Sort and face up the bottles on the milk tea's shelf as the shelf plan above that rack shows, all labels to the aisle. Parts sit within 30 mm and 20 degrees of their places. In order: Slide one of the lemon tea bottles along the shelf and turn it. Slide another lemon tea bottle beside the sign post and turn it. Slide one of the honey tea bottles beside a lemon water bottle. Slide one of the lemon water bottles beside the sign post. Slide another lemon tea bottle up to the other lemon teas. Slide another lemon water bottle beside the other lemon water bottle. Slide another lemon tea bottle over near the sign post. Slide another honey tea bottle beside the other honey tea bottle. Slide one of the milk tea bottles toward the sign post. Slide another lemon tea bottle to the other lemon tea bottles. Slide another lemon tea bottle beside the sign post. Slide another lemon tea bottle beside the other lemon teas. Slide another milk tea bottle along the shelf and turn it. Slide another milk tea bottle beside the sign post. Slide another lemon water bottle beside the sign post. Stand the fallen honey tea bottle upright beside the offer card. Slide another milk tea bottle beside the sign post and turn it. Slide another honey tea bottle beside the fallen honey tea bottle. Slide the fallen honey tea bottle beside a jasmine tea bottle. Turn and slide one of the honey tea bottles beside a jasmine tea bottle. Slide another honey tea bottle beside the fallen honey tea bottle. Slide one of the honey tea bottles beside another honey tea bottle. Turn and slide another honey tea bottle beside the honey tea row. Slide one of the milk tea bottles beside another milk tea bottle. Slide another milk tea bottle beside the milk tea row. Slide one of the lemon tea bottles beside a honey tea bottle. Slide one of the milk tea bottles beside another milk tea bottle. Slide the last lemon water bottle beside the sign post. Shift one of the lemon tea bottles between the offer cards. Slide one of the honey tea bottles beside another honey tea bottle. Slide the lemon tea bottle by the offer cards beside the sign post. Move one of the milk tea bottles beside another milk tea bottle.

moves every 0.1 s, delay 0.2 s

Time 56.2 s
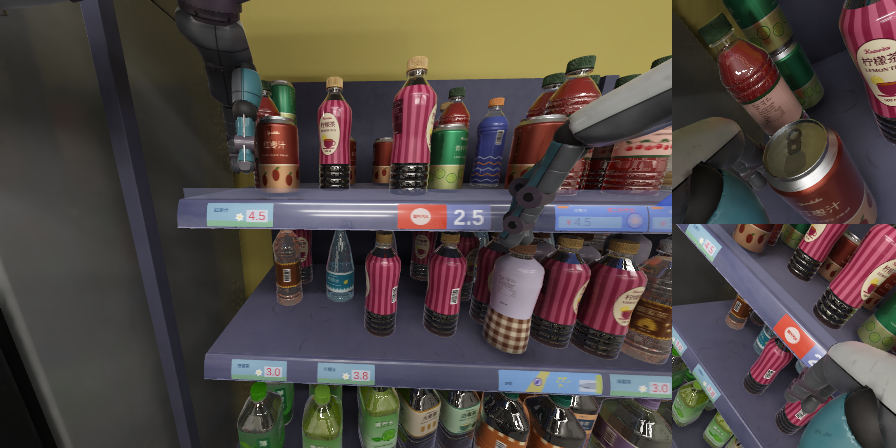C515 R553515288500600501465499594119t521487652i530630654m506630655e664513244 L463497339500600499535499406119t521514652i530370654m506370654e380481256 E478514

hold
B496502500
B484507500
B469514500
B456519500
B449523500
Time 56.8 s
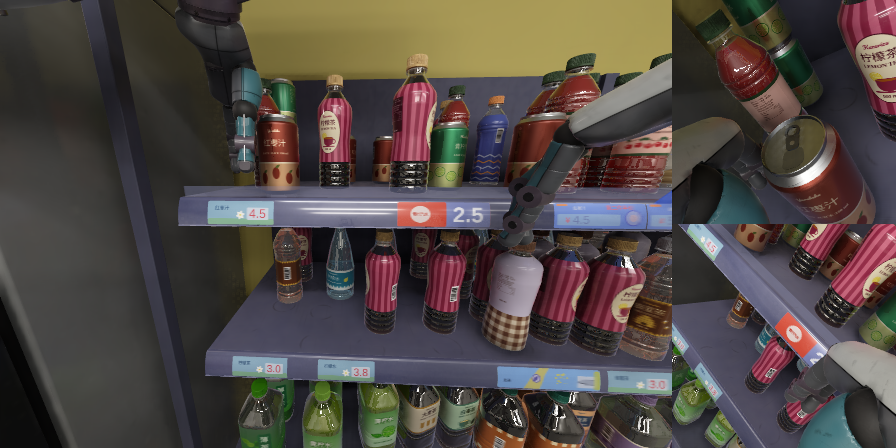C515 R553515288500600500465500594119t521487652i530630654m506630655e664512243 L463498339500600498535498406119t521514652i530370654m506370654e380480256 E478514

B448523500
B454521499
B466515499
B482508500
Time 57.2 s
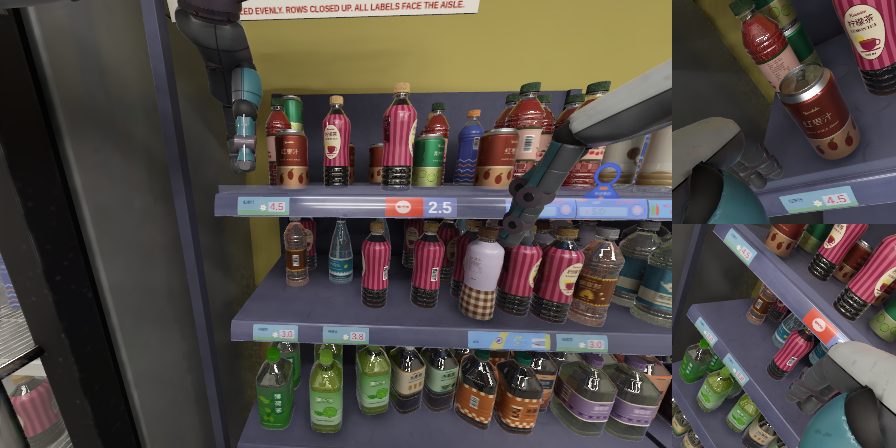C514 R553515288500600501465499594119t521487652i530630654m506630655e664513248 L463497339500600500535500406119t521514652i530370654m506370654e380481261 E478514

B492500496
B489493484
B477486467
B464481451
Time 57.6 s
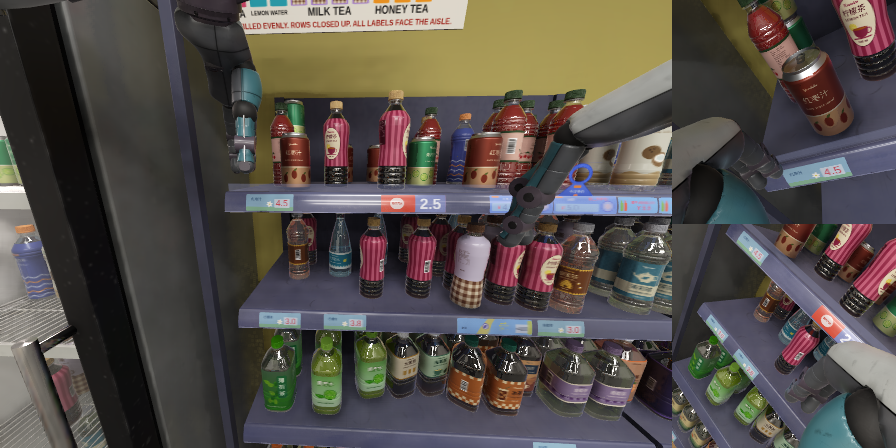C515 R553515288500600501465499594119t521486652i530630654m506630655e664513245 L463497339501600500535500406119t521514652i530370654m506370654e380481256 E478514

B452477438
B445474429
B442473426
B443473427
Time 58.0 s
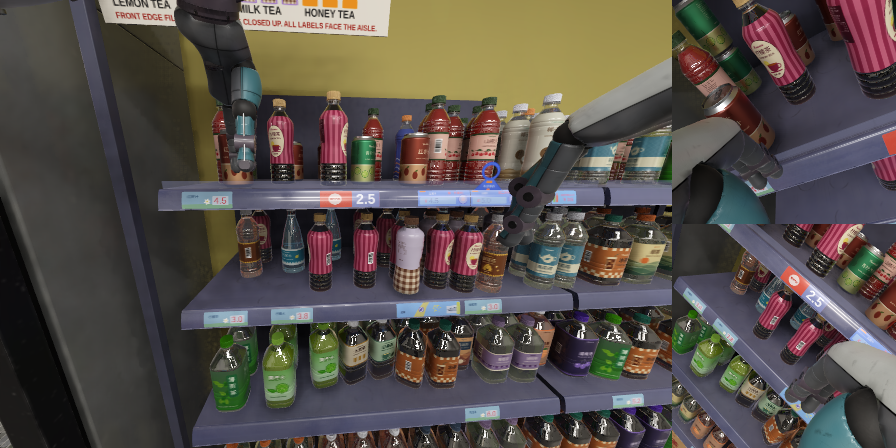C515 R553515288500600500465500594119t521486652i530630654m506630655e660512249 L463497339501600499535499406119t521514652i530370654m506370654e376480255 E478514

B447475431
B455478440
B465483452
B476488468
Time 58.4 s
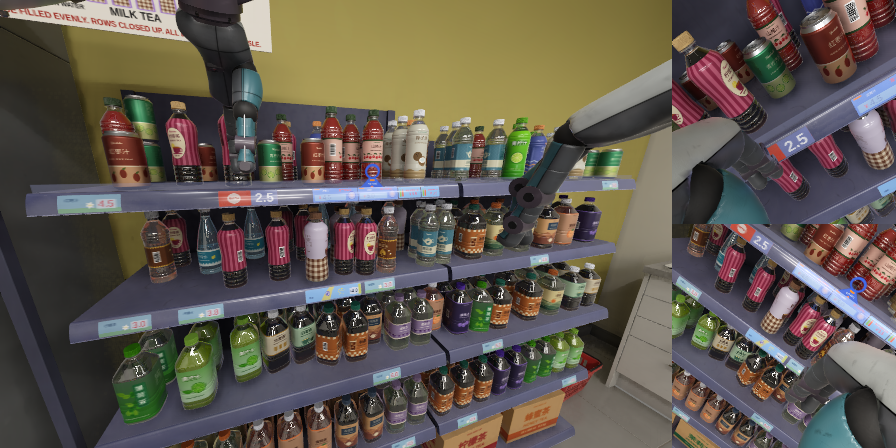C515 R553515288500600501465499594119t521486652i530630654m506630655e660513249 L463497339500600499535499406119t521514652i530370654m506370654e376480255 E478514

B489494485
hold
hold
hold
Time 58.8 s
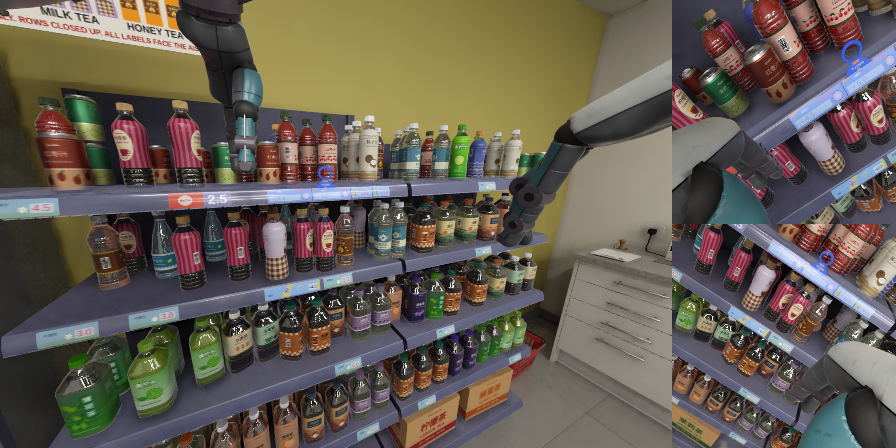C514 R553515288499600501465498594119t521486652i530630654m506630655e662514245 L463497339499600500535500406119t521514652i530370654m506370654e378481258 E478514

hold
hold
hold
hold
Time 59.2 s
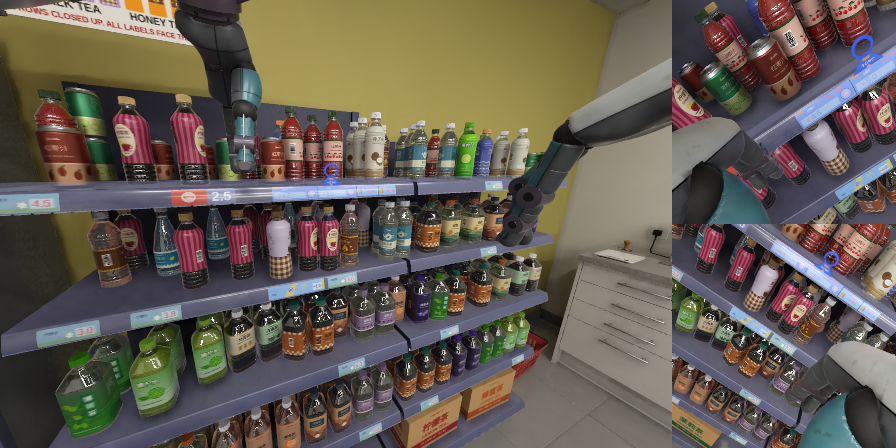C515 R553515288500600500465500594119t521486652i530630654m506630655e664513243 L463497339501600499535499406119t521514652i530370654m506370654e380480256 E478514

hold
hold
hold
R501502499 L501503499e499513511
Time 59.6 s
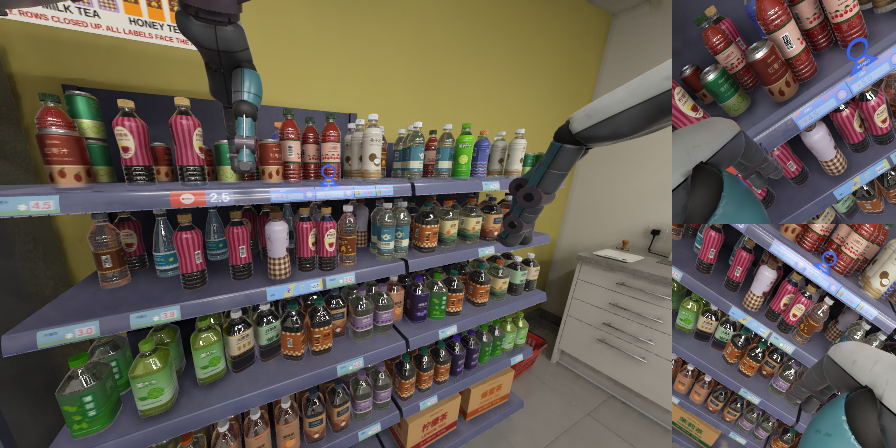C515 R553515288500600501465499594119t521486652i530630654m506630655e664513243 L463497339500600499535499406119t521514652i530370654m506370654e380480256 E478514

R501510500e499507498 L502511500e497541532
R500519502499500500500e499515497 L500522504499500500500e499566549
R498522504e499520497 L498526505e504573551
R499520503e498522497 L498521503e506556536
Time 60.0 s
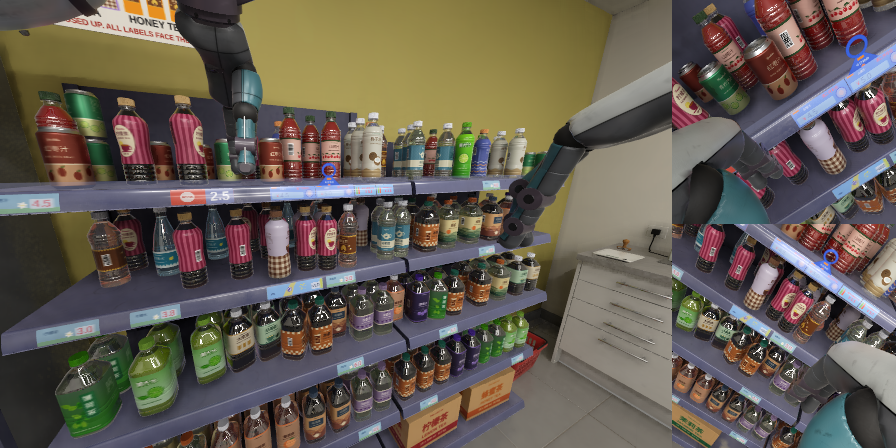C515 R553516288500600501466499594119t521486652i530630654m506630655e663512244 L464498339500600500535500406119t521514652i530370654m506370654e379485262 E478514

R501512499501500500500e499516494 L501510498e505528516
R502503494e500507494 L503499494501500501500
R502498494e501500496 L503495493501500501500
hold
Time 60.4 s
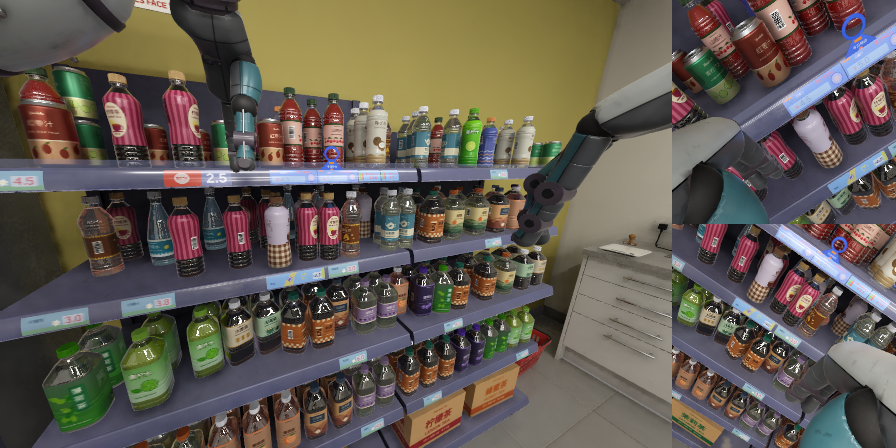C515 R555513285500600500465500594119t521486652i530630654m506630655e665511237 L464496336501600499535499406119t521514652i530370654m506370654e382498271 E478514

R499501502
hold
E501499
E514486
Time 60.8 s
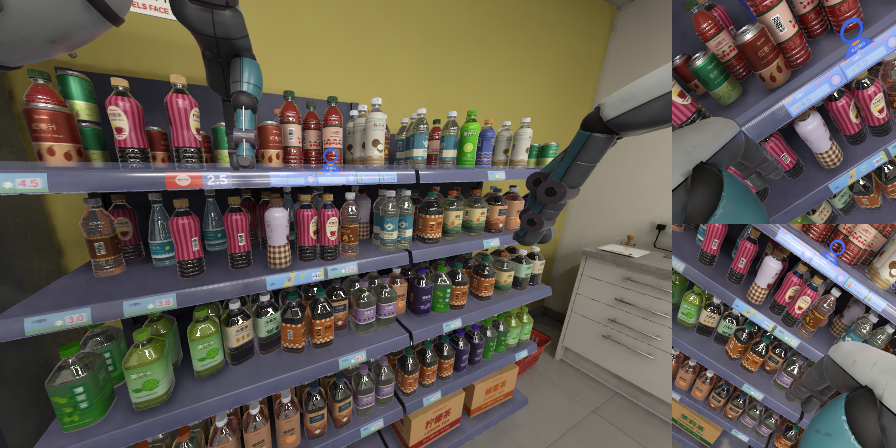C515 R555513284500600501466499594119t521486652i530630654m506630655e664511237 L465496335500600500535500406119t521514652i530370654m506370654e382498272 E478514

E540459
E568431
E583416
E574425
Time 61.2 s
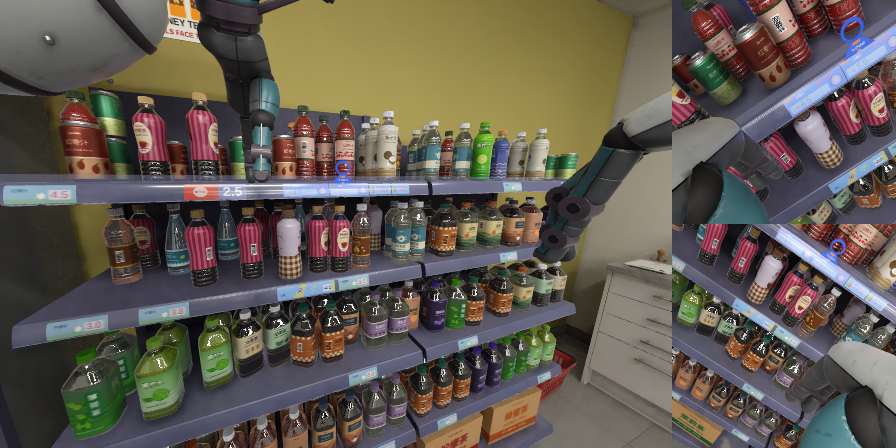C510 R559515280500600501473499596119t521486652i530630654m506630655e665513225 L473498338500600500528500404119t521514652i530370654m506370654e386500281 E483509

hold
hold
hold
hold
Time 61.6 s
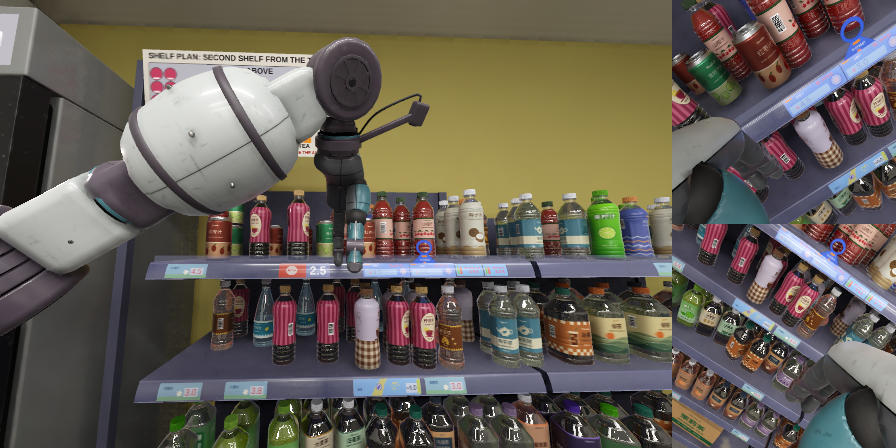C494 R572522262500600500500500600119t521486652i530630654m506630655e658520179 L505505341500600499500499400119t521514652i530370654m506370654e406507311 E499493

hold
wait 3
Ri498500500m500484500
Ri495500500m500452488
Ri493500499m502432459
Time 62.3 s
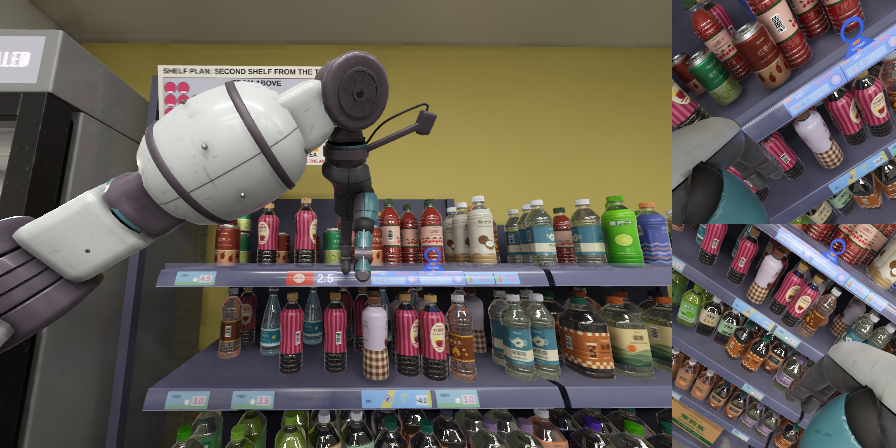C493 R573523261500600501502499600119t521486652i530630654m506630655e658521177 L507505341500600499499499400119t521514652i530370654m506370654e407508312 E500492

Ri494500499m503447443
Rm503476455
hold
Rm500499494
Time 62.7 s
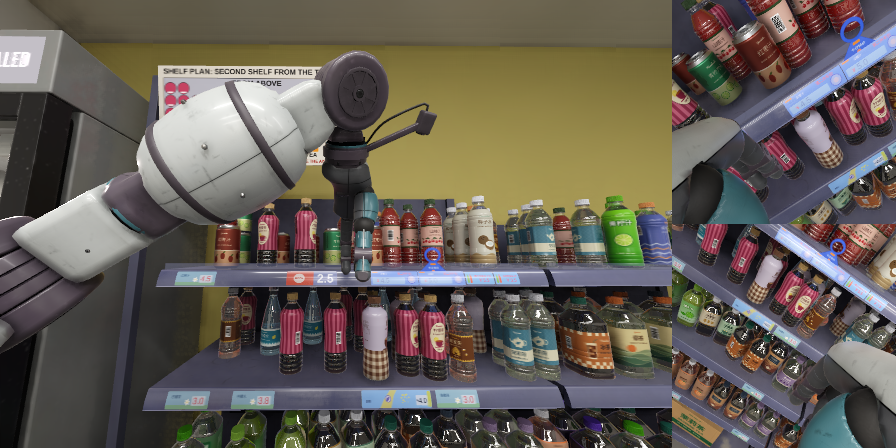C493 R573523261500600501502499600088t521486652i523629653m508560614e658521177 L507505341500600499499499400119t521514652i530370654m506370654e407508312 E500492

hold
hold
Li499500500m500506500
Li496500500m500535495
Li494500499m501565470
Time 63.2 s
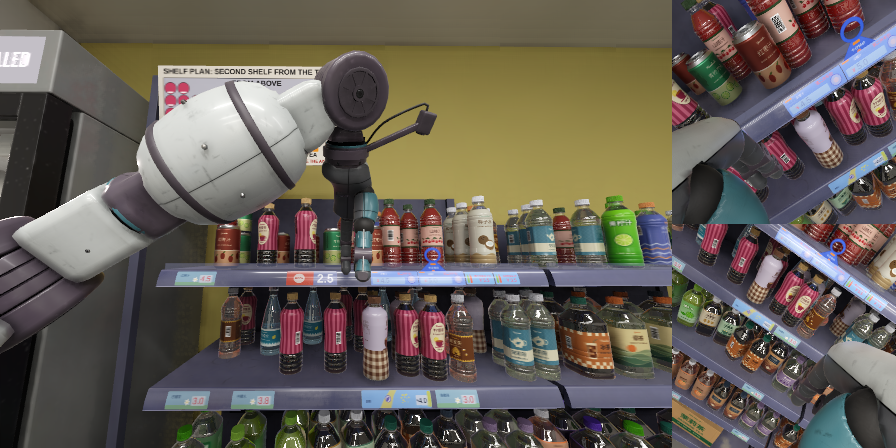C493 R573523261500600501502499600085t521486652i522629653m508554593e658521177 L507505341500600499499499400119t521514652i530370654m506370654e407508312 E500492

Li493500499m502561449
Lm503534449
Lm502511470
hold
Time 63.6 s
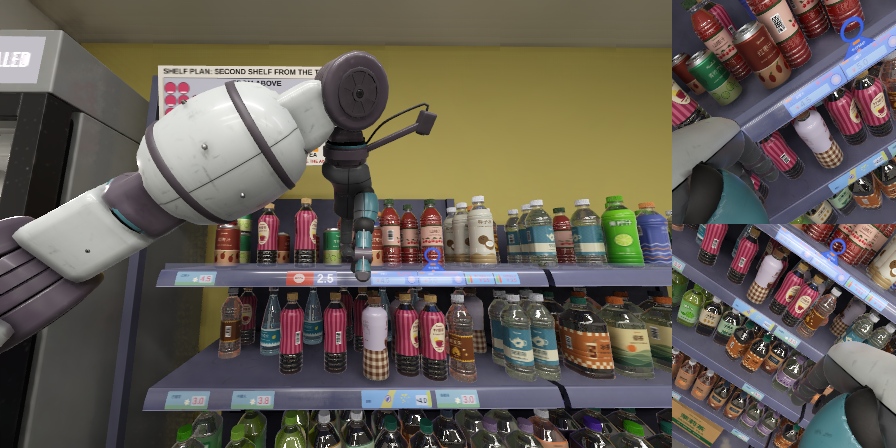C493 R573523261500600501502499600085t521486652i522629653m508554593e658521177 L507505341500600499499499400088t521514652i523371653m507440613e407508312 E500492

Lm500501496
hold
R500500501501499500500t500503501i500490502 L499499499500501500500t500498501i500510502
R501499504501498498500t500506501i500487502 L498496496499505498500t500494501i500513502e491499496
R502497507502496497500t500509501i500486501 L495493491498509497500t500491501i500514501e484497492
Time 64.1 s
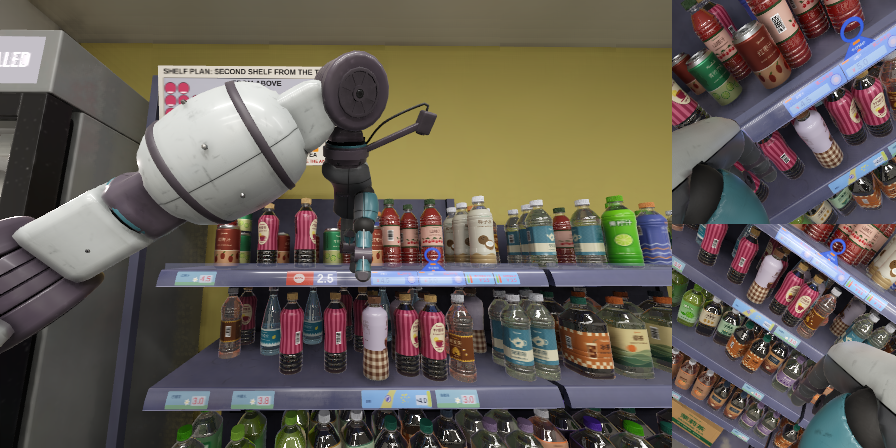C493 R573523261500600501502499600085t521486652i522629653m508554593e658521177 L507505341500600499499499400086t521514652i521370653m508446593e407508312 E500492

R502495511503494495500t500510500i500489500 L491488487498513495500t500489501i500511500e475496487
R501494513505492494500t500510500i500490500 L488485484498517493500t500489501i500510500e469497484
R502494514505491493500t500510500i500490500 L486484482499518493500i500510500e467500484
R503493514505491493500t500510500i500489500 L485484482500519493500t500496498i500511500e470508489
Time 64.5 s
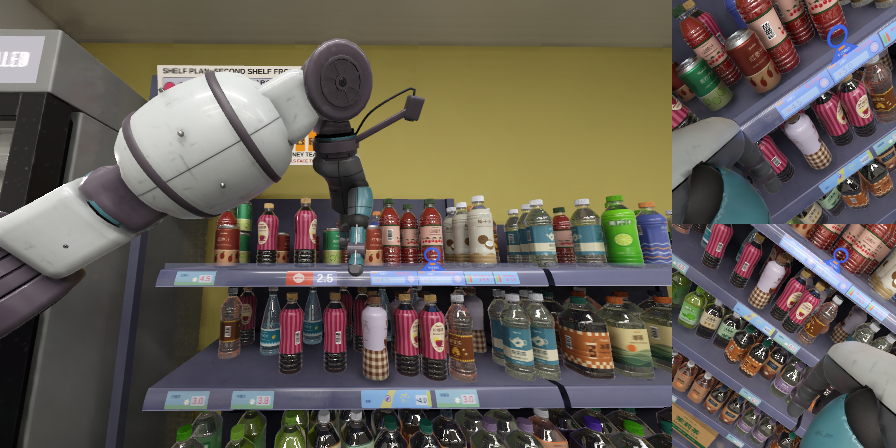C493 R573522264504600503496497600067t522496653i522612654m508554593e658520178 L506503338503600497487498401068t522505654i521388654m508446593e401506309 E500492

R504494515505491493500t500511500i500489500 L485484482501519493500t500494499i500511500
R503495515506491493500t500511500i500495500 L484484484501518493500t500492499i500505500
R503495516506491493500t500511500i500497500 L483485484502518493500t500490500i500504500
R503494515505492493500t500503500i500495500m500500499 L482486484504518493500t500489500
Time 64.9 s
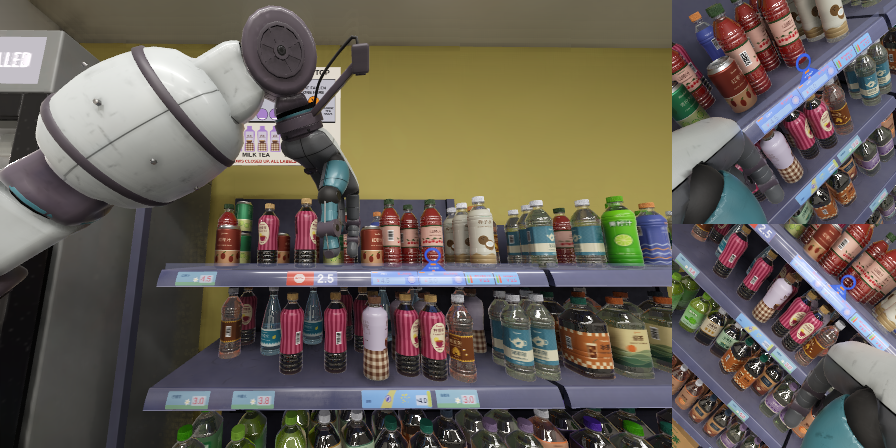C493 R575519270513599511483491598047t522509653i522599654m508554593e658519182 L501496331511599496462500407052t522495653i522401654m508446593e390509305 E500492

R504494515505492493500t500499500i499500500m500500499 L482487484505518493500t500498500i500501500
R504494514505492493500t500501500i499500500m500500501 L483487485506518494500t500493500i501509499m500500498
R504495514506491493500t500501500i500501500m500500501 L484489486506518494500t500499500i500501500m500500501
R505495515506491493500t500510499i501490499m500500498 L485490487507517494500t500495500i500498500m500500501
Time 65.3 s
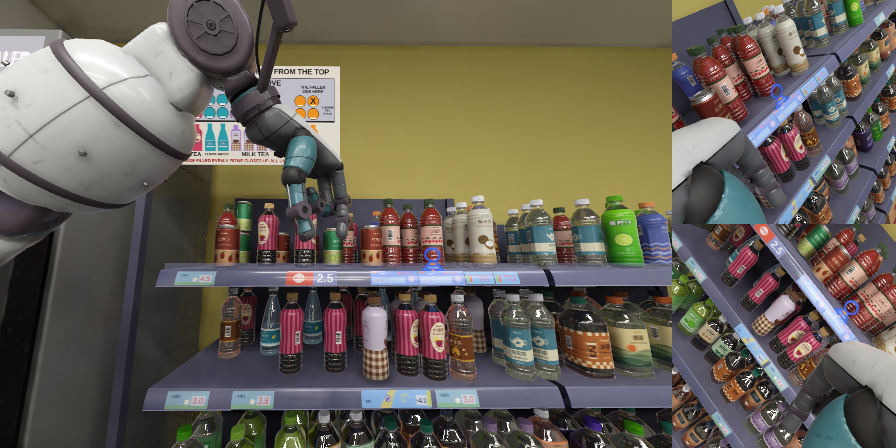C493 R577517276521596520471487595037t522516653i522594654m508554592e659519184 L494490324520598497441510420039t522484653i522405654m508446593e382516304 E500492

R505496515506491494500t500501500i500499500m500500499 L484491488508516494500
R504495515506492494500t500502500i500502500 L484491488509516494500
R504496515506492494500m500500501 L484492488510516494500e493524503
R505496515506492493500m500500501 L484494489511515494500
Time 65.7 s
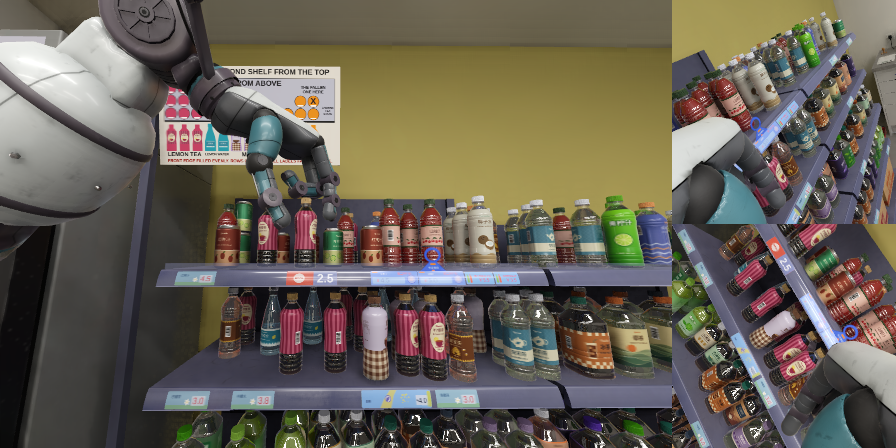C493 R579514283527591530458483589030t522522653i522590654m509554592e661521188 L488486319528596502425523438035t522480653i522405654m508446593e376524303 E500492

R506497515506491494500 L483496491512514494500
R506496515507491494500 L482497492512514494500
R506496515507492494500 L482498492513513495500
R506497515507492494500 L480499494514512495500
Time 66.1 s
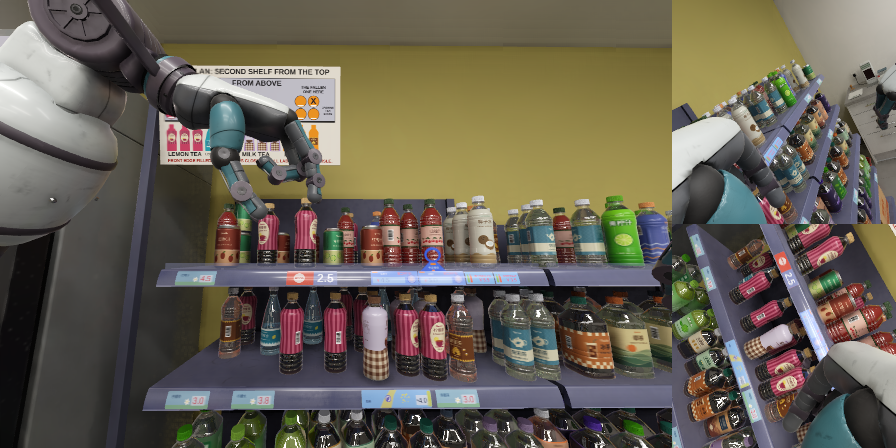C493 R581512289531587539448481583033t522521653i522595654m509554593e663525192 L482483315536593510418537457034t522480653i522405654m508446593e372534303 E500492

R506498515507492494500 L479500495515511495500
R507498515507492494500 L477503496515510495500
R507498515507493494500 L477505497516509495500
R506499513507494494500 L479505499514507496500
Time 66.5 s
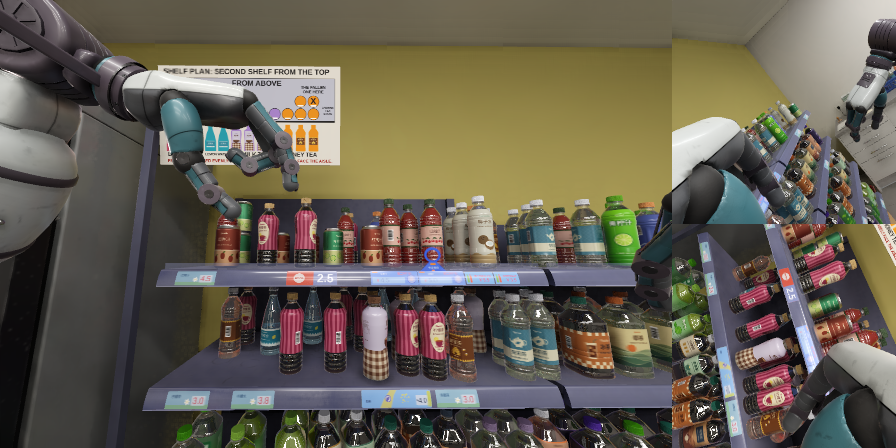C493 R584510296532579552435478573033t522521653i522595654m509554593e665532198 L474481313547585522416551483034t522480653i522405654m508446593e367545302 E500492

R503499508 L488504500
L496501500
hold
L501500499500500500500
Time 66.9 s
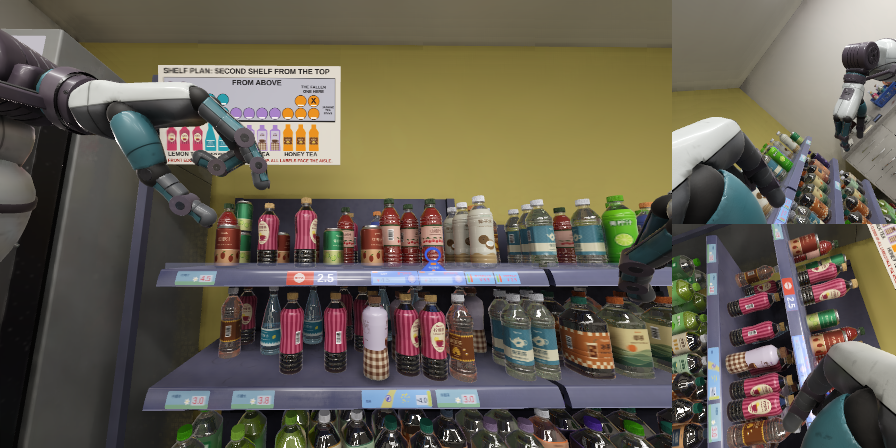C493 R586510301533572561427478565033t522521653i522595654m509554593e667539202 L467483312555577532418558501034t522480653i522405654m508446593e364555300 E500492

hold
L499501501
R502500505502497498500 L491503501506502499500
R505500511505495496500 L480507501513503497500
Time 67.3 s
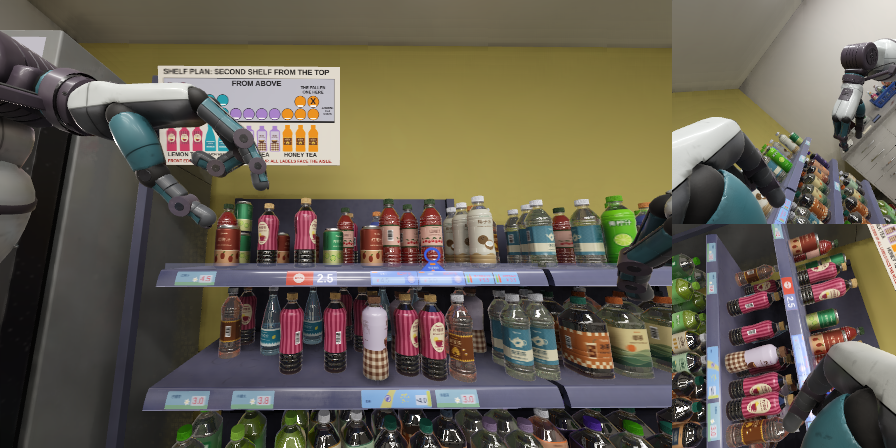C493 R587509301534572561428478565033t522521653i522595654m509554593e667538202 L467483312555577532418558501034t522480653i522405654m508446593e364555300 E500492

R506501516507493495500 L473511502518503497500
R506501517508493494500 L471513503519502497500
R506501517508493493500 L472513505519501498500
R507502518509494493500 L473514506519499500500
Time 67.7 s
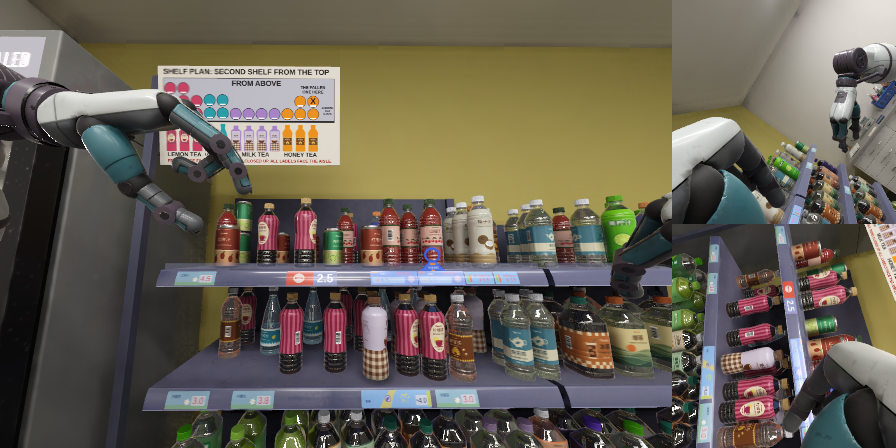C493 R588509305533567567423478560033t522521653i522595654m509554593e668545207 L460485313558570541420559512034t522480653i522405654m508446593e361563298 E500492

R506503518509494494500 L473515508519497501500
R506504518508494494500 L473517510518495502500
R505505519508495493500 L474518513517494503500
R505506520509495493500 L475518515517493504500
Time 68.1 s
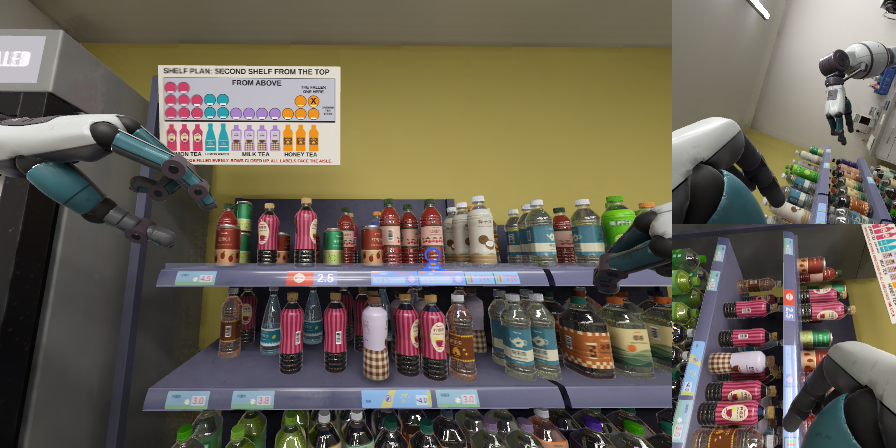C493 R591509313531555578416479549033t522521653i522595654m509554593e669558216 L449490316559555559422556528034t522480653i522405654m508446593e357577292 E500492

R504508520509495493500 L476519517517491505500
R505509521509495493500 L477519519516490506500
R504510521509496493500 L478520520515489507500
R503511521509496493500 L478520521514489508500
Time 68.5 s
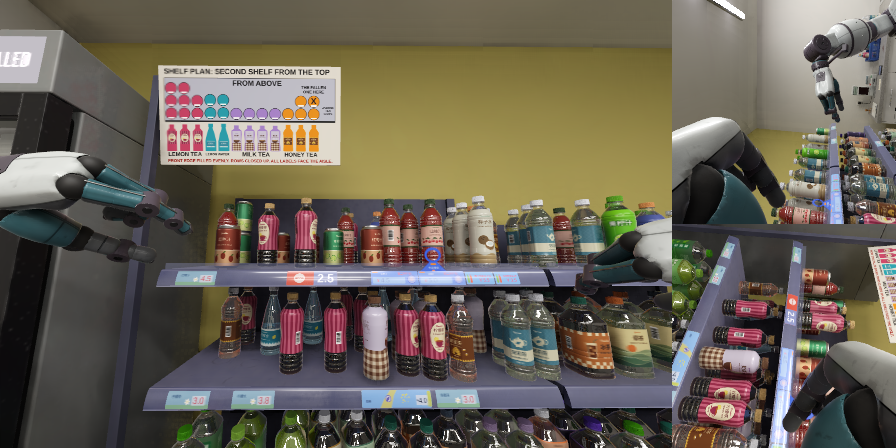C493 R593511321529542586410482540033t522521653i522595654m509554593e668572225 L439496323551540576417545532034t522480653i522405654m508446593e355589286 E500492

R503511520509496493500 L478521523514488508500
R503512520509496494500 L478521524513488508500
R503513520509497494500 L479523524513488508500
R503514520510497494500 L478523524512487508500
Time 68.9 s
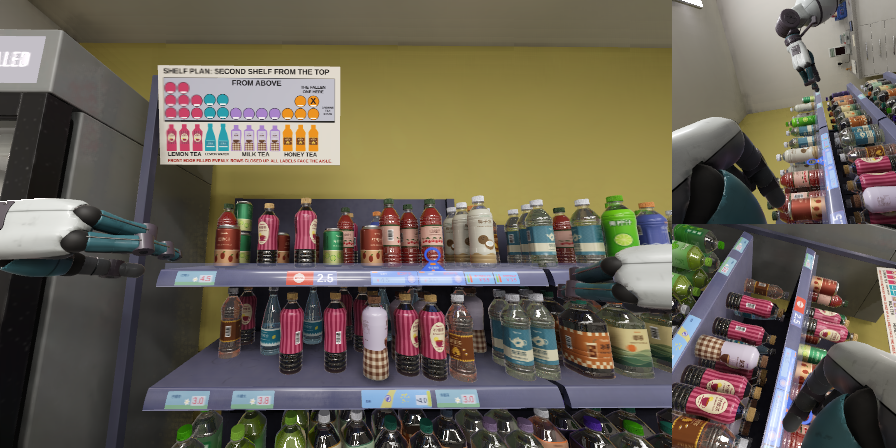C493 R595515330527529592406487532033t522521653i522595654m509554593e664585232 L429504333536526590409530527034t522480653i522405654m508446593e353599280 E500492

R502515519510497493500 L477525523512486508500
R502516519510498493500 L477525522512486508500
R502517518511499494500e482538505 L476526520512485508500
R502518518511499494500e481540503 L475527518511485508500
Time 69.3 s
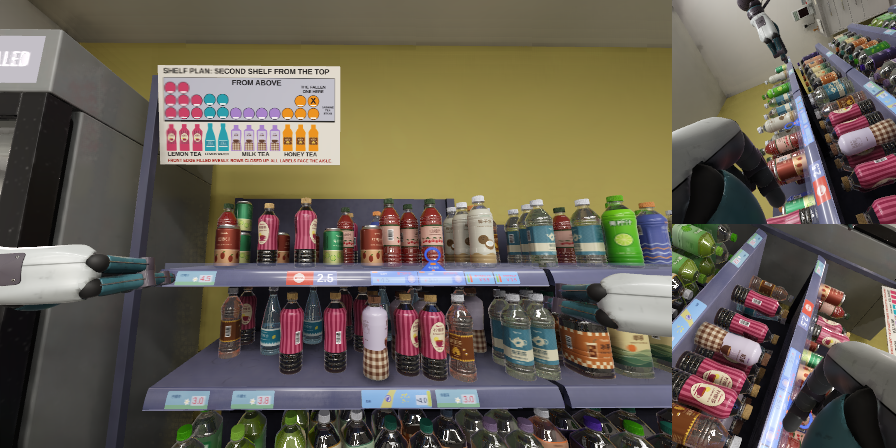C493 R596519338524514596404491525033t522521653i522595654m509554593e659600236 L419513343517512598403516515034t522480653i522405654m508446593e354611272 E500492

R501518516511499494500e481538500 L473528516510485507500
R501518515510500494500e482534497 L473528513510485506500
R501516512509500495500 L476525509508486505500
R501513508507501496500 L481519505506489504500
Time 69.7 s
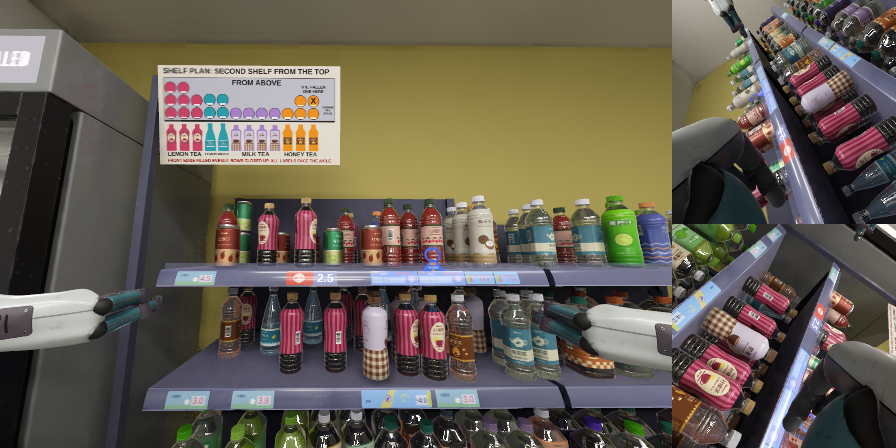C493 R597526346522497597403497522033t522521653i522595654m509554593e652615237 L408523351497496600400505497034t522480653i522405654m508446593e357624264 E500492

R501507504504501498500 L489510502504493503500
hold
L500500500500499500500
hold
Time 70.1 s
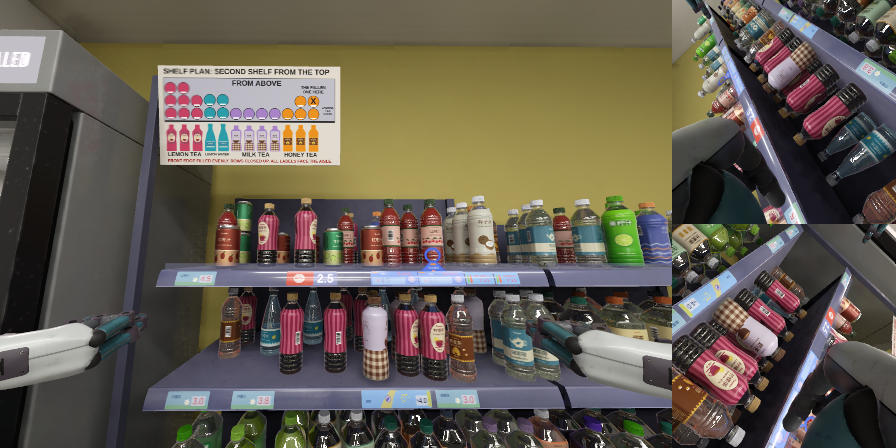C493 R597531350523487596403500523033t522521653i522595654m509554593e647625235 L400531354483486598402500483034t522480653i522405654m508446593e362635256 E500492

hold
R500500500 E500505
E500526
E500559
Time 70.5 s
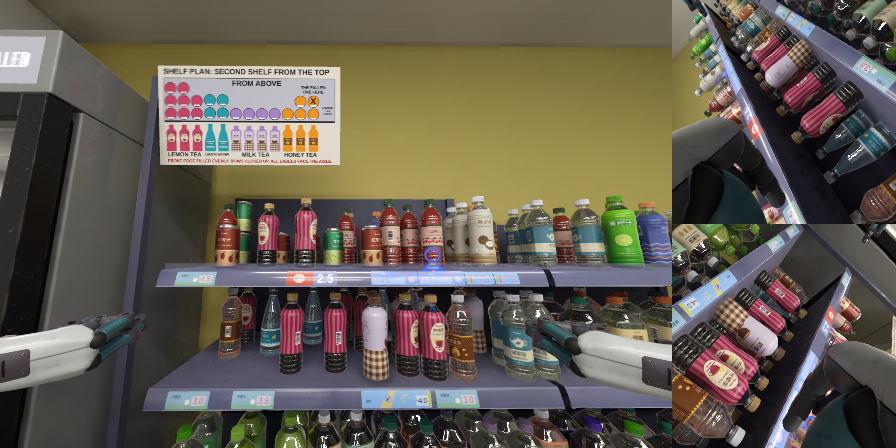C493 R597531350523487596403500523033t522521653i522595654m509554593e647625235 L399531354482486597402500482034t522480653i522405654m508446593e362635256 E500492

E500592
E500612
E500613
E500593
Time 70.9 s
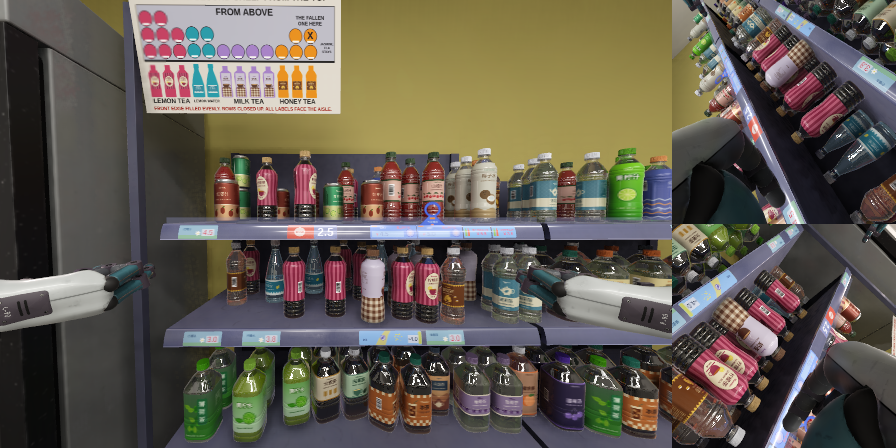C506 R598525348523487596403500523033t522521653i522595654m509554593e647619233 L400525353482486597402500482034t522480653i522405654m508446593e362629255 E500506

E500560
hold
hold
hold
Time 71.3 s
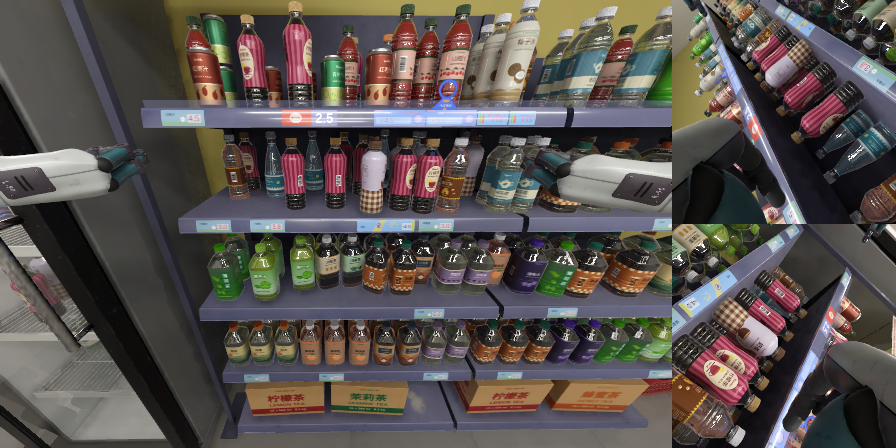C528 R598515348523487596403500523033t522521653i522595654m509554593e647609233 L400515353482486598402500482034t522480653i522405654m508446593e362620256 E500527

hold
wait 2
R496500501 L497500498
R491500502500499500500 L492501495500499500500
R481500504501497500500 L484501489500498500500e499505491
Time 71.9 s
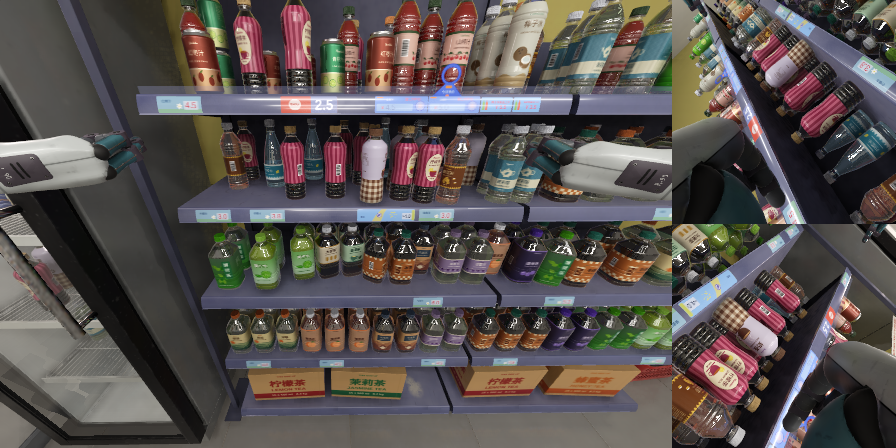C529 R598515348523487596403500523033t522521653i522595654m509554593e647609233 L400515353482486598402500482034t522480653i522405654m508446593e362619256 E500528

R471499506501496500500 L475502483501497500500e500507487
R458500508501495500500 L466502476501496500500e499509481
R450499509501495500500 L458502471500496500500e497508477
R444499510501494500500e486497538 L455501469500495500500e497507478
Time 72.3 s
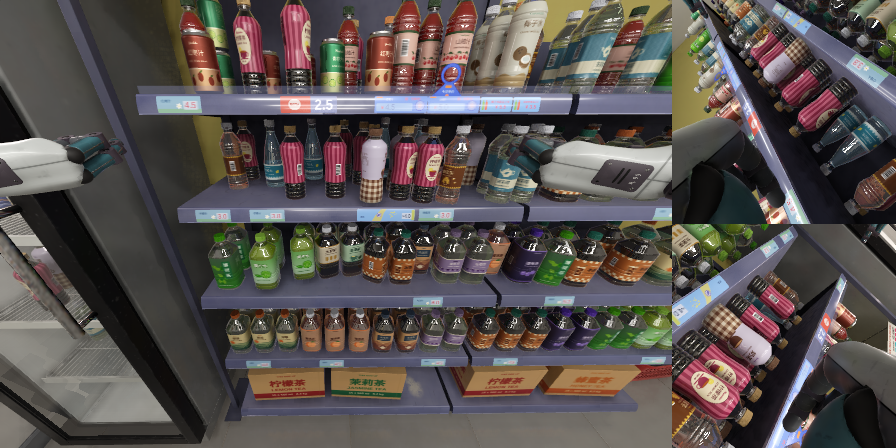C529 R589515350520486597402500520033t522521653i522595654m509554593e646608237 L392515348480485597402500479034t522480653i522405654m508446593e361621253 E500528

R443499511501494499500e482499542 L458501472500495500500e498506481
R443500510501494499500e477501544 L467501478500496499500
R443500510501494500500e472503544 L477501485499497499500
R443500508501494500500e468504543 L487501491
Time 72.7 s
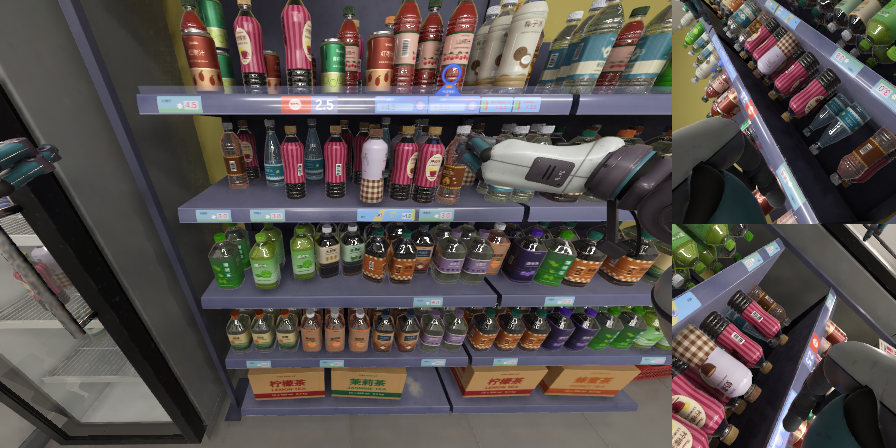C529 R567514355513484598401500513033t522521653i522595654m509554593e641607252 L375515337474485595404500474034t522480653i522405654m508446593e360624244 E500528

R442499507501494500500e465504542 L493500496
R442500504501494500500e462505540 L497500498
R442500503501495500500e459505539
R442500501501496500500e456505537 L500500500
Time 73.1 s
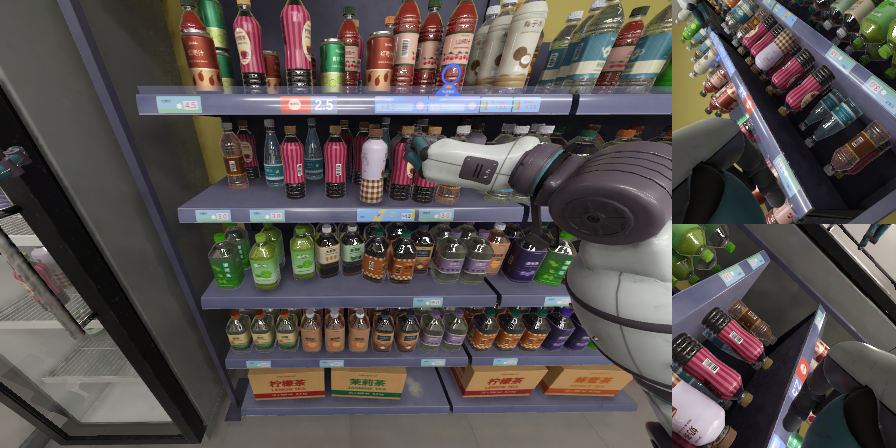C529 R543514359505483598400500505033t522521653i522595654m509554593e629608270 L370516333472486595404500472034t522480653i522405654m508446593e360625241 E500528

R442499499501496500500e453505535
R442500497501497500500
R442500496501497500500
R442500495501497500500e450504526
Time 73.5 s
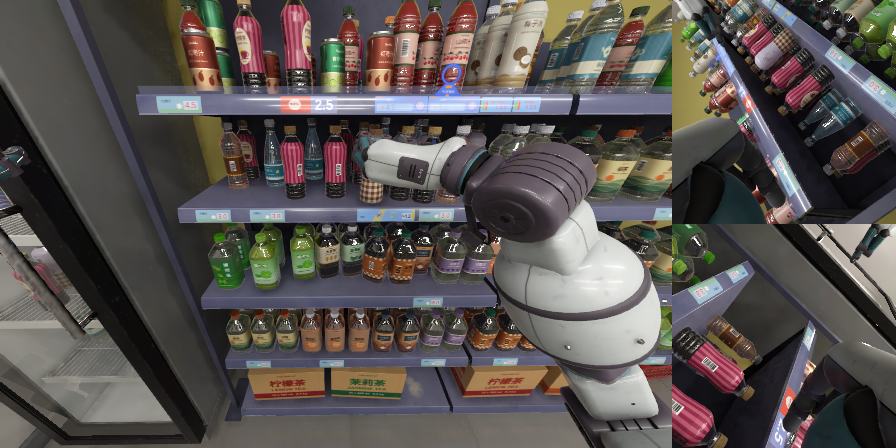C529 R519514360500482598400500500033t522521653i522595654m509554593e611611286 L370516333472486595404500472034t522480653i522405654m508446593e360624241 E500528

R442500494501497500500e448504523
R442500493502497500500e447504520
R442499493502497500500e448502518
R442500494501497500500e452499516
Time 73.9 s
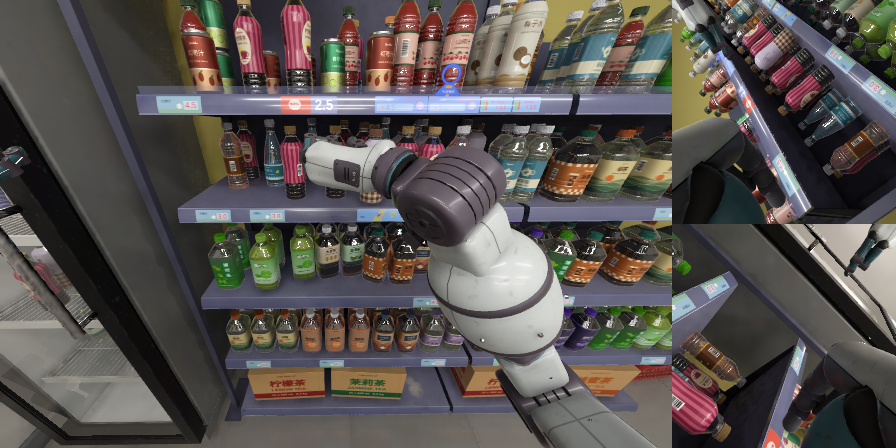C529 R496515359497480598400500497033t522521653i522595654m509554593e590612297 L370516333472486595404500472034t522480653i522405654m508446593e360624241 E500528

R442500494501497500500e467487517
R442500494502497500500e479477519
R443500494502497500500e489467522
R442501495501496500500e493459525
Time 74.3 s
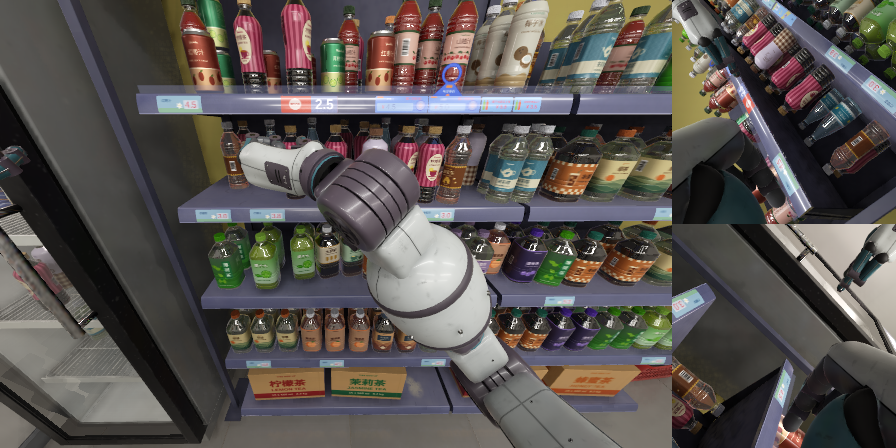C529 R472514357494478597400500494033t522521653i522595654m509554593e572611305 L370516333472486595404500472034t522480653i522405654m508446593e360624241 E500528

R442500495502496500500e487463522
R443501496502495500500e471479514
R445501496501495500500e462492508
R453501497501496500500
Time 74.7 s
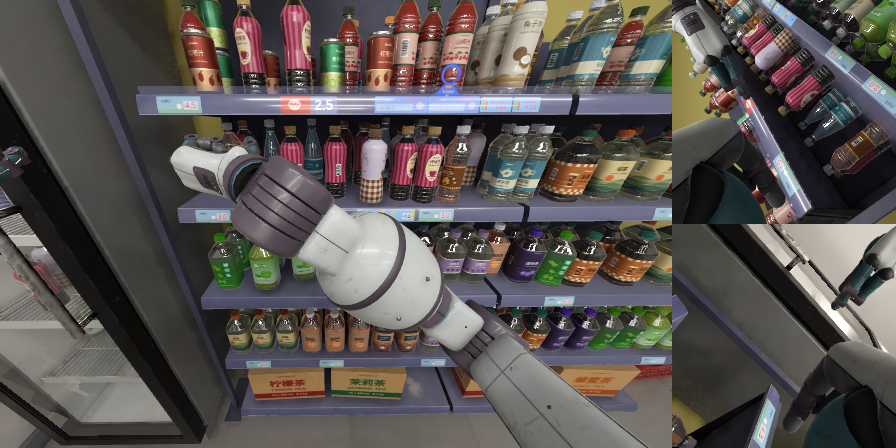C529 R451514356491476597400500491033t522521653i522595654m509554593e566597314 L370516333472486595404500472034t522480653i522405654m508446593e360625241 E500528

R464500498501497500500
R478500499
R488500499
R495500500
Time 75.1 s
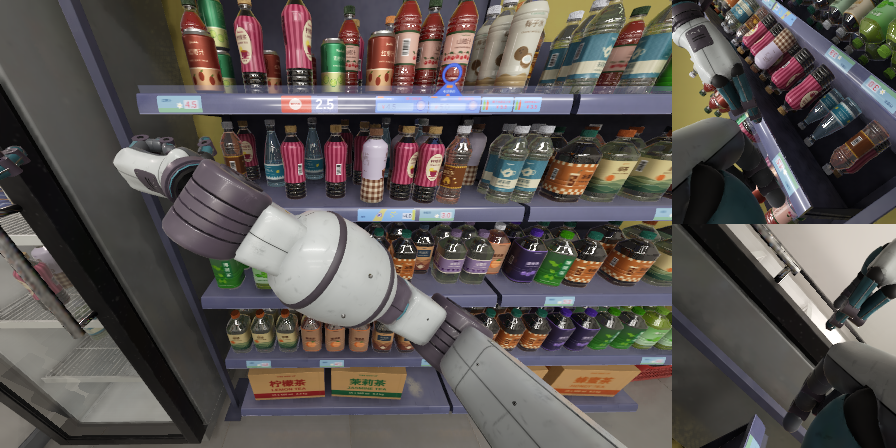C529 R430514355486474596401500486033t522521653i522595654m509554593e551595316 L370516333472486595404500472034t522480653i522405654m508446593e360624241 E500528

hold
hold
hold
hold
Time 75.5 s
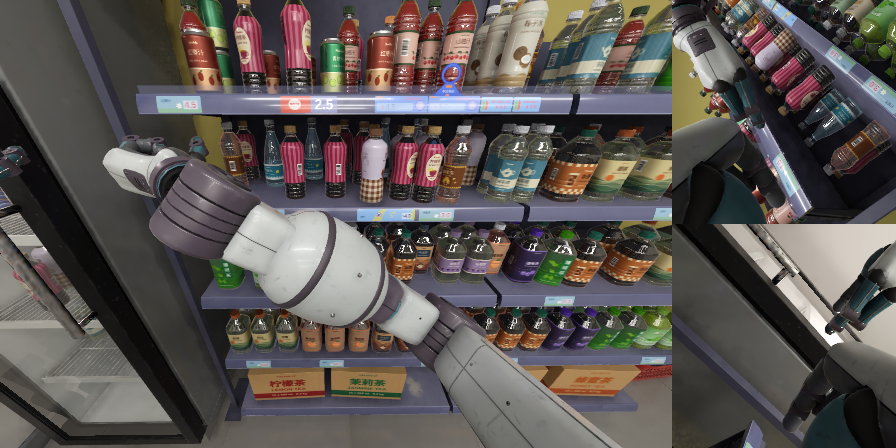C529 R428514355486474595401500485033t522521653i522595654m509554593e548595316 L370516333472486595404500472034t522480653i522405654m508446593e360624241 E500528

B505505501
B513513502
B521522504
B525526504
L495504504500500500500 B523524504
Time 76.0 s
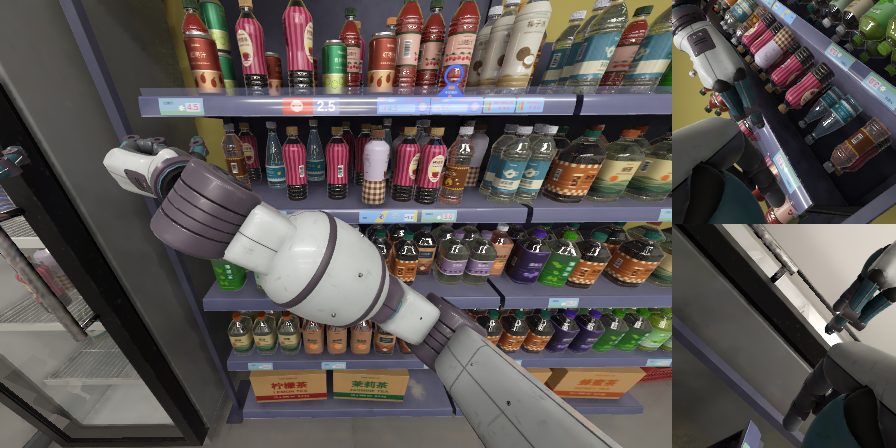C529 R428514355486473595401500485033t522521653i522595654m509554593e548595317 L370515333472486595404500472034t522480653i522405654m508446593e359625242 E500528

B516516503
hold
hold
hold
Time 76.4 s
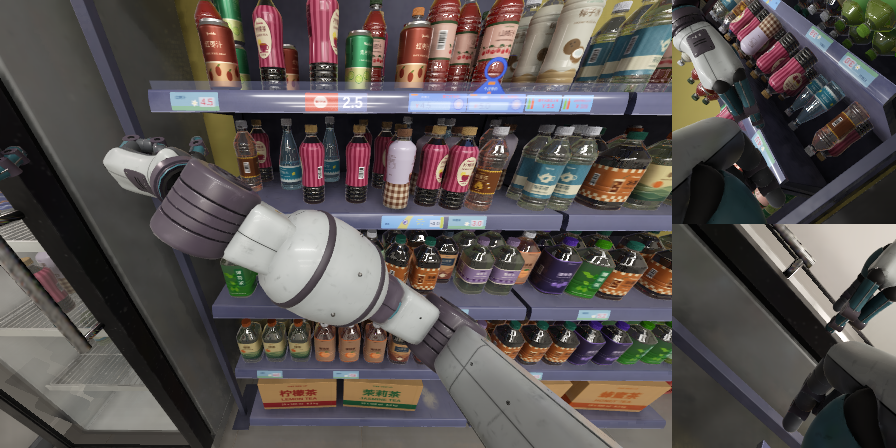C529 R428515355486474596401500485033t522521653i522595654m509554593e550594315 L370517333472486595404500472034t522480653i522405654m508446593e362624239 E500528

L501499499
hold
hold
R500500500
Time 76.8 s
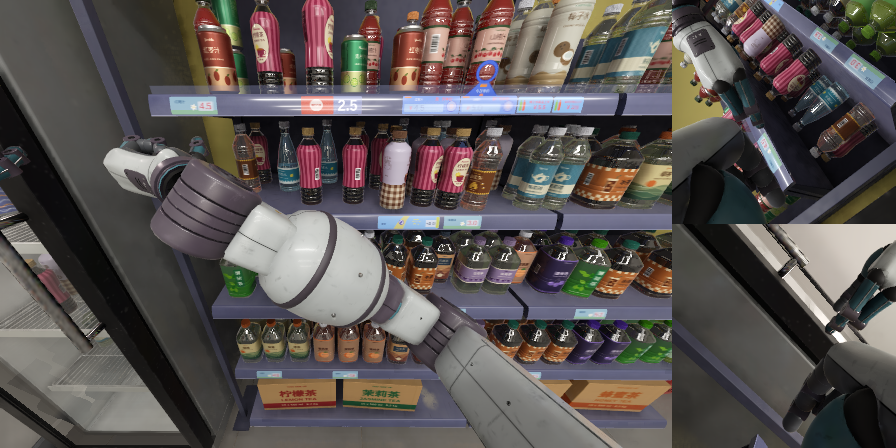C529 R428514355486474595401500485033t522521653i522595654m509554593e548595317 L370515333472486595404500472034t522480653i522405654m508446593e359625242 E500528

hold
hold
hold
R499501504
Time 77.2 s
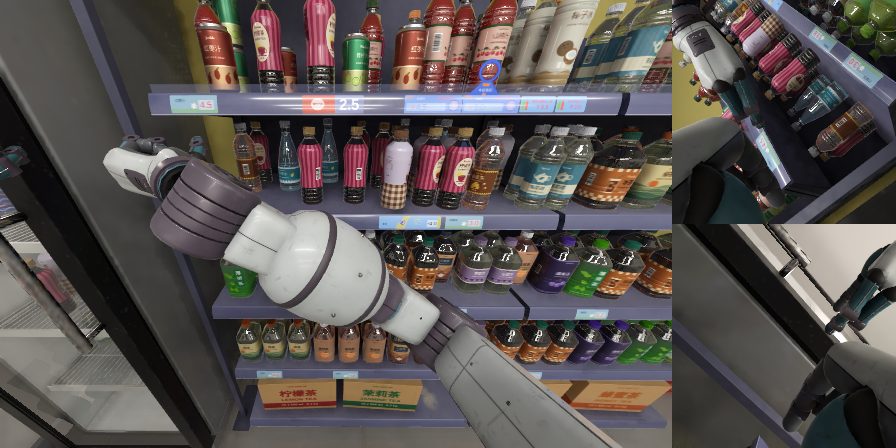C529 R428514355486474595401500485033t522521653i522595654m509554593e548595317 L370515333472486595404500472034t522480653i522405654m508446593e360624241 E500528

R500500509
R501499517
R502499525
R502500536499499500500
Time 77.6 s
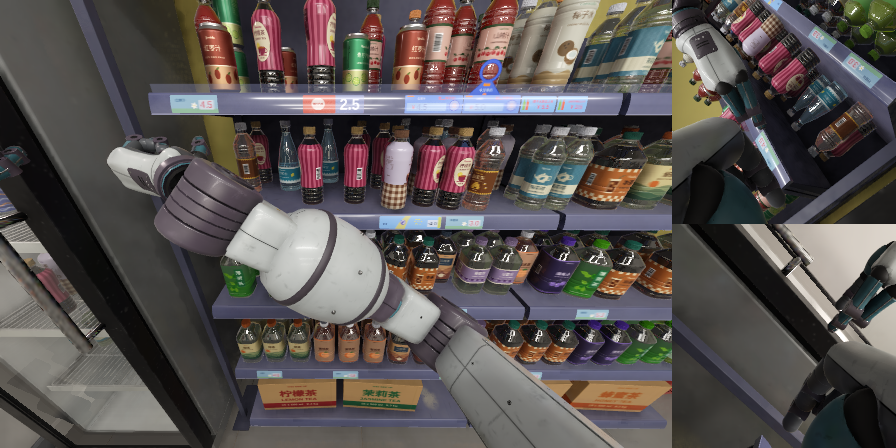C529 R428514357486474595401500485033t522521653i522595654m509554593e549595317 L370516333472486595404500472034t522480653i522405654m508446593e360624241 E500528

R502500546
R502500552
R502500554499500499500
R502500554
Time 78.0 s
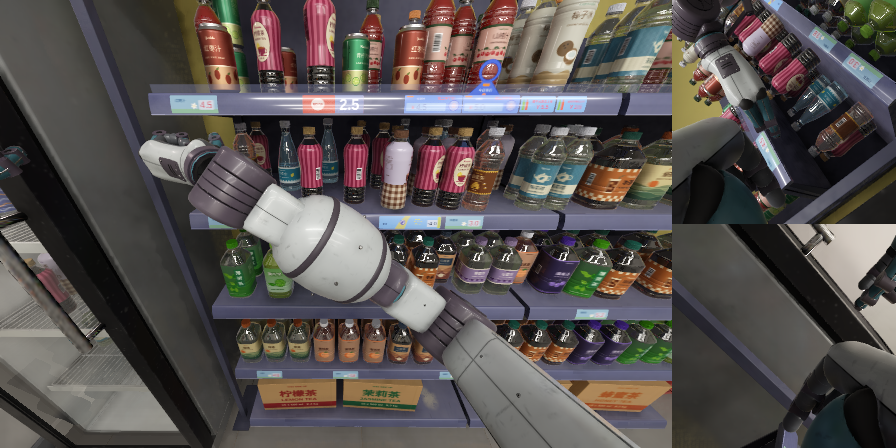C529 R429514373485475596401500485033t522521653i522595654m509554593e552592318 L370516333472486595404500472034t522480653i522405654m508446593e360624241 E500528

R502499553
R501501552
R500500549
R499501540
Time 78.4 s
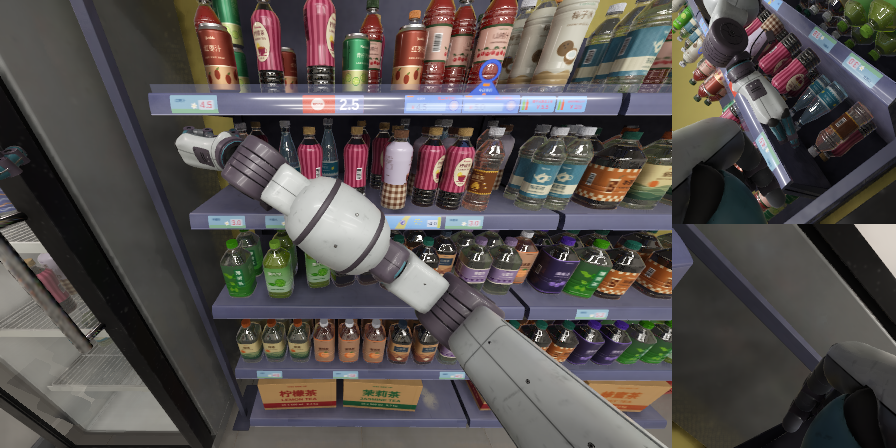C529 R431514395486476596401500485033t522521653i522595654m509554593e555585320 L370516333472486595404500472034t522480653i522405654m508446593e360624241 E500528

R499500530
R499501518
R500500510
hold
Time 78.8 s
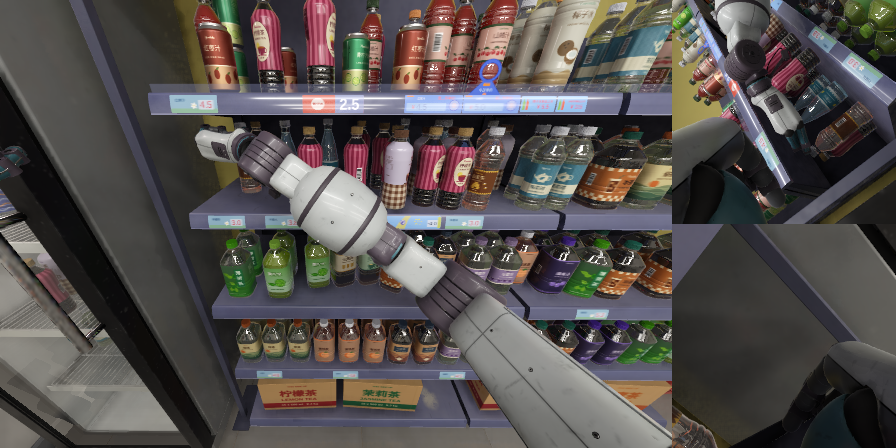C529 R431514410486476596401500485033t522521653i522595654m509554593e555579322 L370516333472486595404500472034t522480653i522405654m508446593e360624241 E500528

R500500501
hold
hold
R500500503
R500500507
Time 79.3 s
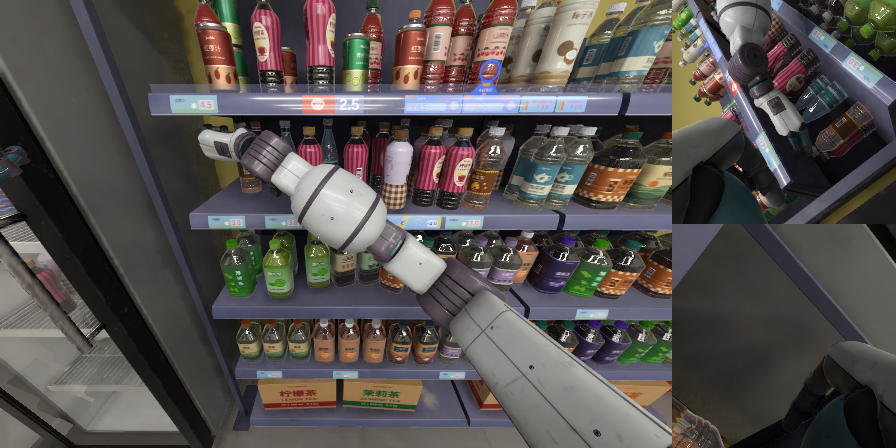C529 R431514412485476596401500485033t522521653i522595654m509554593e555578323 L370516333472486595404500472034t522480653i522405654m508446593e360624241 E500528

R500501514
R501502521
R501502529
R500502533
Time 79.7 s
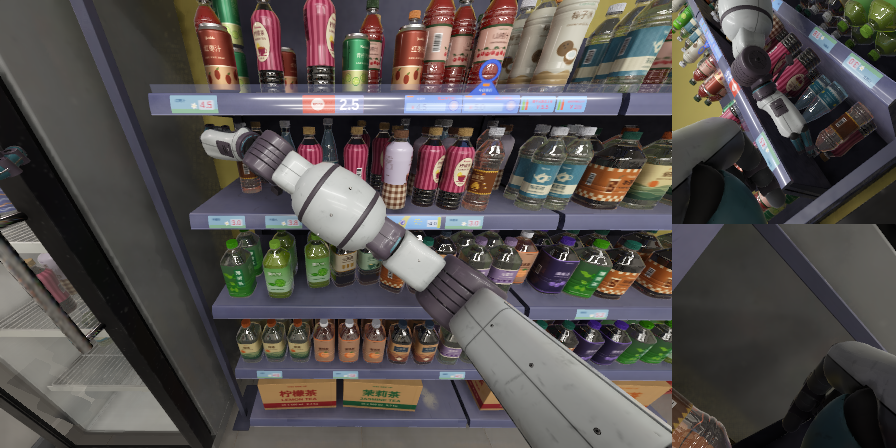C529 R431514415486476596401500485033t522521653i522595654m509554593e555577323 L370516333472486595404500472034t522480653i522405654m508446593e360624241 E500528

R498502529
R498501523501500500500
R498500515
R499501509
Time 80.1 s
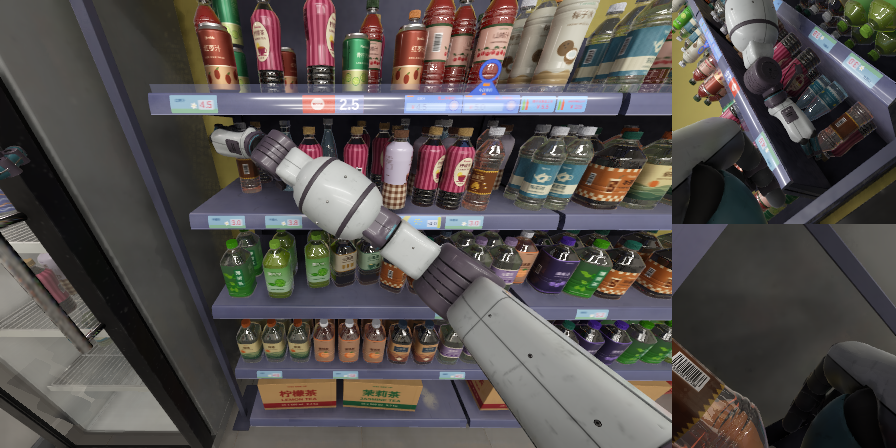C529 R431514427486476596401500485033t522521653i522595654m509554593e553571324 L370516333472486595404500472034t522480653i522405654m508446593e360624241 E500528

hold
hold
hold
R500499500t500503500i500497500
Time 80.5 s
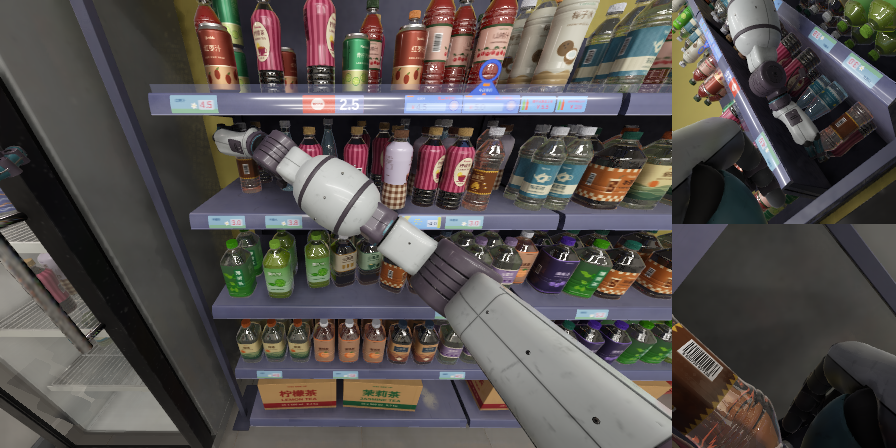C529 R431514431486475596401500485033t522521653i522595654m509554593e551569325 L370516333472486595404500472034t522480653i522405654m508446593e360624241 E500528

Rt500507500i501494500
R500499500t500510500i501491500
Rt500511500i501490500
Rt500510500i501489500
Rt500509500i501490500
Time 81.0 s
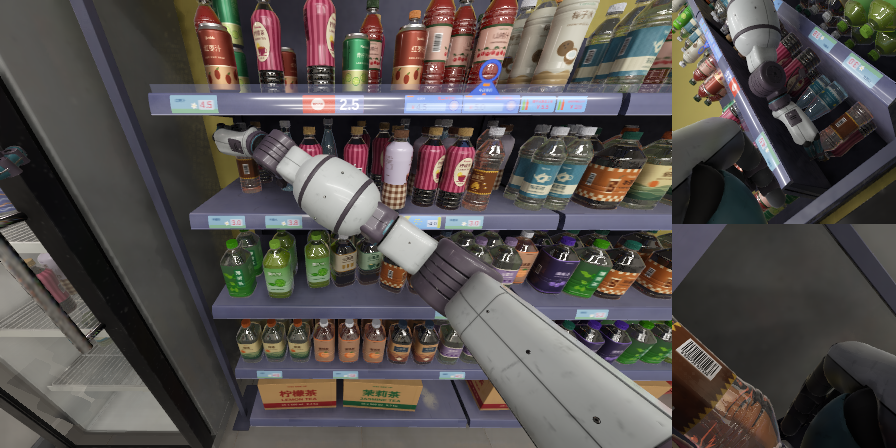C529 R431514431486475596401500485024t522527653i522589654m509554593e552569325 L370516333472486595404500472034t522480653i522405654m508446593e360624241 E500528

Rt500499500i500501500
Rt500503498i500498498m500500497
R500497500t501509497i501492497m500499496
R500495500t501511497i501490497m500500496
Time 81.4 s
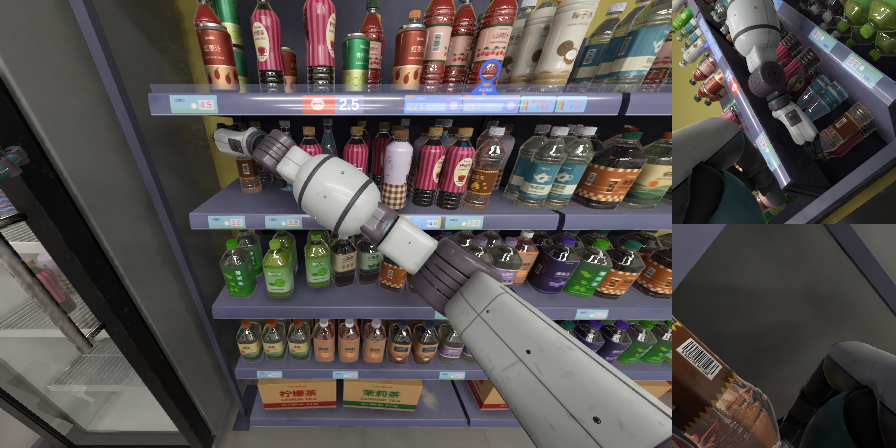C529 R431514431486475596401500485013t522534654i523581655m509554593e552569325 L370516333472486595404500472034t522480653i522405654m508446593e360624241 E500528

R500493500t501512498i502489498m500500496
R500492499m500500496
R500493499t499512497m500500496
R500496499t498513497i501487497m500500496
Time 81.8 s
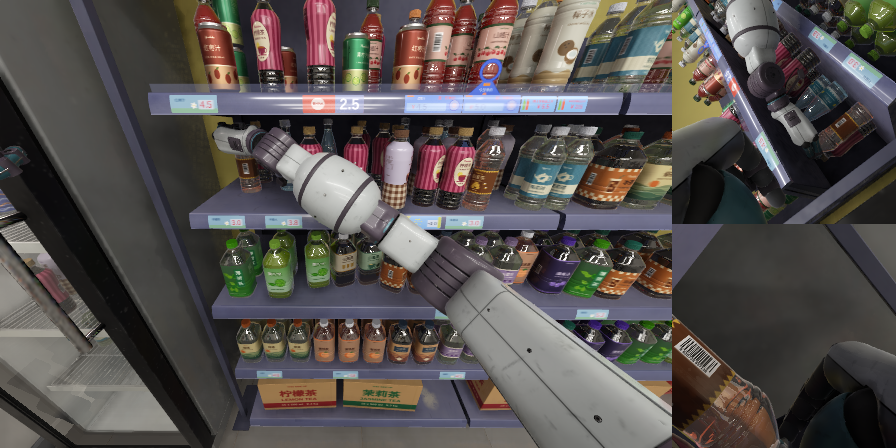C529 R431513431486475596401500485012t523535653i524580654m509554588e552568325 L370516333472486595404500472034t522480653i522405654m508446593e360624241 E500528

R500497500m500500496
hold
Rm500501497
hold
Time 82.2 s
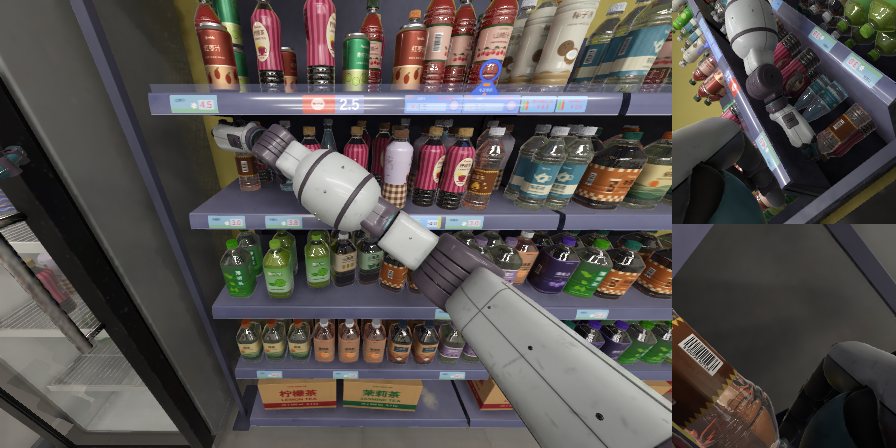C529 R431511431486475596401500485011t523535653i523580654m509554583e552566325 L370516333472486595404500472034t522480653i522405654m508446593e360624241 E500528

hold
R500498498m500501499
hold
hold
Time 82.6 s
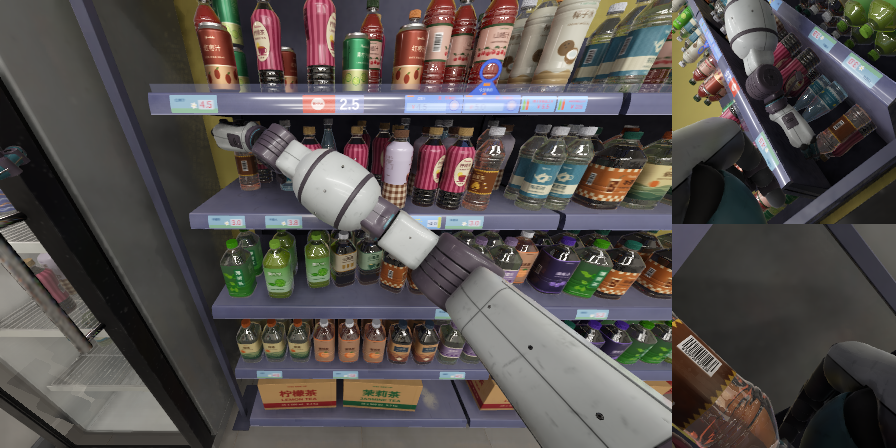C529 R431511431486475596401500485012t522535653i523580654m509555580e552566325 L370516333472486595404500472034t522480653i522405654m508446593e360624241 E500528

hold
hold
hold
Re497505499
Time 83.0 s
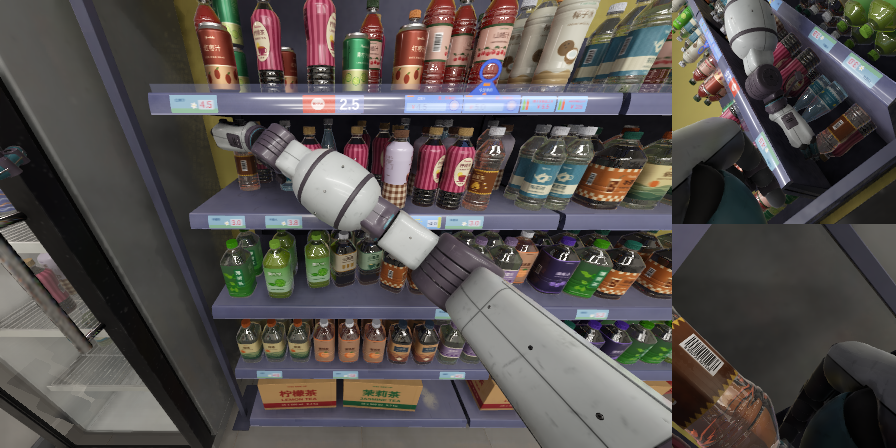C529 R431511430486475596401500485012t522535653i523580654m509556579e552566325 L370516333472486595404500472034t522480653i522405654m508446593e360624241 E500528

R501498499e491513497
Re486519496
Re483521495
R500499500e481522494
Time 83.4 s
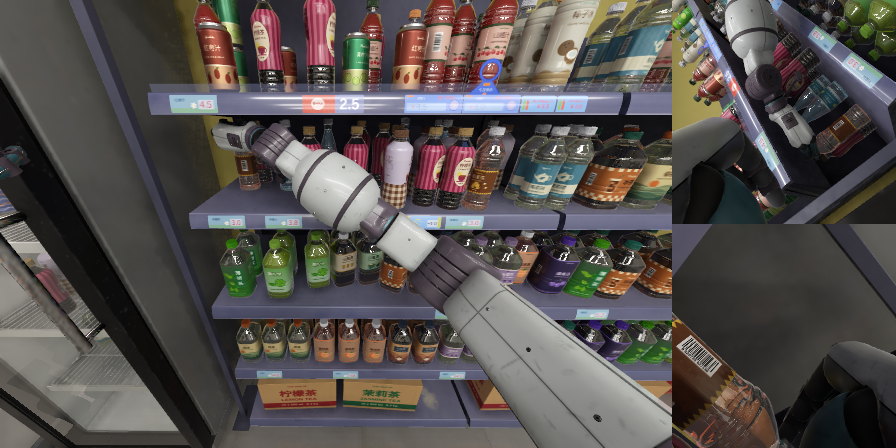C529 R431511430486475596401500485012t522535653i523580654m509556579e550569325 L370516333472486595404500472034t522480653i522405654m508446593e360624241 E500528

R500497500e478523492
Re479519493
hold
hold
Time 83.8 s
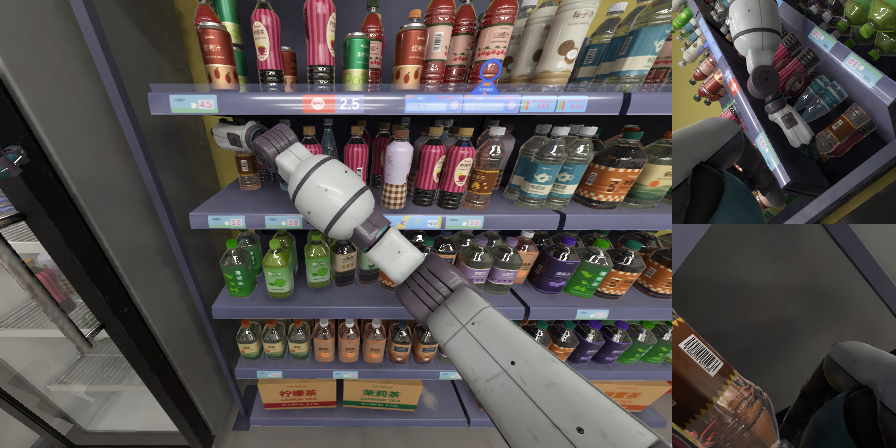C529 R431511430485475596401500485012t522535653i523580654m509556579e543577323 L370516333472486595404500472034t522480653i522405654m508446593e360624241 E500528

hold
hold
hold
hold
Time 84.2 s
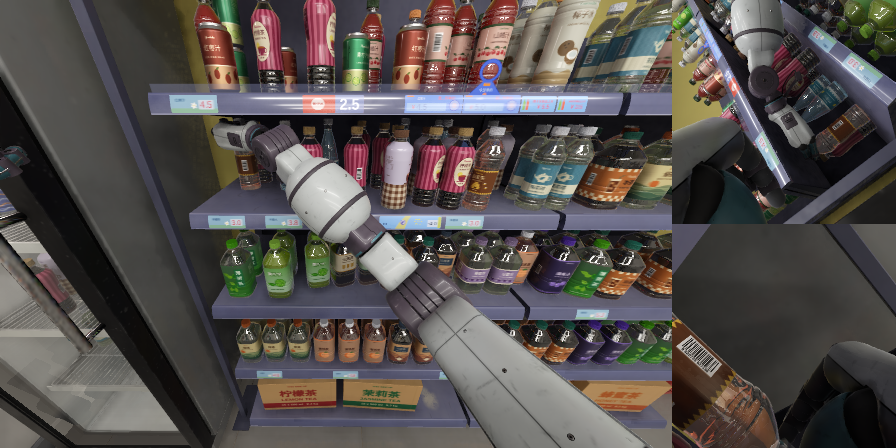C529 R431511430485475596401500485012t522535653i523580654m509556579e540580322 L370516333472486595404500472034t522480653i522405654m508446593e360624241 E500528

R501499498
R503499496e506499501
R506499492500501500500e512500501 L503499500500501500500
R510498487e514504500 L508499502500502500500
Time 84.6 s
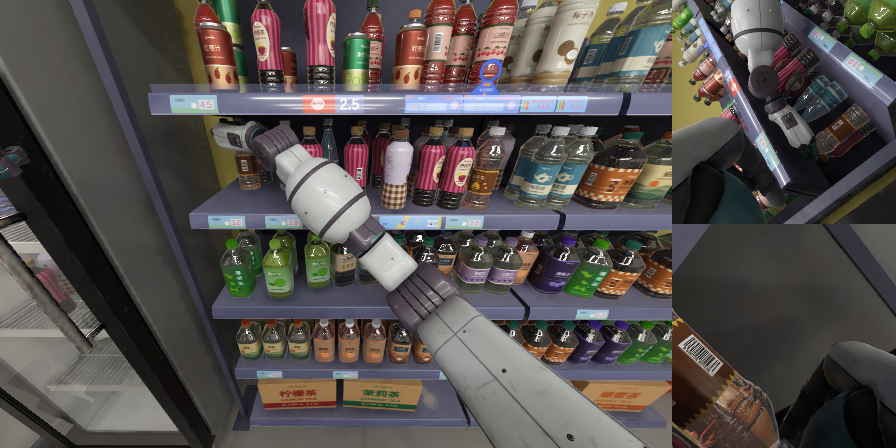C529 R431511430485475596401500485012t522535653i523580654m509556579e540580322 L370516333472486595404500472034t522480653i522405654m508446593e360624241 E500528

R514498480501501500500e514513496 L516499506501504500500
R519498474 L524500510501507500500
R525497468501501500500 L534500515501510501500
R531499464500502500500 L543500519502513501500e506500516
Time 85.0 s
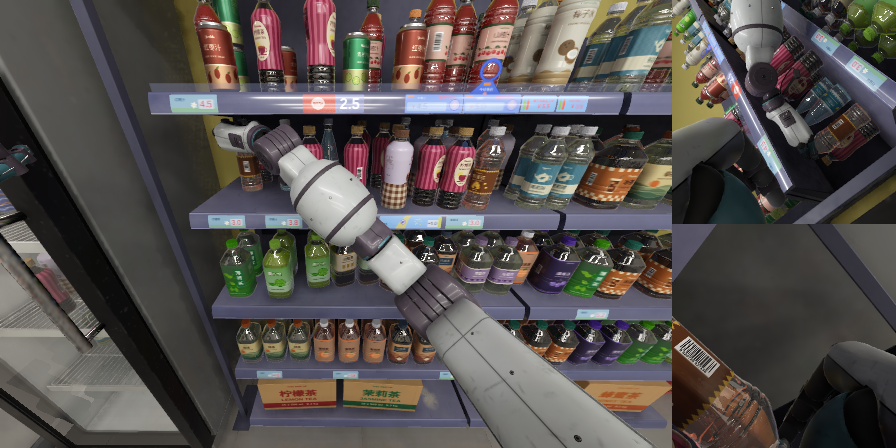C529 R435511425486475596401500486012t522535653i523580654m509556579e545582321 L373515334474486596403500474034t522480653i522405654m508446593e360624242 E500528

R535498460t498512496 L548500522502514500500e509500521
R538498458500502501500 L550500524502515500500e511500524
R541498459500502501500e541512491 L550500525502515500500e511498525
R543498460500502500500e546507492 L550500525503515500500e513499527
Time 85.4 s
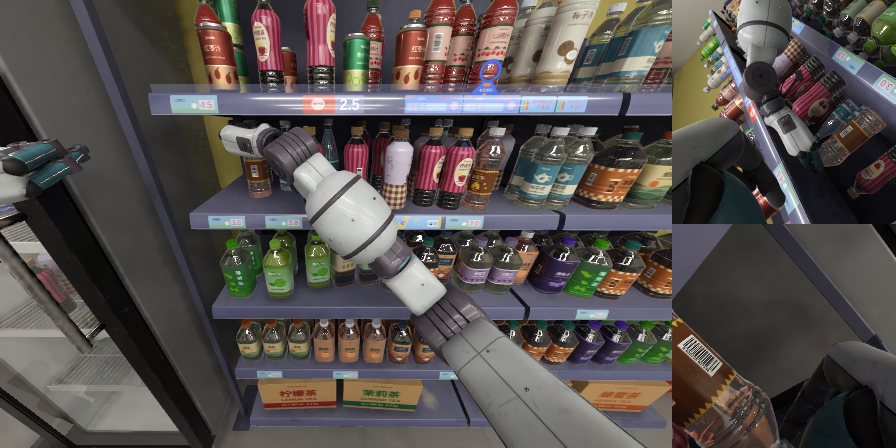C529 R445511411488475596401500488012t522535653i523580654m509556579e554592318 L390516342490484598400500490034t522480653i522405654m508446593e363624248 E500528

R546497462500503500500e545506491 L550500526503515500500e515498529
R547498464499502500500e540509488 L549500528502516500500e517497532
R548498467498502500500 L548500529502515500500e520496534
R550499470498503500500 L547501530502515500500e523497535
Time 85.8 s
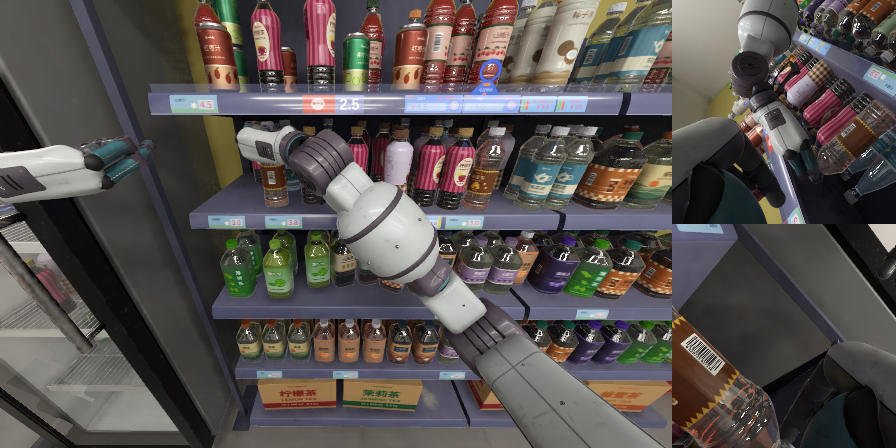C529 R462511394491475596400500490012t521535652i523580654m509556579e571597313 L411516352510481598401501511034t522480653i522405654m508446593e368623258 E500528

R552498473498503500500 L547501531502515500500e526496535
R553499475498503500500 L547500532502515500500e528495536
R555497478499503500500 L546499533502514500500
R556499480498503500500 L546501535501514499500
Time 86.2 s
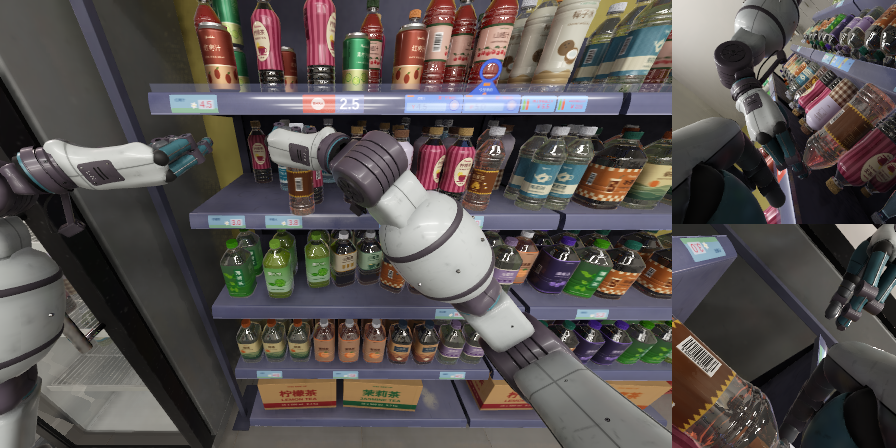C529 R482511380494477597400500494012t521535652i523580654m509556579e587600307 L431516363531478593405500531034t522480653i522405654m508446593e377622272 E500528

R556498482498503500500 L544500536501513499500
R556499483498503499500 L544500536501513499500
R557499485499503499500e550495467 L541500535501512500500
R558498486499504500500e549494464 L538500533500510500500
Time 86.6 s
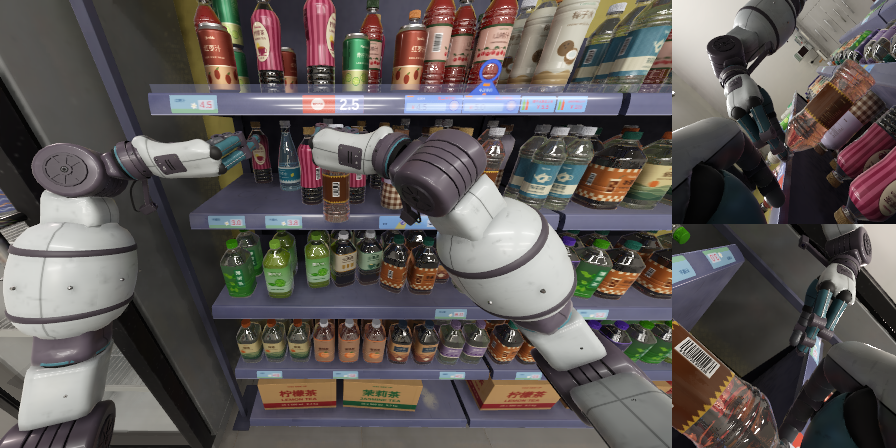C529 R503511371497479598400500497012t521535652i523579654m509556579e607599297 L451516377548476584413500549034t522480653i522405654m508446593e390619287 E500528

R558499488499504500500e549493460 L529500527500507500500
R558498489499504500500e550490457 L520499519500504500500
R558498489499504500500e548488453 L511499510500502500500
R557499489498504500500e546486450 L505499504
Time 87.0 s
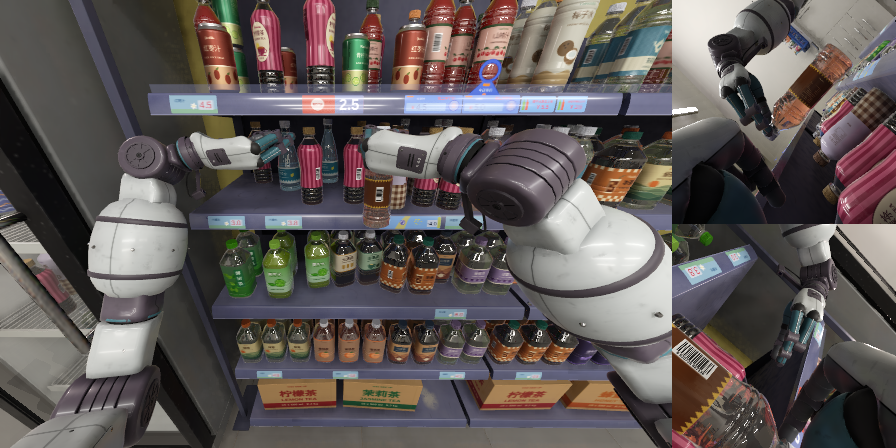C529 R526511364502481598400500502012t521535652i523579654m509556579e627596282 L467516389560475576422500562034t522480653i522405654m508446593e402613298 E500528

R557499489498505500500
R558499489499505500500 L500500500
R558499489499505500500e537482440
R558499489499505500500e529488442
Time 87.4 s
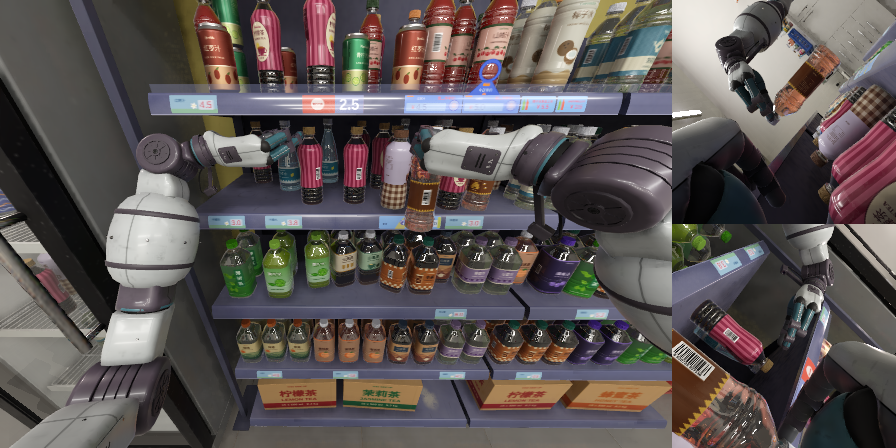C529 R550511359507483598400500507012t521535652i523579654m509556579e645591261 L470516392561475575423500564034t522480653i522405654m508446593e404612301 E500528

R555499489499506500500e517500453
R553499489499506500500e508511461
R550500490499506500500e504514466
R548500491499506501500e502513469
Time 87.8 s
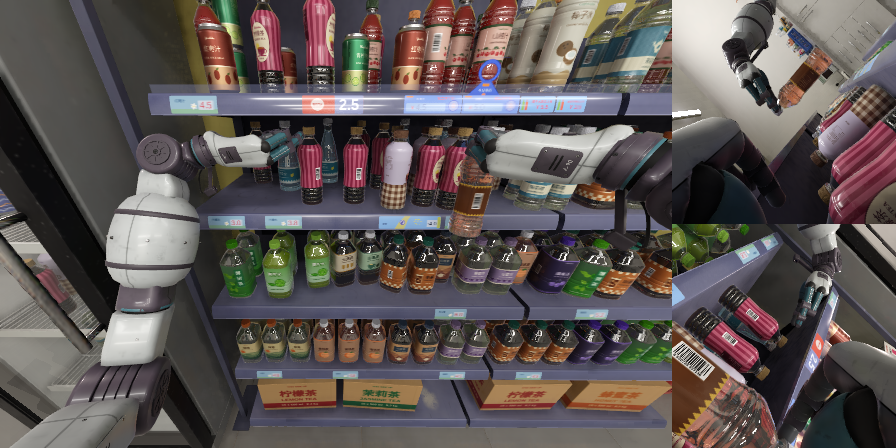C529 R573511354513484598401500513012t521535652i523579654m509556579e657585238 L470516393561475575423500563034t522480653i522405654m508446593e404612301 E500528

R542500492499505501500e500513476
R535499492500504500500e497513483
R525499495500504500500
R518499497
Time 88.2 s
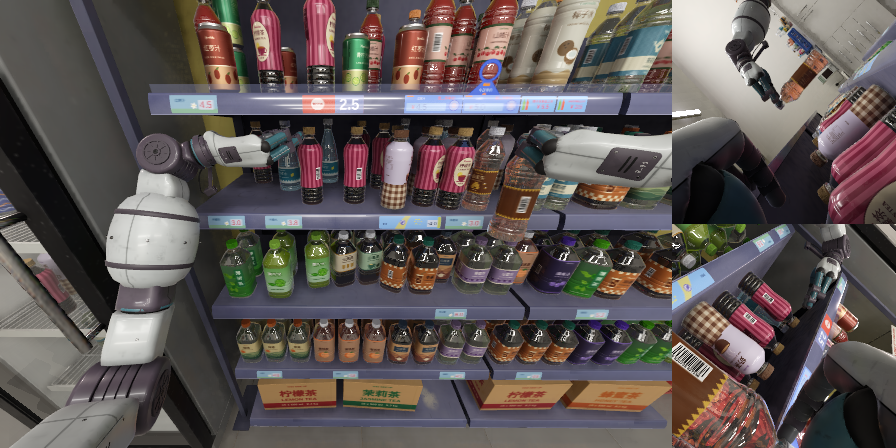C529 R592511349519486597402500519012t521535652i523579654m509556579e658590225 L470516393561475575423500563034t522480653i522405654m508446593e404612301 E500528

R510500498
R505500499t500512498i502487496
R502499499500501500500
R501499500
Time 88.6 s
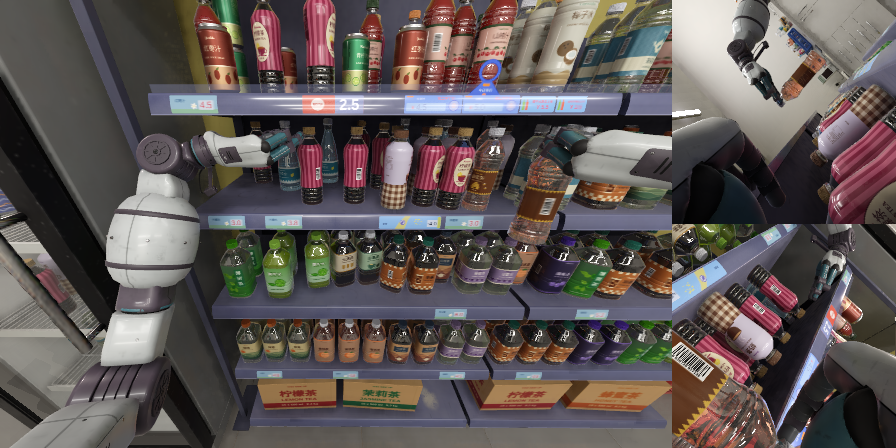C529 R600511347522486596403500522012t521535652i523579654m509556579e657593221 L470516393561475575423500563034t522480653i522405654m508446593e405612301 E500528

hold
hold
hold
hold
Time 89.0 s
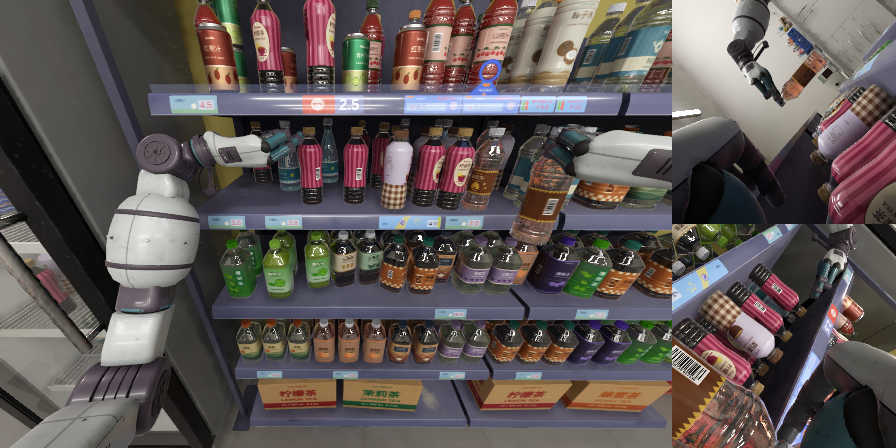C529 R600511347523486596403500523012t521535653i523578654m509556579e657594221 L470516393561475575423500563034t522480653i522405654m508446593e404612301 E500528

hold
R499499500
hold
hold
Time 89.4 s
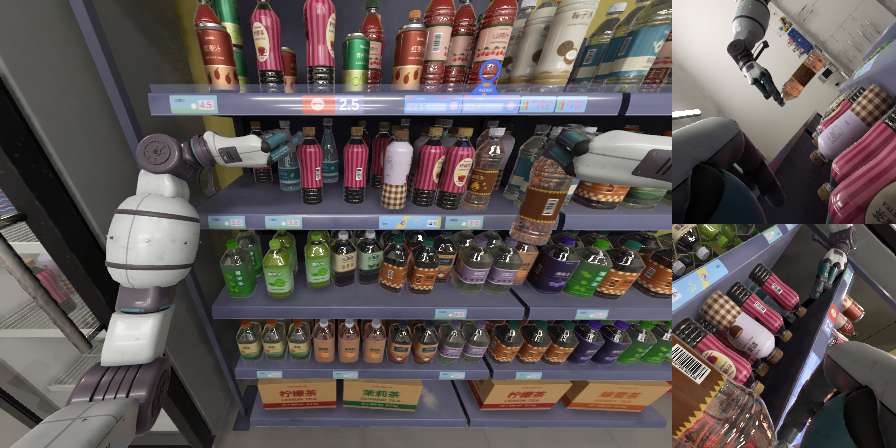C529 R600511347523486596403500523012t522535653i523578654m509556579e657594221 L470516393561475575423500563034t522480653i522405654m508446593e405612301 E500528

hold
L502499502500501500500
L506499506
L513499513500502500500
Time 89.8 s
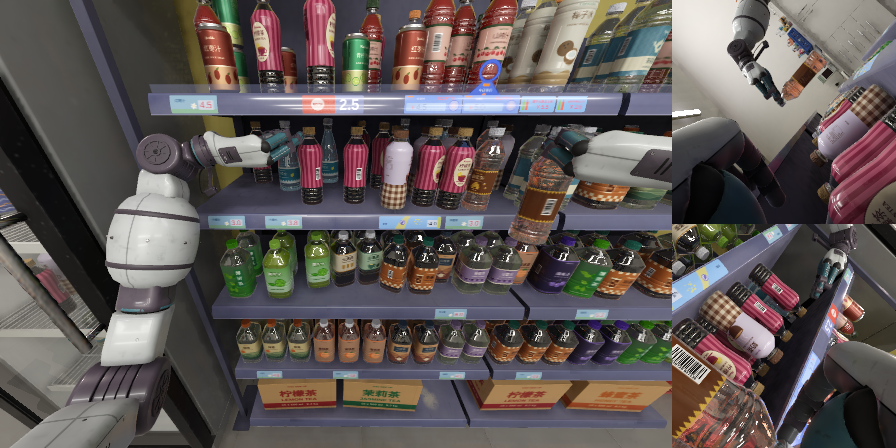C529 R600511348523486596403500523012t522535653i523579654m509556579e657594221 L470516393561475575423500563034t522480653i522405654m508446593e404612301 E500528

L518499520500502500500
L521499523500502500500
L520500522
L513500515
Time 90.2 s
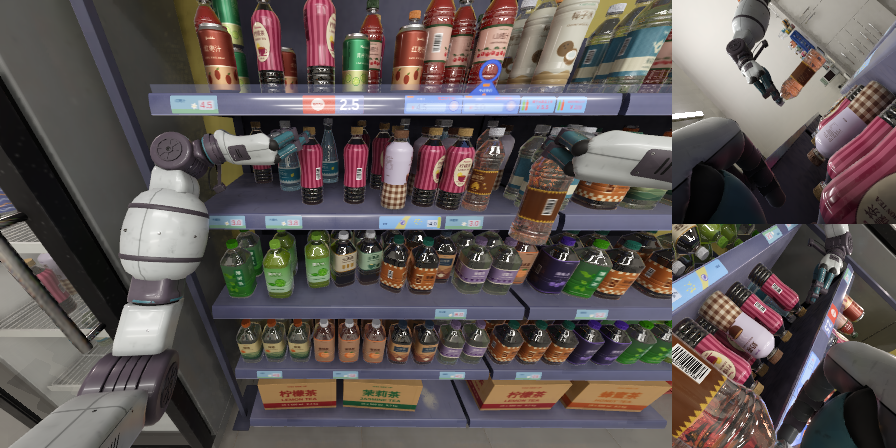C529 R600511348523486596403500523012t522535653i523579654m509556579e657594221 L475515397563475573424500565034t522480653i522405654m508446593e409609304 E500528

L507499508500500500500
L502499503
hold
hold
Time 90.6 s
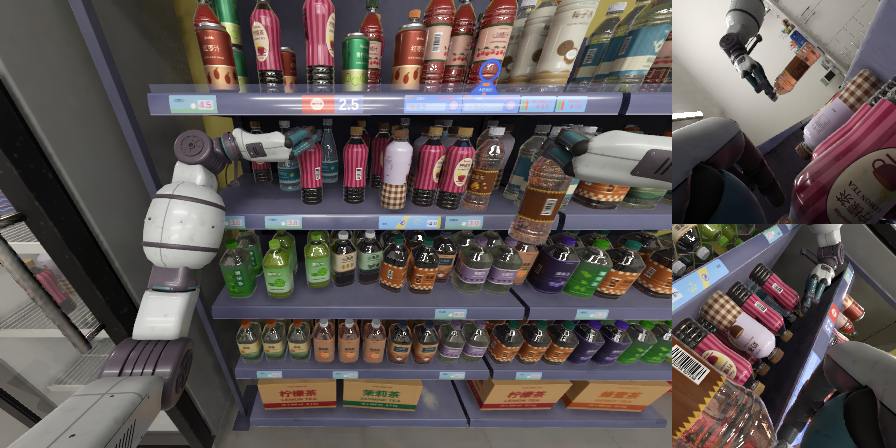C529 R600511348523486596403500523012t522535653i523578654m509556579e657594221 L481516404564475572425500566034t522480653i522405654m508446593e413606308 E500528

hold
Lt500499500i500501500
Lt500496500i500504500
L500499499t499492500i500508500
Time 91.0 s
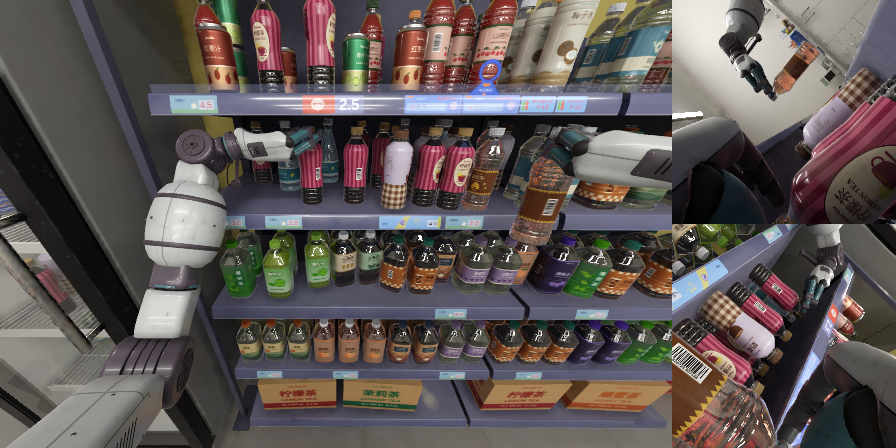C529 R600511348523486596403500523012t522535653i523578654m509556579e657594221 L481515404564475572425500566034t522480653i522405654m508446593e414606308 E500528

Lt500490500i501510500
Lt500490500i501511500
Lt500490500i501510500
Lt500491500i501509500
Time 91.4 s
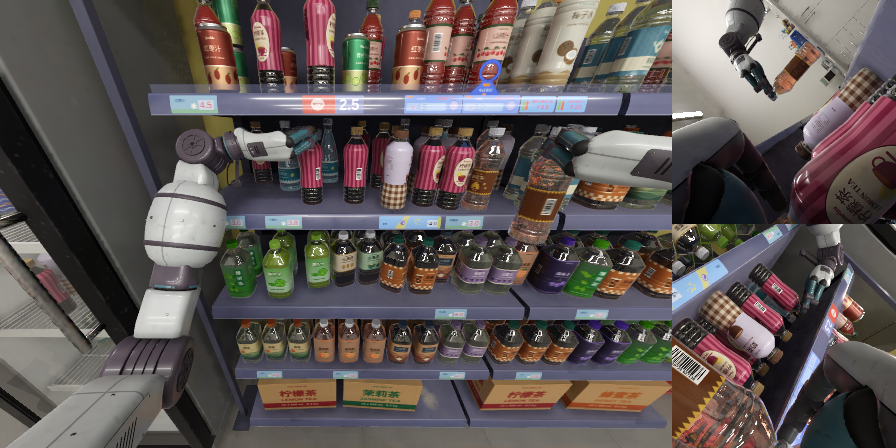C529 R600511348523486596403500523012t522535653i523578654m509556579e657594221 L482515404564475572425500566026t521474653i522410654m508446593e414606308 E500528

Lt500501500i500499500m500500499
L500497499t501496498i501504498m500500497
L500494499t501490497i501509497m500501496
L500492499t501489497i501510497m500500496
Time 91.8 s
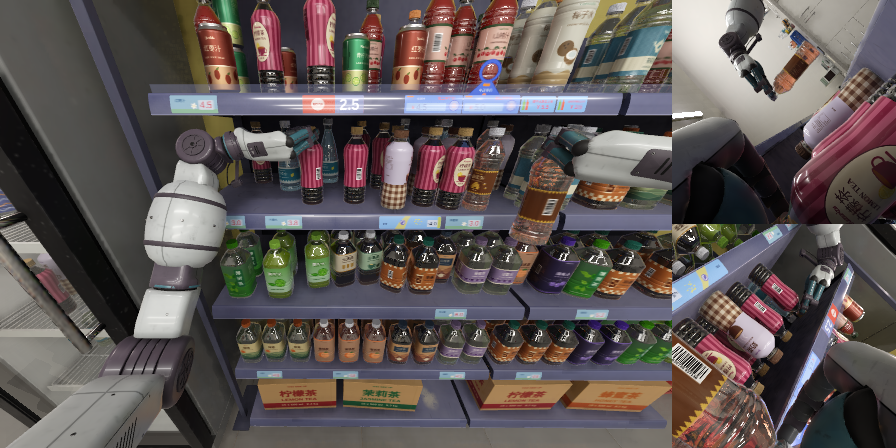C529 R600511348523486596403500523012t522535653i523578654m509556579e657594221 L482515404564475572425500566014t521466654i523419655m508446593e414606308 E500528

R500499499 L500492499t499487497i501512497m500500496
Lm500500496
Lm500500496
L499497499m500500496
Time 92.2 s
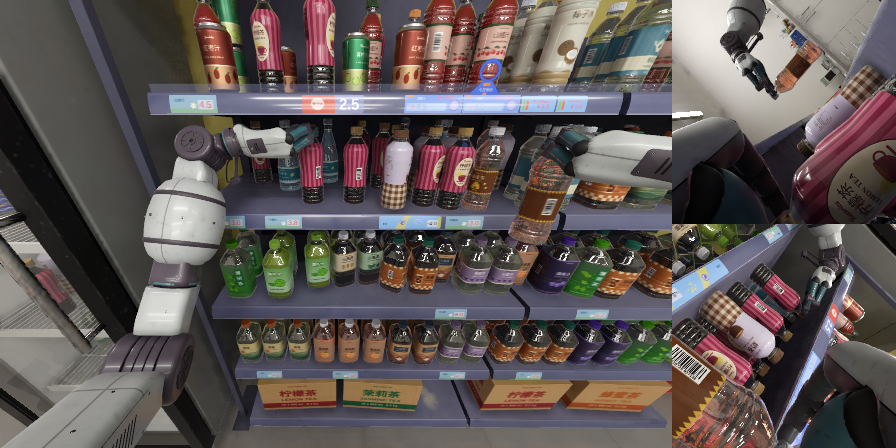C529 R600511348523486596403500523012t522535653i523579654m509556579e657594221 L482513404564475572425500566013t523466653i523420654m509446588e414604309 E500528

hold
L500497499m500500496
hold
hold
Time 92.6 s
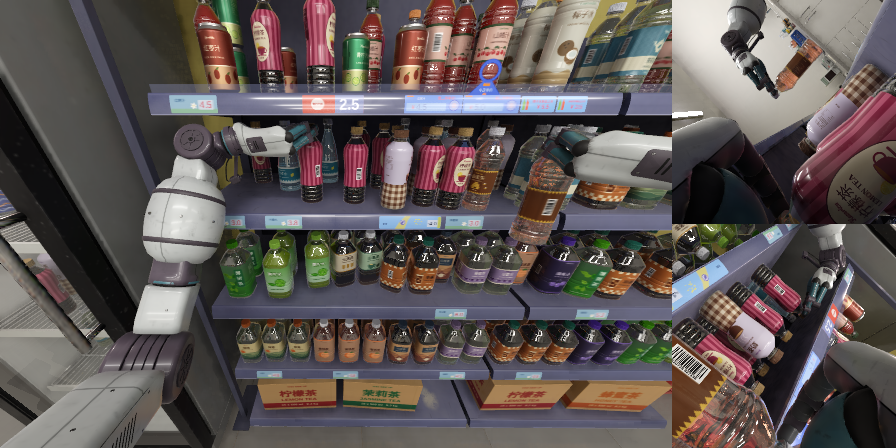C529 R600511347523486596403500523012t522535653i523579654m509556579e657594221 L481513404564475572425500566012t523466653i523420654m509446583e414604309 E500528

L500497498m500499498
hold
hold
hold
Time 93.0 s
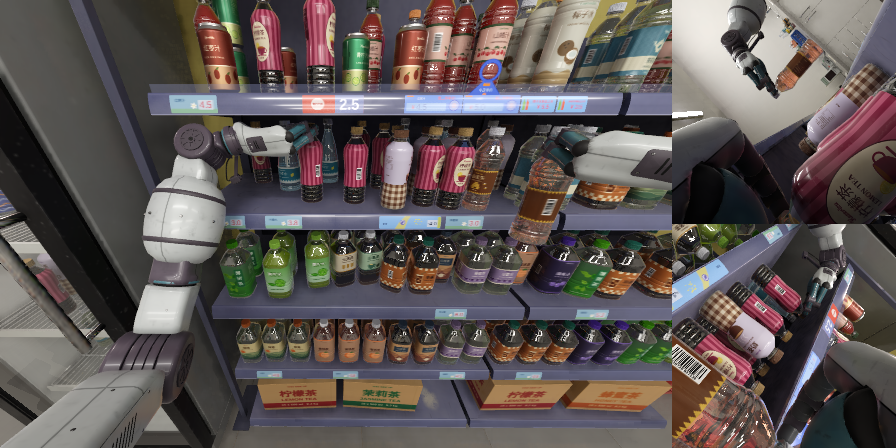C529 R600511347523486596403500523012t522535653i523578654m509556579e657594221 L482513404564475572425500566013t523466653i523420654m509445580e414604309 E500528

L499498498500499500500
L499498497
L497498495500497500500
L495499493500495500500
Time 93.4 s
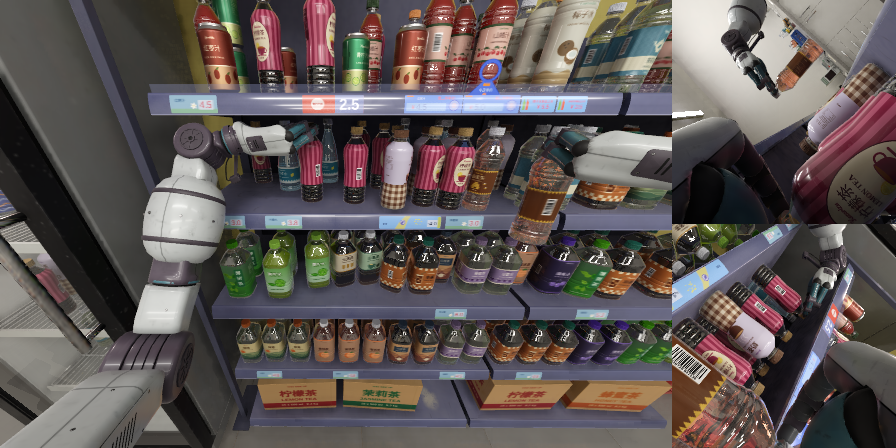C529 R600511347523486596403500523012t522535653i523579654m509556579e657594221 L481512404564475573425500566013t523466653i523420654m509445579e413604309 E500528

L491499489500492500500
L489498486500489500500
L486498484500486500500
L484498482500484501500
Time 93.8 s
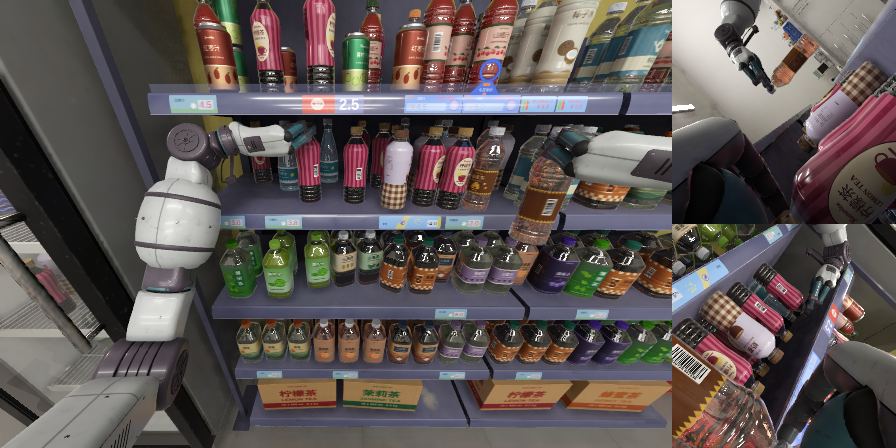C529 R600511347523486596403500523012t522535653i523578654m509556579e657594221 L479512402559475577421500561013t523466653i523420654m509445579e411606307 E500528

L483499479500483501500
L482498477499481500500
L481498477499481500500
L481497478500481500500
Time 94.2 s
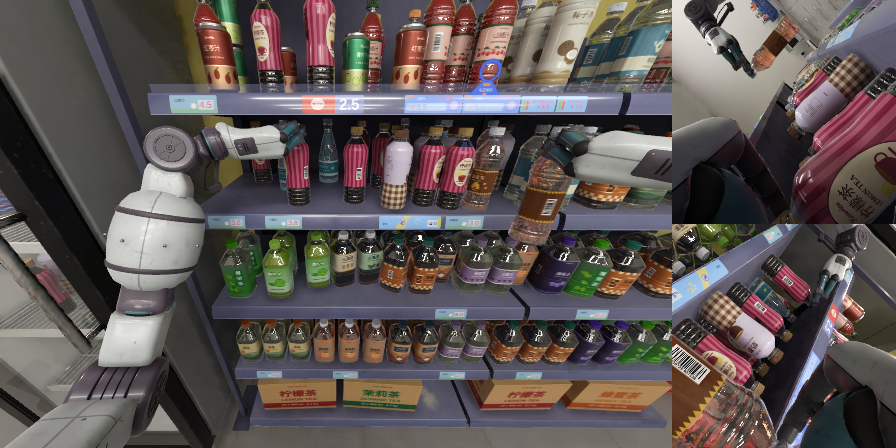C529 R600511347523486596403500523012t522535653i523578654m509556579e657594221 L472512396541476588409499542013t523466653i523420654m509445579e402612300 E500528

L482498479500480500500e496511489
L482498479499480500500e504512493
L483498480499480500500
L483498481499480500500
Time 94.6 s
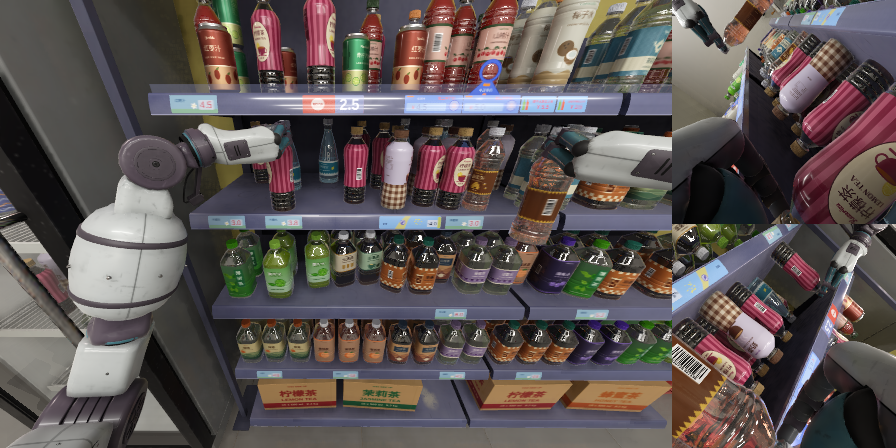C529 R600511347523486596403500523012t522535653i523578654m509556579e657594221 L464512388516477596401500516013t522466653i523420654m509445579e397616293 E500528

L483499481500480500500
Rt501513496i502489497 L482499482500480499500e519509502
L482499482499479499500t498488497i502512497m500499500e522508504
L483499483499479500500e522505506
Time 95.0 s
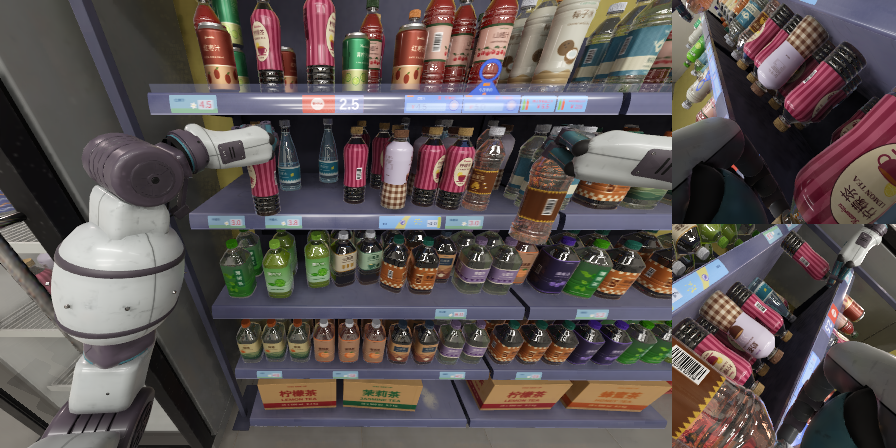C529 R600511347523486596403500523012t522535653i523578654m509556579e657594221 L455512380489478597401500488013t522466653i523420654m509445579e400620292 E500528

L484499484500479500500e520503507
L484500485500480500500e519503507
L484499485500479500500
L483498485500479501500
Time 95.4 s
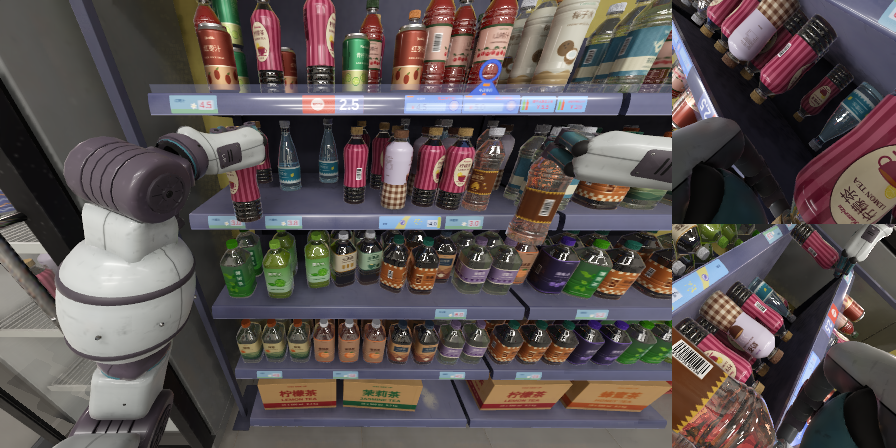C529 R600511348523486596403500523012t523535653i524579654m509556579e657594221 L446512373462478590408500461013t522466653i524420654m509444579e407622293 E500528

L483499486500479501500
L483500487501480501500
L484500487501482501500
L485500488500483501500
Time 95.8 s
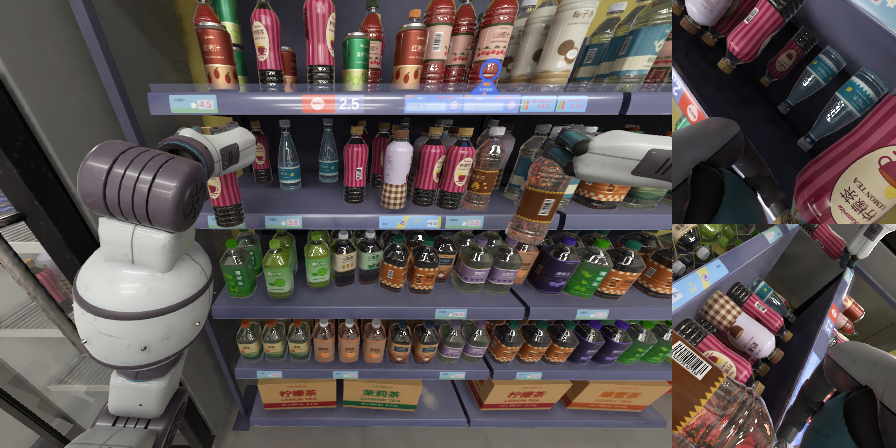C529 R600511347523486596403500523012t523535653i524579654m509556579e657594221 L438512367439477576422500437013t522466653i524420654m509444579e412622295 E500528

Rt498513497 L487500490500485501500
L490500493500487502500
L492500494500491502500
L494499495500493501500e505500501
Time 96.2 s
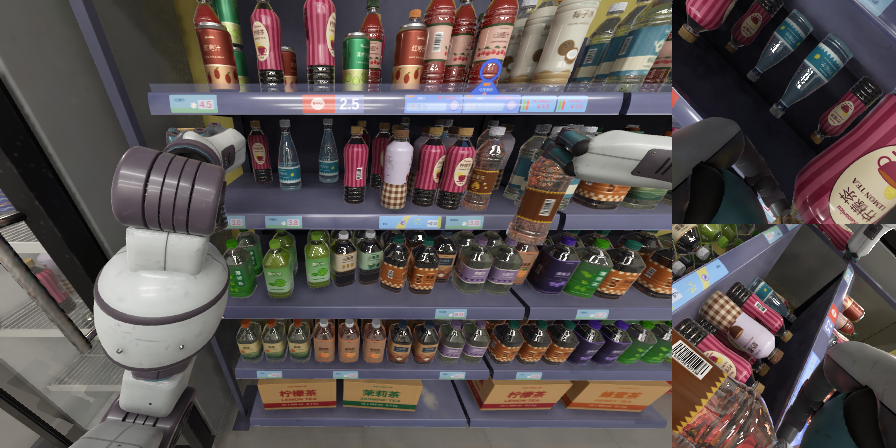C529 R600511347523486596403500523012t523535653i524579654m509556579e657594221 L431512361423476559439501421013t521466653i524420654m509444579e415622296 E500528

L496499497e505501501
L499499499500498500500
L500499499500499500500
hold
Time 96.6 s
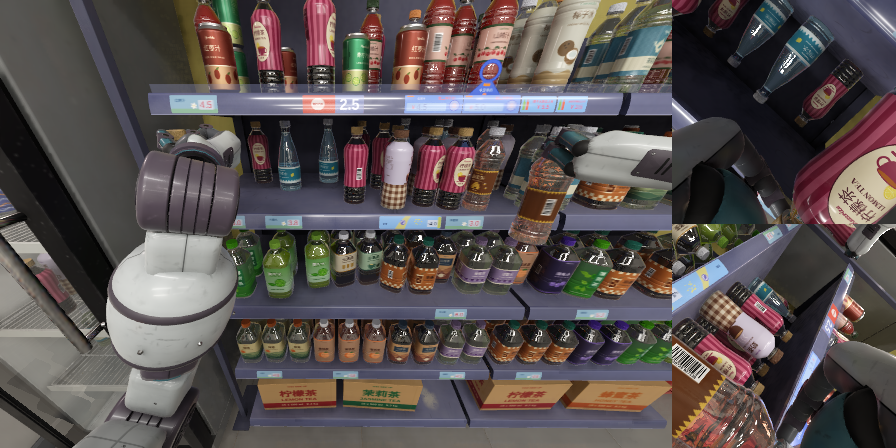C529 R600511347523486596403500523012t522535653i524579654m509556579e657594221 L428512359418474551447500415013t521466653i524420654m509444579e416623296 E500528

hold
hold
hold
hold
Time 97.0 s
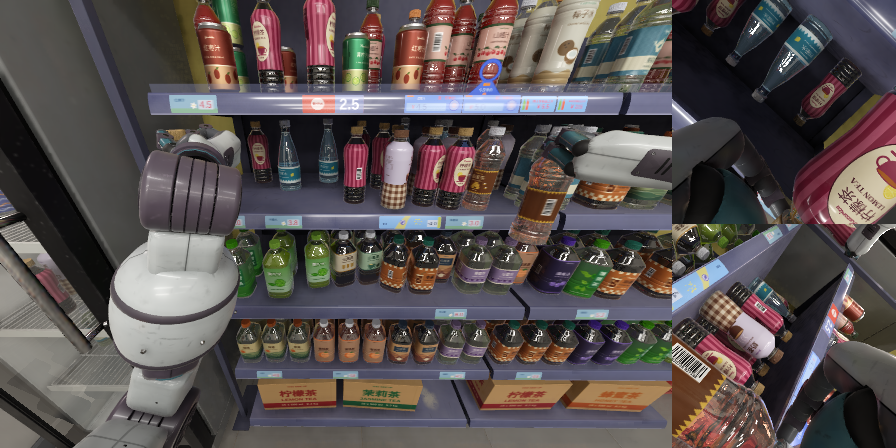C529 R600511347523486596403500523012t522535653i524579654m509556579e657594221 L428512359418474550448500415013t521466653i524420654m509444579e416623296 E500528

L499499500
hold
hold
hold
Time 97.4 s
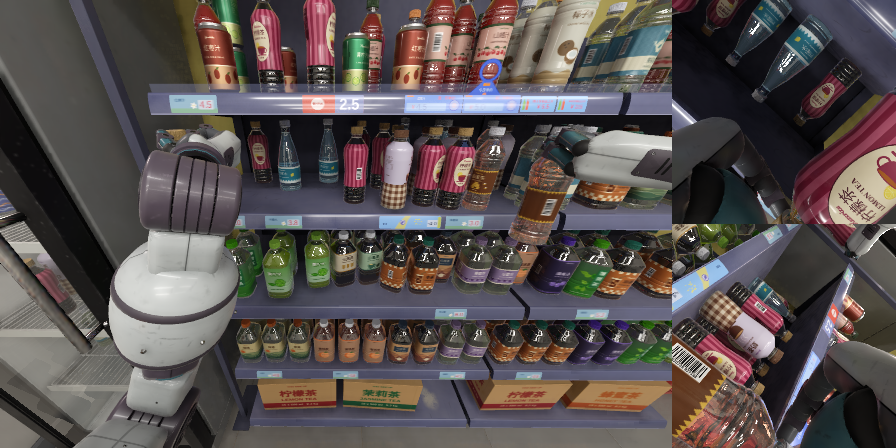C529 R600511347523486596403500523012t522535653i524579654m509556579e657594221 L428512359418474550448500415013t521466653i524420654m509444579e416623296 E500528

hold
hold
B498498500
B497497500
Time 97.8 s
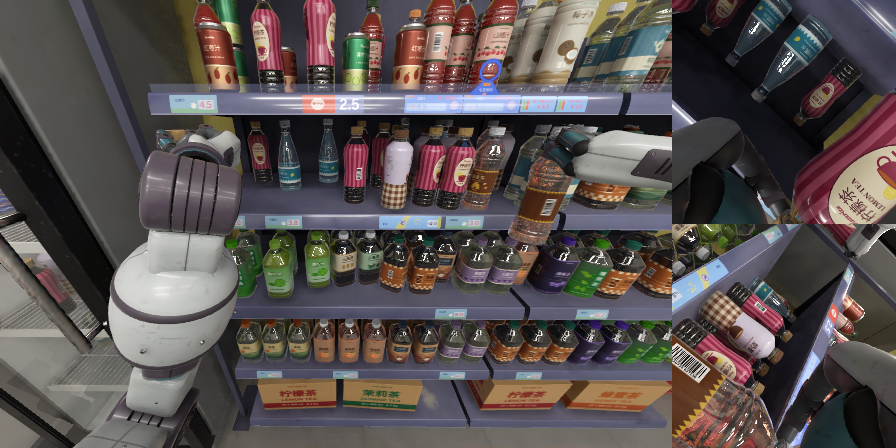C529 R600511347523486596403500523012t522535653i524579654m509556579e657594221 L428512360418474550448500415013t521466653i524420654m509444579e416623296 E500528

B496496500
Rt500513497 Lt500488497 B495495500
B494494500
B493494500
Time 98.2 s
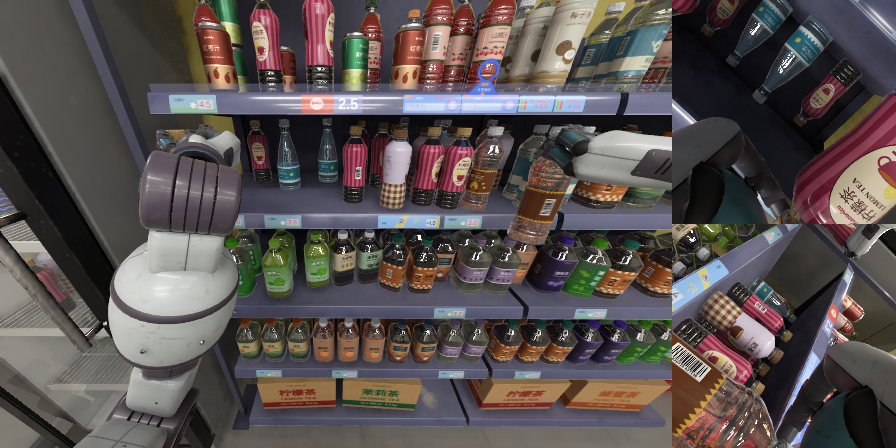C529 R600511347523486596403500523012t522535653i524579654m509556579e657594221 L428512360418474550448500415013t521466653i524420654m509444579e416623296 E500528

B492494500
B492493500
B492492500
B492492500
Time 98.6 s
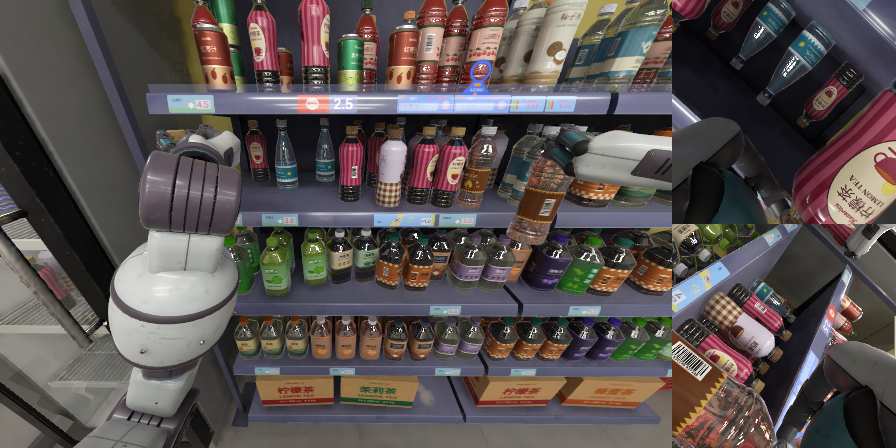C529 R600511347523486596403500523012t522535653i524579654m509556579e657594221 L428512360418474550448500415013t522466653i524420654m509444579e416623296 E500528

B492493500
B492493500
B493493500
B493494500
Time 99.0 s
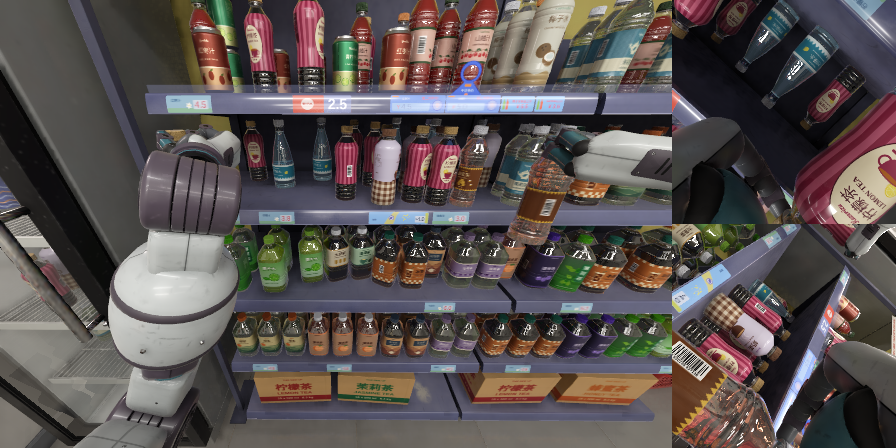C529 R600511347523486596403500523012t522535653i524579654m509556579e657594221 L428512360418474550448500415013t522466653i524420654m509444579e416623296 E500528

B494495500
B495496500
L499499499 B497496500
B497497500
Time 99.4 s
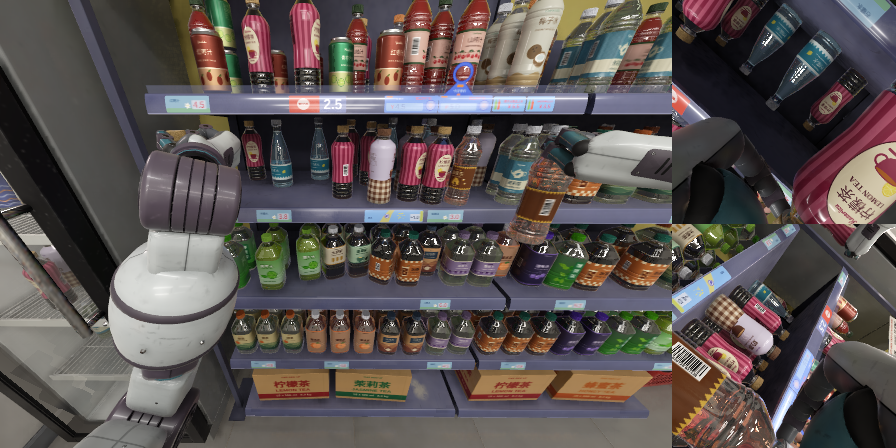C529 R600511347523486596403500523012t522535653i524579654m509556579e657594221 L428512360418474550448500415013t522466653i524420654m509444579e416623296 E500528

hold
hold
B499499500
hold
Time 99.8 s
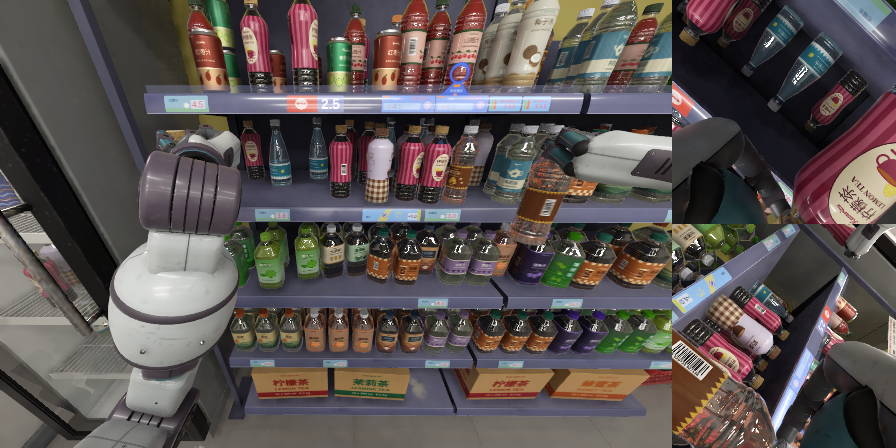C529 R600511347523486596403500523012t522535653i524579654m509556579e657594221 L428512359418474550448500415013t522466653i524420654m509444579e416623296 E500528

B499499500
hold
hold
hold
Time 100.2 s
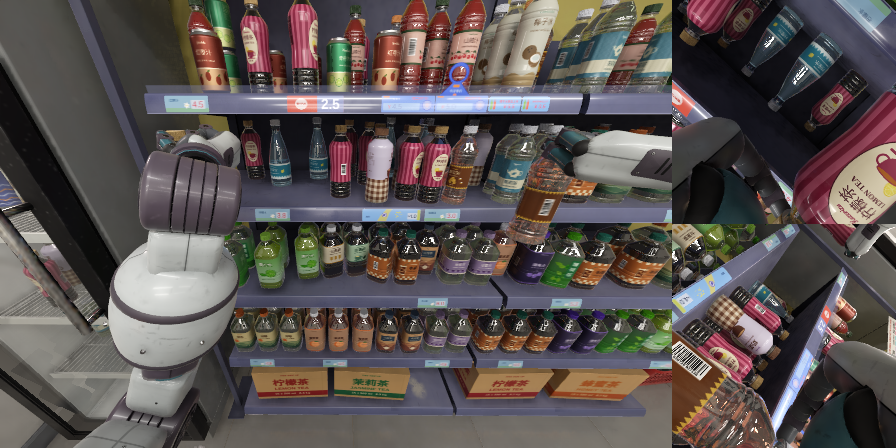C529 R600511347523486596403500523012t523535653i524579654m509556579e657594221 L428512360418474550448500415013t522466653i524420654m509444579e416623296 E500528

hold
L499499501
L499498503
L498498508
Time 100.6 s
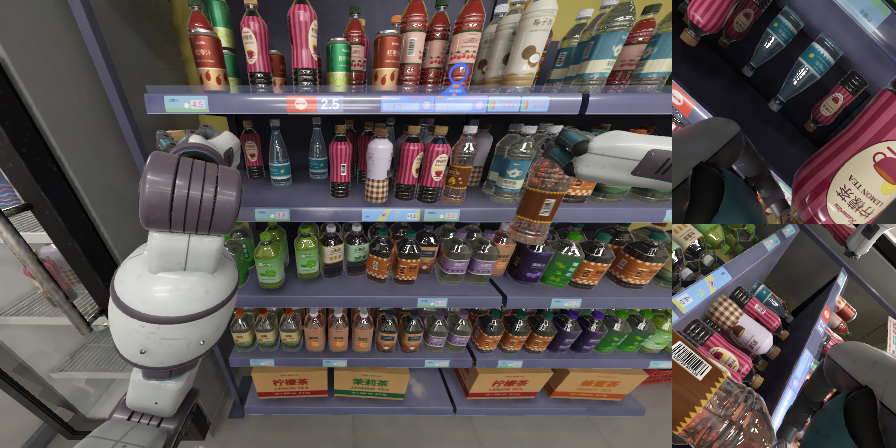C529 R600511347523486596403500523012t523535653i524579654m509556579e657594221 L428512359418474550448500415013t522466653i524420654m509444579e416623296 E500528

L496499514
L494499522500499500500
L492499529
L490499538500499501500
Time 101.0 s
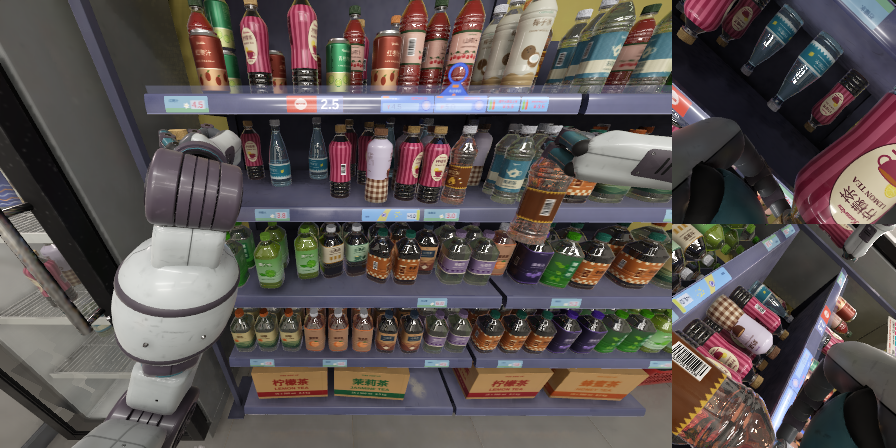C529 R600511347523486596403500523012t523535653i524579654m509556579e657594221 L427512363417475550448500415013t522466653i524420654m509444579e416622296 E500528

L488499545
L486499550
L485499553500500501500
L484499555
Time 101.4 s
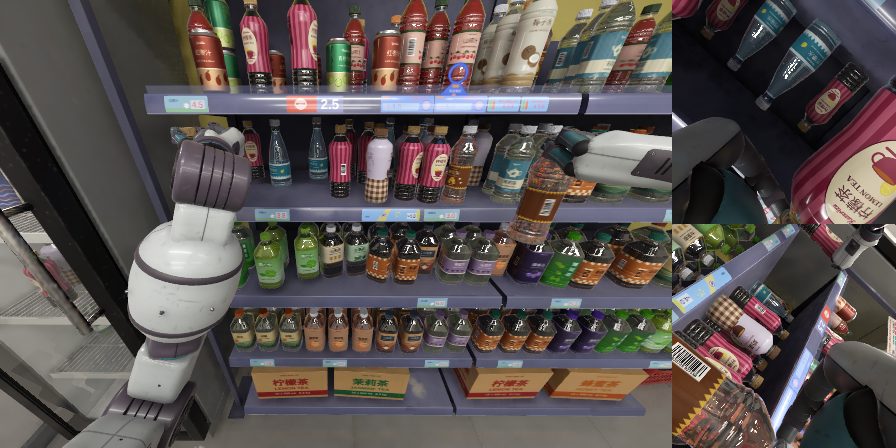C529 R600511347523486596403500523012t523535653i524579654m509556579e657594221 L423512378416474549450500414013t522466653i524420654m509444579e415620298 E500528

L484498555
L484499555
L483499555
L483499555
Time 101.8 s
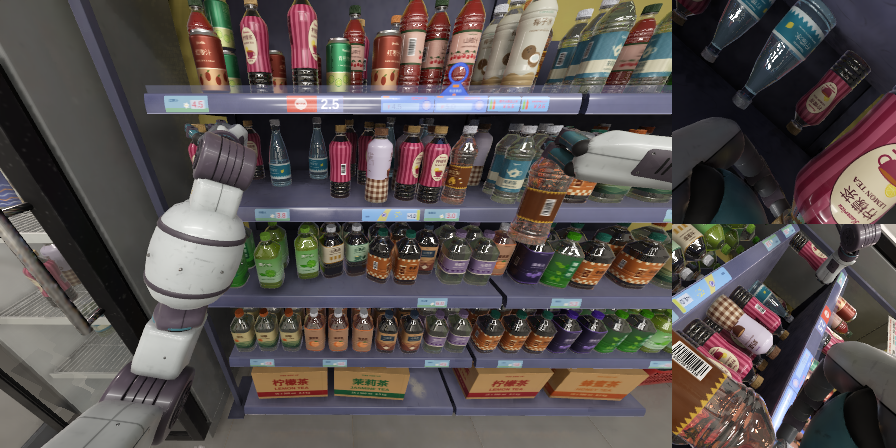C529 R600511347523486596403500523012t523535653i524579654m509556579e657594221 L418512400416474548451500413013t522466653i524420654m509444579e413615302 E500528

L483498554
L483498551
L484498547501503501500
L486498541
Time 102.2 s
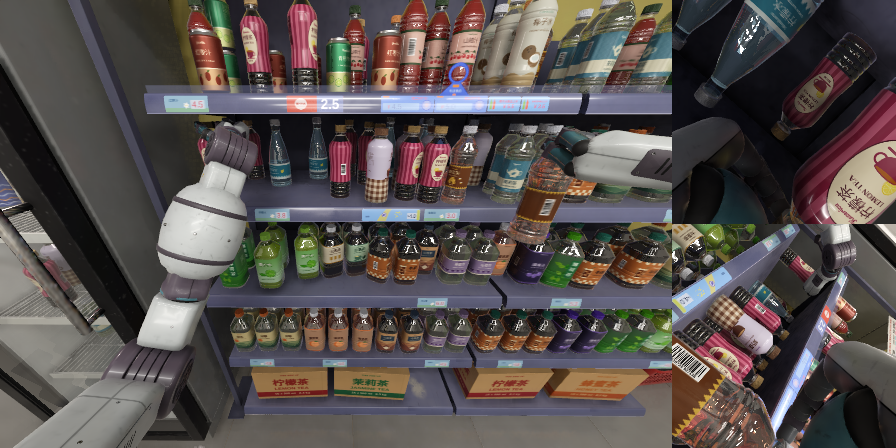C529 R600511347523486596403500523012t523535653i524579654m509556579e657594221 L411513423416474547451500413013t522466653i524420654m509444579e414607307 E500528

L488498534500503500500
L491498526
L493498519
L496498512
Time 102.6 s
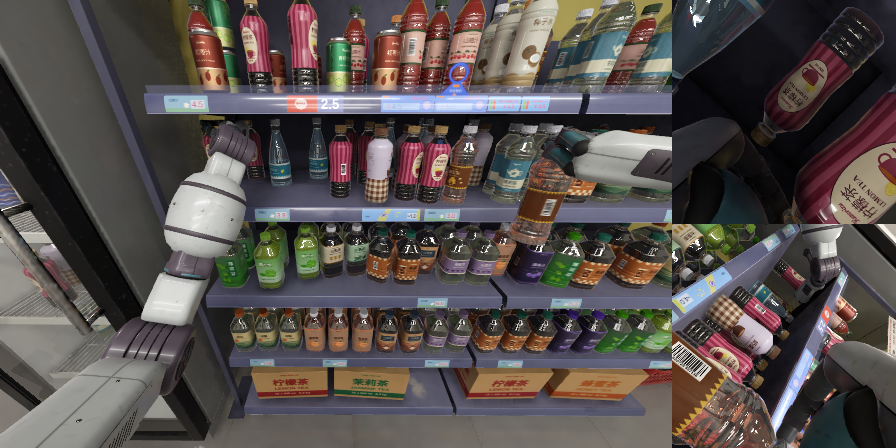C529 R600511347523486596403500523012t523535653i524579654m509556579e657594221 L406513441417473549449500414013t522466653i524420654m509444579e414599312 E500528

L498499506
L499502502
L500504500500501501500
L500505499
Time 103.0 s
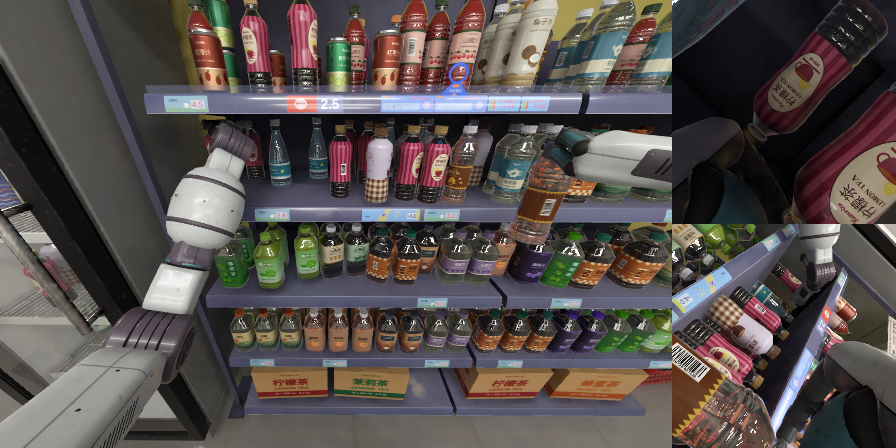C529 R600511347523486596403500523012t523535653i524579654m509556579e657594221 L403513447417474550448500414013t522466653i524420654m509444579e414595314 E500528

L500504499
hold
L500502500
hold
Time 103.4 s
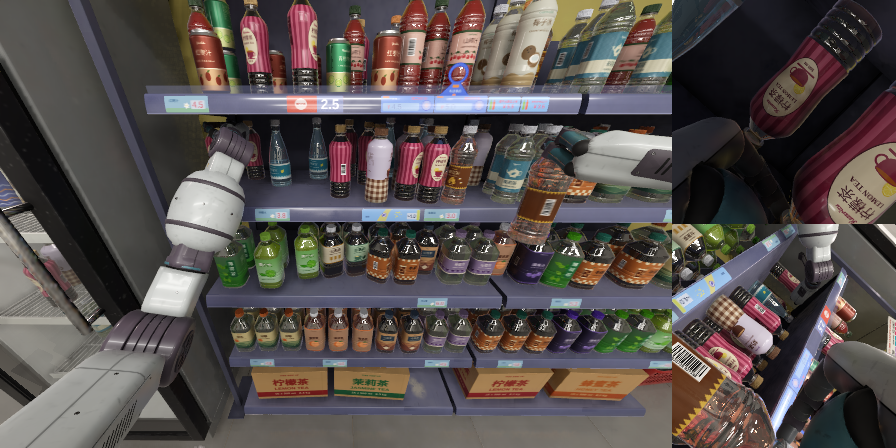C529 R600511347523486596403500523012t523535653i524579654m509556579e657594221 L403515448418473550448500415013t521466653i524420654m509444579e414597313 E500528

hold
hold
hold
L500502500t501492498i501508498
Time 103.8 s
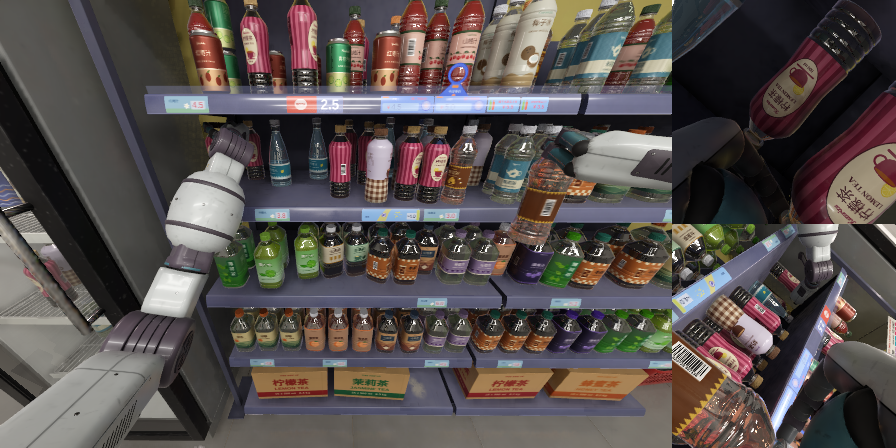C529 R600511347523486596403500523012t523535653i524579654m509556579e657594221 L403515448418473550448500415013t521465653i523420654m509444579e414597313 E500528

Lt500498500i500502500
Lt500501500i500499500
hold
Li500499500
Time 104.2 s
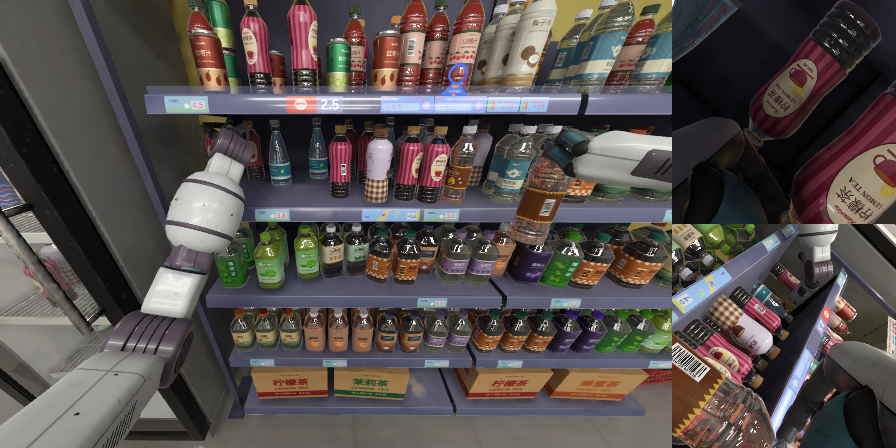C529 R600511347523486596403500523012t523535653i524579654m509556579e657594221 L403515448418473550448500415014t521466653i523420654m509444579e413597313 E500528

Lt501500500i500499500
Lt501503500i500496500
Lt501507500i499492500m500501505
Lt501511500i498489500m500502509
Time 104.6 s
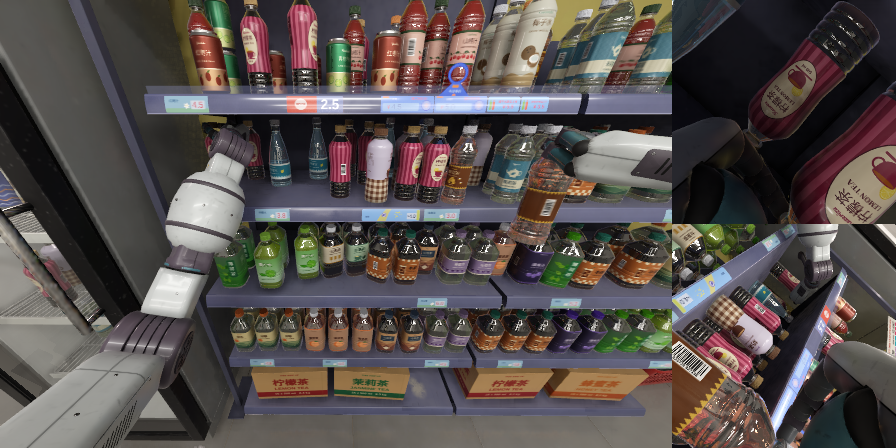C529 R600511347523486596403500523012t523535653i524579654m509556579e657594221 L403515448418473550448500415017t520468653i523419654m509444579e414597313 E500528

Lt501509500i499491500m500502509
Lt500505500i499494500m500500507
Lt500501500m500500505
Lm500500504
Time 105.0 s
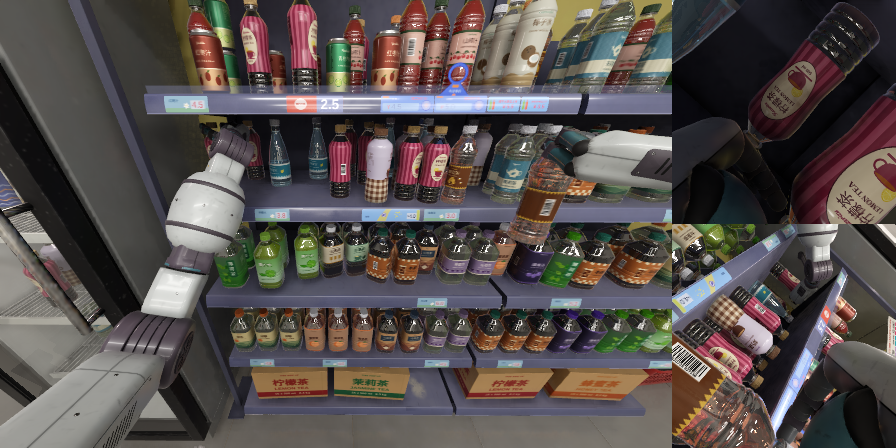C529 R600511347523486596403500523012t523535653i524579654m509556579e657594221 L403516448418473550448500415032t521479653i522408654m509446587e414597313 E500528

hold
hold
hold
L501500499
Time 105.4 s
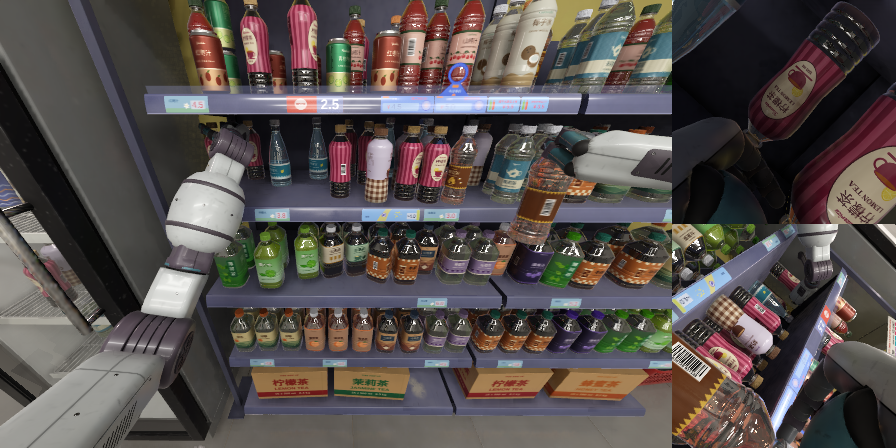C529 R600511347523486596403500523012t523535653i524579654m509556579e657594221 L403515448418473550448500415034t521480653i521405654m509446592e414597313 E500528

L505500496
L510500492
L517499486500501499500
L523499479500502499500
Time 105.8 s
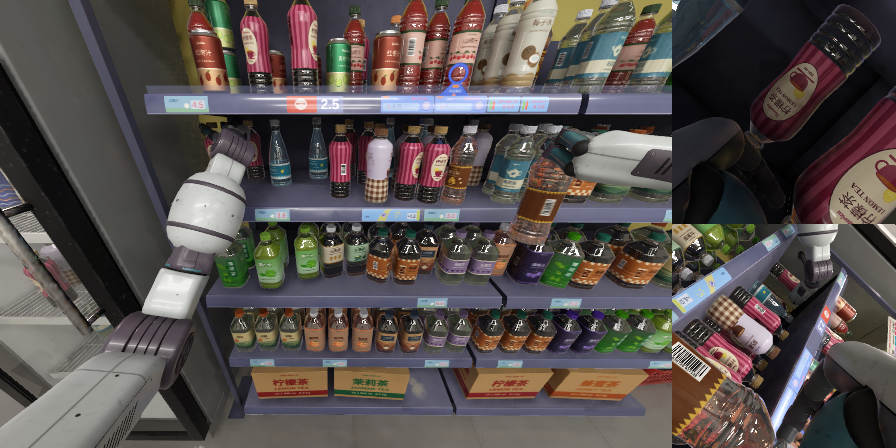C529 R600511347523486596403500523012t523535653i524579654m509556579e657594221 L405516447418473550448500415034t521480653i521405654m509446593e414597313 E500528

L529499470500504499500
L532500462500506500500
L533499455500508500500
L532499452500510500500e494522484
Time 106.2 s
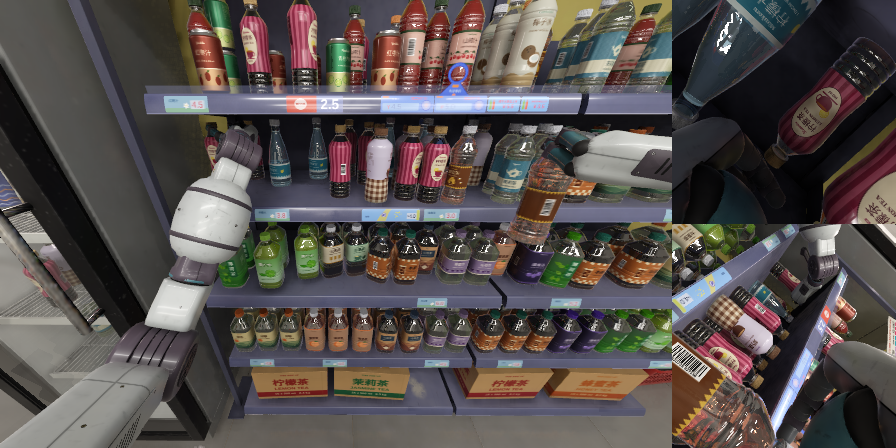C529 R600511347523486596403500523012t523535653i524579654m509556579e657594221 L415515437420474554444500417034t521480653i521405654m509446593e415602311 E500528

L531499451500512499500e491520483
L531499451500513499500
L531499452500515499500
L531499454500517500500
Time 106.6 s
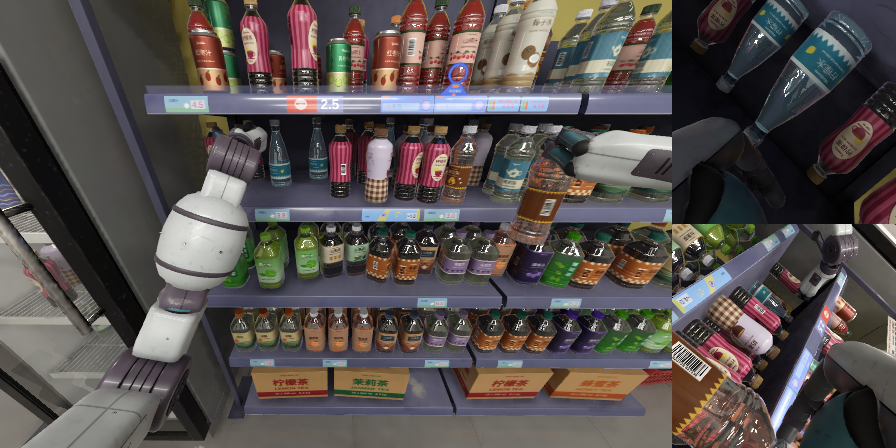C529 R600511347523486596403500523012t523535653i524579654m509556579e657594221 L428515418429475566432500427034t521480653i521405654m509446593e412611304 E500528

L529499457499518500500
L527499462499519500500
L525500468499520499500
L523500474500520499500e474499486
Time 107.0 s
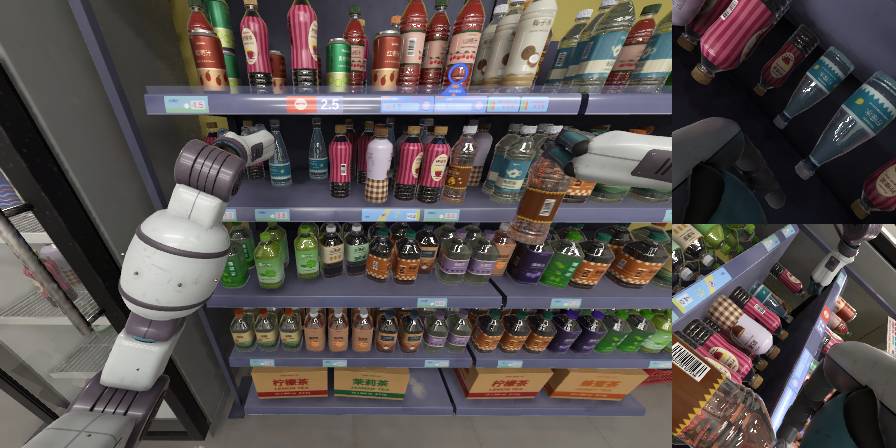C529 R600511347523486596403500523012t523535653i524579654m509556579e657594221 L441515400447475581416500445034t521480653i521405654m509446593e403615298 E500528

L522499479500520500500e473496487
L520499483500520500500e470493487
L518498487500521500500e468489487
L517499490500521500500
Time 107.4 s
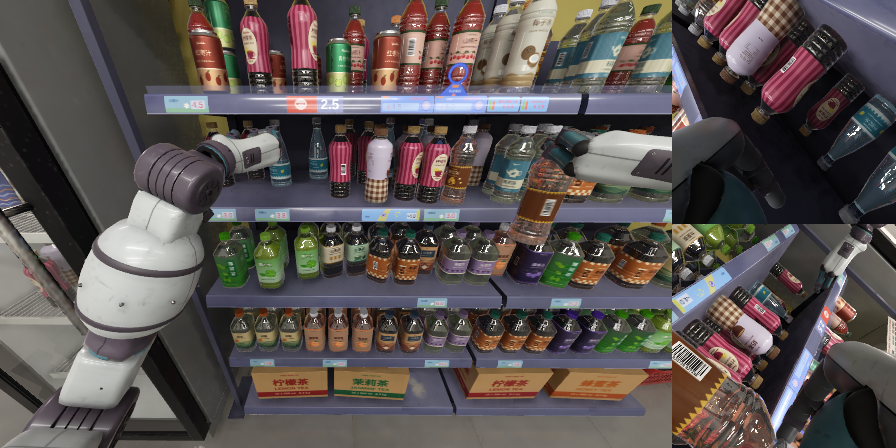C529 R600511347523486596403500523012t523535653i524579654m509556579e657594221 L452515390470476592405500469034t521480653i521405654m509446593e393615292 E500528

L517499494500521500500
L516500498500520500500
L514499501500519500500
L513500503501518500500e471476493
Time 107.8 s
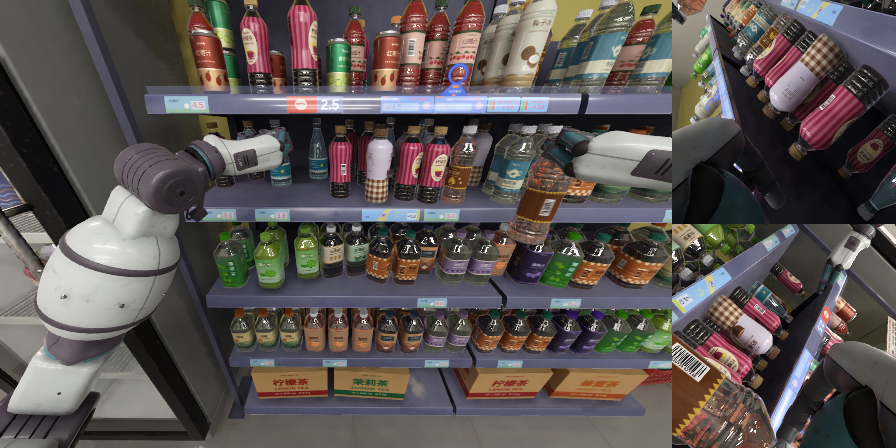C529 R600511348523486596403500523012t523535653i524579654m509556579e657594221 L461515387497476597400500497034t521480653i521405654m509446593e381611288 E500528

L511499504501517500500e476477496
L509500506500516500500e482479499
L508499507500515500500
L508499509501514500500
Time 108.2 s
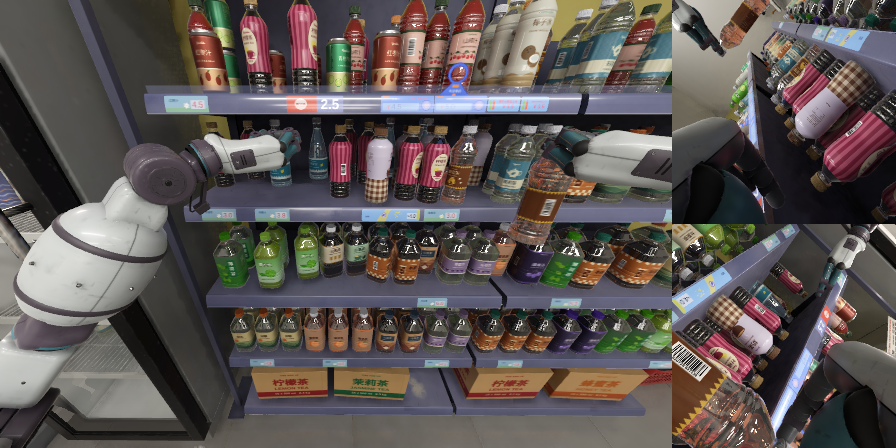C529 R600511347523486596403500523012t523535653i524579654m509556579e657594221 L467515387520476595402500520034t521480653i521405654m509446593e371602286 E500528

L509500510501515500500
L511499513500516500500
L512500516500518500500
L514500518500519500500
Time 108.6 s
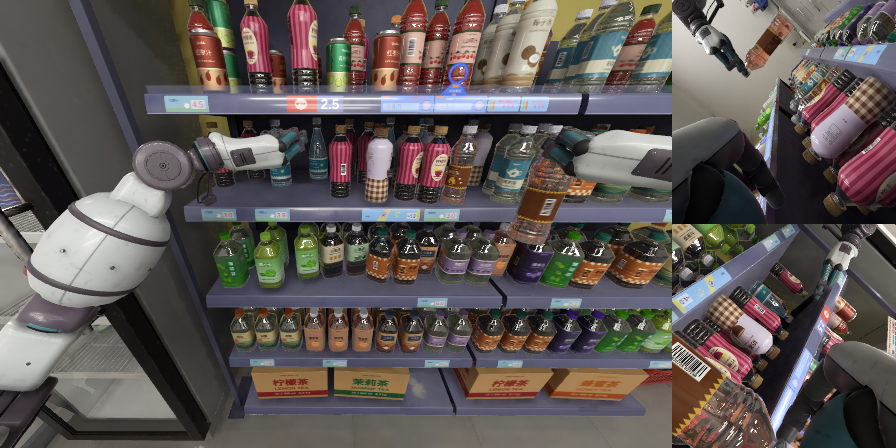C529 R600511347523486596403500523012t523535653i524579654m509556579e657594221 L472515390539475589408500540034t521480653i521405654m509446593e370598288 E500528

L515500520500520499500
L516499522500519500500
L517500524500519500500
L517499524500517501500e534478531
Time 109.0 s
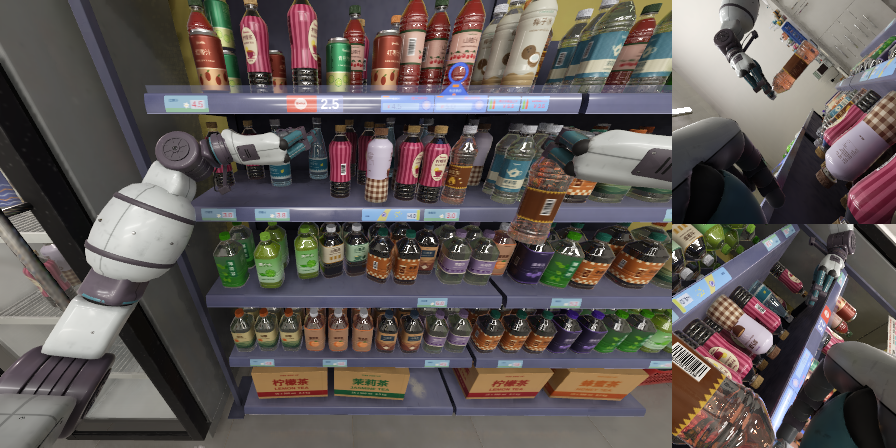C529 R600511347523486596403500523012t523535653i524579654m509556579e657593221 L479515397561475575422500563034t521480653i521405654m509446593e384600298 E500528

L517499521499514501500e528477526
L513498517499510501500e521479520
L509500510499506501500
L504500505499503500500
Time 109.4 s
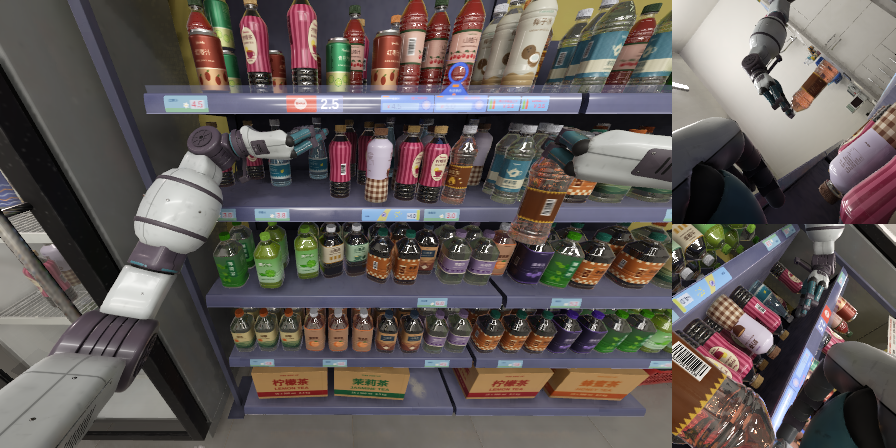C529 R600511347523486596403500523012t523535653i524579654m509556579e657594221 L486515405577475559439500579034t521480653i521405654m509446593e399593310 E500528

L501500501
L500499500500500500500
hold
hold
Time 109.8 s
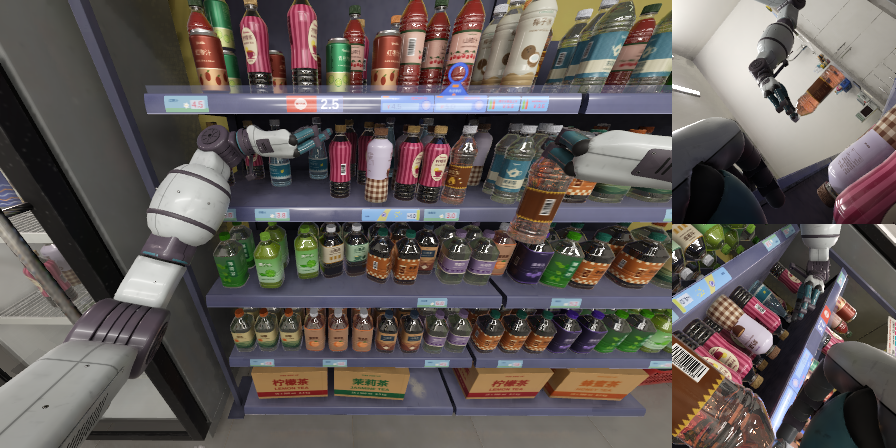C529 R600511347523486596403500523012t523535653i524579654m509556579e657594221 L488515407579476556443500582034t521480653i521405654m509446593e403590313 E500528

hold
hold
L499500500
hold
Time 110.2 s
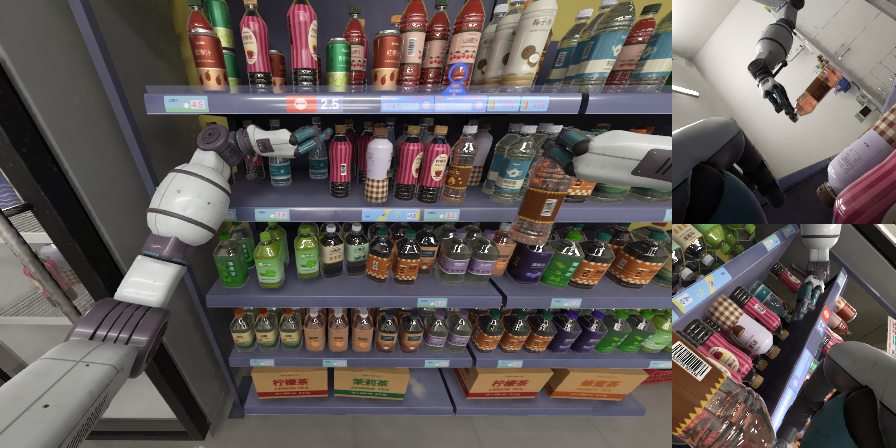C529 R600511347523486596403500523012t523535653i524579654m509556579e657594221 L489515407579476556442500582034t521480653i521405654m509446593e403589313 E500528

L499500501
hold
hold
hold
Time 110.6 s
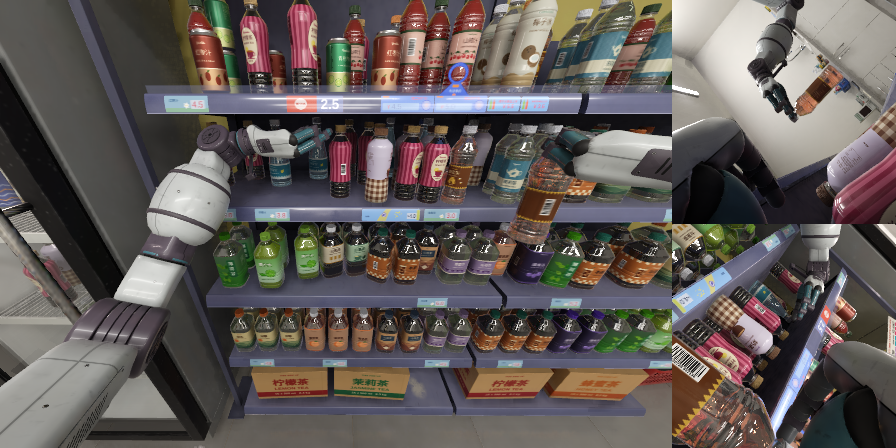C529 R600511347523486596403500523012t523535653i524579654m509556579e657594221 L488515407579476556442500582034t521480653i521405654m509446593e403589313 E500528

hold
hold
hold
L502500501
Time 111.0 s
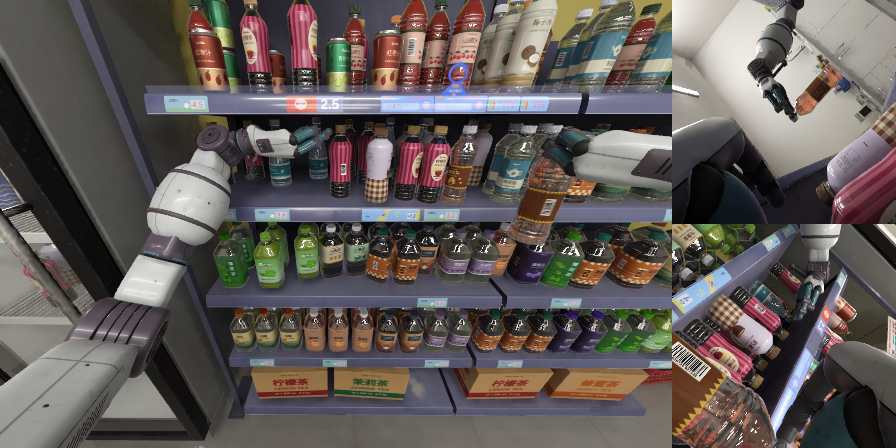C529 R600511347523486596403500523012t523535653i524579654m509556579e657594221 L488515407579476556442500582034t521480653i521405654m509446593e403589314 E500528

Rt498512497i501488496 L506499504500502500500
L514499511499504501500
L521499517499505501500
L525500520500504501500
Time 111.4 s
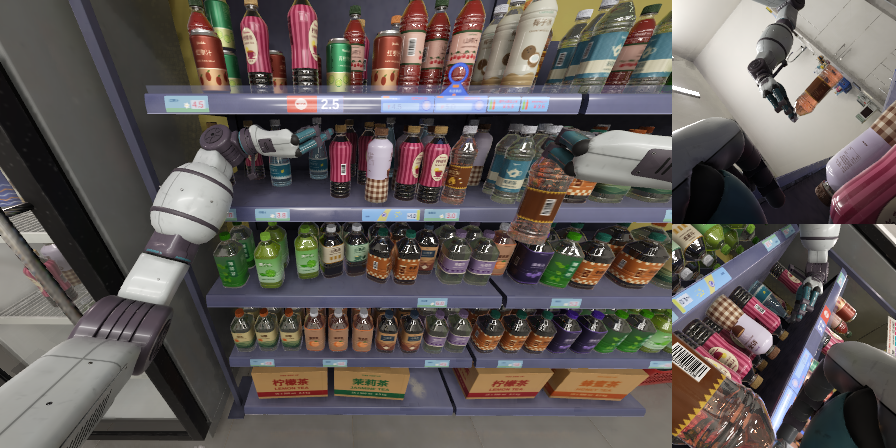C529 R600511347523486596403500523012t522535653i524579654m509556579e657594221 L489515408580476555443500582034t521480653i521405654m509446593e405589314 E500528

L525500518
L519499512500501500500e514487508
L511499507e507492504
L503499502
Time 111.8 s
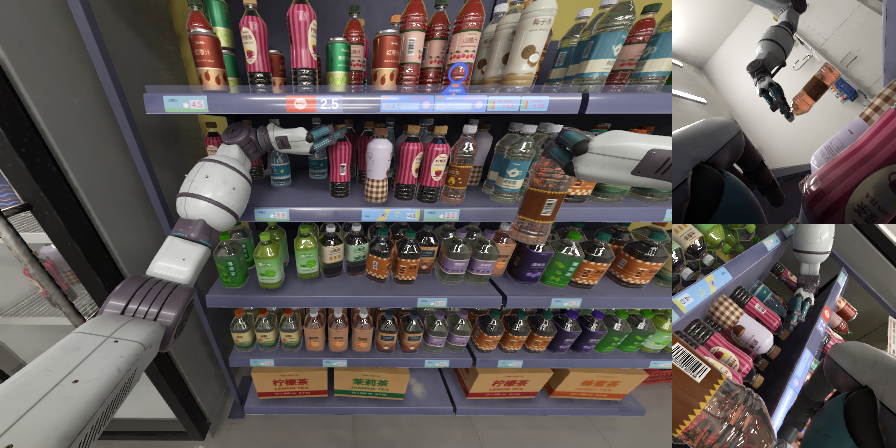C529 R600511347523486596403500523012t522535653i523579654m509556579e657594221 L500515416583477550448500586034t521480653i521405654m509446593e415582320 E500528

hold
L500500500
hold
hold
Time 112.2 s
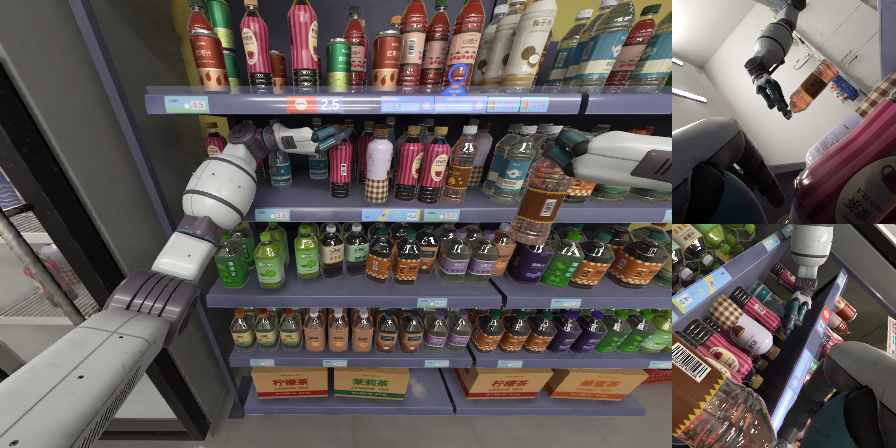C529 R600511348523486596403500523012t522535653i523579654m509556579e657594221 L502515417583477550448500586034t521480653i521405654m509446593e417580321 E500528

hold
hold
Lt500496500i500504500
L499499499t500492500i501507500
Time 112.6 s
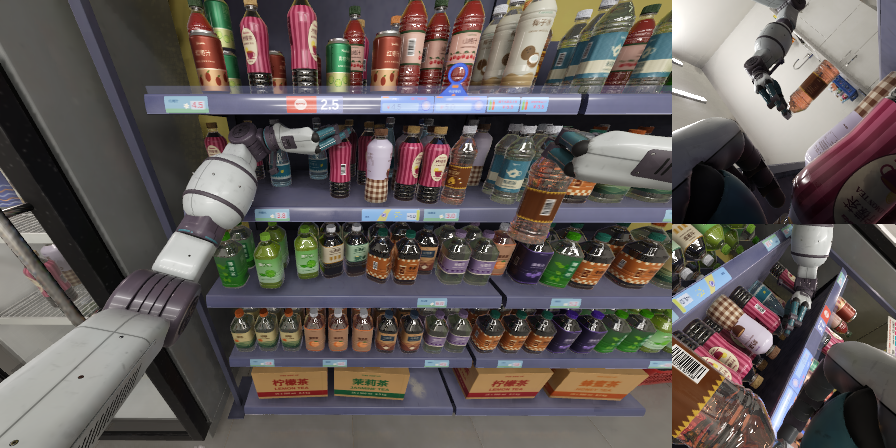C529 R600511348523486596403500523012t522535653i523579654m509556579e657594221 L502515417583477550448500586034t521480653i521405654m509446593e417580321 E500528

Lt500490500i501510500
Lt500489500i501510500
Lt500490500i501511500
Lt500494500i501510500
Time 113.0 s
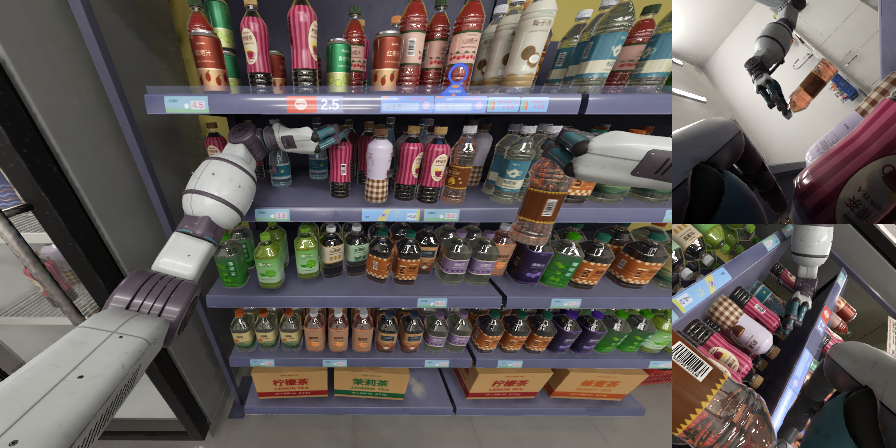C529 R600511348523486596403500523012t522535653i523579654m509556579e657594221 L502515417583477550448500586024t521473653i522412655m509446593e417580321 E500528

Lt500500499i500500499
Lt501495498i501504498m500500497
Lt501489497i501508497m500501496
Lt501489497m500500496
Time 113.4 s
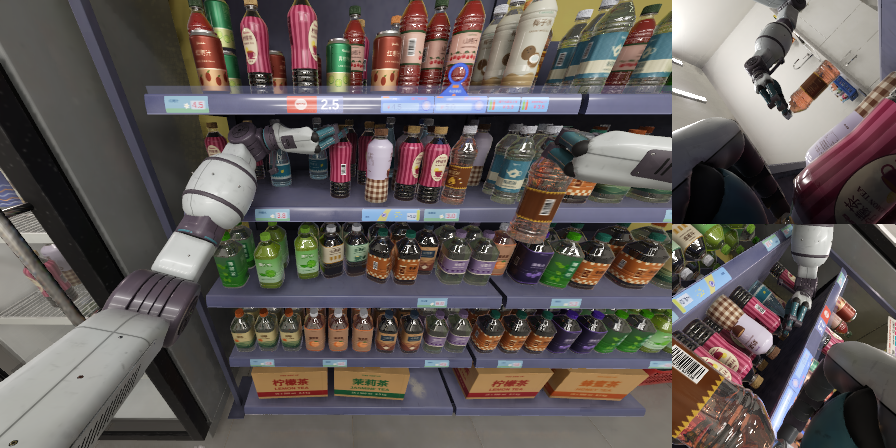C529 R600511348523486596403500523012t522535653i523579654m509556579e657594221 L502515417583477550448500586015t521468653i523419654m509446593e417580321 E500528

Lt501487497i501511497m500500496
Lm500500496
Lm500500496
Li502511497m500500496
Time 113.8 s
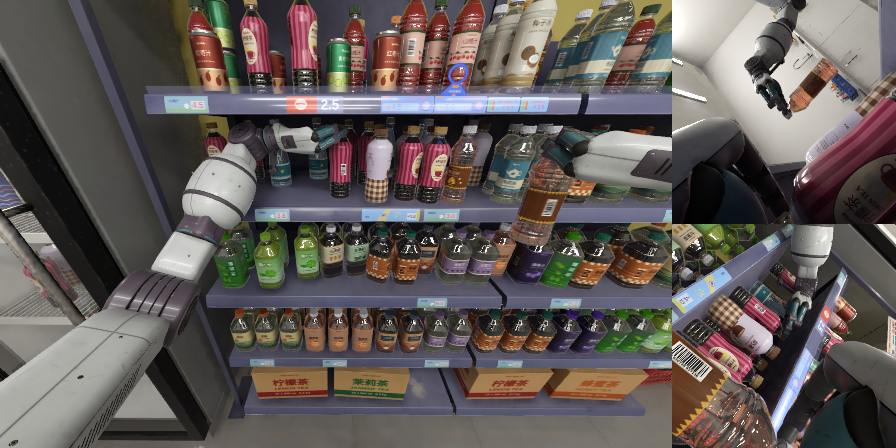C529 R600511347523486596403500523012t522535653i523579654m509556579e657594221 L502515417583477550448500586012t521466652i523420654m509446587e417580321 E500528

Lm500500496
hold
L500498500m500499497
L500495500
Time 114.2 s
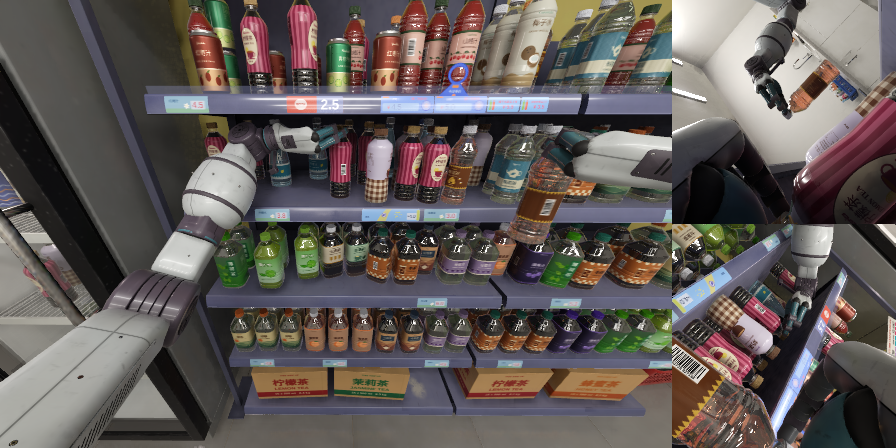C529 R600511348523486596403500523012t522535653i523579654m509556579e657594221 L502515417583477550448500586012t521466653i523420654m509446582e417580321 E500528

L500493499
L500491499m500499499
L499492498500500500500
L499494498
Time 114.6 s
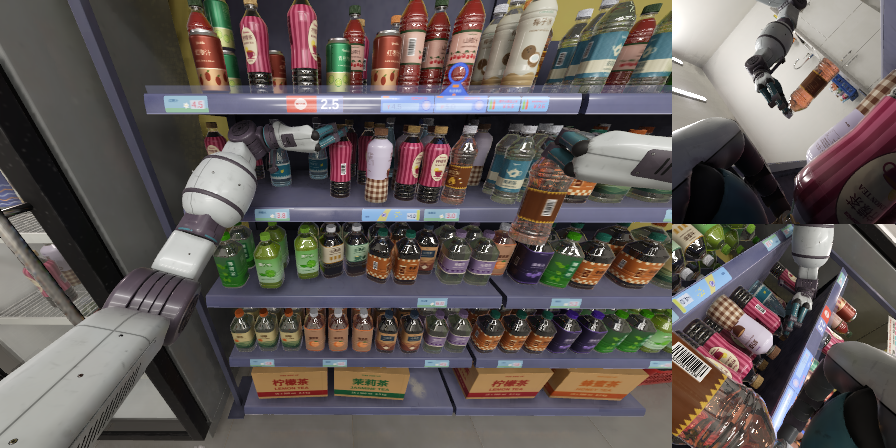C529 R600511347523486596403500523012t522535653i523579654m509556579e657594221 L502514417583477550448500586013t523466653i524420654m509445580e417579321 E500528

L500496499
L500497499
hold
hold
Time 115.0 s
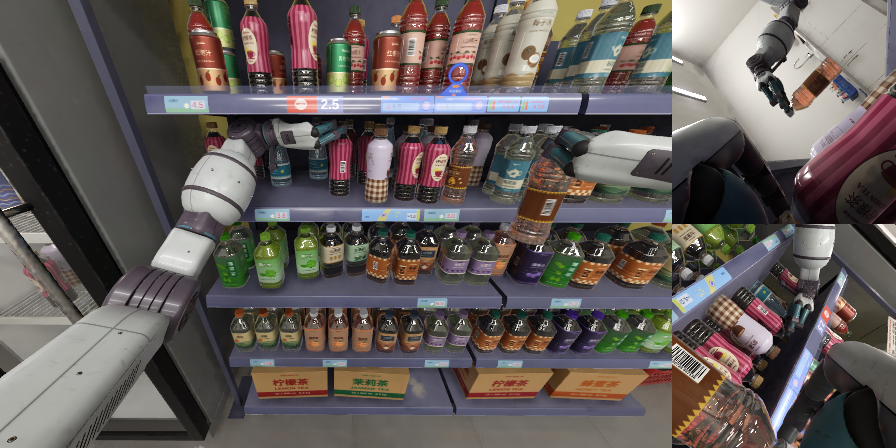C529 R600511347523486596403500523012t522535653i523579654m509556579e657594221 L502513417583477550448500586013t523466653i524420654m509444579e417578322 E500528

hold
hold
L500498499
hold
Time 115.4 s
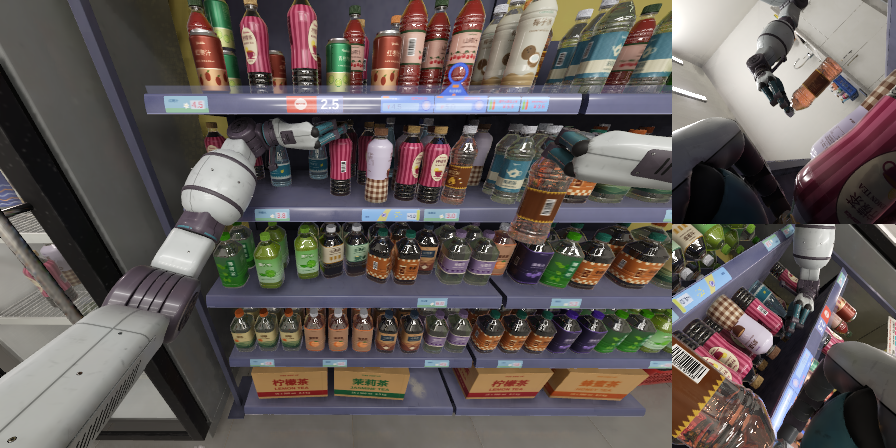C529 R600511347523486596403500523012t522535653i523579654m509556579e657594221 L502513417583477550448500586013t523466653i524420654m509444579e417578322 E500528

hold
hold
hold
hold
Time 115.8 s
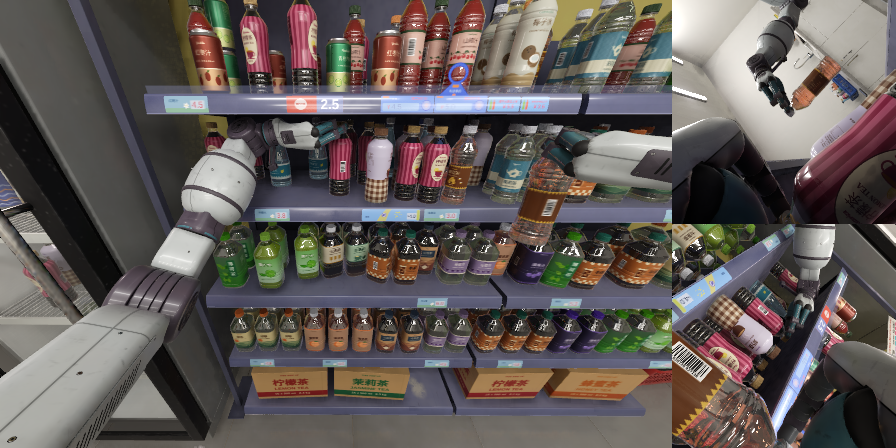C529 R600511347523486596403500523012t522535653i523579654m509556579e657594221 L502513417583477550448500586013t523466653i524420654m509444579e417578322 E500528

hold
hold
hold
hold
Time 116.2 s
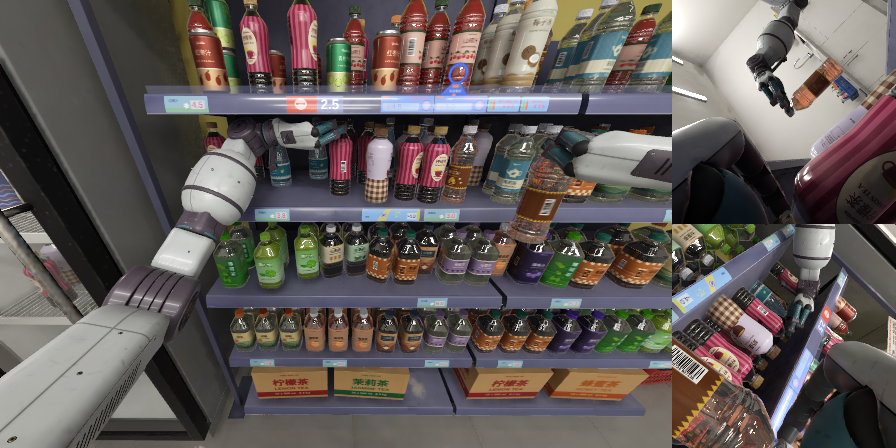C529 R600511347523486596403500523012t522535653i523579654m509556579e657594221 L502513417583477550448500586013t523466653i524420654m509444579e417578322 E500528

hold
hold
hold
hold
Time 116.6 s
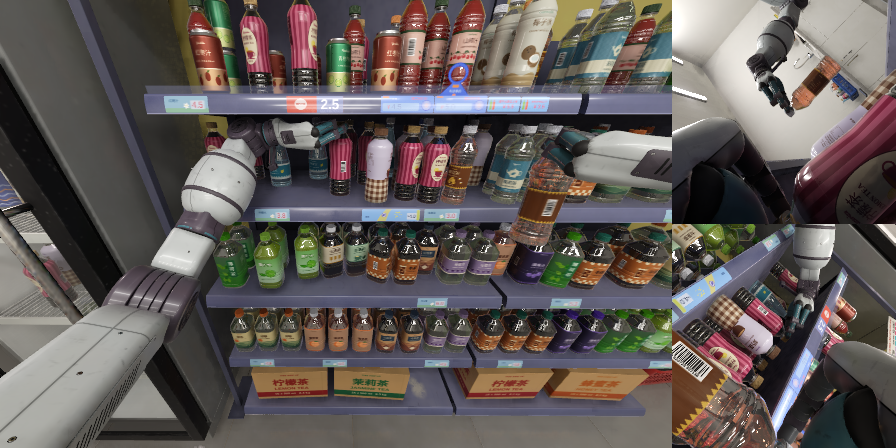C529 R600511347523486596403500523012t522535653i523579654m509556579e657594221 L502513417583477550448500586013t523466653i524420654m509444579e417578322 E500528

hold
hold
hold
hold
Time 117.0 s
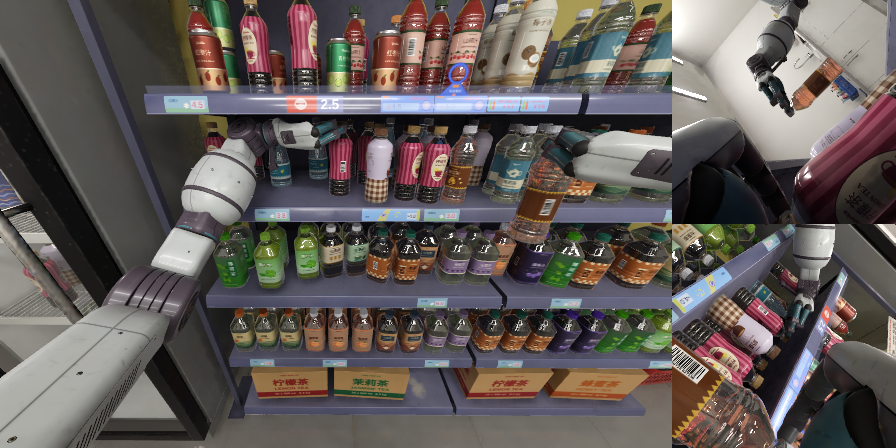C529 R600511348523486596403500523012t522535653i523579654m509556579e657594221 L502513417583477550448500586013t523466653i524420654m509444579e417578322 E500528

hold
hold
hold
hold
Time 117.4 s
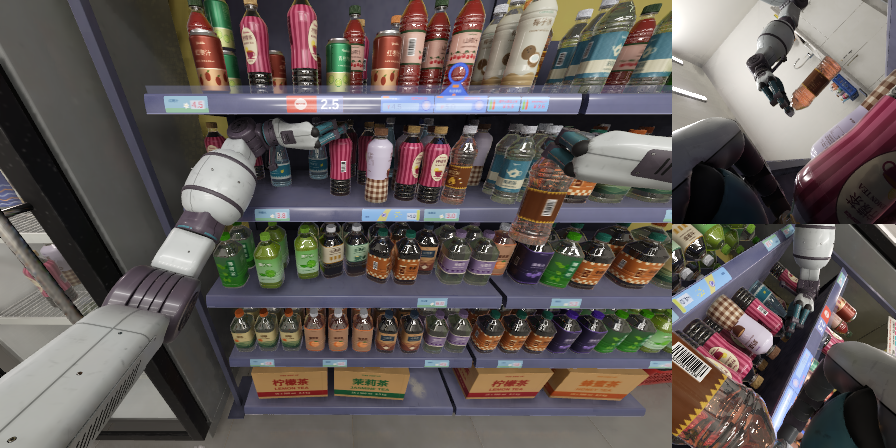C529 R600511347523486596403500523012t522535653i523579654m509556579e657594221 L502513417583477550448500586013t523466653i524420654m509444579e417578322 E500528

hold
hold
hold
hold
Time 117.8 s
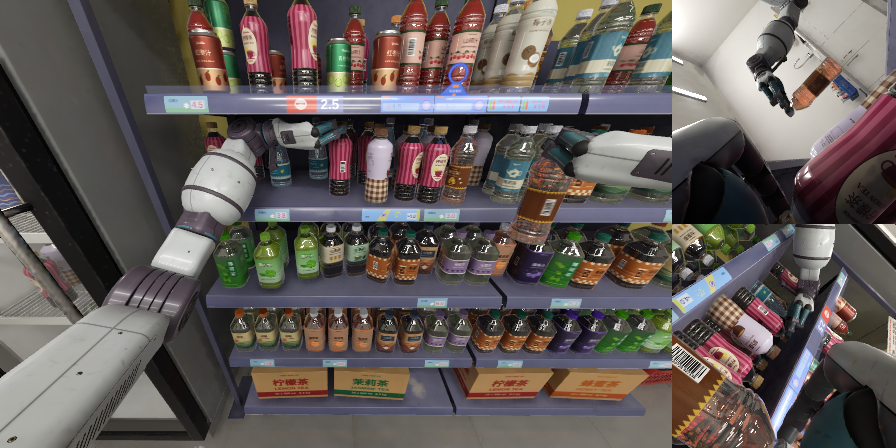C529 R600511348523486596403500523012t522535653i523579654m509556579e657594221 L502513417583477550448500586013t523466653i524420654m509444579e417578322 E500528

hold
hold
hold
hold
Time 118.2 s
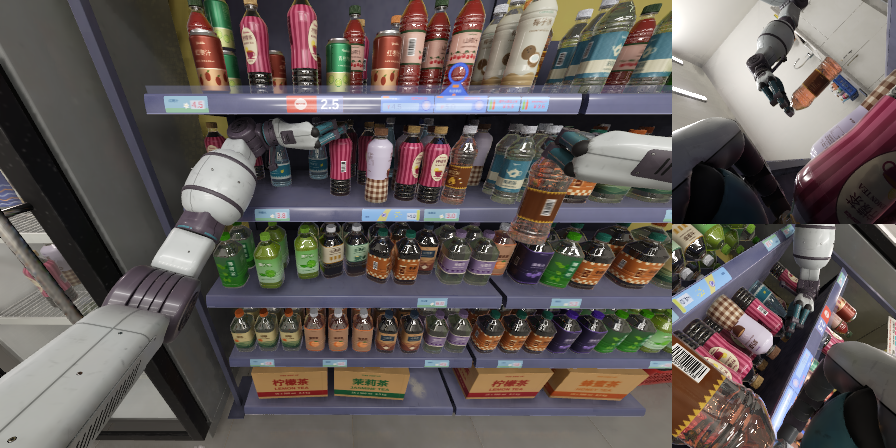C529 R600511347523486596403500523012t522535653i523579654m509556579e657594221 L502513417583477550448500586013t523466653i524420654m509444579e417578322 E500528

hold
hold
hold
hold
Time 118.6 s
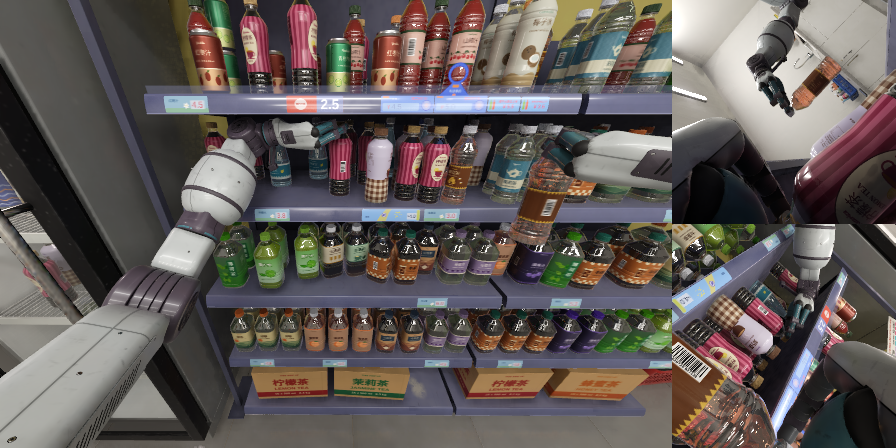C529 R600511348523486596403500523012t522535653i523579654m509556579e657594221 L502513417583477550448500586013t523466653i524420654m509444579e417578322 E500528

L499498498
L498498497501499500500
L495498494501497499500
L493499490501495499500
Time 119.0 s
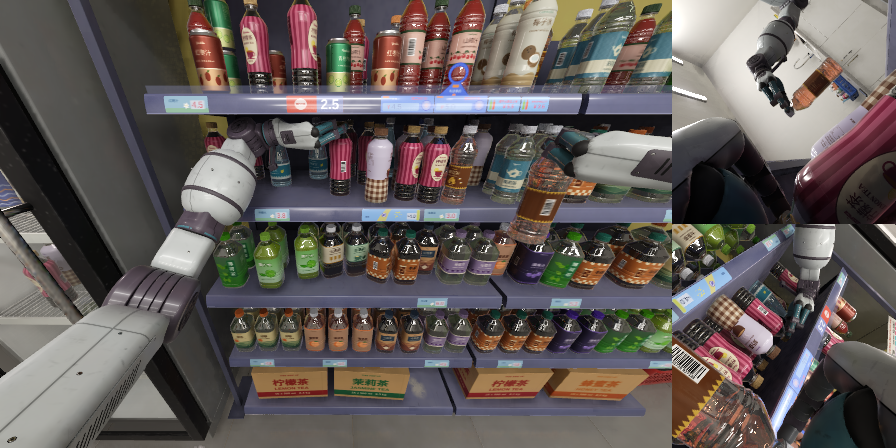C529 R600511347523486596403500523012t522535653i523579654m509556579e657594221 L502513417583477550448500586013t523466653i524420654m509444579e417578322 E500528

L488499484500493499500
L485498480501491499500
L480498475501488499500t498488497e465526477
L477499471501485500500
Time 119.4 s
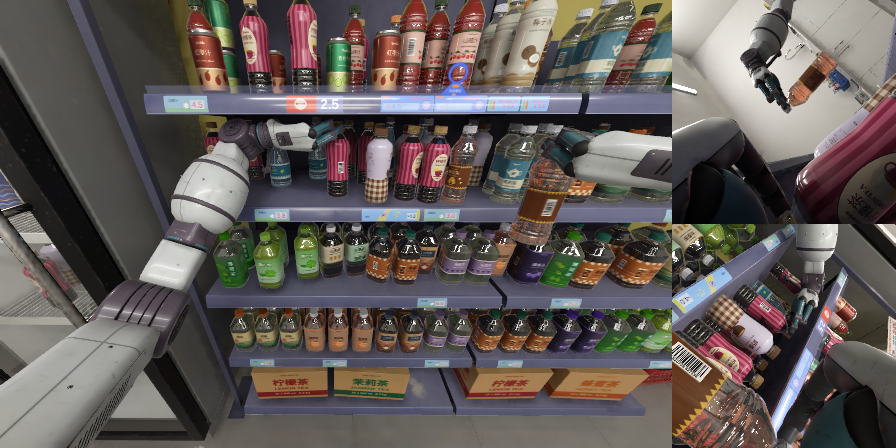C529 R600511347523486596403500523012t522535653i523579654m509556579e657594221 L498513413579476557441500581013t523466653i524420654m509444579e412583318 E500528

L473499468500483500500
L472498467500483500500
L472498468500482500500e450509465
L473497471500482500500e448500465
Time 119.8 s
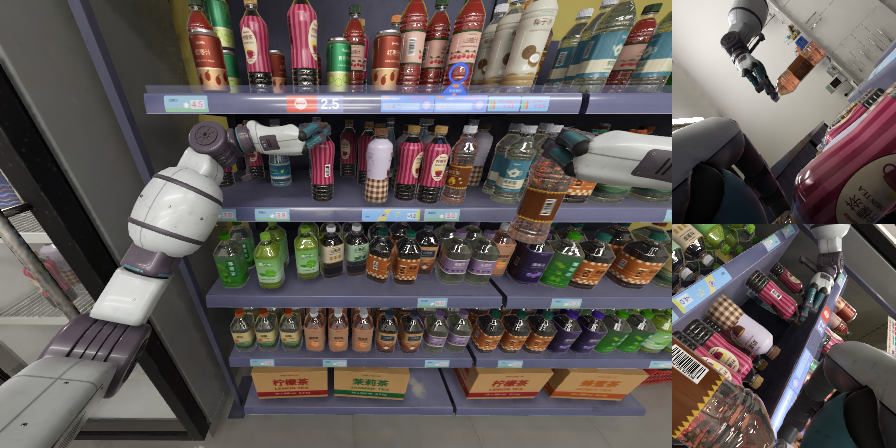C529 R600511347523486596403500523012t522535653i523579654m509556579e657594221 L488513403564476573425500566013t522465653i524420654m509444579e396593308 E500528

L473497474500483500500
L474498477500484500500
L476498480500484500500
L478499483500484500500
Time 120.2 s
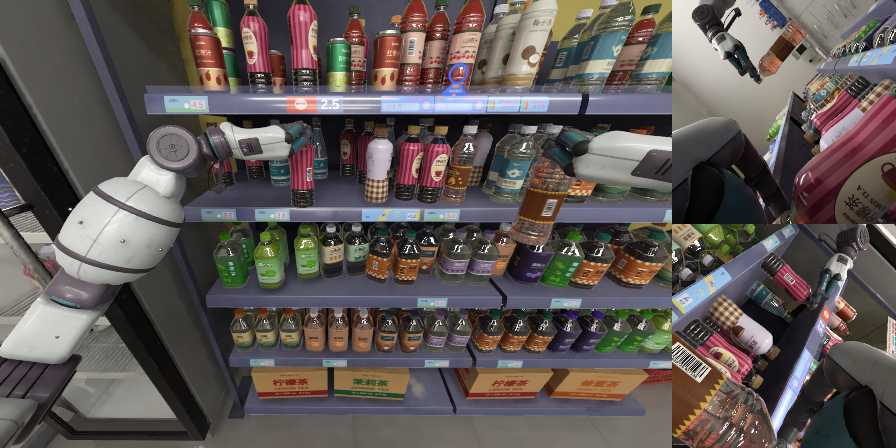C529 R600511347523486596403500523012t522535653i523578654m509556579e657594221 L476512393544478587411500545013t522465653i524420654m509444579e375594295 E500528

L479499486500485501500
L480498488500485500500
L479498491500485500500
L479498493500484500500
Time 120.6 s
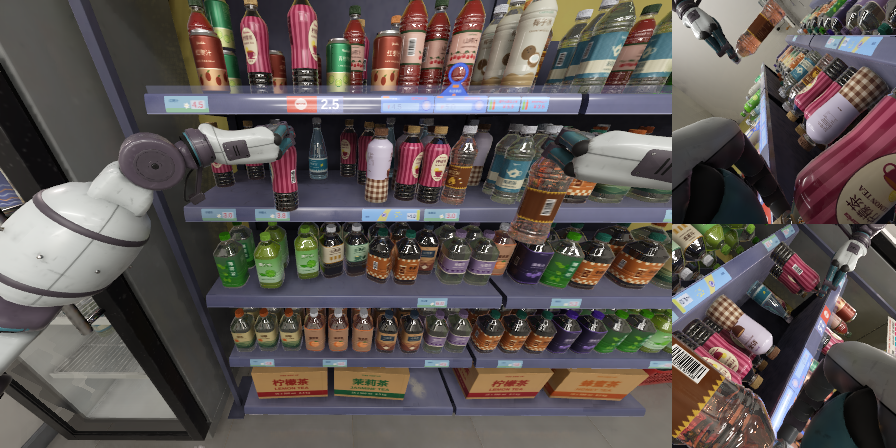C529 R600511347523486596403500523012t522535653i523578654m509556579e657594221 L466513387524478595403500524013t522465653i524420654m509444579e361589284 E500528

L477499495500483500500
L476498497500481500500
L475499500500480500500
L474498502501480500500
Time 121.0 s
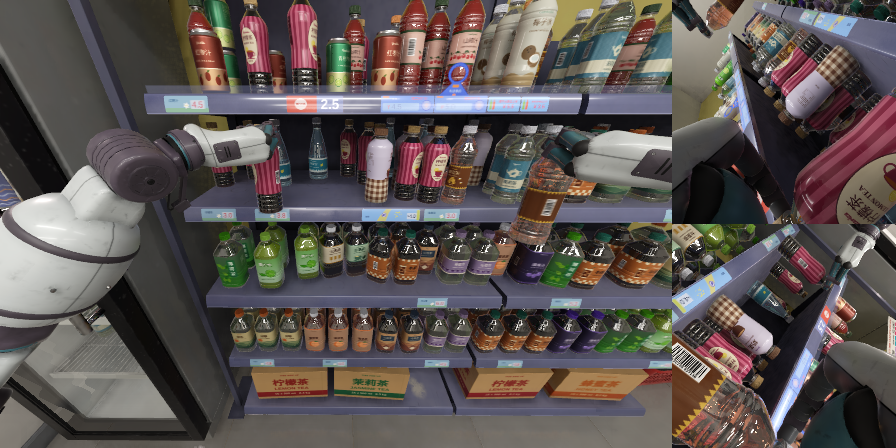C529 R600511347523486596403500523012t522535653i523578654m509556579e657594221 L456512385502478598400500502013t522465653i524420654m509444579e361594281 E500528

L474499505501480500500
L473499508501479500500
L474500511500479499500
L474500514500479500500
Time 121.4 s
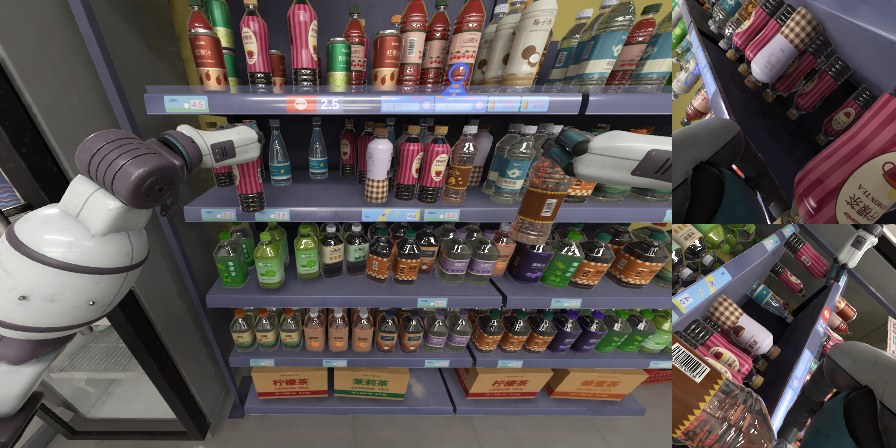C529 R600511347523486596403500523012t522535653i523578654m509556579e657594221 L444512386476477594403500476013t522465653i524420654m509444579e367601283 E500528

L474499519500479500500t500488497
L473500523500479501500
L473500527500479501500
L472500530501479501500
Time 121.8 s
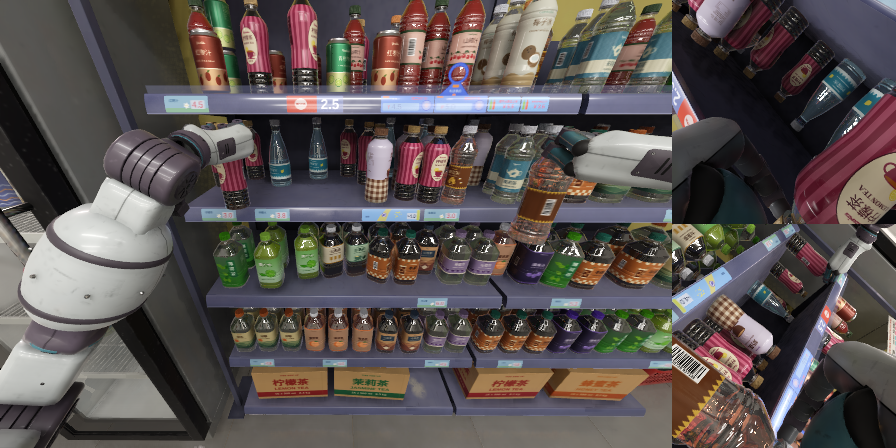C529 R600511347523486596403500523012t522535653i523578654m509556579e657594221 L434512391454477586412500453013t522465652i524420654m509444579e376605289 E500528

L471500535501480500500
L471500539500480501500
L472499541500481501500
L473500541500482501500
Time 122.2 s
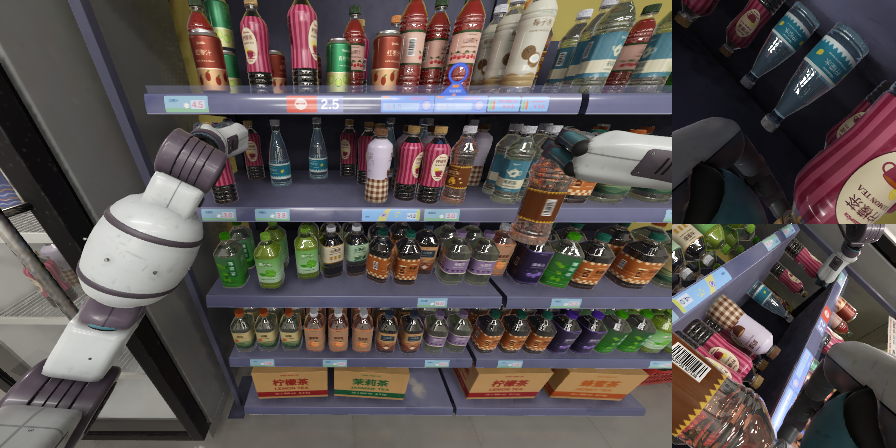C529 R600511347523486596403500523012t522535653i523578654m509556579e657594221 L420512405430476567431501428012t522465652i524420654m509444579e386605296 E500528

L476500538500485501500
L479500533500488501500
L483500527500490501500
L488499521499493501500
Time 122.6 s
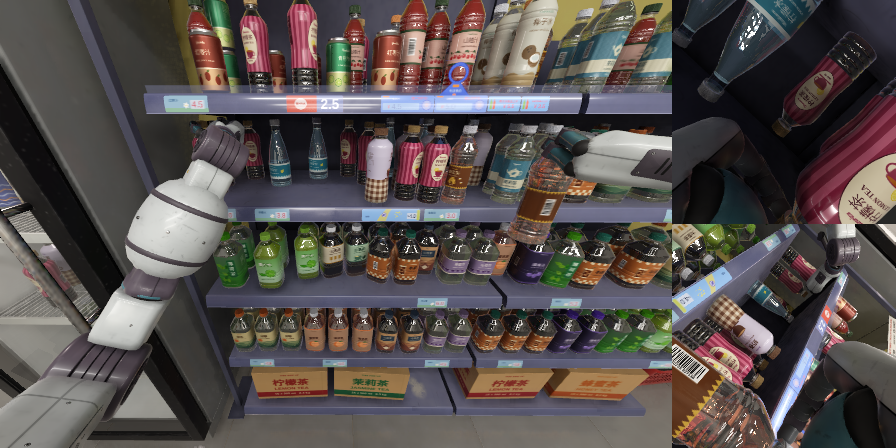C529 R600511347523486596403500523012t522535653i523578654m509556579e657594221 L410512419417475550448501414012t522465652i524420654m509444579e396601304 E500528

L492500514499495501500
L495500509
L498504504
L499505501500500500500
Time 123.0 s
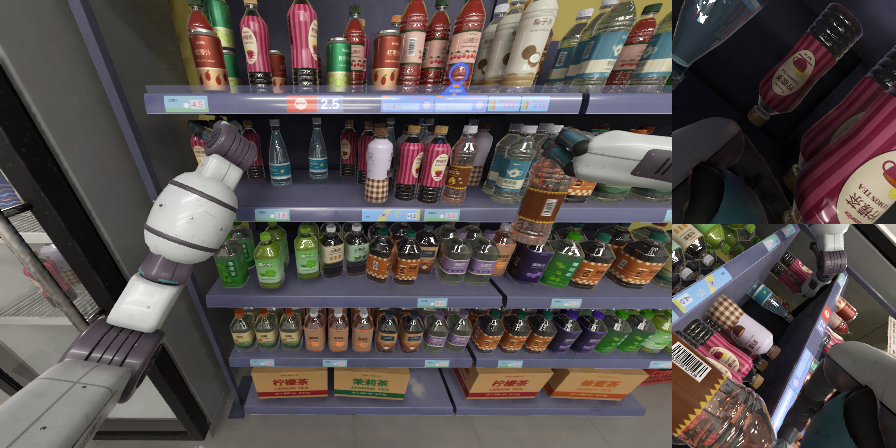C529 R600511347523486596403500523012t522535653i523578654m509556579e657594221 L404513428412474540459500409012t522465652i524420654m509444579e401597308 E500528

L500506500
L500504500
L500502499
hold
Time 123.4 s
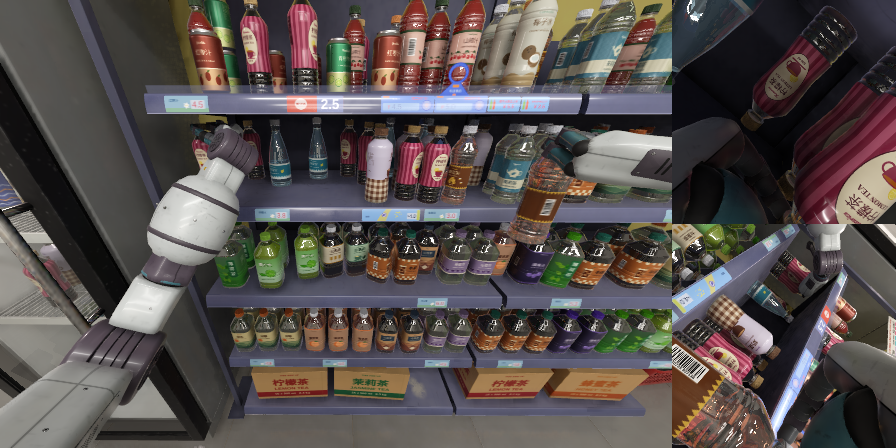C529 R600511347523486596403500523012t522535653i523578654m509556579e657594221 L403515429412474539459500409012t522465652i524420654m509444579e401598308 E500528

hold
hold
R498499501 Lt501492498i501508498
R497499501 L500501500t500498500i500502500
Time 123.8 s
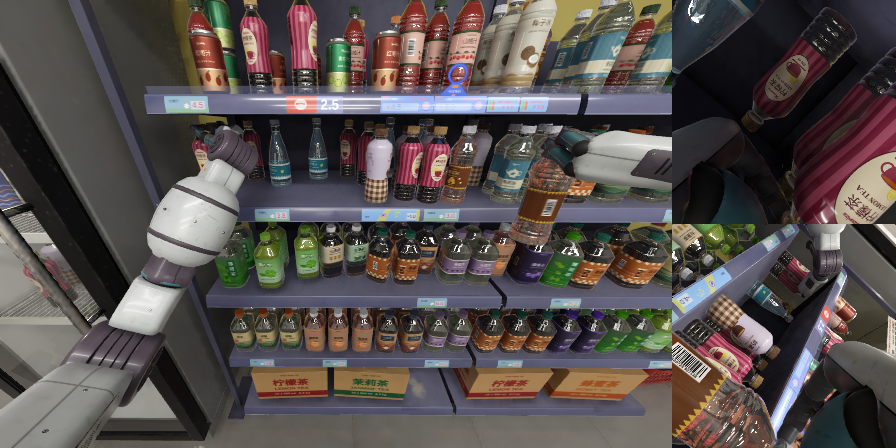C529 R600511347523486596403500523012t522535653i523578654m509556579e657594221 L403515429412474540459500409012t521465652i524420654m509444579e401598308 E500528

R494498503500501500500 Lt500501500i500499500
R490498505501502500500
R485498507501502500500 L501500499i500499500
R481499509501503500500 L504500497t500501500i500499500
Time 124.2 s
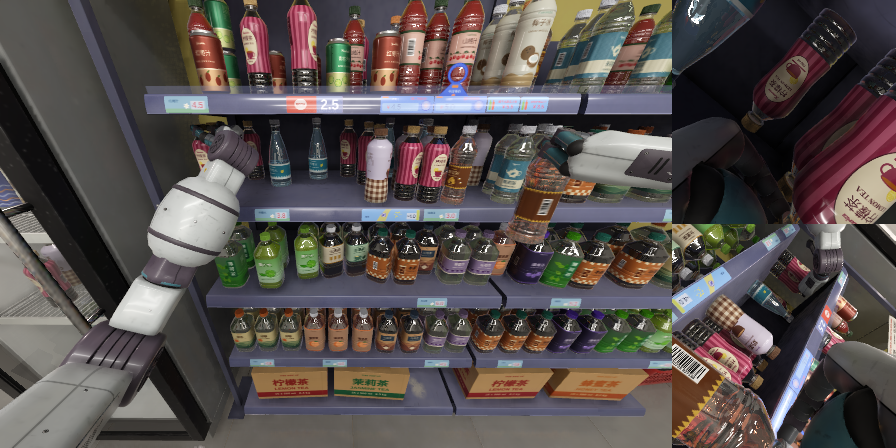C529 R599511348524486596403500524012t522535653i523578654m509556579e657593222 L404515429412474540459500409015t521467653i523419654m509444579e401598308 E500528

R476499512501504499500 L508500495t501503500i500497500
R471499515501504499500 L511500491t500507500i499494500m500501505
R467499517501504499500e487502544 L513500483500502500500t500506500i499494500m500502509
R464499518501505500500e478510554 L512499474500504500500i499495500m500502509
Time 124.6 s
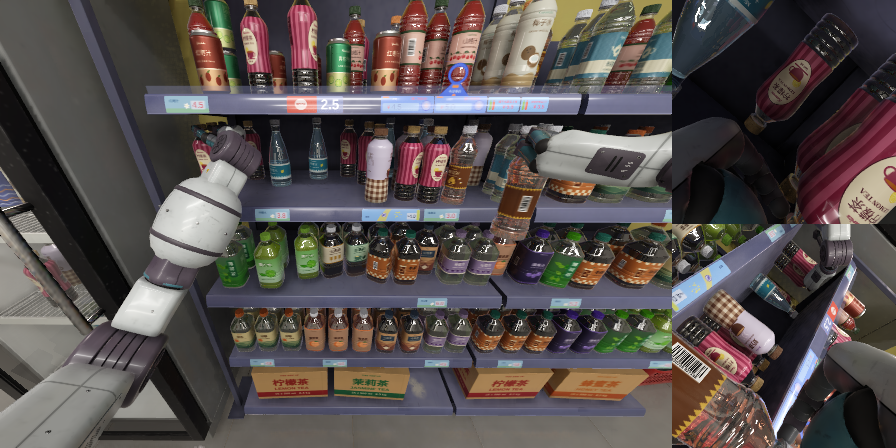C529 R592511352528485595404500528012t522535653i523578654m509556579e657590229 L405515428412474540459500409017t521468653i523418654m509444579e402599308 E500528

R461499519501506500500e470515561 L505500462500507500500m500500507
R458498519502506499500e464515563 L495500453500509500500m500499505
R456498519502507499500 L486499445500511499500i500499501
R455498519502507499500 L479498442500512499500
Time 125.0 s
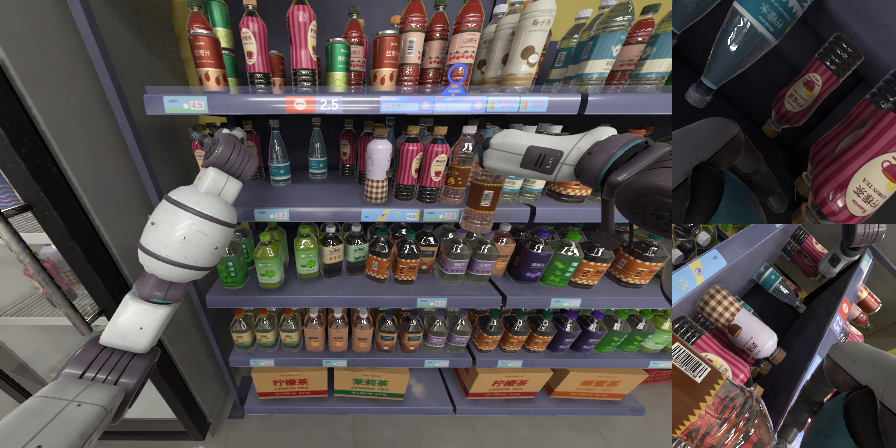C529 R578512361536484592407500536012t522535653i523578654m509556579e649593249 L410516416415474546452500412025t521473653i522411654m509446590e399603304 E500528

R455498519502507499500 L475498442500513499500m500500501
R455499519501507499500 L474499443499513499500
R455499520501507499500 L473499443499513499500
R456499520502507499500 L472498444499513499500
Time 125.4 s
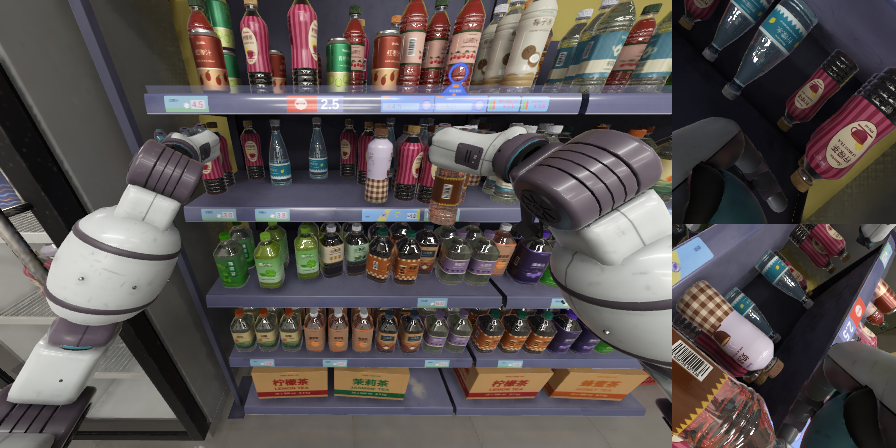C529 R561511369544480587411500545012t522535653i523578654m509556579e632598274 L402516394424475560438500422026t521474653i522409655m509446592e380608289 E500528

R456500520502507499500 L471498444498514498500e445491431
R457500520501507499500 L472498445498514498500e456495430
R458500520501506499500 L473498448498514498500e467499433
R459500521501506499500 L474499452498513498500e477503438
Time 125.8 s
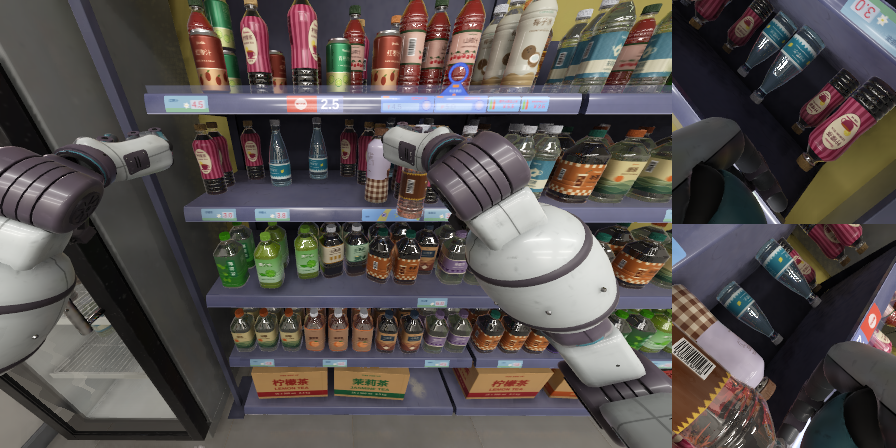C529 R544511378553478582416500554012t522535653i523578654m509556579e612601292 L392516372437478574424500435026t521474653i522410655m509446593e357607264 E500528

R461501522501506499500 L476498456498512499500e482502442
R463500522501506499500 L477498460498511499500e487502447
R466499522501505499500 L478498463498510499500
R469499523501504499500 L479499464499510498500
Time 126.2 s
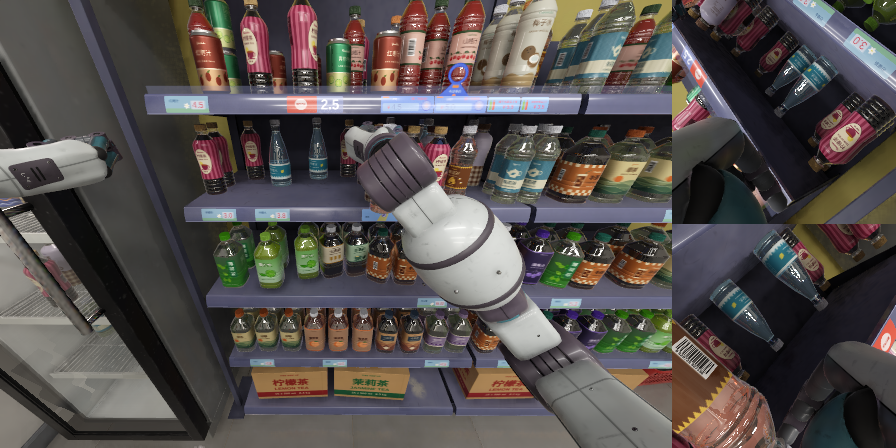C529 R528511387559476577421500561012t522535653i524578654m509556579e593600304 L382516354451481585414499450026t521474653i522410655m509446593e345607239 E500528

R474500525501504499500 L480499465499510499500
R477500526501504499500 L481499467499509499500e504511474
R480500529501503499500 L483498471498508499500e505510483
R481499531500503499500 L485499476498507499500
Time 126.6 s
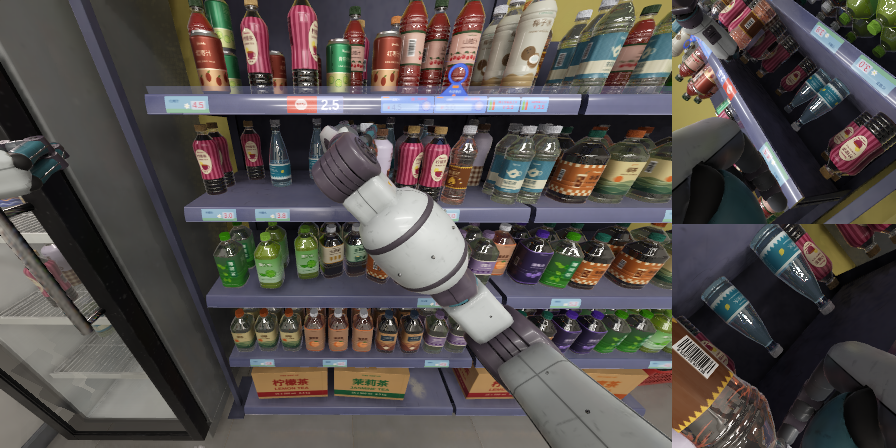C529 R517512397564475572425500566012t522535653i524578654m509556579e578598311 L375516341463484592407500463026t521474653i522410655m509446593e343609222 E500528

R483499534500503500500e488478512 L489498484499505500500
R485500537500503500500e492474513 L493500491
R488499540500503499500e489477512
R489500542500503499500e481483510 L499500499
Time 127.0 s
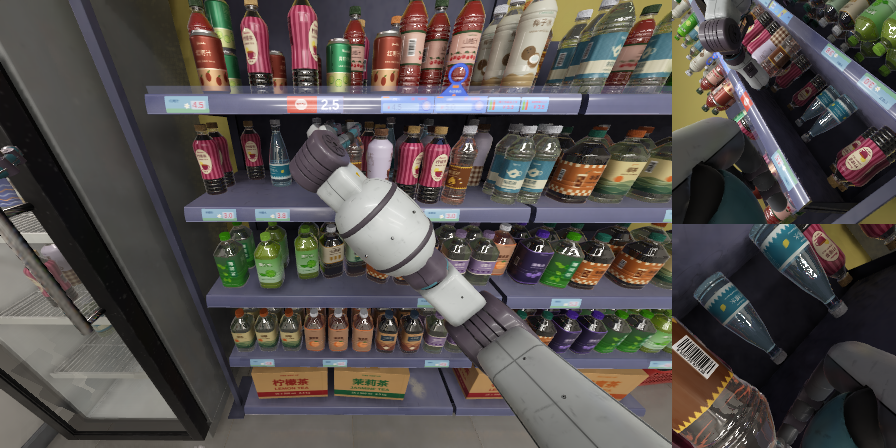C529 R510511410568474569429500570012t522535653i524578654m509556579e570593315 L370515332471486595404499471026t521474653i522410655m509446593e345613216 E500528

R489500544500503500500e478483509
R488500545500503500500e477481508
R489499544500502500500
R490500542500502499500
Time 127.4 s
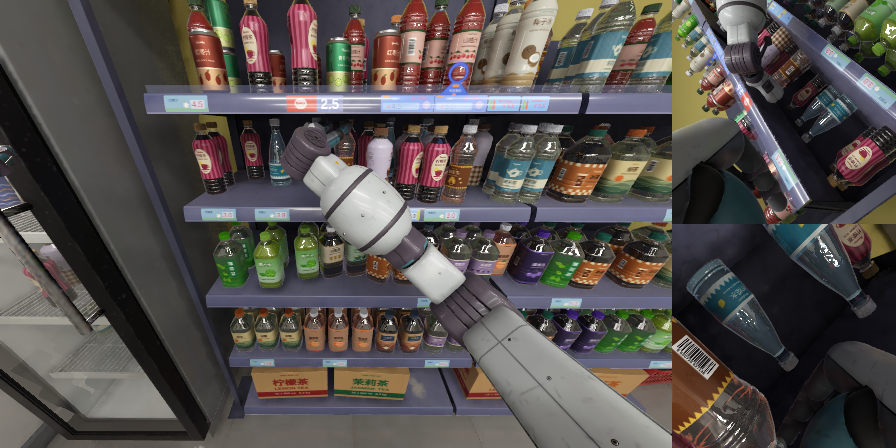C529 R506511428572474564433500575012t522535653i524578654m509556579e562584320 L369515332471486595404499471026t521474653i522410655m509446593e345613216 E500528

R492499538500502499500
R493499533
R495498526500501500500
R496499520
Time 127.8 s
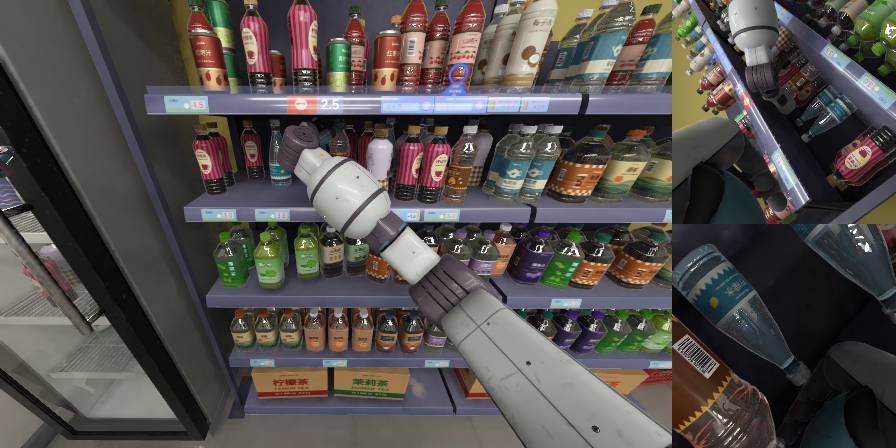C529 R502512443574473561437500577012t522535653i524578654m509556579e551577323 L369515332471486595404500471026t521474653i522410655m509446593e345613216 E500528

R497499514t499513497i502490498
R499501509
R501502504
R500504501
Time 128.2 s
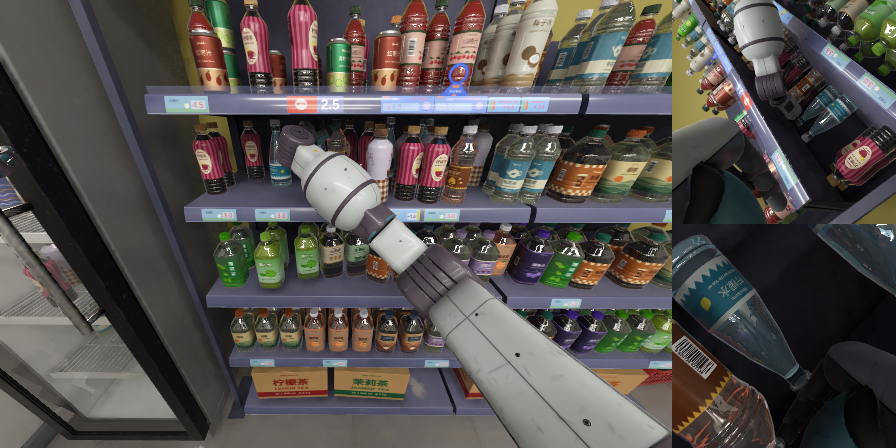C529 R501512452576473560438500578011t522536653i524579654m509556579e545571324 L369515332471486595404500471026t521474653i522410655m509446593e345613216 E500528

R501505500t498511497i501487496
R500504499
hold
hold
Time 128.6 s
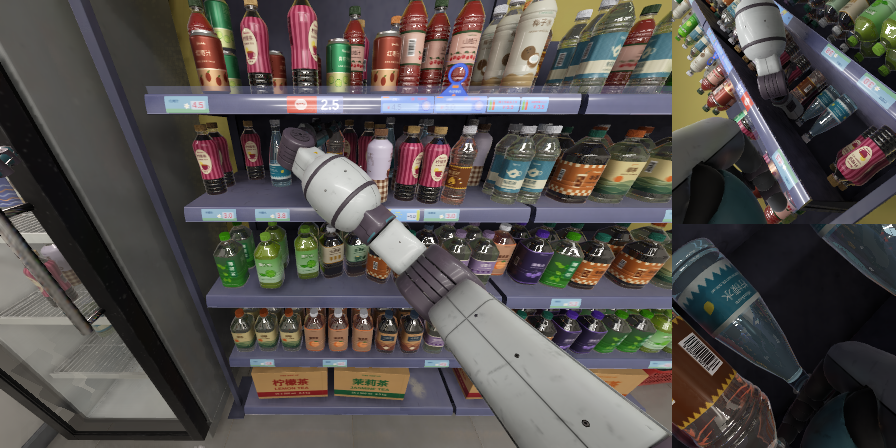C529 R501513453575473560437499578011t521536653i523579654m509556579e545572324 L369515332471486595404500471026t521474653i522410655m509446593e345613216 E500528

hold
hold
R501502501t501512497i502488497
hold
L501500501
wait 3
R501503501499501500500t501506499i501494499
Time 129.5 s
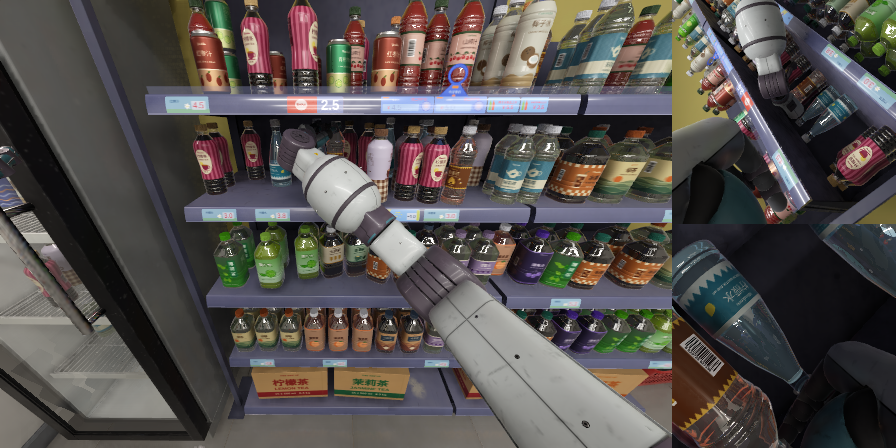C529 R501514453575473560437499578011t520536653i523580654m509556579e545572324 L369515332471486595404500471026t521474653i522410655m509446593e345613216 E500528

Rt499500500i500499500
R500502501t500499500i500501500
hold
Rt501499500i500501500
hold
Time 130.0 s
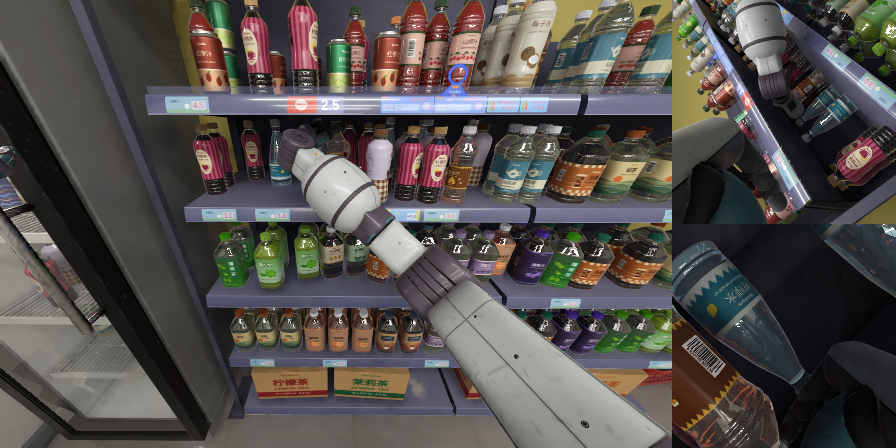C529 R501514453575473560438500578014t519534653i523581655m509556579e545572324 L369515332471486595404500471026t521474653i522410655m509446593e345613216 E500528

Rt501495500i499505500m500500501
Rt502490500i499508500m500499506
Rt502486500i499511500m500498509
Rt501491500i499509500m500498509
Rt500496500m500500507
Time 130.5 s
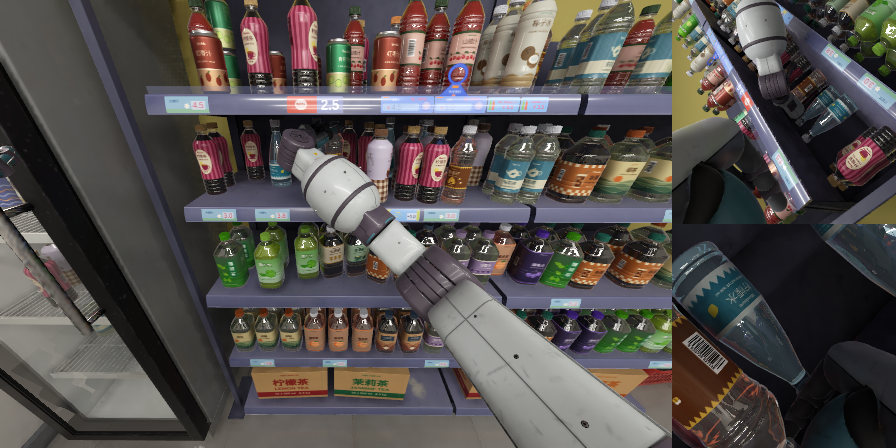C529 R501514453576474560438500578021t520529653i522586655m509555581e545572324 L369515332471486595404500471026t521474653i522410655m509446593e345613216 E500528

hold
R500500500m500501503
hold
hold
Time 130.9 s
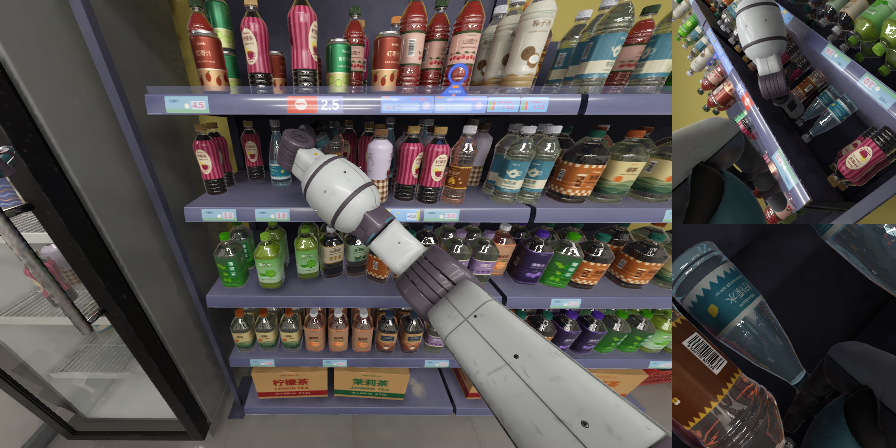C529 R501514453576474560438500578034t521520653i521595655m509554591e545572324 L369515332471486595404500471026t521474653i522410655m509446593e345613216 E500528

hold
R498500498
R495500496500499500500
R489500492500497500500
R483499489500495500500
R478499489500491500500e504504500
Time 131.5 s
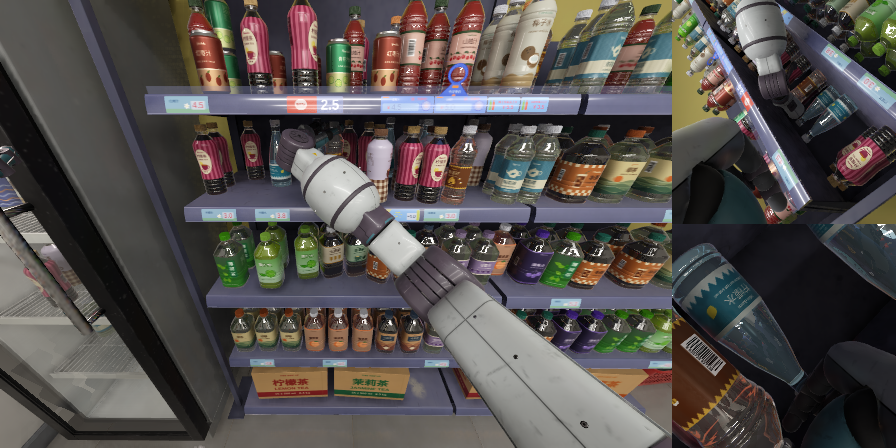C529 R500514452575474560437500578034t521520653i521595655m509555593e544573324 L369515332471486595404500471026t521474653i522410655m509446593e345613216 E500528

R476498493500487501500
R479498499499483501500
R482497505499482500500
R488498509500483500500
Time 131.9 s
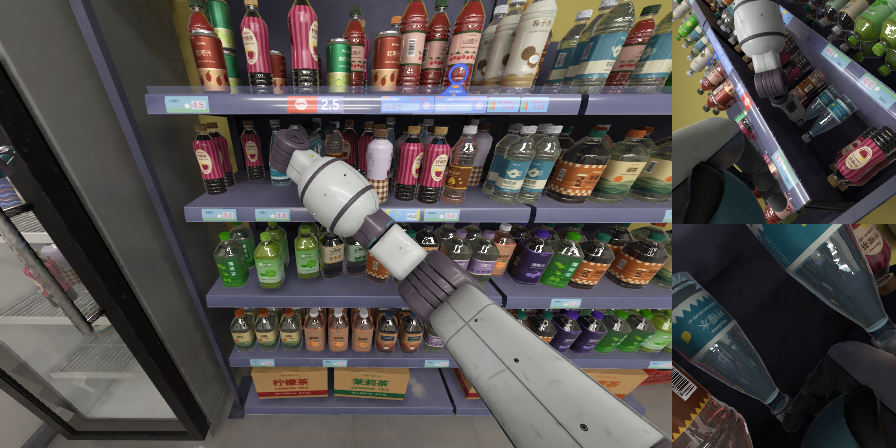C529 R491514449568474569429500570034t521520653i521595655m509555593e546575324 L369515332471486595404500471026t521474653i522410655m509446593e345613216 E500528

R491498509500486500500
R496499508500490500500
R498498505500494500500
R499500503500497500500
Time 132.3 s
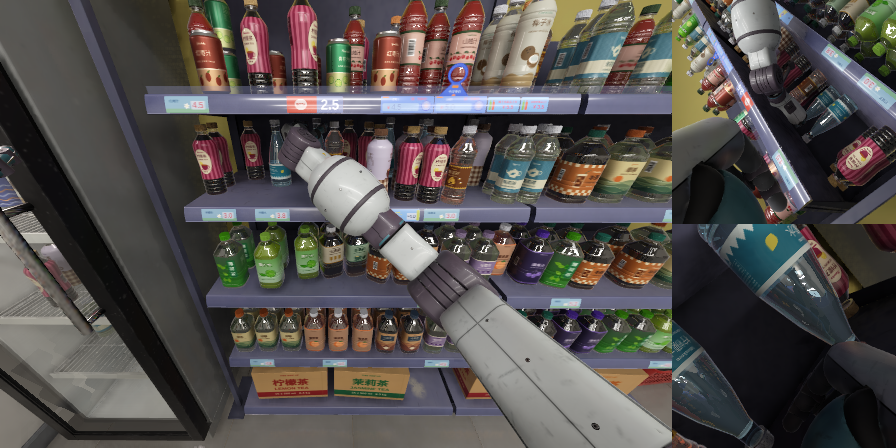C529 R485513452553475581416500554034t521520653i521595655m509555593e551575324 L369515332471486595404500471026t521474653i522410655m509446593e345613216 E500528

hold
hold
hold
hold
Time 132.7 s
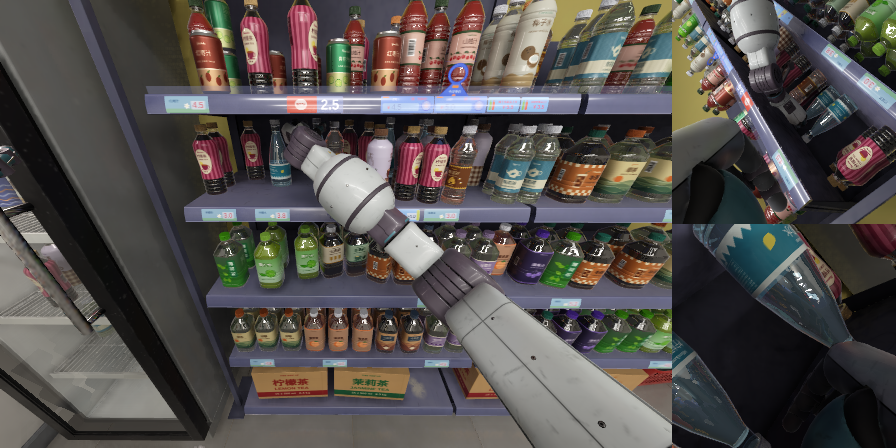C529 R484513454547475585412500548034t521520653i521595655m509555593e553574324 L369515332471486595404500471026t521474653i522410655m509446593e345613216 E500528

hold
R500500501
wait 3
R500500502500499500500
R500500505500498500500
R500500510500496500500
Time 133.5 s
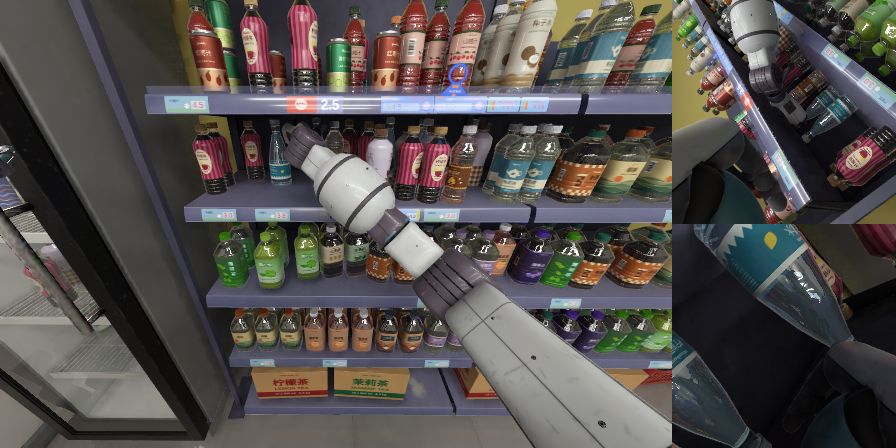C529 R484513454546475585412500548034t521520653i521595655m509555593e553574324 L369515332471486595404500471026t521474653i522410655m509446593e345613216 E500528

R500500515500494500500
R501500522500493500500
R502499527500493500500
R503499525500495499500
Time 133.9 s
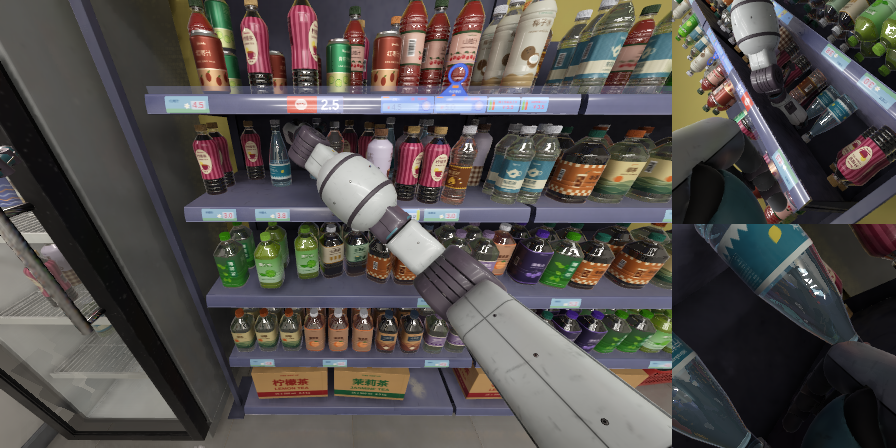C529 R483513458542475587410500544034t521520653i521595655m509555593e554572324 L369515332471486595404500471026t521474653i522410655m509446593e345613216 E500528

R504500519500497499500
R503500512500498500500
R502500506
hold
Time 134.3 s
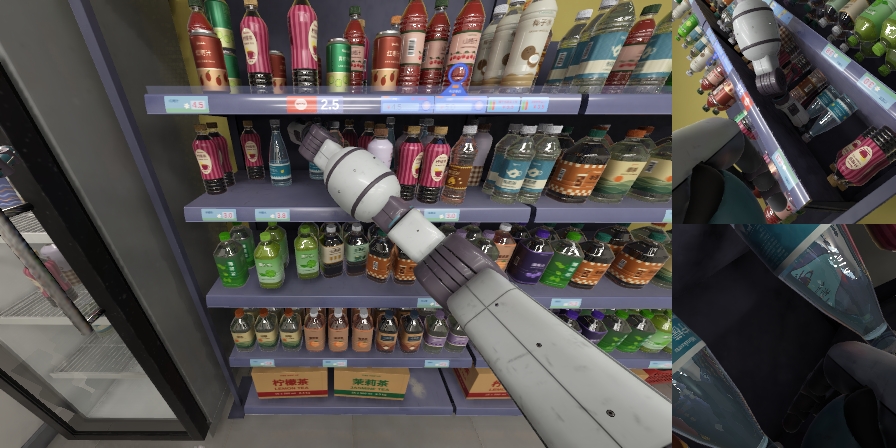C529 R485513467536474590407500538034t521520653i521595655m509555593e553566326 L369515332471486595404500471026t521474653i522410655m509446593e345613216 E500528

R500500501
hold
R500500500
hold
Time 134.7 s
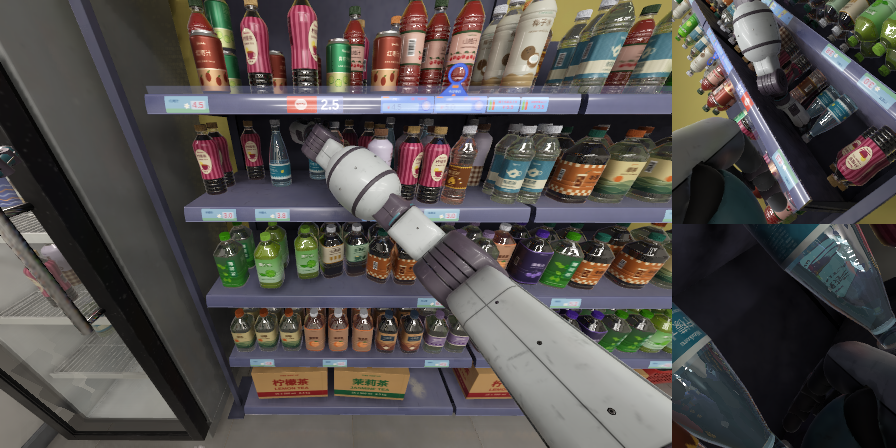C529 R485513469536474590407500537034t521520653i521595655m509555593e553565326 L369515332471486595404500471026t521474653i522410655m509446593e345613216 E500528

Rt500504500i500496500
Rt500507500i501492500
Rt500510500i501490500
Rt500511500i501489500
Rt500510500i501489500
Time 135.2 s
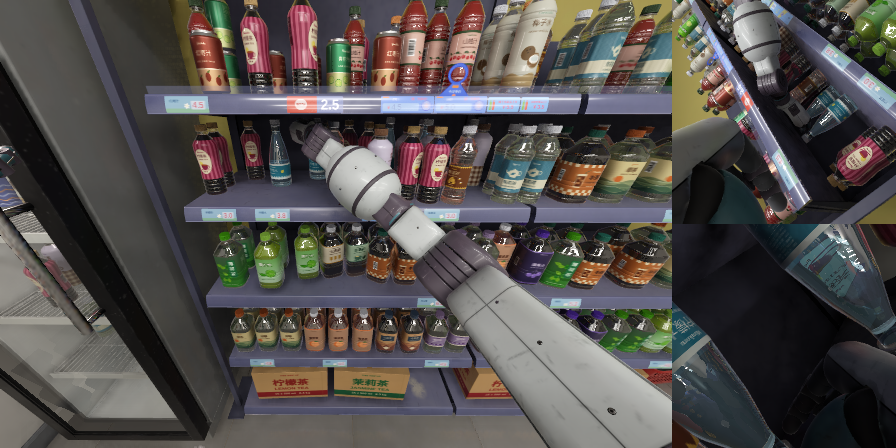C529 R485513469536475590407500537029t521524653i522592655m509555593e553565326 L369515332471486595404500471026t521474653i522410655m509446593e345613216 E500528

Rt500510500i501494500
Rt500499500i500498500
Rt500503498i501494498m500500499
R499498500t501508497i502488496m500499496
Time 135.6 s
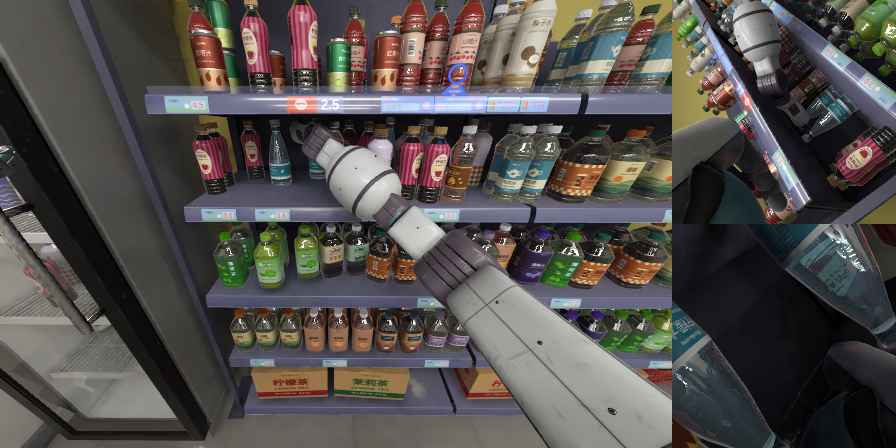C529 R485513469536475590407500537014t521534654i523581655m509555593e553565326 L369515332471486595404500471026t521474653i522410655m509446593e345613216 E500528

R499495500t501514496i502486496
R500493500m500500496
R500492500m500500496
R500492499m500500496
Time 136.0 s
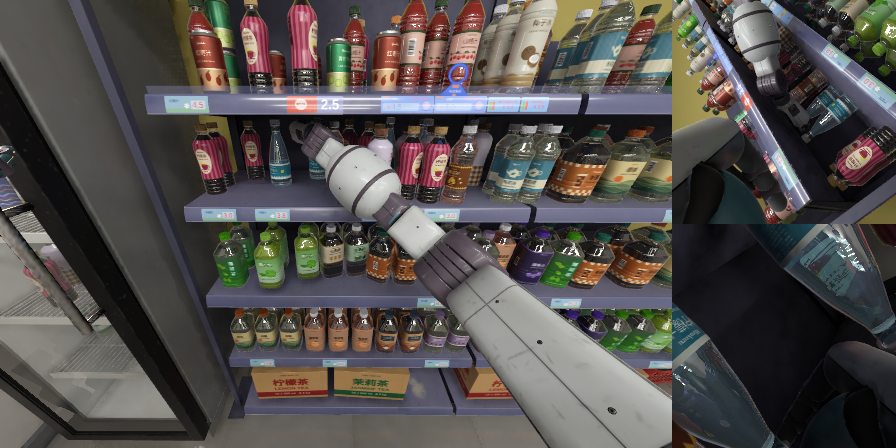C529 R485512469536475590407500537013t522533653i524578654m509554590e553565326 L369515332471486595404500471026t521474653i522410655m509446593e345613216 E500528

R500494498m500500496
R500496499
Rm500500496
hold
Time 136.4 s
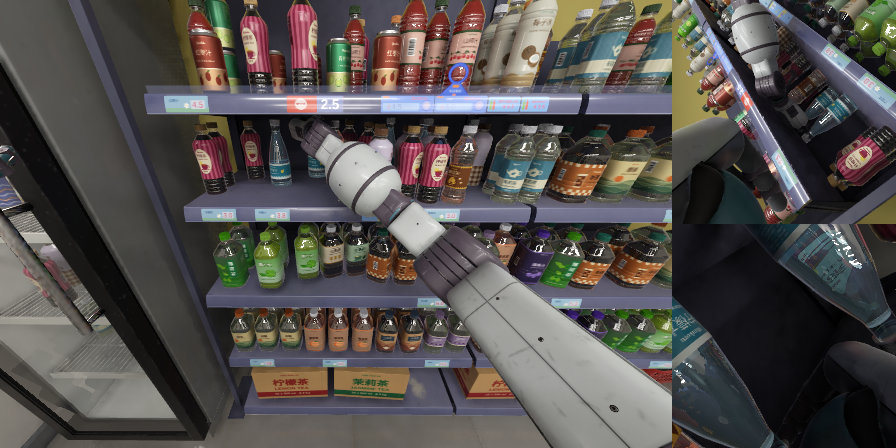C529 R485510469536475590407500537012t522534653i523578654m509554585e553563326 L369515332471486595404500471026t521474653i522410655m509446593e345613216 E500528

Rm500500497
Rm500501498
R500498499
R500498498
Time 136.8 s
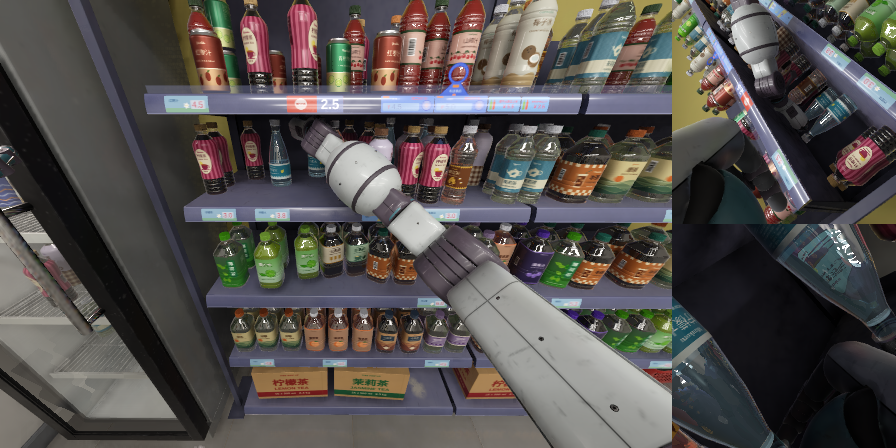C529 R485510469536475590407500537012t522534653i523578654m509554581e553563326 L369515332471486595404500471026t521474653i522410655m509446593e345613216 E500528

hold
hold
hold
hold
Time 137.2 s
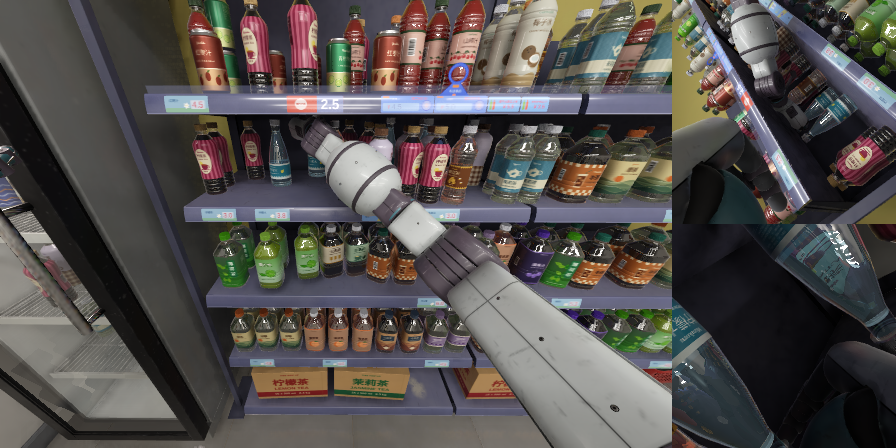C529 R485510469536475590407500537013t522534653i523578654m509555579e553563326 L369515332471486595404500471026t521474653i522410655m509446593e345613216 E500528

hold
hold
Re497503500
R500497499e491509498
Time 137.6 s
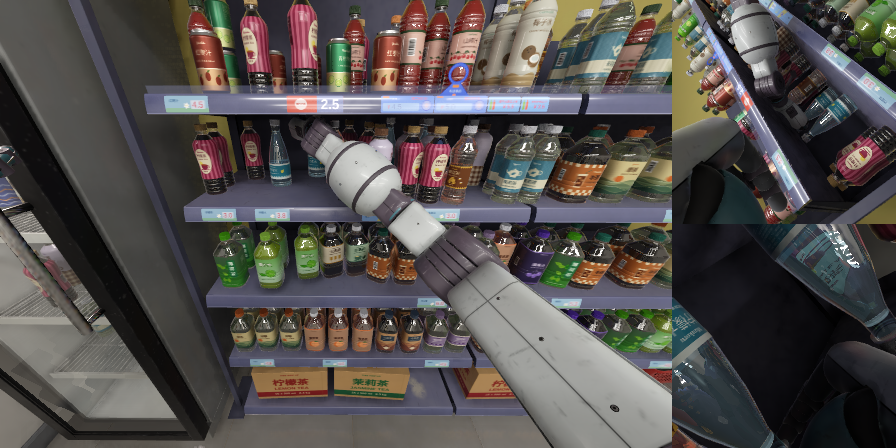C529 R485510469536475590407500537013t522534653i523578654m509555579e553563326 L369515332471486595404500471026t521474653i522410655m509446593e345613216 E500528

Re485515497
R500497499e482516496
Re483516496
hold
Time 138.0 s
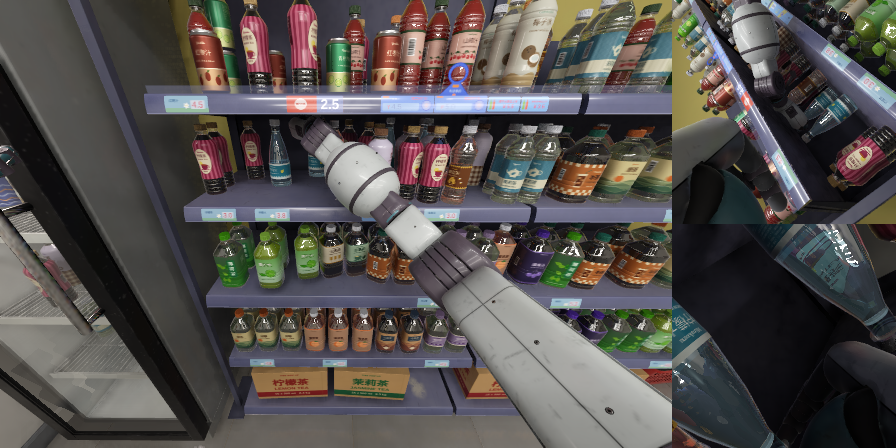C529 R485509469535475590407500536013t522534653i523578654m509555579e550566325 L369515332471486595404500471026t521474653i522410655m509446593e345613216 E500528

hold
hold
hold
hold
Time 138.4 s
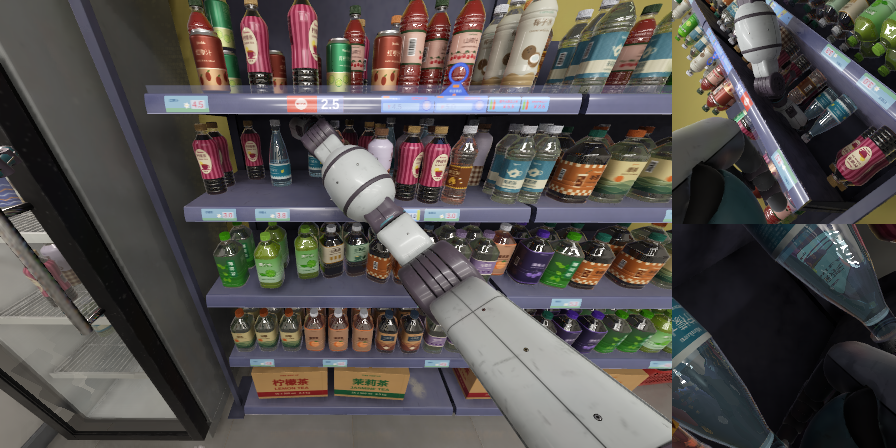C529 R485510469535475590407500536013t523534653i523578654m509555579e546570325 L369515332471486595404500471026t521474653i522410655m509446593e345613216 E500528

hold
R499498498 L503500502500501500500t500503501i499497500
R499498496 L507500506t500505501i499495500
R498498491t498513497m500501499 L515499513501502500500
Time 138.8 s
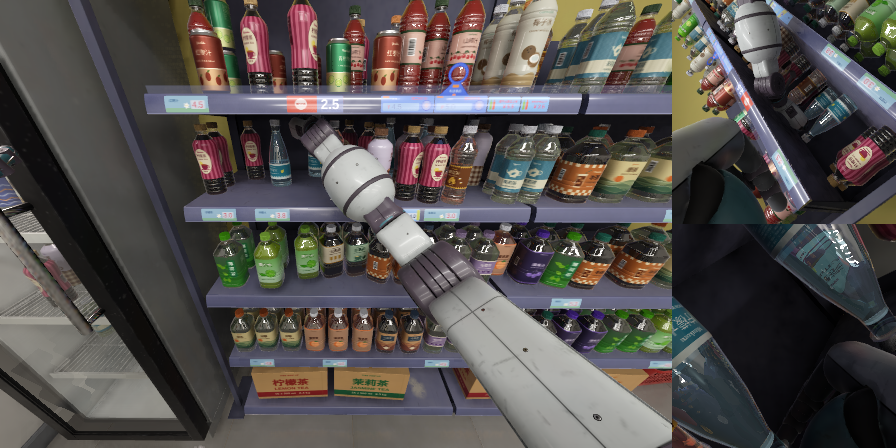C529 R485510469535475590407500537013t523534653i523578654m509555579e545570325 L369515332471486595404500471026t521474653i522410655m509446593e345613216 E500528

R498499487501500499500 L522499520501503500500
R497499481502500499500 L531499529502504500500
R497500475e505521495 L537499536503504501500
R497499468e506524493 L541499540503505501500
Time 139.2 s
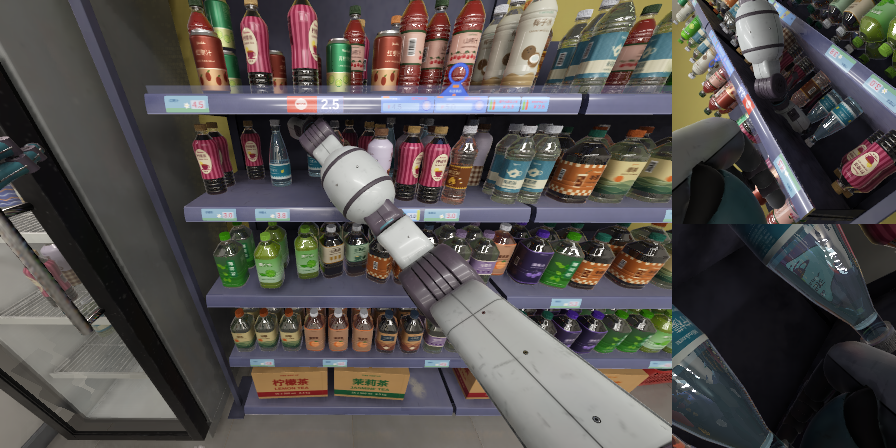C529 R484509466535474590407500536013t522534653i523578654m509556579e546572324 L375515337474485595404500473033t521478654i521405655m509446593e344611218 E500528

R497498462501500500500e509525492 L542499541503505501500e491478528
R498496456 L541499541503505501500e494479532
R500498452 L541499541503505501500e497482537
R504498449e518523491 L540499542503506501500e502485542
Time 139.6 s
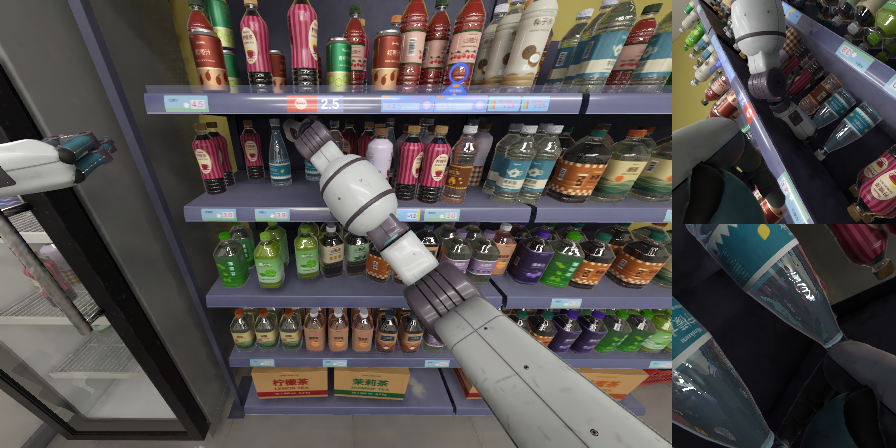C529 R483510456535473590407500536013t522534653i523578654m509556579e549581322 L389515351478483596402500478033t521478654i521405655m509446593e339602227 E500528

R507499447e530514493 L540499544503506500500e509492548
R510498445501500500500e528515492 L539499545502505500500e517498551
R514498444e523520489 L538499546502505500500e522502553
R517499444500499500500 L537499546502505501500e526504553
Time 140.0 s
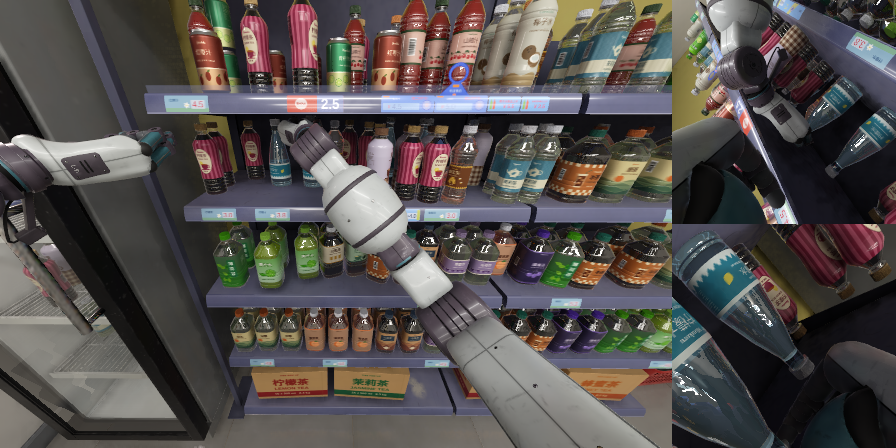C529 R482510433534472590407500536013t522534653i523578654m509556579e557590318 L408514370486478597401500485033t521478654i521405655m509446593e341596244 E500528

R520498444 L536499547502505500500
R525497446499499501500 L535499548502504500500
R530498449 L534499549501504500500
R536497453498499501500 L533500549501504501500e530495544
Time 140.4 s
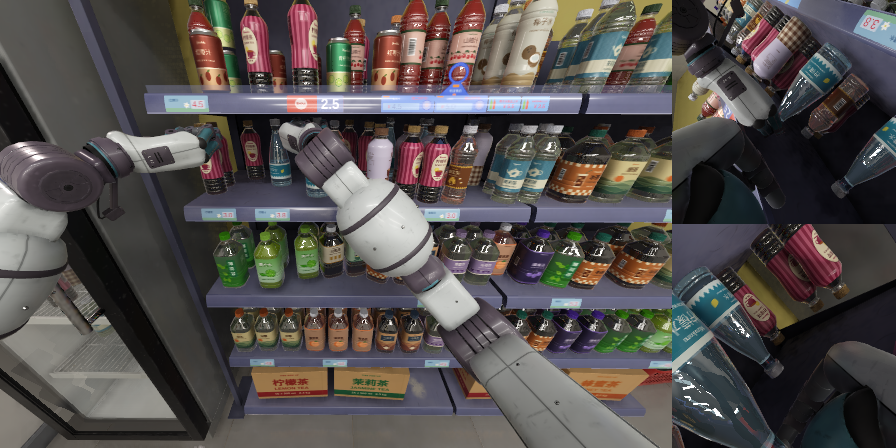C529 R488509410533472590406501535013t522534653i523578654m509556578e568597314 L423514388492476597400500492033t521478654i521405655m509446593e351597266 E500528

R540498457497499501500 L532499549501504500500e531494542
R545497461497499501500 L531500550500504500500e531492540
R548499465497499501500 L528500550500503500500
R552498470497498501500 L524500545500503500500
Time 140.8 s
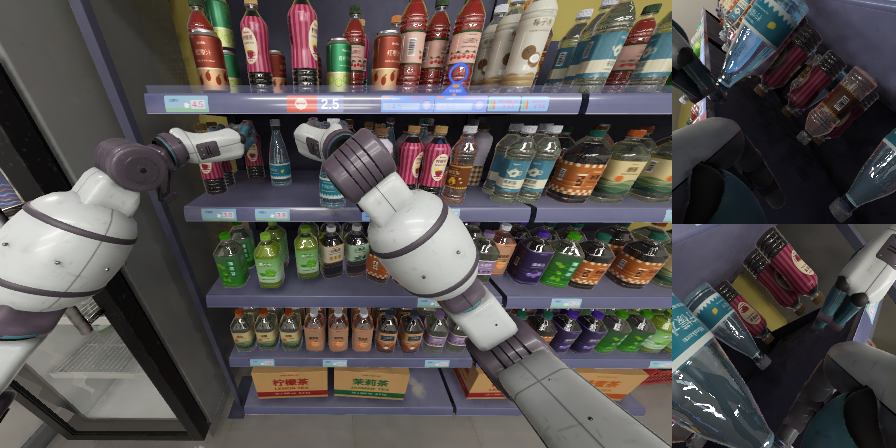C529 R500509390531475592405500532013t522534653i523578654m509556578e581601308 L437514408497474597400500497033t521478654i521405655m509446593e364596283 E500528

R554498473497498501500 L519500537
R557498476497498501500 L512498525501502500500
R557498478497498501500 L507499515
R558498481e556495462
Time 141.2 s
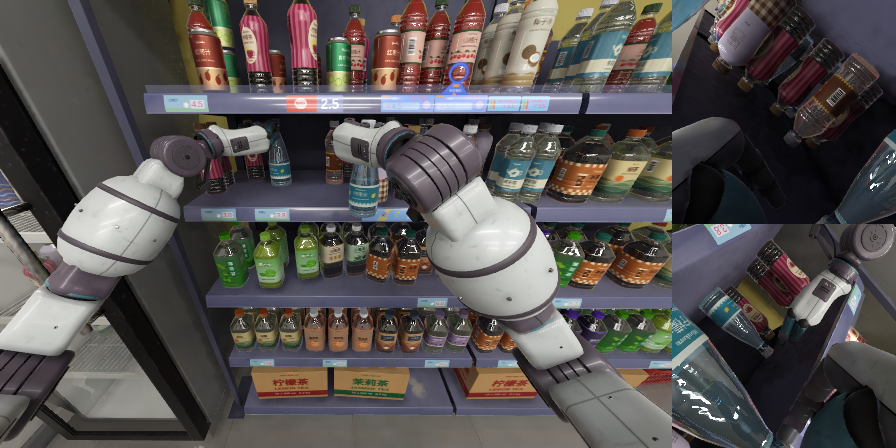C529 R520509377529479593404500529013t522534653i523578654m509556578e600601299 L447514426501474597400500501033t521478654i521405655m509446593e374591296 E500528

R558498482498498500500e555495457 L500500502
R559499483498498500500
R560498483498499501500
R561499484498499501500
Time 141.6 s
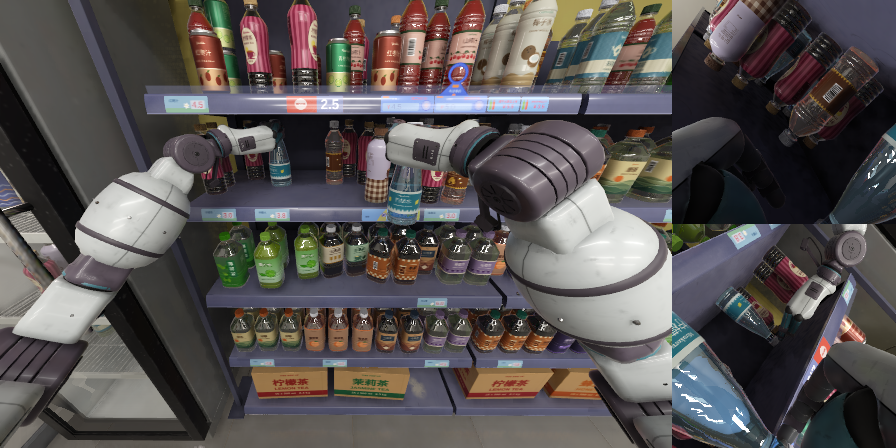C529 R542510368526482595404500526013t522534653i523578654m509556578e623600284 L449514431502473596400500502033t521478654i521405655m509446593e376590298 E500528

R560499483e550487436
R558499483499499500500e544487434
R556499483e537487435
R553498484e530488439
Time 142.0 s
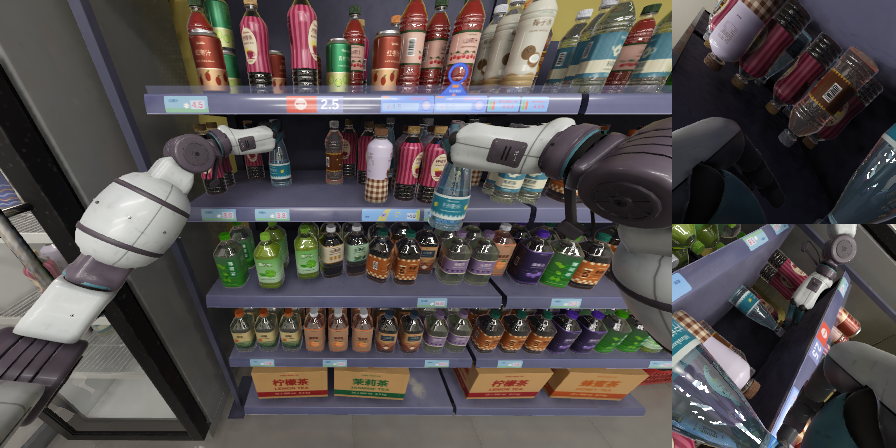C529 R566510360524484596403500524013t522534653i523578654m509556578e644595260 L449514431502474596400500502033t521478654i521405655m509446593e376590298 E500528

R549499485499500500500e521494447
R543499487
R536499489
R528499492
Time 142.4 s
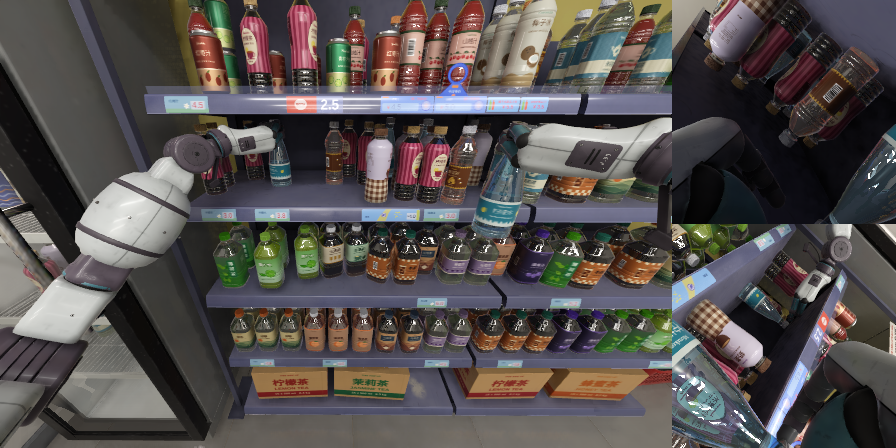C529 R586509353522485596403500523013t521534653i523578654m509556578e656591235 L449514431502473596400500502033t521478654i521405655m509446593e376590299 E500528

R520500494
R512500497
R506499498
hold
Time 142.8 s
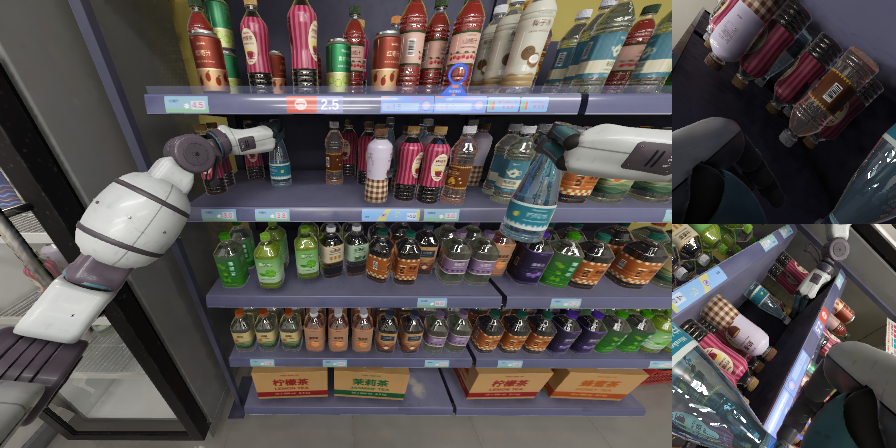C529 R598509349522486597402500522013t521534653i523578654m509556578e657593225 L449514431502473596400500502033t521478654i521405655m509446593e376590299 E500528

hold
R500499500
hold
hold
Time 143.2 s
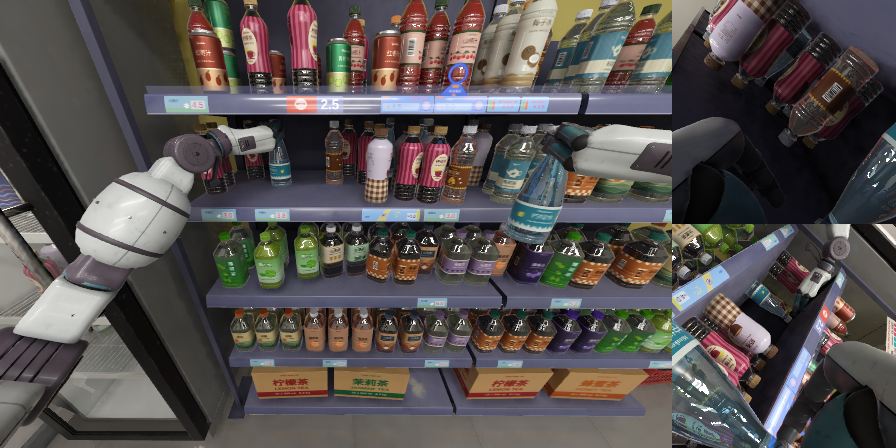C529 R600509348522486596403500523013t521534653i523578654m509556578e657593224 L449514431502473596400500502033t521478654i521405655m509446593e376590299 E500528

hold
hold
L499499498
Rt501513497
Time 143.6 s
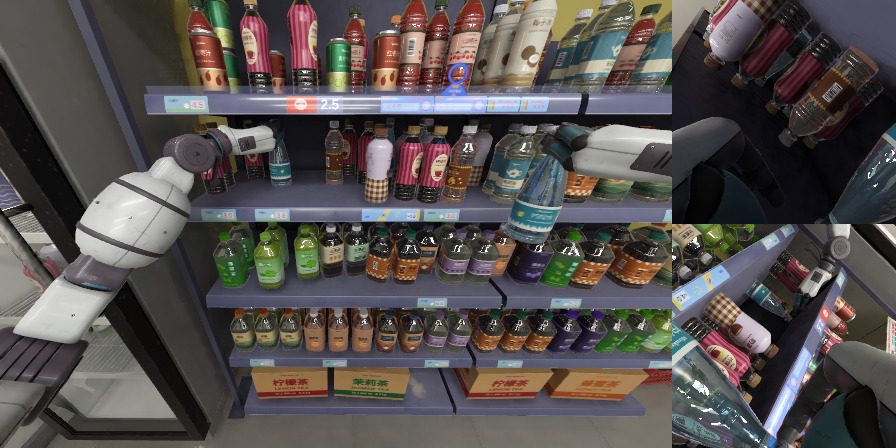C529 R600509348522486596403500523013t521534653i523578654m509556578e657593224 L449514431502473596400500502033t521478654i521405655m509446593e376590298 E500528

hold
hold
hold
hold
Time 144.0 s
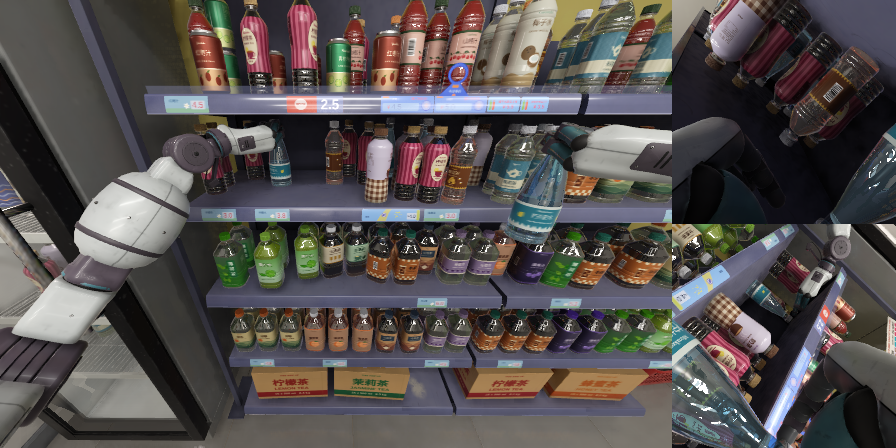C529 R600509348522486596403500523013t522534653i523578654m509556578e657593224 L449514430502473596400500502033t521478654i521405655m509446593e376590298 E500528

hold
L501500504
L502500509
L505500519
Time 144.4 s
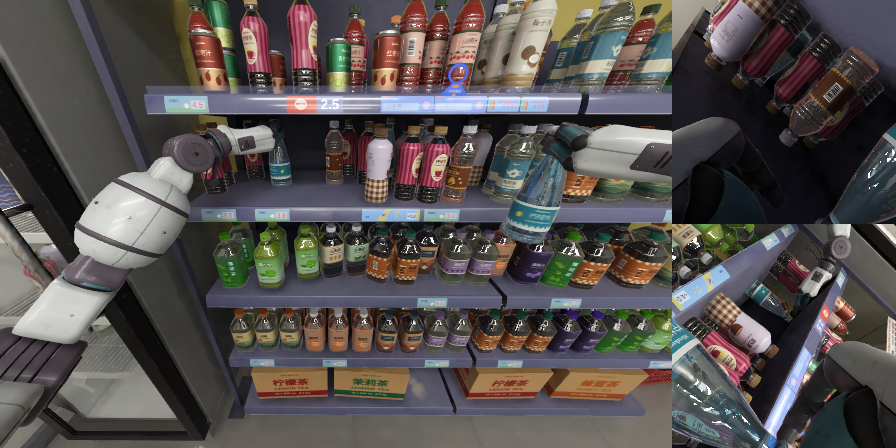C529 R600509348522486596403500523013t523534653i523578654m509556578e657593224 L449514430502474596400500502033t521478654i521405655m509446593e376590298 E500528

L506499527
L506500530
L504500527
L502501519500501500500
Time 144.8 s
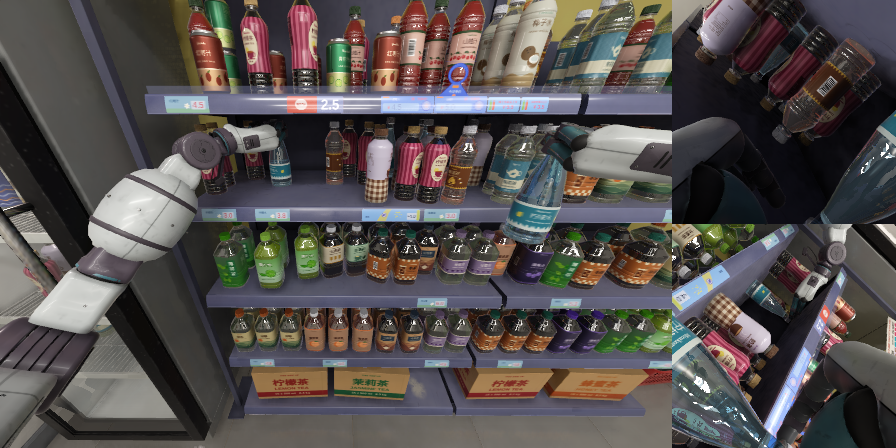C529 R600509348523486596403500523013t523534653i523578654m509556578e657593224 L451514437502473596400500502033t521478654i521405655m509446593e380587302 E500528

L500499511
hold
Rt498513497
hold
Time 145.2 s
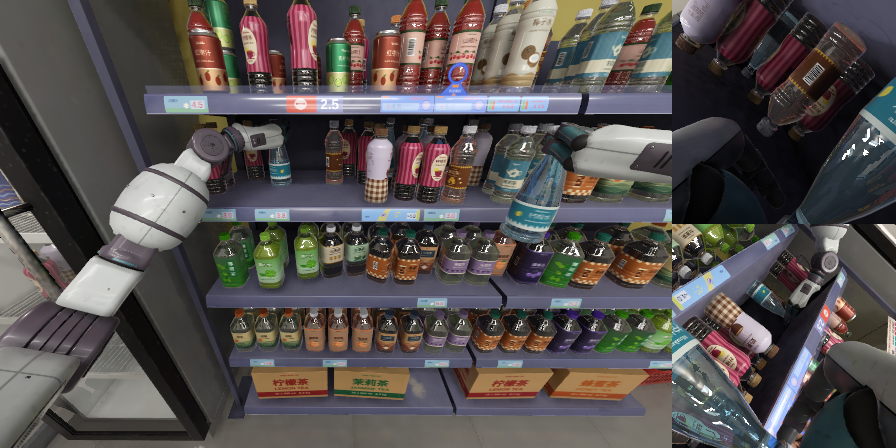C529 R600510348523486596403500523013t523534653i523578654m509556578e657593224 L452514446503473596400500503033t521478654i521405655m509446593e386585307 E500528

hold
Lt500497500i500502500
Lt501494500i501506500
Lt500491500i501509500
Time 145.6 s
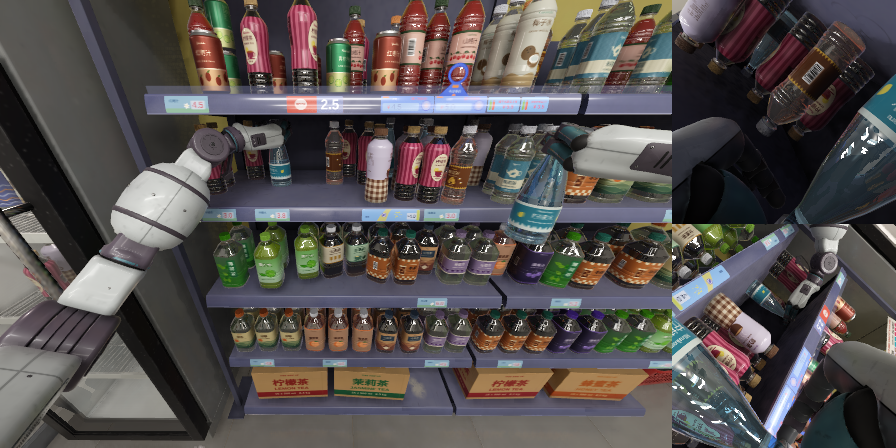C529 R600509348522486596403500523013t522534653i523578654m509556578e657593224 L452514446503473596400500503033t521478654i521405655m509446593e386585307 E500528

Lt500490500i501510500
Lt500489500i501510500
Lt500490500
L500499500t500502500i501507500
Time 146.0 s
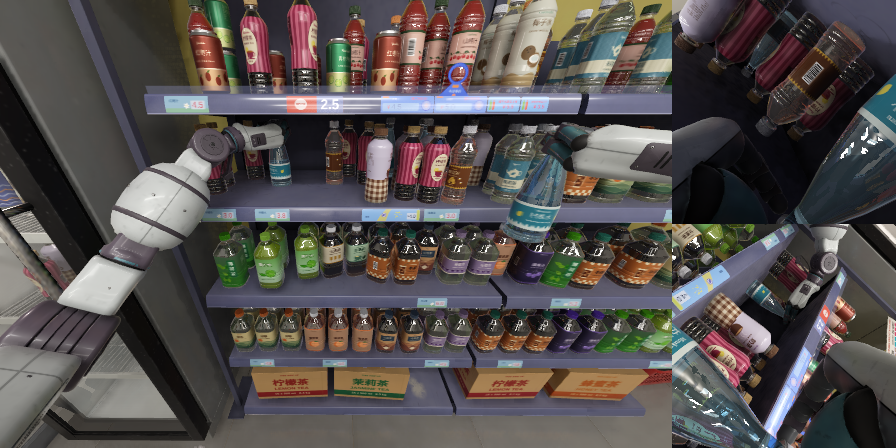C529 R600509348522486596403500523013t522534653i523578654m509556578e657593224 L452514446503473596400500503020t521470654i522414655m509446593e386585307 E500528

Lt501497499i501505499
Lt501491497i501510497m500500497
L500497500t501483495i502512496m500501496
L500494500t501483495i502513496m500500496
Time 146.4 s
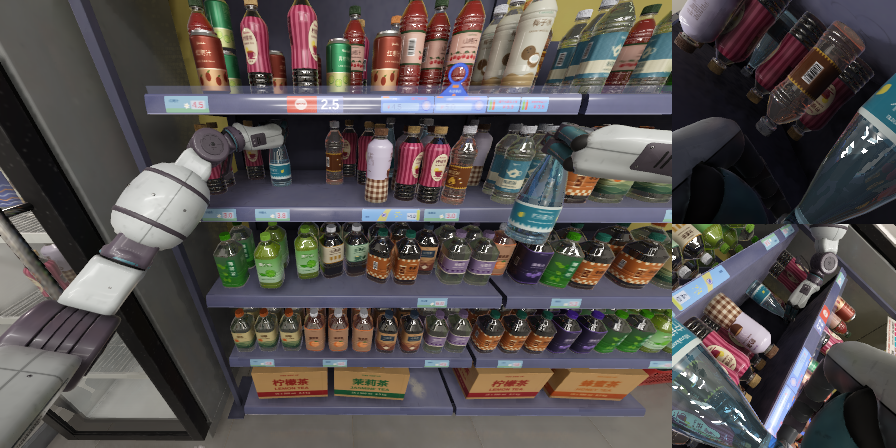C529 R600509348522486596403500523013t522534653i523578654m509556578e657593224 L452514446503473596400500503015t521468654i523420656m509446593e386584307 E500528

L500492499t501484496m500500496
L499491499t501486496i502514496m500500496
L499492498t500486497m500500496
Lm500500496
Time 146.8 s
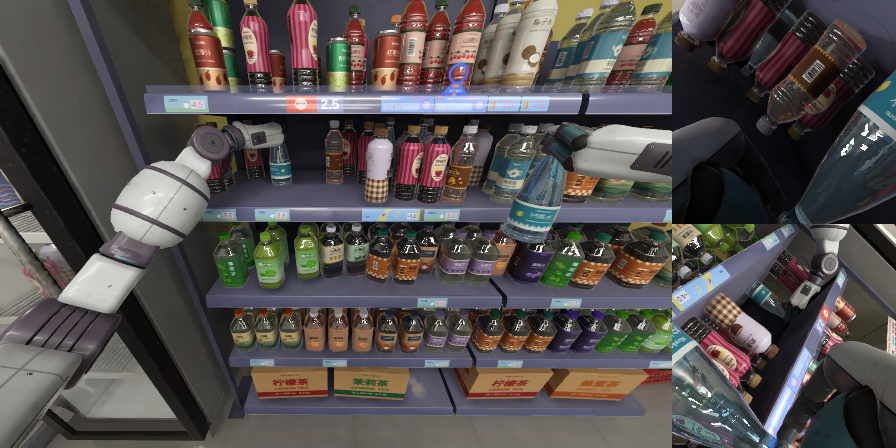C529 R600509348522486596403500523013t522534653i523578654m509556578e657593224 L452513446503474596400500503012t522465653i523420655m509446588e386584307 E500528

L500497499
Lt499485496m500500496
hold
hold
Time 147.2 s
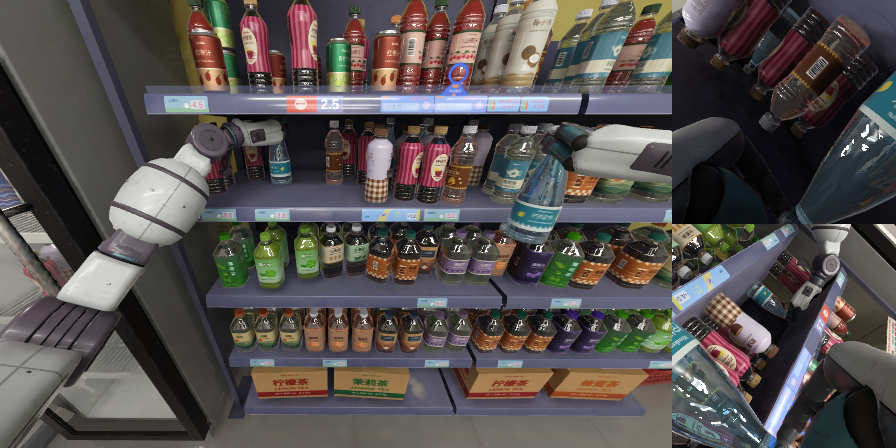C529 R600509348522486596403500523013t522534653i523578654m509556578e657593224 L452511446503473596400500503012t523465653i524420655m509446583e386583308 E500528

L500497498t499486496m500499498
L500497497
hold
hold
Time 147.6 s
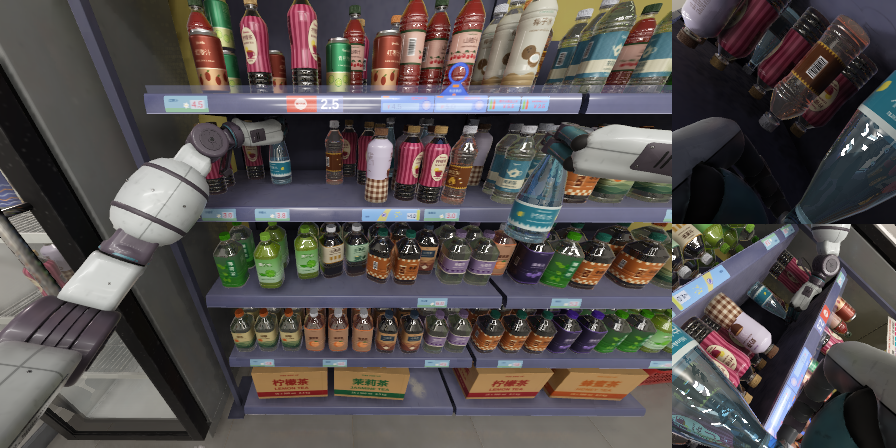C529 R600509348522486596403500523013t522534653i523578654m509556578e657593224 L452511446503473596400500503012t522465653i524420655m509445579e386583308 E500528

hold
hold
hold
hold
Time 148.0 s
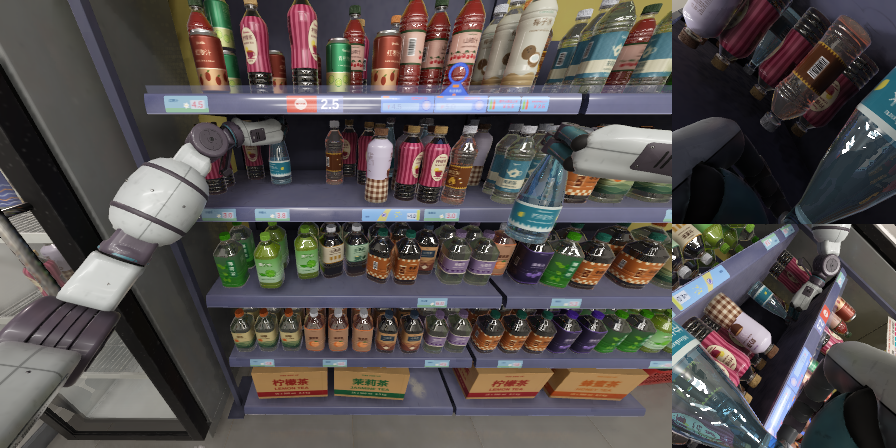C529 R600509348522486596403500523013t522534653i523578654m509556578e657593224 L452511446503473596400500503013t522465653i524420655m509445578e386583308 E500528

L500498499500499500500
L501498498
L502497497500499500500
L503498496501498500500
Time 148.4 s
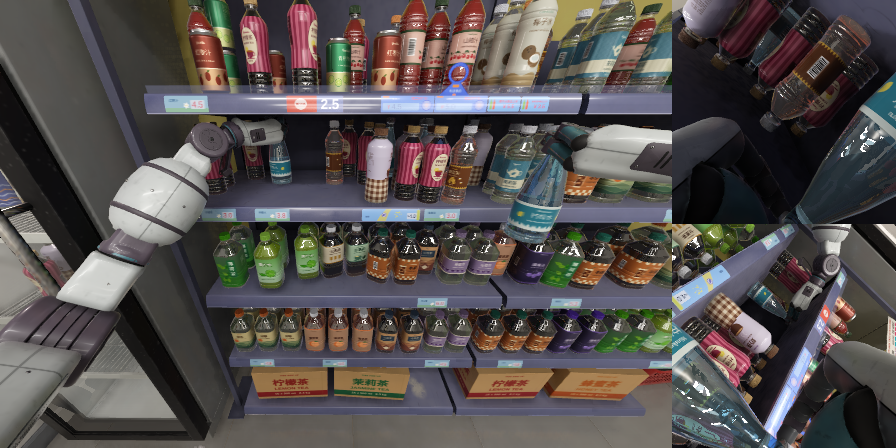C529 R600510348522486596403500523013t522534653i523578654m509556578e657593224 L452511446502474596400500502013t522465653i524420655m509445578e386583308 E500528

Rt500513497 L505498495500497500500
L508499494500497500500
L510498493500496500500
L511499492500494500500
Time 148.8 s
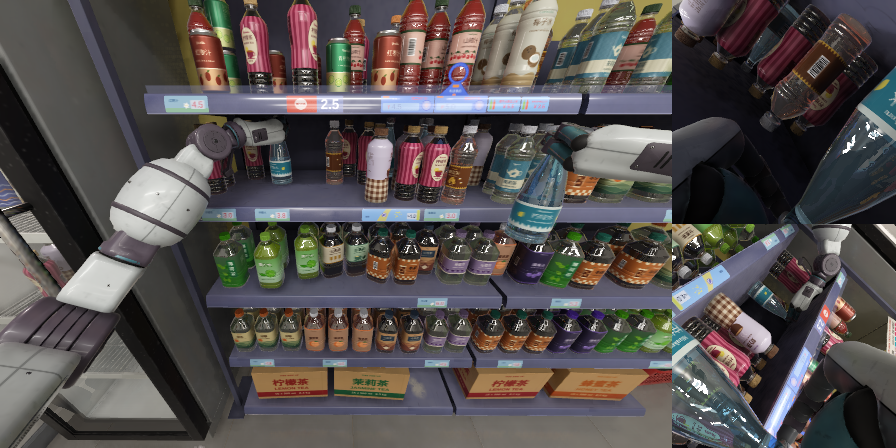C529 R600510348522486596403500523013t522534653i523578654m509556578e657593224 L453511445500474596400500500013t522465653i524420655m509445578e386583307 E500528

L513498490500493500500
L516498489500492500500
L517498488500491500500
L519498487500490500500
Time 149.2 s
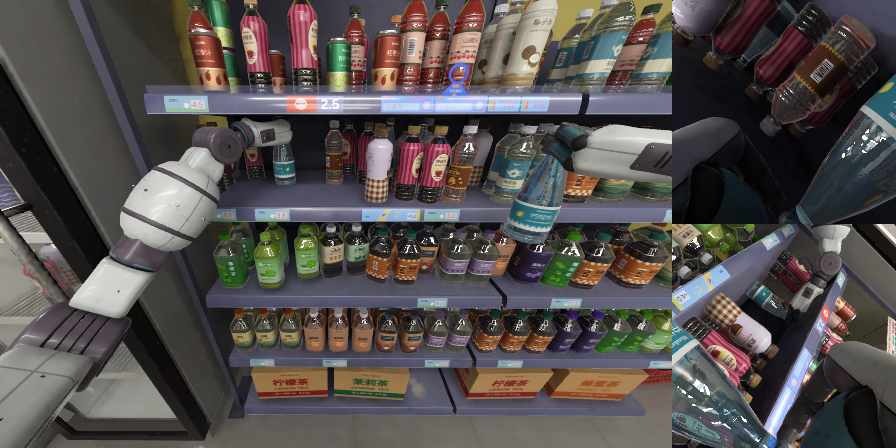C529 R600510348522486596403500523013t522534653i523578654m509556578e657593224 L457511442493474596400500493013t522465653i524420655m509445578e390587308 E500528

L521498486500489500500
L523498486500488500500
L523498486501487500500
L524498486501486500500
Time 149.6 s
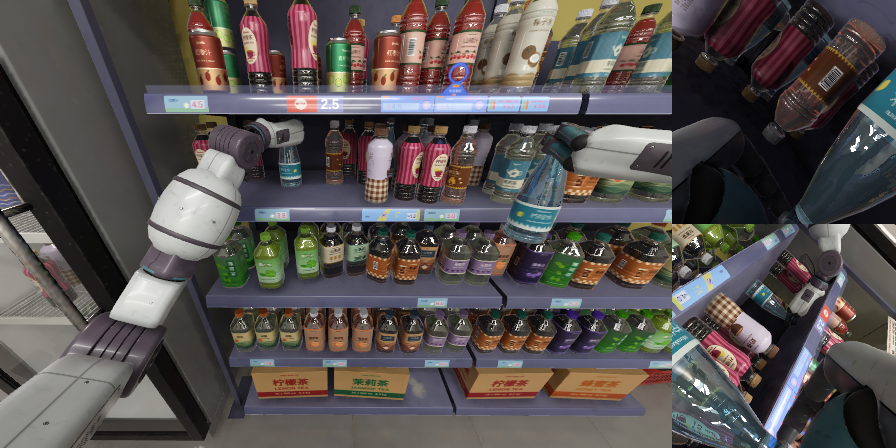C529 R600510348523486596403500523013t522534653i523578654m509556578e657593224 L463511438483474595402499482013t522465653i524420655m509445578e404596310 E500528

L523499486500487499500e544513504
L521498487500489499500e530505504
L516498489500491500500e519501503
L513498492500492500500e514499503
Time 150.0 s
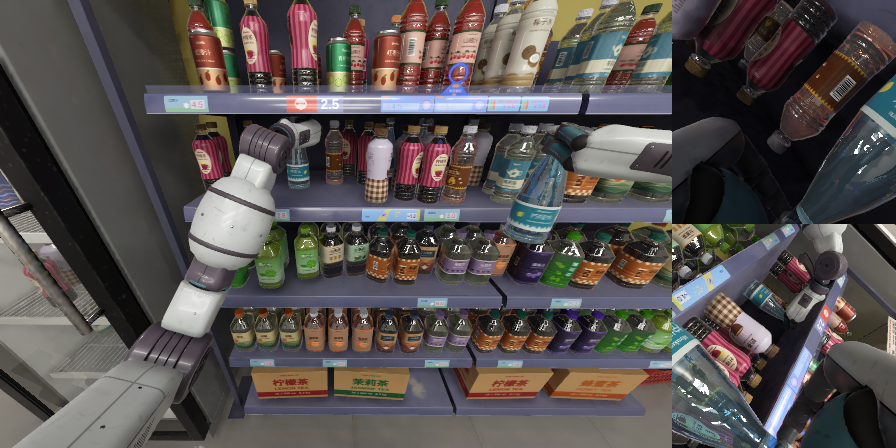C529 R600510348523486596403500523013t522534653i523578654m509556578e657593224 L472511432465474590407500463012t522465653i524420655m509445578e422604311 E500528

L510499494500494500500e507498503
L507501496e500498502
L503503497500498500500e493498500
L500504498e490497499
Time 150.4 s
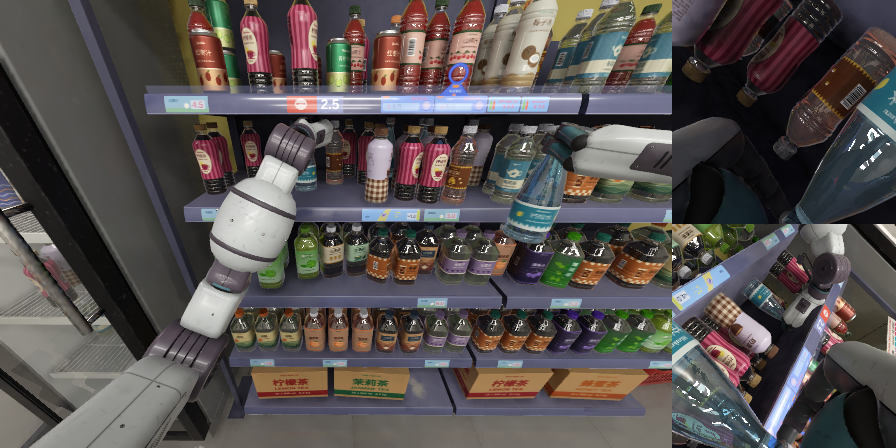C529 R600509348523486596403500523013t522534653i523578654m509556578e657593224 L477511428455474586411500453012t522465653i524420655m509445578e428603313 E500528

L499504499e488497499
L500504499e488498499
Le491498500
hold
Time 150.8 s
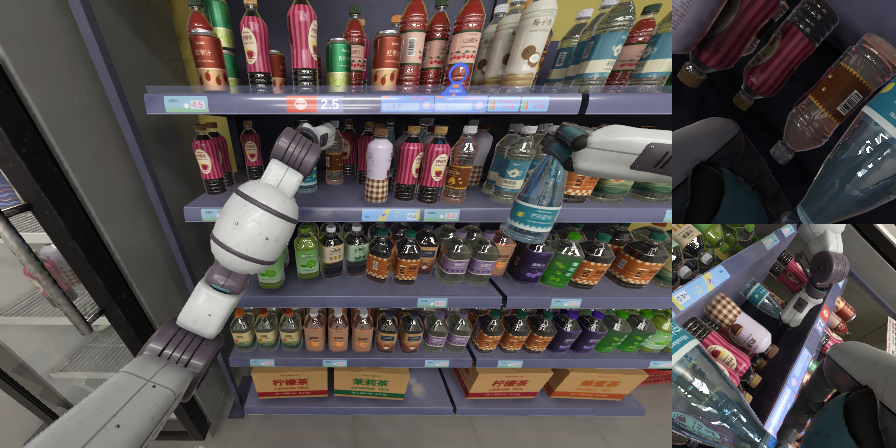C529 R600510348522486596403500523013t522534653i523578654m509556578e657593224 L478513428453474585412500452012t522465653i524420655m509445578e425603313 E500528

hold
hold
hold
hold
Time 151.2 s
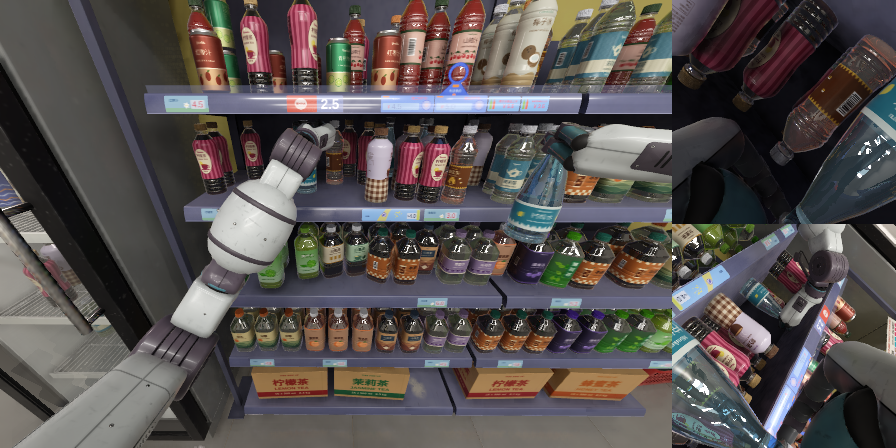C529 R600509348522486596403500523013t522534653i523578654m509556578e657593224 L478513428454474585412500452012t521465653i523420655m509445578e423602313 E500528

hold
L500501500t500489497i501511497
Lt500496499i500504499
Lt501500500i500499500
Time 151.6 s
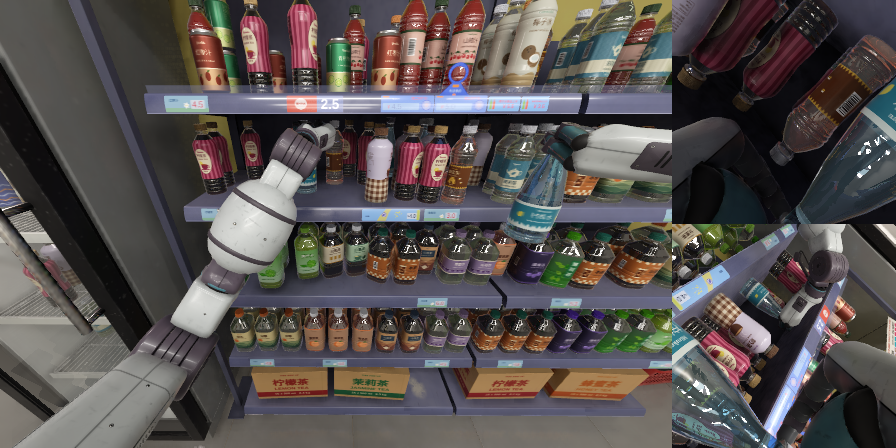C529 R600509348522486596403500523013t522534653i523578654m509556578e657593224 L478513428454474585412500452012t521465653i523420655m509445578e423602313 E500528

Lt501500500
Lt501500500i500499500
Lt500501500i500499500
Lt500502500i500497500
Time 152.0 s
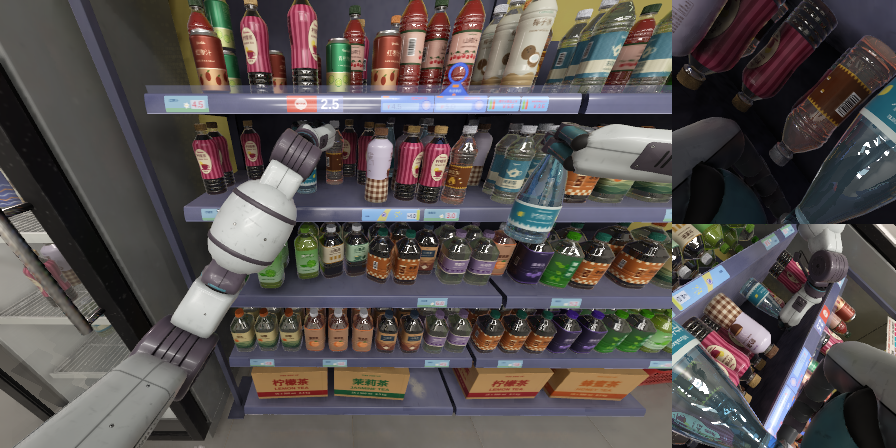C529 R600509348522486596403500523013t522534653i523578654m509556578e657593224 L478514428454474585412500452015t521467653i523419655m509445578e423602313 E500528

Lt500506500i499494500m500501504
Lt501510500i499491500m500500507
Lt501511500i499490500m500500507
Lt500506500m500500508
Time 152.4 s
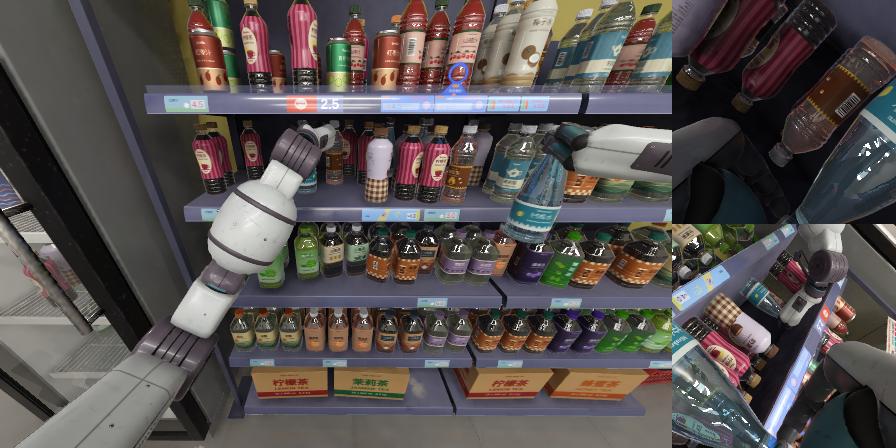C529 R600509348522486596403500523013t522534653i523578654m509556578e657593224 L478514428454474585412500452020t520470653i523415655m509445579e423602313 E500528

Lt500502500m499500507
Lm499500505
Lm500500503
hold
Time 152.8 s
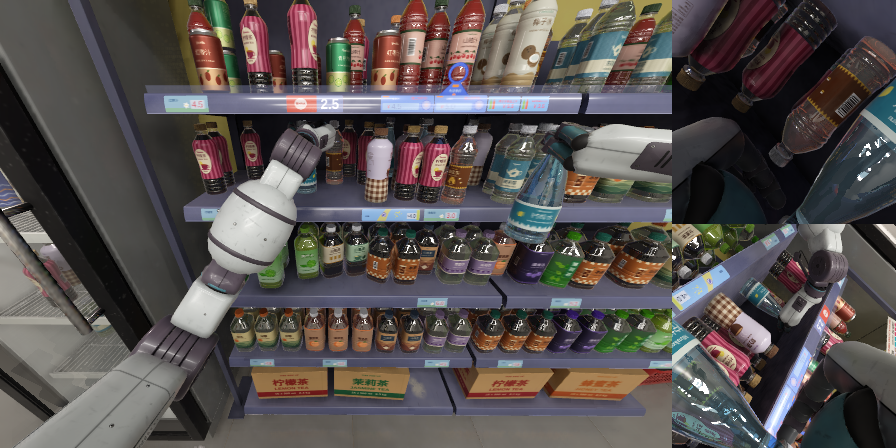C529 R600509348522486596403500523013t522534653i523578654m509556578e657593224 L478514428454474585412500452034t521480653i522406655m509445590e423602313 E500528

Lm500500501
L500499498
L502500494
L504500488
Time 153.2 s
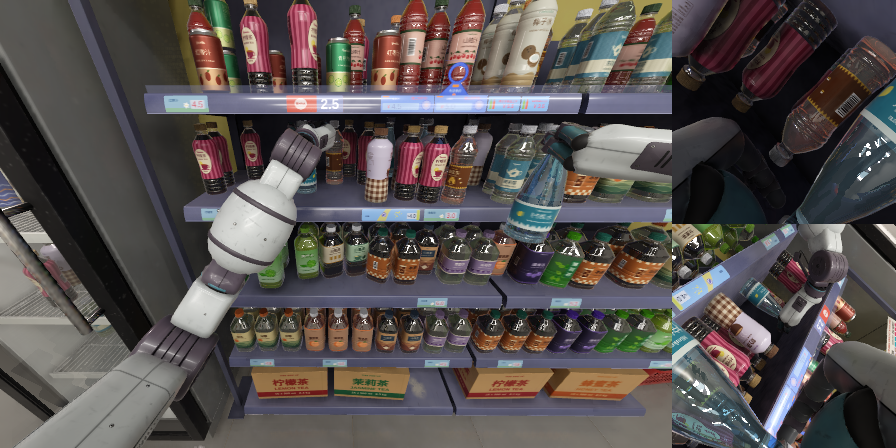C529 R600509348522486596403500523013t522534653i523578654m509556578e657593224 L478514428454474585412500452034t521480653i522405655m509446593e423602313 E500528

L505500480
L502498474501499500500
L490499472500498500500
L476500474500496500500
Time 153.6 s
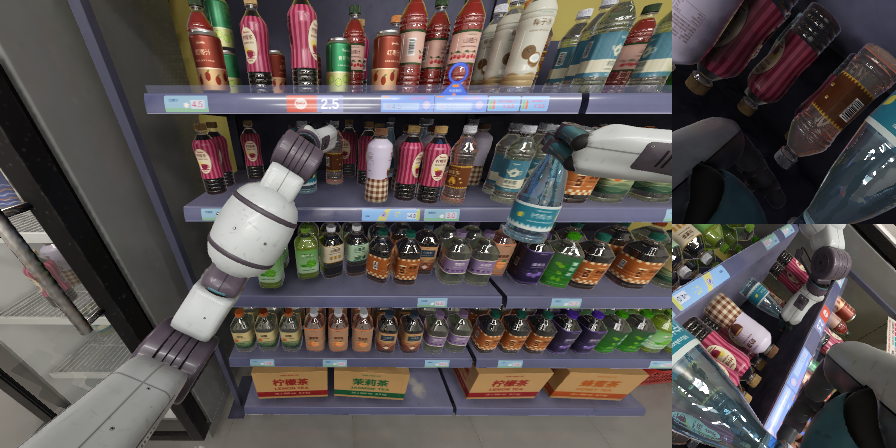C529 R600509348522486596403500523013t522534653i523578654m509556578e657593224 L479514423454474585412500452034t521480653i522405655m508446593e423603312 E500528

L460501481500495500500
L451502491500494500500
L447502507500494500500
L450502520500494500500
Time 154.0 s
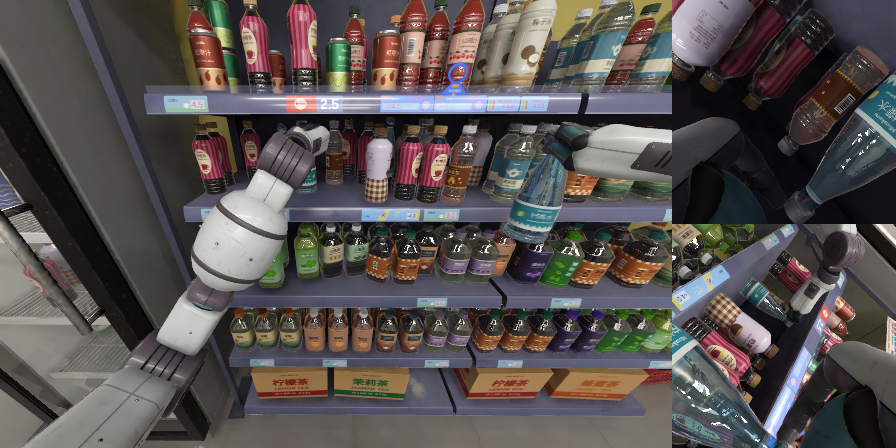C529 R600509348522486596403500523013t522534653i523578654m509556578e657593224 L471514413451474583414500449034t521480653i522405655m508446593e417607308 E500528

L457502533500495500500
L464501541500496500500
L470500547500497500500
L473500549500497500500
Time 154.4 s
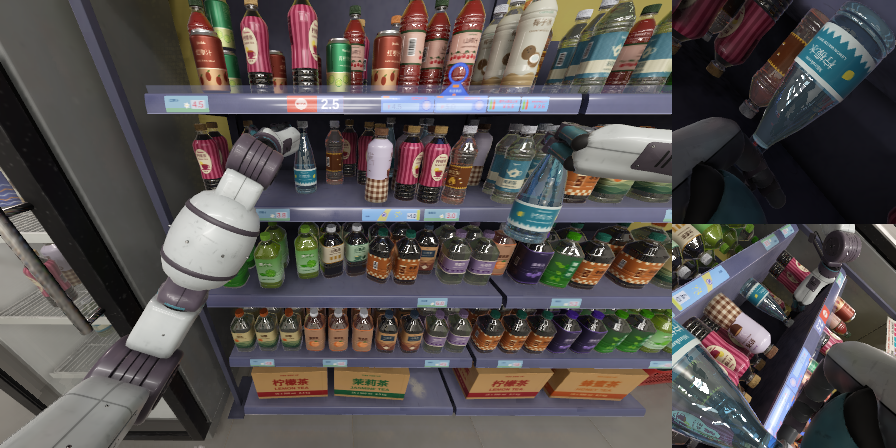C529 R600509348522486596403500523013t522534653i523578654m509556578e657593224 L451515421444474579418499442034t521480653i522405655m508446593e407606306 E500528

L476500550500498500500
L478500549500499500500e509481513
L482500541500499500500e508482512
L486500532e505485509
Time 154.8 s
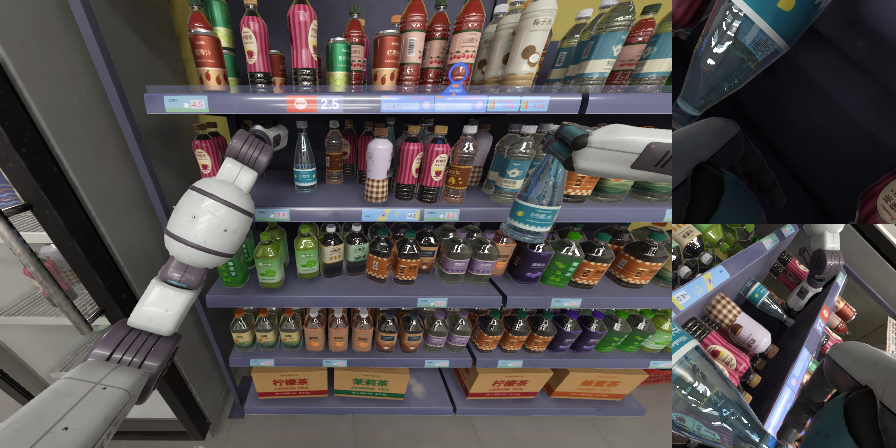C529 R600509348523486596403500523013t522534653i523578654m509556578e657593224 L440515440441474576421500438034t521480653i522405655m508446593e407599310 E500528

L491501520
L495499510
L499500503
hold
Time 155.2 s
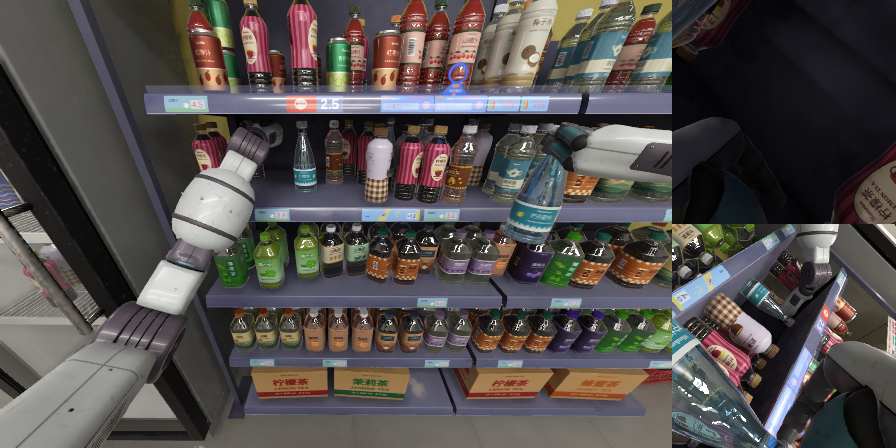C529 R600509348523486596403500523013t522534653i523578654m509556578e657593224 L434515454439474575422500437034t521480653i522405655m508446593e410593314 E500528

L500500500
hold
hold
hold
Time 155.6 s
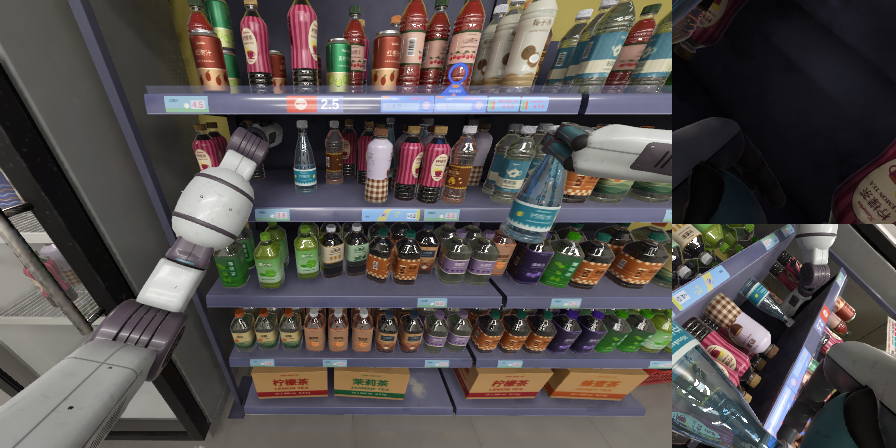C529 R600509348522486596403500523013t522534653i523578654m509556578e657593224 L434515455440474576422500438034t521480653i522405655m508446593e410592315 E500528

hold
L500500500
hold
hold
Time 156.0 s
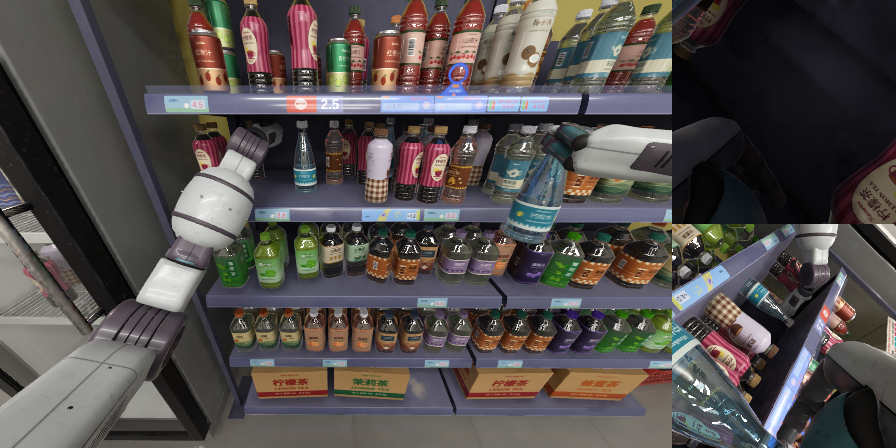C529 R600509348522486596403500523013t522534653i523578654m509556578e657593224 L434515456440474576422500438034t521480653i522405655m508446593e410592315 E500528

hold
hold
hold
L498500503
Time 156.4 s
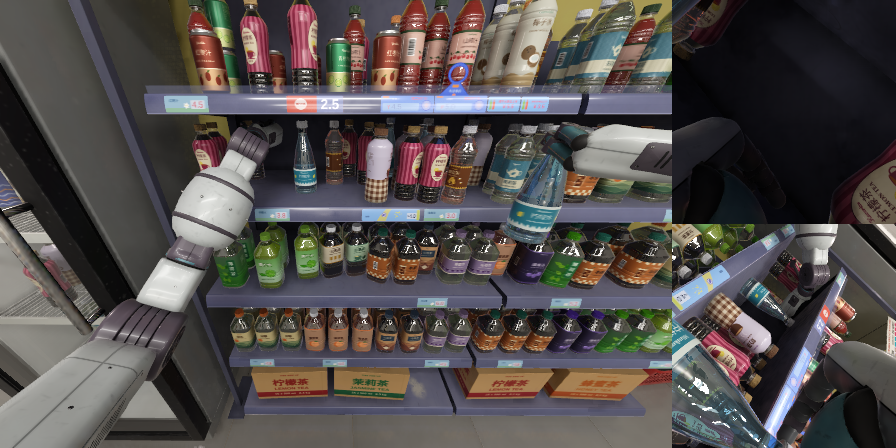C529 R600509348522486596403500523013t522534653i523578654m509556578e657593224 L434515456440474576422500438034t521480653i522405655m508446593e410592315 E500528

L495500506
L489500513
L484501519
L481501522
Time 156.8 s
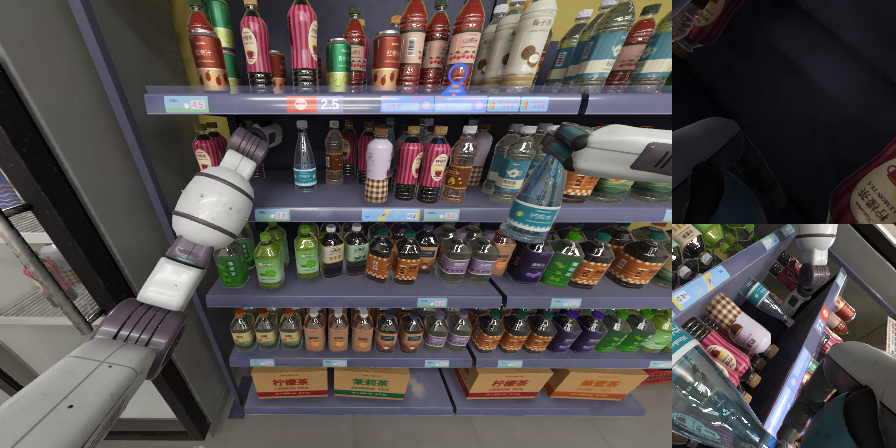C529 R600509348522486596403500523013t522534653i523578654m509556578e657593224 L433515457440474576422500438034t521480653i522405655m508446593e410591315 E500528

L483501520
L487500515
L492500509
hold
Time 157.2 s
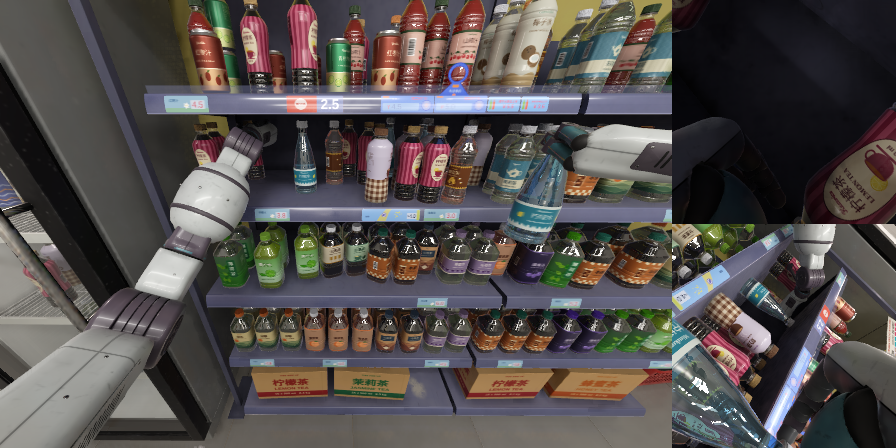C529 R600509348522486596403500523013t522534653i523578654m509556578e657593224 L426516465440474575422500437034t521480653i522405655m508446593e410586317 E500528

hold
hold
L499499500
hold
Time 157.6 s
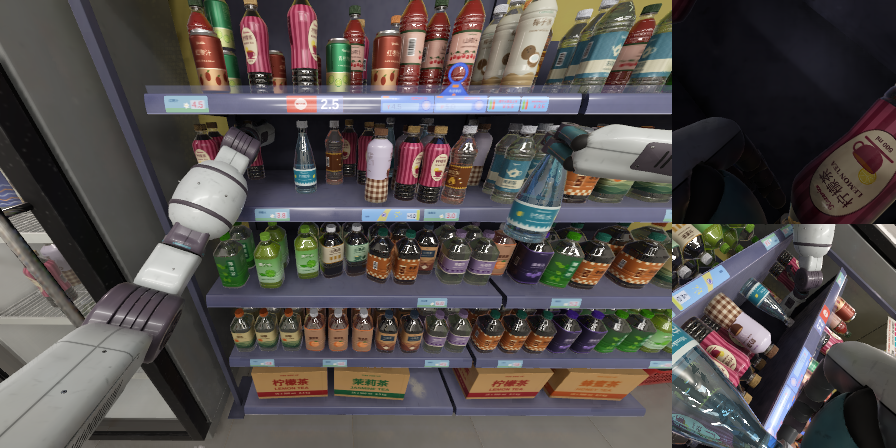C529 R600509348522486596403500523013t522534653i523578654m509556578e657593224 L425516468440474576422500438034t521480653i522405655m508446593e409585317 E500528

Lt500497500i500503500
Lt500494500i500506500
Lt500491500i501509500
Lt500490500i501510500
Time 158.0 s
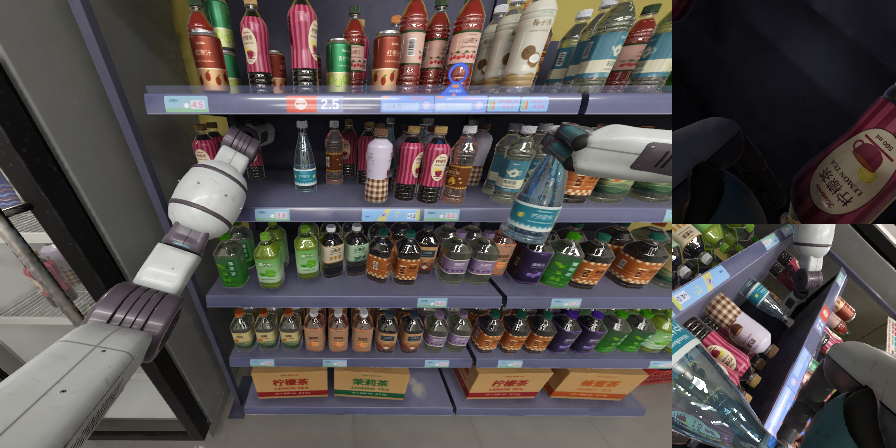C529 R600509348522486596403500523013t522534653i523578654m509556578e657593224 L424516468440474576422500438033t521479653i522406655m508446593e409584317 E500528

Lt500489500i501511500
Lt500489500i500506500
Lt500496500i500503500
Lt500499499i501505499
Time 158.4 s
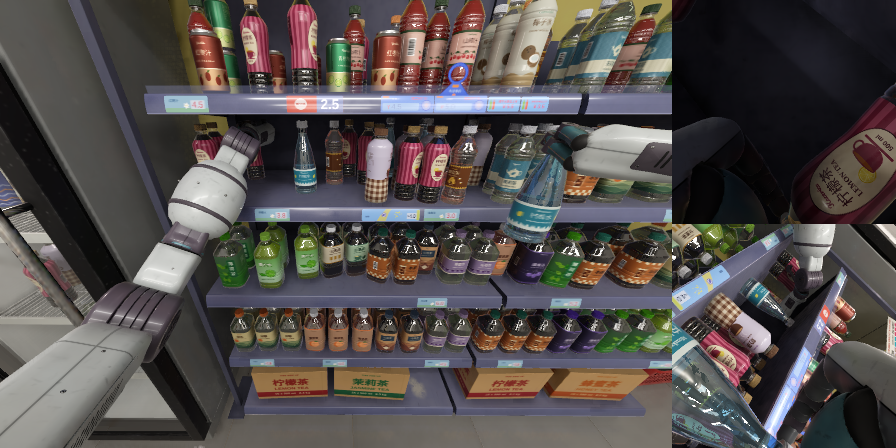C529 R600509348522486596403500523013t522534653i523578654m509556578e657593224 L424516468440474576422500438016t521467653i523417655m508446593e409584317 E500528

Lt501494497i502511497m500500497
Lt501488497i502515496m500501496
Lt501487497i502515496m500500496
Lt501486497m500500496
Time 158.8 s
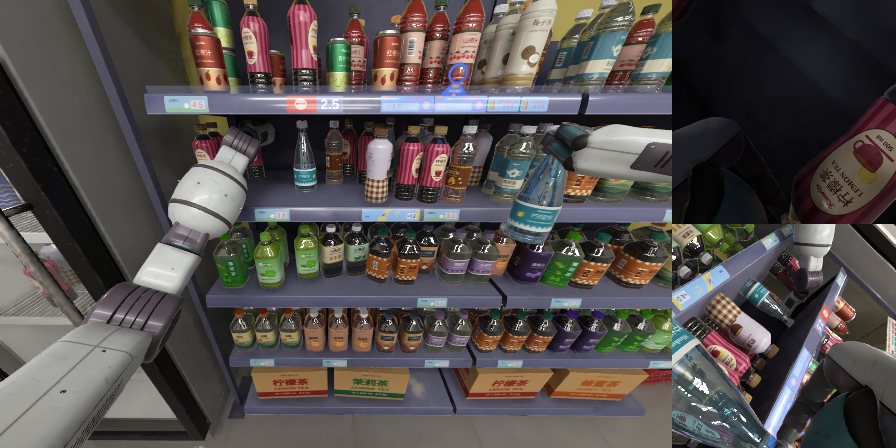C529 R600509348522486596403500523013t522534653i523578654m509556578e657593224 L424516468440474576422500438013t521465653i523420655m508445592e409584317 E500528

Lm500500496
L499499499m500500496
Lm500500496
hold
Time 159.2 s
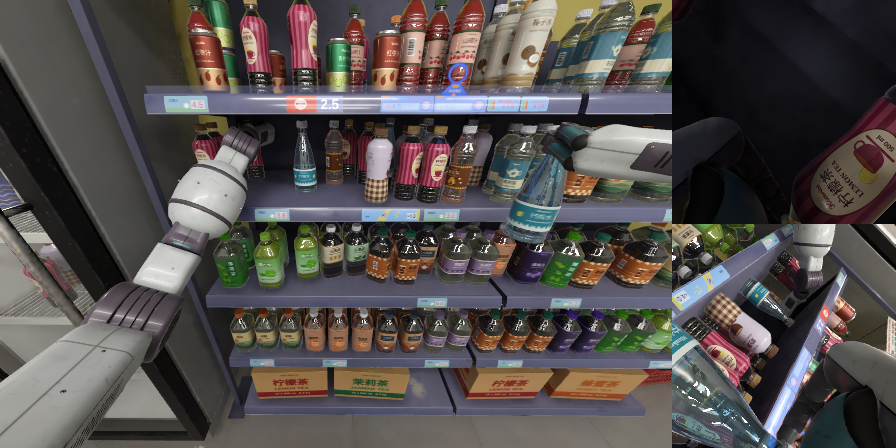C529 R600509348522486596403500523013t522534653i523578654m509556578e657593224 L424516468440474576422500438011t521465653i523421655m509446587e409584317 E500528

Lm500500496
L500496499
L500494499
L500491499m500499498
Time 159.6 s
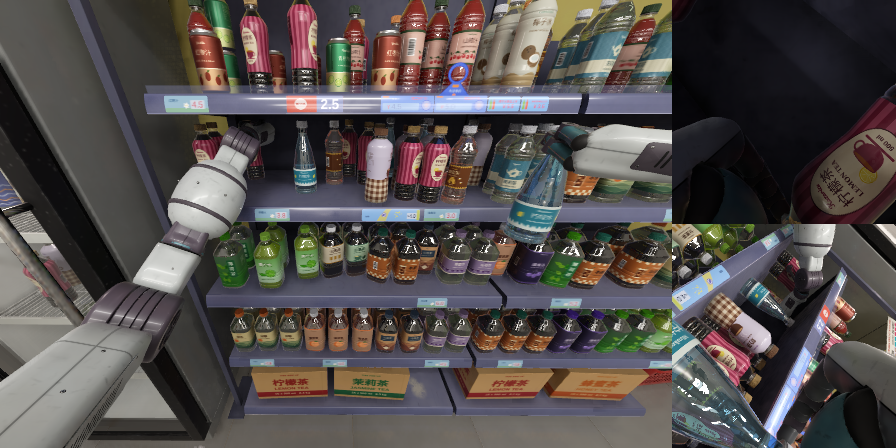C529 R600509348522486596403500523013t522534653i523578654m509556578e657593224 L424516468440474576422500438011t521465653i523421655m509445582e409584317 E500528

L500491499
L500493499
L500496499
hold
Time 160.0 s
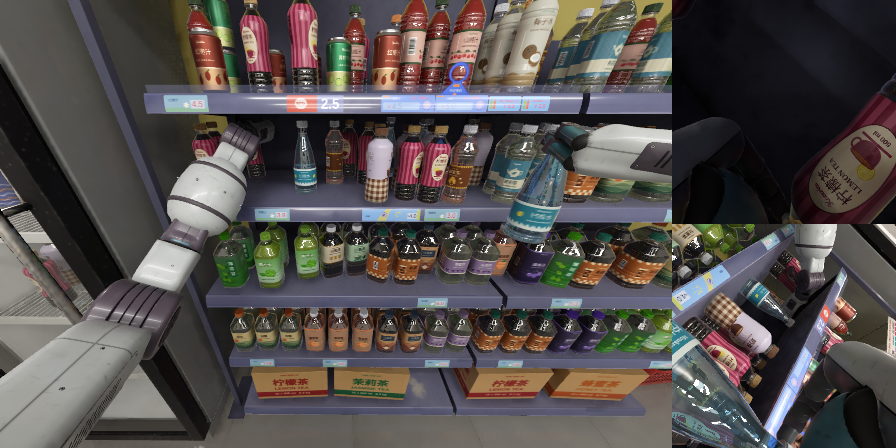C529 R600509348522486596403500523013t522534653i523578654m509556578e657593224 L424514468440474576422500438012t522465653i523421655m509445579e409583318 E500528

hold
hold
hold
hold
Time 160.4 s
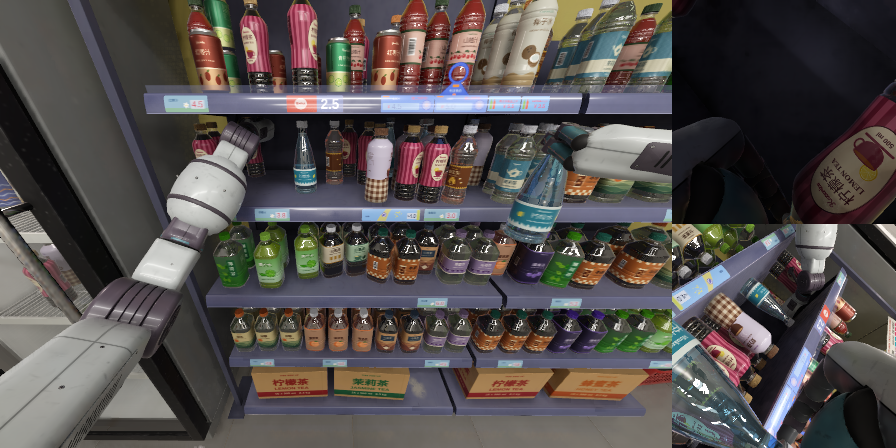C529 R600509348522486596403500523013t522534653i523578654m509556578e657593224 L424513468440474576422500438012t522465653i523421655m509444579e409582318 E500528

L500498497
L499498495500501500500
L498498490500503500500
L497498484501504500500
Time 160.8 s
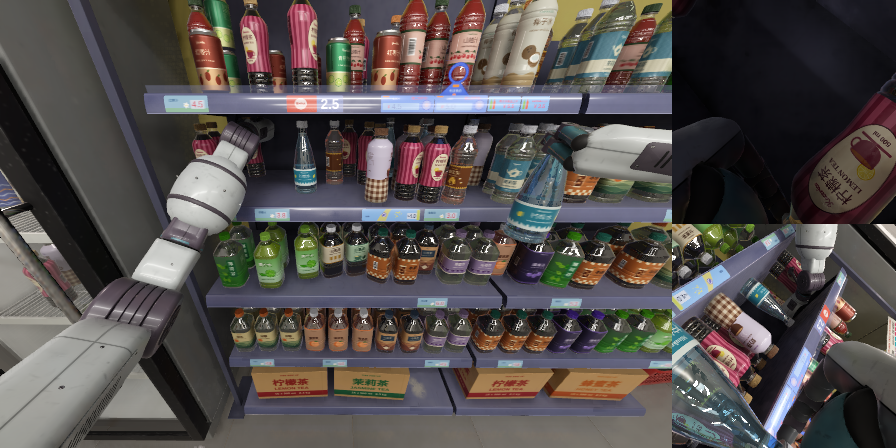C529 R600509348522486596403500523013t522534653i523578654m509556578e657593224 L425513468440474576422500438012t522465653i523421655m509444579e409582318 E500528

R499498498500500500500 L495498477501506500500
L494497473501507500500
L493496470500508500500
L495498470500509500500
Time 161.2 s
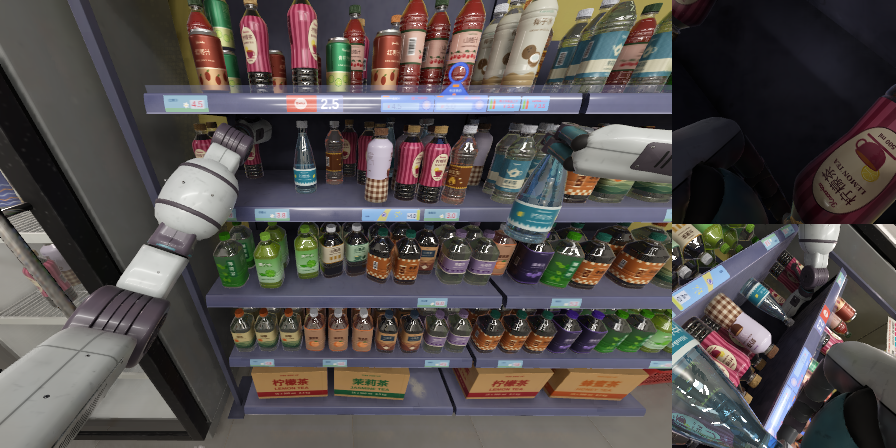C529 R600509348522486596403500523013t522534653i523578654m509556578e657593224 L424513462444474579419500442012t523465653i523421655m509444579e402585314 E500528

L495497472500508500500
L496498476500507500500
L497499483500505500500
L498500489501504500500
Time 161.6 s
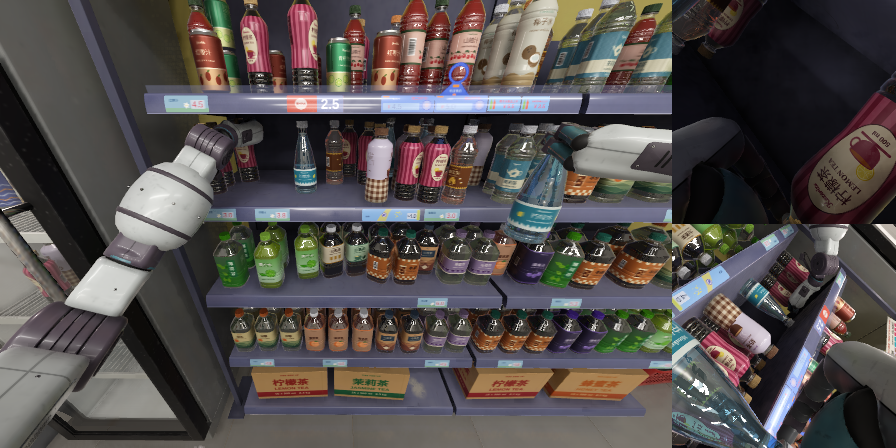C529 R600509348522486596403500523013t522534653i523578654m509556578e657593224 L422513451453474584413500451012t523465653i523421655m509444579e387586307 E500528

L498502495
L499504498
L499505499
L500504499
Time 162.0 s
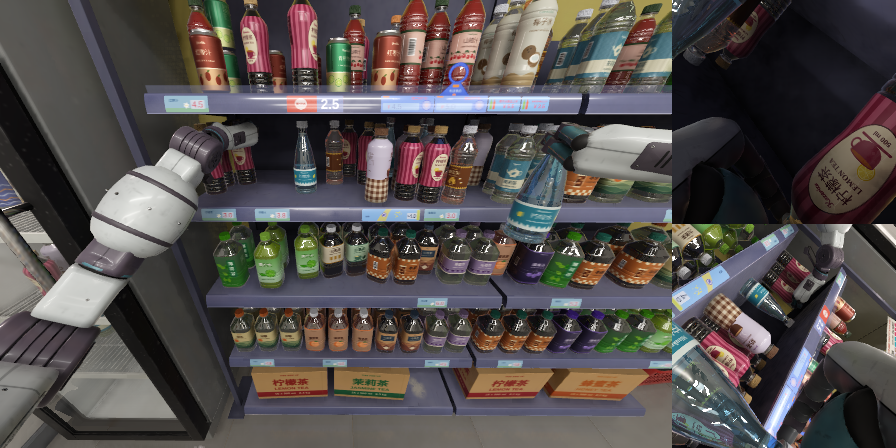C529 R600509348522486596403500523013t522534653i523578654m509556578e657593224 L421514446458474587410500456012t523465653i523421655m509444579e380586302 E500528

hold
hold
R500499500
hold
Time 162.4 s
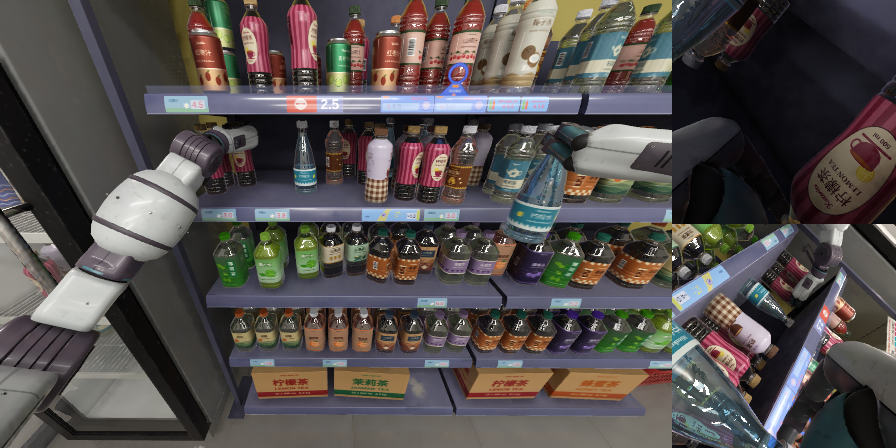C529 R600509348522486596403500523013t522534653i523578654m509556578e657593224 L421516446458474587410500456012t522465653i523421655m509444579e380587302 E500528

hold
hold
hold
hold
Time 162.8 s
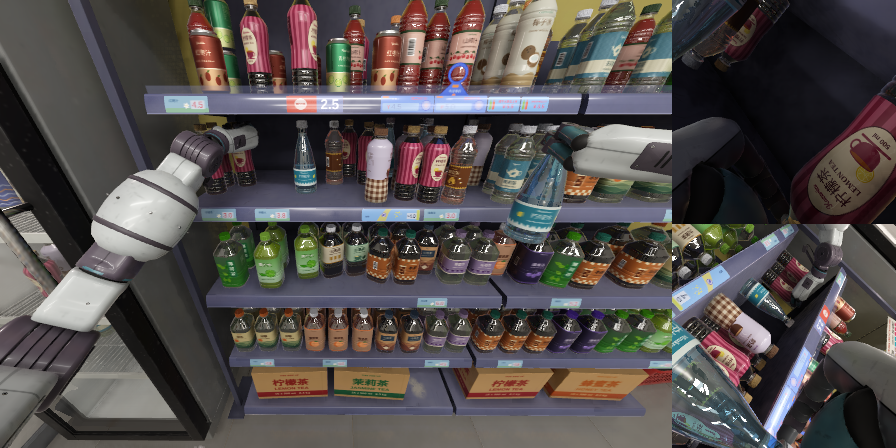C529 R600509348522486596403500523013t522534653i523578654m509556578e657593224 L421516446458474587410500456012t521465653i523421655m509444579e380587302 E500528

R498499500 L499501500t500491498i502509498
R496499501 Lt500498500i500502500
R491498502500499500500 L499501499t500501500i500499500
R486498503e500497508 L500500499
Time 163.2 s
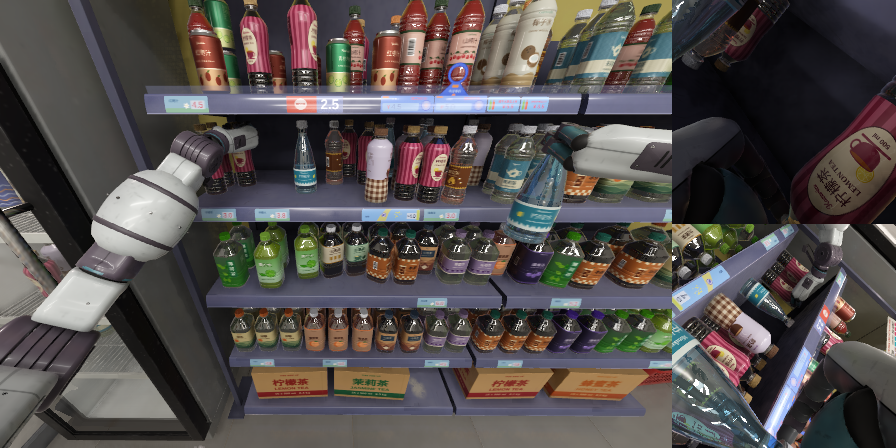C529 R600509348522486596403500523013t522534653i523578654m509556578e657593224 L421516446458474587410500456012t521465653i523421655m509444579e380588302 E500528

R480499505501498500500e500496511 L501500496t500501500
R474499507501498500500e500494515 L503500492i500500499
R467499508501497500500 L505501485t500504500i499497500
R462498509501497500500 L507499477t500507500i499492500m500501505e499512493
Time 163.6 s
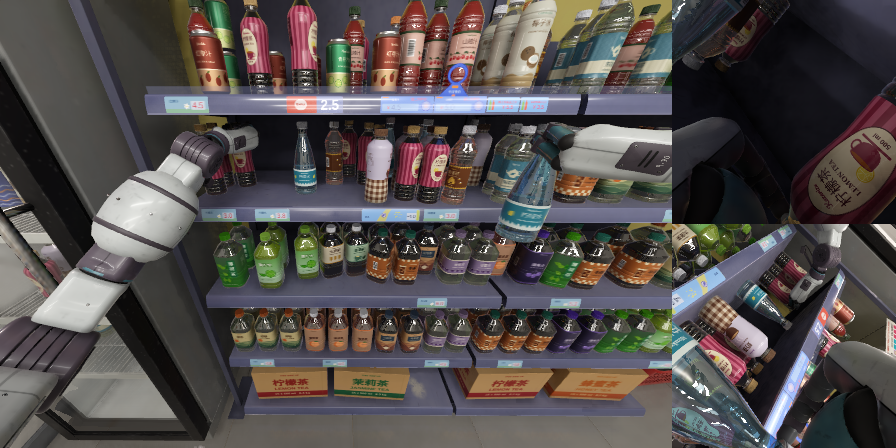C529 R595509350521486597402500521013t522534653i523578654m509556578e657592227 L421516446458474587410500456015t521466653i523419655m509444579e380588302 E500528

R457499510502496499500 L509500465t501507500i499490500m500500507
R455499511502496499500e487503539 L509499455t500504500i499494500m500500507
R454498512502496500500e480508545 L506499447i500499500m500500507
R454498512501496500500e476511547 L503499442m500500506
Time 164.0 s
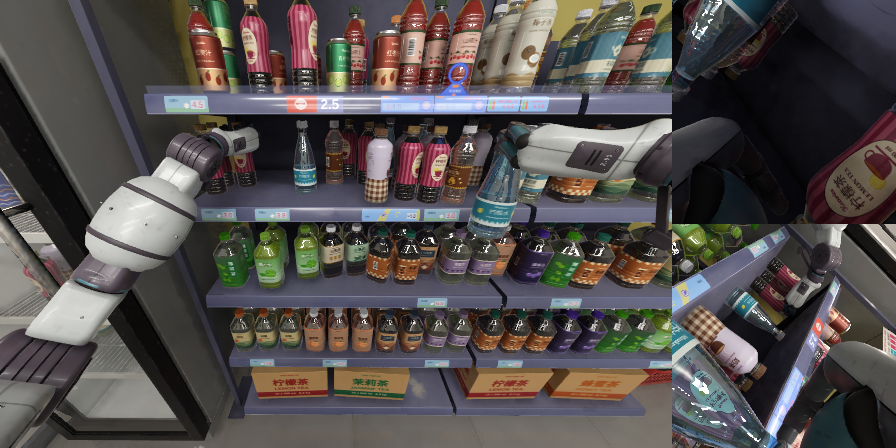C529 R580509354518484597402500518013t522534653i523578654m509556578e656589237 L424516437458474587410500456024t521473653i522411655m509445583e378593298 E500528

R454499512501496500500e474511546 L498499440499501500500m500501505
R454499512501496500500e472511545 L495499440499502500500m500500502
R454499513502496500500e469511543 L491499441499503499500m500500502
R455498513502496499500e467510541 L489499441499503499500
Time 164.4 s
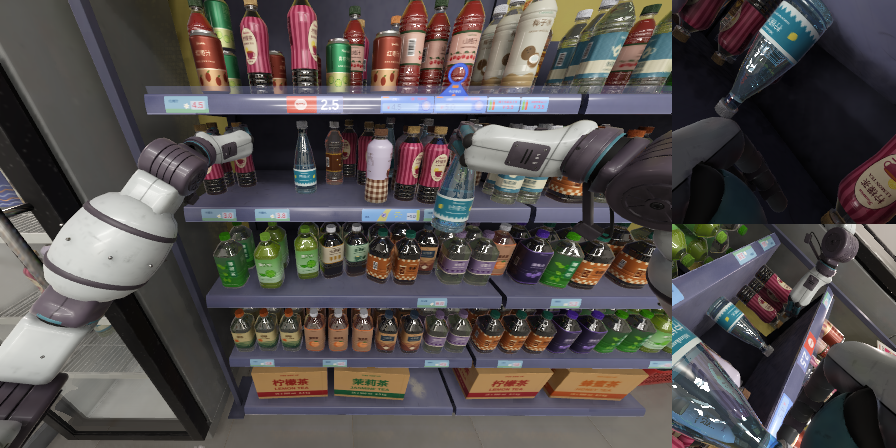C529 R562510360513483598401500513013t522534653i523578654m509556578e647593256 L426516414458474587410500457026t521474653i522409655m509446591e370598288 E500528

R455499514501496499500 L485498442498504499500
R456499514501496500500 L481498442497505499500
R456499515501497500500 L477497443496506498500e454477440
R456499514502497500500 L475497445496507498500e454472433
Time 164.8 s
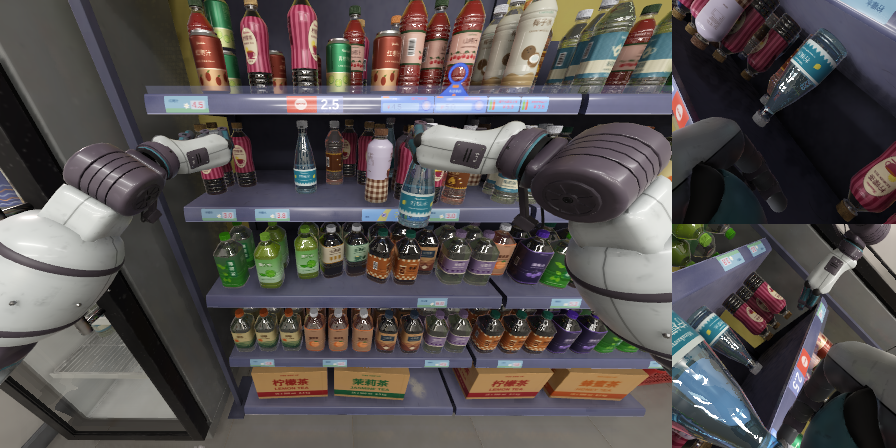C529 R546510365508481598400500509013t522534653i523578654m509556578e634597273 L422516393461476589408500460026t521474653i522410655m509446593e356598272 E500528

R458499515502497500500 L476497452496507498500e459469432
R461500515501497500500 L478498460497507499500e473480442
R462498516501497500500 L480497466497506499500e488500456
R460500518501497500500 L481499470498506499500e497512465
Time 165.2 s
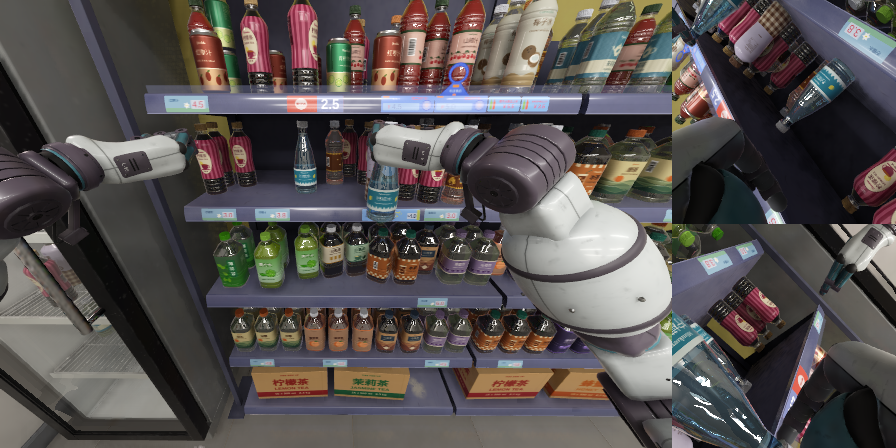C529 R526510373503479598400500504013t522534653i523578654m509556578e620600287 L412516369470482594405500469026t521474653i522410655m509446593e338587247 E500528

R459499520502497500500 L481499473498505499500e497510467
R457500520502497500500 L481500475499505500500e497507467
R458499520502497500500 L485499480499504500500
R459499521502498500500 L490499487
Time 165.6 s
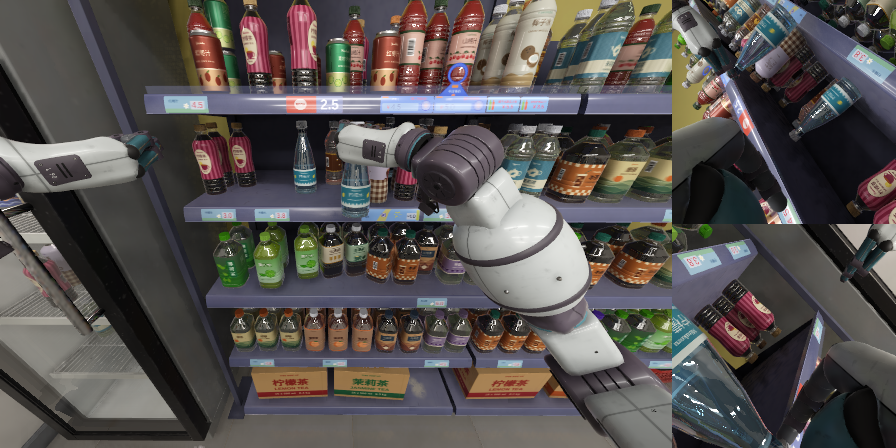C529 R510510381500478597400500500013t522534653i523578654m509556578e606600296 L404516357477485596403500477026t521474653i522410655m509446593e334589230 E500528

R460499522502498500500 L495499494
R460500524502497500500e465499515
R461499525502497500500e466497514 L499500500
R461500525502498500500e468496513
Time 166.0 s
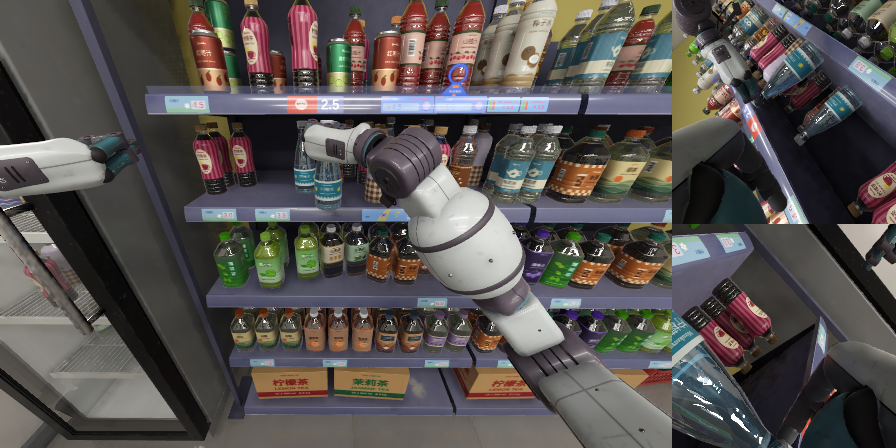C529 R494510390497475597400500497013t522534653i523578654m509556578e592600305 L400515351481486597402500481026t521474653i522410655m509446593e333590224 E500528

R463499525502498500500
R464499525
R468499526501498500500 L500500499500501500500
R471499527
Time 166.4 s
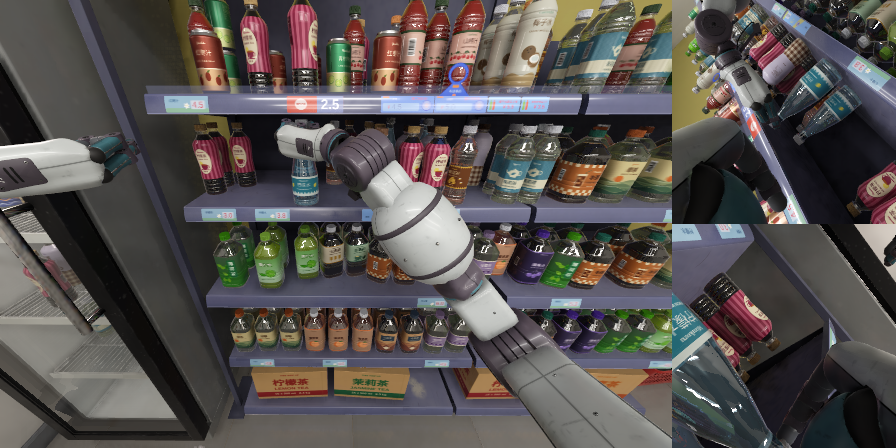C529 R478510401493473596400500493013t522534653i523578654m509556578e579598310 L400515351481486597402500480026t521474653i522410655m509446593e334591223 E500528

R476499527500498500500
R479499525
R484499525 L501499500
R487499524499499500500
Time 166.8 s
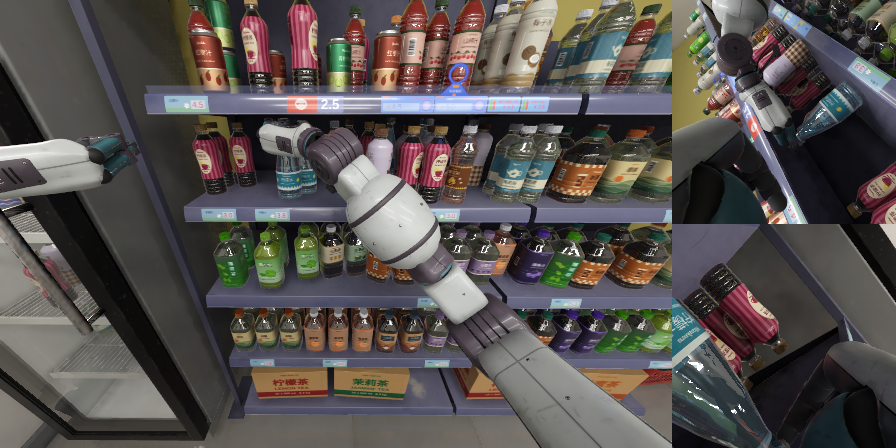C529 R465510413491472596400500491013t522534653i523578654m509556578e569593315 L400516351481486597402500481026t521474653i522410655m509446593e334591223 E500528

R490498522
R494498519e494489505
R497498515500499500500t498513497e496491504
R498499512e499492503
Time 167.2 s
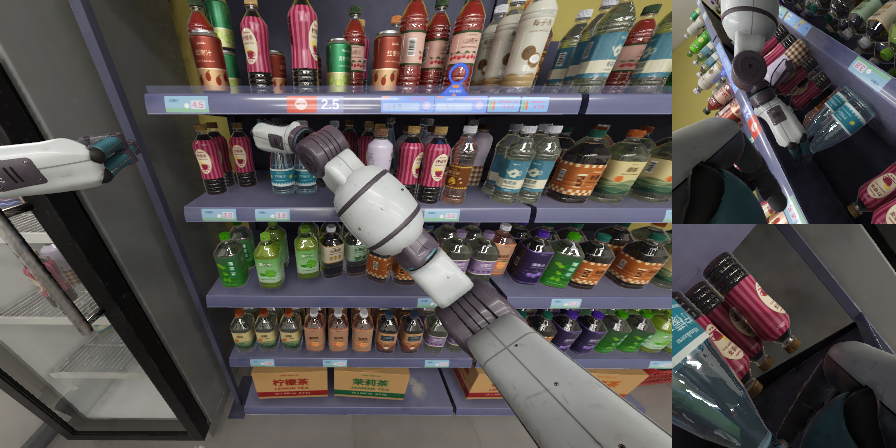C529 R460510423491473596400500490013t522534653i523578654m509556578e565587318 L400515351481486597402500481026t521474653i522410655m509446593e333590223 E500528

R499498509 L500499499
R499500506
R500502502
R500504500
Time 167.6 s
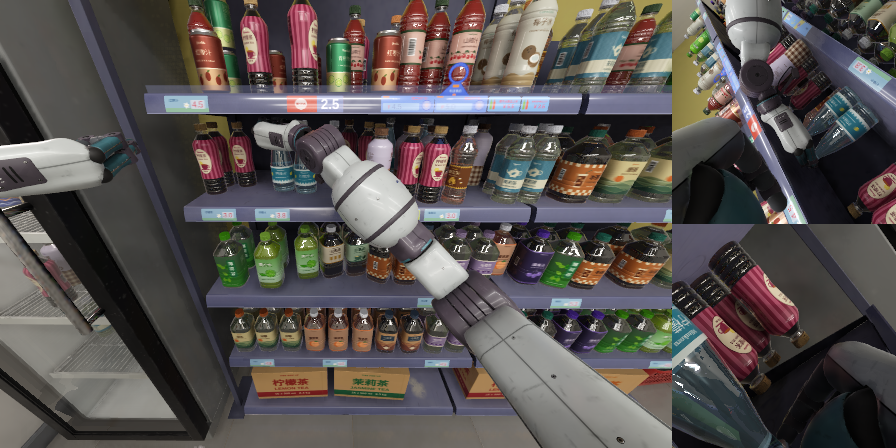C529 R459510428490473596401500490012t521534653i523578654m509556578e563584320 L400515351481486597402500481026t521474653i522410655m509446593e333590223 E500528

R501505500
R500504500
hold
hold
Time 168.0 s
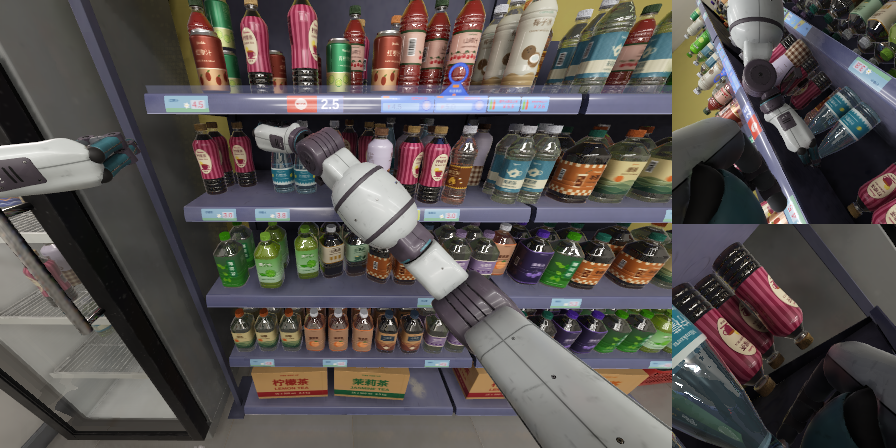C529 R458512429490474596401500489012t521534653i523578654m509556578e563584320 L400515351481486597402500481026t521474653i522410655m509446593e333590223 E500528

R500501500
hold
R500500500
R500501500499500500500t500509498i501492498 Lt500502500i499499500
Rt500502500i500498500 Li499498500
Rt500499500i500501500 Lt500502500
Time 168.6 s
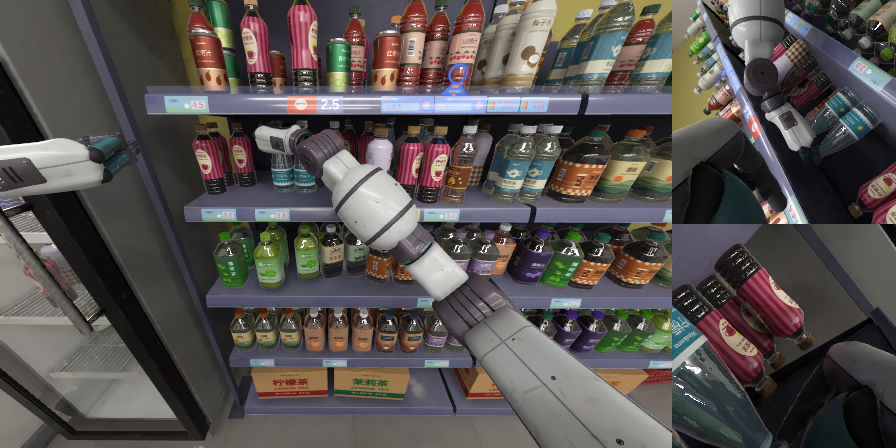C529 R459512429490473596401500489012t520534653i523578654m509556578e563585320 L400515351481486597402500481026t521474653i522410655m509446593e333590223 E500528

hold
R500500498t500500499i500501500
R500500495t500500499i500501500
R501499491t500497500i499504500
R503499487t501493500i499509500m500499505
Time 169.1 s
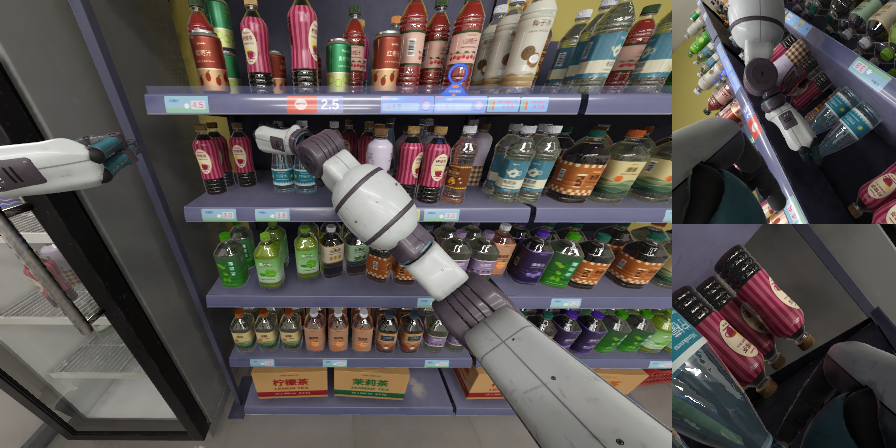C529 R459513429490474596401500489016t520532653i523580655m509556578e563585320 L400515351481486597402500481029t521476653i522408655m509446593e333590223 E500528

R508499481t501493501i499509500m500498509 L501499500
R515500472500501500500t501497501m500498509 L505499501
R523500464m500500507 L511500502501501500500
R532499459500502500500m500500505 L522500505501502500500
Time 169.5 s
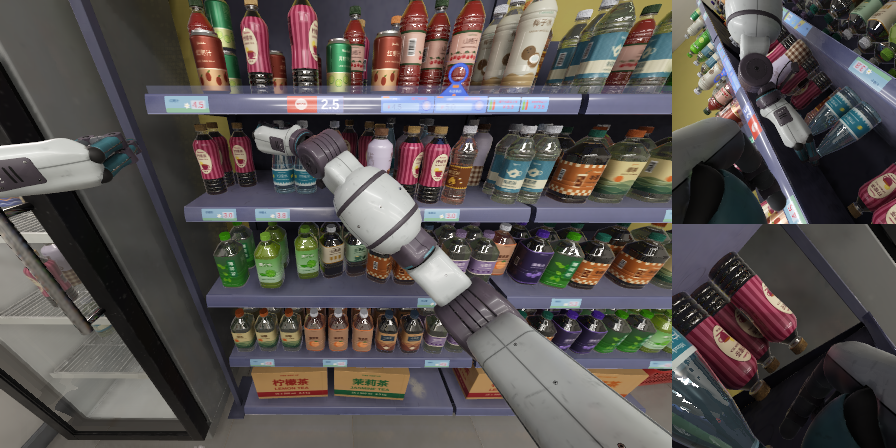C529 R459512425490474596401500489023t521527653i522586655m509555582e565588318 L400515351482486597402500481029t521476653i522408655m509446593e333590223 E500528

R538499459500503500500m500500504e525524484 L531500507501503500500
R539499464500503500500 L539499509501503500500
R537501470500503500500 L541501510501504500500e497481523
R536499473 L542501511501504500500e501486530
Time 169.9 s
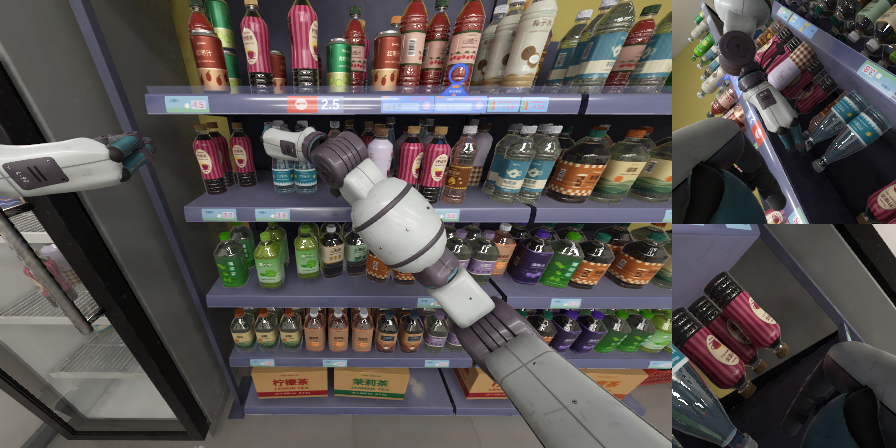C529 R471512408492474596400500492026t521525654i522590655m509554592e574596313 L408515353484485598401500484029t521476653i522408655m509446593e332587227 E500528

R536500475499502500500 L542501511501504501500e508498537
R538499475499502500500 L543500510501504500500e516510545
R542500474499503501500 L547500511501505500500e523517551
R547501472499503501500 L553501512501505500500e531521559
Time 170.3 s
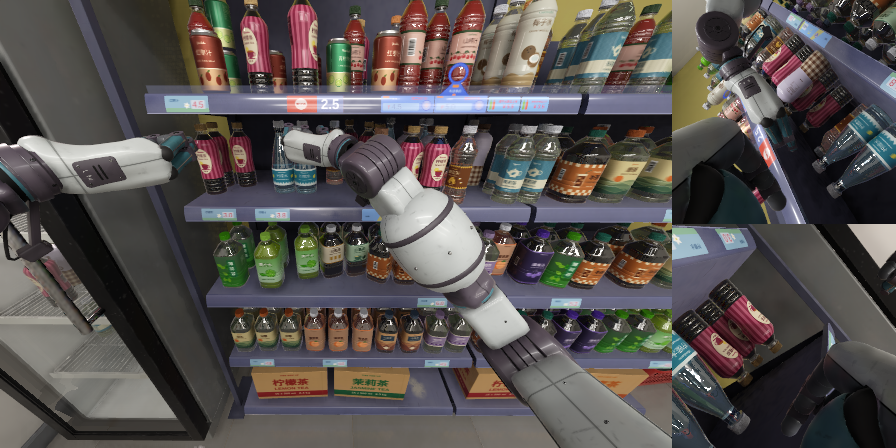C529 R485512395495474597400501495026t521526654i522590655m509554592e586601307 L425515357488484598401500488029t521476653i522408655m509446593e334583240 E500528

R551500471499503500500 L558500513501505501500e538521563
R553499472499503500500 L559500512501505500500
R554500473498503500500 L559500512501504500500
R554500474498502500500 L558500511501504500500
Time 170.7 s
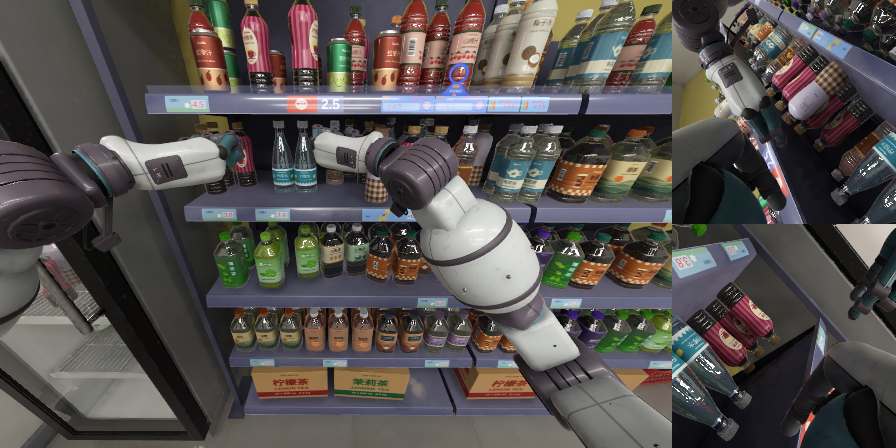C529 R503513383498476597400500498026t521526654i522590655m509554592e601604298 L446515361494482598400500494029t521476653i522408655m509446593e346591263 E500528

R555500476498502500500e550494464 L558500511501504500500
R556500478499503500500e549494460 L558500511501504500500
R556500479499503500500e548491456 L558501512501504500500
R556500480498503500500e549487452 L558500512502504500500
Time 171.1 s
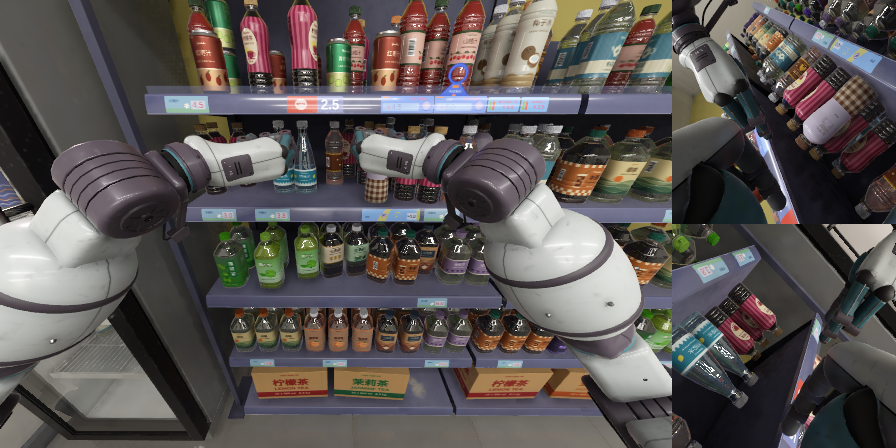C529 R525513372502478598400500502026t521526654i522590655m509554592e620602285 L470515365500481598400500500029t521476653i522408655m509446593e365597284 E500528

R556500480498503500500e548485448 L557500512502504500500
R557501480499503500500e546483442 L557501512501504500500
R557501480499503500500e545480436 L557500513501503500500
R557500481498504500500e539479436 L557500514501503500500
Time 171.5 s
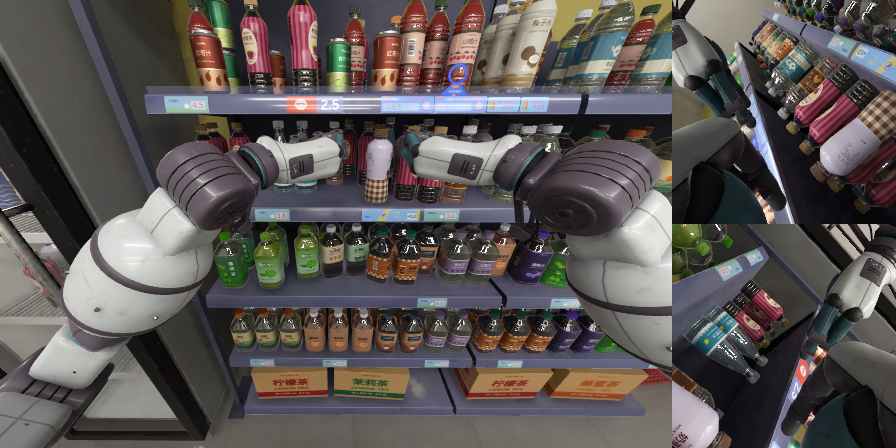C529 R547513363506480598400500506026t521526654i522590655m509554592e640598265 L494515370505479598400500505029t521476653i522408655m509446593e386601299 E500528

R556500481498504500500e523496446 L557500514502504500500
R554500481499505500500e504520460 L556501515501504500500
R554502480499505500500e497527464 L556502517501503500500
R555500480499506500500e498522463 L556499518501503500500
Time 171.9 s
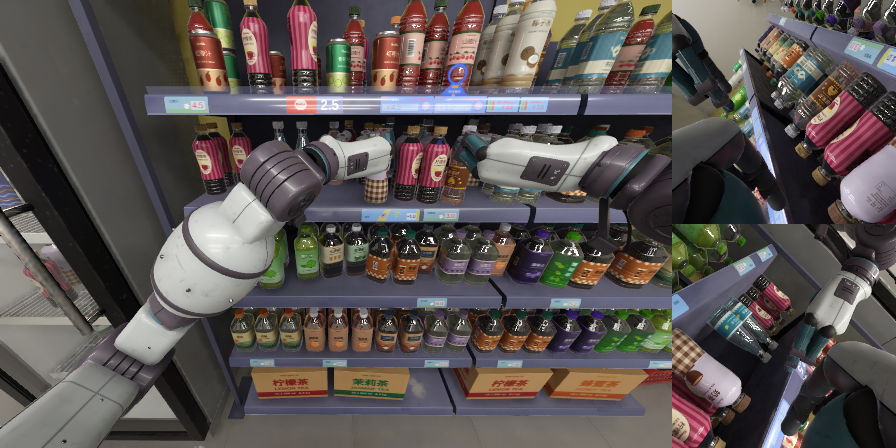C529 R567513355510482598400500510026t521526654i522590655m509554592e654591240 L514515374509477597400500509029t521476653i522408655m509446593e406602309 E500528

R556501478499507500500e497519464 L556501518501504500500e539490514
R556501477499507501500e493522470 L556499518502504500500e537488513
R555501477499507501500e491524475 L551500520501503500500e537489511
R554501478498508501500e490522479 L546501521501503500500e535490509
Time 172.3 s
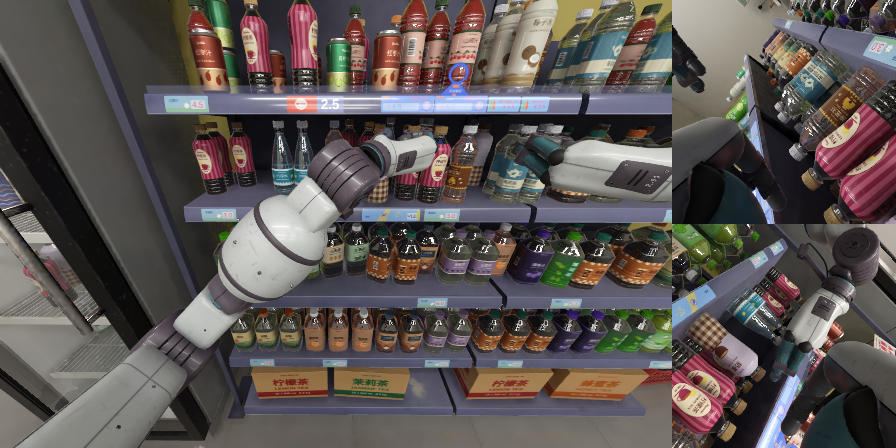C529 R591513345516483597401501517026t521526654i522590655m509554593e653600224 L540515381514476596401500515029t521476653i522408655m509446593e425599315 E500528

R554501478498508500500e490519482 L534501518e525491506
R551501479498508500500e491517485 L522500514
R543501482499506500500 L510499508500501500500
R533501486499505501500 L504499503
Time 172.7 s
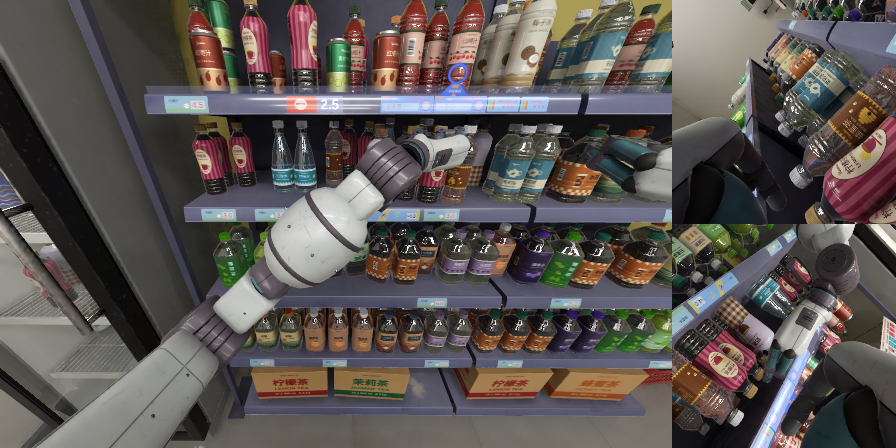C529 R613513335525485596403500525026t521526654i522590655m509554593e649608215 L560515389517474595402500518029t521476653i522408655m509446593e439595318 E500528

R521501492499504501500
R512501496 L499501501
hold
hold
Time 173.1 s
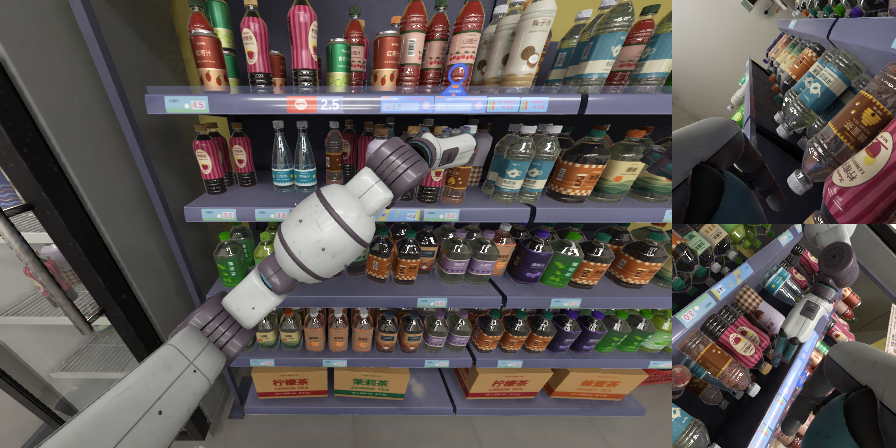C529 R627513328531486594405500531026t521526654i522590655m509554593e647612211 L563515391518474595402500519029t521476653i522408655m509446593e442594319 E500528

hold
hold
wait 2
R500501501 L500500501
hold
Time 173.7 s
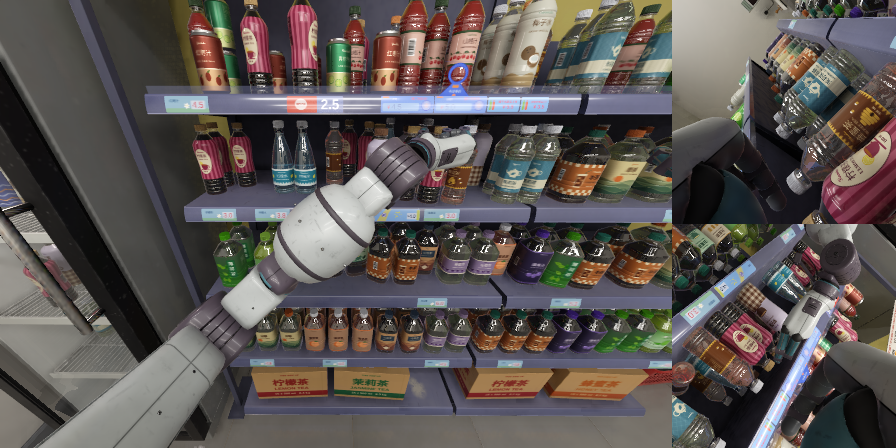C529 R629514328532486594405500532026t521526654i522590655m509554593e647613211 L563515391518474595402500519029t521476653i522408655m509446593e442594319 E500528

hold
hold
L502500502
L506501506
L511501515
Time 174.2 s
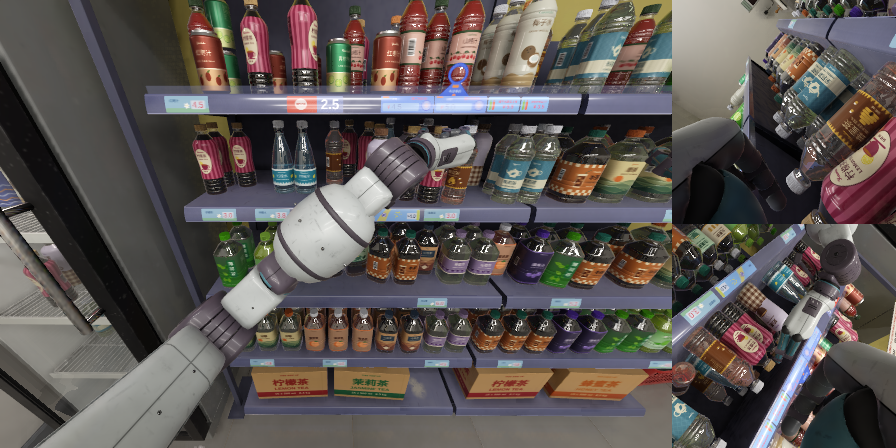C529 R629514328532486594405500532026t521526654i522590655m509554593e647613211 L563515391518474595402500519029t521476653i522408655m509446593e442594319 E500528

L515500523500501500500
L514500525
L511500523
L506501517
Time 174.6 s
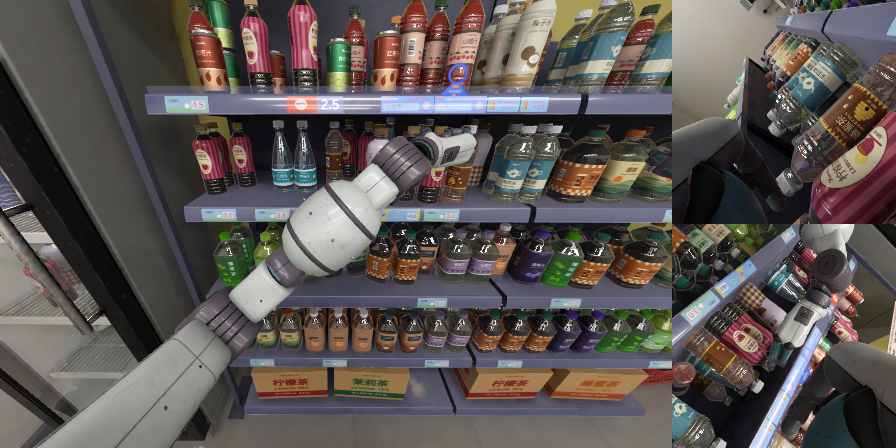C529 R629514328532486594405500533026t521526654i522590655m509554593e647613211 L568515398519474595402500519029t521476653i522408655m509446593e445591320 E500528

L503499510
L501500504
hold
hold
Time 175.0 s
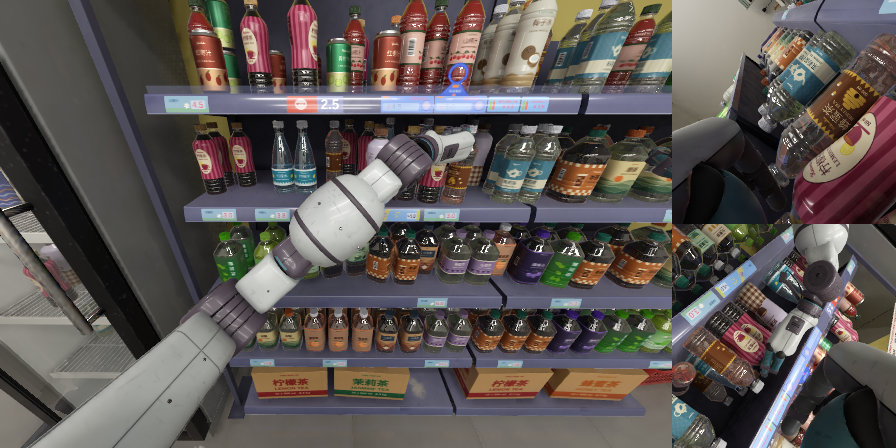C529 R629514328532486594405500533026t521526654i522590655m509554593e647613211 L570515404519474595402500520029t521476653i522408655m509446593e447588321 E500528

hold
Lt501495500i501505500
Lt500492500i501509500
Lt500489500i501511500
Lt500489500i501511500
L500499500t500491500i501507500
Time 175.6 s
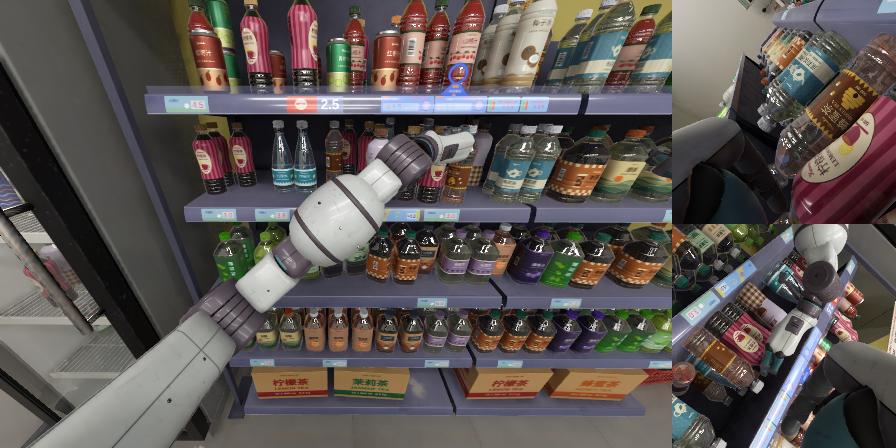C529 R629514328532486594405500532026t521526654i522590655m509554593e647613211 L570515404519474595402500520023t521472653i522412655m509446593e447588322 E500528

Lt500499499i500504499
Lt500494497i501509497m500500498
Lt501489496i502514496m500501496
L500497500t501485496i502514496
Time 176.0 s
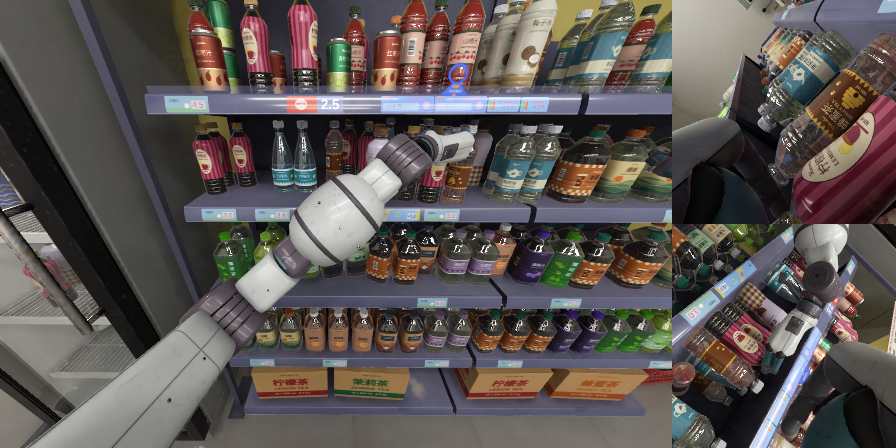C529 R629514328532486594405500532026t521526654i522590655m509554593e647613211 L570515404519474595402500520013t521466654i523419656m509446593e447587322 E500528

L500494499i502514496m500500496
L500492499m500500496
L500491499m500500496
Lm500500496
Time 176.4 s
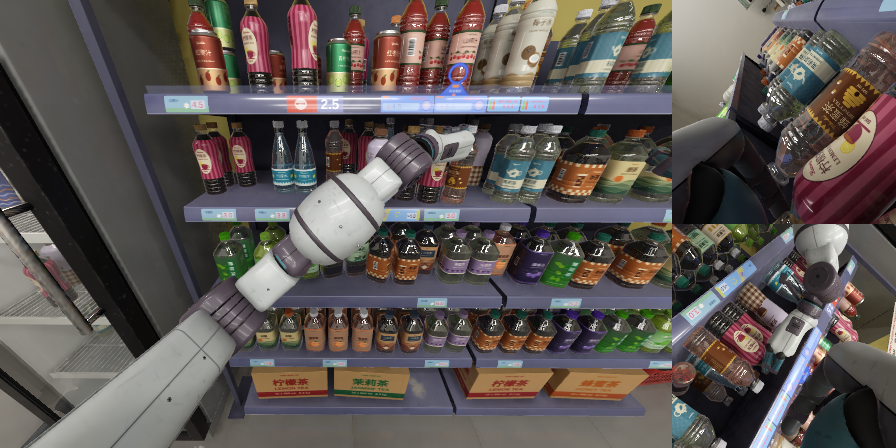C529 R629514328532487594405500532026t521526654i522590655m509554593e647613211 L570515404519475595402500520012t522466653i523421655m509446589e447587322 E500528

L500496499
Lm500500496
hold
Lm500500497
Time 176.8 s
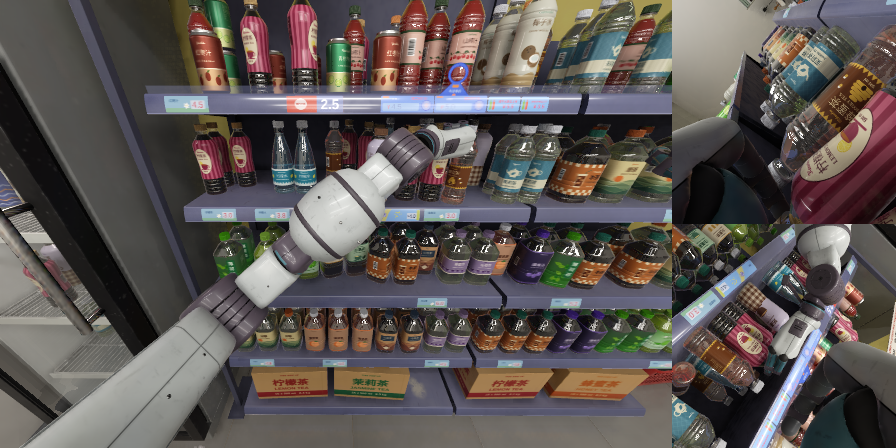C529 R629514328532486594405500532026t521526654i522590655m509554593e647613211 L570513404519475595402500520012t522466653i523421655m509446584e447585322 E500528

Lm500499498
hold
L500498499
hold
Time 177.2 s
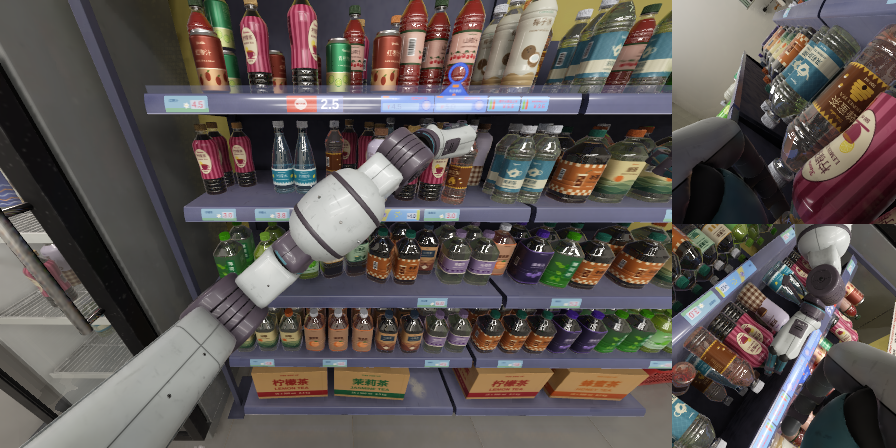C529 R629514328532487594405500532026t521526654i522590655m509554593e647613211 L570513404519475595402500520013t522466653i523421655m509446580e447585322 E500528

hold
hold
hold
hold
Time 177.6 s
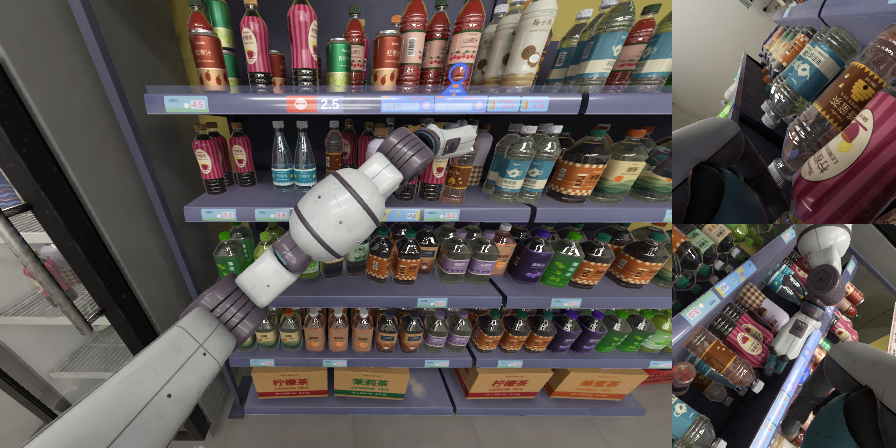C529 R629514328532487594405500532026t521526654i522590655m509554593e647613211 L570513404519475595402500520013t522466653i523421655m509445579e447585322 E500528

L499498498
L499498497
L499498495
L498499493500499499500
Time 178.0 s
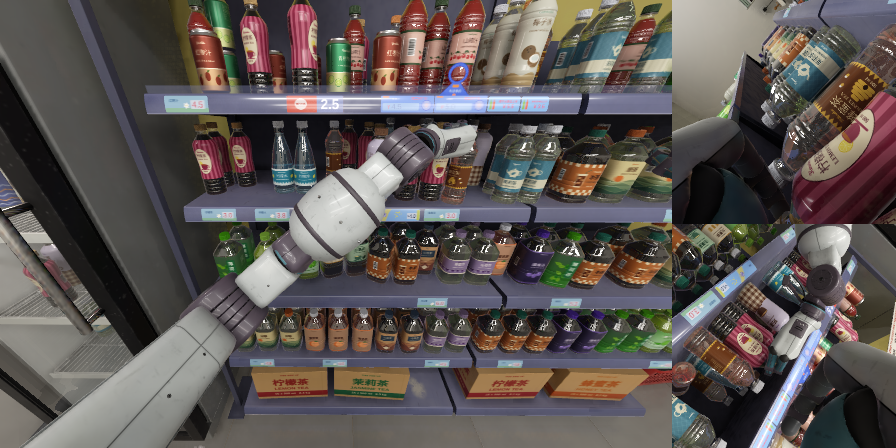C529 R629514328532487594405500532026t521526654i522590655m509554593e647613211 L570512404519475595402500520013t522466653i523421655m509445579e447585322 E500528

L496499490
L494499487500498500500
L489498483501498500500
L484499480501497500500
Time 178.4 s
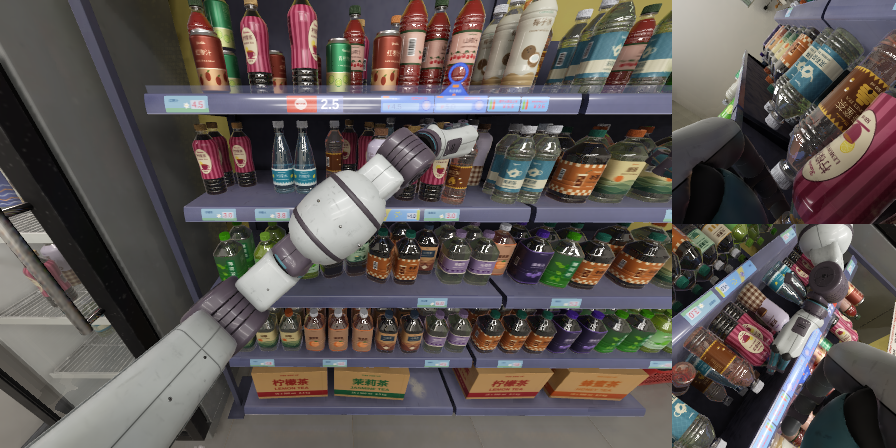C529 R629514328532487594405500532026t521526654i522590655m509554593e647613211 L569513401518475595402501519013t522466653i523421655m509445579e447587321 E500528

L476499479500497500500
L470498479499497500500
L463498480499497500500
L458498481499497500500
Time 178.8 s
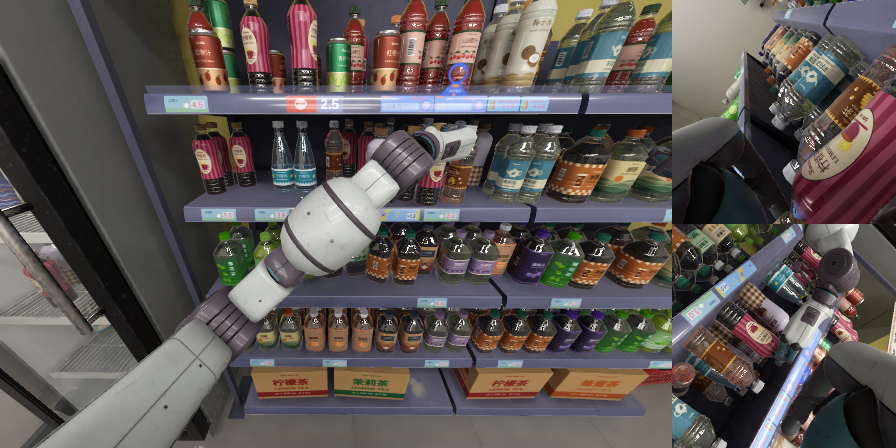C529 R629514328532487594405500532026t521526654i522590655m509554593e647613211 L563513394515474595401500516013t523466653i523421655m509445579e444592320 E500528

L452499484499498500500t498486496m500499499e457502494
L447498486499498500500e450499493
L443498489498499500500e446497490
L442498492e444496487
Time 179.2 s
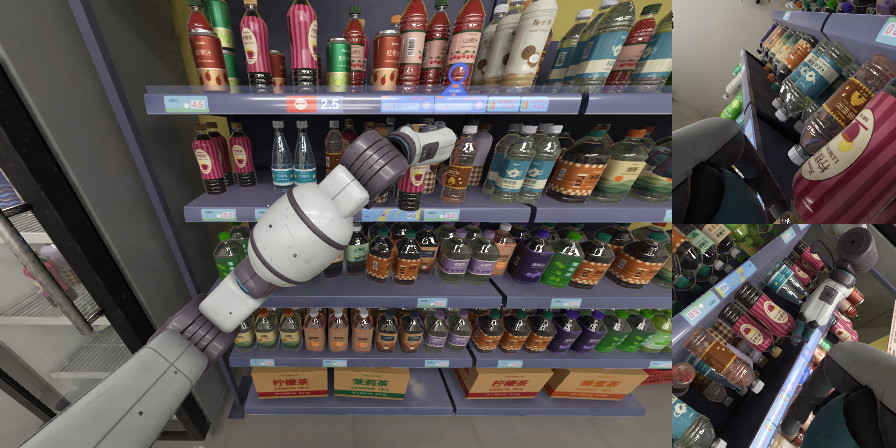C529 R629514328532486594405500532026t521526654i522590655m509554593e647613211 L549512387512476596401500513013t523466653i523421655m509445579e430595318 E500528

L441497496498501500500e440493484
L441499499498502500500e437491481
L440498503498503500500e436487478
L441499506498504501500e435483474
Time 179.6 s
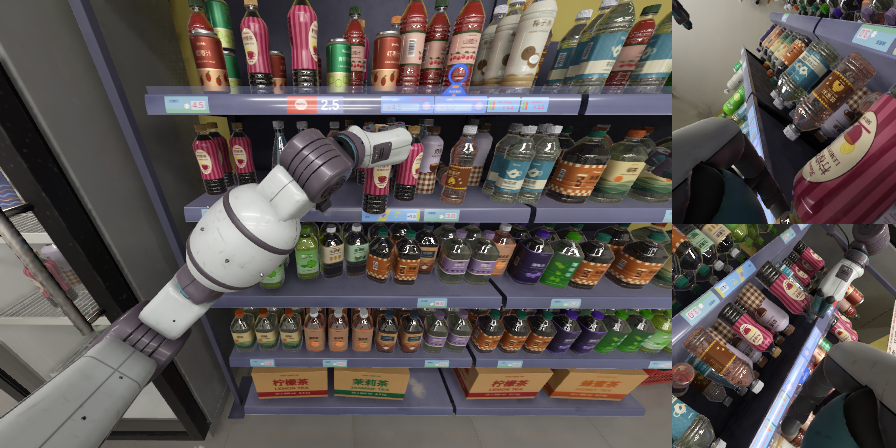C529 R629514328532486594405500532026t521526654i522590655m509554593e647613211 L524513383512478597401500512013t521466653i523421655m509444578e408594313 E500528

L442497509499504501500e437477472
L444497511499505500500e438473469
L447498514498505500500e443470469
L451498515499505500500e449466469
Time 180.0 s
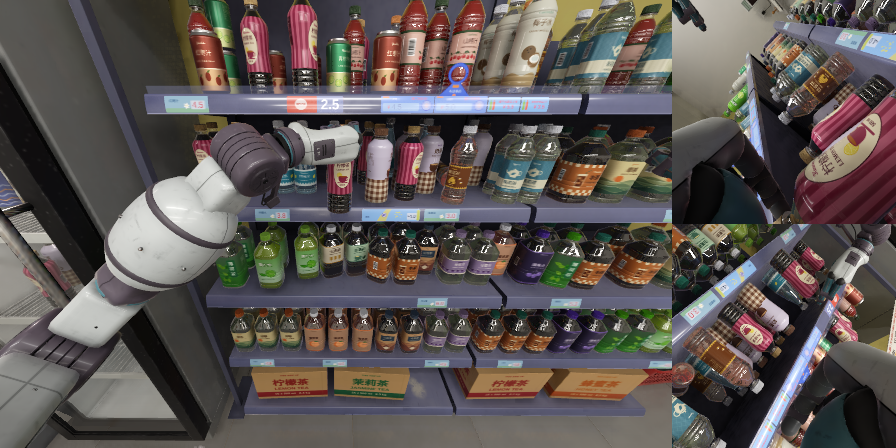C529 R629514328532486594405500532026t521526654i522590655m509554593e647613211 L501513385517480597401500517013t521466653i523421655m509444578e382587304 E500528

L456498516499504500500e455465471
L459499516500504500500e463466474
L463499516500504500500
L465498516501503500500
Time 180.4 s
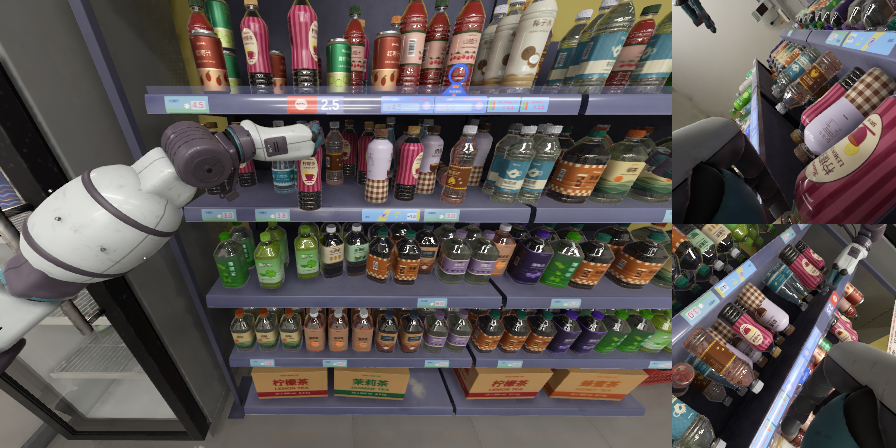C529 R629514328532486594405500532026t521526654i522590655m509554593e647613211 L481513391523482596403500524013t521466653i523421655m509444578e361575292 E500528

L466498517502502500500
L466499518502502500500
L466500521502502499500
L466500523503501499500
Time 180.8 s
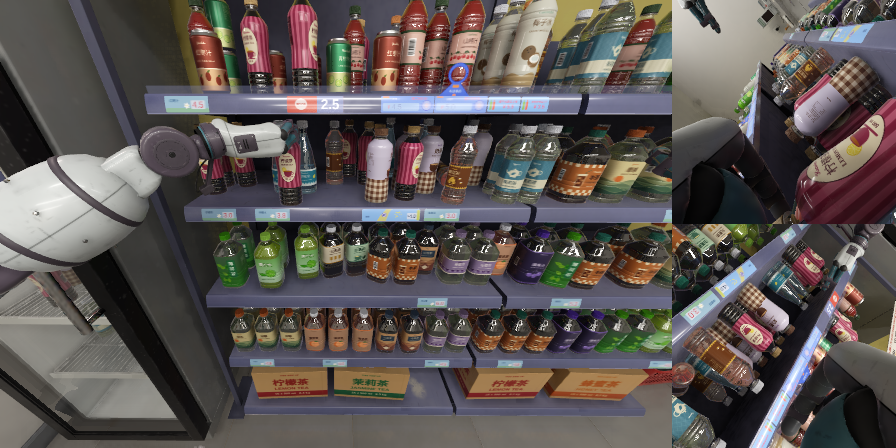C529 R629514328532486594405500532026t521526654i522590655m509554593e647613211 L467512398527481594404500528013t521466653i523421655m509444578e352566284 E500528

L466501525503500499500
L468500526503500499500
L471499528503499499500
L474499528t500486497e513508511
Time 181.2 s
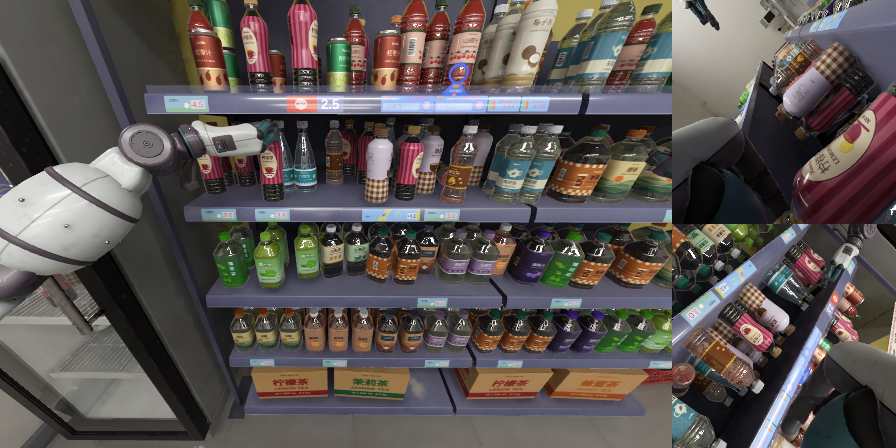C529 R629514328532487594405500532026t521526654i522590655m509554593e647613211 L455513406529478593405500530013t521466653i523421655m509444578e356577285 E500528

L479499526e511502511
L484499523501499500500e510500510
L490499519
L493498515
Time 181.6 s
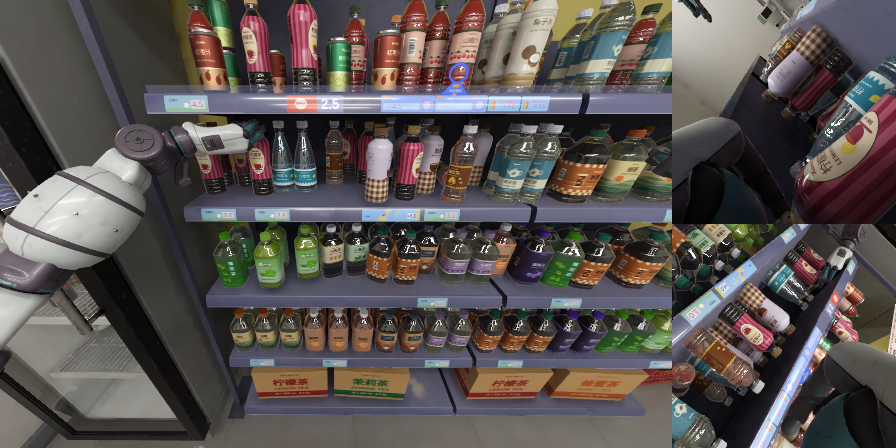C529 R629514328532487594405500532026t521526654i522590655m509554593e647613211 L442513419529475592404500530013t521466653i523421655m509444578e362581289 E500528

L497499510500499500500
L498500506
L500503502
L499505501
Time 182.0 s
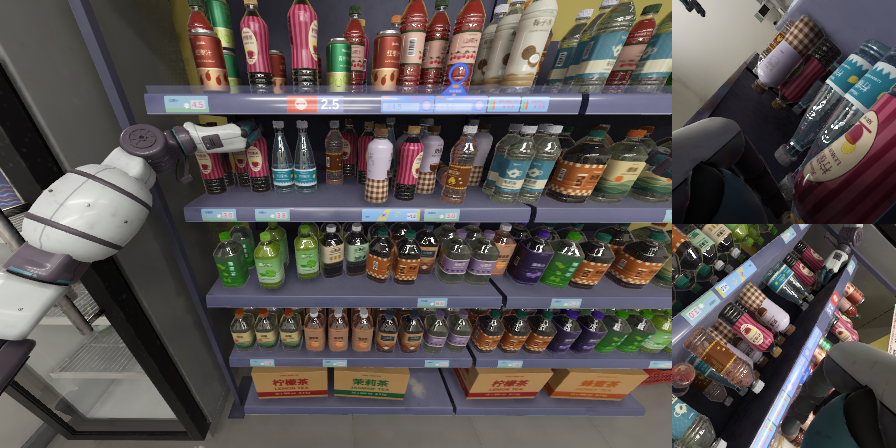C529 R629514328532487594405500533026t521526654i522590655m509554593e647613211 L439513426528474592404500529013t521466653i523421655m509444578e365581293 E500528

L500506500
L500504500
hold
hold
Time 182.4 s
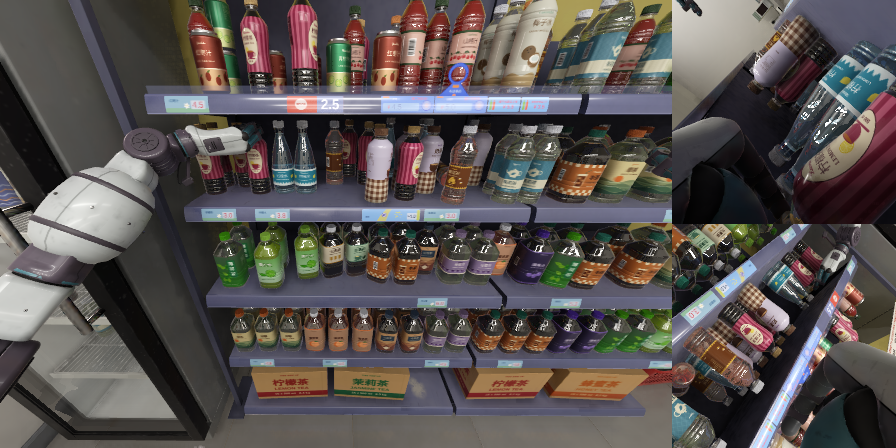C529 R629514328532487594405500532026t521526654i522590655m509554593e647613211 L439515427528474593404500529013t521466653i523421655m509444578e366583293 E500528

hold
R498500503500501500500t500499500i500501500 L500503500t501489498i502511497
R495500506501502499500t500496500i499504500 L500502500t501496499i501504499
R488500513501503499500t500495500i499505500 Lt501500500i500499500
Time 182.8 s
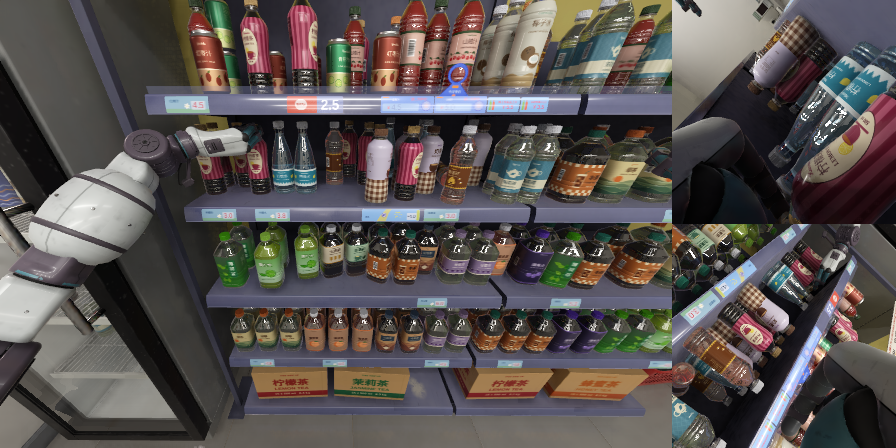C529 R629514328532486594405500533026t521526654i522590655m509554593e647613211 L439515427527474593404500529013t520466653i523421655m509444578e366583293 E500528

R482500520501505500500 L500502501t500501500
R475500527501506500500 L499502498i500499500
R471500531502507499500 L498501494t501501500
R469500533502508499500 L496500488t501502500i500497500
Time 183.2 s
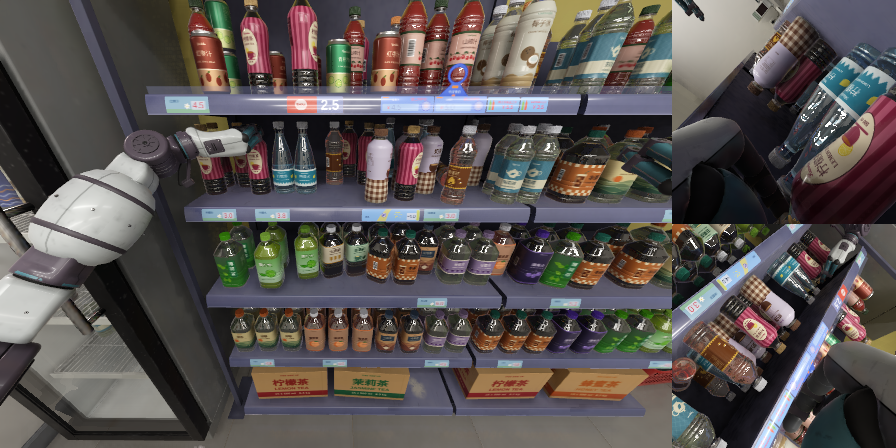C529 R624514334538485592407500538033t521521654i521595655m509554593e648611213 L439516426527474593404500528016t520468653i523419655m509444578e366584293 E500528

R468500533502508499500e503486536 L494500483t501506500i499492500m500501504e486501486
R467499533502508499500e497490544 L489499474t501507500i499492500m500502508e479500478
R466499535503508498500e493492549 L485499467500499500500t500504500i499494500m500502509e475501471
R466499536503508498500e491491551 L480500461t500501500m500500509e471501464
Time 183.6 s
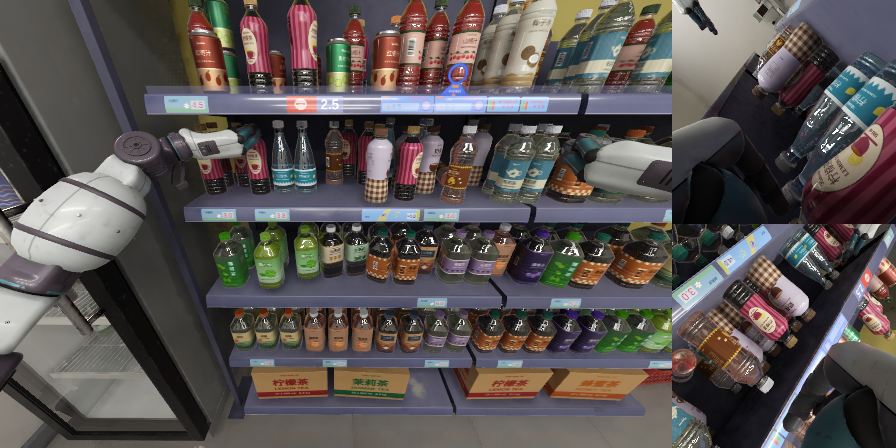C529 R613514348547483586412500548033t521521654i521595655m509554593e652604223 L437516421527474593404500528023t521472653i523414655m509445581e363584289 E500528

R467501537502508499500e482497556 L478501458500499500500e470500460
R466500539502509499500e469506565 L475499455500499500500m500499504e469497455
R463500543502510498500e455512572 L473499453499499501500e469494451
R461500546502510498500e447513572 L470500452498498501500e468489447
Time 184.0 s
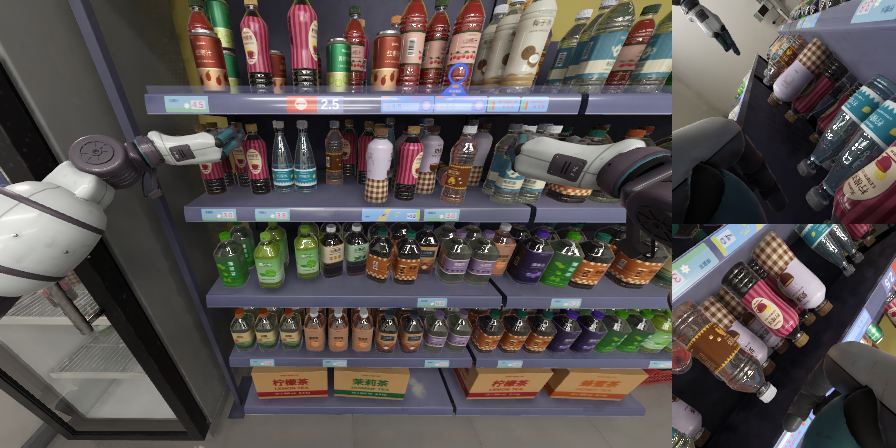C529 R601514362557479579419500559033t521521654i521595655m509554593e648601244 L428516405525474593403501526027t521475653i522410655m509446591e351584276 E500528

R461499547502510498500 L468498451497498501500e469484443
R466500542501509499500 L470498453496498501500e471478442
R474499536501508499500 L473496455496497501500e473470441
R483500526500506500500 L479497461496497501500e477465446
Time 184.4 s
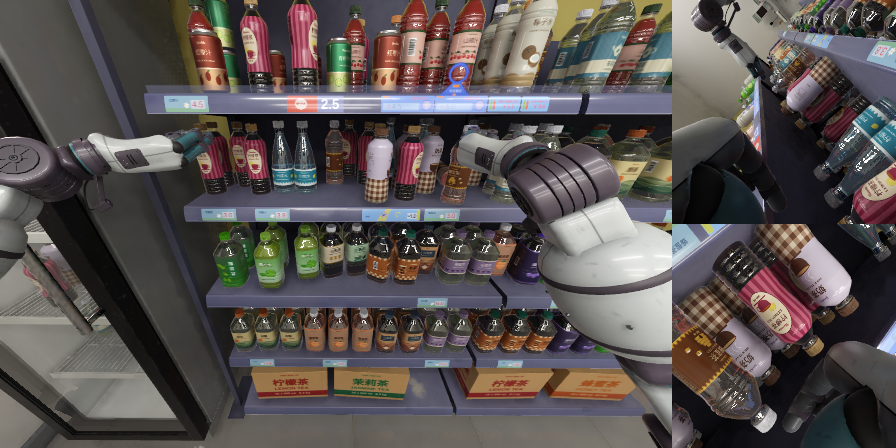C529 R588514381567475570428500570033t521521654i521595655m509554593e629606272 L416516386522478595403500523027t521475653i522410655m509445592e337579254 E500528

R491501517500504500500 L485497470496497501500e484471457
R495500510 L488498477496497501500e491484469
R497501507500501500500 L490498481497496500500e495495475
L491499482497496500500e497499479
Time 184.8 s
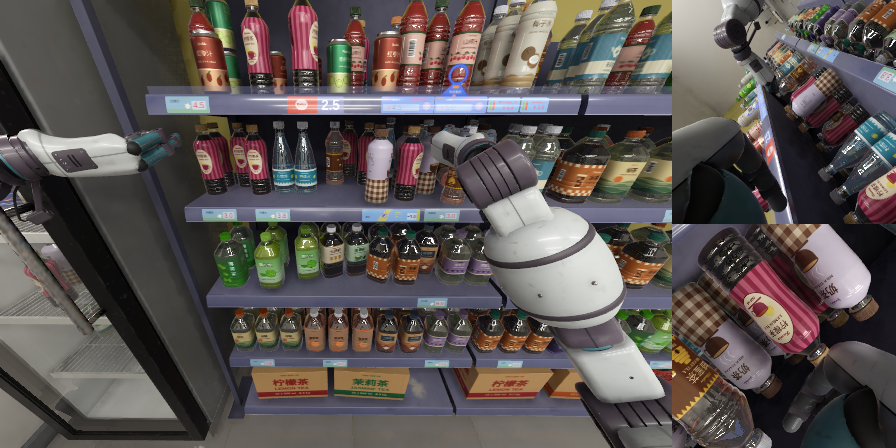C529 R582514390573475564434500575033t521521654i521595655m509554593e616607286 L407515372518484597402500518027t521475653i522410655m509445592e328567233 E500528

L491498481498495500500e499503481
L492499481498494501500e499505481
R501499500 L494499481498493500500e499503480
L496500483498492500500
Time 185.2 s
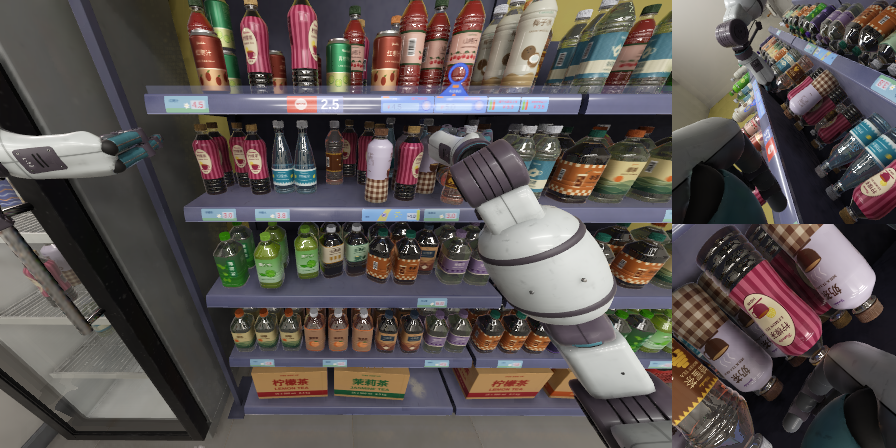C529 R581514391573475564434500575033t521521654i521595655m509554593e614606287 L403515364512488599401500512027t521475653i522410655m509445593e326566224 E500528

L497500485499492500500
L498501486500492500500
L499501488501492500500
L500501490501492500500e500500490
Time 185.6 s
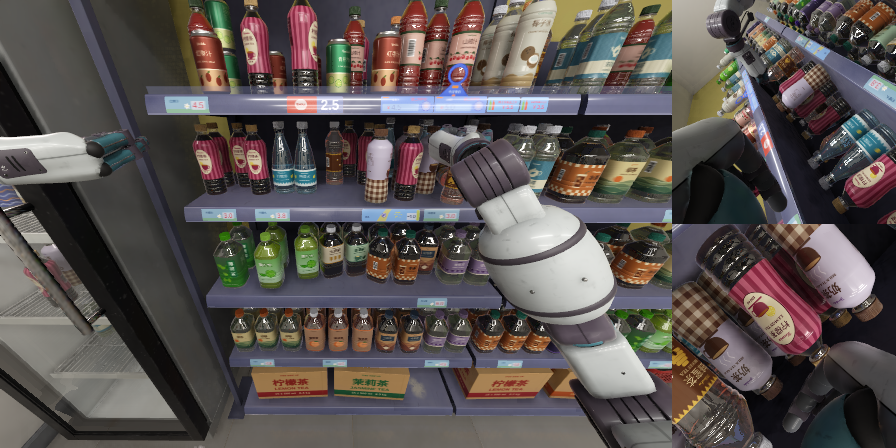C529 R581513392573475564434500575033t521521654i521595655m509554593e614606287 L401515357501490599400500501027t521475653i522410655m509445593e325567216 E500528

L501501491501492500500e500500492
L501501492501493500500e501503495
R500500500 L501500493502493500500e502506498
L501501494501494500500
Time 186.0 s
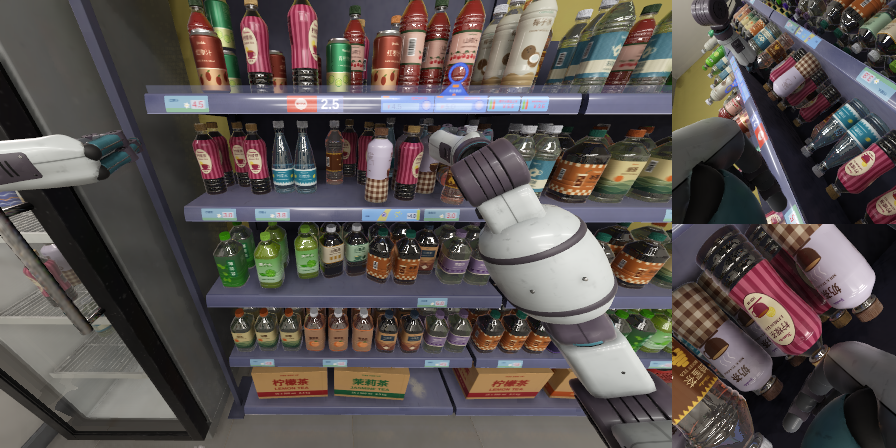C529 R581513392573475564434500575033t521521654i521595655m509554593e614606287 L400515353490488599400500490027t521475653i522410655m509445593e325568212 E500528

L501501495501495500500
L501500497501497500500
L500500498501498500500
L500500499500499500500
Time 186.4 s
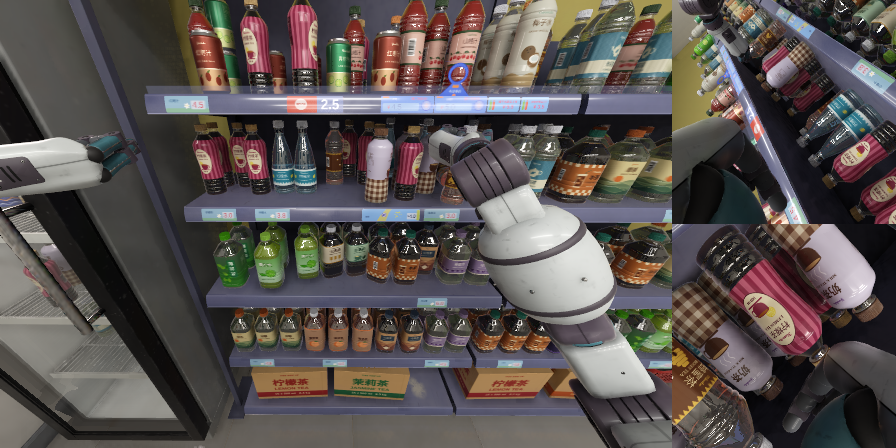C529 R581513392573475564434500575033t521521654i521595655m509554593e614606287 L400515351482486598402500482027t521475653i522410655m509445593e326571211 E500528

hold
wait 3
L500501501
hold
hold
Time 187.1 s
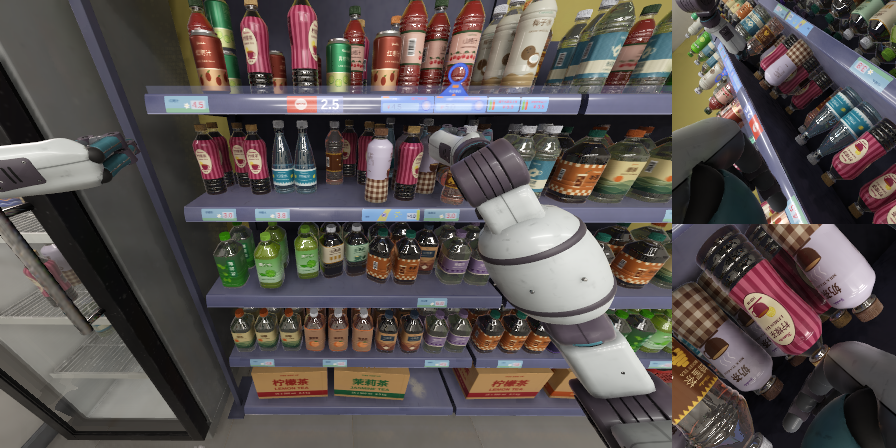C529 R581513392573475564434500575033t521521654i521595655m509554593e614606287 L400515350481486597402500481027t521475653i522410655m509445593e326572211 E500528

hold
R500500503
R500500507500501500500
R503501516500502499500
R506501523500503499500
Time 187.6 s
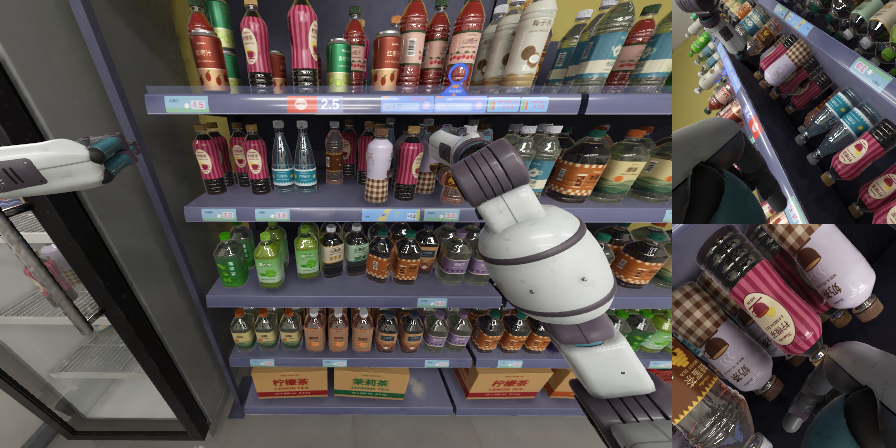C529 R581513392573475564434500575033t521521654i521595655m509554593e614606287 L400516351481486597402500481027t521475653i522410655m509445593e326572212 E500528

R511501526
R512500523500502500500
R511500515 L501500500
R506500508
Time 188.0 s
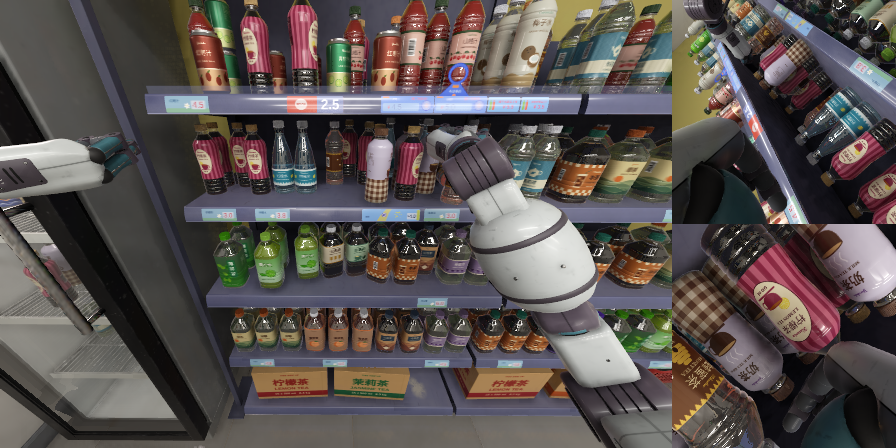C529 R584514400575475561437500578033t521521654i521595655m509554593e612605290 L400516351481486597402500481027t521475653i522410655m509445593e326572211 E500528

R503500503
hold
hold
hold
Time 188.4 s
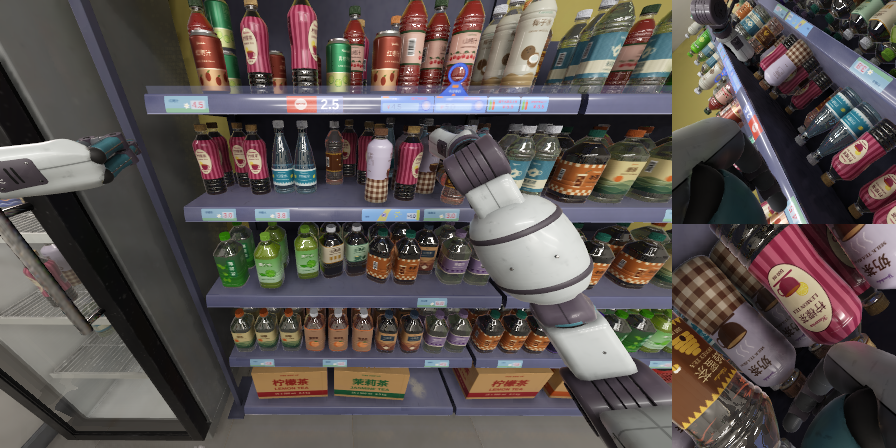C529 R587513404576475560438500578033t521521654i521595655m509554593e612604290 L400516351481486597402500481027t521475653i522410655m509445593e326571212 E500528

Rt500506500i500496500
R500501500501500500500t500510500i501493500
Rt500512499i501490500
Rt500512499i501489500
Rt500511500i501489500
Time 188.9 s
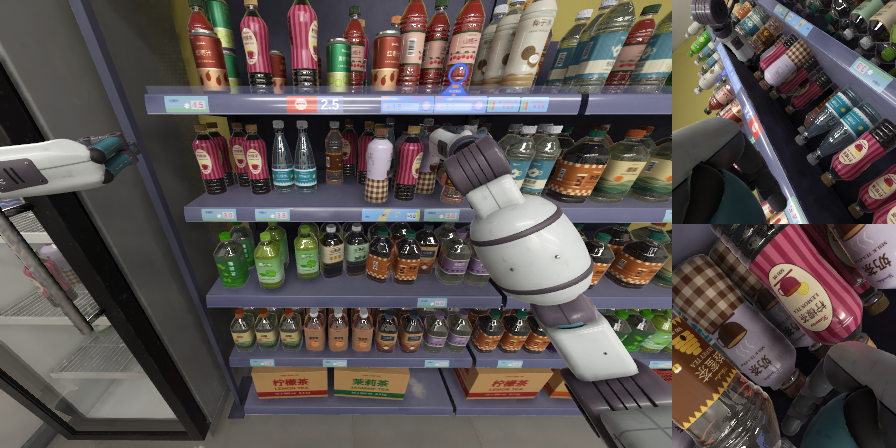C529 R588514404576474560438500578024t521528654i522590655m509554593e612604290 L400516351481486597402500481027t521475653i522410655m509445593e326571212 E500528

R499499500t500498500i500498500
Rt501501499i501497499m500500499
Rt501507497i501492497m500500496
R500497500t501512497i502489497
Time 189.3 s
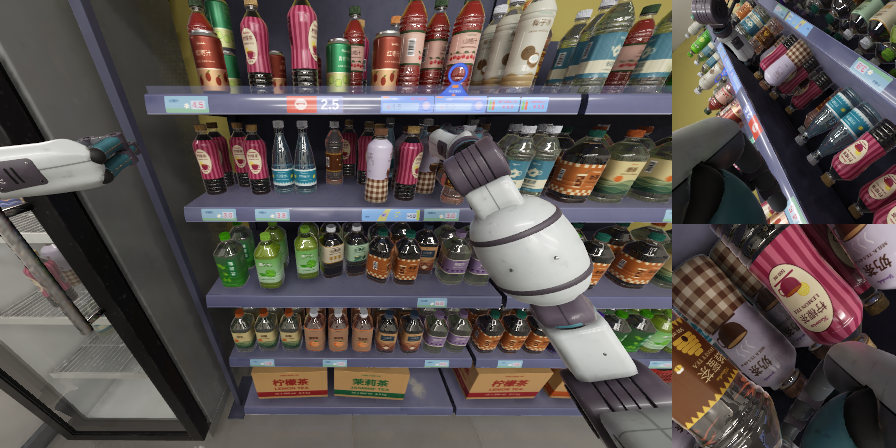C529 R587514404576474560438500578015t521533654i523582655m509554593e612604290 L400516351481486597402500481027t521475653i522410655m509445593e326571212 E500528

R500495500m500500496
R500493500t501513497i502488497m500500496
R500492500m500500496
R500493499t499513497m500500496
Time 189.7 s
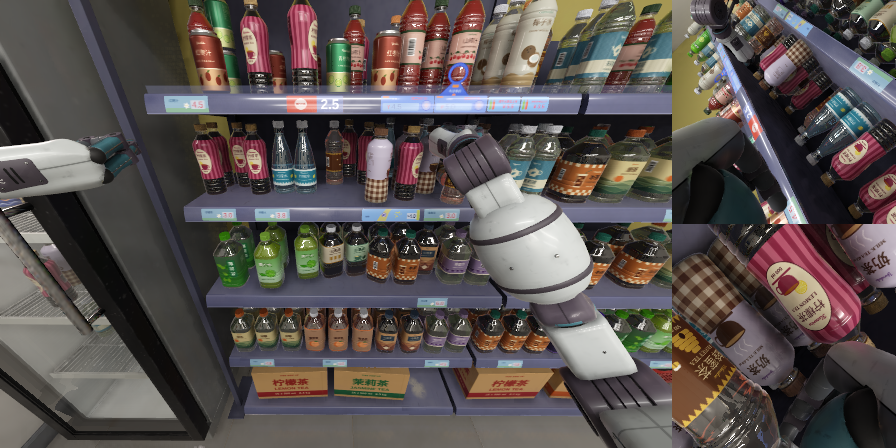C529 R587513404576474560438500578013t523534653i524580654m509554588e612604290 L400516351481486597402500481027t521475653i522410655m509445593e326571211 E500528

Rm500500496
R500497499
Rm500500496
hold
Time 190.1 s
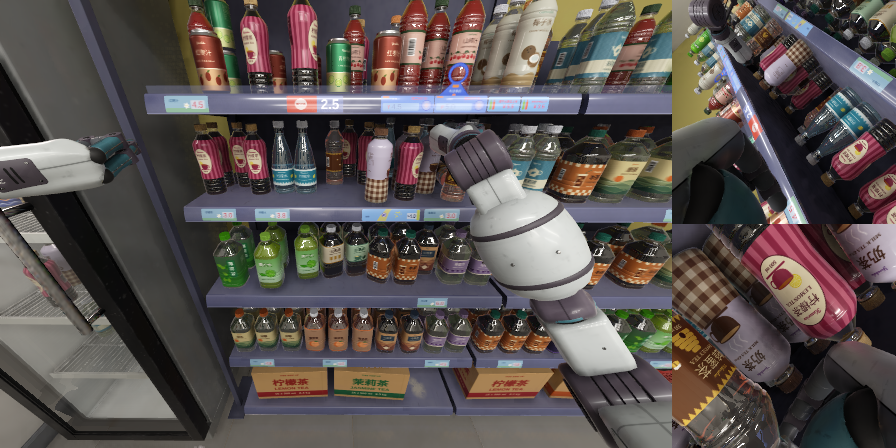C529 R587511404576474560438500578012t523535653i524580654m509554582e612603291 L400516351481486597402500481027t521475653i522410655m509445593e326571212 E500528

hold
Rm500502499
hold
R500498499
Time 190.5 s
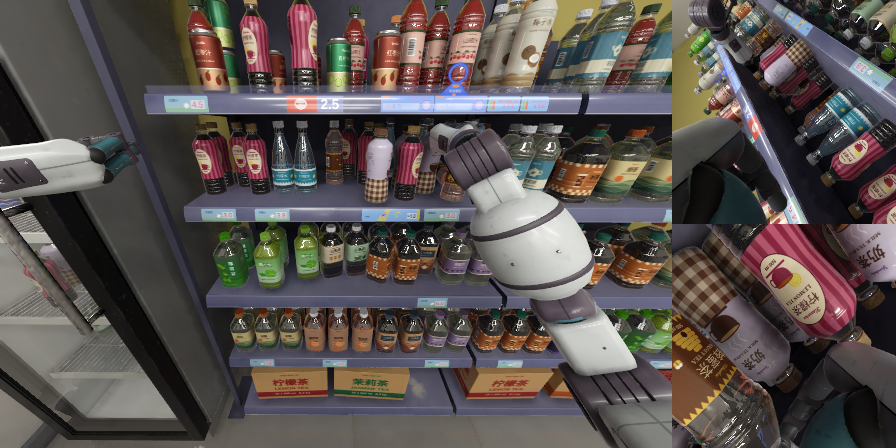C529 R587511404576474560438500578012t523535653i524580654m509554579e612602291 L400516351481486597402500481027t521475653i522410655m509445593e326571211 E500528

hold
hold
hold
hold
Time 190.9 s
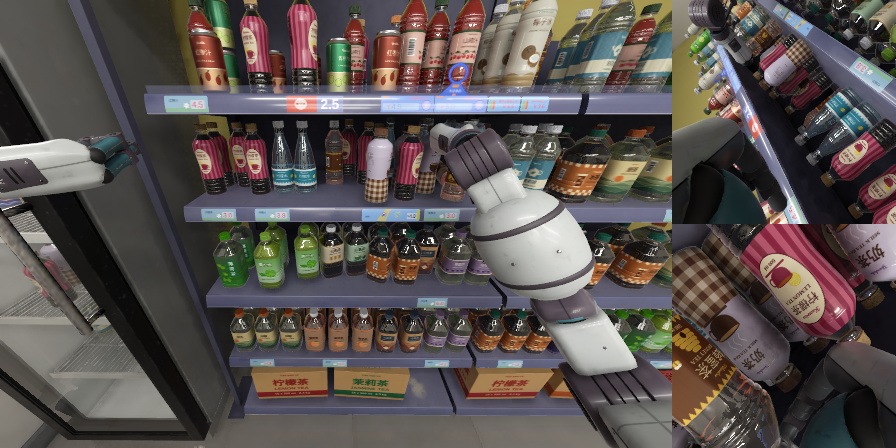C529 R587511404576474560438500578013t523535653i524580654m509556579e612602291 L400516351481486597402500481027t521475653i522410655m509445593e326571211 E500528

hold
R499499498
R497499497500499500500
R493499495500498500500
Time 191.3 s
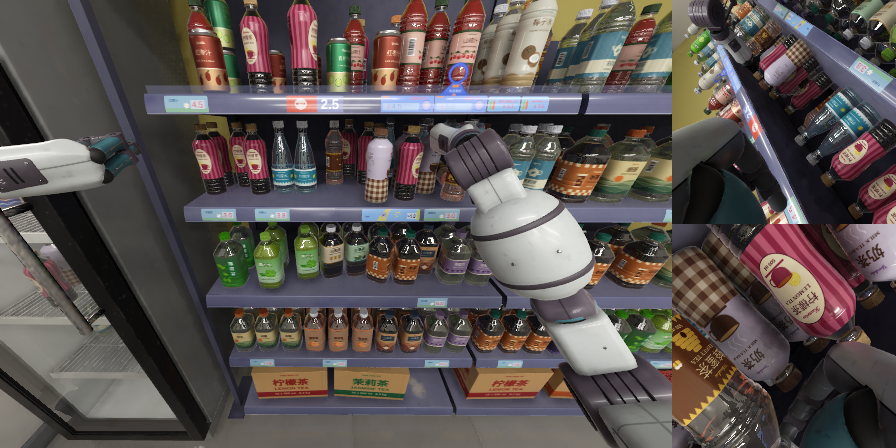C529 R587511404576474560438500578013t523535653i524580654m509556579e612602291 L400516351481486597402500481027t521475653i522410655m509445593e326571211 E500528

R489498493500497500500
R484498490500496499500
R480499488500494499500
R474499486501493500500
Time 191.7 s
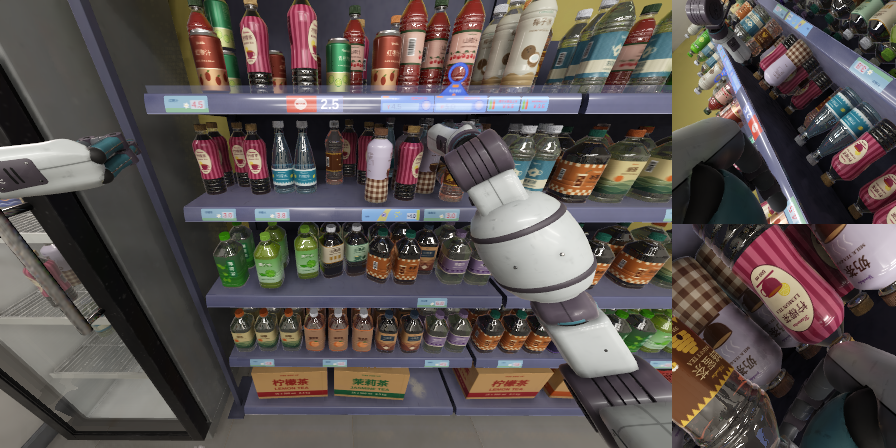C529 R584511402574474562435500576013t523535653i524580654m509556579e612603291 L400516351481486597402500481027t521475653i522410655m509445593e326571211 E500528

R470498484501492500500
R466498484500491500500
R465499484500491500500
R464499485500491500500
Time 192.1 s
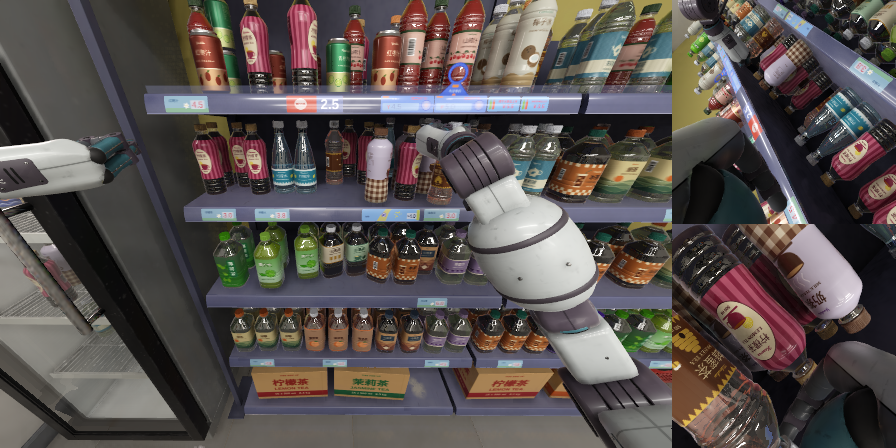C529 R574511398568474568429500570013t523535653i524580654m509556579e611604290 L400516351481486597402500481027t521475653i522410655m509445593e326571211 E500528

R464499486500491500500
R464498488500491500500
R463498490500490500500
R462498491500490500500
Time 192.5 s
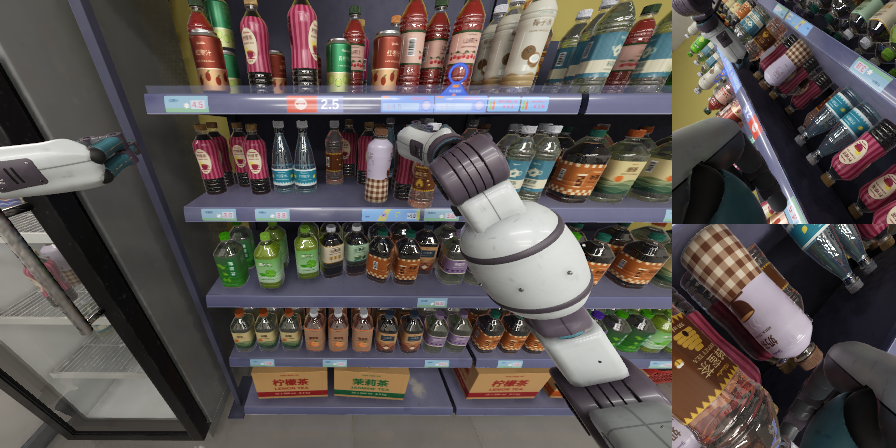C529 R557511392558474577420500560013t523535653i524580654m509556579e609605292 L400516351481486597402500481027t521475653i522410655m509445593e326571211 E500528

R462498492500490500500
R463498493500490500500
R464499496500491500500
R466499499500491500500
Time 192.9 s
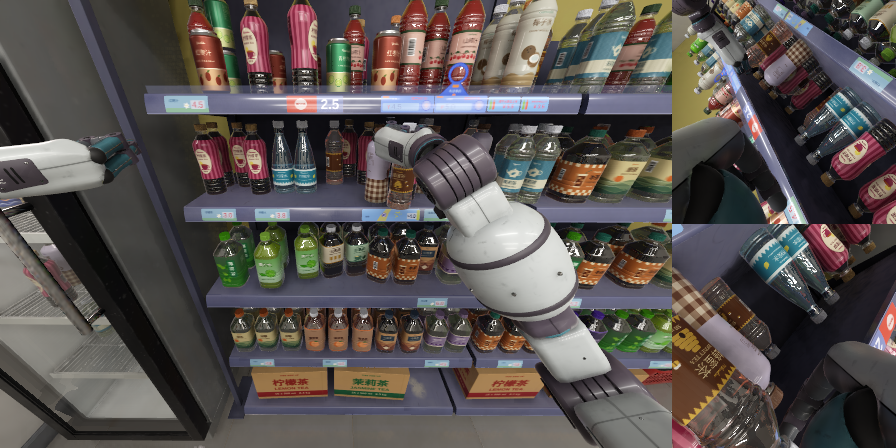C529 R542511389547474585412500548013t523535653i524580654m509556579e605605294 L400516351481486597402500481027t521475653i522410655m509445593e326571211 E500528

R468499502500491500500
R470498505500491500500
R473499508501492500500
R477498512501492500500
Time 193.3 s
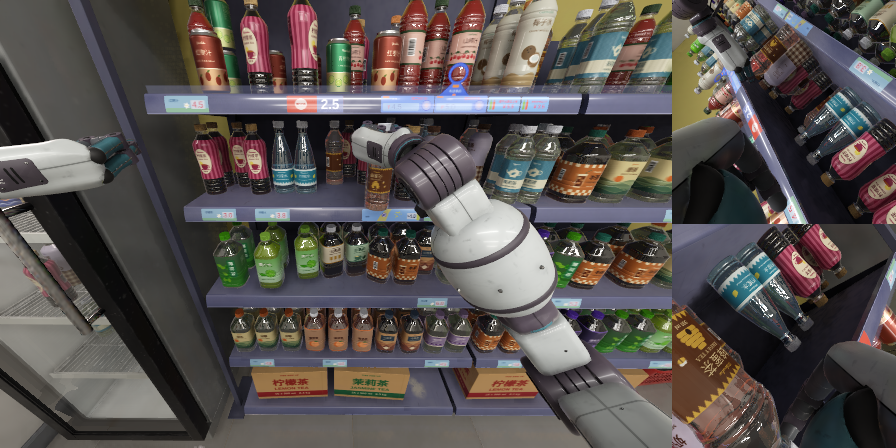C529 R527511390536474590407500537013t523535653i524580654m509556579e600604298 L400516351481486597402500481027t521475653i522410655m509445593e326571212 E500528

R479500516500492499500
R481498520500492499500
R483499524500492500500
R485499529500491500500
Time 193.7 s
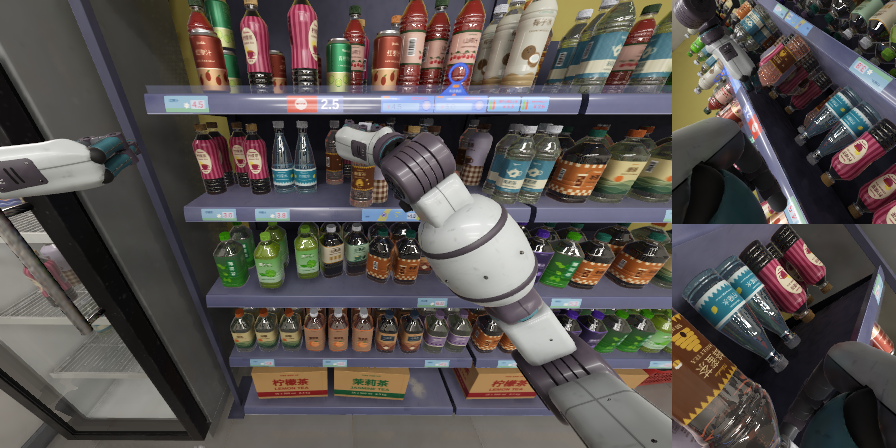C529 R518511396526474593404500527013t523535653i524580654m509556579e597602301 L400516351481486597402500481027t521475653i522410655m509445593e326571212 E500528

R486500532500491500500e500487507
R488498535500491500500e501484508
R488499536500491500500
R491499534500492500500
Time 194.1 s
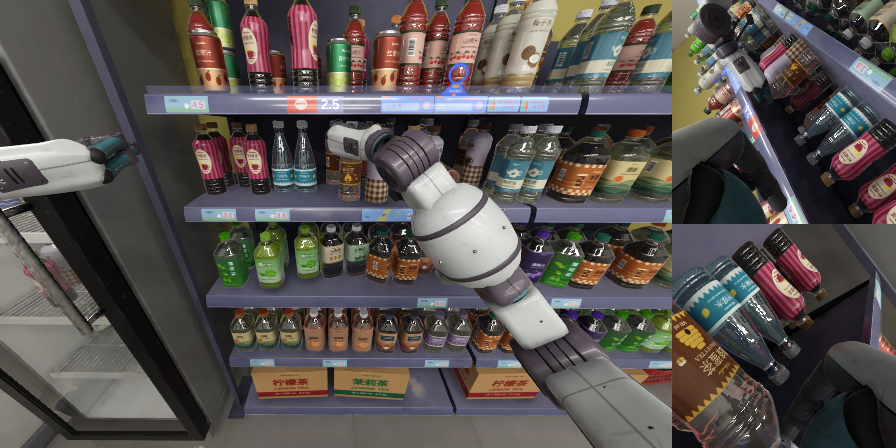C529 R511511408516474595401500516013t523535653i524580654m509556579e596598304 L400516351481486597402500481027t521475653i522410655m509445593e326572212 E500528

R492499530499493500500
R494498525499494499500
R496498520500496499500
R498499513500497500500
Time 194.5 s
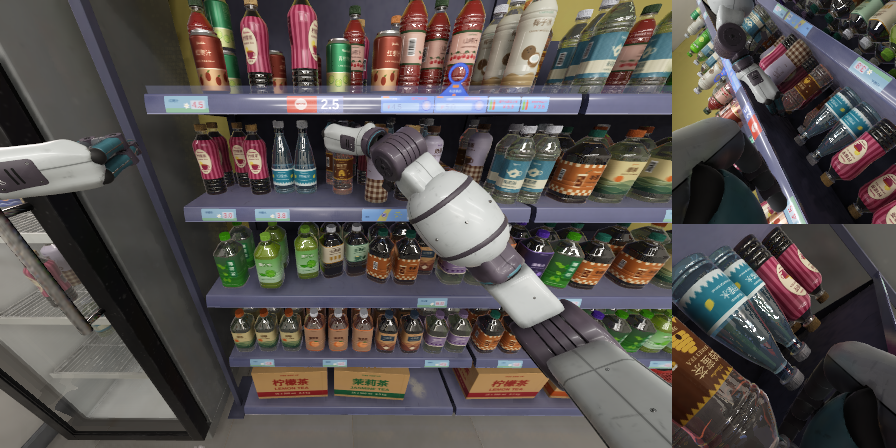C529 R507511421506475597400500506013t523535653i524580654m509556579e597590307 L400516351481486597402500481027t521475653i522410655m509445593e326572211 E500528

R498501508500498500500
R500502503
R500505501
R500505499500499500500
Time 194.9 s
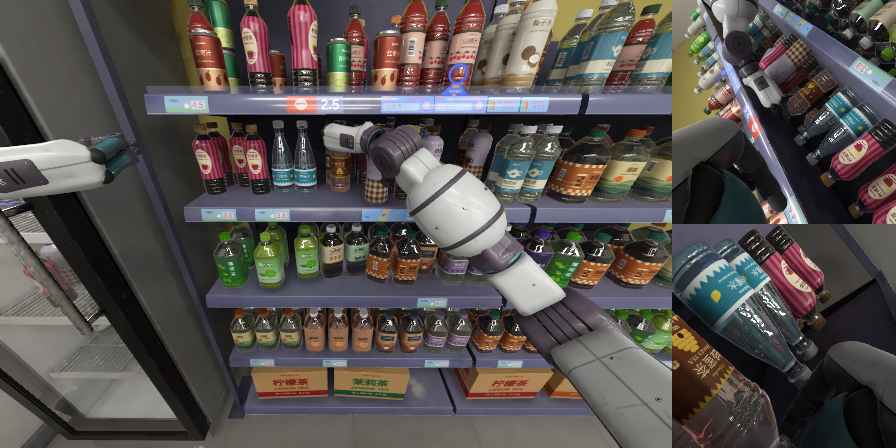C529 R506512427503475597400500503013t523535653i524580654m509556579e598585309 L400516351481486597402500481027t521475653i522410655m509445593e326572211 E500528

R500504499t498512497
R500503499
hold
hold
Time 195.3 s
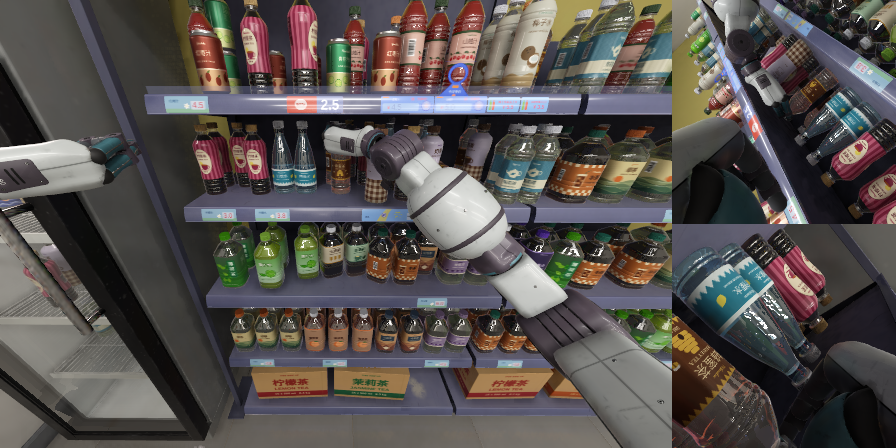C529 R506513427502475597400500502013t521535653i524581654m509556579e599586309 L400516351481486597402500481027t521475653i522410655m509445593e326572212 E500528

hold
Le501504502
Le503512507
L499500500e505520510
Le507525513
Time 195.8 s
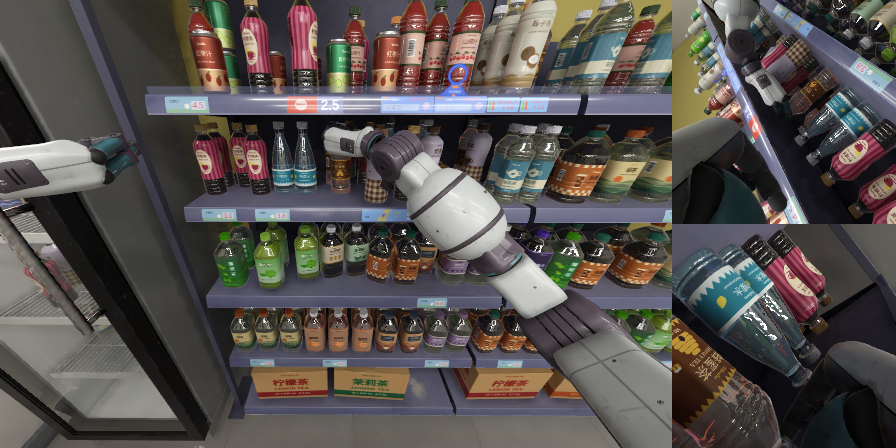C529 R506514427502475597400500502013t520535653i523581654m509556579e599586309 L400516351481486597402500481027t521475653i522410655m509445593e326572212 E500528

Rt502512497 Le509526516
Le510528518
Le512530520
Le514531522
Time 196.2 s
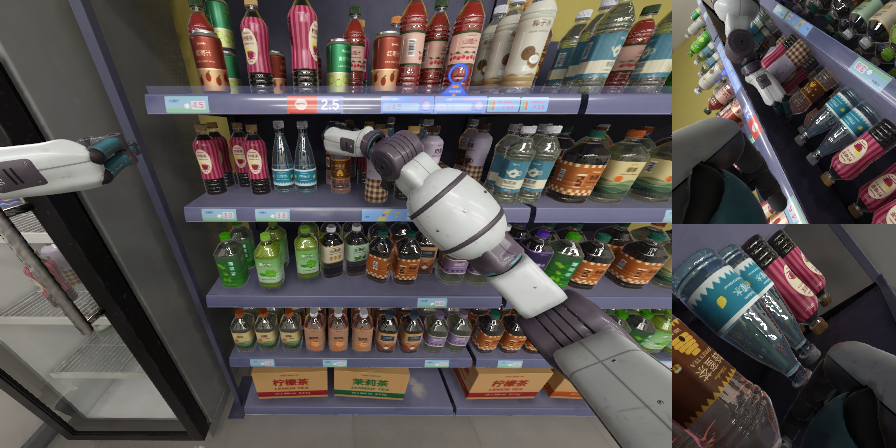C529 R506513427502475597400500502013t520535653i523581654m509556579e599586309 L400516351481486597402500481027t521475653i522410655m509445593e329581217 E500528

Le517532524
Le519533525
Le521533527
Le523532529
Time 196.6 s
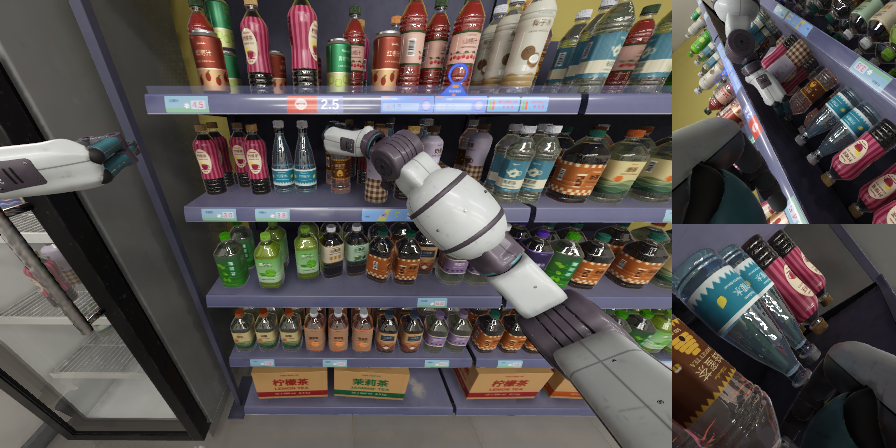C529 R506513427502475597400500502013t521535653i523581654m509556579e599586309 L400516351481486597402500481027t521475653i522410655m509445593e335594225 E500528

Le525531531
L500501501e527530532
Le530529533
Le532526534
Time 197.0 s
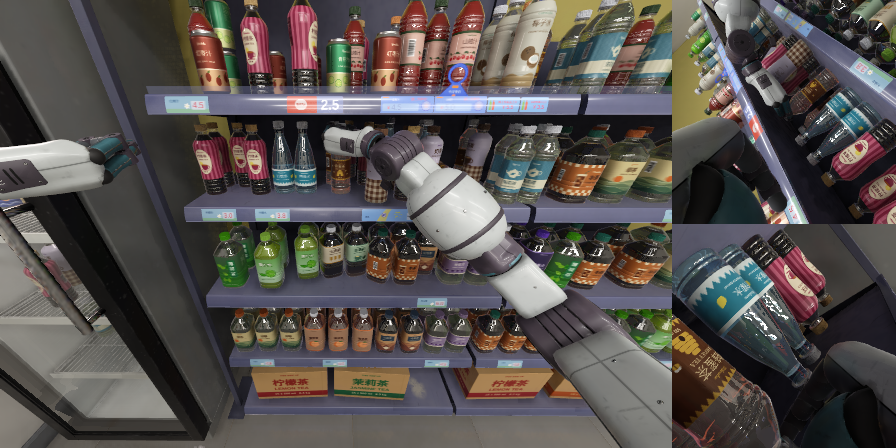C529 R506513427502475597400500502013t521535653i523581654m509556579e599586309 L400516351482486597402500482027t521475653i522410655m509445593e344607236 E500528

Le533524535
Le535521536
Le536519536
Le537516536
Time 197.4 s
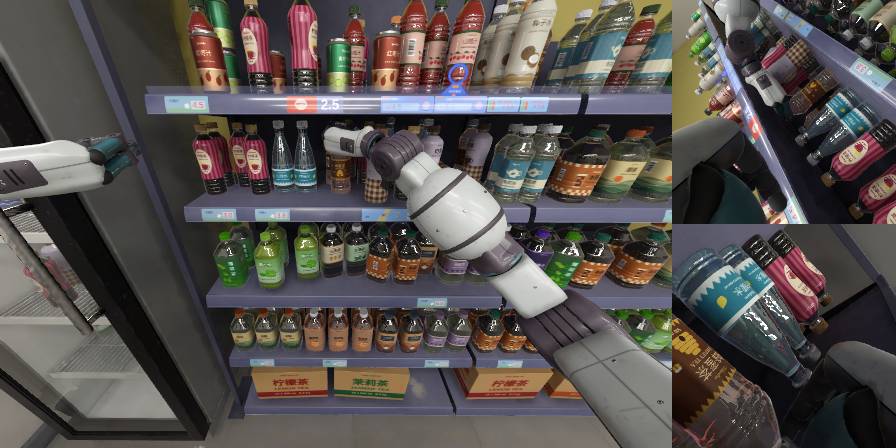C529 R506513427502475597400500502013t521535653i523581654m509556579e599586309 L400516351482486597402500482027t521475653i522410655m509445593e357618250 E500528

Le539514536
Le540511536
Le541507536
Le541505536
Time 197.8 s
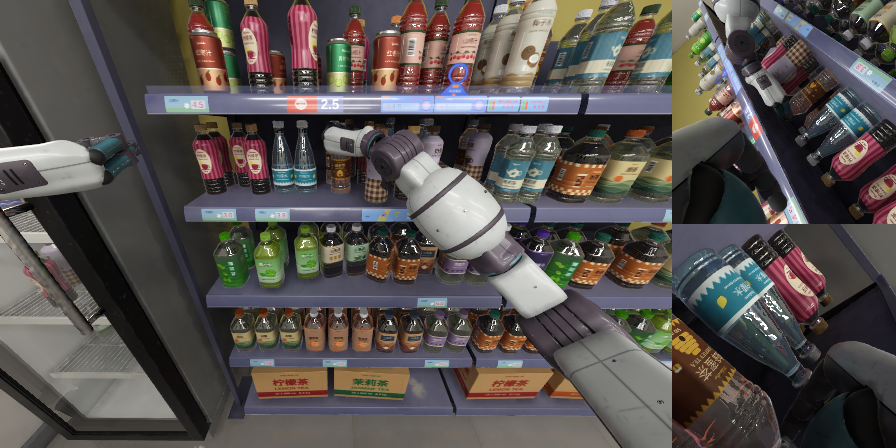C529 R506513427502475597400500502013t521535653i523581654m509556579e599586309 L400516351482485597402500482027t521475653i522410655m509445593e373625264 E500528

Le542502535
Le542499534
Rt503512498 Le542496534
Le542494533
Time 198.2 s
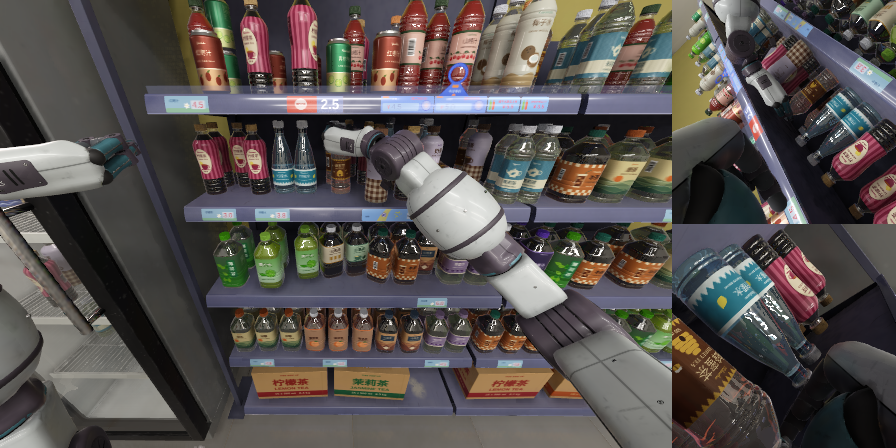C529 R506513427502475597400500502013t521535653i523581654m509556579e599586309 L400516351482485597402500482027t521475653i522410655m509445593e390628277 E500528

Le542491532
L500500501e543488531
Le542485530
Le541483528
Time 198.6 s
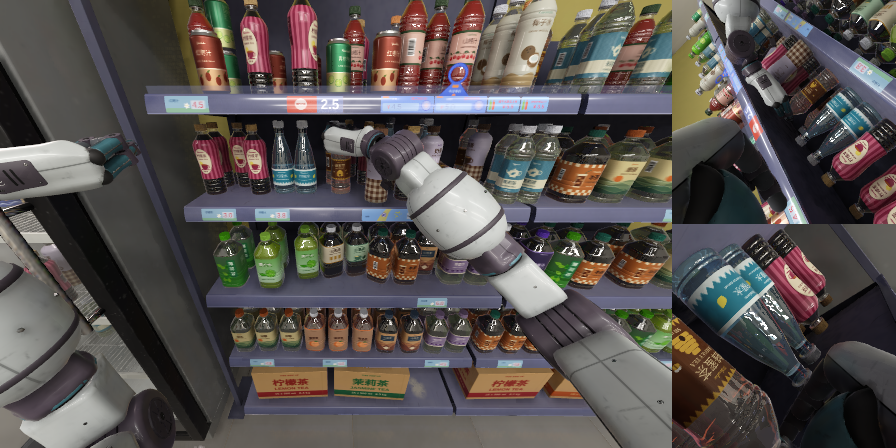C529 R506513427502475597400500502013t521535653i523580654m509556579e599586309 L400515351482485597402500482027t521475653i522410655m509445593e408626290 E500528

Le540480527
Le540478526
Le539476525
Le538474523
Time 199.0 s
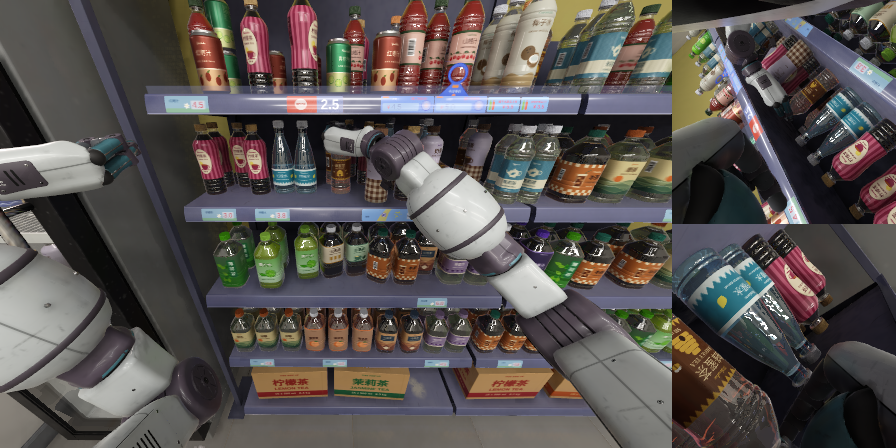C529 R506513427502475597400500502013t521535653i523580654m509556579e599586309 L400515351482485597402500482027t521475653i522410655m509445593e425620301 E500528

Le537472521
Le535471519
L500501500498499499500e529474516
Le519482510
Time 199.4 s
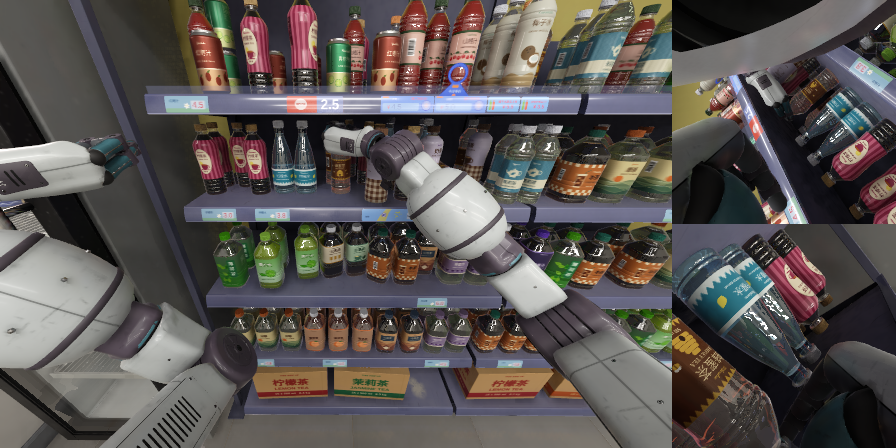C529 R506513427502475597400500502013t521535653i523580654m509556579e599586309 L400515351482485597402500482027t521475653i522410655m509445593e441610310 E500528

L500500500
hold
L500500500500500500500
hold
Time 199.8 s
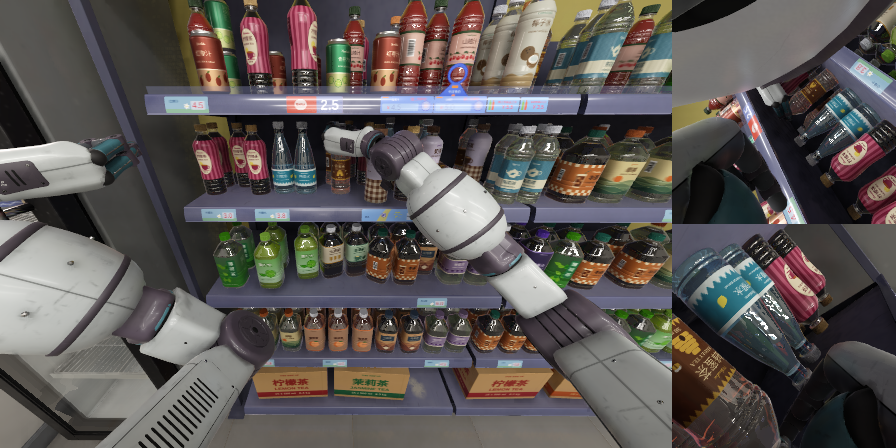C529 R506513427502475597400500502013t522535653i523580654m509556579e599586309 L400516351481486597402500481027t521475653i522410655m509445593e450603314 E500528

L500500501
R500502500t502511497i501490497
Rt501504499i501496499 L500500502500498500500t500504500i499496500
Rt500499500i501500500 L500499504500496500500i499495500e495510495
Ri500501500 L501498507499493500500t500504500e490518490
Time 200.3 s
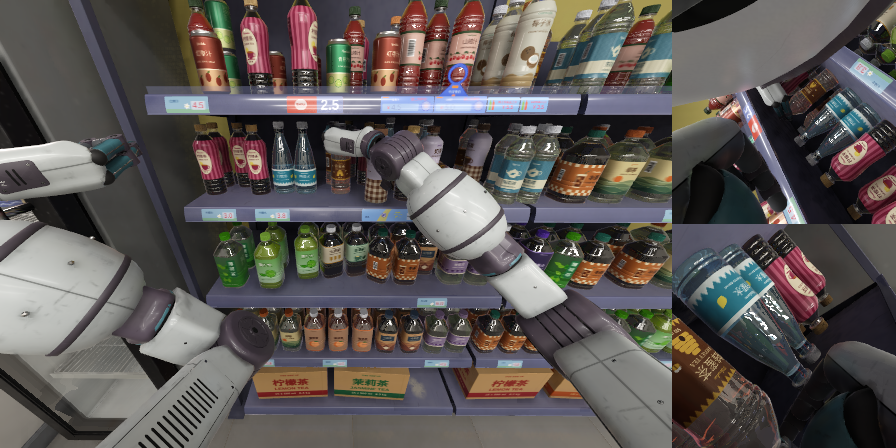C529 R506513427502475597400500502013t522535653i523580654m509556579e599586309 L400516351481486597402500481027t521475653i522410655m509445593e450603314 E500528

R499501500 L501497509499490500500e486524486
R499499496t501500500i500501500 L501496510499487500500e486524484
R500500492t501498500i500503500 L502496512498484500500e485523484
R502499485t501494500i499506500m500499503 L502493511497483499500e477519486
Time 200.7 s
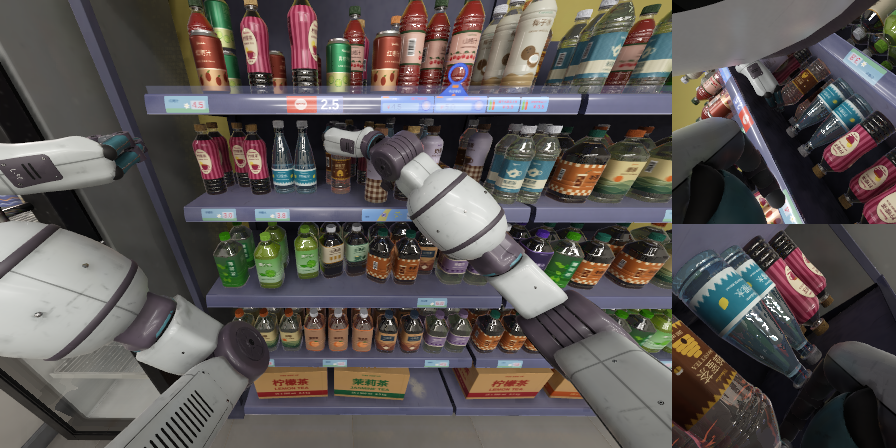C529 R506514427502475597400500502016t521532653i523582654m509556579e599586308 L400515353472487595404500472034t521479653i521405655m509445593e446608311 E500528

R504499479500501500500t500492499i499507500m500498508 L502491508496482497500e467513489
R509499470t500495499i499505500m500498509 L502490503495482496500e459505492
R514500462500502500500m499499509 L503490500494482495500e455496496
R523499458t500501500m499500506 L507490496494483495500e459489501
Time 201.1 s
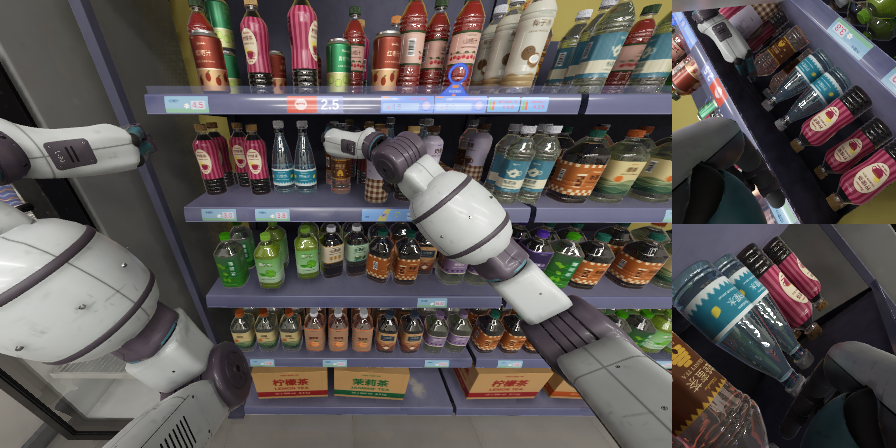C529 R506514421502475597400500502024t522527653i523587654m509555582e600588307 L400512357451493587413500451034t521479653i521405655m509445593e437615306 E500528

R528500458500502500500 L511492494494483495500e467484504
R534499461500503500500m500501502 L516494492496482496500e473483505
R537500463499503501500 L520496492498482497500e485485506
R541500465499503501500 L526500493500483500500
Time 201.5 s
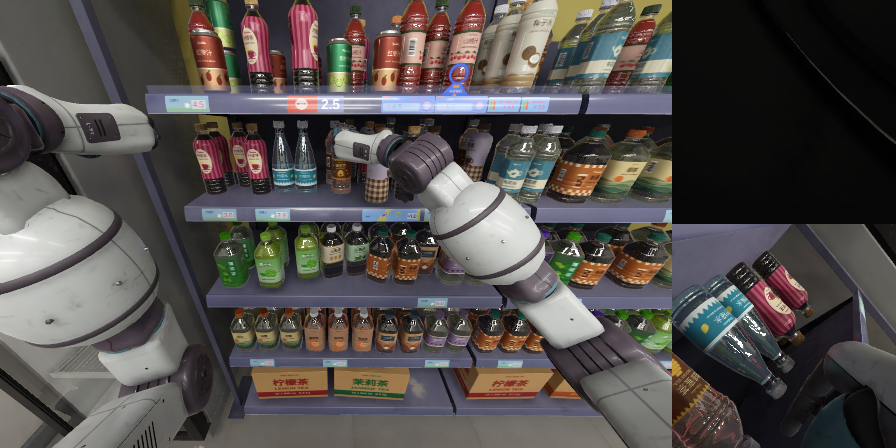C529 R514514405504475597400501505026t522526653i522590654m508554591e609594299 L402509356430504572428500430034t521479653i521405655m509445593e421612306 E500528

R544499465500503500500 L532503495502484503500
R547500466499503500500 L539508500504486507500
R548500466499503500500e542495459 L545512505505488511500e516520490
R548499467499503500500e542493456 L549515511506493513500e516526485
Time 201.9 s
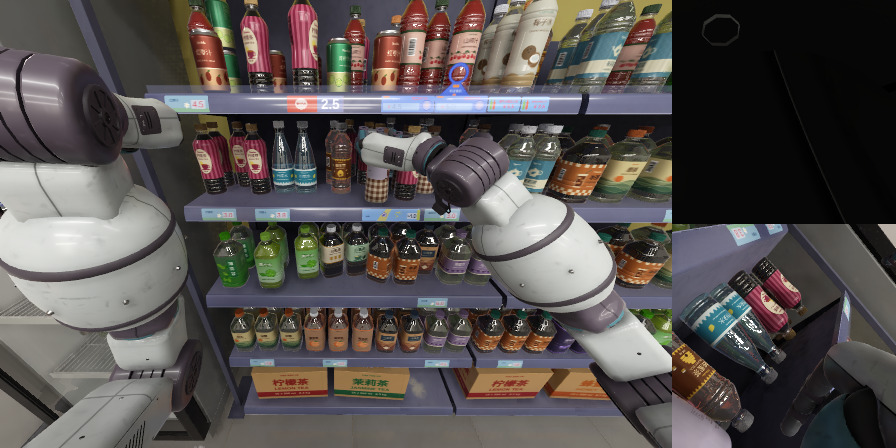C529 R529514389508476597400500508026t522526653i522590654m508554592e623595287 L410509352415505552448500415034t521479653i521405655m509445593e418608308 E500528

R549500468499503500500e543490452 L552517516507498515500e508527482
R550500469498503500500e544485448 L552515520507504515500e498523481
R550500469498503500500 L550514522506509513500e495519483
R549499470499504501500 L548510523506513510500
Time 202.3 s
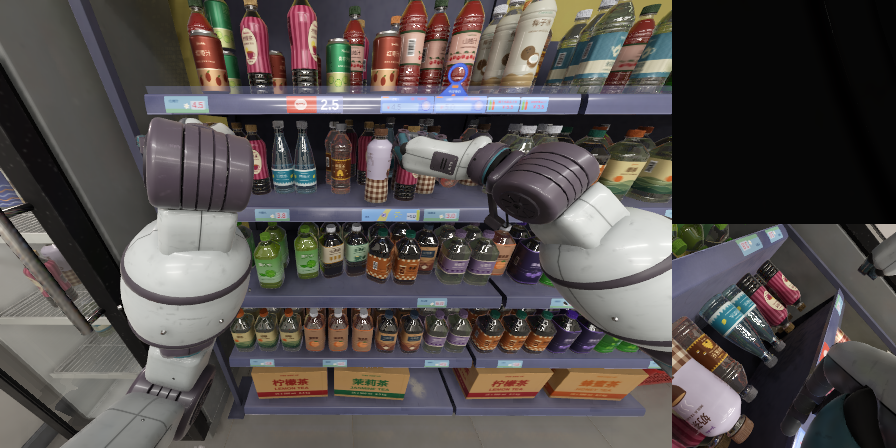C529 R548514375512478597401500512026t522526653i522590654m508554592e639593269 L429514355410486542458500409034t521479653i521405655m509445593e422617303 E500528

R549500471499504501500 L547509523505516508500
R544500475499503500500 L543506522503517506500
R538499479498503500500e524478448 L539503519502516504500
R533500482499503500500e510498462 L537501518501516503500
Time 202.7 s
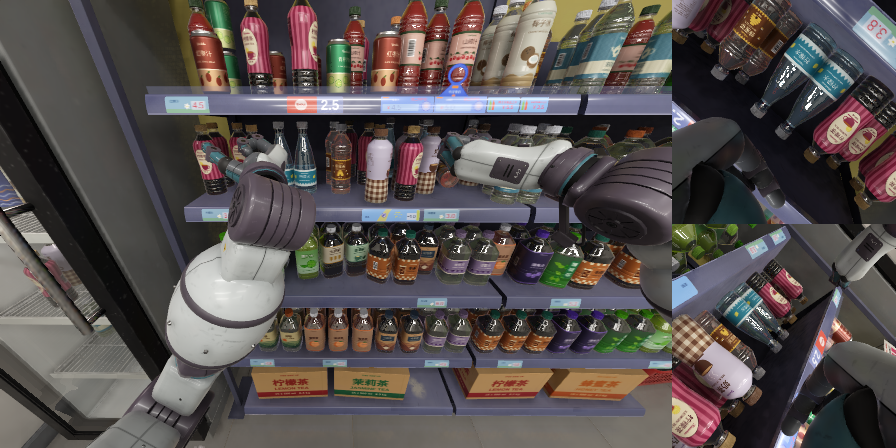C529 R567514363516480596401500517026t522526653i522590654m508554592e655585245 L450518364420470553445501417034t521479653i521405655m509445593e422623298 E500528

R532500483499503500500e500518472 L540501520501518502500
R535500483499503500500e497524473 L545500522501520501500
R538500481499504500500e494527474 L549500522500521500500
R541500479499504501500e493527472 L551499520500521500500e495487510
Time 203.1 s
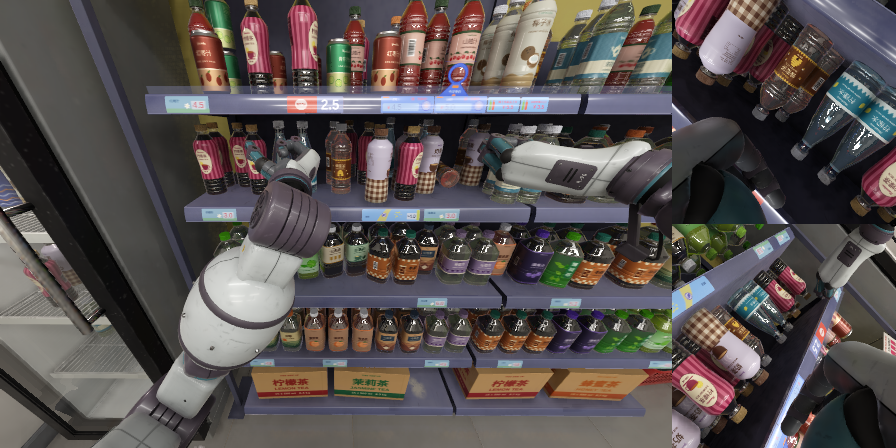C529 R581514354519481596402500519026t522526653i522590654m508554592e661581227 L467518372435465568428500431034t521479653i521405655m509445593e423623298 E500528

R545500476499504501500e491528470 L550498519500520500500e493484512
R549500475498505501500e490529471 L549498519499519500500
R551500474498505500500e487530474 L550498519499518500500
R553500474498505500500 L551497519499516500500e501479516
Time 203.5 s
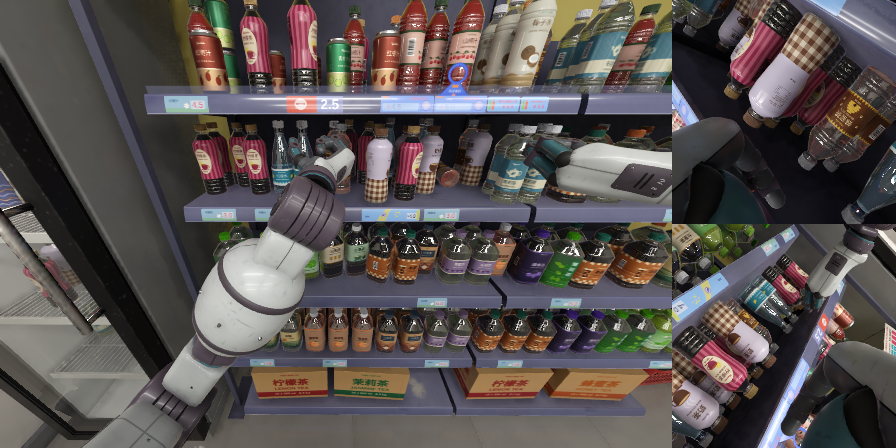C529 R596514345523482596403500523026t522526653i522590654m508554592e659591215 L489518380455465582412501452034t521479653i521405655m509445593e423620301 E500528

R551501475499505501500 L551498520499515500500e497473519
R547500477499505501500 L547497519499513500500e500474519
R537500482499504501500 L540497517499510500500e498472518
R527500487499503500500 L531497515499507500500e497474515
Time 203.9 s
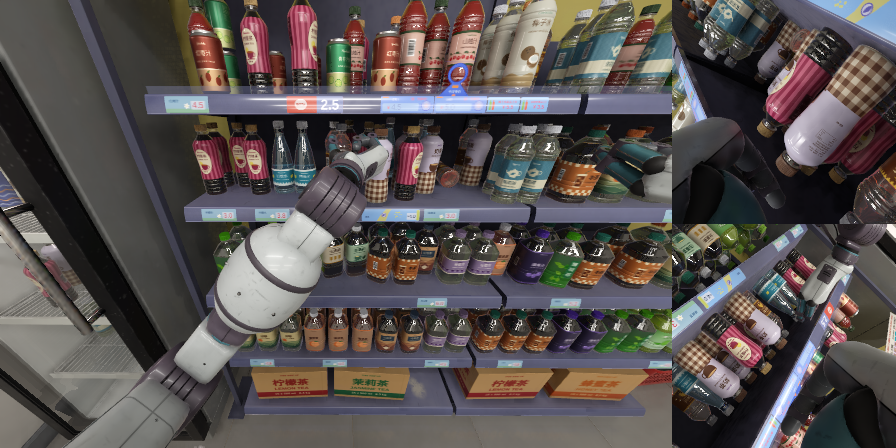C529 R616514334528485595404500529026t522526653i522590654m508554592e653603205 L510518387473466590404501472034t521479653i521405655m509445593e425612307 E500528

R515500493 L519498511499505500500e498482510
R507500497 L511499507499504500500e501493505
hold
L501498501
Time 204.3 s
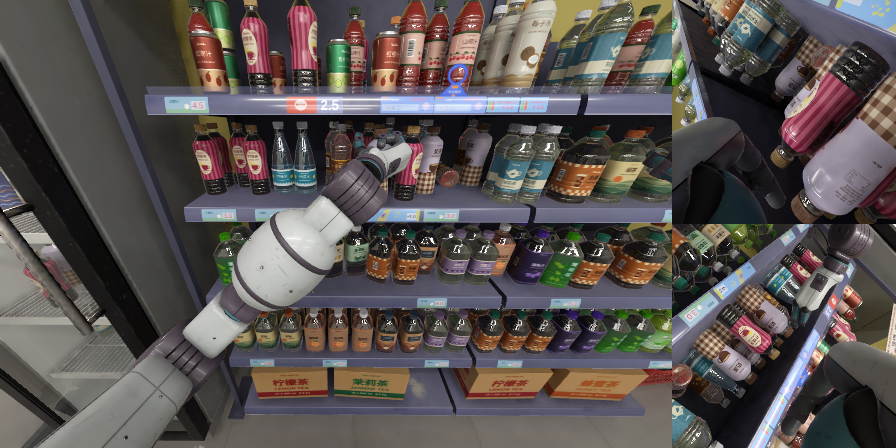C529 R628514327531485594405500532026t522526653i522590654m508554592e650608202 L524518393482467593402501481034t521479653i521405655m509445593e426604312 E500528

R501500500
hold
hold
hold
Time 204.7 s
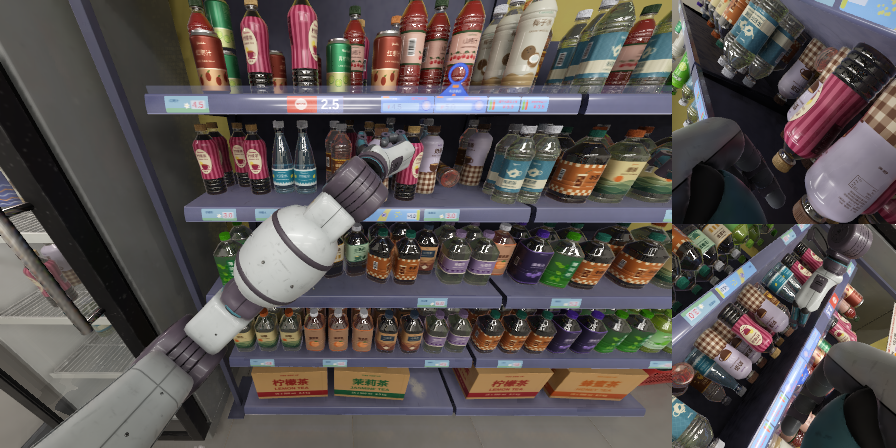C529 R628514327532486594405500532026t522526653i522590654m508554592e650608202 L526517394484467593401500483034t521479653i521405655m509445593e426603313 E500528

hold
R500501501
hold
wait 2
L502500503e498494503
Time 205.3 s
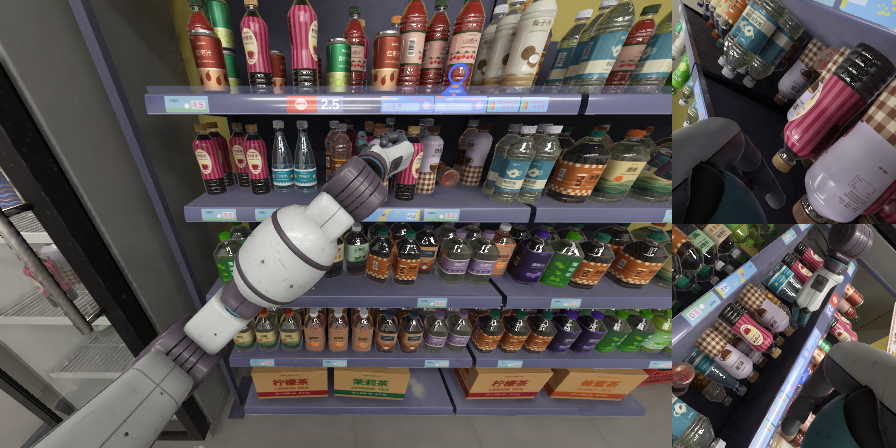C529 R629514327532486594405500532026t522526653i522590654m508554592e650608202 L526517394484468593401500483034t521479653i521405655m509445593e426603313 E500528

L506499507e495487506
L511499514499501500500e496481510
L515499521498502500500e503482510
L513501525
L509499525498501500500
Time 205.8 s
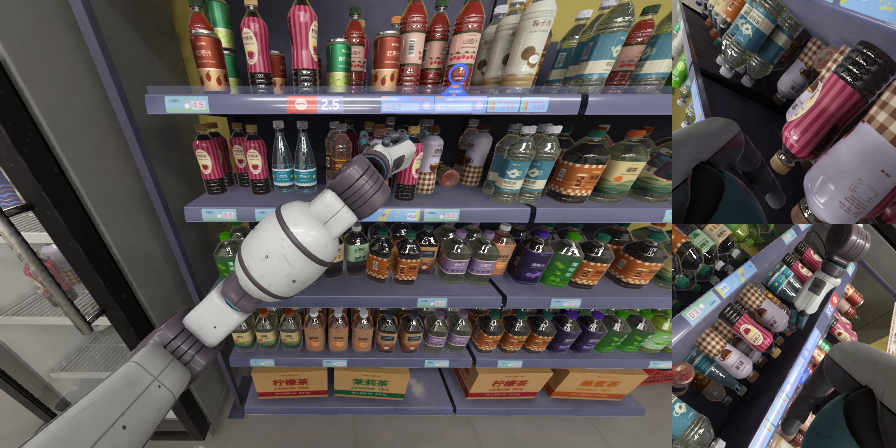C529 R629514327532486594405500532026t522526653i522590654m508554592e650608202 L528517396484468593401500483034t521479653i521405655m509445593e425599315 E500528

L503500519
L501498511
L500500504
hold
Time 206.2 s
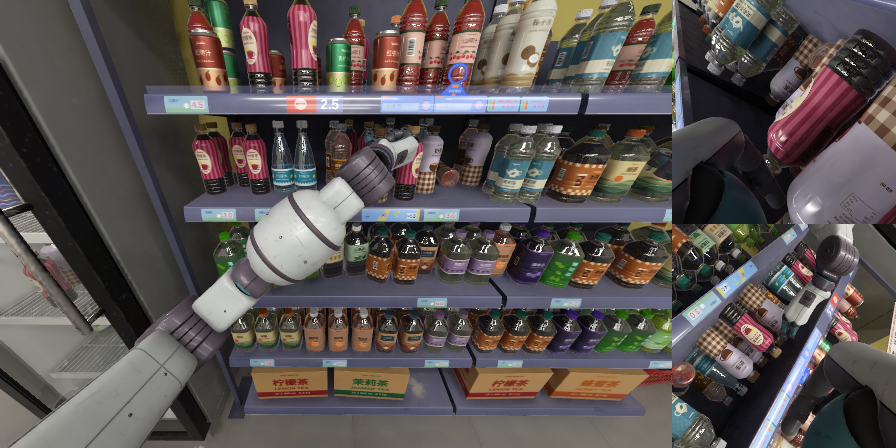C529 R629514327532486594405500532026t522526653i522590654m508554592e650608202 L532517406485470594401500484034t521479653i521405655m509445593e428594318 E500528

hold
L500500501t500497500i500503500
L500500501500501500500t500493500i501507500
Lt500490500i501509500
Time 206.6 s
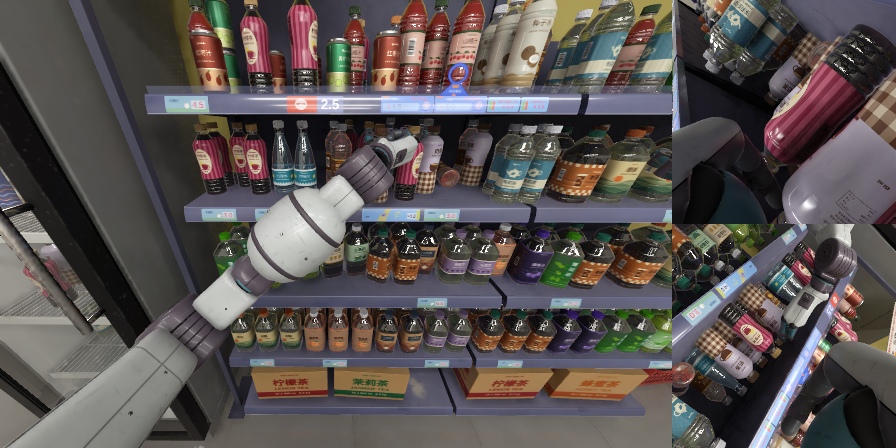C529 R629514327532486594405500532026t522526653i522590654m508554592e650608202 L532517407485470594401500485034t521479653i521405655m509445593e428594318 E500528

Lt500489500i501510500
Lt500490500i501511500
Lt500503500i501506500
L500499500t500499499
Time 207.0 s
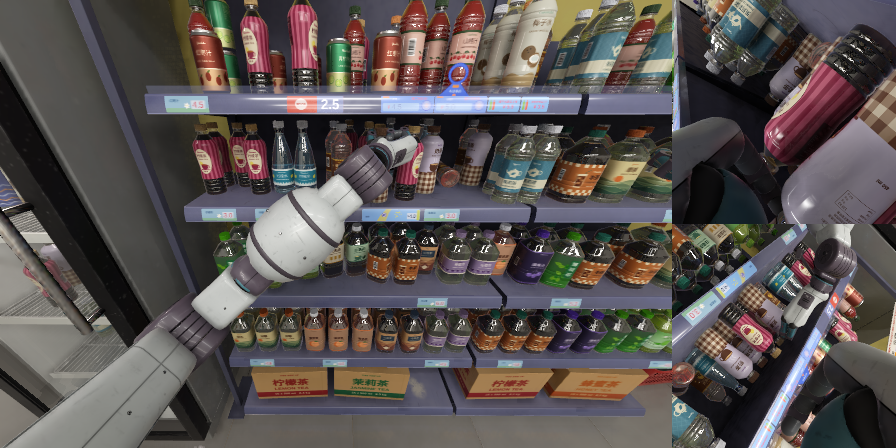C529 R629514327532486594405500532026t522526653i522590654m508554592e650608202 L532517407486470595401500486018t521469653i523416655m509445593e428594318 E500528

Lt501492498i501507498m500501498
L499497500t501485497i501511497m500501496
L500495500t501484496i502512496
L500493500t501484496i502514496m500500496
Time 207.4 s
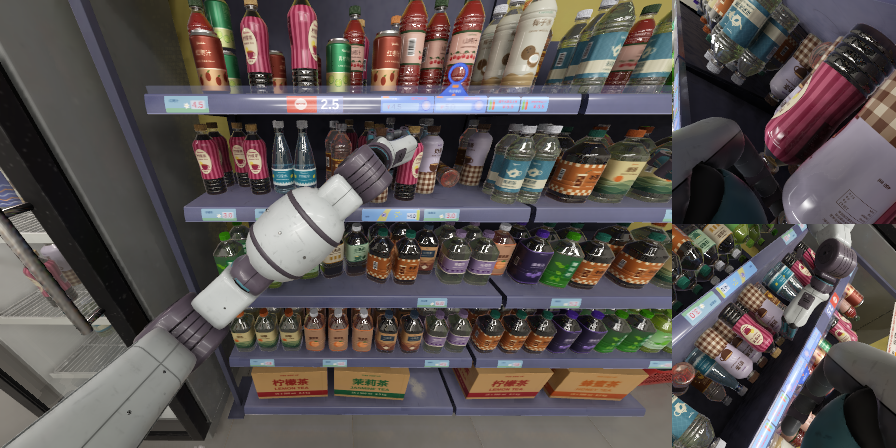C529 R629514327532486594405500532026t522526653i522590654m508554592e650608202 L532517407486470595401500486017t522469653i523419655m509446591e428594318 E500528

L500491499t500485497m500500496
Lt500486497m500500496
L500496499m500500496
L500498500
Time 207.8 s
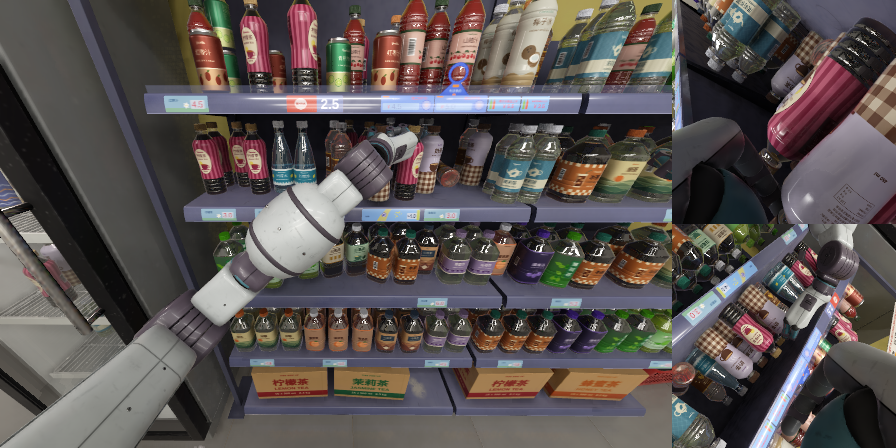C529 R629514327532486594405500532026t522526653i522590654m508554592e650608202 L532515407486470595401500485015t522467653i523419655m509446586e428592318 E500528

Lm500500496
hold
hold
Lm500499498
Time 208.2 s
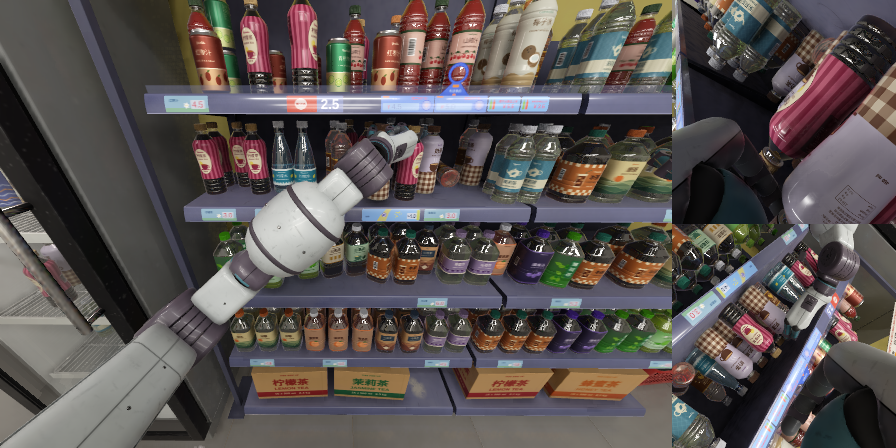C529 R629514327532486594405500532026t522526653i522590654m508554592e650608202 L532514407486470595401500486015t522468653i523419655m509446581e428592319 E500528

L500498499
hold
L500498499
hold
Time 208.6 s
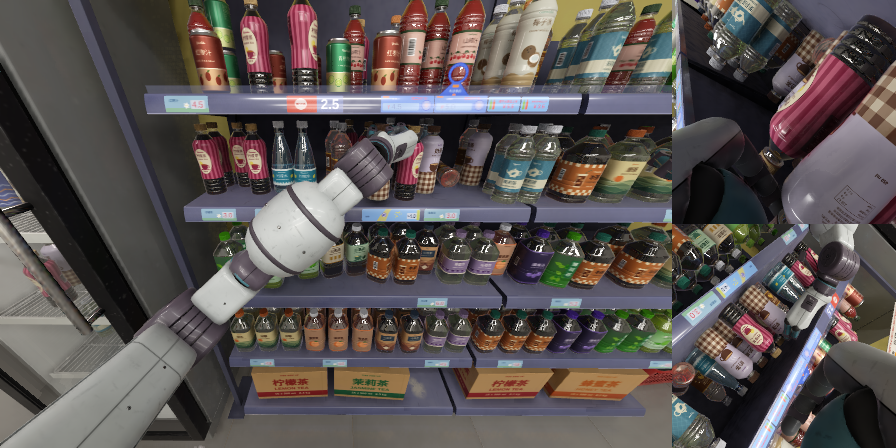C529 R629514327532486594405500532026t522526653i522590654m508554592e650608202 L532514407486470595401500486016t522468653i523419655m509445579e428592319 E500528

hold
hold
L499499499
L498499499499500500500
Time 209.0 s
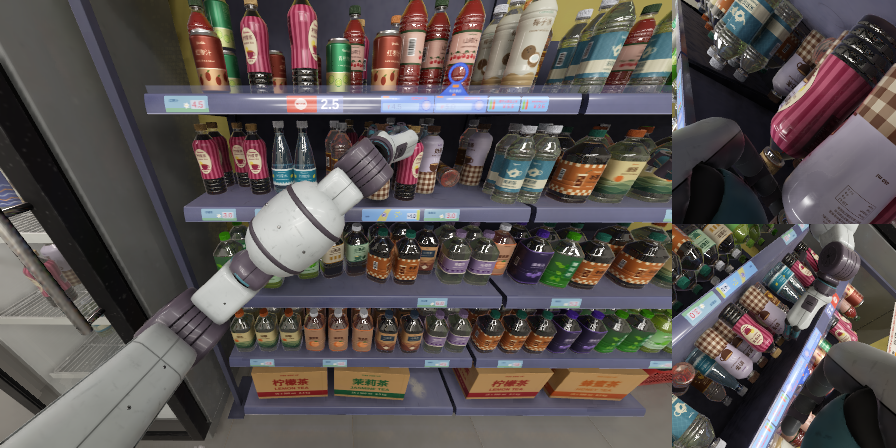C529 R629514327532486594405500532026t522526653i522590654m508554592e650608202 L532514407486470595401500486016t522468653i523419655m509445579e428592319 E500528

L495498498499501500500
L492497497498502500500
L486498496497504499500
L481498495495505499500
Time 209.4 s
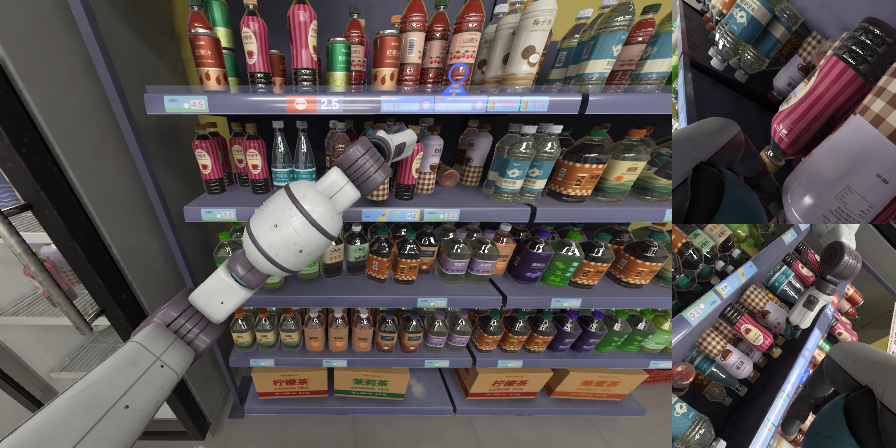C529 R629514327532486594405500532026t522526653i522590654m508554592e650608202 L531514406487471595401500486016t522468653i523419655m509445579e427591319 E500528

L476498495494507499500
L472496494494509500500t498485497m500499500
L468496495494511500500
L466496496494512500500
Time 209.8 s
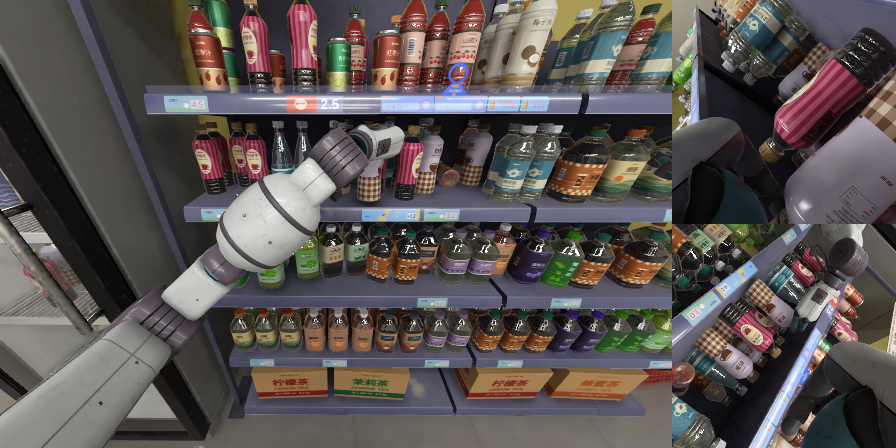C529 R629514327532486594405500532026t522526653i522590654m508554592e650608202 L525514405493477597400500493016t523468653i523419655m509445579e417588318 E500528

L466497498494513500500
L468498499495513500500
L470498501496513501500
L474498502498512501500
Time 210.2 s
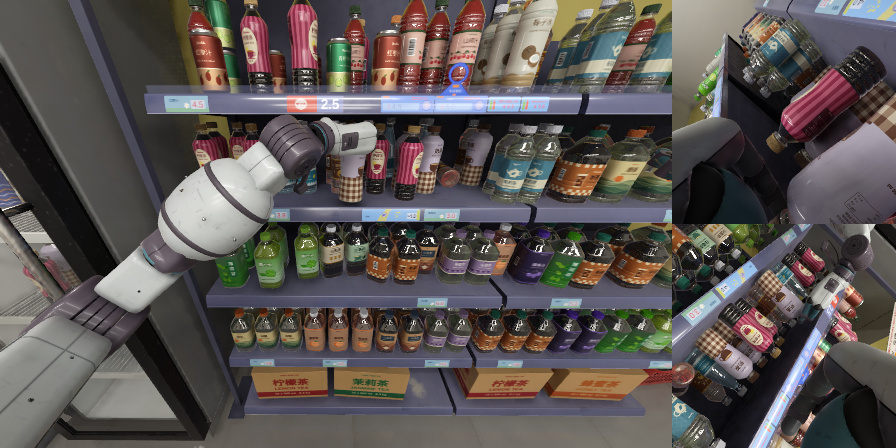C529 R629514327532485594405500532026t522526653i522590654m508554592e650608202 L511514404510486598401500511016t521467653i523418655m509444579e396579314 E500528

L477498502499511500500
L480499502500510500500
L483499502500509500500
L485498503501507500500
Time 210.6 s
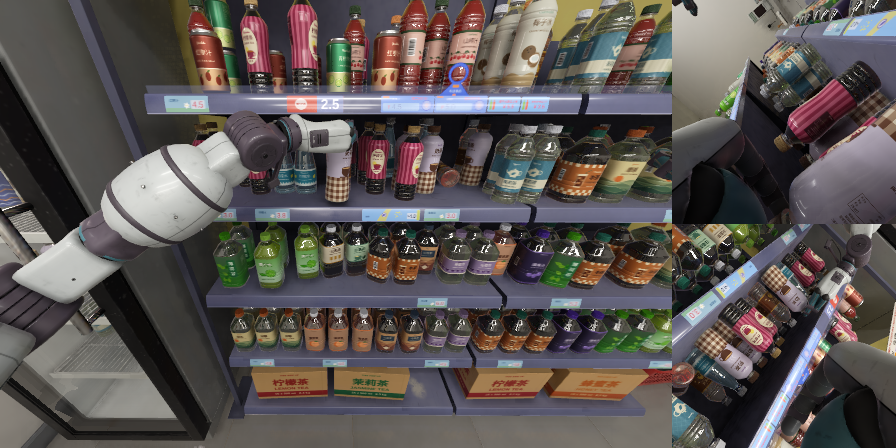C529 R629514327532485594405500532026t522526653i522590654m508554592e650608202 L502514404526489596403500526016t521467653i523418655m509444579e377567307 E500528

L486499503501506500500
L487499503502506499500
L487499503502506499500e494505494
L487501503502506499500e500519497
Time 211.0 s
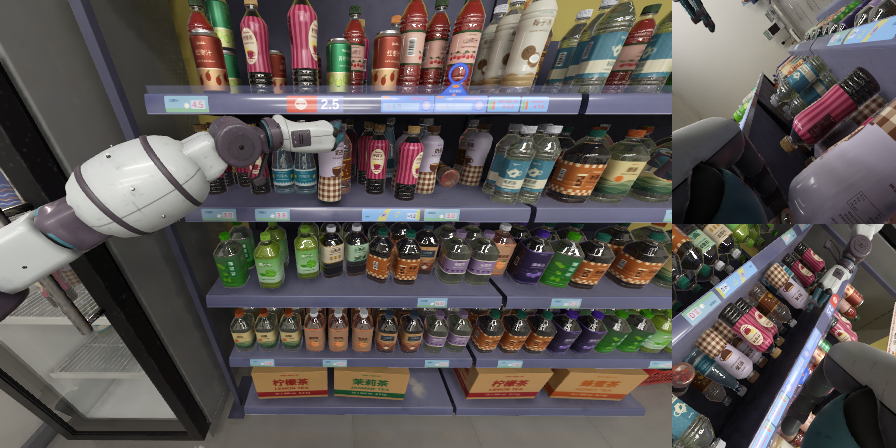C529 R629514327532486594405500532026t522526653i522590654m508554592e650608202 L496514405535488593406500535016t521467653i523418655m509444579e367556302 E500528

L488499503503506499500e506529500
L488501503503507499500e510536501
L487500502503506499500e511534501
L487499502503506498500e511530501
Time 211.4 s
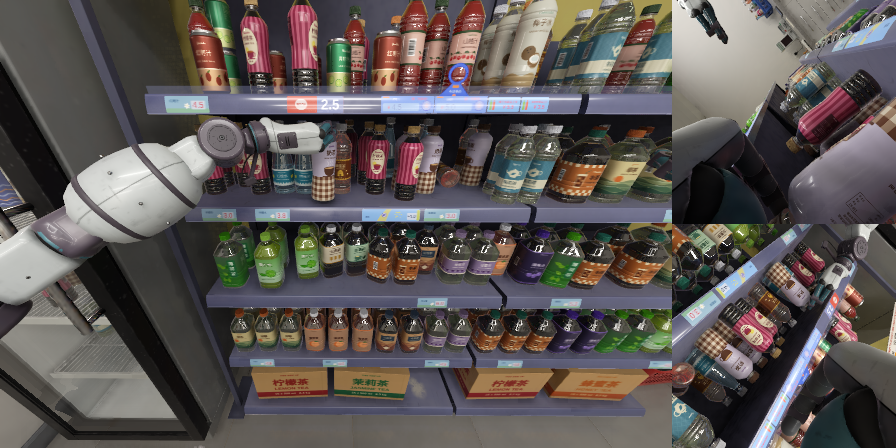C529 R629514327532486594405500532026t522526653i522590654m508554592e650608202 L492514406542484589410500543016t521467653i523418655m509444579e367562300 E500528

L489499502503505498500e510524501
L491499502503504499500t501486496e508518501
L494500501503503499500e506513500
L496502501
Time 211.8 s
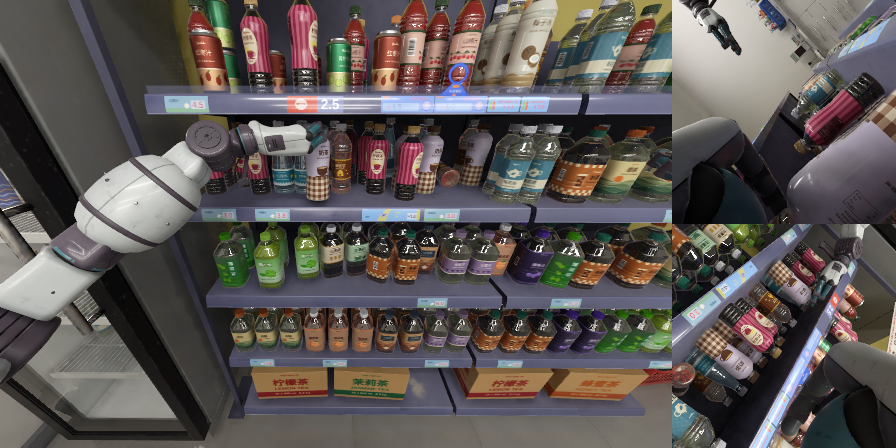C529 R629514327532486594405500532026t522526653i522590654m508554592e650608202 L487514407549480585414500550016t521467653i523418655m509444579e371574301 E500528

L498503500501501499500
L500505499
L500506500
L500504500
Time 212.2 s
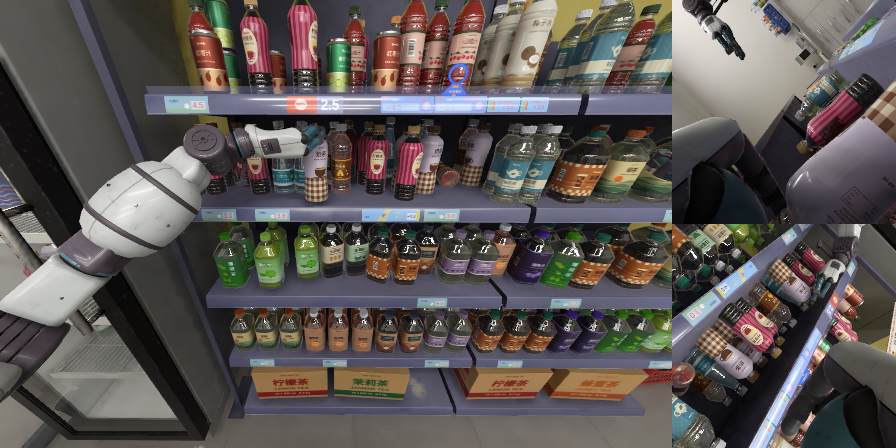C529 R629514327532486594405500532026t522526653i522590654m508554592e650608202 L485515407551478583415500552016t522467653i523419655m509444579e372578301 E500528

hold
hold
hold
hold
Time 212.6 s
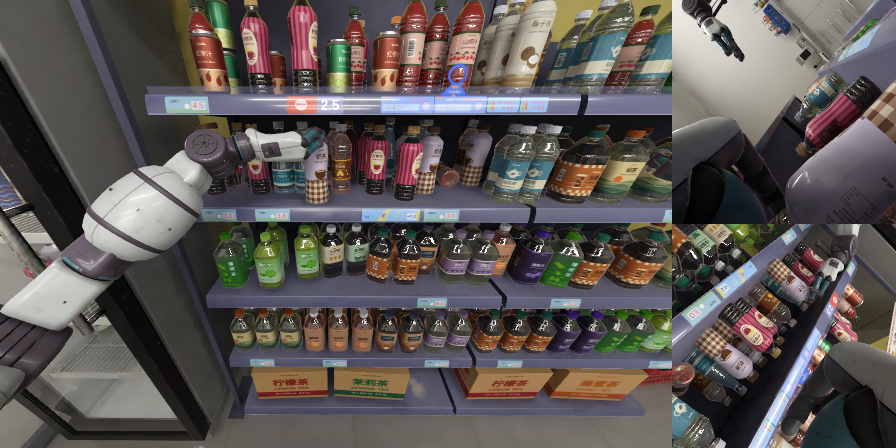C529 R629514327532486594405500532026t522526653i522590654m508554592e650608202 L485516407551477583415500552016t522467653i523418655m509444579e373580300 E500528

Le503504501
L501501500e510513503
Le516520504
Le520523505
Le521522505
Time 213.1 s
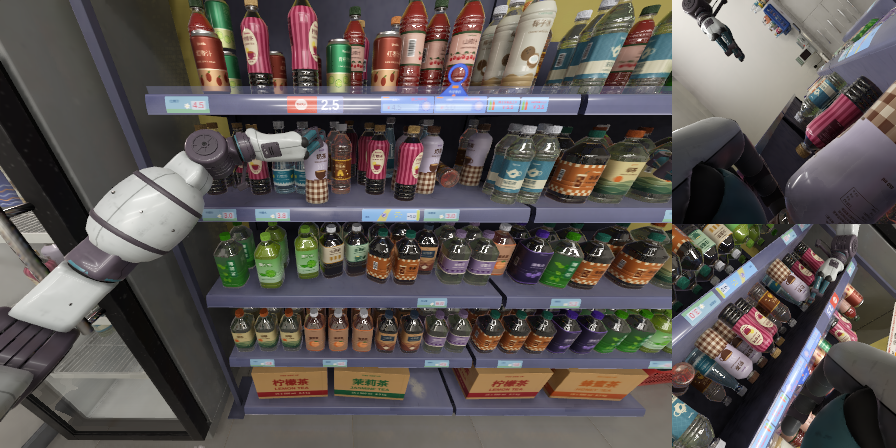C529 R629514327532486594405500532026t522526653i522590654m508554592e650608202 L485516407551477583415500553016t521467653i523418655m509444579e374582301 E500528

L500501501
Le506506501
hold
hold
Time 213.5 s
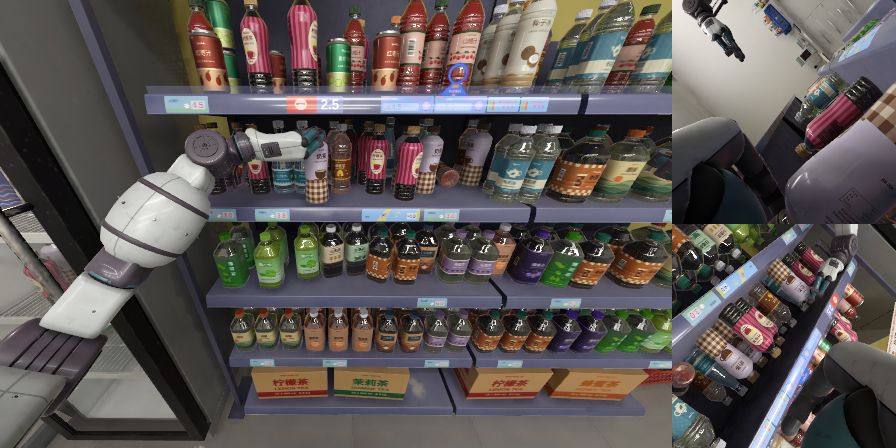C529 R629514327532486594405500532026t522526653i522590654m508554592e650608202 L485516407551477583415500553016t521467653i523418655m509444579e382590302 E500528

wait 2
L500501501t501491498i502509498
Lt500499500i500502500
Lt500501500i500499500
hold
Lt500501500i500500499
Li500499500
Lt500504500i499496500
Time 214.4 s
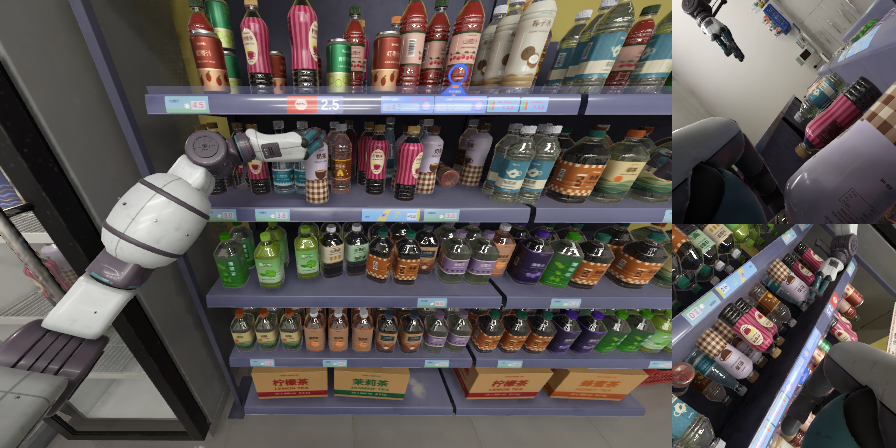C529 R629514327532486594405500532026t522526653i522590654m508554592e650608202 L485517407551477583415500552019t521469653i523416655m509444579e382590302 E500528

Lt501508500i499491500m500501506
Lt501510500i499490500m500502509
Lt500506500m500502509
Lt500503500m499500507
Lm499500505
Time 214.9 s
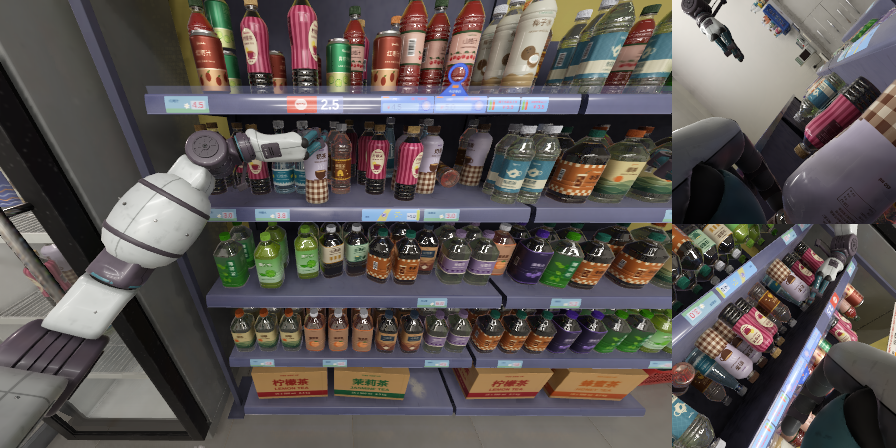C529 R629514327532486594405500532026t522526653i522590654m508554592e650608202 L485517407551477583415500552030t521476653i522408655m509445584e382590302 E500528

hold
hold
hold
hold
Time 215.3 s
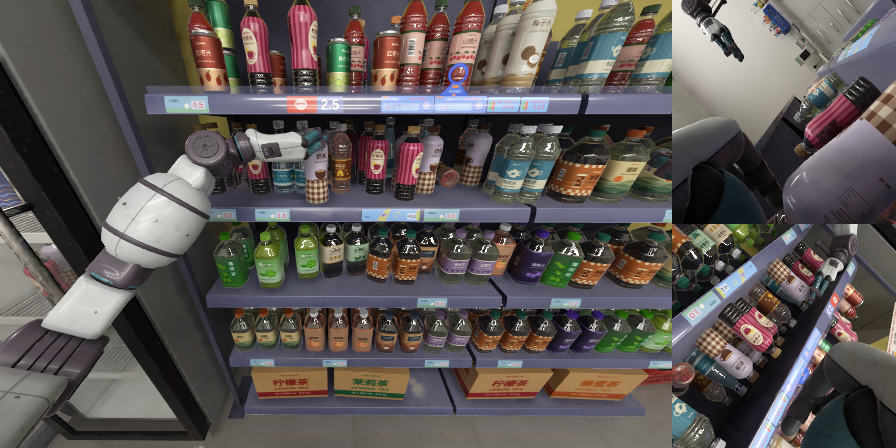C529 R629514327532486594405500532026t522526653i522590654m508554592e650608202 L485517407551477583415500552034t521479653i522405655m508446592e382590302 E500528

L499500497
L497500493499499501500
L496499487498498501500
L496498480497496502500
L500498476496494502500
L505497478497493502500
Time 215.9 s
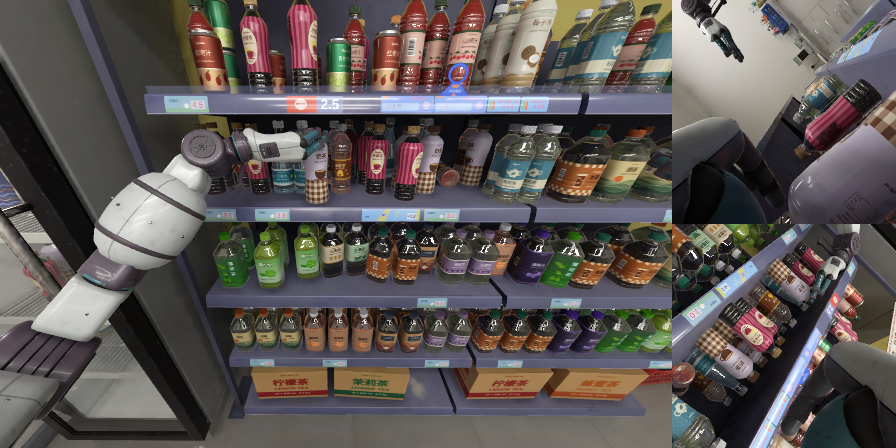C529 R629514327532486594405500532026t522526653i522590654m508554592e650608202 L484517405550479584414500551034t521479653i522405655m508446592e379589300 E500528

L511498483497493502500
L514498488497493501500e483472497
L515498491497493501500
L515498492498493501500
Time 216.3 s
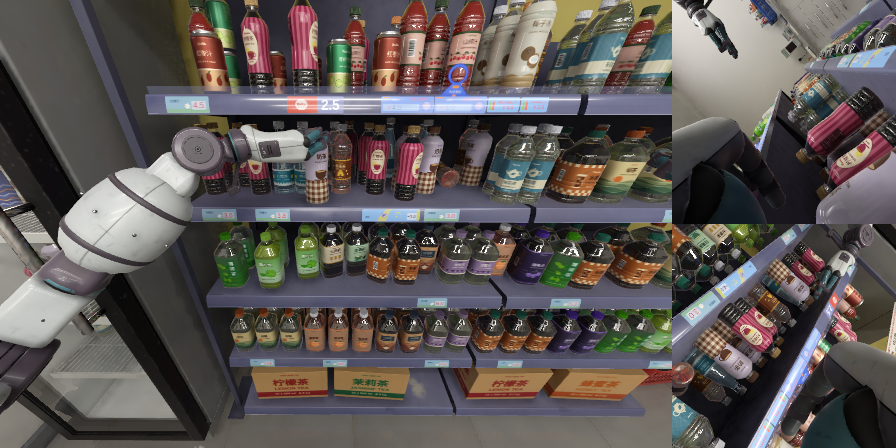C529 R629514327532485594405500532026t522526653i522590654m508554592e650608202 L485516397542484589410500543034t521479653i522405655m508446592e369582296 E500528

L516499493498493501500
L518499494498493500500
L520499495498492500500
L523499496498490501500
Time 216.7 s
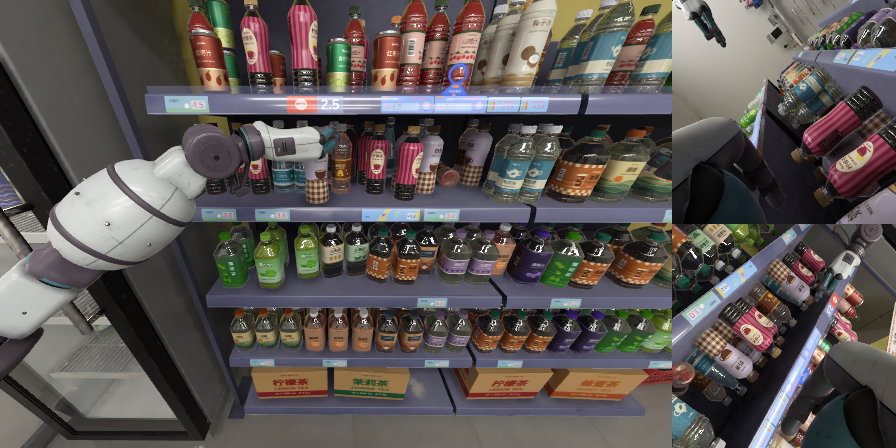C529 R629514327532485594405500532026t522526653i522590654m508554592e650608202 L491516394533487594406500533034t521479653i522405655m508446592e368575298 E500528

L527499496498489501500
L532498496499487500500
L537499497500485500500
L541500498500484500500
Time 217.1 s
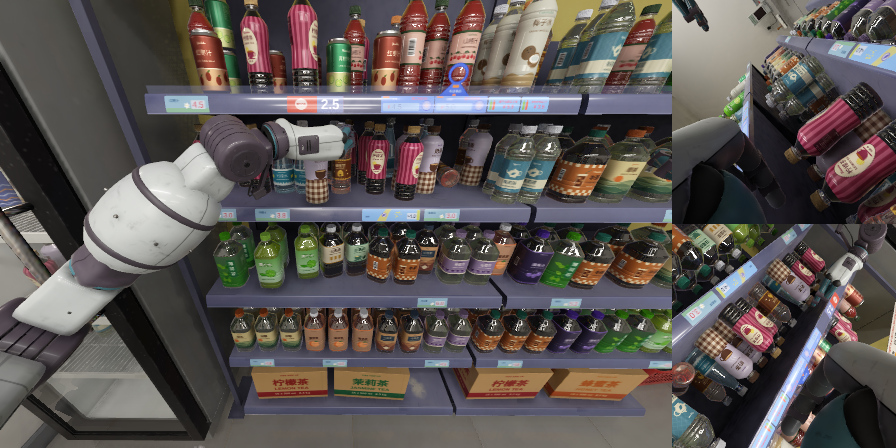C529 R629514327532486594405500532026t522526653i522590654m508554592e650608202 L499515392521490597402499521034t521479653i522405655m508446592e380581305 E500528

L545500499501483500500
L548500500502482500500
L552501502503481500500
L556501504503481500500e572490520
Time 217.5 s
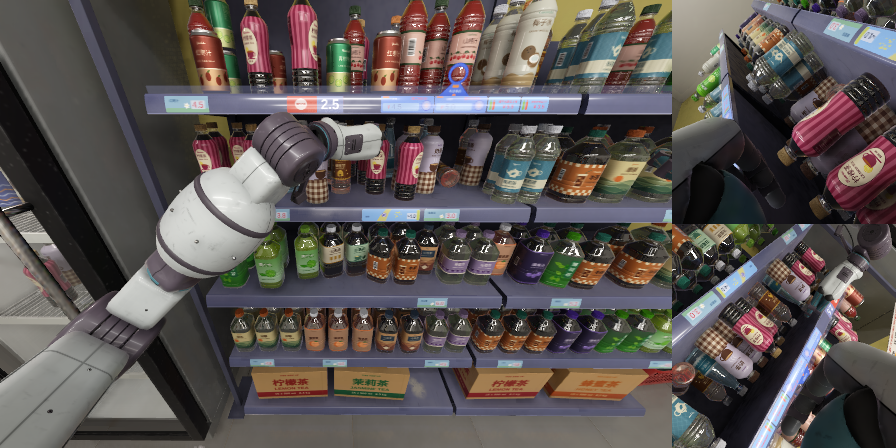C529 R629514327532486594405500532026t522526653i522590654m508554592e650608202 L514515391500490599400500500034t521479653i522405655m508446592e405588314 E500528

L558502507504481501500e568481518
R500500500500500500500 L556501510506481502500e568481513
R500500500 L552504511506483503500
L542502510505487503500
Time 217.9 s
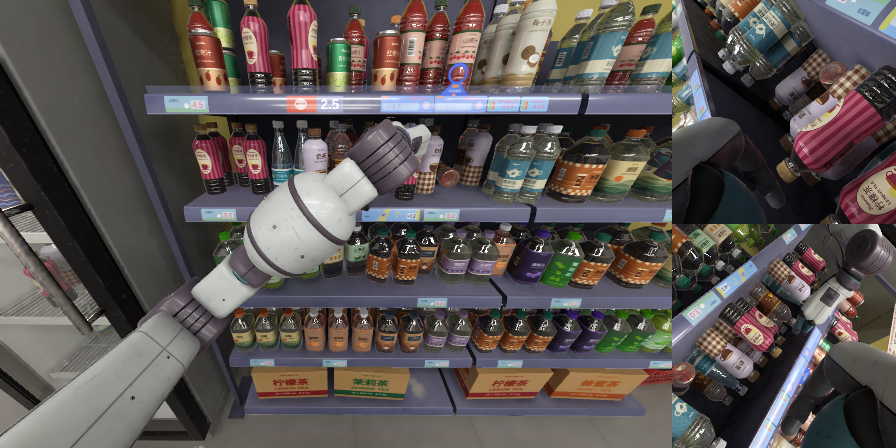C529 R629514327532486594405500533026t522526653i522590654m508554592e650608202 L534514392475485596403500475034t521479653i522405655m508446592e433586322 E500528

L529503509503492502500
L516502506502495502500e515488502
L507501504e503487504
Le498491503
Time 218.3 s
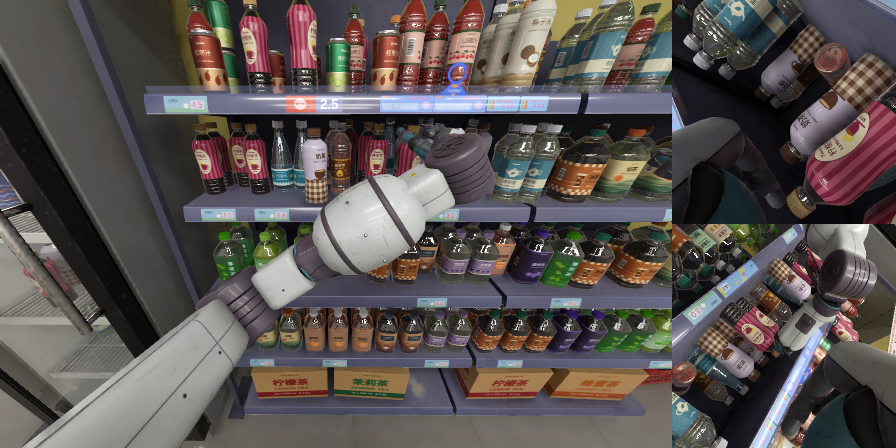C529 R629514327532486594405500533026t522526653i522590654m508554592e650607202 L550515396458478588410501457034t521479653i522405655m508446592e455582323 E500528

hold
hold
hold
hold
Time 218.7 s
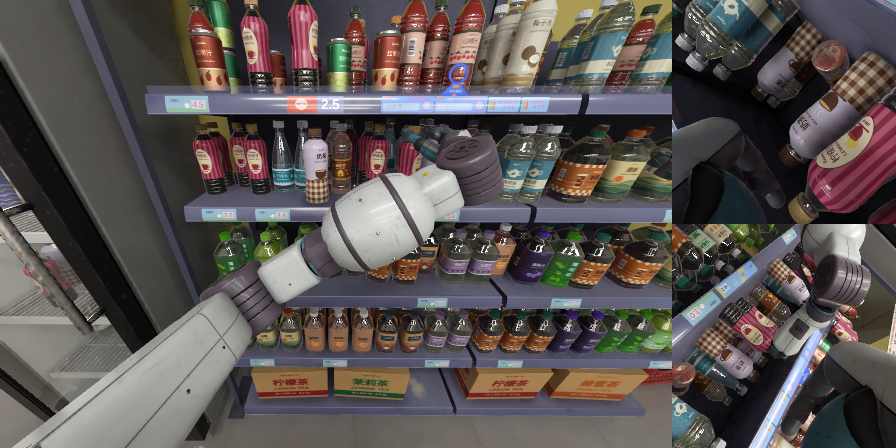C529 R629514327532486594405500533026t522526653i522590654m508554592e650608202 L552515397456477587411500455034t521479653i522405655m508446592e456578324 E500528

hold
L500501501
hold
L500501501
hold
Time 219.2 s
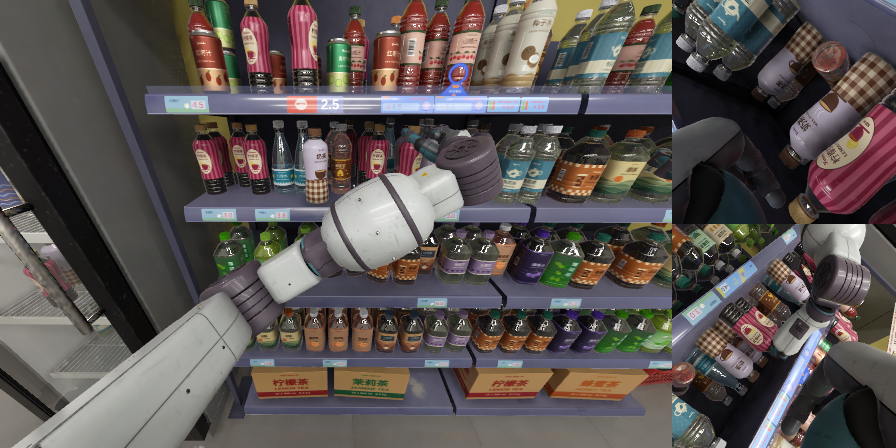C529 R629514327532486594405500532026t522526653i522590654m508554592e650608202 L552515397456477587411500455034t521479653i522405655m508446592e456578324 E500528

hold
L502500501500499500500e500494502
L505500504501498500500e500488503
L509500508501497500500e503479505
L512501513502495501500e506473506
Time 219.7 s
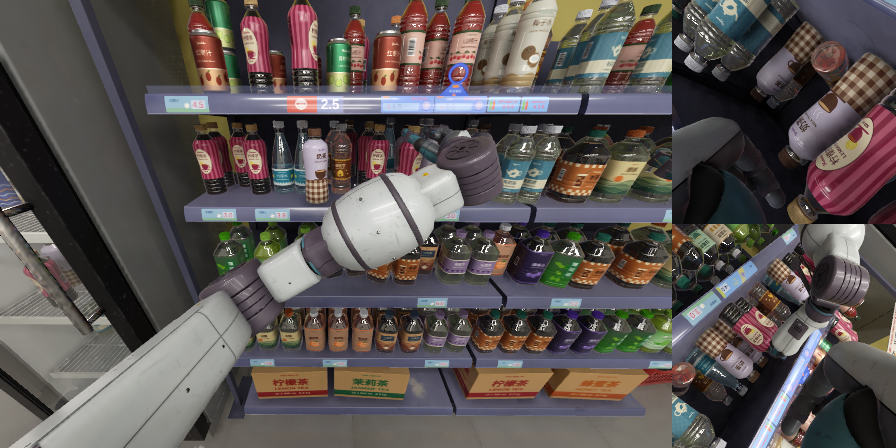C529 R629514327532486594405500532026t522526653i522590654m508554592e650608202 L553515397456477587411500454034t521479653i522405655m508446592e456578324 E500528

L512501518502494501500e507470506
L509501523502494502500e507468506
L503500523501496501500e501469505
L497500520501498501500e494472505
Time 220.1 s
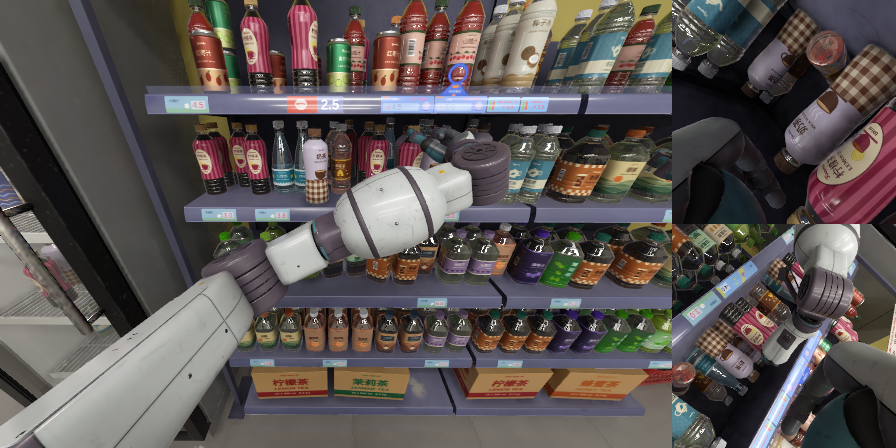C529 R629514327532486594405500533026t522526653i522590654m508554592e650608202 L557516403450473582415500448034t521479653i522405655m508446592e459568326 E500528

L494499514e491477504
L495501509500500500500e492486502
L498499504e496492501
hold
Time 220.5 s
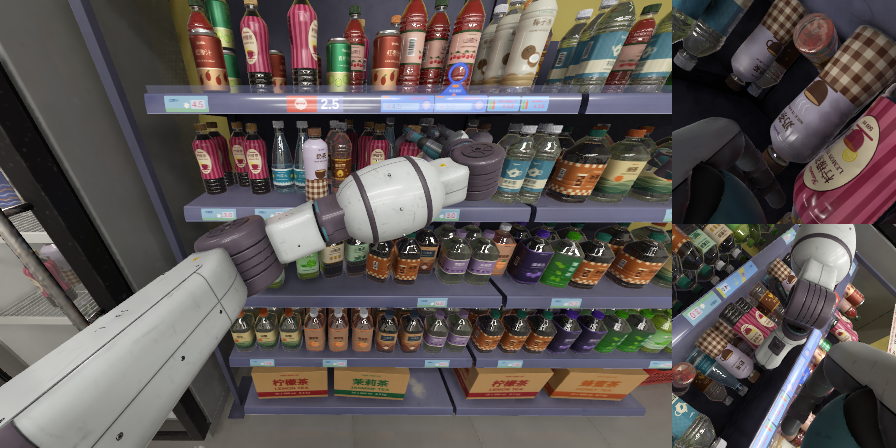C529 R629514327532486594405500533026t522526653i522590654m508554592e650608202 L556516410447471580417500445034t521479653i522405655m508446592e458557328 E500528

hold
hold
hold
Lt500496500i500504500
Lt500493500i500507500
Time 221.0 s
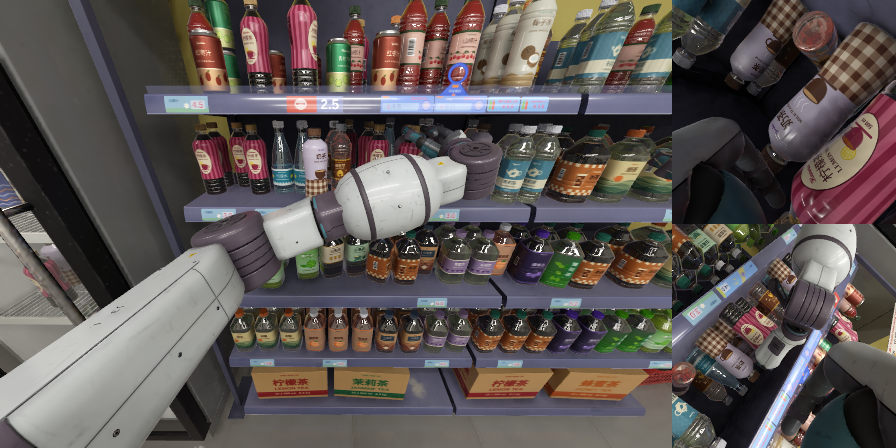C529 R629514327532486594405500532026t522526653i522590654m508554592e650608202 L556516411447472580417500445034t521479653i522405655m508446592e457555328 E500528

Lt500490500i501510500
Lt500489500i501511500
Lt500490500i501511500
Lt500491500i501506500
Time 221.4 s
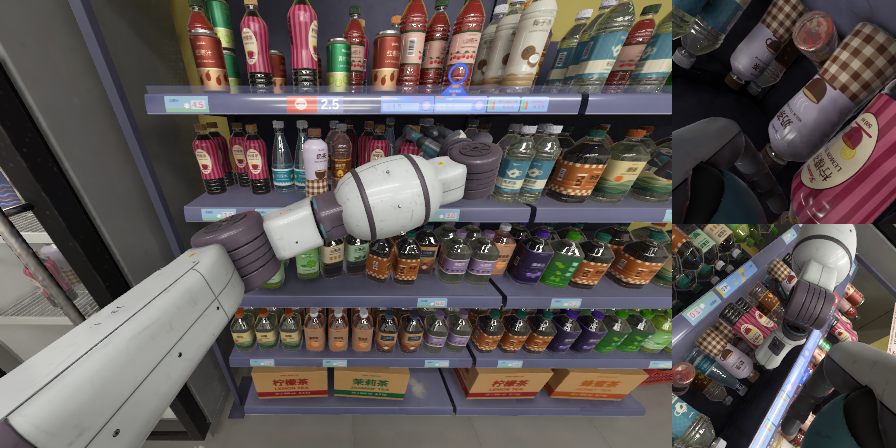C529 R629514327532486594405500532026t522526653i522590654m508554592e650608202 L556516411447472580417500445021t521471653i522413655m508446592e457555328 E500528

Lt500503500
Lt501497499i501506498
L500497500t501492498i501511497m500500497
L500495500t501486496i502514496m501500496
L500493499m501500496
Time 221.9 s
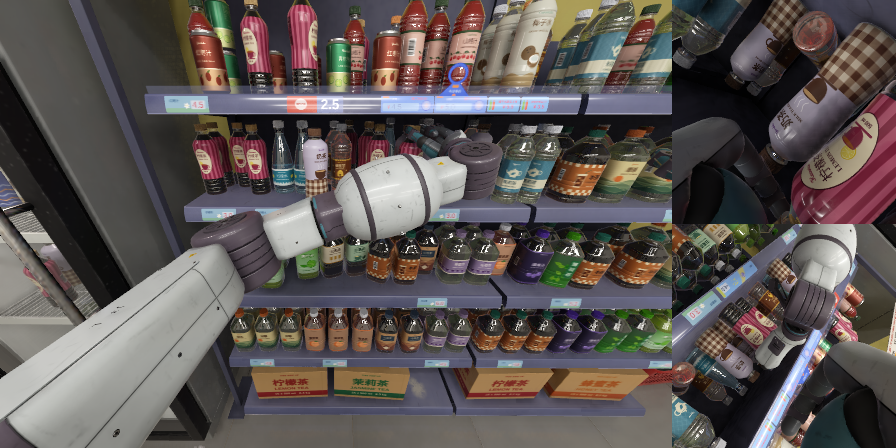C529 R629514327532486594405500532026t522526653i522590654m508554592e650608202 L556516411447472580416500445014t521467653i523419655m508446592e457555329 E500528

L500492499t500486496i502513496m500500496
L499493499m500500496
Lm500500496
L499497500
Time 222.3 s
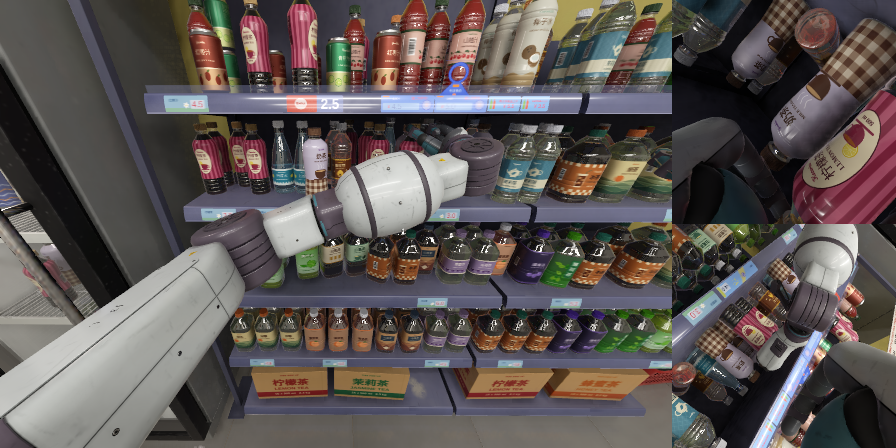C529 R629514327532486594405500532026t522526653i522590654m508554592e650608202 L556514410447472580417500445012t523466653i524421655m509446587e457554328 E500528

L500498500m500500496
hold
hold
Lm500499498
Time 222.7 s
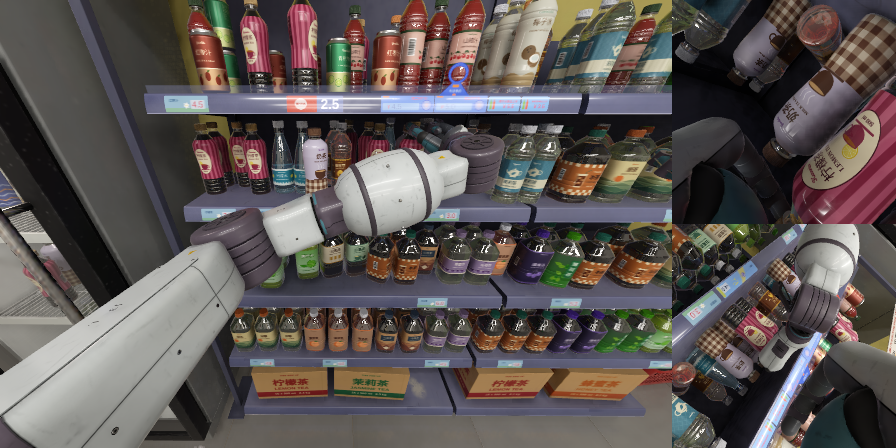C529 R629514327532486594405500532026t522526653i522590654m508554592e650608202 L556513411447472580417500445012t523466653i524421654m509446583e457553328 E500528

L500498498
hold
hold
hold
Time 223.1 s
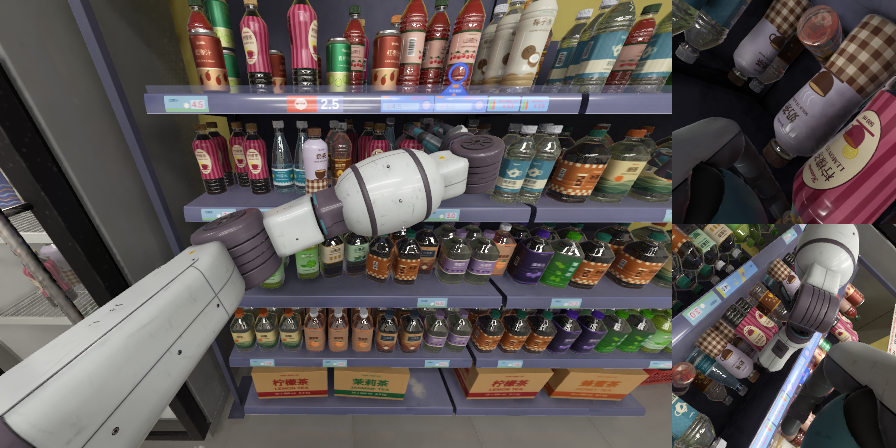C529 R629514327532486594405500532026t522526653i522590654m508554592e650608202 L556513410447472580417500445013t523466653i524421654m509445580e457553328 E500528

hold
hold
hold
L499499499
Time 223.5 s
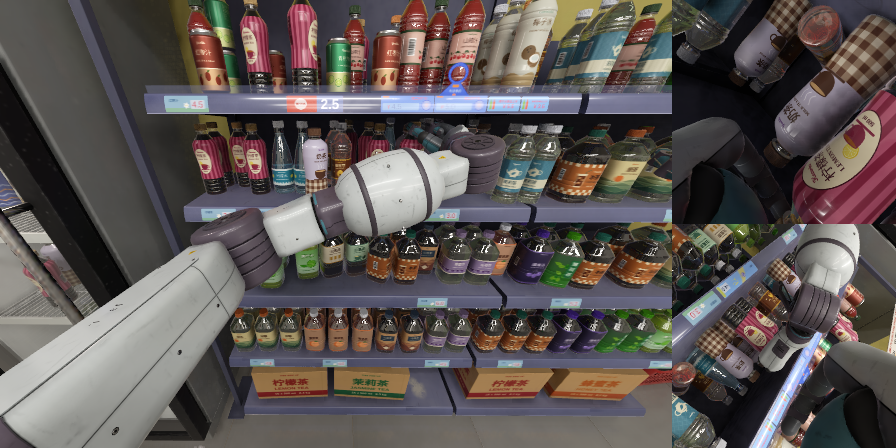C529 R629514327532486594405500532026t522526653i522590654m508554592e650608202 L556513410447472580417500445013t523466653i524421654m509445579e457553328 E500528

L497499497
L492499494500499500500
L487498490
L480498486499499500500
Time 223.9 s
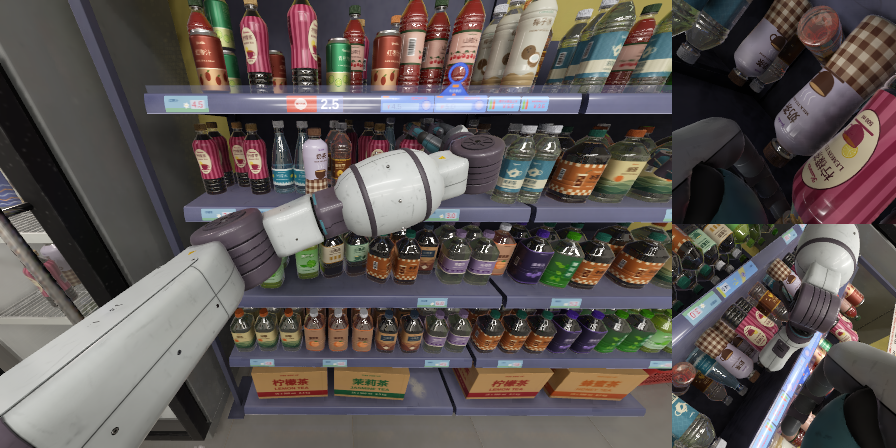C529 R629514327532486594405500532026t522526653i522590654m508554592e650608202 L556513410447472580416500445013t523466653i524421654m509445579e457553328 E500528

L474498482499499500500e476502501
L467498477499498499500e472502501
L462497473499498499500e466503500
L456498471498499498500e461507498
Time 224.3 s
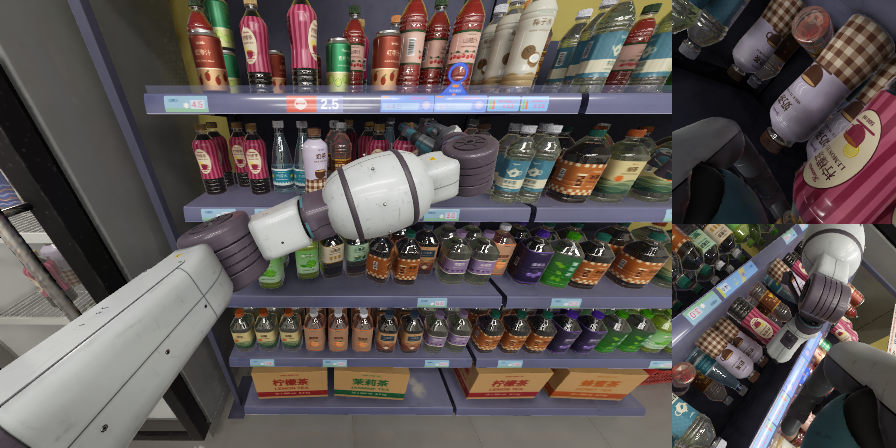C529 R629514327532486594405500532026t522526653i522590654m508554592e650608202 L550513406447473580417500444013t523466653i524421654m509445579e450555329 E500528

L452497470497499498500e457507496
L448497470497500497500e454508494
L447498472497501497500e451508492
L446497475496503497500t498486497i502513497m500499499e447508489
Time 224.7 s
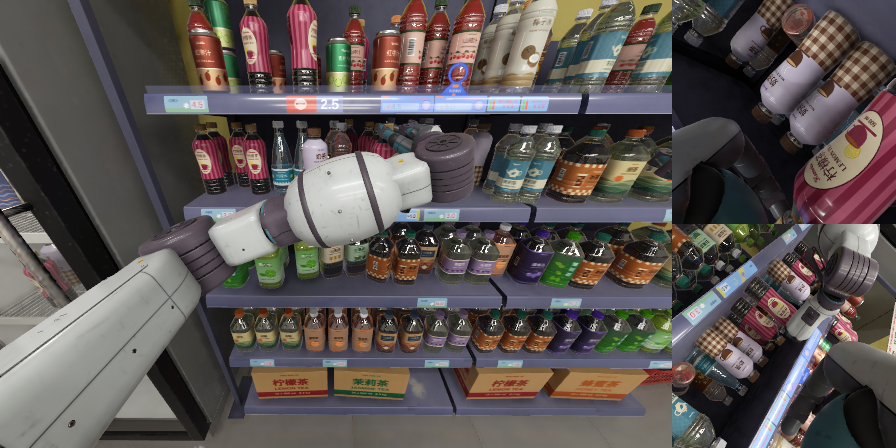C529 R629514327532486594405500532026t522526653i522590654m508554592e650608202 L534513395446475580417500444013t523466653i524421654m509445579e434557328 E500528

L444497478495505497500e443507485
L442497482495507497500e437507479
L440497486495508497500e433507474
L439496490495510497500e429505467
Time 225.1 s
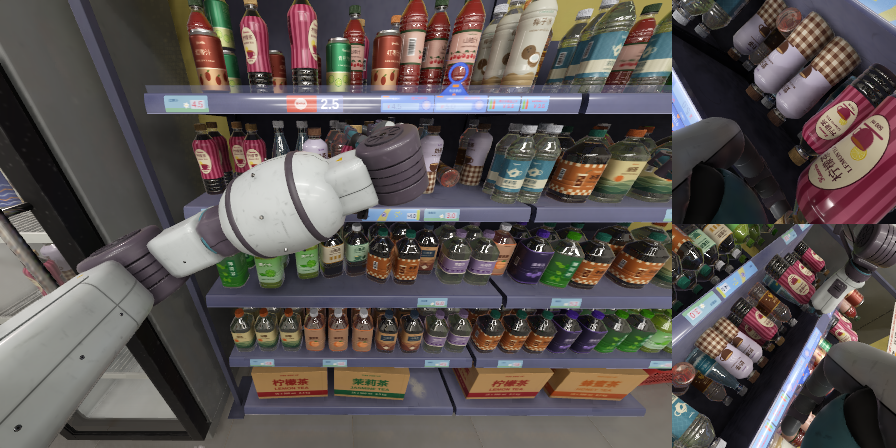C529 R629514327532486594405500532026t522526653i522590654m508554592e650608202 L510513384450483585414499449013t522466653i524421655m509444579e412561324 E500528

L440497495495512497500e426504460
L441496500496513498500e426500453
L442498503496514498500e427498446
L443497507496515499500
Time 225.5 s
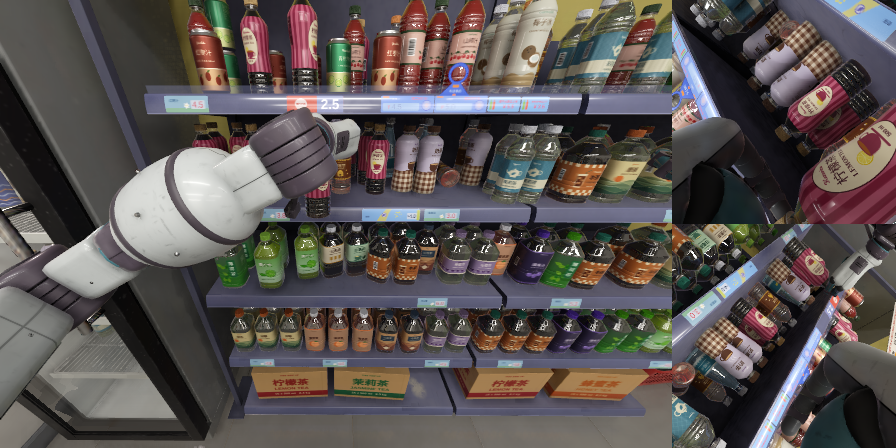C529 R629514327532486594405500532026t522526653i522590654m508554592e650608202 L487512380462491592408500461013t522466653i524421655m509444578e384563312 E500528

L446498510496515499500
L451497512497515499500
L455498514498514499500
L460497515499513500500
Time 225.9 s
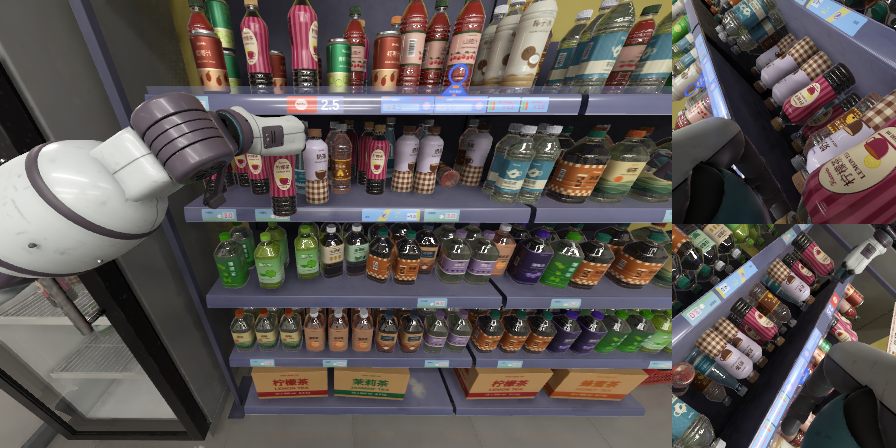C529 R629514327532486594405500532026t522526653i522590654m508554592e650608202 L466513384480497598402499480013t522466653i524421655m509444578e357562291 E500528

L465498515500512500500
L469498514501510500500
L472499513501509500500
L476498512502507500500
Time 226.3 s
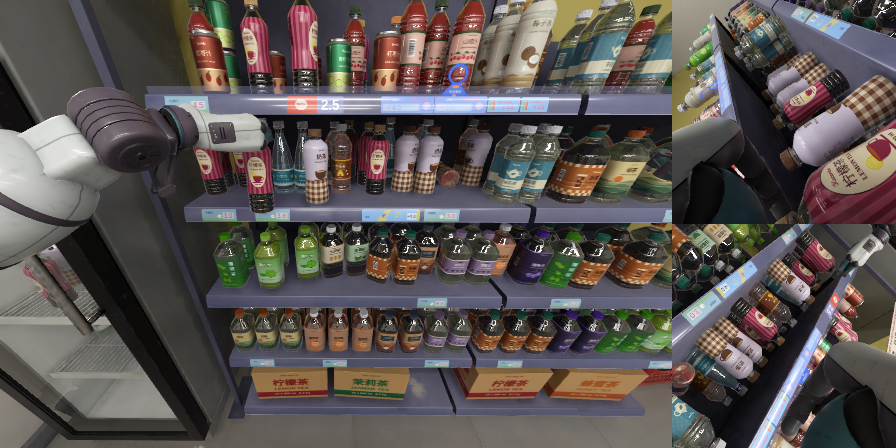C529 R629514327532486594405500532026t522526653i522590654m508554592e650608202 L451513389498499600400499498013t522466653i524422655m509444578e343555274 E500528

L479498512502506499500
L482499512502505499500
L482499512503504500500
L483500513504504500500
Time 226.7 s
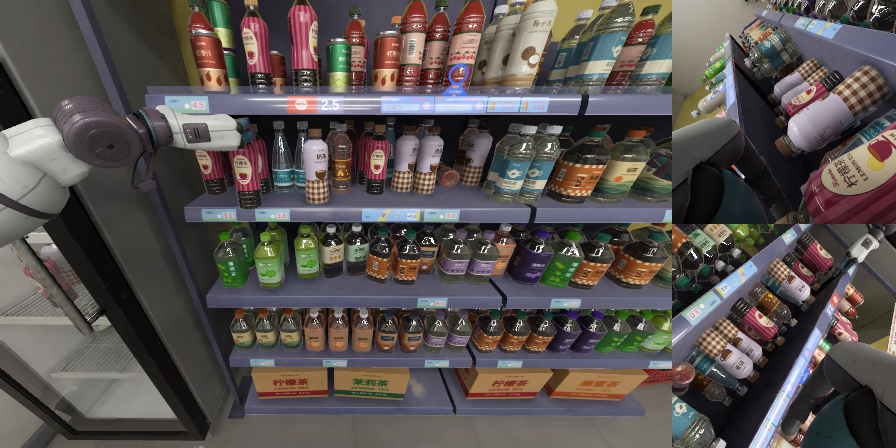C529 R629514328532486594405500532026t522526653i522590654m508554592e650608202 L441513395509497600400500509013t522466653i524422655m509444578e338550267 E500528

L482500515505503500500
L482500518505502499500
L481500521505501500500t500486496e507518510
L481501525505499500500e508518511
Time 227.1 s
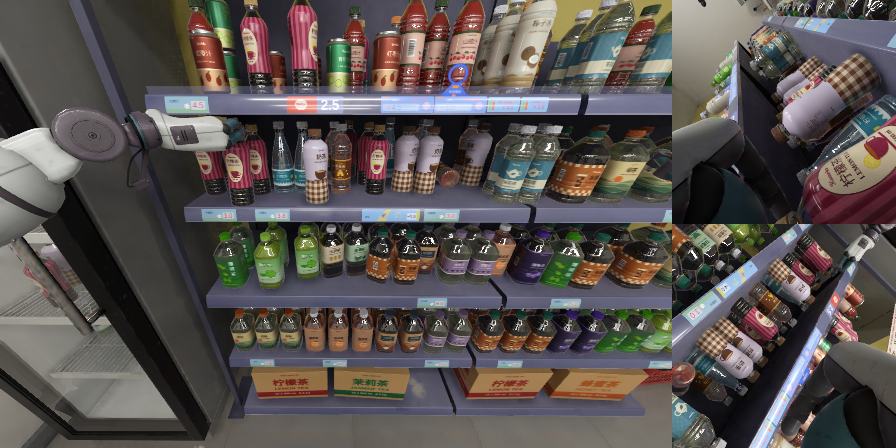C529 R629514327532486594405500532026t522526653i522590654m508554592e650608202 L434513400514492599401500514013t522466653i524422655m509444578e338553266 E500528

L481500528506498500500e511517515
L483500530505496499500
L484499530505495499500
L488499527504494500500
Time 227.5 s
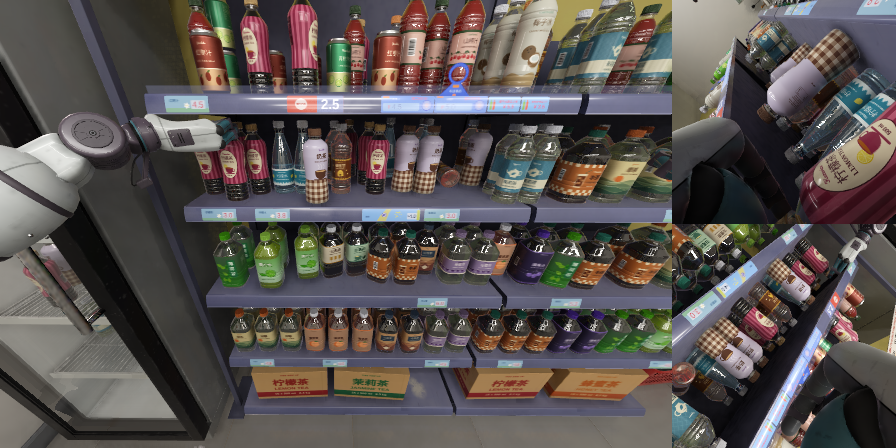C529 R629514327532486594405500532026t522526653i522590654m508554592e650608202 L427513410514485598401500514012t522465653i524421655m509444578e341561271 E500528

L491500524503494500500
L494498518502495500500
L497498513502496500500
L498498508501496500500
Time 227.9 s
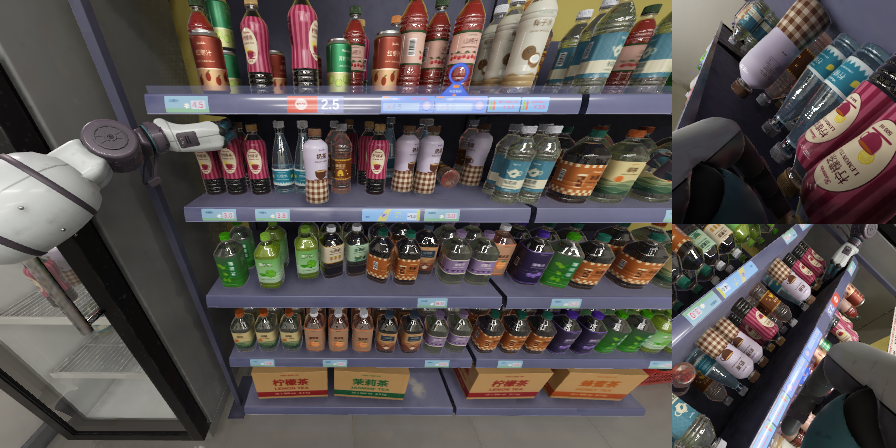C529 R629514327532486594405500533026t522526653i522590654m508554592e650608202 L421513422507480598400500508012t522465653i524421655m509444578e346565277 E500528

L500501504
L500503501
L500505500e499502498
L500506500e499502498
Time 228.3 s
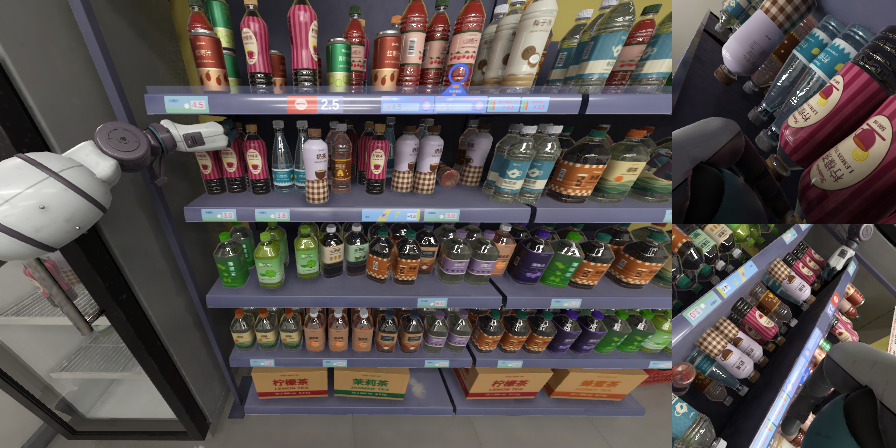C529 R629514327532486594405500533026t522526653i522590654m508554592e650608202 L420513426503479598400500503012t522465653i524421655m509444578e348564279 E500528

L500504500e499502498
L501504500e500503499
L501503501500500500500e500501500
Lt502487497
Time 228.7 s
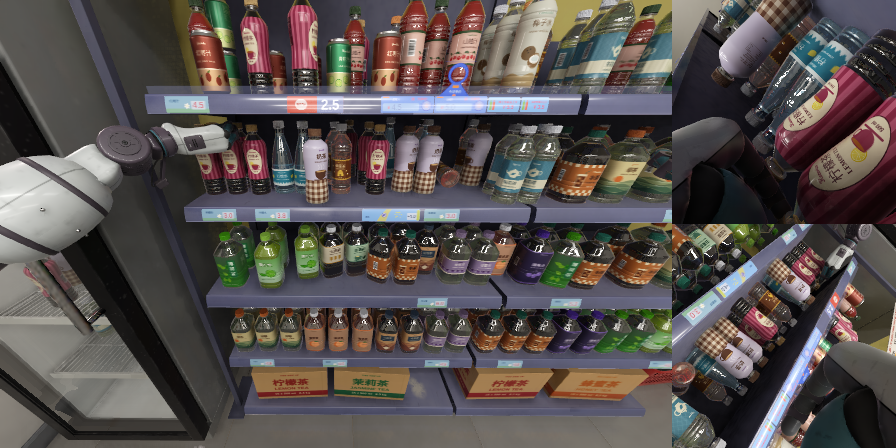C529 R629514327532486594405500532026t522526653i522590654m508554592e650608202 L420515427503478598400500503012t521465653i524421655m509444578e347565279 E500528

hold
hold
L500504500t501493498i501507498
Lt499500500i500499500
Lt500501500
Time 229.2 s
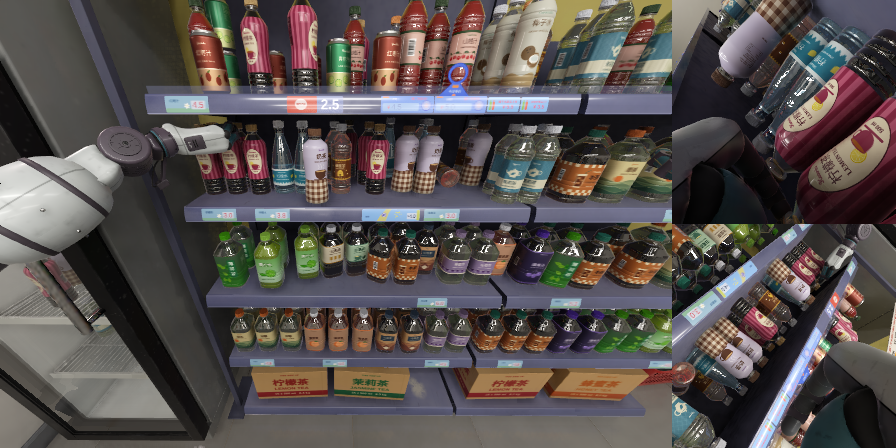C529 R629514327532486594405500532026t522526653i522590654m508554592e650608202 L420515427502478598400500503013t521465653i524421655m509444578e347565279 E500528

hold
L501501501t501500500i500499500
R500500500 Lt501500500
Lt501504500i499495500m500500501
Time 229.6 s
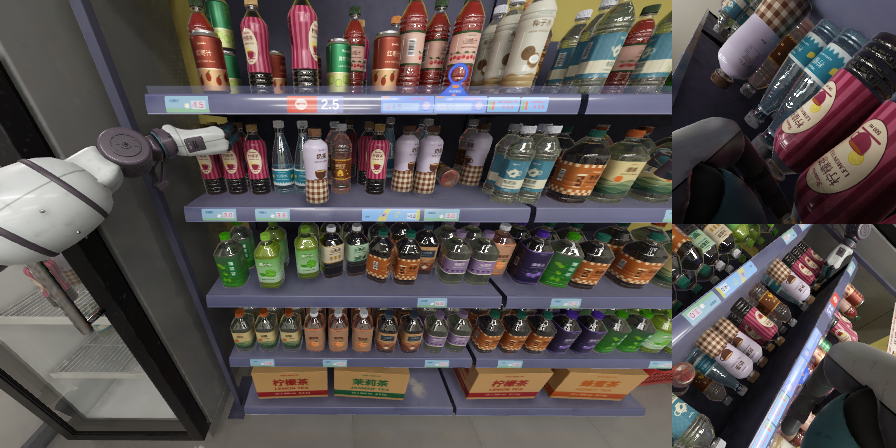C529 R629514327532486594405500532026t522526653i522590654m508554592e650608202 L420516426502478598400500503016t520468653i523420655m509444578e347565279 E500528

Lt502509500i499491500m500501506
Lt502510500m500500507
Lm500500507
Lt500499500m500500507
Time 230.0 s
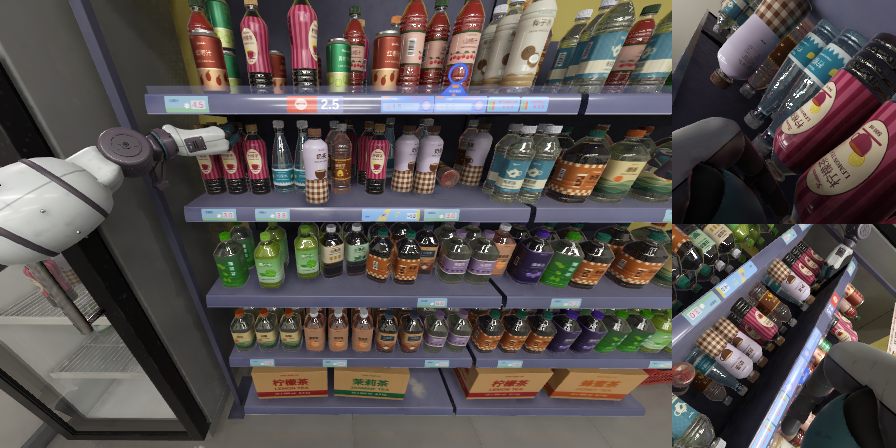C529 R629514327532486594405500532026t522526653i522590654m508554592e650608202 L420516426503478598400500503023t521472653i523415655m509444581e347565279 E500528

L500500500m500501506
Lm500501505
Lt500498500
L500500498
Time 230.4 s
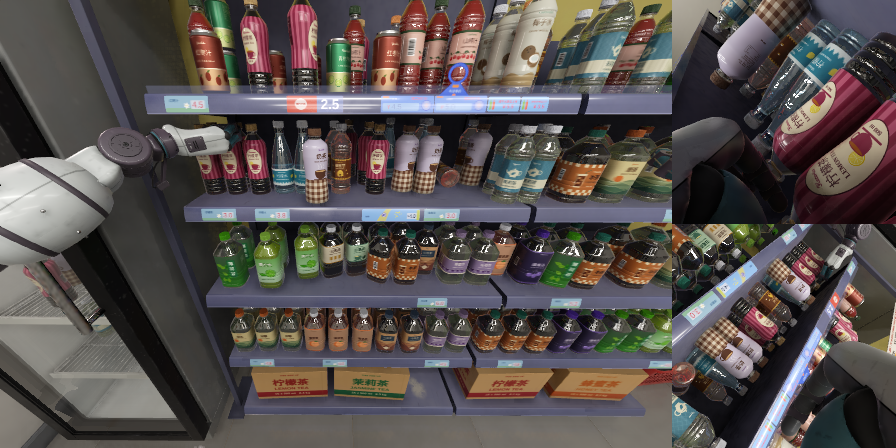C529 R629514327532486594405500532026t522526653i522590654m508554592e650608202 L420516426503478598400500503029t522477653i522410655m509445589e347565279 E500528

L500500495499500500500
L499499491498501500500
L499498487498502500500
L500498482496504500500
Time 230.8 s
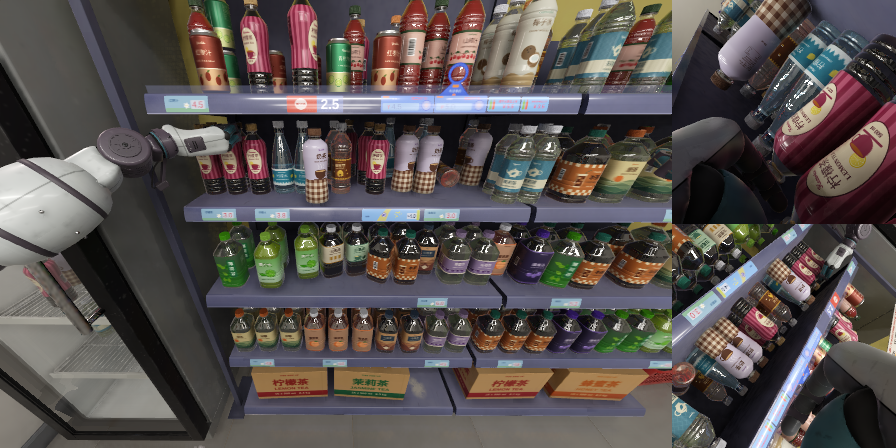C529 R629514327532486594405500532026t522526653i522590654m508554592e650608202 L420516426503479598400500503026t522474653i522410655m509446593e347564278 E500528

L504498476494507501500
L511497473492508501500e490488487
L521497472491506501500
L526495476492503500500
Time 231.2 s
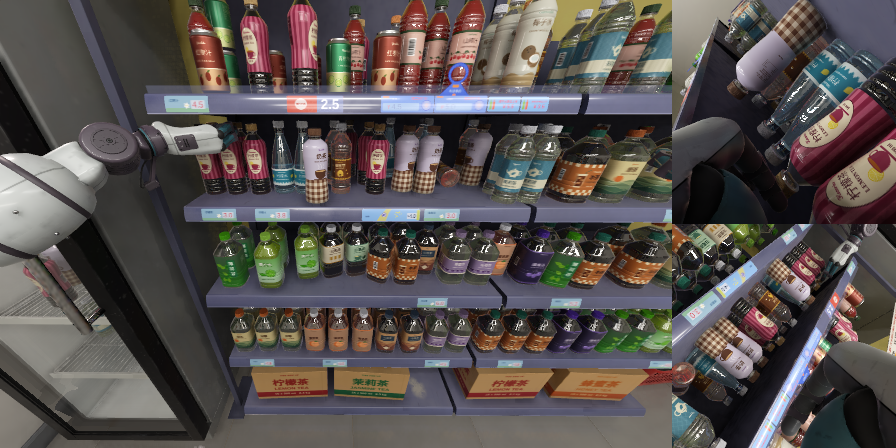C529 R629514327532486594405500532026t522526653i522590654m508554592e650608202 L421515419508484598400500508026t522474653i522410655m509446593e343563274 E500528

L528497482494500501500
L526499488496498501500
L522499491498497500500e498479499
L519500492499497500500
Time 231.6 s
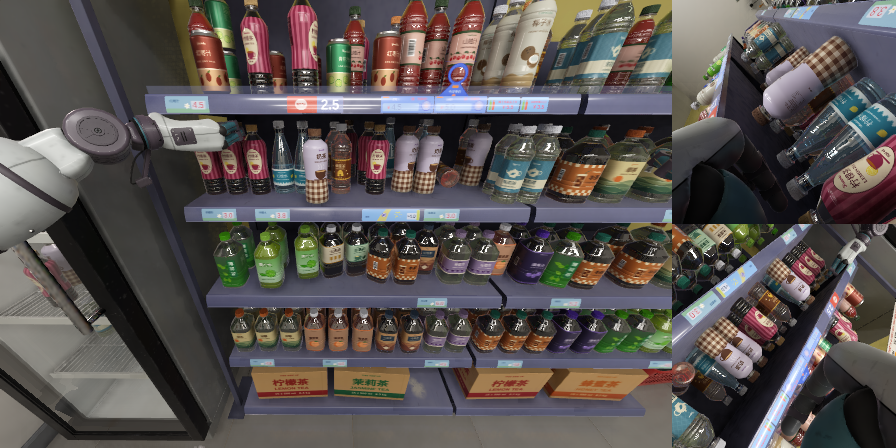C529 R629514327532486594405500533026t522526653i522590654m508554592e650608202 L430515409512494599401500513026t522474653i522410655m509446593e340554271 E500528

L517500492500497500500
L518501492500497500500
L518501493501496500500
L519501493502496500500
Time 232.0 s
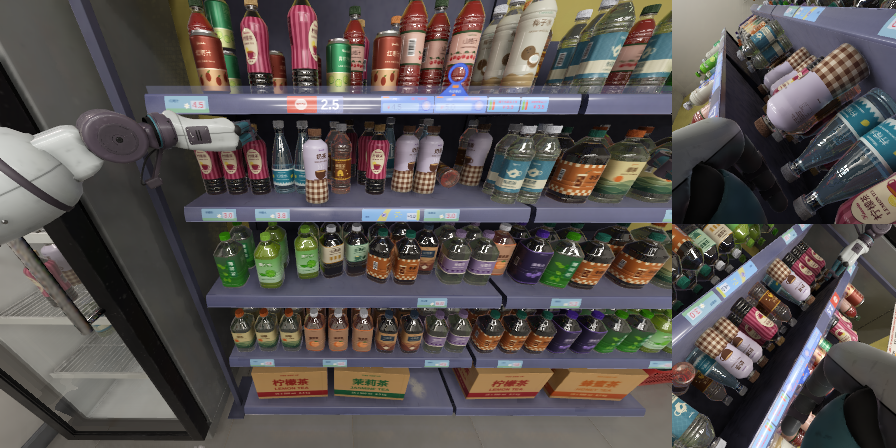C529 R629514327532486594405500533026t522526653i522590654m508554592e650608202 L438515405508496600400500508026t522474653i522410655m509446593e339548270 E500528

L521501493503497500500
L525501491504497500500
L530502490506497500500
L538503488508498500500
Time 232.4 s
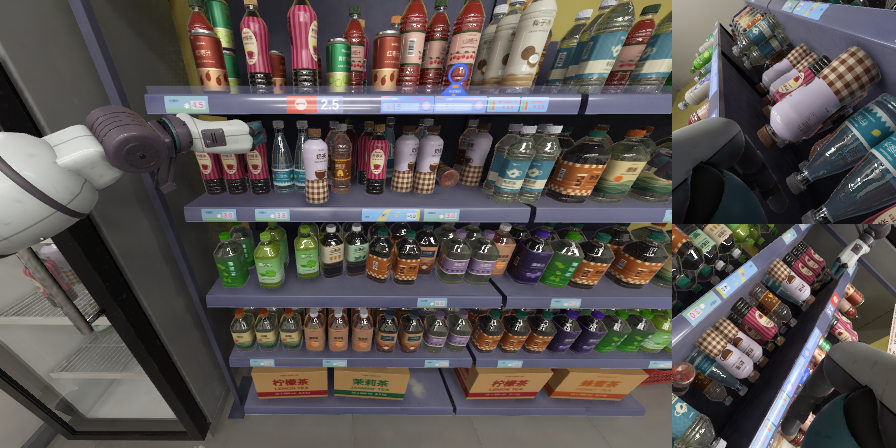C529 R629514327532486594405500533026t522526653i522590654m508554592e650608202 L445515402503494600400500503026t522474653i522410655m509446593e342552274 E500528

L547504487509499500500
L554503488509500500500
L558502491507501500500
L559501495505501500500
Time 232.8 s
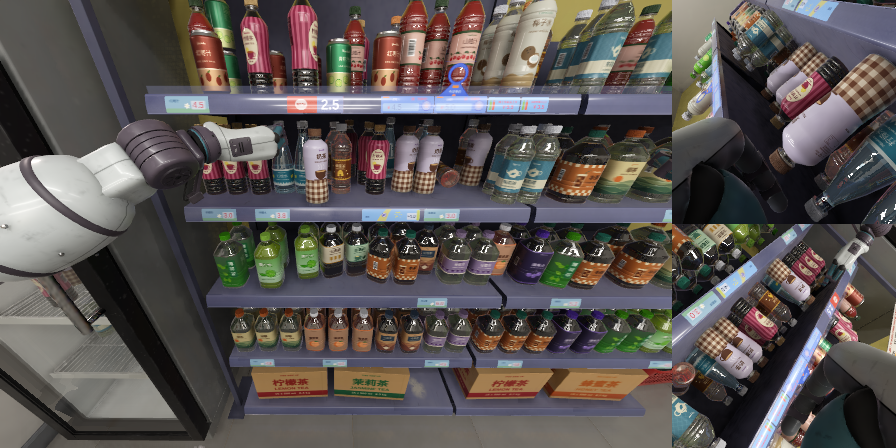C529 R629514327532486594405500533026t522526653i522590654m508554592e650608202 L460515397500484599400500500026t522474653i522410655m509446593e349564282 E500528

L560501498504501500500
L560501503503501500500
L559500507502501500500
L559500512501501500500
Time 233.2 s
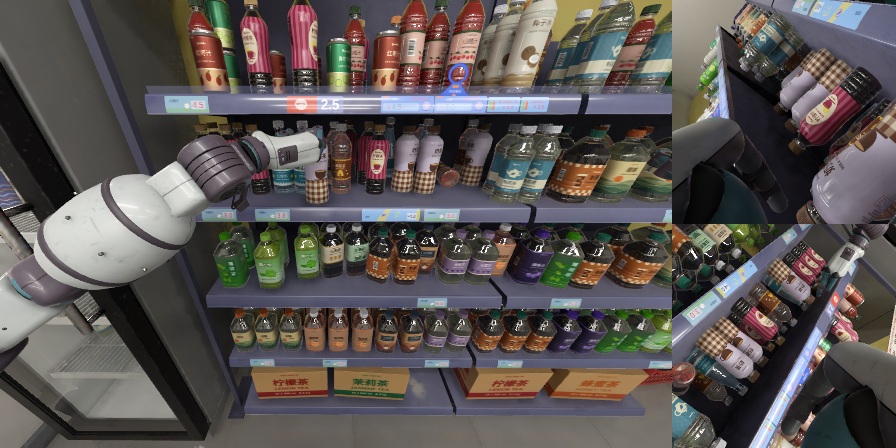C529 R629514327532486594405500533026t522526653i522590654m508554592e650608202 L483516394502477597400500502026t522474653i522410655m509446593e366576296 E500528

L558501515501501500500
L556501519
L553501522
L545500523
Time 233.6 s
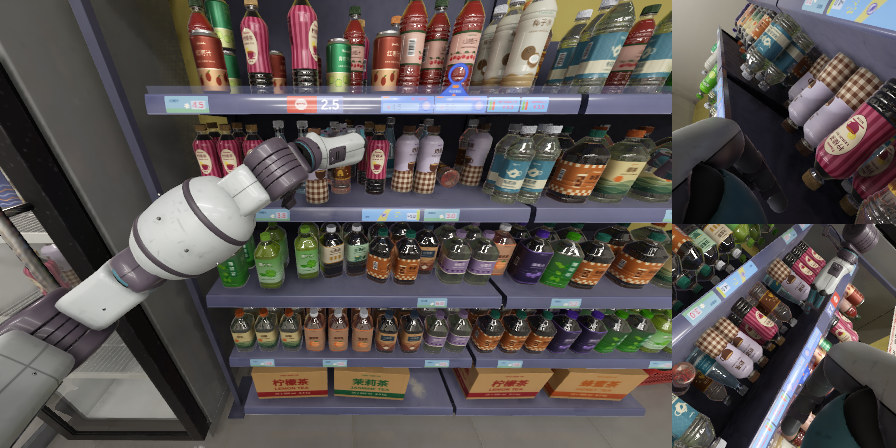C529 R629514327532486594405500533026t522526653i522590654m508554592e650608202 L507515398503475597400500503026t522474653i522410655m509446593e388581310 E500528

L534500520
L522500515
L511501509
L503500504
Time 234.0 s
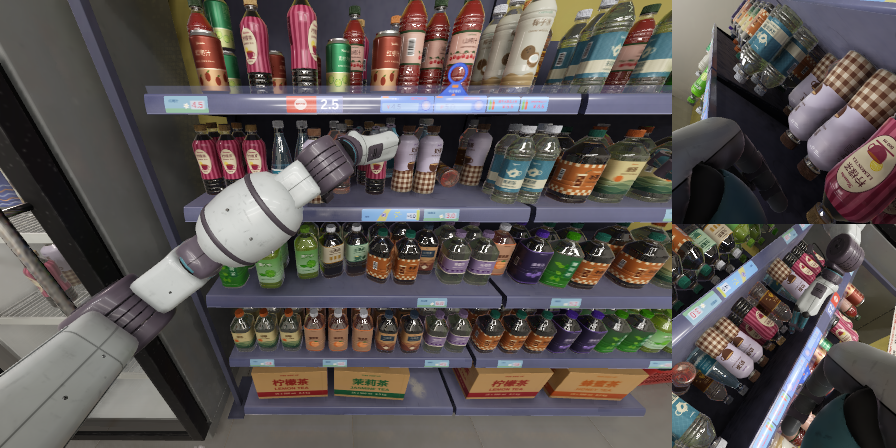C529 R629514327532486594405500533026t522526653i522590654m508554592e650608202 L526515406503474597400500503026t522474653i522410655m509446593e406581318 E500528

hold
hold
hold
hold
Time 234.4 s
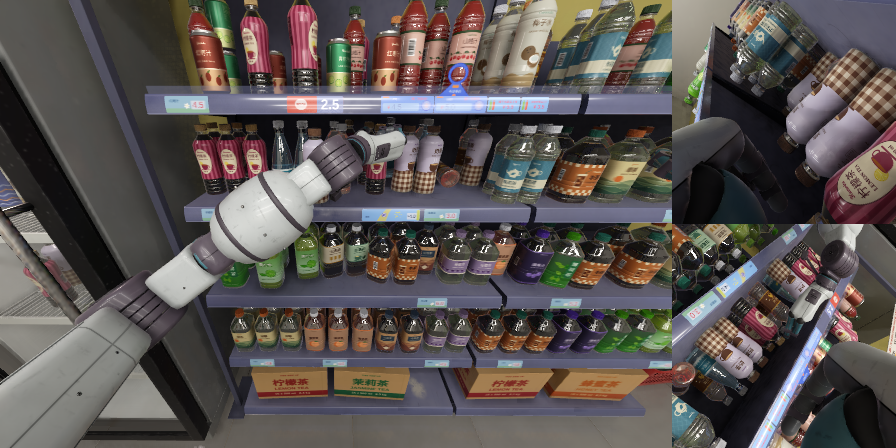C529 R629514327532486594405500533026t522526653i522590654m508554592e650608202 L529516409503474597400500503026t522474653i522410655m509446593e410581319 E500528

hold
hold
L499500501
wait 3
L502500502
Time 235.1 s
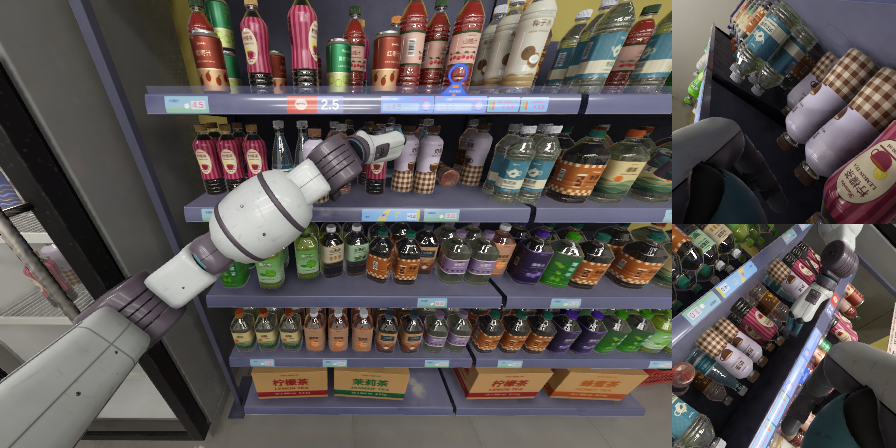C529 R629514327532486594405500532026t522526653i522590654m508554592e650608202 L529516409503474597400500503026t522474653i522410655m509446593e410581319 E500528

L504500506501500500500
L507500514
L510500521
L510500525
L507501525
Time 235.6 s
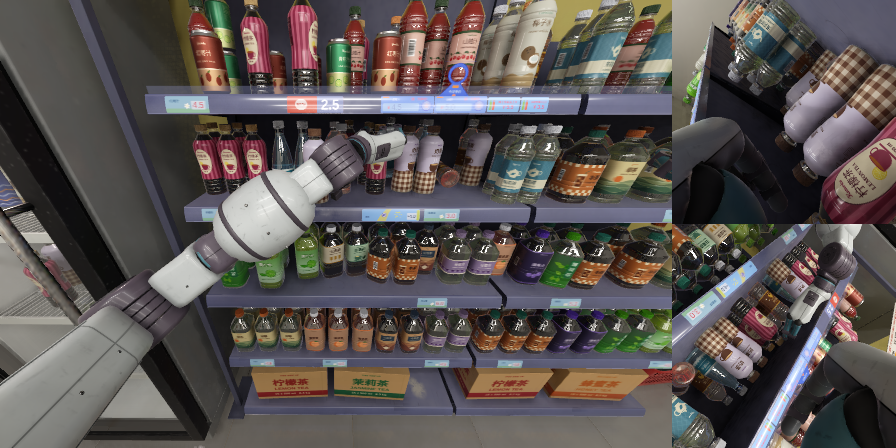C529 R629514327532486594405500533026t522526653i522590654m508554592e650608202 L530516412503474596400500503026t522474653i522410655m509446593e412580320 E500528

L504501520
L502500515
L501500509
L500500505
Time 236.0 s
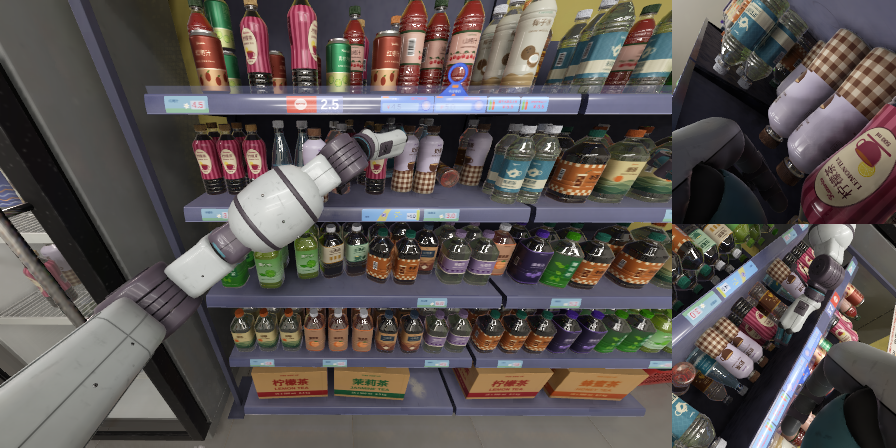C529 R629514327532486594405500533026t522526653i522590654m508554592e650608202 L534516421503474596400500503026t522474653i522410655m509446593e417578322 E500528

L500500502
hold
hold
hold
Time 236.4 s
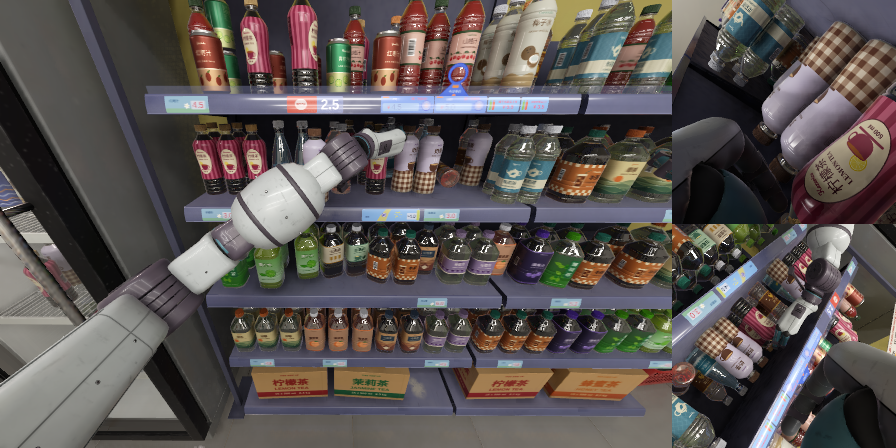C529 R629514327532486594405500533026t522526653i522590654m508554592e650608202 L534516424503474596400500503026t522474653i522410655m509446593e418577322 E500528

L500500500500499500500t499497500i500505500
Lt499494500i500508500
Lt500491500i501510500
Lt500490500
Lt500491500i501506500
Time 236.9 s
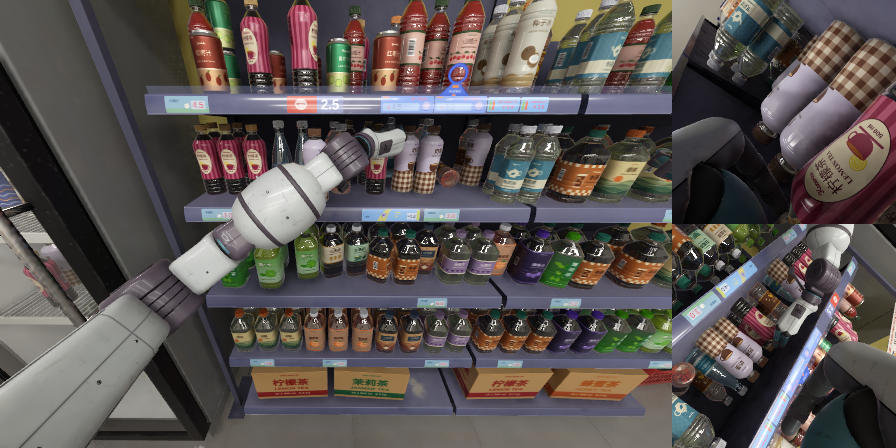C529 R629514327532486594405500532026t522526653i522590654m508554592e650608202 L534516424502474596400500502019t521470653i523416655m509446593e418577322 E500528

Lt500499499i500504499
Lt501495498i502510497m500500497
L501499500t501489496i502515495m500501496
L500497500t501487497m500501496
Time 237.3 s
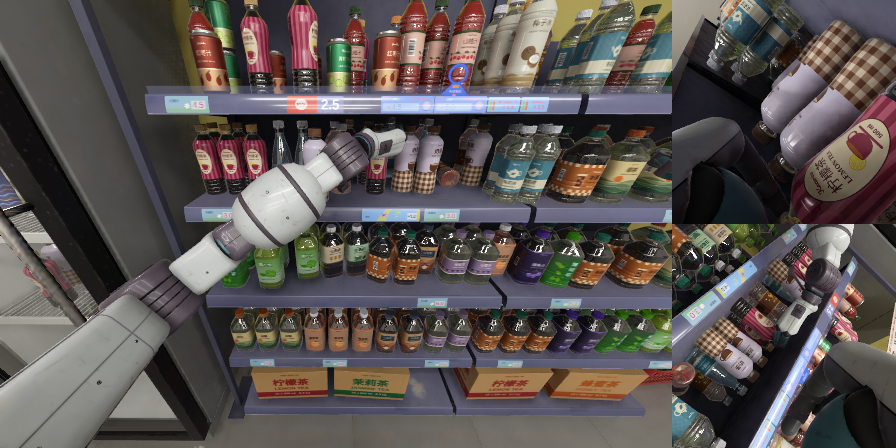C529 R629514327532486594405500532026t522526653i522590654m508554592e650608202 L534516424502474596400500502014t521467653i523420655m509446593e418577322 E500528

L500495500t501486497i502514497m500500496
L500492499m500500496
L500491499m500500496
Li502513496m500500496
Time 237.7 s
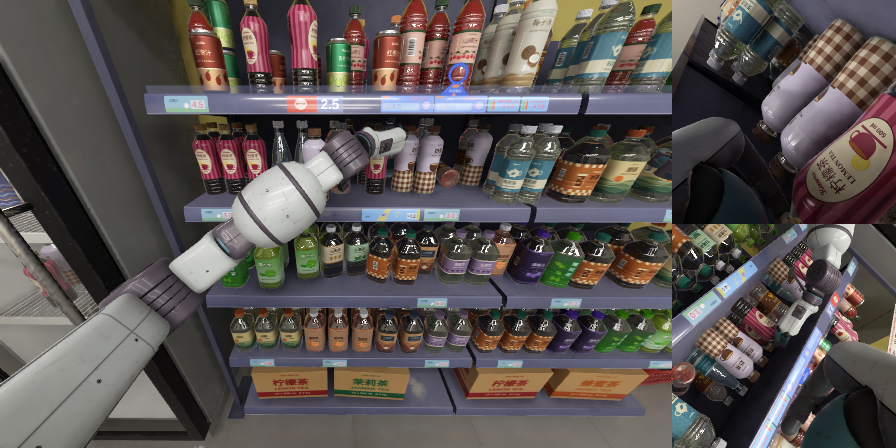C529 R629514327532486594405500532026t522526653i522590654m508554592e650608202 L534515424502474596400500502013t522467653i524422655m509446587e418576322 E500528

L500496500
Lm500500496
hold
hold
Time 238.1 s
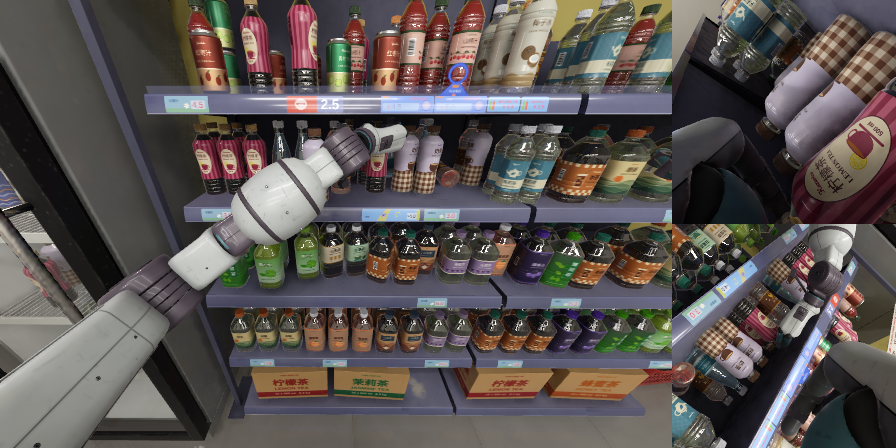C529 R629514327532486594405500532026t522526653i522590654m508554592e650608202 L534513424502474596400500502013t522467653i524422655m509446582e418575323 E500528

Lm500498498
hold
L500498498
hold
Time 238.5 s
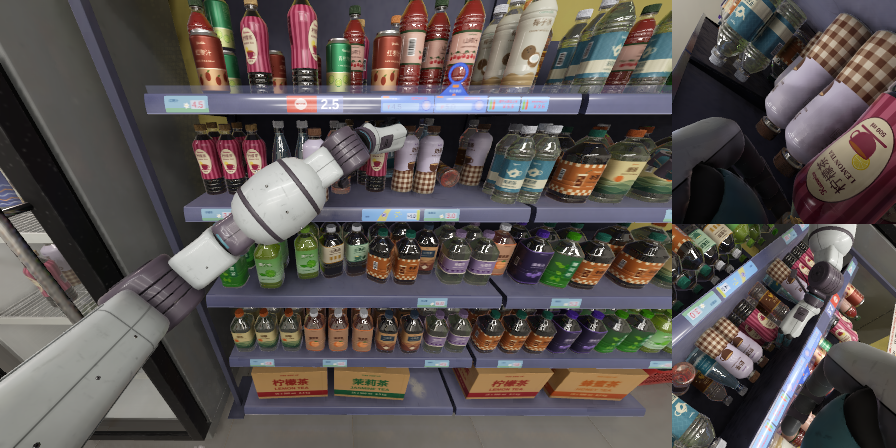C529 R629514327532486594405500532026t522526653i522590654m508554592e650608202 L534513424502474596400500502013t523467653i524422655m509445579e418575323 E500528

hold
hold
hold
hold
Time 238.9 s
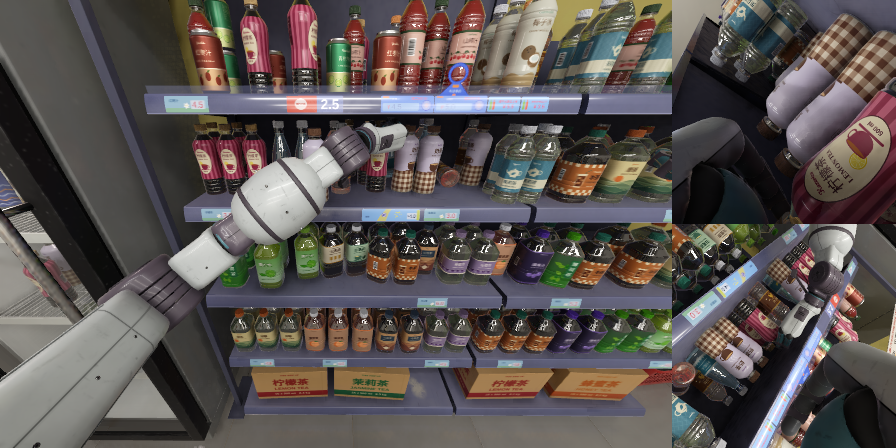C529 R629514327532486594405500532026t522526653i522590654m508554592e650608202 L534513424502474596400500502014t523467653i524422655m509444579e418575323 E500528

L499498499
L499498497501499500500
L497499493502497500500
L494500489502496500500
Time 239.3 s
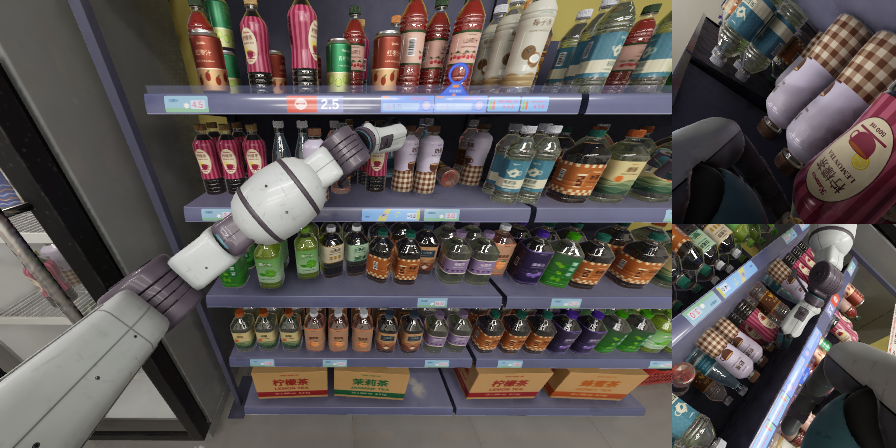C529 R629514327532486594405500532026t522526653i522590654m508554592e650608202 L534513423502474596400500502014t523467653i524422655m509444579e418575323 E500528

L489500483502493500500
L485498477503491500500
L481499470502488500500e499521493
L476498465502487500500e496519492
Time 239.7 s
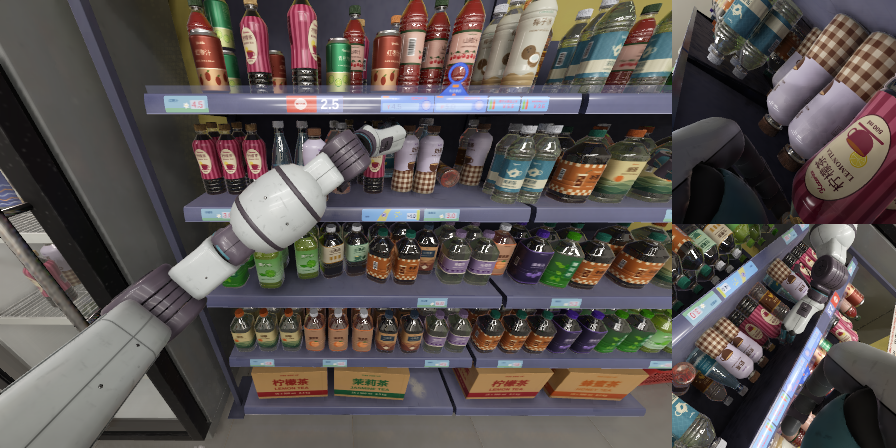C529 R629514327532486594405500532026t522526653i522590654m508554592e650608202 L531513420497471596400500497014t523467653i524422655m509444579e418579322 E500528

L470498461500486500500e493517492
L466498459499487499500e490514492
L461499460498488499500e484510492
L458498462497490498500e479505491
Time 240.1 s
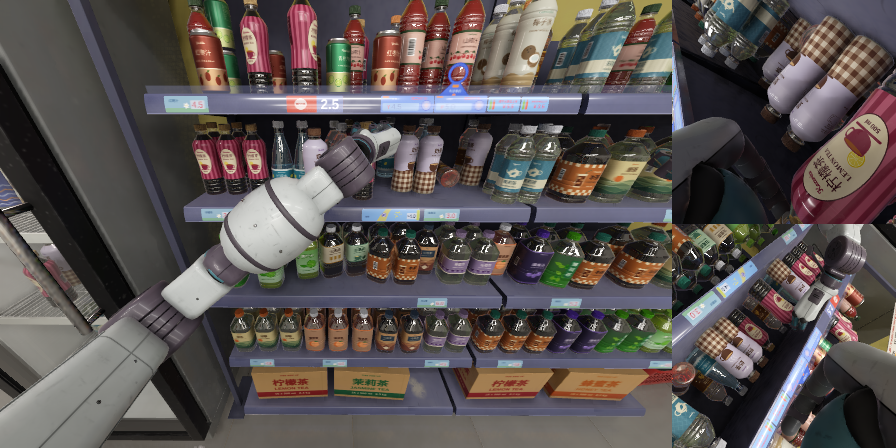C529 R629514327532486594405500532026t522526653i522590654m508554592e650608202 L519513404480470593402500479014t523467653i524422655m509444579e416587318 E500528

L454498466495492498500
L451497469495495498500
L447498474495498498500
L444498478496500498500
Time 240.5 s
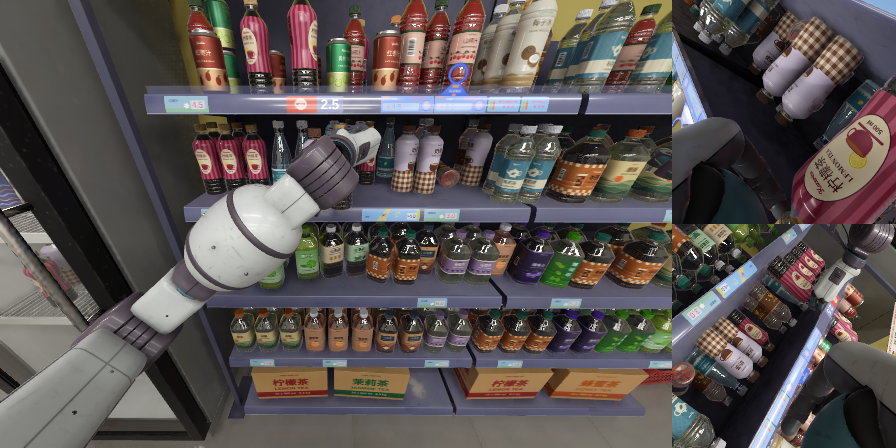C529 R629514327532486594405500532026t522526653i522590654m508554592e650608202 L501513390469475592405500468014t523467653i524422655m509444579e407589315 E500528

L442498484496501499500
L441498488497503499500
L440498494498504499500
L440499498499504499500
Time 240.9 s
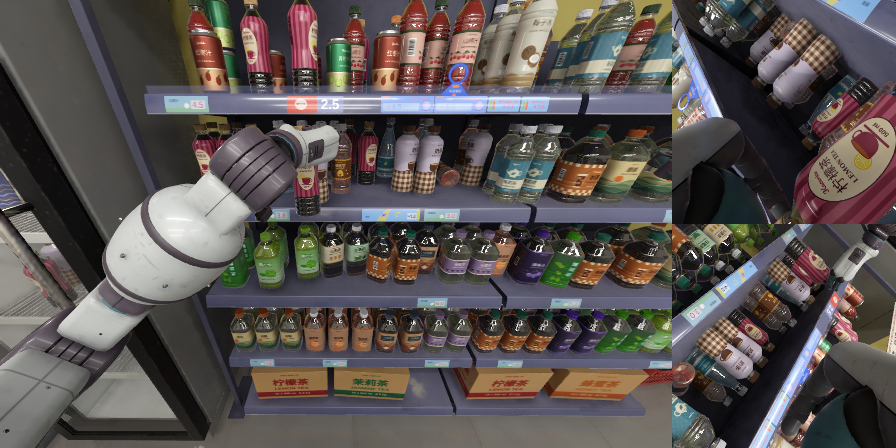C529 R629514327532486594405500532026t522526653i522590654m508554592e650608202 L479513382469481593405500469014t523467653i524422655m509444579e388589306 E500528

L439498503499504500500
L440499507500504500500
L441498511500503500500
L442499514500503500500
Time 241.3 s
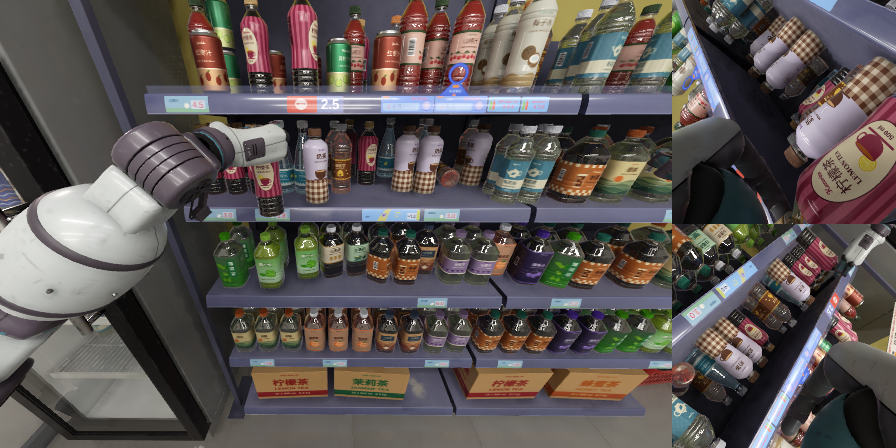C529 R629514327532486594405500532026t522526653i522590654m508554592e650608202 L455513383475483595403500475014t523467653i524422655m509444579e364586290 E500528

L444498518
L445498520500502500500
L447499523499502500500
L450499524499503500500
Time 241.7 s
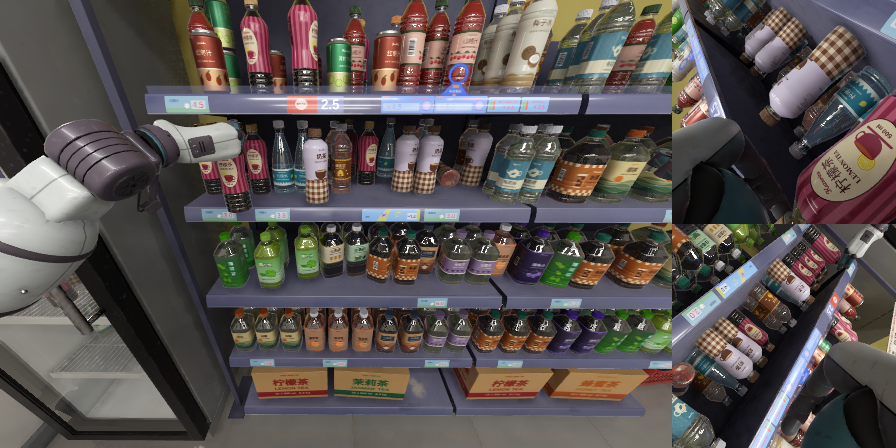C529 R629514327532486594405500532026t522526653i522590654m508554592e650608202 L433512389478483596402501478014t523467653i524422655m509444579e347579272 E500528

L455499524
L460499523500502501500
L467499520500503501500
L472498517
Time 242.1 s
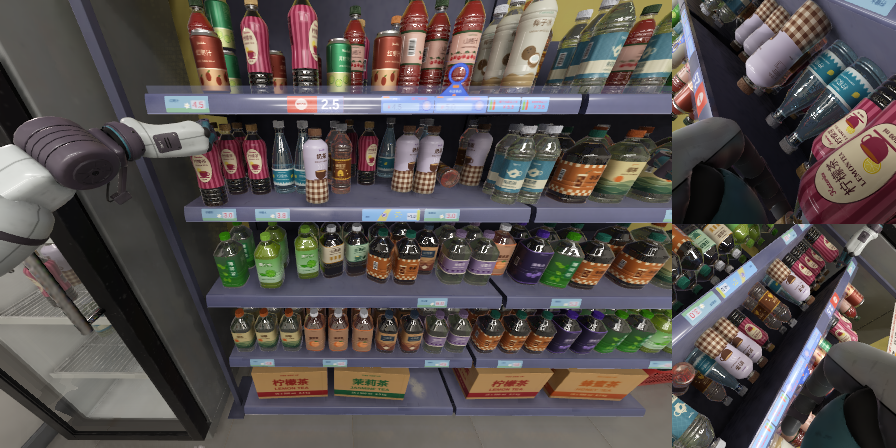C529 R629514327532486594405500532026t522526653i522590654m508554592e650608202 L413513400481484597402500481014t523467653i524422655m509444579e338569261 E500528

L480498513500502500500t498485496
L486499509
L491499505
L495501503
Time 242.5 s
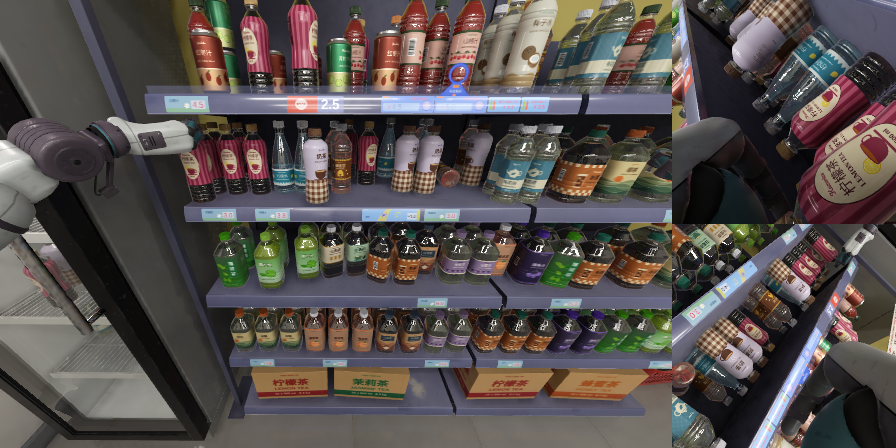C529 R629514327532486594405500532026t522526653i522590654m508554592e650608202 L403513407484484597401500484014t522467653i524422655m509444579e335560258 E500528

L498503501
L500505500t500486497
L500506500
L501504500
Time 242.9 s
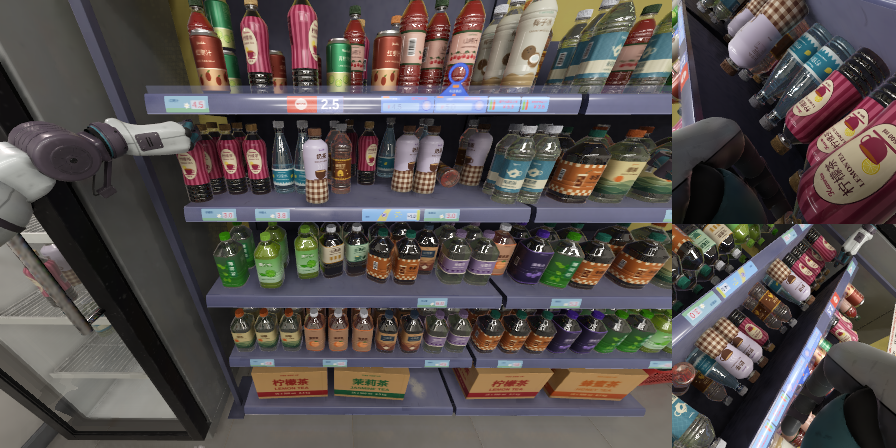C529 R629514327532486594405500532026t522526653i522590654m508554592e650608202 L401514408485484597401500484014t522467653i524422655m509444579e334559257 E500528

L501503500
L501502500500501500500
hold
hold
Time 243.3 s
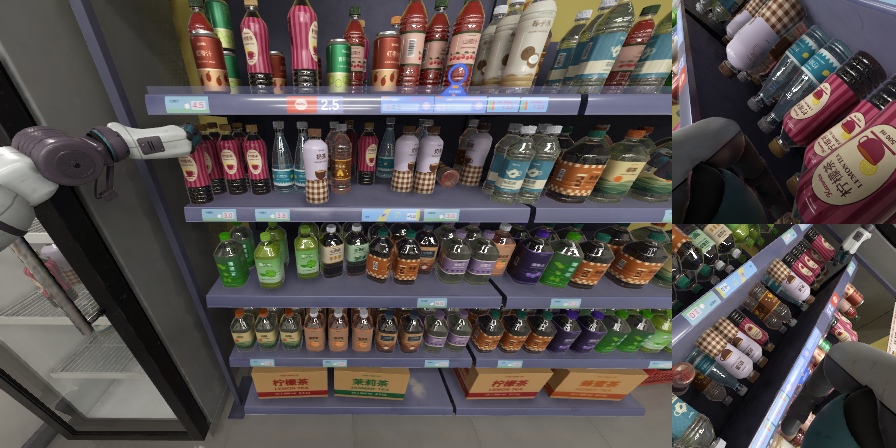C529 R629514327532486594405500532026t522526653i522590654m508554592e650608202 L401515408485483597401500484014t521467653i524422655m509444579e334559257 E500528

L500502501
hold
Lt501493498i501507498
Lt501500500i500501500
Lt500501500i500499500
hold
Lt501500500i500499500
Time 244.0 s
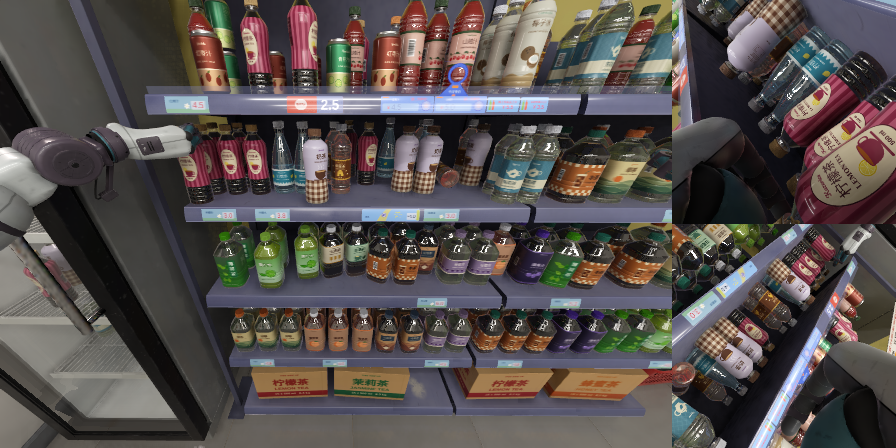C529 R629514327532486594405500532026t522526653i522590654m508554592e650608202 L401515408485483597401500485016t520468653i523421655m509444579e334559257 E500528

L500501500t501501500i500499500
Lt501505500i500495500m500500501
Lt501509500i499490500m500501506
Lt501511500i498489500m500500507
Lt501508500m500500507
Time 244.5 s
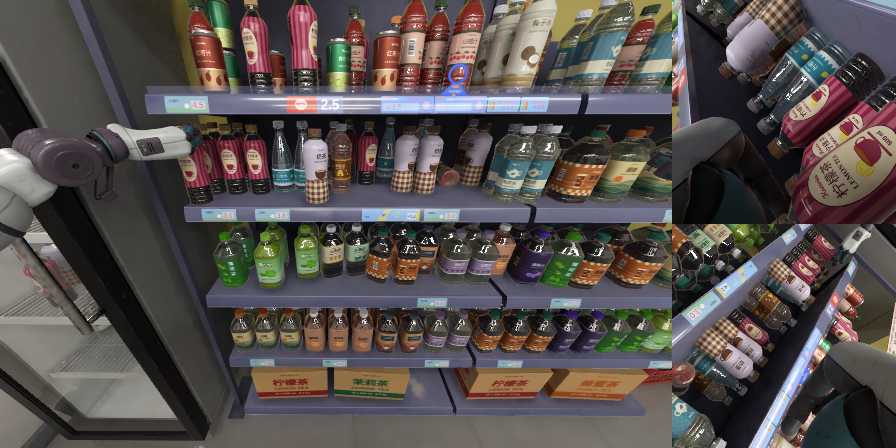C529 R629514327532486594405500532026t522526653i522590654m508554592e650608202 L401516408485483598401500485019t521471653i523418655m509444579e334559257 E500528

Lt500501500m499500507
Lt500497500m499501506
Lt500496500m500500503
Lm500500502
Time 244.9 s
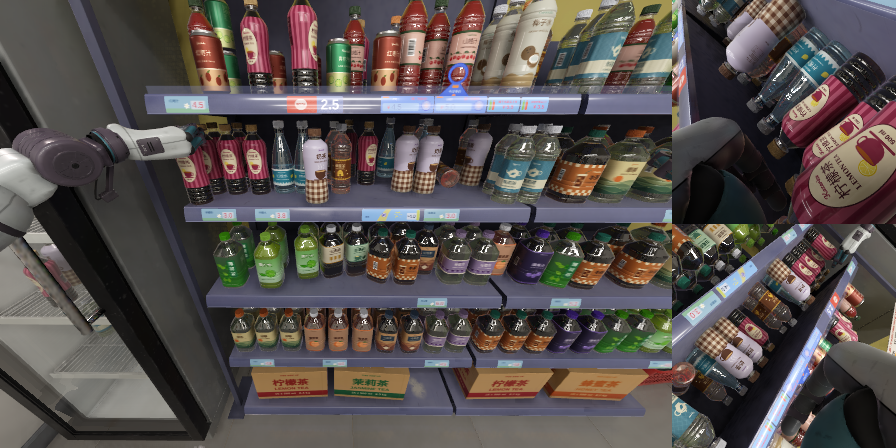C529 R629514327532486594405500532026t522526653i522590654m508554592e650608202 L401516408485483598401500485034t522481653i522408655m509445588e334559257 E500528

L501500498m500500502
L502499495499499500500
L503499492
L504499489499499499500
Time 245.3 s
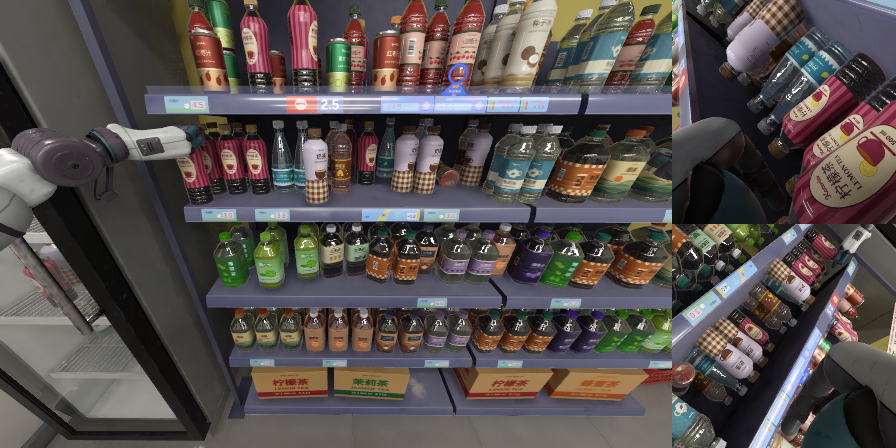C529 R629514327532486594405500532026t522526653i522590654m508554592e650608202 L401516408485484598401500485030t522477653i522407655m508446592e334559256 E500528

L506500485498499499500
L510500482497498500500
L518498479498497500500
L529499476499497500500
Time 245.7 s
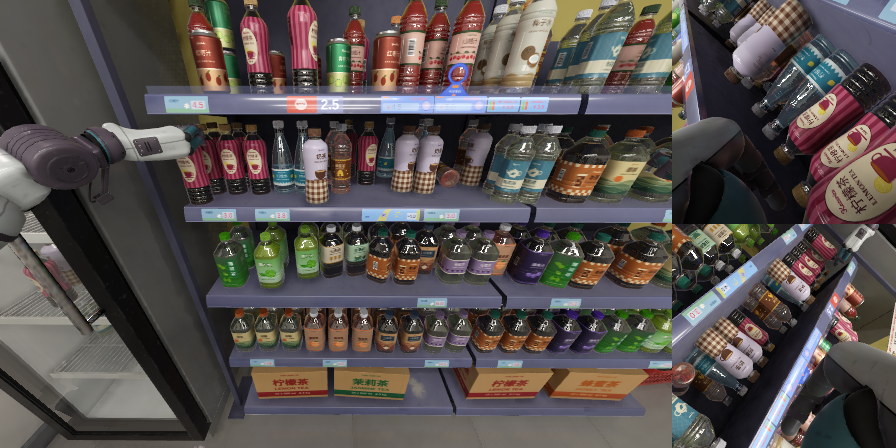C529 R629514327532486594405500532026t522526653i522590654m508554592e650608202 L403516402484486598401500483030t522477653i522407655m508446593e333560254 E500528

L540500476501498500500
L549501478502499500500
L554502482503500500500
L557501486503501500500
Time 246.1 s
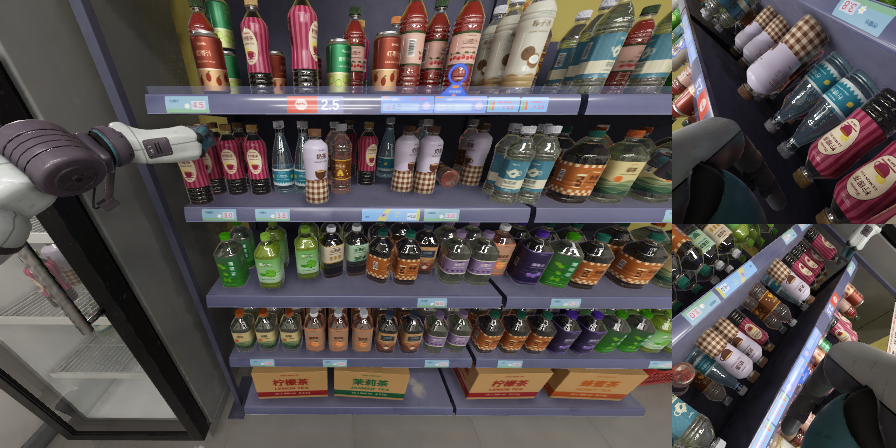C529 R629514327532486594405500532026t522526653i522590654m508554592e650608202 L415515393480486597402500480030t522477653i522407655m508446593e334565255 E500528

L558501489503502501500
L558500492503502501500
L558501494503502500500
L559501497502502500500
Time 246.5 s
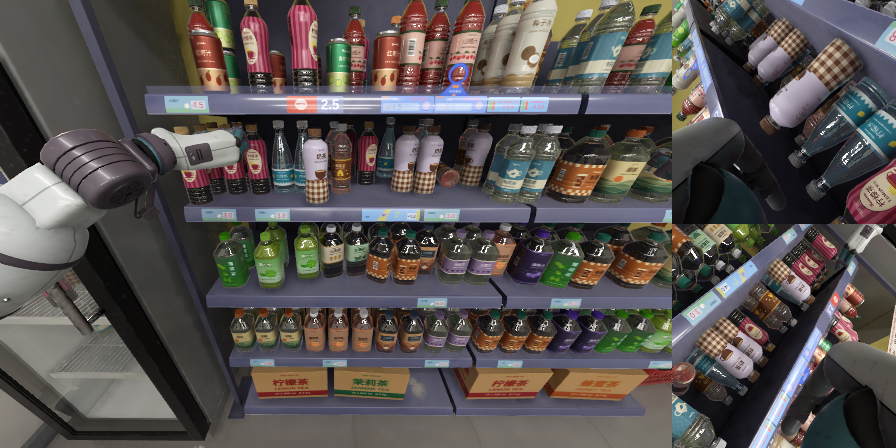C529 R629514327532486594405500533026t522526653i522590654m508554592e650608202 L438516386482483597402500482030t522477653i522407655m508446593e343577268 E500528

L559501500502502500500
L559500504502502501500
L558501508502502501500
L558500511502502500500
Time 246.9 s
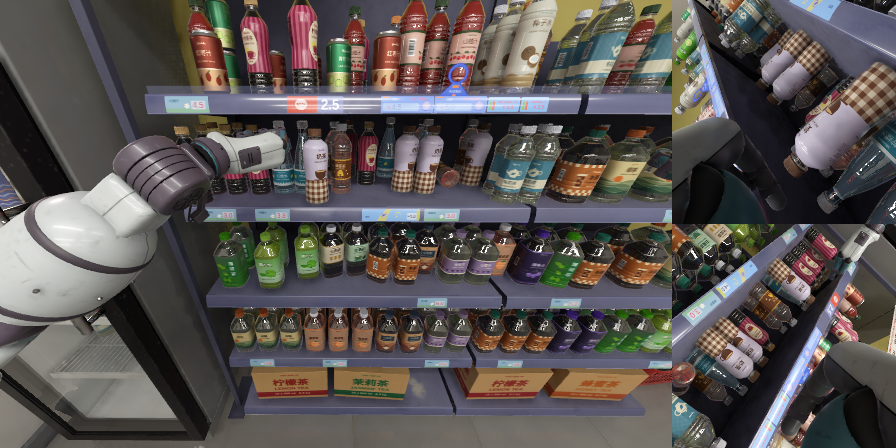C529 R629514327532486594405500533026t522526653i522590654m508554592e650608202 L462516385485479597401500484030t522477653i522407655m508446593e359585285 E500528

L557501516502502500500
L555501520502502500500
L552500525
L550500529501502500500
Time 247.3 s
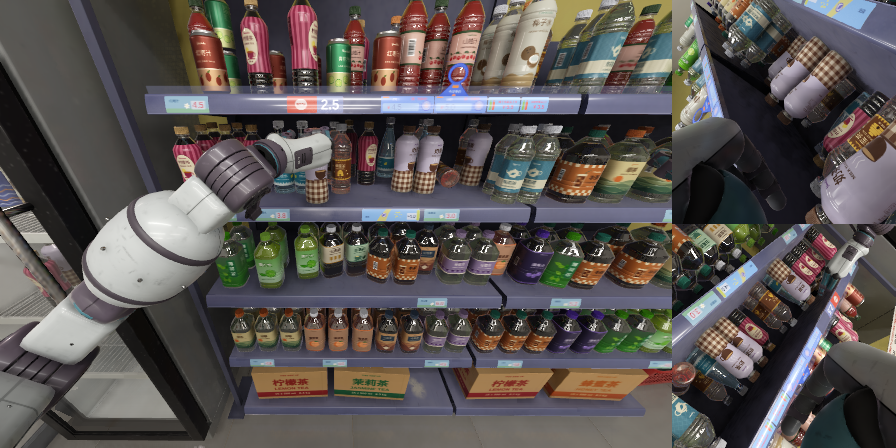C529 R629514327532486594406500533026t522526653i522590654m508554592e650608202 L485515390487477596401500487030t522477653i522407655m508446593e379590300 E500528

L547500534
L544501537
L541501540501501501500
L538499543500501501500
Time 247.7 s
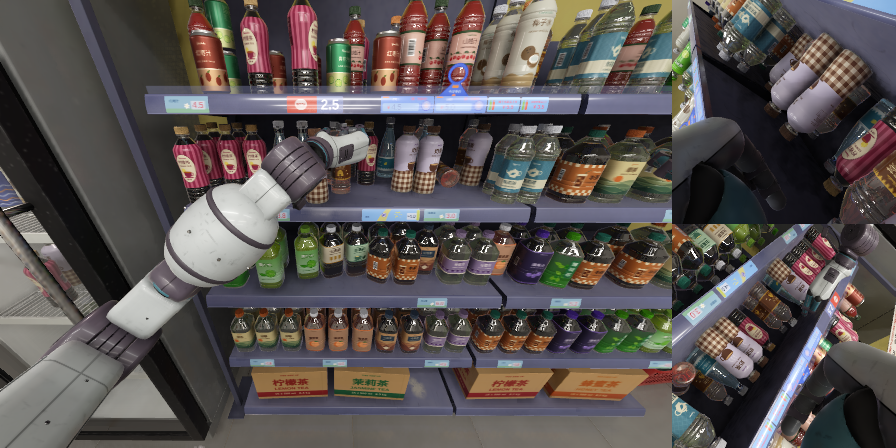C529 R629514327532486594405500533026t522526653i522590654m508554592e650608202 L506516402488476596401501488030t522477653i522407655m508446593e399591311 E500528

L533500545499501500500
L528499544
L522500541499501500500
L516499535499501500500
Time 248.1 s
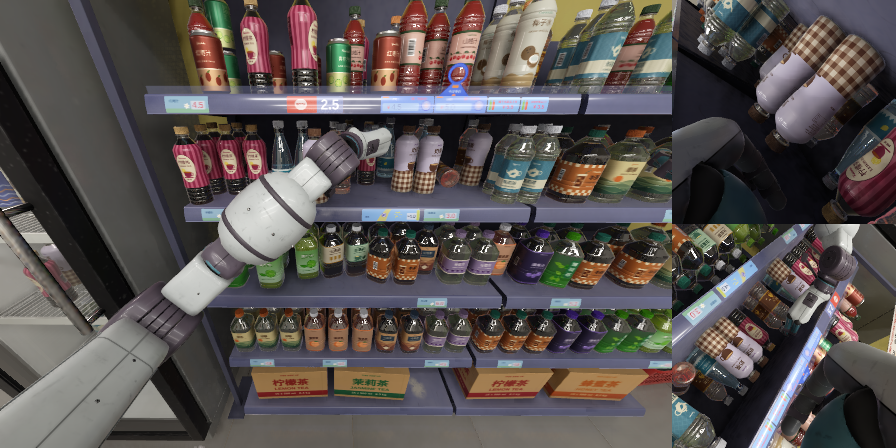C529 R629514327532486594405500533026t522526653i522590654m508554592e650608202 L520515417489475596401500489030t522477653i522407655m508446593e416587319 E500528

L509500526
L503500515
L500500507499500500500
hold
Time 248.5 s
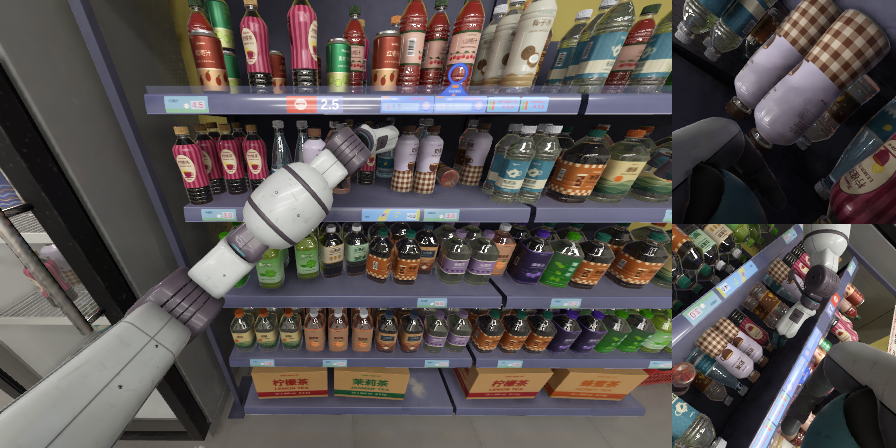C529 R629514327532486594405500533026t522526653i522590654m508554592e650608202 L528515431489477597401500489030t522477653i522407655m508446593e426582322 E500528

L499500501
hold
hold
hold
hold
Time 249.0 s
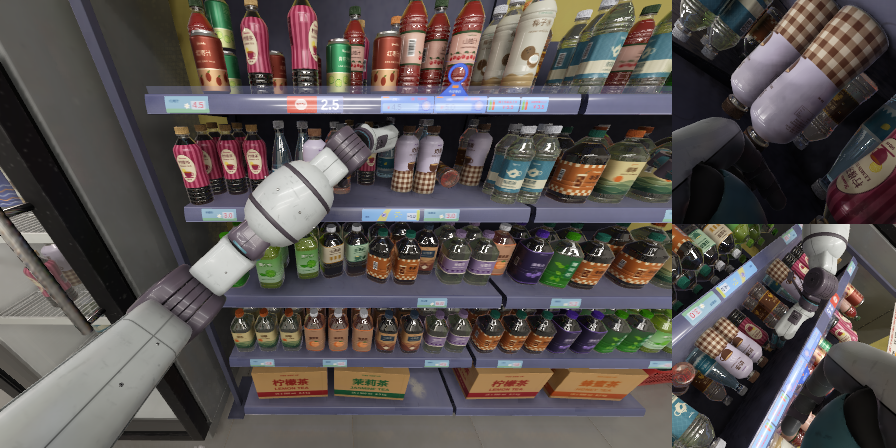C529 R629514327532486594405500532026t522526653i522590654m508554592e650608202 L528515433489477597401500489030t522477653i522407655m508446593e427580323 E500528

L499500501
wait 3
L501501503
L502501507
L503500513
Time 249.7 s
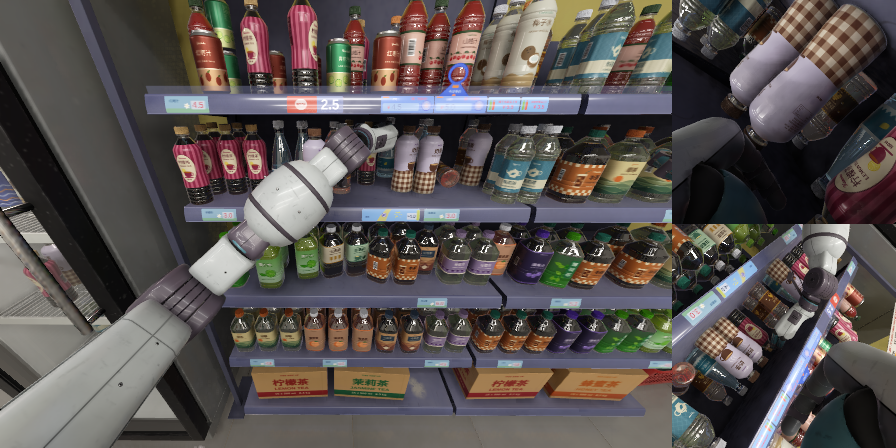C529 R629514327532486594405500532026t522526653i522590654m508554592e650608202 L528515433489477597401500489030t522477653i522407655m508446593e427580323 E500528

L504500519
L504501524
L503501525
L501500522
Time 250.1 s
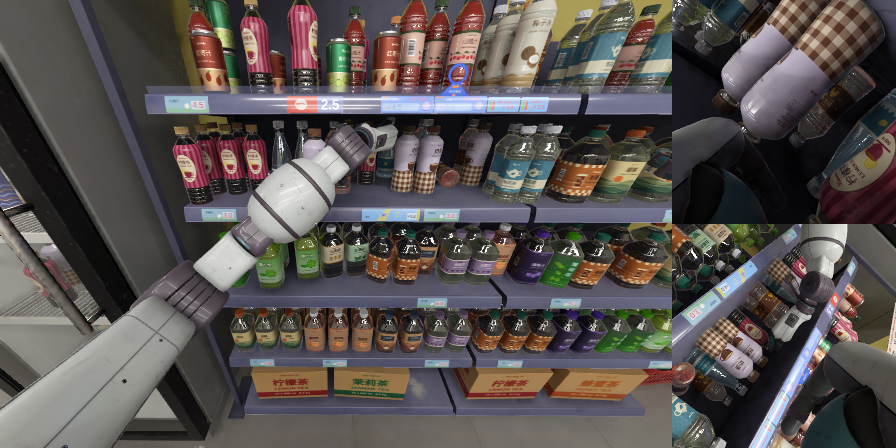C529 R629514327532486594405500533026t522526653i522590654m508554592e650608202 L529515438489477597401500489030t522477653i522407655m508446593e429578324 E500528

L500501517
L500501510
L500500506
hold
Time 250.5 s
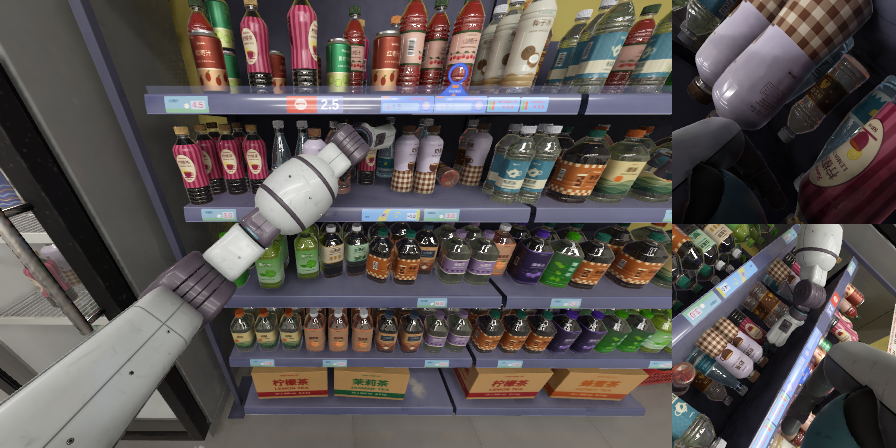C529 R629514327532486594405500533026t522526653i522590654m508554592e650608202 L530516447489477597401500489030t522477653i522407655m508446593e433574325 E500528

hold
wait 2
Lt500497500i501505500
Lt500493500i501509500
Lt499490500i501511500
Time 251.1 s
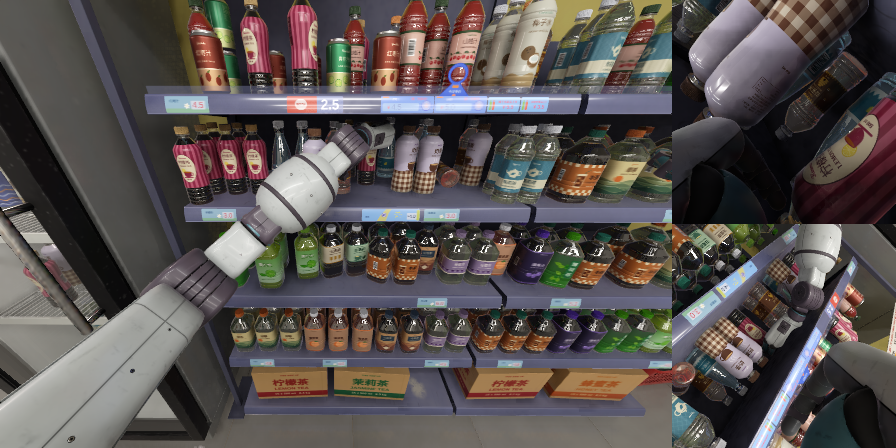C529 R629514327532486594405500532026t522526653i522590654m508554592e650608202 L530516448489477597401500489030t522477653i522407655m508446593e433573326 E500528

Lt500489500i501511500
Lt500489500
Lt500501500i500502500
L500500501t500497499i501507498m500500499
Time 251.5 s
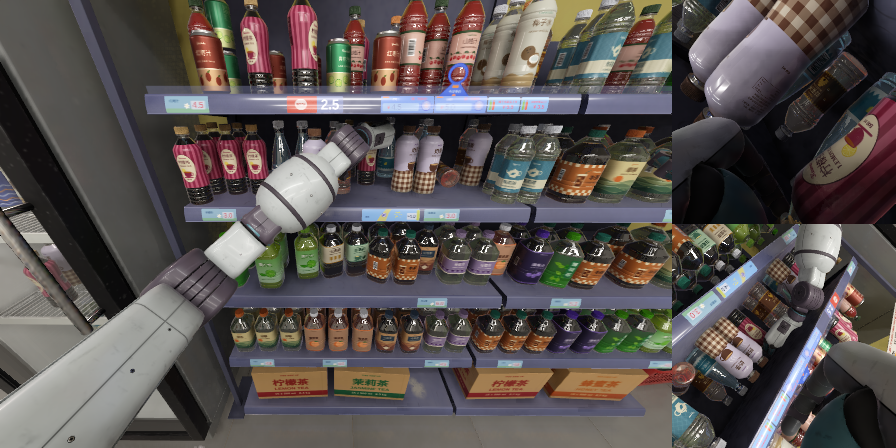C529 R629514327532486594405500532026t522526653i522590654m508554592e650608202 L530516448489477597401500489015t521468653i523419655m508446593e433573326 E500528

L500499501t501491497i502513496m500501496
L500497500t501486496i502515495
L500495500i502513496m500500496
L500493500t501485496i502514496m500500496
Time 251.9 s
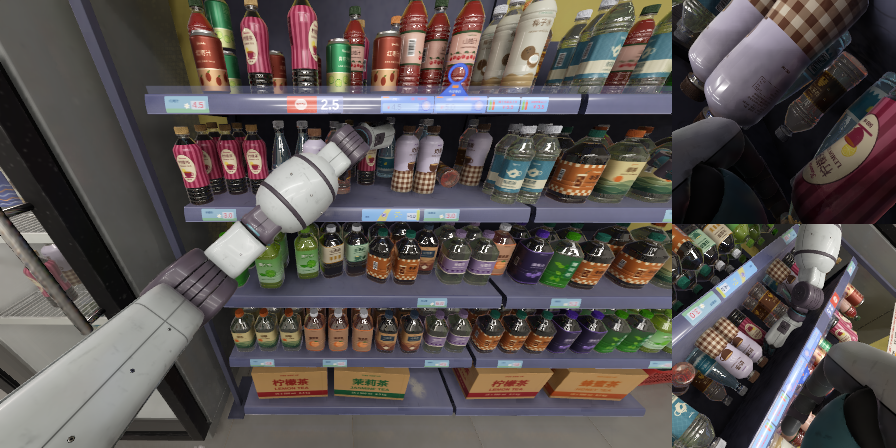C529 R629514327532486594405500532026t522526653i522590654m508554592e650608202 L530516449489477597401500489014t521467653i523421655m508446591e433573326 E500528

L500491499m500500496
Lm500500496
hold
L499497500m500500496
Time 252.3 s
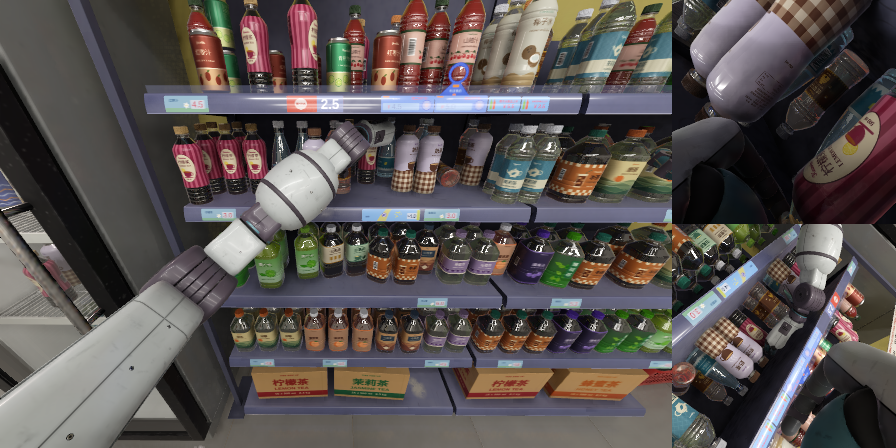C529 R629514327532486594405500532026t522526653i522590654m508554592e650608202 L530514449489478597401500489013t522467653i523422655m509446586e433572326 E500528

hold
Lt499486497m500500497
Lm500499498
hold
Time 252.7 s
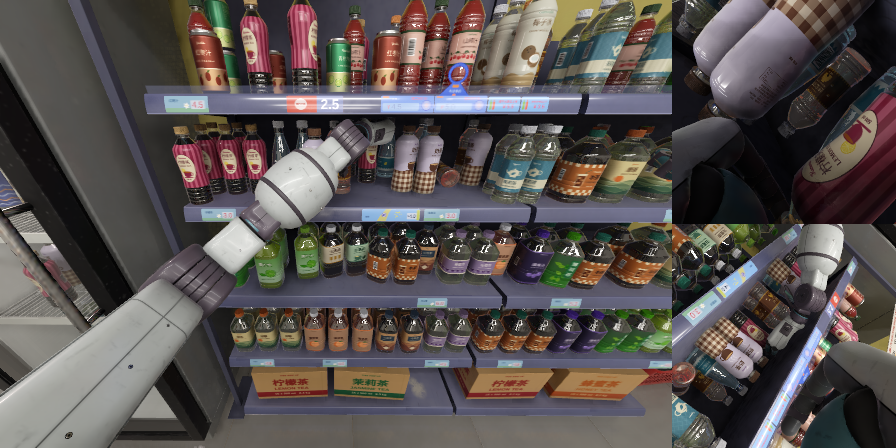C529 R629514327532486594405500532026t522526653i522590654m508554592e650608202 L530513449489478597401500489013t523467653i523422655m509446581e433571326 E500528

L501497498
hold
hold
hold
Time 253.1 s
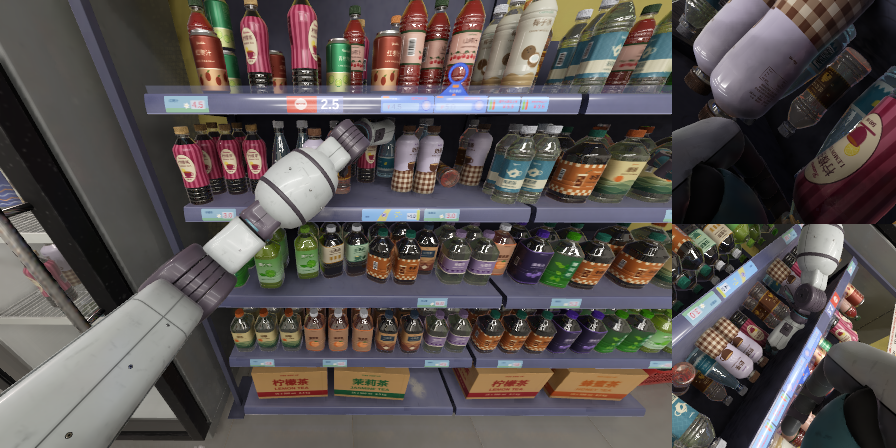C529 R629514327532486594405500532026t522526653i522590654m508554592e650608202 L530513448489478597401500489013t522467653i523422655m509445579e433571326 E500528

hold
hold
hold
Le508510498
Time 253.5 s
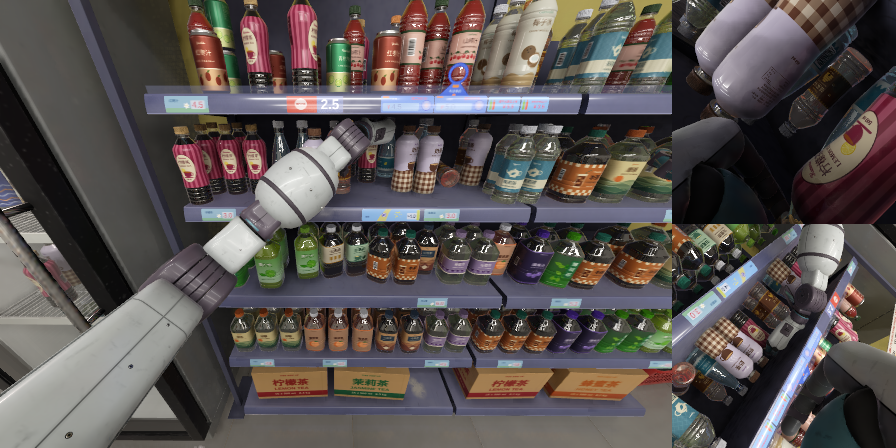C529 R629514327532486594405500532026t522526653i522590654m508554592e650608202 L530513448489477597401500489013t522467653i523422655m509445579e433571326 E500528

Le516519496
Le521523495
Le523521495
Le525521494
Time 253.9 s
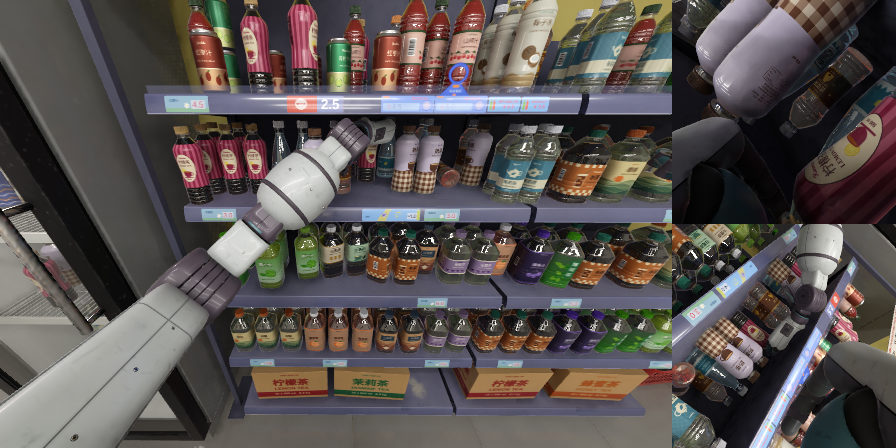C529 R629514327532486594405500532026t522526653i522590654m508554592e650608202 L530513448490478597401500489013t522467653i523422655m509445579e436574325 E500528

L500499499e519516495
Le510509497
L499498499501500500500
hold
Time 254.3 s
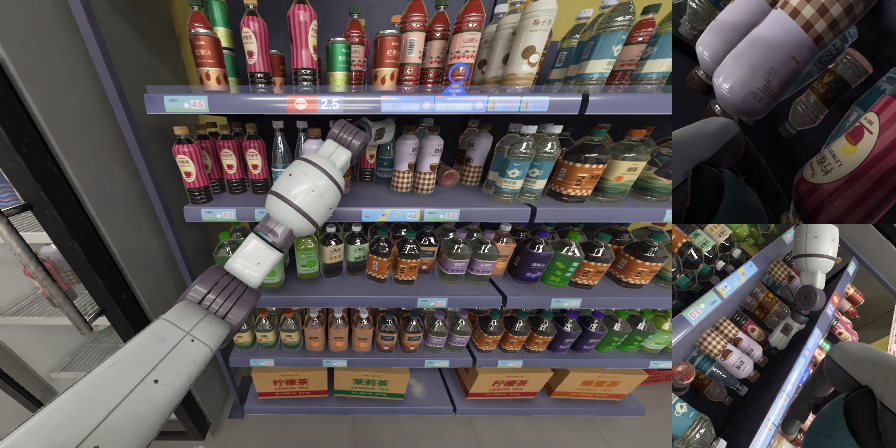C529 R629514327532486594405500533026t522526653i522590654m508554592e650608202 L530513448490478597401500490013t522467653i523422655m509445579e444582323 E500528

hold
Lt499485496m500499499
Rt500498500i500502500
R499500502t500495500i499505500 L501499498
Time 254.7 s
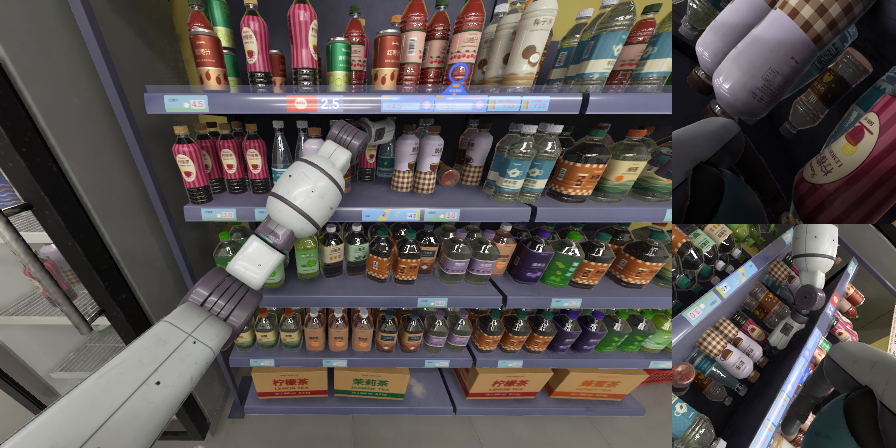C529 R629514327532486594405500532026t522526653i522590654m508554592e650607202 L530512448490477597401500490013t522467653i523422655m509445579e445582323 E500528

R496500505500499500500 L500499497
R491500513501497500500 L499499492
R485500521502495500500 L498498487500499500500
R478501532502493500500 L498498479
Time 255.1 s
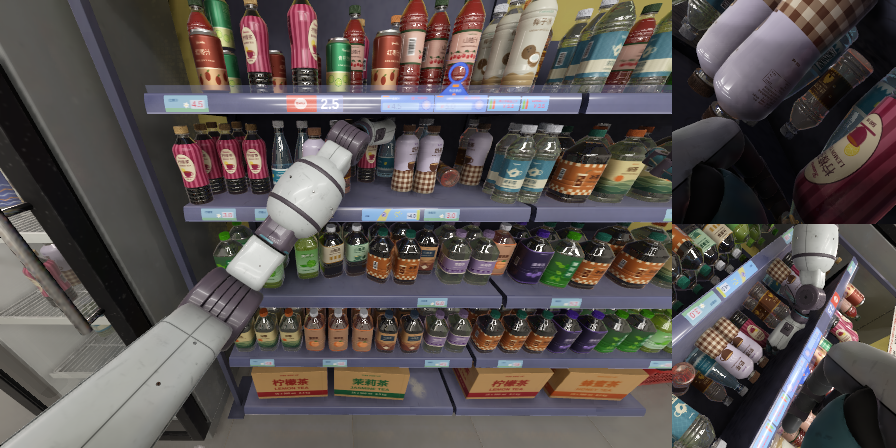C529 R628514328532486594405500532032t522522653i522594654m508555593e651607202 L530512448490477597401500490014t522467653i523422655m509444578e445583323 E500528

R472501540503492499500 L497498472
R469502546504491499500 L494499465501499500500e486516493
R468502547504490499500 L492499461e478514493
R468502548503490500500 L489498457e467507495
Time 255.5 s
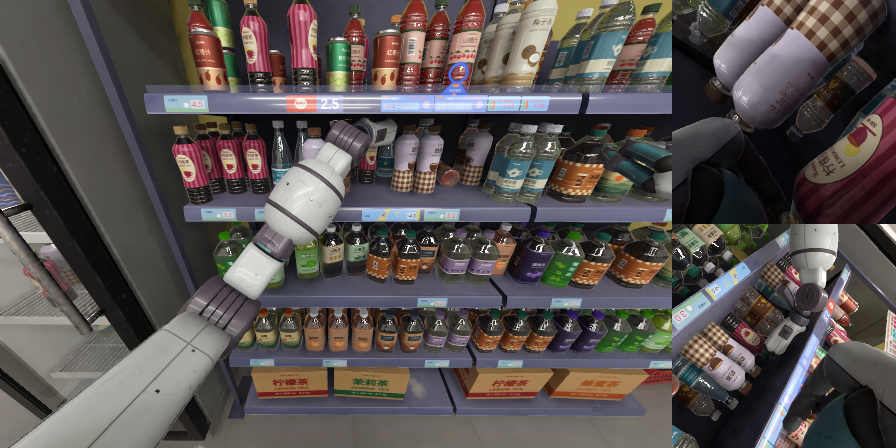C529 R620514341524483596403500524033t522521653i521595654m508555593e654601208 L529512440489477597401500489014t522467653i523422655m509444578e443587321 E500528

R468501547503490500500e512465530 L486498455e469510493
R471501543503491500500e508470531 L483498459e477513491
R476501537503493499500 L483498465e482514490
R478501534502494500500 L483499469e481512491
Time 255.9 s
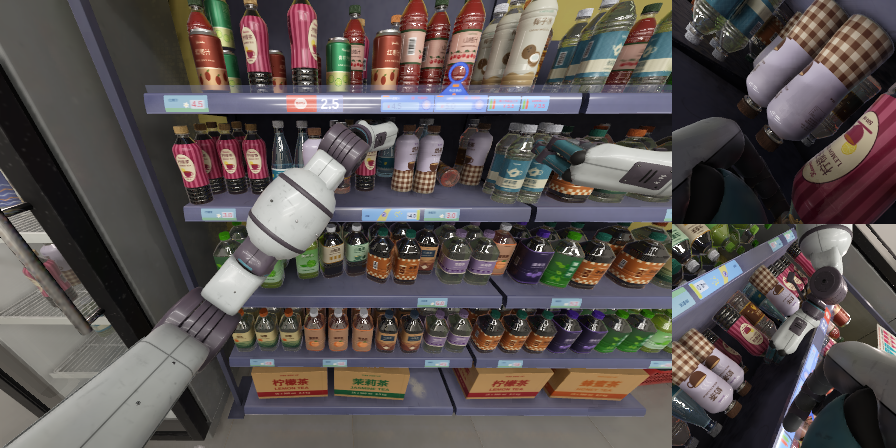C529 R607515361511479597401499511033t522521653i521595654m508555593e660588218 L525512423488476596401500488014t522467653i523422655m509444578e432592319 E500528

R477500536502494500500 L480498470500501500500e479510491
R476500538501493500500 L477500471e476510491
R473500541501493500500 L473498470
R471500545501493500500 L468499468
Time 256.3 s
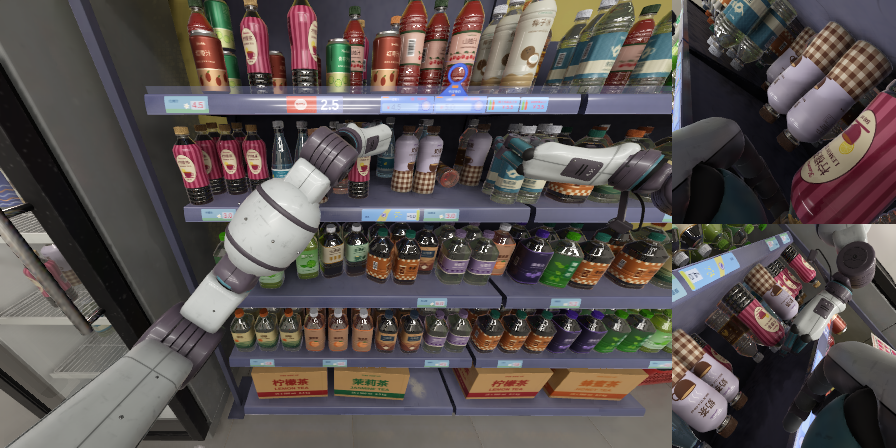C529 R600515374504477597400499504033t522521653i521595654m508555593e658585234 L518513411489476597401500489014t522467653i523422655m509444578e424598315 E500528

R470500548501494500500 L464497466
R472500547501494500500 L461498466499501500500
R476499541501495500500e469503546 L459499468
R482499531500497500500 L457498470
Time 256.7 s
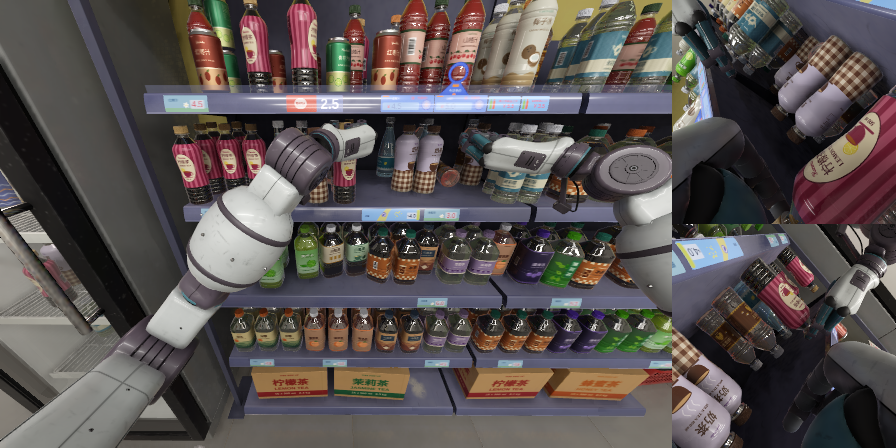C529 R588515395493475597400500493033t522521653i521595654m508555593e646593258 L505512397490476597401500489014t522467653i523422655m509444578e412601310 E500528

R490499519500498500500 L456498472
R496500509 L454498473
R500499504 L451497474499499500500e455499472
R500500501 L448498474e453498468
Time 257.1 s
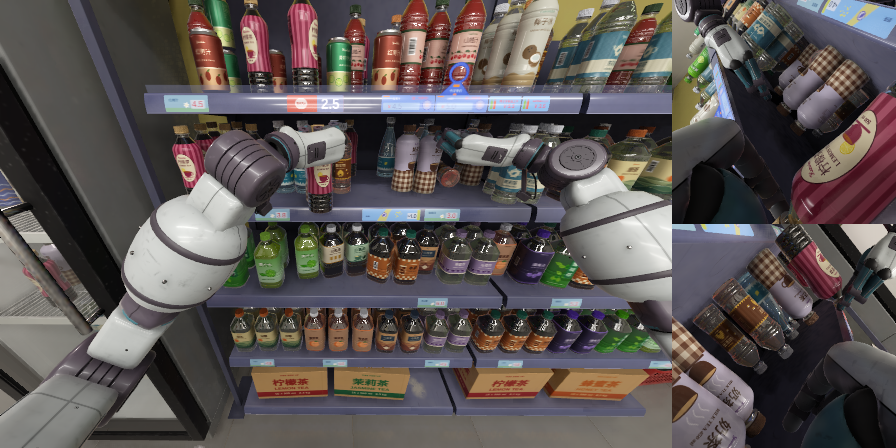C529 R580515408488474596401500487033t522521653i521595654m508555593e636594273 L488513385491478597400500490014t522467653i523422655m509444578e395602303 E500528

L446498474499499499500
L445499475499499499500
L444498475499499500500
L444498476499498500500e449488449
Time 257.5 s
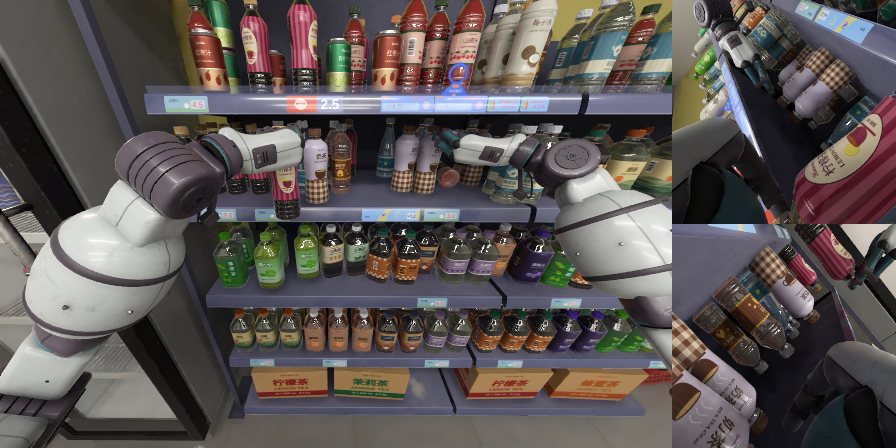C529 R580516410487474596401500487033t522521653i521595654m508555593e635594274 L468513375490479597401500490014t522467653i523422655m509444578e375601290 E500528

L444498476499498500500e452488444
L444499476499498500500e454485440
L444498476499498500500e456482435
L445498476499497500500e465489437
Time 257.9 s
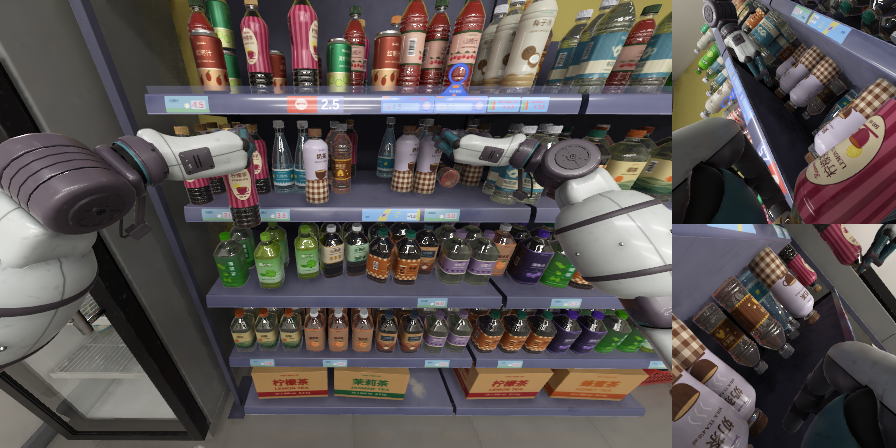C529 R580515410487474596401500487033t522521653i521595654m508555593e635594274 L445513365488480597401500488014t522467653i523422655m509444578e354597270 E500528

L445497475499497500500e484507448
L446499475499496500500e497522458
L445499476499496499500e501524461
L445499476499495499500e500520461
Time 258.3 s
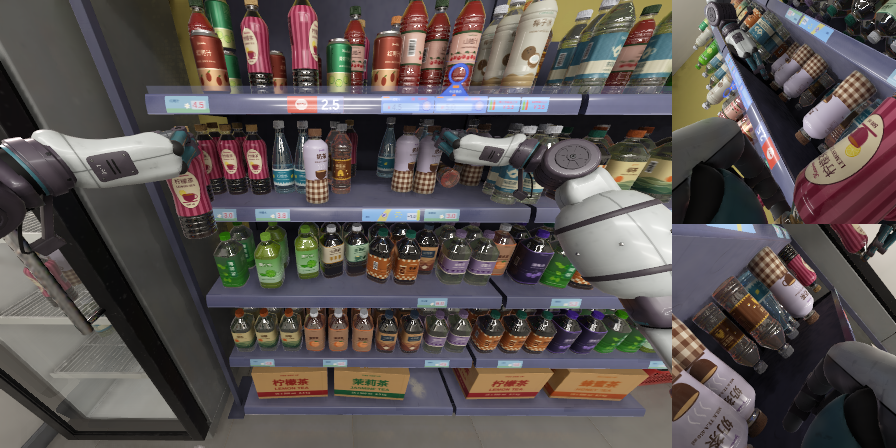C529 R580515410487474596401500487033t522521653i521595654m508555593e635594275 L423513356486482597401500486014t522467653i523422655m509444578e340593246 E500528

L444499475499495499500e502519464
L445498474499494500500e505520469
L446498475499494500500e508520475
L450498477499494499500e509518480
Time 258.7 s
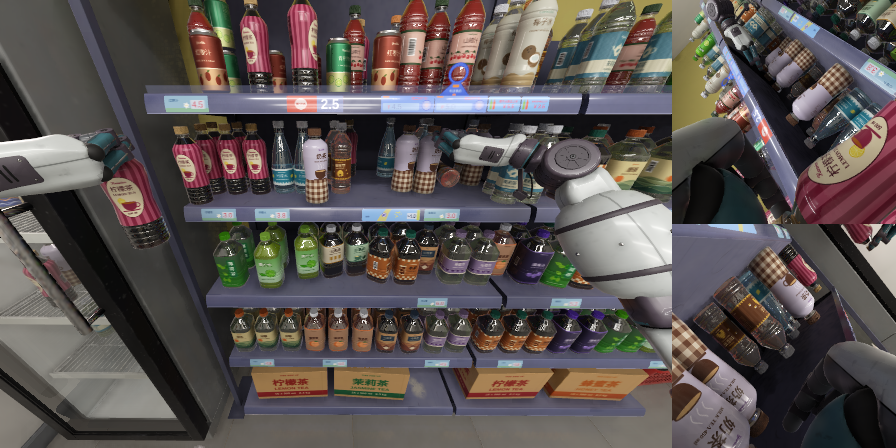C529 R580515410487474596401500487033t522521653i521595654m508555593e635594274 L401513346482483597402500481014t522467653i523422655m509444578e340602230 E500528

L455499479499495499500e508516485
L461499482499496499500
L468499485499496499500
L475498489
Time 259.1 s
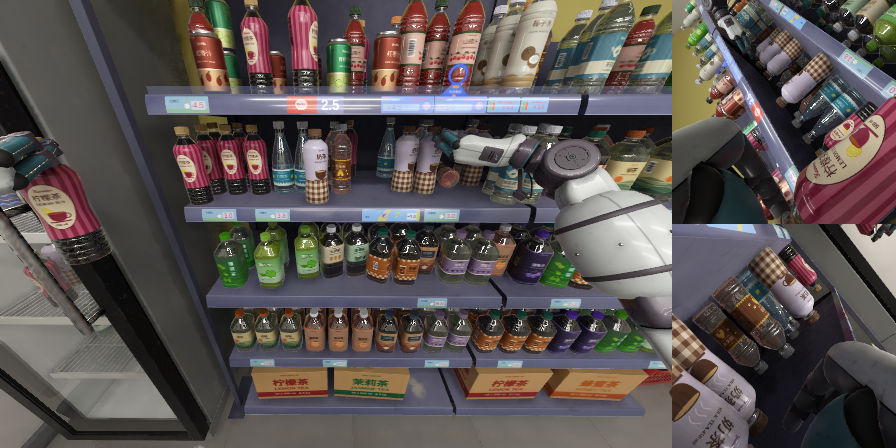C529 R580516410487474596401500487033t522521653i521595654m508555593e635594275 L381513337475485596403500475014t522467653i523422655m509444578e343610221 E500528

L483499492499498500500
L491499496
L496498498
L499499500500499500500
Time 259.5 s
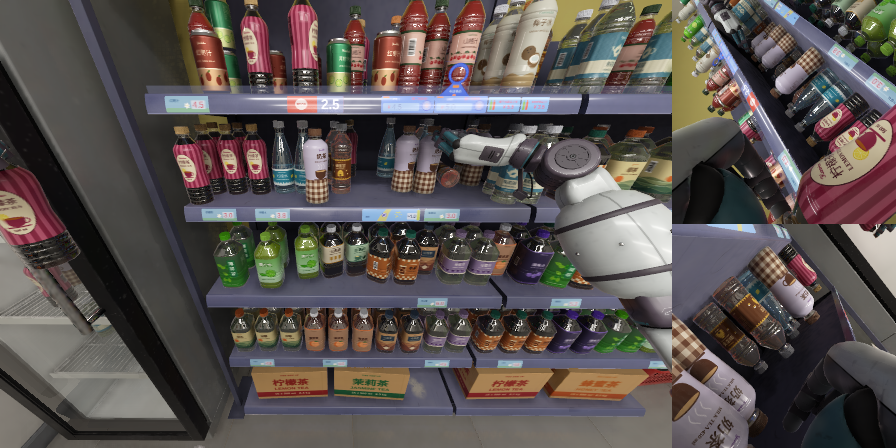C529 R580515410487474596401500487033t522521653i521595654m508555593e635594275 L371513332473486595404500472014t522467653i523422655m509444578e345612218 E500528

hold
L500499500
hold
hold
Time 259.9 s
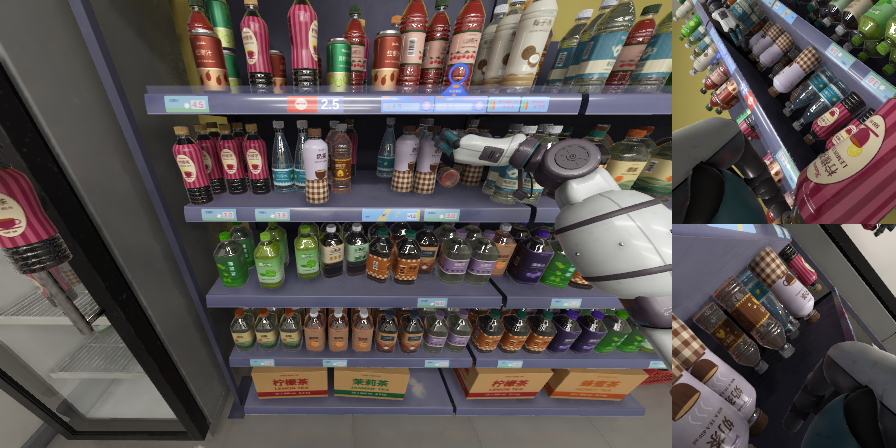C529 R580515410488474596401500487033t522521653i521595654m508555593e635594274 L370513332472486595404500471014t522467653i523422655m509444578e345612218 E500528

hold
hold
R501499499
hold
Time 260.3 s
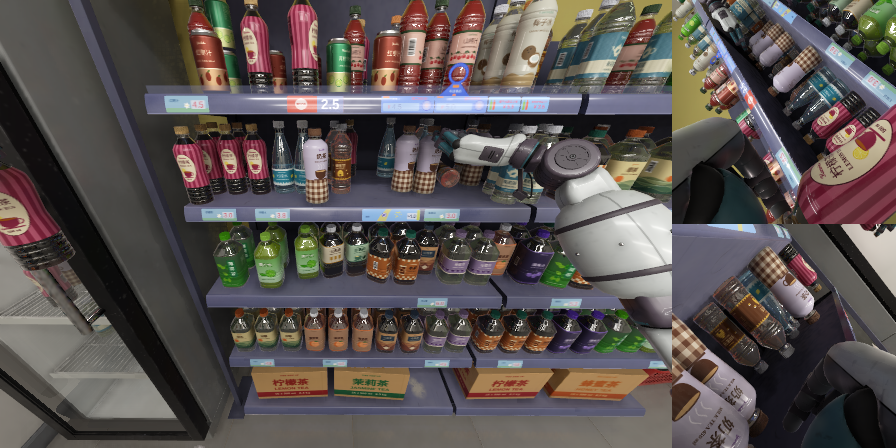C529 R580515410488474596401500487033t522521653i521595654m508555593e635594274 L370513332471486595404500471014t522467653i523422655m509444578e345612218 E500528

hold
hold
hold
hold
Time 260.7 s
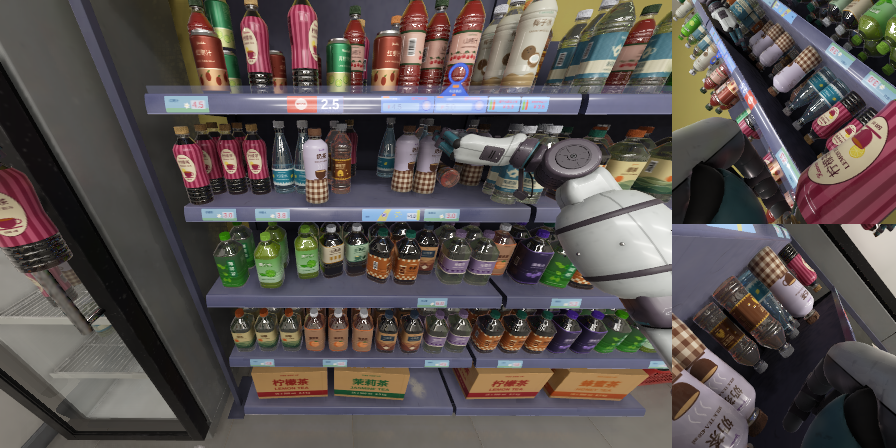C529 R580515410488474596401500487033t522521653i521595654m508555593e635594274 L370513332471486595404500471014t522467653i523422655m509444578e345612218 E500528

R500500500
R499500503
R497500508
R493499518500499499500
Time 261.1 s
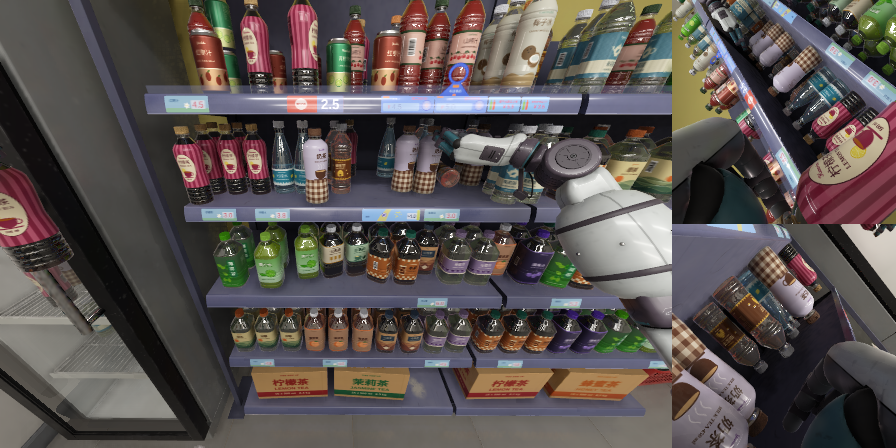C529 R580515410488474596401500487033t522521653i521595654m508555593e635594274 L370513332471486595404500471014t522467653i523422655m509444578e345612218 E500528

R491499526 L500500501
R490498529500499500500 L500500501
R492500527
R495499519
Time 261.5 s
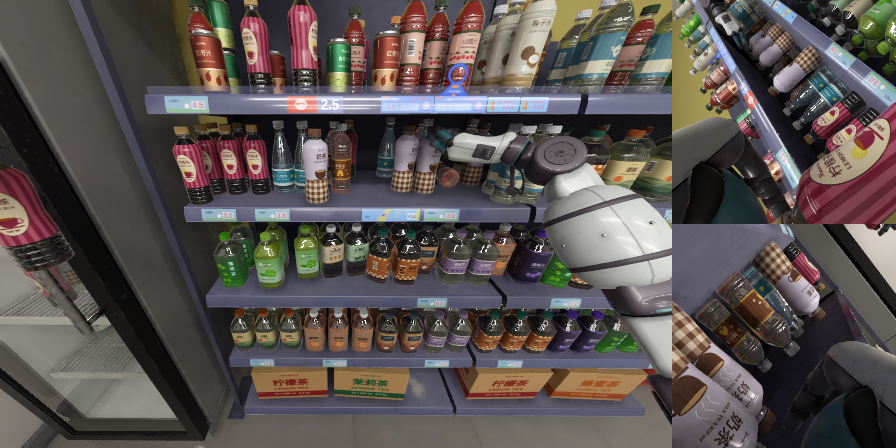C529 R578515416486474596401501486033t522521653i521595654m508555593e630593281 L370513332471486595404500471014t522467653i523422655m509444578e345612218 E500528

R499499510500500500500
R501499503
hold
hold
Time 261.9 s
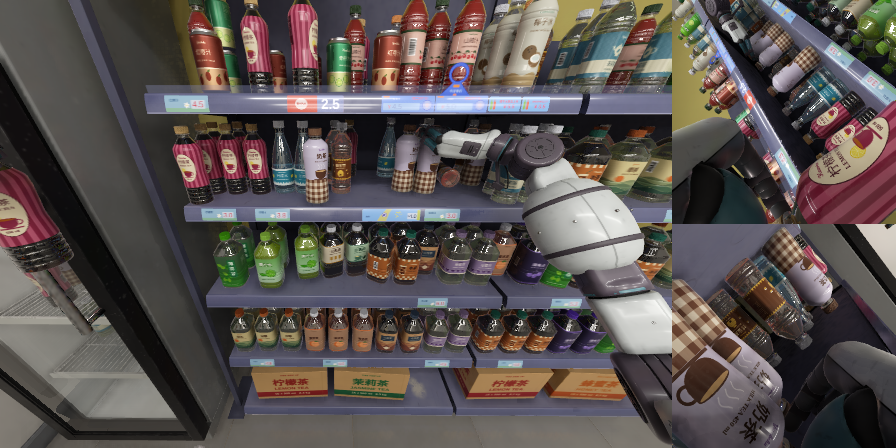C529 R576515425486474596401500485033t522521653i521595654m508555593e625592287 L370513332471486595404500471014t522467653i523422655m509444578e345612218 E500528

hold
Rt500504500i500497500
R500500500t500508500i501494500e503497499
Rt500510500i501491500e503497499
Rt500510500i501489500
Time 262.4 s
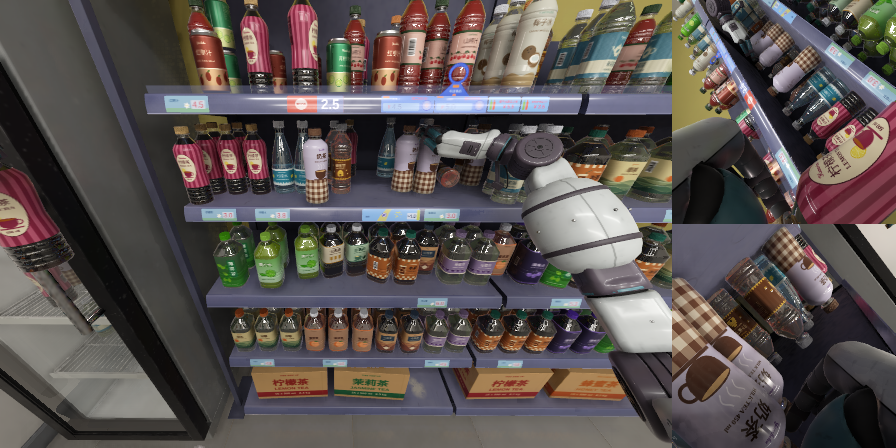C529 R576515425486474596401500485033t522521653i521595654m508555593e624592288 L370513332471486595404500471014t522467653i523422655m509444578e345612218 E500528

R500500499t500509500i501489500
Rt500496500i501490500
Rt500501499i500499499
R500499500t501508498i501496498m500500497
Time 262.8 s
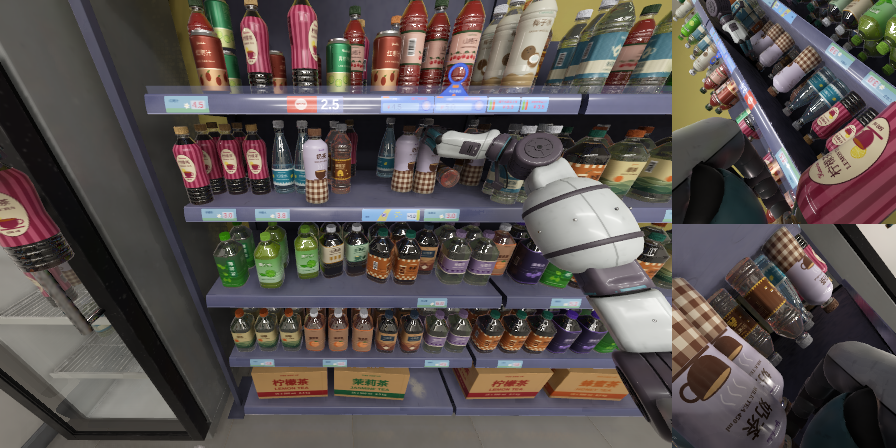C529 R576515425486474596401500485017t521532653i523583655m508555593e625591287 L370513332471486595404500471014t522467653i523422655m509444578e345612218 E500528

R501497500t501516497i501492497m500499496
R500494500t501513497
R500492499t501513497i502488497m500500496
R500491499t500513497m500500496
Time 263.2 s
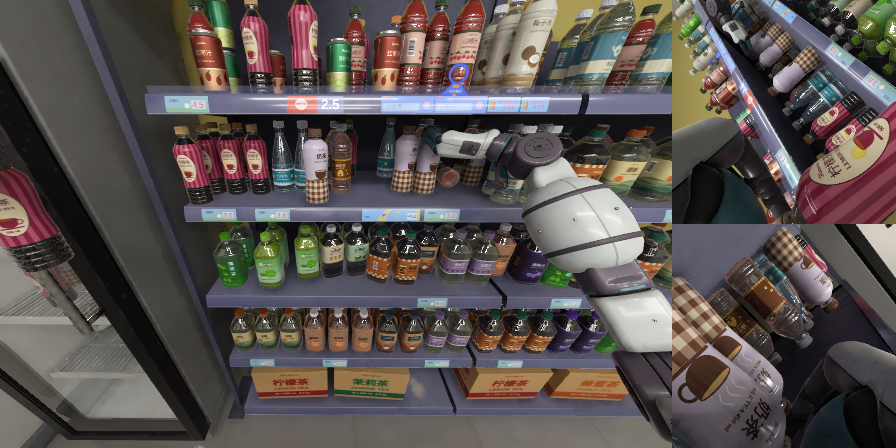C529 R576515425486474596401500485016t522532653i523582654m508554590e625591288 L370513332471486595404500471014t522467653i523422655m509444578e345612218 E500528

Rm500500496
R501496499i501488497m500500496
hold
Rm500500496
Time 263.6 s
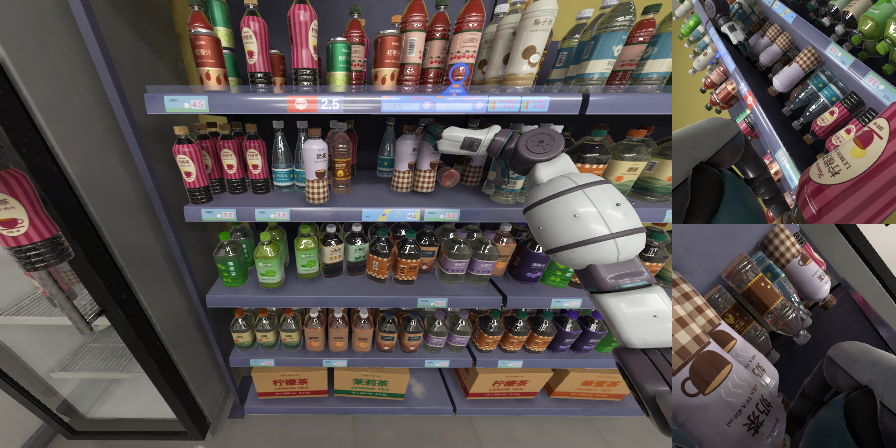C529 R576512425486474596401500485015t523533653i524582654m508554586e625590288 L370513332471486595404500471014t522467653i523422655m509444578e345612218 E500528

R500498499
Rm500501497
hold
R499497498
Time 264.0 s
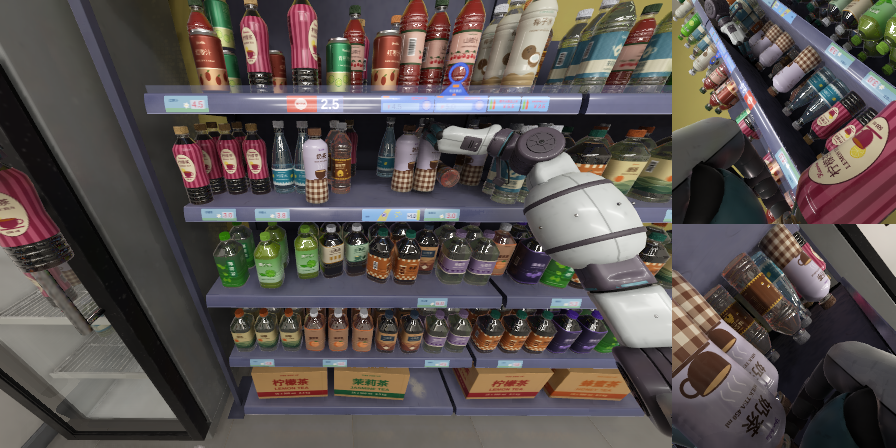C529 R576512425486474596401500485015t523533653i523582654m509554581e625590288 L370513332471486595404500471014t522467653i523422655m509444578e345612218 E500528

hold
hold
hold
hold
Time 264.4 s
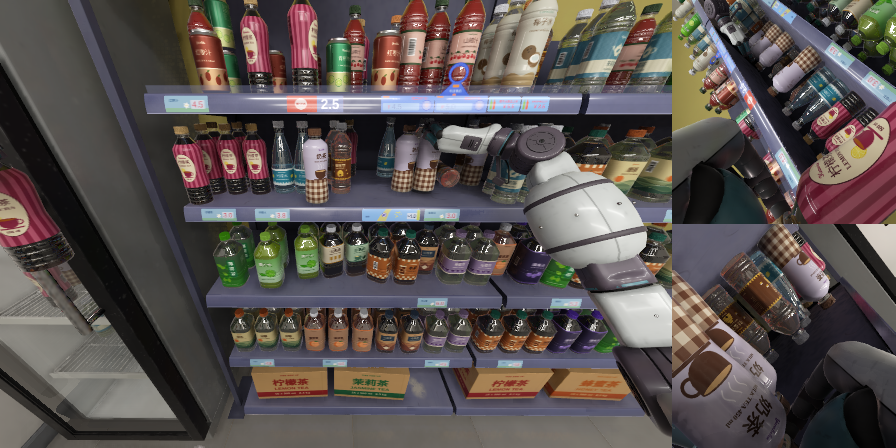C529 R576512425486474596401500485015t523533653i523582654m509555579e625589288 L370513332471486595404500471014t522467653i523422655m509444578e345612218 E500528

hold
hold
hold
hold
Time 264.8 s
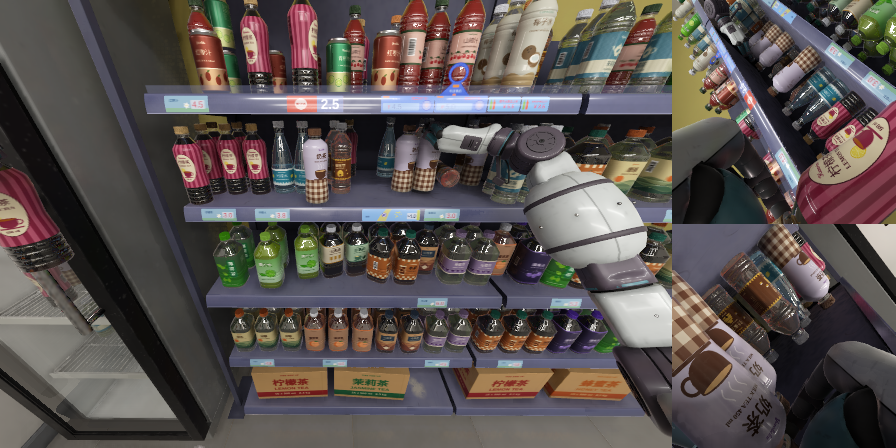C529 R576512425486474596401500485015t523533653i523582654m509555579e625589288 L370513332471486595404500471014t522467653i523422655m509444578e345612218 E500528

R501499498 L501499500
R502499496 L502499501
R504498493 L505498505501501500500
R505498488500501500500t499512497 L508498510501503500500
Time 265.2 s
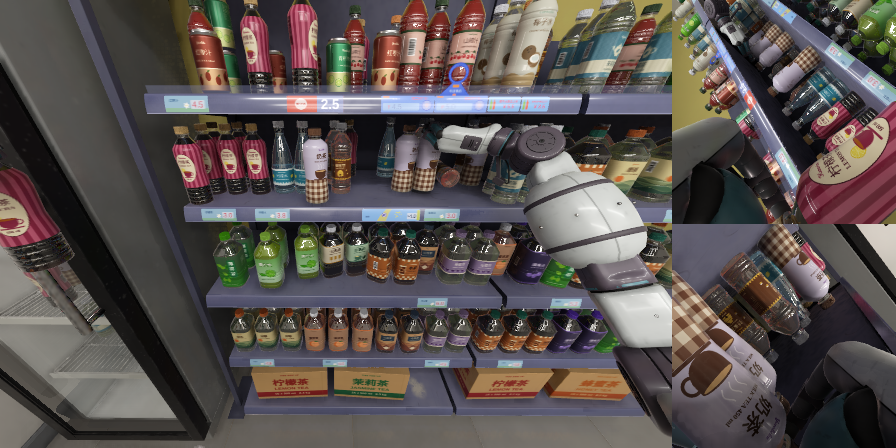C529 R576512425486474596401500485015t523533653i523582654m509555579e625589288 L370513332471486595404500471014t522467653i523422655m509444578e345612218 E500528

R509498482500502500500 L512499516501504500500
R512499476500502500500 L516499521502505501500
R517498469500502500500e525502472 L520499527502507501500
R519499463500503500500e530501465 L524499533503508501500
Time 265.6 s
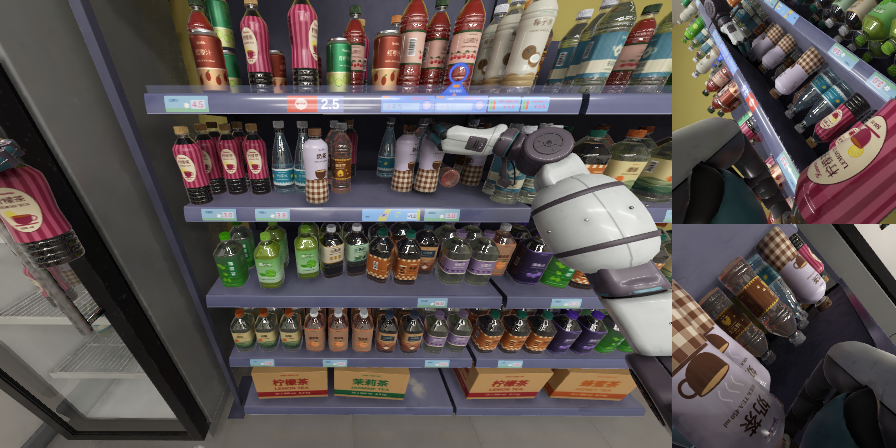C529 R577512420487475596401500487015t523533653i523582654m509555579e629590284 L373513336475485596403500474014t522467653i523422655m509444578e344611219 E500528

R523498457500504500500e533499458 L527499538503509501500
R524498453500504500500e534498453 L530499541503509501500e495485526
R527497451500504500500e535494448 L530499543503510500500
R527499450499504500500 L531500545503510500500
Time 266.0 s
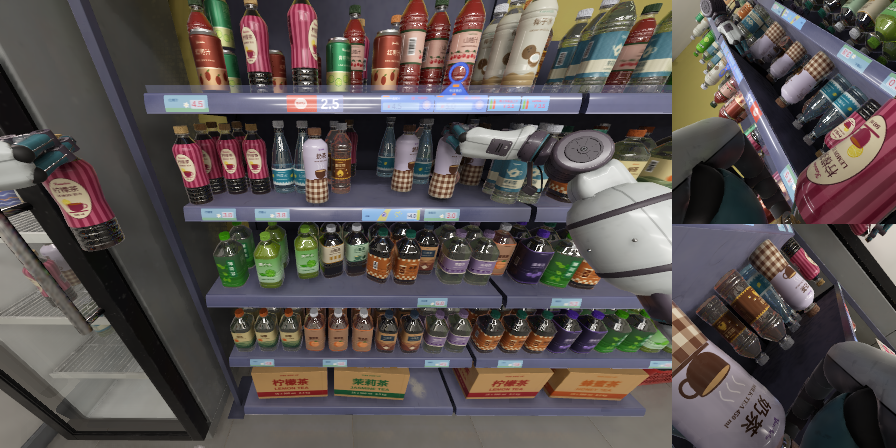C529 R584512406492475596400500491015t523533653i523582654m509555579e640591270 L383513349485482597401500484014t522467653i523422655m509444578e341606226 E500528

R528498451499505500500 L531499545503510500500
R527498452499505500500 L530499545503510500500
R526498454499505500500t498512497e517500451 L529499544502509500500
R524498455499505500500e503520464 L528499543502509500500
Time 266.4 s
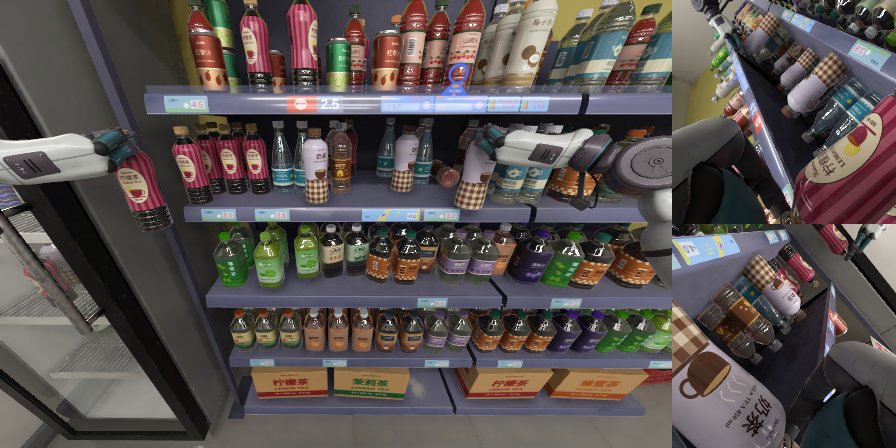C529 R595512386498476597400500498015t523533653i523582654m509555579e653587248 L396513367498479598400500498014t522467653i523422655m509444578e341599239 E500528

R525499456498506500500e496530470 L526499543502508500500
R527499457498507500500e497525468 L524499543501508500500
R528498456498508501500e499518464 L521498540501507501500
R528498454498509501500e497518465 L519497536501507500500
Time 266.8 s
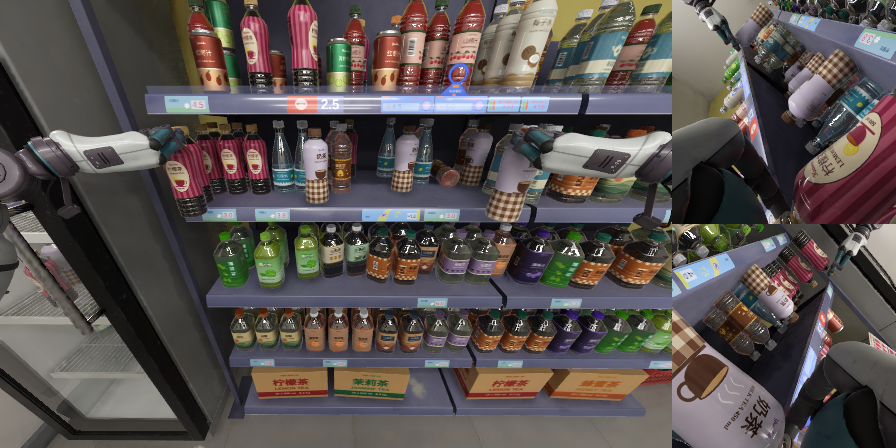C529 R604512368505478597400500505015t522533652i523582654m509555579e657591231 L408514385510476597401501510014t522467653i523422655m509444578e349600258 E500528

R528498453498509500500 L515498530500506500500
R528498455497510500500 L511498526500505500500
R527499458497510501500 L507499520500503500500
R524498461497509501500 L504498516500502500500
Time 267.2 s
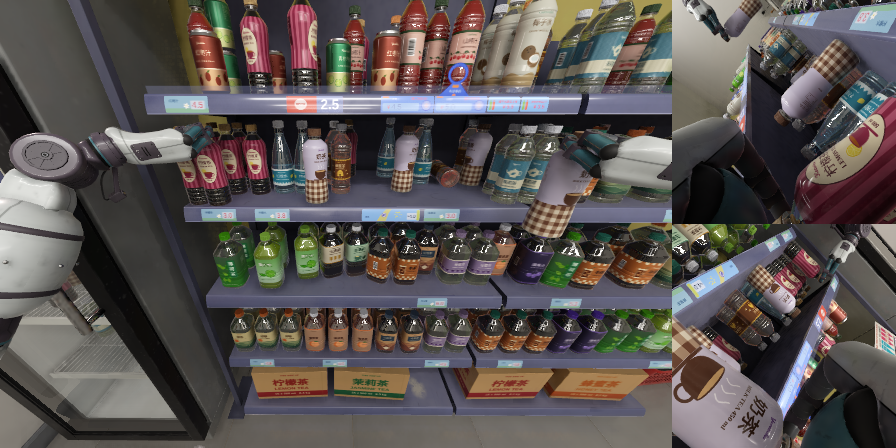C529 R614512349516481597401500516015t521533652i523582654m509555579e655599217 L416513400519475595402500520014t522467653i523422655m509444578e359600275 E500528

R521499466498507501500 L502499510
R518498471498506501500 L501500505500501500500
R515499479499505501500 L500503502
R511499485499504500500 L500504500t498485496
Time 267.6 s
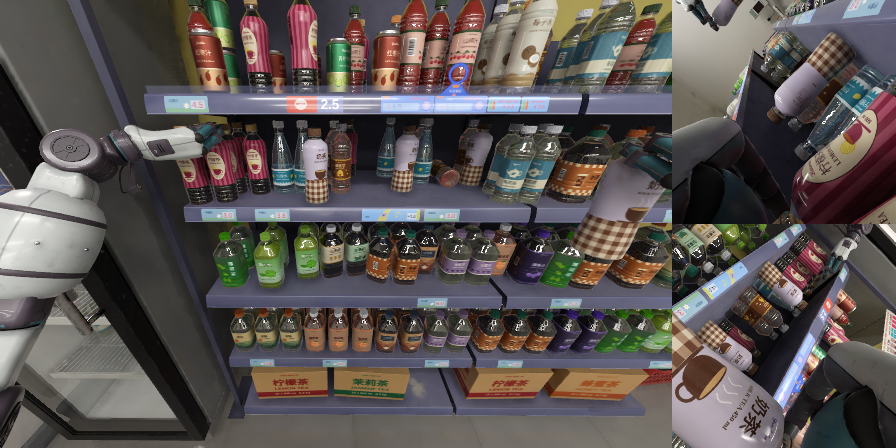C529 R622512335526484595404500526015t521533652i523582654m509555579e651606209 L419513407523475594403500524014t522467653i523422655m509444578e365599282 E500528

R507500491499503500500 L500505500
R504499495 L500504499
R502499498
hold
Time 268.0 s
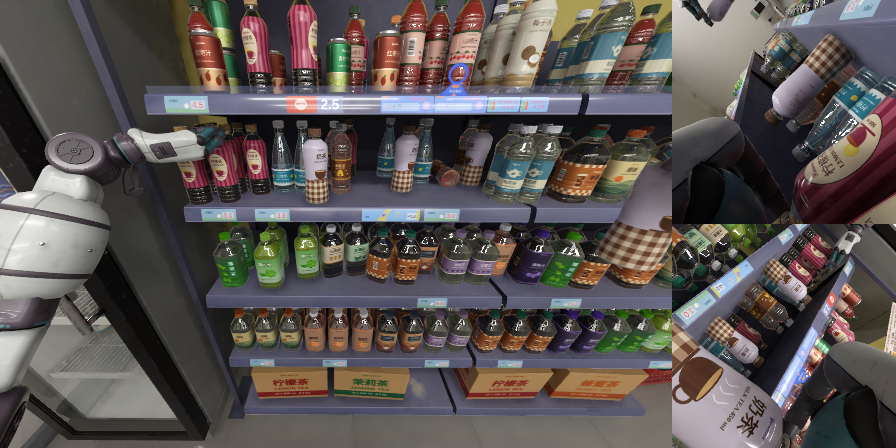C529 R628512327532486594405500532015t521533652i523582654m509555579e650609207 L419515408524475594403500524013t520466653i523421655m509444578e365600282 E500528

hold
hold
L500502500t502485496
hold
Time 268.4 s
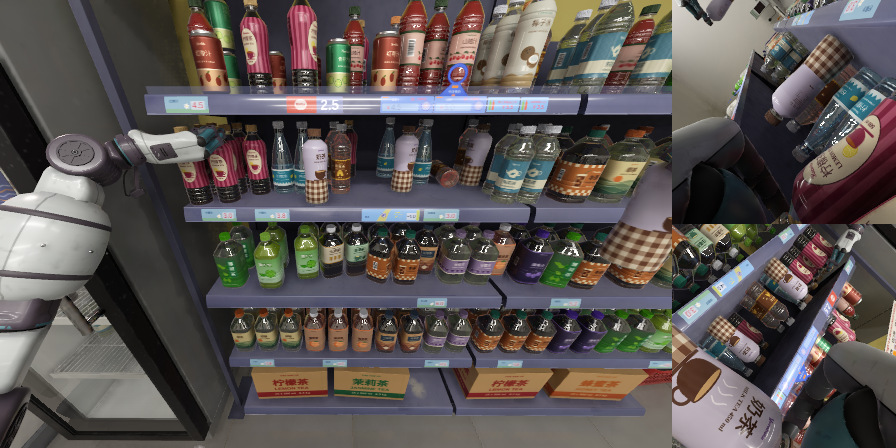C529 R628512326532486594405500533015t521533652i523582654m509555579e649609207 L419515408523475594403500524013t519466653i523421655m509444578e365600282 E500528

R499499500
R499500501
hold
hold
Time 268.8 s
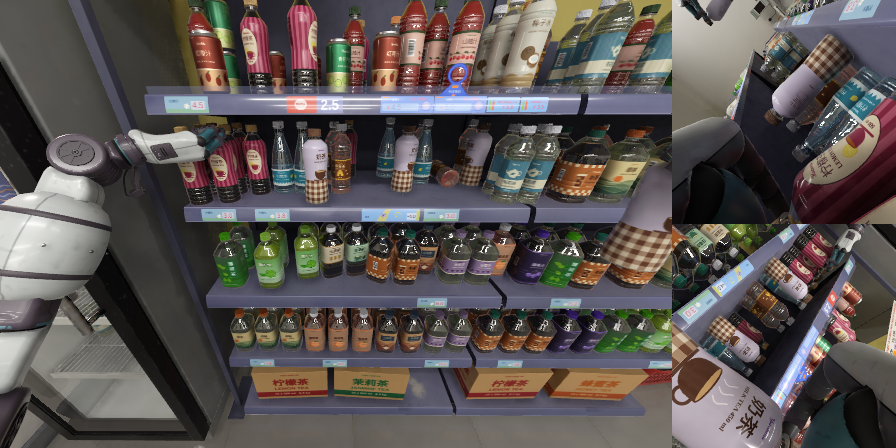C529 R628512326532486594406500533015t521533652i523582654m509555579e649609207 L419515408523475594403500524013t520466653i523421655m509444578e366600282 E500528

hold
hold
hold
L500503500t501492498i501508498
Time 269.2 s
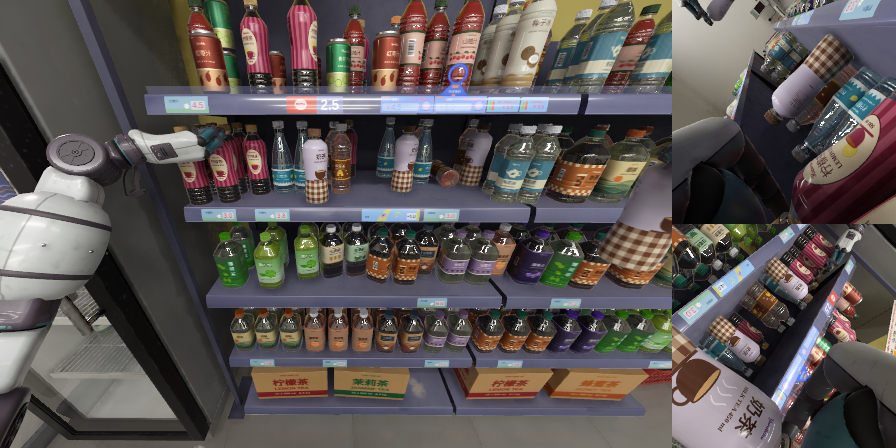C529 R628512327532486594406500533015t521533652i523582654m509555579e649609207 L419515408523475594403500524013t520466653i523421655m509444578e366600282 E500528

Lt500499500i500501500
Rt501512497 Lt500501500i500499500
hold
Li500499500
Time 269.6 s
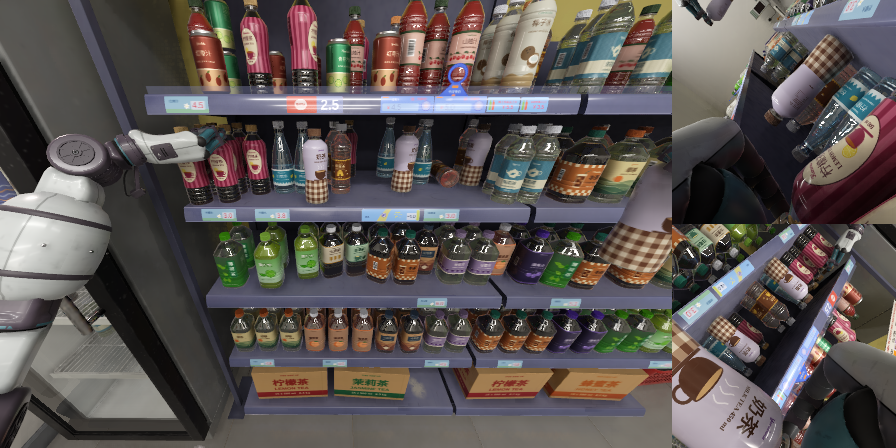C529 R628512327532486594405500533015t521533652i523582654m509555579e649609207 L419515408523475594403500524015t520467653i523421655m509444578e366600282 E500528

Lt501500500
Lt500504500i499496500
Lt501508500i499491500m500501506
Lt502512500i499489500m500500507
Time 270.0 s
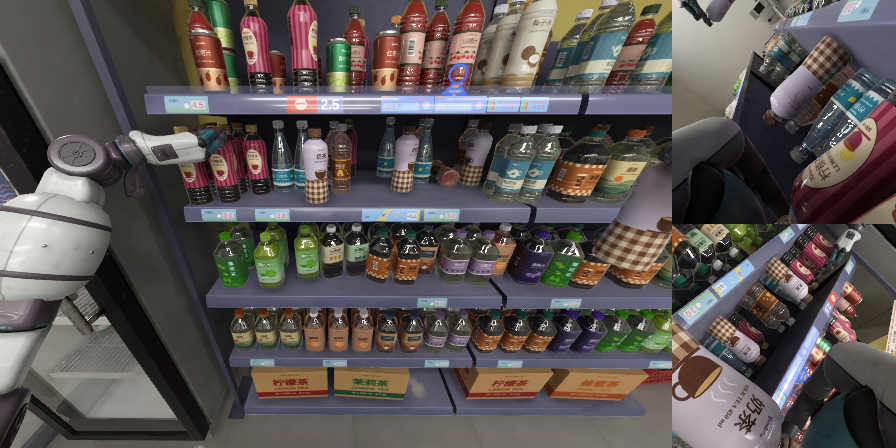C529 R628512327532486594405500533015t523533652i523582654m509555579e650609207 L419516408524475594403500524017t520469653i523419655m509444578e366600282 E500528

Lt502507500m500500507
Lt501501500m500500507
Lm500501506
Rt499512497 Lt500498500m500501505
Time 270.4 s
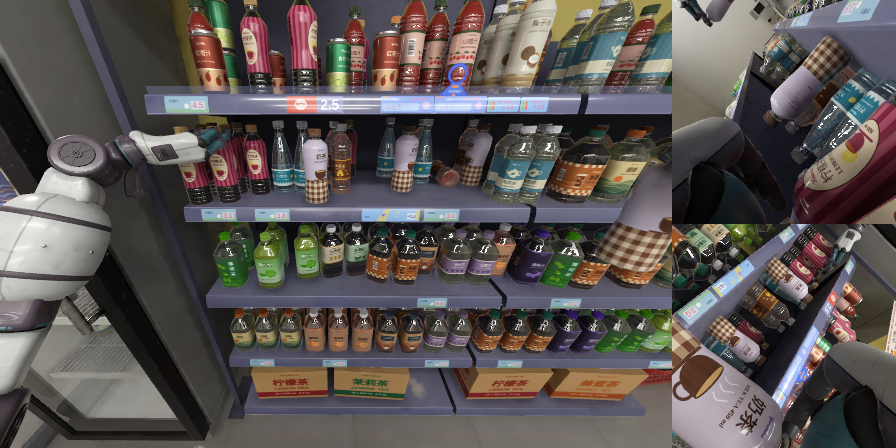C529 R628512327532486594405500533015t523533652i523582654m509555579e649609207 L419516408524475594403500524033t521479653i522408655m509444585e366600282 E500528

L499499499m500500502
L499499497m500500502
L499500493
L500500486
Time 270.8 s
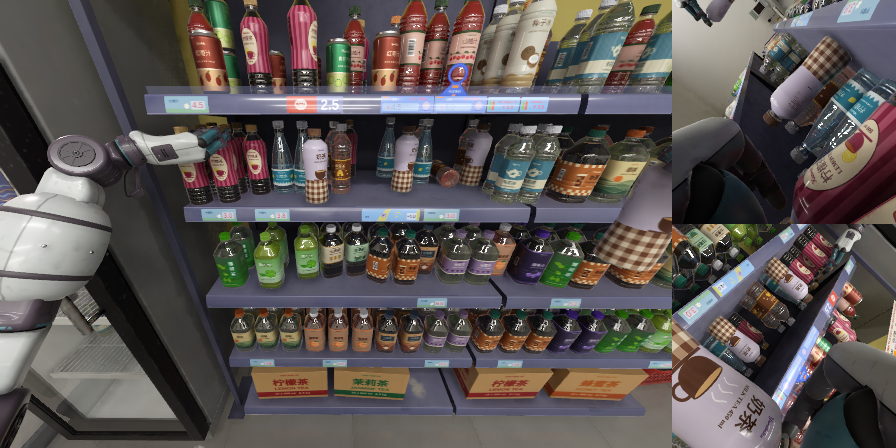C529 R628512327532486594405500533015t523533652i523582654m509555579e649609207 L419516408524475594403500524031t522477653i522407655m509445592e365600282 E500528

L502499479499499500500
L509499473499498500500
L520499468499498500500
L533499468499497500500
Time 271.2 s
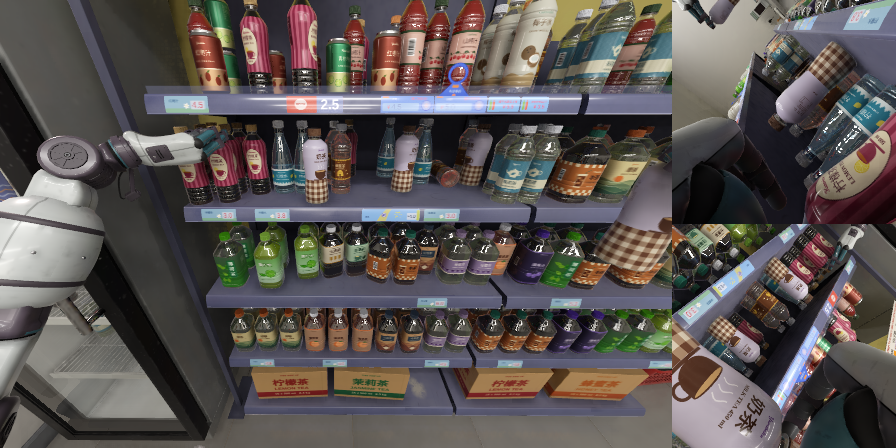C529 R628512327532486594405500533015t523533652i523582654m509555579e649609206 L419516403523476594403500524031t522477653i522407655m509446593e363601278 E500528

L543498472498496501500
L548499477498496501500
R500499500 L548499481498496500500
L547500484498496500500
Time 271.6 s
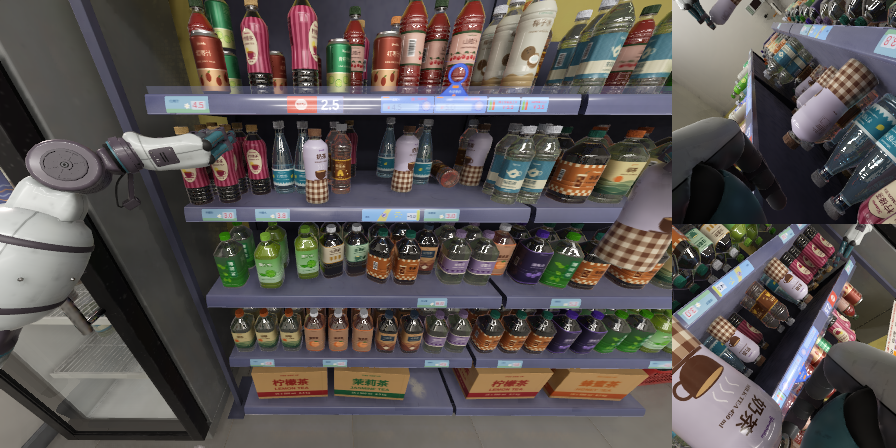C529 R628512327532486594405500533015t523533652i523582654m509555579e650609207 L431516391518478596402500519031t522477653i522407655m509446593e357601272 E500528

L547499487499496500500
Rt498512498i502487497 L548499488499495500500
L551500490499494500500e542517534
L554500491499494500500e552519538
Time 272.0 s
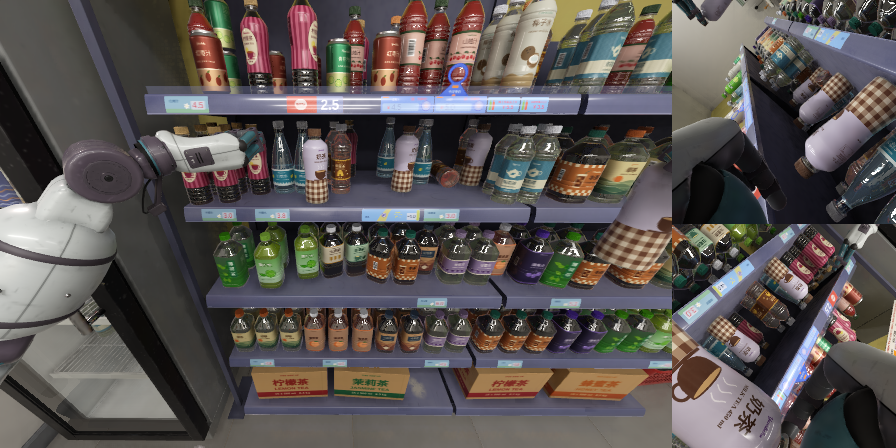C529 R628512327532486594406500533015t523533652i523582654m509555579e650609207 L450516384512480597401500512031t522477653i522407655m509446593e360600277 E500528

L557500493499493500500e560518540
L558499495499492500500e566515539
L560500497499492500500e570512537
L561501501500492500500e571510532
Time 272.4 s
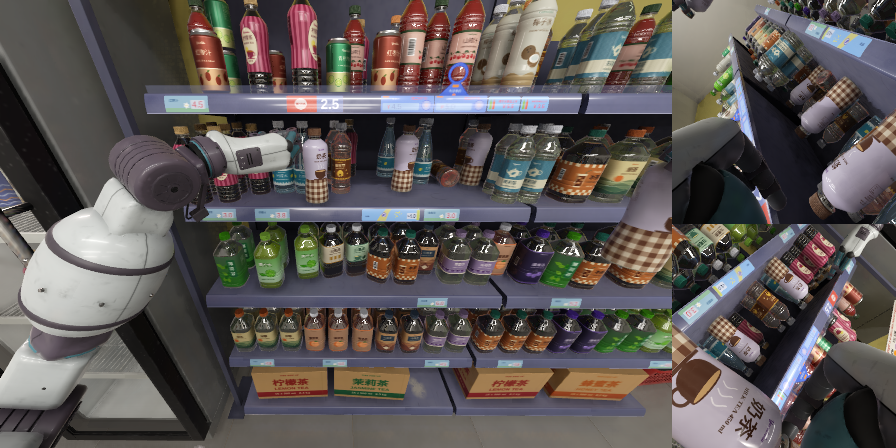C529 R628512326533486594406500533015t521532653i523582654m509555579e650609207 L471516380504482598400500504031t522477653i522407655m509446593e380607290 E500528

L560501504501492500500e571507527
L559500508502492500500e569505522
L559502512502493500500e557497520
L558502516502494501500e534481522
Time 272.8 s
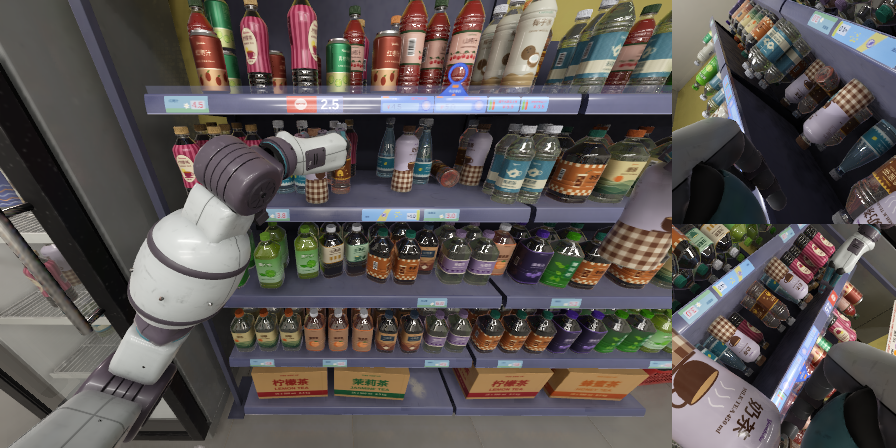C529 R628512327533486594406500533015t522532653i523582654m509555579e650609207 L494516380493481598400500492031t522477653i522407655m509446593e409611303 E500528

L556502520502496501500e515466524
L553502524502497501500e506458525
L550503528503499501500e510462522
L548503532503500501500e521474516
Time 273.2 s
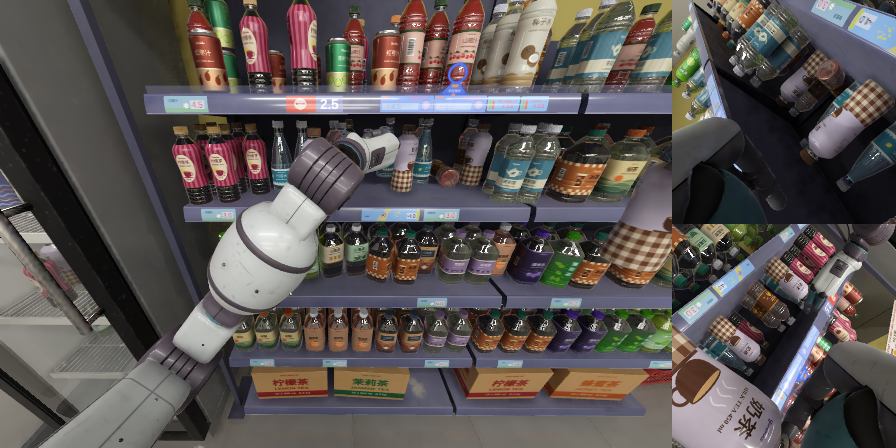C529 R628512326533486594406500533015t521532653i523582654m509555579e649609207 L518516385484479596401500483031t522477653i522407655m509446593e425605312 E500528

L547503535502502501500
L545502537502503501500
L541503538501504501500
L534502536501503501500
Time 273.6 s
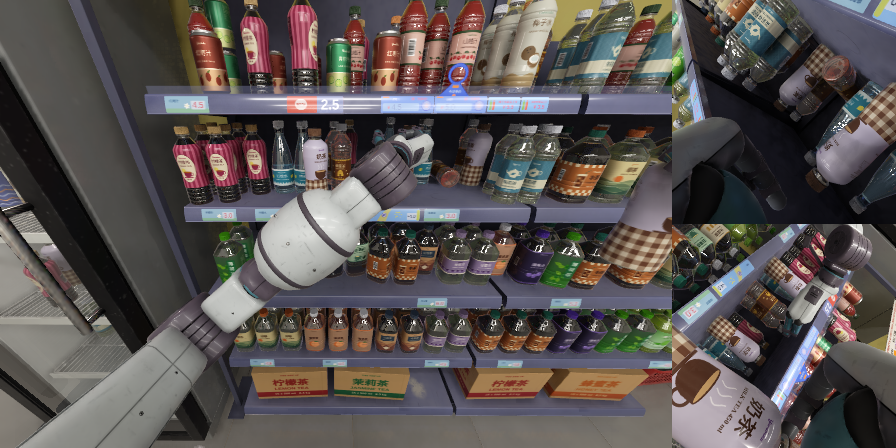C529 R628512326533486594406500533015t521532653i523582654m509555579e650609207 L538516397482475595402501482031t522477653i522407655m509446593e435593319 E500528

L526501531501503501500
L517502524
L508501515
L503501508
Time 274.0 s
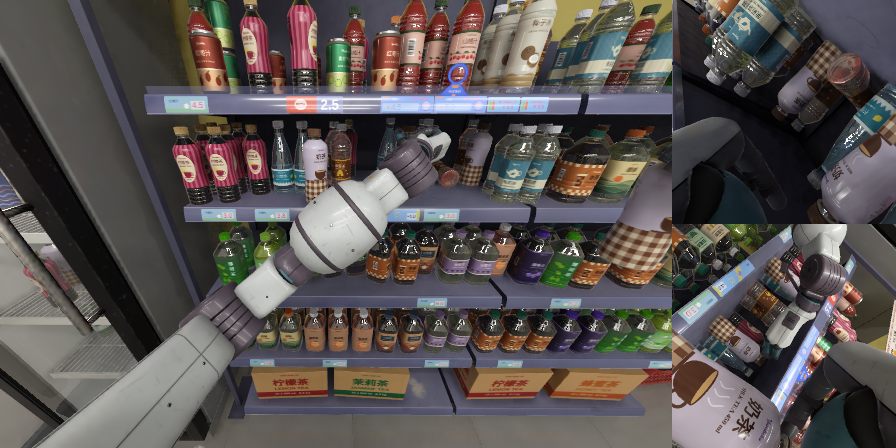C529 R628512327533486594406500533015t522532653i523582654m509555579e649609207 L553516410485473595401501485031t522477653i522407655m509446593e447589321 E500528

Rt500513497i501488497
hold
hold
hold
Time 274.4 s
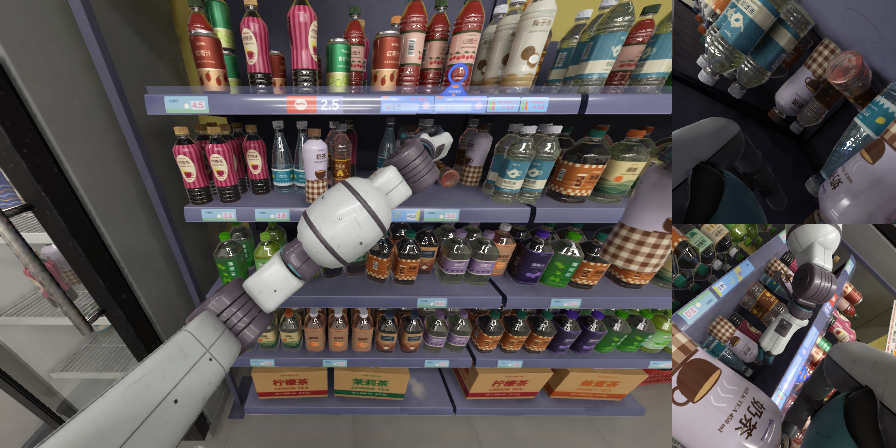C529 R628512326532486594406500533015t522533653i523582654m509555579e650609207 L556517414486473595401500486031t522477653i522407655m509446593e450587321 E500528

L499500500
hold
L498500500
hold
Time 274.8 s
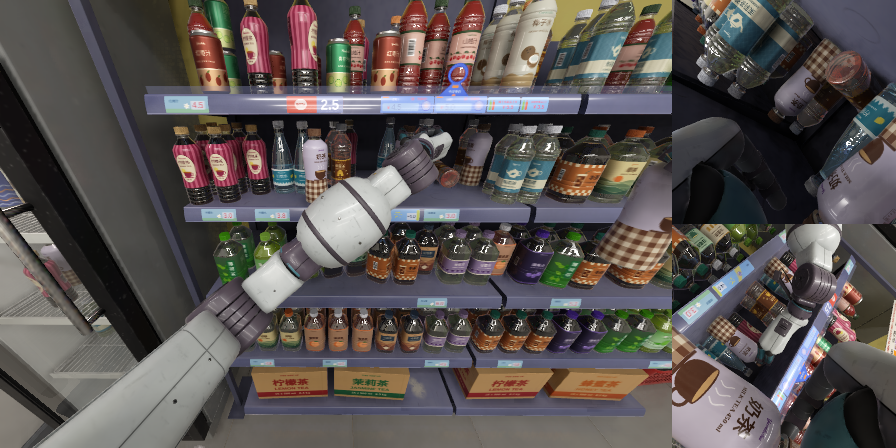C529 R628512327532486594406500533015t522533653i523582654m509555579e649609207 L556517415486473595401500486031t522477653i522407655m509446593e449587321 E500528

hold
L500500500
hold
hold
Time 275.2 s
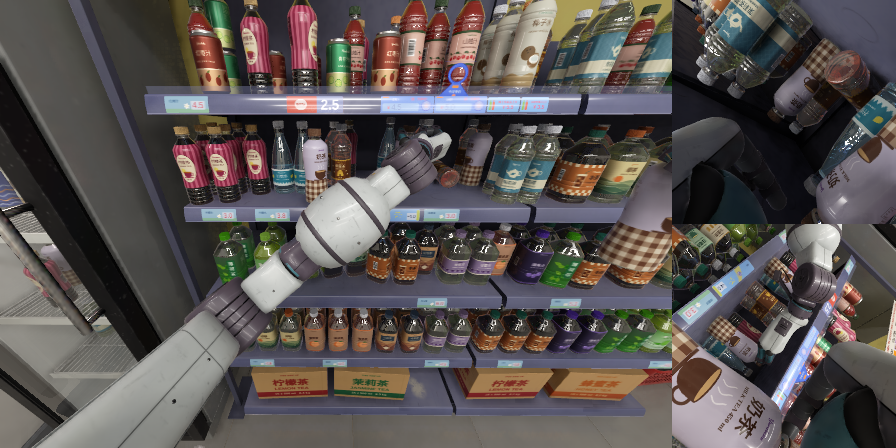C529 R628512327532486594405500533015t522533653i523582654m509555579e650609207 L556517415486473595401500486031t522477653i522407655m509446593e449587321 E500528

hold
L501500503
L503500508
L505500518
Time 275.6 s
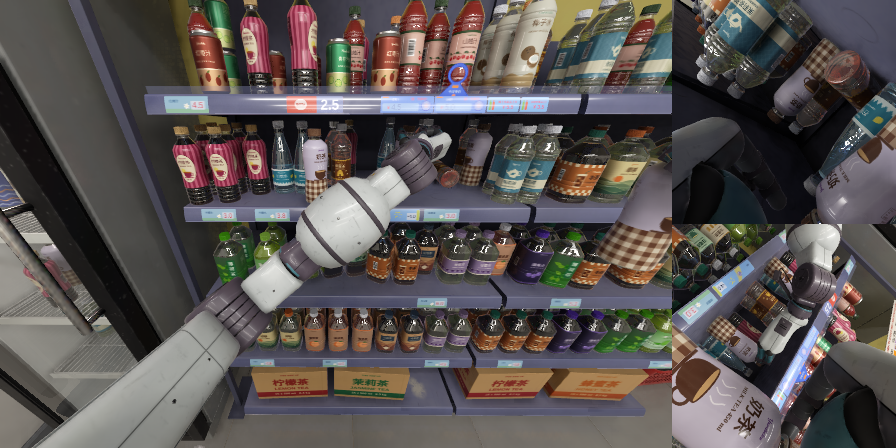C529 R628512327532486594405500533015t522533653i523582654m509555579e649609207 L556517415486473595401500486031t522477653i522407655m509446593e449587321 E500528

L506500526
L504500528
L502499525500500500500
L499499518
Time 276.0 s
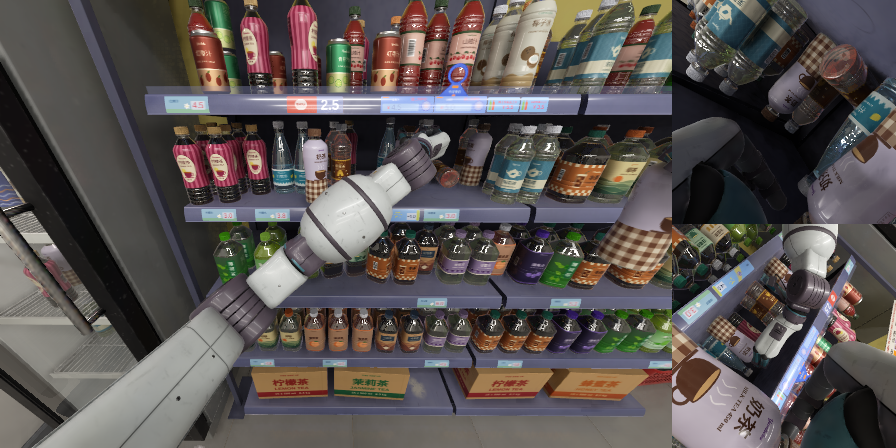C529 R628512327532486594406500533015t522533653i523582654m509555579e650609207 L558517421486473595401500486031t522477653i522407655m509446593e452585322 E500528

L498499510
L498499504
L499499501
hold
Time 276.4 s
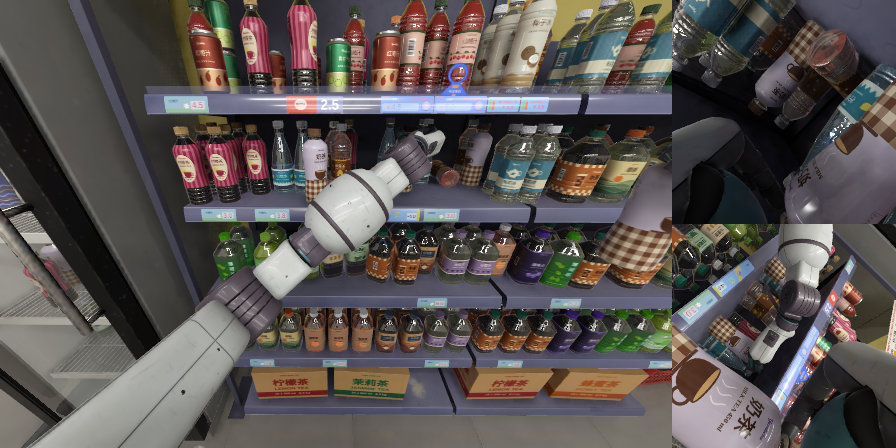C529 R628512327532486594406500533015t522533653i523582654m509555579e649609207 L558517429486473595401500485031t522477653i522407655m509446593e454582323 E500528

hold
hold
Li500503499
Lt500496500i501506499
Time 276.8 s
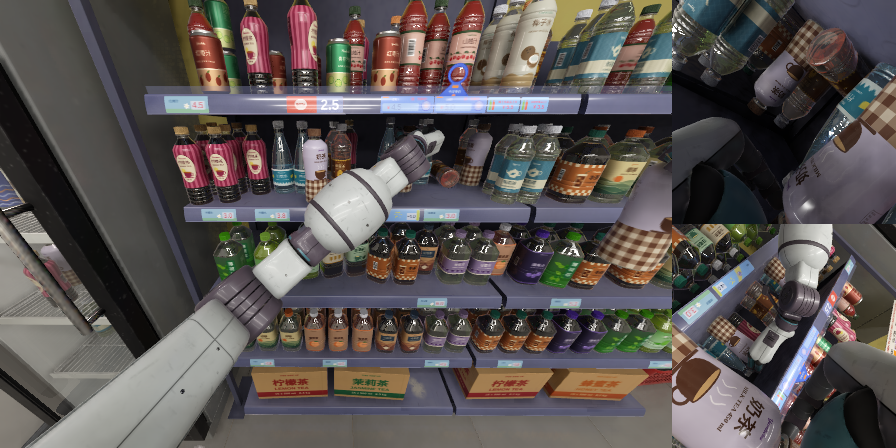C529 R628512327532486594406500533015t522533653i523582654m509555579e649609207 L558517430486473595401500486031t522477653i522407655m509446593e454582323 E500528

Lt500493500i501509500
Lt500490500i501510500
Lt500489500i501511500
Lt499490500i500505500
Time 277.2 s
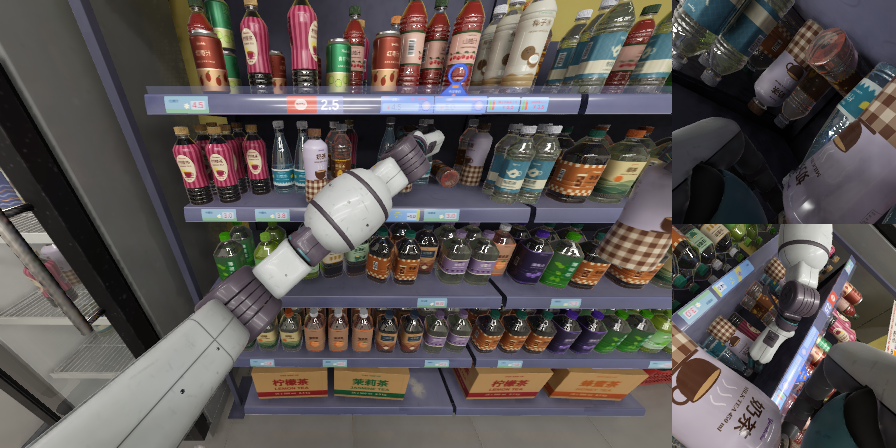C529 R628512327532486594405500533015t522533653i523582654m509555579e650609207 L558517430486473595401500486024t522474653i523413655m509446593e454582323 E500528

Lt500499499i500503499m500500499
L500499500t500495498i501508497m500500497
L500498500t501489497i502514496m500501496
L500496500t501487497m500500496
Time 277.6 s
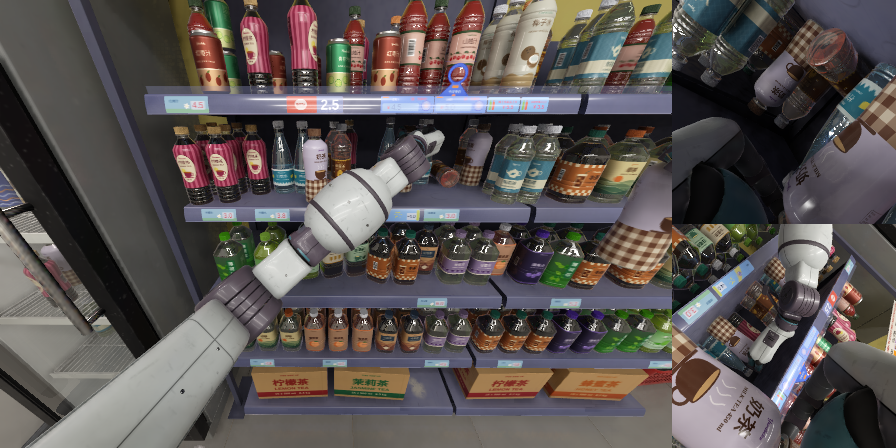C529 R628512327532486594405500533015t522533653i523582654m509555579e649609207 L558517430486473595401500486017t521469654i523418655m509445592e454582323 E500528

L499494499t501486497i502513497m500500496
L499492499i502513497m500500496
L499491499500500500500m500500496
L500493499m500500496
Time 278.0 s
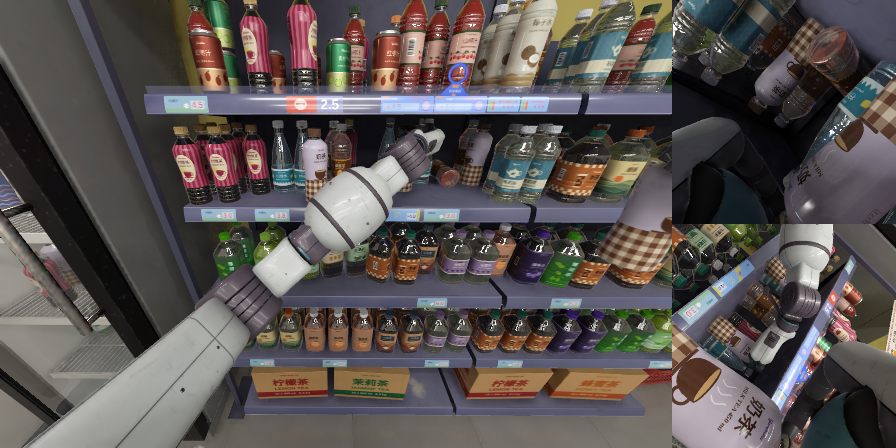C529 R628512326532486594405500533015t522533653i523582654m509555579e649609206 L558516430486473595401500485016t522469653i523419654m509445587e454581323 E500528

hold
L500498499m500500496
hold
hold
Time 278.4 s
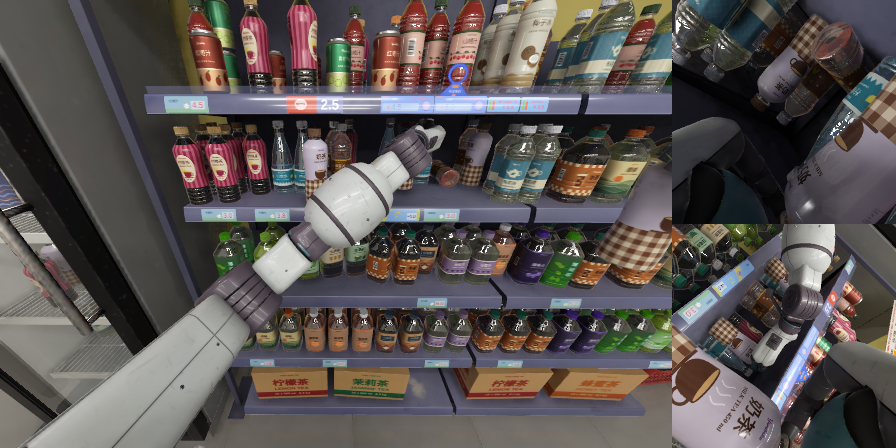C529 R628512326532486594406500533015t522533653i523582654m509555579e649609207 L558514430486473595401500485016t523469653i523420655m509446583e454579324 E500528

Lm500499498
hold
L499497498
hold
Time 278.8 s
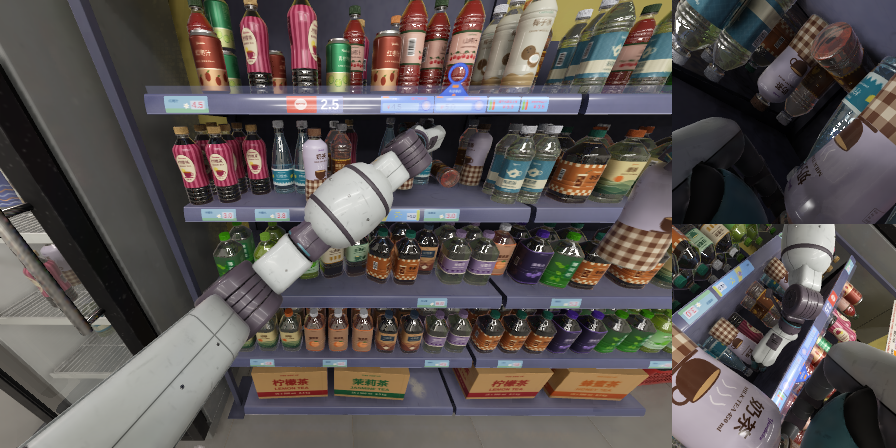C529 R628512326532486594405500533015t522533653i523582654m509555579e649609206 L558514430486473595401500485016t523469653i523420655m509445579e454579324 E500528

hold
hold
hold
hold
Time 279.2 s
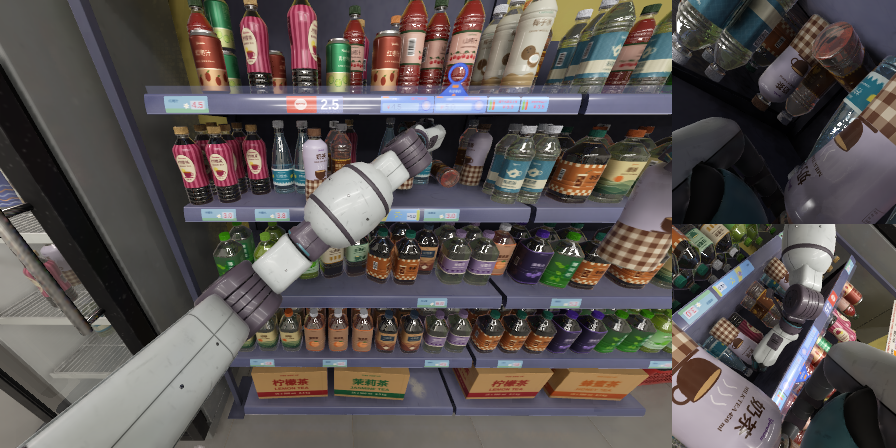C529 R628512326532486594405500533015t522533653i523582654m509555579e649609206 L558514429486473595401500485016t523469653i523420655m509444579e454579324 E500528

R498499500 L499498497
R496499501 L497498495
R492498505 L493498491500499500500
R487498509501500500500 L489499487
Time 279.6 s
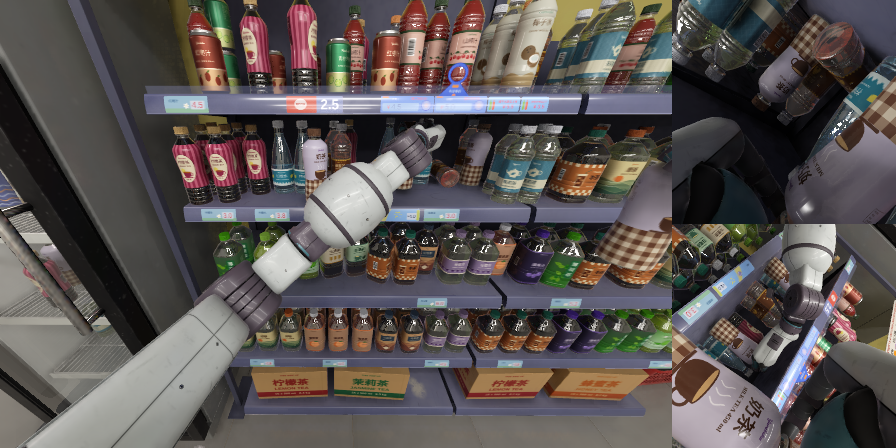C529 R628512327532486594405500533015t522533653i523582654m509555579e649609206 L558514429486473595401500485016t523469653i523420655m509444579e454579324 E500528

R480498515 L484499481500499500500
R474499520502500499500 L478498475500499500500
R467498525 L472497468500498500500
R463499530502500499500 L467498464
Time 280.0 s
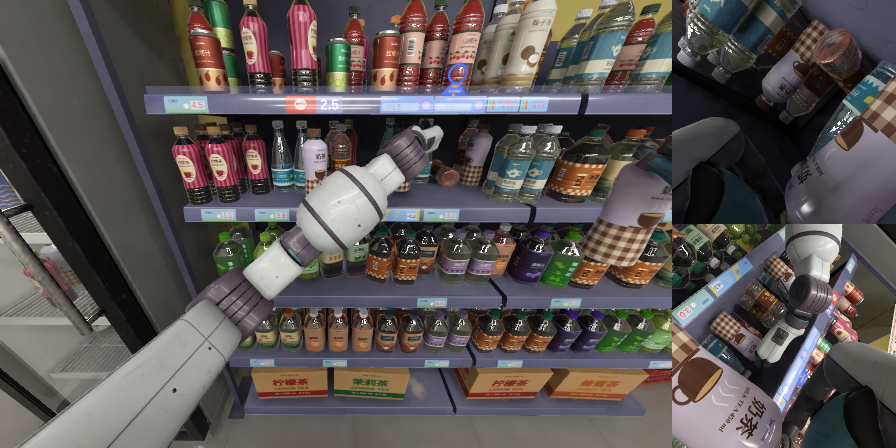C529 R622512332533486593406500533015t522533653i523582654m509555579e651607208 L553514423485474595401500484016t523469653i523420655m509444579e450582323 E500528

R459499534503500499500e511476526 L463498460500498500500
R457500536e509477532 L460498459500498500500
R459499534502500499500e509474532 L462499462t498486497
R463498530502499499500e507474530 L464498467500498499500
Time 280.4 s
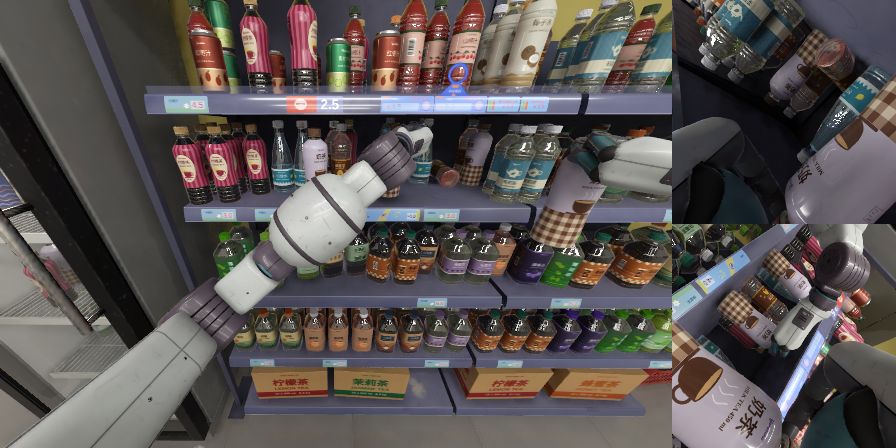C529 R608512345533483593406500534015t522533653i523582654m509555579e656598215 L539514408483474595402500482016t523469653i523420655m509444579e438588321 E500528

R466499528502499499500e501484533 L466498470
R469500529e493495541 L466498472499499499500
R469499531502500500500e485505547 L465497473
R465500534502500499500e477513554 L459499474499499500500
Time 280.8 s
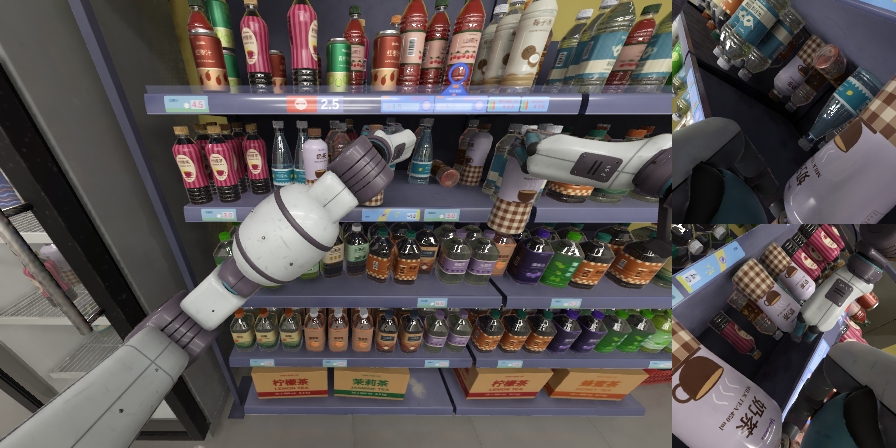C529 R594512358533480592406500534015t522533653i523582654m509555579e658589229 L525514396482474595402500481016t522469653i523420655m509444579e425593318 E500528

R461499538502500499500e468517561 L453498472499499500500
R459499542502500499500e461518563 L448498471
R458497544e458516561 L446498472498500499500
R459498545502500499500 L444498474
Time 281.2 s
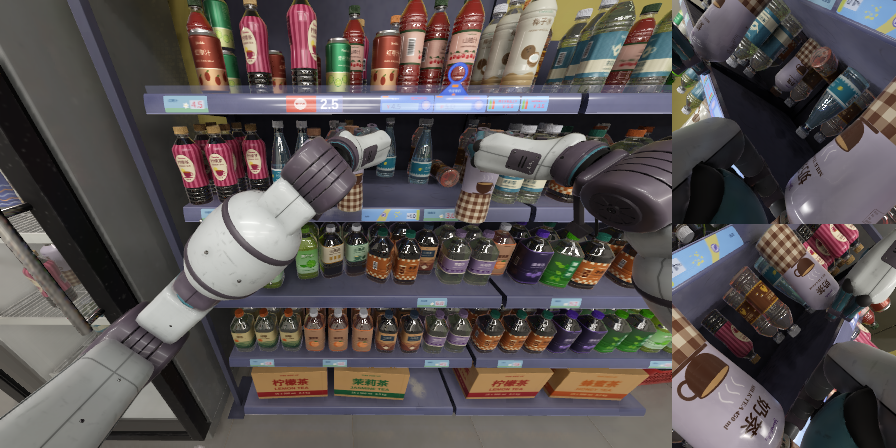C529 R583513371534478592406500534015t522533653i523582654m509555579e649593250 L510514386481476595402500481016t522468653i523419655m509444579e410594313 E500528

R461498545 L443498476498501499500
R463499546502500500500 L443498478
R464498547 L443497479499501500500
R464499548501501500500 L442498481499501500500
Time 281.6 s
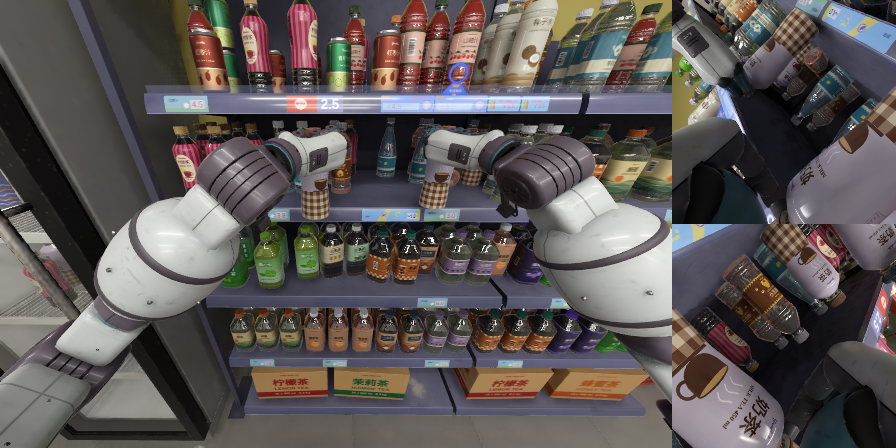C529 R566512393534476591406500535015t522533653i523582654m509555579e633598274 L485514375482478596402500482016t522468653i523420655m509444579e388594304 E500528

R466498549501501499500e455499538 L441497482499501500500
R467499548 L441498483
R470499547 L441498483499500500500
R473499542 L443499483
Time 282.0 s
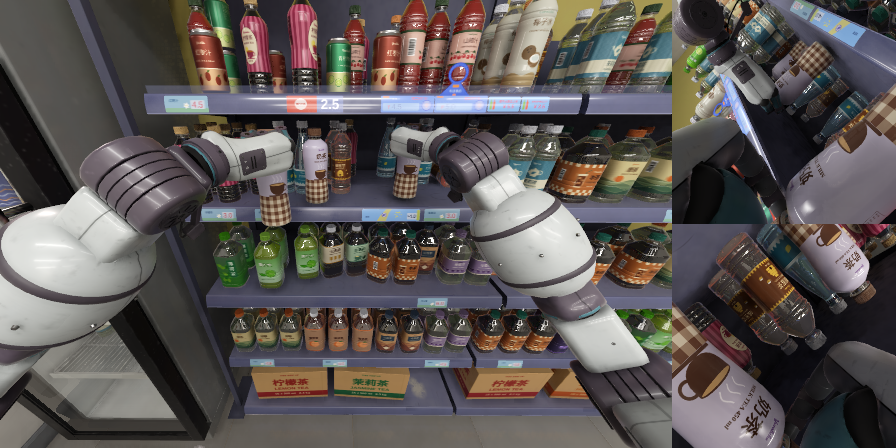C529 R553512413535474590407500536015t522533653i523582654m509555579e615599291 L462514368484480597401500483016t522468653i523420655m509444579e364591287 E500528

R477498537500501500500 L444498482499500499500
R482498530 L448498483
R486498523 L452497483499500500500
R492499515 L462498486
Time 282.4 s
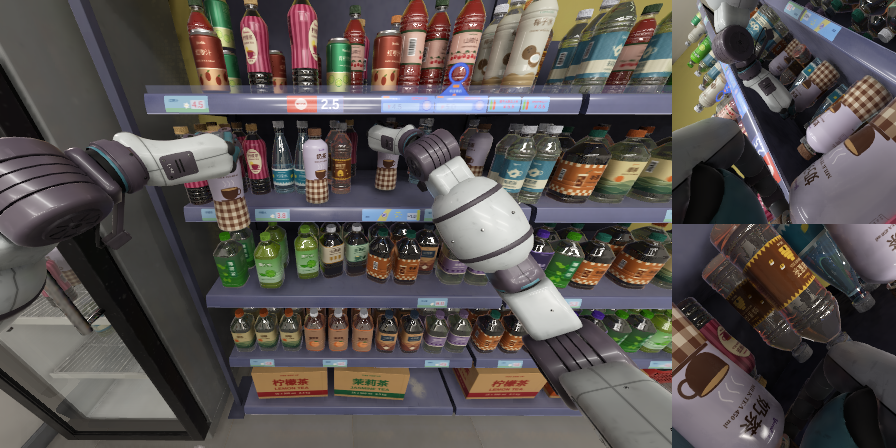C529 R542512430535474590407500537015t522533653i523582654m509555579e601596302 L439514362483482597401500483016t522468653i523420655m509444579e342582261 E500528

R496499508 L473498489499499500500
R499500504 L481499492e486472464
R500499503 L483499493e490477469
R499500502 L483498492e494489474
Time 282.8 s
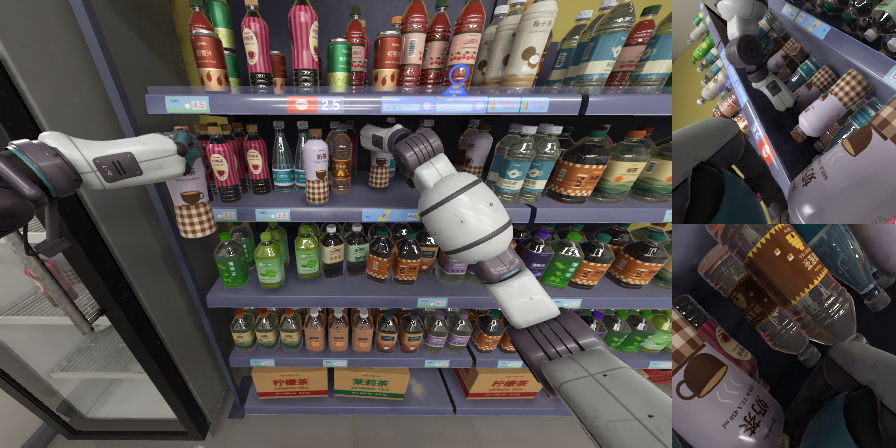C529 R539513437535474590407500537015t522533653i523582654m509555579e595594307 L425514357483483597401500483016t521468653i523420655m509444579e329568237 E500528

R499501500 L482499491500499500500e499508483
R499502499 L482498491e502517488
R500503499 L480499491500498500500e504527490
R501502500 L475498488e506533486
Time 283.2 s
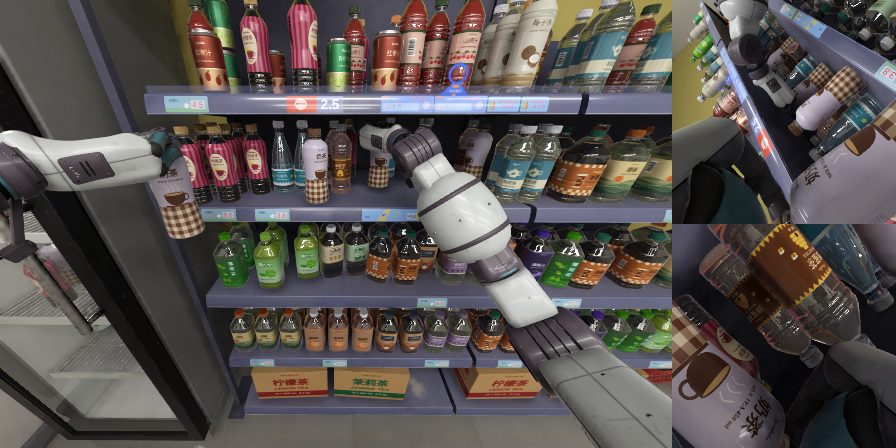C529 R539513437535474590407500537015t522533653i523582654m509555579e595594307 L418514354482483597402500482016t522468653i523420655m509444579e326564227 E500528

R501503499 L468499484499498500500e507535481
L462499480499497500500
L458498477499496500500
L454499476499496500500t501487497
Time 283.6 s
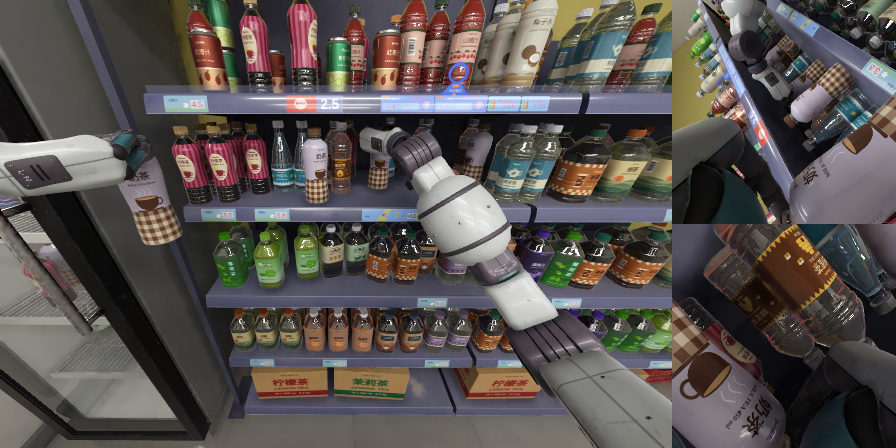C529 R539515437535474590407500537015t522533653i523582654m509555579e595595306 L407514349481484597402500480016t522468653i523420655m509444579e328576220 E500528

L453499475499496500500
L454499475500496500500
L457498477500496500500
L462498480499497499500
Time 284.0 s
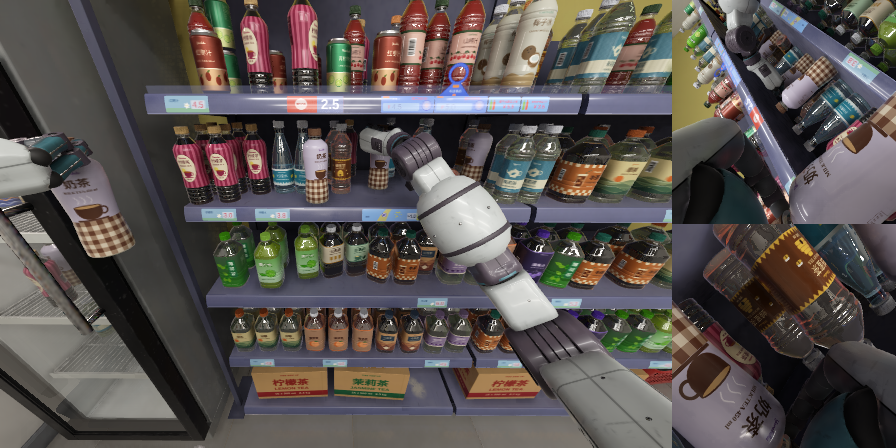C529 R539515437535474590407500537015t522533653i523582654m509555579e595595306 L388514340476485596403500476016t523468653i523420655m509444579e332590210 E500528

L470498484499497499500
L478499488
L485499492500498500500
L491499495
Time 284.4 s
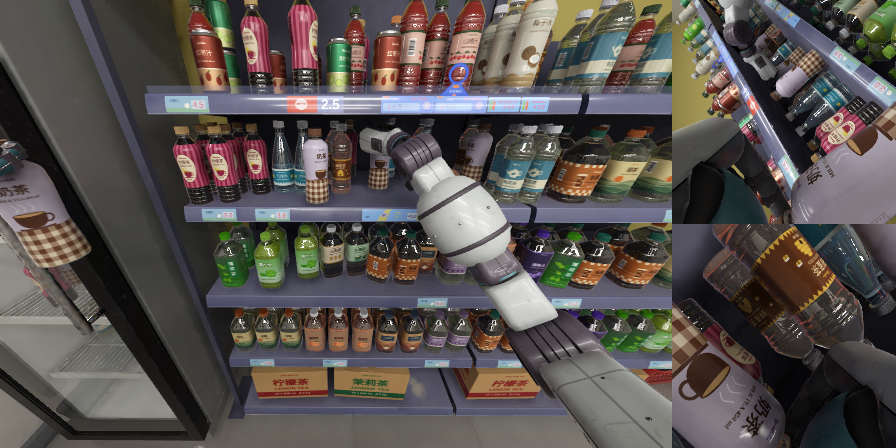C529 R539515437535474590407500537015t522533653i523582654m509555579e595595306 L373514333473486595404500472016t523468653i523420655m509444579e337600204 E500528

L496499498
L499498499500499500500
hold
hold
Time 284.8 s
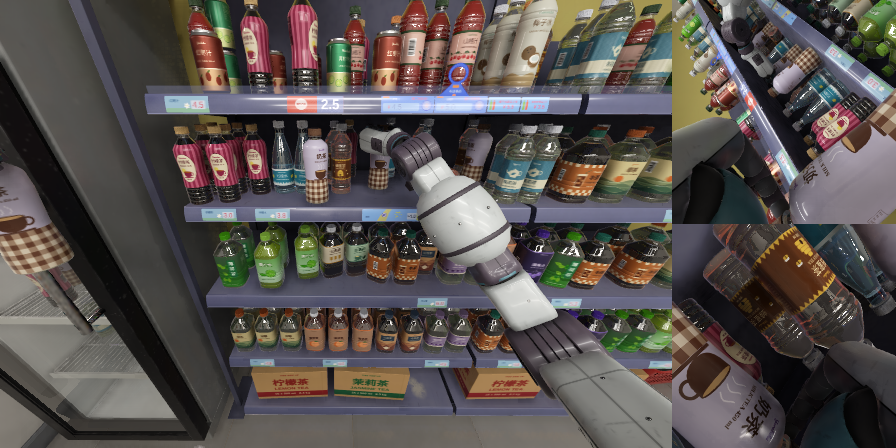C529 R539515437535474590407500537015t522533653i523582654m509555579e595595306 L370514331472486595404500471016t523468653i523420655m509444579e338602202 E500528

hold
hold
hold
L501499501t499486497
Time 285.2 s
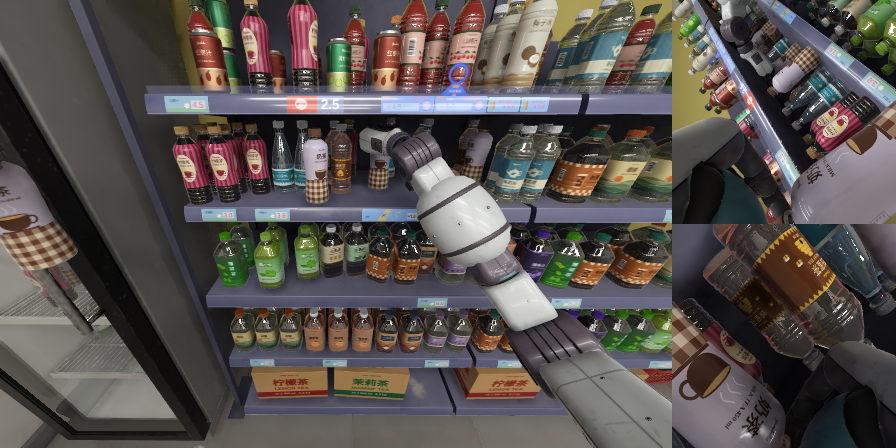C529 R539515437535474590407500537015t521533653i523582654m509555579e595595306 L370514331471486595404500471016t523468653i523420655m509444579e338602202 E500528

L502500501
hold
hold
R500499500
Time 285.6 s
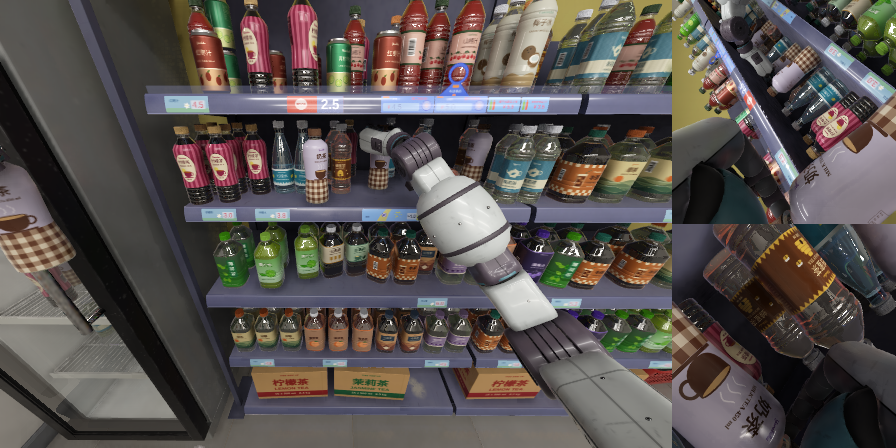C529 R539515437535474590407500537015t521533653i523582654m509555579e595595306 L370514331471486595404500471016t523468653i523420655m509444579e338602203 E500528

hold
hold
hold
hold
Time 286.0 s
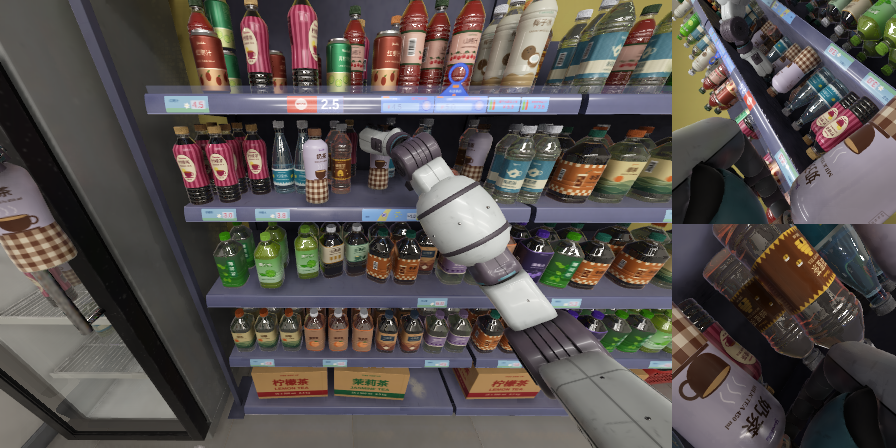C529 R539515437535474590407500537015t521533653i523582654m509555579e595595306 L370514331471486595404500471016t523468653i523420655m509444579e338602202 E500528

R500500499t500512497i501490498
Rt500506499i501495499
Rt500499500i500499500
Ri500500499
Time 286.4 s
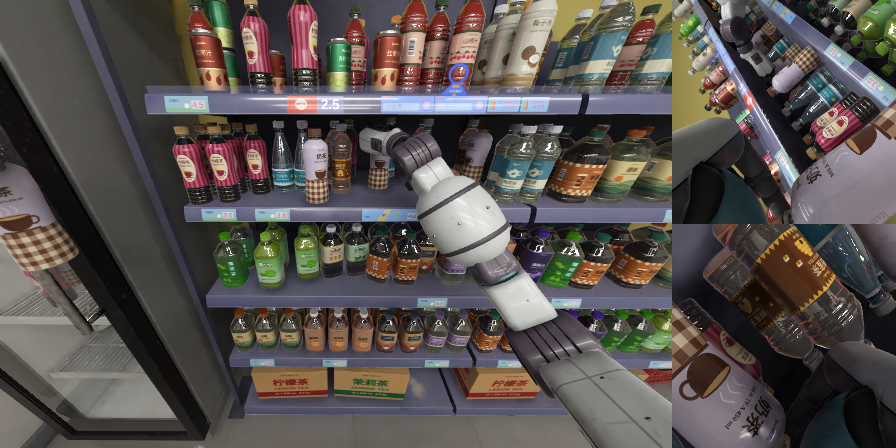C529 R539515437535474590407500537015t521533653i523582655m509555579e595595306 L370514331471486595404500471016t523468653i523420655m509444579e338602202 E500528

Rt500499500i500501500
Ri500501500
Rt500498500i500502500
Rt500494500i499505500m500500502
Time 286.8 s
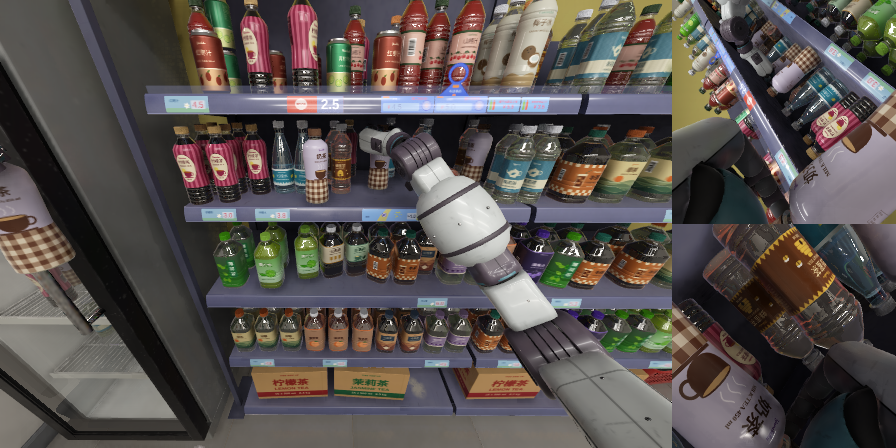C529 R539515437535474590407500537018t521531653i523584654m509555579e595595306 L370514331471486595404500471016t523468653i523420655m509444579e338602203 E500528

Rt500490500i499509500m500499507
Ri499509500m500500507
Rm500500508
Rt500499500m500500507
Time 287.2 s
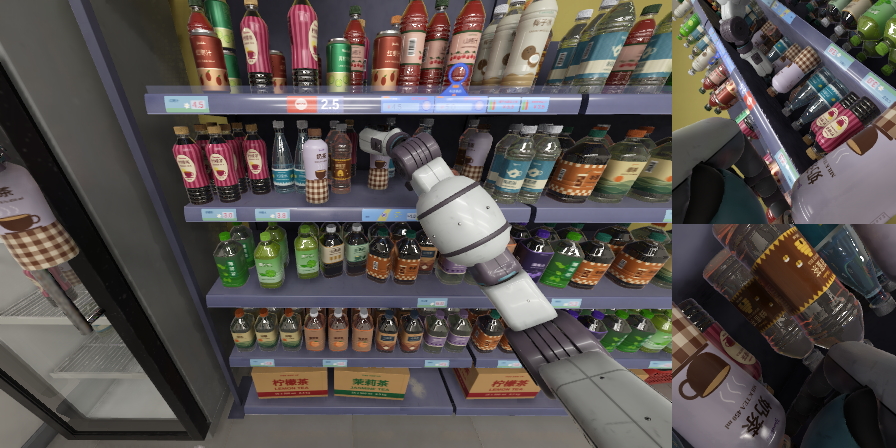C529 R539515437535474590407500537026t521525653i522589654m509555582e595595306 L370514331471486595404500471016t523468653i523420655m509444579e338602202 E500528

hold
Rm500500503
hold
R500500497 Lt498487497
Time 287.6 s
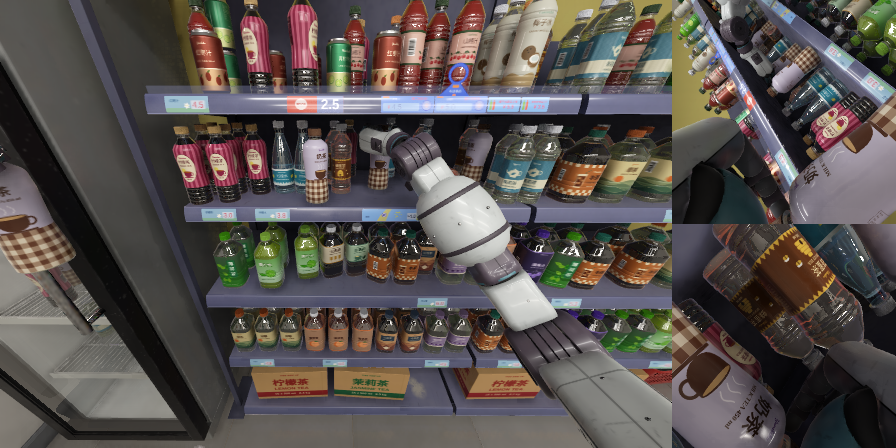C529 R539515437535474590407500537033t521521653i522595654m509554592e595595306 L370514331471486595404500471016t523468653i523420655m509444579e338602202 E500528

R499499493499500501500
R500499486498500501500
R502497480497499501500
R509497477496498501500
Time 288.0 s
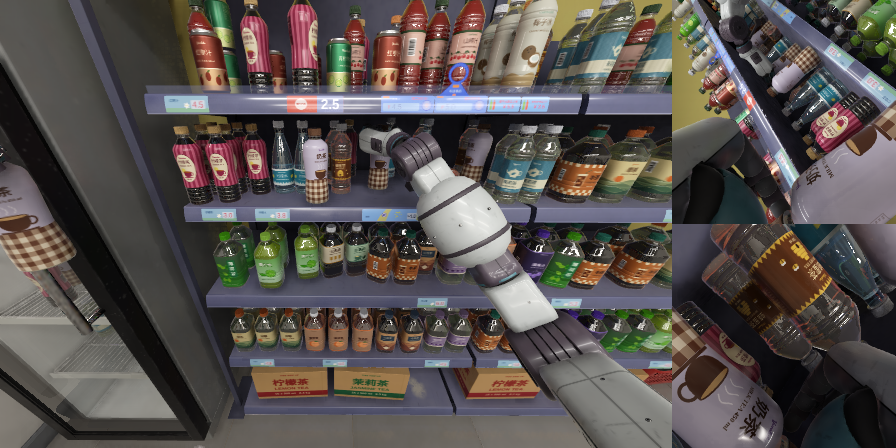C529 R538515436536476590407500537033t521521653i522595654m509554592e595596306 L370514331471486595404500471016t522468653i523420655m509444579e338602202 E500528

R517496477496497502500e523497490
R526496483496496502500e529494488
R533497490496496501500
R538498500497495501500
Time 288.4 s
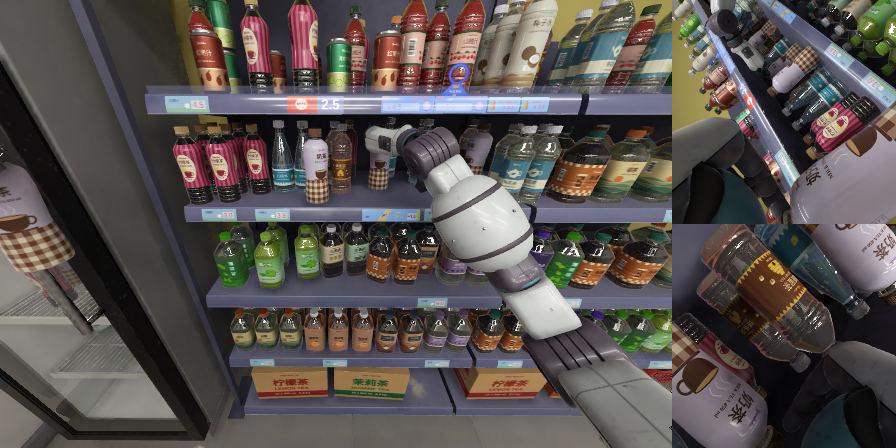C529 R542514427533481592406500534033t521521653i522595654m509554592e601596303 L370514331471486595404500471016t522468653i523420655m509444579e338602203 E500528

R541498508498495501500
R543498515499495500500
R543499520500495500500
R537500520501495500500
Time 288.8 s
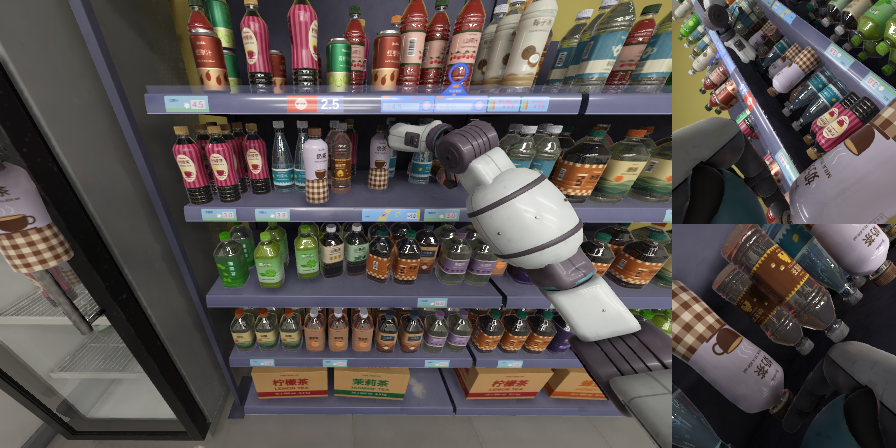C529 R557513427528484595404500528033t521521653i522595654m509554592e615590297 L370514331471486595404500471016t522468653i523420655m509444579e338602203 E500528

R527500518e517481494
R517500512501498499500e508489497
R508500507 L499499500
R504500503500499500500
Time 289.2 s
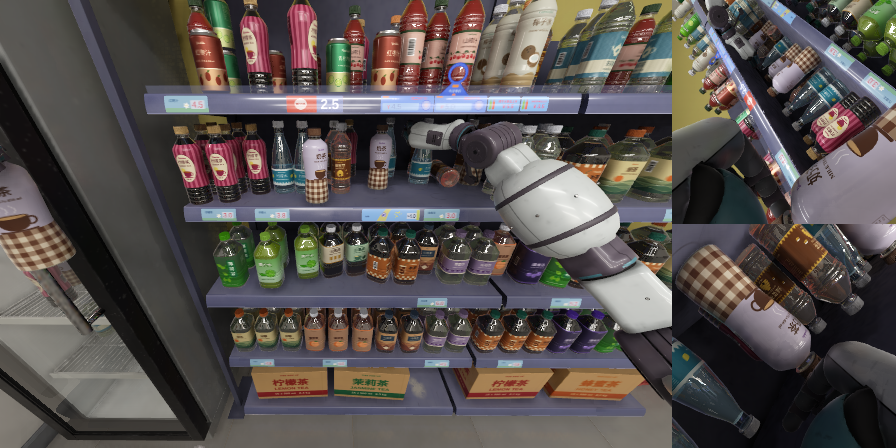C529 R570513434523483596403500523033t521521653i522595654m509554592e626581292 L370514331471486595404500471016t522468653i523420655m509444579e338602203 E500528

hold
hold
hold
hold
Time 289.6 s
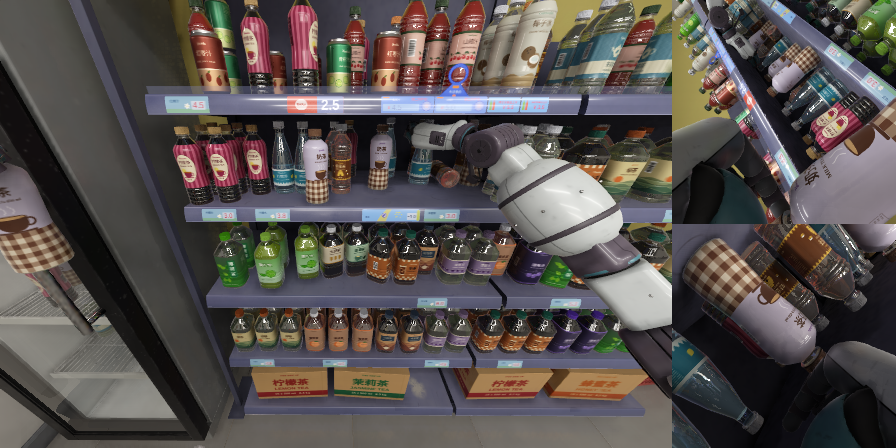C529 R572513435521483596402500522033t521521653i522595654m509554592e627579292 L370514331471486595404500471016t522468653i523420655m509444579e338602203 E500528

hold
R502499501
R505499504501500500500
R509499510
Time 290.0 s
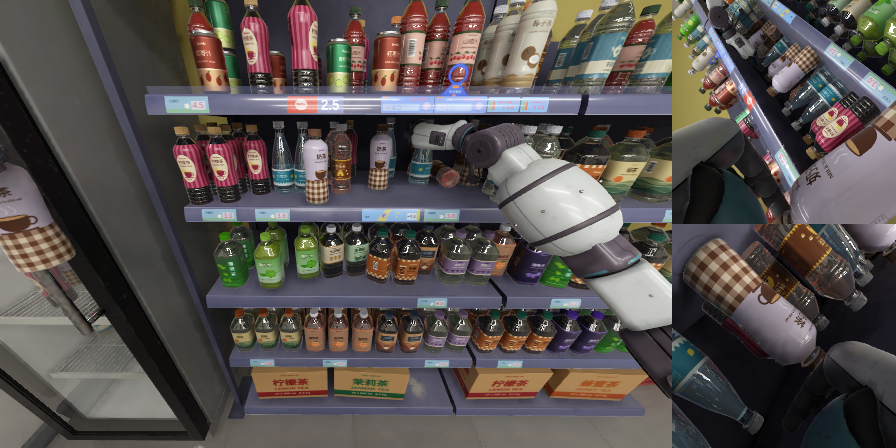C529 R572513435521483596402500522033t521521653i522595654m509554592e627579292 L370514331471486595404500471016t522468653i523420655m509444579e338602202 E500528

R513499516502499499500
R515498522503499499500
R516499525503499499500
R511499523503499500500
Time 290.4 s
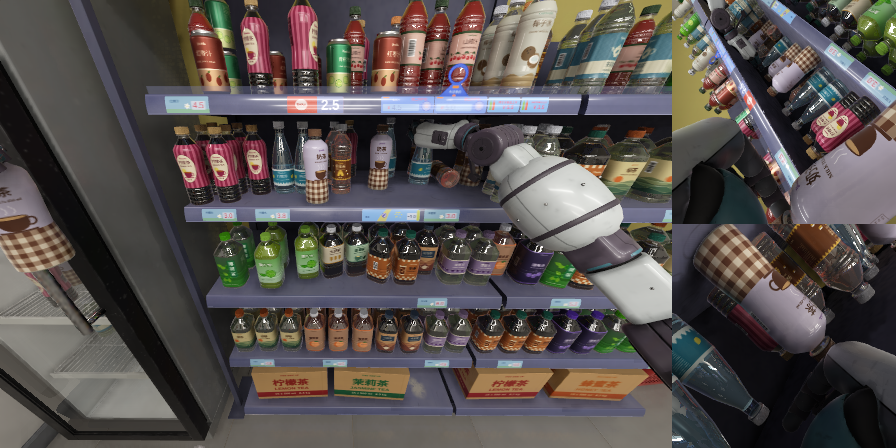C529 R576513440521481596402500521033t521521653i522595654m509554592e627577292 L370514331471486595404500471016t522468653i523420655m509444579e338602203 E500528

R507499518503499500500
R503500511
R502499506 Lt500487497
hold
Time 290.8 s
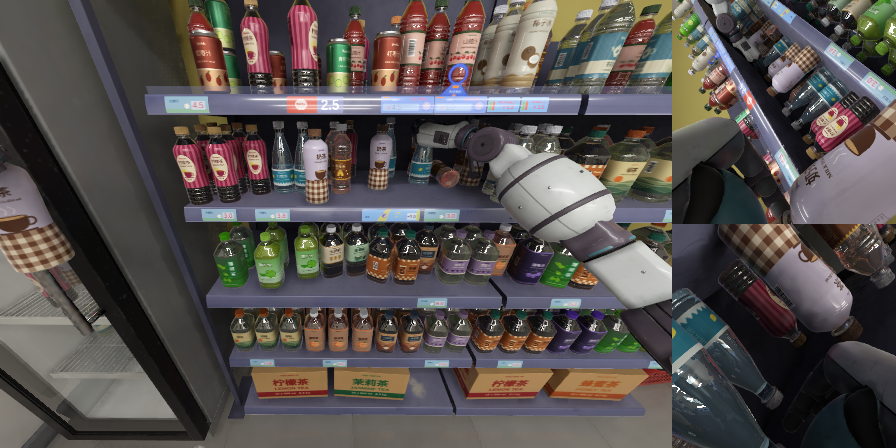C529 R580512449519477595402500520033t521521653i522595654m509554592e627571295 L370514331471486595404500471016t522468653i523420655m509444579e338602202 E500528

hold
R500500500
hold
hold
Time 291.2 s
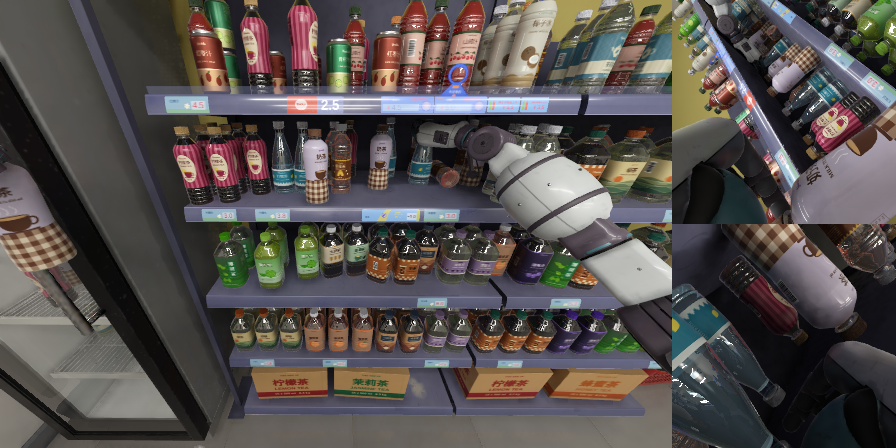C529 R580512450519477595402500520033t521521653i522595654m509554592e626571296 L370514331471486595404500471016t522468653i523420655m509444579e338602203 E500528

Rt500502500i500499500
R501500499t500506500i500495500
Rt500509500i501492500
Rt500511500i501490500
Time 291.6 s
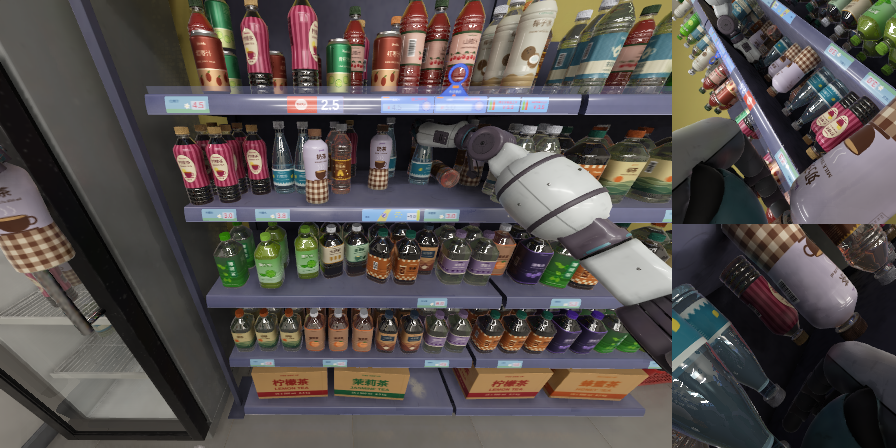C529 R580512450519477595402500520032t521522653i522595654m509554592e626571296 L370514331471486595404500471016t522468653i523420655m509444579e338602203 E500528

Rt500511500i501489500
Rt500510500i501489500
Rt500499500i500501500
R500499500t500502499i500499499m500500498
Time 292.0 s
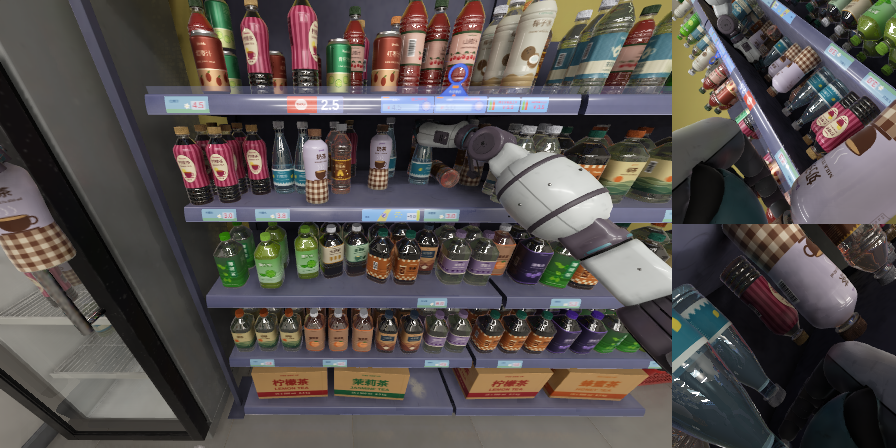C529 R580512450519477595402500520014t521534654i523582655m509554592e626571296 L370514331471486595404500471016t522468653i523420655m509444579e338602202 E500528

R500497500t501508497i501493497m500499496
R500494500t501511496i501490497
R500493500t501510497m500500496
R500492499501500500500t500512497i501489498m500500496
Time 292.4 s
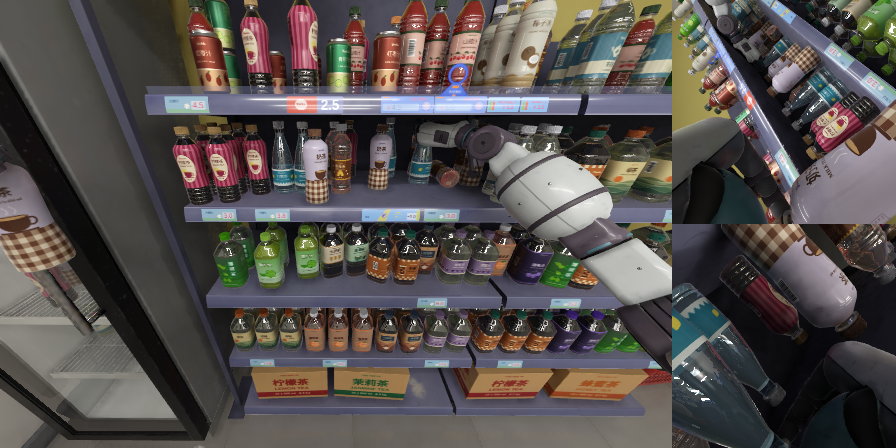C529 R580512450519477595402500520012t522535653i523581654m509554590e626571296 L370514331471486595404500471016t522468653i523420655m509444579e338602202 E500528

R500493498m500500496
R500495498i502489498m500500496
R500496499i502489497m500500496
hold
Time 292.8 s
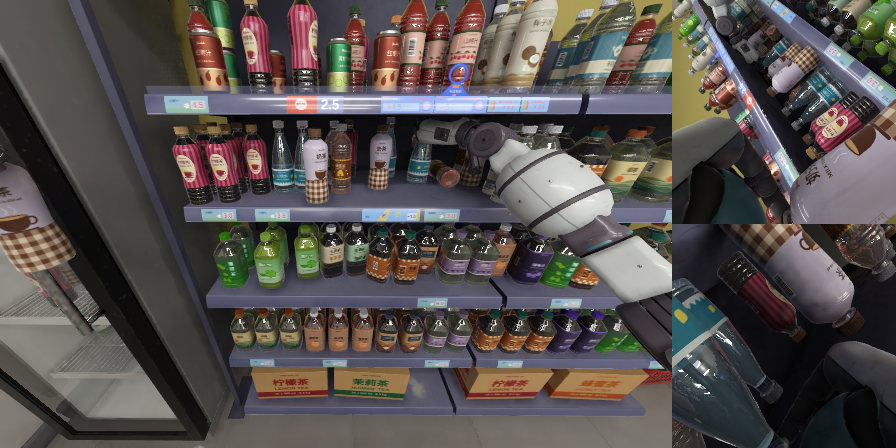C529 R580510450519477595402500520011t523535652i523580654m509554585e625570296 L370514331471486595404500471016t522468653i523420655m509444579e338602202 E500528

Rm500501497
hold
hold
R501497498m500501498
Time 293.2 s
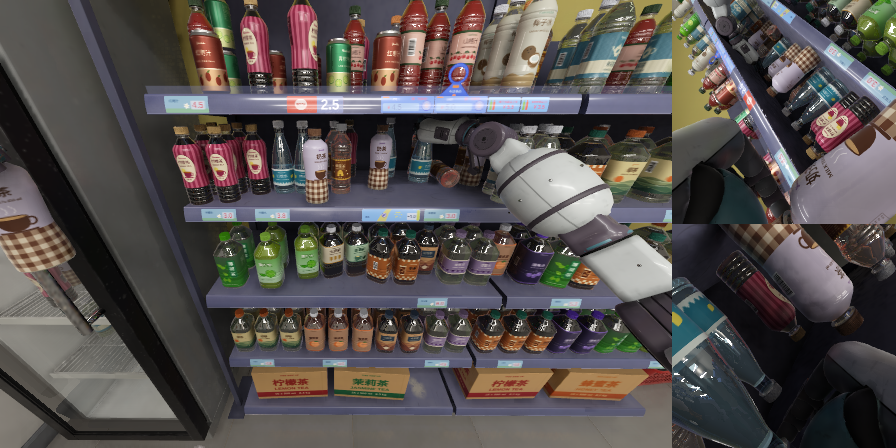C529 R580510450519477595402500520012t523535652i524580654m509555580e625570296 L370514331471486595404500471016t522468653i523420655m509444579e338602202 E500528

hold
hold
hold
hold
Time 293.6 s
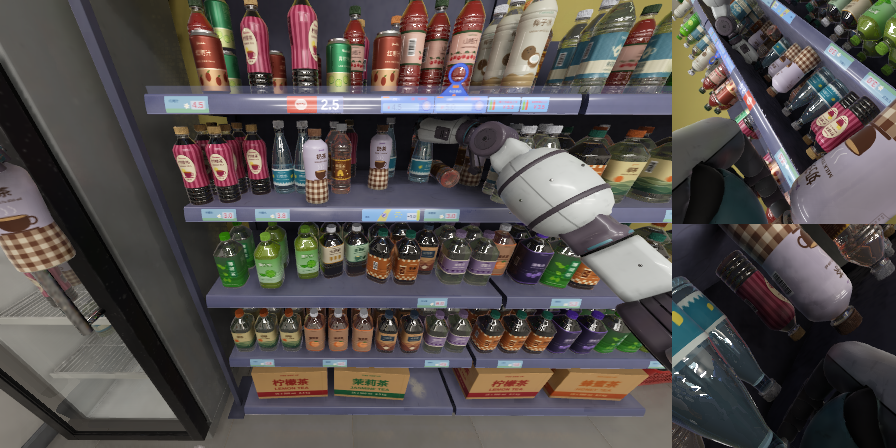C529 R581509450519477595402500520012t523535652i524580654m509556578e625569296 L370514331471486595404500471016t522468653i523420655m509444579e338602202 E500528

R499498498
R499498497
R499498495
R498499493501501499500
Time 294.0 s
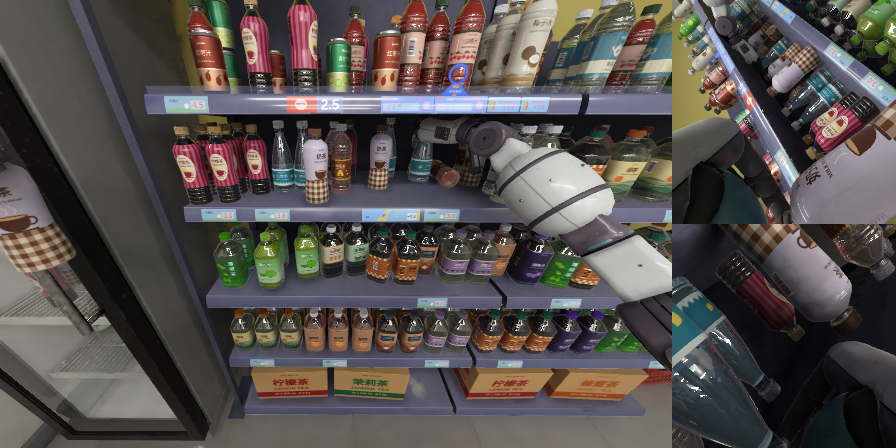C529 R580509450519476595402500520012t523535652i524580654m509556578e625569296 L370514331471486595404500471016t522468653i523420655m509444579e338602202 E500528

R497499490
R495499486501502500500
R494498481
R491498476501502500500
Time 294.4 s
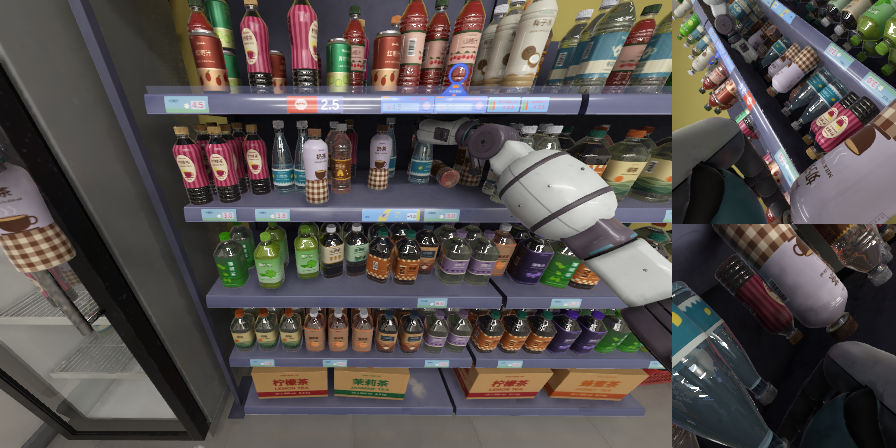C529 R579510447520476595402501521012t523535652i524580654m509556578e626571295 L370514331471486595404500471016t522468653i523420655m509444579e338602202 E500528

R489498471
R487498466502502500500t498512497i501489497
R486497462
R484498460
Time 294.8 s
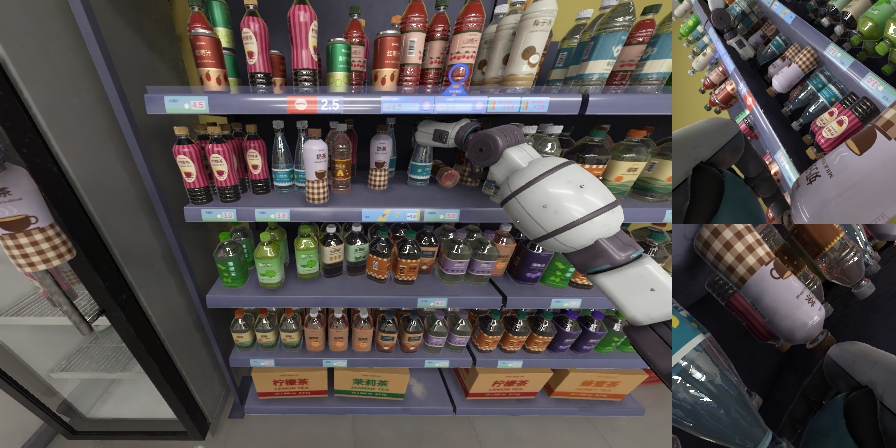C529 R575510437522475594403500523012t523535652i524580654m509556578e628577292 L370514331471486595404500471016t522468653i523420655m509444579e338602202 E500528

R483497458501501500500
R481498456
R479498456501501500500
R478498457e493523494
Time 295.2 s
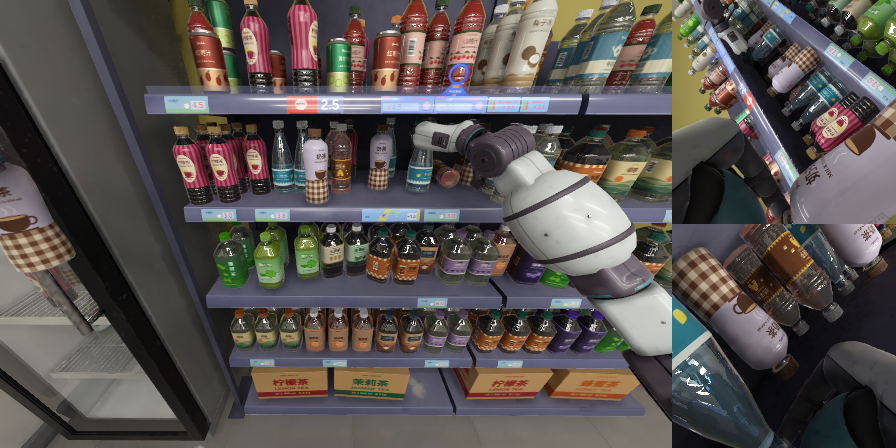C529 R568510421524474594403500525012t522535652i523580654m509556578e628587287 L370514331471486595404500471016t522468653i523420655m509444579e338602202 E500528

R476498459501501500500
R473498461500501500500
R470497463499502500500
R467497465498503501500
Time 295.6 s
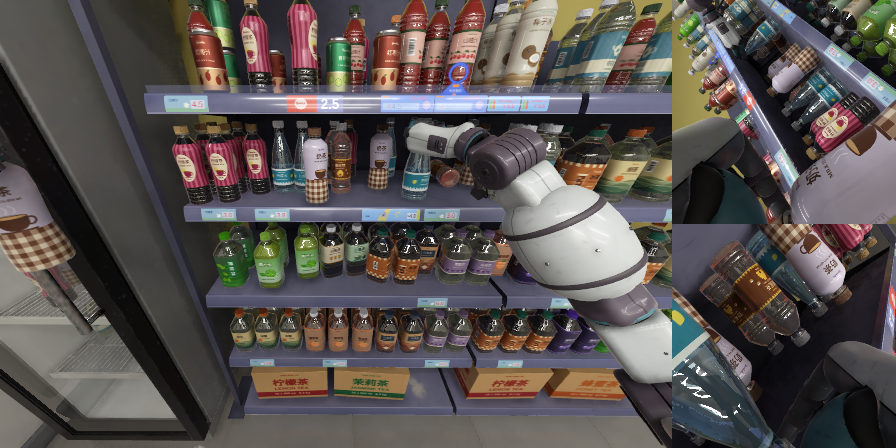C529 R558509404525473593403500526012t522535652i523580654m509556578e625595284 L370514331471486595404500471016t522468653i523420655m509444579e338602202 E500528

R463497468498505501500
R460498472497506501500
R457498477497507501500e453509527
R455497481498507501500e448507529
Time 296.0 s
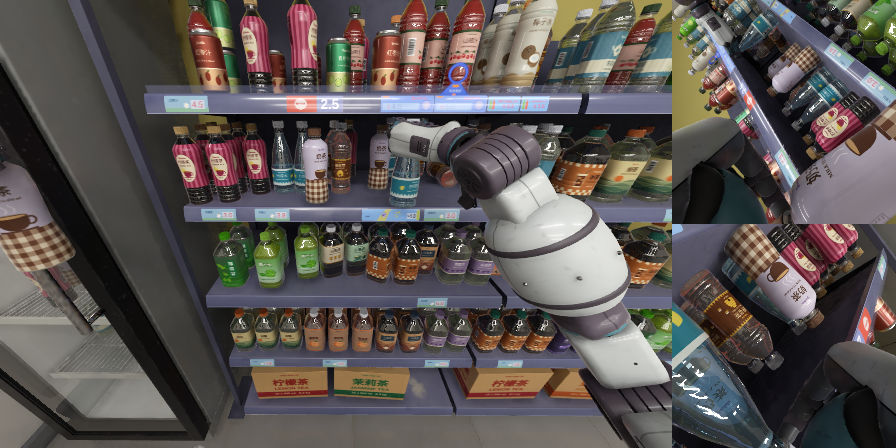C529 R547509392528475593404500529012t522535652i523580654m509556578e617601288 L370514331471486595404500471016t522468653i523420655m509444579e338602202 E500528

R452498485499507501500
R451499488499508500500
R450498492500508500500
R450498495500508500500
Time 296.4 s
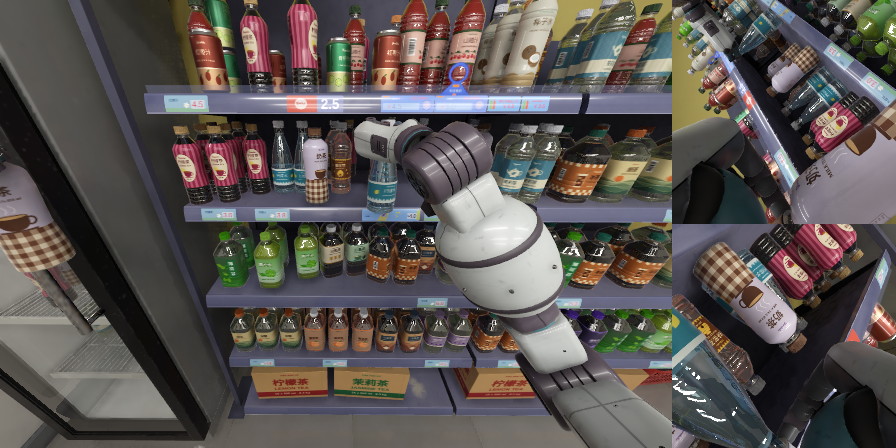C529 R527509384538479590408500539012t522535652i523580654m509556578e598604299 L370514331471486595404500470016t522468653i523420655m509444579e338602202 E500528

R450499497501507499500 L500499499500501500500
R450499499501506499500e458487517
R451499502502506499500e474475519
R453498504502506499500e485462522
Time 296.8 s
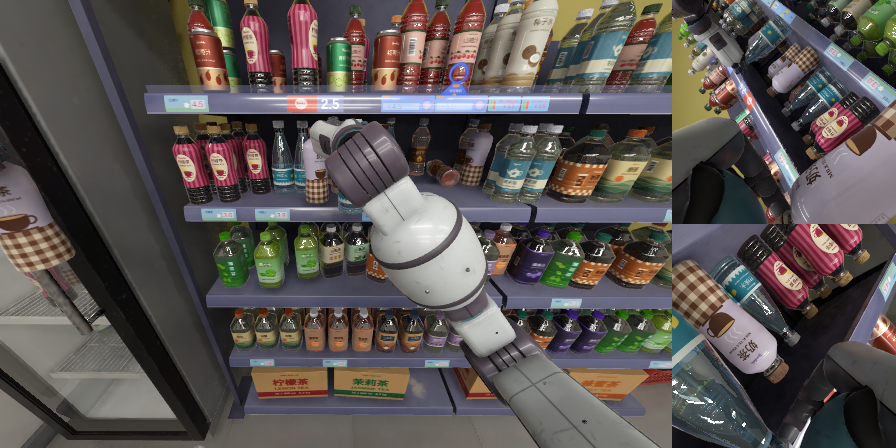C529 R508509383548478585413500549012t522535652i523580654m509556578e577603308 L370514331471486595404500471016t522468653i523420655m509444579e338602202 E500528

R456500507502505498500e490459521
R459500509502504498500e484467516 L501498499
R462500512502503498500e475480511
R463500514502502499500e470489507
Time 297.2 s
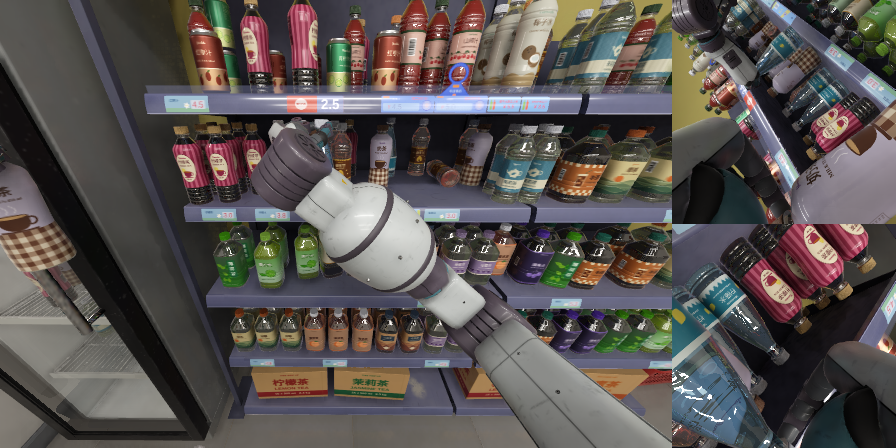C529 R489509386555474580418500557012t522535652i523580654m509556578e568590317 L370514331471486595404500471016t522468653i523420655m509444579e338602202 E500528

R466499517502502499500e470491506
R469499519502502499500e471490505
R471500521501503498500e472490504
R472498523501503499500e472488503
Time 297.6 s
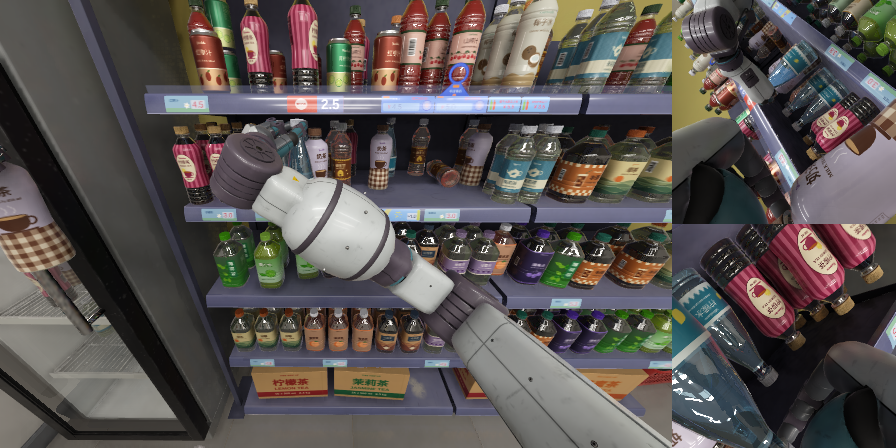C529 R475509393558472576420499560012t522535652i523580654m509556578e557584320 L370514331471486595404500471016t522468653i523420655m509444579e338602202 E500528

R474498523501502499500
R477499522500502499500
R481499519500502500500e484482504
R484499515500501500500e492475506
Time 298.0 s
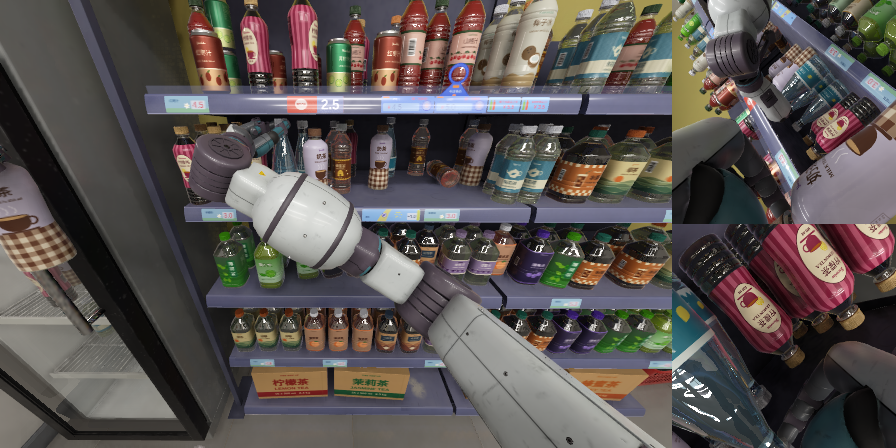C529 R464510402561470573423500564012t522535652i523580654m509556578e545580322 L370514331471486595404500471016t522468653i523420655m509444579e338602202 E500528

R490499511499501500500e499476506
R494500507e501481505
R498502503e504488503
R499505501e506492502
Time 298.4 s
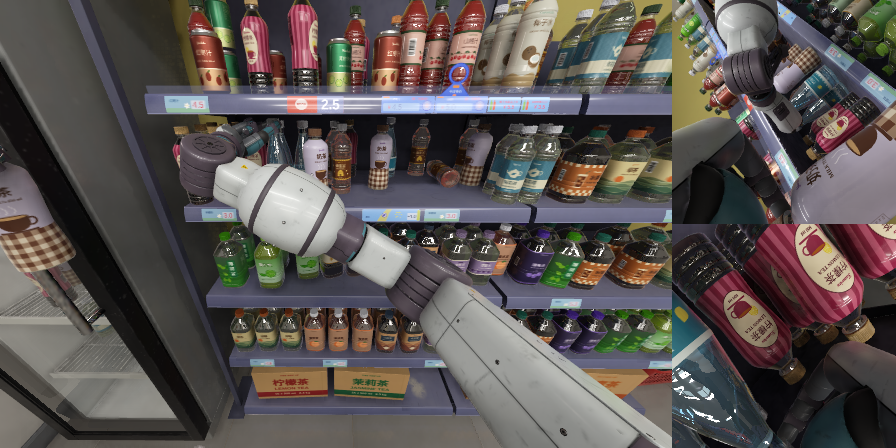C529 R458510408564470571425500567012t522535652i523580654m509556578e540571324 L370514331471486595404500471016t522468653i523420655m509444579e338602202 E500528

R501505500e505497501
R501504500e503500501
R501502499t499511498i502488497
hold
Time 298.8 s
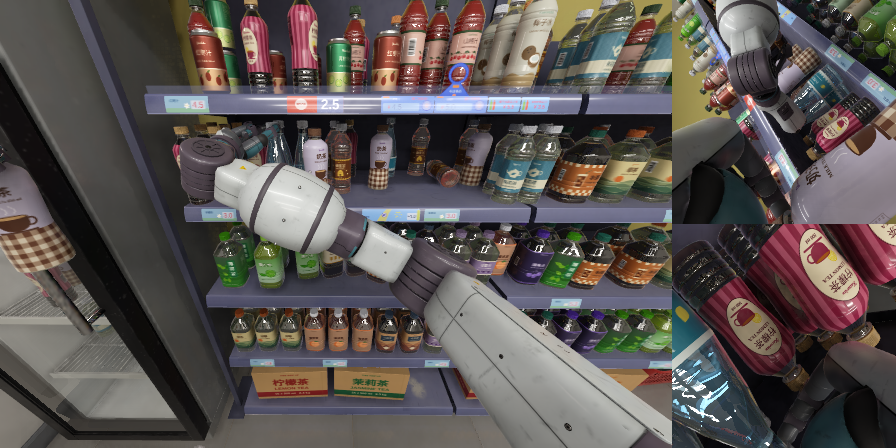C529 R458512409563470572425500566012t522535652i523580654m509556578e541568325 L370514331472486595404500471016t522468653i523420655m509444579e338602202 E500528

hold
hold
hold
Re493513496
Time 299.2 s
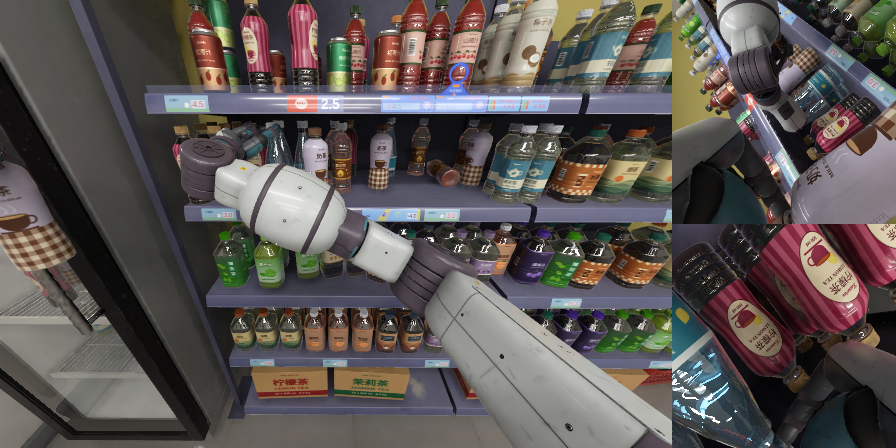C529 R458512409563470572425500566012t521535653i524580654m509556578e541568325 L370514331472486595404500471016t522468653i523420655m509444579e338601203 E500528

R501499500e486525492
Re481532489
Re480531489
Re478530487 Lt501486497
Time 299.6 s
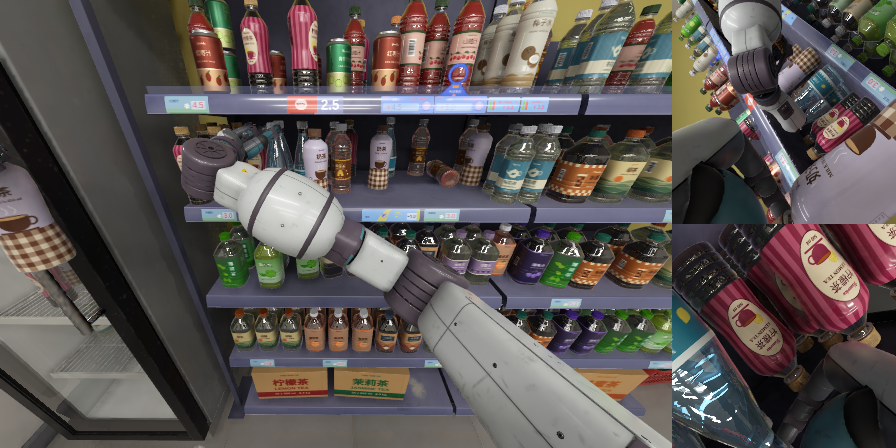C529 R458513409563471572425500566012t521535653i524580654m509556578e539573324 L370514331472486595404500471016t522468653i523420655m509444579e338602203 E500528

R501499499e478529486
Re484520490
hold
hold
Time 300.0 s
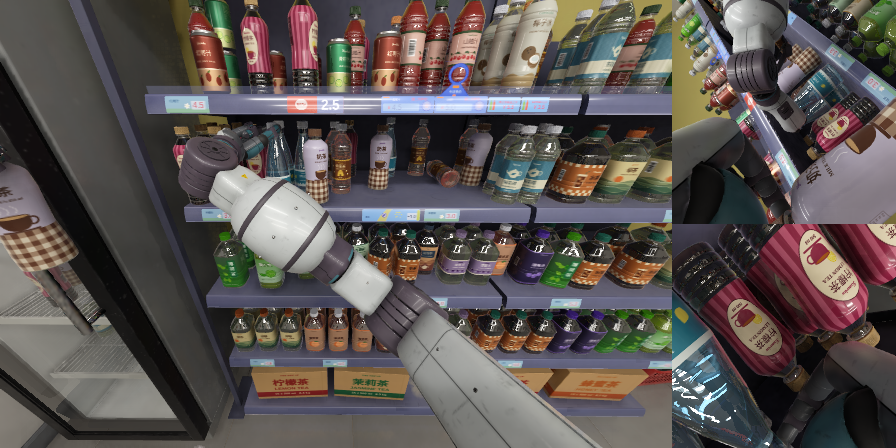C529 R458513409563471572425500566012t521535653i524580654m509556578e530585319 L370514331472486595404500471016t523468653i523420655m509444579e338602203 E500528

hold
hold
Ri502489497
R500500500t500505499i501495499e503496502 L501499500
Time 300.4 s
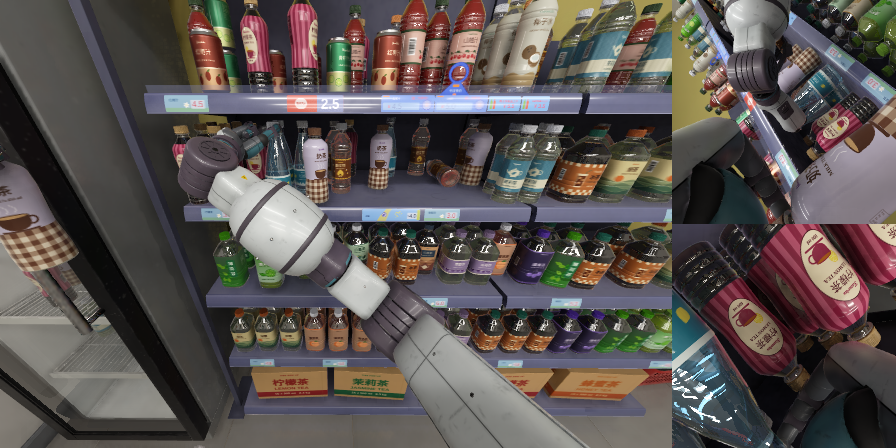C529 R458512409563471572425500566012t521535653i524580654m509556578e528587317 L370514331472486595404500471016t523468653i523420655m509444579e338601203 E500528

Rt500499500i499500500e506492504 L503499502
Ri500501500e508490505 L506499505501502500500
R501499499e508490505 L510499509501503501500t499486497
R499500497t500499500i500501500e507490505 L514499515501505501500
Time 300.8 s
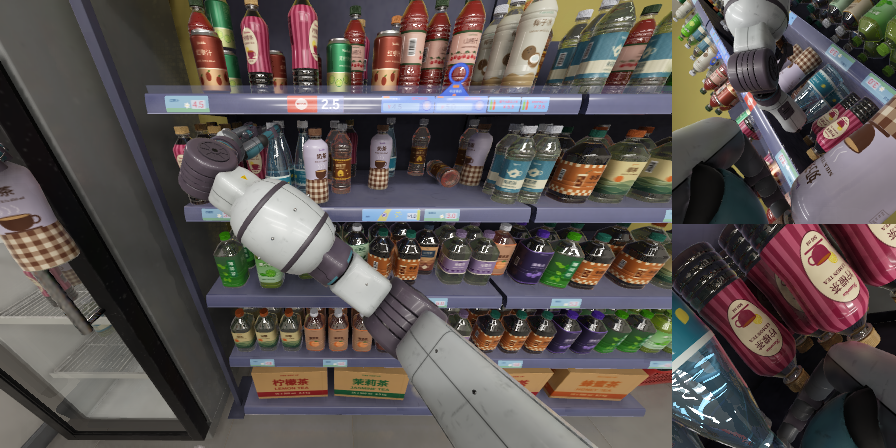C529 R458513409563470572425500566014t522534653i523581654m509556578e529586318 L371514332472486595404500471016t523468653i523420655m509444579e338601203 E500528

R497500494500500500500i500501500e507490505 L519499520502507501500
R495500489501499499500t500494500i499505500m500500502e509488506 L524500526503509500500
R496500485t500492500i499508500m500499507e514485507 L529500530503511500500
R500501478501497499500t500494500m500498509e520487506 L533499534503512501500
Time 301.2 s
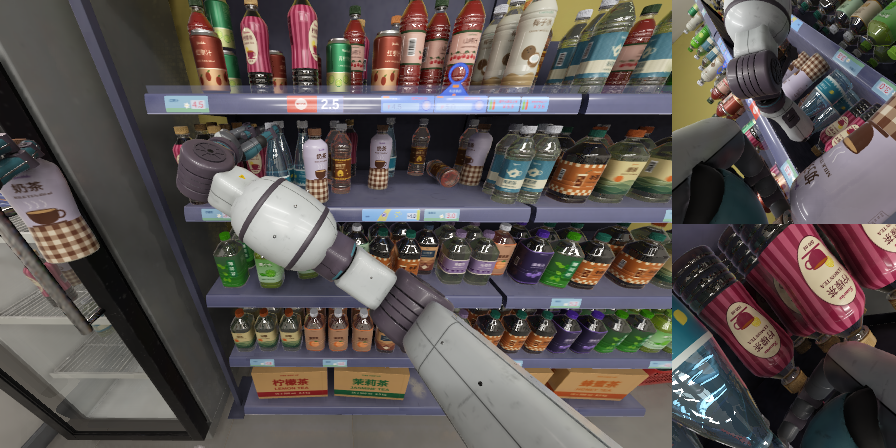C529 R457513408563470572425500566016t522533653i523582654m509556578e532582320 L377514338479484597402500479016t523468653i523420655m509444579e336598205 E500528

R508500474501496500500m500498509e523496504 L535500537503512501500
R519500471500496500500m500500507e528506501 L536500538503512501500
R529501473500496500500m500501505e533512499 L535500536503511500500
R535499478499496501500e535512497 L531498531503509500500
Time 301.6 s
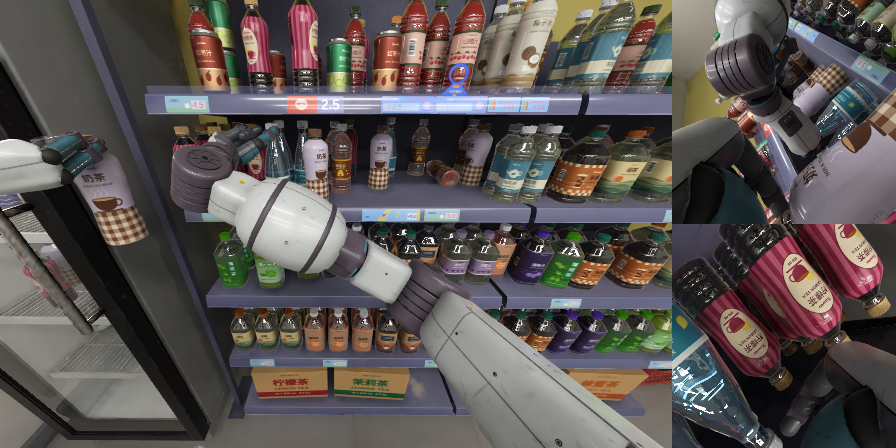C529 R457513399559468574422500563025t521526653i522590654m509554589e540578322 L391514352495480598400500495016t523468653i523420655m509444579e332588213 E500528

R537499483499497501500e534511496 L526499526502507500500
R536498485499498501500e532508496 L523498523501506500500e499486526
R535500487499499501500e532508495 L522499523501505500500e501491528
R536498488499499501500e532507495 L522499523501505500500e504497531
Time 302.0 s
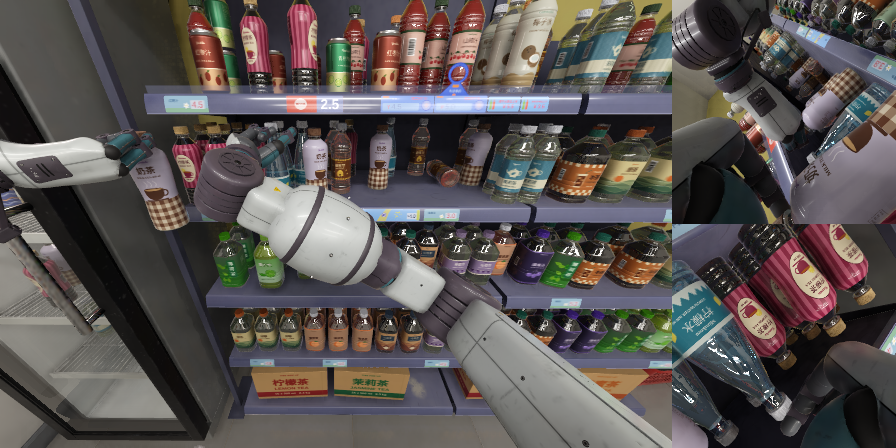C529 R470513390555469578419500558026t521526653i522590654m509555592e553582321 L404514365506477597400500506015t523468653i523420655m509444579e329578225 E500528

R538499489499498501500 L524500523501504500500e510511537
R543500489498498501500e533517489 L527500527501504500500e520526548
R550499488498498502500 L532499533501504500500e526529556
R555500487498498502500 L535498537501504500500
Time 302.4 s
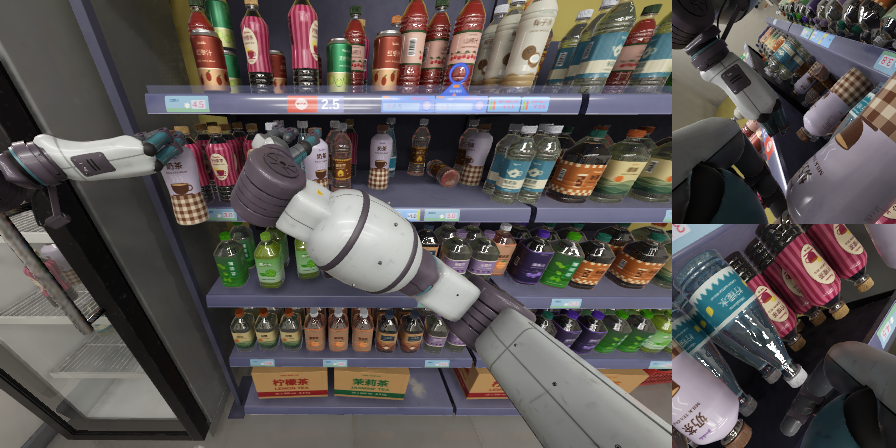C529 R482513385553471579417500556026t521526653i522590654m509555592e567586319 L412514373511476597401500512015t523468653i523420655m509444579e331577237 E500528

R558500487499498501500 L535498538501503500500
R559500487499497501500 L532498536501502500500
R559499487499497501500 L528499535
R558499488498497501500 L522499533500501500500e522503535
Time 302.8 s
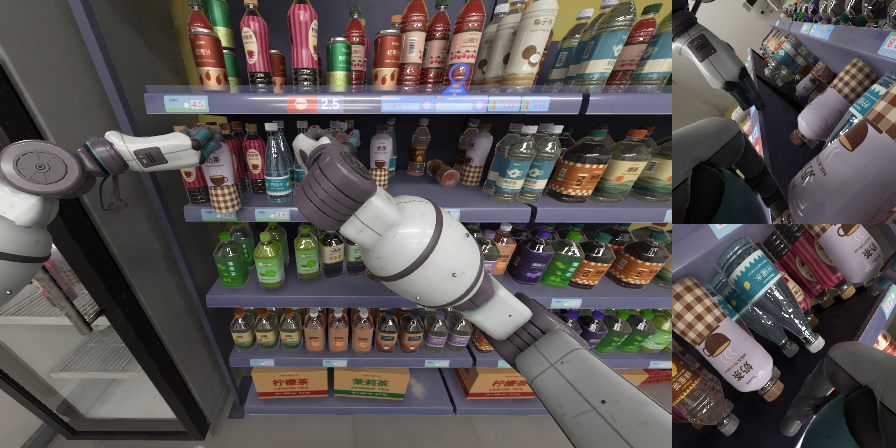C529 R506513379550474582415500552026t521526653i522590654m509555592e585591312 L427514389517475595402500518015t523468653i523420655m509444579e342586259 E500528

R558499489498496501500 L516499530500501500500t499487497e520502530
R558500489498496501500 L511499525e517502523
R559500488499496501500 L508500520e514502518
R559499488499496501500 L505498514500500500500e510501513
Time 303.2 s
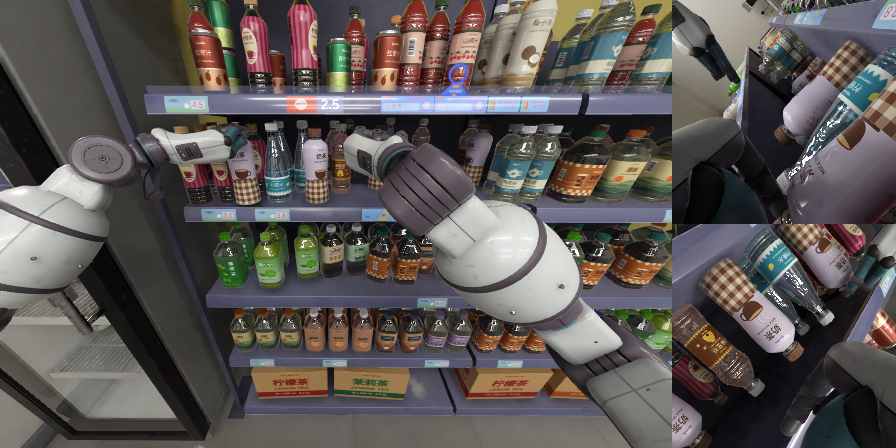C529 R529513373546477586412500547026t521526653i522590654m509555592e609592300 L436514402519475595402500519016t523468653i523420655m509444579e352588274 E500528

R559500488498496501500 L503500510e507501509
R558500488498496501500 L501500506e504502504
R558499487499496501500 L500503502e502503501
R557500485499497500500e556471426 L499505500e500504498
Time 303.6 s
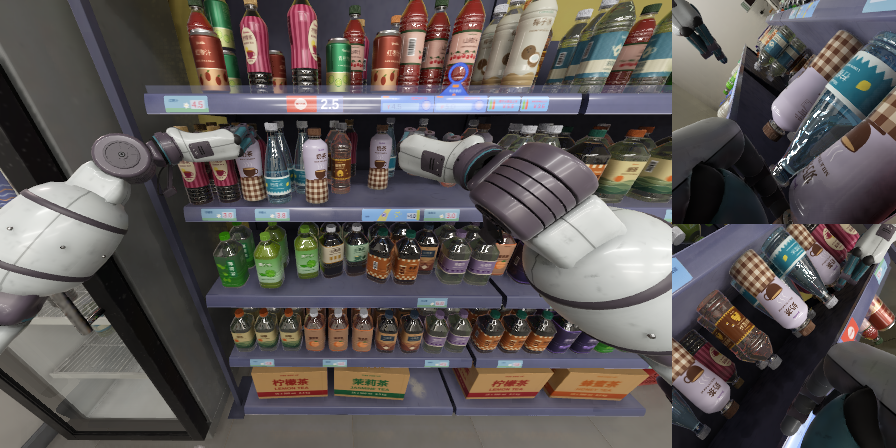C529 R552513368541479589409500542026t521526653i522590654m509555592e634589279 L439514408519475595402500520015t522468653i523420655m509444579e357589281 E500528

R555500483499497500500 L500504499e500503498
R548499483499497500500 L500502500e500502498
R538501486 Le500502499
R531501489499499501500e524456443 L499502501
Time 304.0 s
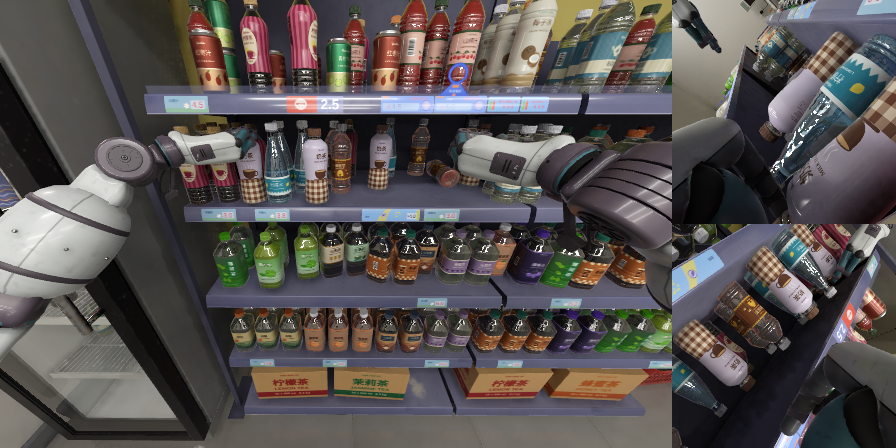C529 R574513362537481591407500537026t521526653i522590654m509555592e656578250 L439516408519475595402500520015t522468653i523420655m509444579e358590281 E500528

R525502491e519449448
R517499492499499500500e512464462
R513500493e499518488 L500501501500500500500
R517501493e493548496
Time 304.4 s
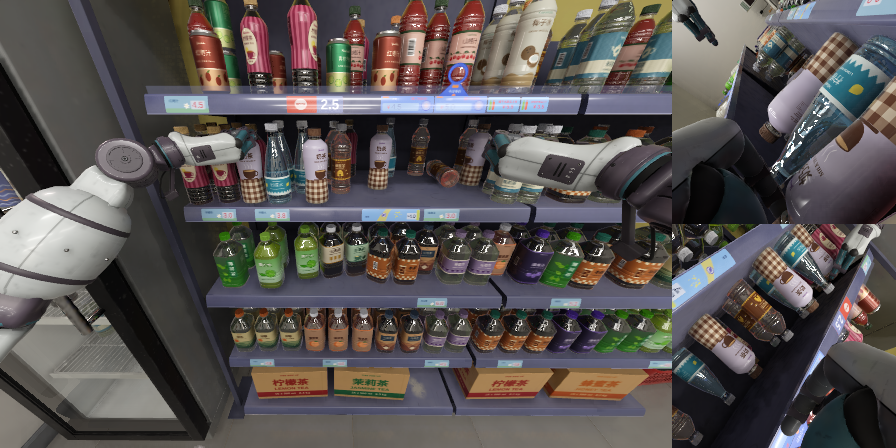C529 R586513357535482592407500536026t521526653i522590654m509555592e666560224 L438516408519474595402500520015t521468653i523419655m509444579e358590281 E500528

R522503492e493543491
R525500488500500500500e496526481 L501501501
R525500484499500500500e496523478
R530500481
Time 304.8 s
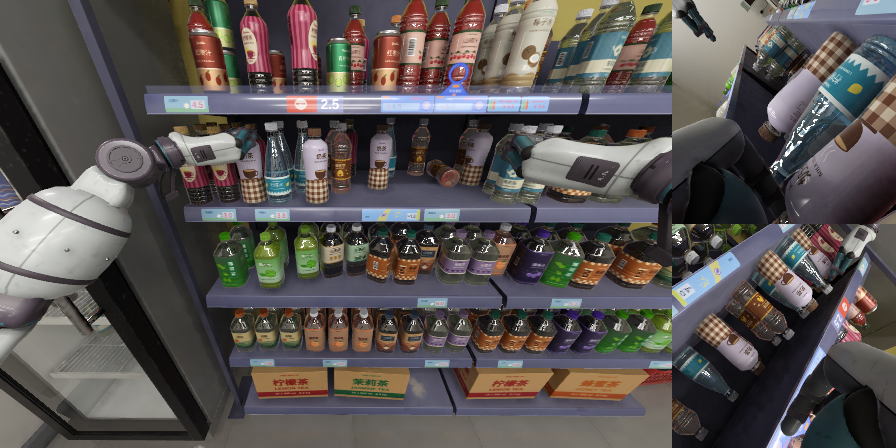C529 R592513353534483593406500534026t521526653i522590654m509555592e665570219 L438516408519474595402500520015t521468653i523419655m509444579e358591280 E500528

R535500479
R541502476499500501500
R543501473e488534468
R544500471e485534473
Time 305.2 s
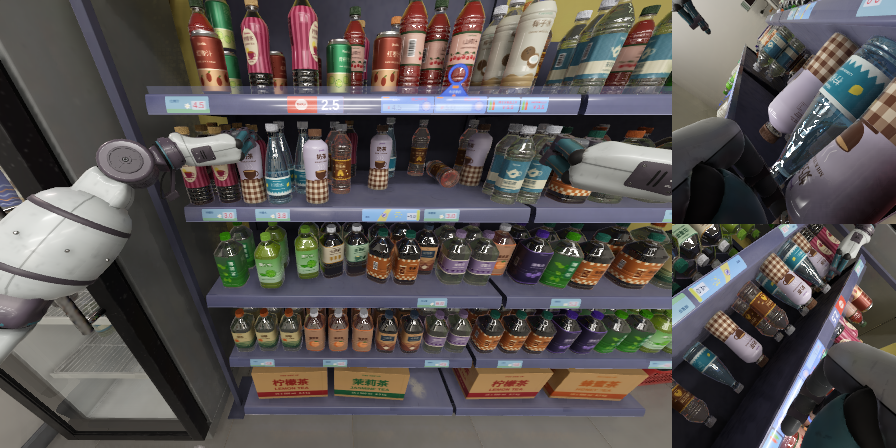C529 R604514345533483593406501533026t521526653i522590654m509555592e663580208 L438517408519474595402500520015t521468653i523419655m509444579e358591281 E500528

R543500471499501500500e485533477
R538500475
R531501480498500501500
R521501488
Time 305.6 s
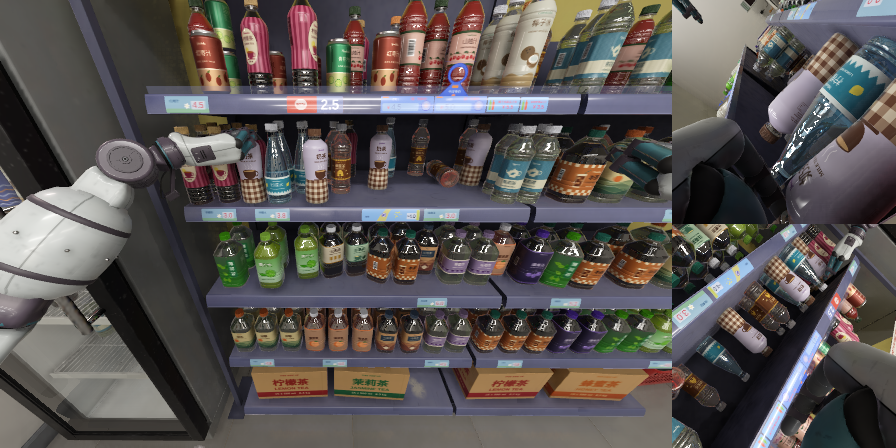C529 R619514334532484593406500533026t521526653i522590654m509555592e657594196 L438516408519474595402500520015t521468653i523419655m509444579e358591281 E500528

R512500493
R505500498500501500500
hold
hold
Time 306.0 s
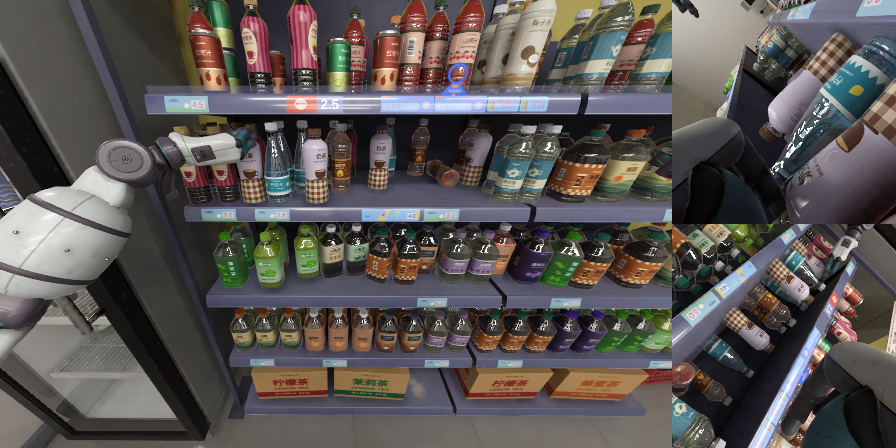C529 R629514327532486594405500532026t521526653i522590654m509555592e654599193 L438516408519474595402500520015t521468653i523419655m509444579e358591281 E500528

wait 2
R500501501
R500501502
R500501503
hold
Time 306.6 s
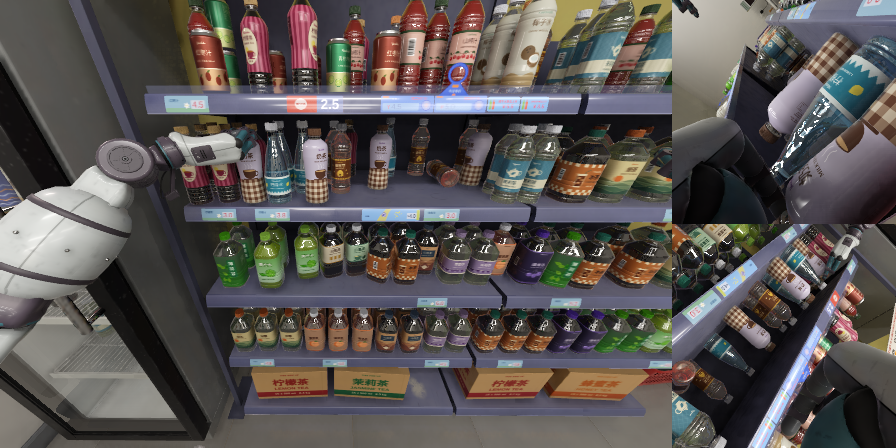C529 R629514327533486593406500533026t521526653i522590654m509555592e654600193 L438516408519474595402500520015t521468653i523419655m509444579e358591281 E500528

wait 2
Lt501490498i501510498
Lt500497499i500503499
Lt500501500i500500499
Li500500499
Lt500501500i500499500
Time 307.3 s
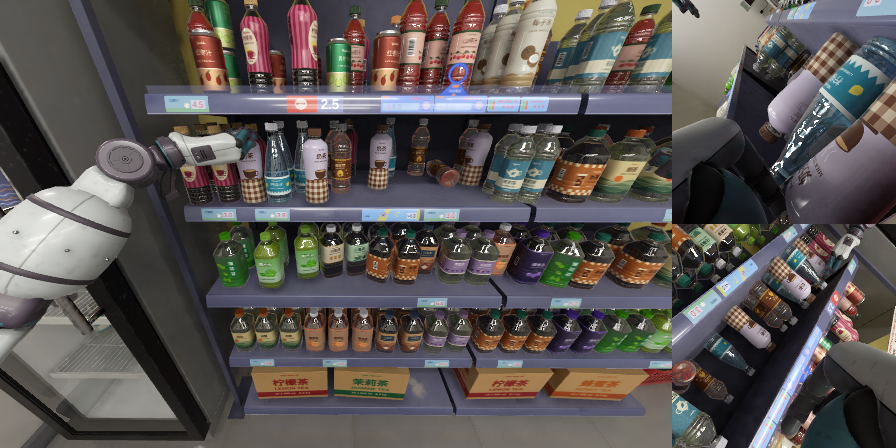C529 R629514328533486593406500533026t521526653i522590654m509555592e654600193 L438516408519474595402500520016t521468653i523419655m509444579e358591281 E500528

Lt500501500
Lt501503500i500498500
Lt501507500i499493500m500501504
L500500500t501510500i499488500m500500507
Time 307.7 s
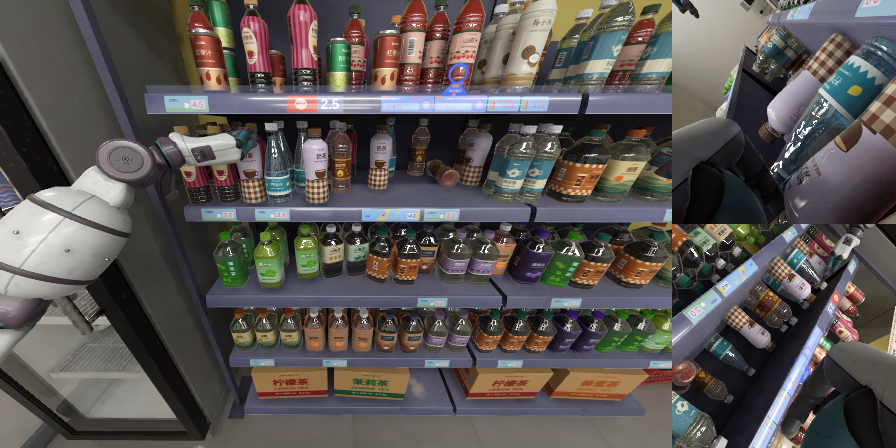C529 R629514328533486593406500533026t521526653i522590654m509555592e654600193 L438516408519474595402500520019t520470653i523417655m509444579e358591281 E500528

Li499490500m500500507
Lt500504500m500500508
Lt500501500i500499500m500500507
Lm500501505
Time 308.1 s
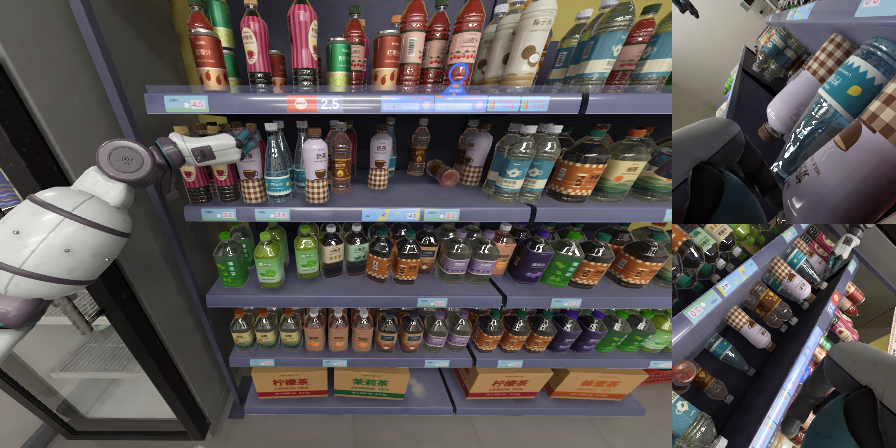C529 R629514328533486593406500533026t521526653i522590654m509555592e654600193 L438517408519474595402500520034t521479653i522405655m509445586e358591281 E500528

hold
L500500499m500500501
L500500495
L500500490
L501500484
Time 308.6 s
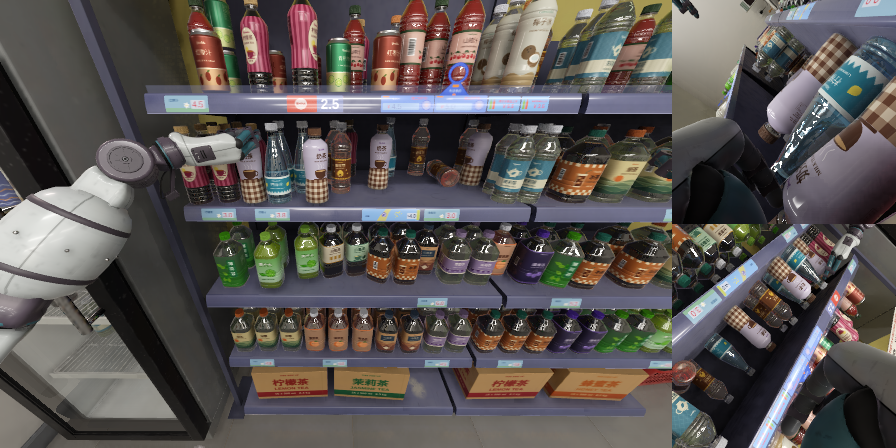C529 R629514328533486593406500533026t521526653i522590654m509555592e654600193 L438517408519474595402500520034t521480653i522405655m509446592e358591280 E500528

L504499478499501500500e486494484
L513499471
L524498467499502500500
L537501467498502501500
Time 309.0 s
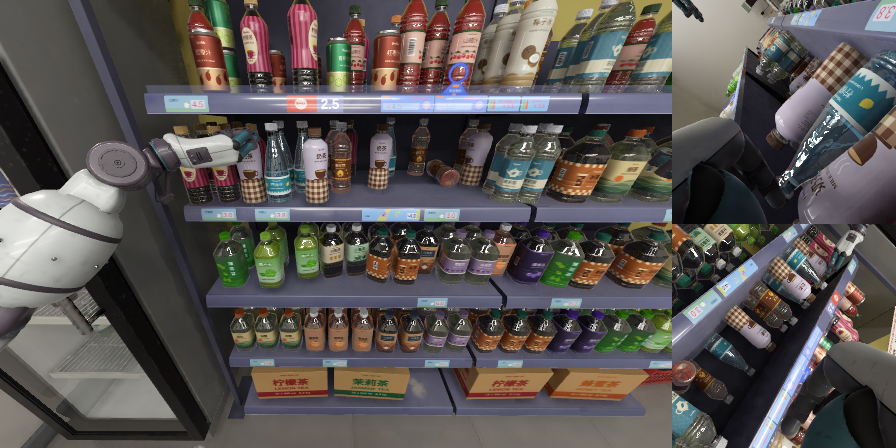C529 R629514328533486593406500533026t521526653i522590654m509555592e654600193 L439517402519475595402500520034t521480653i522405655m509446593e354590276 E500528

L546499469498502501500
L552500472498502500500
L555500475498503500500
L555501477497502501500
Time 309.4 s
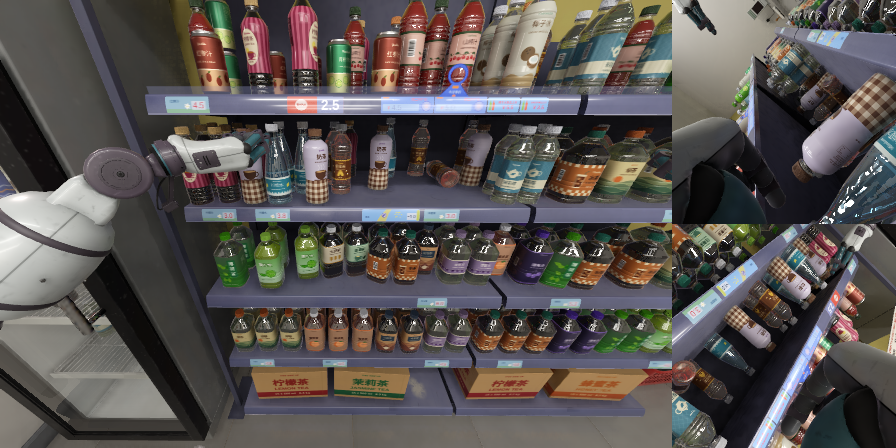C529 R629514328533486593406500533026t521526653i522590654m509555592e654600193 L452517389521477595402500521034t521480653i522405655m509446593e350585273 E500528

L555499477497502501500
L556500478497502501500
L556500478497502500500e543518534
L556500479496502501500e547516535
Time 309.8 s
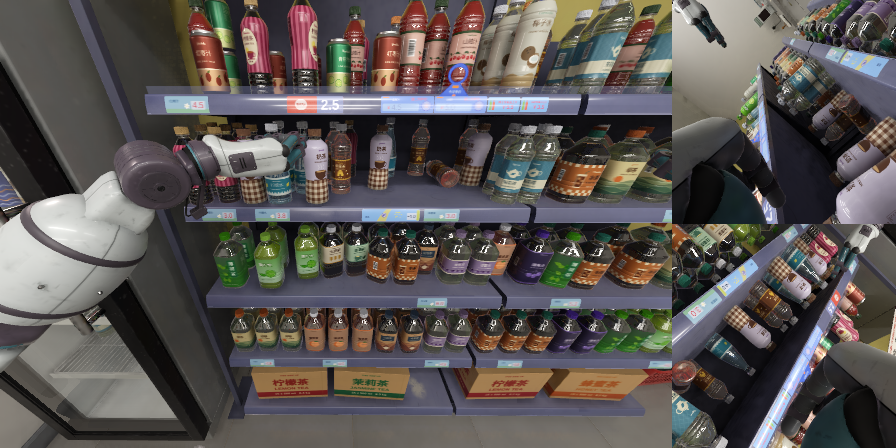C529 R629514328533486593406500533026t521526653i522590654m509555592e654600193 L474517378524481595403500524034t521480653i522405655m509446593e360590283 E500528

L556499480496502501500e549511535
L556498480496502501500
L557500480496502501500
L557499480496502501500
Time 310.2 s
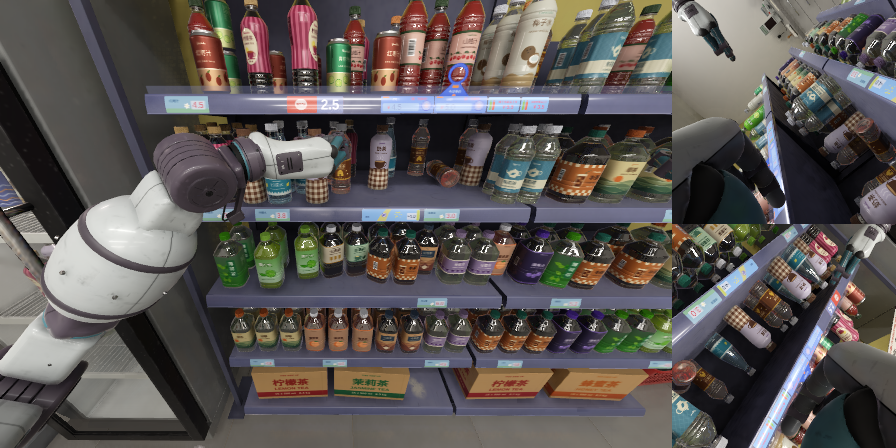C529 R629514328533486593406500533026t521526653i522590654m509555592e654600193 L496517369526485595404500526034t521480653i522405655m509446593e379596296 E500528

L557500482496502501500
L557499482496502501500e556498526
L556499482496502501500
L556499482495502501500
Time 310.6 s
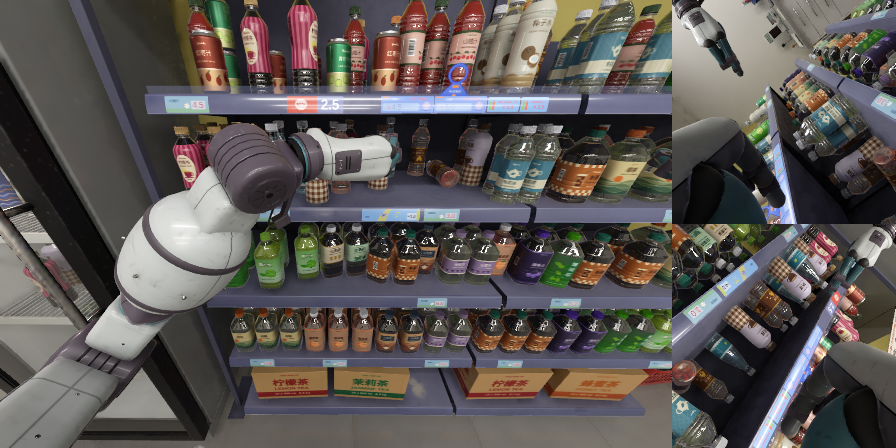C529 R629514328533486593406500533026t521526653i522590654m509555592e654600193 L519517361529491595404500529034t521480653i522405655m509446593e399597308 E500528

L554499483496502501500
L546499485496502501500e533480517
L536500488497502501500e518476514
L522499493e507479510
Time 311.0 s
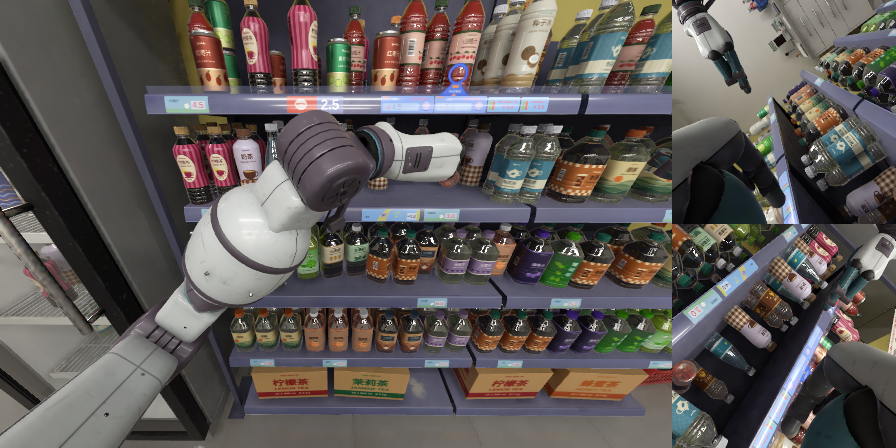C529 R629514328533486593406500533026t521526653i522590654m509555592e654600193 L542517354531497595405500531034t521480653i522405655m509446593e422594317 E500528

L512500496e501487505
Le497491502
hold
hold
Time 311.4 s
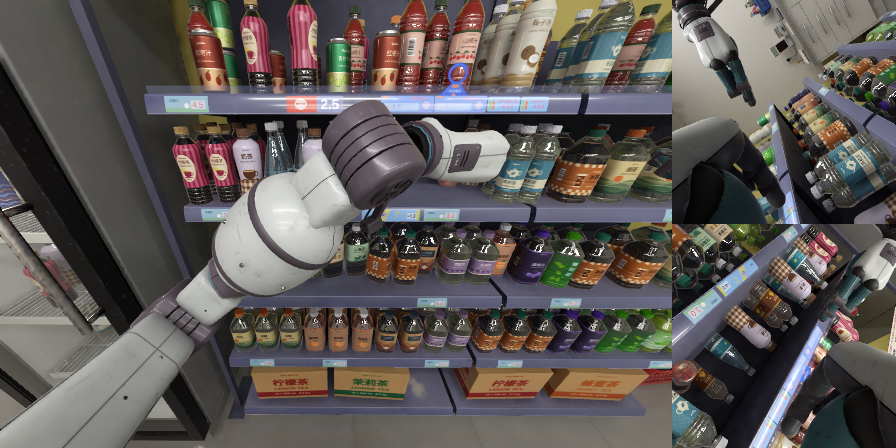C529 R629514328533486593406500533026t521526653i522590654m509555592e654600193 L553517350532499595405500532034t521480653i522405655m509446593e427586321 E500528

L500500500
hold
B501498500
B504492500
B508484499
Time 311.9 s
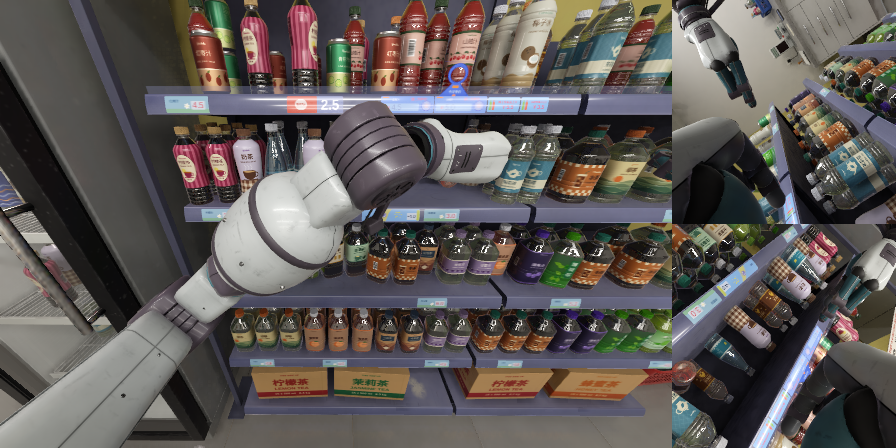C529 R629514328533486593406500533026t521526653i522590654m509555592e654600193 L553517350533500595405500533034t521480653i522405655m509446593e427586321 E500528

L503501502499500501500 B513477499
B516471499
B518467499
L501501501 B519466499
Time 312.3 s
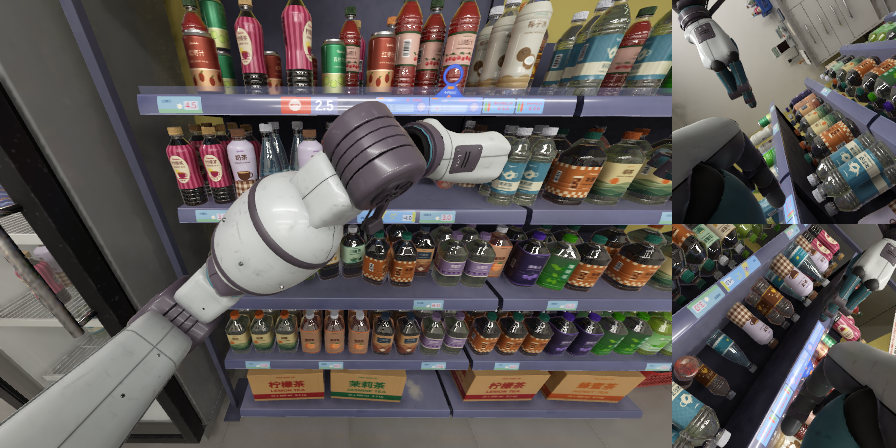C529 R629514328533486593406500533026t521526653i522590654m509555592e656600194 L553517350533499594406500533034t521480653i522405655m509446593e429586322 E500528

B518468499
B515472499
B511478499
B508486499
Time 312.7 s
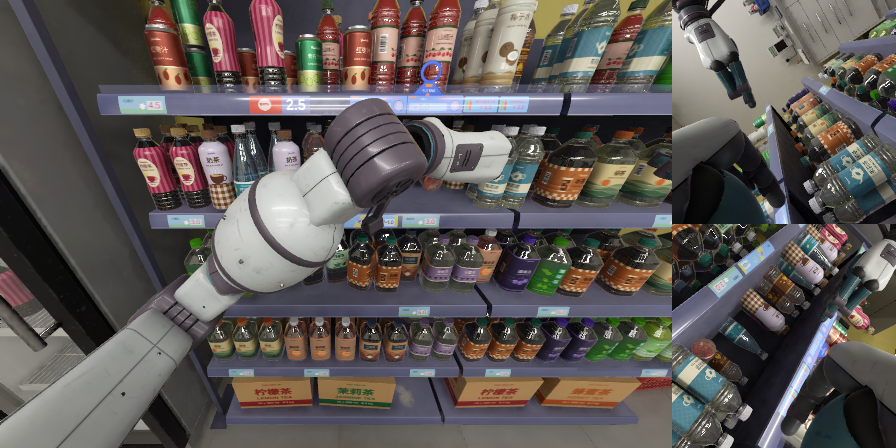C529 R629514328533486593406500533026t521526653i522590654m509555592e654600193 L553517350533501594406500533034t521480653i522405655m509446593e426585321 E500528

hold
hold
hold
hold
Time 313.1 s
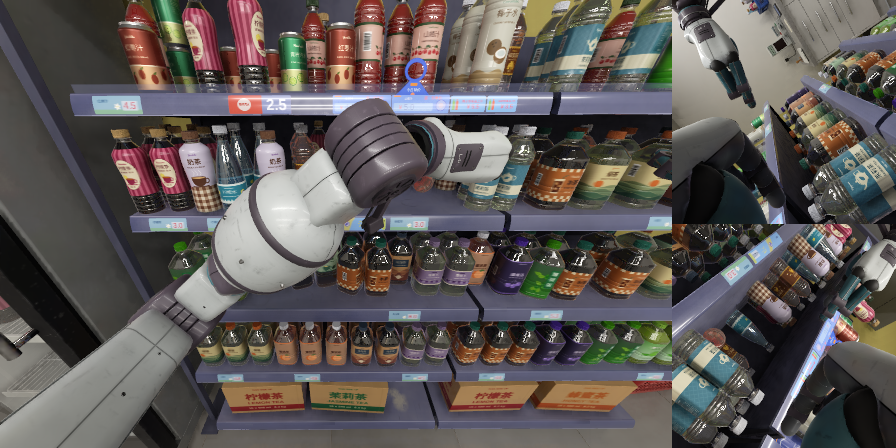C529 R629515328533486593406500533026t521526653i522590654m509555592e653600192 L553517350533501595405500533034t521480653i522405655m509446593e426585321 E500528

hold
hold
hold
hold
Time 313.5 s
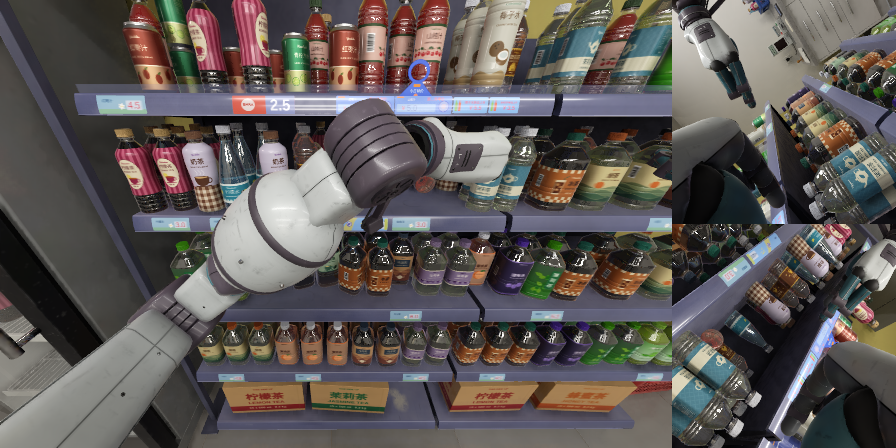C529 R629514328533486593406500533026t521526653i522590654m509555592e654600193 L553517350533500595405500533034t521480653i522405655m509446593e427585321 E500528

hold
hold
Li500499500
L501501503499500500500t500504500i500496500
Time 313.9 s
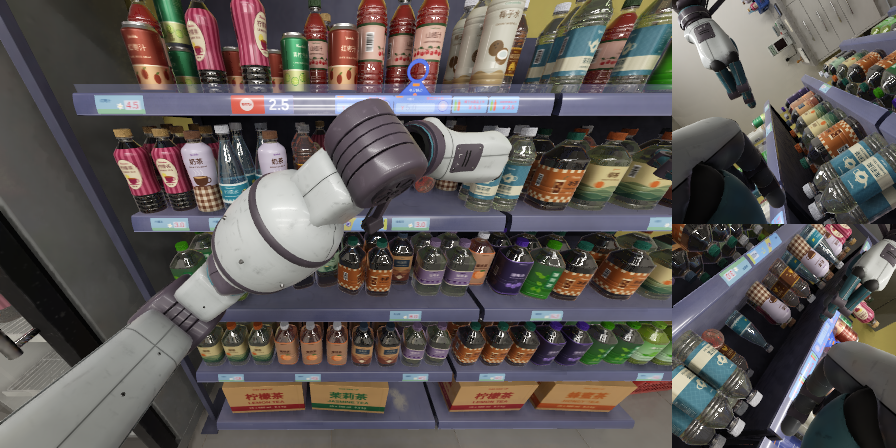C529 R629514328533486593406500533026t521526653i522590654m509555592e654600193 L553517350533500595405500533034t521480653i522405655m509446593e427585321 E500528

L502502508498500500500t500507500i500493500
L503505517496500499500t500510500i500490500
L505508526493500499500t500509500i500491500
L508512539490501499500e492485504
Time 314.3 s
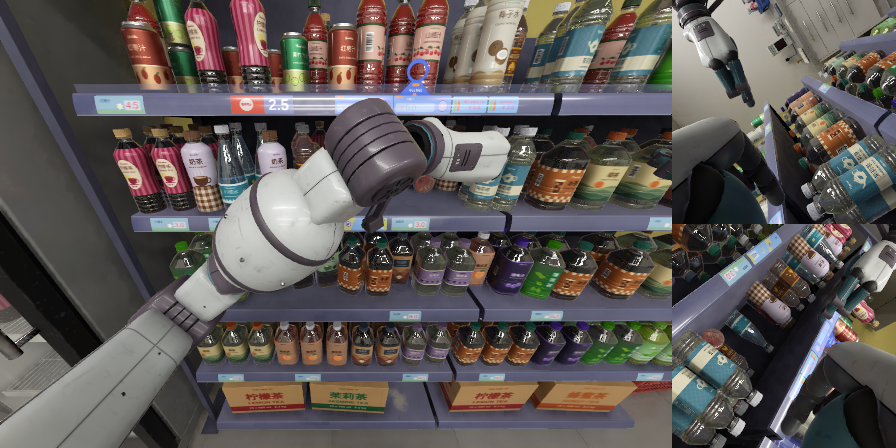C529 R629514328533486593406500533026t521526653i522590654m509555592e654600193 L553517351533502595405500533040t521483653i522401655m509446593e427585321 E500528

L510514548488501498500e491481505
L510516554487500497500
L512518555486501497500
L512519555487501498500
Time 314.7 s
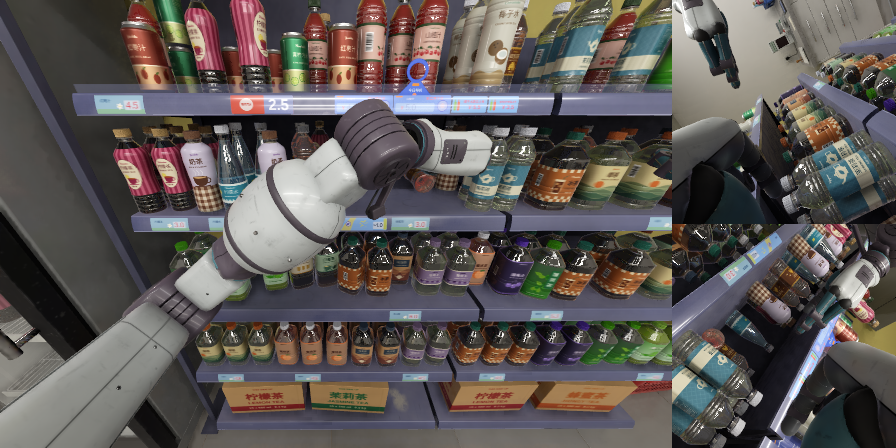C529 R629514328533486593406500533026t521526653i522590654m509555592e654600193 L557522365533513594406506532053t521492653i522392655m509446593e425581323 E500528

L512520555488501498500
L511524553489501497500
L511526551489502497500
L511528549490502499500
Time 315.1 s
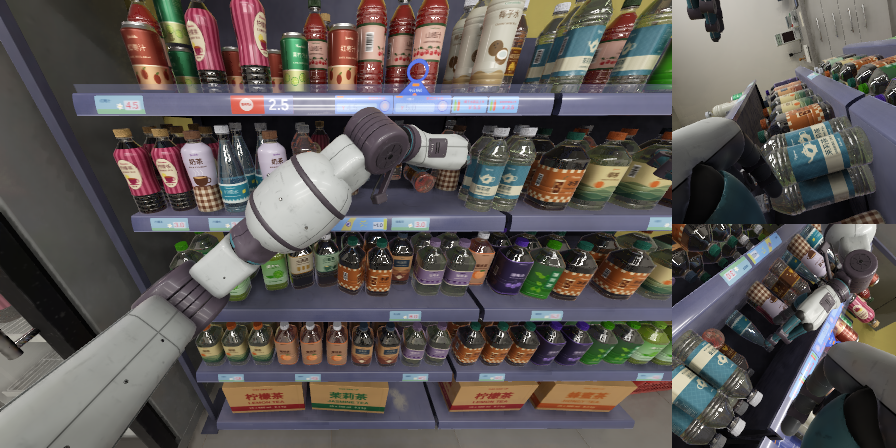C529 R629514328533486593406500533026t521526653i522590654m509555592e654600193 L562530387534529589406514531053t521492653i522392655m509446593e430578324 E500528

L511526545491502500500
L509522536492502501500
L506515526493501501500
L504508515496501501500
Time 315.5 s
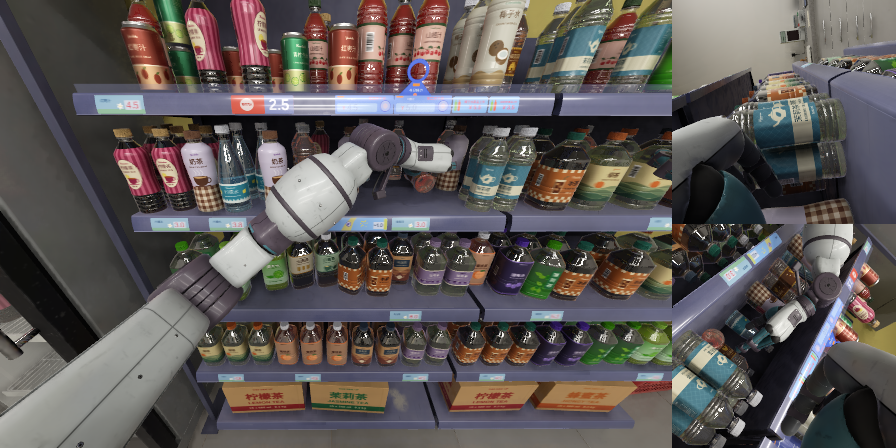C529 R629514328533486593406500533026t521526653i522590654m509555592e654600193 L567541407537541583407520531053t521492653i522392655m509446593e437576325 E500528

L502504508498501501500
L501502503
hold
hold
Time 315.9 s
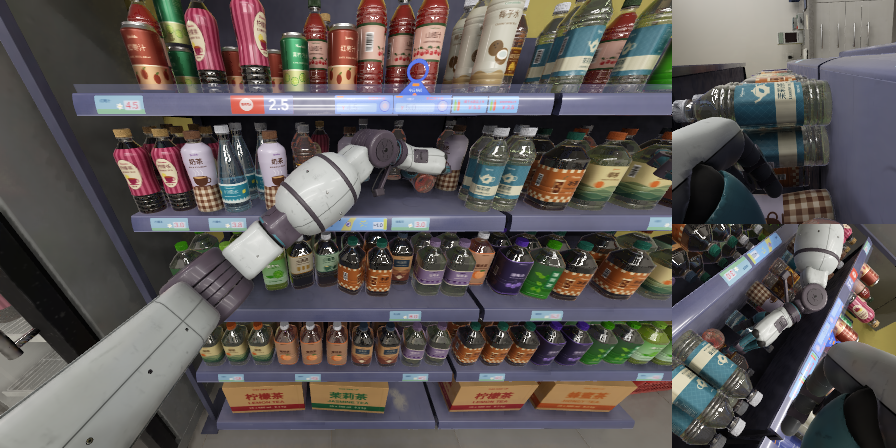C529 R629514328533486593406500533026t521526653i522590654m509555592e654600193 L569546415537547580407521531053t521492653i522392655m509446593e441573326 E500528

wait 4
L499501501
hold
hold
hold
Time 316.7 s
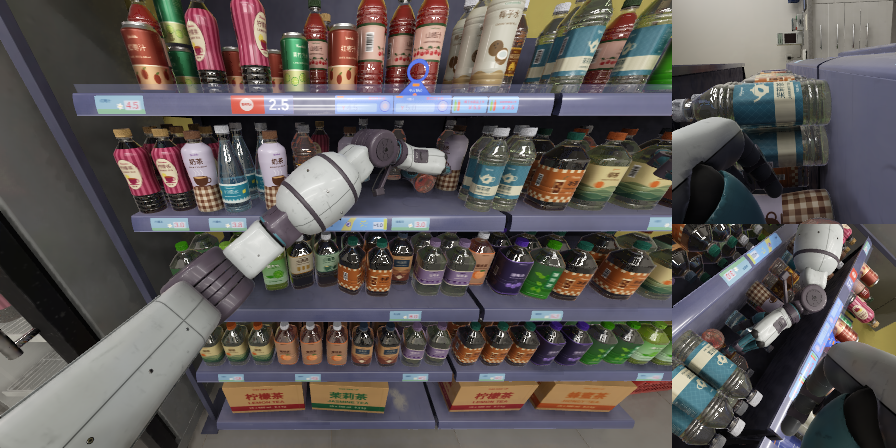C529 R629514328533486593406500533026t521526653i522590654m509555592e654600193 L569546415538548580407521531053t521492653i522392655m509446593e441573326 E500528

L500500501498501501500
L500501504497502501500
L500502508495503501500
L500505511494505502500
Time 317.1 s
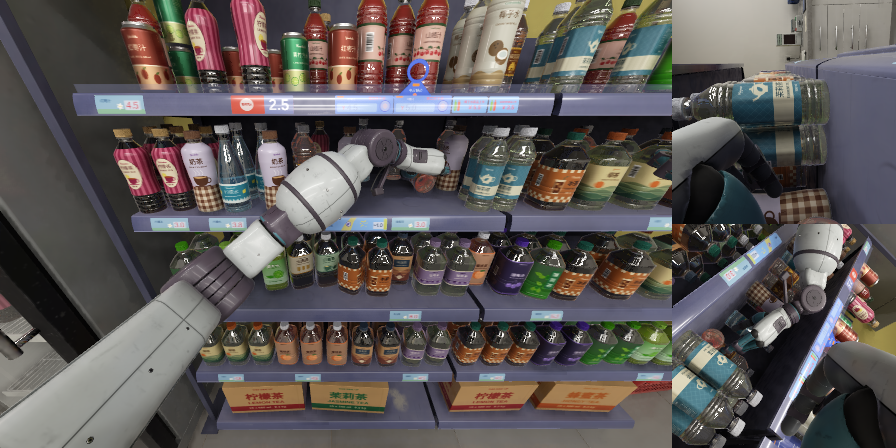C529 R629514328533486593406500533026t521526653i522590654m509555592e654600193 L569547415538549579407521532053t521492653i522392655m509446593e441573326 E500528

L502505515492506503500
L503506517491507504500
L505506517491506503500
L505507517493504503500
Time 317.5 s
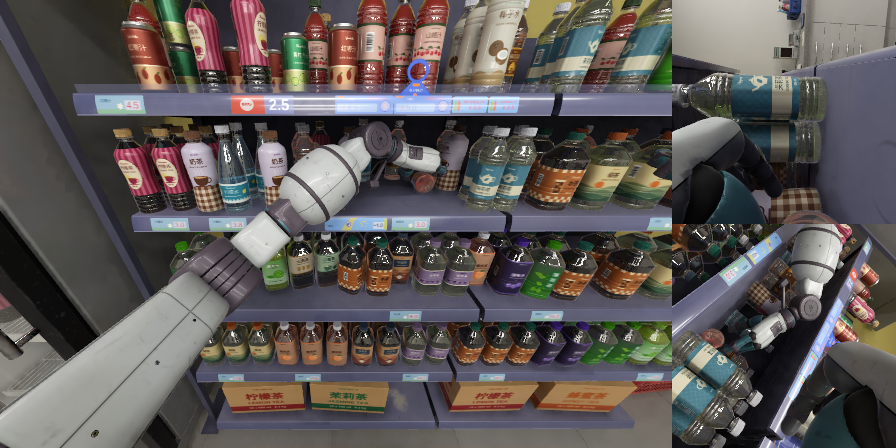C529 R629514328533486593406500533026t521526653i522590654m509555592e654600193 L570549420542557571409521536053t521492653i522392655m509446593e446568327 E500528

L505508514494502503500
L504505511496501502500e513481502
L503503508497500501500e506484501
L500502506e502488502
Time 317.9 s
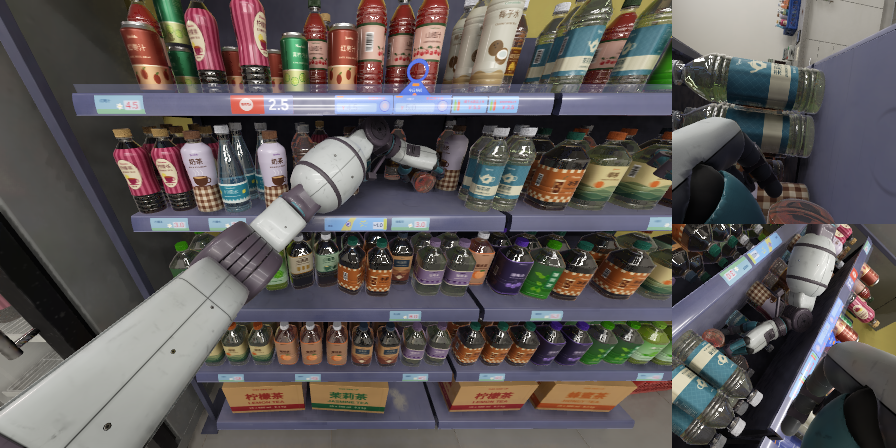C529 R629514328533486593406500533026t521526653i522590654m509555592e654600193 L572552426543565562411521540053t521492653i522392655m509446593e456561328 E500528

hold
hold
L500500500
hold
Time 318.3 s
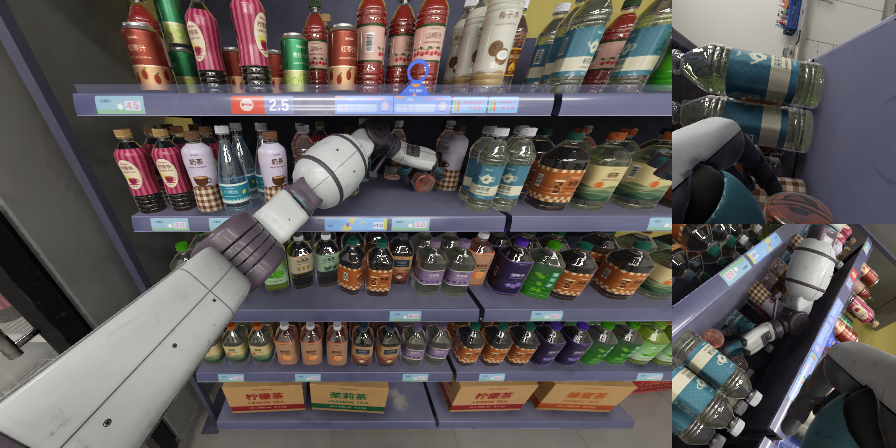C529 R629514328533486593406500533026t521526653i522590654m509555592e654600193 L572553428543567561410521539053t521492653i522392655m509446593e457556328 E500528

hold
Lt500495500i500503500
L500499500t500491500i500507500e498494502
Lt500488500i500510500e496492502
L500499500500501500500t500488500i500510500
Lt500491500i500510500
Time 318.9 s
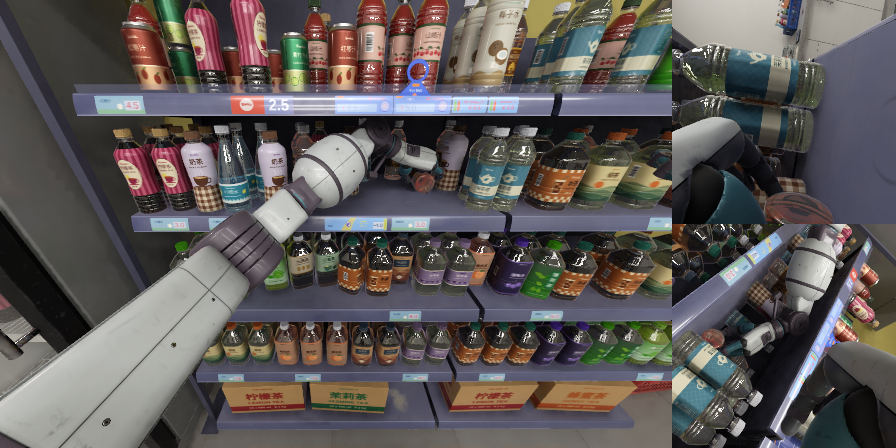C529 R629514328533486593406500533026t521526653i522590654m509555592e654600193 L572553428542567561410521539044t521485653i522397655m509446593e457555328 E500528

Lt500499500i500503500
Lt501493499i501509499m500500497
L500500499t501485498i502515498m500501496
L499501496t501484498i502515498m500500496
L498501492t501481497i502518497m500500496e489501502
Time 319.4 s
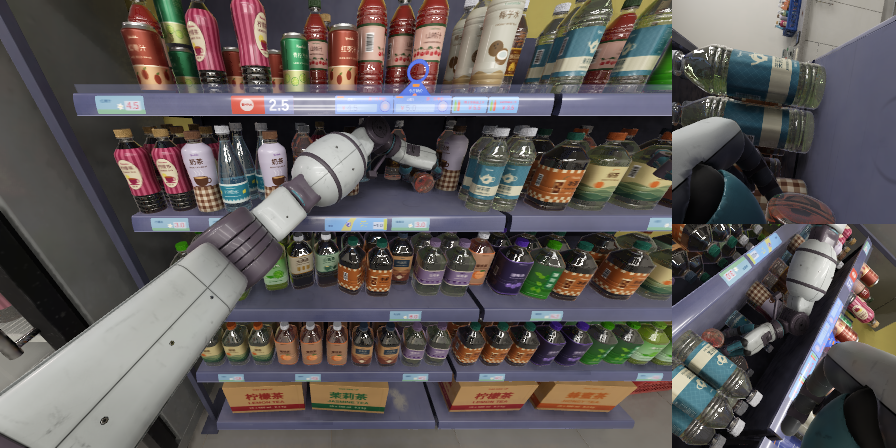C529 R629514328533486593406500533026t521526653i522590654m509555592e654600193 L572553428543567561411521540037t521482653i521402655m509445592e456554329 E500528

L497501487t502480497m500500496e483504501
L495500482m500500496
L493500476m500500496
L492500472
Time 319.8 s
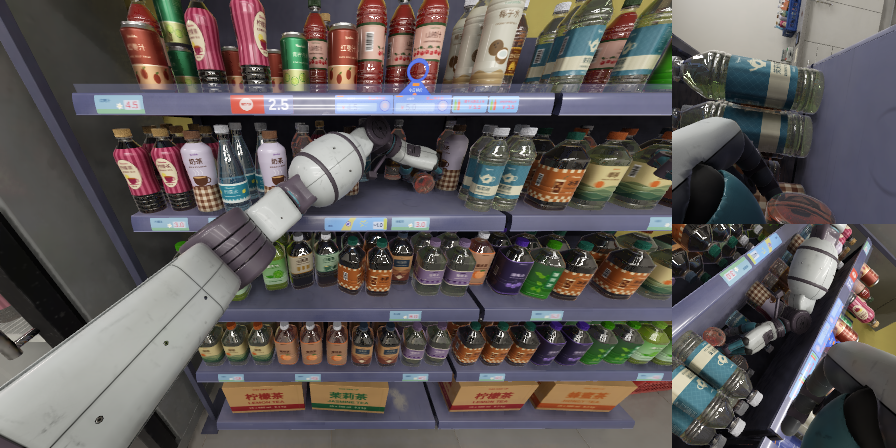C529 R629514328533486593406500533026t521526653i522590654m509555592e654600193 L572553425543567561411521540035t520480653i521404654m509446586e452555329 E500528

L491500468m500500496
L491500467
L492500470
L493500474m500499498
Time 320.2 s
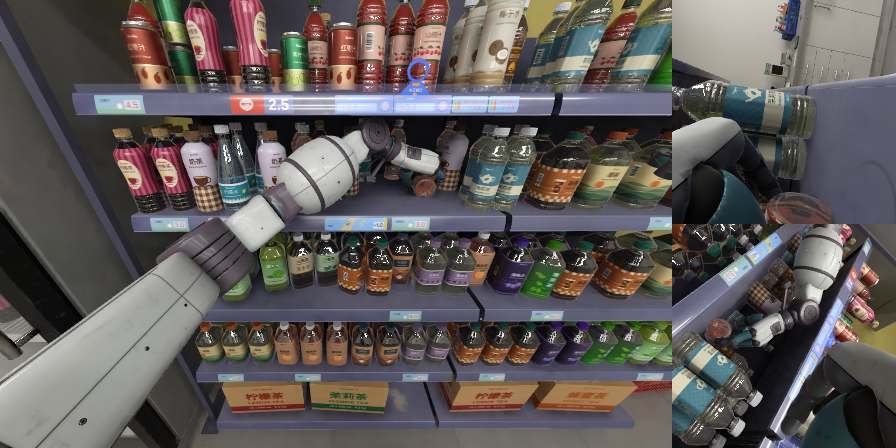C529 R629514328533486593406500533026t521526653i522590654m509555592e654600193 L568553414543566561411521540035t520480653i521404654m509446582e441560329 E500528

L495500479e483501498
L496500484
L498500490
L498500494
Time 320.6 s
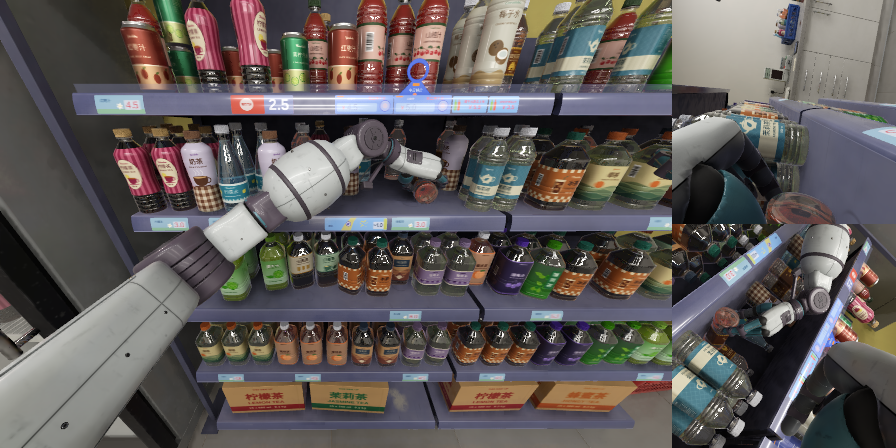C529 R629514328533486593406500533026t521526653i522590654m509555592e654600193 L565553404543566561411521540036t520480653i521404654m509445579e432563328 E500528

hold
hold
hold
Lt502490499i501509499
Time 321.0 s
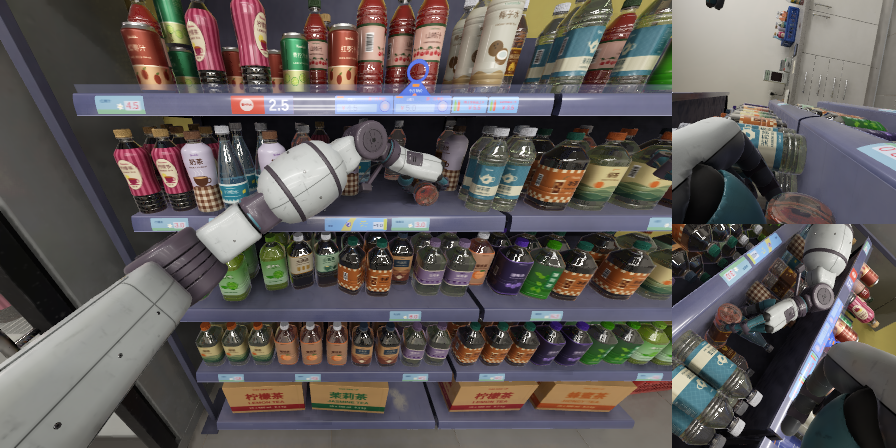C529 R629514328533486593406500533026t521526653i522590654m509555592e654600193 L564553400543567561411521540036t520480653i521404654m509445578e430563328 E500528

Lt500499500i500501500
Lt500501500i500499500
hold
Lt500501500i500499500
L500499500
L500495499t500505500i500495500m500500501
L499490498t501509500i500492500m500501507
L498483497t501509500i500491500m500502509
L497477496m500501509
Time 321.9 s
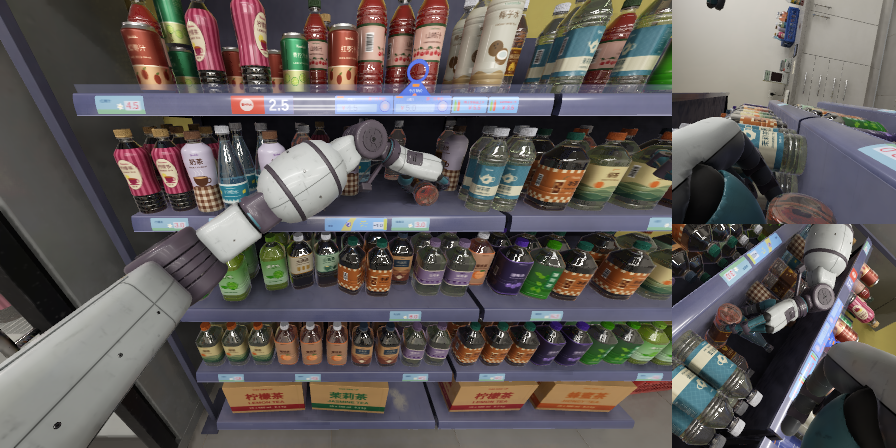C529 R629514328533486593406500533026t521526653i522590654m509555592e654600193 L564552400543567561411521540040t520483653i521402654m509445578e430562328 E500528

L497475496m500500507
L498466495m500499505
R501500498 L500499498500500500500
hold
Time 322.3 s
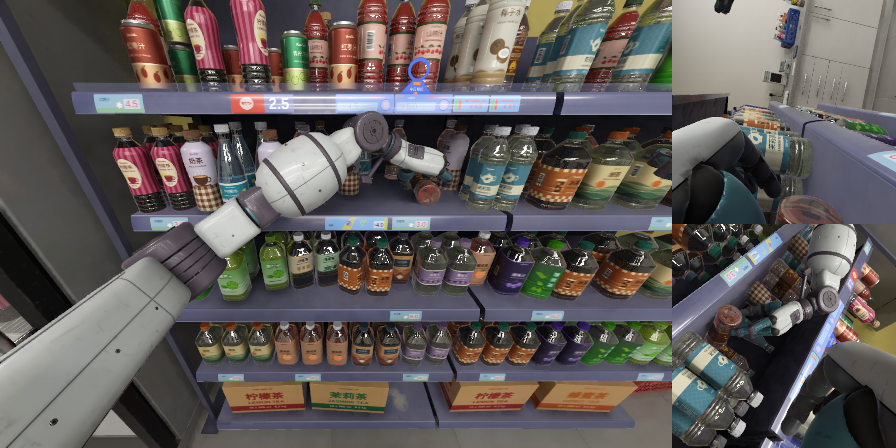C529 R629514328533486593406500533026t521526653i522590654m509555592e654600192 L564549398542568560411521540053t521492653i521392654m509446589e430560327 E500528

hold
Lm500500501
hold
hold
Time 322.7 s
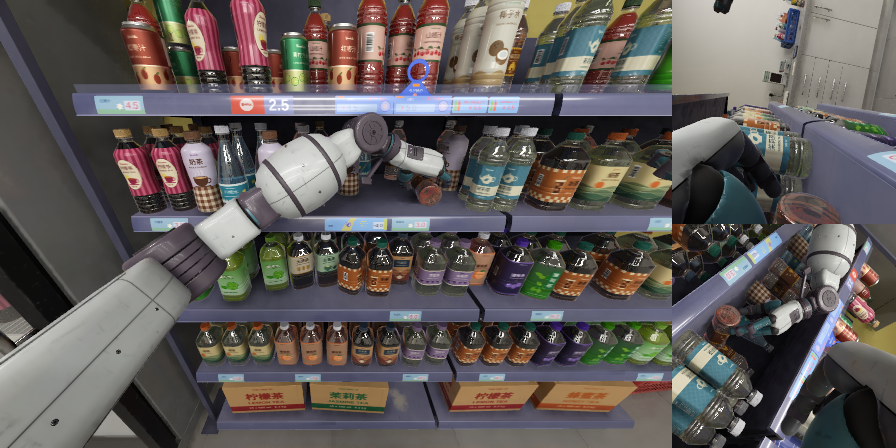C529 R629515328533486593406500533026t521526653i522590654m509555592e654600192 L564550399542568560411521540054t521493653i521392654m509446592e430561328 E500528

L501499499501500500500
L501498499503499499500
L501497499506498497500
L500496500509497496500
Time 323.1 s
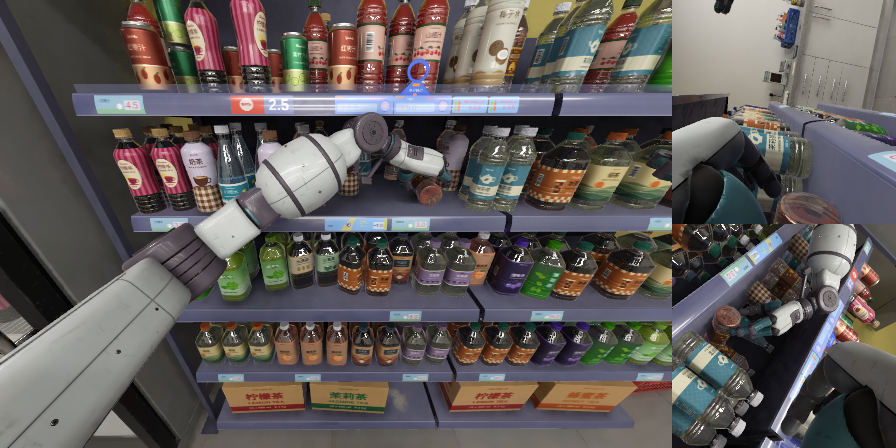C529 R629515328533486593406500533026t521526653i522590654m509555592e654600192 L564549399542568560411520540054t521493653i521392654m509446593e430561328 E500528

L500495502512496495500
L501493503515495494500
L502492503516495494500
L503490502515495494500
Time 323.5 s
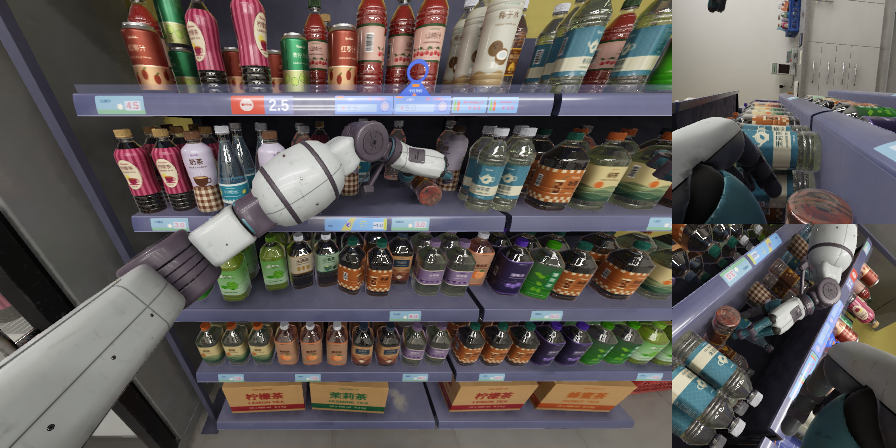C529 R629515328533486593406500533026t521526653i522590654m509555592e654600193 L564547400543556571410521538054t521493653i521392654m509446593e427564327 E500528

L502492502513495495500
L502493502510496496500
L501496502507497498500
L500498501
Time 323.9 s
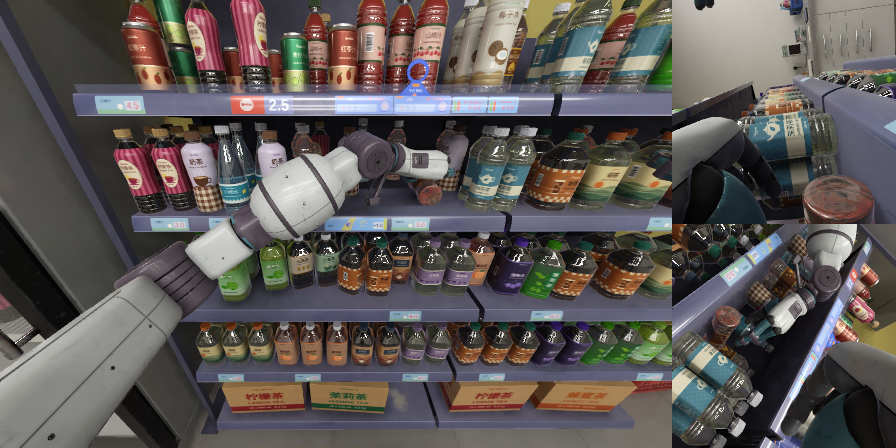C529 R629515328533486593406500533026t521526653i522590654m509555592e654600193 L565543401541538583409521536054t521493653i521392654m509446593e425569326 E500528

L500499501
L500498500501500499500
L500499500
L500500500500500500500
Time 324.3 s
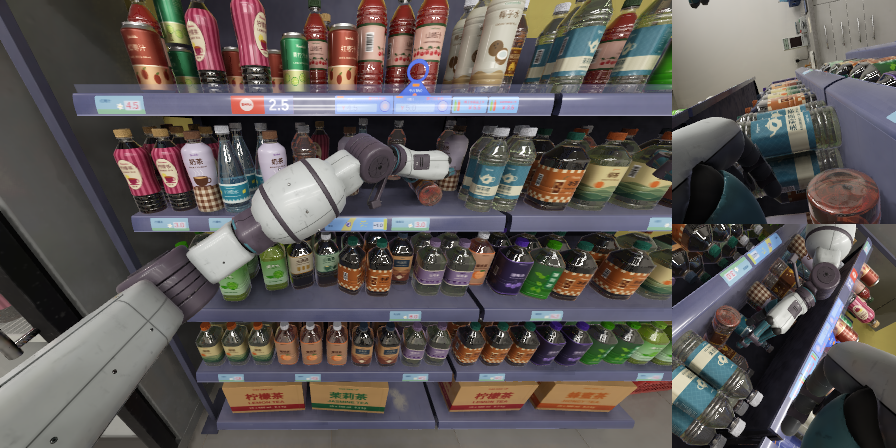C529 R629515328533486593406500533026t521526653i522590654m509555592e654600193 L565542402540534585409520535054t521493653i521392654m509446593e425571325 E500528

hold
hold
L500501503t500497500i500505500
L500501508499499500500t500493500i500508500
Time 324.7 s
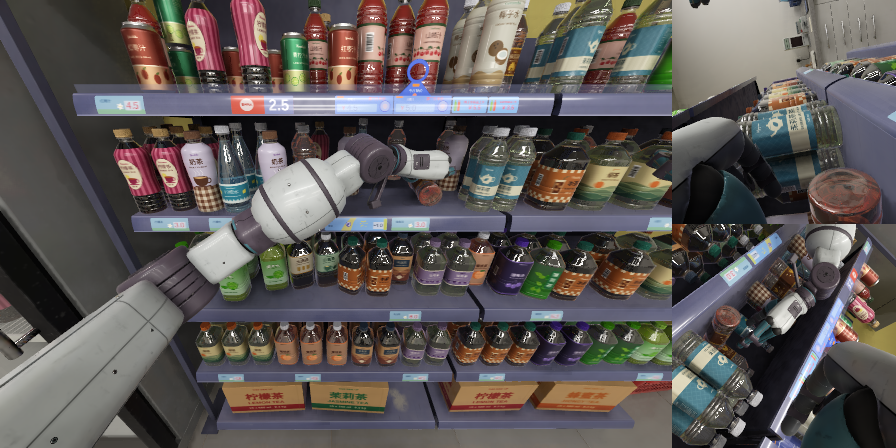C529 R629515328533486593406500533026t521526653i522590654m509555592e654600193 L565542402540534585409520535054t521493653i521392654m509446593e425571325 E500528

L501501518498498501500t500490500i500511500
L502500527497497501500t500489500i500511500
L503501537496495501500t500490500i500505500e517484506
L503502544496494501500t500492500i500505500
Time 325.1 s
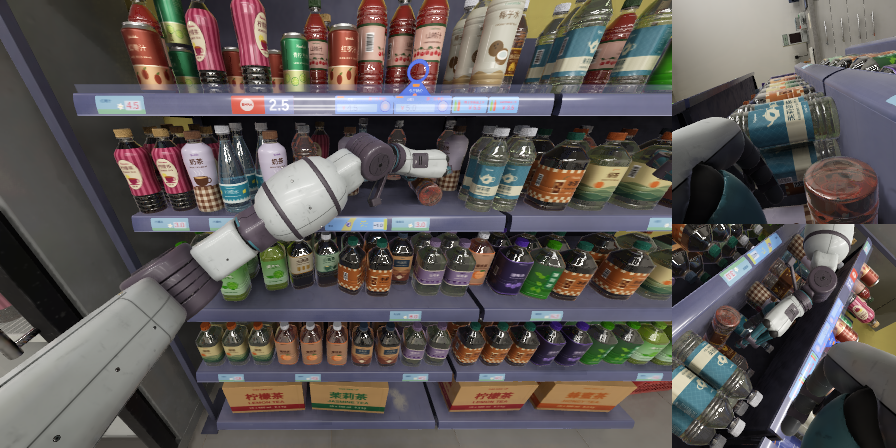C529 R629515328533486593406500533026t521526653i522590654m509555592e654600193 L565542407538535585408520533041t521485653i521402654m509446593e427570326 E500528

L504501547495494501500t500498500i500503500
L504502545493494502500t500502500i500500501
L504502537493495502500t501497500i501504500m500500499
L503502528494496501500t500499500i500501500m499500500
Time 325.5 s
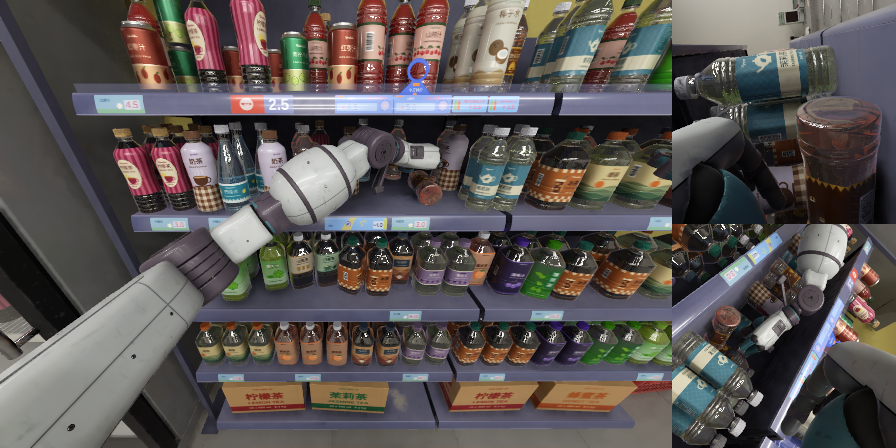C529 R629514328533486593406500533026t521526653i522590654m509555592e654600193 L567543424532542585405521525030t521477653i522408654m509446593e435563328 E500528

L502502517496497501500t500497499i500504499
L501501510t500499500i500499500
L501500504499499500500
hold
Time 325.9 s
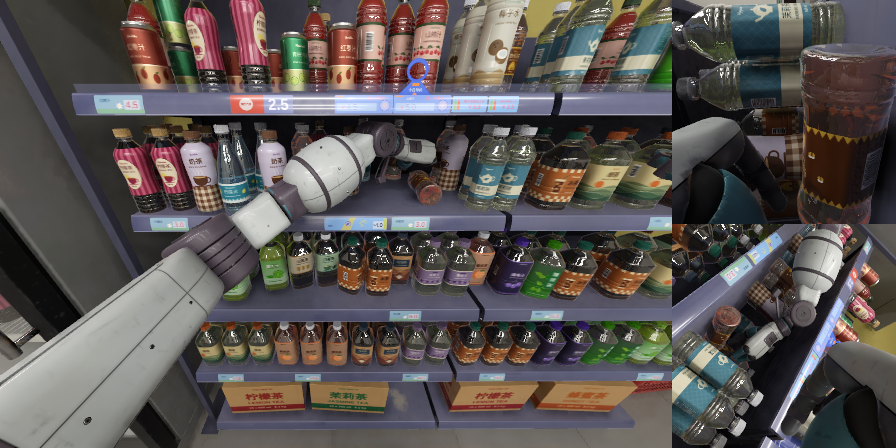C529 R629514328533486593406500533026t521526653i522590654m509555592e654600193 L568544434526549583404520519027t521475653i522410654m508446593e445557329 E500528

hold
hold
L500502502
L501503506498499500500
L503506510496498501500
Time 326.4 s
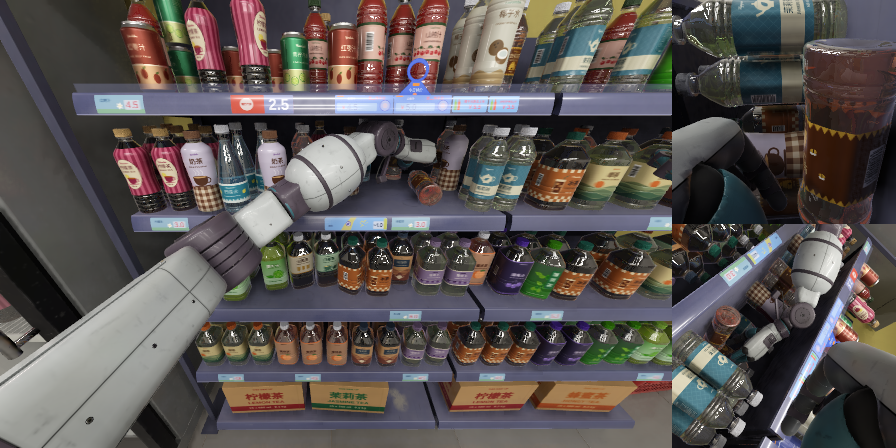C529 R629514328533486593406500533026t521526653i522590654m509555592e654600193 L568544435526549583404521518028t522475653i522409655m508446593e447556329 E500528

L504508513494498501500
L506512514493498501500
L506514513492498501500e519485500
L506514510493498501500e514481500
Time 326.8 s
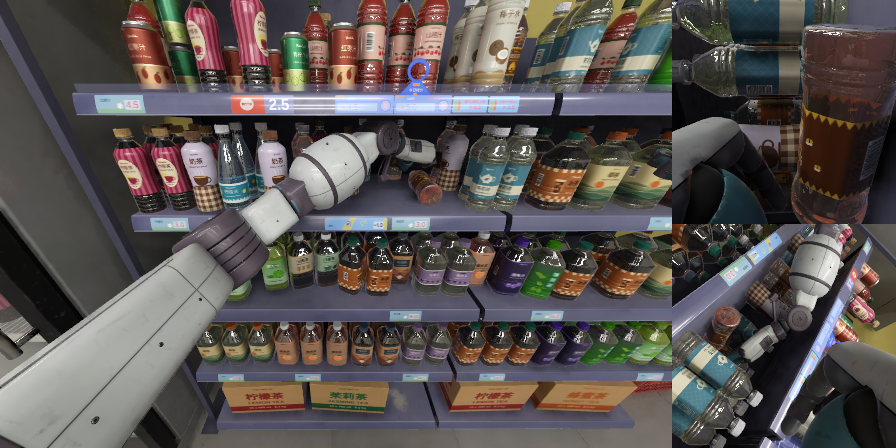C529 R629514328533486593406500533026t521526653i522590654m509555592e654600193 L569546439524554581403521515028t522475653i522409655m508446593e452554329 E500528

L504513507494498501500e510482500
L504510504495499500500e508488499
L503508502497499500500e505492500
hold
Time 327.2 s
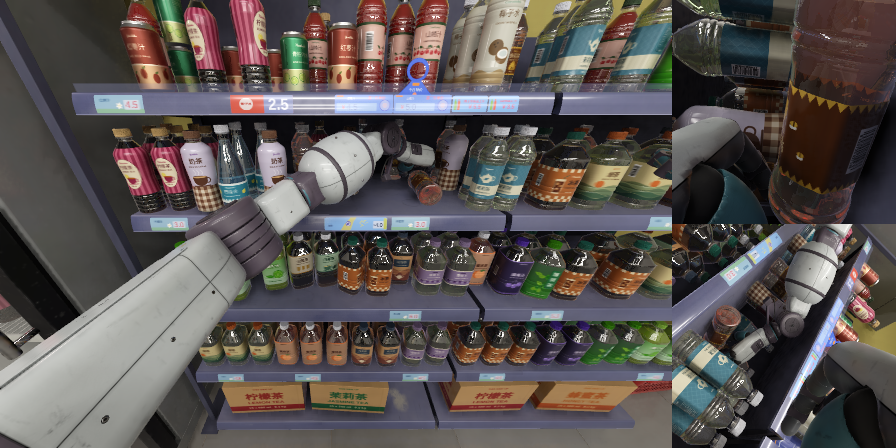C529 R629514328533486593406500533026t521526653i522590654m509555592e654600193 L571552443521562576403521511028t522475653i522409655m508446593e458548329 E500528

L500500501
hold
hold
hold
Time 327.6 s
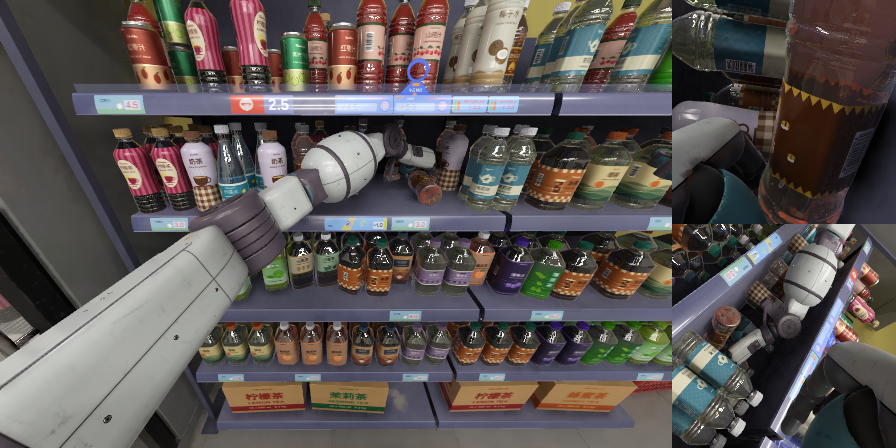C529 R629514328533486593406500533026t521526653i522590654m509555592e654600193 L572554443521564574403521509028t522475653i522409655m508446593e459546329 E500528

Lt500496500i500503500
L500500500499500500500t500493500i500507500e499494500
Lt500490500i501510500e498492500
Lt500489500i501511500
Lt500500499i500502500e497494500
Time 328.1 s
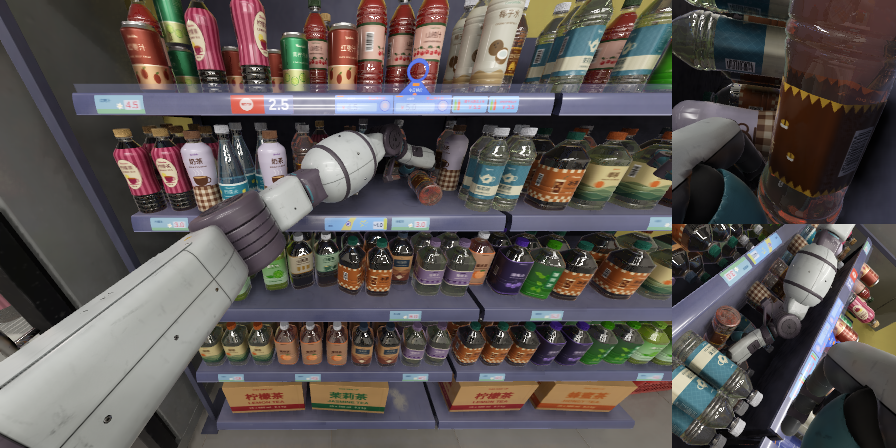C529 R629514328533486593406500533026t521526653i522590654m509555592e654600193 L572555443521564574403521509023t522471653i522411655m508446593e459545329 E500528

Lt500498499i500503499m500500499
L500499500t501493497i501508497m501501496e497492500
L500499500501500500500t501487497i501512497e498494501
L500497499502500501500m500500496e496494500
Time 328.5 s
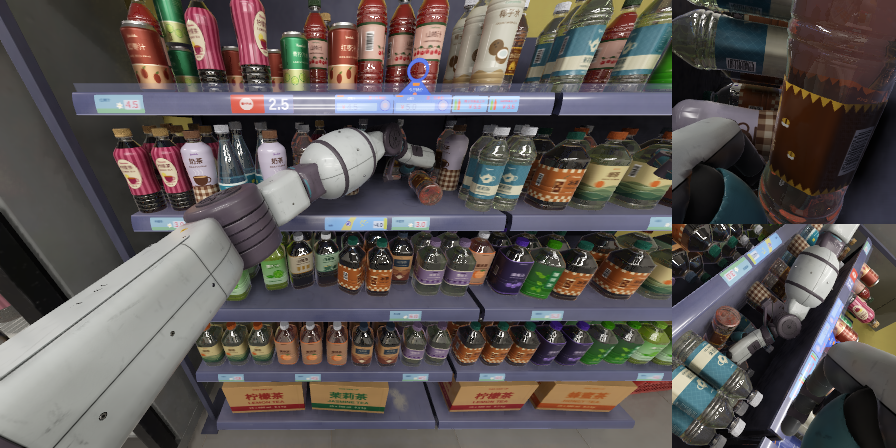C529 R629514328533486593406500533026t521526653i522590654m509555592e654600193 L572554443520564574403521509015t521467653i523418655m508446593e458542329 E500528

L500495498503500501500t501487497i502511497m500500496
L500492498505499501500i502512497m500500496
L500489497508498501500m500500496
L500485496510498501500m500500496
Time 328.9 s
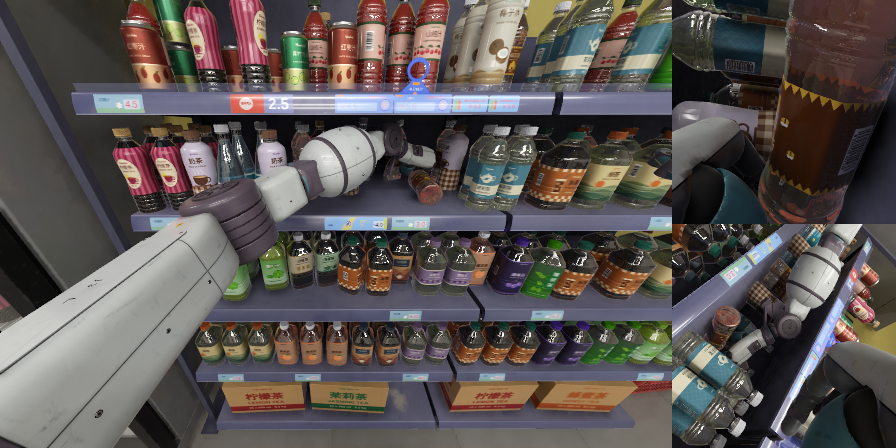C529 R629514328533486593406500533026t521526653i522590654m509555592e654600193 L572554443520563575402520509012t522465653i523419654m509446587e457540329 E500528

L500483496512498501500
L501480495515498502500m500500496
L501478494517498502500
L501478493518498502500
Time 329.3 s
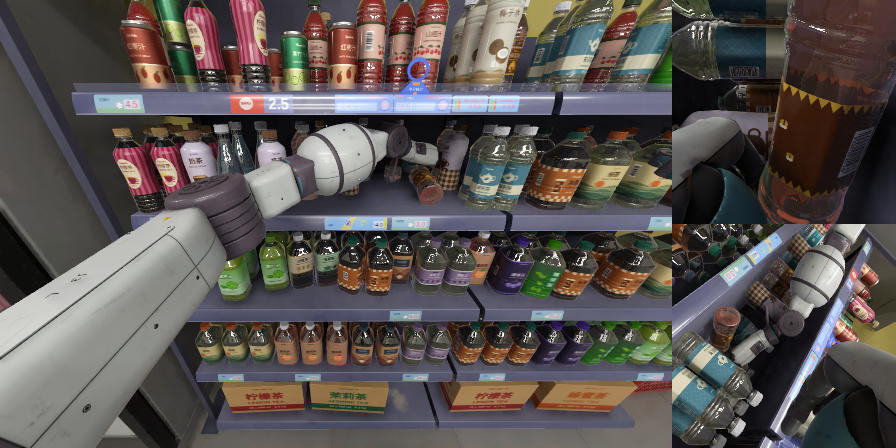C529 R629514328533486593406500533026t521526653i522590654m509555592e654600193 L572548442517553583402517509012t522465653i524420654m509446582e452538329 E500528

L501479492518498502500m500498499e488504500
L500478492518498502500
L500477492518498502500
L500479492517498503500
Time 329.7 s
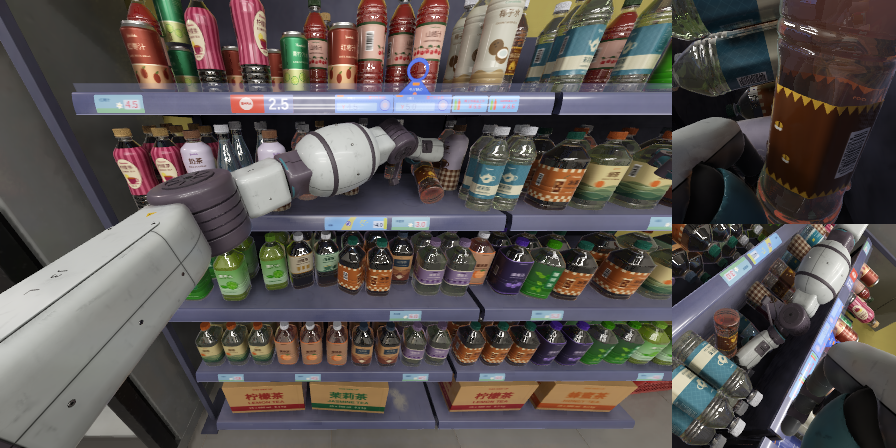C529 R629514328533486593406500533026t521526653i522590654m509555592e654600193 L572539440513531594401512509012t522465653i524420654m509445579e446537329 E500528

L500478491517498503500
L499476489517499502500
L499478488516499502500
L498478487515499502500
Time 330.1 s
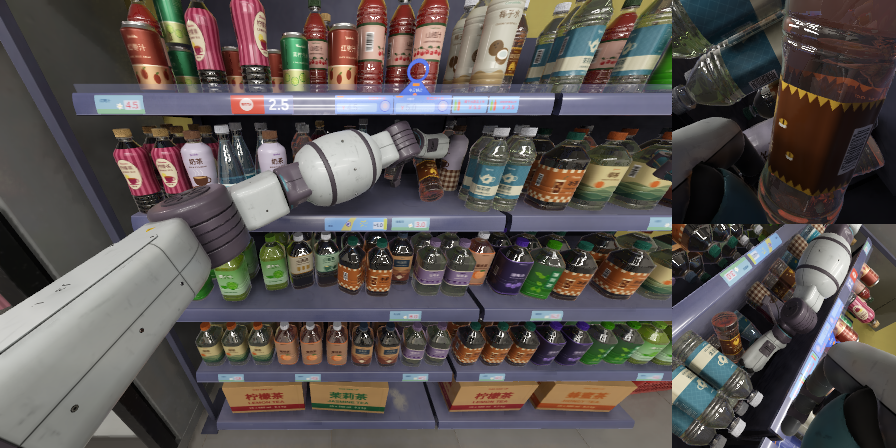C529 R629515328533486593406500533026t521526653i522590654m509555592e654600193 L572529437510509599401507510013t522465653i524420654m509444579e444544330 E500528

L499480485514499502500
L499483484513499502500
L500484483511500501500
L499487483509500501500
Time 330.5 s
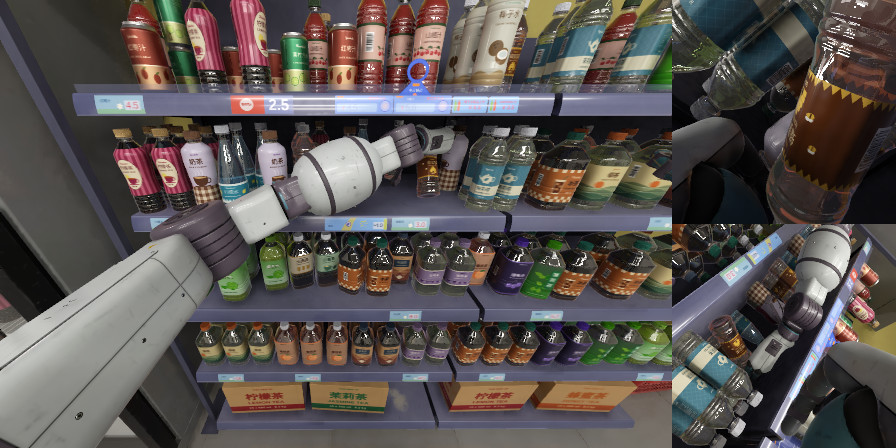C529 R629515328533486593406500533026t521526653i522590654m509555592e654600193 L571520432509488599401503510013t522465653i523420654m509444579e443551330 E500528

L499490483507500501500
L499492485506500500500
L499494487504500500500
L499497489503499500500
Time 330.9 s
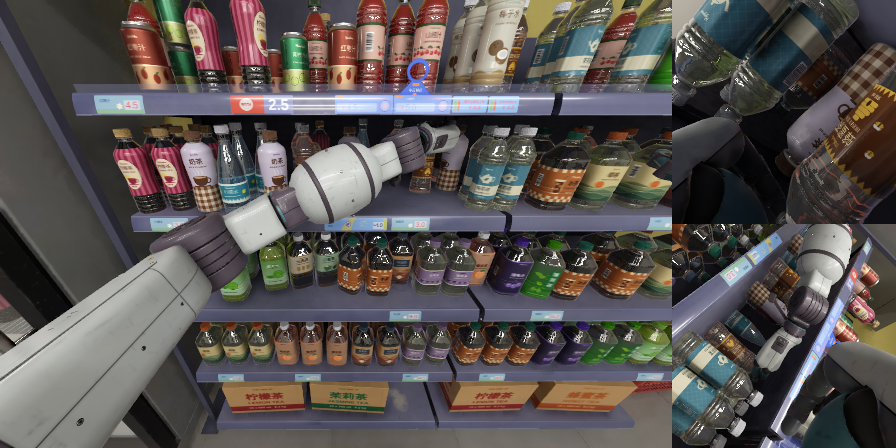C529 R629515328533486593406500533026t521526653i522590654m509555592e654600192 L571514425509476597400500510013t523465653i524420654m509444579e441556329 E500528

L499496491
L500498495501500500500
L500498497
hold
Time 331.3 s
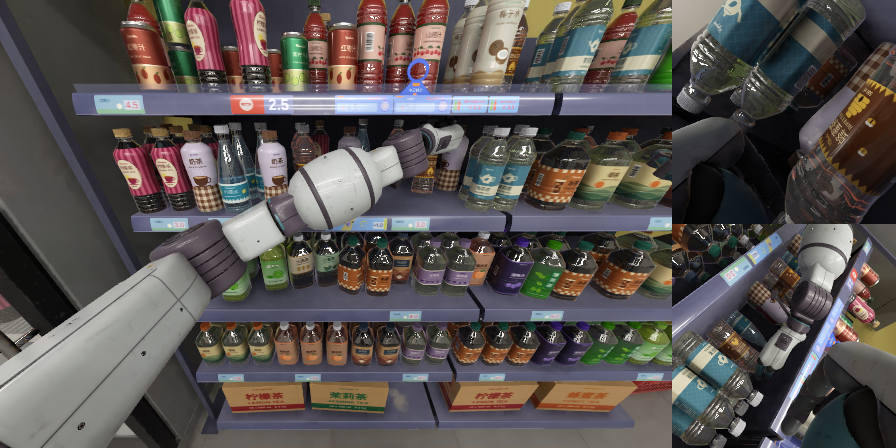C529 R629515328533486593406500533026t521526653i522590654m509555592e654600192 L570513420509472596400500509013t523465653i524420654m509444579e440559329 E500528

hold
hold
hold
L500498499
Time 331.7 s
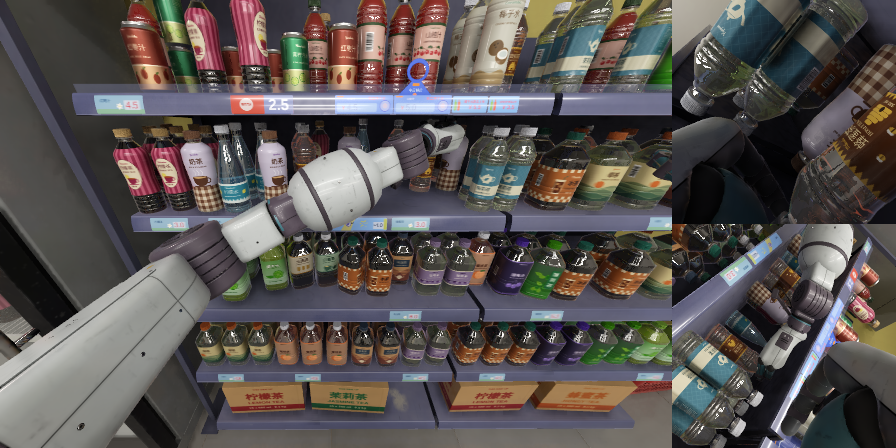C529 R629515328533486593406500533026t521526653i522590654m509555592e654600192 L570513420509471595400500509013t523465653i524420654m509444579e439560328 E500528

hold
hold
L499498499
hold
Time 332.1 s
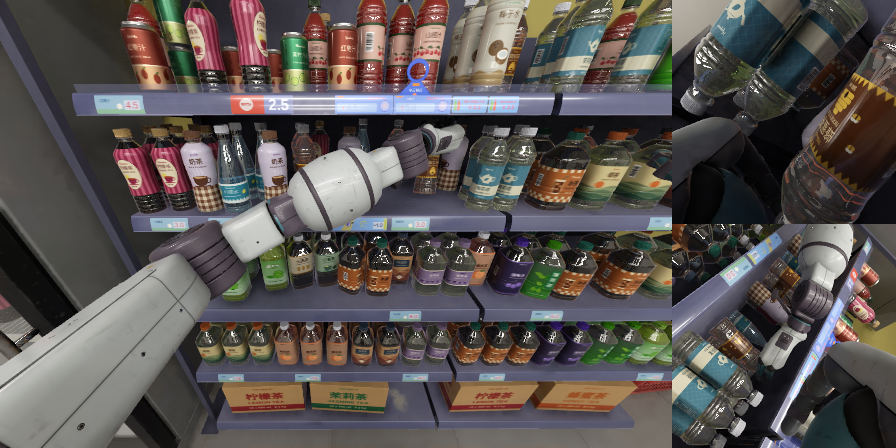C529 R629515328533486593406500533026t521526653i522590654m509555592e654600193 L570512420509471595400500509013t523465653i524420654m509444579e440560329 E500528

hold
hold
hold
L499498498
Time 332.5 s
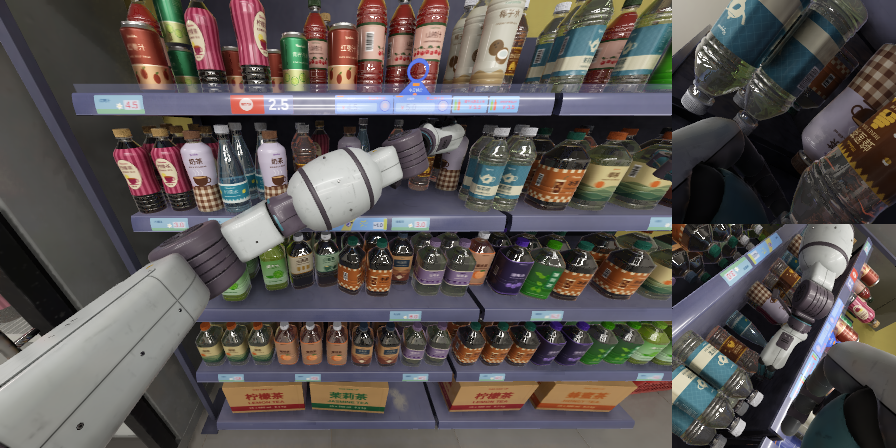C529 R629515328533486593406500533026t521526653i522590654m509555592e654600192 L570512420509471595400500509013t523465653i524420654m509444579e439560328 E500528

L496498498
L491499496
L486499494500499500500t498488497
L479499490e478501498
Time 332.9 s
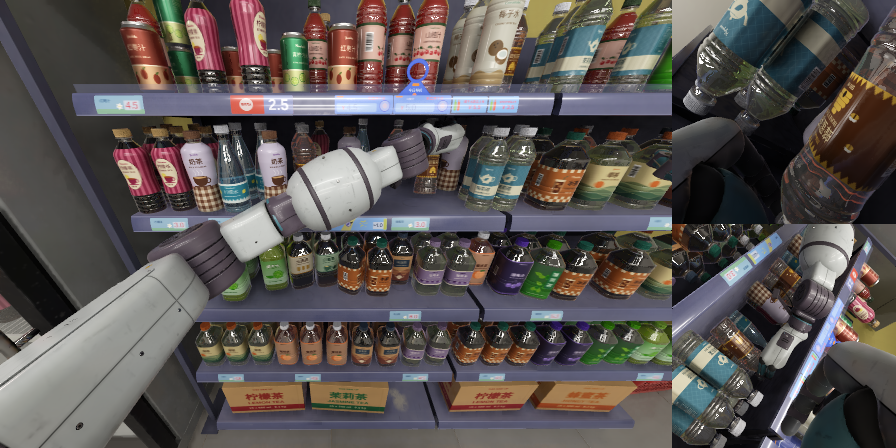C529 R629515328533486593406500533026t521526653i522590654m509555592e654600193 L569512419509471595400500509013t523465653i524420654m509444579e438560329 E500528

L471498487500498500500e471501497
L463498483500498500500e463502495
L457498481500498500500e459502493
L452497479500498500500e454501490
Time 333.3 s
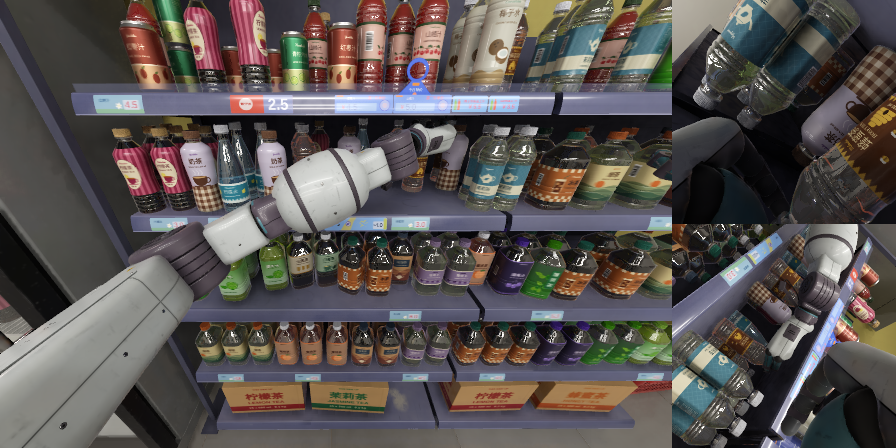C529 R629515328533486593406500533026t521526653i522590654m509555592e654600192 L561512416508471596400500508013t523465653i524420654m509444579e430560328 E500528

L449498478500497500500e451501487
L447498478
L446498478499498500500
L448497479
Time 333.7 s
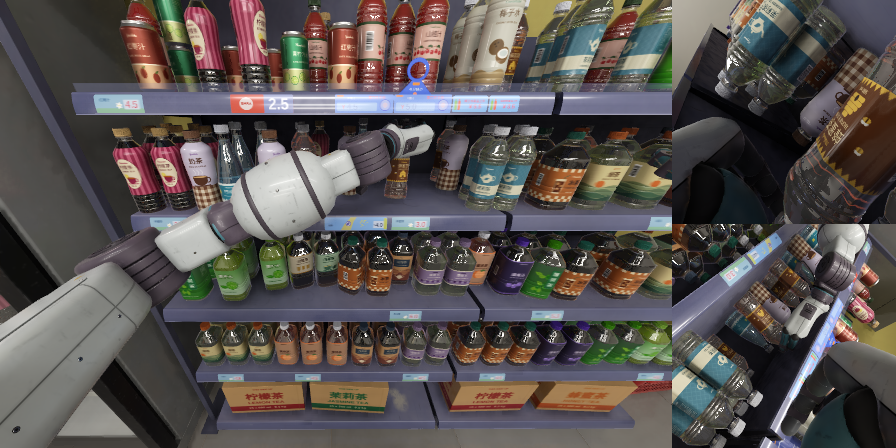C529 R629514328532486593406500533026t521526653i522590654m509555592e654600193 L543512408505472596400499505013t522465653i524420654m509444579e412561324 E500528

L451497479500498499500
L457498482
L463499485500499500500
L471498489
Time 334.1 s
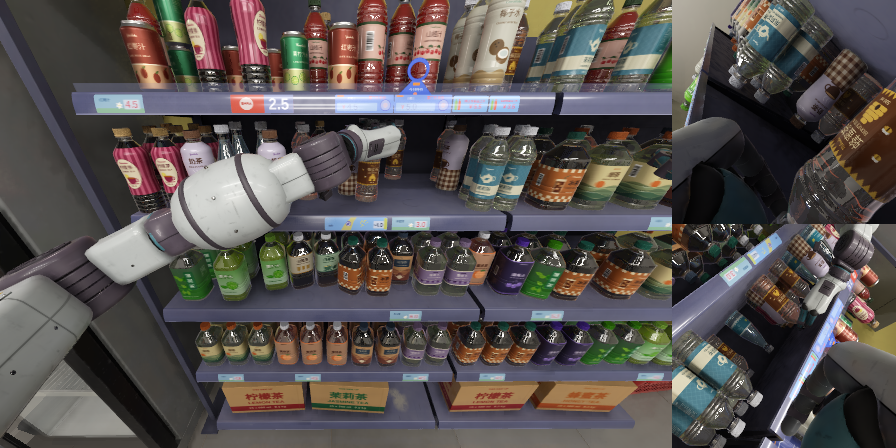C529 R629514328532486593406500533026t521526653i522590654m509555592e654600193 L522512400503472596400500503013t522465653i524420654m509444579e392562317 E500528

L478498491e479496487
L486499495e485497491
L492501497e492500495
L496505499e497504497
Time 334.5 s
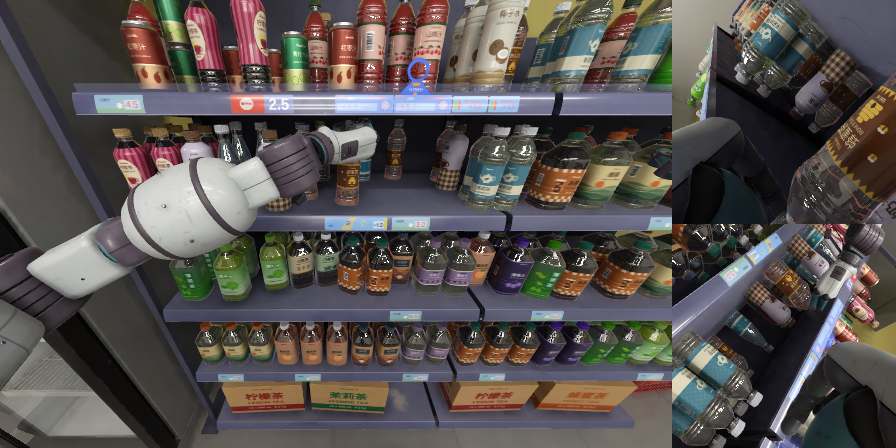C529 R629514328533486593406500533026t521526653i522590654m509555592e654600193 L509512395502472596400500502013t522465653i524420654m509444579e380562310 E500528

L499506499e499506498
L500507499e500506499
L500507500e500506499
L500503500e501502500
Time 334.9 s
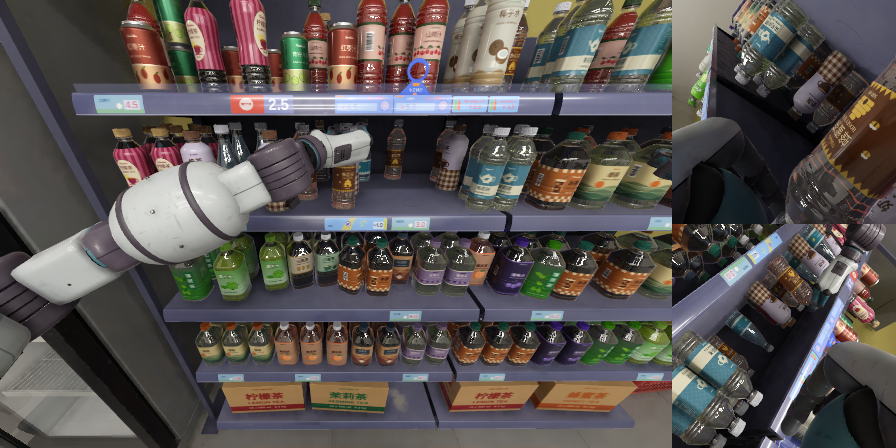C529 R629514328533486593406500533026t521526653i522590654m509555592e654600192 L507514394502472596400500502013t522465653i524420654m509444579e378563308 E500528

Le500501500
hold
hold
hold
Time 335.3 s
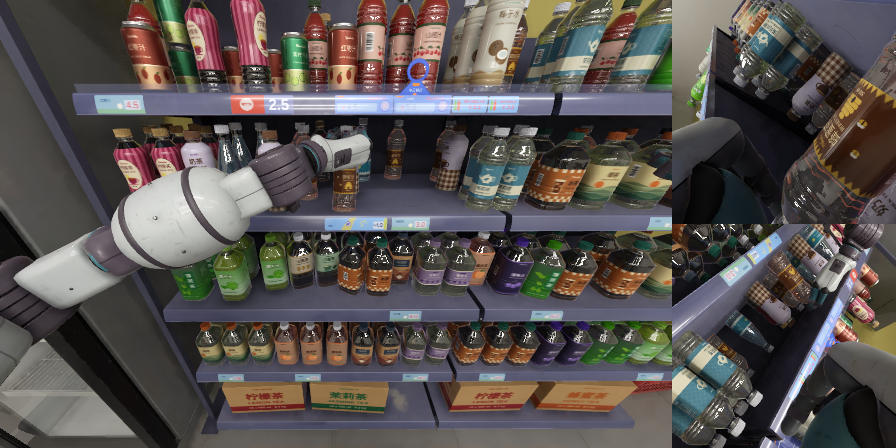C529 R629514328533486593406500533026t521526653i522590654m509555592e654600193 L507515394502472596400500502013t520465652i523419654m509444579e378564308 E500528

Lt502488497e503507500
Le509521501
Le514532501
Le517536501
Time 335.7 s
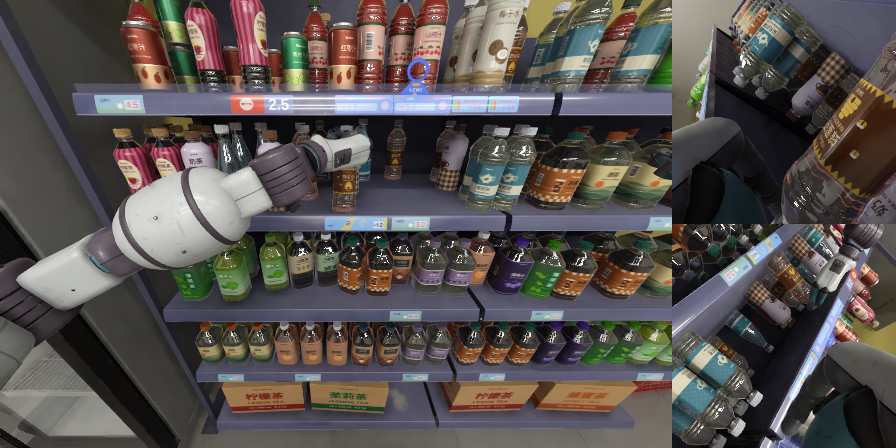C529 R629514328533486593406500533026t521526653i522590654m509555592e654600193 L507515394502472596400500502013t521465652i523419654m509444579e378565309 E500528

Le520537501
Le522538500
Le525538499
Le527537499
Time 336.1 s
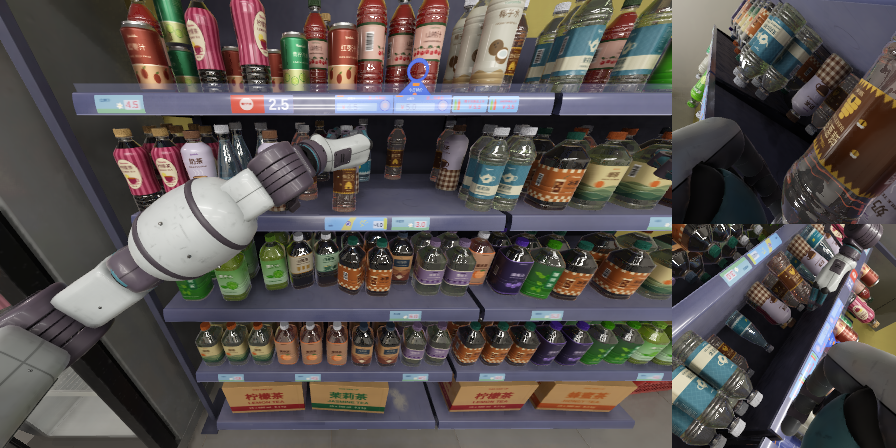C529 R629514328533486593406500533026t521526653i522590654m509555592e654600193 L507515394503472596400500503013t521465652i523419654m509444579e384578309 E500528

Le529537498
L500502501e532537498
L500502501500499500500e534536497
Le525526497
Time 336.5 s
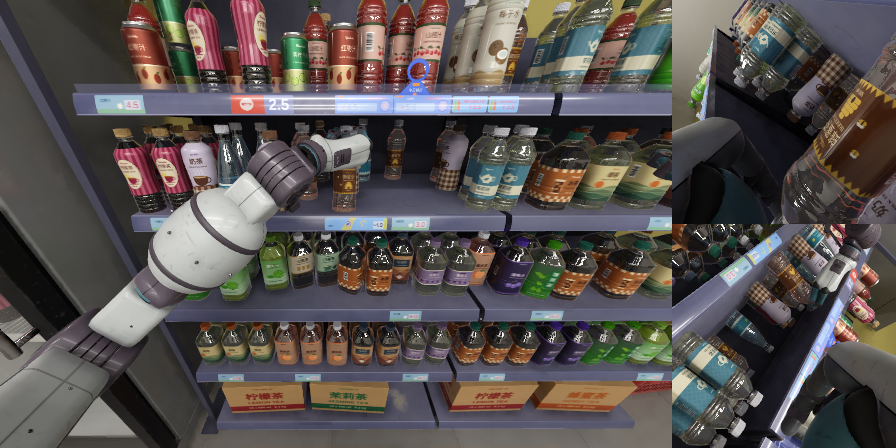C529 R629514328533486593406500533026t521526653i522590654m509555592e654600193 L507515394503472596400500503013t521465652i523419654m509444579e394592308 E500528

hold
L499501501
hold
hold
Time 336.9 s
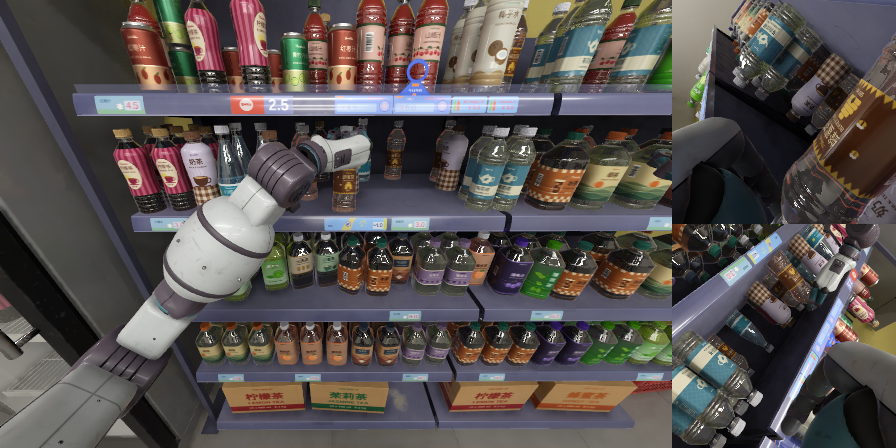C529 R629514328533486593406500533026t521526653i522590654m509555592e654600193 L507515394502472596400500502013t520465652i523419654m509444579e403602307 E500528

hold
R497500502t500497500i499503500 L500502500t501493499i501508498
R492500505500499500500t500495500i499505500 Lt500499500i500501500
R484500509500498500500 Lt500501500i500499500
R476501514500497500500
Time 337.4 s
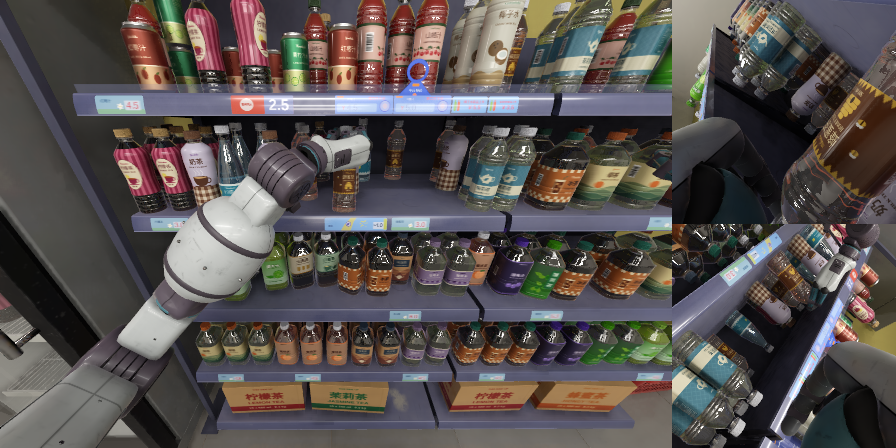C529 R629514328533486593406500533026t521526653i522590654m509555592e654600193 L507515394502472596400500502013t521465652i523419654m509444579e404602307 E500528

R466500520500496500500 L500501498t500501500i500499500
R458500524500496500500 L500501495
R455499525500495500500 L499500491t501504500i500496500
R458500523500495500500 L498500488t501507500i499493500m500501506
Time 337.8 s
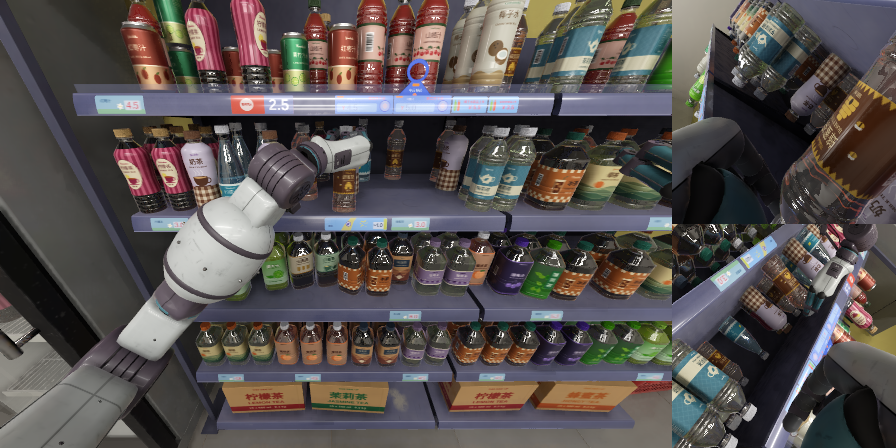C529 R620515334529486595405500530033t521521653i521595654m509555592e657595196 L507516394502472596400500502016t520467653i523417655m509444579e403602307 E500528

R467500517500496500500 L496499484m500502509
R477500512500497500500 L495500480m500502509
R487499506 L490499476500499500500m500500507
R493499503 L483499473499498500500m500500503
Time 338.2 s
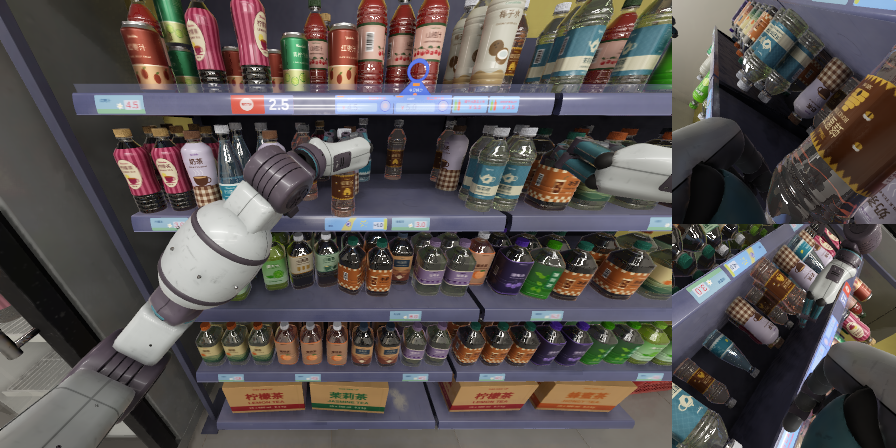C529 R604514343524486596403500525033t521521653i521595654m509555592e663582203 L506516389502472596400500502024t521473653i522411655m509445585e402603306 E500528

L471499472499498500500m500500503
L460499473499497500500m500500502e468504480
R499500500 L452500476499497499500
L448500479498497499500
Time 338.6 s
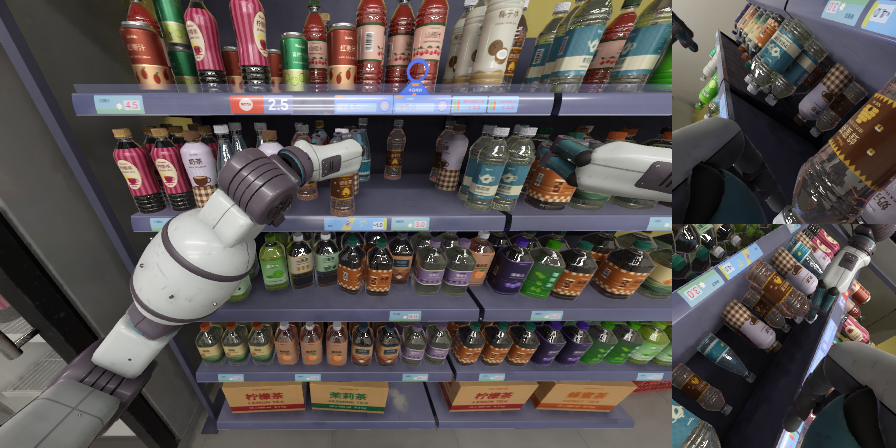C529 R600514345523486596403500523033t521521653i521595654m509555592e663578205 L499516379500473596400499500026t521474653i522409655m509446591e395605302 E500528

L446499482498497500500
L446498484498497500500
L445498485498497500500e453490463
L445499485497497500500
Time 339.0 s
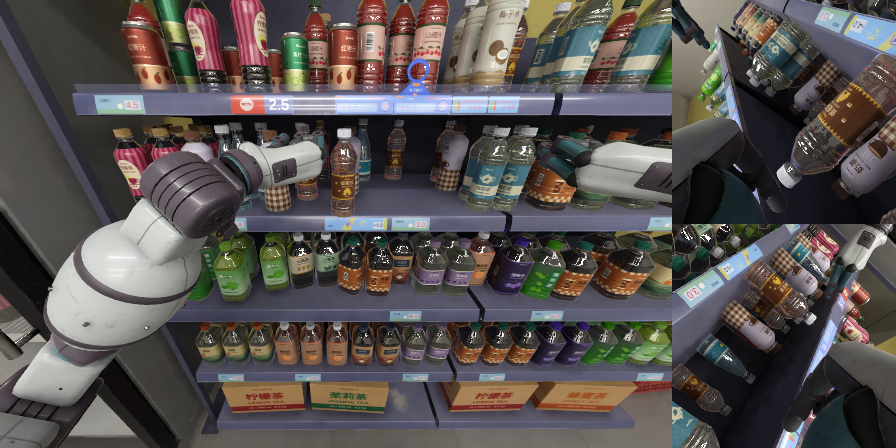C529 R600514345523486596403500523033t521521653i521595654m509555592e664578205 L478516370496475597400500496026t521474653i522410655m509446592e378604291 E500528

L445499485497497500500
L445498486498497499500
L445499486498497499500
L445499485498497500500e458478441
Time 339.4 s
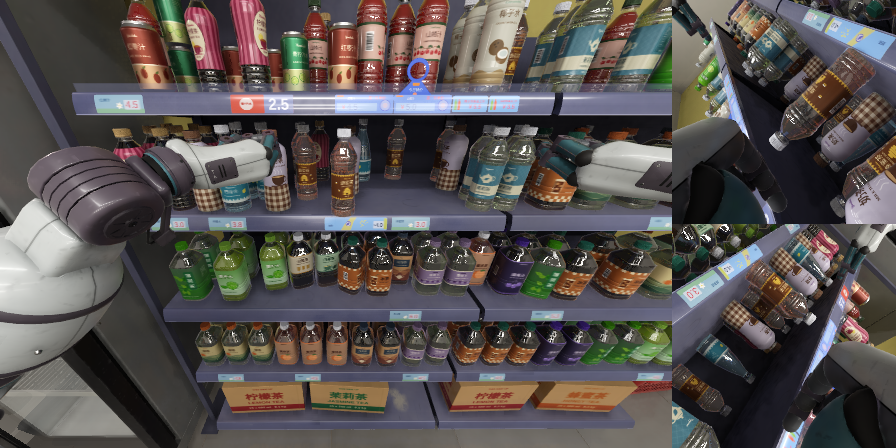C529 R600514345523486596403500523033t521521653i521595654m509555592e664578205 L456515364493479597400499493026t521474653i522410655m509446592e358598275 E500528

L446499484497497500500e462476439
L448499484497496500500e471485443
L451499484498496499500e485499453
L453500484498496499500e495513461
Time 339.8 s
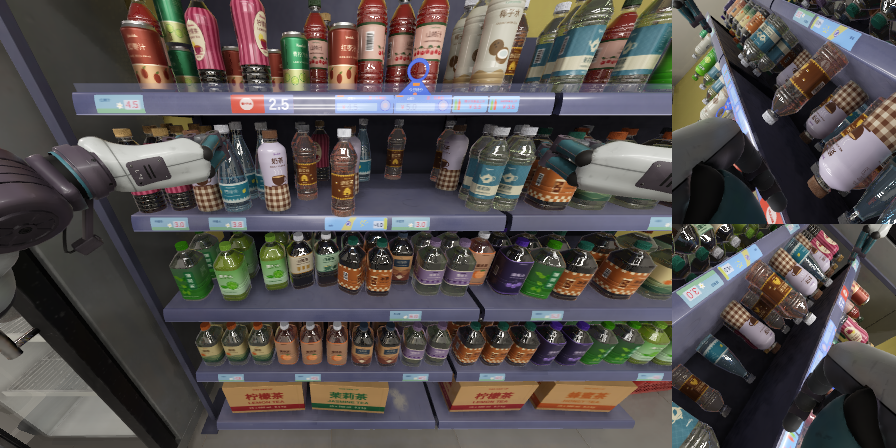C529 R600514345522486596403500523033t521521653i521595654m509555592e664578205 L433515358490482598401500489026t521474653i522410655m509446592e340589251 E500528

L454501485498496500500e498515464
L455500485499496500500e500514467
L461501486499496500500e502514474
L468501489e504514482
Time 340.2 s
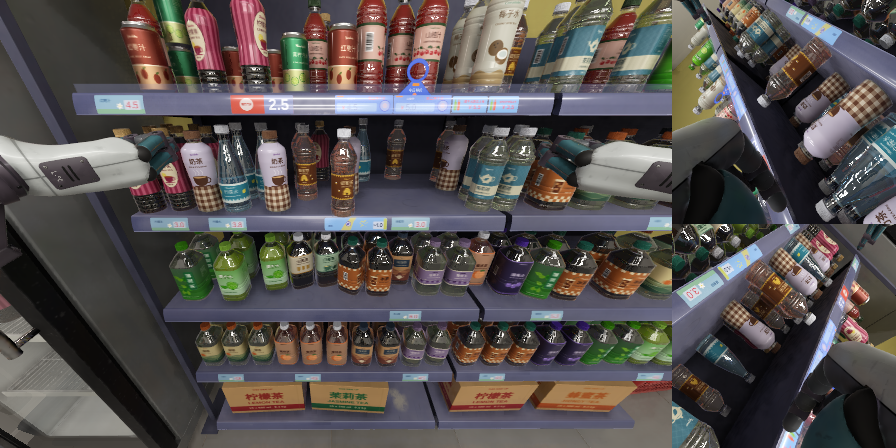C529 R600514345522486596403500523033t521521653i521595654m509555592e664578205 L414515352485485598401500485026t521474653i522410655m509446592e335590233 E500528

L479501493
L488501497499498499500
hold
L499500500500499500500
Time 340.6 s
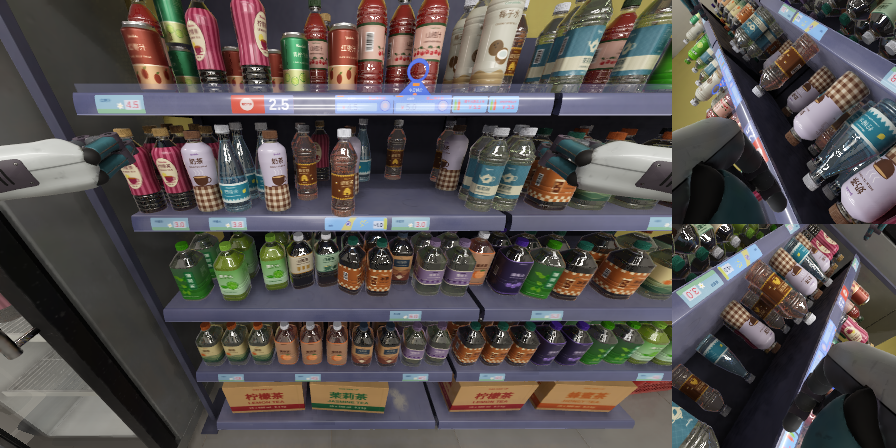C529 R600514345523486596403500523033t521521653i521595654m509555592e664578205 L401515348483485597402500483026t521474653i522410655m509446592e335595224 E500528

hold
L499500500
hold
hold
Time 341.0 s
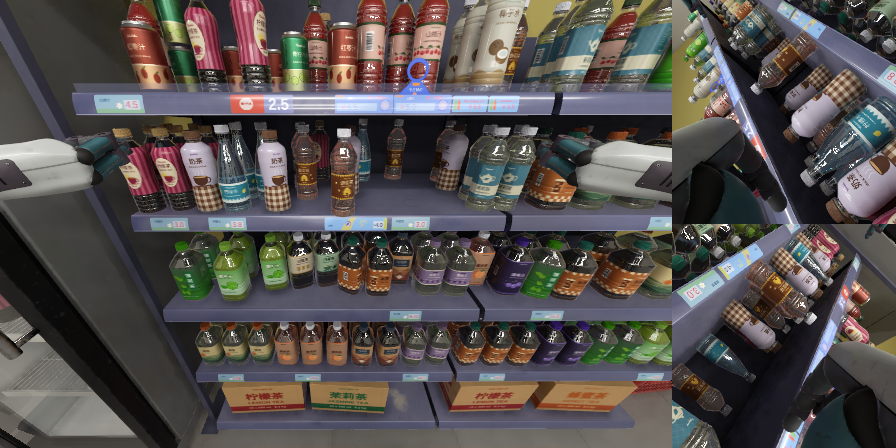C529 R600514345523486596403500523033t521521653i521595654m509555592e664578205 L400515347481486597402500481026t521474653i522410655m509446592e336595224 E500528

hold
R500500499 L500501501
hold
L500501501
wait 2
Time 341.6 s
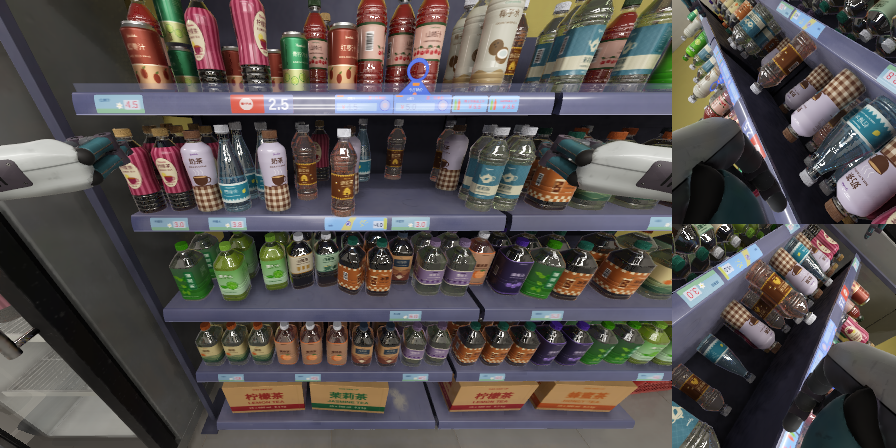C529 R600514345523486596403500523033t521521653i521595654m509555592e664578205 L399515348481486597402500481026t521474653i522410655m509446592e336596224 E500528

hold
B498503500
B495510500
L499500499 B490518500
B487526501
B484531501
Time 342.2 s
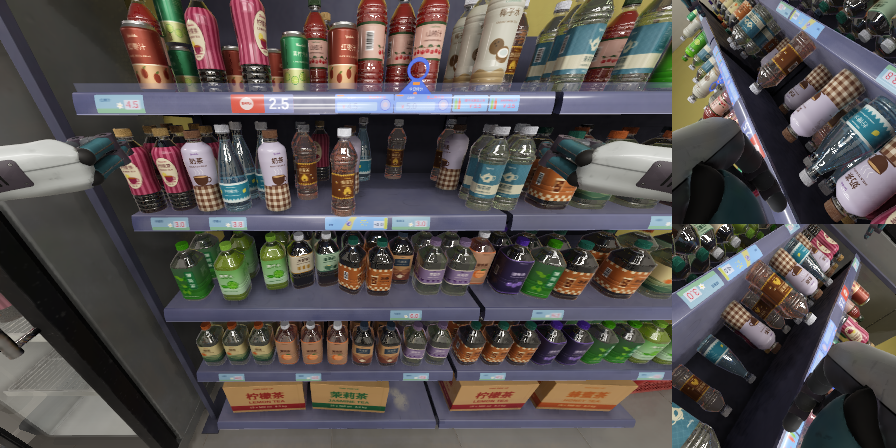C529 R600514345523486596403500523033t521521653i521595654m509555592e663578205 L399515348481486597402500481026t521474653i522410655m509446592e335595223 E500528

B483534501
B483534500
B484531500
B486526500
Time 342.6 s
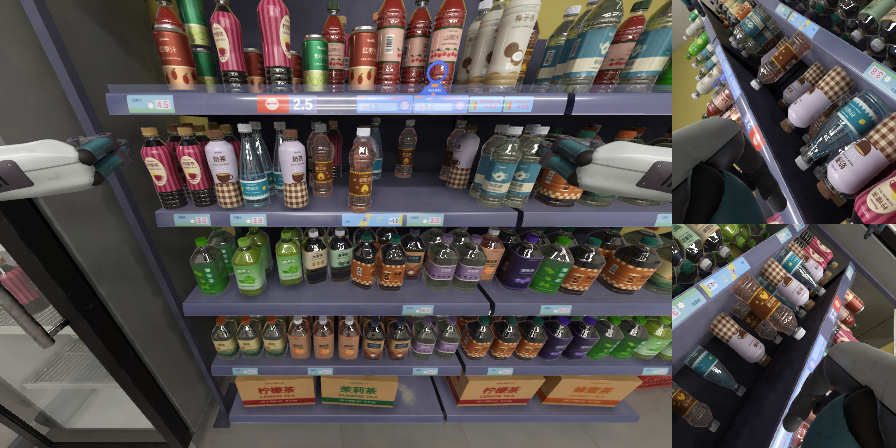C529 R600514345523486596403500523033t521521653i521595654m509555592e664578205 L400515348481486597402500481026t521474653i522410655m509446592e336596224 E500528

B489520500
B494512500
hold
hold
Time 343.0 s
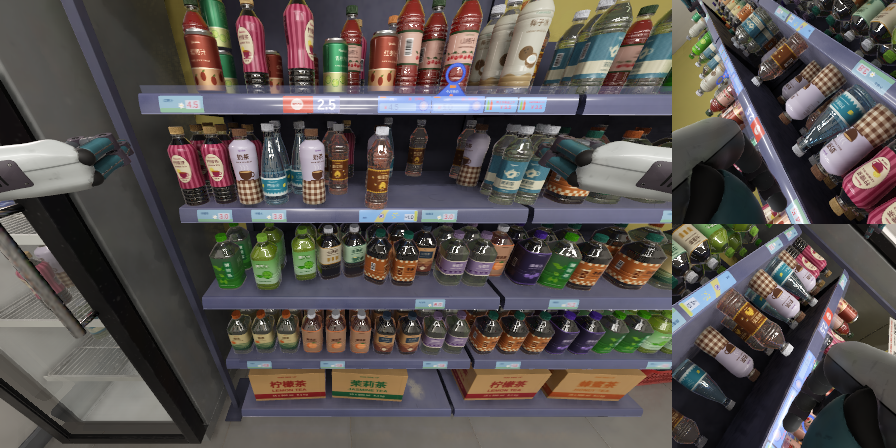C529 R600514345523486596403500523033t521521653i521595654m509555592e663578205 L400515348481486597402500481026t521474653i522410655m509446592e335596224 E500528

hold
hold
hold
hold
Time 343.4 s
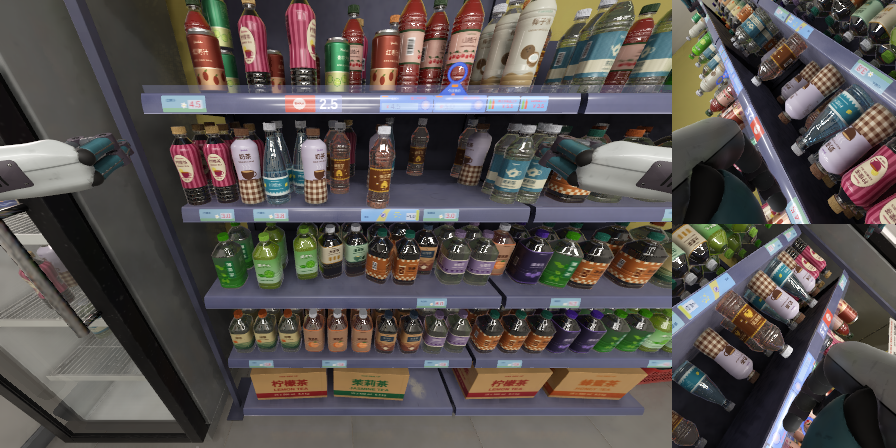C529 R600514345523486596403500523033t521521653i521595654m509555592e663578205 L400515348481486597402500481026t521474653i522410655m509446592e335596223 E500528

hold
hold
hold
hold
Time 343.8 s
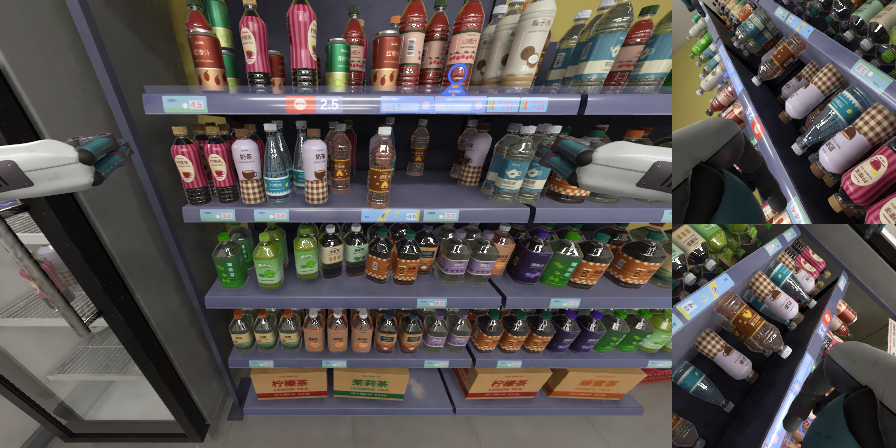C529 R600514345523486596403500523033t521521653i521595654m509555592e664578205 L400515348481486597402500481026t521474653i522410655m509446592e336596224 E500528

hold
Re498506504
Re496514508
Re493519512
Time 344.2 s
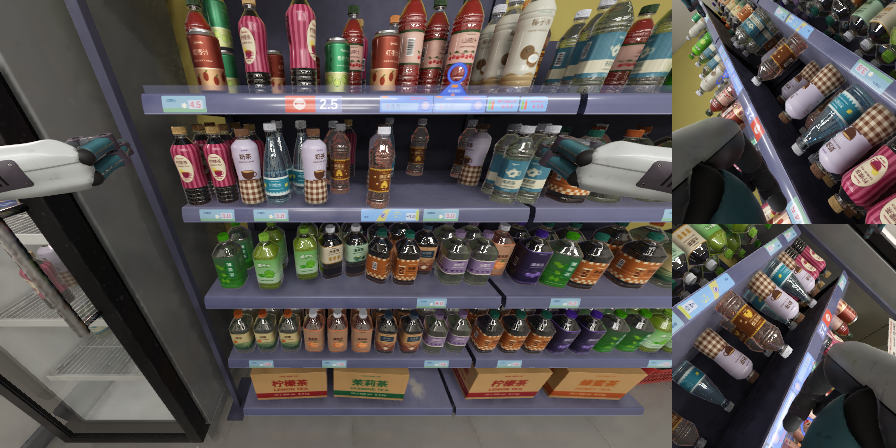C529 R600514345523486596403500523033t521521653i521595654m509555592e664578205 L400515348481486597402500481026t521474653i522410655m509446592e336596224 E500528

Re492521514
Re491521515
R499500500e490523516
Re489523518
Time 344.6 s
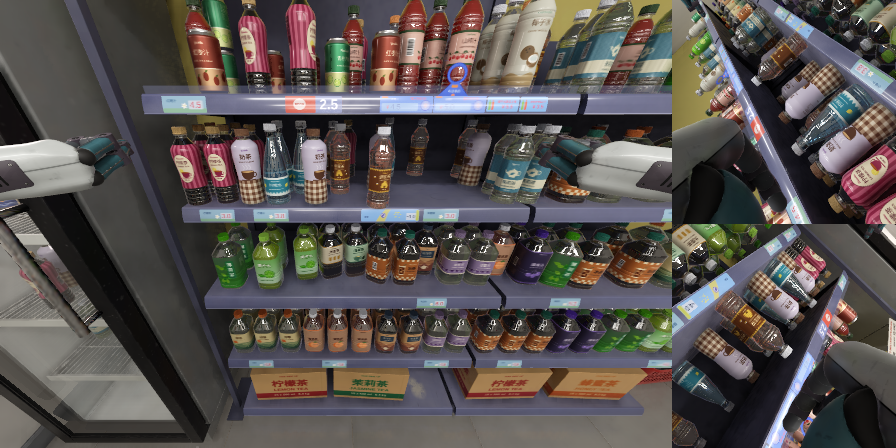C529 R600514345523486596403500523033t521521653i521595654m509555592e661585209 L400515348481486597402500481026t521474653i522410655m509446592e336596224 E500528

Re488523519
Re487524519
R500500501e487521518
Re492512512
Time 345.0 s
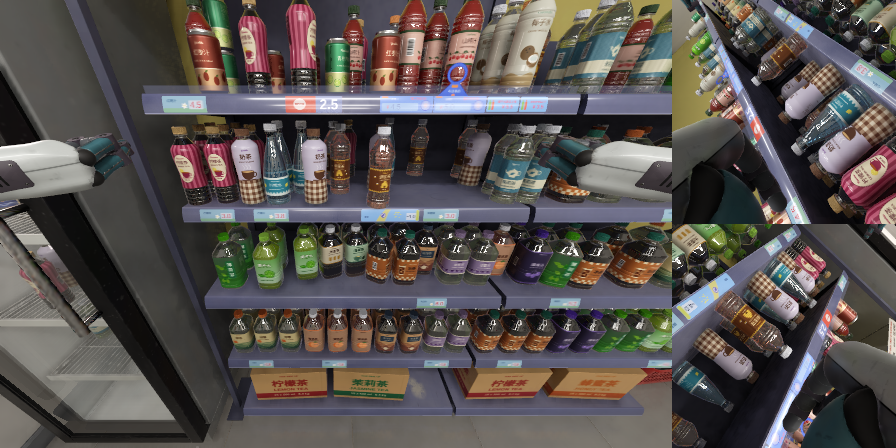C529 R600514345523486596403500523033t521521653i521595654m509555592e657594216 L400515348481486597402500481026t521474653i522410655m509446592e336596224 E500528

hold
hold
hold
hold
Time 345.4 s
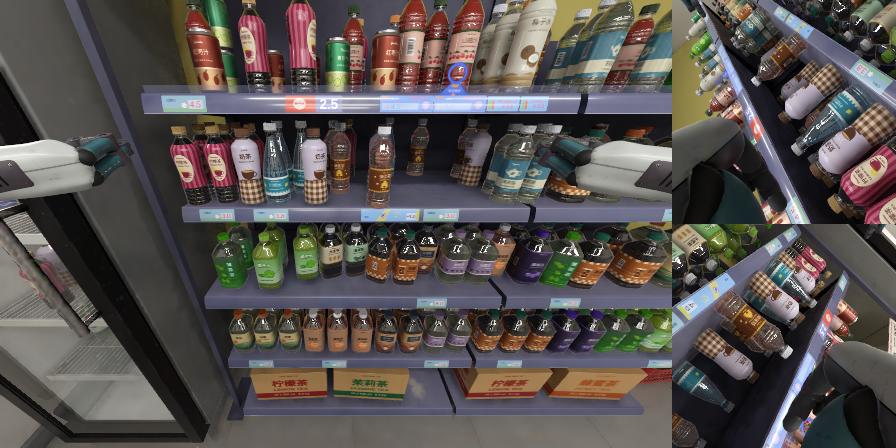C529 R600514345523486596403500523033t521521653i521595654m509555592e654600221 L400515348481486597402500481026t521474653i522410655m509446592e336596224 E500528

hold
R498500502500501500500
R497500506500502500500
R494500513501505500500
R491501519501508500500
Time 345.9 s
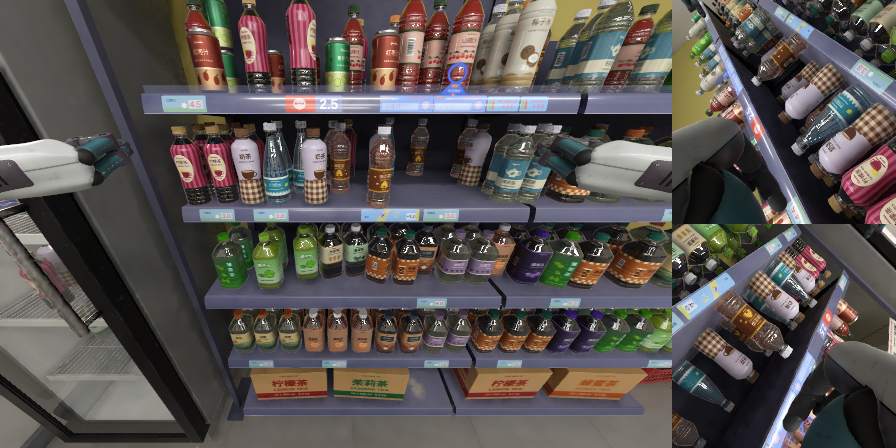C529 R600514345523486596403500523033t521521653i521595654m509555592e654600222 L400515348481486597402500481026t521474653i522410655m509446592e336596224 E500528

R488500525501511499500
R487500530501513499500
R487501535502514499500e480507553
R487502539503515499500e469516561
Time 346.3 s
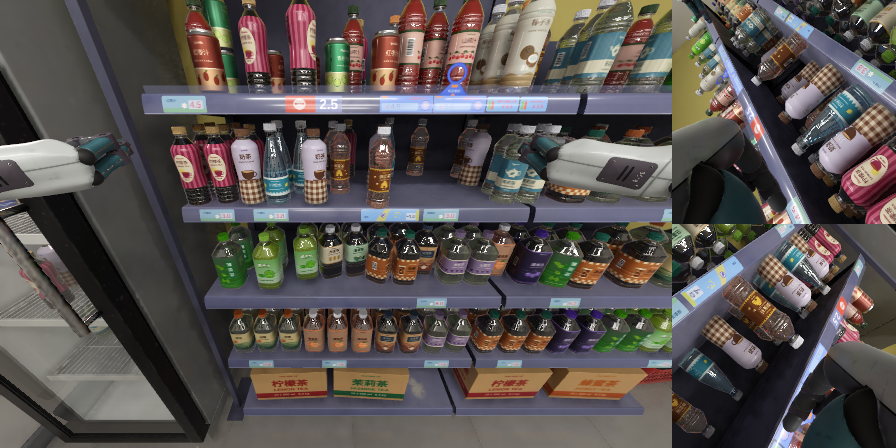C529 R598514351531485594405500531033t521521653i521595654m509555592e654597230 L400515348481486597402500481026t521474653i522410655m509446592e336595224 E500528

R487502544503516498500e461519565
R488502549503516498500e455518565
R491501554503517498500e450516563
R494502558503517498500e449513558
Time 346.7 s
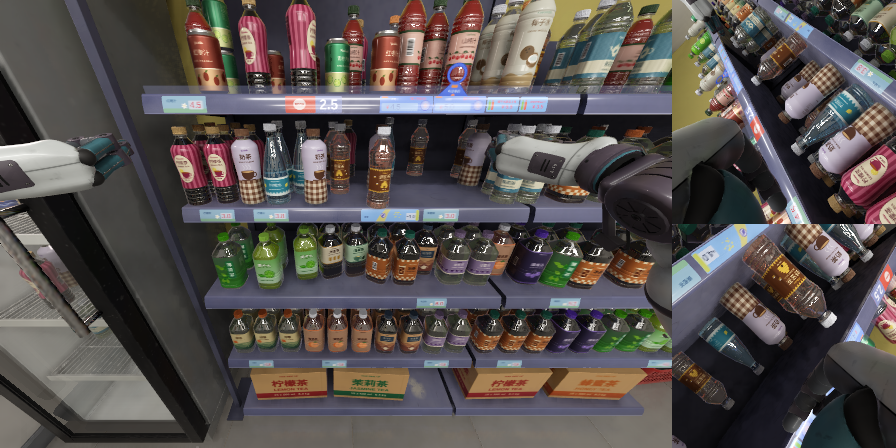C529 R594515367552482584415500552033t521521653i521595654m509555592e644601253 L400515348481486597402500481026t521474653i522410655m509446592e336596224 E500528

R498501560503516497500e452508551
R502502560502514498500e456503543
R507501559501512498500e461498537
R511502559501511499500e466494533
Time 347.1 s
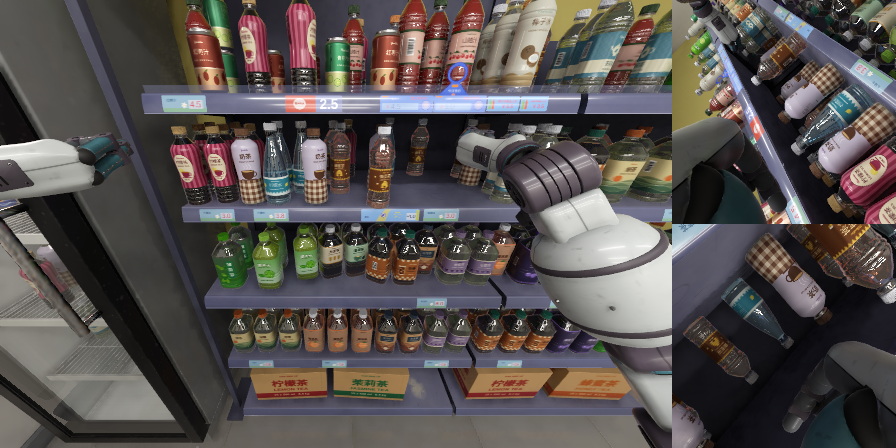C529 R594514389569477569429500571033t521521653i521595654m509555592e625606276 L400515348481486597402500481026t521474653i522410655m509446592e336595224 E500528

R514502558501510499500e470491530
R517502557500509499500e473487528
R520501555500507499500
R521502552500505499500
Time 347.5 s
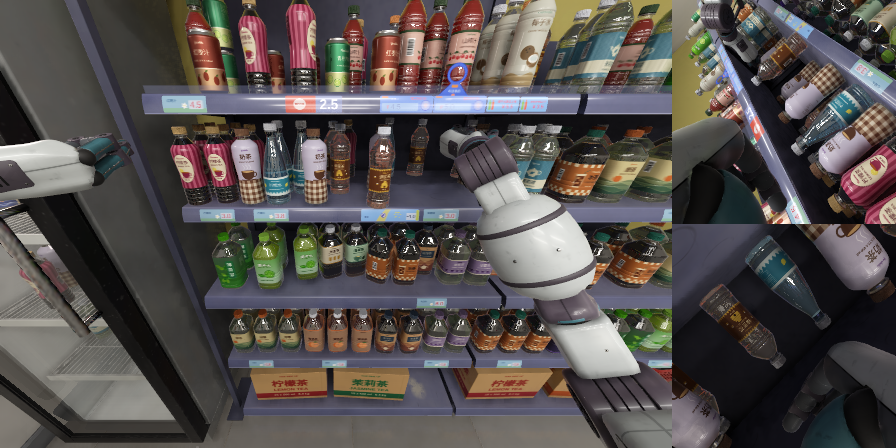C529 R599515413579475556442499581033t521521653i521595654m509555592e611604291 L400515348481486597402500481026t521474653i522410655m509446592e336596224 E500528

R520501542500504499500
R516501531500503499500
R511501519
R506501510
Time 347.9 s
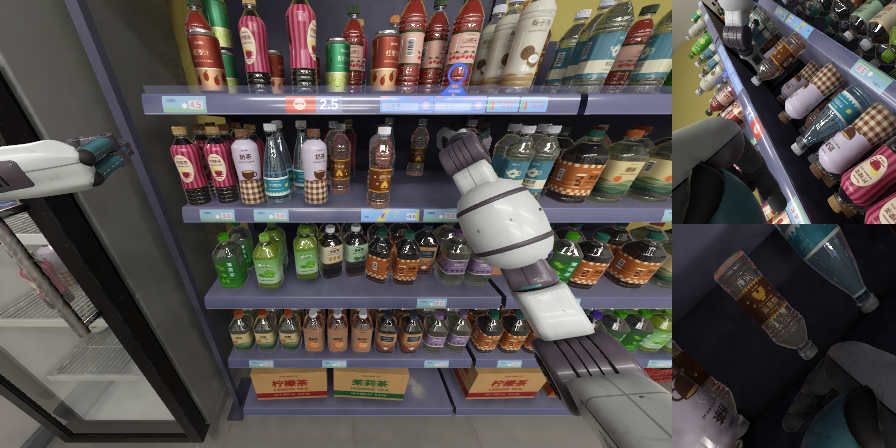C529 R608515432583474549450500586033t521521653i521595654m509555592e603597301 L400515348481486597402500481026t521474653i522410655m509446592e336596224 E500528

R503501504
R502500501
hold
hold
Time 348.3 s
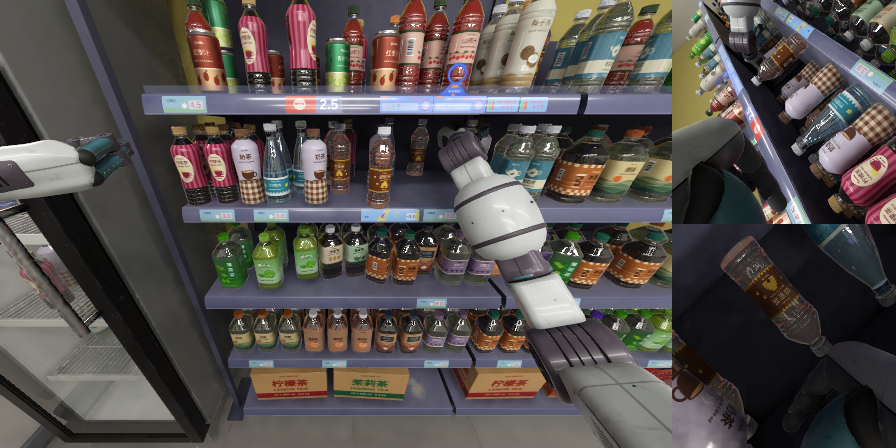C529 R611515438584473548451500587033t521521653i521595654m509555592e601595303 L400515348481486597402500481026t521474653i522410655m509446592e336596224 E500528

hold
R503501503
R506501506
R513500511500501501500
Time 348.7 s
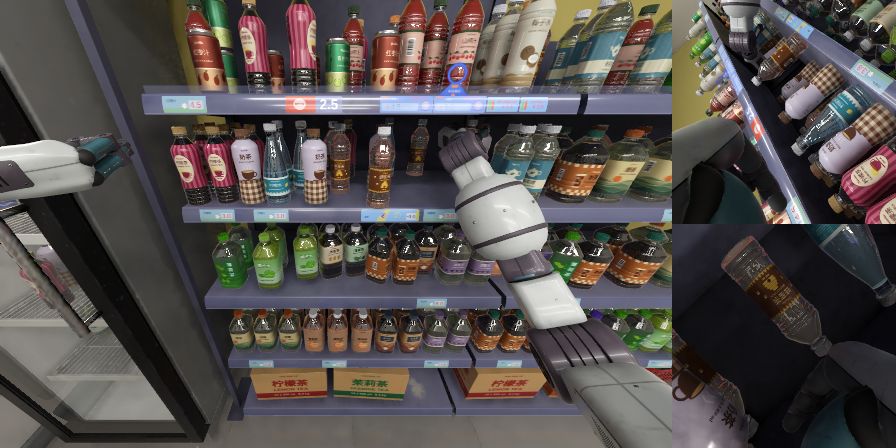C529 R611515438584474548450500587033t521521653i521595654m509555592e602595303 L400515348481486597402500481026t521474653i522410655m509446592e336596224 E500528

R519500515
R522500517500501500500
R522501515
R516500511
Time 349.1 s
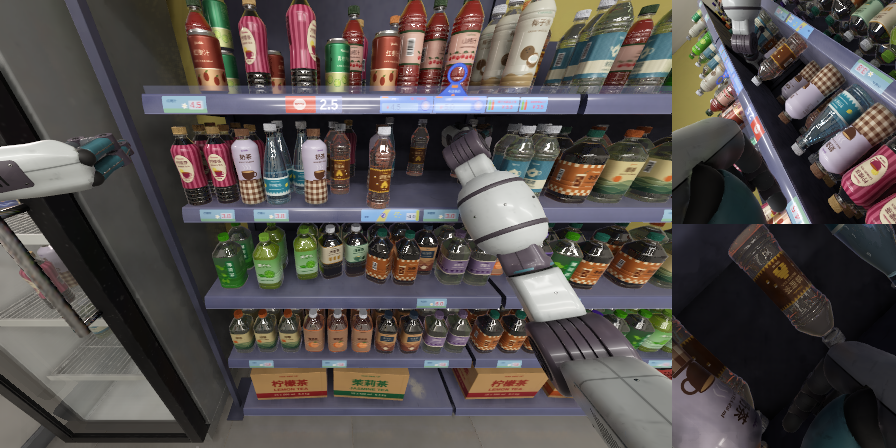C529 R618515442585474547452499587033t521521653i521595654m509555592e602593304 L400515348481486597402500481026t521474653i522410655m509446592e336596224 E500528

R510500506
R503501503
R501500501
hold
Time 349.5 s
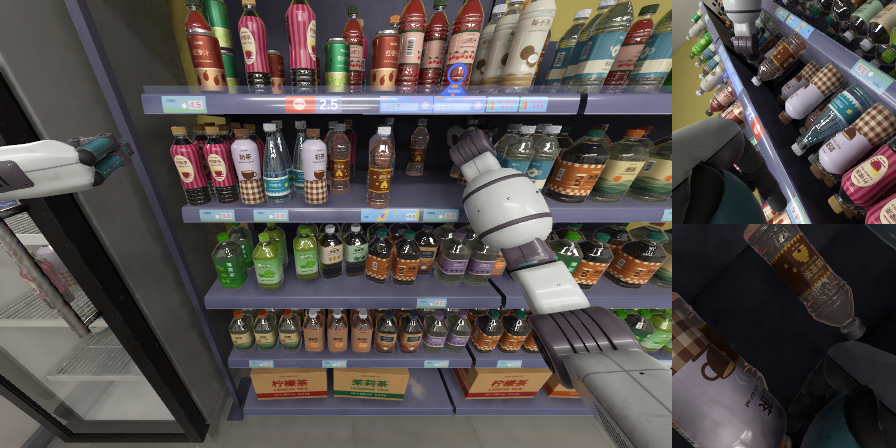C529 R623515446585474546452500588033t521521653i521595654m509555592e602589305 L400515348481486597402500481026t521474653i522410655m509446592e336596224 E500528

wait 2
Rt500505500i500497500
Rt500509500i501494500
Rt500511500i501491500
Rt500511500i501489500
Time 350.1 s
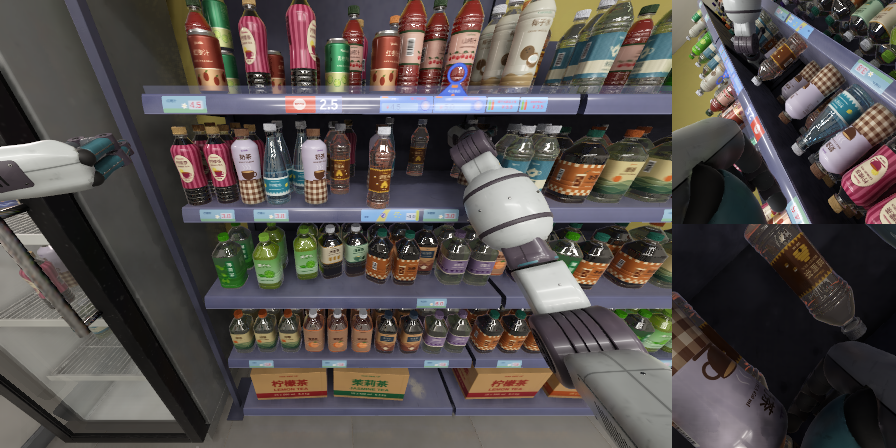C529 R624515446585474547452500588030t521523653i522593654m509555592e603589305 L400515348481486597402500481026t521474653i522410655m509446592e336596224 E500528

Rt500510500i501489500
Rt500498500
Rt500503499i500497499m500500499
Rt501509497i501493497m500499496
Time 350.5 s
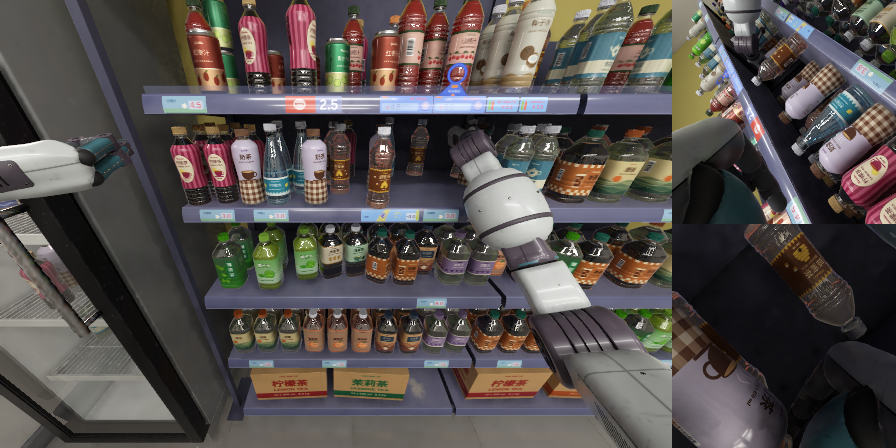C529 R624515446585474547452500588016t521533654i523584655m509555592e603589305 L400515348481486597402500481026t521474653i522410655m509446592e336596224 E500528

R500497500t501515496i501491497
R500495500m500500496
R500493500t501514497i502488497m500500496
R500491500m500500496
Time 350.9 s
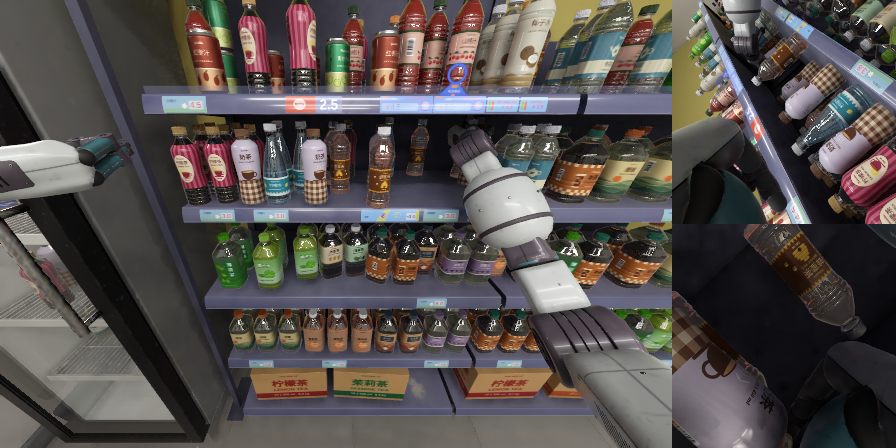C529 R624515446585474547452500588014t522533653i523583654m509554589e602589305 L400515348481486597402500481026t521474653i522410655m509446592e336596224 E500528

R500492499t500513497m500500496
Rm500500496
R500497499
Rt499513497m500500497
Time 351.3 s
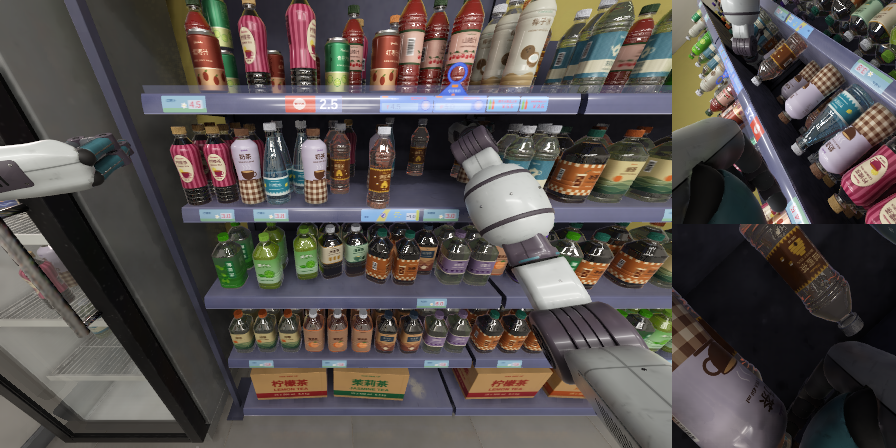C529 R624513446585474547452500588014t523534653i523583654m509554584e603587306 L400515348481486597402500481026t521474653i522410655m509446592e336596224 E500528

hold
Rm500501498
hold
R499498498
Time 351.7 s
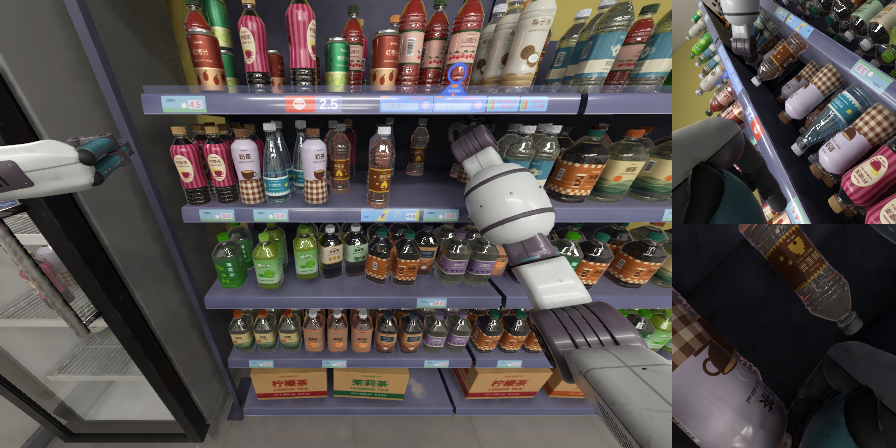C529 R624512446585474547452500588014t523534653i523583654m509554580e603587306 L400515348481486597402500481026t521474653i522410655m509446592e336596224 E500528

hold
hold
hold
hold
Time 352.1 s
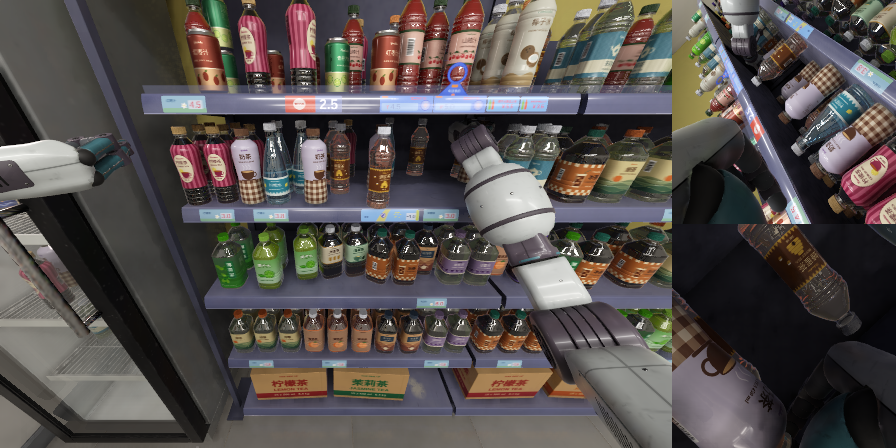C529 R623512446585474547452500588015t523534653i523583654m509555579e603587306 L400515348481486597402500481026t521474653i522410655m509446592e336596224 E500528

L500500500
R499498498 L503500501t501504501i500496500
R498498496 L507500504t500505501i499495500
R496499492 L516500509501499500500
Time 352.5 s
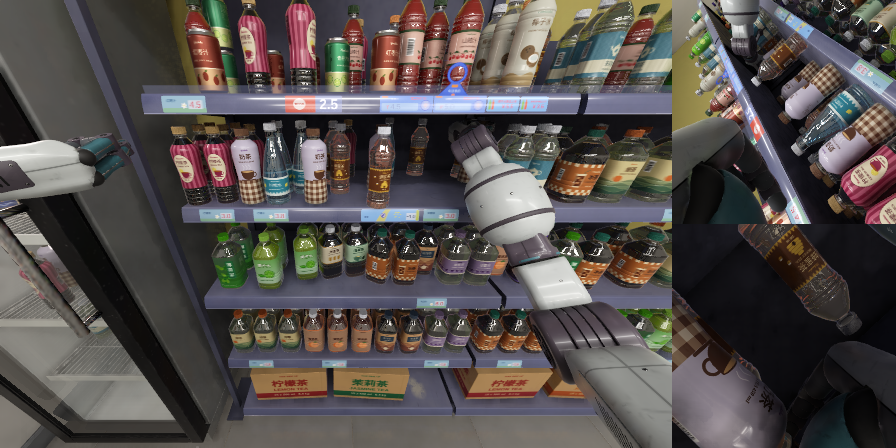C529 R623512446585474547452500588015t523534653i523583654m509555579e603587306 L400515348481486597402500481026t521474653i522410655m509446592e336596224 E500528

R493499488500499500500 L525500514501498500500t500502500
R491499483 L532500517502498500500e496482525
R490499480500498500500 L534500518502498501500e501487533
R489499477 L535501519502497501500e509499543
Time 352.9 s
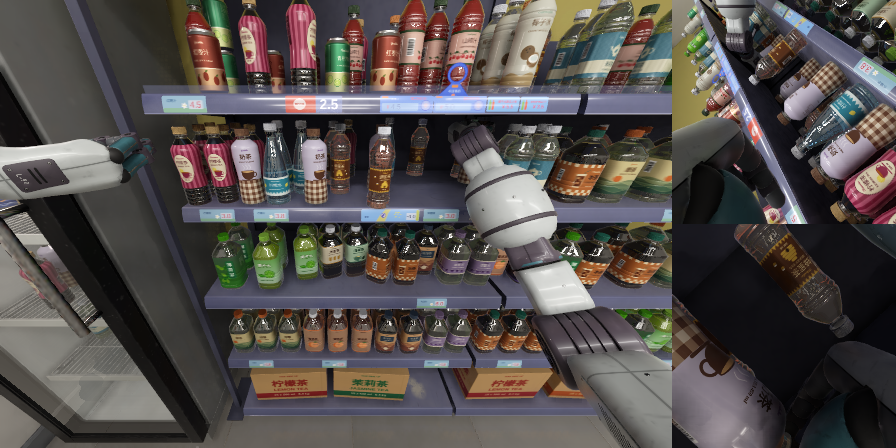C529 R622512443584474547451500587015t523534653i523583654m509555579e604589304 L405516351480485597402500480033t521478654i521405655m509446592e335592229 E500528

R486497474500498500500 L536501519501497500500e519510553
R485499472500497500500 L538502520501497500500e526517557
R483498466500496500500 L543502522502497500500e537522563
R481498459500496500500 L549501524502496501500e547524569
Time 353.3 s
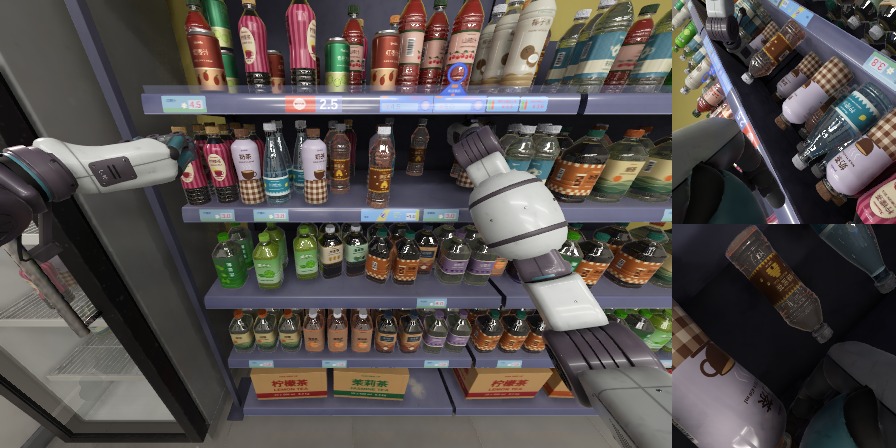C529 R615512433583474550448500586015t523534653i523583654m509555579e607593300 L421516360475483595403500475033t521479654i521405655m509446592e338591245 E500528

R479498452500495501500 L554501525502495501500
R480499449500494501500 L556501524502495501500
R482498446500492501500 L557501524502495500500
R484497444499490501500 L556501524502495500500
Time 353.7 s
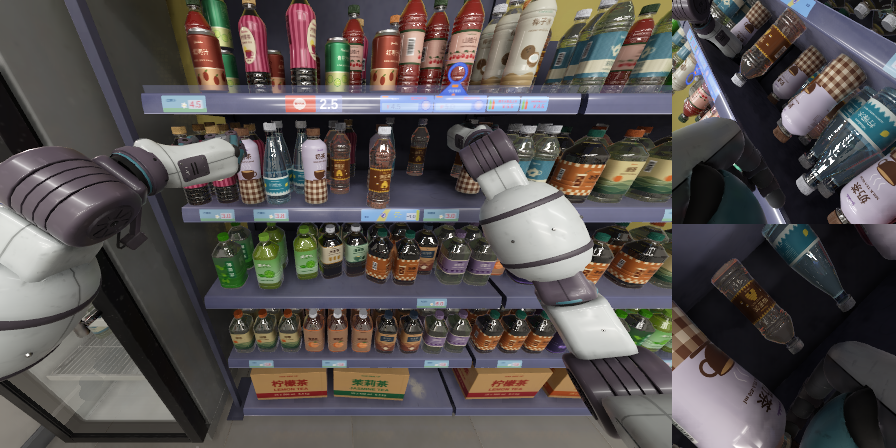C529 R607512417579475556442500582015t523534653i523583654m509555579e613599293 L441516370470480593405500469033t521479654i521405655m509446592e357600272 E500528

R486497442499489501500 L556501524502494501500
R489497441499488501500 L555501524502494501500e565510541
R493498442498486502500 L553501525502495501500e564508535
R496497443498484502500 L551502526501495501500e560504529
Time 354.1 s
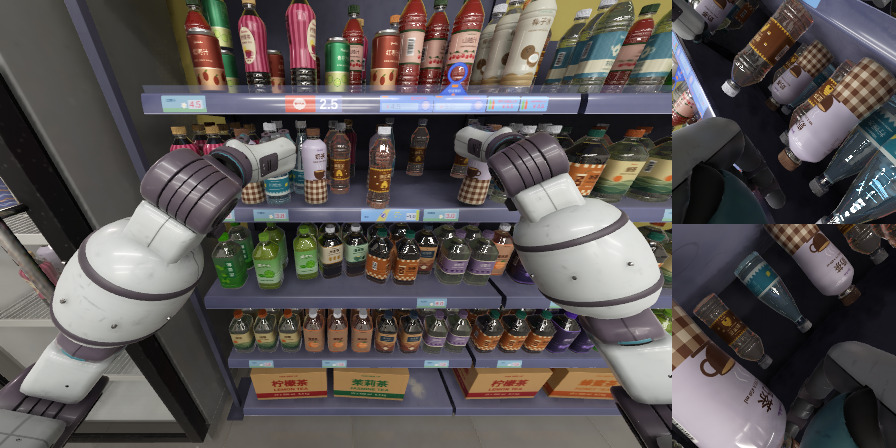C529 R598512395571476567431500573015t523534653i523583654m509555579e624603280 L463516379463477590408500462033t521479654i521405655m509446592e382605293 E500528

R500497445498483502500e544489446 L543501524501495500500e549500523
R503498448498483502500t498513497i502487497m500501499 L533501521501496500500e538499516
R506498453497483502500 L520501515
R507497457497484502500e536482438 L510501509500499500500
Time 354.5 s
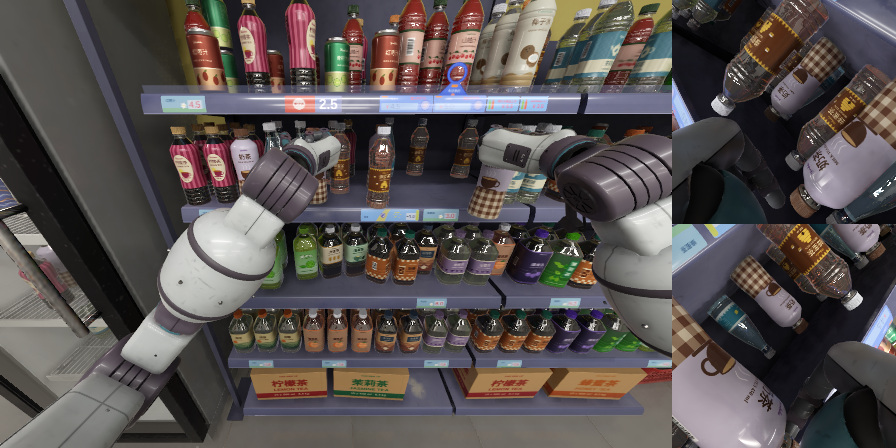C529 R595512373555480581417500556015t523534653i523583654m509555579e640600261 L482517389456475586411500455033t521479654i521405655m509446592e406606305 E500528

R508497462497485501500e527487444 L502501503
R508498468498486501500e519490450
R508498475498488501500e515491459 L499500500
R508498480499491501500e509495469
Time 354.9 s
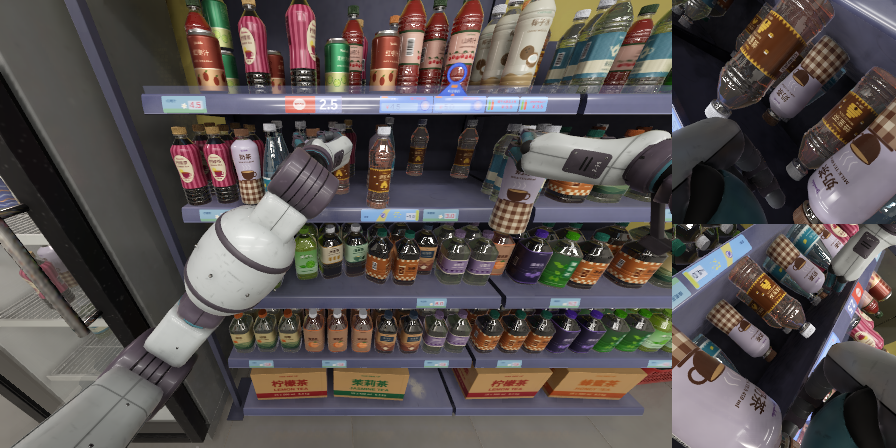C529 R596513358538484591408500539015t521533653i524582654m509556578e654594237 L486517392455475586411500454033t521479654i521405655m509446592e413606308 E500528

R507498486499493500500e505499479
R505497490500495500500e502500486
R504498494
R502499497500499501500
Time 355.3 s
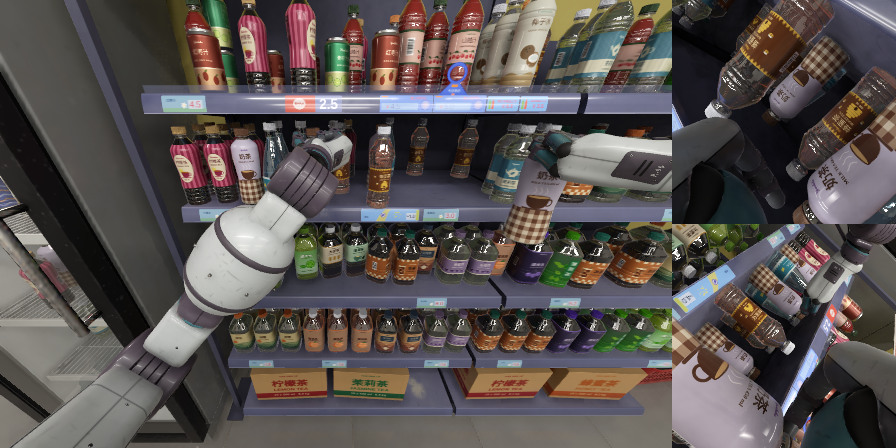C529 R598512349524486596403501524015t521533653i524583654m509556578e657592223 L486517392455475586411500454033t521479654i521405655m509446592e413606308 E500528

L500500500
hold
hold
hold
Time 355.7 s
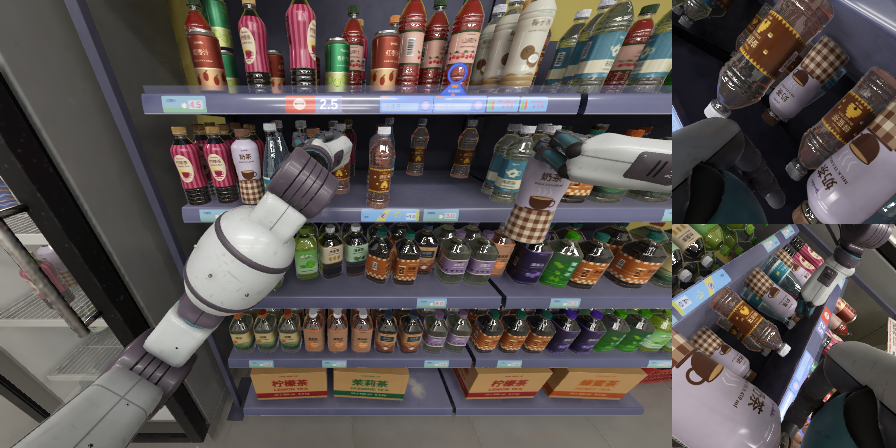C529 R598512348522486597403500522015t521533653i524583654m509556578e657593221 L486517392455475586411500454033t521479654i521405655m509446592e413606308 E500528

hold
Rt501513497i501488497 L501499502
L503499507
L504499515500499500500
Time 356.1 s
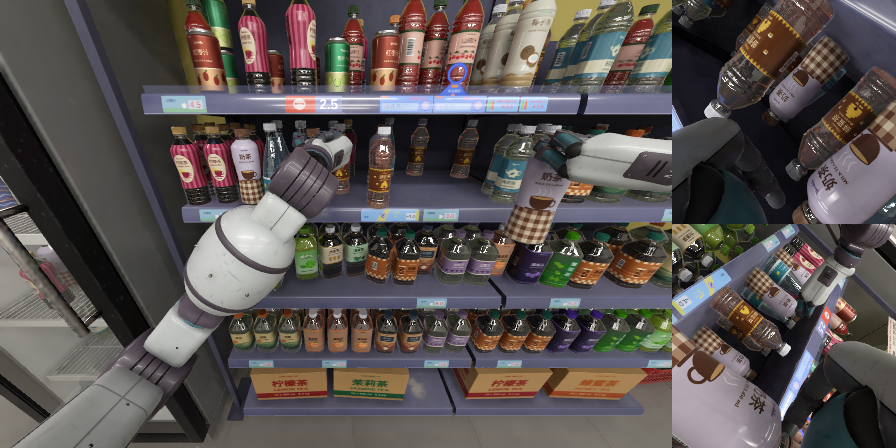C529 R598512348522486596403500522015t521533653i524583654m509556578e657593221 L487517392455475586411500454033t521479654i521405655m509446592e413606308 E500528

L504500523
L502499527500499501500
L498500526500499501500
L496500519
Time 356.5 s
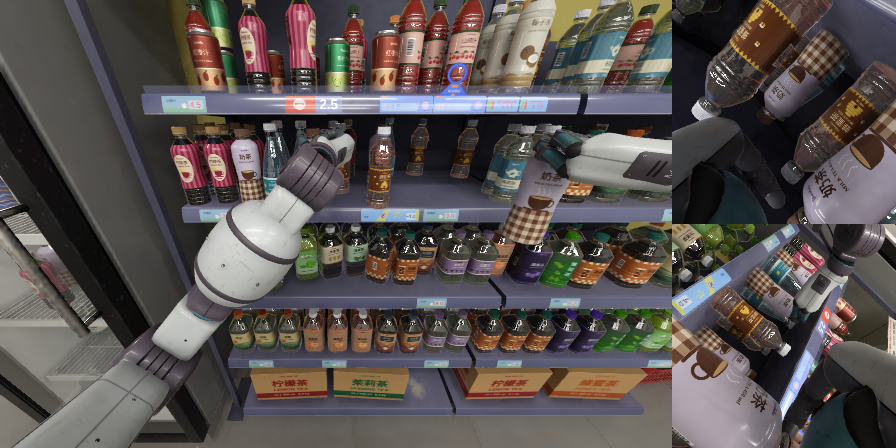C529 R598512348522486596403500523015t523533653i524582654m509556578e657593221 L488517399454475585412500453033t521479654i521405655m509446592e416605310 E500528

L495500511
L497499504
hold
hold
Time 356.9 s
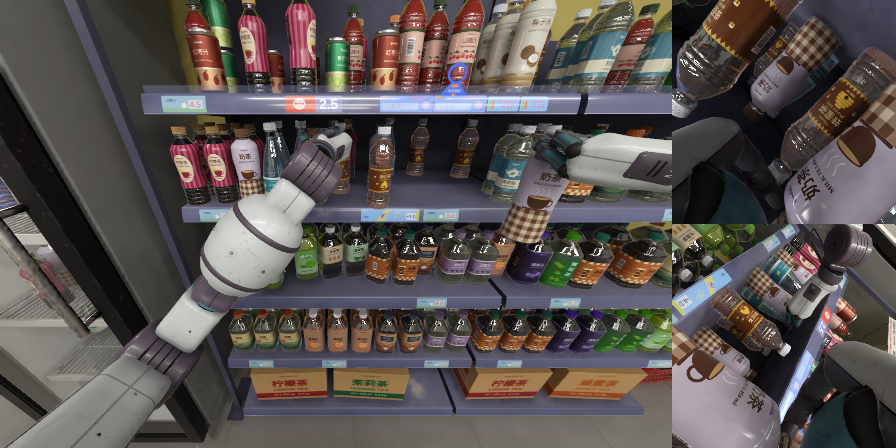C529 R598512348522486596403500523015t523533653i524582654m509556578e657593221 L487517406454474585412500452033t521479654i521405655m509446592e416603311 E500528

hold
hold
Lt500497500i500503500
L500499500t500493500i501506500
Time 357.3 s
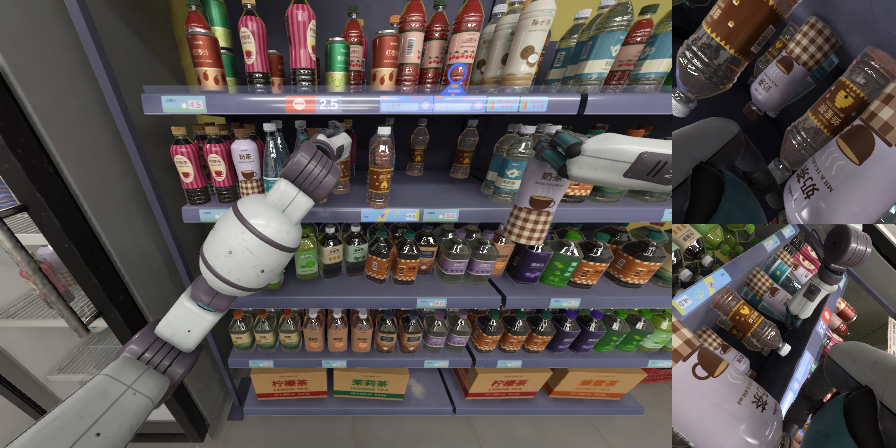C529 R598512348522486596403500523015t523533653i524582654m509556578e657593221 L487517406454474585412499452033t521479654i521405655m509446592e416603311 E500528

Lt500490500i501509500
Lt500489500i501510500
Lt500489500i501511500
Lt500502500
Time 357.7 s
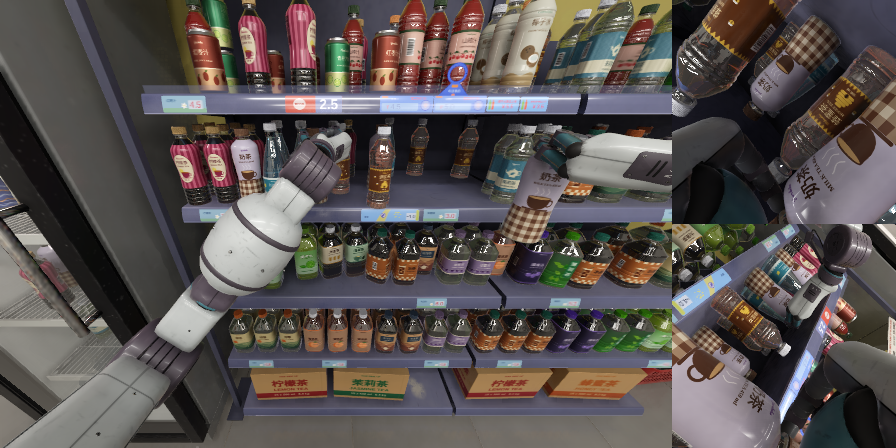C529 R598512348522486596403500523015t523533653i524582654m509556578e657593221 L487517406454474585412499452021t521471654i522412655m509446592e416603311 E500528

Lt501497499i501503499
Lt501490497i501507497m500500497
L500497500t501483496i501511497m500501496
L500495500t501485496m500500496
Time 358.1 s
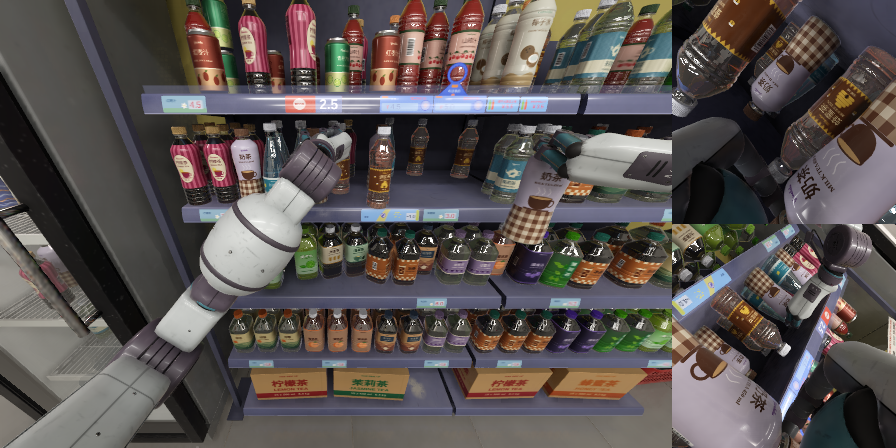C529 R598512348522486596403500523015t523533653i524582654m509556578e657593221 L487517406454474585412500452017t521469654i523418655m509446592e416603311 E500528

L500493499t501485497i502513497m500500496
L500491499501500499500m500500496
Li502514496m500500496
Lm500500496
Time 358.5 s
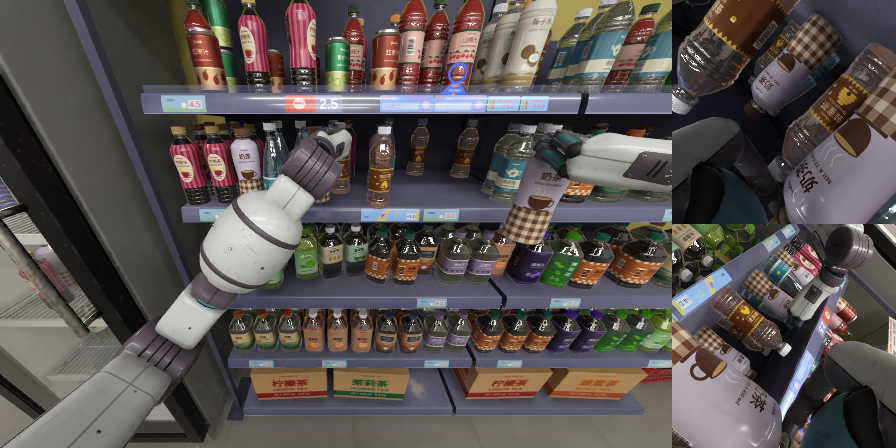C529 R598512348522486596403500523015t523533653i524582654m509556578e657593221 L487515406454475585412499452015t523466653i523417655m509446587e416602311 E500528

L499498499
Lt499486496m500500496
hold
R500499499
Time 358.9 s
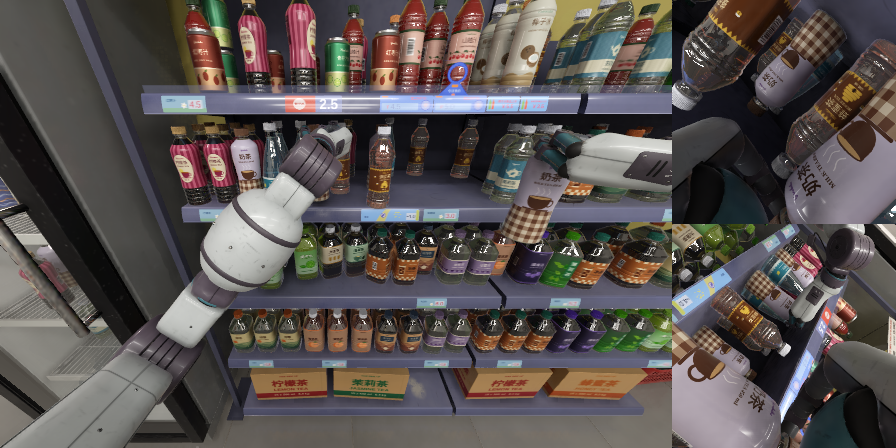C529 R598512348522486596403500523015t523533653i524582654m509556578e657593221 L487514406453474585412500452015t523467654i523418654m509446582e417601312 E500528

Li502513497m500498499
L500498498
hold
hold
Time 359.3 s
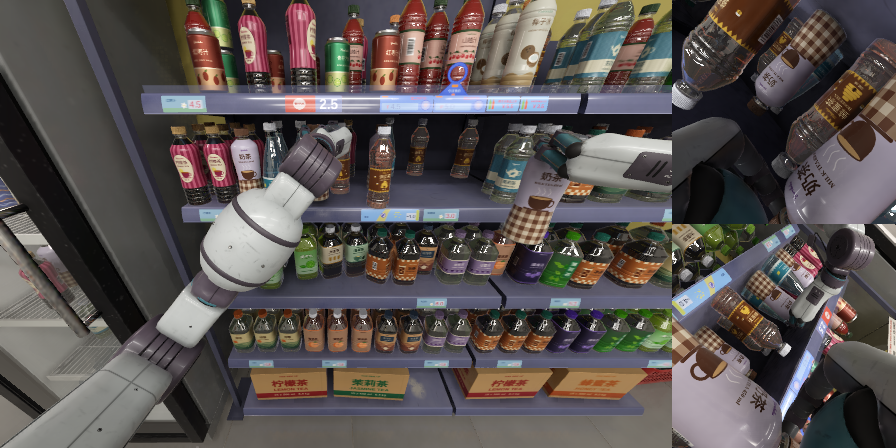C529 R598512348522486596403500523015t523533653i524582654m509556578e657593221 L487514406453474585412500452016t522467653i523418654m509445579e417601312 E500528

L500498499
hold
hold
hold
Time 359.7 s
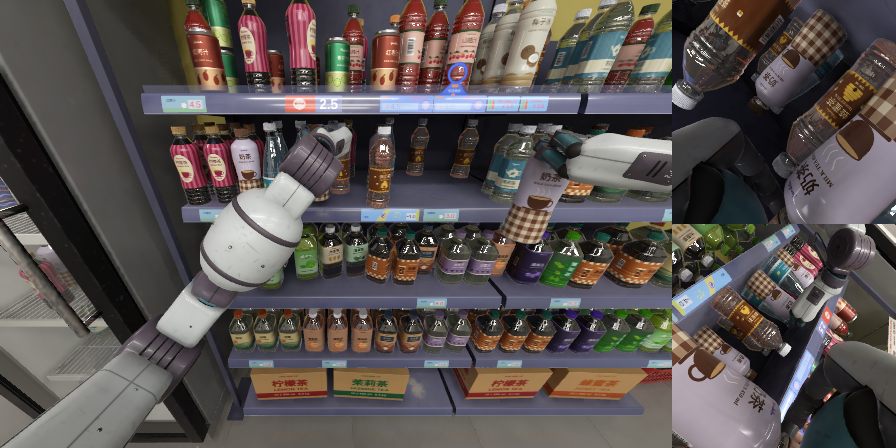C529 R598512348522486596403500523015t523533653i524582654m509556578e657593221 L487514406453474585412500452016t522467653i523417655m509444579e417601312 E500528

L499498499
Rt498513497
R498499499 L498498498
R496499500500499500500 L497499496
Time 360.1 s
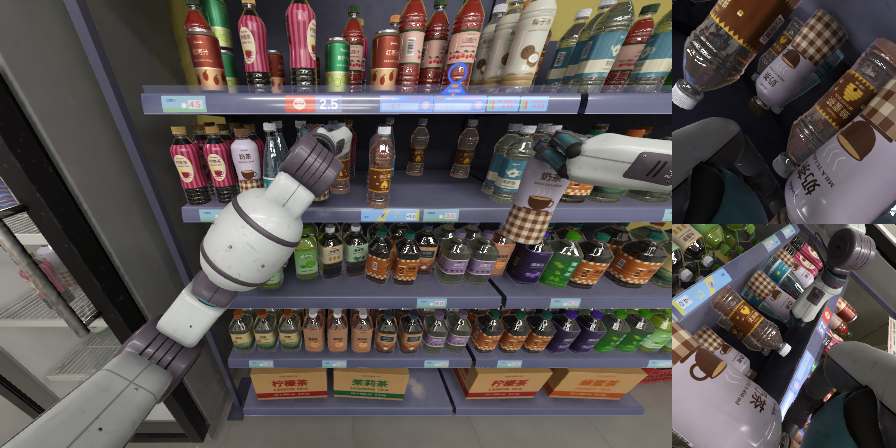C529 R598512348522486596403500523015t523533653i524582654m509556578e657593221 L487514406453474585412500452016t522467653i523417655m509444579e417601312 E500528

R491499502 L493499493
R486498503500498499500 L489499489500501500500
R478498505501498499500 L484498484
R471498508501497500500 L479498480500502500500
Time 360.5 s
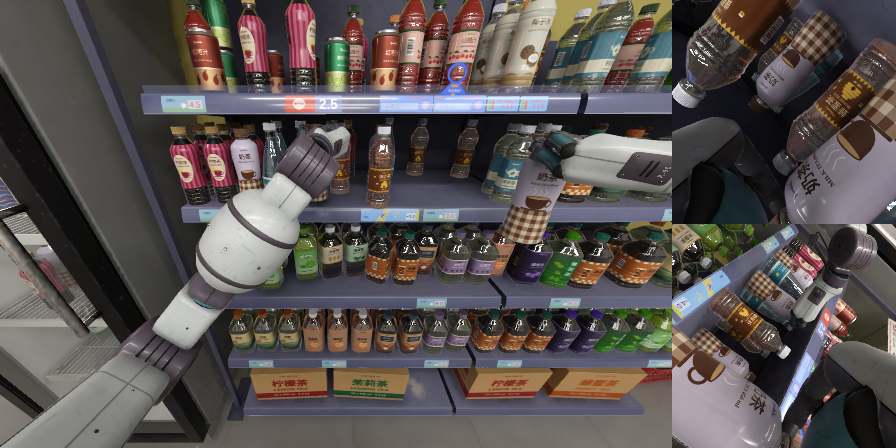C529 R596512349521486597402500522015t521533653i524582654m509556578e657592222 L485514404454474585412500452016t522467653i523417655m509444579e415601311 E500528

R463499511502496500500e499491525 L475498476499502500500
R456498513502495500500e497492532 L470498474499502500500
R451499515502495500500e493494539 L467499472499503500500
R449498515502495500500t501513497e486501546 L464498472499503499500
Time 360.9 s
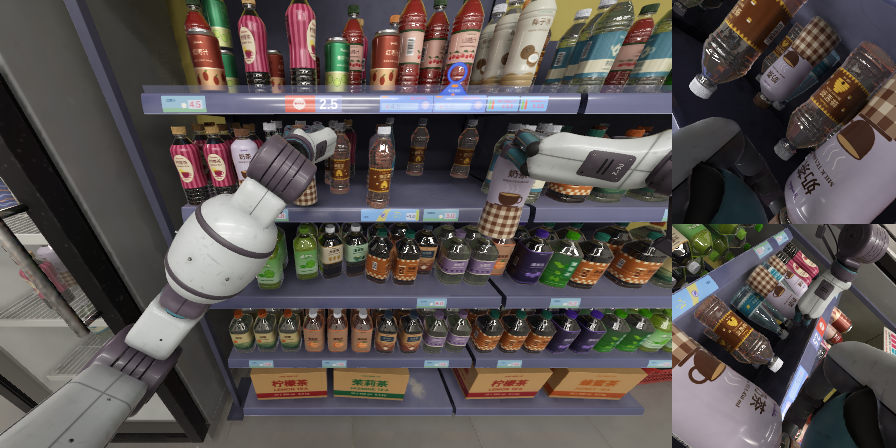C529 R584512353517484597402500517015t521533653i524582654m509556578e659588228 L477513396456475586411500455016t522467653i523417655m509444579e407603308 E500528

R447500516502494499500e476512553 L460498471499503499500
R446499517502494499500 L458498471499503499500
R445499519502494500500 L456498471499504499500
R445498519502495500500 L453498470498504499500
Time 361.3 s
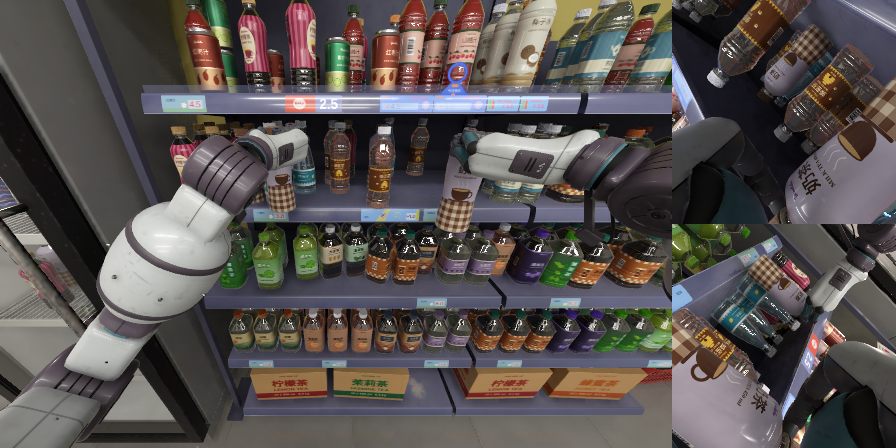C529 R563512361511482598401500511015t522533653i524582654m509556578e653589247 L462514385460477589409500459016t522467653i523417655m509444579e391603300 E500528

R446499520502495500500 L450498470498504499500
R447498520502495500500e458513547 L448498469498505499500
R448499522502495500500e457511543 L448499470498505499500
R448499522502495500500e457508540 L448498471498505499500
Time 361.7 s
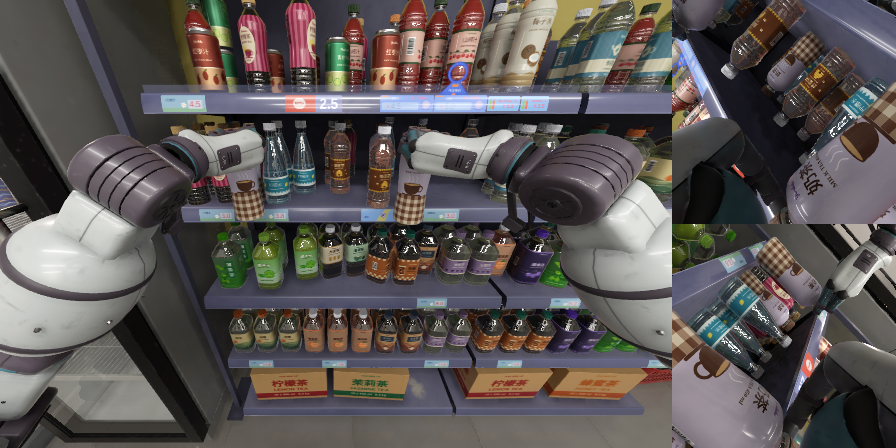C529 R544512368505480598400500505015t522533653i524582654m509556578e638595269 L446514375464479591407500463016t522467653i523417655m509444579e370601285 E500528

R450499522502495500500e459506535 L450498473498505499500
R452499522502495500500 L453498474498505500500e457482432
R454499523502496500500 L456498475499505500500e472492439
R454500525501496500500 L458498477499504500500e486507451
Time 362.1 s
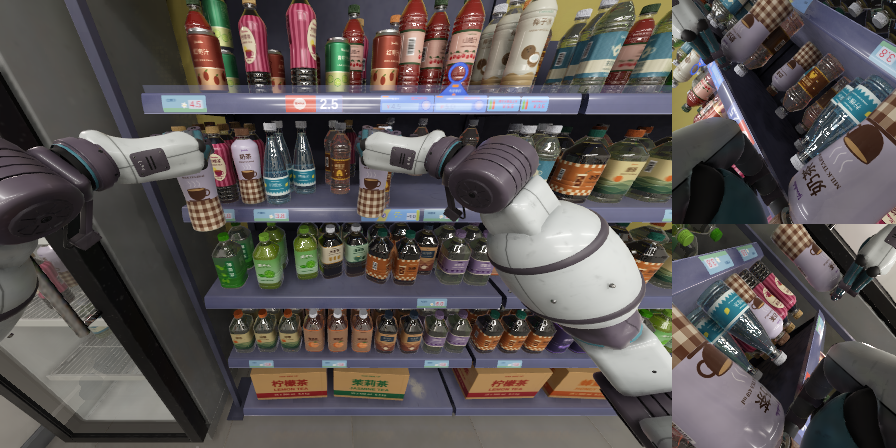C529 R521512380497477597400500497015t522533653i524582654m509556578e621599286 L424514363471483594404500471016t522467653i523417655m509444579e347594260 E500528

R453499526501496500500 L461498480499504499500e492509458
R452499528501496500500 L465499483499503499500e493506463
R454499527501496500500 L471499486499502500500e495503470
R457499525501496500500 L477499489499502500500
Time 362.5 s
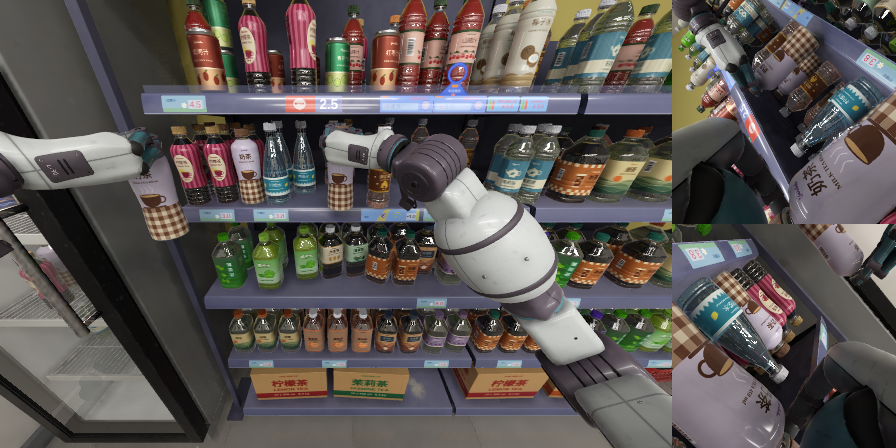C529 R502512391492476597400500492015t522533653i524582654m509556578e606599298 L408514355478485596403500478016t522467653i523417655m509444579e338594238 E500528

R463499522501497500500 L484498492
R469500520500497500500 L491499495
R476499516 L495499497500500500500
R483498512
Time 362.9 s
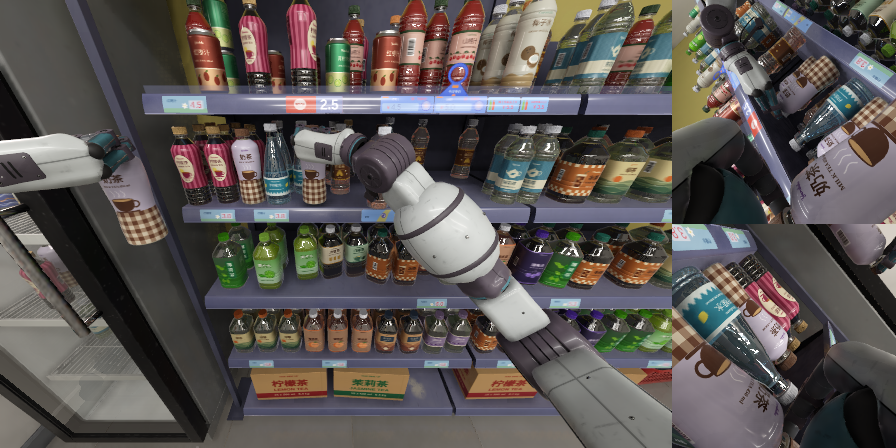C529 R485513402487475596401500487015t523533653i524582654m509556578e592596307 L399514351480486597402500480016t522466653i523417655m509444579e337595229 E500528

R489499507501499501500
R494499503 Lt499487497i502514496m500500499
R498502501500499500500
R500503500
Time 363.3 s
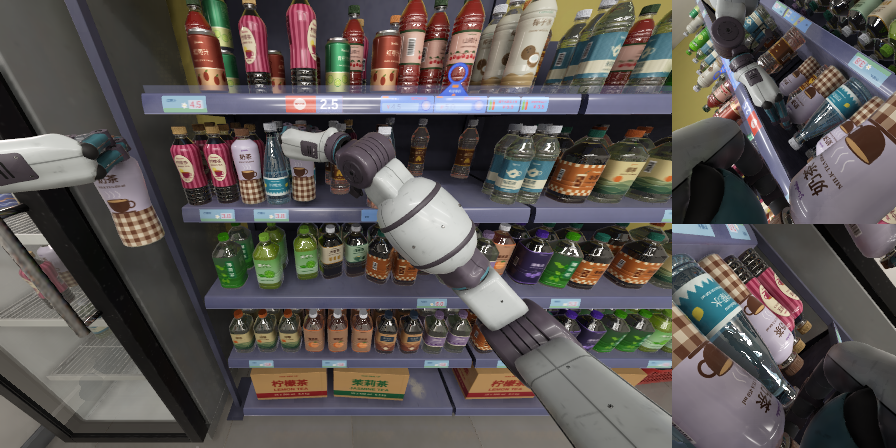C529 R478513407486474596401500485015t523533653i524582654m509556578e586594310 L398514351480486597402500480016t522466653i523417655m509444579e337596228 E500528

R501504499
R500504499
hold
R500501499
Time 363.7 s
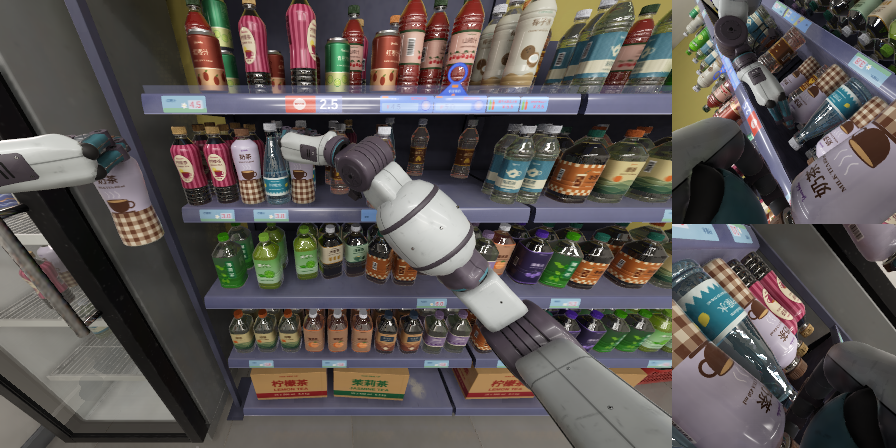C529 R477515407485475596401500485015t523533653i524582654m509556578e586594310 L398514351480486597402500480016t522467653i524418654m509444578e337596228 E500528

hold
hold
hold
hold
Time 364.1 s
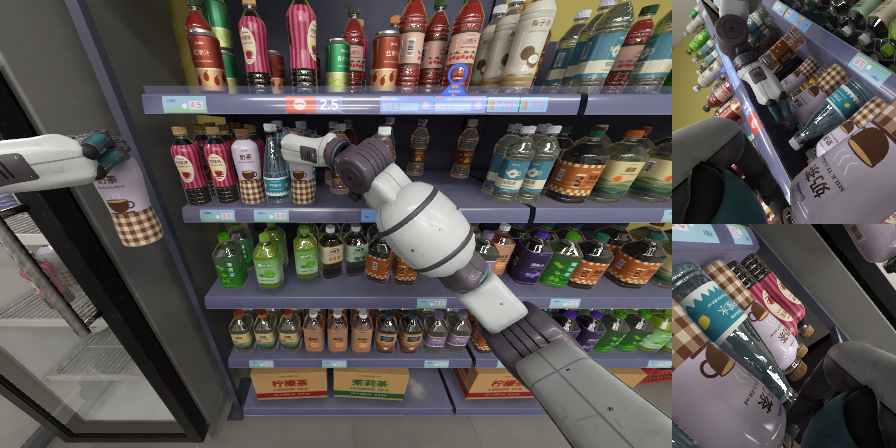C529 R477515407485474595401500484015t522533653i523583654m509556578e586595310 L398514351480486597402500480016t522467653i524418654m509444578e337596228 E500528

hold
hold
hold
hold
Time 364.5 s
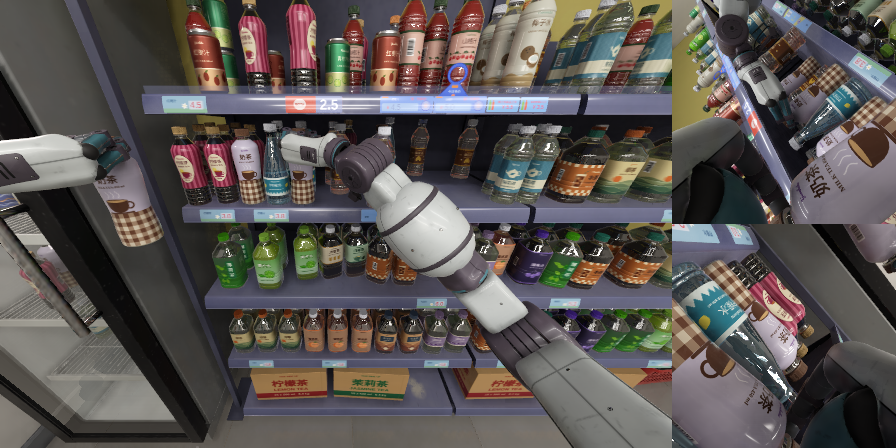C529 R477515407485474596401500484015t522533653i523583654m509556578e586595310 L398514351480486597402500480016t522467653i524418654m509444578e337596228 E500528

Rt500508498i501493498 L501499501
Rt500501500i500499500
Rt500499500i500501500 L500499500
hold
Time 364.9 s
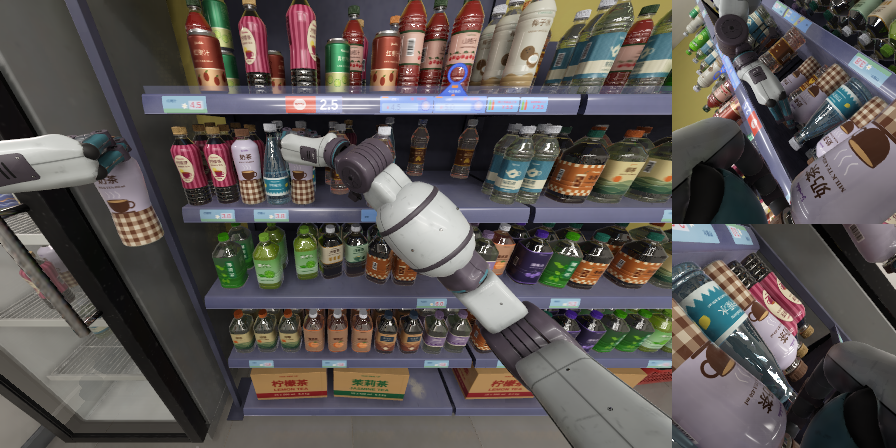C529 R477515407485474596401500484016t522533653i523583654m509556578e586595310 L398514351480486597402500480016t522467653i524418654m509444578e337596228 E500528

Rt500499500
Rt500499500i500501500
Rt500496500i499504500
Rt500491500i499509500m500499506
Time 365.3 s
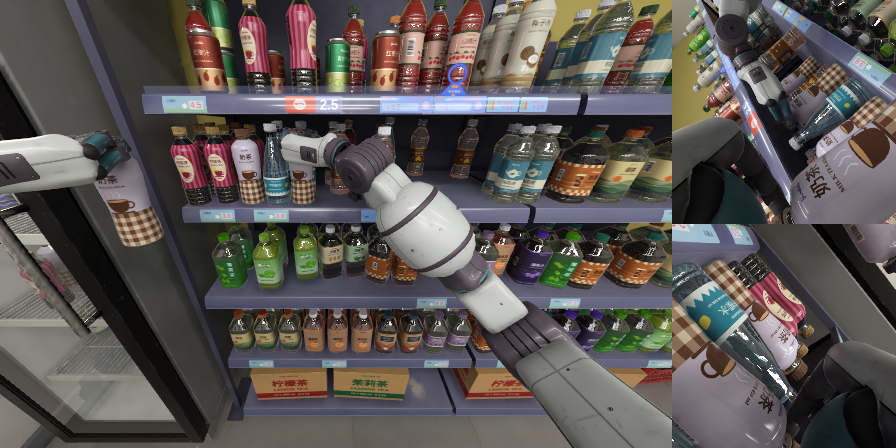C529 R477515407485474596401500484018t521531653i523585654m509556578e586595310 L398514351480486597402500480016t522467653i524418654m509444578e337596228 E500528

Rt500493500i499507500m500499507
Ri499503500m500500507
Rm500500507
Rm500499506
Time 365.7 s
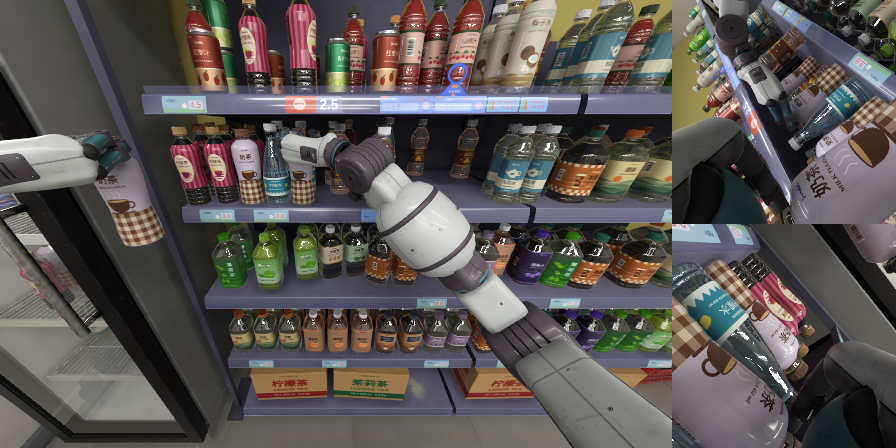C529 R477515407485474596401500485029t521524653i522593654m509555584e586595310 L398514351480486597402500480016t522467653i524418654m509444578e337596228 E500528

Rm500499505
hold
R501500497
R502499492
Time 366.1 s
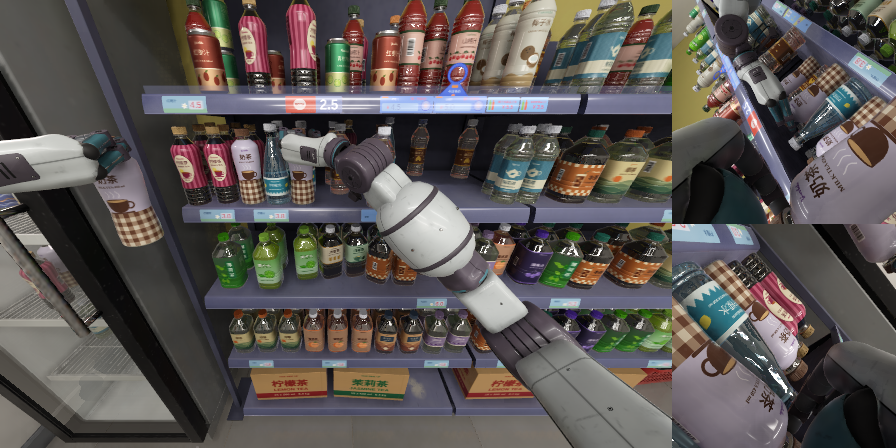C529 R477515407485474596401500485029t521523653i522592654m509554592e586595310 L398514351480486597402500480016t522467653i524418654m509444578e337596228 E500528

R505499486500501500500
R510499479499502500500
R517499473499504500500e502518490
R528498470499507500500
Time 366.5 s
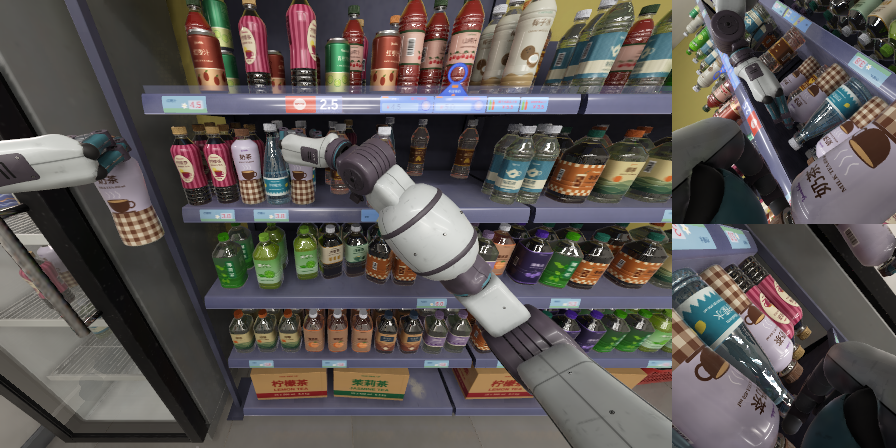C529 R479515404486475596401500485029t521523653i522592654m509554592e586596309 L398514351480486597402500480016t522467653i524418654m509444578e337596228 E500528

R538499471499511500500
R547498475499514500500
R552499481500516500500
R554498486500518501500
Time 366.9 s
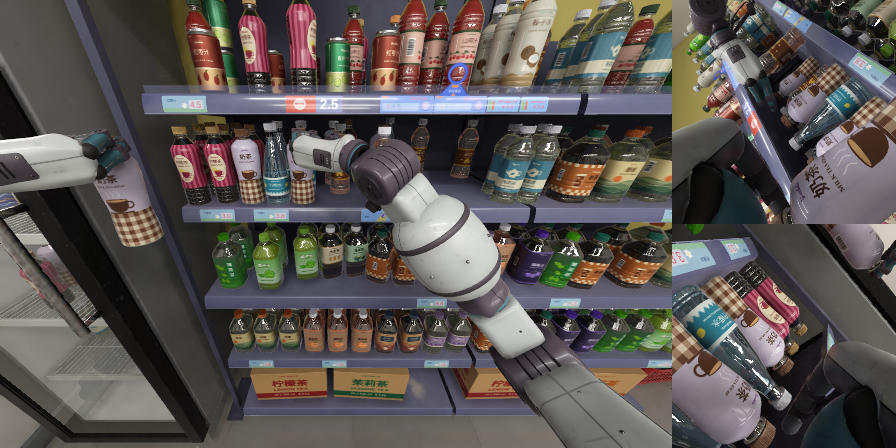C529 R491515392496476597400500496029t521523653i522592654m509554592e589603304 L398514351481486597402500480016t522467653i524418654m509444578e337596228 E500528

R554499490500519501500e505515488
R555498494500520500500e503512490
R555499498500521500500e505509492
R556498502500521500500e506505493
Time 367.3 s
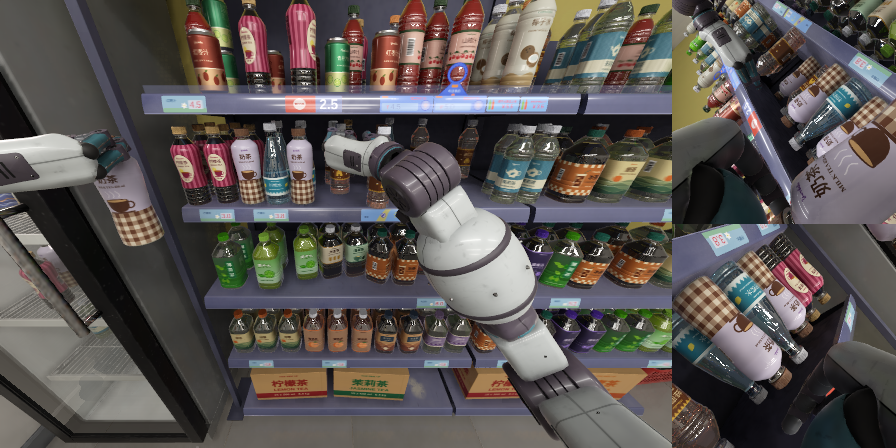C529 R513514386519476595402500519029t521523653i522592654m509554592e594608298 L398514351481486597402500480016t522467653i524418654m509444578e336596228 E500528

R555500507500520500500e506504494
R555499511500519500500e507502495
R554499515500518500500e507501496
R552498519500517500500
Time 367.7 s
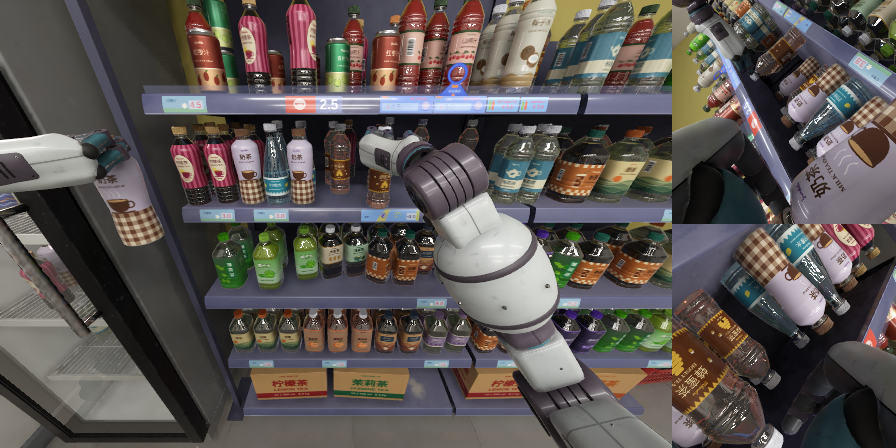C529 R536514386543476587410500544029t521523653i522592654m509554592e597611295 L398514351481486597402500480016t522467653i524418654m509444578e336596228 E500528

R549498523500516500500
R545500528500515500500
R542500533500514500500
R539501539501512500500
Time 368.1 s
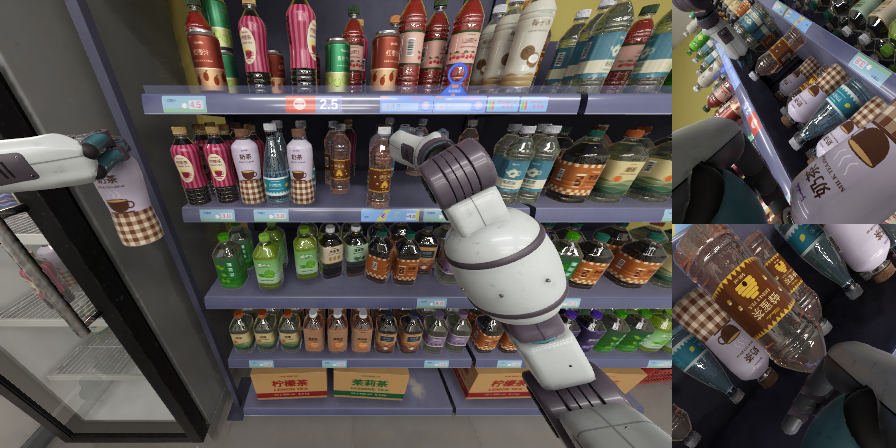C529 R557513393561476575422500563029t521523653i522592654m509554592e600610294 L398514351480486597402500480016t522467653i524418654m509444578e336596228 E500528

R537500543501511499500
R536501546500511499500
R535501548500510499500
R534501549500508499500
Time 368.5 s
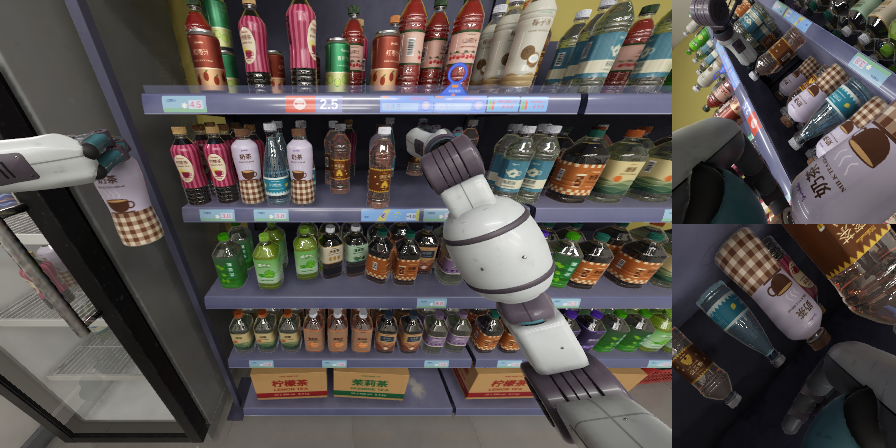C529 R574513408573475564434500575029t521523653i522592654m509554592e600608296 L398514351480486597402500480016t522467653i524418654m509444578e336596228 E500528

R533501550500507499500
R533500550500506500500
R532501551500505500500
R532501551500504500500
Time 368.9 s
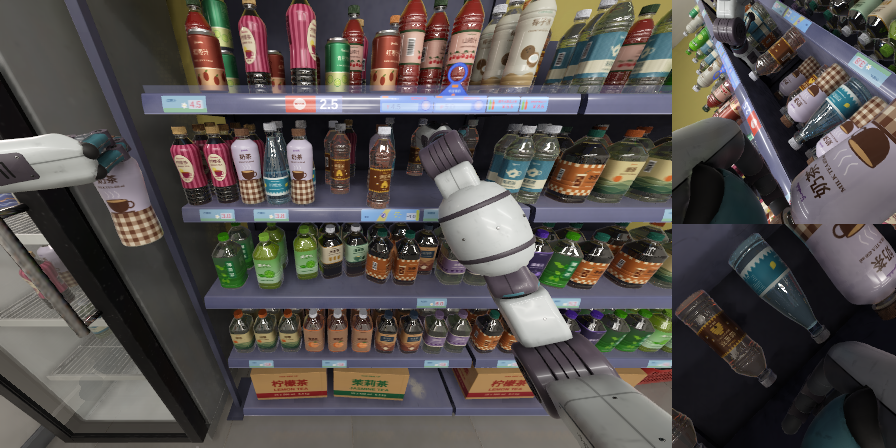C529 R589513427580475554444500583029t521523653i522592654m509554592e597602301 L398514351480486597402500480016t522467653i524418654m509444578e336596228 E500528

R532500550500504500500
R532500548500503500500
R530500543
R524501533499500500500
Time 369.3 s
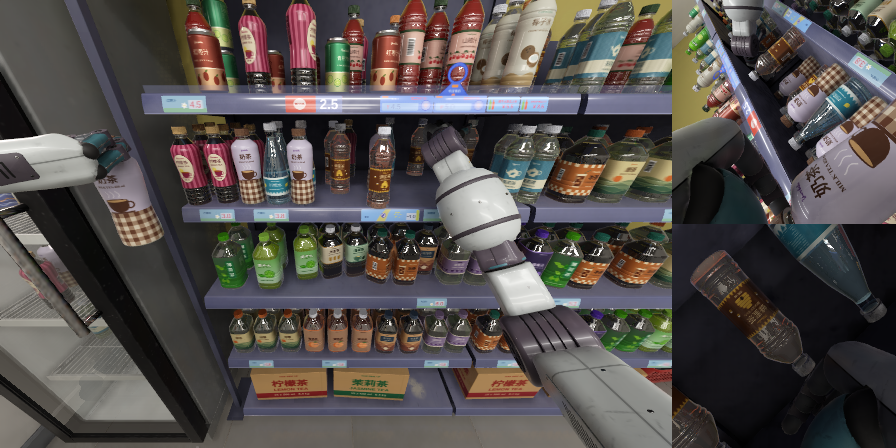C529 R603513446584475548450500587029t521523653i522592654m509554592e592593308 L398514351480486597402500480016t522467653i524418654m509444578e336596228 E500528

R518500523499500500500
R511500513
R506499506
R502500502
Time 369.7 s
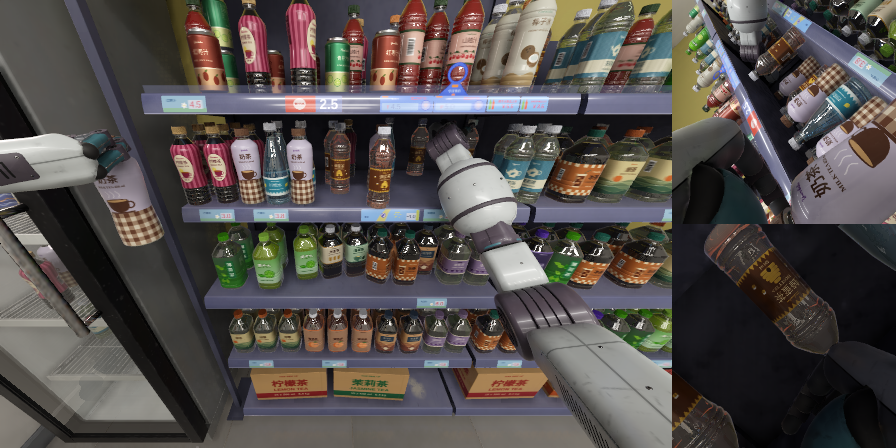C529 R612514458585475547452500588029t521523653i522592654m509554592e590583313 L398514351480486597402500480016t522467653i524418654m509444578e336596228 E500528

hold
hold
hold
hold
hold
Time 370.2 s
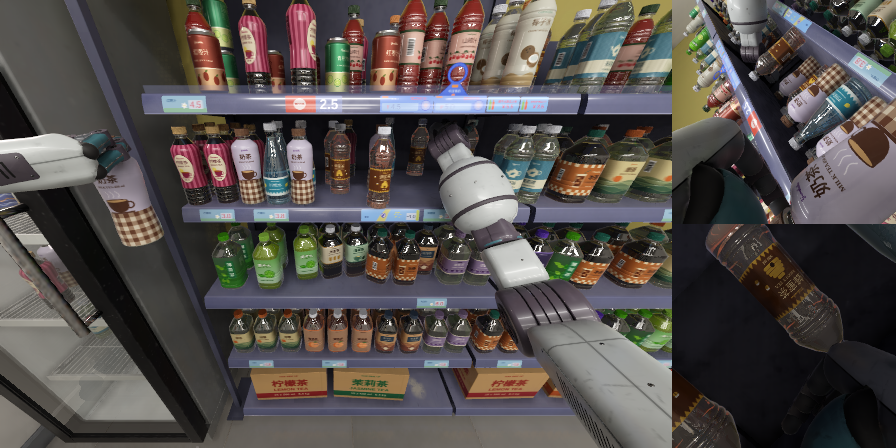C529 R613514459585475547451500587029t521523653i522592654m509554592e590582314 L398514351480486597402500480016t522467653i524418654m509444578e336596228 E500528

R501500500
hold
hold
hold
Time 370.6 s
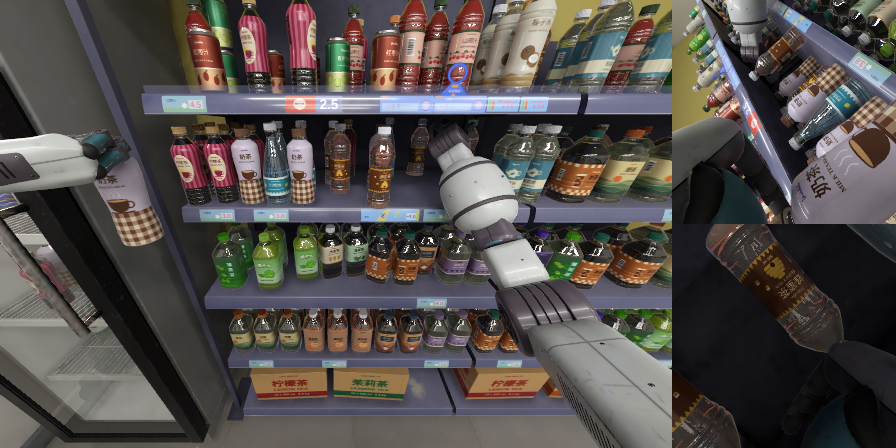C529 R613514459584475547451500587029t521523653i522592654m509554592e590582314 L398514351480486597402500480016t522467653i524418654m509444578e337596228 E500528

R503499501
R506499504
R511499508
R516499512500501500500
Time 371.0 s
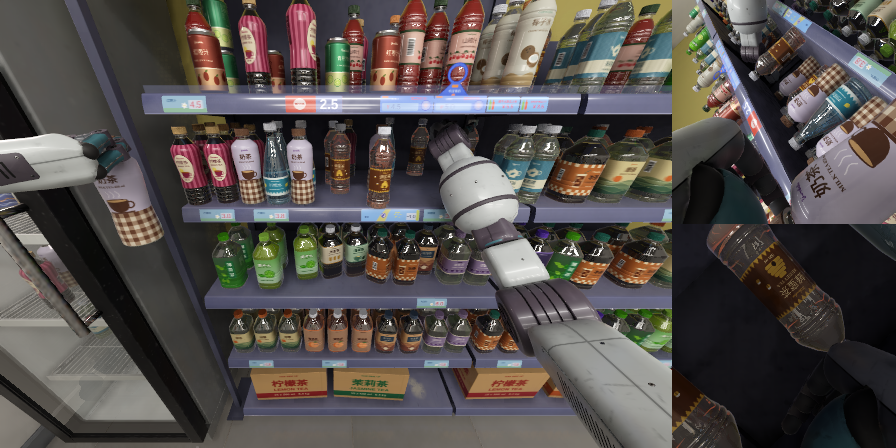C529 R614514460585475547451500587029t521523653i522592654m509554592e590582314 L398514351480486597402500480016t522467653i524418654m509444578e337596228 E500528

R521499515
R523500517
R520500514
R516500510
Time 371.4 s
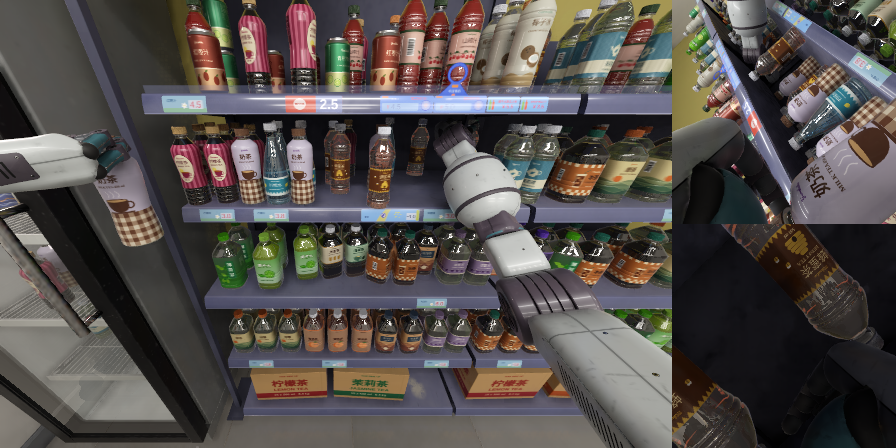C529 R621513465585475546452500588029t521523653i522592654m509554592e589577316 L398514351480486597402500480016t522467653i524418654m509444578e337596228 E500528

R510500506
R506500504
hold
R501499500
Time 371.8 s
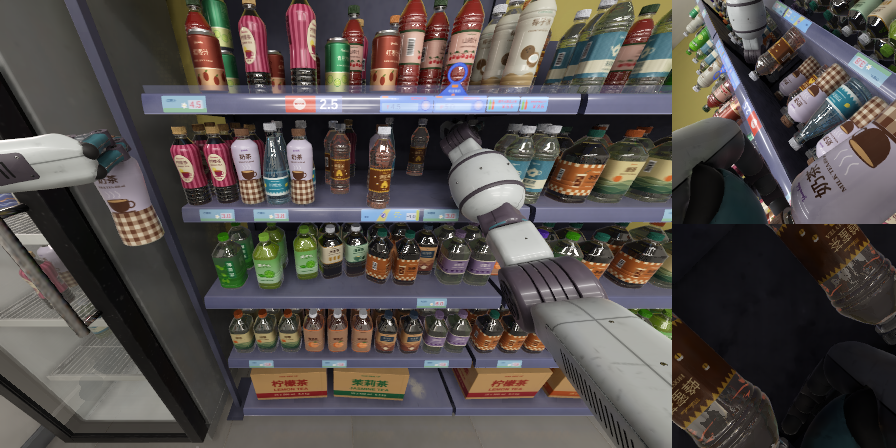C529 R627513468585475546452500588029t521523653i522592654m509554592e589571317 L398514351480486597402500480016t522467653i524418654m509444578e336596228 E500528

hold
hold
Rt500503500i500497500
R500500500501500499500t500507500i501494500
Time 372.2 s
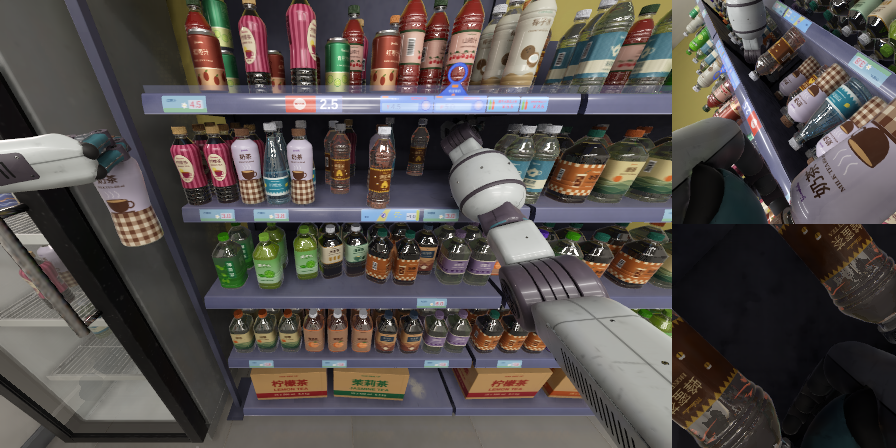C529 R627513469585476547452500588029t521523653i522592654m509554592e590571317 L398514351480486597402500480016t522467653i524418654m509444578e337596228 E500528

Rt500510500i501491500
R500500500500500500500t500511500i501490500
Rt500510500i501489500
Rt500499500i500501500
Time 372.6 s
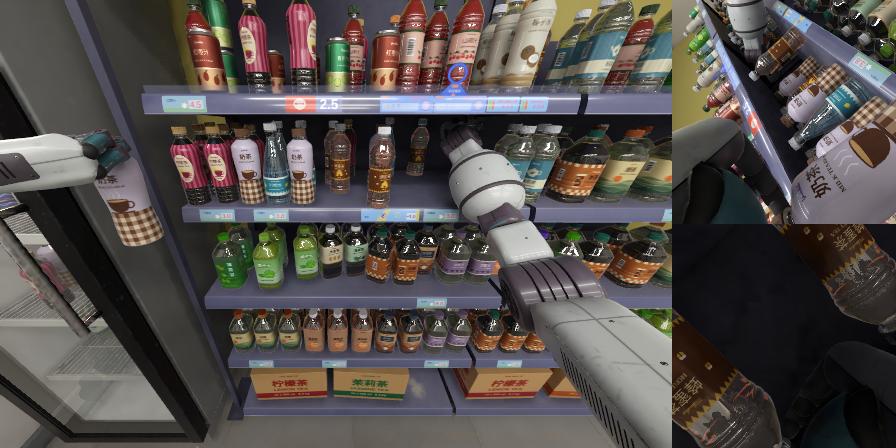C529 R627513469585474546452500588018t521531653i523585655m509554592e589571317 L398514351480486597402500480016t522467653i524418654m509444578e337596228 E500528

Rt500503498i500497498m500500498
R500499500t501509497i501492497m500499496
R500497500t501511497i502490497
R500494499t501512497i502489497m500500496
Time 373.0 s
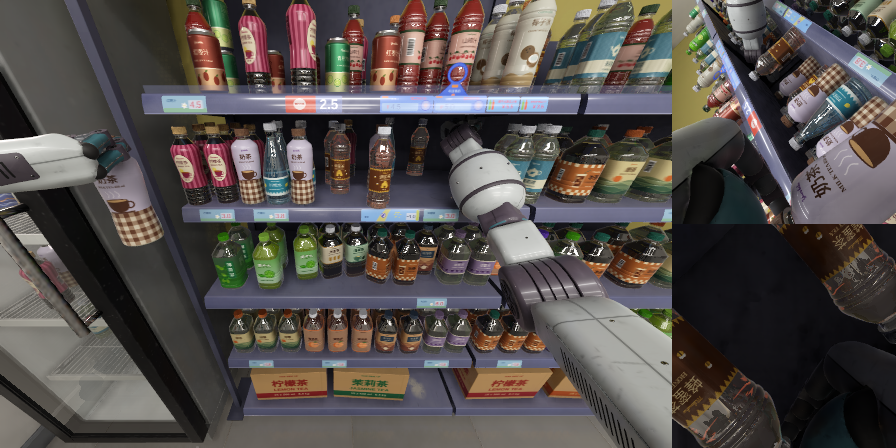C529 R627513469585475546452500588014t522534653i523581654m509554591e589571317 L398514351480486597402500480016t522467653i524418654m509444578e336596228 E500528

R500492499m500500496
R500491499i501489498m500500496
Rm500500496
Rm500500496
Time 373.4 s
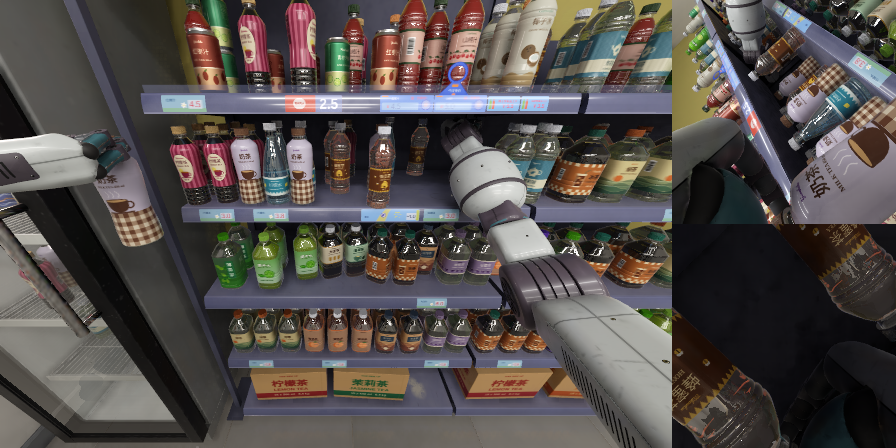C529 R627512469585475547452500588012t523535652i524580654m509554586e589570317 L398514351480486597402500480016t522467653i524418654m509444578e336596228 E500528

R500497499 Lt500486496i501513497
Rt499511497m500501497
hold
hold
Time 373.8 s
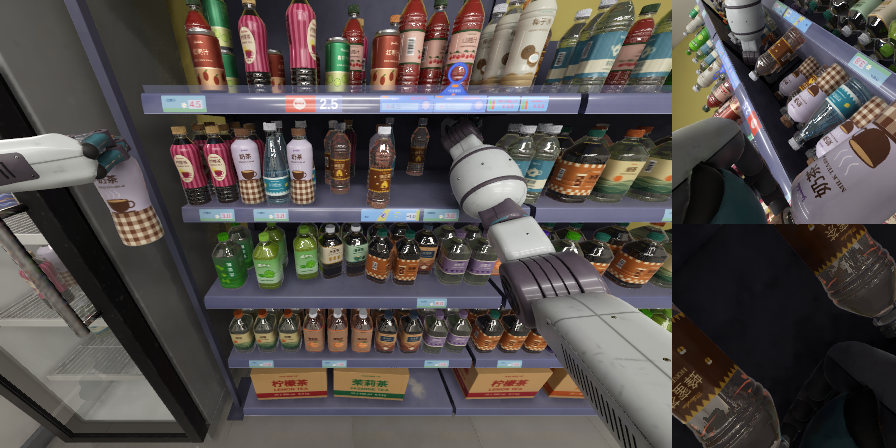C529 R627511469585475547452500588012t523535652i523580654m509554582e589569318 L398514351480486597402500480016t522467653i523418654m509444578e336596228 E500528

R500498498m500501499
R500497497
hold
hold
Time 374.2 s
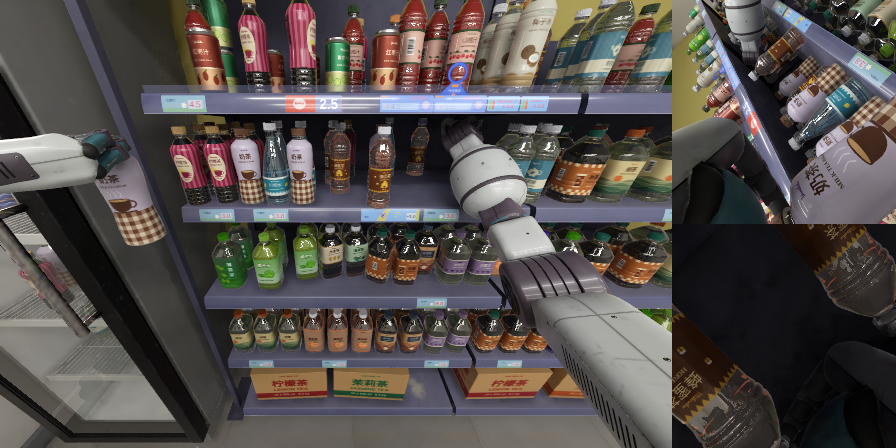C529 R627511469585475547452500588012t523535652i523580654m509555579e589569318 L398514351480486597402500480016t522467653i523418655m509444578e336596228 E500528

R500498499
hold
hold
hold
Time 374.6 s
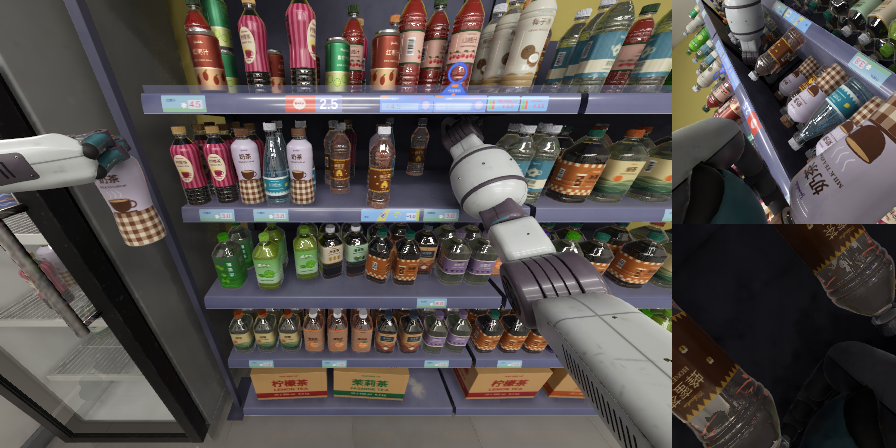C529 R627510468585475547452500588013t523535652i523580654m509556579e590569317 L398514351480486597402500480016t522467653i523418655m509444578e336596228 E500528

hold
hold
hold
hold
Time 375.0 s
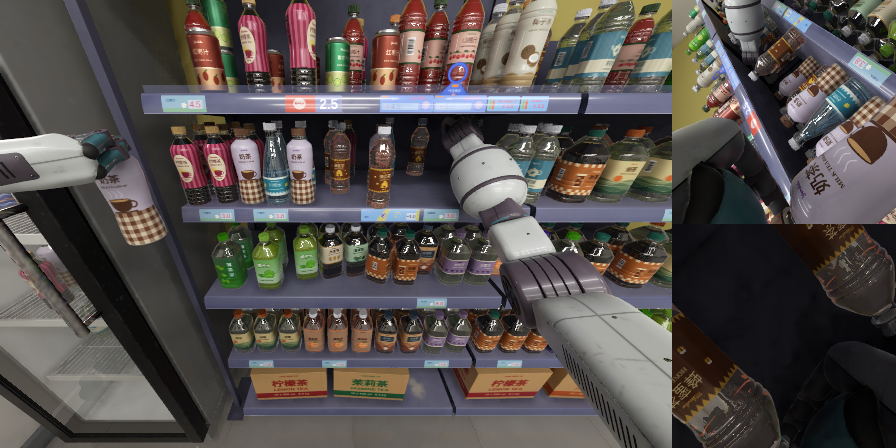C529 R627510468585475547452500588013t523535652i523580654m509556579e590569317 L398514351480486597402500480016t522467653i523418655m509444578e336596228 E500528

Rt498511498
hold
hold
hold
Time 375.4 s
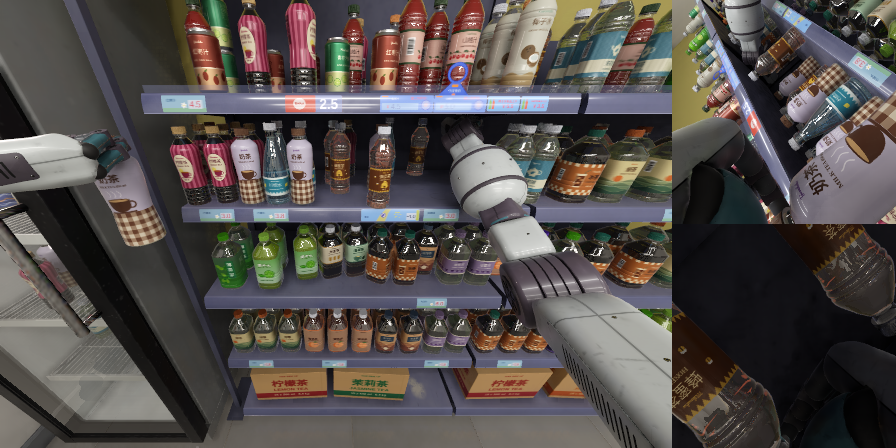C529 R627510468585475547452500588013t523535653i523580654m509556579e590569317 L398514351480486597402500480016t522467653i523418655m509444578e336596228 E500528

hold
hold
Lt498487497
hold
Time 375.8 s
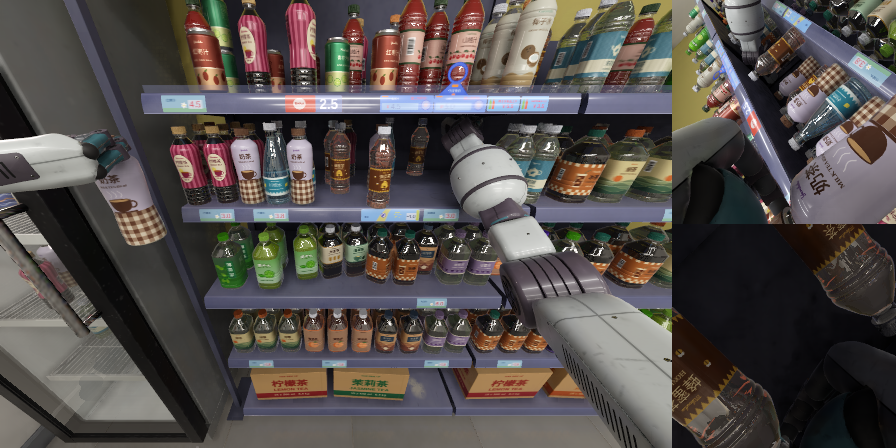C529 R627510468585475547452500588013t522535653i523580654m509556579e590569317 L398514351480486597402500480016t522467653i523418655m509444578e336596228 E500528

hold
hold
hold
hold
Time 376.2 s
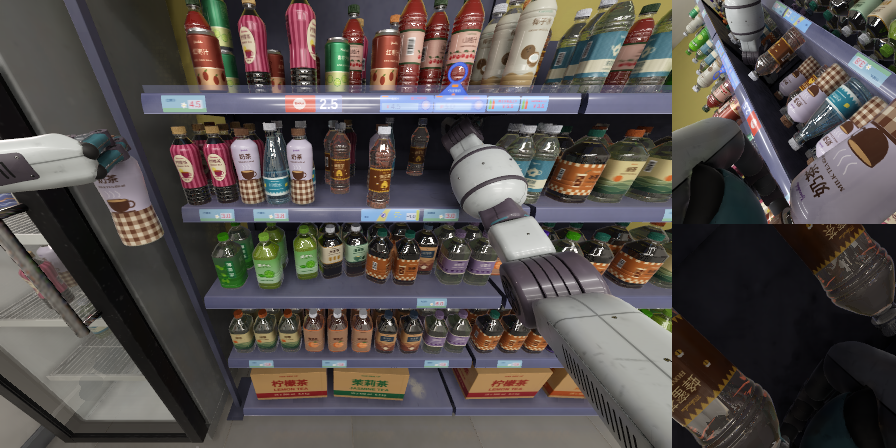C529 R627510468585475547452500588013t522535653i523580654m509556579e590569317 L398514351480486597402500480016t521467653i523418655m509444578e336596228 E500528

hold
hold
hold
hold
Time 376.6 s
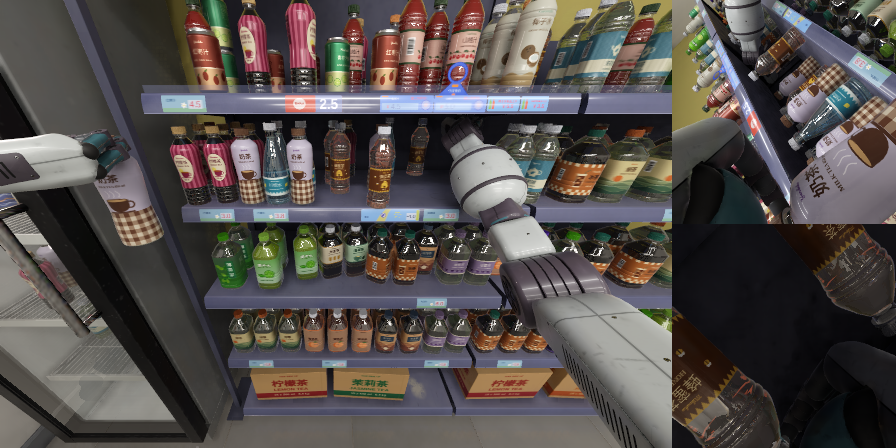C529 R627510468585475547452500588013t522535653i523580654m509556579e590569317 L398514351480486597402500480016t521467653i523418655m509444578e336596228 E500528

hold
hold
hold
R499498497
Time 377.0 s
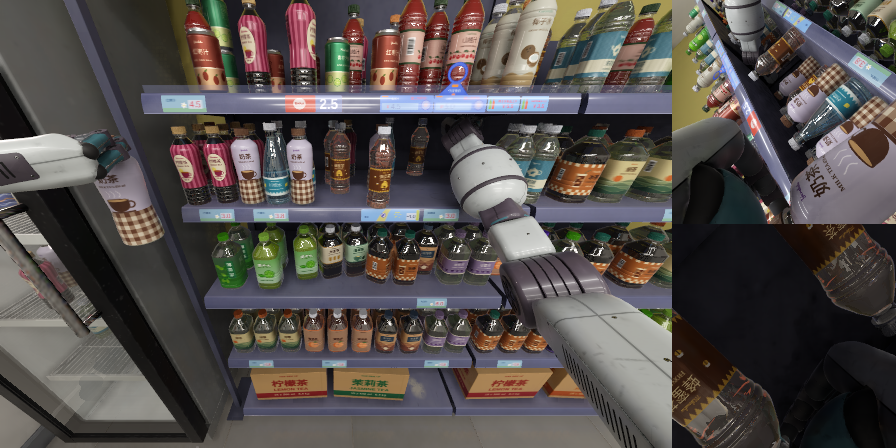C529 R627510468585475547452500588013t522535653i523580654m509556579e590569317 L398514351480486597402500480016t521467653i523418655m509444578e336596228 E500528

R498498495
R496498490
R493498485
R490498477501500499500
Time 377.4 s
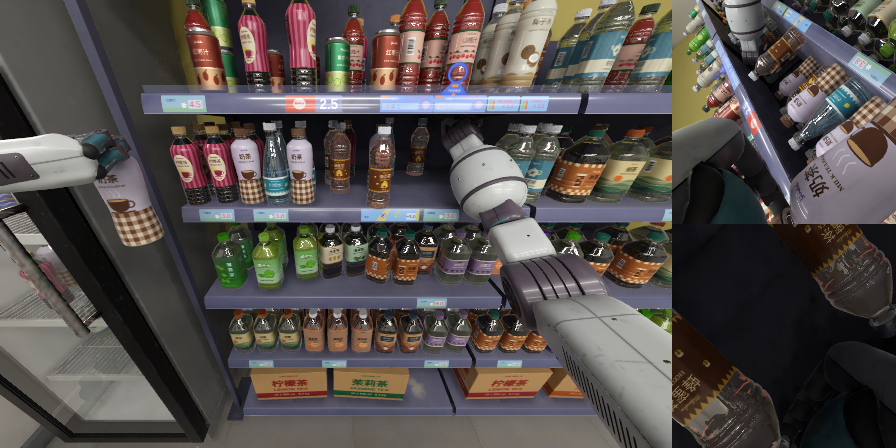C529 R627511468585475547452500588013t522535653i523580654m509556579e590570317 L398514351480486597402500480016t521467653i523418655m509444578e336596228 E500528

R486498470501499499500
R482497463
R480497456501499500500
R477497451501498500500
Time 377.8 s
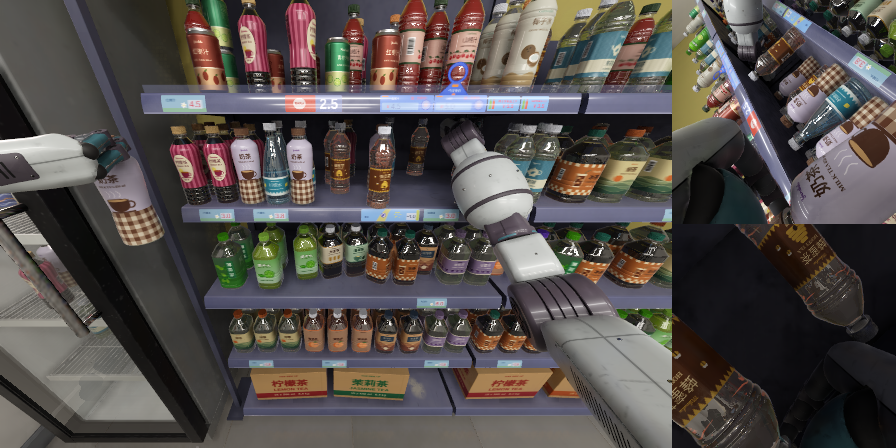C529 R621511458584474548451500587013t522535653i523580654m509556579e594578313 L398514351481486597402500480016t521467653i523418655m509444578e336596228 E500528

R476498447500497500500
R475497446500496500500
R475497445500495500500
R475497445500493501500
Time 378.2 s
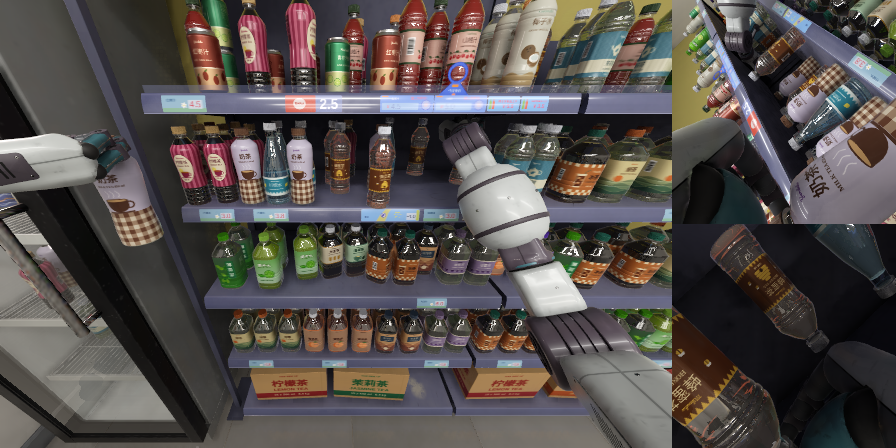C529 R611511439582474551447500585013t522535653i523580654m509556579e601590305 L398514351481486597402500480016t521467653i523418655m509444578e336596228 E500528

R474497445500491501500
R474497447500489501500
R474498449500487501500
R475498452500485501500
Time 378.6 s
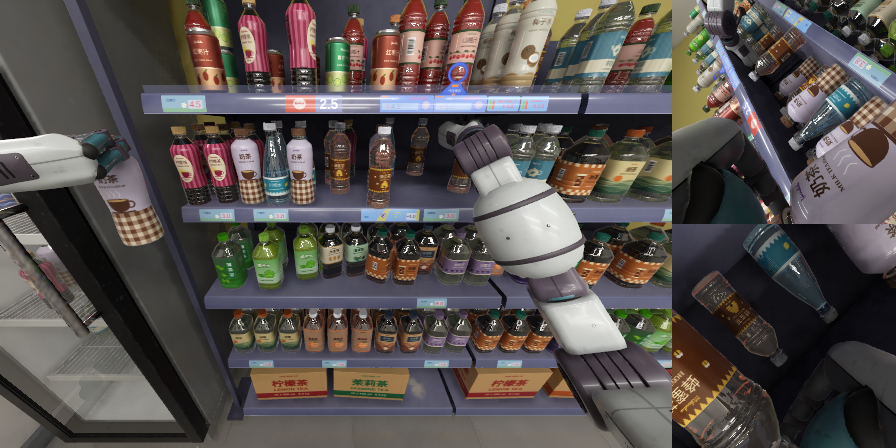C529 R599511418575475561437500578013t522535653i523580654m509556579e610599295 L398514351481486597402500480016t521467653i523418655m509444578e336596228 E500528

R475498456500484500500
R476497462500483500500
R477498468500481501500e528496475
R478498476499480501500e528492477 Lt500486497
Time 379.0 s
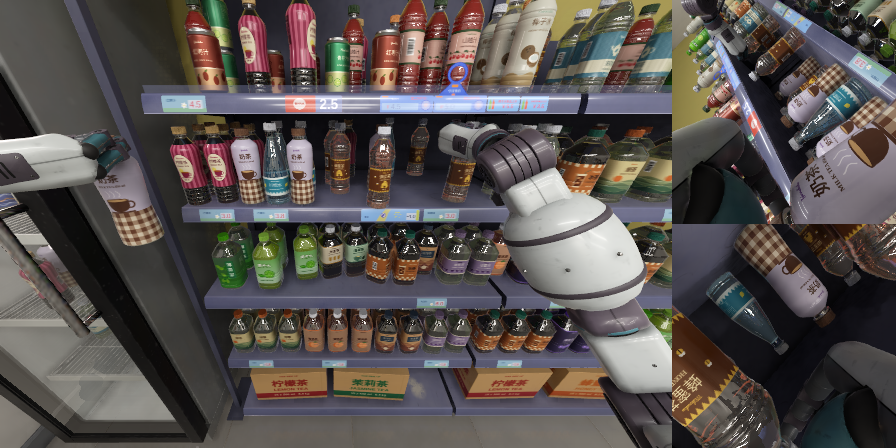C529 R587511401561475575422500563013t522535653i523580654m509556579e622601284 L398514351481486597402500480016t521467653i523418655m509444578e336596228 E500528

R479498483499480500500
R480498490499480500500
R481498495499479501500
R483498500499480501500
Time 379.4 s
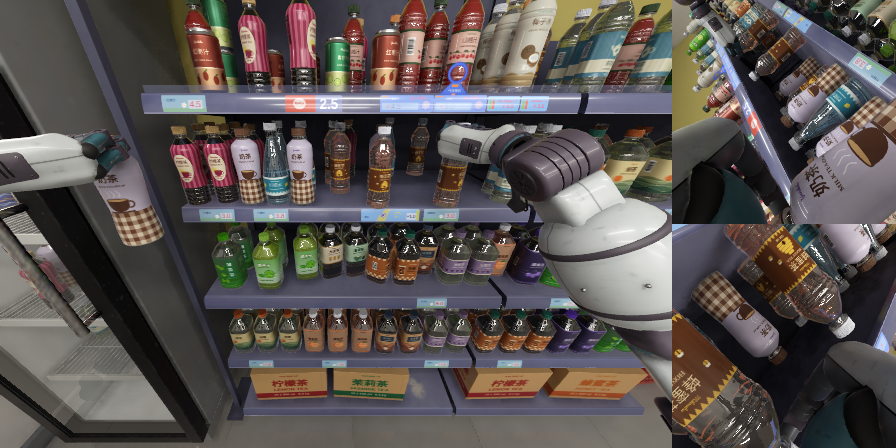C529 R576511392539477589409501541013t522535653i523580654m509556579e632599274 L398514351481486597402500480016t521467653i523418655m509444578e336596228 E500528

R484497503499481500500
R486498505500482500500
R488497507500484500500e519468492
R490498508500486500500e514472496
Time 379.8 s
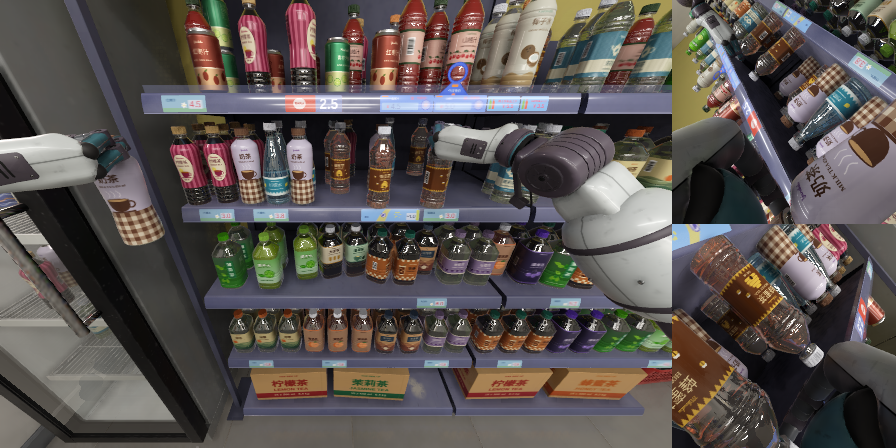C529 R568511393515478596401501515013t522535653i523580654m509556579e642589268 L398514351480486597402500480016t521467653i523418655m509444578e336596228 E500528

R490498509501487500500e509476500
R491499509501488500500e504484503
R492497510501488501500e495497509
R492497511501488501500
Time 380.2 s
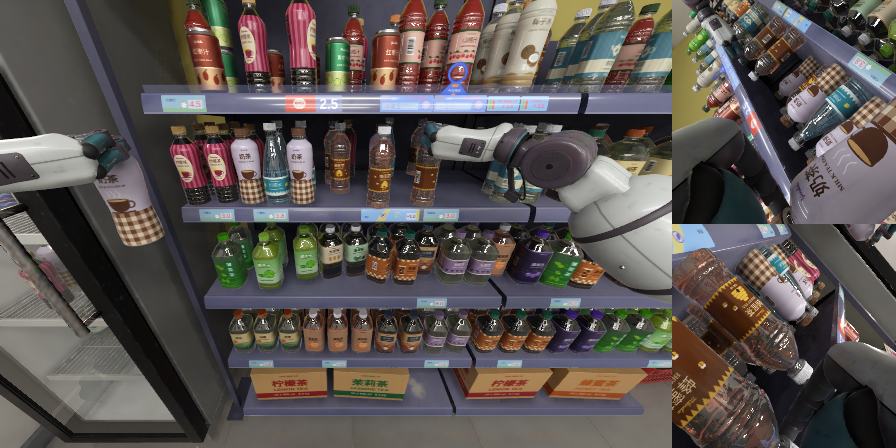C529 R562511396496478597400501496013t522535653i523580654m509556579e648578266 L398514351480486597402500480016t521467653i523418655m509444578e336596228 E500528

R491498512502489501500
R490499512502490500500
R490499510502491500500
R492497508502492500500
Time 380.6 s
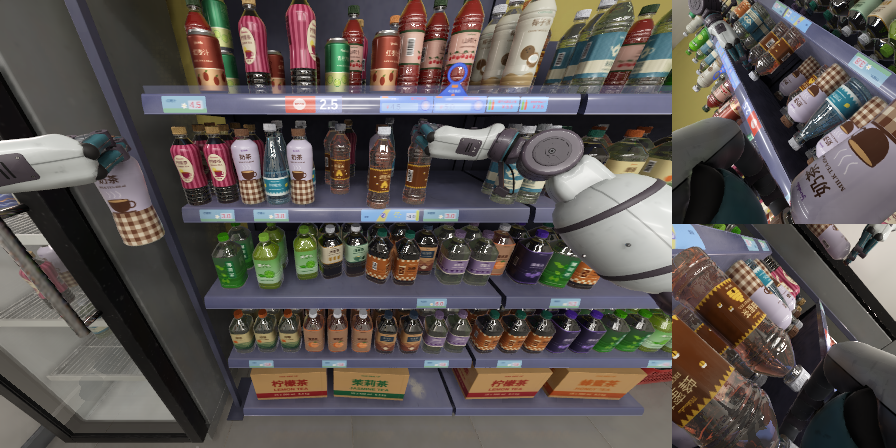C529 R559511400483476596402500482013t522535653i523580654m509556579e643581272 L398514351480486597402500480016t521467653i523418655m509444578e336596228 E500528

R494498507502493501500
R496499505501495501500
R497501503
R498502501501499500500
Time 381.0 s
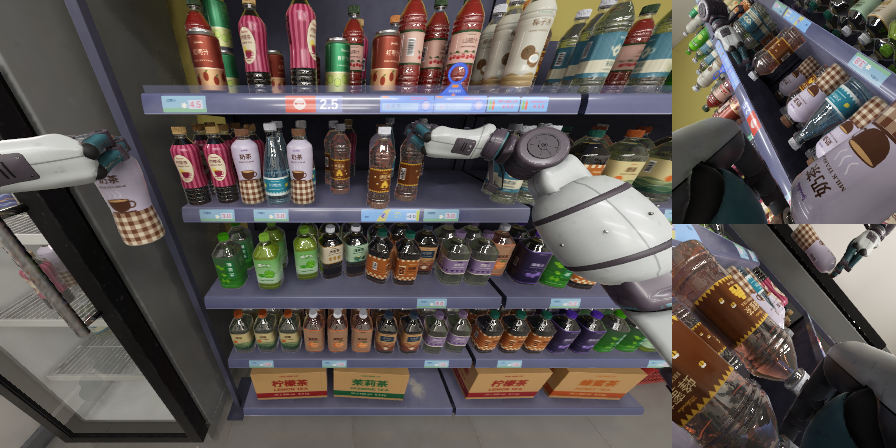C529 R555511404471474592405500470013t522535653i523580654m509556579e634588280 L398514351480486597402500480016t521467653i523418655m509444578e336596228 E500528

R499504499e500503499
R500506499
R501504499
R500503500
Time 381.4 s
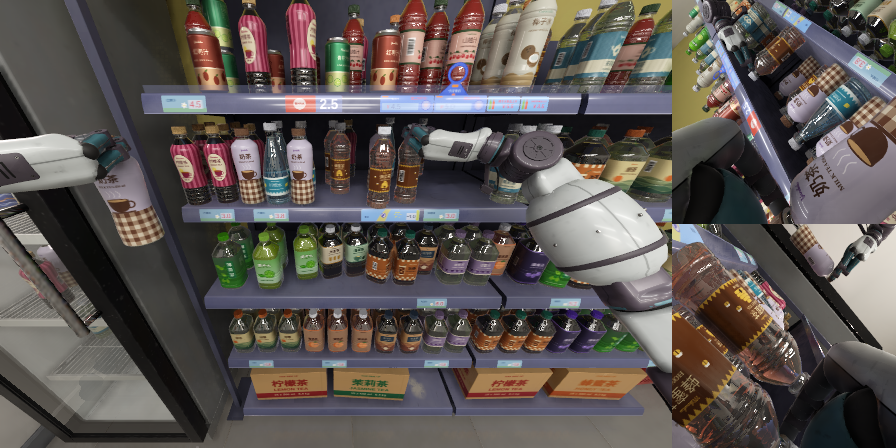C529 R554512405469473591405500468013t522535653i523580654m509556579e632590281 L398514351480486597402500480016t521467653i523418655m509444578e336596228 E500528

hold
hold
hold
hold
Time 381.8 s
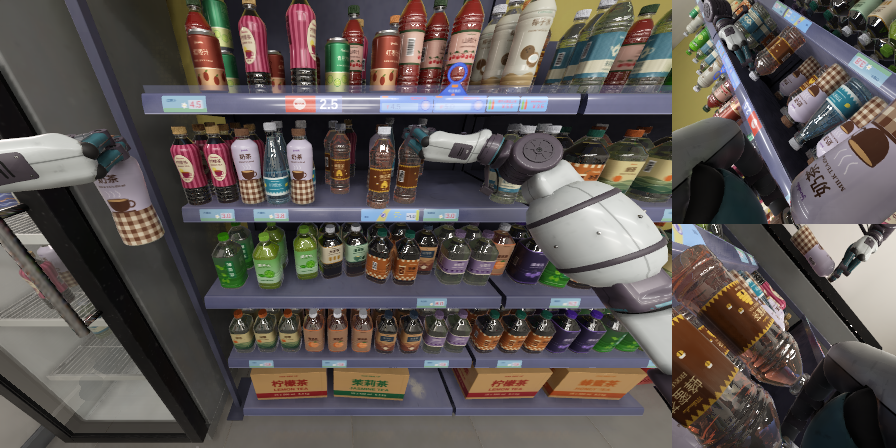C529 R554513405469473591405500468013t520535653i523580654m509556579e632590281 L398514351480486597402500480016t521467653i523418655m509444578e336596228 E500528

R500503500t500508498i501491498
Rt500503499i500497499
R500502500t500499500i500501500
hold
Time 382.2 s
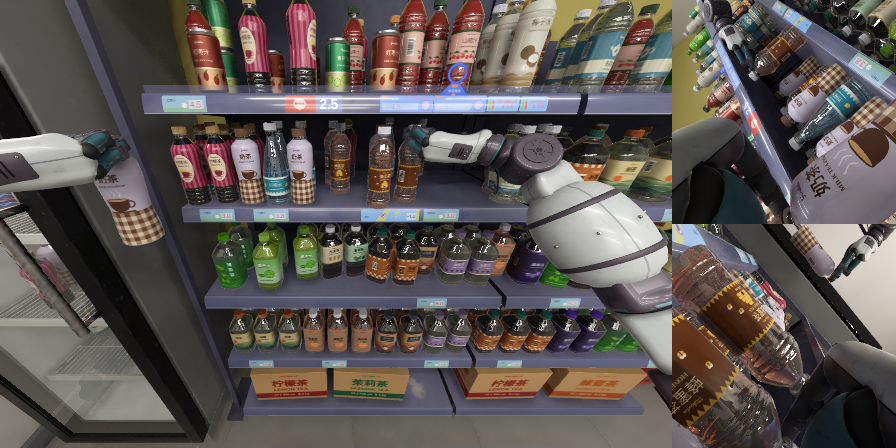C529 R554513405469473591405500468013t520534653i523580654m509556579e632590281 L398514351480486597402500480016t521467653i523418655m509444578e336596228 E500528

Rt501500500i500501500
Rt501500500i500501500
Rt501497500i500503500
Rt501493500i499507500m500499504
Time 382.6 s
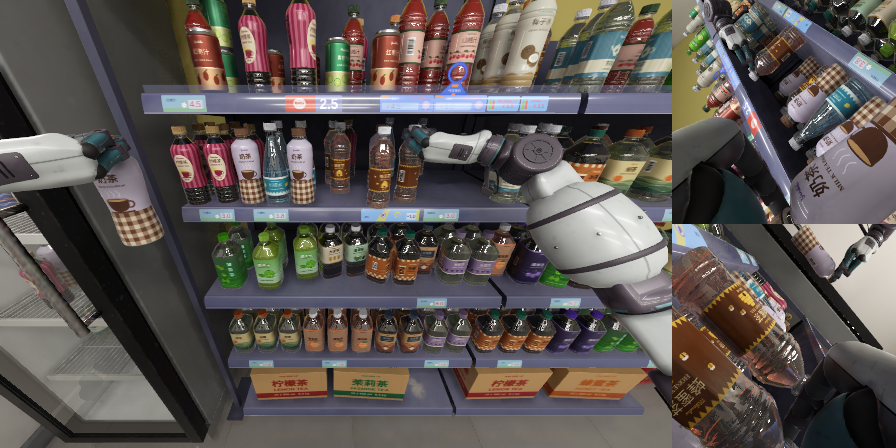C529 R554513405469473591405500468016t520532653i523582654m509556579e632590280 L398514351480486597402500480016t521467653i523418655m509444578e336596228 E500528

Rt502489500i499510500m500499508
Rt501491500i499510500m500498509
Ri499506500m500500508
Rm499500506
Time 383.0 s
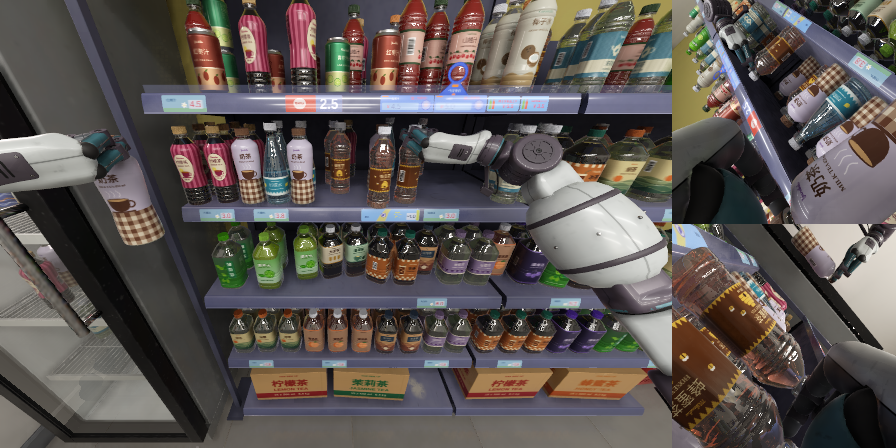C529 R554514405469473591405501468028t521524653i522591654m509554585e632590280 L398514351480486597402500480016t521467653i523418655m509444578e336596228 E500528

hold
hold
hold
hold
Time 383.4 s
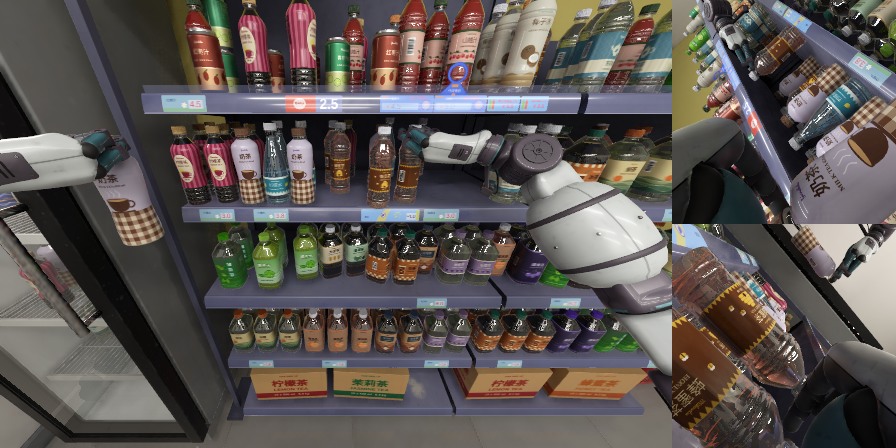C529 R554513405469473591405501468033t521520653i521595654m508554592e632590280 L398514351480486597402500480016t521467653i523418655m509444578e336596228 E500528

R500500498499500500500
R501499493
R502499487499501500500
R501499480499503500500
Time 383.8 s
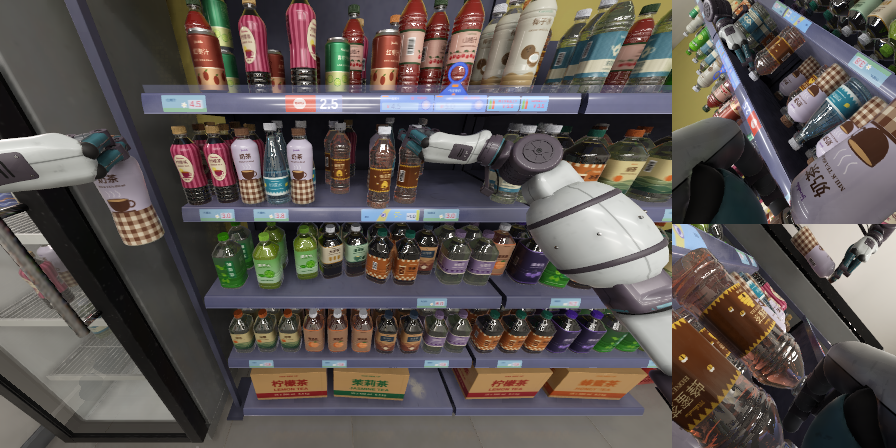C529 R554514404469474591405500468033t521520653i521595654m508554592e632590280 L398514351480486597402500480016t521467653i523418655m509444578e336596228 E500528

R498498474499504499500e524487478
R491498473498506499500
R487499475498506499500
R485500481499506500500
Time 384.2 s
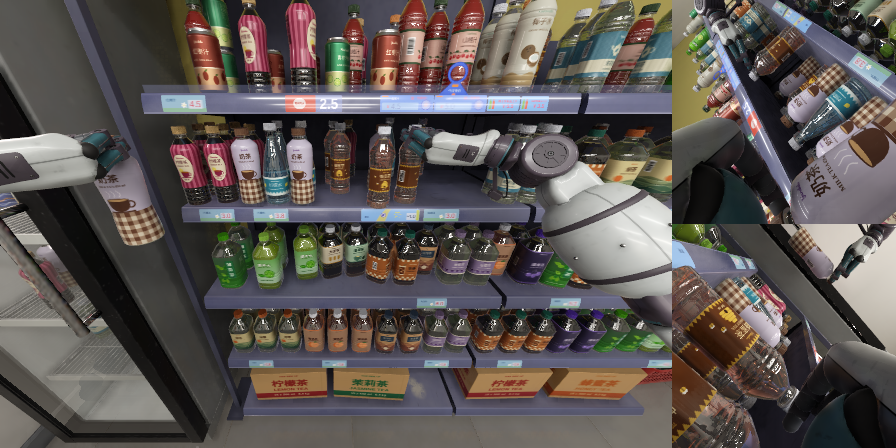C529 R553513396473475593404500472033t521520653i521595654m508554592e638588274 L398514351481486597402500480016t521467653i523418655m509444578e336596228 E500528

R486499486500505500500
R487499490500505500500
R488500492500504499500e507483498
R489500493500504500500e502491501
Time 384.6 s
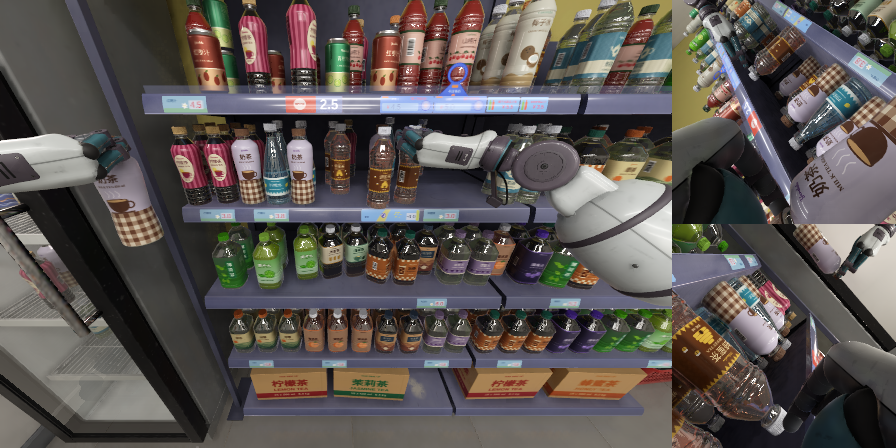C529 R548513390482477596402500481033t521520653i521595654m508554592e647578268 L398514351480486597402500480016t521467653i523418655m509444578e337596228 E500528

R489500493500503500500e497501504
R491500495499503500500e494506506
R493499497500502500500
R496499498500502500500
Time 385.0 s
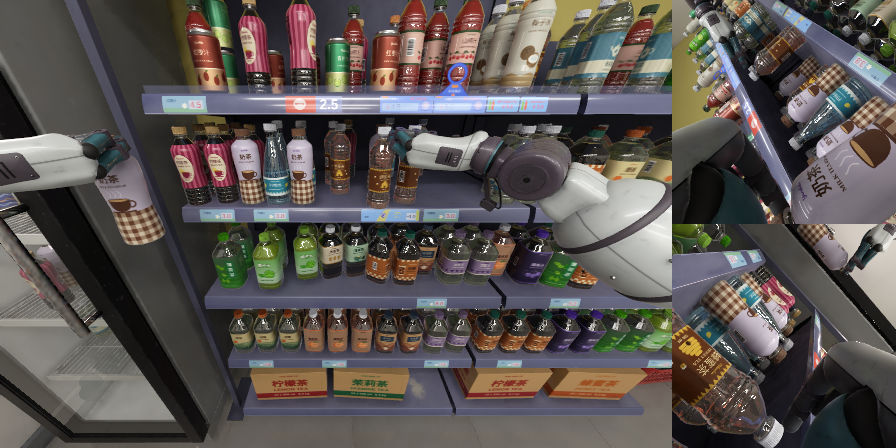C529 R544513388487477596401500486033t521520653i521595654m508554592e648574268 L398514351480486597402500480016t521467653i523418655m509444578e336596228 E500528

R498500498
R499500499
hold
hold
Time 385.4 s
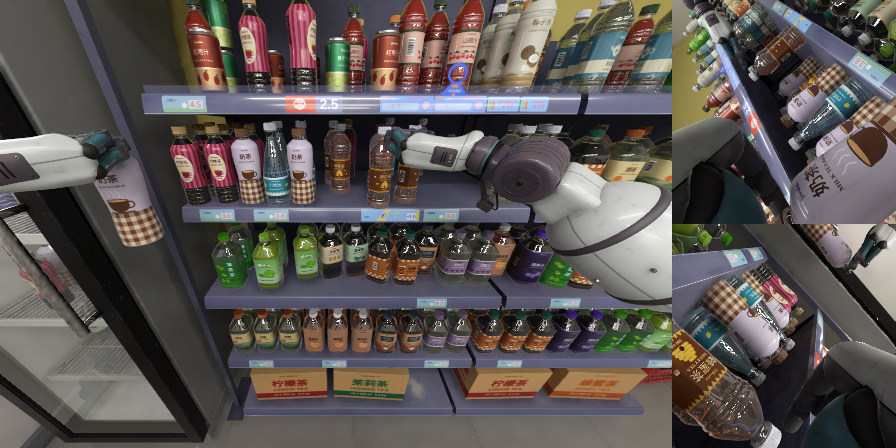C529 R542513387489477597401500489033t521520653i521595654m508554592e646577270 L398514351480486597402500480016t521467653i523418655m509444578e336596228 E500528

hold
hold
hold
R500500500
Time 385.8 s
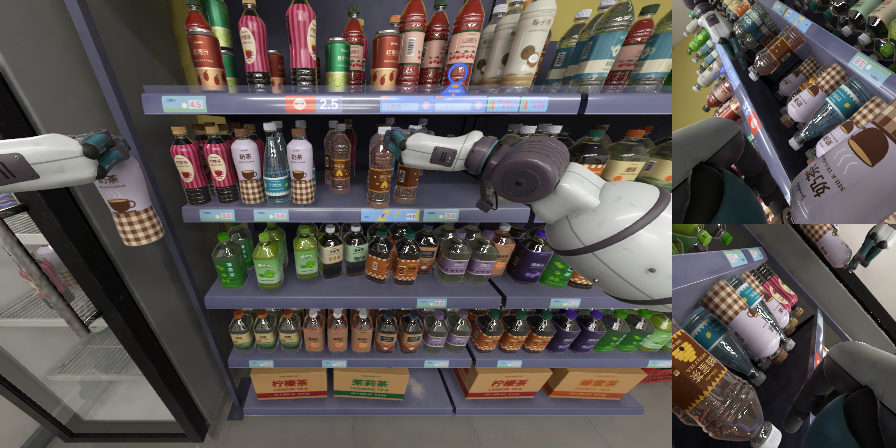C529 R542513387489477597401500489033t521520653i521595654m508554592e646577270 L398514351480486597402500480016t521467653i523418655m509444578e337596228 E500528

R500501500
hold
hold
hold
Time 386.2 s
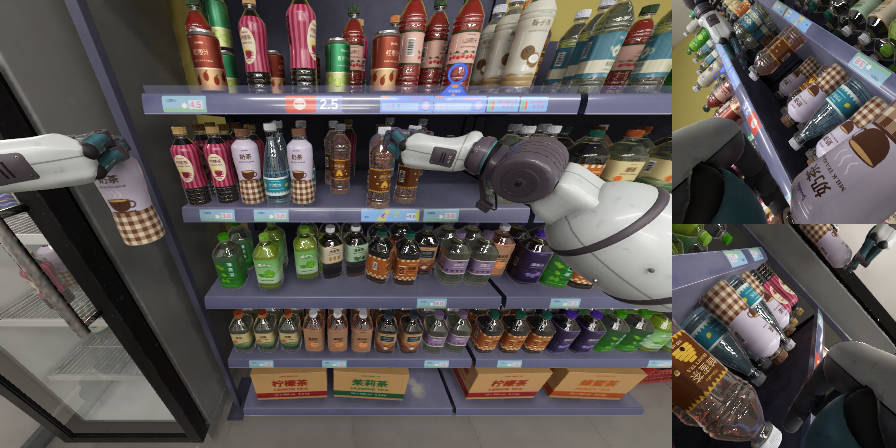C529 R542513387489477597401500489033t521520653i521595654m508554592e646577270 L398514351480486597402500480016t521467653i523418655m509444578e337596228 E500528

hold
hold
hold
R498499500500501500500
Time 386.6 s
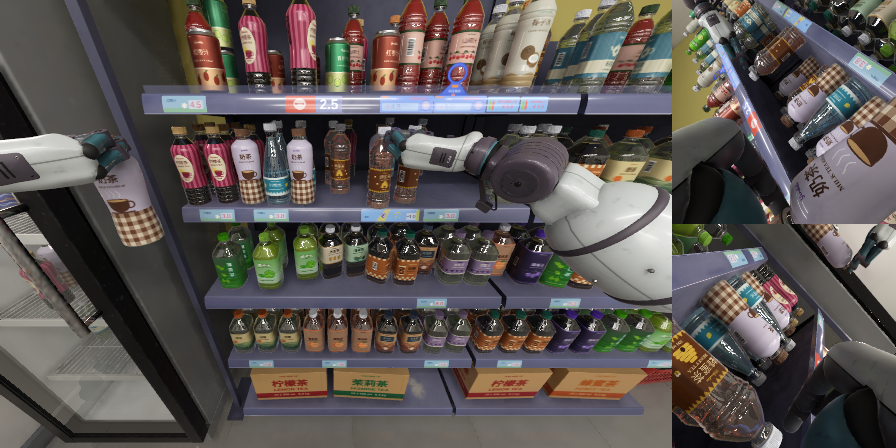C529 R542514387489477597401500489033t521520653i521595654m508554592e646577270 L398514351480486597402500480016t521467653i523418655m509444578e336596228 E500528

R495499500500502500500
R488500501501504500500
R484500503501506500500
R480500508501507501500 L500499500
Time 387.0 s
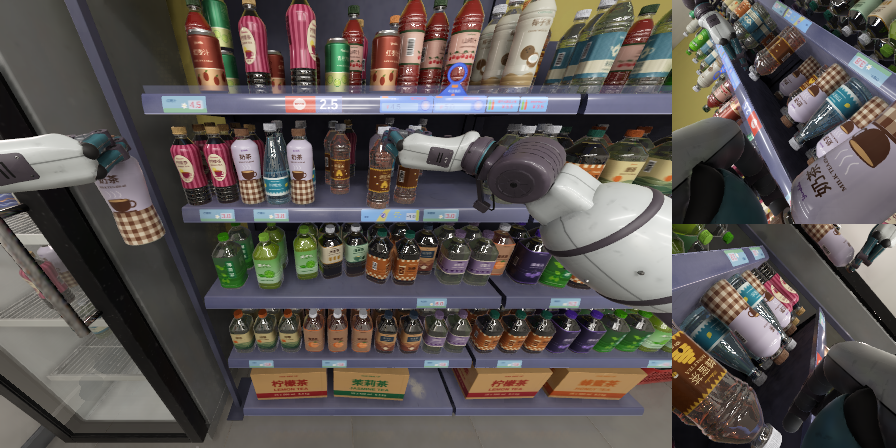C529 R540513387491477597400500491033t521520653i521595654m508554592e644579271 L398514351480486597402500480016t521467653i523418655m509444578e336596228 E500528

R480499513501507501500
R484500517502506500500
R491500517502504500500
R496500513
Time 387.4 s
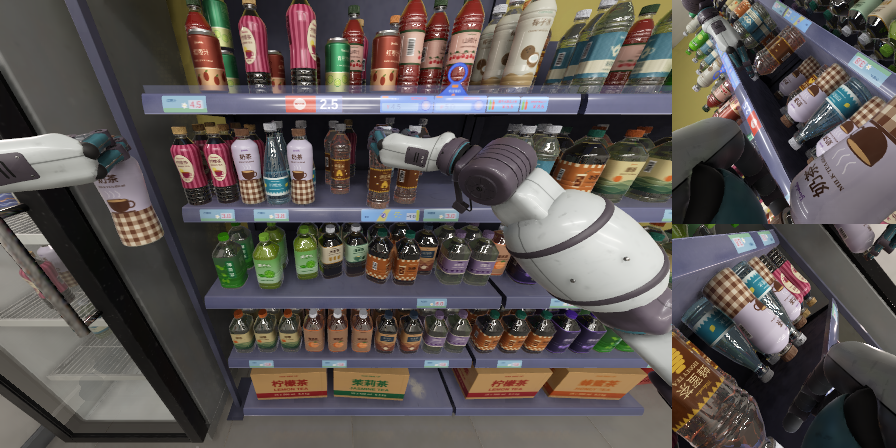C529 R533513391499476597400500499033t521520653i521595654m508554592e633589281 L398514351480486597402500480016t521467653i523418655m509444578e336596228 E500528

R499499508
hold
hold
hold
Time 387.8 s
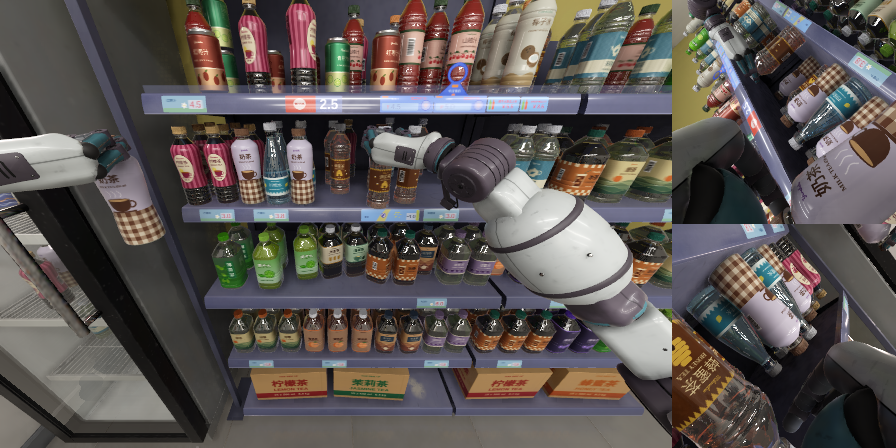C529 R532513397502474597400500502033t521520653i521595654m508554592e627591286 L398514351480486597402500480016t522467653i523418655m509444578e336596228 E500528

Rt500503500i500498500
Rt500506500i500495500
Rt500509500i501492500
Rt500511500i501490500
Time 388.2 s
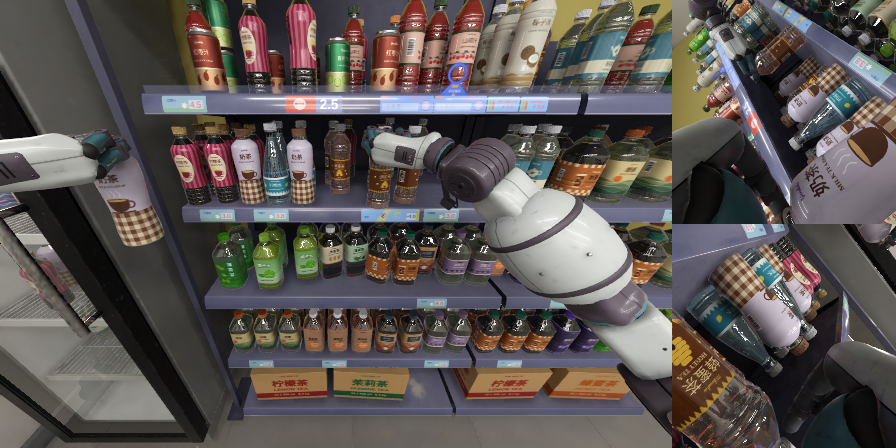C529 R532513396502474597400500502031t521522653i521594654m508554592e627591286 L398514351480486597402500480016t521467653i523418655m509444578e336596228 E500528

Rt500510500i501489500
Rt500509500i501489500
Rt500498500i500501500
R499499500t500502499i500498499m500500499
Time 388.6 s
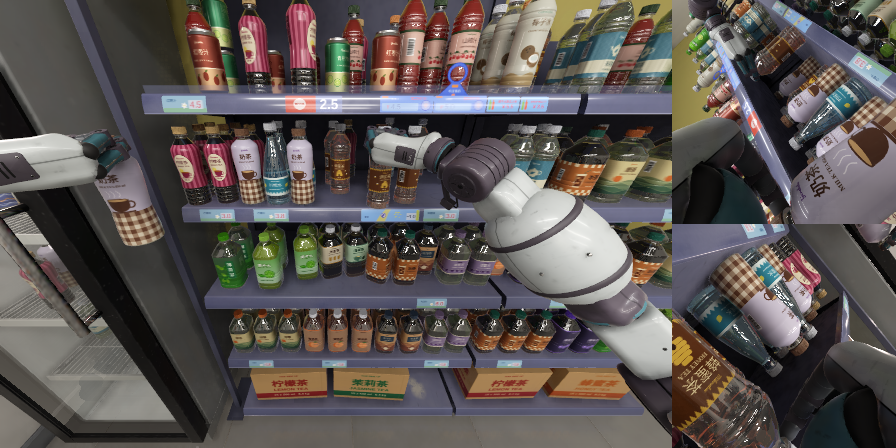C529 R532513396502474597400500502014t521533653i523582655m508554592e627591286 L398514351480486597402500480016t521467653i523418655m509444578e336596228 E500528

R499497500t501508497i501493497m501500496
R500494500t501512497i501489497
R500493499m500500496
R500492499t500512497i502489497m500500496
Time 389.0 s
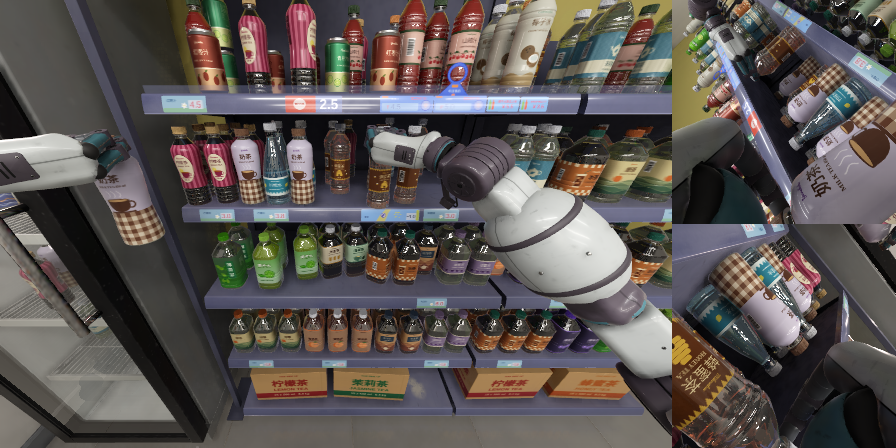C529 R532513397502474597400500502013t522534653i523580654m509554590e627591286 L398514351480486597402500480016t521467653i523418655m509444578e336596228 E500528

R500493498m500500496
Rm500500496
R501497499m500500496
hold
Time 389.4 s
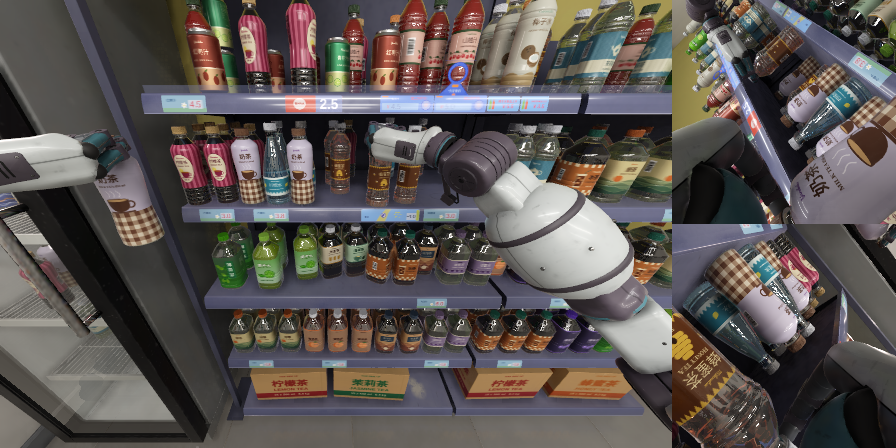C529 R531511396502475597400500502012t523535652i524580654m509554585e627590287 L398514351480486597402500480016t522467653i523418655m509444578e336596228 E500528

Rm500500497
hold
R500498499m500501498
hold
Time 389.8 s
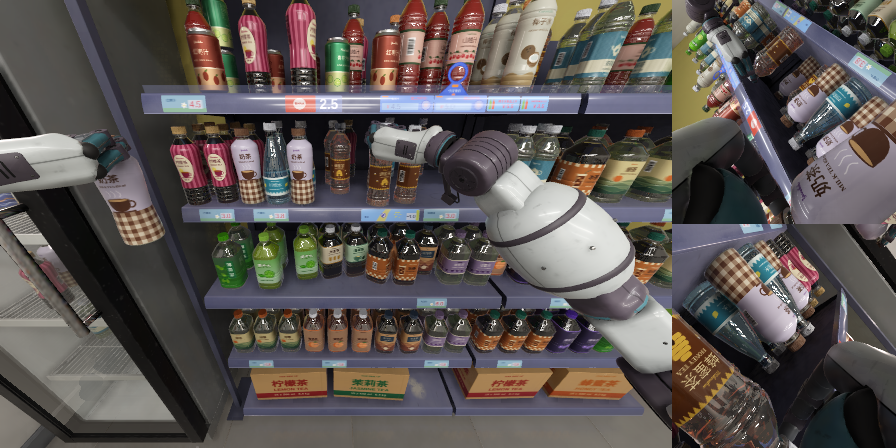C529 R532511396502475597400500502012t523535652i524580654m509554581e627589287 L398514351480486597402500480016t521467653i523418655m509444578e336596228 E500528

hold
R500498499
hold
R500498498500501500500
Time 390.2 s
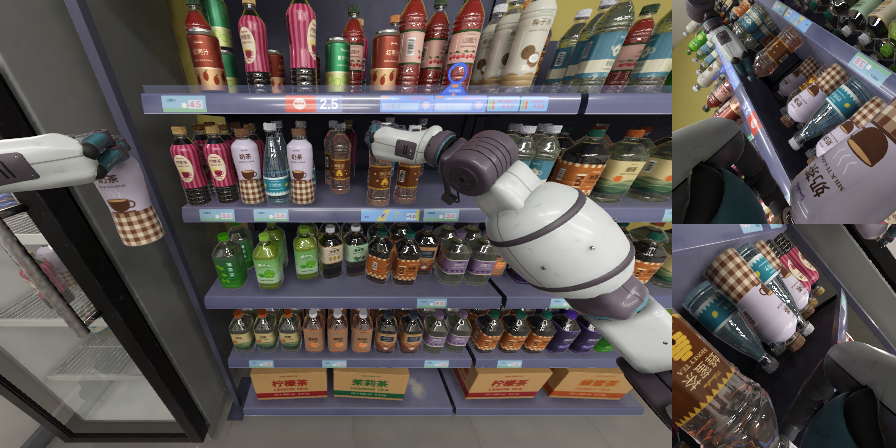C529 R532511396502475597400500502012t523535652i524580654m509555579e627589287 L398514351480486597402500480016t521467653i523418655m509444578e336596228 E500528

R501498498
R503498497
R507498494500501500500
R511499491500502500500
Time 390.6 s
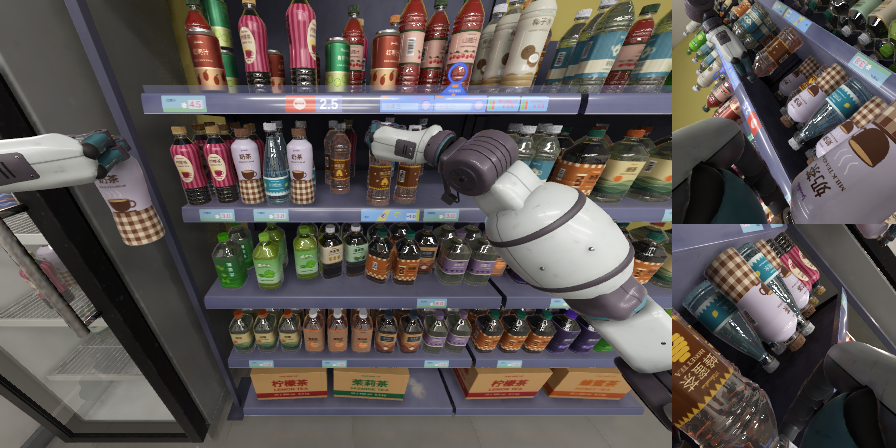C529 R532511396502475597400500503012t523535652i524580654m509555579e626590287 L398514351480486597402500480016t522467653i523418655m509444578e336596228 E500528

R515499488501503500500
R519499487501503500500
R522498485500504500500
R526497485500505500500
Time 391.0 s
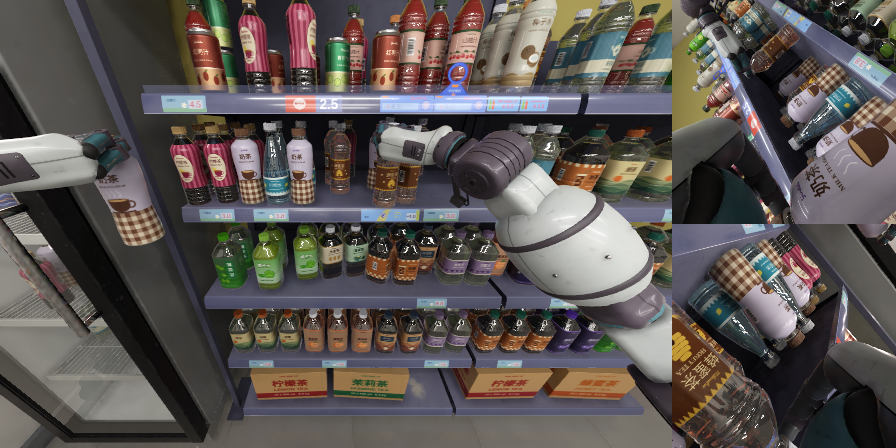C529 R536511392505474596400500505012t523535652i524580654m509555579e629590284 L398514351481486597402500480016t521467653i523418655m509444578e336596228 E500528

R528499487500505500500
R530499490500504500500e515502481
R530499495500504500500e515500482
R530498499500504500500t498511497m500501499
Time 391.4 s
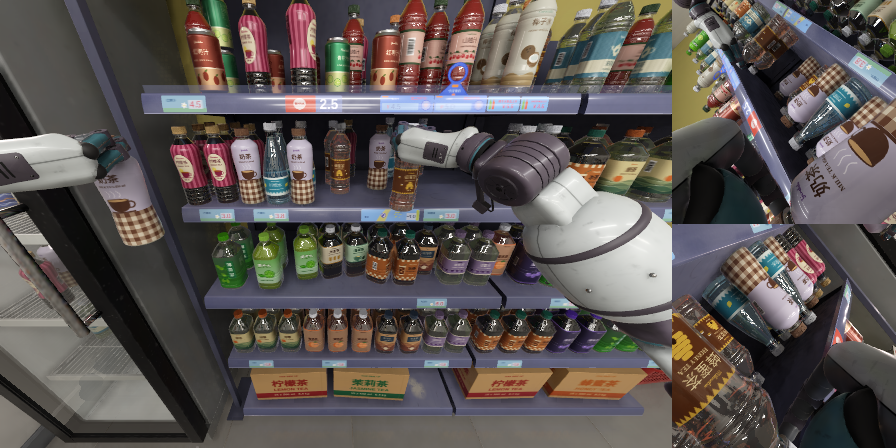C529 R547511387511474596401500511012t523535652i524580654m509555579e635591277 L398514351481486597402500480016t521467653i523418655m509444578e336596228 E500528

R531498504500505500500
R532499508500505500500
R534499513500504500500
R535499517500504500500
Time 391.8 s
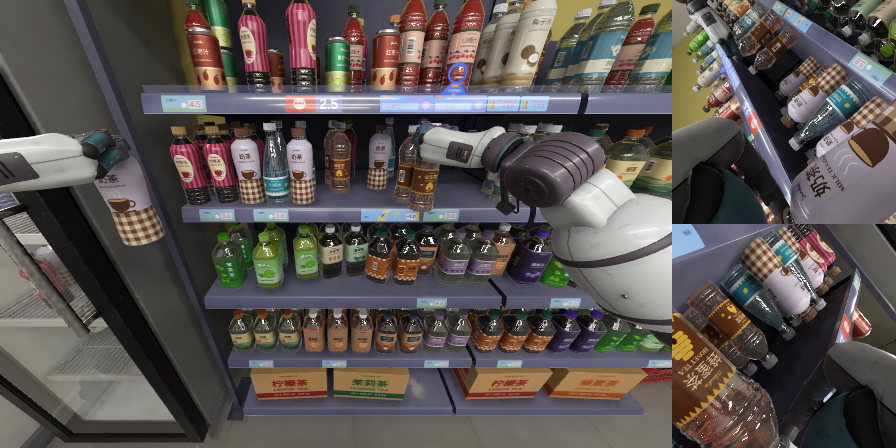C529 R559510387516475595401500517013t522535652i524580654m509556578e641589270 L398514351481486597402500480016t521467653i523418655m509444578e336596228 E500528

R537499520500505500500 Lt500487497i502514496
R536499523500505500500
R536499525500505500500
R536499527500505500500e502493501
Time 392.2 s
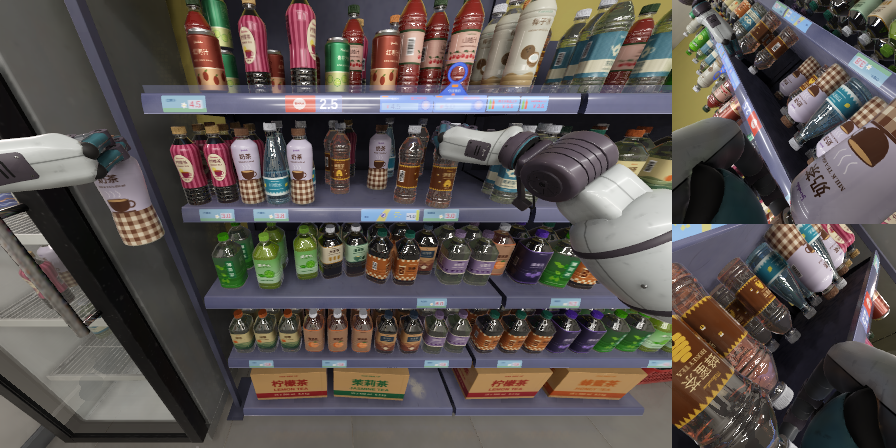C529 R574511394522475594403500523013t522535652i524580654m509556578e645586265 L398514351481486597402500480016t522467653i523418654m509444578e336596228 E500528

R536499529499505500500e500492505
R535498530499505500500
R534498530498504501500
R531498529
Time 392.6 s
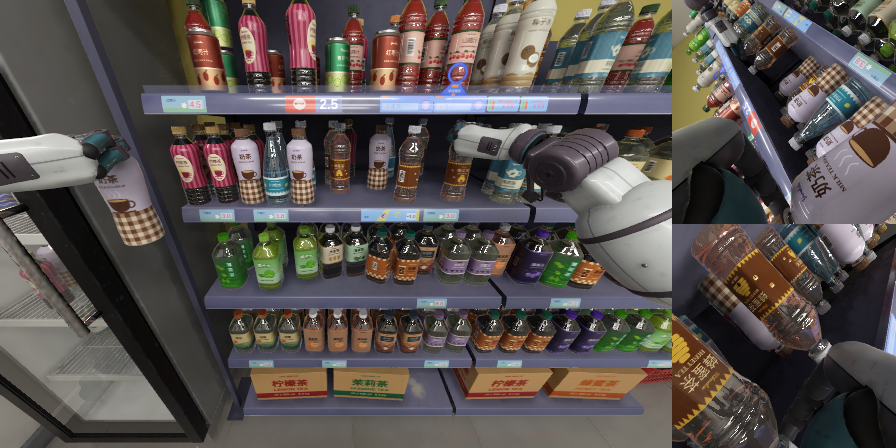C529 R590511405529476593404500529013t522535652i524580654m509556578e647582265 L398514351480486597402500480016t522467653i523418654m509444578e336596228 E500528

R529498526499501500500
R525499523499501500500
R520498518
R515498514499500500500
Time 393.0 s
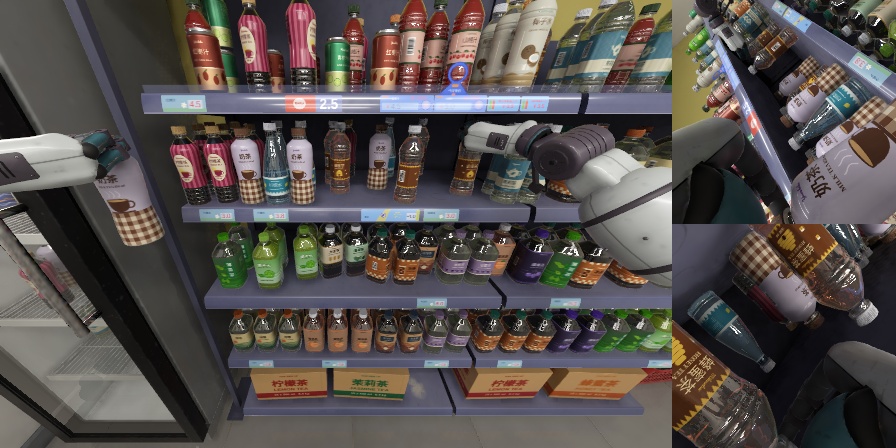C529 R603510416532478592405500532013t522535652i524580654m509556578e648576267 L398514351480486597402500480016t522467653i523418654m509444578e336596228 E500528

R510498509
R507500505
R503504502
R501505500
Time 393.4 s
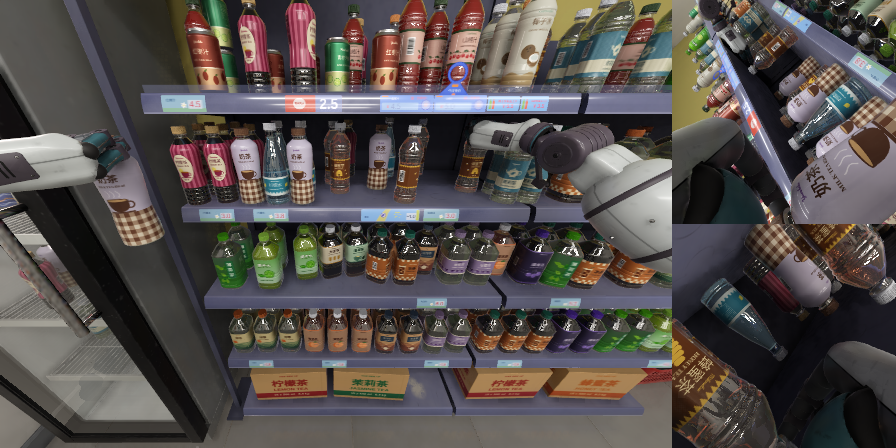C529 R609510422532479592405500533013t522535652i524580654m509556578e649571268 L398514351480486597402500480016t522467653i523418654m509444578e336596228 E500528

R500505499
R500504499
R500504500
Rt501511498
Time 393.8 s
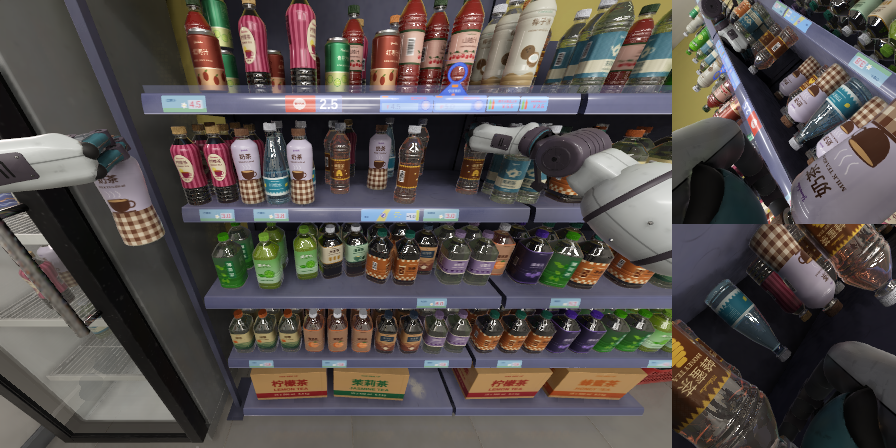C529 R610512422532478592405500533013t521535652i524580654m509556578e649571268 L398514351480486597402500480016t522467653i523418654m509444578e336596228 E500528

hold
hold
Rt502511498
R500503500t501505499i501495499
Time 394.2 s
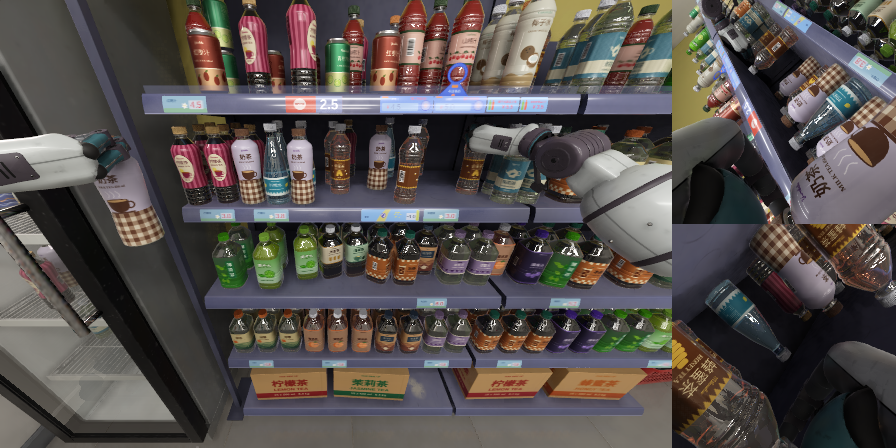C529 R610512422532478592405500533013t520534653i523580654m509556578e649571268 L398514351480486597402500480016t522467653i523418654m509444578e336596228 E500528

Rt500500499i500501500
Rt500499500
hold
Rt501500500i500501500
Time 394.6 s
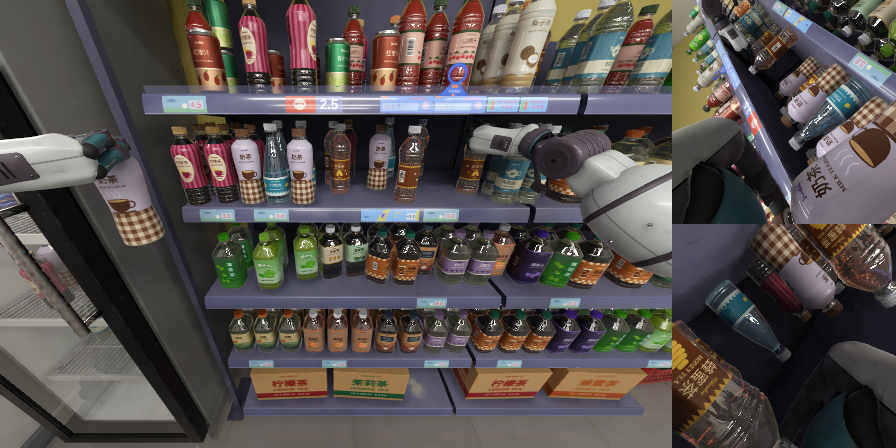C529 R609513422532478592405500533015t520533652i523581654m509556578e649571268 L398514351480486597402500480016t522467653i523418654m509444578e336596228 E500528

Rt501499500i500502500
Rt501495500i499506500m500500502
R500500500t502490500i499510500m500499507
Rt502488500i498510501m500498509
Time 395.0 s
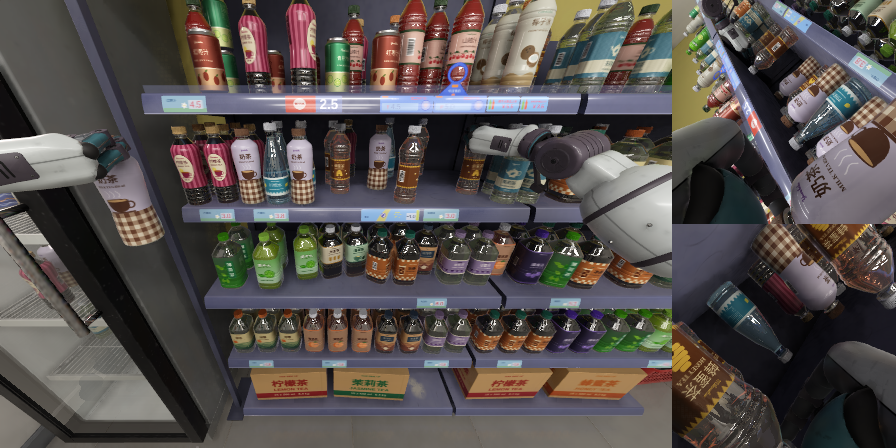C529 R609513422532479592405500533018t520531653i523583654m509556578e649571268 L398514351480486597402500480016t522467653i523418654m509444578e336596228 E500528

Rt502491500i499507501m500498509
Rt500497500m500500507
Rt500501501i500502500
Rm500500503
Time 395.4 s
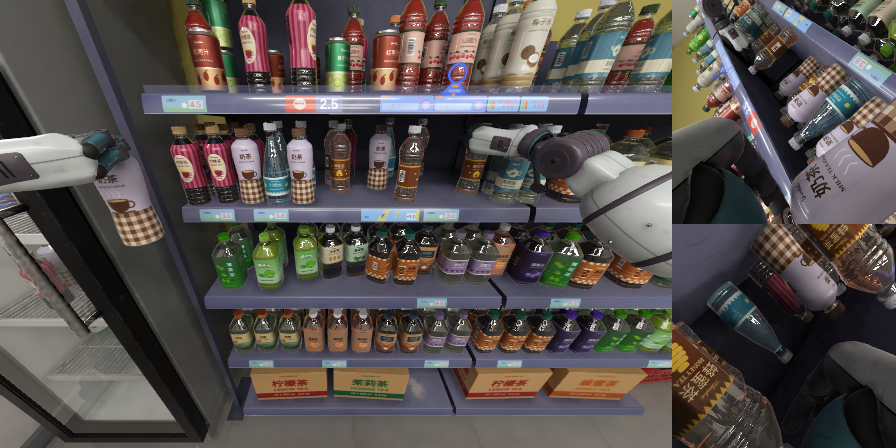C529 R609513423532479592405500533035t522519653i521594655m509554589e649571268 L398514351480486597402500480016t522467653i523418654m509444578e336596228 E500528

Rt500502500
R499499496499499500500
R497499492
R494498485498499501500
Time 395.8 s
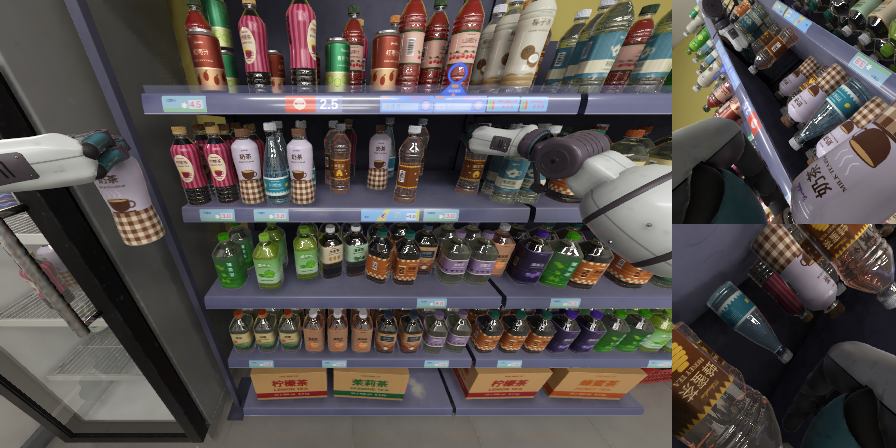C529 R609513423532479592405500533034t522520654i521595655m509554593e649571268 L398514351480486597402500480016t522467653i523418654m509444578e336596228 E500528

R489499479497499501500
R481496474496496502500
R473497471495492502500e508495488
R468496472495489501500e509490488
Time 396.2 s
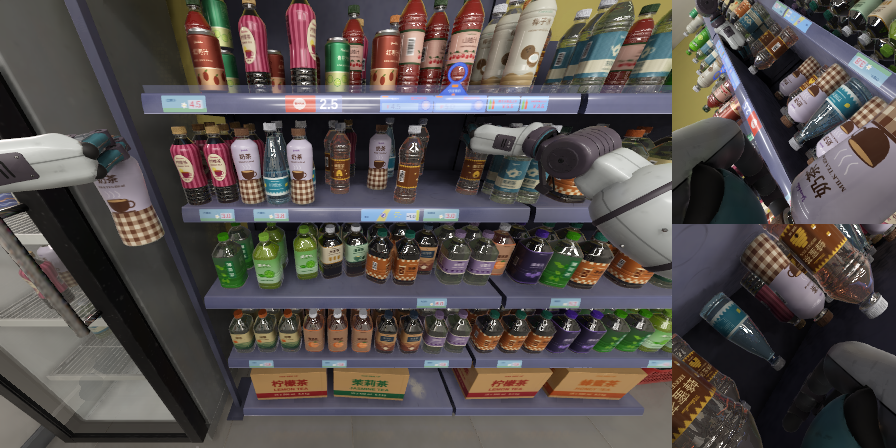C529 R606513416530482594405500531033t522521653i521595655m509554593e651571265 L398514351480486597402500480016t522467653i523418654m509444578e336596228 E500528

R466497474497487500500
R468498478499485500500
R471500482500485500500
R472499484501485500500
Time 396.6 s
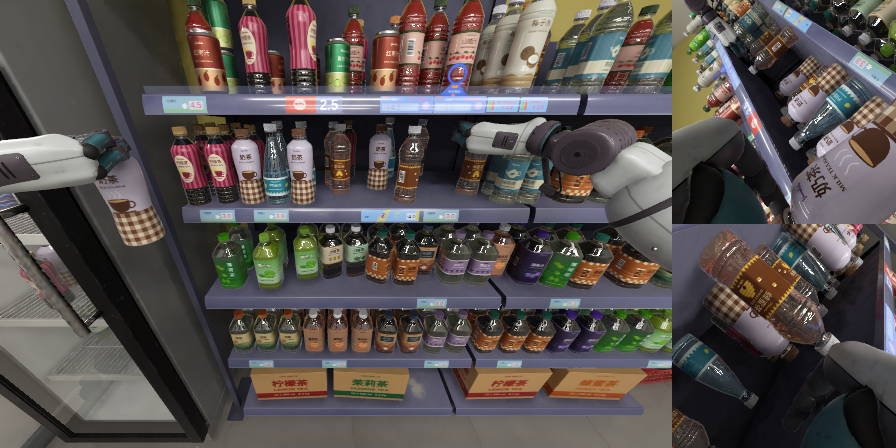C529 R592512406516487598401500516033t522521653i521595655m509554593e654569260 L398514351480486597402500480016t522467653i523418654m509444578e337596228 E500528

R471500485503485500500
R469501485504484501500
R466502486505484501500
R469501489505486501500
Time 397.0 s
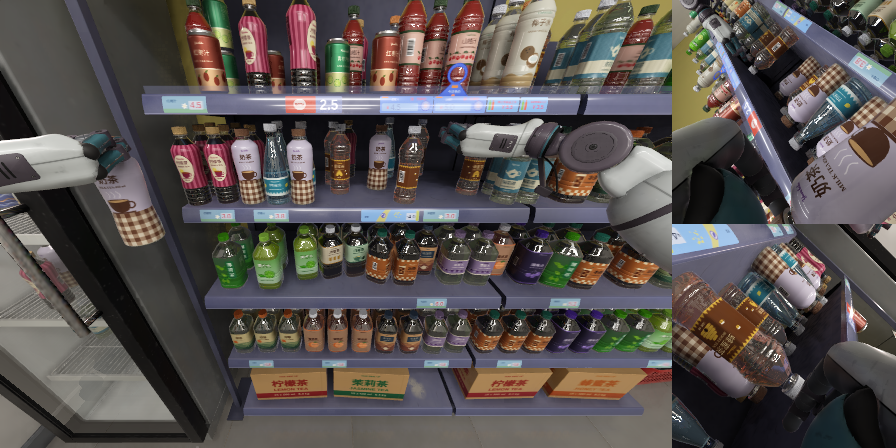C529 R579512399496485599400501496033t522521653i521595655m509554593e654569259 L398514351480486597402500480016t522467653i523418654m509444578e337596228 E500528

R474501492504489501500
R483500495503493501500
R490500498502496501500
hold
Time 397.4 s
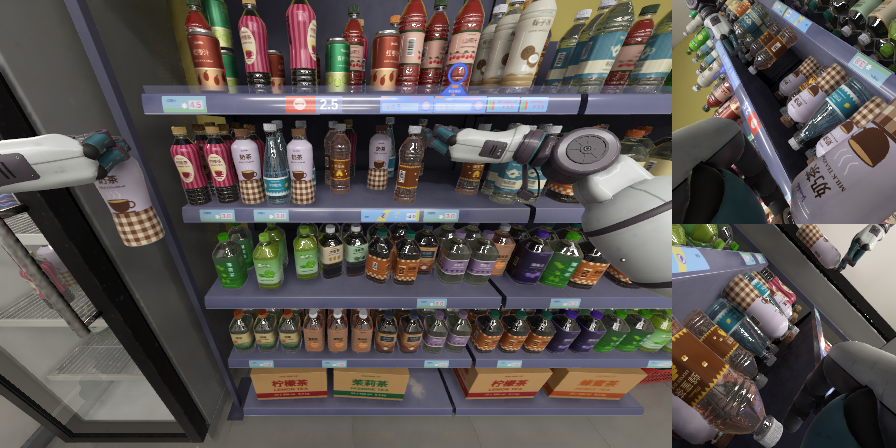C529 R566513395479480596402500478033t522521653i521595655m509554593e648580265 L398514351480486597402500480016t522467653i523418654m509444578e337596228 E500528

R499500500500499500500
hold
hold
hold
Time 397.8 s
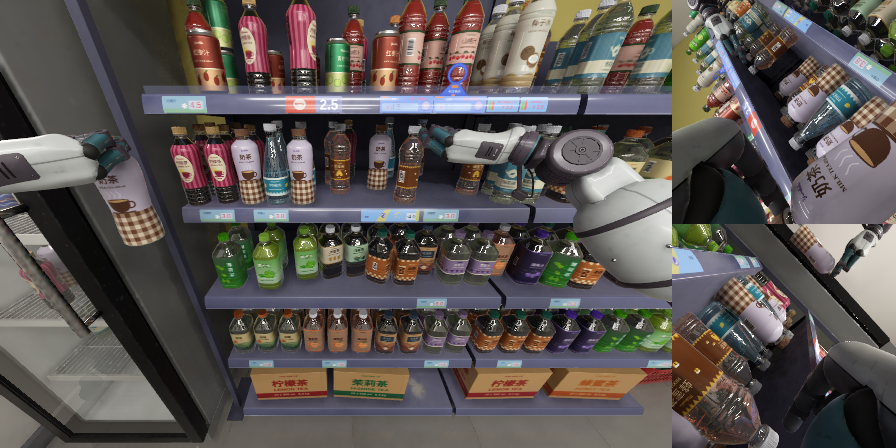C529 R564513395476479595403500476033t522521653i521595655m509554593e646583267 L398514351480486597402500480016t522467653i523418654m509444578e336596228 E500528

hold
hold
hold
R501500500
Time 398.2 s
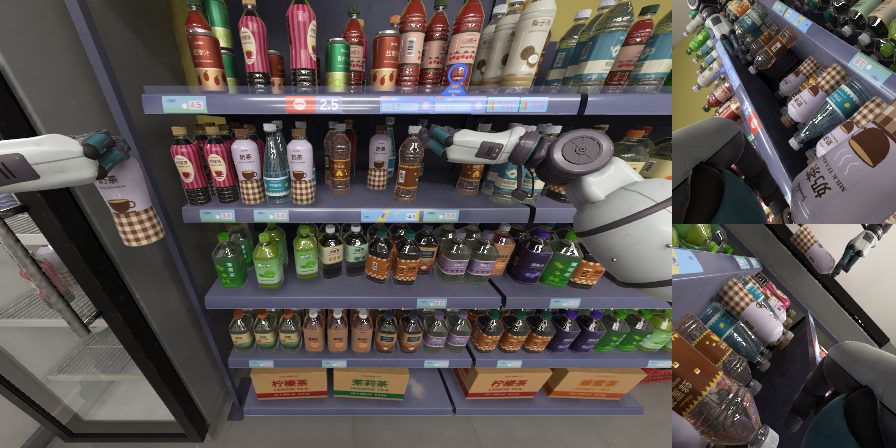C529 R564513395476479595403500476033t522521653i521595655m509554593e646583267 L398514351480486597402500480016t522467653i523418654m509444578e337596228 E500528

hold
R500500500 Lt498487497
hold
hold
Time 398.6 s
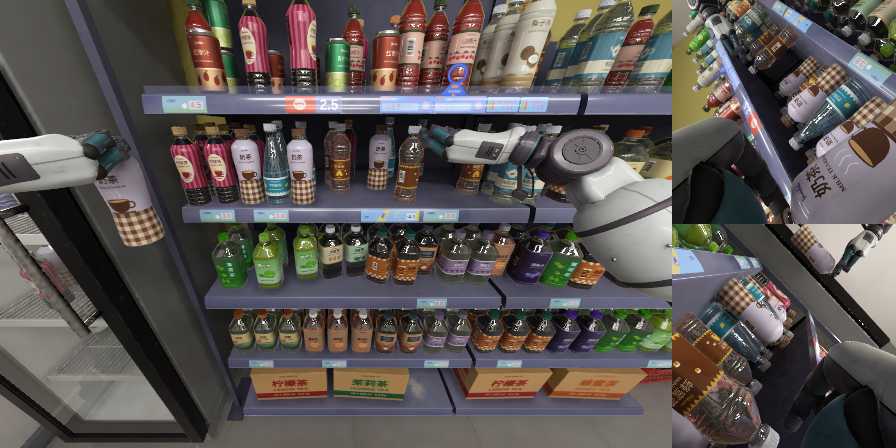C529 R565513395476479595403500476033t522521653i521595655m509554593e646583267 L398514351480486597402500480016t522467653i523418654m509444578e337596228 E500528

hold
hold
hold
R498500500501499500500
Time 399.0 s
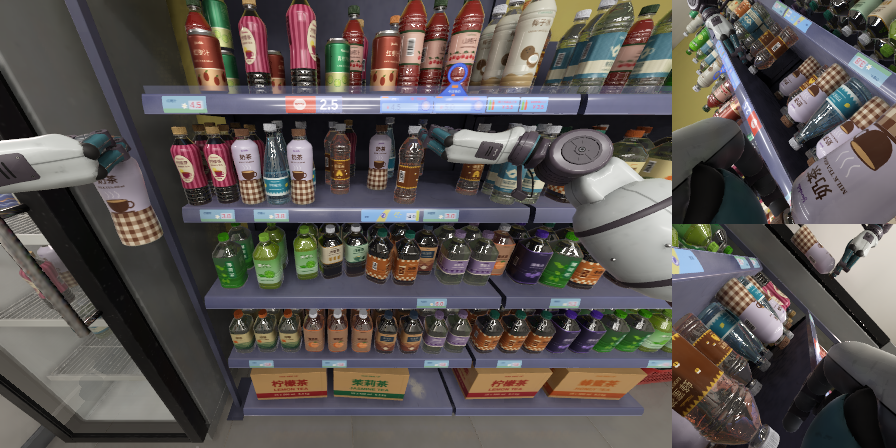C529 R564513395476479595403500476033t522521653i521595655m509554593e646583267 L398514351480486597402500480016t521467653i523419654m509444578e337596228 E500528

R494501502501498500500
R486502507502496501500e488508514
R480501511502495501500e482510520
R479501516502495501500e477511524
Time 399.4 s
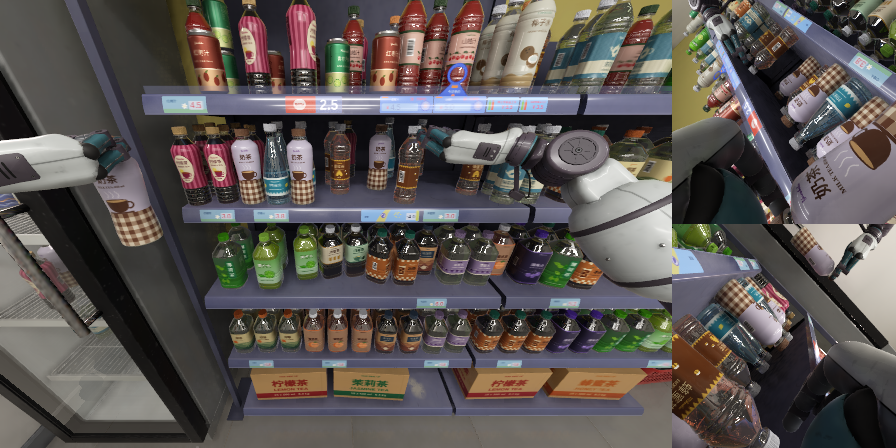C529 R563513396474478594403500474033t522521653i521595655m509554593e644584268 L398514351480486597402500480016t521467653i523419654m509444578e336596228 E500528

R482500518502497501500e477509523
R489501515502498501500e484506516
R494500508e491503509
R499499503
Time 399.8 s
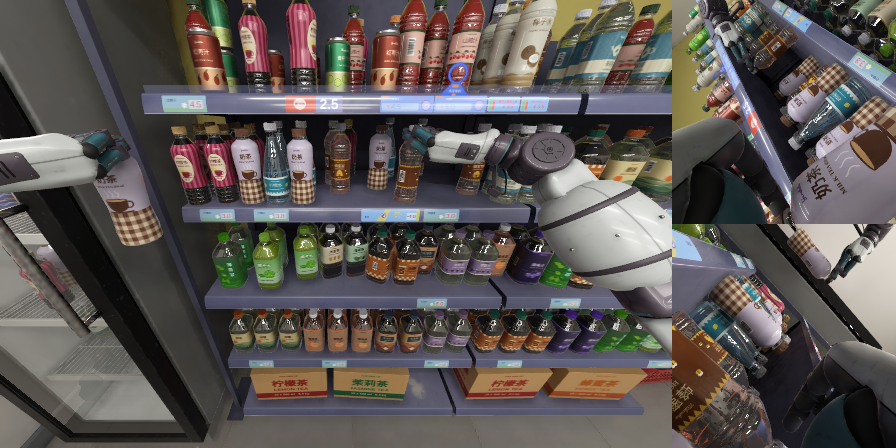C529 R555513402469475592405500468033t522521653i521595655m509554593e637588277 L398514351480486597402500480016t521467653i523419654m509444578e337596228 E500528

hold
hold
hold
Ri500499500
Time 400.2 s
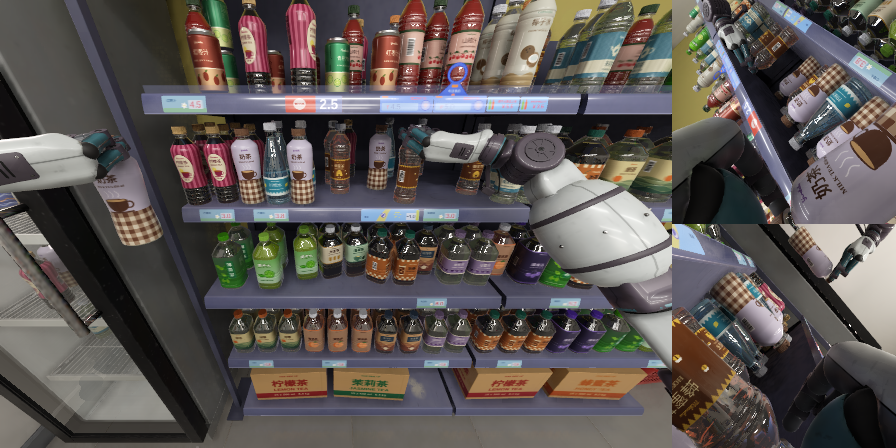C529 R554513404469474591405500468033t522521653i521595655m509554593e634589280 L398514351480486597402500480016t521467653i523419654m509444578e336596228 E500528

Rt499503500i500496500
R501500499t500507500i501493500
Rt500510500i501490500
Rt500511500i501489500 Lt500486497
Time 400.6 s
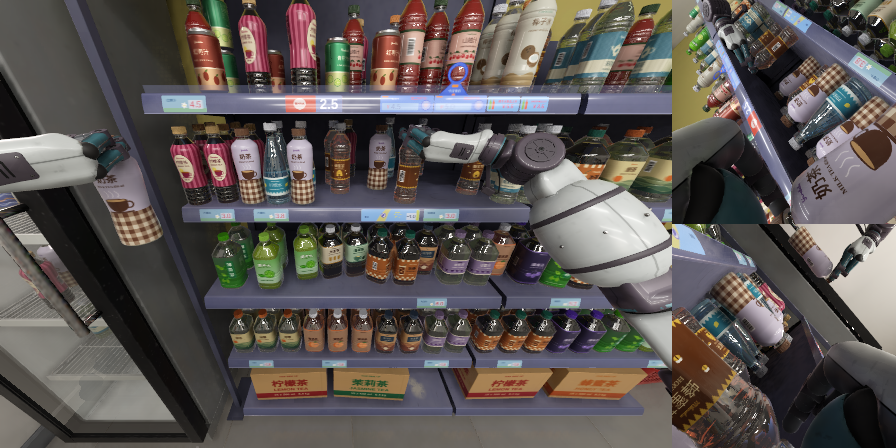C529 R554513404469474591405500468030t521522653i522593655m509554593e634589279 L398514351480486597402500480016t521467653i523419654m509444578e336596228 E500528

R500499500t500510500i501489500
Rt500510500i501495500
Rt500499500i500499500
R500499499t500503498i501494498m500500499
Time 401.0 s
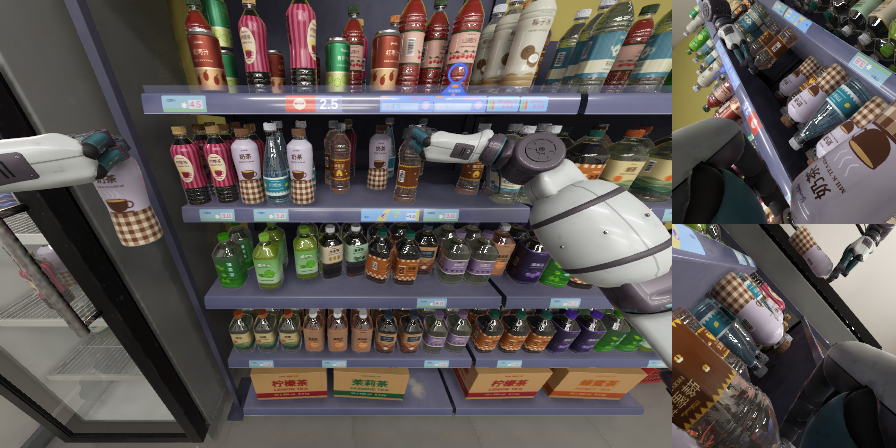C529 R554513404469474591405500468013t522533653i523581655m509554593e634589279 L398514351480486597402500480016t521467653i523419654m509444578e336596228 E500528

R500497499t501508497i502488496m500500496
R500494500t501513496i502486496
R500492500i502488497m500500496
R501491499t499513497m500500496
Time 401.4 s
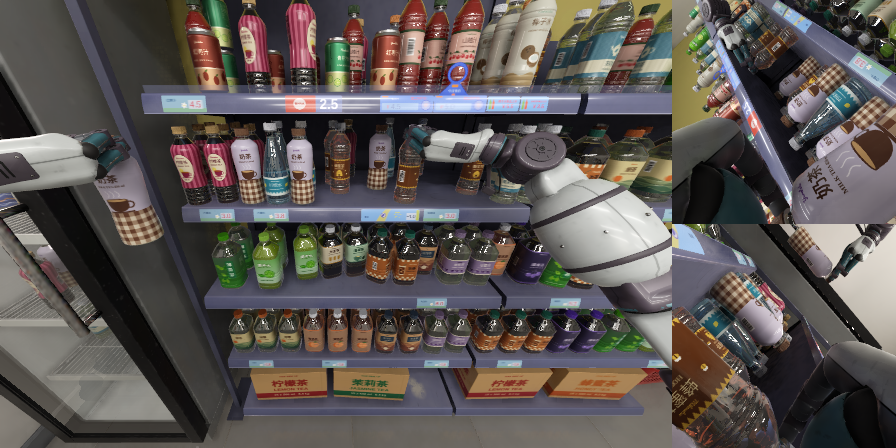C529 R554513404469474591405500468013t522533653i524579654m509554590e634588279 L398514351480486597402500480016t521467653i523419654m509444578e336596228 E500528

Rm500500496
Rm500500496
R500497499
Rt500513497m500500496
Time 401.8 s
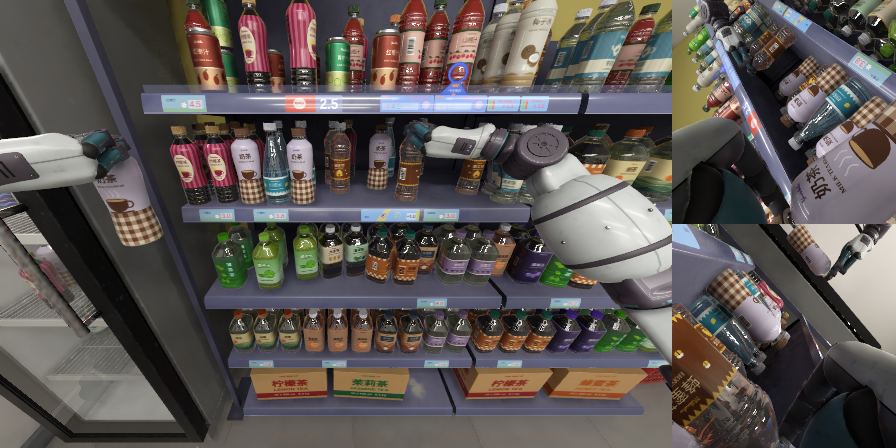C529 R554511404469474591405500468012t523534653i524579654m509554585e634587280 L398514351480486597402500480016t521467653i523419654m509444578e336596228 E500528

hold
Rm500501497
hold
R500498498m500501498
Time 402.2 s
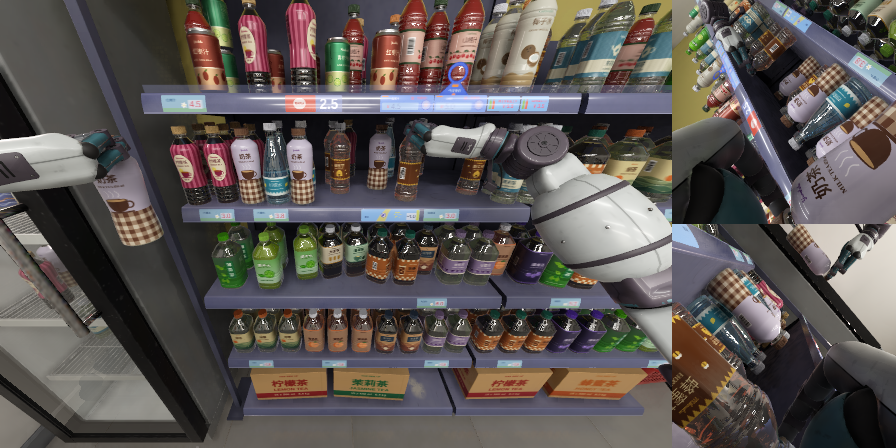C529 R554510404469474591405500468012t523534653i524579654m509554581e634587280 L398514351480486597402500480016t521467653i523419654m509444578e336596228 E500528

hold
hold
R500498499
hold
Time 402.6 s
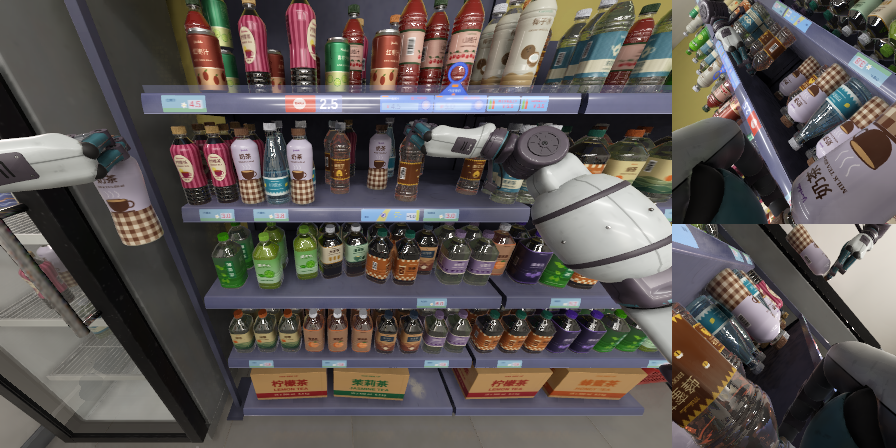C529 R554510404469474591405500468013t523534653i524579654m509555579e634587280 L398514351480486597402500480016t521467653i523419654m509444578e336596228 E500528

hold
hold
hold
hold
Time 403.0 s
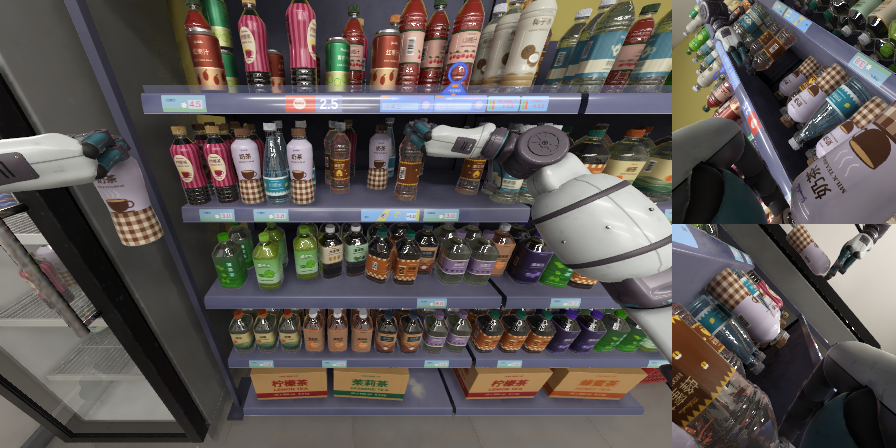C529 R554510404469474591405500468013t523534653i524579654m509555579e634587280 L398514351480486597402500480016t521467653i523419654m509444578e336596228 E500528

hold
hold
hold
R501498499501501500500
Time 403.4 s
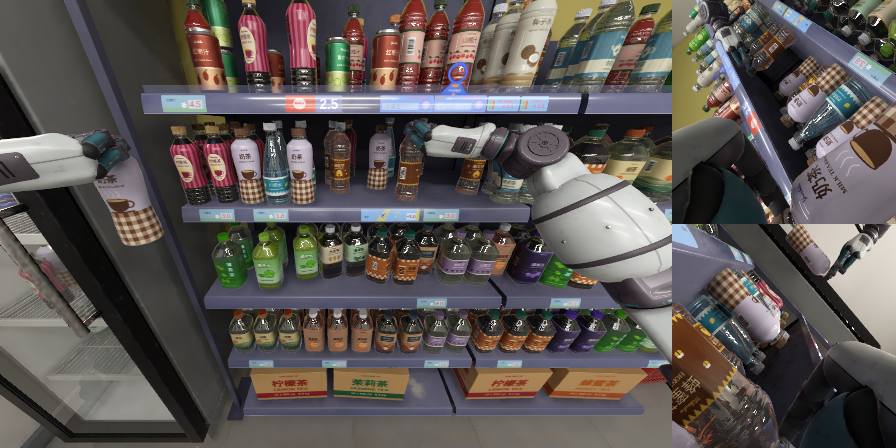C529 R554510404469474591405500468013t523534653i524579654m509555579e634587280 L398514351480486597402500480016t521467653i523419654m509444578e336596228 E500528

R502498499500502500500
R504498499500503500500
R506498499500505499500
R507499500499507499500
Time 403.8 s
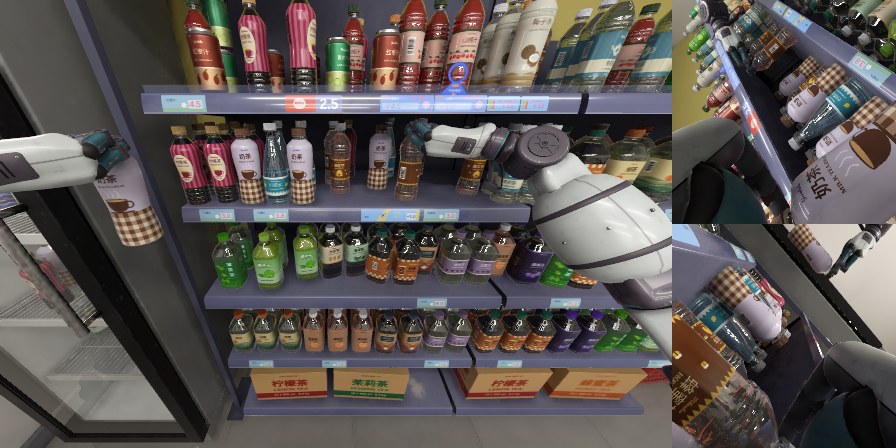C529 R555510404471474592405500469013t523534653i524579654m509555579e635587280 L398514351480486597402500480016t521467653i523419654m509444578e336596228 E500528

R509498500499509499500e518482488
R511498500499510500500e520479486
R512498500499510500500e521476485
R512498500499510500500e520474485
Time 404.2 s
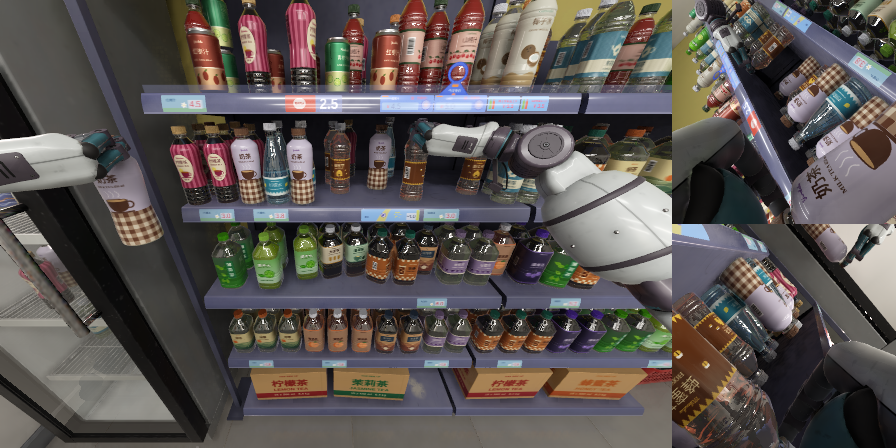C529 R558510404480475595402500480013t523534653i524579654m509555579e639582276 L398514351480486597402500480016t521467653i523419654m509444578e336596228 E500528

R511499500499511499500e518474486
R510499499499510499500e513479489
R509498499499509500500e509486492
R509498499500509500500e503498496
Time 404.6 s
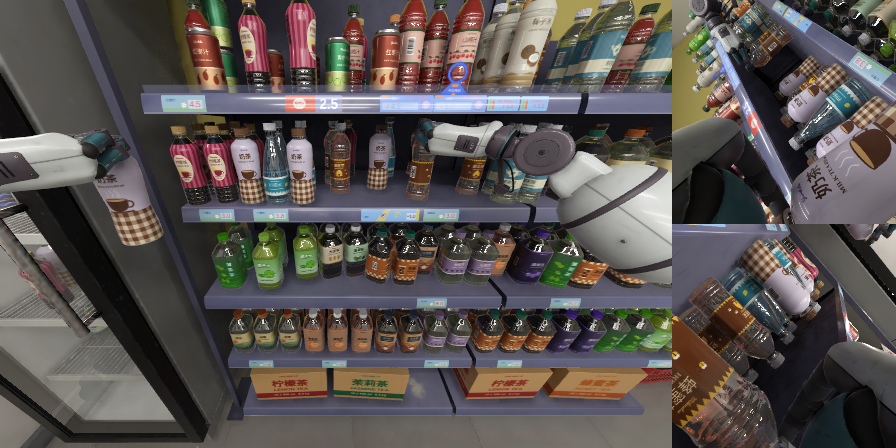C529 R564510405495477597400500495013t523534653i524579654m509555579e647572270 L398514351480486597402500480016t521467653i523419654m509444578e336596228 E500528

R510499499500510500500e497513500
R512499499501512500500e491523504
R515498500501513500500e487528507
R518497500501515500500e483531509
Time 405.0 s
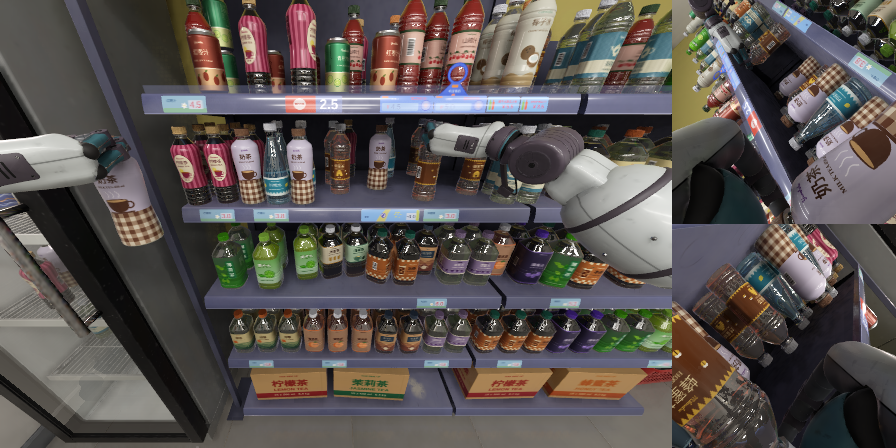C529 R568510405508477597400500508013t523534653i524579654m509555579e649571269 L398514351480486597402500480016t521467653i523419654m509444578e336596228 E500528

R520498499501517500500
R522498499501518500500
R524499499501519500500
R526498499501521500500
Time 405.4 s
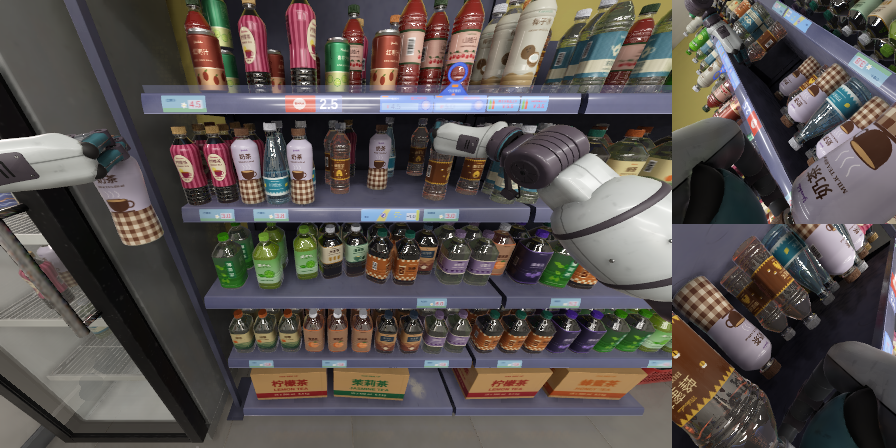C529 R576510405527476593404500528013t523534653i524579654m509555579e643582271 L398514351480486597402500480016t521467653i523419654m509444578e336596228 E500528

R527499499501522500500
R527499499501521500500
R527499499501521500500
R527499500500521499500
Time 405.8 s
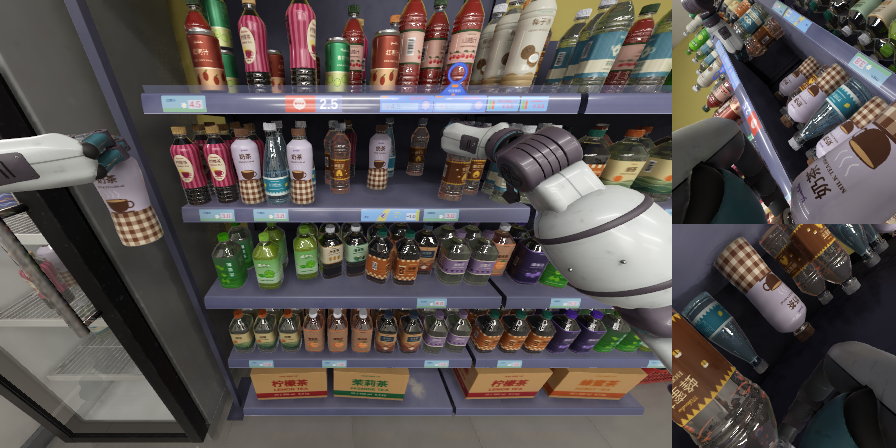C529 R588510404551475582415500553013t523534653i524579654m509555579e635592276 L398514351480486597402500480016t522467653i523419654m509444578e336596228 E500528

R526499501500520499500
R523499502500518499500t498512497
R520500502500516500500
R516499502500514500500
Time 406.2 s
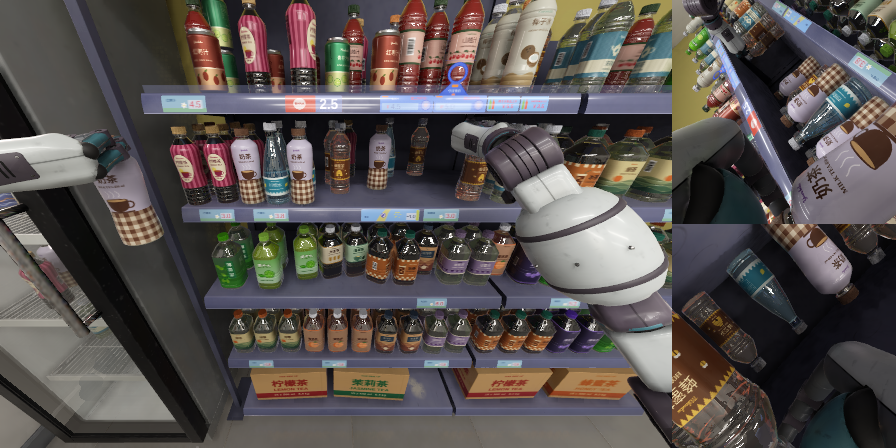C529 R600510403571474566432500573013t523534653i524579654m509555579e628596281 L398514351480486597402500480016t521467653i523419654m509444578e336596228 E500528

R513499502500511500500
R508499501500507499500
R505501500500504499500
R503503499500502500500
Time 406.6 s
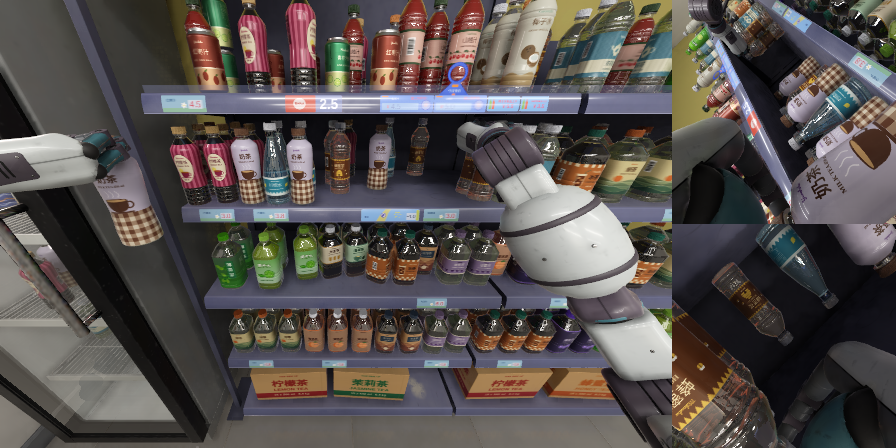C529 R606510404581474553445500583013t522534653i524579654m509555579e623598285 L398514351480486597402500480016t521467653i523419654m509444578e336596228 E500528

R502505500
R500505500500501500500
R500504499
R500502499
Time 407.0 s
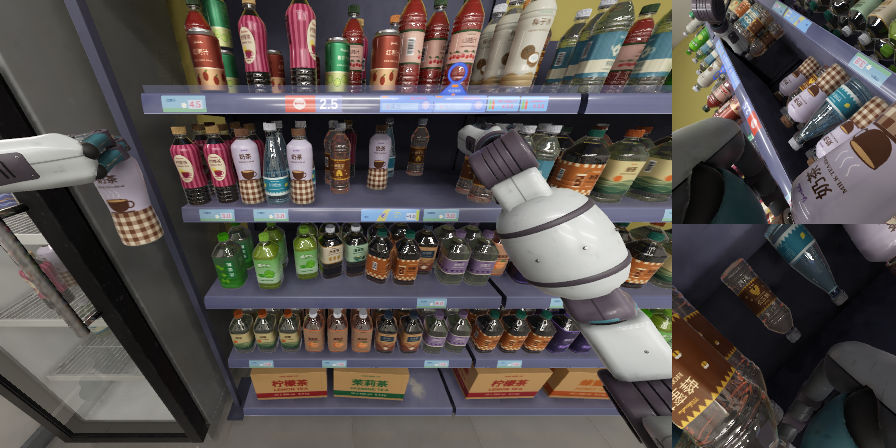C529 R608512404582474550448500585013t522534653i524579654m509555579e622599285 L398514351480486597402500480016t521467653i523419654m509444578e336596228 E500528

R500501499
hold
hold
hold
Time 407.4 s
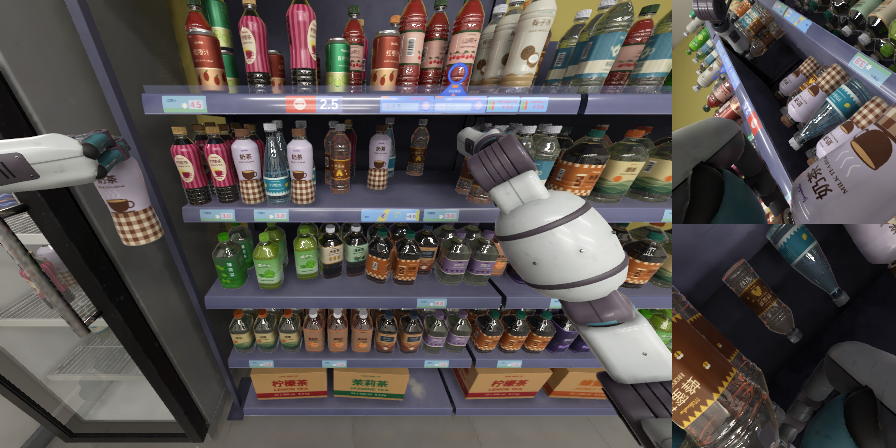C529 R608513404583474550448500586013t521534653i524579655m509555579e622600285 L398514351480486597402500480016t522467653i523419654m509444578e336596228 E500528

hold
Rt501512497i501487496
hold
R501501500t501507499i501493499
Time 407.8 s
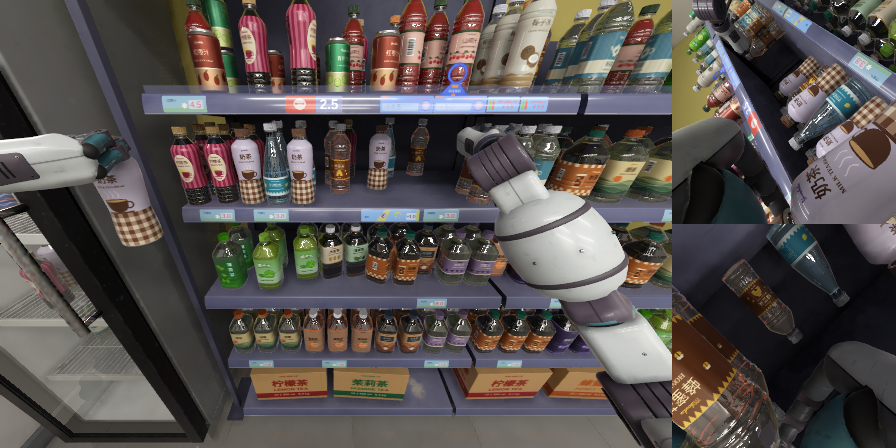C529 R608513404583474550448500586013t521534653i524579655m509555579e622600285 L398514351480486597402500480016t522467653i523419654m509444578e337596228 E500528

Rt500501500i501500500
Rt500499500i501501500
Ri500501500
Rt500499500
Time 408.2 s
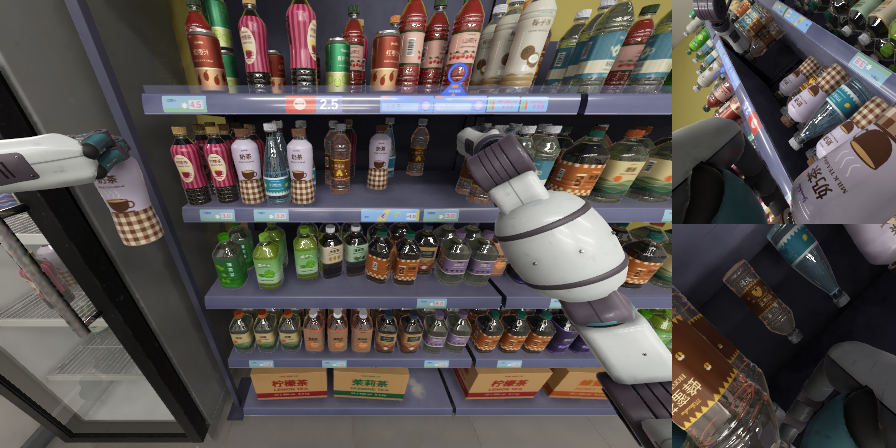C529 R608513404583474550448500586014t521533653i524581655m509555579e622600285 L398514351480486597402500480016t522467653i523419654m509444578e337596228 E500528

Ri500501500
Rt501496500i500504500
Rt501491500i499509500m500499506
Rt501486500i498512500m500498509
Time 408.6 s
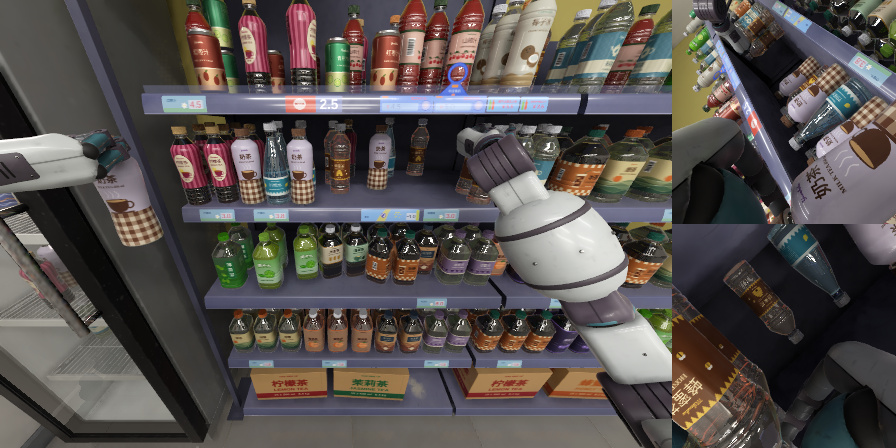C529 R608513404583474550448500586016t521532653i523581655m509555579e622600285 L398514351480486597402500480016t522467653i523419654m509444578e336596228 E500528

Rt500490500m500498509
Rt500497500m500500507
Rm500501505
Ri500501500
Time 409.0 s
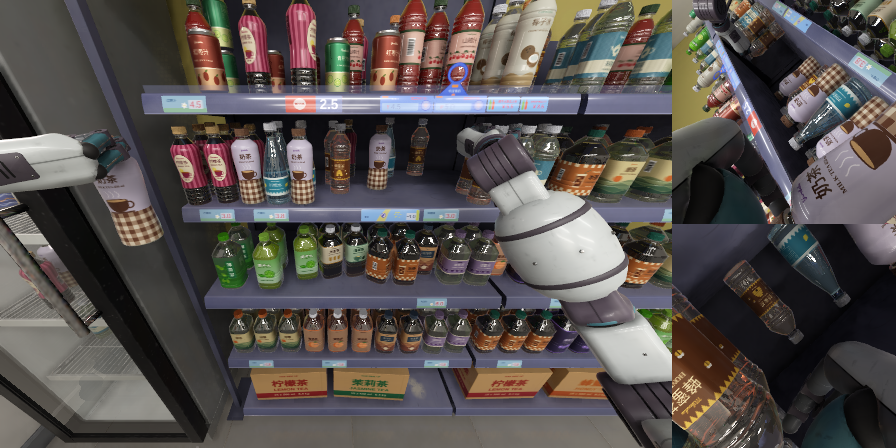C529 R608513404583474550448500586034t522519653i522594655m509553588e622600285 L398514351480486597402500480016t522467653i523419654m509444578e336596228 E500528

R499499499
R497499498m500500501
R493500496
R486500495500499500500t500501500
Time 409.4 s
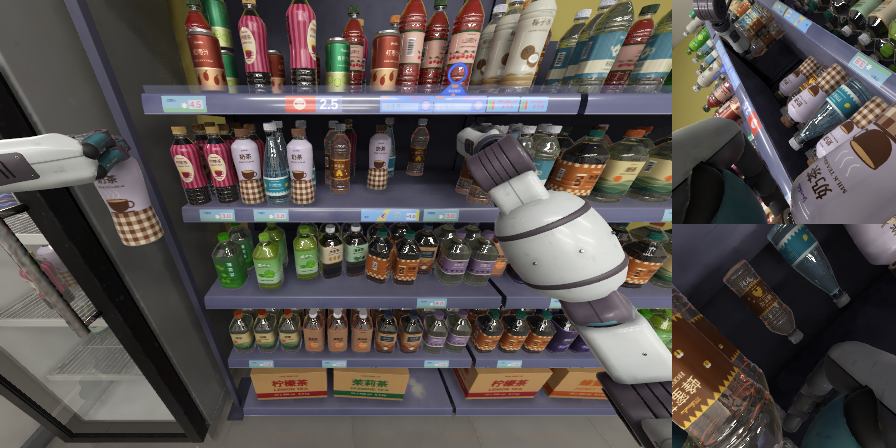C529 R608513404583474550448500586034t522520653i522595655m509554592e622600285 L398514351480486597402500480016t522467653i523419654m509444578e336596228 E500528

R478500496500498500500
R472499502500497500500
R470500512500496500500
R471500524500494500500
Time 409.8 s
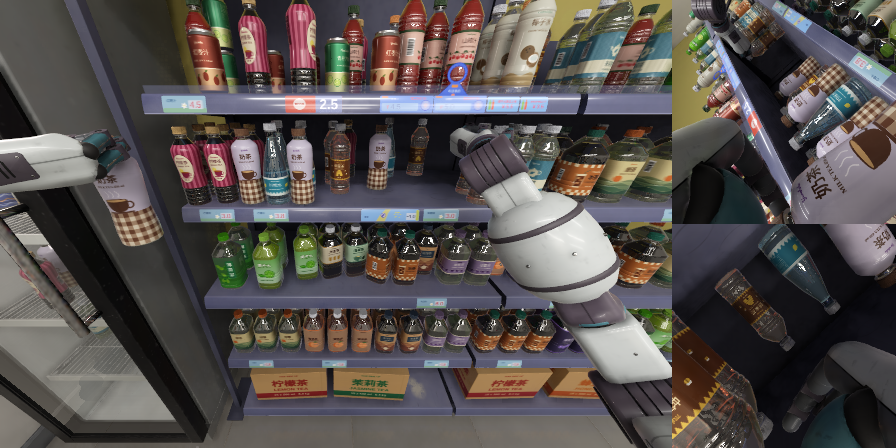C529 R601513403582474551447500585033t522521653i522595655m509554593e620600287 L398514351480486597402500480016t522467653i523419654m509444578e336596228 E500528

R474500537500492500500
R477500546500491500500
R481500551500490500500
R483500554500490500500
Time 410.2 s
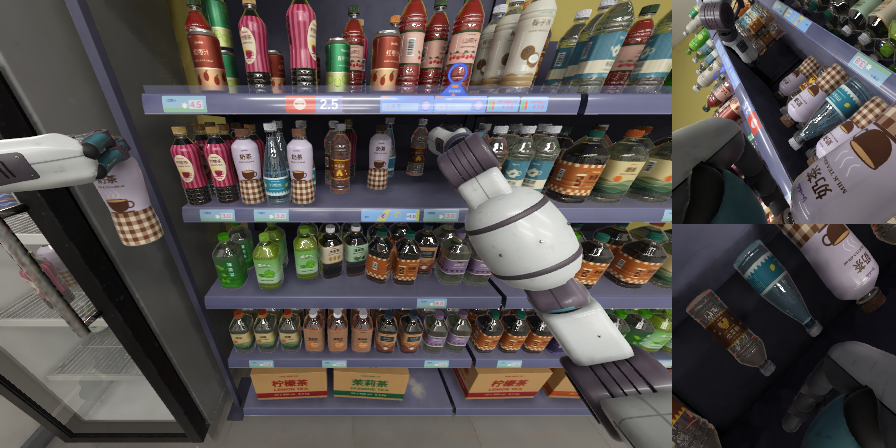C529 R591513412578474557441500581033t522521653i522595655m509554593e613599293 L398514351480486597402500480016t522467653i523419654m509444578e337596228 E500528

R485500555499489500500
R486499555499489500500
R489500555499490500500
R491500551500491500500
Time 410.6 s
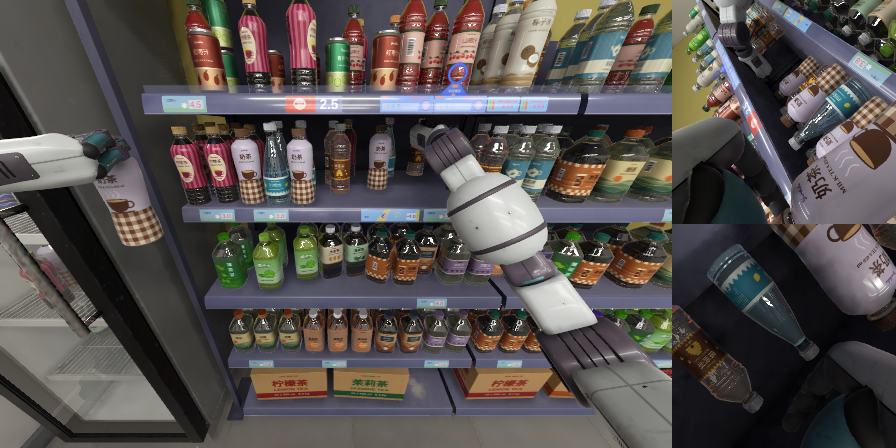C529 R583513437569475568430500572033t522521653i522595655m509554593e605593301 L398514351480486597402500480016t522467653i523419654m509444578e336596228 E500528

R494500543499492500500
R496500531499494500500
R499499519
R501500510500497500500
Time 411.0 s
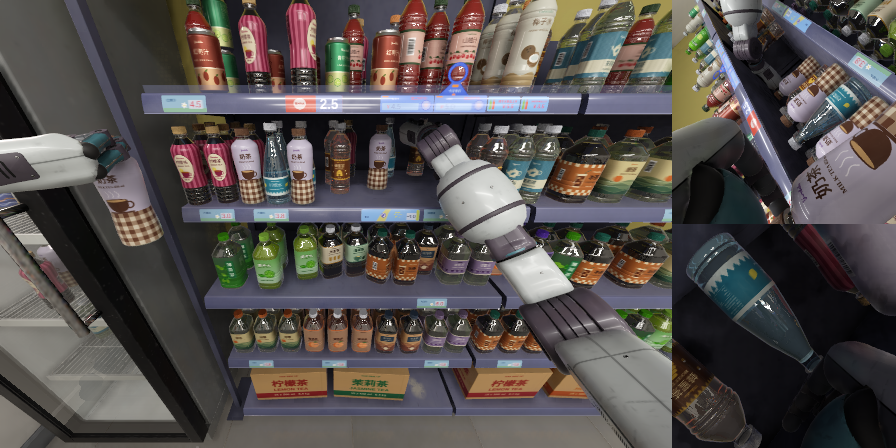C529 R580513457562476575423500564033t522521653i522595655m509554593e600584309 L398514351480486597402500480016t522467653i523419654m509444578e337596228 E500528

hold
Lt500485496i502512497
hold
hold
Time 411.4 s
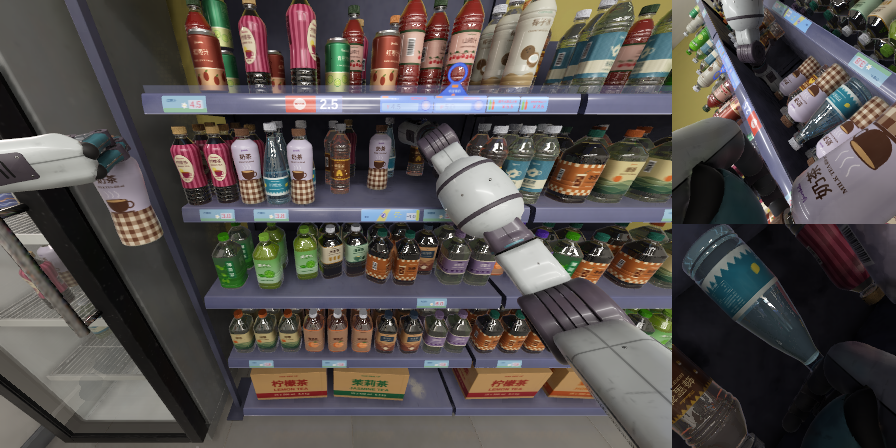C529 R580513461560476576421500562033t522521653i522595655m509554593e599580311 L398514351480486597402500480016t522467653i523419654m509444578e336596228 E500528

R500499500
hold
hold
hold
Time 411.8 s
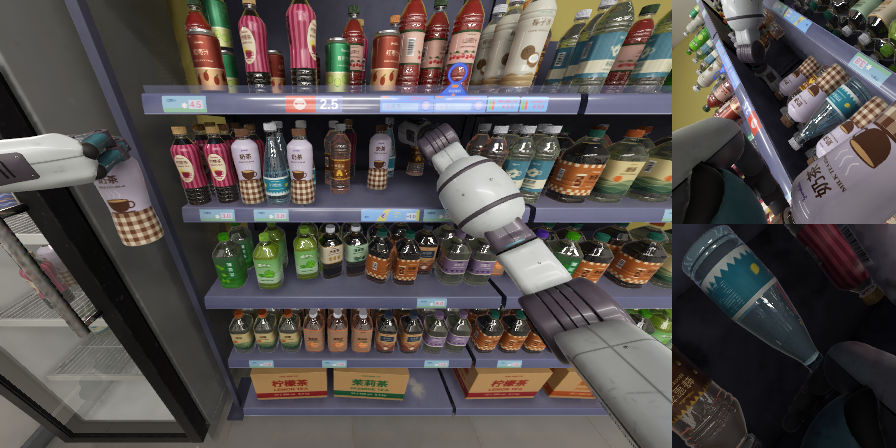C529 R580513461560476576421500562033t522521653i522595655m509554593e599580311 L398514351480486597402500480015t522467653i523418654m509444578e336596228 E500528

R501500502
R501500507500500501500
R502500513499499501500
R504500519
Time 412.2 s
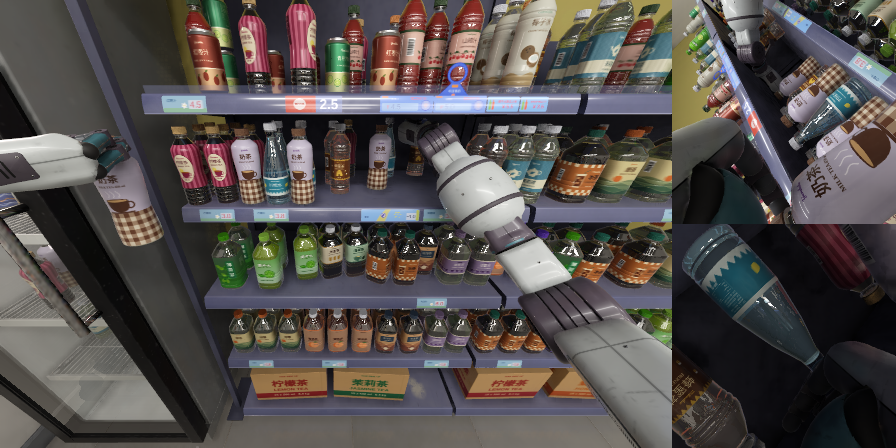C529 R580513462560476576421500562033t522521653i522595655m509554593e599580311 L398514351480486597402500480015t522467653i523418654m509444578e336596228 E500528

R507500524500498500500
R508500527500498500500
R509501524499498500500
R507500519
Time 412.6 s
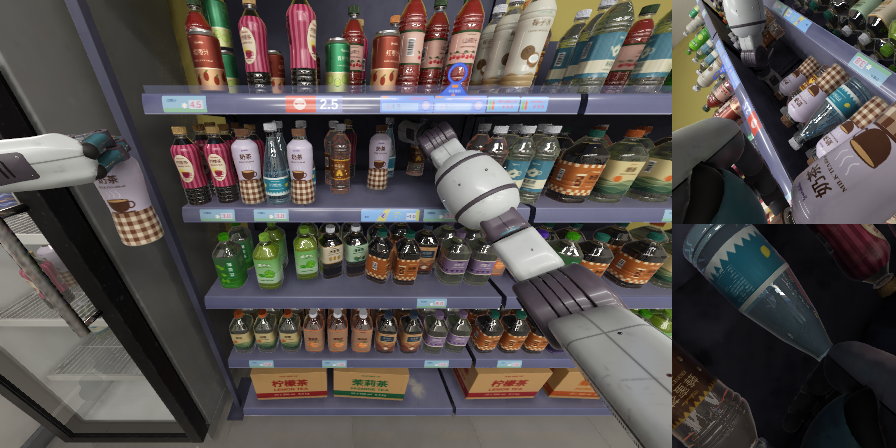C529 R582513470559477578420500560033t522521653i522595655m509554593e596575314 L398514351480486597402500480015t522467653i523418654m509444578e336596228 E500528

R506499511
R504500506
R502499502
hold
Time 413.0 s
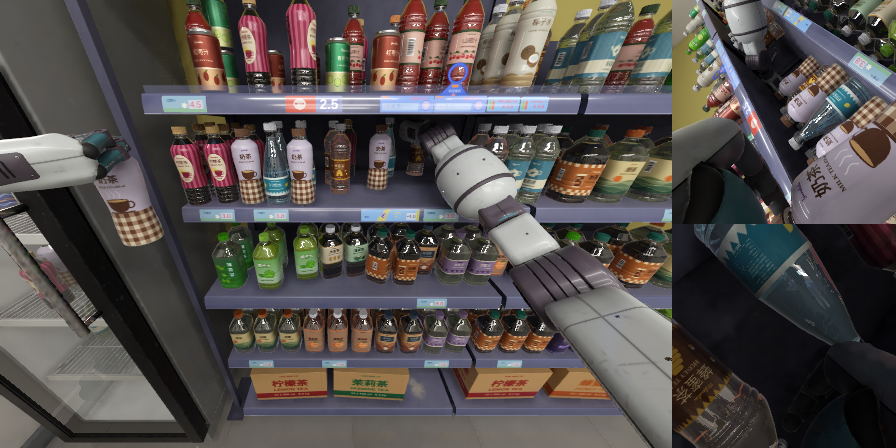C529 R585513477558477578420500559033t522521653i522595655m509554593e594567316 L398514351480486597402500480015t522467653i523418654m509444578e337596228 E500528

R500500500
hold
hold
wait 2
R500500500
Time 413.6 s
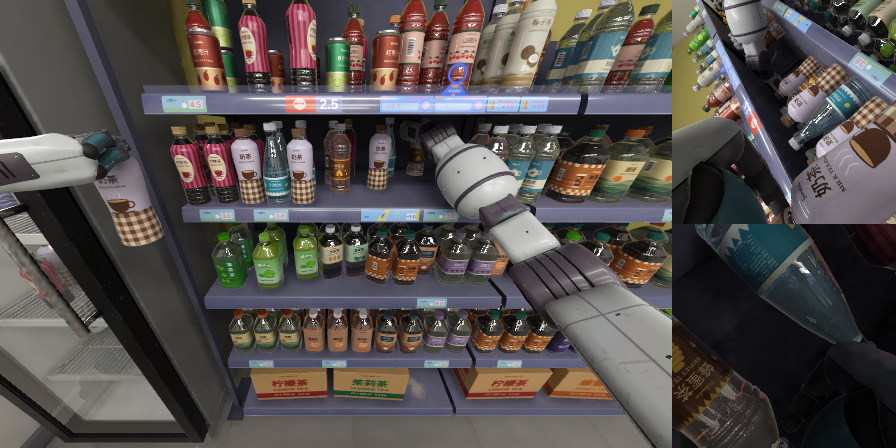C529 R585513477558477579419500559033t522521653i522595655m509554593e594566317 L398514351480486597402500480015t522467653i523418654m509444578e336596228 E500528

hold
hold
R500500500
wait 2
Rt500503500i500496500
Rt500506500i501493500
Rt500509500i501490500
Rt499510500i501490500
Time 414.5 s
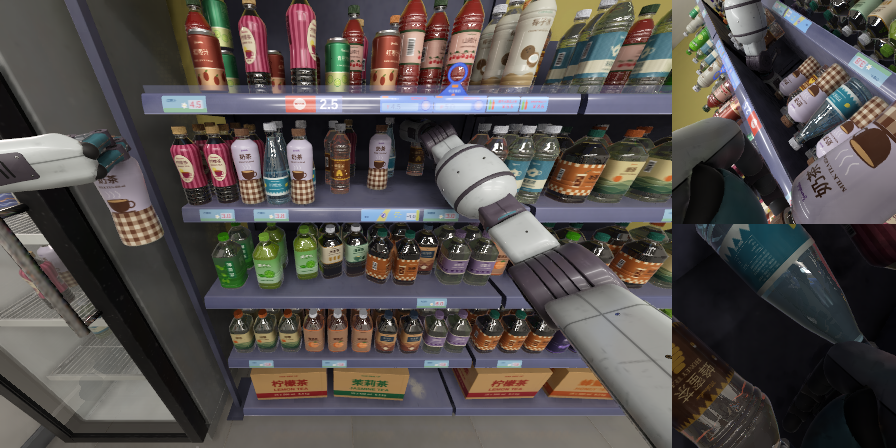C529 R585513478558478579419500559032t522521653i522594655m509554593e594566317 L398514351480486597402500480015t522467653i523418654m509444578e336596228 E500528

Rt500510500i501489500
Rt500509500i501494500
Rt500497500i501494500
R500499500t500502499i500495499m500500499
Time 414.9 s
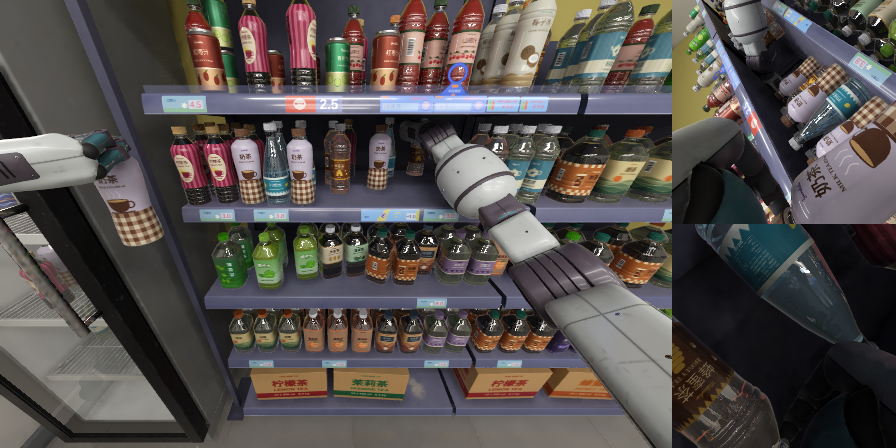C529 R585513478558477579419500559015t521532653i523582655m509554593e594566317 L398514351480486597402500480015t522467653i523418654m509444578e336596228 E500528

R500497500t501508498i501490497m500500496
R501494499t501515497i502487496
R501492499i502488496m500500496
R501491499t500516496i502487496m500500496
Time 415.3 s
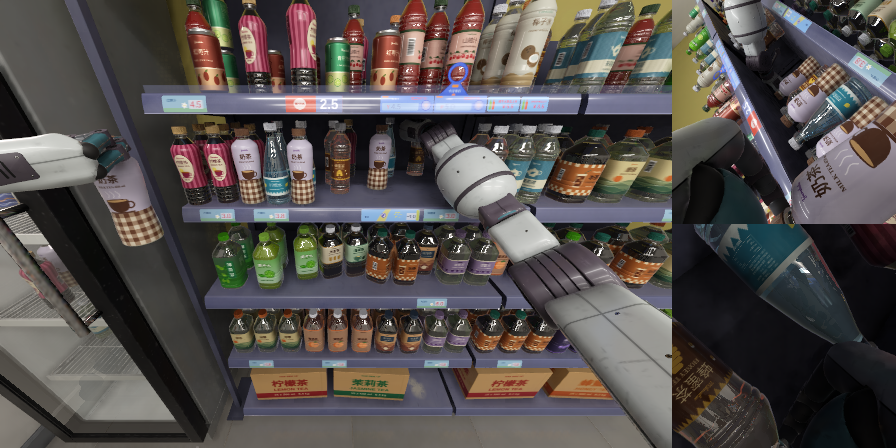C529 R585513478558478579419500559014t522532653i523578655m509554590e594566317 L398514351480486597402500480015t522467653i523418654m509444578e337596228 E500528

Rm500500496
R499495498m500500496 Lt501486497
R500496498
R500496499t500514497m500500496
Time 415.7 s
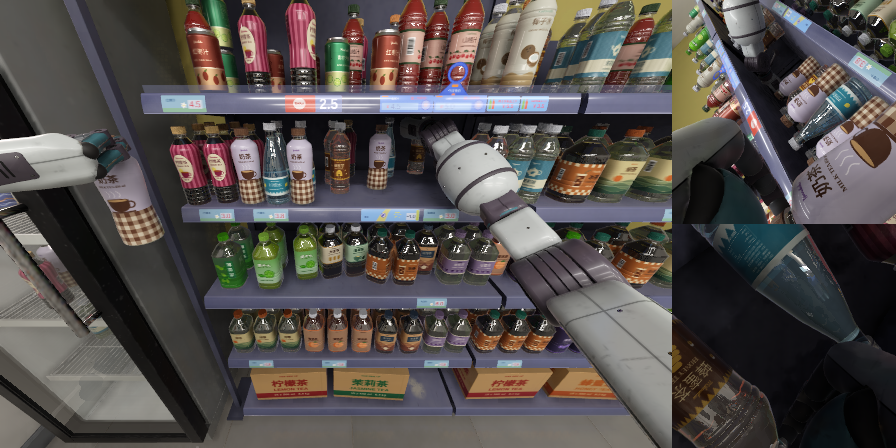C529 R585511478558478579419500559013t523533653i524578655m509554585e594564317 L398514351480486597402500480015t522467653i523418654m509444578e336596228 E500528

hold
Rt499514497m500500497
R500498498t499515496m500501498
R500498497
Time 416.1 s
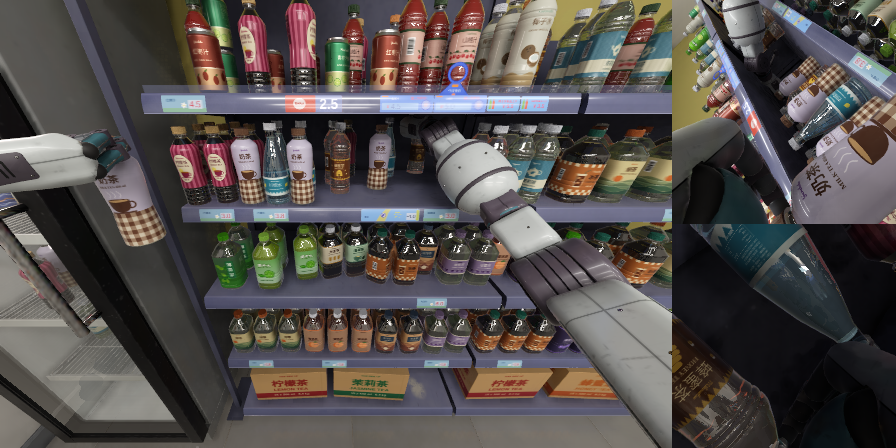C529 R585511478558478579419500559013t523533653i524578655m509554581e594564317 L398514351480486597402500480016t523467653i523418654m509444578e336596228 E500528

R500498495
R501498490501500500500
R501498483
R502499475502499499500
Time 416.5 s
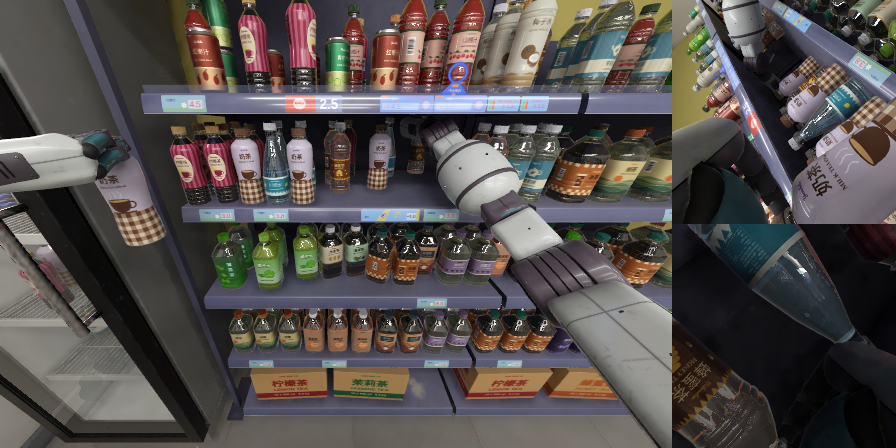C529 R585510476558478579419500559013t523533653i524578655m509555579e594565316 L398514351480486597402500480016t523467653i523418654m509444578e336596228 E500528

R502498469502498499500
R503498461502498499500
R504497454501497499500 Lt498486497
R506499448501496499500
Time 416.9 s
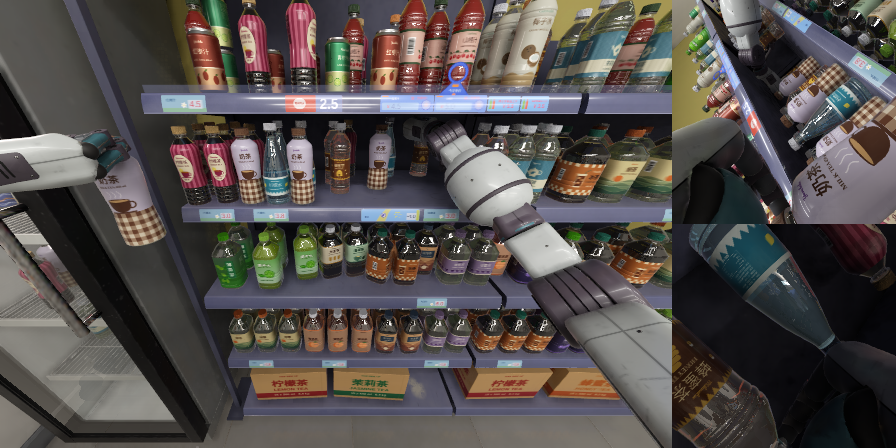C529 R585511466556476579418500558013t523533653i524578655m509555579e601571312 L398514351481486597402500480016t523467653i523418654m509444578e336596228 E500528

R508498446501496499500
R510499446501495500500e540515466
R511497449501495500500
R511498455501495500500
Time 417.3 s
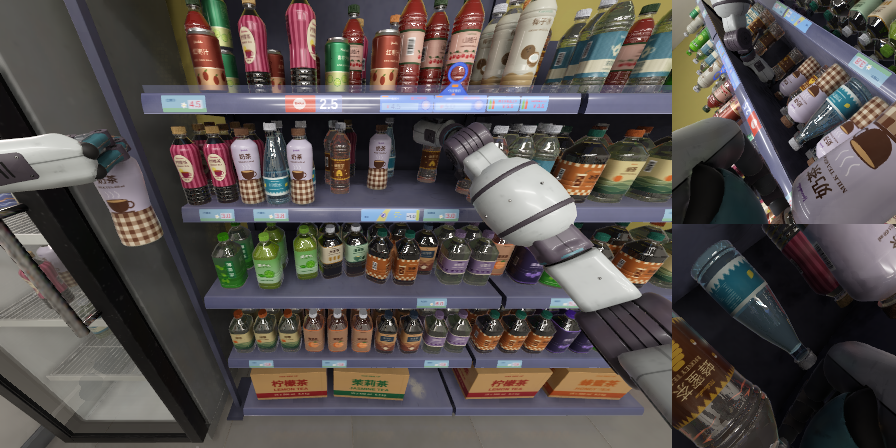C529 R586511446552474582415500553013t522533653i524578655m509555579e616579300 L398514351481486597402500480016t522467653i523418654m509444578e336596228 E500528

R510498462500495500500
R509498470500496500500
R508498477500496500500
R505499485
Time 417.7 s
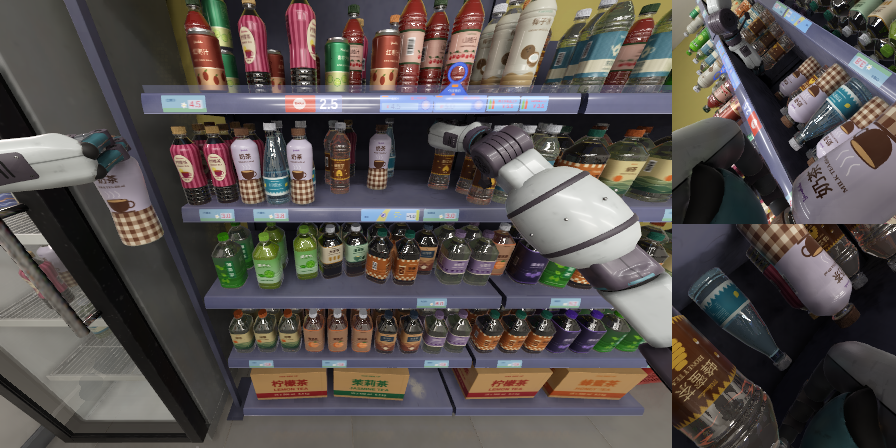C529 R589511429546474585412500547013t522533653i524578655m509555579e631581287 L398514351481486597402500480016t522467653i523418654m509444578e336596228 E500528

R504500491
R502503496500499500500
R501506498
R500505499
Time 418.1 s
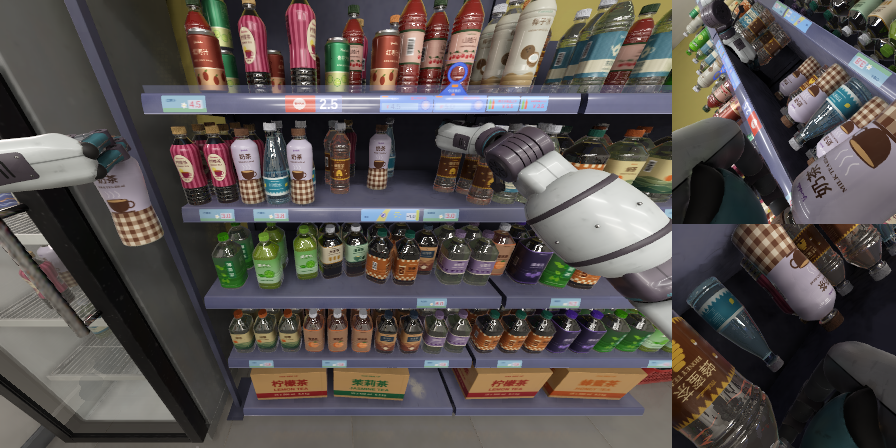C529 R591511423543474586411500545013t522533653i524578655m509555579e637580280 L398514351481486597402500480016t522467653i523418654m509444578e336596228 E500528

R500503499
R500502499
hold
hold
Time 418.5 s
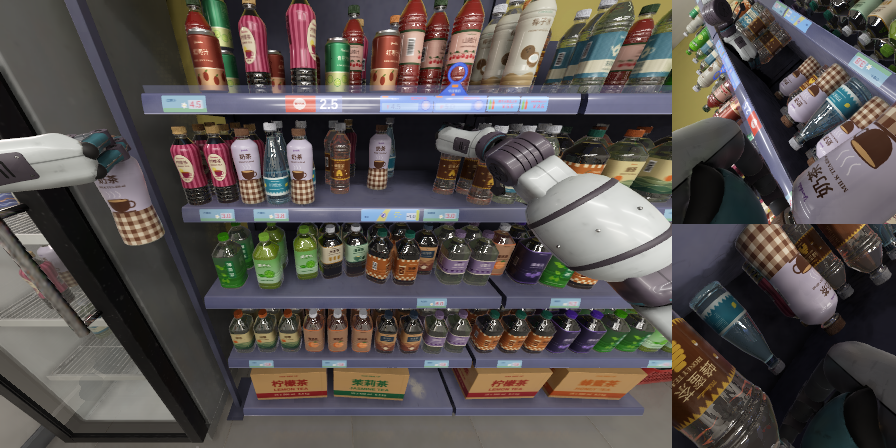C529 R591513423543474587410500544013t521533653i523578655m509555579e638581279 L398514351480486597402500480016t522467653i523418654m509444578e336596228 E500528

hold
hold
R501502500t500509498i501492498
Rt500501500i500499500
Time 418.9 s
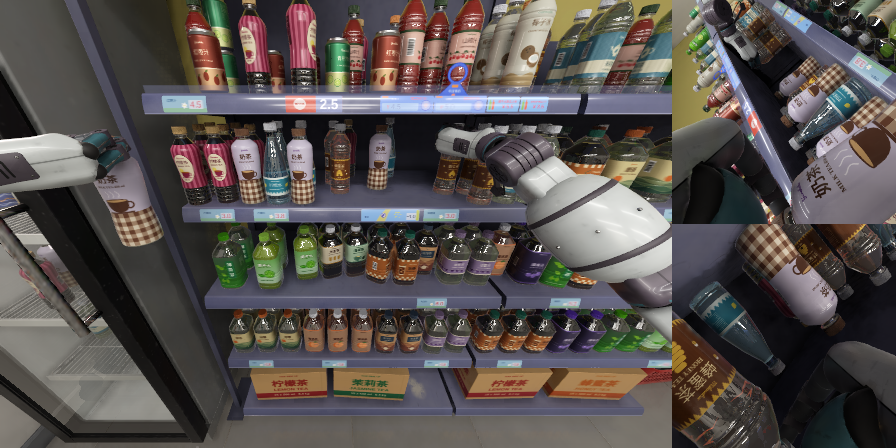C529 R591513423543474587410500544013t521533653i523579655m509555579e638582279 L398514351480486597402500480016t522467653i523418654m509444578e336596228 E500528

Rt500499500i500501500
hold
Rt501499500
Rt501499500i500500499
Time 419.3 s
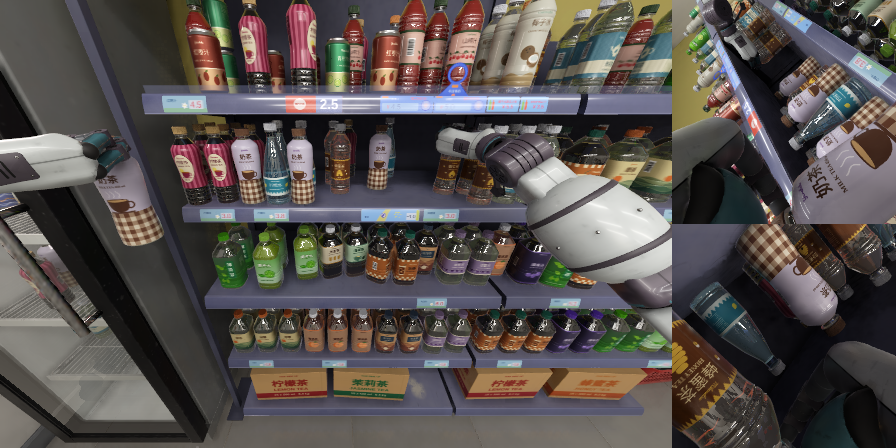C529 R591513423543474587410500544016t520532653i523581655m509555579e638582279 L398514351480486597402500480016t522467653i523418654m509444578e337596228 E500528

Rt501496500i500504500
R500499500t501492500i499510500m500499506
Rt500490500i498512500m500498509
Rt500492500i499510500m500499509
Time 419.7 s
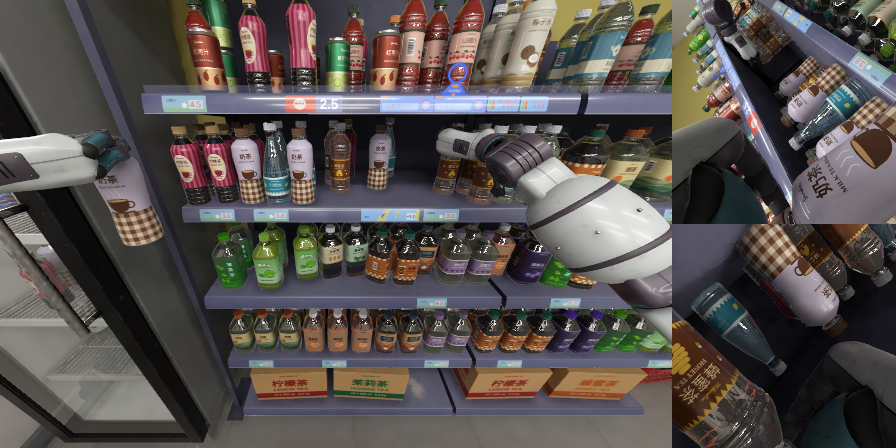C529 R591514423543474587410500544020t521529653i523583655m509555579e638582279 L398514351480486597402500480016t522467653i523418654m509444578e336596228 E500528

Rt500497500m499500507
Ri500502500
Rm500501503
hold
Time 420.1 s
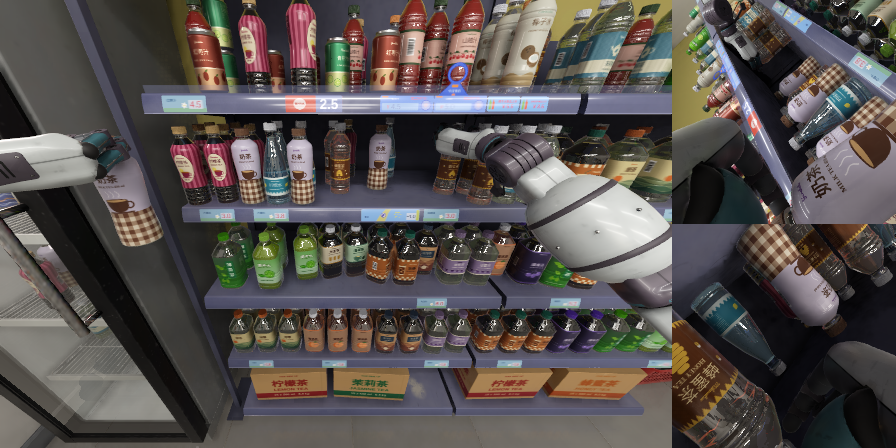C529 R591513423543474587410500544033t521521653i522595655m509554591e638582279 L398514351480486597402500480016t522467653i523418654m509444578e336596228 E500528

hold
hold
R500500498
R498500494
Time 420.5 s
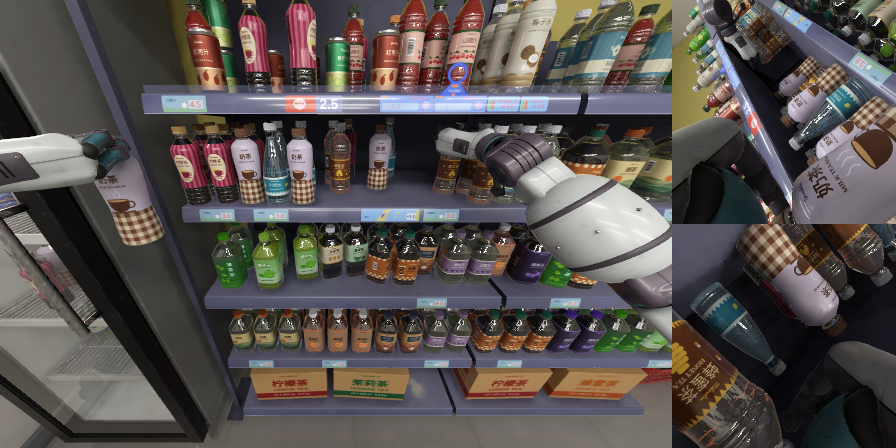C529 R591513423543474587410500544033t521521653i522595655m509555593e638582279 L398514351480486597402500480016t522467653i523418654m509444578e336596228 E500528

R495500488
R489499481
R482499476500499500500
R473498471501497500500
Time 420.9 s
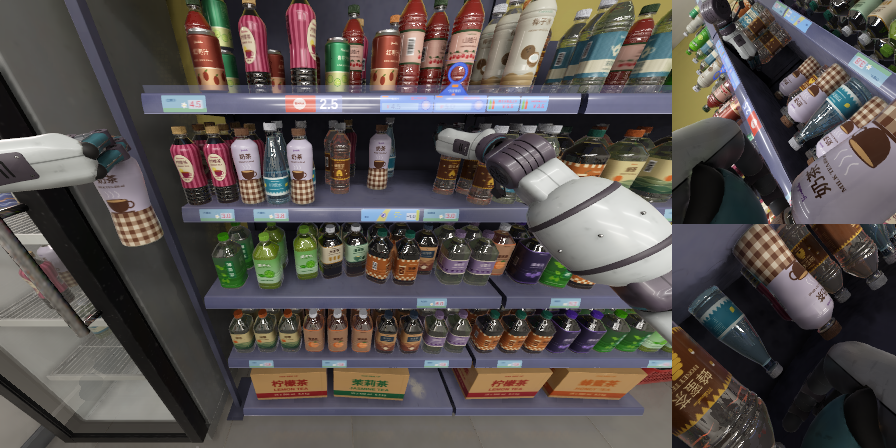C529 R590514421542474587410500544033t521521653i522595655m509555593e638582278 L398514351480486597402500480016t522467653i523418654m509444578e336596228 E500528

R464500469500496501500
R457500471500494501500
R452498475500493500500
R450499479500493500500
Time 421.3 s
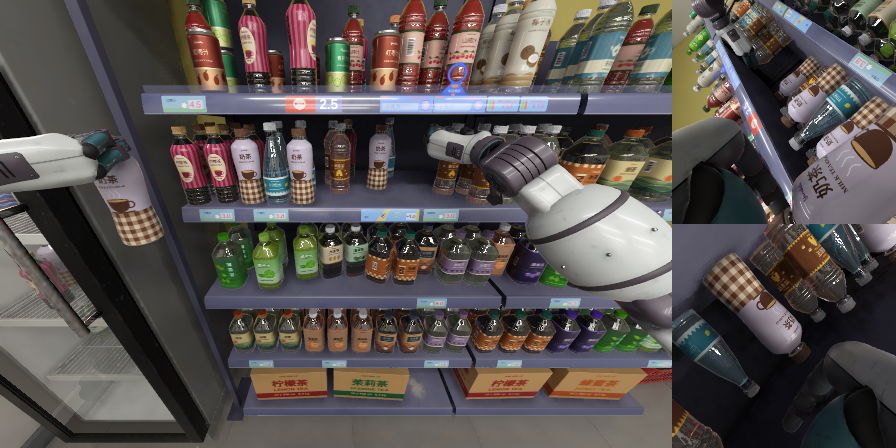C529 R577514409539474588408500540033t521521653i522595655m509555593e638586276 L398514351480486597402500480016t522467653i523418654m509444578e336596228 E500528

R448499482500492500500
R447499486500491500500
R447498491500491500500
R446499495500491500500
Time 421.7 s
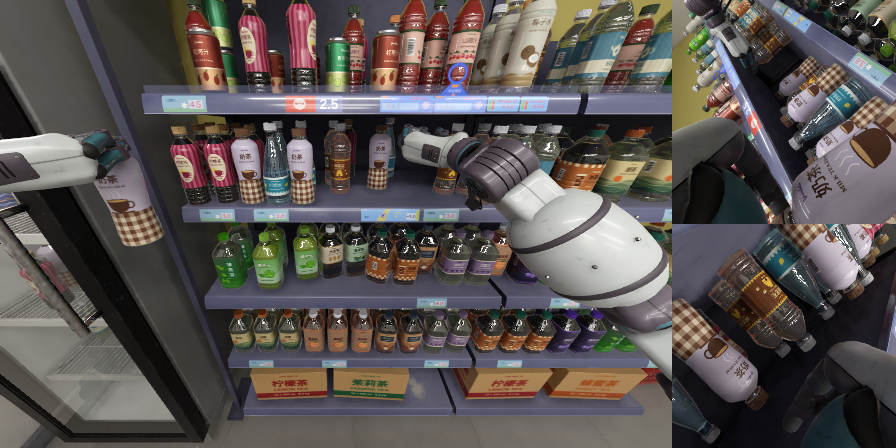C529 R556513401529474592405500530033t521521653i522595655m509555593e634588280 L398514351480486597402500480016t522467653i523418654m509444578e336596228 E500528

R446499500500491500500
R447499506500490500500e472500525
R449499511500490500500e471498525
R451499515500491500500e472494524
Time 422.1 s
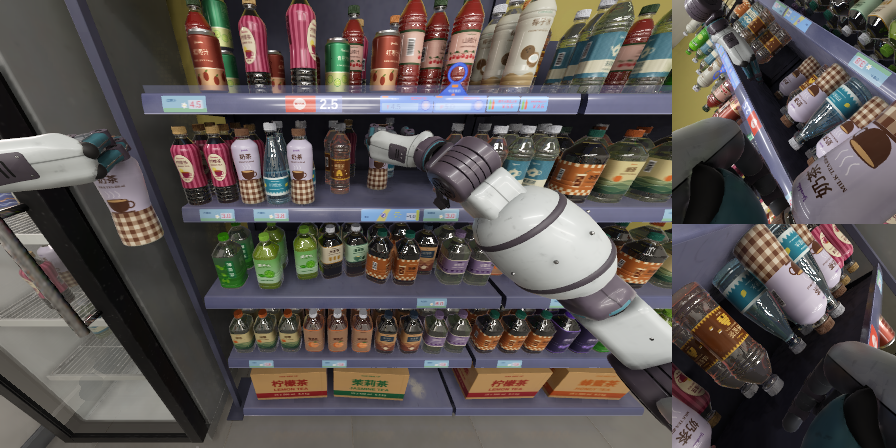C529 R533513401518474595402500518033t521521653i522595655m509555593e625589289 L398514351480486597402500480015t522467653i523418654m509444578e336596228 E500528

R457499516500493500500
R468500516500494500500
R479501513500496500500
R490499508500497500500
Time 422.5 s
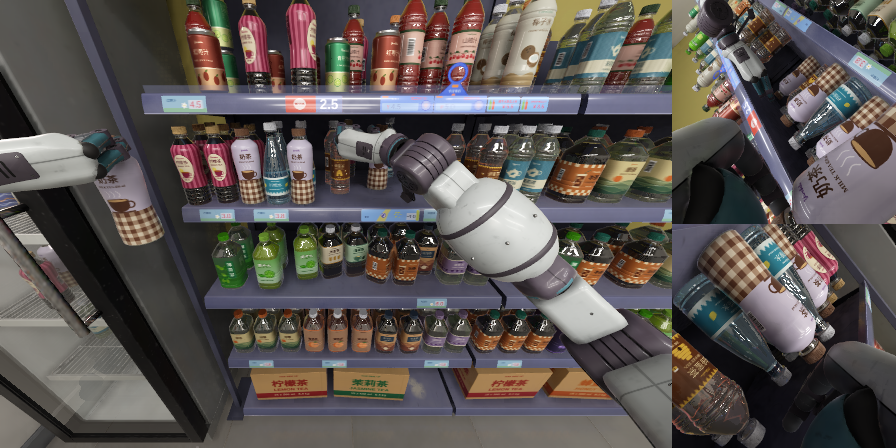C529 R514513408508474596400500508033t521521653i522595655m509555593e613587299 L398514351480486597402500480015t522467653i523418654m509444578e337596228 E500528

R496500504
hold
hold
hold
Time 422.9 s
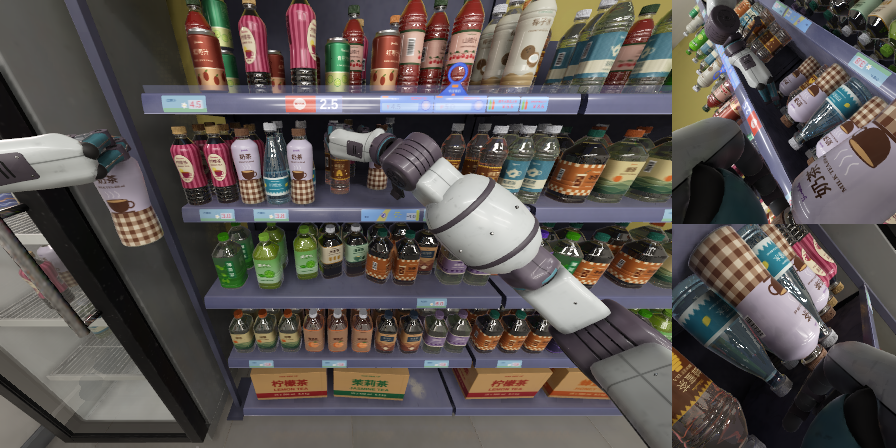C529 R509513411504475597400500504033t521521653i522595655m509555593e610585302 L398514351480486597402500480015t522467653i523418654m509444578e336596228 E500528

hold
hold
hold
R498499502
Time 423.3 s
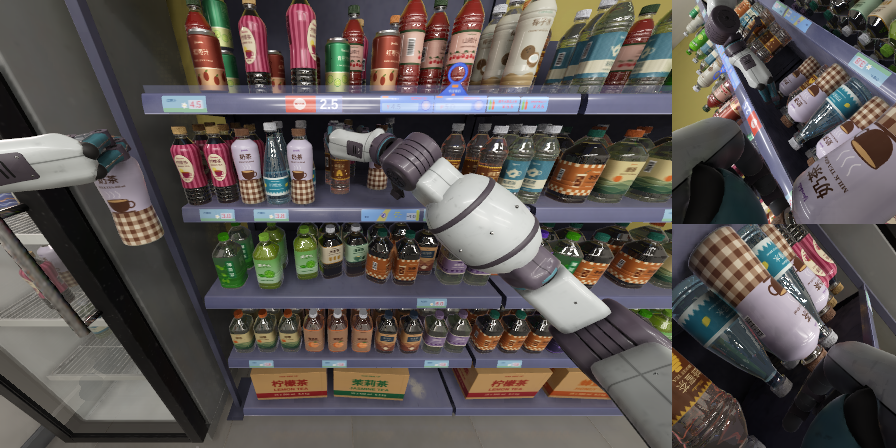C529 R509513411504475597400500504033t521521653i522595655m509555593e610585302 L398514351480486597402500480015t522467653i523418654m509444578e336596228 E500528

R496500507
R492501517500499500500
R490502526
R491502529501499500500
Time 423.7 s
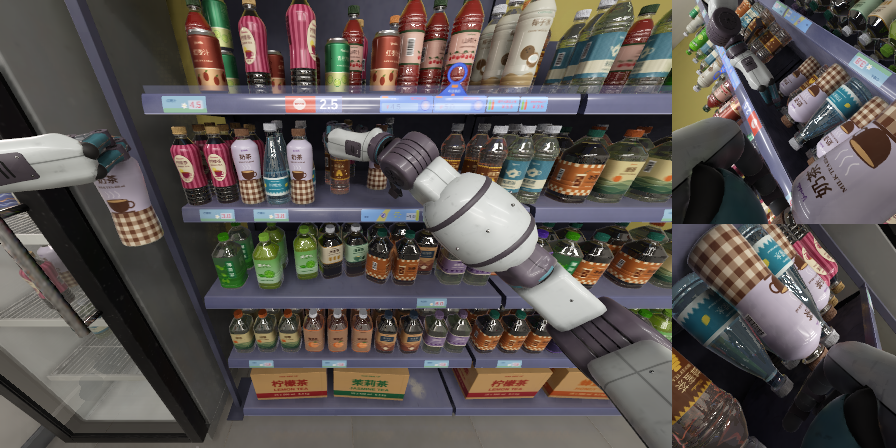C529 R508513413504474597400500504033t521521653i522595655m509555593e609585303 L398514351480486597402500480015t522467653i523418654m509444578e336596228 E500528

R494502527
R497501519500499500500
R499499510
hold
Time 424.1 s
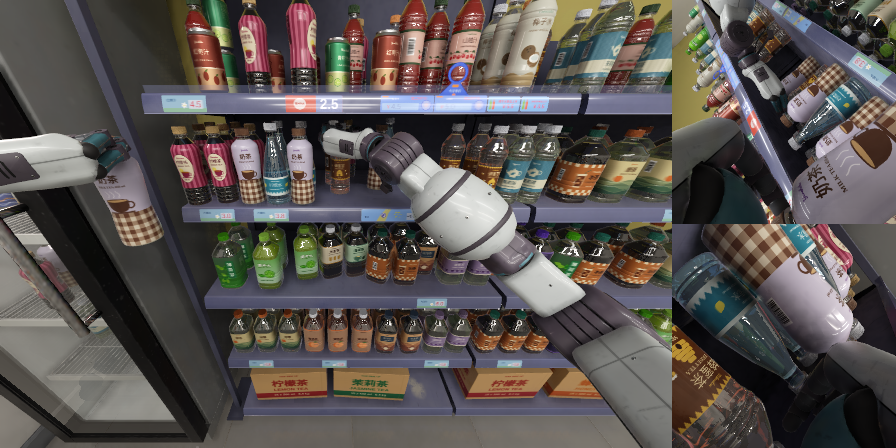C529 R505514425503474596400500503033t521521653i522595655m509555593e604582307 L398514351480486597402500480015t522467653i523418654m509444578e337596228 E500528

hold
hold
R500500500
Lt500486496
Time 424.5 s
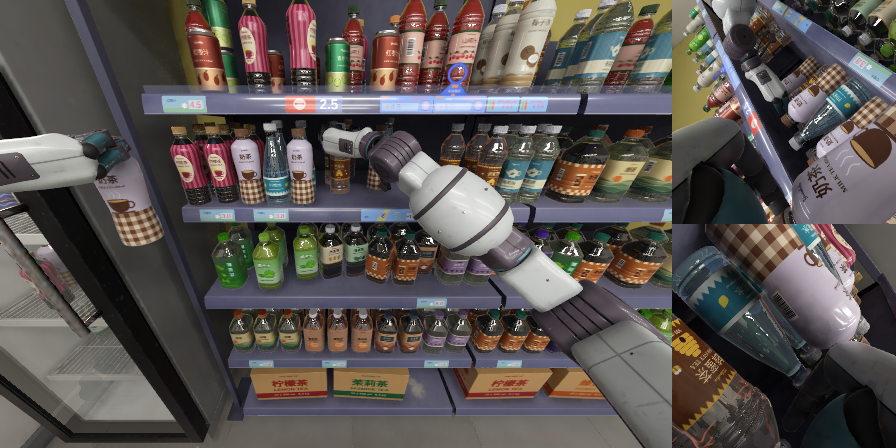C529 R505513426502474597400500502033t521521653i522595655m509555593e604580308 L398514351480486597402500480015t522467653i523418654m509444578e336596228 E500528

Rt500502500i500498500
Rt500506500i500495500
Rt500509500i501492500
Rt500510500i501490500
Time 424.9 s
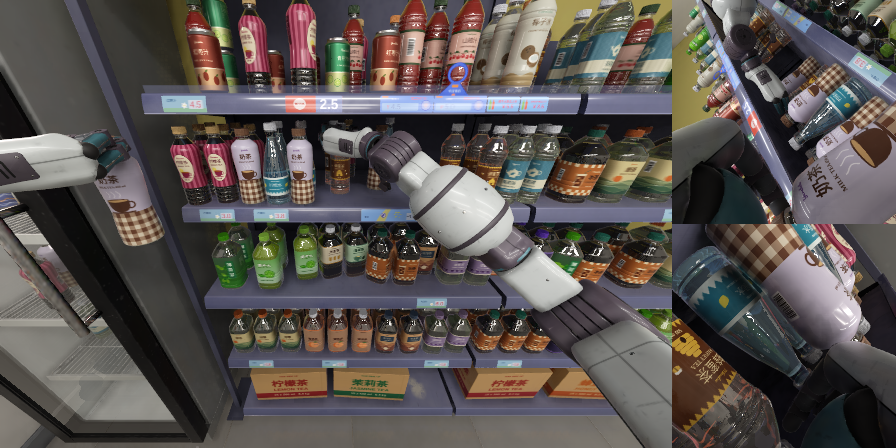C529 R505513426502474597400500502032t521522653i522594655m509555593e604580308 L398514351480486597402500480015t522467653i523418654m509444578e336596228 E500528

Rt500510500i501489500
Rt500510500i501489500
Rt500499500i500500499
Rt501503498i501498498m500500498
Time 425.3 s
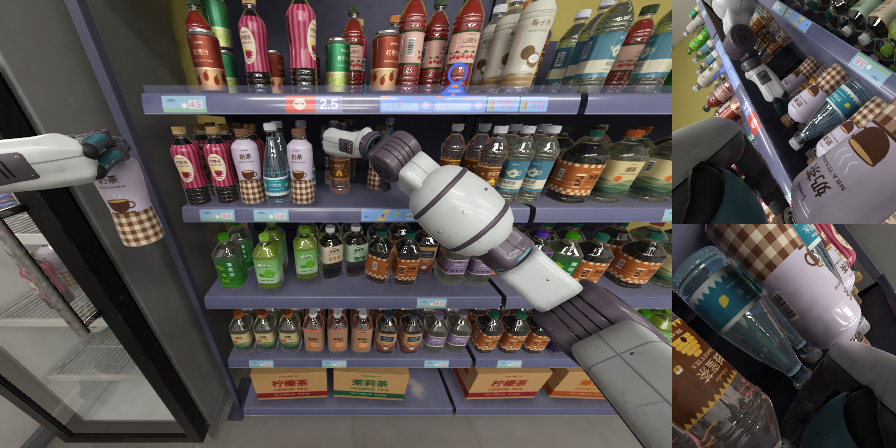C529 R505513426502474597400500502015t521533653i523582655m509555593e604580308 L398514351480486597402500480015t522467653i523418654m509444578e336596228 E500528

R500499500t501509497i501493497m500499496
R500497500t501511497i501491498
R500494500t501511498i501489498m500500496
R500492499t501511498m500500496
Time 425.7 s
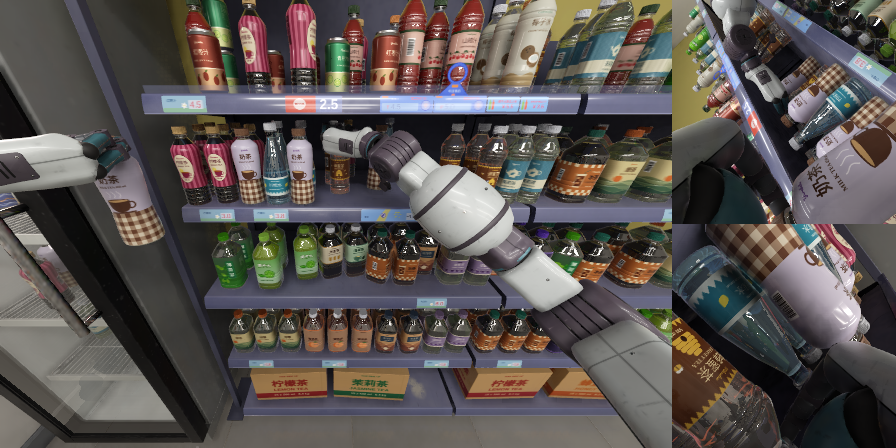C529 R505513426502474597400500502013t521534653i523580653m509554590e604580308 L398514351480486597402500480015t522467653i523418654m509444578e336596228 E500528

R501491499t500512497m500500496
Rt500513497i502488497m500500496
Rm500500496
R500497499
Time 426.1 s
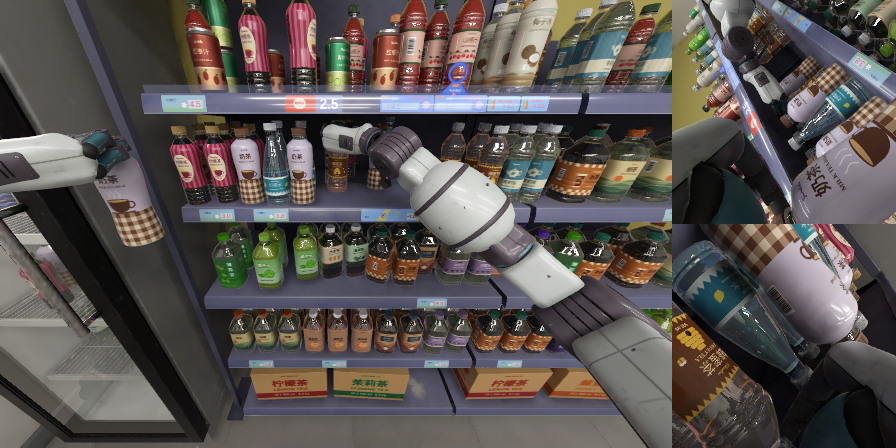C529 R505511426502474597400500502012t523534653i523580654m509554585e604578308 L398514351480486597402500480015t522467653i523418654m509444578e336596228 E500528

Rt499512497m500500497
R500497499
Rm500501498
hold
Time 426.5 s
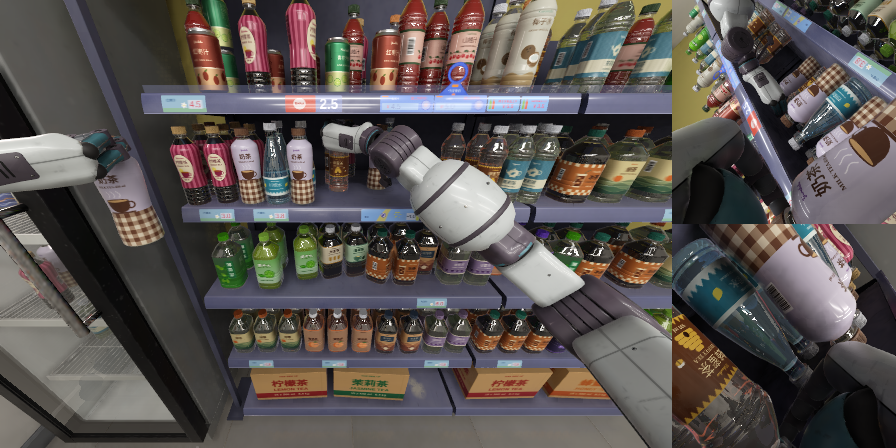C529 R505511426502474597400500502012t523534653i524580654m509554581e604578309 L398514351480486597402500480015t522467653i523418654m509444578e336596228 E500528

R501497498
hold
R500497498
hold
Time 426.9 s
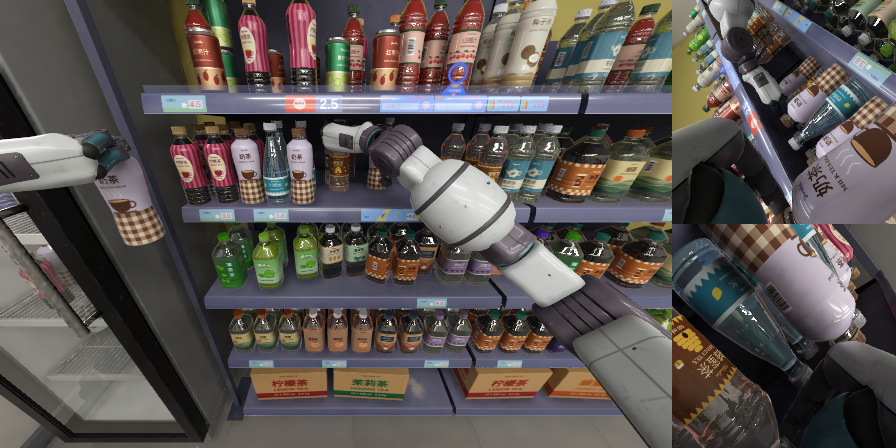C529 R505511426502474597400500502013t523534653i524580654m509555579e604578309 L398514351480486597402500480015t522467653i523418654m509444578e336596228 E500528

hold
hold
hold
hold
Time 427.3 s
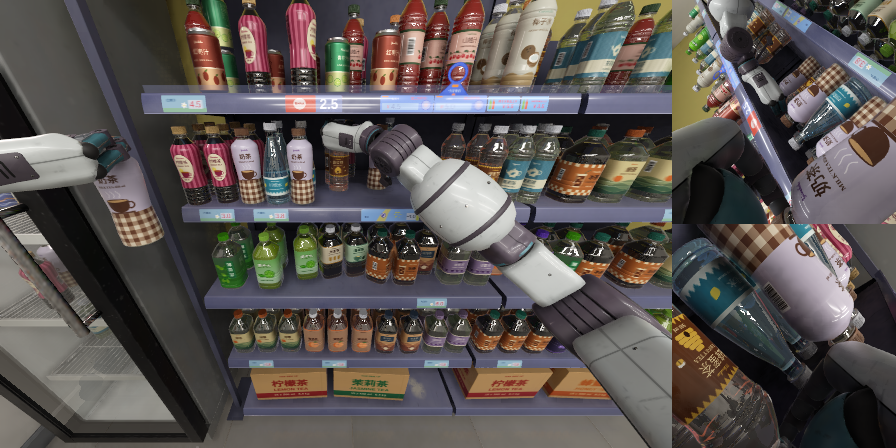C529 R505510426502474597400500502013t523534653i524580654m509555579e604577309 L398514351480486597402500480015t522467653i523418654m509444578e336596228 E500528

R502499499
R504499498
R509498496501501499500
R514498494
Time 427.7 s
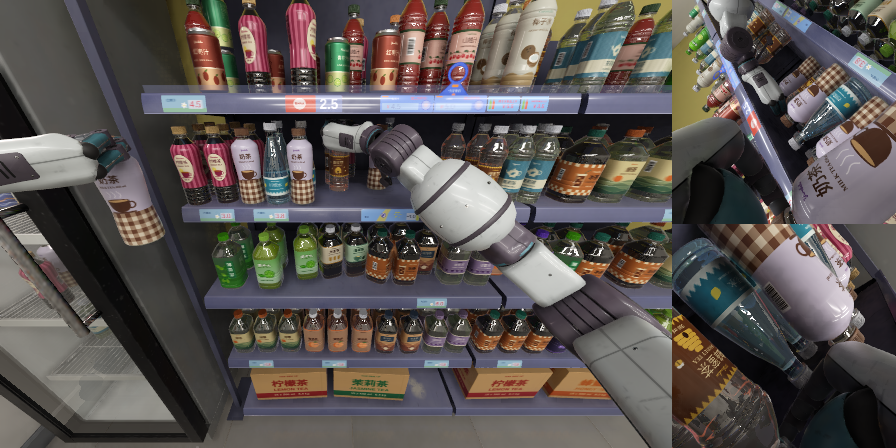C529 R506511426502474597400500502013t523534653i524580654m509555579e604577308 L398514351480486597402500480015t522467653i523418654m509444578e336596228 E500528

R521498493500502500500
R527498492499503500500
R533498490499504500500
R538498490500505500500e521506484
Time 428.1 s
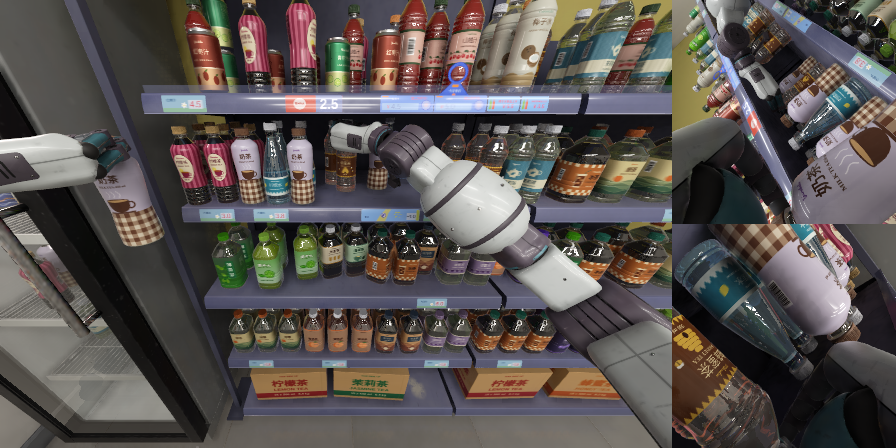C529 R512510424504474596400500505013t523534653i524580654m509555579e608578306 L398514351481486597402500480015t522467653i523418654m509444578e336596228 E500528

R542498490500505500500e523506482
R544498492499505500500t498512497m500501499
R544498495499504500500
R544498498499504501500
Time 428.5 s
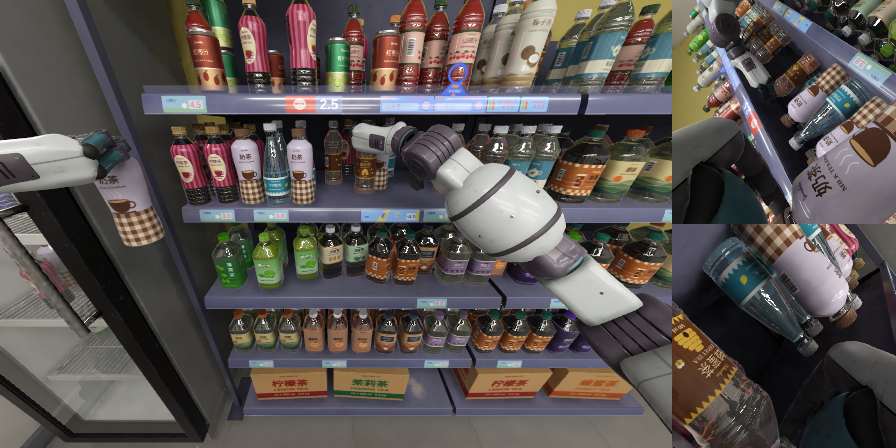C529 R528510420510475596401501511013t523534653i524580654m509555579e617579300 L398514351481486597402500480015t522467653i523418654m509444578e337596228 E500528

R545498502499504501500
R545498505499503500500
R545498508
R543498509500502500500
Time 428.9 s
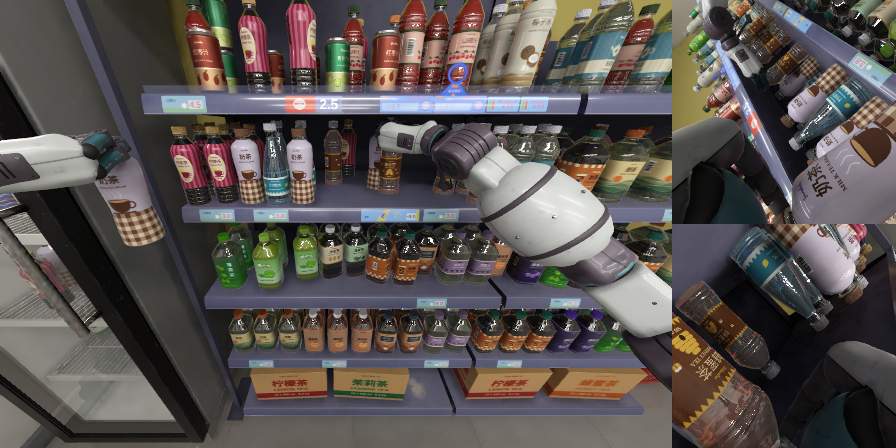C529 R546511419516477596401500516013t522534653i524580654m509556578e627578292 L398514351481486597402500480015t522467653i523418654m509444578e336596228 E500528

R540499510500502500500
R534500510499502500500
R528498509
R521498506
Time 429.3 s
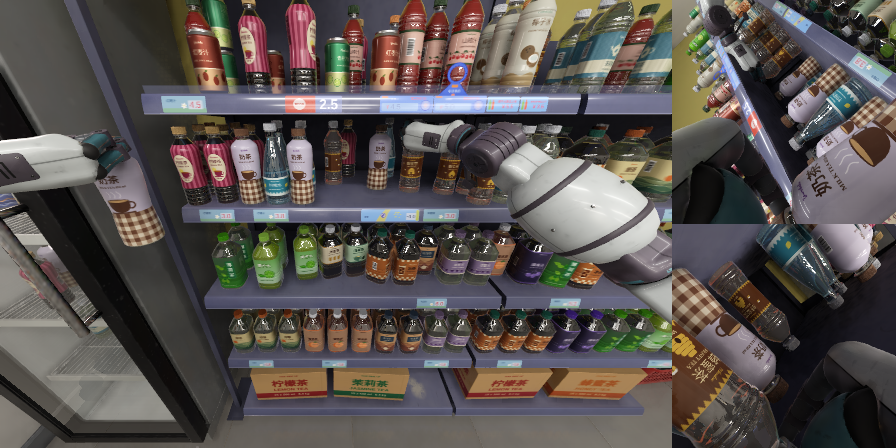C529 R563511423518477596402500519013t521534653i524580654m509556578e637571285 L398514351481486597402500480015t522467653i523418654m509444578e336596228 E500528

R515499504
R509500502
R504502501
R501505499
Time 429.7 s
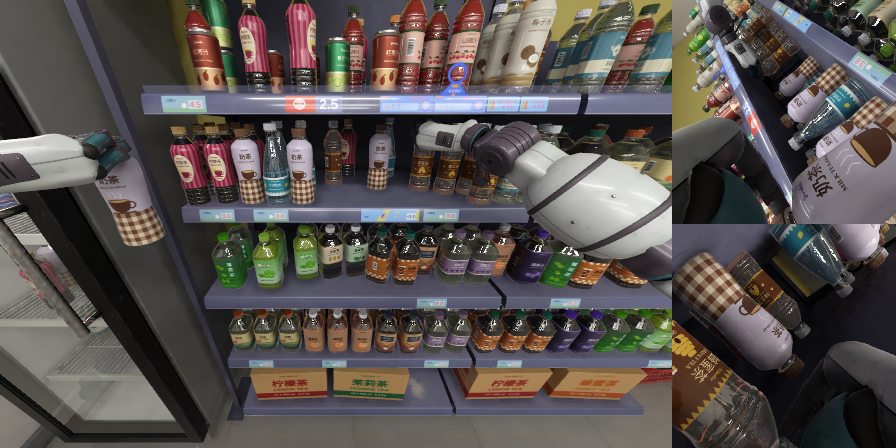C529 R571511425519478596402500519013t521534653i524580654m509556578e641566281 L398514351480486597402500480015t522467653i523418654m509444578e336596228 E500528

R500506499
R500504499
hold
hold
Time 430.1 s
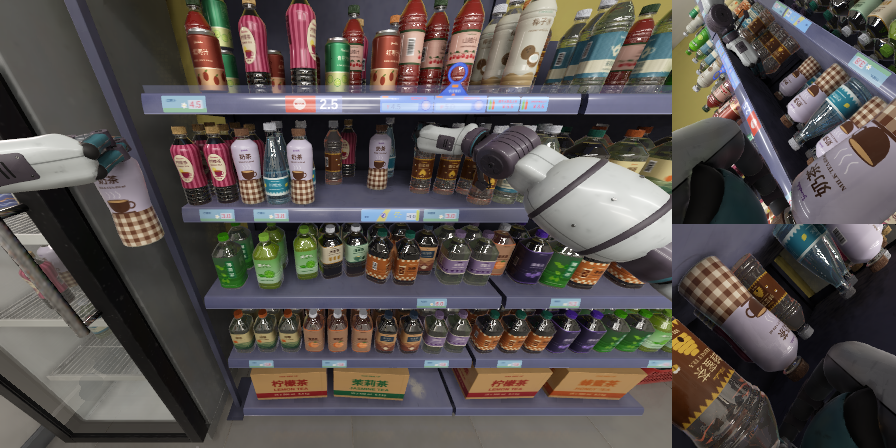C529 R572513425519478596402500519013t521534653i524580654m509556578e642567280 L398514351480486597402500480015t522467653i523418654m509444578e336596228 E500528

hold
R500502500t500509498i501490497
Rt500503499i500497499
Rt501500500i500501500
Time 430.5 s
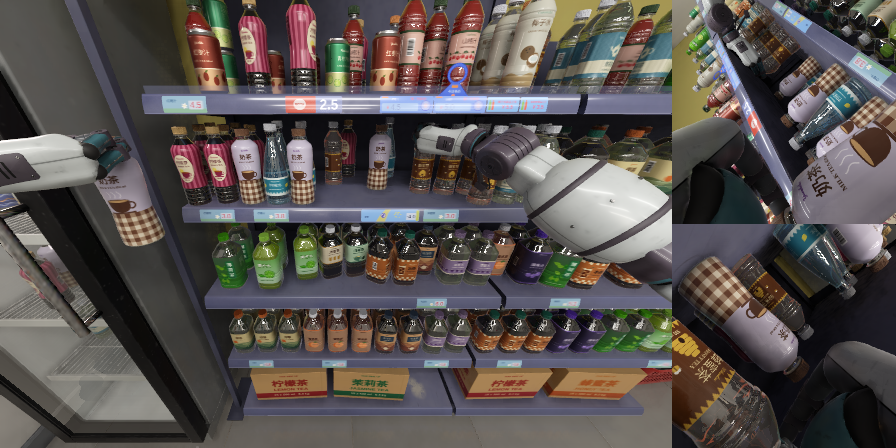C529 R572513425519478596402500519013t521534653i523580654m509556578e641567280 L398514351480486597402500480015t522467653i523418654m509444578e337596228 E500528

Rt501500500
R500500500t501500500i500501500
Rt500499500i500501500
Rt501497500i500503500
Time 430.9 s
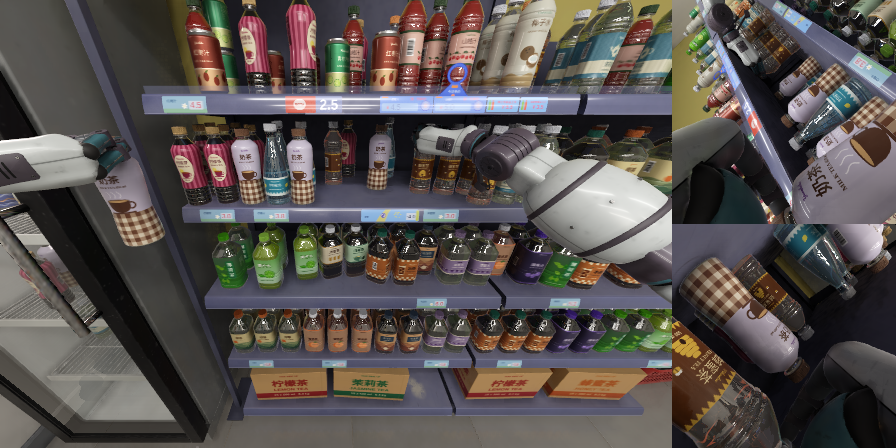C529 R572513425519478596402500519016t520533653i523581654m509556578e641568280 L398514351480486597402500480015t522467653i523418654m509444578e336596228 E500528

Rt501493500i499507500m500499504
Rt501489500i498510500m500498509
Rt501488500i499510500m500498509
Rt500494500m500500508
Rt500499500m500500506
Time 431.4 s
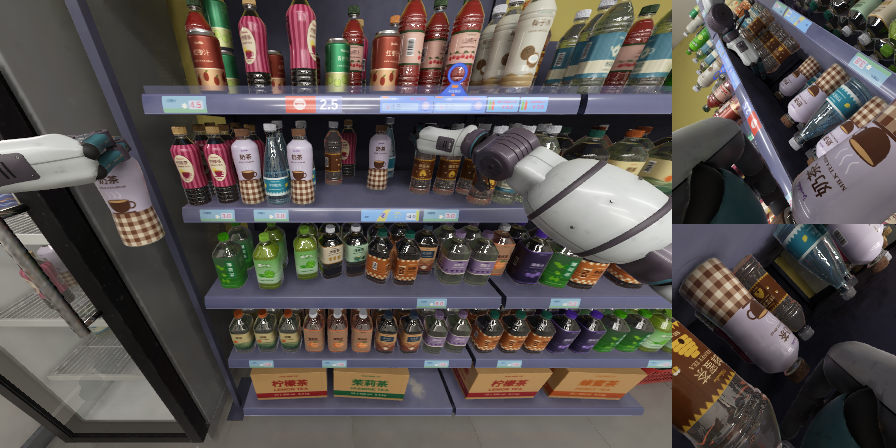C529 R572513425519478596402500519026t521525653i522589654m509555583e641568280 L398514351480486597402500480015t522467653i523418654m509444578e336596228 E500528

Rt500502500
hold
R500500499
R499500495501500500500
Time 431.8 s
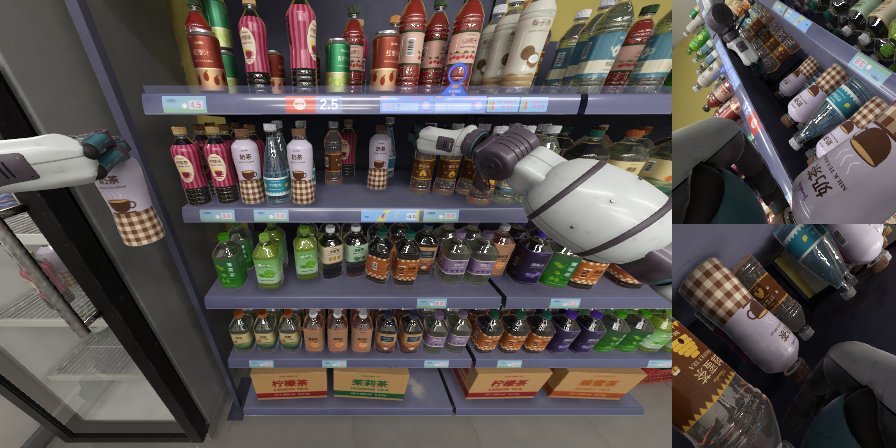C529 R572513425519478596402500519034t521520653i522595654m509554592e641568280 L398514351480486597402500480015t522467653i523418654m509444578e336596228 E500528

R498500490502500500500
R494501482503502499500
R488501475504503499500
R477503470505505499500
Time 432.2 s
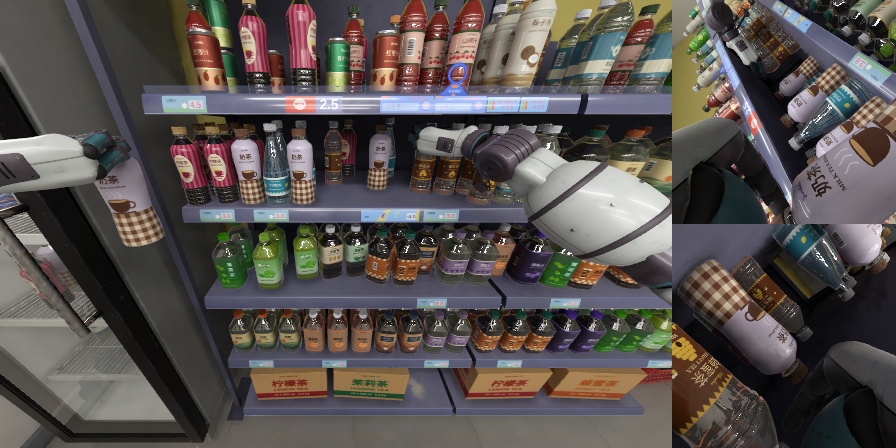C529 R571513424519477595402500519033t521521653i522595654m509554592e642569279 L398514351480486597402500480015t522467653i523418654m509444578e337596228 E500528

R468502468505507499500
R459501469503509500500
R453498470500510501500
R451495473495507503500
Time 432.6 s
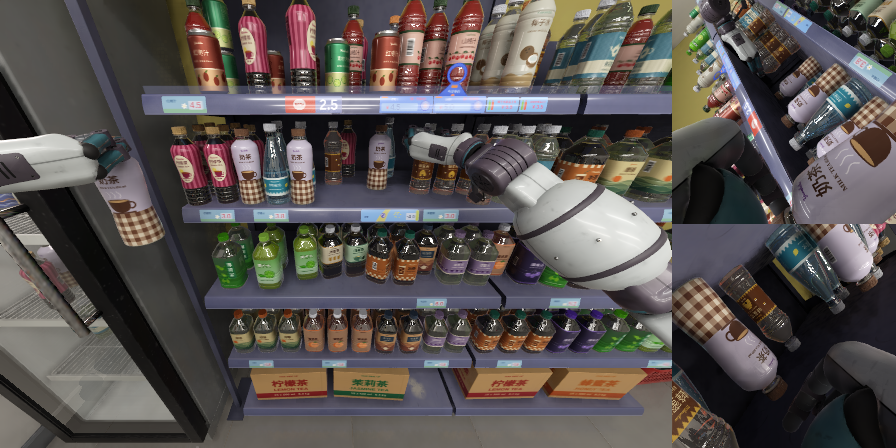C529 R563514413524471593403501525033t521521653i522595654m509554592e636583280 L398514351480486597402500480015t522467653i523418654m509444578e336596228 E500528

R452492477490501503500e466502530
R460491485488494503500e482486524
R468494493489488503500e496478515
R478496502491484502500e509474506
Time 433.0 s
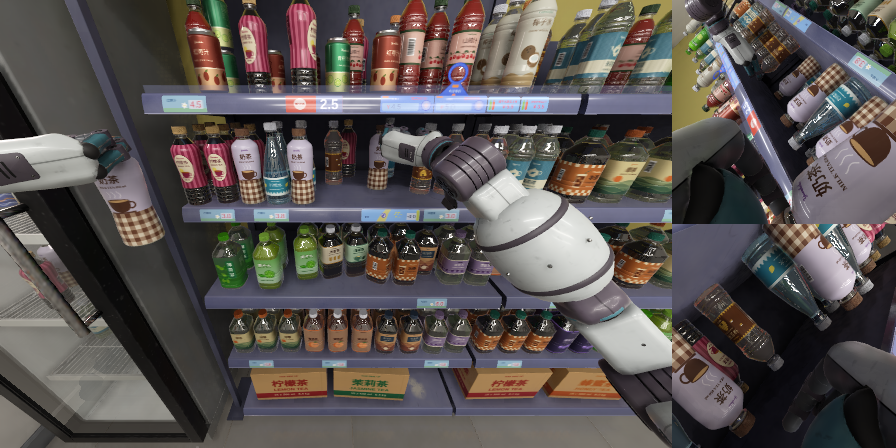C529 R544513402532477592405500532033t521521653i522595654m509554592e622592290 L398514351480486597402500480015t522467653i523418654m509444578e337596228 E500528

R484498508492482501500
R487499513495482501500
R488499516497482501500
R488501518499483500500
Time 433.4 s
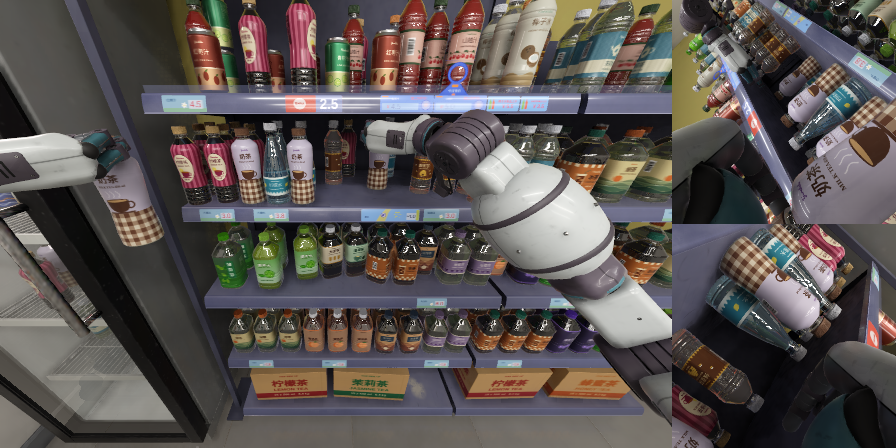C529 R532512403514491599401501514033t521521653i522595654m509554592e622583294 L398514351480486597402500480015t522467653i523418654m509444578e336596228 E500528

R489500520501484500500
R488501521502486501500
R486501523504489501500
R482502526505491501500
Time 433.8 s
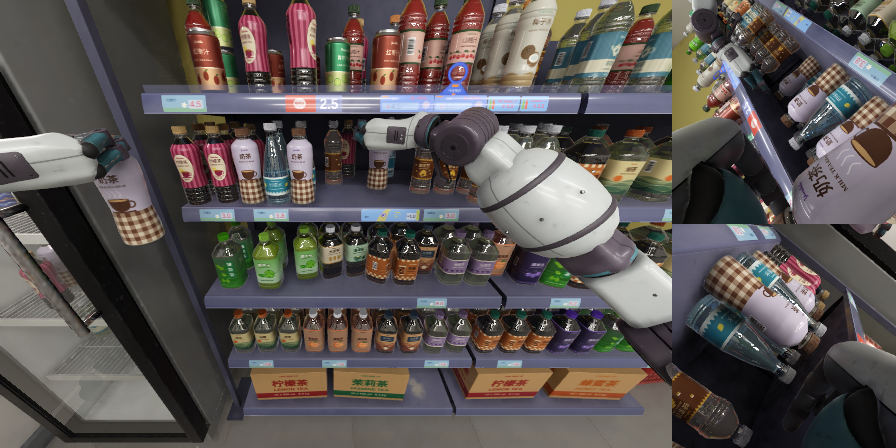C529 R526512410491492599400501491033t521521653i522595654m509554592e626574294 L398514351480486597402500480015t522467653i523418654m509444578e336596228 E500528

R478502529506493501500
R473503533506496502500
R469502535505499502500
R472502531504501501500
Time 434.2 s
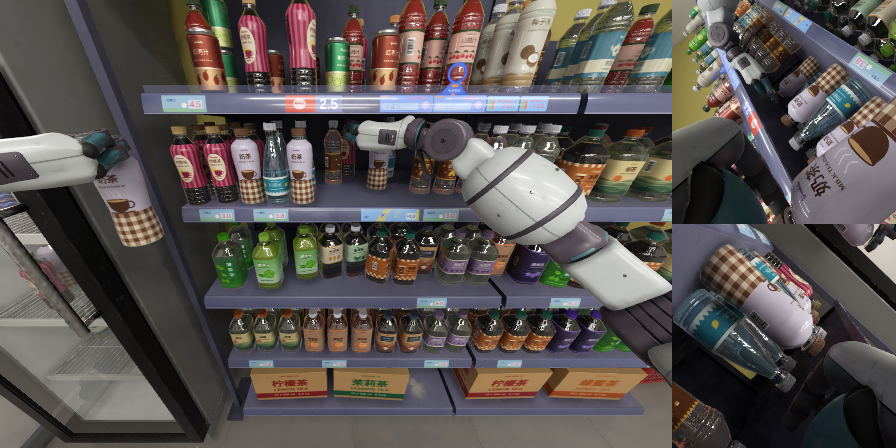C529 R520512418479487597402500479033t521521653i522595654m509554592e620572300 L398514351480486597402500480015t522467653i523418654m509444578e336596228 E500528

R478500524503503500500
R487500514502503500500 L501498499501501500500
R494498507
L501499499
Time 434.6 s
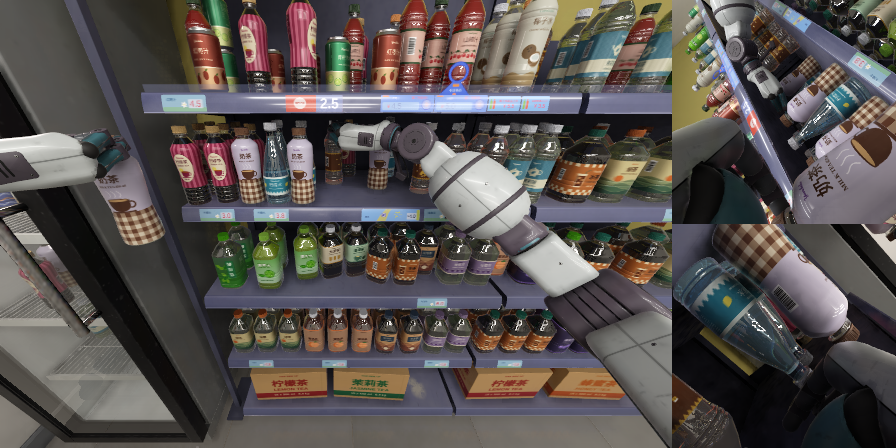C529 R509513432478481596403500477033t521521653i522595654m509554592e607574308 L398514351480486597402500480015t522467653i523418654m509444578e337595228 E500528

R501500501500501500500 Lt498486497
hold
R500500500
hold
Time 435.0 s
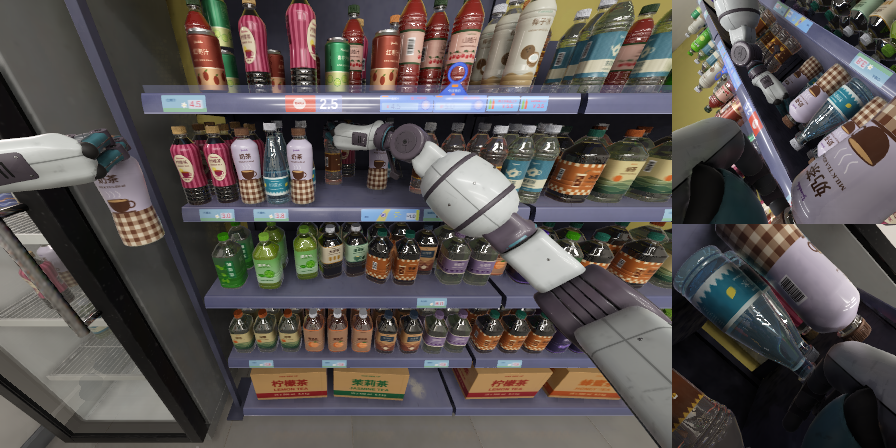C529 R506513435480480596402500480033t521521653i522595654m509554592e604573310 L398514351481486597402500481015t522467653i523418654m509444578e336596228 E500528

hold
hold
R501501500
hold
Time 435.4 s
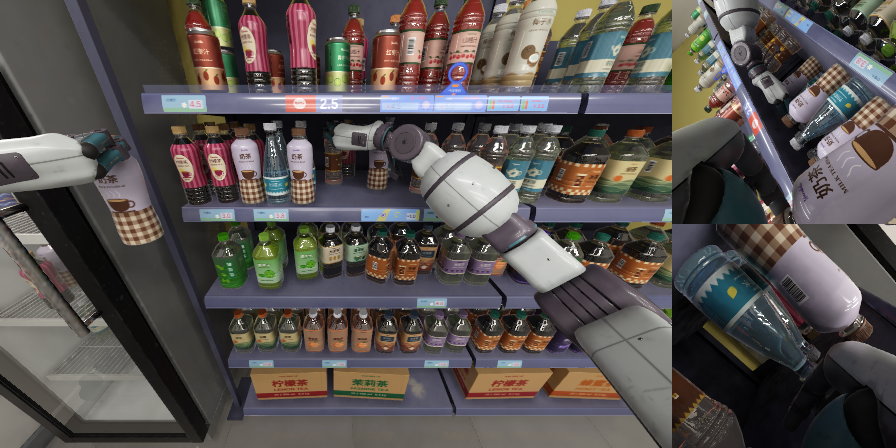C529 R506513435480480596402500480033t521521653i522595654m509554592e604573310 L398514351481486597402500481015t521467653i523418654m509444578e337596228 E500528

hold
hold
hold
hold
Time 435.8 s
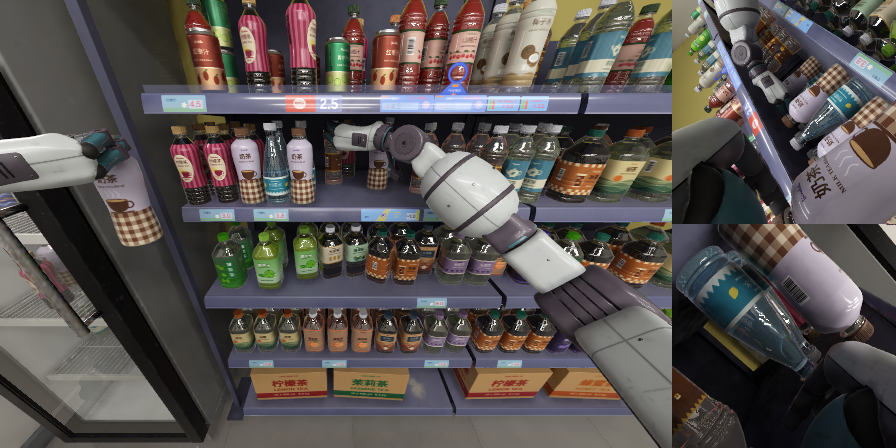C529 R506513435480480596402500480033t521521653i522595654m509554592e604573310 L398514351481486597402500481015t521467653i523418654m509444578e337596228 E500528

hold
R498499503
R496499508501501500500
R491500517501502501500
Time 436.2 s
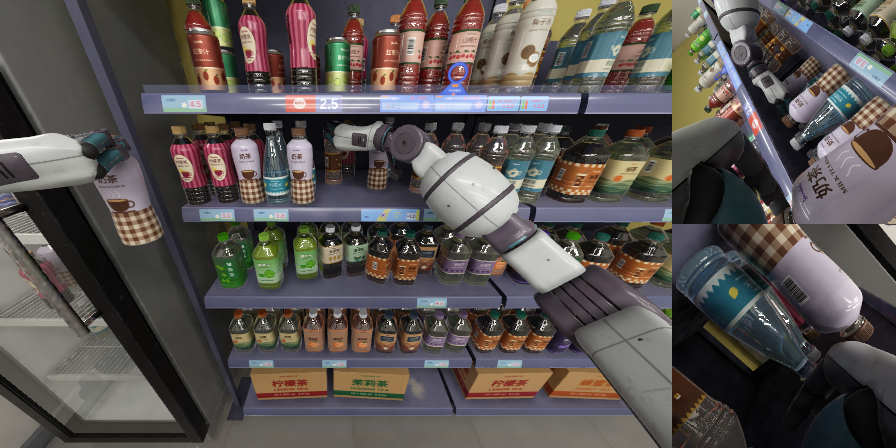C529 R507513435480480596402500480033t521521653i522595654m509554592e604573310 L398514351481486597402500481015t521467653i523418654m509444578e337596228 E500528

R487501524502503501500
R487501528502503501500
R490500526502502500500
R494499519
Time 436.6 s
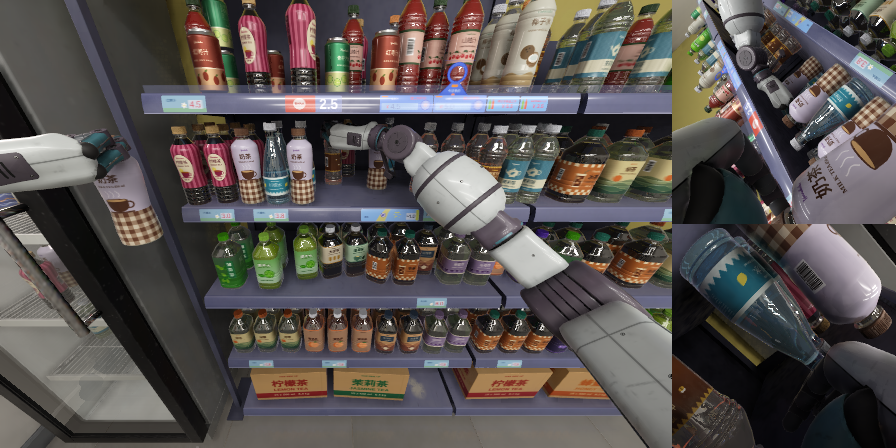C529 R504513442483478596402500482033t521521653i522595654m509554592e598573313 L398514351481486597402500481015t521467653i523418654m509444578e336596228 E500528

R498499510501501500500
R500499504
Lt500486497
hold
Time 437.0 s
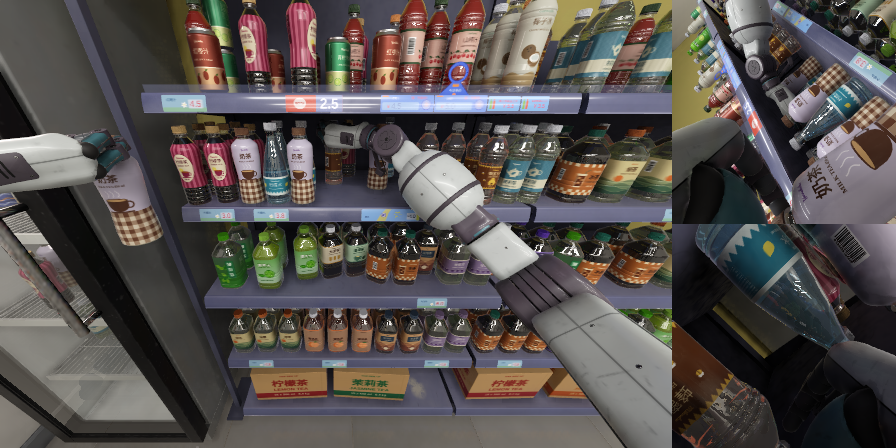C529 R501513450484476596401500484033t521521653i522595654m509554592e590572317 L398514351481486597402500481015t521467653i523418654m509444578e337596228 E500528

hold
hold
hold
Rt500502500i500499500
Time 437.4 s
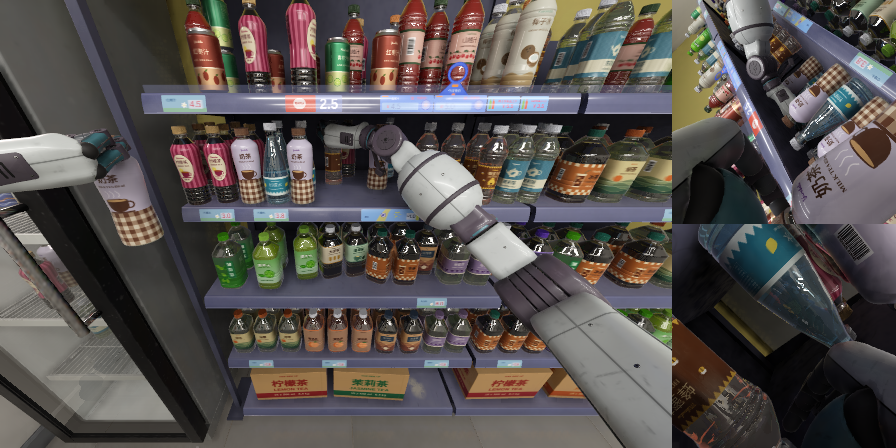C529 R501513450485476596401500484033t521521653i522595654m509554592e589572317 L398514351481486597402500481015t522467653i523418654m509444578e337596228 E500528

Rt500505500i500496500
Rt500508500i500492500
Rt500510500i501490500
Rt500510500i501490500
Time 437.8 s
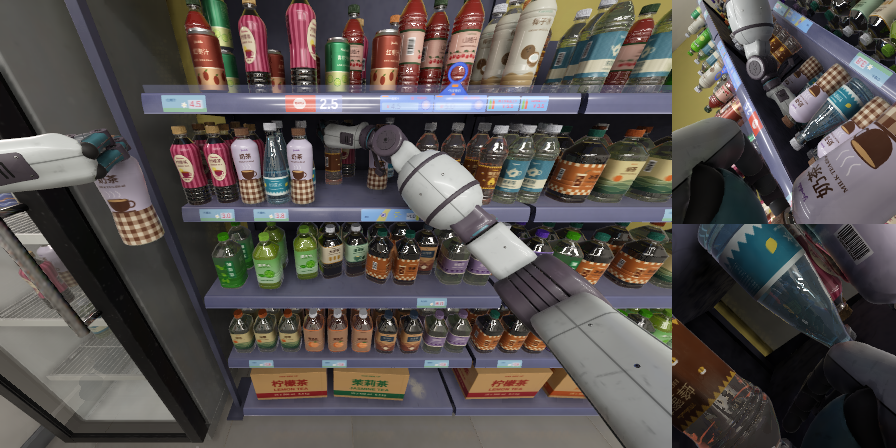C529 R501513450485476596401500484030t521523653i522594654m509554592e589572317 L398514351481486597402500481015t522467653i523418654m509444578e337596228 E500528

R500499499t500509500i501490500
Rt500498500i500501500
R500499499t500501499i500499499m500500499
R500497499t501507498i501494498m500500496
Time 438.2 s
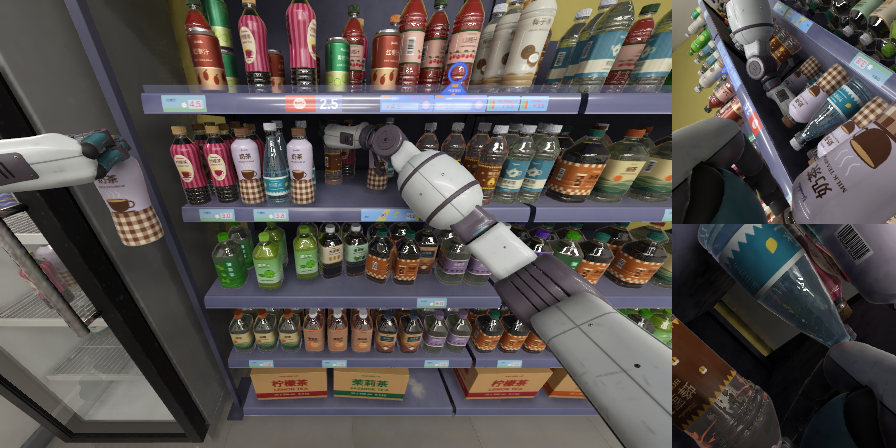C529 R501513450485476596401500484014t521533653i523582654m509554592e589572317 L398514351481486597402500481015t522467653i523418654m509444578e337596228 E500528

R500494499t501512497i501490497
R500492499i501492498m500500496
R501492500t500512498i502490498m500500496
R501493499m500500496
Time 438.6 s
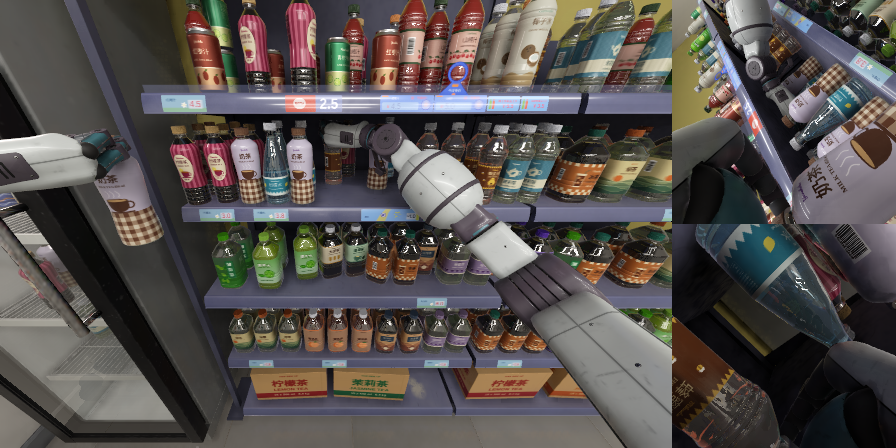C529 R501512450485476596401500484013t522534652i523580653m509554589e590572317 L398514351481486597402500481015t522467653i523418654m509444578e337596228 E500528

Rt499511498m500500496
R500496499i501488497m500500496
R500497499
Rm500500497
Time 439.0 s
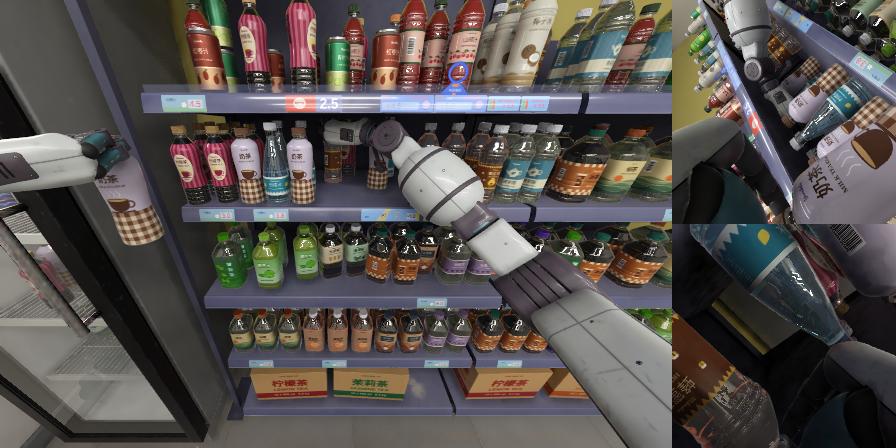C529 R501510450485476596401500484012t523535653i524581654m509554584e589571317 L398514351481486597402500481015t522467653i523418654m509444578e337596228 E500528

hold
Rm500501498
hold
hold
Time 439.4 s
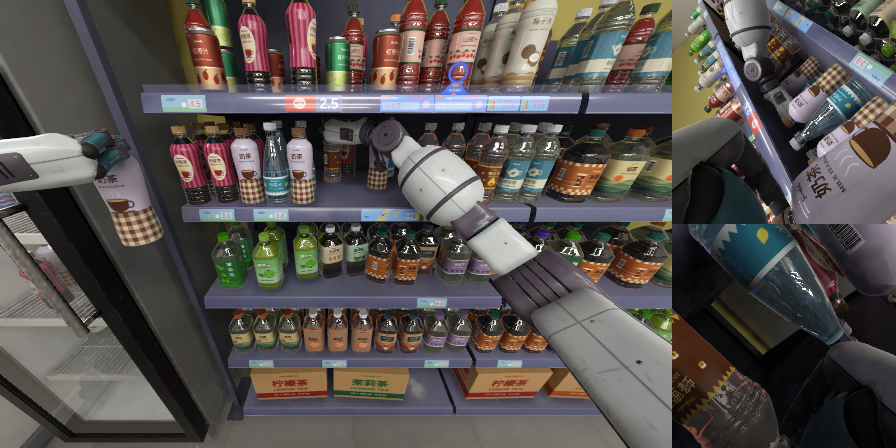C529 R501510450485476596401500484012t523535653i523580654m509554580e589571317 L398514351481486597402500481015t522467653i523418654m509444578e337596228 E500528

hold
hold
hold
hold
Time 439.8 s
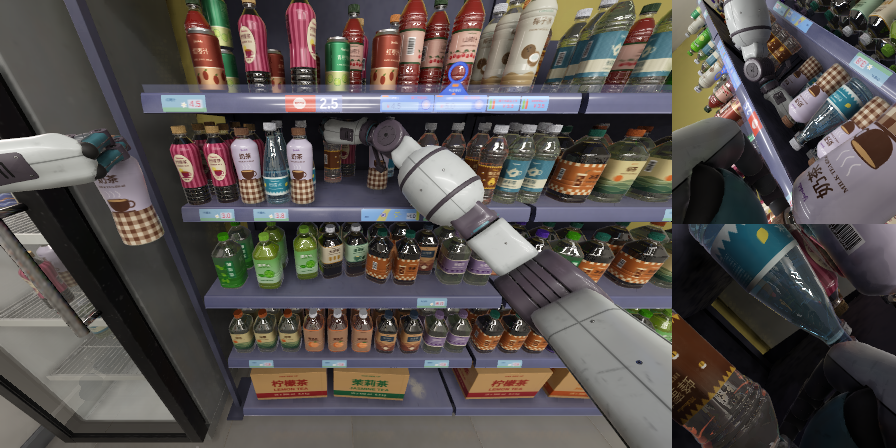C529 R501510450485476596401500484012t523535653i524580654m509555579e589571317 L398514351481486597402500481015t522467653i523418654m509444578e337596228 E500528

hold
hold
hold
Rt498511497m500501499
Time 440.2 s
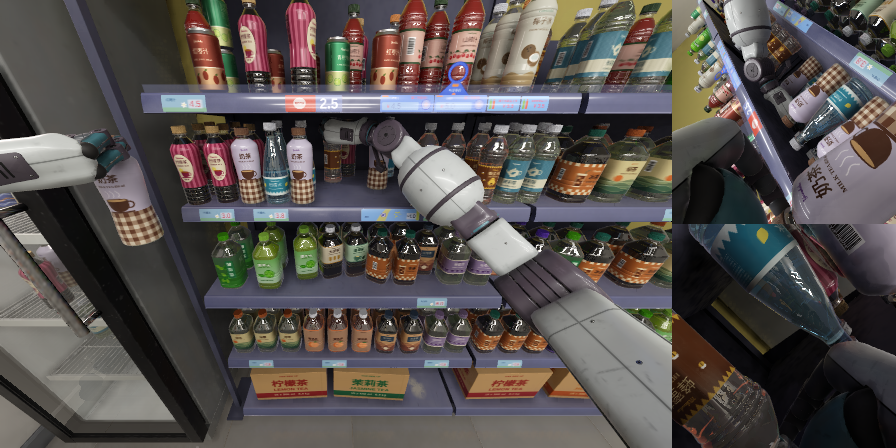C529 R501510450485476596401500484012t523535653i524580654m509555579e589571317 L398514351481486597402500481015t522467653i523418654m509444578e337596228 E500528

hold
hold
hold
hold
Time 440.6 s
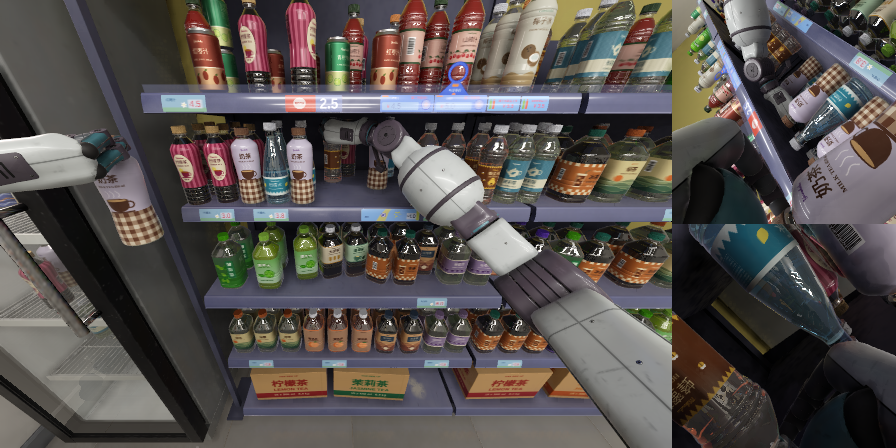C529 R501510450485476596401500484013t523535653i523580654m509556579e589571317 L398514351481486597402500481015t522467653i523418654m509444578e337596228 E500528

hold
hold
Re503497499
R501498497
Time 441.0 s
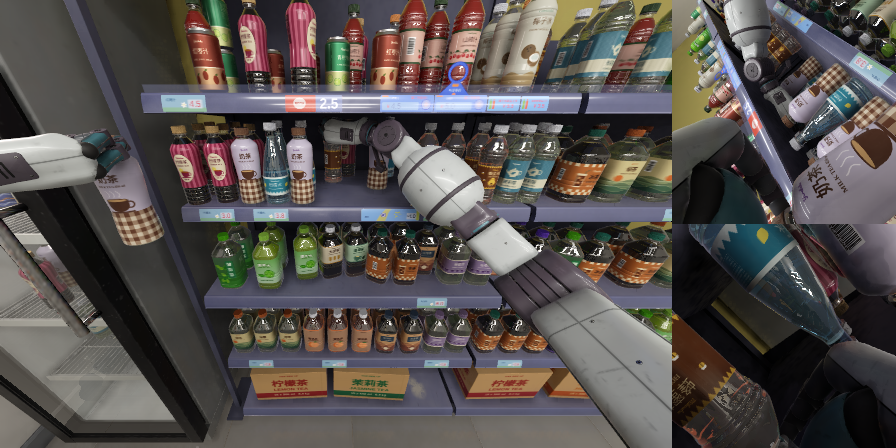C529 R501510450485476596401500484013t522535653i523580654m509556578e589571317 L398514351481486597402500481015t522467653i523418654m509444578e337596228 E500528

R502498495501501500500
R503498492
R505498490500502500500
R506498486500502500500
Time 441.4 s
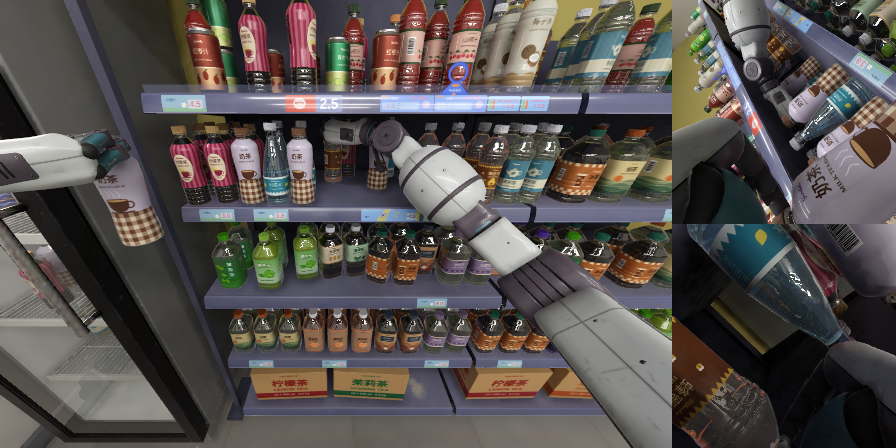C529 R501510449485476596401500485013t522535653i523580654m509556578e591570317 L398514351481486597402500481015t522467653i523418654m509444578e337596228 E500528

R508498481501503500500
R510498476501504500500
R513497470500504500500 L500498499500499500500
R517497466500505500500
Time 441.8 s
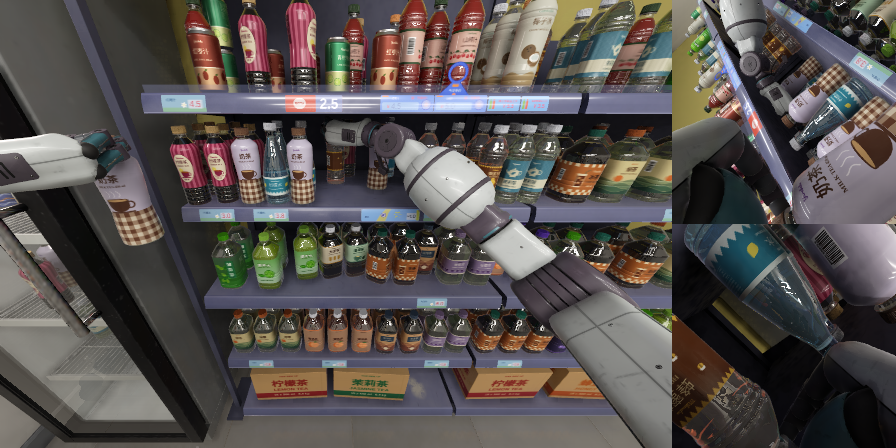C529 R503510444488476596401500488013t522535653i523580654m509556578e596571314 L398514351481486597402500481015t522467653i523418654m509444578e337596227 E500528

R521497462500506501500
R524498459500507501500
R527497456501507500500
R529498454501508500500
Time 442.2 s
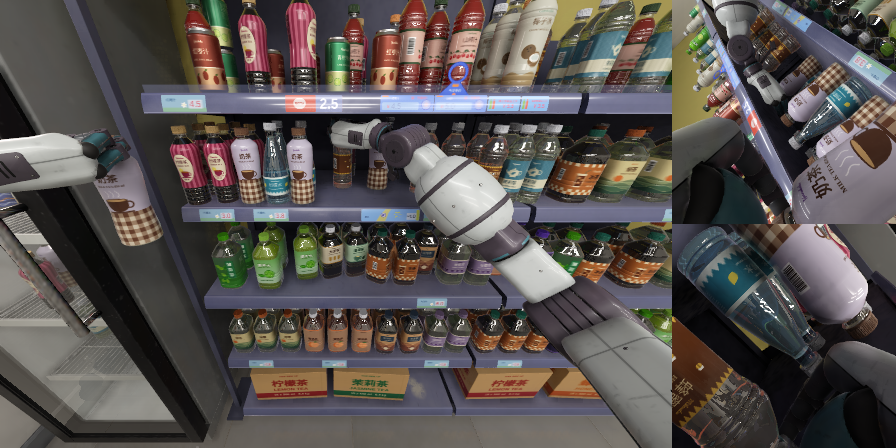C529 R509510431495476597400500495013t522535653i523580654m509556578e601581309 L398514351480486597402500480015t522467653i523418654m509444578e337596228 E500528

R532498454501510500500
R534498456500511500500
R535497460500513500500e504526482
R536498463500514501500e500524485
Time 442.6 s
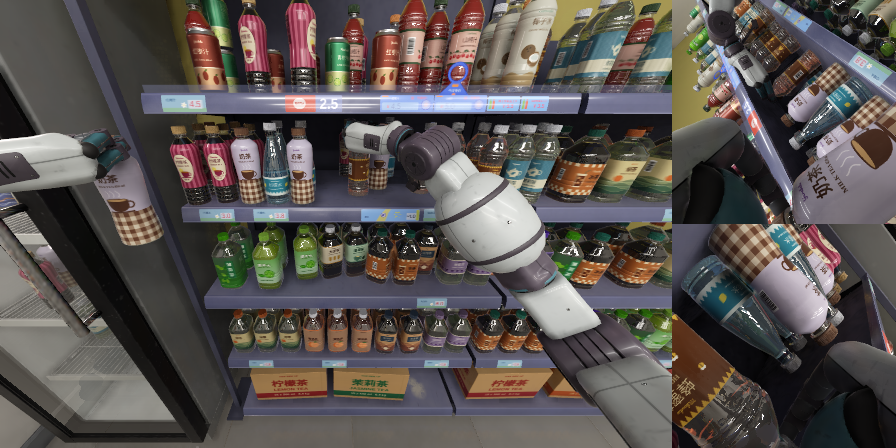C529 R521510413506475597400500506013t522535653i523580654m509556578e607593300 L398514351480486597402500480015t522467653i523418654m509444578e336596228 E500528

R537499468500516501500 L500499499
R537499474500518500500
R537498480500520500500
R537499486500520500500
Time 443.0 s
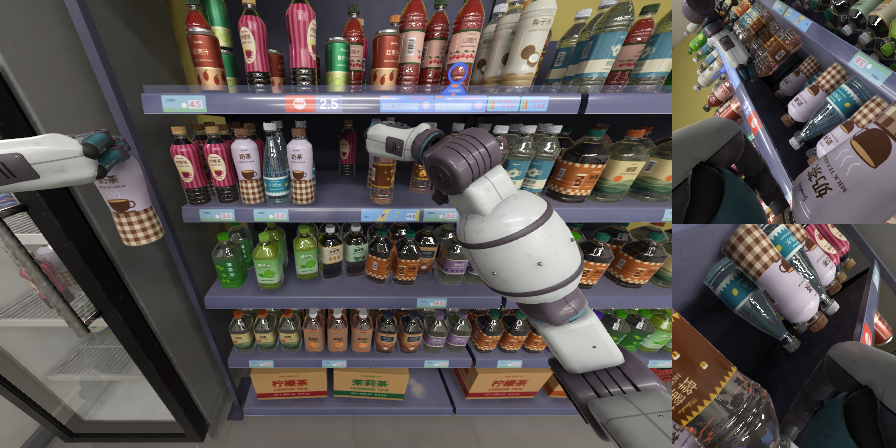C529 R536510397523476594403500524013t522535653i523580654m509556578e609602293 L398514351480486597402500480015t522467653i523418654m509444578e337596228 E500528

R537499493500520500500
R537500500500521499500
R536500506501521499500
R535500510501521499500
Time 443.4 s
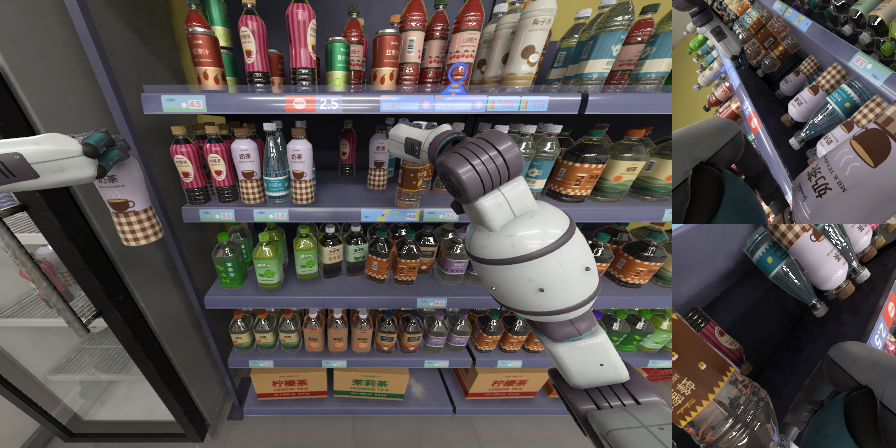C529 R552510391547475585412499548013t522535653i523580654m509556578e608606291 L398514351480486597402500480015t522467653i523418654m509444578e337596228 E500528

R535500515500521499500
R535500519500520499500
R534500522500519499500
R532500523500518500500
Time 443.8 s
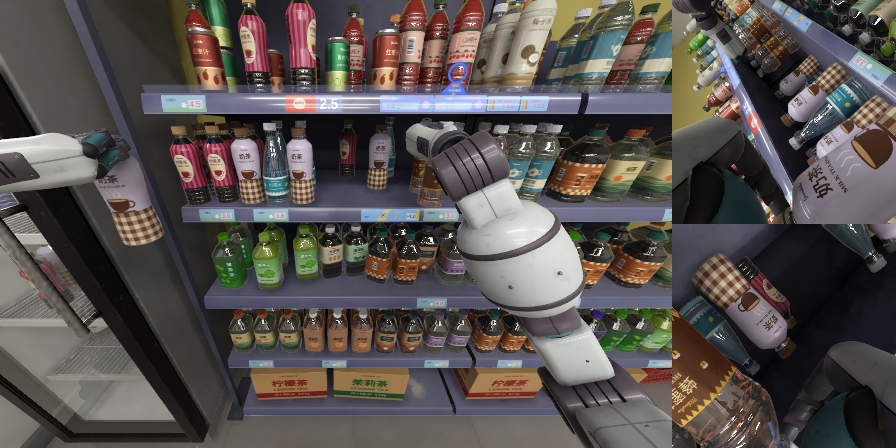C529 R568510393568474568429500571013t522535653i523580654m509556578e605607293 L398514351480486597402500480015t522467653i523418654m509444578e336596228 E500528

R528500521500516500500
R523500519499513500500
R518500515499510499500
R513499512500507499500
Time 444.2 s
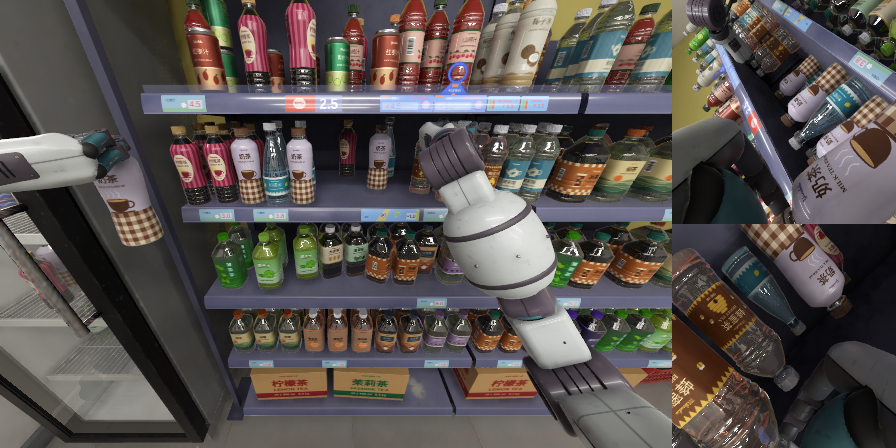C529 R582510400583474549449499586013t522535653i523580654m509556578e600605297 L398514351480486597402500480015t522467653i523418654m509444578e336596228 E500528

R508500508500504499500
R504501505499502500500
R501503501
R500505500
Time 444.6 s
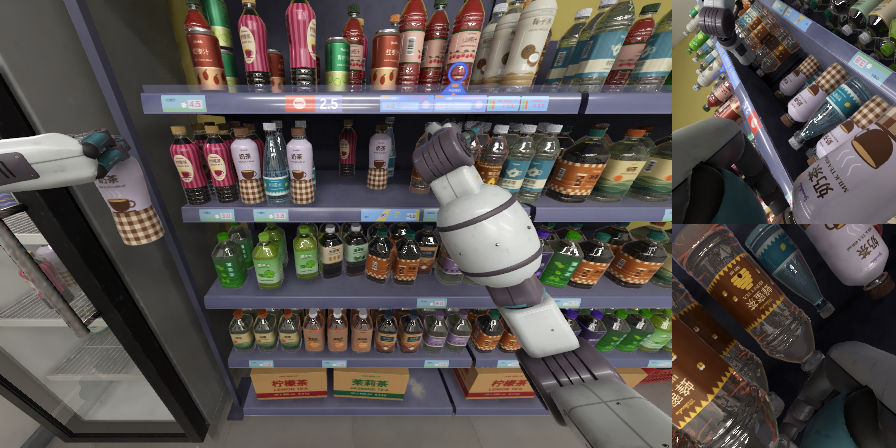C529 R589510405588474540459499591013t522535653i523580654m509556578e598603299 L398514351480486597402500480015t522467653i523418654m509444578e336596228 E500528

R500506499 Lt500486496
R501504499
hold
R500501500
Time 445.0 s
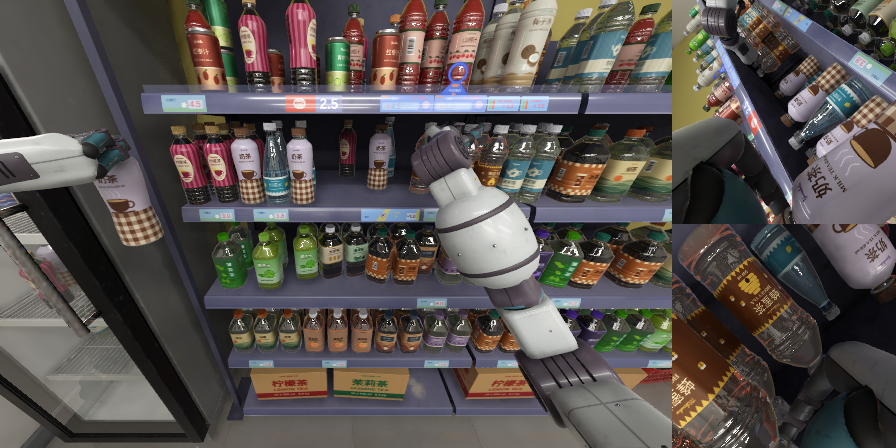C529 R589513406588474539459500591013t522535653i523580654m509556578e598604299 L398514351480486597402500480015t522467653i523418654m509444578e337596228 E500528

hold
hold
hold
hold
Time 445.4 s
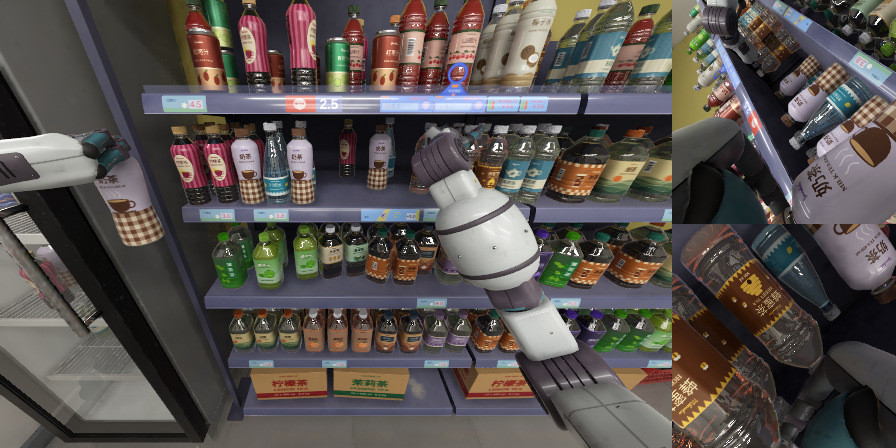C529 R589513406588474539459500591013t521535653i523580654m509556578e598604299 L398514351480486597402500480015t522467653i523418654m509444578e337596228 E500528

hold
hold
R500501500t500506499i501494499
Rt501500500i500499500
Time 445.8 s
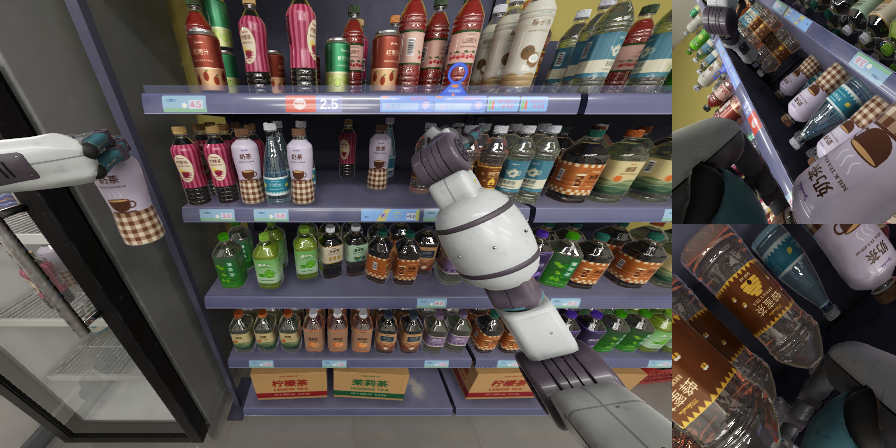C529 R589513406588474539459500591013t521535653i523580654m509556578e598604299 L398514351480486597402500480015t522467653i523418654m509444578e337596228 E500528

Rt500499500i500501500
hold
Rt500500499i500501500
Rt501499500i500501500
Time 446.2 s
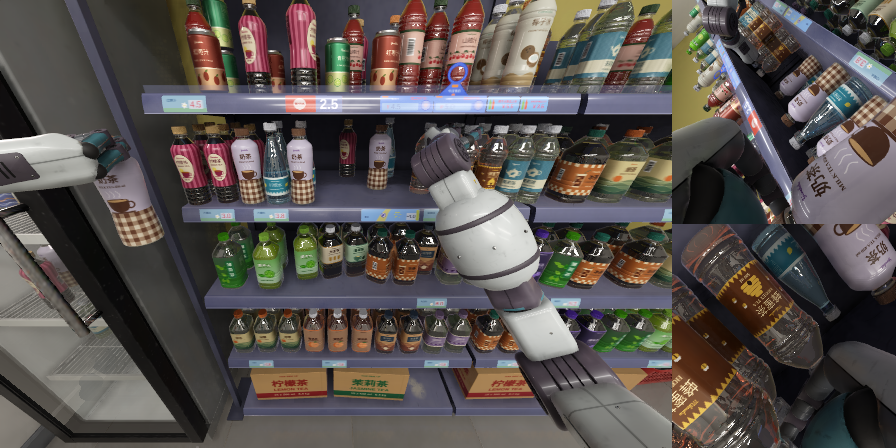C529 R589513406588474539459500591015t521533653i523581654m509556578e598605299 L398514351480486597402500480015t522467653i523418654m509444578e337596228 E500528

Rt501495500i500505500m500500501
Rt501491500i499509500m500499506
Rt501487500i498511500m500499507
Rt500492500m500500507
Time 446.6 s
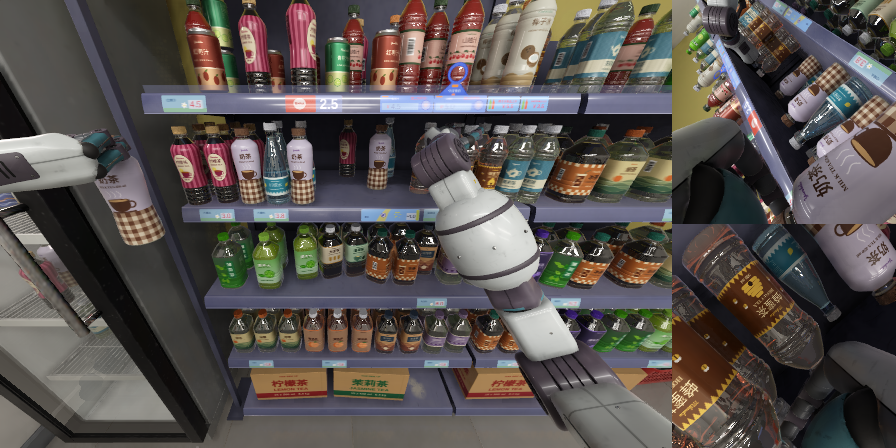C529 R589513406588474539459500591019t521530653i523583654m509556579e598605299 L398514351480486597402500480015t522467653i523418654m509444578e337596228 E500528

Rt500497500i499504500m499500507
Rt500501500m499499506
Ri500501500m500499505
hold
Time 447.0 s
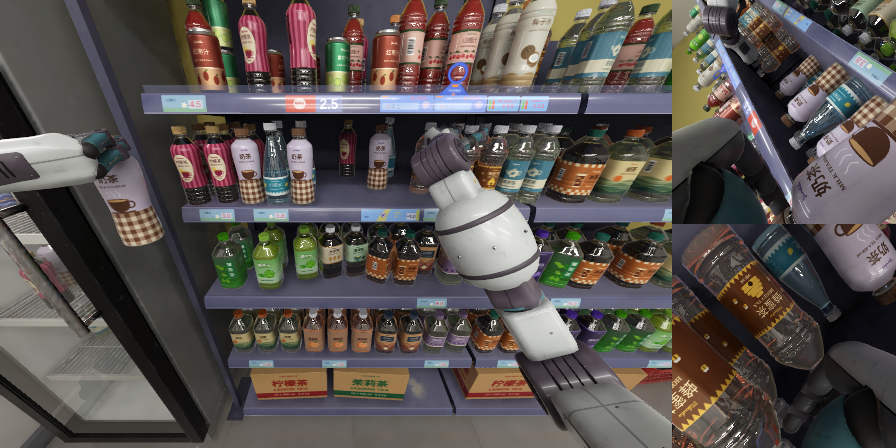C529 R589513406588474539459500591035t521520653i521594654m509555588e598605299 L398514351480486597402500480015t522467653i523418654m509444578e337596228 E500528

R497500498
R492500496
R484499493500498501500
R475499492500494501500
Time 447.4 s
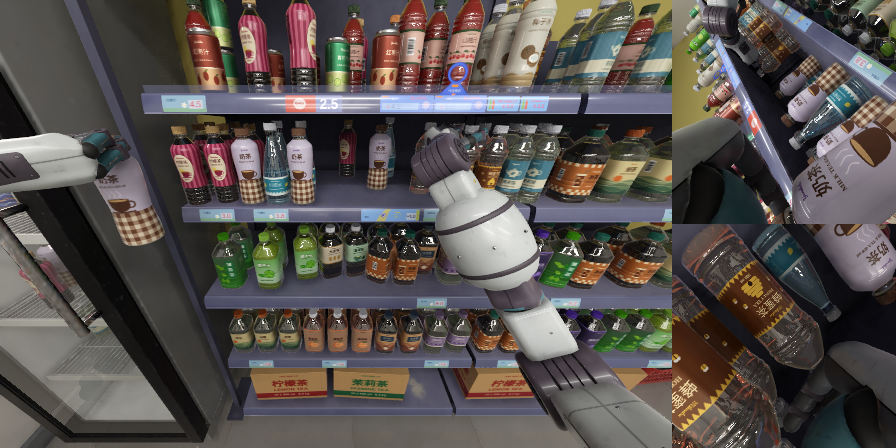C529 R589513405588474539459500591033t521521653i521595654m509554593e598605299 L398514351480486597402500480015t522467653i523418654m509444578e337596228 E500528

R468499492499490502500
R466500495499485502500
R467499499499482502500
R471500502499480502500
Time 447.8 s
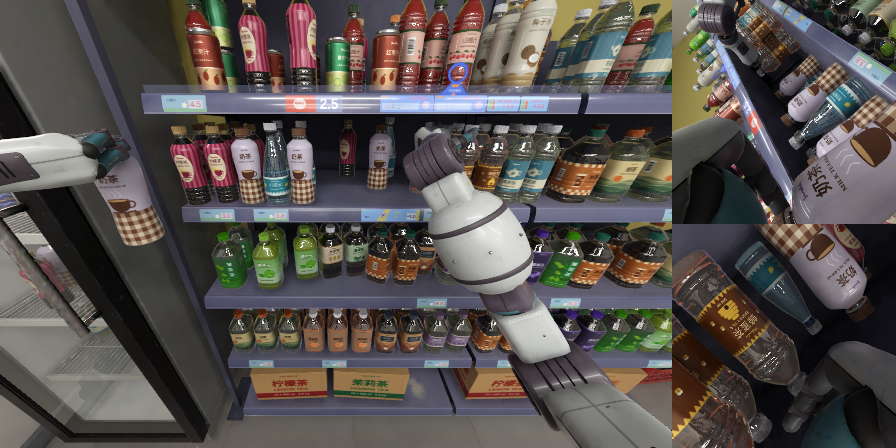C529 R579513403585476546452500588033t521521653i521595654m509554593e595606299 L398514351480486597402500480015t522467653i523418654m509444578e337596228 E500528

R474500505498479502500
R476501507498479501500
R478500509499479501500
R478501510499479501500
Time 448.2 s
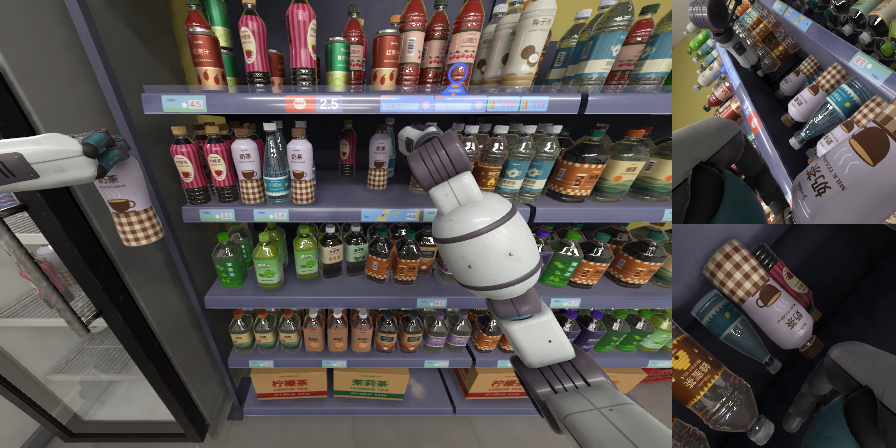C529 R566513405571479567431500572033t521521653i521595654m509554593e597606298 L398514351480486597402500480015t522467653i523418654m509444578e337596228 E500528

R479501511499478501500
R479501512499478500500
R479501514500478500500
R479501516500479500500
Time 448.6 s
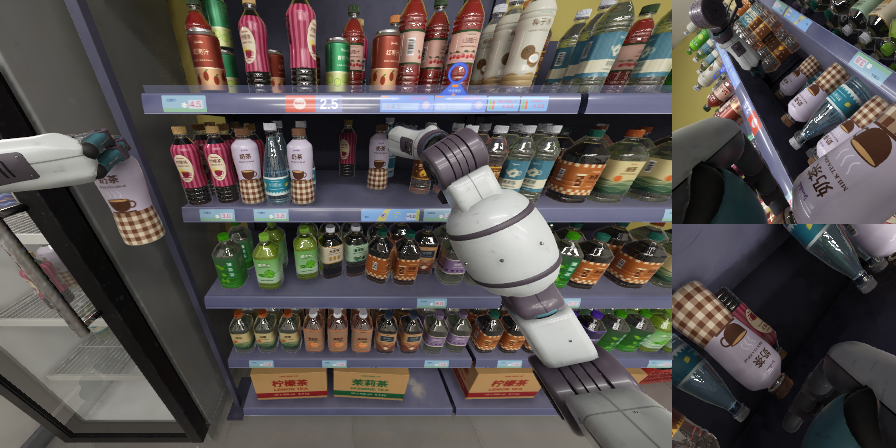C529 R555514410549481585414500550033t521521653i521595654m509554593e604603296 L398514351480486597402500480015t522467653i523418654m509444578e337596228 E500528

R482502516500481500500
R485501515500484499500e519478499
R490501512500488500500
R495500508500492500500
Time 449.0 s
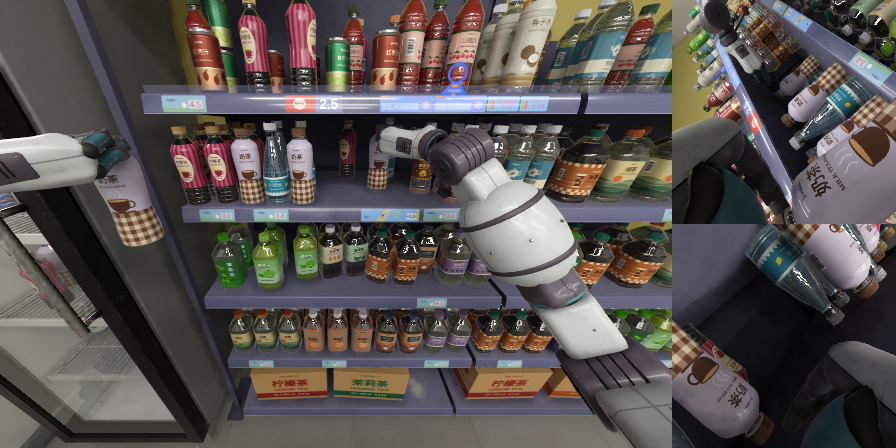C529 R546514416527481594404500528033t521521653i521595654m509554593e612596295 L398514351480486597402500480015t522467653i523418654m509444578e337596228 E500528

R498501505
hold
R500500500500499500500
hold
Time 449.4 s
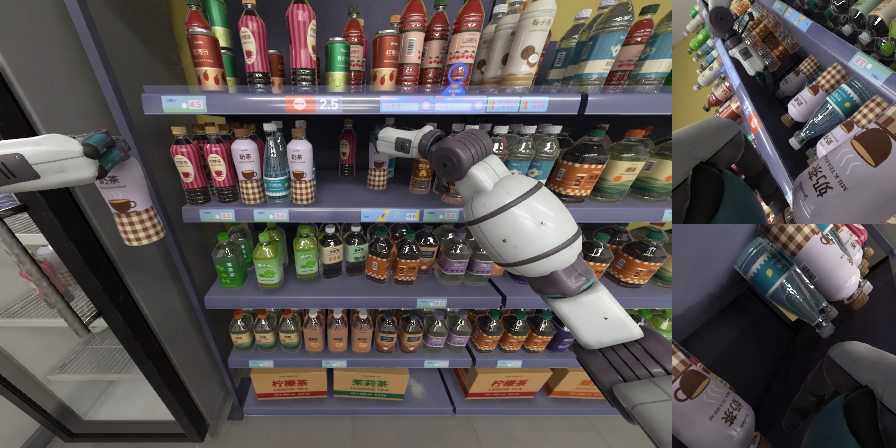C529 R542515420514481597401500514033t521521653i521595654m509554593e616591295 L398514351480486597402500480015t522467653i523418654m509444578e337596228 E500528

hold
hold
hold
hold
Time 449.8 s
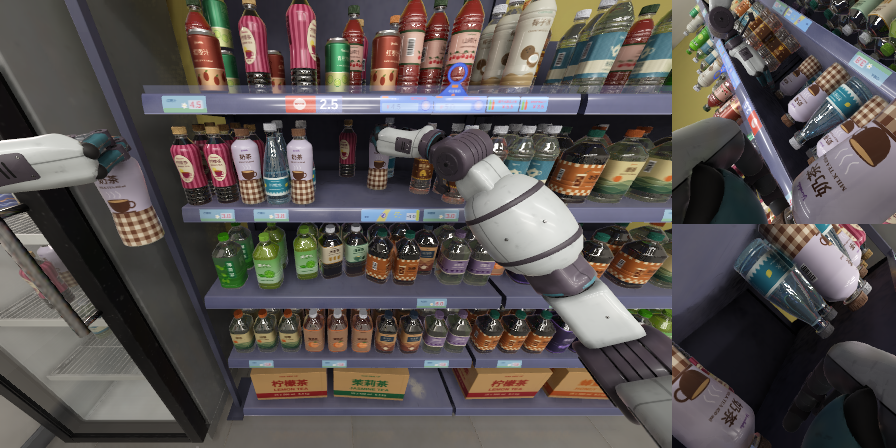C529 R542515421513481597401500513033t521521653i521595654m509554593e616591295 L398514351480486597402500480015t522467653i523418654m509444578e337596228 E500528

R499500503501499500500
R498500507501497500500
R494501515501495500500
R492500521501493500500
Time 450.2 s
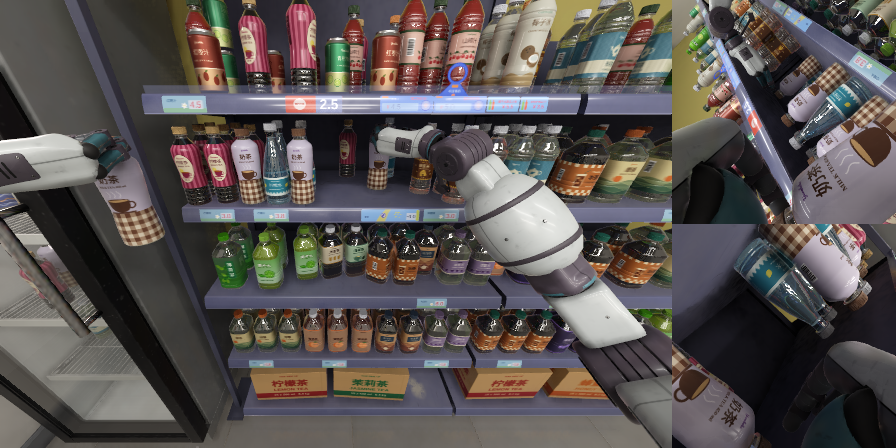C529 R542515421512481597401500513033t521521653i521595654m509554593e617591295 L398514351480486597402500480015t522467653i523418654m509444578e337596228 E500528

R492502527501493500500
R495501528501495500500e500478510
R498501522501497499500e498485508
R499500514e498491505
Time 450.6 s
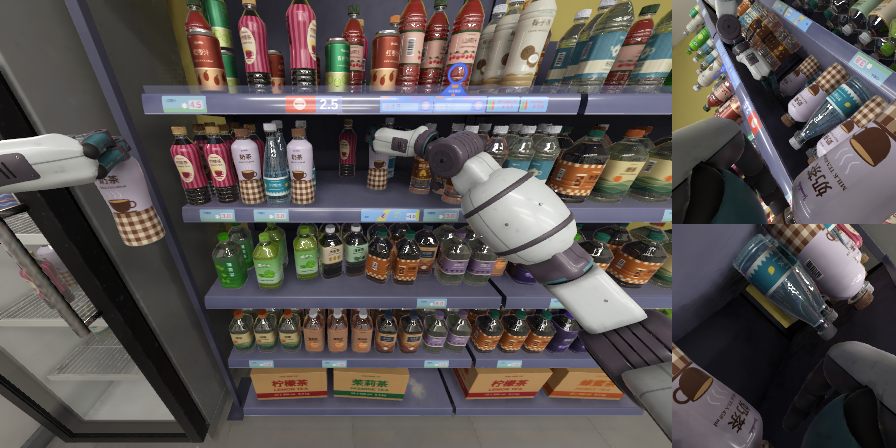C529 R539515429505479598400500505033t521521653i521595654m509554593e618584297 L398514351480486597402500480015t522467653i523418654m509444578e337596228 E500528

hold
hold
hold
hold
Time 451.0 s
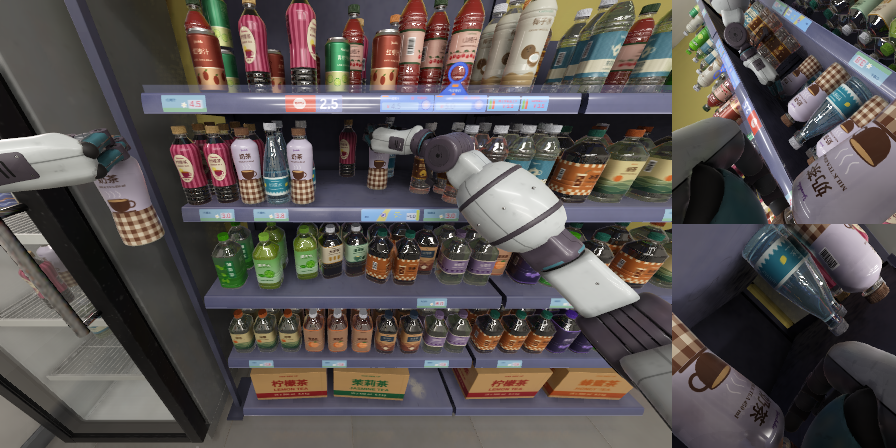C529 R538515436502478598400500502033t521521653i521595654m509554593e617579300 L398514351480486597402500480015t522467653i523418654m509444578e337596228 E500528

hold
Rt500503500i500497500
R500500500t500507500i501494500
Rt500509500i501491500
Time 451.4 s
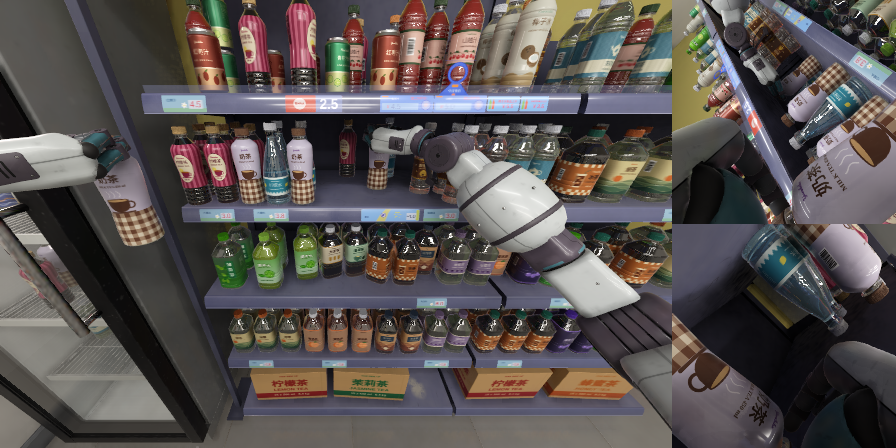C529 R538515436502478598400500502033t521521653i521595654m509554593e617579300 L398514351480486597402500480015t522467653i523418654m509444578e337596228 E500528

Rt500510500i501490500
Rt500509500i501489500
Rt500497500i501490500
Rt500500499i500500499
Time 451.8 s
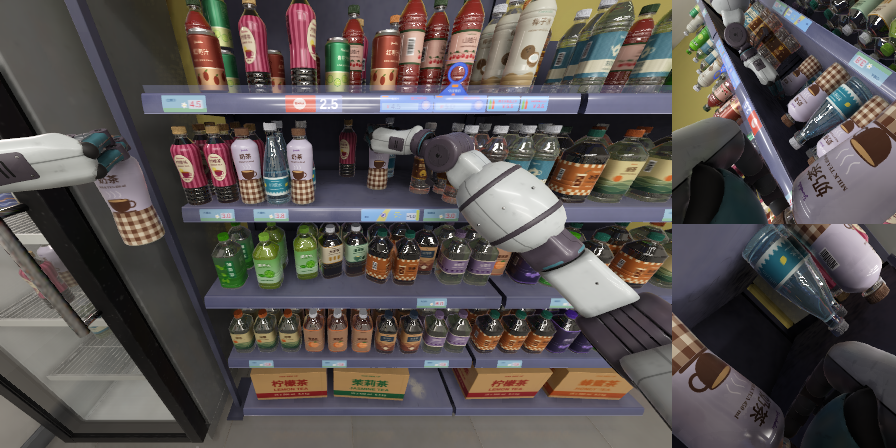C529 R538515436502478598400500502020t521529653i523586654m509554593e617579300 L398514351480486597402500480015t522467653i523418654m509444578e337596228 E500528

R500499500t501507498i501497498m500500497
R501497500t501515497i501493497m500499496
R501494500i501491498m500500496
R500492499i501490498m500500496
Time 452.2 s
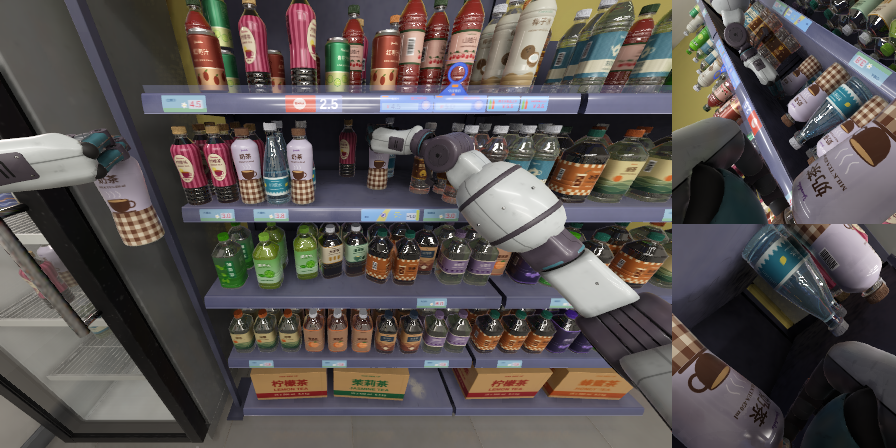C529 R538515436502478598400500502018t522530653i523582654m509554592e617579300 L398514351480486597402500480015t522467653i523418654m509444578e337596228 E500528

R500491499i501489498m500500496
Rt500512498m500500496
Ri502488497m500500496
R500497499
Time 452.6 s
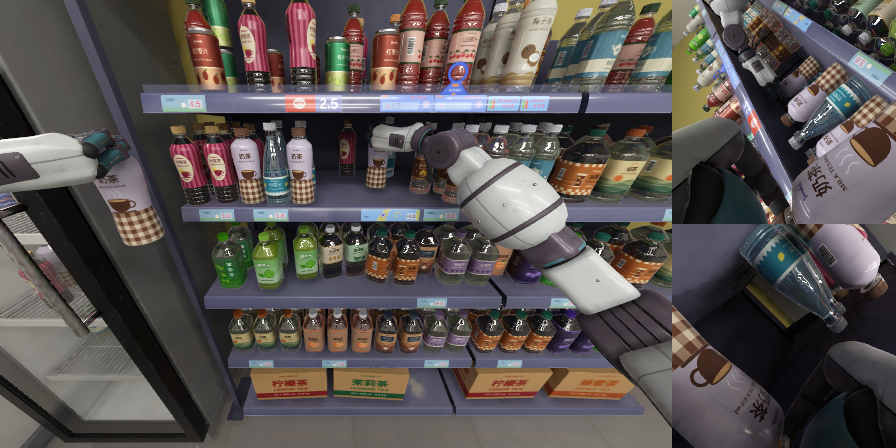C529 R538513436502479598400500502015t523532653i523582654m509554586e617578300 L398514351480486597402500480015t522467653i523418654m509444578e336596228 E500528

Rt499512497m500500496
R500497499
hold
Rt499513497m500502498
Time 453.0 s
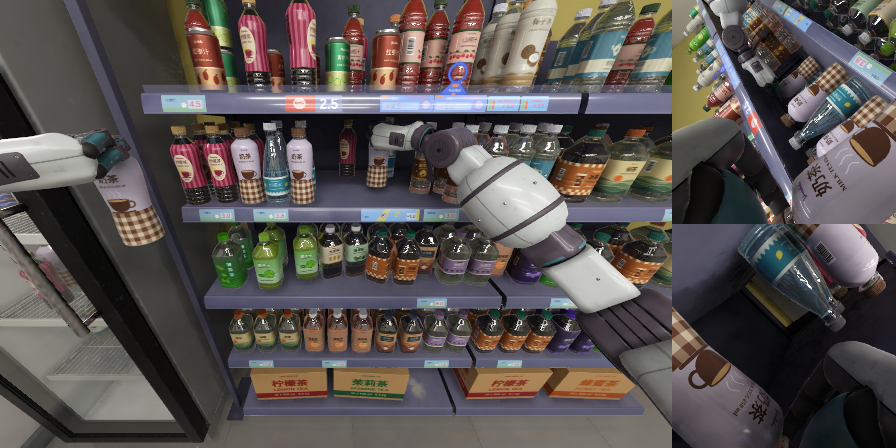C529 R538512436502479598400500502015t523532653i524581654m509554582e617577301 L398514351480486597402500480015t522467653i523418654m509444578e336596228 E500528

R500497498
hold
hold
R500498499
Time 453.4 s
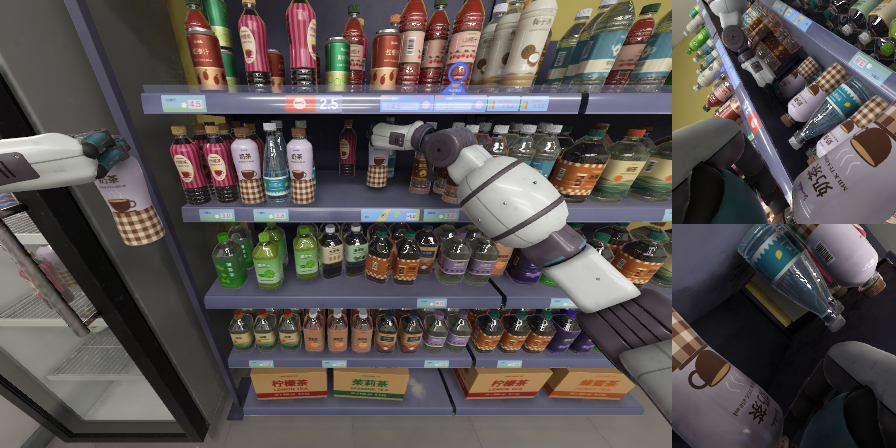C529 R538512436502478598400500502016t523532653i524581654m509556579e617577301 L398514351480486597402500480015t522467653i523418654m509444578e337596228 E500528

hold
hold
hold
hold
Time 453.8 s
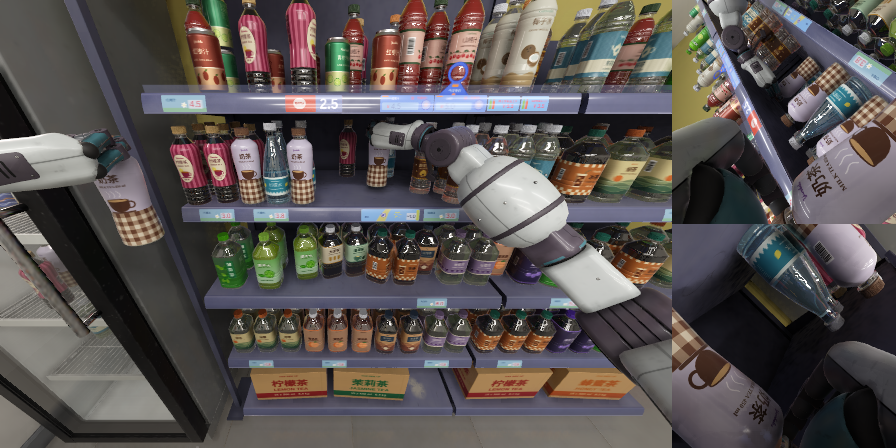C529 R538512436502478598400500502016t523532653i524581654m509556578e617577301 L398514351480486597402500480015t522467653i523418654m509444578e337596228 E500528

R499498498
R497498496
R493498493501499501500
R489499490
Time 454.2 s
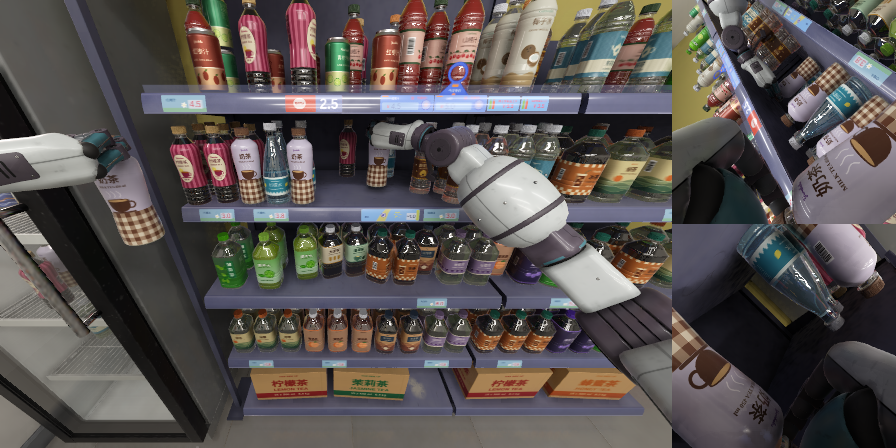C529 R538512436502478598400500502016t523532653i524581654m509556578e617577301 L398514351480486597402500480015t522467653i523418654m509444578e337596228 E500528

R483499486501498500500
R477499482
R471498477501497500500
R465498472501497500500
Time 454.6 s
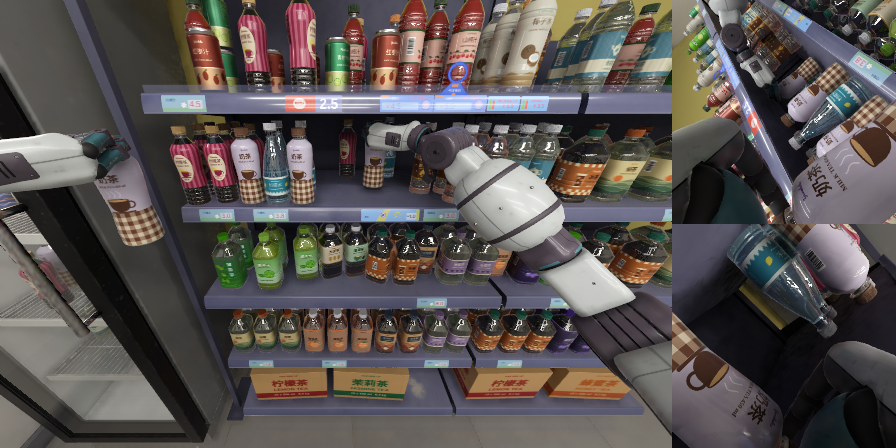C529 R534512432501478597400500501016t523532653i524581654m509556578e615580301 L398514351480486597402500480015t522467653i523418654m509444578e336596228 E500528

R462497469501496500500
R459499468501496500500
R460498469501496501500
R462499471501496501500
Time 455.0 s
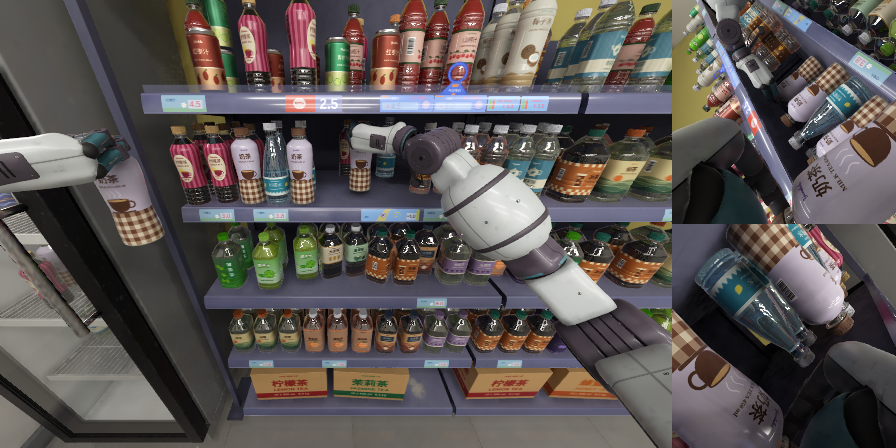C529 R520512422496477597400500496016t523532653i524581654m509556578e610585302 L398514351480486597402500480015t522467653i523418654m509444578e337596228 E500528

R468497475501497500500e480514504
R474498479501498500500
R480499483501498500500
R485499487501498500500
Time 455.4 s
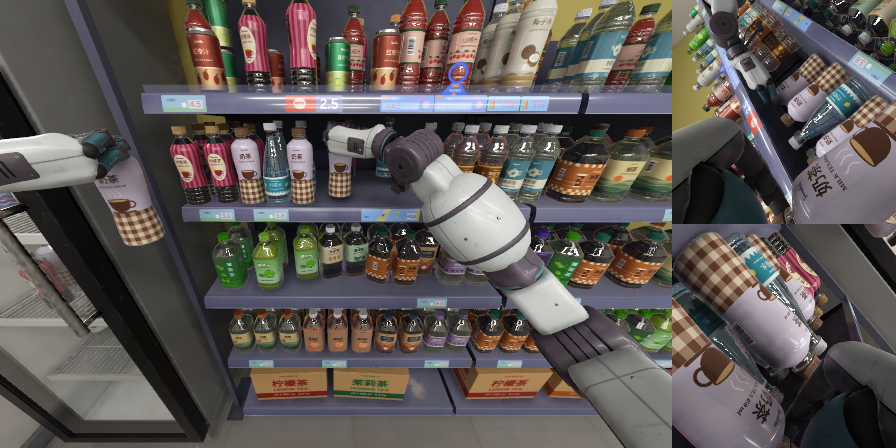C529 R504512411492476597400500491016t523532653i524581654m509556578e603591304 L398514351480486597402500480015t522467653i523418654m509444578e337596228 E500528

R491499492
R495501496
R498503498
R499505498
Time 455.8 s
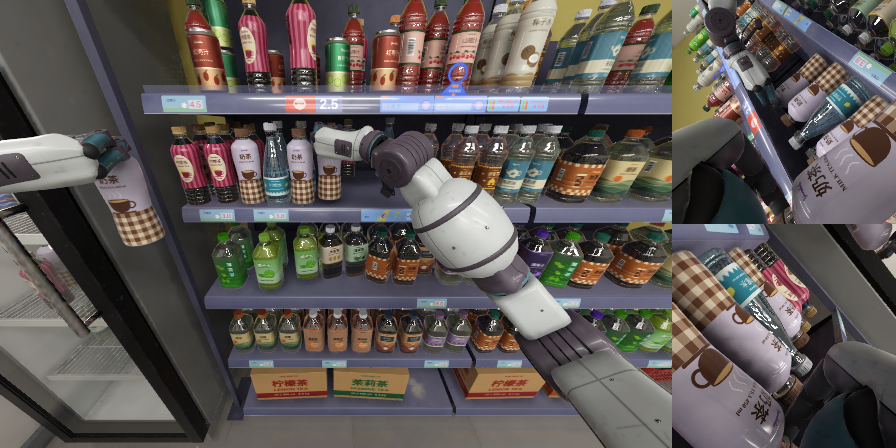C529 R497512406490475596401500489016t523532653i524581654m509556578e598594305 L398514351480486597402500480015t522467653i523418654m509444578e337596228 E500528

R500505499
R501504499
R501501499
Rt498513497
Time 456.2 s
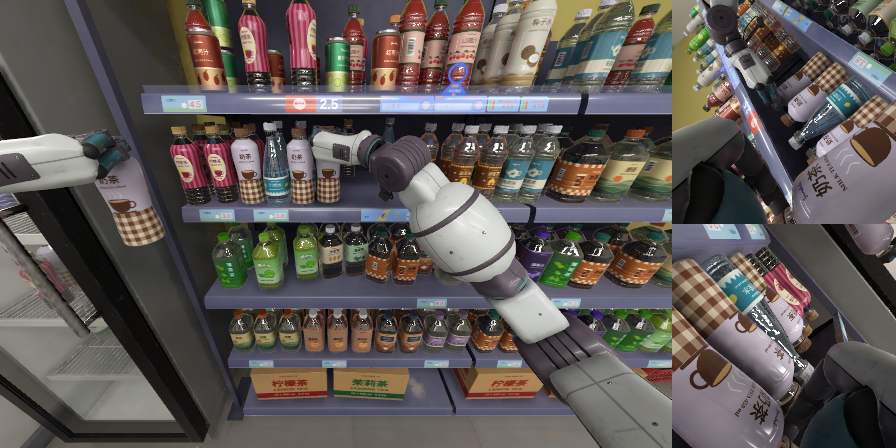C529 R496514406489475596401500489016t523532653i524581654m509556578e598596304 L398514351480486597402500480015t522467653i523418654m509444578e337596228 E500528

hold
hold
hold
hold
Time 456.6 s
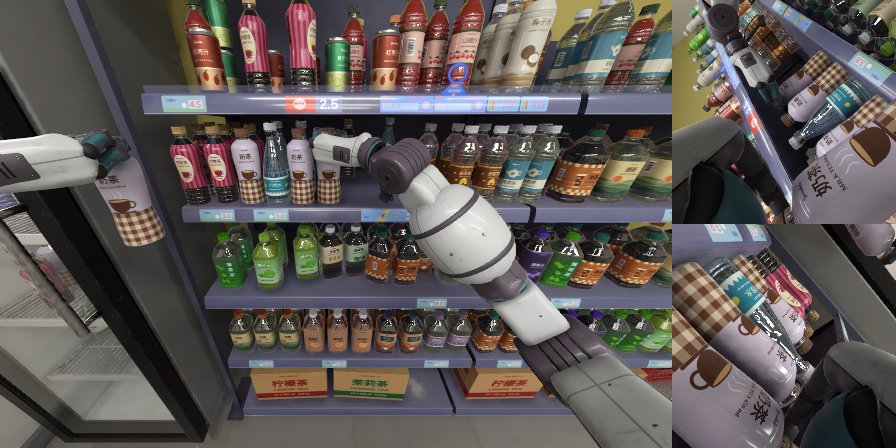C529 R497515406489475596401500489016t522532653i524581654m509556578e598596304 L398514351480486597402500480015t522467653i523418654m509444578e337596228 E500528

R500499500
hold
hold
R501499499
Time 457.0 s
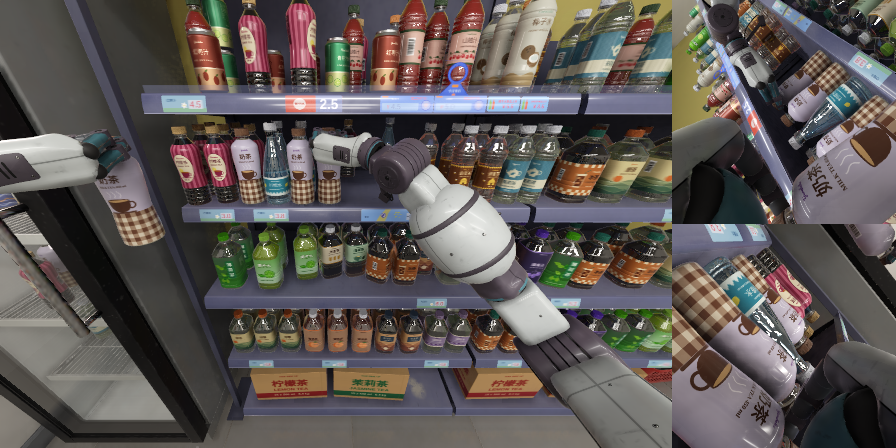C529 R497515406489475596401500489016t522533653i524581654m509556578e598596304 L398514351480486597402500480015t522467653i523418654m509444578e337596228 E500528

hold
hold
R500500499t500506499i501494499
Rt499500500i500499500
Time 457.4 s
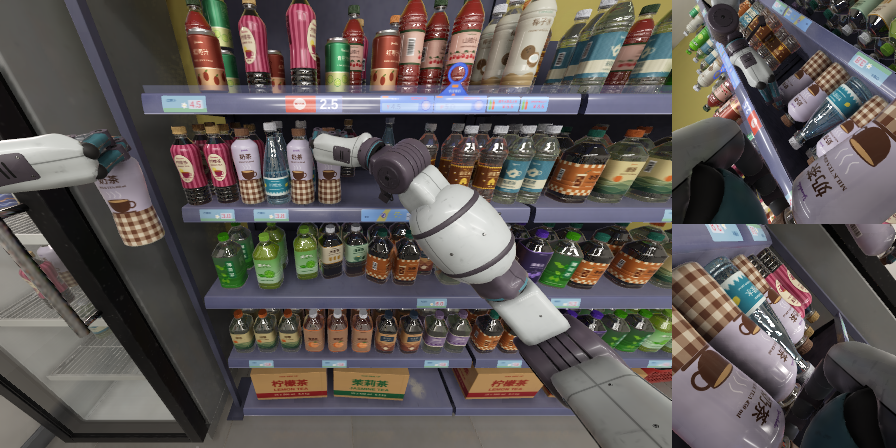C529 R497515406489475596401500489016t522533653i524581654m509556578e598596304 L398514351480486597402500480015t522467653i523418654m509444578e337596228 E500528

R500499499t500499500i500501500
hold
Rt500500499i500501500
Rt500499500i500501500
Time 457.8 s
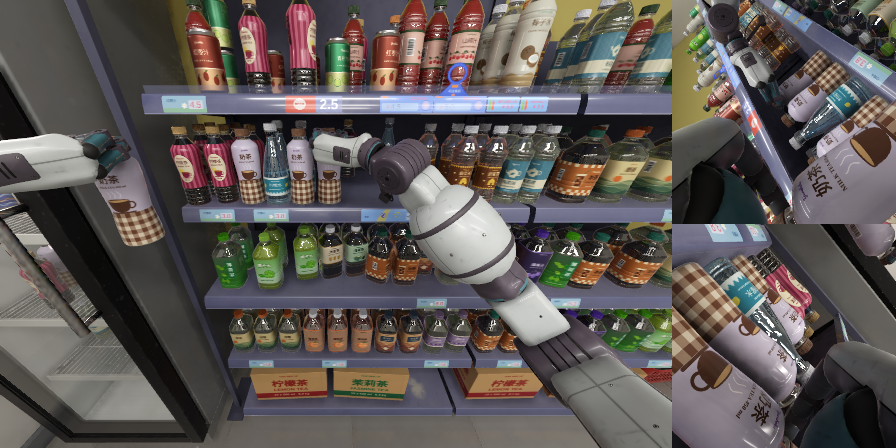C529 R497515406489475596401500489018t522530653i523583654m509556578e598596304 L398514351480486597402500480015t522467653i523418654m509444578e337596228 E500528

Rt499495500i499505500m500500501
Rt499492500i498509500m500499506
Rt500492500m500500507
Rt500497500m500500507
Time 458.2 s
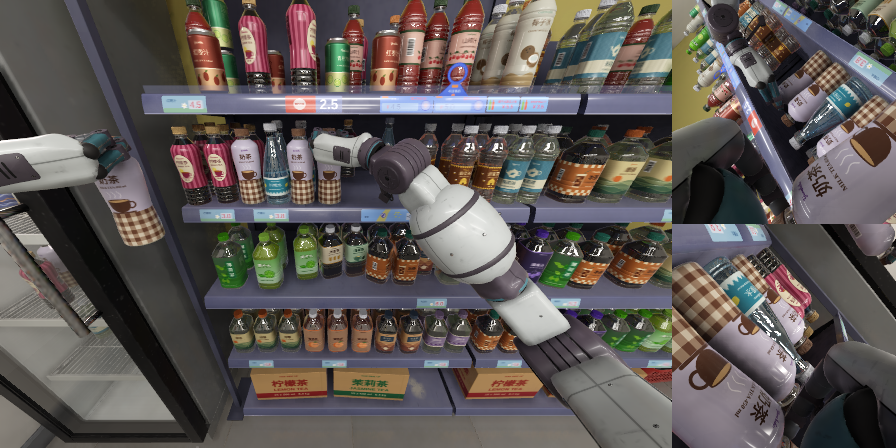C529 R497515406489475596401500489023t521527653i523586654m509556579e598596304 L398514351480486597402500480015t522467653i523418654m509444578e337596228 E500528

Rm500500507
Rm500499506
Rm500499505
hold
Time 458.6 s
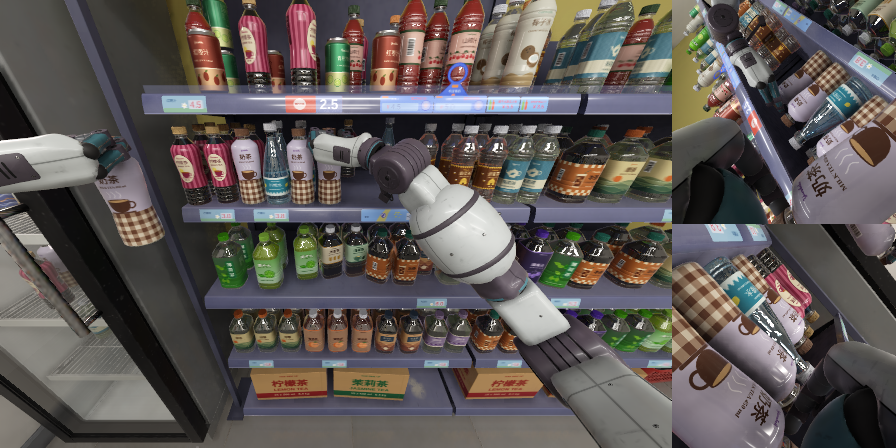C529 R497515406489475596401500489031t521522653i522592654m509555589e598596304 L398514351480486597402500480015t522467653i523418654m509444578e337596228 E500528

R501500497 Lt498486497
R502500493
R504499487
R507499480500501500500
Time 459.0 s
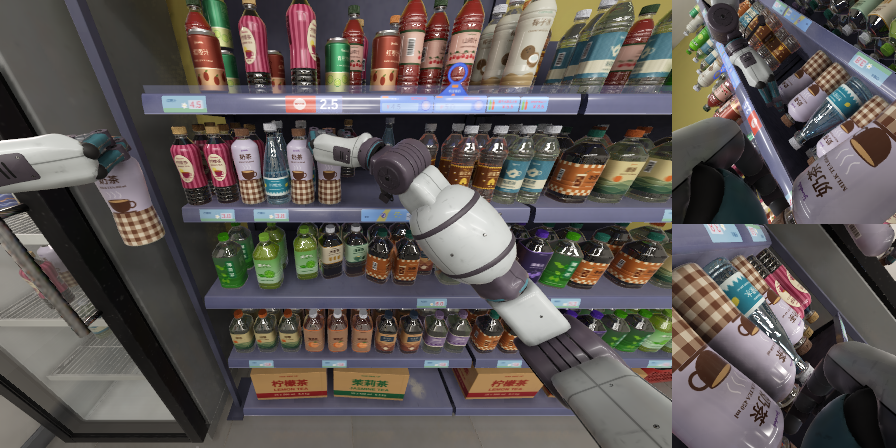C529 R497515405489475596401500489030t521523653i522592654m509554593e599596304 L398514351480486597402500480015t522467653i523418654m509444578e337596228 E500528

R513499478500503500500
R520499480500504500500
R528498491499504500500
R536497504497504500500e520496491
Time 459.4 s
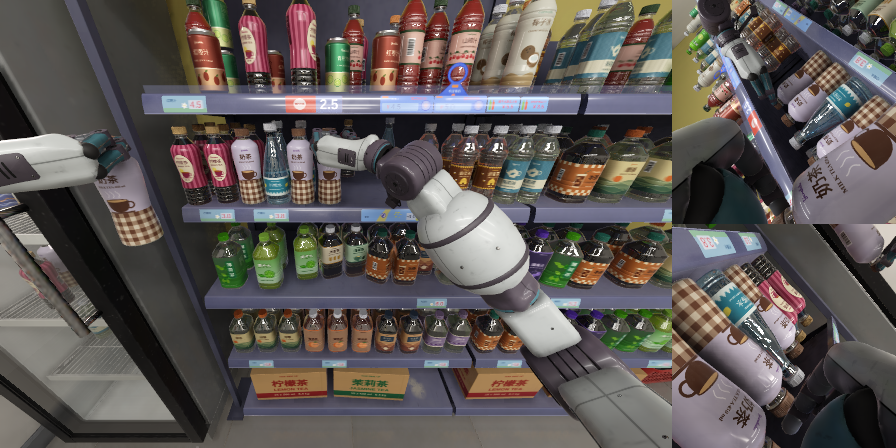C529 R500515398492475596400500491030t521523653i522592654m509554593e601599301 L398514351480486597402500480015t521467653i523418654m509444578e337596228 E500528

R538496519496502500500e525484494
R535496531495498500500e529473497
R530496539496496500500e528466500
R523497545498494500500e522464503
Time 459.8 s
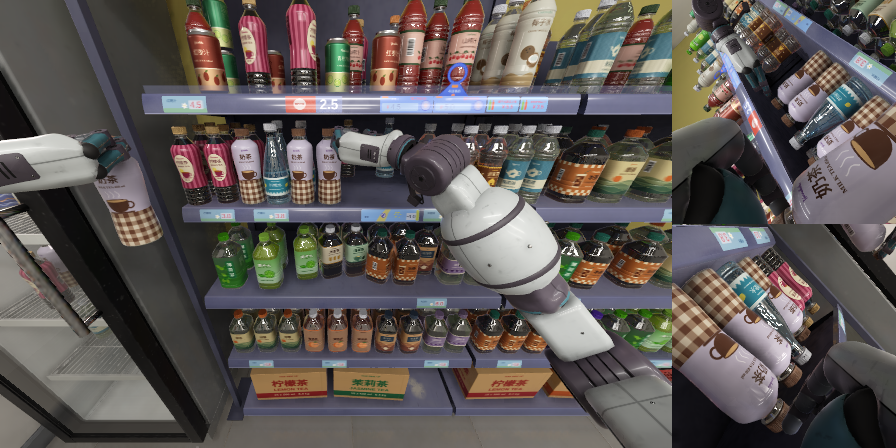C529 R514514401495479598400500495030t521523653i522592654m509554593e608597297 L398514351480486597402500480015t521467653i523418654m509444578e337596228 E500528

R515499548499494500500e511467508
R507501551500495500500e497473513
R499503553501497500500
R493502555502499500500
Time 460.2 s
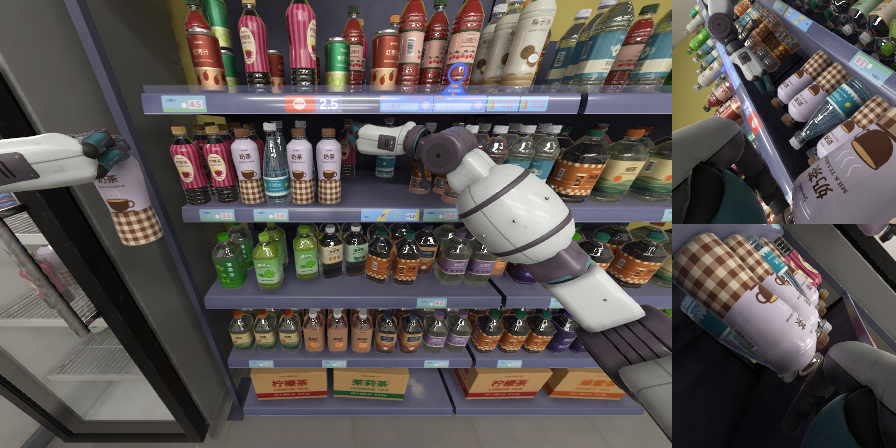C529 R522513416489482598401499488030t521523653i522592654m509554593e617584298 L398514351480486597402500480015t521467653i523418654m509444578e336596228 E500528

R489503556502501500500
R486502555501502500500 Lt500486496
R485501549501504500500
R487500540500505499500
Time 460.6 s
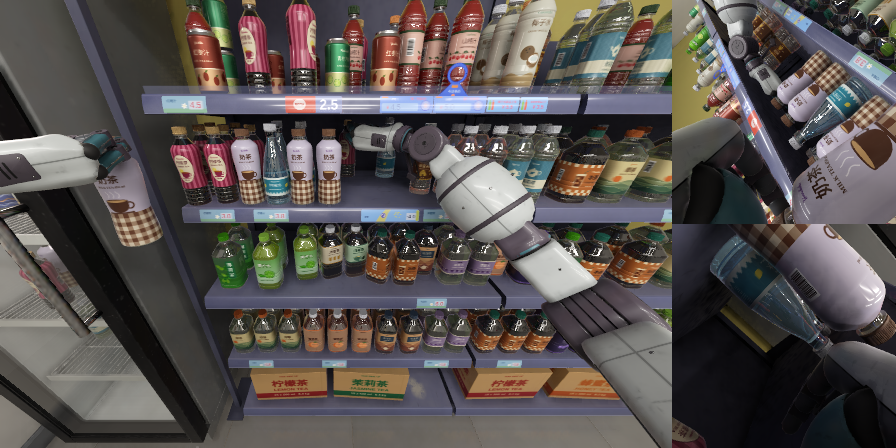C529 R521514441487479597401499486030t521523653i522592654m509554593e607578307 L398514351480486597402500480015t521467653i523418654m509444578e337596228 E500528

R490499528500505499500
R494499517
R496500508500502500500 L501499499500501500500
hold
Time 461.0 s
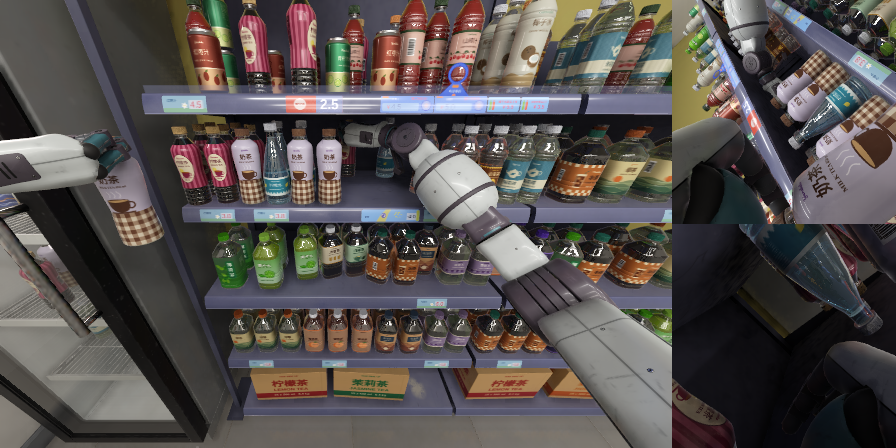C529 R518514457492479597400500492030t521523653i522592654m509554593e593574315 L398514351480486597402500480015t522467653i523418654m509444578e337596228 E500528

hold
hold
hold
hold
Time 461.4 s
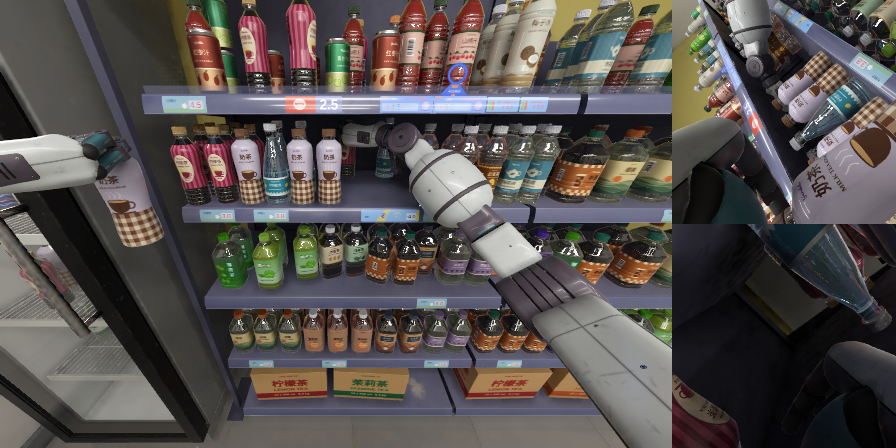C529 R517514458493479598400500493030t521523653i522592654m509554593e590573316 L398514351481486597402500481015t522467653i523418654m509444578e337596228 E500528

R500500500
hold
hold
hold
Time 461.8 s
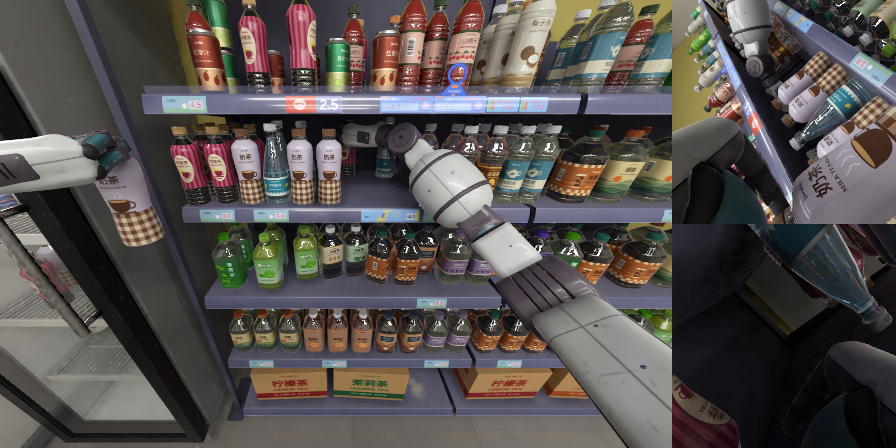C529 R517514458493479598400500493030t521523653i522592654m509554593e590573316 L398514351481486597402500481015t522467653i523418654m509444578e337596228 E500528

hold
R499500503
R499500508500501500500
R497500518501502501500
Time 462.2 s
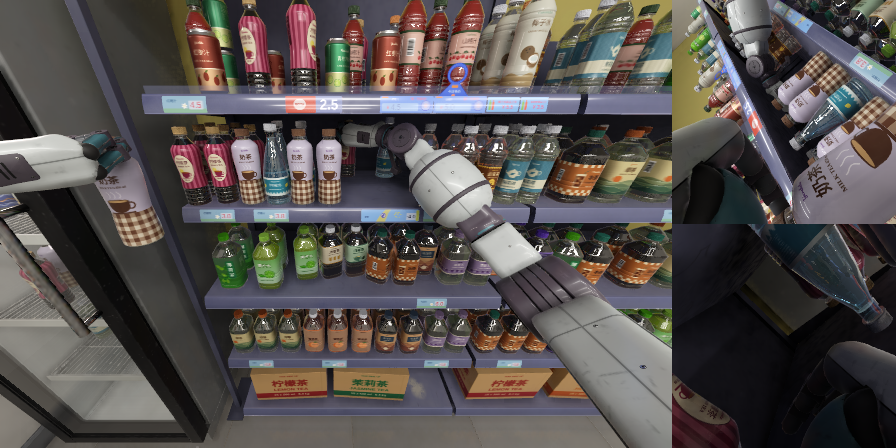C529 R517514458493479598400500493030t521523653i522592654m509554593e590573317 L398514351481486597402500481015t522467653i523418654m509444578e337596228 E500528

R497500525501503500500
R496500529501503500500
R497499526501503500500
R498501519
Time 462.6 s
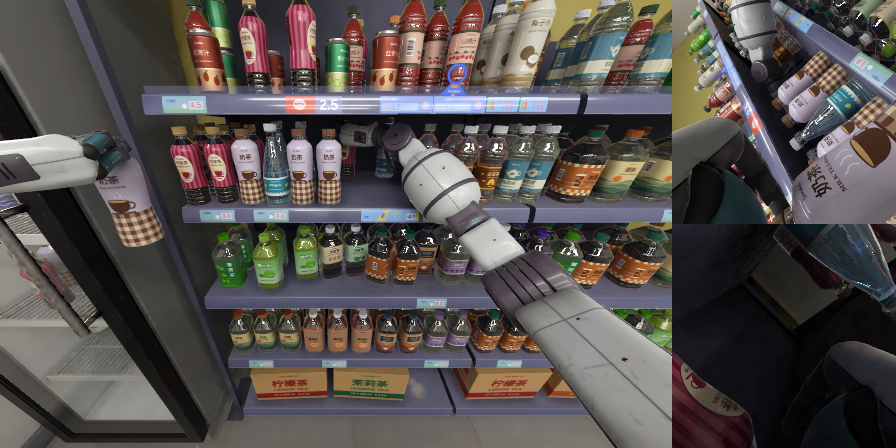C529 R516514466495478597400500495030t521523653i522592654m509554593e584572319 L398514351481486597402500481015t522467653i523418654m509444578e337596228 E500528

R499500511
L501498499
hold
R501500500
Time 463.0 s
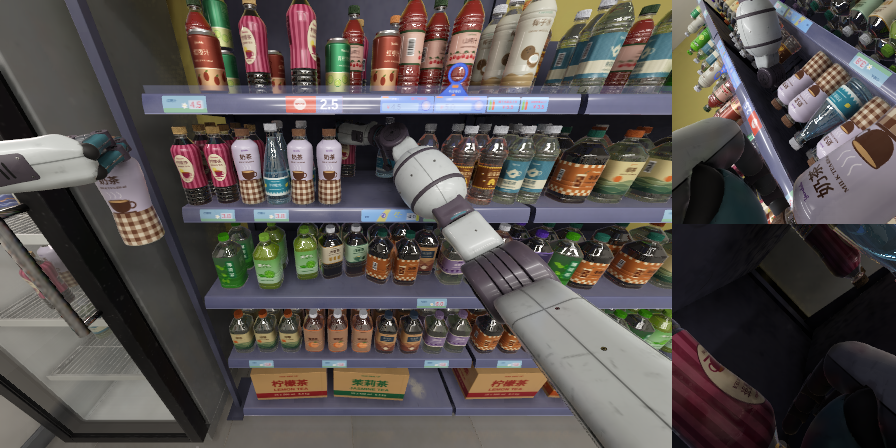C529 R515514473497477597400500497030t521523653i522592654m509554593e575568322 L398514351481486597402500481015t522467653i523418654m509444578e337596228 E500528

hold
hold
hold
hold
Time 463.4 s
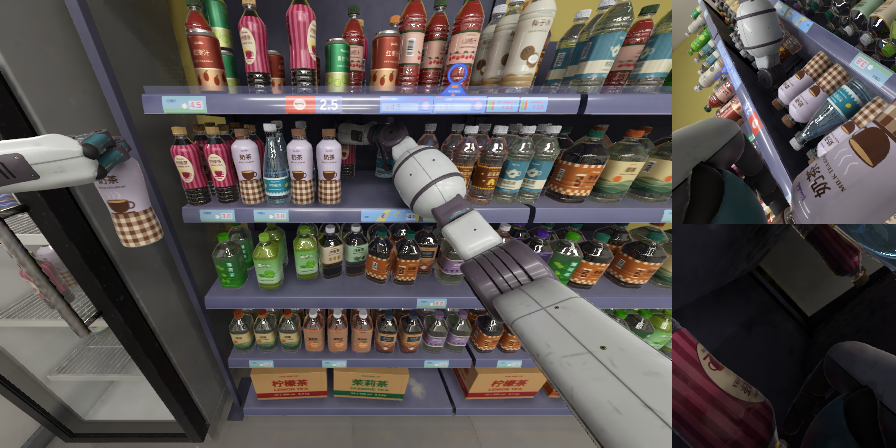C529 R515514473497477597400500497030t521523653i522592654m509554593e574568322 L398514351481486597402500481015t522467653i523418654m509444578e337596228 E500528

R502500500
hold
hold
hold
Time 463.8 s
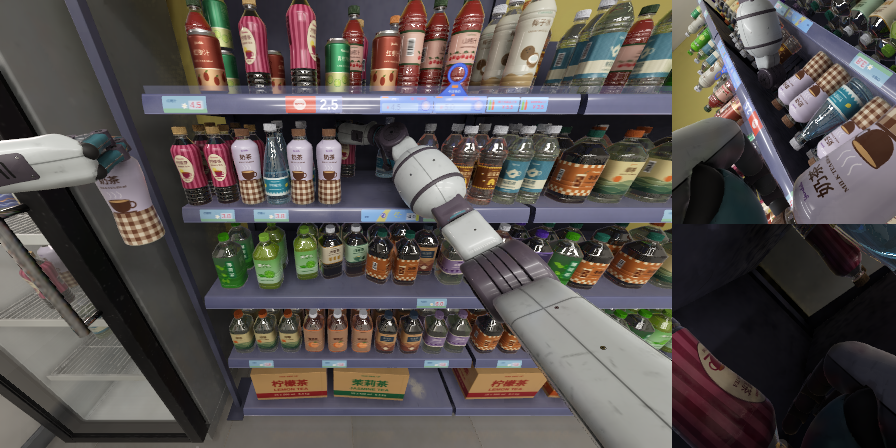C529 R516514473498477597400500497030t521523653i522592654m509554593e574568322 L398514351481486597402500481015t522467653i523418654m509444578e337596228 E500528

R500499499501500500500
Rt500503500i500497500
Rt500507500i501493500
R500499500t500510500i501490500
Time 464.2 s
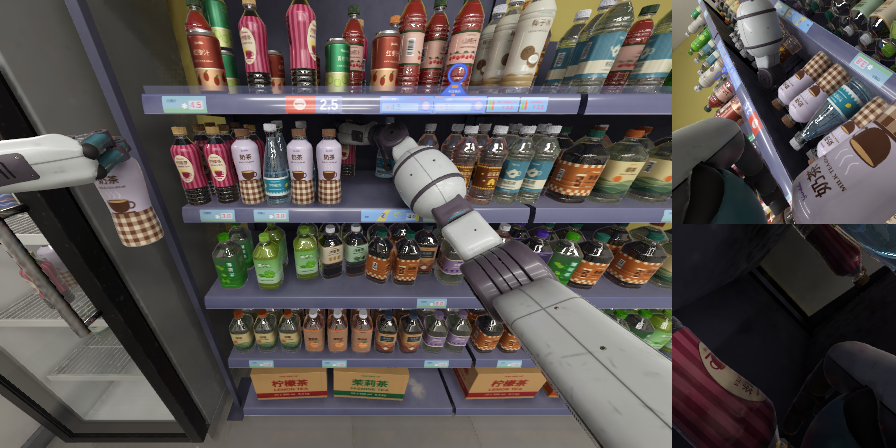C529 R516514473497477597400500497030t521523653i522592654m509554593e574568322 L398514351481486597402500481015t522467653i523418654m509444578e337596228 E500528

Rt500511500i501490500e503497500
Rt500510500i501490500
Rt500508500i501496500
Rt500500499i500498499
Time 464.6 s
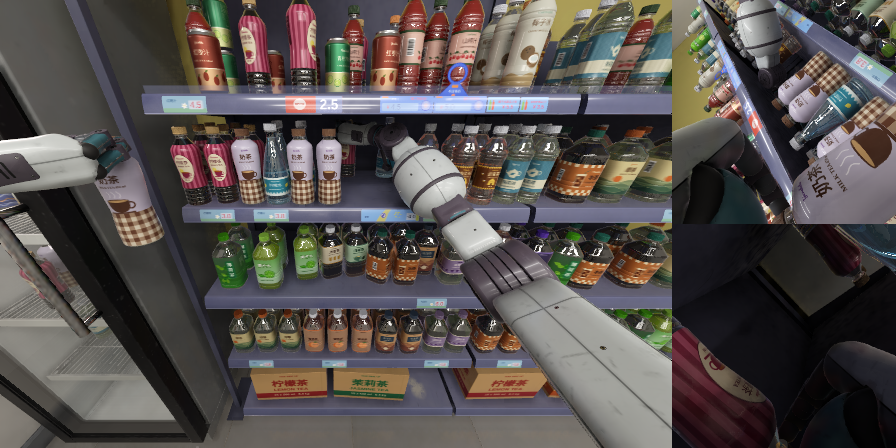C529 R516514473498477597400500497014t522534653i523581655m509554593e574568322 L398514351481486597402500481015t522467653i523418654m509444578e337596228 E500528

R500499500t500504498i501493498m500500497
R500497500t501510497i502487496m500499496
R500494499t501512497i502487496m500499496 Lt501486497
R501492499t501513497i502487497m500500496
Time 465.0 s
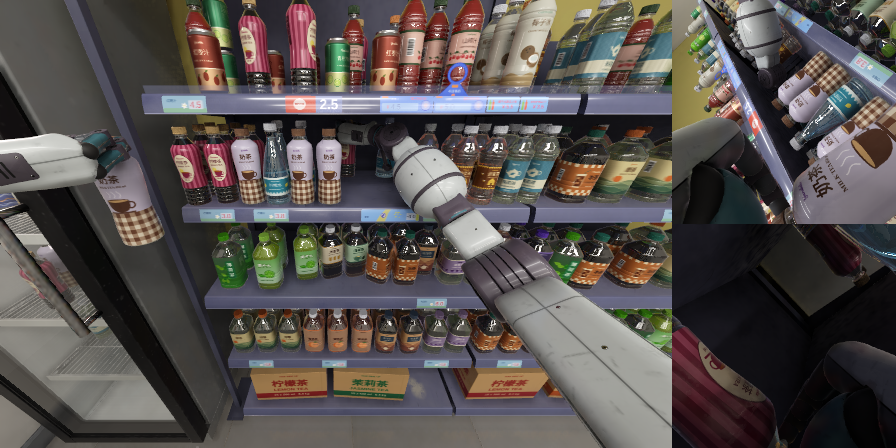C529 R515514473498477597400500497012t522535653i523580655m509554591e575568322 L398514351481486597402500481015t522467653i523418654m509444578e337596228 E500528

R501491499m500500496
Rm500500496
R500495498m500500496
R500496499
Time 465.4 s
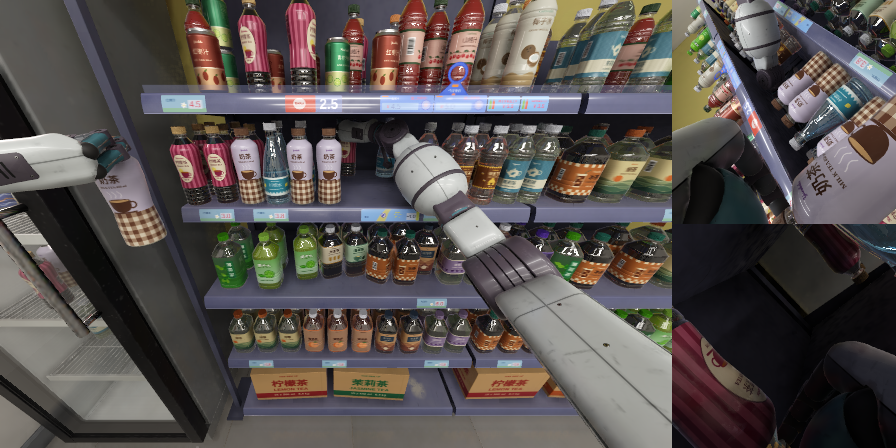C529 R516512473498477597400500497011t523535653i524578654m509554586e575566322 L398514351481486597402500481015t523467653i523418654m509444578e336596228 E500528

R500496499m500500496
hold
hold
Rt499513497m500502498
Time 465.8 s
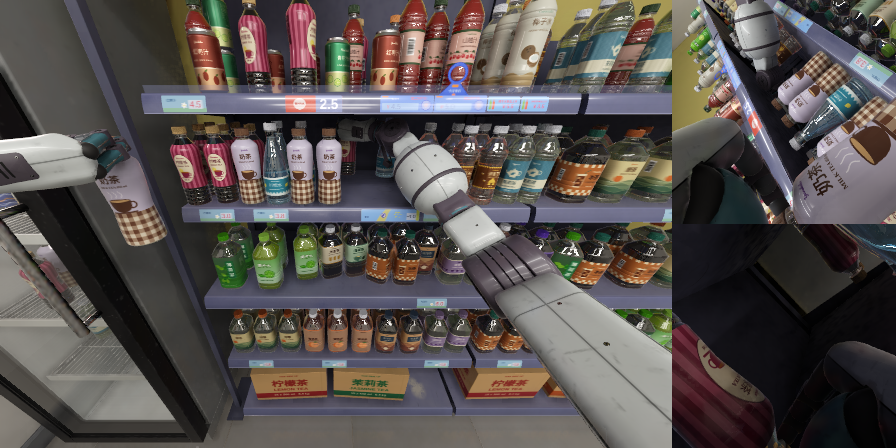C529 R516511473497477597400500497011t523535653i524578655m509554581e575566323 L398514351481486597402500481015t523467653i523418654m509444578e337596228 E500528

hold
R501498497
R502498494
R504498489501499500500
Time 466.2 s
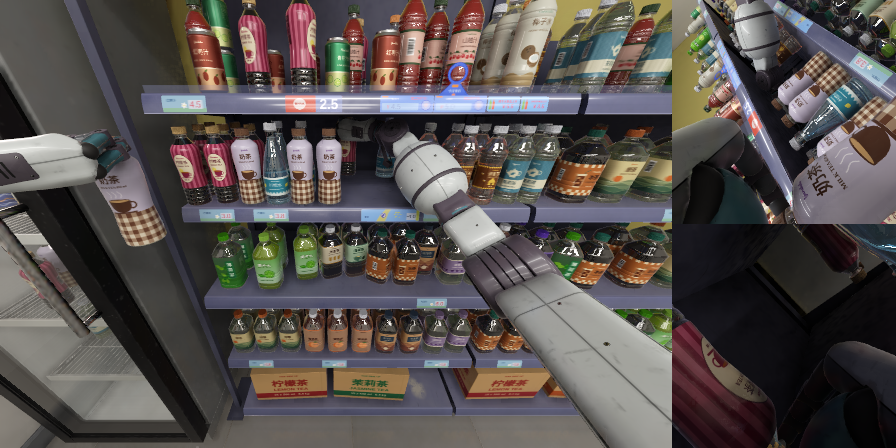C529 R516511473498477597400500497012t523535653i524578655m509556579e575566323 L398514351481486597402500481015t523467653i523418654m509444578e337596228 E500528

R506498484
R510499477501498500500 Lt498486497
R512499471
R515498466501499500500
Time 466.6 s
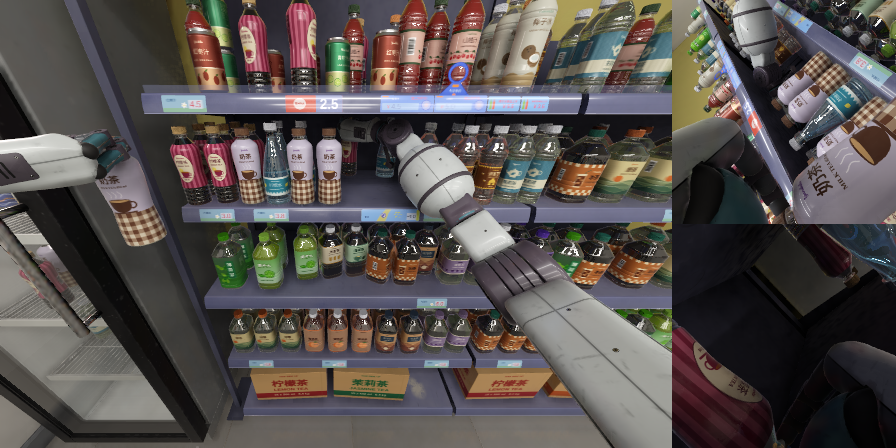C529 R517511469497476597400500497012t523535653i524578655m509556579e579568321 L398514351481486597402500481015t523467653i523418654m509444578e337596227 E500528

R516497462e543511481
R518498458501500500500
R520498456501502500500
R523498456501503500500
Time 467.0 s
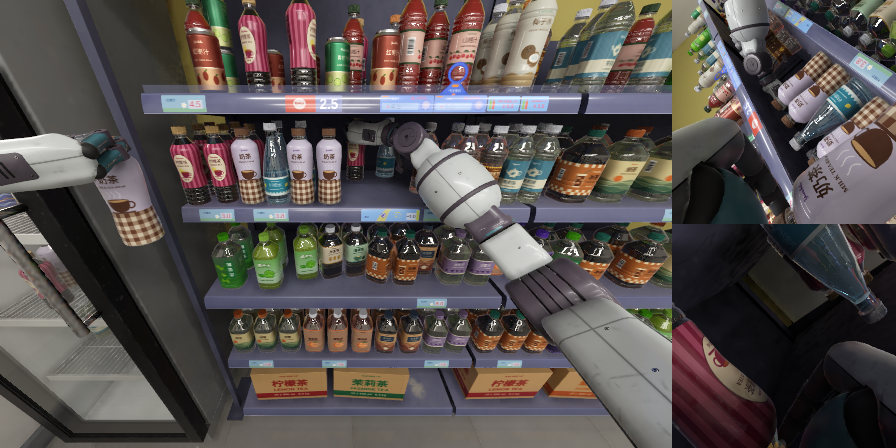C529 R522511457496476597400500496012t523535653i524578655m509556579e594573315 L398514351481486597402500481015t522467653i523418654m509444578e337596227 E500528

R525498457501503500500
R529498458500503500500 L500499499500499500500
R533498458
R537497458500502501500
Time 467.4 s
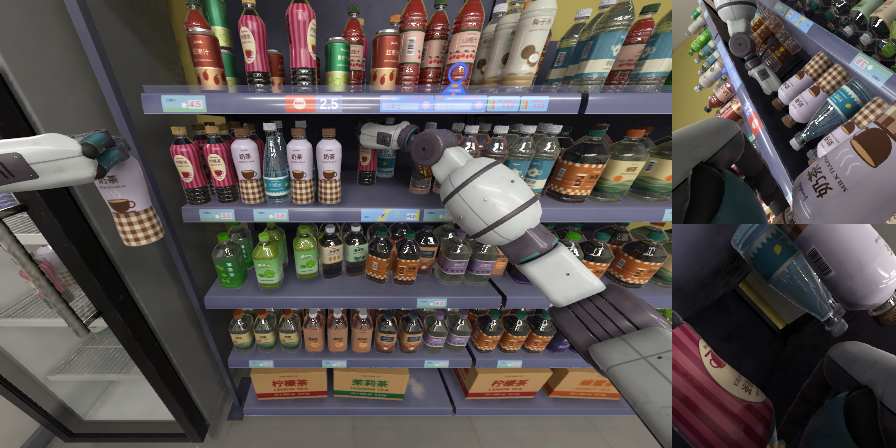C529 R531512437500475597400500500012t523535653i524578655m509556579e609579305 L398514351481486597402500481015t522467653i523418654m509444578e336596228 E500528

R541498459500502500500
R543498462e537506466
R544498465500501500500e539500464
R543499471e539495463
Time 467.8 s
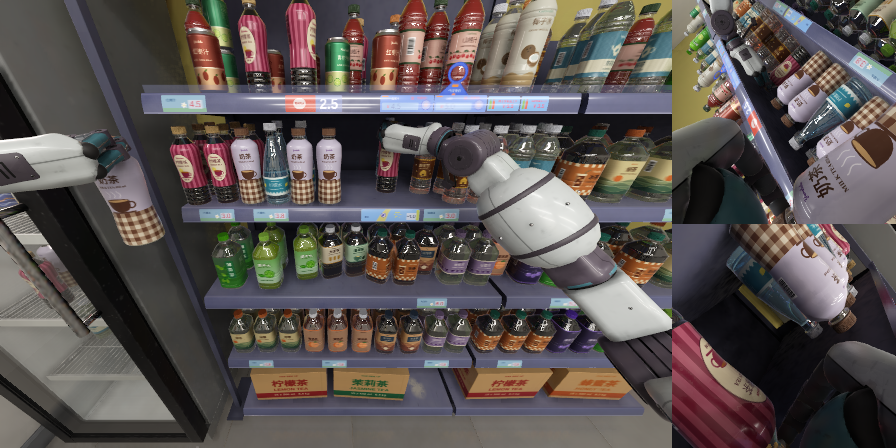C529 R546511420503476597400500503012t523535653i524578655m509556579e623585293 L398514351481486597402500480015t522467653i523418654m509444578e336596228 E500528

R541498476e537490464
R537498481501499500500e531488468
R532498486
R526498491
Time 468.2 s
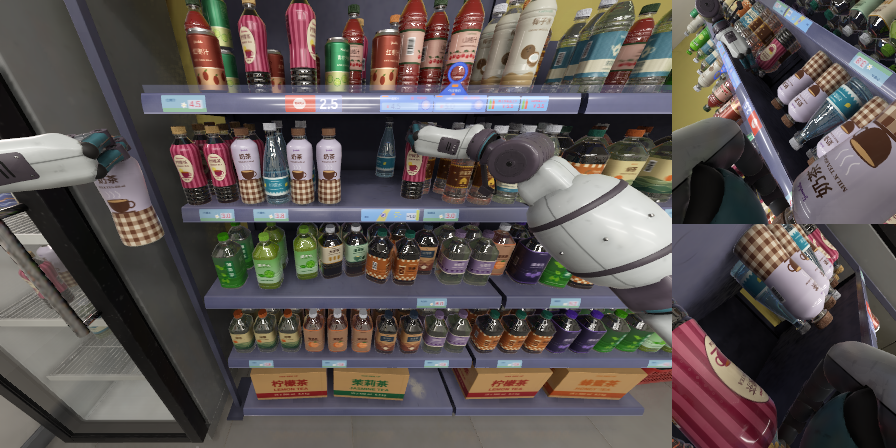C529 R562512408503476597400500503012t523535653i524578655m509556579e637583278 L398514351481486597402500480015t522467653i523418654m509444578e336596228 E500528

R519499495
R512499498
R508500499501500500500
R504503499
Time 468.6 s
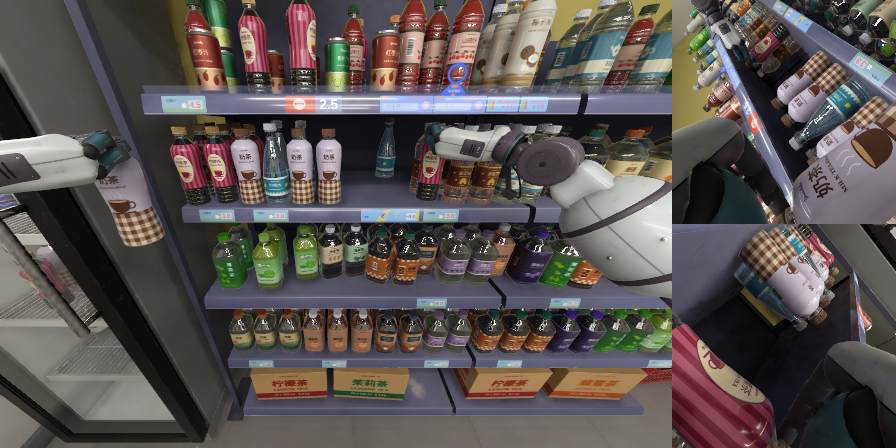C529 R571512405502475597400500502012t523535653i524578655m509556579e645580269 L398514351480486597402500480015t522467653i523418654m509444578e336596228 E500528

R501505499
R500505499
R500504499
hold
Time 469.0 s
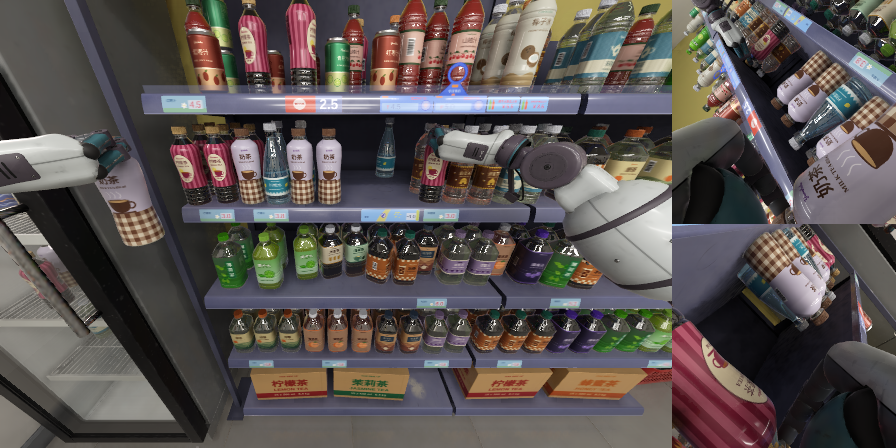C529 R572513405502475597400500502012t522535653i524578655m509556579e647580267 L398514351480486597402500480015t522467653i523418654m509444578e337596228 E500528

hold
hold
hold
R500503501t501510497i502490497
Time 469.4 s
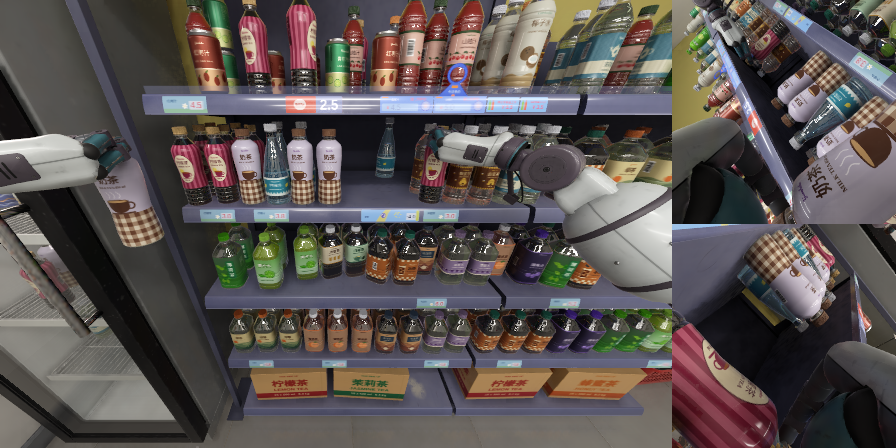C529 R572514405502474597400500502012t521535653i523579655m509556578e647580267 L398514351480486597402500480015t522467653i523418654m509444578e337596228 E500528

Rt500504499i500496499
Rt500499500i500501500
hold
Ri500501500
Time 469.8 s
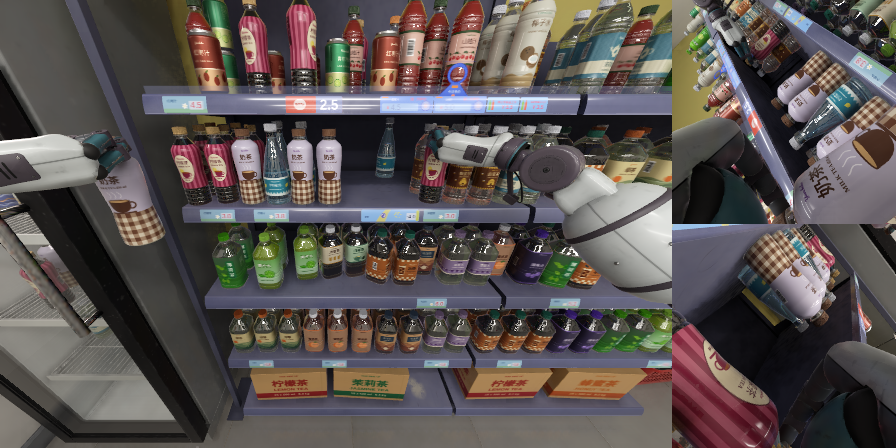C529 R572514405502474597400500502013t520534653i523579655m509556578e647581267 L398514351480486597402500480015t522467653i523418654m509444578e337596228 E500528

Rt501499500
Rt501498500i500502500
Rt501493500i499507500m500499503
Rt501489500i498510500m500499507
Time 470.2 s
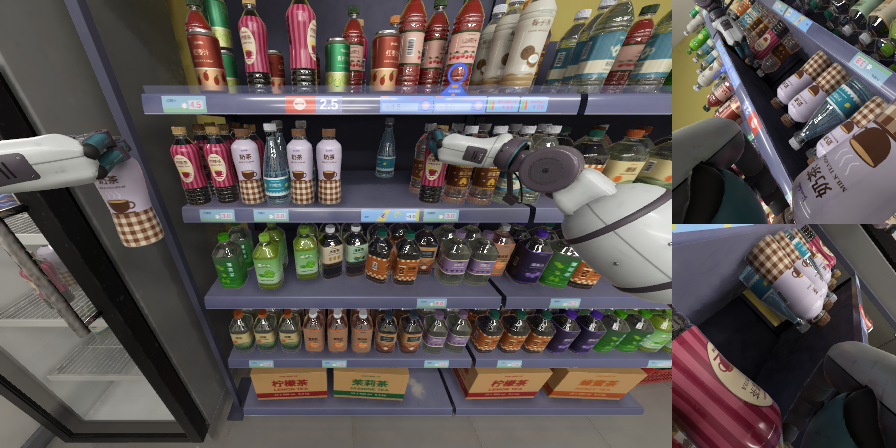C529 R572515405502475597400500502015t520533653i523581655m509556578e647581267 L398514351480486597402500480015t522467653i523418654m509444578e337596228 E500528

Rt501489500i499511500m500500507
Rt500494500i499508500m499500508
Rm499500507
Rm500499506
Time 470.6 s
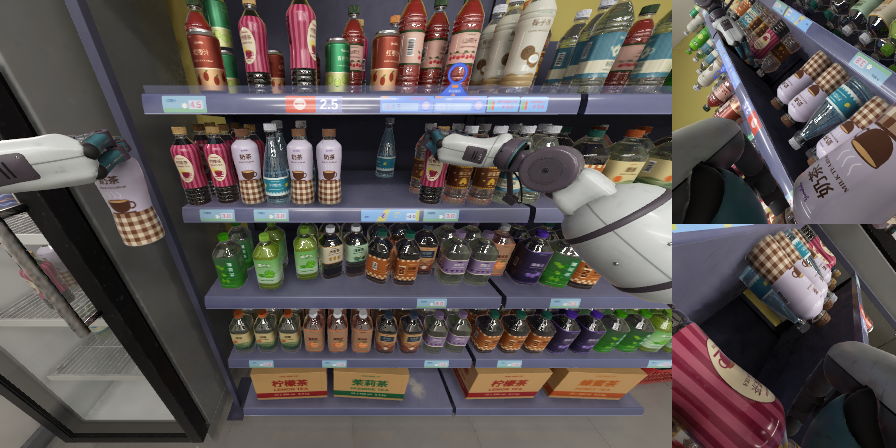C529 R572515405502475597400500502032t521521653i522592655m509555586e647581267 L398514351480486597402500480015t522467653i523418654m509444578e337596228 E500528

Rm500500502
Rm500500501
Rm500500501
R500499498
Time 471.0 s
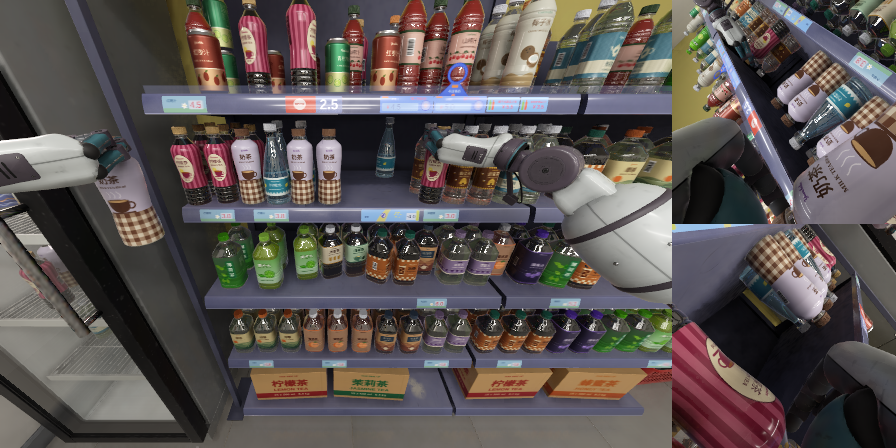C529 R572515405502475597400500502034t521520653i521595655m509554592e647581267 L398514351480486597402500480015t522467653i523418654m509444578e337596228 E500528

R500499494499500500500
R500499489
R499499482498502500500
R497499478498504500500
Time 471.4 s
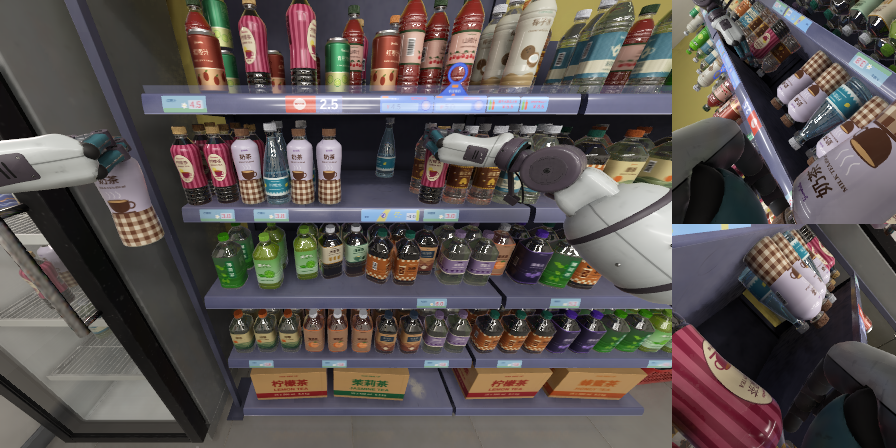C529 R572514403502475597400500502034t521520653i521595655m509554593e647580266 L398514351480486597402500480015t522467653i523418654m509444578e337596228 E500528

R492499479498506500500
R488499485498508500500
R483499493499511500500
R480498499500513500500
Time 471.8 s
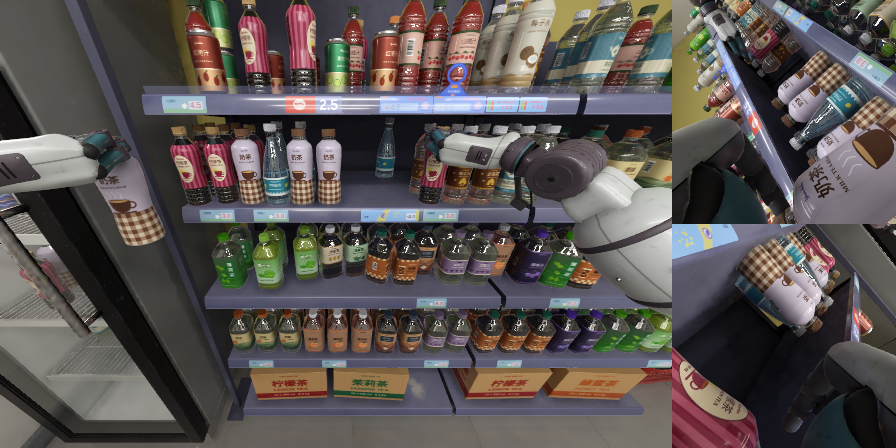C529 R571514397507477597400500507034t521520653i521595655m509554593e648583263 L398514351480486597402500480015t522467653i523418654m509444578e336596228 E500528

R476498505501514501500
R473496511502516501500
R471496520502517500500
R470496529501518499500
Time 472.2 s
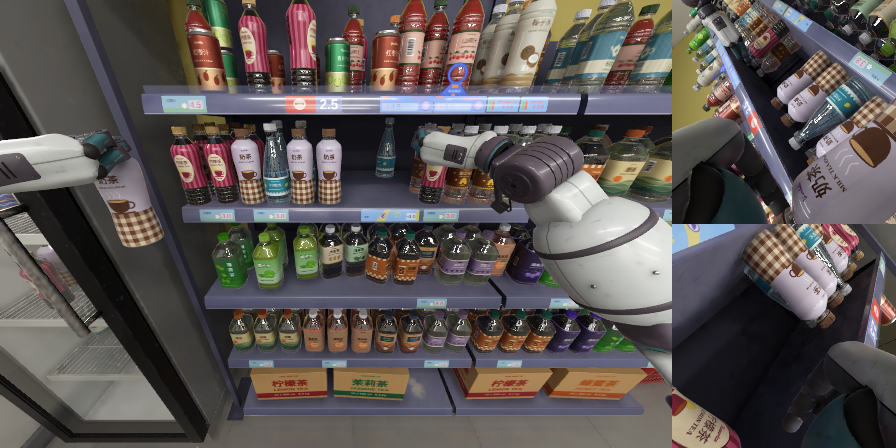C529 R563514396525478594403500525034t521520653i521595655m509554593e635595274 L398514351480486597402500480015t522467653i523418654m509444578e337596228 E500528

R472497541501517499500
R474498550501516500500
R476500556501515500500
R478500558501513499500
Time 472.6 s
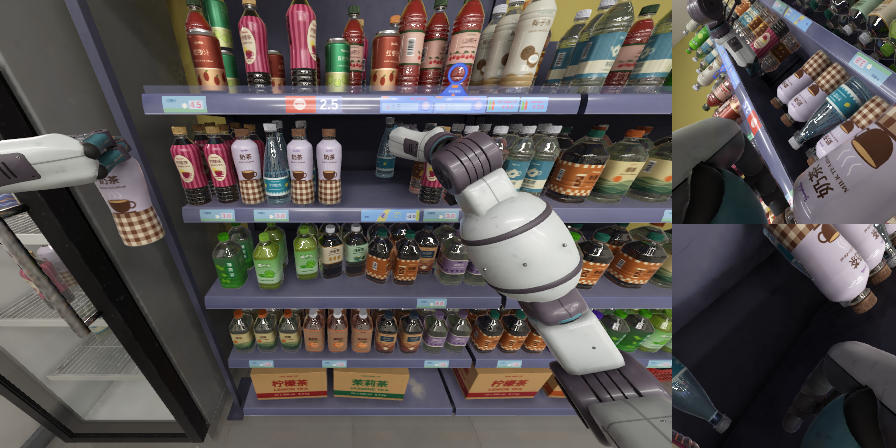C529 R553512410546476586412500547034t521520653i521595655m509554593e609603293 L398514351480486597402500480015t522467653i523418654m509444578e337596228 E500528

R481501559500510499500
R484500559500508499500
R486500559500507499500
R488501558500506499500e465472522
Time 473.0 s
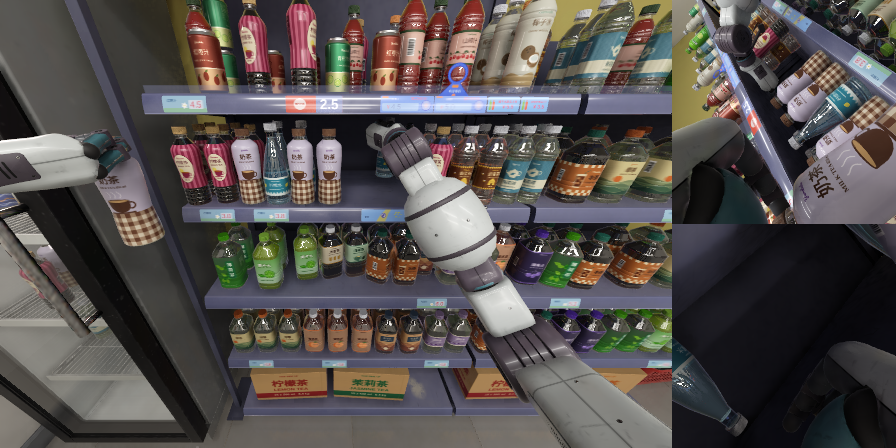C529 R547512433560476576421499561034t521520653i521595655m509554593e586600307 L398514351480486597402500480015t522467653i523418654m509444578e337596228 E500528

R492501550500504500500e481468519
R496501540500502500500e489472514
R500500525
R501500514499500499500
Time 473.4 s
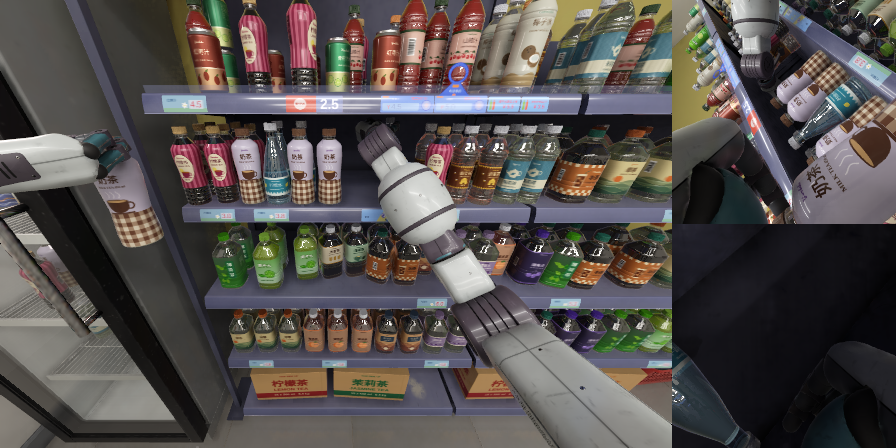C529 R544512454566475571427499568034t521520653i521595655m509554593e572589316 L398514351480486597402500480015t522467653i523418654m509444578e337596228 E500528

R501500506
hold
R499499500500499500500
hold
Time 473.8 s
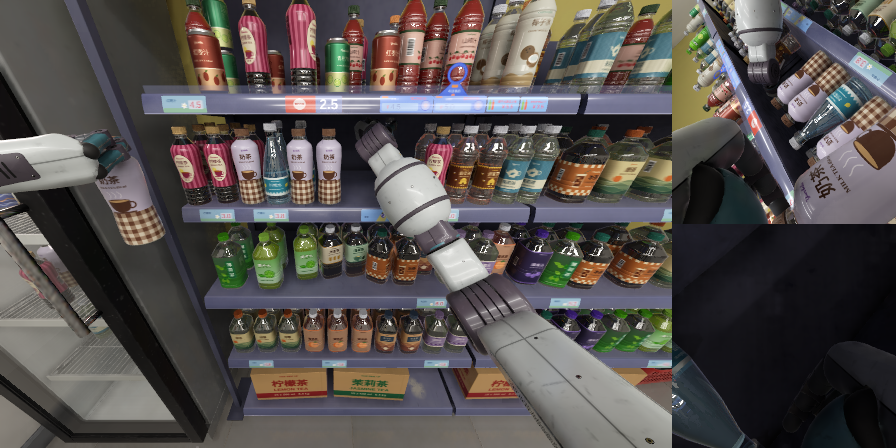C529 R545512460567476570427500569034t521520653i521595655m509554593e570584319 L398514351480486597402500480015t522467653i523418654m509444578e337596228 E500528

hold
hold
R501500504
R503500509
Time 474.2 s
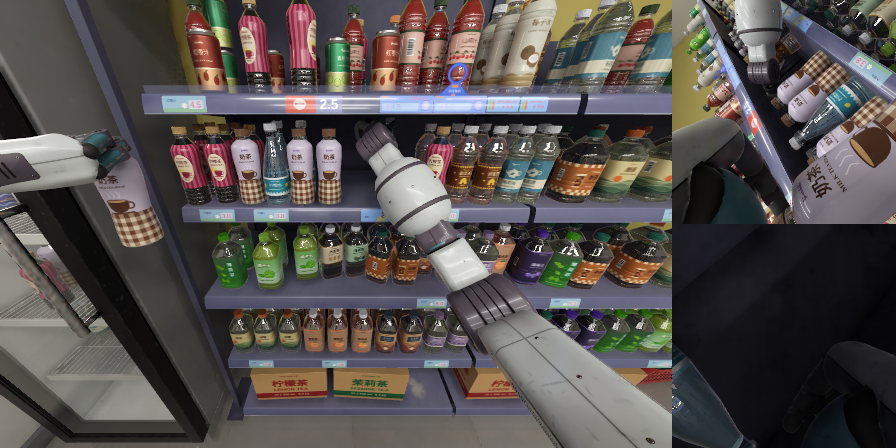C529 R544512460566476571427500568034t521520653i521595655m509554593e570584319 L398514351480486597402500480015t522467653i523418654m509444578e337596228 E500528

R507500518
R511500525499501500500
R514500526
R513500522
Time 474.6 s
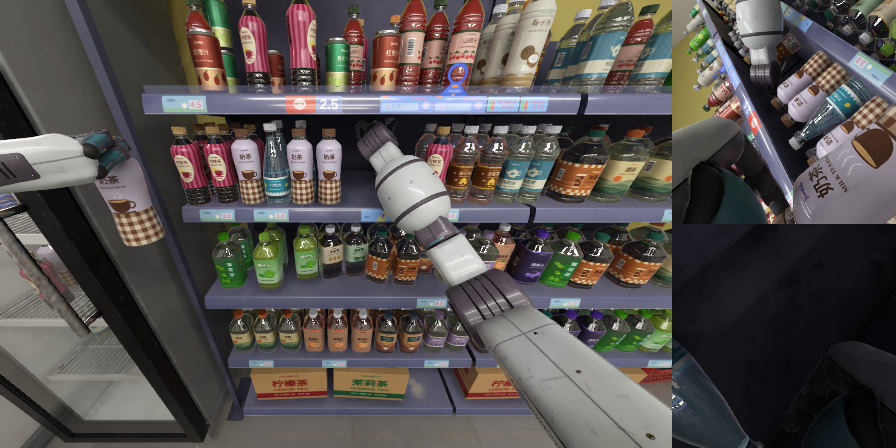C529 R547512465566476571427500568034t521520653i521595655m509554593e569582320 L398514351480486597402500480015t522467653i523418654m509444578e337596228 E500528

R511501515
R507500508
hold
R501499500
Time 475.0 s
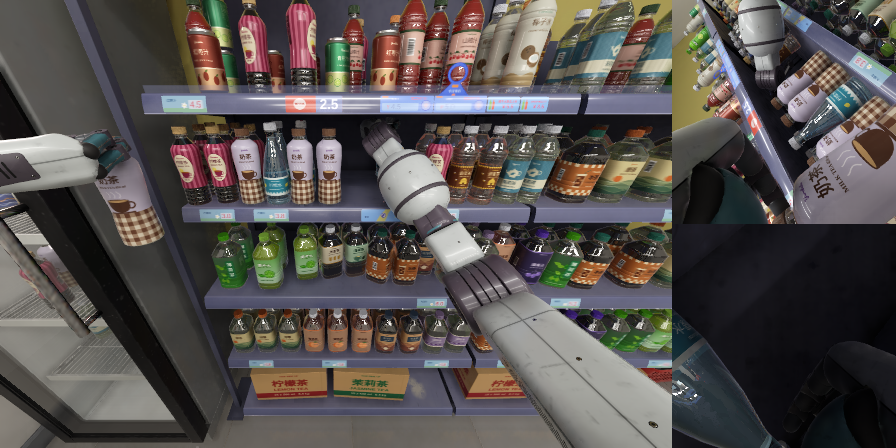C529 R551512473567476570428500569034t521520653i521595655m509554593e567575322 L398514351480486597402500480015t522467653i523418654m509444578e337596228 E500528

hold
hold
Rt500502500i500497500
R501500500t500505500i500494500
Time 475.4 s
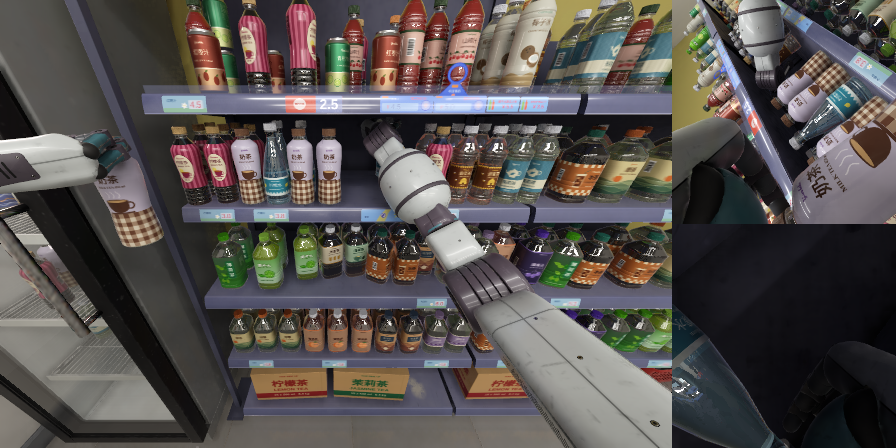C529 R552512473567476570428500569034t521520653i521595655m509554593e567575322 L398514351480486597402500480015t522467653i523418654m509444578e337596228 E500528

Rt500509500i501491500
Rt500511500i501490500
Rt500510500i501489500
Rt500510500i501489500
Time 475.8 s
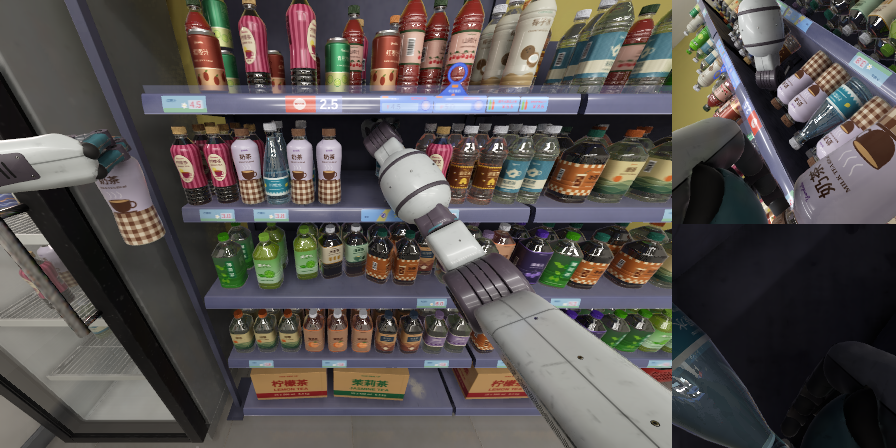C529 R552512473567476570428500569024t521527653i522588655m509554593e567575322 L398514351480486597402500480015t522467653i523418654m509444578e337596228 E500528

Rt500502500i501494500
R500499500i500497499
R500497500t501507498i502492497m500500497
R500494500t501513497i502487496m500499496
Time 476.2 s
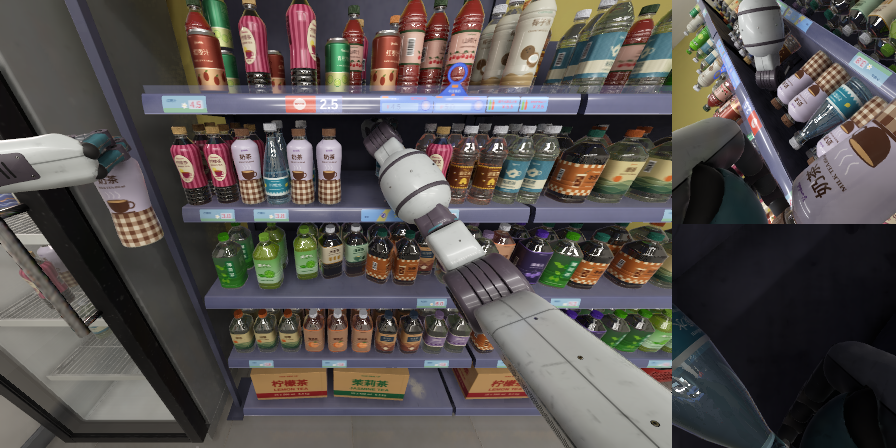C529 R552512473567476570428500569014t521533654i523580656m509554593e567575322 L398514351480486597402500480015t522467653i523418654m509444578e337596228 E500528

R500492500t501514496i502487496
R500491499t500515496i502486496m500500496
Rm500500496
Rm500500496
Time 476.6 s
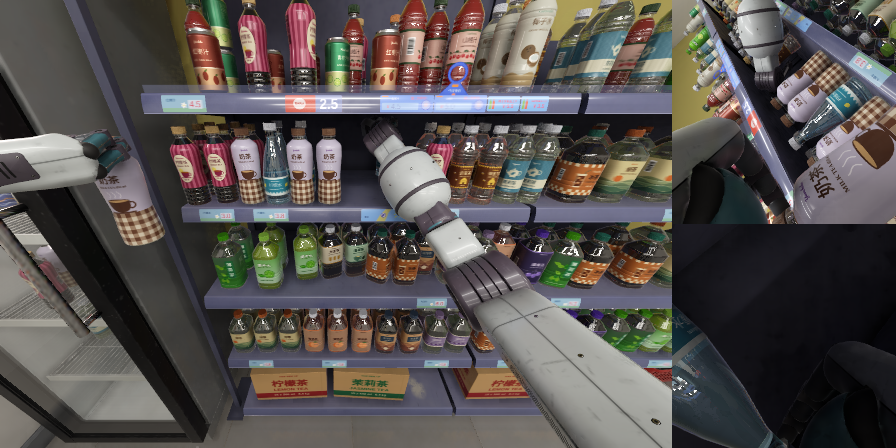C529 R552511474567476570428500569012t523534653i524579655m509554589e567574322 L398514351480486597402500480015t522467653i523418654m509444578e336596228 E500528

R501496499m500500496
hold
Rm500500496
hold
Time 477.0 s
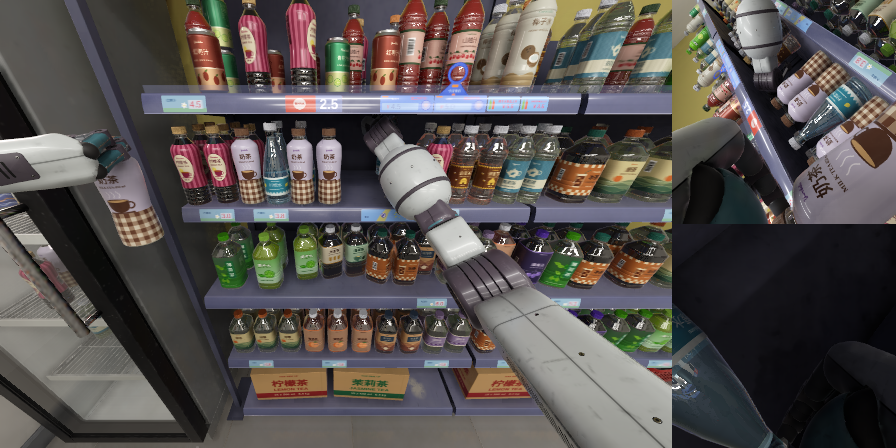C529 R552510473567476570428500569012t523534653i524579655m509554584e567573322 L398514351480486597402500480015t522467653i523418654m509444578e337596228 E500528

R500498498m500501497
R499497497
hold
hold
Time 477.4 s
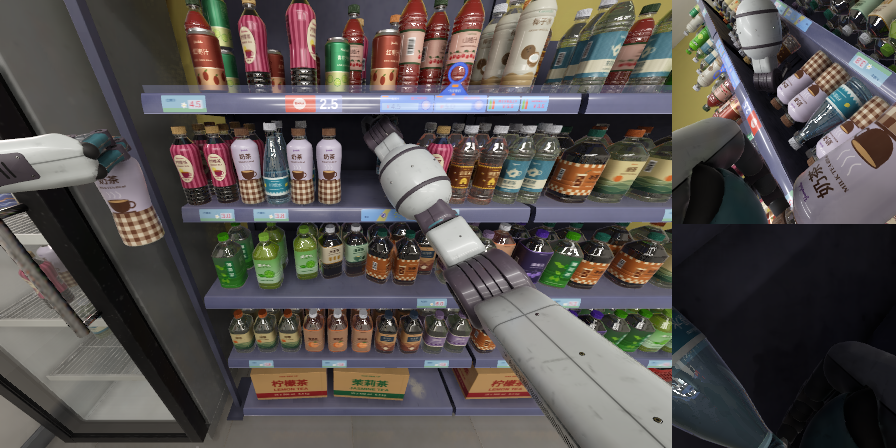C529 R552510473567476570428500569012t523534653i524579655m509555580e567573322 L398514351480486597402500480015t522467653i523418654m509444578e337596228 E500528

hold
hold
hold
R501498497 L501498499
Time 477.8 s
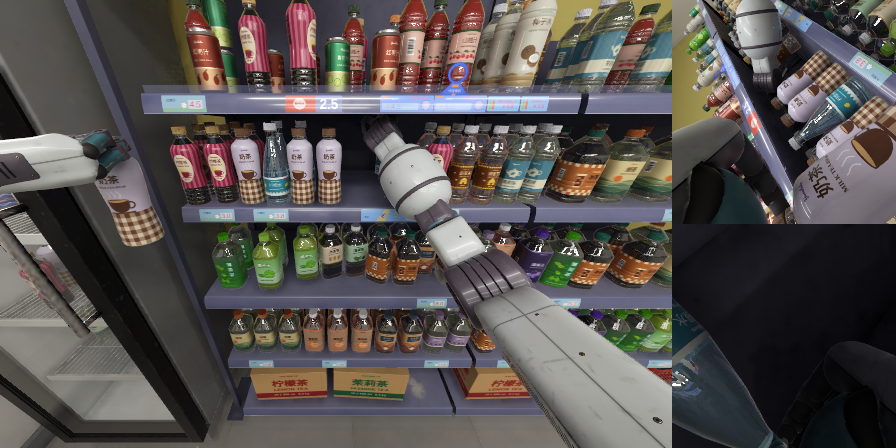C529 R552509473567476570428500569013t523534653i524579655m509555579e567573322 L398514351480486597402500480015t522467653i523418654m509444578e337596228 E500528

R501498495501500500500 L504498500
R500499491 L508498501501501500500
R500499486501500499500 L513499502
R500499479501500499500 L519499505501502501500
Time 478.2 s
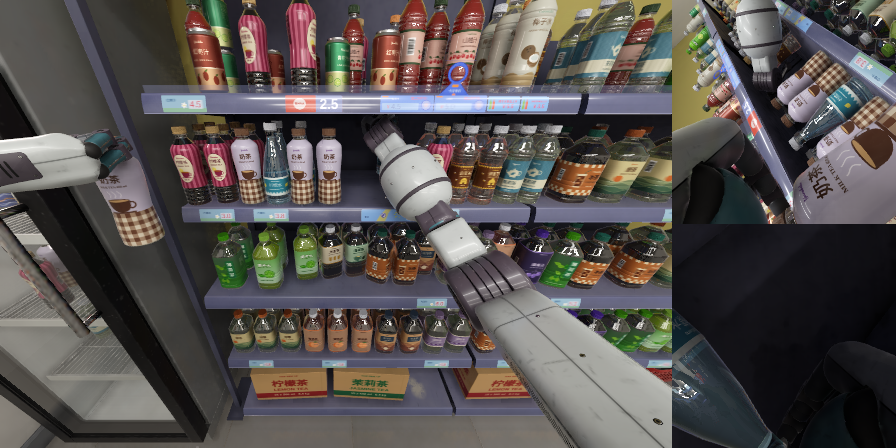C529 R552509472567476570427500569013t523534653i524579655m509555579e567573322 L399514351480486597402500480015t522467653i523418654m509444578e336596228 E500528

R501498473502500499500 L525498506501502501500
R501497466502499499500 L531498508501502501500e500493521
R501498461 L536499510502502500500
R501498456501499499500 L541499512502503500500
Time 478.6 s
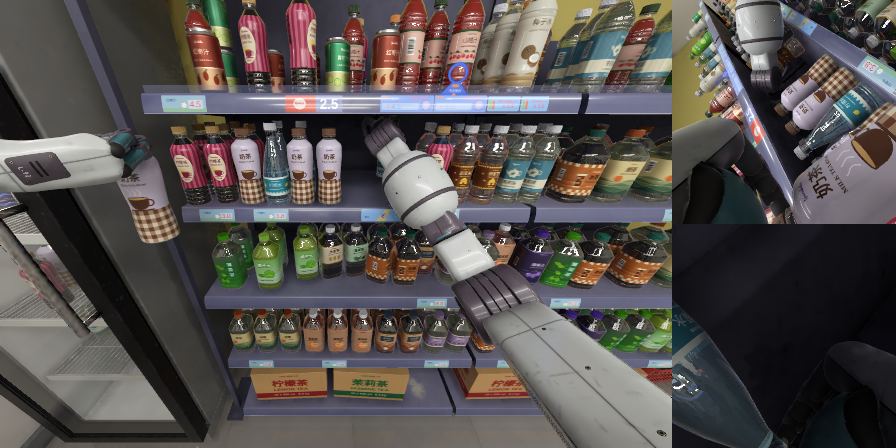C529 R551510463566474570427500568013t523534653i524579655m509555579e572579320 L408514353483485597402500482015t522467653i523418654m509444578e336593232 E500528

R501499454501499499500 L543499513502503500500e513503540
R502498453501499500500 L544499513501503500500e519508546
R501498453501498500500 L544499513501503501500e523512548
R502497454500498500500 L544499513502504501500
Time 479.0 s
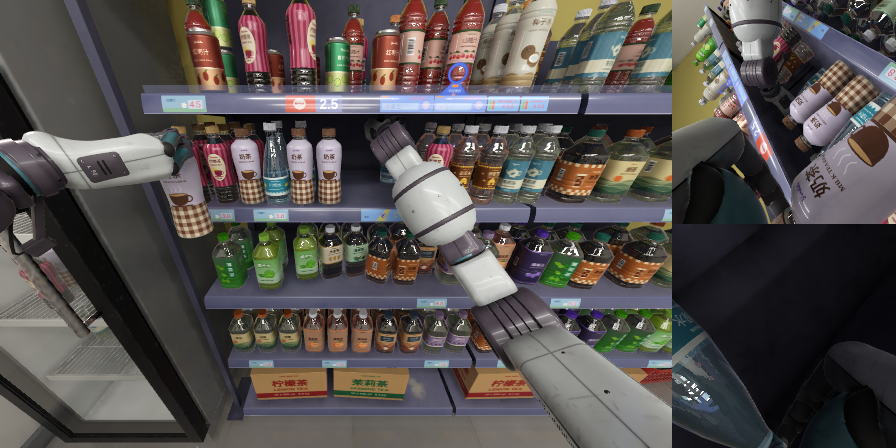C529 R550510446564473572425500567013t523534653i524579655m509555579e581589314 L424514359486483597401500486015t522467653i523418654m509444578e339593245 E500528

R502498454500498500500 L544499514
R503497455500498501500 L544499514502503500500t500486496
R504498455500498501500 L544499513501503500500e534512542
R505498457500497500500 L543499514501503500500e536512539
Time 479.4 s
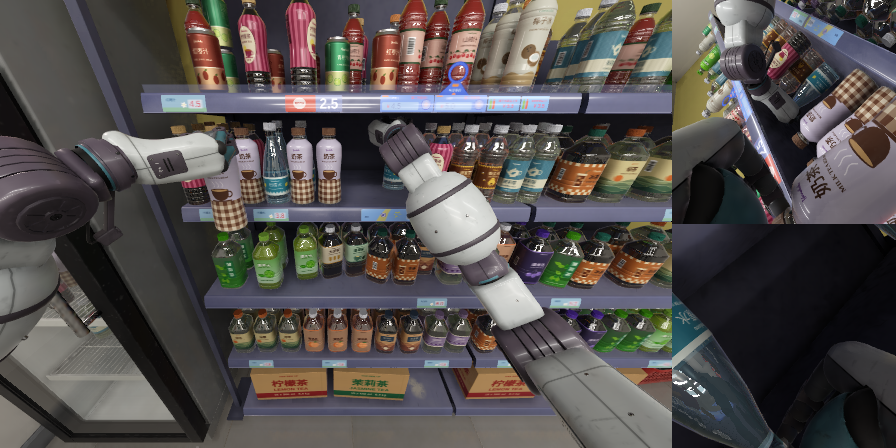C529 R550510428562473574423500564013t523534653i524579655m509555579e590596308 L442514364490481598401500489015t522466653i523418654m509444578e351597264 E500528

R506497458501497500500 L543499514502503500500e536510536
R508498460501497500500 L544499514502503500500e536508534
R508498461500497500500 L544499514502503500500e537507533
R510497464500497500500 L543498515502503500500e537505531
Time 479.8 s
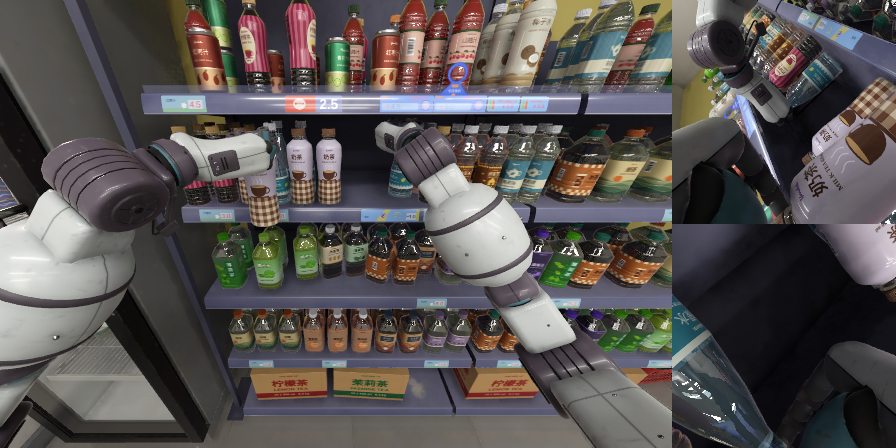C529 R551510411558473577420500560012t523534653i524579655m509555579e598600301 L460514370494479597400500493015t522466653i523418654m509444578e365602280 E500528

R513497465500497500500 L543500516501503501500e537504528
R516498467499496501500 L543499516501503501500e537503526
R519497467499496501500 L543499516501502500500e537502524
R523498467498496501500t498514496m500501499 L542499515501502500500e535502522
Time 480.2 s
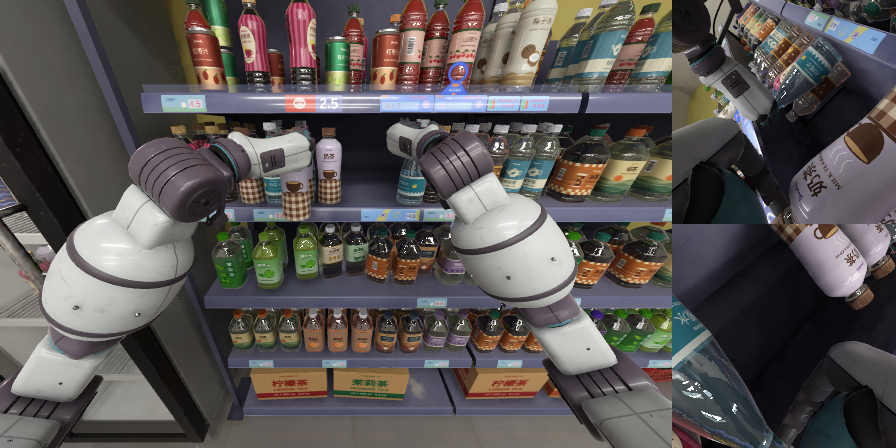C529 R554510396554473580417500556012t523534653i524579655m509555579e607602294 L478514376498477597400500497015t522466653i523418654m509444578e381604292 E500528

R526498467498495501500 L540499516501502500500
R529498467498494502500 L537498517502503500500
R531497467498493502500 L535499517
R534497466497493502500 L531498518501502500500
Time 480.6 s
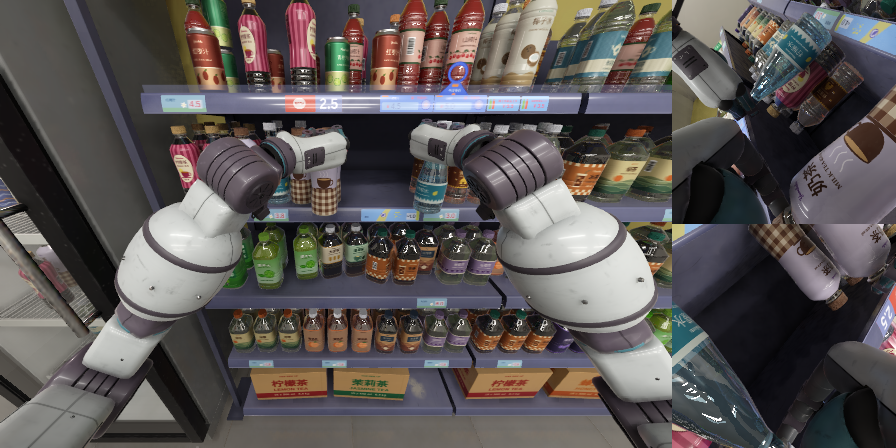C529 R563510383549476584414500550013t522534653i524579655m509556578e620602284 L495514383500476597400500500015t522466653i523418654m509444578e396605301 E500528

R536497466497493501500 L527498518501502500500
R537498467497493501500e547484444 L522499519500502500500
R537498468497492501500e544482439 L518499520500502500500
R536498470497492501500 L514498521
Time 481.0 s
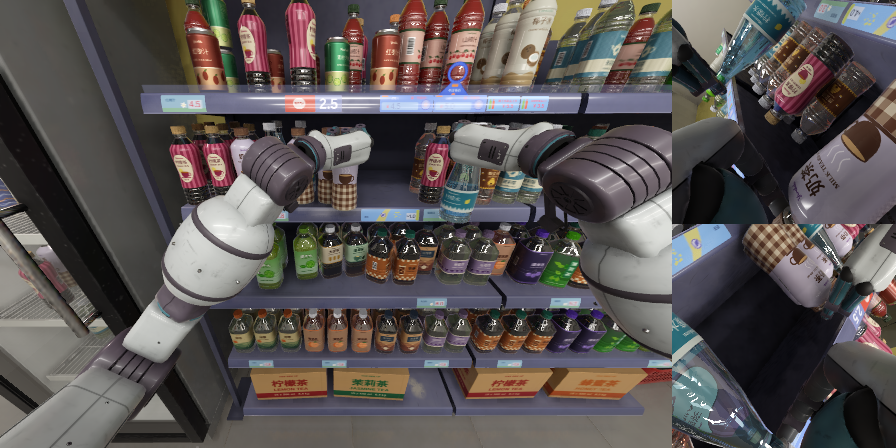C529 R575510369541480589409500542013t522534653i524579655m509556578e638597267 L508514391503475597400500503015t522466653i523418654m509444578e406604307 E500528

R534498472498492501500e532485439 L510499520501502500500
R531498474499493501500e522491446 L506498518
R528498477499494501500t501513497e516495452 L503499517
R524497481499495500500e511496462 L502498513500501500500
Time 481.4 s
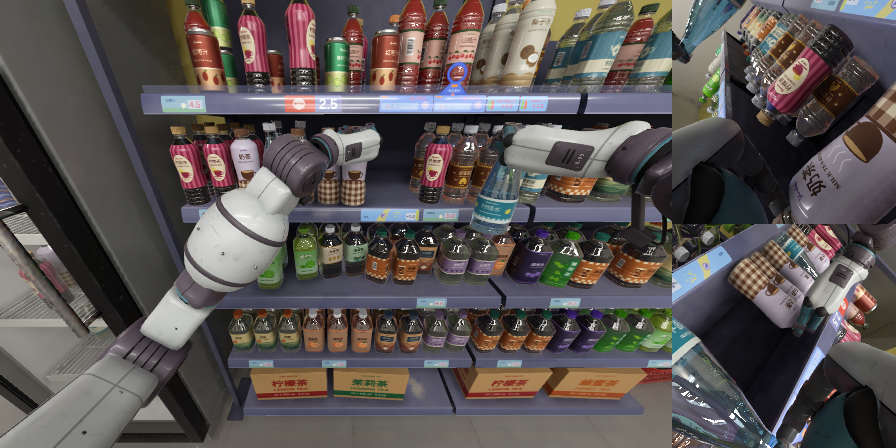C529 R587510357530484594405500531013t521534653i524579655m509556578e654590242 L513514399505474597400500505015t522466653i523418654m509444578e411601310 E500528

R521498485499496500500e506501472 L501499510
R516498489e503503482 L500499507
R512498492500498501500 L500500505
R508498494 L500502502
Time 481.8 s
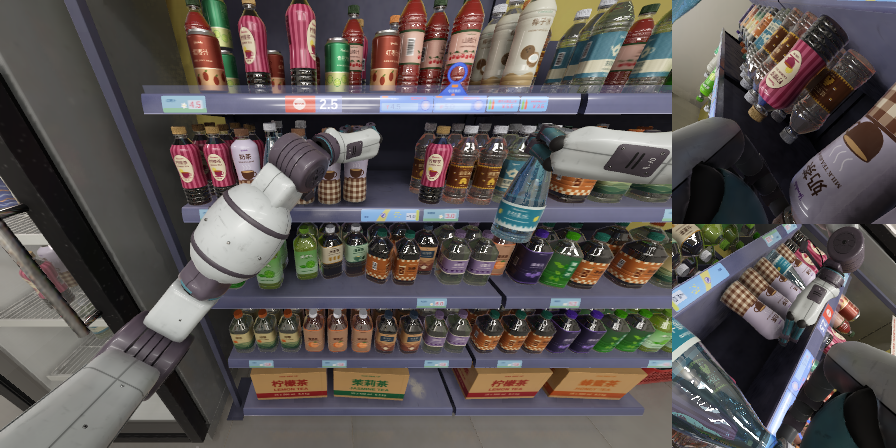C529 R596510350523485596403500524013t523534653i524579655m509556578e658589225 L515514405506475597400500506015t522466653i523418654m509444578e412598312 E500528

R505498496 L499504500
L499505499
L499503499
L500503500
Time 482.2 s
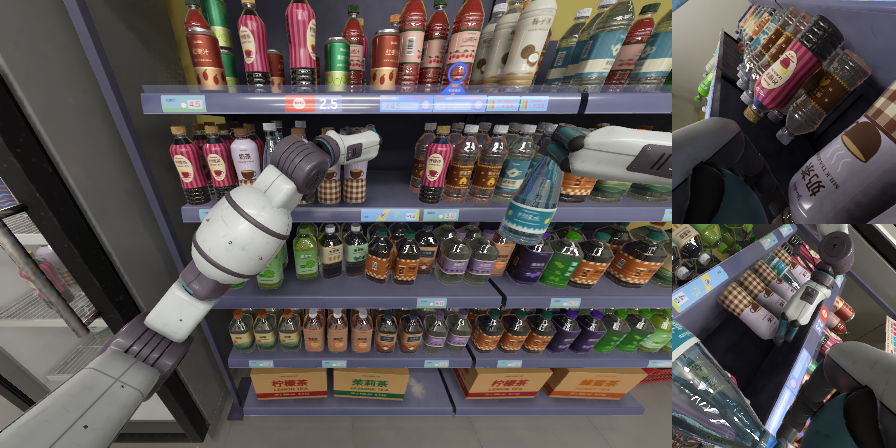C529 R598510348522486596402499522013t523534653i524578655m509556578e658591222 L515515406506474596400500506015t522466653i523418654m509444578e412599312 E500528

hold
hold
hold
hold
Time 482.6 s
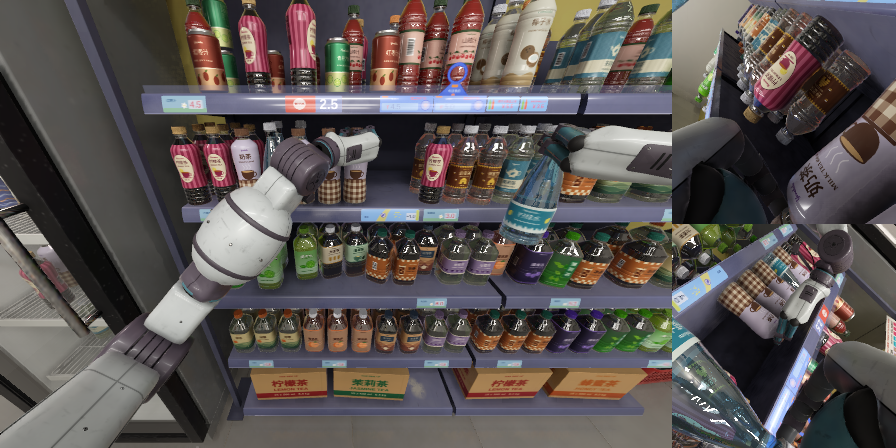C529 R598510348522486596403499522013t523534653i524579655m509556578e658591222 L515516406506474596400500506015t521466653i523418654m509444578e412599311 E500528

R500500501
hold
hold
hold
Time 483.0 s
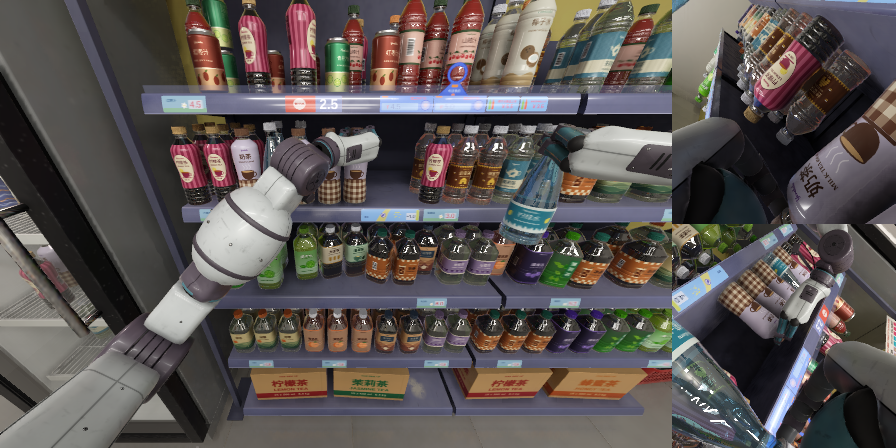C529 R598510348522486596403499522013t523534653i524578655m509556578e658591222 L515516406506474596400500506015t521466653i523418654m509444578e412599311 E500528

Lt501487497i502512497
R501499499 L500503500t501494499i501506499
R503499498 Lt500501500i500500501
R508499495 L500502499i500499500
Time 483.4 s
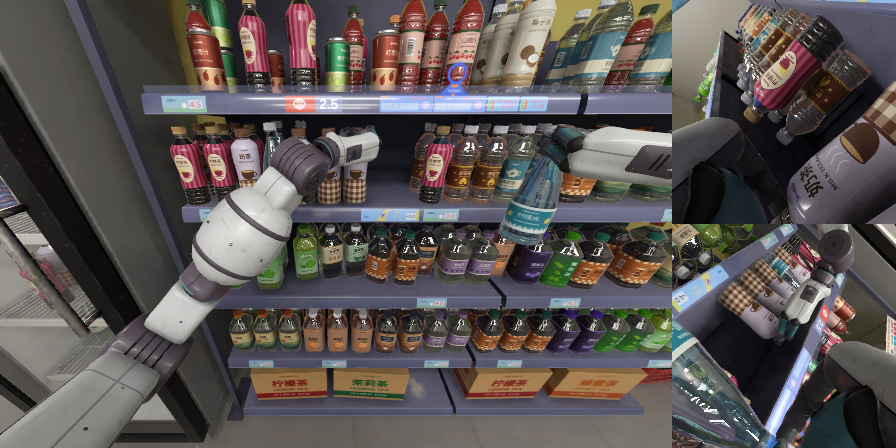C529 R598510348522486596403499522013t523534653i524578655m509556578e658591222 L515516406506474596400500506015t521466653i523418654m509444578e412599311 E500528

R513499492500501500500 L500501498
R520499487500503500500 L499501494t501500500i500500499
R526499482499503500500 L497500489499500500500t501501500i500499500
R532498478500504500500e490522488 L491499481t500506500i499495500m500500502e492505494
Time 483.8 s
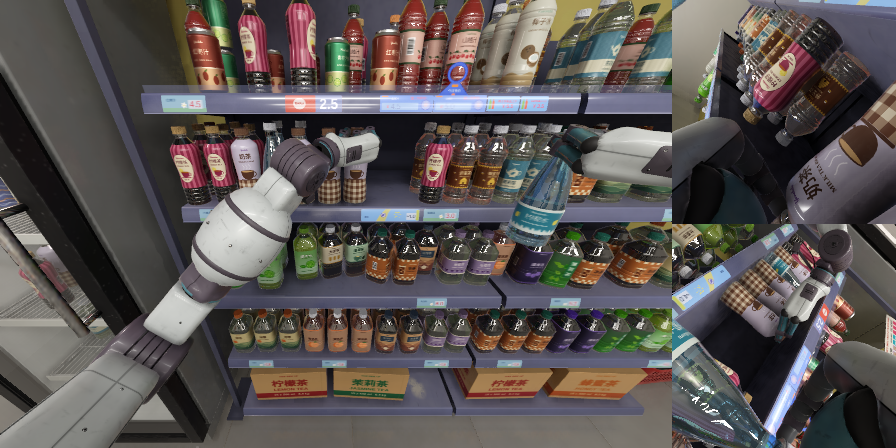C529 R602510346523486596403499523013t523534653i524579655m509556578e657593220 L515516405506474596400500506018t521468653i523416655m509444578e411600311 E500528

R536498476500504500500e488524488 L484498475498501500500t500509500i499492500m500501507e483504491
R536499476500504500500e489522489 L473499474498502500500t500507500m500502509e470501487
R533499477499504500500 L463498478498503500500m500501509e457495484
R528499481500504500500 L452499485498504500500i500498500m500500507e445490479
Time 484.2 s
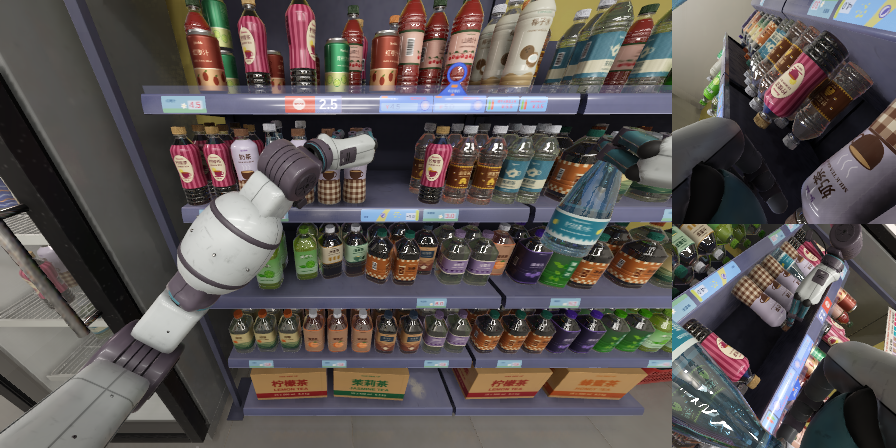C529 R615510337527486595404499527013t523534653i524578655m509556578e653602215 L510517398507476597400500507027t521475653i522410655m509445583e408602309 E500528

R522498486500503500500 L448498491499505500500i500499500e440484475
R514499491500502500500 L452499497499505500500m499500503e444482475
R509498495t498514497 L461499501500504500500
R505499498 L475500502m500500501
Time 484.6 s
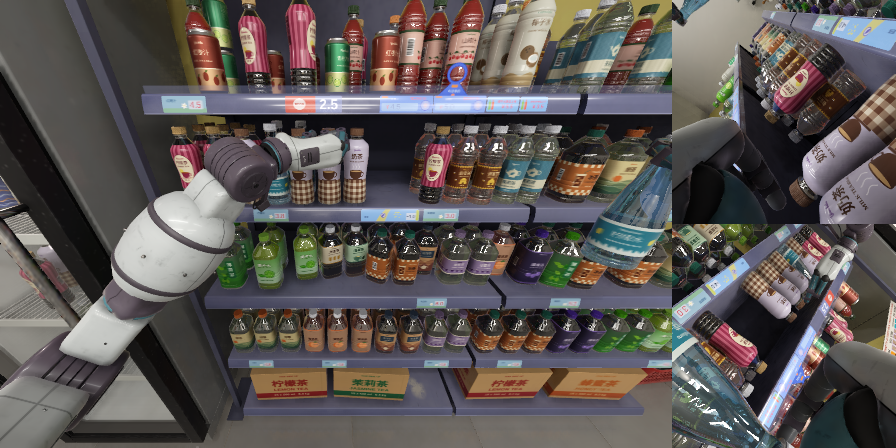C529 R626510329531486594405499531013t523534653i524578655m509556578e650608211 L492516392512478597401500513030t521477653i522407655m509446591e388598302 E500528

R503499499500501500500 L486500502500501500500
hold
hold
R499499500
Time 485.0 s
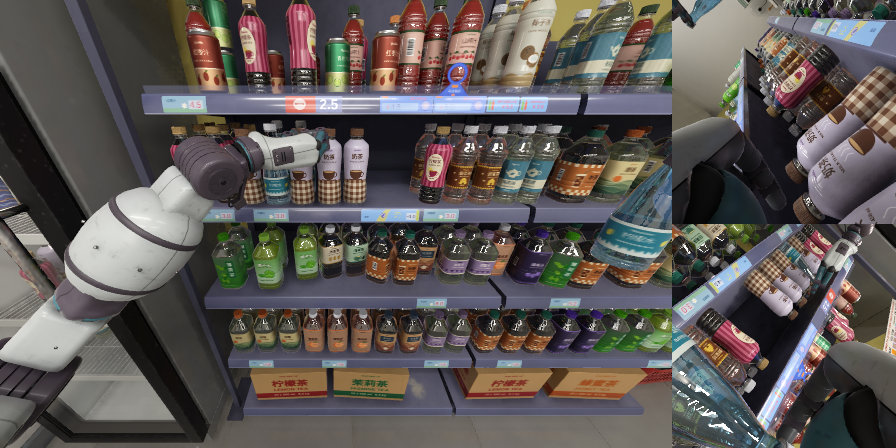C529 R628510328532486594405500532013t522534653i524578655m509556578e649609211 L483516393515478596401500516030t521477653i522407655m509446593e375593295 E500528

hold
hold
hold
L499500500
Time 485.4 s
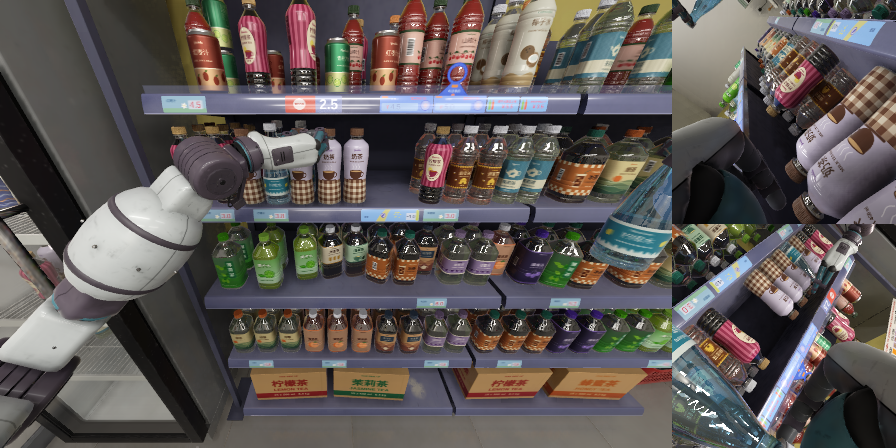C529 R628510328532486594405500532013t522534653i524578655m509556578e649609211 L483516393515478596401500516030t521477653i522407655m509446593e374593295 E500528

L497500501
L494500503500501500500
L488500506
L484500511501502500500
Rt500514496 L484500516501502500500
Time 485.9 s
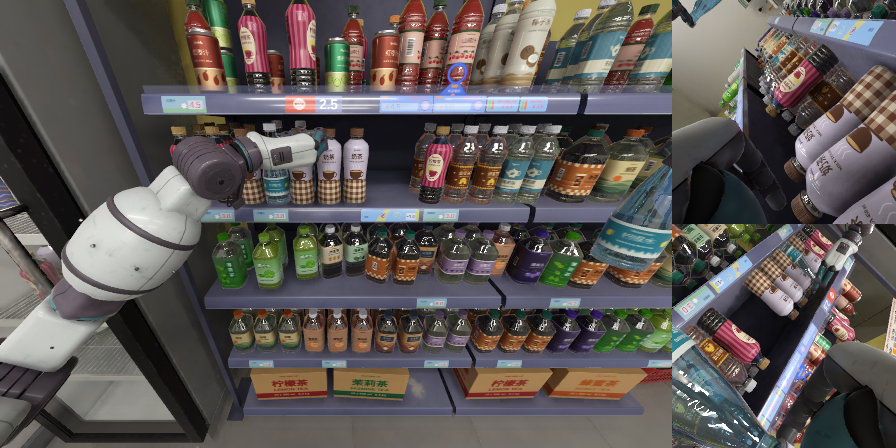C529 R628510328532486594405500532013t522534653i524578655m509556578e649609211 L482516394516479596401500516030t521477653i522407655m509446593e373592295 E500528

L486500519501502500500
L492501519
L496501516
R500499500 L499500511
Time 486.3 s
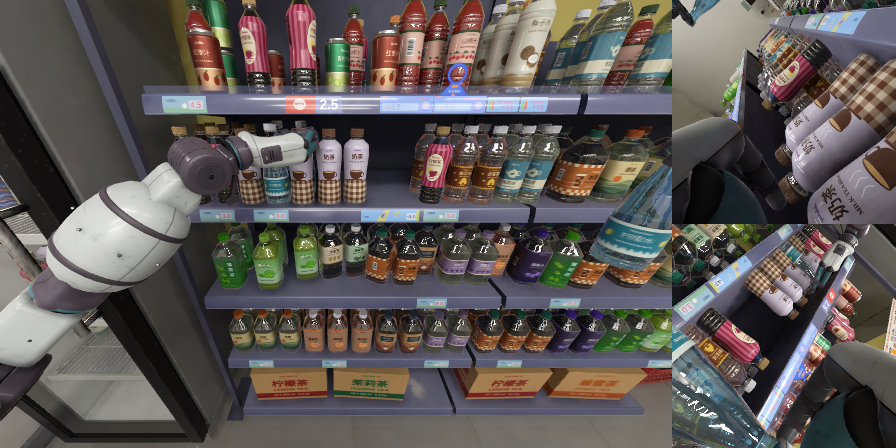C529 R628510328532486594405500532013t522534653i524578655m509556578e650609211 L477516399518478596402500518030t521477653i522407655m509446593e367586293 E500528

L500500506500501500500
hold
hold
hold
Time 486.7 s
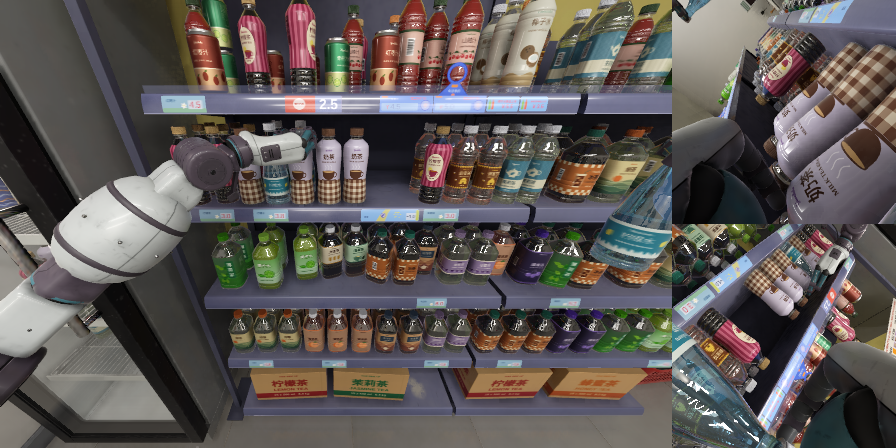C529 R628510328532486594405500532013t522534653i524578655m509556578e649609211 L476517405519477596402500519030t521477653i522407655m509446593e367583294 E500528

hold
hold
Lt500496500i500503500
Lt500493500i500507500
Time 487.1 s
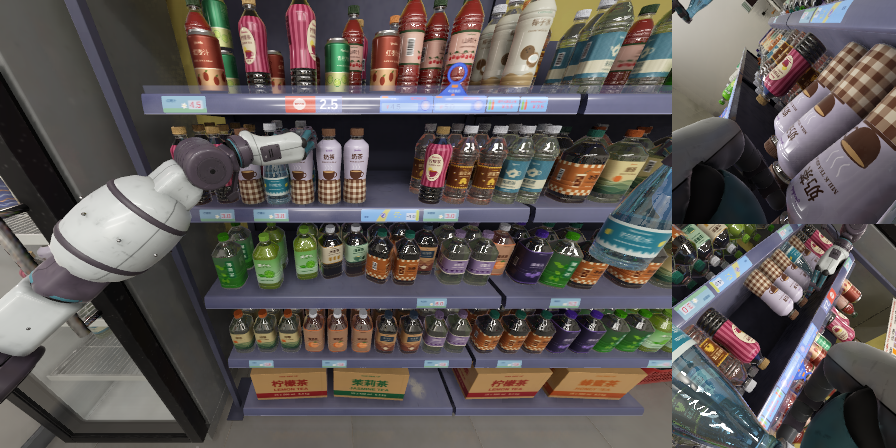C529 R628510328532486594405500532013t522534653i524579655m509556578e649609211 L476517405519477595402500520030t521477653i522407655m509446593e366583294 E500528

Lt500490500i501510500
Lt500489500i501511500
Lt500501500i501511500
L500499500t500499499i500501499
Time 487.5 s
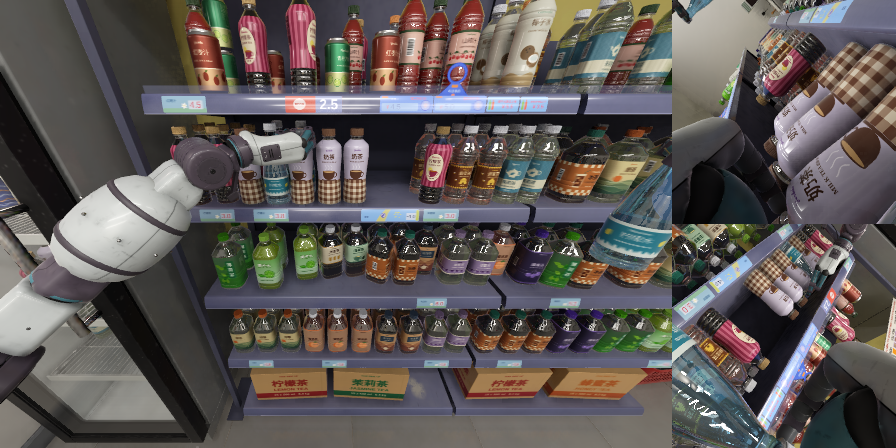C529 R628510328532486594405500532013t522534653i524579655m509556578e649609211 L476517405519477595402500520023t521472653i522412655m509446593e366583294 E500528

Lt501493498i501505498m500500497
Lt501485497i501508497m500501496
L500497500m500500496
L500494499t501486497i502512497m500500496
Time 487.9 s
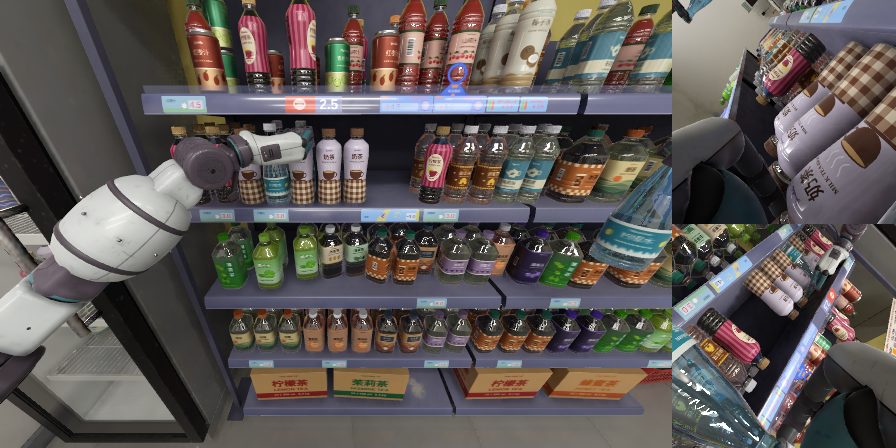C529 R628510328532486594405500532013t522534653i524579655m509556578e649609211 L476517405519477596402500520017t521469653i523418654m509446592e366582294 E500528

Rt501514497 L500492499m500500496
L499491499m500500496e503500503
L499493499m500500496e503501503
Le502501501
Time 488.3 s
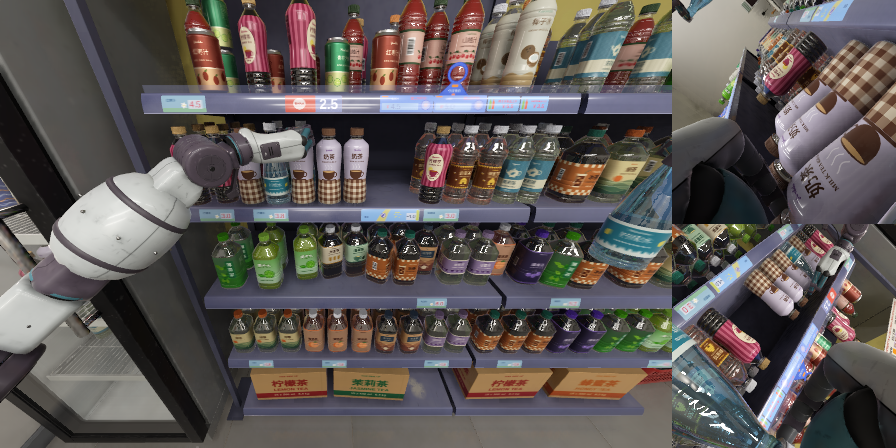C529 R628510328532486594405500532013t522534653i524578655m509556578e650609210 L476515405519478596402500520015t522467653i523418654m509446586e367582294 E500528

Lm500500496
hold
L500499499
Lm500499498
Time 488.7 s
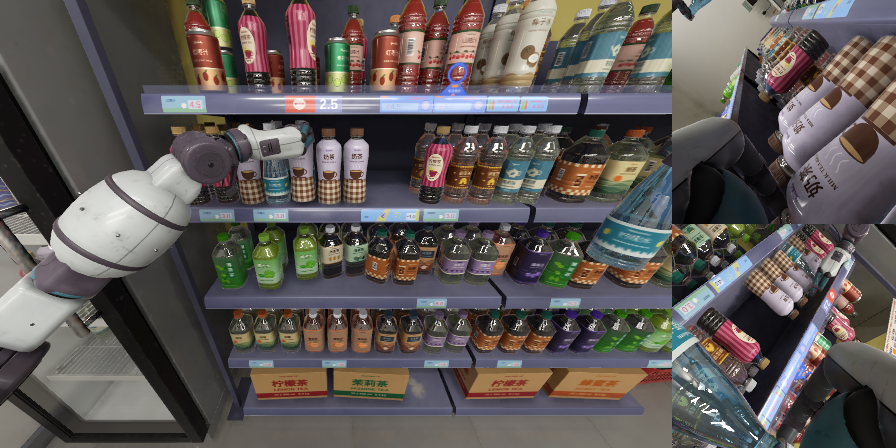C529 R628510328532486594405500532013t523534653i524578655m509556578e649609210 L476514405519477596402500520015t523467653i524418654m509446582e368582295 E500528

hold
L499498498
hold
hold
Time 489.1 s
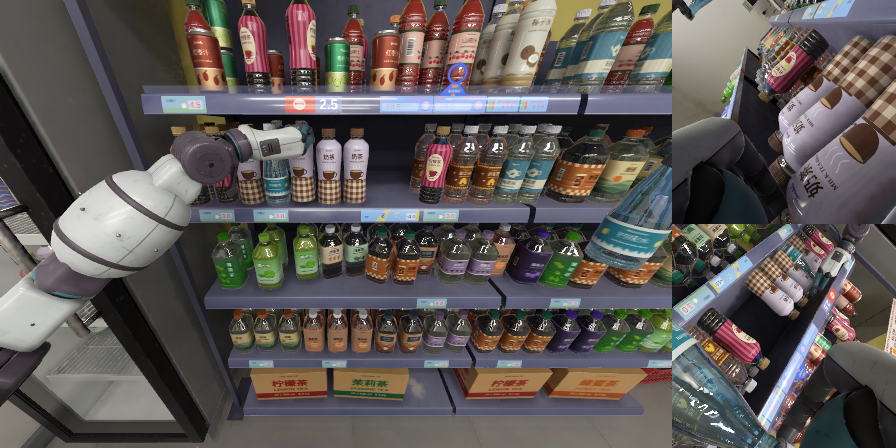C529 R628510328532486594405500532013t523534653i524578655m509556578e649609210 L476514405519477596402500520015t523467653i524418654m509445579e368582295 E500528

hold
hold
hold
L500498499
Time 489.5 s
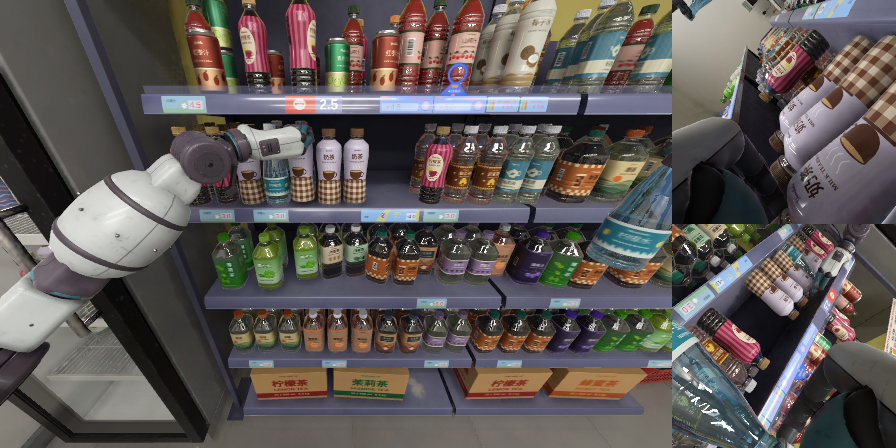C529 R628510328532486594405500532013t523534653i524578655m509556578e649609210 L475514405519477596402500520015t523467653i524418654m509445579e367582295 E500528

hold
hold
hold
hold
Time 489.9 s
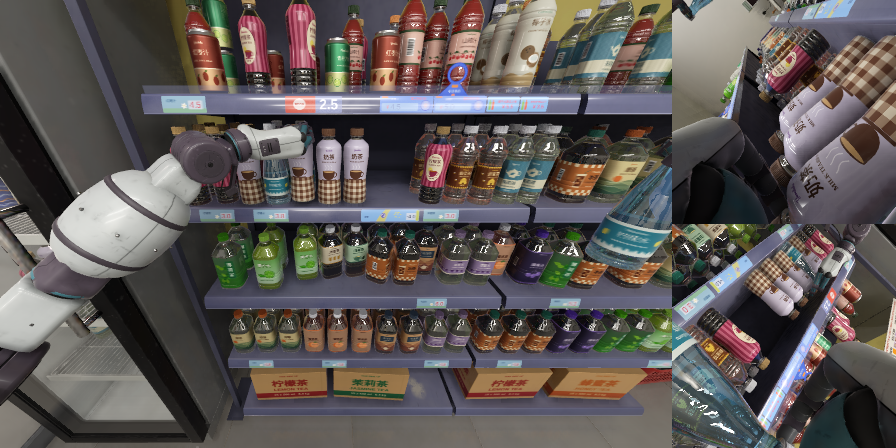C529 R628510328532486594405500532013t523534653i524578655m509556578e649609210 L476514405519477596402500520015t523467653i524418654m509445579e368582295 E500528

hold
Lt498487497m500499500
hold
hold
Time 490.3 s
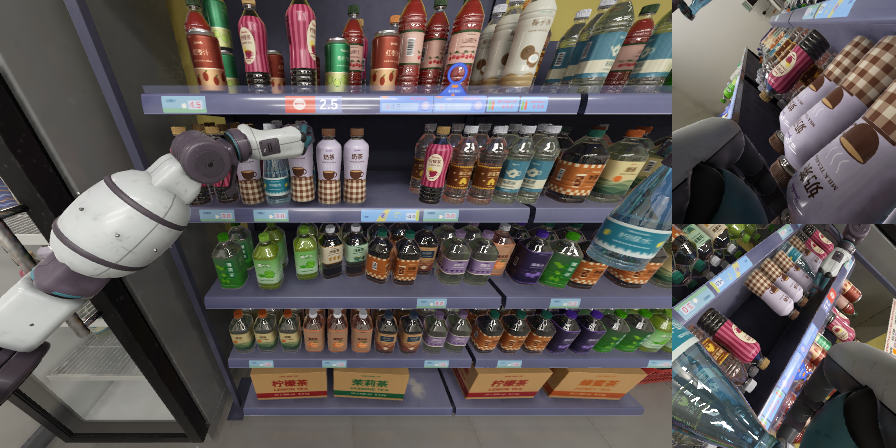C529 R628510328532486594405500532013t523534653i524578655m509556578e649609210 L476514405519477596402500520015t523467653i524418654m509445579e368582295 E500528

L500499498
L501499497501499500500
L502498495
L503498494
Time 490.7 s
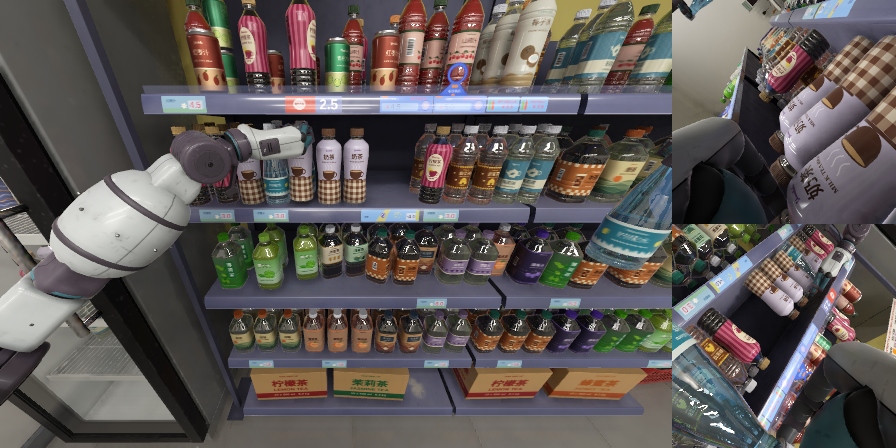C529 R628510328532486594405500532013t523534653i524578655m509556578e649609210 L476514405519477596402500520016t521467653i524418654m509444579e368582295 E500528

L503498492
L504499489
Rt499514496 L506498487
L508498486500499500500
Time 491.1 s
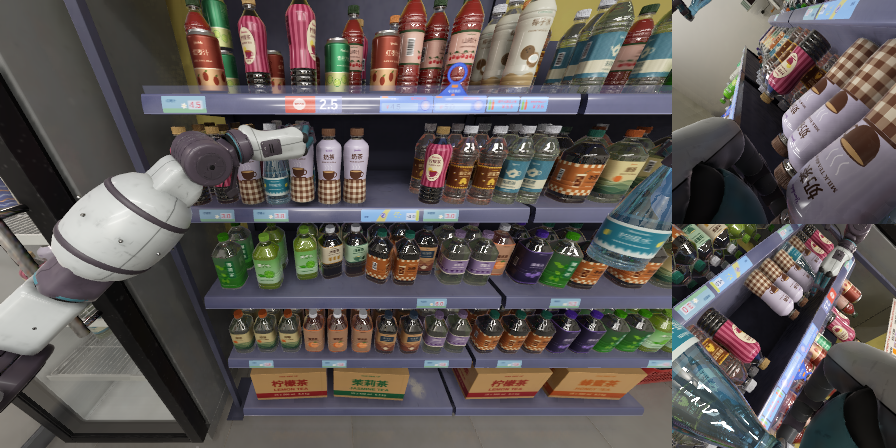C529 R628510328532486594405500532013t523534653i524578655m509556578e649609210 L477514403518477596402500519016t521467653i524418654m509444579e368584295 E500528

L509499485
L511499484500499500500
L511498484501499500500
L513499484501498500500
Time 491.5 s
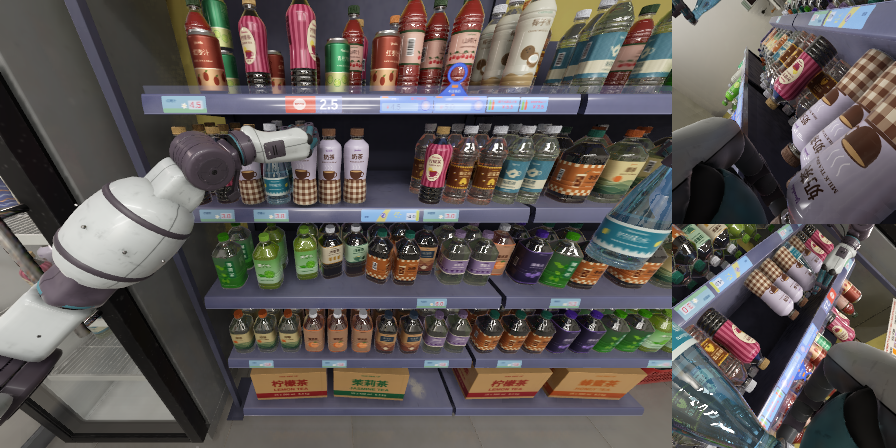C529 R628510328532486594405500532013t523534653i524578655m509556578e649609210 L479514397518477596402500518016t521467653i524418654m509444579e370587295 E500528

L515499485
L517499487
L518498488500499500500
L519499489
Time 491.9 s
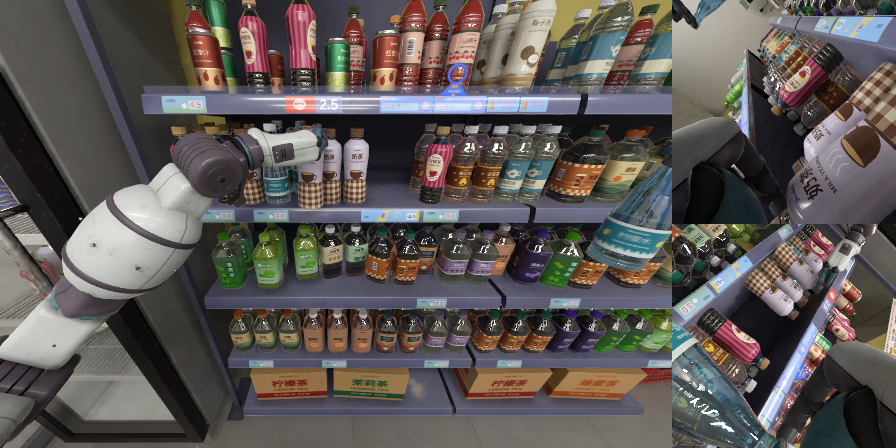C529 R628510328532486594405500532013t523534653i524578655m509556578e650609211 L484514392516477596401500516016t521467653i524418654m509444579e375592296 E500528

L521498490501499500500
L523499492501498500500
L526500494t500487497
L528499496
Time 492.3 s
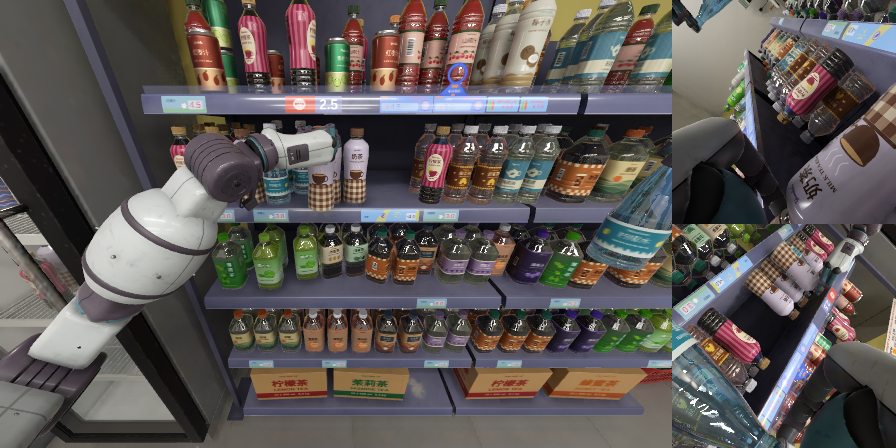C529 R628510328532486594405500532013t523534653i524578655m509556578e649609211 L492514387515476596401500515016t521467653i524418654m509444579e382596299 E500528

L529499497500499500500
L529498499501498500500e535509514
L530499501501498500500
L529499503
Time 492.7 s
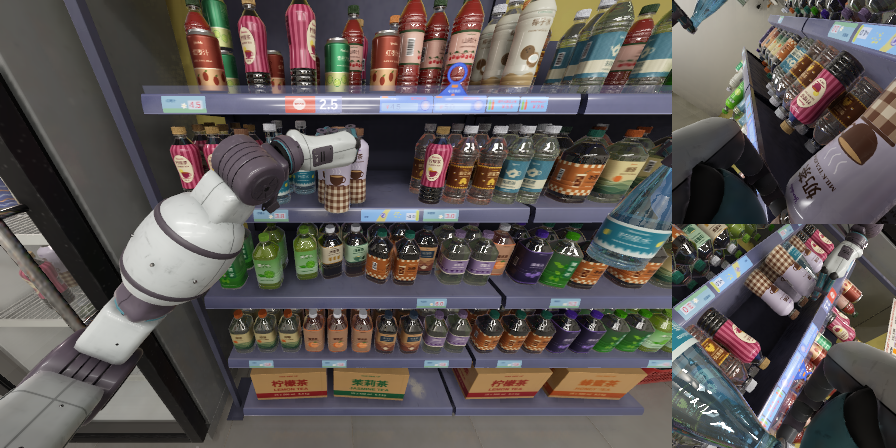C529 R628510328532486594405500532013t523534653i524578655m509556578e649609210 L503514385513476596401500513016t522467653i524418654m509444579e394599304 E500528

L527499505500499500500
L524499507500498500500
L523498507
L521498509501499500500
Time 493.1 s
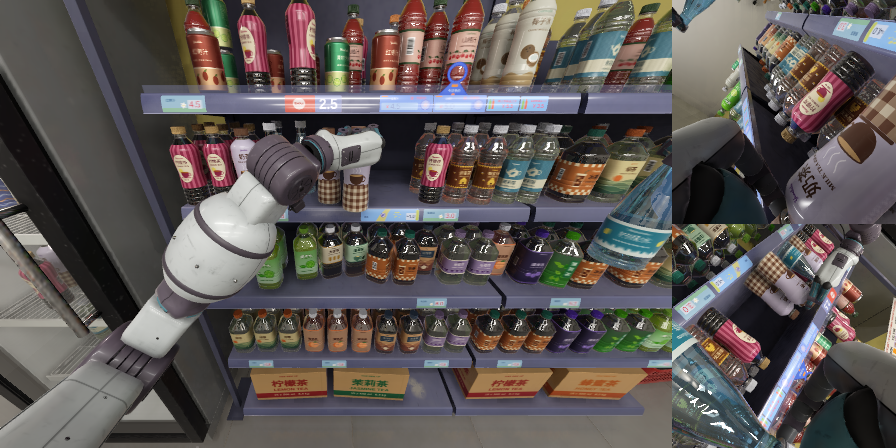C529 R628510328532486594405500532013t523534653i524578655m509556578e649609210 L514514386511475596401500511016t522467653i523418654m509444579e407601309 E500528

L518498510
L515499511500499500500
L513499511500499500500
L512499512
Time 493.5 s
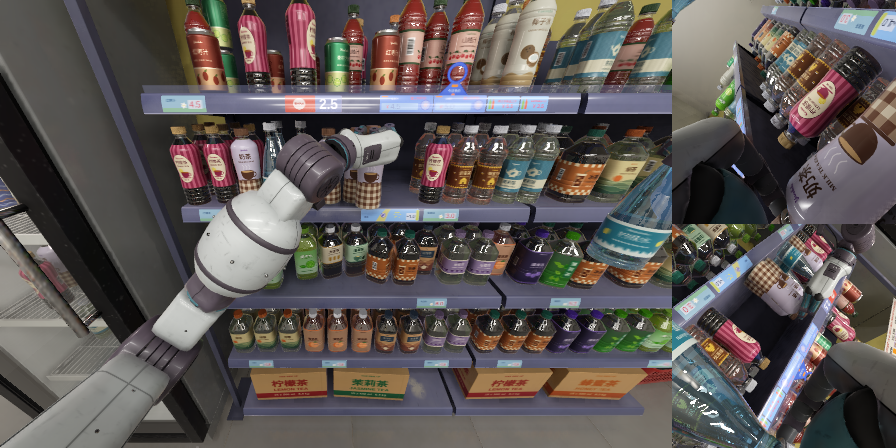C529 R628510328532486594405500532013t523534653i524578655m509556578e649609210 L523514390509475596400500509016t522467653i524418654m509444579e416601312 E500528

L511499512501499500500
L509498513
L508499513
L506498512
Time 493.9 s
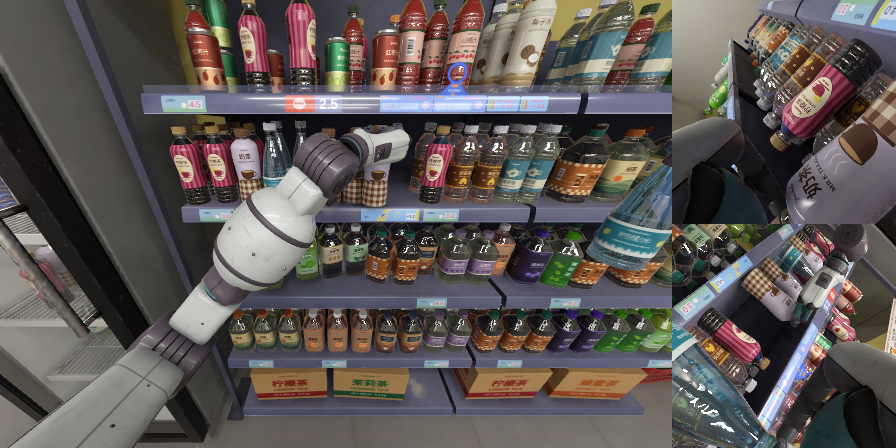C529 R628510328532486594405500532013t523534653i524578655m509556578e650609210 L529514395508475596400500508016t522467653i524418654m509444579e422600314 E500528

L505499511500499500500e504494504
L504498509e499491504
L504498508e496489505
L502498507e496492504
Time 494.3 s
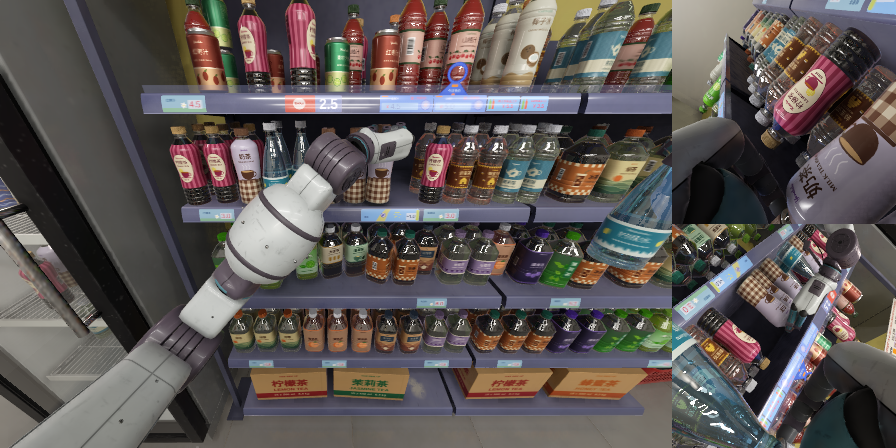C529 R628510328532486594405500532013t523534653i524578655m509556578e650609210 L532514401507474596400500507016t522467653i523418654m509444579e425598315 E500528

L501499505e499496502
L501499503e500498501
L501499502e501499500
L501503501e500502499
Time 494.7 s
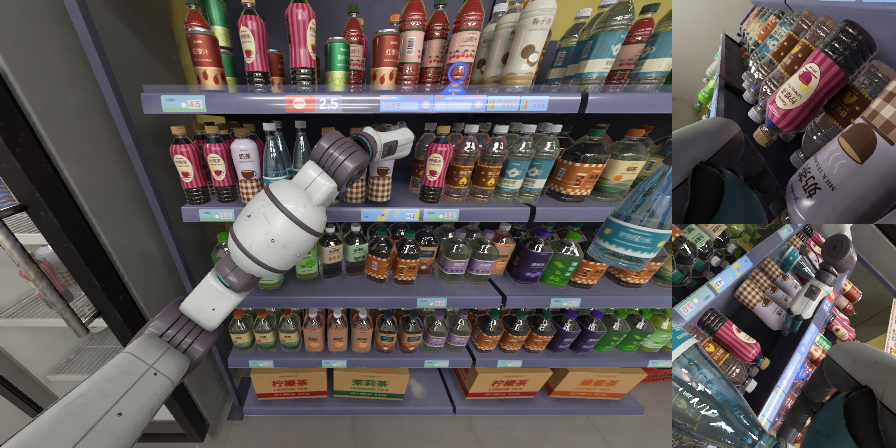C529 R628510328532486594405500532013t523534653i524578655m509556578e650609210 L533514404506475597400500506016t522467653i524418654m509444579e425595316 E500528

L500504500e499504498
L499506499e499505498
L499504499e499504498
L500502499e499502499
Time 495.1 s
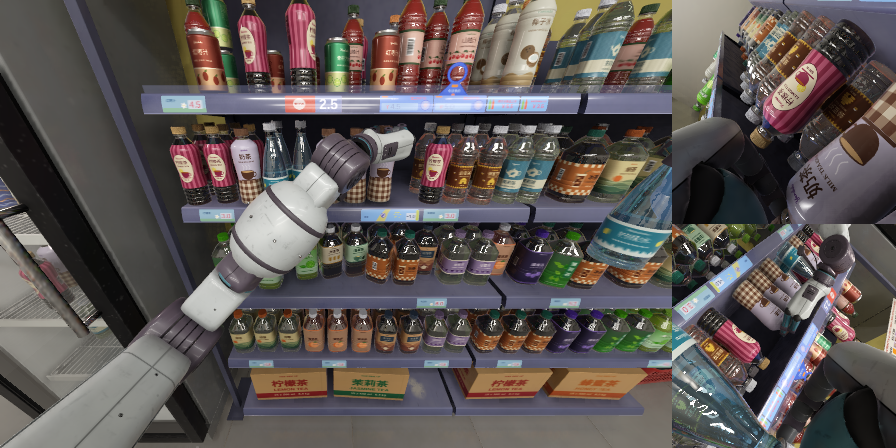C529 R628510328532486594405500532013t523534653i524578655m509556578e649609210 L534515405506475597400500507016t522467653i524418654m509444579e425596316 E500528

Le500501499
L500501500
hold
hold
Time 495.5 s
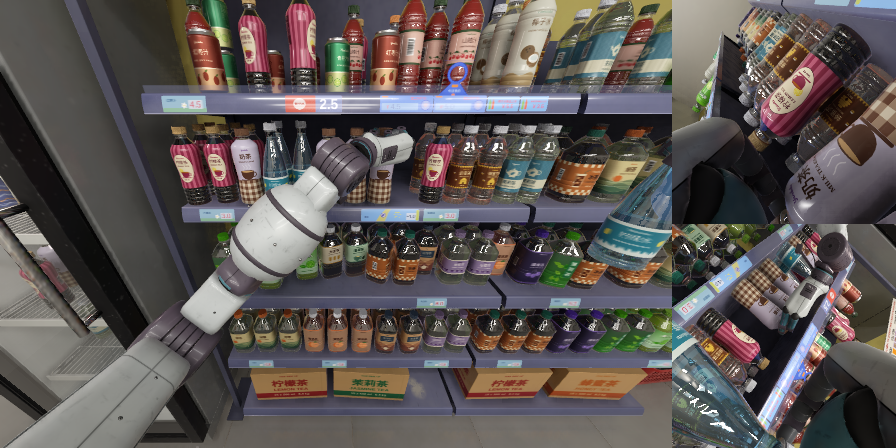C529 R628510328532486594405500532013t523534653i524578655m509556578e650609211 L533516405506474596400500507016t521467653i523418654m509444579e425597316 E500528

hold
hold
Lt502488497
R499499500 L500501500t501494499i501506499
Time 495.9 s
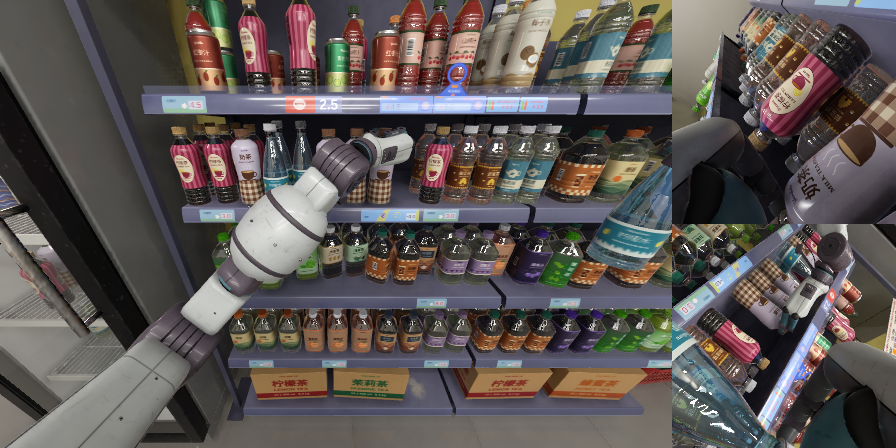C529 R628510328532486594405500532013t523534653i524578655m509556578e649609211 L533517405506474596400500507016t521467653i523418654m509444579e425597316 E500528

R496499501 Lt499500500i500499500
R491499503500499500500 Lt500501500
R486498505500497500500 L499500499
R479498508501496500500 L499500496t501501500i500499500
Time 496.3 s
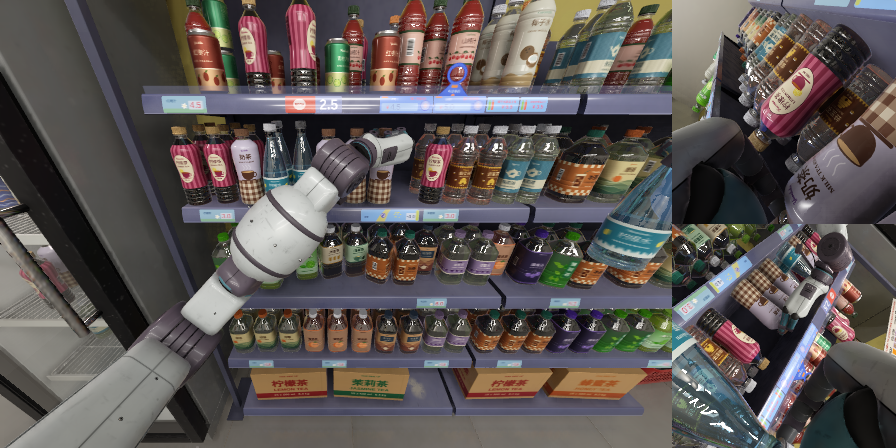C529 R627510328532486594405500532013t523534653i524578655m509556578e650609211 L533517405506474596400500507017t521468653i523418655m509444579e425597316 E500528

R472499510502495499500 L498499492
R463499513502494499500 L496499485t500505500i499495500m500500501
R457499514502493499500 L492499479500499500500t500505500i499495500m500501507
R451499516502492500500 L484500472500498500500i499495500m500502509
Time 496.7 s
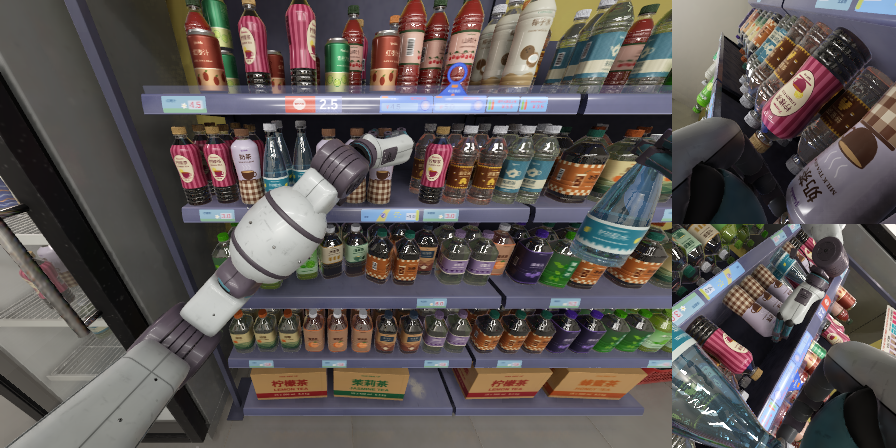C529 R619510332527485595404500528013t522534653i524578655m509556578e651607212 L533517403506475596400500507019t521470653i523416654m509444579e424598315 E500528

R448499518502491500500 L474500468500497500500m500502509
R445498519502491500500 L462499467499497499500m500500507
R444498519502491499500e511475522 L454499469499496499500
R444498519502491499500e509475527 L448499472499496500500m500500503
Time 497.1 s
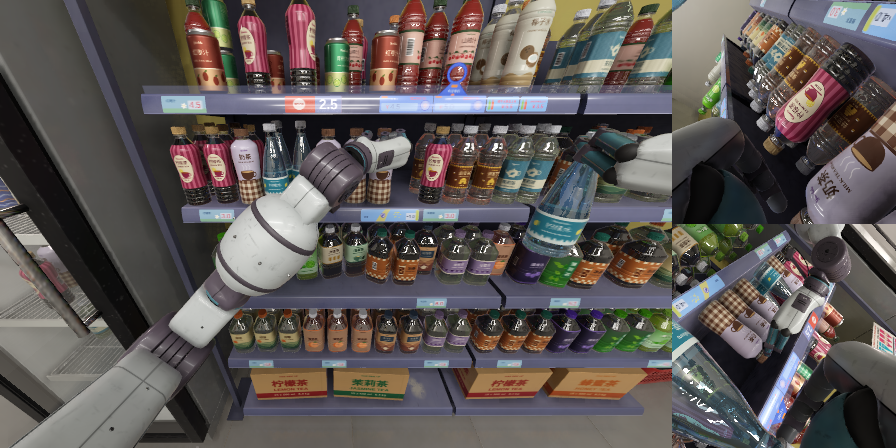C529 R600510339518483597402499518013t522534653i524578655m509556578e654601217 L527517393504474597400499504026t521474653i522410655m509446588e419602312 E500528

R445499520502491500500e507473529 L447498476499496500500
R449498519502492500500e507471528 L450498479499496500500
R454499517502493500500e499482533 L454498482498496500500
R455499516502493500500e489498543 L454499483498497500500
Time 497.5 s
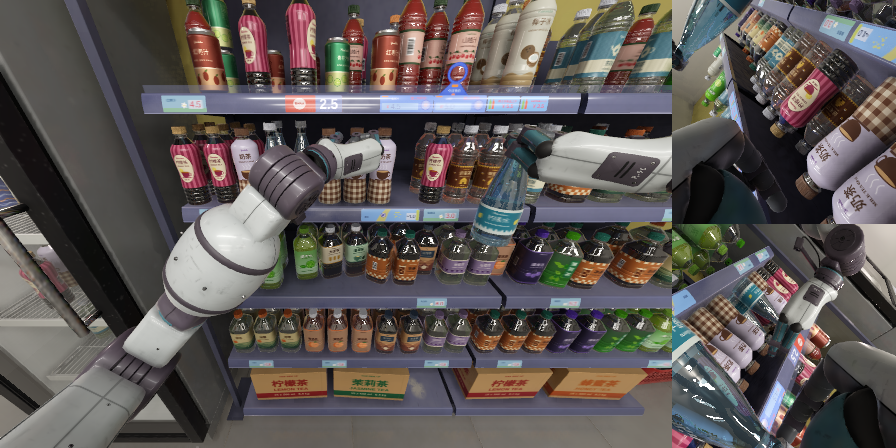C529 R578510348507481598400500507012t522534653i524578655m509556578e658590228 L507517382500476597400500500026t521475653i522410655m509446592e404604306 E500528

R452499518501493500500e478510553 L451498483498497499500
R448499520501493500500e471514558 L447499482498497499500
R444498521501493499500e466515560 L444498482499497500500
R444499521501493499500 L443499482499497500500
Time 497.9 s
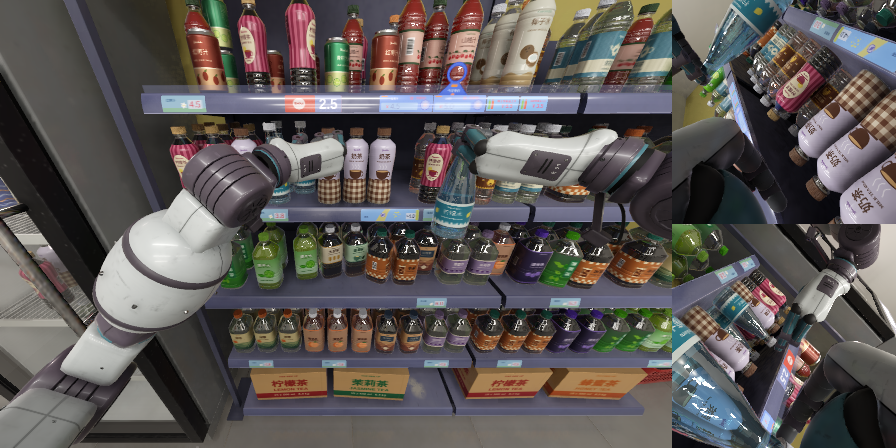C529 R559510355498479598400499498012t522534653i524578655m509556578e654588245 L488516375495478597400500495026t521475653i522410655m509446593e388604298 E500528

R445497520502494500500 L443497482498497500500
R446498520502494500500 L443498483498497500500
R446499520501494500500e456510546 L444498483498497500500e452487451
R446498521501494500500 L443499483e455486446
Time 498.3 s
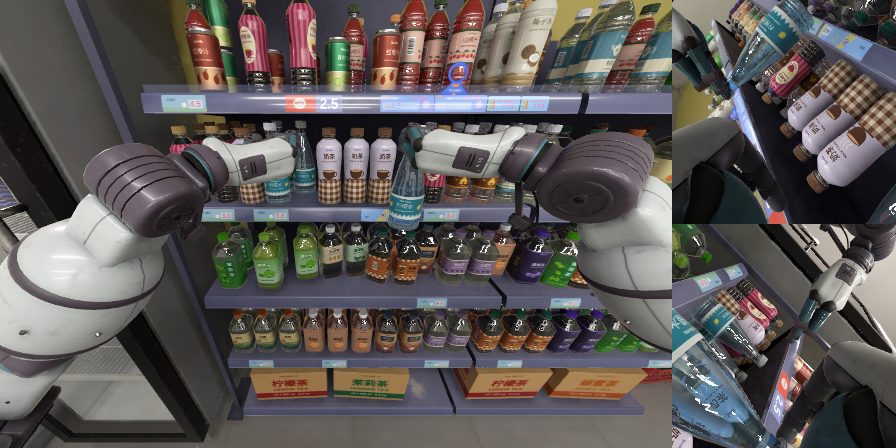C529 R538510364489477597401500489012t522534653i524578655m509556578e640594268 L465516368491480598400500491026t521475653i522410655m509446593e368600284 E500528

R446499522501494501500 L443498483498498499500e455482442
R448499523501495500500 L443499484498497500500e457478439
R451498522501496500500 L445497484499497500500e462477437
R454498522501496500500 L447499484499497500500e476493444
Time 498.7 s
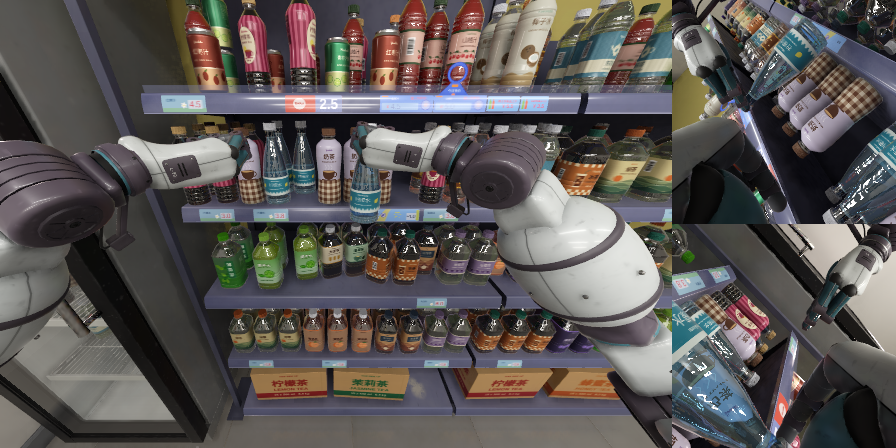C529 R516510374482476595402500481012t522534653i524578655m509556578e622597286 L442516362488483598401500488026t521475653i522410655m509446593e348594263 E500528

R456499523500496500500 L448498484499497500500e494515460
R459499526500496500500 L448499484499497500500e501523465
R464500528500496500500 L449500485499497500500e500518464
R469500527501497501500 L455500487499497499500
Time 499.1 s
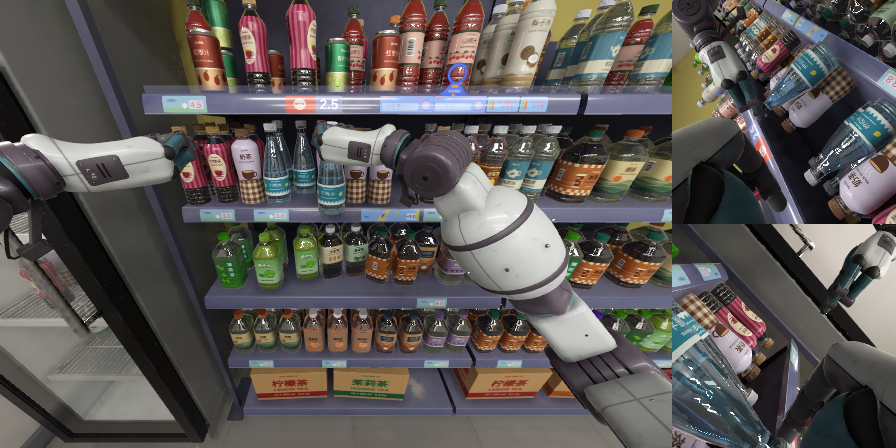C529 R498510383477475594403500476012t522534653i524578655m509556578e607596299 L422515357485485598401500485026t521475653i522410655m509446593e337591241 E500528

R476498526501497501500 L466500489
R481499525500497500500 L478500493500498500500
R487498524 L488500497
R491499521500499500500 L495500499
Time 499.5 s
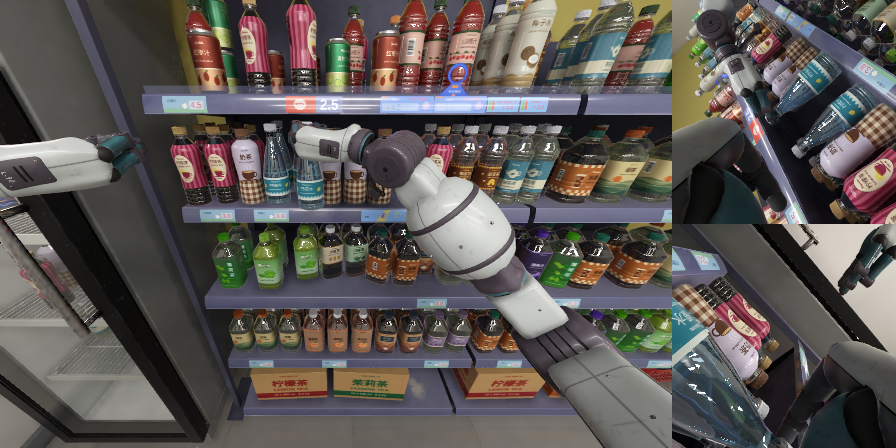C529 R483510396472474592404500471012t522534653i524578655m509556578e597592307 L402515351482486597402500482026t521475653i522410655m509446593e337596229 E500528

R495499517500499500500
R497498512
R498499507500499500500
R499501504
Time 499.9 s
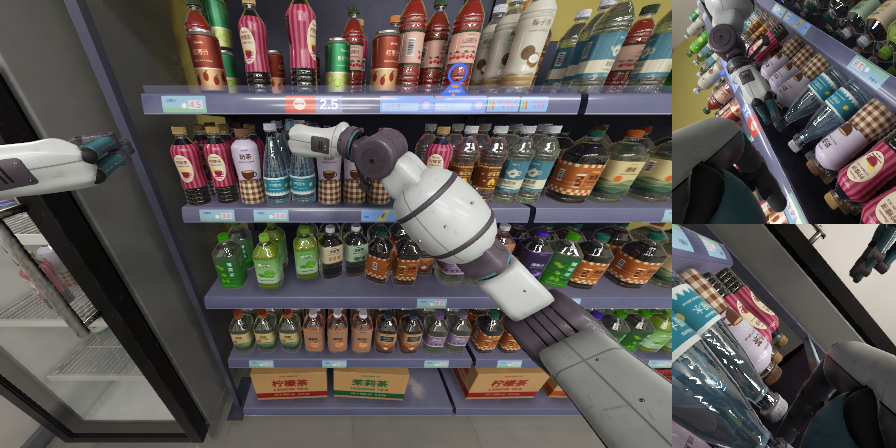C529 R478510405470475592405500469012t522534653i524578655m509556578e594586310 L398515350481486597402500481026t521475653i522410655m509446593e337597226 E500528

R500503502
R500505500
R500504499
R500503499
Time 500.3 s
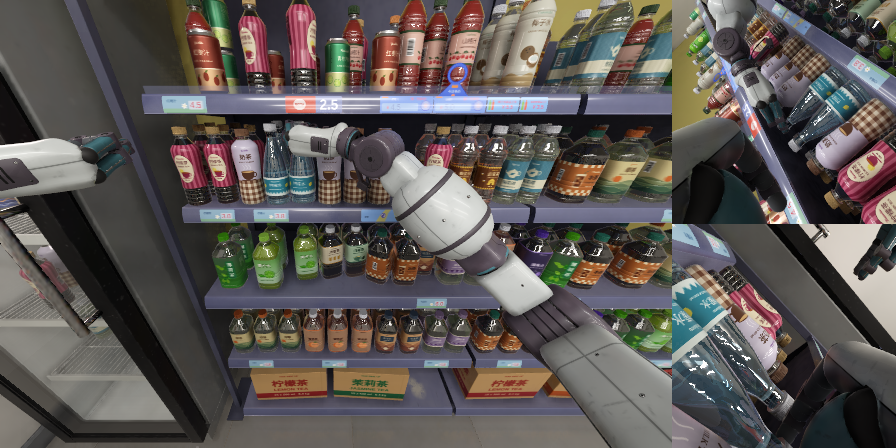C529 R478511407469475592405500468012t522534653i524578655m509556578e594585311 L398515350481486597402500481026t521475653i522410655m509446593e337597227 E500528

R500503500
hold
hold
hold
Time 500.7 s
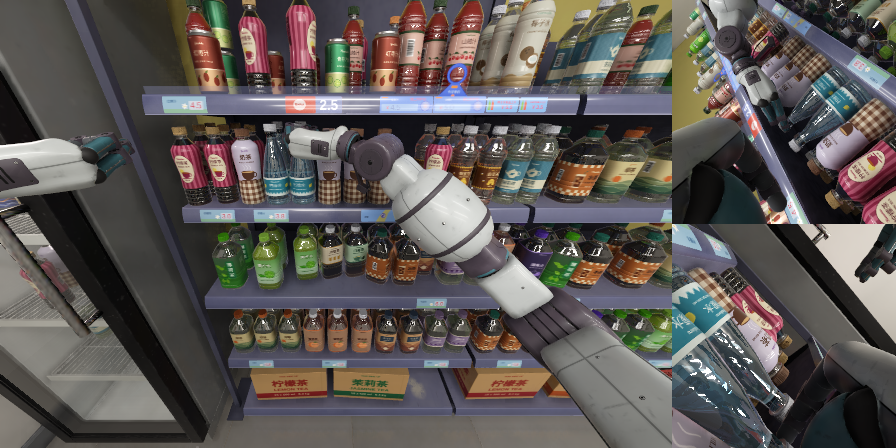C529 R478512407469475592405500468012t521534653i524579655m509556578e594586311 L398515350481486597402500481026t521475653i522410655m509446593e337597227 E500528

hold
L500501501
L500502502
hold
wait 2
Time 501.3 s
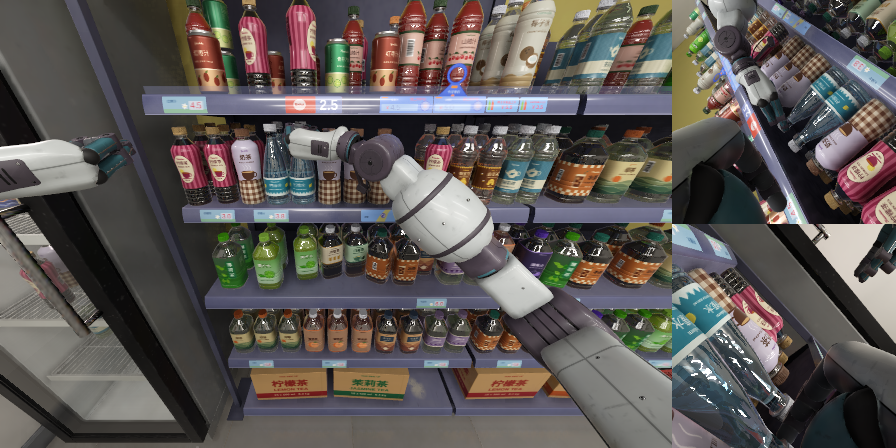C529 R478512407469475592405500468012t521534653i524579655m509556578e594586311 L398516350481486597402500481026t521475653i522410655m509446593e337598227 E500528

R500502501t500509498i501491498 Lt501503500i500497500
Rt500502500i500498500 L500500501t501505500i500495500
Rt500499500i500501500 L503500502
R500501500 L507500502500501500500t500502500
R501501497t500499500 L517500504501504500500
R503500493t501499500i500501500 L526500506501506500500
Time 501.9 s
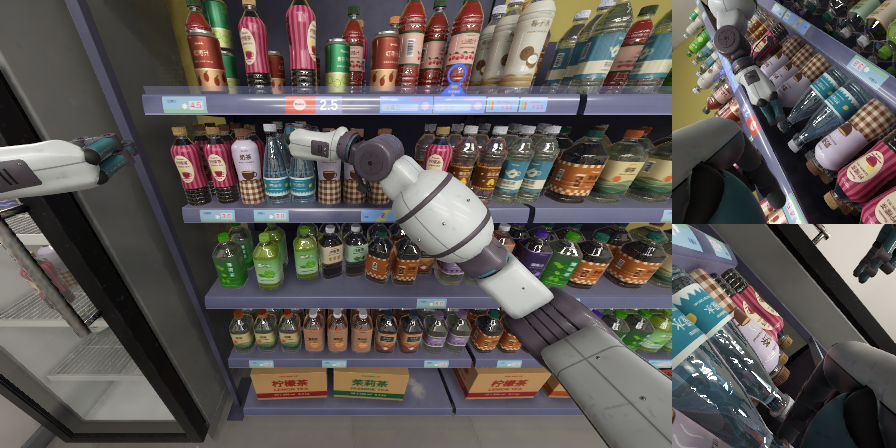C529 R478512407469475592405500468014t520533653i523580655m509556578e595586311 L399516351481486597402500481033t522479653i522405655m509446593e337597227 E500528

R506500487t501497500i500503500 L539501508501508500500e498491517
R510500482500501500500t501493500i499508500m500499505 L548500509502509500500e499490524
R517500476500502500500i499508500m500498509 L554501511502510500500e501490530
R524499472500503500500t500497500i499506500m500498509 L556500512502510501500e505492536
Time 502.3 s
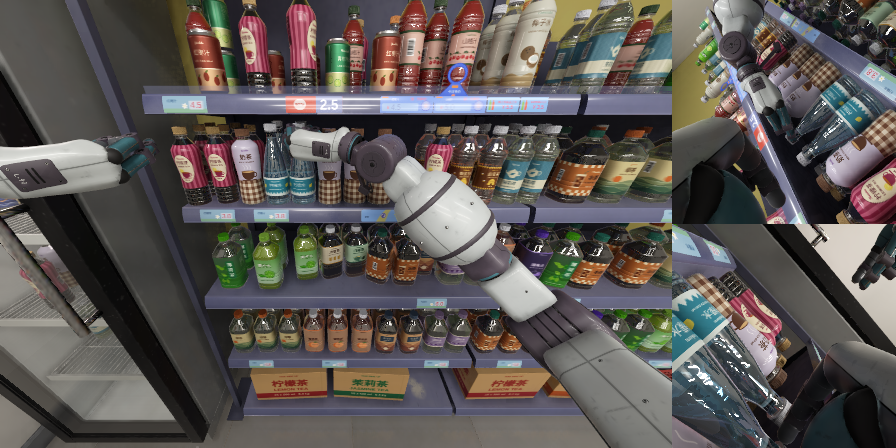C529 R479513404469475592405500468017t521531653i523582655m509556578e596587309 L409516353488485598401500487033t522479653i522405655m509446593e336594231 E500528

R533499469500505500500m500500507 L556500512502510501500e511498542
R541499469500506500500m500501505 L556500511501511500500e518504546
R547501471499507500500m500500503 L556501512501511500500
R550499473499507500500m500500503e531512473 L557499512501510500500
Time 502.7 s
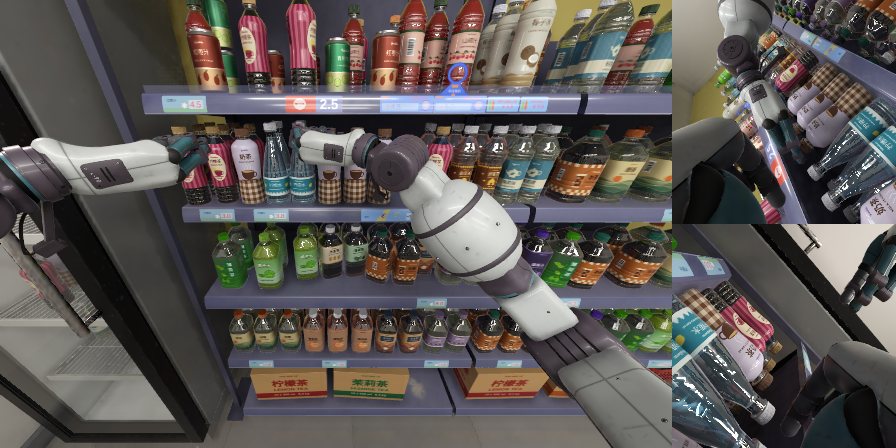C529 R488512393473475593404500472025t521526653i522590655m509554589e602594303 L431515357500482598400500500033t522479653i522405655m509446593e339592246 E500528

R552501476499507500500e532510471 L557500513501510500500
R553501478499507500500 L556500513501510500500
R554501479498508500500 L555500514501509500500
R554500479498508500500 L556500513501509500500e537508545
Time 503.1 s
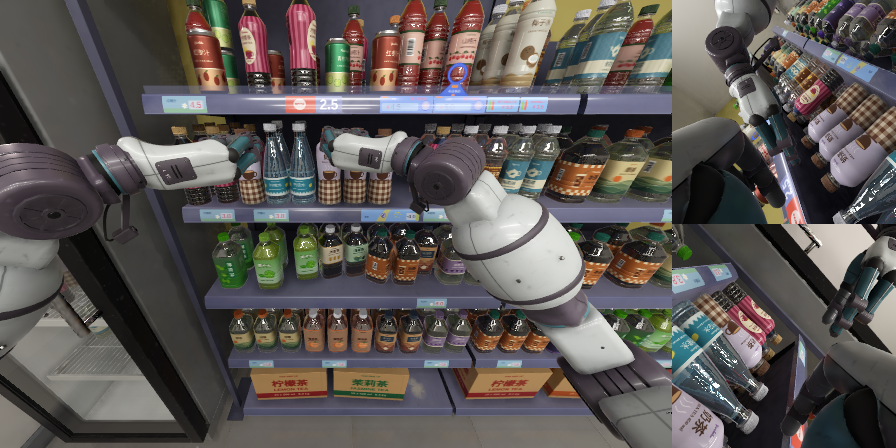C529 R507513381482476595402500481026t521526653i522590655m509554593e614599292 L455515361514481597401500514033t522479653i522405655m509446593e350596266 E500528

R554500479498508500500 L555500514501509500500e539508542
R554501481498507500500 L555500515501509500500
R555500481498507500500e538493458 L555499516501508500500
R555501482498508500500 L555501515501508500500
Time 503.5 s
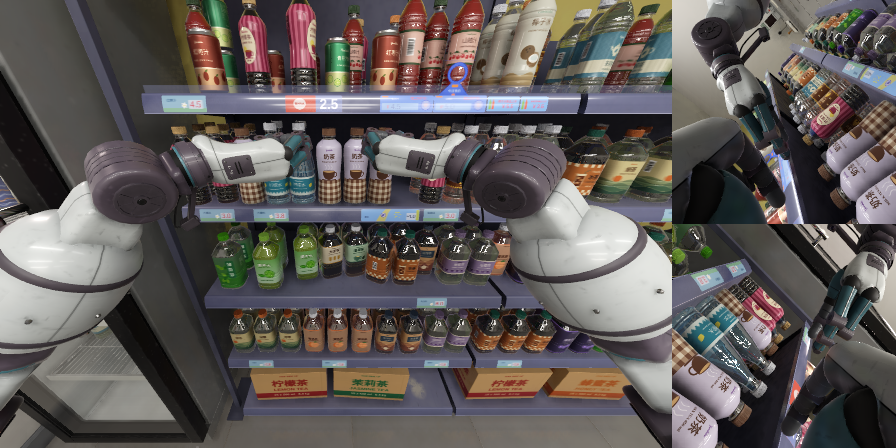C529 R529513372492479597400500492026t521526653i522590655m509554593e629599278 L478515366526479594404500526033t522479653i522405655m509446593e365599283 E500528

R555501482498508500500 L555501516501507499500
R555500483498508500500 L554500517501507499500
R555501483498507500500e533485446 L555500517501507500500e542497528
R556501483498507500500e529485444 L555500517501506500500e542496527
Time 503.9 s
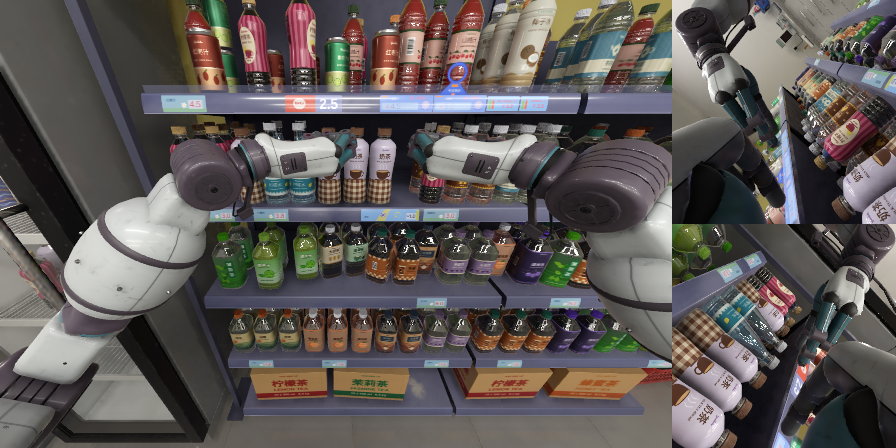C529 R552513364502481598400500502026t521526653i522590655m509554593e644595260 L501515372536478591407500536033t522479653i522405655m509446593e381599297 E500528

R555501484498507500500e523489446 L555501518500506500500e542495525
R555501484498508500500e514500453 L554500519501505499500e541492524
R553501485499507500500e506508460 L554500519501504499500e541491522
R549502487499507500500e502512467 L554501520500504500500e542490520
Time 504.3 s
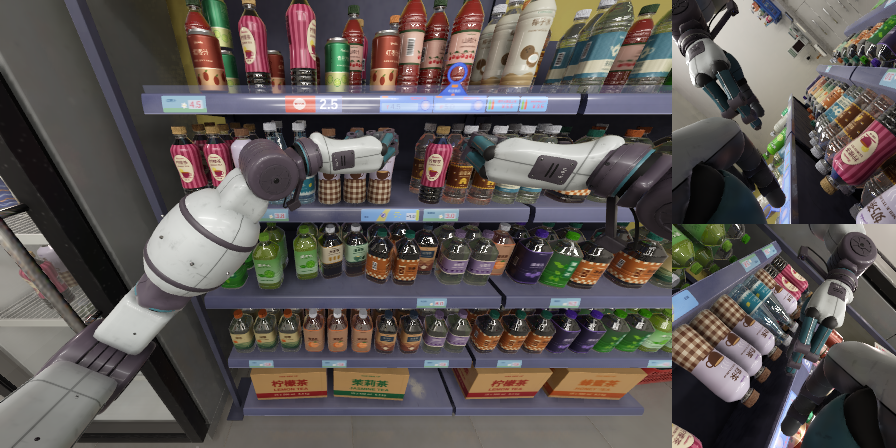C529 R574514356511484598401500511026t521526653i522590655m509554593e656589237 L524515379544477587411500545033t522479653i522405655m509446593e399597308 E500528

R539501490499506500500e499511477 L552500520500503500500
R528501493e497510487 L548500521500503500500
R516501497499503500500e498508494 L539500518
R508500499e498504498 L527500515
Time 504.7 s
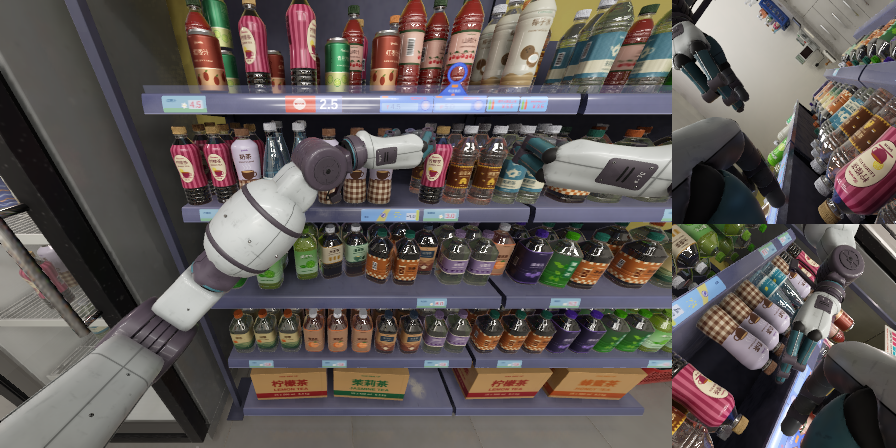C529 R593514350520485597402500520026t521526653i522590655m509554593e658592223 L546515386548476584413500550033t522479653i522405655m509446593e416593316 E500528

Re499501500 L515500509
L506501505
L502500502
hold
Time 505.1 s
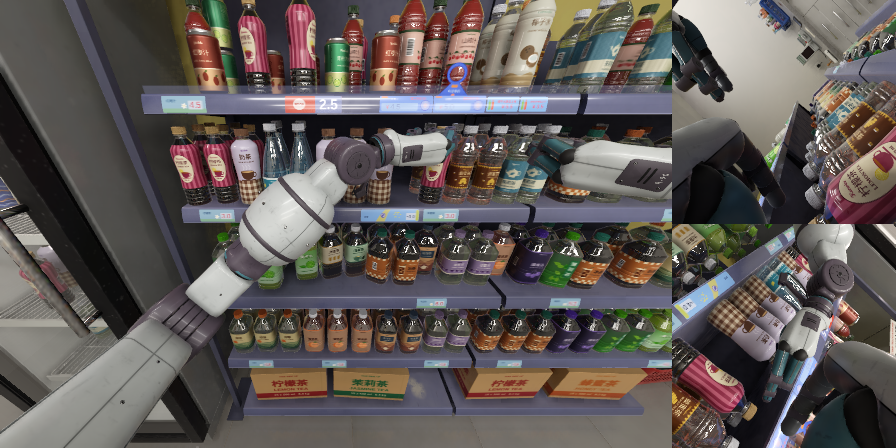C529 R598514349522486597402500522026t521526653i522590655m509554593e657594221 L559515392550476583414500551033t522479653i522405655m509446593e426589320 E500528

hold
hold
L502500503
L506500506500501500500
L514500513
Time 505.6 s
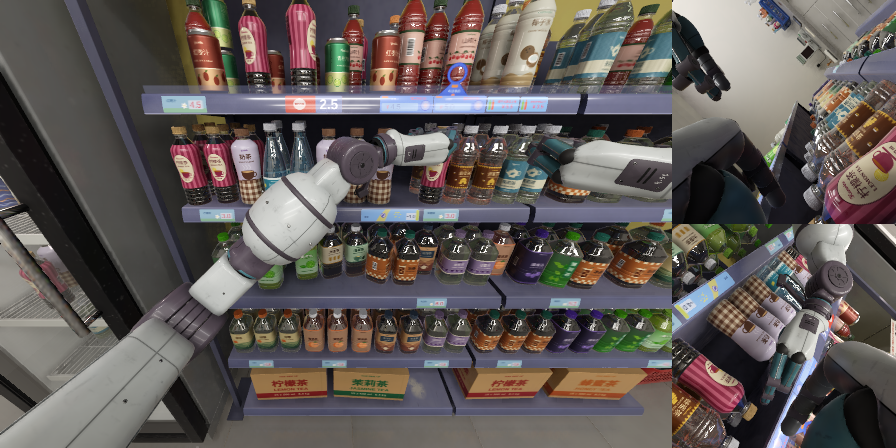C529 R598514349522486597403500522026t521526653i522590655m509554593e657594221 L560515392550476583414500551033t522479653i522405655m509446593e427589320 E500528

L520500519
L521501522
L518501522
L511500516
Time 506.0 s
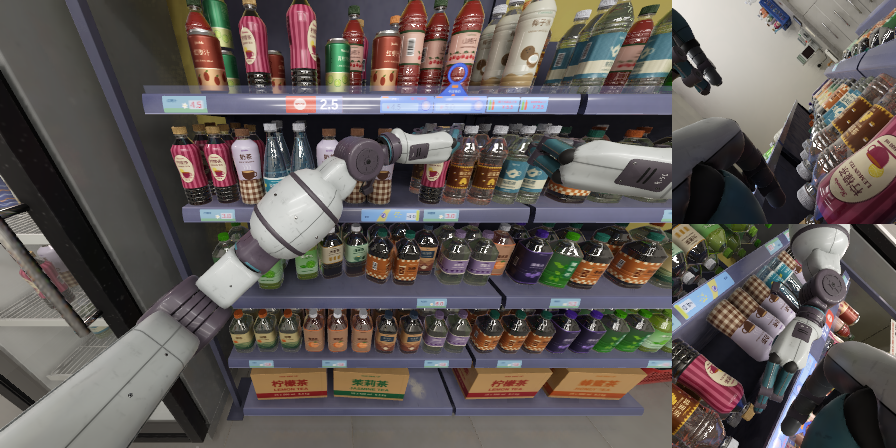C529 R598514349522486597403500522026t521526653i522590655m509554593e657594221 L565515397550476583414500552033t522479653i522405655m509446593e431585322 E500528

L506500509
hold
hold
hold
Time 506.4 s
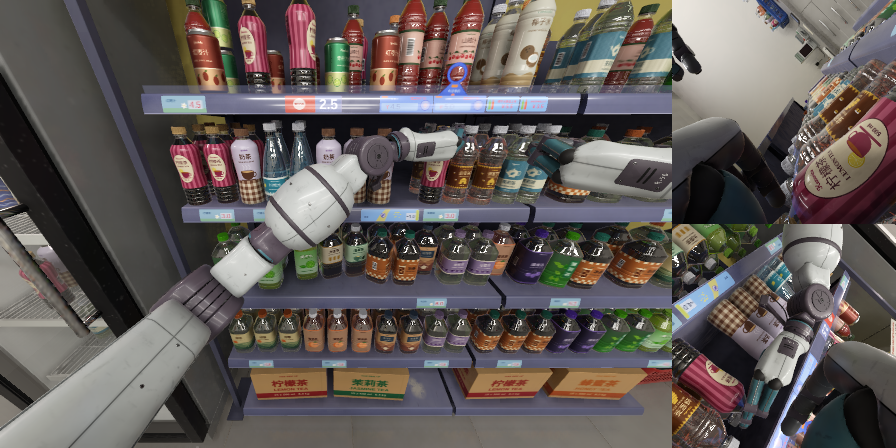C529 R598514349522486597403500522026t521526653i522590655m509554593e657594221 L570515403550476583414500552033t522479653i522405655m509446593e435581324 E500528

hold
Lt500498500i500501500
Lt500494500i500505500
Lt500491500i501508500
Lt500489500i501510500
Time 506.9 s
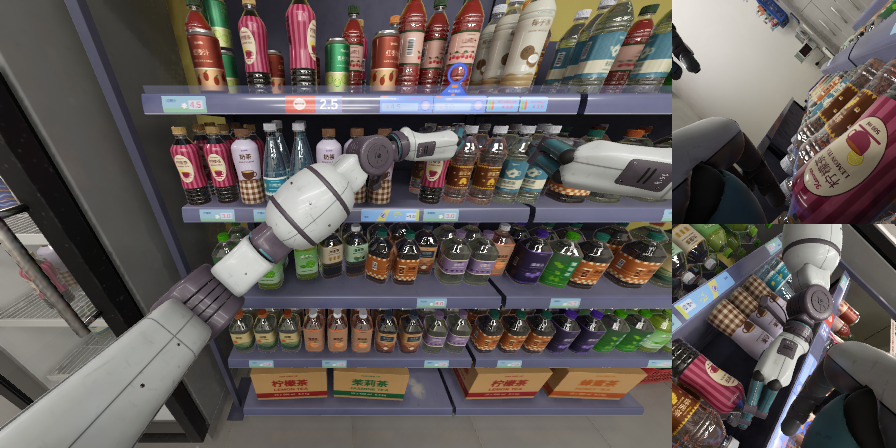C529 R598514349522486597403500522026t521526653i522590655m509554593e657594221 L571515404550476583414500552032t522478653i522405655m509446593e436581324 E500528

L501500500t500490500i501510500
Lt500491500i501511500
Lt500502500i499500500
Lt500498499i500502499m500500498
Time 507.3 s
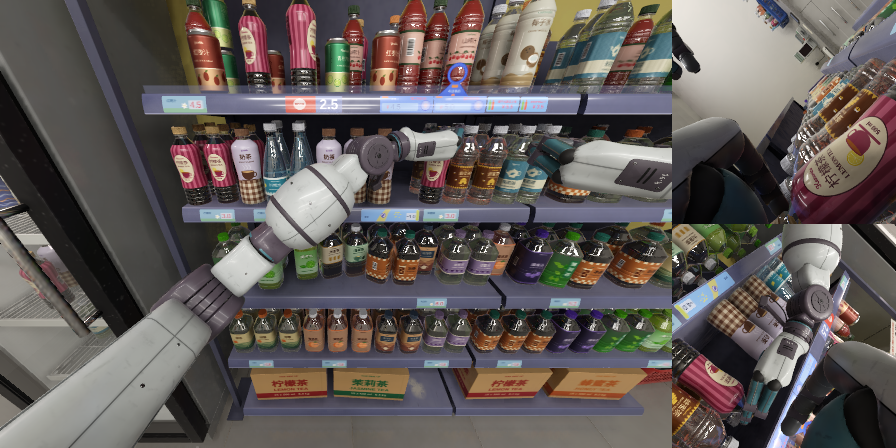C529 R598514349522486597403500522026t521526653i522590655m509554593e657594221 L571515404550476583414500552014t522466653i523417655m509446593e436581324 E500528

Lt501492497i501507497m500501496
L500500500t501488497i502511497
Lm500500496
Lt501487497i502511497m500500496
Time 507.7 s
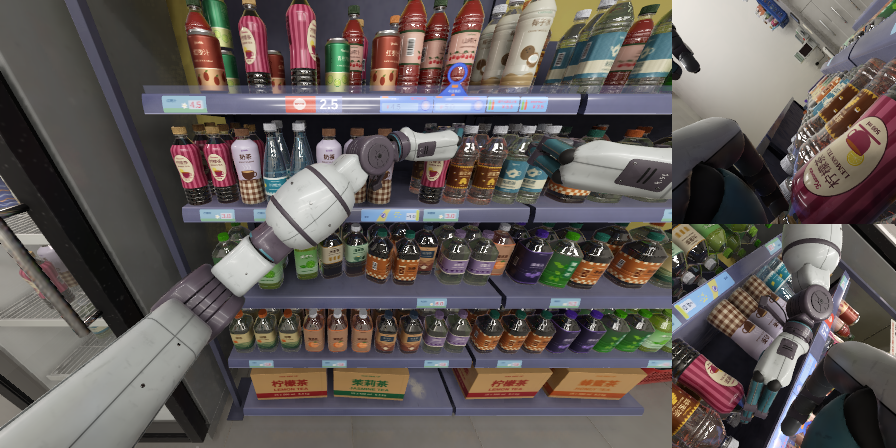C529 R598514349522486597403500522026t521526653i522590655m509554593e657594221 L571515404550476583414500552013t522466653i523419654m509446591e436581324 E500528

Lm500500496
Lm500500496
Lt501488497m500500496
hold
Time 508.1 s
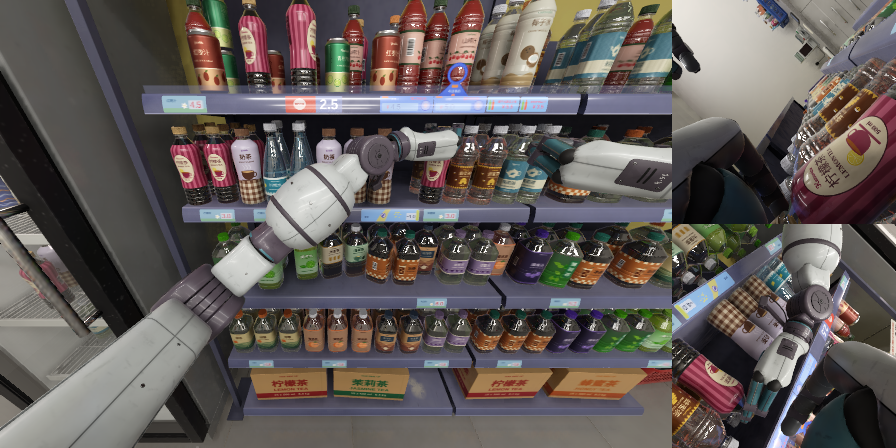C529 R598514349522486597403500522026t521526653i522590655m509554593e657594221 L571515404550476583414500552012t522465653i524420654m509447585e436581324 E500528

L500499500m500499497
L500497500
L500495500
L500493499m500498498
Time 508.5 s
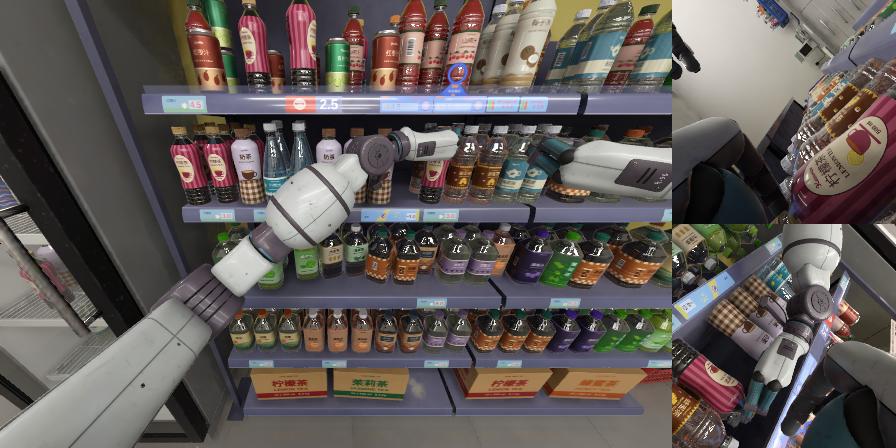C529 R598514349522486597403500522026t521526653i522590655m509554593e657594221 L571515404550476583414500552012t522465653i524420654m509446581e436581324 E500528

L500491499
hold
hold
L500498500
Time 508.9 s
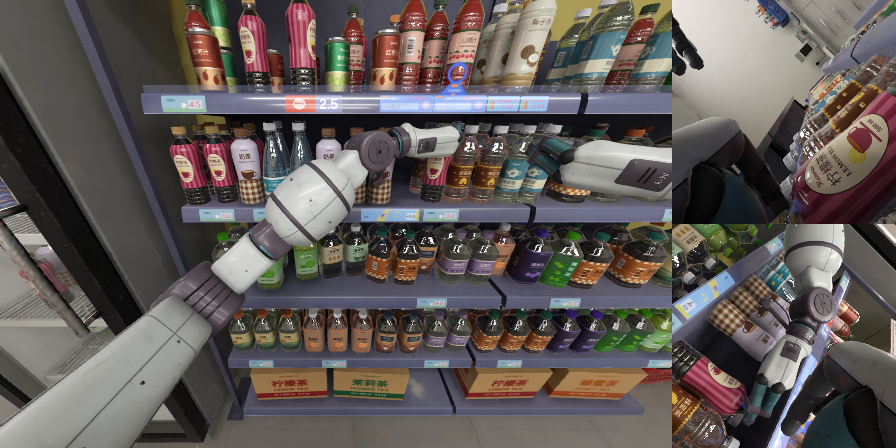C529 R598514349522486597403500522026t521526653i522590655m509554593e657594221 L571513404550476583414500552013t523465653i524420654m509444578e436580324 E500528

hold
hold
hold
L500498499
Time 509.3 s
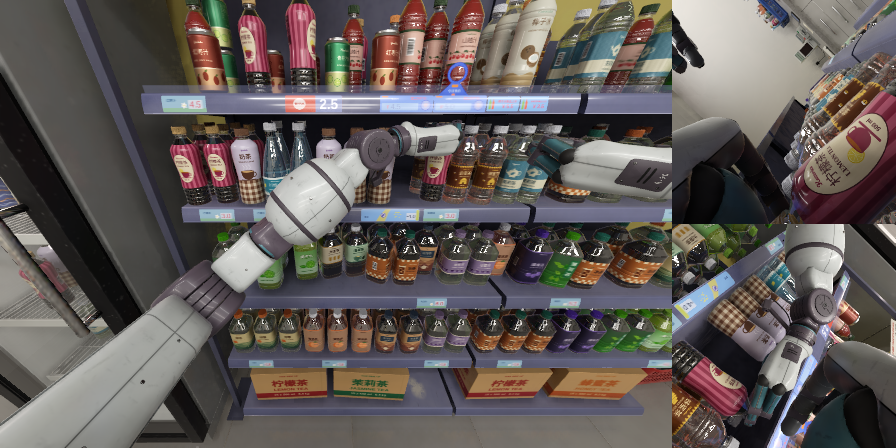C529 R598514349522486597403500522026t521526653i522590655m509554593e657594221 L571513404550476583414500552013t523465653i524420654m509444578e436579324 E500528

L500498498
L500498498
hold
hold
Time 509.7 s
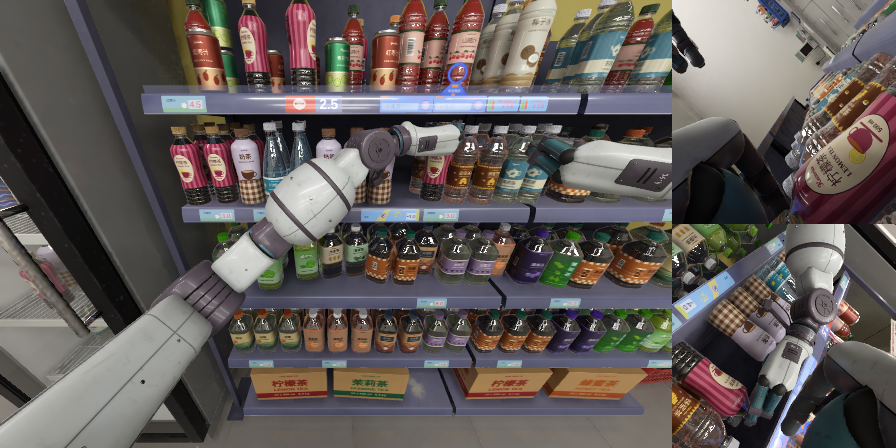C529 R598514349522486597403500522026t521526653i522590655m509554593e657594221 L571513403550476583414500552013t523465653i524420654m509444578e436579324 E500528

hold
hold
Rt500496501i499503500 L499499498
R500499499t500495501i499505500 L497498497
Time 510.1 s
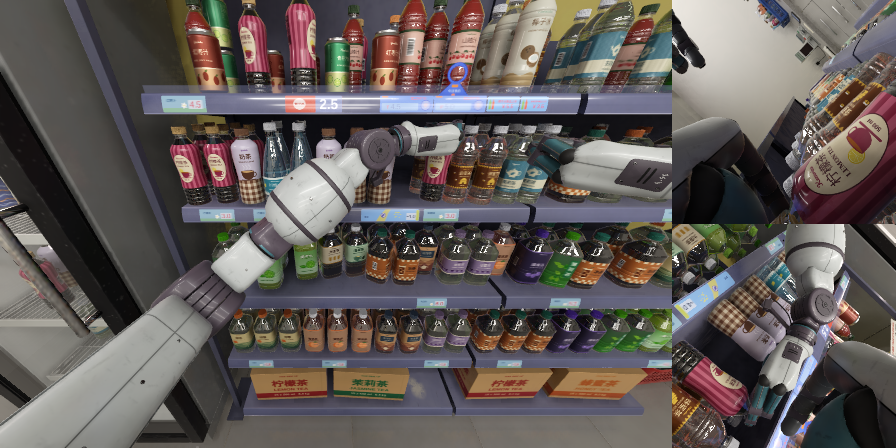C529 R598514349522486597403500522026t521526653i522590655m509554593e657594221 L571512403550476583414500552013t523465653i524420654m509444578e436579324 E500528

Rt500496500 L492498494500499500500
R499499500 L487498492
R498499503 L480499487500498500500
R495499507501500500500 L474499484500498500500
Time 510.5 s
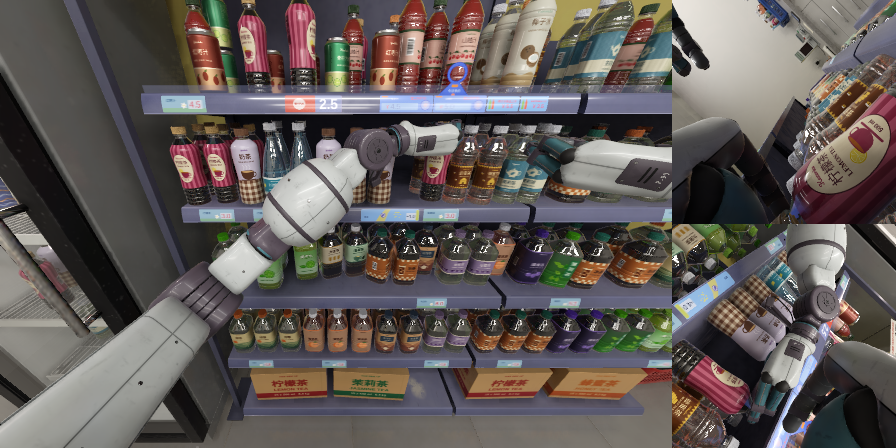C529 R598514349522486597402500522032t521522653i521595655m509554593e657594221 L569512402550476583414500551013t523465653i524420654m509444578e435580324 E500528

R490500515501501500500 L467498479500498500500
R485500523501502500500 L462499477500497500500
R481499530502502500500e503483526 L461498476500496500500e476521487
R480500534502502500500e497489533 L462499477e477520487
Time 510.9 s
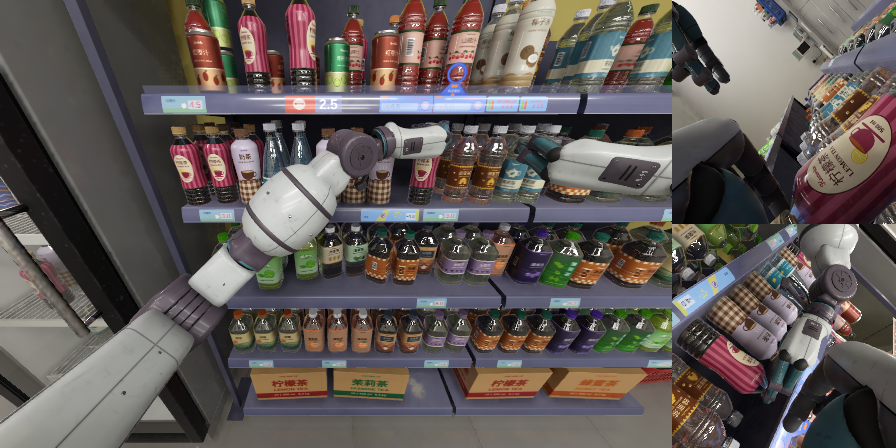C529 R595514353523486596403500523033t521521653i521595655m509554593e657592223 L557512395547476585413500549013t523465653i524420654m509444578e427585321 E500528

R480501537502502499500e487502544 L462498478500497500500t498488497e475516487
R477500540502502499500 L460498477500496500500
R474500544502503499500 L457499476499496500500
R472499548503503499500 L453498475499496500500
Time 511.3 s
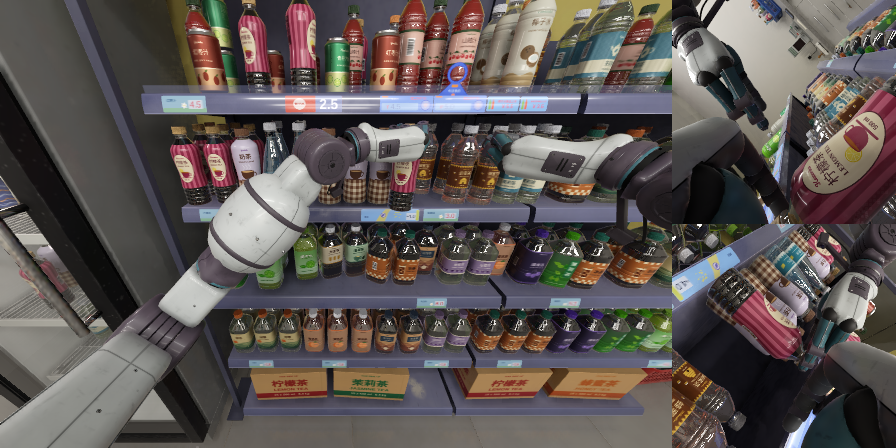C529 R589514368526483595404500526033t521521653i521595655m509554593e656589237 L541512386543477587410500544013t523465653i524420654m509444578e417593316 E500528

R470499551503503499500 L450499475499495500500
R470499551502503500500e455517558 L449499475500495500500e464511478
R472500550502503500500e454514552 L448499476500495500500e462509477
R477500546502503499500e460510543 L447498477499495500500e460505475
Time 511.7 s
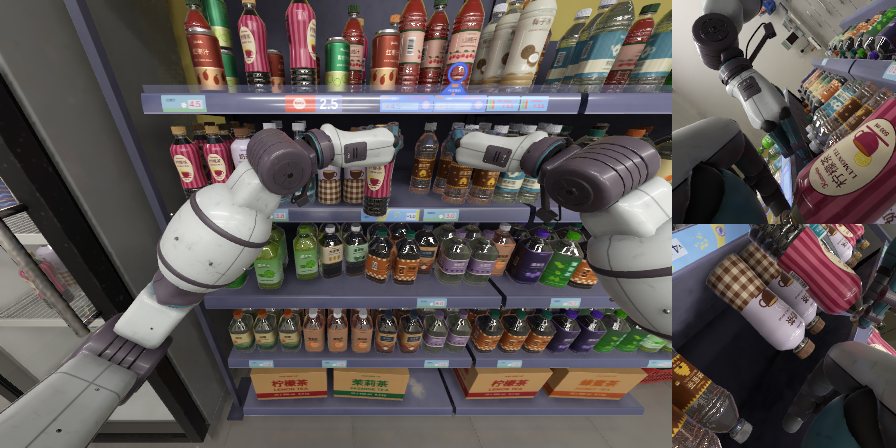C529 R579514388530479593405500531033t521521653i521595655m509554593e643595261 L522512376537478590408500538013t522465653i524420654m509444578e403597309 E500528

R482500540502503499500 L447498477499495500500e458502474
R488499528 L447498478499495501500e458501471
R493500518501501500500 L447498479499494501500e457499469
R498499508 L446497481500494500500e457497466
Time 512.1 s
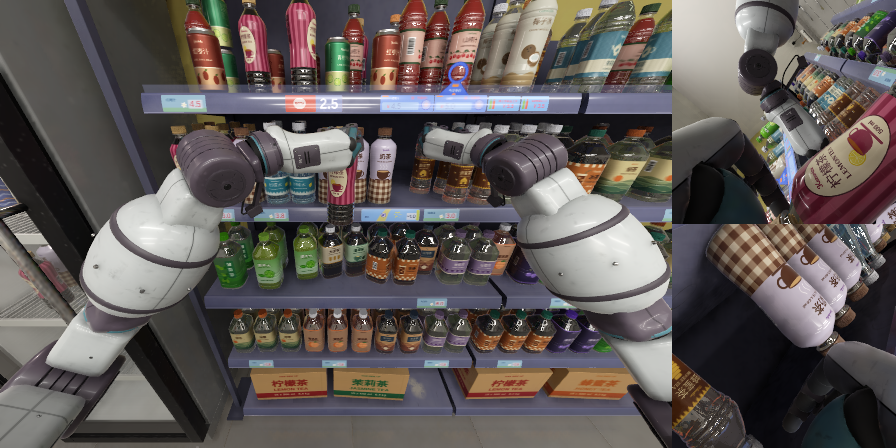C529 R571513406533477591406500534033t521521653i521595655m509554593e628599279 L500512367531479593405500532013t522465653i524420654m509444578e387600299 E500528

R499501503 L446499482499494500500e456497463
L445498483499494500500e457495460
L445498483499494500500
L445499484500493500500
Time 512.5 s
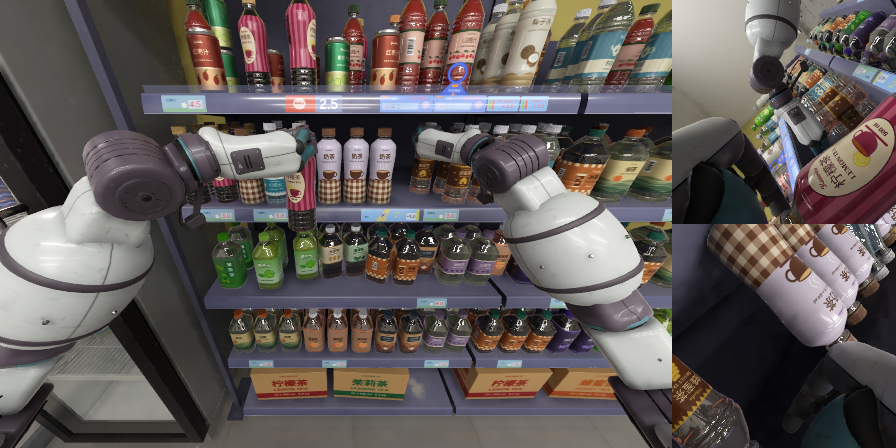C529 R570513409534477591406500535033t521521653i521595655m509554593e624599283 L478512360524480595403500524013t522465653i524420654m509444578e369599286 E500528

L444499485500493500500e459489449
L444498485499493500500e462488446
L444498486499493500500e465487444
L444498485499493500500e469487442
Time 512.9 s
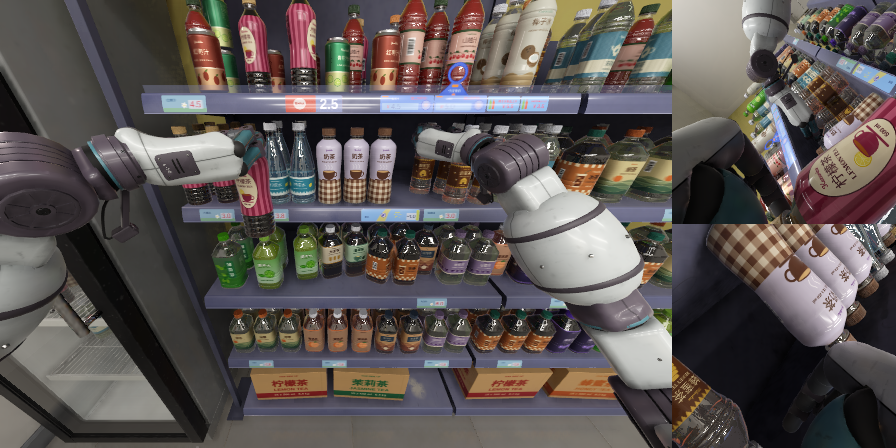C529 R570513409534477591406500535033t521521653i521595655m509554593e624599283 L455512354516481597401500516013t522465653i524420654m509444578e351595267 E500528

L445500485499492500500e475492443
L446498485500492500500e484499449
L446498486500492500500e493509457
L445499486499491500500e500518465
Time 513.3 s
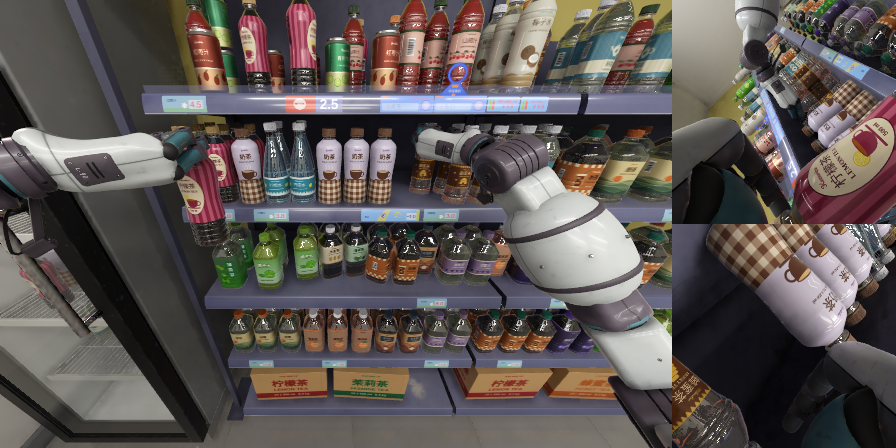C529 R570514409534477591406500535033t521521653i521595655m509554593e624599283 L433513348506483598400500506013t522465653i524420654m509444578e338591244 E500528

L445499485499490500500e506524472
L444499484499490500500e509526477
L444499484499490499500
L444499484499490499500
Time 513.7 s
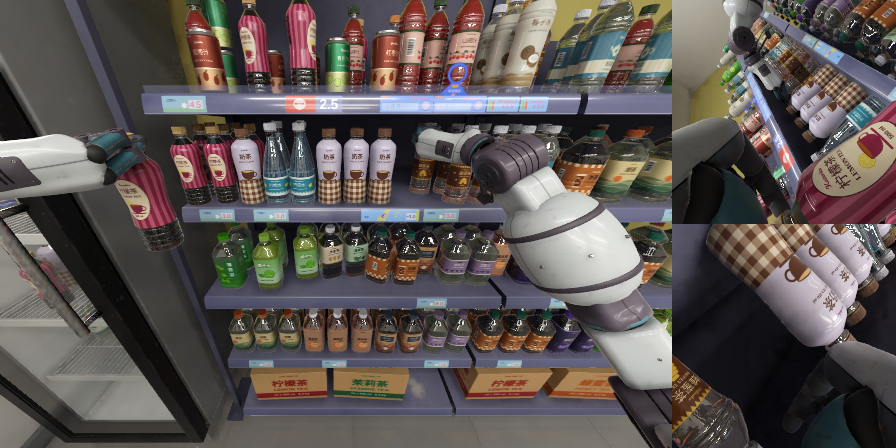C529 R570514409534477591406500535033t521521653i521595655m509554593e624599283 L411512343495483599400500495013t522465653i524420654m509444578e337597229 E500528

L446499484499490499500
L449499485499490500500
L453499486499491500500
L459498488499492499500
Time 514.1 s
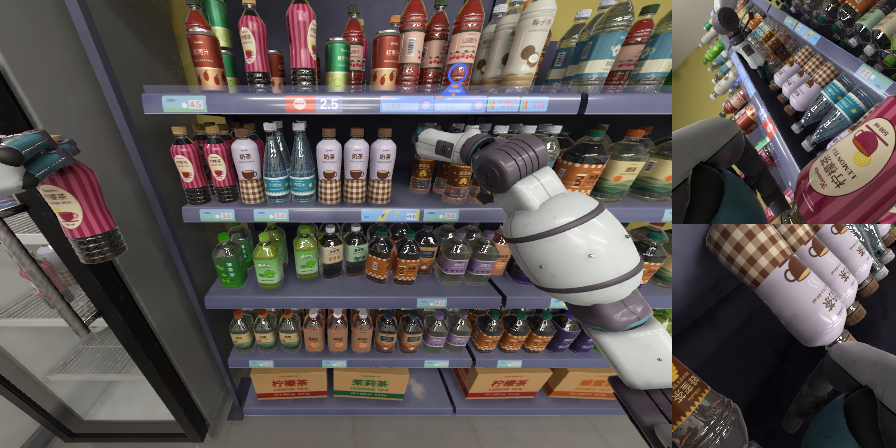C529 R570513409534477591406500535033t521521653i521595655m509554593e624599283 L388512336483485597401500483013t522465653i524420654m509444578e341606221 E500528

L465499490499493499500
L474499493500494499500
L482499495500496500500
R501500500 L489499497
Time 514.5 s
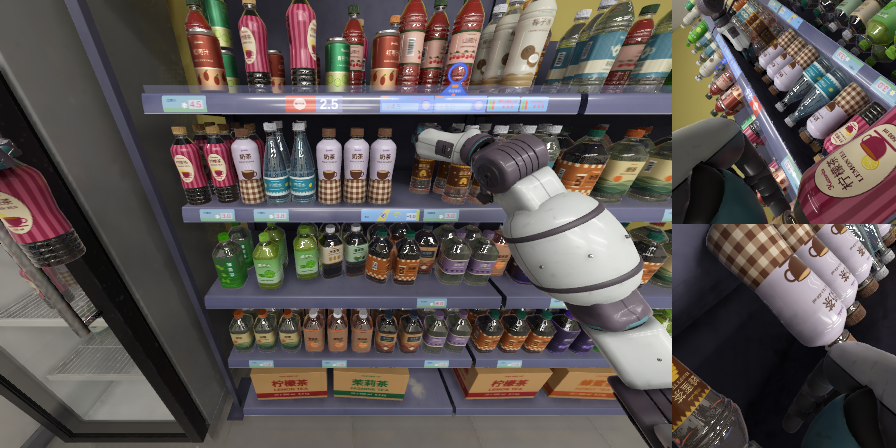C529 R570513409534477591406500535033t521521653i521595655m509554593e624599283 L372512332474486595404500474013t522465653i524420654m509444578e343610217 E500528

L494499498
L497499499500499500500
hold
hold
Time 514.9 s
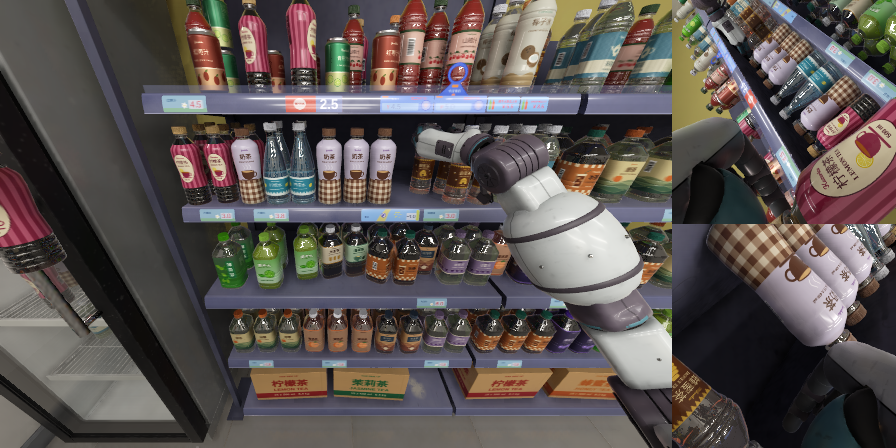C529 R570514410534477591406500535033t521521653i521595655m509554593e624599283 L368512331472486595404500471013t522465653i524420654m509444578e344611216 E500528

hold
Lt501488497
hold
L501499500
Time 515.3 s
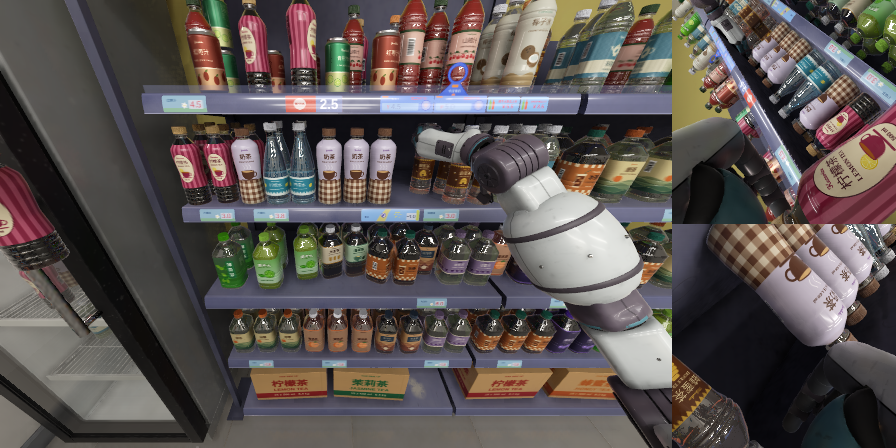C529 R570514409534477591406500535033t521521653i521595655m509554593e624599283 L368512331471486595404500471013t522465653i524420654m509444578e344611216 E500528

hold
hold
hold
hold
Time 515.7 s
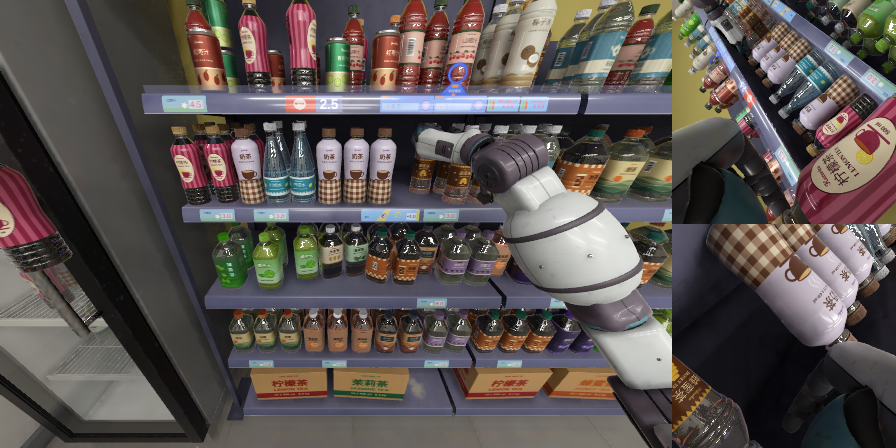C529 R570514409534477591406500535033t521521653i521595655m509554593e624599283 L368512331471486595404500471013t523465653i524420654m509444578e344611216 E500528

hold
R500500503
R500500509
R499500519501501500500
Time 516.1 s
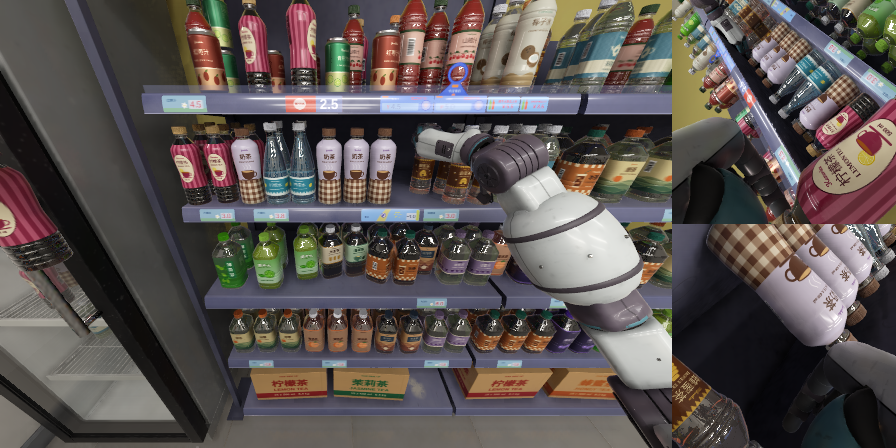C529 R570514410534477591406500535033t521521653i521595655m509554593e624599283 L368512331471486595404500471013t523465653i524420654m509444578e344611216 E500528

R500500527
R501500530501501499500
R503499527
R504500518 Lt498488497
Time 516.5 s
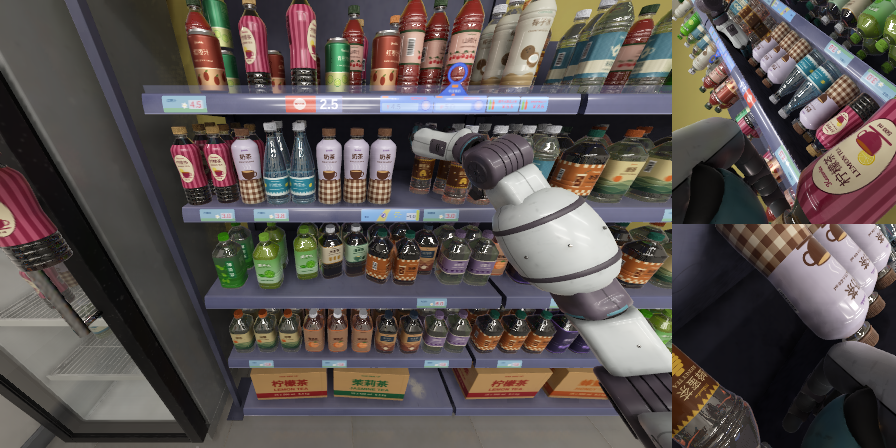C529 R570513418535476591407499536033t521521653i521595655m509554593e621598287 L368512331471486595404500471013t523465653i524420654m509444578e344611216 E500528

R504499509 L501499499
R502500503
hold
hold
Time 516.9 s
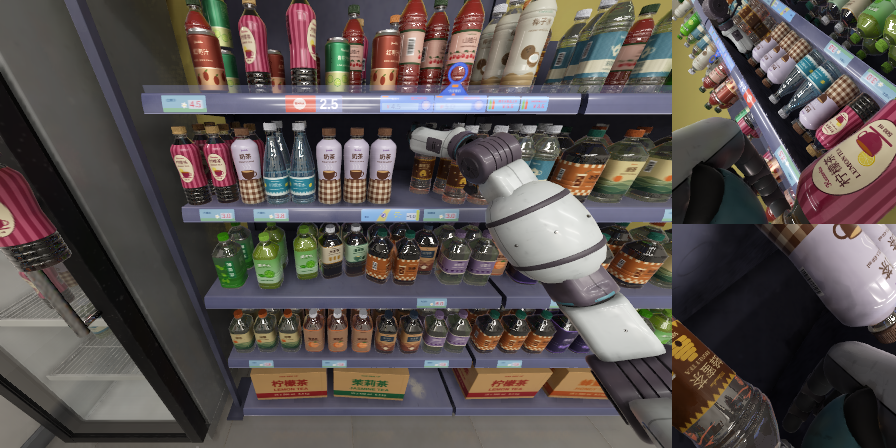C529 R571513425535475590407500536033t521521653i521595655m509554593e619595290 L368512331471486595404500471013t523465653i524420654m509444578e344611216 E500528

hold
Rt500503500i500497500
Rt501507500i501493500
Rt500510500i501490500
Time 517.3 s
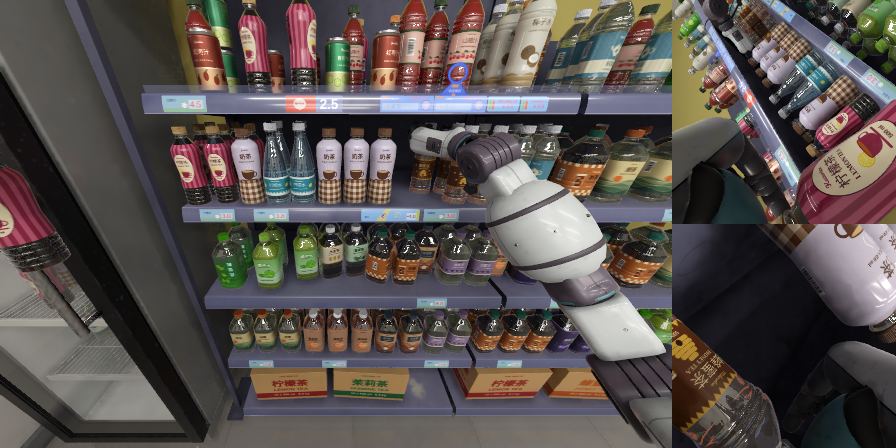C529 R571513425535475590407500536033t521521653i521595655m509554593e620595290 L368513331471486595404500471013t522465653i524420654m509444578e344611216 E500528

Rt500511500i501490500
Rt500510500i501490500
Rt500502500i501494500
Rt500496500
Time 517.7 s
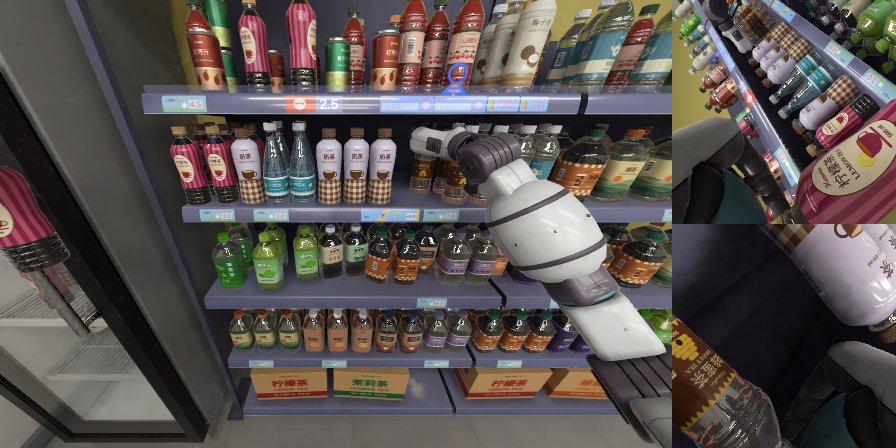C529 R571513425535475590407500536016t521532653i523584655m509554593e620595290 L368513331471486595404500471013t522465653i524420654m509444578e344611216 E500528

R500499500t501504499i501495499m500500499
R500497500t501512497i501491497m500500496
R500494500t501517496i501488496
R500493500m500500496
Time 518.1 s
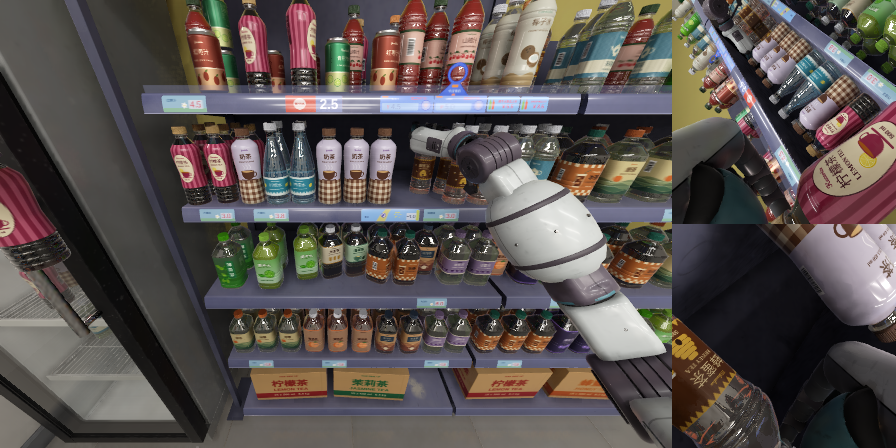C529 R571513425535475590407500536014t522532653i523579655m509554592e620595290 L368513331471486595404500471013t522465653i524420654m509444578e344611216 E500528

R501491499501500500500i502488497m500500496
Rm500500496
Rm500500496
R500497499
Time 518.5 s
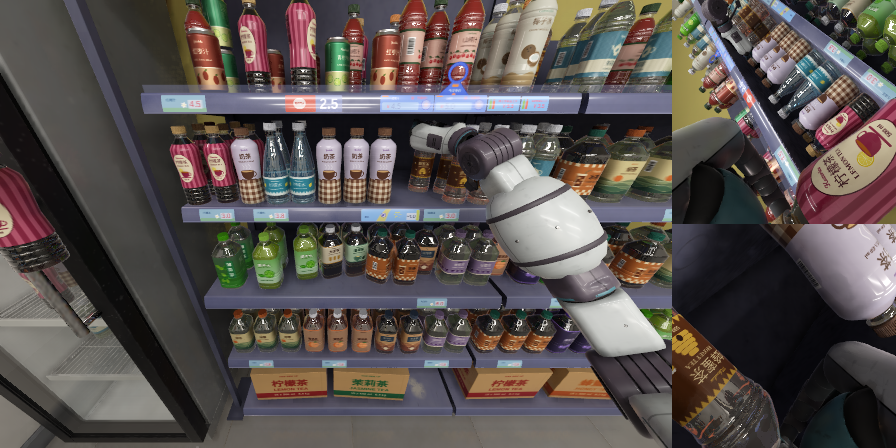C529 R571511425535475590407500536012t523534653i523579654m509554587e619593291 L368513331471486595404500471013t522465653i524420654m509444578e344611216 E500528

Rm500500496
hold
Rm500500496
hold
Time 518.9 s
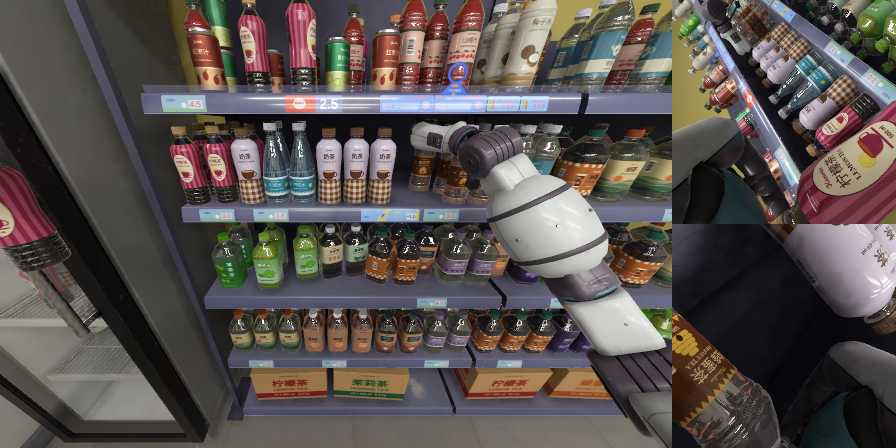C529 R571510425535475590407500536012t523534653i524580655m509555582e619593291 L368512331471486595404500471013t522465653i524420654m509444578e344611216 E500528

R501498498m500501498
hold
hold
hold
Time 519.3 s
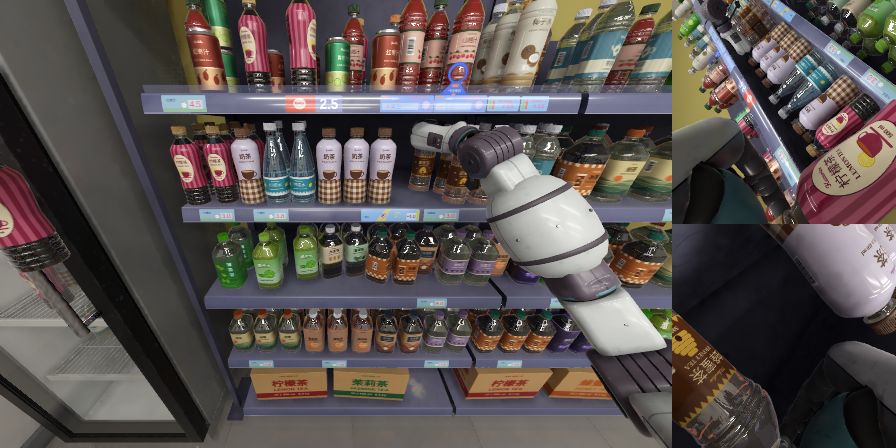C529 R571510425535475590407500536013t523534653i524580655m509555579e620593291 L368513331471486595404500471013t522465653i524420654m509444578e344611216 E500528

hold
R500498497
R500498496500499500500
R500498492500497500500
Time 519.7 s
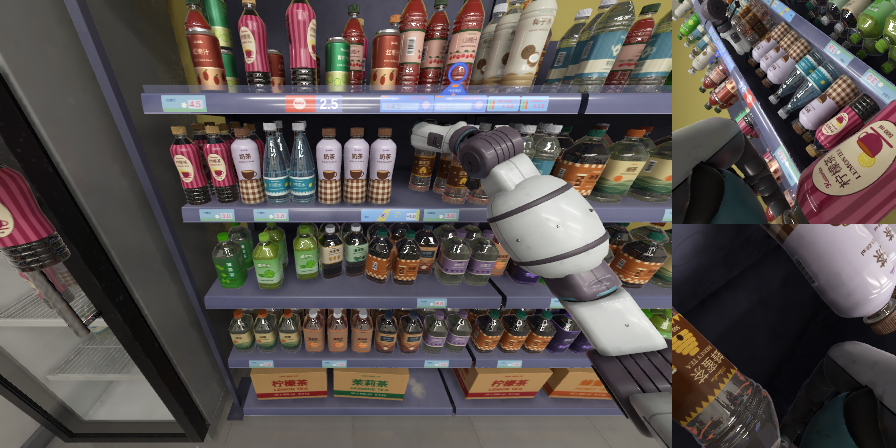C529 R571510425535475590407500536013t523534653i524580655m509555579e620593291 L368513331471486595404500471013t522465653i524420654m509444578e344611216 E500528

R501499488500495500500
R502499483499493500500
R502498479499492500500e525491482
R502497476499490501500
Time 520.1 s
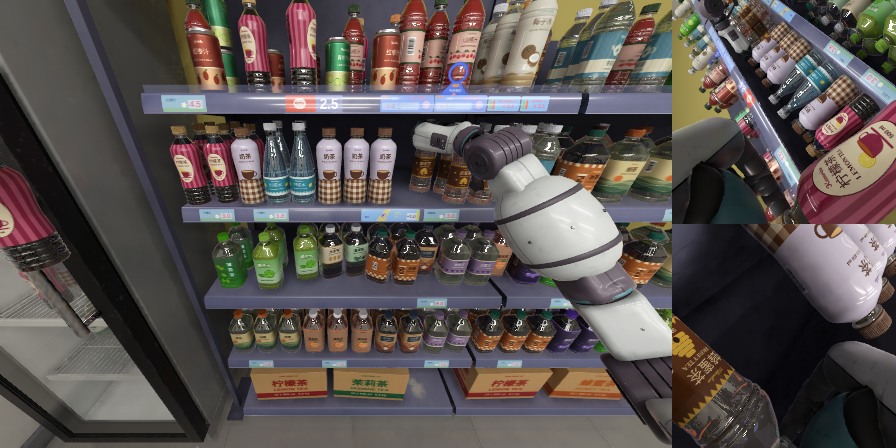C529 R571511421531475592405500532013t523534653i524580655m509555579e623592289 L368513331471486595404500471013t522465653i524420654m509444578e344611216 E500528

R502499475499489501500
R503497475500489500500
R503498477500490500500
R503497481500491500500
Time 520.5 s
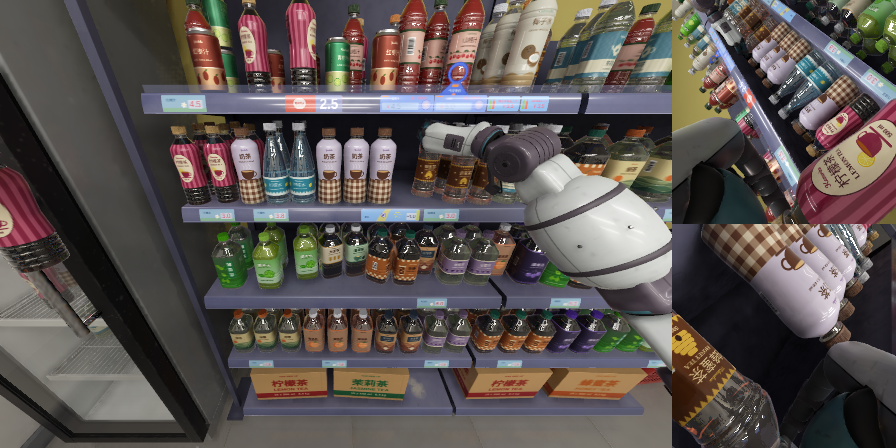C529 R571511412519477595402499519013t523534653i524580655m509555579e634588280 L368513331471486595404500471013t522465653i524420654m509444578e344611216 E500528

R502498486500493500500
R502498491500495500500
R501501494
R501503497
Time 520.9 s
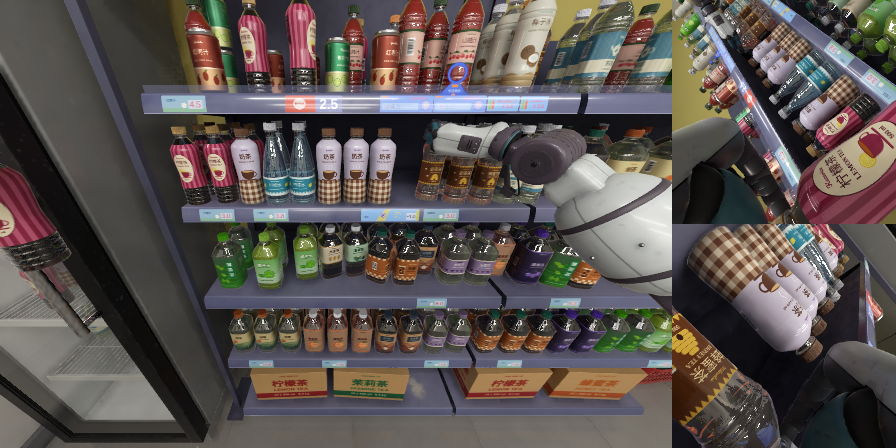C529 R571511406508477597400500509013t523534653i524580655m509555579e644580271 L368512331471486595404500471013t522465653i524420654m509444578e344611216 E500528

R500506498500499499500
R500505499t499513497i502487497
R500503499
hold
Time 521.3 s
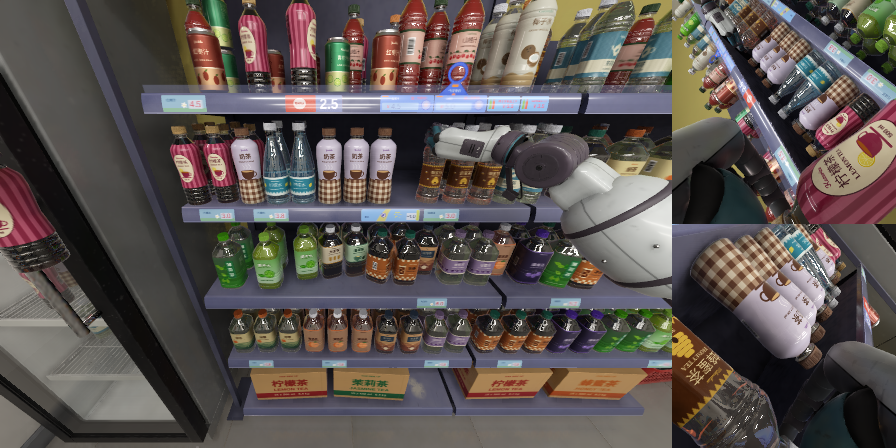C529 R571512404506477597400500507013t522534653i524580655m509555579e646579268 L368513331471486595404500471013t522465653i524420654m509444578e344611216 E500528

hold
hold
hold
hold
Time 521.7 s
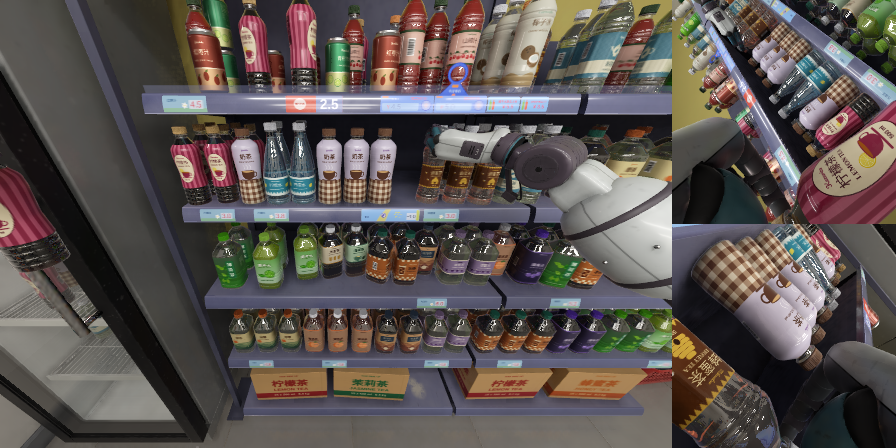C529 R571513405506477597400500506013t521535653i524580655m509555579e647579268 L368513331471486595404500471013t522465653i524420654m509444578e344611216 E500528

hold
R501502499t500510498i501489497
Rt500503499i500496499
Rt501500500i500501500
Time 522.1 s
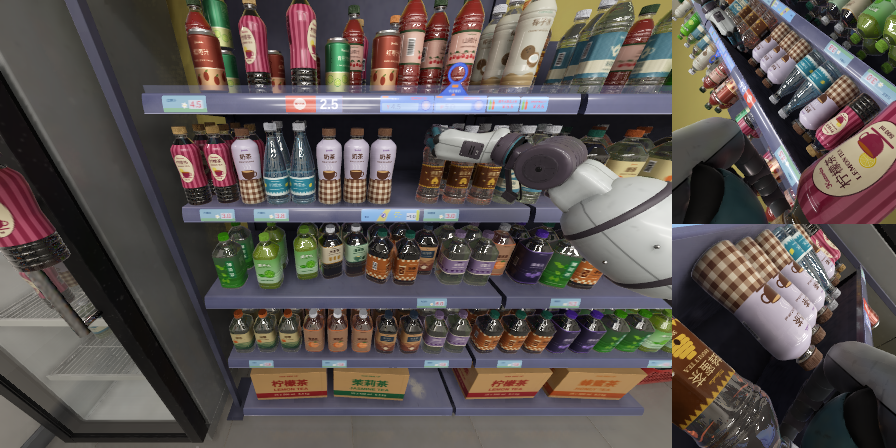C529 R571513405506477597400500506013t521535653i524580655m509555579e647579268 L368513331471486595404500471013t522465653i524420654m509444578e344611216 E500528

Rt501499500
Ri501500500
Rt500499500i501500500
Rt500497500i500502500
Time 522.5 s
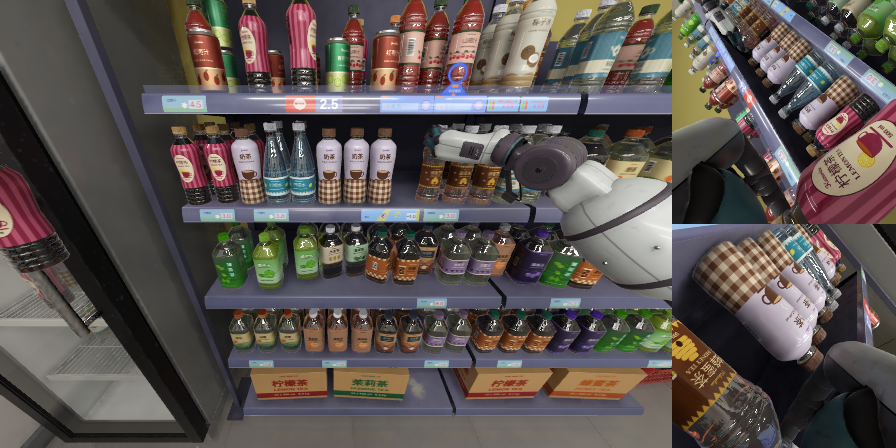C529 R571513405506477597400500506015t521533653i523582655m509555579e647579268 L368513331471486595404500471013t522465653i524420654m509444578e344611216 E500528

Rt500493500i499507499m500499504
Rt500490500i498510499m500500507
Rt500493500m500500507
Ri499504500m500500508
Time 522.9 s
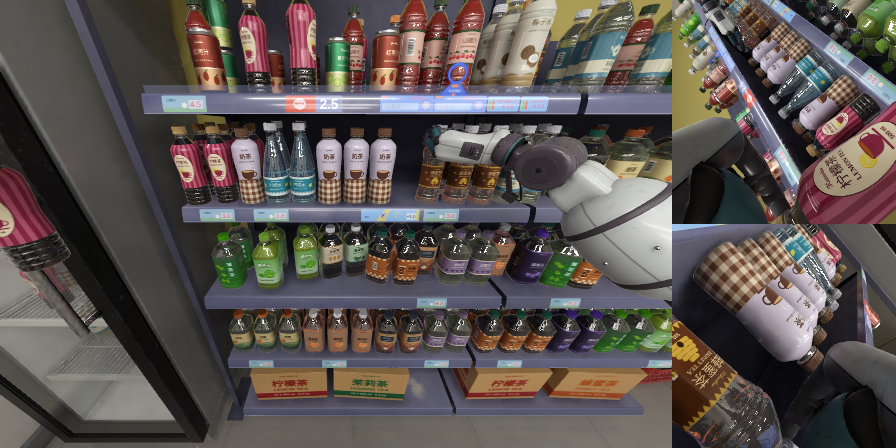C529 R571514405506477597400500506022t521528653i523587655m509555581e647579268 L368513331471486595404500471013t522465653i524420654m509444578e344611216 E500528

Rm500500507
Rm500500505
hold
R500499498
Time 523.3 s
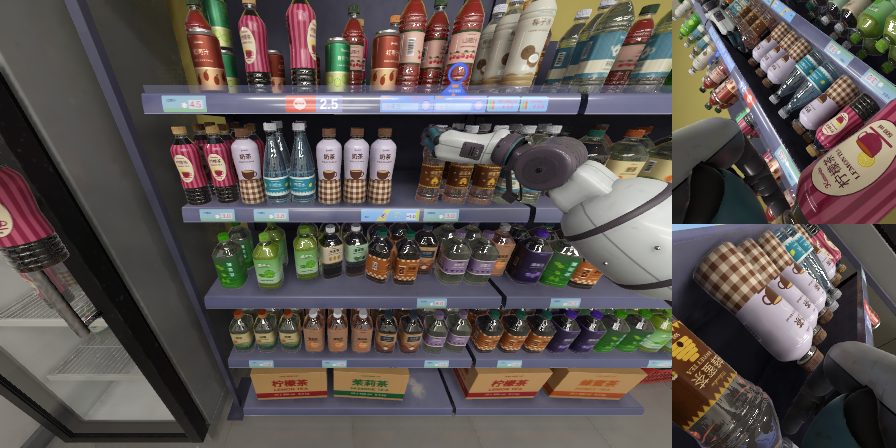C529 R571513405506477597400500506030t521523653i522593655m509555591e647579268 L368513331471486595404500471013t522465653i524420654m509444578e344611216 E500528

R499499494m499500501
R498500488
R493500480499500501500
R487499473
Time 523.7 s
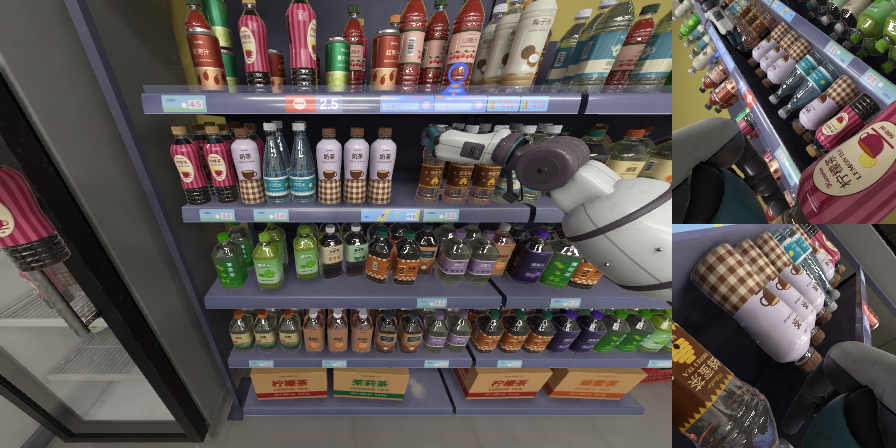C529 R571513403506477597400500506030t521523653i522593655m508555592e647579267 L368513331471486595404500471013t522465653i524420654m509444578e344611216 E500528

R474499470500499500500
R462499471e485523509
R452500475501498500500e475527520
R447500480501497500500e469526526
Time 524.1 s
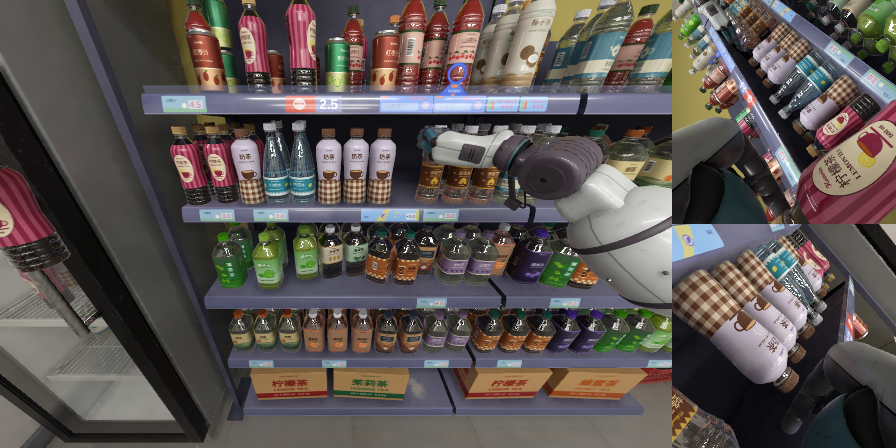C529 R563513393505478597400500506030t521523653i522593655m508555593e647583265 L368512331471486595404500471013t522465653i524420654m509444578e344611216 E500528

R444500485501497500500
R443499487501497500500 L500498500500500500500
R443501489500496500500
R443500490500496500500
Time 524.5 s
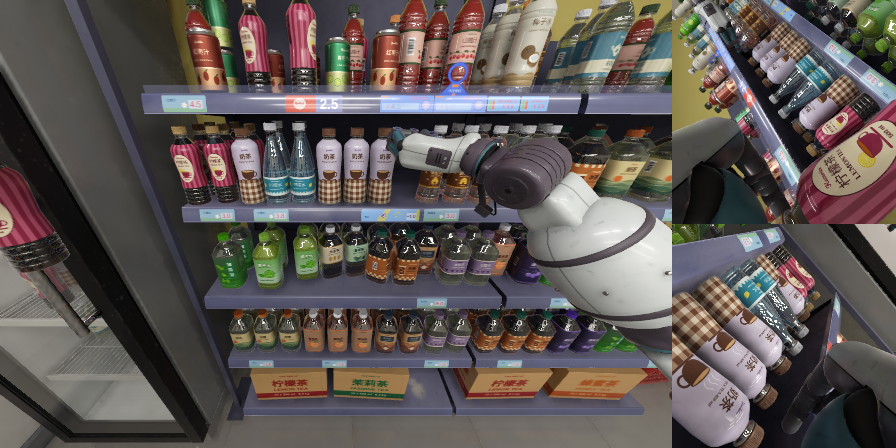C529 R541514386502477597400500502030t521523653i522593655m508555593e635593275 L368512331471486595404500471013t522465653i524420654m509444578e344611216 E500528

R443500492501497500500e454516531
R442500494501497501500e450516530
R442501496501497501500e450513528
R442500497501497500500e451508526
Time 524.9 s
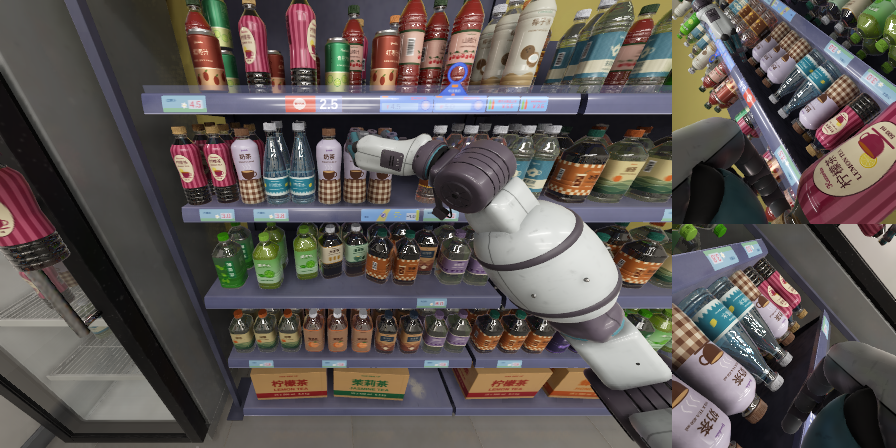C529 R517514383498476597400500498030t521523653i522593655m508555593e619599288 L368512331471486595404500470013t522465653i524420654m509444578e344611216 E500528

R442501499501497500500e451506524
R442500500501496500500e451504522
R443501503500496500500e450504519
R443500504500497500500e450501518
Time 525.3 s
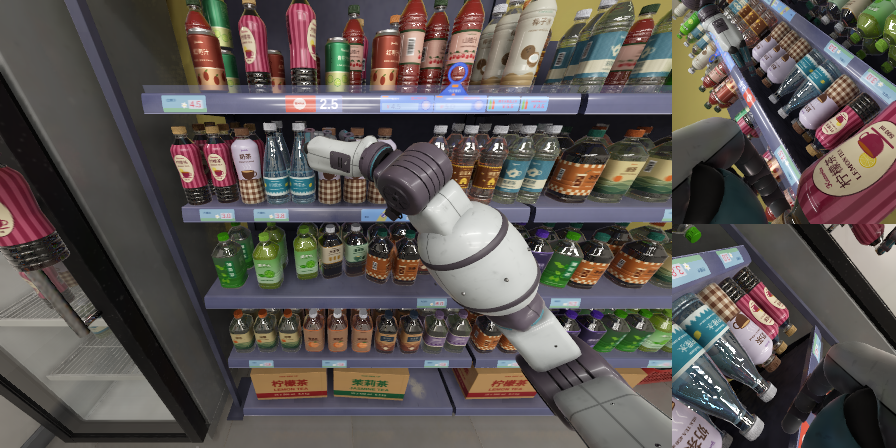C529 R493514383494475597400500493030t521523653i522593655m508555593e599603299 L368512331471486595404500470013t522465653i524420654m509444578e344611216 E500528

R443500506500497500500e451499516
R443501507501497500500e455496515 Lt500488497i501511498
R444500509501497500500e467484516
R449500511e472481515
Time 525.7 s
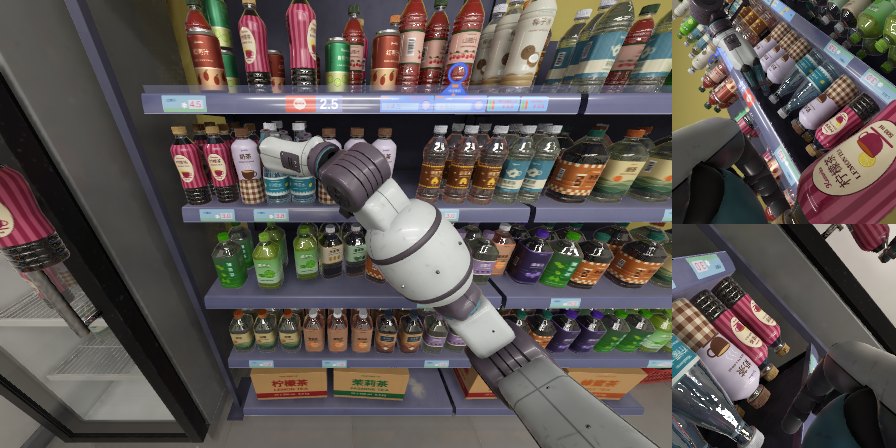C529 R470515386489475596401500489030t521523653i522593655m508555593e579604307 L368512331471486595404500470013t522465653i524420654m509444578e344611216 E500528

R459500512500498500500e475486511
R470502511e479493507
R483500507500498500500e488496504
R493499503
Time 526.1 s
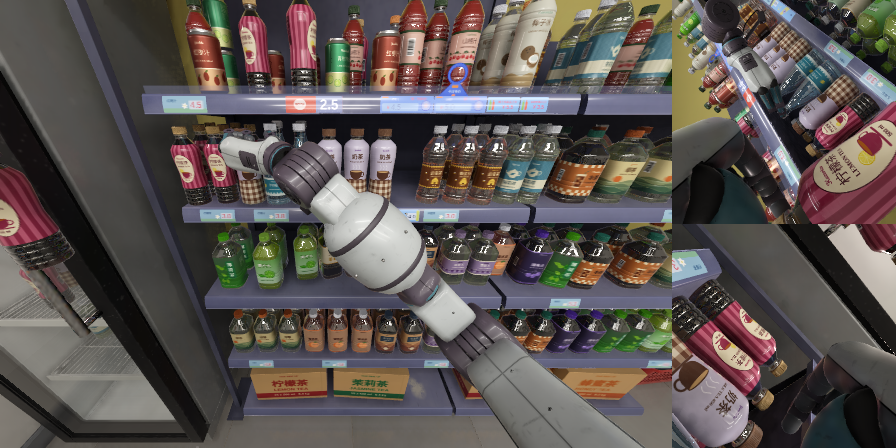C529 R450515391487474596401500487030t521523653i522593655m508555593e565599313 L368513331471486595404500470013t523465653i524420655m509444578e344611216 E500528

R499500501
R501500501
hold
hold
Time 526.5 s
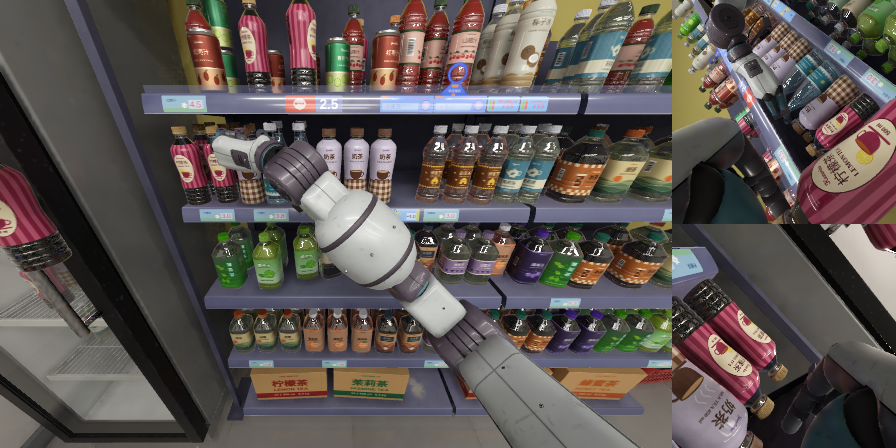C529 R447515393486474596401500486030t521523653i522593655m508555593e561598314 L368512331471486595404500471013t523465653i524420655m509444578e344611216 E500528

hold
hold
hold
R501500500
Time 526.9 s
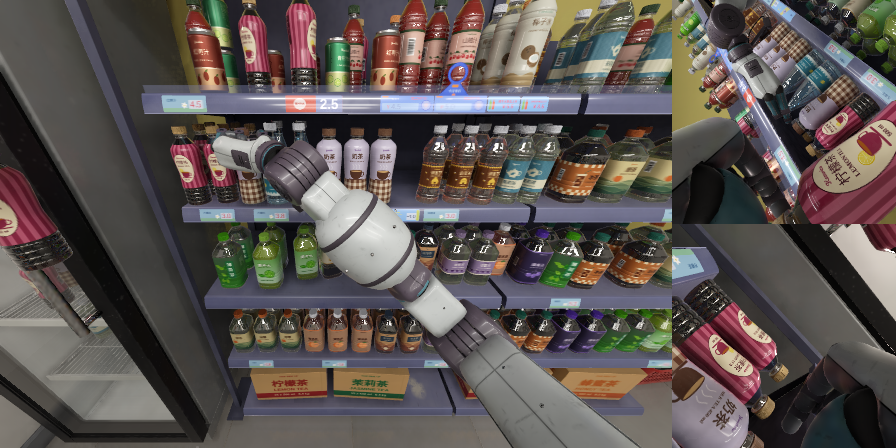C529 R447515393486474596401500485030t521523653i522593655m508555593e561598314 L368512331471486595404500471013t523465653i524420655m509444578e344611216 E500528

hold
R501500500
hold
hold
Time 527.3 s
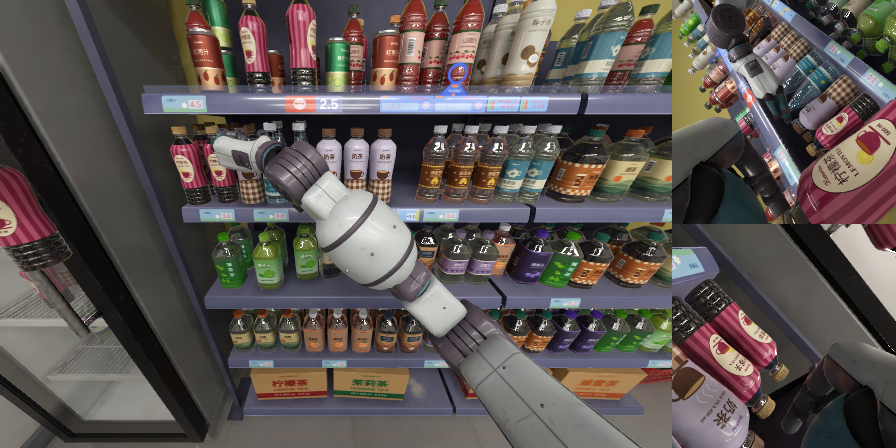C529 R447515393486474596401500485030t521523653i522593655m508555593e561598314 L368512331471486595404500471013t523465653i524420655m509444578e344611216 E500528

hold
hold
R498500502
R496501504
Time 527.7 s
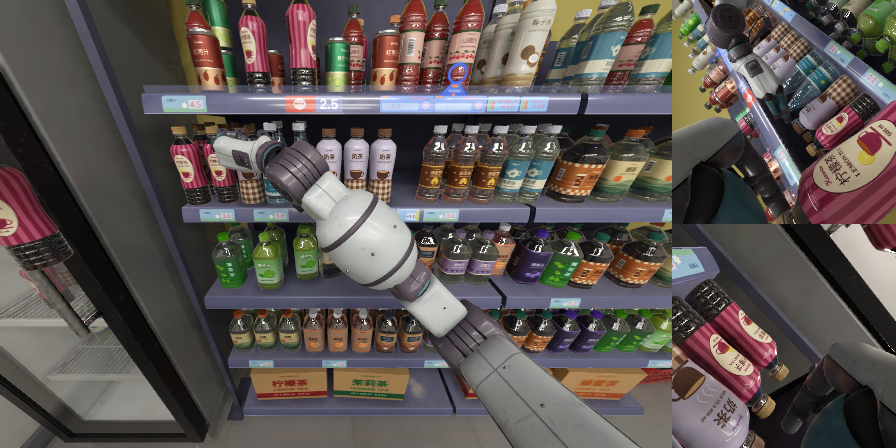C529 R447515393486474596401500485030t521523653i522593655m508555593e562598314 L368512331471486595404500471013t523465653i524420655m509444578e344611216 E500528

R491501510
R487502515
R484502521
R485502524500499500500
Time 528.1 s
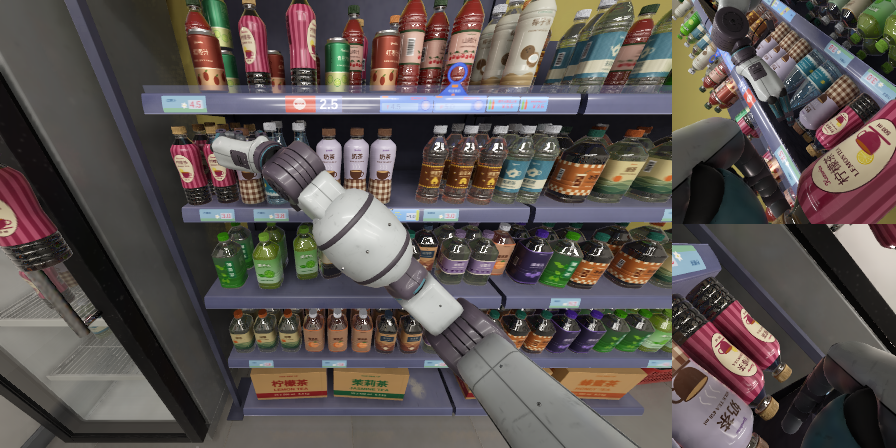C529 R445515396486474596401500485030t521523653i522593655m508555593e560597315 L368512331471486595404500471013t523465653i524420655m509444578e344611216 E500528

R489501522
R494500517
R497500510
R499499506
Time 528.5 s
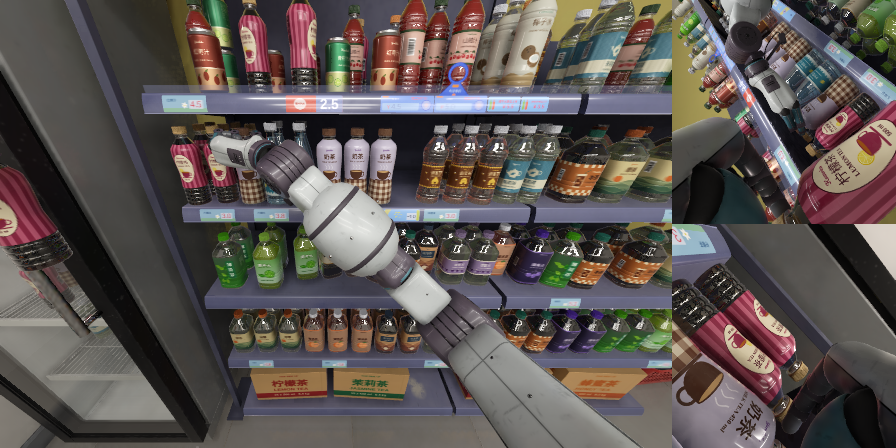C529 R440516405486474596401500485030t521523653i522593655m508555593e556593317 L368512331471486595404500470013t523465653i524420655m509444578e344611216 E500528

hold
hold
hold
Rt501501500i500498500
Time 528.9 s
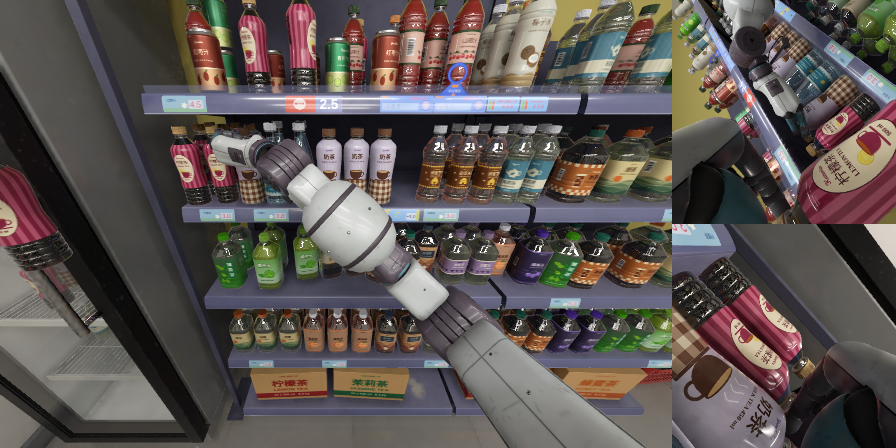C529 R439516408485474595401500485030t521523653i522593655m508555593e555591318 L368512331471486595404500471013t523465653i524420655m509444578e344611216 E500528

Rt500505500i500495500
Rt500508500i500492500
Rt500511500i501490500
Rt500510500i501489500
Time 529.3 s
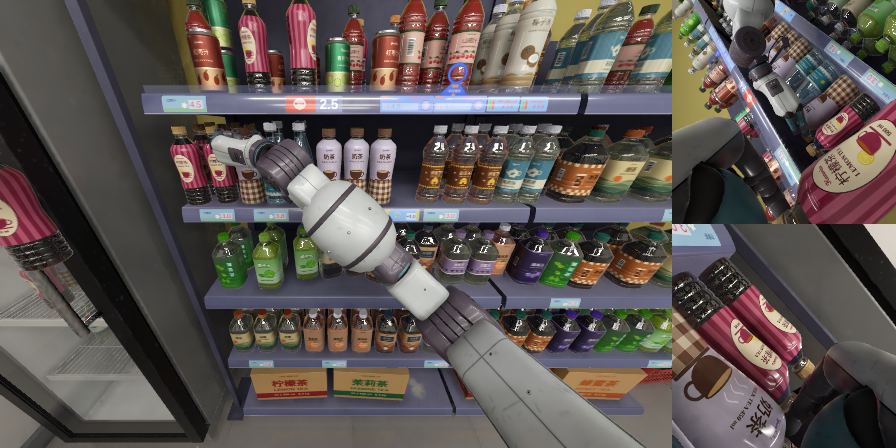C529 R439516408485474595401500485026t521526653i522590655m508555593e555591318 L368512331471486595404500471013t523465653i524420655m509444578e344611216 E500528

Rt500498500i500495500
Rt500501499i500498499m500500499
R500498500t501508498i501493498m501499496
R500496500t502514497i502490497
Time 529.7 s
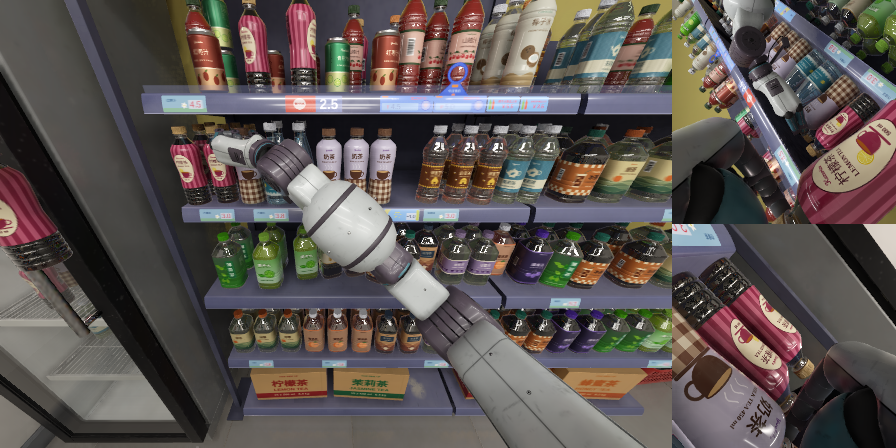C529 R439516408485474595401500485018t521530653i523582655m508555593e555591318 L368512331471486595404500471013t523465653i524420655m509444578e344611216 E500528

R500494499t501513497m500500496
R500493499t501514497i502487497m500500496
R500492499t499514497m500500496
R501493499m500500496
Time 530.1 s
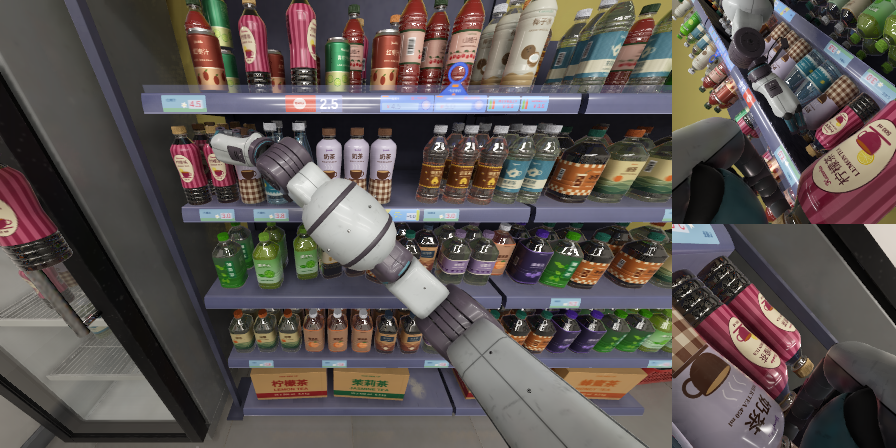C529 R439515408485474596401500485015t523533653i524582654m509554588e555591318 L368512331471486595404500471013t523465653i524420655m509444578e344611216 E500528

Rt499513497m500500496
R501497499 L501499499t498489497i501512496
Rm500500496
hold
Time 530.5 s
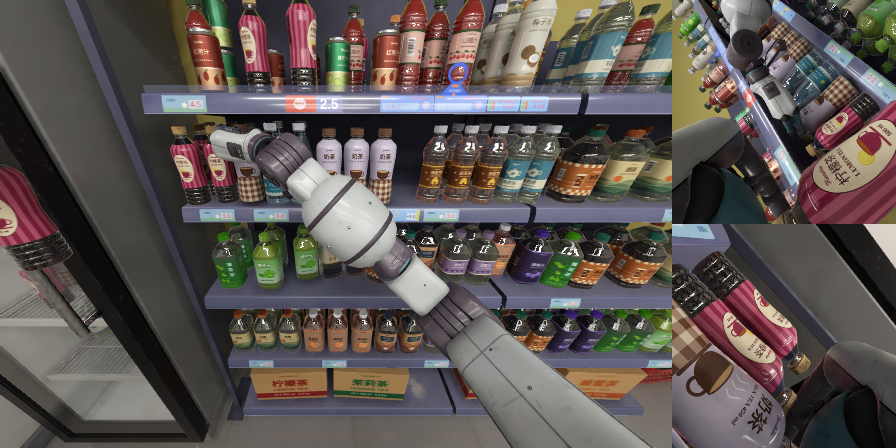C529 R439513408485474596401500485015t522533653i524582655m509554583e555589318 L368512331471486595404500471013t523465653i524420655m509444578e344611216 E500528

hold
Rm500502499
R500498499
hold
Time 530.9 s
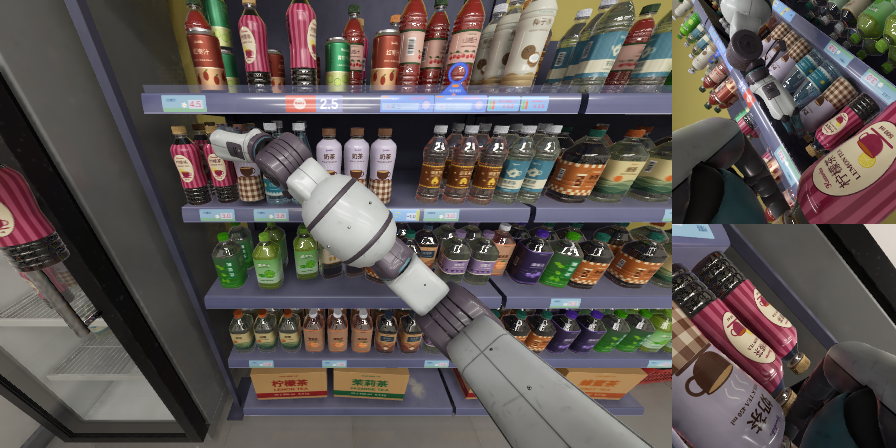C529 R439513408485474596401500485015t522533653i524582655m509554579e555589318 L368513331471486595404500471013t522466653i523420654m509444578e344611216 E500528

hold
hold
hold
hold
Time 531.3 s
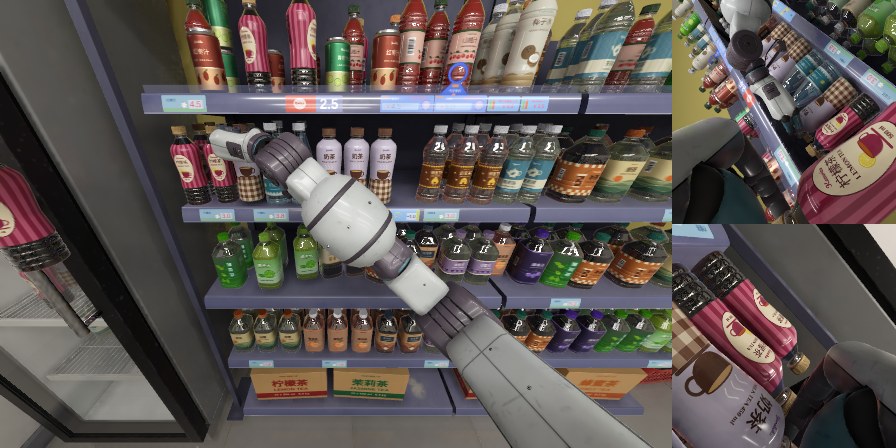C529 R439513408485474596401500485016t522533653i524582655m509556579e555589318 L368513331471486595404500471013t522466653i523420654m509444578e344611216 E500528

R501498498
R501498496
R501498494 L501498500
R502498491500501500500 L503498501
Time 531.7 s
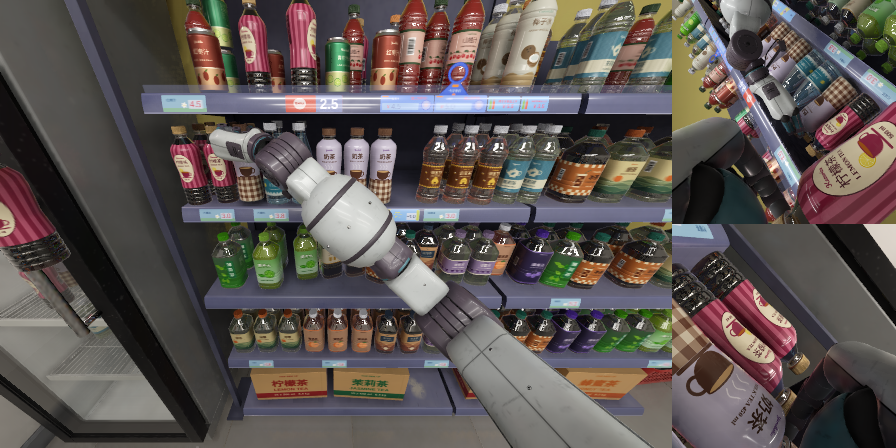C529 R439513407485474596401500485016t522533653i524582655m509556579e555589318 L368513331471486595404500471013t522466653i523420654m509444578e344611216 E500528

R503498488 L507498505501501500500
R504499485500502500500 L511499509501502500500
R507499482500502500500 L517499514501503501500
R509498480500502500500 L522499519501504501500
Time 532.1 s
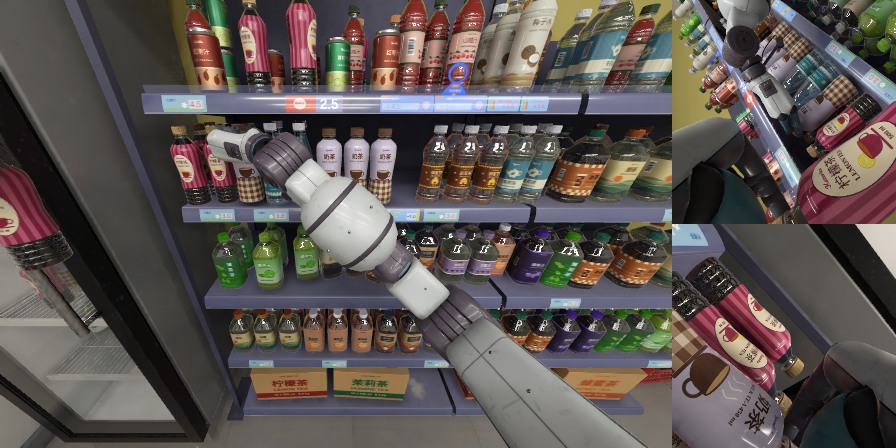C529 R440513404486474596401500486016t522533653i524582655m509556579e555591318 L370512333472486595404500471013t522466653i523421654m509444578e344610216 E500528

R513497479500503500500 L529499525502505501500
R515498478500503500500e503514493 L534499530503505501500e494488517
R519499479500503500500e507513494 L538500534503506501500
R522498480500503500500e519503497 L540499537503507500500
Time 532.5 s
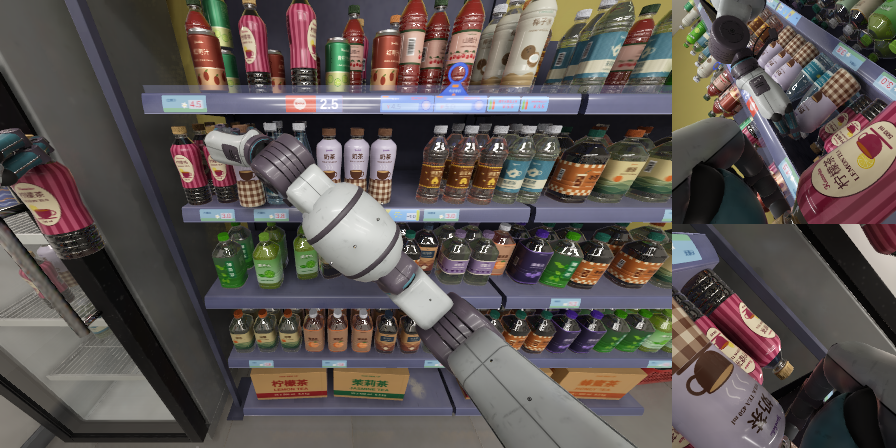C529 R443513397489475596401500488016t522533653i524582655m509556579e556595316 L378513340476484596403500476013t521466652i523421654m509444578e341607220 E500528

R526499482500503500500e530495500 L542499538503507501500
R530497482500503500500e530498498 L543498538503507501500
R535499484499503500500e522509493 L543499539503507501500e497481534
R537498485499503500500e521511491 L541499539503507500500e503487541
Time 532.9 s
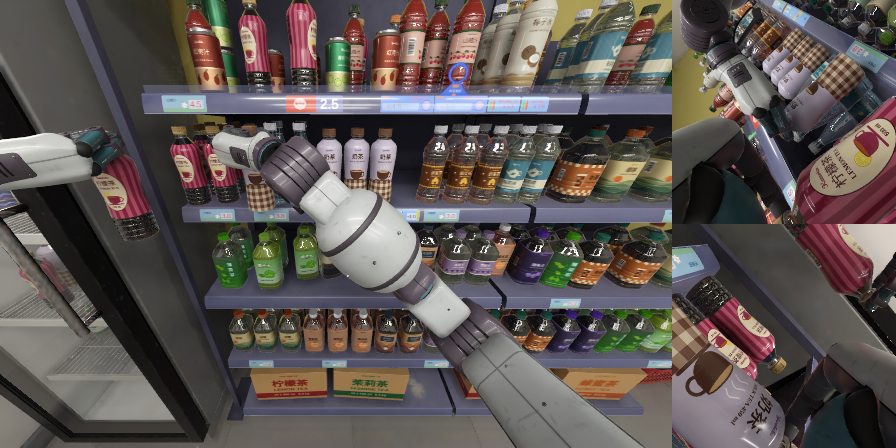C529 R452513388493475597400500493016t522533653i524582655m509556579e563597314 L396513356485480597401500485013t522466652i523421654m509444578e338599229 E500528

R539499486499503500500e526508491 L540500540503506500500e510494546
R542499486499503500500e531505491 L540500541502506500500e516499550
R544498486499503500500e534503490 L540498541502506501500e521503552
R545498487499503500500e536502489 L538498540502506501500e524504551
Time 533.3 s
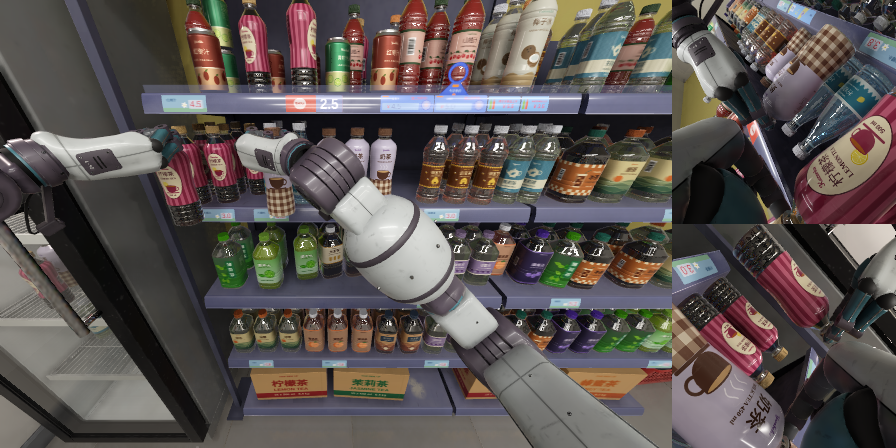C529 R467513381497476597400500497016t522533653i524582655m509556579e572600311 L413513372493477597400500493013t522466652i523421654m509444578e339593244 E500528

R545498488499503500500e537501488 L534498539501505500500
R545498488499502500500e537500486 L530498538501505500500
R545498488499502500500 L525498535501504500500t500488497
R545498489499503500500 L520498532501504500500
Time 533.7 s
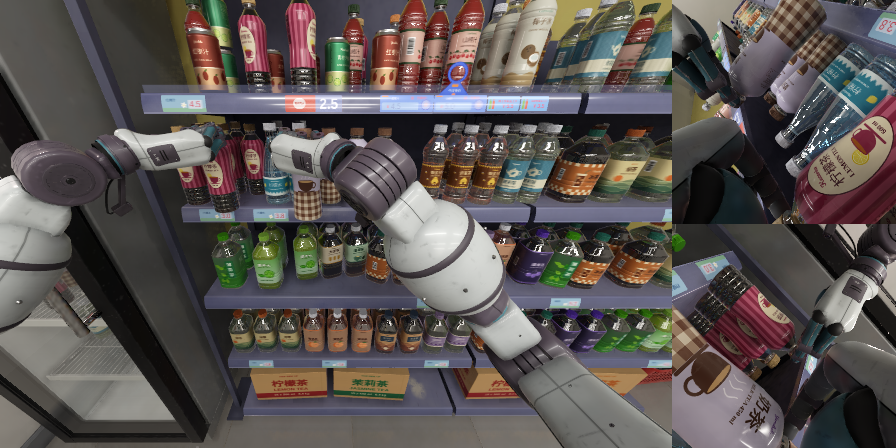C529 R483513376500477597400500500016t522533653i524582655m509556579e586601306 L426513387499475597400500499013t522466652i523421654m509444578e349594264 E500528

R546498489499503500500 L515497526
R546498489499503500500 L511497521500502500500
R545498490498502500500 L508498516500502500500
R545498490499502500500 L505498511
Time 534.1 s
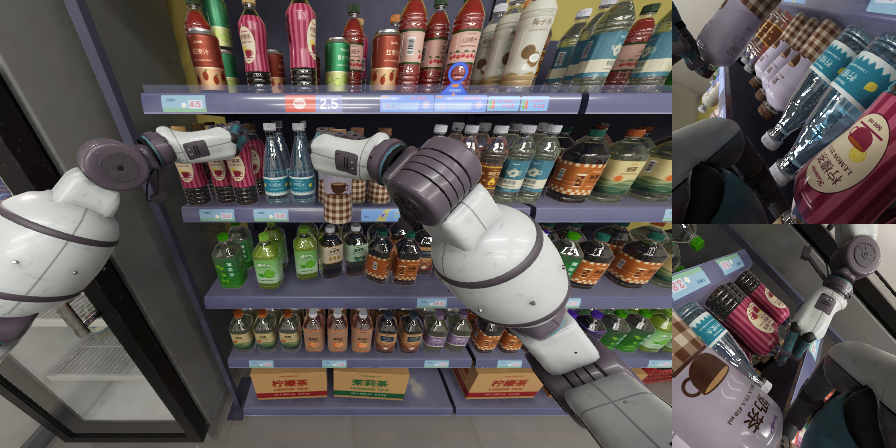C529 R504513370504479598400500504016t522533653i524582655m509556579e602601299 L436513401504474597400500505013t522466653i523421654m509444578e357594277 E500528

R546498490499502500500 L502500506
R546499490499503500500e538496470 L501501503
R546498491499503500500e537495469 L500503501
R545499491499502500500 L500505499
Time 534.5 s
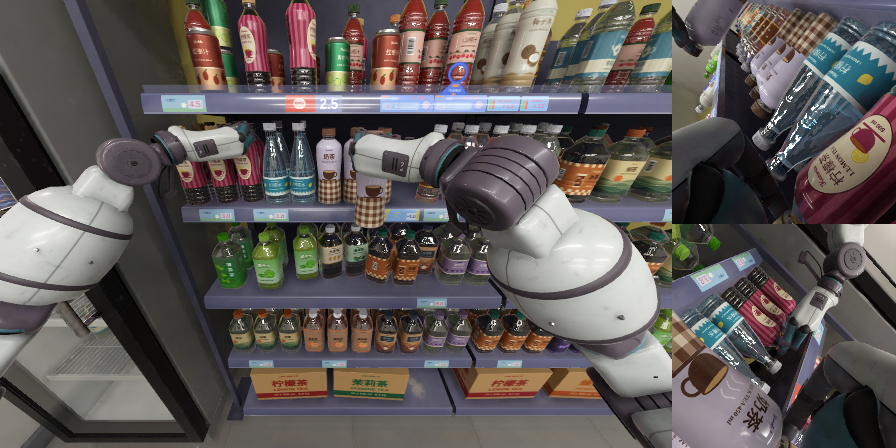C529 R522513366506481598400500506016t522533653i524582655m509556579e620598288 L438513406506475597400500506013t522466653i523421654m509444578e360593281 E500528

R546499492499502500500 L499504499
R546498491499503500500 L500502499
R546499492499503500500
R545499492499503500500e534488456
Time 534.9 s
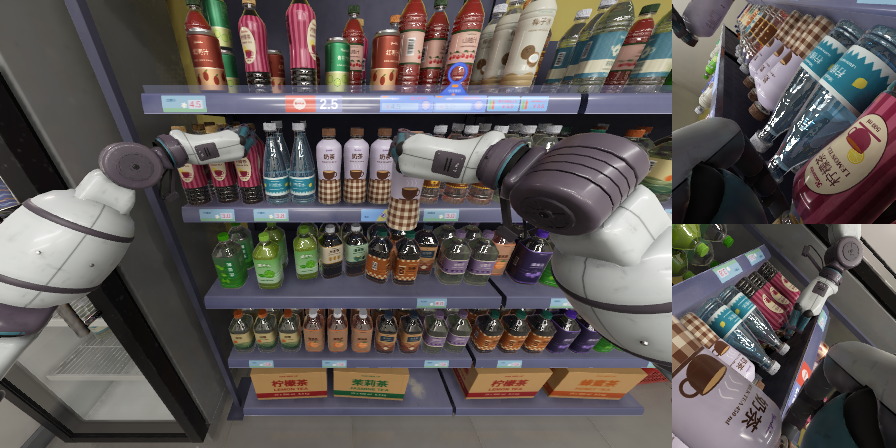C529 R541513362509483598400500509016t522533653i524582655m509556579e635595273 L438515406506474596400500506013t521466652i523420654m509444578e360594280 E500528

R545499492499503500500e532487454
R545499491499503501500e531484451
R546499491499503500500e530481448
R546500490499504500500e527480447
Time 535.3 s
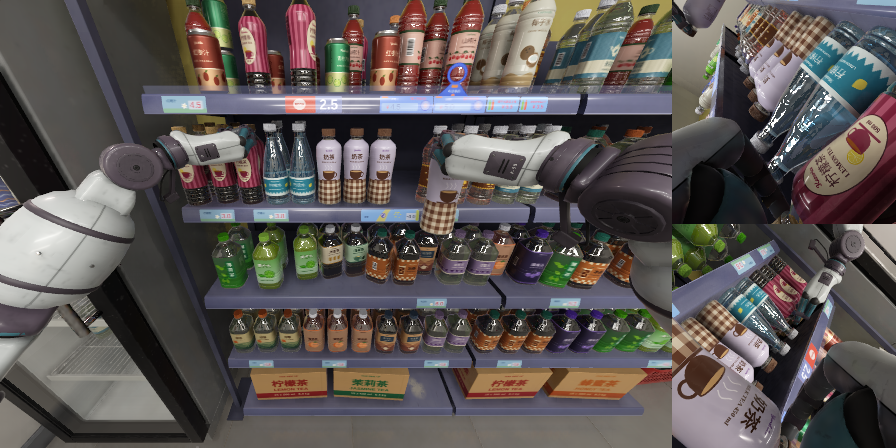C529 R559513358513484598401500513016t522533653i524582655m509556579e649589255 L438515406506474596400500506013t521465652i523420654m509444578e360594280 E500528

R545500490499504500500e520487451
R544500490500504500500e509504461
R542499491500503500500e502512469
R539500493499504500500e501513474
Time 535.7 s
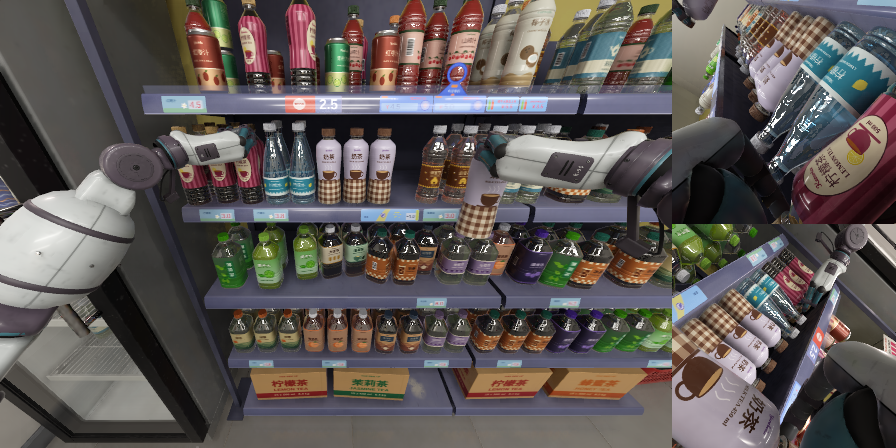C529 R577513354517485598401500517015t522533653i524582655m509556579e660582233 L438515406506474596400500506013t521465652i523420654m509444578e360594281 E500528

R533499494e499510480
R527500494500503500500e498512485
R520499496
R514500498500502500500 Lt502488497
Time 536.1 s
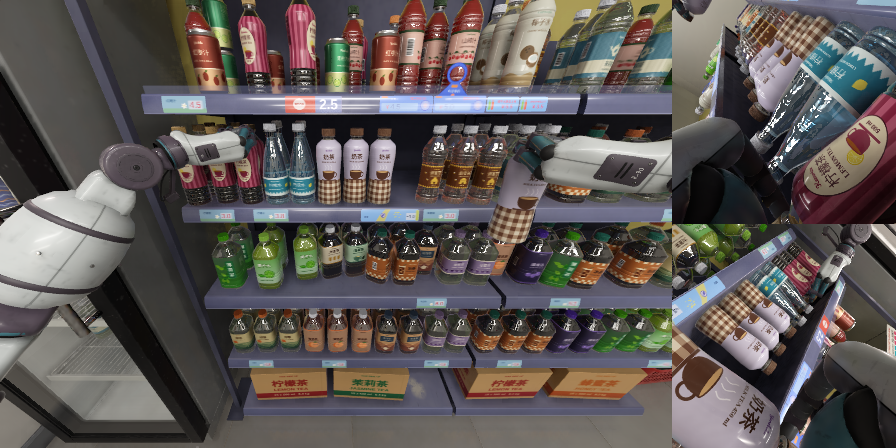C529 R592513350520486597402500520015t522533653i524581655m509556579e660586222 L438515406506474596400500506013t521465652i523420654m509444578e360594280 E500528

R508498499
R504500499
R501499500
hold
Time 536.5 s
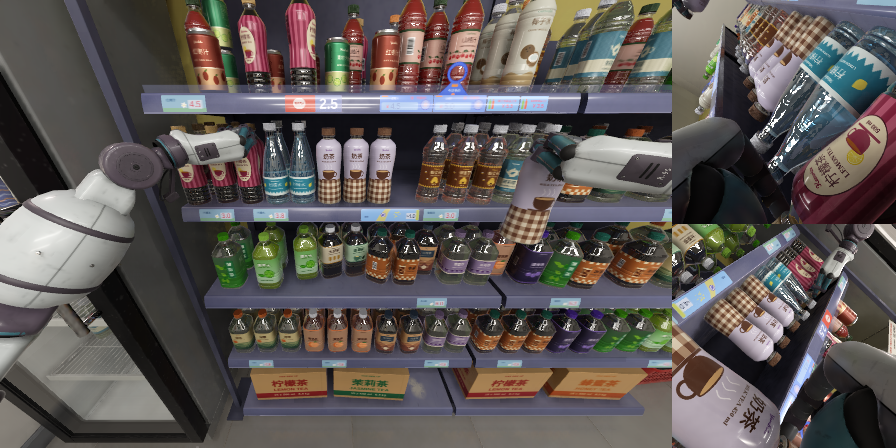C529 R597513349521486597402500522015t522533653i524582655m509556579e660588218 L438515406506474596400500506013t521465652i523420654m509444578e360594281 E500528

hold
hold
hold
R499500501
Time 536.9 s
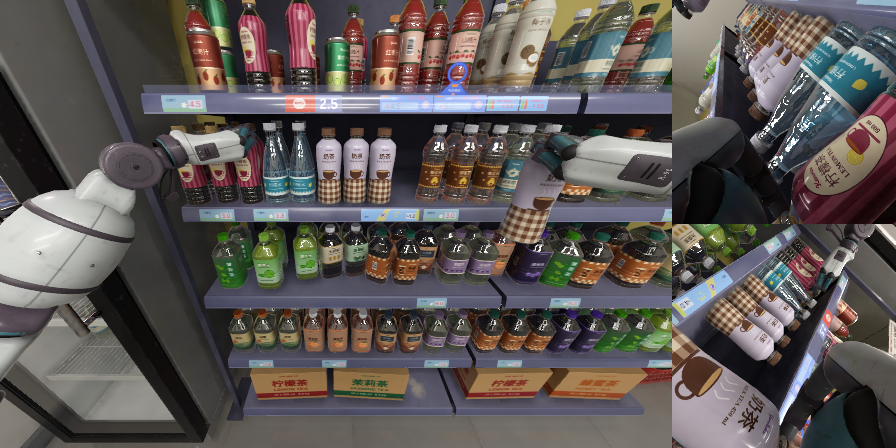C529 R597513349522486597402500522015t522533653i524582655m509556579e660589218 L438515406506474596400500506013t521465652i523420654m509444578e360594281 E500528

hold
hold
hold
hold
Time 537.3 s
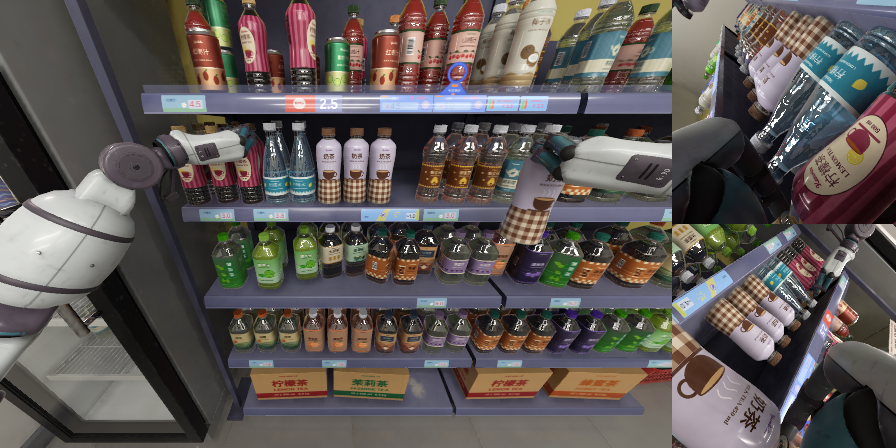C529 R597513349522486597402500522015t522533653i524582655m509556579e660589218 L438515406506474596400500506013t521465652i523420654m509444578e360594281 E500528

hold
hold
hold
hold
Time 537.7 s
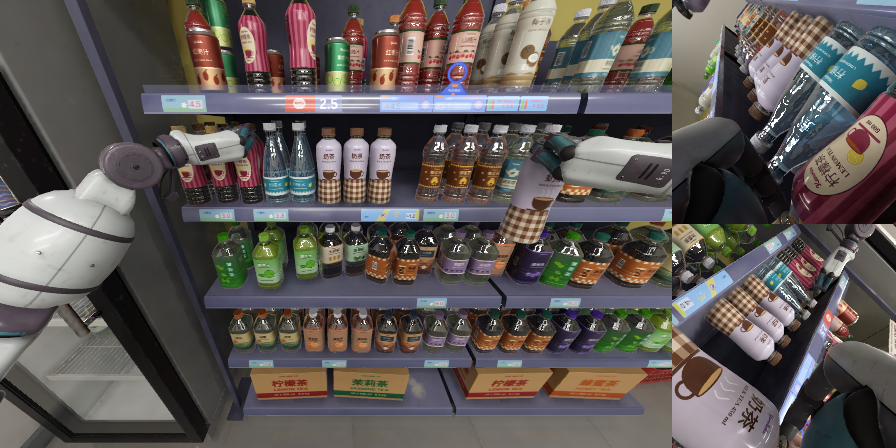C529 R597513349522486597402500522015t522533653i524582655m509556579e660589218 L438515406506474596400500506013t521465652i523420654m509444578e360594281 E500528

Lt503488498i502511498
Lt502491498i501508498
R498499502 Lt500497499i500503499
R497499503 Lt500501500i500500499
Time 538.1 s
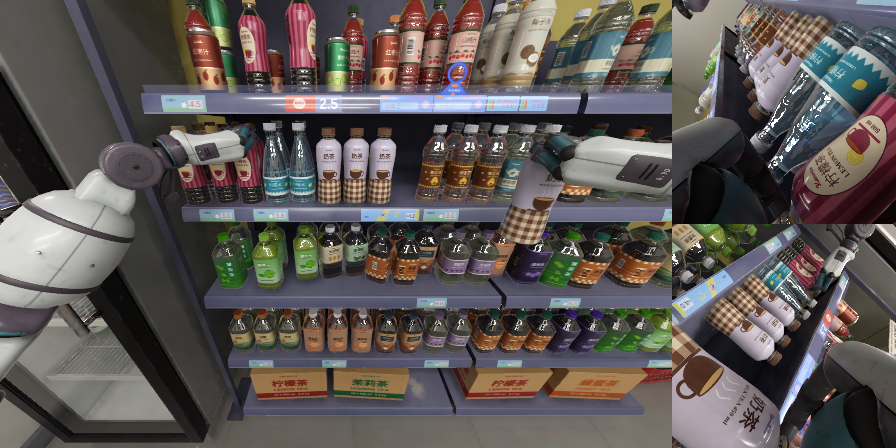C529 R597513349522486597402500522015t522533653i524582655m509556579e660589218 L438515406506474596400500506013t521465653i523420654m509444578e360594281 E500528

R493499506501499500500
R489500510501498500500 L500501499t500501500i500499500
R484500515502498500500 L499501496t500501500
R479499519502497500500 L498500492t500503500i499497500
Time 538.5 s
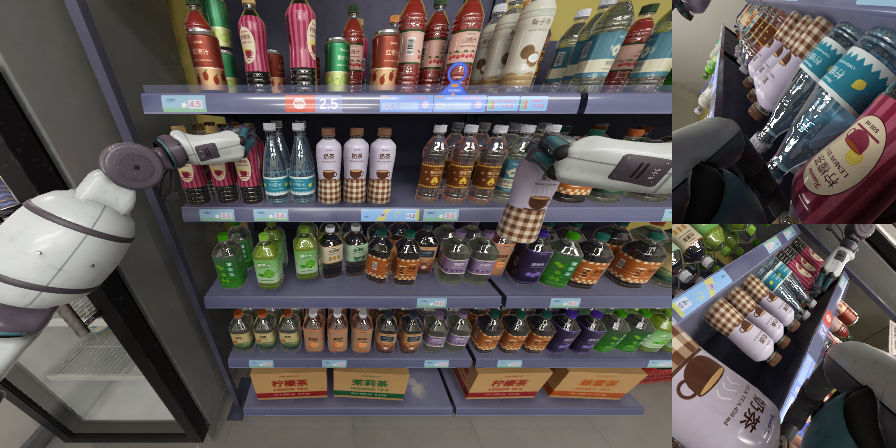C529 R595513351521485597402500521015t522533653i524581655m509556579e660587219 L438515406506474596400500506016t521467653i523418654m509444578e360594281 E500528

R474499522503496499500e504479519 L497500487t500506500i499494500m500501504
R472499524503496499500e500485525 L496499484499500500500t501506500i499494500m500502509
R470500526503496500500e493499535 L494499479499499500500i500495501m500502509
R468500528503495500500e485509544 L490499473499498500500i500497501m499500508
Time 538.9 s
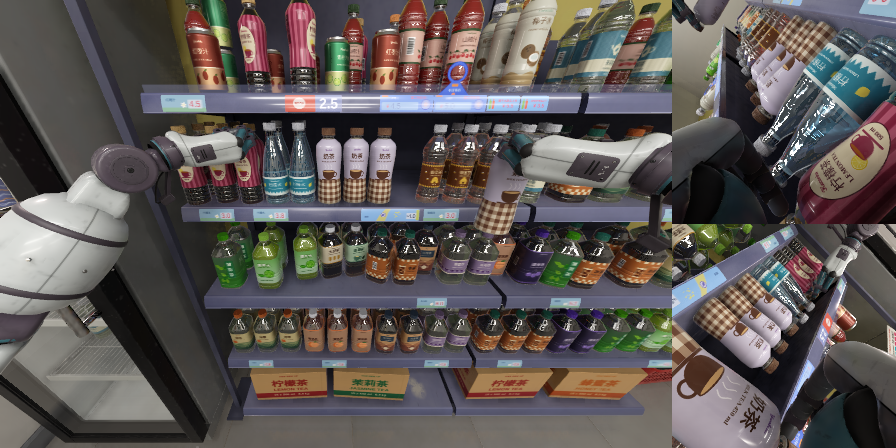C529 R587513359517482597402500518015t522533653i524582655m509556579e661581225 L437516402506475597400500506022t521471653i522414654m509445581e358594278 E500528

R466501531503495500500 L486501467498497500500m499500506
R463499534503495499500 L478498460498496500500e478500465
R460499537502495499500 L471498454498495500500m500500502e475499457
R460498539502496499500 L466499452498494500500t500500501e474496451
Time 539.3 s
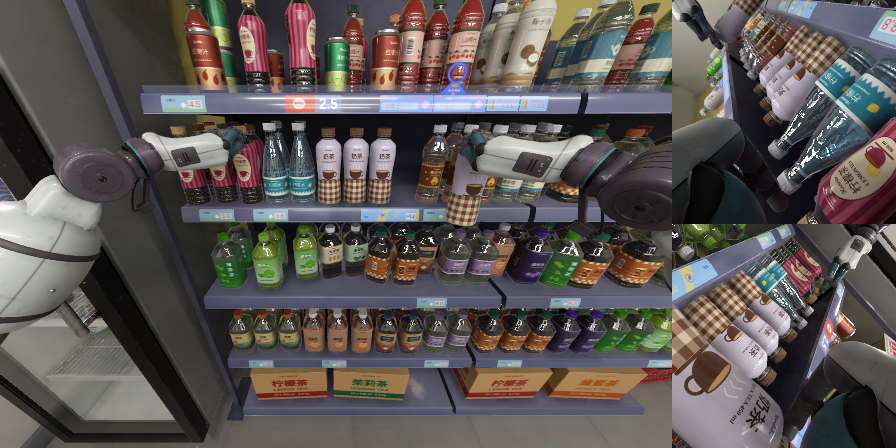C529 R575513371512479597401500512015t522533653i524581655m509556579e656584242 L432515391502477597400500502026t521474653i522410655m508446591e353595270 E500528

R463499539502496500500 L464498452497493500500e474494449
R469500537501496500500 L463499453497492500500e477494448
R475500535501497500500 L464499454497492500500e482497449
R482498530501498500500 L464498456497493500500e489503454
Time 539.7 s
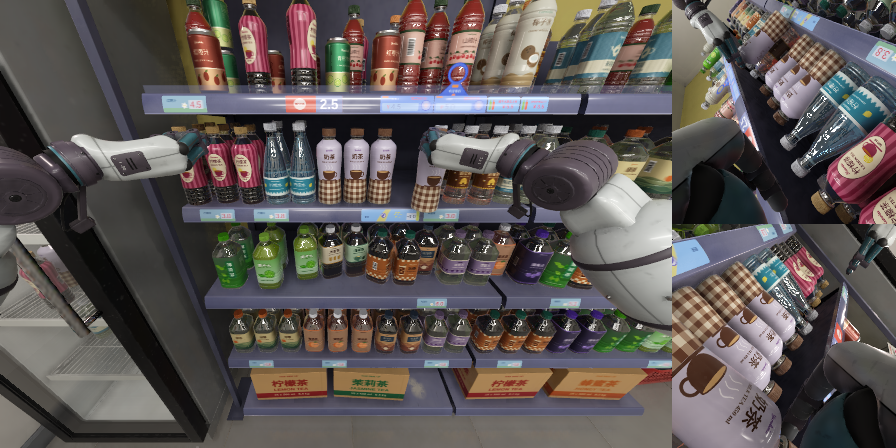C529 R560513388506476597400500506015t522533653i524581655m509556579e645589263 L418515372494480598400500494026t521474653i522410655m508446592e342593252 E500528

R486499526500498500500 L466498459497493499500
R491499521 L471499468497494499500
R495499516500499500500 L479499477498495499500
R498500510 L487500487
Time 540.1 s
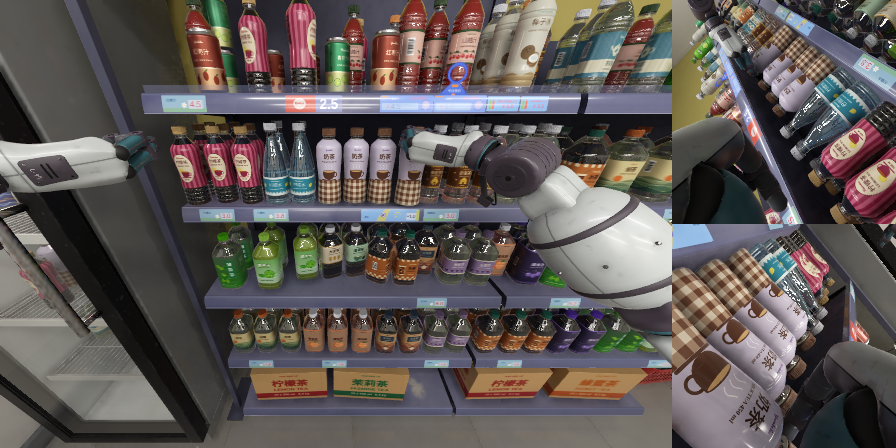C529 R553513400503476597400500503015t522533653i524581655m509556579e637589275 L403515355484484598401500484026t521474654i522410655m508446592e337594233 E500528

R500501506 L493500493
R500503503 L497499497
R500504501
R500505500
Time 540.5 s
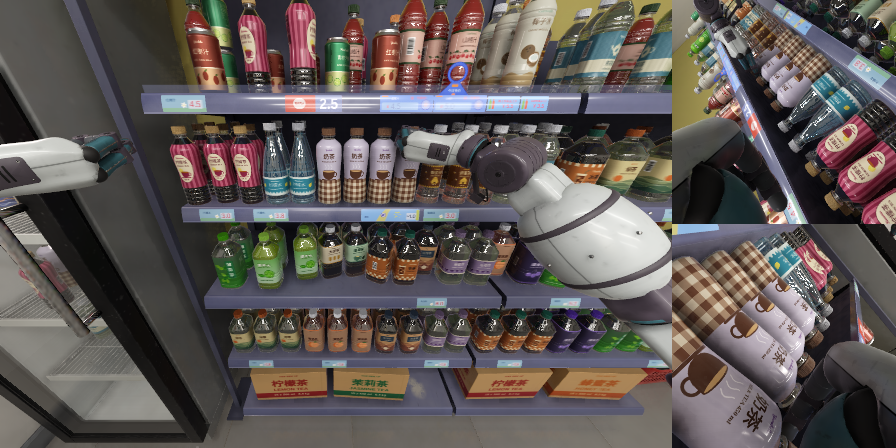C529 R552514404502476597400500502015t522533653i524581655m509556579e635587278 L398515350481486597402500481026t521474654i522410655m508446592e337598228 E500528

R500505500
hold
R500504501
hold
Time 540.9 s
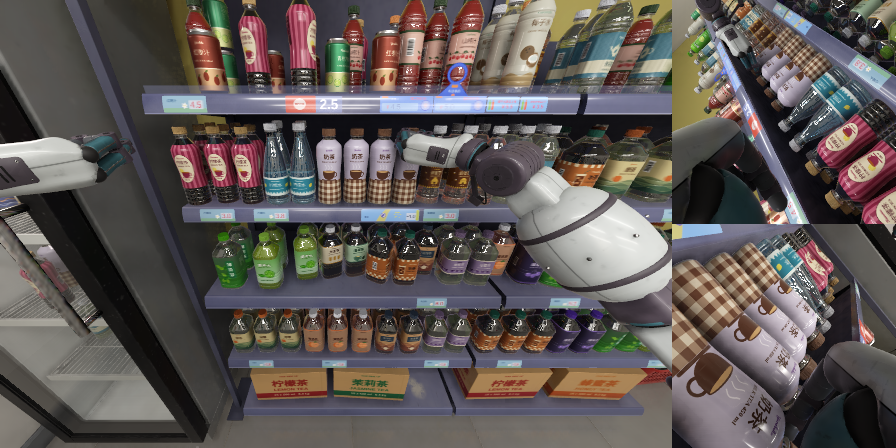C529 R552515404502475597400500502015t521533653i523582655m509556579e635588278 L398515350481486597402500481026t521474654i522410655m508446592e337598228 E500528

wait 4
L500501502
hold
hold
hold
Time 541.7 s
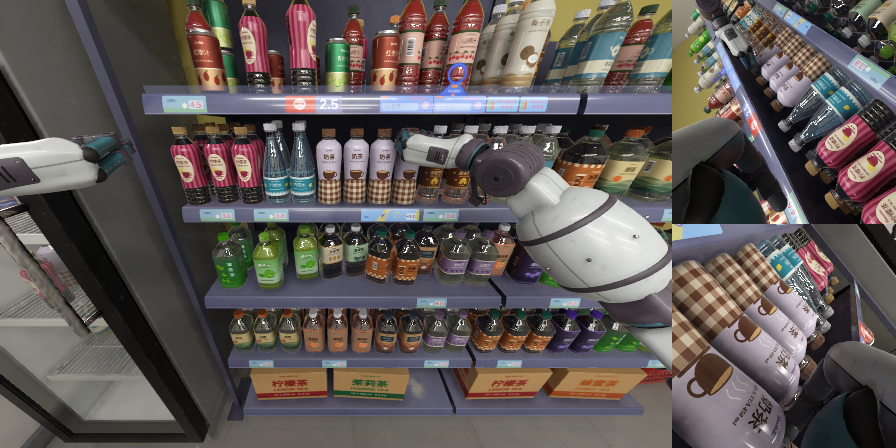C529 R552515404502475597400500502015t520533653i523582655m509556579e635588278 L398515351481486597402500481026t521474654i522410655m508446592e337598228 E500528

Rt502509498i502489497
Rt501503499i501496499
Rt500499500i500501500
hold
Ri500501500
Rt501499500
Rt501497500i500503500
Rt501493500i499507500m500499504
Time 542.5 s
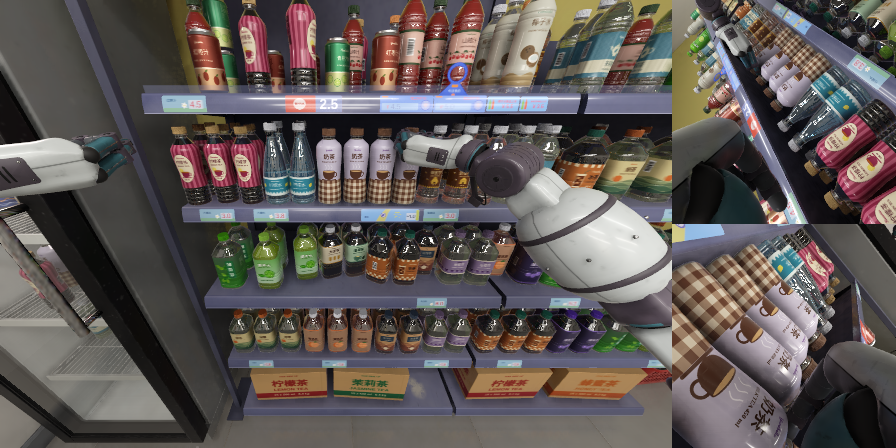C529 R552516404502475597400500502018t520531653i523584655m509556579e635588278 L398515351481486597402500481026t521474654i522410655m508446592e337598228 E500528

Rt501493500i499506500m500498508
Rt501496501m500498509
Rt501500501m500500507
Rt500502500m500500506
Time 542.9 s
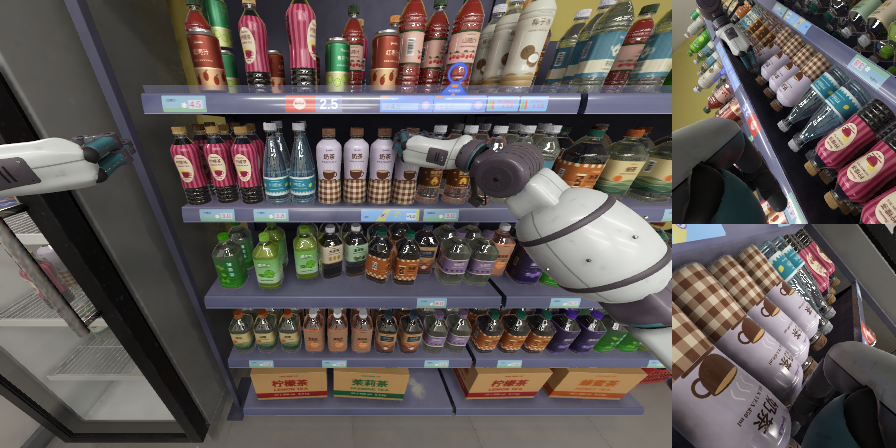C529 R552516404502476597400500502027t521525653i522590655m509555583e635588278 L398515351481486597402500481026t521474654i522410655m508446592e337598228 E500528

R500500499m500500503
R501500497t500501500m500500502
R501500494m500500501
R501500491
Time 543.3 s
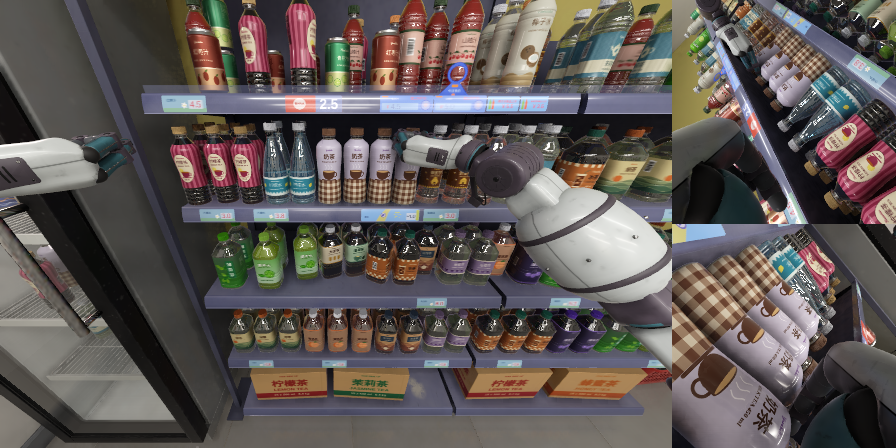C529 R552516404502476597400500502026t521526653i522591655m509554591e635588278 L398515351481486597402500481026t521474654i522410655m508446592e337598228 E500528

R502499488
R505499483499501500500
R509499476
R516499467499502500500e514507476
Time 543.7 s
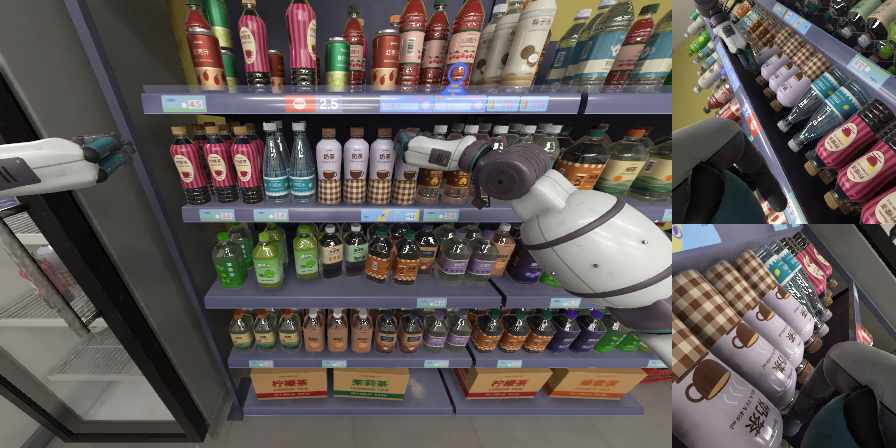C529 R552516401502475597400500502026t521526653i522591655m509554592e637589276 L398515351481486597402500481026t521474654i522410655m508446592e337598228 E500528

R524498460498504500500e519505468
R531498456498505501500e524501461
R537497456498506501500e530493454
R542499458497506500500e532488448
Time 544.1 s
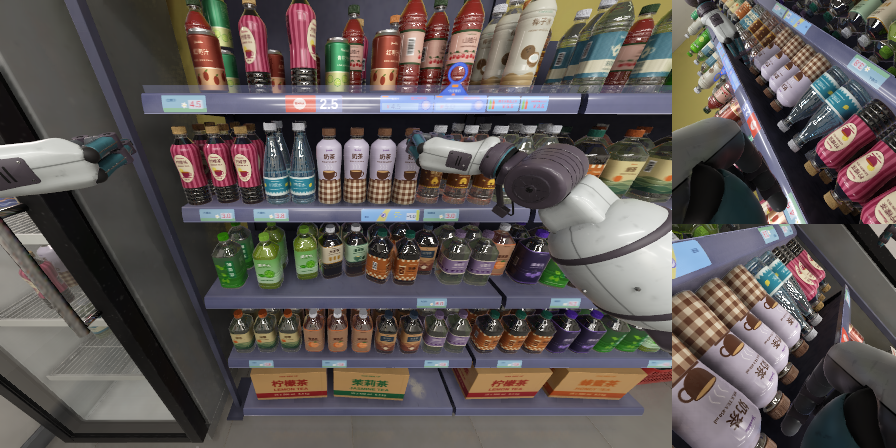C529 R558516388505478597400500505026t521526653i522591655m509554592e642591266 L398515351481486597402500481026t521474654i522410655m508446592e337598228 E500528

R543497459497506500500e532482444
R541498462497506500500e529480443
R538498465497505501500e518492451
R536497469498504501500e508507460
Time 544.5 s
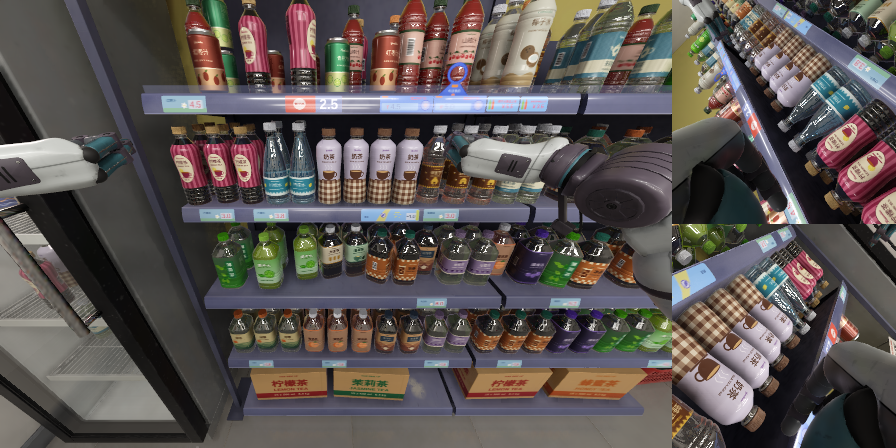C529 R573515371513481597401500513026t521526653i522591655m509554592e654586246 L398515351481486597402500481026t521474654i522410655m508446592e337598228 E500528

R536499471498504501500e502516465
R534499474498504500500e500516470
R530499476498504500500
R522499482
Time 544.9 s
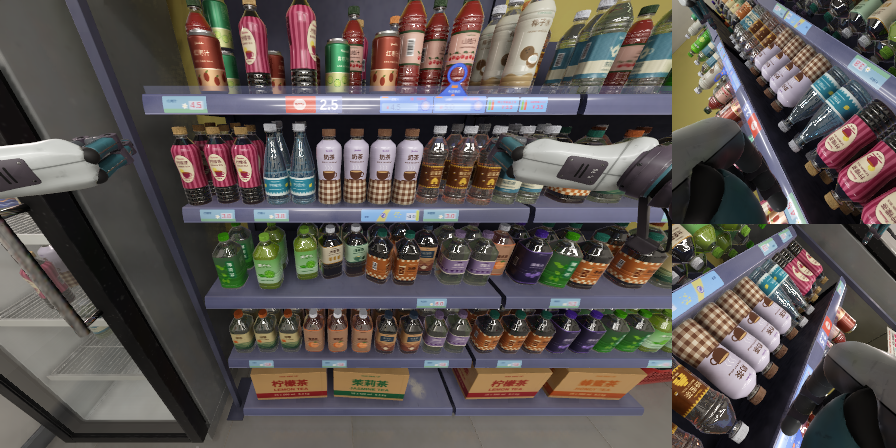C529 R588514357518484597402500518026t521526653i522591655m509554592e659586227 L398515351481486597402500481026t521474654i522410655m508446592e338598228 E500528

R514500489499502500500
R508500496
hold
hold
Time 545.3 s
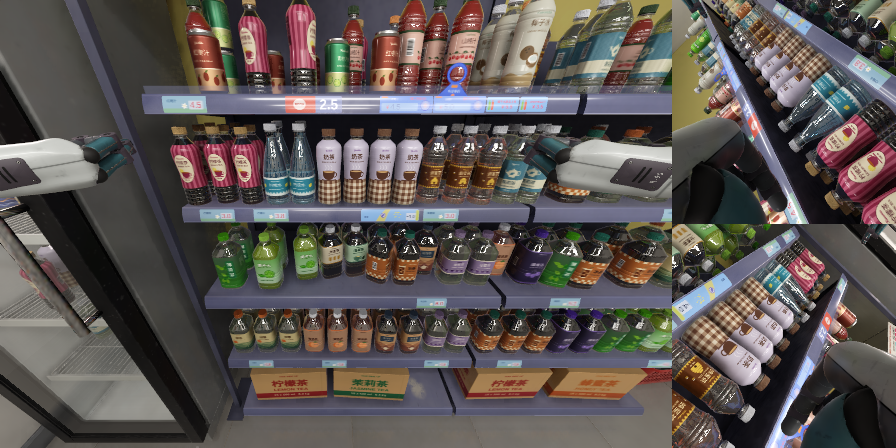C529 R596514349521486597402500521026t521526653i522591655m509554592e659591219 L398515351481486597402500481026t521474654i522410655m508446592e337598228 E500528

hold
hold
hold
hold
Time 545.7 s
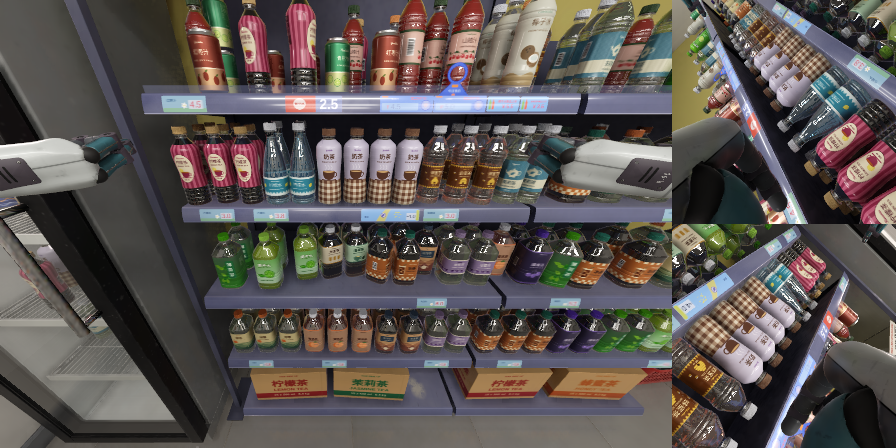C529 R597514348521486597402501522026t521526653i522591655m509554592e659591219 L398515351481486597402500481026t521474654i522410655m508446592e337598228 E500528

hold
hold
hold
hold
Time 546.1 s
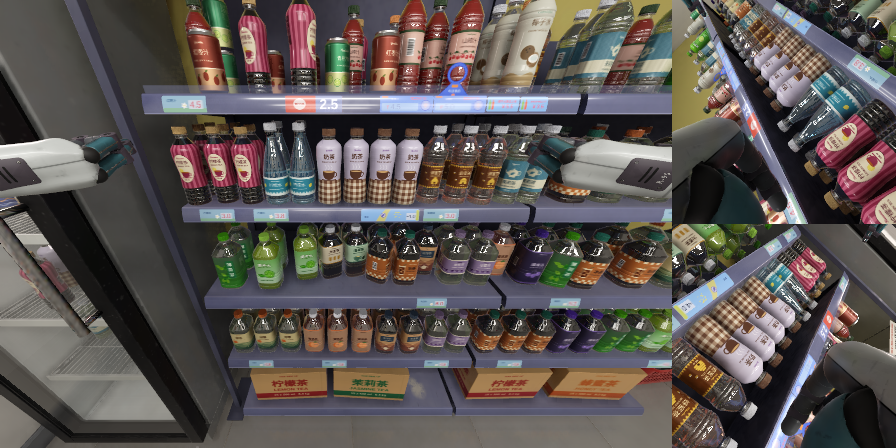C529 R597514348521486597402501522026t521526653i522591655m509554592e659591219 L398515351481486597402500481026t521474654i522410655m508446592e337598228 E500528

hold
hold
hold
hold
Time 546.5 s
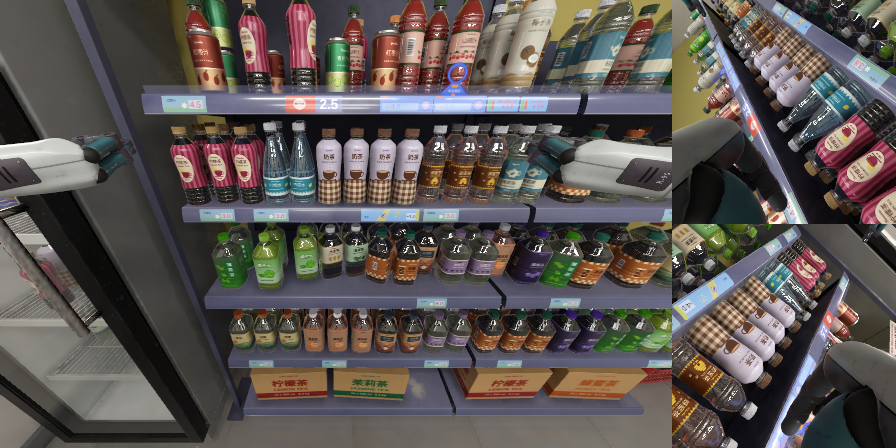C529 R597514348521486597402501522026t521526653i522591655m509554592e659591219 L398515351481486597402500481026t521474654i522410655m508446592e337598228 E500528

done
